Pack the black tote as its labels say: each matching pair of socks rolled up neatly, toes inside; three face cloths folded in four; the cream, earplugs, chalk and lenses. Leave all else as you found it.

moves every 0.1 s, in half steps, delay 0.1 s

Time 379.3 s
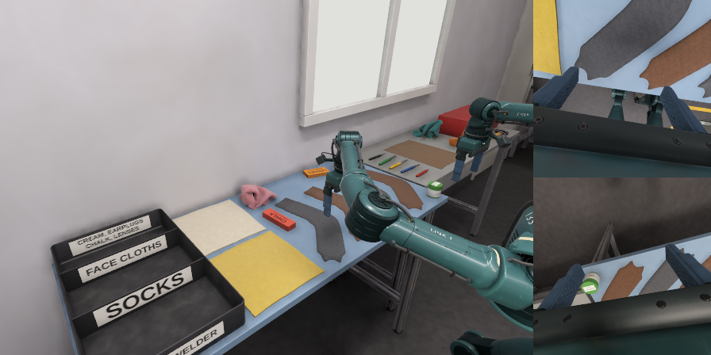C526 R662616482499600501418500443110e737574486 L558633457501600499582500557110e552589384

hold
L485488485
L463470463502498501500
L449460446505496503500
L444458443504494505500
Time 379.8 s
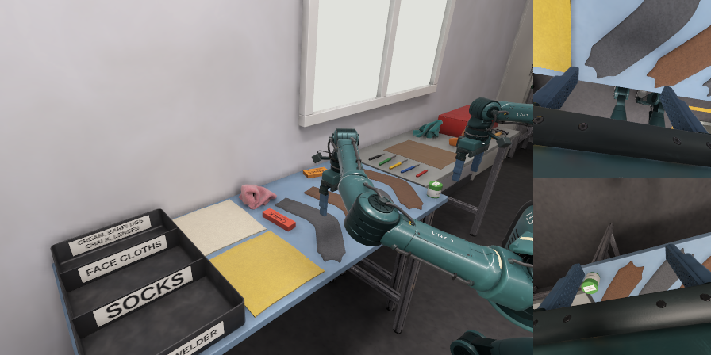C526 R662616482499600501418500443110e737574486 L552629452500600501582500558110e551589380

L446458444503496504500
L446456444501496503500e496486452
L446456444503496504500
L446458444504496502500
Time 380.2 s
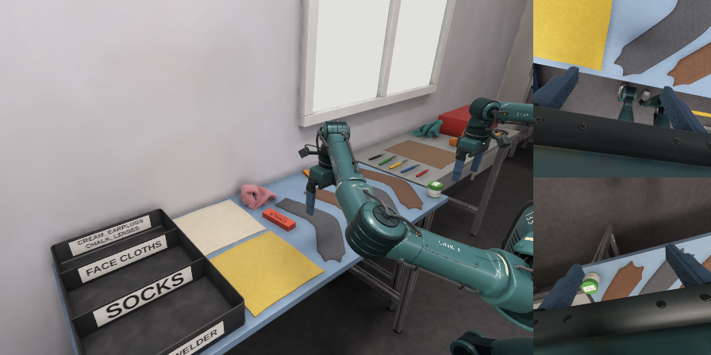C526 R662616482499600501418500443110e737574486 L539618438497600504579500561110e549586366

L446458444504496502500
L446458444503496504500
L447458445503496504500
L446458444503494504500e504486471
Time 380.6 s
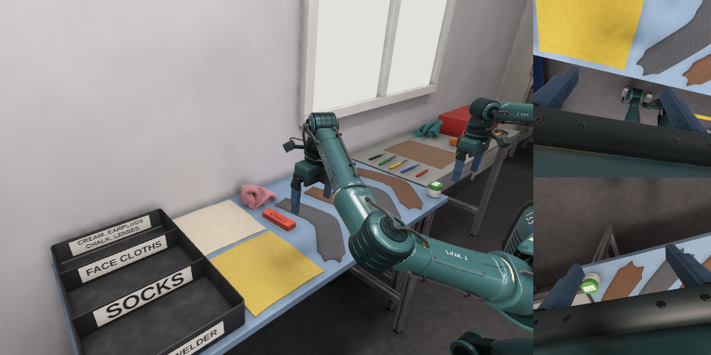C526 R662616482499600501418500443110e737574486 L527609426495600506578500563110e548586357

L446458444503494504500e509476471
L446456444503496504500e509478478
L447458445503496504500e507484483
L447458445503496504500e510478485
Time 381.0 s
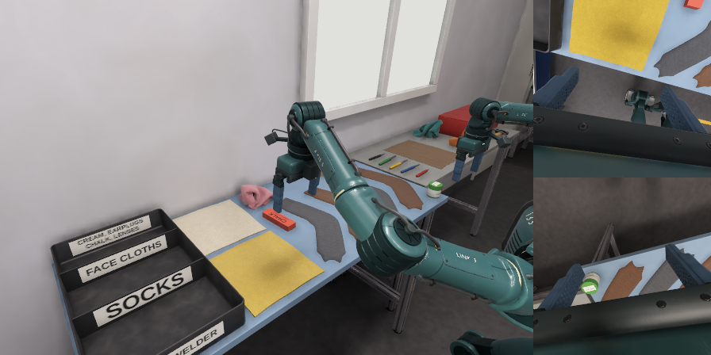C526 R662616482499600501418500443110e737574486 L516600415493599508576500565110e550582353

L446458444503496504500e511474492
L446456444503496504500
L446458444503496504500
L447458445503496504500e513470514
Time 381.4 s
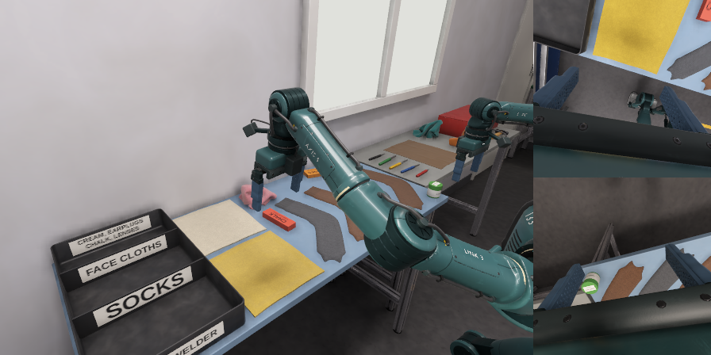C526 R662616482499600501418500443110e737574486 L504591403491599511574500568110e552578351

L453462453503496504500e516466522
L460468461501496503500
L463474467501496503500
L473480474
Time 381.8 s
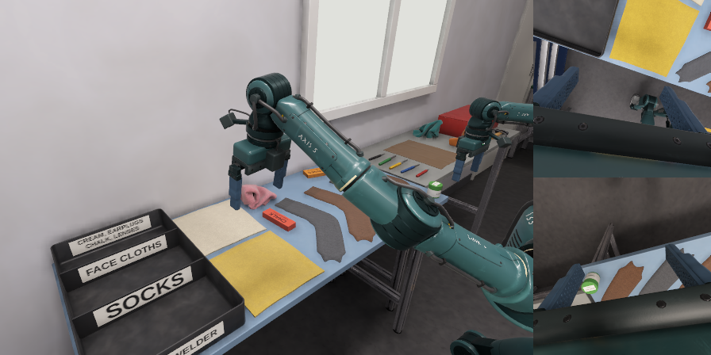C526 R662616482499600501418500443110e737574486 L494583393489599512572499570110e555572356

L487490486
hold
hold
L499500502
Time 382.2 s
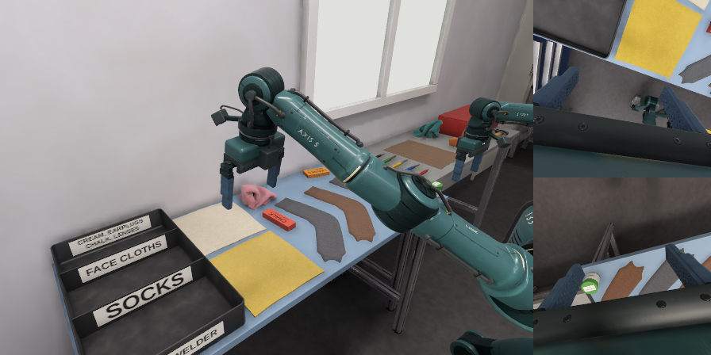C526 R662616482499600501418500443110e737574486 L492581390488599512571500570110e557569364

hold
hold
R500496500 L500498500e498498490
R500486500e500486500 L500486500e498486490
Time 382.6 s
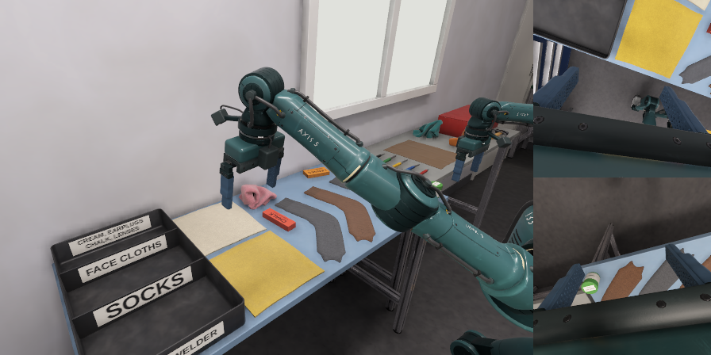C526 R662616482499600501418500443110e737574486 L492581390488599512571500570110e557569364

R500472500e500472500 L500470500e500470496
R500458500e500460500 L500456500e502458505
R500448500e499454497 L500448500e509448530
R500446500e499452497 L497446501e513446543
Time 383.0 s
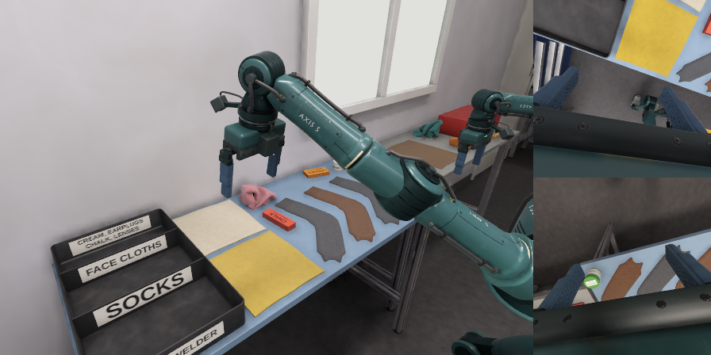C526 R662607482499600501418500443110e737565486 L492572390488599512571500570110e558560366

R500452500e498454499 L499450502e508452523
R500456500e500456500 L500456500500500500500e501458498
R499458497e500458500 L498458499e500458496
R500458500e500458500 L498458499e499458497
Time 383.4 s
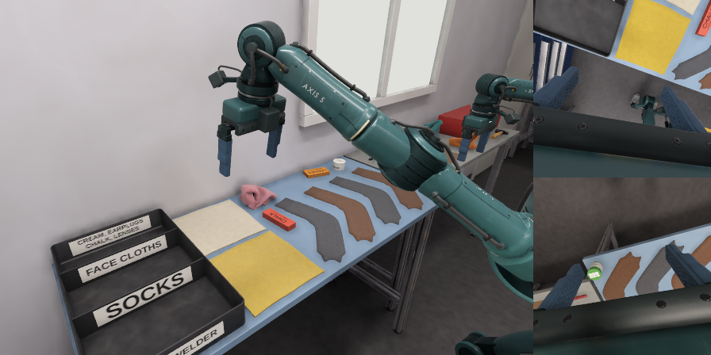C526 R662597482499600501418500443110e737558486 L492562390488598513571500570110e559552369

R500464500e502458501 L500462500e492462476
R500476500e502468501 L500476500e487476457
Le492490473
hold
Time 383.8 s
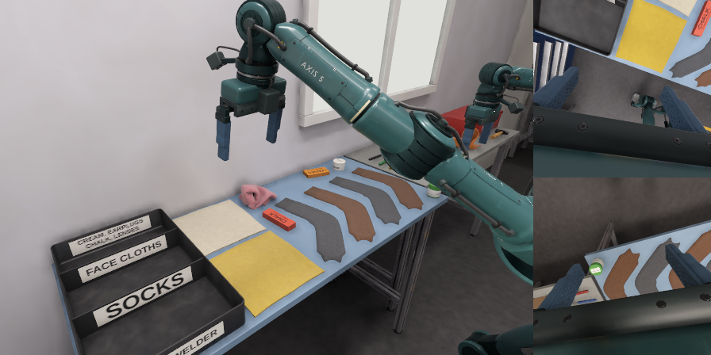C526 R662591482499600501418500443110e737549486 L492556390488598512571500570110e557544364

hold
hold
hold
B501499500
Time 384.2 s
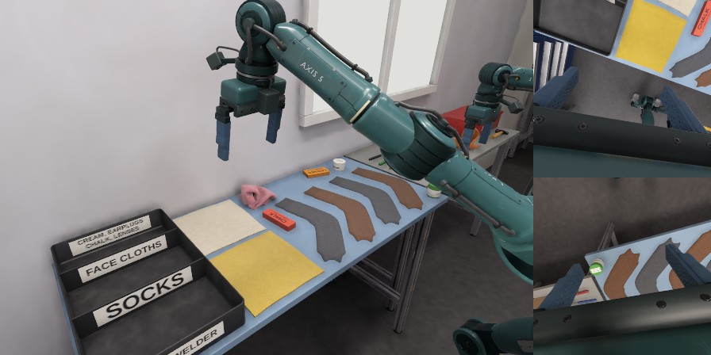C526 R662591482499600501418500443110e737549486 L492556390488598513571500570110e557544363

B504495500
B510488500
B516480500
B521474500
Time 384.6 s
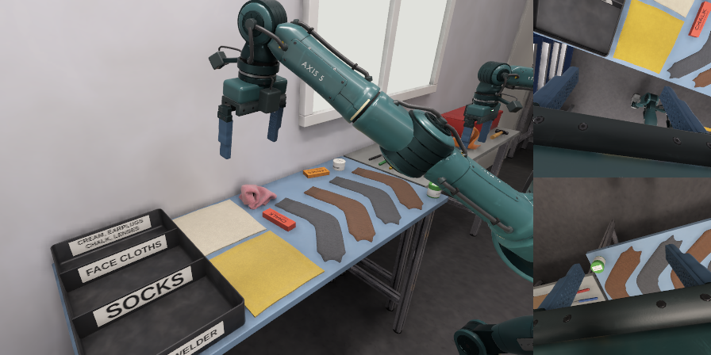C526 R663591486499600501418500443110e738549489 L493556394488598513571500570110e558544366

B524471500
B526469500
B525469500
B524471500
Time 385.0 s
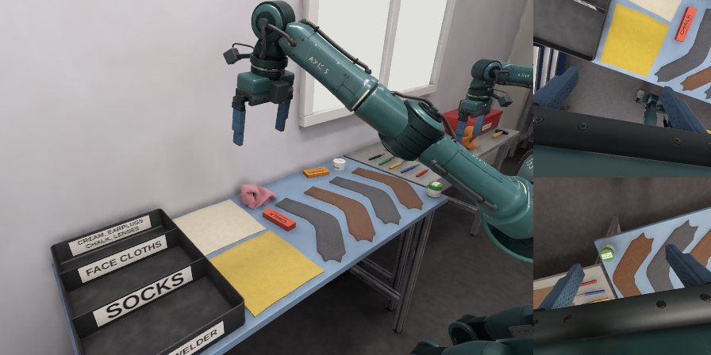C526 R668591503499600501418500443110e742549505 L497556411488598513571500570110e562544382

B521475500
B516480500
B510487500
hold
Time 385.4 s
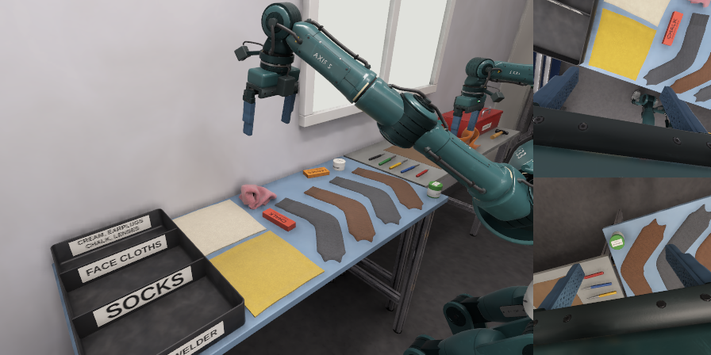C526 R672591516499600500418499443110e746549519 L501556424488598512571500570110e567544396

hold
hold
R500500500
hold
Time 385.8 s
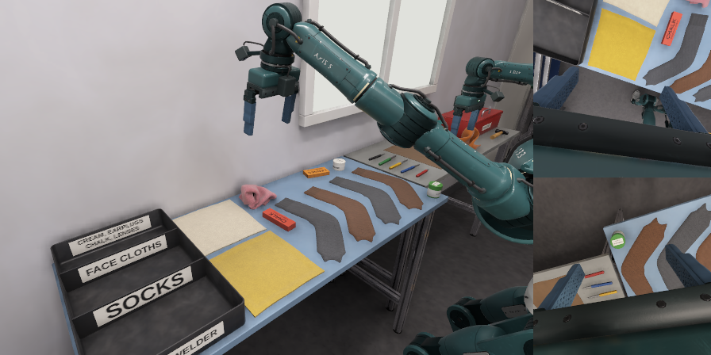C526 R672591516499600501418500443110e747549520 L501556424488598513571500570110e567544397

hold
hold
hold
B508501503
B522503508
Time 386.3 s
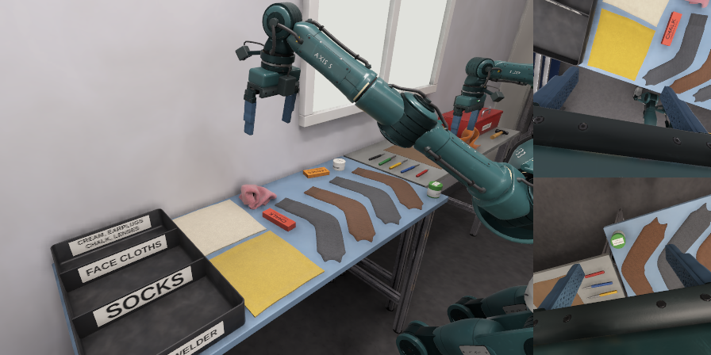C526 R672591516499600501418500443110e747549520 L501556424488598513571500570110e567544397

B537505514
B548506518
B552507520
B550507519
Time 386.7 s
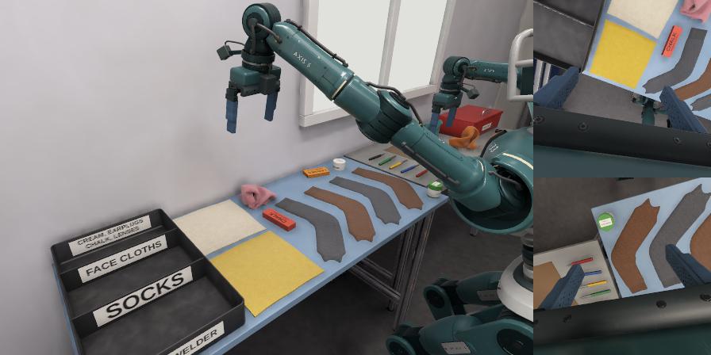C526 R655591528499600501420500439110e733549533 L489556428487598512568500573110e558544403

B542506516
B530504511
B514502505
hold
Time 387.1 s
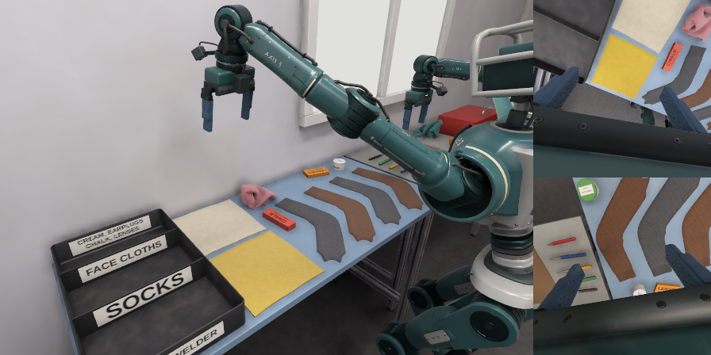C526 R638591540499600500423500436110e713549550 L476556433487599511565500576110e545544411

hold
hold
hold
hold
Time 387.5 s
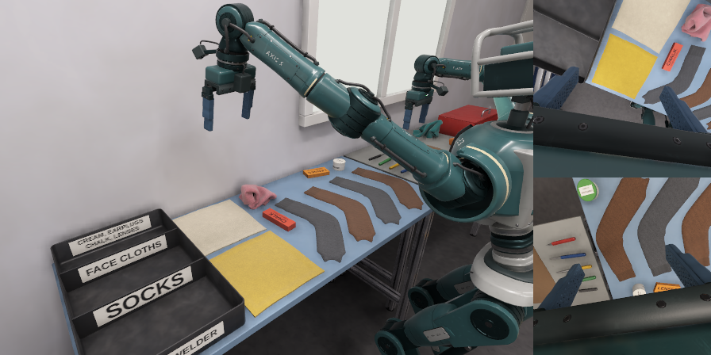C526 R639591539499600500423500436110e713549550 L478556432487598511565500576110e545544411

hold
R491506500500504500495 L512510504500498500495
R480514499498510499500 L522522509500496500500
R477516497498512499500 L527526509501496498500
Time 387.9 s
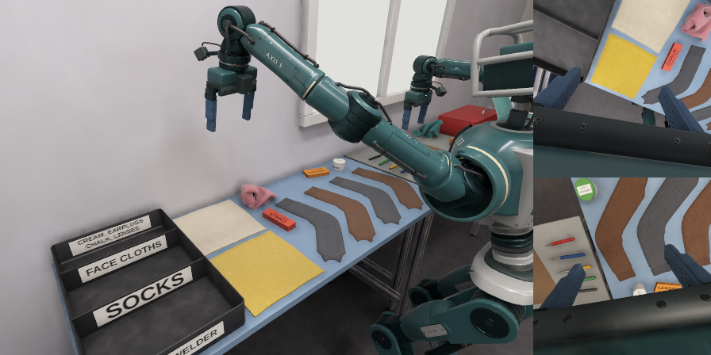C526 R638592539499600500422499438105e713549550 L479557433487598511564500577105e545545407

R478516500497510501500 L527524512499496497500
R470522500497512501496 L536532517499494497496
R460528499496520500500 L550544522499490497500
R450532496496524500495 L558554524500490496495
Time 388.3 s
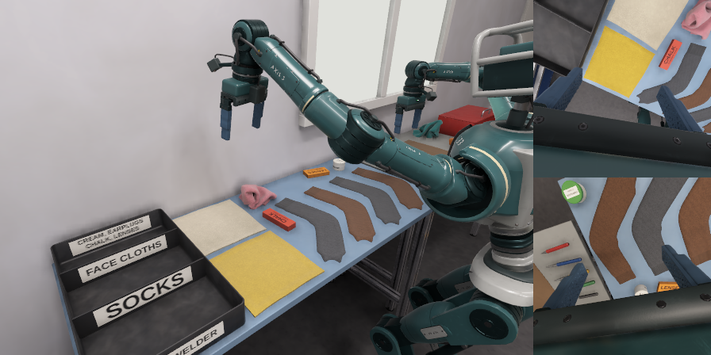C526 R632596538499600498416498446101e707549551 L487564436487599510560500580101e543551394

R450536496496524500500 L561558525500490496500
R450536496496524500495 L561558525500490496495e500532462
R449536498495524502500 L561556525500490496500
R449536498495524502496e455502499 L561556525500490496496
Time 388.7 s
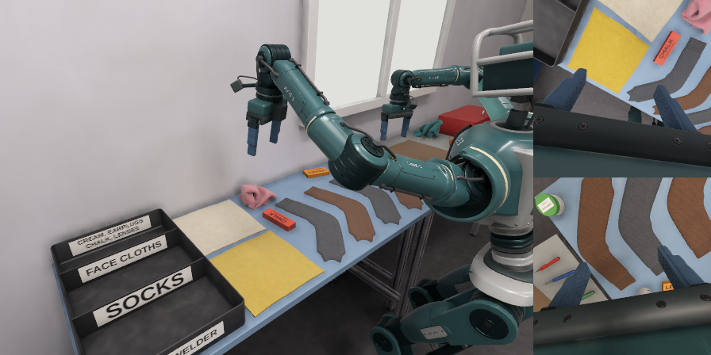C526 R620604538499600494407497463091e697550552 L500577441488599508554499584091e542560384

R449536498496524500500 L563558526500490496500
R450534496497524501495 L563558526500490496495
R449534498497524501500 L560558527498488495500
R449534498495522502495 L560556527498488495495
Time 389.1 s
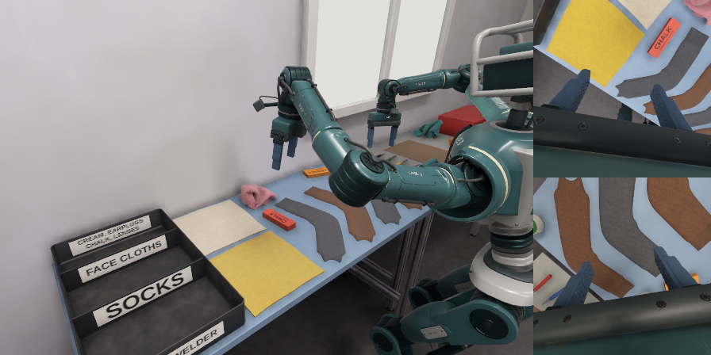C526 R609612537498600491402496481082e686551552 L514589447490599507547499588082e542566379

R449536498495522502500 L560556527499490497500
R449536498496524500496 L561556525499490497496
R449536498496524500500 L561556525500490496500e499502502
R449536498496524500495 L561558525500490496495
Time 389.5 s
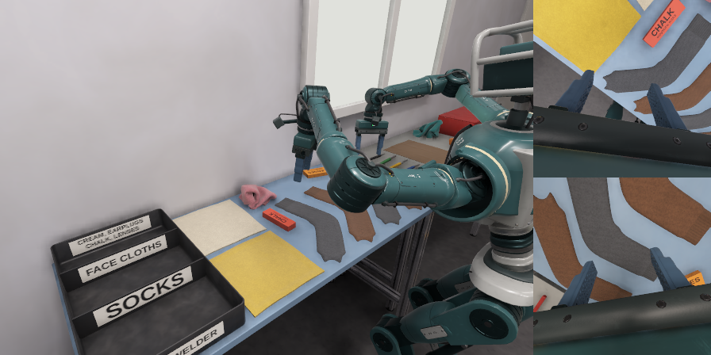C526 R597620537496599487400495499073e676555551 L527602453491600504539499592073e541568379

R449534498496524500500 L561556525500490496500
R449534498496524503495 L561556525500490496495
R449536498496524503500e457518487 L560556527499490497500
R449534498496524500496 L562556528499490497496
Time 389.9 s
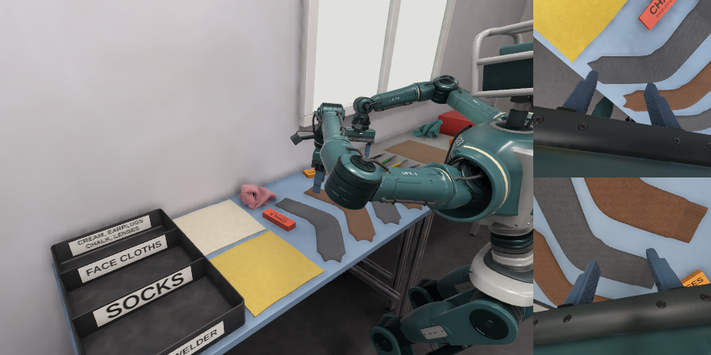C526 R585629536492598484402496520063e663561548 L543616459494600503530499595063e540568383

R449534498496524500500 L561556525500490496500
R449536498496524503495 L561556525500490496495e492486541
R449536498497524501500 L561556525500490496500
R449536498496524500495 L562556528499490497495
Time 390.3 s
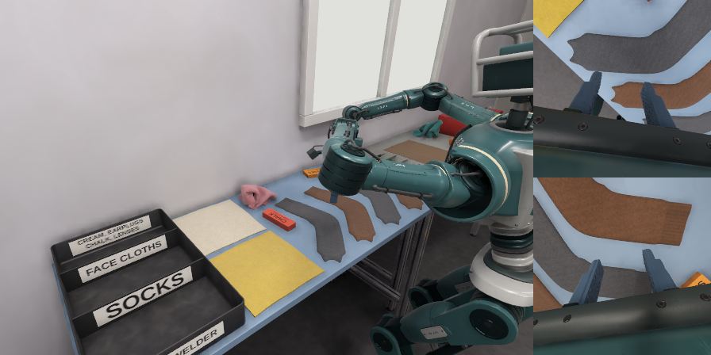C526 R575635536490598483407497536054e656566545 L555627464495600502524499597054e538566390

R447536497496524500500 L560558527499490497500
R448534500495524502496 L561556525500490496496
R449534498495524502500 L561556525500490496500
R449534498497524501495 L562556528500490496495e498498580
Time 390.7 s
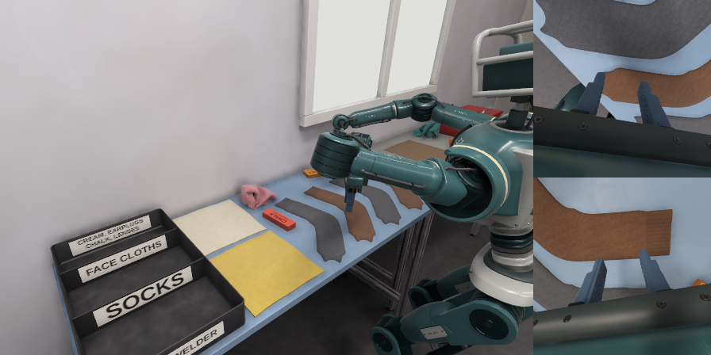C526 R562644535486597480416499554045e643577538 L570641471498600500515500599045e535565408

R446536499497524501500 L563556526500490496500
R460528499497518501500 L549542519499492497500
R480512499 L522520509
hold
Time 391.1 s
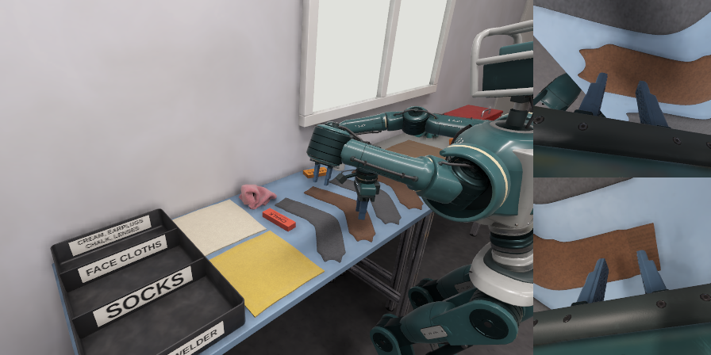C526 R554650535484597480424501565040e635585529 L580650475499600499509501600040e536565422

R500500500
hold
R501506503 L502506496
R501518507 L506520492
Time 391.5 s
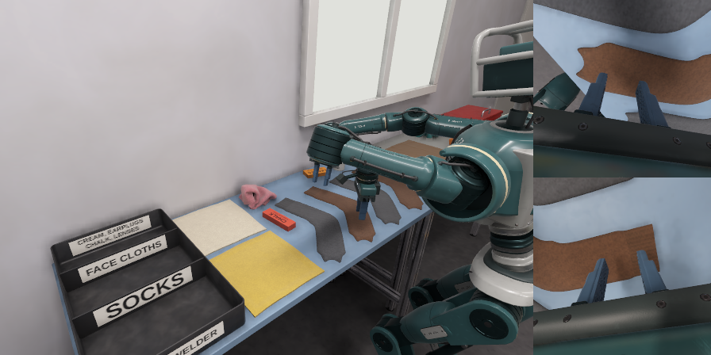C526 R554650535484597480423500564040e635585529 L580650475500600500509500600040e536565422

R502528510 L509530491
R503530511 L511532492503500499500
R503528511 L512530490
R503528511 L510530489
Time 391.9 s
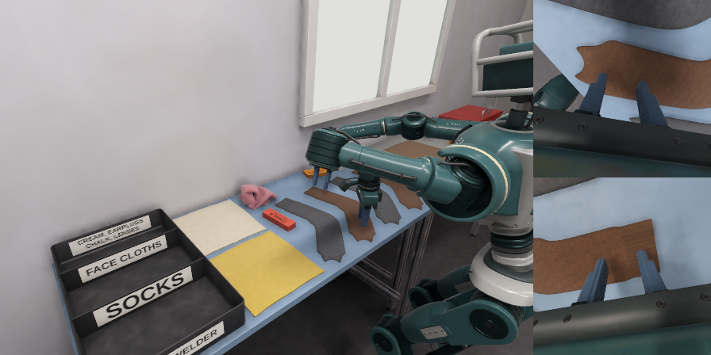C526 R554655537484597480423500564040e635588529 L582656473500600500509500600040e535568423

R501522507 L509524491
R500510504499502502500 L505512496
hold
hold
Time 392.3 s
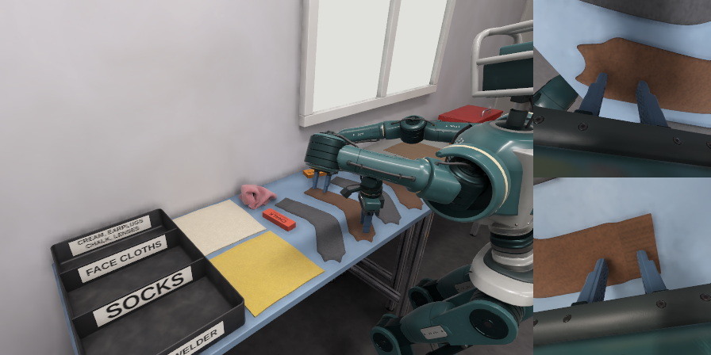C526 R554659538483596480424500565040e634592528 L583660471500600501509499600040e535571425

R500500500
R500502500
R500504500 L500502500
R498506499 L500504500
R498508499 L500506500
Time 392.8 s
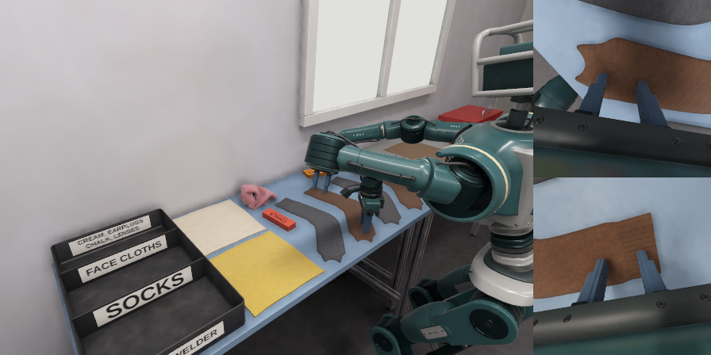C526 R554660538483596480424500565040e635592529 L583661471500600501509499600040e535571424

R499508497 L500506500
R499508497 L500506500
R499508497 L500506500
R498508499 L500506500
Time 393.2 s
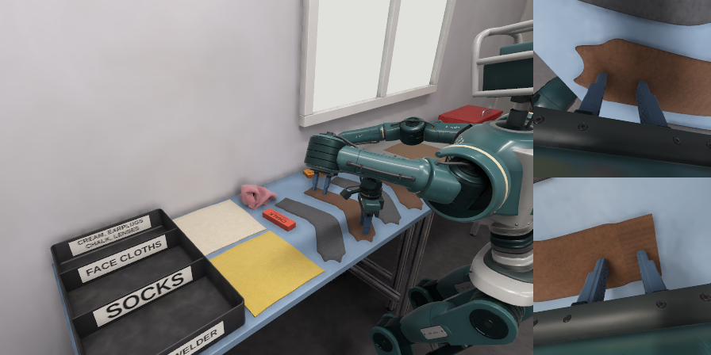C526 R554661538483596480424500565040e634593528 L583662471500600501509499600040e535572425

hold
R499508497 L500504500
L499506502
L499506502
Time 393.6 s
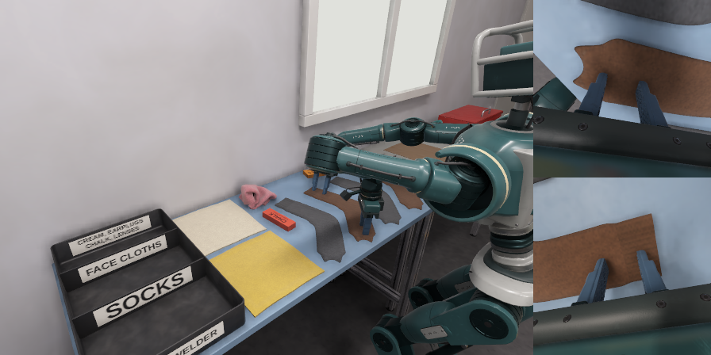C526 R554661538482596480424499565040e634593527 L584663471500600501509499600040e535573425

L500504500
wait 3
L500504500
hold
R502510496500500500493 L499504502500500500493
R503508495 L500506504
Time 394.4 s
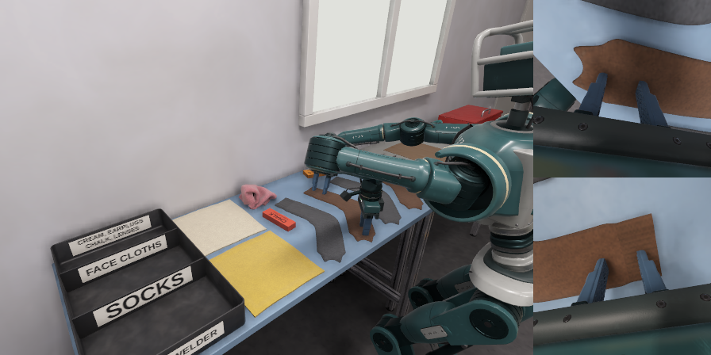C526 R554661538482596480424499565040e634594527 L584663471500600501509500600039e535573426

R505508496501498498490 L499506506501500498492
R505510496 L499504506
R505508496498500499493 L500504504500500500493
R505508496 L499506506
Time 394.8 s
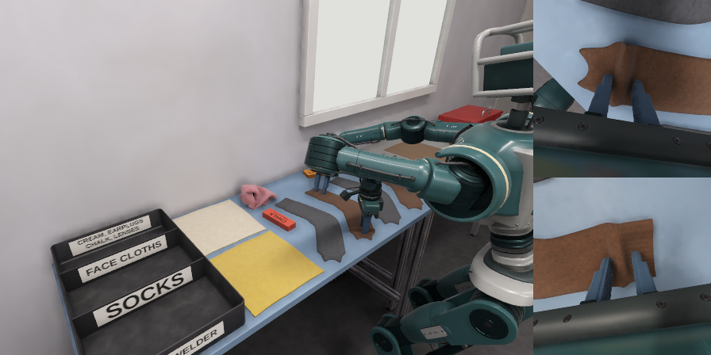C526 R555661537483597481424499565023e635592529 L584663472500600501509499600023e535573426

R505508496500500500493 L499504506500500500493
R505508494 L499504506
R506508497498500499495 L501506507500500500495
R506510497 L501506507
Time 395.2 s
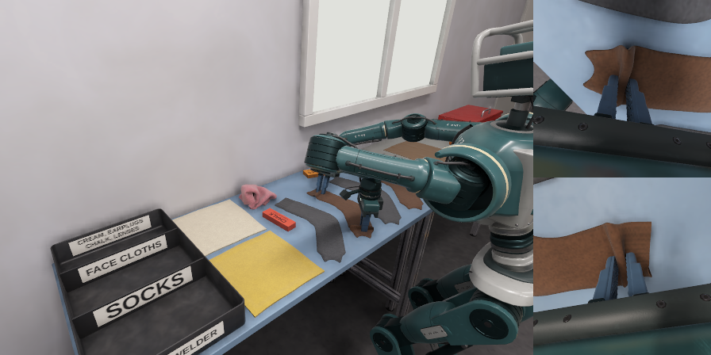C526 R555661536482597481424499565010e636591531 L584663473500600501509499600009e535573427

R505510496 L500504504500500500495
R505510494 L499504506
R506508497
L501506503
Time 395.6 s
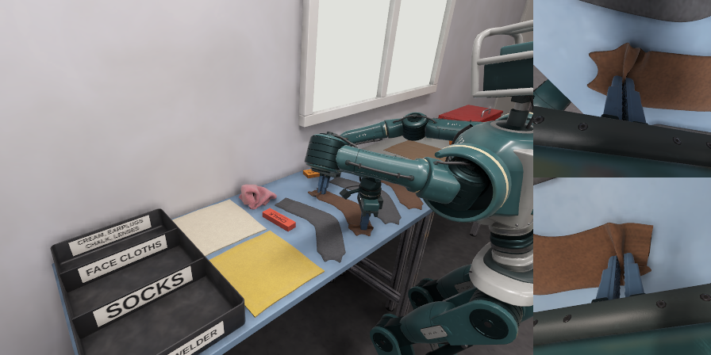C526 R556661536482596480424499565008e637590532 L584663474499600501509499600003e535573429

R503510499
L499506502
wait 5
R503508499 L499504502
R504504497 L499500502
R504498497 L499494502
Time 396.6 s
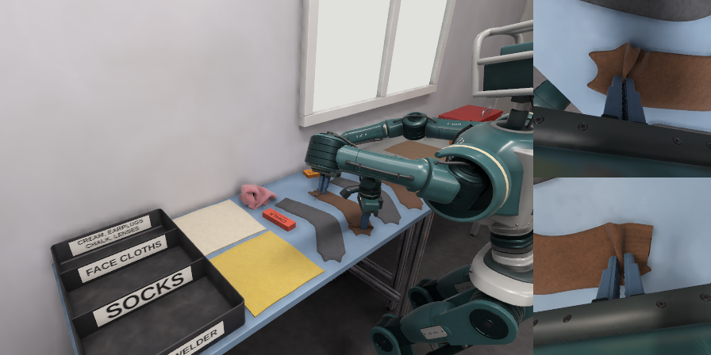C526 R556661536482596480424499565008e638590533 L584663475500600501509499600003e536573429

R502492496 L498488504
R501486498501500498495 L498484504
R503470499 L501470503
R504456500 L504456502498500499500
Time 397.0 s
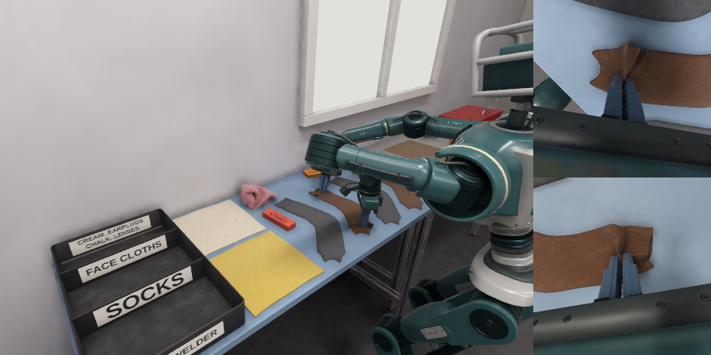C526 R557659535483597481424500565003e638588533 L584660475500600501509499600003e536572428

R505450503 L505452503
R505450503 L504452505
R505452503 L504452505
R505450503 L505450503498498499500e506468489
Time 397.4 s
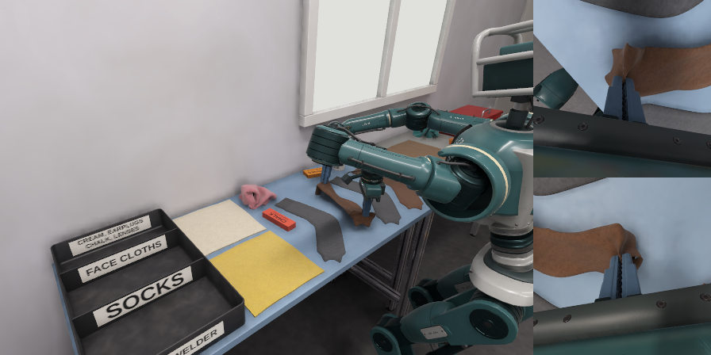C526 R558648535483597481424500565003e640582535 L584649476500600500509500600003e536567426

R505450503499500497500 L505450503
R507454504 L508454506
R523468517 L524468519
R542482531 L541482533
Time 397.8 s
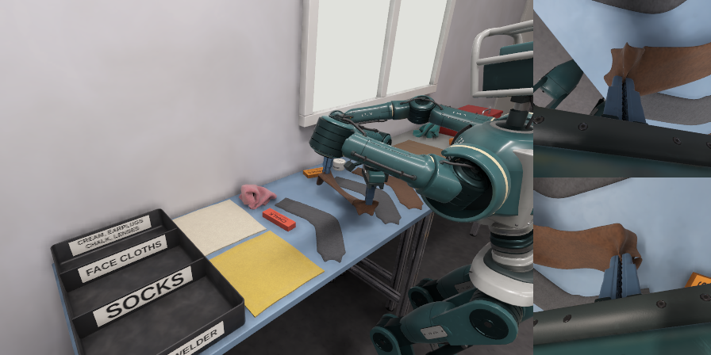C526 R560638536484597480424501565003e642576536 L586639477501600500509500600003e538561424

R551490540 L549490539
R549490539 L550490538
R548488537 L550490538501500498500e528486558
R548490537 L550490538e532486555
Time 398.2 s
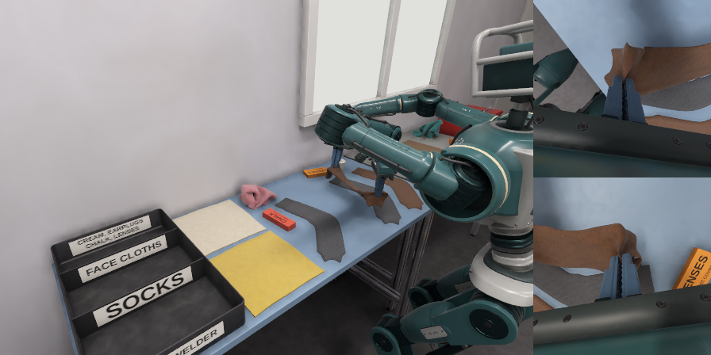C526 R570635545484597481424500565003e652571544 L597636486500600499509501600003e543558437

R550490538e546482524 L550490538e533488553
R547490536 L547490536
R527494521 L527494521
R510498507 L508498506
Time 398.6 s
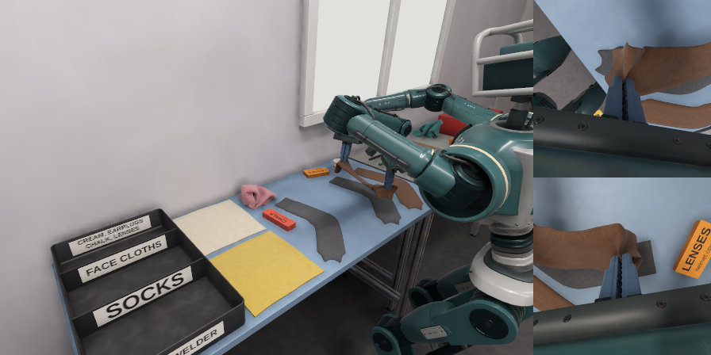C526 R581632553484597481424500565003e662568550 L607634494500600499509501600003e550556449

hold
R498500499
hold
hold
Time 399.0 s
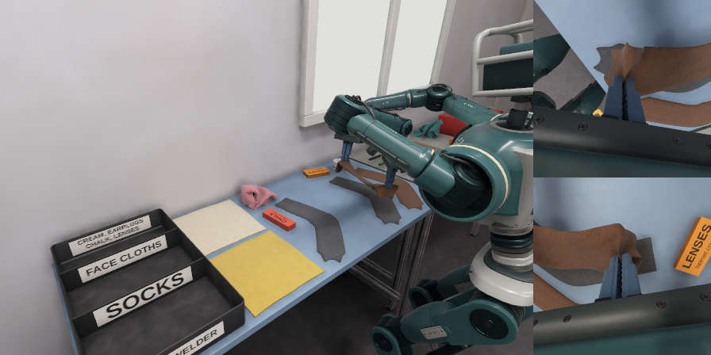C526 R581632553484597481424501565003e663568550 L607634494501600500509500600003e551556450

hold
hold
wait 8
R529500522503502508500 L529500522497500501500
R555500545507504517500 L557502546493500501500
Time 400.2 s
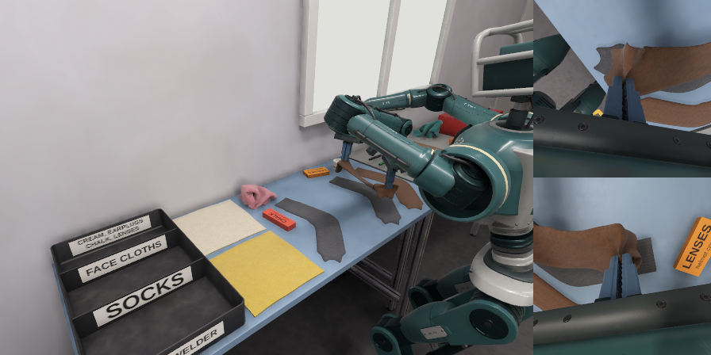C526 R581633553484597481424500565003e663568550 L608634494501600500509500600003e551556450

R568500556508506520500 L569502554490500502500
R567502553508506520500 L568502551493500501500
R564500550508506520500e599498518 L564502550494500499500
R565500552509506518500e592500510 L566502551493500501500e570510555
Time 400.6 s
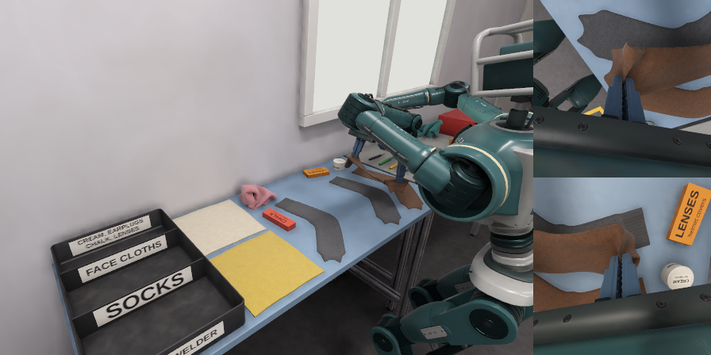C526 R596633565468594488428485568003e683567557 L622634506500600493509507599003e563558465

R564500554509506518500e589508506 L568502551493502501500
R563502549507506517500e587514503 L564504550495502502500
R555510542503504511500 L555510542497500501500
R544518537 L544518537
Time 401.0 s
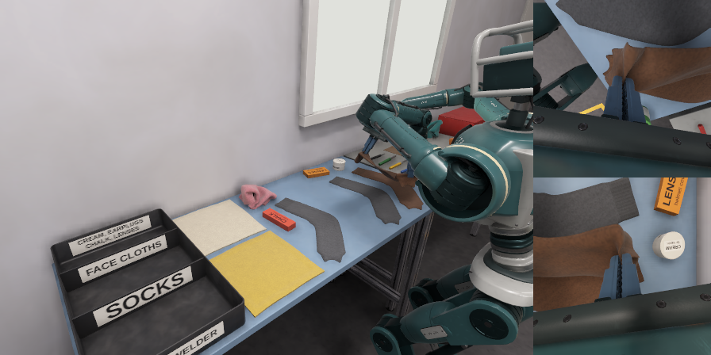C526 R610633576456589495434471569003e703568559 L637635517499599488509512599003e579561477

R539522534 L539524534
R538524531 L537524533
R540524532 L540522532
R536520530 L536520530e526578523
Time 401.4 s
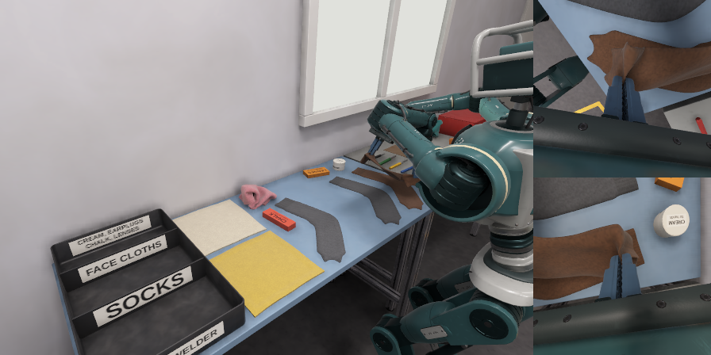C526 R618638584455589495434471569003e711573559 L645640525499599488509512599003e590567483

R522512518 L522512518e507584517
R508506506 L503506506
hold
hold
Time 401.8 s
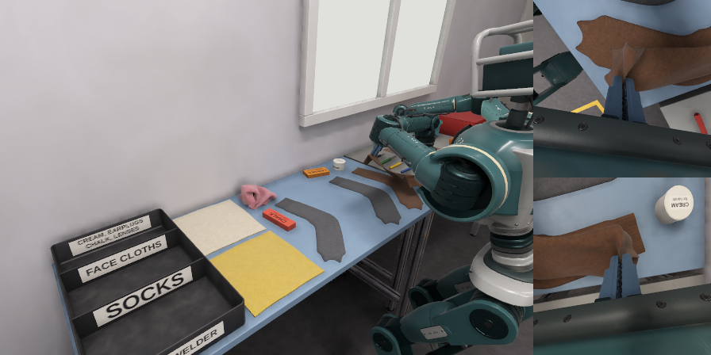C526 R623640587455589495434471569003e714575559 L649642528499599488509512599003e594579486

L500500500
hold
hold
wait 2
R505502507 L505502507502500492500
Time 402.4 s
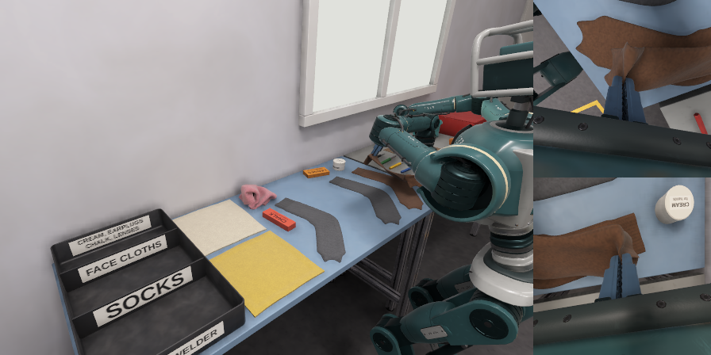C526 R623640587455589495434471569003e714575559 L649642528499599488509512599003e594579486

R510504516 L511504513505500487500
R512506520 L514506516507498486500
R511506517 L512506515507498488500
R502510505502502501500 L501510503501500494500
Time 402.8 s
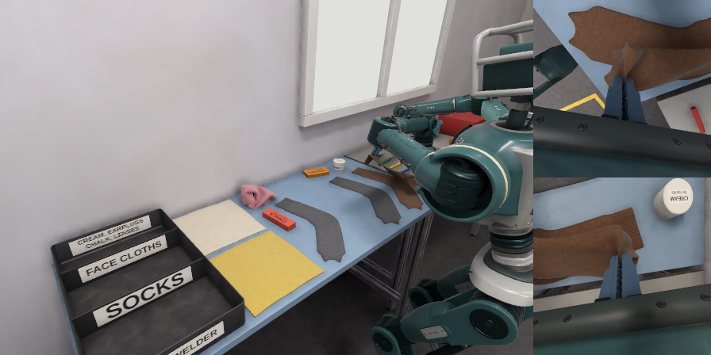C526 R624641590455589495434471569003e714576559 L651643530506599492509508599003e592580486

R490516493 L489516490496500503500
R487520486 L485520485495500506500
R488522485 L488522485494502508500
R488522485498498499500 L488522485494502508500
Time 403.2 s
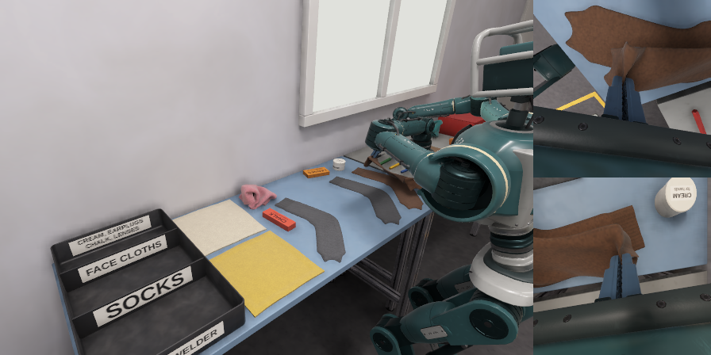C526 R623645589455589496435470570003e713577559 L650647529506599490509509599003e590583486

R487522486 L487522486495500509500
R486522488497498496500e478500504 L486522488496500507500
R489522487e478500504 L489522487496500507500
R490522488497498492500e473500504 L490522488500500504500
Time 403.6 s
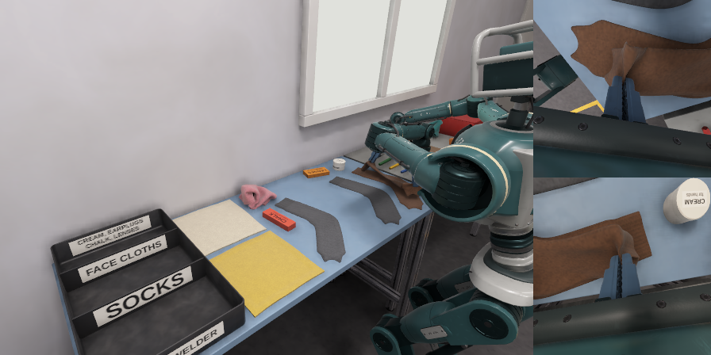C526 R620649586457590494433473569003e710578560 L647651526501599487509513599003e591584486

R494522490498496486500 L494522490502500501500
R493522492499496484500 L492522494503500499500
R492522494499496484500 L494522495505500498500
R495520497499496481500 L496520495507500499500
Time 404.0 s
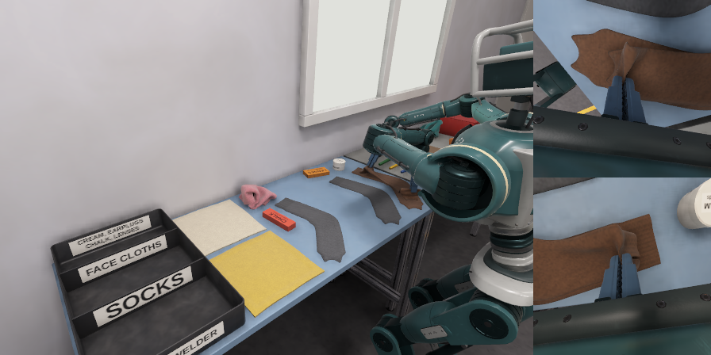C526 R618654584465593492430480568003e703578561 L645656524499599488509513599003e589586485

R497518496500496479500 L497518496507500499500
R499518497501496480500 L496518498510500498500e488496496
R499516497501498480500 L496516498510500498500
R498510499 L498510499
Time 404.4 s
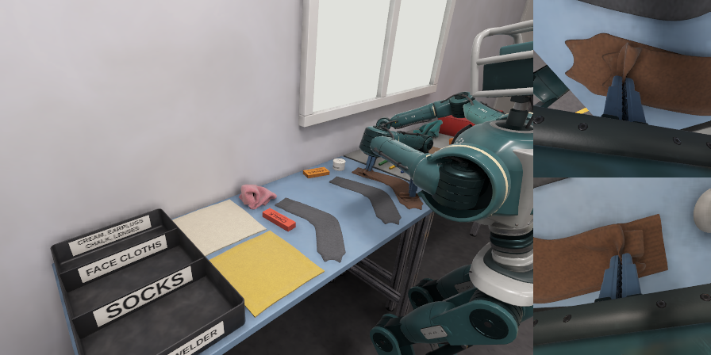C526 R618659583481598491425492566003e692578560 L644661523500600495509505599003e585586484

R500504500500498496500
R502500501
R500500500500500500500
hold
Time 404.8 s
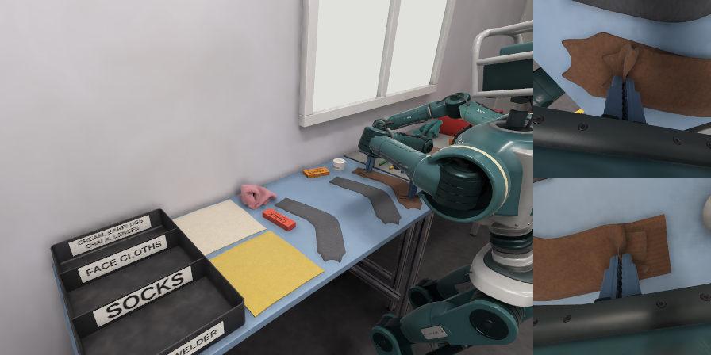C526 R617660583485598490424495565003e690578560 L644662523500600496509504599003e585586484

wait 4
L500502500
R500502500
R500504500 L500504500
R500506500
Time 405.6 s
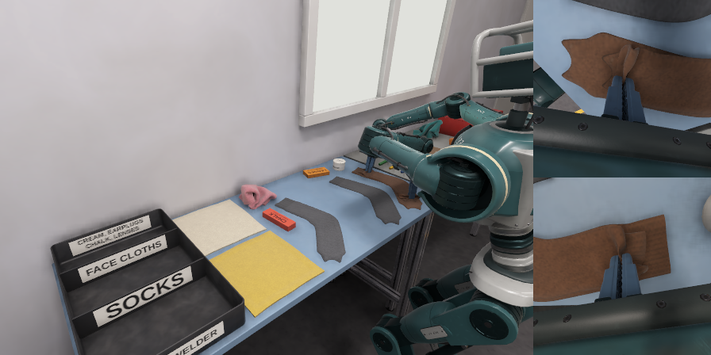C526 R617660583485598491424494565003e690578560 L644662523500600496509504599003e585586484

R498506499 L500504500
hold
hold
R499504502500500500510 L499502497500500500510
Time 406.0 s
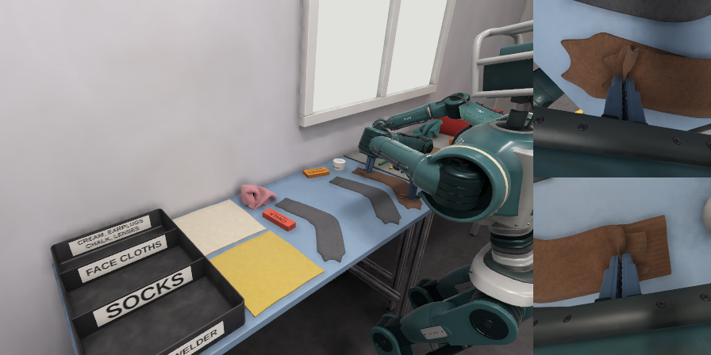C526 R617660583485598491424494565003e690579560 L644662523500600496509504599003e585587484

R496504503 L500502496
R495504504500500500517 L498502495500500500513
R493502505 L499500493
R494502503500500500506 L499500493500500500507
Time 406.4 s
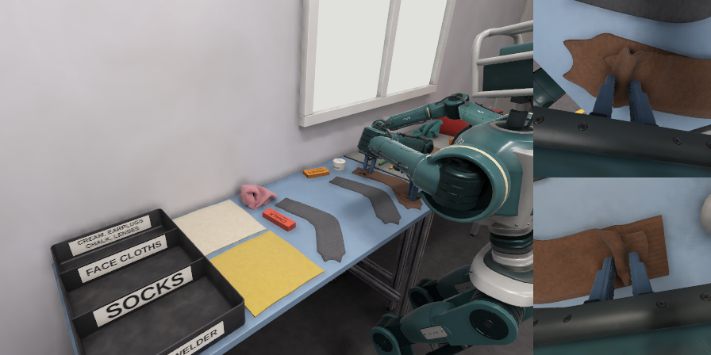C526 R616661584484598491424494565020e689579560 L644662522500600496509504599020e584586484

R494500503 L499502493
R495502504500500500507 L499502493500500500506
R495502506 L497500492
R495502506500500500507 L499500493500500500507
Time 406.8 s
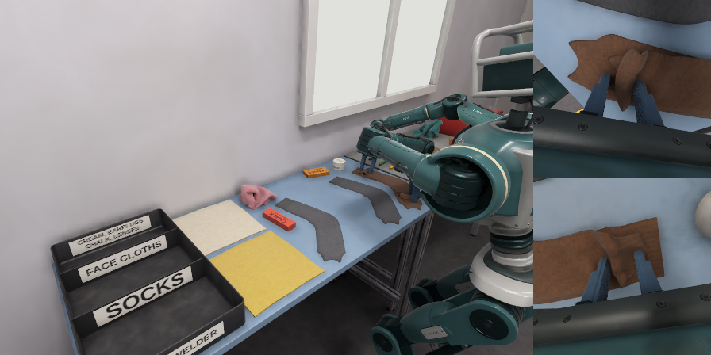C526 R615661584484598491424494565033e688580560 L644662520500600496509504599033e584586484

R493502505 L499502493
R494502503500500500507 L499502493500500500507
R495500506 L499500493
R495500504 L501498494
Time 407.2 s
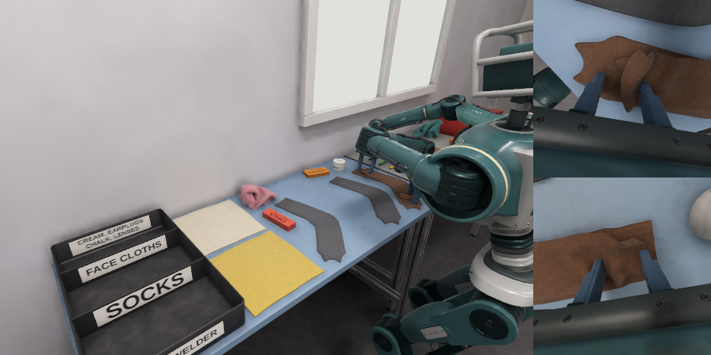C526 R614661585485598491424494565047e686580560 L644662519500600497509503600047e583586483

R498496504 L500496496
hold
hold
R500498500
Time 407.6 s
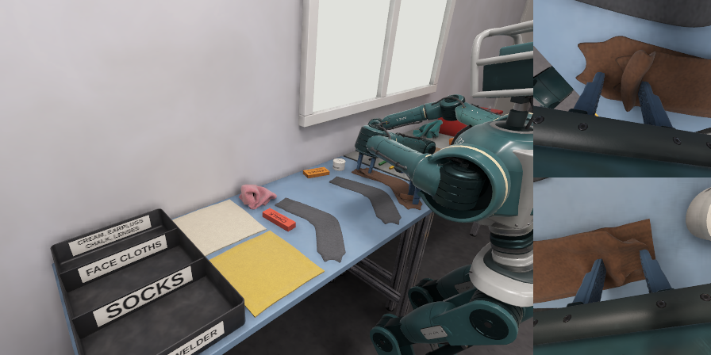C526 R614660586485598491424494565047e686580560 L644662518500600497509503600047e582586483

hold
hold
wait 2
R500486500 L502476501502500501500
R500472500 L501452503
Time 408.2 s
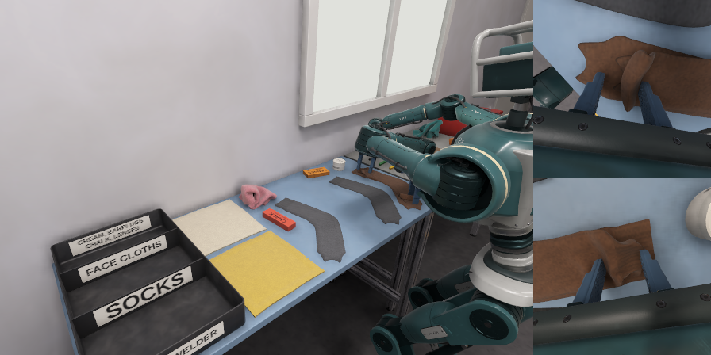C526 R614660586484598491424494565047e686580560 L644662518500600497509503599047e582586483

R498464499 L499442502504500500500
R500468500498500499491 L495446497504500500497
R503480499501500494500 L472462476
R506494497503500490489 L447480454e440476468
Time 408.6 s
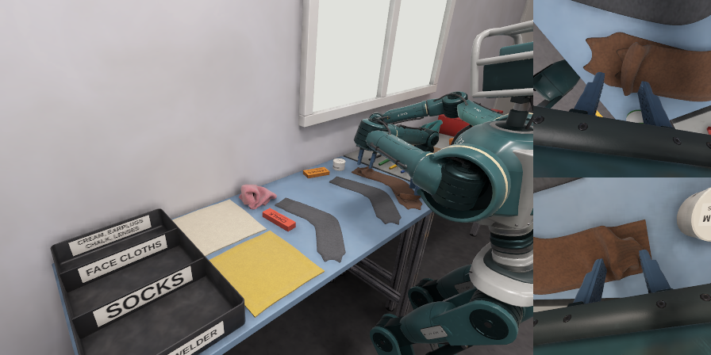C526 R614653586485598490424495565041e687577560 L644651518500600499509501600044e580579482

R506502492504498488500 L434488445e429476458
R508500493504498488500 L432488444500500500497
R506500497502500492500 L434488445
L434488445
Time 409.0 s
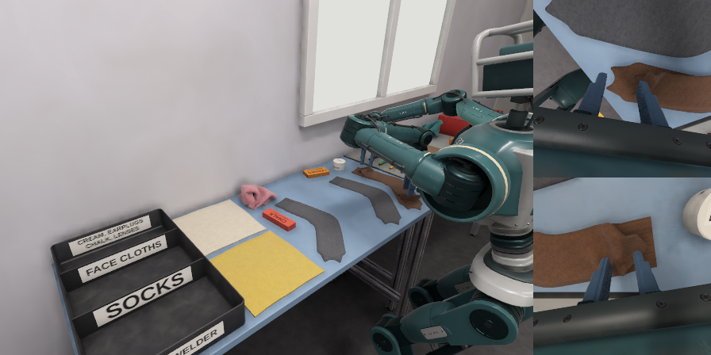C526 R615652585493599493424499565030e685575559 L631647507500600500509500600041e566575473

L432490444
L433490442499500502495
L433488442e446486431
L434488445e449484426
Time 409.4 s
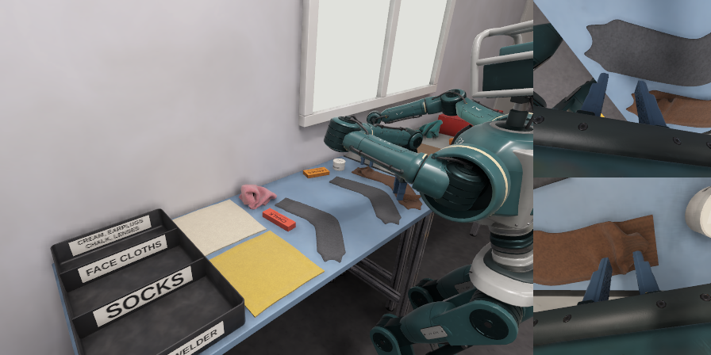C526 R615652585494600493424500565030e684575559 L616644494500600500509500600036e552572460

L434488445e451490418
L434488445498500499496e454496411
L432488444
L432488444
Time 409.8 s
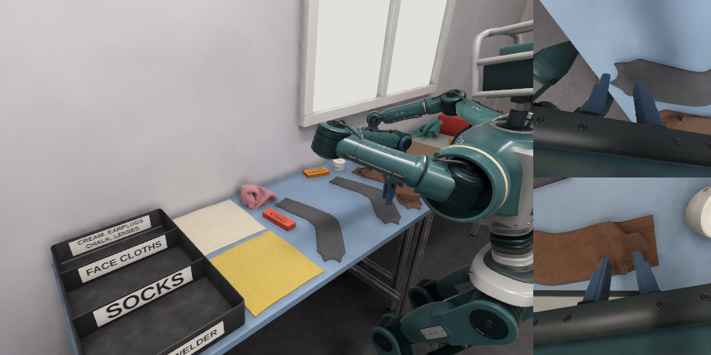C526 R615653585494600493424500565030e684575559 L602641482500600500509500600032e540570441

L434488445499500502500
L439488448
L463494467
L488498489499498502497
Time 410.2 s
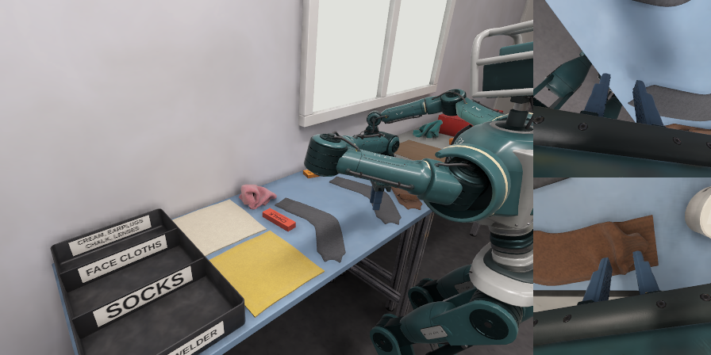C526 R615652585494600493424500565030e684575559 L587639470500600500509500600032e534572418

L499500502499500502497
hold
hold
hold
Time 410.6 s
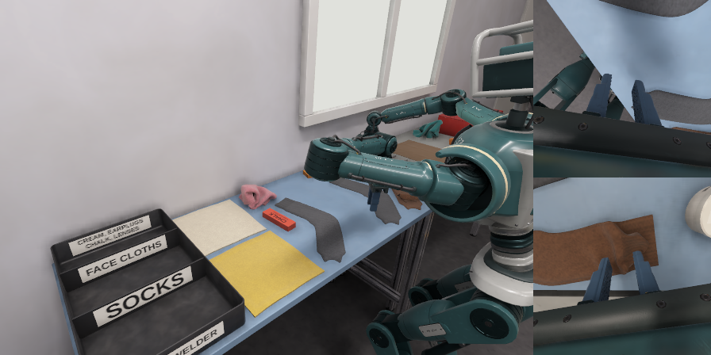C526 R615652585494600493424500565030e684575559 L586638468499600500509500600029e534572416

B500501500
B500506500
B501513500
B501519500
B502524500
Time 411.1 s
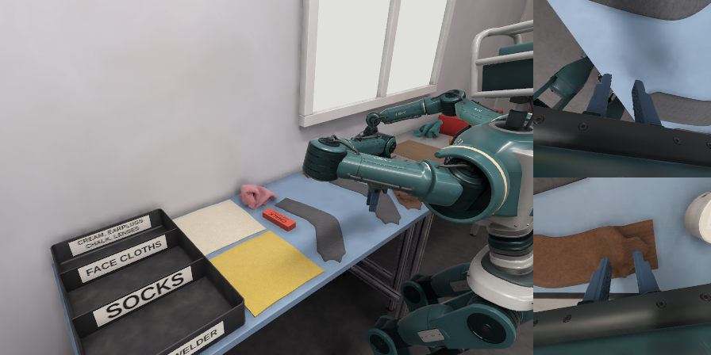C526 R612652583494600493424500565030e680575556 L583638466499600500509500600029e530572413

B502528500
B503532500
B503533500
B503534500
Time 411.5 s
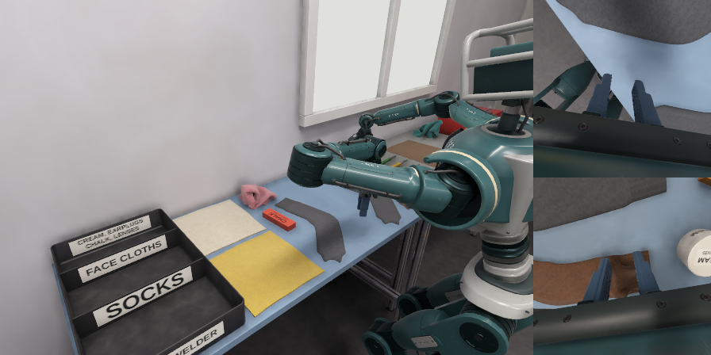C526 R603652576494600493424500565030e672575550 L574638460499600500509500600029e522572407

B502533500
B502531500
B502527501
B502523501
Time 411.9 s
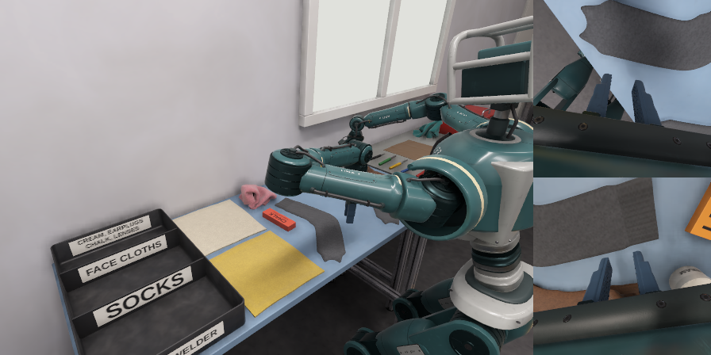C526 R591652568494600493424500565030e660575542 L562638451500600500509500600029e510572399

B502517500
B501511499
B500505500
hold
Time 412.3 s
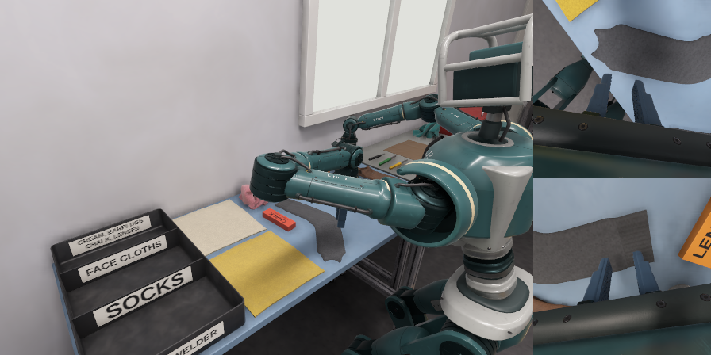C526 R584652563494600493424500565030e654575537 L555639447500600500509500600029e503572394

hold
hold
hold
R484490487 L499504497
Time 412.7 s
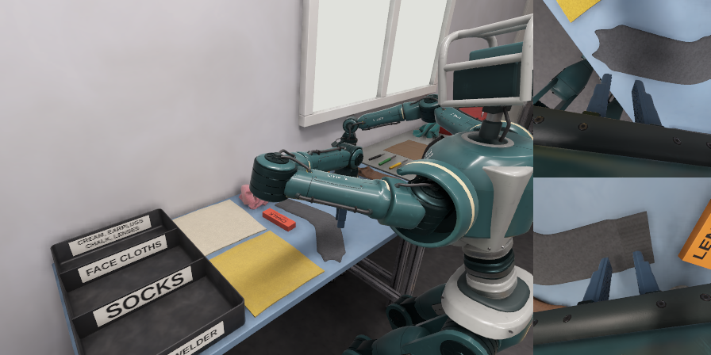C526 R584652563494600493424500565030e653575537 L555638447499600500509500600029e503572394

R471480473 L497510496
R465476468 L496512495
R464480470 L497512494
R452488466496500503500 L497512494
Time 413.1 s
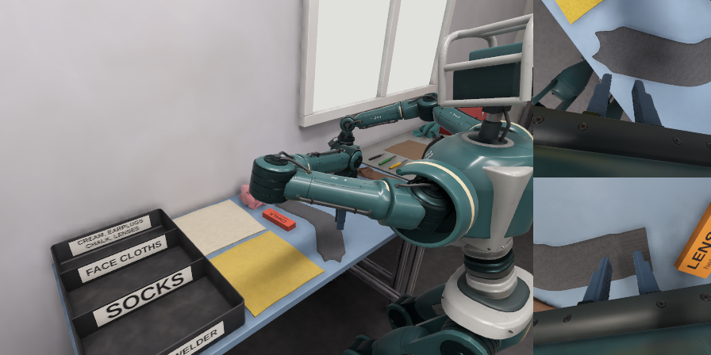C526 R578648557494600493424500565030e649573536 L554640446499600500509500600029e503573393

R440498459493500505500 L496512495
R435504457492500507500 L496510495
R435504457492500507500 L496510495
R436502458492500507500 L496512495
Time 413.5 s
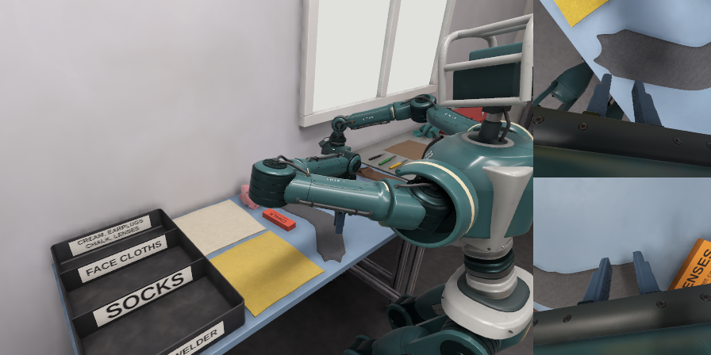C526 R567648550491599489424500565030e642574534 L554643445500600500509500600029e502574392

R435502457492500507500 L496512495
R435502457494500508500e454512480 L496512495
R435504457493500510500e455512479 L496510495
R436504458492500507500 L496510495
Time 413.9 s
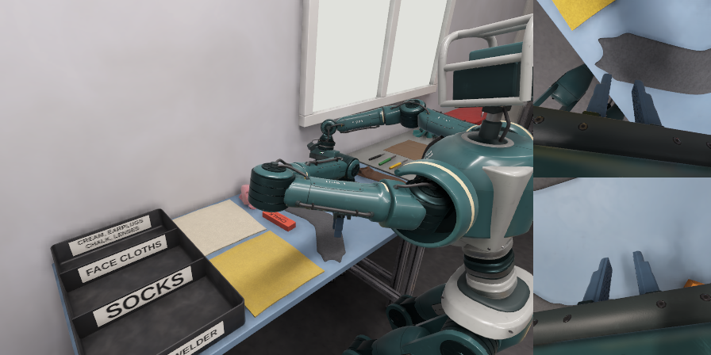C526 R553648540486597483424500565030e632578530 L553645444499600500509500600029e502576391

R436502458492500507500 L496512495
R435502457492500507500 L497512494
R435502457494500508500 L497512494
R435502457494500508500 L496512495
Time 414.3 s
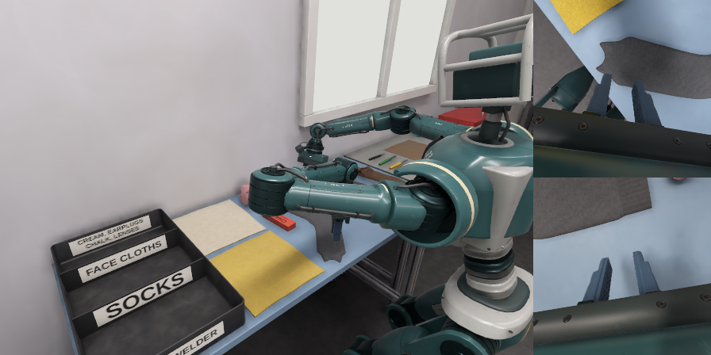C526 R539649530481595477424501565030e621582524 L552648443500600500509500600029e502578389

R435502457492500507500 L497510496
R435502457491500509500 L497510496
R439504461494500508500 L496510495
R463502476495500504500 L497506496
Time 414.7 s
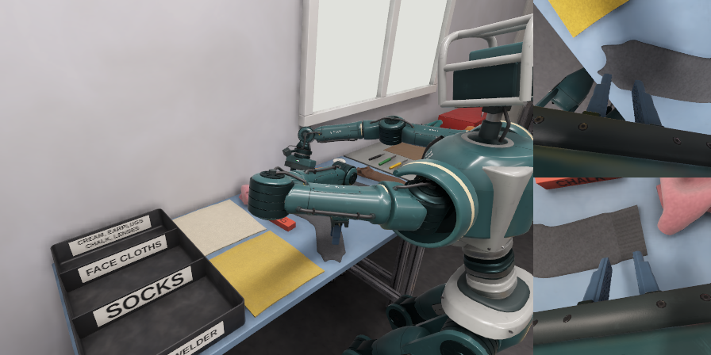C526 R524649520476592470423500564030e608589513 L551650442500600500509500600029e502579388

R487500491
hold
hold
R500514500 L500516500501500498500
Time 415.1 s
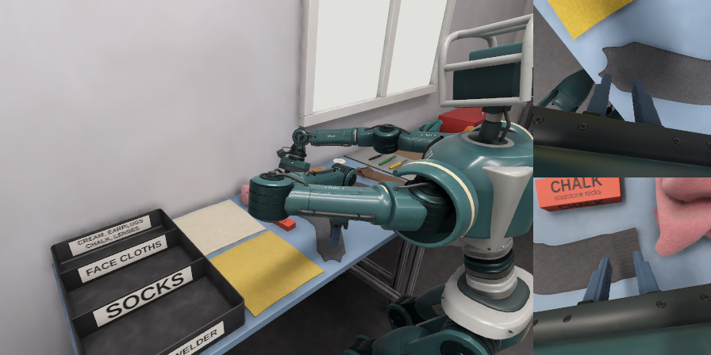C526 R520650517474591468423500564030e602592505 L551651441500600500509500600029e502580387

R500526500 L500530500
R500532500 L499534502
R500532500502502501500 L499534502
R500532500e490524481 L500534500
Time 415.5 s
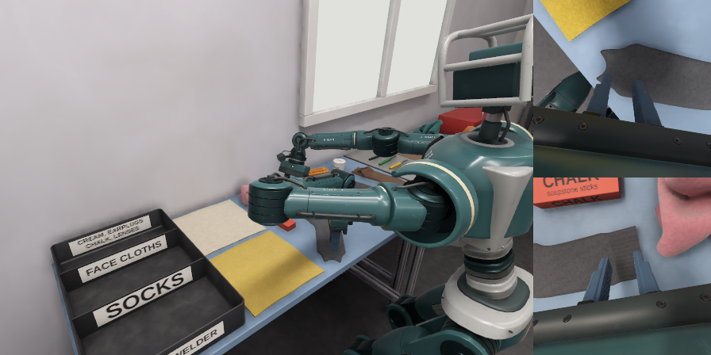C526 R519654517474591469424500564030e601595503 L551656441500600500509500600029e502582388

R500530500e491520482 L502532501
R503522495e499510502 L500520500
Re503502508
hold
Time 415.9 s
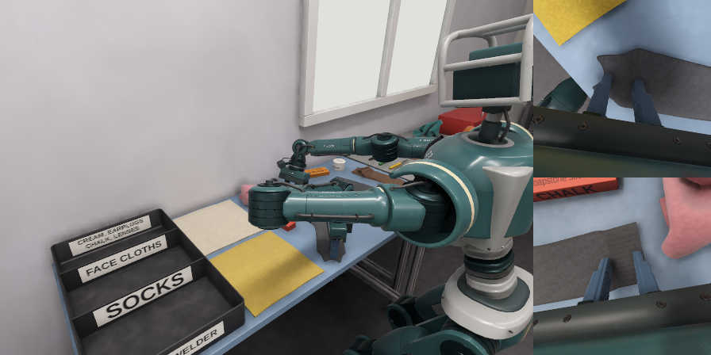C526 R519660517473591469424500565030e601598502 L551662441500600500509500600029e501586389

hold
hold
R500504500 L500502500
R499506497 L500504500
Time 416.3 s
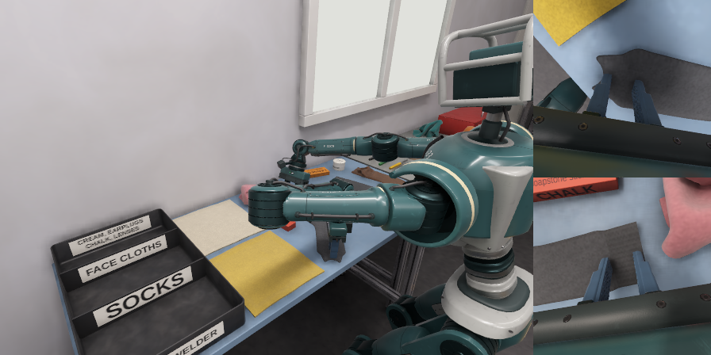C526 R520660517473591469424500565030e601598502 L551662441500600500509500600029e501586389

R500508496 L500506500
L500506500
R500504500
hold
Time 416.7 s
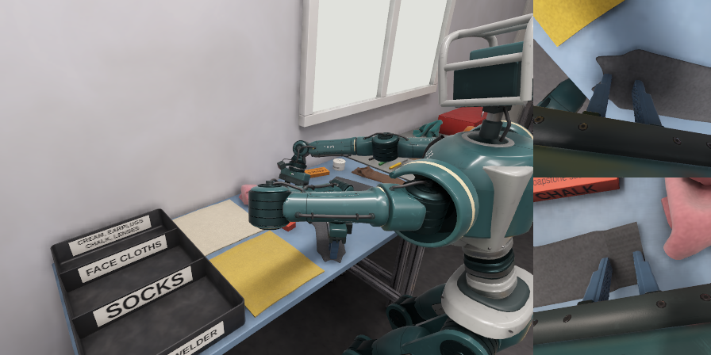C526 R520661516473591470424499565030e602599502 L551663441500600500509500600029e501586389

hold
hold
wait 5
R503500499496500503500
R506500497494498503500
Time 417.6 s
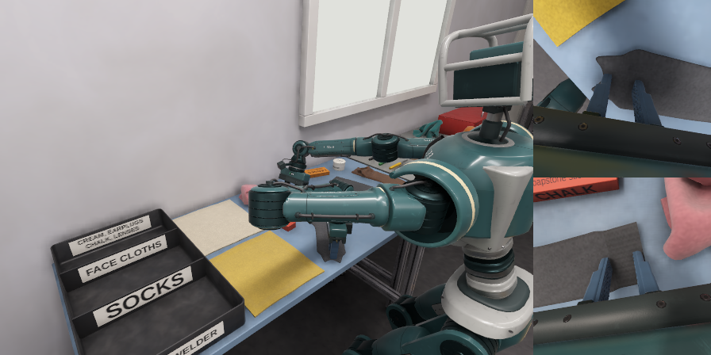C526 R519661516473591470424499565030e601599501 L551663441500600500509500600029e501586389

R507502495495498502500
R506504492
hold
hold
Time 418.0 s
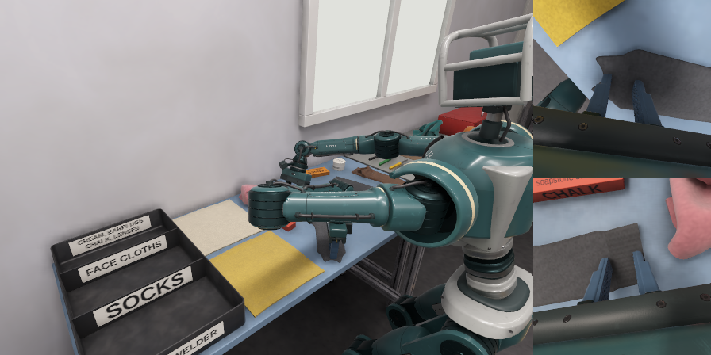C526 R521661515472590467423500564030e606598508 L551663441500600501509499600029e501586389

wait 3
R501506498
R499508497 L500504500
hold
hold
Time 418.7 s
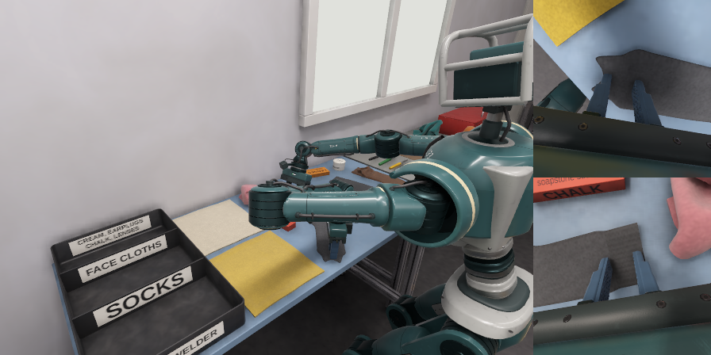C526 R521661515471590467424500564030e606598508 L551663441500600501509499600029e501586389

R499510497 L500506500
hold
hold
R502508496498500499492 L499504502498500499493
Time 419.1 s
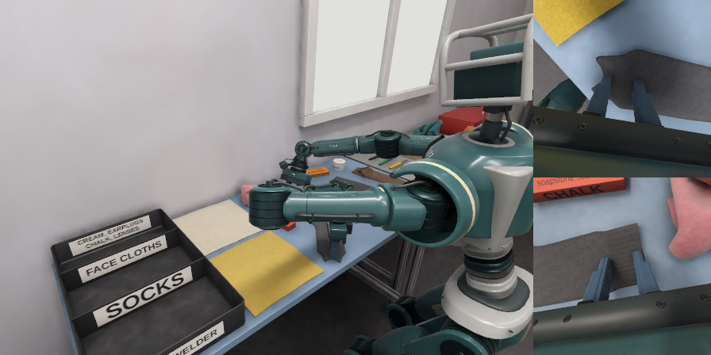C526 R521661515471590467424500564030e605598508 L551663441500600501509499600029e501586389

R505510494 L500504504
R506510492499500497490 L500506509500500500490
R507510495501500498492 L500504509
R507510495500500500490 L500504509
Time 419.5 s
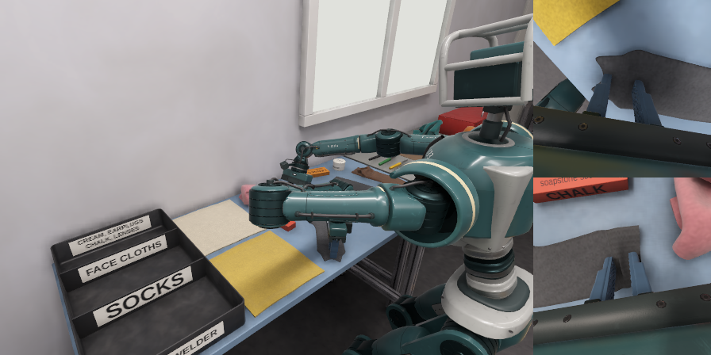C526 R521661514472590467424500565016e607598510 L551663442500600500509500600029e501586390

R508510493 L502504510
R508510493499500497495 L501506507500500500490
R508510493499500497495 L501506507500500500490
R507510495 L499504506498500499493
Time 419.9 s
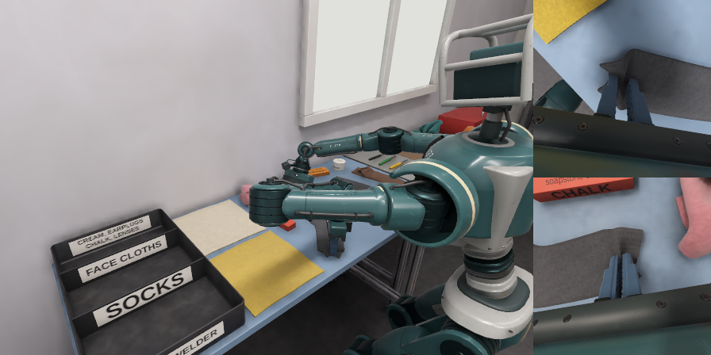C526 R523661513471590467424500565004e610597513 L551663444500600501509499600010e501586392

hold
R501512498 L499506502500500500495
R501512498499500497490
hold
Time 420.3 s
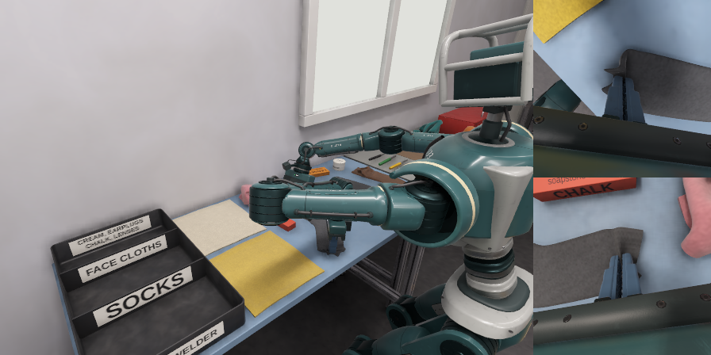C526 R523661513471590466424500565003e611597514 L551663445500600500509500600002e502586393

R503510499
hold
hold
R501498498 L500494500
R501486498 L500480500
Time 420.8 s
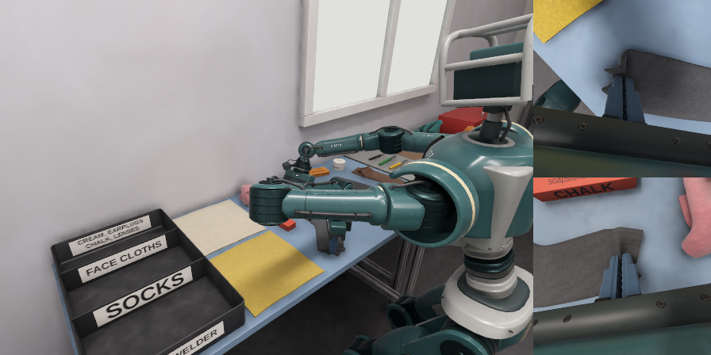C526 R523661513471590466424500565003e611597514 L551663445500600500509500600002e502586393

R502464501 L502462501
R503448504 L504450502
R504444505 L505446503
R505446503500498500500 L505444503
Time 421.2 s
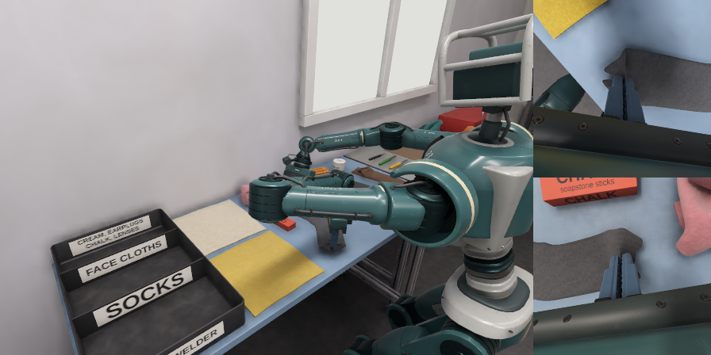C526 R524654513472590466424500565003e612592516 L552656445500600500509500600002e502583392

R504444505 L505444503
R504444505 L505446503e504466500
R505446503501500498500 L505446503
R508450506 L508450506
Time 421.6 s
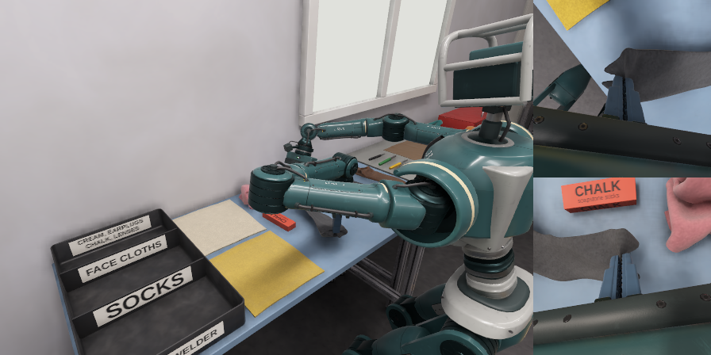C526 R525642514472590466423500564003e614586518 L553643446500600500509500600002e502576391

R526466523502502501500 L529466522498500499500
R549484539 L551486540
R562494550502502501500 L562494550497500501500
R561496548504502502500 L562494550496500500500
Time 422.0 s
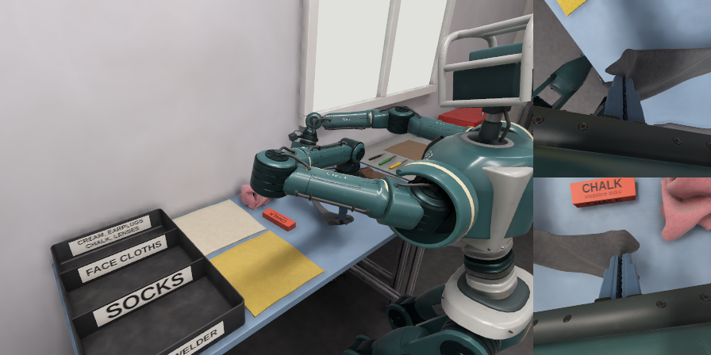C526 R533634520471590468424499565003e624580526 L561636452500600499509501600002e505570406

R560494545504500502500 L561494548
R561494548502500501500e561486530 L561496548e537484580
R560494550502502501500 L561494548498500499500
R561494548504502502500 L559494547
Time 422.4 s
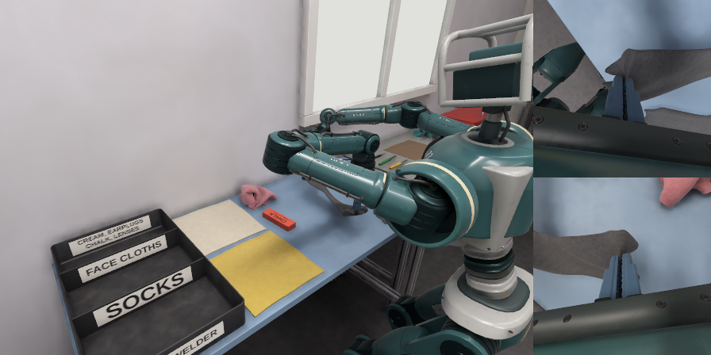C526 R544632529470591470424496565003e635578532 L572634461500600497509503600002e511568421

R561494548 L561494548498500499500
R559494547504502502500 L561494548498500499500
R559494547 L559494547498500499500
R561494548504502502500 L559494547498500499500
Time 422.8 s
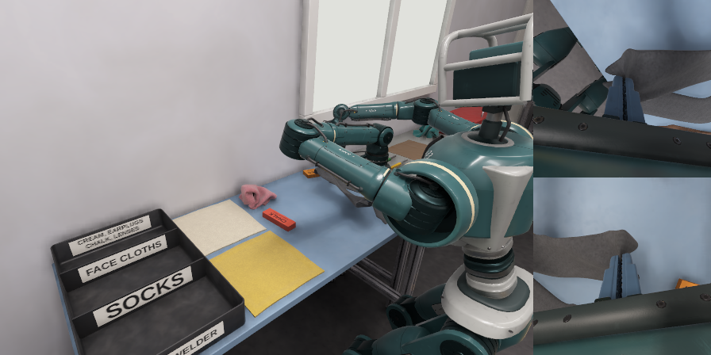C526 R559631541468591474426493567003e651577537 L587633473500600495509505599002e525567440

R561494548 L561494548497500501500
R559496547502500501500 L561496548
R554502544 L554502544
R548510541 L548510541e550504533
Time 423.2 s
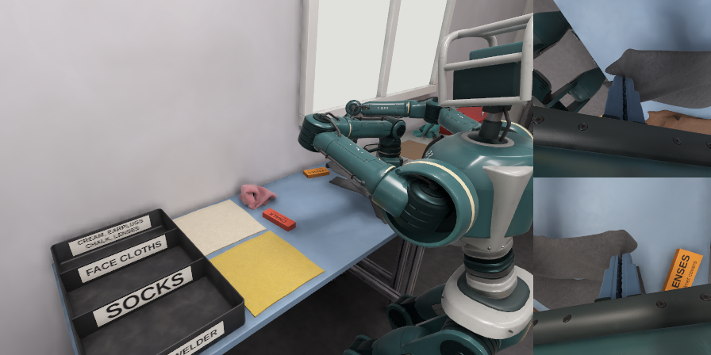C526 R571630551466591475426491567003e660578539 L599632483499600493509507599002e535567449

R547514540501502498500e529502501 L547514540e551506531
R547516540e527500501 L547514540e549514531
R547514540 L545516539e551512527
R548516539 L545516539
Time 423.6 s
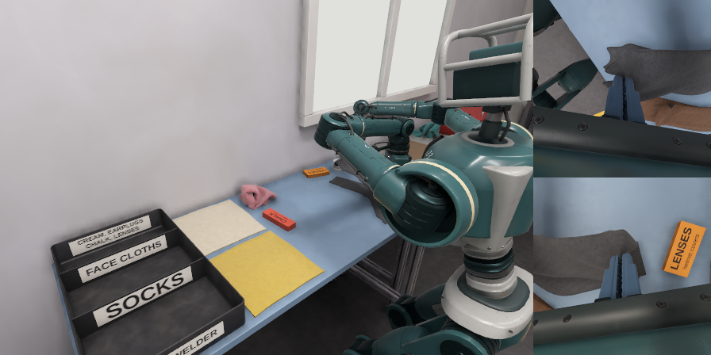C526 R581632560467591476427491567003e667579539 L609634492499600493509507599002e547569457

R548514539 L547514540
R544512537 L544512537
R526508523 L526508523
hold
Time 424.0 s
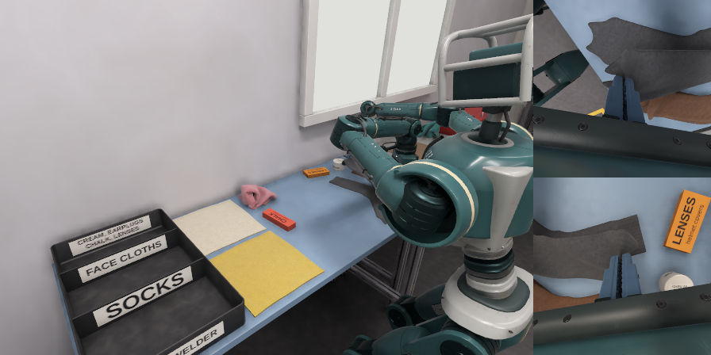C526 R592636569467591476427491567003e672581539 L620638501499600493509507599002e560573462

hold
hold
hold
hold
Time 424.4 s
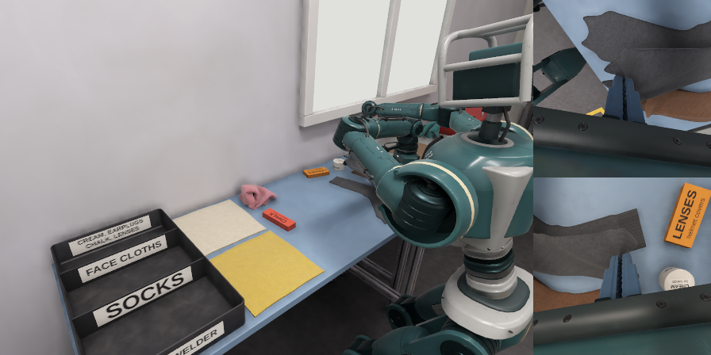C526 R593636569467591476427491567003e672581539 L620638501500600493509507599002e560573462

R500500500
hold
hold
hold
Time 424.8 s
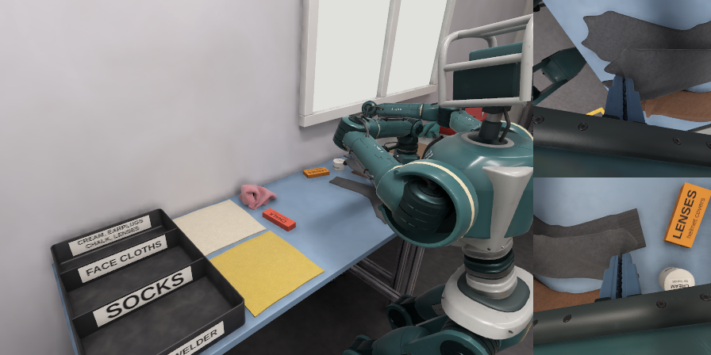C526 R593636569467591476427491567003e672581539 L620638501499600493509507599002e560573462

hold
hold
hold
hold
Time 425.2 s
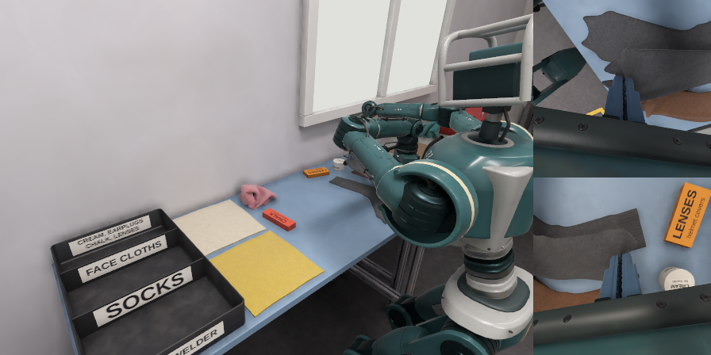C526 R593636569467591476427491567003e672581539 L620638501499600493509507599002e560573462

hold
hold
hold
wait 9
R497510501 L500510500498500499500
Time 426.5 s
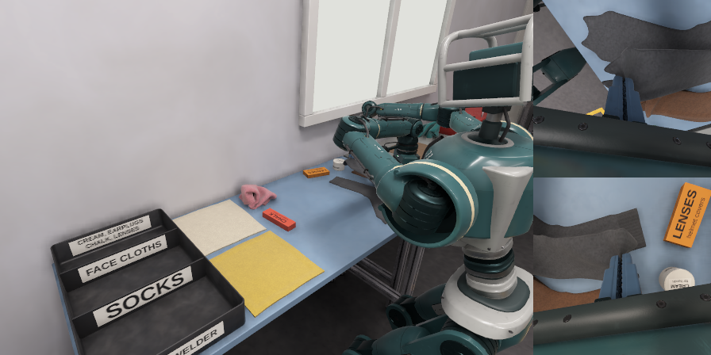C526 R593636569467591476427491567003e672581539 L620638501499600493509507599002e560573462

R497520501499500502500 L499520497
R496524500 L497524496
R496522500 L495524497
R492522494501500503500 L492524494497500501500
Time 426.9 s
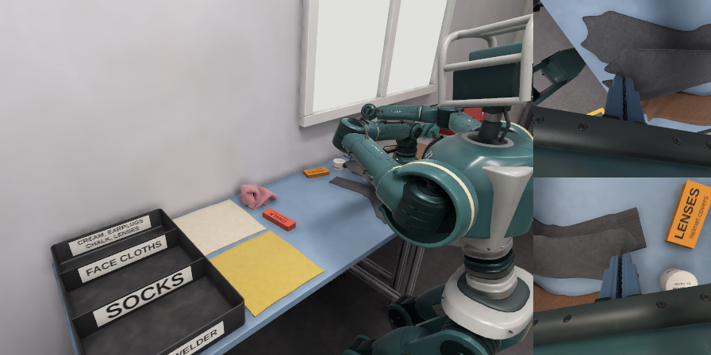C526 R592639569466591476427491567003e672583539 L620641501500600493509507599002e560575463

R489520487503502504500 L489522487
R488520485503502504500 L486520484496500500500
R486520484503502504500 L486520484496500500500
R485522485505504503500 L487520486493500501500
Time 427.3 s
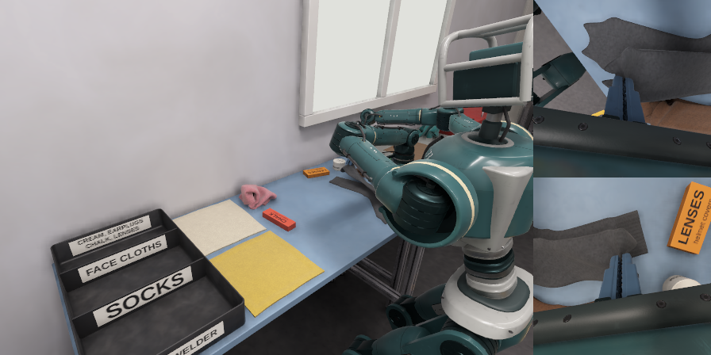C526 R590644567464590477427488568003e672585539 L618646499500600491509509599002e557577462

R489522487509504505500 L489522487493500501500
R489522487509504505500 L487522486493500501500
R489522487510504503500 L487522486493500501500
R490524488509502500500e500498500 L489522490493500501500
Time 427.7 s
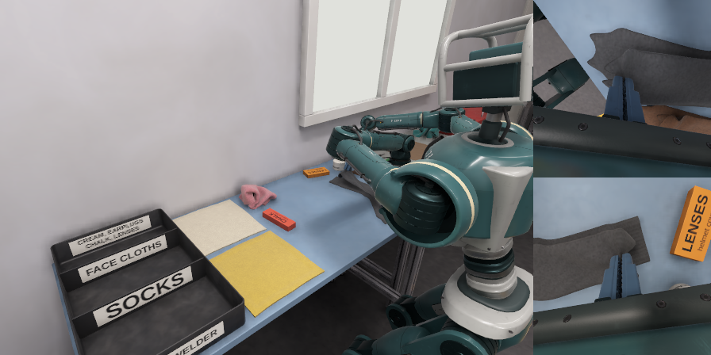C526 R587649564461590483430483569003e674586539 L615651496499599486509514599002e555580462

R491526491510502498500e496492500 L491524491493500501500
R492524494510502498500e495500502 L493526492493500501500
R493522492508502497500e496504500 L493524492495500502500
R497514494505500498500e497502501 L496514495
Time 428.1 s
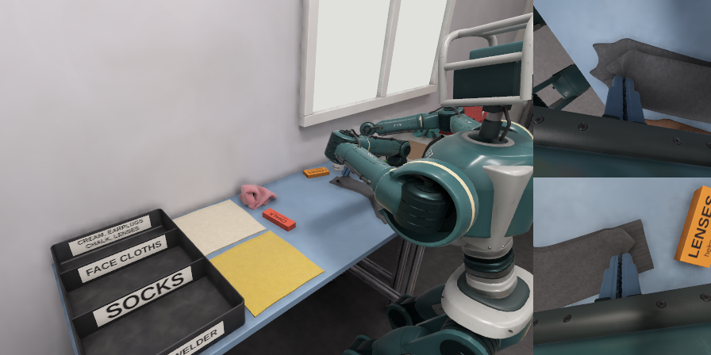C526 R585654562461592490431478569003e674586539 L613656493499598480509520598002e555583462

Re498496499
hold
hold
L500500500498500499500
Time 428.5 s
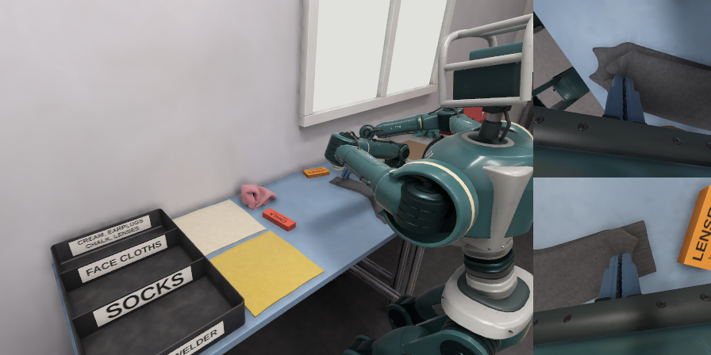C526 R584656561462592493431477568003e673586539 L612658493498598479509521597002e555584462

hold
R496500500 L500500496
R489500499 L497500492
R487500500500500500512 L495500488500500500513
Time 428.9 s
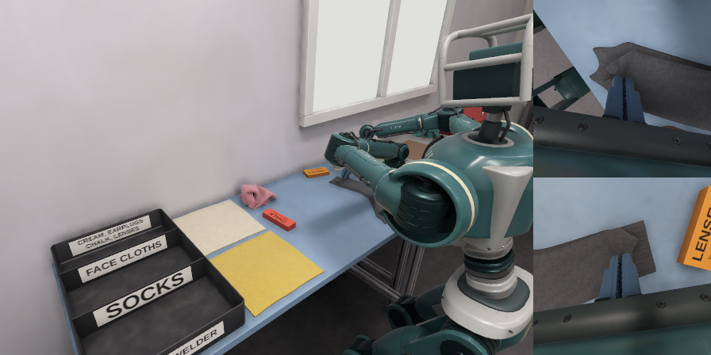C526 R584656561462592493431477568003e673586539 L612658492498598479509521597002e554585462

R487500502 L496500486
R489500508500500500520 L498500486500500500523
R490500511 L498500486
R491502509500500500516 L499500488500500500516e495490497
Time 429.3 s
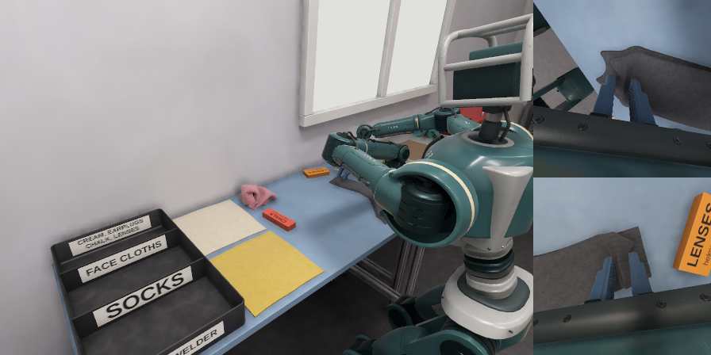C526 R581656562462592492431477568024e670586539 L612658490498598479509521597024e552584461

R493502505 L498500490
R496484503499498493500 L501484494507502499500
R502458501495496479500 L500456500517508498500
R505438498491494470500 L500436504524512497500
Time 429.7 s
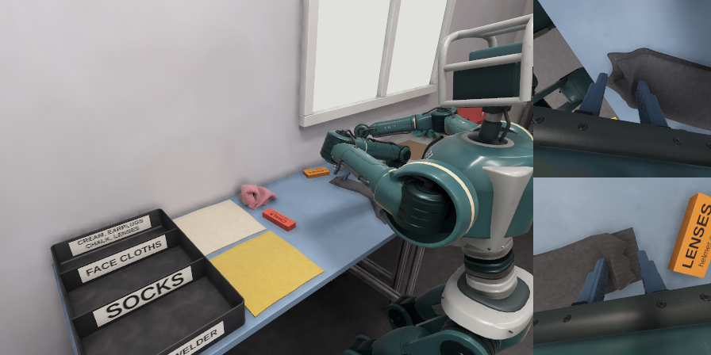C526 R580653563466594491429481568040e665584539 L612655488499599483511517598040e550579460

R508432497490492468500 L501434507527512496500
R505448498493494474500 L488446493520512497500
R503476499 L460466468510512498500
L442482451503512499500e436478458
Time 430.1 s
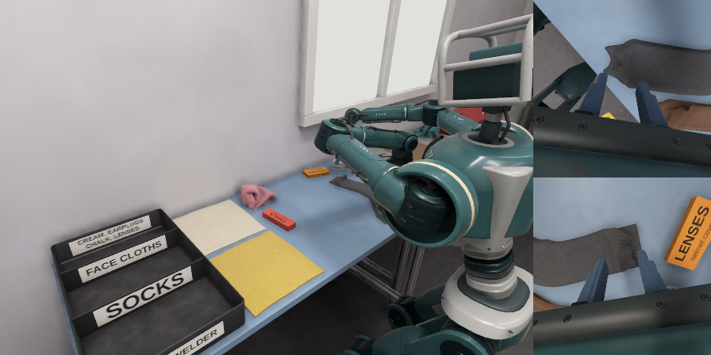C526 R581642563485598485424498565040e657579538 L611643488500600499519501598040e545572456

L438488445498512499500
L438488445497512501500
L438486445499512502500
L437486444499512502500
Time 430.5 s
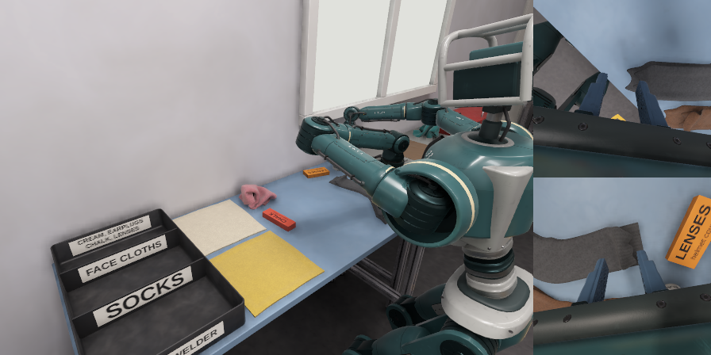C526 R581641563486598485424500565040e656579538 L597640476501600500528500596040e530568446

L437486444497512501500
L438486447498512499500
L439486448500512500500e451492425
L438486445499512502500e458492421
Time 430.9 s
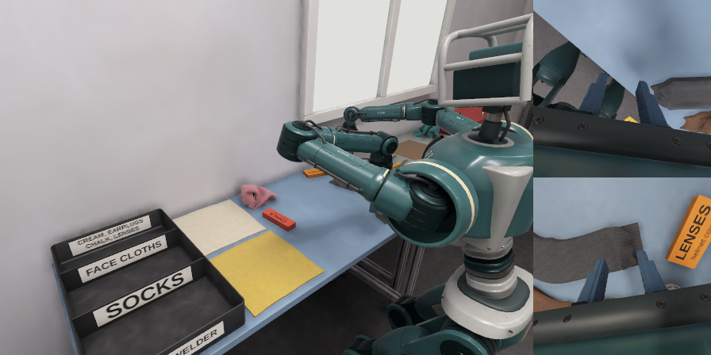C526 R581641563486598485424499565040e656579538 L584637464501600500537500593040e517567431

L438486445499512502500e458498412
L438486445499512502500e462502408
L438486445497512501500e464506400
L437486444497512501500e473510396
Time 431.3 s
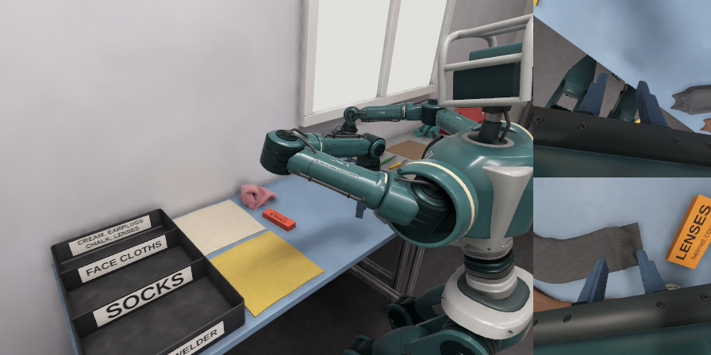C526 R581641563486598485424499565040e656579538 L570633452500600500545499589040e508567412

L438486447499512502500
L438486447499512502500
L443488454498510499500
L467492476498506499500
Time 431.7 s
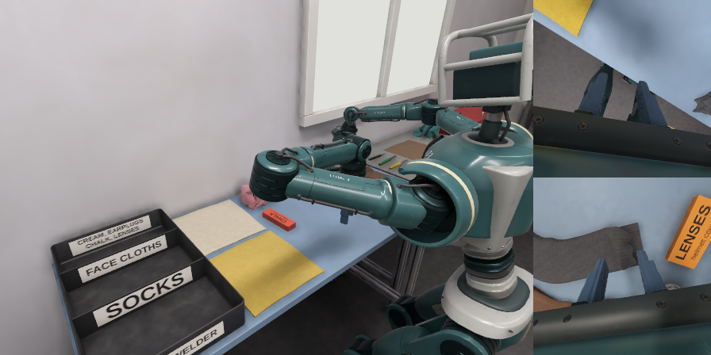C526 R581641563486598485424499565040e656579538 L557630440500600500554500584040e503570387

L489498494
L499500502
hold
hold
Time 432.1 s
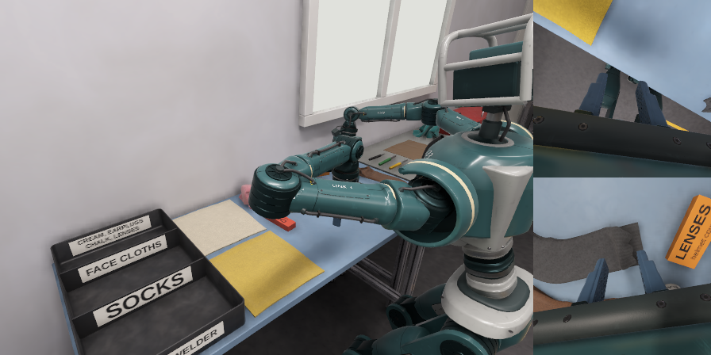C526 R581641563486598485424499565040e656579538 L552629437501600499556500583040e503572380

R509502473501510498500 L477496497499504502500
R521506448502520496500 L454494494499506502500
R525506436503524495500 L448492491502506501500
R525506436503526495500 L447492493502506501500
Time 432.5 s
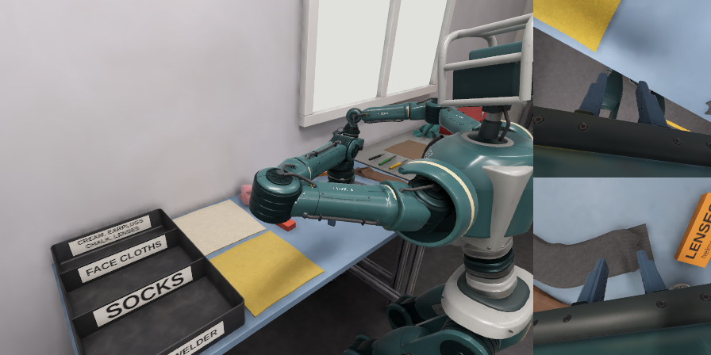C526 R584642555487598487431500572040e663577539 L546629436500600499558501581040e504574373

R526508437503526495500 L446492494500508500500
R526508437503524495503e529482497 L446492492499508502500
R524506438503524495500e522480496 L447492493501506503500
R524506438503526495500 L447490488501506503500
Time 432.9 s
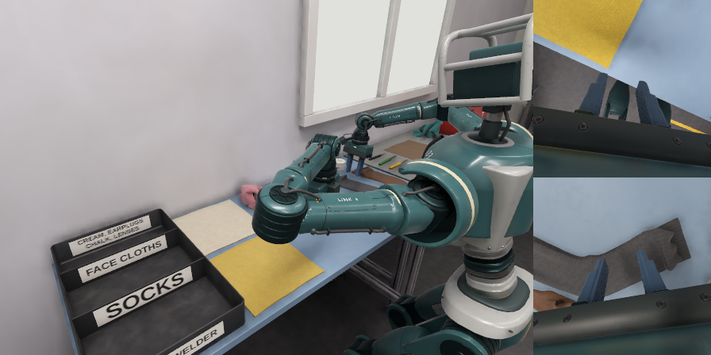C526 R589644543488599492444500583040e669574538 L536627434500600500562500578040e505576366

R525508439503526495500 L451486477500508500500
R526508437503524495500 L456480463500508500500
R526506437503524495500 L458478455499506502500
R525506439503526495500 L459478454499506502500
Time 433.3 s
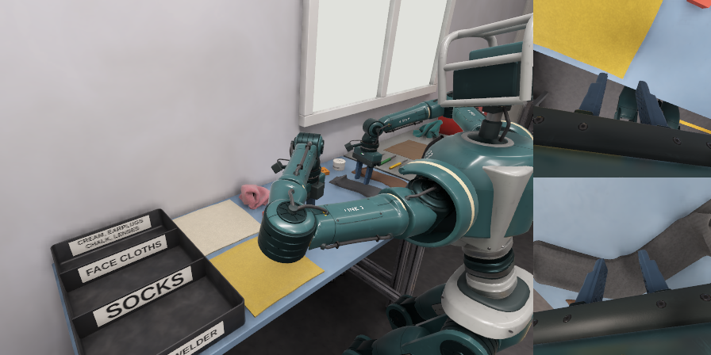C526 R595645529490599496461500592043e673571538 L525624429500600500567500575040e509579357

R525506439503526495500e493486496 L458478455500508500500
R525506436503524495500e490484497 L458476455500508500500
R525506436503524495500e488486498 L459478454499508502500
R525508439503526495500 L458478455499508502500
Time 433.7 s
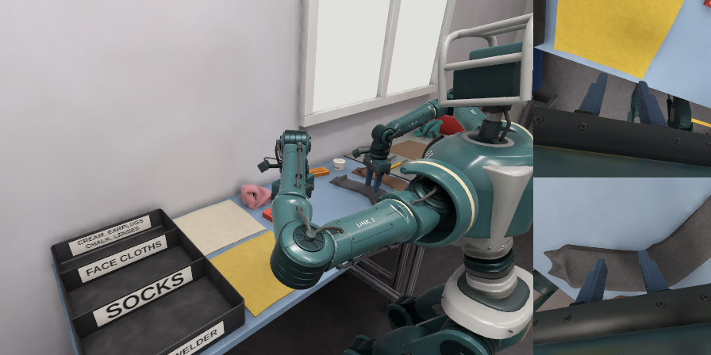C526 R600647515494600500479499598043e672569537 L516619419500600501571500571040e514583347

R526508437503526495500 L458478455497506501500
R526506437503524495500 L458478455498506499500
R525506436503524495500 L458478455500508500500
R524506442503524495500 L461480457499508502500
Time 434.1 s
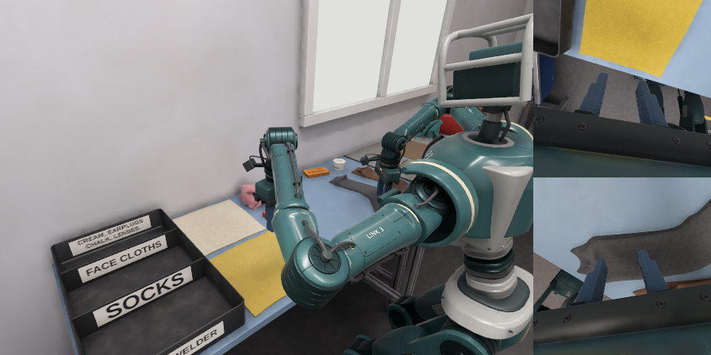C526 R606648501498600503498497600043e667567537 L506614409500600500575500567040e518586340

R514504464502514496500 L475486474
R506502489
R501500498500502500500
R500500500 L500502500500500500500
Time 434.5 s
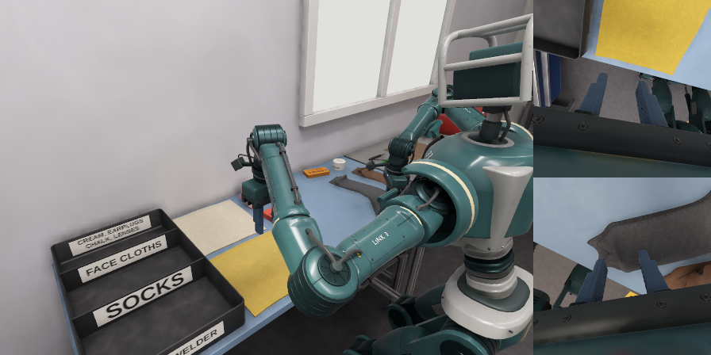C526 R610649493501600505509495600043e662566536 L501611403499600500577500564040e520587338

hold
L500500500
hold
hold
R502514501
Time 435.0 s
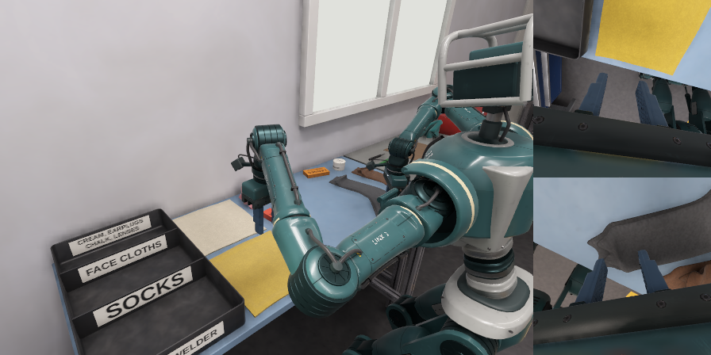C526 R610649493501600505509495599043e662566536 L501611403499600500577500564040e520587338

R503528499
R505532498e491514504
R505532498e490512502
R505532498
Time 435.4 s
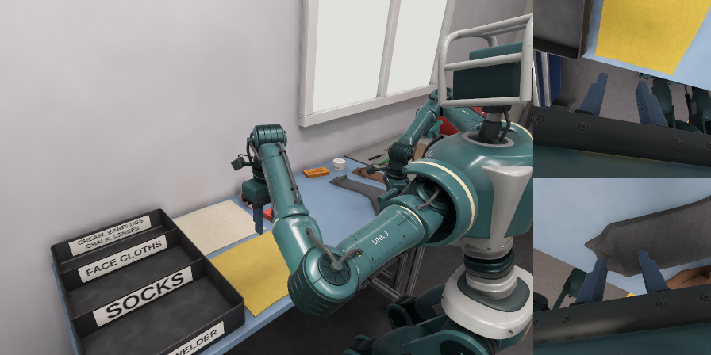C526 R610655493501600505509495599043e660569537 L501611403499600500577500564040e520587338

R503530499
R502518501
hold
hold
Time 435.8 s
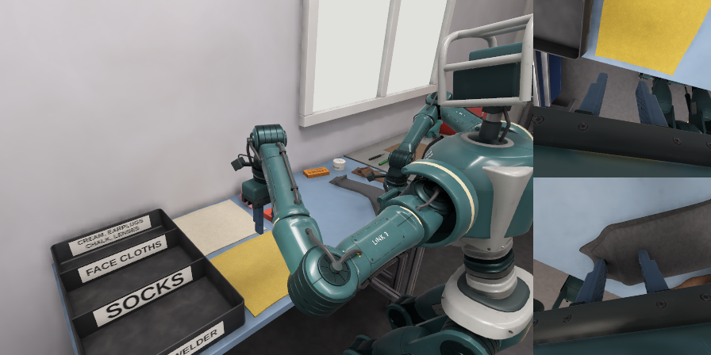C526 R611660493501600505509495599043e659572538 L501611403499600500577500564040e520587338

hold
R500502500
R500504500
R500506500
R500506500
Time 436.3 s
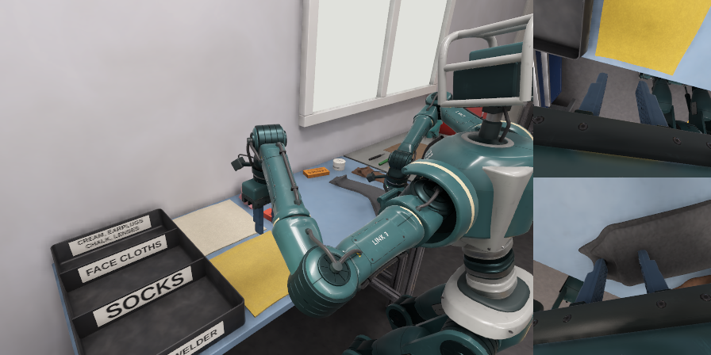C526 R611661493500600505509495599043e659572538 L501611403499600500577500564040e520587338

R500506500
R500506500
R500506500
R500506500
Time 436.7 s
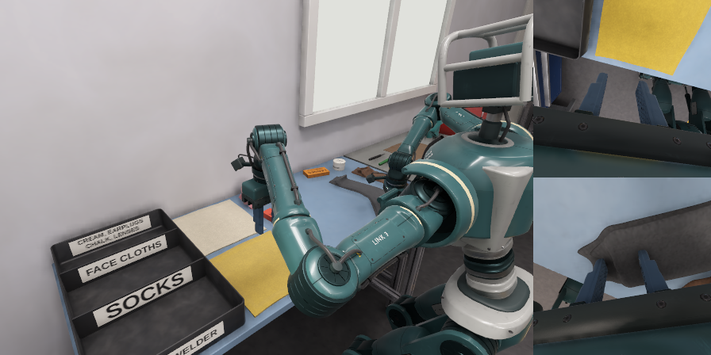C526 R611662493500600505509495599043e659573538 L501611403499600500577500564040e520587338

hold
R500506500500500500503
R500506500500500500503
hold
R502506501500500500492
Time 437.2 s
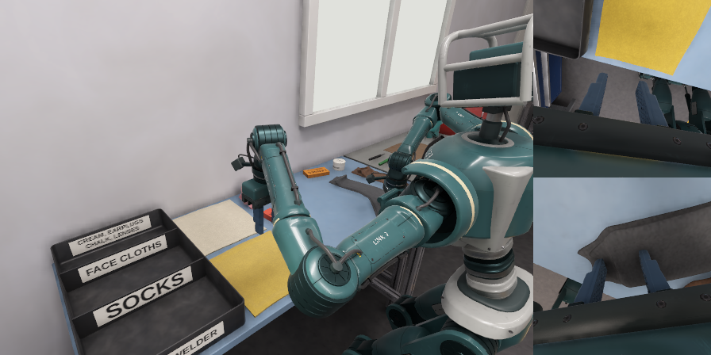C526 R611662493500600505509495599045e659573538 L501611403499600500577500564040e520587338

R503504504
R501504507500500500492
R502506510
R503506508501500498492
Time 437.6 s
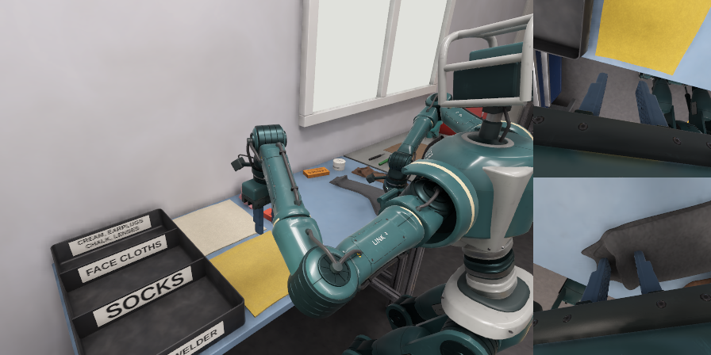C526 R611662494500600505509495599030e660573538 L501611403499600500577500564040e520587338

R503506508
R501504507500500500492
R500504509
R501506507500500500494
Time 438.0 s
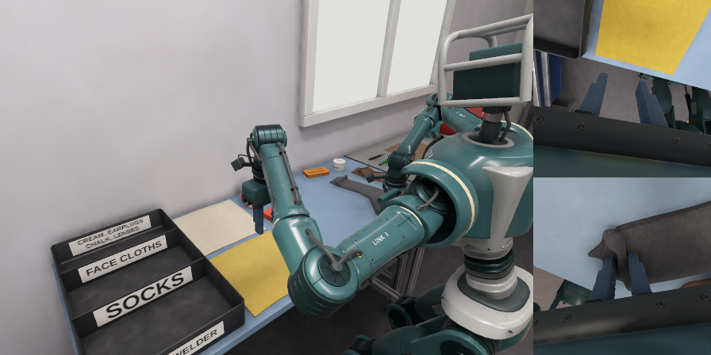C526 R611662495500600505509495599015e661573538 L501611403499600500577500564040e520587338

R503506508
R503506508500500500495
R502504510500500500495
hold
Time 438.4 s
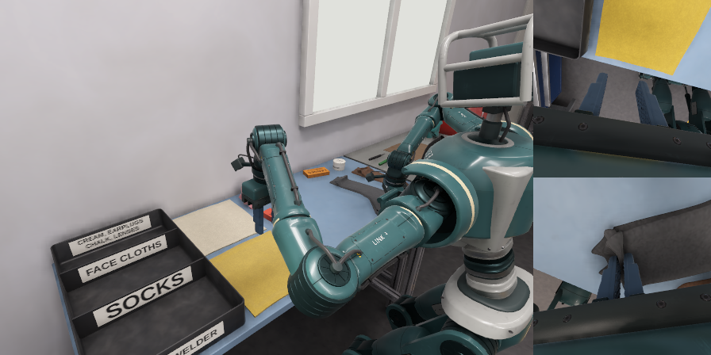C526 R611662496500600505509495600006e662573538 L501611403499600500577500564040e520587338

R500506504
hold
hold
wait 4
R497492494496502500500
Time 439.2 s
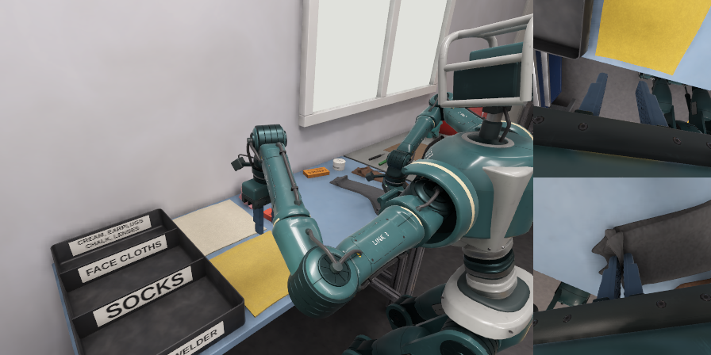C526 R611662497500600505509495600006e663573538 L501611403499600500577500564040e520587338

R492486485491506500500
R482488470493512501500
R470490459498518499500
R463492454500520500500
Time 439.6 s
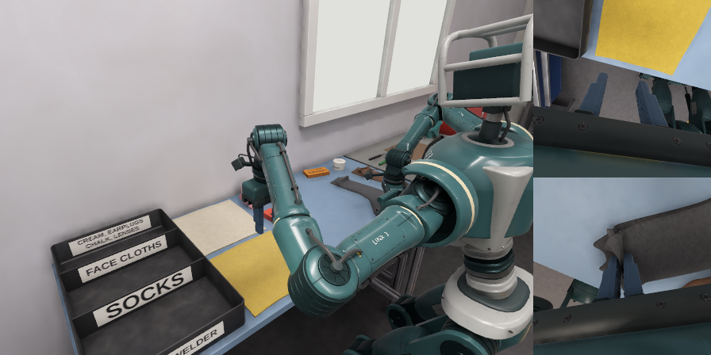C526 R609660492500600500516500599006e661573538 L501611403499600500577500564040e520587338

R463494454500520500500
R464496461500518500500e439498486
R465498468500516500500e447498486
R465500472499516502500e454502485
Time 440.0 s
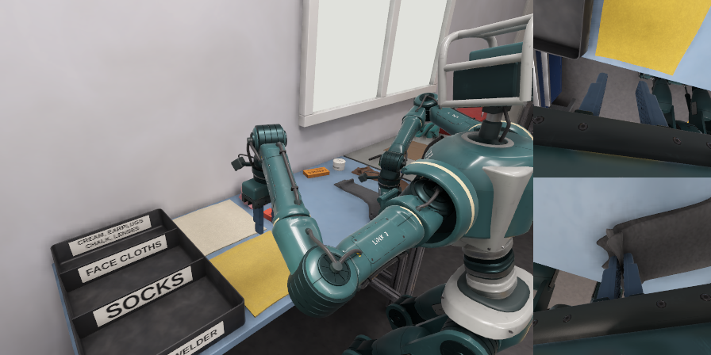C526 R600658483501600500530499595006e647573535 L501611403499600500577500564040e520587338

R465502472499514502500
R466500471500514500500
R463500472500516500500
R456500472500516500500
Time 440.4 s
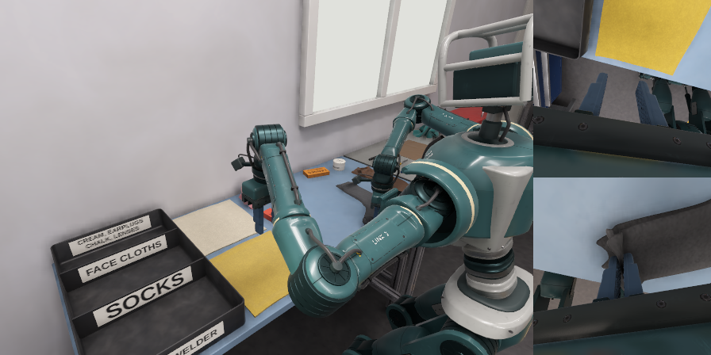C526 R593658477501600500540500591006e636574532 L501611403499600500577500564040e520587338

R450500471500514500500
R448500470500514500500
R448500470501516503500
R448500470499516502500
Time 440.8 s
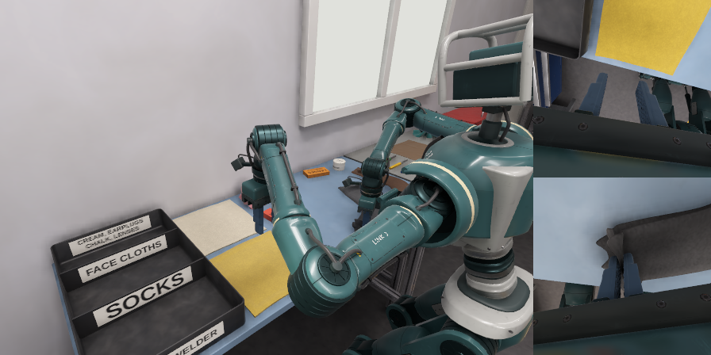C526 R582658470501600500551499586006e626576526 L501611403499600500577500564040e520587338

R451500472500514500500
R470500484500508500500
R491500495
R500500500
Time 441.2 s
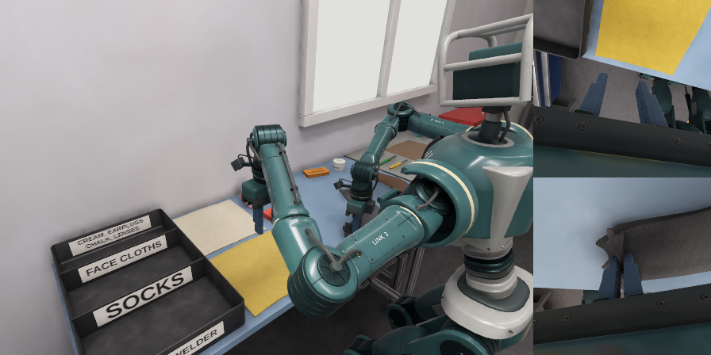C526 R574658465501600500558500582006e618578521 L501611403499600500577500564040e520587338

hold
hold
R475500491502510501500
R449500480502518501500
R439500475500518500500
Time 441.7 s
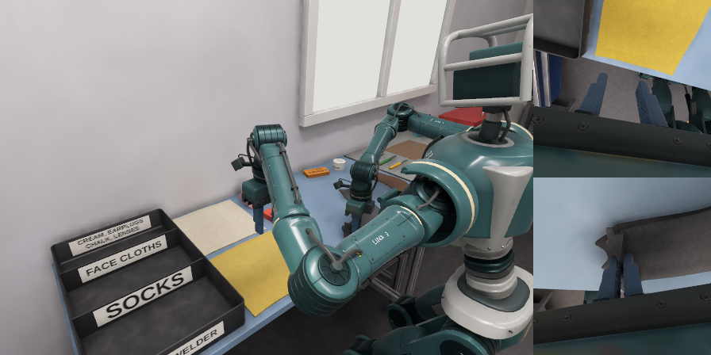C526 R572658465500600500560500580006e616578520 L501611403499600500577500564040e520587338

R440500477500518500500
R442502481500518500500
R440502484499516502500
R439502486501516503500
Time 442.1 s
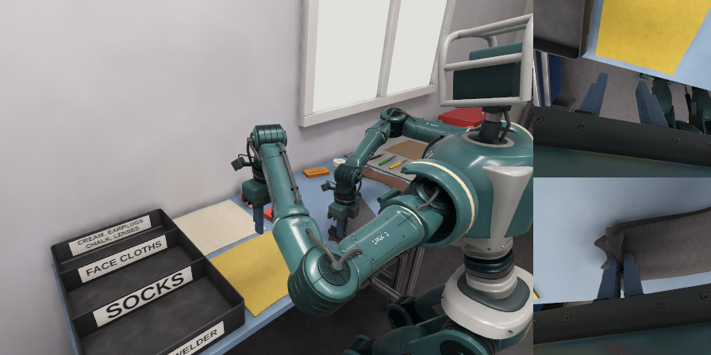C526 R558659460501600500570499571006e608581511 L501611403499600500577500564040e520587338

R446502487502516501500
R466502491
hold
R499500502499500502500
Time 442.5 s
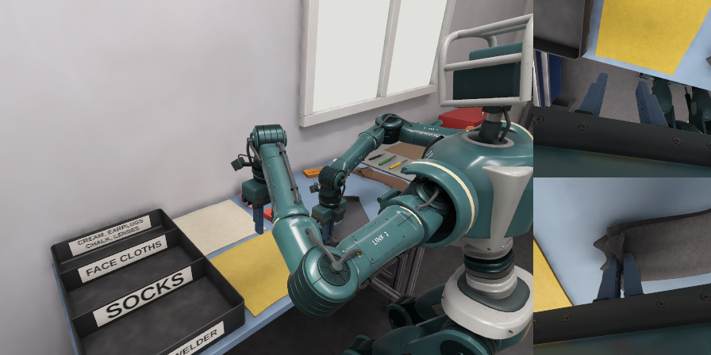C526 R548659457501600501577499564006e602583504 L501611403499600500577500564040e520587338

hold
hold
R504490502494504508500
R509480505487508516500e528480537
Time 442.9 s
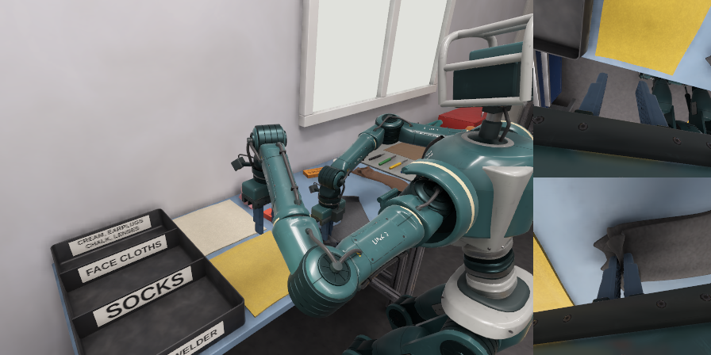C526 R547659457500600500577500564006e602583504 L501611403499600500577500564040e520587338

R510476507486510518500e536480544
R510476507485510519500
R513478509483508523500
R517480511479504527500
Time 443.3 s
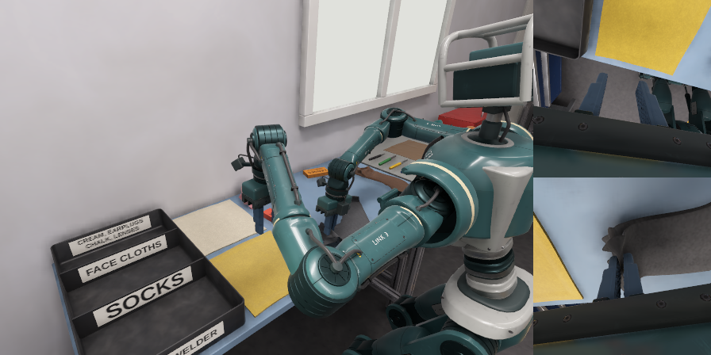C526 R549654458486599491580516558006e610580514 L501611403499600500577500564040e520587338

R519482512478502529500
R520484513480502530500
R522492514480502530500
R526500516477500531500
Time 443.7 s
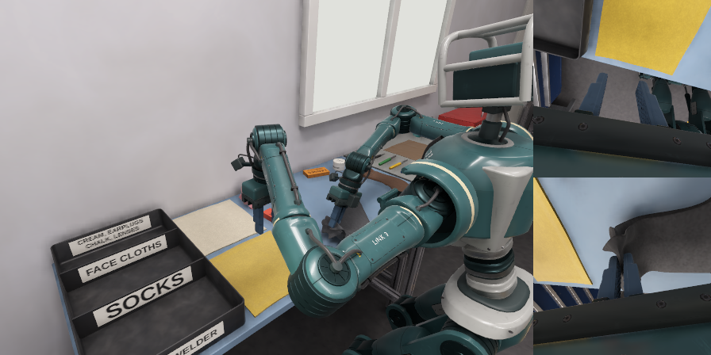C526 R553650461465591477575542552006e624581526 L501611403499600500577500564040e520587338

R526502516477500531500
R526504516477500531500
R523512512479500532500
R519518512480500530500
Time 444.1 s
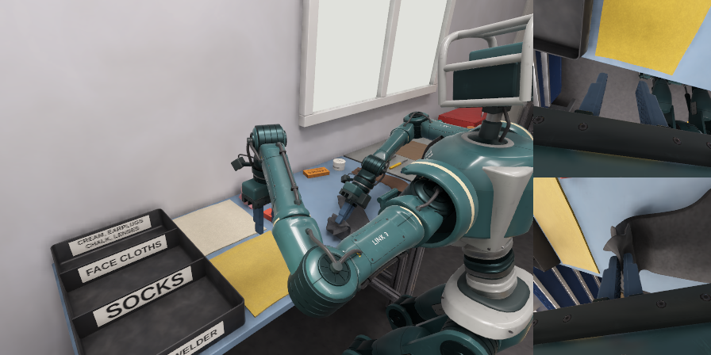C526 R559650465445575462562566542006e643591535 L501611403499600500577500564040e520587338

R519522512480500530500e576556506
R519520512481500528500e568548500
R512512507489500517500e541528499
Re513510500
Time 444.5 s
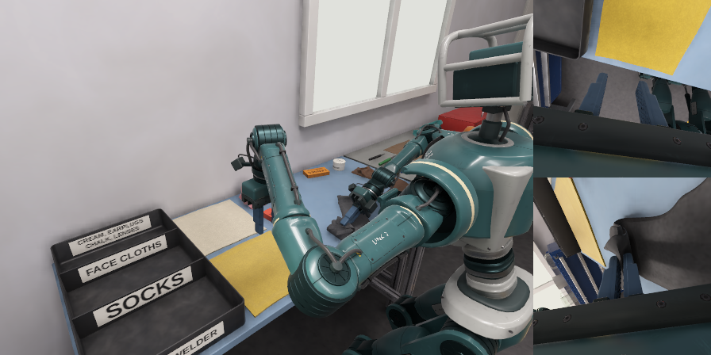C526 R564654468430552452543585530006e661605537 L501611403499600500577500564040e520587338

hold
hold
R500500500
hold
hold
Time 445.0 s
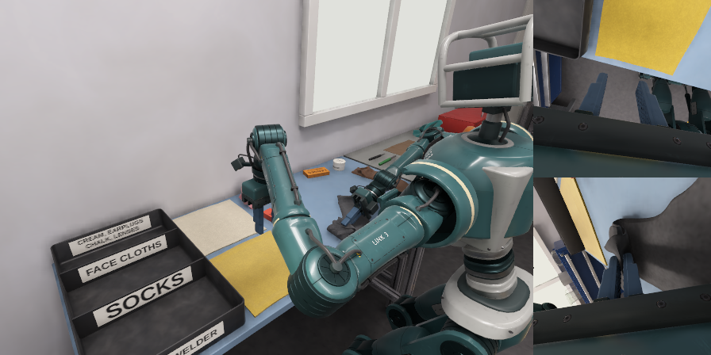C526 R564654468429552452543586529006e661605537 L501611403499600500577500564040e520587338

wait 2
R498496499497500501510
R496490498497500501514
R500488500500500500500
R505488503
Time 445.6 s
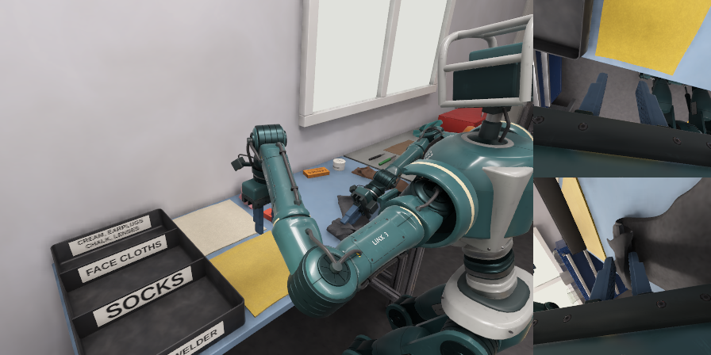C526 R563653468429551451542586528020e661605537 L501611403499600500577500564040e520587338

R513486509
R521484516
R525482517
R522484514501500498496
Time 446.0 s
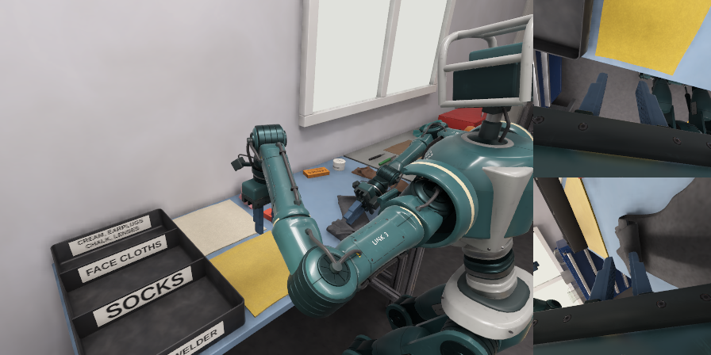C526 R567650470429551451543586529020e664601538 L501611403499600500577500564040e520587338

R509486505506498492500
R496488498511498483493
R491488495513500480500e451452499
R489488492513500480496
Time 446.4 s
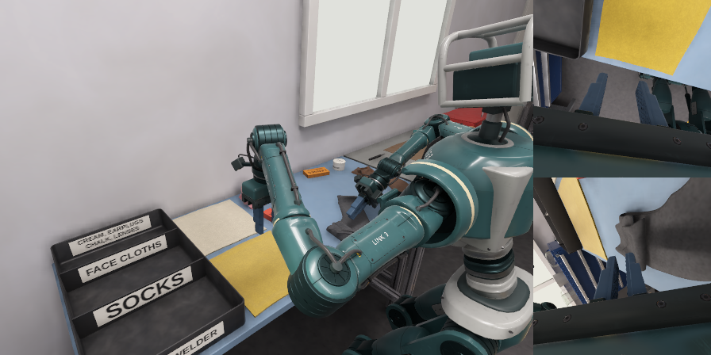C526 R568647471434560454549580534012e664594539 L501611403499600500577500564040e520587338

R475496483511500483500
R459506474509500487495
R453508469508500489500e419492482
R457506471507500490500e426490477
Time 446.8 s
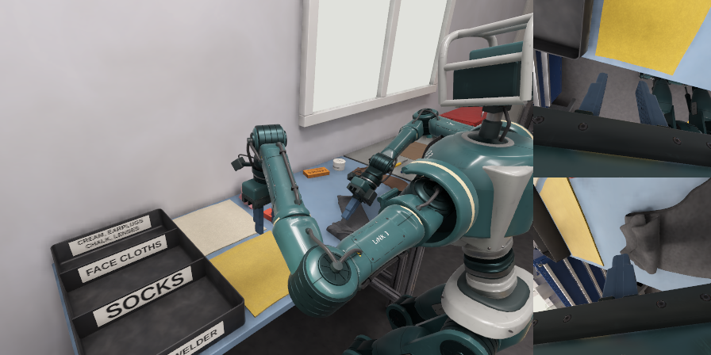C526 R560647465443572460559570540000e645587536 L501611403499600500577500564040e520587338

R474504482505500494500e456492486
hold
hold
hold
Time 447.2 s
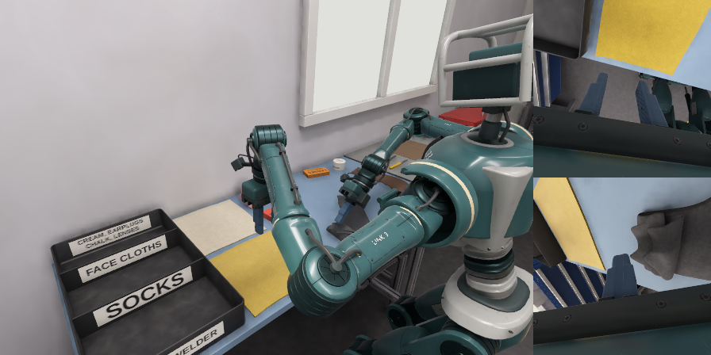C526 R557647463445574462561567542000e639586534 L501611403499600500577500564040e520587338

R487512491501500498500
R472524481
R467528476504500497500
R470528480504500497500
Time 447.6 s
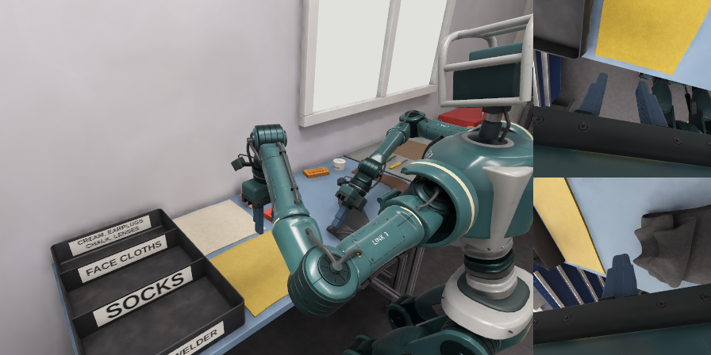C526 R553651460446575462562566543000e635588533 L501611403499600500577500564040e520587338

R490540493e482518491
R510548507
R518530514500500500500
R519506515
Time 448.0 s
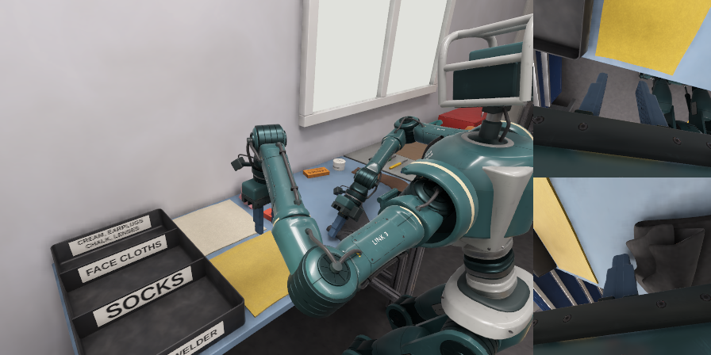C526 R552660460447576463563565543000e632593531 L501611403499600500577500564040e520587338

R520492513499500502500
R519486512498500504500
R519482512496500503500
R519482512496500503500
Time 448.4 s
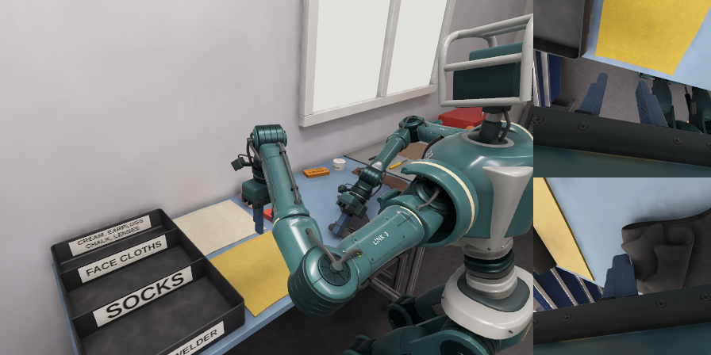C526 R556657463446575462562566543000e637593533 L501611403499600500577500564040e520587338

R519484512497500505500
R519486512496500507500
R520488513494500508500e537498511
R519490512495500506500
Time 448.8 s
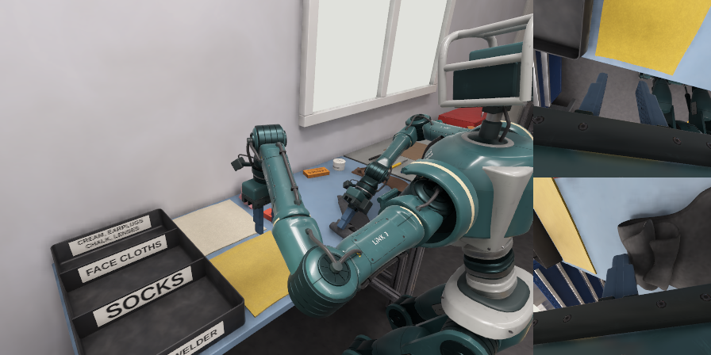C526 R560654465442571460559570541000e644592536 L501611403499600500577500564040e520587338

R511494506498500504500
R502500501499500502500
R500500500
hold
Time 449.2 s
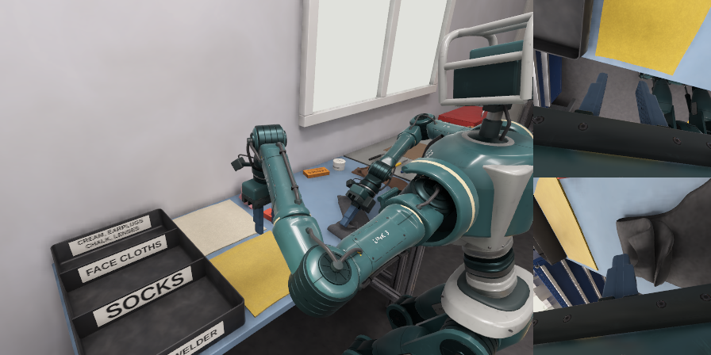C526 R562653467441569459557572539000e649592537 L501611403499600500577500564040e520587338

hold
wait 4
R501494503507498490513
R503486504513498480527
R503482504517500477500
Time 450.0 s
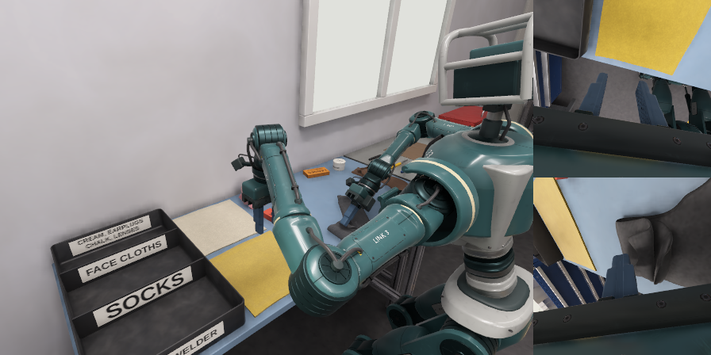C526 R562652467444573461560568542003e647590537 L501611403499600500577500564040e520587338

R504484505517500477533e463442485
R504482505515500476500e463444480
R505484503515500476535e464454479
R504494502517500475500e458462476
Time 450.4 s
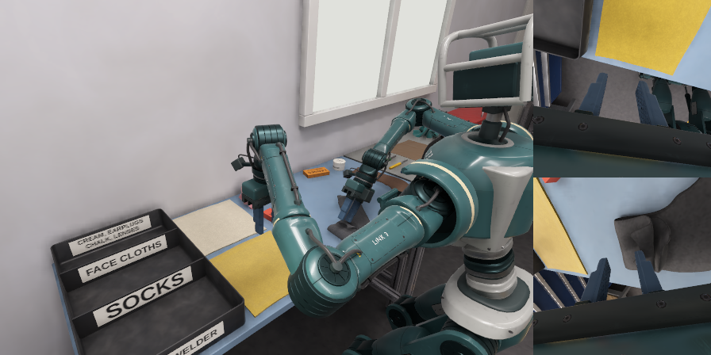C526 R563648468459586471571551549039e639577533 L501611403499600500577500564040e520587338

R503506504518500474537
R503512504518500474500
R505512503518500474539
R505510503519500472500
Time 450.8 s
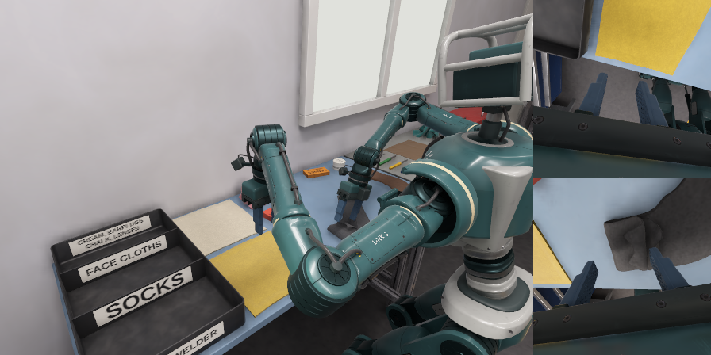C526 R564650468477596483579529555075e629571528 L501611403499600500577500564040e520587338

R504510505518498474500
R502512501516498479500
R500516500511500483500
R500518500510500485500
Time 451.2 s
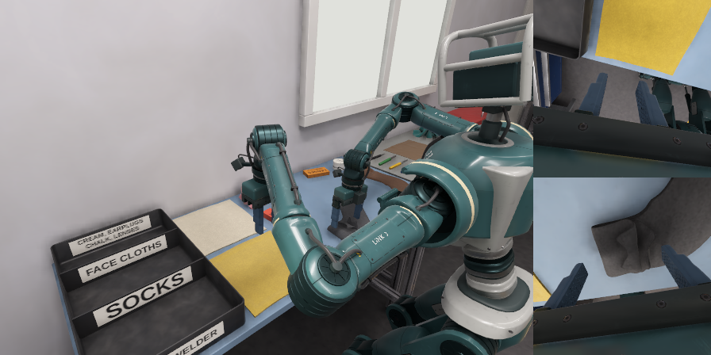C526 R565652469495600496582507557100e619569520 L501611403499600500577500564040e520587338

R500518500509500487500
R500522500
R500526500
R500528500
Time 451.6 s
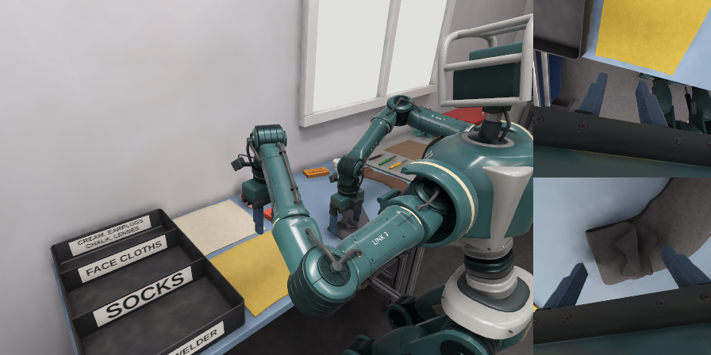C526 R565657469502600501582497557100e614571516 L501611403499600500577500564040e520587338

R500526500502500501489
R498516499
R496506495500500500481
R494500495
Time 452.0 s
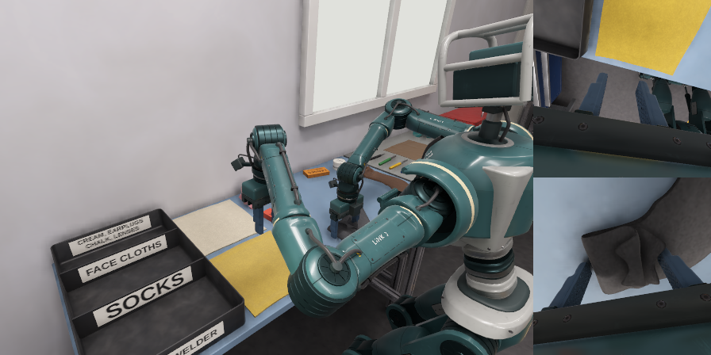C526 R565661469502600502582497557085e612574515 L501611403499600500577500564040e520587338

R493500496500500500487
R493500496
R494500495500500500487
R494500495
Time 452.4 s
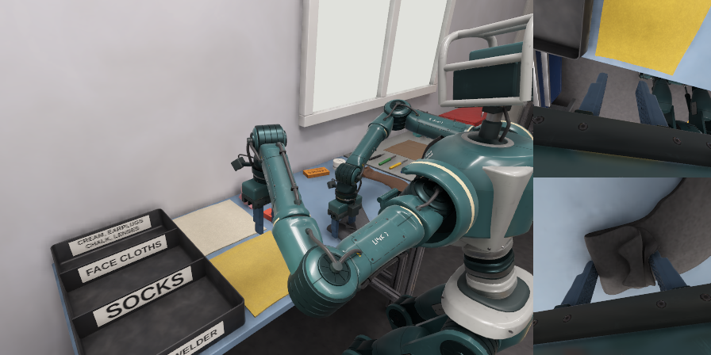C526 R563661468502600502582497557059e611574514 L501611403499600500577500564040e520587338

R493500496500500500487
R493500496
R496500495500500500487
R496500495
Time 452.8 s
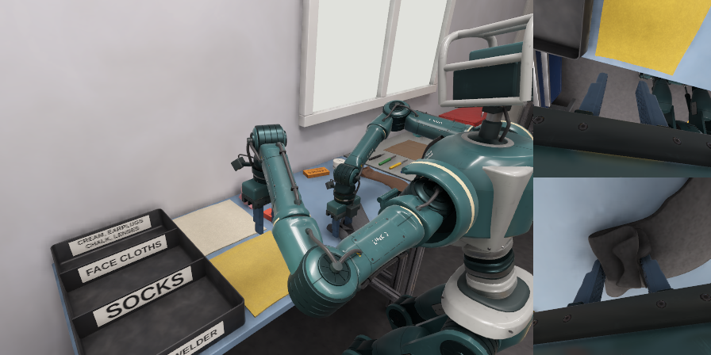C526 R562661467502600502582497557042e610575513 L501611403499600500577500564040e520587338

R495500497
R496500498
R498500499
hold
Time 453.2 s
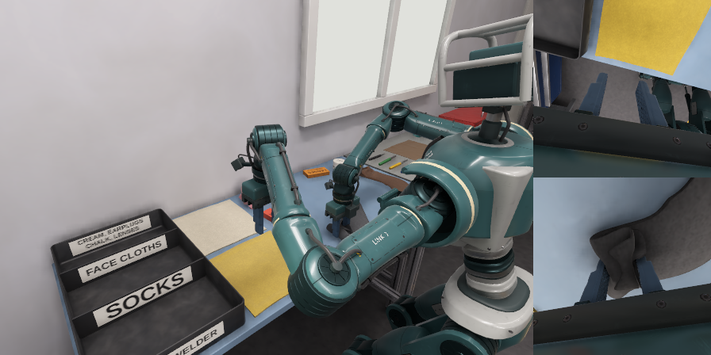C526 R561661466502600502582497557035e609575512 L501611403499600500577500564040e520587338

R500500500500500500492
hold
hold
hold
R500500500500500500493
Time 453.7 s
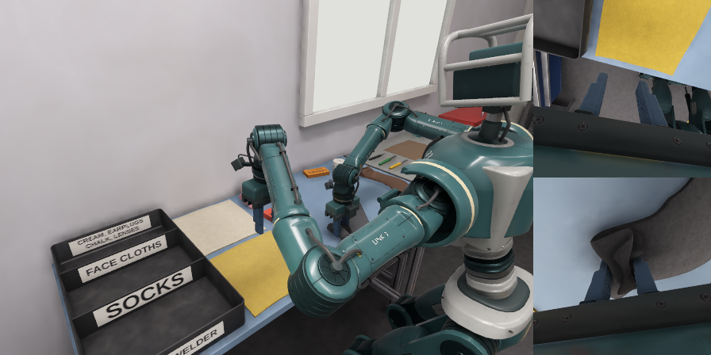C526 R561661466502600502582497557027e609575512 L501611403499600500577500564040e520587338

hold
hold
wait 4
R498500499498502504489
R498500499496502507500
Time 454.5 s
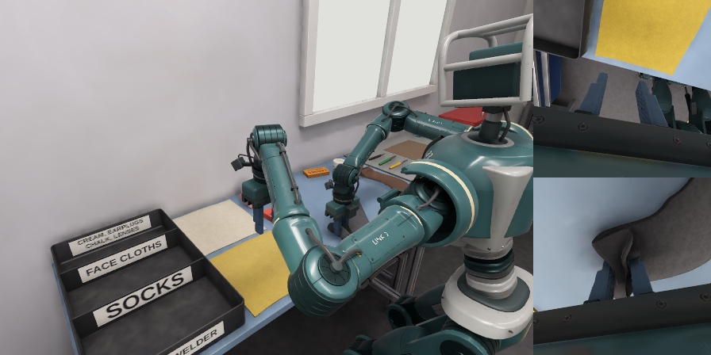C526 R561661466502600502582497557021e609575512 L501611403499600500577500564040e520587338

R498498499491500513500
R498494499485500519500
R498492499484500521500e535492532
R498492499483500523500
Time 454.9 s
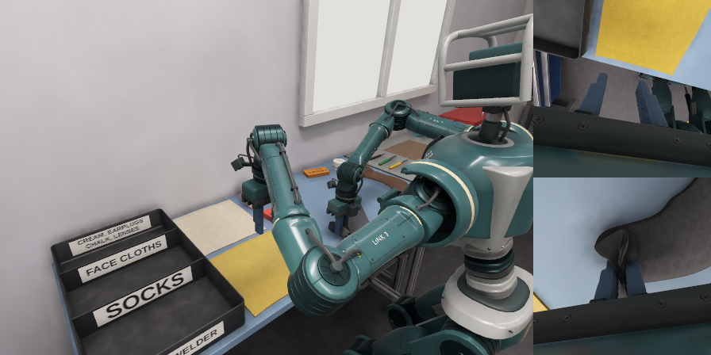C526 R561660466493600495582509557011e614575517 L501611403499600500577500564040e520587338

R497494496483500525500
R496494495481500528500
R495492497480500530500
R495490497480500530500
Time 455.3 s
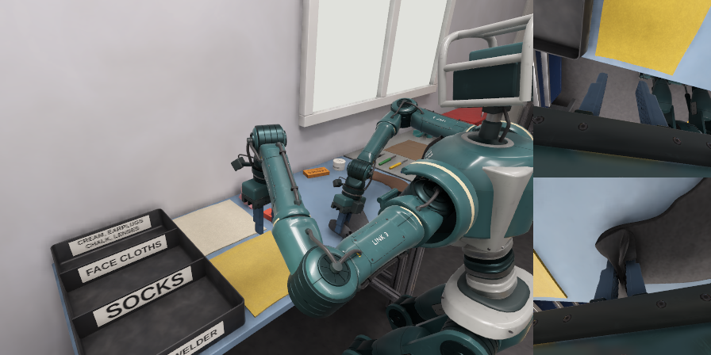C526 R560659465474595482578532554011e622575524 L501611403499600500577500564040e520587338

R497490496480500530500
R497492496478500529500
R496494495478500529500
R493496496481500528500e550552522 Le502500501
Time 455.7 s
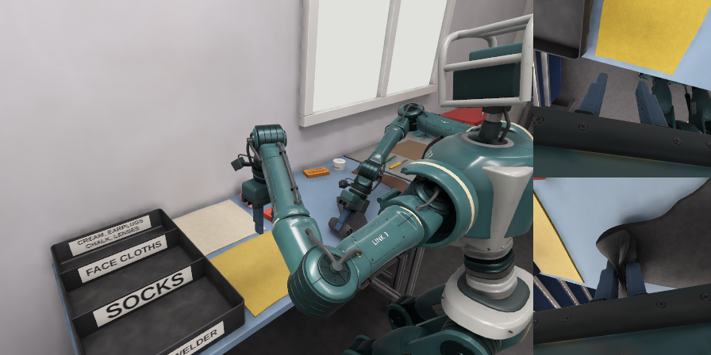C526 R559657465454582467568557547011e634582532 L501611403499600500577500564040e520587338

R494498495481500528500e548560516
R496498495481500528500e552564514
R496498498481502528500
R495498497483502525500
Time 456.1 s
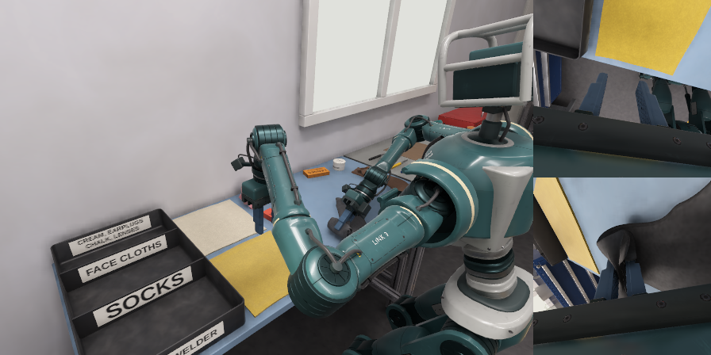C526 R558656464436562455551578536011e648599536 L501611403499600500577500564040e520588338

R498498499490500515500
hold
R498500499499500502500
hold
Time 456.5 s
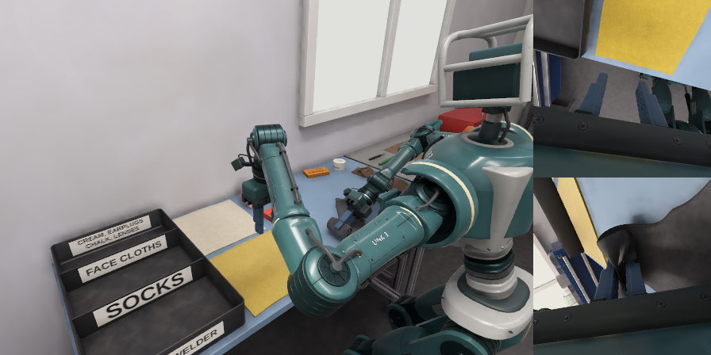C526 R557655464430553452544585530011e651604536 L501611403499600500577500564040e520588338

hold
hold
hold
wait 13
R500498500500500500511
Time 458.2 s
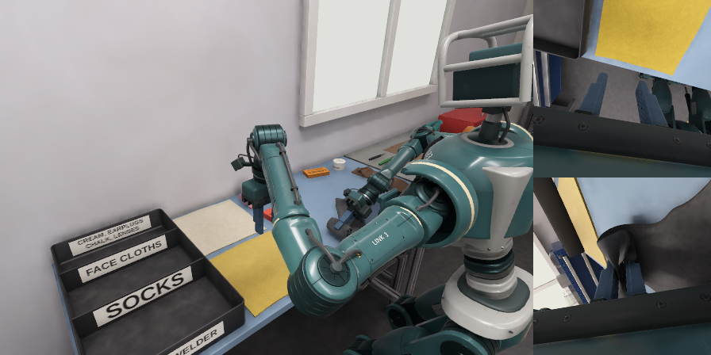C526 R557656463430553452544585530011e651605536 L501611403499600500577500564040e520588338

R500496500500500500515
R504494502
R512490507
R522484514
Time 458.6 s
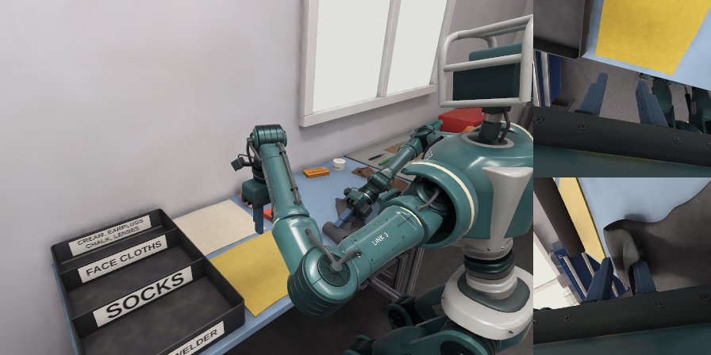C526 R558654464430553452544585530026e652604536 L501611403499600500577500564040e520588338

R529478522e530462511
R531474523e532452512
R530476520501500498505
R515482510508500489500
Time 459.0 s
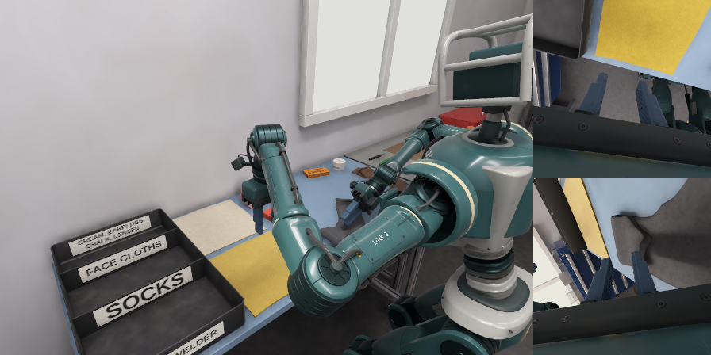C526 R564650468430553452544585530027e658597538 L501611403499600500577500564040e520587338

R500486500514500478504
R494488495518498474500e434404488
R496486495519498472505
R496486498519500472500
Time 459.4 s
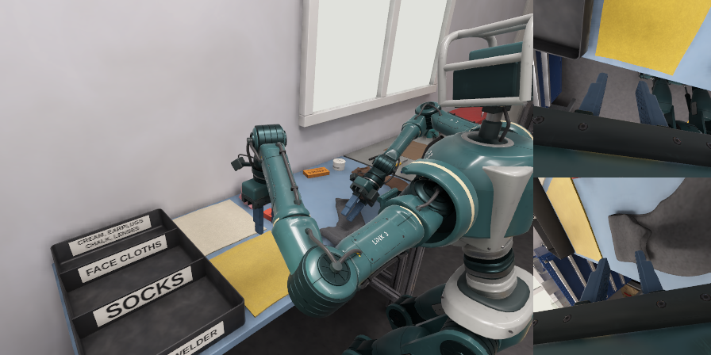C526 R565646468440568458556573539039e652582538 L501611403499600500577500564040e520587338

R495488497519500472505
R493496496519500472500
R492504494520500470505e437450456
R490506493520500470500
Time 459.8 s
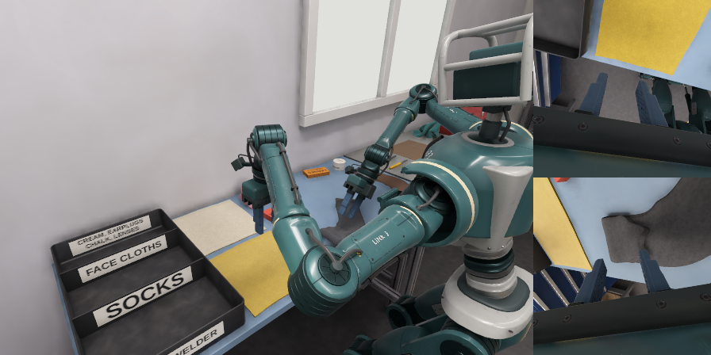C526 R564645468457585470570553548049e638564530 L501611403499600500577500564040e520587338

R490506493519498472505
R491506495519498472500
R491504495522500471505
R490504493522500471500
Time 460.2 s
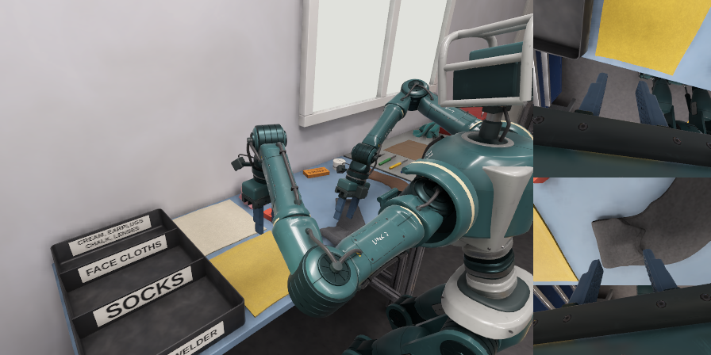C526 R561646466480597486580524556060e622558518 L501611403499600500577500564040e520587338

R490502493518500474500
R496502495510500485500
R498500499503500495500
R500500500
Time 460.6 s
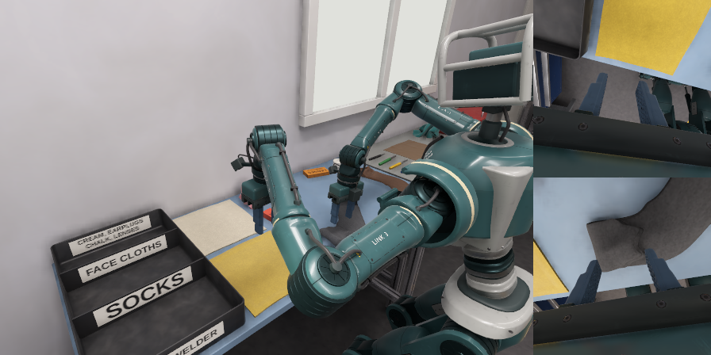C526 R560647465493600495582509557060e615558512 L501611403499600500577500564040e520587338

R500500500
R496504498501500498488
R483514489507500490500
R466526478514500482481
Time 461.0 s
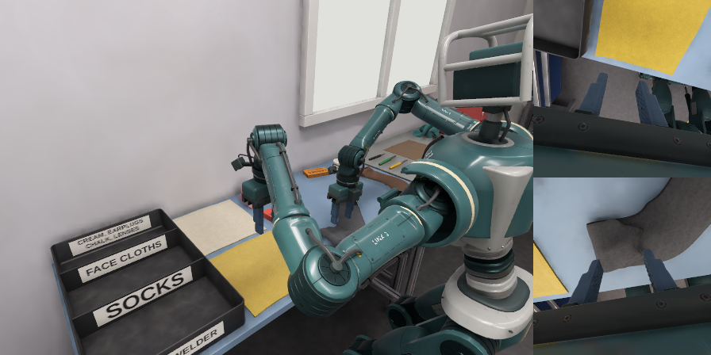C526 R559647465495600496582507557051e615559511 L501611403499600500577500564040e520587338

R459532471517500477500
R462532473517502477500e438550429
R479532484512500486500e461552459
R494532495505500494500e482548491
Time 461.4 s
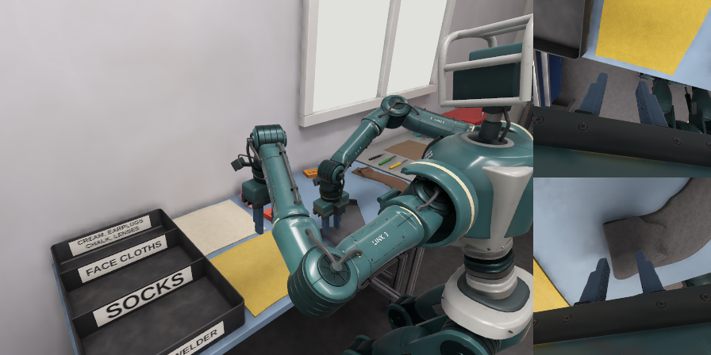C526 R551654459511599507582487556036e601567497 L501611403499600500577500564040e520587338

R500532500502500496500e493546505
R500530500502500496494e495542504
R502518501e498524504
R505506503502500501488e502506505
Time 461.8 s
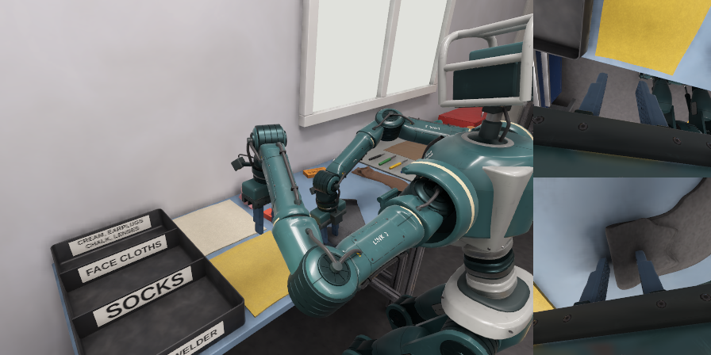C526 R551661459514598509581483556036e598577496 L501611403499600500577500564040e520587338

R507502504
R507502504500500500482
R504502505
R504502505500500500490
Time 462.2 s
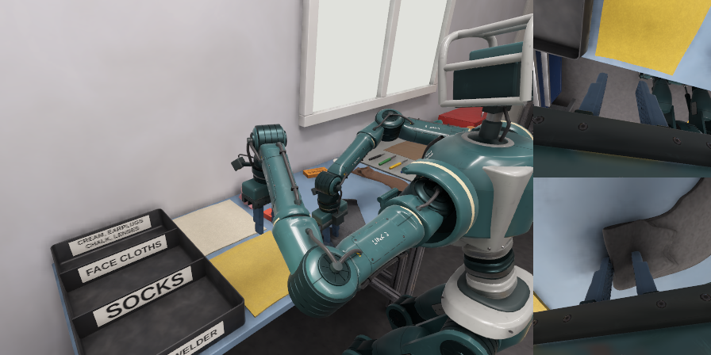C526 R553661460514598510581483556022e599578498 L501611403499600500577500564040e520587338

R505502503500500500493
R505502503
R504504502
hold
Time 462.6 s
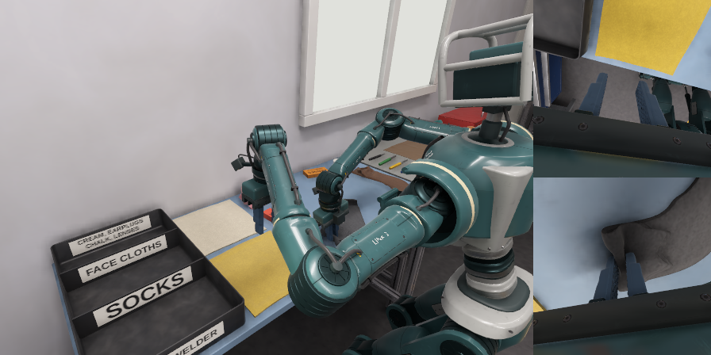C526 R553661460514598510581483556012e599577499 L501611403499600500577500564040e520587338

hold
R502502501500500500496
hold
hold
R500504500
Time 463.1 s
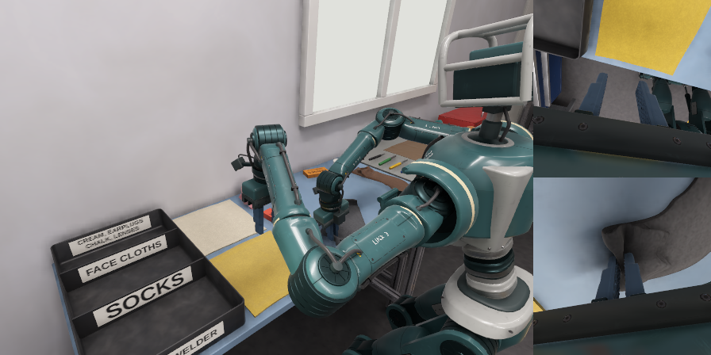C526 R554661460514598510581483556009e599577499 L501611403499600500577500564040e520587338

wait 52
R503492504489498512500
R506480505481498524500
R510474507478498529500
R509472505478498529500
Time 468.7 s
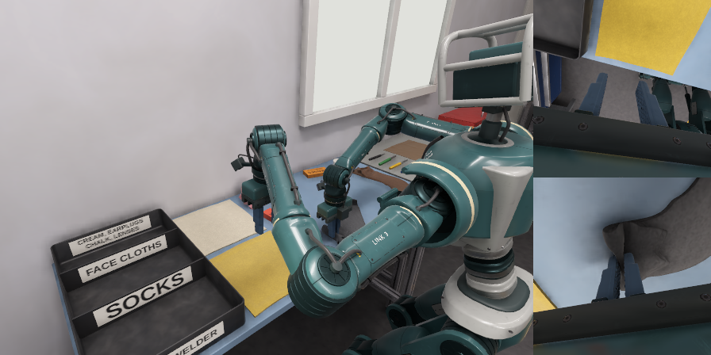C526 R555658461502600501582497558008e604575505 L501611403499600500577500564040e520587338

R510478507482496526500
R511484508483496523500
R513486509483496520500
R513484509484496518500
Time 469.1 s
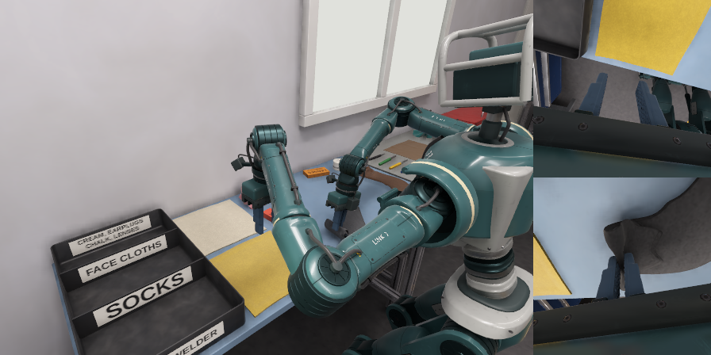C526 R557654463483598487578521559008e615572518 L501611403499600500577500564040e520587338

R513484509485496519500
R516486508484494521500
R517494511483494520500
R516500513484494518500
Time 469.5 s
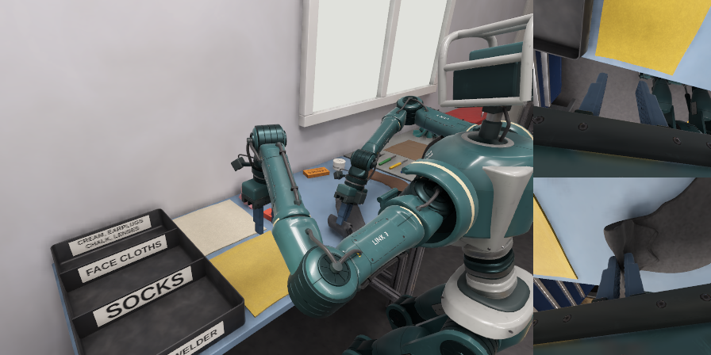C526 R560650465469592474571540558008e627574527 L501611403499600500577500564040e520587338

R516504513484492518500
R517504511483492520500
R516502513483494520500
R516502513484492518500
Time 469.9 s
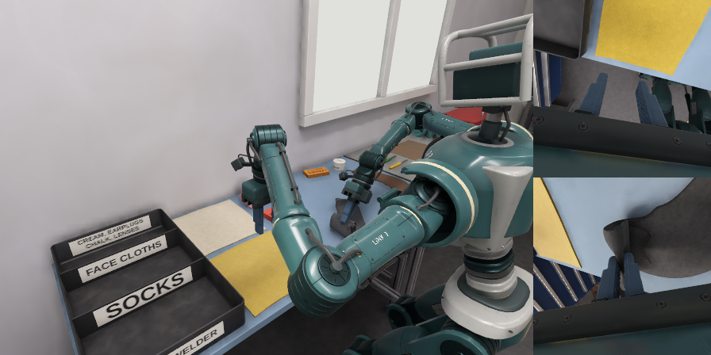C526 R564651468458582461561557555008e640581534 L501611403499600500577500564040e520587338

R515508510482492518500
R513512509480492517500
R511514510480492517500
R511514510482492518500
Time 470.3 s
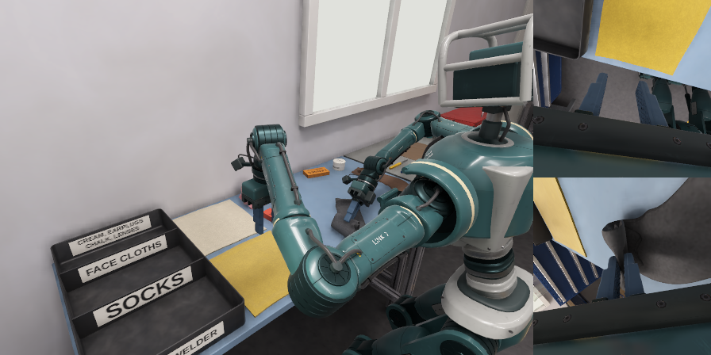C526 R567652471450569448549572549008e653590538 L501611403499600500577500564040e520587338

R511516510482492518500
R511514510482494518500
R508508506489496512500
hold
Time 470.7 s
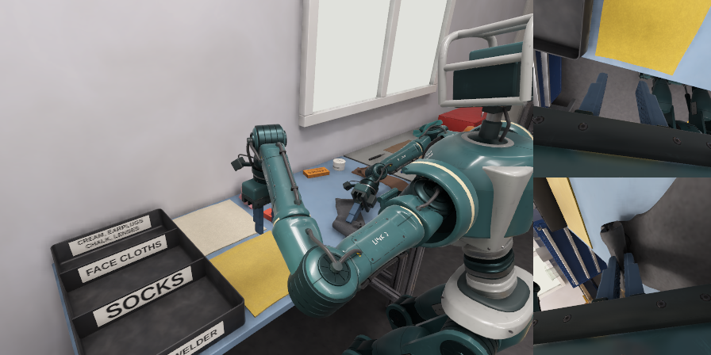C526 R569655473445554437536584541008e666606537 L501611403499600500577500564040e520587338

hold
hold
R500500500500500500510
R500498500500500500514
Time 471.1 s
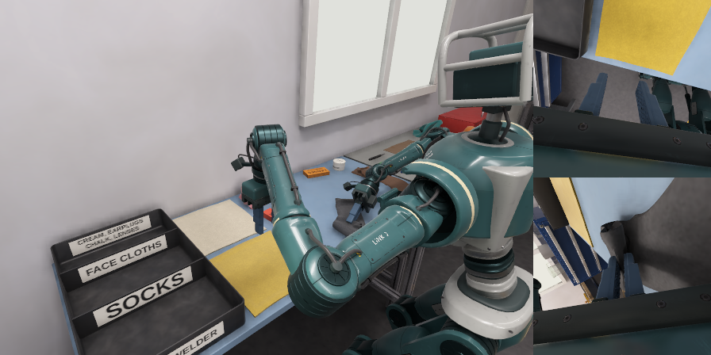C526 R569655473445554436536584541008e666606537 L501611403499600500577500564040e520587338

R503494504
R507490508
R512486515
R517484520
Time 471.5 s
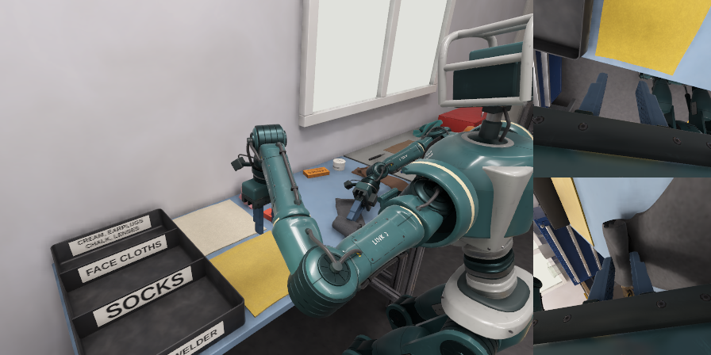C526 R570654474445554436536584541022e667605537 L501611403499600500577500564040e520587338

R518482518
R516482517503500499503
R506484505510500489500
R496486495518502482504
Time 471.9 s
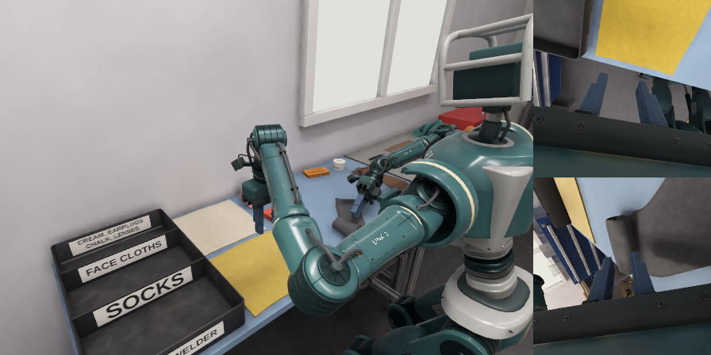C526 R574650478445556438537583542025e673603538 L501611403499600500577500564040e520587338

R491486491525504479500e439418509
R491484491526504477503
R493482492525504479500
R493484492523502478503
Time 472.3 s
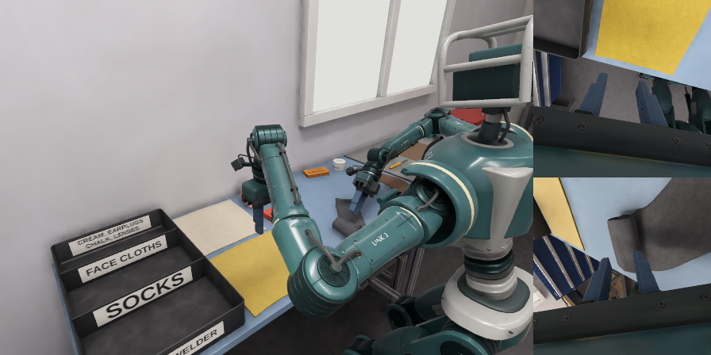C526 R572647476454574450550567554030e662587539 L501611403499600500577500564040e520588338

R491494491524502476500
R489502492526504477503
R489504490526502477500
R489504490524502476503
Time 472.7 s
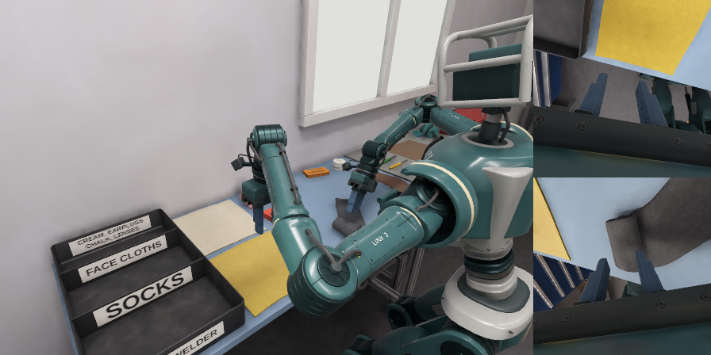C526 R570646474468589467561547564036e648575536 L501611403499600500577500564040e520588338

R489504490524502476500
R489504490524502476503
R489502490526502477500
R491502491523502478500
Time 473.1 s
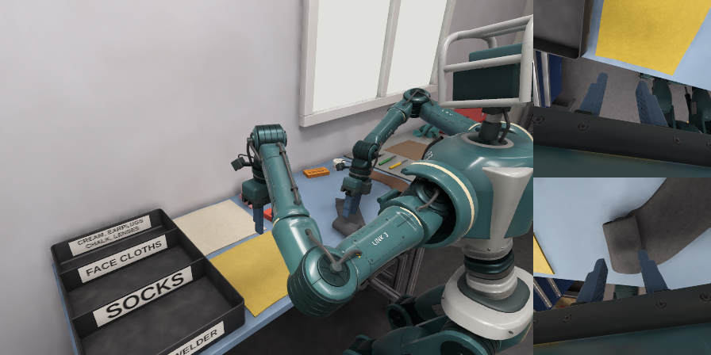C526 R568647472484598484569522569042e632567528 L501611403499600500577500564040e520588338

R494500495514500487500
R498500499505500496500
hold
hold
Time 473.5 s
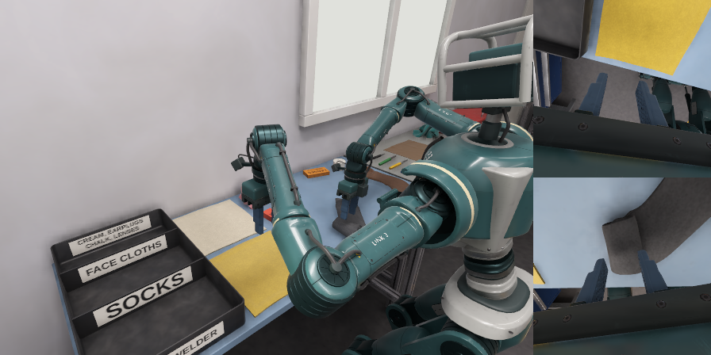C526 R567647471493600493571510570042e623564521 L501611403499600500577500564040e520588338

R493512492510504489500
R486524484521508477497
R484528478524508472500
R487526482523508474500
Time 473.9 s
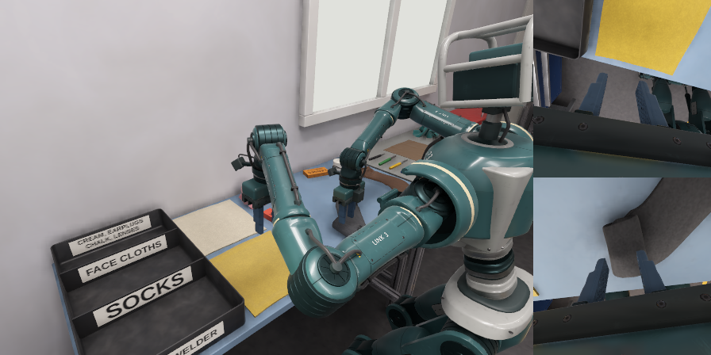C526 R565650468504600503574495568039e616565515 L501611403499600500577500564040e520588338

R492528489518504482500
R497532496513502489500
R501534503510500489500
R502530501507500490495
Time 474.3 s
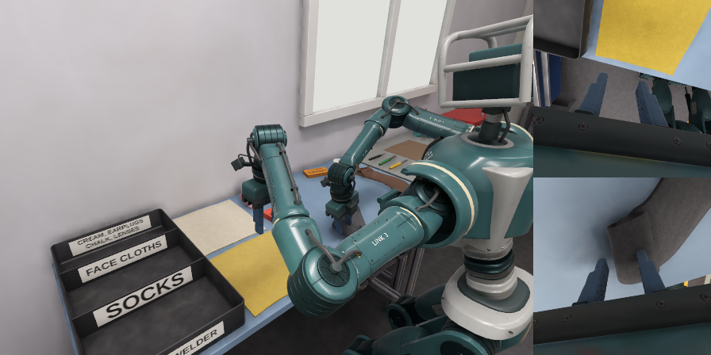C526 R564657466518597515574477563039e605569504 L501611403499600500577500564040e520588338

R502518501
R503508504501500498489
R506504505
R504502505500500500494
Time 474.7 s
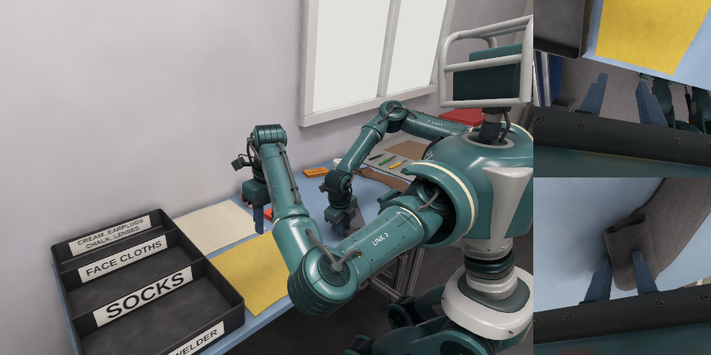C526 R564660467521596518573472563028e602572501 L501611403499600500577500564040e520588338

R504502505
R504504505499500502493
R506504505
R504506505
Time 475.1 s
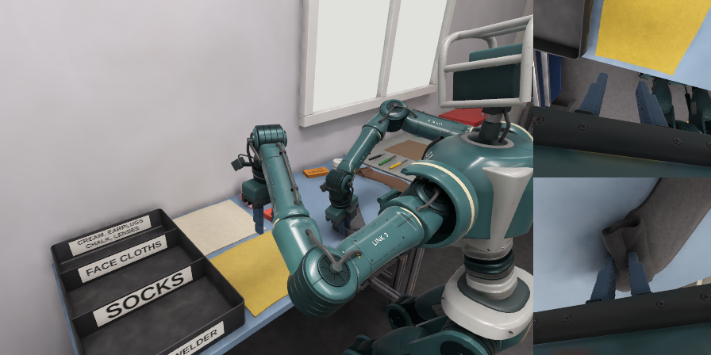C526 R565660468521596518573472563017e603571503 L501611403499600500577500564040e520588338

hold
hold
R502504501500500500492
hold
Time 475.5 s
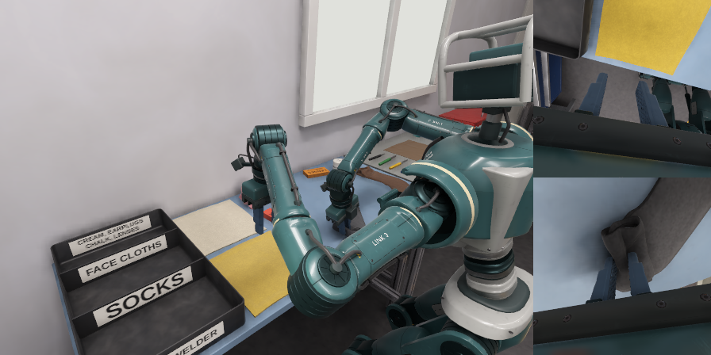C526 R566660468521596518573472563014e603571503 L501611403499600500577500564040e520588338

R502506501500500500494
R502506501500500500494
hold
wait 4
R504496505487494511500
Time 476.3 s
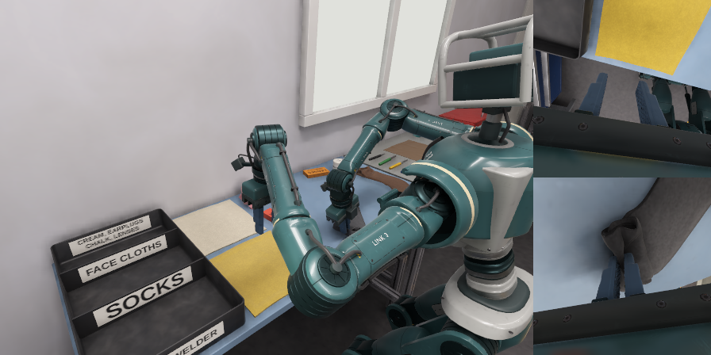C526 R566660468521596519573472562008e603571502 L501611403499600500577500564040e520588338

R507486508476490524500
R508480511473490529500
R506476510474490527500
R508478511474490523500
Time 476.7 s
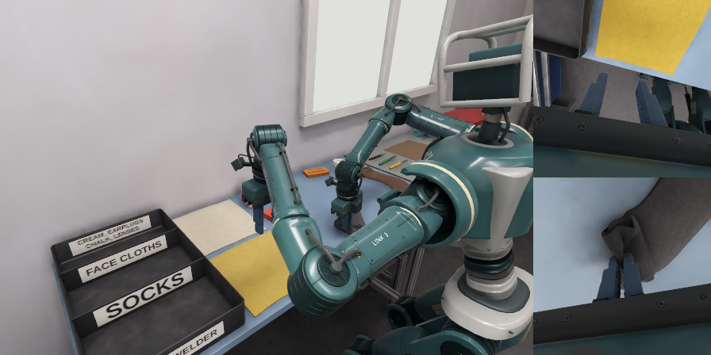C526 R567656470504600504571494570006e615568516 L501611403499600500577500564040e520588338

R509482514476488519500
R510484515476486519500
R510484515478484520500
R510484516479484518500
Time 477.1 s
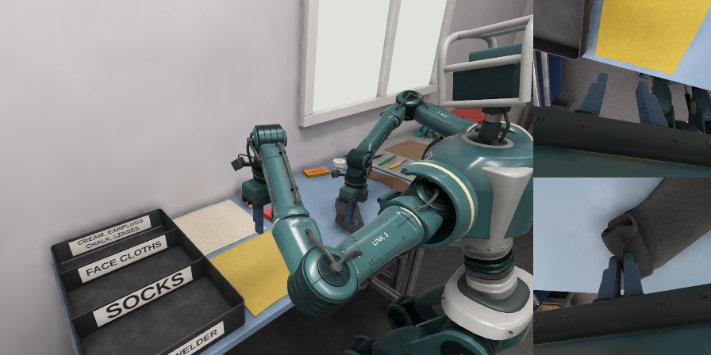C526 R569653473491599488565515575006e626569525 L501611403499600500577500564040e520588338

R510486516477484517500
R510492516474482516500
R510500519472480515500
R509502521473478513500
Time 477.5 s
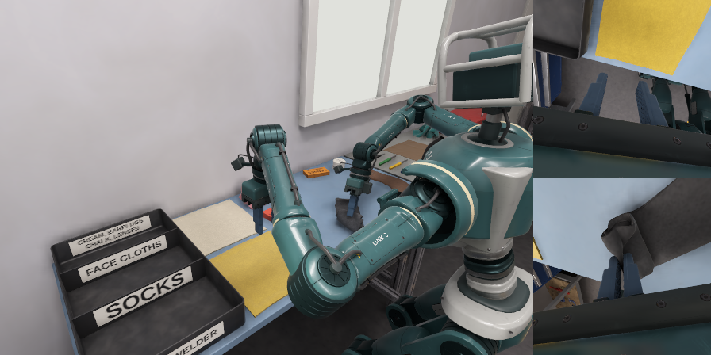C526 R571650476480593469551537578006e641576534 L501611403499600500577500564040e520588338

R509502521473478513490
R511502522474478516500
R511504522474478516500
R510508519474478511500
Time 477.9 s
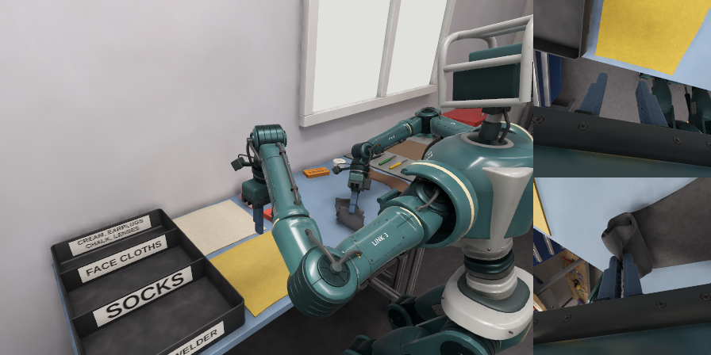C526 R573650481478582447533557575005e653588538 L501611403499600500577500564040e520588338

R507514517473480508500
R505516516474482507500
R505516516474482507500
R505516516474480507500
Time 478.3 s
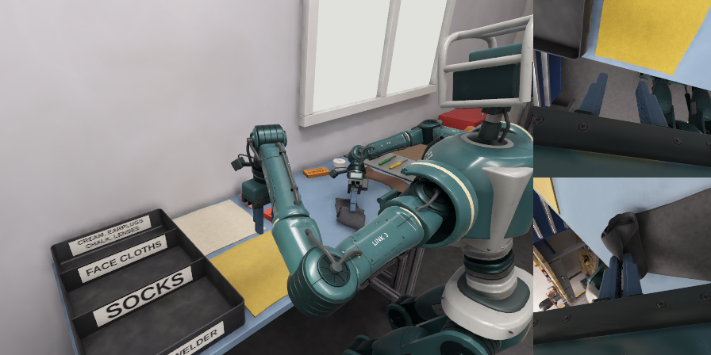C526 R575652486482568429518573566005e657599538 L501611403499600500577500564040e520588338

R506516514474482507500
R504510509484490505500
hold
hold
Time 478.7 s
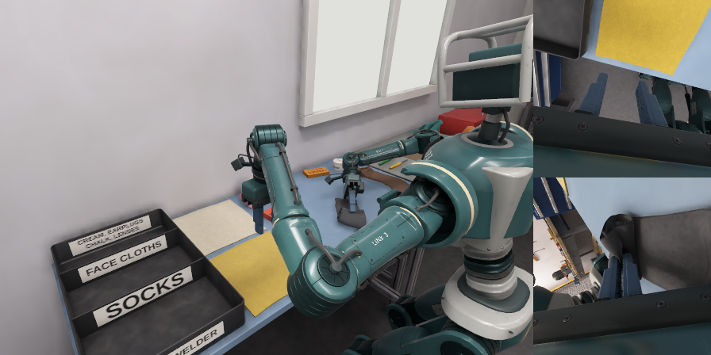C526 R576655489488554417507584553005e656608536 L501611403499600500577500564040e520588338

hold
hold
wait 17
R500500509
R501500516500498500500
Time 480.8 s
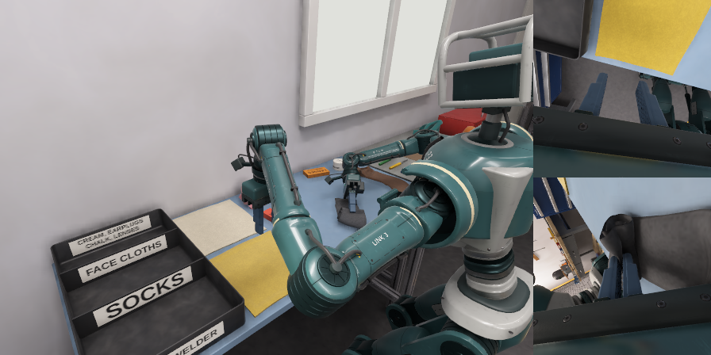C526 R576655489488554417507584554005e656608536 L501611403499600500577500564040e520588338

R499498520
R500498518
R500498518503500499500
R501498519
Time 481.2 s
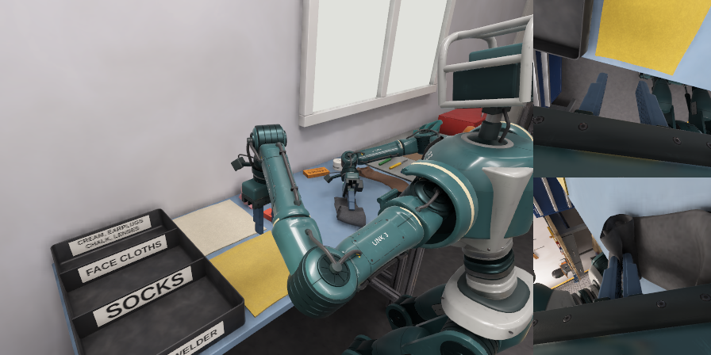C526 R576655493489554417507584554005e655607536 L501611403499600500577500564040e520588338

R501500512
hold
hold
R501498498500498500511
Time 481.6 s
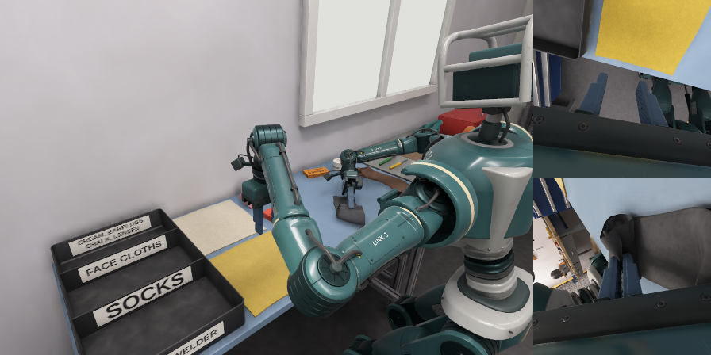C526 R576655495489555417507583555005e655607536 L501611403499600500577500564040e520588338

R500496500500498500515
R500494504
R501490512
R502488517
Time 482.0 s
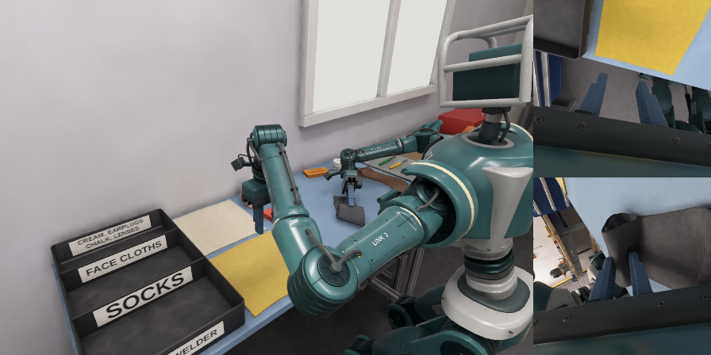C526 R576654495490555417507583555020e655606536 L501611403499600500577500564040e520588338

R503488520
R502486522
R501486519502500501505
R500484504513502498500
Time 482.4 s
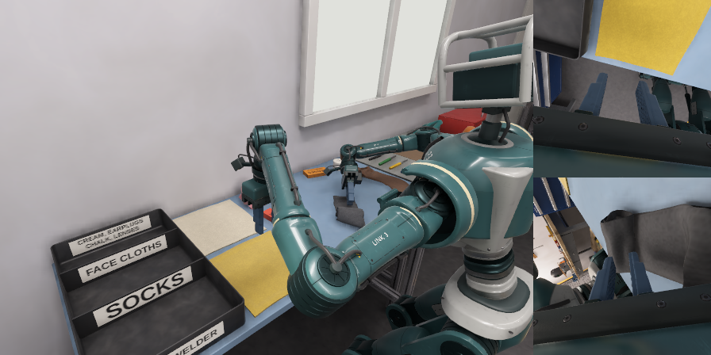C526 R576651500489555417507583555025e655604537 L501611403499600500577500564040e520588338

R499482488525502495505
R498480483531502496500
R498480486531502496505
R498480486531504496500
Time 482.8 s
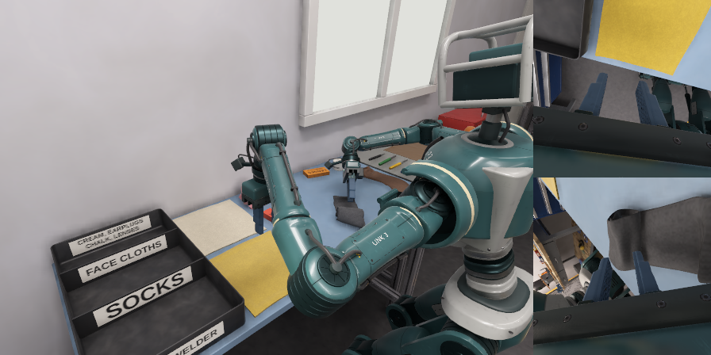C526 R576647498490570429510572569034e656598538 L501611403499600500577500564040e520588338

R497480485531504496504
R498490483531504493500
R497500480531504492504e475450496
R497504480533506493500e470448493
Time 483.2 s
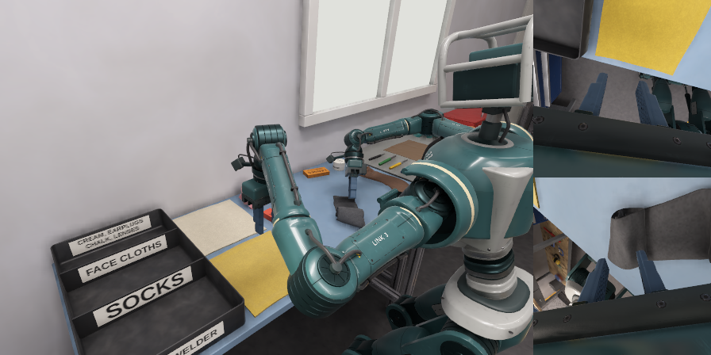C526 R576644494492587451516550585043e653586538 L501611403499600500577500564040e520588338

R497502480533506493503e464456490
R497502480533506493500
R497502480533506493504
R499502481533506493500
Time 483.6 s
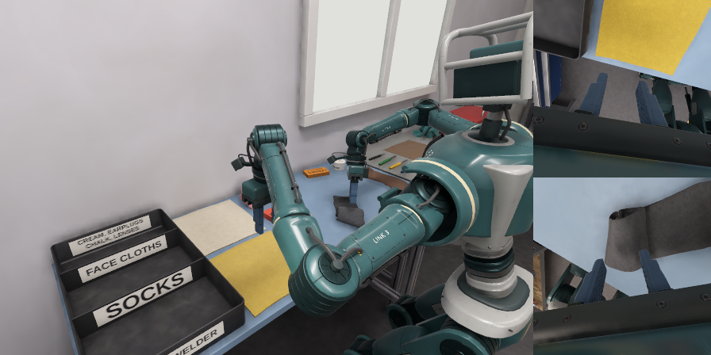C526 R575645490494596472521529593049e647578536 L501611403499600500577500564040e520587338

R498500483532506494500
R498500490520504497500
R499500497
hold
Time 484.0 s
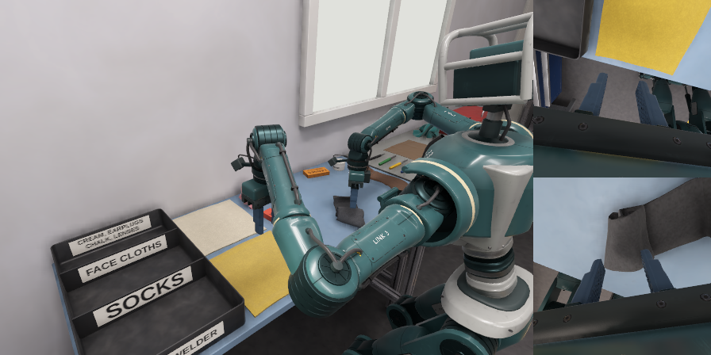C526 R575645487497599490526510596050e637571532 L501611403499600500577500564040e520587338

hold
R499506493511506497503
R499512488523510492504
R498514487525512491500
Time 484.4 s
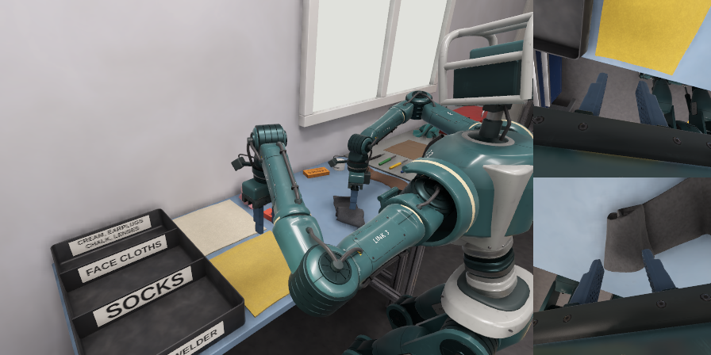C526 R575646486499600496529505596054e636570531 L501611403499600500577500564040e520587338

R498514487525512491500
R499514488527512492500
R498516490527512492500
R499524493523506492500e451494456
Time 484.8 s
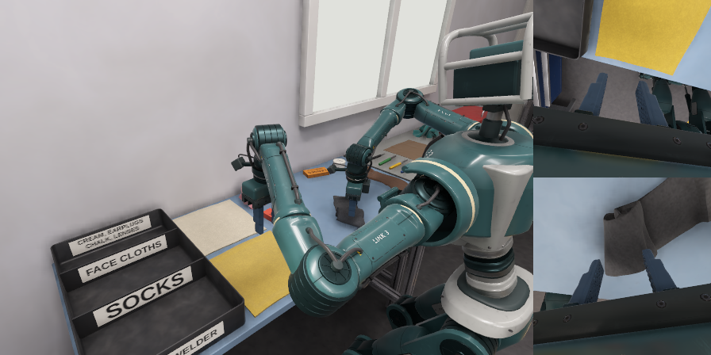C526 R574650483508598518538481590054e621566521 L501611403499600500577500564040e520587338

R499534497521502491503
R500536500521500491500
R500534500520500492492
R502524501512500495500
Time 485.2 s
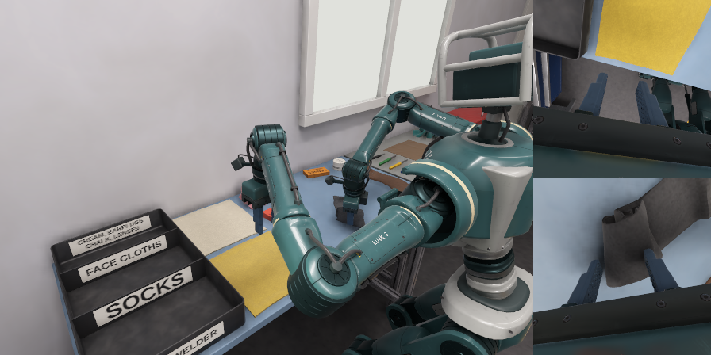C526 R574656482514594531537466586057e613567514 L501611403499600500577500564040e520587338

R503510506504500497483
R504504509
R503504506499498502490
R503504506
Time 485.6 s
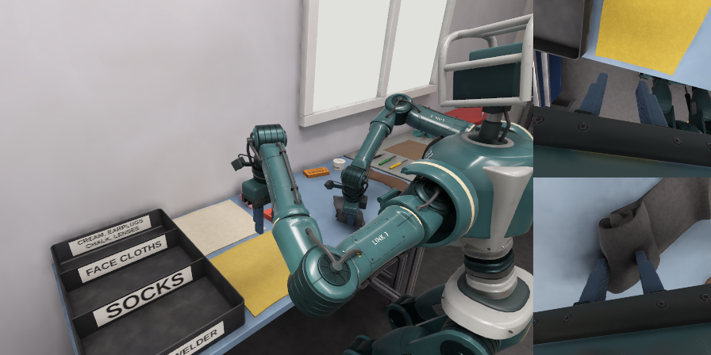C526 R575659484515593534536463585028e611569512 L501611403499600500577500564040e520587338

R503502508500500500490
R503502508
R503504508
hold
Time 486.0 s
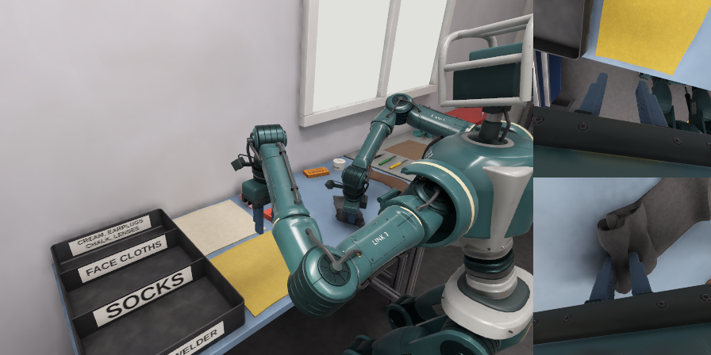C526 R575660485515593534536463585019e612569513 L501611403499600500577500564040e520587338

hold
R500500500500500500492
hold
hold
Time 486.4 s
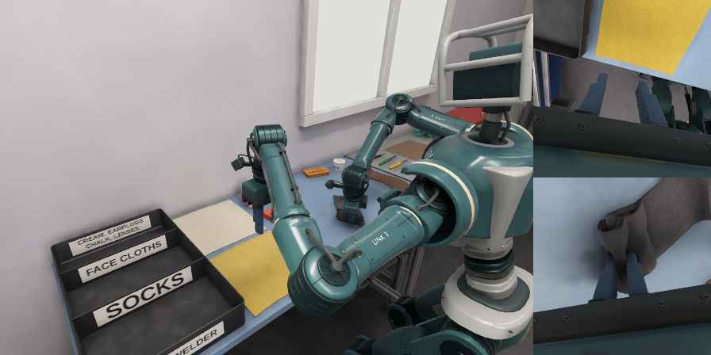C526 R576660486515593534536463585013e612569513 L501611403499600500577500564040e520587338

hold
R500502500500500500493
hold
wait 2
R501494503488498505500
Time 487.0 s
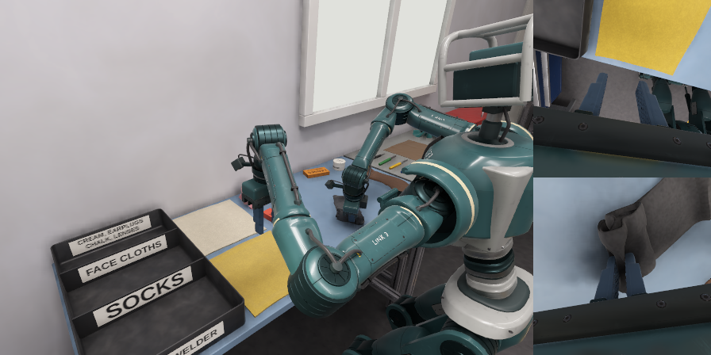C526 R576660486515593534536463585011e612569513 L501611403499600500577500564040e520587338

R502488505477496510504
R501486507472494510500
R501484507472494510500
R499484506474494511500
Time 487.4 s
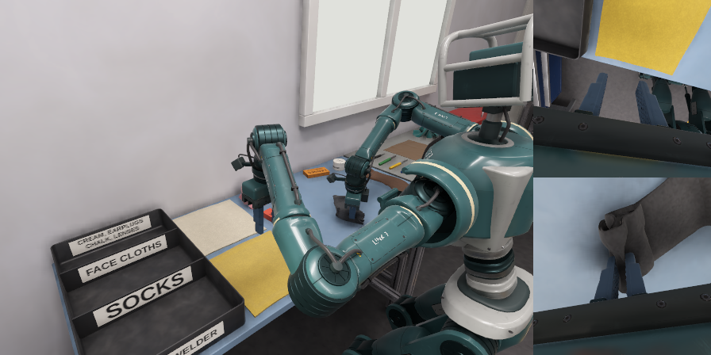C526 R576657487508598519535480591011e619568520 L501611403499600500577500564040e520587338

R501484507472494510500
R502484510470494509500
R502486514468492510500
R502488517468490510500
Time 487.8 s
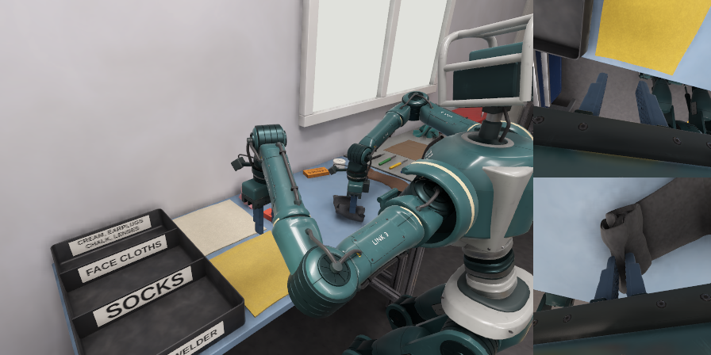C526 R576653489499600494530506595011e636572531 L501611403499600500577500564040e520587338

R502486517469490508500
R504486518469490508500
R502486517466488509500
R500492521467488507500
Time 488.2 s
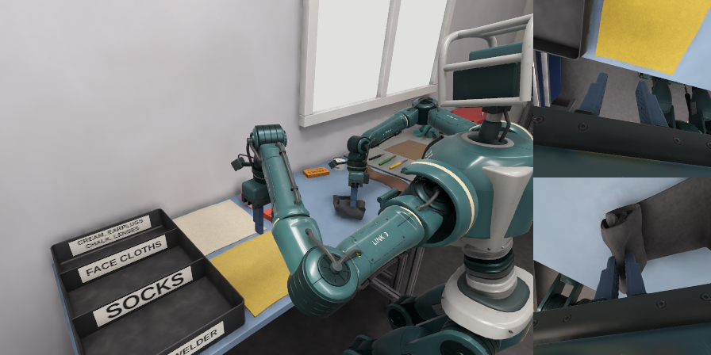C526 R576650493494596473522527593010e646577536 L501611403499600500577500564040e520587338

R501500523468490506500
R501502523469490504500
R501502523469490504500
R501500523469490504500
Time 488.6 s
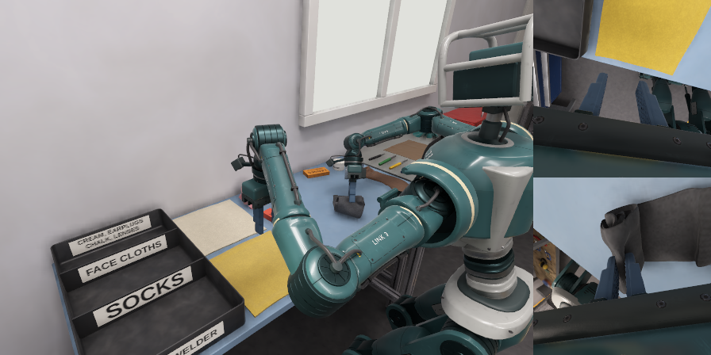C526 R577649499494585447513553584010e653588538 L501611403499600500577500564040e520587338

R503502524468490506500
R502506522470490505500
R500512521471492503500
R501514519471492503500
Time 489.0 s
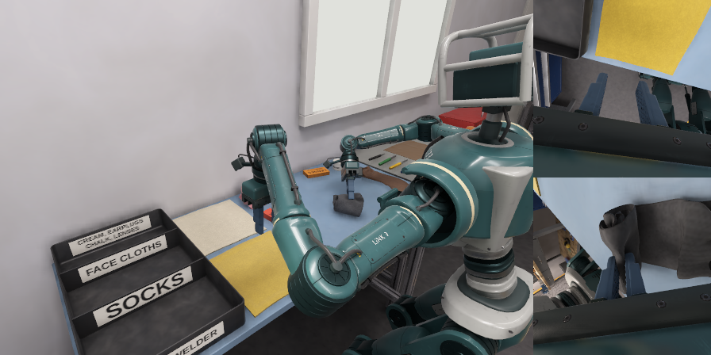C526 R577650503495572431506569572010e654594538 L501611403499600500577500564040e520587338

R501514519470492500500
R500514521470492500500
R501514519474494502500
R501508512484496501500
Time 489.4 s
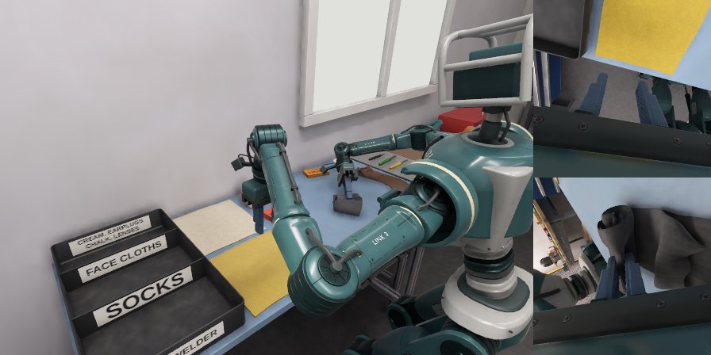C526 R577653508499555416501584555010e649603536 L501611403499600500577500564040e520587338

hold
R500500500500500500500
hold
hold
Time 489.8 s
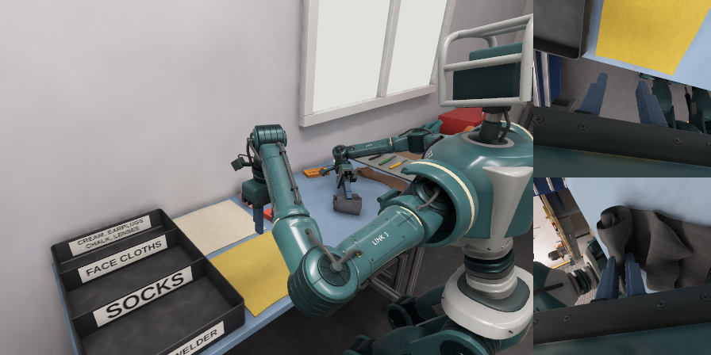C526 R577654509500551414500586551010e647606534 L501611403499600500577500564040e520587338

R501504503
R501508503502500501500
hold
hold
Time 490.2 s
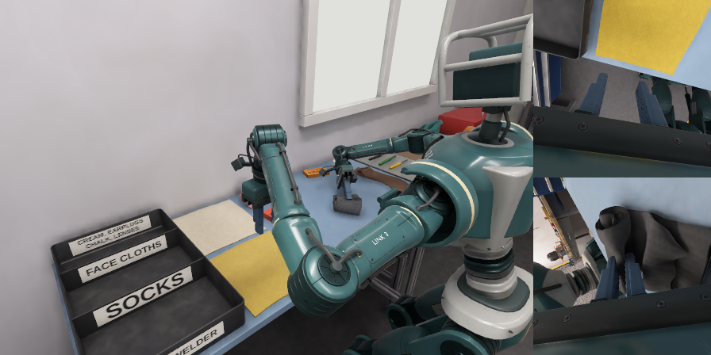C526 R577655509500552414500586552010e647606534 L501611403499600500577500564040e520587338

R499500502
hold
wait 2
R501498498500500500510
R501496498500500500514
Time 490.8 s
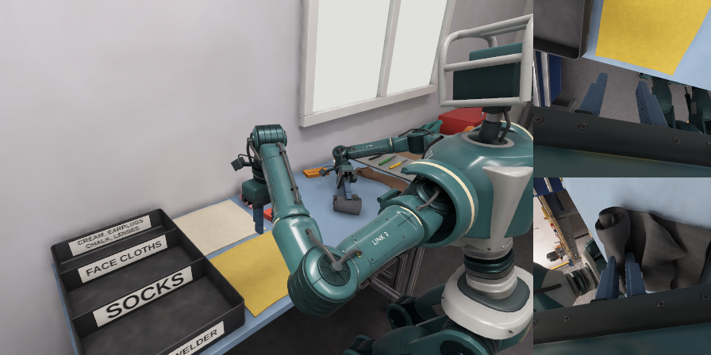C526 R577655509499552415500585552010e647606534 L501611403499600500577500564040e520587338

R500494504
R500490513
R500486522
R499484527
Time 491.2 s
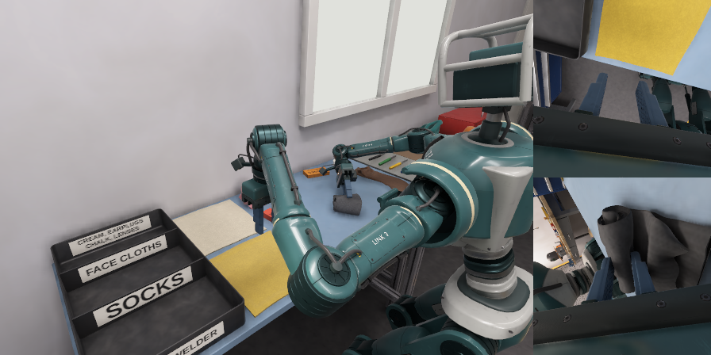C526 R577654511499552415500585552024e647605535 L501611403499600500577500564040e520587338

R501484528
R500482525502500501505
R499480511514502498500
R499480497528502499506
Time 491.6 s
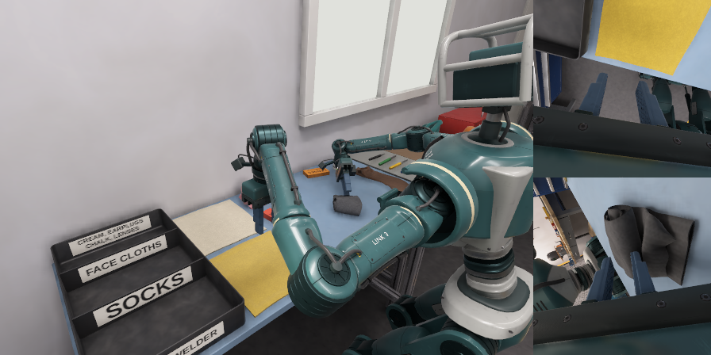C526 R577649517499554416500584554029e646602535 L501611403499600500577500564040e520587338

R501480489534502500500
R501478489534504500506e525450513
R498478490534504500500e518446509
R498480490535502498503e513452505
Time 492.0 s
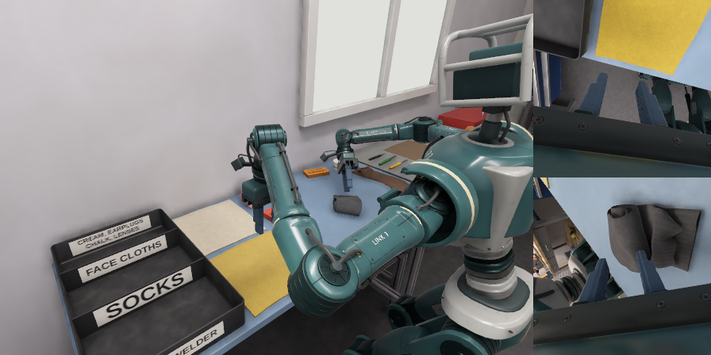C526 R577645515498573432502568573040e652591538 L501611403499600500577500564040e520587338

R500488487533502497500e508462502
R499498481529504497503
R500504479528504499500
R500502479528504499503
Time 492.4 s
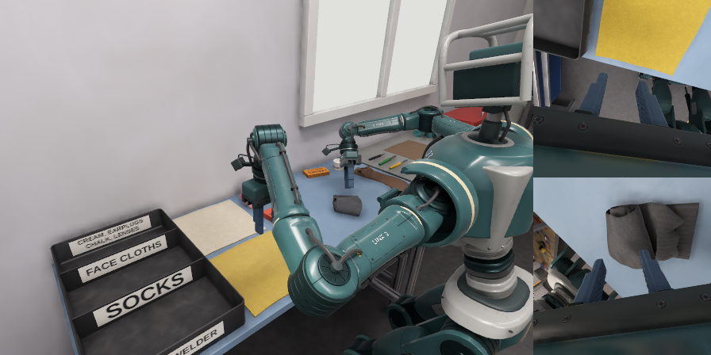C526 R577643512498586449505551586046e653585538 L501611403499600500577500564040e520587338

R499502481529504497500
R497502480529504497504
R498502478529504497500
R500500479529504497503
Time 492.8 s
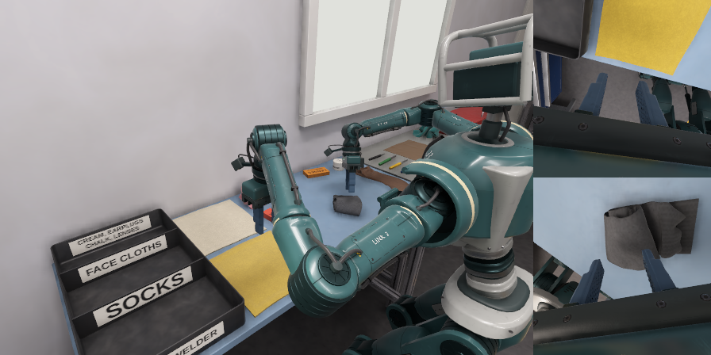C526 R577643506498596472509528596053e650577537 L501611403499600500577500564040e520587338

R499500481529504497500
R499500484528504499500
R499500488516502499500
R500500496
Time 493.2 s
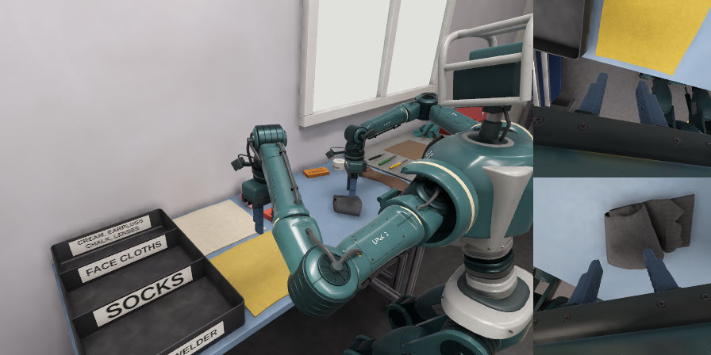C526 R577644503499600491512509599056e646572535 L501611403499600500577500564040e520587338

hold
R502500501500500500500
R500500500
R500502500503502499500
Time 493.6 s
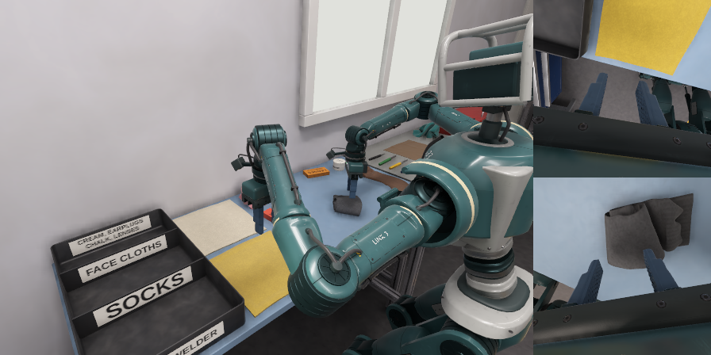C526 R577644502499600493512507599056e645571535 L501611403499600500577500564040e520587338

R499508497511506497500
R498514495520510497504e470478484
R498516495522512496500
R498516495523512494500
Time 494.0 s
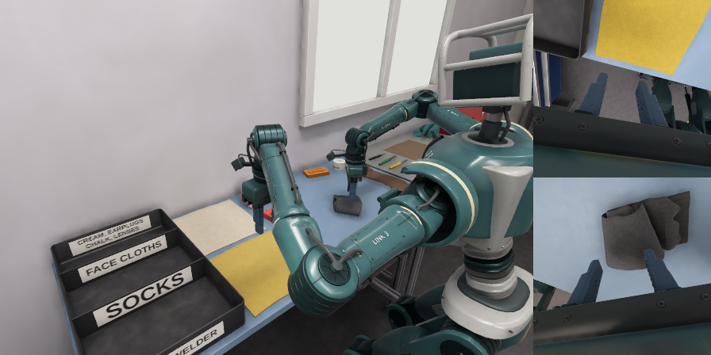C526 R576645502500600501517499599060e641569533 L501611403499600500577500564040e520587338

R498518495525512495500
R497518496525510495500
R499526497523506494500
R500534500523502494500
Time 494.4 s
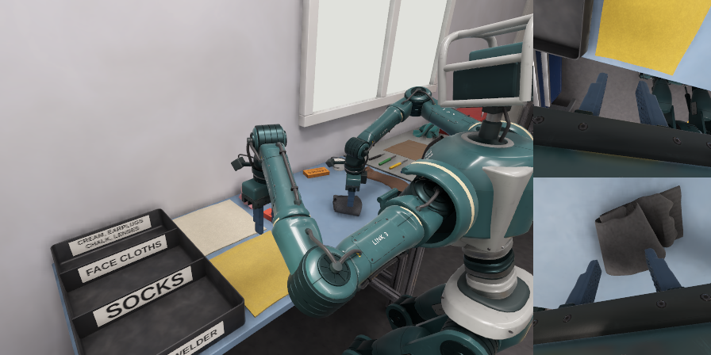C526 R576649501505598519525481595060e632566528 L501611403499600500577500564040e520587338

R500538500522500493500
R500536500519500494491
R503524504513500498500
R503510506504500500482
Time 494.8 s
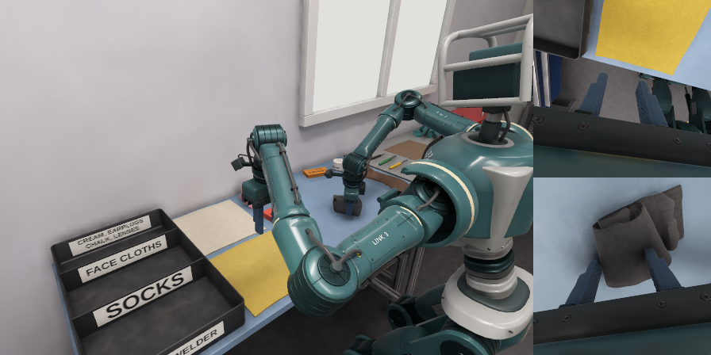C526 R576657501510593534525464590059e622569522 L501611403499600500577500564040e520587338

R503504508
R503504508500500500490
R503504508500500500490
R503504508500500500490
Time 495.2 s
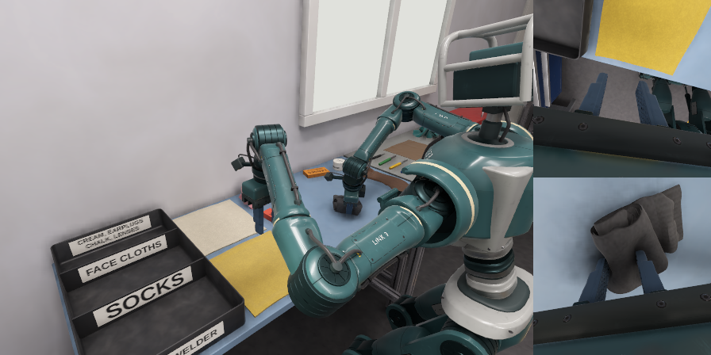C526 R577659502510593537525462589031e622569522 L501611403499600500577500564040e520587338

R503504508500500500490
R503504508500500500496
hold
R501502503
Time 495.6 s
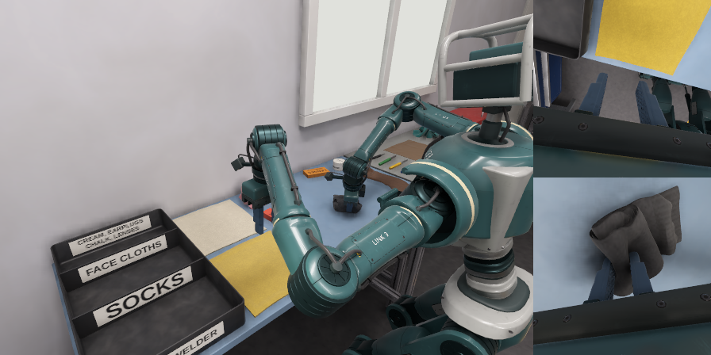C526 R577659504510593537525462589021e623569523 L501611403499600500577500564040e520587338

R502502501498500499491
hold
R500502500
hold
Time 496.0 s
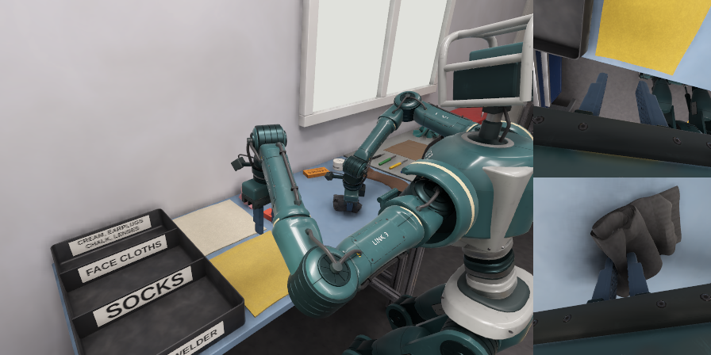C526 R577659504510593536525463589015e623569523 L501611403499600500577500564040e520587338

R500504500500500500493
hold
hold
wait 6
R500502500498498499500
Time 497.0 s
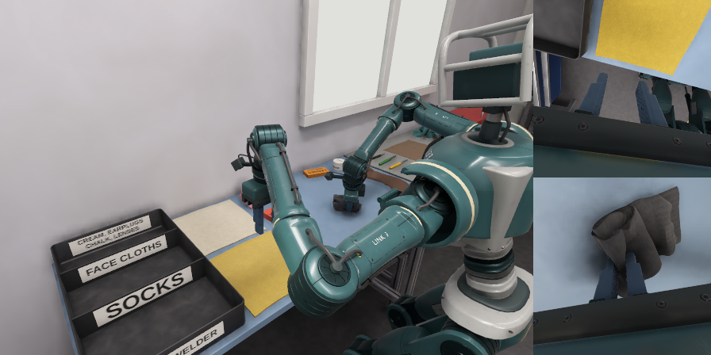C526 R577659504510593536525462589012e623569523 L501611403499600500577500564040e520587338

R502496501487498502500
R501490503477498506500
R501486503471496507500
R501484503471496507500
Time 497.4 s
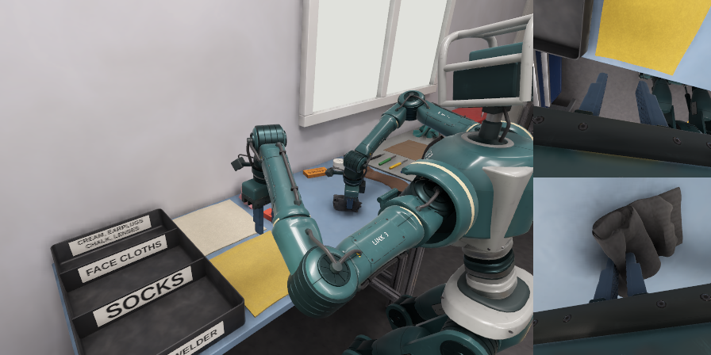C526 R577657505507596526524473593012e628569526 L501611403499600500577500564040e520587338

R501482503471496507500
R498482504469496507500
R499486506469496507500
R499486511469498508500
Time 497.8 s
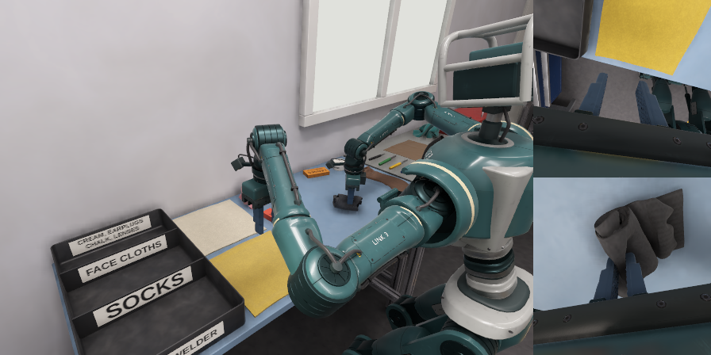C526 R577653506501600501522499598012e642572534 L501611403499600500577500564040e520587338

R500486513467498507500
R501486512467496507500
R501486512467496507500
R500486513468498506500
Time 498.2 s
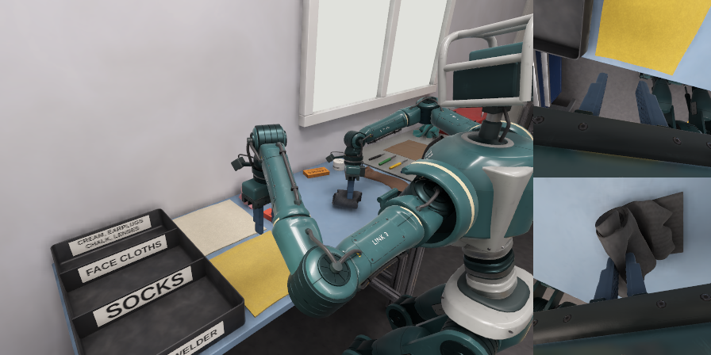C526 R577650508496598479519521596011e649577537 L501611403499600500577500564040e520587338

R500492513468498506500
R499498515468498506500
R500502518468498506500
R500502518469496507500
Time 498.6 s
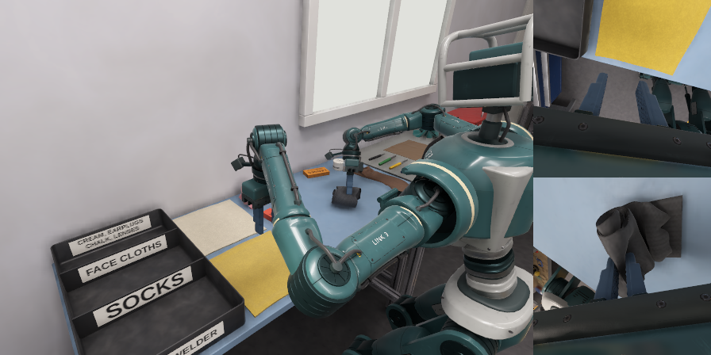C526 R577649512492588453516548587011e656586539 L501611403499600500577500564040e520587338

R500500518469496507500
R501502519469498507500
R502508517470498505500
R502512514470498505500
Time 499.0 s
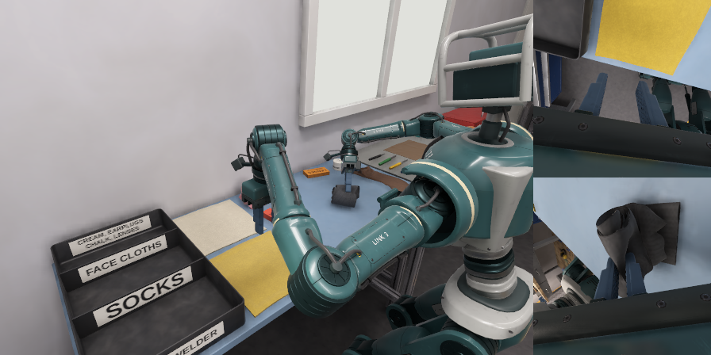C526 R577650516490574434511567574011e656594538 L501611403499600500577500564040e520587338

R500514513470498505500
R501514516471500503500
R502514517473500504500
R502514514475498505500
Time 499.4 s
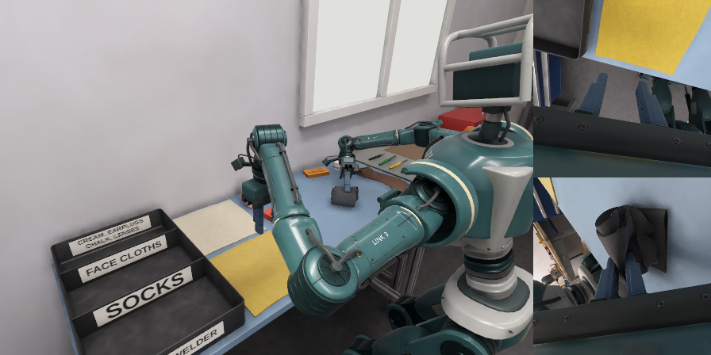C526 R577652520488560421509580559011e653600537 L501611403499600500577500564040e520587338

R501510507483498502500
hold
R500500500
hold
hold
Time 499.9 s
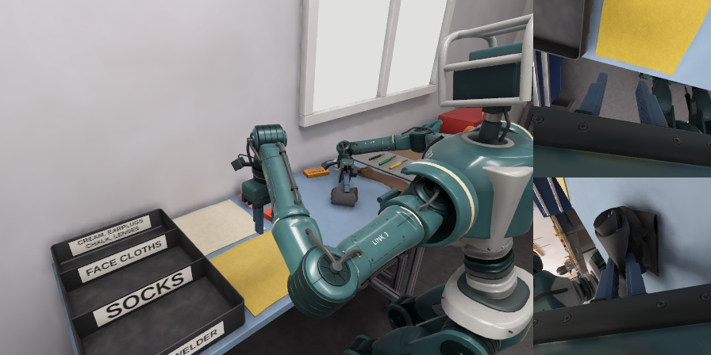C526 R578654521488551415507586551011e649605535 L501611403499600500577500564040e520587338

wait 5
R500504504
R499506506501502498500
R501506503
R500502500
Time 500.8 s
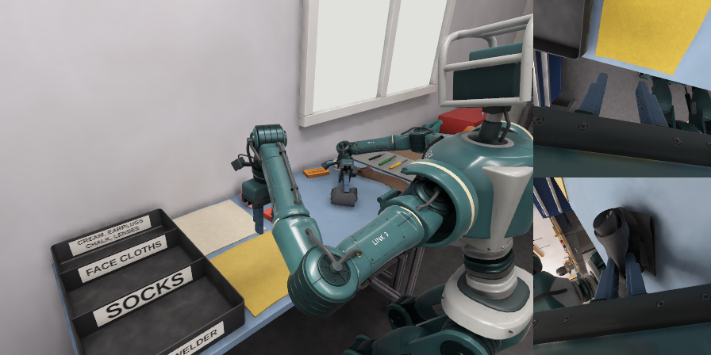C526 R577654522488552415508585551011e649605535 L501611403499600500577500564040e520587338

hold
hold
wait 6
R500500500500500500511
R500498500500500500515
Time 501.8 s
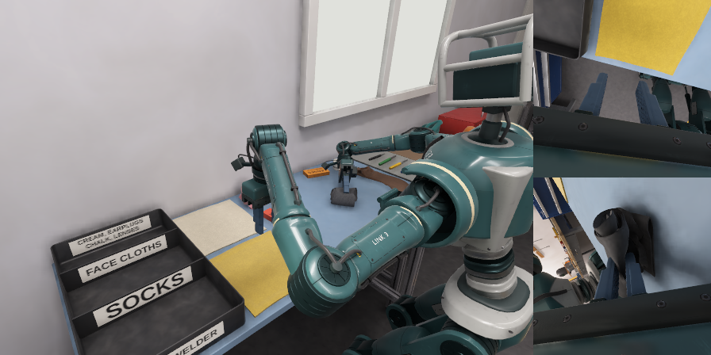C526 R578655522488552415508585551011e649605535 L501611403499600500577500564040e520587338

R502494505
R502490513
R504484522
R503482529
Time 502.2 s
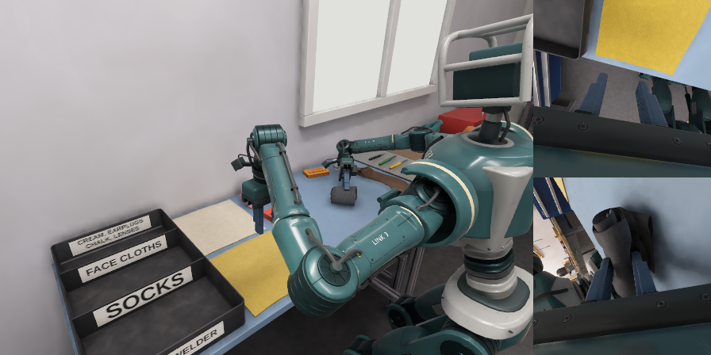C526 R578652524488552415508585551026e648604535 L501611403499600500577500564040e520587338

R504480531
R505480530503500499508
R502480517514500498500
R499480502527498496511
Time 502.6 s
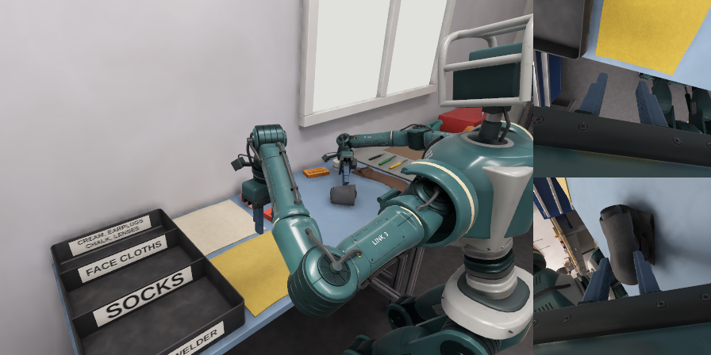C526 R579648530488556418508583555034e647601536 L501611403499600500577500564040e520587338

R500478496534500495500e533448515
R498476495536500496508e527442512
R499476497534500495500e523452508
R498478495532500494508e516458504
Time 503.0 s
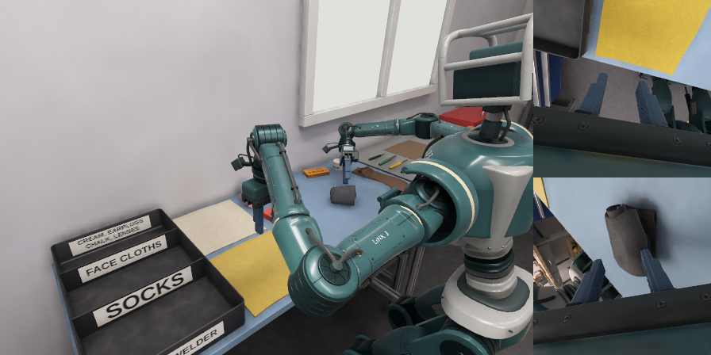C526 R578643529490573433510568573050e652592538 L501611403499600500577500564040e520587338

R498490490532500494500
R498498487531498496508
R498504486530500495500
R497502485530500495508
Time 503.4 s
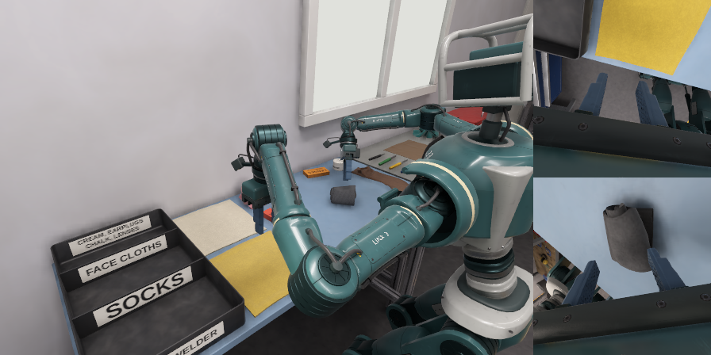C526 R578642527493588453512548587066e655584538 L501611403499600500577500564040e520587338

R498502486531500496500
R497502485531500496508
R497502485530500495500
R497502485530500495508
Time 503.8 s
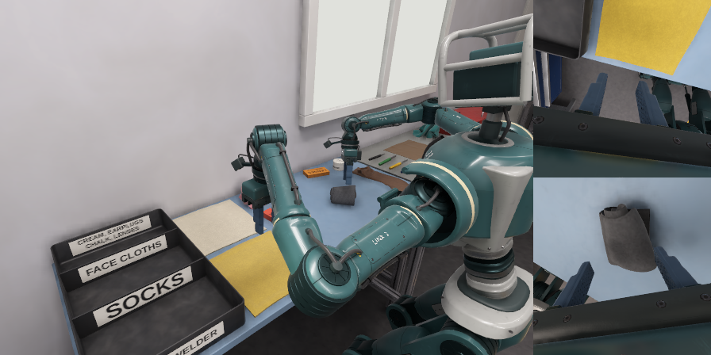C526 R577642523497597477514523596082e654576537 L501611403499600500577500564040e520587338

R498500486530500495500
R498500487527498496500
R499500493517500498500
R501500498507500499500
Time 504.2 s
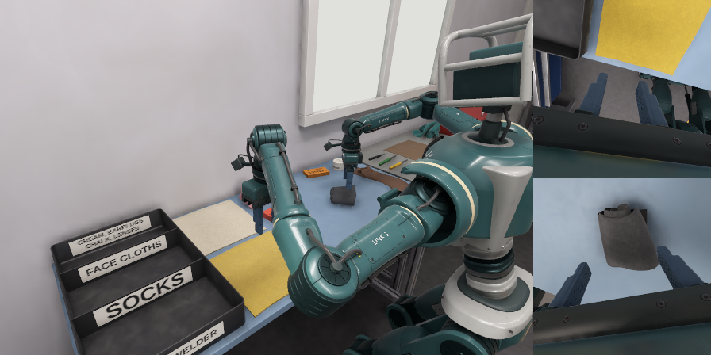C526 R577642520499600496514504599090e650571536 L501611403499600500577500564040e520587338

hold
R500500500
R503500499498500499492 L503502504500498500505
R524500501 L519506528500494500500
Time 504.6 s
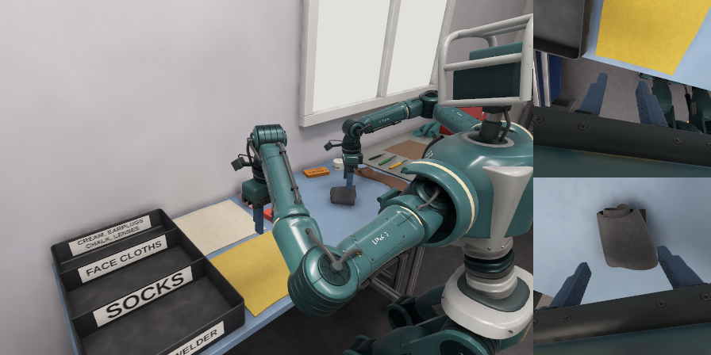C526 R577642520499600497514503599089e650571536 L501611404499600500577500564044e520587338

R549500505500500500486e546490506 L535512554500492500506
R560498507 L542514567500490500500
R558498506500500500493 L542514567501488498504
R558498506 L543516565501488498500
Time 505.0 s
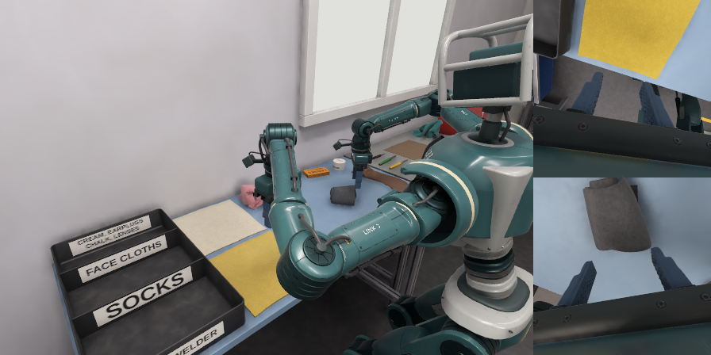C526 R589642522499600497514503599068e662569537 L509614417500600500571500570054e514583346

R559498504498500499492 L543516565500490500505
R559500504 L543514565500490500500
R559502504500500500494 L542514567503488499505
R561506496501498498500 L542516567503488499500
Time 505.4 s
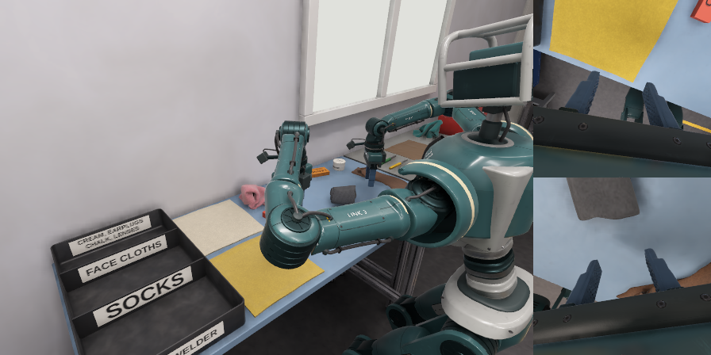C526 R601642523499600496514504599055e672570537 L518617429500600499566501575063e509580356

R564510486503498499493 L543514565501490498505e480476568
R564512482503498499500 L543514565501490498500
R565512480501498498493 L542514567502488501504
R564514482501498498500 L541516564500488500500
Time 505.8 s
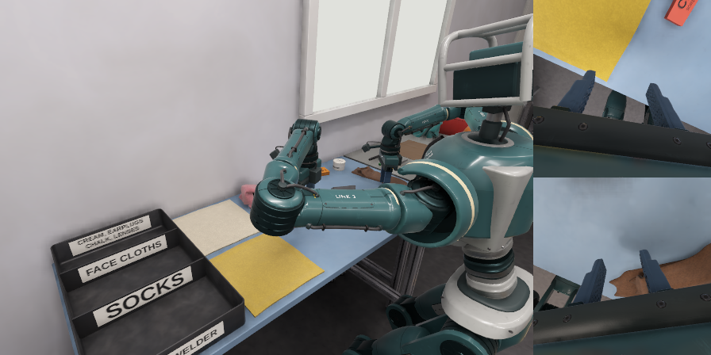C526 R615644520500600498513502599042e685572536 L527620444500600500559500581073e504575371

R564514482503498499494 L542514563501488498504
R565512480503496499500e562514476 L541512564503488499500
R565512480503496499493 L542514563502488501504
R564514482 L542514563500488500500e508488579
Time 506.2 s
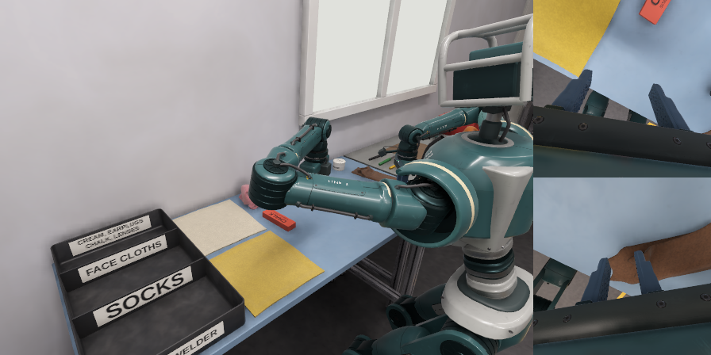C526 R629647516500600500510500599029e699576531 L536623458500600500551500586081e503573389

R558514483501498498500 L543514563500488500504e512486576
R535508489 L543514563503488499500
R512502495 L541514564503488499503
R501500498 L539514563500488500500
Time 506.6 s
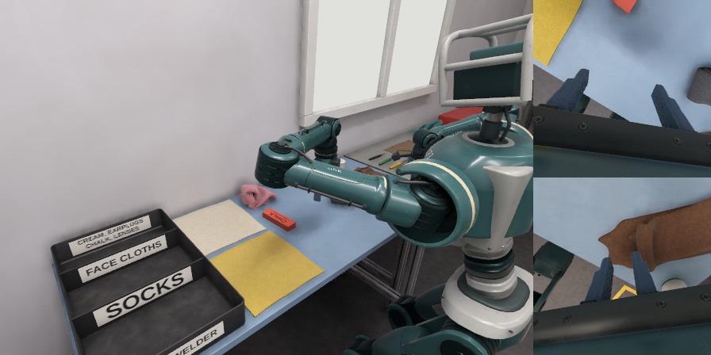C526 R639650513500600501509499600026e712581525 L545627472500600500543500590088e505571407

L542514563500488500504
L543514563501488498500
L542514563503488499504
L542514563502488501500e537498562
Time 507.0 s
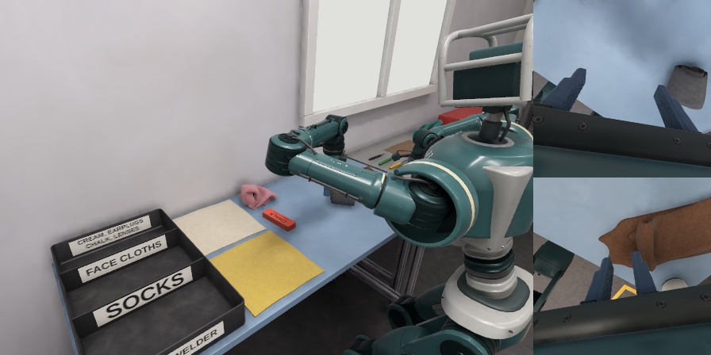C526 R639650513501600501509499600026e712581525 L555630486500600499534500594096e511572423

L542514563500488500504e543496563
L542514563500488500500e544504559
L541514560502488501500
L537518554503490499500
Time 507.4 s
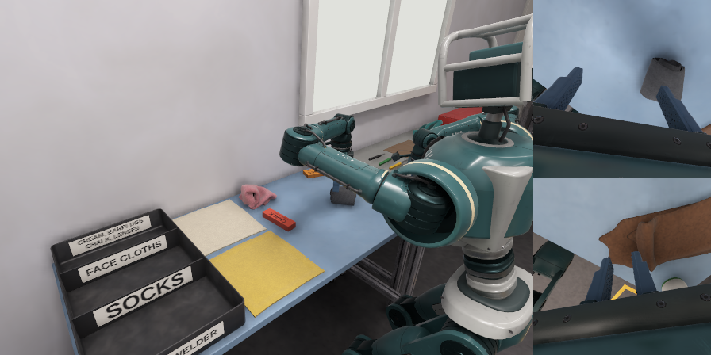C526 R639650513501600501509499600026e712581525 L565633502500600499524501597100e523573440

L532524546501494498500
L528526542500494500500
L529524540502494501503
L529524540502494501500
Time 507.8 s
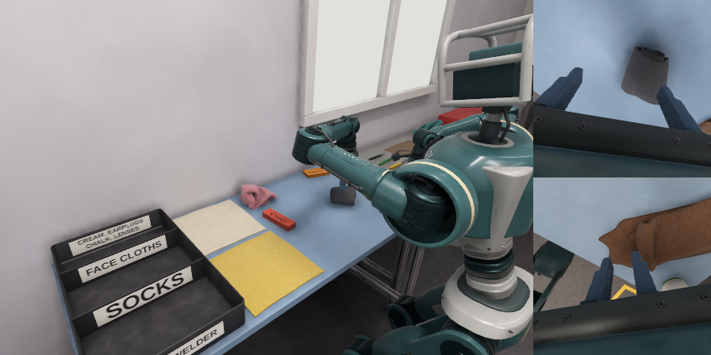C526 R639650513501600501509499600026e712581525 L571638510500600499519501598100e529576447

L528524542
L528526542500496500500
L527524539501494498500
L517514523
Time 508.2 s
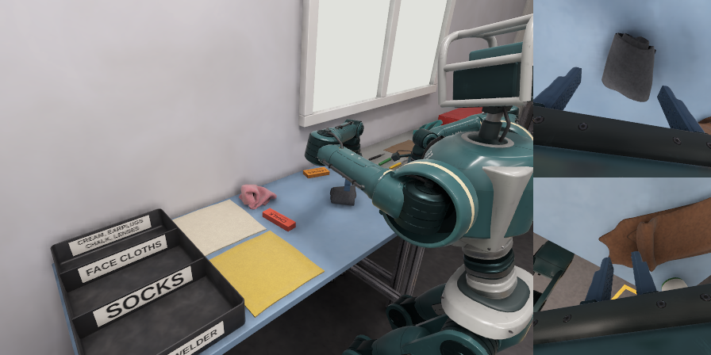C526 R639650513501600501509499600026e712581525 L577644519500600499515501599103e539580454

L505504507
L500500500502500501500
hold
hold
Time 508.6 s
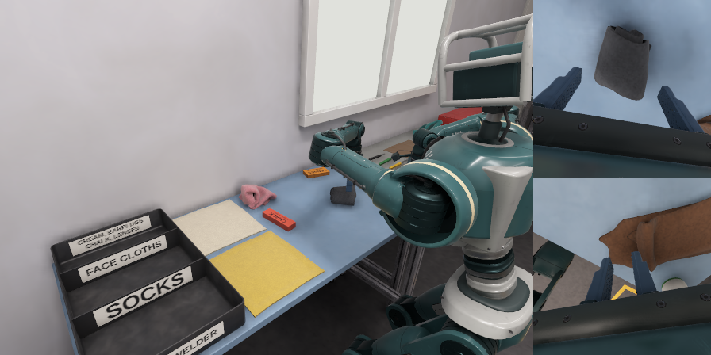C526 R639650513501600501509499600026e712581525 L578645521500600500514500599103e542582456

L496520498e498502499
L493542496
L492552494
L494550495
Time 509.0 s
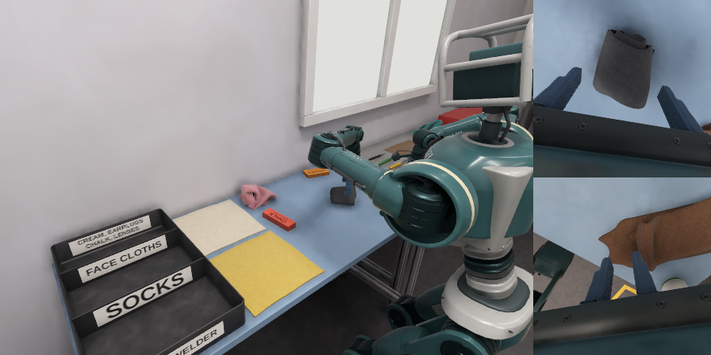C526 R639650513501600501509499600026e712581525 L577652521500600500514500599103e541585456

L495542497
L498534499
L500530500
L500528500
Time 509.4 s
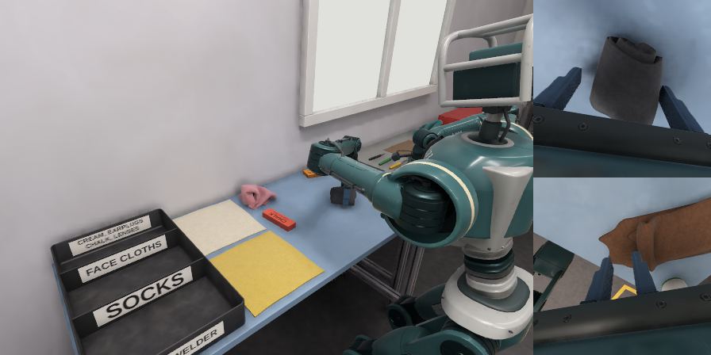C526 R639650513501600501509499600026e712581525 L577660520500600500514500599103e541588456

L500518500
hold
hold
L500500500500500500491
hold
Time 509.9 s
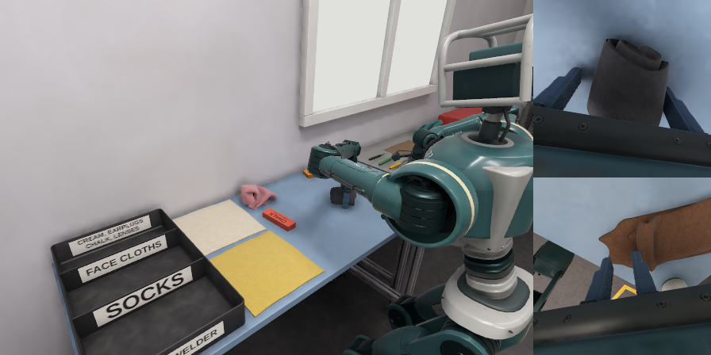C526 R639650513501600501509499600026e712581525 L577663520500600500514500599103e541591456

hold
hold
L500498500500500500490
hold
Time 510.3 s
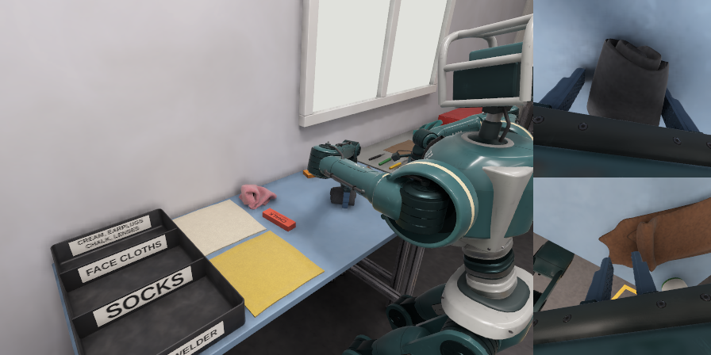C526 R639650513501600501509499600026e712581525 L577663520500600500514500599094e541591456

hold
hold
L500500500500500500489
hold
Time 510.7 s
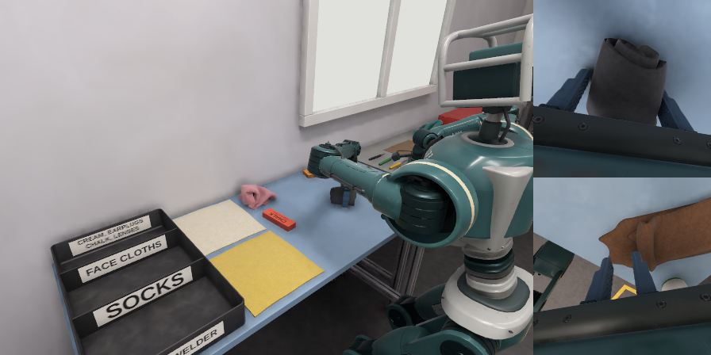C526 R639650513501600501509499600026e712581525 L577663520500600500514500599080e541591456

hold
hold
L500502500500500500490
hold
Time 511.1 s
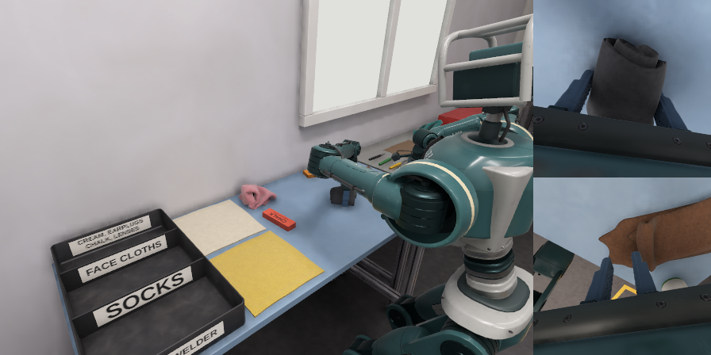C526 R639650513501600501509499600026e712581525 L577663520500600500514500599065e541591456

L500500500
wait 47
L500500500500500500490
hold
hold
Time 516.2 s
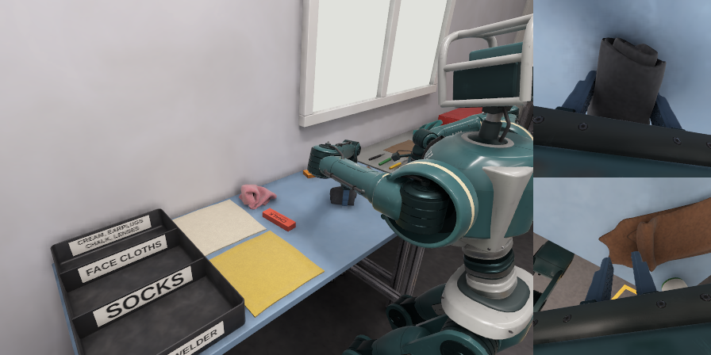C526 R639650513501600501509499600026e712581525 L577663520500600500514500599060e541591456

hold
L500500500500500500497
hold
L500500500500500500490
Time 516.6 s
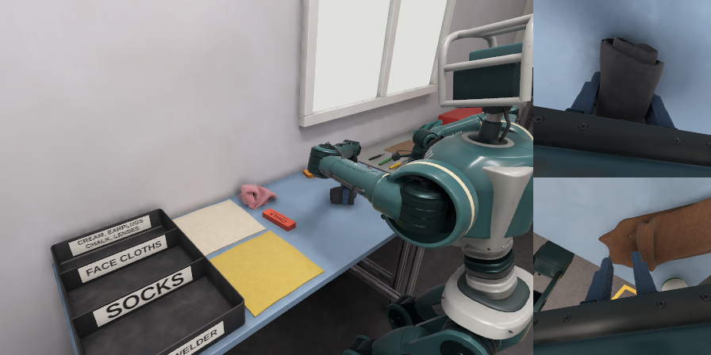C526 R639650513501600501509499600026e712581525 L577663520500600500514500599051e541591456

hold
hold
hold
L500502500500500500490
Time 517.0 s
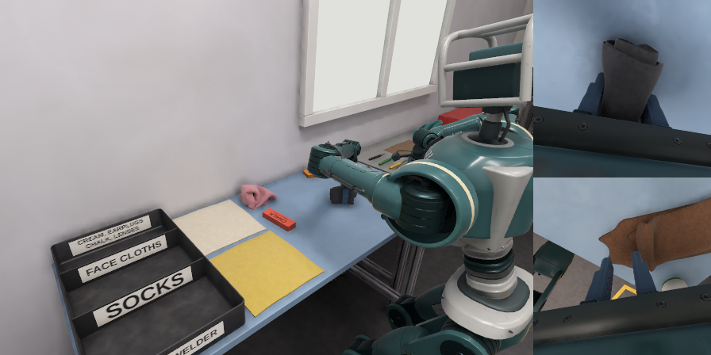C526 R639650513501600501509499600026e712581525 L577663520500600500514500599041e541591456

hold
hold
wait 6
L499500502500500500493
L499496502
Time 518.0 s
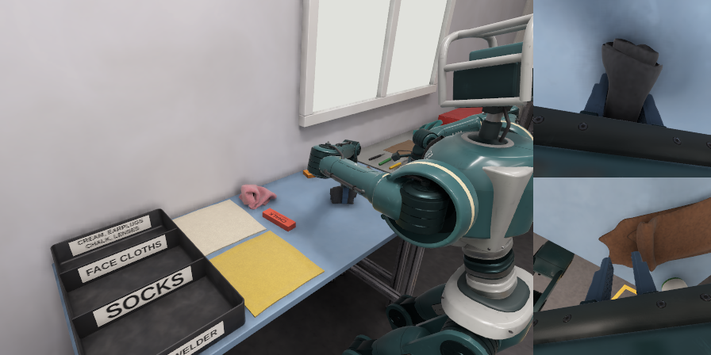C526 R639650513501600501509499600026e712581525 L577663520500600500514500599028e541591456

L500484500
L500472500
L500468500e497476501
L501466498
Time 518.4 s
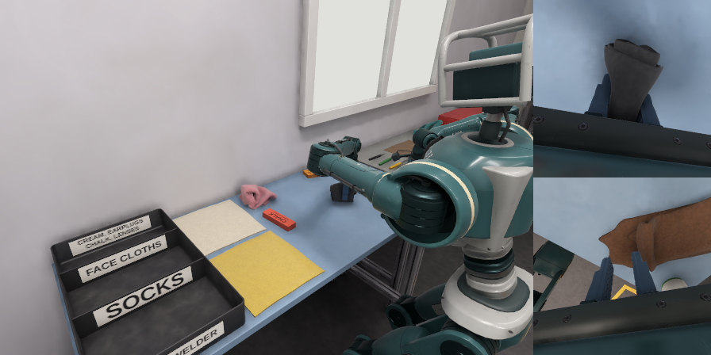C526 R639650513501600501509499600026e712581525 L577658520500600500514500599027e541589456

L497460494
L493452487
L492446485
L492446485
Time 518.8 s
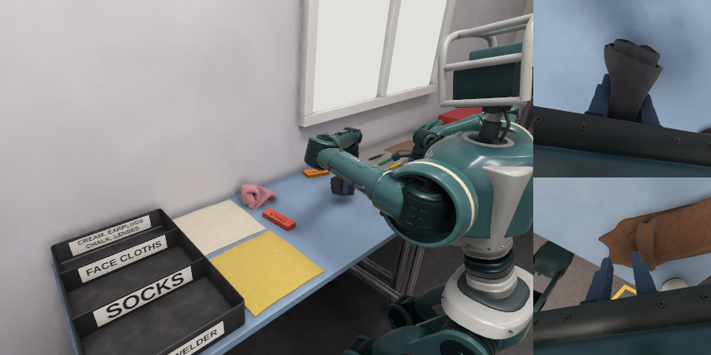C526 R639650513501600501509499600026e712581525 L576649518500600500514500599027e539583455

L491448486
L489450483
L481460472500504500500e474472477
L470470462500506500500e463474467
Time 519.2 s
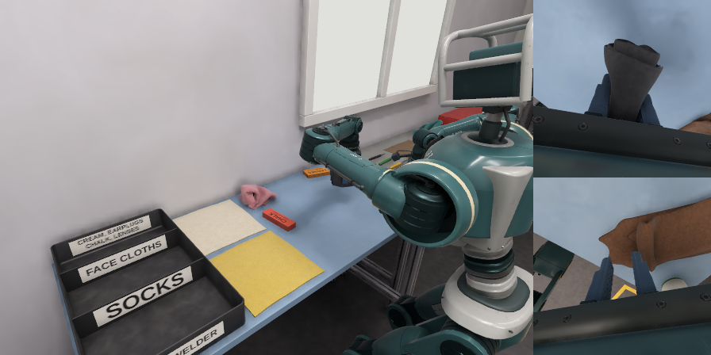C526 R639650513501600501509499600026e712581525 L573637514500600501516499599027e533576450

L464474456498508499500e460480463
L465474455497508501500
L467472455499508502500
L467472455500508500500
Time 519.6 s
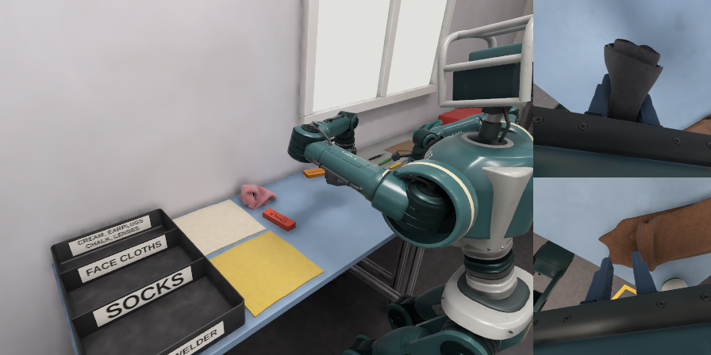C526 R639650513501600501509499600026e712581525 L566632505500600500521500598027e526572443

L464474456498508499500
L467476460498508499500
L481486476
L495496493
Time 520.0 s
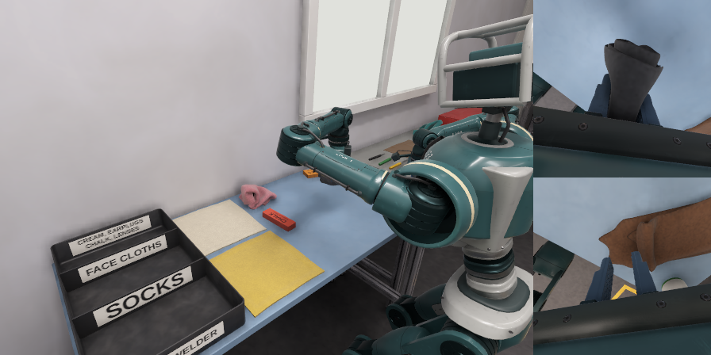C526 R639650513501600501509499600026e712581525 L559626496500600500526500597027e518570434

L500500500
L500500500
hold
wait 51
L474500473499504502500
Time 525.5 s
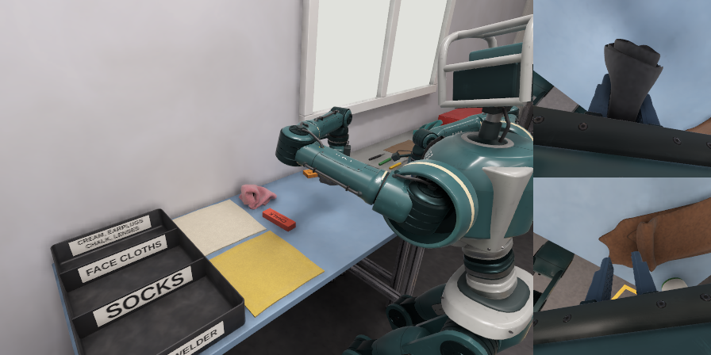C526 R639650513501600501509499600026e712581525 L559626496500600500526500597027e518570433

L450500444499510502500e462496439
L441498433500510500500
L441498435500510500500
L441500435500510500500
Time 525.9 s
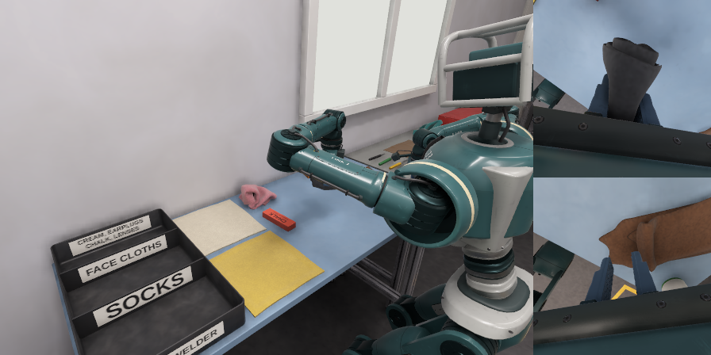C526 R639650513501600501509499600026e712581525 L550626486500600500531500595027e511570422

L441502435500510500500
L441500435499512502500
L441500435497510501500e482504418
L441500435498510499500
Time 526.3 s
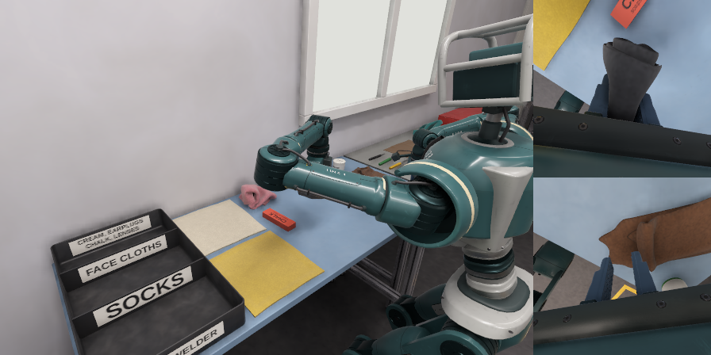C526 R639650513501600501509499600026e712581525 L537626472499600500539500592026e504572404

L441500435500510500500
L441500435499510502500
L441500435499510502500
L441500435499510502500
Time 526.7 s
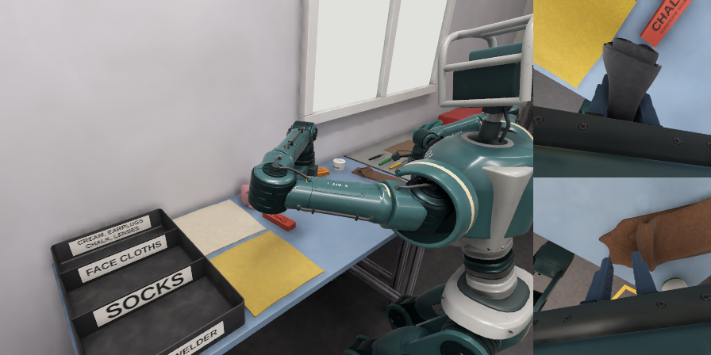C526 R639650513501600501509499600026e712581525 L524626457500600501546500589026e502575386

L441500435497510501500
L441500435498510499500
L441500435500510500500
L439500436499510502500
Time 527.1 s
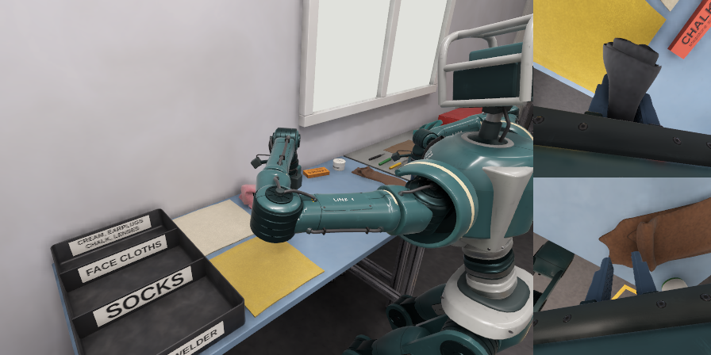C526 R639650513501600501509499600026e712581525 L511626443500600500553500585026e504579369

L437502440498510504500
L439502441498508504500
L439502441499508502500
L439502441499510502500
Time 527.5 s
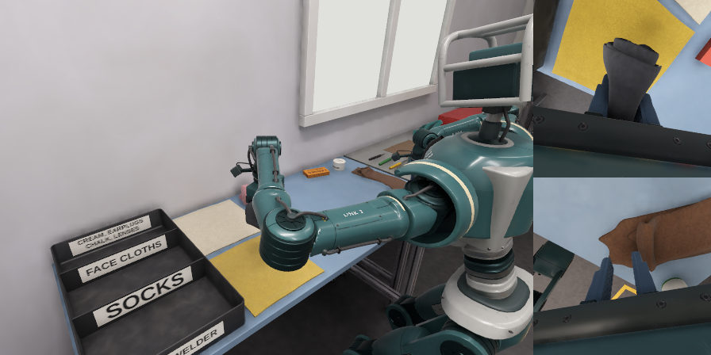C526 R639650513501600501509499600026e712581525 L496626428498600500559501581026e510583353

L437504440498510504500
L437504440498508504500
L439502441498508504500
L439502441499510502500
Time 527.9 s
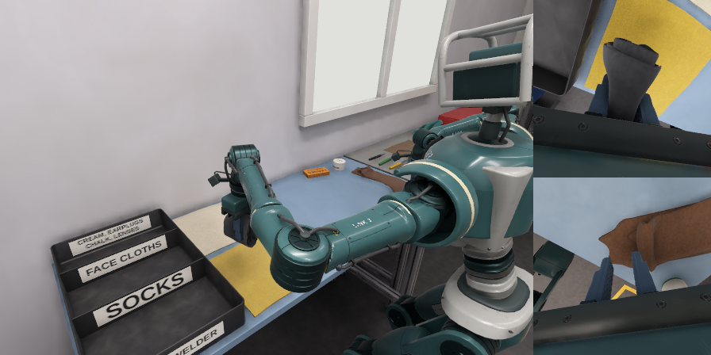C526 R639650513501600501509499600026e712581525 L484627416497600500564502577026e513585348

L439502441499510502500
L439504441498508504500
L439504441498508504500
L437502440498510504500
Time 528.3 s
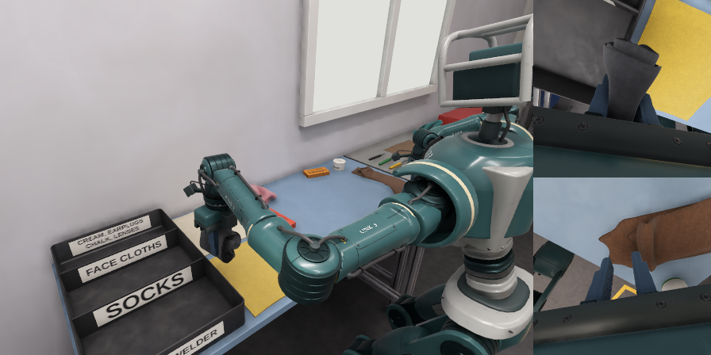C526 R639650513501600501509499600026e712581525 L470628403496600500569503572026e516586343

L436502441499510502500
L439502441499508502500
L441504444498508504500
L448510452498508504500
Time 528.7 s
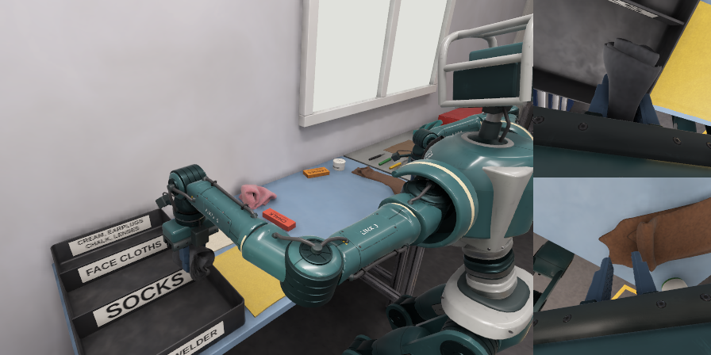C526 R639650513501600501509499600026e712581525 L455628388494600500574505567026e516586343

L457516462500506504500
L461520466
L460520468498502504500
L462520469498504504500
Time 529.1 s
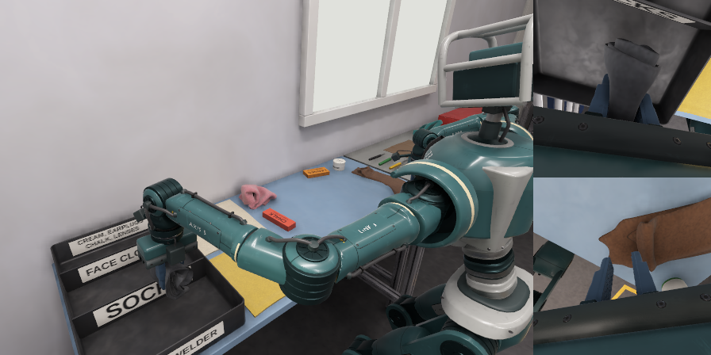C526 R639650513501600501509499600026e712581525 L446631380492600500577506564026e515586344

L462520469498504504500
L461518466500502504500
Re501500498 L464518470498502504500e489492517
L478510482499502502500
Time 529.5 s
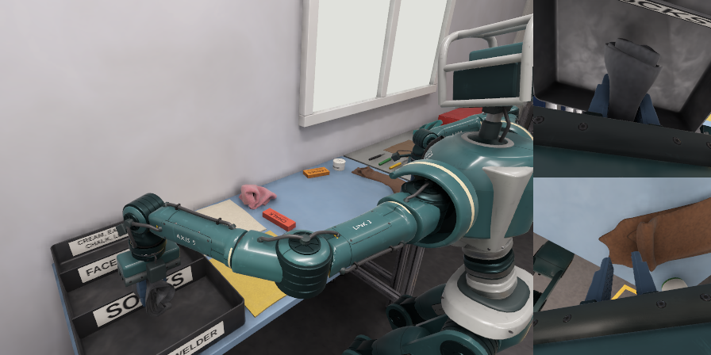C526 R639650513501600501509499600026e712581525 L437636372490599499578508562026e513586348

hold
hold
L500500500
hold
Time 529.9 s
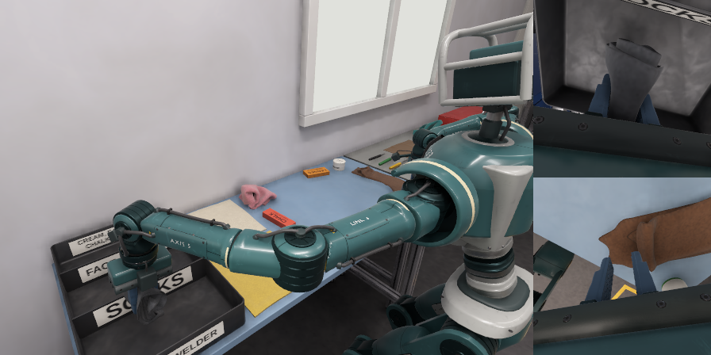C526 R639650513501600501509499600026e712581525 L435637370489599499578509561026e512585349

hold
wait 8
L496520498501500498500
L493542496502502496500
L492550498503502495500
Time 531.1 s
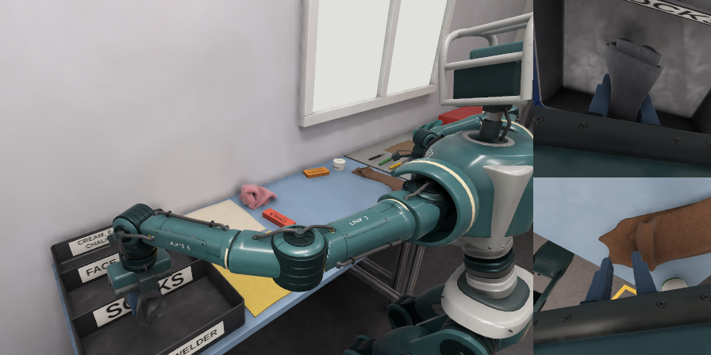C526 R639650513501600501509499600026e712581525 L434640370490600500578508562026e512586349

L494550499505500496500
L495548497505500496500
L494546495503500495500
L495538497
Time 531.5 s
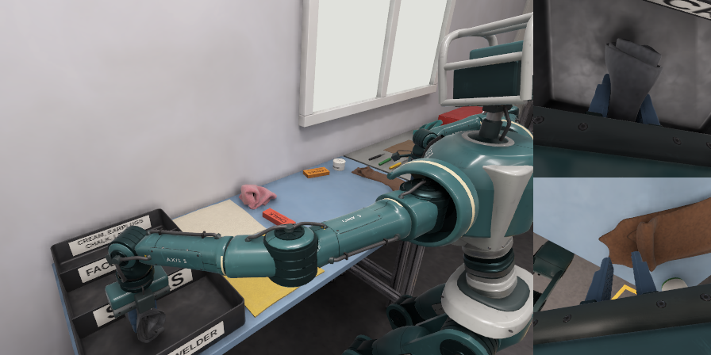C526 R639650513501600501509499600026e712581525 L433651369494600502579503562026e510587354

L496530500
L496524498
L496522498
L498514499
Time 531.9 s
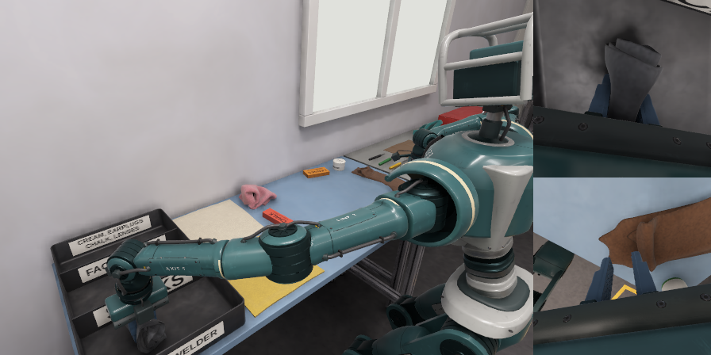C526 R639650513501600501509499600026e712581525 L432658369495600503579502562026e508590357

hold
hold
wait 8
L502504501
L502508501
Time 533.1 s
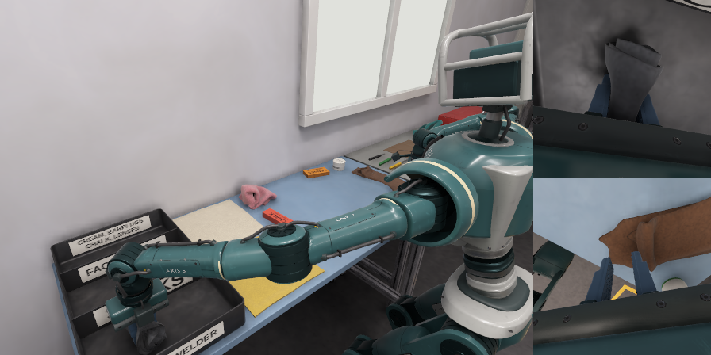C526 R639650513501600501509499600026e712581525 L432659369495600503579502562026e508590358

L500510500
L500508500
L502508501501502498500
L502510501
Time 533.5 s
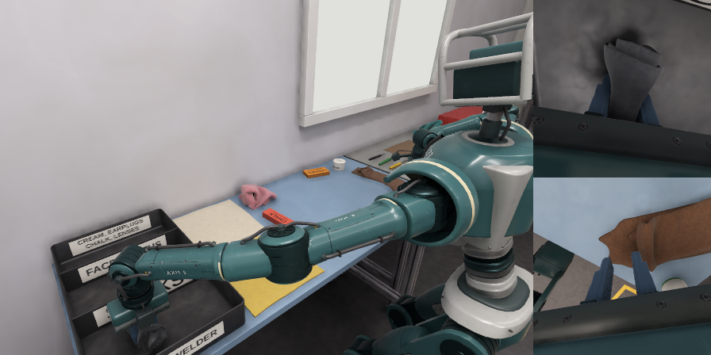C526 R639650513501600501509499600026e712581525 L432661369495600503579502561027e508591358

hold
L500500500
hold
hold
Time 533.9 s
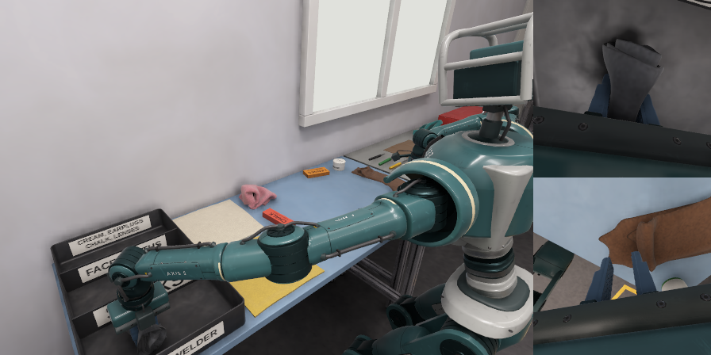C526 R639650513501600501509499600026e712581525 L432661369496600503579502561027e507591359

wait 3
L500500500500500500505
L500500500500500500509
L500498500
L500498500500500500510
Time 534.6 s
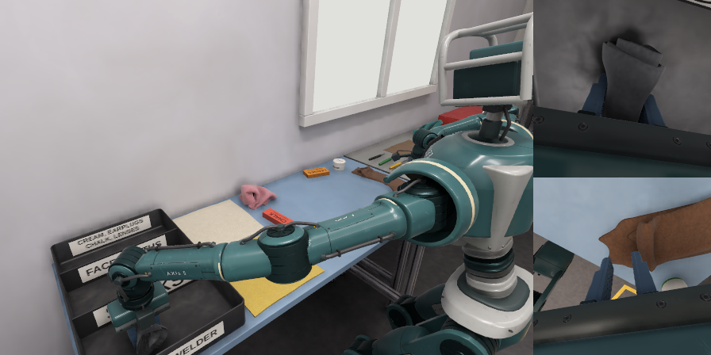C526 R639650513501600501509499600026e712581525 L432661369496600503579502561036e508591359

hold
hold
hold
L500498500500500500510
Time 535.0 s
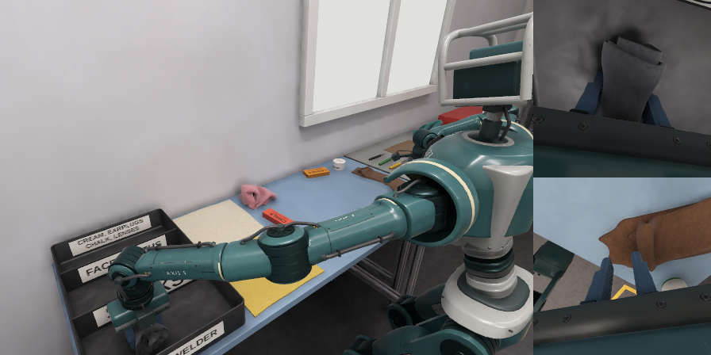C526 R639650513501600501509499600026e712581525 L432661369496600503579502561046e508591358

hold
hold
hold
L500500500500500500510
hold
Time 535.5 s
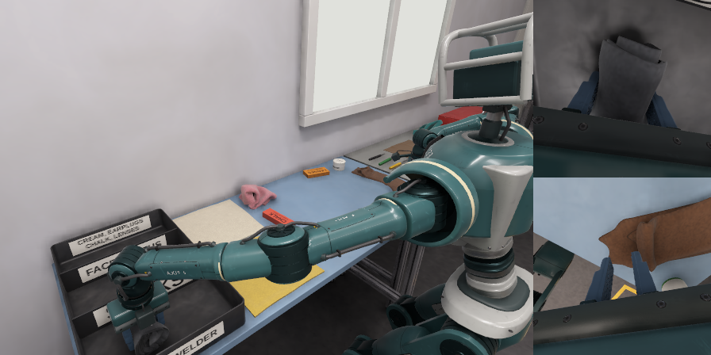C526 R639650513501600501509499600026e712581525 L432661369496600503579502561056e508591358

hold
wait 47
L500500500500500500510
hold
hold
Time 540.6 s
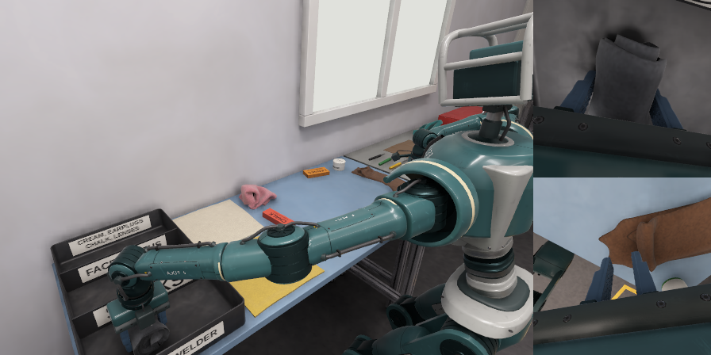C526 R639650513501600501509499600026e712581525 L432661369496600503579502561070e508591358

hold
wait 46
L500498500500500500509
hold
hold
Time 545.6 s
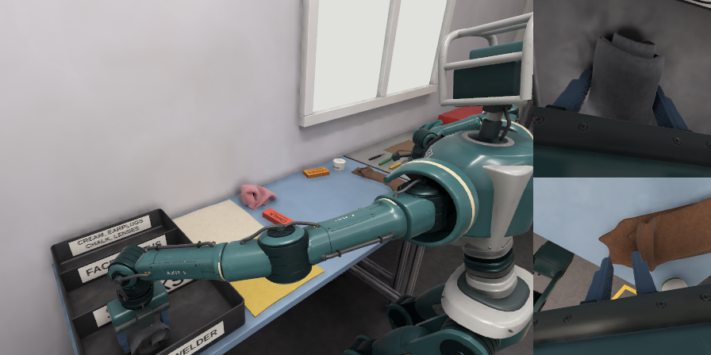C526 R639650513501600501509499600026e712581525 L432661369496600503579502561081e508591358

hold
L500500500500500500510
hold
hold
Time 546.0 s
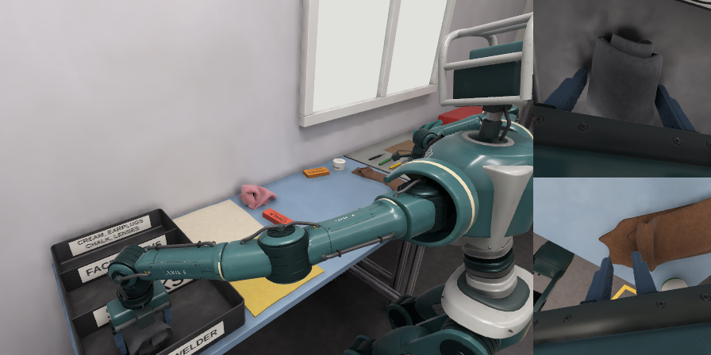C526 R639650513501600501509499600026e712581525 L432661369496600503579502561093e508591358

hold
L500496500
L500472500
L502446501
L504436500
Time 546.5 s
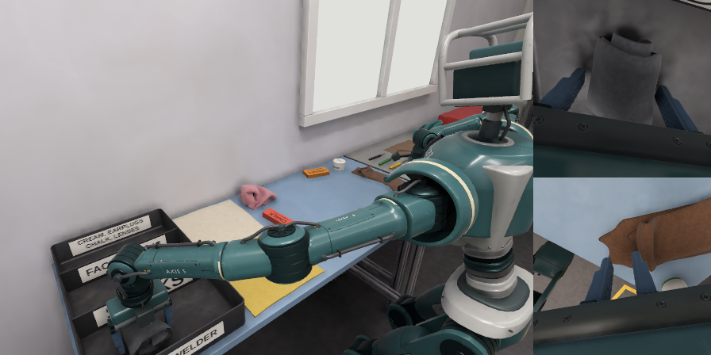C526 R639650513501600501509499600026e712581525 L432658369496600503579502561095e508590358

L504436502
L504436502
L505436503
L518442505498500499500
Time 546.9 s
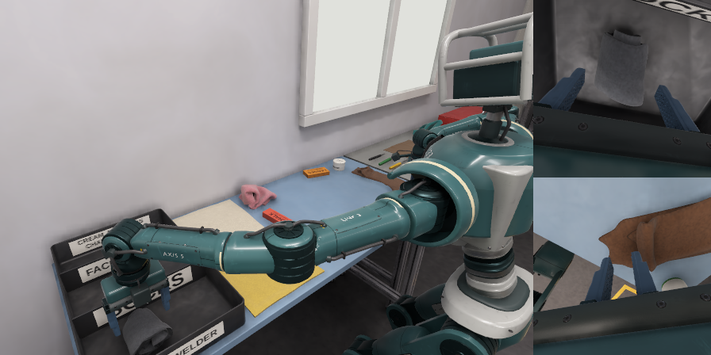C526 R639650513501600501509499600026e712581525 L433642369496600503579502561095e509586354

L531452505497498496500
L536454505497498494500
L533458506497500494500
L520474504
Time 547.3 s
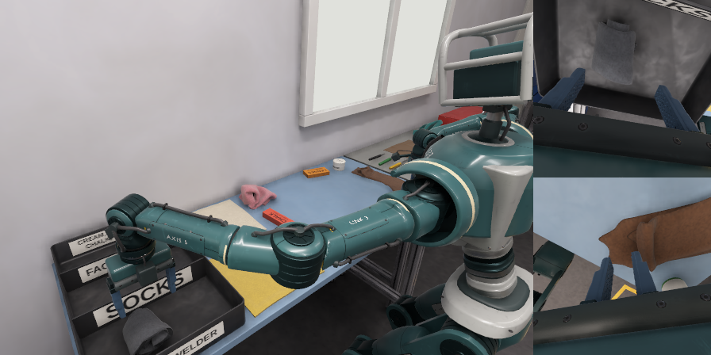C526 R639650513501600501509499600026e712581525 L439632370498600501579501562095e512585350

hold
hold
hold
hold
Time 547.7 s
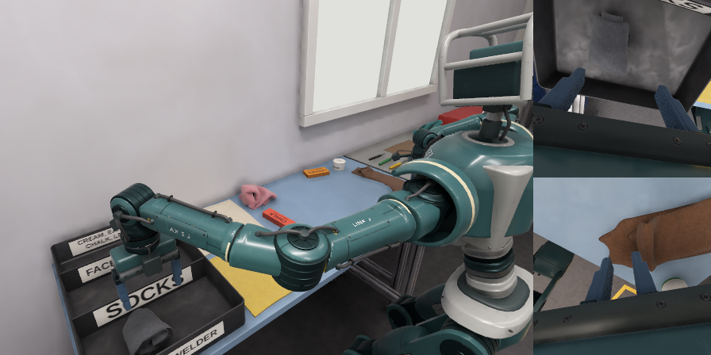C526 R639650513501600501509499600026e712581525 L441629371499600500579500561095e512585349

hold
R502514501
R502528501
R502534501502500501500
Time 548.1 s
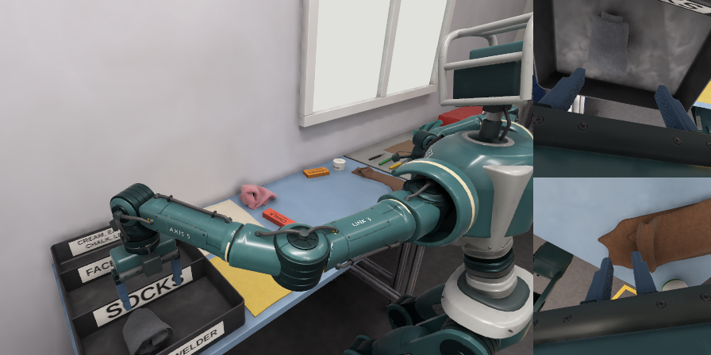C526 R639652513501600501509499600026e712582525 L441629371499600500579500561095e512585349

R502534501
R502532501502500501500
R504530502
R502518501
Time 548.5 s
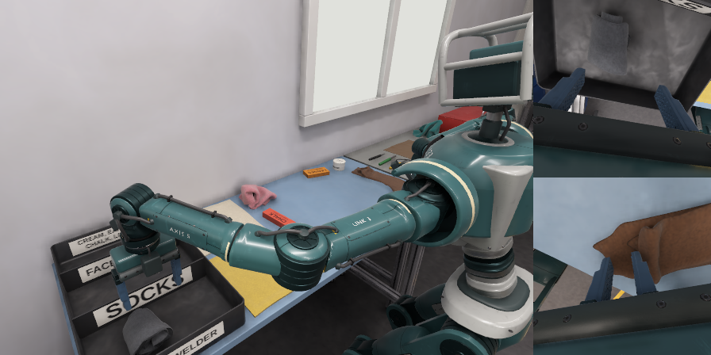C526 R640659513500600502509498600026e711583526 L441629371499600500579500561095e512585349

hold
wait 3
R500502500
R500504500
R500506500
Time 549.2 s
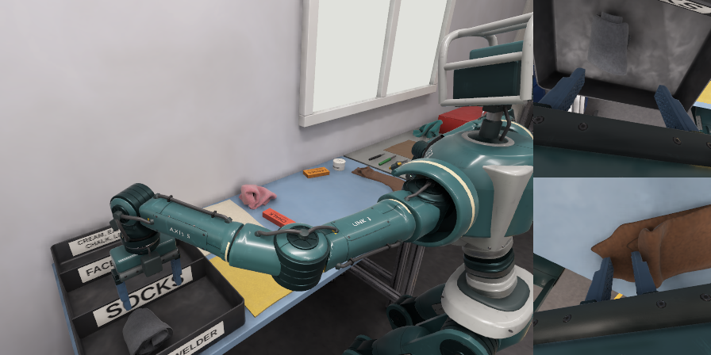C526 R640661513500600502509498600026e710584526 L441629371499600500579500561095e512585349

R500506500
R500506500
hold
R500504500
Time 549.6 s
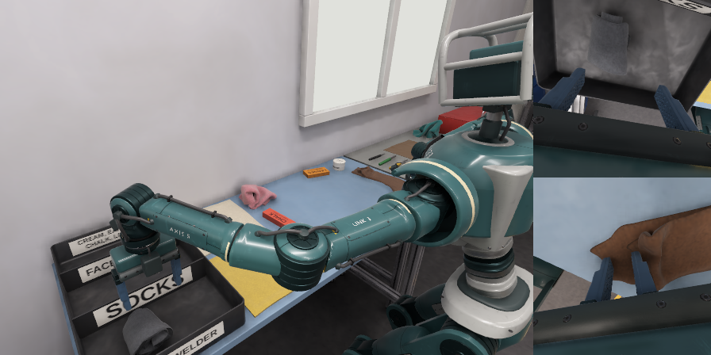C526 R640662513500600503509497600026e710584526 L441629371499600500579500561095e512585349

hold
R500504500
R502506501500500500493
R502504501
R503504504498500499490
R502504505498500499493
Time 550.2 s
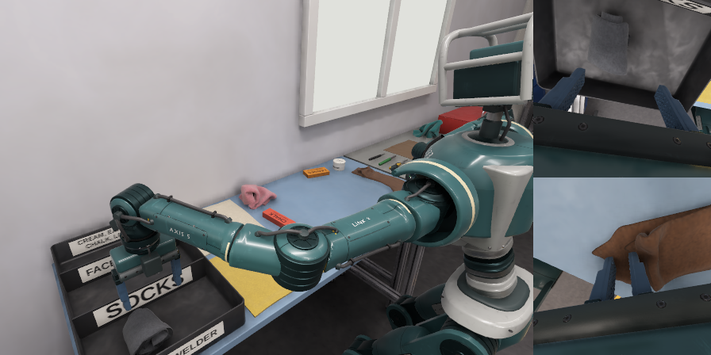C526 R640662514500600503509497600016e710584526 L441629371499600500579500561095e512585349

R502504505500500500492
R502506505
R503506504498500499495
R502504505
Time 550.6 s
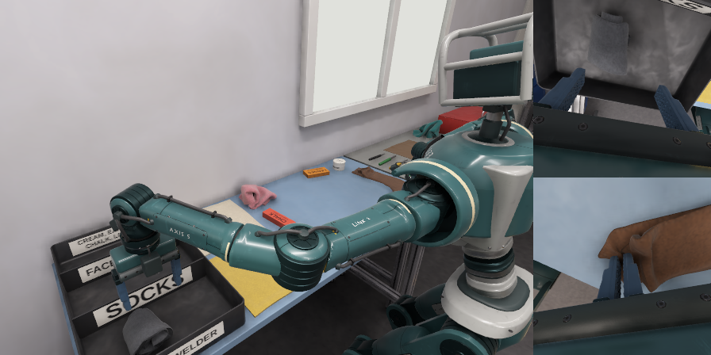C526 R640662515500600503509497600004e711584526 L441629371499600501579500561095e512585349

R502506505
hold
R501504503
hold
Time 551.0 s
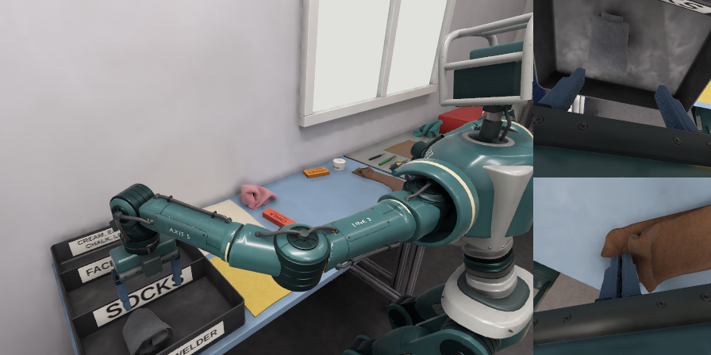C526 R640662515500600503509497600003e711584526 L441629371499600501579500561095e512585349

hold
R502506501
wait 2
R497496496496502500500
R494492490494504499500
R482496482496508500500e479504514
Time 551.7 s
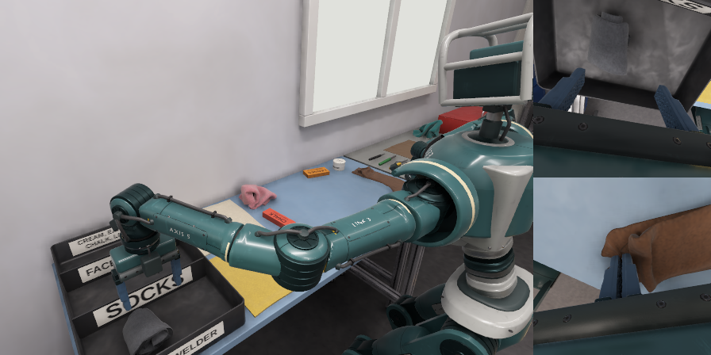C526 R640662515500600502510498599003e711584526 L441629371499600500579500561095e512585349

R472498476498512499500
R468498474500514500500
R466498475500514500500
R467498473499512502500
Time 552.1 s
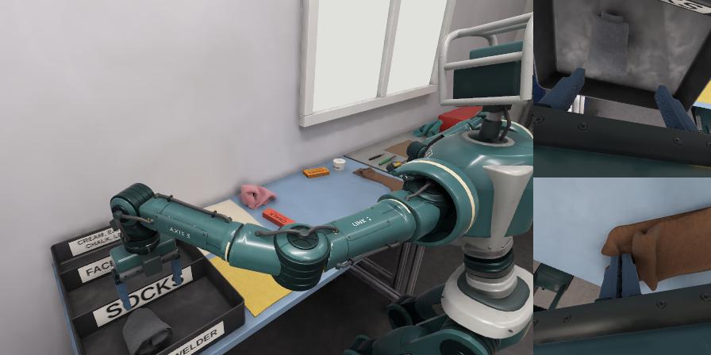C526 R634661510501600500518500598003e704584530 L441629371499600500579500561095e512585349

R465498472499514502500
R457498471500516500500
R447500468500518500500
R443500466500520500500
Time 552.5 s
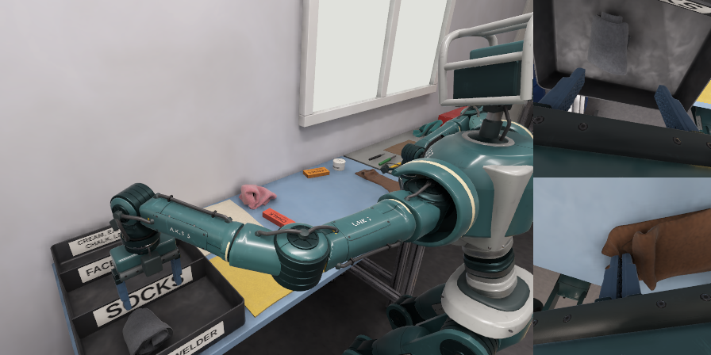C526 R626660504500600500529500596003e691584536 L441628371499600500579500561095e512584349

R442500465500520500500e410498516
R442500465502520501500e413500511
R443500466501520503500e417502504 Le499500502
R445500467500518500500
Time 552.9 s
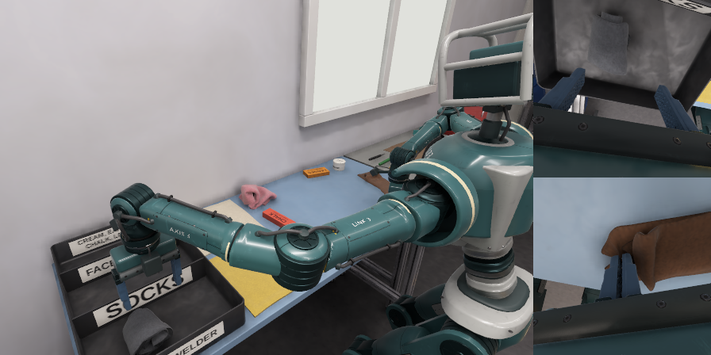C526 R613661496500600500543500590003e671584539 L441629371499600500579500561095e512585349

R444500468500516500500
R446502469500518500500
R446500469499518502500
R448500470499516502500
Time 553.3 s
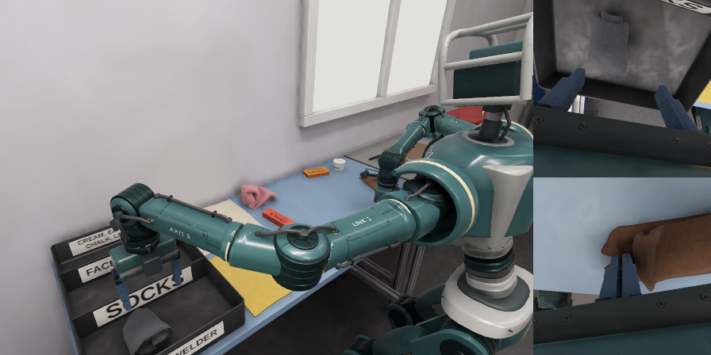C526 R601661489501600500555500584003e654585538 L441629371499600500579500561095e512585349

R446500469500516500500
R446500469500518500500
R446500469501518503500
R448500470502514501500e442498476
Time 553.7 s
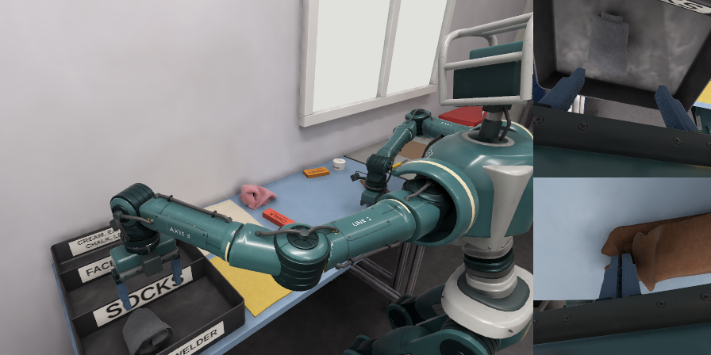C526 R589660482500600499565500576003e640588535 L441629371499600500579500561095e512585349

R448500470500512500500
R450500471500512500500
R450500471499512502500
R450500471499512502500
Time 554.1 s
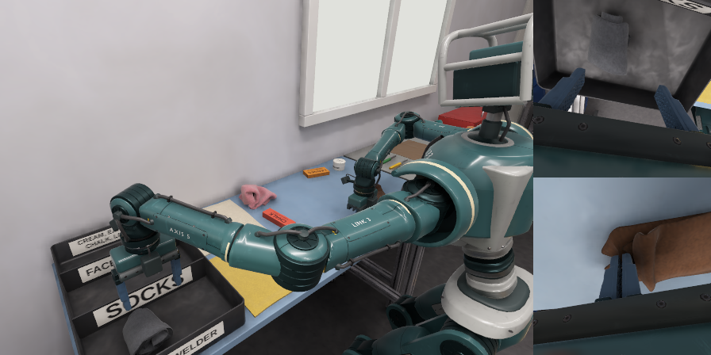C526 R578660475500600500573500568003e628588529 L441629371499600500579500561095e512585349

R450500471500512500500
R450500471502512501500
R449500469502512501500
R449500469500510500500
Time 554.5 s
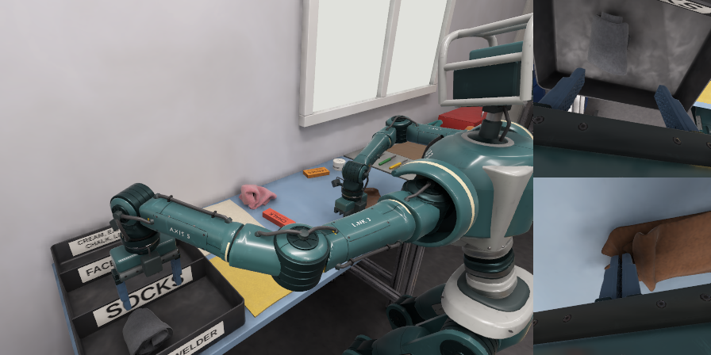C526 R567660469500600500579500561003e618590522 L441629371499600500579500561095e512585349

R453500473499510502500
R472500485499508502500
R491500495
hold
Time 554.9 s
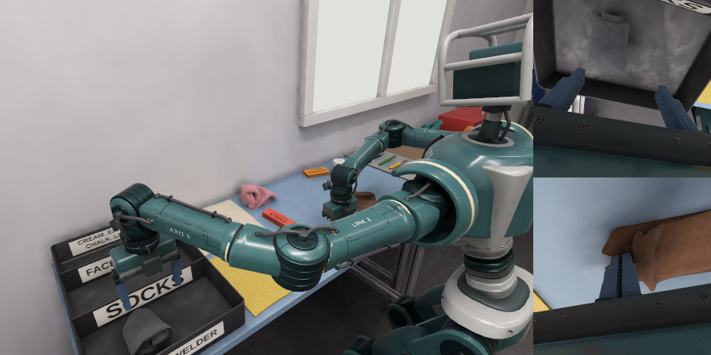C526 R557660463500600500583500556003e611591515 L441629371499600500579500561095e512585349

hold
R504486502497500505500
R507472504493502512500
R511468506490502515500
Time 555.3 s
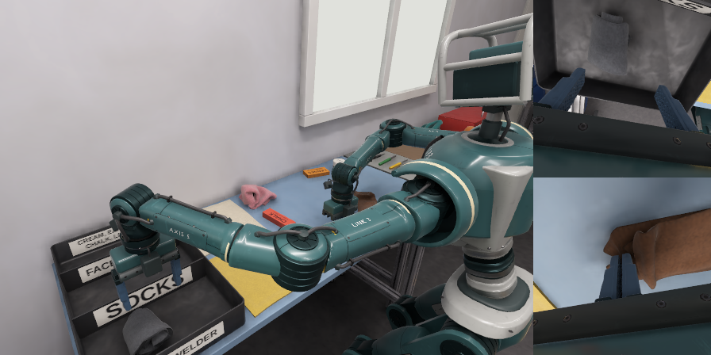C526 R558658463497600498583504555003e612591516 L441629371499600500579500561095e512585349

R511470506489502517500
R514474507487502520500
R519476510482500526500
R521478511480500530500
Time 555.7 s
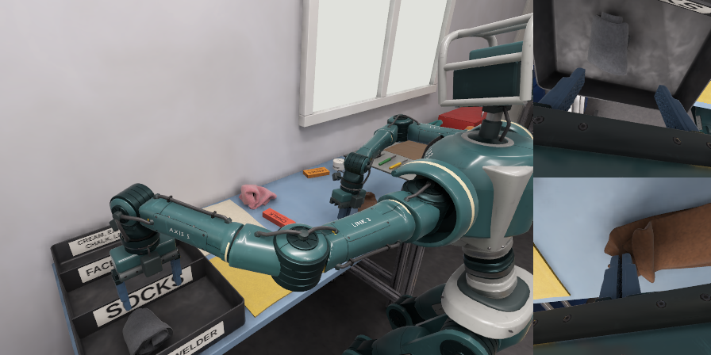C526 R561652465482598489582521553003e621589524 L441629371499600501579500561095e512585349

R523480512480500530500
R521488511483500527500
R519498510485500524500
R519502510486500522500e568520520
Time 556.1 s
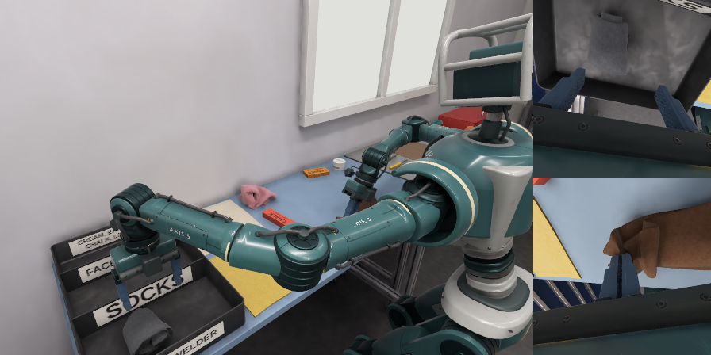C526 R566648467461589476575546548003e638593534 L441629371499600501579500561095e512585349

R519504510487500520500
R519504510485500519500
R519502512484500521500
R517506511486500522500
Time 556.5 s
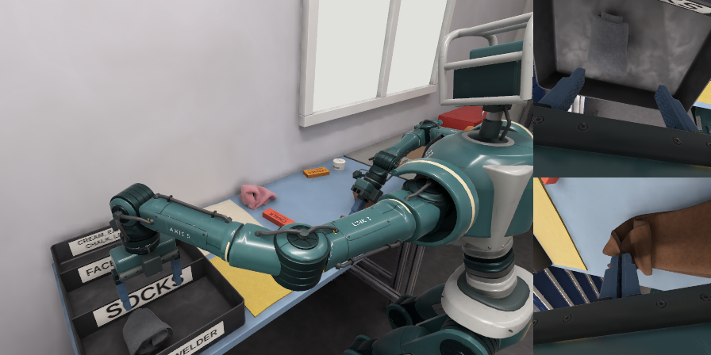C526 R570649470448578466566562542003e653599537 L441629371499600501579500561095e512584349

R518514509487500520500
R516518508487500520500
R516516508487500520500
R515516510487500520500
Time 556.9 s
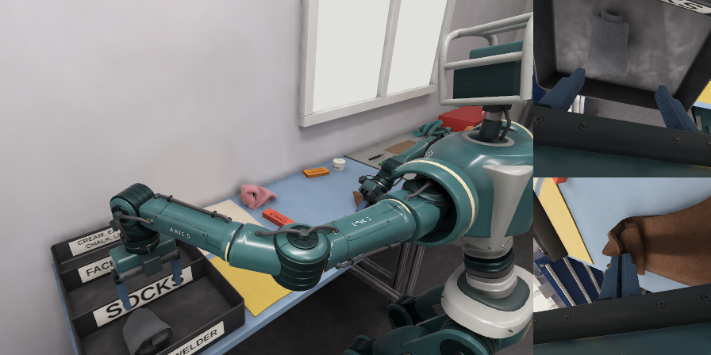C526 R573652472436565459555576536003e669605537 L441629371499600500579500561095e512584349

R513516509488500519500
R508510506493500512500
R504502502
hold
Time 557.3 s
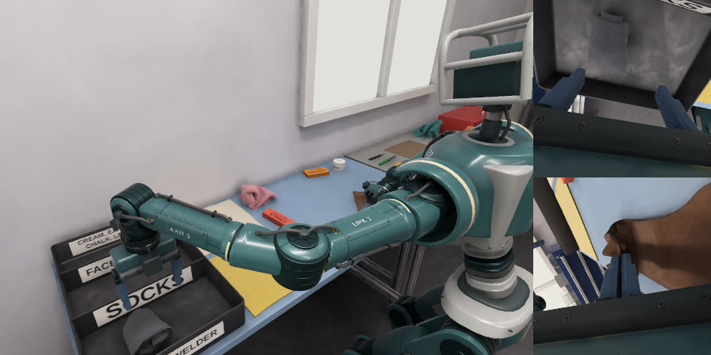C526 R576654474429555455546584530003e678608535 L441629371499600500579500561095e512584349

hold
R504506502499500497500e496492503
R509512505
R507510504
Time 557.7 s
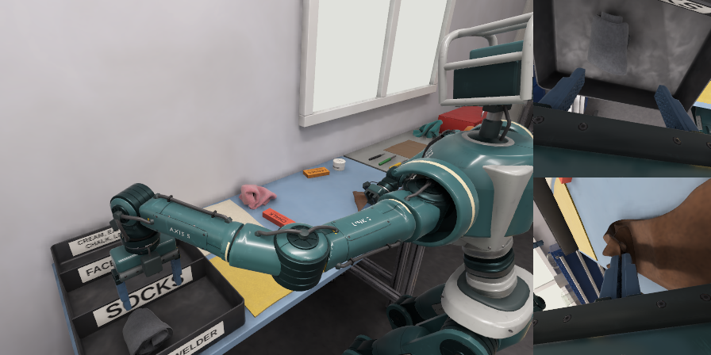C526 R576655474430556455547583530003e679608536 L441629371499600500579500561095e512584349

hold
hold
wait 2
R498498499498500499510
R498496499498500499513
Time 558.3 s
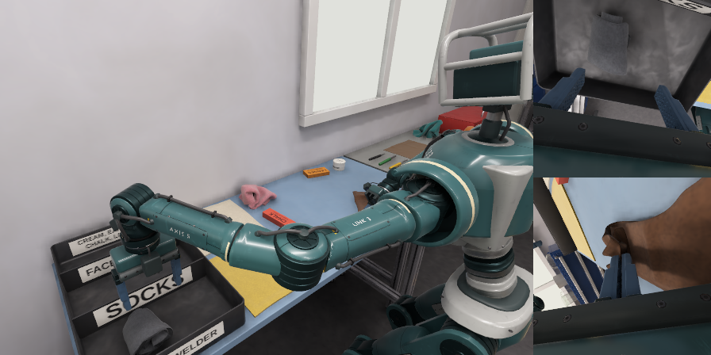C526 R577656474430556455547583530003e679608535 L441629371499600500579500561095e512585349

R503494504
R510490507
R514488507
R516488508
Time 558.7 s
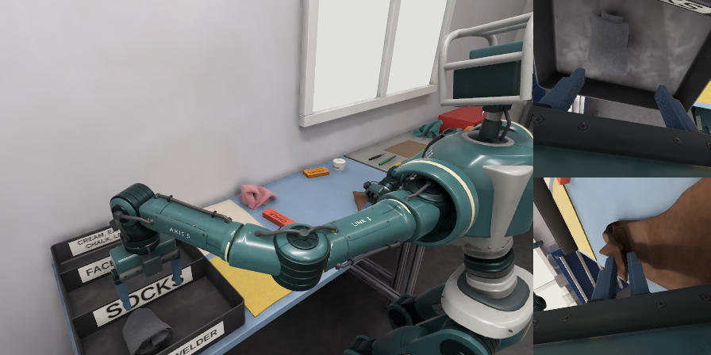C526 R578654475430556455547583530016e681605536 L441629371499600500579500561095e512585349

R515488510
R513488509501500498504
R505486503508500489500
R495484497514500478505e464480513
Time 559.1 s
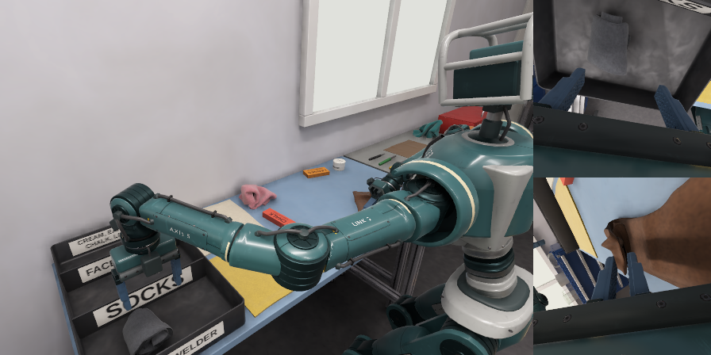C526 R581652477431557455549582530020e683602536 L441629371499600500579500561095e512585349

R488482496516500474500e442472515
R488482496516500474504e439470513
R491482495517500475500e435468509
R491484495517500475503e429460506
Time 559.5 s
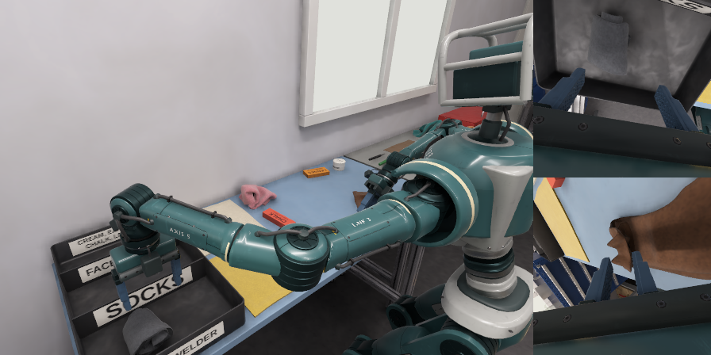C526 R579648476444574463563567539028e670595539 L441629371499600500579500561095e512584349

R488494493517500473500e419464500
R484502492518500471503
R482504491519500472500
R482504491519500472503
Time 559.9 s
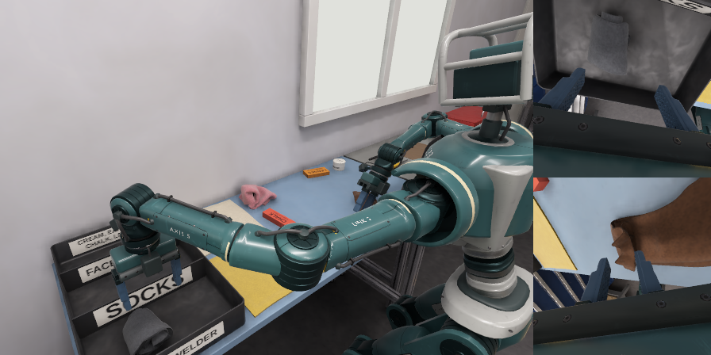C526 R576647475461588474575547547034e652588538 L441629371499600500579500561095e512584349

R483504489519500472500
R483504489518500471503
R483504489518500471500
R485502490518498474500
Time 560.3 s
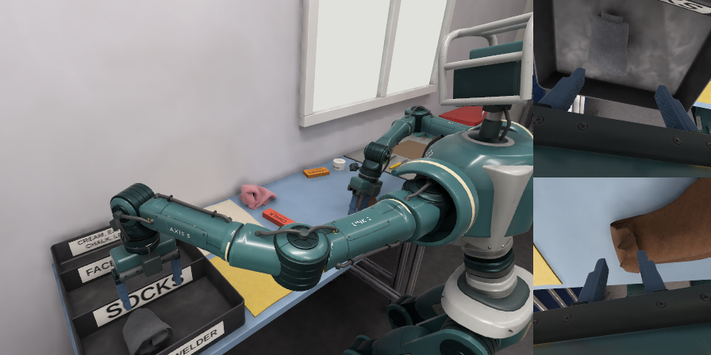C526 R573647472479597486582525552040e637584533 L441629371499600500579500561095e512584349

R491500495511500483500
R498500499503500495500
hold
R500500500
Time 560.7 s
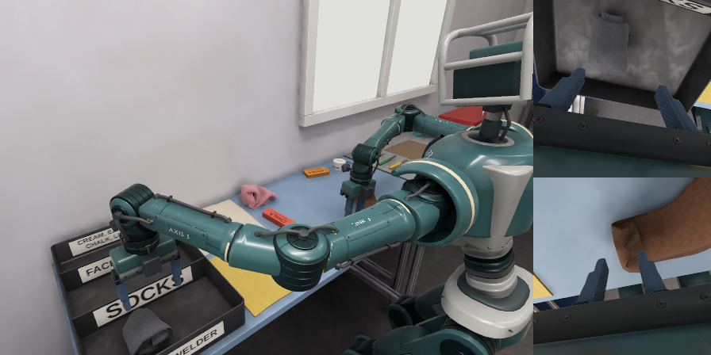C526 R571648471492600494584510553040e627581528 L441629371499600500579500561095e512584349

R498502499501500498497
R492508494507500490500
R486514488515500481494
R482514484517500475500
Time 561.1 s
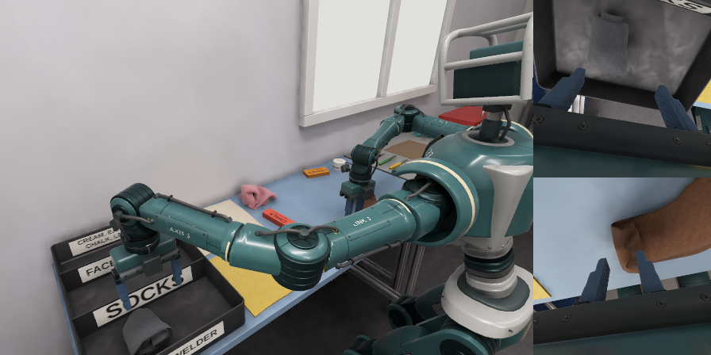C526 R571649471495600497584506554037e624581526 L441628371499600500579500561095e512584349

R482516486517498473500
R492528494518498471500
R501536498518500474500
R507532504511500483500
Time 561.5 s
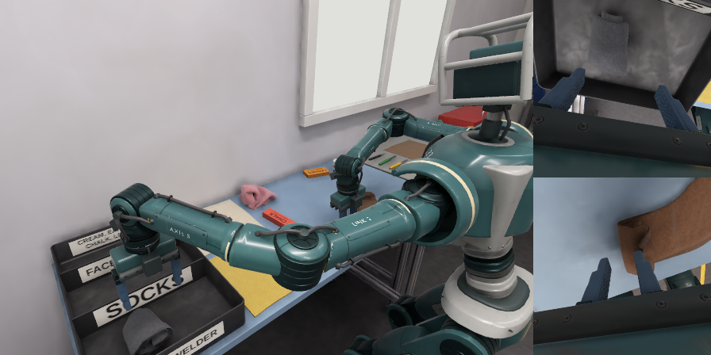C526 R568654468518598512582478553033e608583512 L441629371499600500579500561095e512584349

R512522507
R515516510
R513514509
R508510506
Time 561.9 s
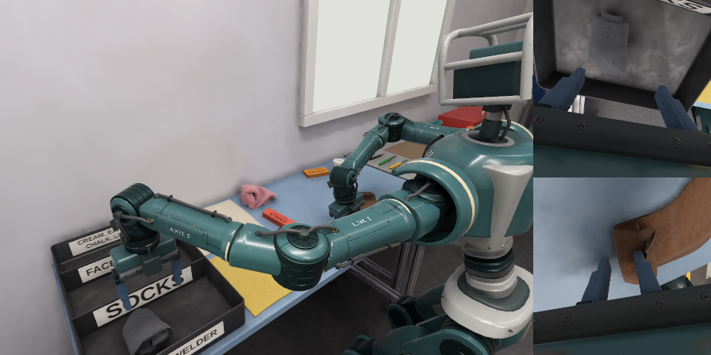C526 R570659469523596515581473552033e608584512 L441629371499600500579500561095e512584349

R505506503502500501494
R505504503
R505502503500500500488
R505502503
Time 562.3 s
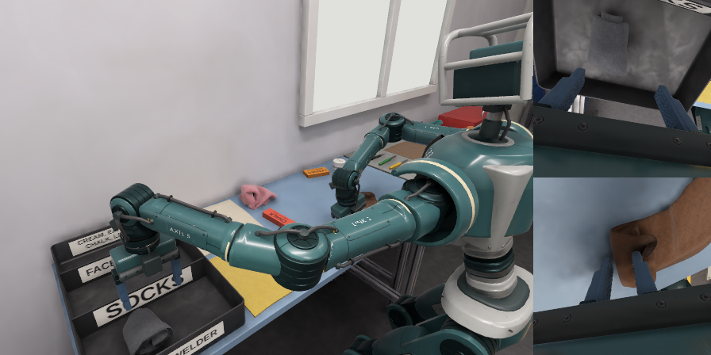C526 R571660470523596515581473552027e609585513 L441629371499600500579500561095e512584349

R507502504500500500493
R506502505
R504502505
R504502502
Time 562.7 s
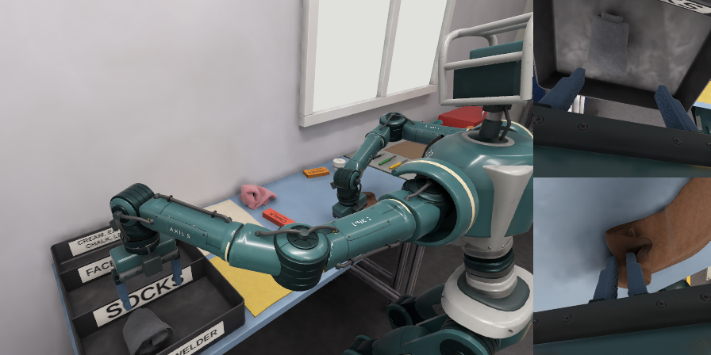C526 R573661471523596515581473552013e610585514 L441629371499600500579500561095e512584349

R502502501
hold
R500502500500500500496
hold
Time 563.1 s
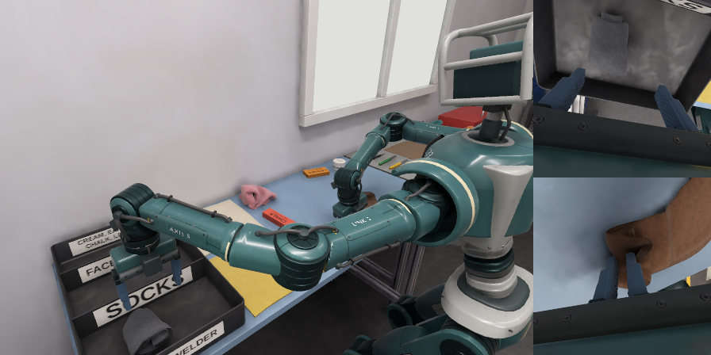C526 R573661471523596515581473552013e610585515 L441629371499600500579500561095e512584349

hold
R502502501500500500497
hold
R500502500500500500506
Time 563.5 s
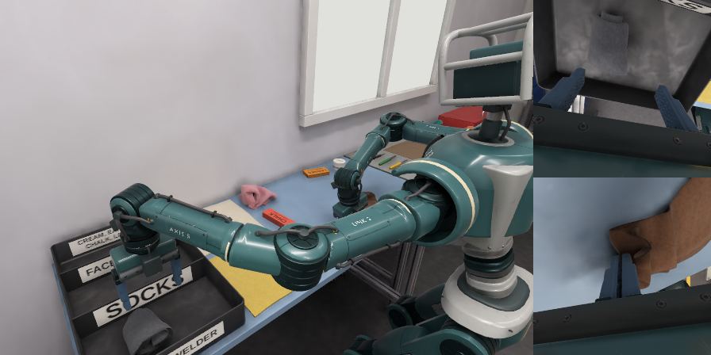C526 R573661471523596515581473552003e610585515 L441629371499600500579500561095e512584349

R500500500500500500495
R500500500
hold
hold
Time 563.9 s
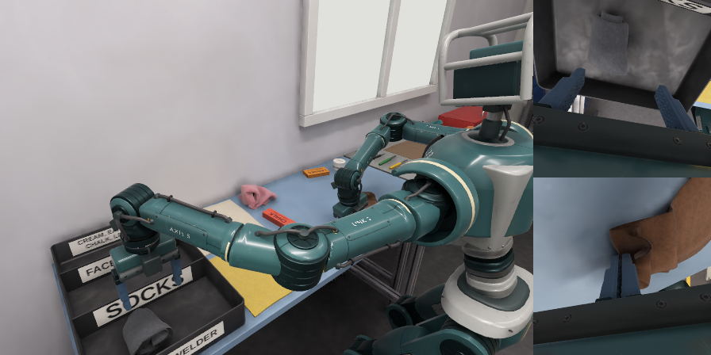C526 R573661471523596515581473552002e610585515 L441629371499600500579500561095e512584349

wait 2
R495500497496500503500
R488498493495500504500
R483498489495500506500
R480500487496500507500
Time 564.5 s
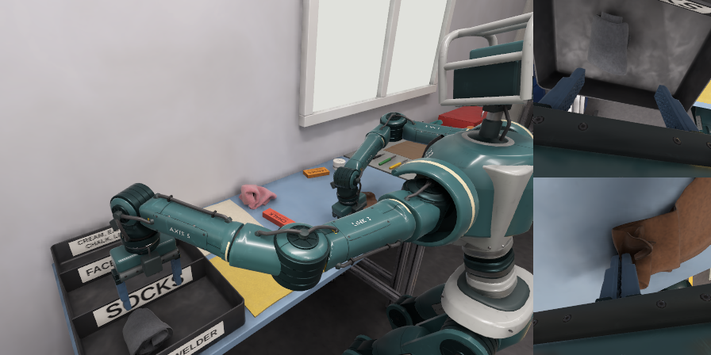C526 R571660470520597512582476553002e610585515 L441629371499600500579500561095e512584349

R480502487497500505500
R480502487497500505500
R481500488497500505500
R483500489497502505500
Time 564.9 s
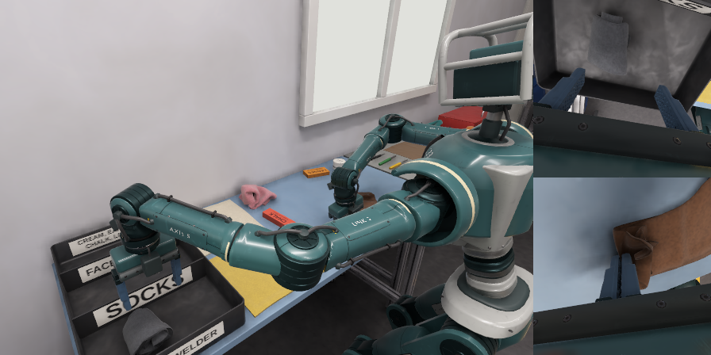C526 R566661467516598511582481553002e609586513 L441629371499600500579500561095e512584349

R489502492
R495500497499500502500
R500500500
hold
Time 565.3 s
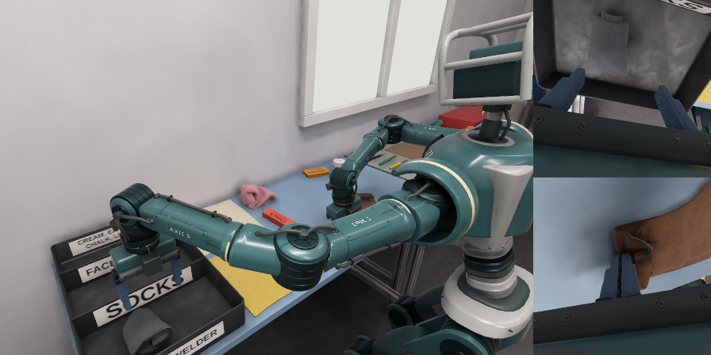C526 R565661466515598510583482553002e608586512 L441629371499600500579500561095e512584349

hold
R496500498498500499512
R493496496498500499515
R493488496
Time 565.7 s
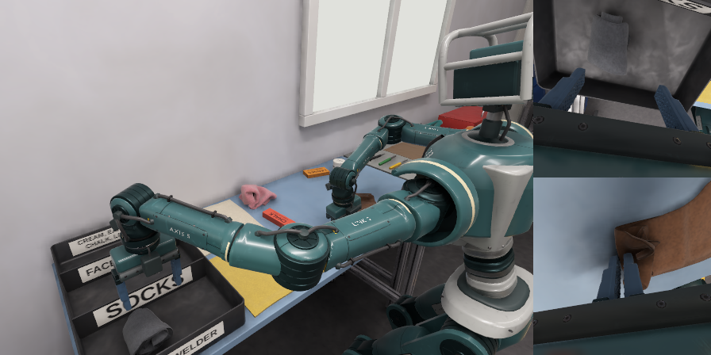C526 R564660466515598509583483553016e608586512 L441629371499600500579500561095e512584349

R496480498500500500504
R500476500
R500474500500500500510
R503476504
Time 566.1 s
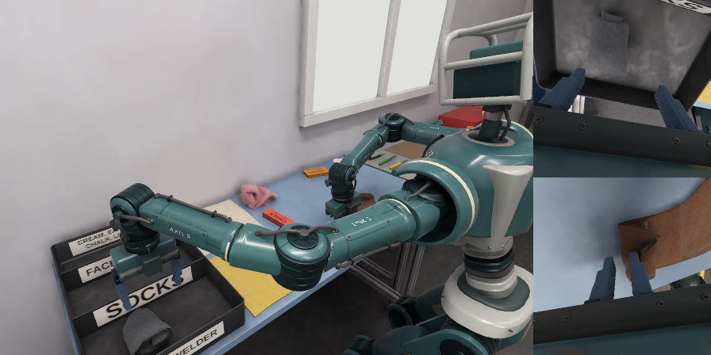C526 R564656465515598509583483553024e608584512 L441629371499600500579500561095e512584349

R508478506500500500512
R511478508
R512478507
R507486504
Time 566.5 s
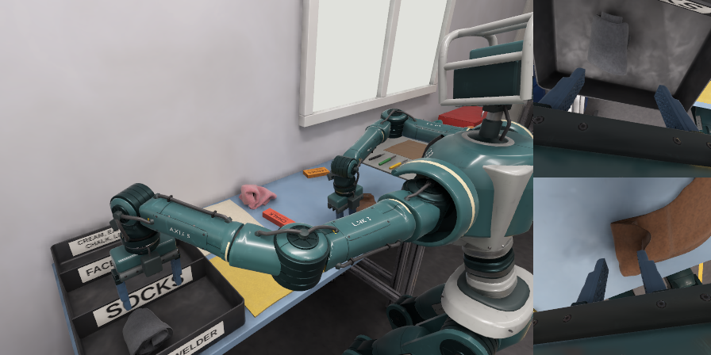C526 R566651467515598509583483553040e610581514 L441629371499600500579500561095e512584349

R502496501
hold
hold
hold
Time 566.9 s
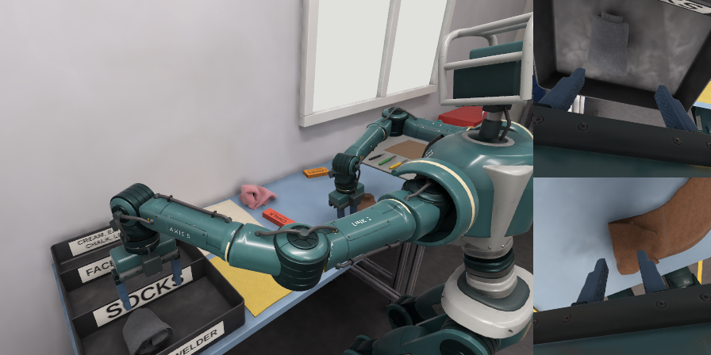C526 R566650467515598509583483553040e610580515 L441629371499600500579500561095e512584349

hold
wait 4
R509522500501502503500e504500505
R515542501500502504500
R512540504
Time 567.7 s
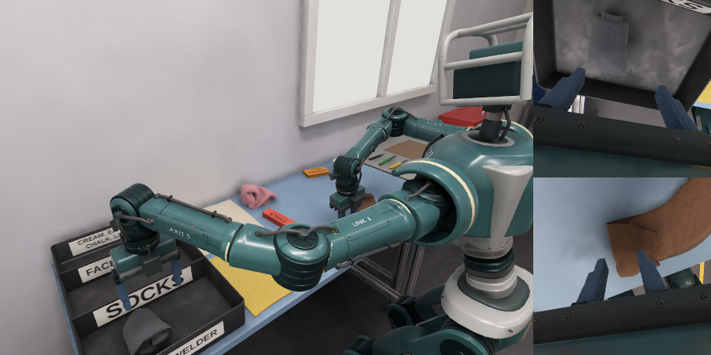C526 R568653467514599509583483553040e611580515 L441629371499600500579500561095e512584349

R504530502
R500526500
R500524500
R500514500
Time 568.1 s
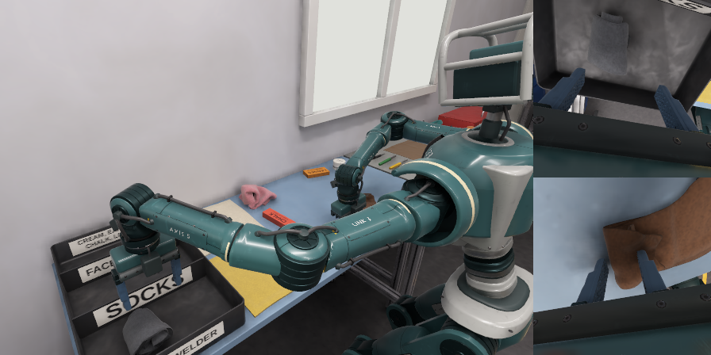C526 R568660467513599509584484553040e611584515 L441629371499600500579500561095e512585349

R500506500500502500493
R504502502
R505502503500500500488
R505502503
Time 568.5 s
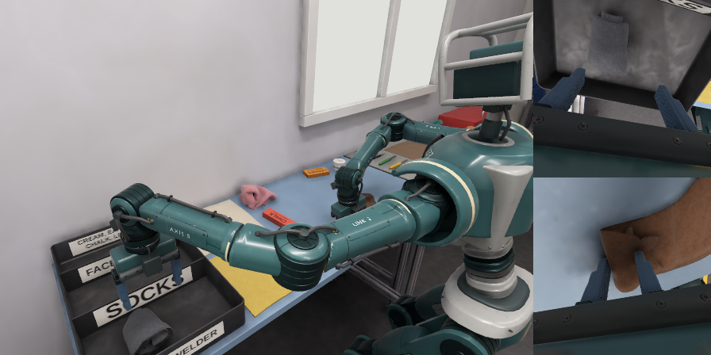C526 R569661468514599509584484552027e611585516 L441629371499600500579500561095e512585349

R507504504499500502493
R507504504
R507504504498500499492
R507506504
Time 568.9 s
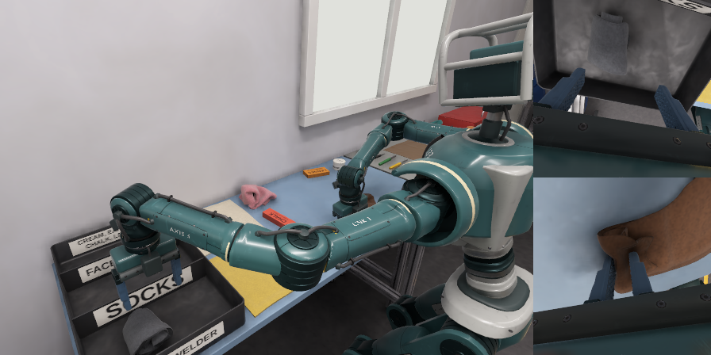C526 R570661468513599509584485552017e612585517 L441629371499600500579500561095e512585349

R507506504
hold
R503506504500498500494
hold
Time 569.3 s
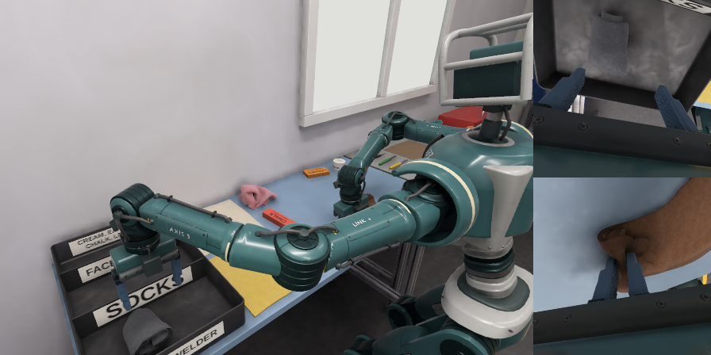C526 R571661469513599508584484552010e613585517 L441629371499600500579500561095e512585349

R500506500500500500495
R500506500500500500495
hold
hold
R504496502491498513500
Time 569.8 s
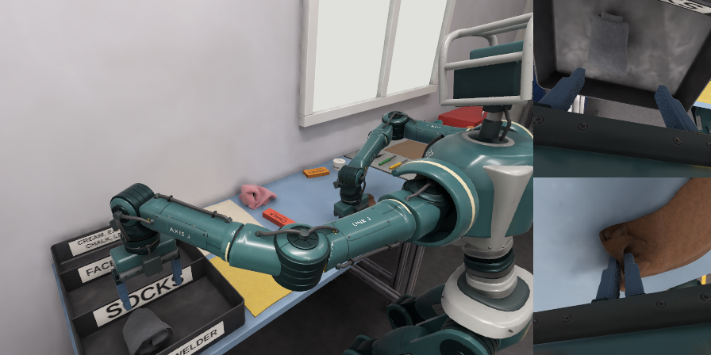C526 R571661469513599509584484552008e613584517 L441629371499600500579500561095e512585349

R507486504482498526500
R511480506479498532500
R510476507480496530500
R508478506482496526500
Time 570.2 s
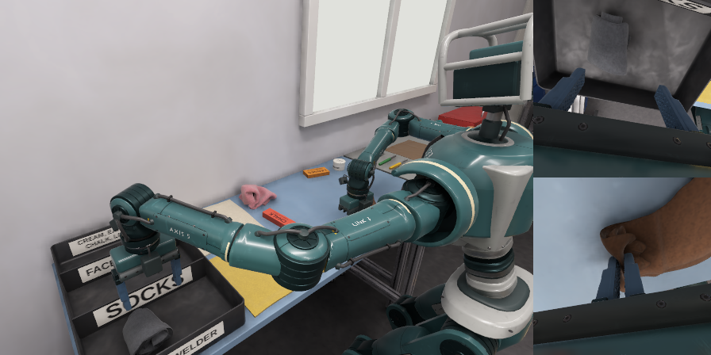C526 R573657470495600496584506555008e626584528 L441629371499600500579500561095e512585349

R510484507483496523500
R511488508484494521500
R511488508484496521500
R511486508484496521500
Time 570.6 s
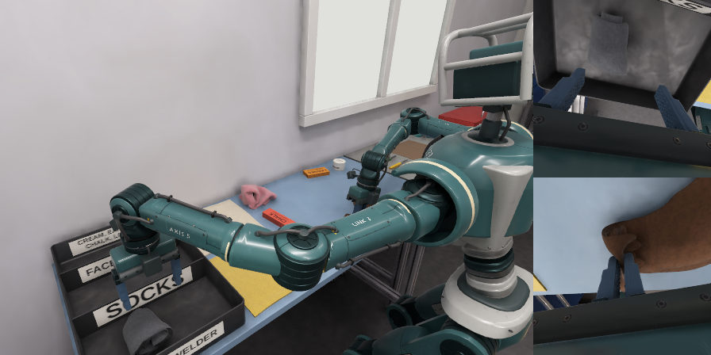C526 R575654472480597485579525556008e637586533 L441629371499600501579500561095e512585349

R511488508486496522500
R513494509484494521500
R515500510483494520500
R514502512483494520500
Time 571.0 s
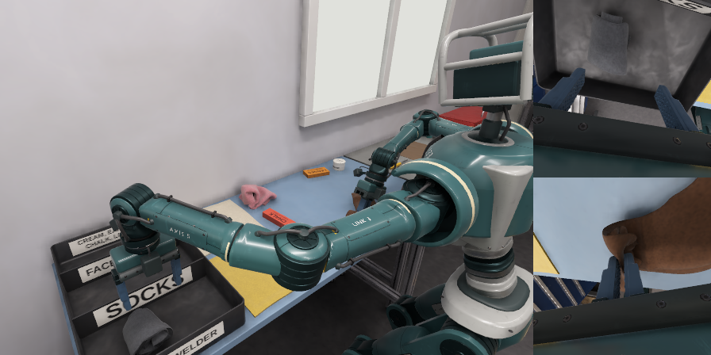C526 R578652474463589471570546554008e656591539 L441629371499600501579500561095e512585349

R514500512484494521500
R516500513484494518500e568516500
R517502511484494518500e564512498
R513508509483494520500e557516494
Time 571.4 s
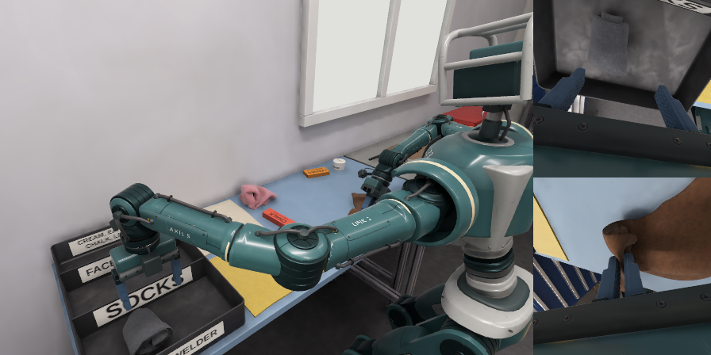C526 R581652477453578459560563550008e672595539 L441628371499600501579500561095e512584349

R511512508484492518500
R511512510484492518500
R511514510482492518500
R511512510482492518500
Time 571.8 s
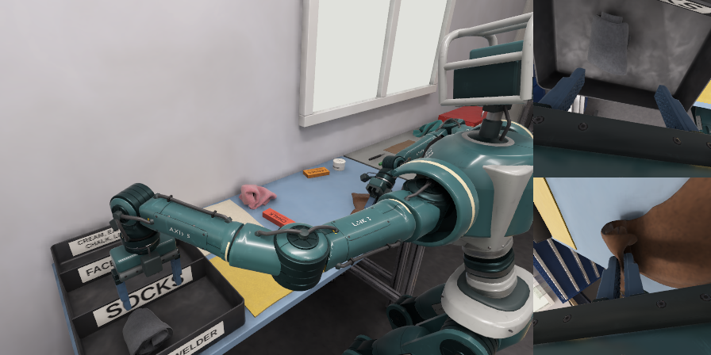C526 R583654479446566449549575545007e680598537 L441629371499600501579500561095e512584349

R509512509484492517500
R506506505492496511500
R502502501
hold
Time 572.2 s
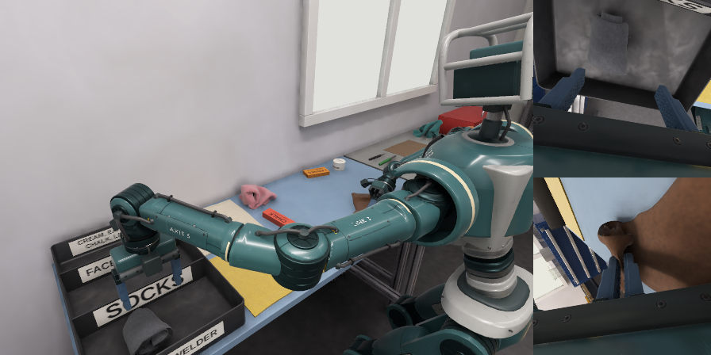C526 R585656481441554440538584538007e687605534 L441629371499600500579500561095e512584349

hold
hold
hold
R498498499500500500510
R500496500500500500514
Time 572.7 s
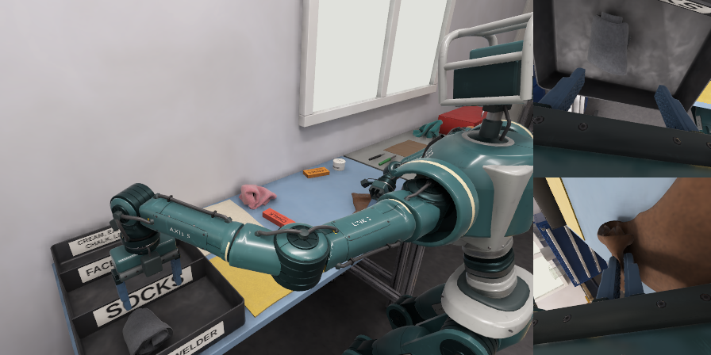C526 R585656481441554440538584538007e687605534 L441629371499600500579500561095e512584349

R504494505
R509490509
R513486514
R517484516
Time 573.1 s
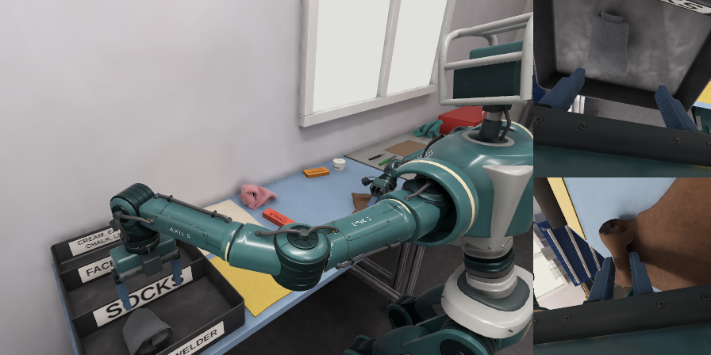C526 R586654482441554440538584539021e688604534 L441629371499600500579500561095e512584349

R518484518
R516482517501500498503
R505484507509500491500
R496484495518500482500
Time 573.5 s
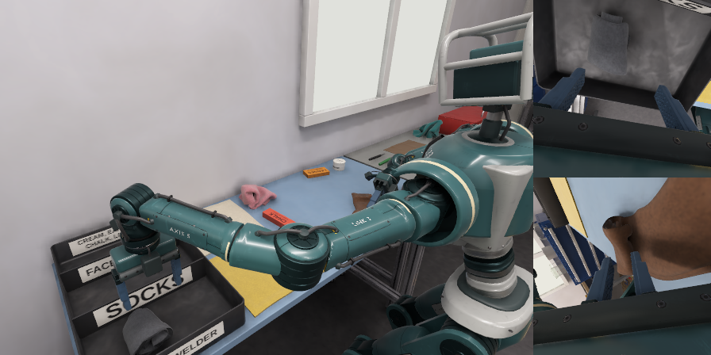C526 R590651486442556441539583540024e693602533 L441629371499600500579500561095e512584349

R489482490523500478500
R489482492524500476506
R490482493524502476500
R490484493523502478503e436454514
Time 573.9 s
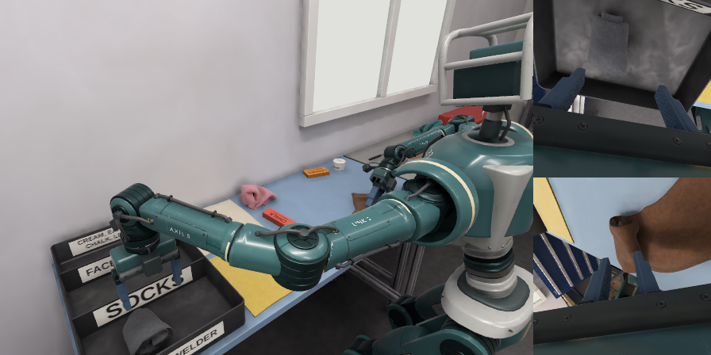C526 R588647484453574452552568553030e685594537 L441629371499600500579500561095e512584349

R489494492524502476500e426460511
R489502490523504474504e419468507
R489506490522504475500e416466501 Le499500502
R489506492524502476504
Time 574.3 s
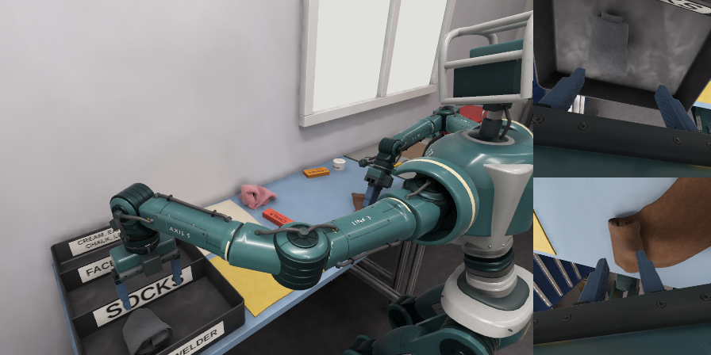C526 R586645482467588467564547561037e669586539 L441628371499600500579500561095e512584349

R489506492525504475500
R488502489524504476504
R489504490524502476500
R491504491521502477500
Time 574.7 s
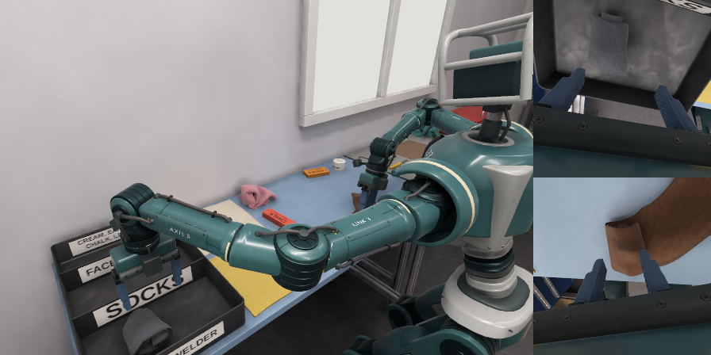C526 R583647479484597485572522566045e650578537 L441629371499600500579500561095e512585349

R495502493513502484500
hold
hold
R498512495510504489503
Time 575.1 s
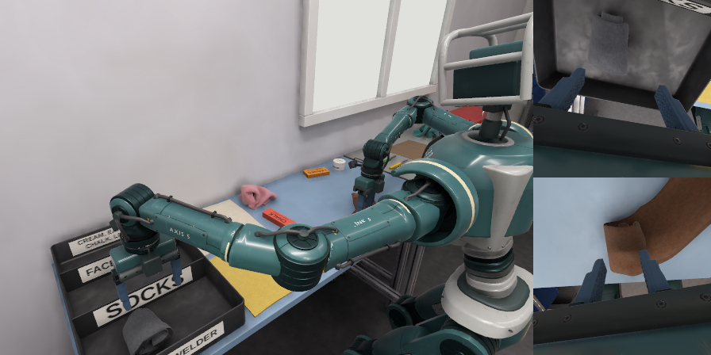C526 R582647478493599493574510566045e639575533 L441629371499600500579500561095e512585349

R495524488520510479505
R492526485523512474500
R493524487521510473500
R496528491514506482500
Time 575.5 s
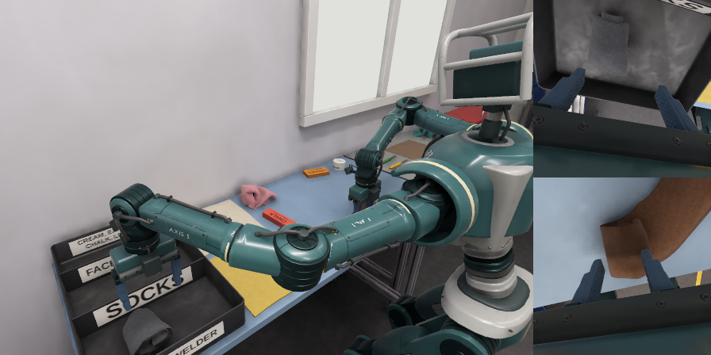C526 R581652476509599507578489561050e627574527 L441629371499600500579500561095e512585349

R499530497509502491500
R502530501505500494500
R500528500503500495500
R500518500
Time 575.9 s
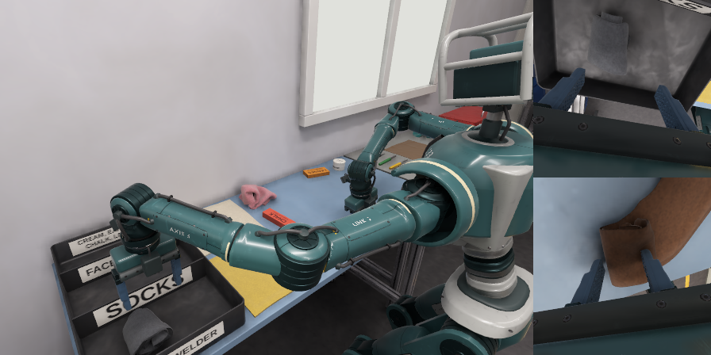C526 R581659475517598513578478558050e617578521 L441629371499600500579500561095e512585349

R500508500500500500492
R502502501
R505502503500500500484
R506502505
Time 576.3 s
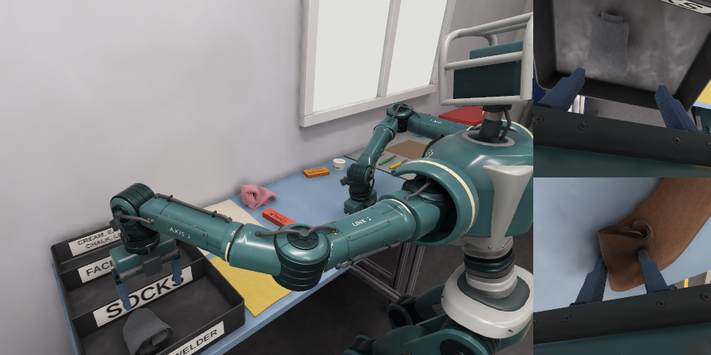C526 R581660475518597513578478558035e617578521 L441629371499600500579500561095e512585349

R506502505499500502490
R507502504
R507504504500500500490
R506504505
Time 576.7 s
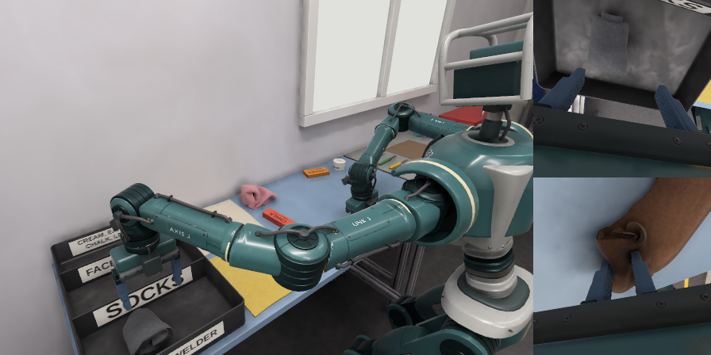C526 R583660476517598514578478558018e619578522 L441629371499600500579500561095e512585349

R506504505
hold
R504504502
R502504501500500500493
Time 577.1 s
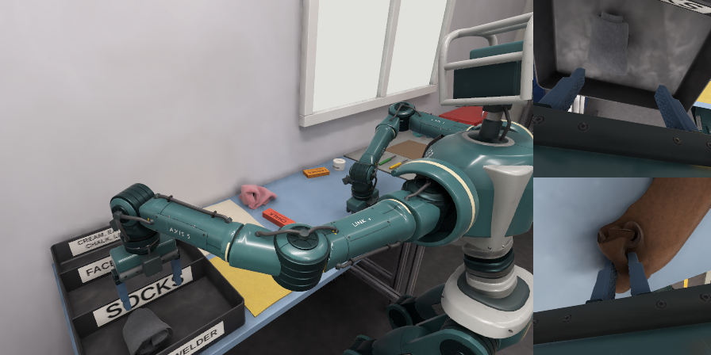C526 R583660477517598514578478558017e619578523 L441629371499600500579500561095e512585349

hold
R502504501500500500494
hold
hold
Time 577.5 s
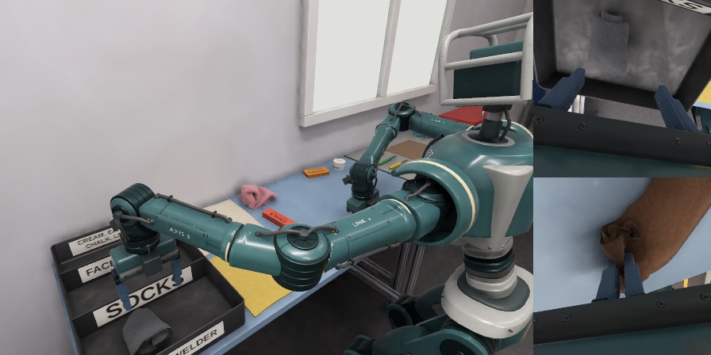C526 R583660477517598514578478558008e619578522 L441629371499600500579500561095e512585349

hold
R505494503489496512500
R507484504479492523500
R508478506476490528500
R505476507476490528500e581496543
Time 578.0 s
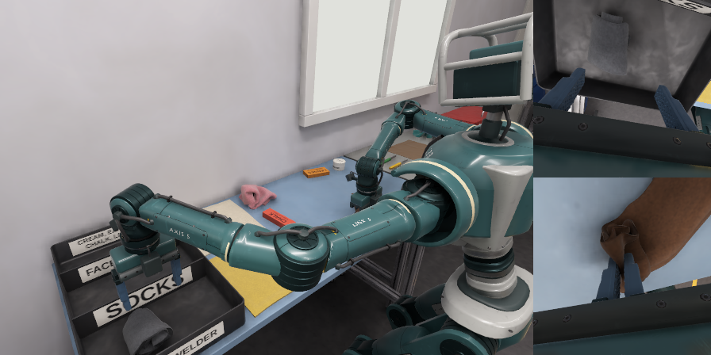C526 R584658478506600505578492563008e626577527 L441629371499600500579500561095e512585349

R507480508476488524500e579500535
R508486511478486520500
R510486512481484519500
R508486511481484519500
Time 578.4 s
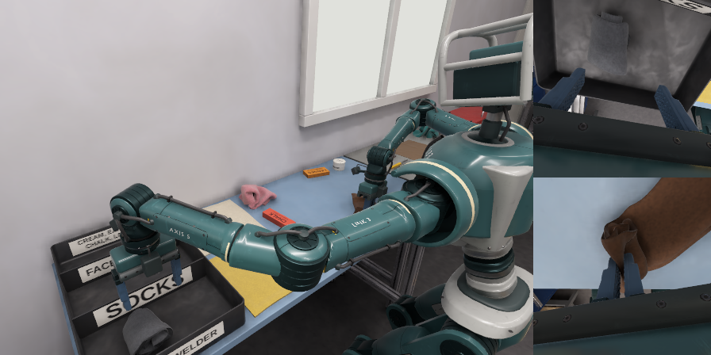C526 R586654480489599487570517569007e643578535 L441629371499600500579500561095e512585349

R508486511479484518500
R510488512477482517500
R510492515478480516500
R511500517476480515500
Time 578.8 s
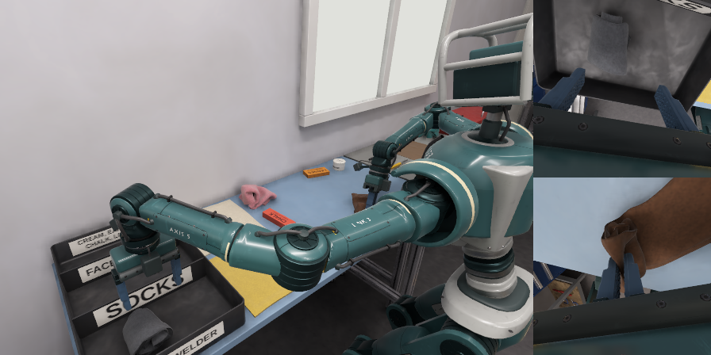C526 R588650483478593470557537574007e660582539 L441629371499600501579500561095e512585349

R510502519474480516500
R509502521474480516500
R512500520476478517500
R512502520476478515500
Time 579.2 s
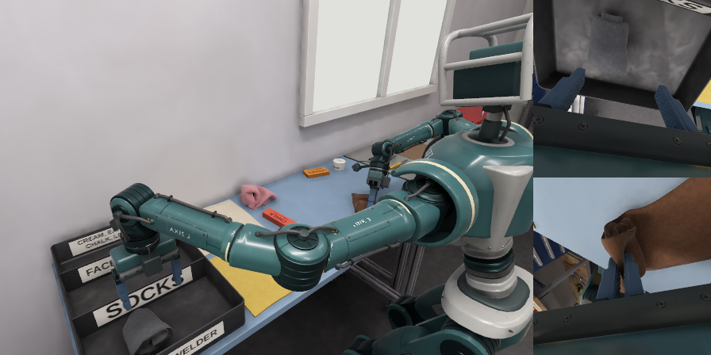C526 R591651488474581447537559572007e676591539 L441629371499600500579500561095e512585349

R509508518476480512500
R507512517474482511500
R507514517473482508500
R507514517473482508500
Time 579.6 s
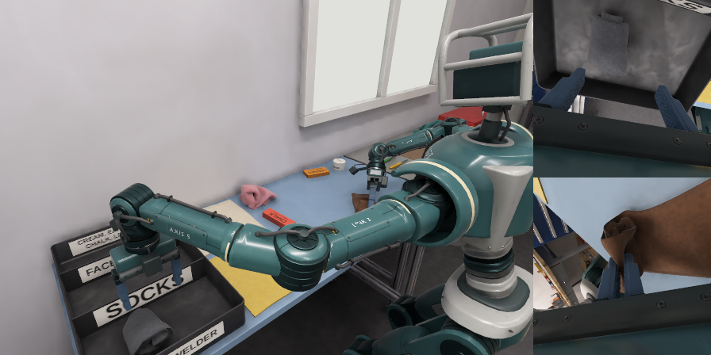C526 R592652491476569431524573564007e679597538 L441629371499600500579500561095e512585349

R506514514475482509500
R506514514477482508500
R504508509486488506500
hold
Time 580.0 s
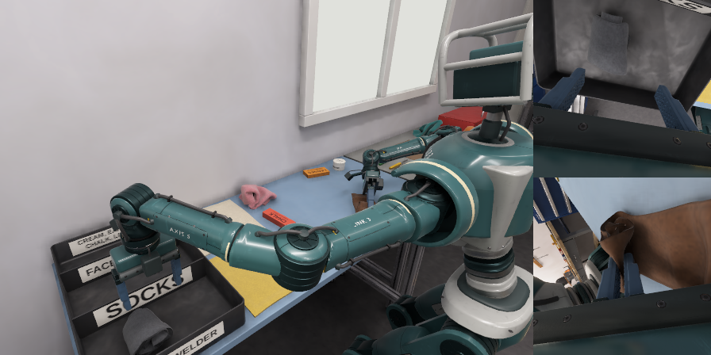C526 R593655495482554418512584552007e676604537 L441629371499600500579500561095e512585349

hold
R499502502503500499500
R499502506504502497500
R500502504503502499500
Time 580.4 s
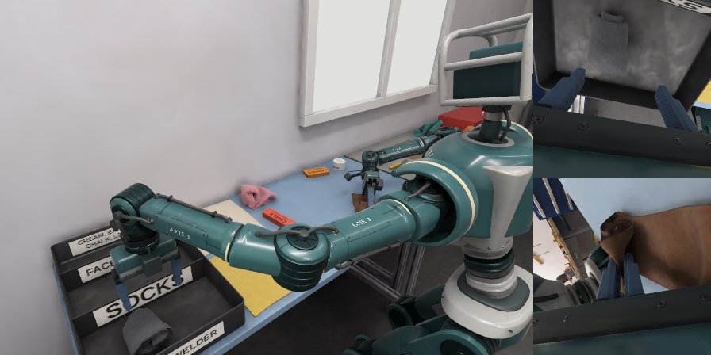C526 R593655495483554417511584553007e676605537 L441629371499600500579500561095e512585349

hold
hold
hold
R498498499500500500510
R498496499500500500514
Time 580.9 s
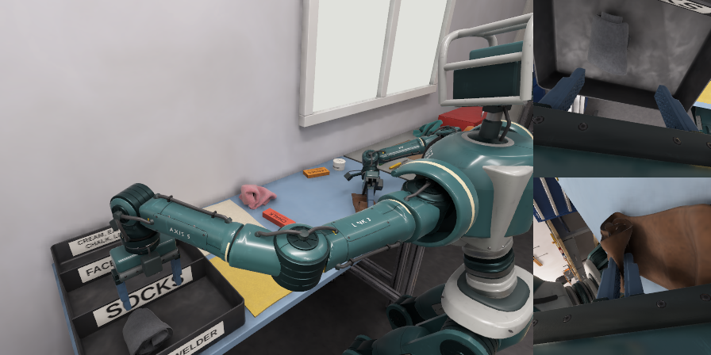C526 R594656496482554418512584553007e676605537 L441629371499600500579500561095e512585349

R500492504
R502490513
R505486521
R507484526
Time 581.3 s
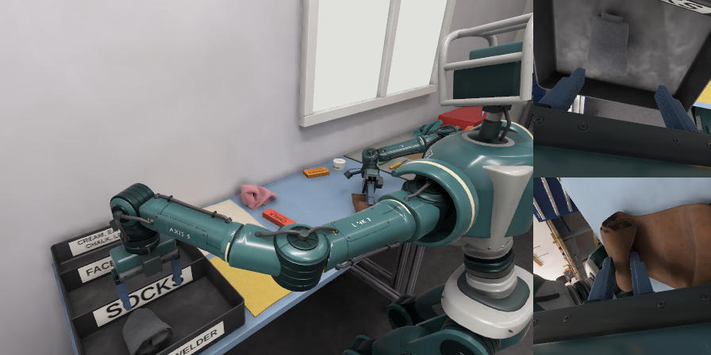C526 R594653498482554418512584553021e676604537 L441629371499600500579500561095e512585349

R506482528
R506482523503500499506
R503480508513500498500
R497480492525500495508e499462506
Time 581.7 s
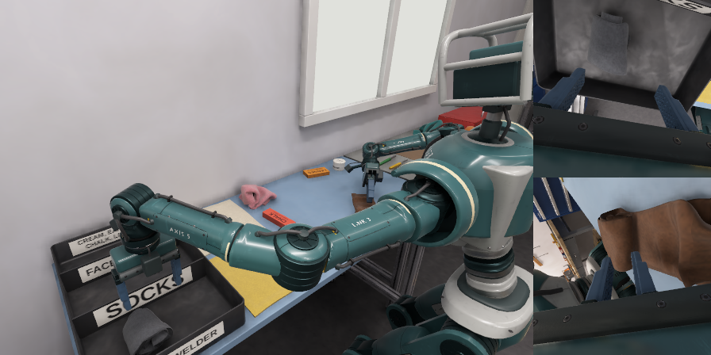C526 R595650503482556419512583555027e678602537 L441629371499600500579500561095e512585349

R495482484531500493500 L500500500
R495480484531502492507
R495480484531502492500
R494482486531502493503
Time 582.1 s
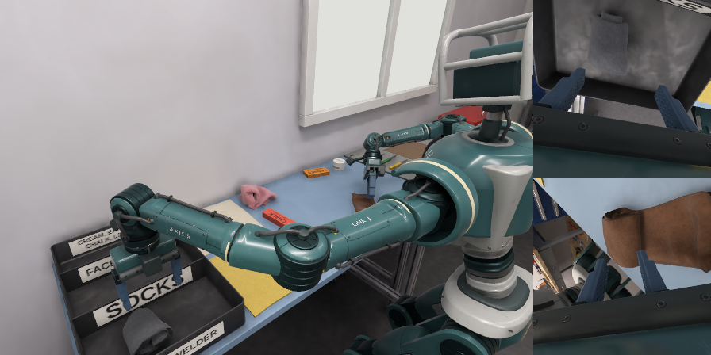C526 R594645499485574434517567572040e677594538 L441629371499600500579500561095e512585349

R494490486529504493500
R497500485527506492503
R497504485527506492500
R494504486529506493503
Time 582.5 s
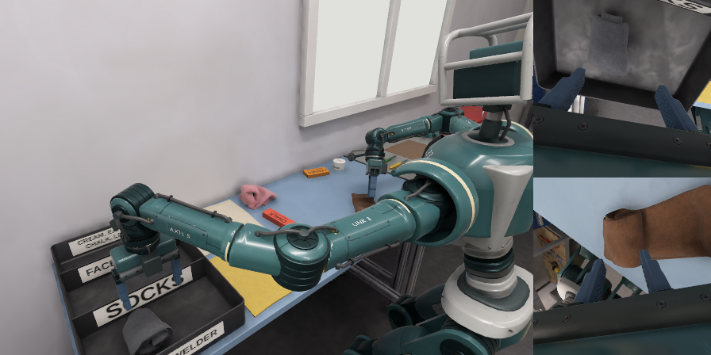C526 R593644495488589455524546585047e672586539 L441629371499600500579500561095e512585349

R496504486530506491500
R496504486528508490503
R496502486527508492500
R496502486527506492503
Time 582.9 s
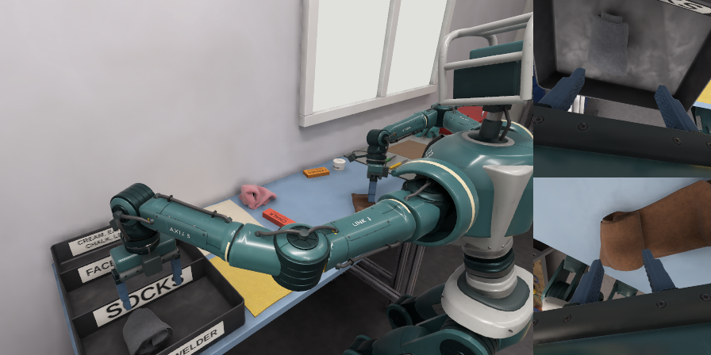C526 R592645493492596473531528591053e665581539 L441629371499600500579500561095e512585349

R497502485528506490500e442462490
R496502486527506492500e443468488
R497500492516504495500e464480490
hold
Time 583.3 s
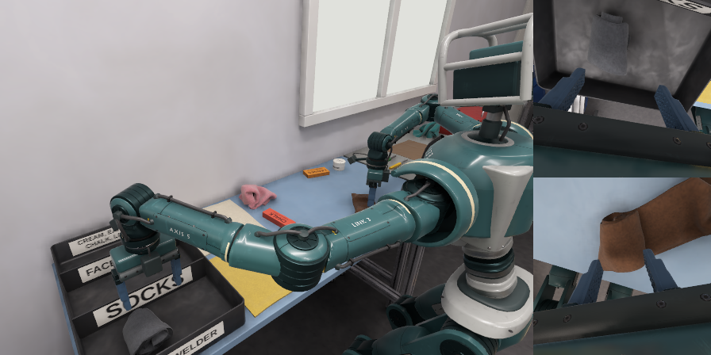C526 R591645490497600493536507593056e653574537 L441629371499600500579500561095e512585349

hold
hold
R497506494509506496503
R496514486518512491500
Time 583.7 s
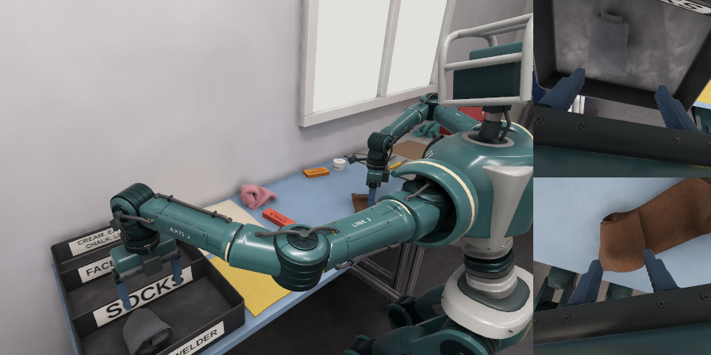C526 R591646489499600496538504592058e649573536 L441628371499600500579500561095e512585349

R493516483522512489500
R492514485523512490500
R494512486523512492500
R494514486521512491500
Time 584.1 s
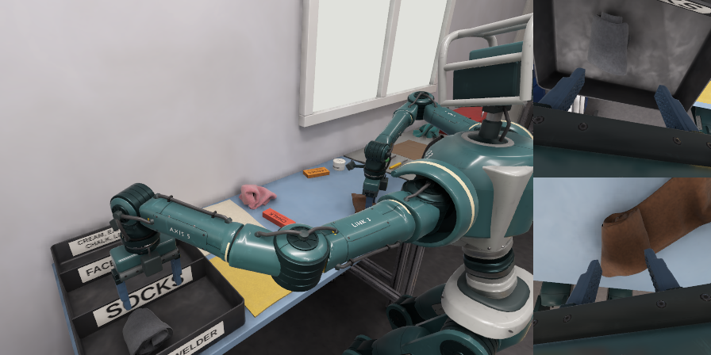C526 R590649486506599511545487588059e638571532 L441629371499600500579500561095e512585349

R496524491518508491500
R500536496515502492500
R500540500514500491500
R500538500511500492492
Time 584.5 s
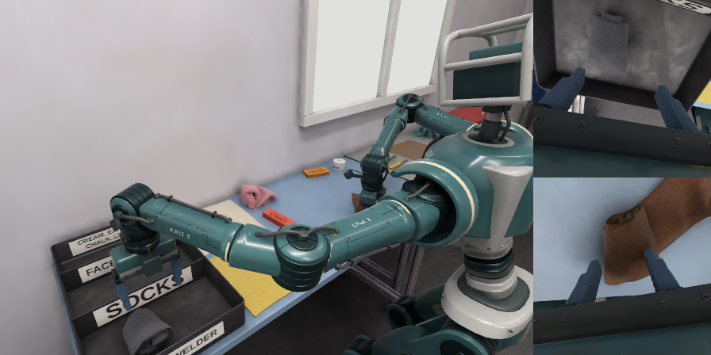C526 R589655484513596524548473583059e626572526 L441629371499600500579500561095e512585349

R503524504507500495500
R503510506504500497484
R505502507
R505502507502500501490
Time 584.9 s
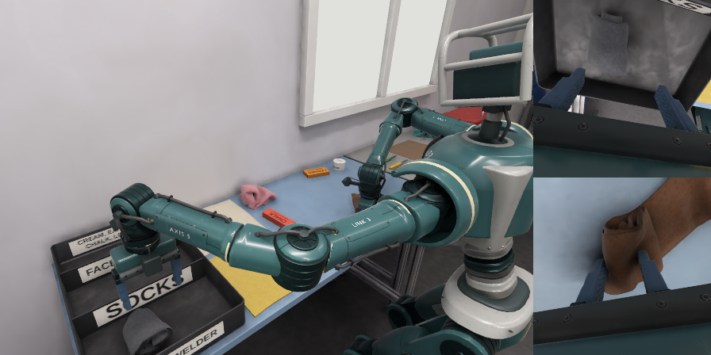C526 R590659485517594528547467582040e621575523 L441629371499600500579500561095e512585349

R505502507502500501490
R505502507500500500490
R505502507501500498490
R503502506
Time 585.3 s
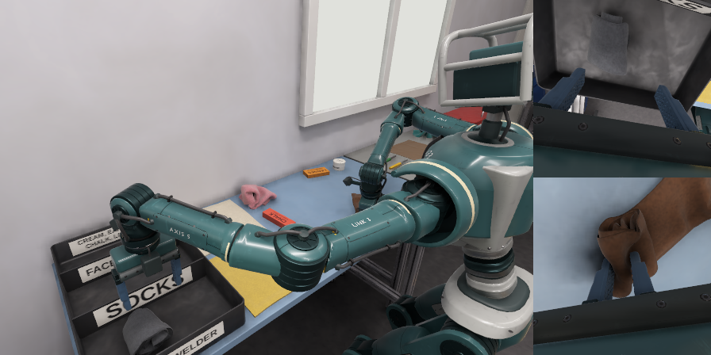C526 R591660487517594529548467581021e623574524 L441629371499600500579500561095e512585349

R502502505500500500497
hold
hold
R500500500500500500493
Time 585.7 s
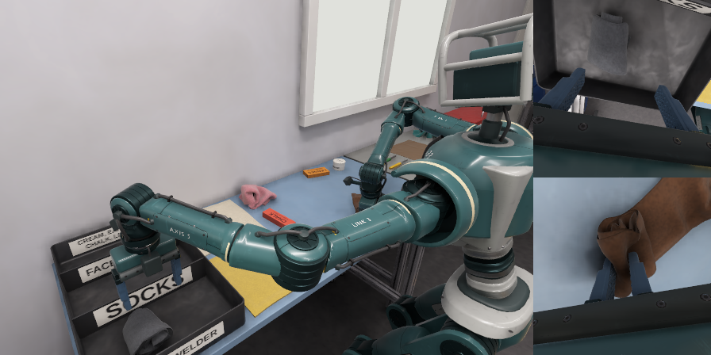C526 R591660488517594529547466581019e623574525 L441629371499600500579500561095e512585349

hold
R500502500
R500502500500500500493
hold
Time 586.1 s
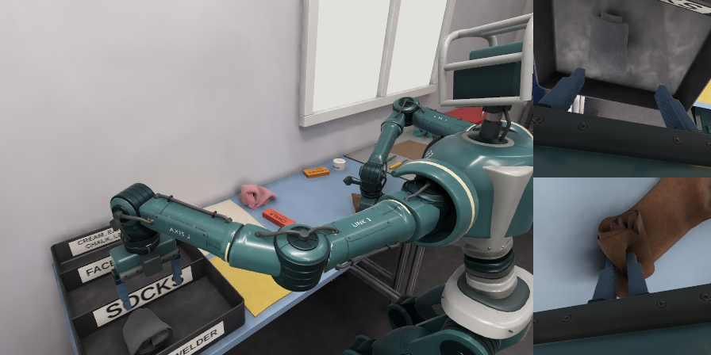C526 R591660488517594529547466581011e623574525 L441629371499600500579500561095e512585349

hold
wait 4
R502496501488496505500
R503490504478492511500
R502486505475492514500
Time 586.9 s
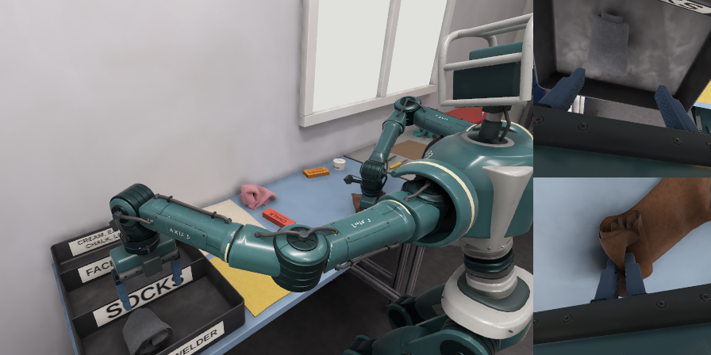C526 R592658488513597522546474585010e629574528 L441629371499600500579500561095e512585349

R502484505476492512500
R502482505476492512500
R503484506476492512500
R504486509473492513500
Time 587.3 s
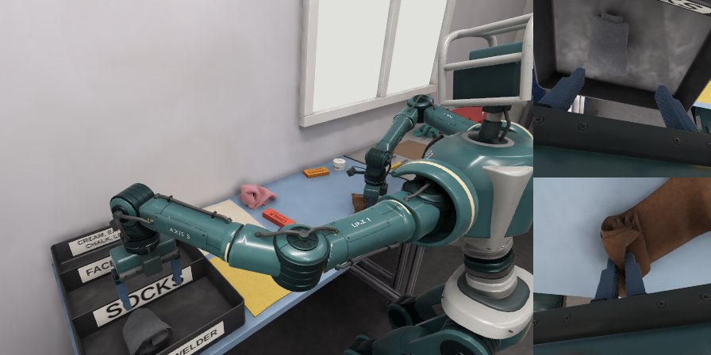C526 R592655489502600505542495591010e643575535 L441629371499600501579500561095e512585349

R502486513471490512500
R503486515469488511500
R502486517469488511500
R503486515469488511500
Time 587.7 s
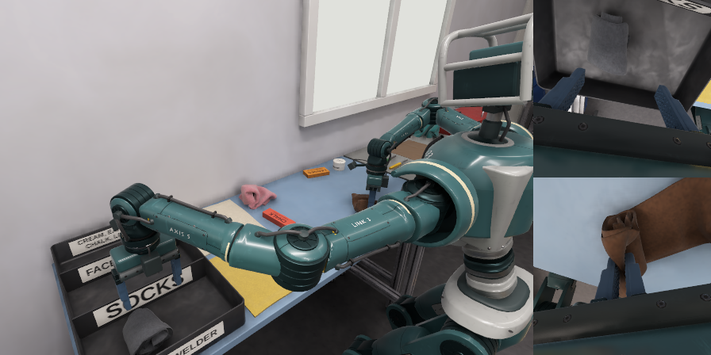C526 R593652492495599485535516592010e656578538 L441629371499600501579500561095e512585349

R503486515469488511500
R504492518470488509500
R502498522469488508500
R502502522469488508500
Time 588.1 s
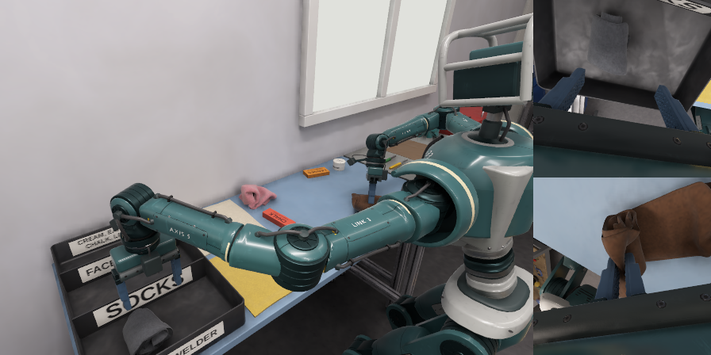C526 R593649496490592462525539589010e668583539 L441629371499600501579500561095e512585349

R504502522469488508500
R504500522469488507500
R503502524469488507500e505524498
R500508521469490507500e496526498
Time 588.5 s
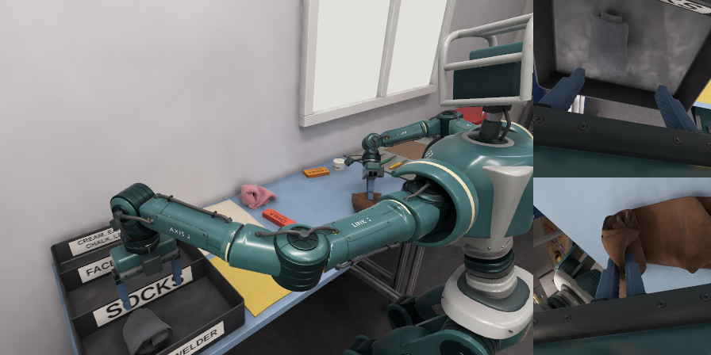C526 R594650502490578438513563577009e674591539 L441628371499600500579500561095e512585349

R500512518470490505500e492528498
R502516517471490503500
R502516517471492503500
R501514519471492503500
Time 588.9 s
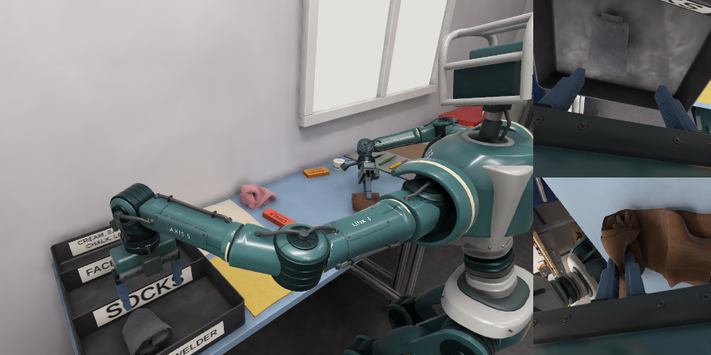C526 R594652506492564423507577563009e671596539 L441629371499600500579500561095e512585349

R501514519473492504500
R502510510485494503500
hold
R500498500500500500500
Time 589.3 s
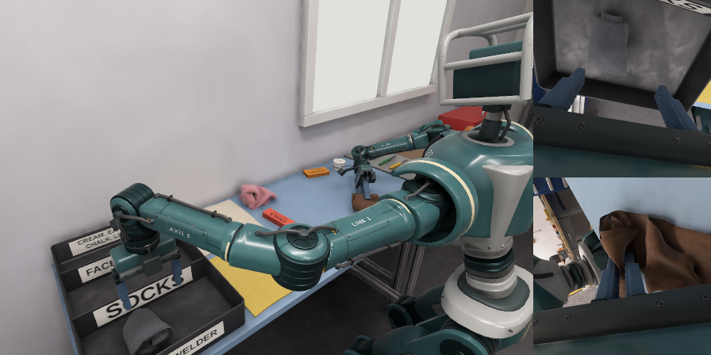C526 R594655509495551414502586551009e667603538 L441629371499600500579500561095e512585349

hold
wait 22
R499502502
R500502504499500497500
R500502504
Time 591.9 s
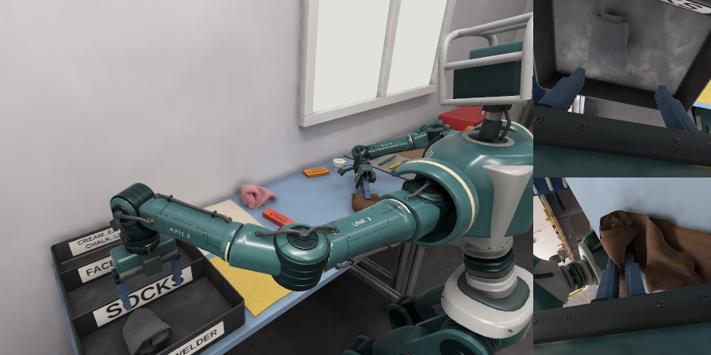C526 R594655509495551414502586551009e667603538 L441629371499600500579500561095e512585349

hold
hold
hold
R501498498500500500511
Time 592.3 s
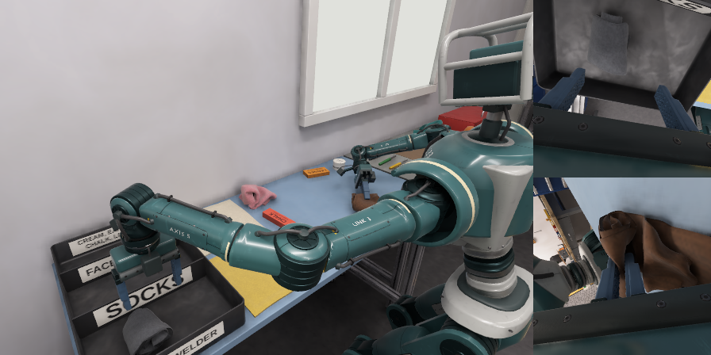C526 R594655509496551414503586551009e666603538 L441629371499600500579500561095e512585349

R501496498500500500515
R500494504
R500492513
R500488522
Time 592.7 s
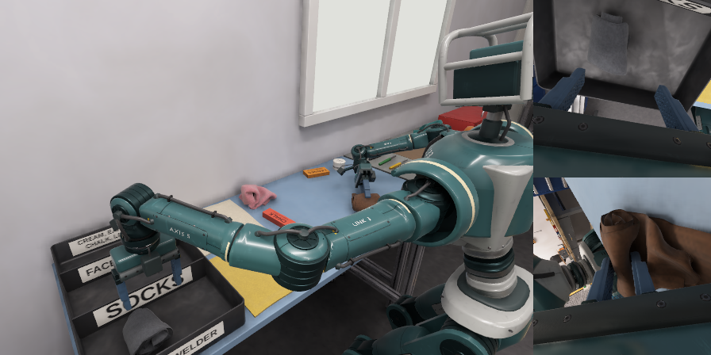C526 R595654510496551414503586551024e666603538 L441629371499600500579500561095e512585349

R501484528
R503482529
R502482526503500499505
R501482512516502499500
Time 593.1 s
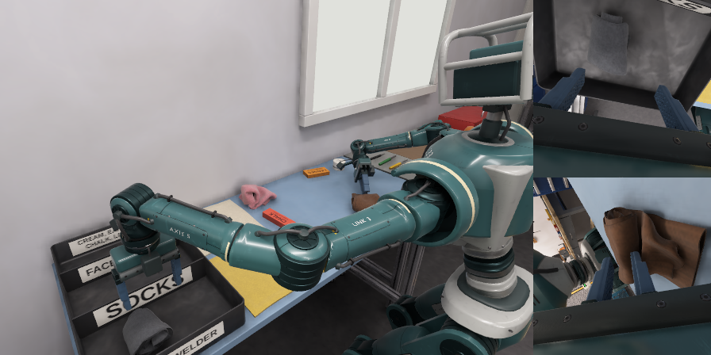C526 R595650516495551414503586551024e666601538 L441629371499600500579500561095e512585349

R500480496528502499509
R501480489535502498500
R501480489535504498505
R501478489535504498500
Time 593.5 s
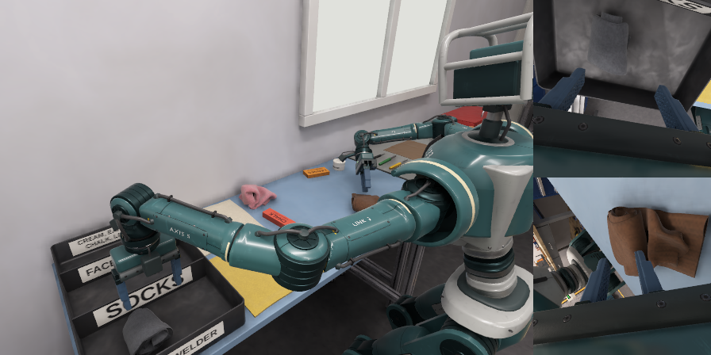C526 R595646515495569427505573568039e669595539 L441629371499600500579500561095e512585349

R501478489535504498504
R499488488531502496500
R498500486530502495503e500470500
R498504483529504497500e496472500
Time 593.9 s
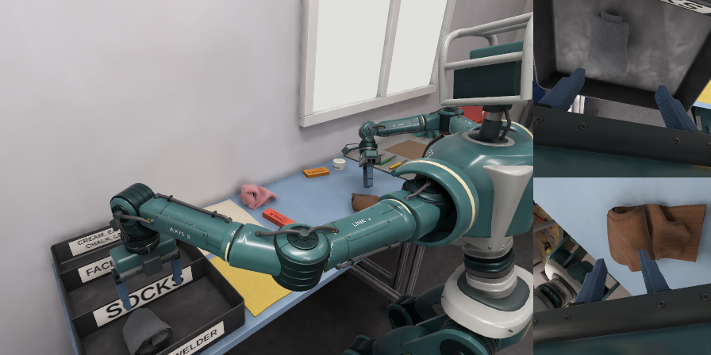C526 R595643513495585447509553584047e673587539 L441629371499600500579500561095e512585349

R498502483529504497503e489470499
R499502484529502497500e485474499
R498502486529502497503
R498502486527504496500
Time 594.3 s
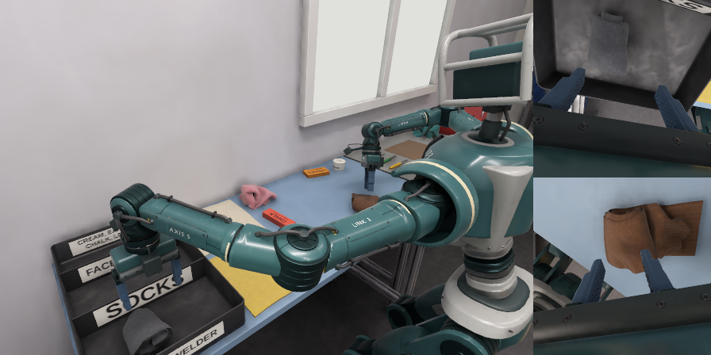C526 R595643509496595470512530595053e670579539 L441628371499600500579500561095e512585349

R498502483528504494503
R498500483530504495500
R498500486529504497500
R499500493516502499500
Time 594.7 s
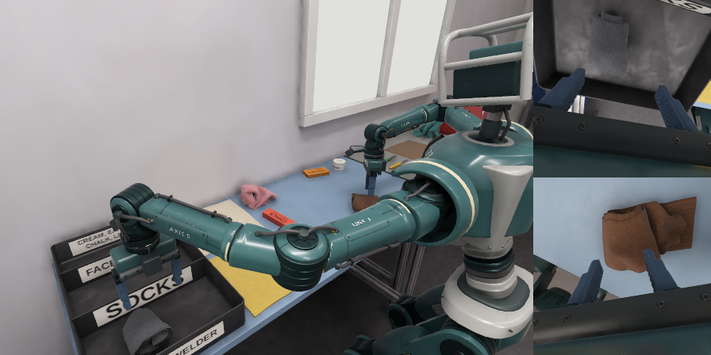C526 R594644505498599489516511598056e665576539 L441629371499600500579500561095e512585349

hold
hold
hold
R497508496511504497503
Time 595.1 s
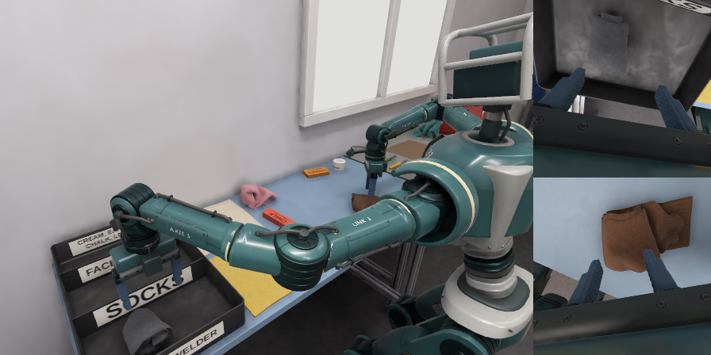C526 R594644505498600493516507598056e663574538 L441629371499600500579500561095e512585349

R495514493522508493504
R492516489523508494500
R493516492523508494500
R495516493523508494500
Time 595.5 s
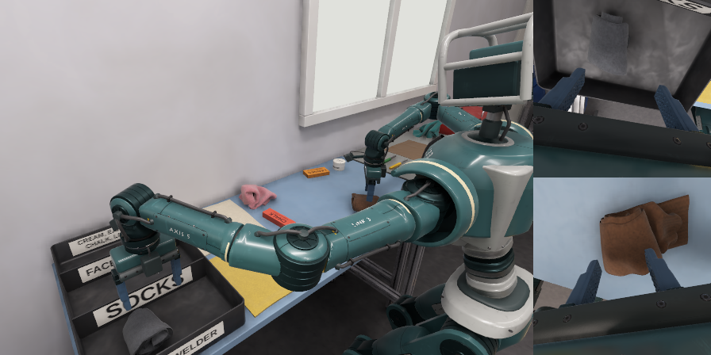C526 R593647503503599510522490597060e653572537 L441629371499600500579500561095e512585349

R493518492523508494500
R497526494523504494503
R499536497522502493500
R500540500522500493500e443506479
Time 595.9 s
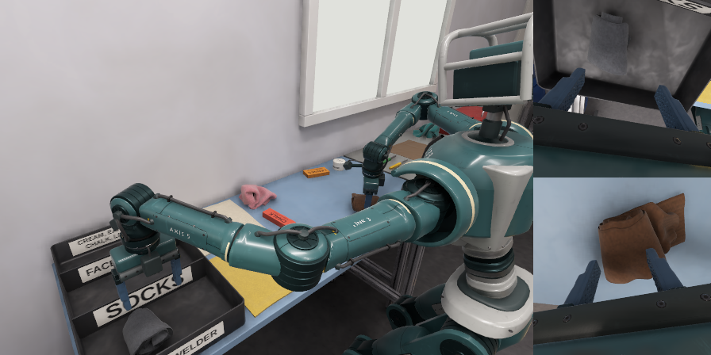C526 R592652502507597525525474593063e643571534 L441629371499600500579500561095e512585349

R500536500521500495500e449508480
R500520500513500498500
R500508500
hold
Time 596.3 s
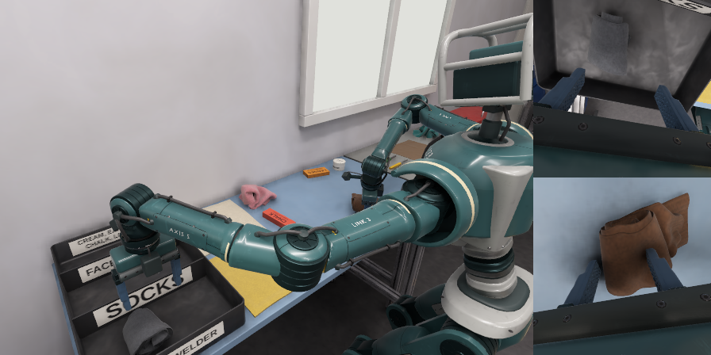C526 R592658502511593536524462589063e633573530 L441629371499600500579500561095e512585349

hold
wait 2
R501500503500500500489
R503502508500500500478
R502504510
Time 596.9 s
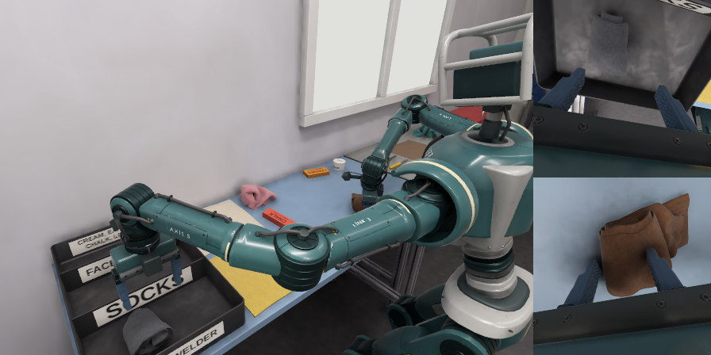C526 R592658502510593536524463589060e633574531 L441629371499600500579500561095e512585349

R503504508500500500490
R503504508500498500490
R503504508500498500490
R503502508500500500490
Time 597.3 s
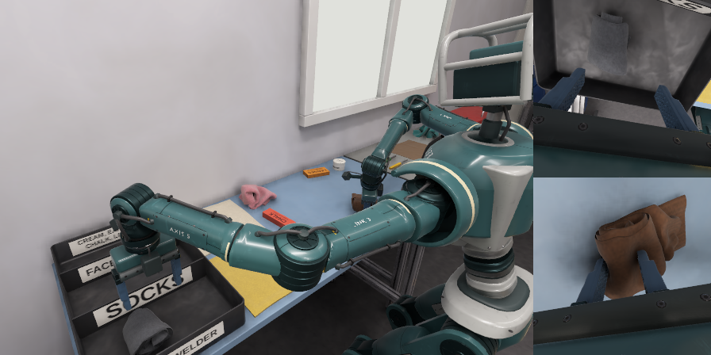C526 R593659504510593536524463590041e635574531 L441629371499600500579500561095e512585349

R503502508500500500490
R502502505500500500490
R501502503500500500490
R500502500500500500490
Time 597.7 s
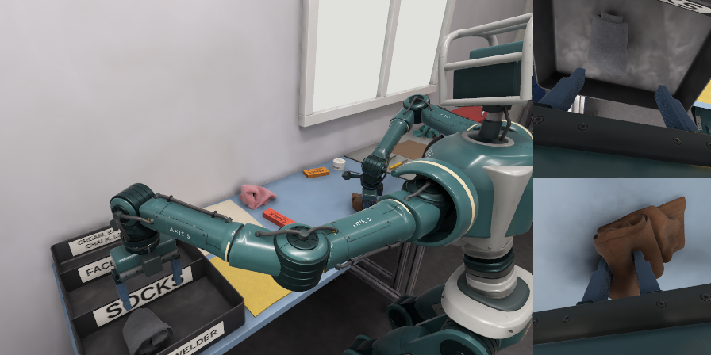C526 R593659505510593536524463590031e636574532 L441629371499600500579500561095e512585349

R500502500500500500490
hold
hold
R500502500500500500491
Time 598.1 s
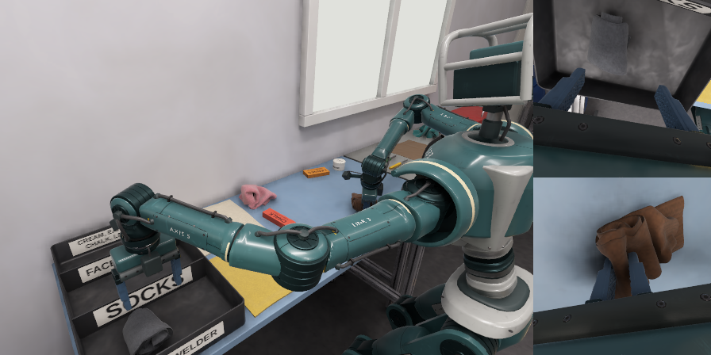C526 R593659506510593536524462589018e636574532 L441629371499600500579500561095e512585349

hold
hold
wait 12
R500496500486500504500
R501490503474500507500
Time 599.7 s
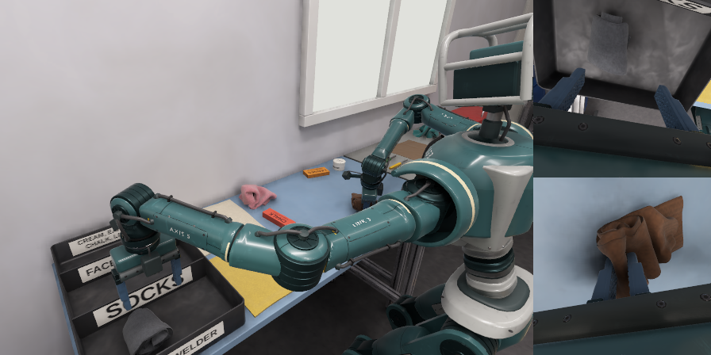C526 R593659506510592537524462589015e636574532 L441629371499600500579500561095e512585349

R502486505470498509500
R500484504470498509500
R501484503471500507500
R500484504471500507500
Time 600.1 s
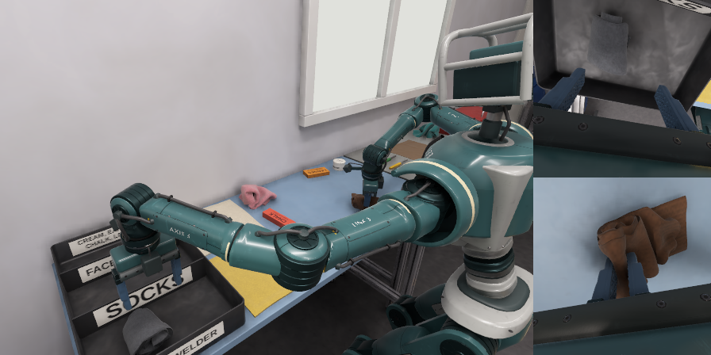C526 R593655507503599514525485596015e652574537 L441629371499600500579500561095e512585349

R503486508469500507500
R502486513469498508500
R502486514469498508500
R504486514467500507500
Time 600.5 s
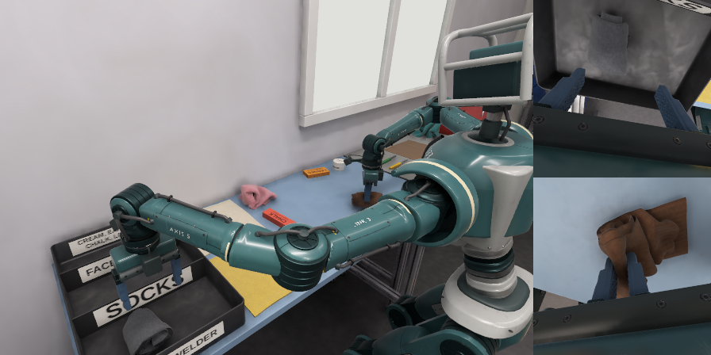C526 R593652508498600494524506597015e662577539 L441629371499600501579500561095e512585349

R503486515466500509500
R503486515468498510500
R503492515469498508500
R503498515468498506500
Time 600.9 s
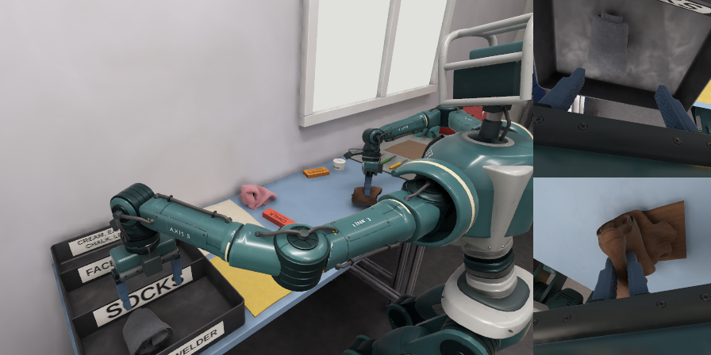C526 R594649512492595470522531592014e672582539 L441629371499600500579500561095e512585349

R502502517468498506492
R502502517469500507500
R502500517469500507495
R504500518469498507500
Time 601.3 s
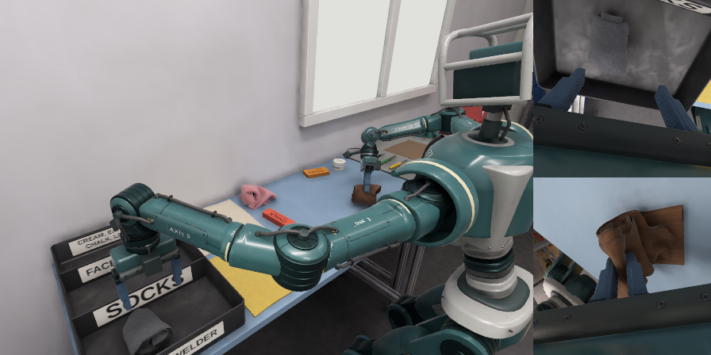C526 R595649515488585448519553582013e675587539 L441629371499600500579500561095e512585349

R503506515471498507500
R504512514471500507500
R502514513472500506500
R502514513472498506500
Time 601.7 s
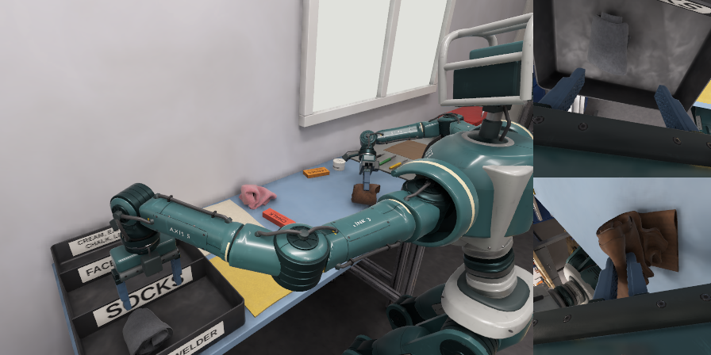C526 R596650519485570430515571568013e675594539 L441629371499600500579500561095e512585349

R502514513472498506500
R502514513472498506500
hold
R502502501496500500500
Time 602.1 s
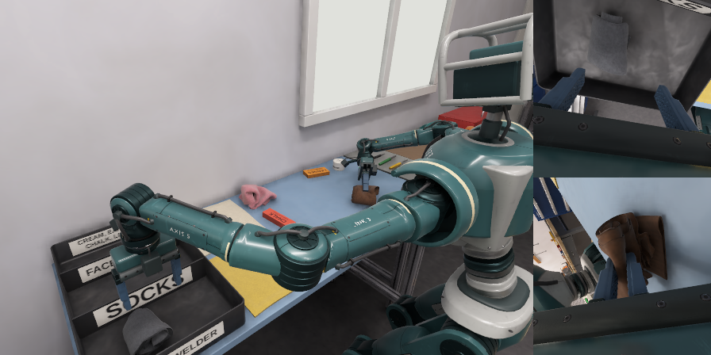C526 R596654522483551416510586550013e670602538 L441629371499600500579500561095e512585349

hold
hold
hold
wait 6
R500502504497500501500
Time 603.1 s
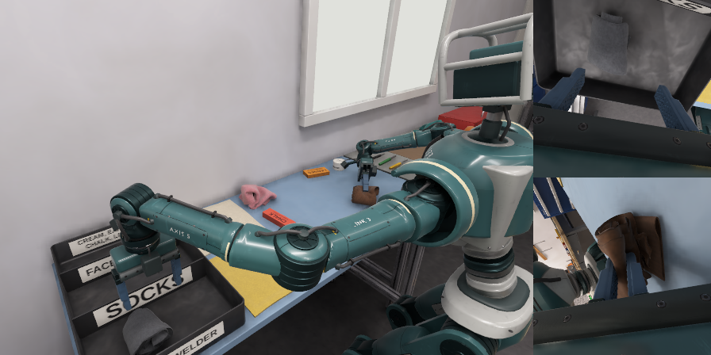C526 R596653522483551416510586550013e670601538 L441629371499600500579500561095e512585349

R502502510
R502502513496500500500
R502500513496500500500
R502504510e494498499
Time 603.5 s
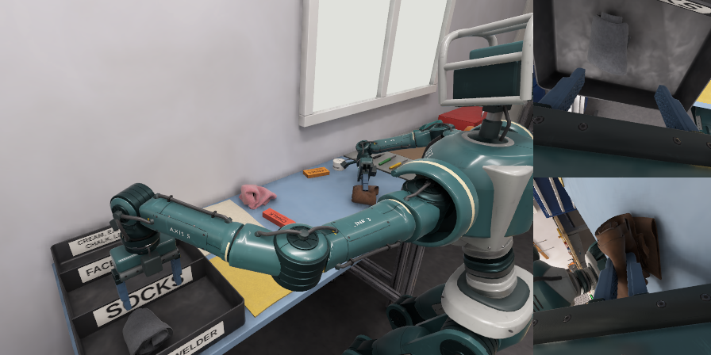C526 R597654524483550415510587549013e669602538 L441629371499600500579500561095e512585349

R500508504e493496501
R499506502
hold
hold
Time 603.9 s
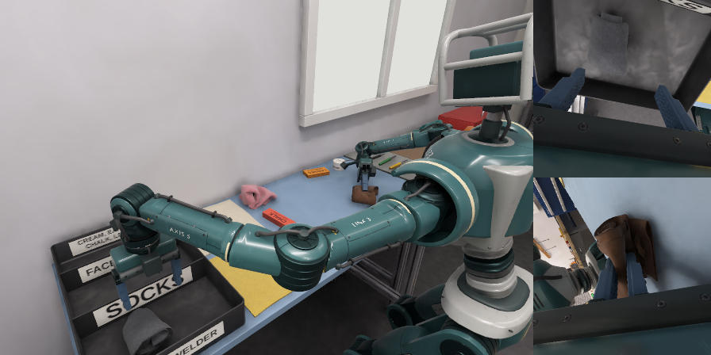C526 R597655525483549414510587548013e668602538 L441629371499600500579500561095e512585349

hold
hold
R500498500500500500510
R500496500500500500513
R502494505
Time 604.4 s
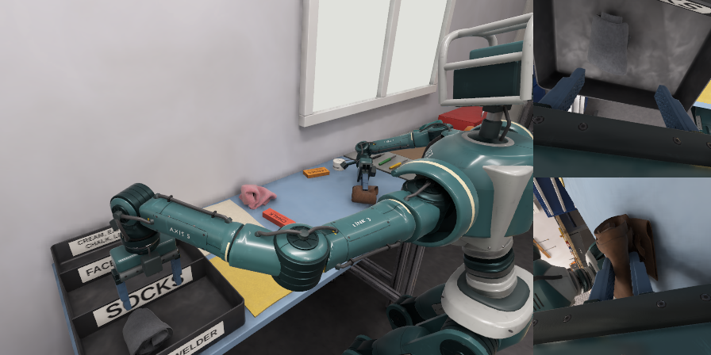C526 R597654525483549414510587548026e668602538 L441629371499600500579500561095e512585349

R502492513
R504488522
R505482530
R506480532
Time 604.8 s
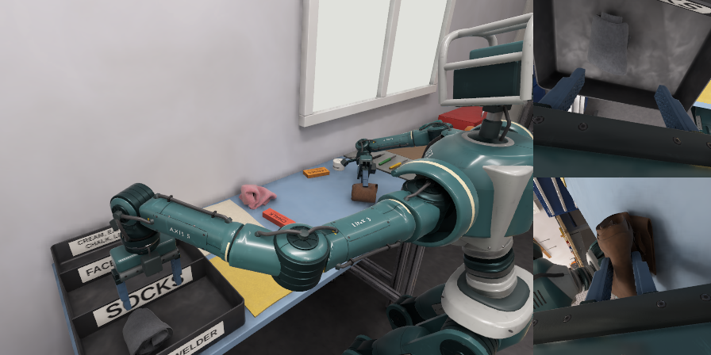C526 R598652529483549414510587548026e668601538 L441629371499600500579500561095e512585349

R507480531502500501505
R504478518514500498500
R503476504528500494509
R501472498533500493500
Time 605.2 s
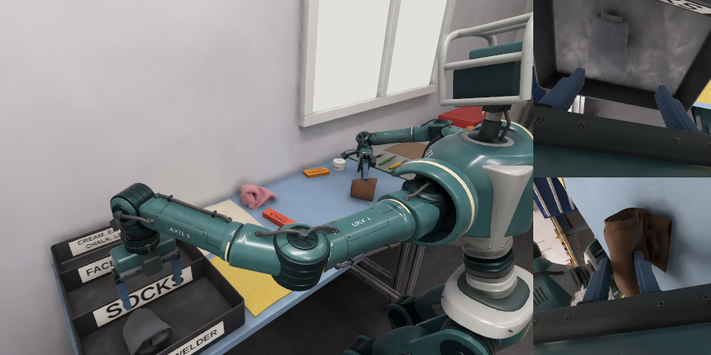C526 R598647534483555418511583554035e668598539 L441629371499600500579500561095e512585349

R501472498533500493505
R500472500535498494500
R500472500535498494500
R500476500532500494500
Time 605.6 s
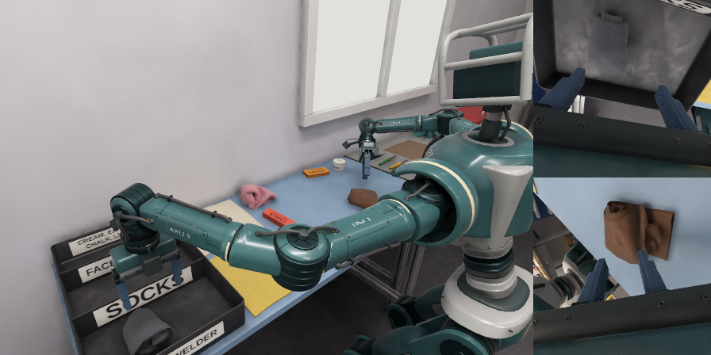C526 R599641534487575436514566574040e674589539 L441629371499600500579500561095e512585349

R500482500531500493500
R500484500531500493500
R500484500531500493504
R500484500531500493500
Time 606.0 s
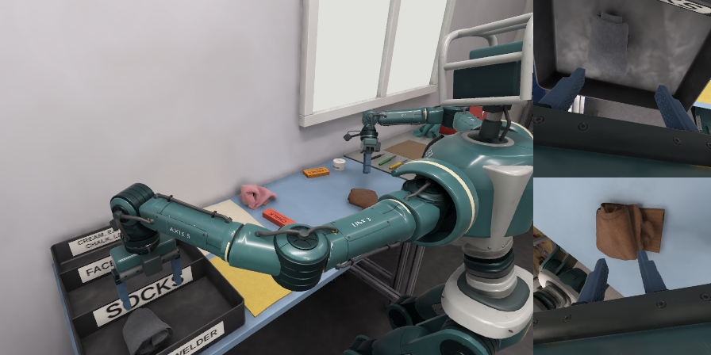C526 R599637534491591459517542589041e677581539 L441629371499600500579500561095e512585349

R500482500531500493504e502466496
R500482500531500493500
R500482500528500494500
R499490502518500496500
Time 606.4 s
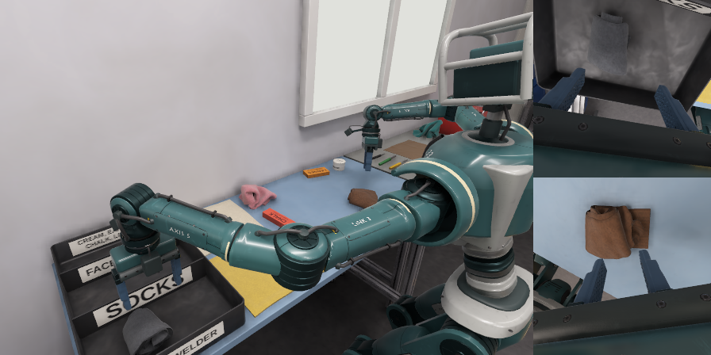C526 R599633533496598480519520596045e676574538 L441629371499600500579500561095e512584349

R499496502
hold
hold
R492514480509506496504
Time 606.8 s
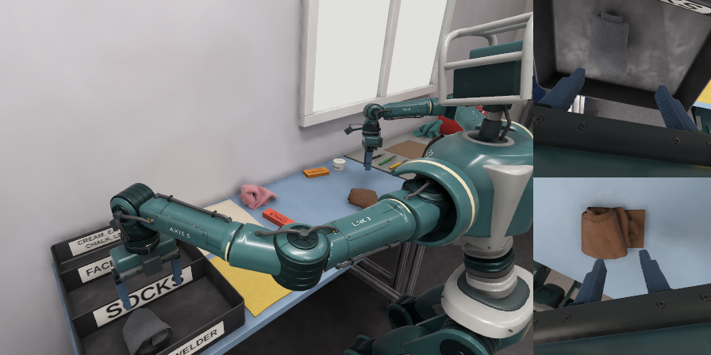C526 R599632534497598483519517597045e676573538 L441629371499600500579500561095e512584349

R486530463520516492508
R482534457524518492500
R482532457524518492504
R482532457523520492500
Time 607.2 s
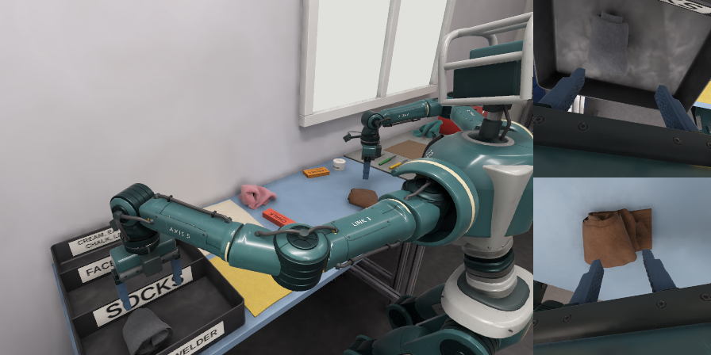C526 R596638526501600497530502595057e671572538 L441629371499600500579500561095e512584349

R482532457523520492505
R483532455523518492500e424490490
R486534459523518490500e422490486
R490538477523512492500
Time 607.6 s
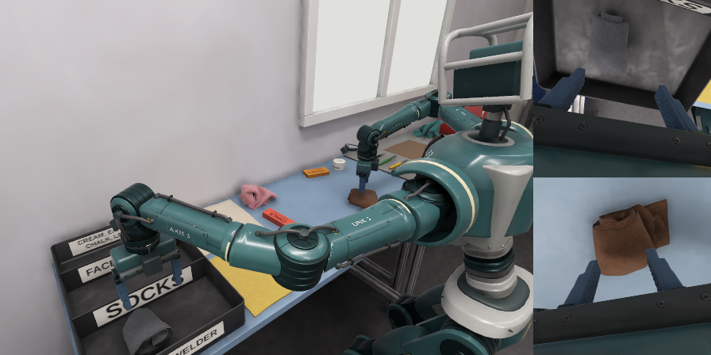C526 R592646516508599514543484589062e656570537 L441629371499600500579500561095e512585349

R497546492521504491500
R500550500519500490500
R500548500519498490500
R500528500
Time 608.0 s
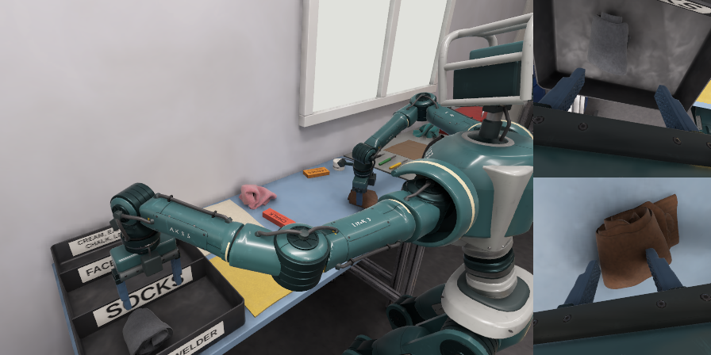C526 R591656514516594529545467583062e642572534 L441628371499600500579500561095e512585349

R500508500503500499500
R502500501
hold
hold
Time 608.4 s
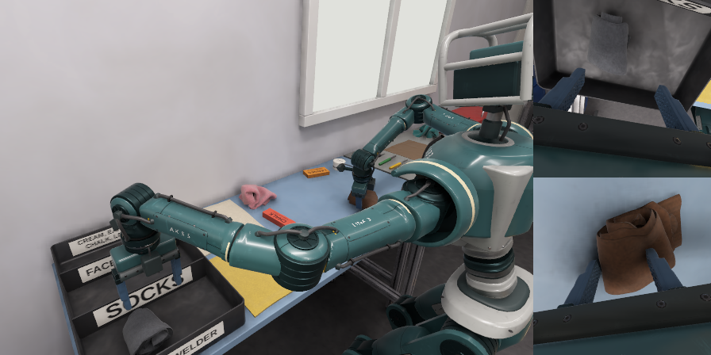C526 R591658514518593532544463582062e639574533 L441629371499600500579500561095e512585349

hold
R501502503500500500490
R503504506500500500490
R504504509501500498490
R503504506501500498490
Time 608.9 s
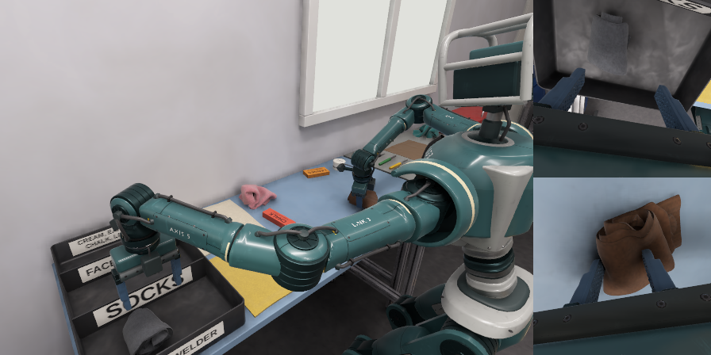C526 R592659515518593533544463582049e639574533 L441629371499600500579500561095e512585349

R503504506500500500490
R504504509500500500490
R504504509502500501490
R503504506502500501490
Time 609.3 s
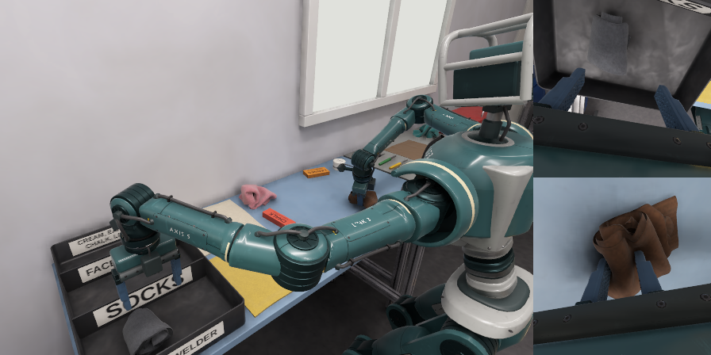C526 R592659517518593533543462582033e640575534 L441629371499600500579500561095e512585349

R501502503500500500492
hold
R500504500
R500504500499500502490
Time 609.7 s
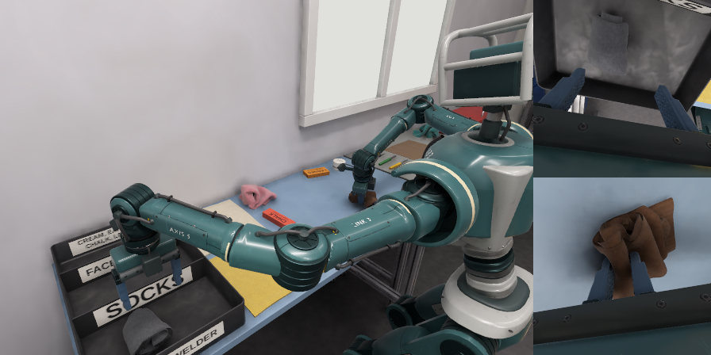C526 R593659518518592534543462582022e640574534 L441629371499600500579500561095e512585349

hold
hold
R500504500498500499491
hold
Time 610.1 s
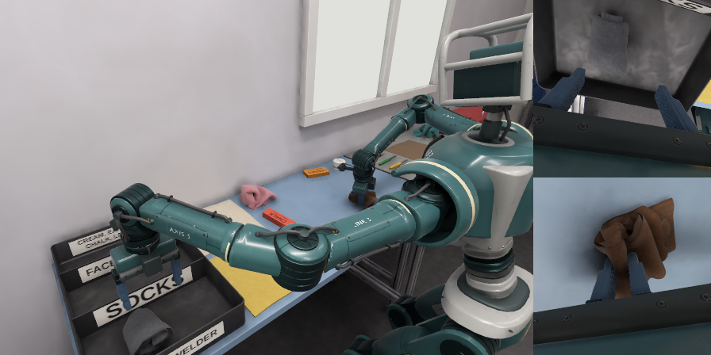C526 R593659518518592534544462582017e641574534 L441629371499600500579500561095e512585349

hold
hold
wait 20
R501498503489500508500
R502492505477500513500
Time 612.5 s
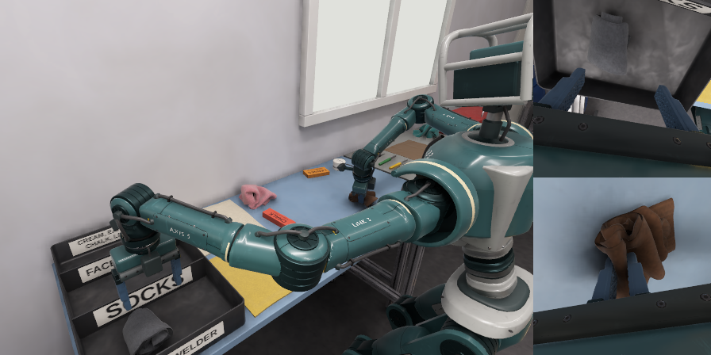C526 R593659517518593533543463582015e641574534 L441629371499600500579500561095e512585349

R503488506472500515500
R504486505471500516500
R503484504471500516500
R502482505472498515500
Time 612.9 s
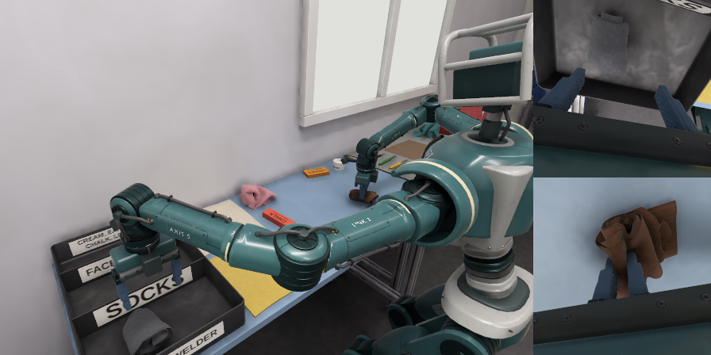C526 R593656519506599513546486587014e654575537 L441629371499600500579500561095e512585349

R504484509470498514500
R507486513468498515500
R508486515468498515500
R508486515469498515500e550514499
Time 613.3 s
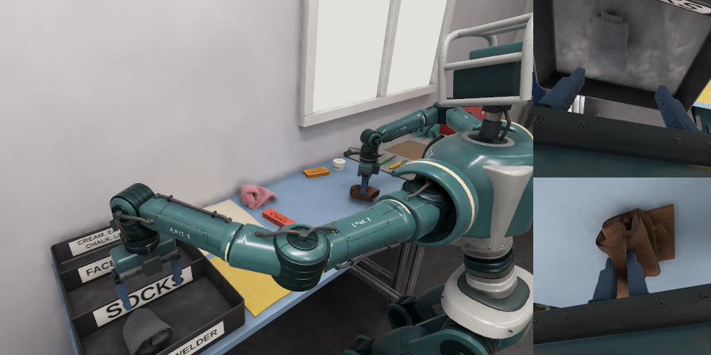C526 R594652521495599490545511589014e667578539 L441629371499600501579500561095e512585349

R506486514469498515500
R506484514469498515500
R508490515469496515500
R507498517469496515500
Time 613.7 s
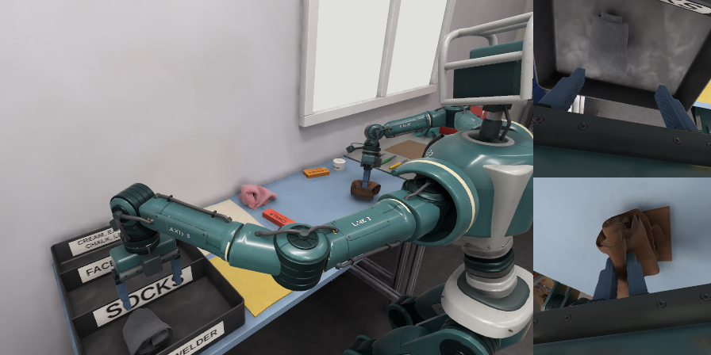C526 R596649525484593467540537584013e677582539 L441629371499600500579500561095e512584349

R509502518468498513500
R509502518468498513500
R509500518470496514500
R507500517470498514500
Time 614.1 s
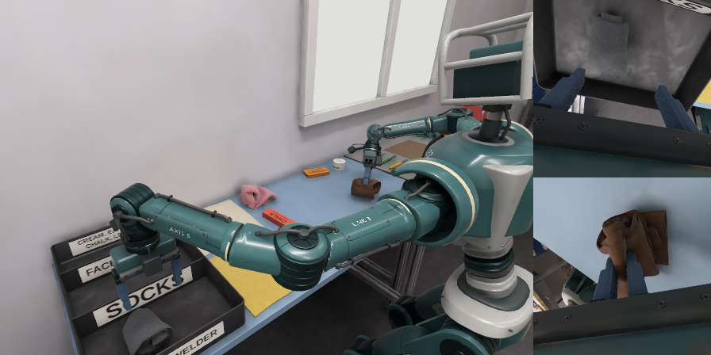C526 R598649529476580445533559573013e681588538 L441629371499600500579500561095e512584349

R507504517470498514500
R505512516470498514500
R504514514471498512500
R506514514471496512500
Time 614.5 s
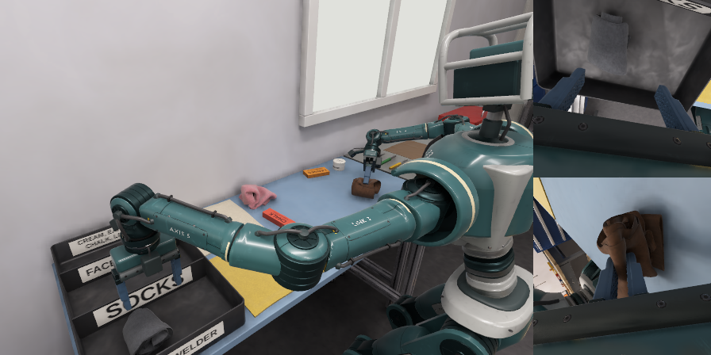C526 R599650533470563429525578558013e680594538 L441629371499600500579500561095e512584349

R505512516471496512500
R506512514474498511500
R504508509483498507500
hold
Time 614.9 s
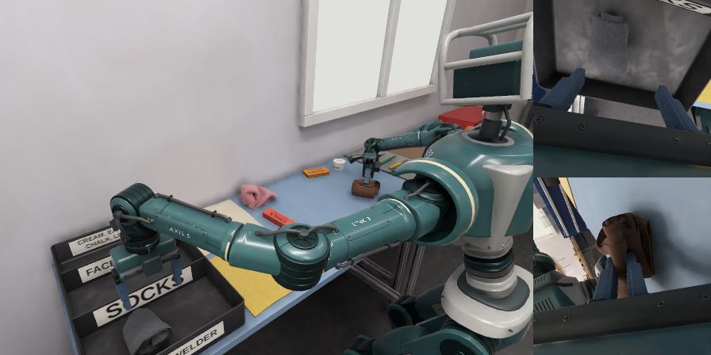C526 R600653536467544416516590541013e674603537 L441629371499600500579500561095e512584349

R500500500500500500500
hold
R500500500
hold
R501502503503500499500
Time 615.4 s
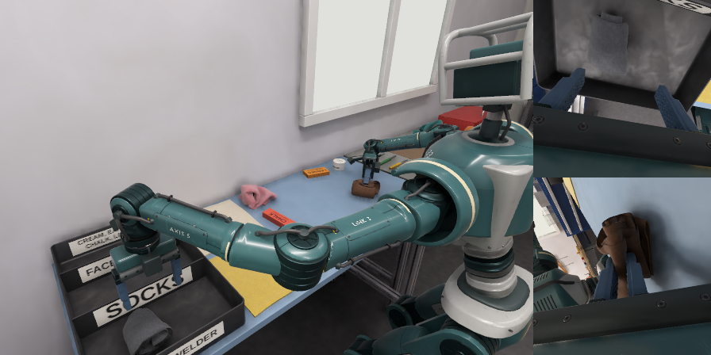C526 R600653536467544416516590541013e674603537 L441629371499600500579500561095e512584349

R503504506504500497500
R503504508505500498500
R503504508
R504504509503500499500
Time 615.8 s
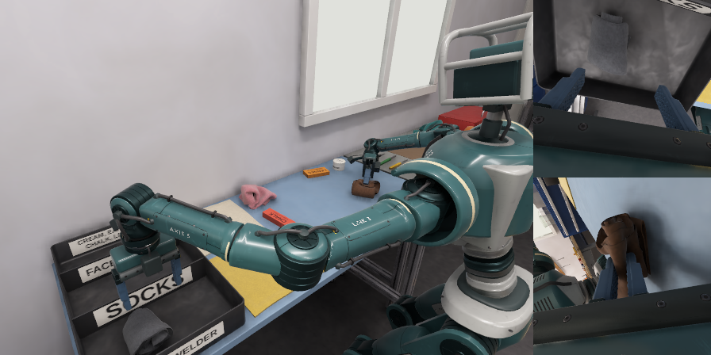C526 R601654537468547418517588543013e674603537 L441629371499600500579500561095e512584349

R506506510503500499500
R505504512503500499500
R504504509503500499500
hold
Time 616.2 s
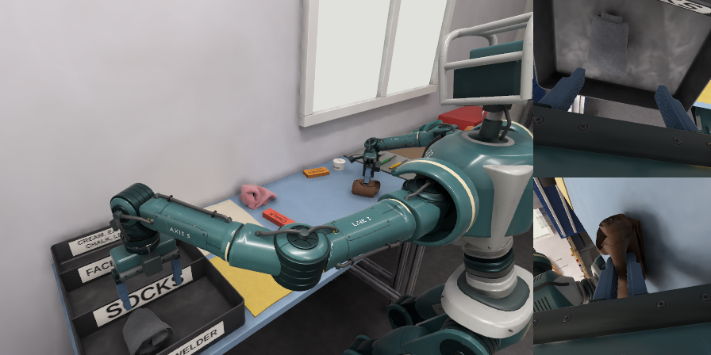C526 R602654539468548418517588545013e673603537 L441629371499600500579500561095e512584349

R501502503
hold
hold
R499500497500500500510
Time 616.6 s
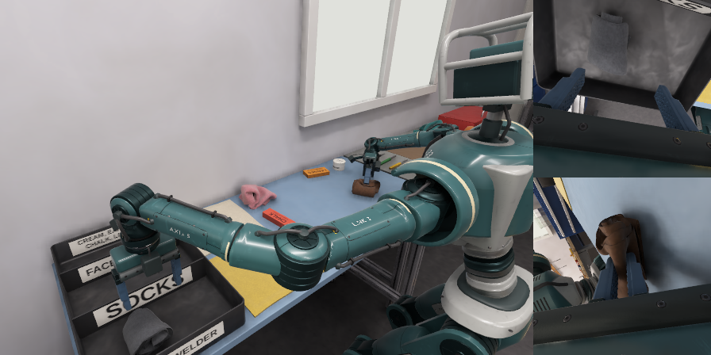C526 R602655540468548419517587545013e673603537 L441629371499600500579500561095e512584349

R498498499500500500512
R502494505
R504490514
R508486523
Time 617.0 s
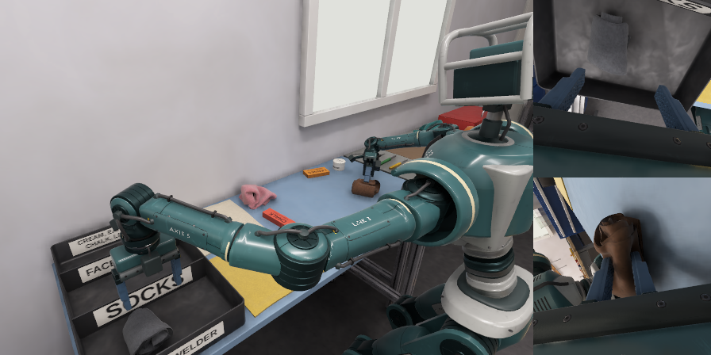C526 R603653541468548419518587545025e673602538 L441629371499600500579500561095e512584349

R512482529
R513480532
R513480532503500499505
R508478520514498494500
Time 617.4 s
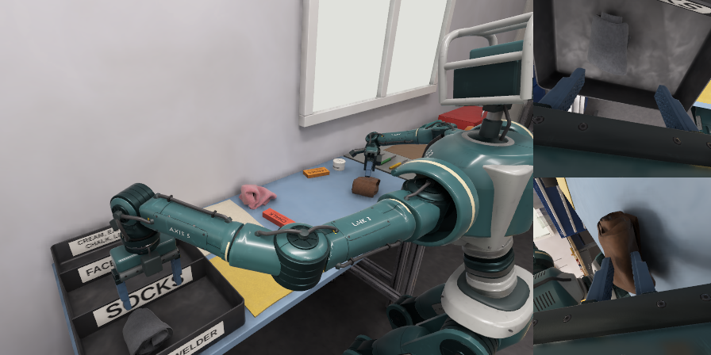C526 R605650547468549419518587545025e671601538 L441629371499600500579500561095e512584349

R503474506526496489509e525454504
R504472502532496487500e529448504
R504474505533496488505
R503474504533496488500
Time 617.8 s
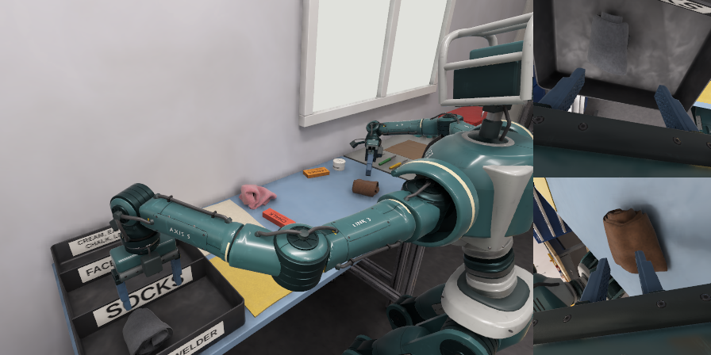C526 R606644549474566430523575562039e675593539 L441629371499600500579500561095e512585349

R503474504532498487500
R502476501531496489500
R500480500530496491500
R497482496530496491500
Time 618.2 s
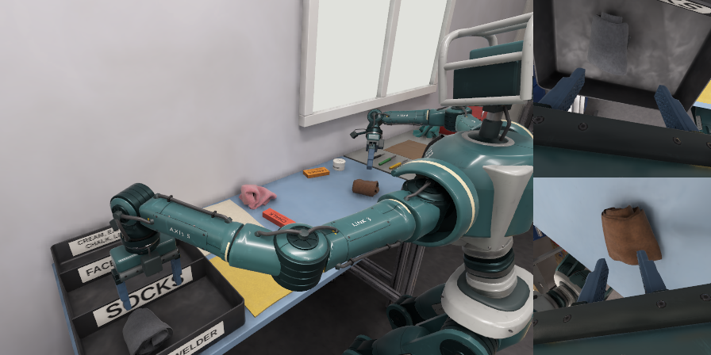C526 R606639549482583447526556579040e679585538 L441629371499600500579500561095e512585349

R499482497531496489504
R499480497530494491500
R498478499530494491500
R498480499530496491500
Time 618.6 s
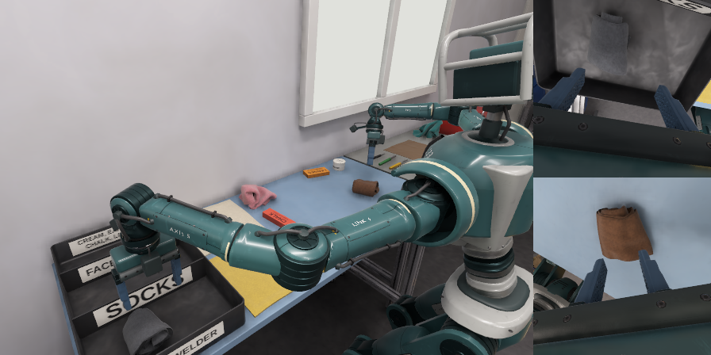C526 R606634549491595471527531591044e681578538 L441629371499600500579500561095e512585349

R497480496527496492500
R498488499517498493500
R500496500
hold
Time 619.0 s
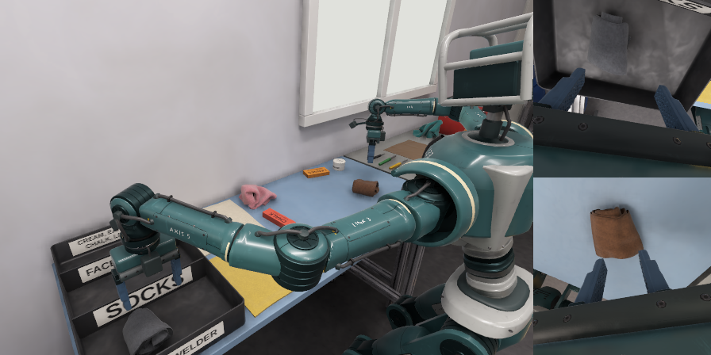C526 R606631548496599484527517595044e681575537 L441629371499600500579500561095e512585349

hold
R497508494503500499512 L517488532498498499491
R495516488505502498522 L532476564498498499483
R493520487507504499500 L537470576500498500500
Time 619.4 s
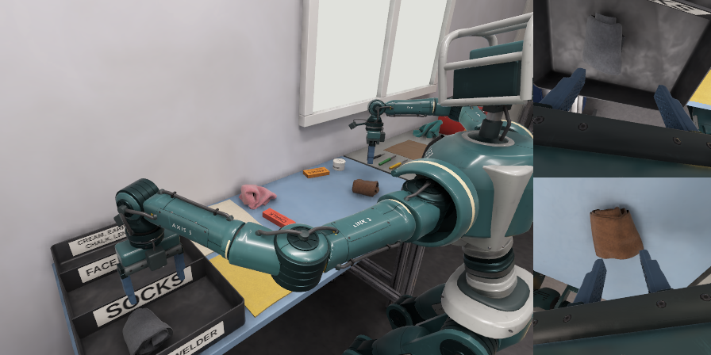C526 R605632547496599485527515595051e681575537 L444627376500600500579500562089e512585349

R493520487507506499521e496494500 L538470574500498500484
R494518486506506497500 L538470574501498498500
R493518487508506497514 L539472577501498498491
R493520487507504499500 L540472575
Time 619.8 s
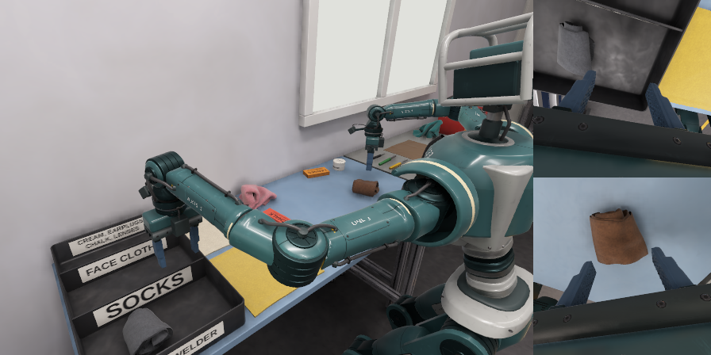C526 R604637545498600491531510594080e680574537 L452620392500600500578500563064e512584350

R495518488505504498513 L541472573500498500490
R493518487506504497500 L548478573
R493518487508506497512 L556486570501500498488
R494518486508506497500 L560490570501500498500e492492519
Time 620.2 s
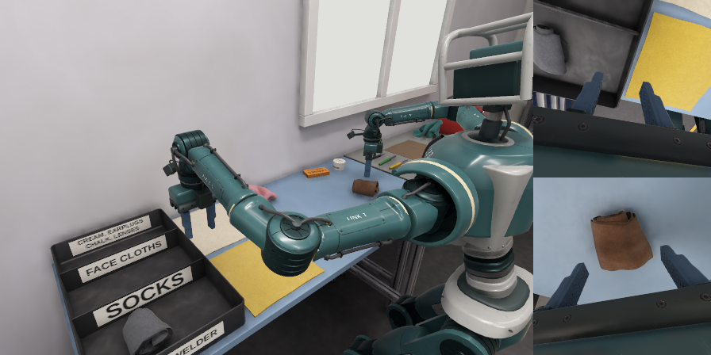C526 R602641542499600496535504594102e678575538 L462615409500600499577501564046e509583355

R495516488507504499500 L558490566e492490520
R495510493 L535492541e495492513
R499504497
hold
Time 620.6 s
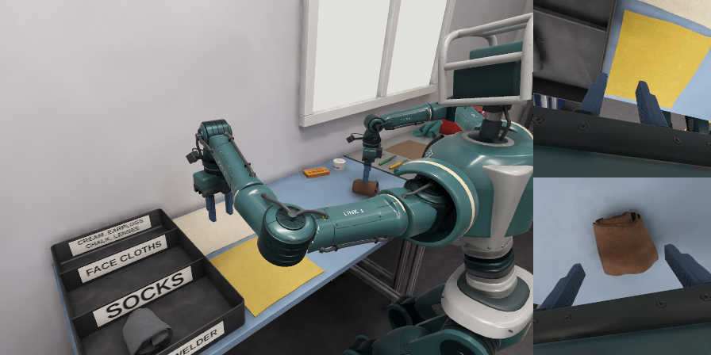C526 R601644540499600500537500593108e676575538 L472613420500600499577501564040e508581358

hold
R501522503501500498500
R503546504
R503556504 L500502500
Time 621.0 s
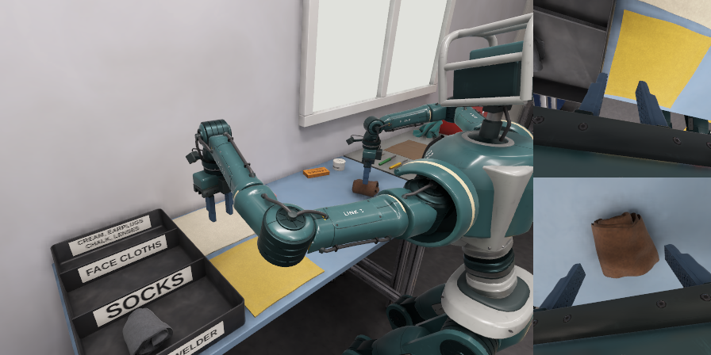C526 R602647540500600500537500593108e676576538 L471613419500600500577500564040e508581358

R502554501500502500500
R502554501
R504550502
R502530501
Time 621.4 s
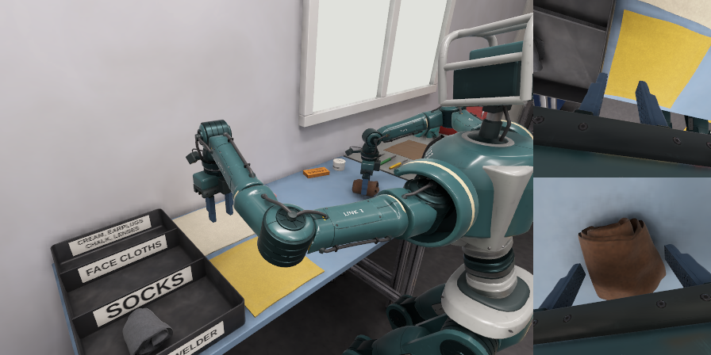C526 R602660540501600500538500593108e674583539 L472614420500600500577500564040e508581358

hold
hold
R500500500500500500488
hold
hold
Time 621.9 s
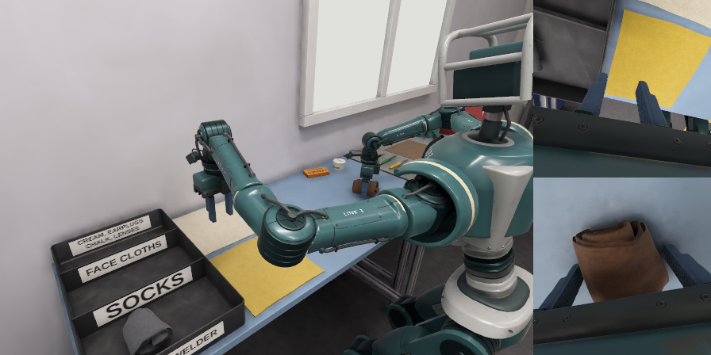C526 R602662541500600500538500593101e674583539 L472614420500600500577500564040e508581358

hold
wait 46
R500500500500500500490
R500500500500500500490
R500500500500500500490
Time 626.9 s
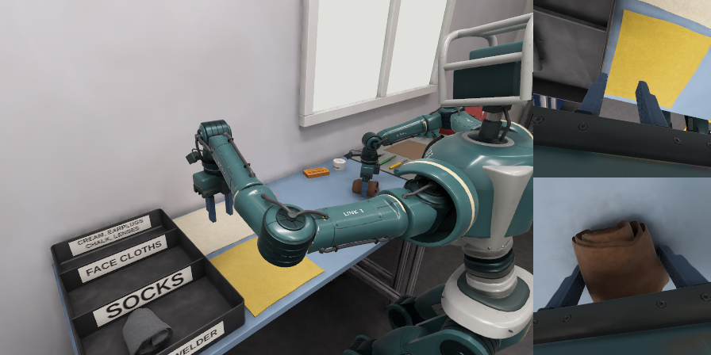C526 R602662541500600500538500593088e674583539 L472613420500600500577500564040e508581358

hold
hold
hold
R500500500500500500490
R500500500500500500490
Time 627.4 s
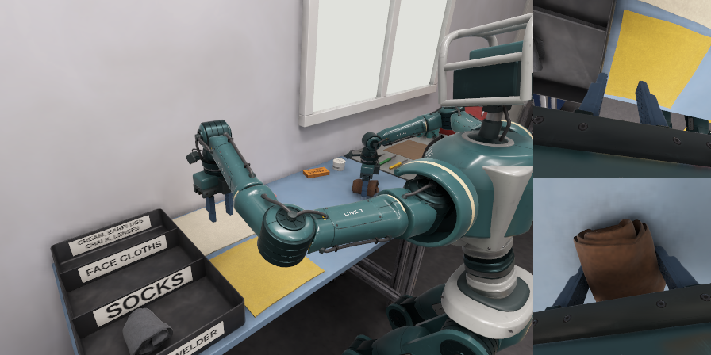C526 R602662541500600500538500593083e674583539 L472613419500600500577500564040e508581358

R500500500500500500496
hold
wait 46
R500500500500500500490
R500500500500500500490
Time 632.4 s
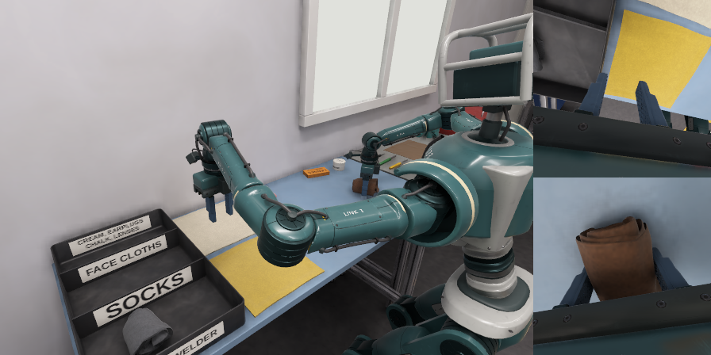C526 R602662541500600500538500593070e674583539 L472613419500600500577500564040e508581358

R500500500500500500490
R500500500500500500496
hold
R500500500500500500497
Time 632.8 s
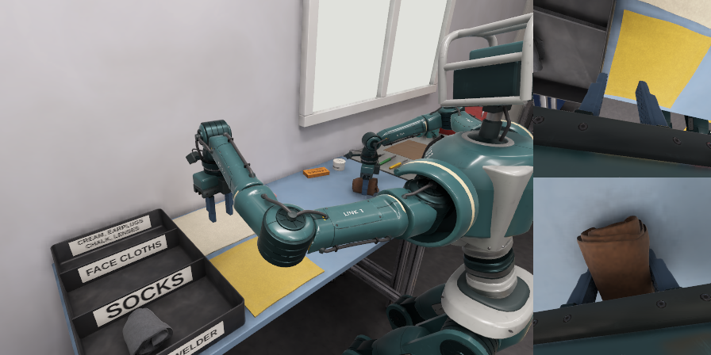C526 R602662541500600500538500593058e674583539 L472613419500600500577500564040e508581358

hold
hold
R500500500500500500490
hold
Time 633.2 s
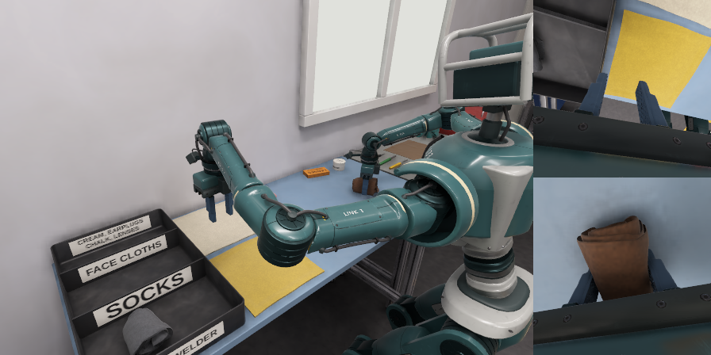C526 R602661541500600500538500593055e674583539 L472613419500600500577500564040e508581358

hold
R500502500500500500497
hold
hold
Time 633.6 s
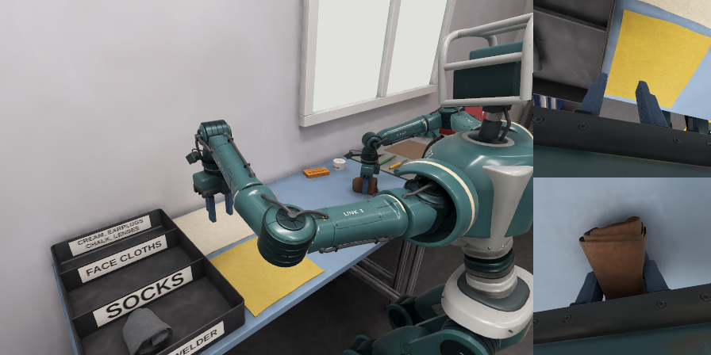C526 R602662541500600500538500593043e674583539 L472613419500600500577500564040e508581358

R500500500500500500490
hold
hold
R500500500500500500497
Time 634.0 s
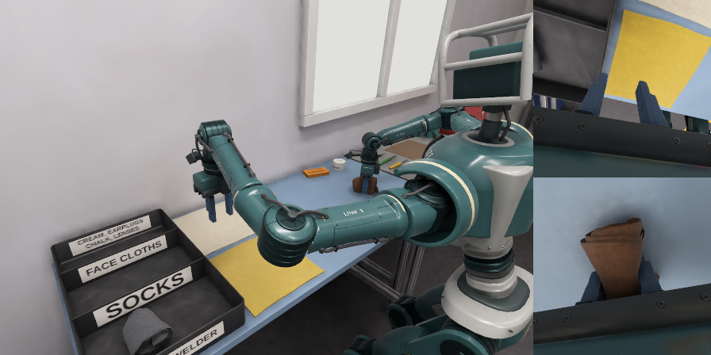C526 R602661540500600500538500593034e674583539 L472613419500600500577500564040e508581358

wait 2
R500502500500500500497
hold
R500500500500500500496
hold
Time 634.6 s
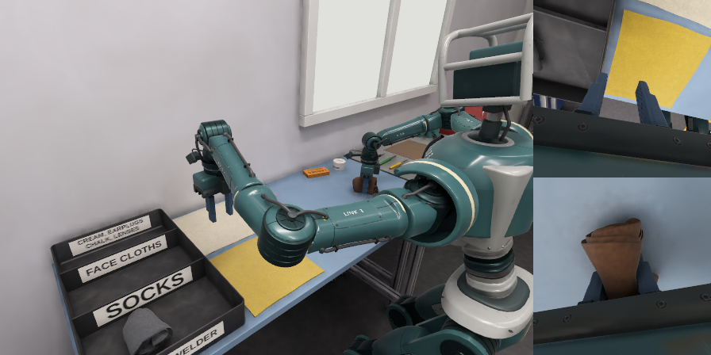C526 R602662540500600500538500593030e674583539 L472613419500600500577500564040e508581358

hold
hold
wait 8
R500480500e498484499
R500458500
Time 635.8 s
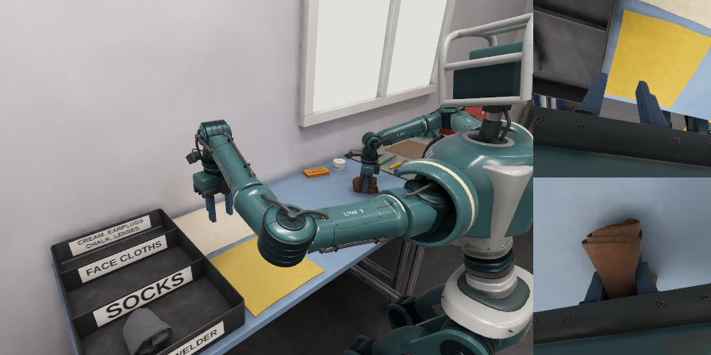C526 R602661540500600500538500593027e674583539 L472613420500600500577500564040e508581358

R499446502
R499446497500502500500
R492442480500506500500
R486436463500510500500
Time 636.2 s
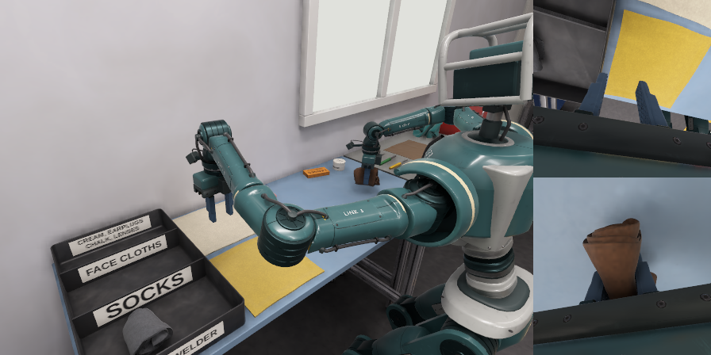C526 R602648539500600500540500592027e676577538 L472613420500600500577500564040e508581358

R481432454500512500500
R482432452500512500500
R482432452498512499500
R482438457498512499500e479462493
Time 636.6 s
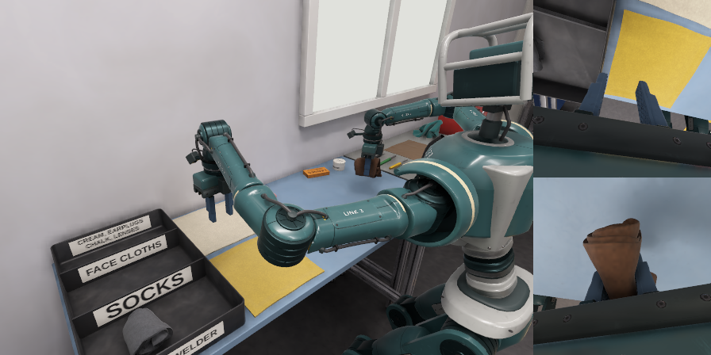C526 R598634530500600500547500588027e674572538 L472614419500600500577500564040e508581358

R489462474e485474494
L500500500
R500500500500500500500
hold
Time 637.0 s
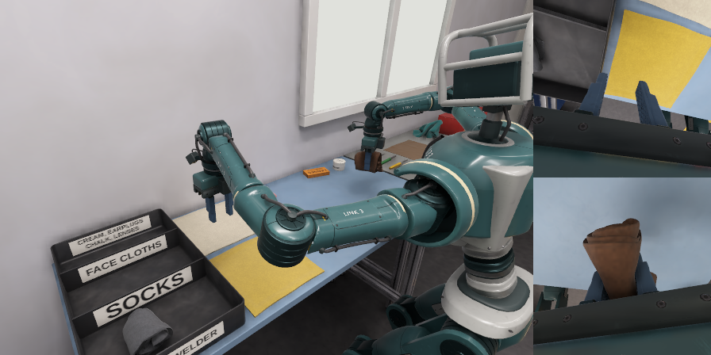C526 R597628525500600500550500586027e671567537 L472613419500600500577500564040e508581358

hold
hold
R500500500
Le504482497
hold
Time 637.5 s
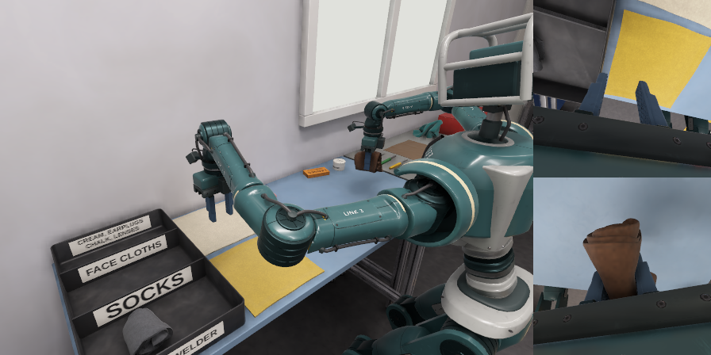C526 R596628525500600500550500586027e671567537 L472614420500600499577500564040e508580358

Le505478494
L500500500
Le504480497
Le504480497
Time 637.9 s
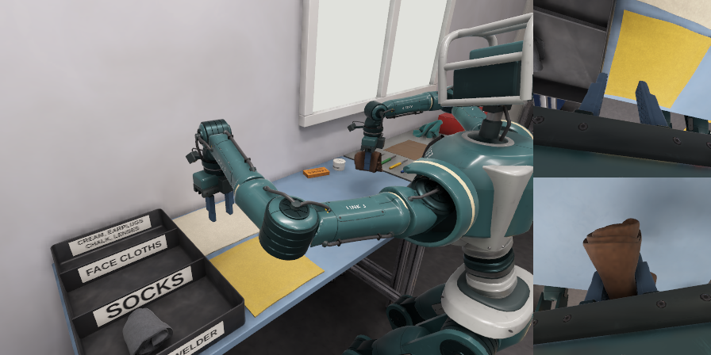C526 R596628525500600500550500586027e671567537 L472613420500600500577500564040e509577357

Le507476495
L500500500
Le505478498
Le508470497
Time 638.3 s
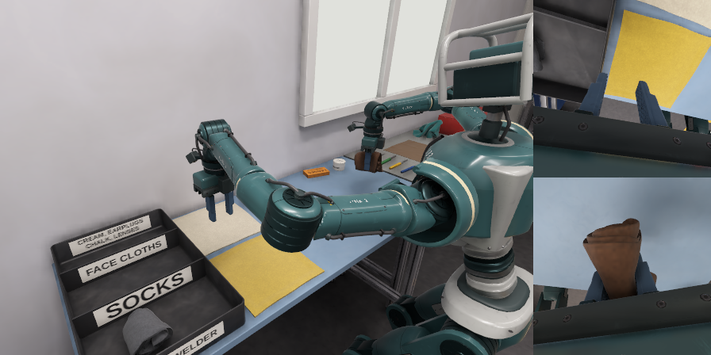C526 R597628525500600500550500586027e671567537 L472613420501600500577500564040e510572357

Le508472497
Le506476501
Le509472500
hold
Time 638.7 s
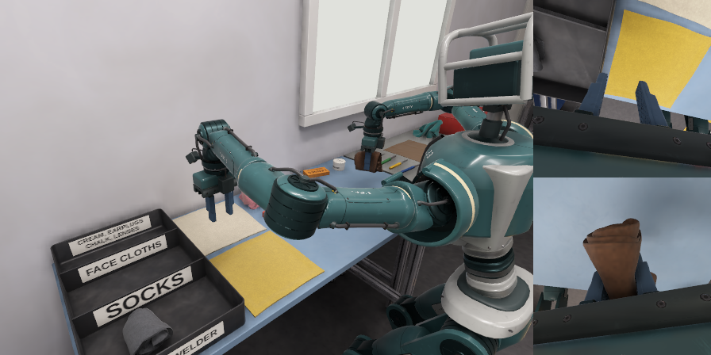C526 R596628525500600500550500586027e671567537 L472614420501600500577500564040e512565357

L499498497499500502500
hold
L500500500
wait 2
B500501500
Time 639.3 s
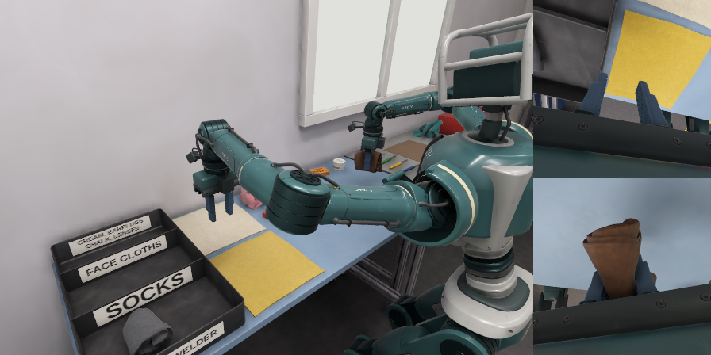C526 R596628525500600500550500586027e671567537 L472613420500600499577500564040e512564357

B500503500
B500505500
B500506500
B500507499
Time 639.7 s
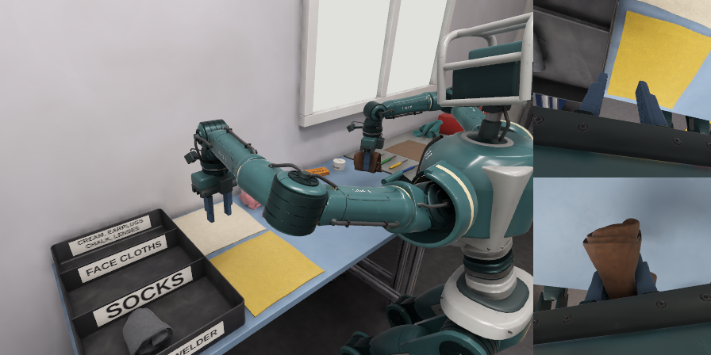C526 R595628524500600500550500586027e670567536 L470613419500600499577500564040e511564356

B500508499
B501509500
B501510500
B500510499
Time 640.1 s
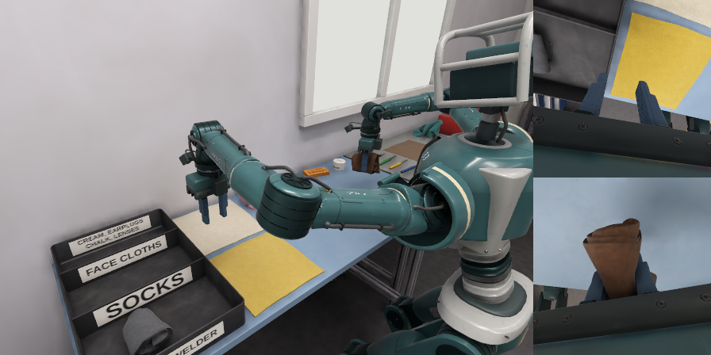C526 R592628521500600500551500586027e666567533 L467613416500600499577500564040e507564353

B500510499
B500510500
B500509500
B500509499
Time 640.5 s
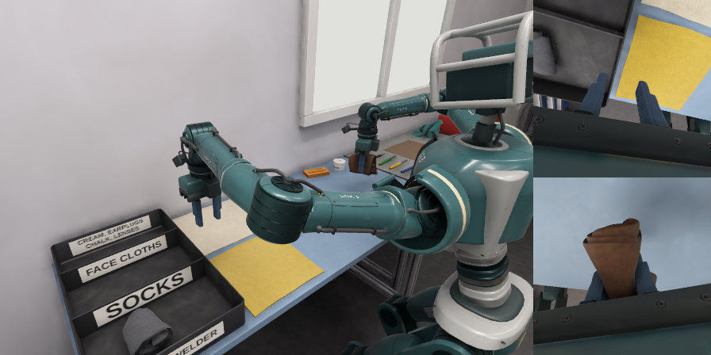C526 R589628519500600500551500586027e664567531 L464613414500600499577500564040e504564351

B501508499
B501507500
B500505500
B500504500
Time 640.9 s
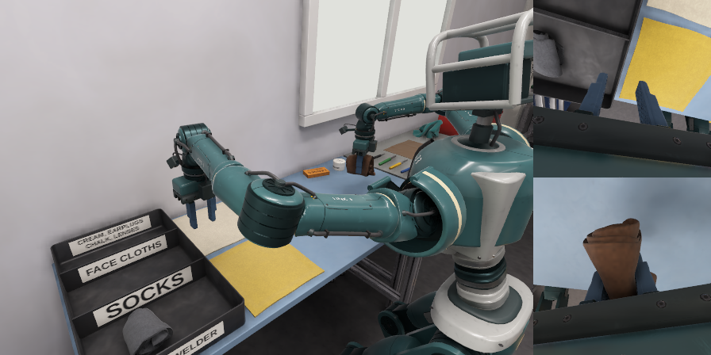C526 R587628517500600500551500586027e661567529 L461613412500600499577500564040e501564350

hold
B500501500
B500501500
B500502500
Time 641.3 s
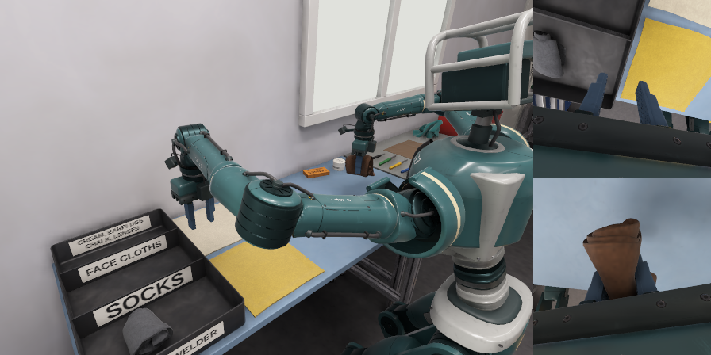C526 R586628516500600500551500586027e660567528 L461613412500600499577500564040e501564349

B500504500
B500506499
B500507499
B500508500
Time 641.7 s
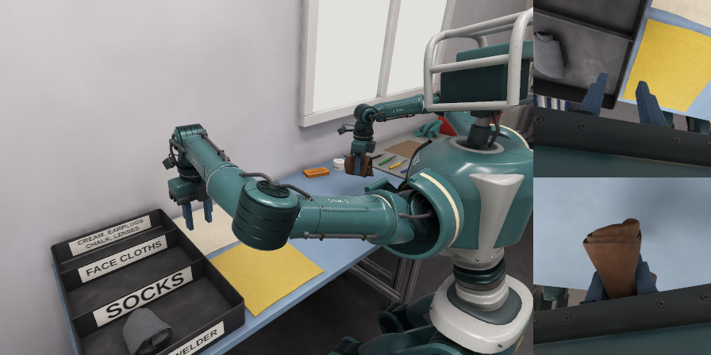C526 R584628515500600500551500586027e659567527 L459613411500600499577500564040e499564347

B500509500
B500509499
B501509499
B501510500
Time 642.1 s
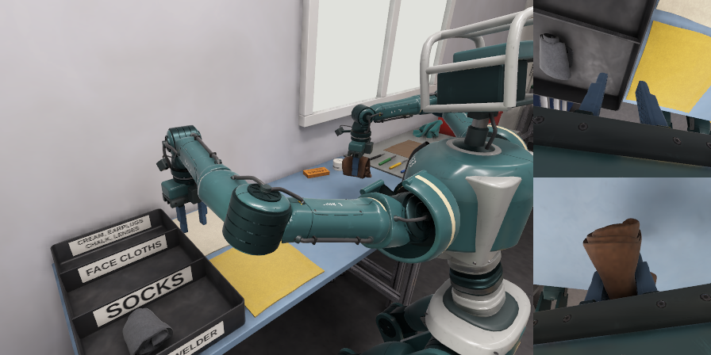C526 R582628513500600500551500586027e657567525 L456613409500600499577500563040e496564346

B500510500
B500510499
B500509499
B500508500
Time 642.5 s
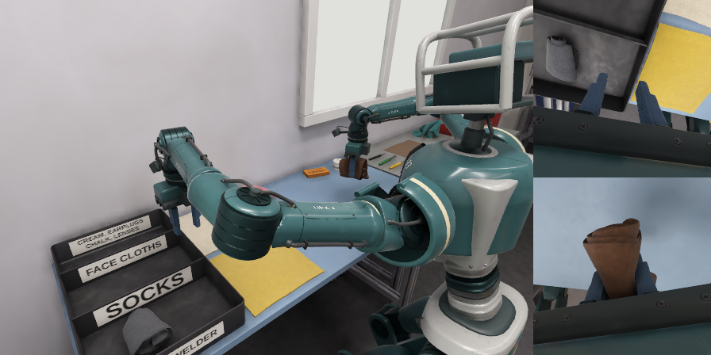C526 R579628510500600500551500586027e653567522 L453613406500600499577500563040e493564343

B500507500
B500506500
B500505500
B500504500
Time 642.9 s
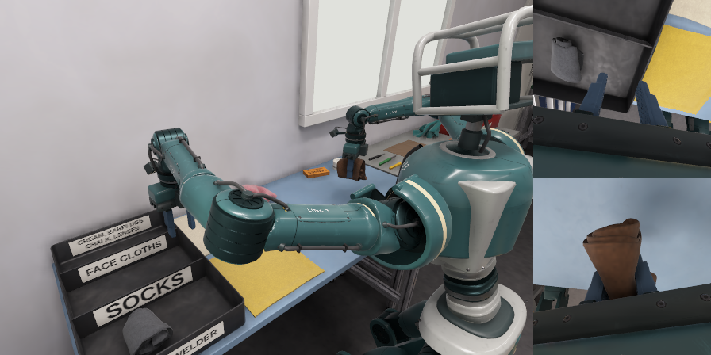C526 R576628508500600500551500586027e651567520 L450613404500600499577500563040e490564341

hold
hold
B501501500
B501503499
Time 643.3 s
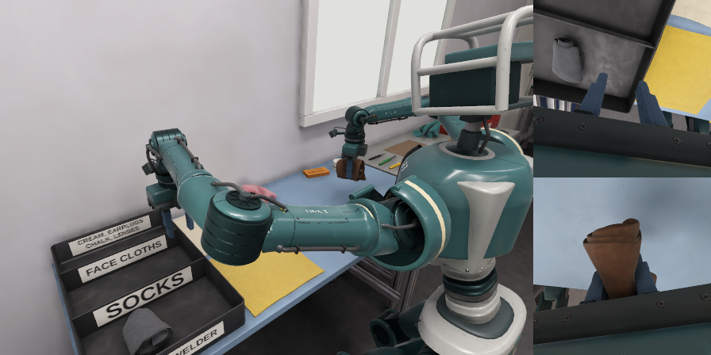C526 R576628508500600500551500586027e650567519 L450613404500600499577500563040e489564341

B500505499
B500506500
B500507500
B500508500
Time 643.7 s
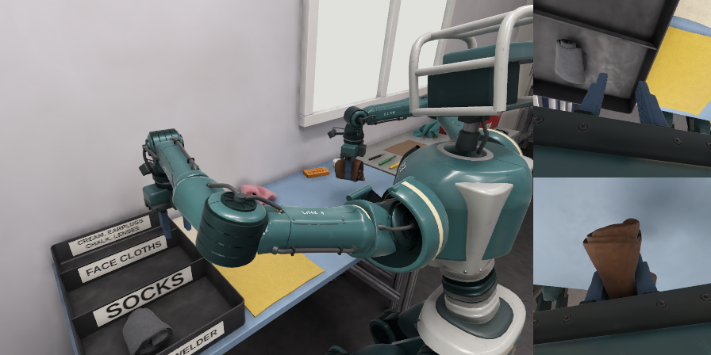C526 R574628507500600500551500586027e649567518 L448613403500600499577500563040e488564340

B500509499
B500510499
B500510500
B501510500
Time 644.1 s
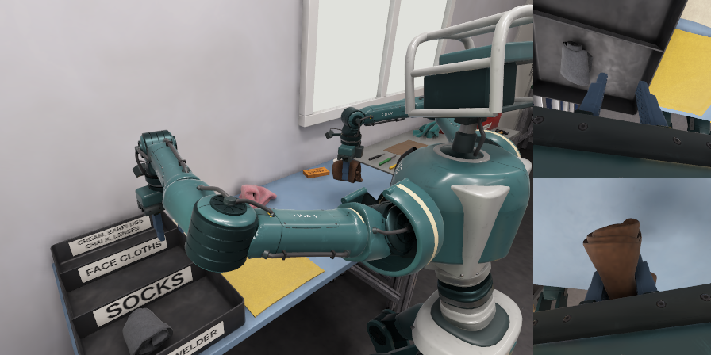C526 R571628504500600500551500586027e646567516 L445613401500600499578500563040e485564338

B501510499
B500510499
B500509500
B500508500
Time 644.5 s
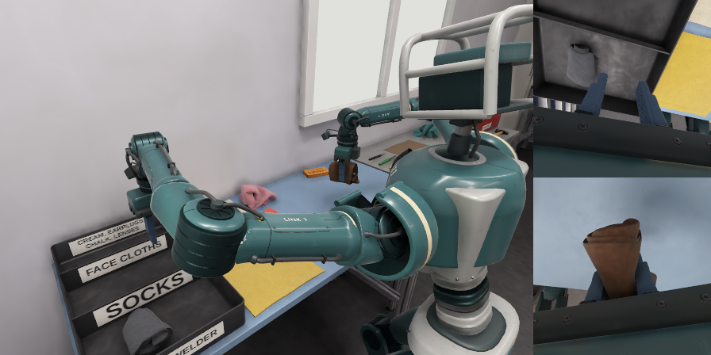C526 R567628501500600500552500586027e642567512 L441613398500600499578500563040e480564334

B500506500
B500505499
B500504499
hold
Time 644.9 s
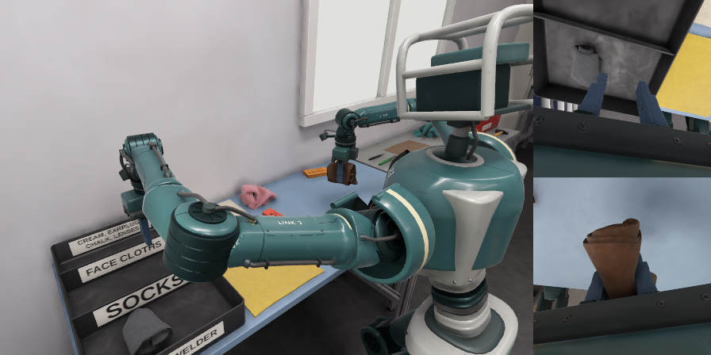C526 R566628500500600500552500586027e640567511 L439613397500600499578500563040e479564333

B500501501
B500501500
B500503500
B501504500
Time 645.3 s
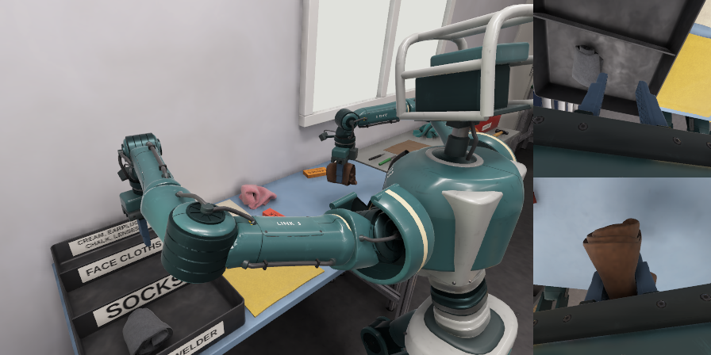C526 R565628499500600500552500586027e639567510 L438613396500600499578501563040e478564333

B501505500
B500507499
B500508499
B500509500
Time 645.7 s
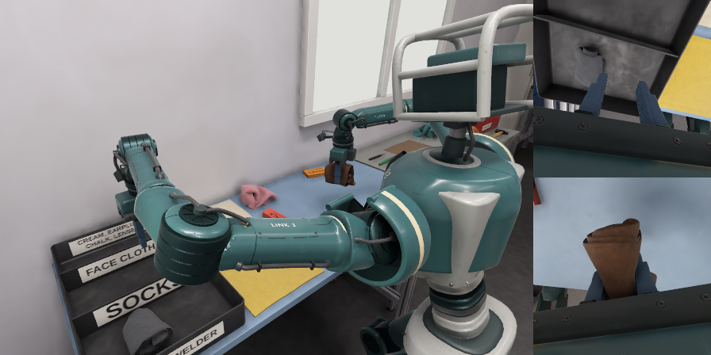C526 R563628498500600500552500586027e638567509 L436613395500600499578501563040e476564332

B500510500
B500510499
B500510499
B501510500
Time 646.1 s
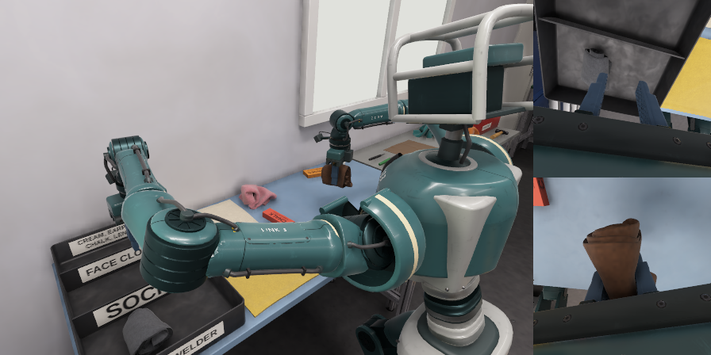C526 R560628495500600500552500585027e635567507 L433613393500600499578500563040e473564329

B501509500
B500509500
B500508499
B500507499
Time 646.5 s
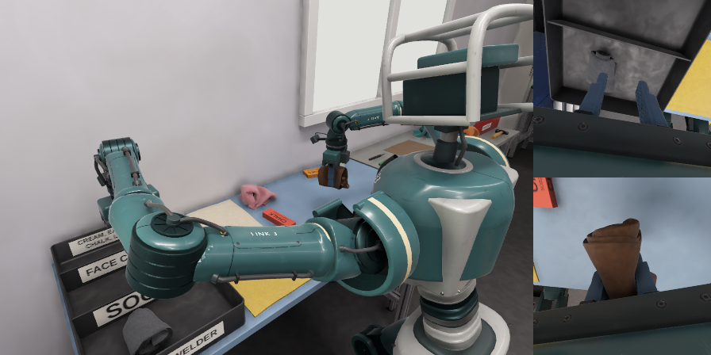C526 R557628493500600500552500585027e631567504 L430613390500600499578500563040e469564327

B500505500
B500504500
hold
hold
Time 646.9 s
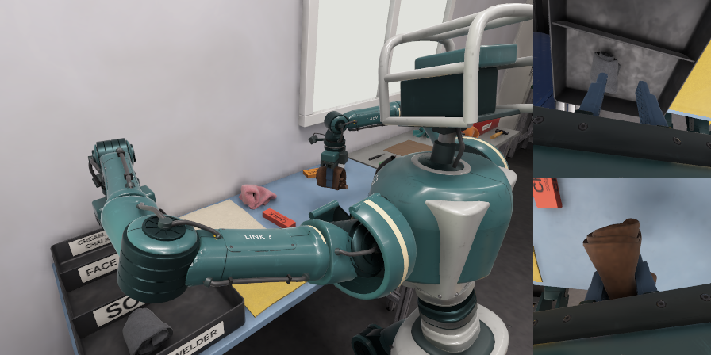C526 R555628492500600500552500585027e630567502 L428613389500600499578500562040e467564326

B500501500
B500503500
B500504500
B500505500
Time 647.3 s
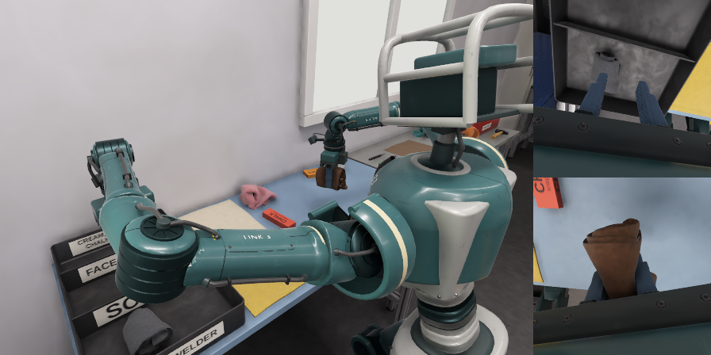C526 R554628491500600500552500585027e629567502 L427613389500600499578500562040e467564325

B500507500
B501508499
B501509499
B500510500
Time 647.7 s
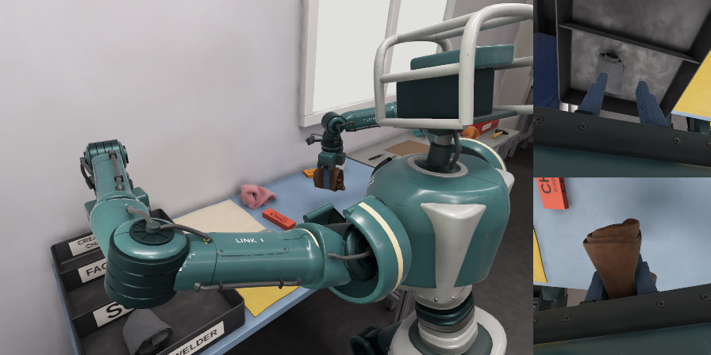C526 R552628490500600500552500585027e627567500 L425613387500600499578500562040e464564324

B500510500
B500510499
B500510499
B500510500
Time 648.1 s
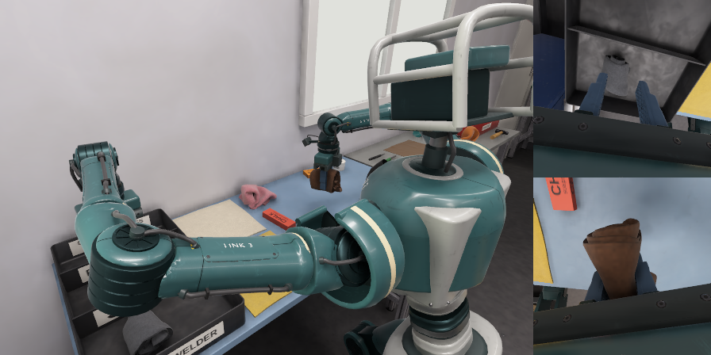C526 R549628487500600500552500585027e624567498 L421613385500600499578500562040e461564321

B501509500
B501508499
B500507499
B500505500
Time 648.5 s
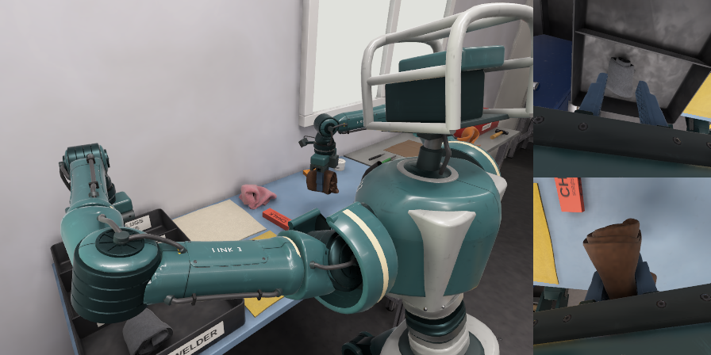C526 R545628485500600500553500585027e620567495 L418613383500600499578500562040e457564319

B500504500
B500503500
hold
hold
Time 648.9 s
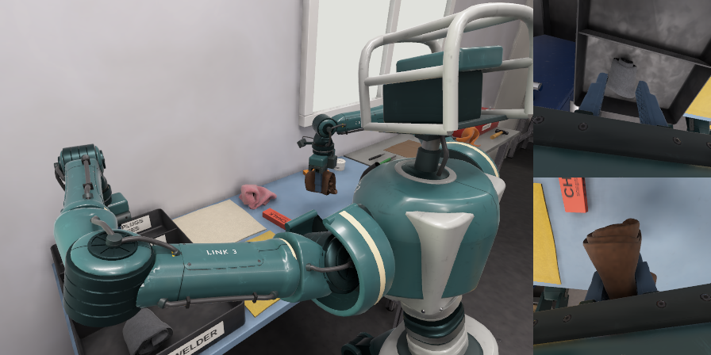C526 R544628484500600500553500585027e619567494 L417613381500600499578500562040e456564318

B500502500
B500504500
B500505500
B500506499
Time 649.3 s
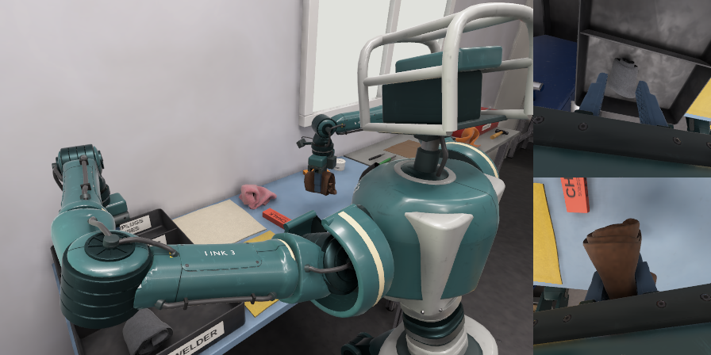C526 R543628483500600500553500585027e618567493 L416613381500600499578500562040e455564317

B500508499
B501509500
B501509500
B500510499
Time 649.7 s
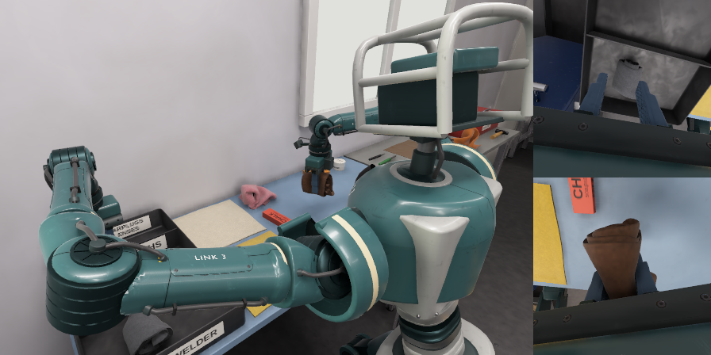C526 R541628481500600500553500585027e616567491 L413613379500600499578500562040e452564316

B500510499
B500510500
B500510500
B500509499
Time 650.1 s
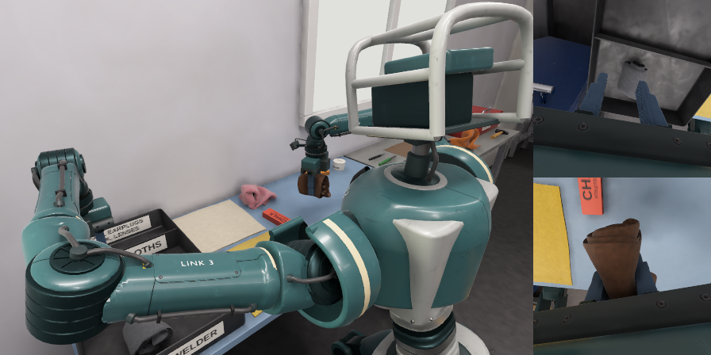C526 R538628478500600500553500585027e613567489 L410613377500600499579500562040e449564313

B501508499
B501507500
B500506500
B500505500
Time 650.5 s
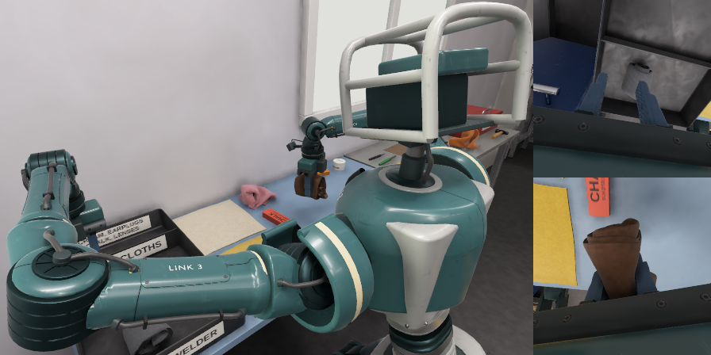C526 R535628476500600500553500585027e609567486 L407613375500600499579500562040e445564311

B500504500
hold
hold
B500501500
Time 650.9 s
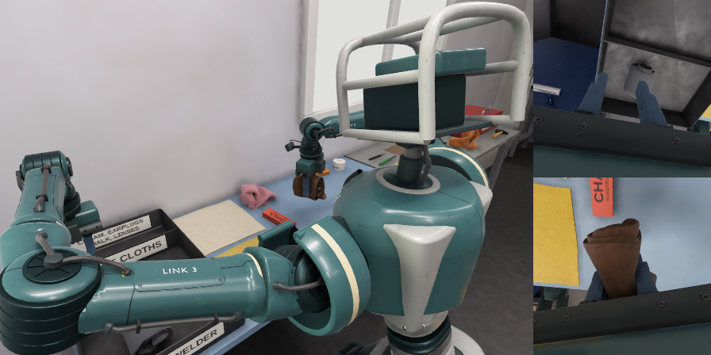C526 R534628476500600500553500585027e608567485 L406613374500600499579500562040e444564310

B500503500
B500505499
B500506499
B500507500
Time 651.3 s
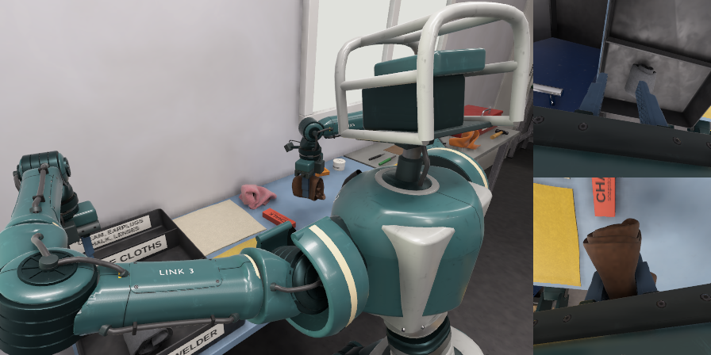C526 R533628475500600500553500585027e608567485 L405613373500600499579500562040e443564310

B500508500
B500509499
B501510499
B501510500
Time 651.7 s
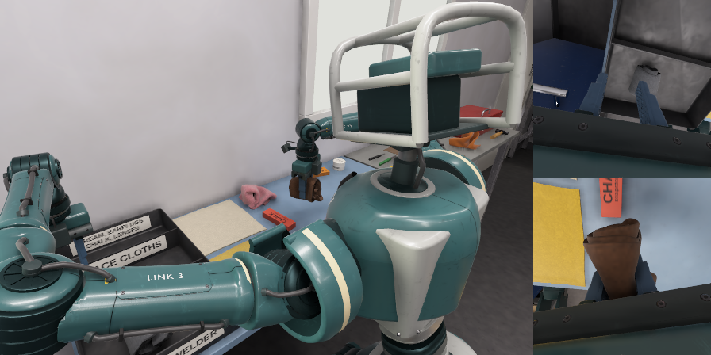C526 R530628473500600500553500585027e605567482 L402613371500600499579500562040e441564308

B500510500
B500510499
B500510499
B500509500
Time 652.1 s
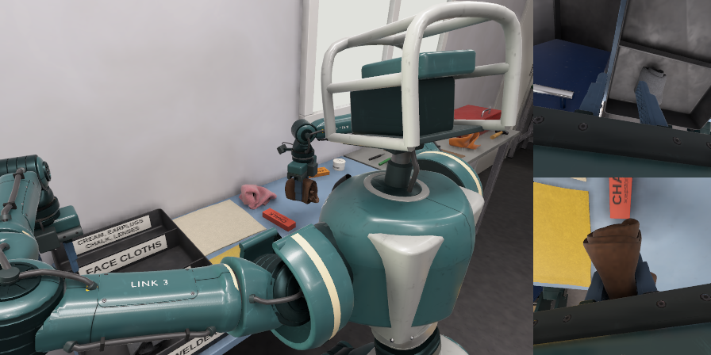C526 R527628470500600500553500585027e602567480 L398613369500600499579500561040e437564305

B500508500
B501506500
B501505500
B500504500
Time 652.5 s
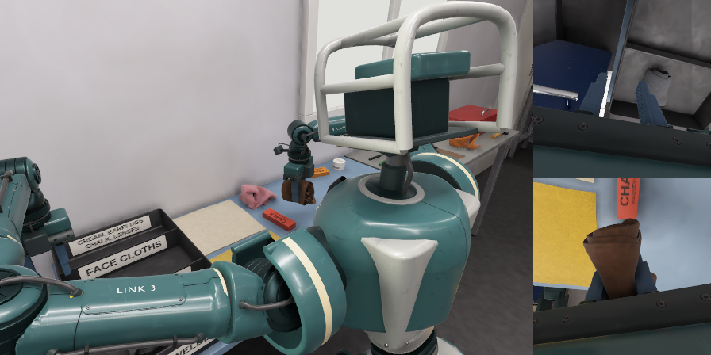C526 R524628468500600500553500585027e599567478 L395613367500600499579500561040e434564303

hold
B500501500
B500501500
B500503499
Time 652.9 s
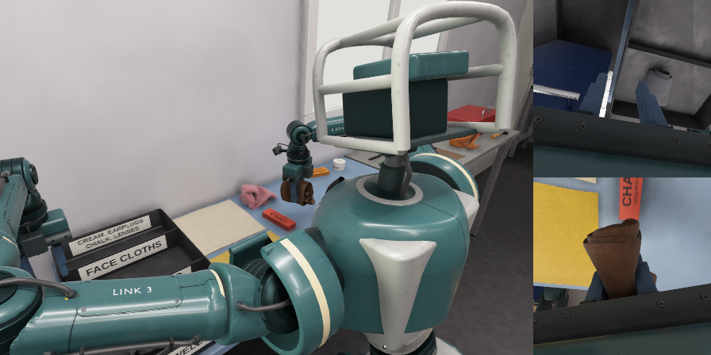C526 R523628468500600500553500585027e598567477 L395613367500600499579501561040e433564302

B500505499
B500507500
B500508500
B500509500
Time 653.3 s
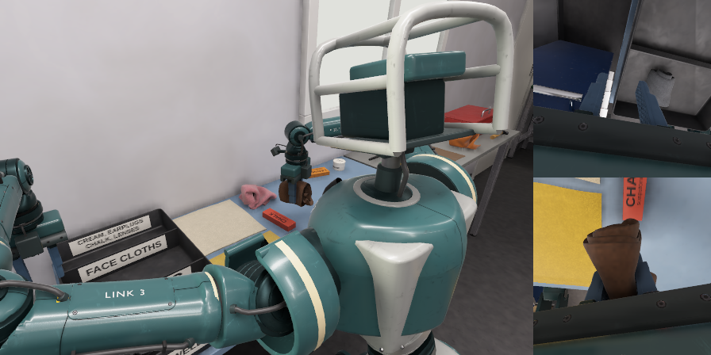C526 R521628466500600500553500585027e596567475 L393613365500600499579500561040e431564301

B501509499
B501509499
B500509499
B500509500
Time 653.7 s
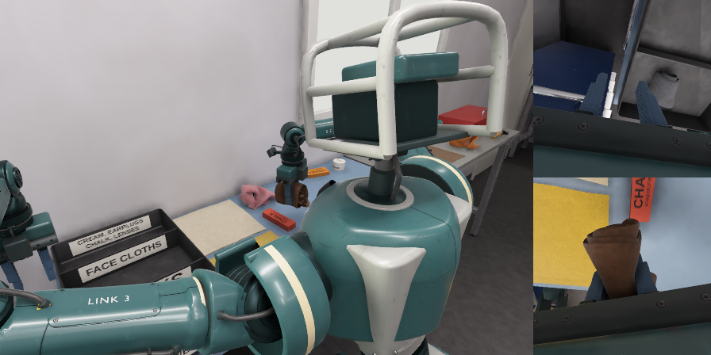C526 R518628464500600500554500584027e594567473 L390613364500600499579500561040e428564300

B500508500
B500507500
B500505500
B500503500
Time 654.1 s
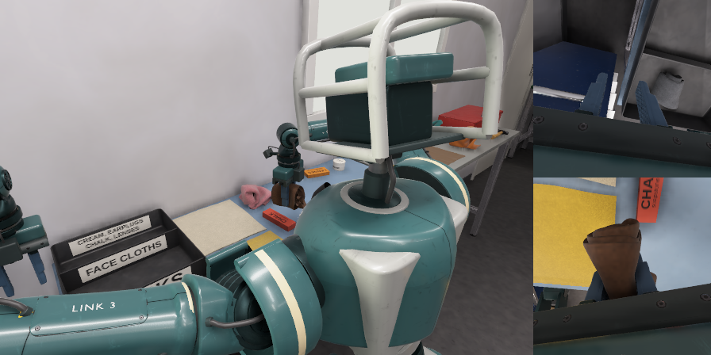C526 R516628462500600500554500584027e591567471 L387613361500600499579500561040e425564297

hold
hold
hold
R476498472500504500500
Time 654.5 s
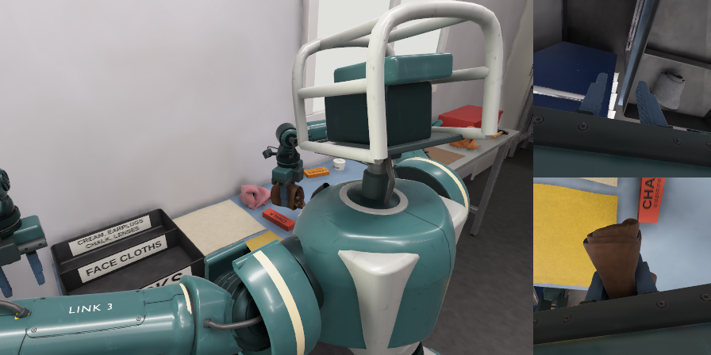C526 R516628462500600500554500584027e590567471 L387613361500600499579500561040e424564297

R453498444500508500500
R443498432500510500500
R445498433500510500500
R447498434500510500500
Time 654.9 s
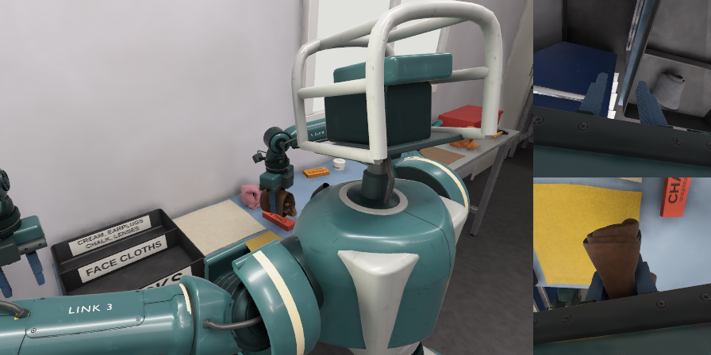C526 R506627450500600500559500581027e580565471 L387613361500600499579500561040e424564297

R445496433500510500500e428482482
R445496433500510500500
R447498434502510501500
R447498434501510503500
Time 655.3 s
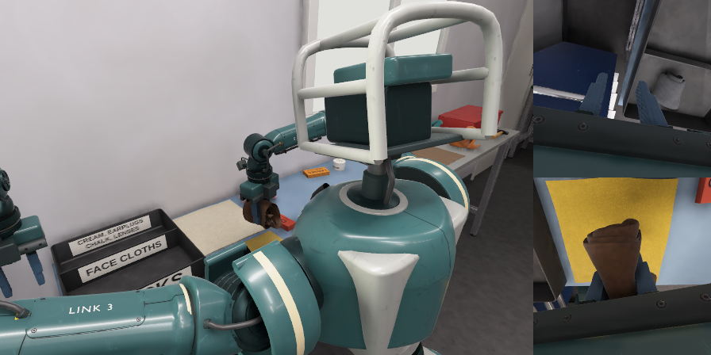C526 R492627433500600500565499576027e560561465 L387613361500600499579501561040e424564297

R445498433499508502500
R444496434500508500500
R446498435500510500500
R453500439499510502500
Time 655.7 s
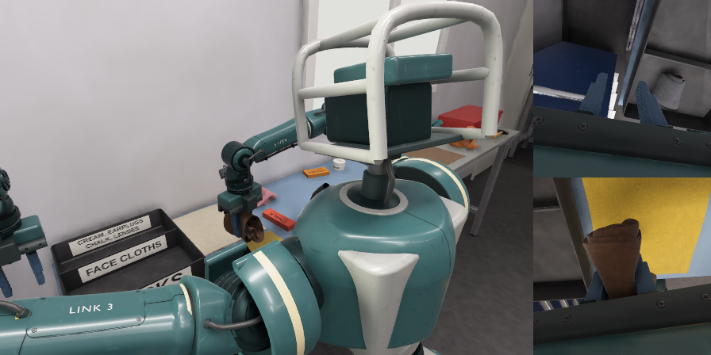C526 R482626420500600500570499572027e548560460 L387613361500600499579501561040e424564297

R458504442499508502500
R459506445500506500500
R459506445500506500500
R459504445500506500500
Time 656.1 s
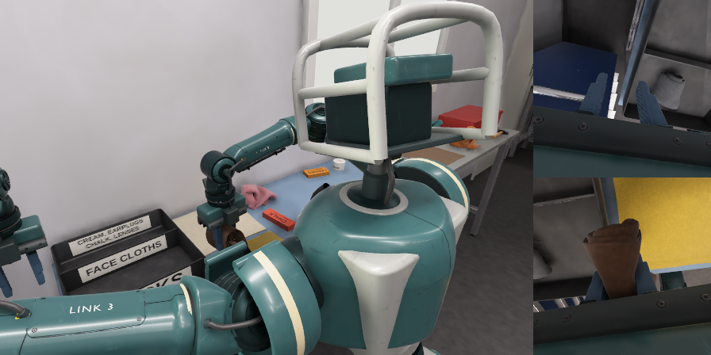C526 R472627407501600500574500568027e535561451 L387613361500600499579501561040e424564297

R461504446499506502500
R460506447501508503500
R460508447502508501500
R468522458
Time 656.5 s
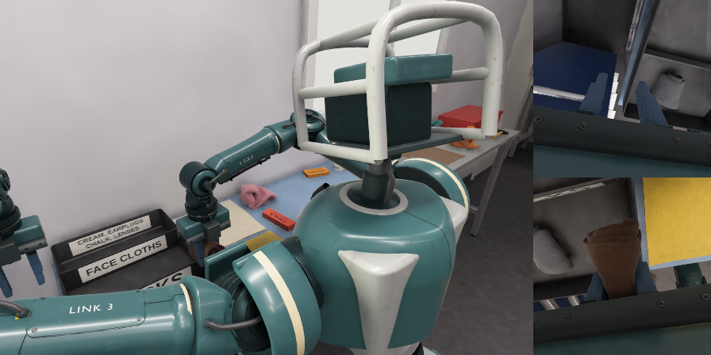C526 R463629393500600500578499563027e522563437 L387613361500600499579501561040e424564297

R477538470499502502500
R481544476499502502500
R483542477500502500500
R488526485
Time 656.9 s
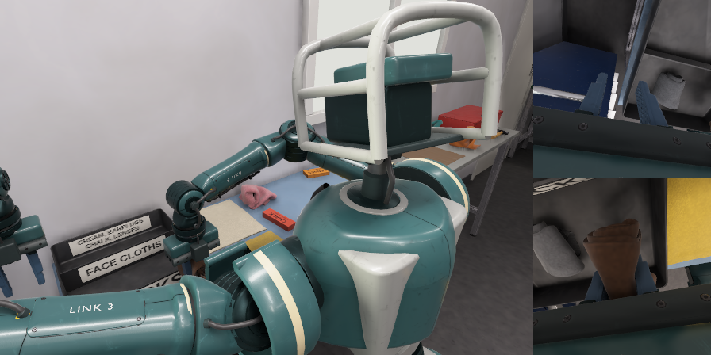C526 R458636388500600500578500562027e518567433 L387613361500600499579501561040e424564297

R496508495
hold
hold
hold
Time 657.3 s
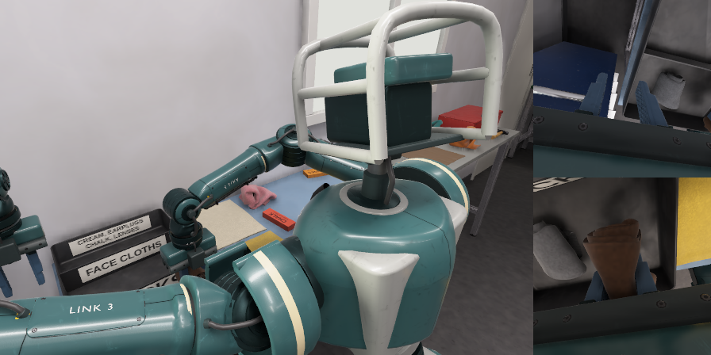C526 R457639387500600500579500562027e516569431 L387613361500600499579501561040e424564297

R500522500
R502546501
R502556501
R502554501499502502500
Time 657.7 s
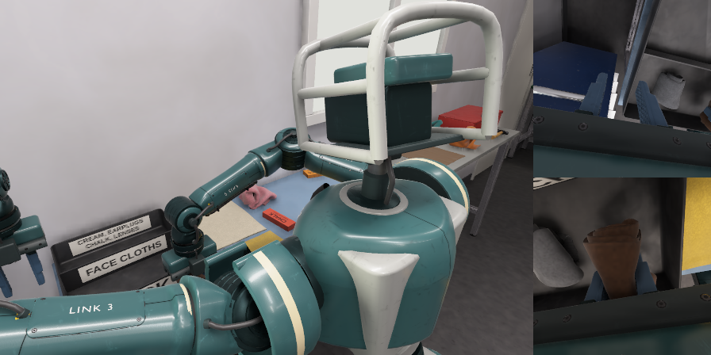C526 R458645387500600500579500562027e516571431 L387613361500600499579500561040e424564297

R502552501
R502548501
R500530500
hold
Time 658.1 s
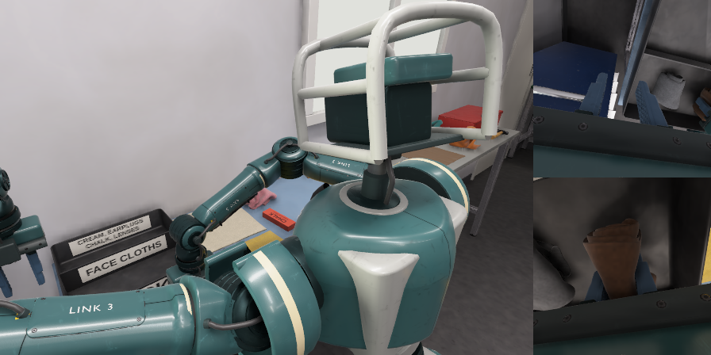C526 R458656387500600500579500561027e515577431 L387613361500600499579500561040e424564297

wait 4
R500500500
R498504499
R496508498
R496510498
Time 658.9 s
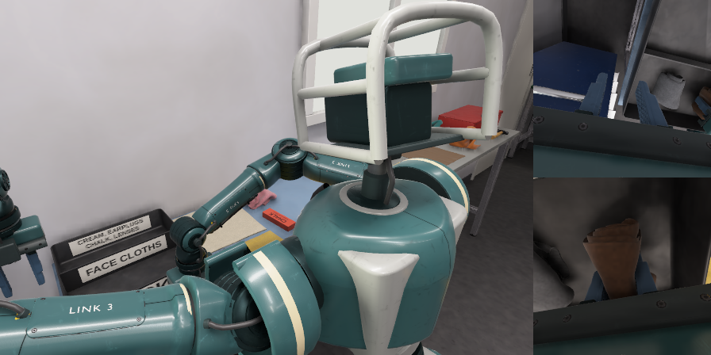C526 R458657387499600500579501561027e515578431 L387613361500600499579500561040e424564297

R496510498
R495510497
R495510497
R497510496e497526501
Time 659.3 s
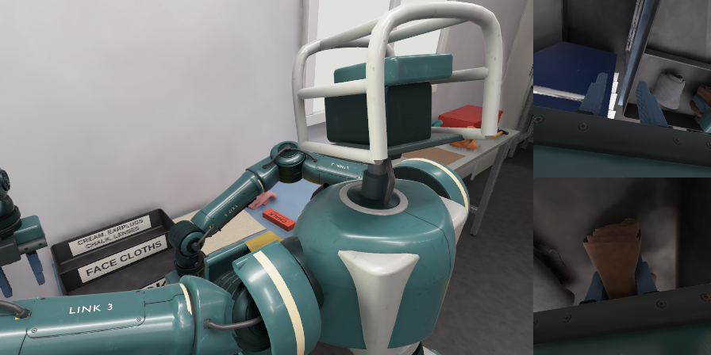C526 R457659386499600500579500561027e514580430 L387613361500600499579500561040e424564297

R497510496500498500500e500532504
R496510498e499526502
Re500510500
hold
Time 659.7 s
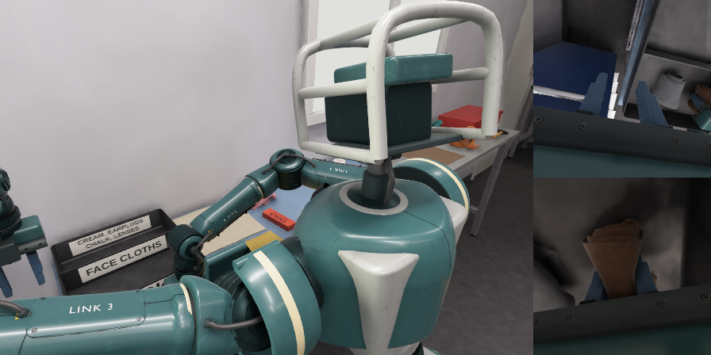C526 R456661386500600500579500562027e514585430 L387613361500600499579500561040e424564297

R500500500
hold
hold
hold
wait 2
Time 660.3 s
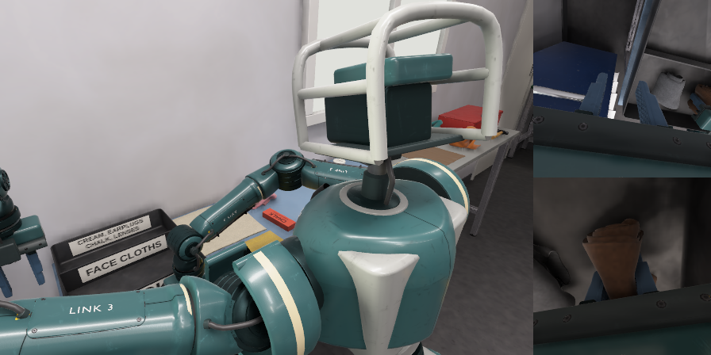C526 R456661386500600500579500562027e514585430 L387613361500600499579500561040e424564297

R500500500500500500505
R500500500501500498511
hold
R500500500500500500506
hold
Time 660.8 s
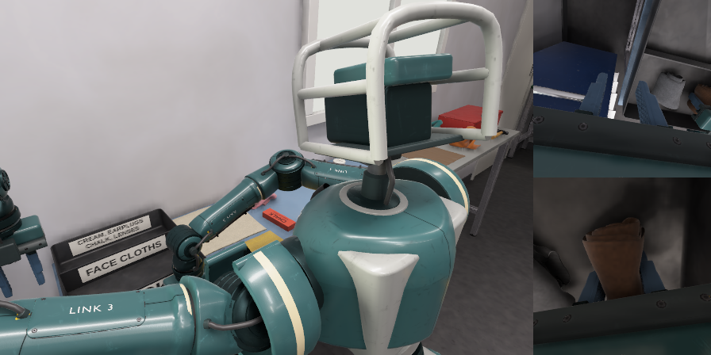C526 R456661386500600500579500562038e513585429 L387613361500600499579500561040e424564297

R500500500500502500506
hold
R500498500500500500510
hold
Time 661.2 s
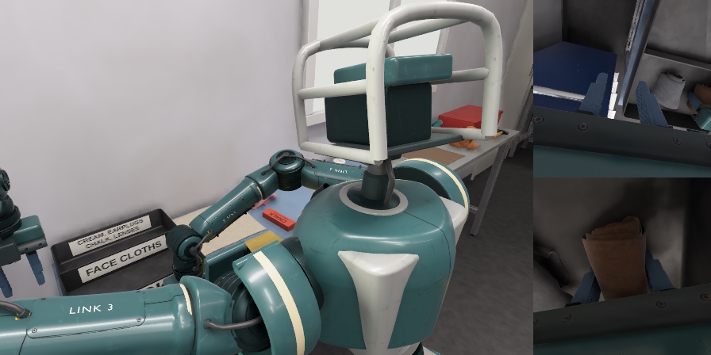C526 R456661386500600500579500561050e514585429 L387613361500600499579500561040e424564297

hold
hold
R500500500500500500510
hold
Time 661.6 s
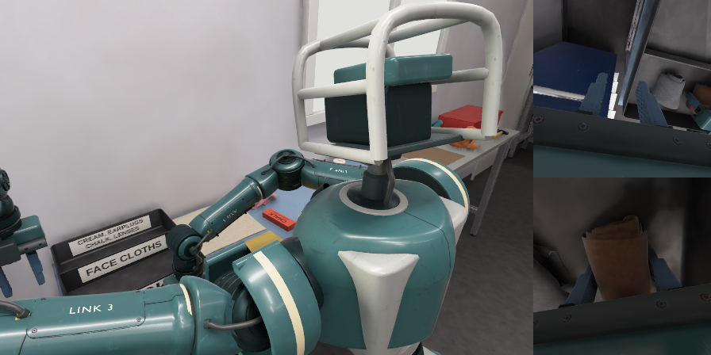C526 R456660386500600500579500561061e514585430 L387613361500600499579500561040e424564297

hold
hold
R500498500500500500511
hold
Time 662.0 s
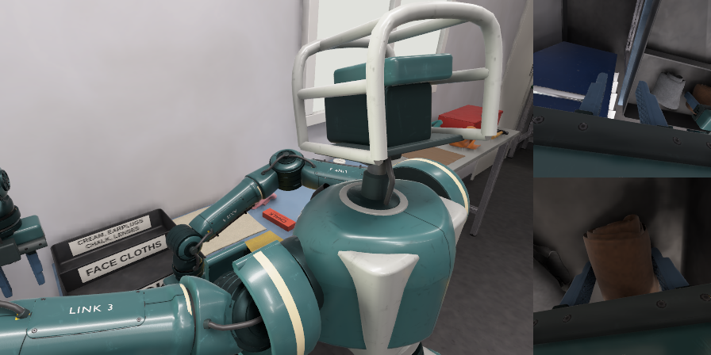C526 R456660386500600500579500561079e514584430 L387613361500600499579500561040e424564297

hold
hold
R500500500500500500510
hold
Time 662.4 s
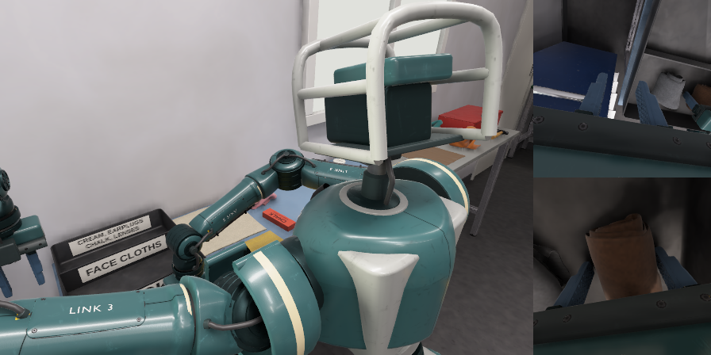C526 R456660386500600500579500561090e514584430 L387613361500600499579500561040e424564297

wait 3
R500498500
R500492500
R500472500
R500450500
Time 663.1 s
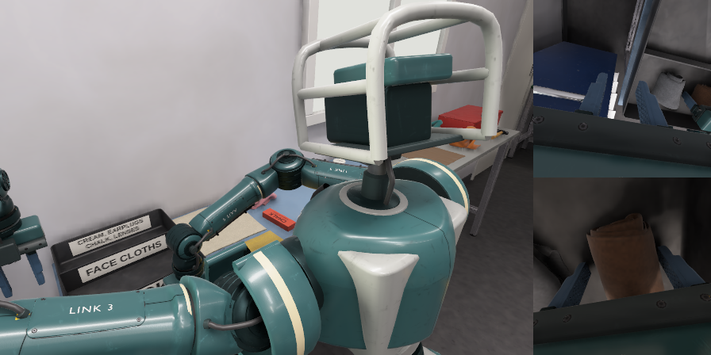C526 R456659386500600500579500561092e514583430 L387613361500600499579500561040e424564297

R500442500
R500442500
R500442500
R500442500
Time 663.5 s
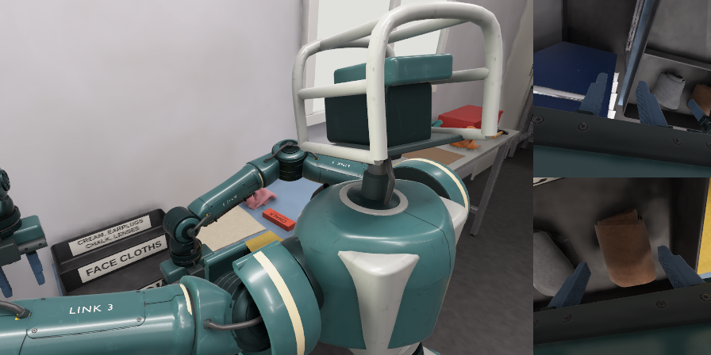C526 R456646386500600500579500561092e515576431 L387613361500600499579500561040e424564297

R500442500
R498446499
R500468500
hold
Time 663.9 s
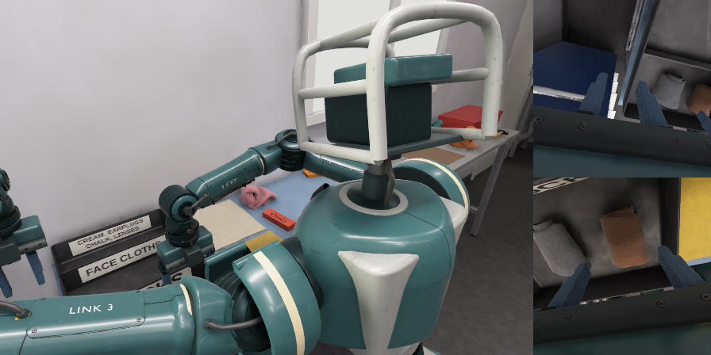C526 R456635386500600500579500561092e516571431 L387613361500600499579500561040e424564297

R499500502
hold
R504500502500502500494 L505500503500502500500
R518498516500512500500 L527504514500512500500
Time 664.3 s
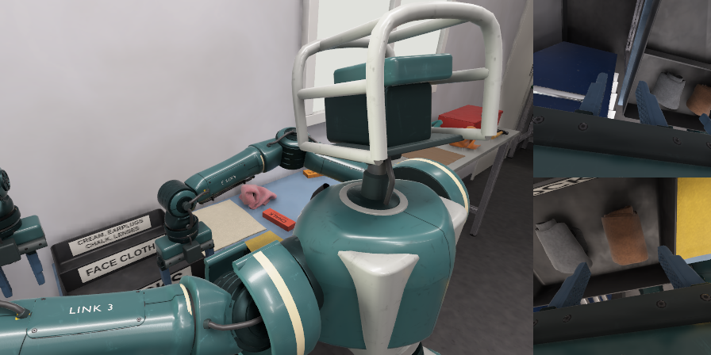C526 R456634386500600500579500561092e516571431 L387613361500600499579500561040e424564297

R536494535500524500489 L550510526500524500497e494518499
R545494544498528499500 L559514533500528500500e490526502
R546494542498530499494 L562514533500528500500e492518507
R544494541500530500500 L562514533500530500500e493514510
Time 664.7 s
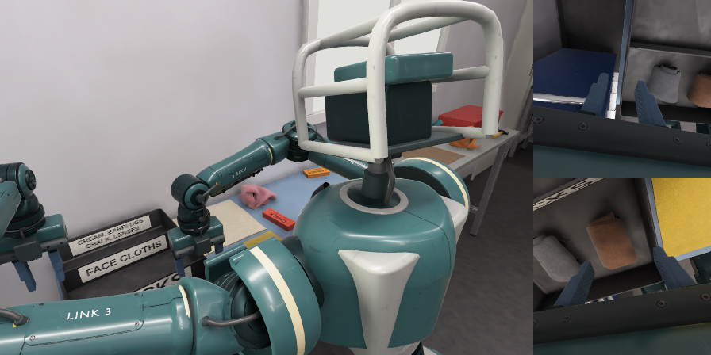C526 R464633393500600499588500547076e523567441 L397616367499600499589501546037e423568297

R546494542501528498494 L561512534501530498500e492510516
R546494542501528498500 L559514533501528498500e494498515
R544494541500530500494 L559514533501528498500
R544494541500530500500 L560512532500528500497
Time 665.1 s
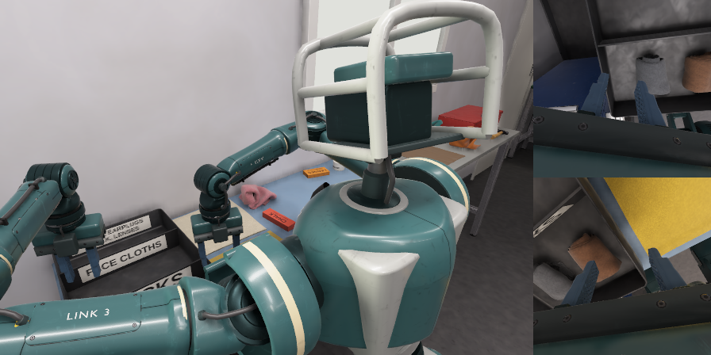C526 R472631401500600500596500528068e530565448 L409618373500600499596501528037e422569300

R546494542501528498494 L562512533500530500500
R546494542501528498500 L562514533501530498500
R544494541500528500494 L560514532501528498500
R544492541500530500500 L559512533500528500500e497478537
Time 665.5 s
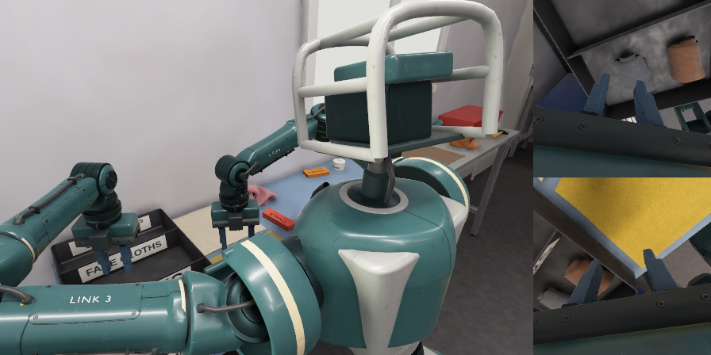C526 R482630411500600500600500506056e541562456 L423621380500600500600500506034e421566306

R544494541500530500500 L561512534500528500500e498476542
R541500538498528499500 L557514532500530500500e498482542
R537504533499528497495 L554514531501530498500e499486545
R535506532501528498500 L554514531501528498500
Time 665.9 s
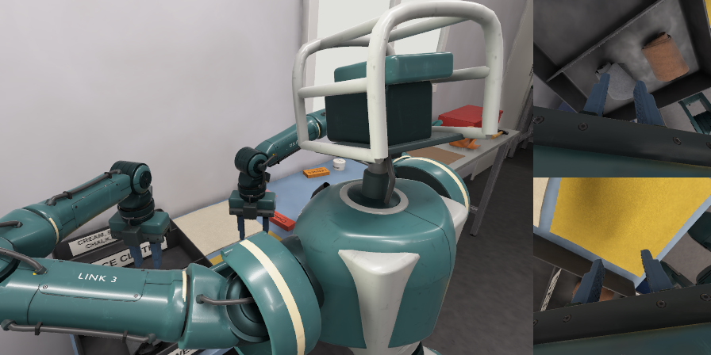C526 R492629420499600499599500484050e553560462 L436624388499600500599501484034e420562315

R536506530500528500500 L554514531500528500500
R538508531500530500497 L553514532500530500500
R537508533501530498495 L553516532500530500500
R535506532501528498500 L551516531500528500500
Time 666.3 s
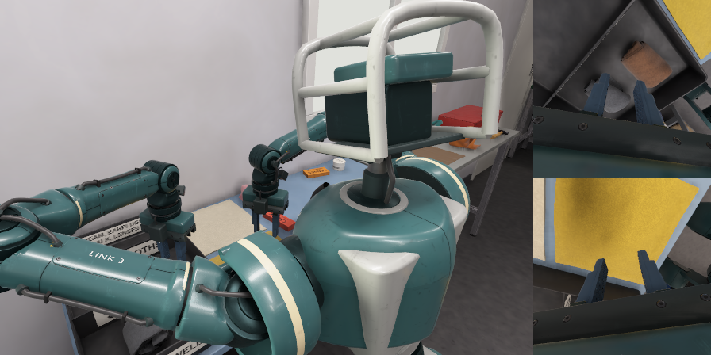C526 R500630427499600499593500462042e563560466 L448627395500600500593500462034e420559326

R534506529500528500497 L552514530500528500500e510488555
R536506530500528500500 L554514531501530498500e513488557
R538506531500528500500 L554514531501530498500
R535506532500530500500 L553514532500528500500
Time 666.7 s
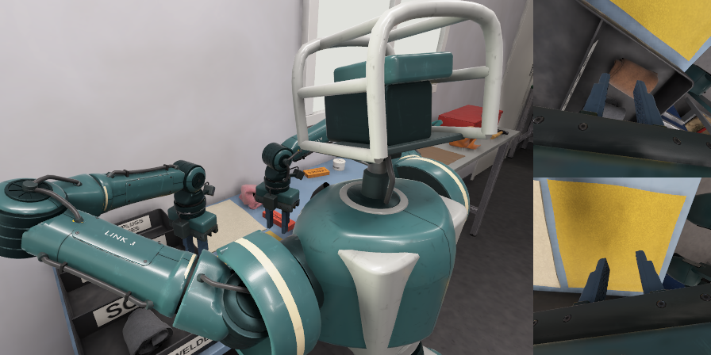C526 R509632435499600499580500441037e576561469 L461631402500600500580500440034e423557342

R535508532501530498495 L553514532500528500500
R536506530501528498500 L553514532501528498500
R533506527500526500500 L549514528500528500500
R520504517500516500500 L530508516502518501500
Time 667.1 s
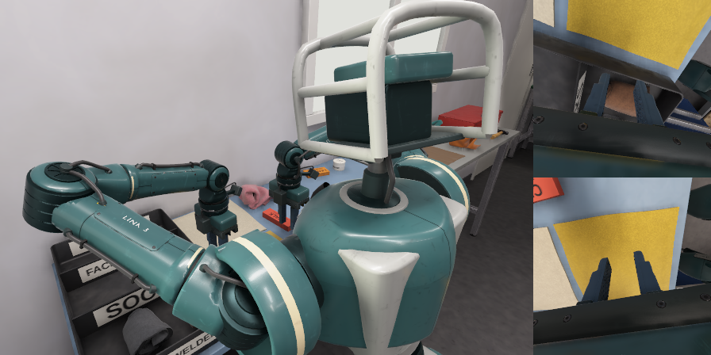C526 R517634441500600499565500424032e586562470 L472634409500600500565500424034e427558356

hold
L500500500
hold
R502504501 L501504503
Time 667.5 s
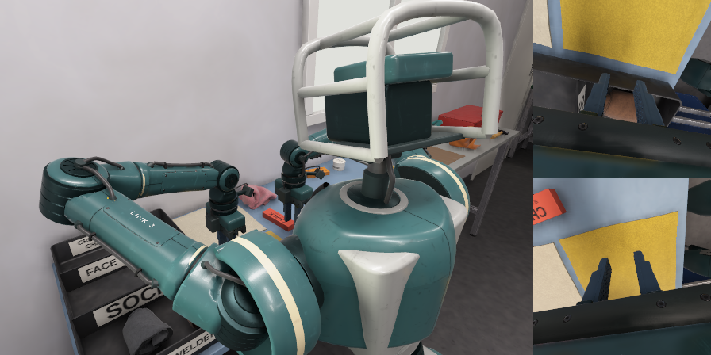C526 R518634443500600499562500421032e587563470 L475635410500600500561501421034e427558357

R500526504 L501528503e503506511
R499552506 L504554502498500499500e501518519
R500564509501502498500 L505564503e502528526
R500564509 L504564505e502530526
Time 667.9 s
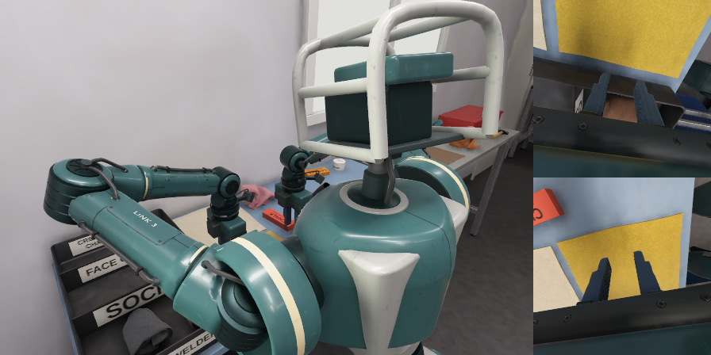C526 R518642444500600499562500421032e585567471 L475642411500600500561500421034e428562360

R498562508502500501500 L504564505
R501560507 L507562504
R500548504 L504548502
R500534500 L502534501
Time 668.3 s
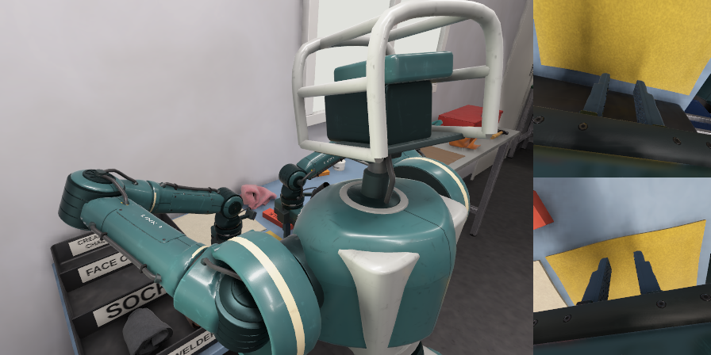C526 R518655446500600500561500421032e583573472 L477656412500600499561499421034e428569365

R501528498 L501528498
R500524500 L500526500
R500516500 L500516500
hold
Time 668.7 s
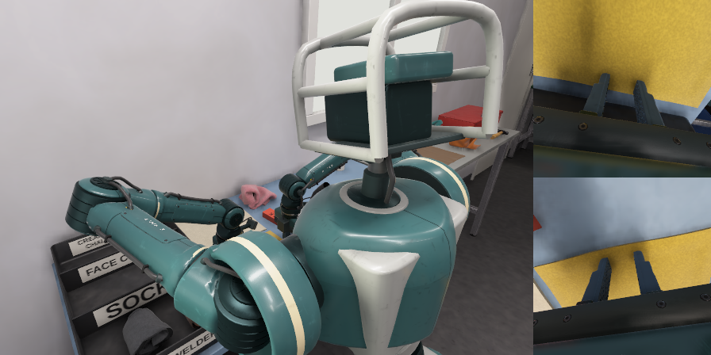C526 R518660446500600500561500421032e581575473 L477662412500600500561500421034e428571367

hold
L500500500500500500497
hold
R500502500 L500502500500500500496
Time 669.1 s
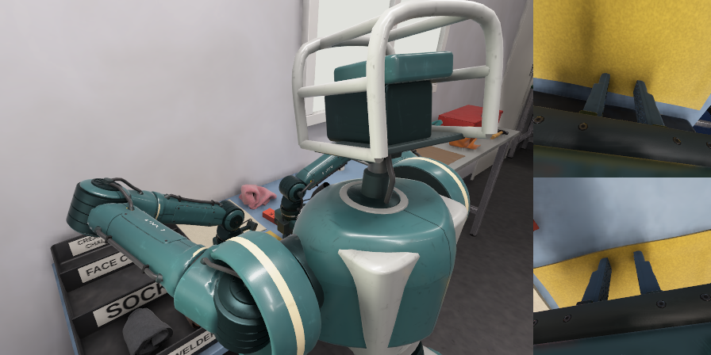C526 R518661446500600500561500421032e581576473 L477662412500600500561500421031e428572367

R500504500 L500504500
R500506500 L500506500
R500506500 L500506500
R500506500 L500506500
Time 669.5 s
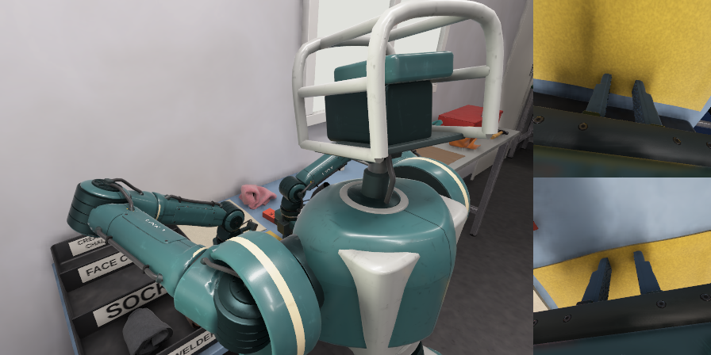C526 R518662446500600500561501421032e581576473 L477663412500600500561500421030e428572367

hold
R500506500 L500506500500500500503
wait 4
R500506500500500500495 L498506499498500499495
hold
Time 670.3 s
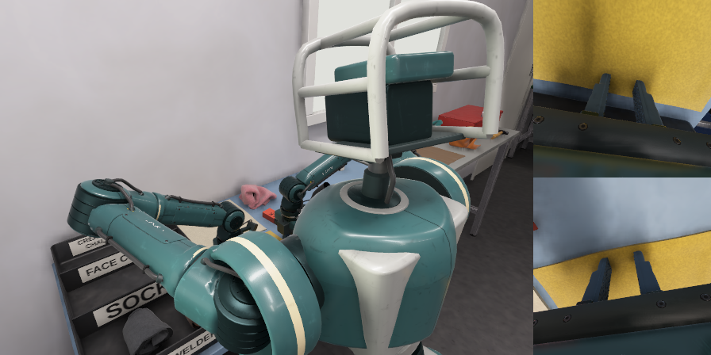C526 R518662446500600501561501421032e581576473 L477663412500600500561500421032e428572367

hold
hold
R502506501498500499494 L500506500500498500494
hold
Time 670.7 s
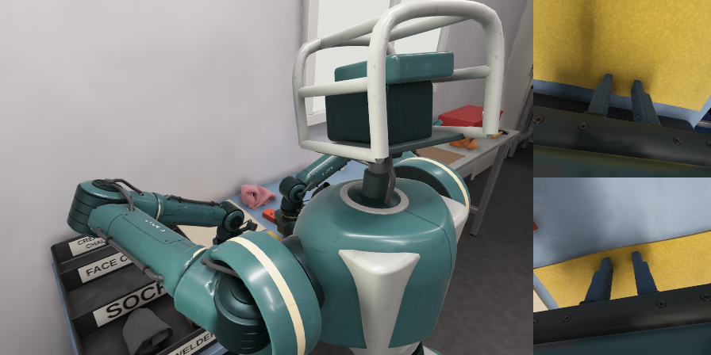C526 R518662446500600501561501421027e581576473 L477663412500600500561499421027e428572367

L500504500500500500500
hold
R502508501501500498494 L500506500500500500495
hold
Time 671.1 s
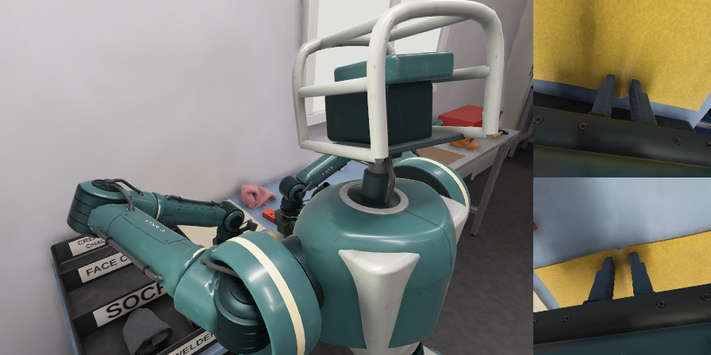C526 R518662446500600500561500421017e581576473 L477663412500600500562500421017e428572367

R502506501 L499506497500500500497
L498506499498500499492
R500506500500500500495 L498506499498500499497
hold
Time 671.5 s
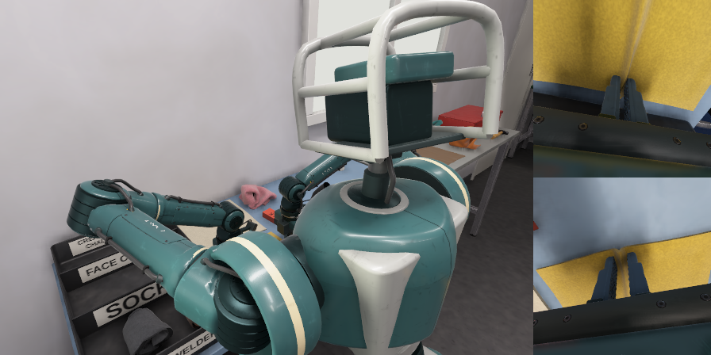C526 R518662446500600501561501421012e581576473 L477663412500600500562499421008e428572367

hold
hold
R503506499498500499497 L500506500500500500497
R503506499498500499504
hold
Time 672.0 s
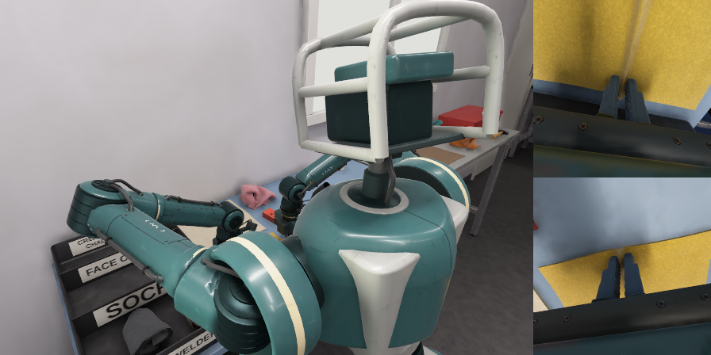C526 R518662446500600501561500421007e581576473 L477663412500600500562500421009e428572367

hold
R500508500500500500490
hold
R502506501
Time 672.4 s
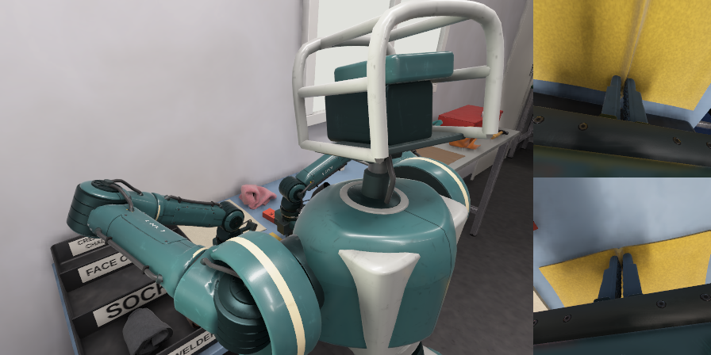C526 R518662446500600501561501421004e581576473 L477663412500600500562500421006e428572367

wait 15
R502508501
hold
hold
R502506501
hold
hold
hold
hold
hold
R502508501
hold
hold
R502506501
hold
hold
hold
hold
hold
R502508501
hold
R502506501
hold
hold
hold
hold
hold
R502508501
hold
hold
R502506501
hold
hold
hold
hold
hold
R502508501
hold
hold
R502506501
hold
hold
R502504501499500497500 L499504497
R503498499 L499498497499500502500
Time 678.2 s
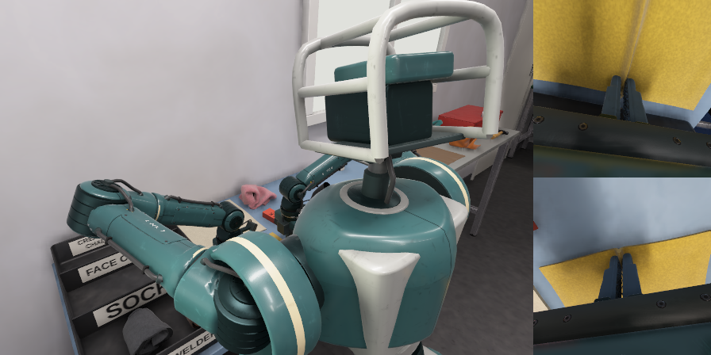C526 R518662446500600500561501421004e581576473 L477663412500600500562500421006e428572367

R503488499 L499488497
R500478500 L501478498
R500474500 L501474498
R503472499 L501472498
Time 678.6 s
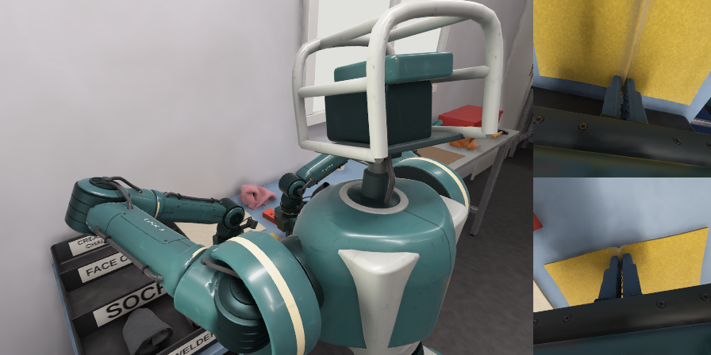C526 R518658446500600500561500421004e582575473 L477660411500600500562500421006e428571366

R507466495 L506466497
R512458490 L512458490
R516456490 L515454488
R516456490 L515456488
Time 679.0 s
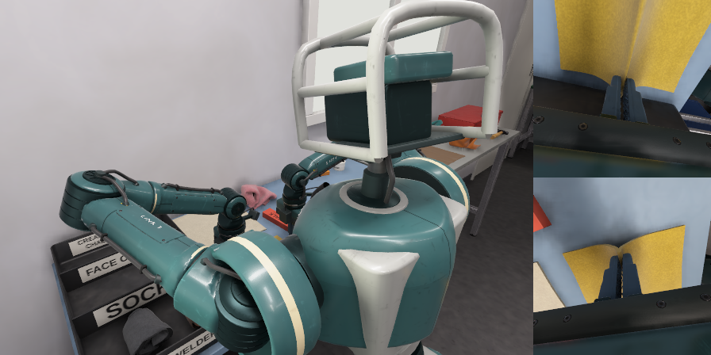C526 R520649444500600500561500421004e586570472 L479650410500600500562500421006e428565364

R516456490 L517456489e506470492
R515456488 L517456489e506470492
R519460485496500498500 L519460485496500498500e504478493
R520464483495500497500 L520466483496500495500e504482493
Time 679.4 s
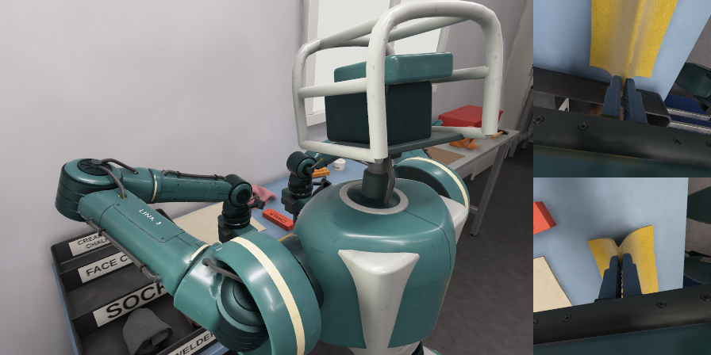C526 R524640442501600500561500421004e590567471 L482641408500600500562500421006e429561362

R520468483496500495500 L520468483496500495500
R520468483496500495500 L520468483495500497500
R520466483494500495500 L520466483495500497500
R517468484e513482493 L518470482495500497500
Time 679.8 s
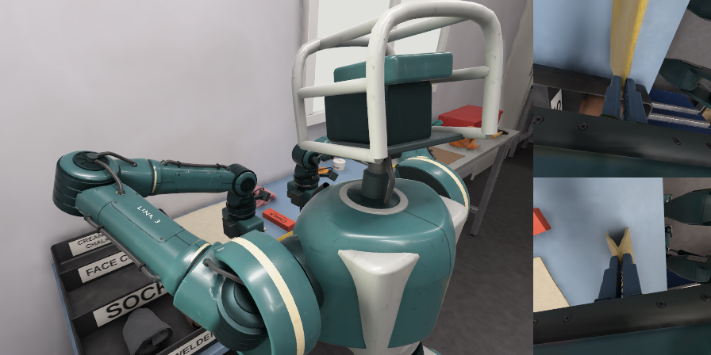C526 R528633438503600496561495421004e594564470 L487634404503600496562495421006e430557361

R510482489496500498500e507486495 L511482488
hold
hold
hold
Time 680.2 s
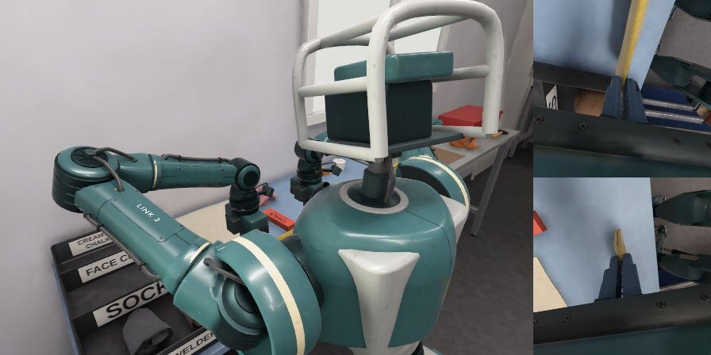C526 R530629436505600494561493421004e596562469 L489631402504600494562493422006e430555360

R501500498
hold
hold
hold
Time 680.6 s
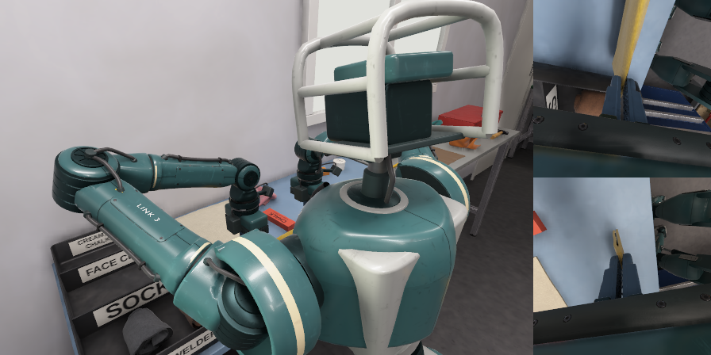C526 R530629436505600494561493421004e596562469 L489631402504600494562493421006e430555360

hold
hold
hold
hold
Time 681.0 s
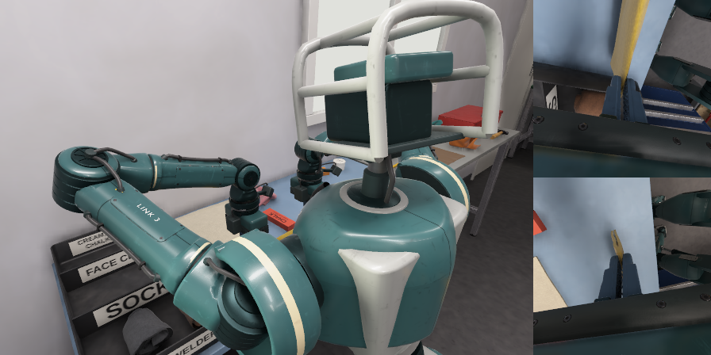C526 R530629436504600494561493421004e596562469 L489631402504600494562493421006e430555360

hold
hold
hold
hold
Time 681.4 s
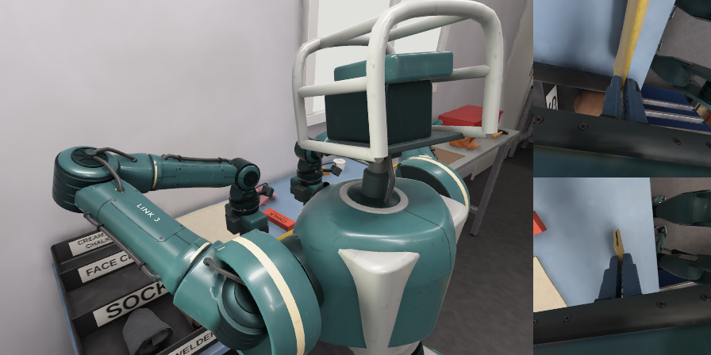C526 R530629436504600494561493421004e596562469 L489631402504600494562493421006e430555360

hold
hold
hold
hold
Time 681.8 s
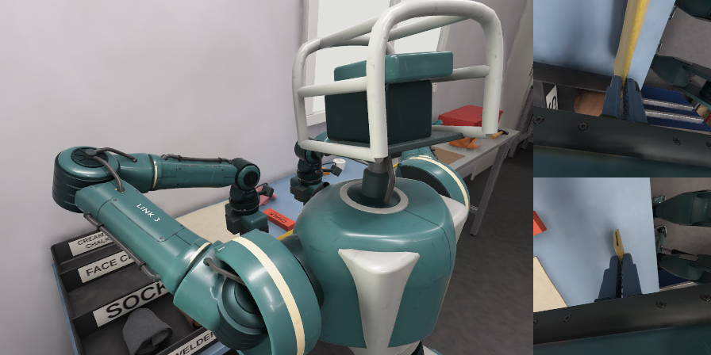C526 R530629436504600494561493421004e596562469 L489631402504600494562493421006e430555360

hold
hold
hold
hold
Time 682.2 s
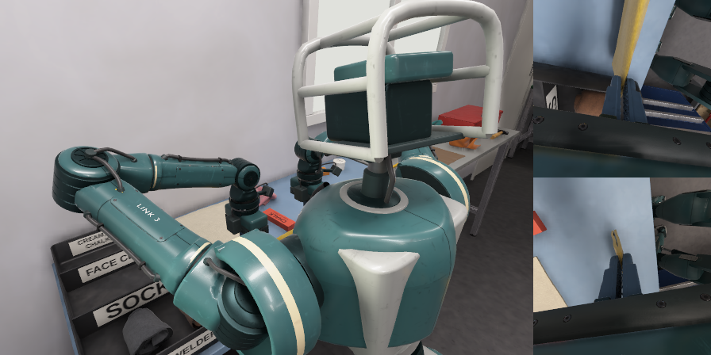C526 R530630436504600494561493421004e596562469 L489631402504600494562493421006e430555360

hold
hold
R496508507496500495500 L494508508496500495500
R491516513490498493500 L490516515491500491500
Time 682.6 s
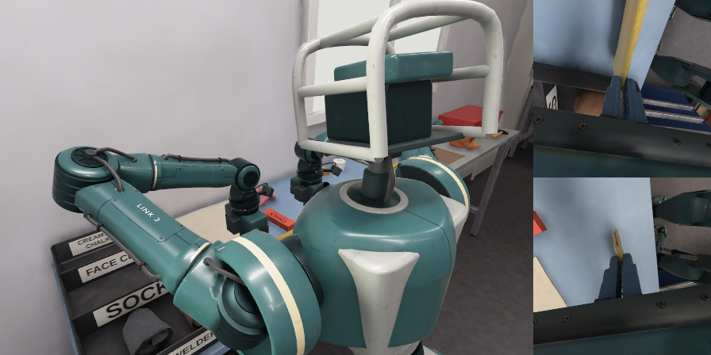C526 R530630436505600494561492421004e596562469 L489631402504600494561493421006e430555360

R487520516489498492500 L486520518489500490500
R487520516489500490500 L486520518489500490500
R486524518491500491500 L485522519489500492500
R483528523490500493500 L482528522490500493500
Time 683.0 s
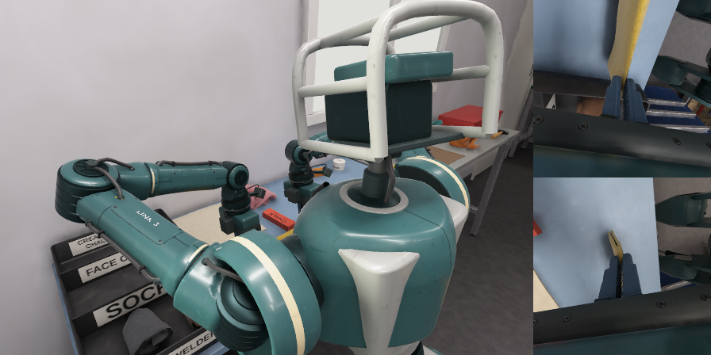C526 R527634440512598486561482422004e592565470 L486635406512598486561482423006e429561362

R483530525490500493500 L483530525492500494500
R481528524490500493500 L481530524490500493500
R481528524492500494500 L481528524490500493495
R483530525492500494500 L481528524490500493500
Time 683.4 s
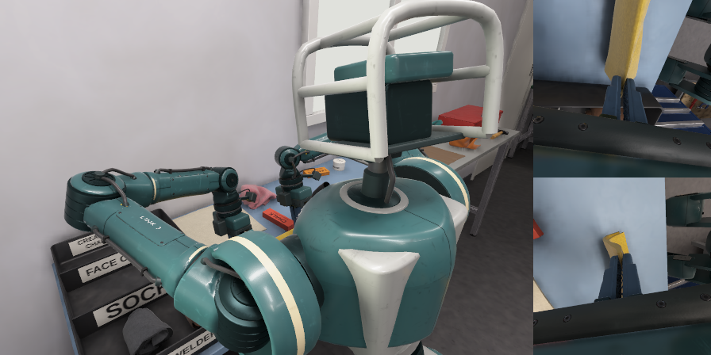C526 R523641446518596478559472424004e585570472 L481642412518596478559471425004e428569366

R483528525490500493500 L480528526492500494500e508522520
R480528526490500493500 L480528526492500494500
R479528527490500493500 L480526526490500493500
R479526527490500493500 L479526527490500493500
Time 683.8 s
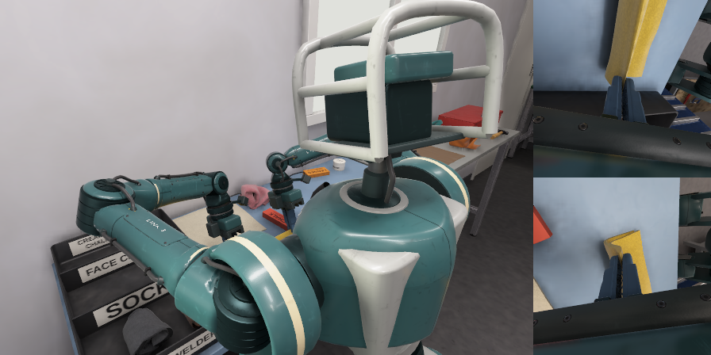C526 R519647451522593472558464427004e579574472 L477648417522593472557464426004e430573369

R481526528490500493500 L479526527490500493500
R482526526490500493500 L480526526490500493500
R482522522492500494500 L481524524492500494500
R484518521494500495500 L484518521493500496500
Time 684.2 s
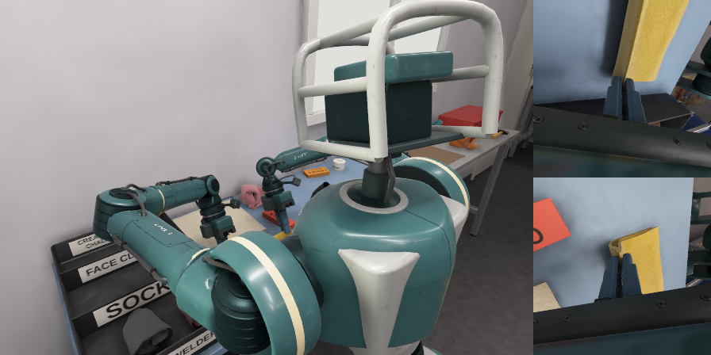C526 R514652457527590465555455430004e572579472 L473654423528589465555455429004e432581374

R485516519494500495500 L485516519493500496500
R485516519494500495500 L485516519492500494500
R485518519494500495500 L485516519492500494500
R486516518494500495500 L486516518493500496500
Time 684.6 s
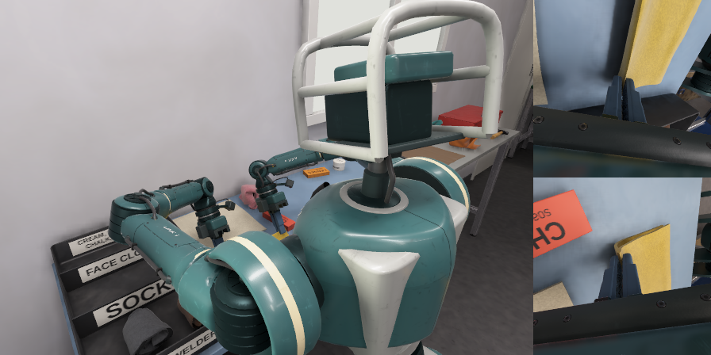C526 R511656461531587461553450432004e565583471 L469657427532586460553449432004e436586379

R492508511 L491510509496500498500
R498502504498500499500
hold
hold
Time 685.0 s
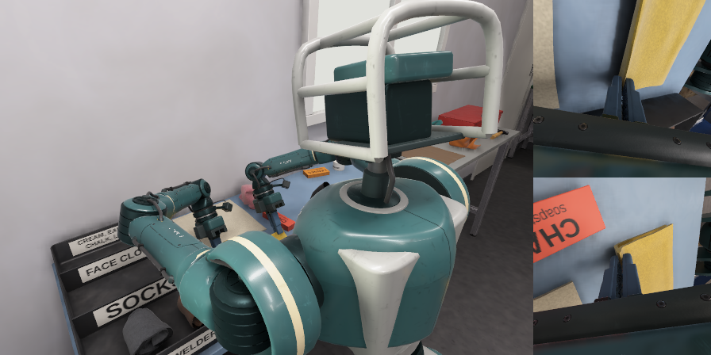C526 R509658463533585458552447433004e561586470 L468659429533585458552447433004e439589381

R497504505499500497500 L497504505496500498500
R494508508497500496500 L496508507
R495508506 L498506504496500498500
R499502502498500499500
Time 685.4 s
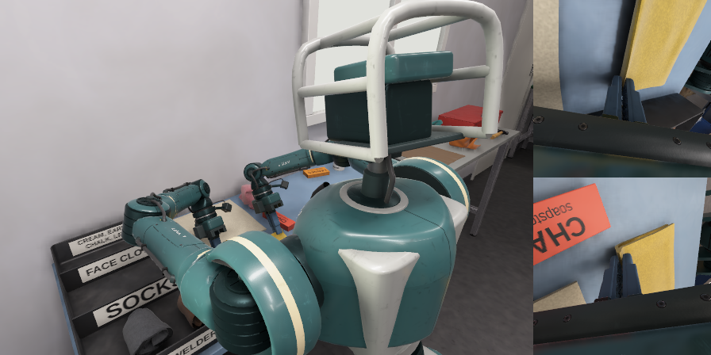C526 R508659464534584457552446434004e559587470 L467660430534584457551445434004e440590383

L500500500
hold
R500500500500500500510 L500500500500500500510
R501500498500500500505 L501498498500500500506
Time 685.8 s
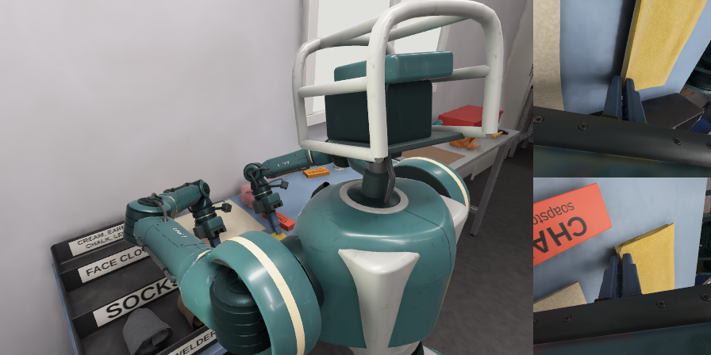C526 R508659464534584457552445434004e558588469 L467660430534584457551445434004e440591383

R504498497500500500512 L501496498500500500510
R504496497 L502496496
hold
R501498498 L501498498
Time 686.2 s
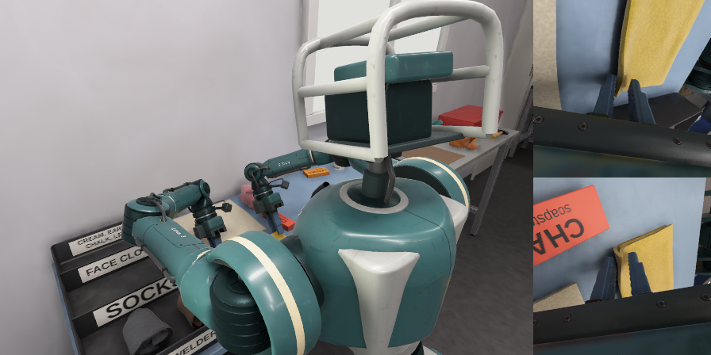C526 R509658464534584457552446434018e559587470 L468659429534584457551445434018e440590383

R500496500 L500496500
R495486506 L496486507e504488505
R488474514500500500504 L491474513500500500504e509480509
R484466517 L487468516
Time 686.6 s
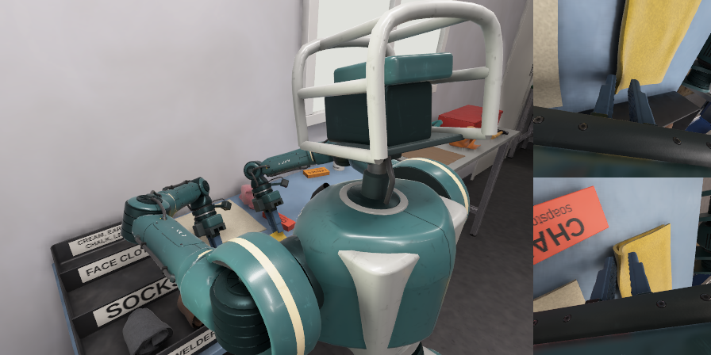C526 R508655465534584457551445434019e559586469 L467656431534584457551445434020e440588383

R487468516 L487468516
R494482508 L493482510
hold
L500500500
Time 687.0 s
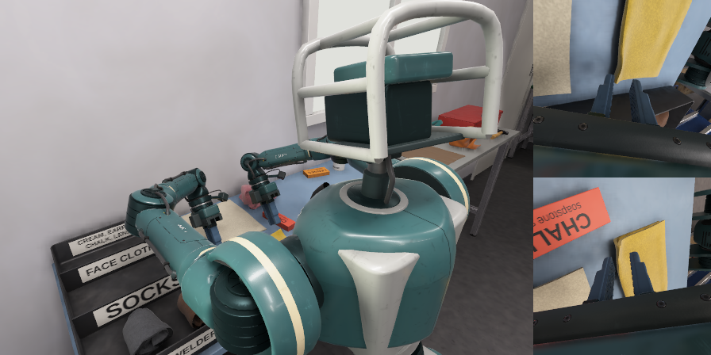C526 R506651467534584457552445434022e557585469 L465652433534584457551445434022e442586385

hold
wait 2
R503488506506500505503 L504488502506494505500
R507474513511500508504 L507476504511486510504
R509468514513500509500 L509470505512482511500
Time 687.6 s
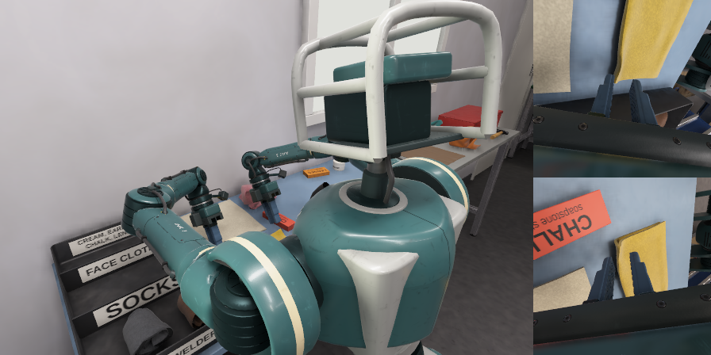C526 R507648468531587461553450432026e560582470 L466649433533586462557450435024e439583382

R509470514512500511500 L509472505511482513504
R510470516512500511500 L508472506513484514500
R510470515514500512504 L509472505514484512500
R509468514515500510500 L507472504512482511500
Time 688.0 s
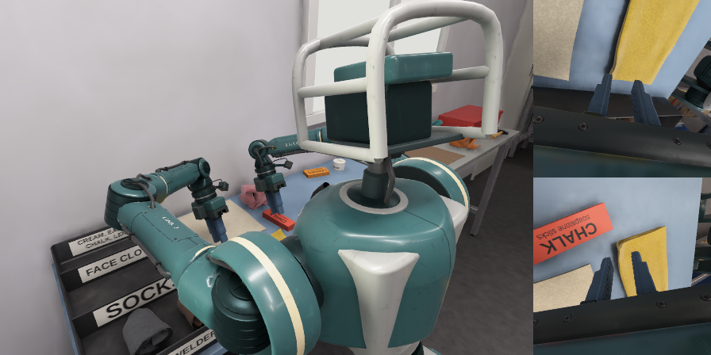C526 R509641472523593470557462427030e568576471 L468643434528593475569462439028e435576377

R509470514513502509500 L507474504510482512504
R512478515508502511500 L514482503506476510500e498468490
R518486516503500511500 L520492501503470508500
R520490517502500510500 L522496500501468507500
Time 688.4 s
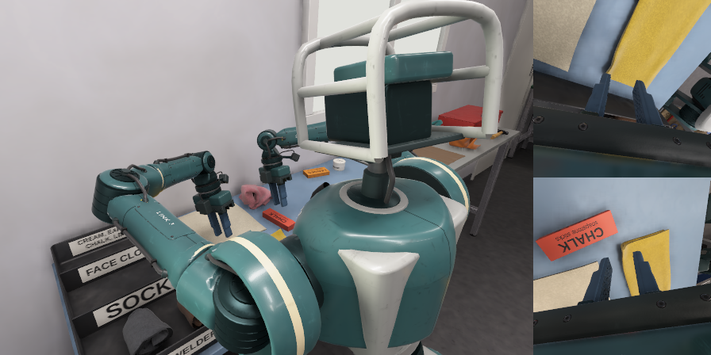C526 R511637474516596476559471424030e574572472 L470639435524596483581471449032e434571375

R518490516502502510500 L521496500500466509503
R518490514502502510500 L521494500500466509500
R519490515502500510500 L522496500501466507500
R518490516502500510500 L521496502501466507500e511476501
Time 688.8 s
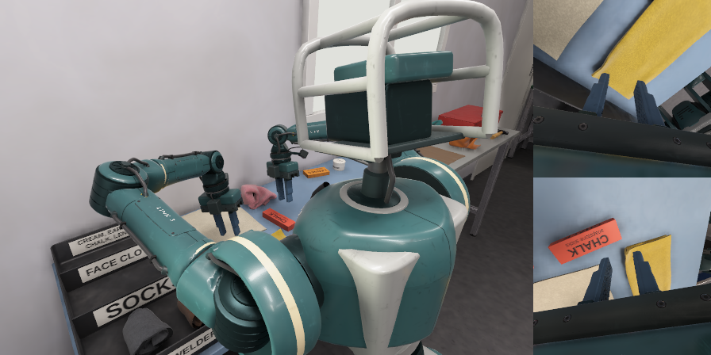C526 R516634478509597477560477423030e582571472 L475639435521597489593477471035e435567374

R518488516502502510500e536492496 L521496500500466509503
R519488515503502511500 L521494500500468509500
R519490515503500511500 L521496500500468509500
R518490516502500510500 L521496500501466507500
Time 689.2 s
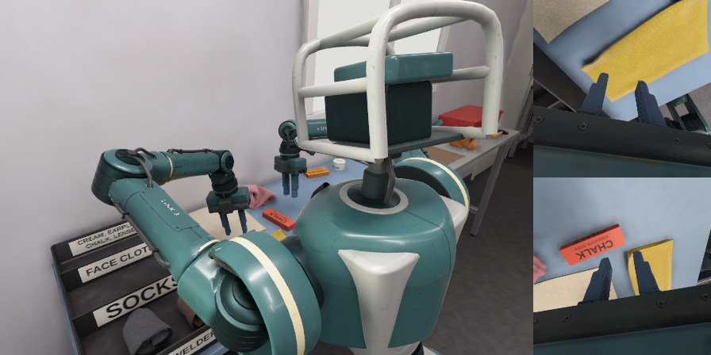C526 R520632481500598479561483423030e590570472 L479638435516598494599483496038e437561374

R518490516502502510500 L521496500501466507503
R519488515502502510500 L521496500500466509500
R521488516502500510500 L523496499500466509500e525472509
R518490516502500510500 L522494500501466507500e527470509
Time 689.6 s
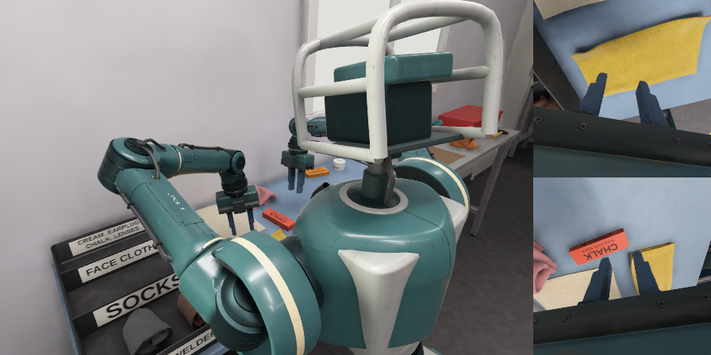C526 R524629485493598481562489422030e598571471 L484637435511599498597490522041e441557376

R518490516503502511503 L521494500501468507503
R518488516503502511500 L519496499500468509500
R519488515502502510500 L520496497500466509500
R519488515502500510500 L522496498501466507500
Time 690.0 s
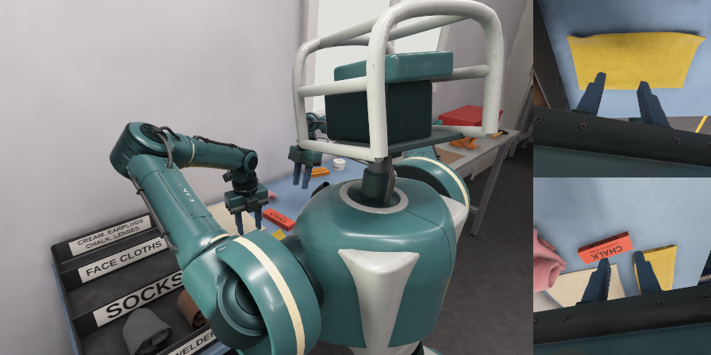C526 R528627489485597483562496421033e605572469 L488636435504600500589496546044e447551378

R518490514502500510500 L519496499501468507500
R511494510 L512496499500480504500
hold
hold
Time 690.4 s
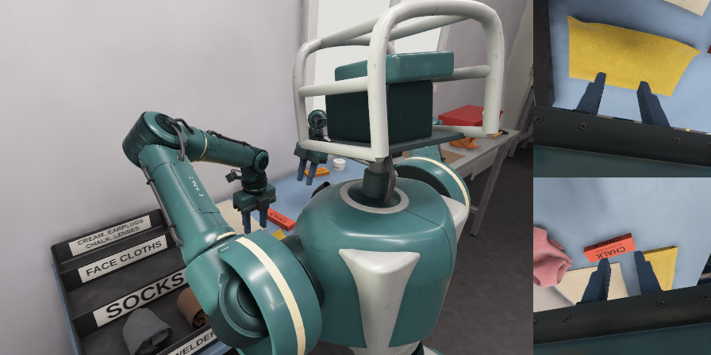C526 R531625491479596484561500421033e611573468 L492635434500600500579500562044e452547380

hold
L504526502e509506509
L505552503
L507560504
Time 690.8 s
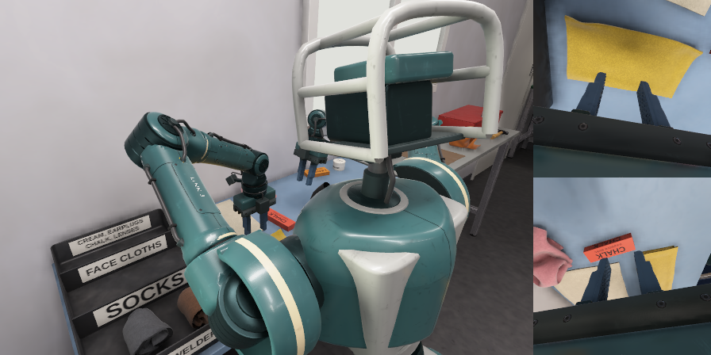C526 R531625491480597484561500421033e611573468 L492639435500600500579500561044e453548380

L507560504
L508560502
L508556502
L504546502e511520517
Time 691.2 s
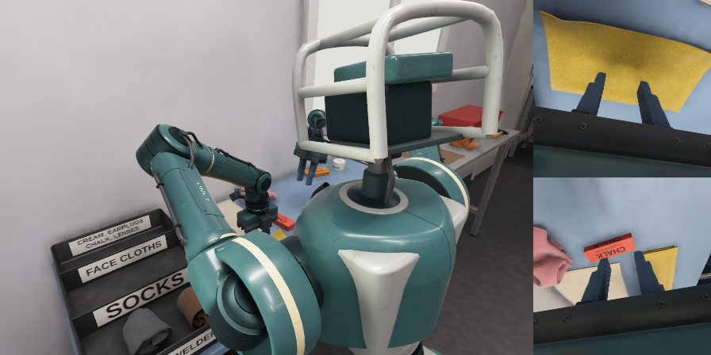C526 R531625491480597484561500421033e611573468 L494653435500600500579500561044e455556387

L500534500
L500528500
L500528500
L500518500
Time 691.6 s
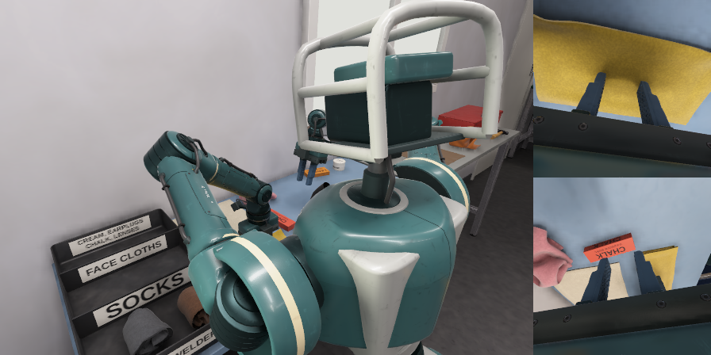C526 R531625491480597484561500421033e611573468 L494661435500600500579500561044e456560389

hold
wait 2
L500502500
L500504500
L500506500
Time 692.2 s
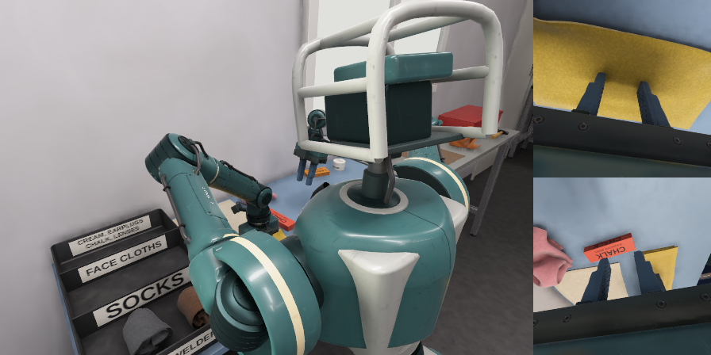C526 R531625491480597484561500421033e611573468 L494661435500600500579500561044e456560389

L500506500
L500506500
L500506500
hold
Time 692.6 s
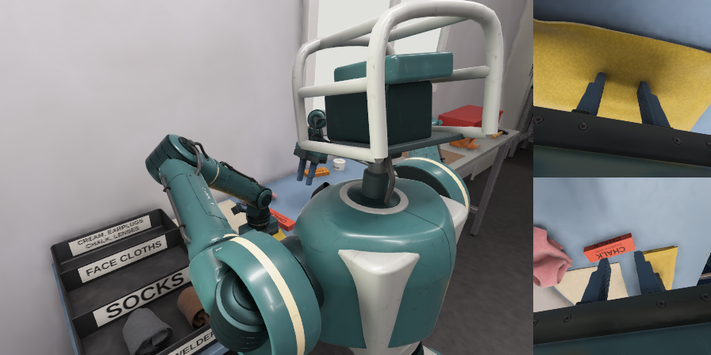C526 R531625491480597484561500421033e611573468 L494662435500600500579500561044e456561390

hold
L500506500
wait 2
L500504500498500499495
hold
L500506500
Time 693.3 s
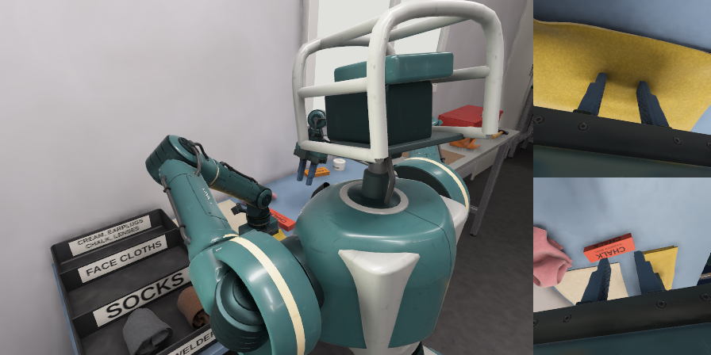C526 R531625491480597484561500421033e611573468 L494662435500600500579500561039e456561390

hold
L500506500500500500493
hold
hold
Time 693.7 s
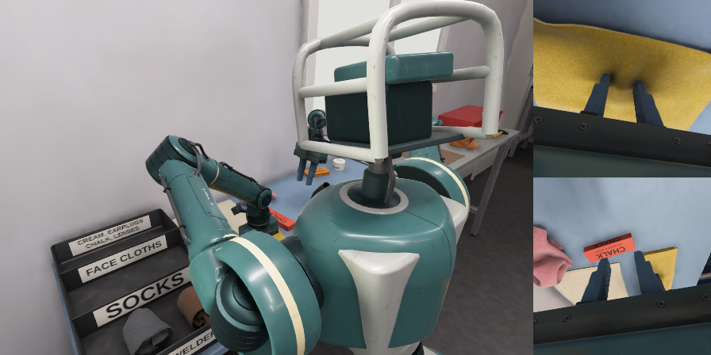C526 R531625491480597484561500421033e611573468 L494662435500600500579500562032e456561390

hold
L498504499500500500493
hold
hold
L500506500
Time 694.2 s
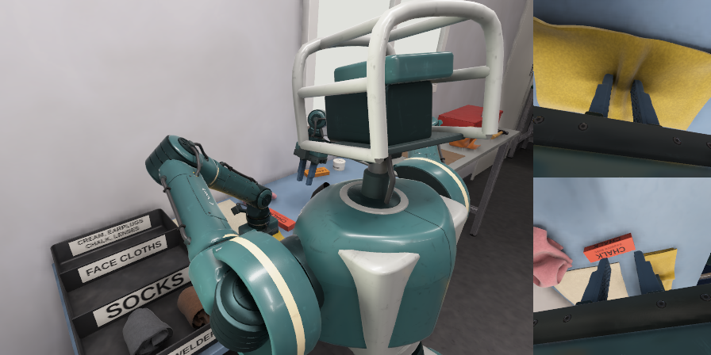C526 R531625491480597484561500421033e611573468 L494662435500600500579500561026e456561390

L500506500499500502493
hold
hold
hold
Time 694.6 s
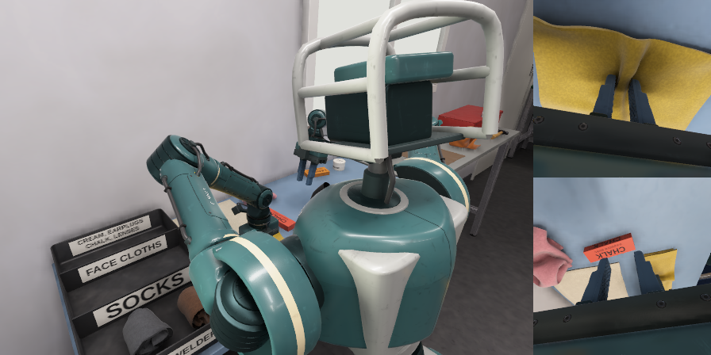C526 R531625491480597484561500421033e611573468 L494662435500600500579500562019e457561390

L499506497500500500493
hold
hold
hold
L498504499498500499494
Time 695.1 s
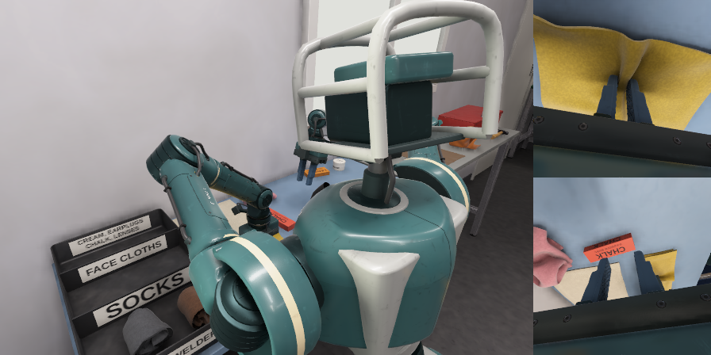C526 R531625491480597484561500421033e611573468 L494662435500600500579500561014e457561390

L498506499
L500506500500500500494
L500506500500500500494
L500506500500500500495
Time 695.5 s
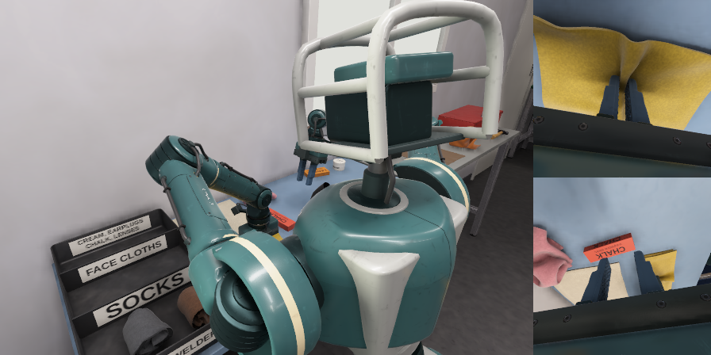C526 R531625491480597484561500421033e611573468 L494662435500600500579500561010e456561390

L500504500500500500495
L500506500500500500495
hold
L500504500
hold
L500506500
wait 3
L500490500
L501480498
L501474498
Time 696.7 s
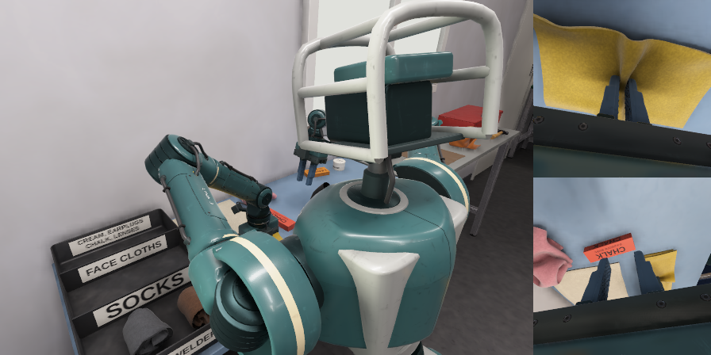C526 R531625491480597484561500421033e611573468 L494660435500600500579500561010e456560389

L499470497
L498464499
L496458500
L494456499
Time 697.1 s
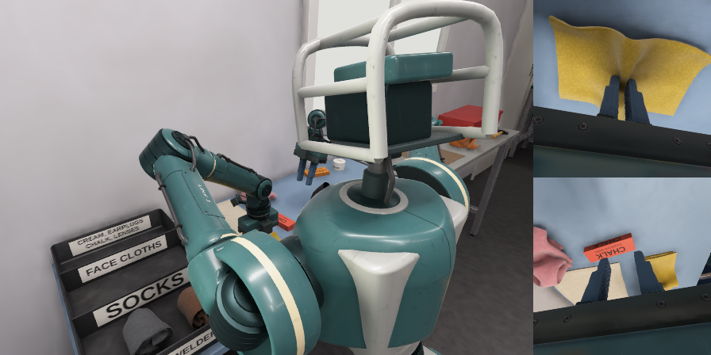C526 R531625491480596484561500421033e611573468 L494652435500600500579500561010e454556386

L496454500e496472482
L496456500e499474484
L494456499e495478484
L495456497e495480484
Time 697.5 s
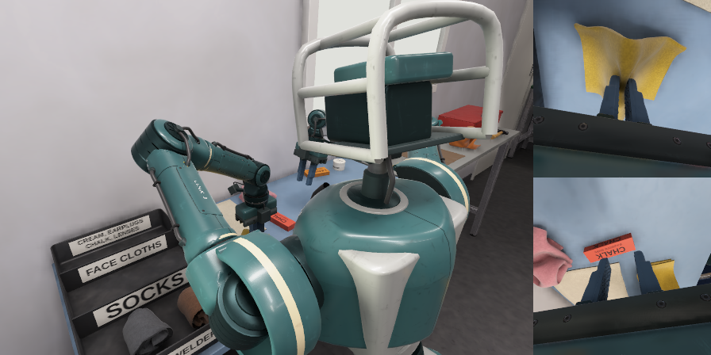C526 R531625491480596484561500421033e611573468 L493644435500600500579500561010e454552383

L495454497e495480484
L496454500e497480485
L494456499
L486452497
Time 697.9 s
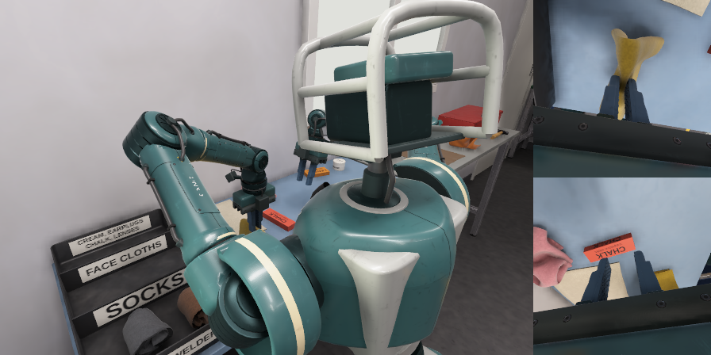C526 R531625491480596484561500421033e611573468 L491632435500600500579500561010e452546379

L477448497
L471448494
L471448494
L471448494e492480473
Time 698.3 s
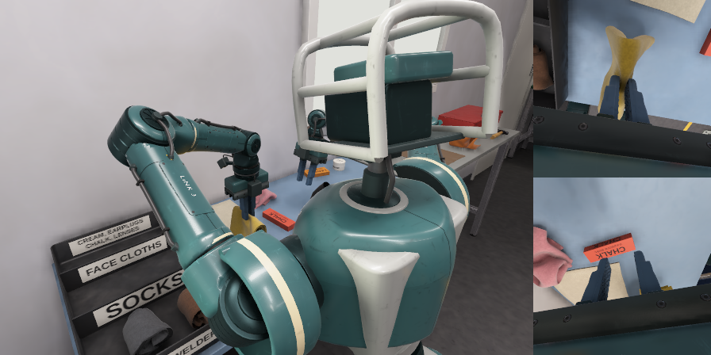C526 R531625491480596484561500421033e611573468 L486622434500600500579500561010e449543374

L473452495e495480475
L484470496
hold
hold
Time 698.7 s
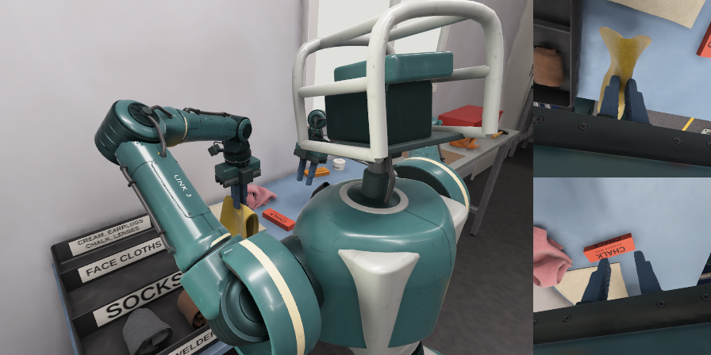C526 R531625491480597484561500421033e611573468 L482614433500600500579500561010e448540369

hold
hold
hold
hold
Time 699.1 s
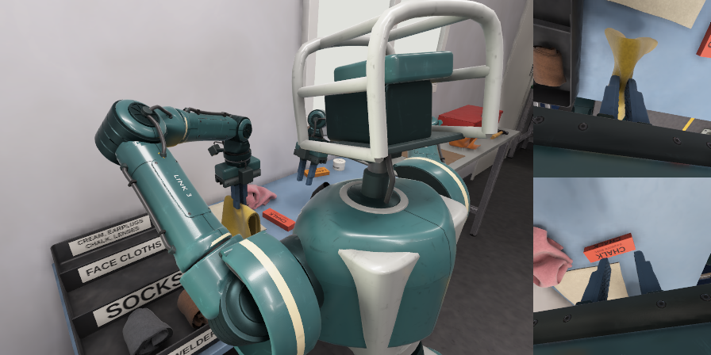C526 R531625491480597484561500421033e611573468 L482614433500600500579500561010e448540369

hold
hold
hold
hold
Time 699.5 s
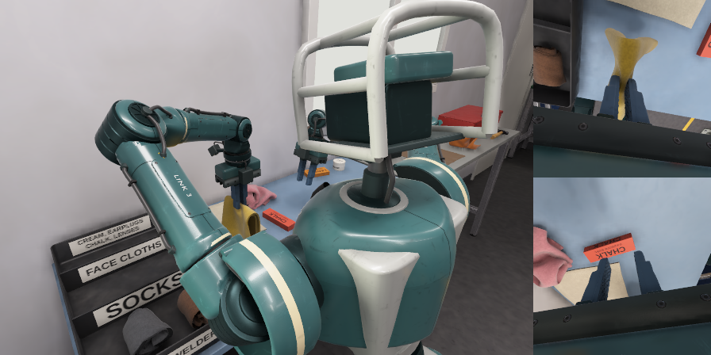C526 R531625491480597484561500421033e611573468 L482614433500600500579500561010e448540369

hold
hold
hold
hold
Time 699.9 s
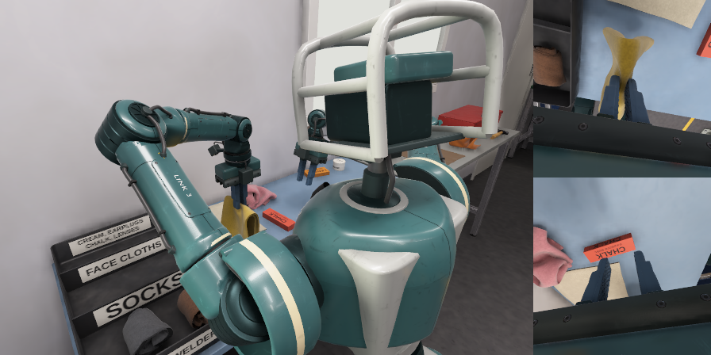C526 R531625491480597484561500421033e611573468 L482614433500600500579500561010e448540369

hold
hold
hold
hold
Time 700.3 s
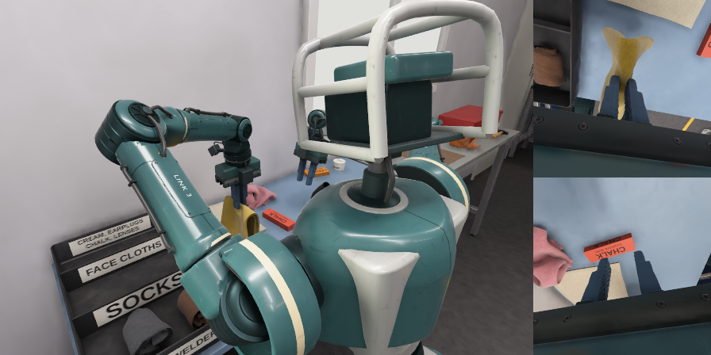C526 R531625491480597484561500421033e611573468 L482614433500600500579500561010e448540369

hold
hold
hold
hold
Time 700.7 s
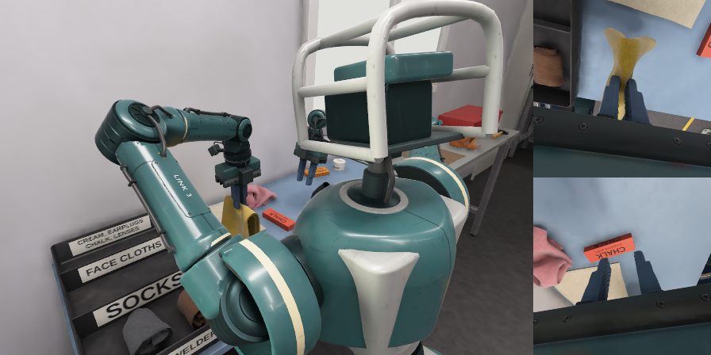C526 R531625491480597484561500421033e611573468 L482614433500600500579500561010e448540369

hold
hold
hold
hold
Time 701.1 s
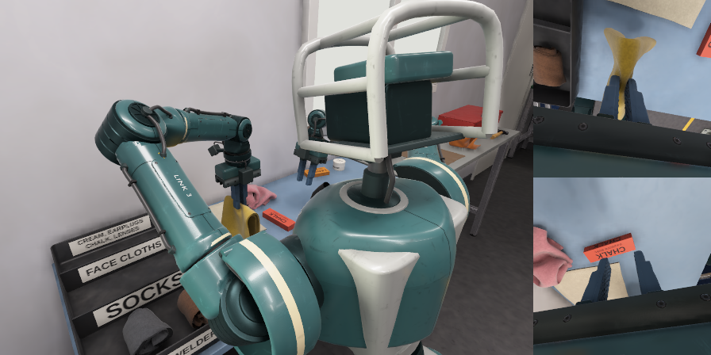C526 R531625491480597484561500421033e611573468 L482614433500600500579500561010e448540369

hold
hold
hold
hold
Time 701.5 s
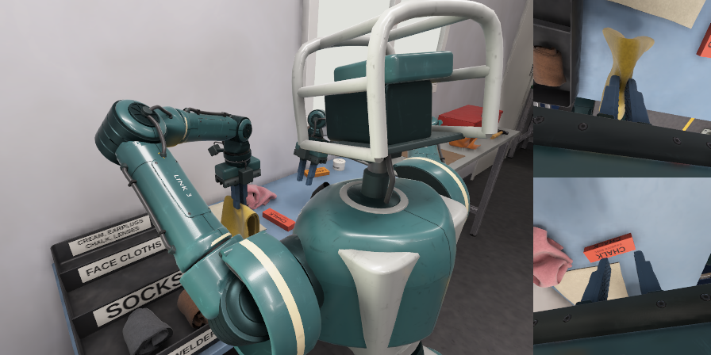C526 R531625491480597484561500421033e611573468 L482614433500600500579500561010e448540369

hold
hold
hold
hold
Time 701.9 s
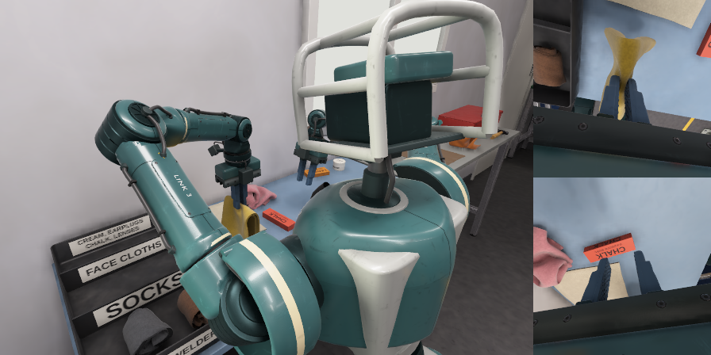C526 R531625491480597484561500421033e611573468 L482614433500600500579500561010e448540369

hold
hold
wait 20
L475498496498500504500
L453494491495500504500
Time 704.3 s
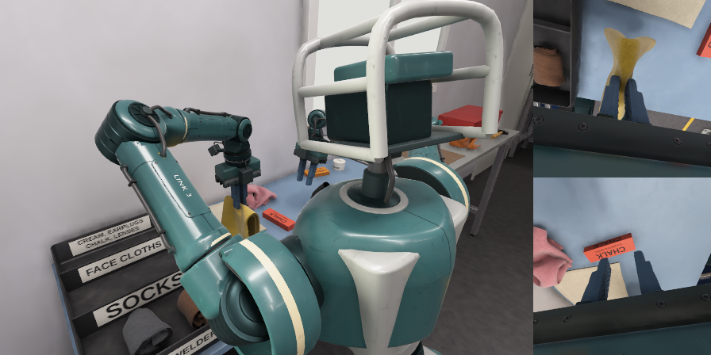C526 R531625491480597484561500421033e611573468 L482614433500600500579500561010e448540369

L442492490495500504500
L442494490496500507500
L444494491496500507500
L444494491495500506500e492498485
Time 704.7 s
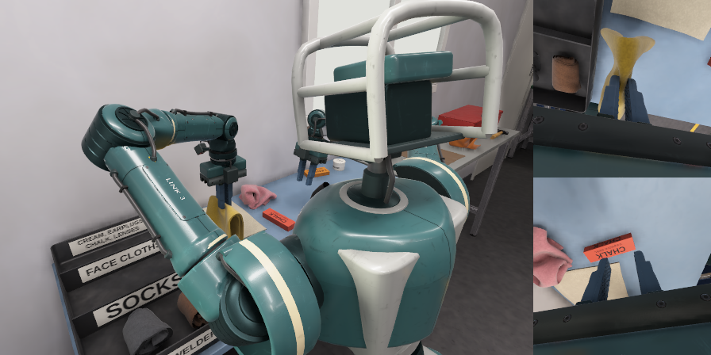C526 R531625491480597484561500421033e611573468 L471613431496600497579505561009e444541365

L442494490495500506500
L444492491496500507500
L444492491496498507500
L443494488494498508500
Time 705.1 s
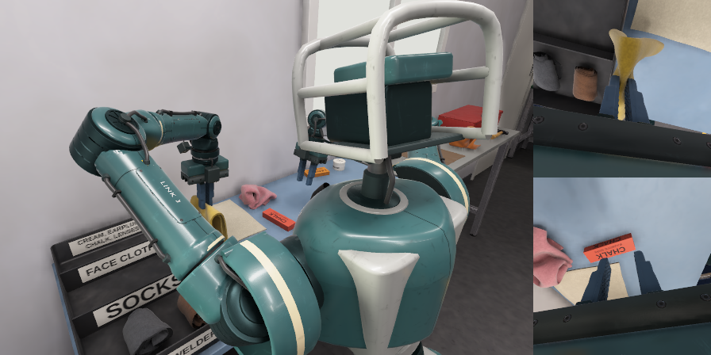C526 R531625491480596484561500421033e611573468 L458611429492599494579510561009e441541362

L445498485493500510500
L447500481492500511500e496496491
L447502477492500511500
L449502477491500513500e489508492
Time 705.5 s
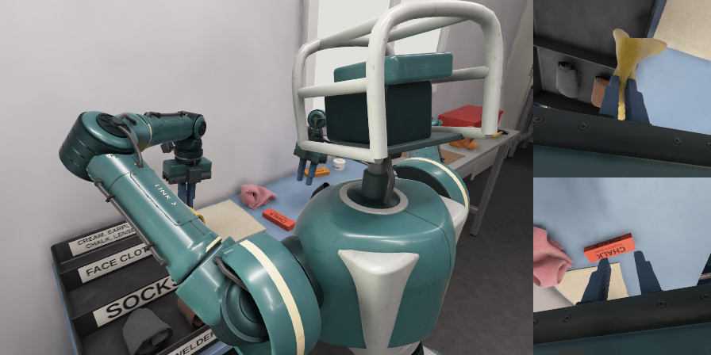C526 R531625491480596484561500421033e611573468 L446611425485598488577519561009e439541360

L447502477489500512500e483516493
L446502478489500512500e486512493
L448502479491500513500e493506492
L449502477491500513500e495502493
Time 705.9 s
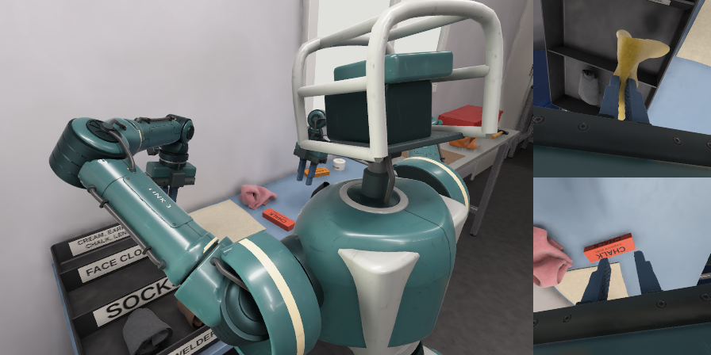C526 R531625491480597484561500421033e611573468 L434611420477595481575530559009e436543358

L447500477492500511500e495502493
L447500477492500511500e489510492
L448500479491500513500e483518493
L448502479491500513500
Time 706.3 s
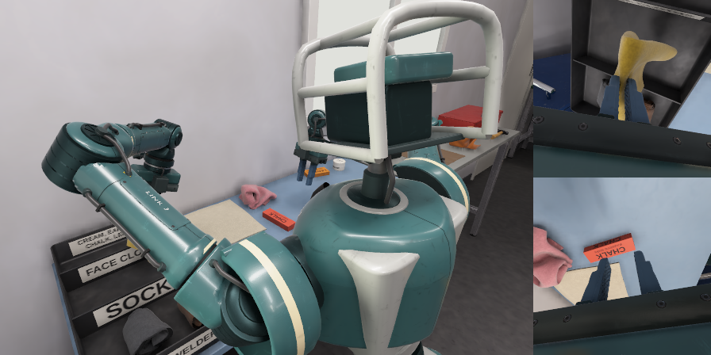C526 R531625491480597484561500421033e611573468 L421612414467591474572542556009e433546355

L457506479492500511500
L466510478492500511500
L470512480492500511500
L470512480492500511500
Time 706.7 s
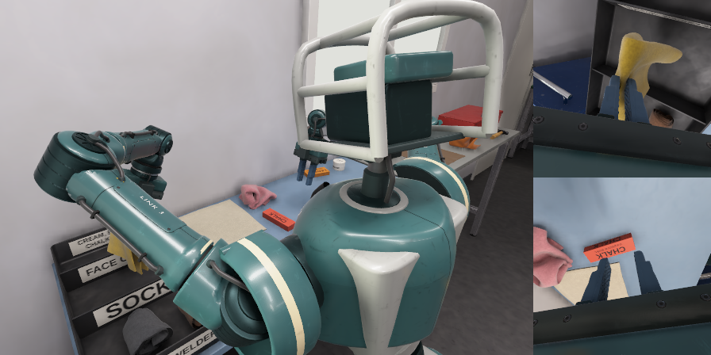C526 R531625491480597484561500421033e611573468 L413613410460586469568550553009e432547354

L470510480493500510500
L472510481493500510500
L472510481490500511500e488520496
L470512480490500511500
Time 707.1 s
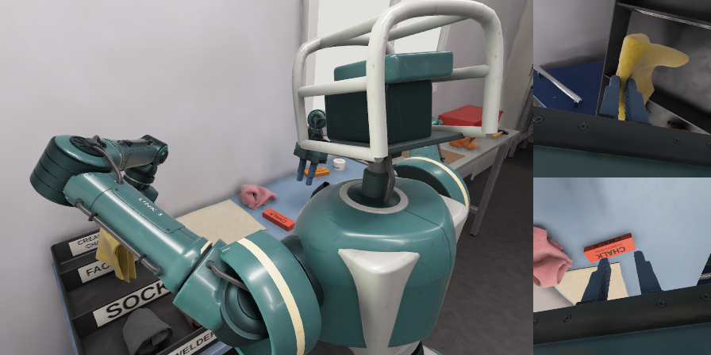C526 R531625491480597484561500421033e611573468 L406616406454581464564559550009e431548354

L470512480493498510500
L472510481494498511500
L478516486496500507500
L485520490496502503500e489516494
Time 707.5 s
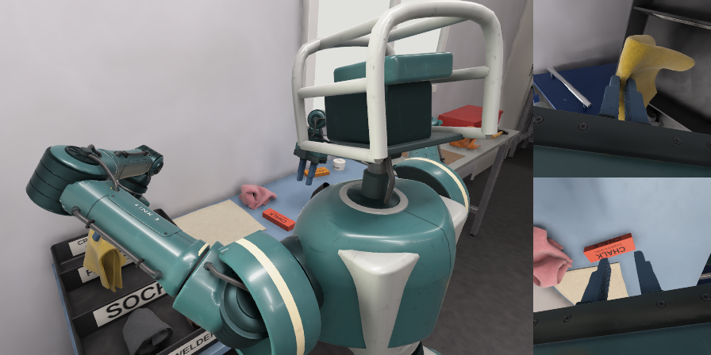C526 R531625491480597484561500421033e611573468 L400618401448575459559566546009e429552353

L487522491496500503500e487522495
L487522491e488522493
L487522491499500502500
L489522490
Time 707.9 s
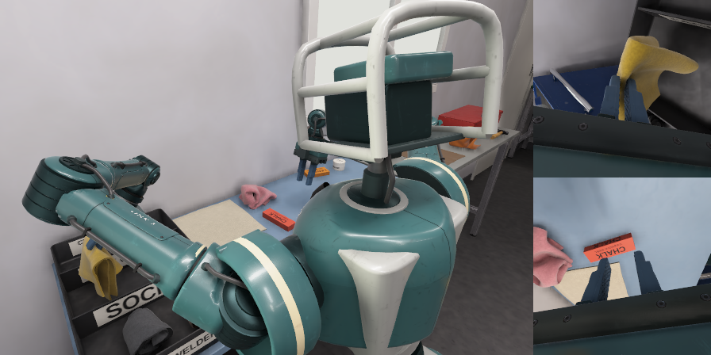C526 R531625491480597484561500421033e611573468 L396623399446573458558568545009e426556352

L487522491499500502500
L489522492499500502500
L494514495499500502500
hold
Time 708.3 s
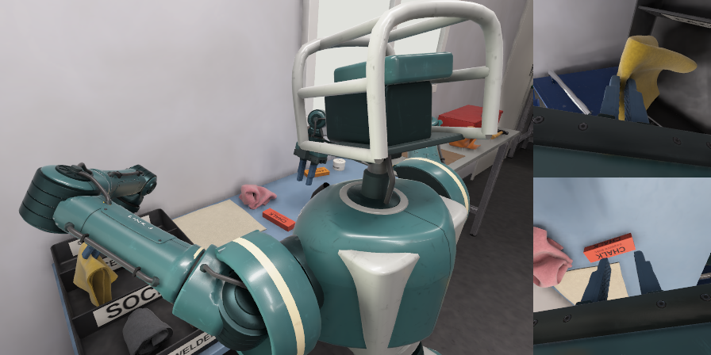C526 R531625491480597484561500421033e611573468 L394628397445572457557569544008e425559351

hold
hold
hold
hold
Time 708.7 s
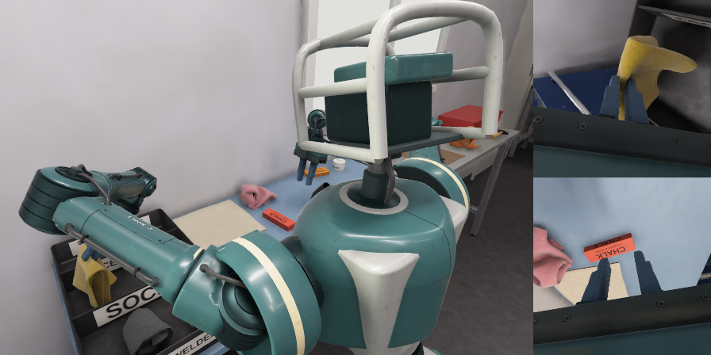C526 R531625491480597484561500421033e611573468 L393628397445572457557570544008e425559351

hold
hold
hold
L512500511507500490500
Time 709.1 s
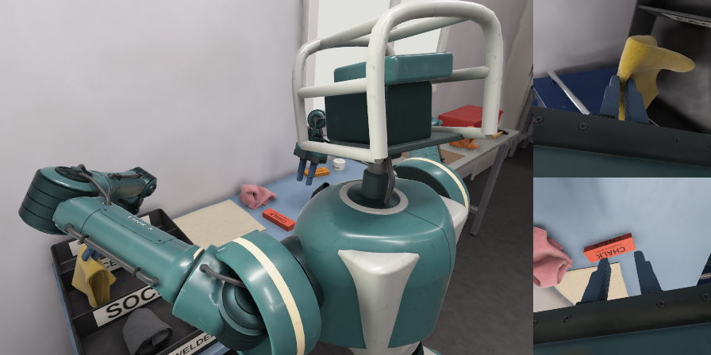C526 R531625491480597484561500421033e611573468 L393628397445572457557570544008e425559351

L525500522515500481500
L530498525519500476500
L533498524519500476500
L533498524519500476500
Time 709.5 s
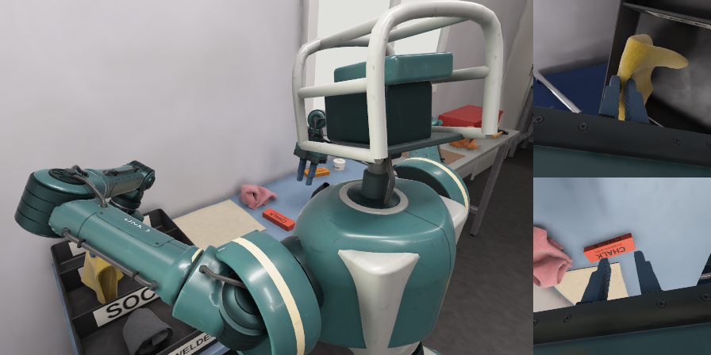C526 R531625491480597484561500421033e611573468 L399628401456583466565556551009e423559348

L532500526517500475500e496500486
L532500526517500475500
L532498526519500476500
L531498523519500476500
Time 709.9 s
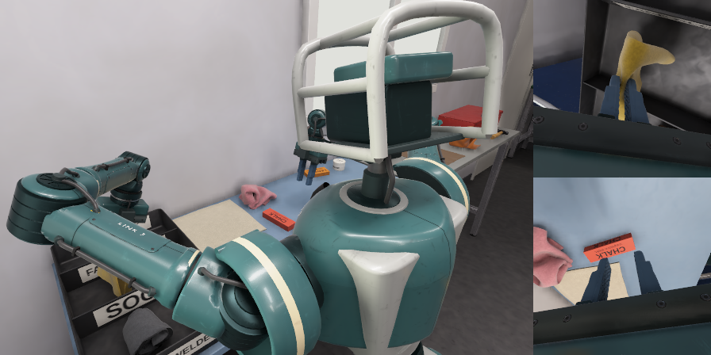C526 R531625491480596484561500421033e611573468 L405628406470592476573538557009e423560346

L533496524519500476500
L533496524517500475500
L532498526517502477500
L528502524517500480500
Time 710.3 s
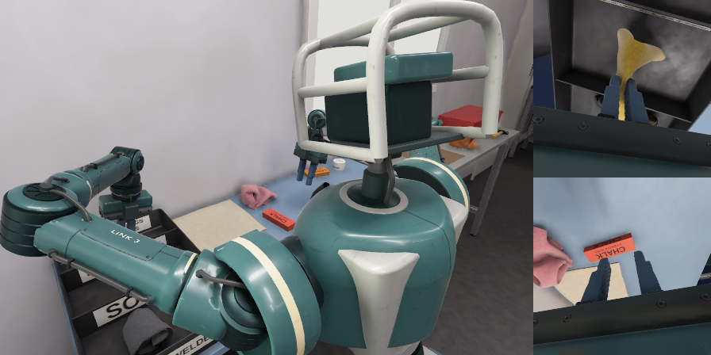C526 R531625491480596484561500421033e611573468 L412627412487599490578516561008e421562343

L526504520517500480500
L526506518516500479500e495510488
L526506520516500479500
L526504520516500479500
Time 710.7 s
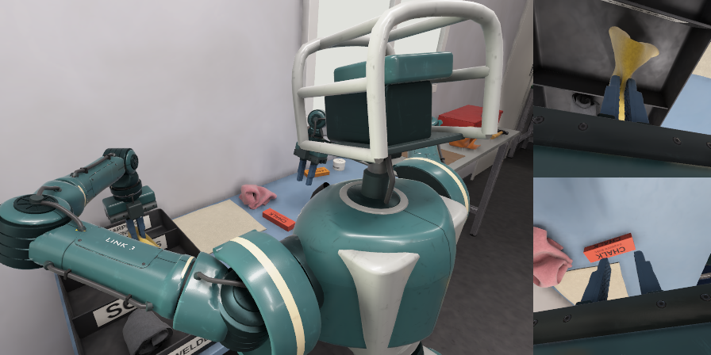C526 R531625491480597484561500421033e611573468 L418628416503600502579496561008e420565341

L526504518516500479500
L526506520516500482500
L524506519516500482500
L525504517516500479500
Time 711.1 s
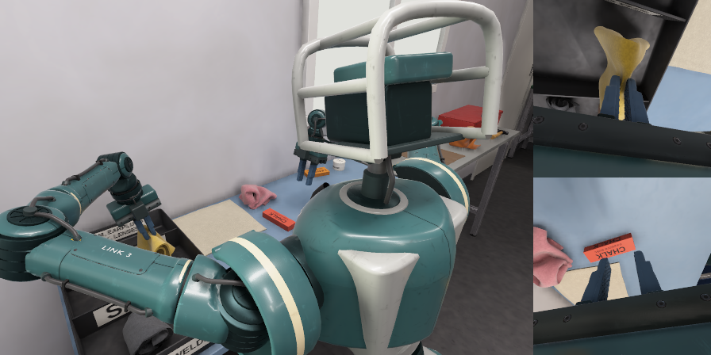C526 R531625491480597484561500421033e611573468 L424629421518597514577477560008e418569339

L526504518516500479500
L526504520515500481500
L524502519514502482500
L513502509508500489500
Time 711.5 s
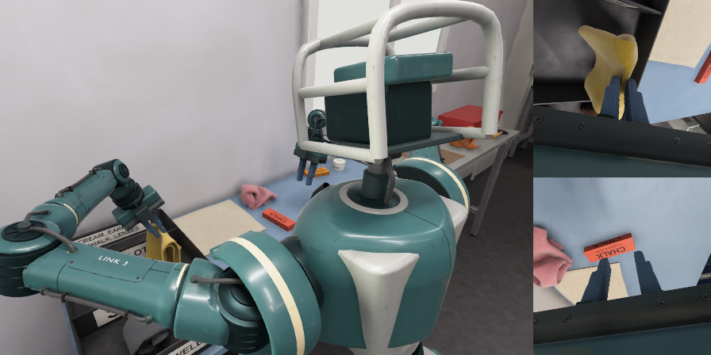C526 R531625491480597484561500421033e611573468 L430630425532591525572459556008e417574337

L504500502505500496500
L500500500
hold
hold
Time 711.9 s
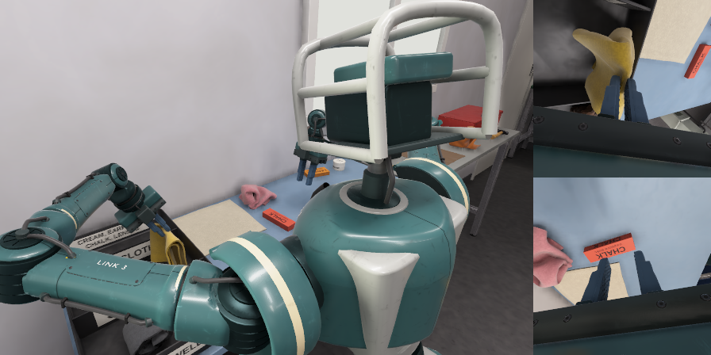C526 R531625491480597484561500421033e611573468 L431630426537588529570453554008e417575336

hold
hold
hold
hold
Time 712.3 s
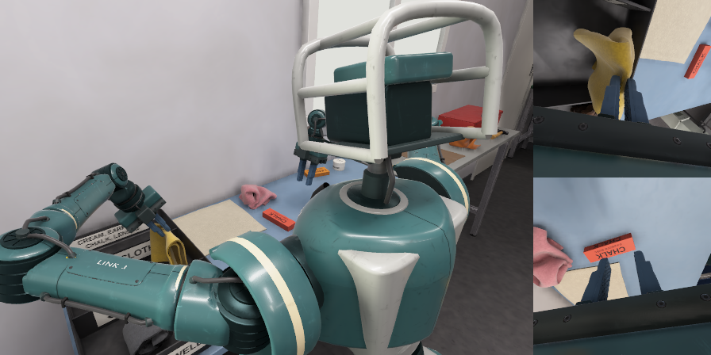C526 R531625491480597484561500421033e611573468 L431630426537588529570453554008e417575336

hold
hold
hold
hold
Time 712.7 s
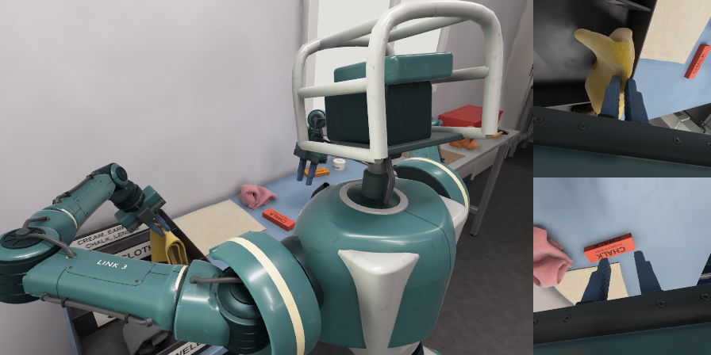C526 R531625491480597484561500421033e611573468 L431630426537588529570453554008e417575336

hold
hold
hold
hold
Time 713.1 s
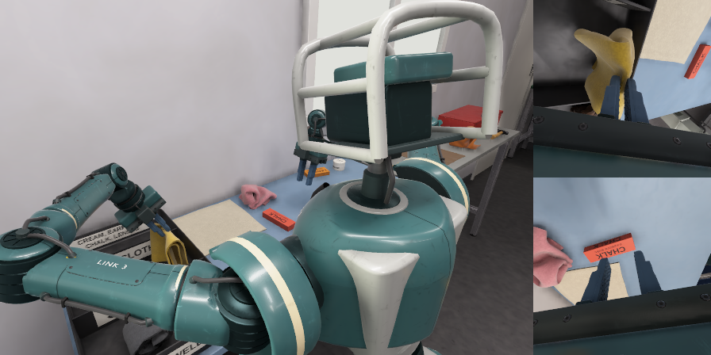C526 R531625491480597484561500421033e611573468 L431630426537588529570453554008e417575336

hold
hold
hold
hold
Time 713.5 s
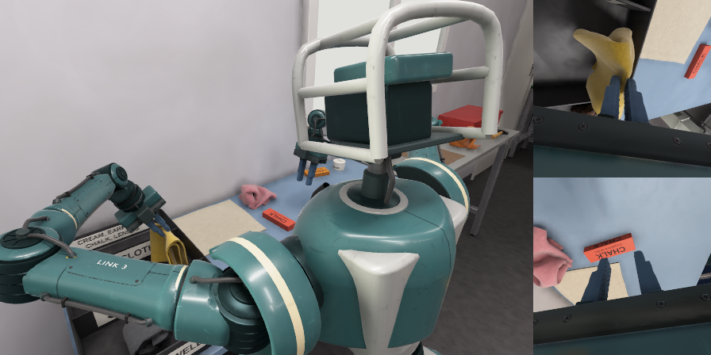C526 R531625491480597484561500421033e611573468 L431630426537588529570453554008e417575336

hold
hold
L499512497502500496500e499500497
L497524496504500493500
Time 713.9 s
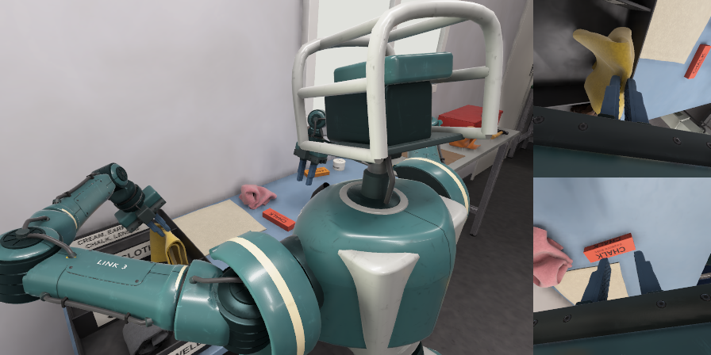C526 R531625491480597484561500421033e611573468 L431630426537588529570453554008e417575336

L497526496506500492500
L496526495506498492500
L490522493506500492500
L482518486505500494500
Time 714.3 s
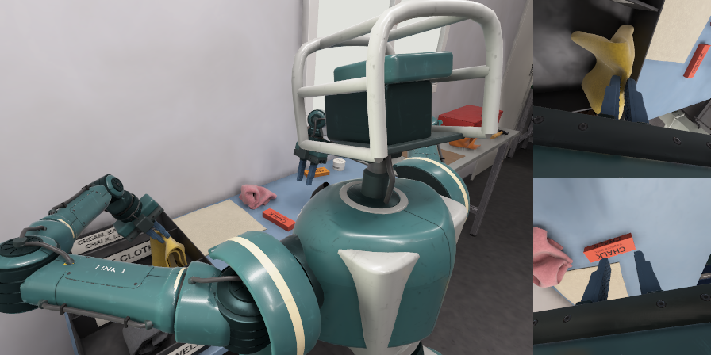C526 R531625491480597484561500421033e611573468 L430636425542585532567447552008e416580333

L479516484505500496500
L479516484503500495500
L479516484503500495500
L481516485503500495500
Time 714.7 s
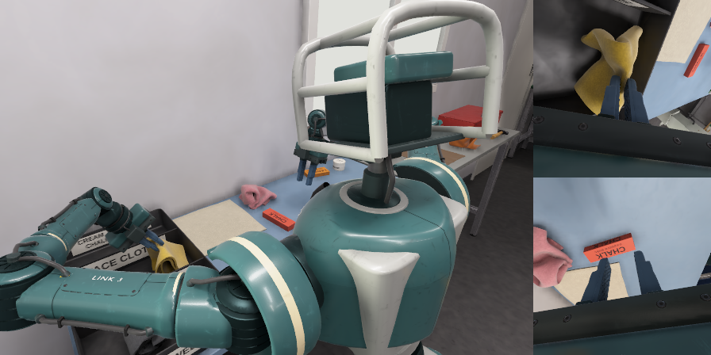C526 R531625491480597484561500421033e611573468 L426639422545582535565443551008e415582330

L488510489
hold
hold
hold
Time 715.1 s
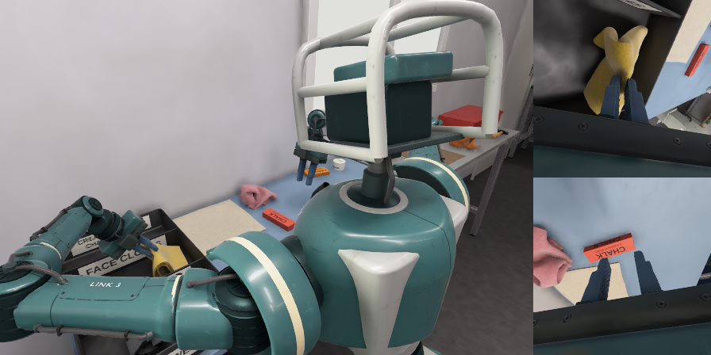C526 R531625491480597484561500421033e611573468 L424641420547581536563441550008e415584329

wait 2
L494498495
L486498488503500499500
L481498485
L482498486
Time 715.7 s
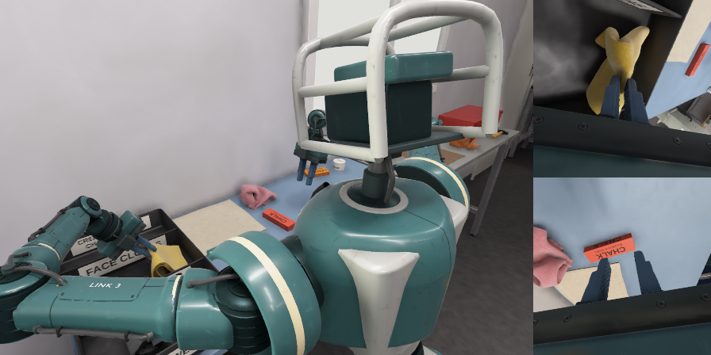C526 R531625491480596484561500421033e611573468 L422641419547581536563441550008e415584327

L482498486501500498500
L482498486
L482498486503500499500
L484498487503500499500
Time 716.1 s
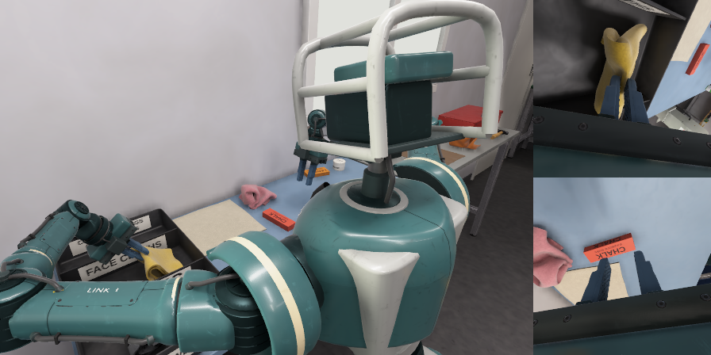C526 R531625491480597484561500421033e611573468 L418641416548580537563440549008e415585325

L489498492
L496500498
hold
hold
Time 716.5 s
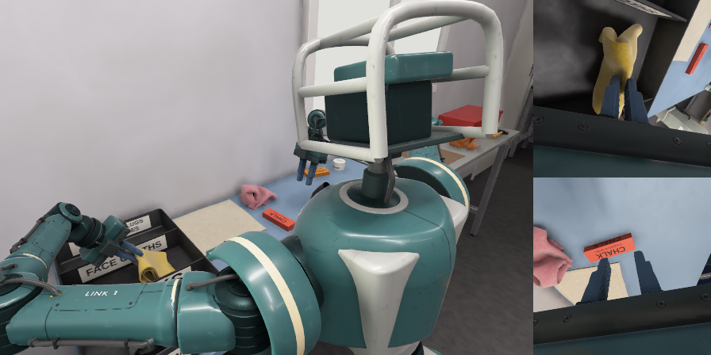C526 R531625491480597484561500421033e611573468 L416640414548579538563439548008e415585324

hold
L486480488495500506500e501478498
L474458477488500514500
L468448474485500519500
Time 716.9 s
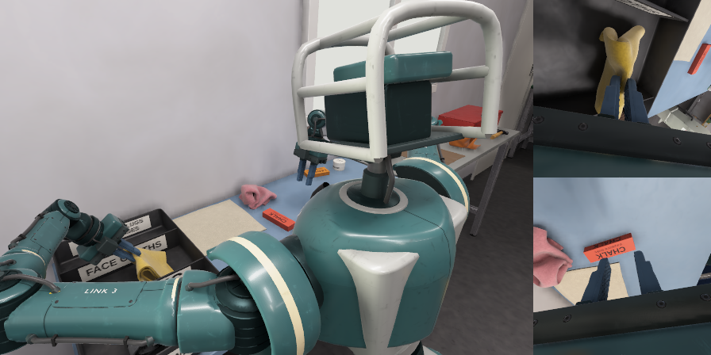C526 R531625491480597484561500421033e611573468 L414637412545582536565442550008e415584324

L467450473484500518500
L467452473484500518500
L467454473484500518500
L465460472485500519500
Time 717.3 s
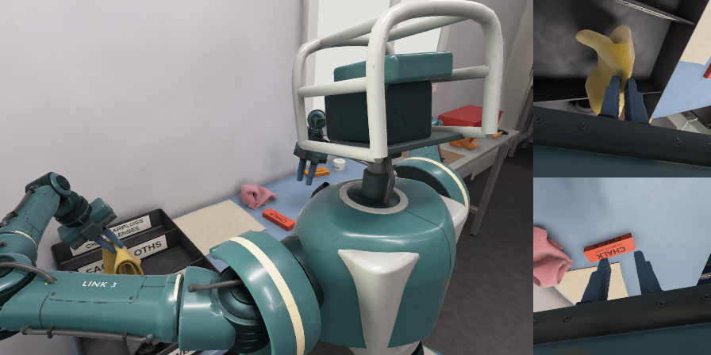C526 R531625491480597484561500421033e611573468 L406625406531592524573461557008e416575323

L461468471484500521500
L460472468482498522500
L460472468482498522500
L459472470484500521500e505474503
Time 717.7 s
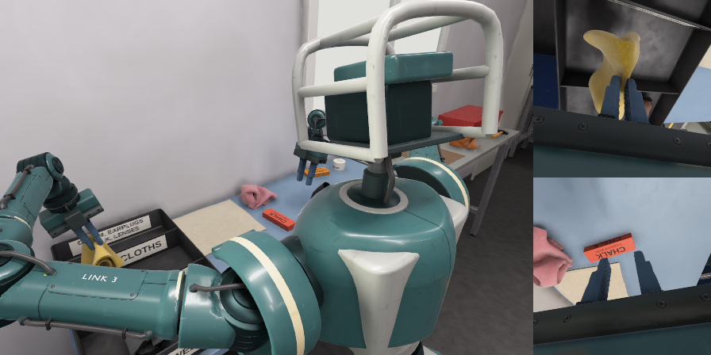C526 R531625491480597484561500421033e611573468 L397619399515598512577481561008e417571323

L459472470484500521500
L462470469482500522500
L462474469482500522500
L459486470484500521500
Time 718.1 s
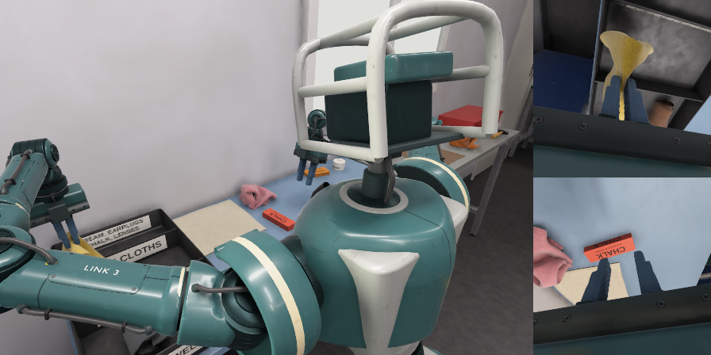C526 R531625491480597484561500421033e611573468 L390613393501600501579498562008e418567324

L458500469485500519500
L459506467486500518500
L459506470486500518500
L459506470485500519500e503492499
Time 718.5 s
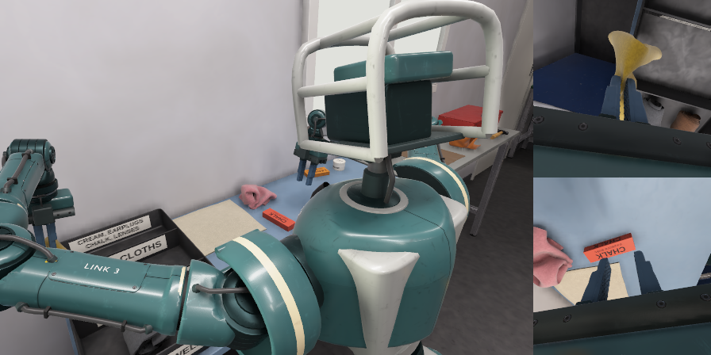C526 R531625491480597484561500421033e611573468 L379613385485598489577518560007e418566323

L459506470485500519500
L461504471486500518500
L464508470486500518500
L474524477486500518500
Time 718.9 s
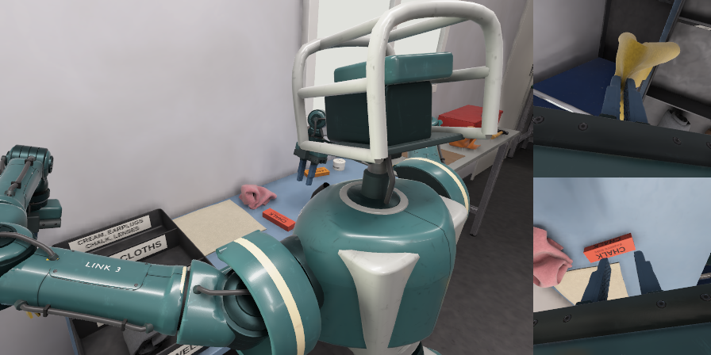C526 R531625491480597484561500421033e611573468 L371615378472594478574535557006e418565323

L485540490486500518500
L489548494486500518500
L491548495487500516500
L492548494487500516500
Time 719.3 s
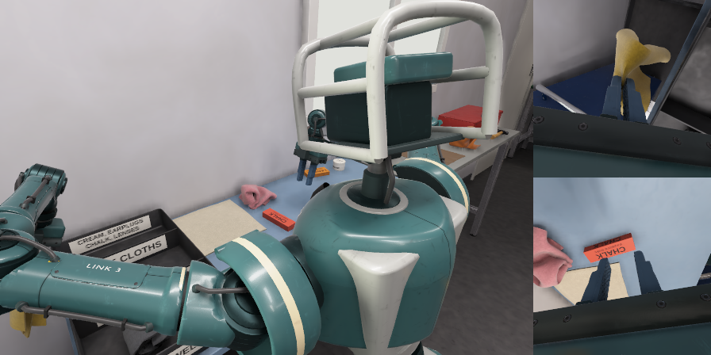C526 R531625491480597484561500421033e611573468 L368624376461586469568550553005e417568324

L494548495489500517490e498506517
L506536505491500513500e500504518
L519522515494500508500e500504518
L524518519495500504500
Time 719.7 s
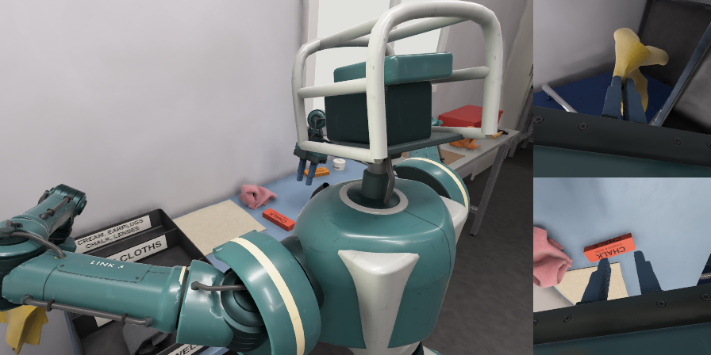C526 R531625491480597484561500421033e611573468 L368632377453580463563560549005e417569327

L524518519498500504500
L524520519497500505500
L524518519497500505500
L526514520
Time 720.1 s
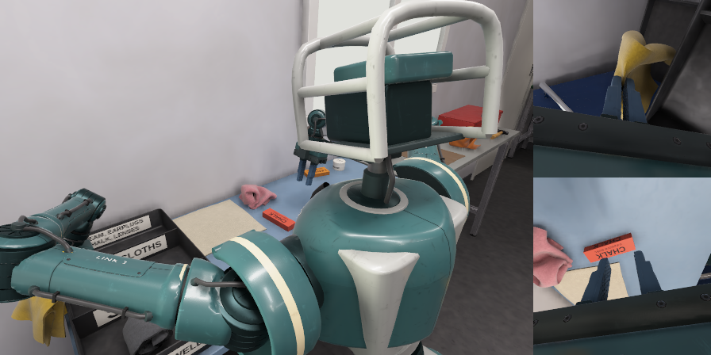C526 R531625491480597484561500421033e610573468 L374636381450577461561563548005e417571332

L529510522
L531508523
L531510523
L530510525e506494528
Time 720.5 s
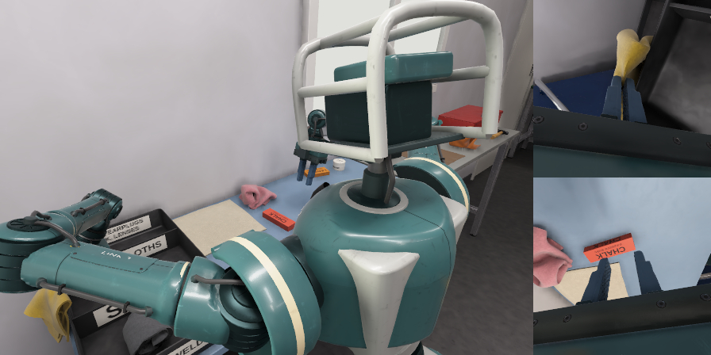C526 R531625491480597484561500421033e611573468 L380638386450577461561564548005e417571336

L528510524e506496528
L527512521
L526520518
L524522519
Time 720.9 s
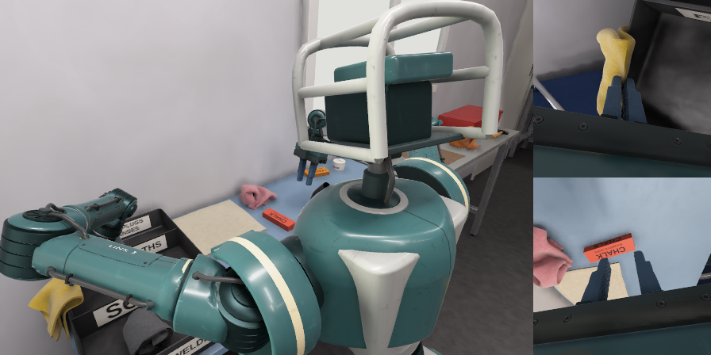C526 R531625491480597484561500421033e611573468 L386641391450577461561564548005e418571342

L524524519
L524524519
L521522516
L512512511
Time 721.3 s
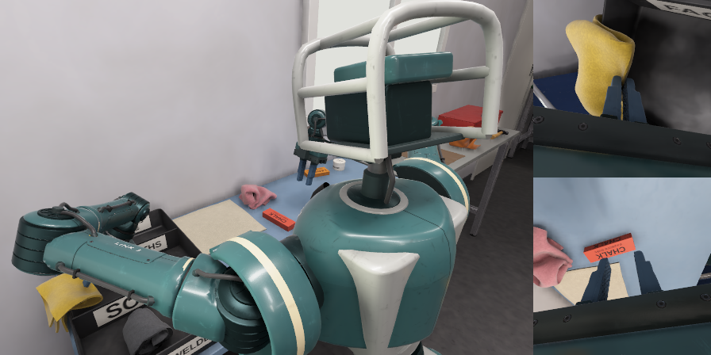C526 R531625491480597484561500421033e611573468 L391646395450577461561564547005e419574347

hold
hold
hold
L500500500
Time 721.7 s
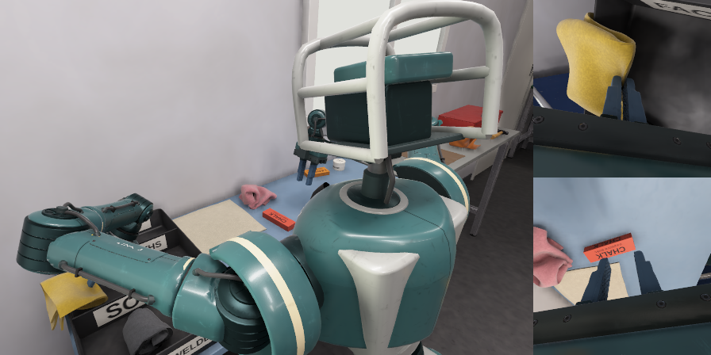C526 R531625491480597484561500421033e611573468 L392647395450577461561564548005e419575348

hold
hold
hold
hold
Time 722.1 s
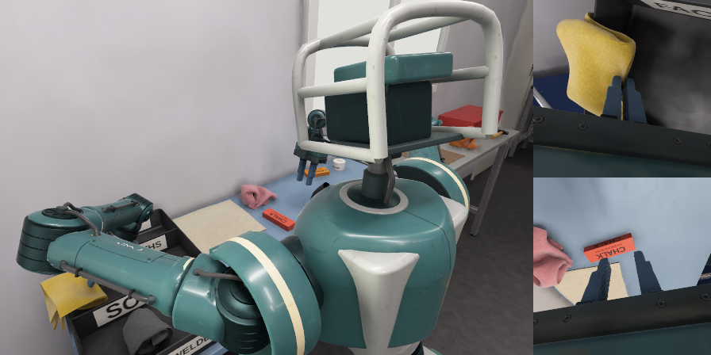C526 R531625491480597484561500421033e611573468 L392647395450577461561564548005e419575348

L510508507
L518514514
L520516517497500501500
L521516516
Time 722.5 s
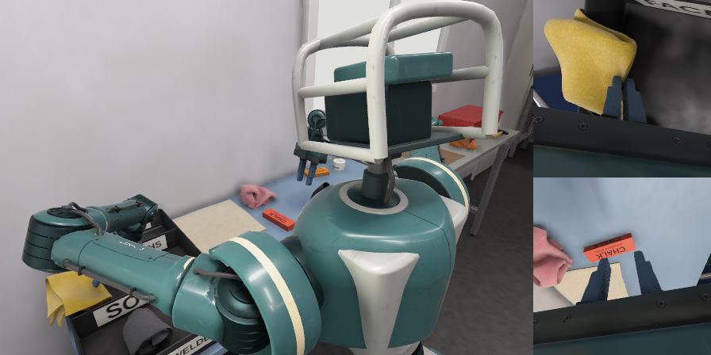C526 R531625491480597484561500421033e611573468 L395650398450577460560564547005e420576352

L521518516
L520516517
L520512517e508504523
L521508516e509498521
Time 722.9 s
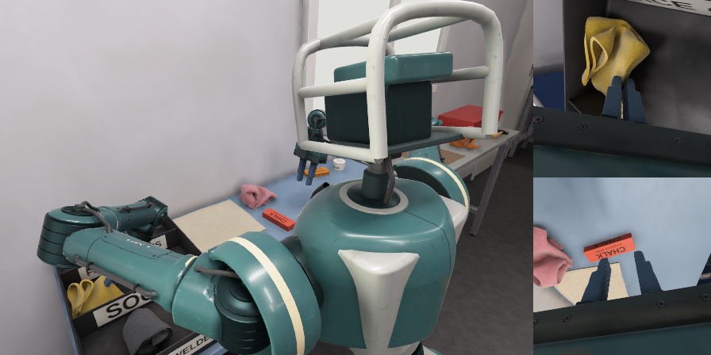C526 R531625491480597484561500421033e611573468 L399653401450576460561564547005e421578355

L521508516
L521508516
L520508517
L519506515
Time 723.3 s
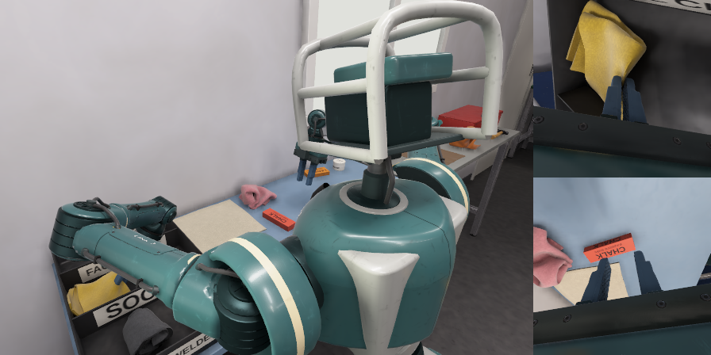C526 R531625491480597484561500421033e611573468 L404655405449576460560564547005e423579360

L513504509
hold
hold
hold
L503506504
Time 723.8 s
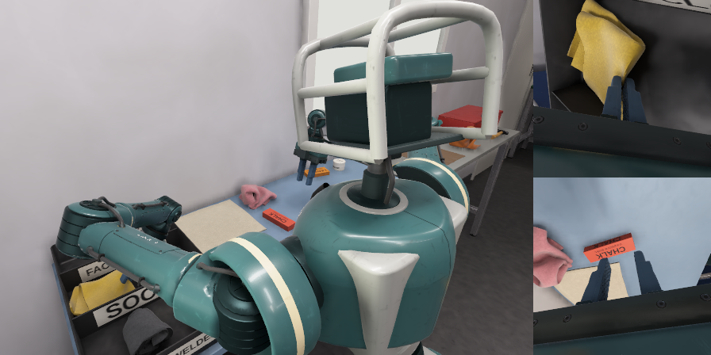C526 R531625491480597484561500421033e611573468 L406655406449577460560564547005e424580362

L507512508502500501500
hold
hold
hold
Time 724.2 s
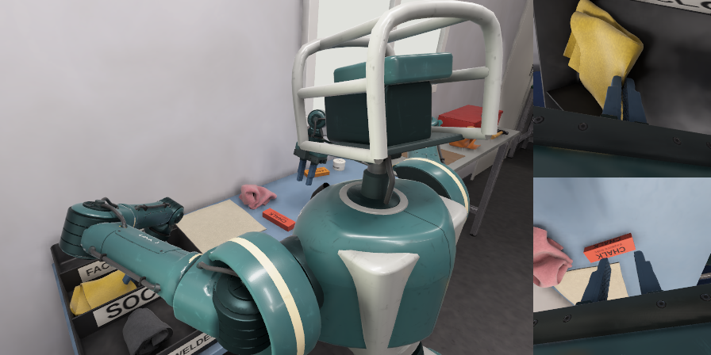C526 R531625491480597484561500421033e611573468 L407657407449577461560564547005e425581363

L500500500
L500500500500502500510
L498498499500500500505
L496496498500500500515
L496494495
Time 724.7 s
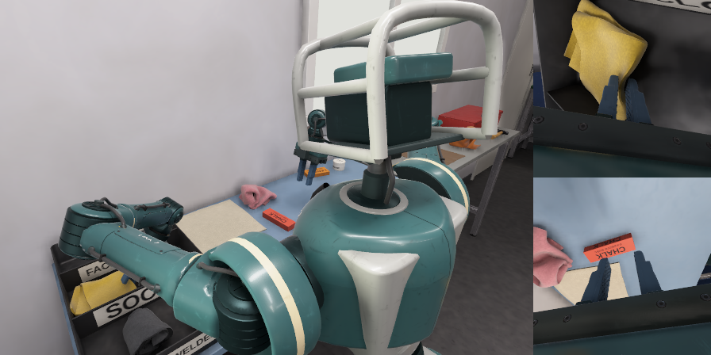C526 R531625491480597484561500421033e611573468 L407657407449577461561564547013e425580362

hold
hold
L504492505
L514478512
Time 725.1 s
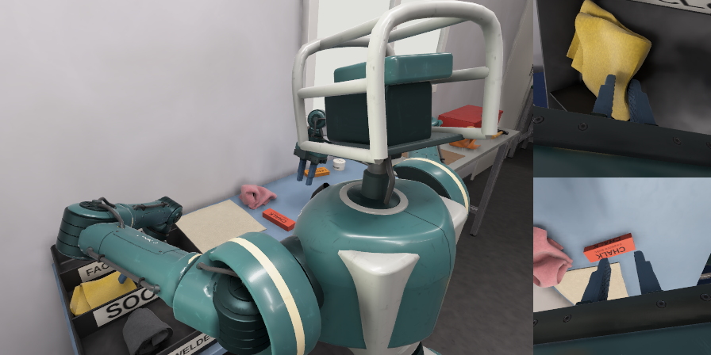C526 R531625491480597484561500421033e611573468 L407656407449577461561564547020e424580362

L523468517500500500504
L525466517
L512466511503500495506
L495466497509500487500
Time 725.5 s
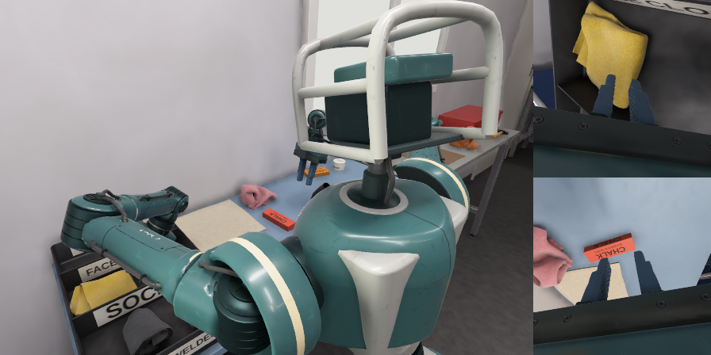C526 R531625491480597484561500421033e611573468 L411649410449577462561564547020e426578364

L481466488515500481508
L478464486517500477500e478478443
L478464486517500477505e481480442
L480464487517500480500e483484442
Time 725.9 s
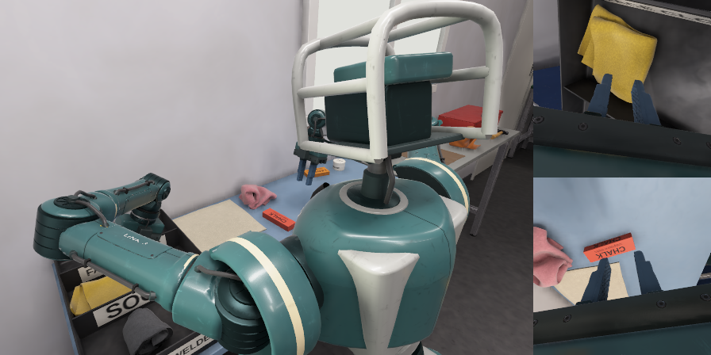C526 R531625491479596484561500421033e611573468 L407640408464589472570546554030e421572351

L476470485517500480504
L469476481516500479500
L463480480516500479503
L460482481516500479500
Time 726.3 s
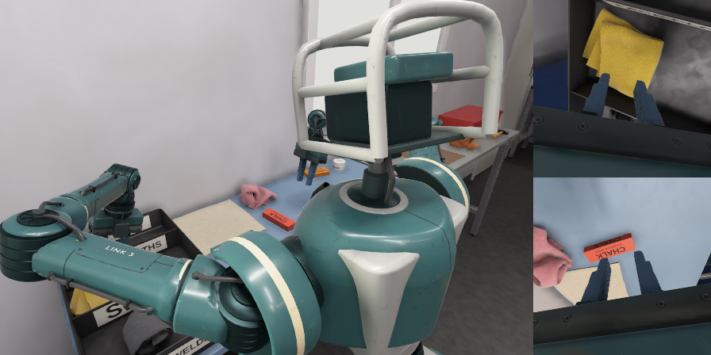C526 R531625491480596484561500421033e611573468 L401635405477596482576529558037e418571342

L463482480516500479503
L463482480517500477500
L472486485514500482500
L486494493
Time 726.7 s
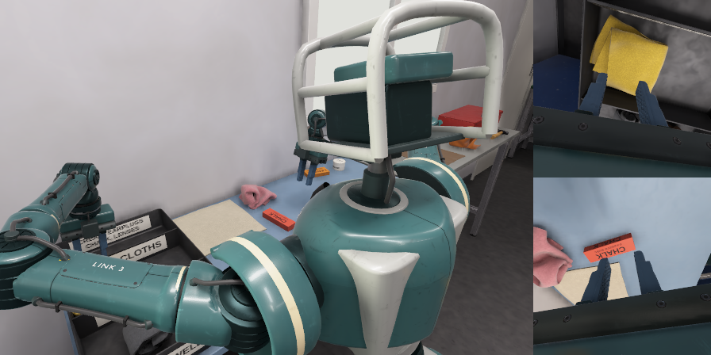C526 R531625491480597484561500421033e611573468 L393631400494600496579507561040e416574331

hold
hold
hold
R481500501503500499500 L514498521500514500500
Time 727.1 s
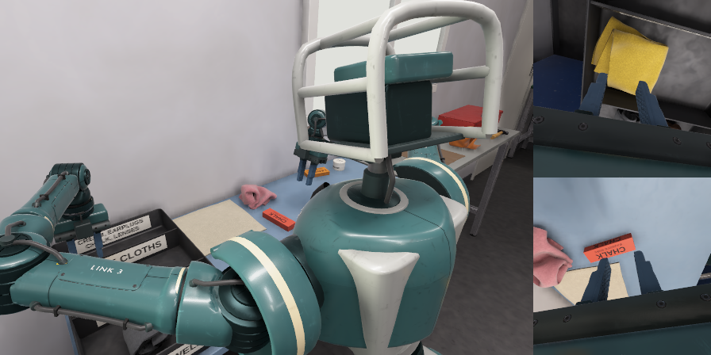C526 R531625491480597484561500421033e611573468 L392631400494600496579507561040e416574330

R461502505505500496500 L526496541501530498497
R454504505505500496500 L529498547499534497500
R454502505505500496500 L529498547499534497497e507492538
R456500506505500496500 L532498546502534496500e507492538
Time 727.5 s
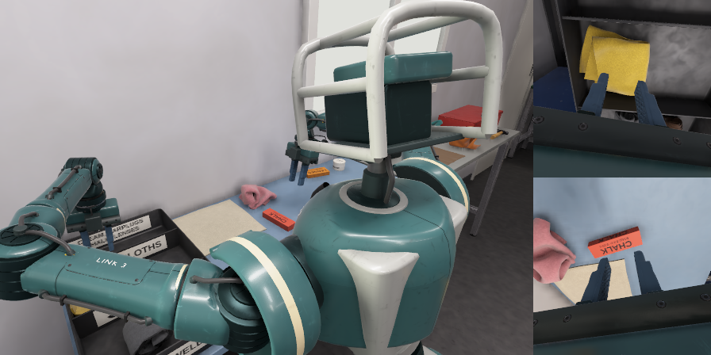C526 R522625492483598487562500421033e601571470 L398630410495600497591505540036e417573338

R456502506503500495500 L530496545502534496500
R454502505505500496500 L529498547501534498500
R454502505505500496500 L529498547499534497497
R456502506505500496500 L530496545500532496500
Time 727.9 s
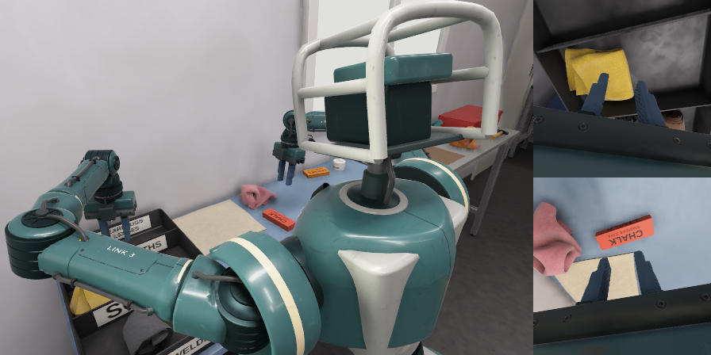C526 R513626493486598489562500421033e593570471 L404630419497600499598503518033e419573344

R456502506505500496500 L530496545502532496500
R454500505505500496500 L530498545501534498500
R456502506505500496500 L530498545501534498500
R459506505505502496500 L531502548501534498500e520496544
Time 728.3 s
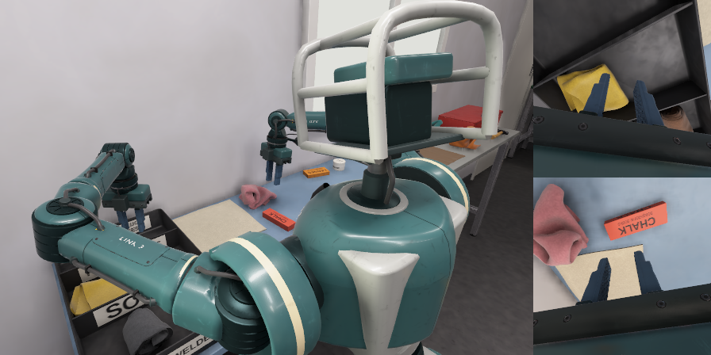C526 R502626494490599492562500421033e578570471 L412629430500600500599500490033e422573356

R463510506505502496500 L535506550500534500500
R465512506505500496500 L537508551500534500500
R465512506504500497500 L537510551500534500500
R463510506504502497500 L537510551500534500500
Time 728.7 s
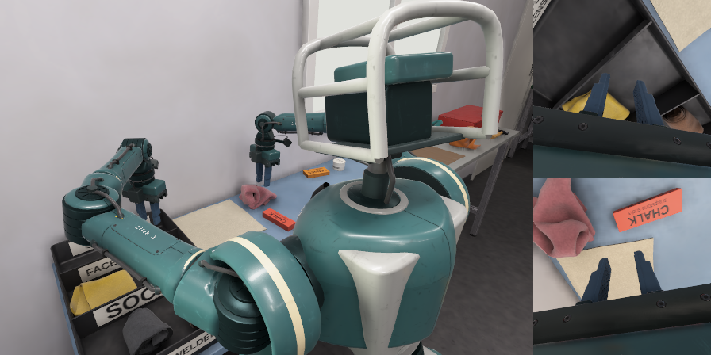C526 R495628496493600495561500421033e570570471 L418630440500600500594500467033e426574364

R463510506503502495500 L537510551502534501500
R463512506503500495500 L537510551502534501500
R463512506504500497500 L534510552500534500500
R465512506504500497500 L534508552499536502500
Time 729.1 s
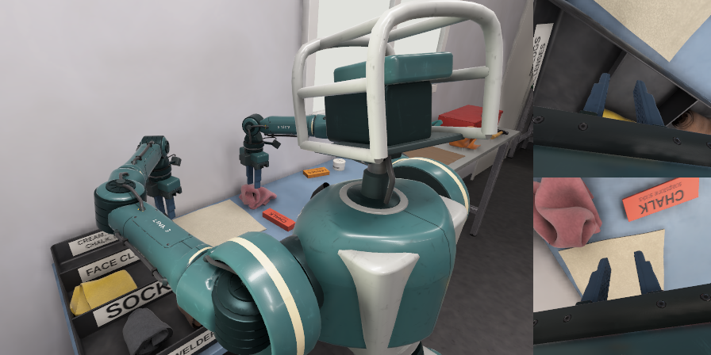C526 R487631497496600497561500420033e559572468 L426632451500600500582500443033e433576375

R464510508505500496500 L537510551499536502500
R463512506505500496500 L537510551502534501500
R466510505505502496500 L534508547502532501500
R479506505 L521506529500520500500
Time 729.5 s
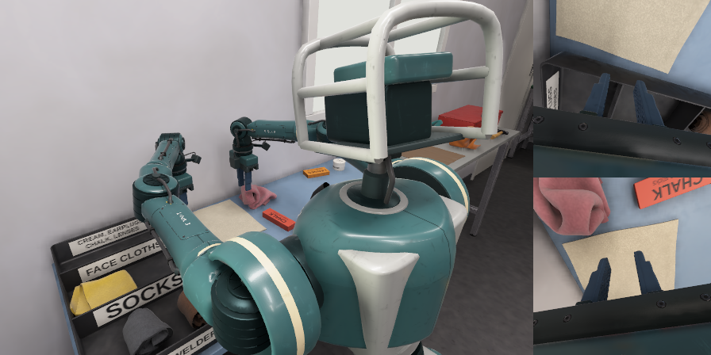C526 R478633498500600500560500420033e544576462 L435635464500600500562500422033e449580390

hold
hold
hold
R500504500 L499504502
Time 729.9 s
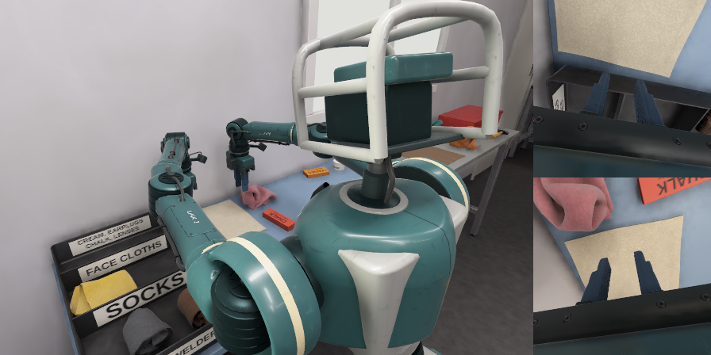C526 R477634498500600500560500420033e543577461 L436635465500600500560500420033e451581391

R500516500e500514500 L499516502e500510500
R500534500e500528500 L500534500e499526497
R500546500e500540500 L500546500e496540498
R500542500e500540500 L500542500e498540499
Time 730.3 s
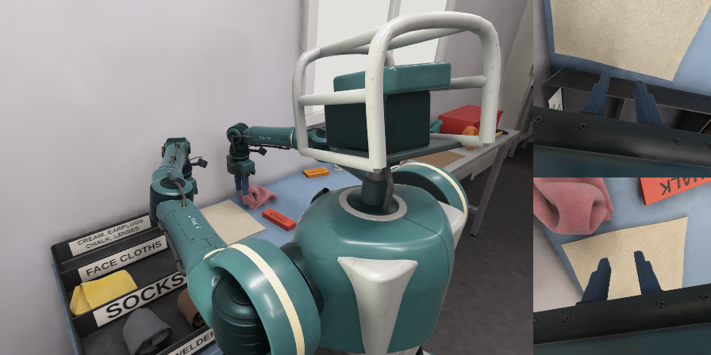C526 R477639498500600501560500420033e543580461 L436640465500600500560500420033e451584391

R500538500e500538500 L500538500e501538498
R500536500e500538500 L500536500e501538498
R500538500e500538500 L500538500e498538499
R500534500e500534500 L500534500e499534497
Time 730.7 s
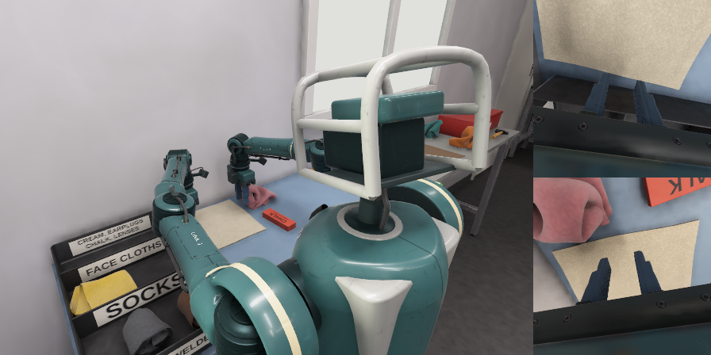C526 R477648498500600501560500420033e543589461 L436649465500600500560500420033e451592391

R500526500e500528500 L500526500e501528498
Re499520497 Le502520501
hold
hold
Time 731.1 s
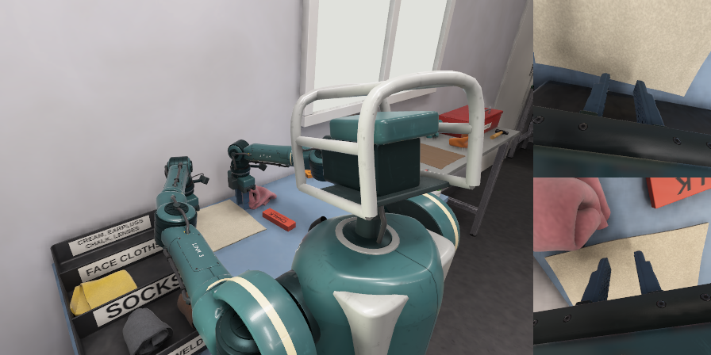C526 R477653498500600500560500420033e543595461 L436654465500600500560500420033e451599391

L500500500
hold
R500504500 L500504500
R500512500 L498512504504500497500
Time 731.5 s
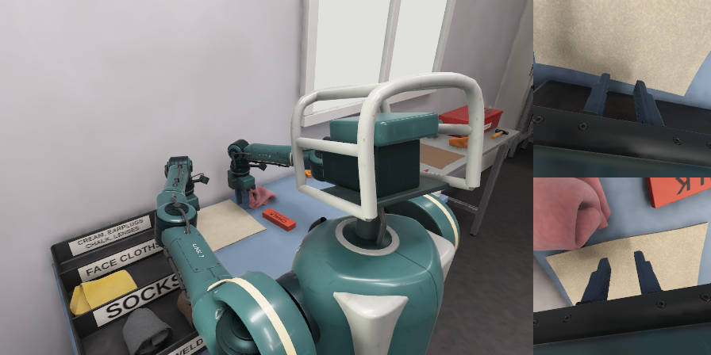C526 R477653498500600501560500420033e543595461 L436654465500600500560500420033e451599391

R499522502 L497522505507500495500
R498528504 L497526505507500495500
R496528503 L495528506507502495500
R497528501 L496528507507502495500
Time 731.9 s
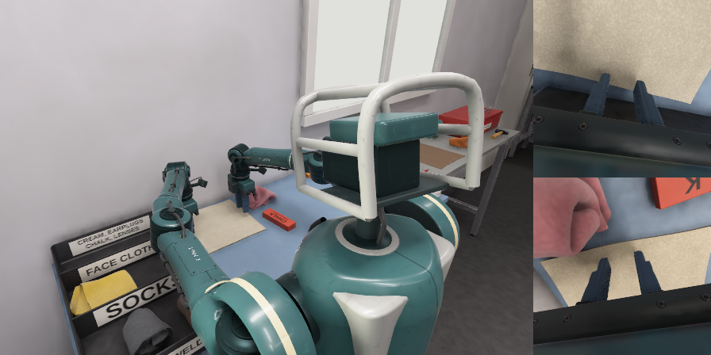C526 R477657499500600500560500420033e542597461 L435658466503600504560502420033e449601390

R499526502498500499500 L495524504505500494500
R499516502 L498514504505500496500
hold
R500500500502500501497
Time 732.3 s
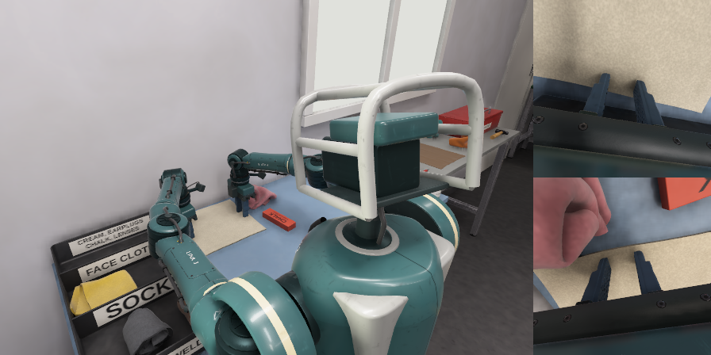C526 R476661499500600500560499420033e540600460 L435662467507599509559503420033e447604389

R500502500
hold
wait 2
R500502500 L500502500
R500504500 L500506500
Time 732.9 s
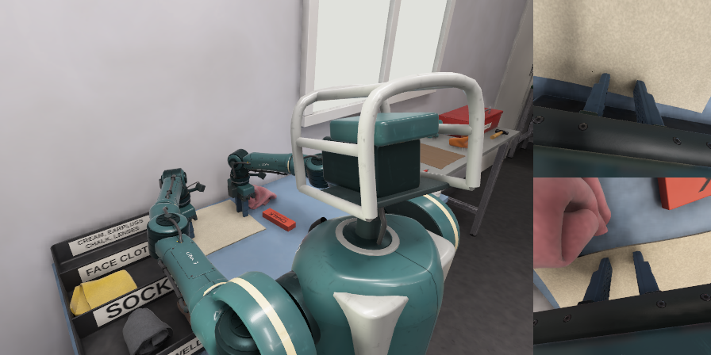C526 R476661499500600500560500420030e541600461 L435662467507599509559503420033e447604389

R500506500498500499503 L500508500
R500506500 L499508502
R500506500500500500500 L501508503500500500497
R500508500 L502508501
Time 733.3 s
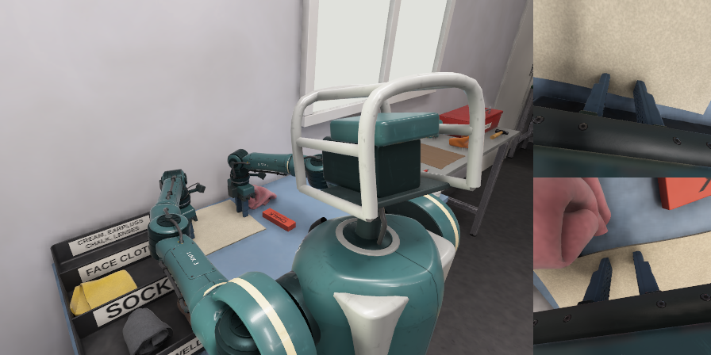C526 R476661499500600500560500420030e540600460 L435663467507599509559503420032e448605389

L500510500500500500490
hold
R500508500498500499497 L499508502500500500509
hold
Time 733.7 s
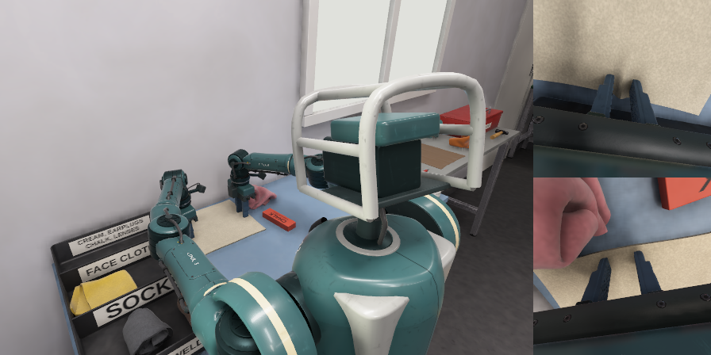C526 R476662499500600500560500420033e540601460 L435663467507599509559503420027e448605389

R500510500500500500494
L500508500498500499495
R500508500
L499510502500500500500
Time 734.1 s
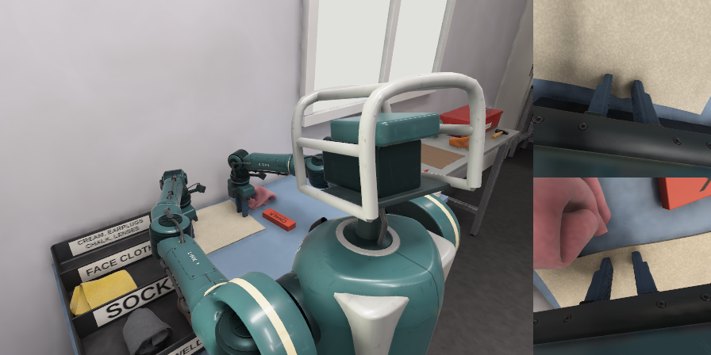C526 R476662499500600500560501420027e541600461 L435663467507599508559502419027e448605390

hold
hold
R500508500498500499494 L497508501500500500495
hold
R500510500 L499508502500500500497
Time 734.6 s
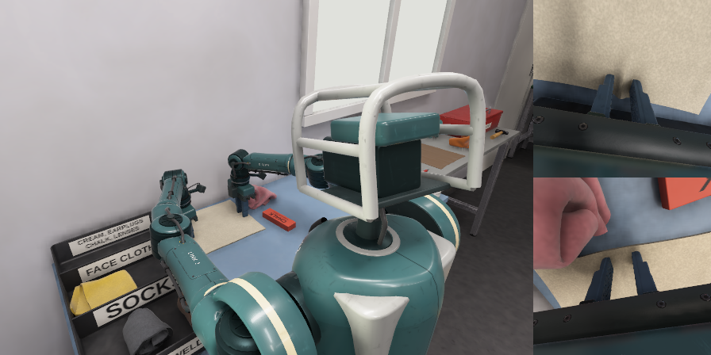C526 R476662499500600500560500420025e541600461 L435663467507599508559503419022e448605390

hold
R500508500500500500494 L499510502500500500497
hold
L499508502500500500497
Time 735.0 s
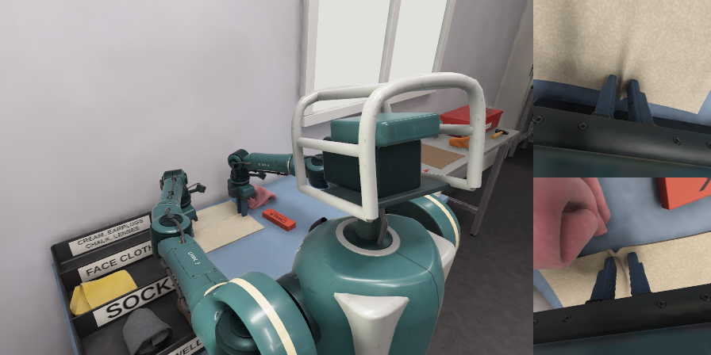C526 R476661499500600500559500420016e541600461 L435663467507599508559503419016e449605390

hold
R499510502498500499494 L498510499500500500497
hold
R500510500
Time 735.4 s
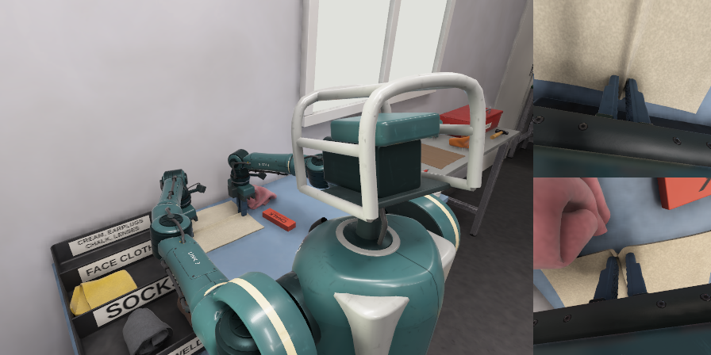C526 R476661499500600500559500420011e541601460 L435663467507599508559503419011e448605390

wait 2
R500508500
hold
L497508501
R500510500
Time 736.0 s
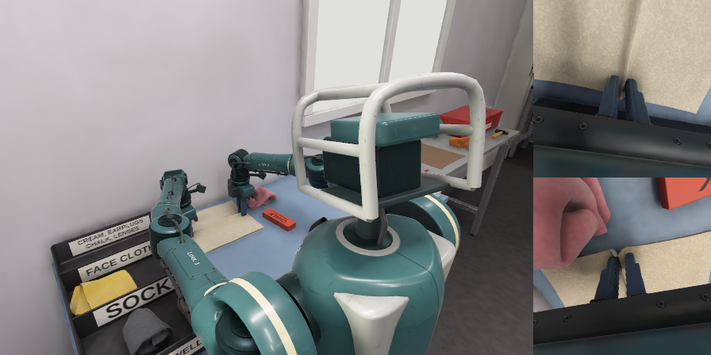C526 R476661499500600500559500420011e541601460 L435663467507599508559503419011e448605390

hold
R500510500501500498497 L498510499500498500497
L499510502500498500497
L497510501500500500497
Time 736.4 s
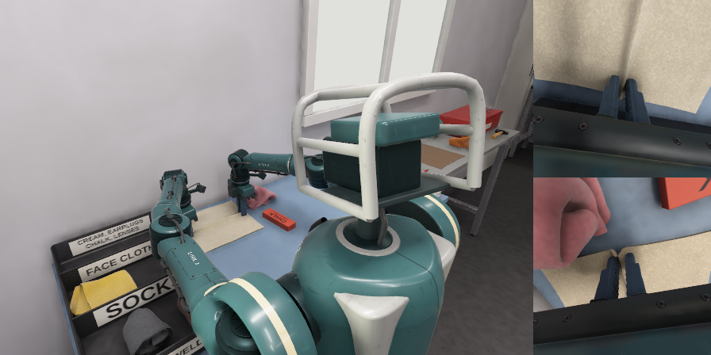C526 R476661499500600500559500420009e541600460 L435663467507599508559503419007e448605389

hold
R499508502
hold
hold
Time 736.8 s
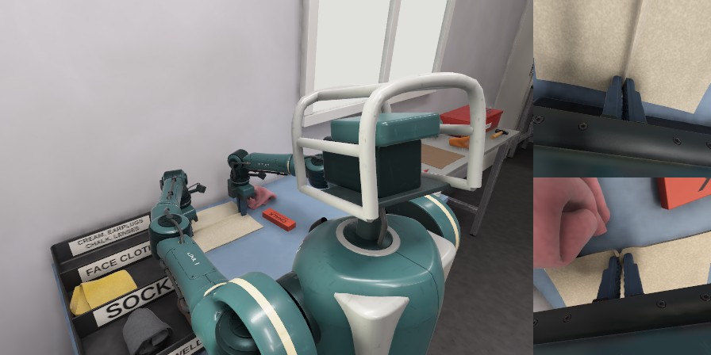C526 R476661499500600500559500420007e540600460 L435663467507599509559503419005e448605389

R500510500 L497508501
hold
L497510501
hold
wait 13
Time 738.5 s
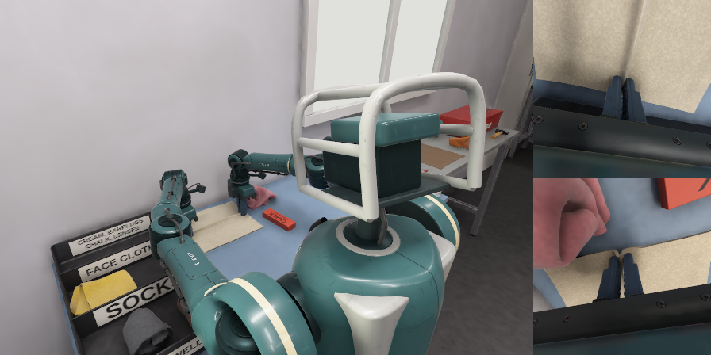C526 R476661499500600500559500420007e541600460 L435663467507599509559503419005e448605390

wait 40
R499504502 L497504501
R499492502e500488500 L497492501e500486500
R500474500e502468501 L498474499e500468500
R500456500e502452501 L500456500e500454500
R502448501e500450500 L500446500e500450500
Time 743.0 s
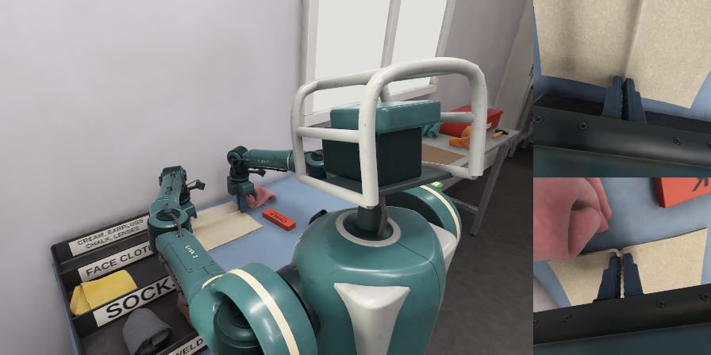C526 R476656499500600500559500420006e541594461 L435658467507599508559503419004e448599389

R500444500e500450500 L500444500e500448500
R500456500500500500495e502460501 L500458500e500460500
R500464500e500464500 L500466500e500466500
R500474500e498466499 L500472500e499466502
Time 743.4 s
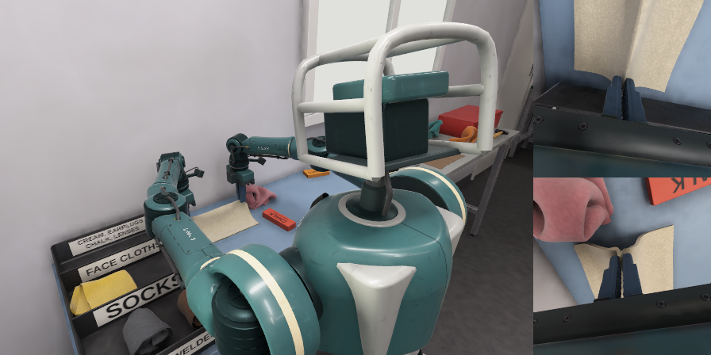C526 R476646499500600500560500420004e541587461 L435648467507599508559503419004e448591389

R500486500e500480500 Le500480500
hold
hold
hold
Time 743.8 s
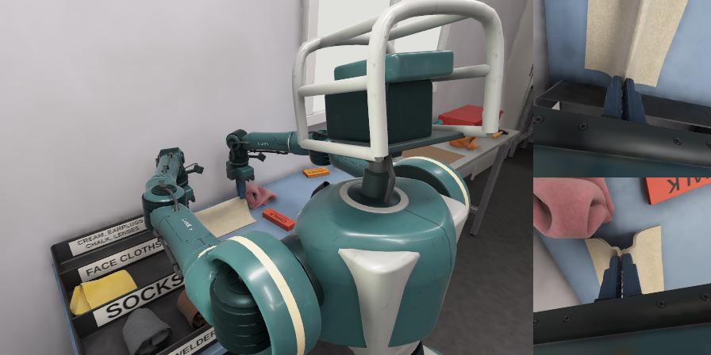C526 R476644499500600500560500420004e541582461 L435646467507599508559503419004e448587389

hold
hold
R504480500501500503500 L505478498498500504500
R510460498503500504500 L510458498498498508500
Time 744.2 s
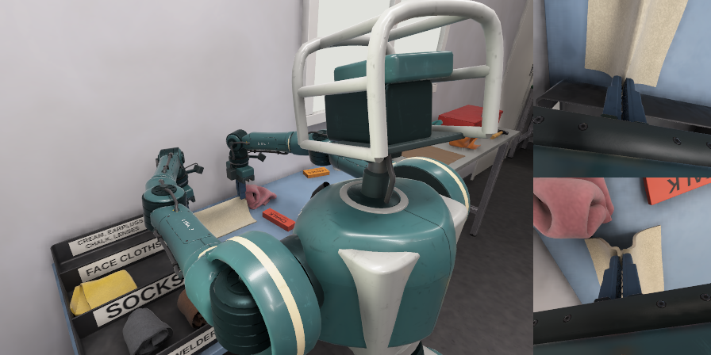C526 R476644499500600500560500420004e541582461 L435645467507599508559503419004e448587389

R515450497504500505500 L513448498499498511500
R514454496505500503500 L514450496497500510500
R513454498505500503500 L513452498497500510500
R512458499504500505500 L513456498498500508500
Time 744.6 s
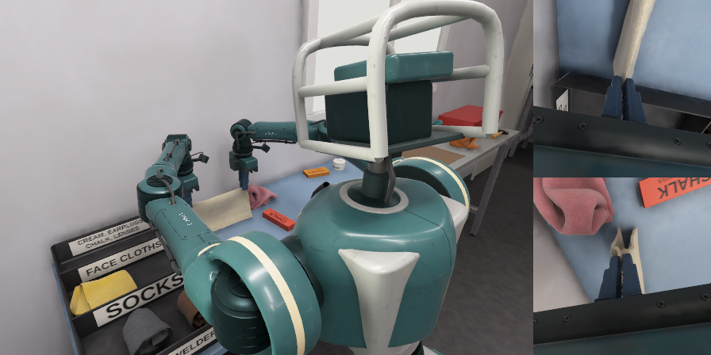C526 R479633498497600504560505420004e548575464 L438634466499600507559506420004e447581388

R507474499 L510472498
R503492499 L503492499499500502500
hold
hold
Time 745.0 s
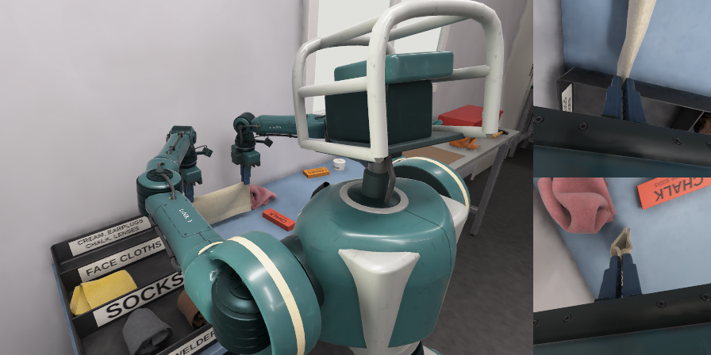C526 R481628498495600505559507420004e553571466 L439630466496600506559507420004e447577388

hold
hold
hold
hold
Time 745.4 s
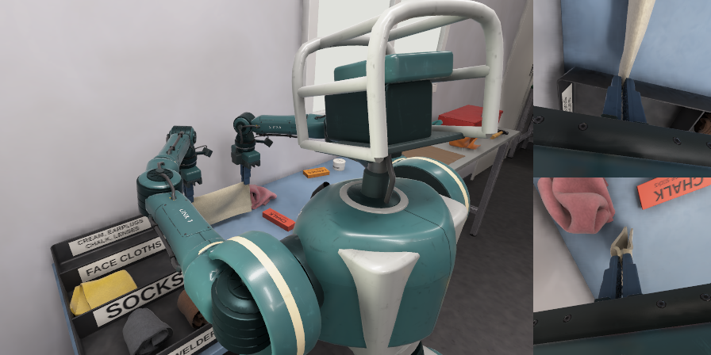C526 R481628498495600505559507420004e552571466 L439630466496600506559507420004e447577388

hold
hold
hold
hold
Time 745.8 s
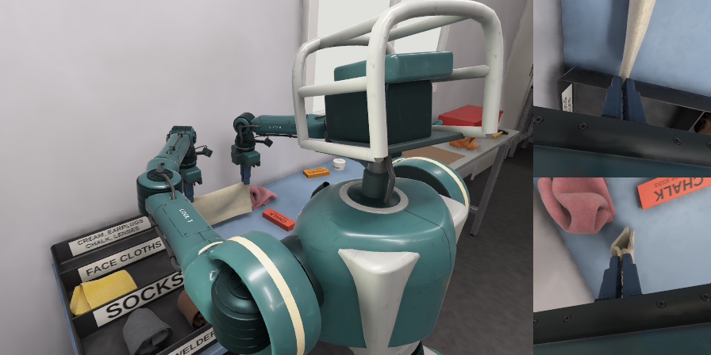C526 R481629498495600505559507420004e552571466 L439630466496600506559507420004e447577388

hold
hold
hold
hold
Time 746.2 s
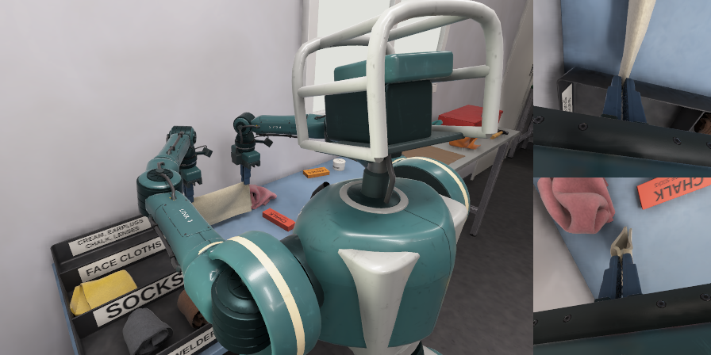C526 R481629498495600505559507420004e552571466 L439630466496600506559507420004e447577388

hold
hold
R505510496505500503500 L505508496504498505500
R510520489511500506500 L510518489510498507500
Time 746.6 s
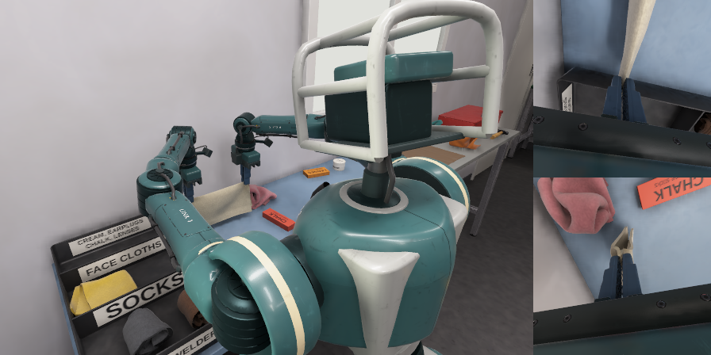C526 R481629498495600506559508420004e552571466 L439630466495600506559508420004e447577388

R513522484511500508500 L512524486511500508500e460498465
R513522484511502508500 L513524484510500507500e468494467
R516526482511500508500 L515526481510500507500
R517528477510500507500 L518528478511500506500
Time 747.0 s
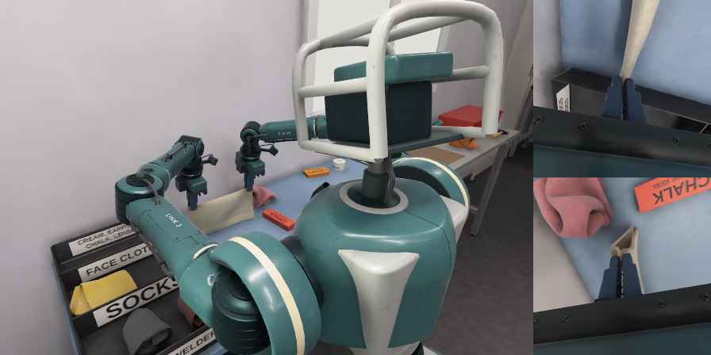C526 R484634495490598515558518421004e561570468 L442635463489598514559518421004e440577382

R517528475510500507500 L519530476511500506500
R517530475510500507500e529490504 L517530475510500507500
R517530475510500507500e523492503 L517530475510500507500
R519528476511500506500 L519528476510500507500
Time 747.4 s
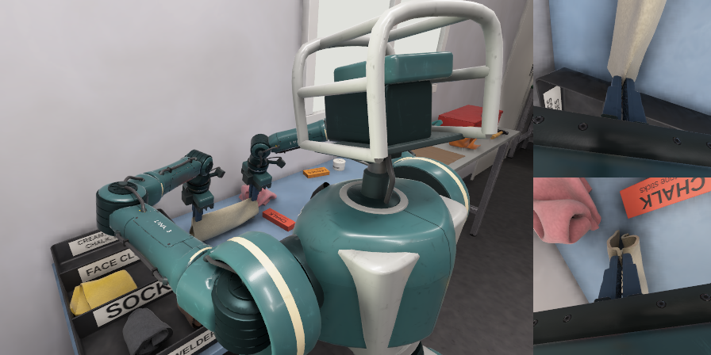C526 R488641489483596523557528423004e570569470 L447642457483596523557528423004e432578374

R520528474510500507500 L520528474508500506500
R521526473510500507500 L521526473508502506500
R519526472510500507500 L519526472510500507500
R519526472510500507500e518514505 L518526474510500507500
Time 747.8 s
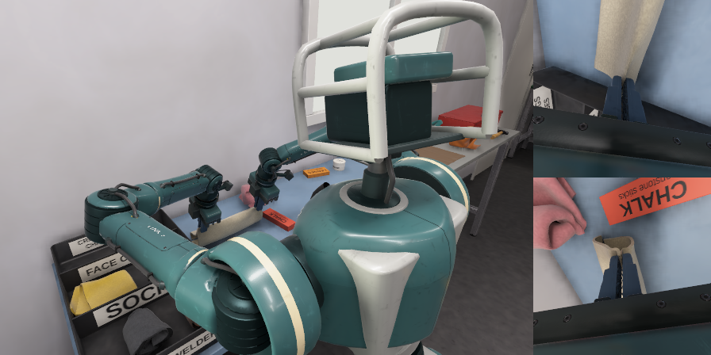C526 R492647484479593529555536425004e574569471 L451648452479593528556536425004e430579371

R521528473510500507500e521522507 L518528474510500507500
R521528473508500506500e525536509 L520528474510500507500
R516522474508500506500e528566510 L519522476509500505500
R514518478509500505500e536586510 L514518478507500504500
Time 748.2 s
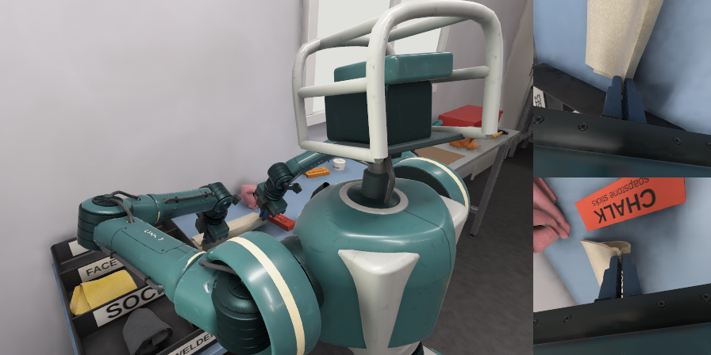C526 R496653477474590535553544427004e578574472 L455654446474590535554544428004e428581368

R516516483507500504500e532582503 L513516480506500505500e497502496
R514516482507500504500e528574499 L515516481506500505500
R515516481506500505500e528568494 L516516482506500505500
R515516481506500505500e523560492 L515518481504500505500
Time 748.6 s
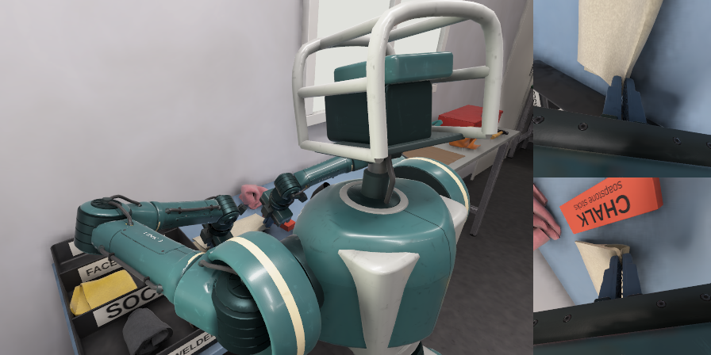C526 R499656473471587540552549430004e585591473 L458657441471587540552550430004e427582367

R510514485507500504500e515546492 L512514486505500503500
R507510490505500503500e513536493 L507510490504500502500
R505506496 L503504495
hold
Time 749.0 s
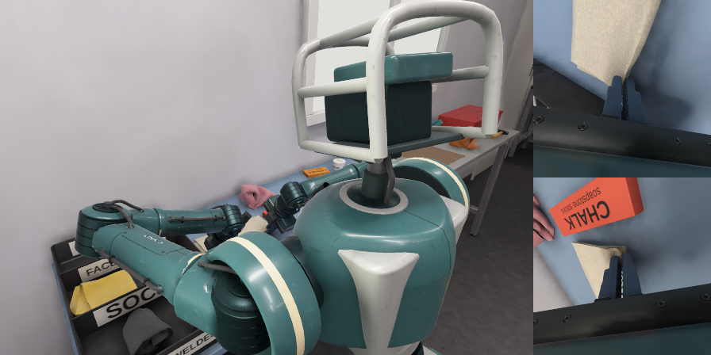C526 R502659470469585543550553432004e589602472 L460660438469585542551553432004e427584367

L500500500
L500500500502500501500
hold
hold
R497498501500500500510 L497500501500500500510
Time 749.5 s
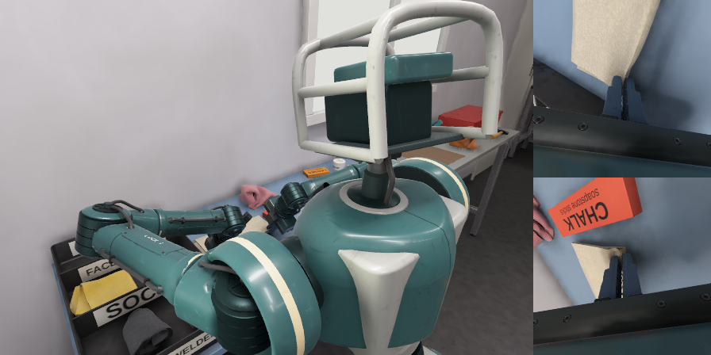C526 R502659470469585543550553432004e590603472 L460660438468585543551553432004e427584367

R496496503500500500514e501510498 L496498503500500500514
L495496504
R500498504 L497496505
R498498504
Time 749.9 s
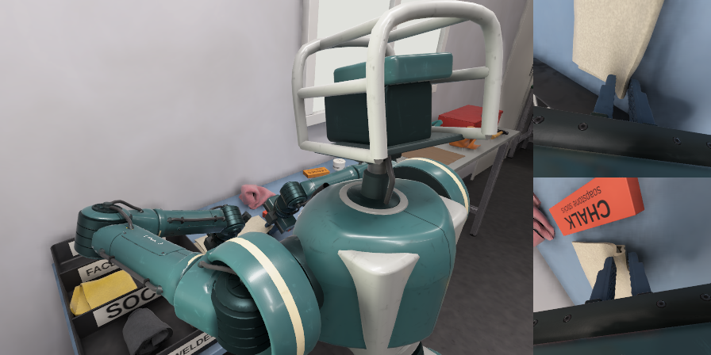C526 R501658471469585543550553432018e590604471 L460659439469585543551553432018e427584367

R500498500 L501498498
R505486494 L506486492
R509472487500500500504 L509472487500500500504
R511466483 L511466483
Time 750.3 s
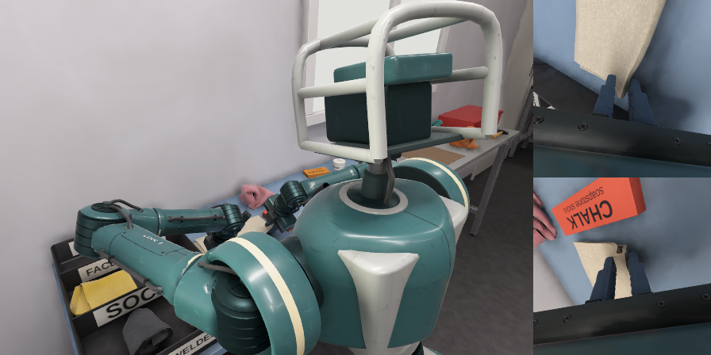C526 R502657470469585543550553432018e590603471 L460658438468585543551553432018e427583367

R511468483 L511470483
R507482490 L507482490
hold
hold
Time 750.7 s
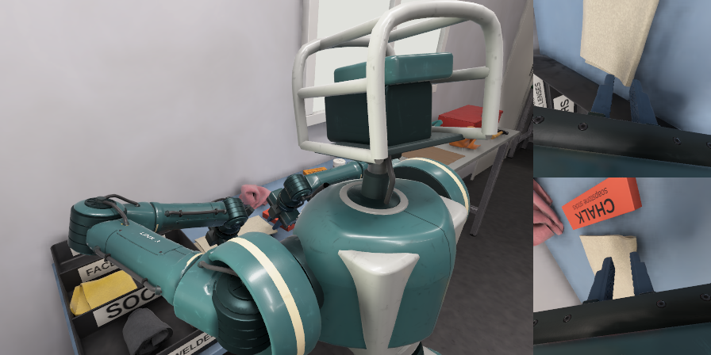C526 R504651467469585543550553432022e591601472 L462652435469585543551553432022e426580365

R500500500
hold
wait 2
R504488509494498495503 L501488507494492495504
R510474516488494489504 L501476516488484489509
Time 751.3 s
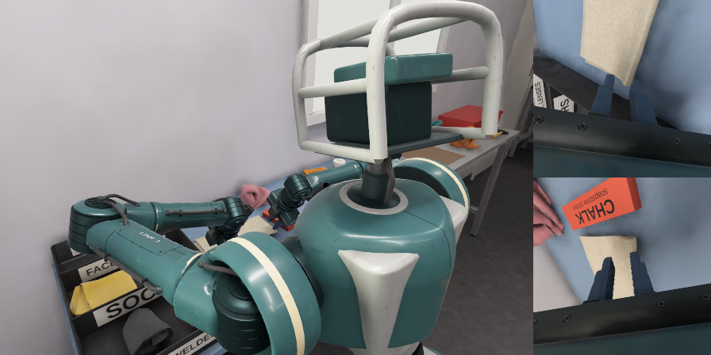C526 R504650468470586541552551431025e591600472 L462651436469586540553551432023e427580366

R510470519484492487500 L501472519486482488500
R510470519482492486500 L501474516486482488504
R510470519482494486500 L501474516487482486500
R510470519484494487504 L500472518487482486505e517484520
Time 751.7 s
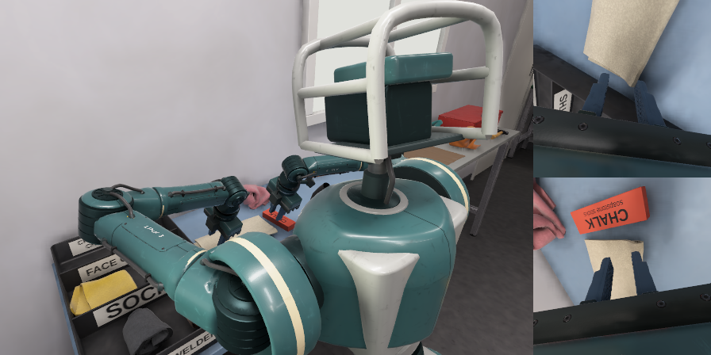C526 R506644472476592530559538429026e593596472 L462646439472592528565540435035e429578369

R511470517484492487500 L501472519489482487500
R513470518485492490500 L502474517489480487503
R515478519488494493500 L505484516492474489500
R518486518490494497500 L508490515497470492504
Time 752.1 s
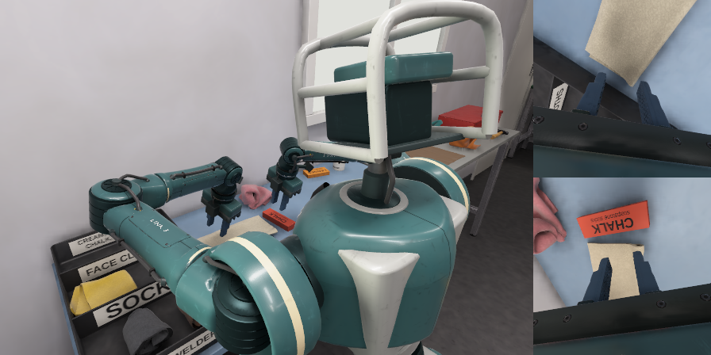C526 R509637476483597518566525429030e593592473 L463640443478596516578527443043e432575373

R519488519489494499500 L508494515499468493500
R519490519491494500500 L508494515502466492503
R519490519491494500500 L506496514502466492500
R519490519491494500500e520490497 L509496514500468491504
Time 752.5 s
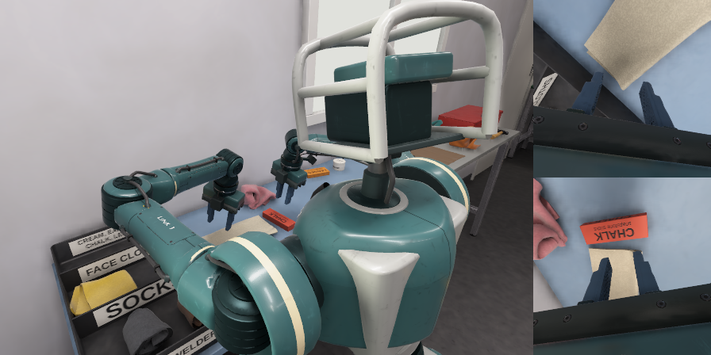C526 R513635480483598510570519431030e597591472 L465638447480597511591522465050e436576377

R519488519491494500500 L508494515499468493500
R519488519491494500500 L508494515499466493503
R519490519491494500500 L509496514500466491500
R519490519491494500500 L508496515502468492504
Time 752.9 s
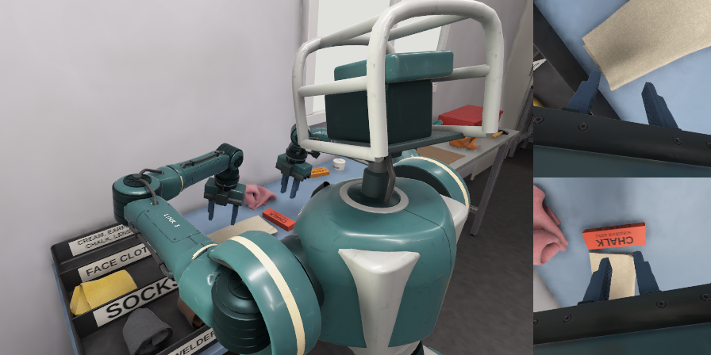C526 R518632484483598502573514433030e601590472 L466637450484599506598516489057e439577381

R519488519489494499500 L508494515501468494500e516494513
R519488519489494499500 L510494516499468493503
R519488519491494500500 L510494516500468491500
R519490519491494500500 L509494514500466491504
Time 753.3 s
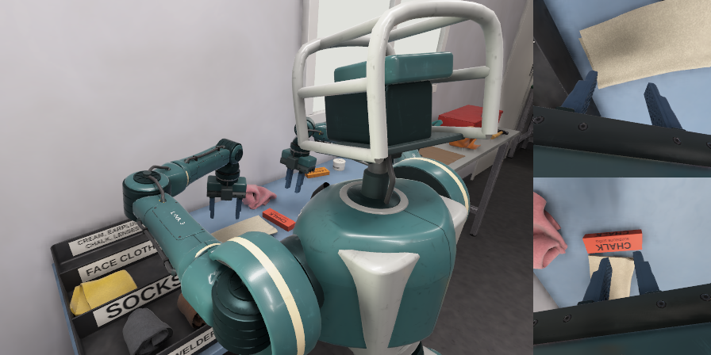C526 R522630488483598494576509436030e602589471 L468636454489599502598511514064e442576384

R519490519491494500500 L508494515502466492500
R520488517491494500500 L510494516501468494503
R519488519491494500500 L510496516499468493500
R519488519491494500500 L508494515500466491504
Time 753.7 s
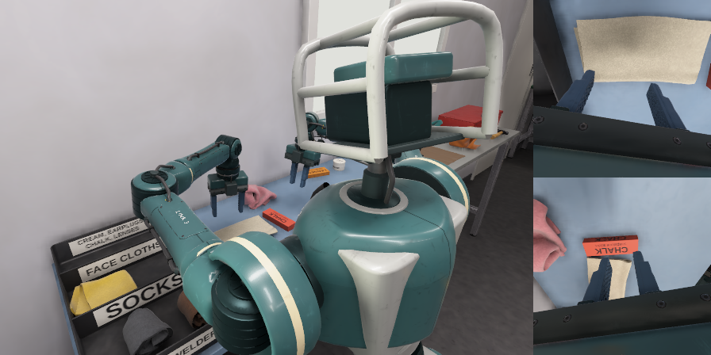C526 R526627492484598486579504439030e603589471 L470635457494600500592505539071e445578387

R519488519491494500500 L508494515500466491500
R518488516492494498500 L508494515501470494500
R511494510 L506498510500482496500
hold
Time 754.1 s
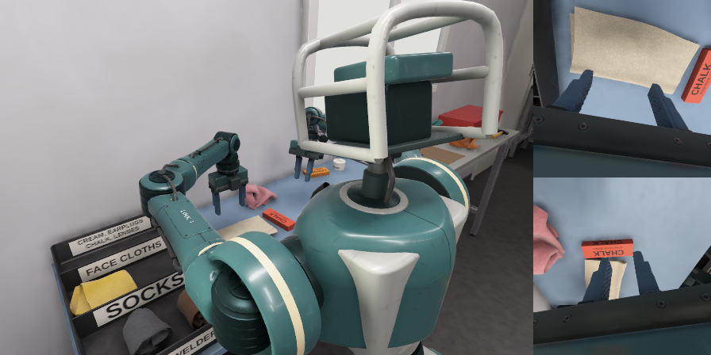C526 R530625496485597479582500442030e603588471 L472633460500600500581500559075e448578389

R502500501500500500500 L500500500
hold
hold
L503528504
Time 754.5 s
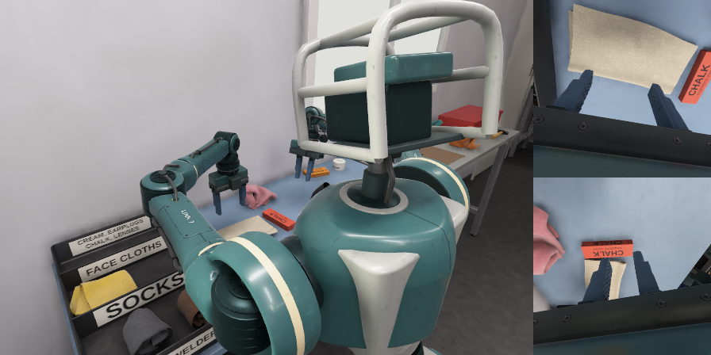C526 R530625497485597479582500442030e603588471 L472634460500600500580500560075e449579389

L505554507502502501500e505522507
L508566511e511528510
L508564511500504500500e513532509
L509564509e515532510
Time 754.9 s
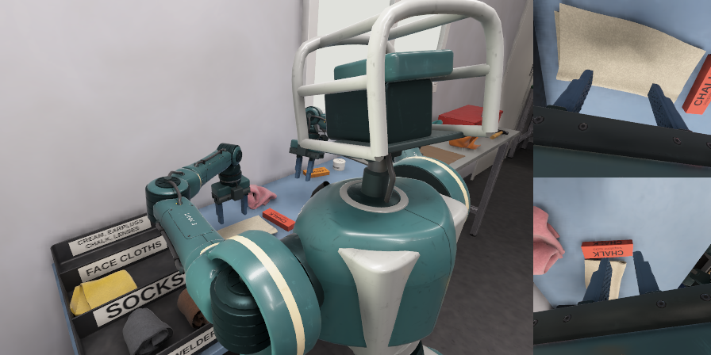C526 R530625497485597479582500442030e603588471 L473645462500600500581500559075e450583391

L506560510502502501500
R498500499 L506548505
L502534501
L500530500
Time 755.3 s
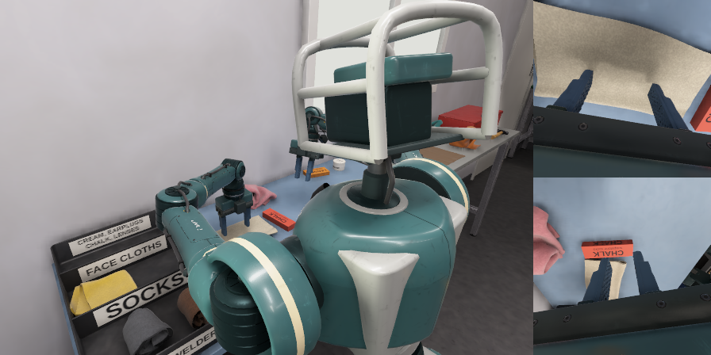C526 R530625497485597479582500442030e603588471 L475657463500600500582500558075e453590393

L499528502
L500516500
hold
hold
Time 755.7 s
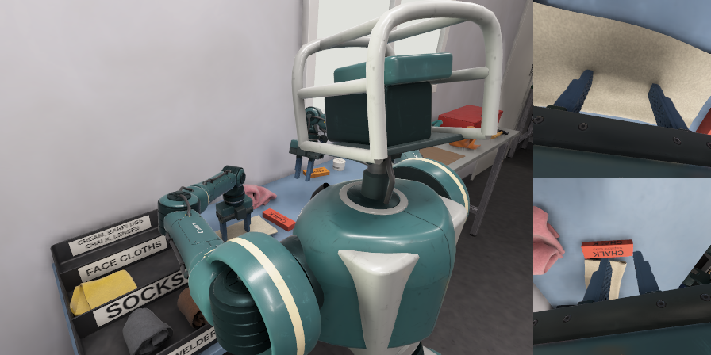C526 R530625497485597479582500442030e602588471 L475661463500600500582500558075e453593393

L500500500
hold
L500504500
L500506500
L500506500
L500506500
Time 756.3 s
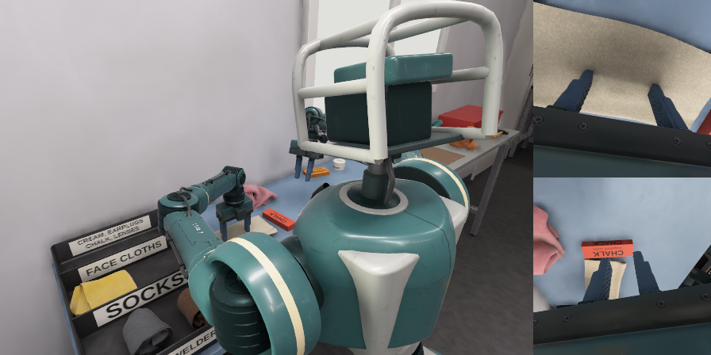C526 R530625497485597479582500442030e602588471 L475662463500600501582500558075e453593393

L500508500
L500508500
hold
hold
hold
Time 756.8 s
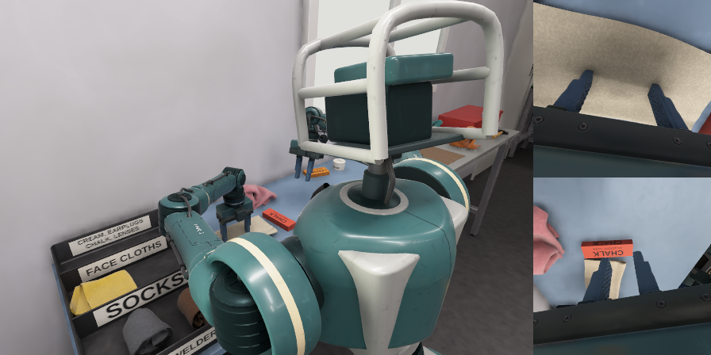C526 R530625496485597479582500442030e603588471 L475663464500600501582500558075e454594393

L500508500500500500492
hold
L500506500
hold
L500506500498500499492
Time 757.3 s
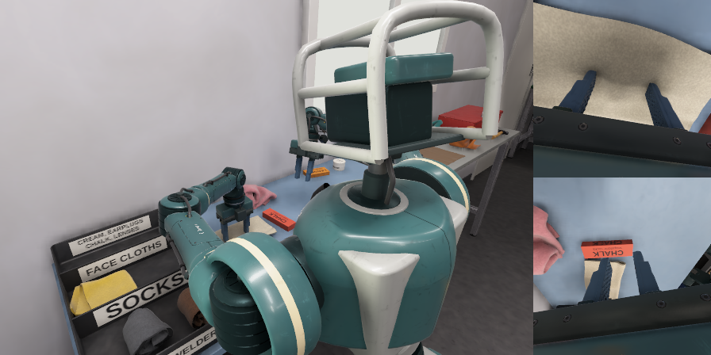C526 R530625496485597479582500442030e603588471 L475663464500600501581500558068e454594393

hold
L501508498
hold
L501508498500500500492
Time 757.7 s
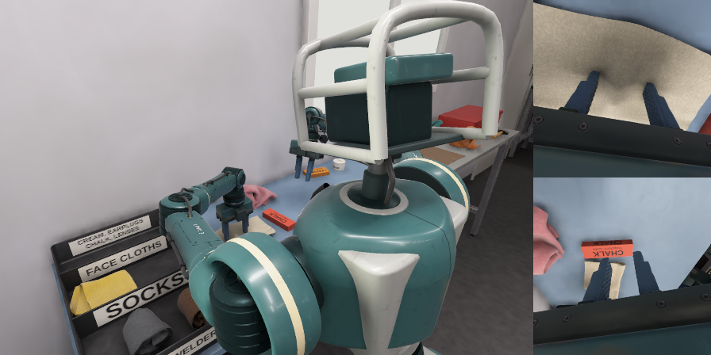C526 R530625496485597479582500442030e603588471 L475663464500600500582500558060e454594393

hold
L498506499
hold
L498508499500500500492
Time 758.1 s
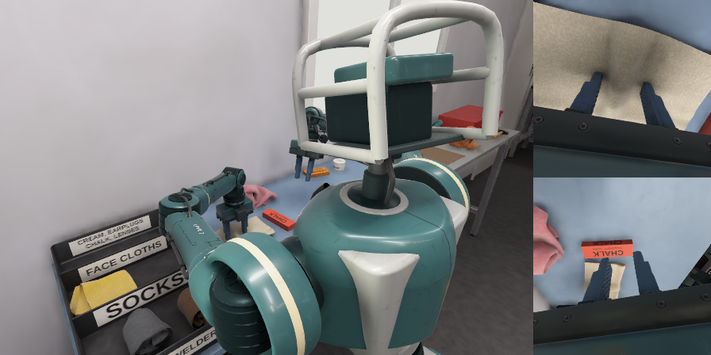C526 R530625496485597479582500442030e603588471 L475663464500600501582500558052e454594393

hold
hold
hold
L501508498498500499492
hold
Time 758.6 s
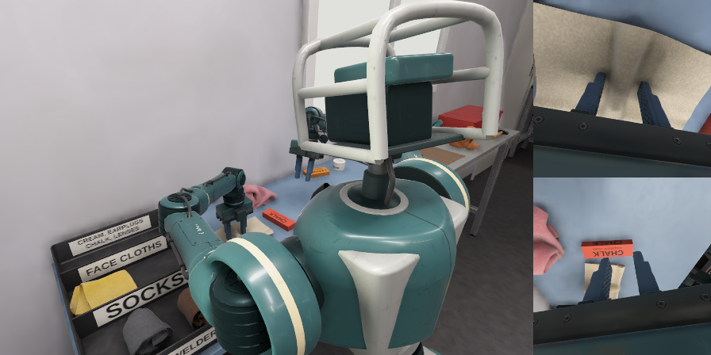C526 R530625496485597479582500442030e603588471 L475663464500600501582500558045e454594393

hold
L501506498
L501506498500500500493
L501508498
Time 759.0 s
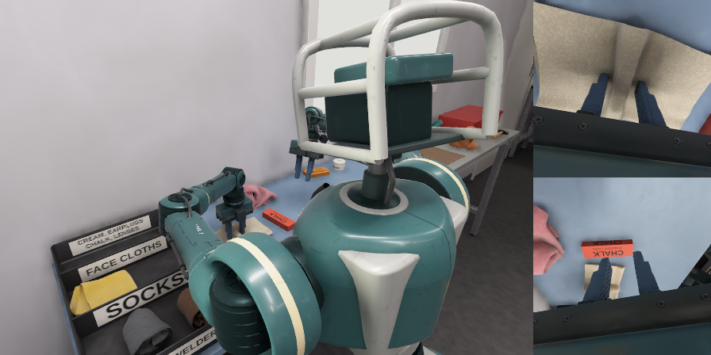C526 R530625496485597479582500442030e602588471 L475663464500600501582500558033e454594393

hold
hold
L500508500498500499492
hold
hold
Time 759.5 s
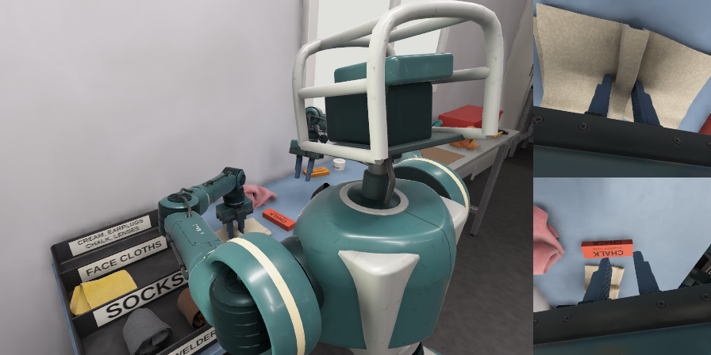C526 R530625496485597479582500442030e603588471 L475663464500600501582500558023e454594393

hold
L501506498500500500490
L501508498500500500490
hold
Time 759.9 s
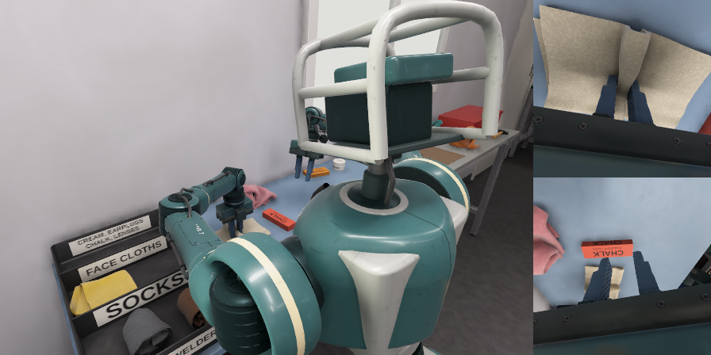C526 R530625496485597479582500442030e603588471 L475663464500600501582500558015e454594393

L500506500500500500492
L500508500500500500493
hold
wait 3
L501506498
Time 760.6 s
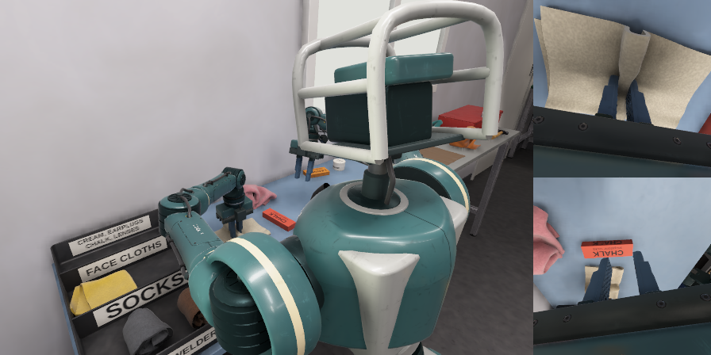C526 R530625496485597479582500442030e603588471 L475663464500600501582500558012e454594393

L500506500498500499494
L500508500498500499494
hold
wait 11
L500488500
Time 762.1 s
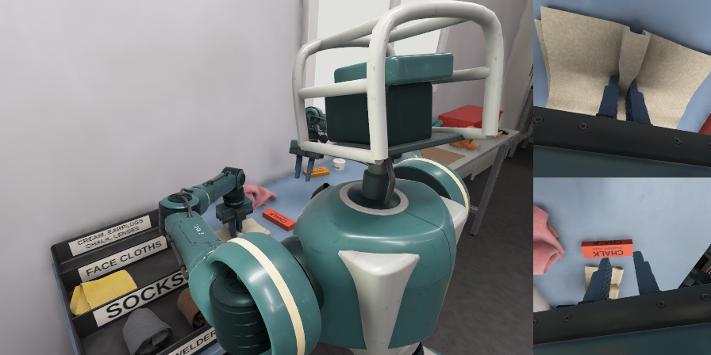C526 R530625496485597479582500442030e603588471 L475663464500600501582500558011e454594393

L501474498
L504468497
L501464498
L499460497
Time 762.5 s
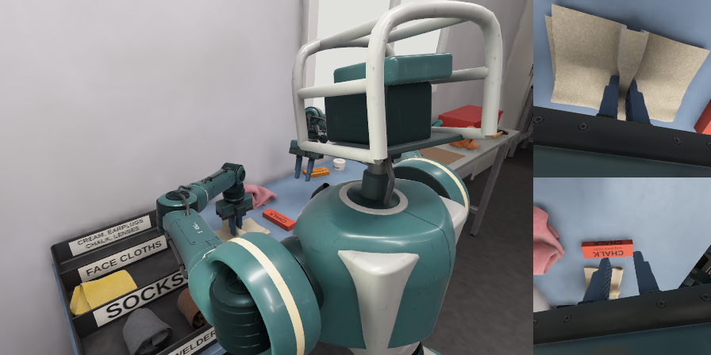C526 R530625497485597479582500442030e603588471 L475657463500600500582500558011e453591392

L497458496499498497500
L497458496
L498460495502500496500
L497458496
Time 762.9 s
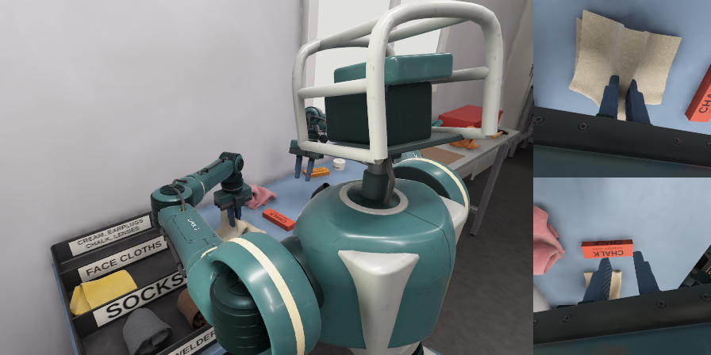C526 R530625497485597479582500442030e602588471 L474649463501600500581499558011e451587391

L496460495502498496500e489476492
L492466489504498493500e474480480
L483472484507498490500e461492471
L481476481508498489500e455494461
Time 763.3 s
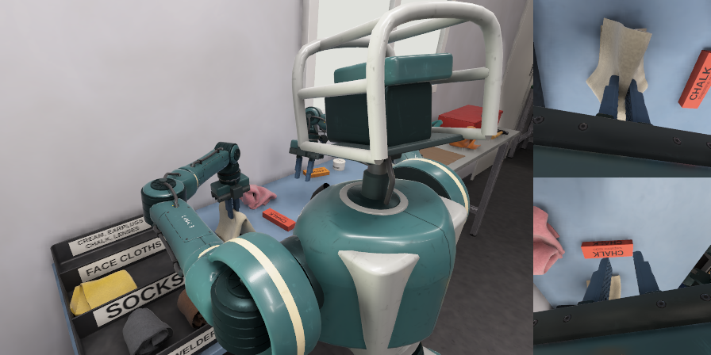C526 R530625497485597479582500442030e603588471 L473640461505600503581495559011e447583389

L481478481509498487500
L480474483509500487500
L481476481509500487500
L476490476510498485500
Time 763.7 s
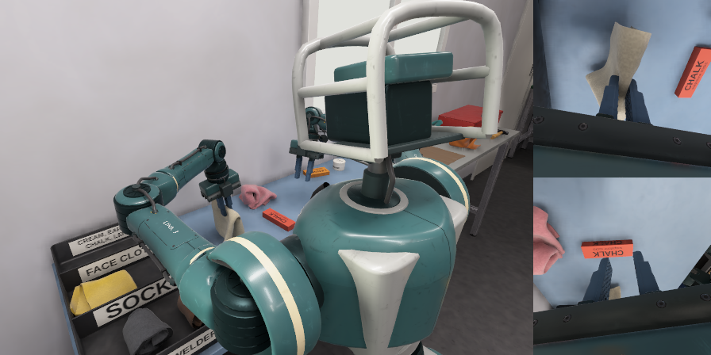C526 R530625497485597479582500442030e603588471 L469635457514599510579483559011e438582381

L469504473512498481500
L464508470515498481500
L465508468515498481500
L467508469515500481500
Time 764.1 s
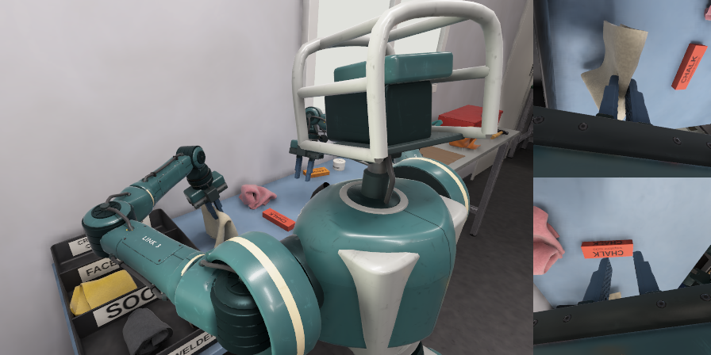C526 R530625497485597479582500442030e603588471 L463634451526595520575468558010e428586369

L469506473514500482500
L480504483508500489500
L494502495503500495500
hold
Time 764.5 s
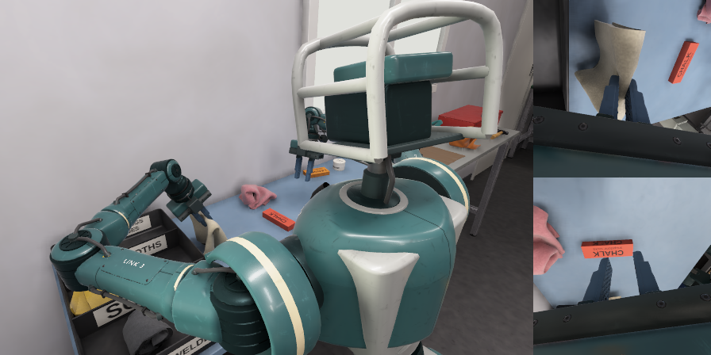C526 R530625496485597479582500442030e603588471 L456636445537588529570453554010e422592357

hold
hold
hold
hold
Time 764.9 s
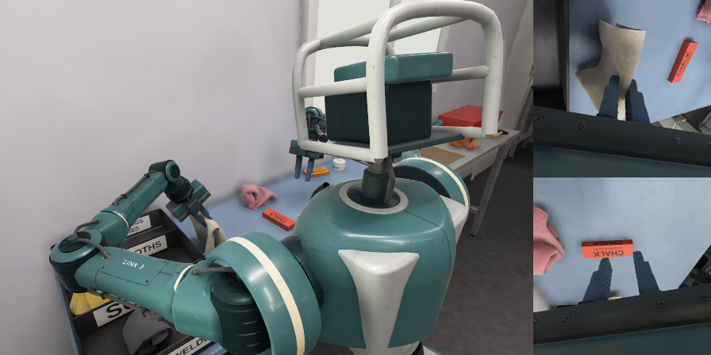C526 R530625497485597479582500442030e603588471 L456636446537588529570453554010e422592357

hold
hold
hold
hold
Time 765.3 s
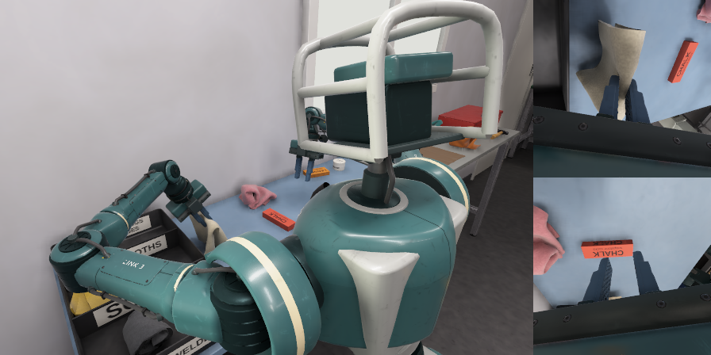C526 R530625497485597479582500442030e603588471 L456636446537588529570453554010e422592357

hold
hold
hold
L488504489505500496500
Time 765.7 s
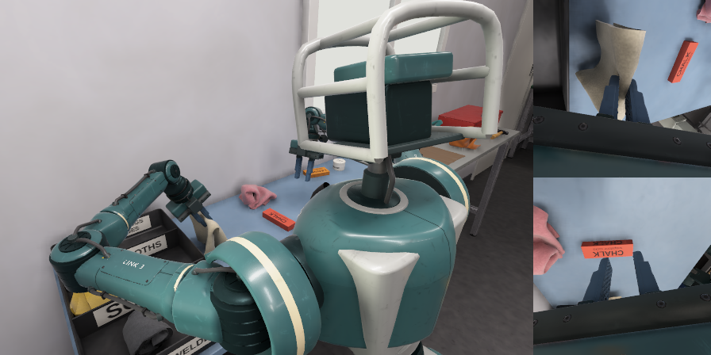C526 R530625497485597479582500442030e603588471 L456636446537588529570453554010e422592357

L474506480508500489500e485508460
L466508475509500487500e485514456
L467508476509500487500e487518455
L470508475509500487500
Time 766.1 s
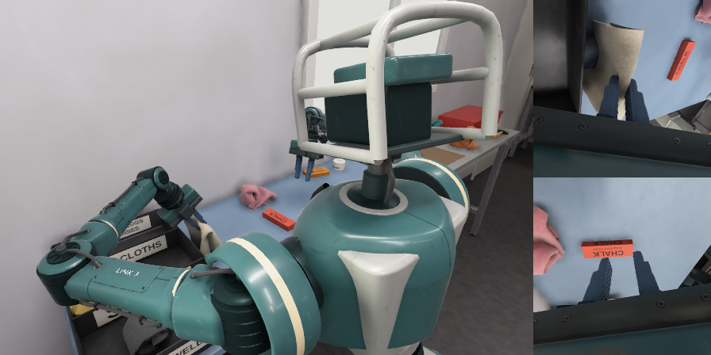C526 R530625497485597479582500442030e602588471 L452637442542585533567447552010e419594350

L470508475510500489500
L471510478506500492500
L473512479503500495500
L474510480
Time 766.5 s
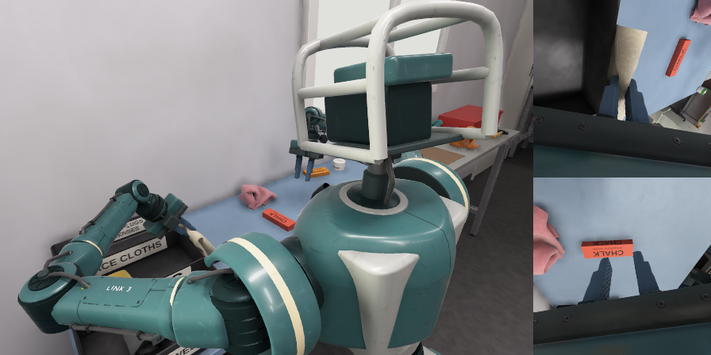C526 R530625497485597479582500442030e602588471 L445639437549579538562438548010e418598341

L474512480501500498500
L474512482501500498500
L474512482501500498500
L476516481
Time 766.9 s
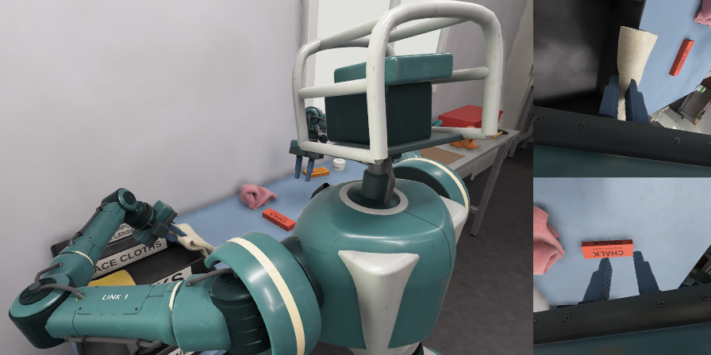C526 R530625497485597479582500442030e603588471 L440641433550577539561436547010e417600337

L478520482
L479524484
L479524484
L479522484
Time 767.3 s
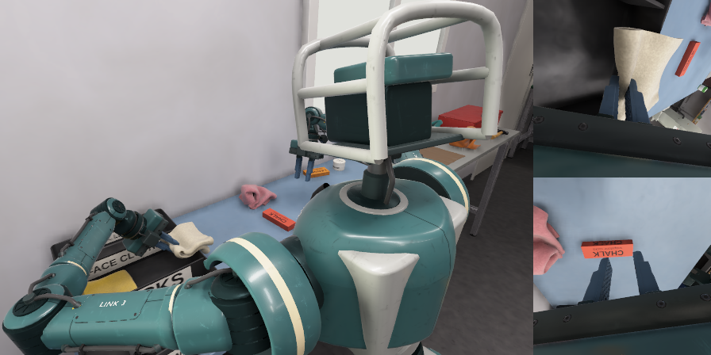C526 R530625497485597479582500442030e603588471 L435645429551577539561436547010e417601333

L481520485
L489512490
L497504496
hold
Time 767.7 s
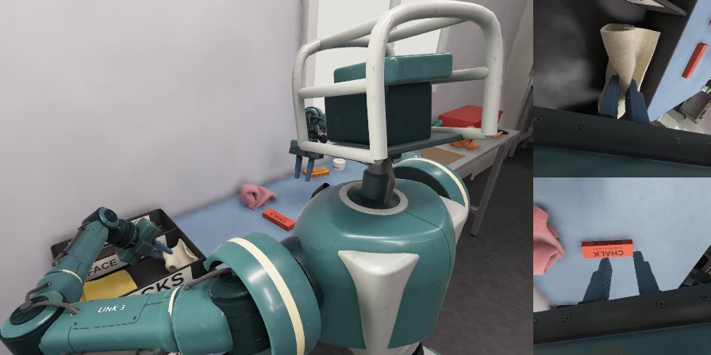C526 R530625497485597479582500442030e603588471 L431649426551577539561436547010e417603331

hold
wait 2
L489508492501500498500
L479518484
L474522482
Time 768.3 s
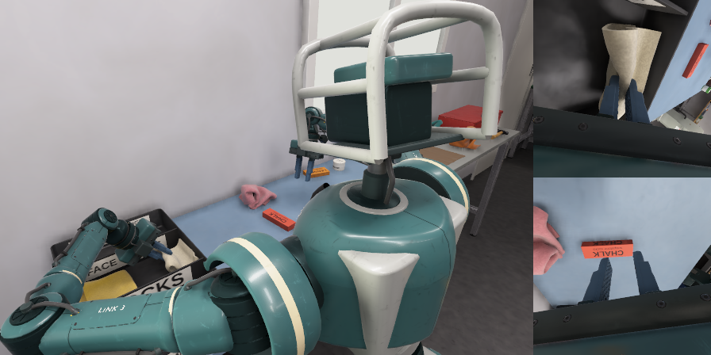C526 R530625497485597479582500442030e603588471 L429651424551577539560436547010e417603330

L474518482
L475514483
L477512483
L479510484e499494488
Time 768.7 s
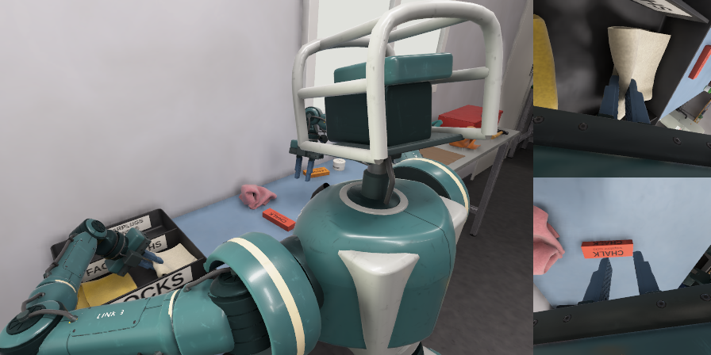C526 R530625497485597479582500442030e602588471 L424654421551577539560436547010e417604328

L481508485
L487504491
hold
hold
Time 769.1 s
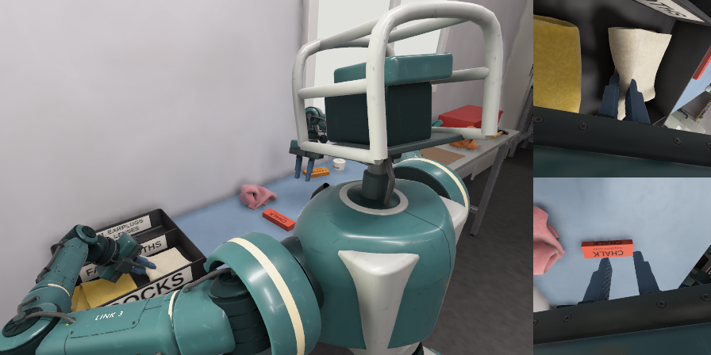C526 R530625497485597479582500442030e603588471 L420656418551576539560436547010e417604326

hold
hold
L495500497505500496500
L492502494506498492500
L489504490507498490500
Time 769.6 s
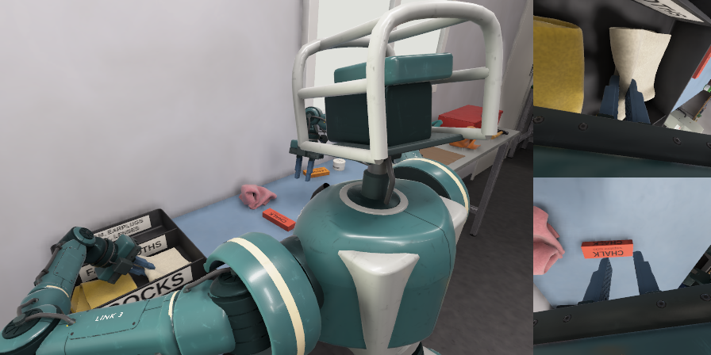C526 R530625497485597479582500442030e602588471 L419656417553574541558433546010e417605325

L490504493506500492500
L493502496505500496500
hold
hold
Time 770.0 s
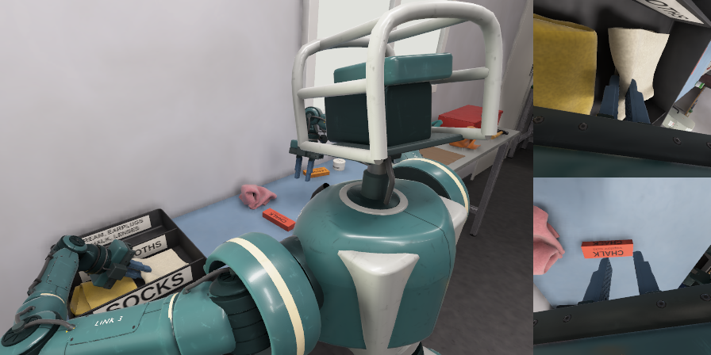C526 R530625497485597479582500442030e602588471 L418657416555571544556429544010e418606325

L502500501500500500510
L504498502500500500512
L504496502
L502496501
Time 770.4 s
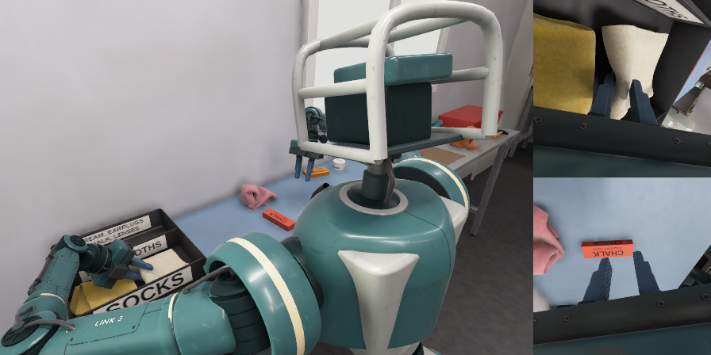C526 R530625497485597479582500442030e602588471 L418656416555571544556429544022e418606325

L502498501
L500498500
L492490494
L482478486500500500503
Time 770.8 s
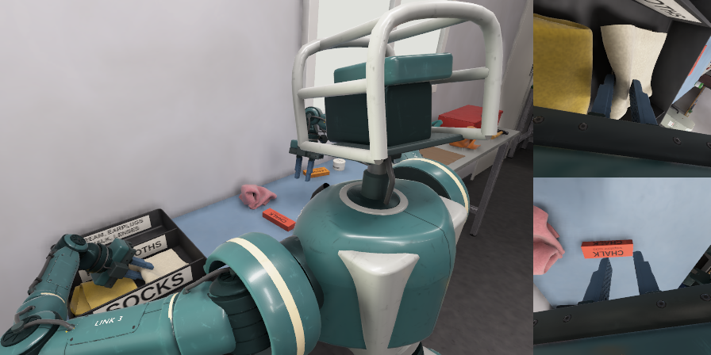C526 R530625497485597479582500442030e602588471 L418655416555571544556429544022e417605324

L479474484
L481474485500500500504
L481474485
L482474484497500501500
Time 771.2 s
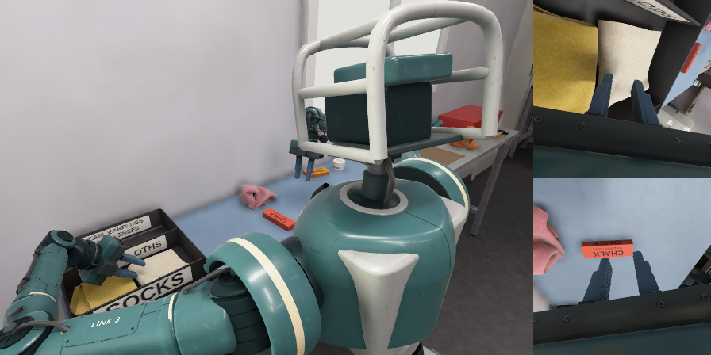C526 R530625497485597479582500442030e602588471 L414650413555571544556429544026e417603323

L490472488491500509500
L500470496485500519500
L505470498481500524500
L505468498481500524500
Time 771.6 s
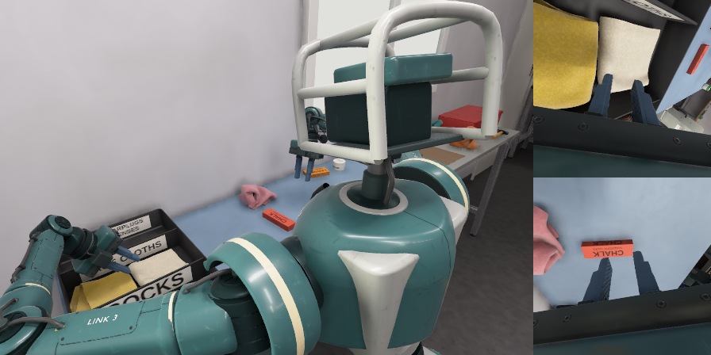C526 R530625497485597479582500442030e602588471 L413644411548579538562439549026e416599321

L505468498481502524500
L506468497481502524500
L509472496482500522500e497468514
L512478495482500522497
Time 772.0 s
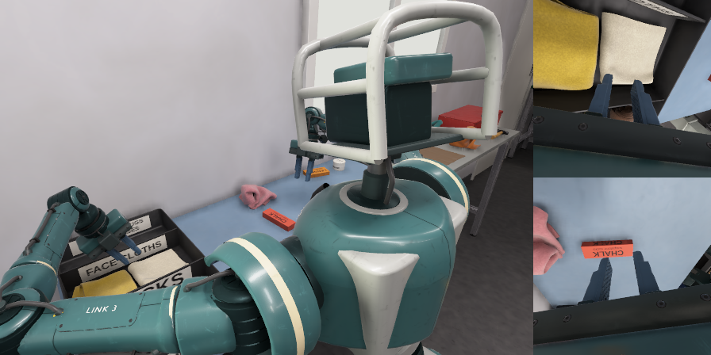C526 R530625497485597479582500442030e602588471 L414636410531592524572461557026e415592325

L512480495483500523500
L512482495483500523500
L512482495482500522500
L512480495482500522500
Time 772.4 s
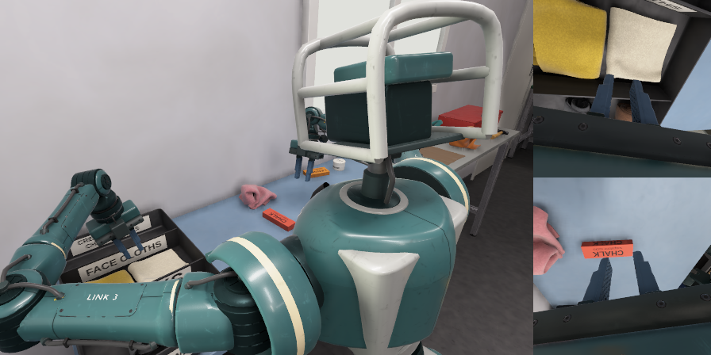C526 R530625497485597479582500442030e603588471 L416633409516598513577479560023e415588328

L512478495482500522500
L510480494484500521500
L506488497491500513500
hold
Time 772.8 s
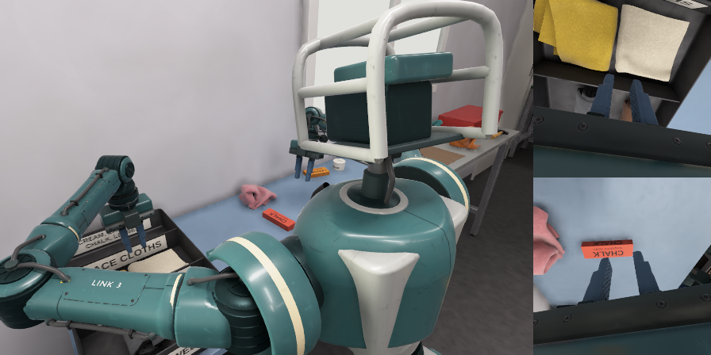C526 R530625497485597479582500442030e603588471 L419628408500600501579500562023e416584333

hold
hold
hold
L482516475
L463534451
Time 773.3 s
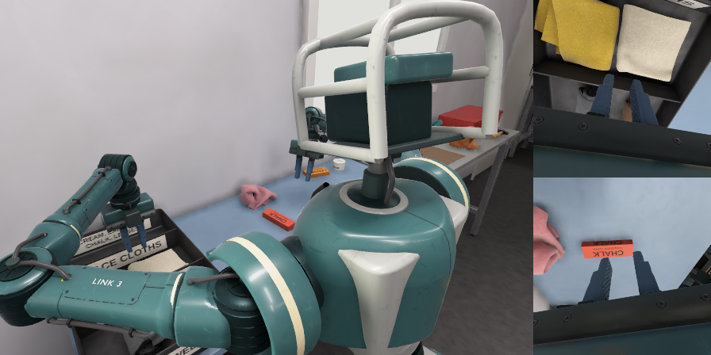C526 R530625497485597479582500442030e603588471 L418628408500600500579500561023e416584334

L455540440499500497500
L456538443
L456536443
L458538446
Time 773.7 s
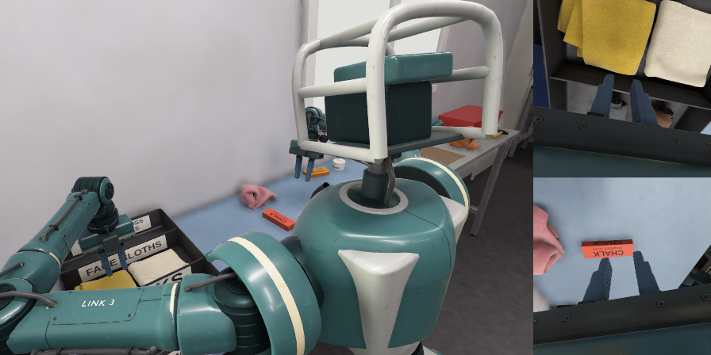C526 R530625497485597479582500442030e603588471 L409637395501600500579499562023e415587322

L472540463
L488544485e502504483
L495546493
L495540493
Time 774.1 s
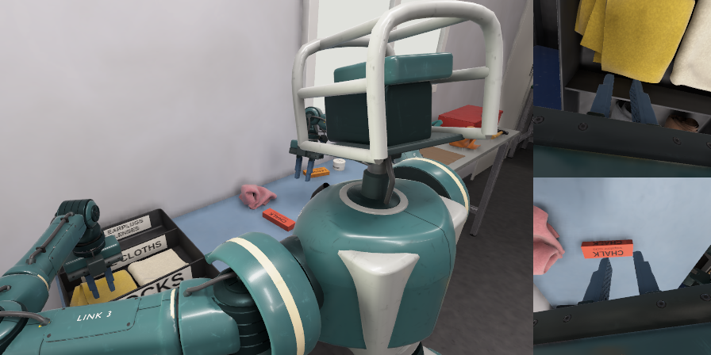C526 R530625497485597479582500442030e603588471 L403648388501600499579500562023e416590314

L497526496
hold
hold
hold
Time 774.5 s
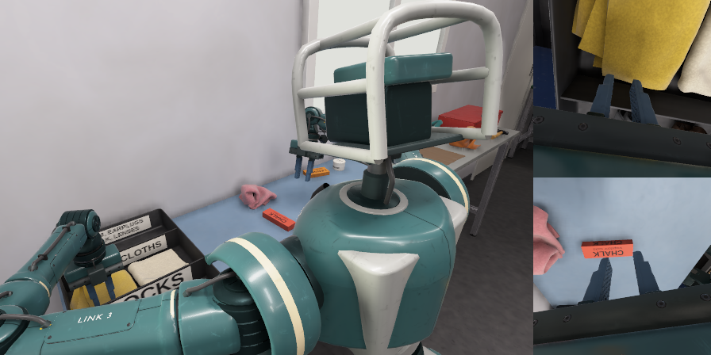C526 R530625497485597479582500442030e602588471 L403651387501600499579500562023e416591314

hold
Le499488502
Le498474499
Re499500502 Le499468502
Le501470503
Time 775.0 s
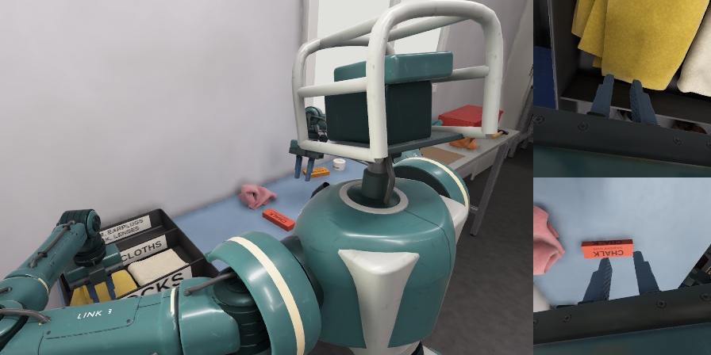C526 R530625497485597479582500442030e603588471 L403651387501600500579500562023e416588314

Le501470503
Le501470507
Le502468505
Le503468504
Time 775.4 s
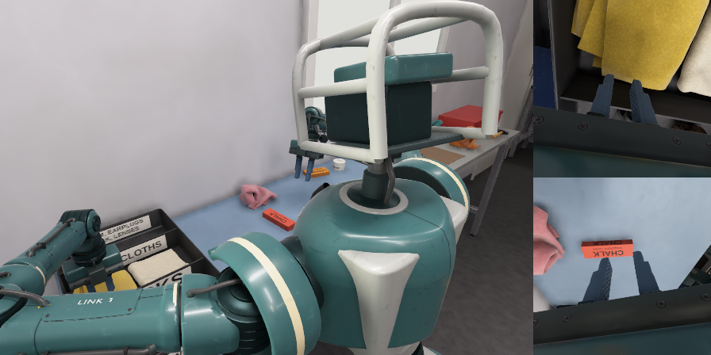C526 R530625497485597479582500442030e603588471 L403651387501600500579499562023e416579316

Le503470508
L498500499
hold
hold
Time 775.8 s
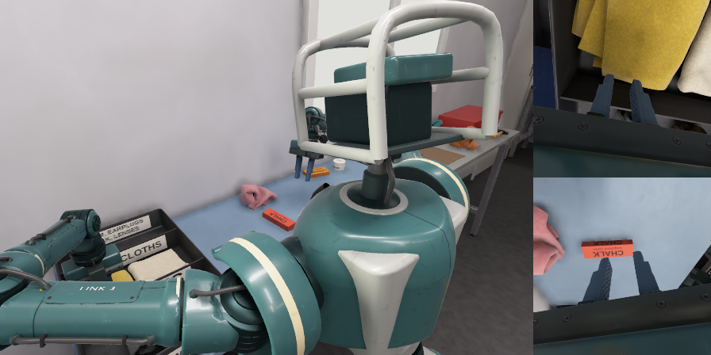C526 R530625497485597479582500442030e603588471 L403651387501600500579499562023e417576317

L498512499501502503500
L496526498
L497532496
L497530496
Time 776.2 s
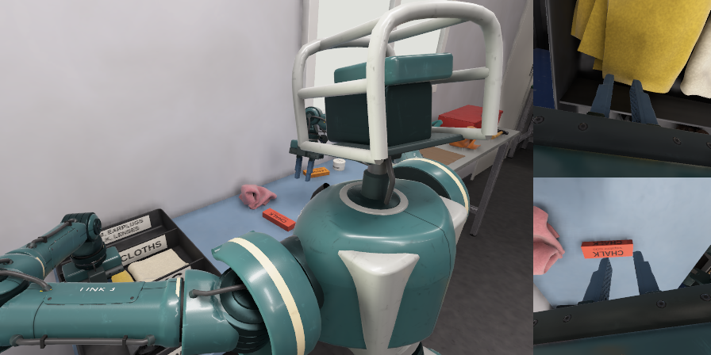C526 R530625497485597479582500442030e603588471 L403654387500600500579500561023e416577317

L498518499
hold
hold
L500500500500500500497
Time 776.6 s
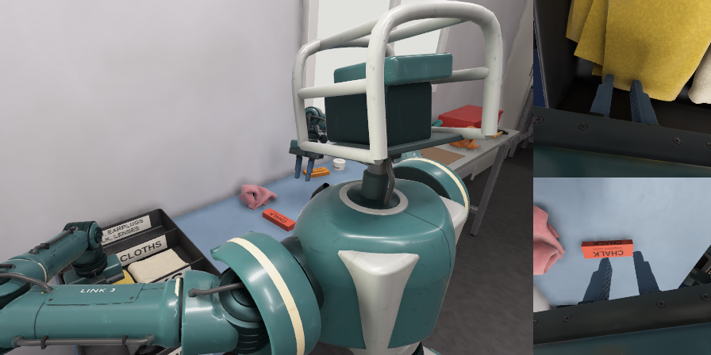C526 R530625497485597479582500442030e603588471 L402658386500600500579500561023e416578317

hold
L500502500
L500504500
L500506500
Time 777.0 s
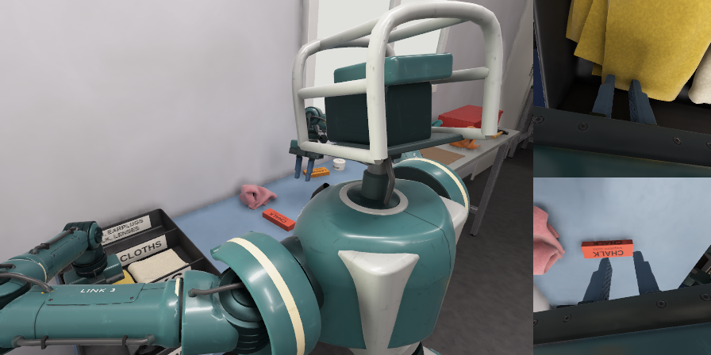C526 R530625497485597479582500442030e603588471 L402658386500600500579500561020e416578317

hold
L500504500500500500503
L500506500
hold
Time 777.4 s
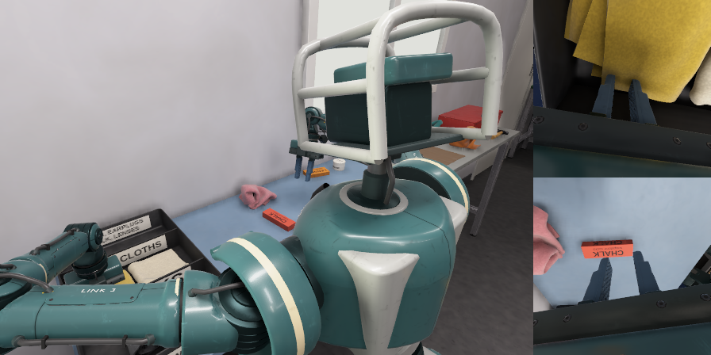C526 R530625497485597479582500442030e603588471 L402659386500600500579500561023e416579317

L500504500500500500497
L500504500
L500504500
L500504500
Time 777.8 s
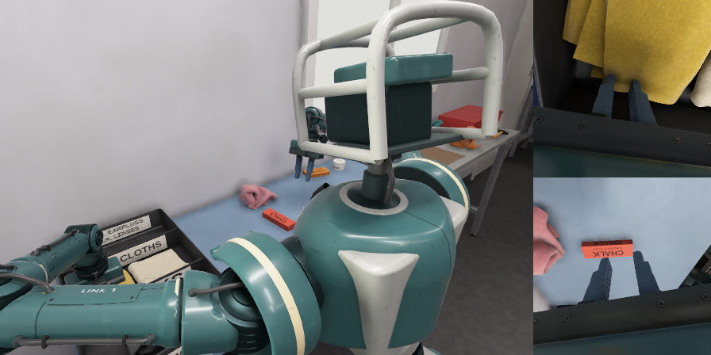C526 R530625497485597479582500442030e603588471 L402660387500600500579500561020e416579317

hold
hold
L500504500499500502497
hold
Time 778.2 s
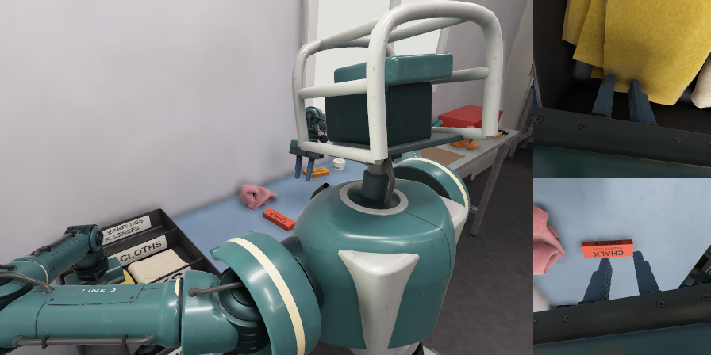C526 R530625497485597479582500442030e603588471 L402660387500600500579500561020e416579318

L500504500500500500500
hold
L498502499500500500496
L498504499
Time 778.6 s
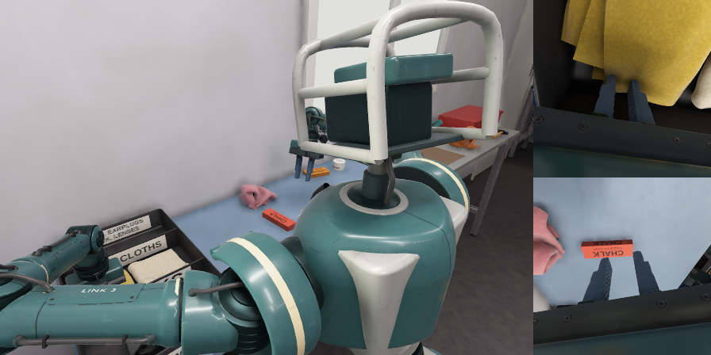C526 R530625497485597479582500442030e603588471 L402660387499600500579500561014e416579318

hold
hold
L498504499500500500495
hold
L498504499500500500497
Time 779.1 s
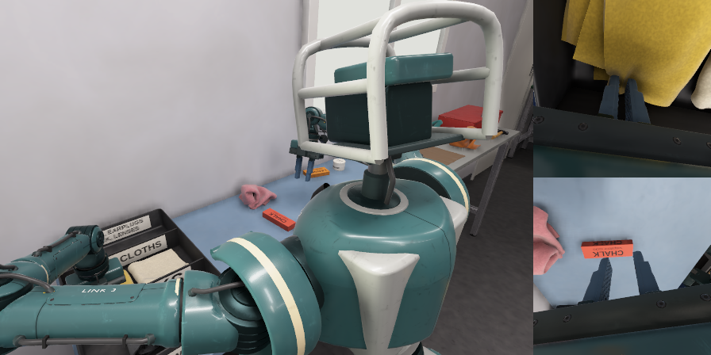C526 R530625497485597479582500442030e603588471 L402660387499600500579500561009e416579318

hold
hold
hold
hold
hold
hold
hold
L498506499
hold
L498504499
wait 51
L500496500
L500490500498498499500
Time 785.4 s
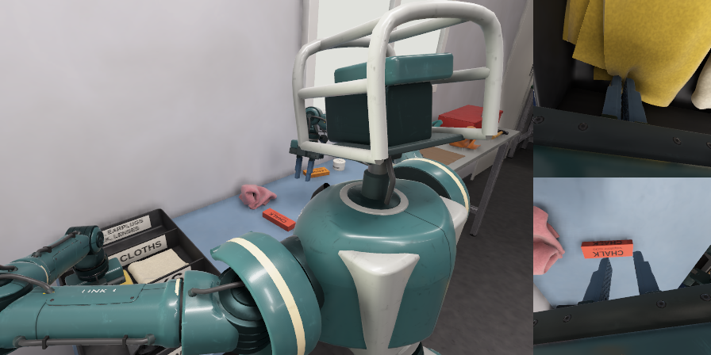C526 R530625497485597479582500442030e603588471 L402660387499600501579500561005e416579317

L497486501
L498482504
L498472508
L498462512
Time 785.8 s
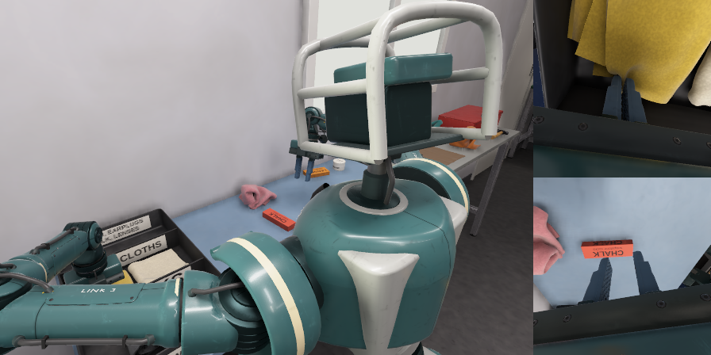C526 R530625497485597479582500442030e603588471 L402657387500600500579500562005e416578317

L496458516
L496460516
L496458516
L494458515
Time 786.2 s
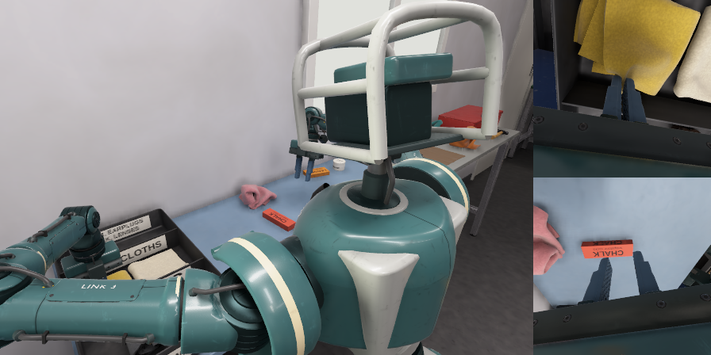C526 R530625497485597479582500442030e603588471 L401649390500600500579500562005e416576319

L495458513497504501500
L496456512495508504500e503476515
L497456510496508507500e504474514
L497456510496508507500
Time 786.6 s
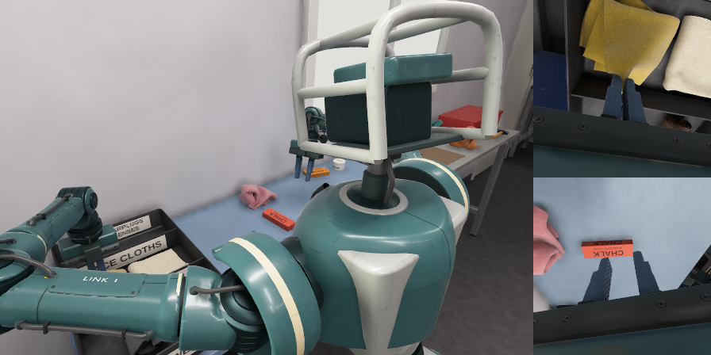C526 R530625497485597479582500442030e603588471 L400639393498600498581502559005e417572322

L494456511495510504500
L496456512495510504500
L496456512496508507500
L495460509496508507500
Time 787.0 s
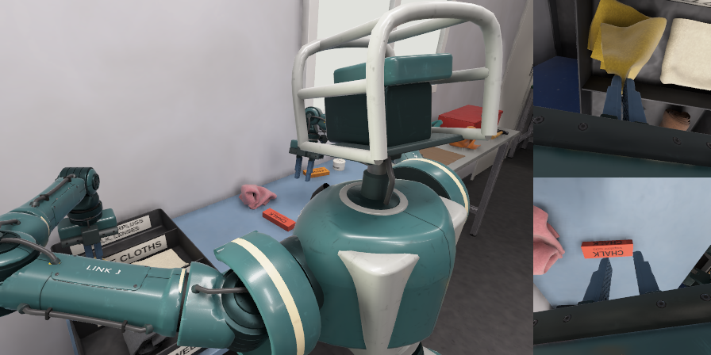C526 R530625497485597479582500442030e603588471 L399630395494600496584507553005e417568325

L497476505
L499492502
hold
L500500500
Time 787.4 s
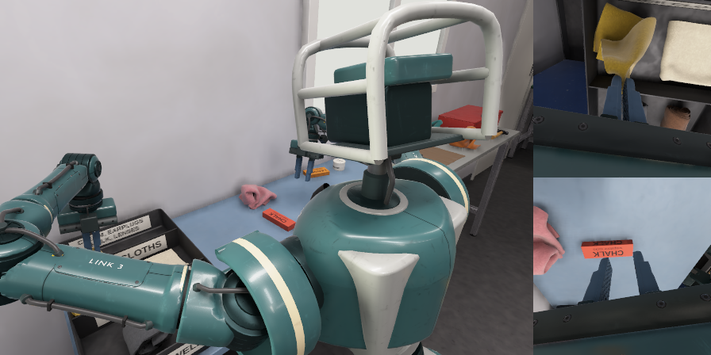C526 R530625497485597479582500442030e603588471 L399624397491599494586511550005e418566326

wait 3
L500478500498506504500
L499454502497510505500
L501444503497510505500e509472505
L501446503496510507500
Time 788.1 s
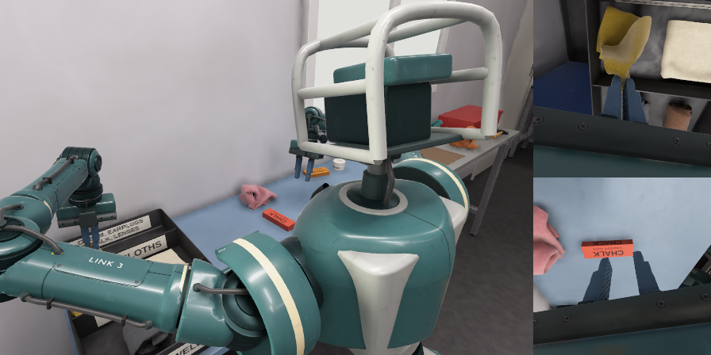C526 R530625497485597479582500442030e603588471 L399618397488599494588514546005e419562327

L499446502496510507500
L499446502498510508500
L499448502498510508500
L499448502496510507500
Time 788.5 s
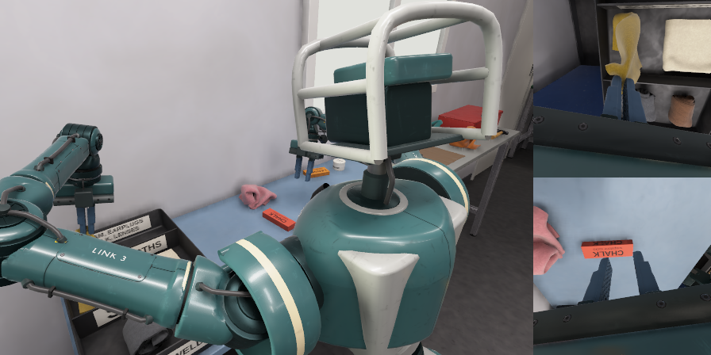C526 R530625497485597479582500442030e603588471 L398607397483598493590519540005e420559328

L499446502496510507500
L499446502496510507500e512474507
L499446502496510507500e512474507
L501446503496510507500e512476507
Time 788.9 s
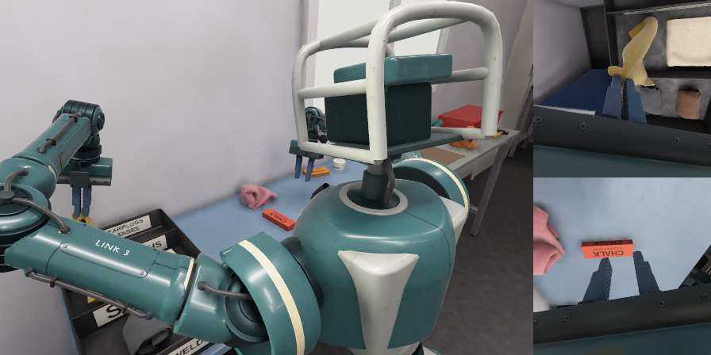C526 R530625497485597479582500442030e603588471 L398595398477597492592524532004e422554329

L502446501498510508500e512478504
L504446500498512508500e512478502
L504444500498514508500e512478502
L504442500498512508500e512478502
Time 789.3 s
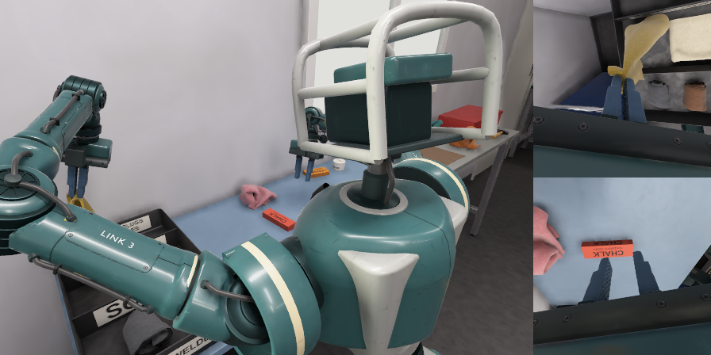C526 R530625497485597479582500442030e603588471 L399583398471595492592530524004e425549330

L506444501498512508500e514476503
L506446501498512508500e520470501
L504444500498512508500e525466500
L504442500500514509500e522470500
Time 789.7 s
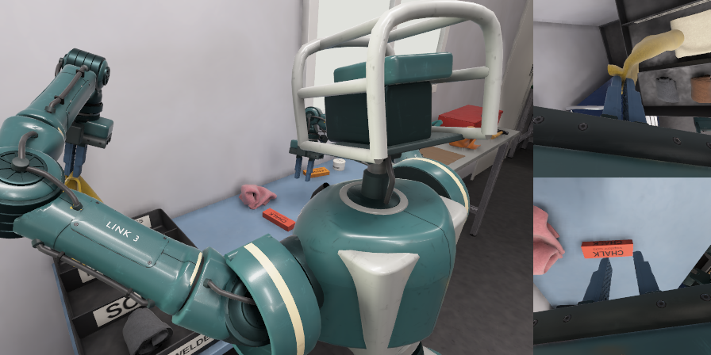C526 R530625497485597479582500442030e603588471 L400569398464593495592537513004e430541331

L506442501500514509500e520476501
L510448503498512508500e518478505
L522468509499512506500
L537490520500516504500
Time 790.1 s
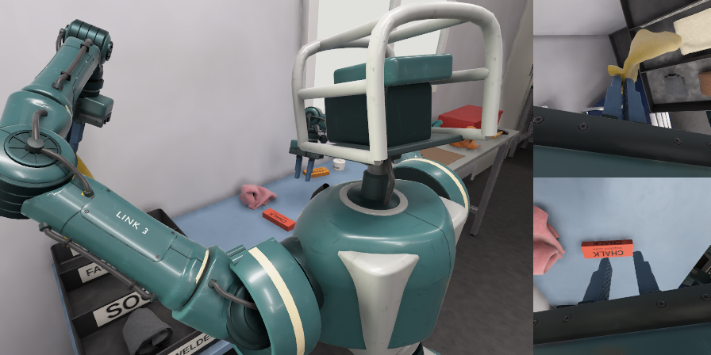C526 R530625497485597479582500442030e603588471 L401558399459591498591542505004e433537331

L544500523500516504500
L546500524502516505500
L546500524503516504500
R501500498497500501503 L544500523501516503500
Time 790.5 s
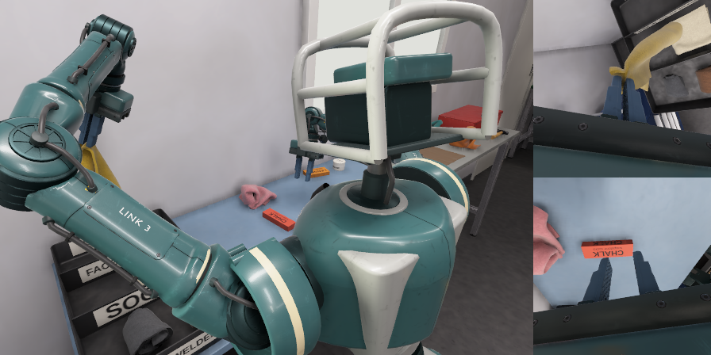C526 R530625497485597479582500442030e603588471 L410557403455589503589545494004e434536332

R500498496493502505500 L544502523500516504500e511490506
R500496491491504509500 L546502524500516504500e511488506
R500494487489506512500 L547498522501516503500e509490509
R500494487488506514503 L545500521501516503500e509492509
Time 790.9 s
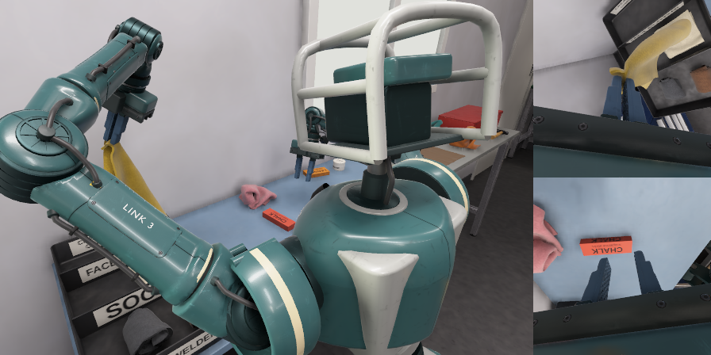C526 R530624495481595475581500441033e604589471 L420557409453588509586548484004e436534333

R499496488487506511500 L544500523501516503500
R499496488487504511500 L546500524501516503500
R500494487487504511500 L546500524501516503500
R500492487487506511500 L547500522501516503500
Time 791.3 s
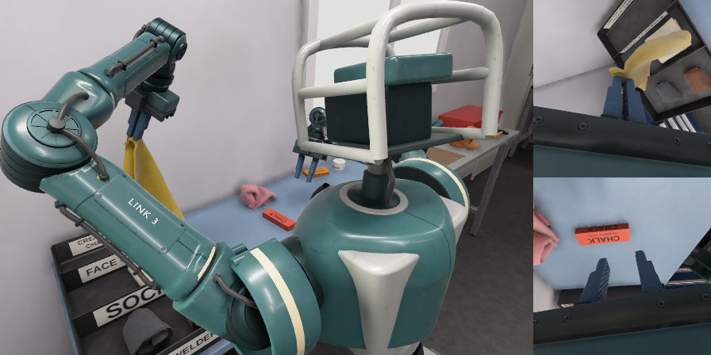C526 R530623493471590467578502438036e607590470 L430557414453587516582550474004e438532336

R499494488486506513500 L547500522502516505500
R499494488486504513504 L544500523502516505500
R500494487487504511500 L544504523500514504500e517488516
R500494487489506512500 L543506521498514504500
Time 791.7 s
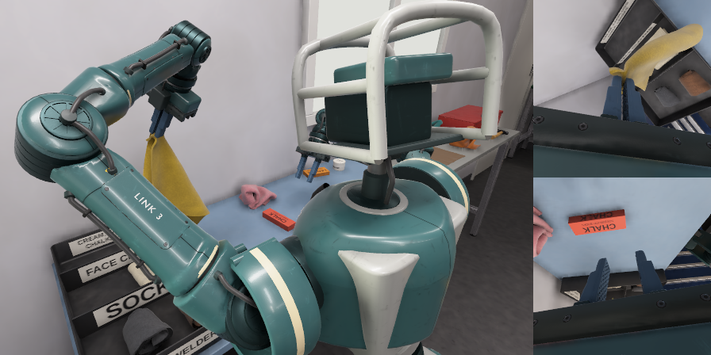C526 R530622490462583460576503435040e611592468 L440557419452585522577553464004e440531339

R501494489489506512500 L542506520498512504500
R501494489487504511500 L540508519498512504500
R501494489487504511500 L540508519498514504500
R499494488487506511503 L542508520498514504500
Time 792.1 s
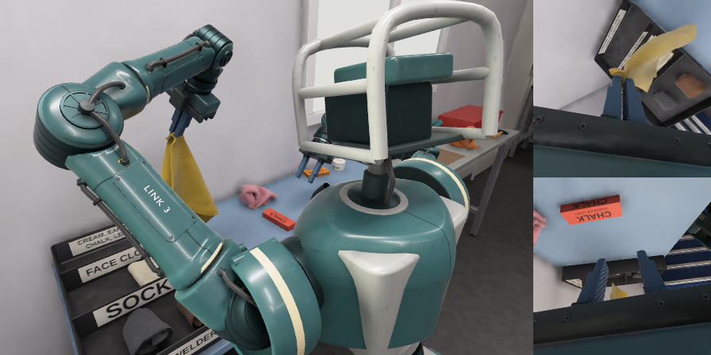C526 R530620487453576454573504431040e615593467 L450559423452584526572555457004e444529344

R499492488486506513500 L542508520498512504500
R501494489486504513500 L542508520498512504500e521490520
R501492489487504511500 L542508520498512504500
R502492488487506511503 L542506520498512504500
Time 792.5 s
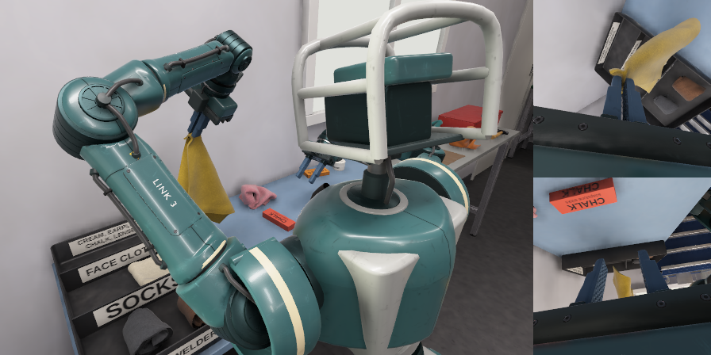C526 R530619485445566449570503428043e618594465 L459560428452583529565556449004e447528348

R499492488487506511500 L542508520498514504500
R499494488487504511500 L540508519498514504500
R501494489489504512500 L533514515498510504500
R501492489489506512503 L526518511498506504500
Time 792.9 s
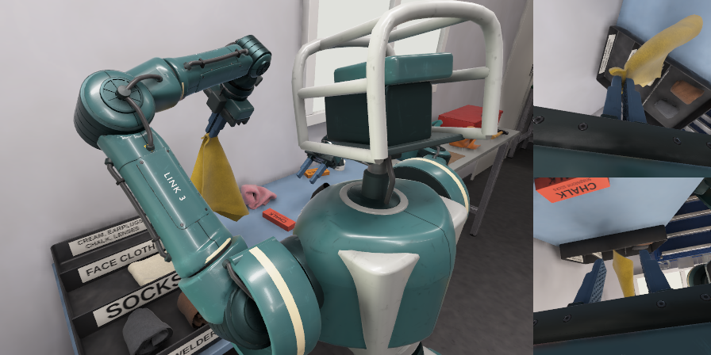C526 R531617482437556445567502425046e622595463 L468562432452582533558557442004e451527353

R501492489486506513500 L520518508498506504500
R501492489486504513500 L521518507499506502500e513498509
R501492489487504511500 L523520508499506502500
R501492489488504510500 L523520508496506503500
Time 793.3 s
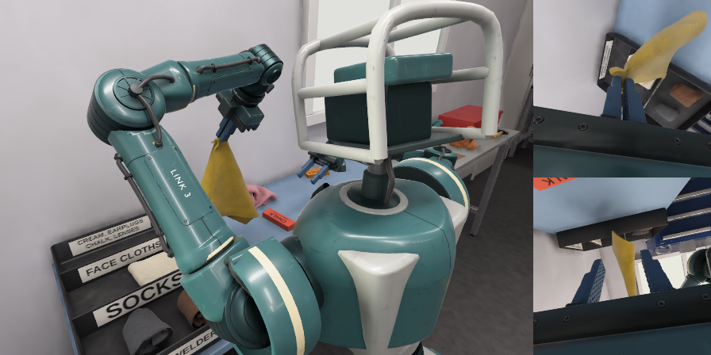C526 R531616480430544443563501423049e625596461 L473566434452581534554557438004e454527356

R500496496494504508500 L520520508496504503500
L519518508498504504500
L513512505499504502500
hold
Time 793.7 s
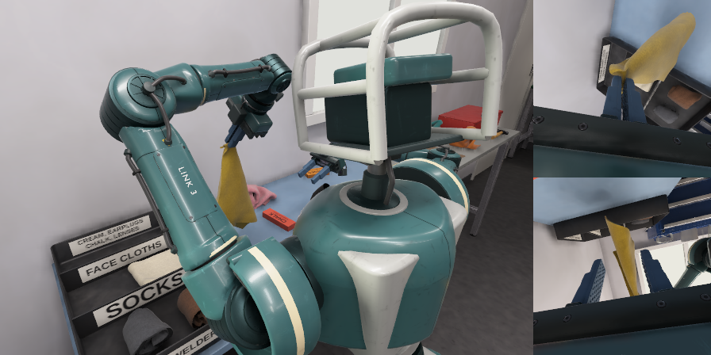C526 R531615479427537443562500421049e627596459 L478570436451581534550557435004e456527360

hold
hold
hold
hold
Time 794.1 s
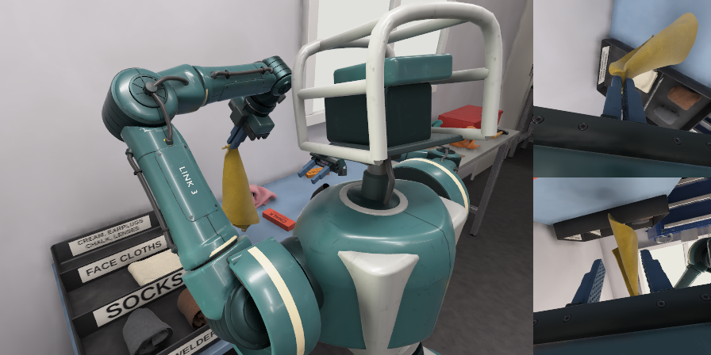C526 R531615479427537443562500421049e627596459 L478571436452581534550557435004e456527360

hold
hold
hold
hold
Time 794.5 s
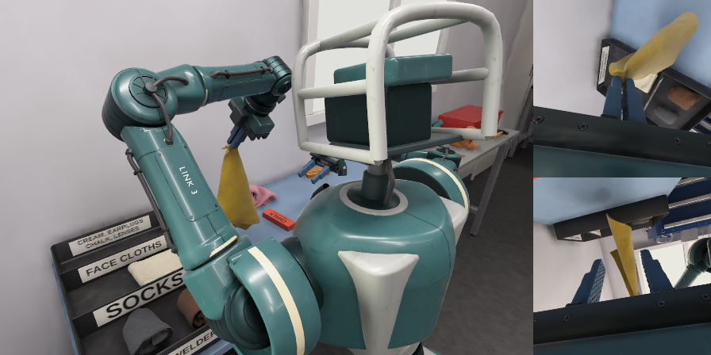C526 R531615479427537443562500421049e627596459 L478571436452581534550557435004e456527360

hold
hold
hold
hold
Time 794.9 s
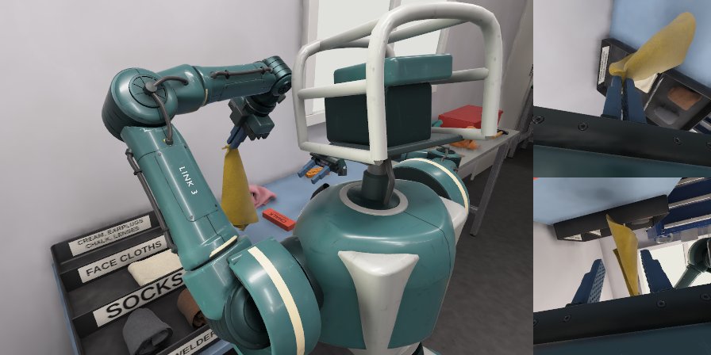C526 R531615479427537443562500421049e627596459 L478571436452581534550557435004e456527360

hold
hold
hold
hold
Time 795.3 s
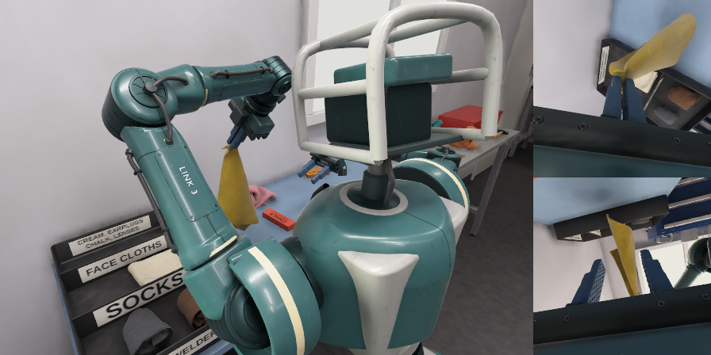C526 R531615479427537443562500421049e627596459 L478571436452581534550557435004e456527360

hold
hold
hold
hold
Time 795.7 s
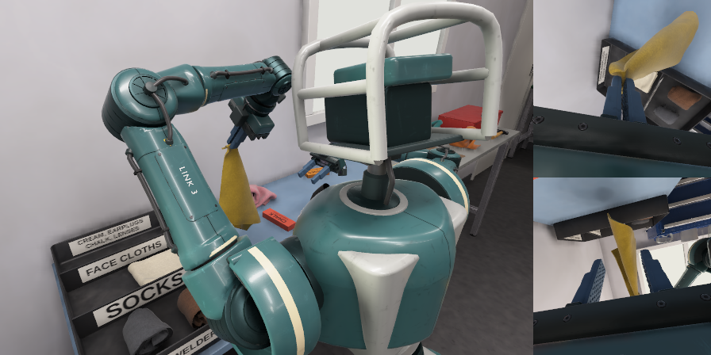C526 R531615479427537443562500421049e627596459 L478571436452581534550557435004e456527360

hold
hold
hold
hold
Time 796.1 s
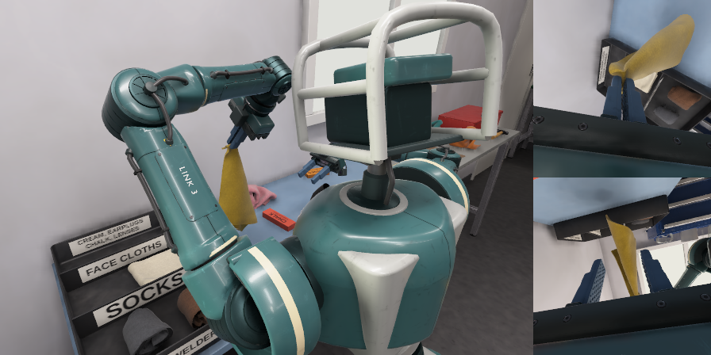C526 R531615479427537443562500421049e627596459 L478571436452581534550557435004e456527360

hold
hold
hold
hold
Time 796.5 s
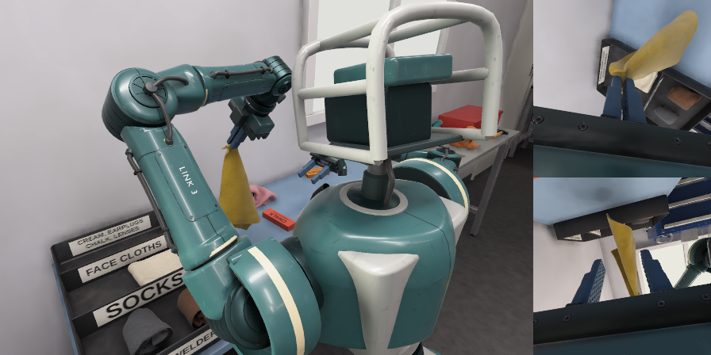C526 R531615479427537443562500421049e627596459 L478571436452581534550557435004e456527360

hold
hold
hold
hold
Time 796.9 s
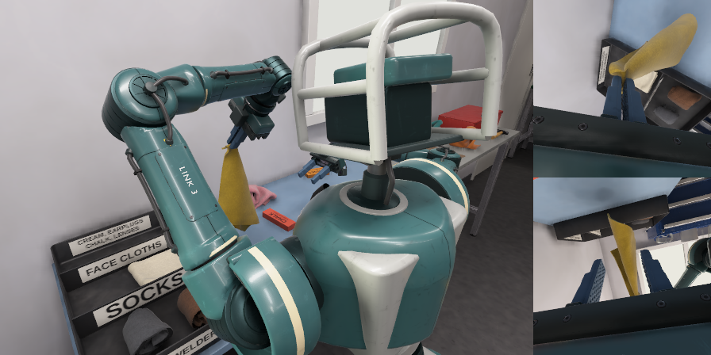C526 R531615479427537443562500421049e627596459 L478571436452581534550557435004e456527360

hold
hold
hold
hold
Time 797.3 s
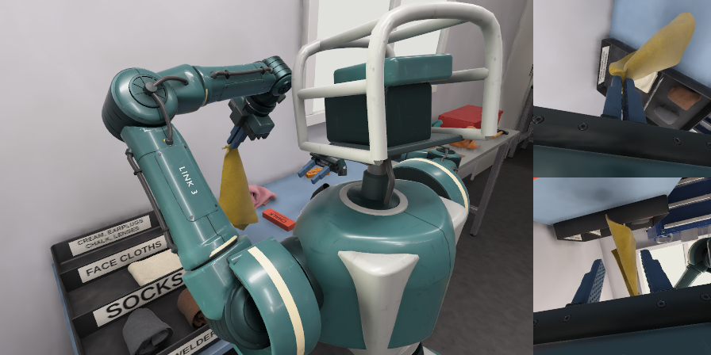C526 R531615479427537443562500421049e627596459 L478571436452581534550557435004e456527360

hold
hold
hold
hold
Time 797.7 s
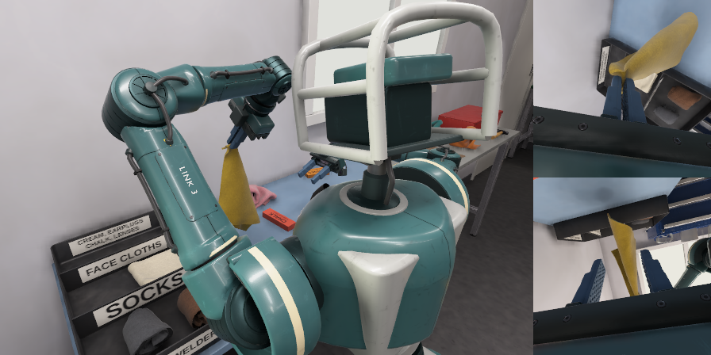C526 R531615479427537443562500421049e627596459 L478571436452581534550557435004e456527360

hold
hold
hold
hold
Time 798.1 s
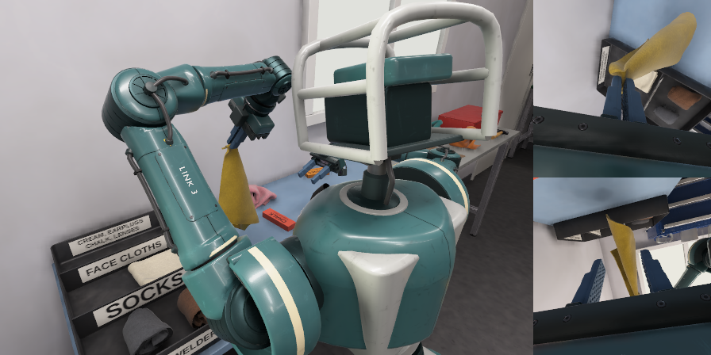C526 R531615479427537443562500421049e627596459 L478571436452581534550557435004e456527360

hold
hold
hold
hold
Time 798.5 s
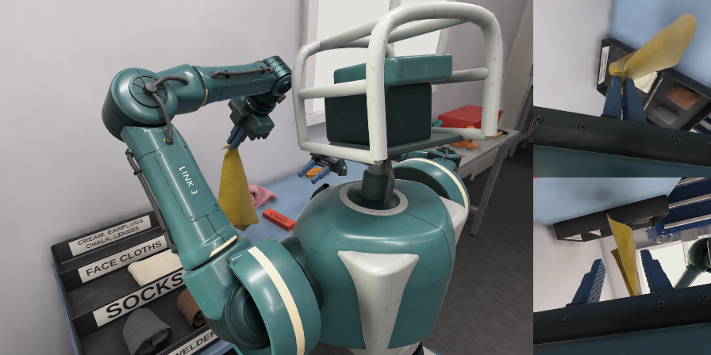C526 R531615479427537443562500421049e627596459 L478571436452581534550557435004e456527360

hold
hold
hold
hold
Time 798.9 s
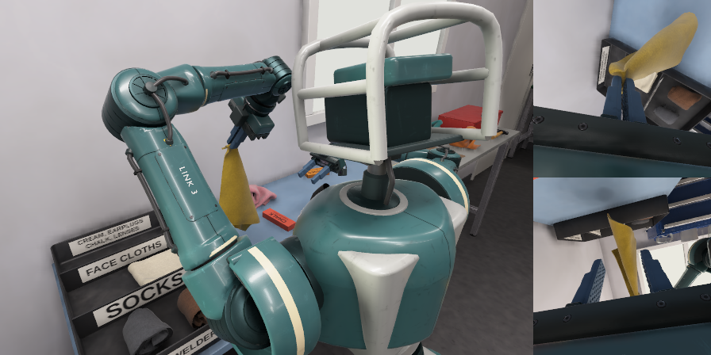C526 R531615479427537443562500421049e627596459 L478571436452581534550557435004e456527360

hold
hold
hold
hold
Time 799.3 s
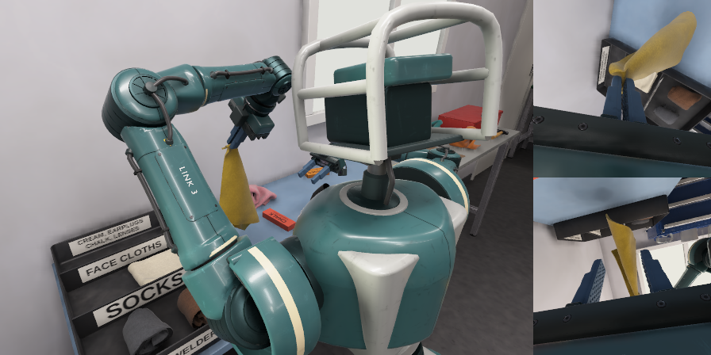C526 R531615479427537443562500421049e627596459 L478571436452581534550557435004e456527360

hold
hold
hold
hold
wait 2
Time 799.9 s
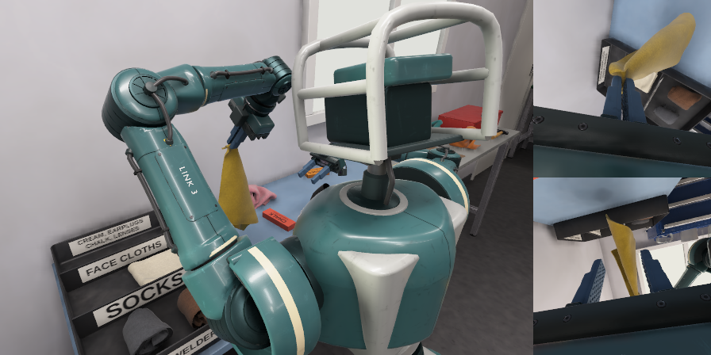C526 R531615479427537443562500421049e627596459 L478571436452581534550557435004e456527360

hold
hold
hold
hold
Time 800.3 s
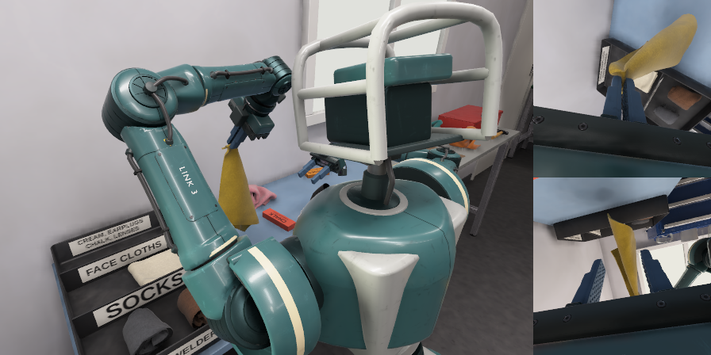C526 R531615479427537443562500421049e627596459 L478571436452581534550557435004e456527360

hold
hold
hold
hold
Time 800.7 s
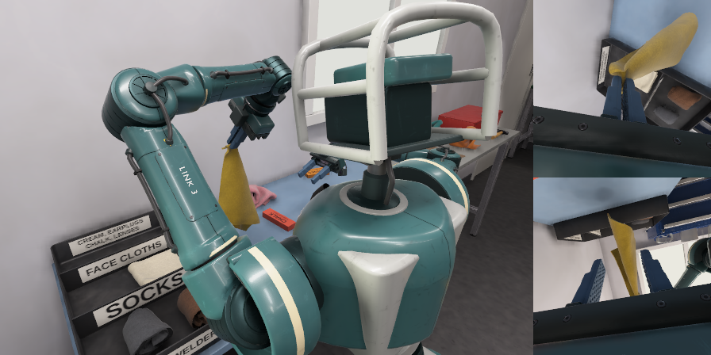C526 R531615479427537443562500421049e627596459 L478571436452581534550557435004e456527360

hold
hold
hold
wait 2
L499500502500510500500
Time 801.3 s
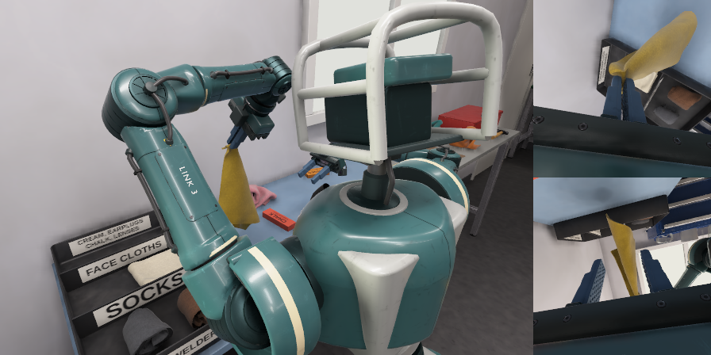C526 R531615479427537443562500421049e627596459 L478571436452581534550557435004e456527360

L499500502500518500500
L497500501500522500500
L499500502500524500500
L500498500500522500500
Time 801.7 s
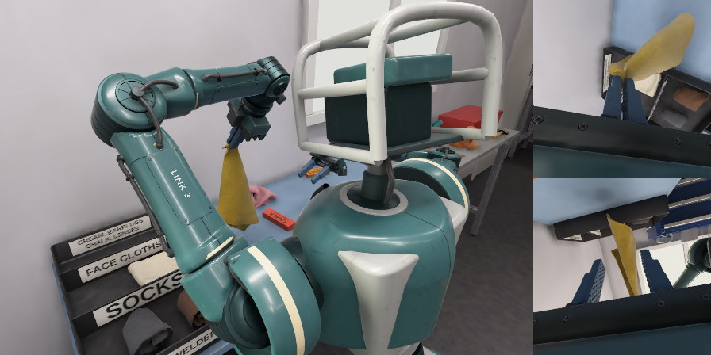C526 R531615479427537443562500421049e627596459 L478571436457581540541557429004e453529358

L500498500500522500500
L499500502500522500500e481506485
L499500502500522500500
L500500500500524500500
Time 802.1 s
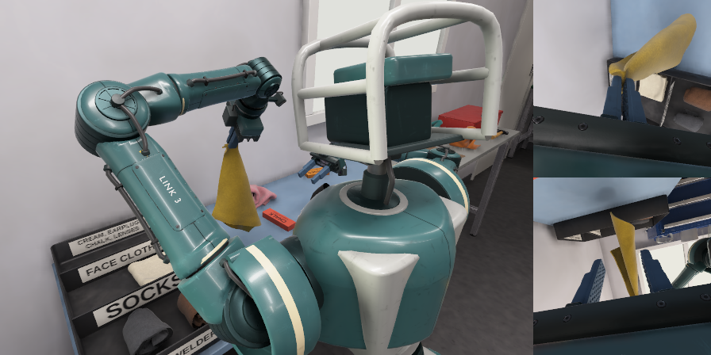C526 R531615479427537443562500421049e627596459 L478571436465581548526557422004e447531355

L500500500500524500500
L500500500500522500500
L500500500500522500500
L502500501500522500500
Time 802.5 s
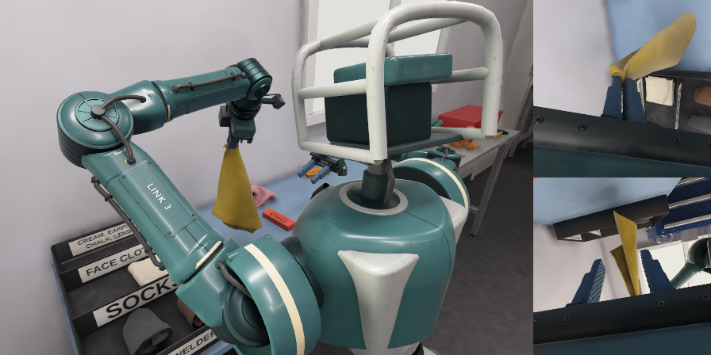C526 R531615479427537443562500421049e627596459 L478571436473581553514557419004e443533353

L500500500500522500500
L500500500500522500500
L500500500500522500500
L500500500500522500500e484512487
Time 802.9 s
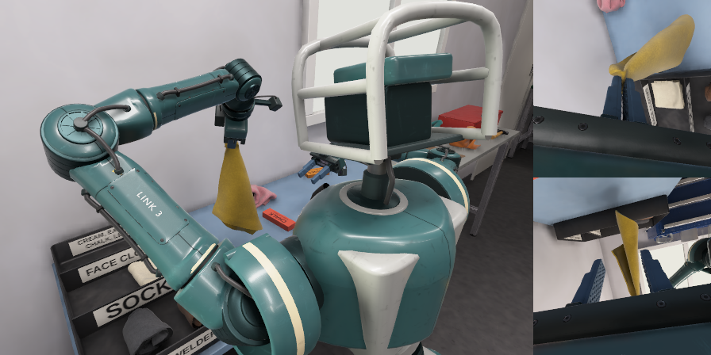C526 R531615479427537443562500421049e627596459 L478571436483581556500557418004e439537351

L500500500500524500500
L500498500500522500500
L500500500500522500500
L500500500500522500500
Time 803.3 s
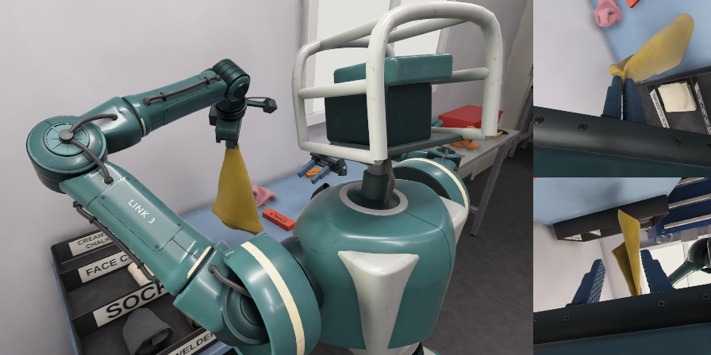C526 R531615479427537443562500421049e627596459 L478571436493581558486557419004e435540349

L501500498500522500500
L501500498500522500500
L501500498500522500500
L500500500
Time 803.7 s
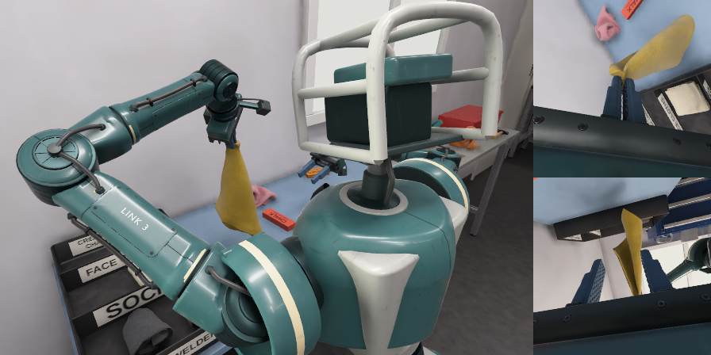C526 R531615479427537443562500421049e627596459 L478571436504581559471557423004e431545347

L500500500500504500500
L500500500
hold
hold
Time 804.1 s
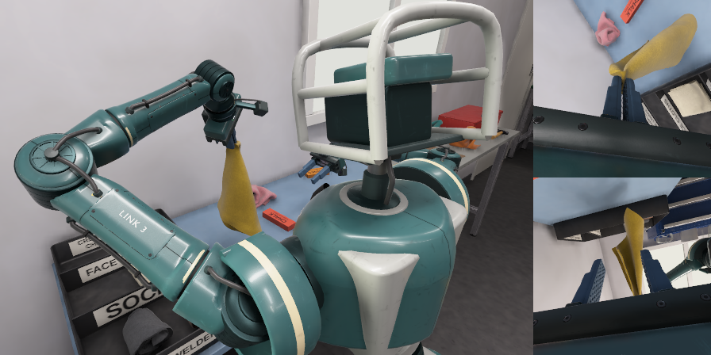C526 R531615479427537443562500421049e627596459 L478571436505581559469557424004e430546347

hold
hold
hold
hold
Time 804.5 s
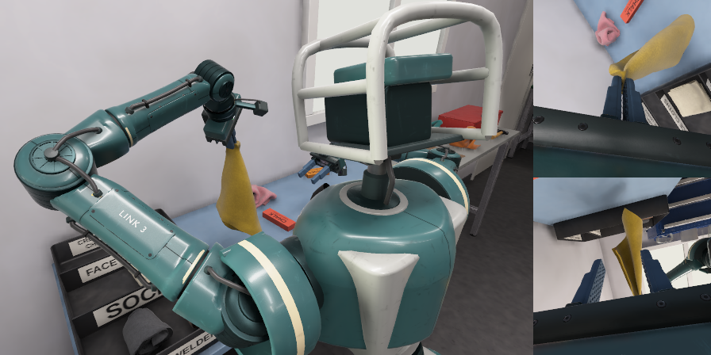C526 R531615479427537443562500421049e627596459 L478571436505581559469557424004e430546347

hold
hold
hold
hold
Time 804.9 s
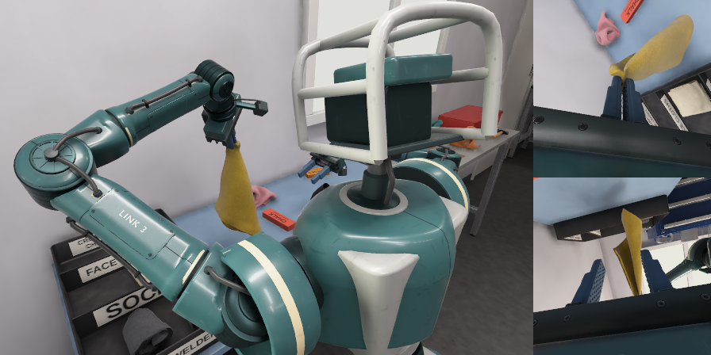C526 R531615479427537443562500421049e627596459 L478571436505581559469557424004e430546347

hold
hold
hold
hold
hold
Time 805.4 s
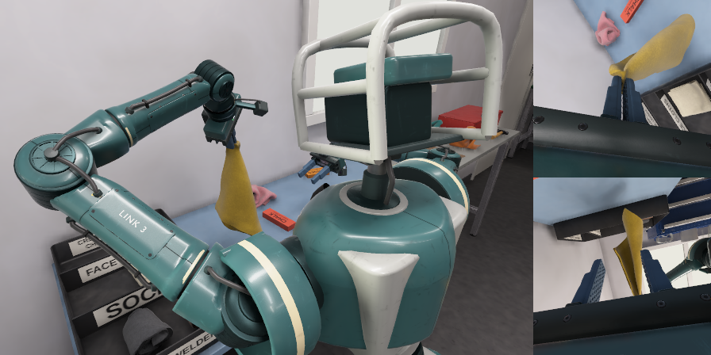C526 R531615479427537443562500421049e627596459 L478571436505581559469557424004e430546347

hold
hold
hold
hold
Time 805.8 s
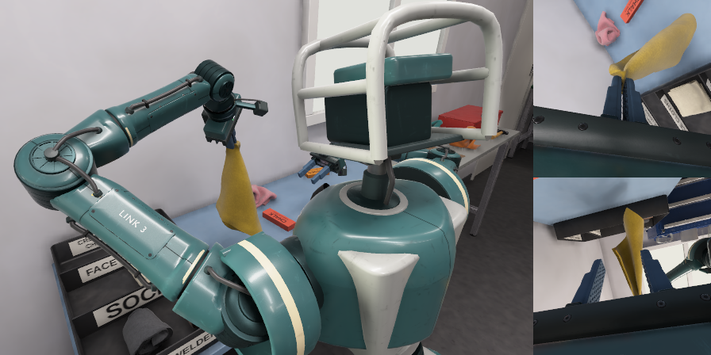C526 R531615479427537443562500421049e627596459 L478571436505581559469557424004e430546347

hold
hold
hold
hold
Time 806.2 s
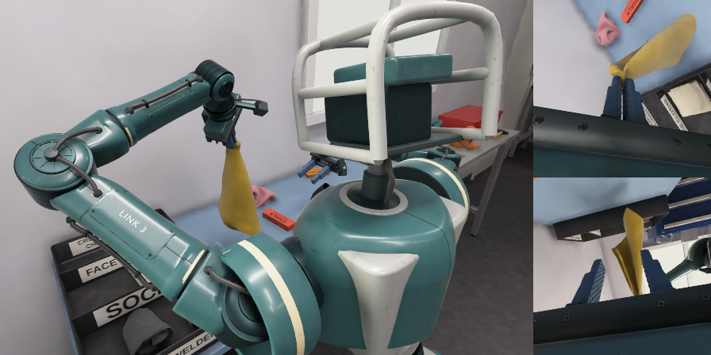C526 R531615479427537443562500421049e627596459 L478571436505581559469557424004e430546347

hold
hold
hold
hold
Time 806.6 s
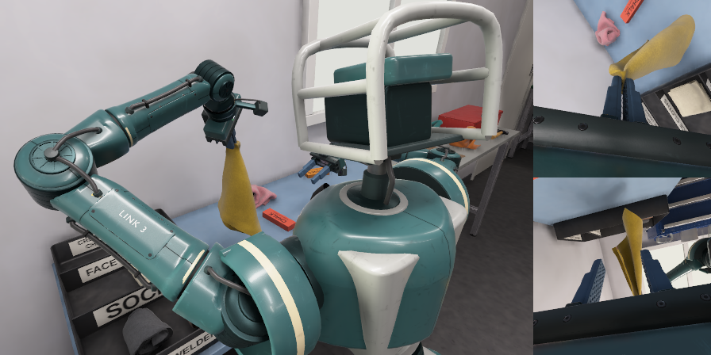C526 R531615479427537443562500421049e627596459 L478571436505581559469557424004e430546347

hold
hold
hold
hold
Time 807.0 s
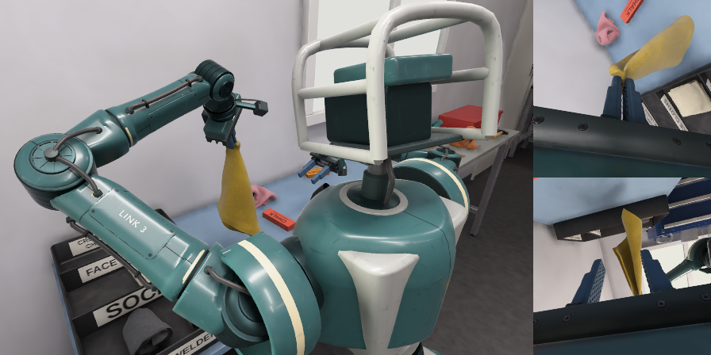C526 R531615479427537443562500421049e627596459 L478571436505581559469557424004e430546347

hold
hold
hold
hold
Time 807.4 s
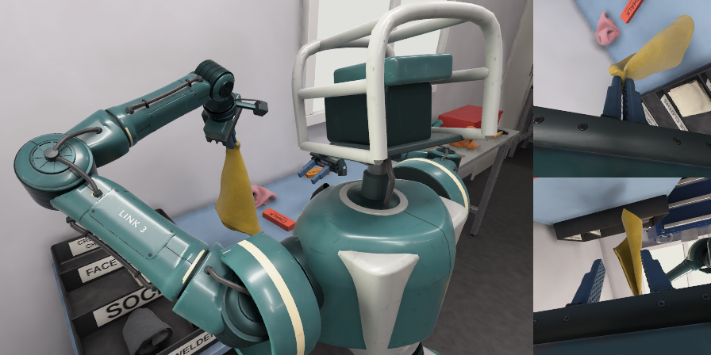C526 R531615479427537443562500421049e627596459 L478571436505581559469557424004e430546347

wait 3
R496498498
R481494492501498498500
R462488487501496498497
R452486484
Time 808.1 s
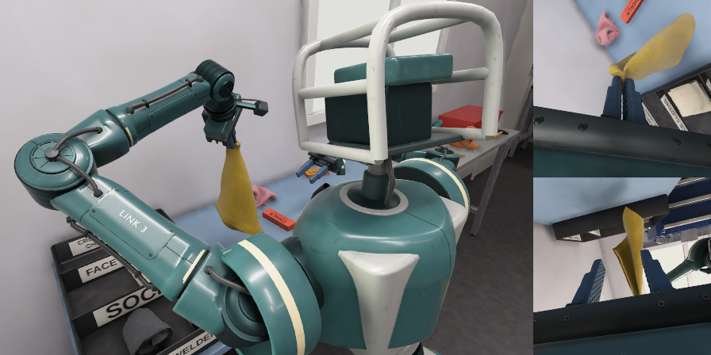C526 R527613477428538442563500422046e625597461 L478571436505581559469557424004e430546347

R455486483501498498500
R456486484501496498500
R454486485
R452486484500498500500
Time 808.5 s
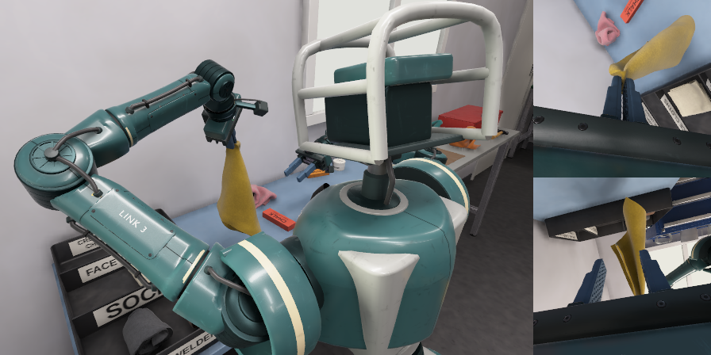C526 R518611474430539440565500424046e620598464 L478571436505581559469557424004e430546347

R455486483501496498497
R454486485
R454486485500498500500
R455486483501498498500
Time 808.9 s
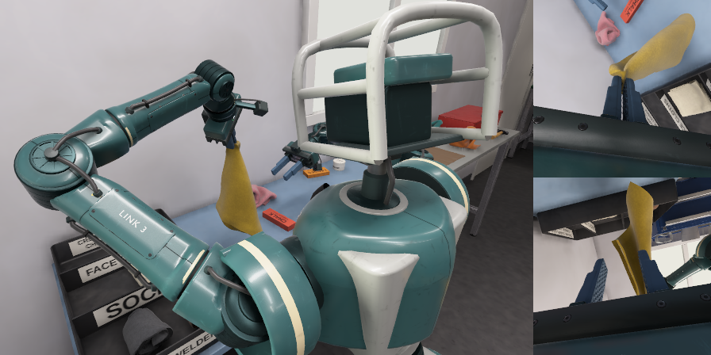C526 R508607470431539439566500425043e612598467 L478571436505581559469557424004e430546347

R455486483501496498497
R454486485
R457486487502498501500
R475490491
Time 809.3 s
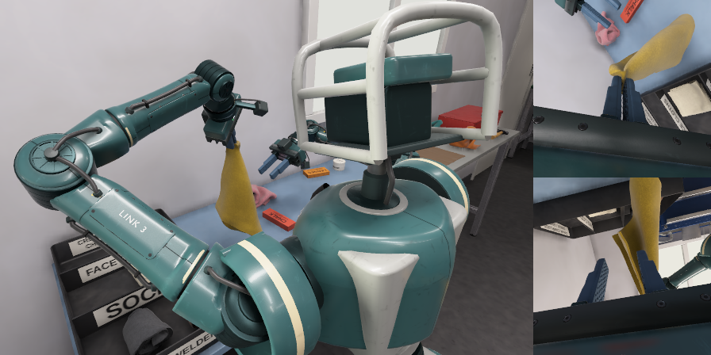C526 R497604467433540438568499427040e603598470 L478571436505581559469557424004e430546347

R493498496
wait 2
R500500500
R498500499
R492508489501502503500
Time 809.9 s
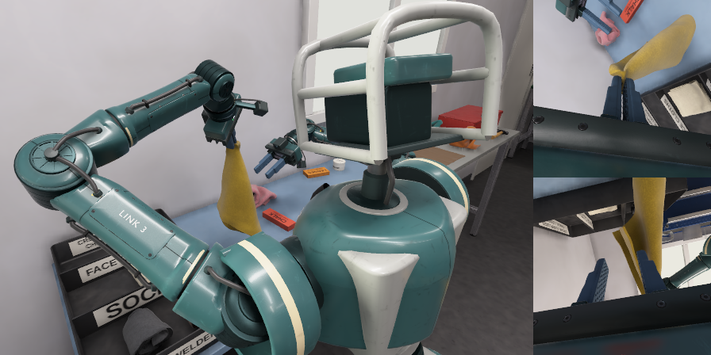C526 R495604466433541438568500427040e600598471 L478571436505581559469557424004e430546347

R483516477501504507497
R480518474501506507500
R481518472503508508500
R481520472502508510500
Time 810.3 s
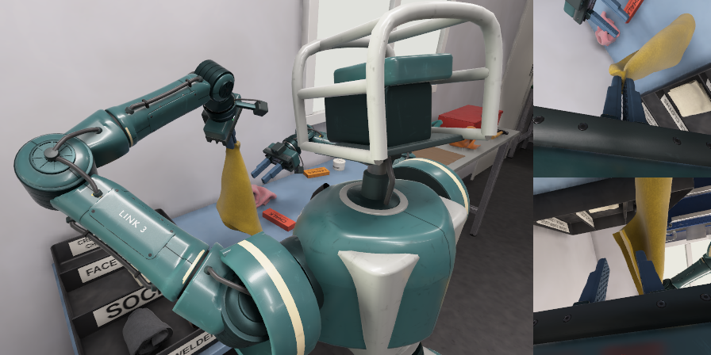C526 R492607461429538440566504425037e602601470 L478571436505581559469557424004e430546347

R480520474502506510500
R480518474503506508500
R480518474503506508500
R479516475501504507500
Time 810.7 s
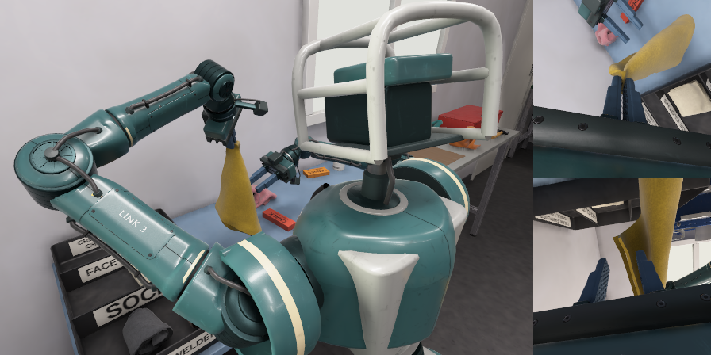C526 R488610456424534444562509422037e602603469 L478571436505581559469557424004e430546347

R477512479500502504500
R475510483501502503500
R475508483
R475510483503502504500
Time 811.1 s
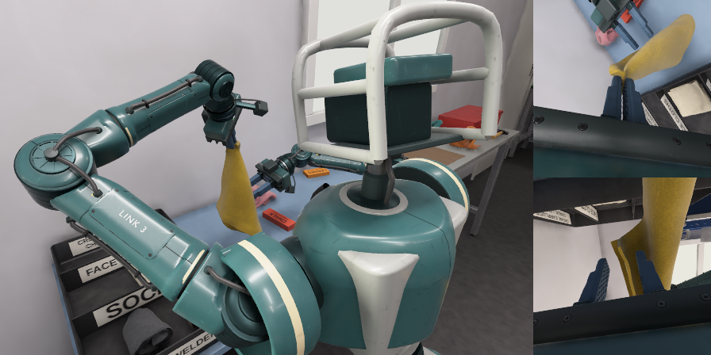C526 R483613451422532446559511420037e600605469 L478571436505581559470557424004e430546347

R479510484
R488506489
hold
hold
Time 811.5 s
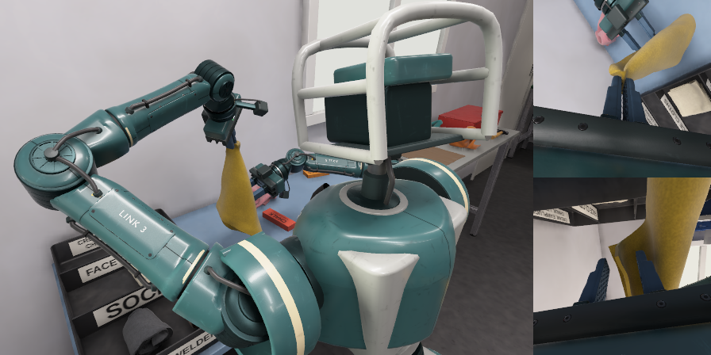C526 R478615448421531447558513420037e597607470 L478571436505581559469557424004e430546347

hold
R500500500500500500490
hold
hold
hold
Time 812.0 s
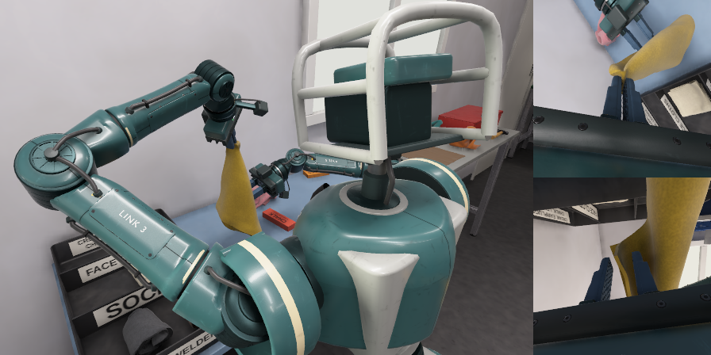C526 R479615448421531447558513420027e597607470 L478571436505581559469557424004e430546347

R500500500500500500491
hold
hold
hold
R500500500500500500491
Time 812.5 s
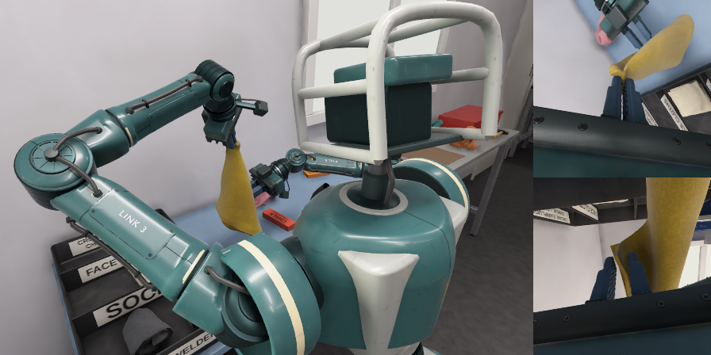C526 R478615448421531447558513420018e597607470 L478571436505581559469557424004e430546347

hold
hold
hold
R500500500500500500495
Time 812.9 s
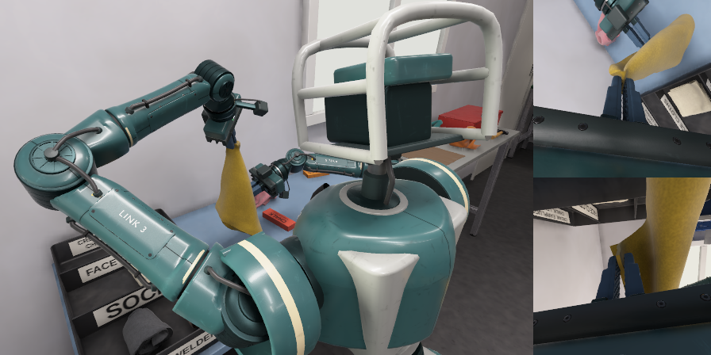C526 R478615448421531447558513420008e597607470 L478571436505581559469557424004e430546347

hold
hold
hold
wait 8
R508494506504502493500 L495504497496494500500
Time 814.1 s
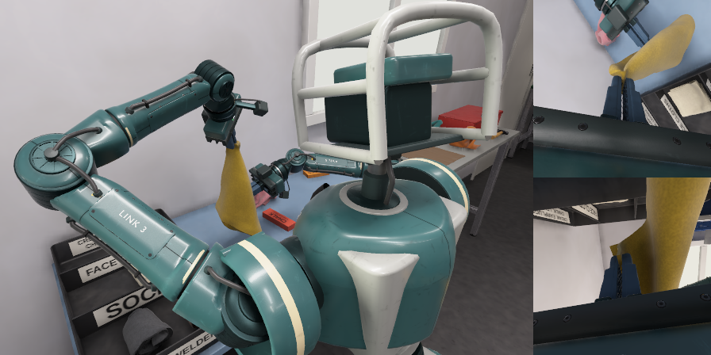C526 R478615448421531447558513420003e597607470 L478571436505581559469557424004e430546347

R517490511507502486500 L489506494492486498500
R521488511511502483500 L489508494490484497500
R519488510509500482500 L489508494490484497500e509486500
R520488513509500482500 L488508493490482497500
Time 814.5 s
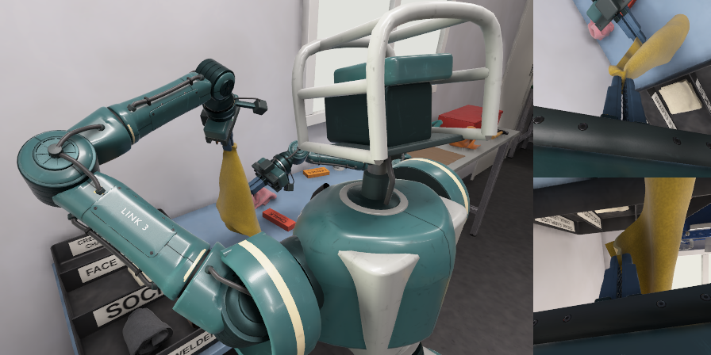C526 R482613450424542451559512420003e599601471 L476572435501584554478553418004e431545348

R520488513509502482500 L488508493490482497500
R519488510509502482500 L489508494489484499500
R520488513511500483500 L488508493489484499500
R520488513511500483500e501464503 L489508492490484497500
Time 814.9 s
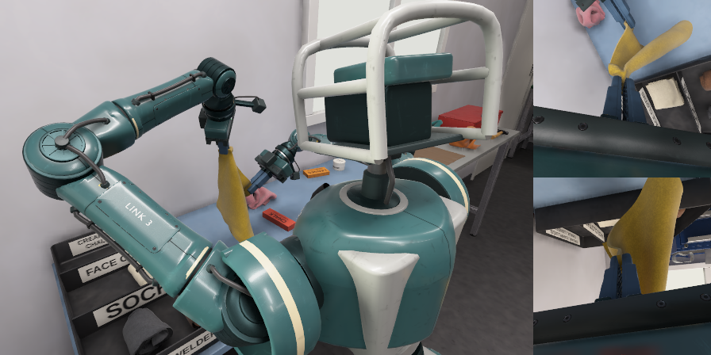C526 R486610452430555455559510420003e599594472 L474574434496588547490547412004e433543349

R520488513509502482500 L490508493490484497500
R521486511509502482500 L489508494488484496500
R521486511509502482500 L489508494488484496500
R520488513508502484500 L488508493490482497500
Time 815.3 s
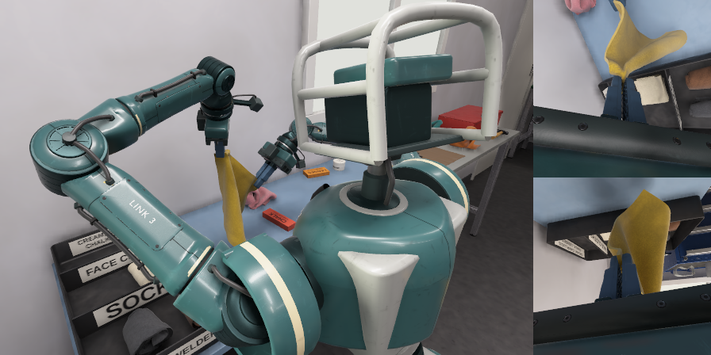C526 R491608455437567460560509420003e600587472 L471576432493592539502539408004e434542350

R520488513508500484500 L489508494490482497500
R518488509509500482500 L491518495489482494500
R512490507509500482500 L493528496490482493500
R511490506509500482500 L492532498491482491500e499504506
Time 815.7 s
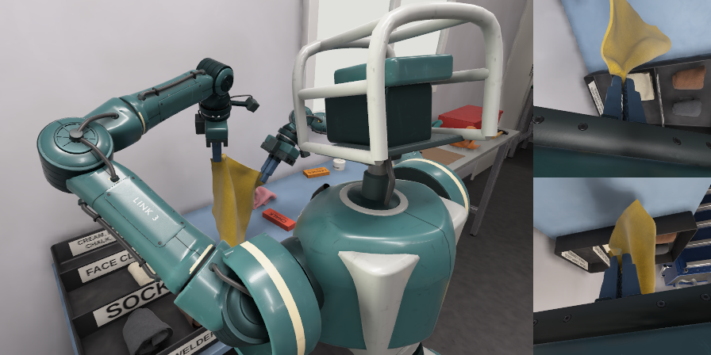C526 R495605457446577466560507420003e598582472 L469579431491595531516532407004e435542352

R512490507511500483500 L494532499489482490500
R513490505511500483500 L494532499489482490500
R512490507509500482500 L494532499489480490500
R512490507509500482500 L494532499489480490500
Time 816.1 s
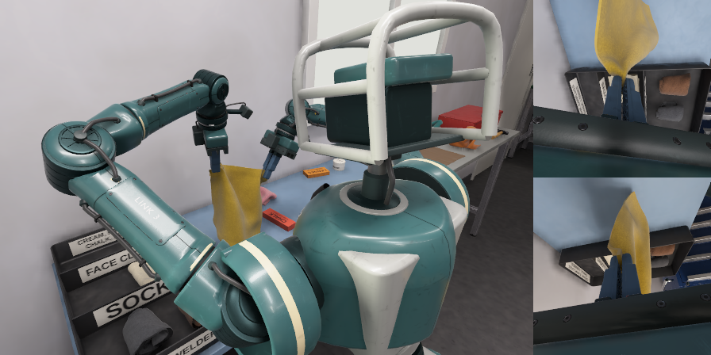C526 R498603459458587473561505421003e594576472 L468587431495598521533521408004e434544354

R512490507509500482500 L494532499489482490500
R514490507509500482500 L494530499491482491500
R514488507509500482500 L496530500491482491500
R512488507509500482500 L496532500489482490500
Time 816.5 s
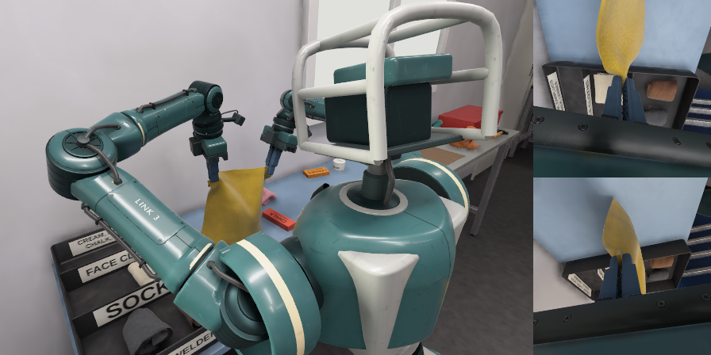C526 R501601460469593479561503421003e591573472 L466593430499599514546513412004e433547356

R512490507509500482500 L494532499489480490500e496510507
R512490507509500482500 L494530499489480490500e497508505
R512490507508498484500 L496528498491482491500
R507492504 L498518499
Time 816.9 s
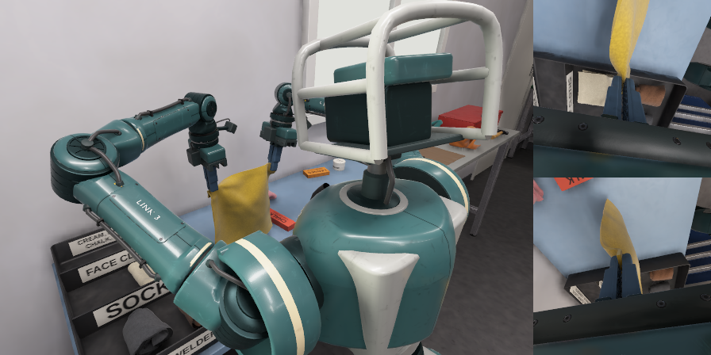C526 R504598462481597486561500421003e587568471 L465600430505600507559502419004e433549358

R504498502502500496500 L498506499499496497500
hold
L500498500500500500500
hold
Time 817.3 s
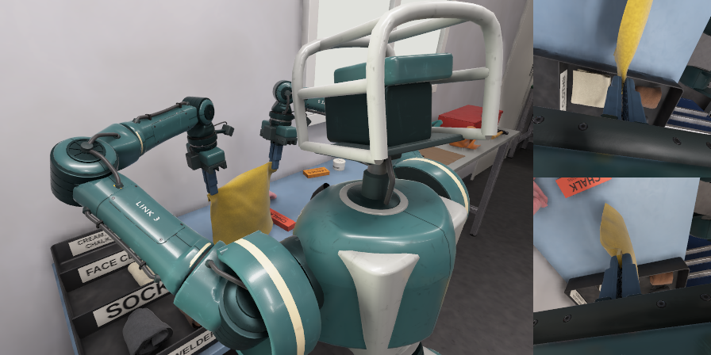C526 R504598462484598487561500421003e585566471 L465602430507600506562500421004e432551358

hold
L500500500
hold
hold
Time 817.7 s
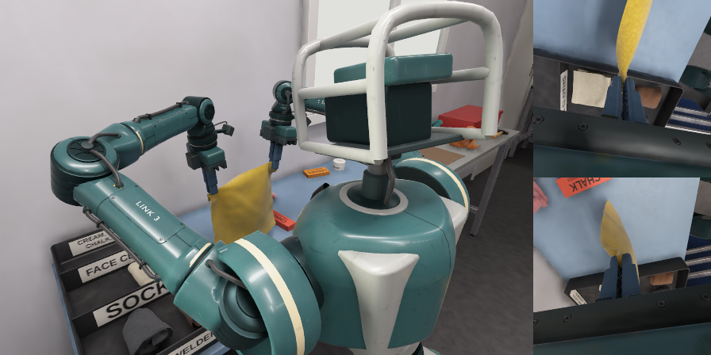C526 R504598462484598487561500421003e585566471 L465601430507600506561500421004e432551358

hold
hold
hold
hold
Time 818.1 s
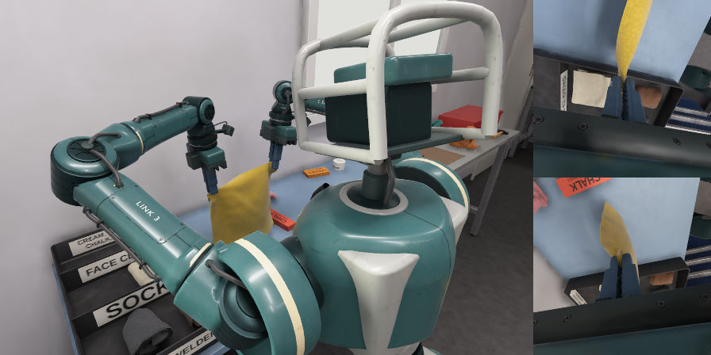C526 R504598462484598487561500421003e585566471 L465601430507600506561500421004e432551358

hold
hold
hold
hold
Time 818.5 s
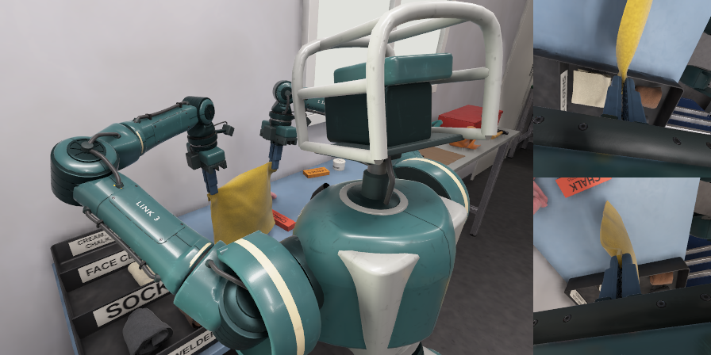C526 R504598462484598487561500421003e586566471 L465601430507600506561500421004e432551358

R502504501504500497500 L500504500499500502500
R504508502506500492500 L500508500
R504510502507500490500 L500508500497500501500
R505508503507500490500 L497508501496500503500
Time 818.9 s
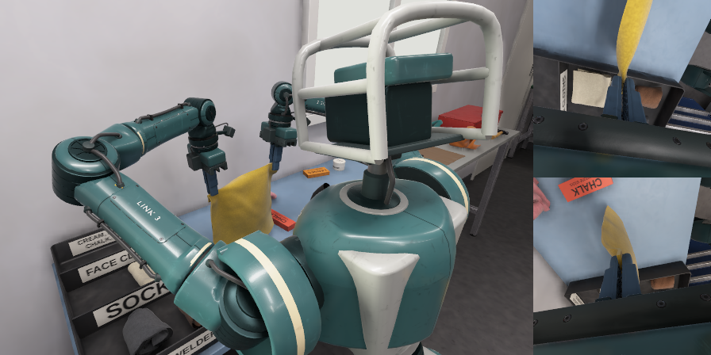C526 R505599462487599490561500421003e585566471 L465603430506600505561500421004e432551359

R506508501507500490500 L498508499
R505512503506500492500 L497510501499500502500
R498520508502500492500 L494518508496500500500
R491530513495500493500 L491528513493500496500
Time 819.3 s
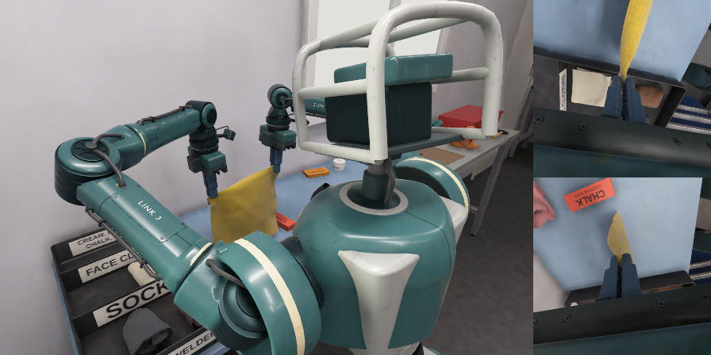C526 R506602463495600495561499421003e582565471 L464605431505600502561499421004e433552361

R486534518492500494500 L487534516492500494500
R486534518493500496500 L484534517494500495500
R484534521495500497500 L483534520495500497500
R482534526 L482532526496500498500e507516522
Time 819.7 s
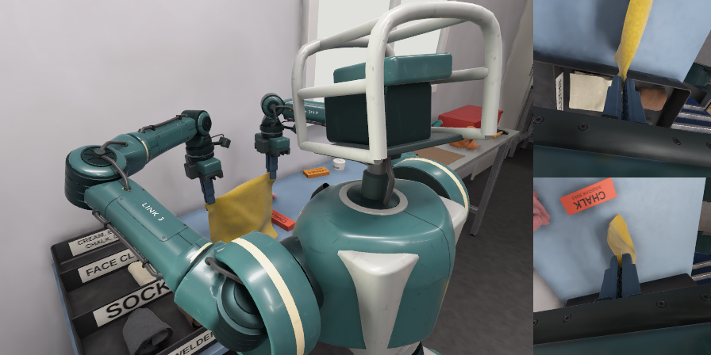C526 R503609467498600490561493421003e579568471 L462612434508600498561493421004e432556364

R479532527499500497500 L481532528e507516522
R479532527497500496500 L479532527498500499500e507520522
R479532527 L476532528496500498500e508522523
R481532528498500499500 L478532529
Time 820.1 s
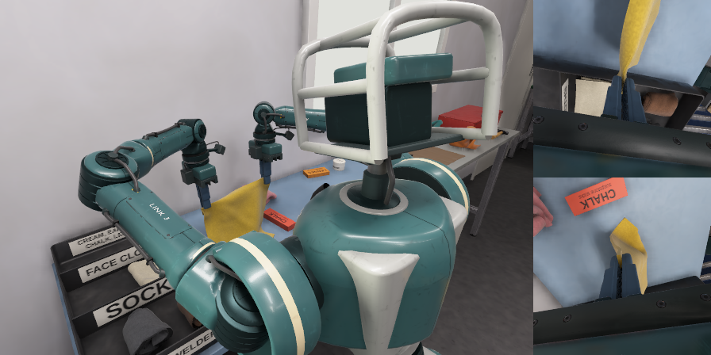C526 R498616473500599488561490421003e573572471 L457619440510599495561490421004e434560369

R479532527 L479532527
R479532527502500501500 L480532526502500501500
R480532526504500502500 L479532527504500502500
R480530526503500504500 L479530527504500502500
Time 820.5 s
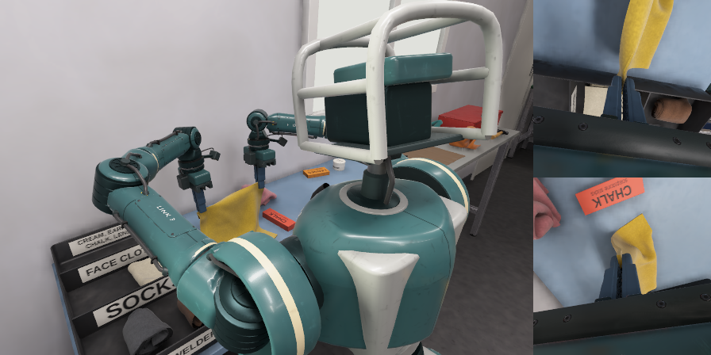C526 R493623479500599488561491421003e568575471 L452626446510599495561490421004e436566374

R479532527503500504500 L480532526504500502500
R479530527504500502500 L480532526503500504500
R480530526505500503500 L480530526504500505500
R482528526506500505500 L480528526508500506500
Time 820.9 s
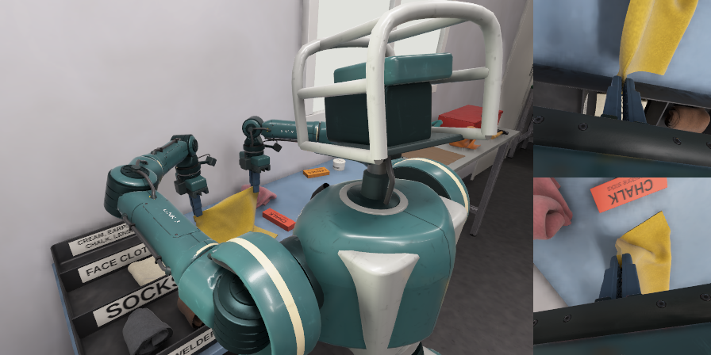C526 R489630485498600490561493421003e563578470 L448633452508600497561493421004e438571379

R483528525508500506500 L480526526508500506500
R483526523508500506500 L481524524506500505500e510512512
R490516515 L488516514505500503500e504502505
R495504504502500501500
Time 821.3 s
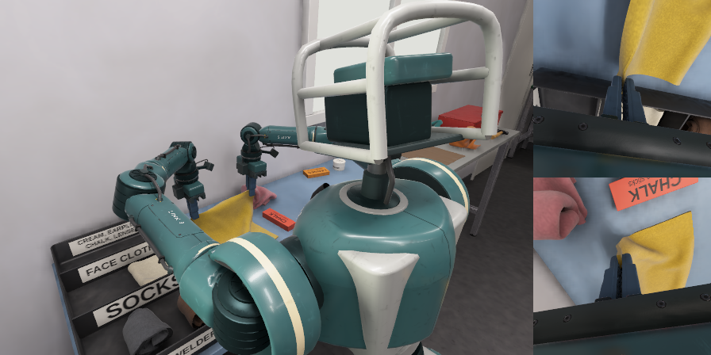C526 R485636490494600495562500421003e561581470 L444639457504600502561499421004e440574381

hold
hold
hold
L500500500
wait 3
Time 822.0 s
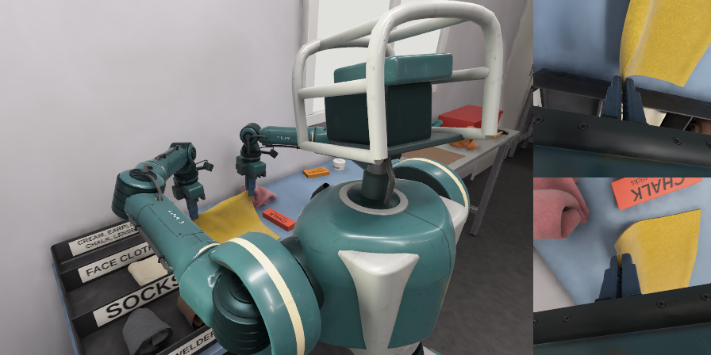C526 R485636490494600496562500421003e560582470 L444639457504600503561500421004e440574381

hold
R515504485507502504500 L509504491502500510500
R527508469513504509500 L516506482506500519500
R534506461514504512500 L519506476507502522500
R532506460513502509500 L519506476507502522500
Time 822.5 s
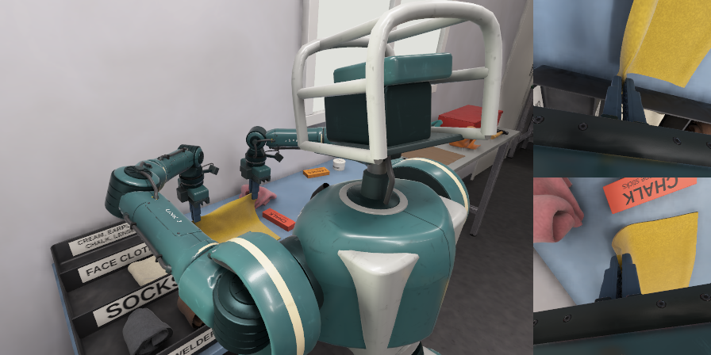C526 R490637485488599504559510420003e571581472 L447640454493600507560510420004e438570378

R527514462513502509500 L519514472510500516500
R526520464513502509500 L523518469514500512500
R526522464513500509500 L523520465514500512500e488476476
R525522466514500512500 L523520465512500511500
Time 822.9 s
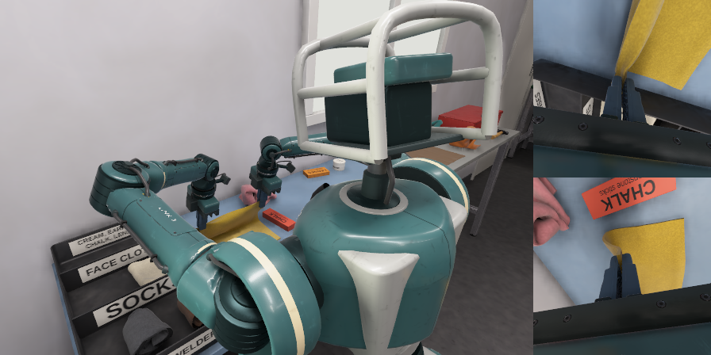C526 R495640477482597513558521421003e579581473 L451643448483597515558522422004e435567374

R523526469514500512500e536504501 L524522467513500509500
R520528470513498509500e525504500 L523528469513500509500
R520530470511498508500 L519530472511500508500
R519530472511500508500 L518528474511500508500
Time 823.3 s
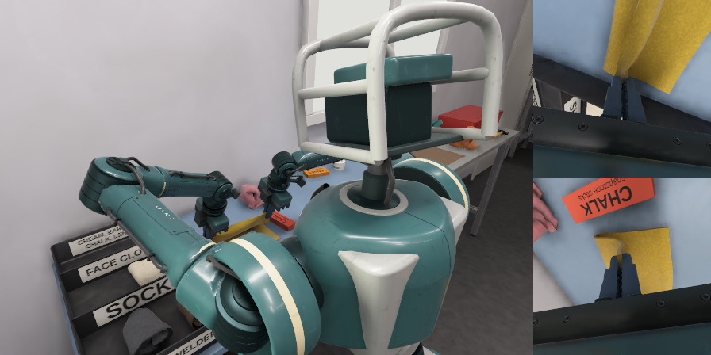C526 R500646470474594523556534424003e586583473 L456649441475594524556534425004e434564371

R516528479510500507500 L516524479510500507500
R510524485508500506500 L510522485508500506500
R506522489509500505500e510538498 L506520489506500505500e500504504
R505522491507500504500e514564496 L505520491506500505500e503504508
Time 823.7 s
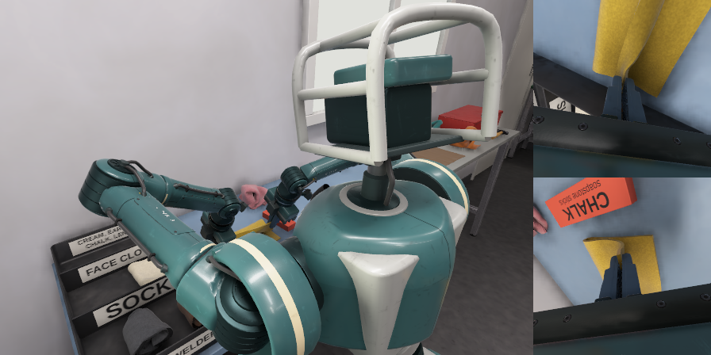C526 R502652466469590530554542427003e589586473 L459654437470590531554543427004e434565371

R506522492508500506500e515564492 L506520492508500506500
R506520492508500506500e518556491 L506518492507500504500
R505510496e510532494 L504512493504500502500
hold
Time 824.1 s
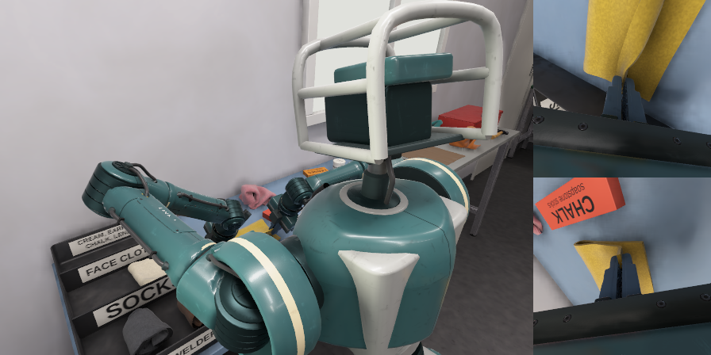C526 R504657464466588534552548429003e593599472 L460658435467588535552548430004e434566372

hold
hold
R502504496502498501500 L504502497503500504500
R506508492503496504500 L505506494506500505500
R507508490503496506500 L506508492508500506500
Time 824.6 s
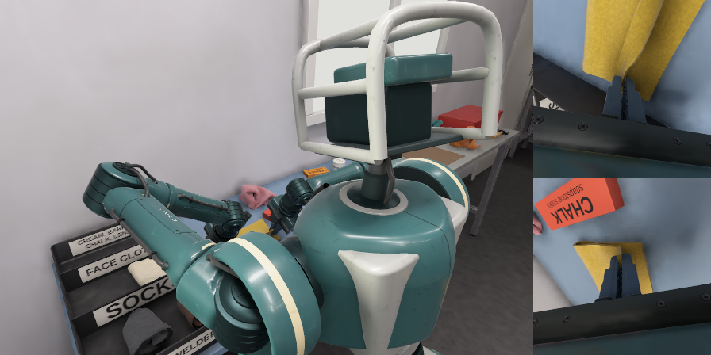C526 R504657464465587535552549430003e594601472 L461658434466586537552550430004e434567373

R506508492503496504500 L505506491508500506500
R505506496502496501500 L504504493
hold
hold
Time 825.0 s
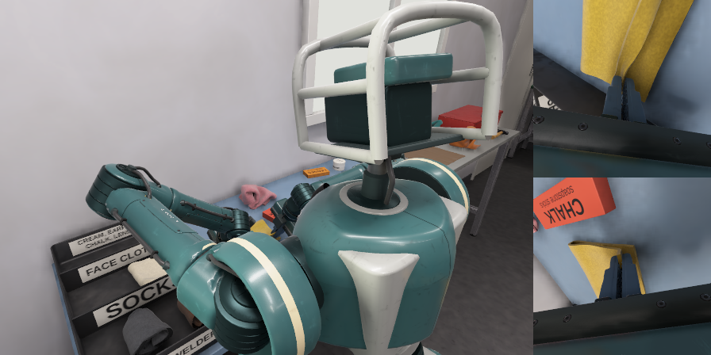C526 R505658462462586535553551432003e596602471 L461659433463584541550555433004e434568374

hold
R499498502500500500510e502512496 L499500502500500500505
R498498504500500500513e502514496 L498498504500500500512
R498498504e502512496 L496498503
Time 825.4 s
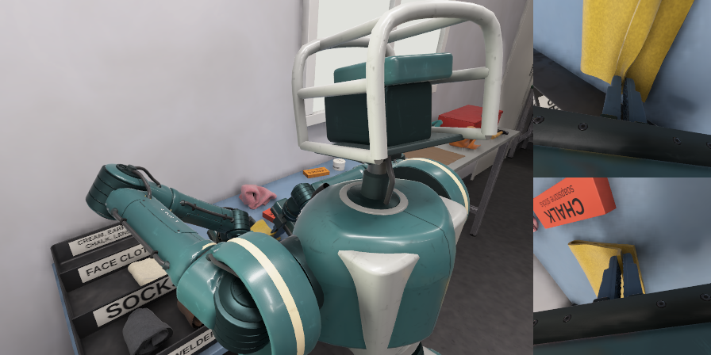C526 R505658462462586535553551432010e596603471 L461659433463584540550555433009e434568374

R496498503e502514496 L496498503
Re501508498
R501498498500500500504 L501498498500500500504
R507490490 L507490490
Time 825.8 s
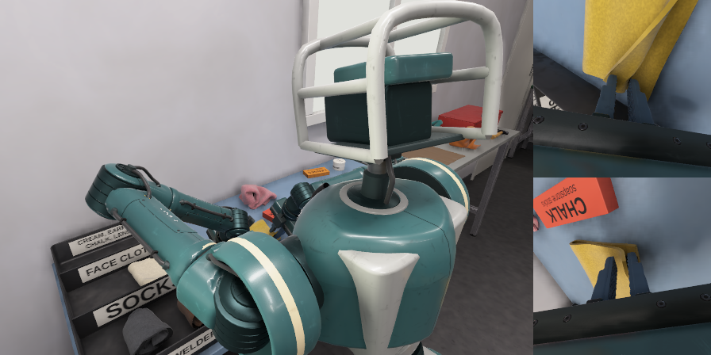C526 R505658463462586535553551433020e596605470 L461659433463584540550555433020e434568374

R515480485 L516482483
R516478483 L516480482
R514480482 L514480482
R513482484 L513480484
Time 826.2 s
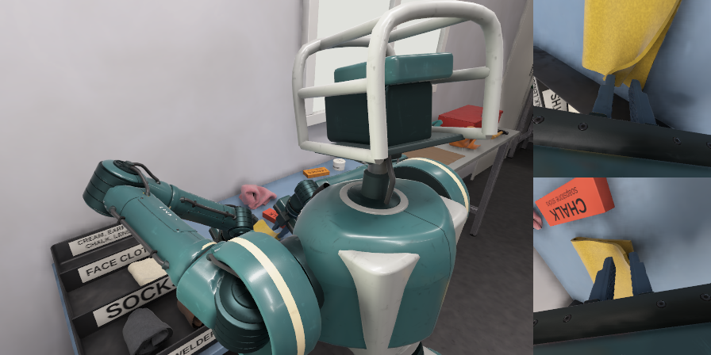C526 R508654460462586535553551433020e598604470 L464655430463584541550555433020e434566373

R514482487500500500503 L513482484
R509488491 L507490490e504486497
hold
hold
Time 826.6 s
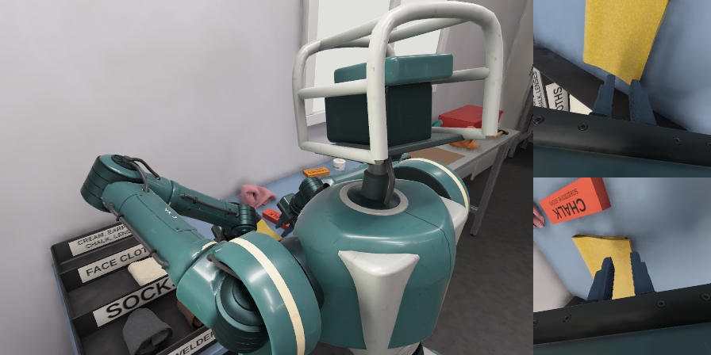C526 R510651457462585535553551433023e599603470 L466652427463584541550555433020e435563372

L500500500
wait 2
R501488512493498496500 L503488508495494493506
R504476522487494491503 L504476514490486485511
R507470529483490489500 L504470518489482483500
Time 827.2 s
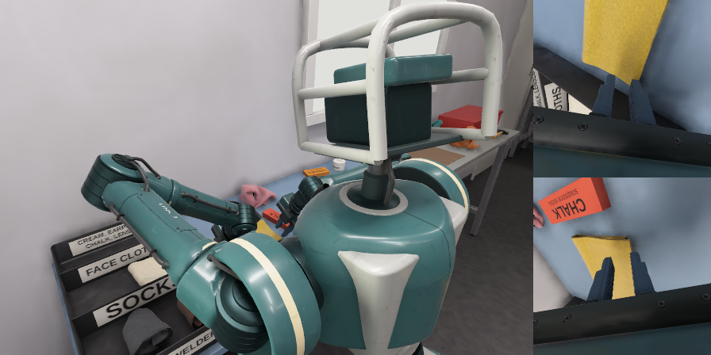C526 R510650458463587533554549432023e600602470 L466652428464585538552552433021e435562372

R508470527482490491505 L507472517489482483505
R507468526482492491500 L507472517488484485500
R506468528482492491500 L505470516488484485504
R506470528483492489500 L505470516490482485500
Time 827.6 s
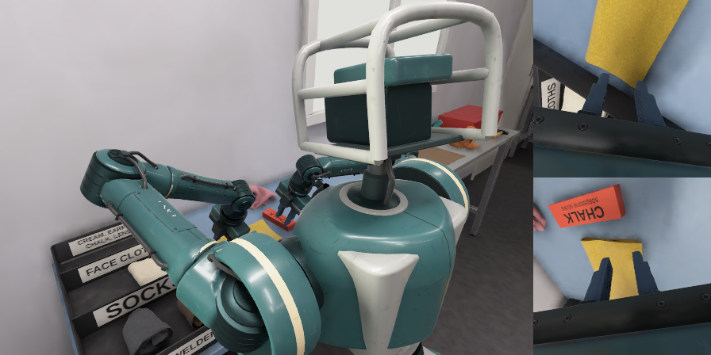C526 R512642465469593517563534430028e603595471 L467644432472593525568537437039e436560371

R508472527485492490500 L507472517490482484504
R509478525488494493500 L508482515494476486500
R512484529490498497500 L509490514498470490503e512500515
R514488530494500499500 L509494514499468493500e514498516
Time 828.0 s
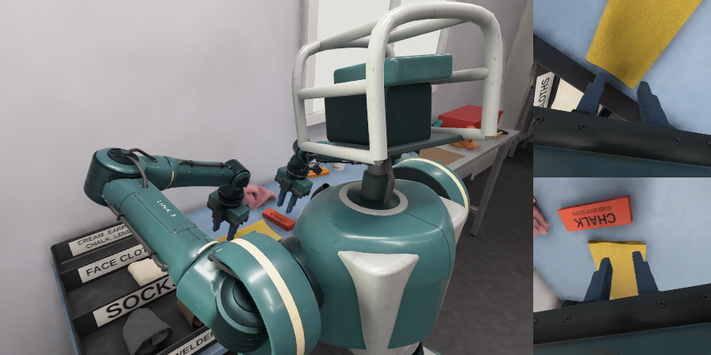C526 R513637470473596506568524431028e603593471 L469639435479596516580526446044e436560372

R514490530495500497503 L507494513499468493504e513498514
R513490527493500496500 L507494513500466491500
R513488527494500499500 L507494513502466492503
R514488530494500499500 L507494513501468494500
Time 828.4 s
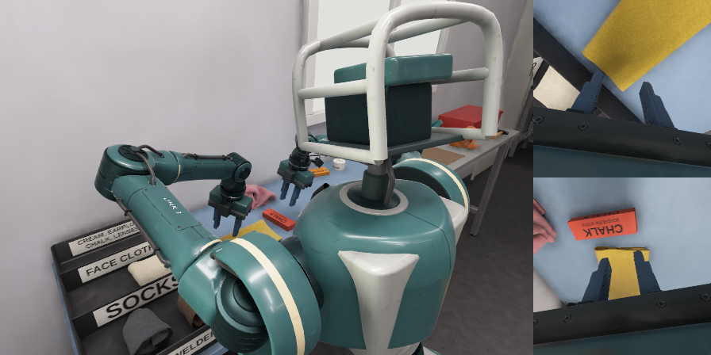C526 R516635477475597501569518430031e605592470 L470638438481598510592521468051e439560375

R514490530493500496500 L509494514499468493504
R512490529495500497500 L508494515500466491500
R513490527495500497500 L509494514500466491503
R513488527492500498500 L509492514500468491500
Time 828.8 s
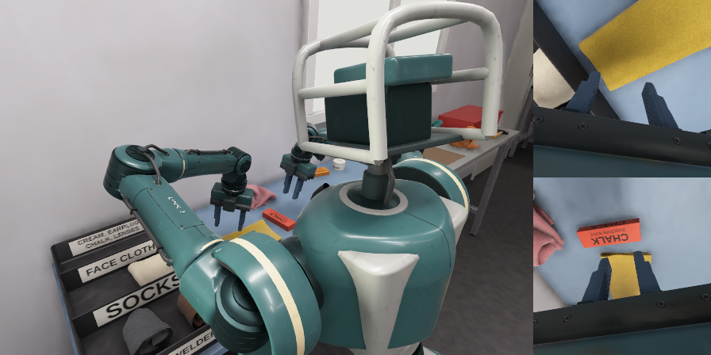C526 R519632483477597496569514429031e605592470 L472637442485599506598516492058e441561378

R512488529492500498500 L509492514502468492504e512496511
R512490529495500497500 L507494513501468494500
R513490527495498497500 L509494514499466493503
R513488527494498499500 L509494514500466491500
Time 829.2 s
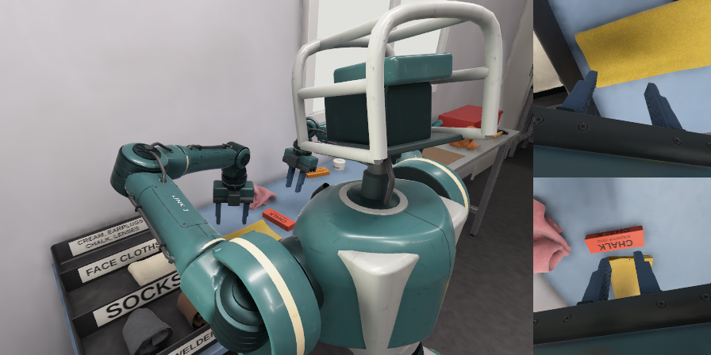C526 R522630489479597491570509429031e604591471 L474635444489599503598510517065e443561380

R515488528494500499500 L508494515500468491504
R513488527495500497500 L508492515500468491500
R512490529493500496500 L509492514502468492503
R512490529493500496500 L509494514501466494500
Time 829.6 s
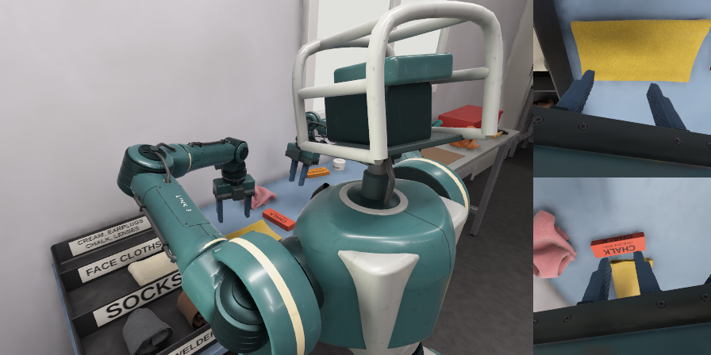C526 R525627496480597485570504429031e602589471 L476633448496600500589503545075e445563382

R513490527494500499500 L509494514499468493500e510498507
R508492515 L504496509500482496500e507496504
L501498503
R500500500
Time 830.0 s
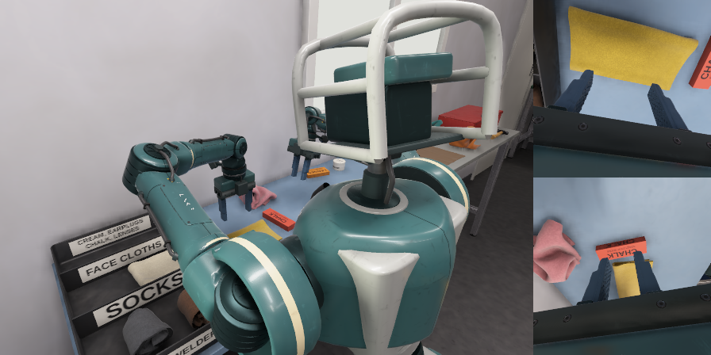C526 R527625501481596482571500429031e600589472 L477632450500600500580500560075e447562383

hold
hold
hold
L500530504
L500558509
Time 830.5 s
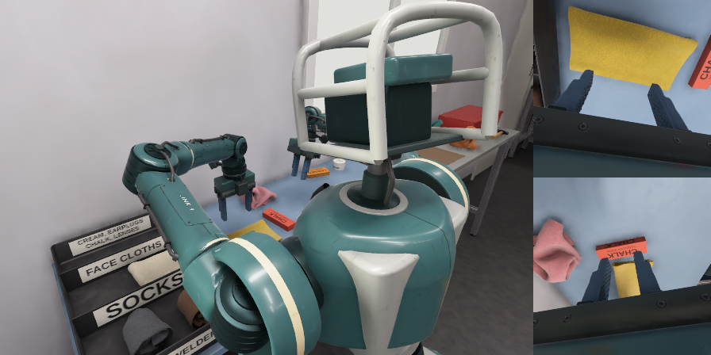C526 R527625501481597482570501429031e600589472 L477632450500600500580500560075e447562383

L502570510
L502568510
L503568508e508536515
L503566508e510530515
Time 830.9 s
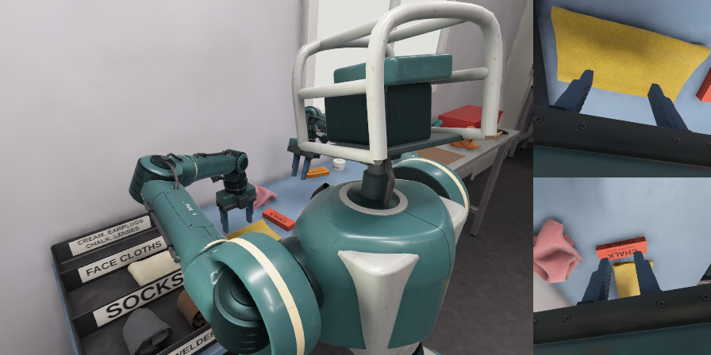C526 R527625501481597482570501429031e600589472 L478646452500600500580500560075e447571387

L502552505
L499536502
L498528499
L500526500
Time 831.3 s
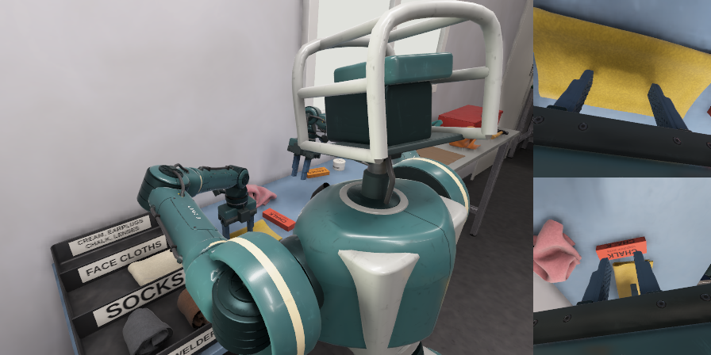C526 R527625501481597482570501429031e600589472 L478658453500600500580500560075e449576389

L502516501
hold
L500500500
hold
hold
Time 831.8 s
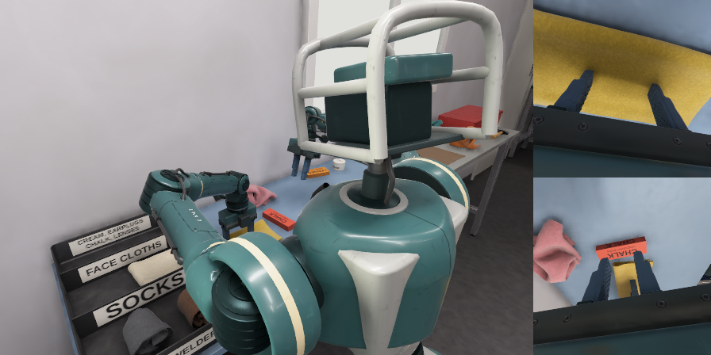C526 R527625501481597482570501429031e600589472 L478661453500600500580500560075e449579390

L500502500
L500506500
L500508500
L500506500
L500506500
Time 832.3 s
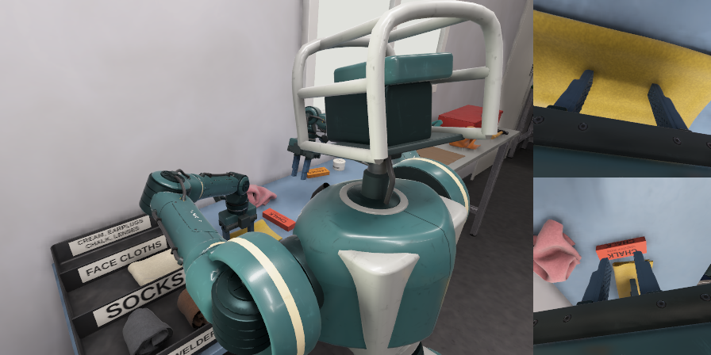C526 R527625501481597482570501429031e600589472 L478662453500600500580500560075e449579390

L500506500
L500506500
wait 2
L500506500498500499493
hold
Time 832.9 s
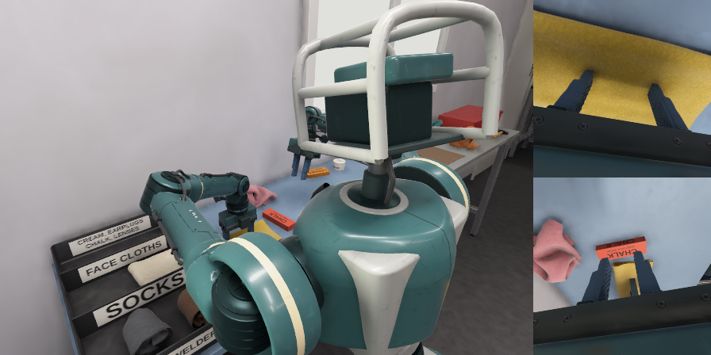C526 R527625501481597482570501429031e600589472 L478663453500600500580500560075e449580390

hold
hold
L498508499500500500492
hold
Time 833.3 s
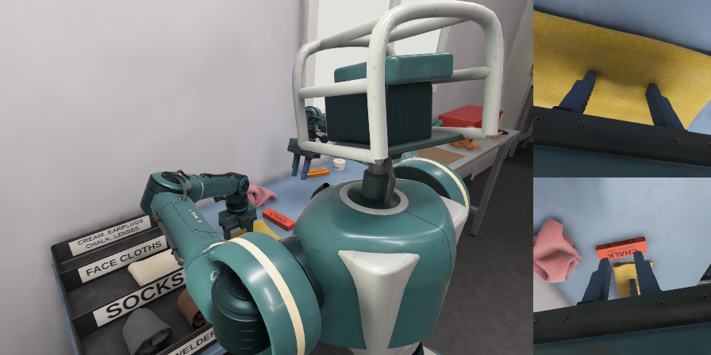C526 R527625501481597482570501429031e600589472 L478663453500600500580500560064e449580390

L501506498
hold
L501506498500502500492
hold
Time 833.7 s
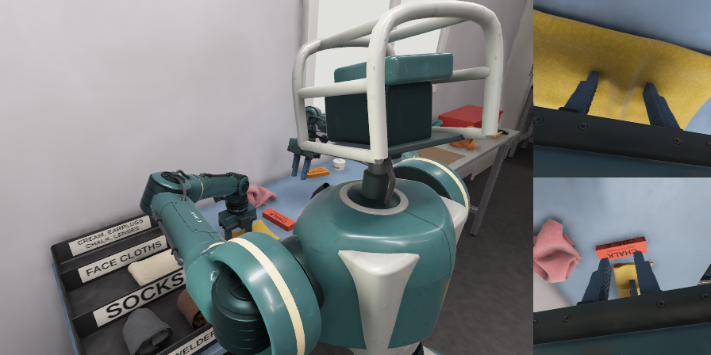C526 R527625501481597482570501429031e600589472 L478663453500600500580500560056e449580390

hold
hold
L498508499498500499492
hold
L501506498
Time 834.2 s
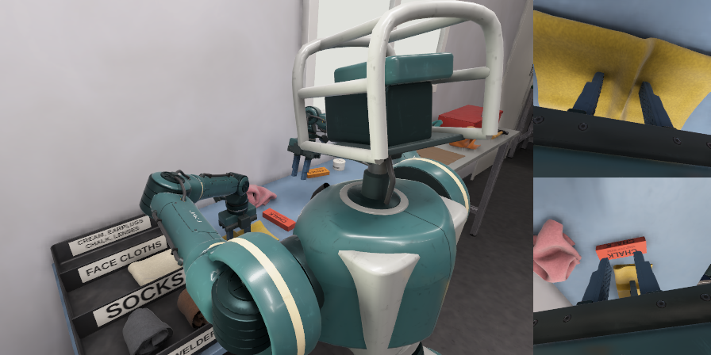C526 R528625501481597482570501429031e600589472 L478663453500600500580500559045e449580390

hold
L500506500500500500492
hold
L501508498
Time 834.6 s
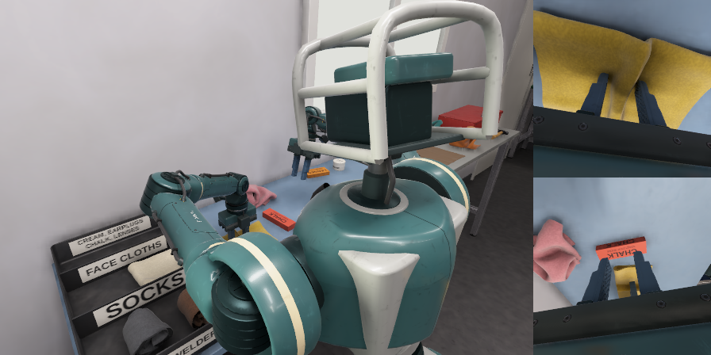C526 R528625501481597482570501429031e600589472 L478663454500600500580500559037e449580390

hold
L501506498500500500492
hold
hold
hold
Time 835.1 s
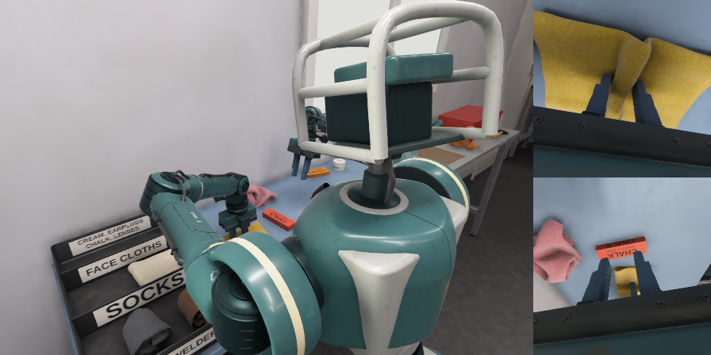C526 R527625501481597482570501429031e600589472 L478663453500600501580500559030e449580390

L498508499498500499492
hold
L501506498
hold
L501508498500500500492
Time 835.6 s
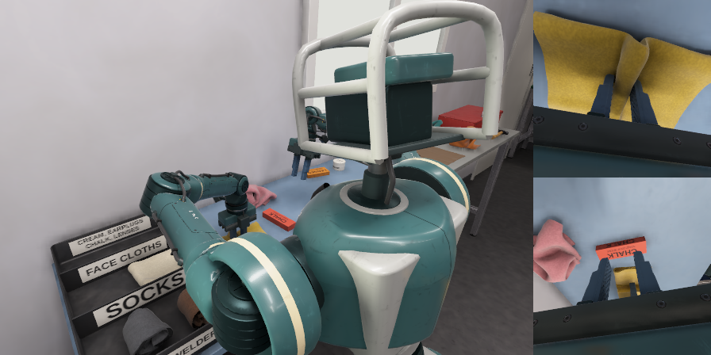C526 R527625501481597482570501429031e600589472 L478663453500600500580500559023e449580390

hold
hold
L500506500
L500506500500500500492
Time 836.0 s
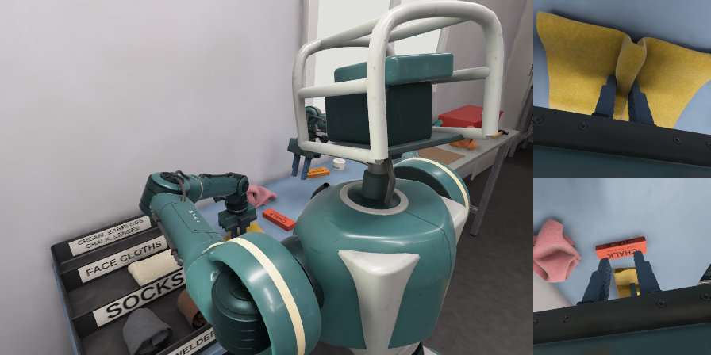C526 R527625501481597482570501429031e600589472 L478663453500600500580499559017e449580390

hold
L499508497497500501494
L499508497497500501494
L501506498500500500494
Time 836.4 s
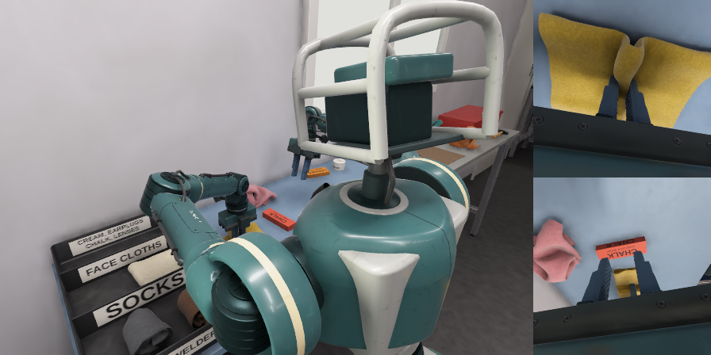C526 R528625501481597482570501429031e600589472 L478663454500600500580500559011e449580390

L501506498500500500494
L499508497498500499495
hold
hold
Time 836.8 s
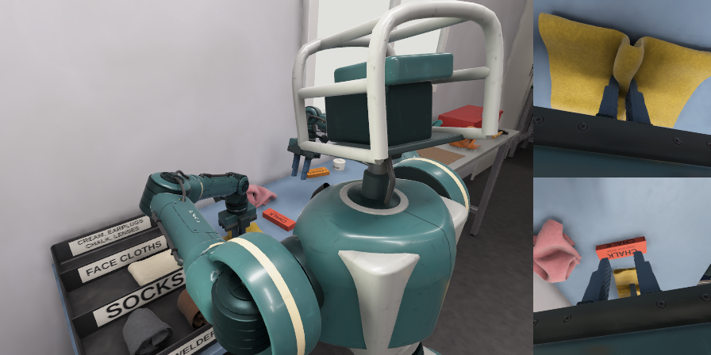C526 R528625501481597482570501429031e600589472 L478662454501600500581499559011e449580390

hold
L501506498
hold
hold
L499508497
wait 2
L500488500
L499476497499500502500
L500468496
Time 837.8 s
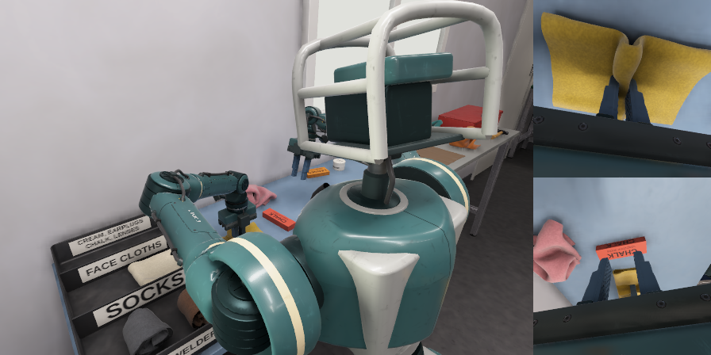C526 R527625501481597482570501429031e600589472 L478661454500600500581500559010e449580390

L499464497
L498456499500498500500
L496450498
L496448495e497466492
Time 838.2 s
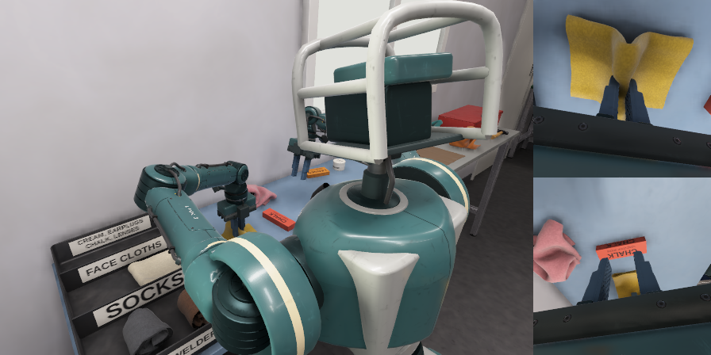C526 R527625501481597482570501429031e600589472 L478652453500600500580500560010e448575388

L495446497
L495448497
L492450494498498499500
L481450488
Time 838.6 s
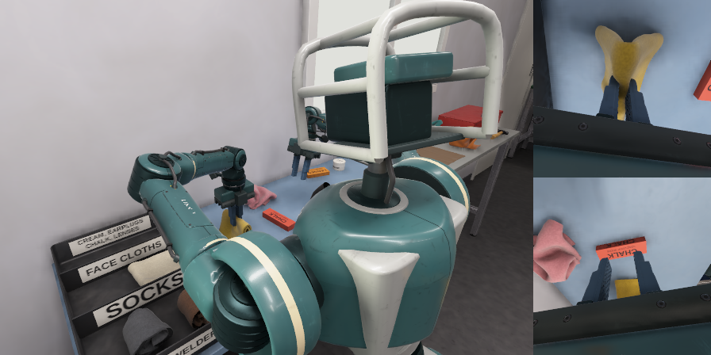C526 R527625501481597482570501429031e600589472 L476640452500600500580500560010e447568386

L473450483500498500500
L465452481
L466452480e482472470
L466454480499498502500e485472472
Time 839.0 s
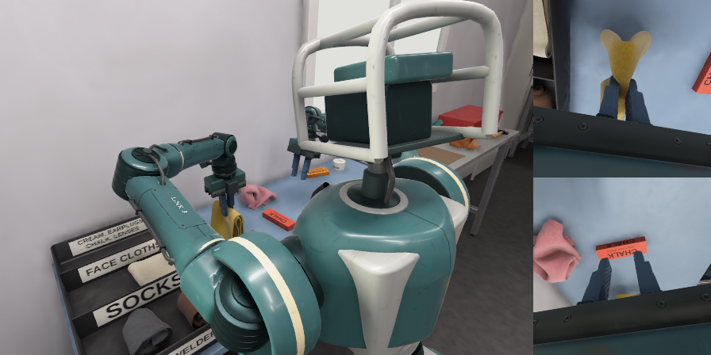C526 R527625501481597482570500429031e601589472 L469628448500600500579500561010e442561379

L466454480e485476472
L465452481e485478472
L464454479e485480472
L454470471497498501500e478486464
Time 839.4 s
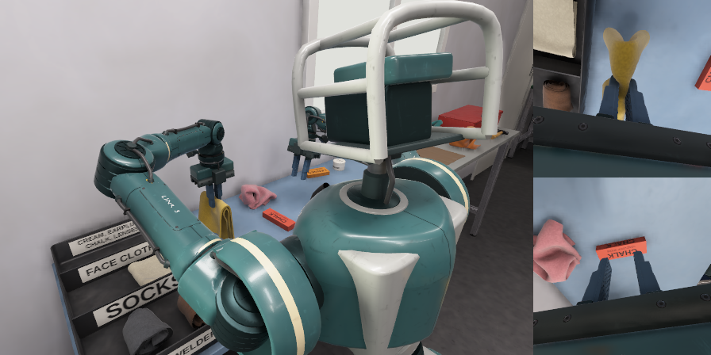C526 R527625501481597482570501429031e601589472 L462619444499600500579500561010e439558374

L444490461496498503500e471494460
L438498459498500504500e470498457
L436498458497500505500e473498457
L436496458495500504500e475500457
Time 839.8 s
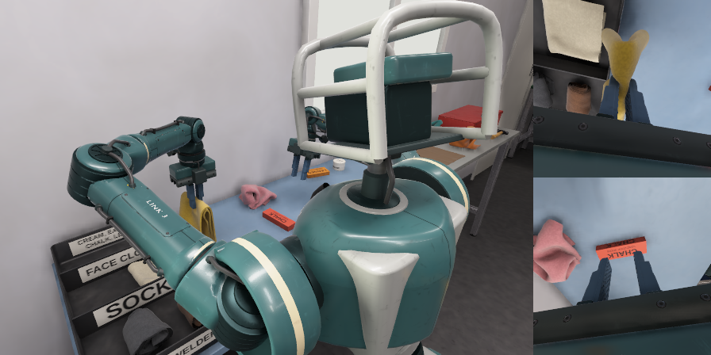C526 R527625501481597482570501429031e600589472 L450616436498600499579503562010e433556365

L438494459495500504500e477500458
L438496459e478500459
L436496458495500504500
L436496458
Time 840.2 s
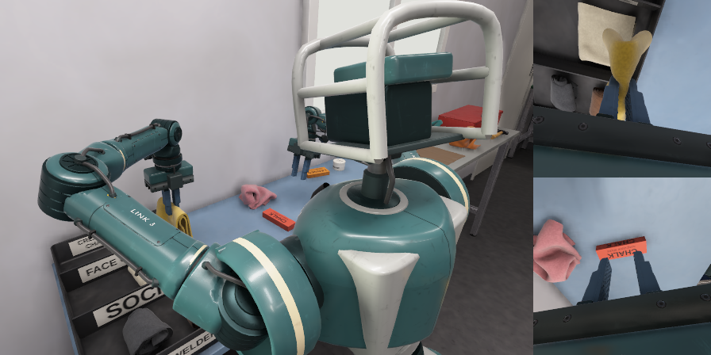C526 R527625501481597482570501429031e600589472 L436615426495600496579506562010e428556356

L438496459497498505500
L438496459497498505500
L438496459495500504500
L439498457495500504500e490500463
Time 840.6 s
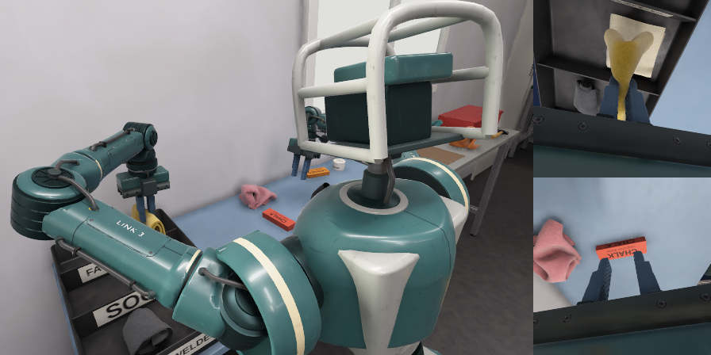C526 R527625501481597482570501429031e601589472 L422614417492600494578510562010e424557347

L441502458496500507500e494498465
L443502459496500507500
L444502457495500506500
L442500456494500508500
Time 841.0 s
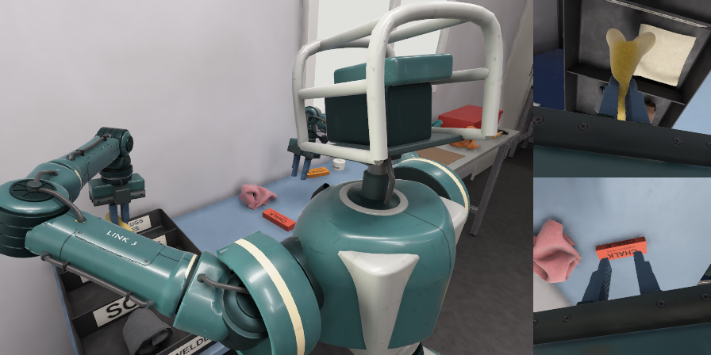C526 R527625501481597482570501429031e600589472 L410615408488599491578515561010e422558339

L442502456494500508500
L443502459495500506500
L443502459495498506500e497502476
L444502457495498506500e497502476
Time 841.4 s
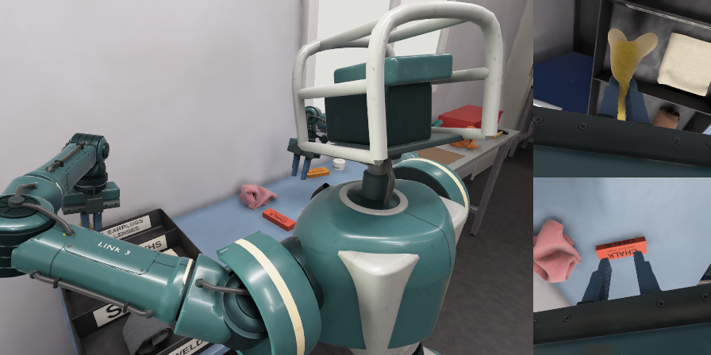C526 R527625501481597482570501429031e600589472 L395615397483598487577522560010e420560331

L444500457496500507500e497504476
L441502458496500507500e498504478
L443502459494500508500
L452508463493500510500
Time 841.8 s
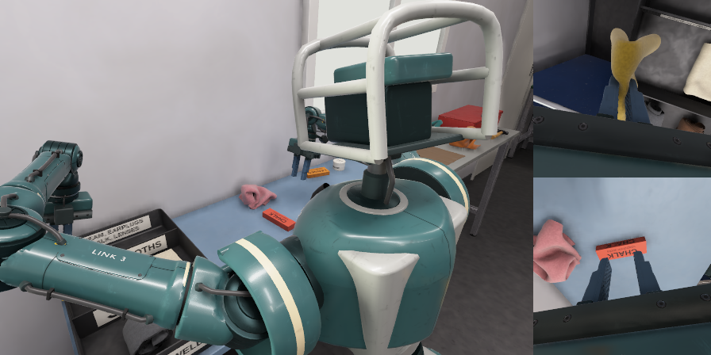C526 R527625501481597482570501429031e600589472 L384615389479597484576526560010e420561327

L459516467492500511500
L461518471492500511500
L461518471492500511500
L461518471492500511500
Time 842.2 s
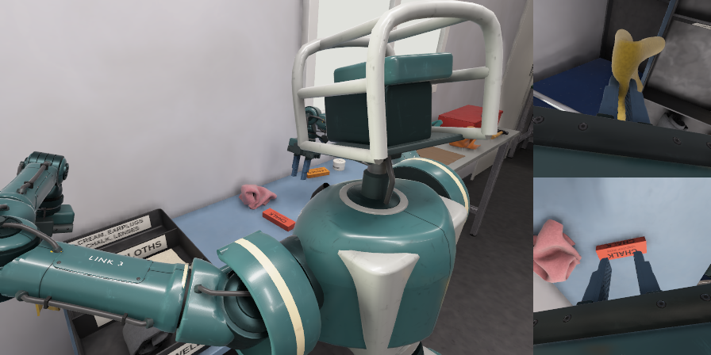C526 R527625501481597482570501429031e600589472 L375619382472594478574535558010e419563324

L465522472490500511500e494522495
L477536483489500512500e495520502
L489550492490500515500e494516511
L495554497490500515500e493528510
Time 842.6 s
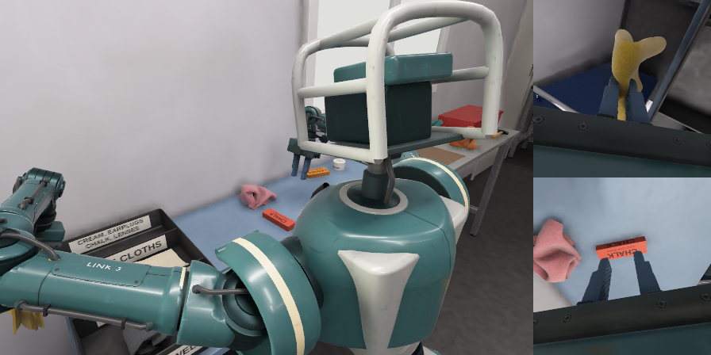C526 R527625501481597482570501429031e600589472 L368627376462588471569548554010e418567324

L498552499490500515500e493534510
L510538507492500511500e496518516
L523522517495500506500
L527514521497500505500
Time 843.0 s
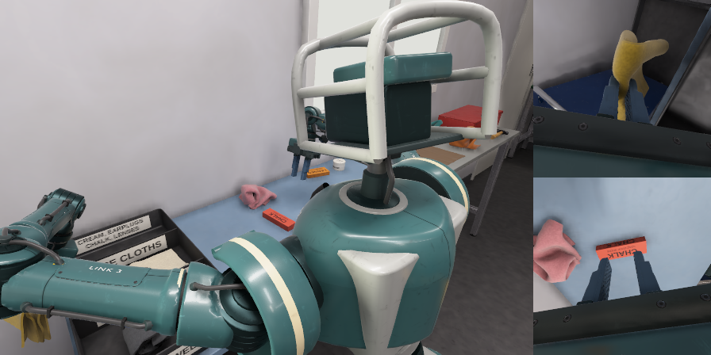C526 R527625501481597482570501429031e601589472 L369635377456583466565556551010e417572326

L527514521497500505500
L527514521495500504500
L527514521495500504500
L527514521
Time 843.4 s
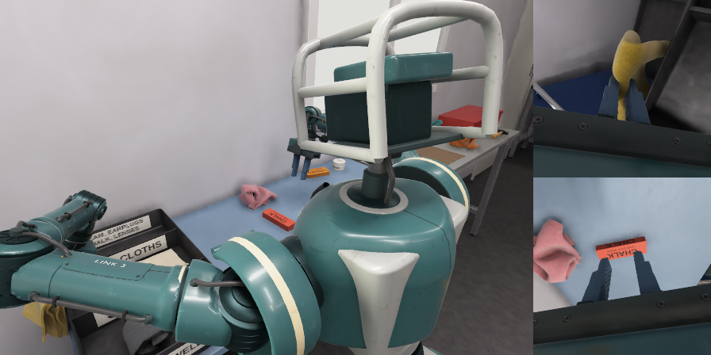C526 R527625501481597482570501429031e601589472 L375638382453580463563560549010e417572331

L527512521499500502500
L526510518
L526512520499500502500
L527512521
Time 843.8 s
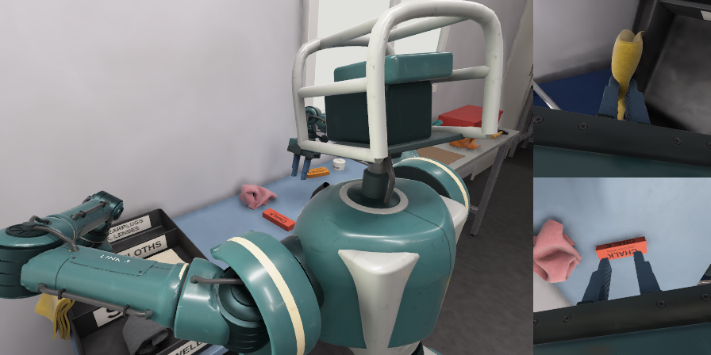C526 R527625501481597482570501429031e601589472 L381641386452579463562561549010e417573336

L527512521e505498530
L524516519
L522520518500500500500
L521524516
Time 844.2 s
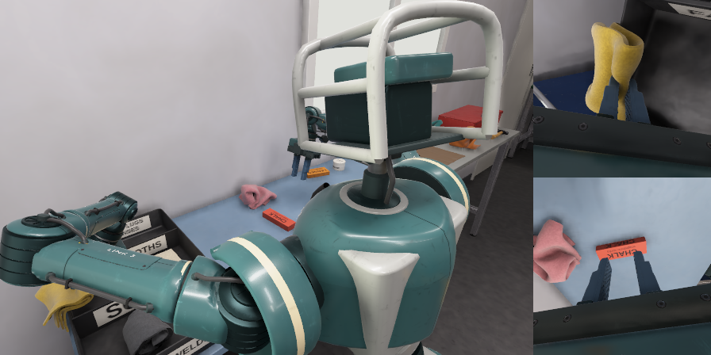C526 R527625501481597482570501429031e601589472 L387645391451579462562562549010e418574342

L521524516
L520522517
L518522516
L511514508
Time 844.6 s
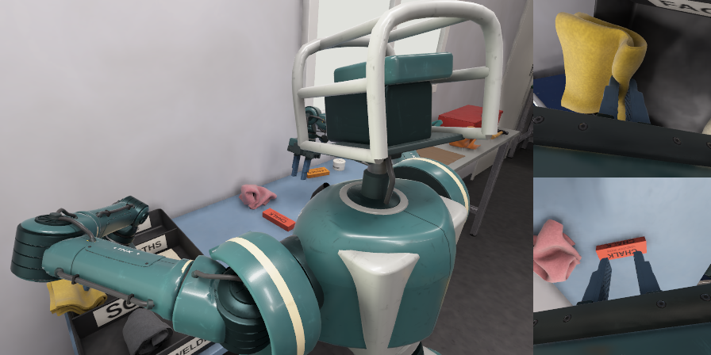C526 R527625501481597482570501429031e600589472 L391649394451579462562562549010e418576346

hold
hold
hold
hold
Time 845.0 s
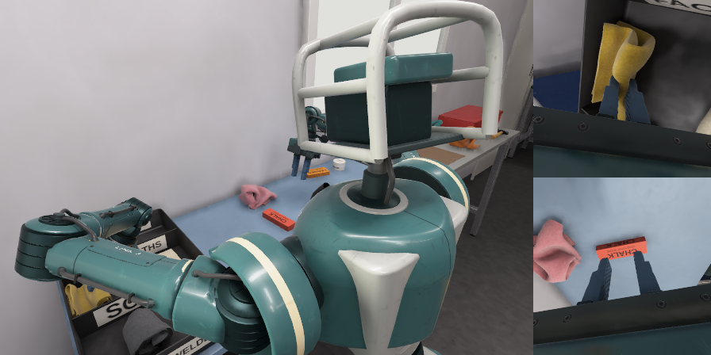C526 R527625501481597482570501429031e600589472 L392651395451579462562562549010e419577347

hold
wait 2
L512506511
L524512519
L526516523
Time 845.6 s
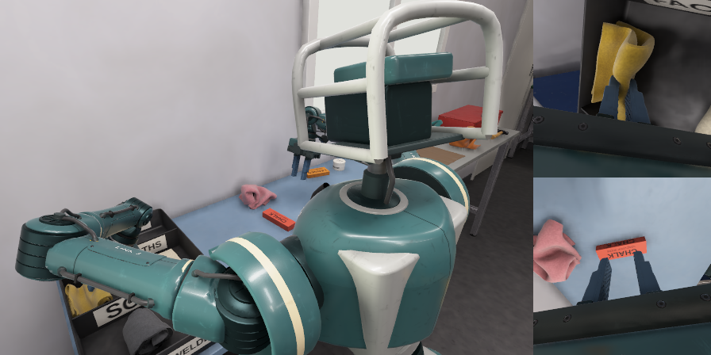C526 R527625501481597482570501429031e600589472 L394651396451579462562562549010e419578349

L526514523498500499500
L525512517
L523510517
L521510516
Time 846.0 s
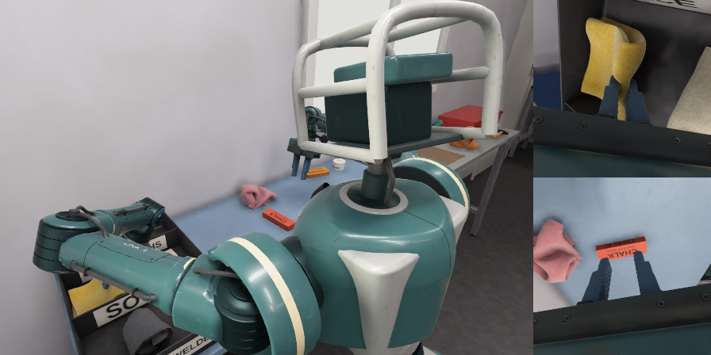C526 R527625501481597482570501429031e600589472 L399654400451579462562562548010e421580353

L518508514e508502520
L510504507e505498512
Le503494504
hold
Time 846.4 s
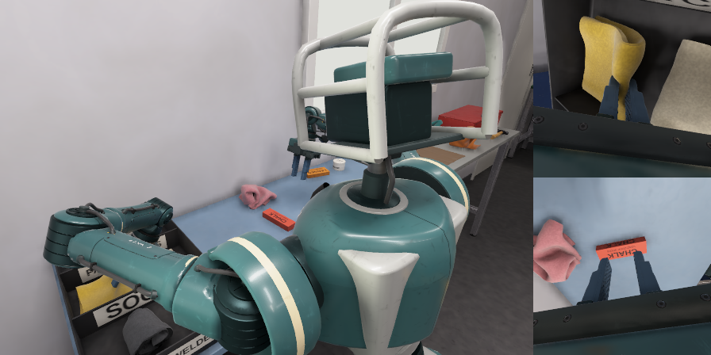C526 R527625501481597482570501429031e600589472 L403656403451579462562562548010e422580357

L500500500
hold
L504502502497500505500
L504502505494500511500
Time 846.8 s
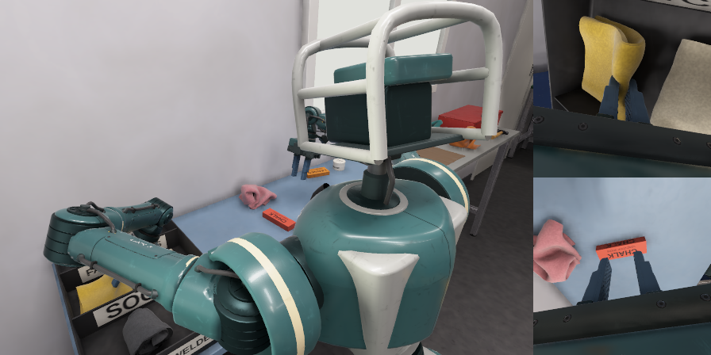C526 R527625501481597482570501429031e600589472 L403656403451578462562562548010e422580357

L506502505492500511500
L506502505493500510500
L504502502495500506500
hold
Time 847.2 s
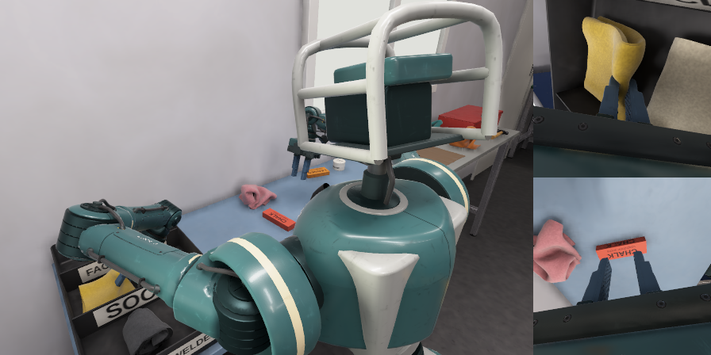C526 R527625501481597482570501429031e600589472 L404656404445572457557569544010e424581362

hold
L498498499500500500510
L498496499500500500512
L496496498
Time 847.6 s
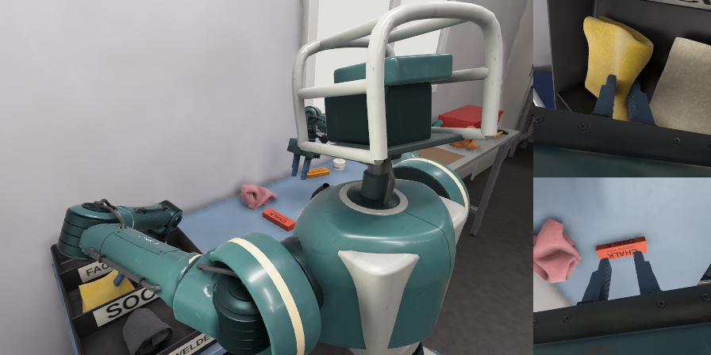C526 R527625501481597482570501429031e600589472 L404656404445572457557570544022e424581362

hold
L498498499
L502498501
L509488505
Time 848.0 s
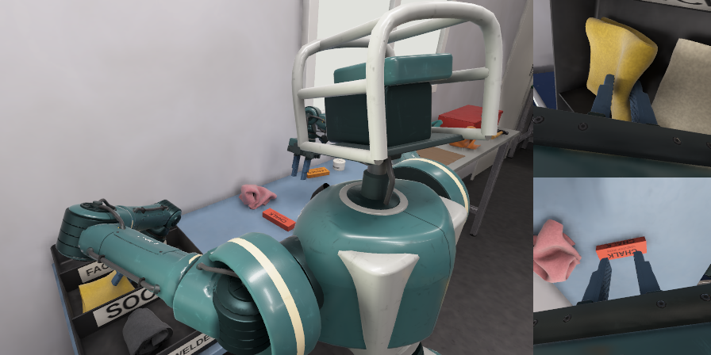C526 R527625501481597482570501429031e600589472 L404655404445572457557570544022e424581362

L517478511500500500503
L519474515
L521474516
L520474517
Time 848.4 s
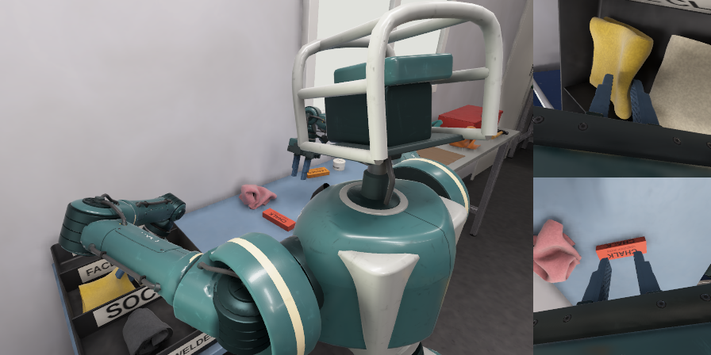C526 R527625501481597482570501429031e600589472 L408650407445572457557569544025e425578364

L519474515501498498500
L514472507507500490500
L509468500515500481500
L505466496519500476500
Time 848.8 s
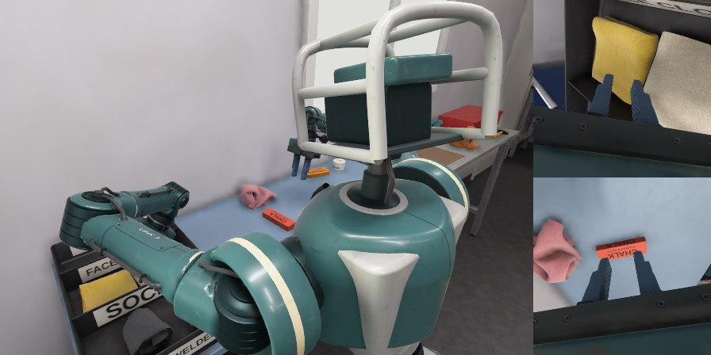C526 R527625501481597482570500429031e600589472 L411645409449576460560565547025e426576363

L506466497519500476500
L506466497519500476500e484480453
L508468497517500475500
L510472498517500477500
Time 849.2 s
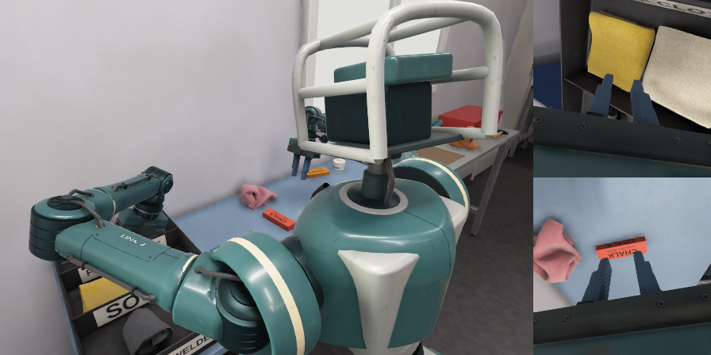C526 R527625501481597482570501429031e600589472 L412637408464589472570545555025e421572352

L512480499517500477500
L514482498517500477500
L514480498517500480500
L513480500517500480500
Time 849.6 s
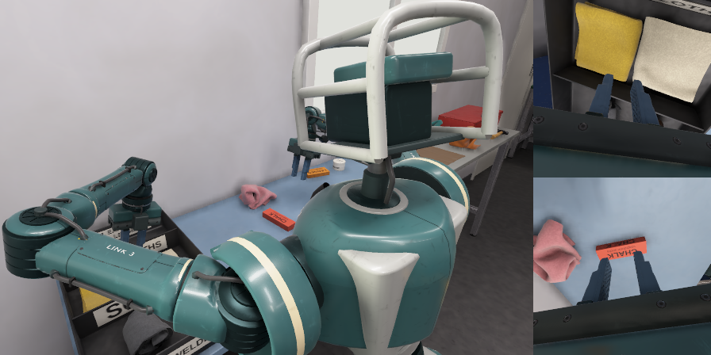C526 R527625501481597482570501429031e601589472 L415632408481597485576525560025e419571343

L513480500516500479500
L514480498516500479500
L513482498516500479500
L507490499509500487500
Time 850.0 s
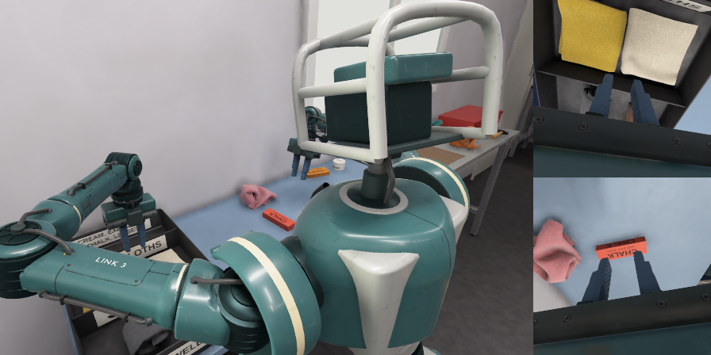C526 R527625501481597482570501429031e601589472 L418628408496600497579505562025e417572335

hold
hold
L500500500
R499500502500502500504
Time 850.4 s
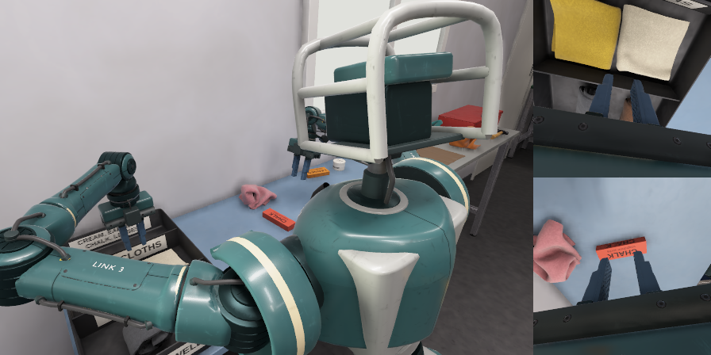C526 R527625501481597482570501429031e601589472 L419627408500600500579500562025e417573333

R492510511500512500500
R486520522499522502504
R483526527498526504500
R485526528497528505504
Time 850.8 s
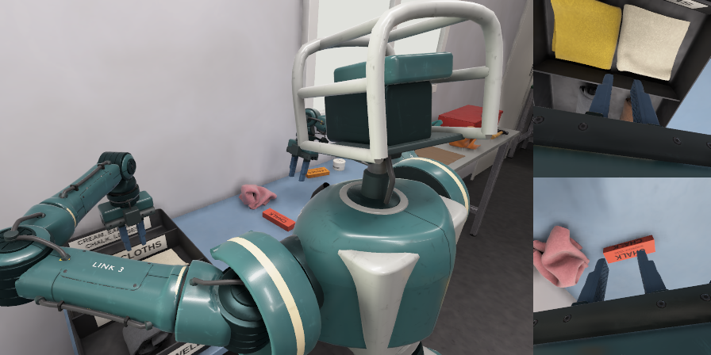C526 R525628504478596484562501422040e599589472 L419627408500600500579500562025e417573333

R485524528498528504500
R483522527500526504503
R483524527500526504500
R485524528500528504504
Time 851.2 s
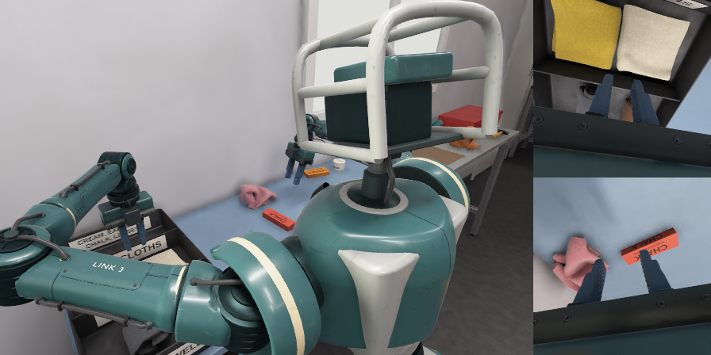C526 R521634511471595488542501409047e597592472 L419627408500600500579500562025e417573333

R485524528500528504500
R483524527498526504504
R483524527498526504500
R485524528500528504504
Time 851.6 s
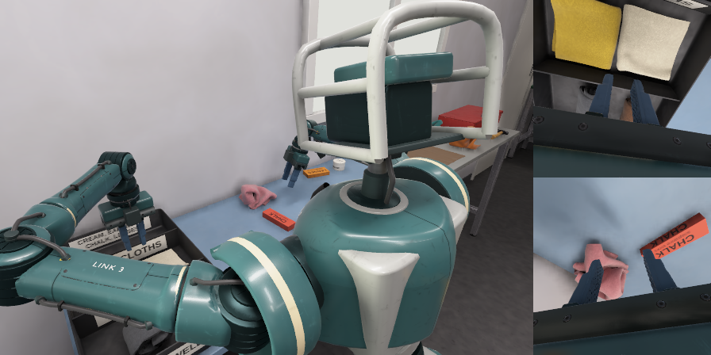C526 R518638516467594492525501403055e594594472 L419627408500600500579500562025e417573333

R485524528500528504500
R485524528500526504504
R485524528500526504500
R486520527498526504500
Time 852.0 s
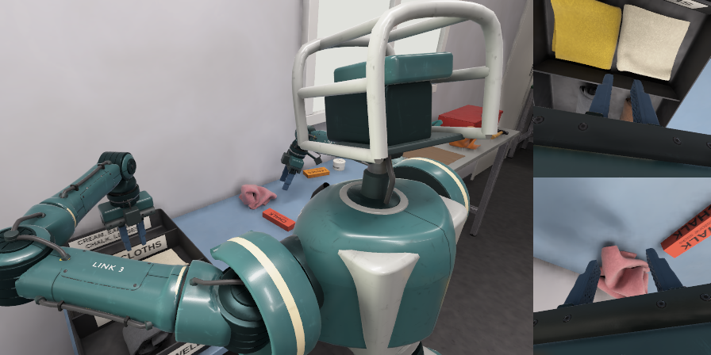C526 R515644523463593499504500400063e591596473 L419627408500600500579500562025e417573333

R492512516499516502500
hold
hold
hold
R486520504501502503500
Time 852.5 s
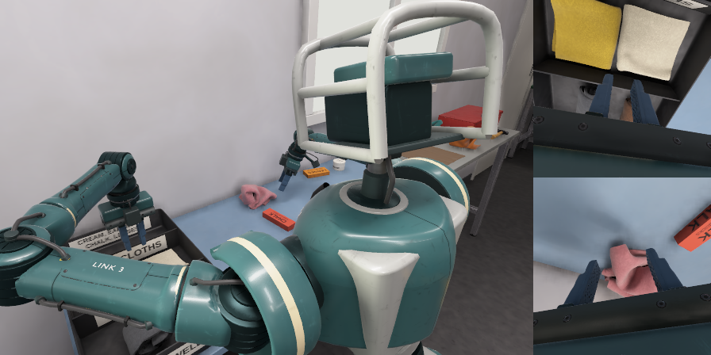C526 R513646525462592502495500400063e589597473 L419627408500600500579500562025e417573333

R472538506
R466544505499502502500
R468542506501504503500
R469544507
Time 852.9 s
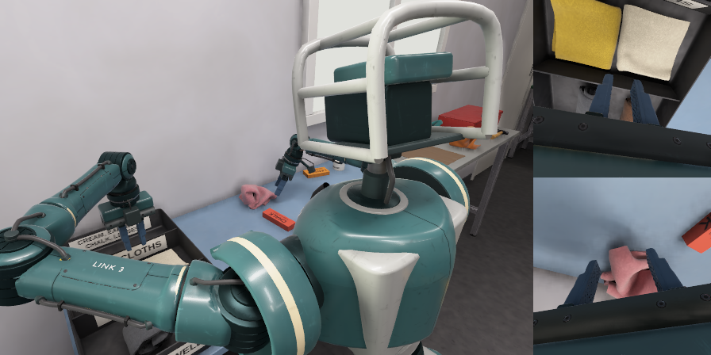C526 R507654527460592502493499400063e582601472 L419627408500600500579500562025e417573333

R472540506502502501500
R480524503502502501500
hold
hold
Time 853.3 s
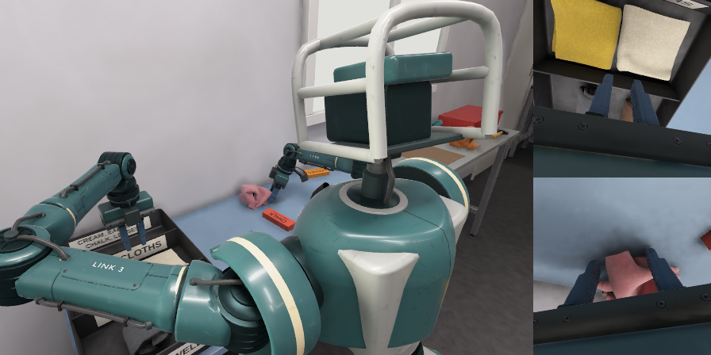C526 R503661527459591504491500400063e577604471 L419627408500600500579500562025e417573333

hold
hold
R500500500500500500487
hold
hold
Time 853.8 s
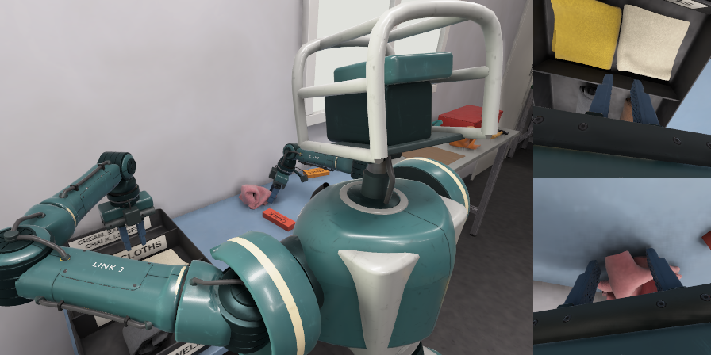C526 R503660528459591504491500400056e577604471 L419627408500600500579500562025e417573333

hold
R500500500500500500490
R500500500500500500490
R500500500500500500496
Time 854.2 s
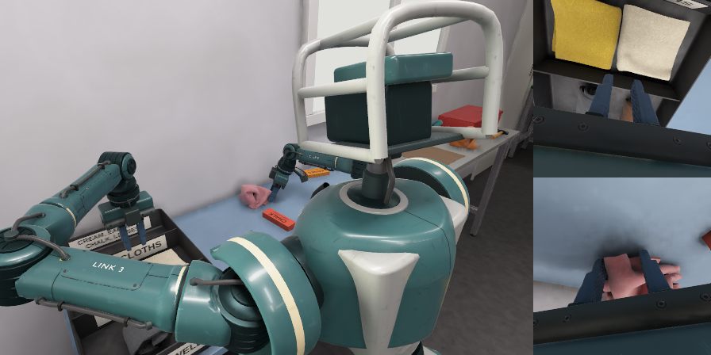C526 R503660528459591504491500400041e577604471 L419627408500600500579500562025e417573333

hold
hold
hold
R500500500500500500490
R500500500500500500490
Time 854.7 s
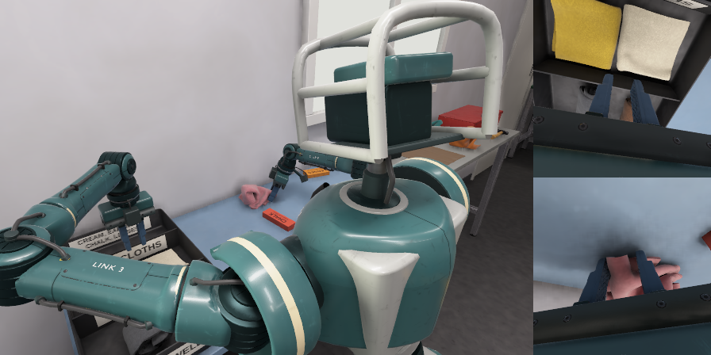C526 R503660528459591504491500400033e577604471 L419627408500600500579500562025e417573333

R500500500500500500496
hold
hold
hold
R500500500500500500490
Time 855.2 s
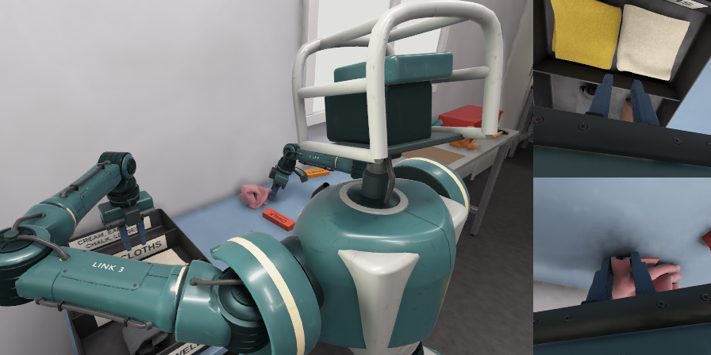C526 R503660528459591504491500400024e577604471 L419627408500600500579500562025e417573333

R500500500500500500490
R500500500500500500496
hold
hold
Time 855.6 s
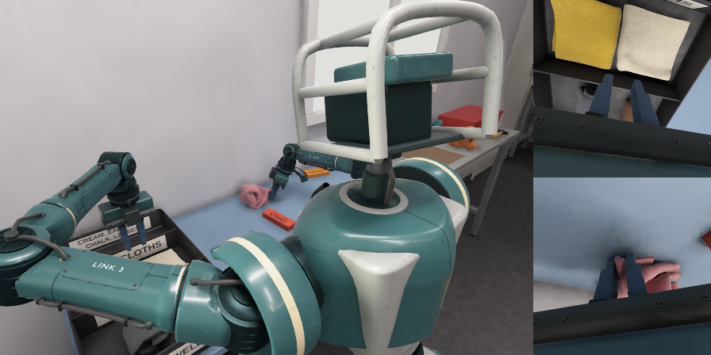C526 R503660528459591504491500400012e577604471 L419627408500600500579500562025e417573333

hold
R500500500500500500494
R500500500500500500494
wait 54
R499484497
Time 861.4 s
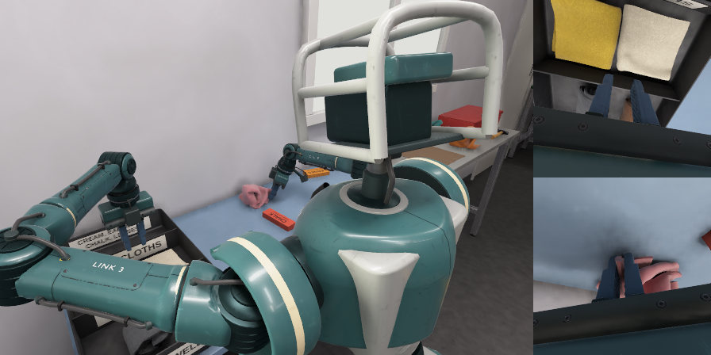C526 R503660528459591504491500400008e577604471 L419627408500600500579500562025e417573333

R496466495499498502500
R496458495
R497460494
R497460494499498502500
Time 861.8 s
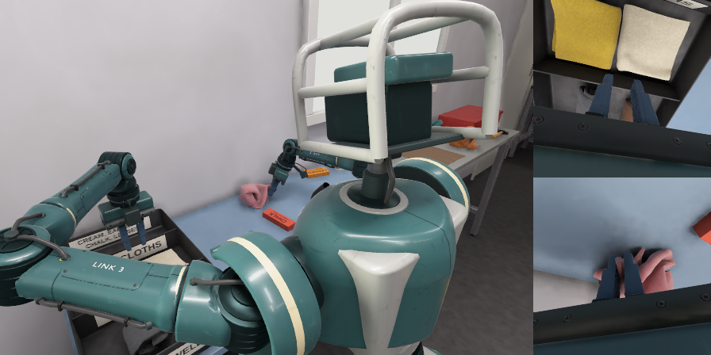C526 R502655527459591503492500400007e578601472 L419627408500600500579500562025e417573333

R497460494
R493450492501496503500
R493442487500496504500
R496438486500496504500
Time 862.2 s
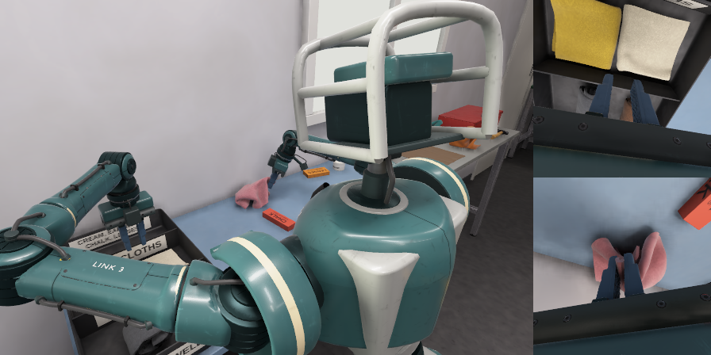C526 R501645525457590503494500400007e580598473 L419627408500600500579500562025e417573333

R497438489501496503500 L502500501503502499500
R495436488501494503500 L505498503507510499500
R493436487498494504500 L508494506510520498500
R493436487498496504500 L511492508513524498500
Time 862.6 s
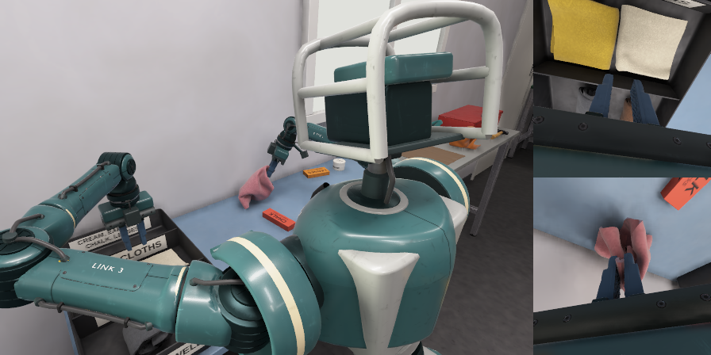C526 R500631522455589502497500400007e582593473 L419627408500600502581498559025e417573332

R493438487500496504500 L511494508514524498500e499498484
R496438486500494504500 L511494508514524498500
R496438486500494504500 L511492508514524498503
R496444482500494504500 L511494508514524498500
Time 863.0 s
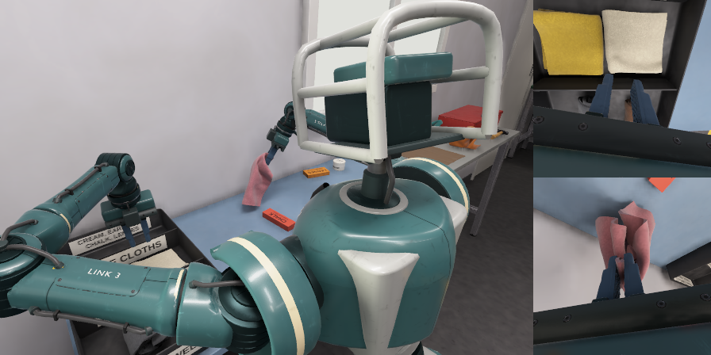C526 R499617519452588499501500400007e582587474 L422625410503599512590492543025e416573329

R498448474500492504500 L512494507514524498500
R501450471501490503500 L512494507514524498500
R502450470499490502500 L512492507513524498500
R500450470498490504500 L511492508513524498500
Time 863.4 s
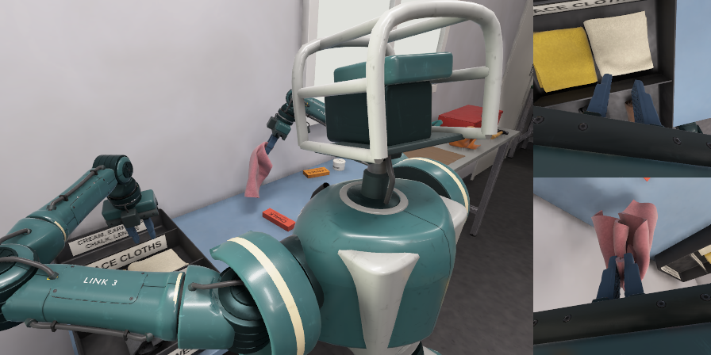C526 R499604513450586497507500400007e584582473 L425623412508597523597487522028e416576324

R501450471498492504500 L511494508514524498503
R501450471500492504500 L512494507514524498500
R500450470500490504500 L512492507514524498504
R501452471498490504500 L512492507514524498500
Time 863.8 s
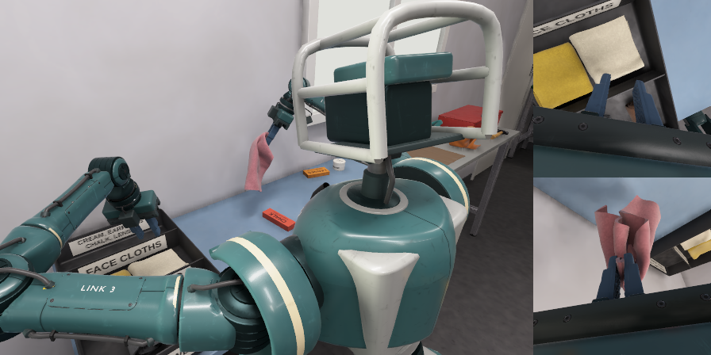C526 R499594508448585493513500401007e584580473 L427622413514594530599484505031e416577322

R499454468498490504500 L512492507514524498500
R498468461499490502500 L515492506513524498500
R496482452500488500500 L514492507513524498500
R495488450500488500500 L512492507514524498500
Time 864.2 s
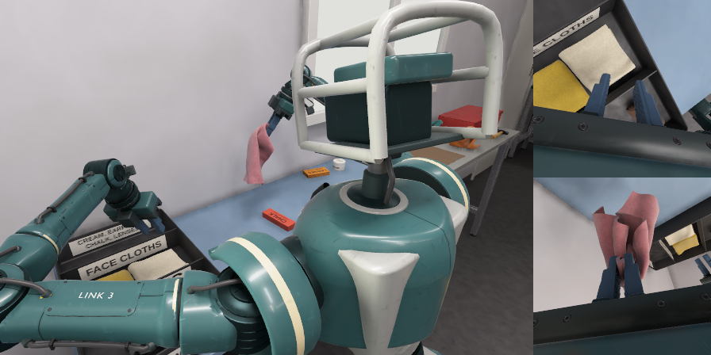C526 R499585500447584489520500402007e585576473 L430620415521590537597484485032e416579320

R495488450500490500500 L512494507514524498503e500504491
R493488449500490500500 L513492505514524498500e501498494
R495488450499488502500 L513492505514524498500e500504496
R495490450499488502500 L513492505514524498500
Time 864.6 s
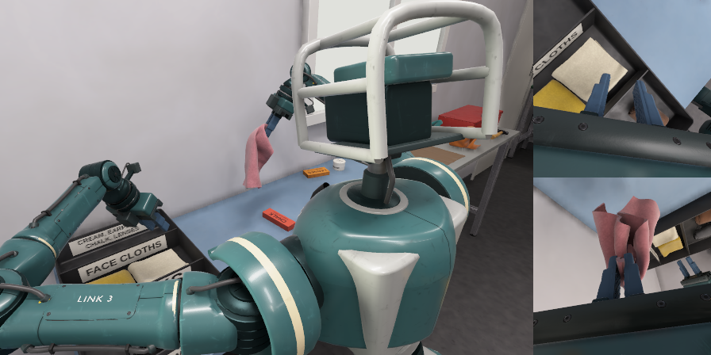C526 R498582489448584485528500404007e586576473 L433619416530586542592485465032e416580319

R496490448500488500500 L513492505513524498505
R494488447498488499500 L513492505513524498500
R493486449498488499500 L515492506514524498500
R495488450500490500500 L513494505514524498500
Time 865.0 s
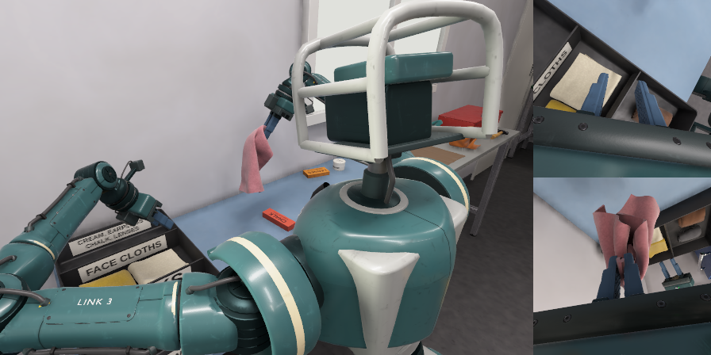C526 R497579477449584480537500407007e585576473 L436617417539581544584488447037e416582319

R496490448500490500500 L513492505514524498500
R496488448500488500500 L513492505513524498500
R493488449500488500500 L513492505513524498503
R493488449500488500500 L514492503514524498500
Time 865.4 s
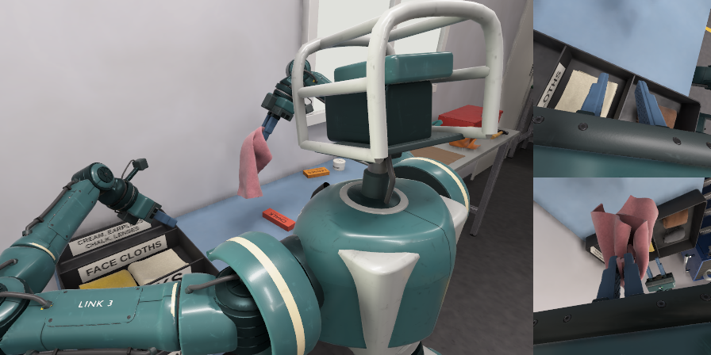C526 R496577466451584476544500410007e584575473 L439615418548575545573494432037e415584320

R496490452499490502500 L512492504514522498500
R497494471497494501500 L508496502507514499500
R500498491
hold
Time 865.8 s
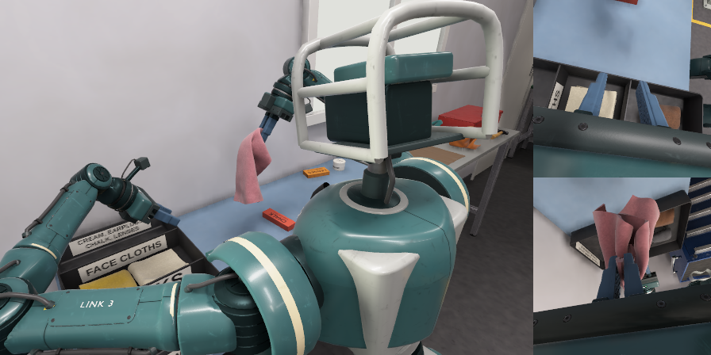C526 R495575457452584473550500413007e582574473 L441614419556571543561500421040e415586322

hold
hold
hold
hold
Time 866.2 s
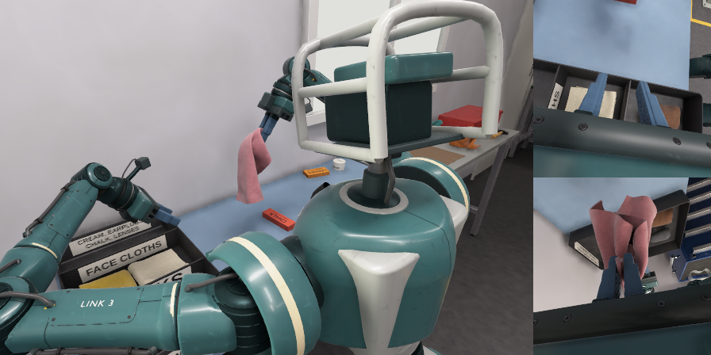C526 R495575456453584472550499413007e582574473 L441614419556571543561500421040e415586322

hold
hold
hold
hold
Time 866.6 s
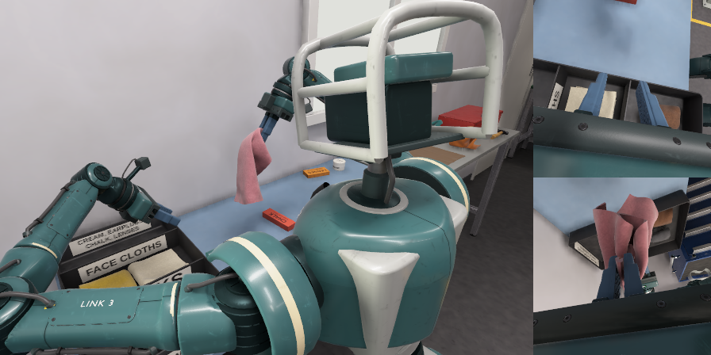C526 R495575456453584472550499413007e582574473 L441614419556571543561500421040e415586322

hold
hold
hold
hold
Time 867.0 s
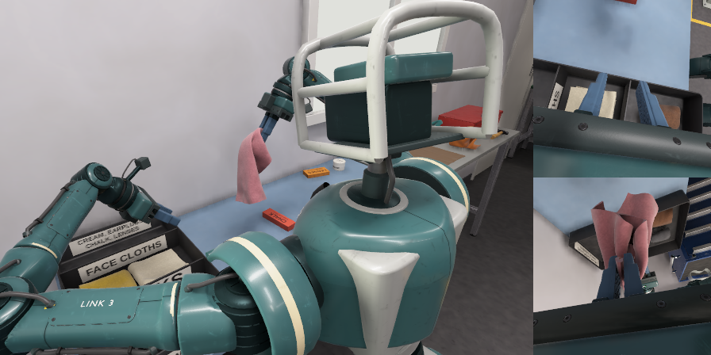C526 R495575457453584472550499413007e582574473 L441614419556571543561500421040e415586322

hold
hold
hold
hold
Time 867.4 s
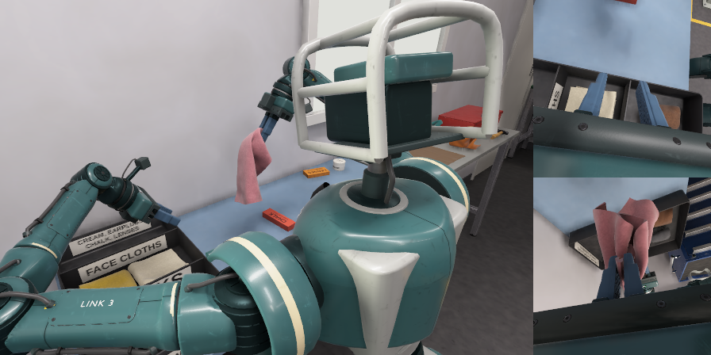C526 R495575457453584472550499413007e582574473 L441614419556571543561500421040e415586322

hold
hold
hold
hold
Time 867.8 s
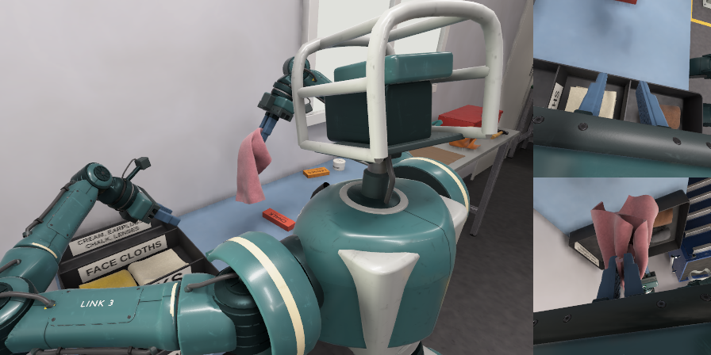C526 R495575457453584472550499413007e582574473 L441614419556571543561500421040e415586322

hold
hold
hold
hold
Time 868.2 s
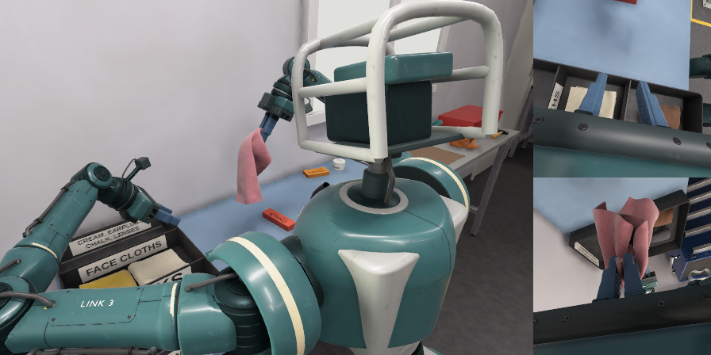C526 R495575457453584472550499413007e582574473 L441614419556571543561500421040e415586322

hold
hold
hold
hold
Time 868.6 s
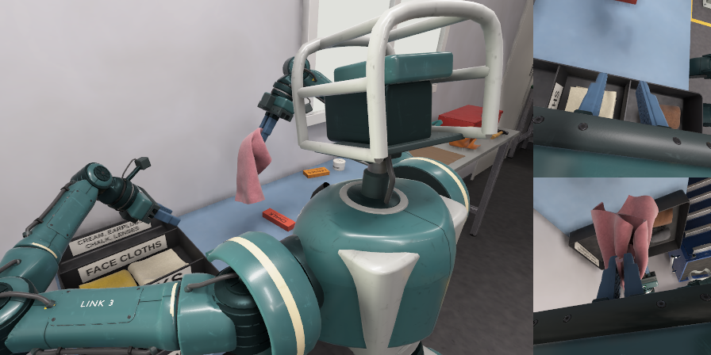C526 R495575456453584472550499413007e582574473 L441614419556571543561500421040e415586322

hold
hold
hold
hold
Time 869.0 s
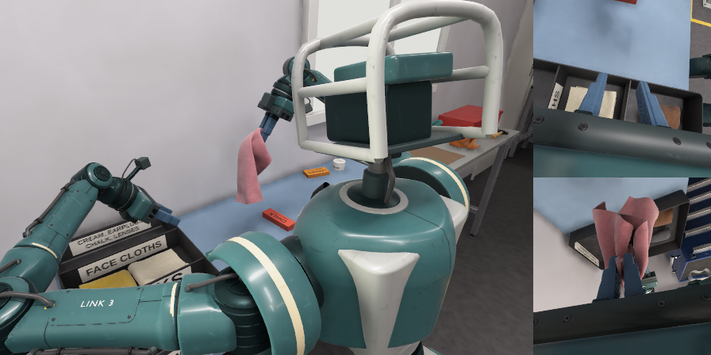C526 R495575456453584472550499413007e582574473 L441614419556571543561500421040e415586322

hold
hold
hold
hold
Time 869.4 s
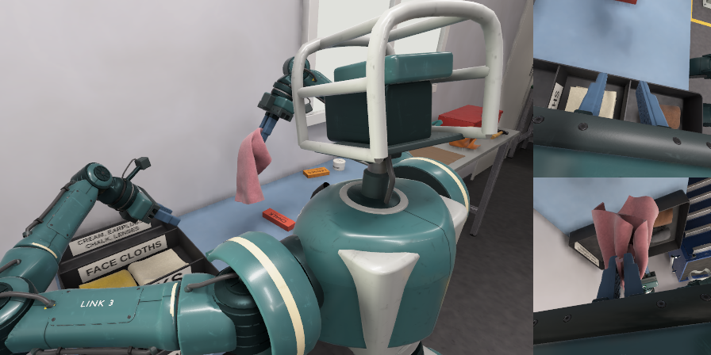C526 R495575456453584472550499413007e582574473 L441614419556571543561500421040e415586322

hold
hold
hold
hold
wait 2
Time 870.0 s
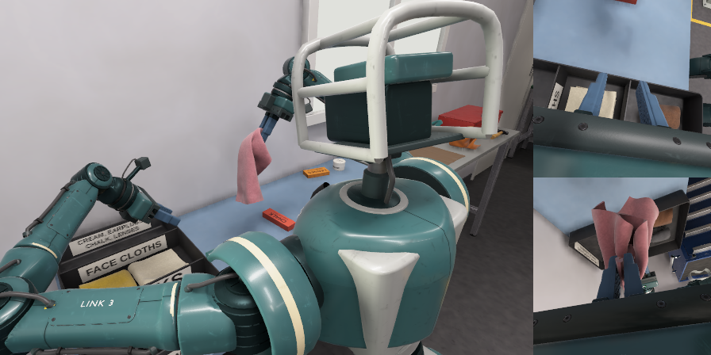C526 R495575457453584472550499413007e582574473 L441614419556571543561500421040e415586322

hold
hold
R480518492502494501500
R461536484502490501500
R453544482500488500500
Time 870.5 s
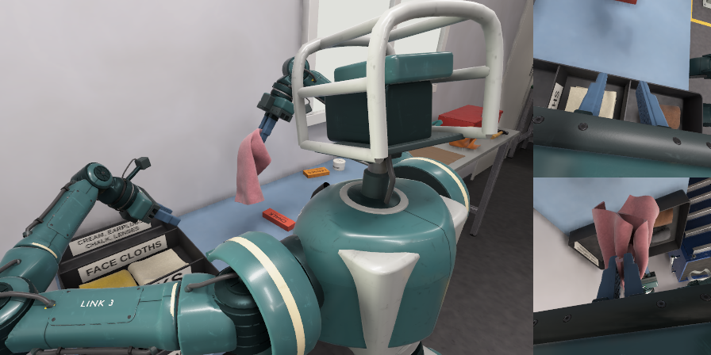C526 R492578455453584471552500415007e579575473 L441613419556571543561500421040e415586322

R455544483500488500500
R455544483500488500500
R455542483500488500500
R456542481500490500500
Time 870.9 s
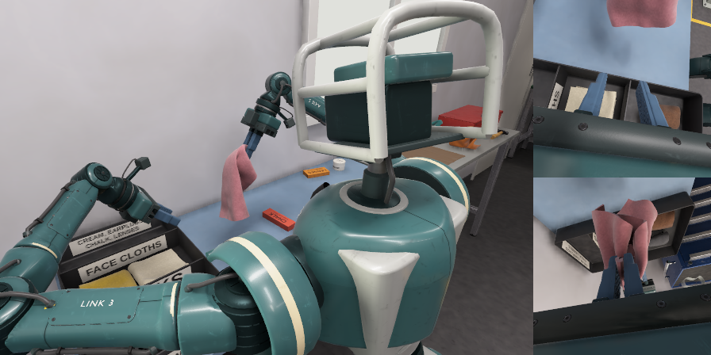C526 R483586452456584468559500419007e573578472 L441614419556571543561500421040e415586322

R456544481502490501500
R455544483502488501500
R456542481500488500500
R455542483500488500500
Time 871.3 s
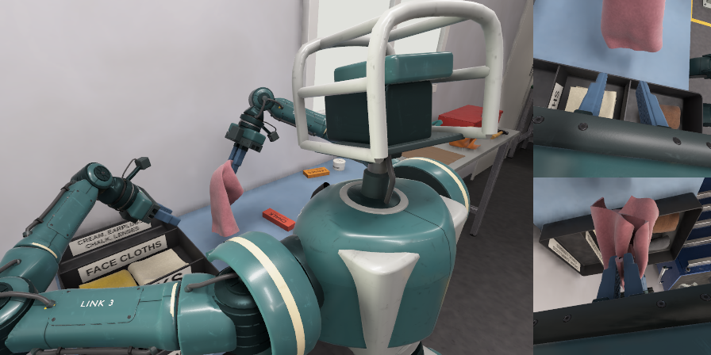C526 R472597447459584464567500425007e562583470 L441614419556571543561500421040e415586322

R458544485500490500500
R481550492500494500500
R504554505
R515554510
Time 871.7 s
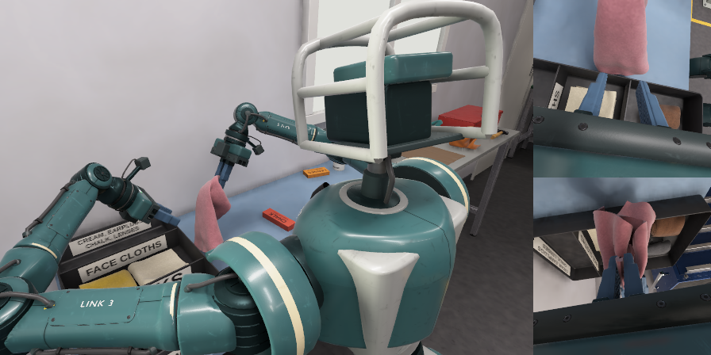C526 R465608445462584462571500429007e558588469 L441614419556571543561500421040e415586322

R517554511 L502500501
R521548516 L508506502495500506500
R529540518 L518512505490500515497
R532536521 L523514508488500519500e500476525
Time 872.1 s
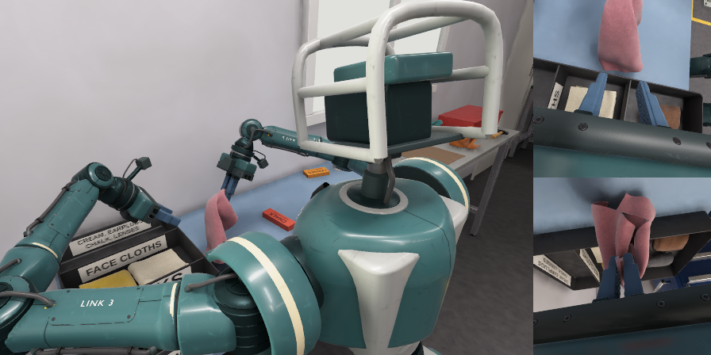C526 R469619448462584462571500429007e565594471 L442614419553574541561500421040e415585324

R532538521 L521514507486500518500e501474528
R532538521 L520512506485500519500e501484532
R532538521 L522512505485500519497e502486535
R534536522 L522514505486498518500e504482536
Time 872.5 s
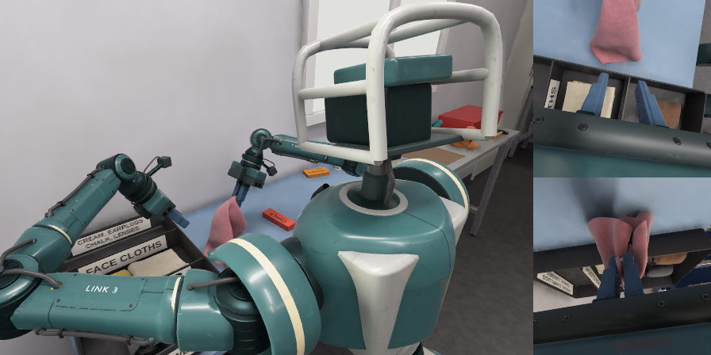C526 R476626452461584462571500429007e570598472 L447617421544584534561500421037e415581328

R534538522 L520514506486498518500e505482534
R534538522 L520512506486500518500e506484537
R535538523 L521512507486500518500e507480538
R535538523 L522512505486500518500
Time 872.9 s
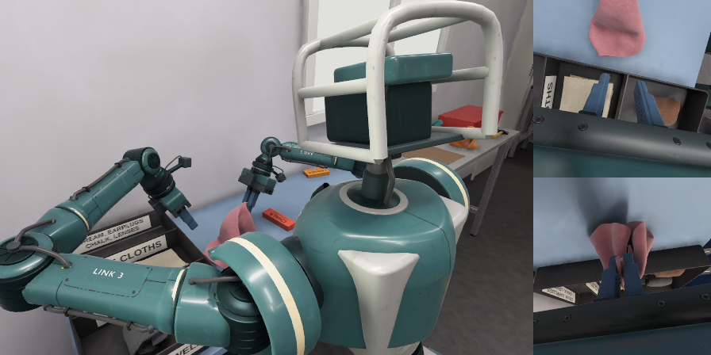C526 R483634457461584462571500429007e578601472 L451620422531592524561500421034e416577336

R534536522 L522512505486500518496
R532532521 L520512504486500518500
R528532519 L520512506486500518496
R526530518 L521512507486500518500
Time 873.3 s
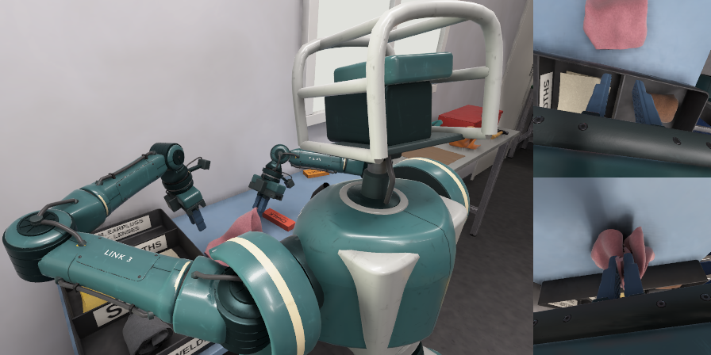C526 R490642462461584462571500429007e586604471 L456623423518597514562500421030e419573345

R528530519 L520512506486500518500
R528530519 L520510504486500518500
R526528518 L520508506489500517500
R517516511 L512506504493500510500
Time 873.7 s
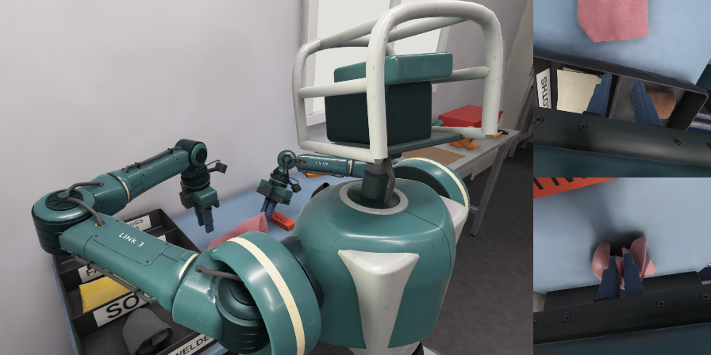C526 R496649467461584462570500429007e591607471 L460625424505600504561500421029e423570356

hold
hold
L501500498500500500500
hold
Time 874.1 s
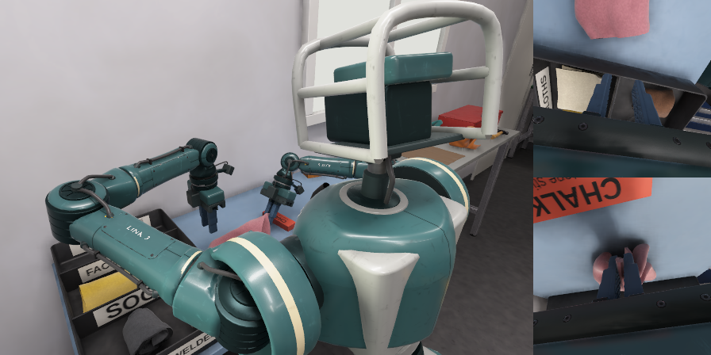C526 R498651468461584462570500429007e593607470 L462626424501600500562500421029e425569359

R498496499 L500500500
R495474497500498500500 L493496501506500492500
R492450494500496500500 L487490500513500484504
R489438490500496500500 L483488498516500479500
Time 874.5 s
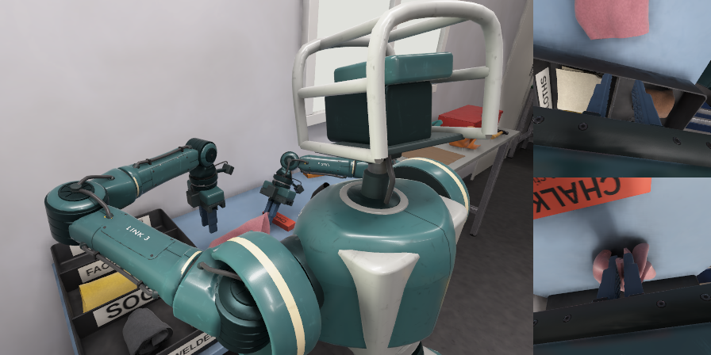C526 R498649468461584462571500429007e592606470 L461626425503600502562500421029e424570358

R489438490498496499500 L483486498516500479500e481510454
R490440493498496499500 L484486501516500482500
R489440490500496500500 L484486501516500482505
R489440490500496500500 L485488499516502479500
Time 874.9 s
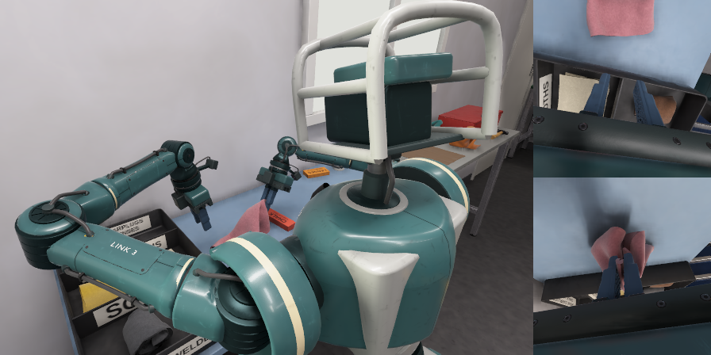C526 R496635466463584460573500431007e589601472 L458623424518597514562500421033e420572347

R491438491500496500500 L485486499516502479500
R490438493499496502500 L482486500515500481500
R490440493497496501500 L484486501515500481500
R493442492498494499500 L494488503515500481500
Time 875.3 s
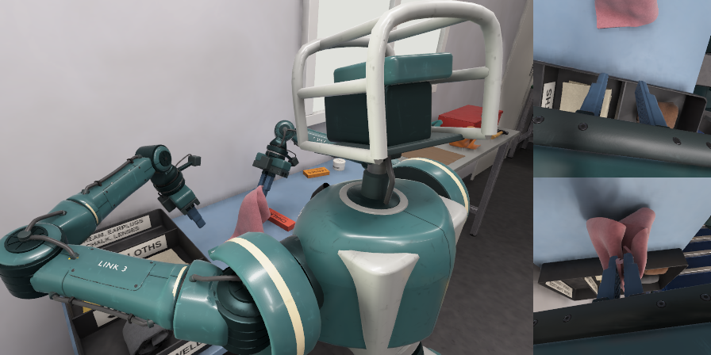C526 R494622464464584460575500434007e586596473 L454620424532591525561500421038e417577339

R497444494500494500500 L501492507514500482503
R500444496499496502500 L504492509514500482500
R500446496499496502500 L505490512514500482500
R500446496497494501500 L503490511514500482500
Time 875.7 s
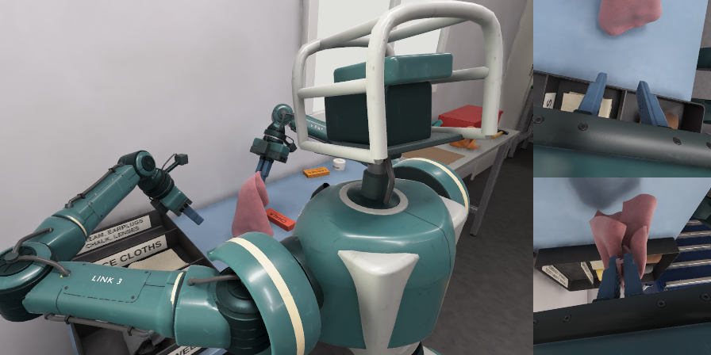C526 R493608462465583457577500437007e581589473 L454617426546581536561500421041e416583333

R500446496 L504492509514500482500
R498444495499496502500 L504492509515500481500
R498444495500494500500 L504490509515500481503
R500446496500494500500 L504490509514500482500e499512488
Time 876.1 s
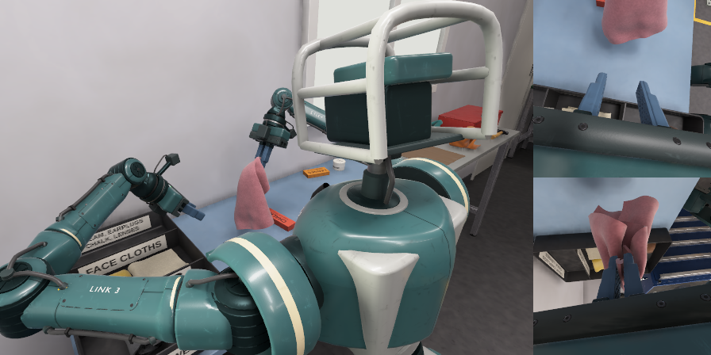C526 R493597461466583456579500439007e579585473 L455615428555571543561500421041e415586331

R500446496499496502500 L504490509514500482500
R501444494499496502500 L504490509514500482500
R500446496497496501500 L502490510514500482500
R498446495497494501500 L502490510514500482500
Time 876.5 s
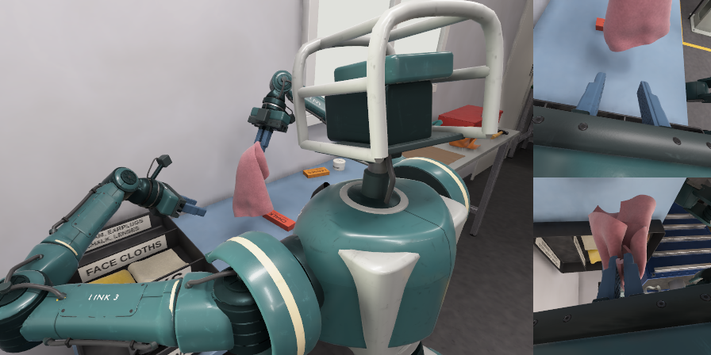C526 R493583460467582454582500442007e574577472 L456613430565556551561500421044e415591328

R500446496 L503490508514500482500
R500444496500496500500e488456489 L503488508515500481500
R501448494500496500500e495450488 L503490508514500482500
R500468496 L502494505507500490500
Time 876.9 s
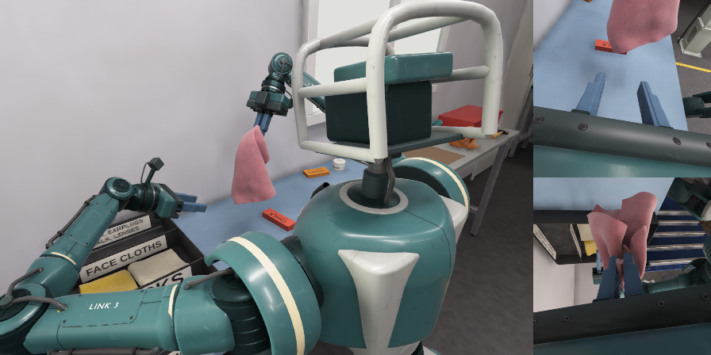C526 R493573459468582452583500445007e571571471 L456611432571543556562500421044e416595327

L502498501504500497500
hold
L500500500
hold
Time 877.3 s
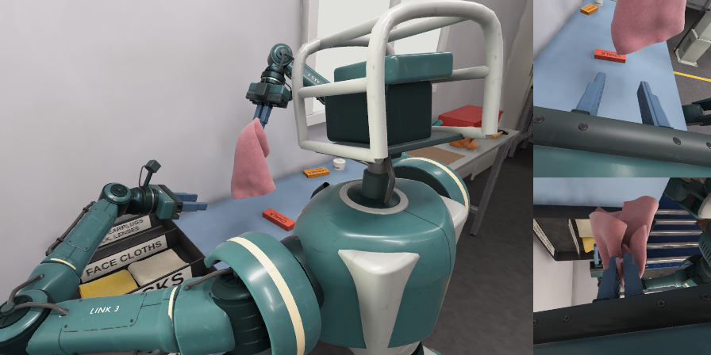C526 R493569458469582452584500445007e571567470 L456610433573537557562501421044e416597327

hold
hold
hold
hold
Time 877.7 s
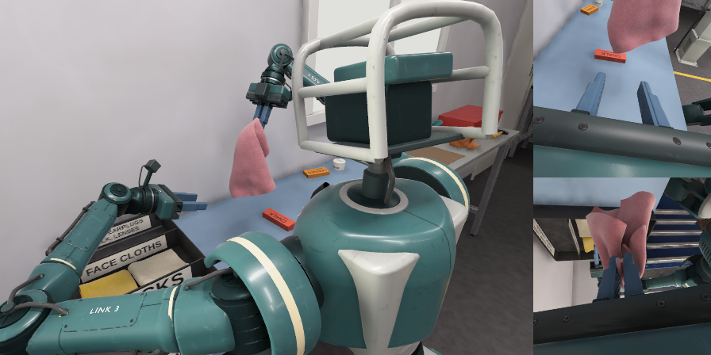C526 R493569458469582452584500445007e571567470 L456610433573538557562501421044e416597327

hold
hold
hold
hold
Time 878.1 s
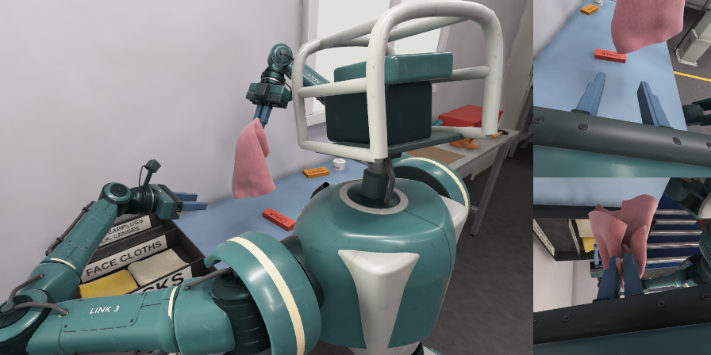C526 R493569458469582452584500445007e571567470 L456610433573538557562501421044e416597327

hold
hold
hold
hold
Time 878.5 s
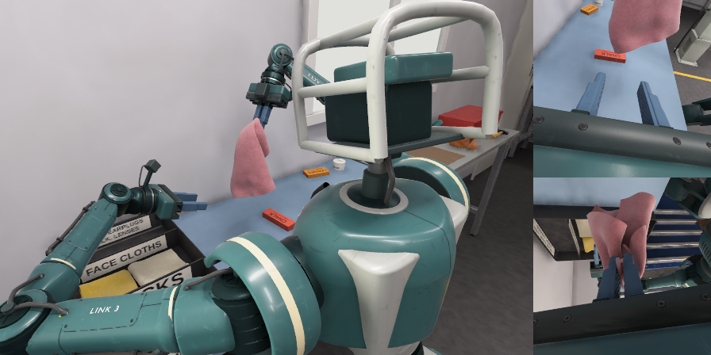C526 R493569458469582452584500445007e571567470 L456610433573538557562501421044e416597327

hold
hold
hold
hold
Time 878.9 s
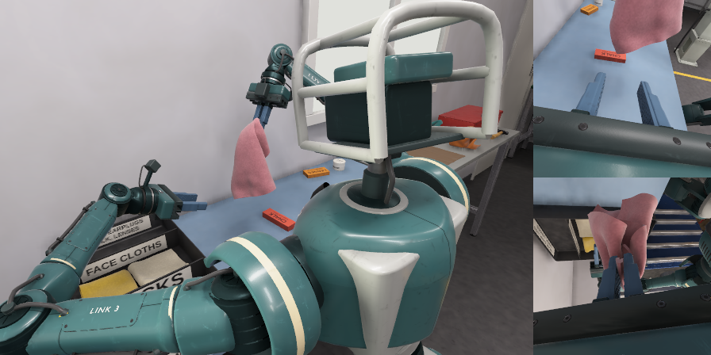C526 R493569458469582452584500445007e571567470 L456610433573538557562501421044e416597327

hold
hold
hold
hold
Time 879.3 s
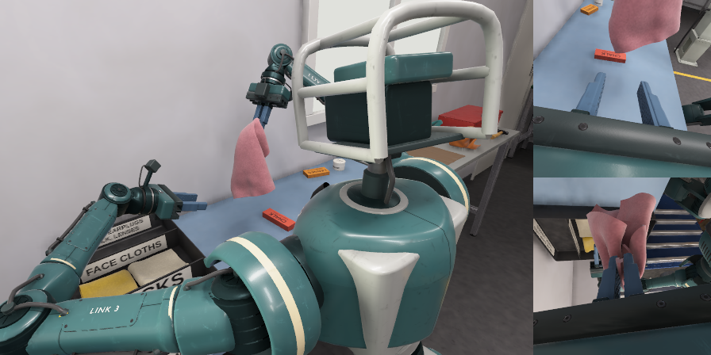C526 R493569458469582452584500445007e571567470 L456610433573538557562501421044e416597327

hold
hold
hold
hold
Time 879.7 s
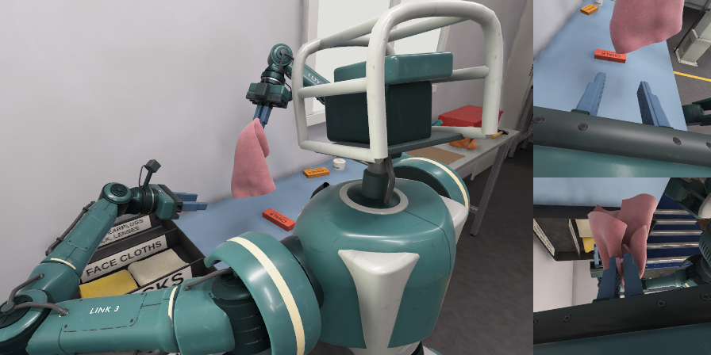C526 R493569458469582452584500445007e571567470 L456610433573538557562501421044e416597327

hold
hold
hold
hold
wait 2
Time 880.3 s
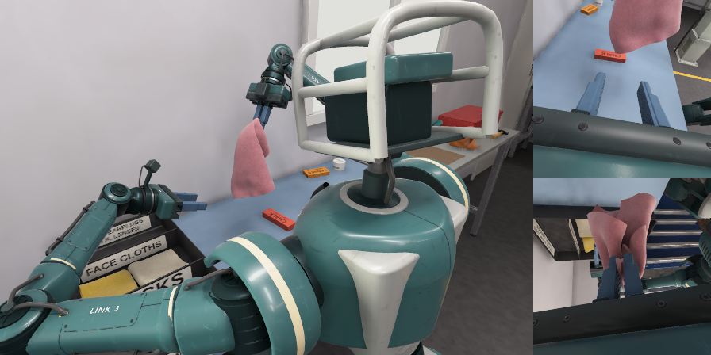C526 R493569458469582452584500445007e571567470 L456610433573538557562501421044e416597327

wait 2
R499500502503490506500 L501500503501504498500
R498500504506482510500 L501498503501508498500
R498500504506480510500 L502498505499508497500
R498500504507480513500 L500498504501508498500
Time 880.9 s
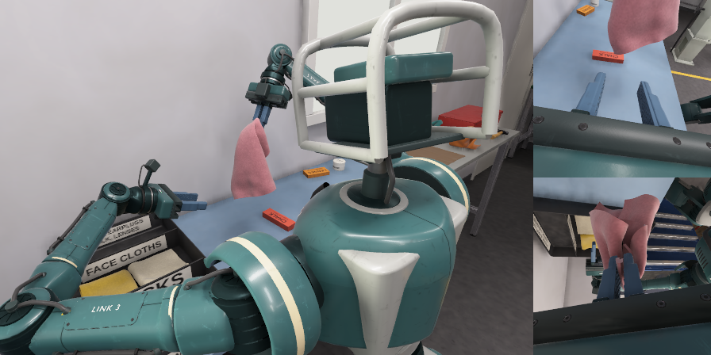C526 R493569459469582452588505453007e570567470 L456610433575537555559500419044e416597328

R498500504507480513500 L500498504501508498500
R498500504508482511500e501494498 L502498505501508498500
R498500504508482511500e504486497 L500498504501508498500
R498498504508480511500 L500498504501508498500
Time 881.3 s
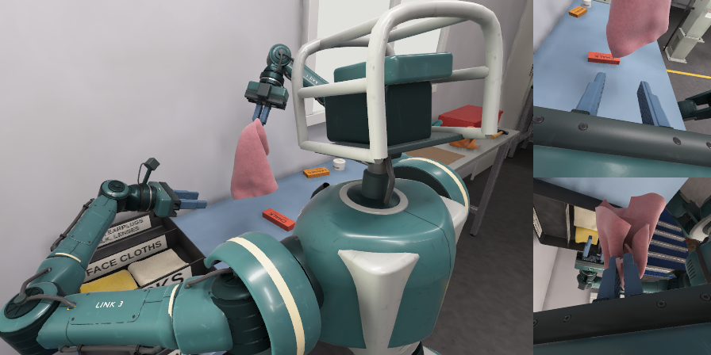C526 R493569460469582452593515467007e569567470 L457609434579535550554500416044e416598332

R498500504507480513500 L500498504501508498500
R496500503507480513500 L500498504501508498500
R498500504508482511500 L502498505501508498500e501494519
R497500501508482511500 L500498504501508498500
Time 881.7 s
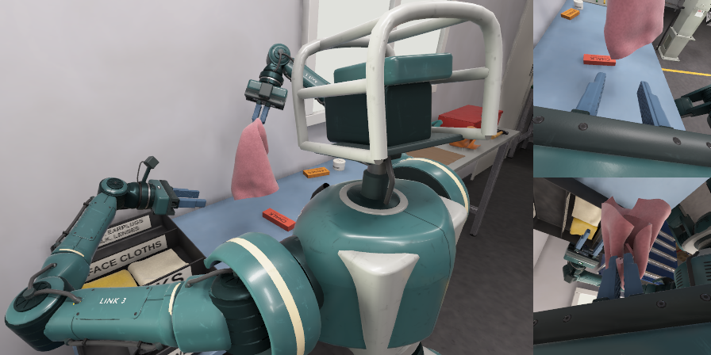C526 R492569460469582452595526482007e569567470 L457609435583534545548500412044e417599336

R499500502508480511500 L500498504501508498500
R498500504508480511500 L500498504501508498500
R498500504505480512500e501494498 L499498506500506496500
R496500503505480512500 L502498505502508496500
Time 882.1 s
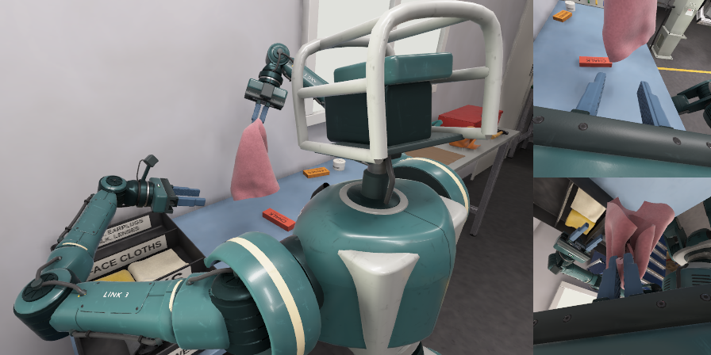C526 R492569461469582452594534498007e568567469 L456608436586532540543500410044e417599340

R498500504508482511500e503492499 L500500504501508498500e506514519
R498500504508482511500 L500498504501508498500e508514520
R498498504507482513500 L500498504501508498500e508512520
R498500504507480513500 L500498504501508498500e506504519
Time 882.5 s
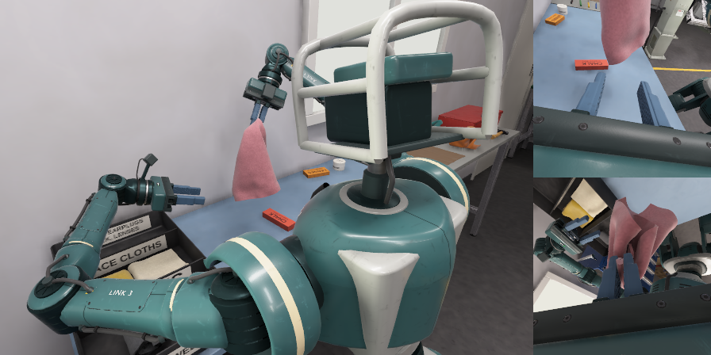C526 R491569462469582452589543515007e568566469 L456608437589530535536500407044e419602345

R498500504508480511500 L500500504501508498500
R498500504508480511500 L502498505501508498500
R498500504508480511500 L500498504501508498500
R496500503506482510500 L500498504501506498500
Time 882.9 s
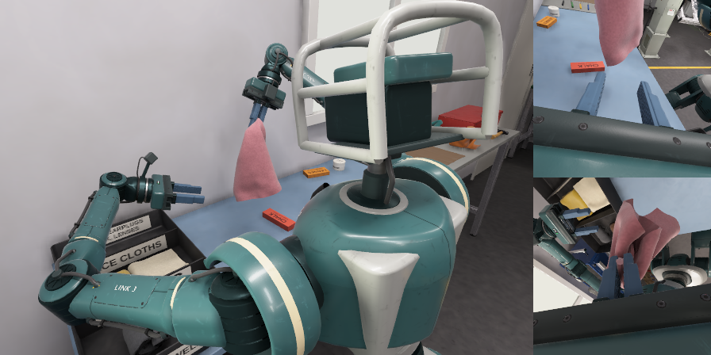C526 R491569463469582452583548529006e567566469 L456608438591528530531500405044e420602348

R497500501503490506500 Le505510512
L500498500500502500500
L500500500
hold
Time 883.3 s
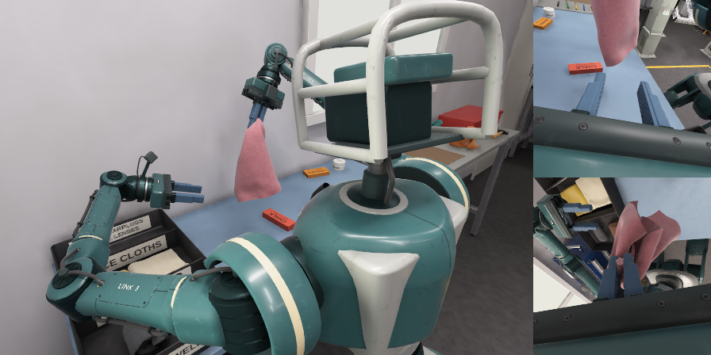C526 R490569463469582452579550536006e566566469 L456607439592528528529500404044e421603351

hold
hold
hold
hold
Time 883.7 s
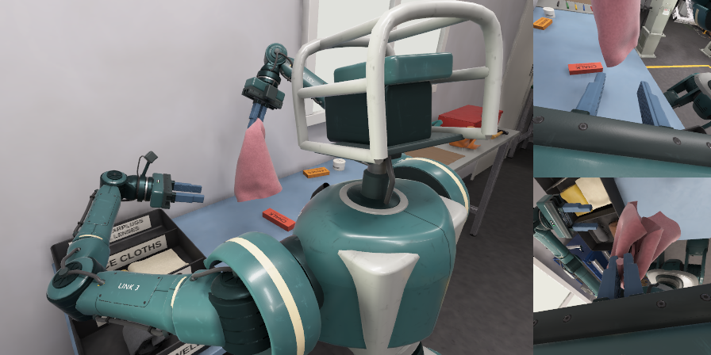C526 R490569463469582452579550535006e566566469 L456607439592528528529500404044e421603351

hold
hold
hold
hold
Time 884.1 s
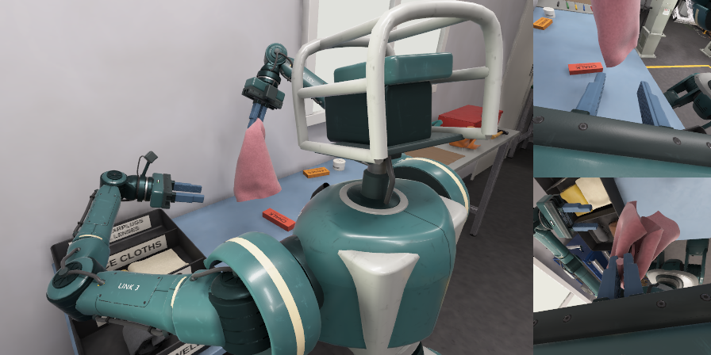C526 R490569463469582452579550535006e566566469 L456607439592528528529500404044e421603351

hold
hold
hold
hold
hold
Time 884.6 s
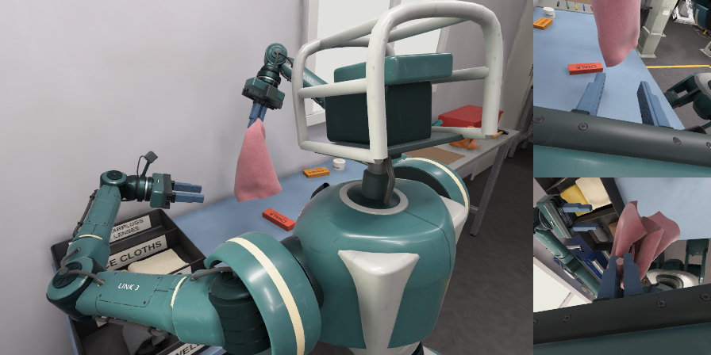C526 R490569463469582452579550535006e566566469 L456607439592528528529500404044e421603351

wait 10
R499500502503490506500e503494499
R496498503506482510500
R496498503507482513500e501490498
R496498503507482513500
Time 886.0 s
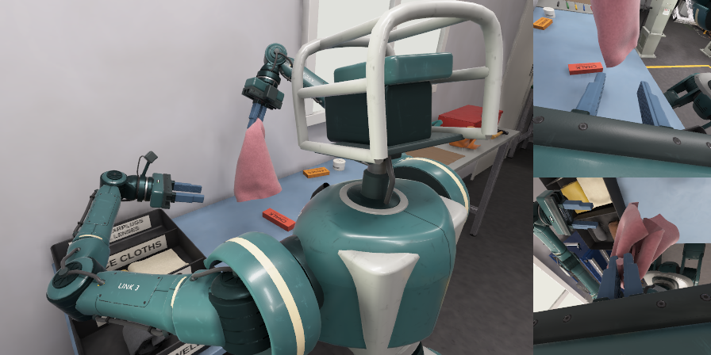C526 R490569463469582452573553543006e567565469 L456607439592528528529500404044e421603351

R498498504508480511500
R496498503508480511500
R496498503508480511500
R496500503507480513500
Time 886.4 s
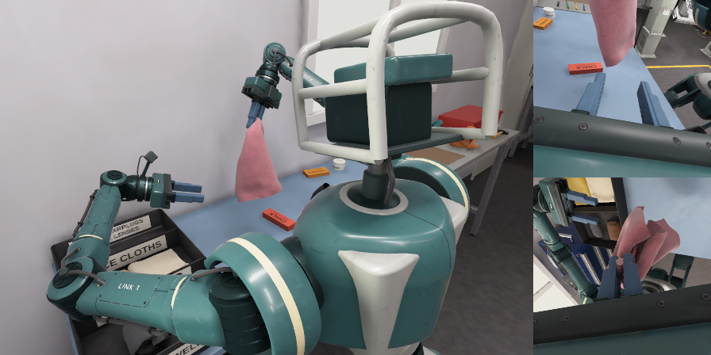C526 R489568464469582452562556555006e566565468 L456607439592528528529500404044e421603351

R496500503507482513500
R496498503506482510500
R496498503508480511500
R496498503508480511500e499494497
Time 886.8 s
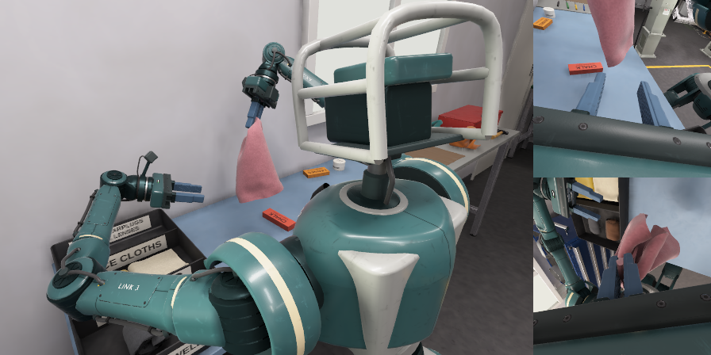C526 R488568464469582452547557567006e564565468 L456607439592528528529500404044e421603351

R496498503507480513500
R496498503507480513500e499492497
R496500503506482510500
R496498503508482511500
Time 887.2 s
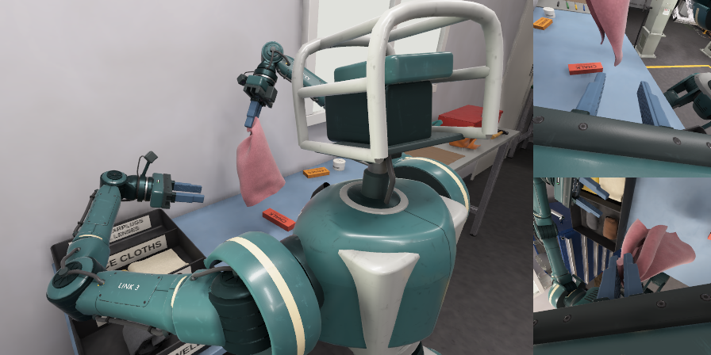C526 R488568465469582452532557576006e564564467 L456607439592528528529500404044e421603351

R496498503508480511500
R496498503507480513500
R496498503507482513500
R497498501506482510500
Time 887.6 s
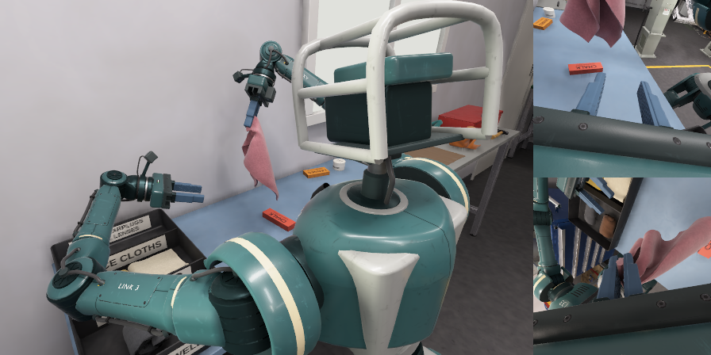C526 R487567465469582452516555582006e562563467 L456607439592528528529500404044e421603351

R497500501503488506500
hold
hold
R502500501
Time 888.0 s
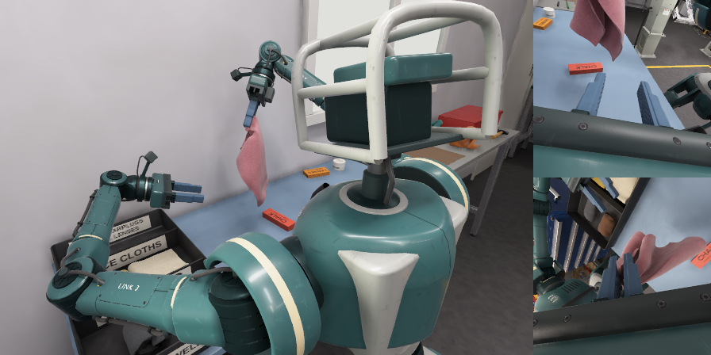C526 R486567466469582451506553585006e561564467 L456607439592528528529500404044e421603351

hold
hold
hold
hold
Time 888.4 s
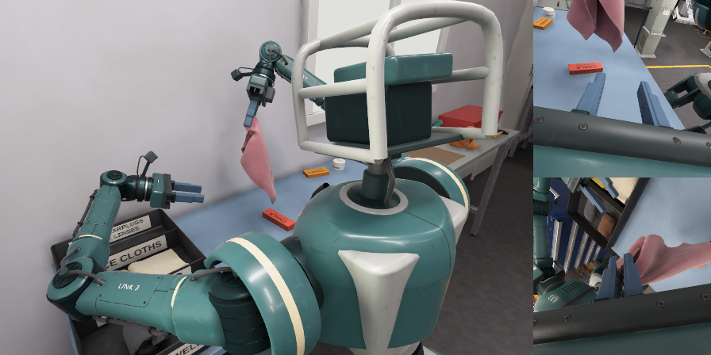C526 R486567466468582452506553585006e562564467 L456607439592528528529500404044e421603351

hold
hold
hold
hold
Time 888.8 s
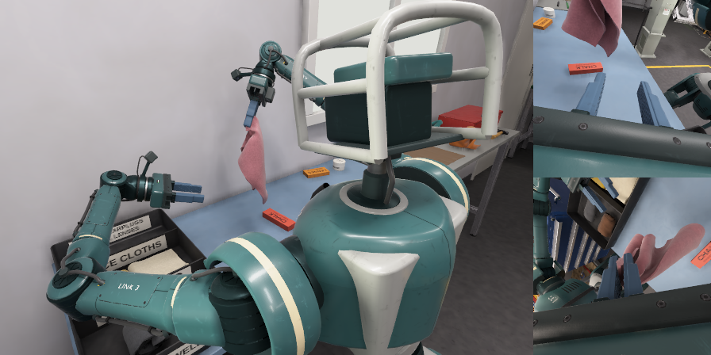C526 R486567466468582451506553585006e562564467 L456607439592528528529500404044e421603351

hold
hold
hold
hold
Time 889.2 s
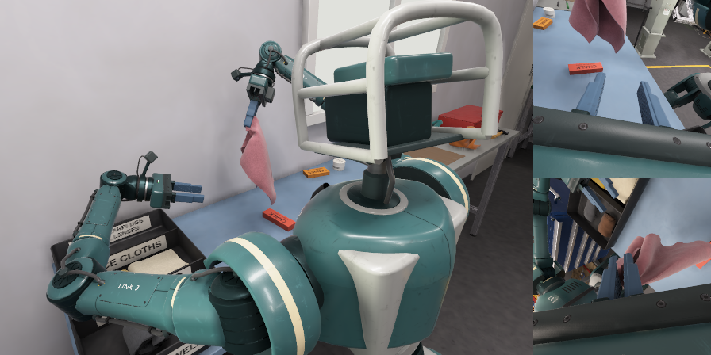C526 R486567466468582452506553585006e562564467 L456607439592528528529500404044e421603351

hold
hold
hold
hold
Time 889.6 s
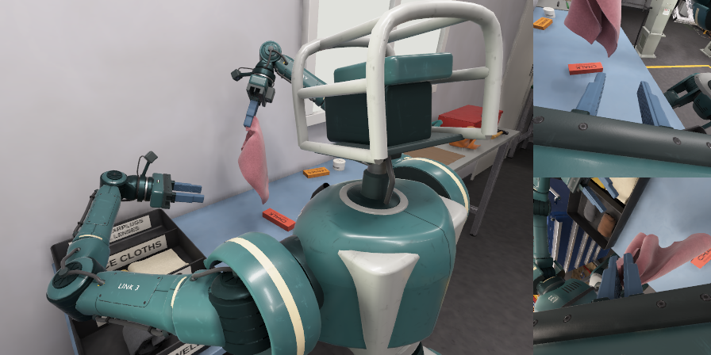C526 R486567466468582452506553585006e562564467 L456607439592528528529500404044e421603351

hold
hold
hold
hold
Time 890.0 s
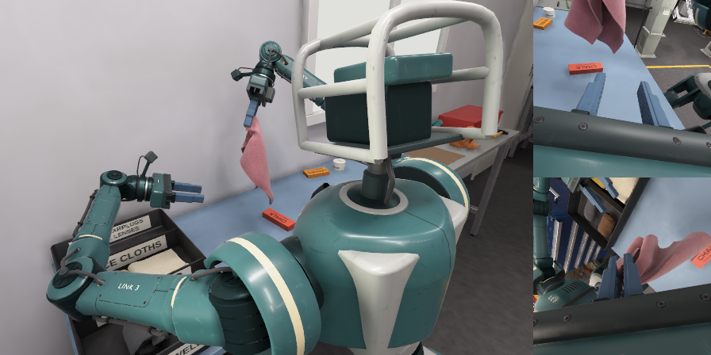C526 R486567466468582452506553585006e562564467 L456607439592528528529500404044e421603351

hold
hold
hold
hold
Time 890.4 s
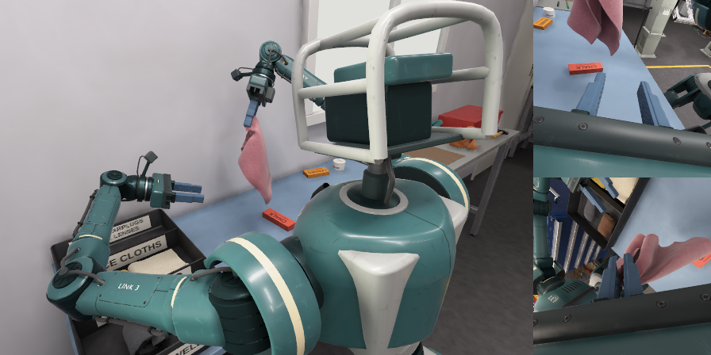C526 R486567466468582452506553585006e562564467 L456607439592528528529500404044e421603351

hold
hold
hold
hold
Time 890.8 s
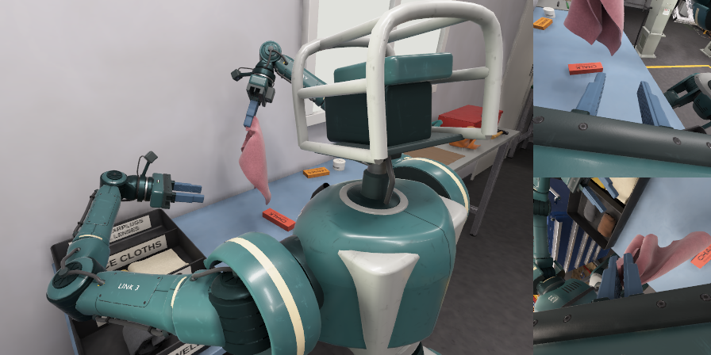C526 R486567466468582452506553585006e562564467 L456607439592528528529500404044e421603351

hold
hold
hold
hold
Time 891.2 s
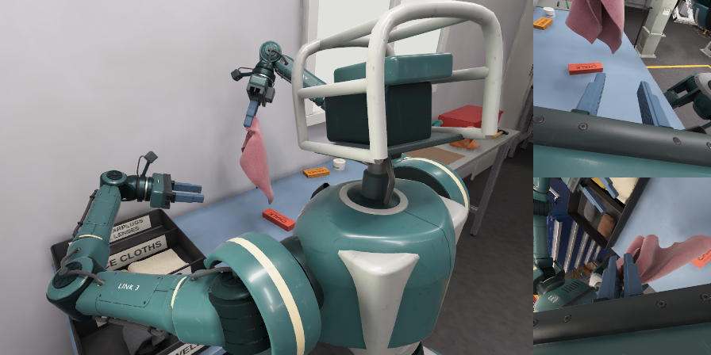C526 R486567466468582452506553585006e562564467 L456607439592528528529500404044e421603351

hold
hold
hold
hold
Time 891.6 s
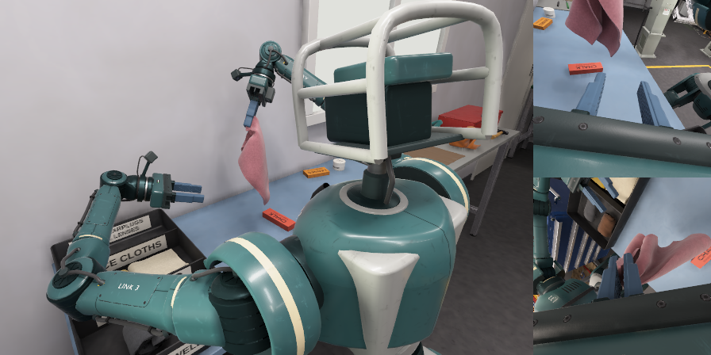C526 R486567466468582452506553585006e562564467 L456607439592528528529500404044e421603351

hold
hold
hold
hold
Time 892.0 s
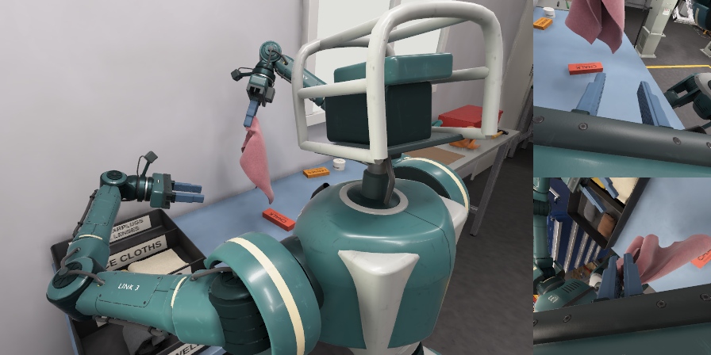C526 R486567466468582452506553585006e562564467 L456607439592528528529500404044e421603351

hold
hold
hold
hold
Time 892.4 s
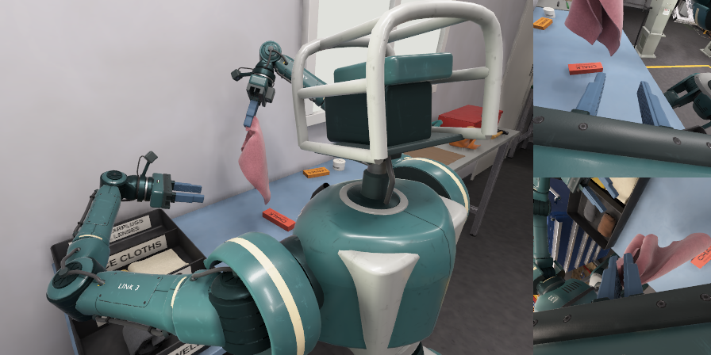C526 R486567466468582452506553585006e562564467 L456607439592528528529500404044e421603351

hold
hold
hold
hold
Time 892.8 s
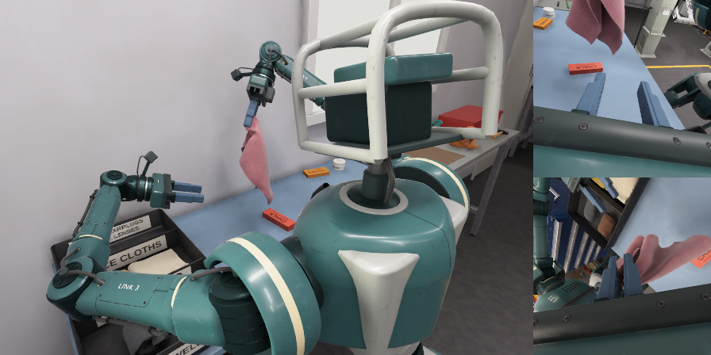C526 R486567466468582452506553585006e562564467 L456607439592528528529500404044e421603351

hold
hold
hold
hold
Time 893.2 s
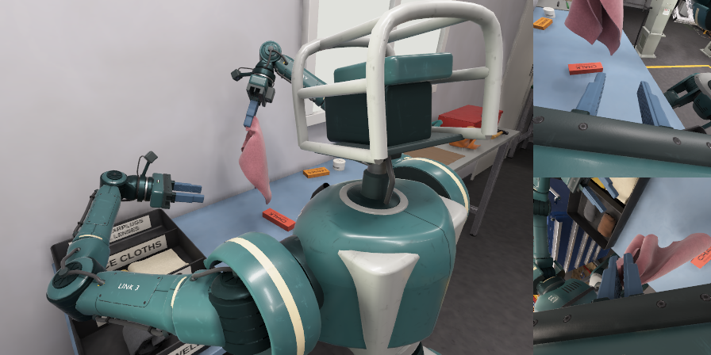C526 R486567466468582452506553585006e562564467 L456607439592528528529500404044e421603351

hold
hold
hold
hold
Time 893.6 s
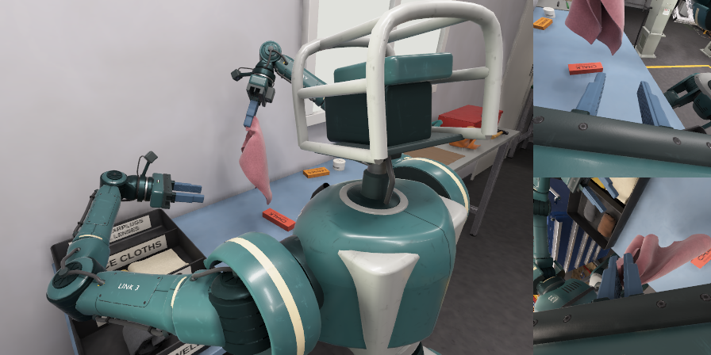C526 R486567466468582452506553585006e562564467 L456607439592528528529500404044e421603351

hold
L510504498500492500500
L521506500500484500500
L524508497500482500500
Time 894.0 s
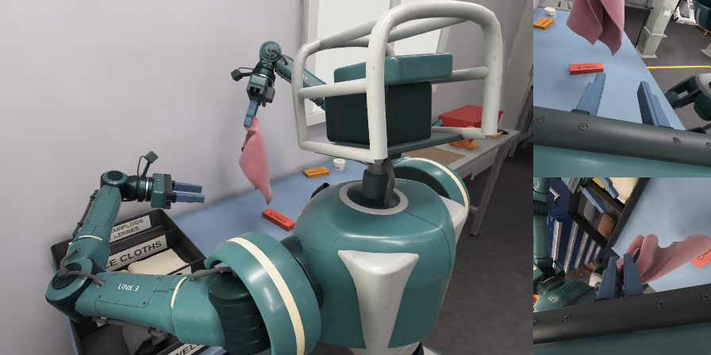C526 R486567466468582451506553585006e562564467 L457608439591528530531500405044e421603350

L524508497500482500500
L523508499501482498500
L522508498501482498500
L522508498500482500500e493496462
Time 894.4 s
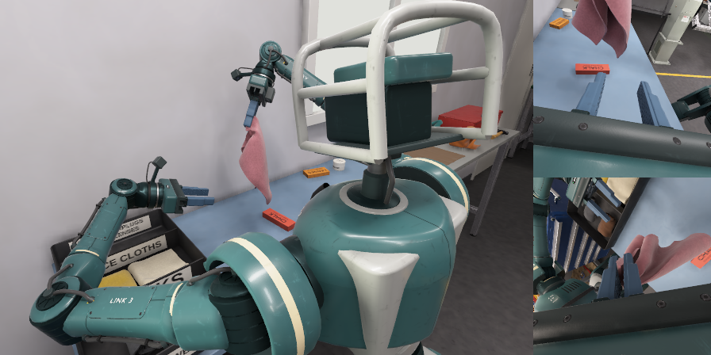C526 R486567466468582451506553585006e562564467 L463609438586527542544500410044e419606341

L524508497500482500500
L524506497500482500500
L522508498500482500500
L522508498500482500500
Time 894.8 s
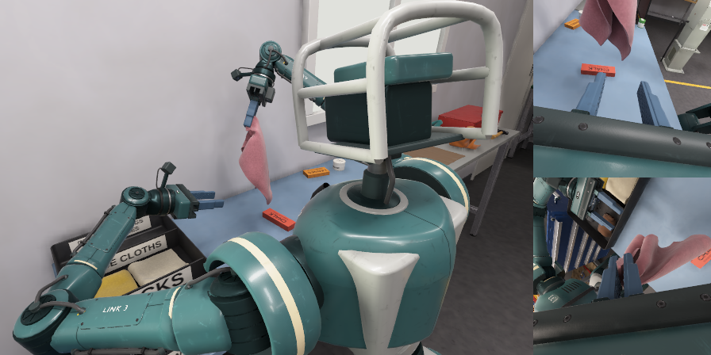C526 R486567466468582451506553585006e562564467 L469611438579528555558500418044e418605333

L522508498500482500500
L522508498500482500500
L522508498500484500500
L513504498500490500500
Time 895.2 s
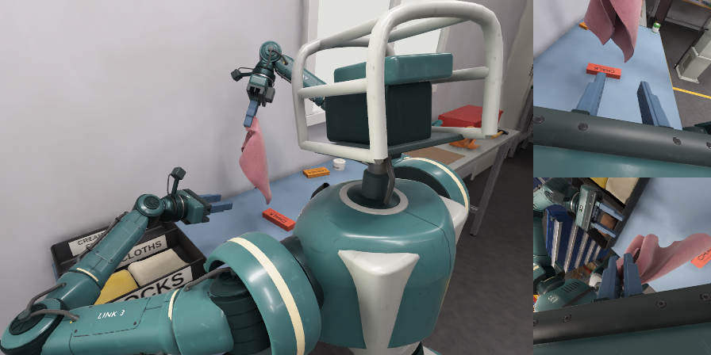C526 R486567466468582451506553585006e562564467 L473613437571528565567500426044e417605329

hold
hold
L500500500500500500500
hold
hold
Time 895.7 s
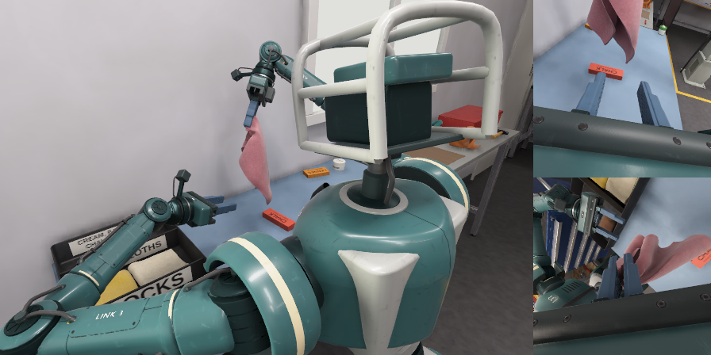C526 R486567466468582452506553585006e562564467 L474613437568528568571500429044e417604328

L514506507504494497500
L527510514505488496500
L532512517506484497500
L531512519506484497500
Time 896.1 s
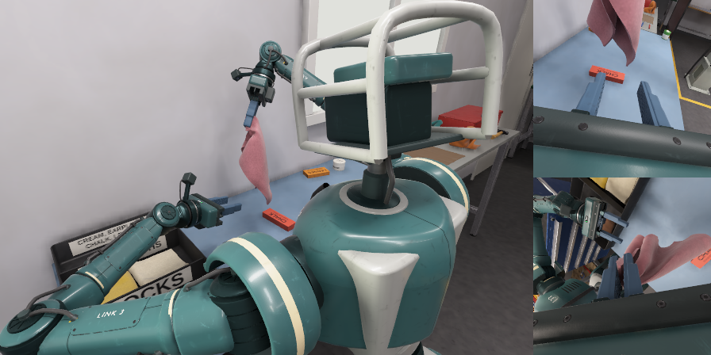C526 R486567466468582452506553585006e562564467 L478615439564525573575500434044e417604329

L529512518506486497500e496468525
L530510516507486495500e491430534
L532506512505490494500
L522506509504492497500
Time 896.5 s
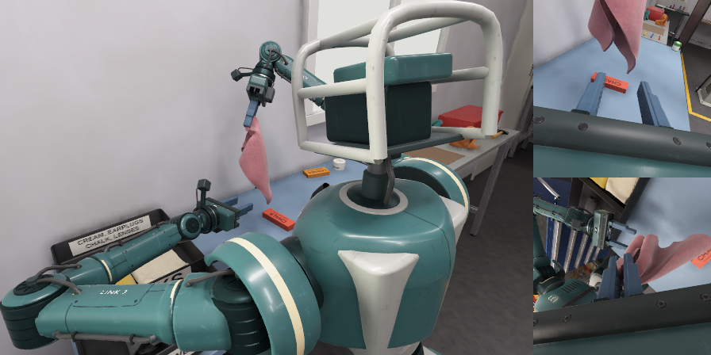C526 R486567466469582452506553585006e562564467 L486617443556518581582500443044e416590337

L513510509503490499500
L514512512504488497500
L524512515505486496500
L527512517506484497500
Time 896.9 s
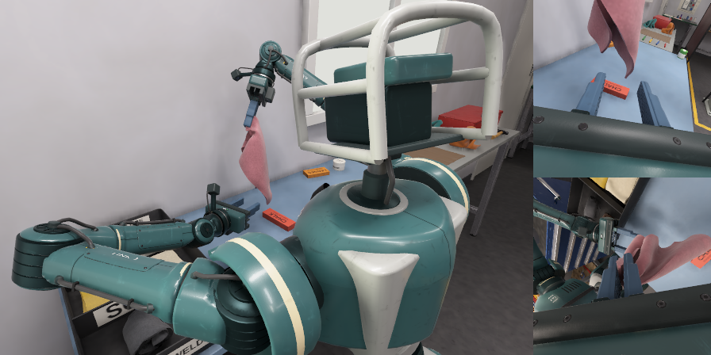C526 R486567466469582452506553585006e562564467 L489619445550515585586500449044e418579345

L529512518506484497500
L524510519505490496500
L517508523503496499500
L516504526503498499500
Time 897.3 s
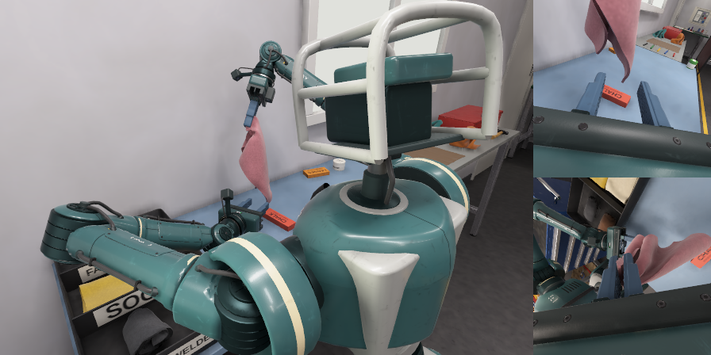C526 R486567466469582452506553585006e562564467 L495622450542510590590500457044e423578358

L515504528503500499497
L513504527
L513502527501500498500
L515502528503500499500
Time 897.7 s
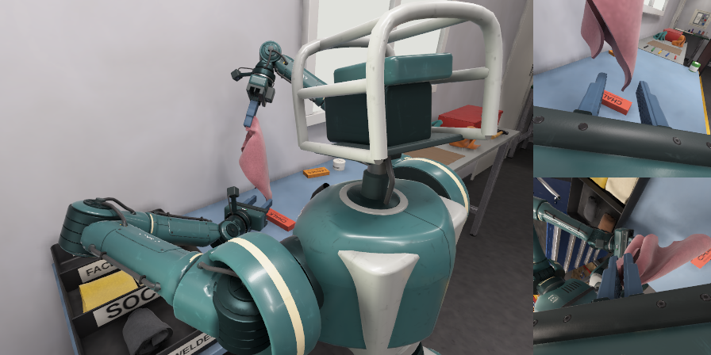C526 R486567466468582452506553585006e562564467 L498622456542508590591500458041e426580364

L512504529503500499500
L509502521e512502520
Le508498511
hold
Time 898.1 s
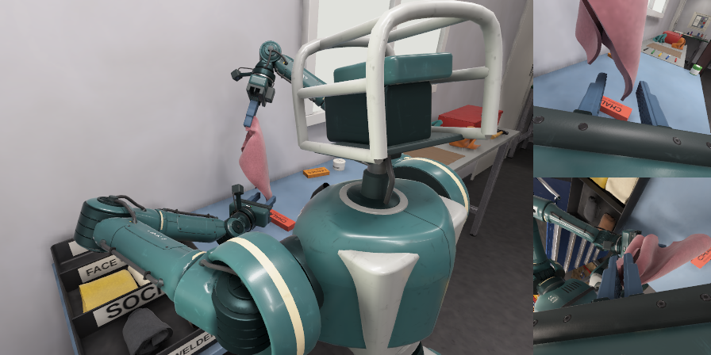C526 R486567466468582452506553585006e562564467 L500623461542507590590500457041e428581368

hold
hold
L500500500500500500489
hold
hold
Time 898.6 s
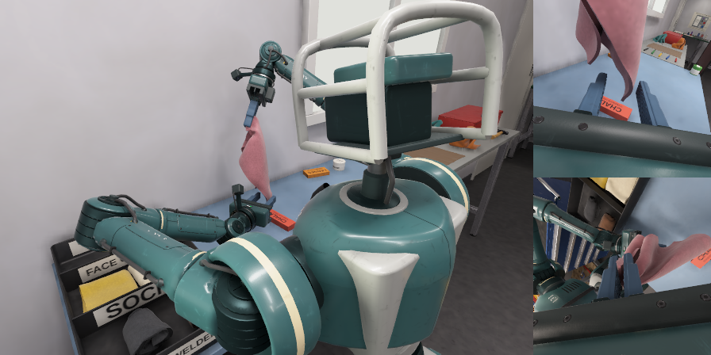C526 R486567466468582451506553585006e562564467 L500623461542507590591500458037e428581368

hold
L500500500500500500490
hold
L500500500500500500488
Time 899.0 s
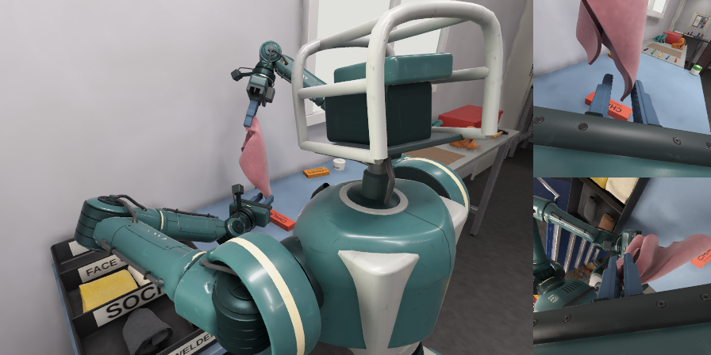C526 R486567466468582452506553585006e562564467 L500623461542507590591500458020e428581368

hold
L500500500500500500488
hold
hold
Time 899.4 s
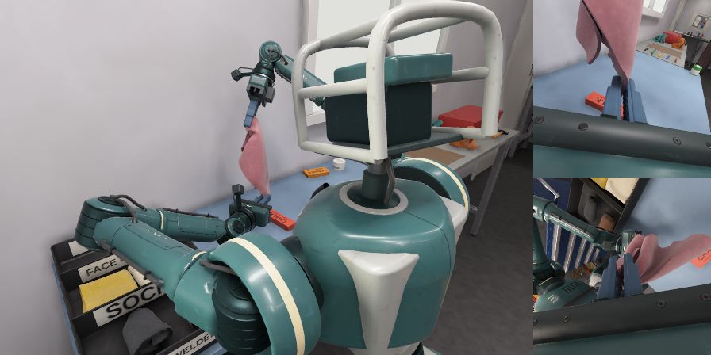C526 R486567466468582452506553585006e562564467 L500623461542507590591500458003e428581368

hold
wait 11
R505504503497506496500 L489492490492502507500
R511510506495514493500 L480486478485506512500
R513514505494516490500 L477482474481506515500
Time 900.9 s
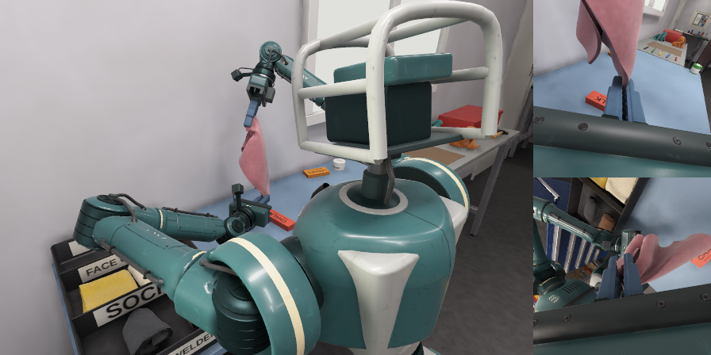C526 R487568466468581451510554584006e563564468 L498622459543512589590501457003e427575365

R512514504494516490500 L478482477481506515500
R511512506493516492500 L477482479481508515500
R512512507493516492500 L476482476481508515500
R512512507494516490500 L476482476481506515500
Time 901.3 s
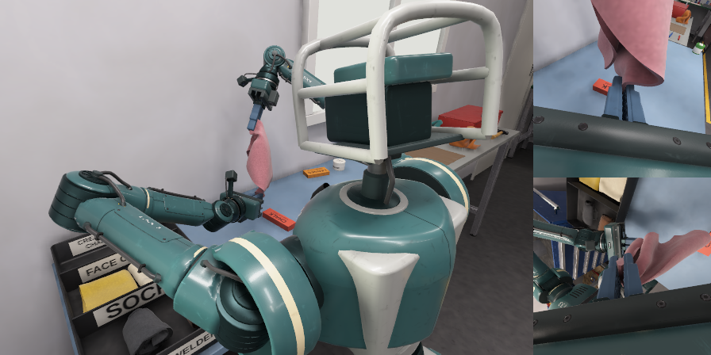C526 R489571467468581451523556579006e566566469 L494618455545527585588504452003e427564360

R512512507496516491500 L476482476481506515500
R512512507495518493500 L477482474481506515500
R512514507493518492500 L477482474481506515500
R512514507493516492500 L476482476481508515500
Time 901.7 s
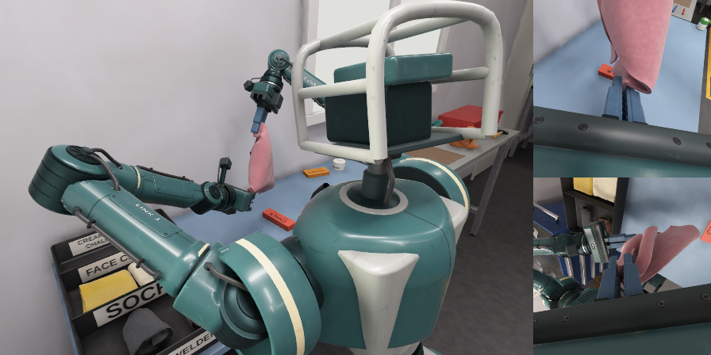C526 R492573469467581452536558573006e570568470 L489614449545544578585506447003e430550353

R511514506494516490500 L476482476481506515500
R510518503494516490500 L481474481484504518500e524456476
R511522501493516492500 L487466486483504523500e528456481
R510526498490516493500 L490464488485502524500e530458486
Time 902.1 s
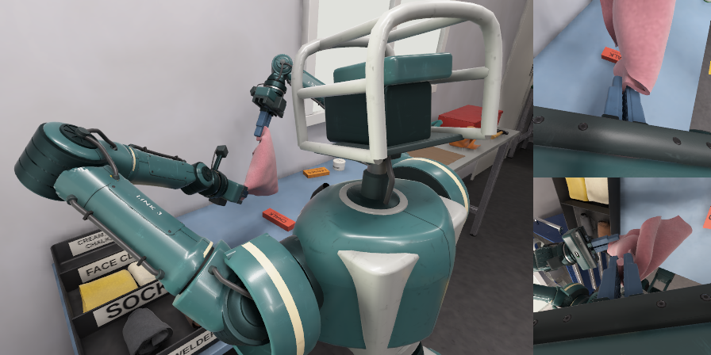C526 R495577470467581452550558564006e575570471 L484608444541561567581509442003e435538345

R510526498491518491500 L490464488485502524500e527464487
R510526498493518492500 L489464487485504524500e522474489
R509526500493516492500 L489464487485504524500e516482490
R509526500491516491500 L490462488487502525500e514486494
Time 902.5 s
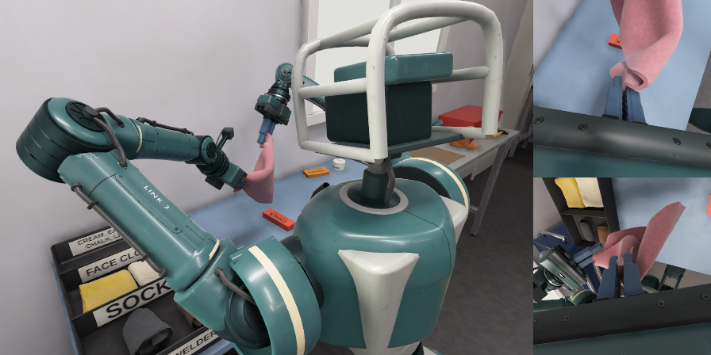C526 R497583470465580452560559554006e579573472 L482602441532574560578516439003e439533343

R509526500491516491500 L489462487485502524500e513488498
R509526500493516492500 L489462487485502524500e511490501
R509526500493518492500 L489462487485504524500e512490504
R510526498491518491500 L488462489485504524500
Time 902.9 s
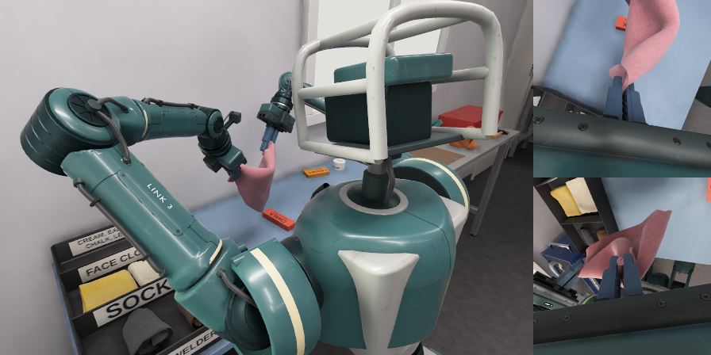C526 R499589470464580451571557541006e584577473 L479592438516585549572524435003e443529343

R508524497491516491500 L488462489488502523500
R504520497491516491500 L495468493490498524500
R500516496492516494500 L501476498491496525500e537478515
R499516493492516494500 L503478499493494526500e533484519
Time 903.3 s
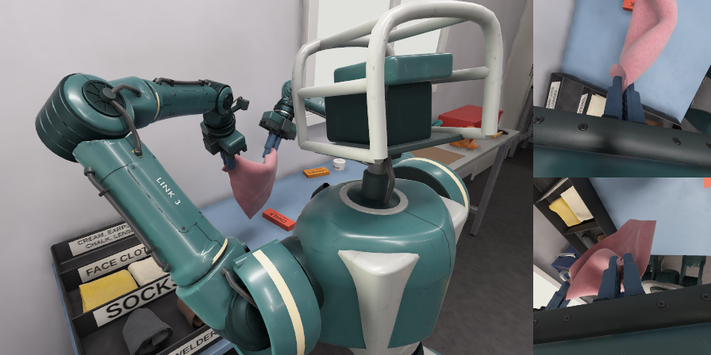C526 R500594469463579451579555529006e586578473 L477585436503591542568529432003e448526344

R499516493491518491500 L503478499493494526500
R498514495491518491500 L503476499493496526500
R498514495491516491500 L503476499495496527500
R498516495491516491500 L503476499495494527500e540484519
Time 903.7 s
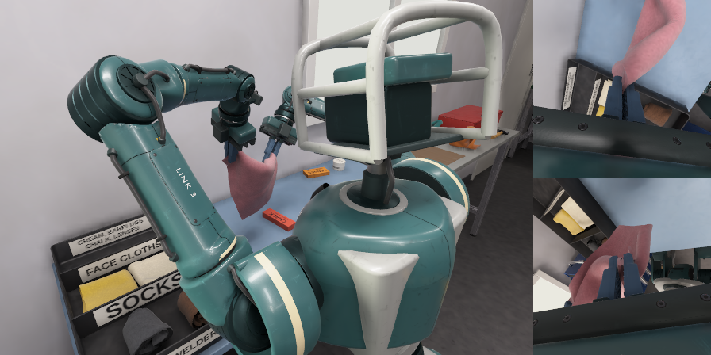C526 R500597468462578451585551515006e588580473 L477580436484592536564538433003e456522347

R497516492493518492500 L503476499493494526500e531492523
R497516494492518494500 L502478501493494526500e534494522
R498514495490516493500 L504476500493494526500e534494522
R499514493491516491500 L504474500493494526500e531496523
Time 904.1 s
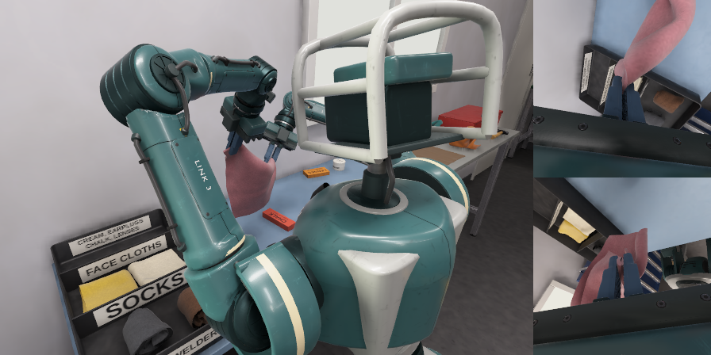C526 R499601466460577451589546500006e590581473 L478575436464588531558547433003e464519352

R498514495493516492500 L503476499494496524500e533496519
R499510497496510495500 L501486498497498514500
hold
hold
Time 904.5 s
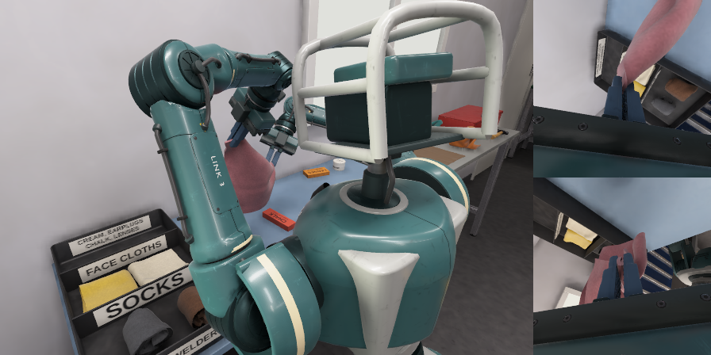C526 R499603465459577451590541489006e592582473 L479570436450582526552553433003e470518356

hold
hold
hold
hold
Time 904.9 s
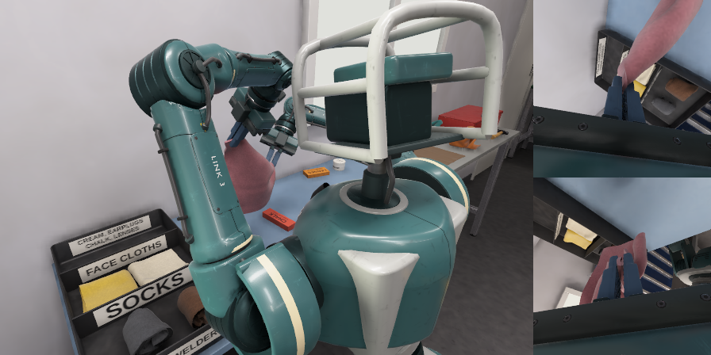C526 R499603465459577451590541489006e592582473 L478570435450582526552553433003e470518355

hold
hold
hold
hold
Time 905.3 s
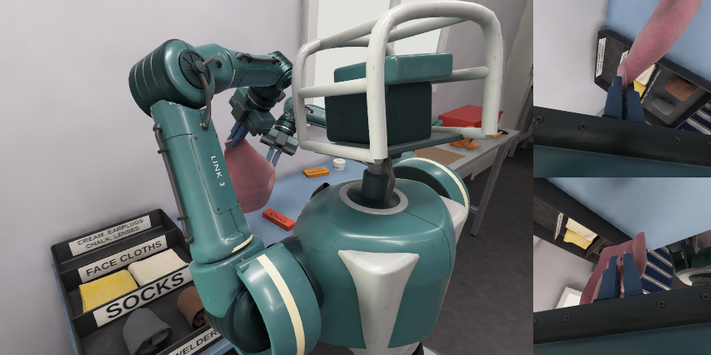C526 R499603465459577451590541489006e592582473 L478570435450582526552553433003e470518355

hold
hold
hold
hold
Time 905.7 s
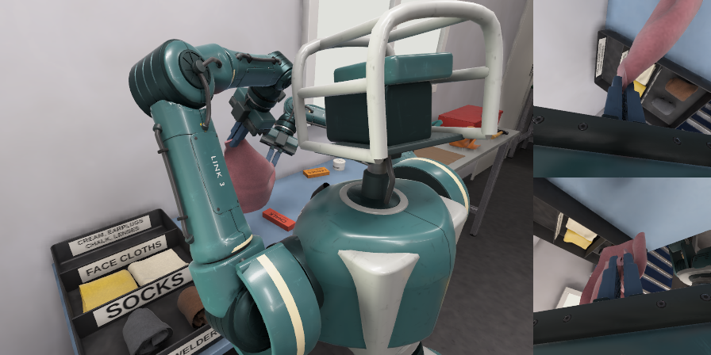C526 R499603465459577451590541489006e592582473 L478570435450582526552553433003e470518355

hold
hold
hold
hold
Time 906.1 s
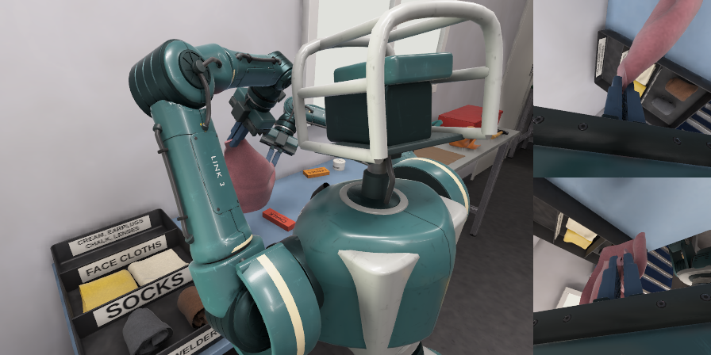C526 R499603465459577451590541489006e592582473 L478570435450582526552553433003e470518355

hold
hold
R500500500500500500509
hold
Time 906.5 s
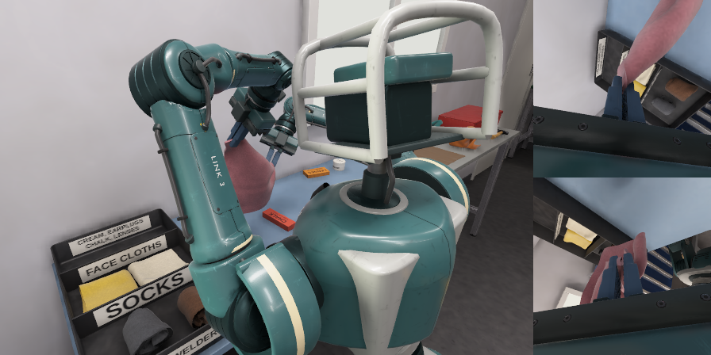C526 R499603465459577451590541489006e592582473 L478570435450582526552553433003e470518355

hold
hold
hold
hold
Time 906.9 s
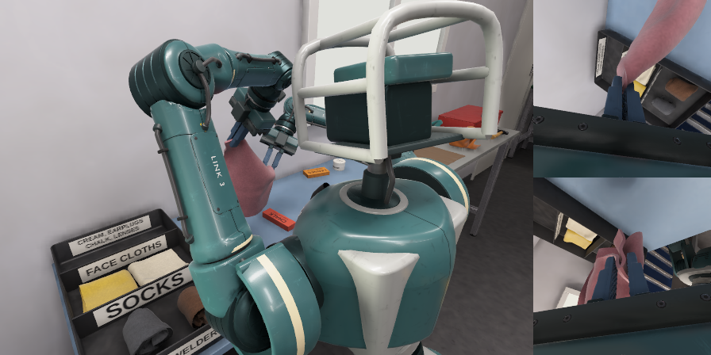C526 R499603465459577451590541489015e592582473 L478570435450582526552553433003e470518355

hold
hold
hold
hold
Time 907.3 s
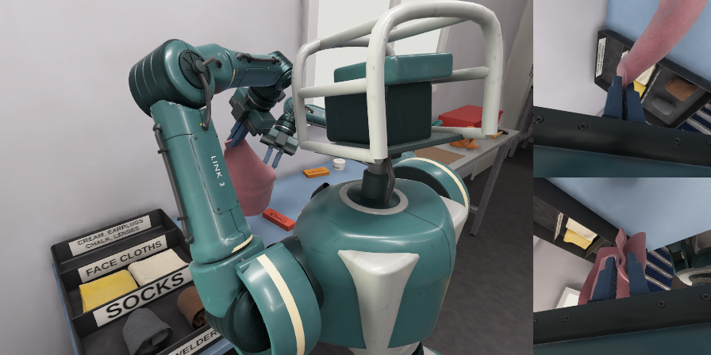C526 R499603465459577451590541489015e592582473 L478570435450582526552553433003e470518355

hold
hold
hold
hold
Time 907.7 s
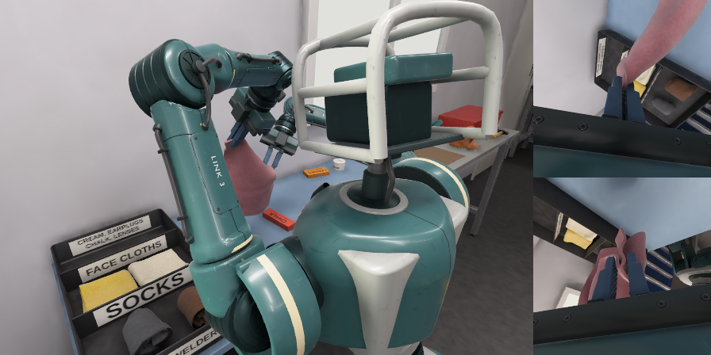C526 R499603465459577451590541489015e592582473 L478570435450582526552553433003e470518355

hold
hold
hold
hold
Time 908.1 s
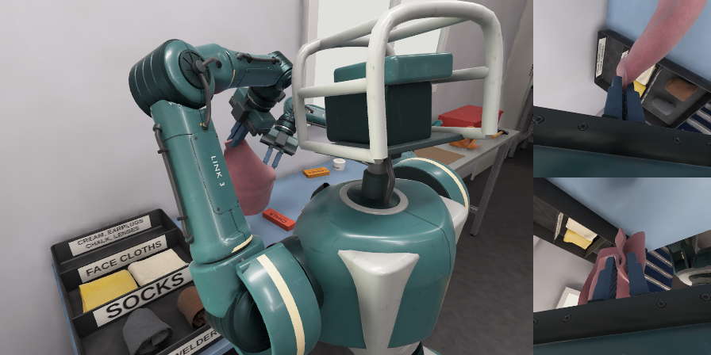C526 R499603465459577451590541489015e592582473 L478570435450582526552553433003e470518355

hold
hold
hold
hold
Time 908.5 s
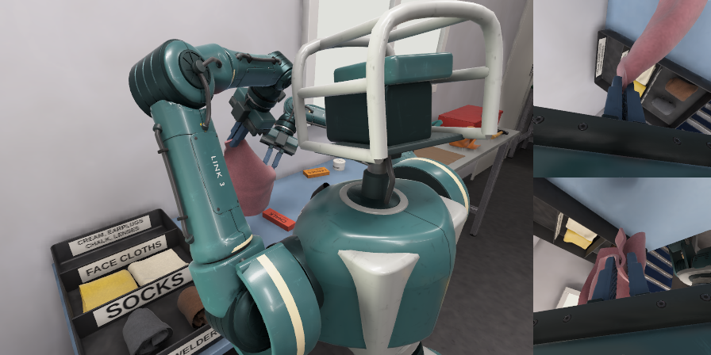C526 R499603465459577451590541489015e592582473 L478570435450582526552553433003e470518355

hold
hold
hold
hold
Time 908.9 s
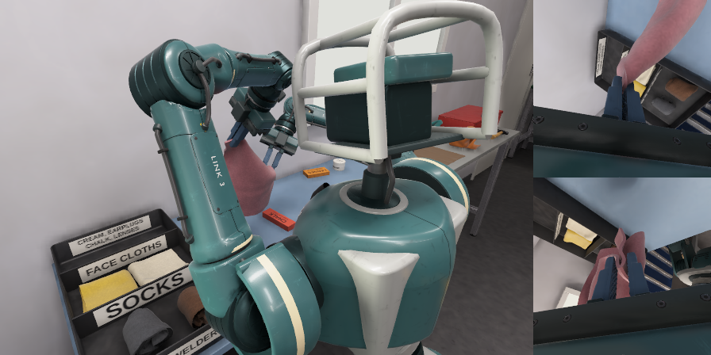C526 R499603465459577451590541489015e592582473 L478570435450582526552553433003e470518355

hold
hold
hold
hold
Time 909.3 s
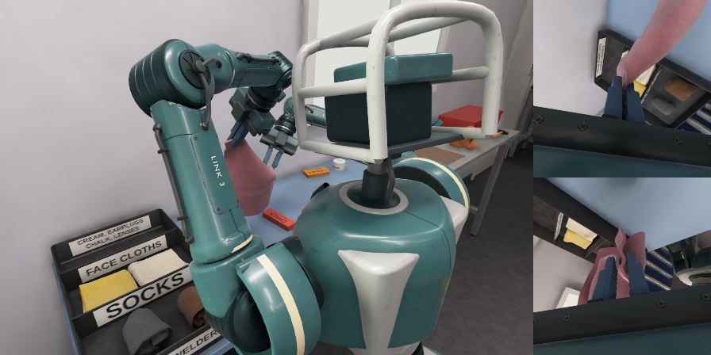C526 R499603465459577451590541489015e592582473 L478570435450582526552553433003e470518355

hold
hold
hold
hold
hold
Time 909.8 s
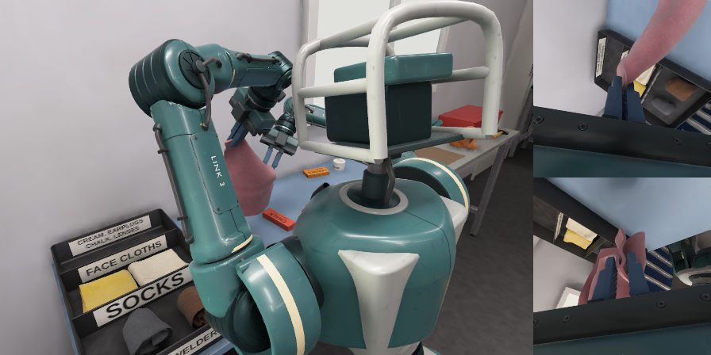C526 R499603465459577451590541489015e592582473 L478570435450582526552553433003e470518355

hold
hold
hold
hold
hold
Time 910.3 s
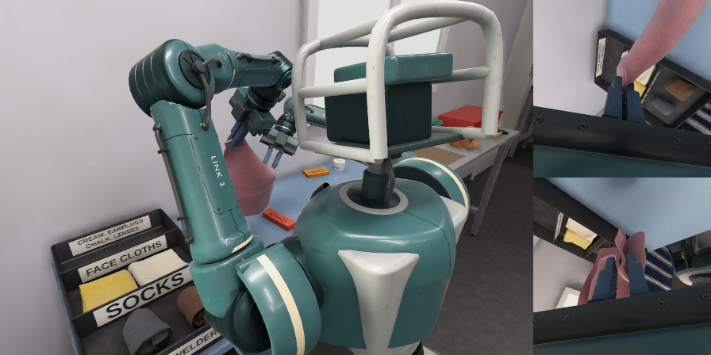C526 R499603465459577451590541489015e592582473 L478570435450582526552553433003e470518355

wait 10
R500500500500500500515
hold
hold
hold
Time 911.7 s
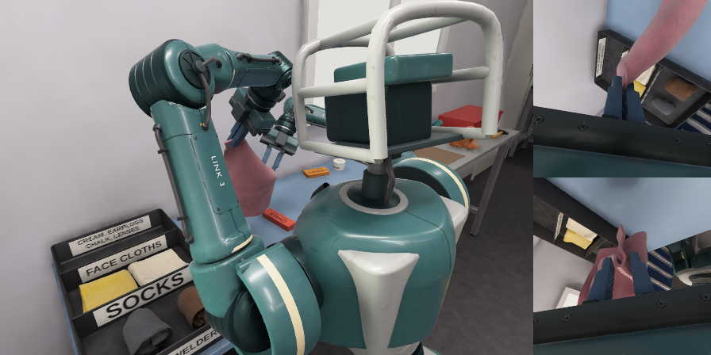C526 R499603465459577451590541489027e592582473 L478570435450582526552553433003e470518355

R501496503500500500507
R507486508
R513478514500500500508
R514474516
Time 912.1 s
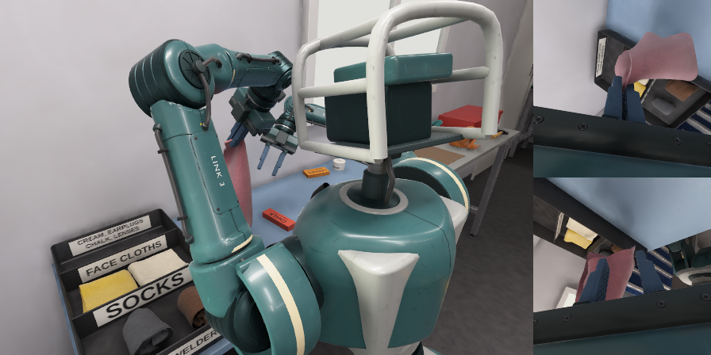C526 R499602466459577451590541489037e592581473 L478570435450582526552553433003e470518355

R514478516496504498500
R518496509489510499500
R521512507482516500500
R524518506479518498500
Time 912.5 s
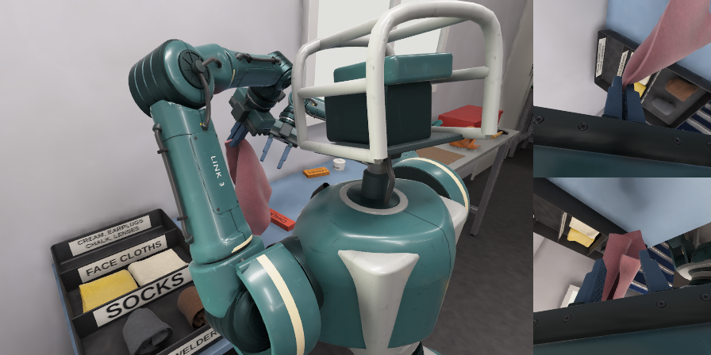C526 R503598469458575449590540484045e594581473 L478570435450582526552553433003e470518355

R522518505479518498500
R522518505479518498500
R522518505479516498500
R522518505478516500500
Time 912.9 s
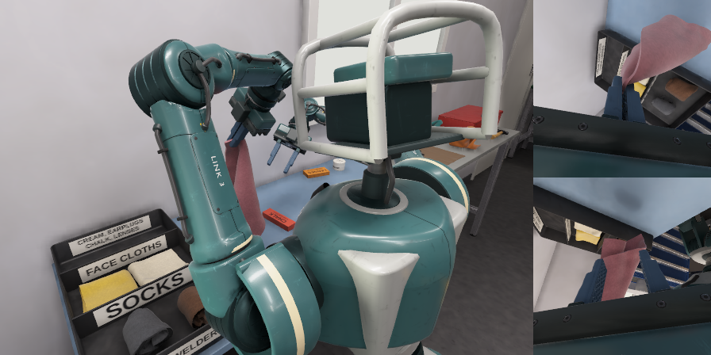C526 R508602471451567444587535465045e602585471 L478570435450582526552553433003e470518355

R522518505478518500500
R522516505479518498500
R522516505479518498500
R521518507480518499500
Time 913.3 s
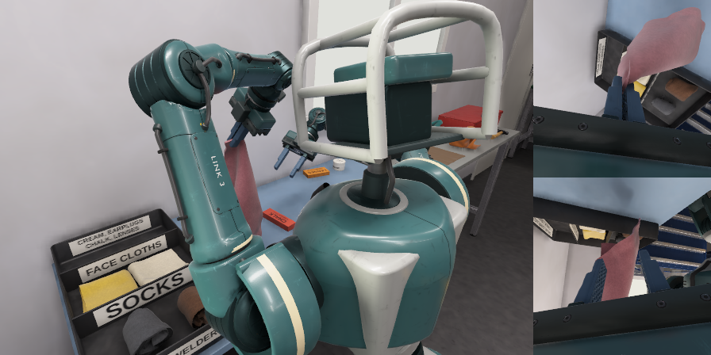C526 R513606472444558440582527449045e609588469 L478570435450582526552553433003e470518355

R523518508480518499500
R523516508479518498500
R522518505479518498500
R521518507479518498500
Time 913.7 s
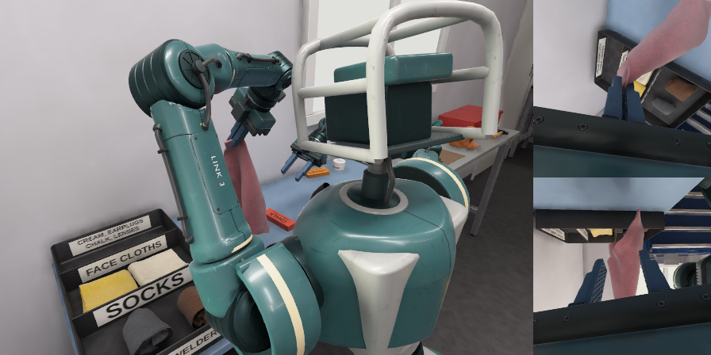C526 R518610474435548440573515433045e618591465 L478570435450582526552553433003e470518355

R521516507479518498500
R521516507479516498500
R519516508482514500500
R512508504491508500500
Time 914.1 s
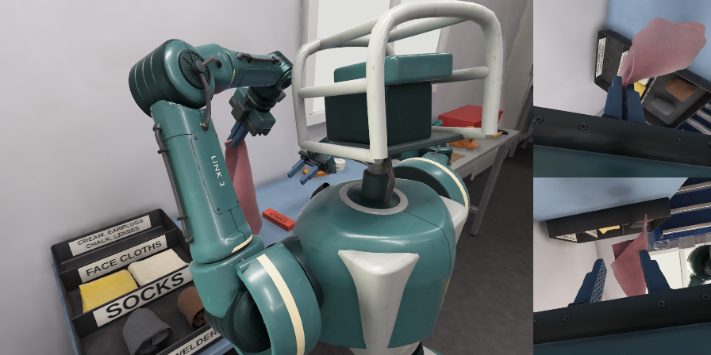C526 R523614475428539442563502423045e624592462 L478570435450582526552553433003e470518355

R504502500
R500500500500500500500
hold
hold
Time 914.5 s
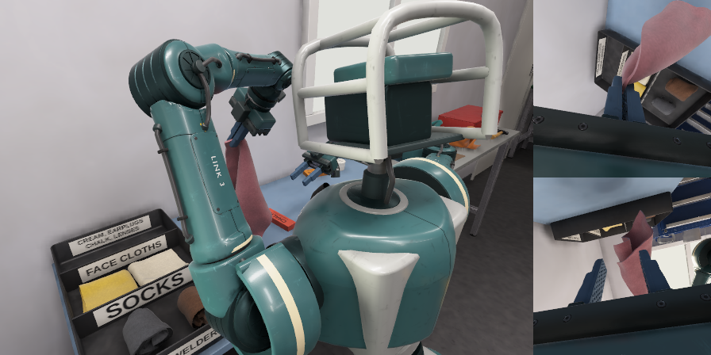C526 R524615475427538443562500421045e625593461 L478570435450582526552553433003e470518355

hold
hold
hold
hold
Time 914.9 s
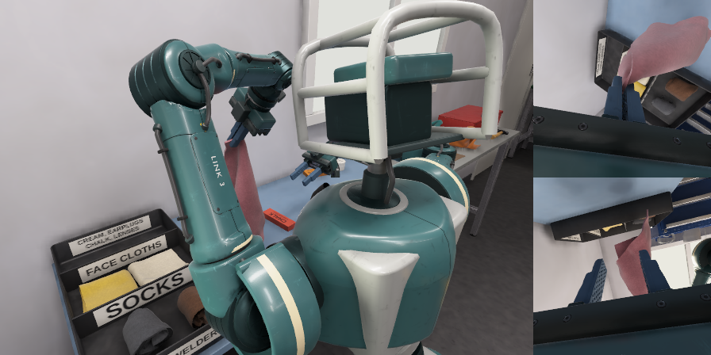C526 R524615475427538443562500421045e625593461 L478570435450582526552553433003e470518355

hold
hold
hold
hold
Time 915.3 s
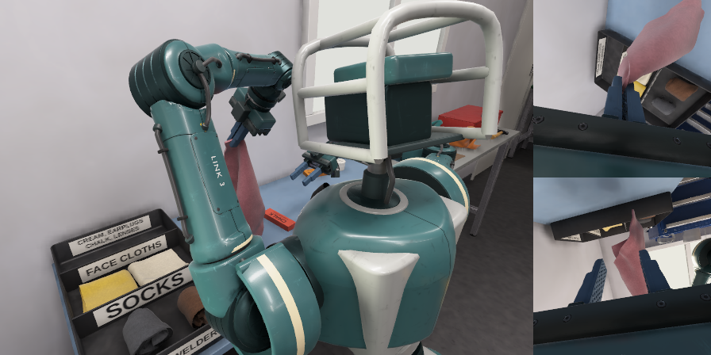C526 R524615475427538443562500421045e625593461 L478570435450582526552553433003e470518355

hold
hold
hold
hold
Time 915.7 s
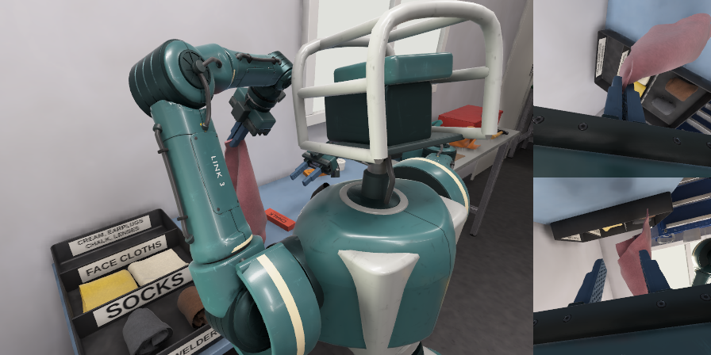C526 R524615475427538443562500421045e625593461 L478570435450582526552553433003e470518355

hold
hold
hold
hold
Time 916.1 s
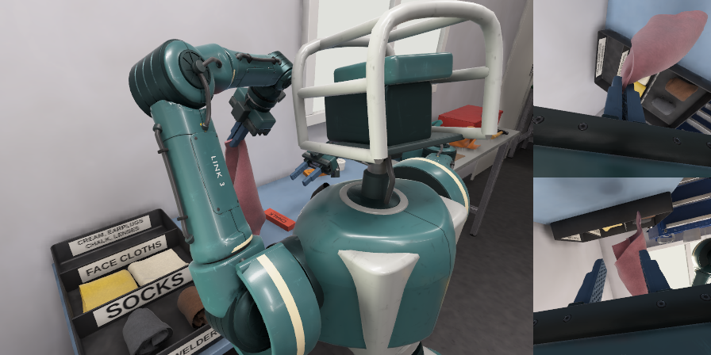C526 R524615475427538443562500421045e625593461 L478570435450582526552553433003e470518355

hold
hold
hold
hold
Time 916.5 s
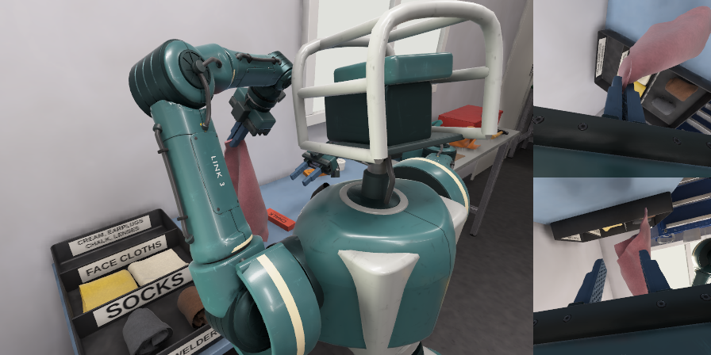C526 R524615475427538443562500421045e625593461 L478570435450582526552553433003e470518355

hold
hold
hold
hold
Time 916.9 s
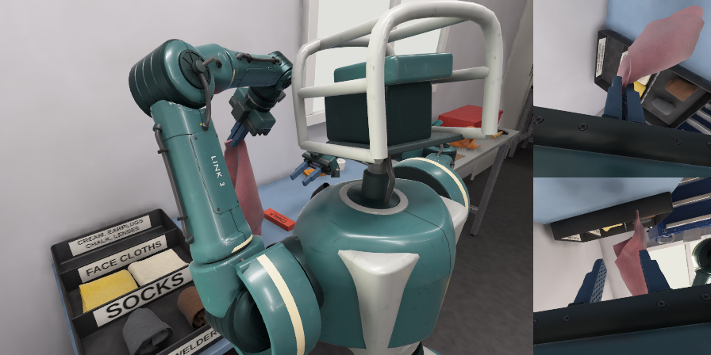C526 R524615475427538443562500421045e625593461 L478570435450582526552553433003e470518355

hold
hold
hold
hold
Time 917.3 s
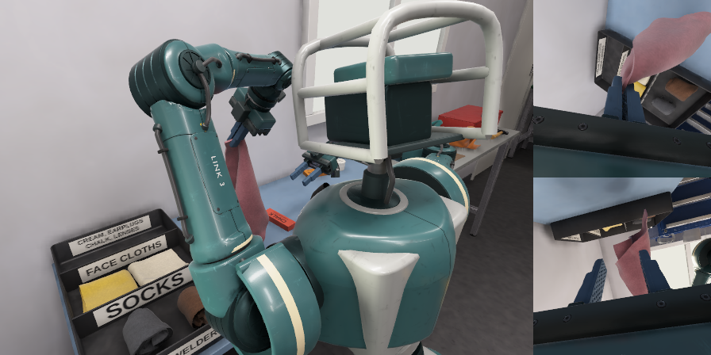C526 R524615475427538443562500421045e625593461 L478570435450582526552553433003e470518355

hold
hold
hold
hold
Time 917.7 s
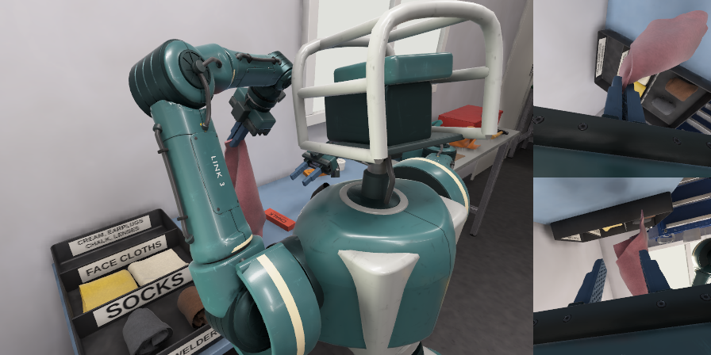C526 R524615475427538443562500421045e625593461 L478570435450582526552553433003e470518355

hold
hold
hold
hold
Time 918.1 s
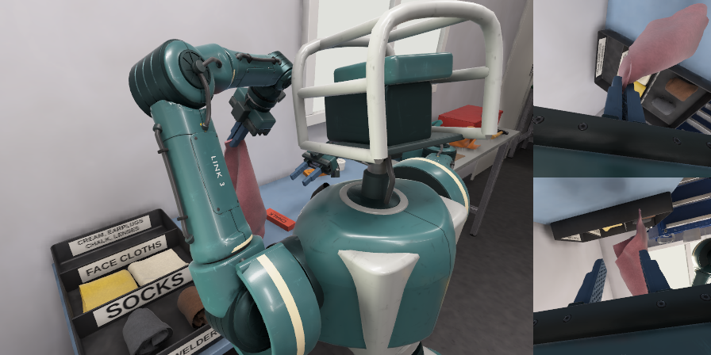C526 R524615475427538443562500421045e625593461 L478570435450582526552553433003e470518355

hold
hold
hold
hold
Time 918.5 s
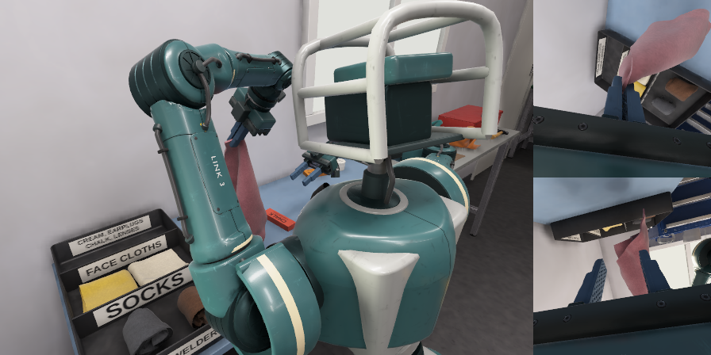C526 R524615475427538443562500421045e625593461 L478570435450582526552553433003e470518355

hold
hold
hold
hold
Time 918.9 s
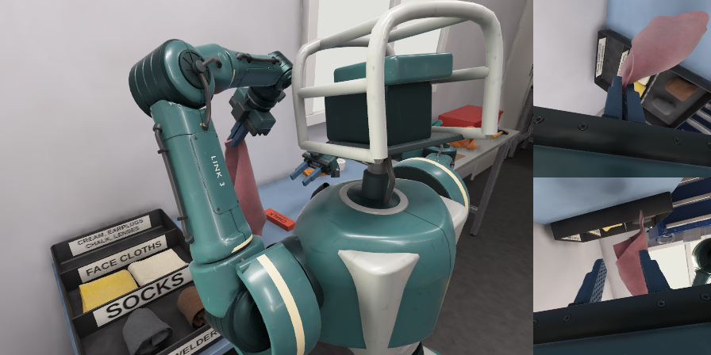C526 R524615475427538443562500421045e625593461 L478570435450582526552553433003e470518355

hold
hold
hold
hold
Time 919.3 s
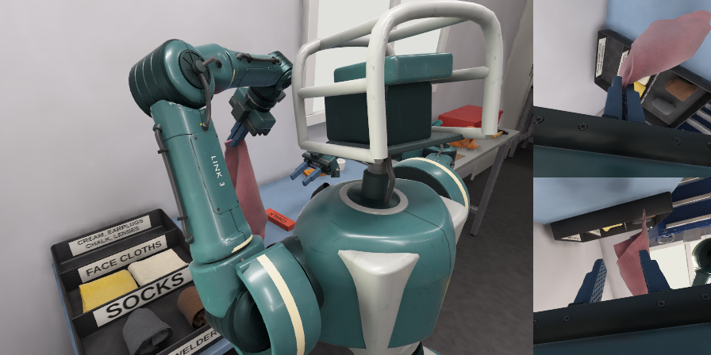C526 R524615475427538443562500421045e625593461 L478570435450582526552553433003e470518355

hold
hold
hold
hold
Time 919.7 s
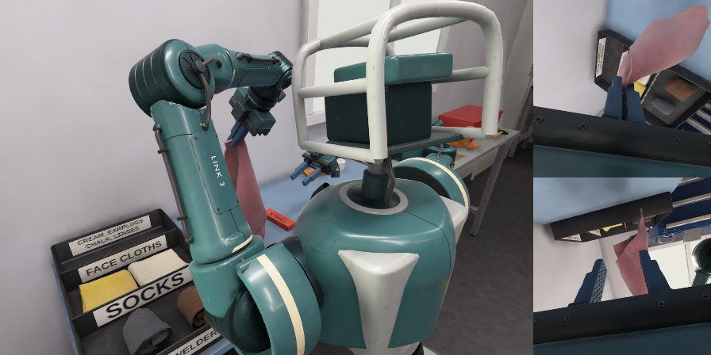C526 R524615475427538443562500421045e625593461 L478570435450582526552553433003e470518355

hold
hold
hold
hold
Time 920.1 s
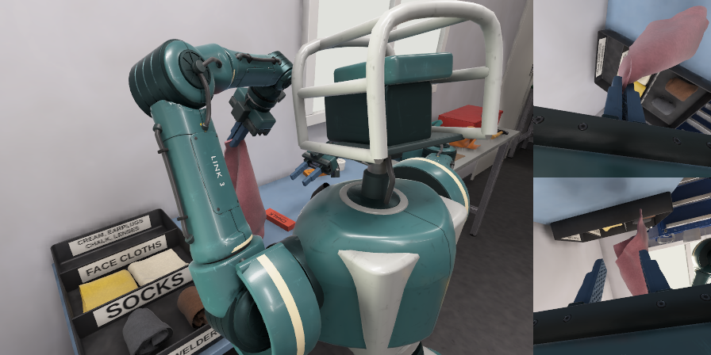C526 R524615475427538443562500421045e625593461 L478570435450582526552553433003e470518355

hold
hold
hold
hold
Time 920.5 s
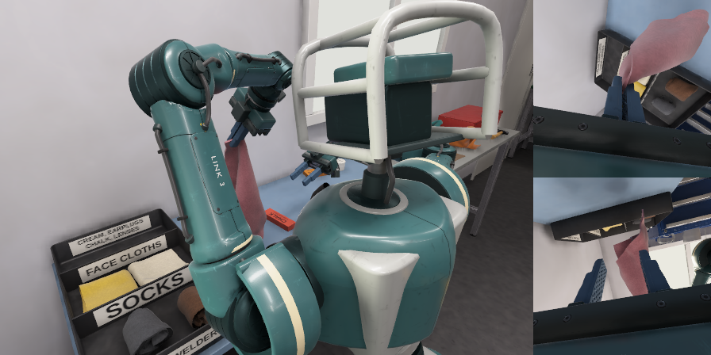C526 R524615475427538443562500421045e625593461 L478570435450582526552553433003e470518355

hold
hold
hold
hold
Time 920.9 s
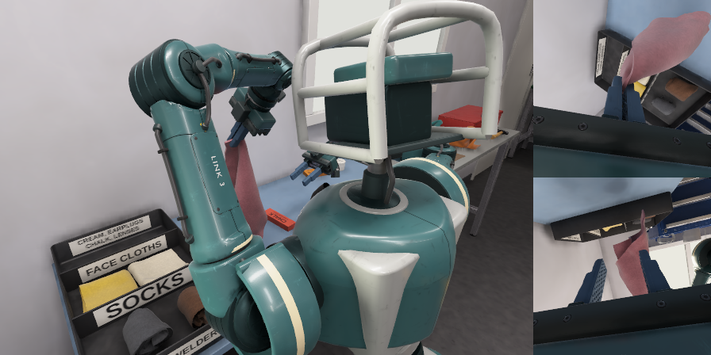C526 R524615475427538443562500421045e625593461 L478570435450582526552553433003e470518355

L498500504500508500500
L495500506499516502500
L493500505500520500500
L495498506500520500500
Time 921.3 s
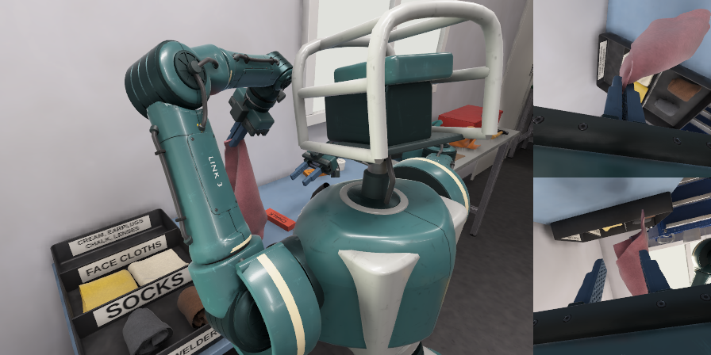C526 R524615475427538443562500421045e625593461 L478570436451582529548553430003e469519355

L495498506500520500500
L495500506500520500500
L493500505500522500500
L494500503502522501500
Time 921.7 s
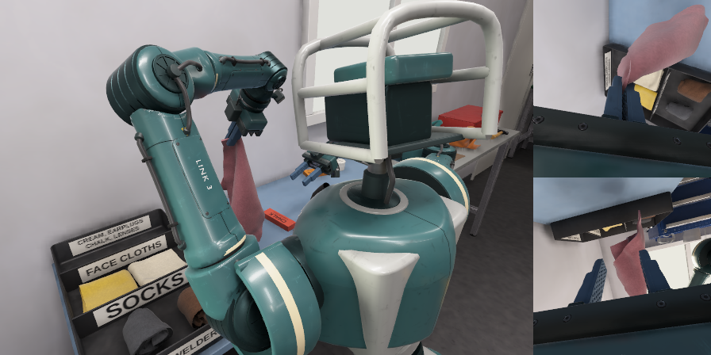C526 R524615475427538443562500421045e625593461 L477570437456583536537553423003e463520353

L495500504500520500500e484504487
L495500506499520502500
L495498506499520502500
L494500503500520500500
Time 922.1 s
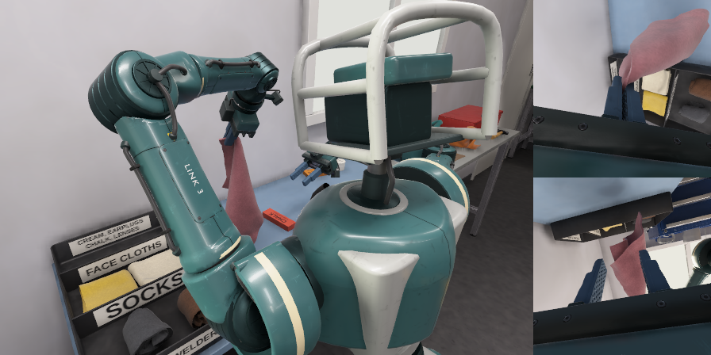C526 R524615475427538443562500421045e625593461 L475570438462582542524553419003e459521350

L494500503500520500500
L495498504500520500500
L495498504500520500500
L495500504500520500500
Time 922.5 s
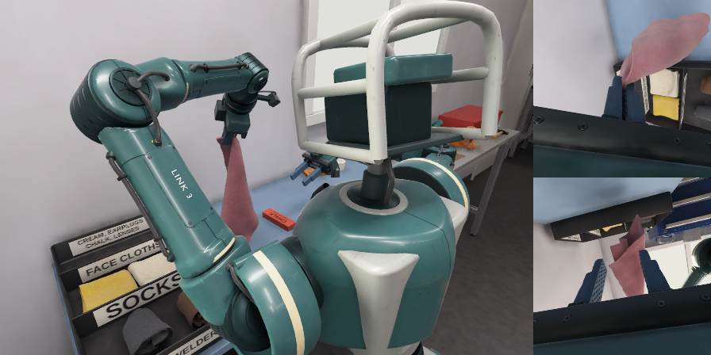C526 R524615475427538443562500421045e625593461 L474570439469582548511553416003e453524349

L495500504500520500500
L495500504500520500500
L495500504500520500500
L495500504500520500500e484510492
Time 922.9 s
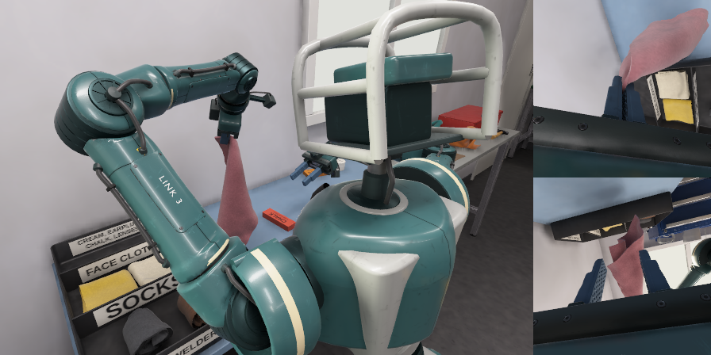C526 R524615475427538443562500421045e625593461 L473570441478582552497553415003e447528347

L495500504500520500500
L495498504502520501500
L494498503502520501500
L495500502500518500500
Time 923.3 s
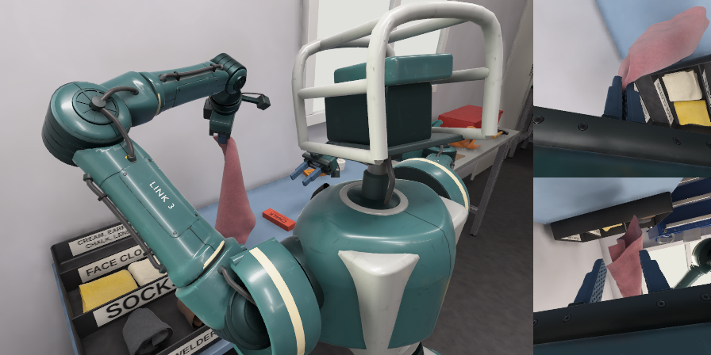C526 R524615475427538443562500421045e625593461 L472570441485582555486553417003e444530346

L496500503500512500500
hold
hold
hold
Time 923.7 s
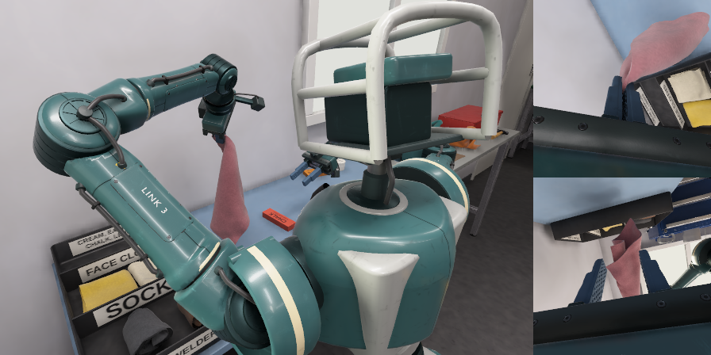C526 R524615475427538443562500421045e625593461 L471570442490582556478554418003e441532345

hold
hold
hold
hold
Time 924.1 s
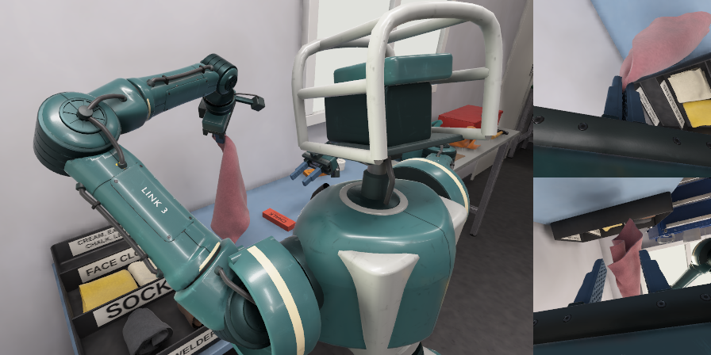C526 R524615475427538443562500421045e625593461 L471570442490582557478554418003e441532345

hold
hold
hold
hold
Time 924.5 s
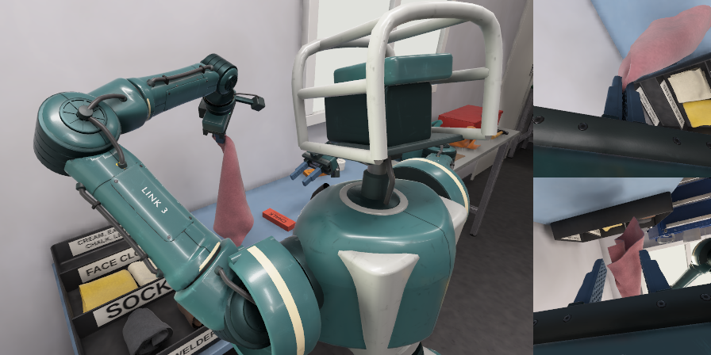C526 R524615475427538443562500421045e625593461 L471570442490582557478554418003e441532345

hold
hold
hold
hold
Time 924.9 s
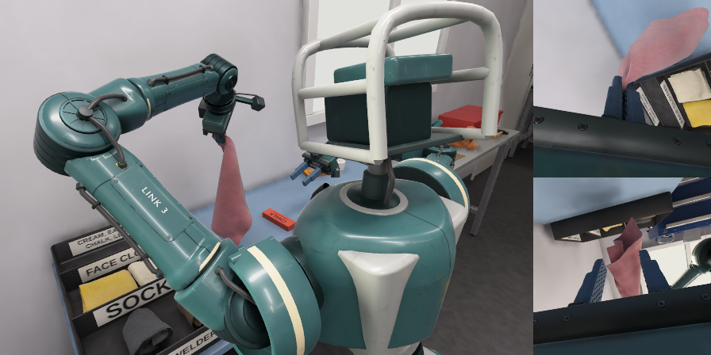C526 R524615475427538443562500421045e625593461 L471570442490582557478554418003e441532345

hold
hold
hold
hold
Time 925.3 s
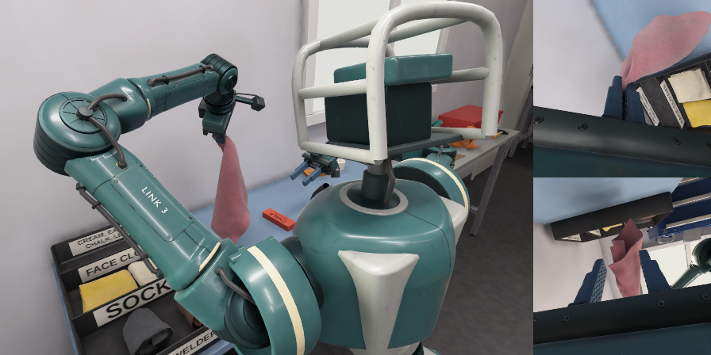C526 R524615475427538443562500421045e625593461 L471570442490582557478554418003e441532345

hold
hold
hold
hold
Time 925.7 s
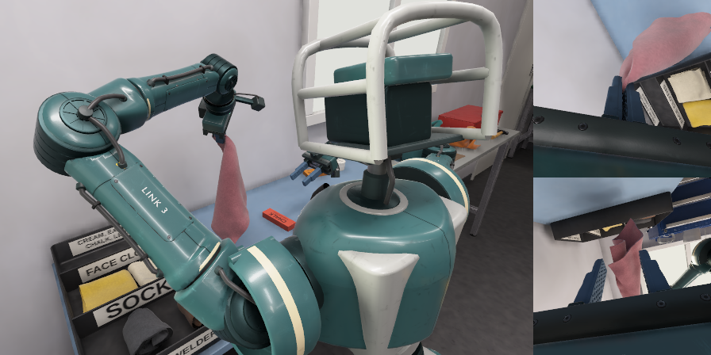C526 R524615475427538443562500421045e625593461 L471570442490582556478554418003e441532345

hold
hold
hold
hold
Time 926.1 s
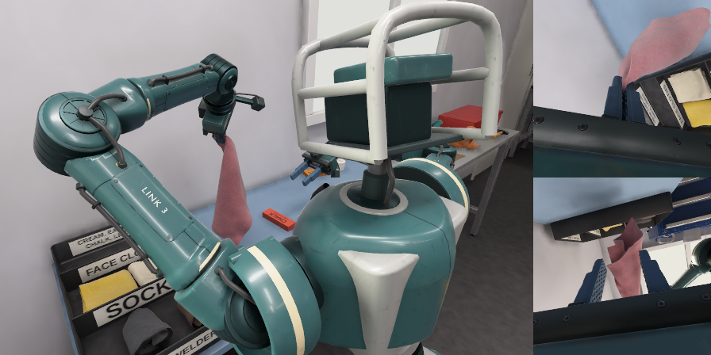C526 R524615475427538443562500421045e625593461 L471570442490582557478554418003e441532345

hold
hold
hold
hold
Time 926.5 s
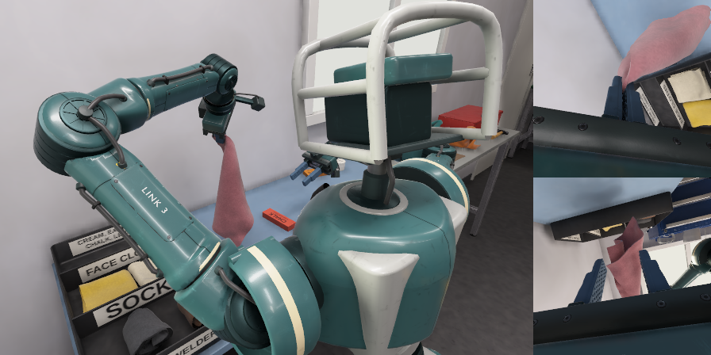C526 R524615475427538443562500421045e625593461 L471570442490582557478554418003e441532345

hold
hold
hold
hold
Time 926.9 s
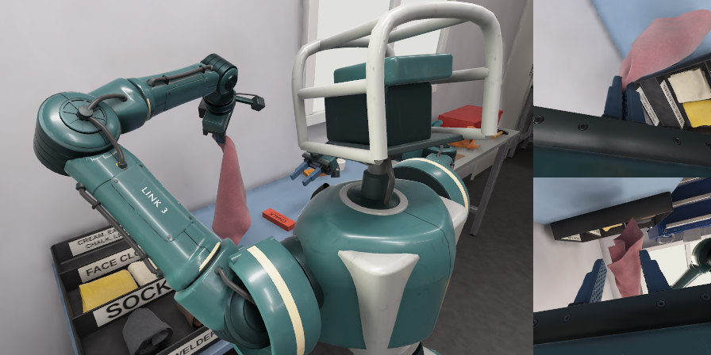C526 R524615475427538443562500421045e625593461 L471570442490582557478554418003e441532345

hold
hold
hold
hold
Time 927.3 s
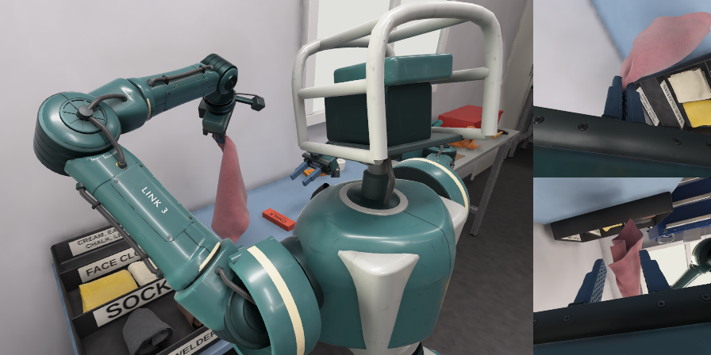C526 R524615475427538443562500421045e625593461 L471570442490582557478554418003e441532345

hold
hold
hold
hold
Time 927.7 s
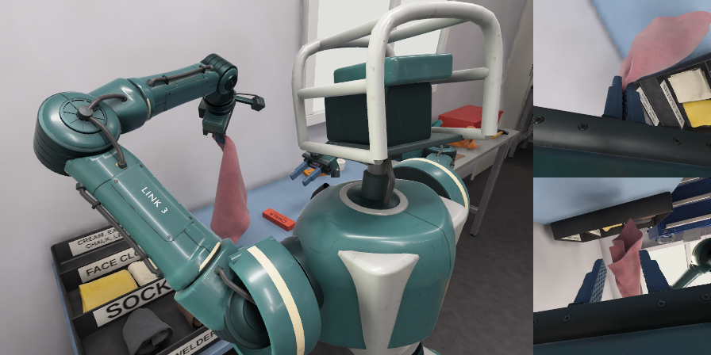C526 R524615475427538443562500421045e625593461 L471570442490582556478554418003e441532345

hold
hold
hold
hold
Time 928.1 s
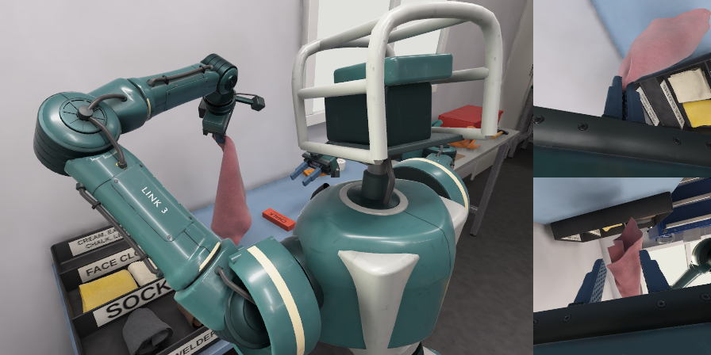C526 R524615475427538443562500421045e625593461 L471570442490582556478554418003e441532345

hold
hold
hold
hold
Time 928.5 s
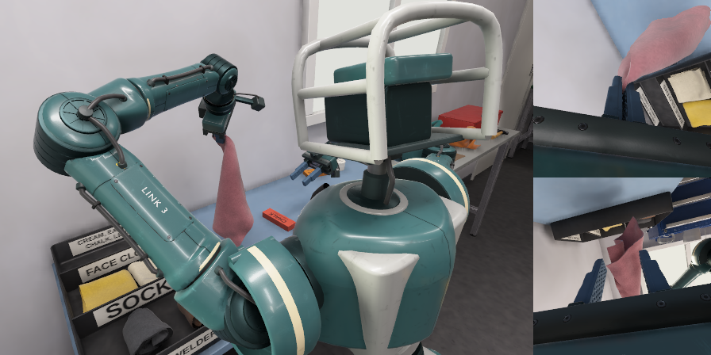C526 R524615475427538443562500421045e625593461 L471570442490582557478554418003e441532345

hold
hold
hold
hold
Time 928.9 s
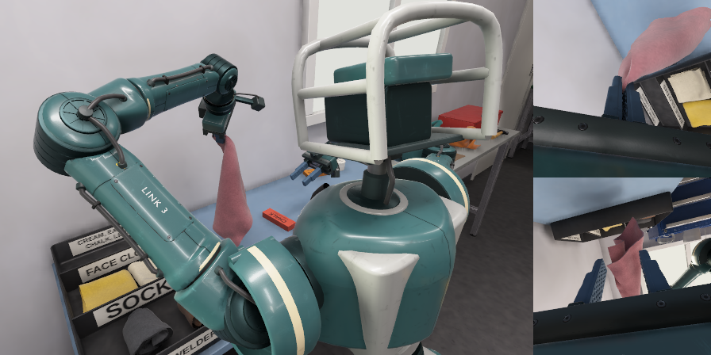C526 R524615475427538443562500421045e625593461 L471570442490582557478554418003e441532345

hold
hold
hold
hold
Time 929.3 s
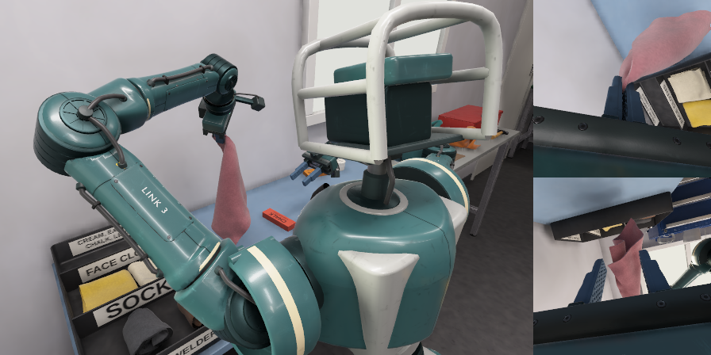C526 R524615475427538443562500421045e625593461 L471570442490582557478554418003e441532345

hold
hold
hold
R495496502 L500500500499510502500
R490494502 L499500502499518502500
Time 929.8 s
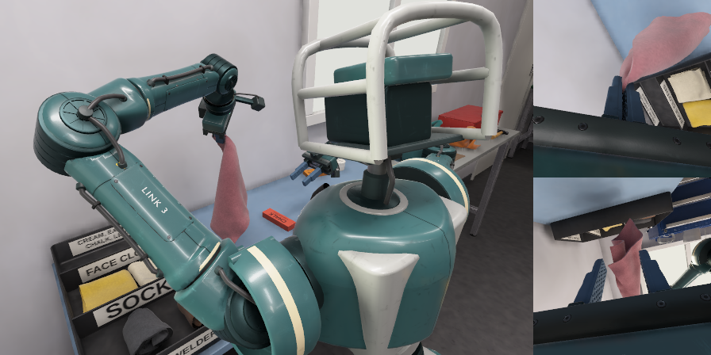C526 R524615475427538443562500421045e625593461 L471570442490582556478554418003e441532345

R487492500500498500500 L496500503500522500500
R487492500 L498500504500522500500
R487494500 L498500504500522500500
R488494501500498500500 L498500504500522500500e487514500
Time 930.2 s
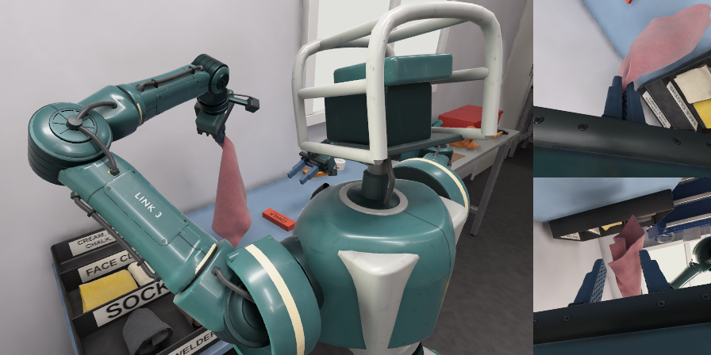C526 R521613475428538442562500422045e623593463 L471570442498582557466553423003e438536345

R488492501 L499500502500522500500
R488492501 L499500502500522500500
R488492501 L498500504500522500500
R488492501500498500497 L496500503500522500500
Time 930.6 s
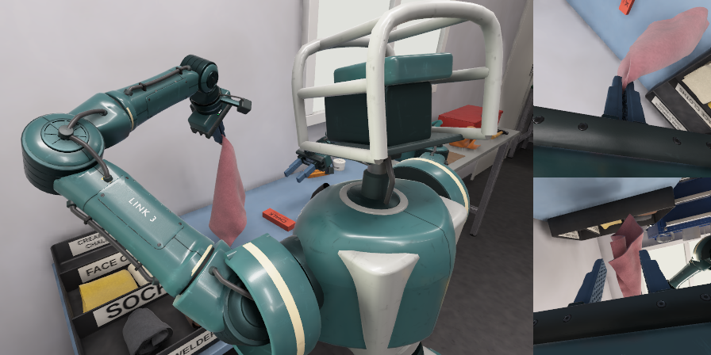C526 R519612476428538441563500422045e620593464 L471570443508582557453553429003e435539346

R488494501 L497500501500522500500
R487494500500498500500 L497500501500522500500
R488492501 L499500502500522500500
R488492501500498500500 L499500502500522500500e495510509
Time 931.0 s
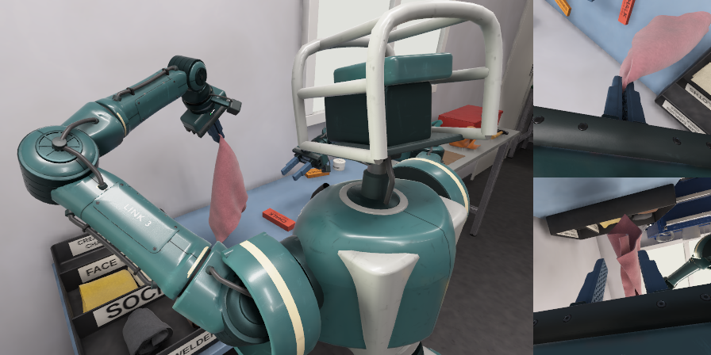C526 R516610476429538441564500423042e617593465 L470570443517582554442553438003e432544347

R488494501 L499500502499522502500
R488494501 L497500501499522502500
R487492502500498500500 L499502502500524500500
R487492500 L499500502500522500500
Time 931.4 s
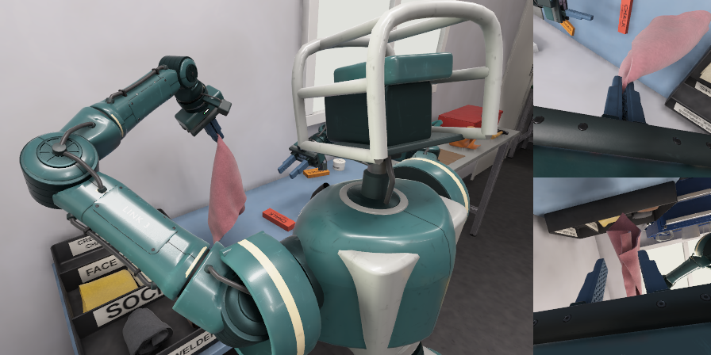C526 R514609476430538440565500424042e615593467 L470570444526582550432553449003e430546349

R487494500 L497500501500522500500
R488494501e491492504 L498500499500522500500
R488492501499498502500 L497502501500522500500
R488492501 L497500501500522500500
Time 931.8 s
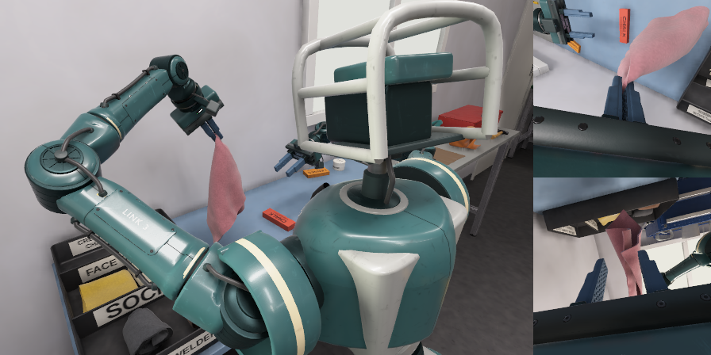C526 R511607476430538439566500425042e612592468 L469570444534582545425553461003e429550352

R488494501500498500500 L497500501500522500500
R488492501 L497500501500522500500e505504516
R488492501500498500500 L498500499499522502500
R488494501500498500497 L498500499499522502500
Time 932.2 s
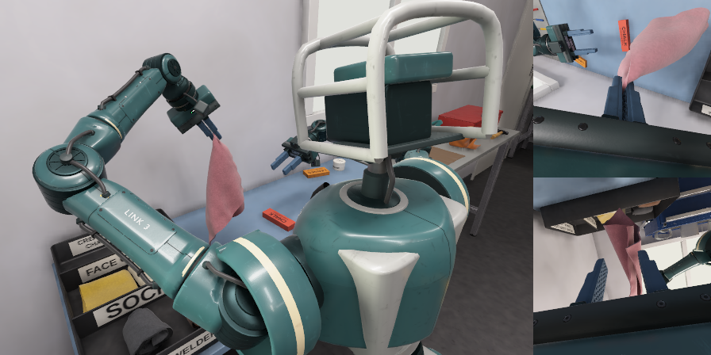C526 R508605476431537438567500426042e608591469 L469570444542582538418553476003e430552356

R488492501 L497500501500522500500
R488492501 L497500501500520500500
R493496501 L498500499500512500500
L500500500
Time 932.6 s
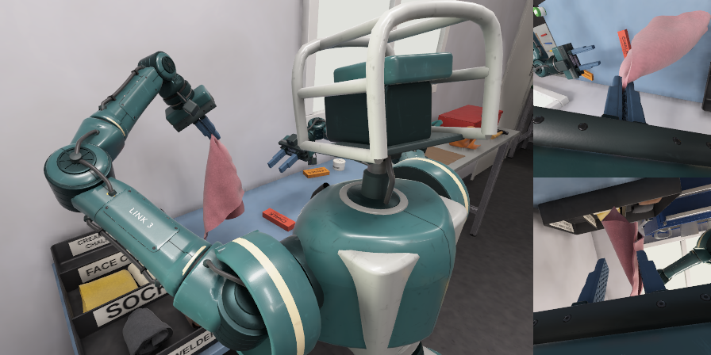C526 R506604476432537437568500426039e606591470 L468570444547583531416552488003e431554359

hold
hold
hold
hold
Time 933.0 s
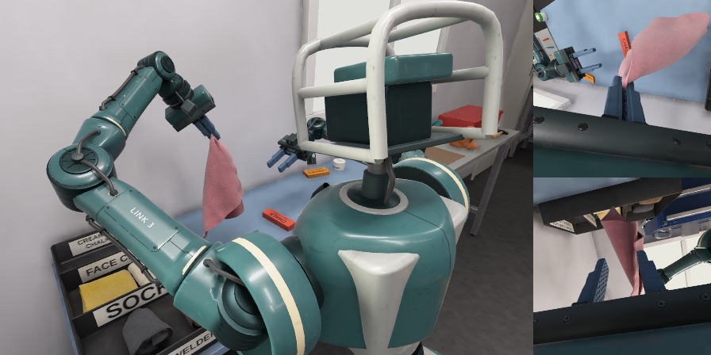C526 R505604476432537437568500426039e606591470 L468570444547583531416553489003e431554359

L500500500500502500500
hold
hold
hold
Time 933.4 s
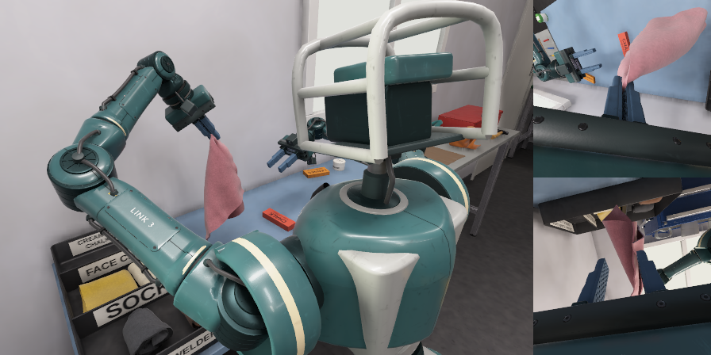C526 R505604476432537437568500426039e606591470 L468570444548583530416553490003e431554360

hold
hold
hold
hold
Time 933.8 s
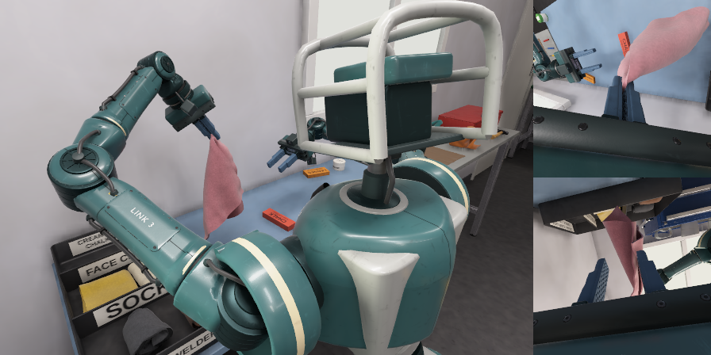C526 R505604476432537437568500426039e606591470 L468570444548583530416553490003e431554360

hold
hold
hold
hold
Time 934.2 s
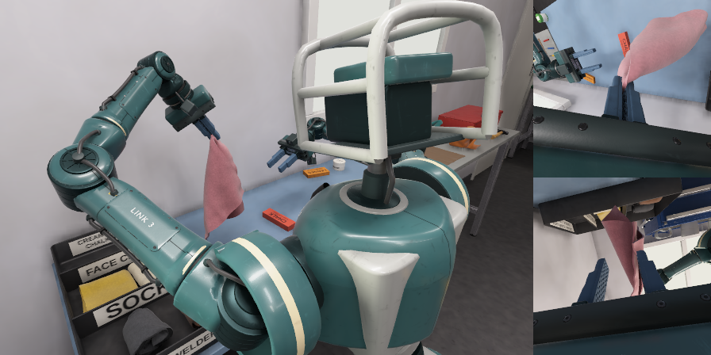C526 R505604476432537437568500426039e606591470 L468570444548583530416553490003e431554360

hold
hold
hold
hold
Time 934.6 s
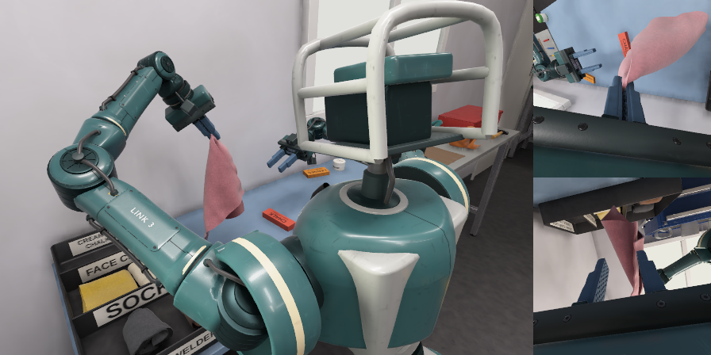C526 R505604476432537437568500426039e606591470 L468570444548583530416553490003e431554360

hold
hold
hold
hold
hold
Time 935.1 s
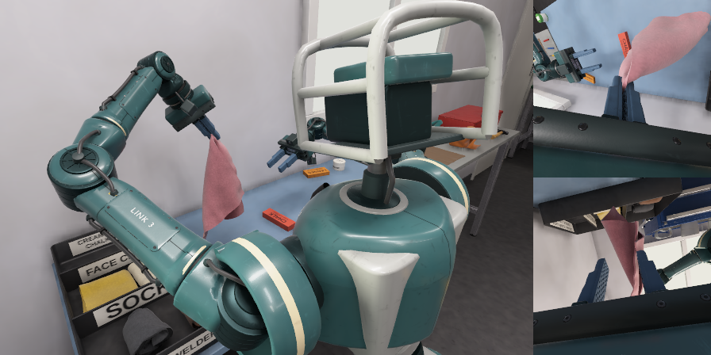C526 R505604476432537437568500426039e606591470 L468570444548583530416553490003e431554360

hold
hold
hold
hold
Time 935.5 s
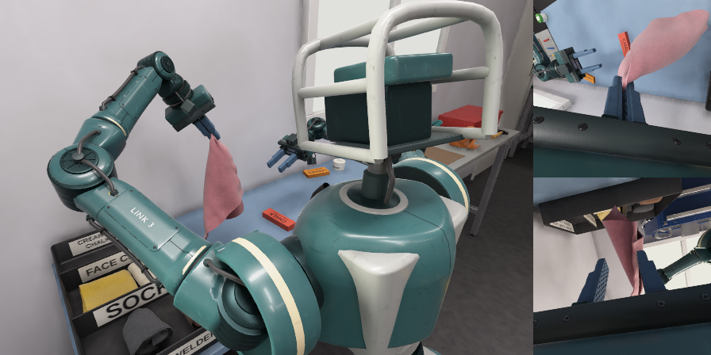C526 R505604476432537437568500426039e606591470 L468570444548583530416553490003e431554360

hold
hold
hold
hold
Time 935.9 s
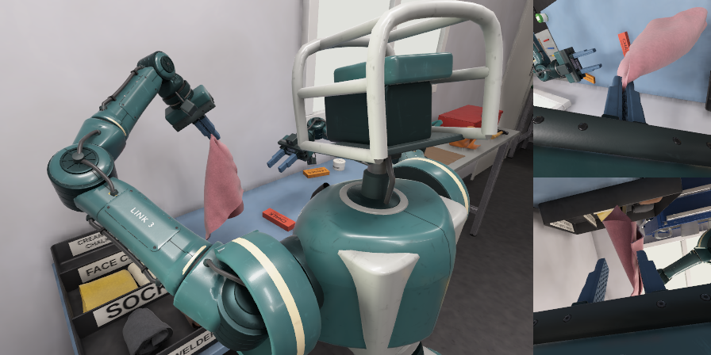C526 R505604476432537437568500426039e606591470 L468570444548583530416553490003e431554360

hold
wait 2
R489502487496498503500
R479502475494498508497
R475502471493500510500
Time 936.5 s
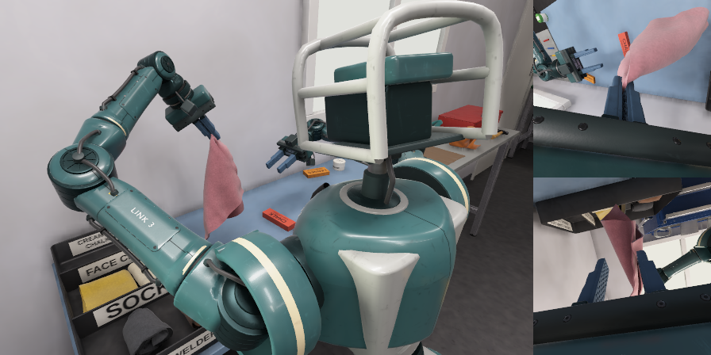C526 R504604474432535436568500427039e606591470 L468570444548583530416553490003e431554360

R474502473491500509500
R474502473491500509500
R475504474493500510496
R476502472493500510500
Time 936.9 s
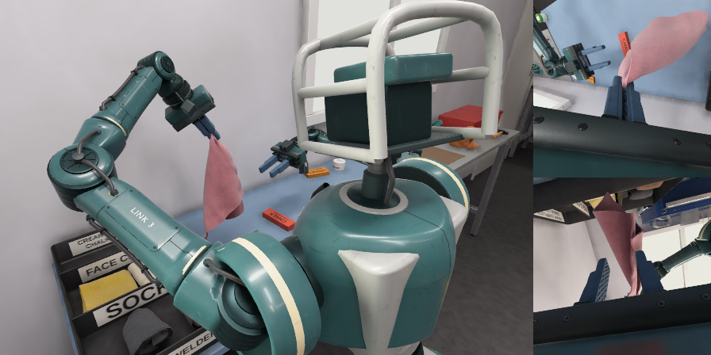C526 R498604468430526434568500427033e604595470 L468570444548583530416553490003e431554360

R476502472491500509500
R475502474491500509500
R475504474493500510496
R476502472493500510500
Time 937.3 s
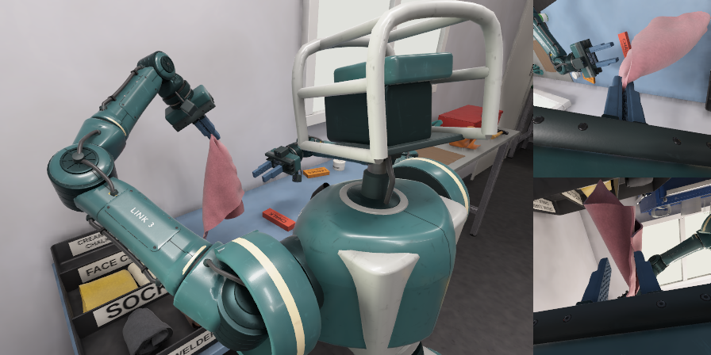C526 R493605462428517433568500427029e602598470 L468570444548583530416553490003e431554360

R477502474492500507500
R486502484495500504500
R496502495
hold
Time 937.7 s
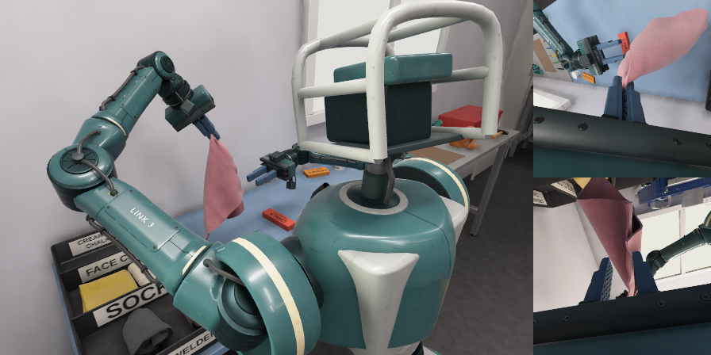C526 R489606458428511432568500427028e600601470 L468570444548583530416553490003e431554360

hold
hold
hold
hold
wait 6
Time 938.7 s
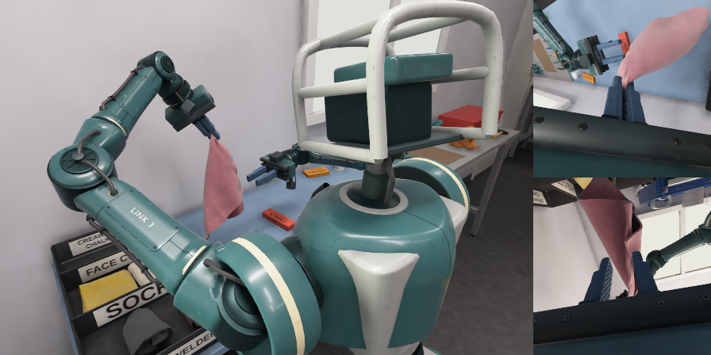C526 R489606458427511432568500427028e600601470 L468570444548583530416553490003e431554360

hold
hold
hold
hold
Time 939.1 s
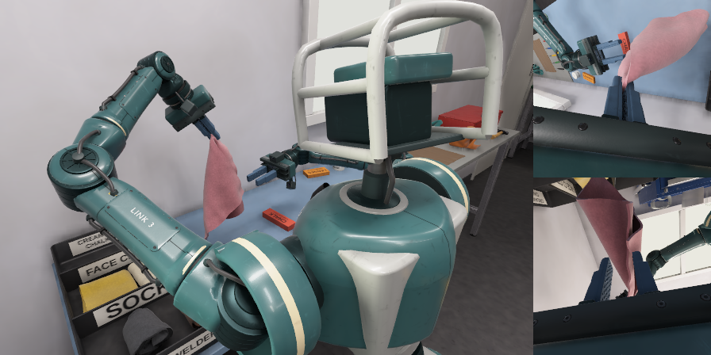C526 R489606458427511432568500427028e600601470 L468570444548583530416553490003e431554360

hold
hold
hold
hold
R494500490
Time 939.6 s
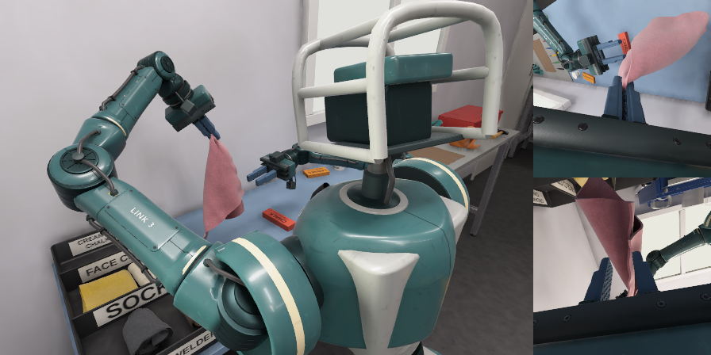C526 R489606458427511432568500427028e600601470 L468570444548583530416553490003e431554360

R489502478497498501500
R486504475497496501500
R485502476
R488502476499498502500
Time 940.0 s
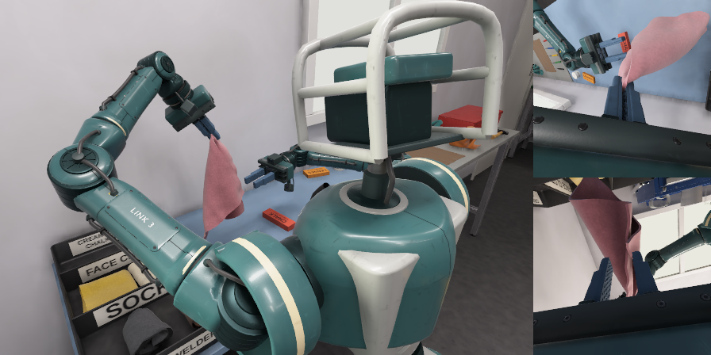C526 R486606454429509431570500428028e598603470 L468570444548583530416553490003e431554360

R488502476499496502500
R487502482
R487502486
R489502487
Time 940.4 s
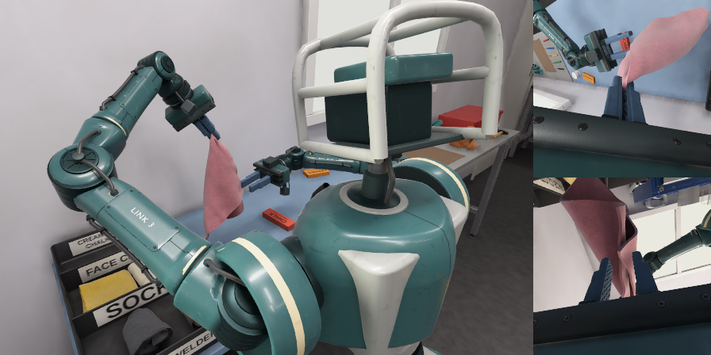C526 R484606449430509429571500429028e596603471 L468570444548583530416553490003e431554360

R489502487
R488502489
R489502490
R494502495
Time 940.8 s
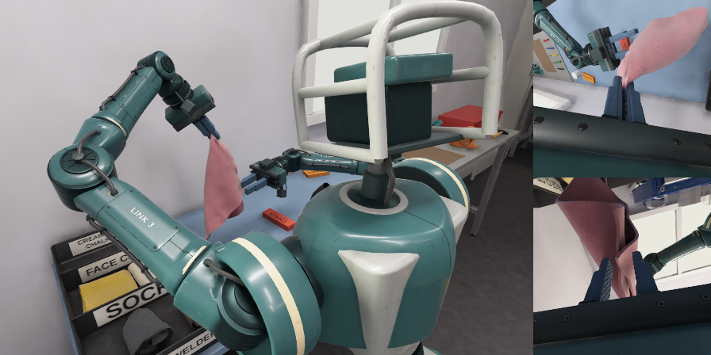C526 R481607447430509429571500430028e594604471 L468570444548583530416553490003e431554360

R496500498
hold
R500500500
hold
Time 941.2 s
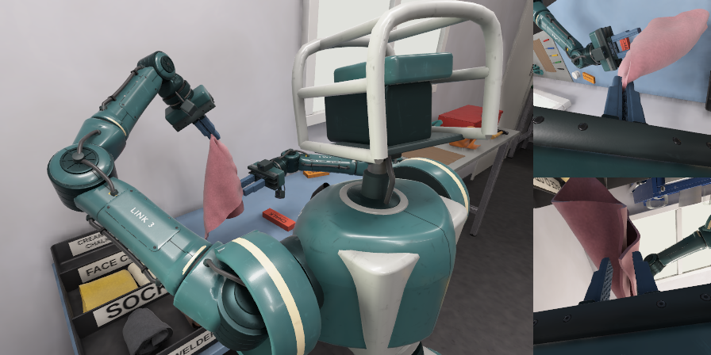C526 R480607446430509429571500430028e593604471 L468570444548583530416553490003e431554360

hold
hold
hold
hold
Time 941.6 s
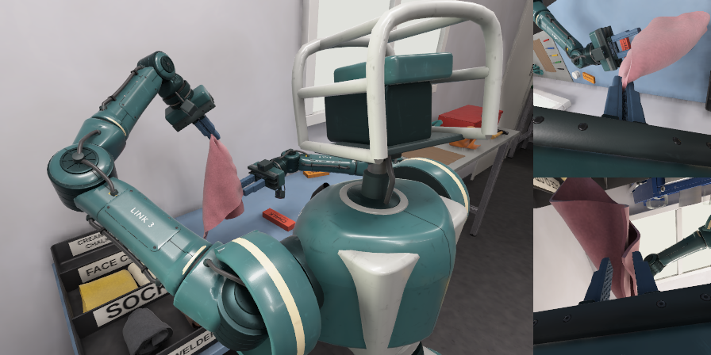C526 R480607446430509429571500429028e593604471 L468570444548583530416553490003e431554360

hold
R500500500500500500493
hold
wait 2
R500500500500500500493
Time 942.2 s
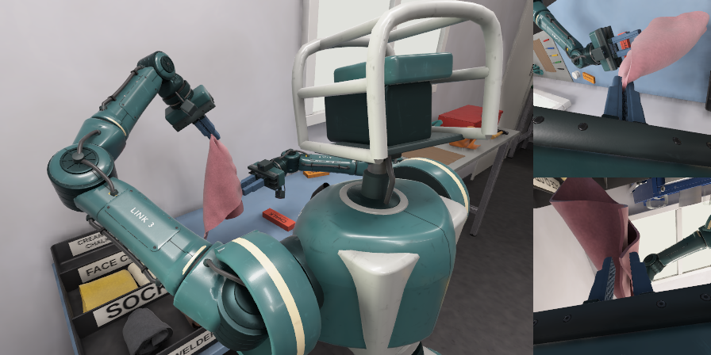C526 R480607446430509429571500429021e593604471 L468570444548583530416553490003e431554360

hold
R500500500500500500494
hold
hold
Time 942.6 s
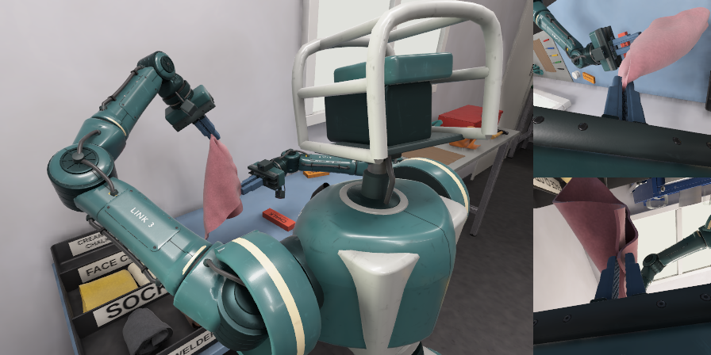C526 R480607446430509429571500429007e593604471 L468570444548583530416553490003e431554360

hold
R500500500500500500495
hold
hold
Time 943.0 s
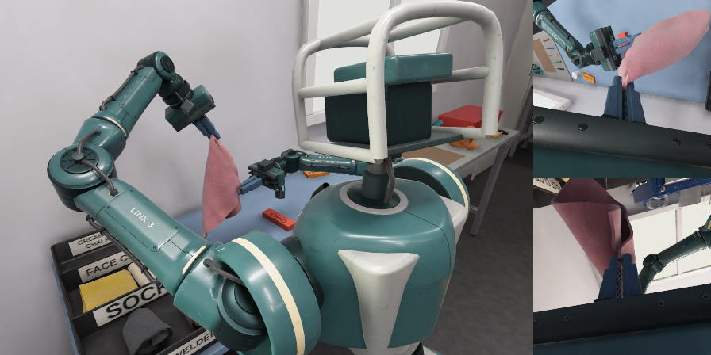C526 R480607446430509429571500429004e593604471 L468570444548583530416553490003e431554360

hold
hold
hold
hold
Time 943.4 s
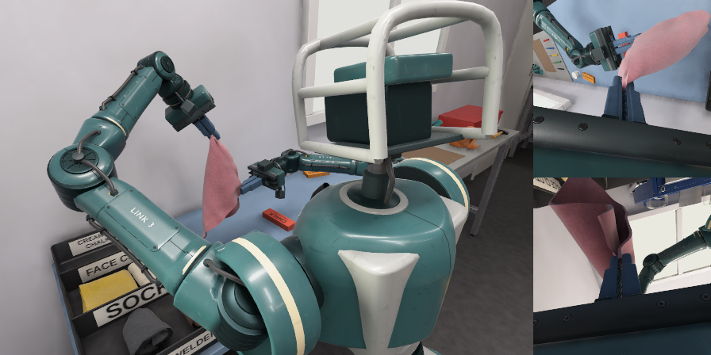C526 R480607446430509429571500429004e593604471 L468570444548583530416553490003e431554360

hold
hold
hold
hold
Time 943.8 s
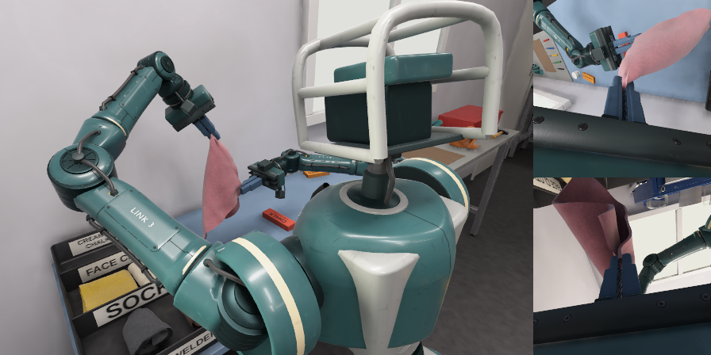C526 R480607446430509429571500429004e594604471 L468570444548583530416553490003e431554360

hold
hold
R504498505505502494500 L499504497498486504500
R510498507512502486500 L497508496496472507500
R514496507516502483500 L498508495496466507500e500478475
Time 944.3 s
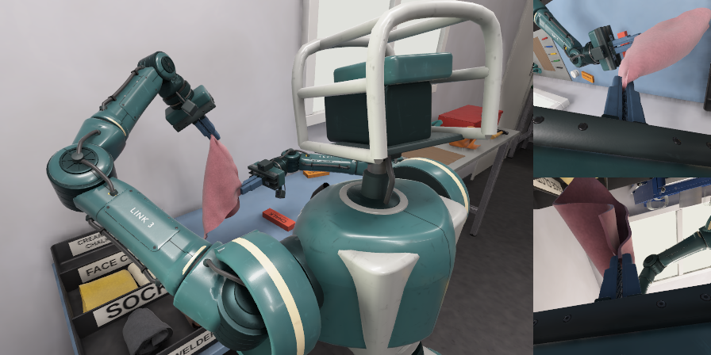C526 R481607446429511430570500429004e594603471 L468570444546583532416552486003e431553359

R512498507515502485500e509458505 L498508495495466506500e503474477
R511498508515502485500 L497508494494466508500
R513498509515502485500 L497508494494466508500
R513498509515500485500 L497508494495466506500
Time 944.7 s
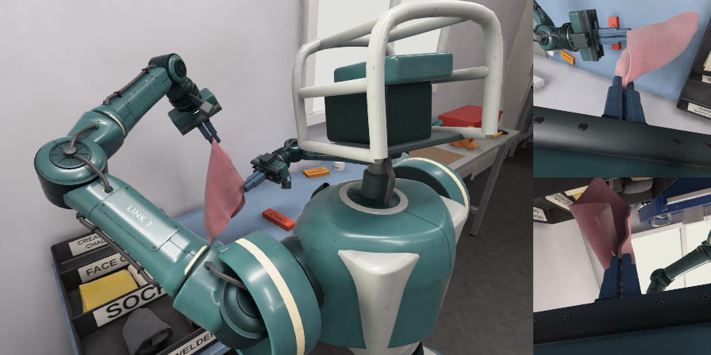C526 R484606448431529434569500427004e597592472 L467572443530587539420545459003e431548353

R513496509515500485500 L497508494496466507500
R511496510516502483500 L497508494495466509500
R511496508516502483500 L497508494494466508500e517472493
R513496509515502485500 L498512495491468504500e518474496
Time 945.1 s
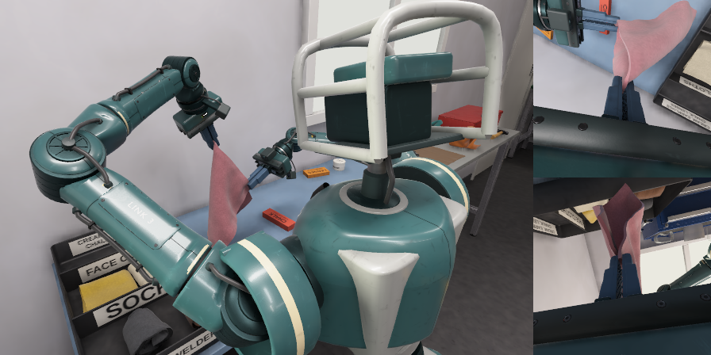C526 R486605450434544439568500427004e597586472 L467574441514590541431539438003e434543351

R515494510513502484500 L497516492492468503500e516480499
R515494510513502484500 L497518492490470502500e514484503
R513494509515502485500 L497516492490470502500
R515494510515502485500 L499516493490468502500
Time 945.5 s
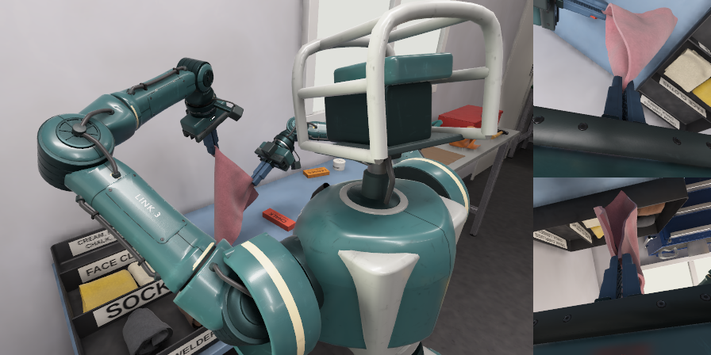C526 R489605452439556445567500426004e598581472 L466577440504593538445533423003e436540351

R515494510513502484500 L499518493490468502500
R515494510513502484500 L497518492490470502500
R515492510513502484500 L498516490490470502500
R515492510513502484500 L500516491490468502500e520484508
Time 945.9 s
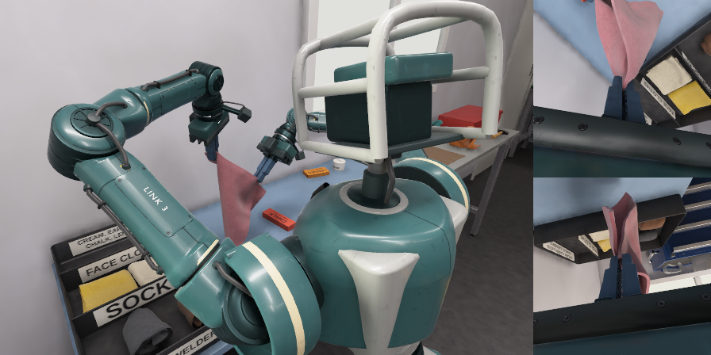C526 R493603454445568452565500424004e597575472 L466581438495595530465527410003e439537353

R515494510515502485500 L498516490490468502500e522484509
R515494510515502485500 L498516490492470503500e519488510
R517494511513502484500 L498516490492470503500e516492513
R517492511514502482500 L497518492491468500500e513494514
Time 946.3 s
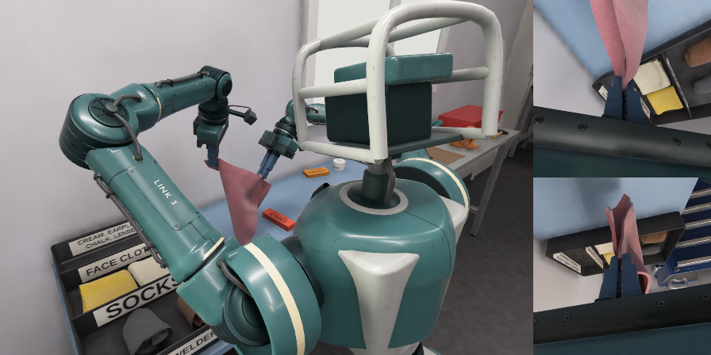C526 R496602456452579461564501423003e596570471 L466585436487597522487520403003e444534355

R515492510514500482500 L496518491492468498500e511496513
R513494509514500482500 L496518491493468496500e509498509
R515494510514502482500 L496518491493468496500e507500508
R515492510513502484500 L494518490491468495500e506502510
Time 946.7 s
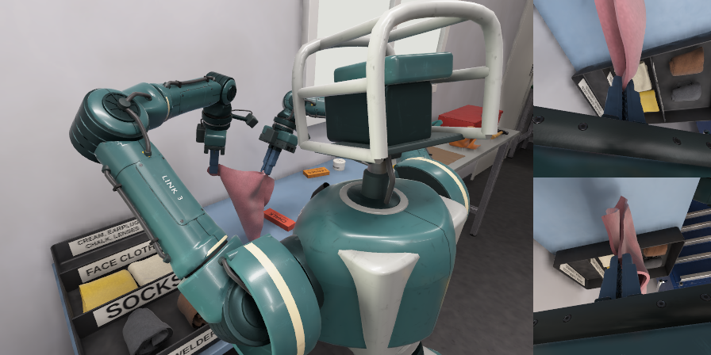C526 R499600458464588471563500423003e593564470 L466589434485598512514514402003e446533358

R516492513514502482500 L494518490490468497500e506502510
R518494514515502481500 L492518489492468498500e506502510
R520494513515502481500 L490520488492468498500e504502509
R521492516515502481500 L491520486490468497500e504502509
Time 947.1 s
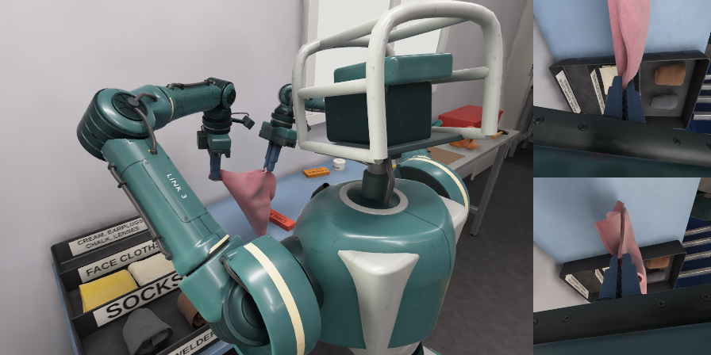C526 R501598460472594479563501422003e590560469 L466593433488599505534509406003e447534360

R520492517515502481500 L490520485489468499500
R522492518515502481500 L488520485488468501500
R522492518515502481500 L485520485488470501500
R509494505507500490500 L498510495495484497500
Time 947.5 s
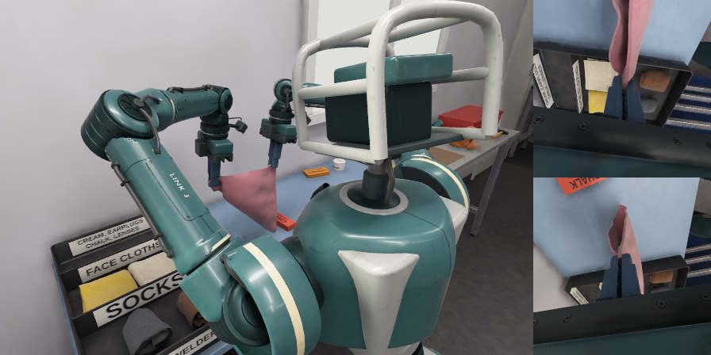C526 R505596462485598489561501421003e587556467 L466597431490599496555502417003e448535362

R502498501502500496500
hold
R500500500
L500500500500498500500
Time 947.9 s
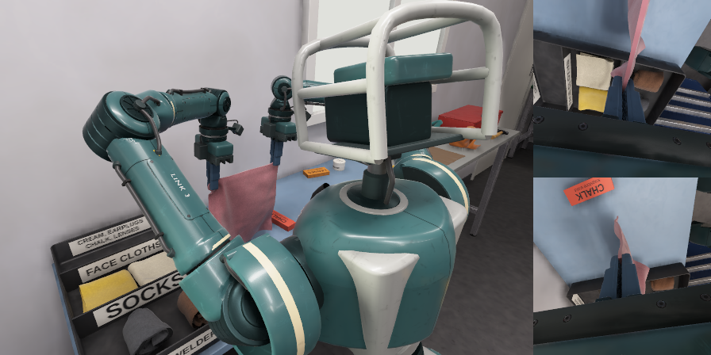C526 R506595463489599492561500421003e586554466 L465598430492599493561500421003e448535363

hold
L500500500500500500500
hold
hold
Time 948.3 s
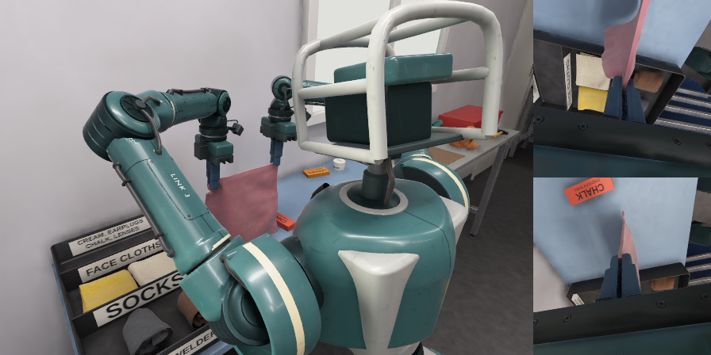C526 R506595463489599492561500421003e586554466 L465598430492599493562500421003e448535363

hold
hold
hold
hold
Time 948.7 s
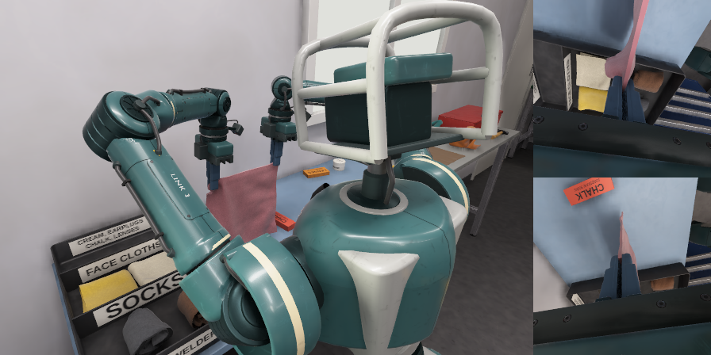C526 R506595463489599492561500421003e586554466 L465598430492599493561500421003e448535363

hold
hold
hold
hold
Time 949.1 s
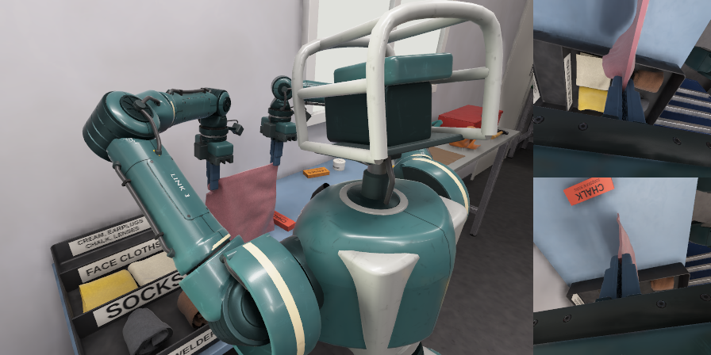C526 R506595463489599492561500421003e586554466 L465598430492599493561500421003e447535363

hold
hold
hold
hold
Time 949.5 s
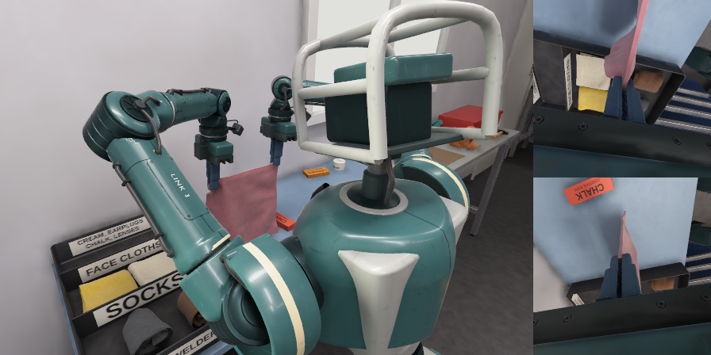C526 R506595463489599492561500421003e586554466 L465598430492599493561500421003e447535363

hold
hold
hold
hold
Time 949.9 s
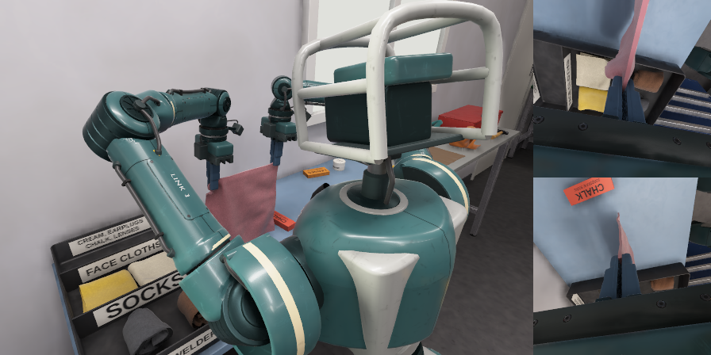C526 R506595463489599492561500421003e586554466 L465598430492599493561500421003e447535363

hold
hold
hold
hold
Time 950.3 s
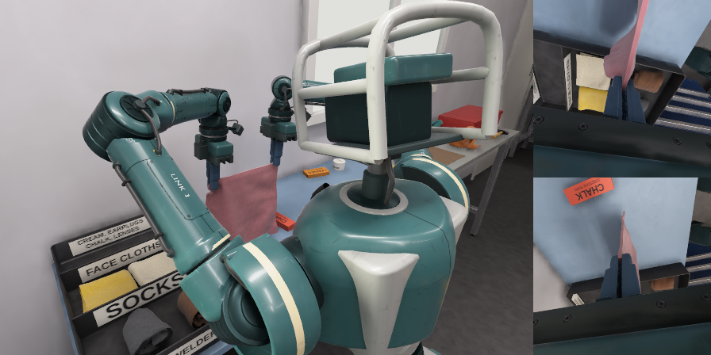C526 R506595463489599492561500421003e586554466 L465598430492599493561500421003e447535363

hold
hold
hold
hold
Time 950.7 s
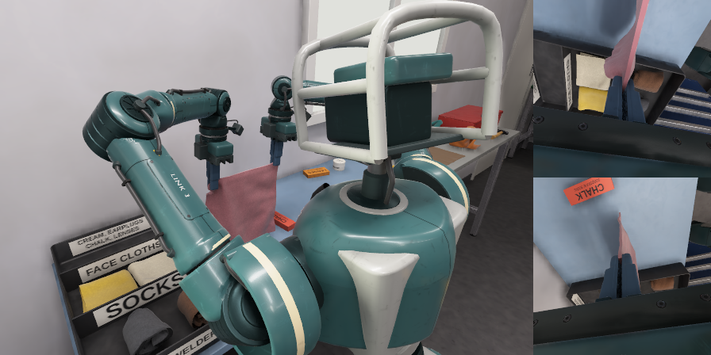C526 R506595463489599492561500421003e586554466 L465598430492599493561500421003e447535363

hold
hold
hold
hold
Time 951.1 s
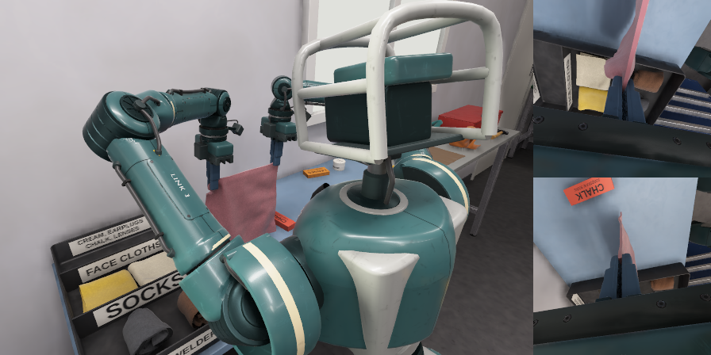C526 R506595463489599492561500421003e586554466 L465598430492599493561500421003e447535363

hold
hold
hold
hold
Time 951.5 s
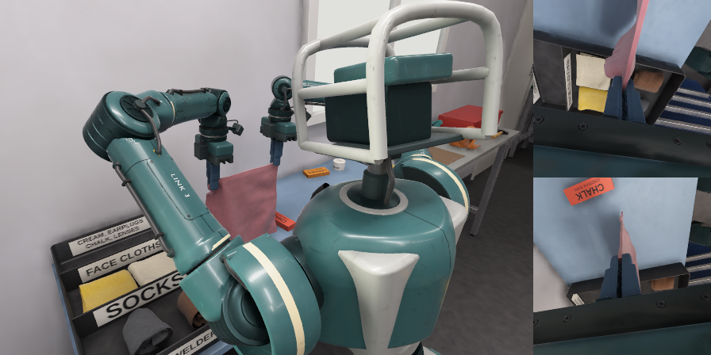C526 R506595463489599492561500421003e586554466 L465598430492599493561500421003e447535363

hold
hold
hold
hold
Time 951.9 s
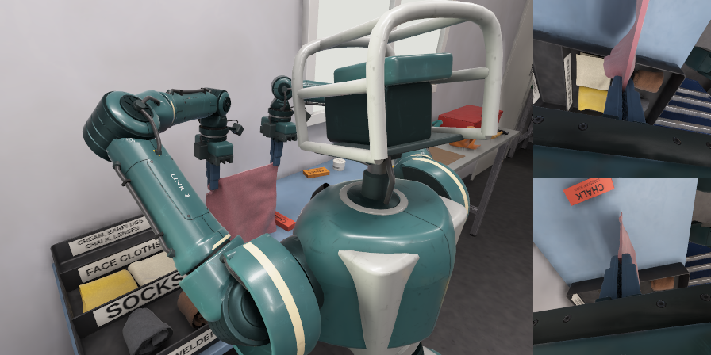C526 R506595463489599492561500421003e586554466 L465598430492599493561500421003e447535363

hold
hold
hold
hold
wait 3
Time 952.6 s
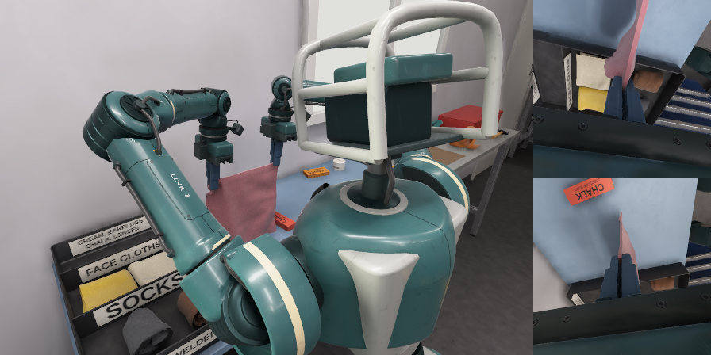C526 R506595463489599492561500421003e586554466 L465598430492599493561500421003e447535363

hold
hold
hold
hold
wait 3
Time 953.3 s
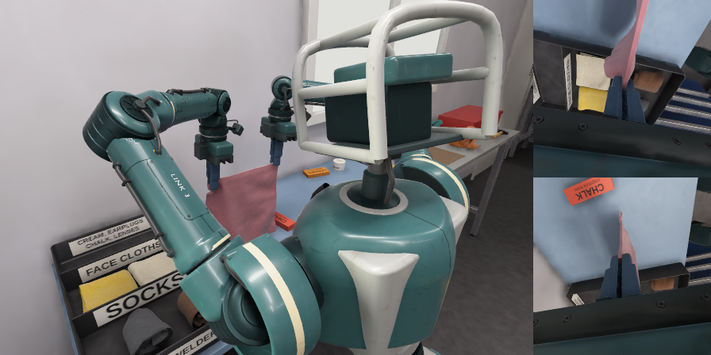C526 R506595463489599492561500421003e586554466 L465598430492599493561500421003e447535363

hold
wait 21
L496500498
L493500496
L490498493
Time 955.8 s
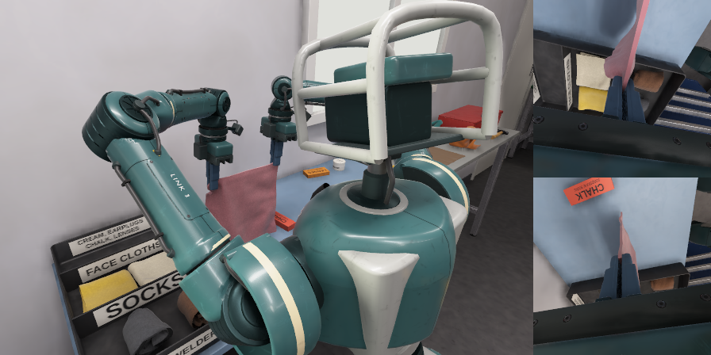C526 R506595463489599492561500421003e586554466 L465598430492599493561500421003e447535363

L490498493
L490498493
L492498494500500500500
L494498495
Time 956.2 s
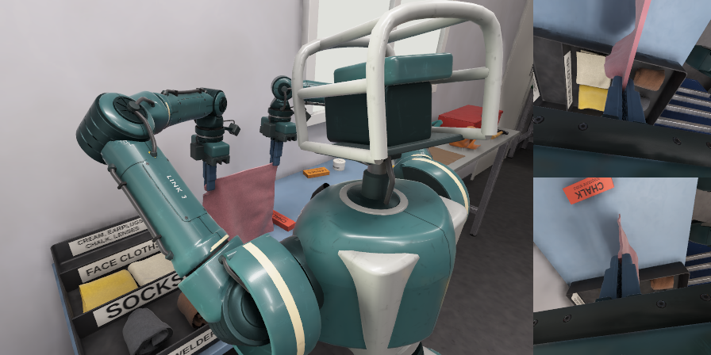C526 R505595463488599491561500421003e586554466 L463598429492599493561500421003e446536361

hold
hold
L496500498
hold
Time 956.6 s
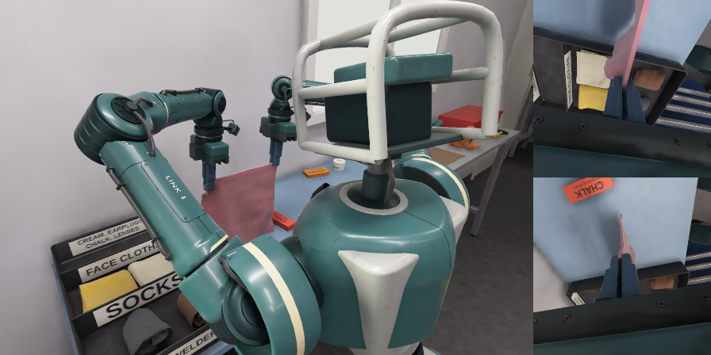C526 R505595463488599491561500421003e586554466 L463598428492599494561500421003e446536360

hold
hold
hold
hold
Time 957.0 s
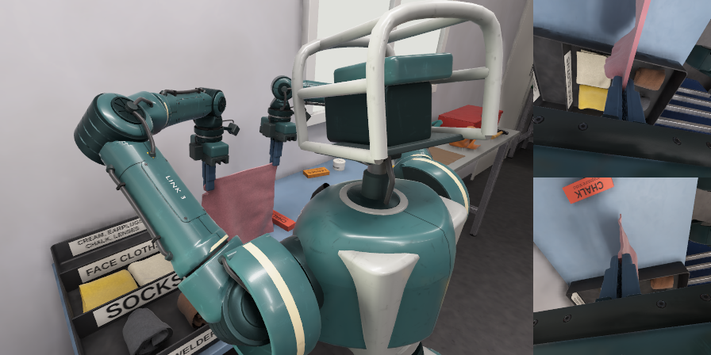C526 R505595463488599491561500421003e586554466 L463598428492599494561500421003e446536361

hold
hold
hold
hold
hold
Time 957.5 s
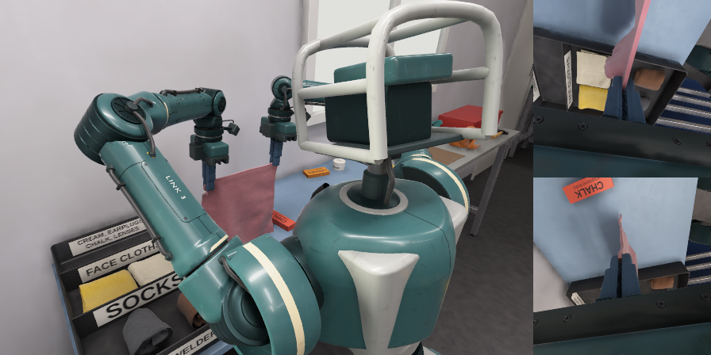C526 R505595463488599491561500421003e586554466 L463598428492599494561500421003e446536361

hold
hold
hold
hold
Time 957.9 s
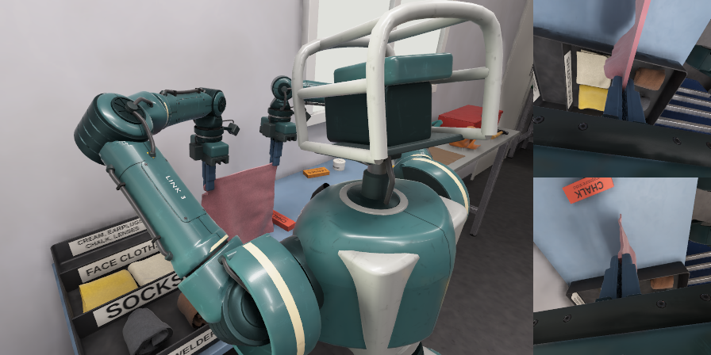C526 R505595463488599491561500421003e586554466 L463598428492599494561500421003e446536361

hold
hold
hold
hold
hold
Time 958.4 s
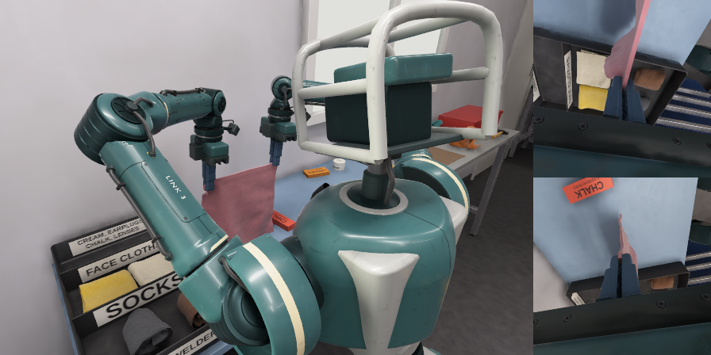C526 R505595463488599491561500421003e586554466 L463598428492599494561500421003e446536361

hold
hold
hold
L502500501
L506500505e509494505
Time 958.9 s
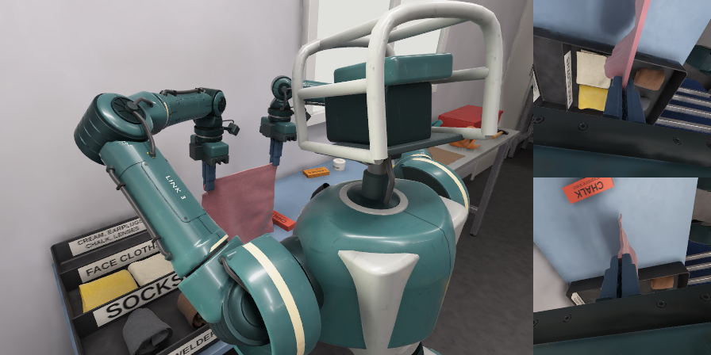C526 R505595463488599491561500421003e586554466 L463598429492599494561500421003e446536361

L509500509
L509500509
hold
L502500501
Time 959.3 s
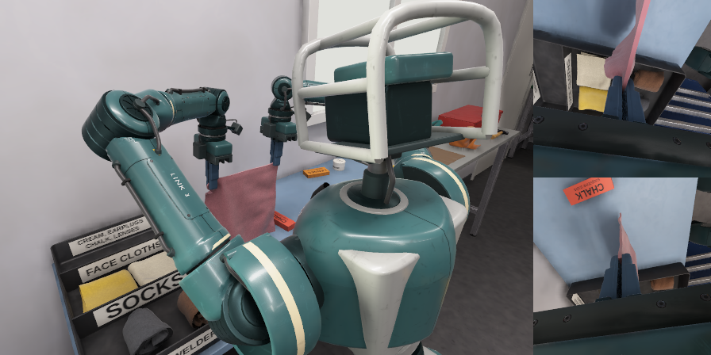C526 R506595463489599492561500421003e586554466 L465598430492599493561500421003e447535362

hold
hold
hold
hold
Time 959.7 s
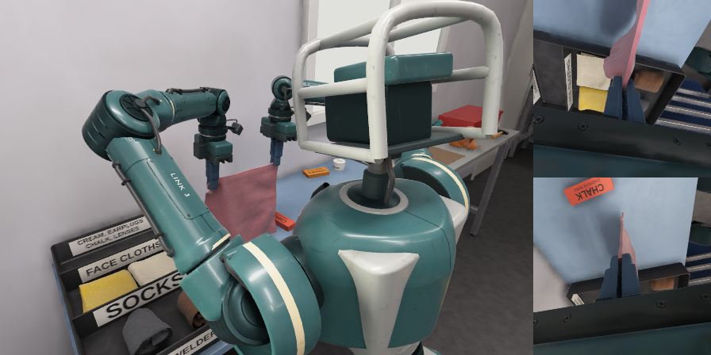C526 R506595463489599492561500421003e586554466 L465598430492599493561500421003e448535363

hold
hold
hold
hold
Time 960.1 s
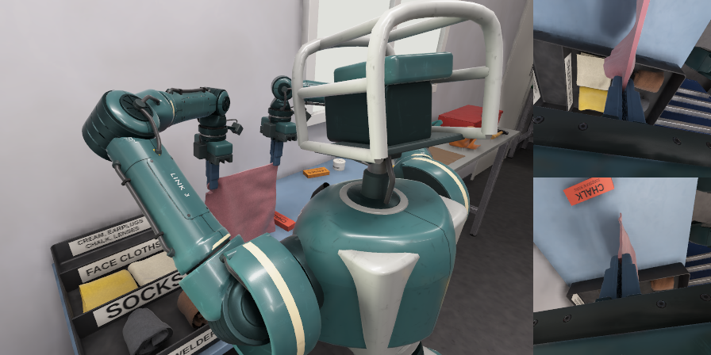C526 R506595463489599492561500421003e586554466 L465598430492599493561500421003e448535363

hold
hold
hold
hold
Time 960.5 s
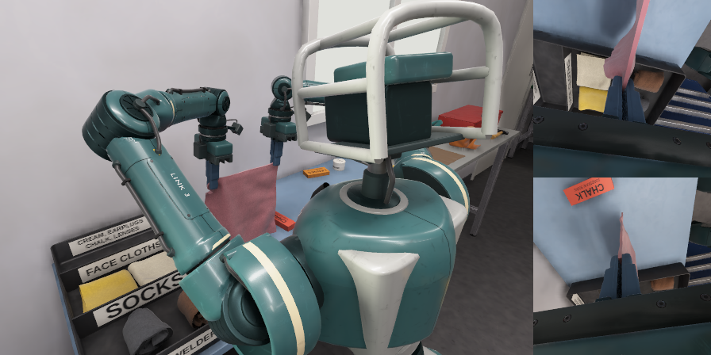C526 R506595463489599492561500421003e586554466 L465598430492599493561500421003e448535363

hold
hold
hold
hold
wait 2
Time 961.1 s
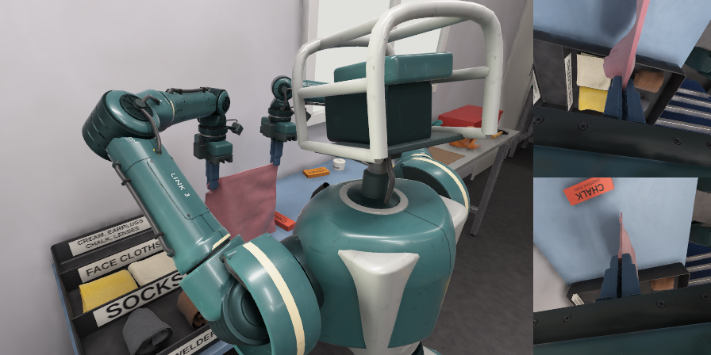C526 R506595463489599492561500421003e586554466 L465598430492599493561500421003e448535363

hold
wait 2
L500500500502486501500
L502500501503472499500
L502498501504466497500
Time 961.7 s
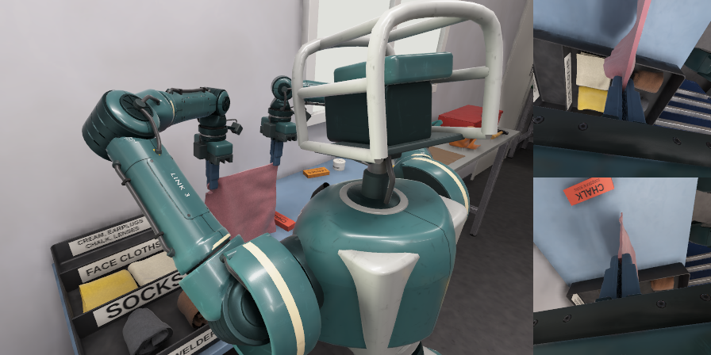C526 R506595463489599492561500421003e586554466 L465598430492599493565500424003e448535363

L500498500503466499500e507490495
L500500500503468499500
L502500501504468500500
L502500501504466500500
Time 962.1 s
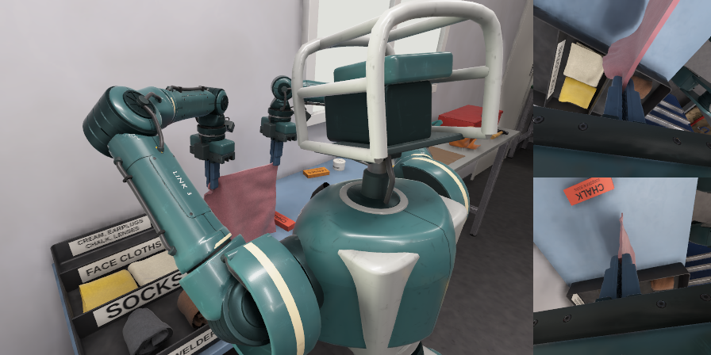C526 R506595463489599492561500421003e586554466 L465598430494600494582501442003e449533362

L502498501504466497500e490508497
L502498501504468497500
L500500500503468499500
L500500500503468499500
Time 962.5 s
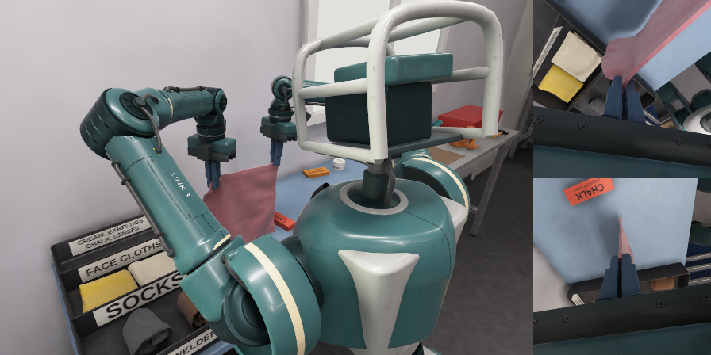C526 R506595463489599492561500421003e586554466 L466598431497600496595502468003e448534361

L502500501503466499500e496502495
L500498500504466497500
L500498500504468497500e493502496
L502498501503468499500
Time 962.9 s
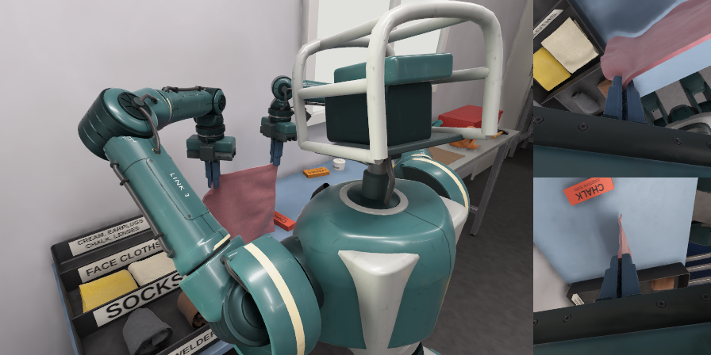C526 R506595463489599492561500421003e586554466 L466598431498600497599502489003e447534360

L502500501503468499500
L501500503504468500500e497500496
L499500502503470499500e490508497
L500500500503480499500
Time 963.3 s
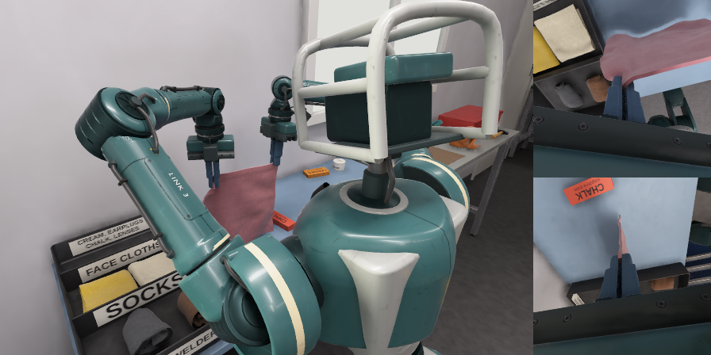C526 R506595463489599492561500421003e586554466 L466597431499600499599501514003e447534360

hold
hold
hold
hold
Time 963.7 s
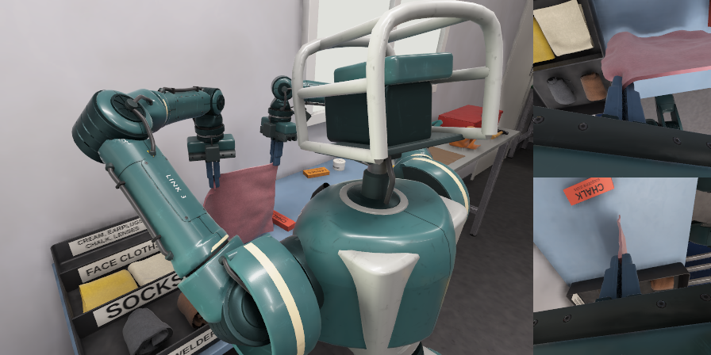C526 R506595463489599492561500421003e586554466 L466597431499600500597501523003e446534359

hold
hold
hold
hold
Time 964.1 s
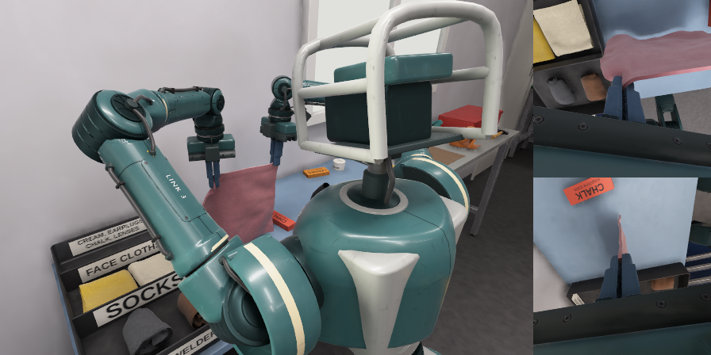C526 R506595463489599492561500421003e586554466 L466597431499600500597501522003e446534359

hold
L498500499491510500500
L499500497482522500500
L501502498479526500500
L501502498478528502500
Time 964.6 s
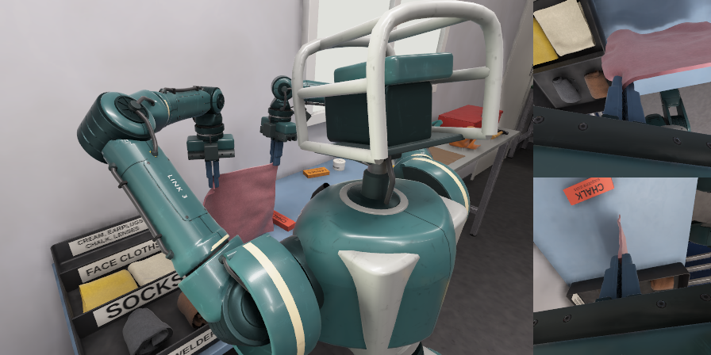C526 R506595463489599492561500421003e586554466 L466597431499600494599501514003e447536362

L498500499478528502500
L498500499479526500500
L500500500479526500500
L499502497479528500500
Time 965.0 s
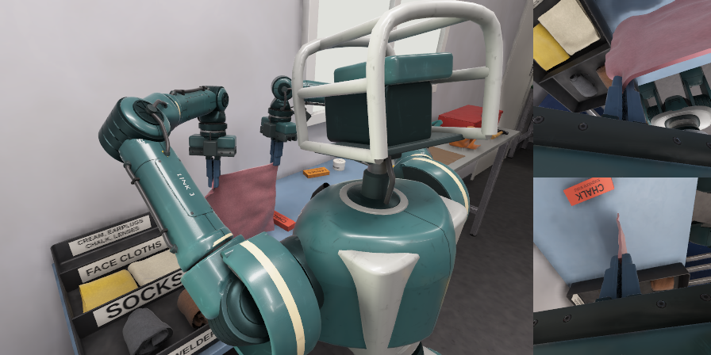C526 R506595463489599492561500421003e586554466 L466597431496597477600502491003e451540372

L498500499479528500500
L498500499481528501500e525508529
L500500500485528503500
L498500499490530506500
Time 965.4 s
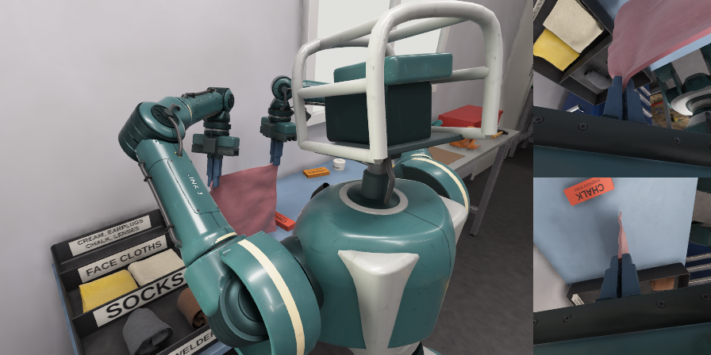C526 R506595463489599492561500421003e586554466 L466598430489593464595500470003e455542378

L498502499492532507500
L499502497492532507500
L498502499493532505500
L498500499493532505500
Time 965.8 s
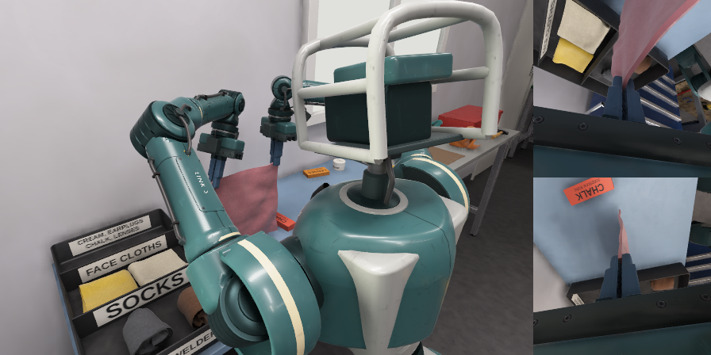C526 R506595463489599492561500421003e586554466 L465598430477590462587501451003e457543379

L500500500493532505500e512492502
L500500500493532505500
L498500499493532505500e517484498
L498500499493530505500e522480496
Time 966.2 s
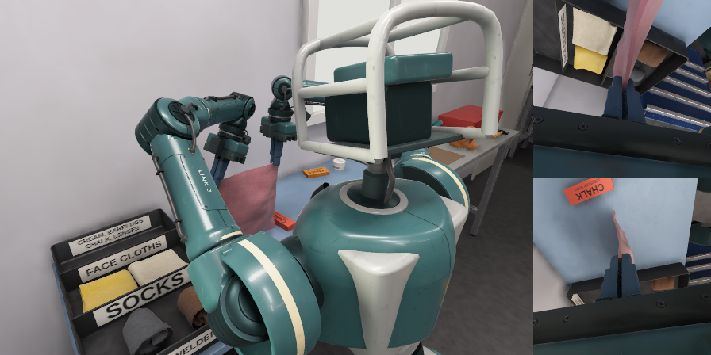C526 R506595463489599492561500421003e586554466 L465598430464586465570501428003e460540379

L500500500495518504500
hold
hold
hold
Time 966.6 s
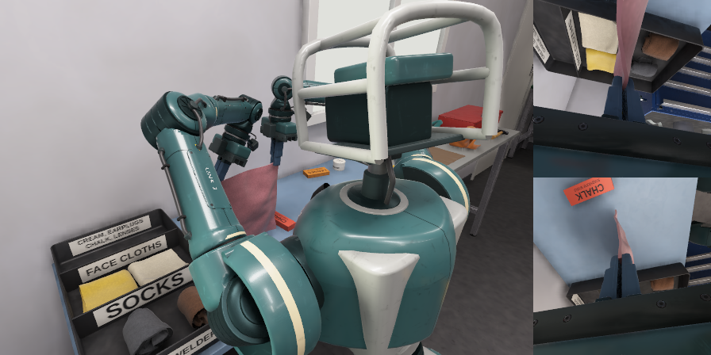C526 R506595463489599492561500421003e586554466 L465598430458584467562500421003e462539379

hold
hold
hold
hold
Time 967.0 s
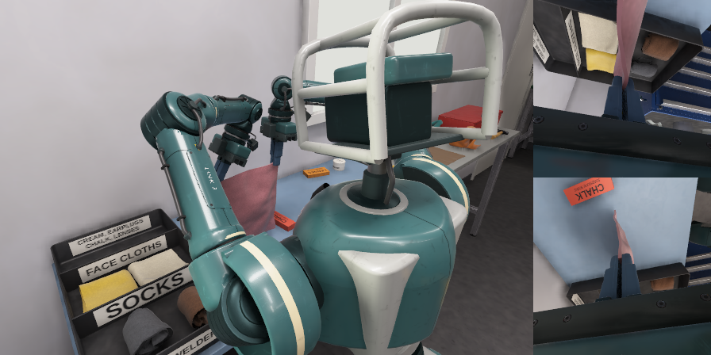C526 R506595463489599492561500421003e586554466 L465598430458584467562500421003e462539379

hold
R500506500499500502500 L500506500502502496500
R498512499496500503500 L500512500505502494500
R498514499495500504500 L500512500506500492500
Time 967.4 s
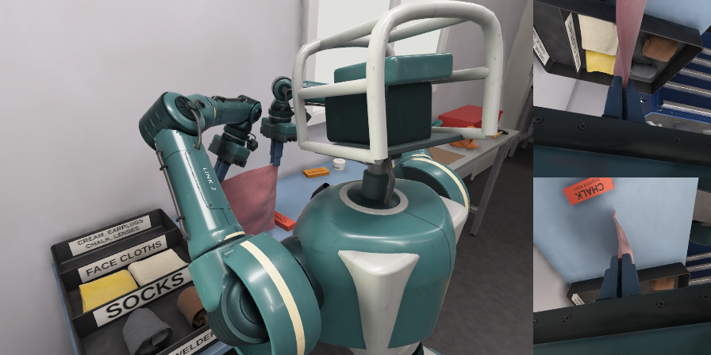C526 R506596463488599491561500421003e586554467 L465599430459586468561500421003e461539379

R498516499 L499514502505500491500
R495522506496500500500 L494522508500502491500
R491530513493500496500 L488528514497502494500
R487534516492500494500 L486532518494500495500
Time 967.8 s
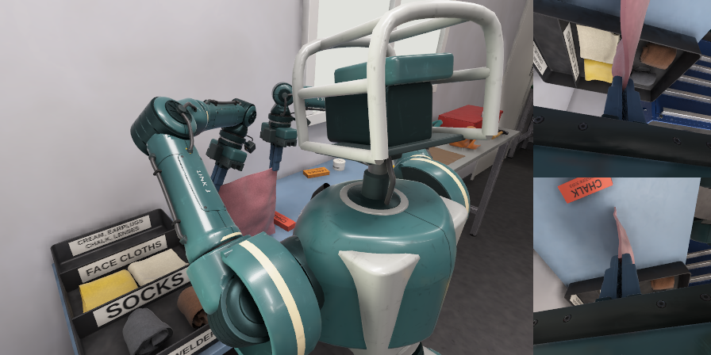C526 R504601464488598487561497421003e586558468 L463604432465589470561497421003e457542379

R487534516494500495500 L489534517493500496500e504524522
R484532521495500497500 L484532521495500497500e506526523
R482532526496500498500 L480532526497500496500e503530524
R479534527 L479532527497500496500e506530523
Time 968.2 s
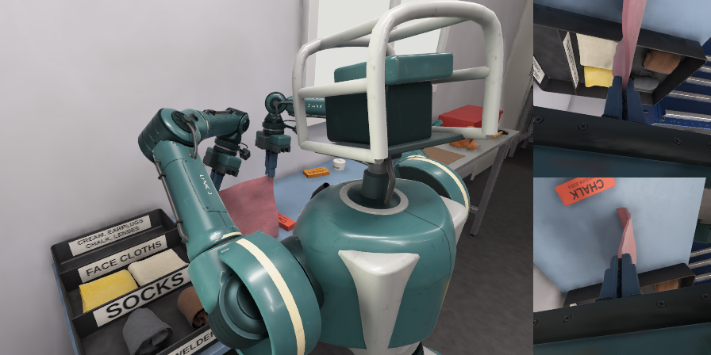C526 R501608468491598483561492421003e582560469 L461610435467588466561492421003e458547383

R479532527498500499500 L478532529
R479532527496500498500 L479532527498502499500
R479532527 L479532527
R479532527 L479532527
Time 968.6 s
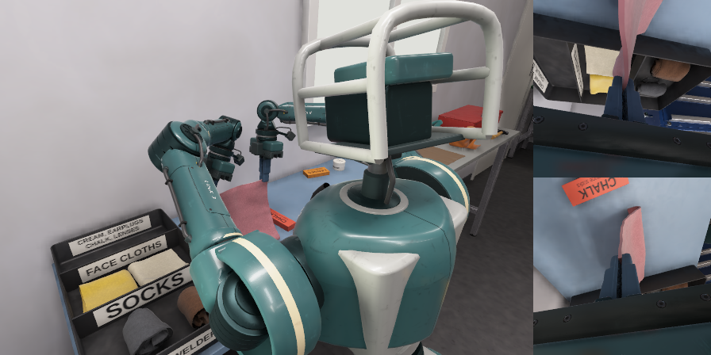C526 R497615474492598481561490422003e576564470 L456617442469588464561490421003e459554388

R479532527502500501500 L479532527502500501500
R479532527504500502500 L479532527
R480530526 L479530527503500504500
R480530526504502502500 L479530527
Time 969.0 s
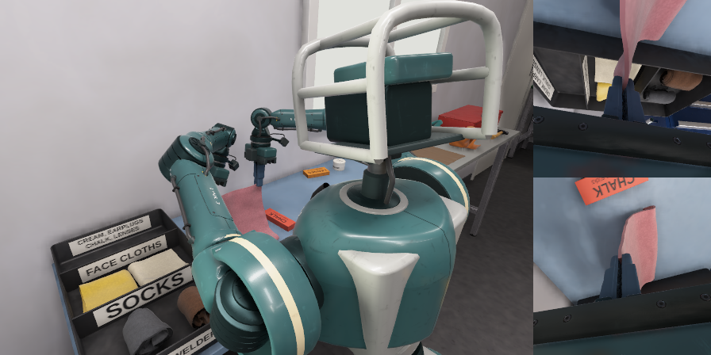C526 R492622480491598482562491422003e570568470 L451625448468588465561491421003e461562393

R481532528504502502500 L480530526504502502500
R480532526505500503500 L480530526505502503500
R481530524506500505500 L480530526506500505500
R483528525508500506500 L480530526508500506500e509542514
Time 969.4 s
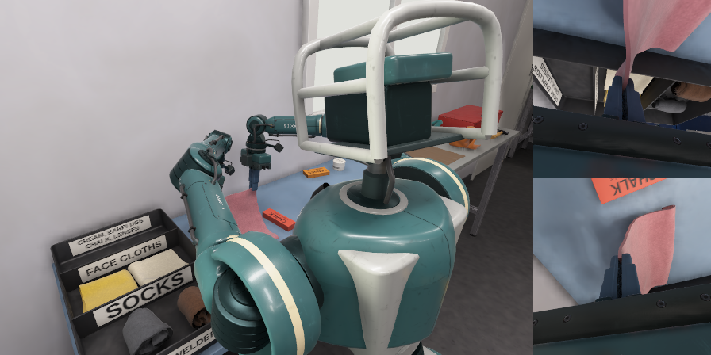C526 R487629486489598485561495421003e565572470 L447631453466588468561495421003e464570396

R483528525508500506500 L483526525508500506500e507540508
R488516514 L488516514
hold
R500498500 L500500500
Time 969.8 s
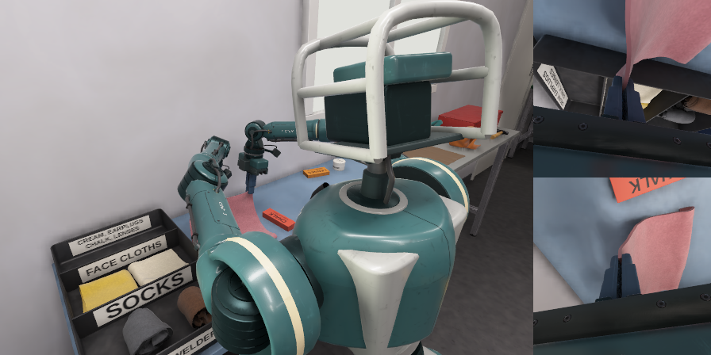C526 R484634490486598489561500421003e563575470 L443636457463588471561500421003e467578399

hold
hold
hold
R505480494 L506480492
R510462485 L512460486
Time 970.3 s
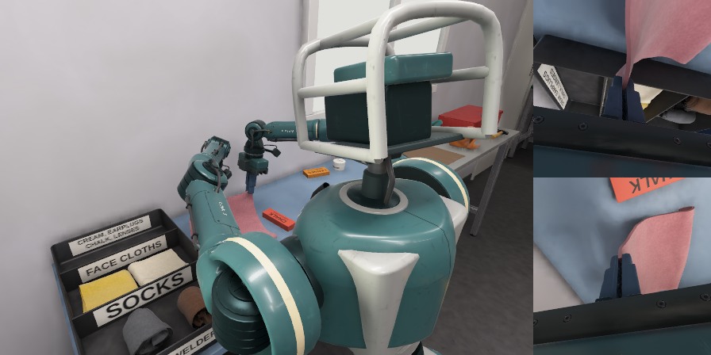C526 R484633490486598489561500421003e563575470 L444636457463588471561500421003e466578399

R513454480 L515452481
R514456482 L515454481
R513456484 L514454482
R516456483 L514454482500500500500e492460485
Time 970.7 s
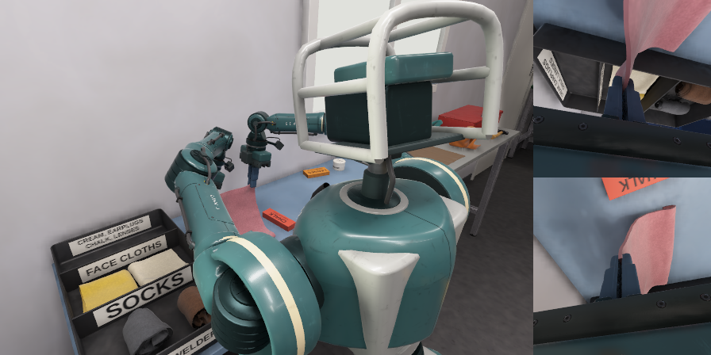C526 R487624486486598489561500421003e567570470 L446627454463588472561500421003e462569395

R515456481e516472495 L515456481e492460485
R515458481 L516458479e490464484
R515460481 L515460481e492468485
R515462481 L515462481
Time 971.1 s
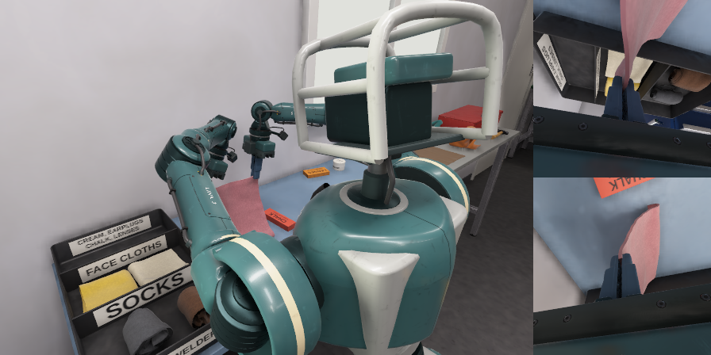C526 R490615482486598490561500421003e571564469 L450617450463588472561500421003e459561391

R515460481 L515462481
R514462482 L515462481
R509470487 L512470486
R506478492 L505478494
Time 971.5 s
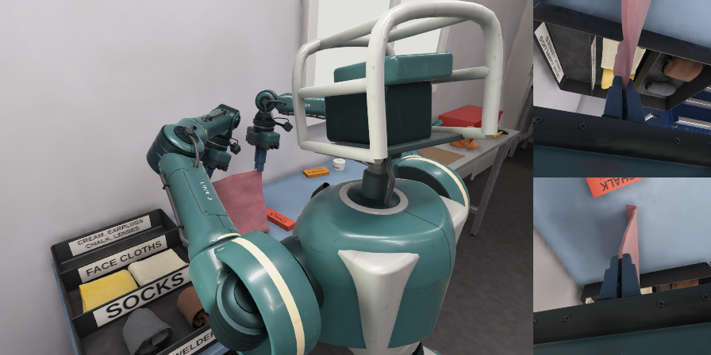C526 R494606478486598489561500421003e575560468 L453608445463588472561500421003e458555388

R505484496 L502482496
R502486496 L502484496
R501490498 L502492496
hold
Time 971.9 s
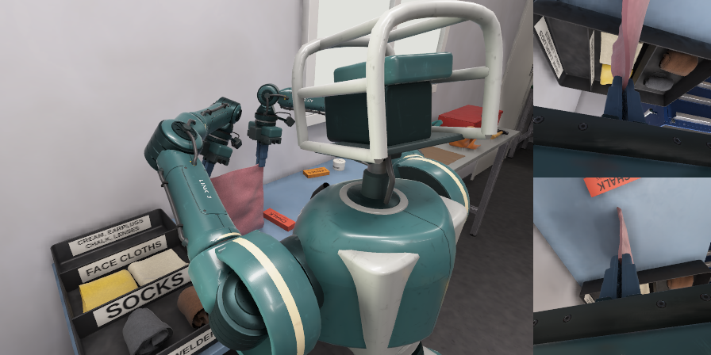C526 R495602477486598489561500421003e576558468 L454604444463588471561500421003e458552386

hold
hold
hold
hold
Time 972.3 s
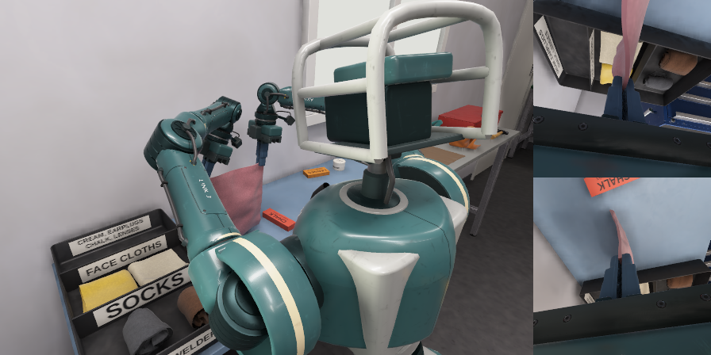C526 R495602477486598489561500421003e576558468 L454604444463588471561500421003e458552386

hold
hold
hold
hold
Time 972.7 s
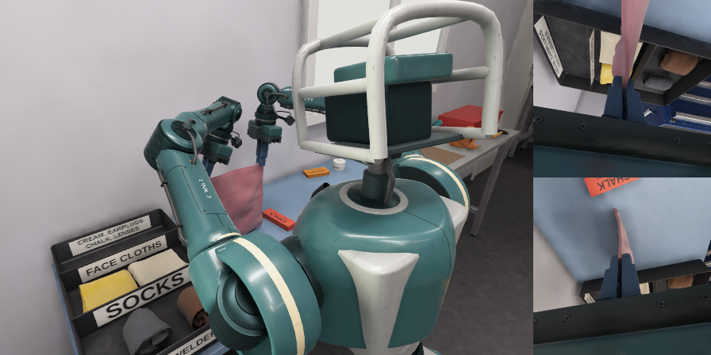C526 R495602477486598489561500421003e576558468 L454604444463588471561500421003e458552386

hold
hold
hold
hold
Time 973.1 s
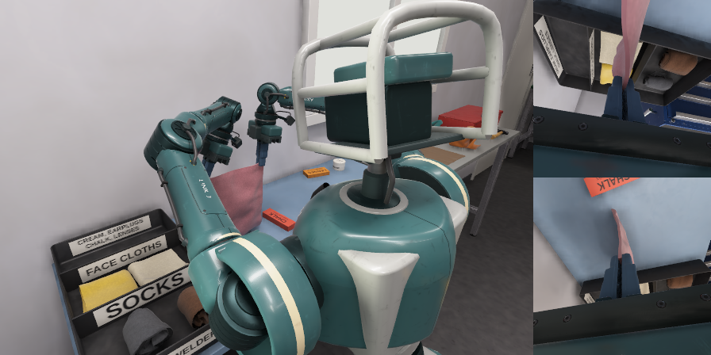C526 R495602477486598489561500421003e576558468 L454604444463588471561500421003e458552386

hold
hold
hold
hold
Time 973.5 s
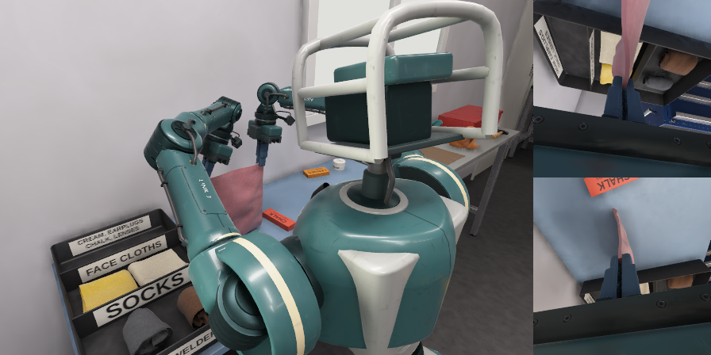C526 R495602477486598489561500421003e576558468 L454604444463588471561500421003e458552386

hold
R501486498504500502500 L503486499503500504500
R504474493507500504500 L506476497504500505500
R515480481507500504500 L515480481507500504500e494472481
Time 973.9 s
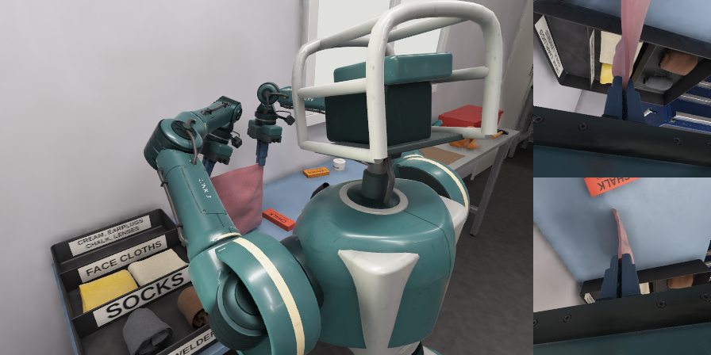C526 R495601477486598490561501421003e576558468 L454603444462588472561501421003e458552386

R524494467504500505500 L523494469505500503500e487470473
R528500463503500504500 L528500465504500505500e487474473
R528500463503500504500 L530502464504500505500e496470473
R528500463505500503500 L528502463505500503500e503464472
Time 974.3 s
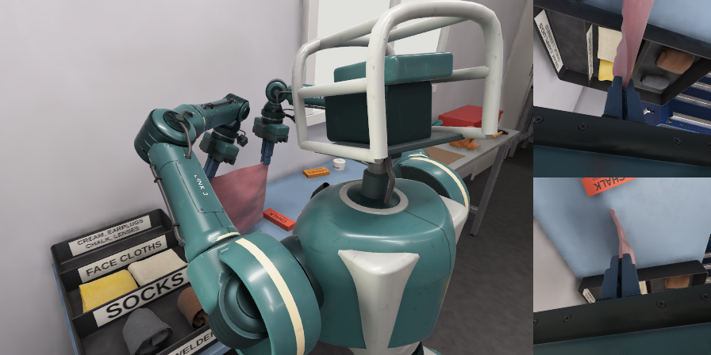C526 R499598471483598494561506421003e583556467 L459600438459588476561507421003e456546381

R528500463505500503500 L528500463504500502500e502468474
R528500463503500504500 L528500463504500502500e498476478
R527502467503500504500 L527502467504500502500e497482480
R516502479 L516500479
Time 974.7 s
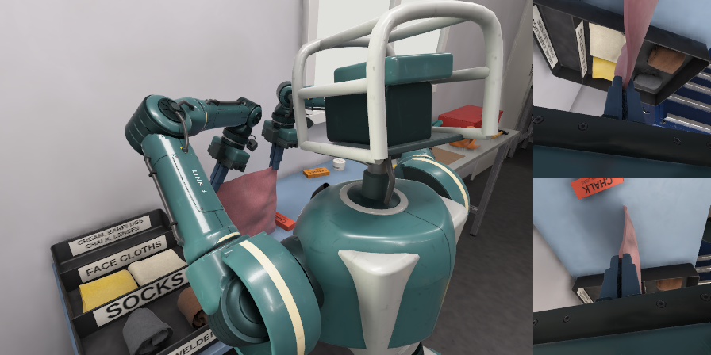C526 R506598462480598498561511421003e591555467 L465601430457588479561511421003e456539375

hold
R500500500 L500500500
hold
hold
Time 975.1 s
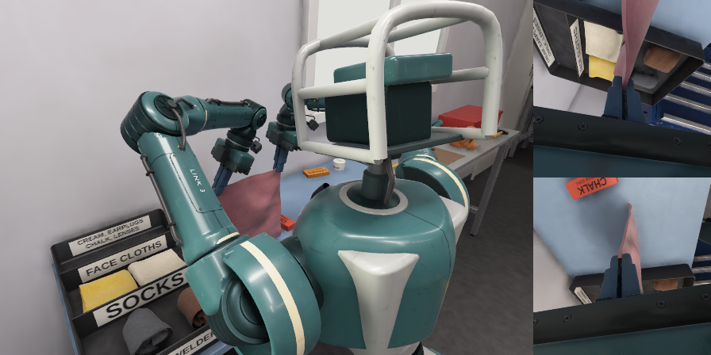C526 R508599460479598498561512422003e594555466 L467601427457588479561512422003e456538374

L500502500
R499502502
R497504505 L498502504
R485510519502500501500 L485508519
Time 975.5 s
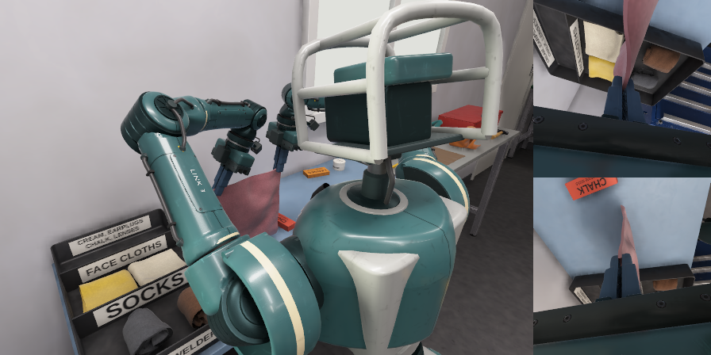C526 R508599460479598498561512422003e594555466 L467601427457588479561511421003e456538374

R472516537 L472516537
R465522545 L464520547502500501500
R465522545500500500500 L464522547
R468528540498500499500 L467528541498500499500
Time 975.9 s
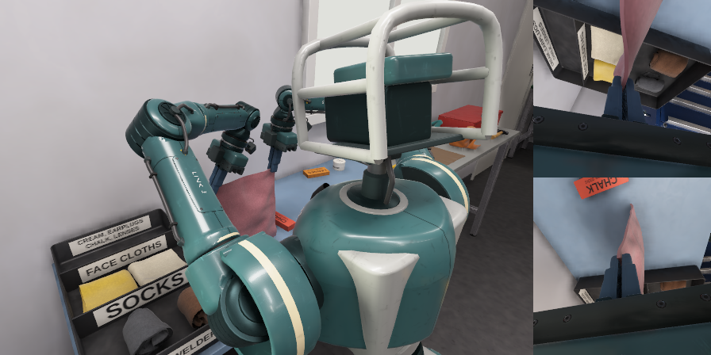C526 R503602466479598499561512422003e589557468 L462604434457588479561511422003e456542378

R472534537496500498500 L470534536496500498500e507532529
R472538535496500495500 L472538535496500498500e510532528
R475538534496500495500 L473538533495500497500e509538530
R476542533496500495500 L475542534494502495500
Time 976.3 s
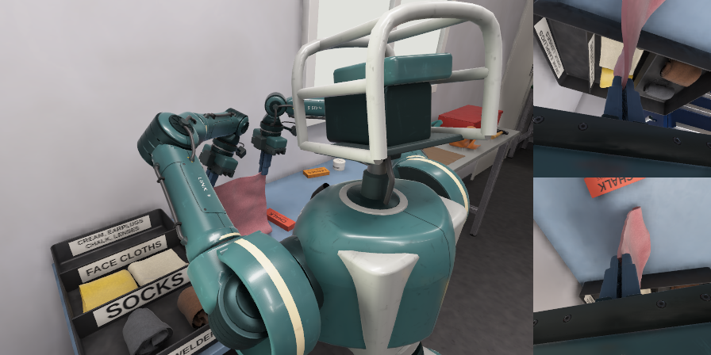C526 R496609475482598496561508421003e581561469 L455611442458588477562509422003e457550384

R476546533495500497500 L476544533494502495500
R474546532493500496500 L475546530496500495500
R475546530494500495500 L475546530495500497500
R479546527 L476546528496500498500
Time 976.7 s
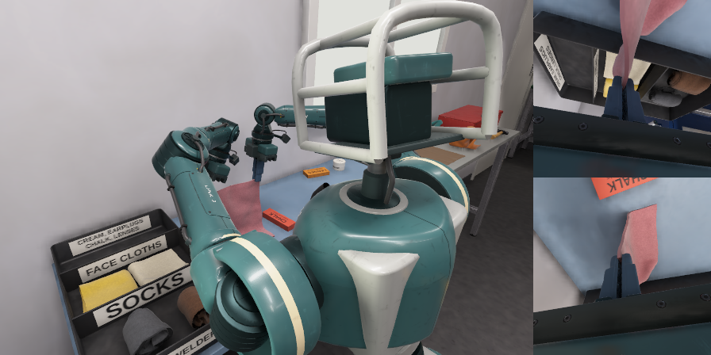C526 R490619482485598491562502421003e572566470 L450621450462588473562502421003e460561391

R482546526 L482544526
R483544525 L482544526
R483540523 L483542525
R488526514 L488526514
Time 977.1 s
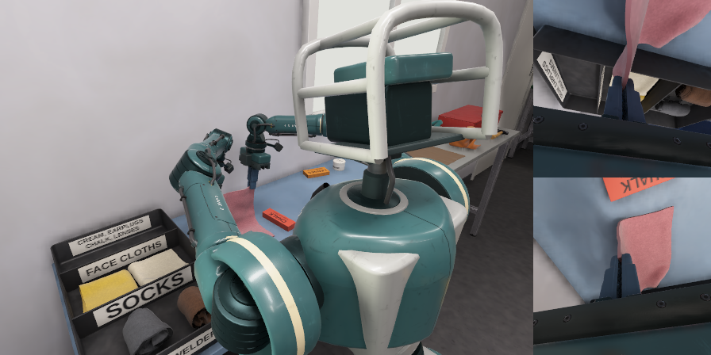C526 R486629488487599489562500421003e565572470 L445631456463588471562500421003e465573397

hold
hold
hold
hold
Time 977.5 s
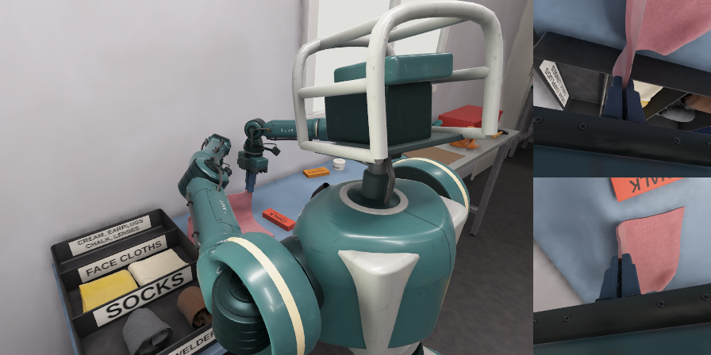C526 R484632490486599490562500421003e562574470 L444634457463588471562501421003e467577399

hold
hold
L500500500498500499500
hold
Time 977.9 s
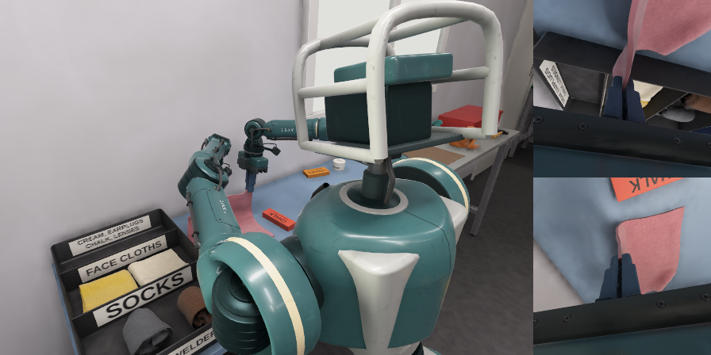C526 R484632490486599490562500421003e563574470 L444634457463588471562500421003e467577399

hold
hold
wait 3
R513472484 L512470486503500499500
R525442470502500501500 L526440468506500497500
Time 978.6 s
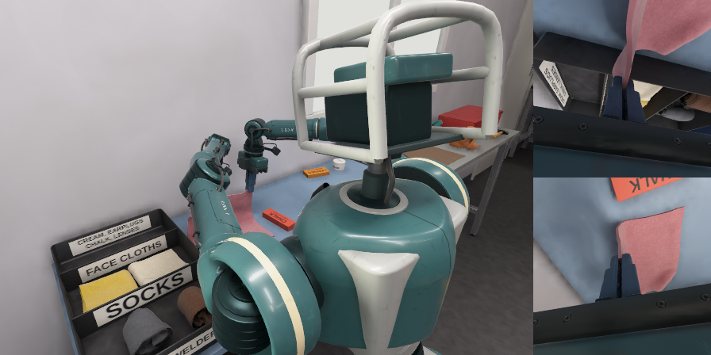C526 R485632489487599490562500421003e563574470 L444634457463588471562500421003e468577399

R530424459503500504500e550450499 L531424458509502496500
R531424458503502504500e549452497 L533422454506500497500e463418451
R533424459503502504500 L535422455505500498500e477424454
R534424457504500505500 L537424456506500501500e485432456
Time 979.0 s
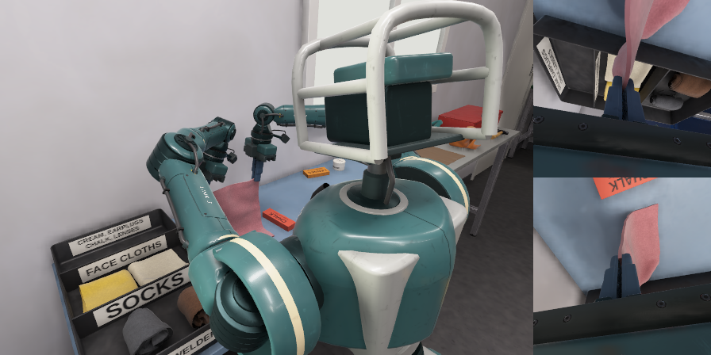C526 R491616481484598492561504421003e573565470 L451617448464590476561504421003e457560389

R535426455507498504500 L536426453507500504500e490438459
R535428455507500504500 L536426453506500505500e495442457
R536434453506500505500 L537432452506500505500e499446459
R539442451506500505500 L540442449506498505500e499452459
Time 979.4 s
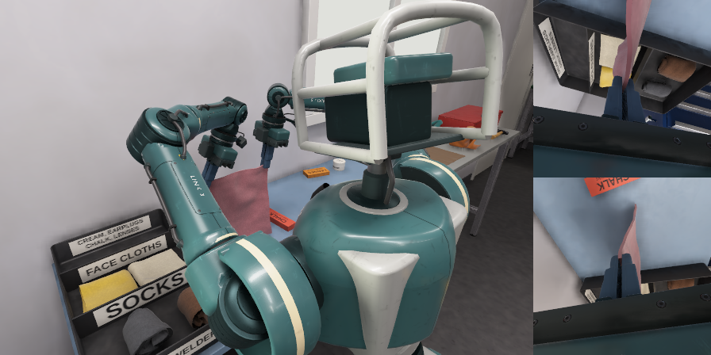C526 R499599471480598498561510421003e583557468 L458601438461590482560510421003e454545379

R535462455504500505500 L536462453504498505500e500464466
R528486463 L528486463e499478477
R523500469502500501500 L523500469502500501500
R522500471 L525502470
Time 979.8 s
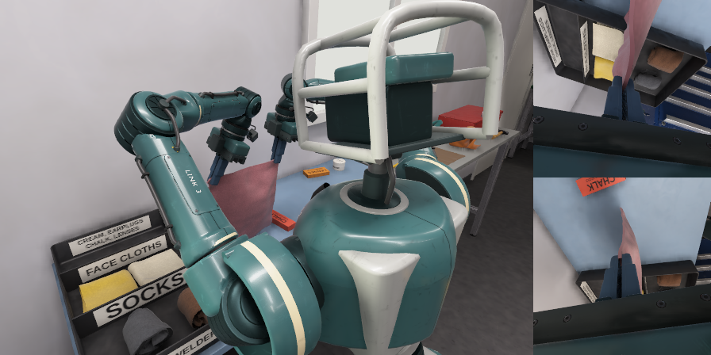C526 R507593461477597501560515422003e594553465 L466595428459590484561514422003e454537371

R516498479 L518498478
R507500490
L500502500500500500500
hold
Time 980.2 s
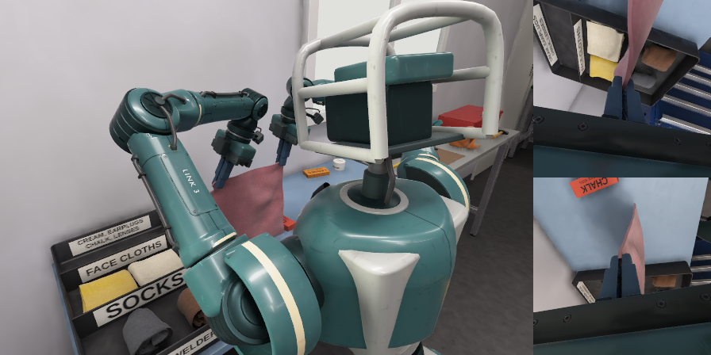C526 R509593458477597501560515422003e596553465 L469594425459590485561515422003e453536370

L500500500
hold
hold
hold
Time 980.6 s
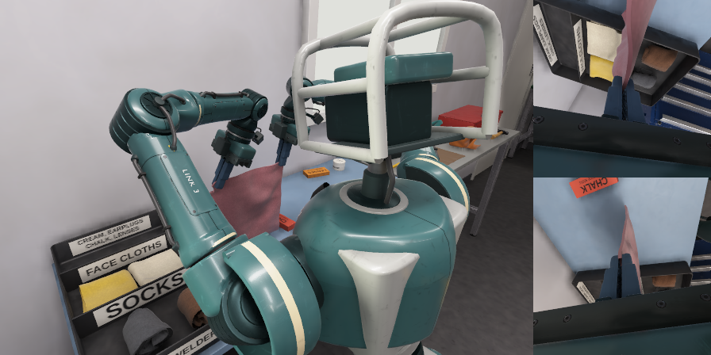C526 R509593458477597501560515422003e596553465 L469595425459590485561515422003e453536370

R500500500502500501500
hold
hold
hold
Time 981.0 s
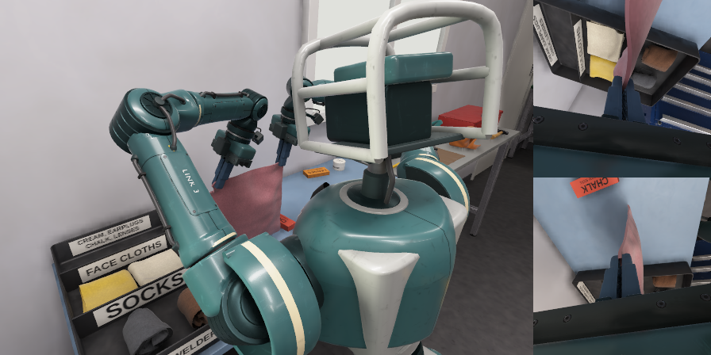C526 R509593458477597502560516422003e596553465 L469595425459590485561515422003e453536370

hold
hold
hold
hold
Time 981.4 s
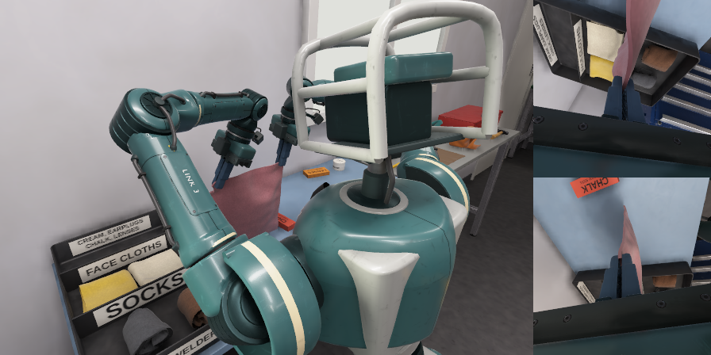C526 R509593458477597502560516422003e596553465 L469595425459590485561515422003e453536370

hold
hold
hold
hold
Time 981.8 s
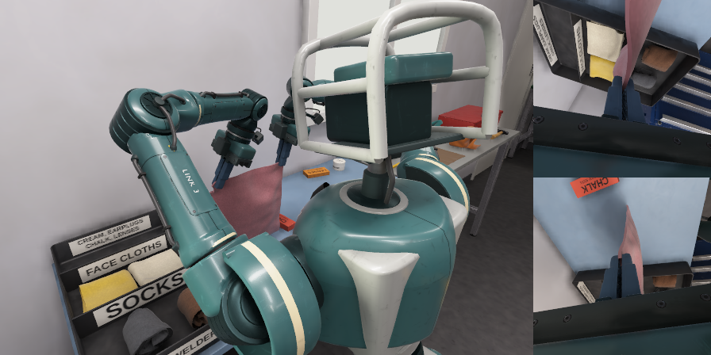C526 R509593458477597502560516422003e596553465 L469595425459590485561515422003e453536370

hold
hold
hold
hold
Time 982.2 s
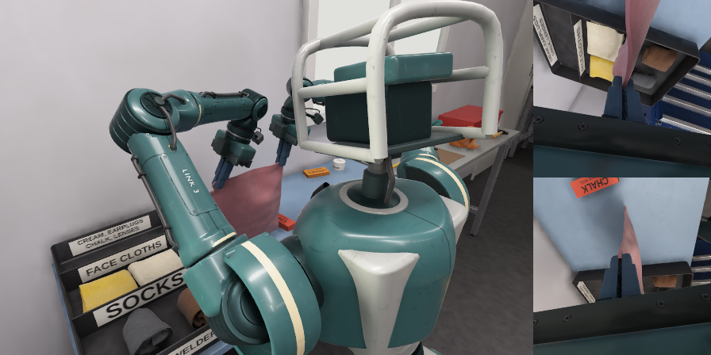C526 R509593458477597502560516422003e596553465 L469595425459590485561515422003e453536370

hold
hold
hold
hold
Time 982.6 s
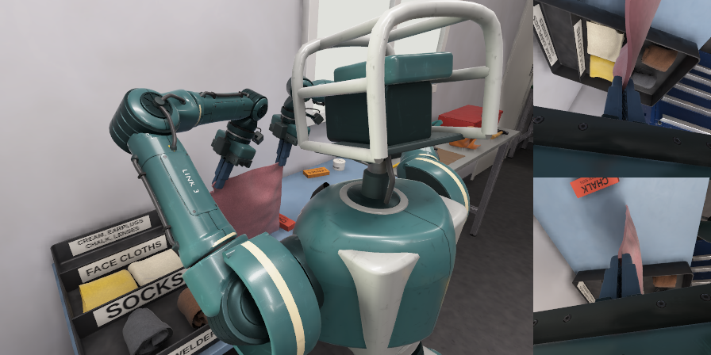C526 R509593458477597502560516422003e596553465 L469595425459590485561515422003e453536370

hold
hold
hold
hold
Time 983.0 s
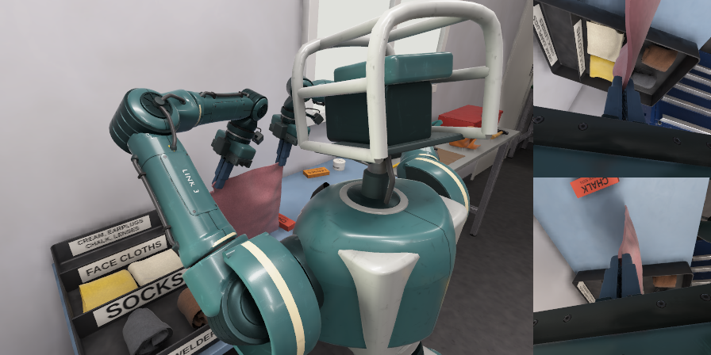C526 R509593458477597502560516422003e596553465 L469595425459590485561515422003e453536370

hold
R500502500 L500502500502500501500
R501516498 L501518498501500503500
R503532495500498500500 L502534496500500504500
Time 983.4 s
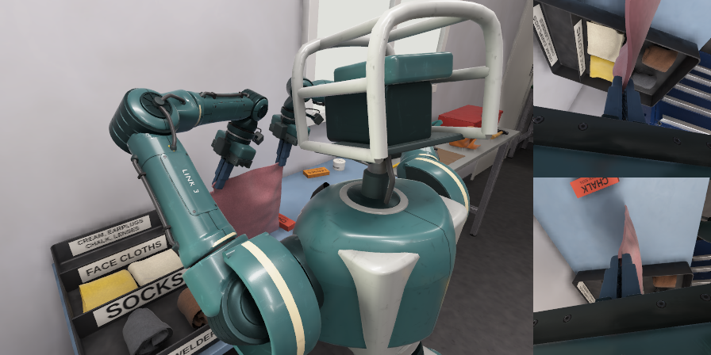C526 R509593458477597502560516422003e596553465 L469595425458590485561515422003e453536370

R509536487498498499500 L508538489497500501500
R516530479496500495500 L516530479493500496500
R517526475494500495500 L520526474492500494500e499504502
R520526474492500494500 L520526474494500495500
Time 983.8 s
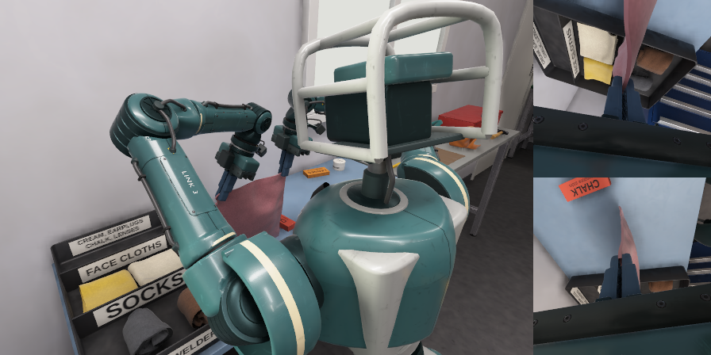C526 R512601454479598499561513422003e597555466 L471603422459589482561512421003e452538371

R520530474492500494500 L520530474494500495500
R521534473492500494500 L520536474492500494500
R521536473492500494500 L520538474492500494500
R521536473493500496500 L520538474492500494500
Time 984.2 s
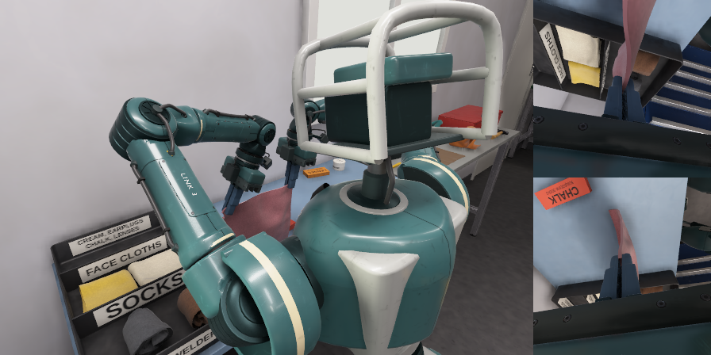C526 R516608449483598494561505421003e599558466 L476610416462590477561505421003e451540372

R521540473493500496500 L521542473494500495500
R521544473494500495500 L521544473494500495500e499512511
R521546473494500495500 L520546474494500495500e502512513
R520546474495500497500 L520546474496500495500
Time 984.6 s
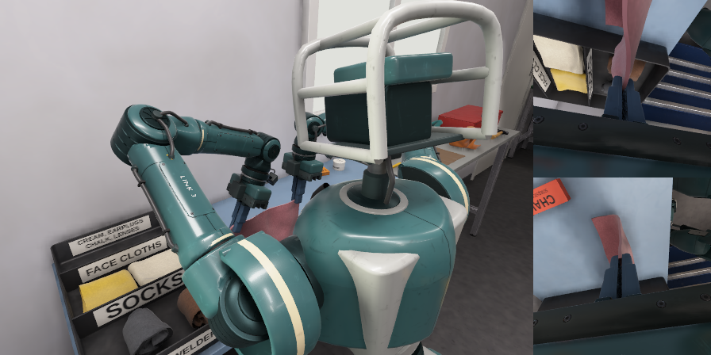C526 R521617443487599489561499421003e601562467 L480619410466590473561499421003e450543374

R518546478495500497500 L518546478496500498500
R516544479e502508501 L515544481496500498500
R515544481 L514544482
R513540484499500497500 L514542482499500497500
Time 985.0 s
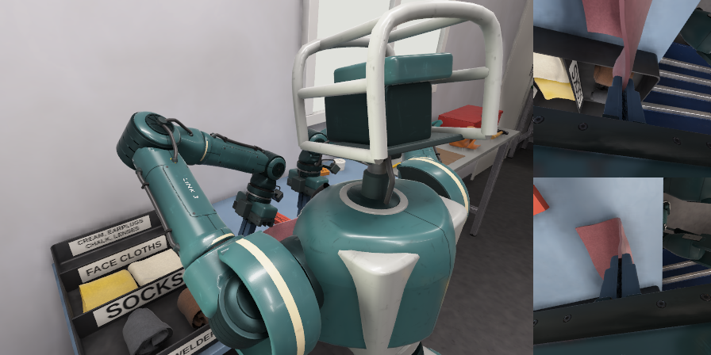C526 R525627438488598486561496421003e602565468 L484629405467590470561496421003e451547377

R507524490 L507526490499500497500
R502508496
L500500500
hold
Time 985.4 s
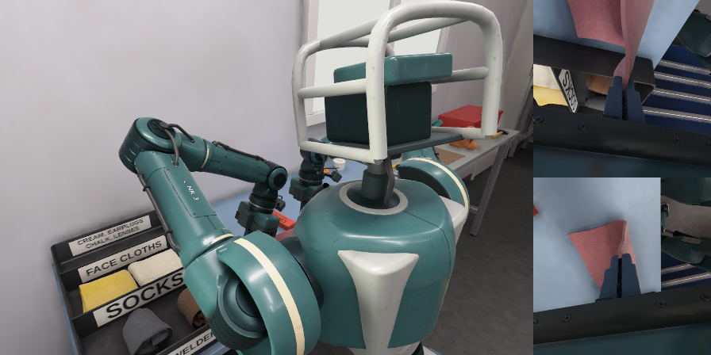C526 R526632436490598486561495421003e602567469 L485634403468590470561495421003e450549379

hold
hold
hold
hold
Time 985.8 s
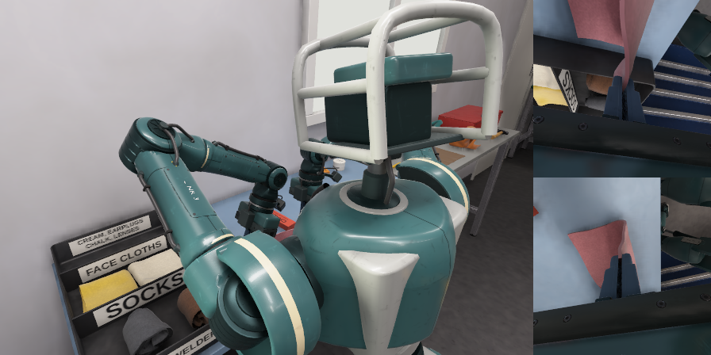C526 R526632436490598486561495421003e602567469 L485634403468590470561495421003e450549379

hold
hold
R490508511496498495500 L496508503496498495500
R479516518491496491500 L491514504491496491500
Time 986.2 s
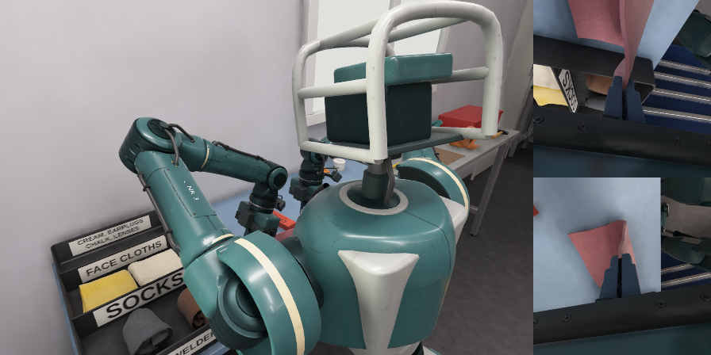C526 R525632437491598485562494422003e601567469 L485634404470590469562494421003e450550379

R474518523490494488500 L487518507490494488500
R477518522493494487500 L487520507491496486500
R480520521490498488500 L485522510490498488500
R479524523488500489500 L482524518488498489500
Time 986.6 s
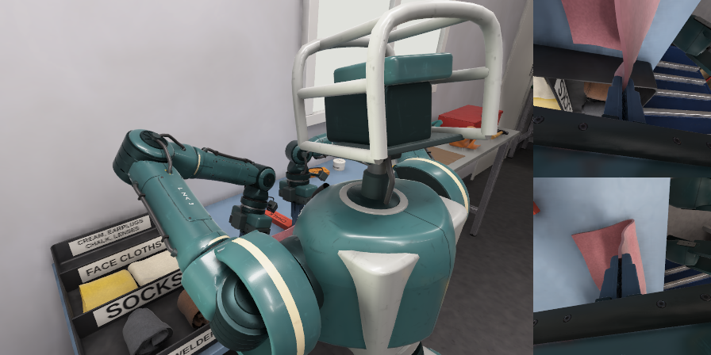C526 R520636442501597477563482425003e592569471 L482639405479590461563482424003e445556380

R481526524487500491500 L481524524487500491500e498528512
R482526522489500492500 L481526524487500491500
R483528523489500490500 L482528522489500490500
R482532522489500490500 L482530522489500490500
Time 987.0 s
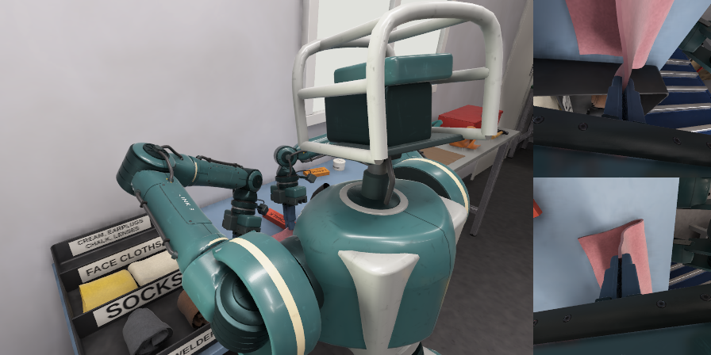C526 R516641446507595469562472427003e587572472 L479644410485587453562471427003e445562382

R482534522488500489500 L481532524488500489500
R483534523489500490500 L482532522487500491500
R487530516490500493500 L487528516490500493500
R493524510492500494500 L493522510494502495500
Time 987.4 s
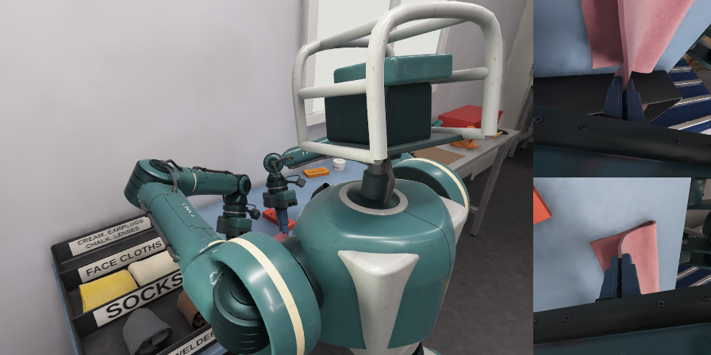C526 R512649451514591461559461430003e578578473 L475651415492583446559460430003e445571385

R494522508494500495500 L495520506494502495500
R494522508494500495500 L495520506494500495500
R494522508492500494500 L494520508494500495500
R495520506494500495500 L494520508494500495500
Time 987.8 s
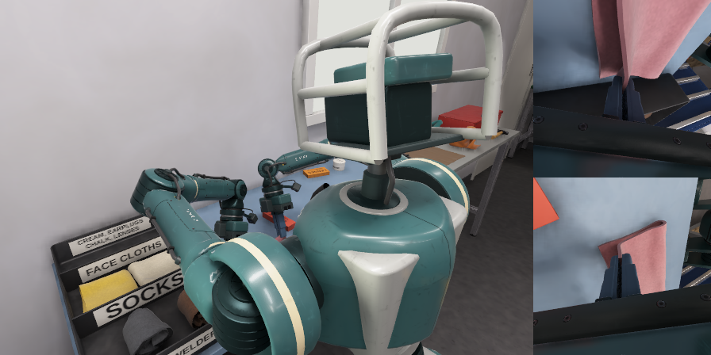C526 R511654453519588455557453432003e572583473 L473656417496581441557454432003e447578388

R498512504
R499504502498500499500 L500504500498500499500
R500500500
hold
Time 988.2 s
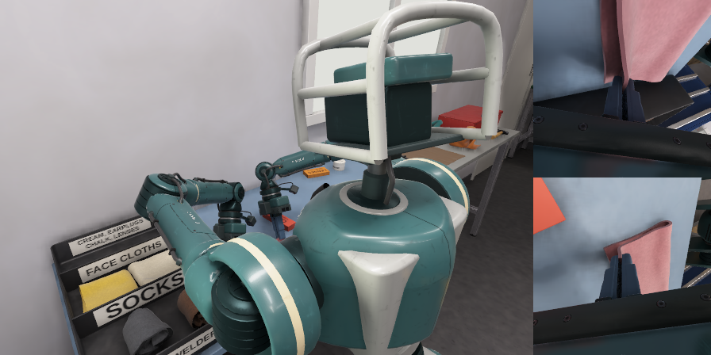C526 R510656454520587454557451433003e571584472 L473657417497580440556452433003e447580389

hold
R498504504499500497500 L497504501498498495500e502498501
R497508505499500493500 L496508503497498492500e498508499
R497512505497498492500 L494508503497498492500e496512498
R497512505497498492500 L494508503497496492500
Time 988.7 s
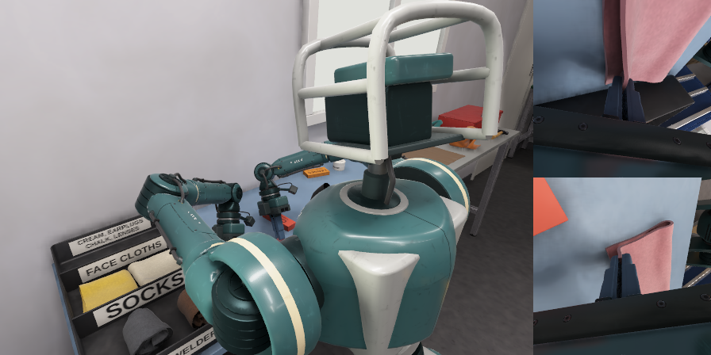C526 R510657454523586453555449434003e567585472 L472658418500579439555449434003e447582389

L497506501
R499502502
hold
hold
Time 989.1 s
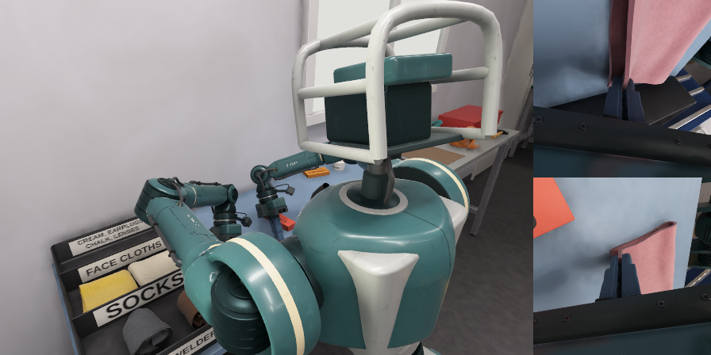C526 R510658455525584453554447434003e566586472 L472659418504579438554447435003e447583388

R501500498500500500510 L500500500500500500510
R502498496500500500513 L501498498500500500513
R504496497 L504498497
L504498497
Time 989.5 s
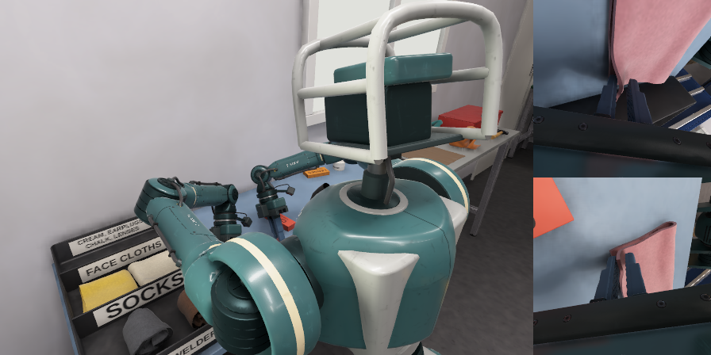C526 R510658455525585453554447434015e566586472 L472659418504579438554447435016e447582388

R501498498
R500498500500500500504 L499496502500500500504
R493490510 L496490512
R487482520 L493482521
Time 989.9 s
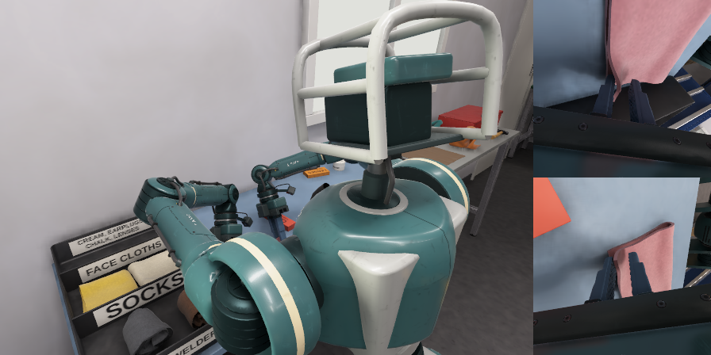C526 R510658454525585453554447434020e567586472 L472659417504579438554447435020e446582388

R486480522 L492480523
R490480519 L492482523
R489480517 L495482522
R491480518500498500511 L498482521502500501511
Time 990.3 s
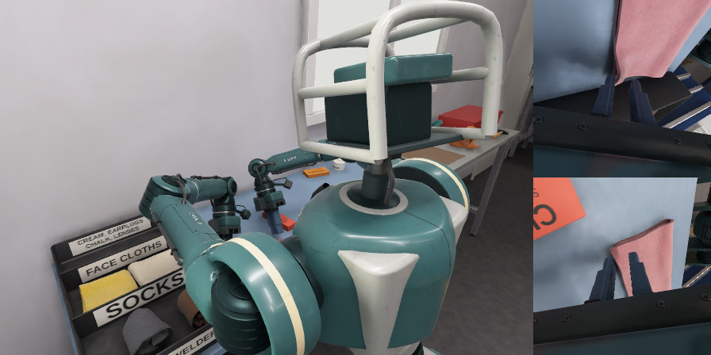C526 R508654459525585453554447434020e564585471 L470655422504579438554447435020e449582390

R497470523506498505500 L502472517514498503500
R507460526514500512519 L511460513527494505518
R510454528518500514500 L517454511530492507500e476438472
R512458529518498514503 L519456512529490506504e481442472
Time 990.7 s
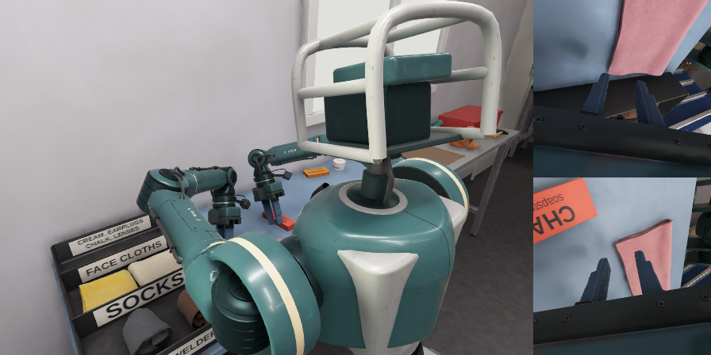C526 R507647464522588457557453432039e567580471 L471648426503585447557455431039e448576388

R516468529512500511500 L519470508522482505500e483458476
R522478527507500508503 L520484501517472507503
R525482526505500507500 L522490498512466507500
R527482526507500508500 L523490499512466504504
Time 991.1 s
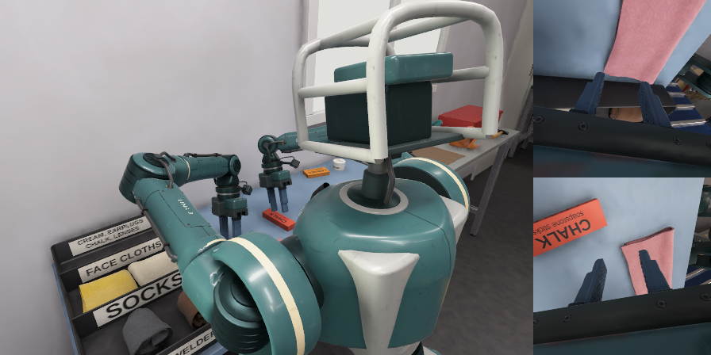C526 R511640470514593466561465428045e575575472 L475642428504593463569471433046e444566383

R527482526507502508500 L522490500513466505500
R527482526505502507505 L521492500512466507503
R526482527505500507500 L521492500512466507500e498472486
R526482527505500507500 L521490500512466507503e501470485
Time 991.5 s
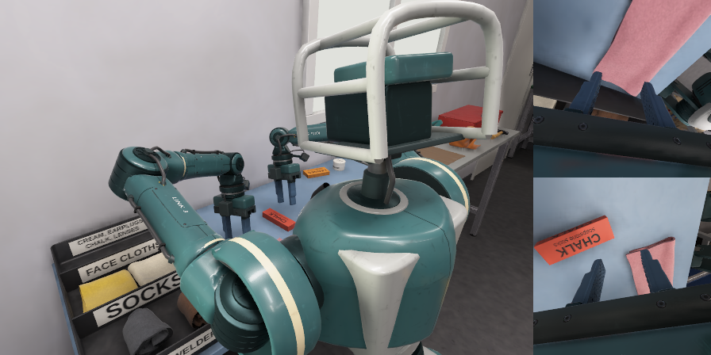C526 R516635476508595471562472426050e584573472 L480639427508596474585480451053e442562380

R526482527505500507500e534490495 L522490498511466506500e504472488
R525482526505500507505 L522490498512466504504
R525484525505500507500 L519490499513468505500
R525482525507500508500 L519492499512468507500
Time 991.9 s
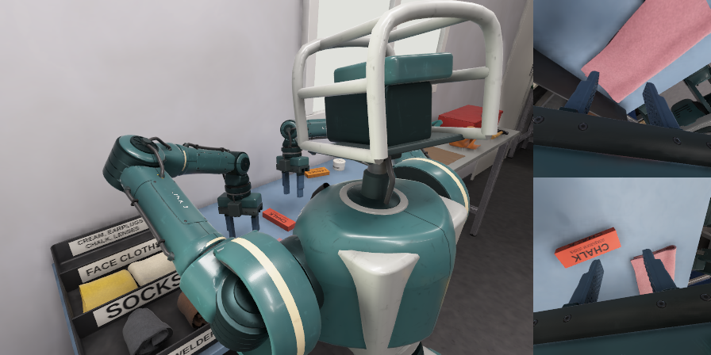C526 R522631482502597475563479425055e592571472 L485637427509598485596488474060e443556377

R526482527507502508500 L517496498508464506500
R526482527505502507505 L514500498503462504505
R526482527505500507500 L514504498501464503500e519480503
R523484526505500507500 L514504498503464504500
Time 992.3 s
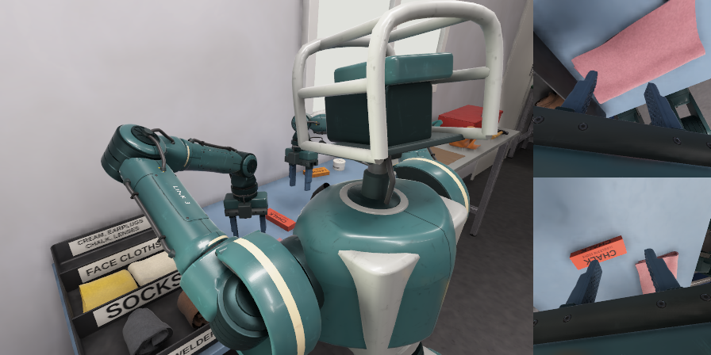C526 R528627488496598479564487424060e600571470 L489636427507600493600493500065e444551375

R515490515 L514502498502464505500
R504496505502500501500 L513504498502464505505
L513504498503462504500
L513504498503462504500
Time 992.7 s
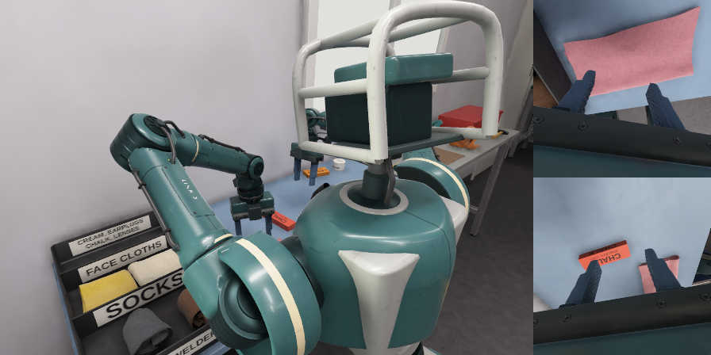C526 R531625491493598482564491424060e604571469 L492637426504600496595497531070e450546376

L513504498503464504500e527480505
L513504498503464504505e529478504
L513504498503464504500e529480504
L513504498501466503500
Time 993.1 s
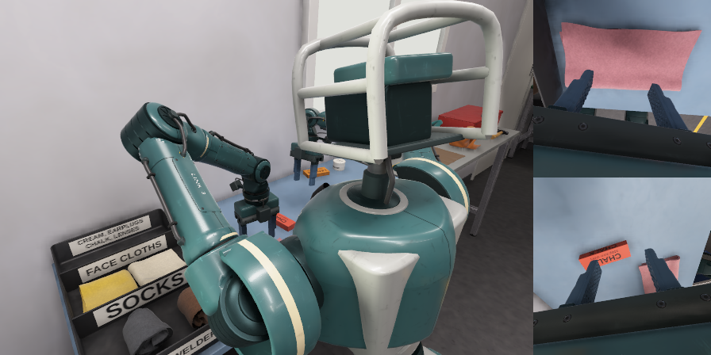C526 R531625491493598482564491424060e604571469 L495638426502600499582499557075e456541377

L508502497501478503500
L503500499
hold
hold
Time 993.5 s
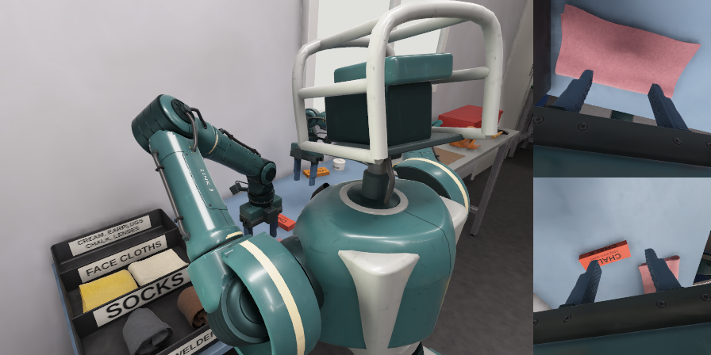C526 R531625491493598482564491424060e604571469 L496639425500600500574500567075e459540378

L501520503500502500500
L501542503
L501550503500502500500
L501548503501504498500
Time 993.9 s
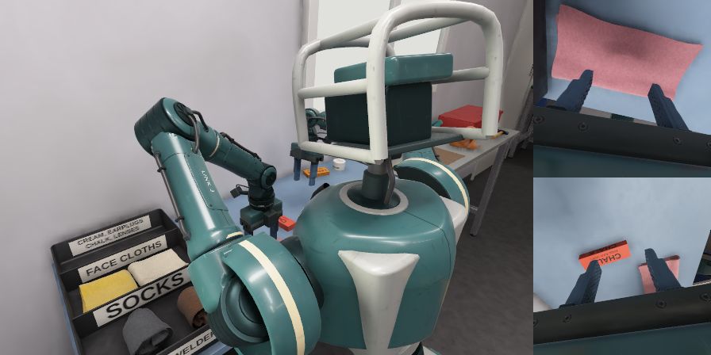C526 R531625491493598482564491424060e604571469 L496643426500600500575500567075e459542380

L501548503501504498500
L501546503e511522522
L501540503500502500500
L502532501e499524515
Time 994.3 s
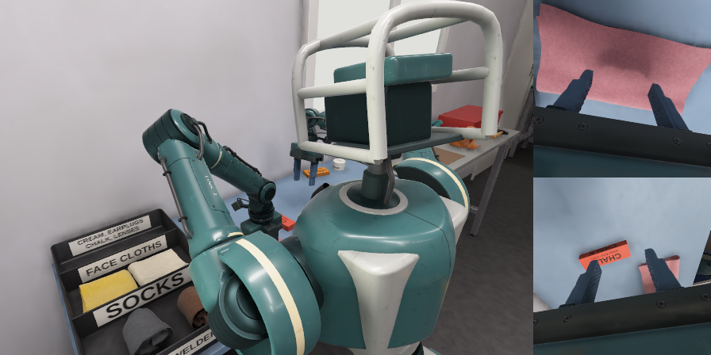C526 R531625491493598482564491424060e604571469 L497654427501600500576500565075e460548385

L500530500e489530512
L500528500e493526510
L500516500e497514505
hold
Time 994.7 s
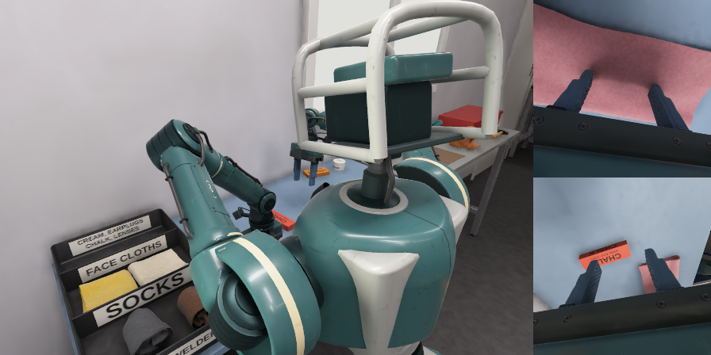C526 R531625491493598482564491424060e604571469 L497661427501600500576500564075e459554388

hold
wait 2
L500502500
L500504500
L500506500
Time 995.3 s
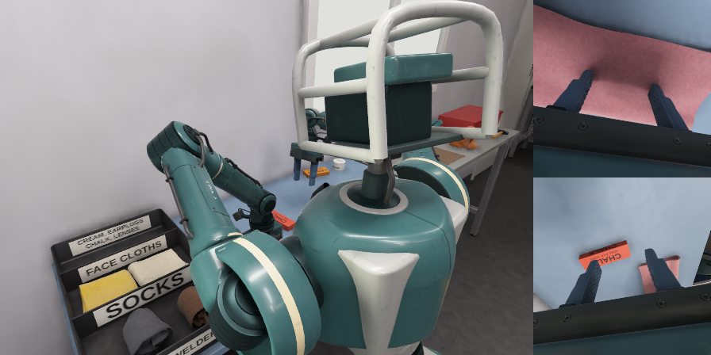C526 R531625491493598482564491424060e604571469 L497661427501600500577500564075e459554388

L500506500
L500506500
L500506500
hold
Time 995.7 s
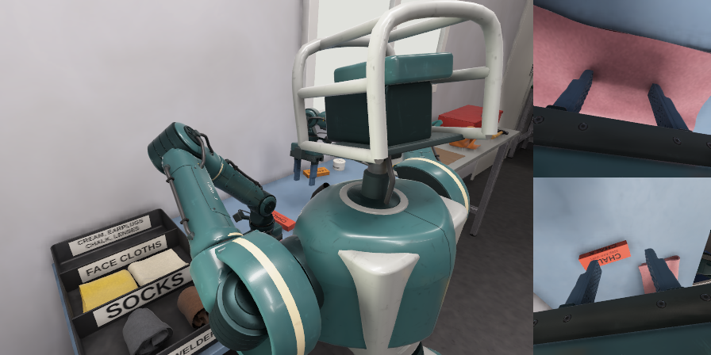C526 R531625491493598482564491424060e604571469 L497662427501600500577500564075e459555388

hold
hold
L500506500500500500492
hold
L500504500
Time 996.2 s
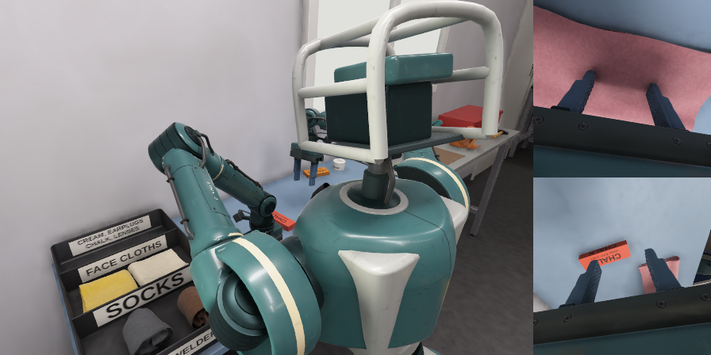C526 R531625491493598482564491424060e604571469 L497662427500600500577500564068e459555388

hold
L500506500500500500492
hold
L500504500
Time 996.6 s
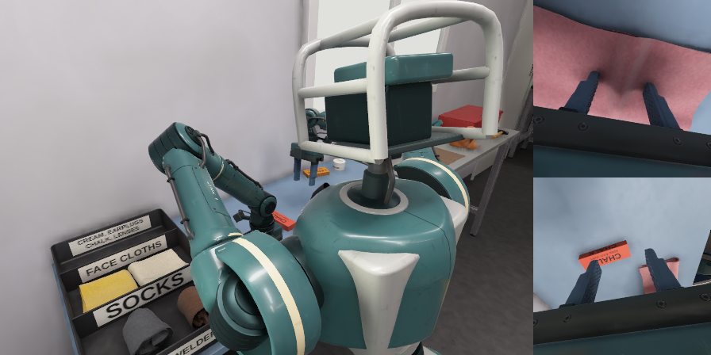C526 R531625491493598482564491424060e604571469 L497662427500600500577500564060e459555388

hold
L500504500500500500492
hold
hold
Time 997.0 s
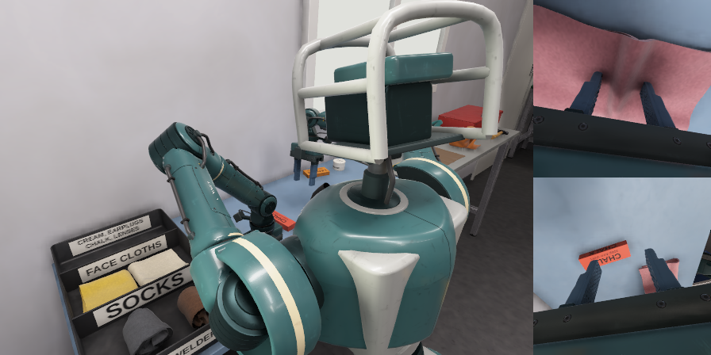C526 R531625491493598482564491424060e604571469 L497662427500600500577500564053e459555388

L498506499
L498506499500500500492
hold
L500504500
hold
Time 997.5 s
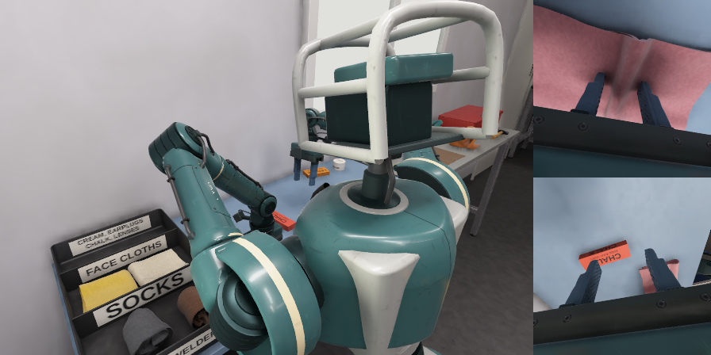C526 R531625491493598482564491424060e604571469 L497662427500600500577500564045e459555388

L500506500500500500492
hold
hold
hold
L501504498500500500492
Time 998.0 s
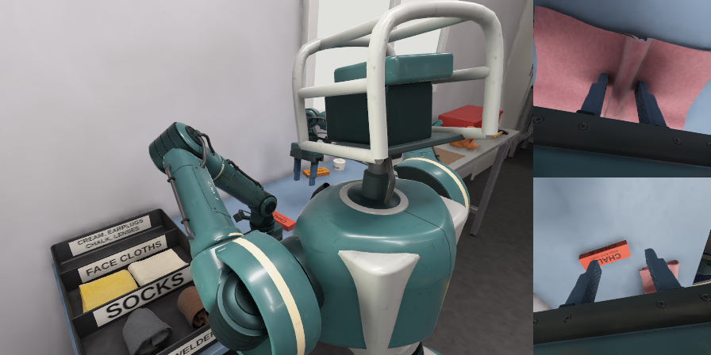C526 R531625491493598482564491424060e604571469 L497662427500600500577500564037e459555388

hold
L500506500
hold
L500504500498500499493
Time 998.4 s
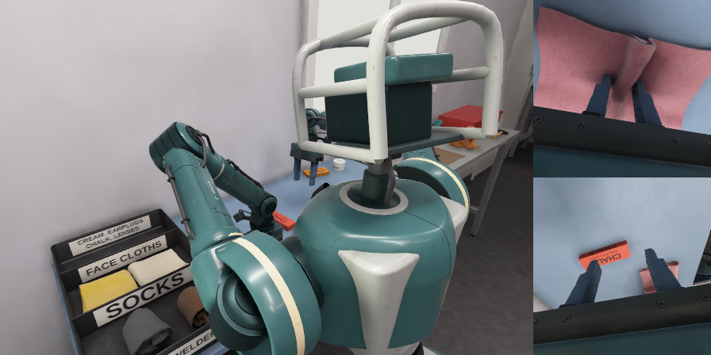C526 R531625491493598482564491424060e604571469 L497662427500600500577500564030e459555388

hold
hold
L498506499
L498506499501500498490
L500504500500500500490
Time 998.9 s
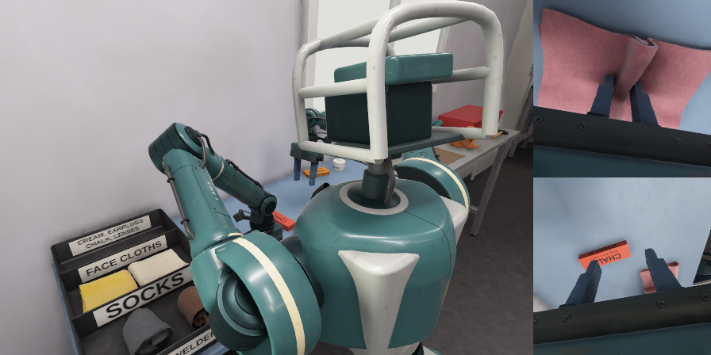C526 R531625491493598482564491424060e604571469 L497662427500600500577500564020e459555388

L500506500500500500500
L500506500500500500492
L500506500500500500494
L500506500500500500494
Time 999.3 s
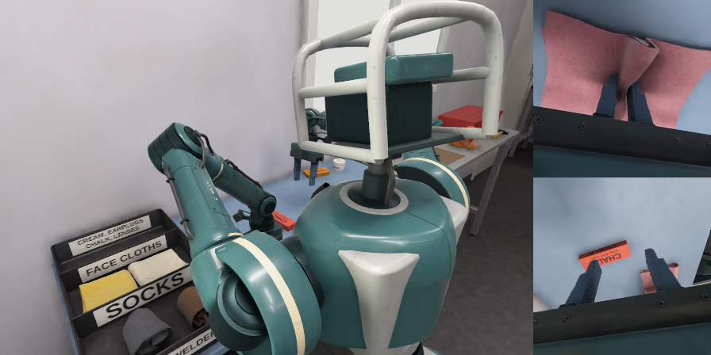C526 R531625491493598482564491424060e604571469 L497662427500600500577500564012e459555388

L499506497500500500494
L499504497500500500494
L500506500500500500495
L500506500500500500495
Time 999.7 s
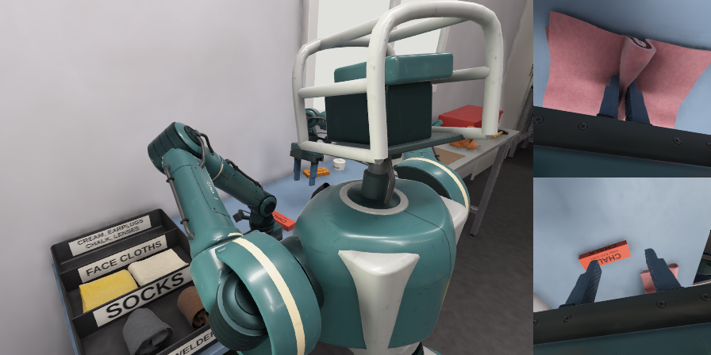C526 R531625491493598482564491424060e604571469 L497662427500600500576500564010e459554388

L500504500500500500495
L500506500
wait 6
L500504500
hold
hold
L500488500
L501476498
L501470498
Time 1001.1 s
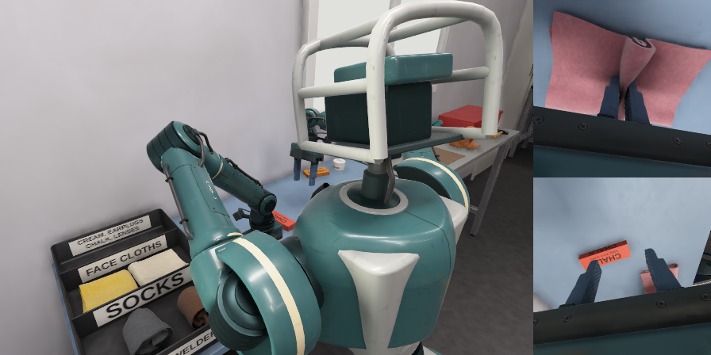C526 R531625491493598482564491424060e604571469 L497660427500600500576500565009e459554388

L500468500498500499500
L500466500
L500468500
L499466502
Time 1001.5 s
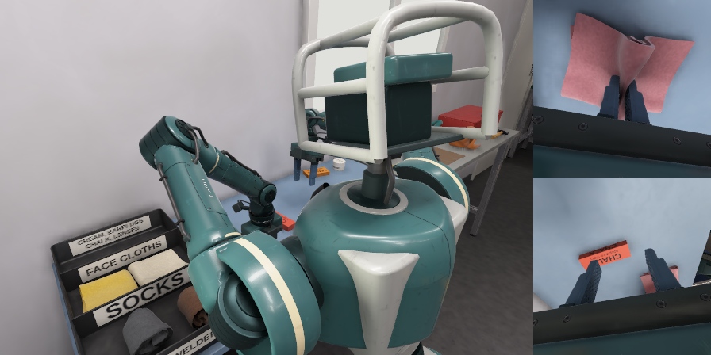C526 R531625491493598482564491424060e604571469 L497653426501600500576500564009e457551385

L496462503
L495462504e500480487
L495464504
L497462505
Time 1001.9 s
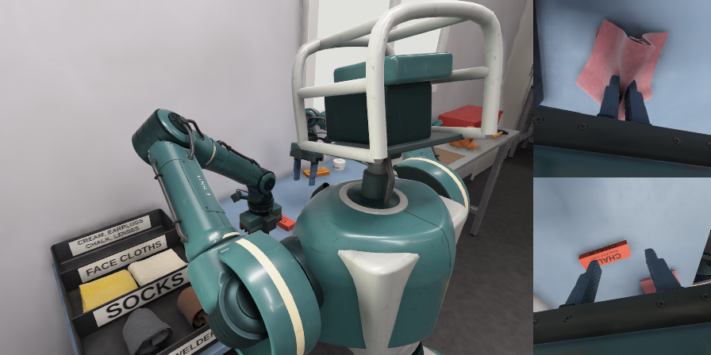C526 R531625491493598482564491424060e604571469 L496645427501600500576500565009e456547382

L494462508
L483468520
L473472531499502502500
L467472537499504502500
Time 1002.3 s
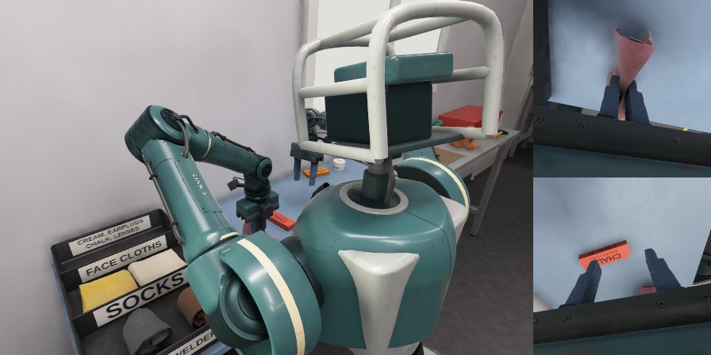C526 R531625491493598482564491424060e604571469 L493637430501600500577500564009e454544379

L466474539500504500500
L462484541504502497500e488512501
L462494543505502494500e486518502
L461500545505502494500e483524502
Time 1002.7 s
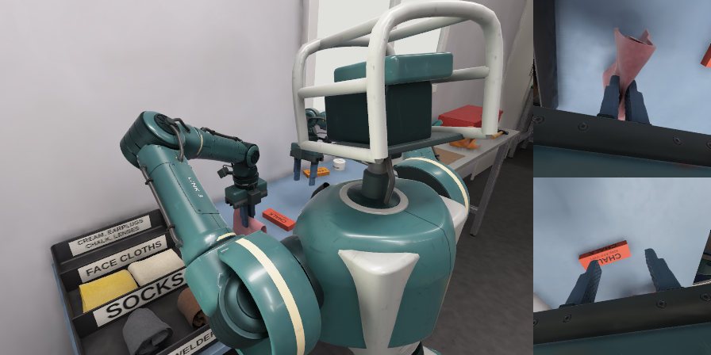C526 R531625491493598482564491424060e604571469 L486633439502600501578498563009e452547379

L459500544505502494500e484526505
L459500544506502492500e484526505
L461500545506502492500
L461500545508500493500
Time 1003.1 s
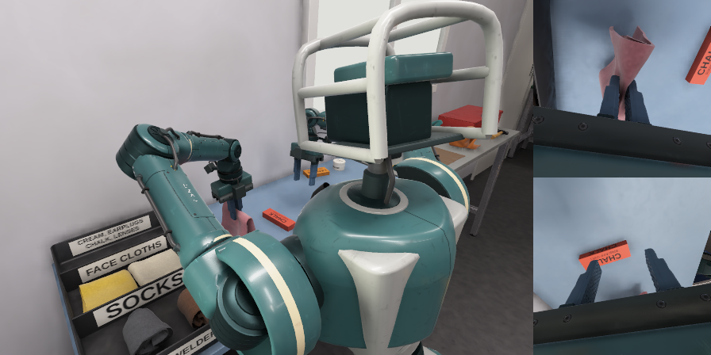C526 R531625491493598482564491424060e604571469 L475633450508600505578491561009e448554380

L462500541507500495500
L478500525
L494500508501502498500
hold
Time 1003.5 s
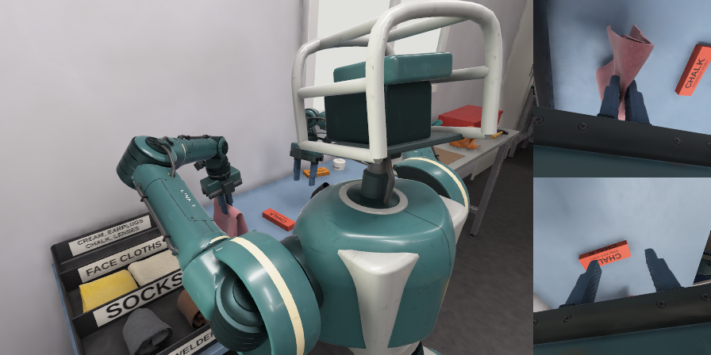C526 R531625491493598482564491424060e604571469 L470633456511599508578487561009e446558382

hold
hold
hold
hold
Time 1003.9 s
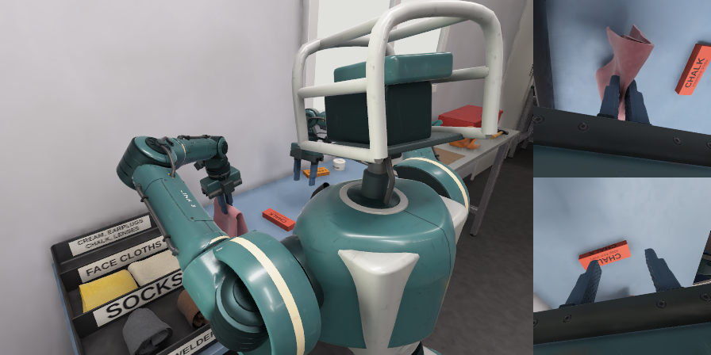C526 R531625491493598482564491424060e604571469 L470633456511599508578487561009e446559382

hold
hold
hold
hold
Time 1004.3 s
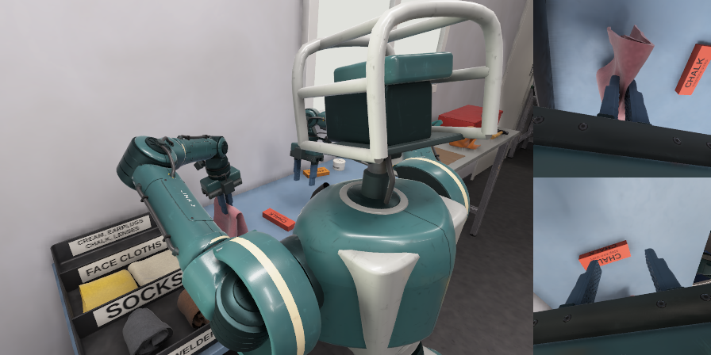C526 R531625491493598482564491424060e604571469 L470633456511599508578487561009e446558382

hold
L484502487510500489500
L466504475517500480500
L456506468519500476500e432514435
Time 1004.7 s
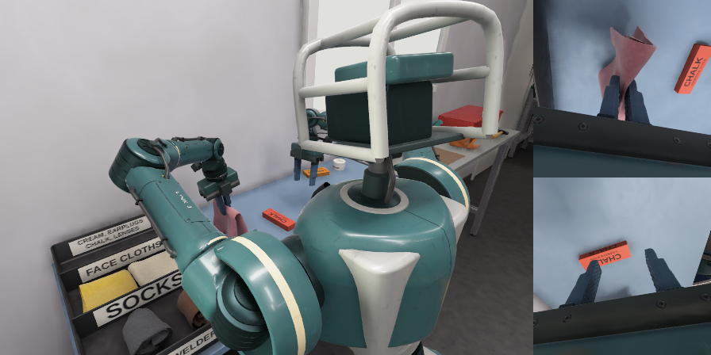C526 R532625491493598482564491424060e604571469 L468633454516598512577480560009e444559379

L456506468517500477500
L458506469517500477500
L458506469517500477500
L461506471515500481500
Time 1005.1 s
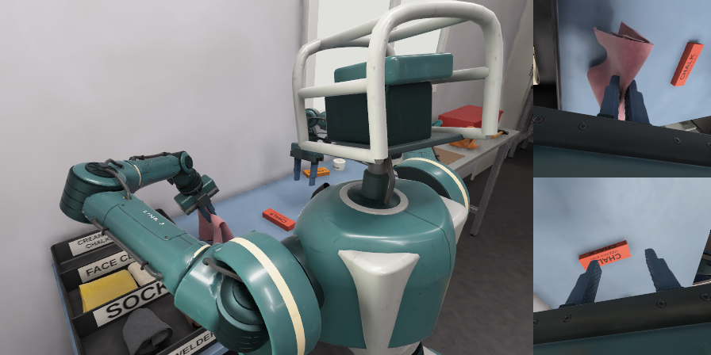C526 R531625491493598482564491424060e604571469 L458635447532591525572460556009e429563364

L468508474512500486500
L471510478509500487500
L469510477509500487500
L467510476510500485500e480526456
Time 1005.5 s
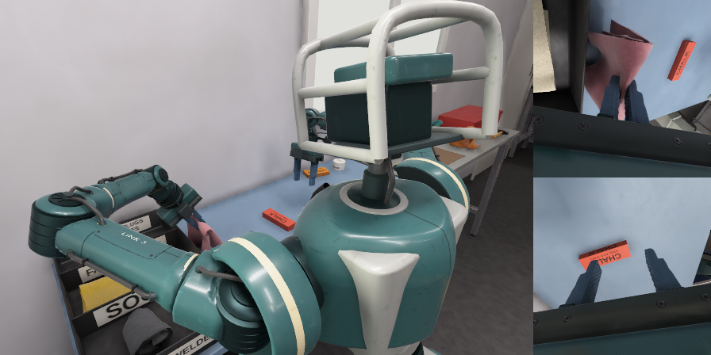C526 R531625491493598482564491424060e604571469 L451636442542585533567447552009e422570352

L470508475512500486500
L471510478507500490500
L473510479504500493500
L474508482505500496500
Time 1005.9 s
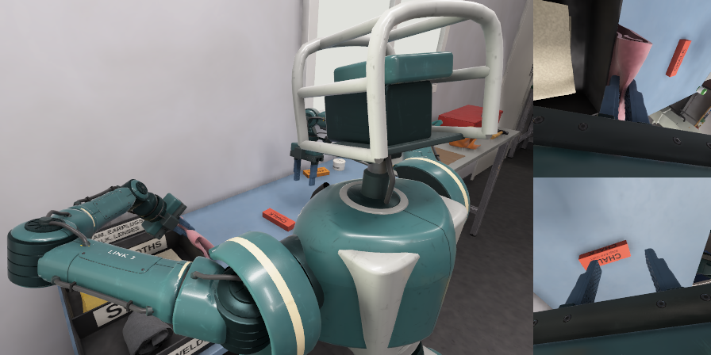C526 R531625491493598482564491424060e604571469 L445638436549579538562438549009e418576343

L474510480505500496500
L474510480503500495500
L474510482503500495500
L474512484505500496500
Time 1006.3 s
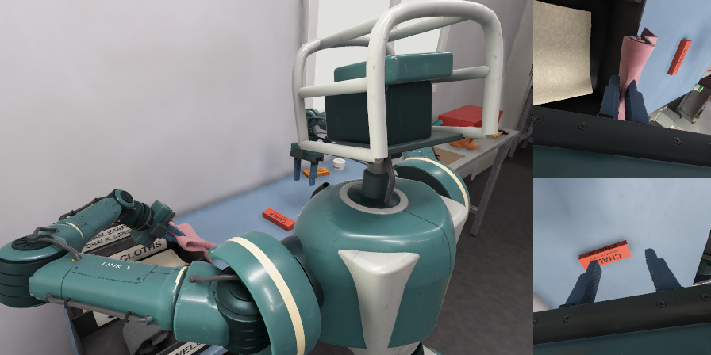C526 R531625491493598482564491424060e604571469 L439640432551576540560435547009e416580338

L479516484
L479516484502500496500
L479516484
L479516484502500496500
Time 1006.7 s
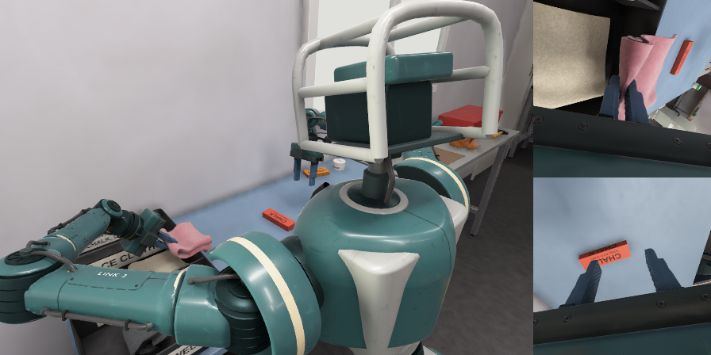C526 R531625491493598482564491424060e604571469 L434644429553574542558433546009e416583334

L479516484e500504491
L481512485
L480508487503500499500
L481508485
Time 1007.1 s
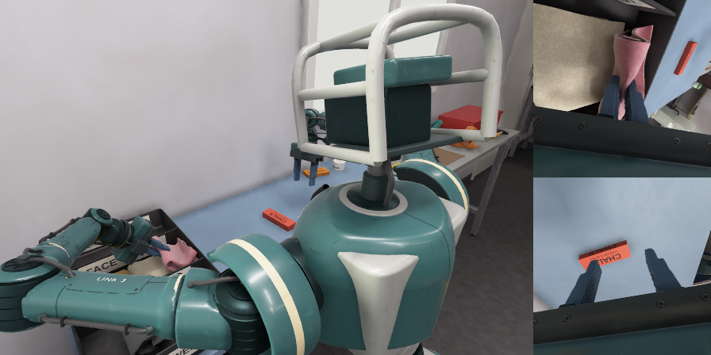C526 R531625491493598482564491424060e604571469 L429647425554573542557432545009e415585332

L481508485502500496500
L482508486
L482508486
L481506485
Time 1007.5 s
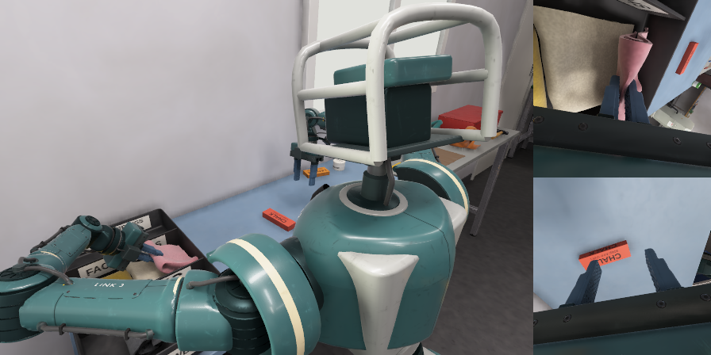C526 R531625491493598482564491424060e604571469 L425649422555572543556430544009e415587330

L481504485501500498500
L482504486
L481504488503500499500
L481504488
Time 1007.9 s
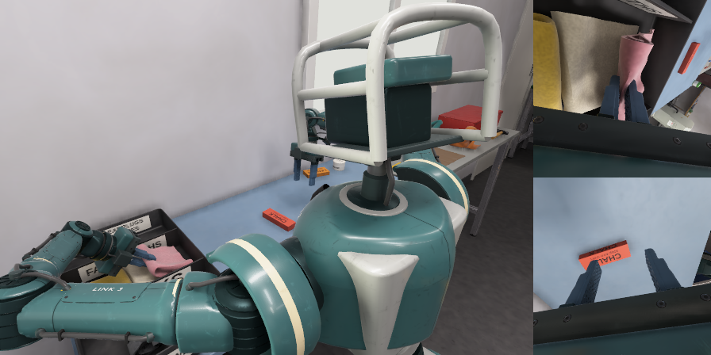C526 R531625491493598482564491424060e604571469 L421650419555571543556430544009e415588328

L484504487501500498500
L490502493
L496500498501500498500
hold
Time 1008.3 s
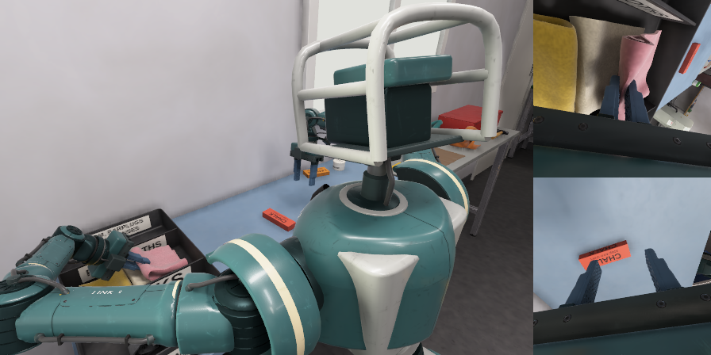C526 R531625491493598482564491424060e604571469 L418650417556570544555429544009e415589327

hold
L498502499
L497506496
L497506496
L496506498499500502510
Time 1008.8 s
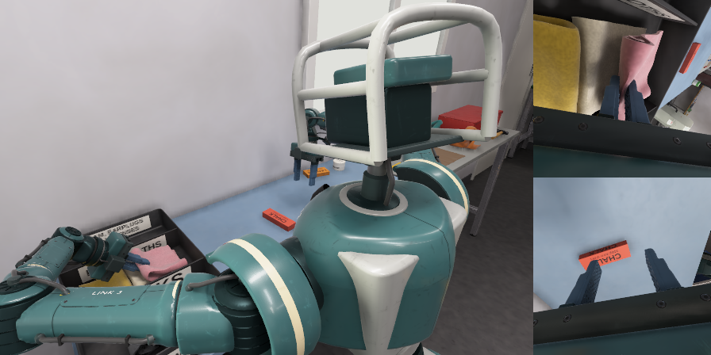C526 R531625491493598482564491424060e604571469 L418651417556570544555429543009e415589327

hold
L502498501500500500506
L504496502
hold
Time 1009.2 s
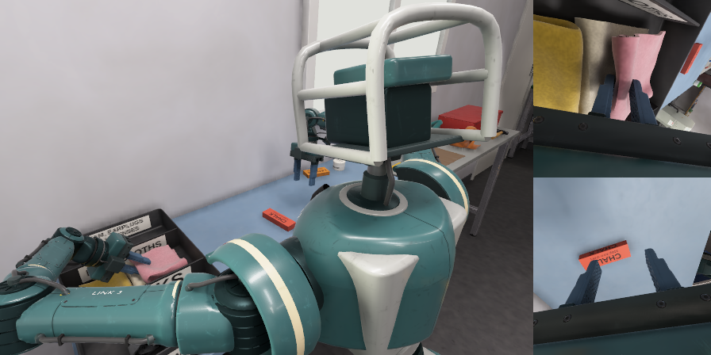C526 R531625491493598482564491424060e604571469 L418651417555571544556429544022e415590327

L502498501
L500498500
L496492495
L489486492500500500503e499488497
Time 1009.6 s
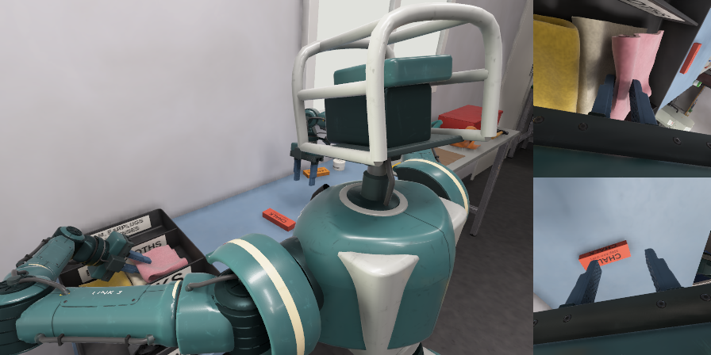C526 R531625491493598482564491424060e604571469 L418651417556571544556429544022e415589327

L487484491
L487484491
L486484488
L484478487
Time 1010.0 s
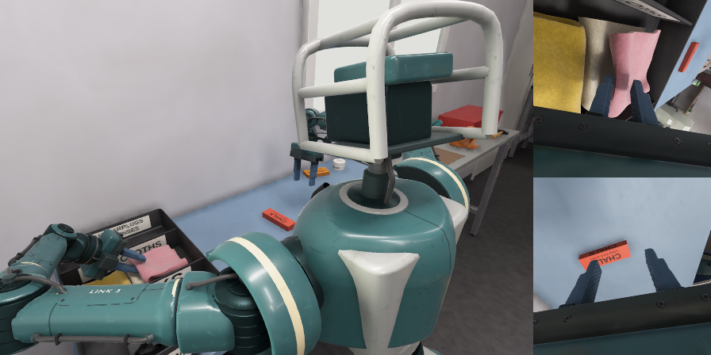C526 R531625491493598482564491424060e604571469 L415647414556571544556429544025e415587326

L482476486
L482476486499500502506
L490472493494500508500
L500468500488500514511
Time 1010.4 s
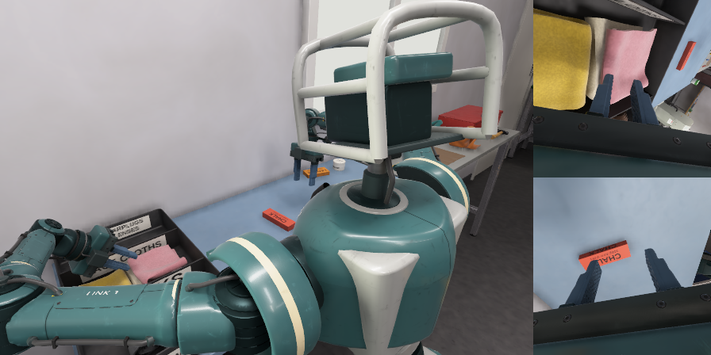C526 R531625491493598482564491424060e604571469 L411642412555572543557430544029e415586323

L504464505486500518500
L504464505486500518504
L503464504486500518500
L503464504486500518504e503464515
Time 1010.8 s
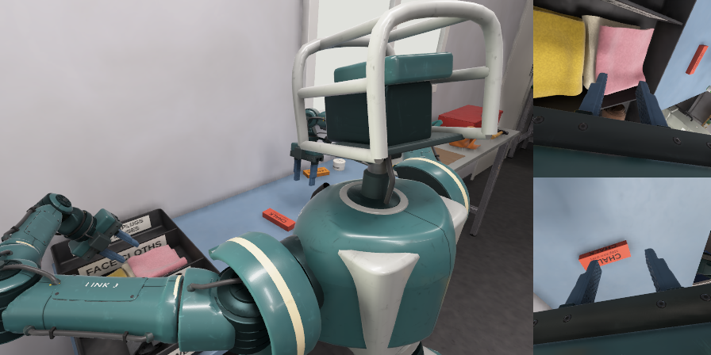C526 R531625491493598482564491424060e604571469 L412633412543584534566445551040e416578324

L505466507485500519500e505460521
L506470510483500520504
L503472511483500520500
L503472511484500521504
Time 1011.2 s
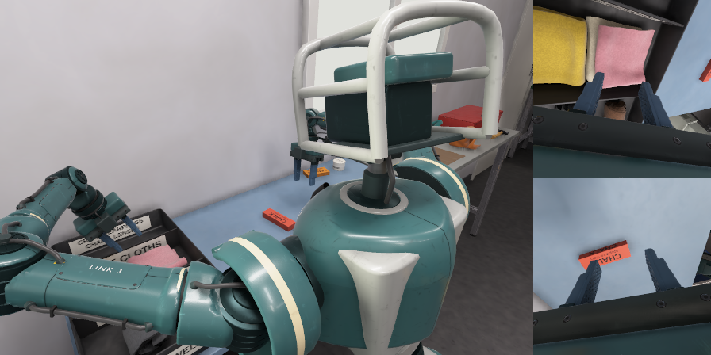C526 R531625491493598482564491424060e604571469 L413627414532592525572460557048e417572328

L503470511483500523500
L503470511482500522504
L505470512483500520500
L506470510484500521504
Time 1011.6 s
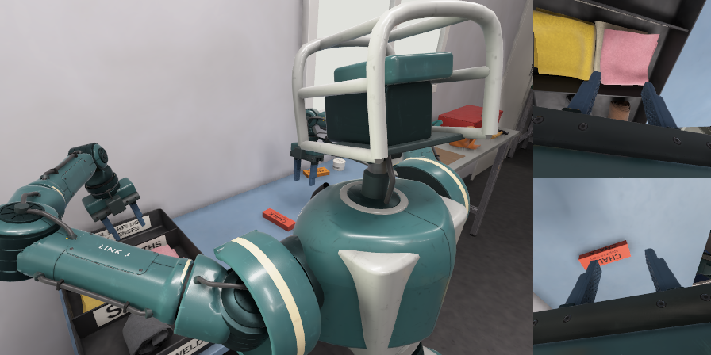C526 R531625491493598482564491424060e604571469 L413621416516598512577480560056e419564335

L504470509484500521500e521462538
L504472509484500521500
L503482506489500512500
hold
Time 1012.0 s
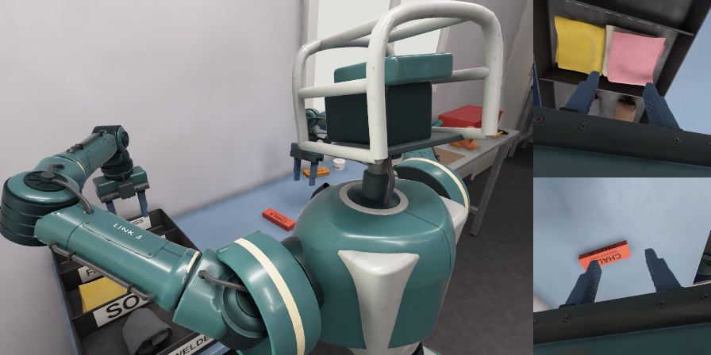C526 R531625491493598482564491424060e604571469 L415614419500600501579499561060e423557343

hold
hold
hold
B500498500
B500495500
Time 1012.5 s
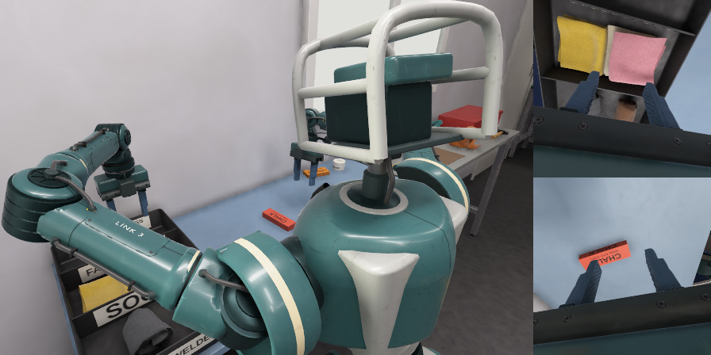C526 R531625491493598482564491424060e604571469 L414614418500600500579500562060e424556344

B500491499
B500486498
B500483498
B500480499
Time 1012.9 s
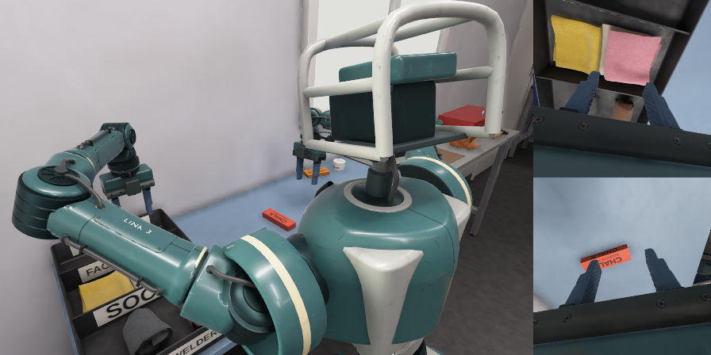C526 R535625493493598482564491424060e607571471 L417614421500600500579500561060e427556347

B500477498
B500473498
B500471497
B500468497
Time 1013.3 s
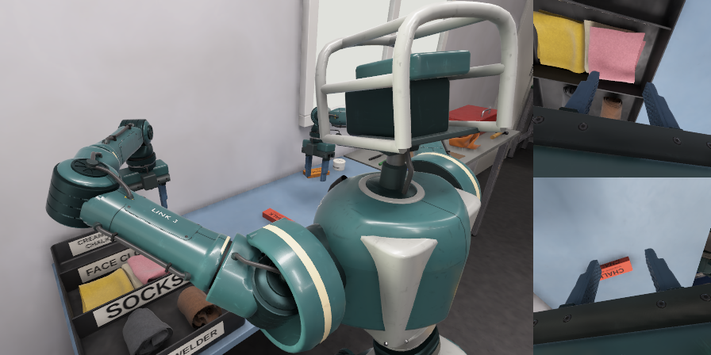C526 R543625500493598482563491423060e616571477 L426614428500600500579500561060e435556354

B500467497
B500465497
B500464497
B500463497
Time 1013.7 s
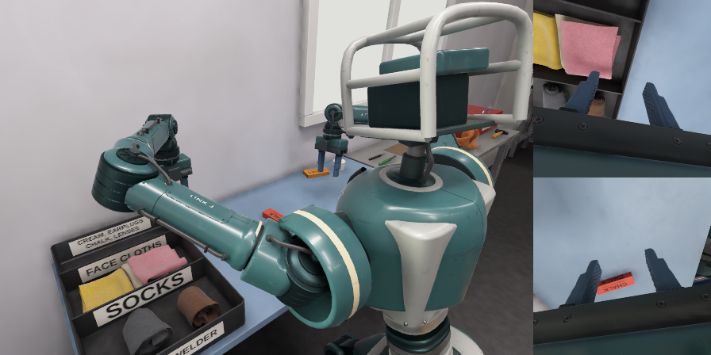C526 R558625510492598482563491423060e632571488 L440614439500600500580500560060e450556366

B499462497
B499462497
B500463497
B500463497
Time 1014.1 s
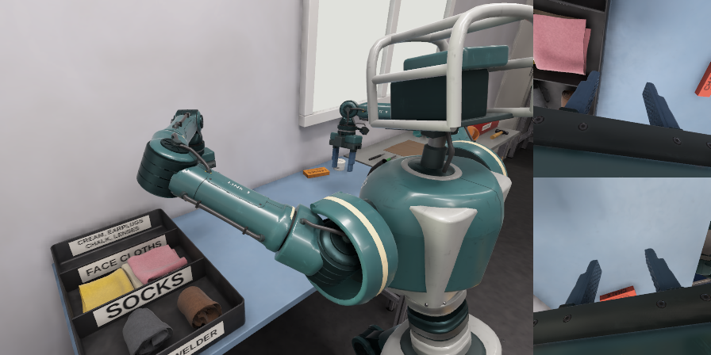C526 R572625518492598482562491422060e643571495 L453614449500600500580500559060e460556374

B500464497
B500466497
B500468497
B500470497
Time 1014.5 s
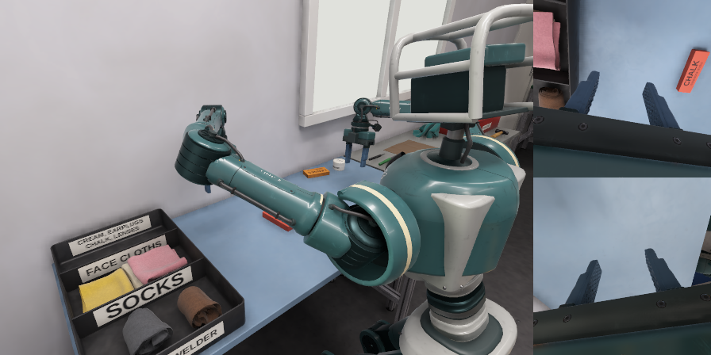C526 R586625528492598482561491421060e657571503 L466614460500600500581500559060e473556385

B500473497
B500475498
B500478498
B500482498
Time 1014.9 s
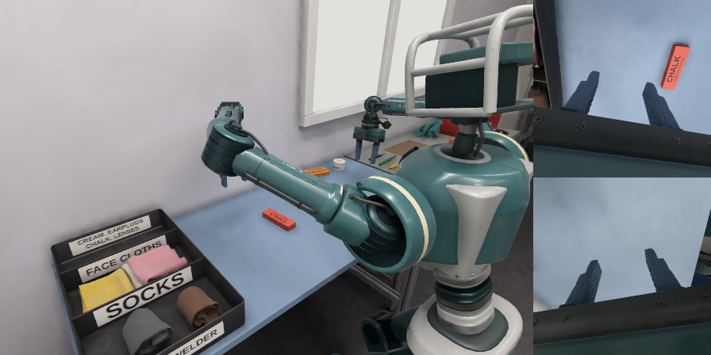C526 R597625535492598482561491421060e668571510 L477614468500600500582500558060e483556393

B500486499
L498500499 B500489500
B500492499
hold
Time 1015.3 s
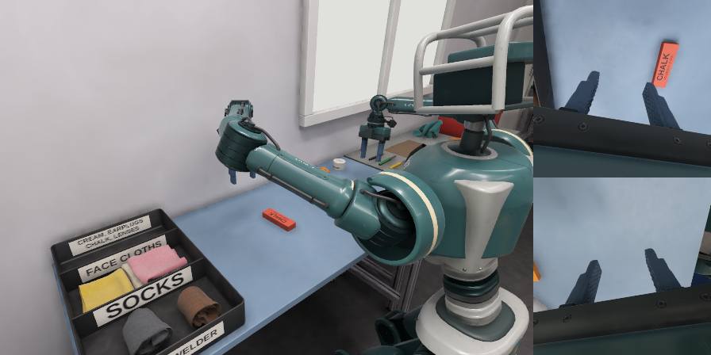C526 R603625539492598482560491421060e674571514 L482614472500600500582500558060e488556397

B500498499
B501495498
B501490496
B502485493
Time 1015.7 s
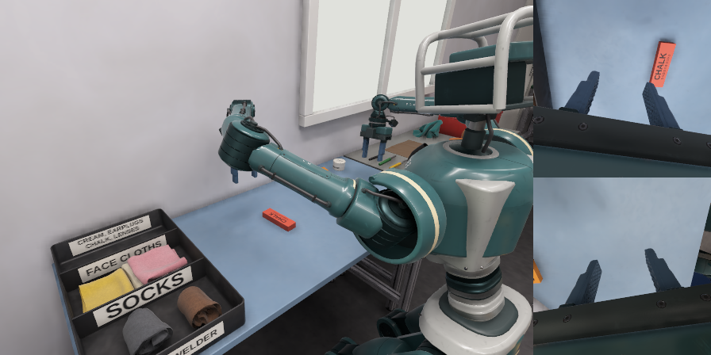C526 R605625540492598483560491421060e676571515 L484614474500600500582500557060e490556399

B502481491
B503477489
B503474488
B504471486
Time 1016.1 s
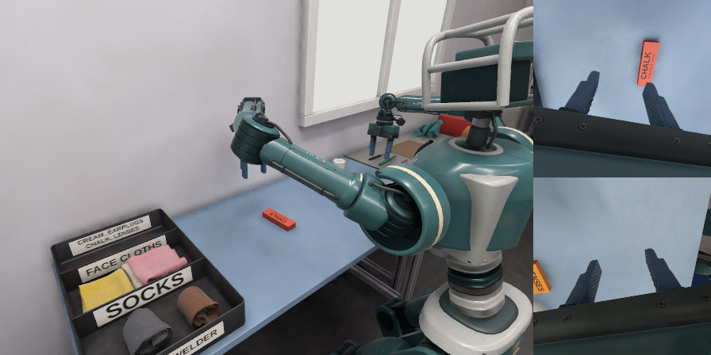C526 R616625547491598483557491419060e689571519 L494614484500600500584500555060e498556411

B504468485
B504466484
B504464483
B504463483
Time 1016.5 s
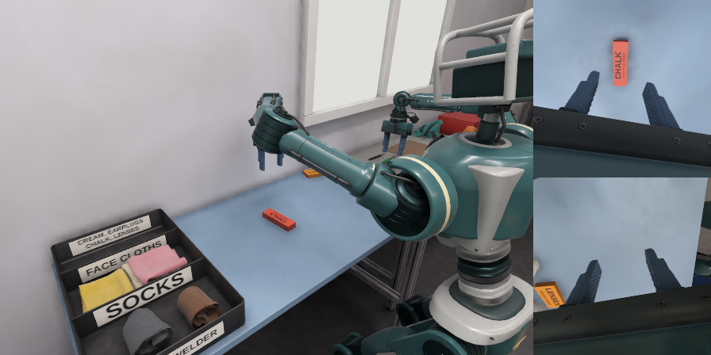C526 R632625555491598483554491416060e701571524 L507614497500600500586500551060e507556422

B505463483
B505464483
B504465483
B504466483
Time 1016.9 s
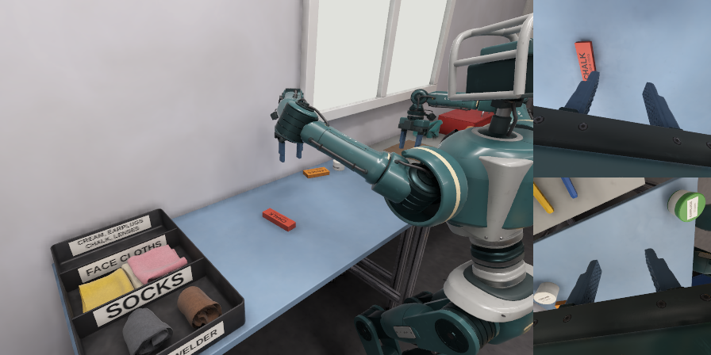C526 R652625564490598484550491414060e720571530 L524614513500600500588500547060e520556439

B504468484
B504470486
B503473488
B503477489
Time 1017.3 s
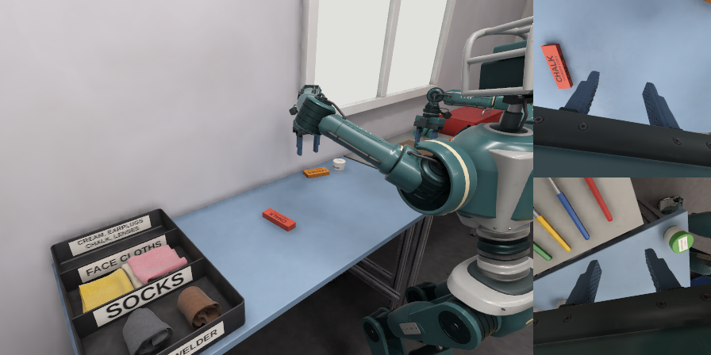C526 R671625572489598484545491411060e737571534 L541614527500600500591500542060e533556453

B502481491
B502485493
B501490495
B501494497
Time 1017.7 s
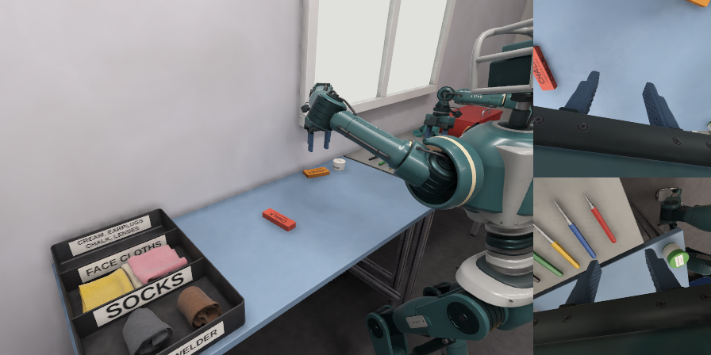C526 R683625576488598485543491410060e748571536 L551614535500600500592500540060e542556461

hold
hold
hold
hold
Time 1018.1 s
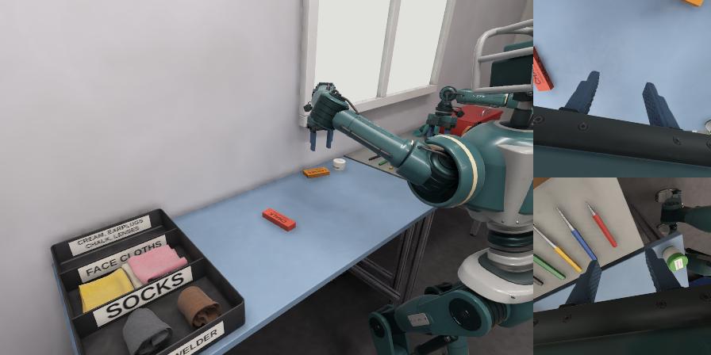C526 R685625576488598485542491410060e749571536 L553614536500600500592500539060e543556462

hold
R500502496504484500500 L509504509502502501503
R501502489507468499503 L517508520505504503500
R502502488508464497500 L519510524508504502500
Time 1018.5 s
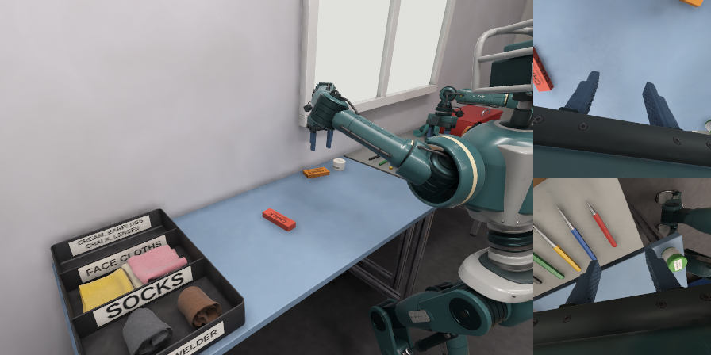C526 R685625576489598485547492412060e750571536 L554615537500600500592500539062e543556462

R502502488510464498500 L519510524508504502500
R500502487509464500500 L519510524506504501500
R500502487507464499500 L520508522505504503504
R501502489508464497500 L518508521507504504500
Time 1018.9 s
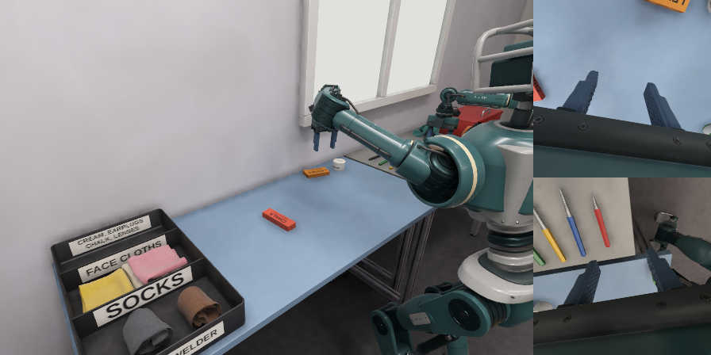C526 R685626573494599490569497428063e751571536 L558617542498600506593499536063e545557465

R501502489510464498503 L519510524508504502500
R502502488509464500500 L519510524508504502500
R500502487507464499500 L519510524508504502503
R499502488507464499500 L520508522506504501500e511496513
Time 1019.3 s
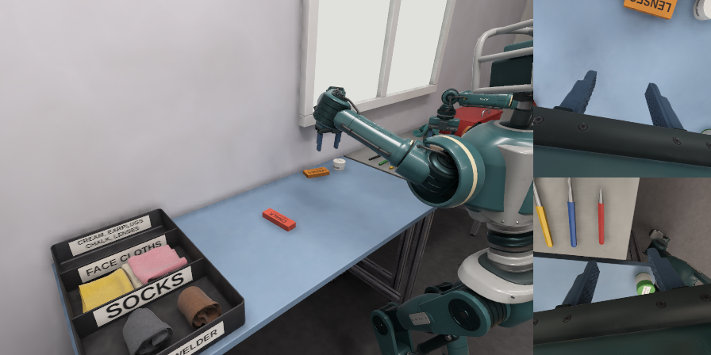C526 R686626570497600496588501453066e753572534 L563619548496599512595500532070e547558469

R499502488510464498500 L518508521505504503500
R499502488510464498500 L517508523507504504500
R499502488507464499500e508496493 L519510524508504502504
R499502488507464499503 L519510524508504502500
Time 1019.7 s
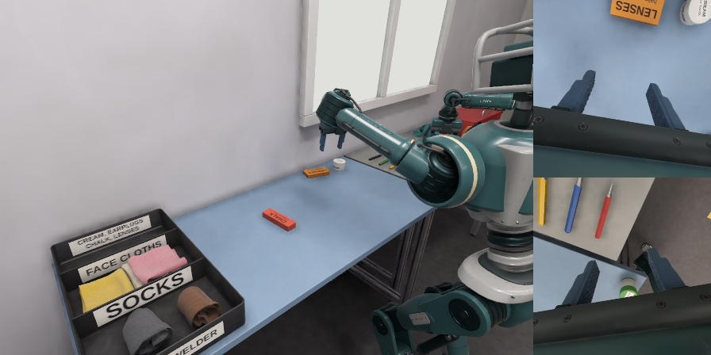C526 R685627568498600502597502476066e754572534 L566621552495599516595500530070e549558472

R499502488510464498500 L520508522508504502500
R499502488510464498500 L520508522506504501500
R499502488507466499500 L517510523505504503500
R499502488507466499500 L517512524505504503500
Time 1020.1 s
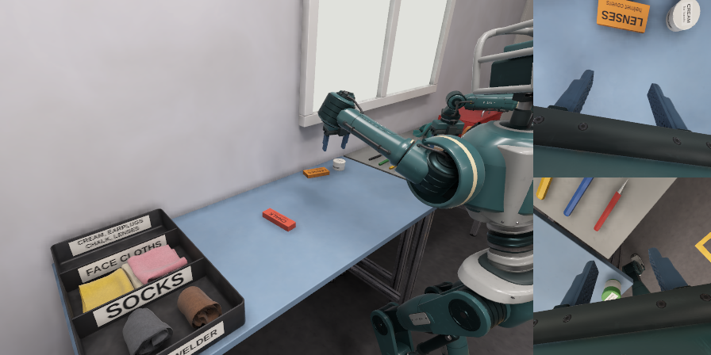C526 R685627565498600509600501507069e757572532 L571623558494597522596500527074e552559476

R499502488509464500500 L516516526506504501503
R494506481508464502500 L514518525506504501500
R491510475504464505503 L513518527506504501500
R490512472502462505500 L513518527506504501500
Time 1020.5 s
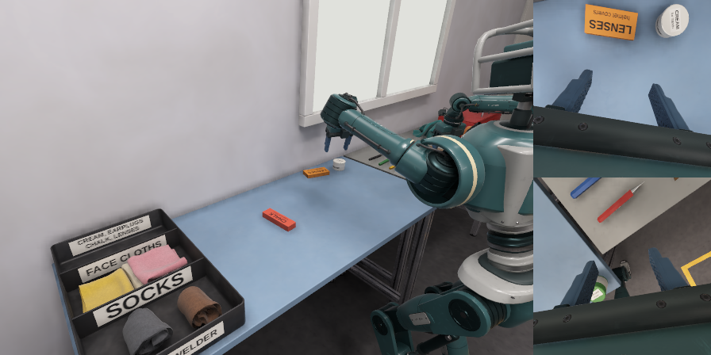C526 R685628562495599514595500530069e759573530 L574626563494596526597500524077e554561479

R488512471503462506500 L514520525506506501500
R488512471503464506500e515504490 L511518526506504501500e513506514
R487512473503464506500 L513518527506504501500
R489512474503464506500 L514518525506504501500
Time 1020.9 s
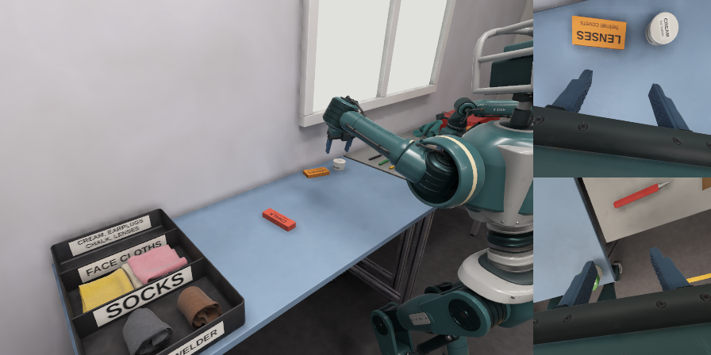C526 R682631555486598514581503559072e763576528 L577631569494595531598500520077e557564483

R490512472503464506500 L514518525506504501503
R489510469503464506500 L513516527506504501500
R489512469503464506500 L513518527506504501500
R490512472502462505500 L513518527506504501500
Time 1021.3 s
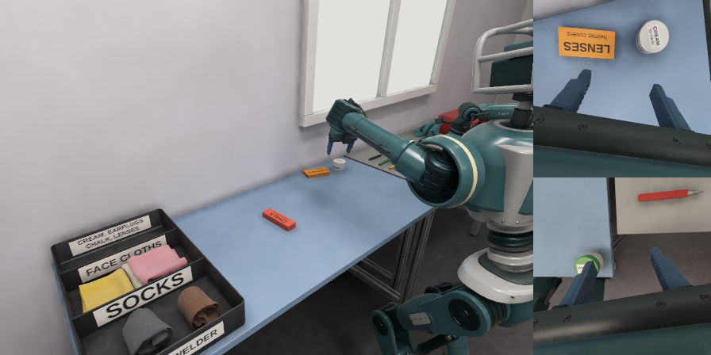C526 R680633549479597513564504577072e765578526 L580634574494594535598500518080e559567486

R490512472502462505500 L514518525506504501500
R488512471503464506500 L516516526506504501500
R489510469503464506500 L514518525506504501500
R489510469503464506500 L513518527506504501500
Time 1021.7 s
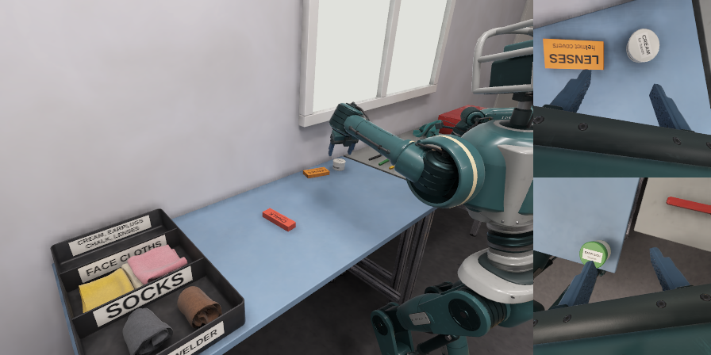C526 R677636543472596508539504592072e767580524 L583638580494592539599500515080e563570490

R491512470503464506500 L513518527506504501500
R491512470503462506500 L514518525506504501500
R489512469503462506503e504498497 L514518525506504501503
R489512469503464506500 L514518525506504501500
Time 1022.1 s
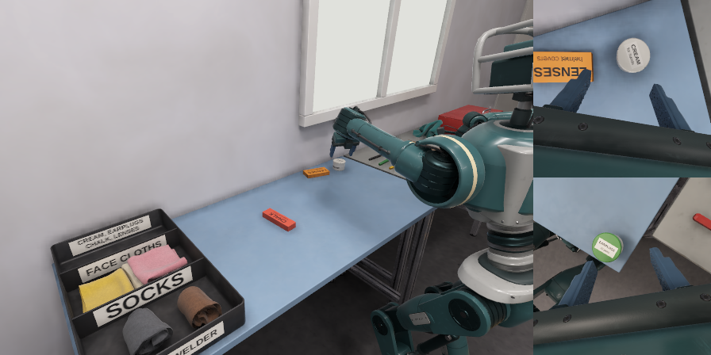C526 R675638536466594502511502599072e768582523 L586642586495590543599500512080e567575493

R492510473502466505500 L512516524506504501500
R496506482500480504500 L508510515
R498502495499494502500
hold
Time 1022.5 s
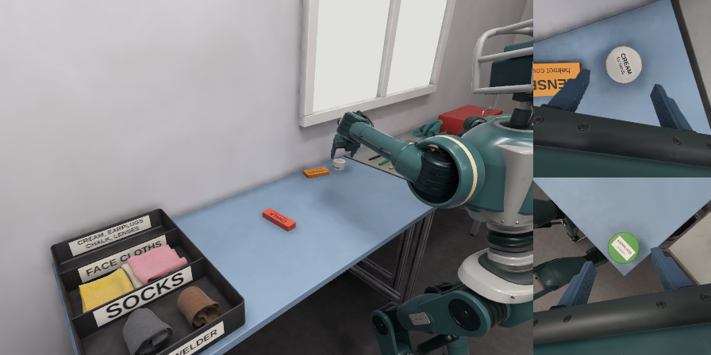C526 R673640531463593495488500599075e768582523 L588646591496588547600500509083e570579495

R500500500
hold
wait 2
R496516503500500500497 L499516511
R493532505 L498532521500502500497
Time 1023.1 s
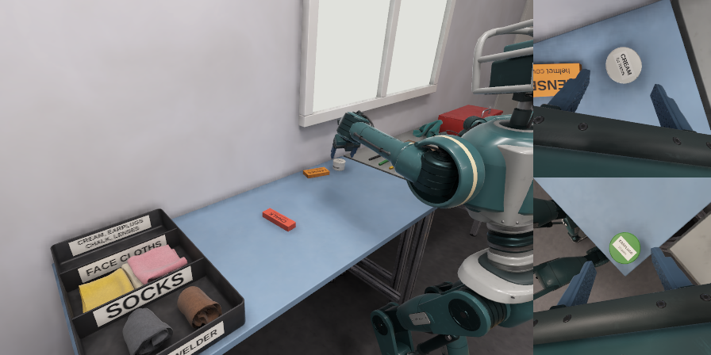C526 R673641531463593495488500599074e768582523 L588646591496588547600500509083e570579495

R492536507 L498540526
R493534505502500501500 L496536525501500498496
R492532503 L498528517
R491526500500500500497 L499522511
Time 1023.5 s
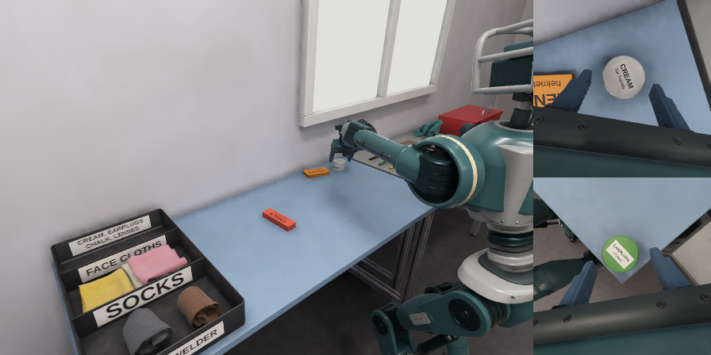C526 R671649532462593496488500599072e765584526 L588655597497588547600499508078e577588499

R491524500 L499520511
R492524498 L499522511
R492524498 L500522509
R492522498 L500518509500500500497
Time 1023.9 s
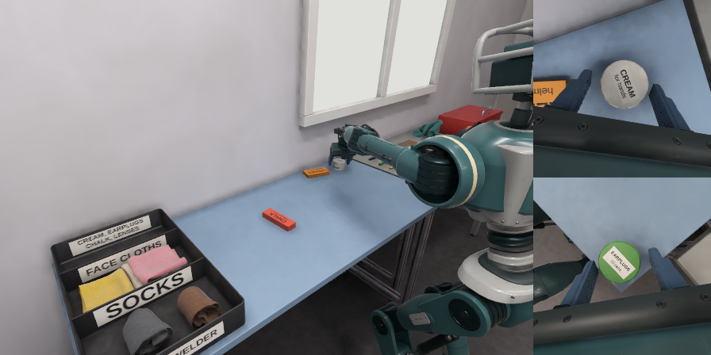C526 R669654532463593495488500599069e763585528 L588659599497588547600499508078e581592500

R494514499 L500512504
hold
hold
hold
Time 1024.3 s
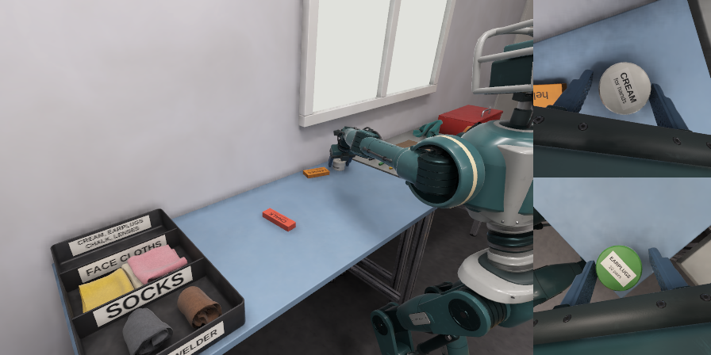C526 R668657532463593495488500599069e762586530 L587661599497588547600499508075e584595501

R500500500500500500460 L499500502502500501460
R500500500501500498460 L500500500500500500460
R500500500501500498460 L500500500500500500460
R500500500500500500460 L500500500500500500460
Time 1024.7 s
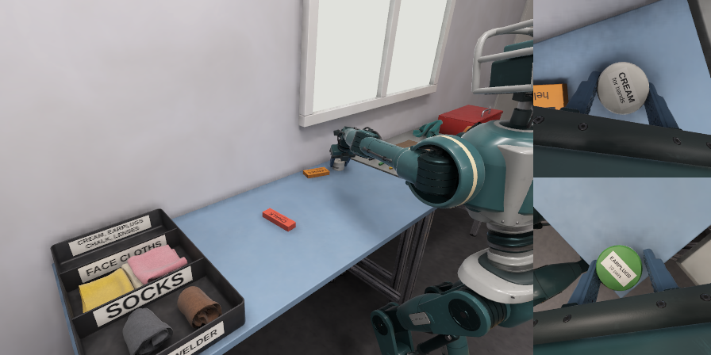C526 R668657531463593496488500599051e761586530 L587661599497588547600499508058e584595501

R500500500499500502490 L500500500500500500490
R500500500500500500490 L500500500500500500490
R500500500500500500490 L500500500500500500490
hold
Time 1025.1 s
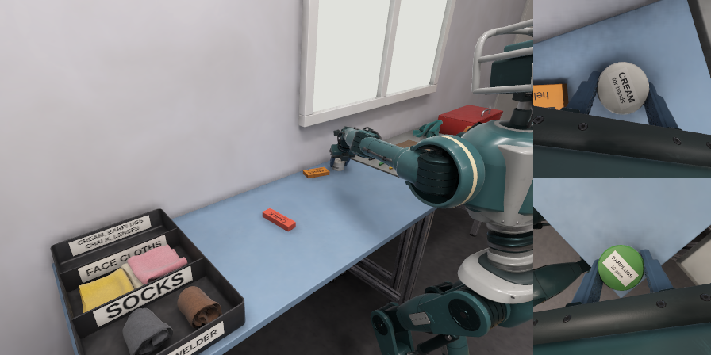C526 R668657532463593496488500599049e762586530 L587661599497588547600499508058e584595501

hold
hold
R500482500 L501484498
R500462500 L503468495e481466497
R500454500 L501460494499500502500
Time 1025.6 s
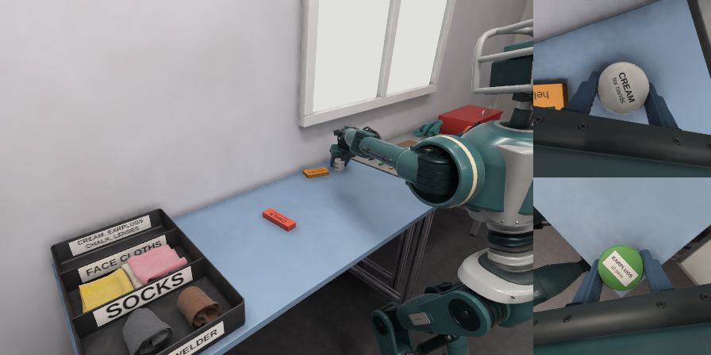C526 R668654532463593495488500599049e762585529 L588659599497588547600499508057e582591500

R502454501e508478493 L501460494
R502454501 L501462494
R498456504500504500500 L499462493
R492468523500516500500 L501468489500498500500
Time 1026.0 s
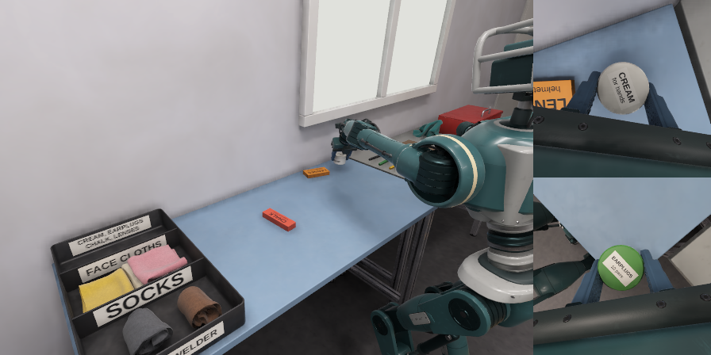C526 R669645532463593496488500599049e763582528 L588651598496588546600500508057e579586500

R488478544500528500500 L499476484500496500500
R486484552500534500500 L498480483500496500500
R486484553501536498500 L499480481500496500500
R486484553501536498500 L500480482500496500500
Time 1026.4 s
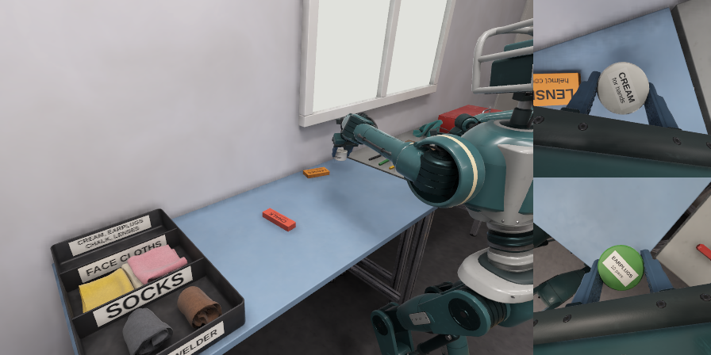C526 R666639541463593503510500600049e760579530 L587645595495588547599500511057e573579497

R486484553502536501500 L498480483500496500500
R486484553502536501500e479484514 L499480481500496500500
R487482554502536501500e475480514 L499480481500496500500
R488482553500536500500 L499480481498496499500
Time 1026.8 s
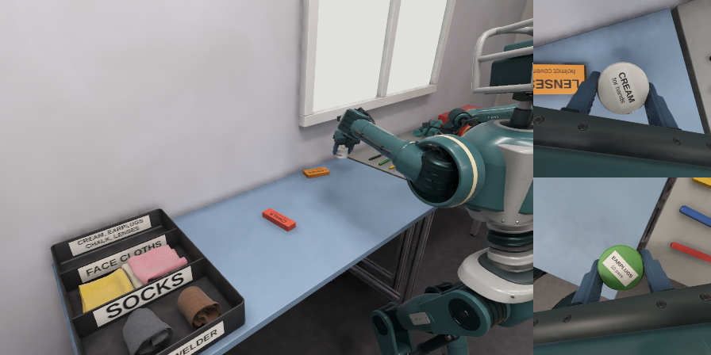C526 R663636551465593512533500594049e757577533 L587641591493588547599501514057e570575495

R488484553501536498500 L499480481500496500500e489472490
R486484552501536498500 L500480482500496500500
R486484552502536501500 L500480482500496500500
R488484553502536501500 L498480483500496500500
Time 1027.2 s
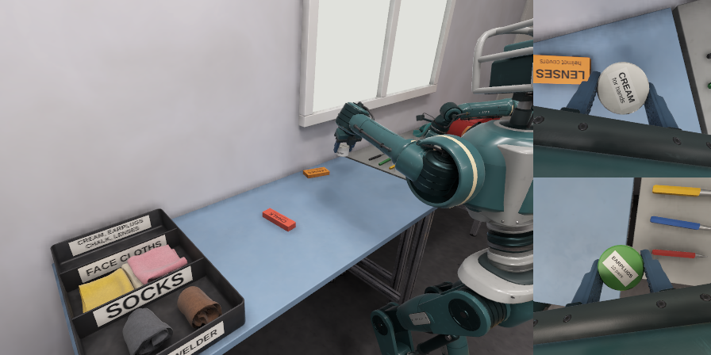C526 R660632563470593521558500582049e751574536 L587637587492588546599501517057e568570493

R489482551500536500500 L498480483500496500500
R489482551501536498500 L499478481500496500500
R489484551501534498500 L499480481500496500500
R489484551502534501500 L500480482500496500500
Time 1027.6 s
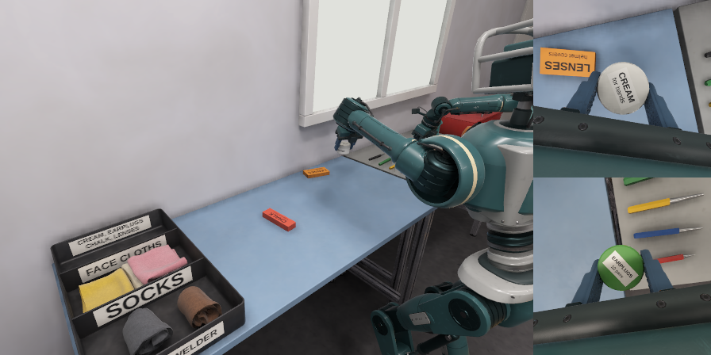C526 R658628574477593529578500562049e743571540 L587632583490588546598501520057e565566490

R490484549502534501500 L499482484
R494490529500520500500 L498488490498498499500
R498496508500506500500
L503500499500500500500
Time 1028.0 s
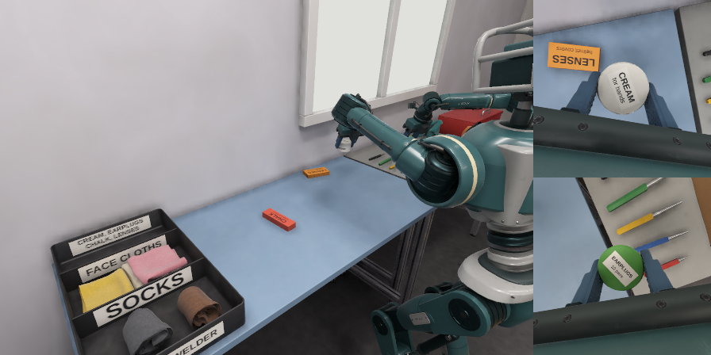C526 R656625583484593533590500544049e737570542 L586629580489588546598500522057e563563487

R500500500
hold
hold
hold
B500501501
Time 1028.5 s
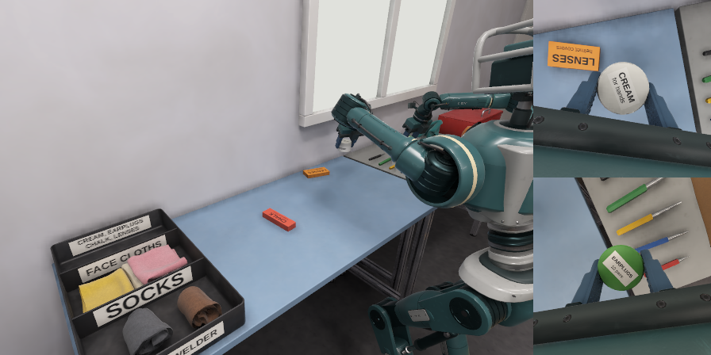C526 R656625584484593534590500544049e737570542 L587629580489588545598500522057e563563488

B499504502
B499509504
B498514506
B498518509
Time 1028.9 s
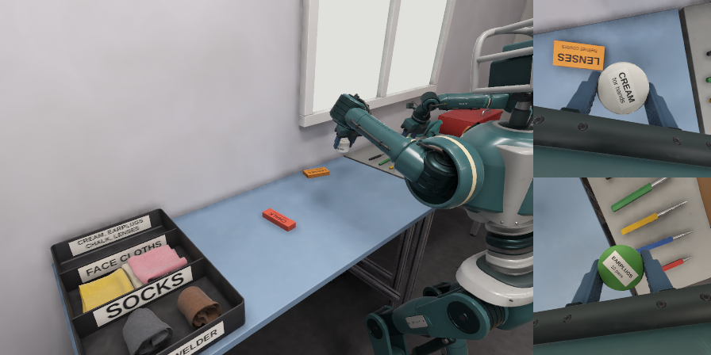C526 R652625582483593533590500545049e734570542 L583629578489588545597501523057e562563486

B497522511
B496526512
B496529513
L498498499 B495531515
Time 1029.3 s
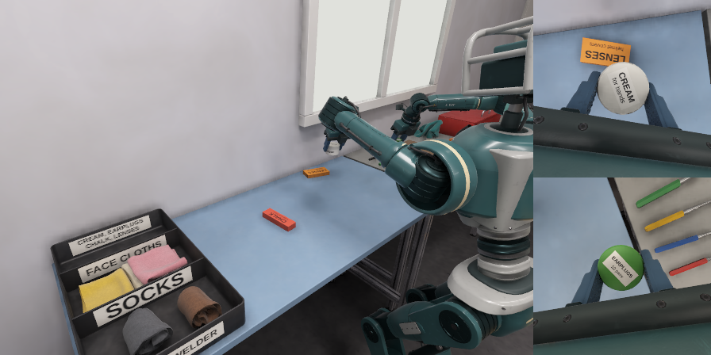C526 R638625576482593533588500548049e723570539 L570629569487588545596500526057e552563478

B495533516
B495535517
B495536517
B494537518
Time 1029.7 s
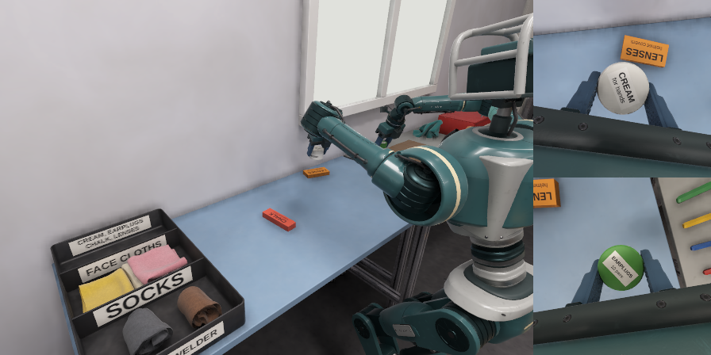C526 R618625567480593532585500552049e705570534 L550629557485588544595500531057e537563465

B494537518
B495536517
B495535516
B495533516
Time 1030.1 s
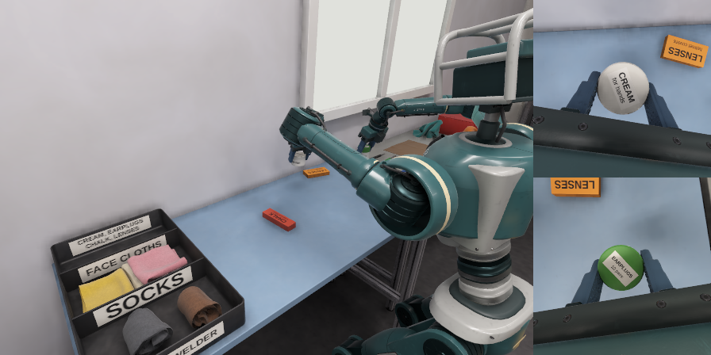C526 R597625556479593531583500556049e686570527 L530629542483588543593500536057e522563449

B495530515
B496527513
B497524511
B497521510
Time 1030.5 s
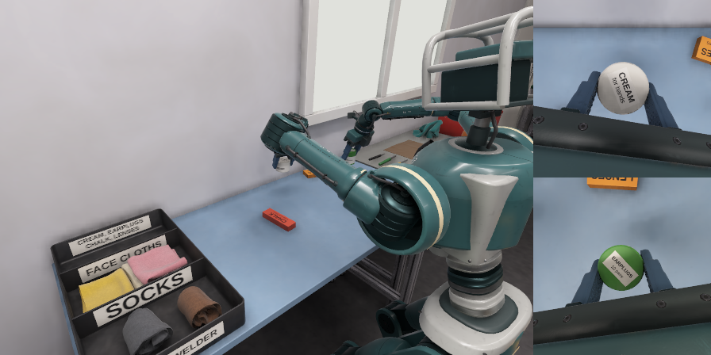C526 R580625545477593530580500560049e667570520 L513629528481588543591500541057e508563433

B498517508
B498512506
B499508504
hold
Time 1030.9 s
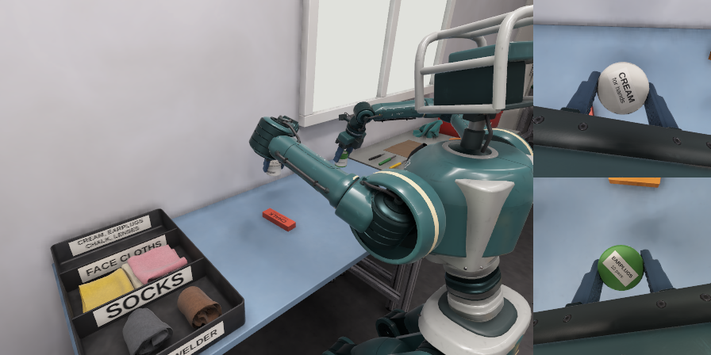C526 R573625540477593529579500562049e661570517 L506629522480588542591500542057e503563427

B500502501
B500504501
B500508501
B500512501
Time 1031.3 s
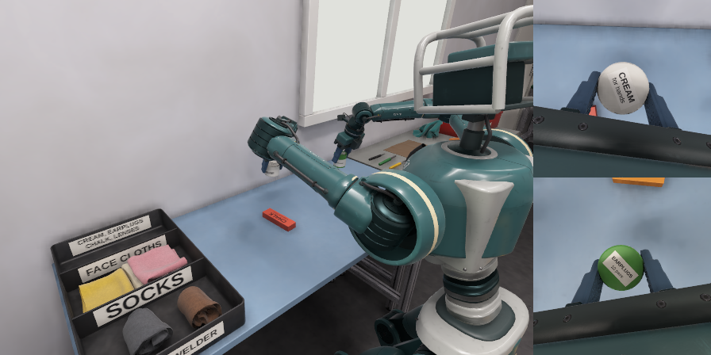C526 R571625539477593529578500562049e659570516 L504629520480588542590501543057e501563425

B500516501
B501519502
B501522503
B501525503
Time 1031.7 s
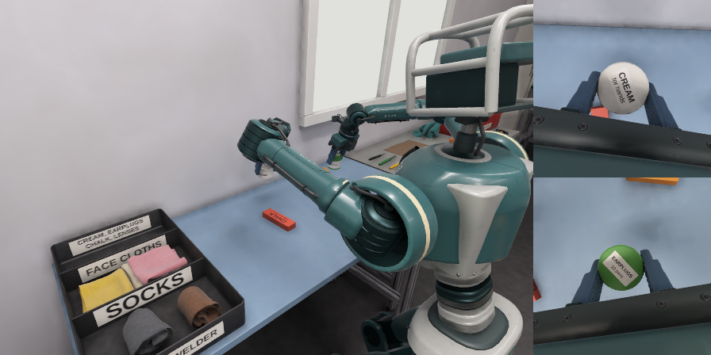C526 R563625534476593529578500563049e651570512 L496629515479588542590500543057e494563420

B500527503
B500529503
B500531504
B501534504
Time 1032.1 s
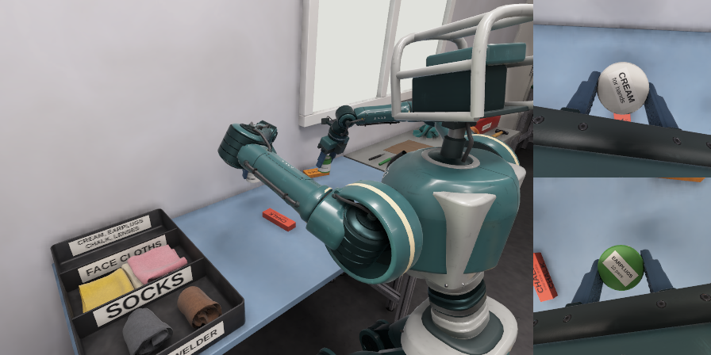C526 R551625527476593529577500563049e639570505 L485628507479588542590500544057e484563412

B501535504
B501536504
B501537504
B501538504
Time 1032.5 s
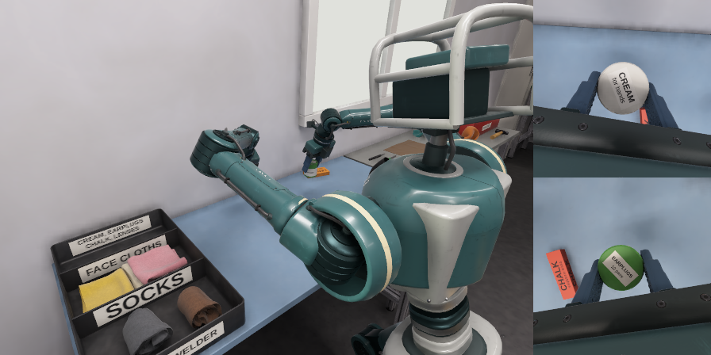C526 R536625517476593529577500564049e625570496 L470628496479588541589500545057e470563401

B500539505
B500538505
B501538504
B501537504
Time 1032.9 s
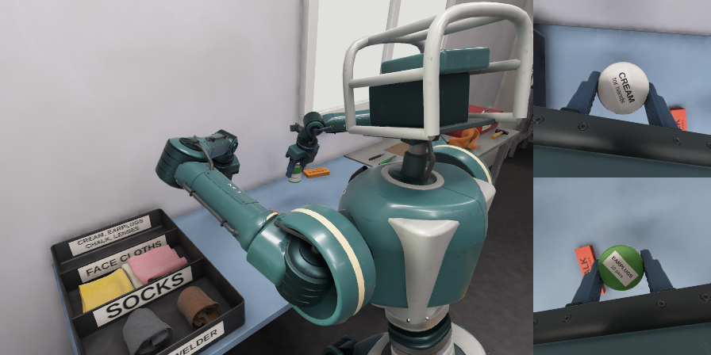C526 R522625507476593528576500565049e613570489 L456628486478588541589500546057e459563392

B501536504
B500534504
B500533504
B501531504
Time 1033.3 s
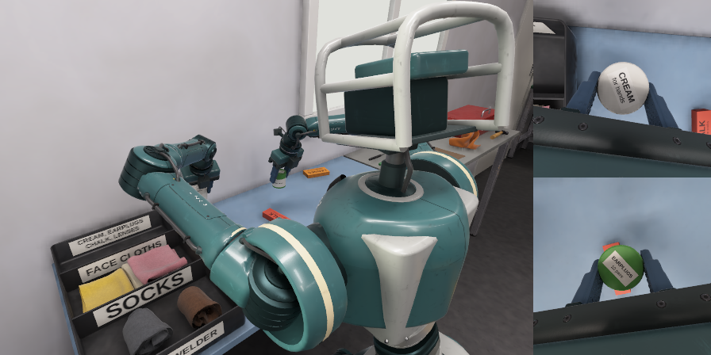C526 R508625497475593528575500566049e599570480 L442629475478588541588500547057e446563382

B501529503
B501526503
B500523503
B500520502
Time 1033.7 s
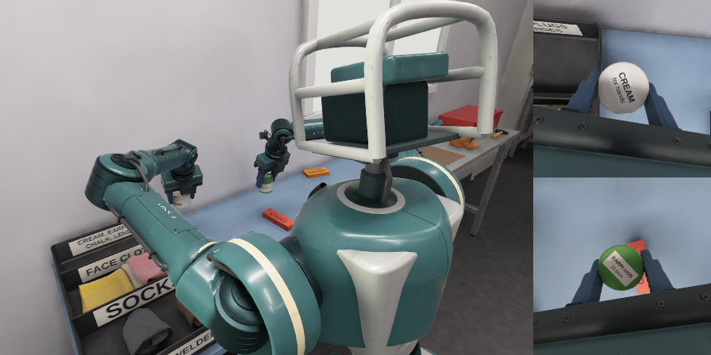C526 R497625490475593528574500567049e587570473 L431629467477588541588500548057e436563373

B500517502
B500514502
B500511501
B501507500
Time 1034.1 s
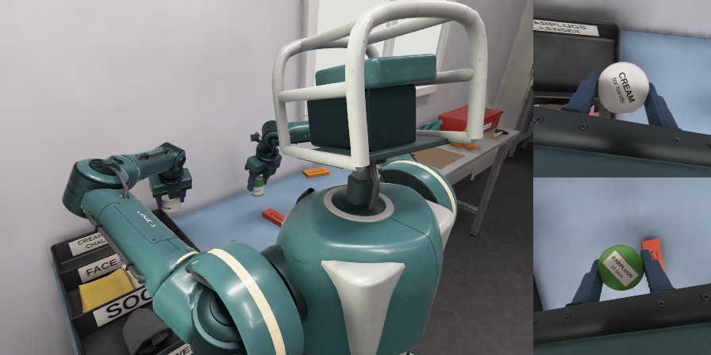C526 R490625485475593528574500567049e580570468 L425629461477588541587500549057e429563367

B501503500
hold
B500501500
B500502501
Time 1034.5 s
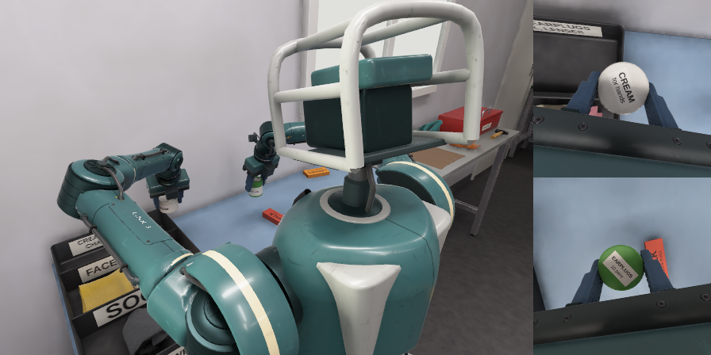C526 R489625484475593527574500567049e578570467 L424629461477588541587500549057e428563366

B500503501
B500504500
B500505500
B500506501
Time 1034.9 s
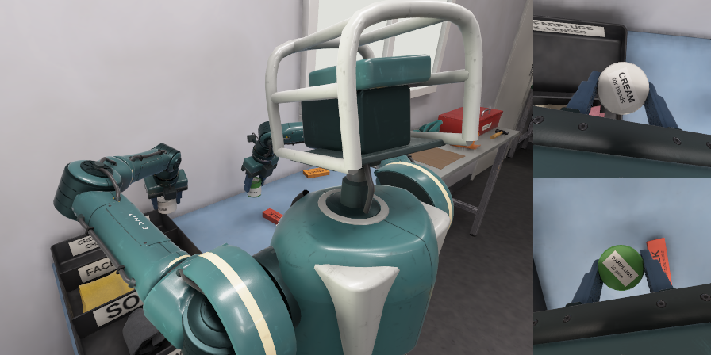C526 R488625483475593527574500567049e577570466 L422629460477588541587500549057e426563365

B500506501
B500507501
B500508501
B500508501
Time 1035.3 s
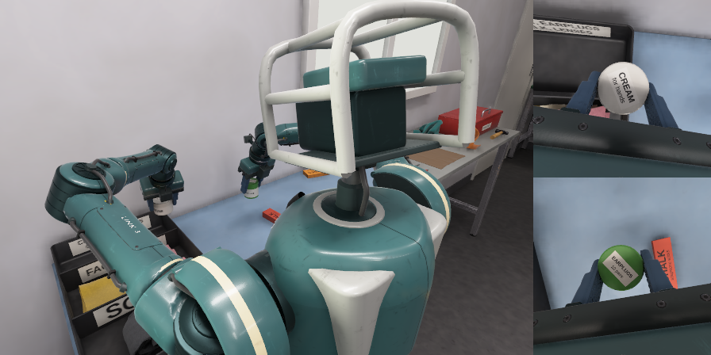C526 R485625481475593527574500568049e575570465 L420629458477588540587500549057e425563363

B500509501
B500509501
B500510501
B500510501
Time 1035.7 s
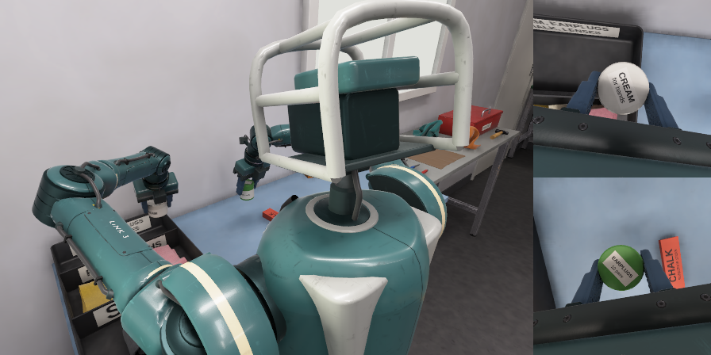C526 R482625479474593527573500568049e572570463 L417629455477588540587500550057e422563360

B500510501
B501510501
B501511501
B500511501
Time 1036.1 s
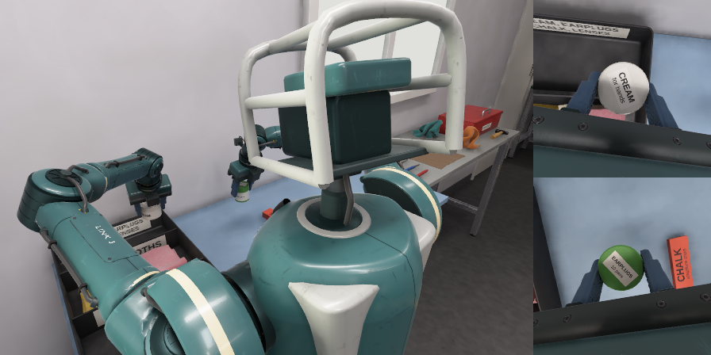C526 R478625476474593527573500568049e568570460 L413628452476588540587500550057e418563357

B500511501
B500510501
B500510502
B500510502
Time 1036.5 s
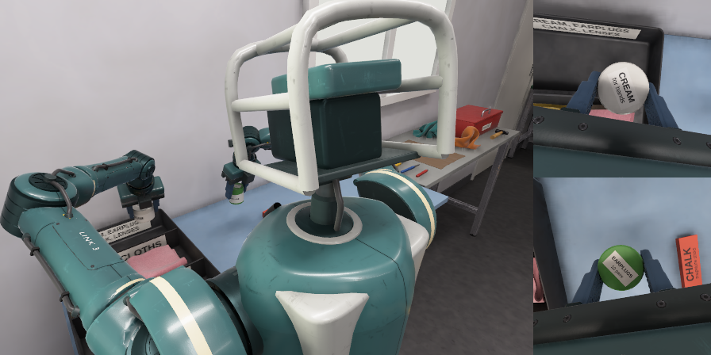C526 R473625472474593527573500569049e562570457 L408629448476588540587500550057e413563353

B500509501
B500509501
B500509501
B501508501
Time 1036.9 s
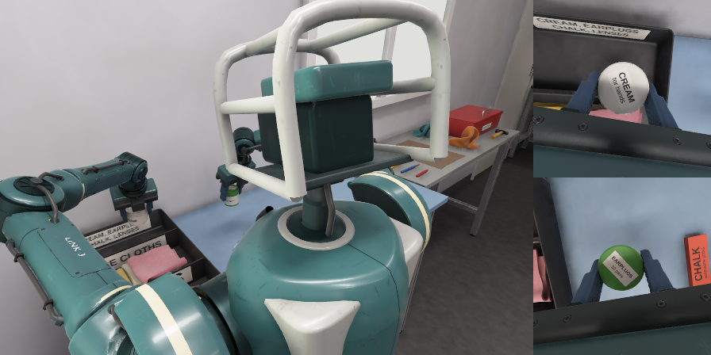C526 R470625470474593527573500569049e560570455 L405629445476588540586500550057e411563351

B501507501
B500506500
B500506500
B500505501
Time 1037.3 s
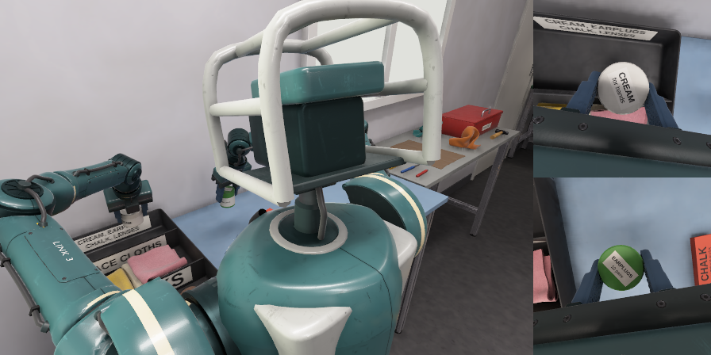C526 R467625468474593527573500569049e557570453 L402629443476588540586500551057e408563348

B500504501
B500503500
B500503500
hold
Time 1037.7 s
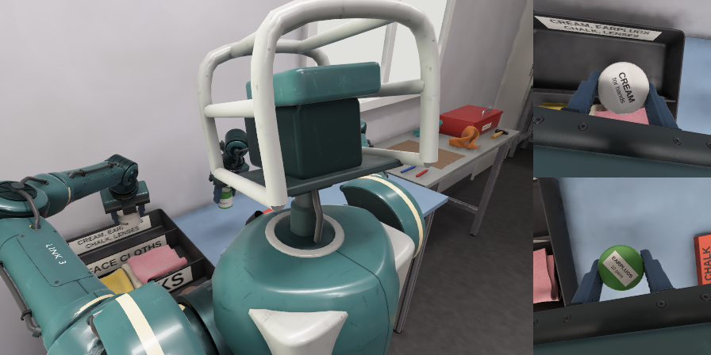C526 R465625466474593527572500569049e555570452 L401629442476588540586500551057e407563347

hold
hold
hold
hold
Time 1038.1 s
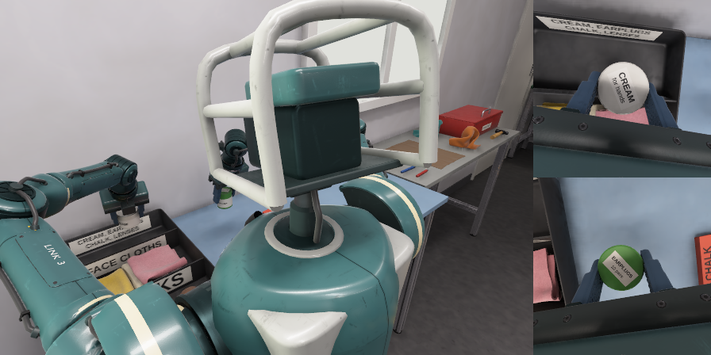C526 R465625466474593527572500569049e555570452 L401629442476588540586500551057e407563347

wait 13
L485512510
L469524520
L463528523
L463526523
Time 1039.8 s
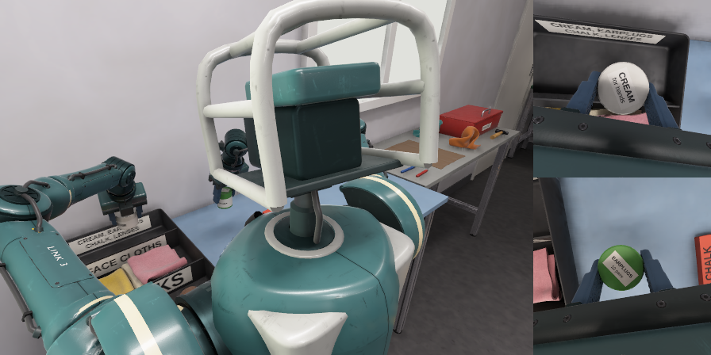C526 R465625466474593527572500569049e555570452 L396632444476589540586500551057e407568350

L465526524502500501500
L466528525
L473536517
L481546510
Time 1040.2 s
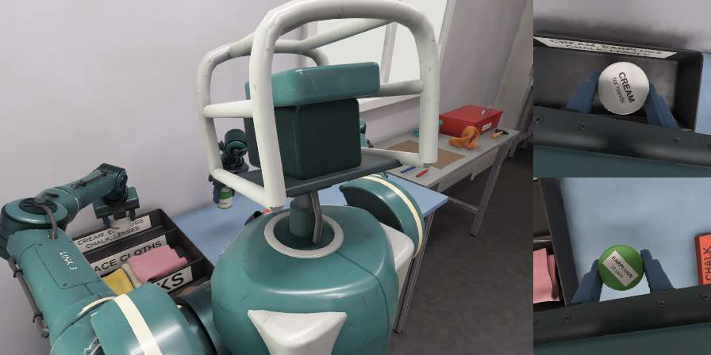C526 R465625466474593527572500569049e555570452 L389637449476588540586500551057e409574354

L486548509
L488548510
L490538506e511520513
L496526503e507512508
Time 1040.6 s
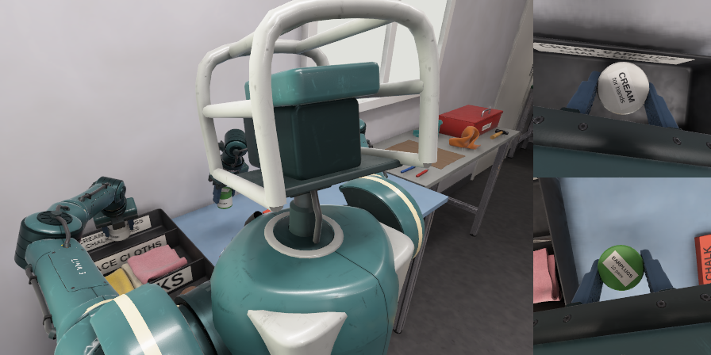C526 R465625466474593527572500569049e555570452 L386648451476588540586500551057e411583357

L499520502e504512505
L500522500
L499520502
L499520502
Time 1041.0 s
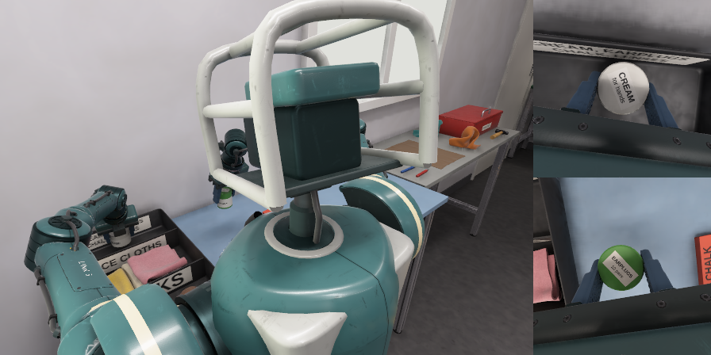C526 R465625466474593527572500569049e555570451 L385654452476588541586500551057e412585358

L500512500
hold
hold
L500500500
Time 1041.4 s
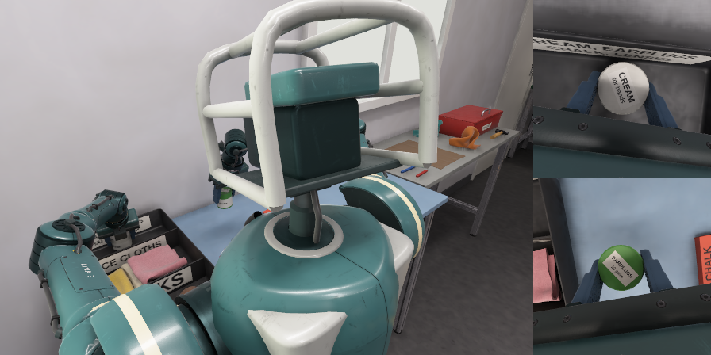C526 R465625466474593527572500569049e555570452 L385656452476588541586500551057e413587359

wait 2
L500502500
L500506500
L500510500
L500510500
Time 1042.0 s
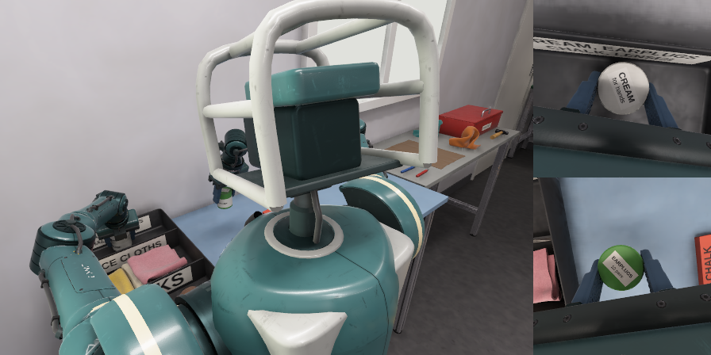C526 R465625466474593527572500569049e555570452 L385657452476588541586500551057e413588359

L500508500
L500508500
L500508500
L500506500
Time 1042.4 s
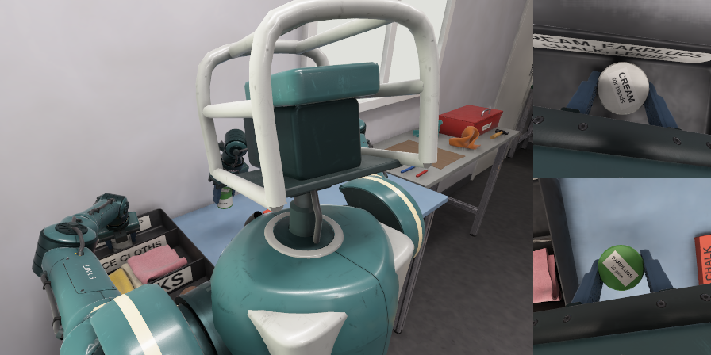C526 R465625466474593527572500569049e555570452 L385659452476588540586500551057e413589359

L500506500
hold
L500500500
hold
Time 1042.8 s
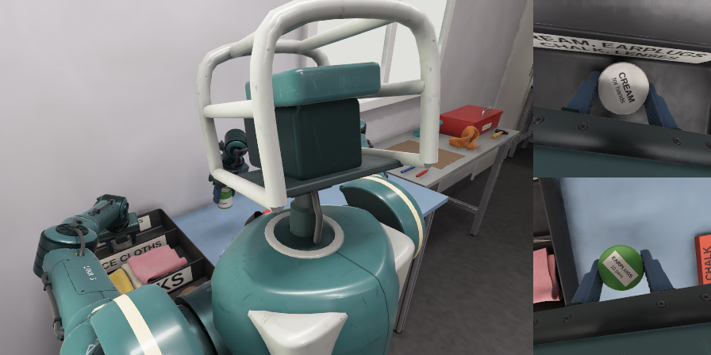C526 R465625466474593527572500569049e555570452 L385660452476588541586500551057e413590359

hold
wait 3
L500500500500500500517
hold
hold
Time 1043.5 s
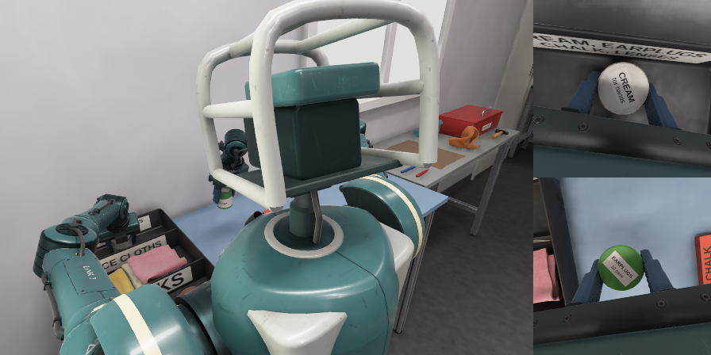C526 R465625466474593527572500569049e555570452 L385660452476588541586500551060e413590359

hold
hold
hold
L501492498
L505468491
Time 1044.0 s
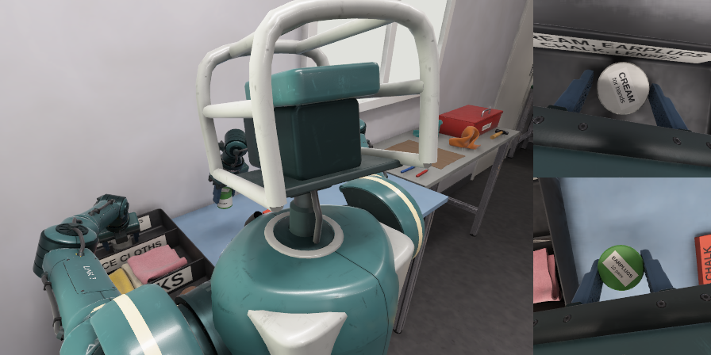C526 R465625466474593527572500569049e555570452 L385660452476588541586500551074e413590359

L507448488
L507442486
L508440484
L503436481
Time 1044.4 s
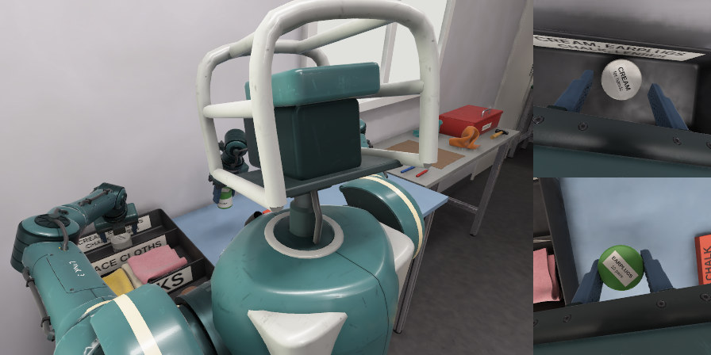C526 R465625466474593527572500569049e555570451 L387647449476588541586500551074e408580354

L500432479e486450475
L500432479
L496440473496500498500
L492460455490498493500
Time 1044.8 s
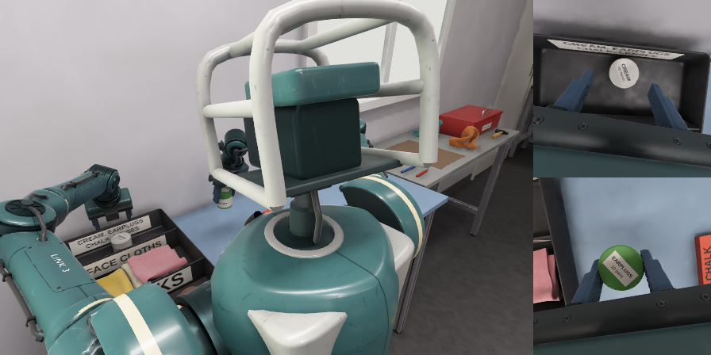C526 R465625466474593527572500569049e555570452 L387634445476588541586500551074e406572350

L489478440487496491497
L487484434485496490500
L487484434483496489500
L487484434483496489500e487480468
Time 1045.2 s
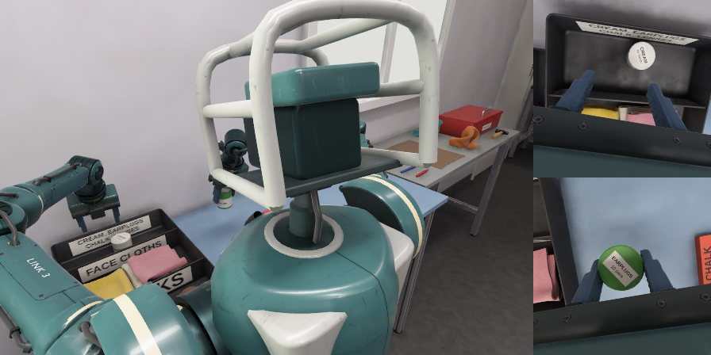C526 R465625466474593527572500569049e555570452 L384628432481593531585499553071e401567342

L487484434483496489496
L487482434484494492500
L489482435484494492500
L489484435483496489500
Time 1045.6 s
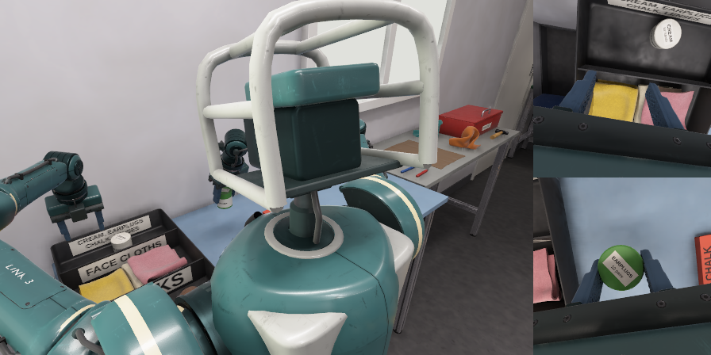C526 R465625466474593527572500569049e555570451 L382624417487597519583500556067e398563334

L489486447487498491500
L494492472493498496500
L497498492496498498497
hold
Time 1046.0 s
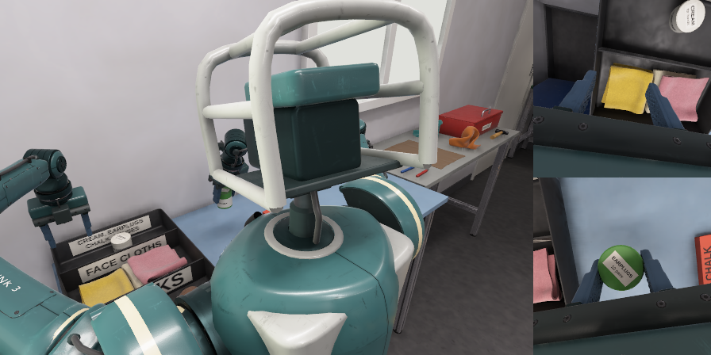C526 R465625466474593527572500569049e555570451 L380622408492599512582500558067e396562328

hold
hold
hold
B500499503
B500497516
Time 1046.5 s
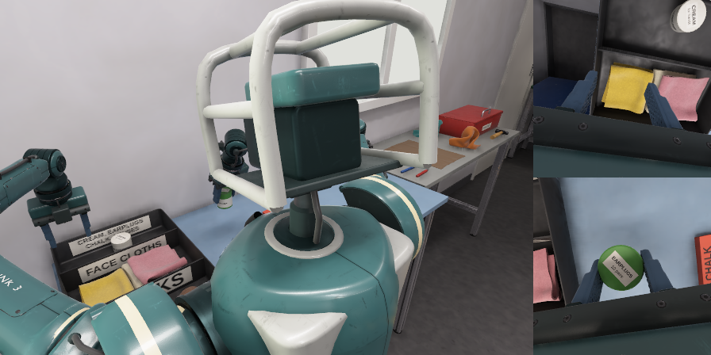C526 R465625466474593527572500569049e555570451 L380622408492599511582500558064e396562328

B500493533
B500490544
L500500500 B500490544
B499493533
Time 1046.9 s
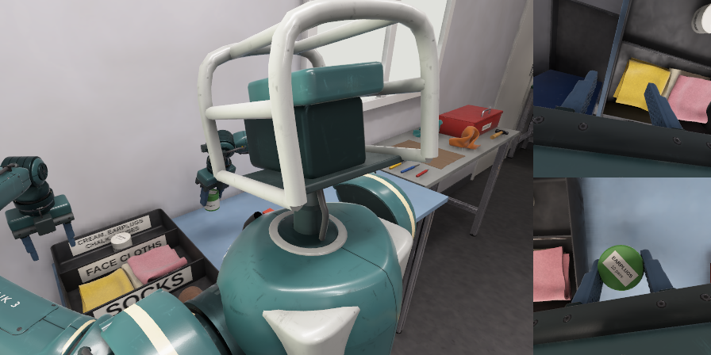C526 R454625462471593524565500576049e546570456 L375622396491599510575500566064e399562320

B499497515
hold
hold
hold
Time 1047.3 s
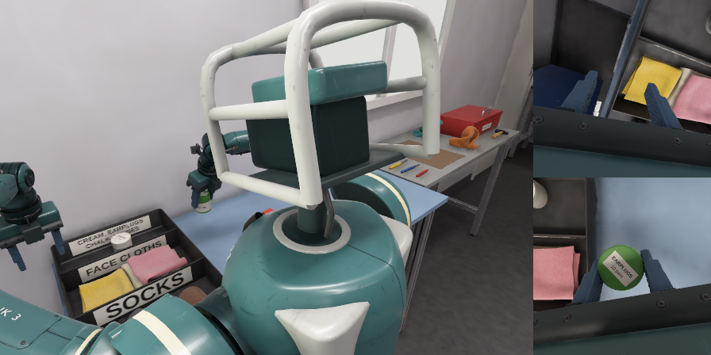C526 R449625460470593523562500579049e540570459 L373622390491599510572500569064e401562314

hold
hold
R467504489500506500500
R434506479500512500500
R419508473501514498500
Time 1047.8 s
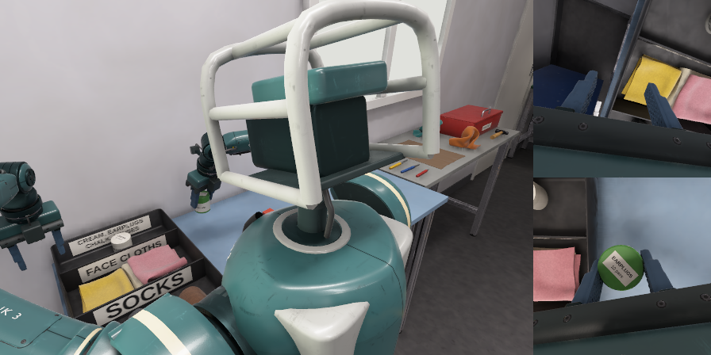C526 R447625459471593523563501578049e537570458 L374622391491599510572500569064e401562314

R421508474502514501500
R424508476502514501500
R424506476502514501500
R423508475500514500500
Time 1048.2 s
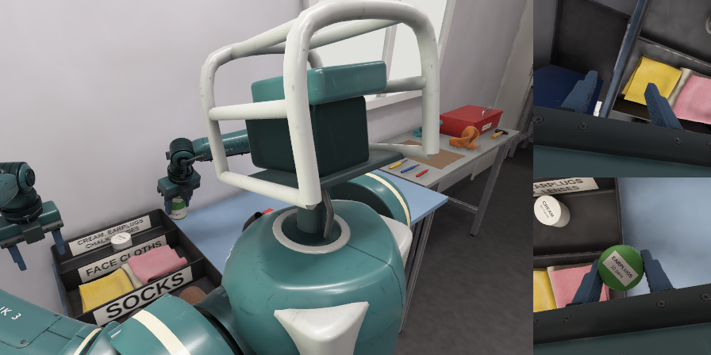C526 R429627454474593527571500570049e518570453 L373622391491599510572500569064e401562314

R424508473499514502500
R430514474501508503500
R438520476
R441524478
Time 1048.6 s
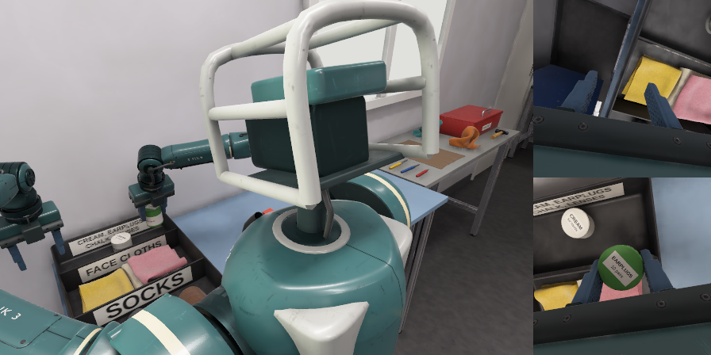C526 R413629448476593528577500564049e500573443 L373622390491599510572500569064e401562314

R441524478
R440524477
R444522477
R466514487
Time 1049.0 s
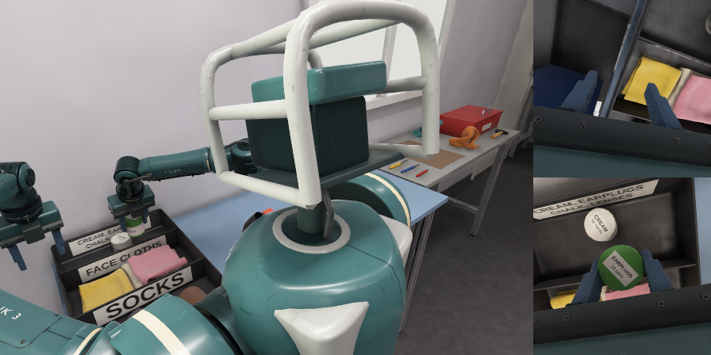C526 R400635443476593528577500564049e488579431 L373622391491599510572500569064e401562314

hold
hold
hold
R498512499
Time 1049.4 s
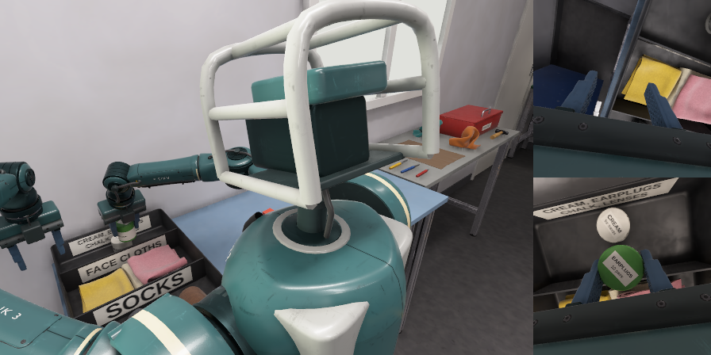C526 R396637441476593529577500564049e484581426 L373622391491599510572500569064e401562314

R496526498
R496534498
R498532499
R498528499
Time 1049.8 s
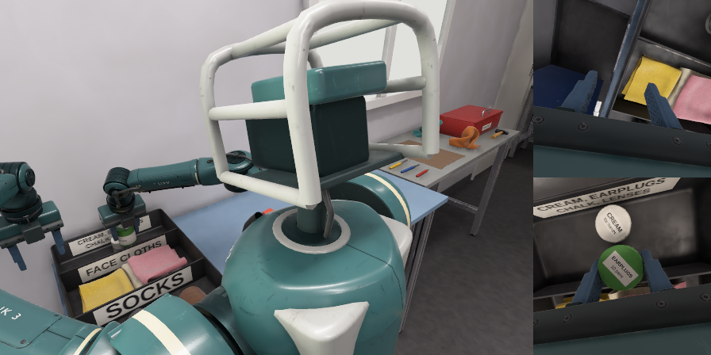C526 R395642441476593529577500564049e483585425 L373622391491599510572500569064e401562314

R498524499
R501524498
R501524498
R500524500
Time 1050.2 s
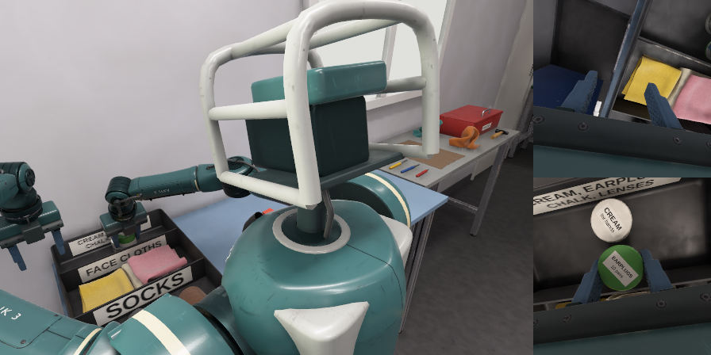C526 R395647441476593529577500564049e483587425 L373622390491599510572500569064e401562314

R500524500
R500514500
hold
hold
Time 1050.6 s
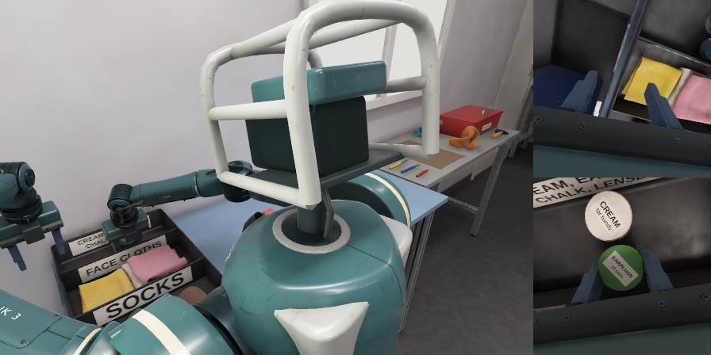C526 R395652441476593529577500564049e482589424 L373622391491599510572500569064e401562314

R500500500
R500504500
R500508500
R500508500
R500508500
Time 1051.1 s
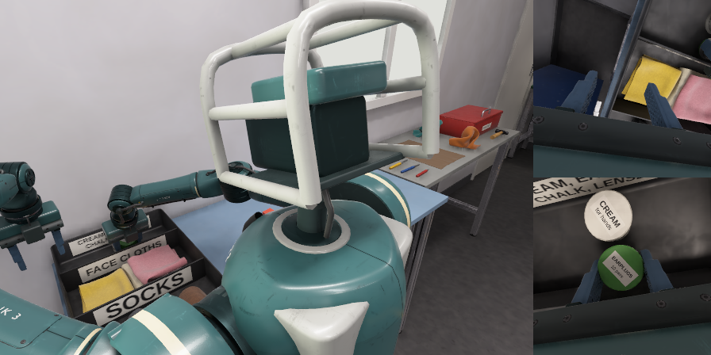C526 R395653441476593529577500564049e482590424 L373622391491599510572500569064e401562314

R500510500
R500510500
R500508500
R500508500
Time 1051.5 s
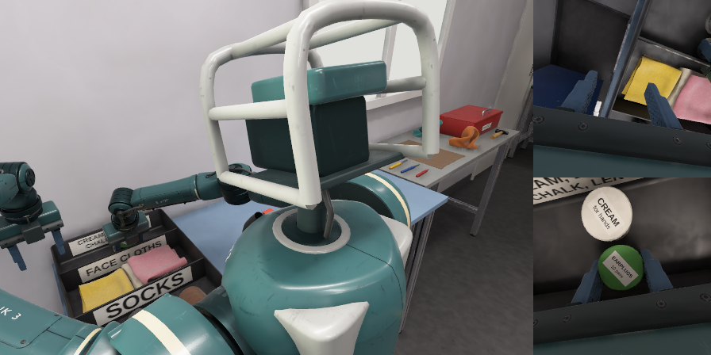C526 R395655441476593529577500564049e482591424 L373622391491599510572500569064e401562314

R500508500
R500500500
hold
hold
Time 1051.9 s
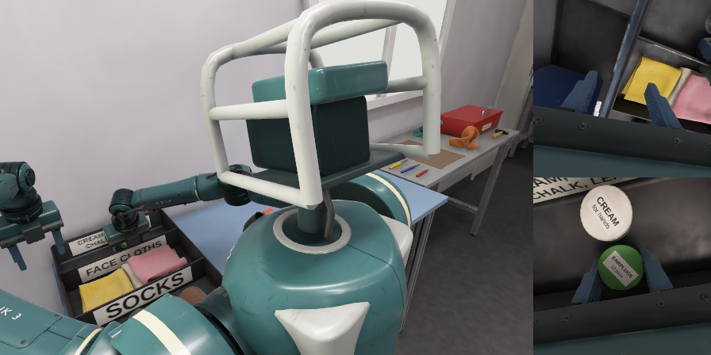C526 R395655441476593529577500564049e482591423 L373622390491599510572500569064e401562314

hold
hold
hold
R502500501501500498517
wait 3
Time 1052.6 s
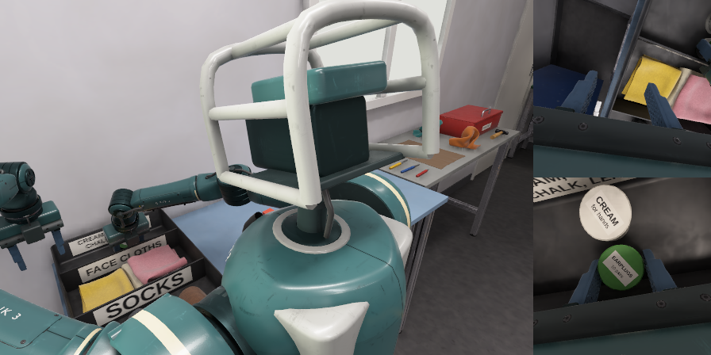C526 R395655441477593529577500564059e482591423 L373622390491599510572500569064e401562314

hold
hold
R500496500
R502470496
R503444495
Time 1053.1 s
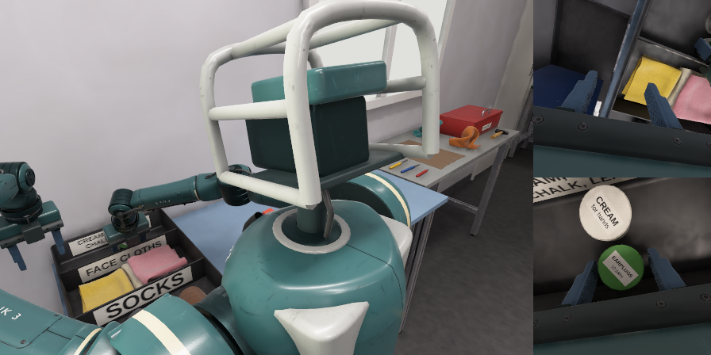C526 R395655441477593529577499564066e482591423 L373622391491599510572500569064e401562314

R505432494
R508434493500500500503
R517440502
R526446511
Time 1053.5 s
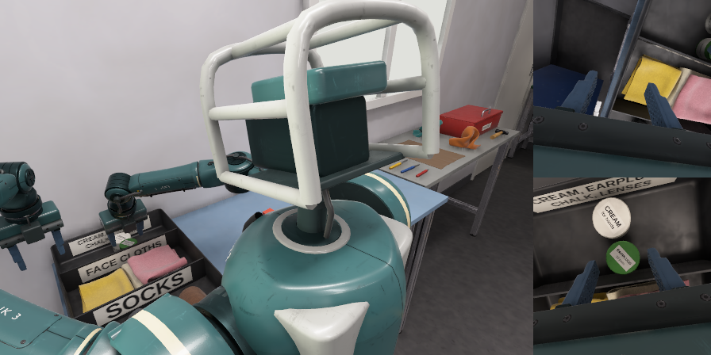C526 R396642439476593529577500564069e484583427 L373622390491599510572500569064e401562314

R529450518
R531454519498498499500
R541472529499488497500
R551490540502476496500
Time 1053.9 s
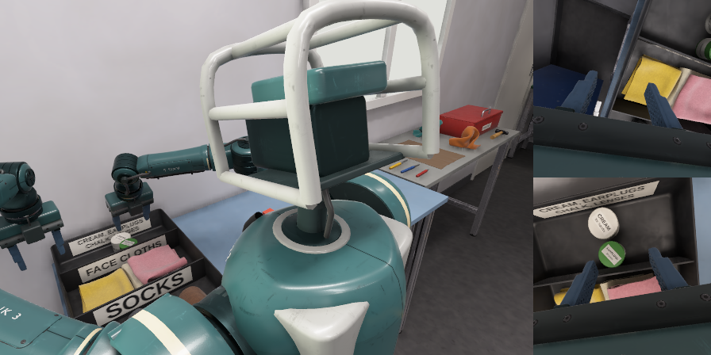C526 R402630443476593529577500564069e490576434 L373622391491599510572500569064e401562314

R557500546503470495500
R557498546501468494503 L504500502
R555498545501468494500 L514500507498500499500
R557500546503468495500 L528500515496500498500
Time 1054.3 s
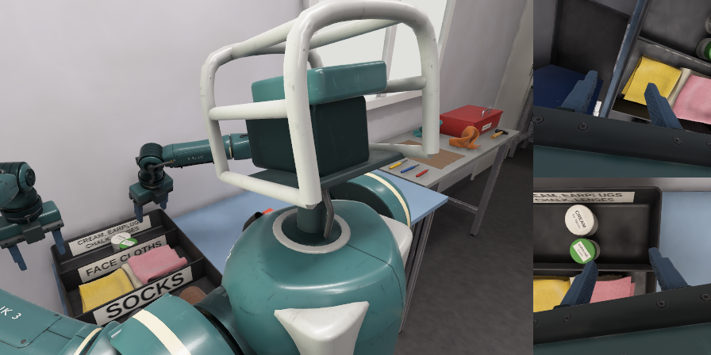C526 R416628453473593525559496581072e507574448 L374622391491599510572500569064e401562314

R558500549503468495500 L538502518497500496500
R556498548500468496500 L538502518497500496500
R555498545500468496500 L536502517497500496500
R558500544503468495500 L535502519497500496500
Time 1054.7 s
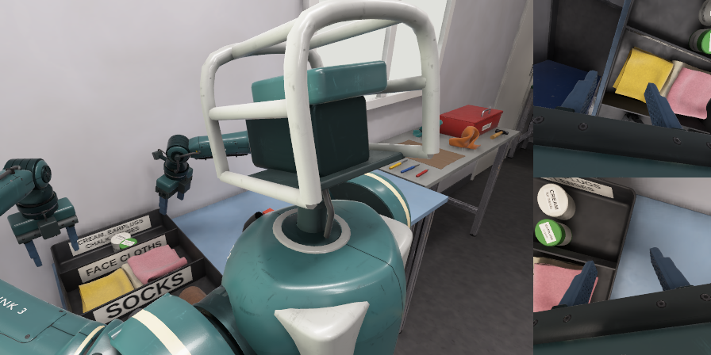C526 R427628463471593520540493591072e518575454 L381622394493599508572500569064e402562317

R557500546503470495500 L537502520496500498500
R557500546501470494500 L535502519496500498500e510492523
R558500544501468494500 L535502519497500496500
R557498546503468495503 L536502517497500496500
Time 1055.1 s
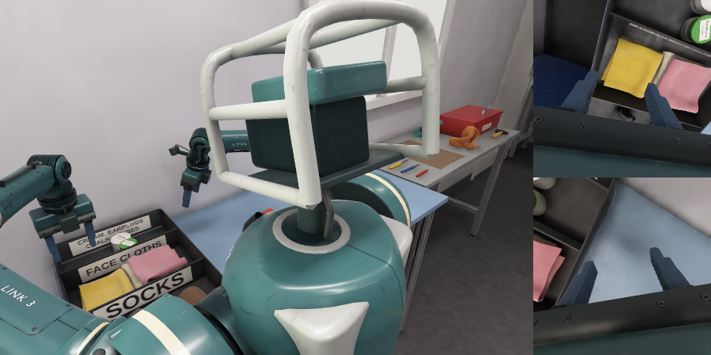C526 R439628473470594515517490598072e531576458 L389623398495600505572500569064e404561322

R557498546503468495500 L536502517496502495500
R557498546503468495500 L535502519
R557500546503468495500 L537502520497500496500
R559500547503468495500e538498502 L536500517497500496500
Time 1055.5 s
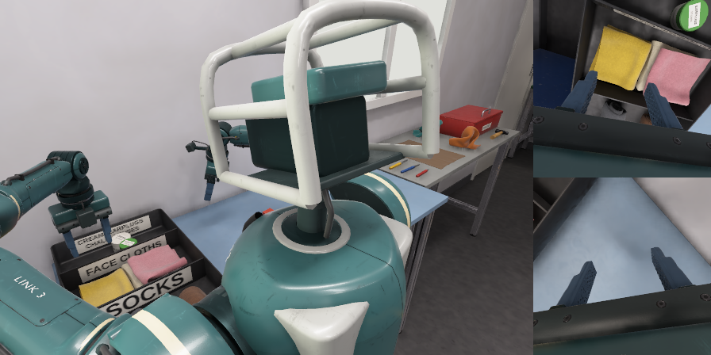C526 R454628484471595510489487598075e544578460 L398623403498600503573500569064e406561328

R559498547502470496500 L536500517496500498500
R555496542502472496500 L534500518496500498500
R534500525502482496500 L521500511
Le504494505
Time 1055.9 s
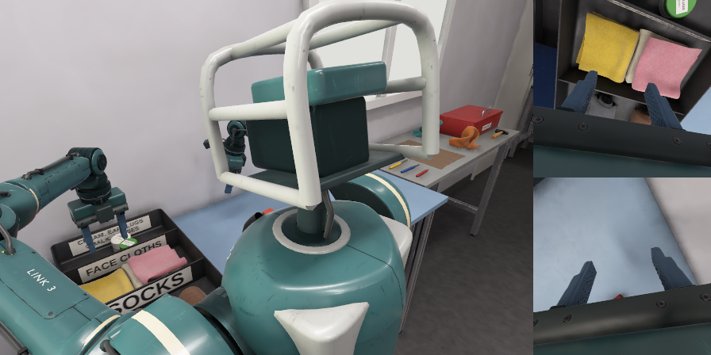C526 R465627493472596506469486594075e550578460 L405623406499600500573500569064e408561331

hold
R498500499500500500500 L500500500
hold
hold
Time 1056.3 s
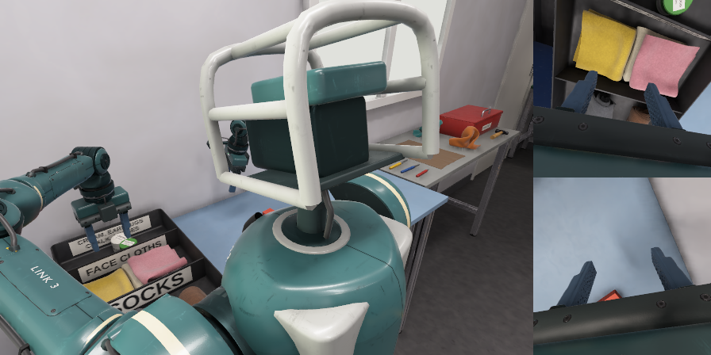C526 R466627494472596505466485593075e550578460 L405623406500600500573500569064e409560332

B500499500
B499496500
B499493500
B498490500
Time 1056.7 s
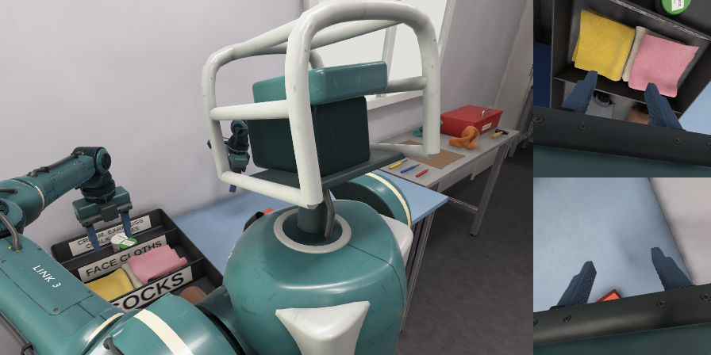C526 R467627495473596505466485593075e551578461 L406623407500600500573500569064e409560332

B497488500
B497486500
B497483500
B496480500
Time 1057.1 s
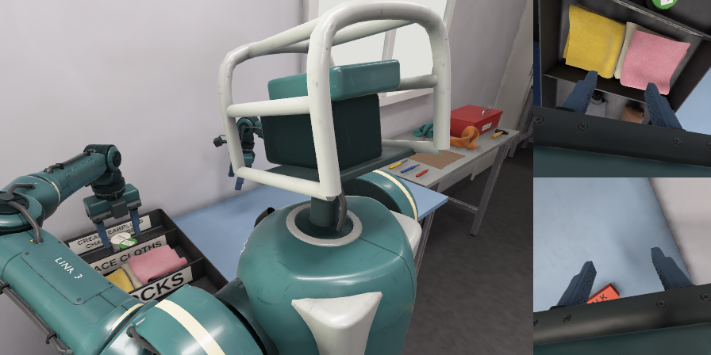C526 R472627499472596505466485593075e556578465 L412623411500600500573500569064e415560337

B495478500
B495476500
B495474500
B495472501
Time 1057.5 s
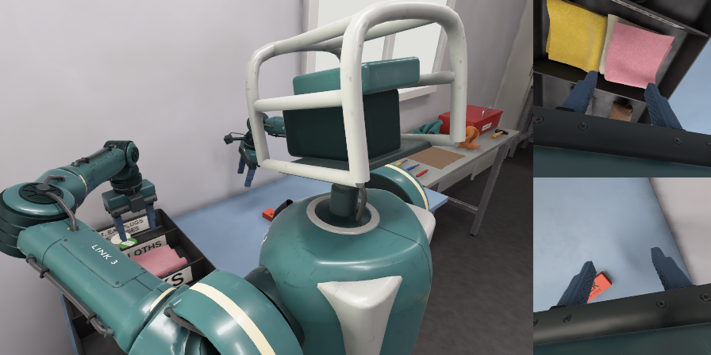C526 R480627504472596505466485593075e563578470 L419623417500600500573500569064e421560341

B494470501
B493468500
B493467500
B493466500
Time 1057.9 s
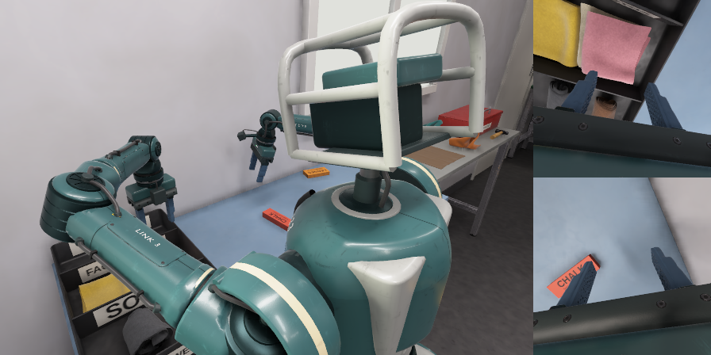C526 R490627513472596505466485593075e573578478 L430623425500600500573500569064e432560349

B493464500
B493463500
B493462500
B492462500
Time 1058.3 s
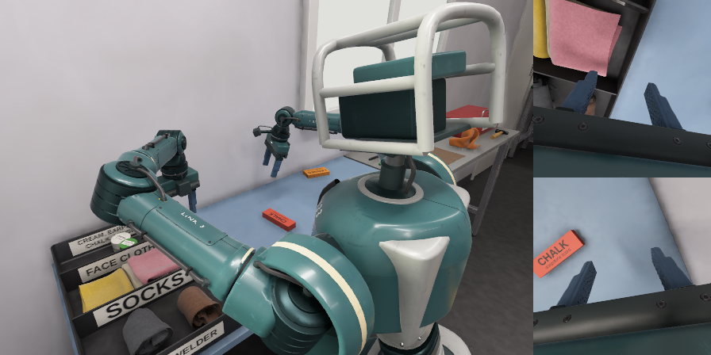C526 R503627523472596505466485593075e586578488 L443623435500600500573500569064e445560359

B492461500
B492461500
B492461501
B492461501
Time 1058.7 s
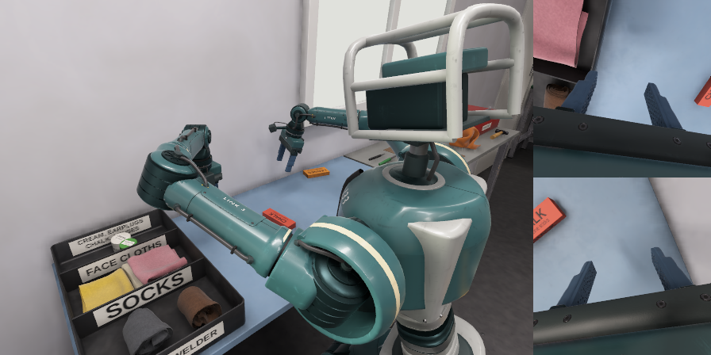C526 R517627533472596505466485593075e600578499 L457623446500600500573500569064e459560370

B492461500
B492462500
B492462500
B493463500
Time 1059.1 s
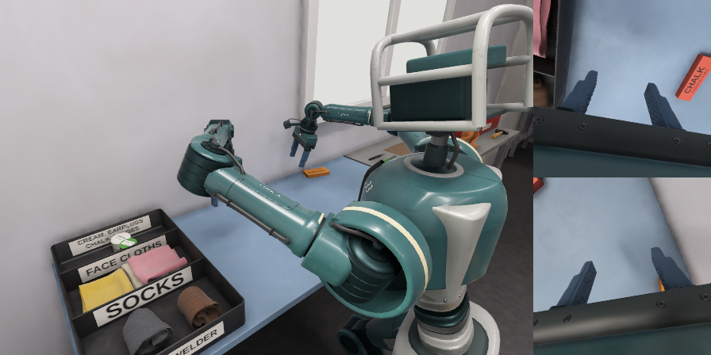C526 R531627544472596505466485593075e614578509 L471623456500600500572500569064e473560380

B493464500
B493465500
B493466500
B494468500
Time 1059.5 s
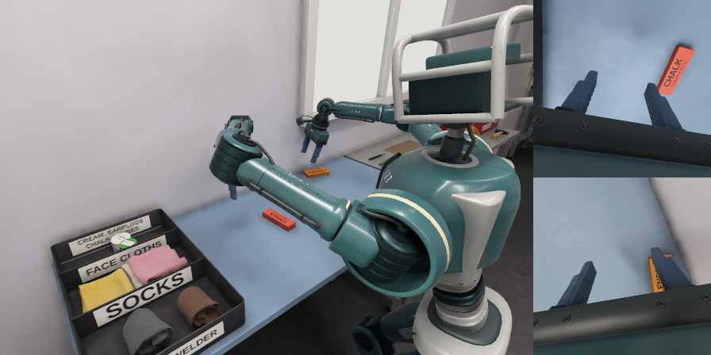C526 R544627554472596505466485593075e627578519 L484623466500600500572500569064e486560390

B494470501
B494472501
B495474500
B495476500
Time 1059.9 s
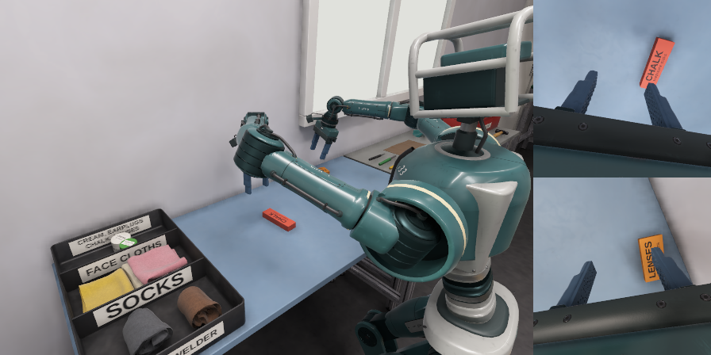C526 R554627562472596505466485593075e637578528 L494623474500600500572500569064e497560399

B495478500
B496480500
B497482500
B497485500
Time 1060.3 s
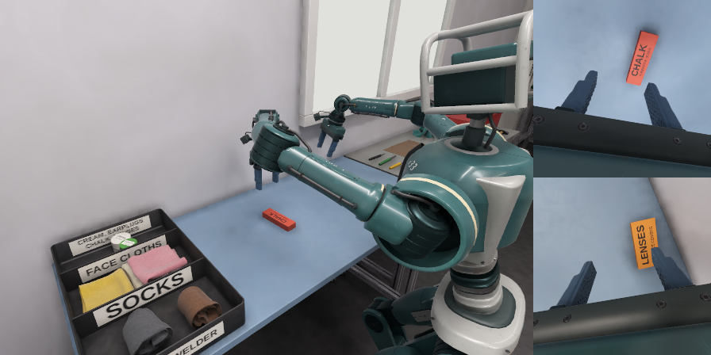C526 R562627568472596505466485593075e645578534 L502623480500600500572500569064e505560405

B497488500
R500498500 B498490500
B499493500
B499496500
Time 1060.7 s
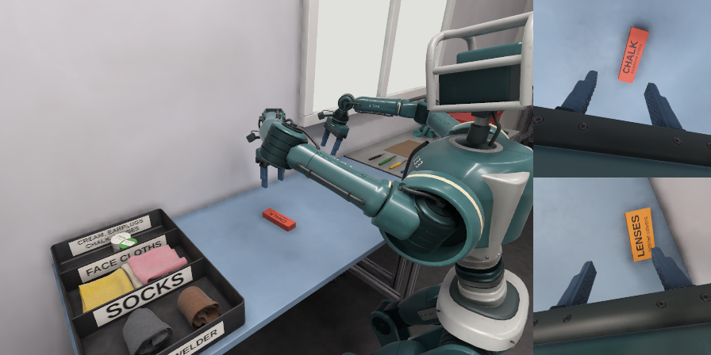C526 R566627571472596505466485593075e650578538 L506623483500600500572500569064e509560408

hold
hold
hold
hold
hold
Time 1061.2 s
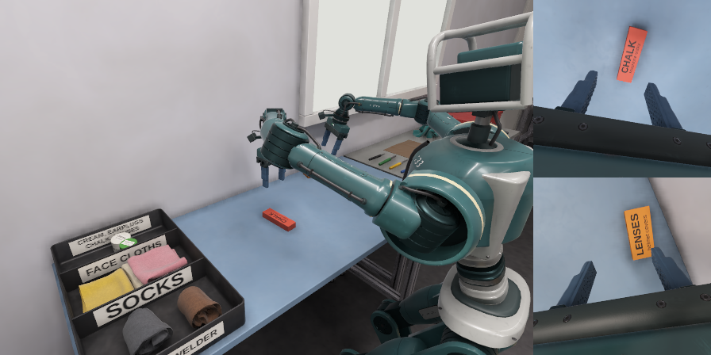C526 R566627572472596505466485593075e651578538 L506623484500600500572500569064e510560409

R496520516498500499497 L504520502
R492542532496502498500 L505540503500500500497
R488552539494502499500 L507548504
R488548539496502500500 L507546504
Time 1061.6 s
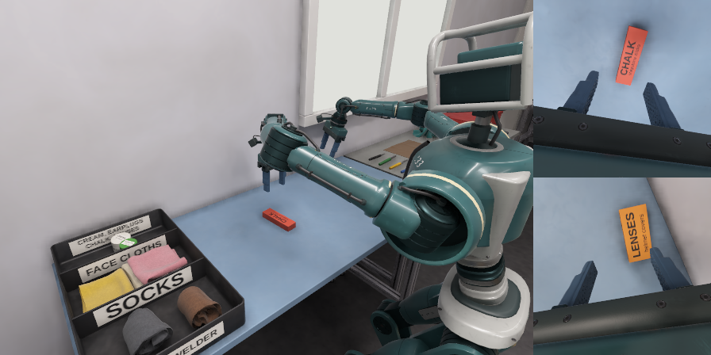C526 R565633576473596503466488593072e648580538 L507629484500600500572500569061e510562409

R489546537496502498500 L507544504500502500500
R491548534496502498500 L507546504
R492542523498502499500 L507546504e501514507
R494534511500502500497 L508544502500500500497
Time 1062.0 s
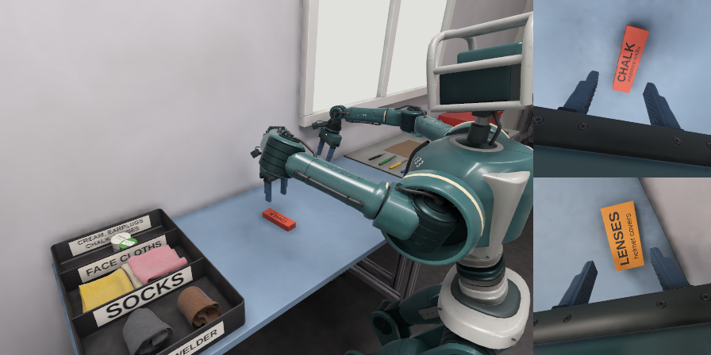C526 R563645584474597500468492594072e636587538 L509640485500600500573500568061e509568412

R495530506 L508542502
R495532504 L507546504
R494530503 L506546505
R495528504 L505542503
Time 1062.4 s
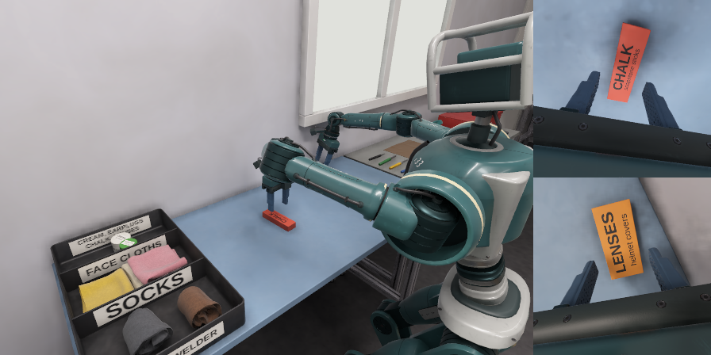C526 R562652585474597500468492594069e633590537 L511650485500600500573500568058e509573414

R496518503 L504526502
L502508501500502500500
hold
hold
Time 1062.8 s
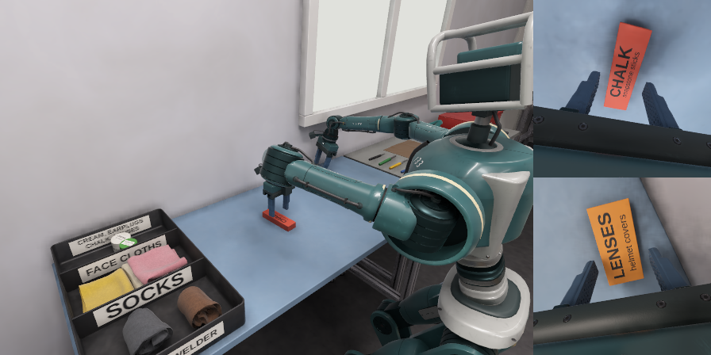C526 R561654585474597500468491594069e632591537 L511653486500600500573500568058e509575415

R500506500 L500512500
R498514499 L497524501500500500497
R496518500 L497530501
R494516499 L499528502e503508506
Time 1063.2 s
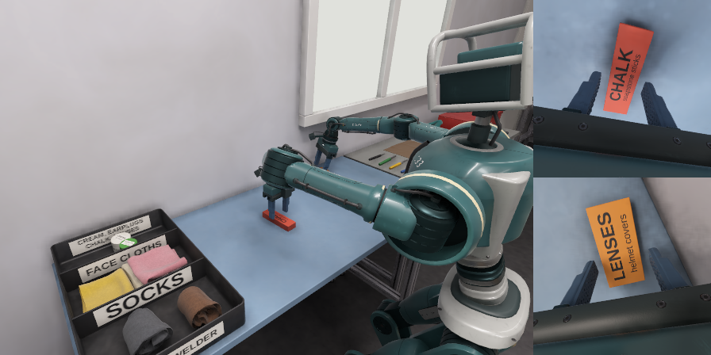C526 R561656585474597500468491594069e632592536 L511657486500600500573500568055e509577415

R496516498 L499528502
R498514499 L498524504
R498508499 L499516502
R498502499
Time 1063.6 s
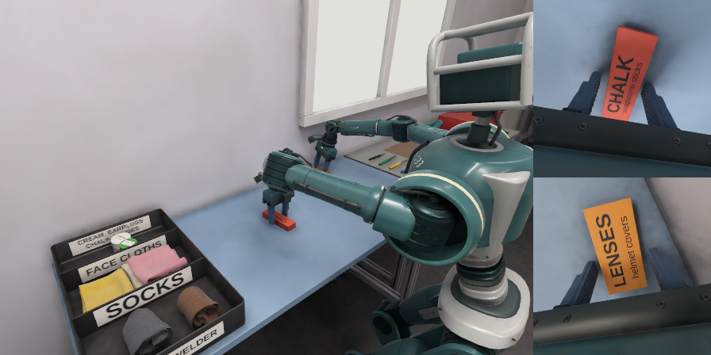C526 R560659585474597500468491594069e630594536 L511663486500600500573500568055e510579417

hold
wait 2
R500504500 L500500500
R500506500
R500506500
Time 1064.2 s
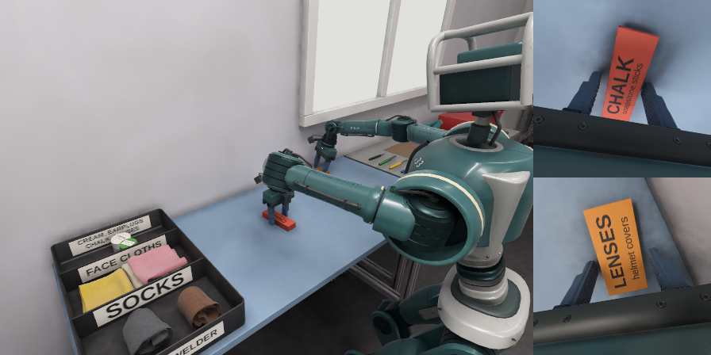C526 R560659585474597500468491594069e630594536 L511663486500600500573500568055e510580417

R500506500
R500508500
R500506500
R500500500
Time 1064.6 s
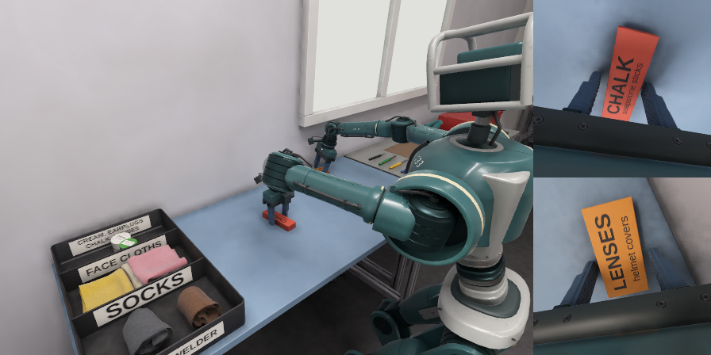C526 R560661585474597500468491594069e630595536 L511663486500600500573500568055e510580417

hold
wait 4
R500500500500500500460 L500500500500500500460
R500500500500500500460 L500500500500500500460
R500498500500500500460 L500500500500500500460
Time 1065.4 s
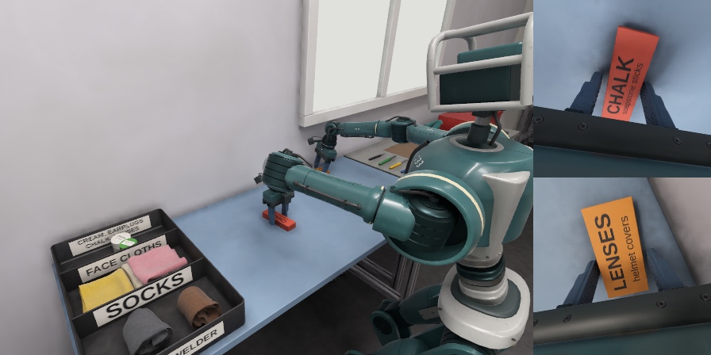C526 R560661585474597500468491594060e630595536 L511663486500600500573500568048e510580417

R500498500500500500460 L500500500500500500460
R500498500500500500490 L500500500500500500490
R500500500500500500490 L500500500500500500490
R500500500500500500490 L500500500500500500490
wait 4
R501484498 L500480500
R504470497 L500462500
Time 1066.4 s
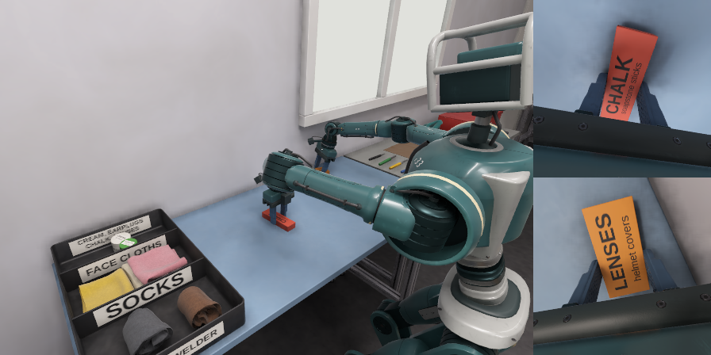C526 R560661585475597500468492594055e630594536 L511663486500600500573500568039e510579416

R506462497 L500452500
R506464497 L500452500
R505464496 L500452500
R503466495 L496456498500502500500
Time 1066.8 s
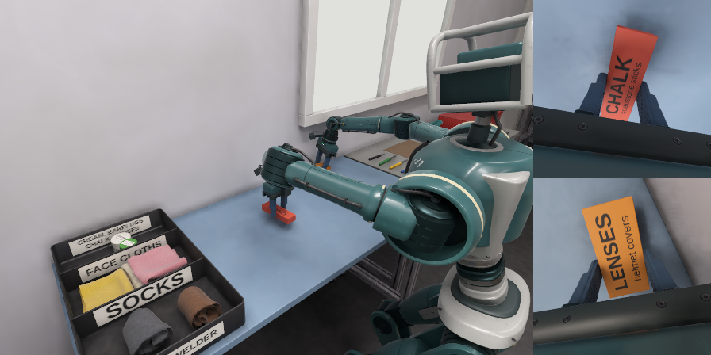C526 R561654584474597500468491594055e633591537 L511654486500600500573500568039e509575415

R498470487500508500500 L481464490500510500500e496480486
R490476477500516500500 L465472481500522500500e492482477
R488478471498520499500 L458474478500526500500
R488478471497522501500 L456476477500526500500
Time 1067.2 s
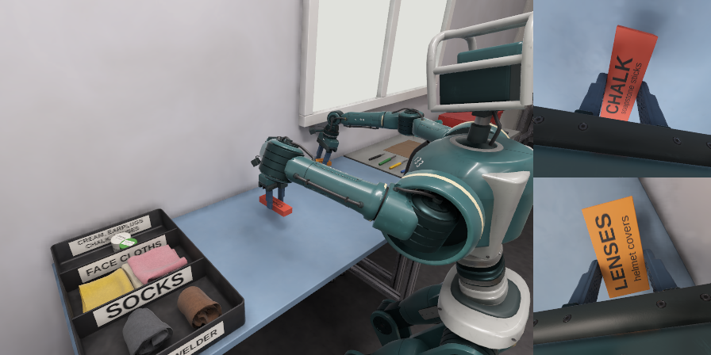C526 R560647581475597502476491597055e637587538 L505645484500600500580500559039e507571410

R487478473497522501500 L456476477500526500500
R487478473498522499500 L458476478499526502500
R486478470498520499500 L458476478499526502500
R485478472500520500500 L456476477500526500500
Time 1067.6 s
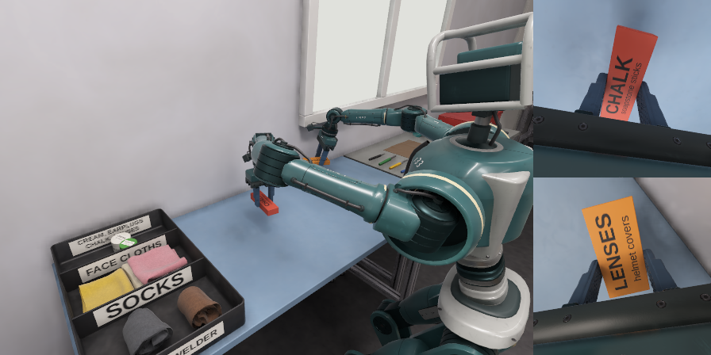C526 R558642575475597504491493599055e638585538 L497640479500600500590500544039e505570406

R487476473500522500500 L456476477500528500500
R488478471497522501500 L458476478500526500500
R487478473497520501500 L458476478497526501500
R485480472498520499500 L458476478499528502500e497492489
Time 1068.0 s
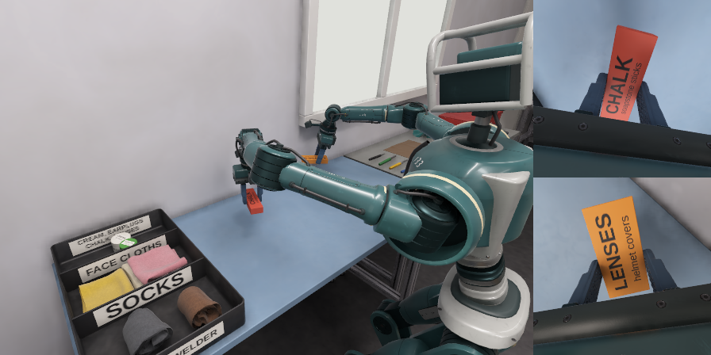C526 R555637569476597507507494600055e638582538 L487635474500600500597500525039e504570401

R479482466498526499500 L461484480501530503500e496494486
R475486462499530502500 L465492481501532503500e496500486
R471488460499530502500 L465496481500534504500e495502488
R470486459497532501500 L465496481500534504500e496502486
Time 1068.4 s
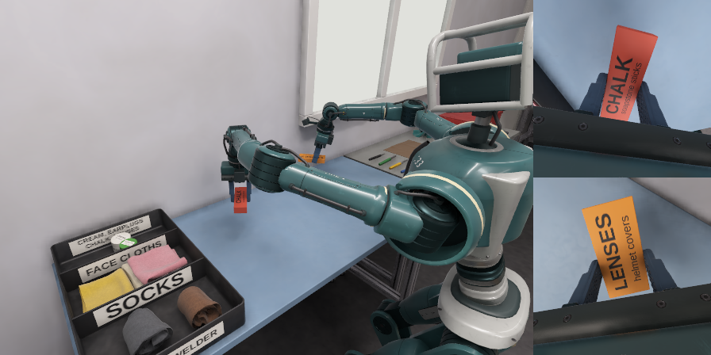C526 R550634562478597511526495596055e636579537 L479632470499600500600501502039e503569399

R470488459497532501500 L466496482500534504500
R471488460499532502500 L465494481500534504500
R473488461499532502500 L465494484503534504500
R472488458499532502500e468480488 L466496482503534504500
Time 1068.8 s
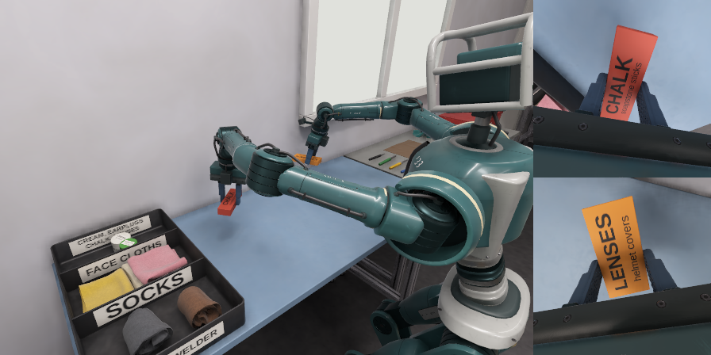C526 R544631553480597514549497587055e630576535 L471631466496600501597504476039e502570396

R472488458497530501500 L465496481500534504500
R471486460497530501500 L465496484500534504500
R471488460499532502500 L465496484500534504500
R473490461499530502500 L468494483500530504500
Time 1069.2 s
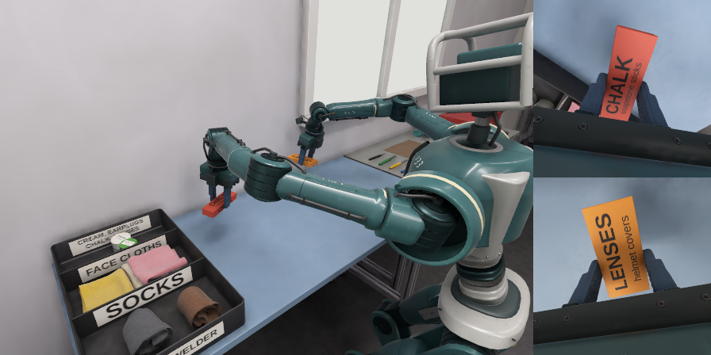C526 R538629543483597517568499573055e623573533 L463630462494600504587507451039e501572393

R483494476500518500500 L480496487501518503500
hold
hold
hold
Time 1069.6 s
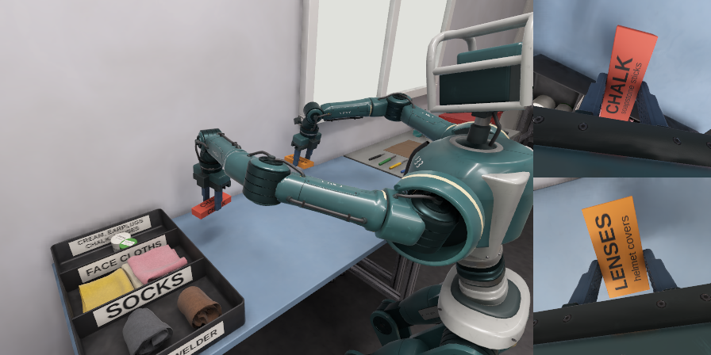C526 R534627538485597519578499563055e618572530 L458630459493600505579509439039e500573392

hold
B500501500
B500504499
B501507498
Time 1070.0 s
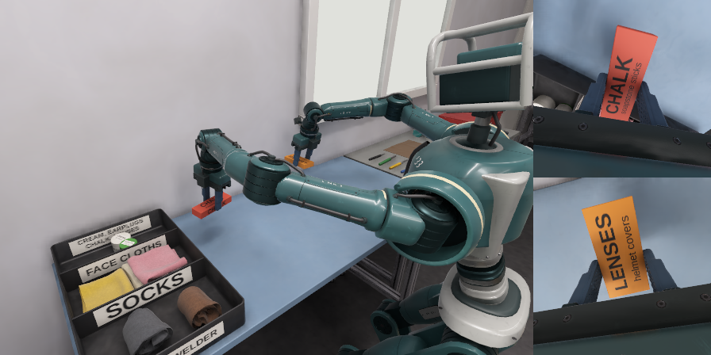C526 R534627538485597519578500563055e618572530 L458630459493600505579509439039e500573392

B501510497
B501512497
L500498500 B501515496
B502518495
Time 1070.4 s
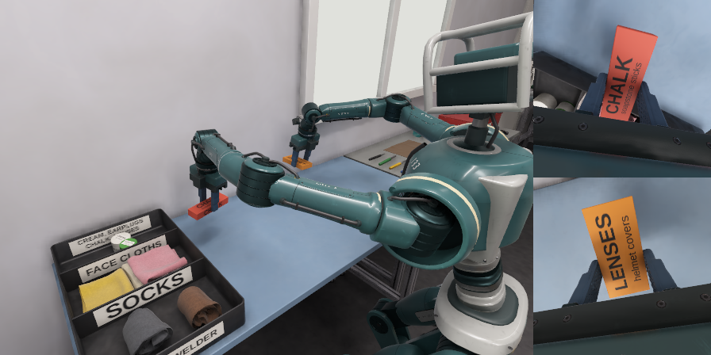C526 R531627535485597519578500562055e615572526 L455630457493600505578509438039e496573389

B502520494
B502522494
B502524493
B503527492
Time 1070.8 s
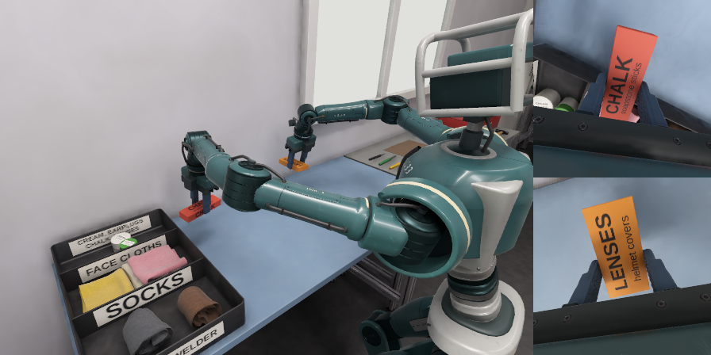C526 R527627531485597520579500561055e611572521 L450630454493600505577509437039e490573386

B503529492
B503530492
B503532491
B504534491
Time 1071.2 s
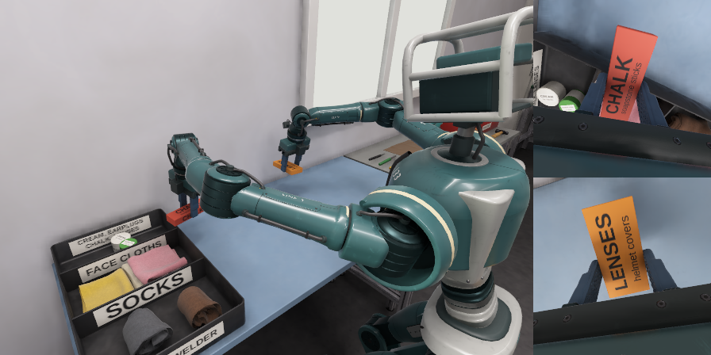C526 R521627524486597520581500559055e605572513 L441630450493600505576509435039e481573381

B504535490
B504536490
B503537490
B504538489
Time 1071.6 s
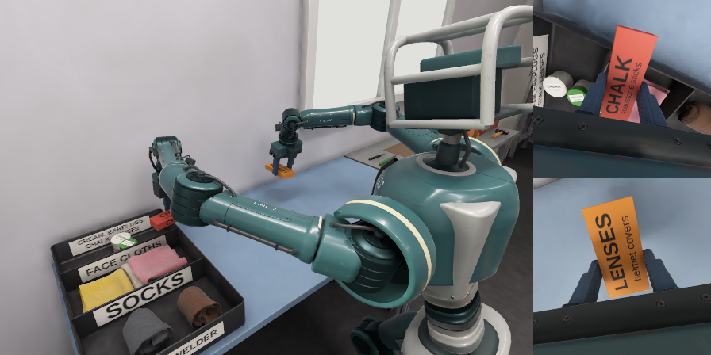C526 R513627517487597520583500556055e597572503 L431630444493600506574509433039e468573374

B504538489
B504539489
B504539489
B504539489
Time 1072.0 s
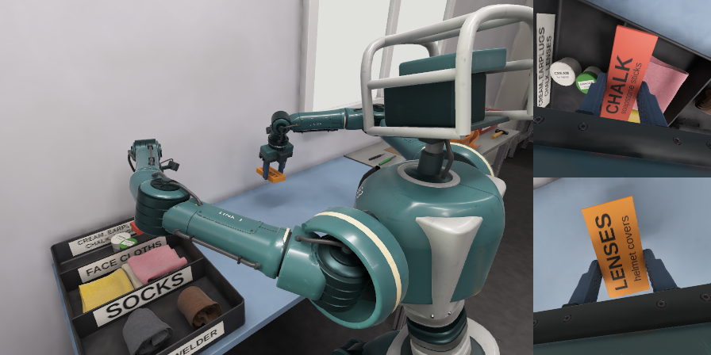C526 R504627508487597521585500553055e587572492 L420630439494600506571509430039e455573368

B504539489
B504539489
B504538490
B504537490
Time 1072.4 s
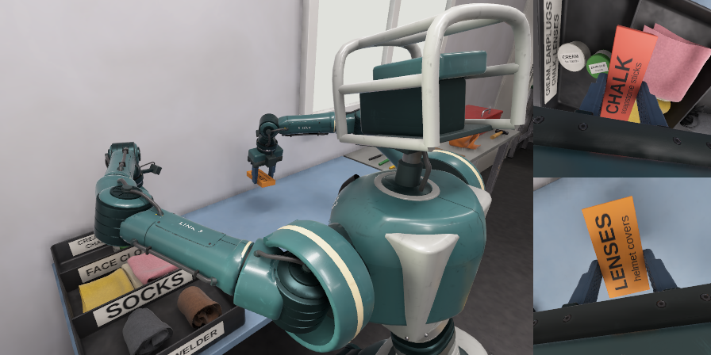C526 R494627501488597521586500551055e577572481 L408630434494600506569509428039e441573362

B504536490
B503535490
B503534490
B503532491
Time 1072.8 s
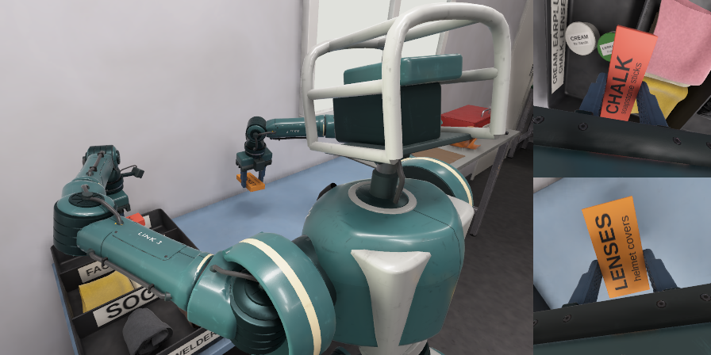C526 R486627494489597522588500548055e568572472 L397630430494600506567509426039e427573356

B503530492
B503529492
B503527492
B502524493
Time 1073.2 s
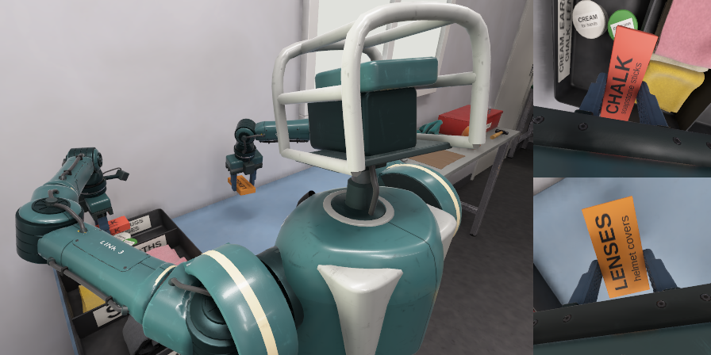C526 R478627488489597522589500546055e559572464 L388630426494600506565509424039e416573352

B502522494
B502520495
B502518495
B502515496
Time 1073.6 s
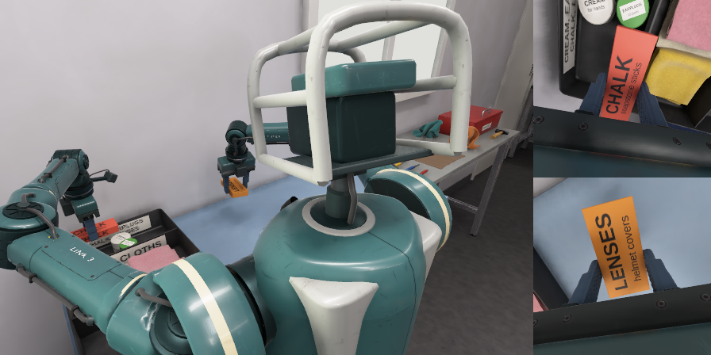C526 R472627484490597522590500544055e553572458 L381630424494600507563509423039e408573349

B501512496
B501510497
B501507498
B500504499
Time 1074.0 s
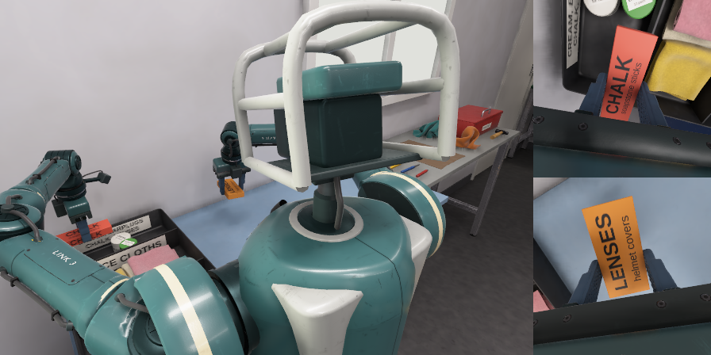C526 R470627482490597522590500543055e549572455 L378630423494600507562509422039e403573348

hold
hold
hold
hold
L491522509
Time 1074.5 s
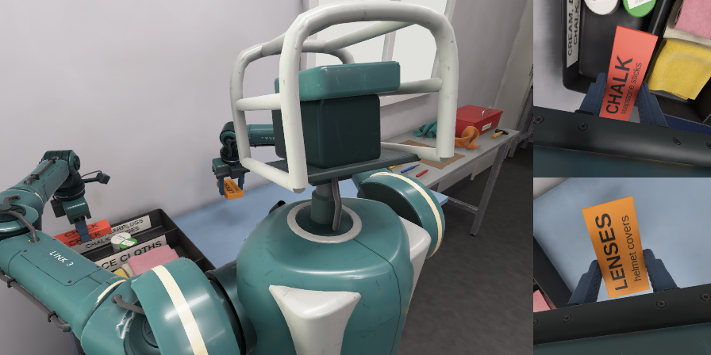C526 R469627482490597522590500543055e549572454 L378630423494600507562509422039e402573347

L484546517498500499500
L481558519
L481554519498502499500
L489546512
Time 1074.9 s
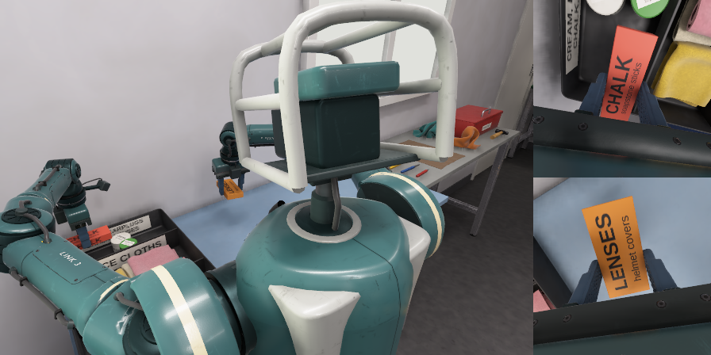C526 R469627482490597522590500543055e549572454 L375638426495600506562507422039e404578353

L495538504
L497534501
L500534500
L500536500
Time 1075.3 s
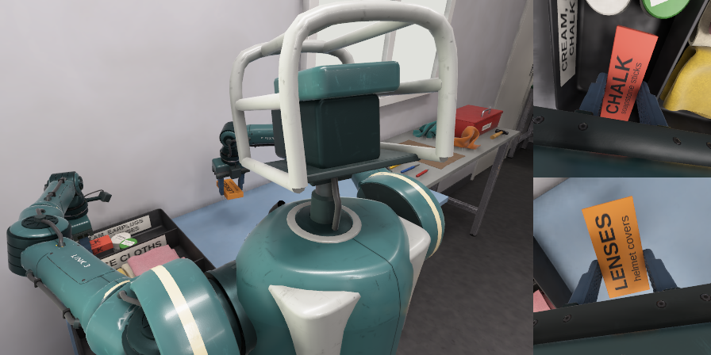C526 R469627482490597522590500543055e549572454 L373649428495600505562507422039e406585357

L499534502
L499534502
L500532500
L500520500
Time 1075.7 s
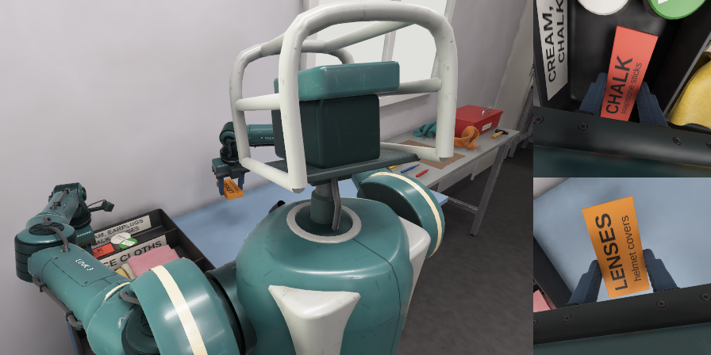C526 R469627482490597522590500543055e549572454 L373656428495600505562507422039e407588358

hold
hold
hold
L498500499
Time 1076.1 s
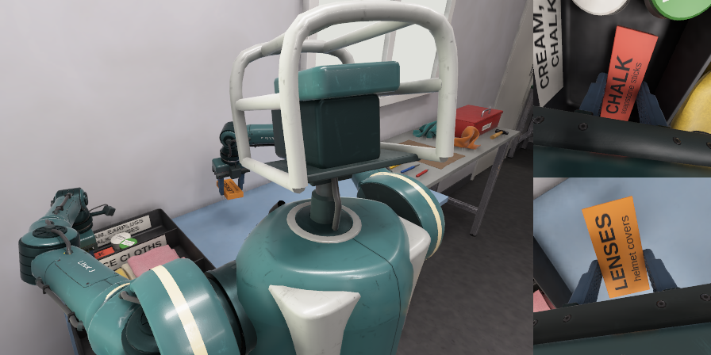C526 R469627482490597522590500543055e549572454 L373658428495600505562507422039e407590358

L500504500e502496501
L500508500e503498499
L500508500e502504501
L500508500e502506501
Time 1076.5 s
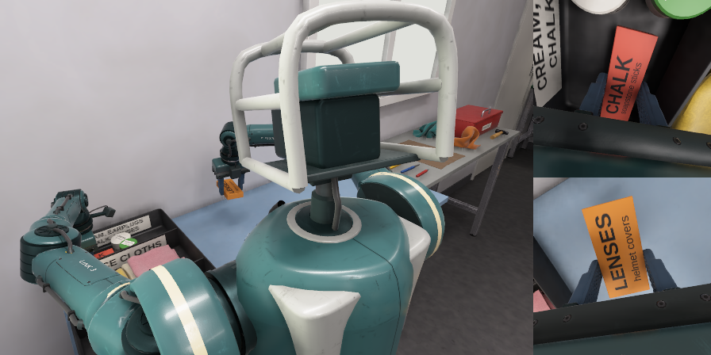C526 R469627482490597522590500543055e549572454 L373660428495600505562507422039e407590358

L500508500e502504501
L500508500e502504501
L502508501e502504501
L502506501e502502501
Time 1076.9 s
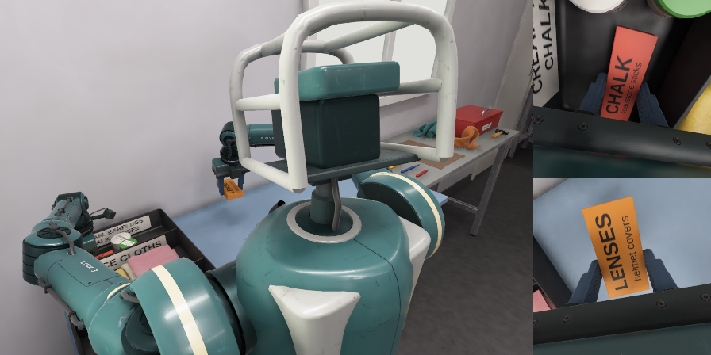C526 R469627482490597522590500543055e549572454 L373661428496600506562507422039e407591359

L500498500
hold
hold
hold
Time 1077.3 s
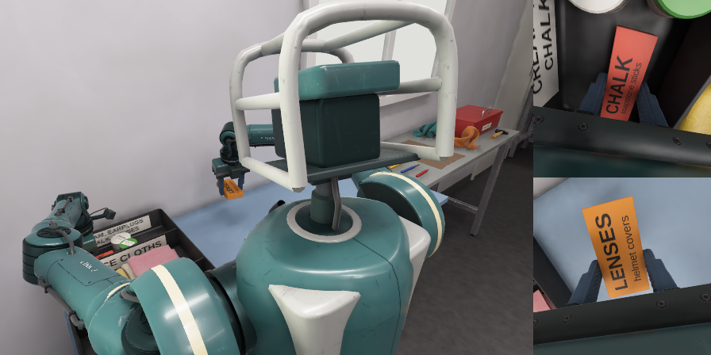C526 R469627482490597522590500543055e549571454 L373661428495600505562507422039e407591359

hold
L500500500
L500500500500500500512
hold
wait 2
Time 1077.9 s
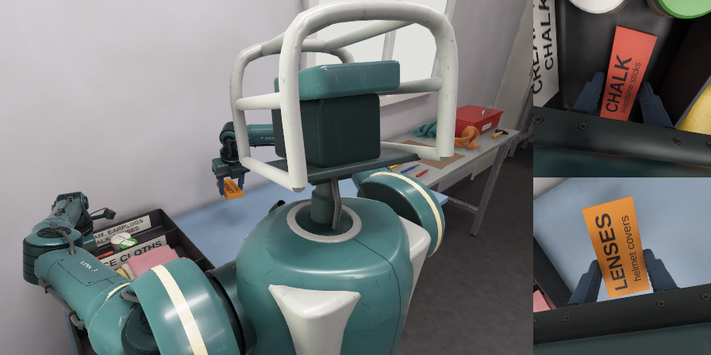C526 R469627482490597522590500543055e549571454 L373661428496600505562507422051e408591359

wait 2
L502494501
L502474501
L501452498
L499444497
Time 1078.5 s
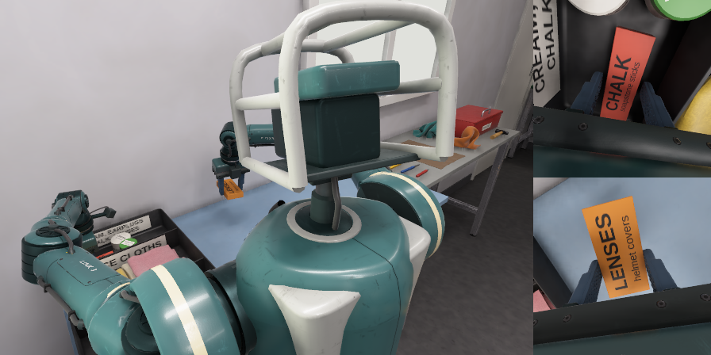C526 R469627482490597522590500543055e549571454 L373659428495600505562507422051e407590358

L498444499
L500444500
L506444497
L528444490498504499500
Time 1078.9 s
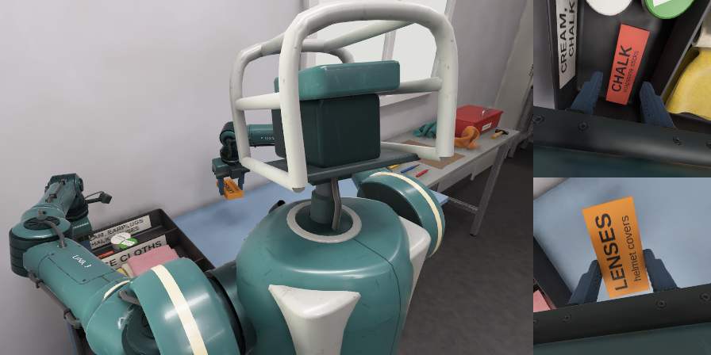C526 R469627482490597522590500543055e549571454 L373646428495600505562507422051e406584357

L549444480496508498503e483458459
L557444478497510496500e485456460
L557446478497510496500
L557446478496510498500
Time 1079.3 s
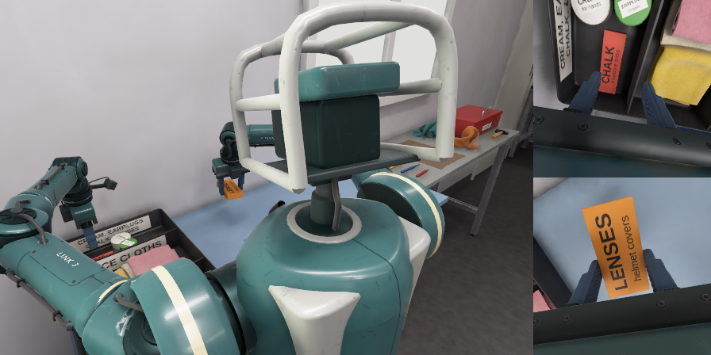C526 R469627482490597522590500543055e549572454 L382634424497600504558505419054e403575350

L558446476496510498504
L558444476496510495500
L557444478496510495500
L557446478497510496500e503466486
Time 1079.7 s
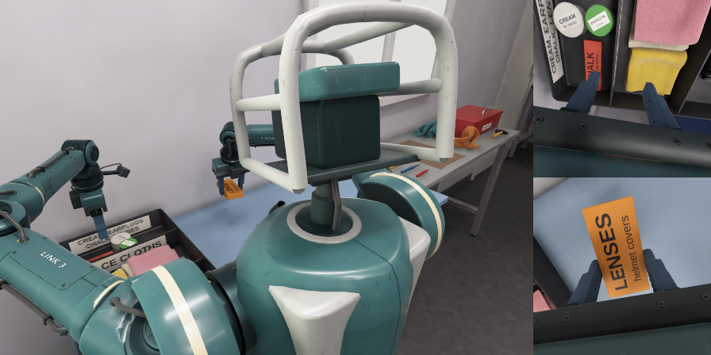C526 R469627482490597522590500543055e549572454 L394622419498600502551503414058e401568343

L551450480497508496500
L532470487
L509492496498502499500
hold
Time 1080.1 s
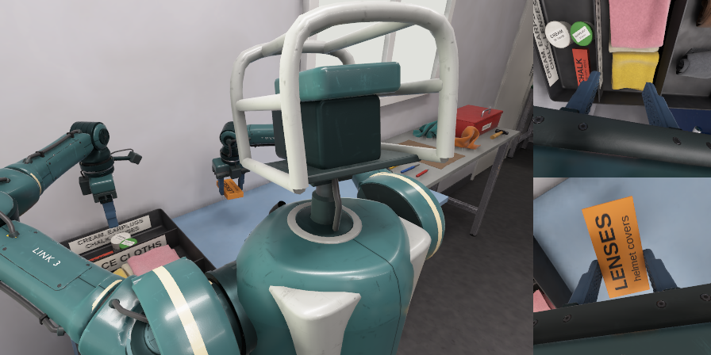C526 R469627482490597522590500543055e549572454 L404612415500600501547501412058e402563340

hold
B500500502
B500502512
B501505529
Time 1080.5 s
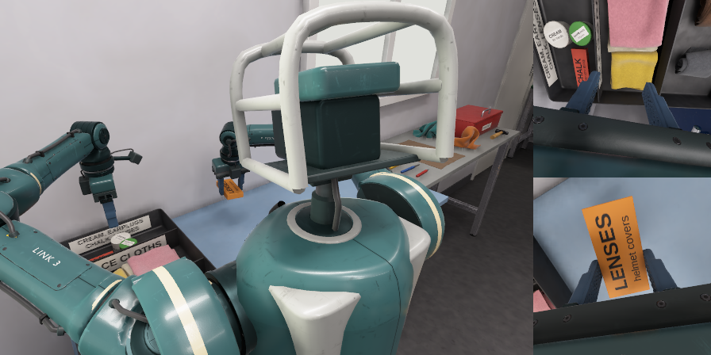C526 R469627481490597522590500543055e547572454 L404612415500600500547500412058e401563339

B501507545
B501508555
L500500500 B501509556
B501508548
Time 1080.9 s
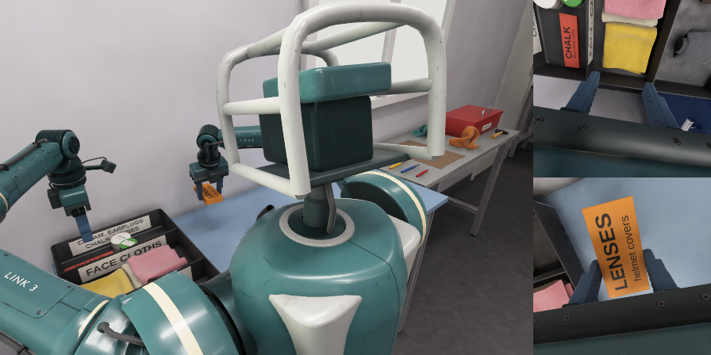C526 R449627472487597521584500554055e531572455 L393612398500600500557500418058e400563324

B500505533
B500502515
hold
hold
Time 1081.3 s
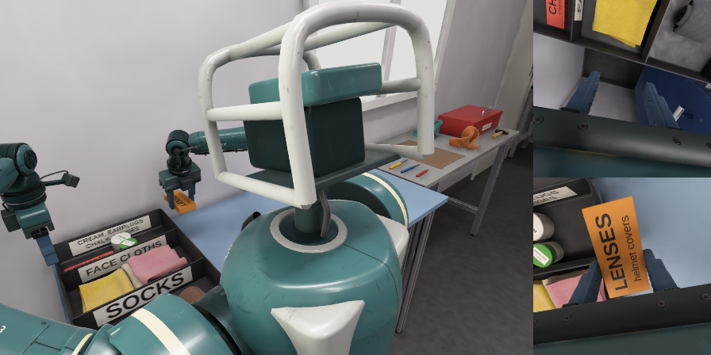C526 R433627462485597519578499563055e516572454 L385612383501600501566500424058e400563309

hold
hold
R474512493
R450524487
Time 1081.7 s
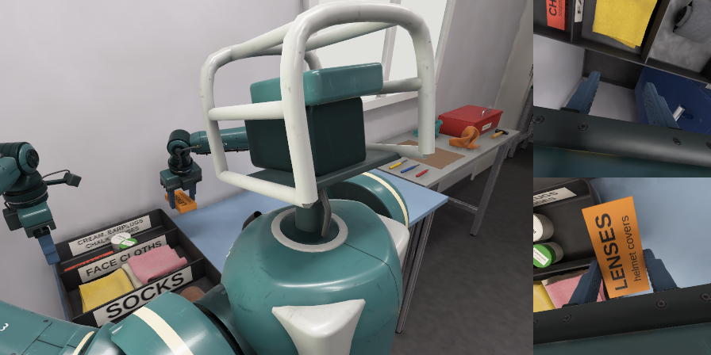C526 R433627463485597519578500562055e517572454 L385612383500600500565500424058e400563310

R440528482
R441526483
R441526483
R440526484
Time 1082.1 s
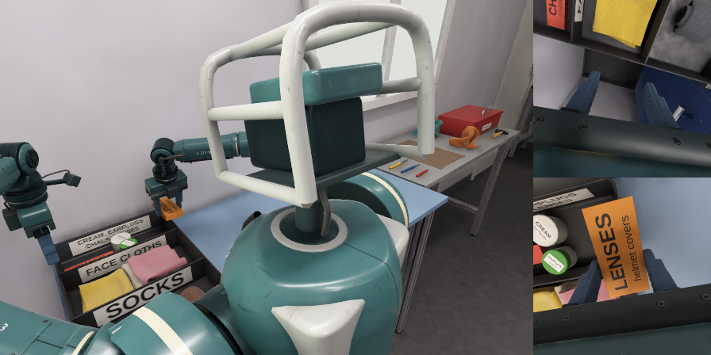C526 R421633459486597519578500562055e505576448 L385612383500600500565500424058e400563310

R440528484
R445526485
R467514489
R488504496
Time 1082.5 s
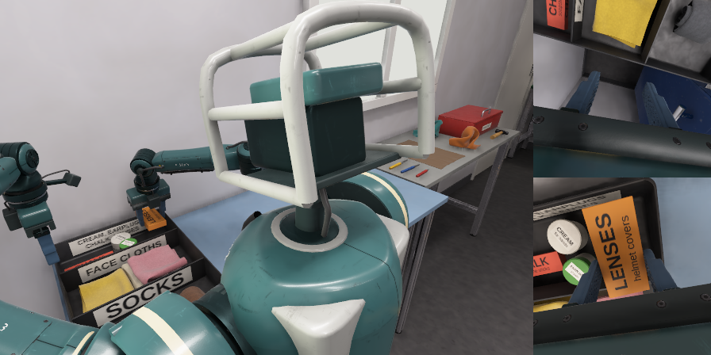C526 R409639456485597519578500562055e491581437 L385612383500600500565500424058e400563310

hold
hold
hold
R502504501
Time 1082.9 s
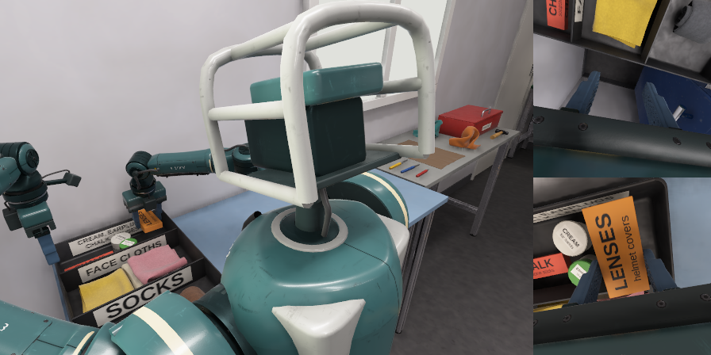C526 R407640455485597519578500562055e490582436 L385612383500600500565500424058e400563310

R504508502
R503510504499498502500
R503510504
R504510502
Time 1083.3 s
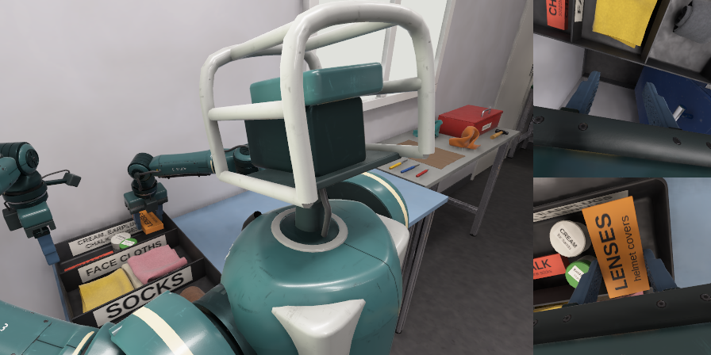C526 R408642456484597519578501563055e491583437 L385612383500600500565500424058e400563310

R504512502
R502512501
R502510501
R500510500
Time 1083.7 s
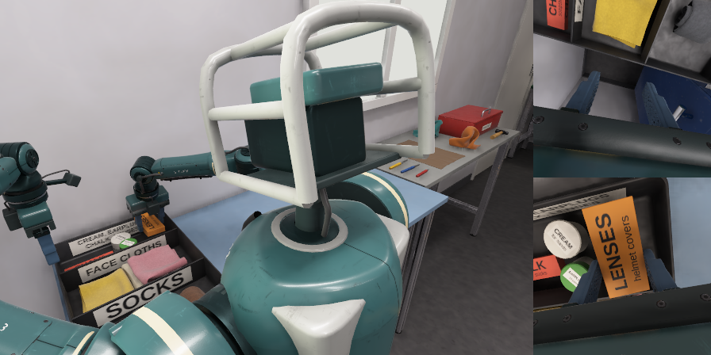C526 R408644456484597519578501563055e492584438 L385612383500600500565500424058e400563310

R500510500
R500510500
R500510500
R500512500
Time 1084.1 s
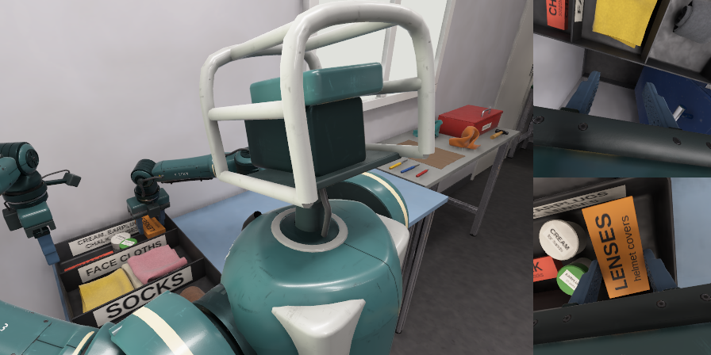C526 R408646456484597519578501563055e491585438 L385612383500600500565500424058e400563310

R500512500
R500510500
R500510500
R500510500
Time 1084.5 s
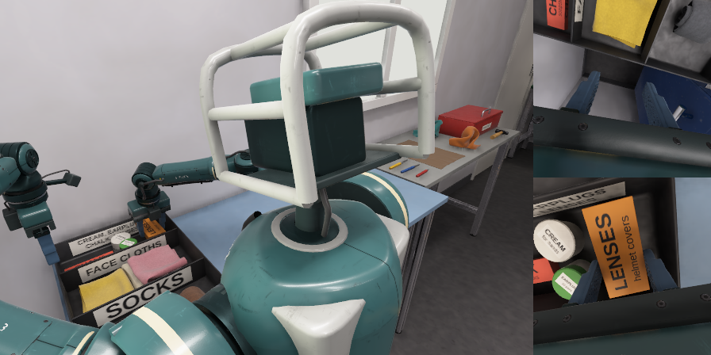C526 R408649456484597519578501563055e491586437 L385612383500600500565500424058e400563310

R500510500
R500510500
R500510500
R500510500
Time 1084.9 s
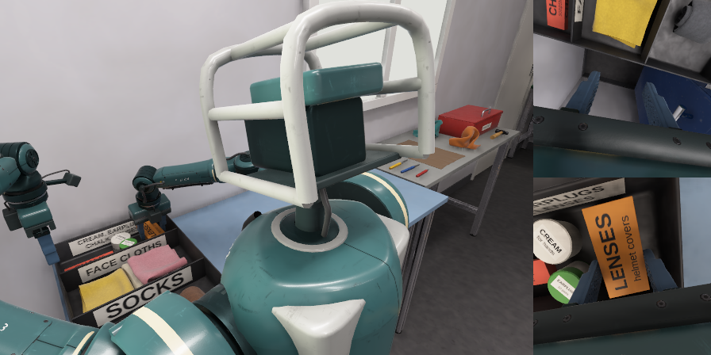C526 R408651456484597519578501563055e491588437 L385612383500600500565500424058e400563310

R500512500
R500512500
R500510500
R500510500
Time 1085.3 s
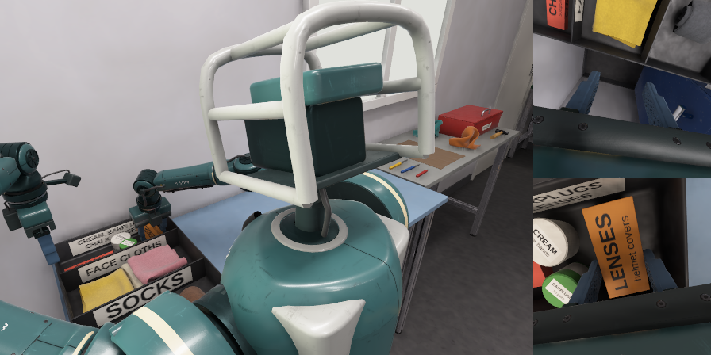C526 R408654456484597519578501563055e491589437 L385612383500600500565500424058e400563310

R500510500
R500510500
hold
R500502500
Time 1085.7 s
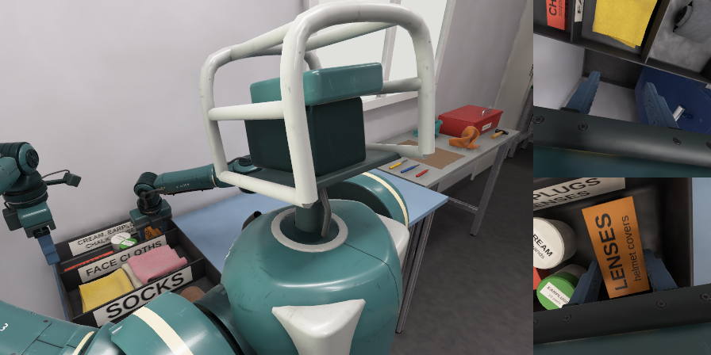C526 R408656456484597519578501563055e491590437 L385612383500600500565500424058e400563310

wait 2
R500502500
R500506500
R500508500
R500508500
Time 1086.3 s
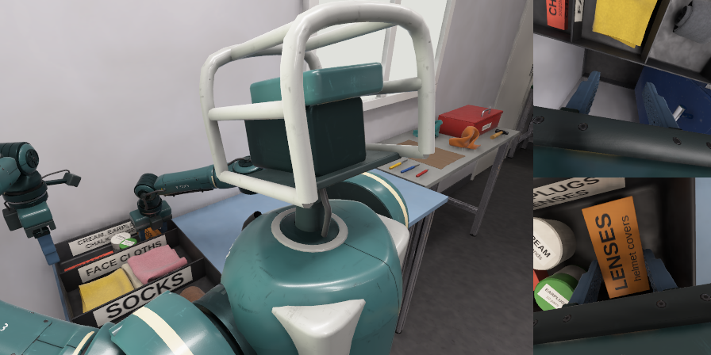C526 R408657456484597519578501563055e490591436 L385612383500600500565500424058e400563310

R500508500
R500508500
R500508500
R501508498
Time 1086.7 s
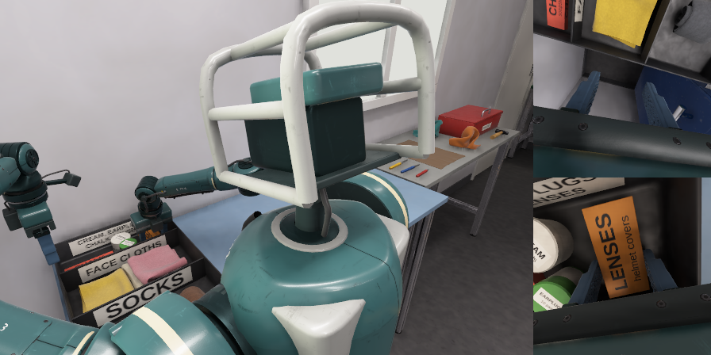C526 R408659456484597519578501563055e490592436 L385612383500600500565500424058e400563310

R501506498
R500500500
hold
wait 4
R500500500500500500510
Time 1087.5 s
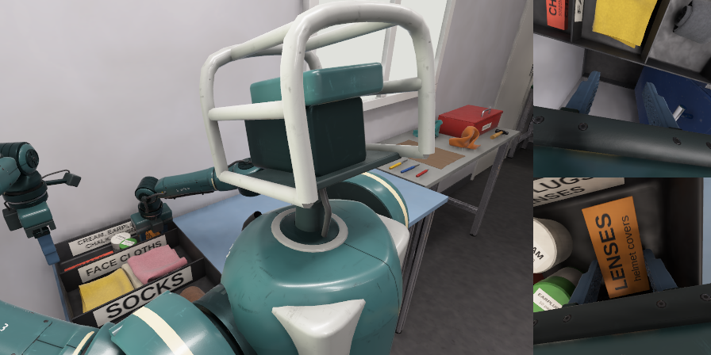C526 R408659456484597519578501563055e490592436 L385612383500600500565500424058e400563310

R500500500500500500509
hold
hold
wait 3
R501484498
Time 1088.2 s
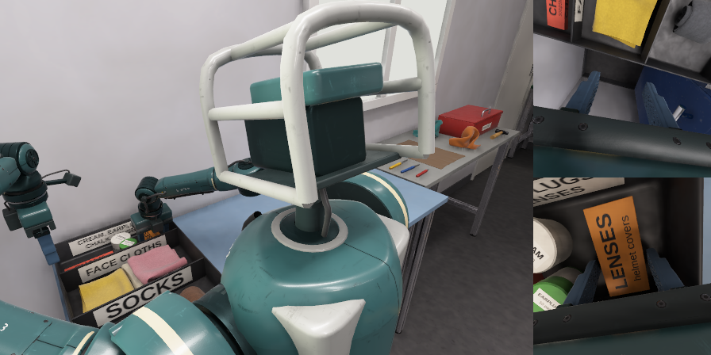C526 R408659456484597519578501563064e490592436 L385612383500600500565500424058e400563310

R501462498
R504446497
R504444497
R502444496
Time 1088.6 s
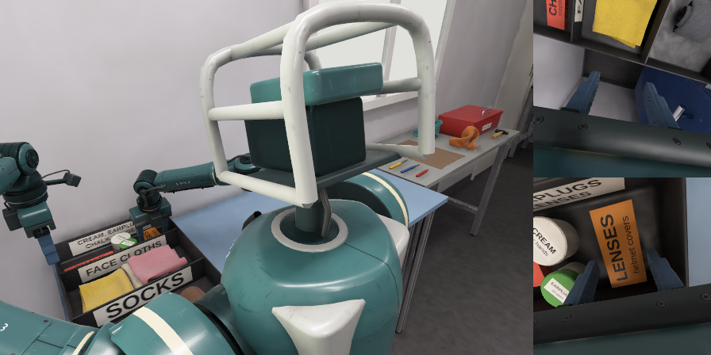C526 R409652456484597519578501563064e492588438 L385612383500600500565500424058e400563310

R502444496500500500508 L500500500500500500510
R509440496 L500496500
R516434490502500501512 L500490500500500500514
R521430486504500502500 L500484500
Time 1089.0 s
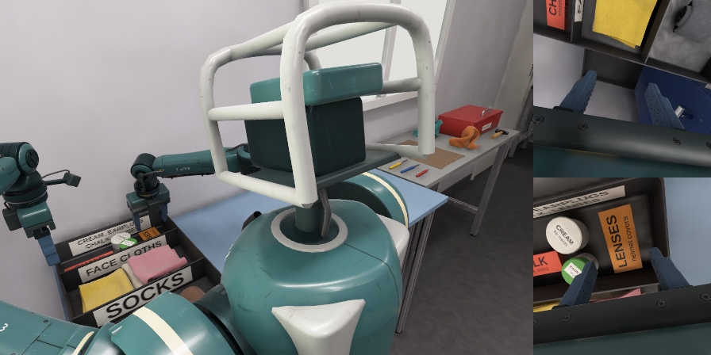C526 R410638455484597519578501563076e495579441 L385611383500600500565500424073e400562310

R523428487504500502508 L500484500500500500508
R522428489504500502500 L500484500
R522430489504500502507 L500486500500500500509
R523430487504502502500 L500486500
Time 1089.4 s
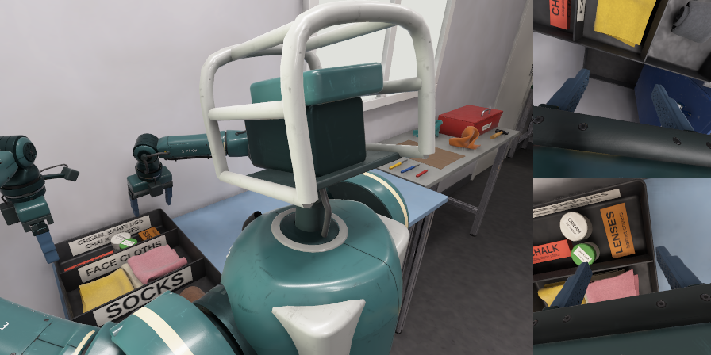C526 R414624452482596522578500563087e500572443 L385608383500600500565500424085e400561310

R523430487503502504508 L500486500500500500508
R523428487 L500484500
R523430490502500501508 L500484500500500500509
R522430489504500502500 L501484498
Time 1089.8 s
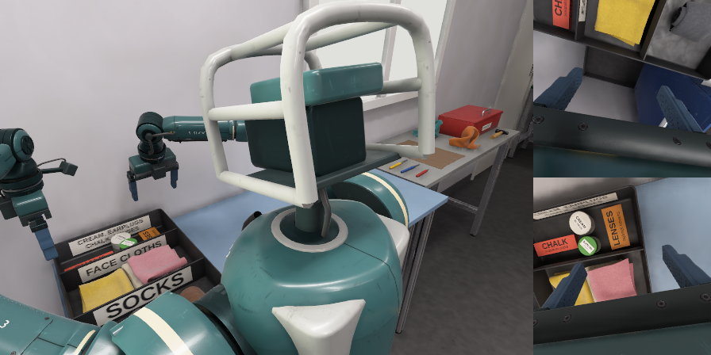C526 R420608449480595524578501562102e505563445 L385605383500600500565500424101e401560311

R523430487504500502500 L500486500
R516448490 L500490500
R506478497502500501500
hold
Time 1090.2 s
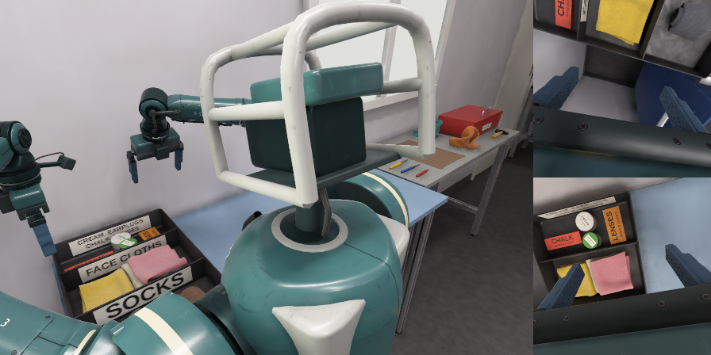C526 R424594447479594526578500562110e509557444 L385602383500600500565500424110e401559311

hold
R500500500 L500500500
hold
hold
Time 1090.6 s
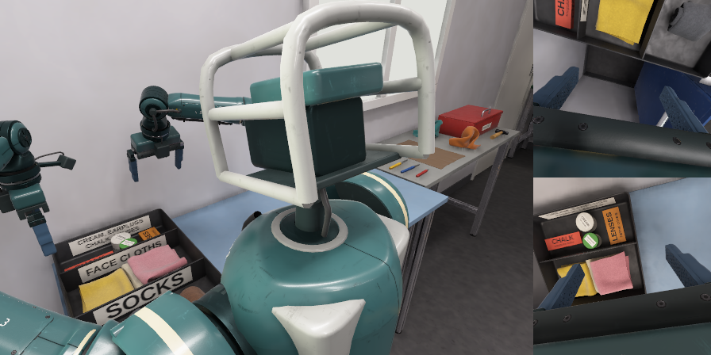C526 R424593447479594527578500562110e509556444 L385602383500600500565500424110e401559311

hold
hold
hold
hold
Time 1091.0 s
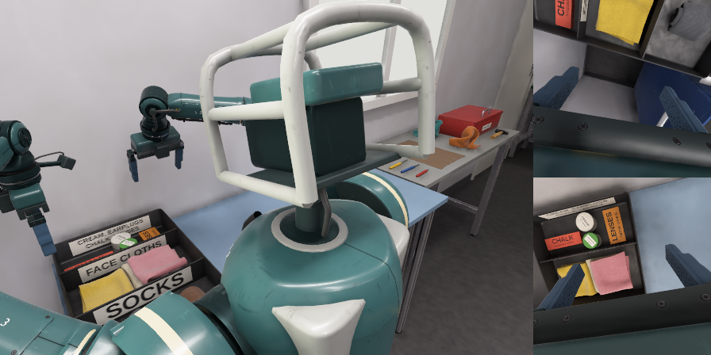C526 R424593447479594527578500562110e509556444 L385602383500600500565500424110e401559311

done
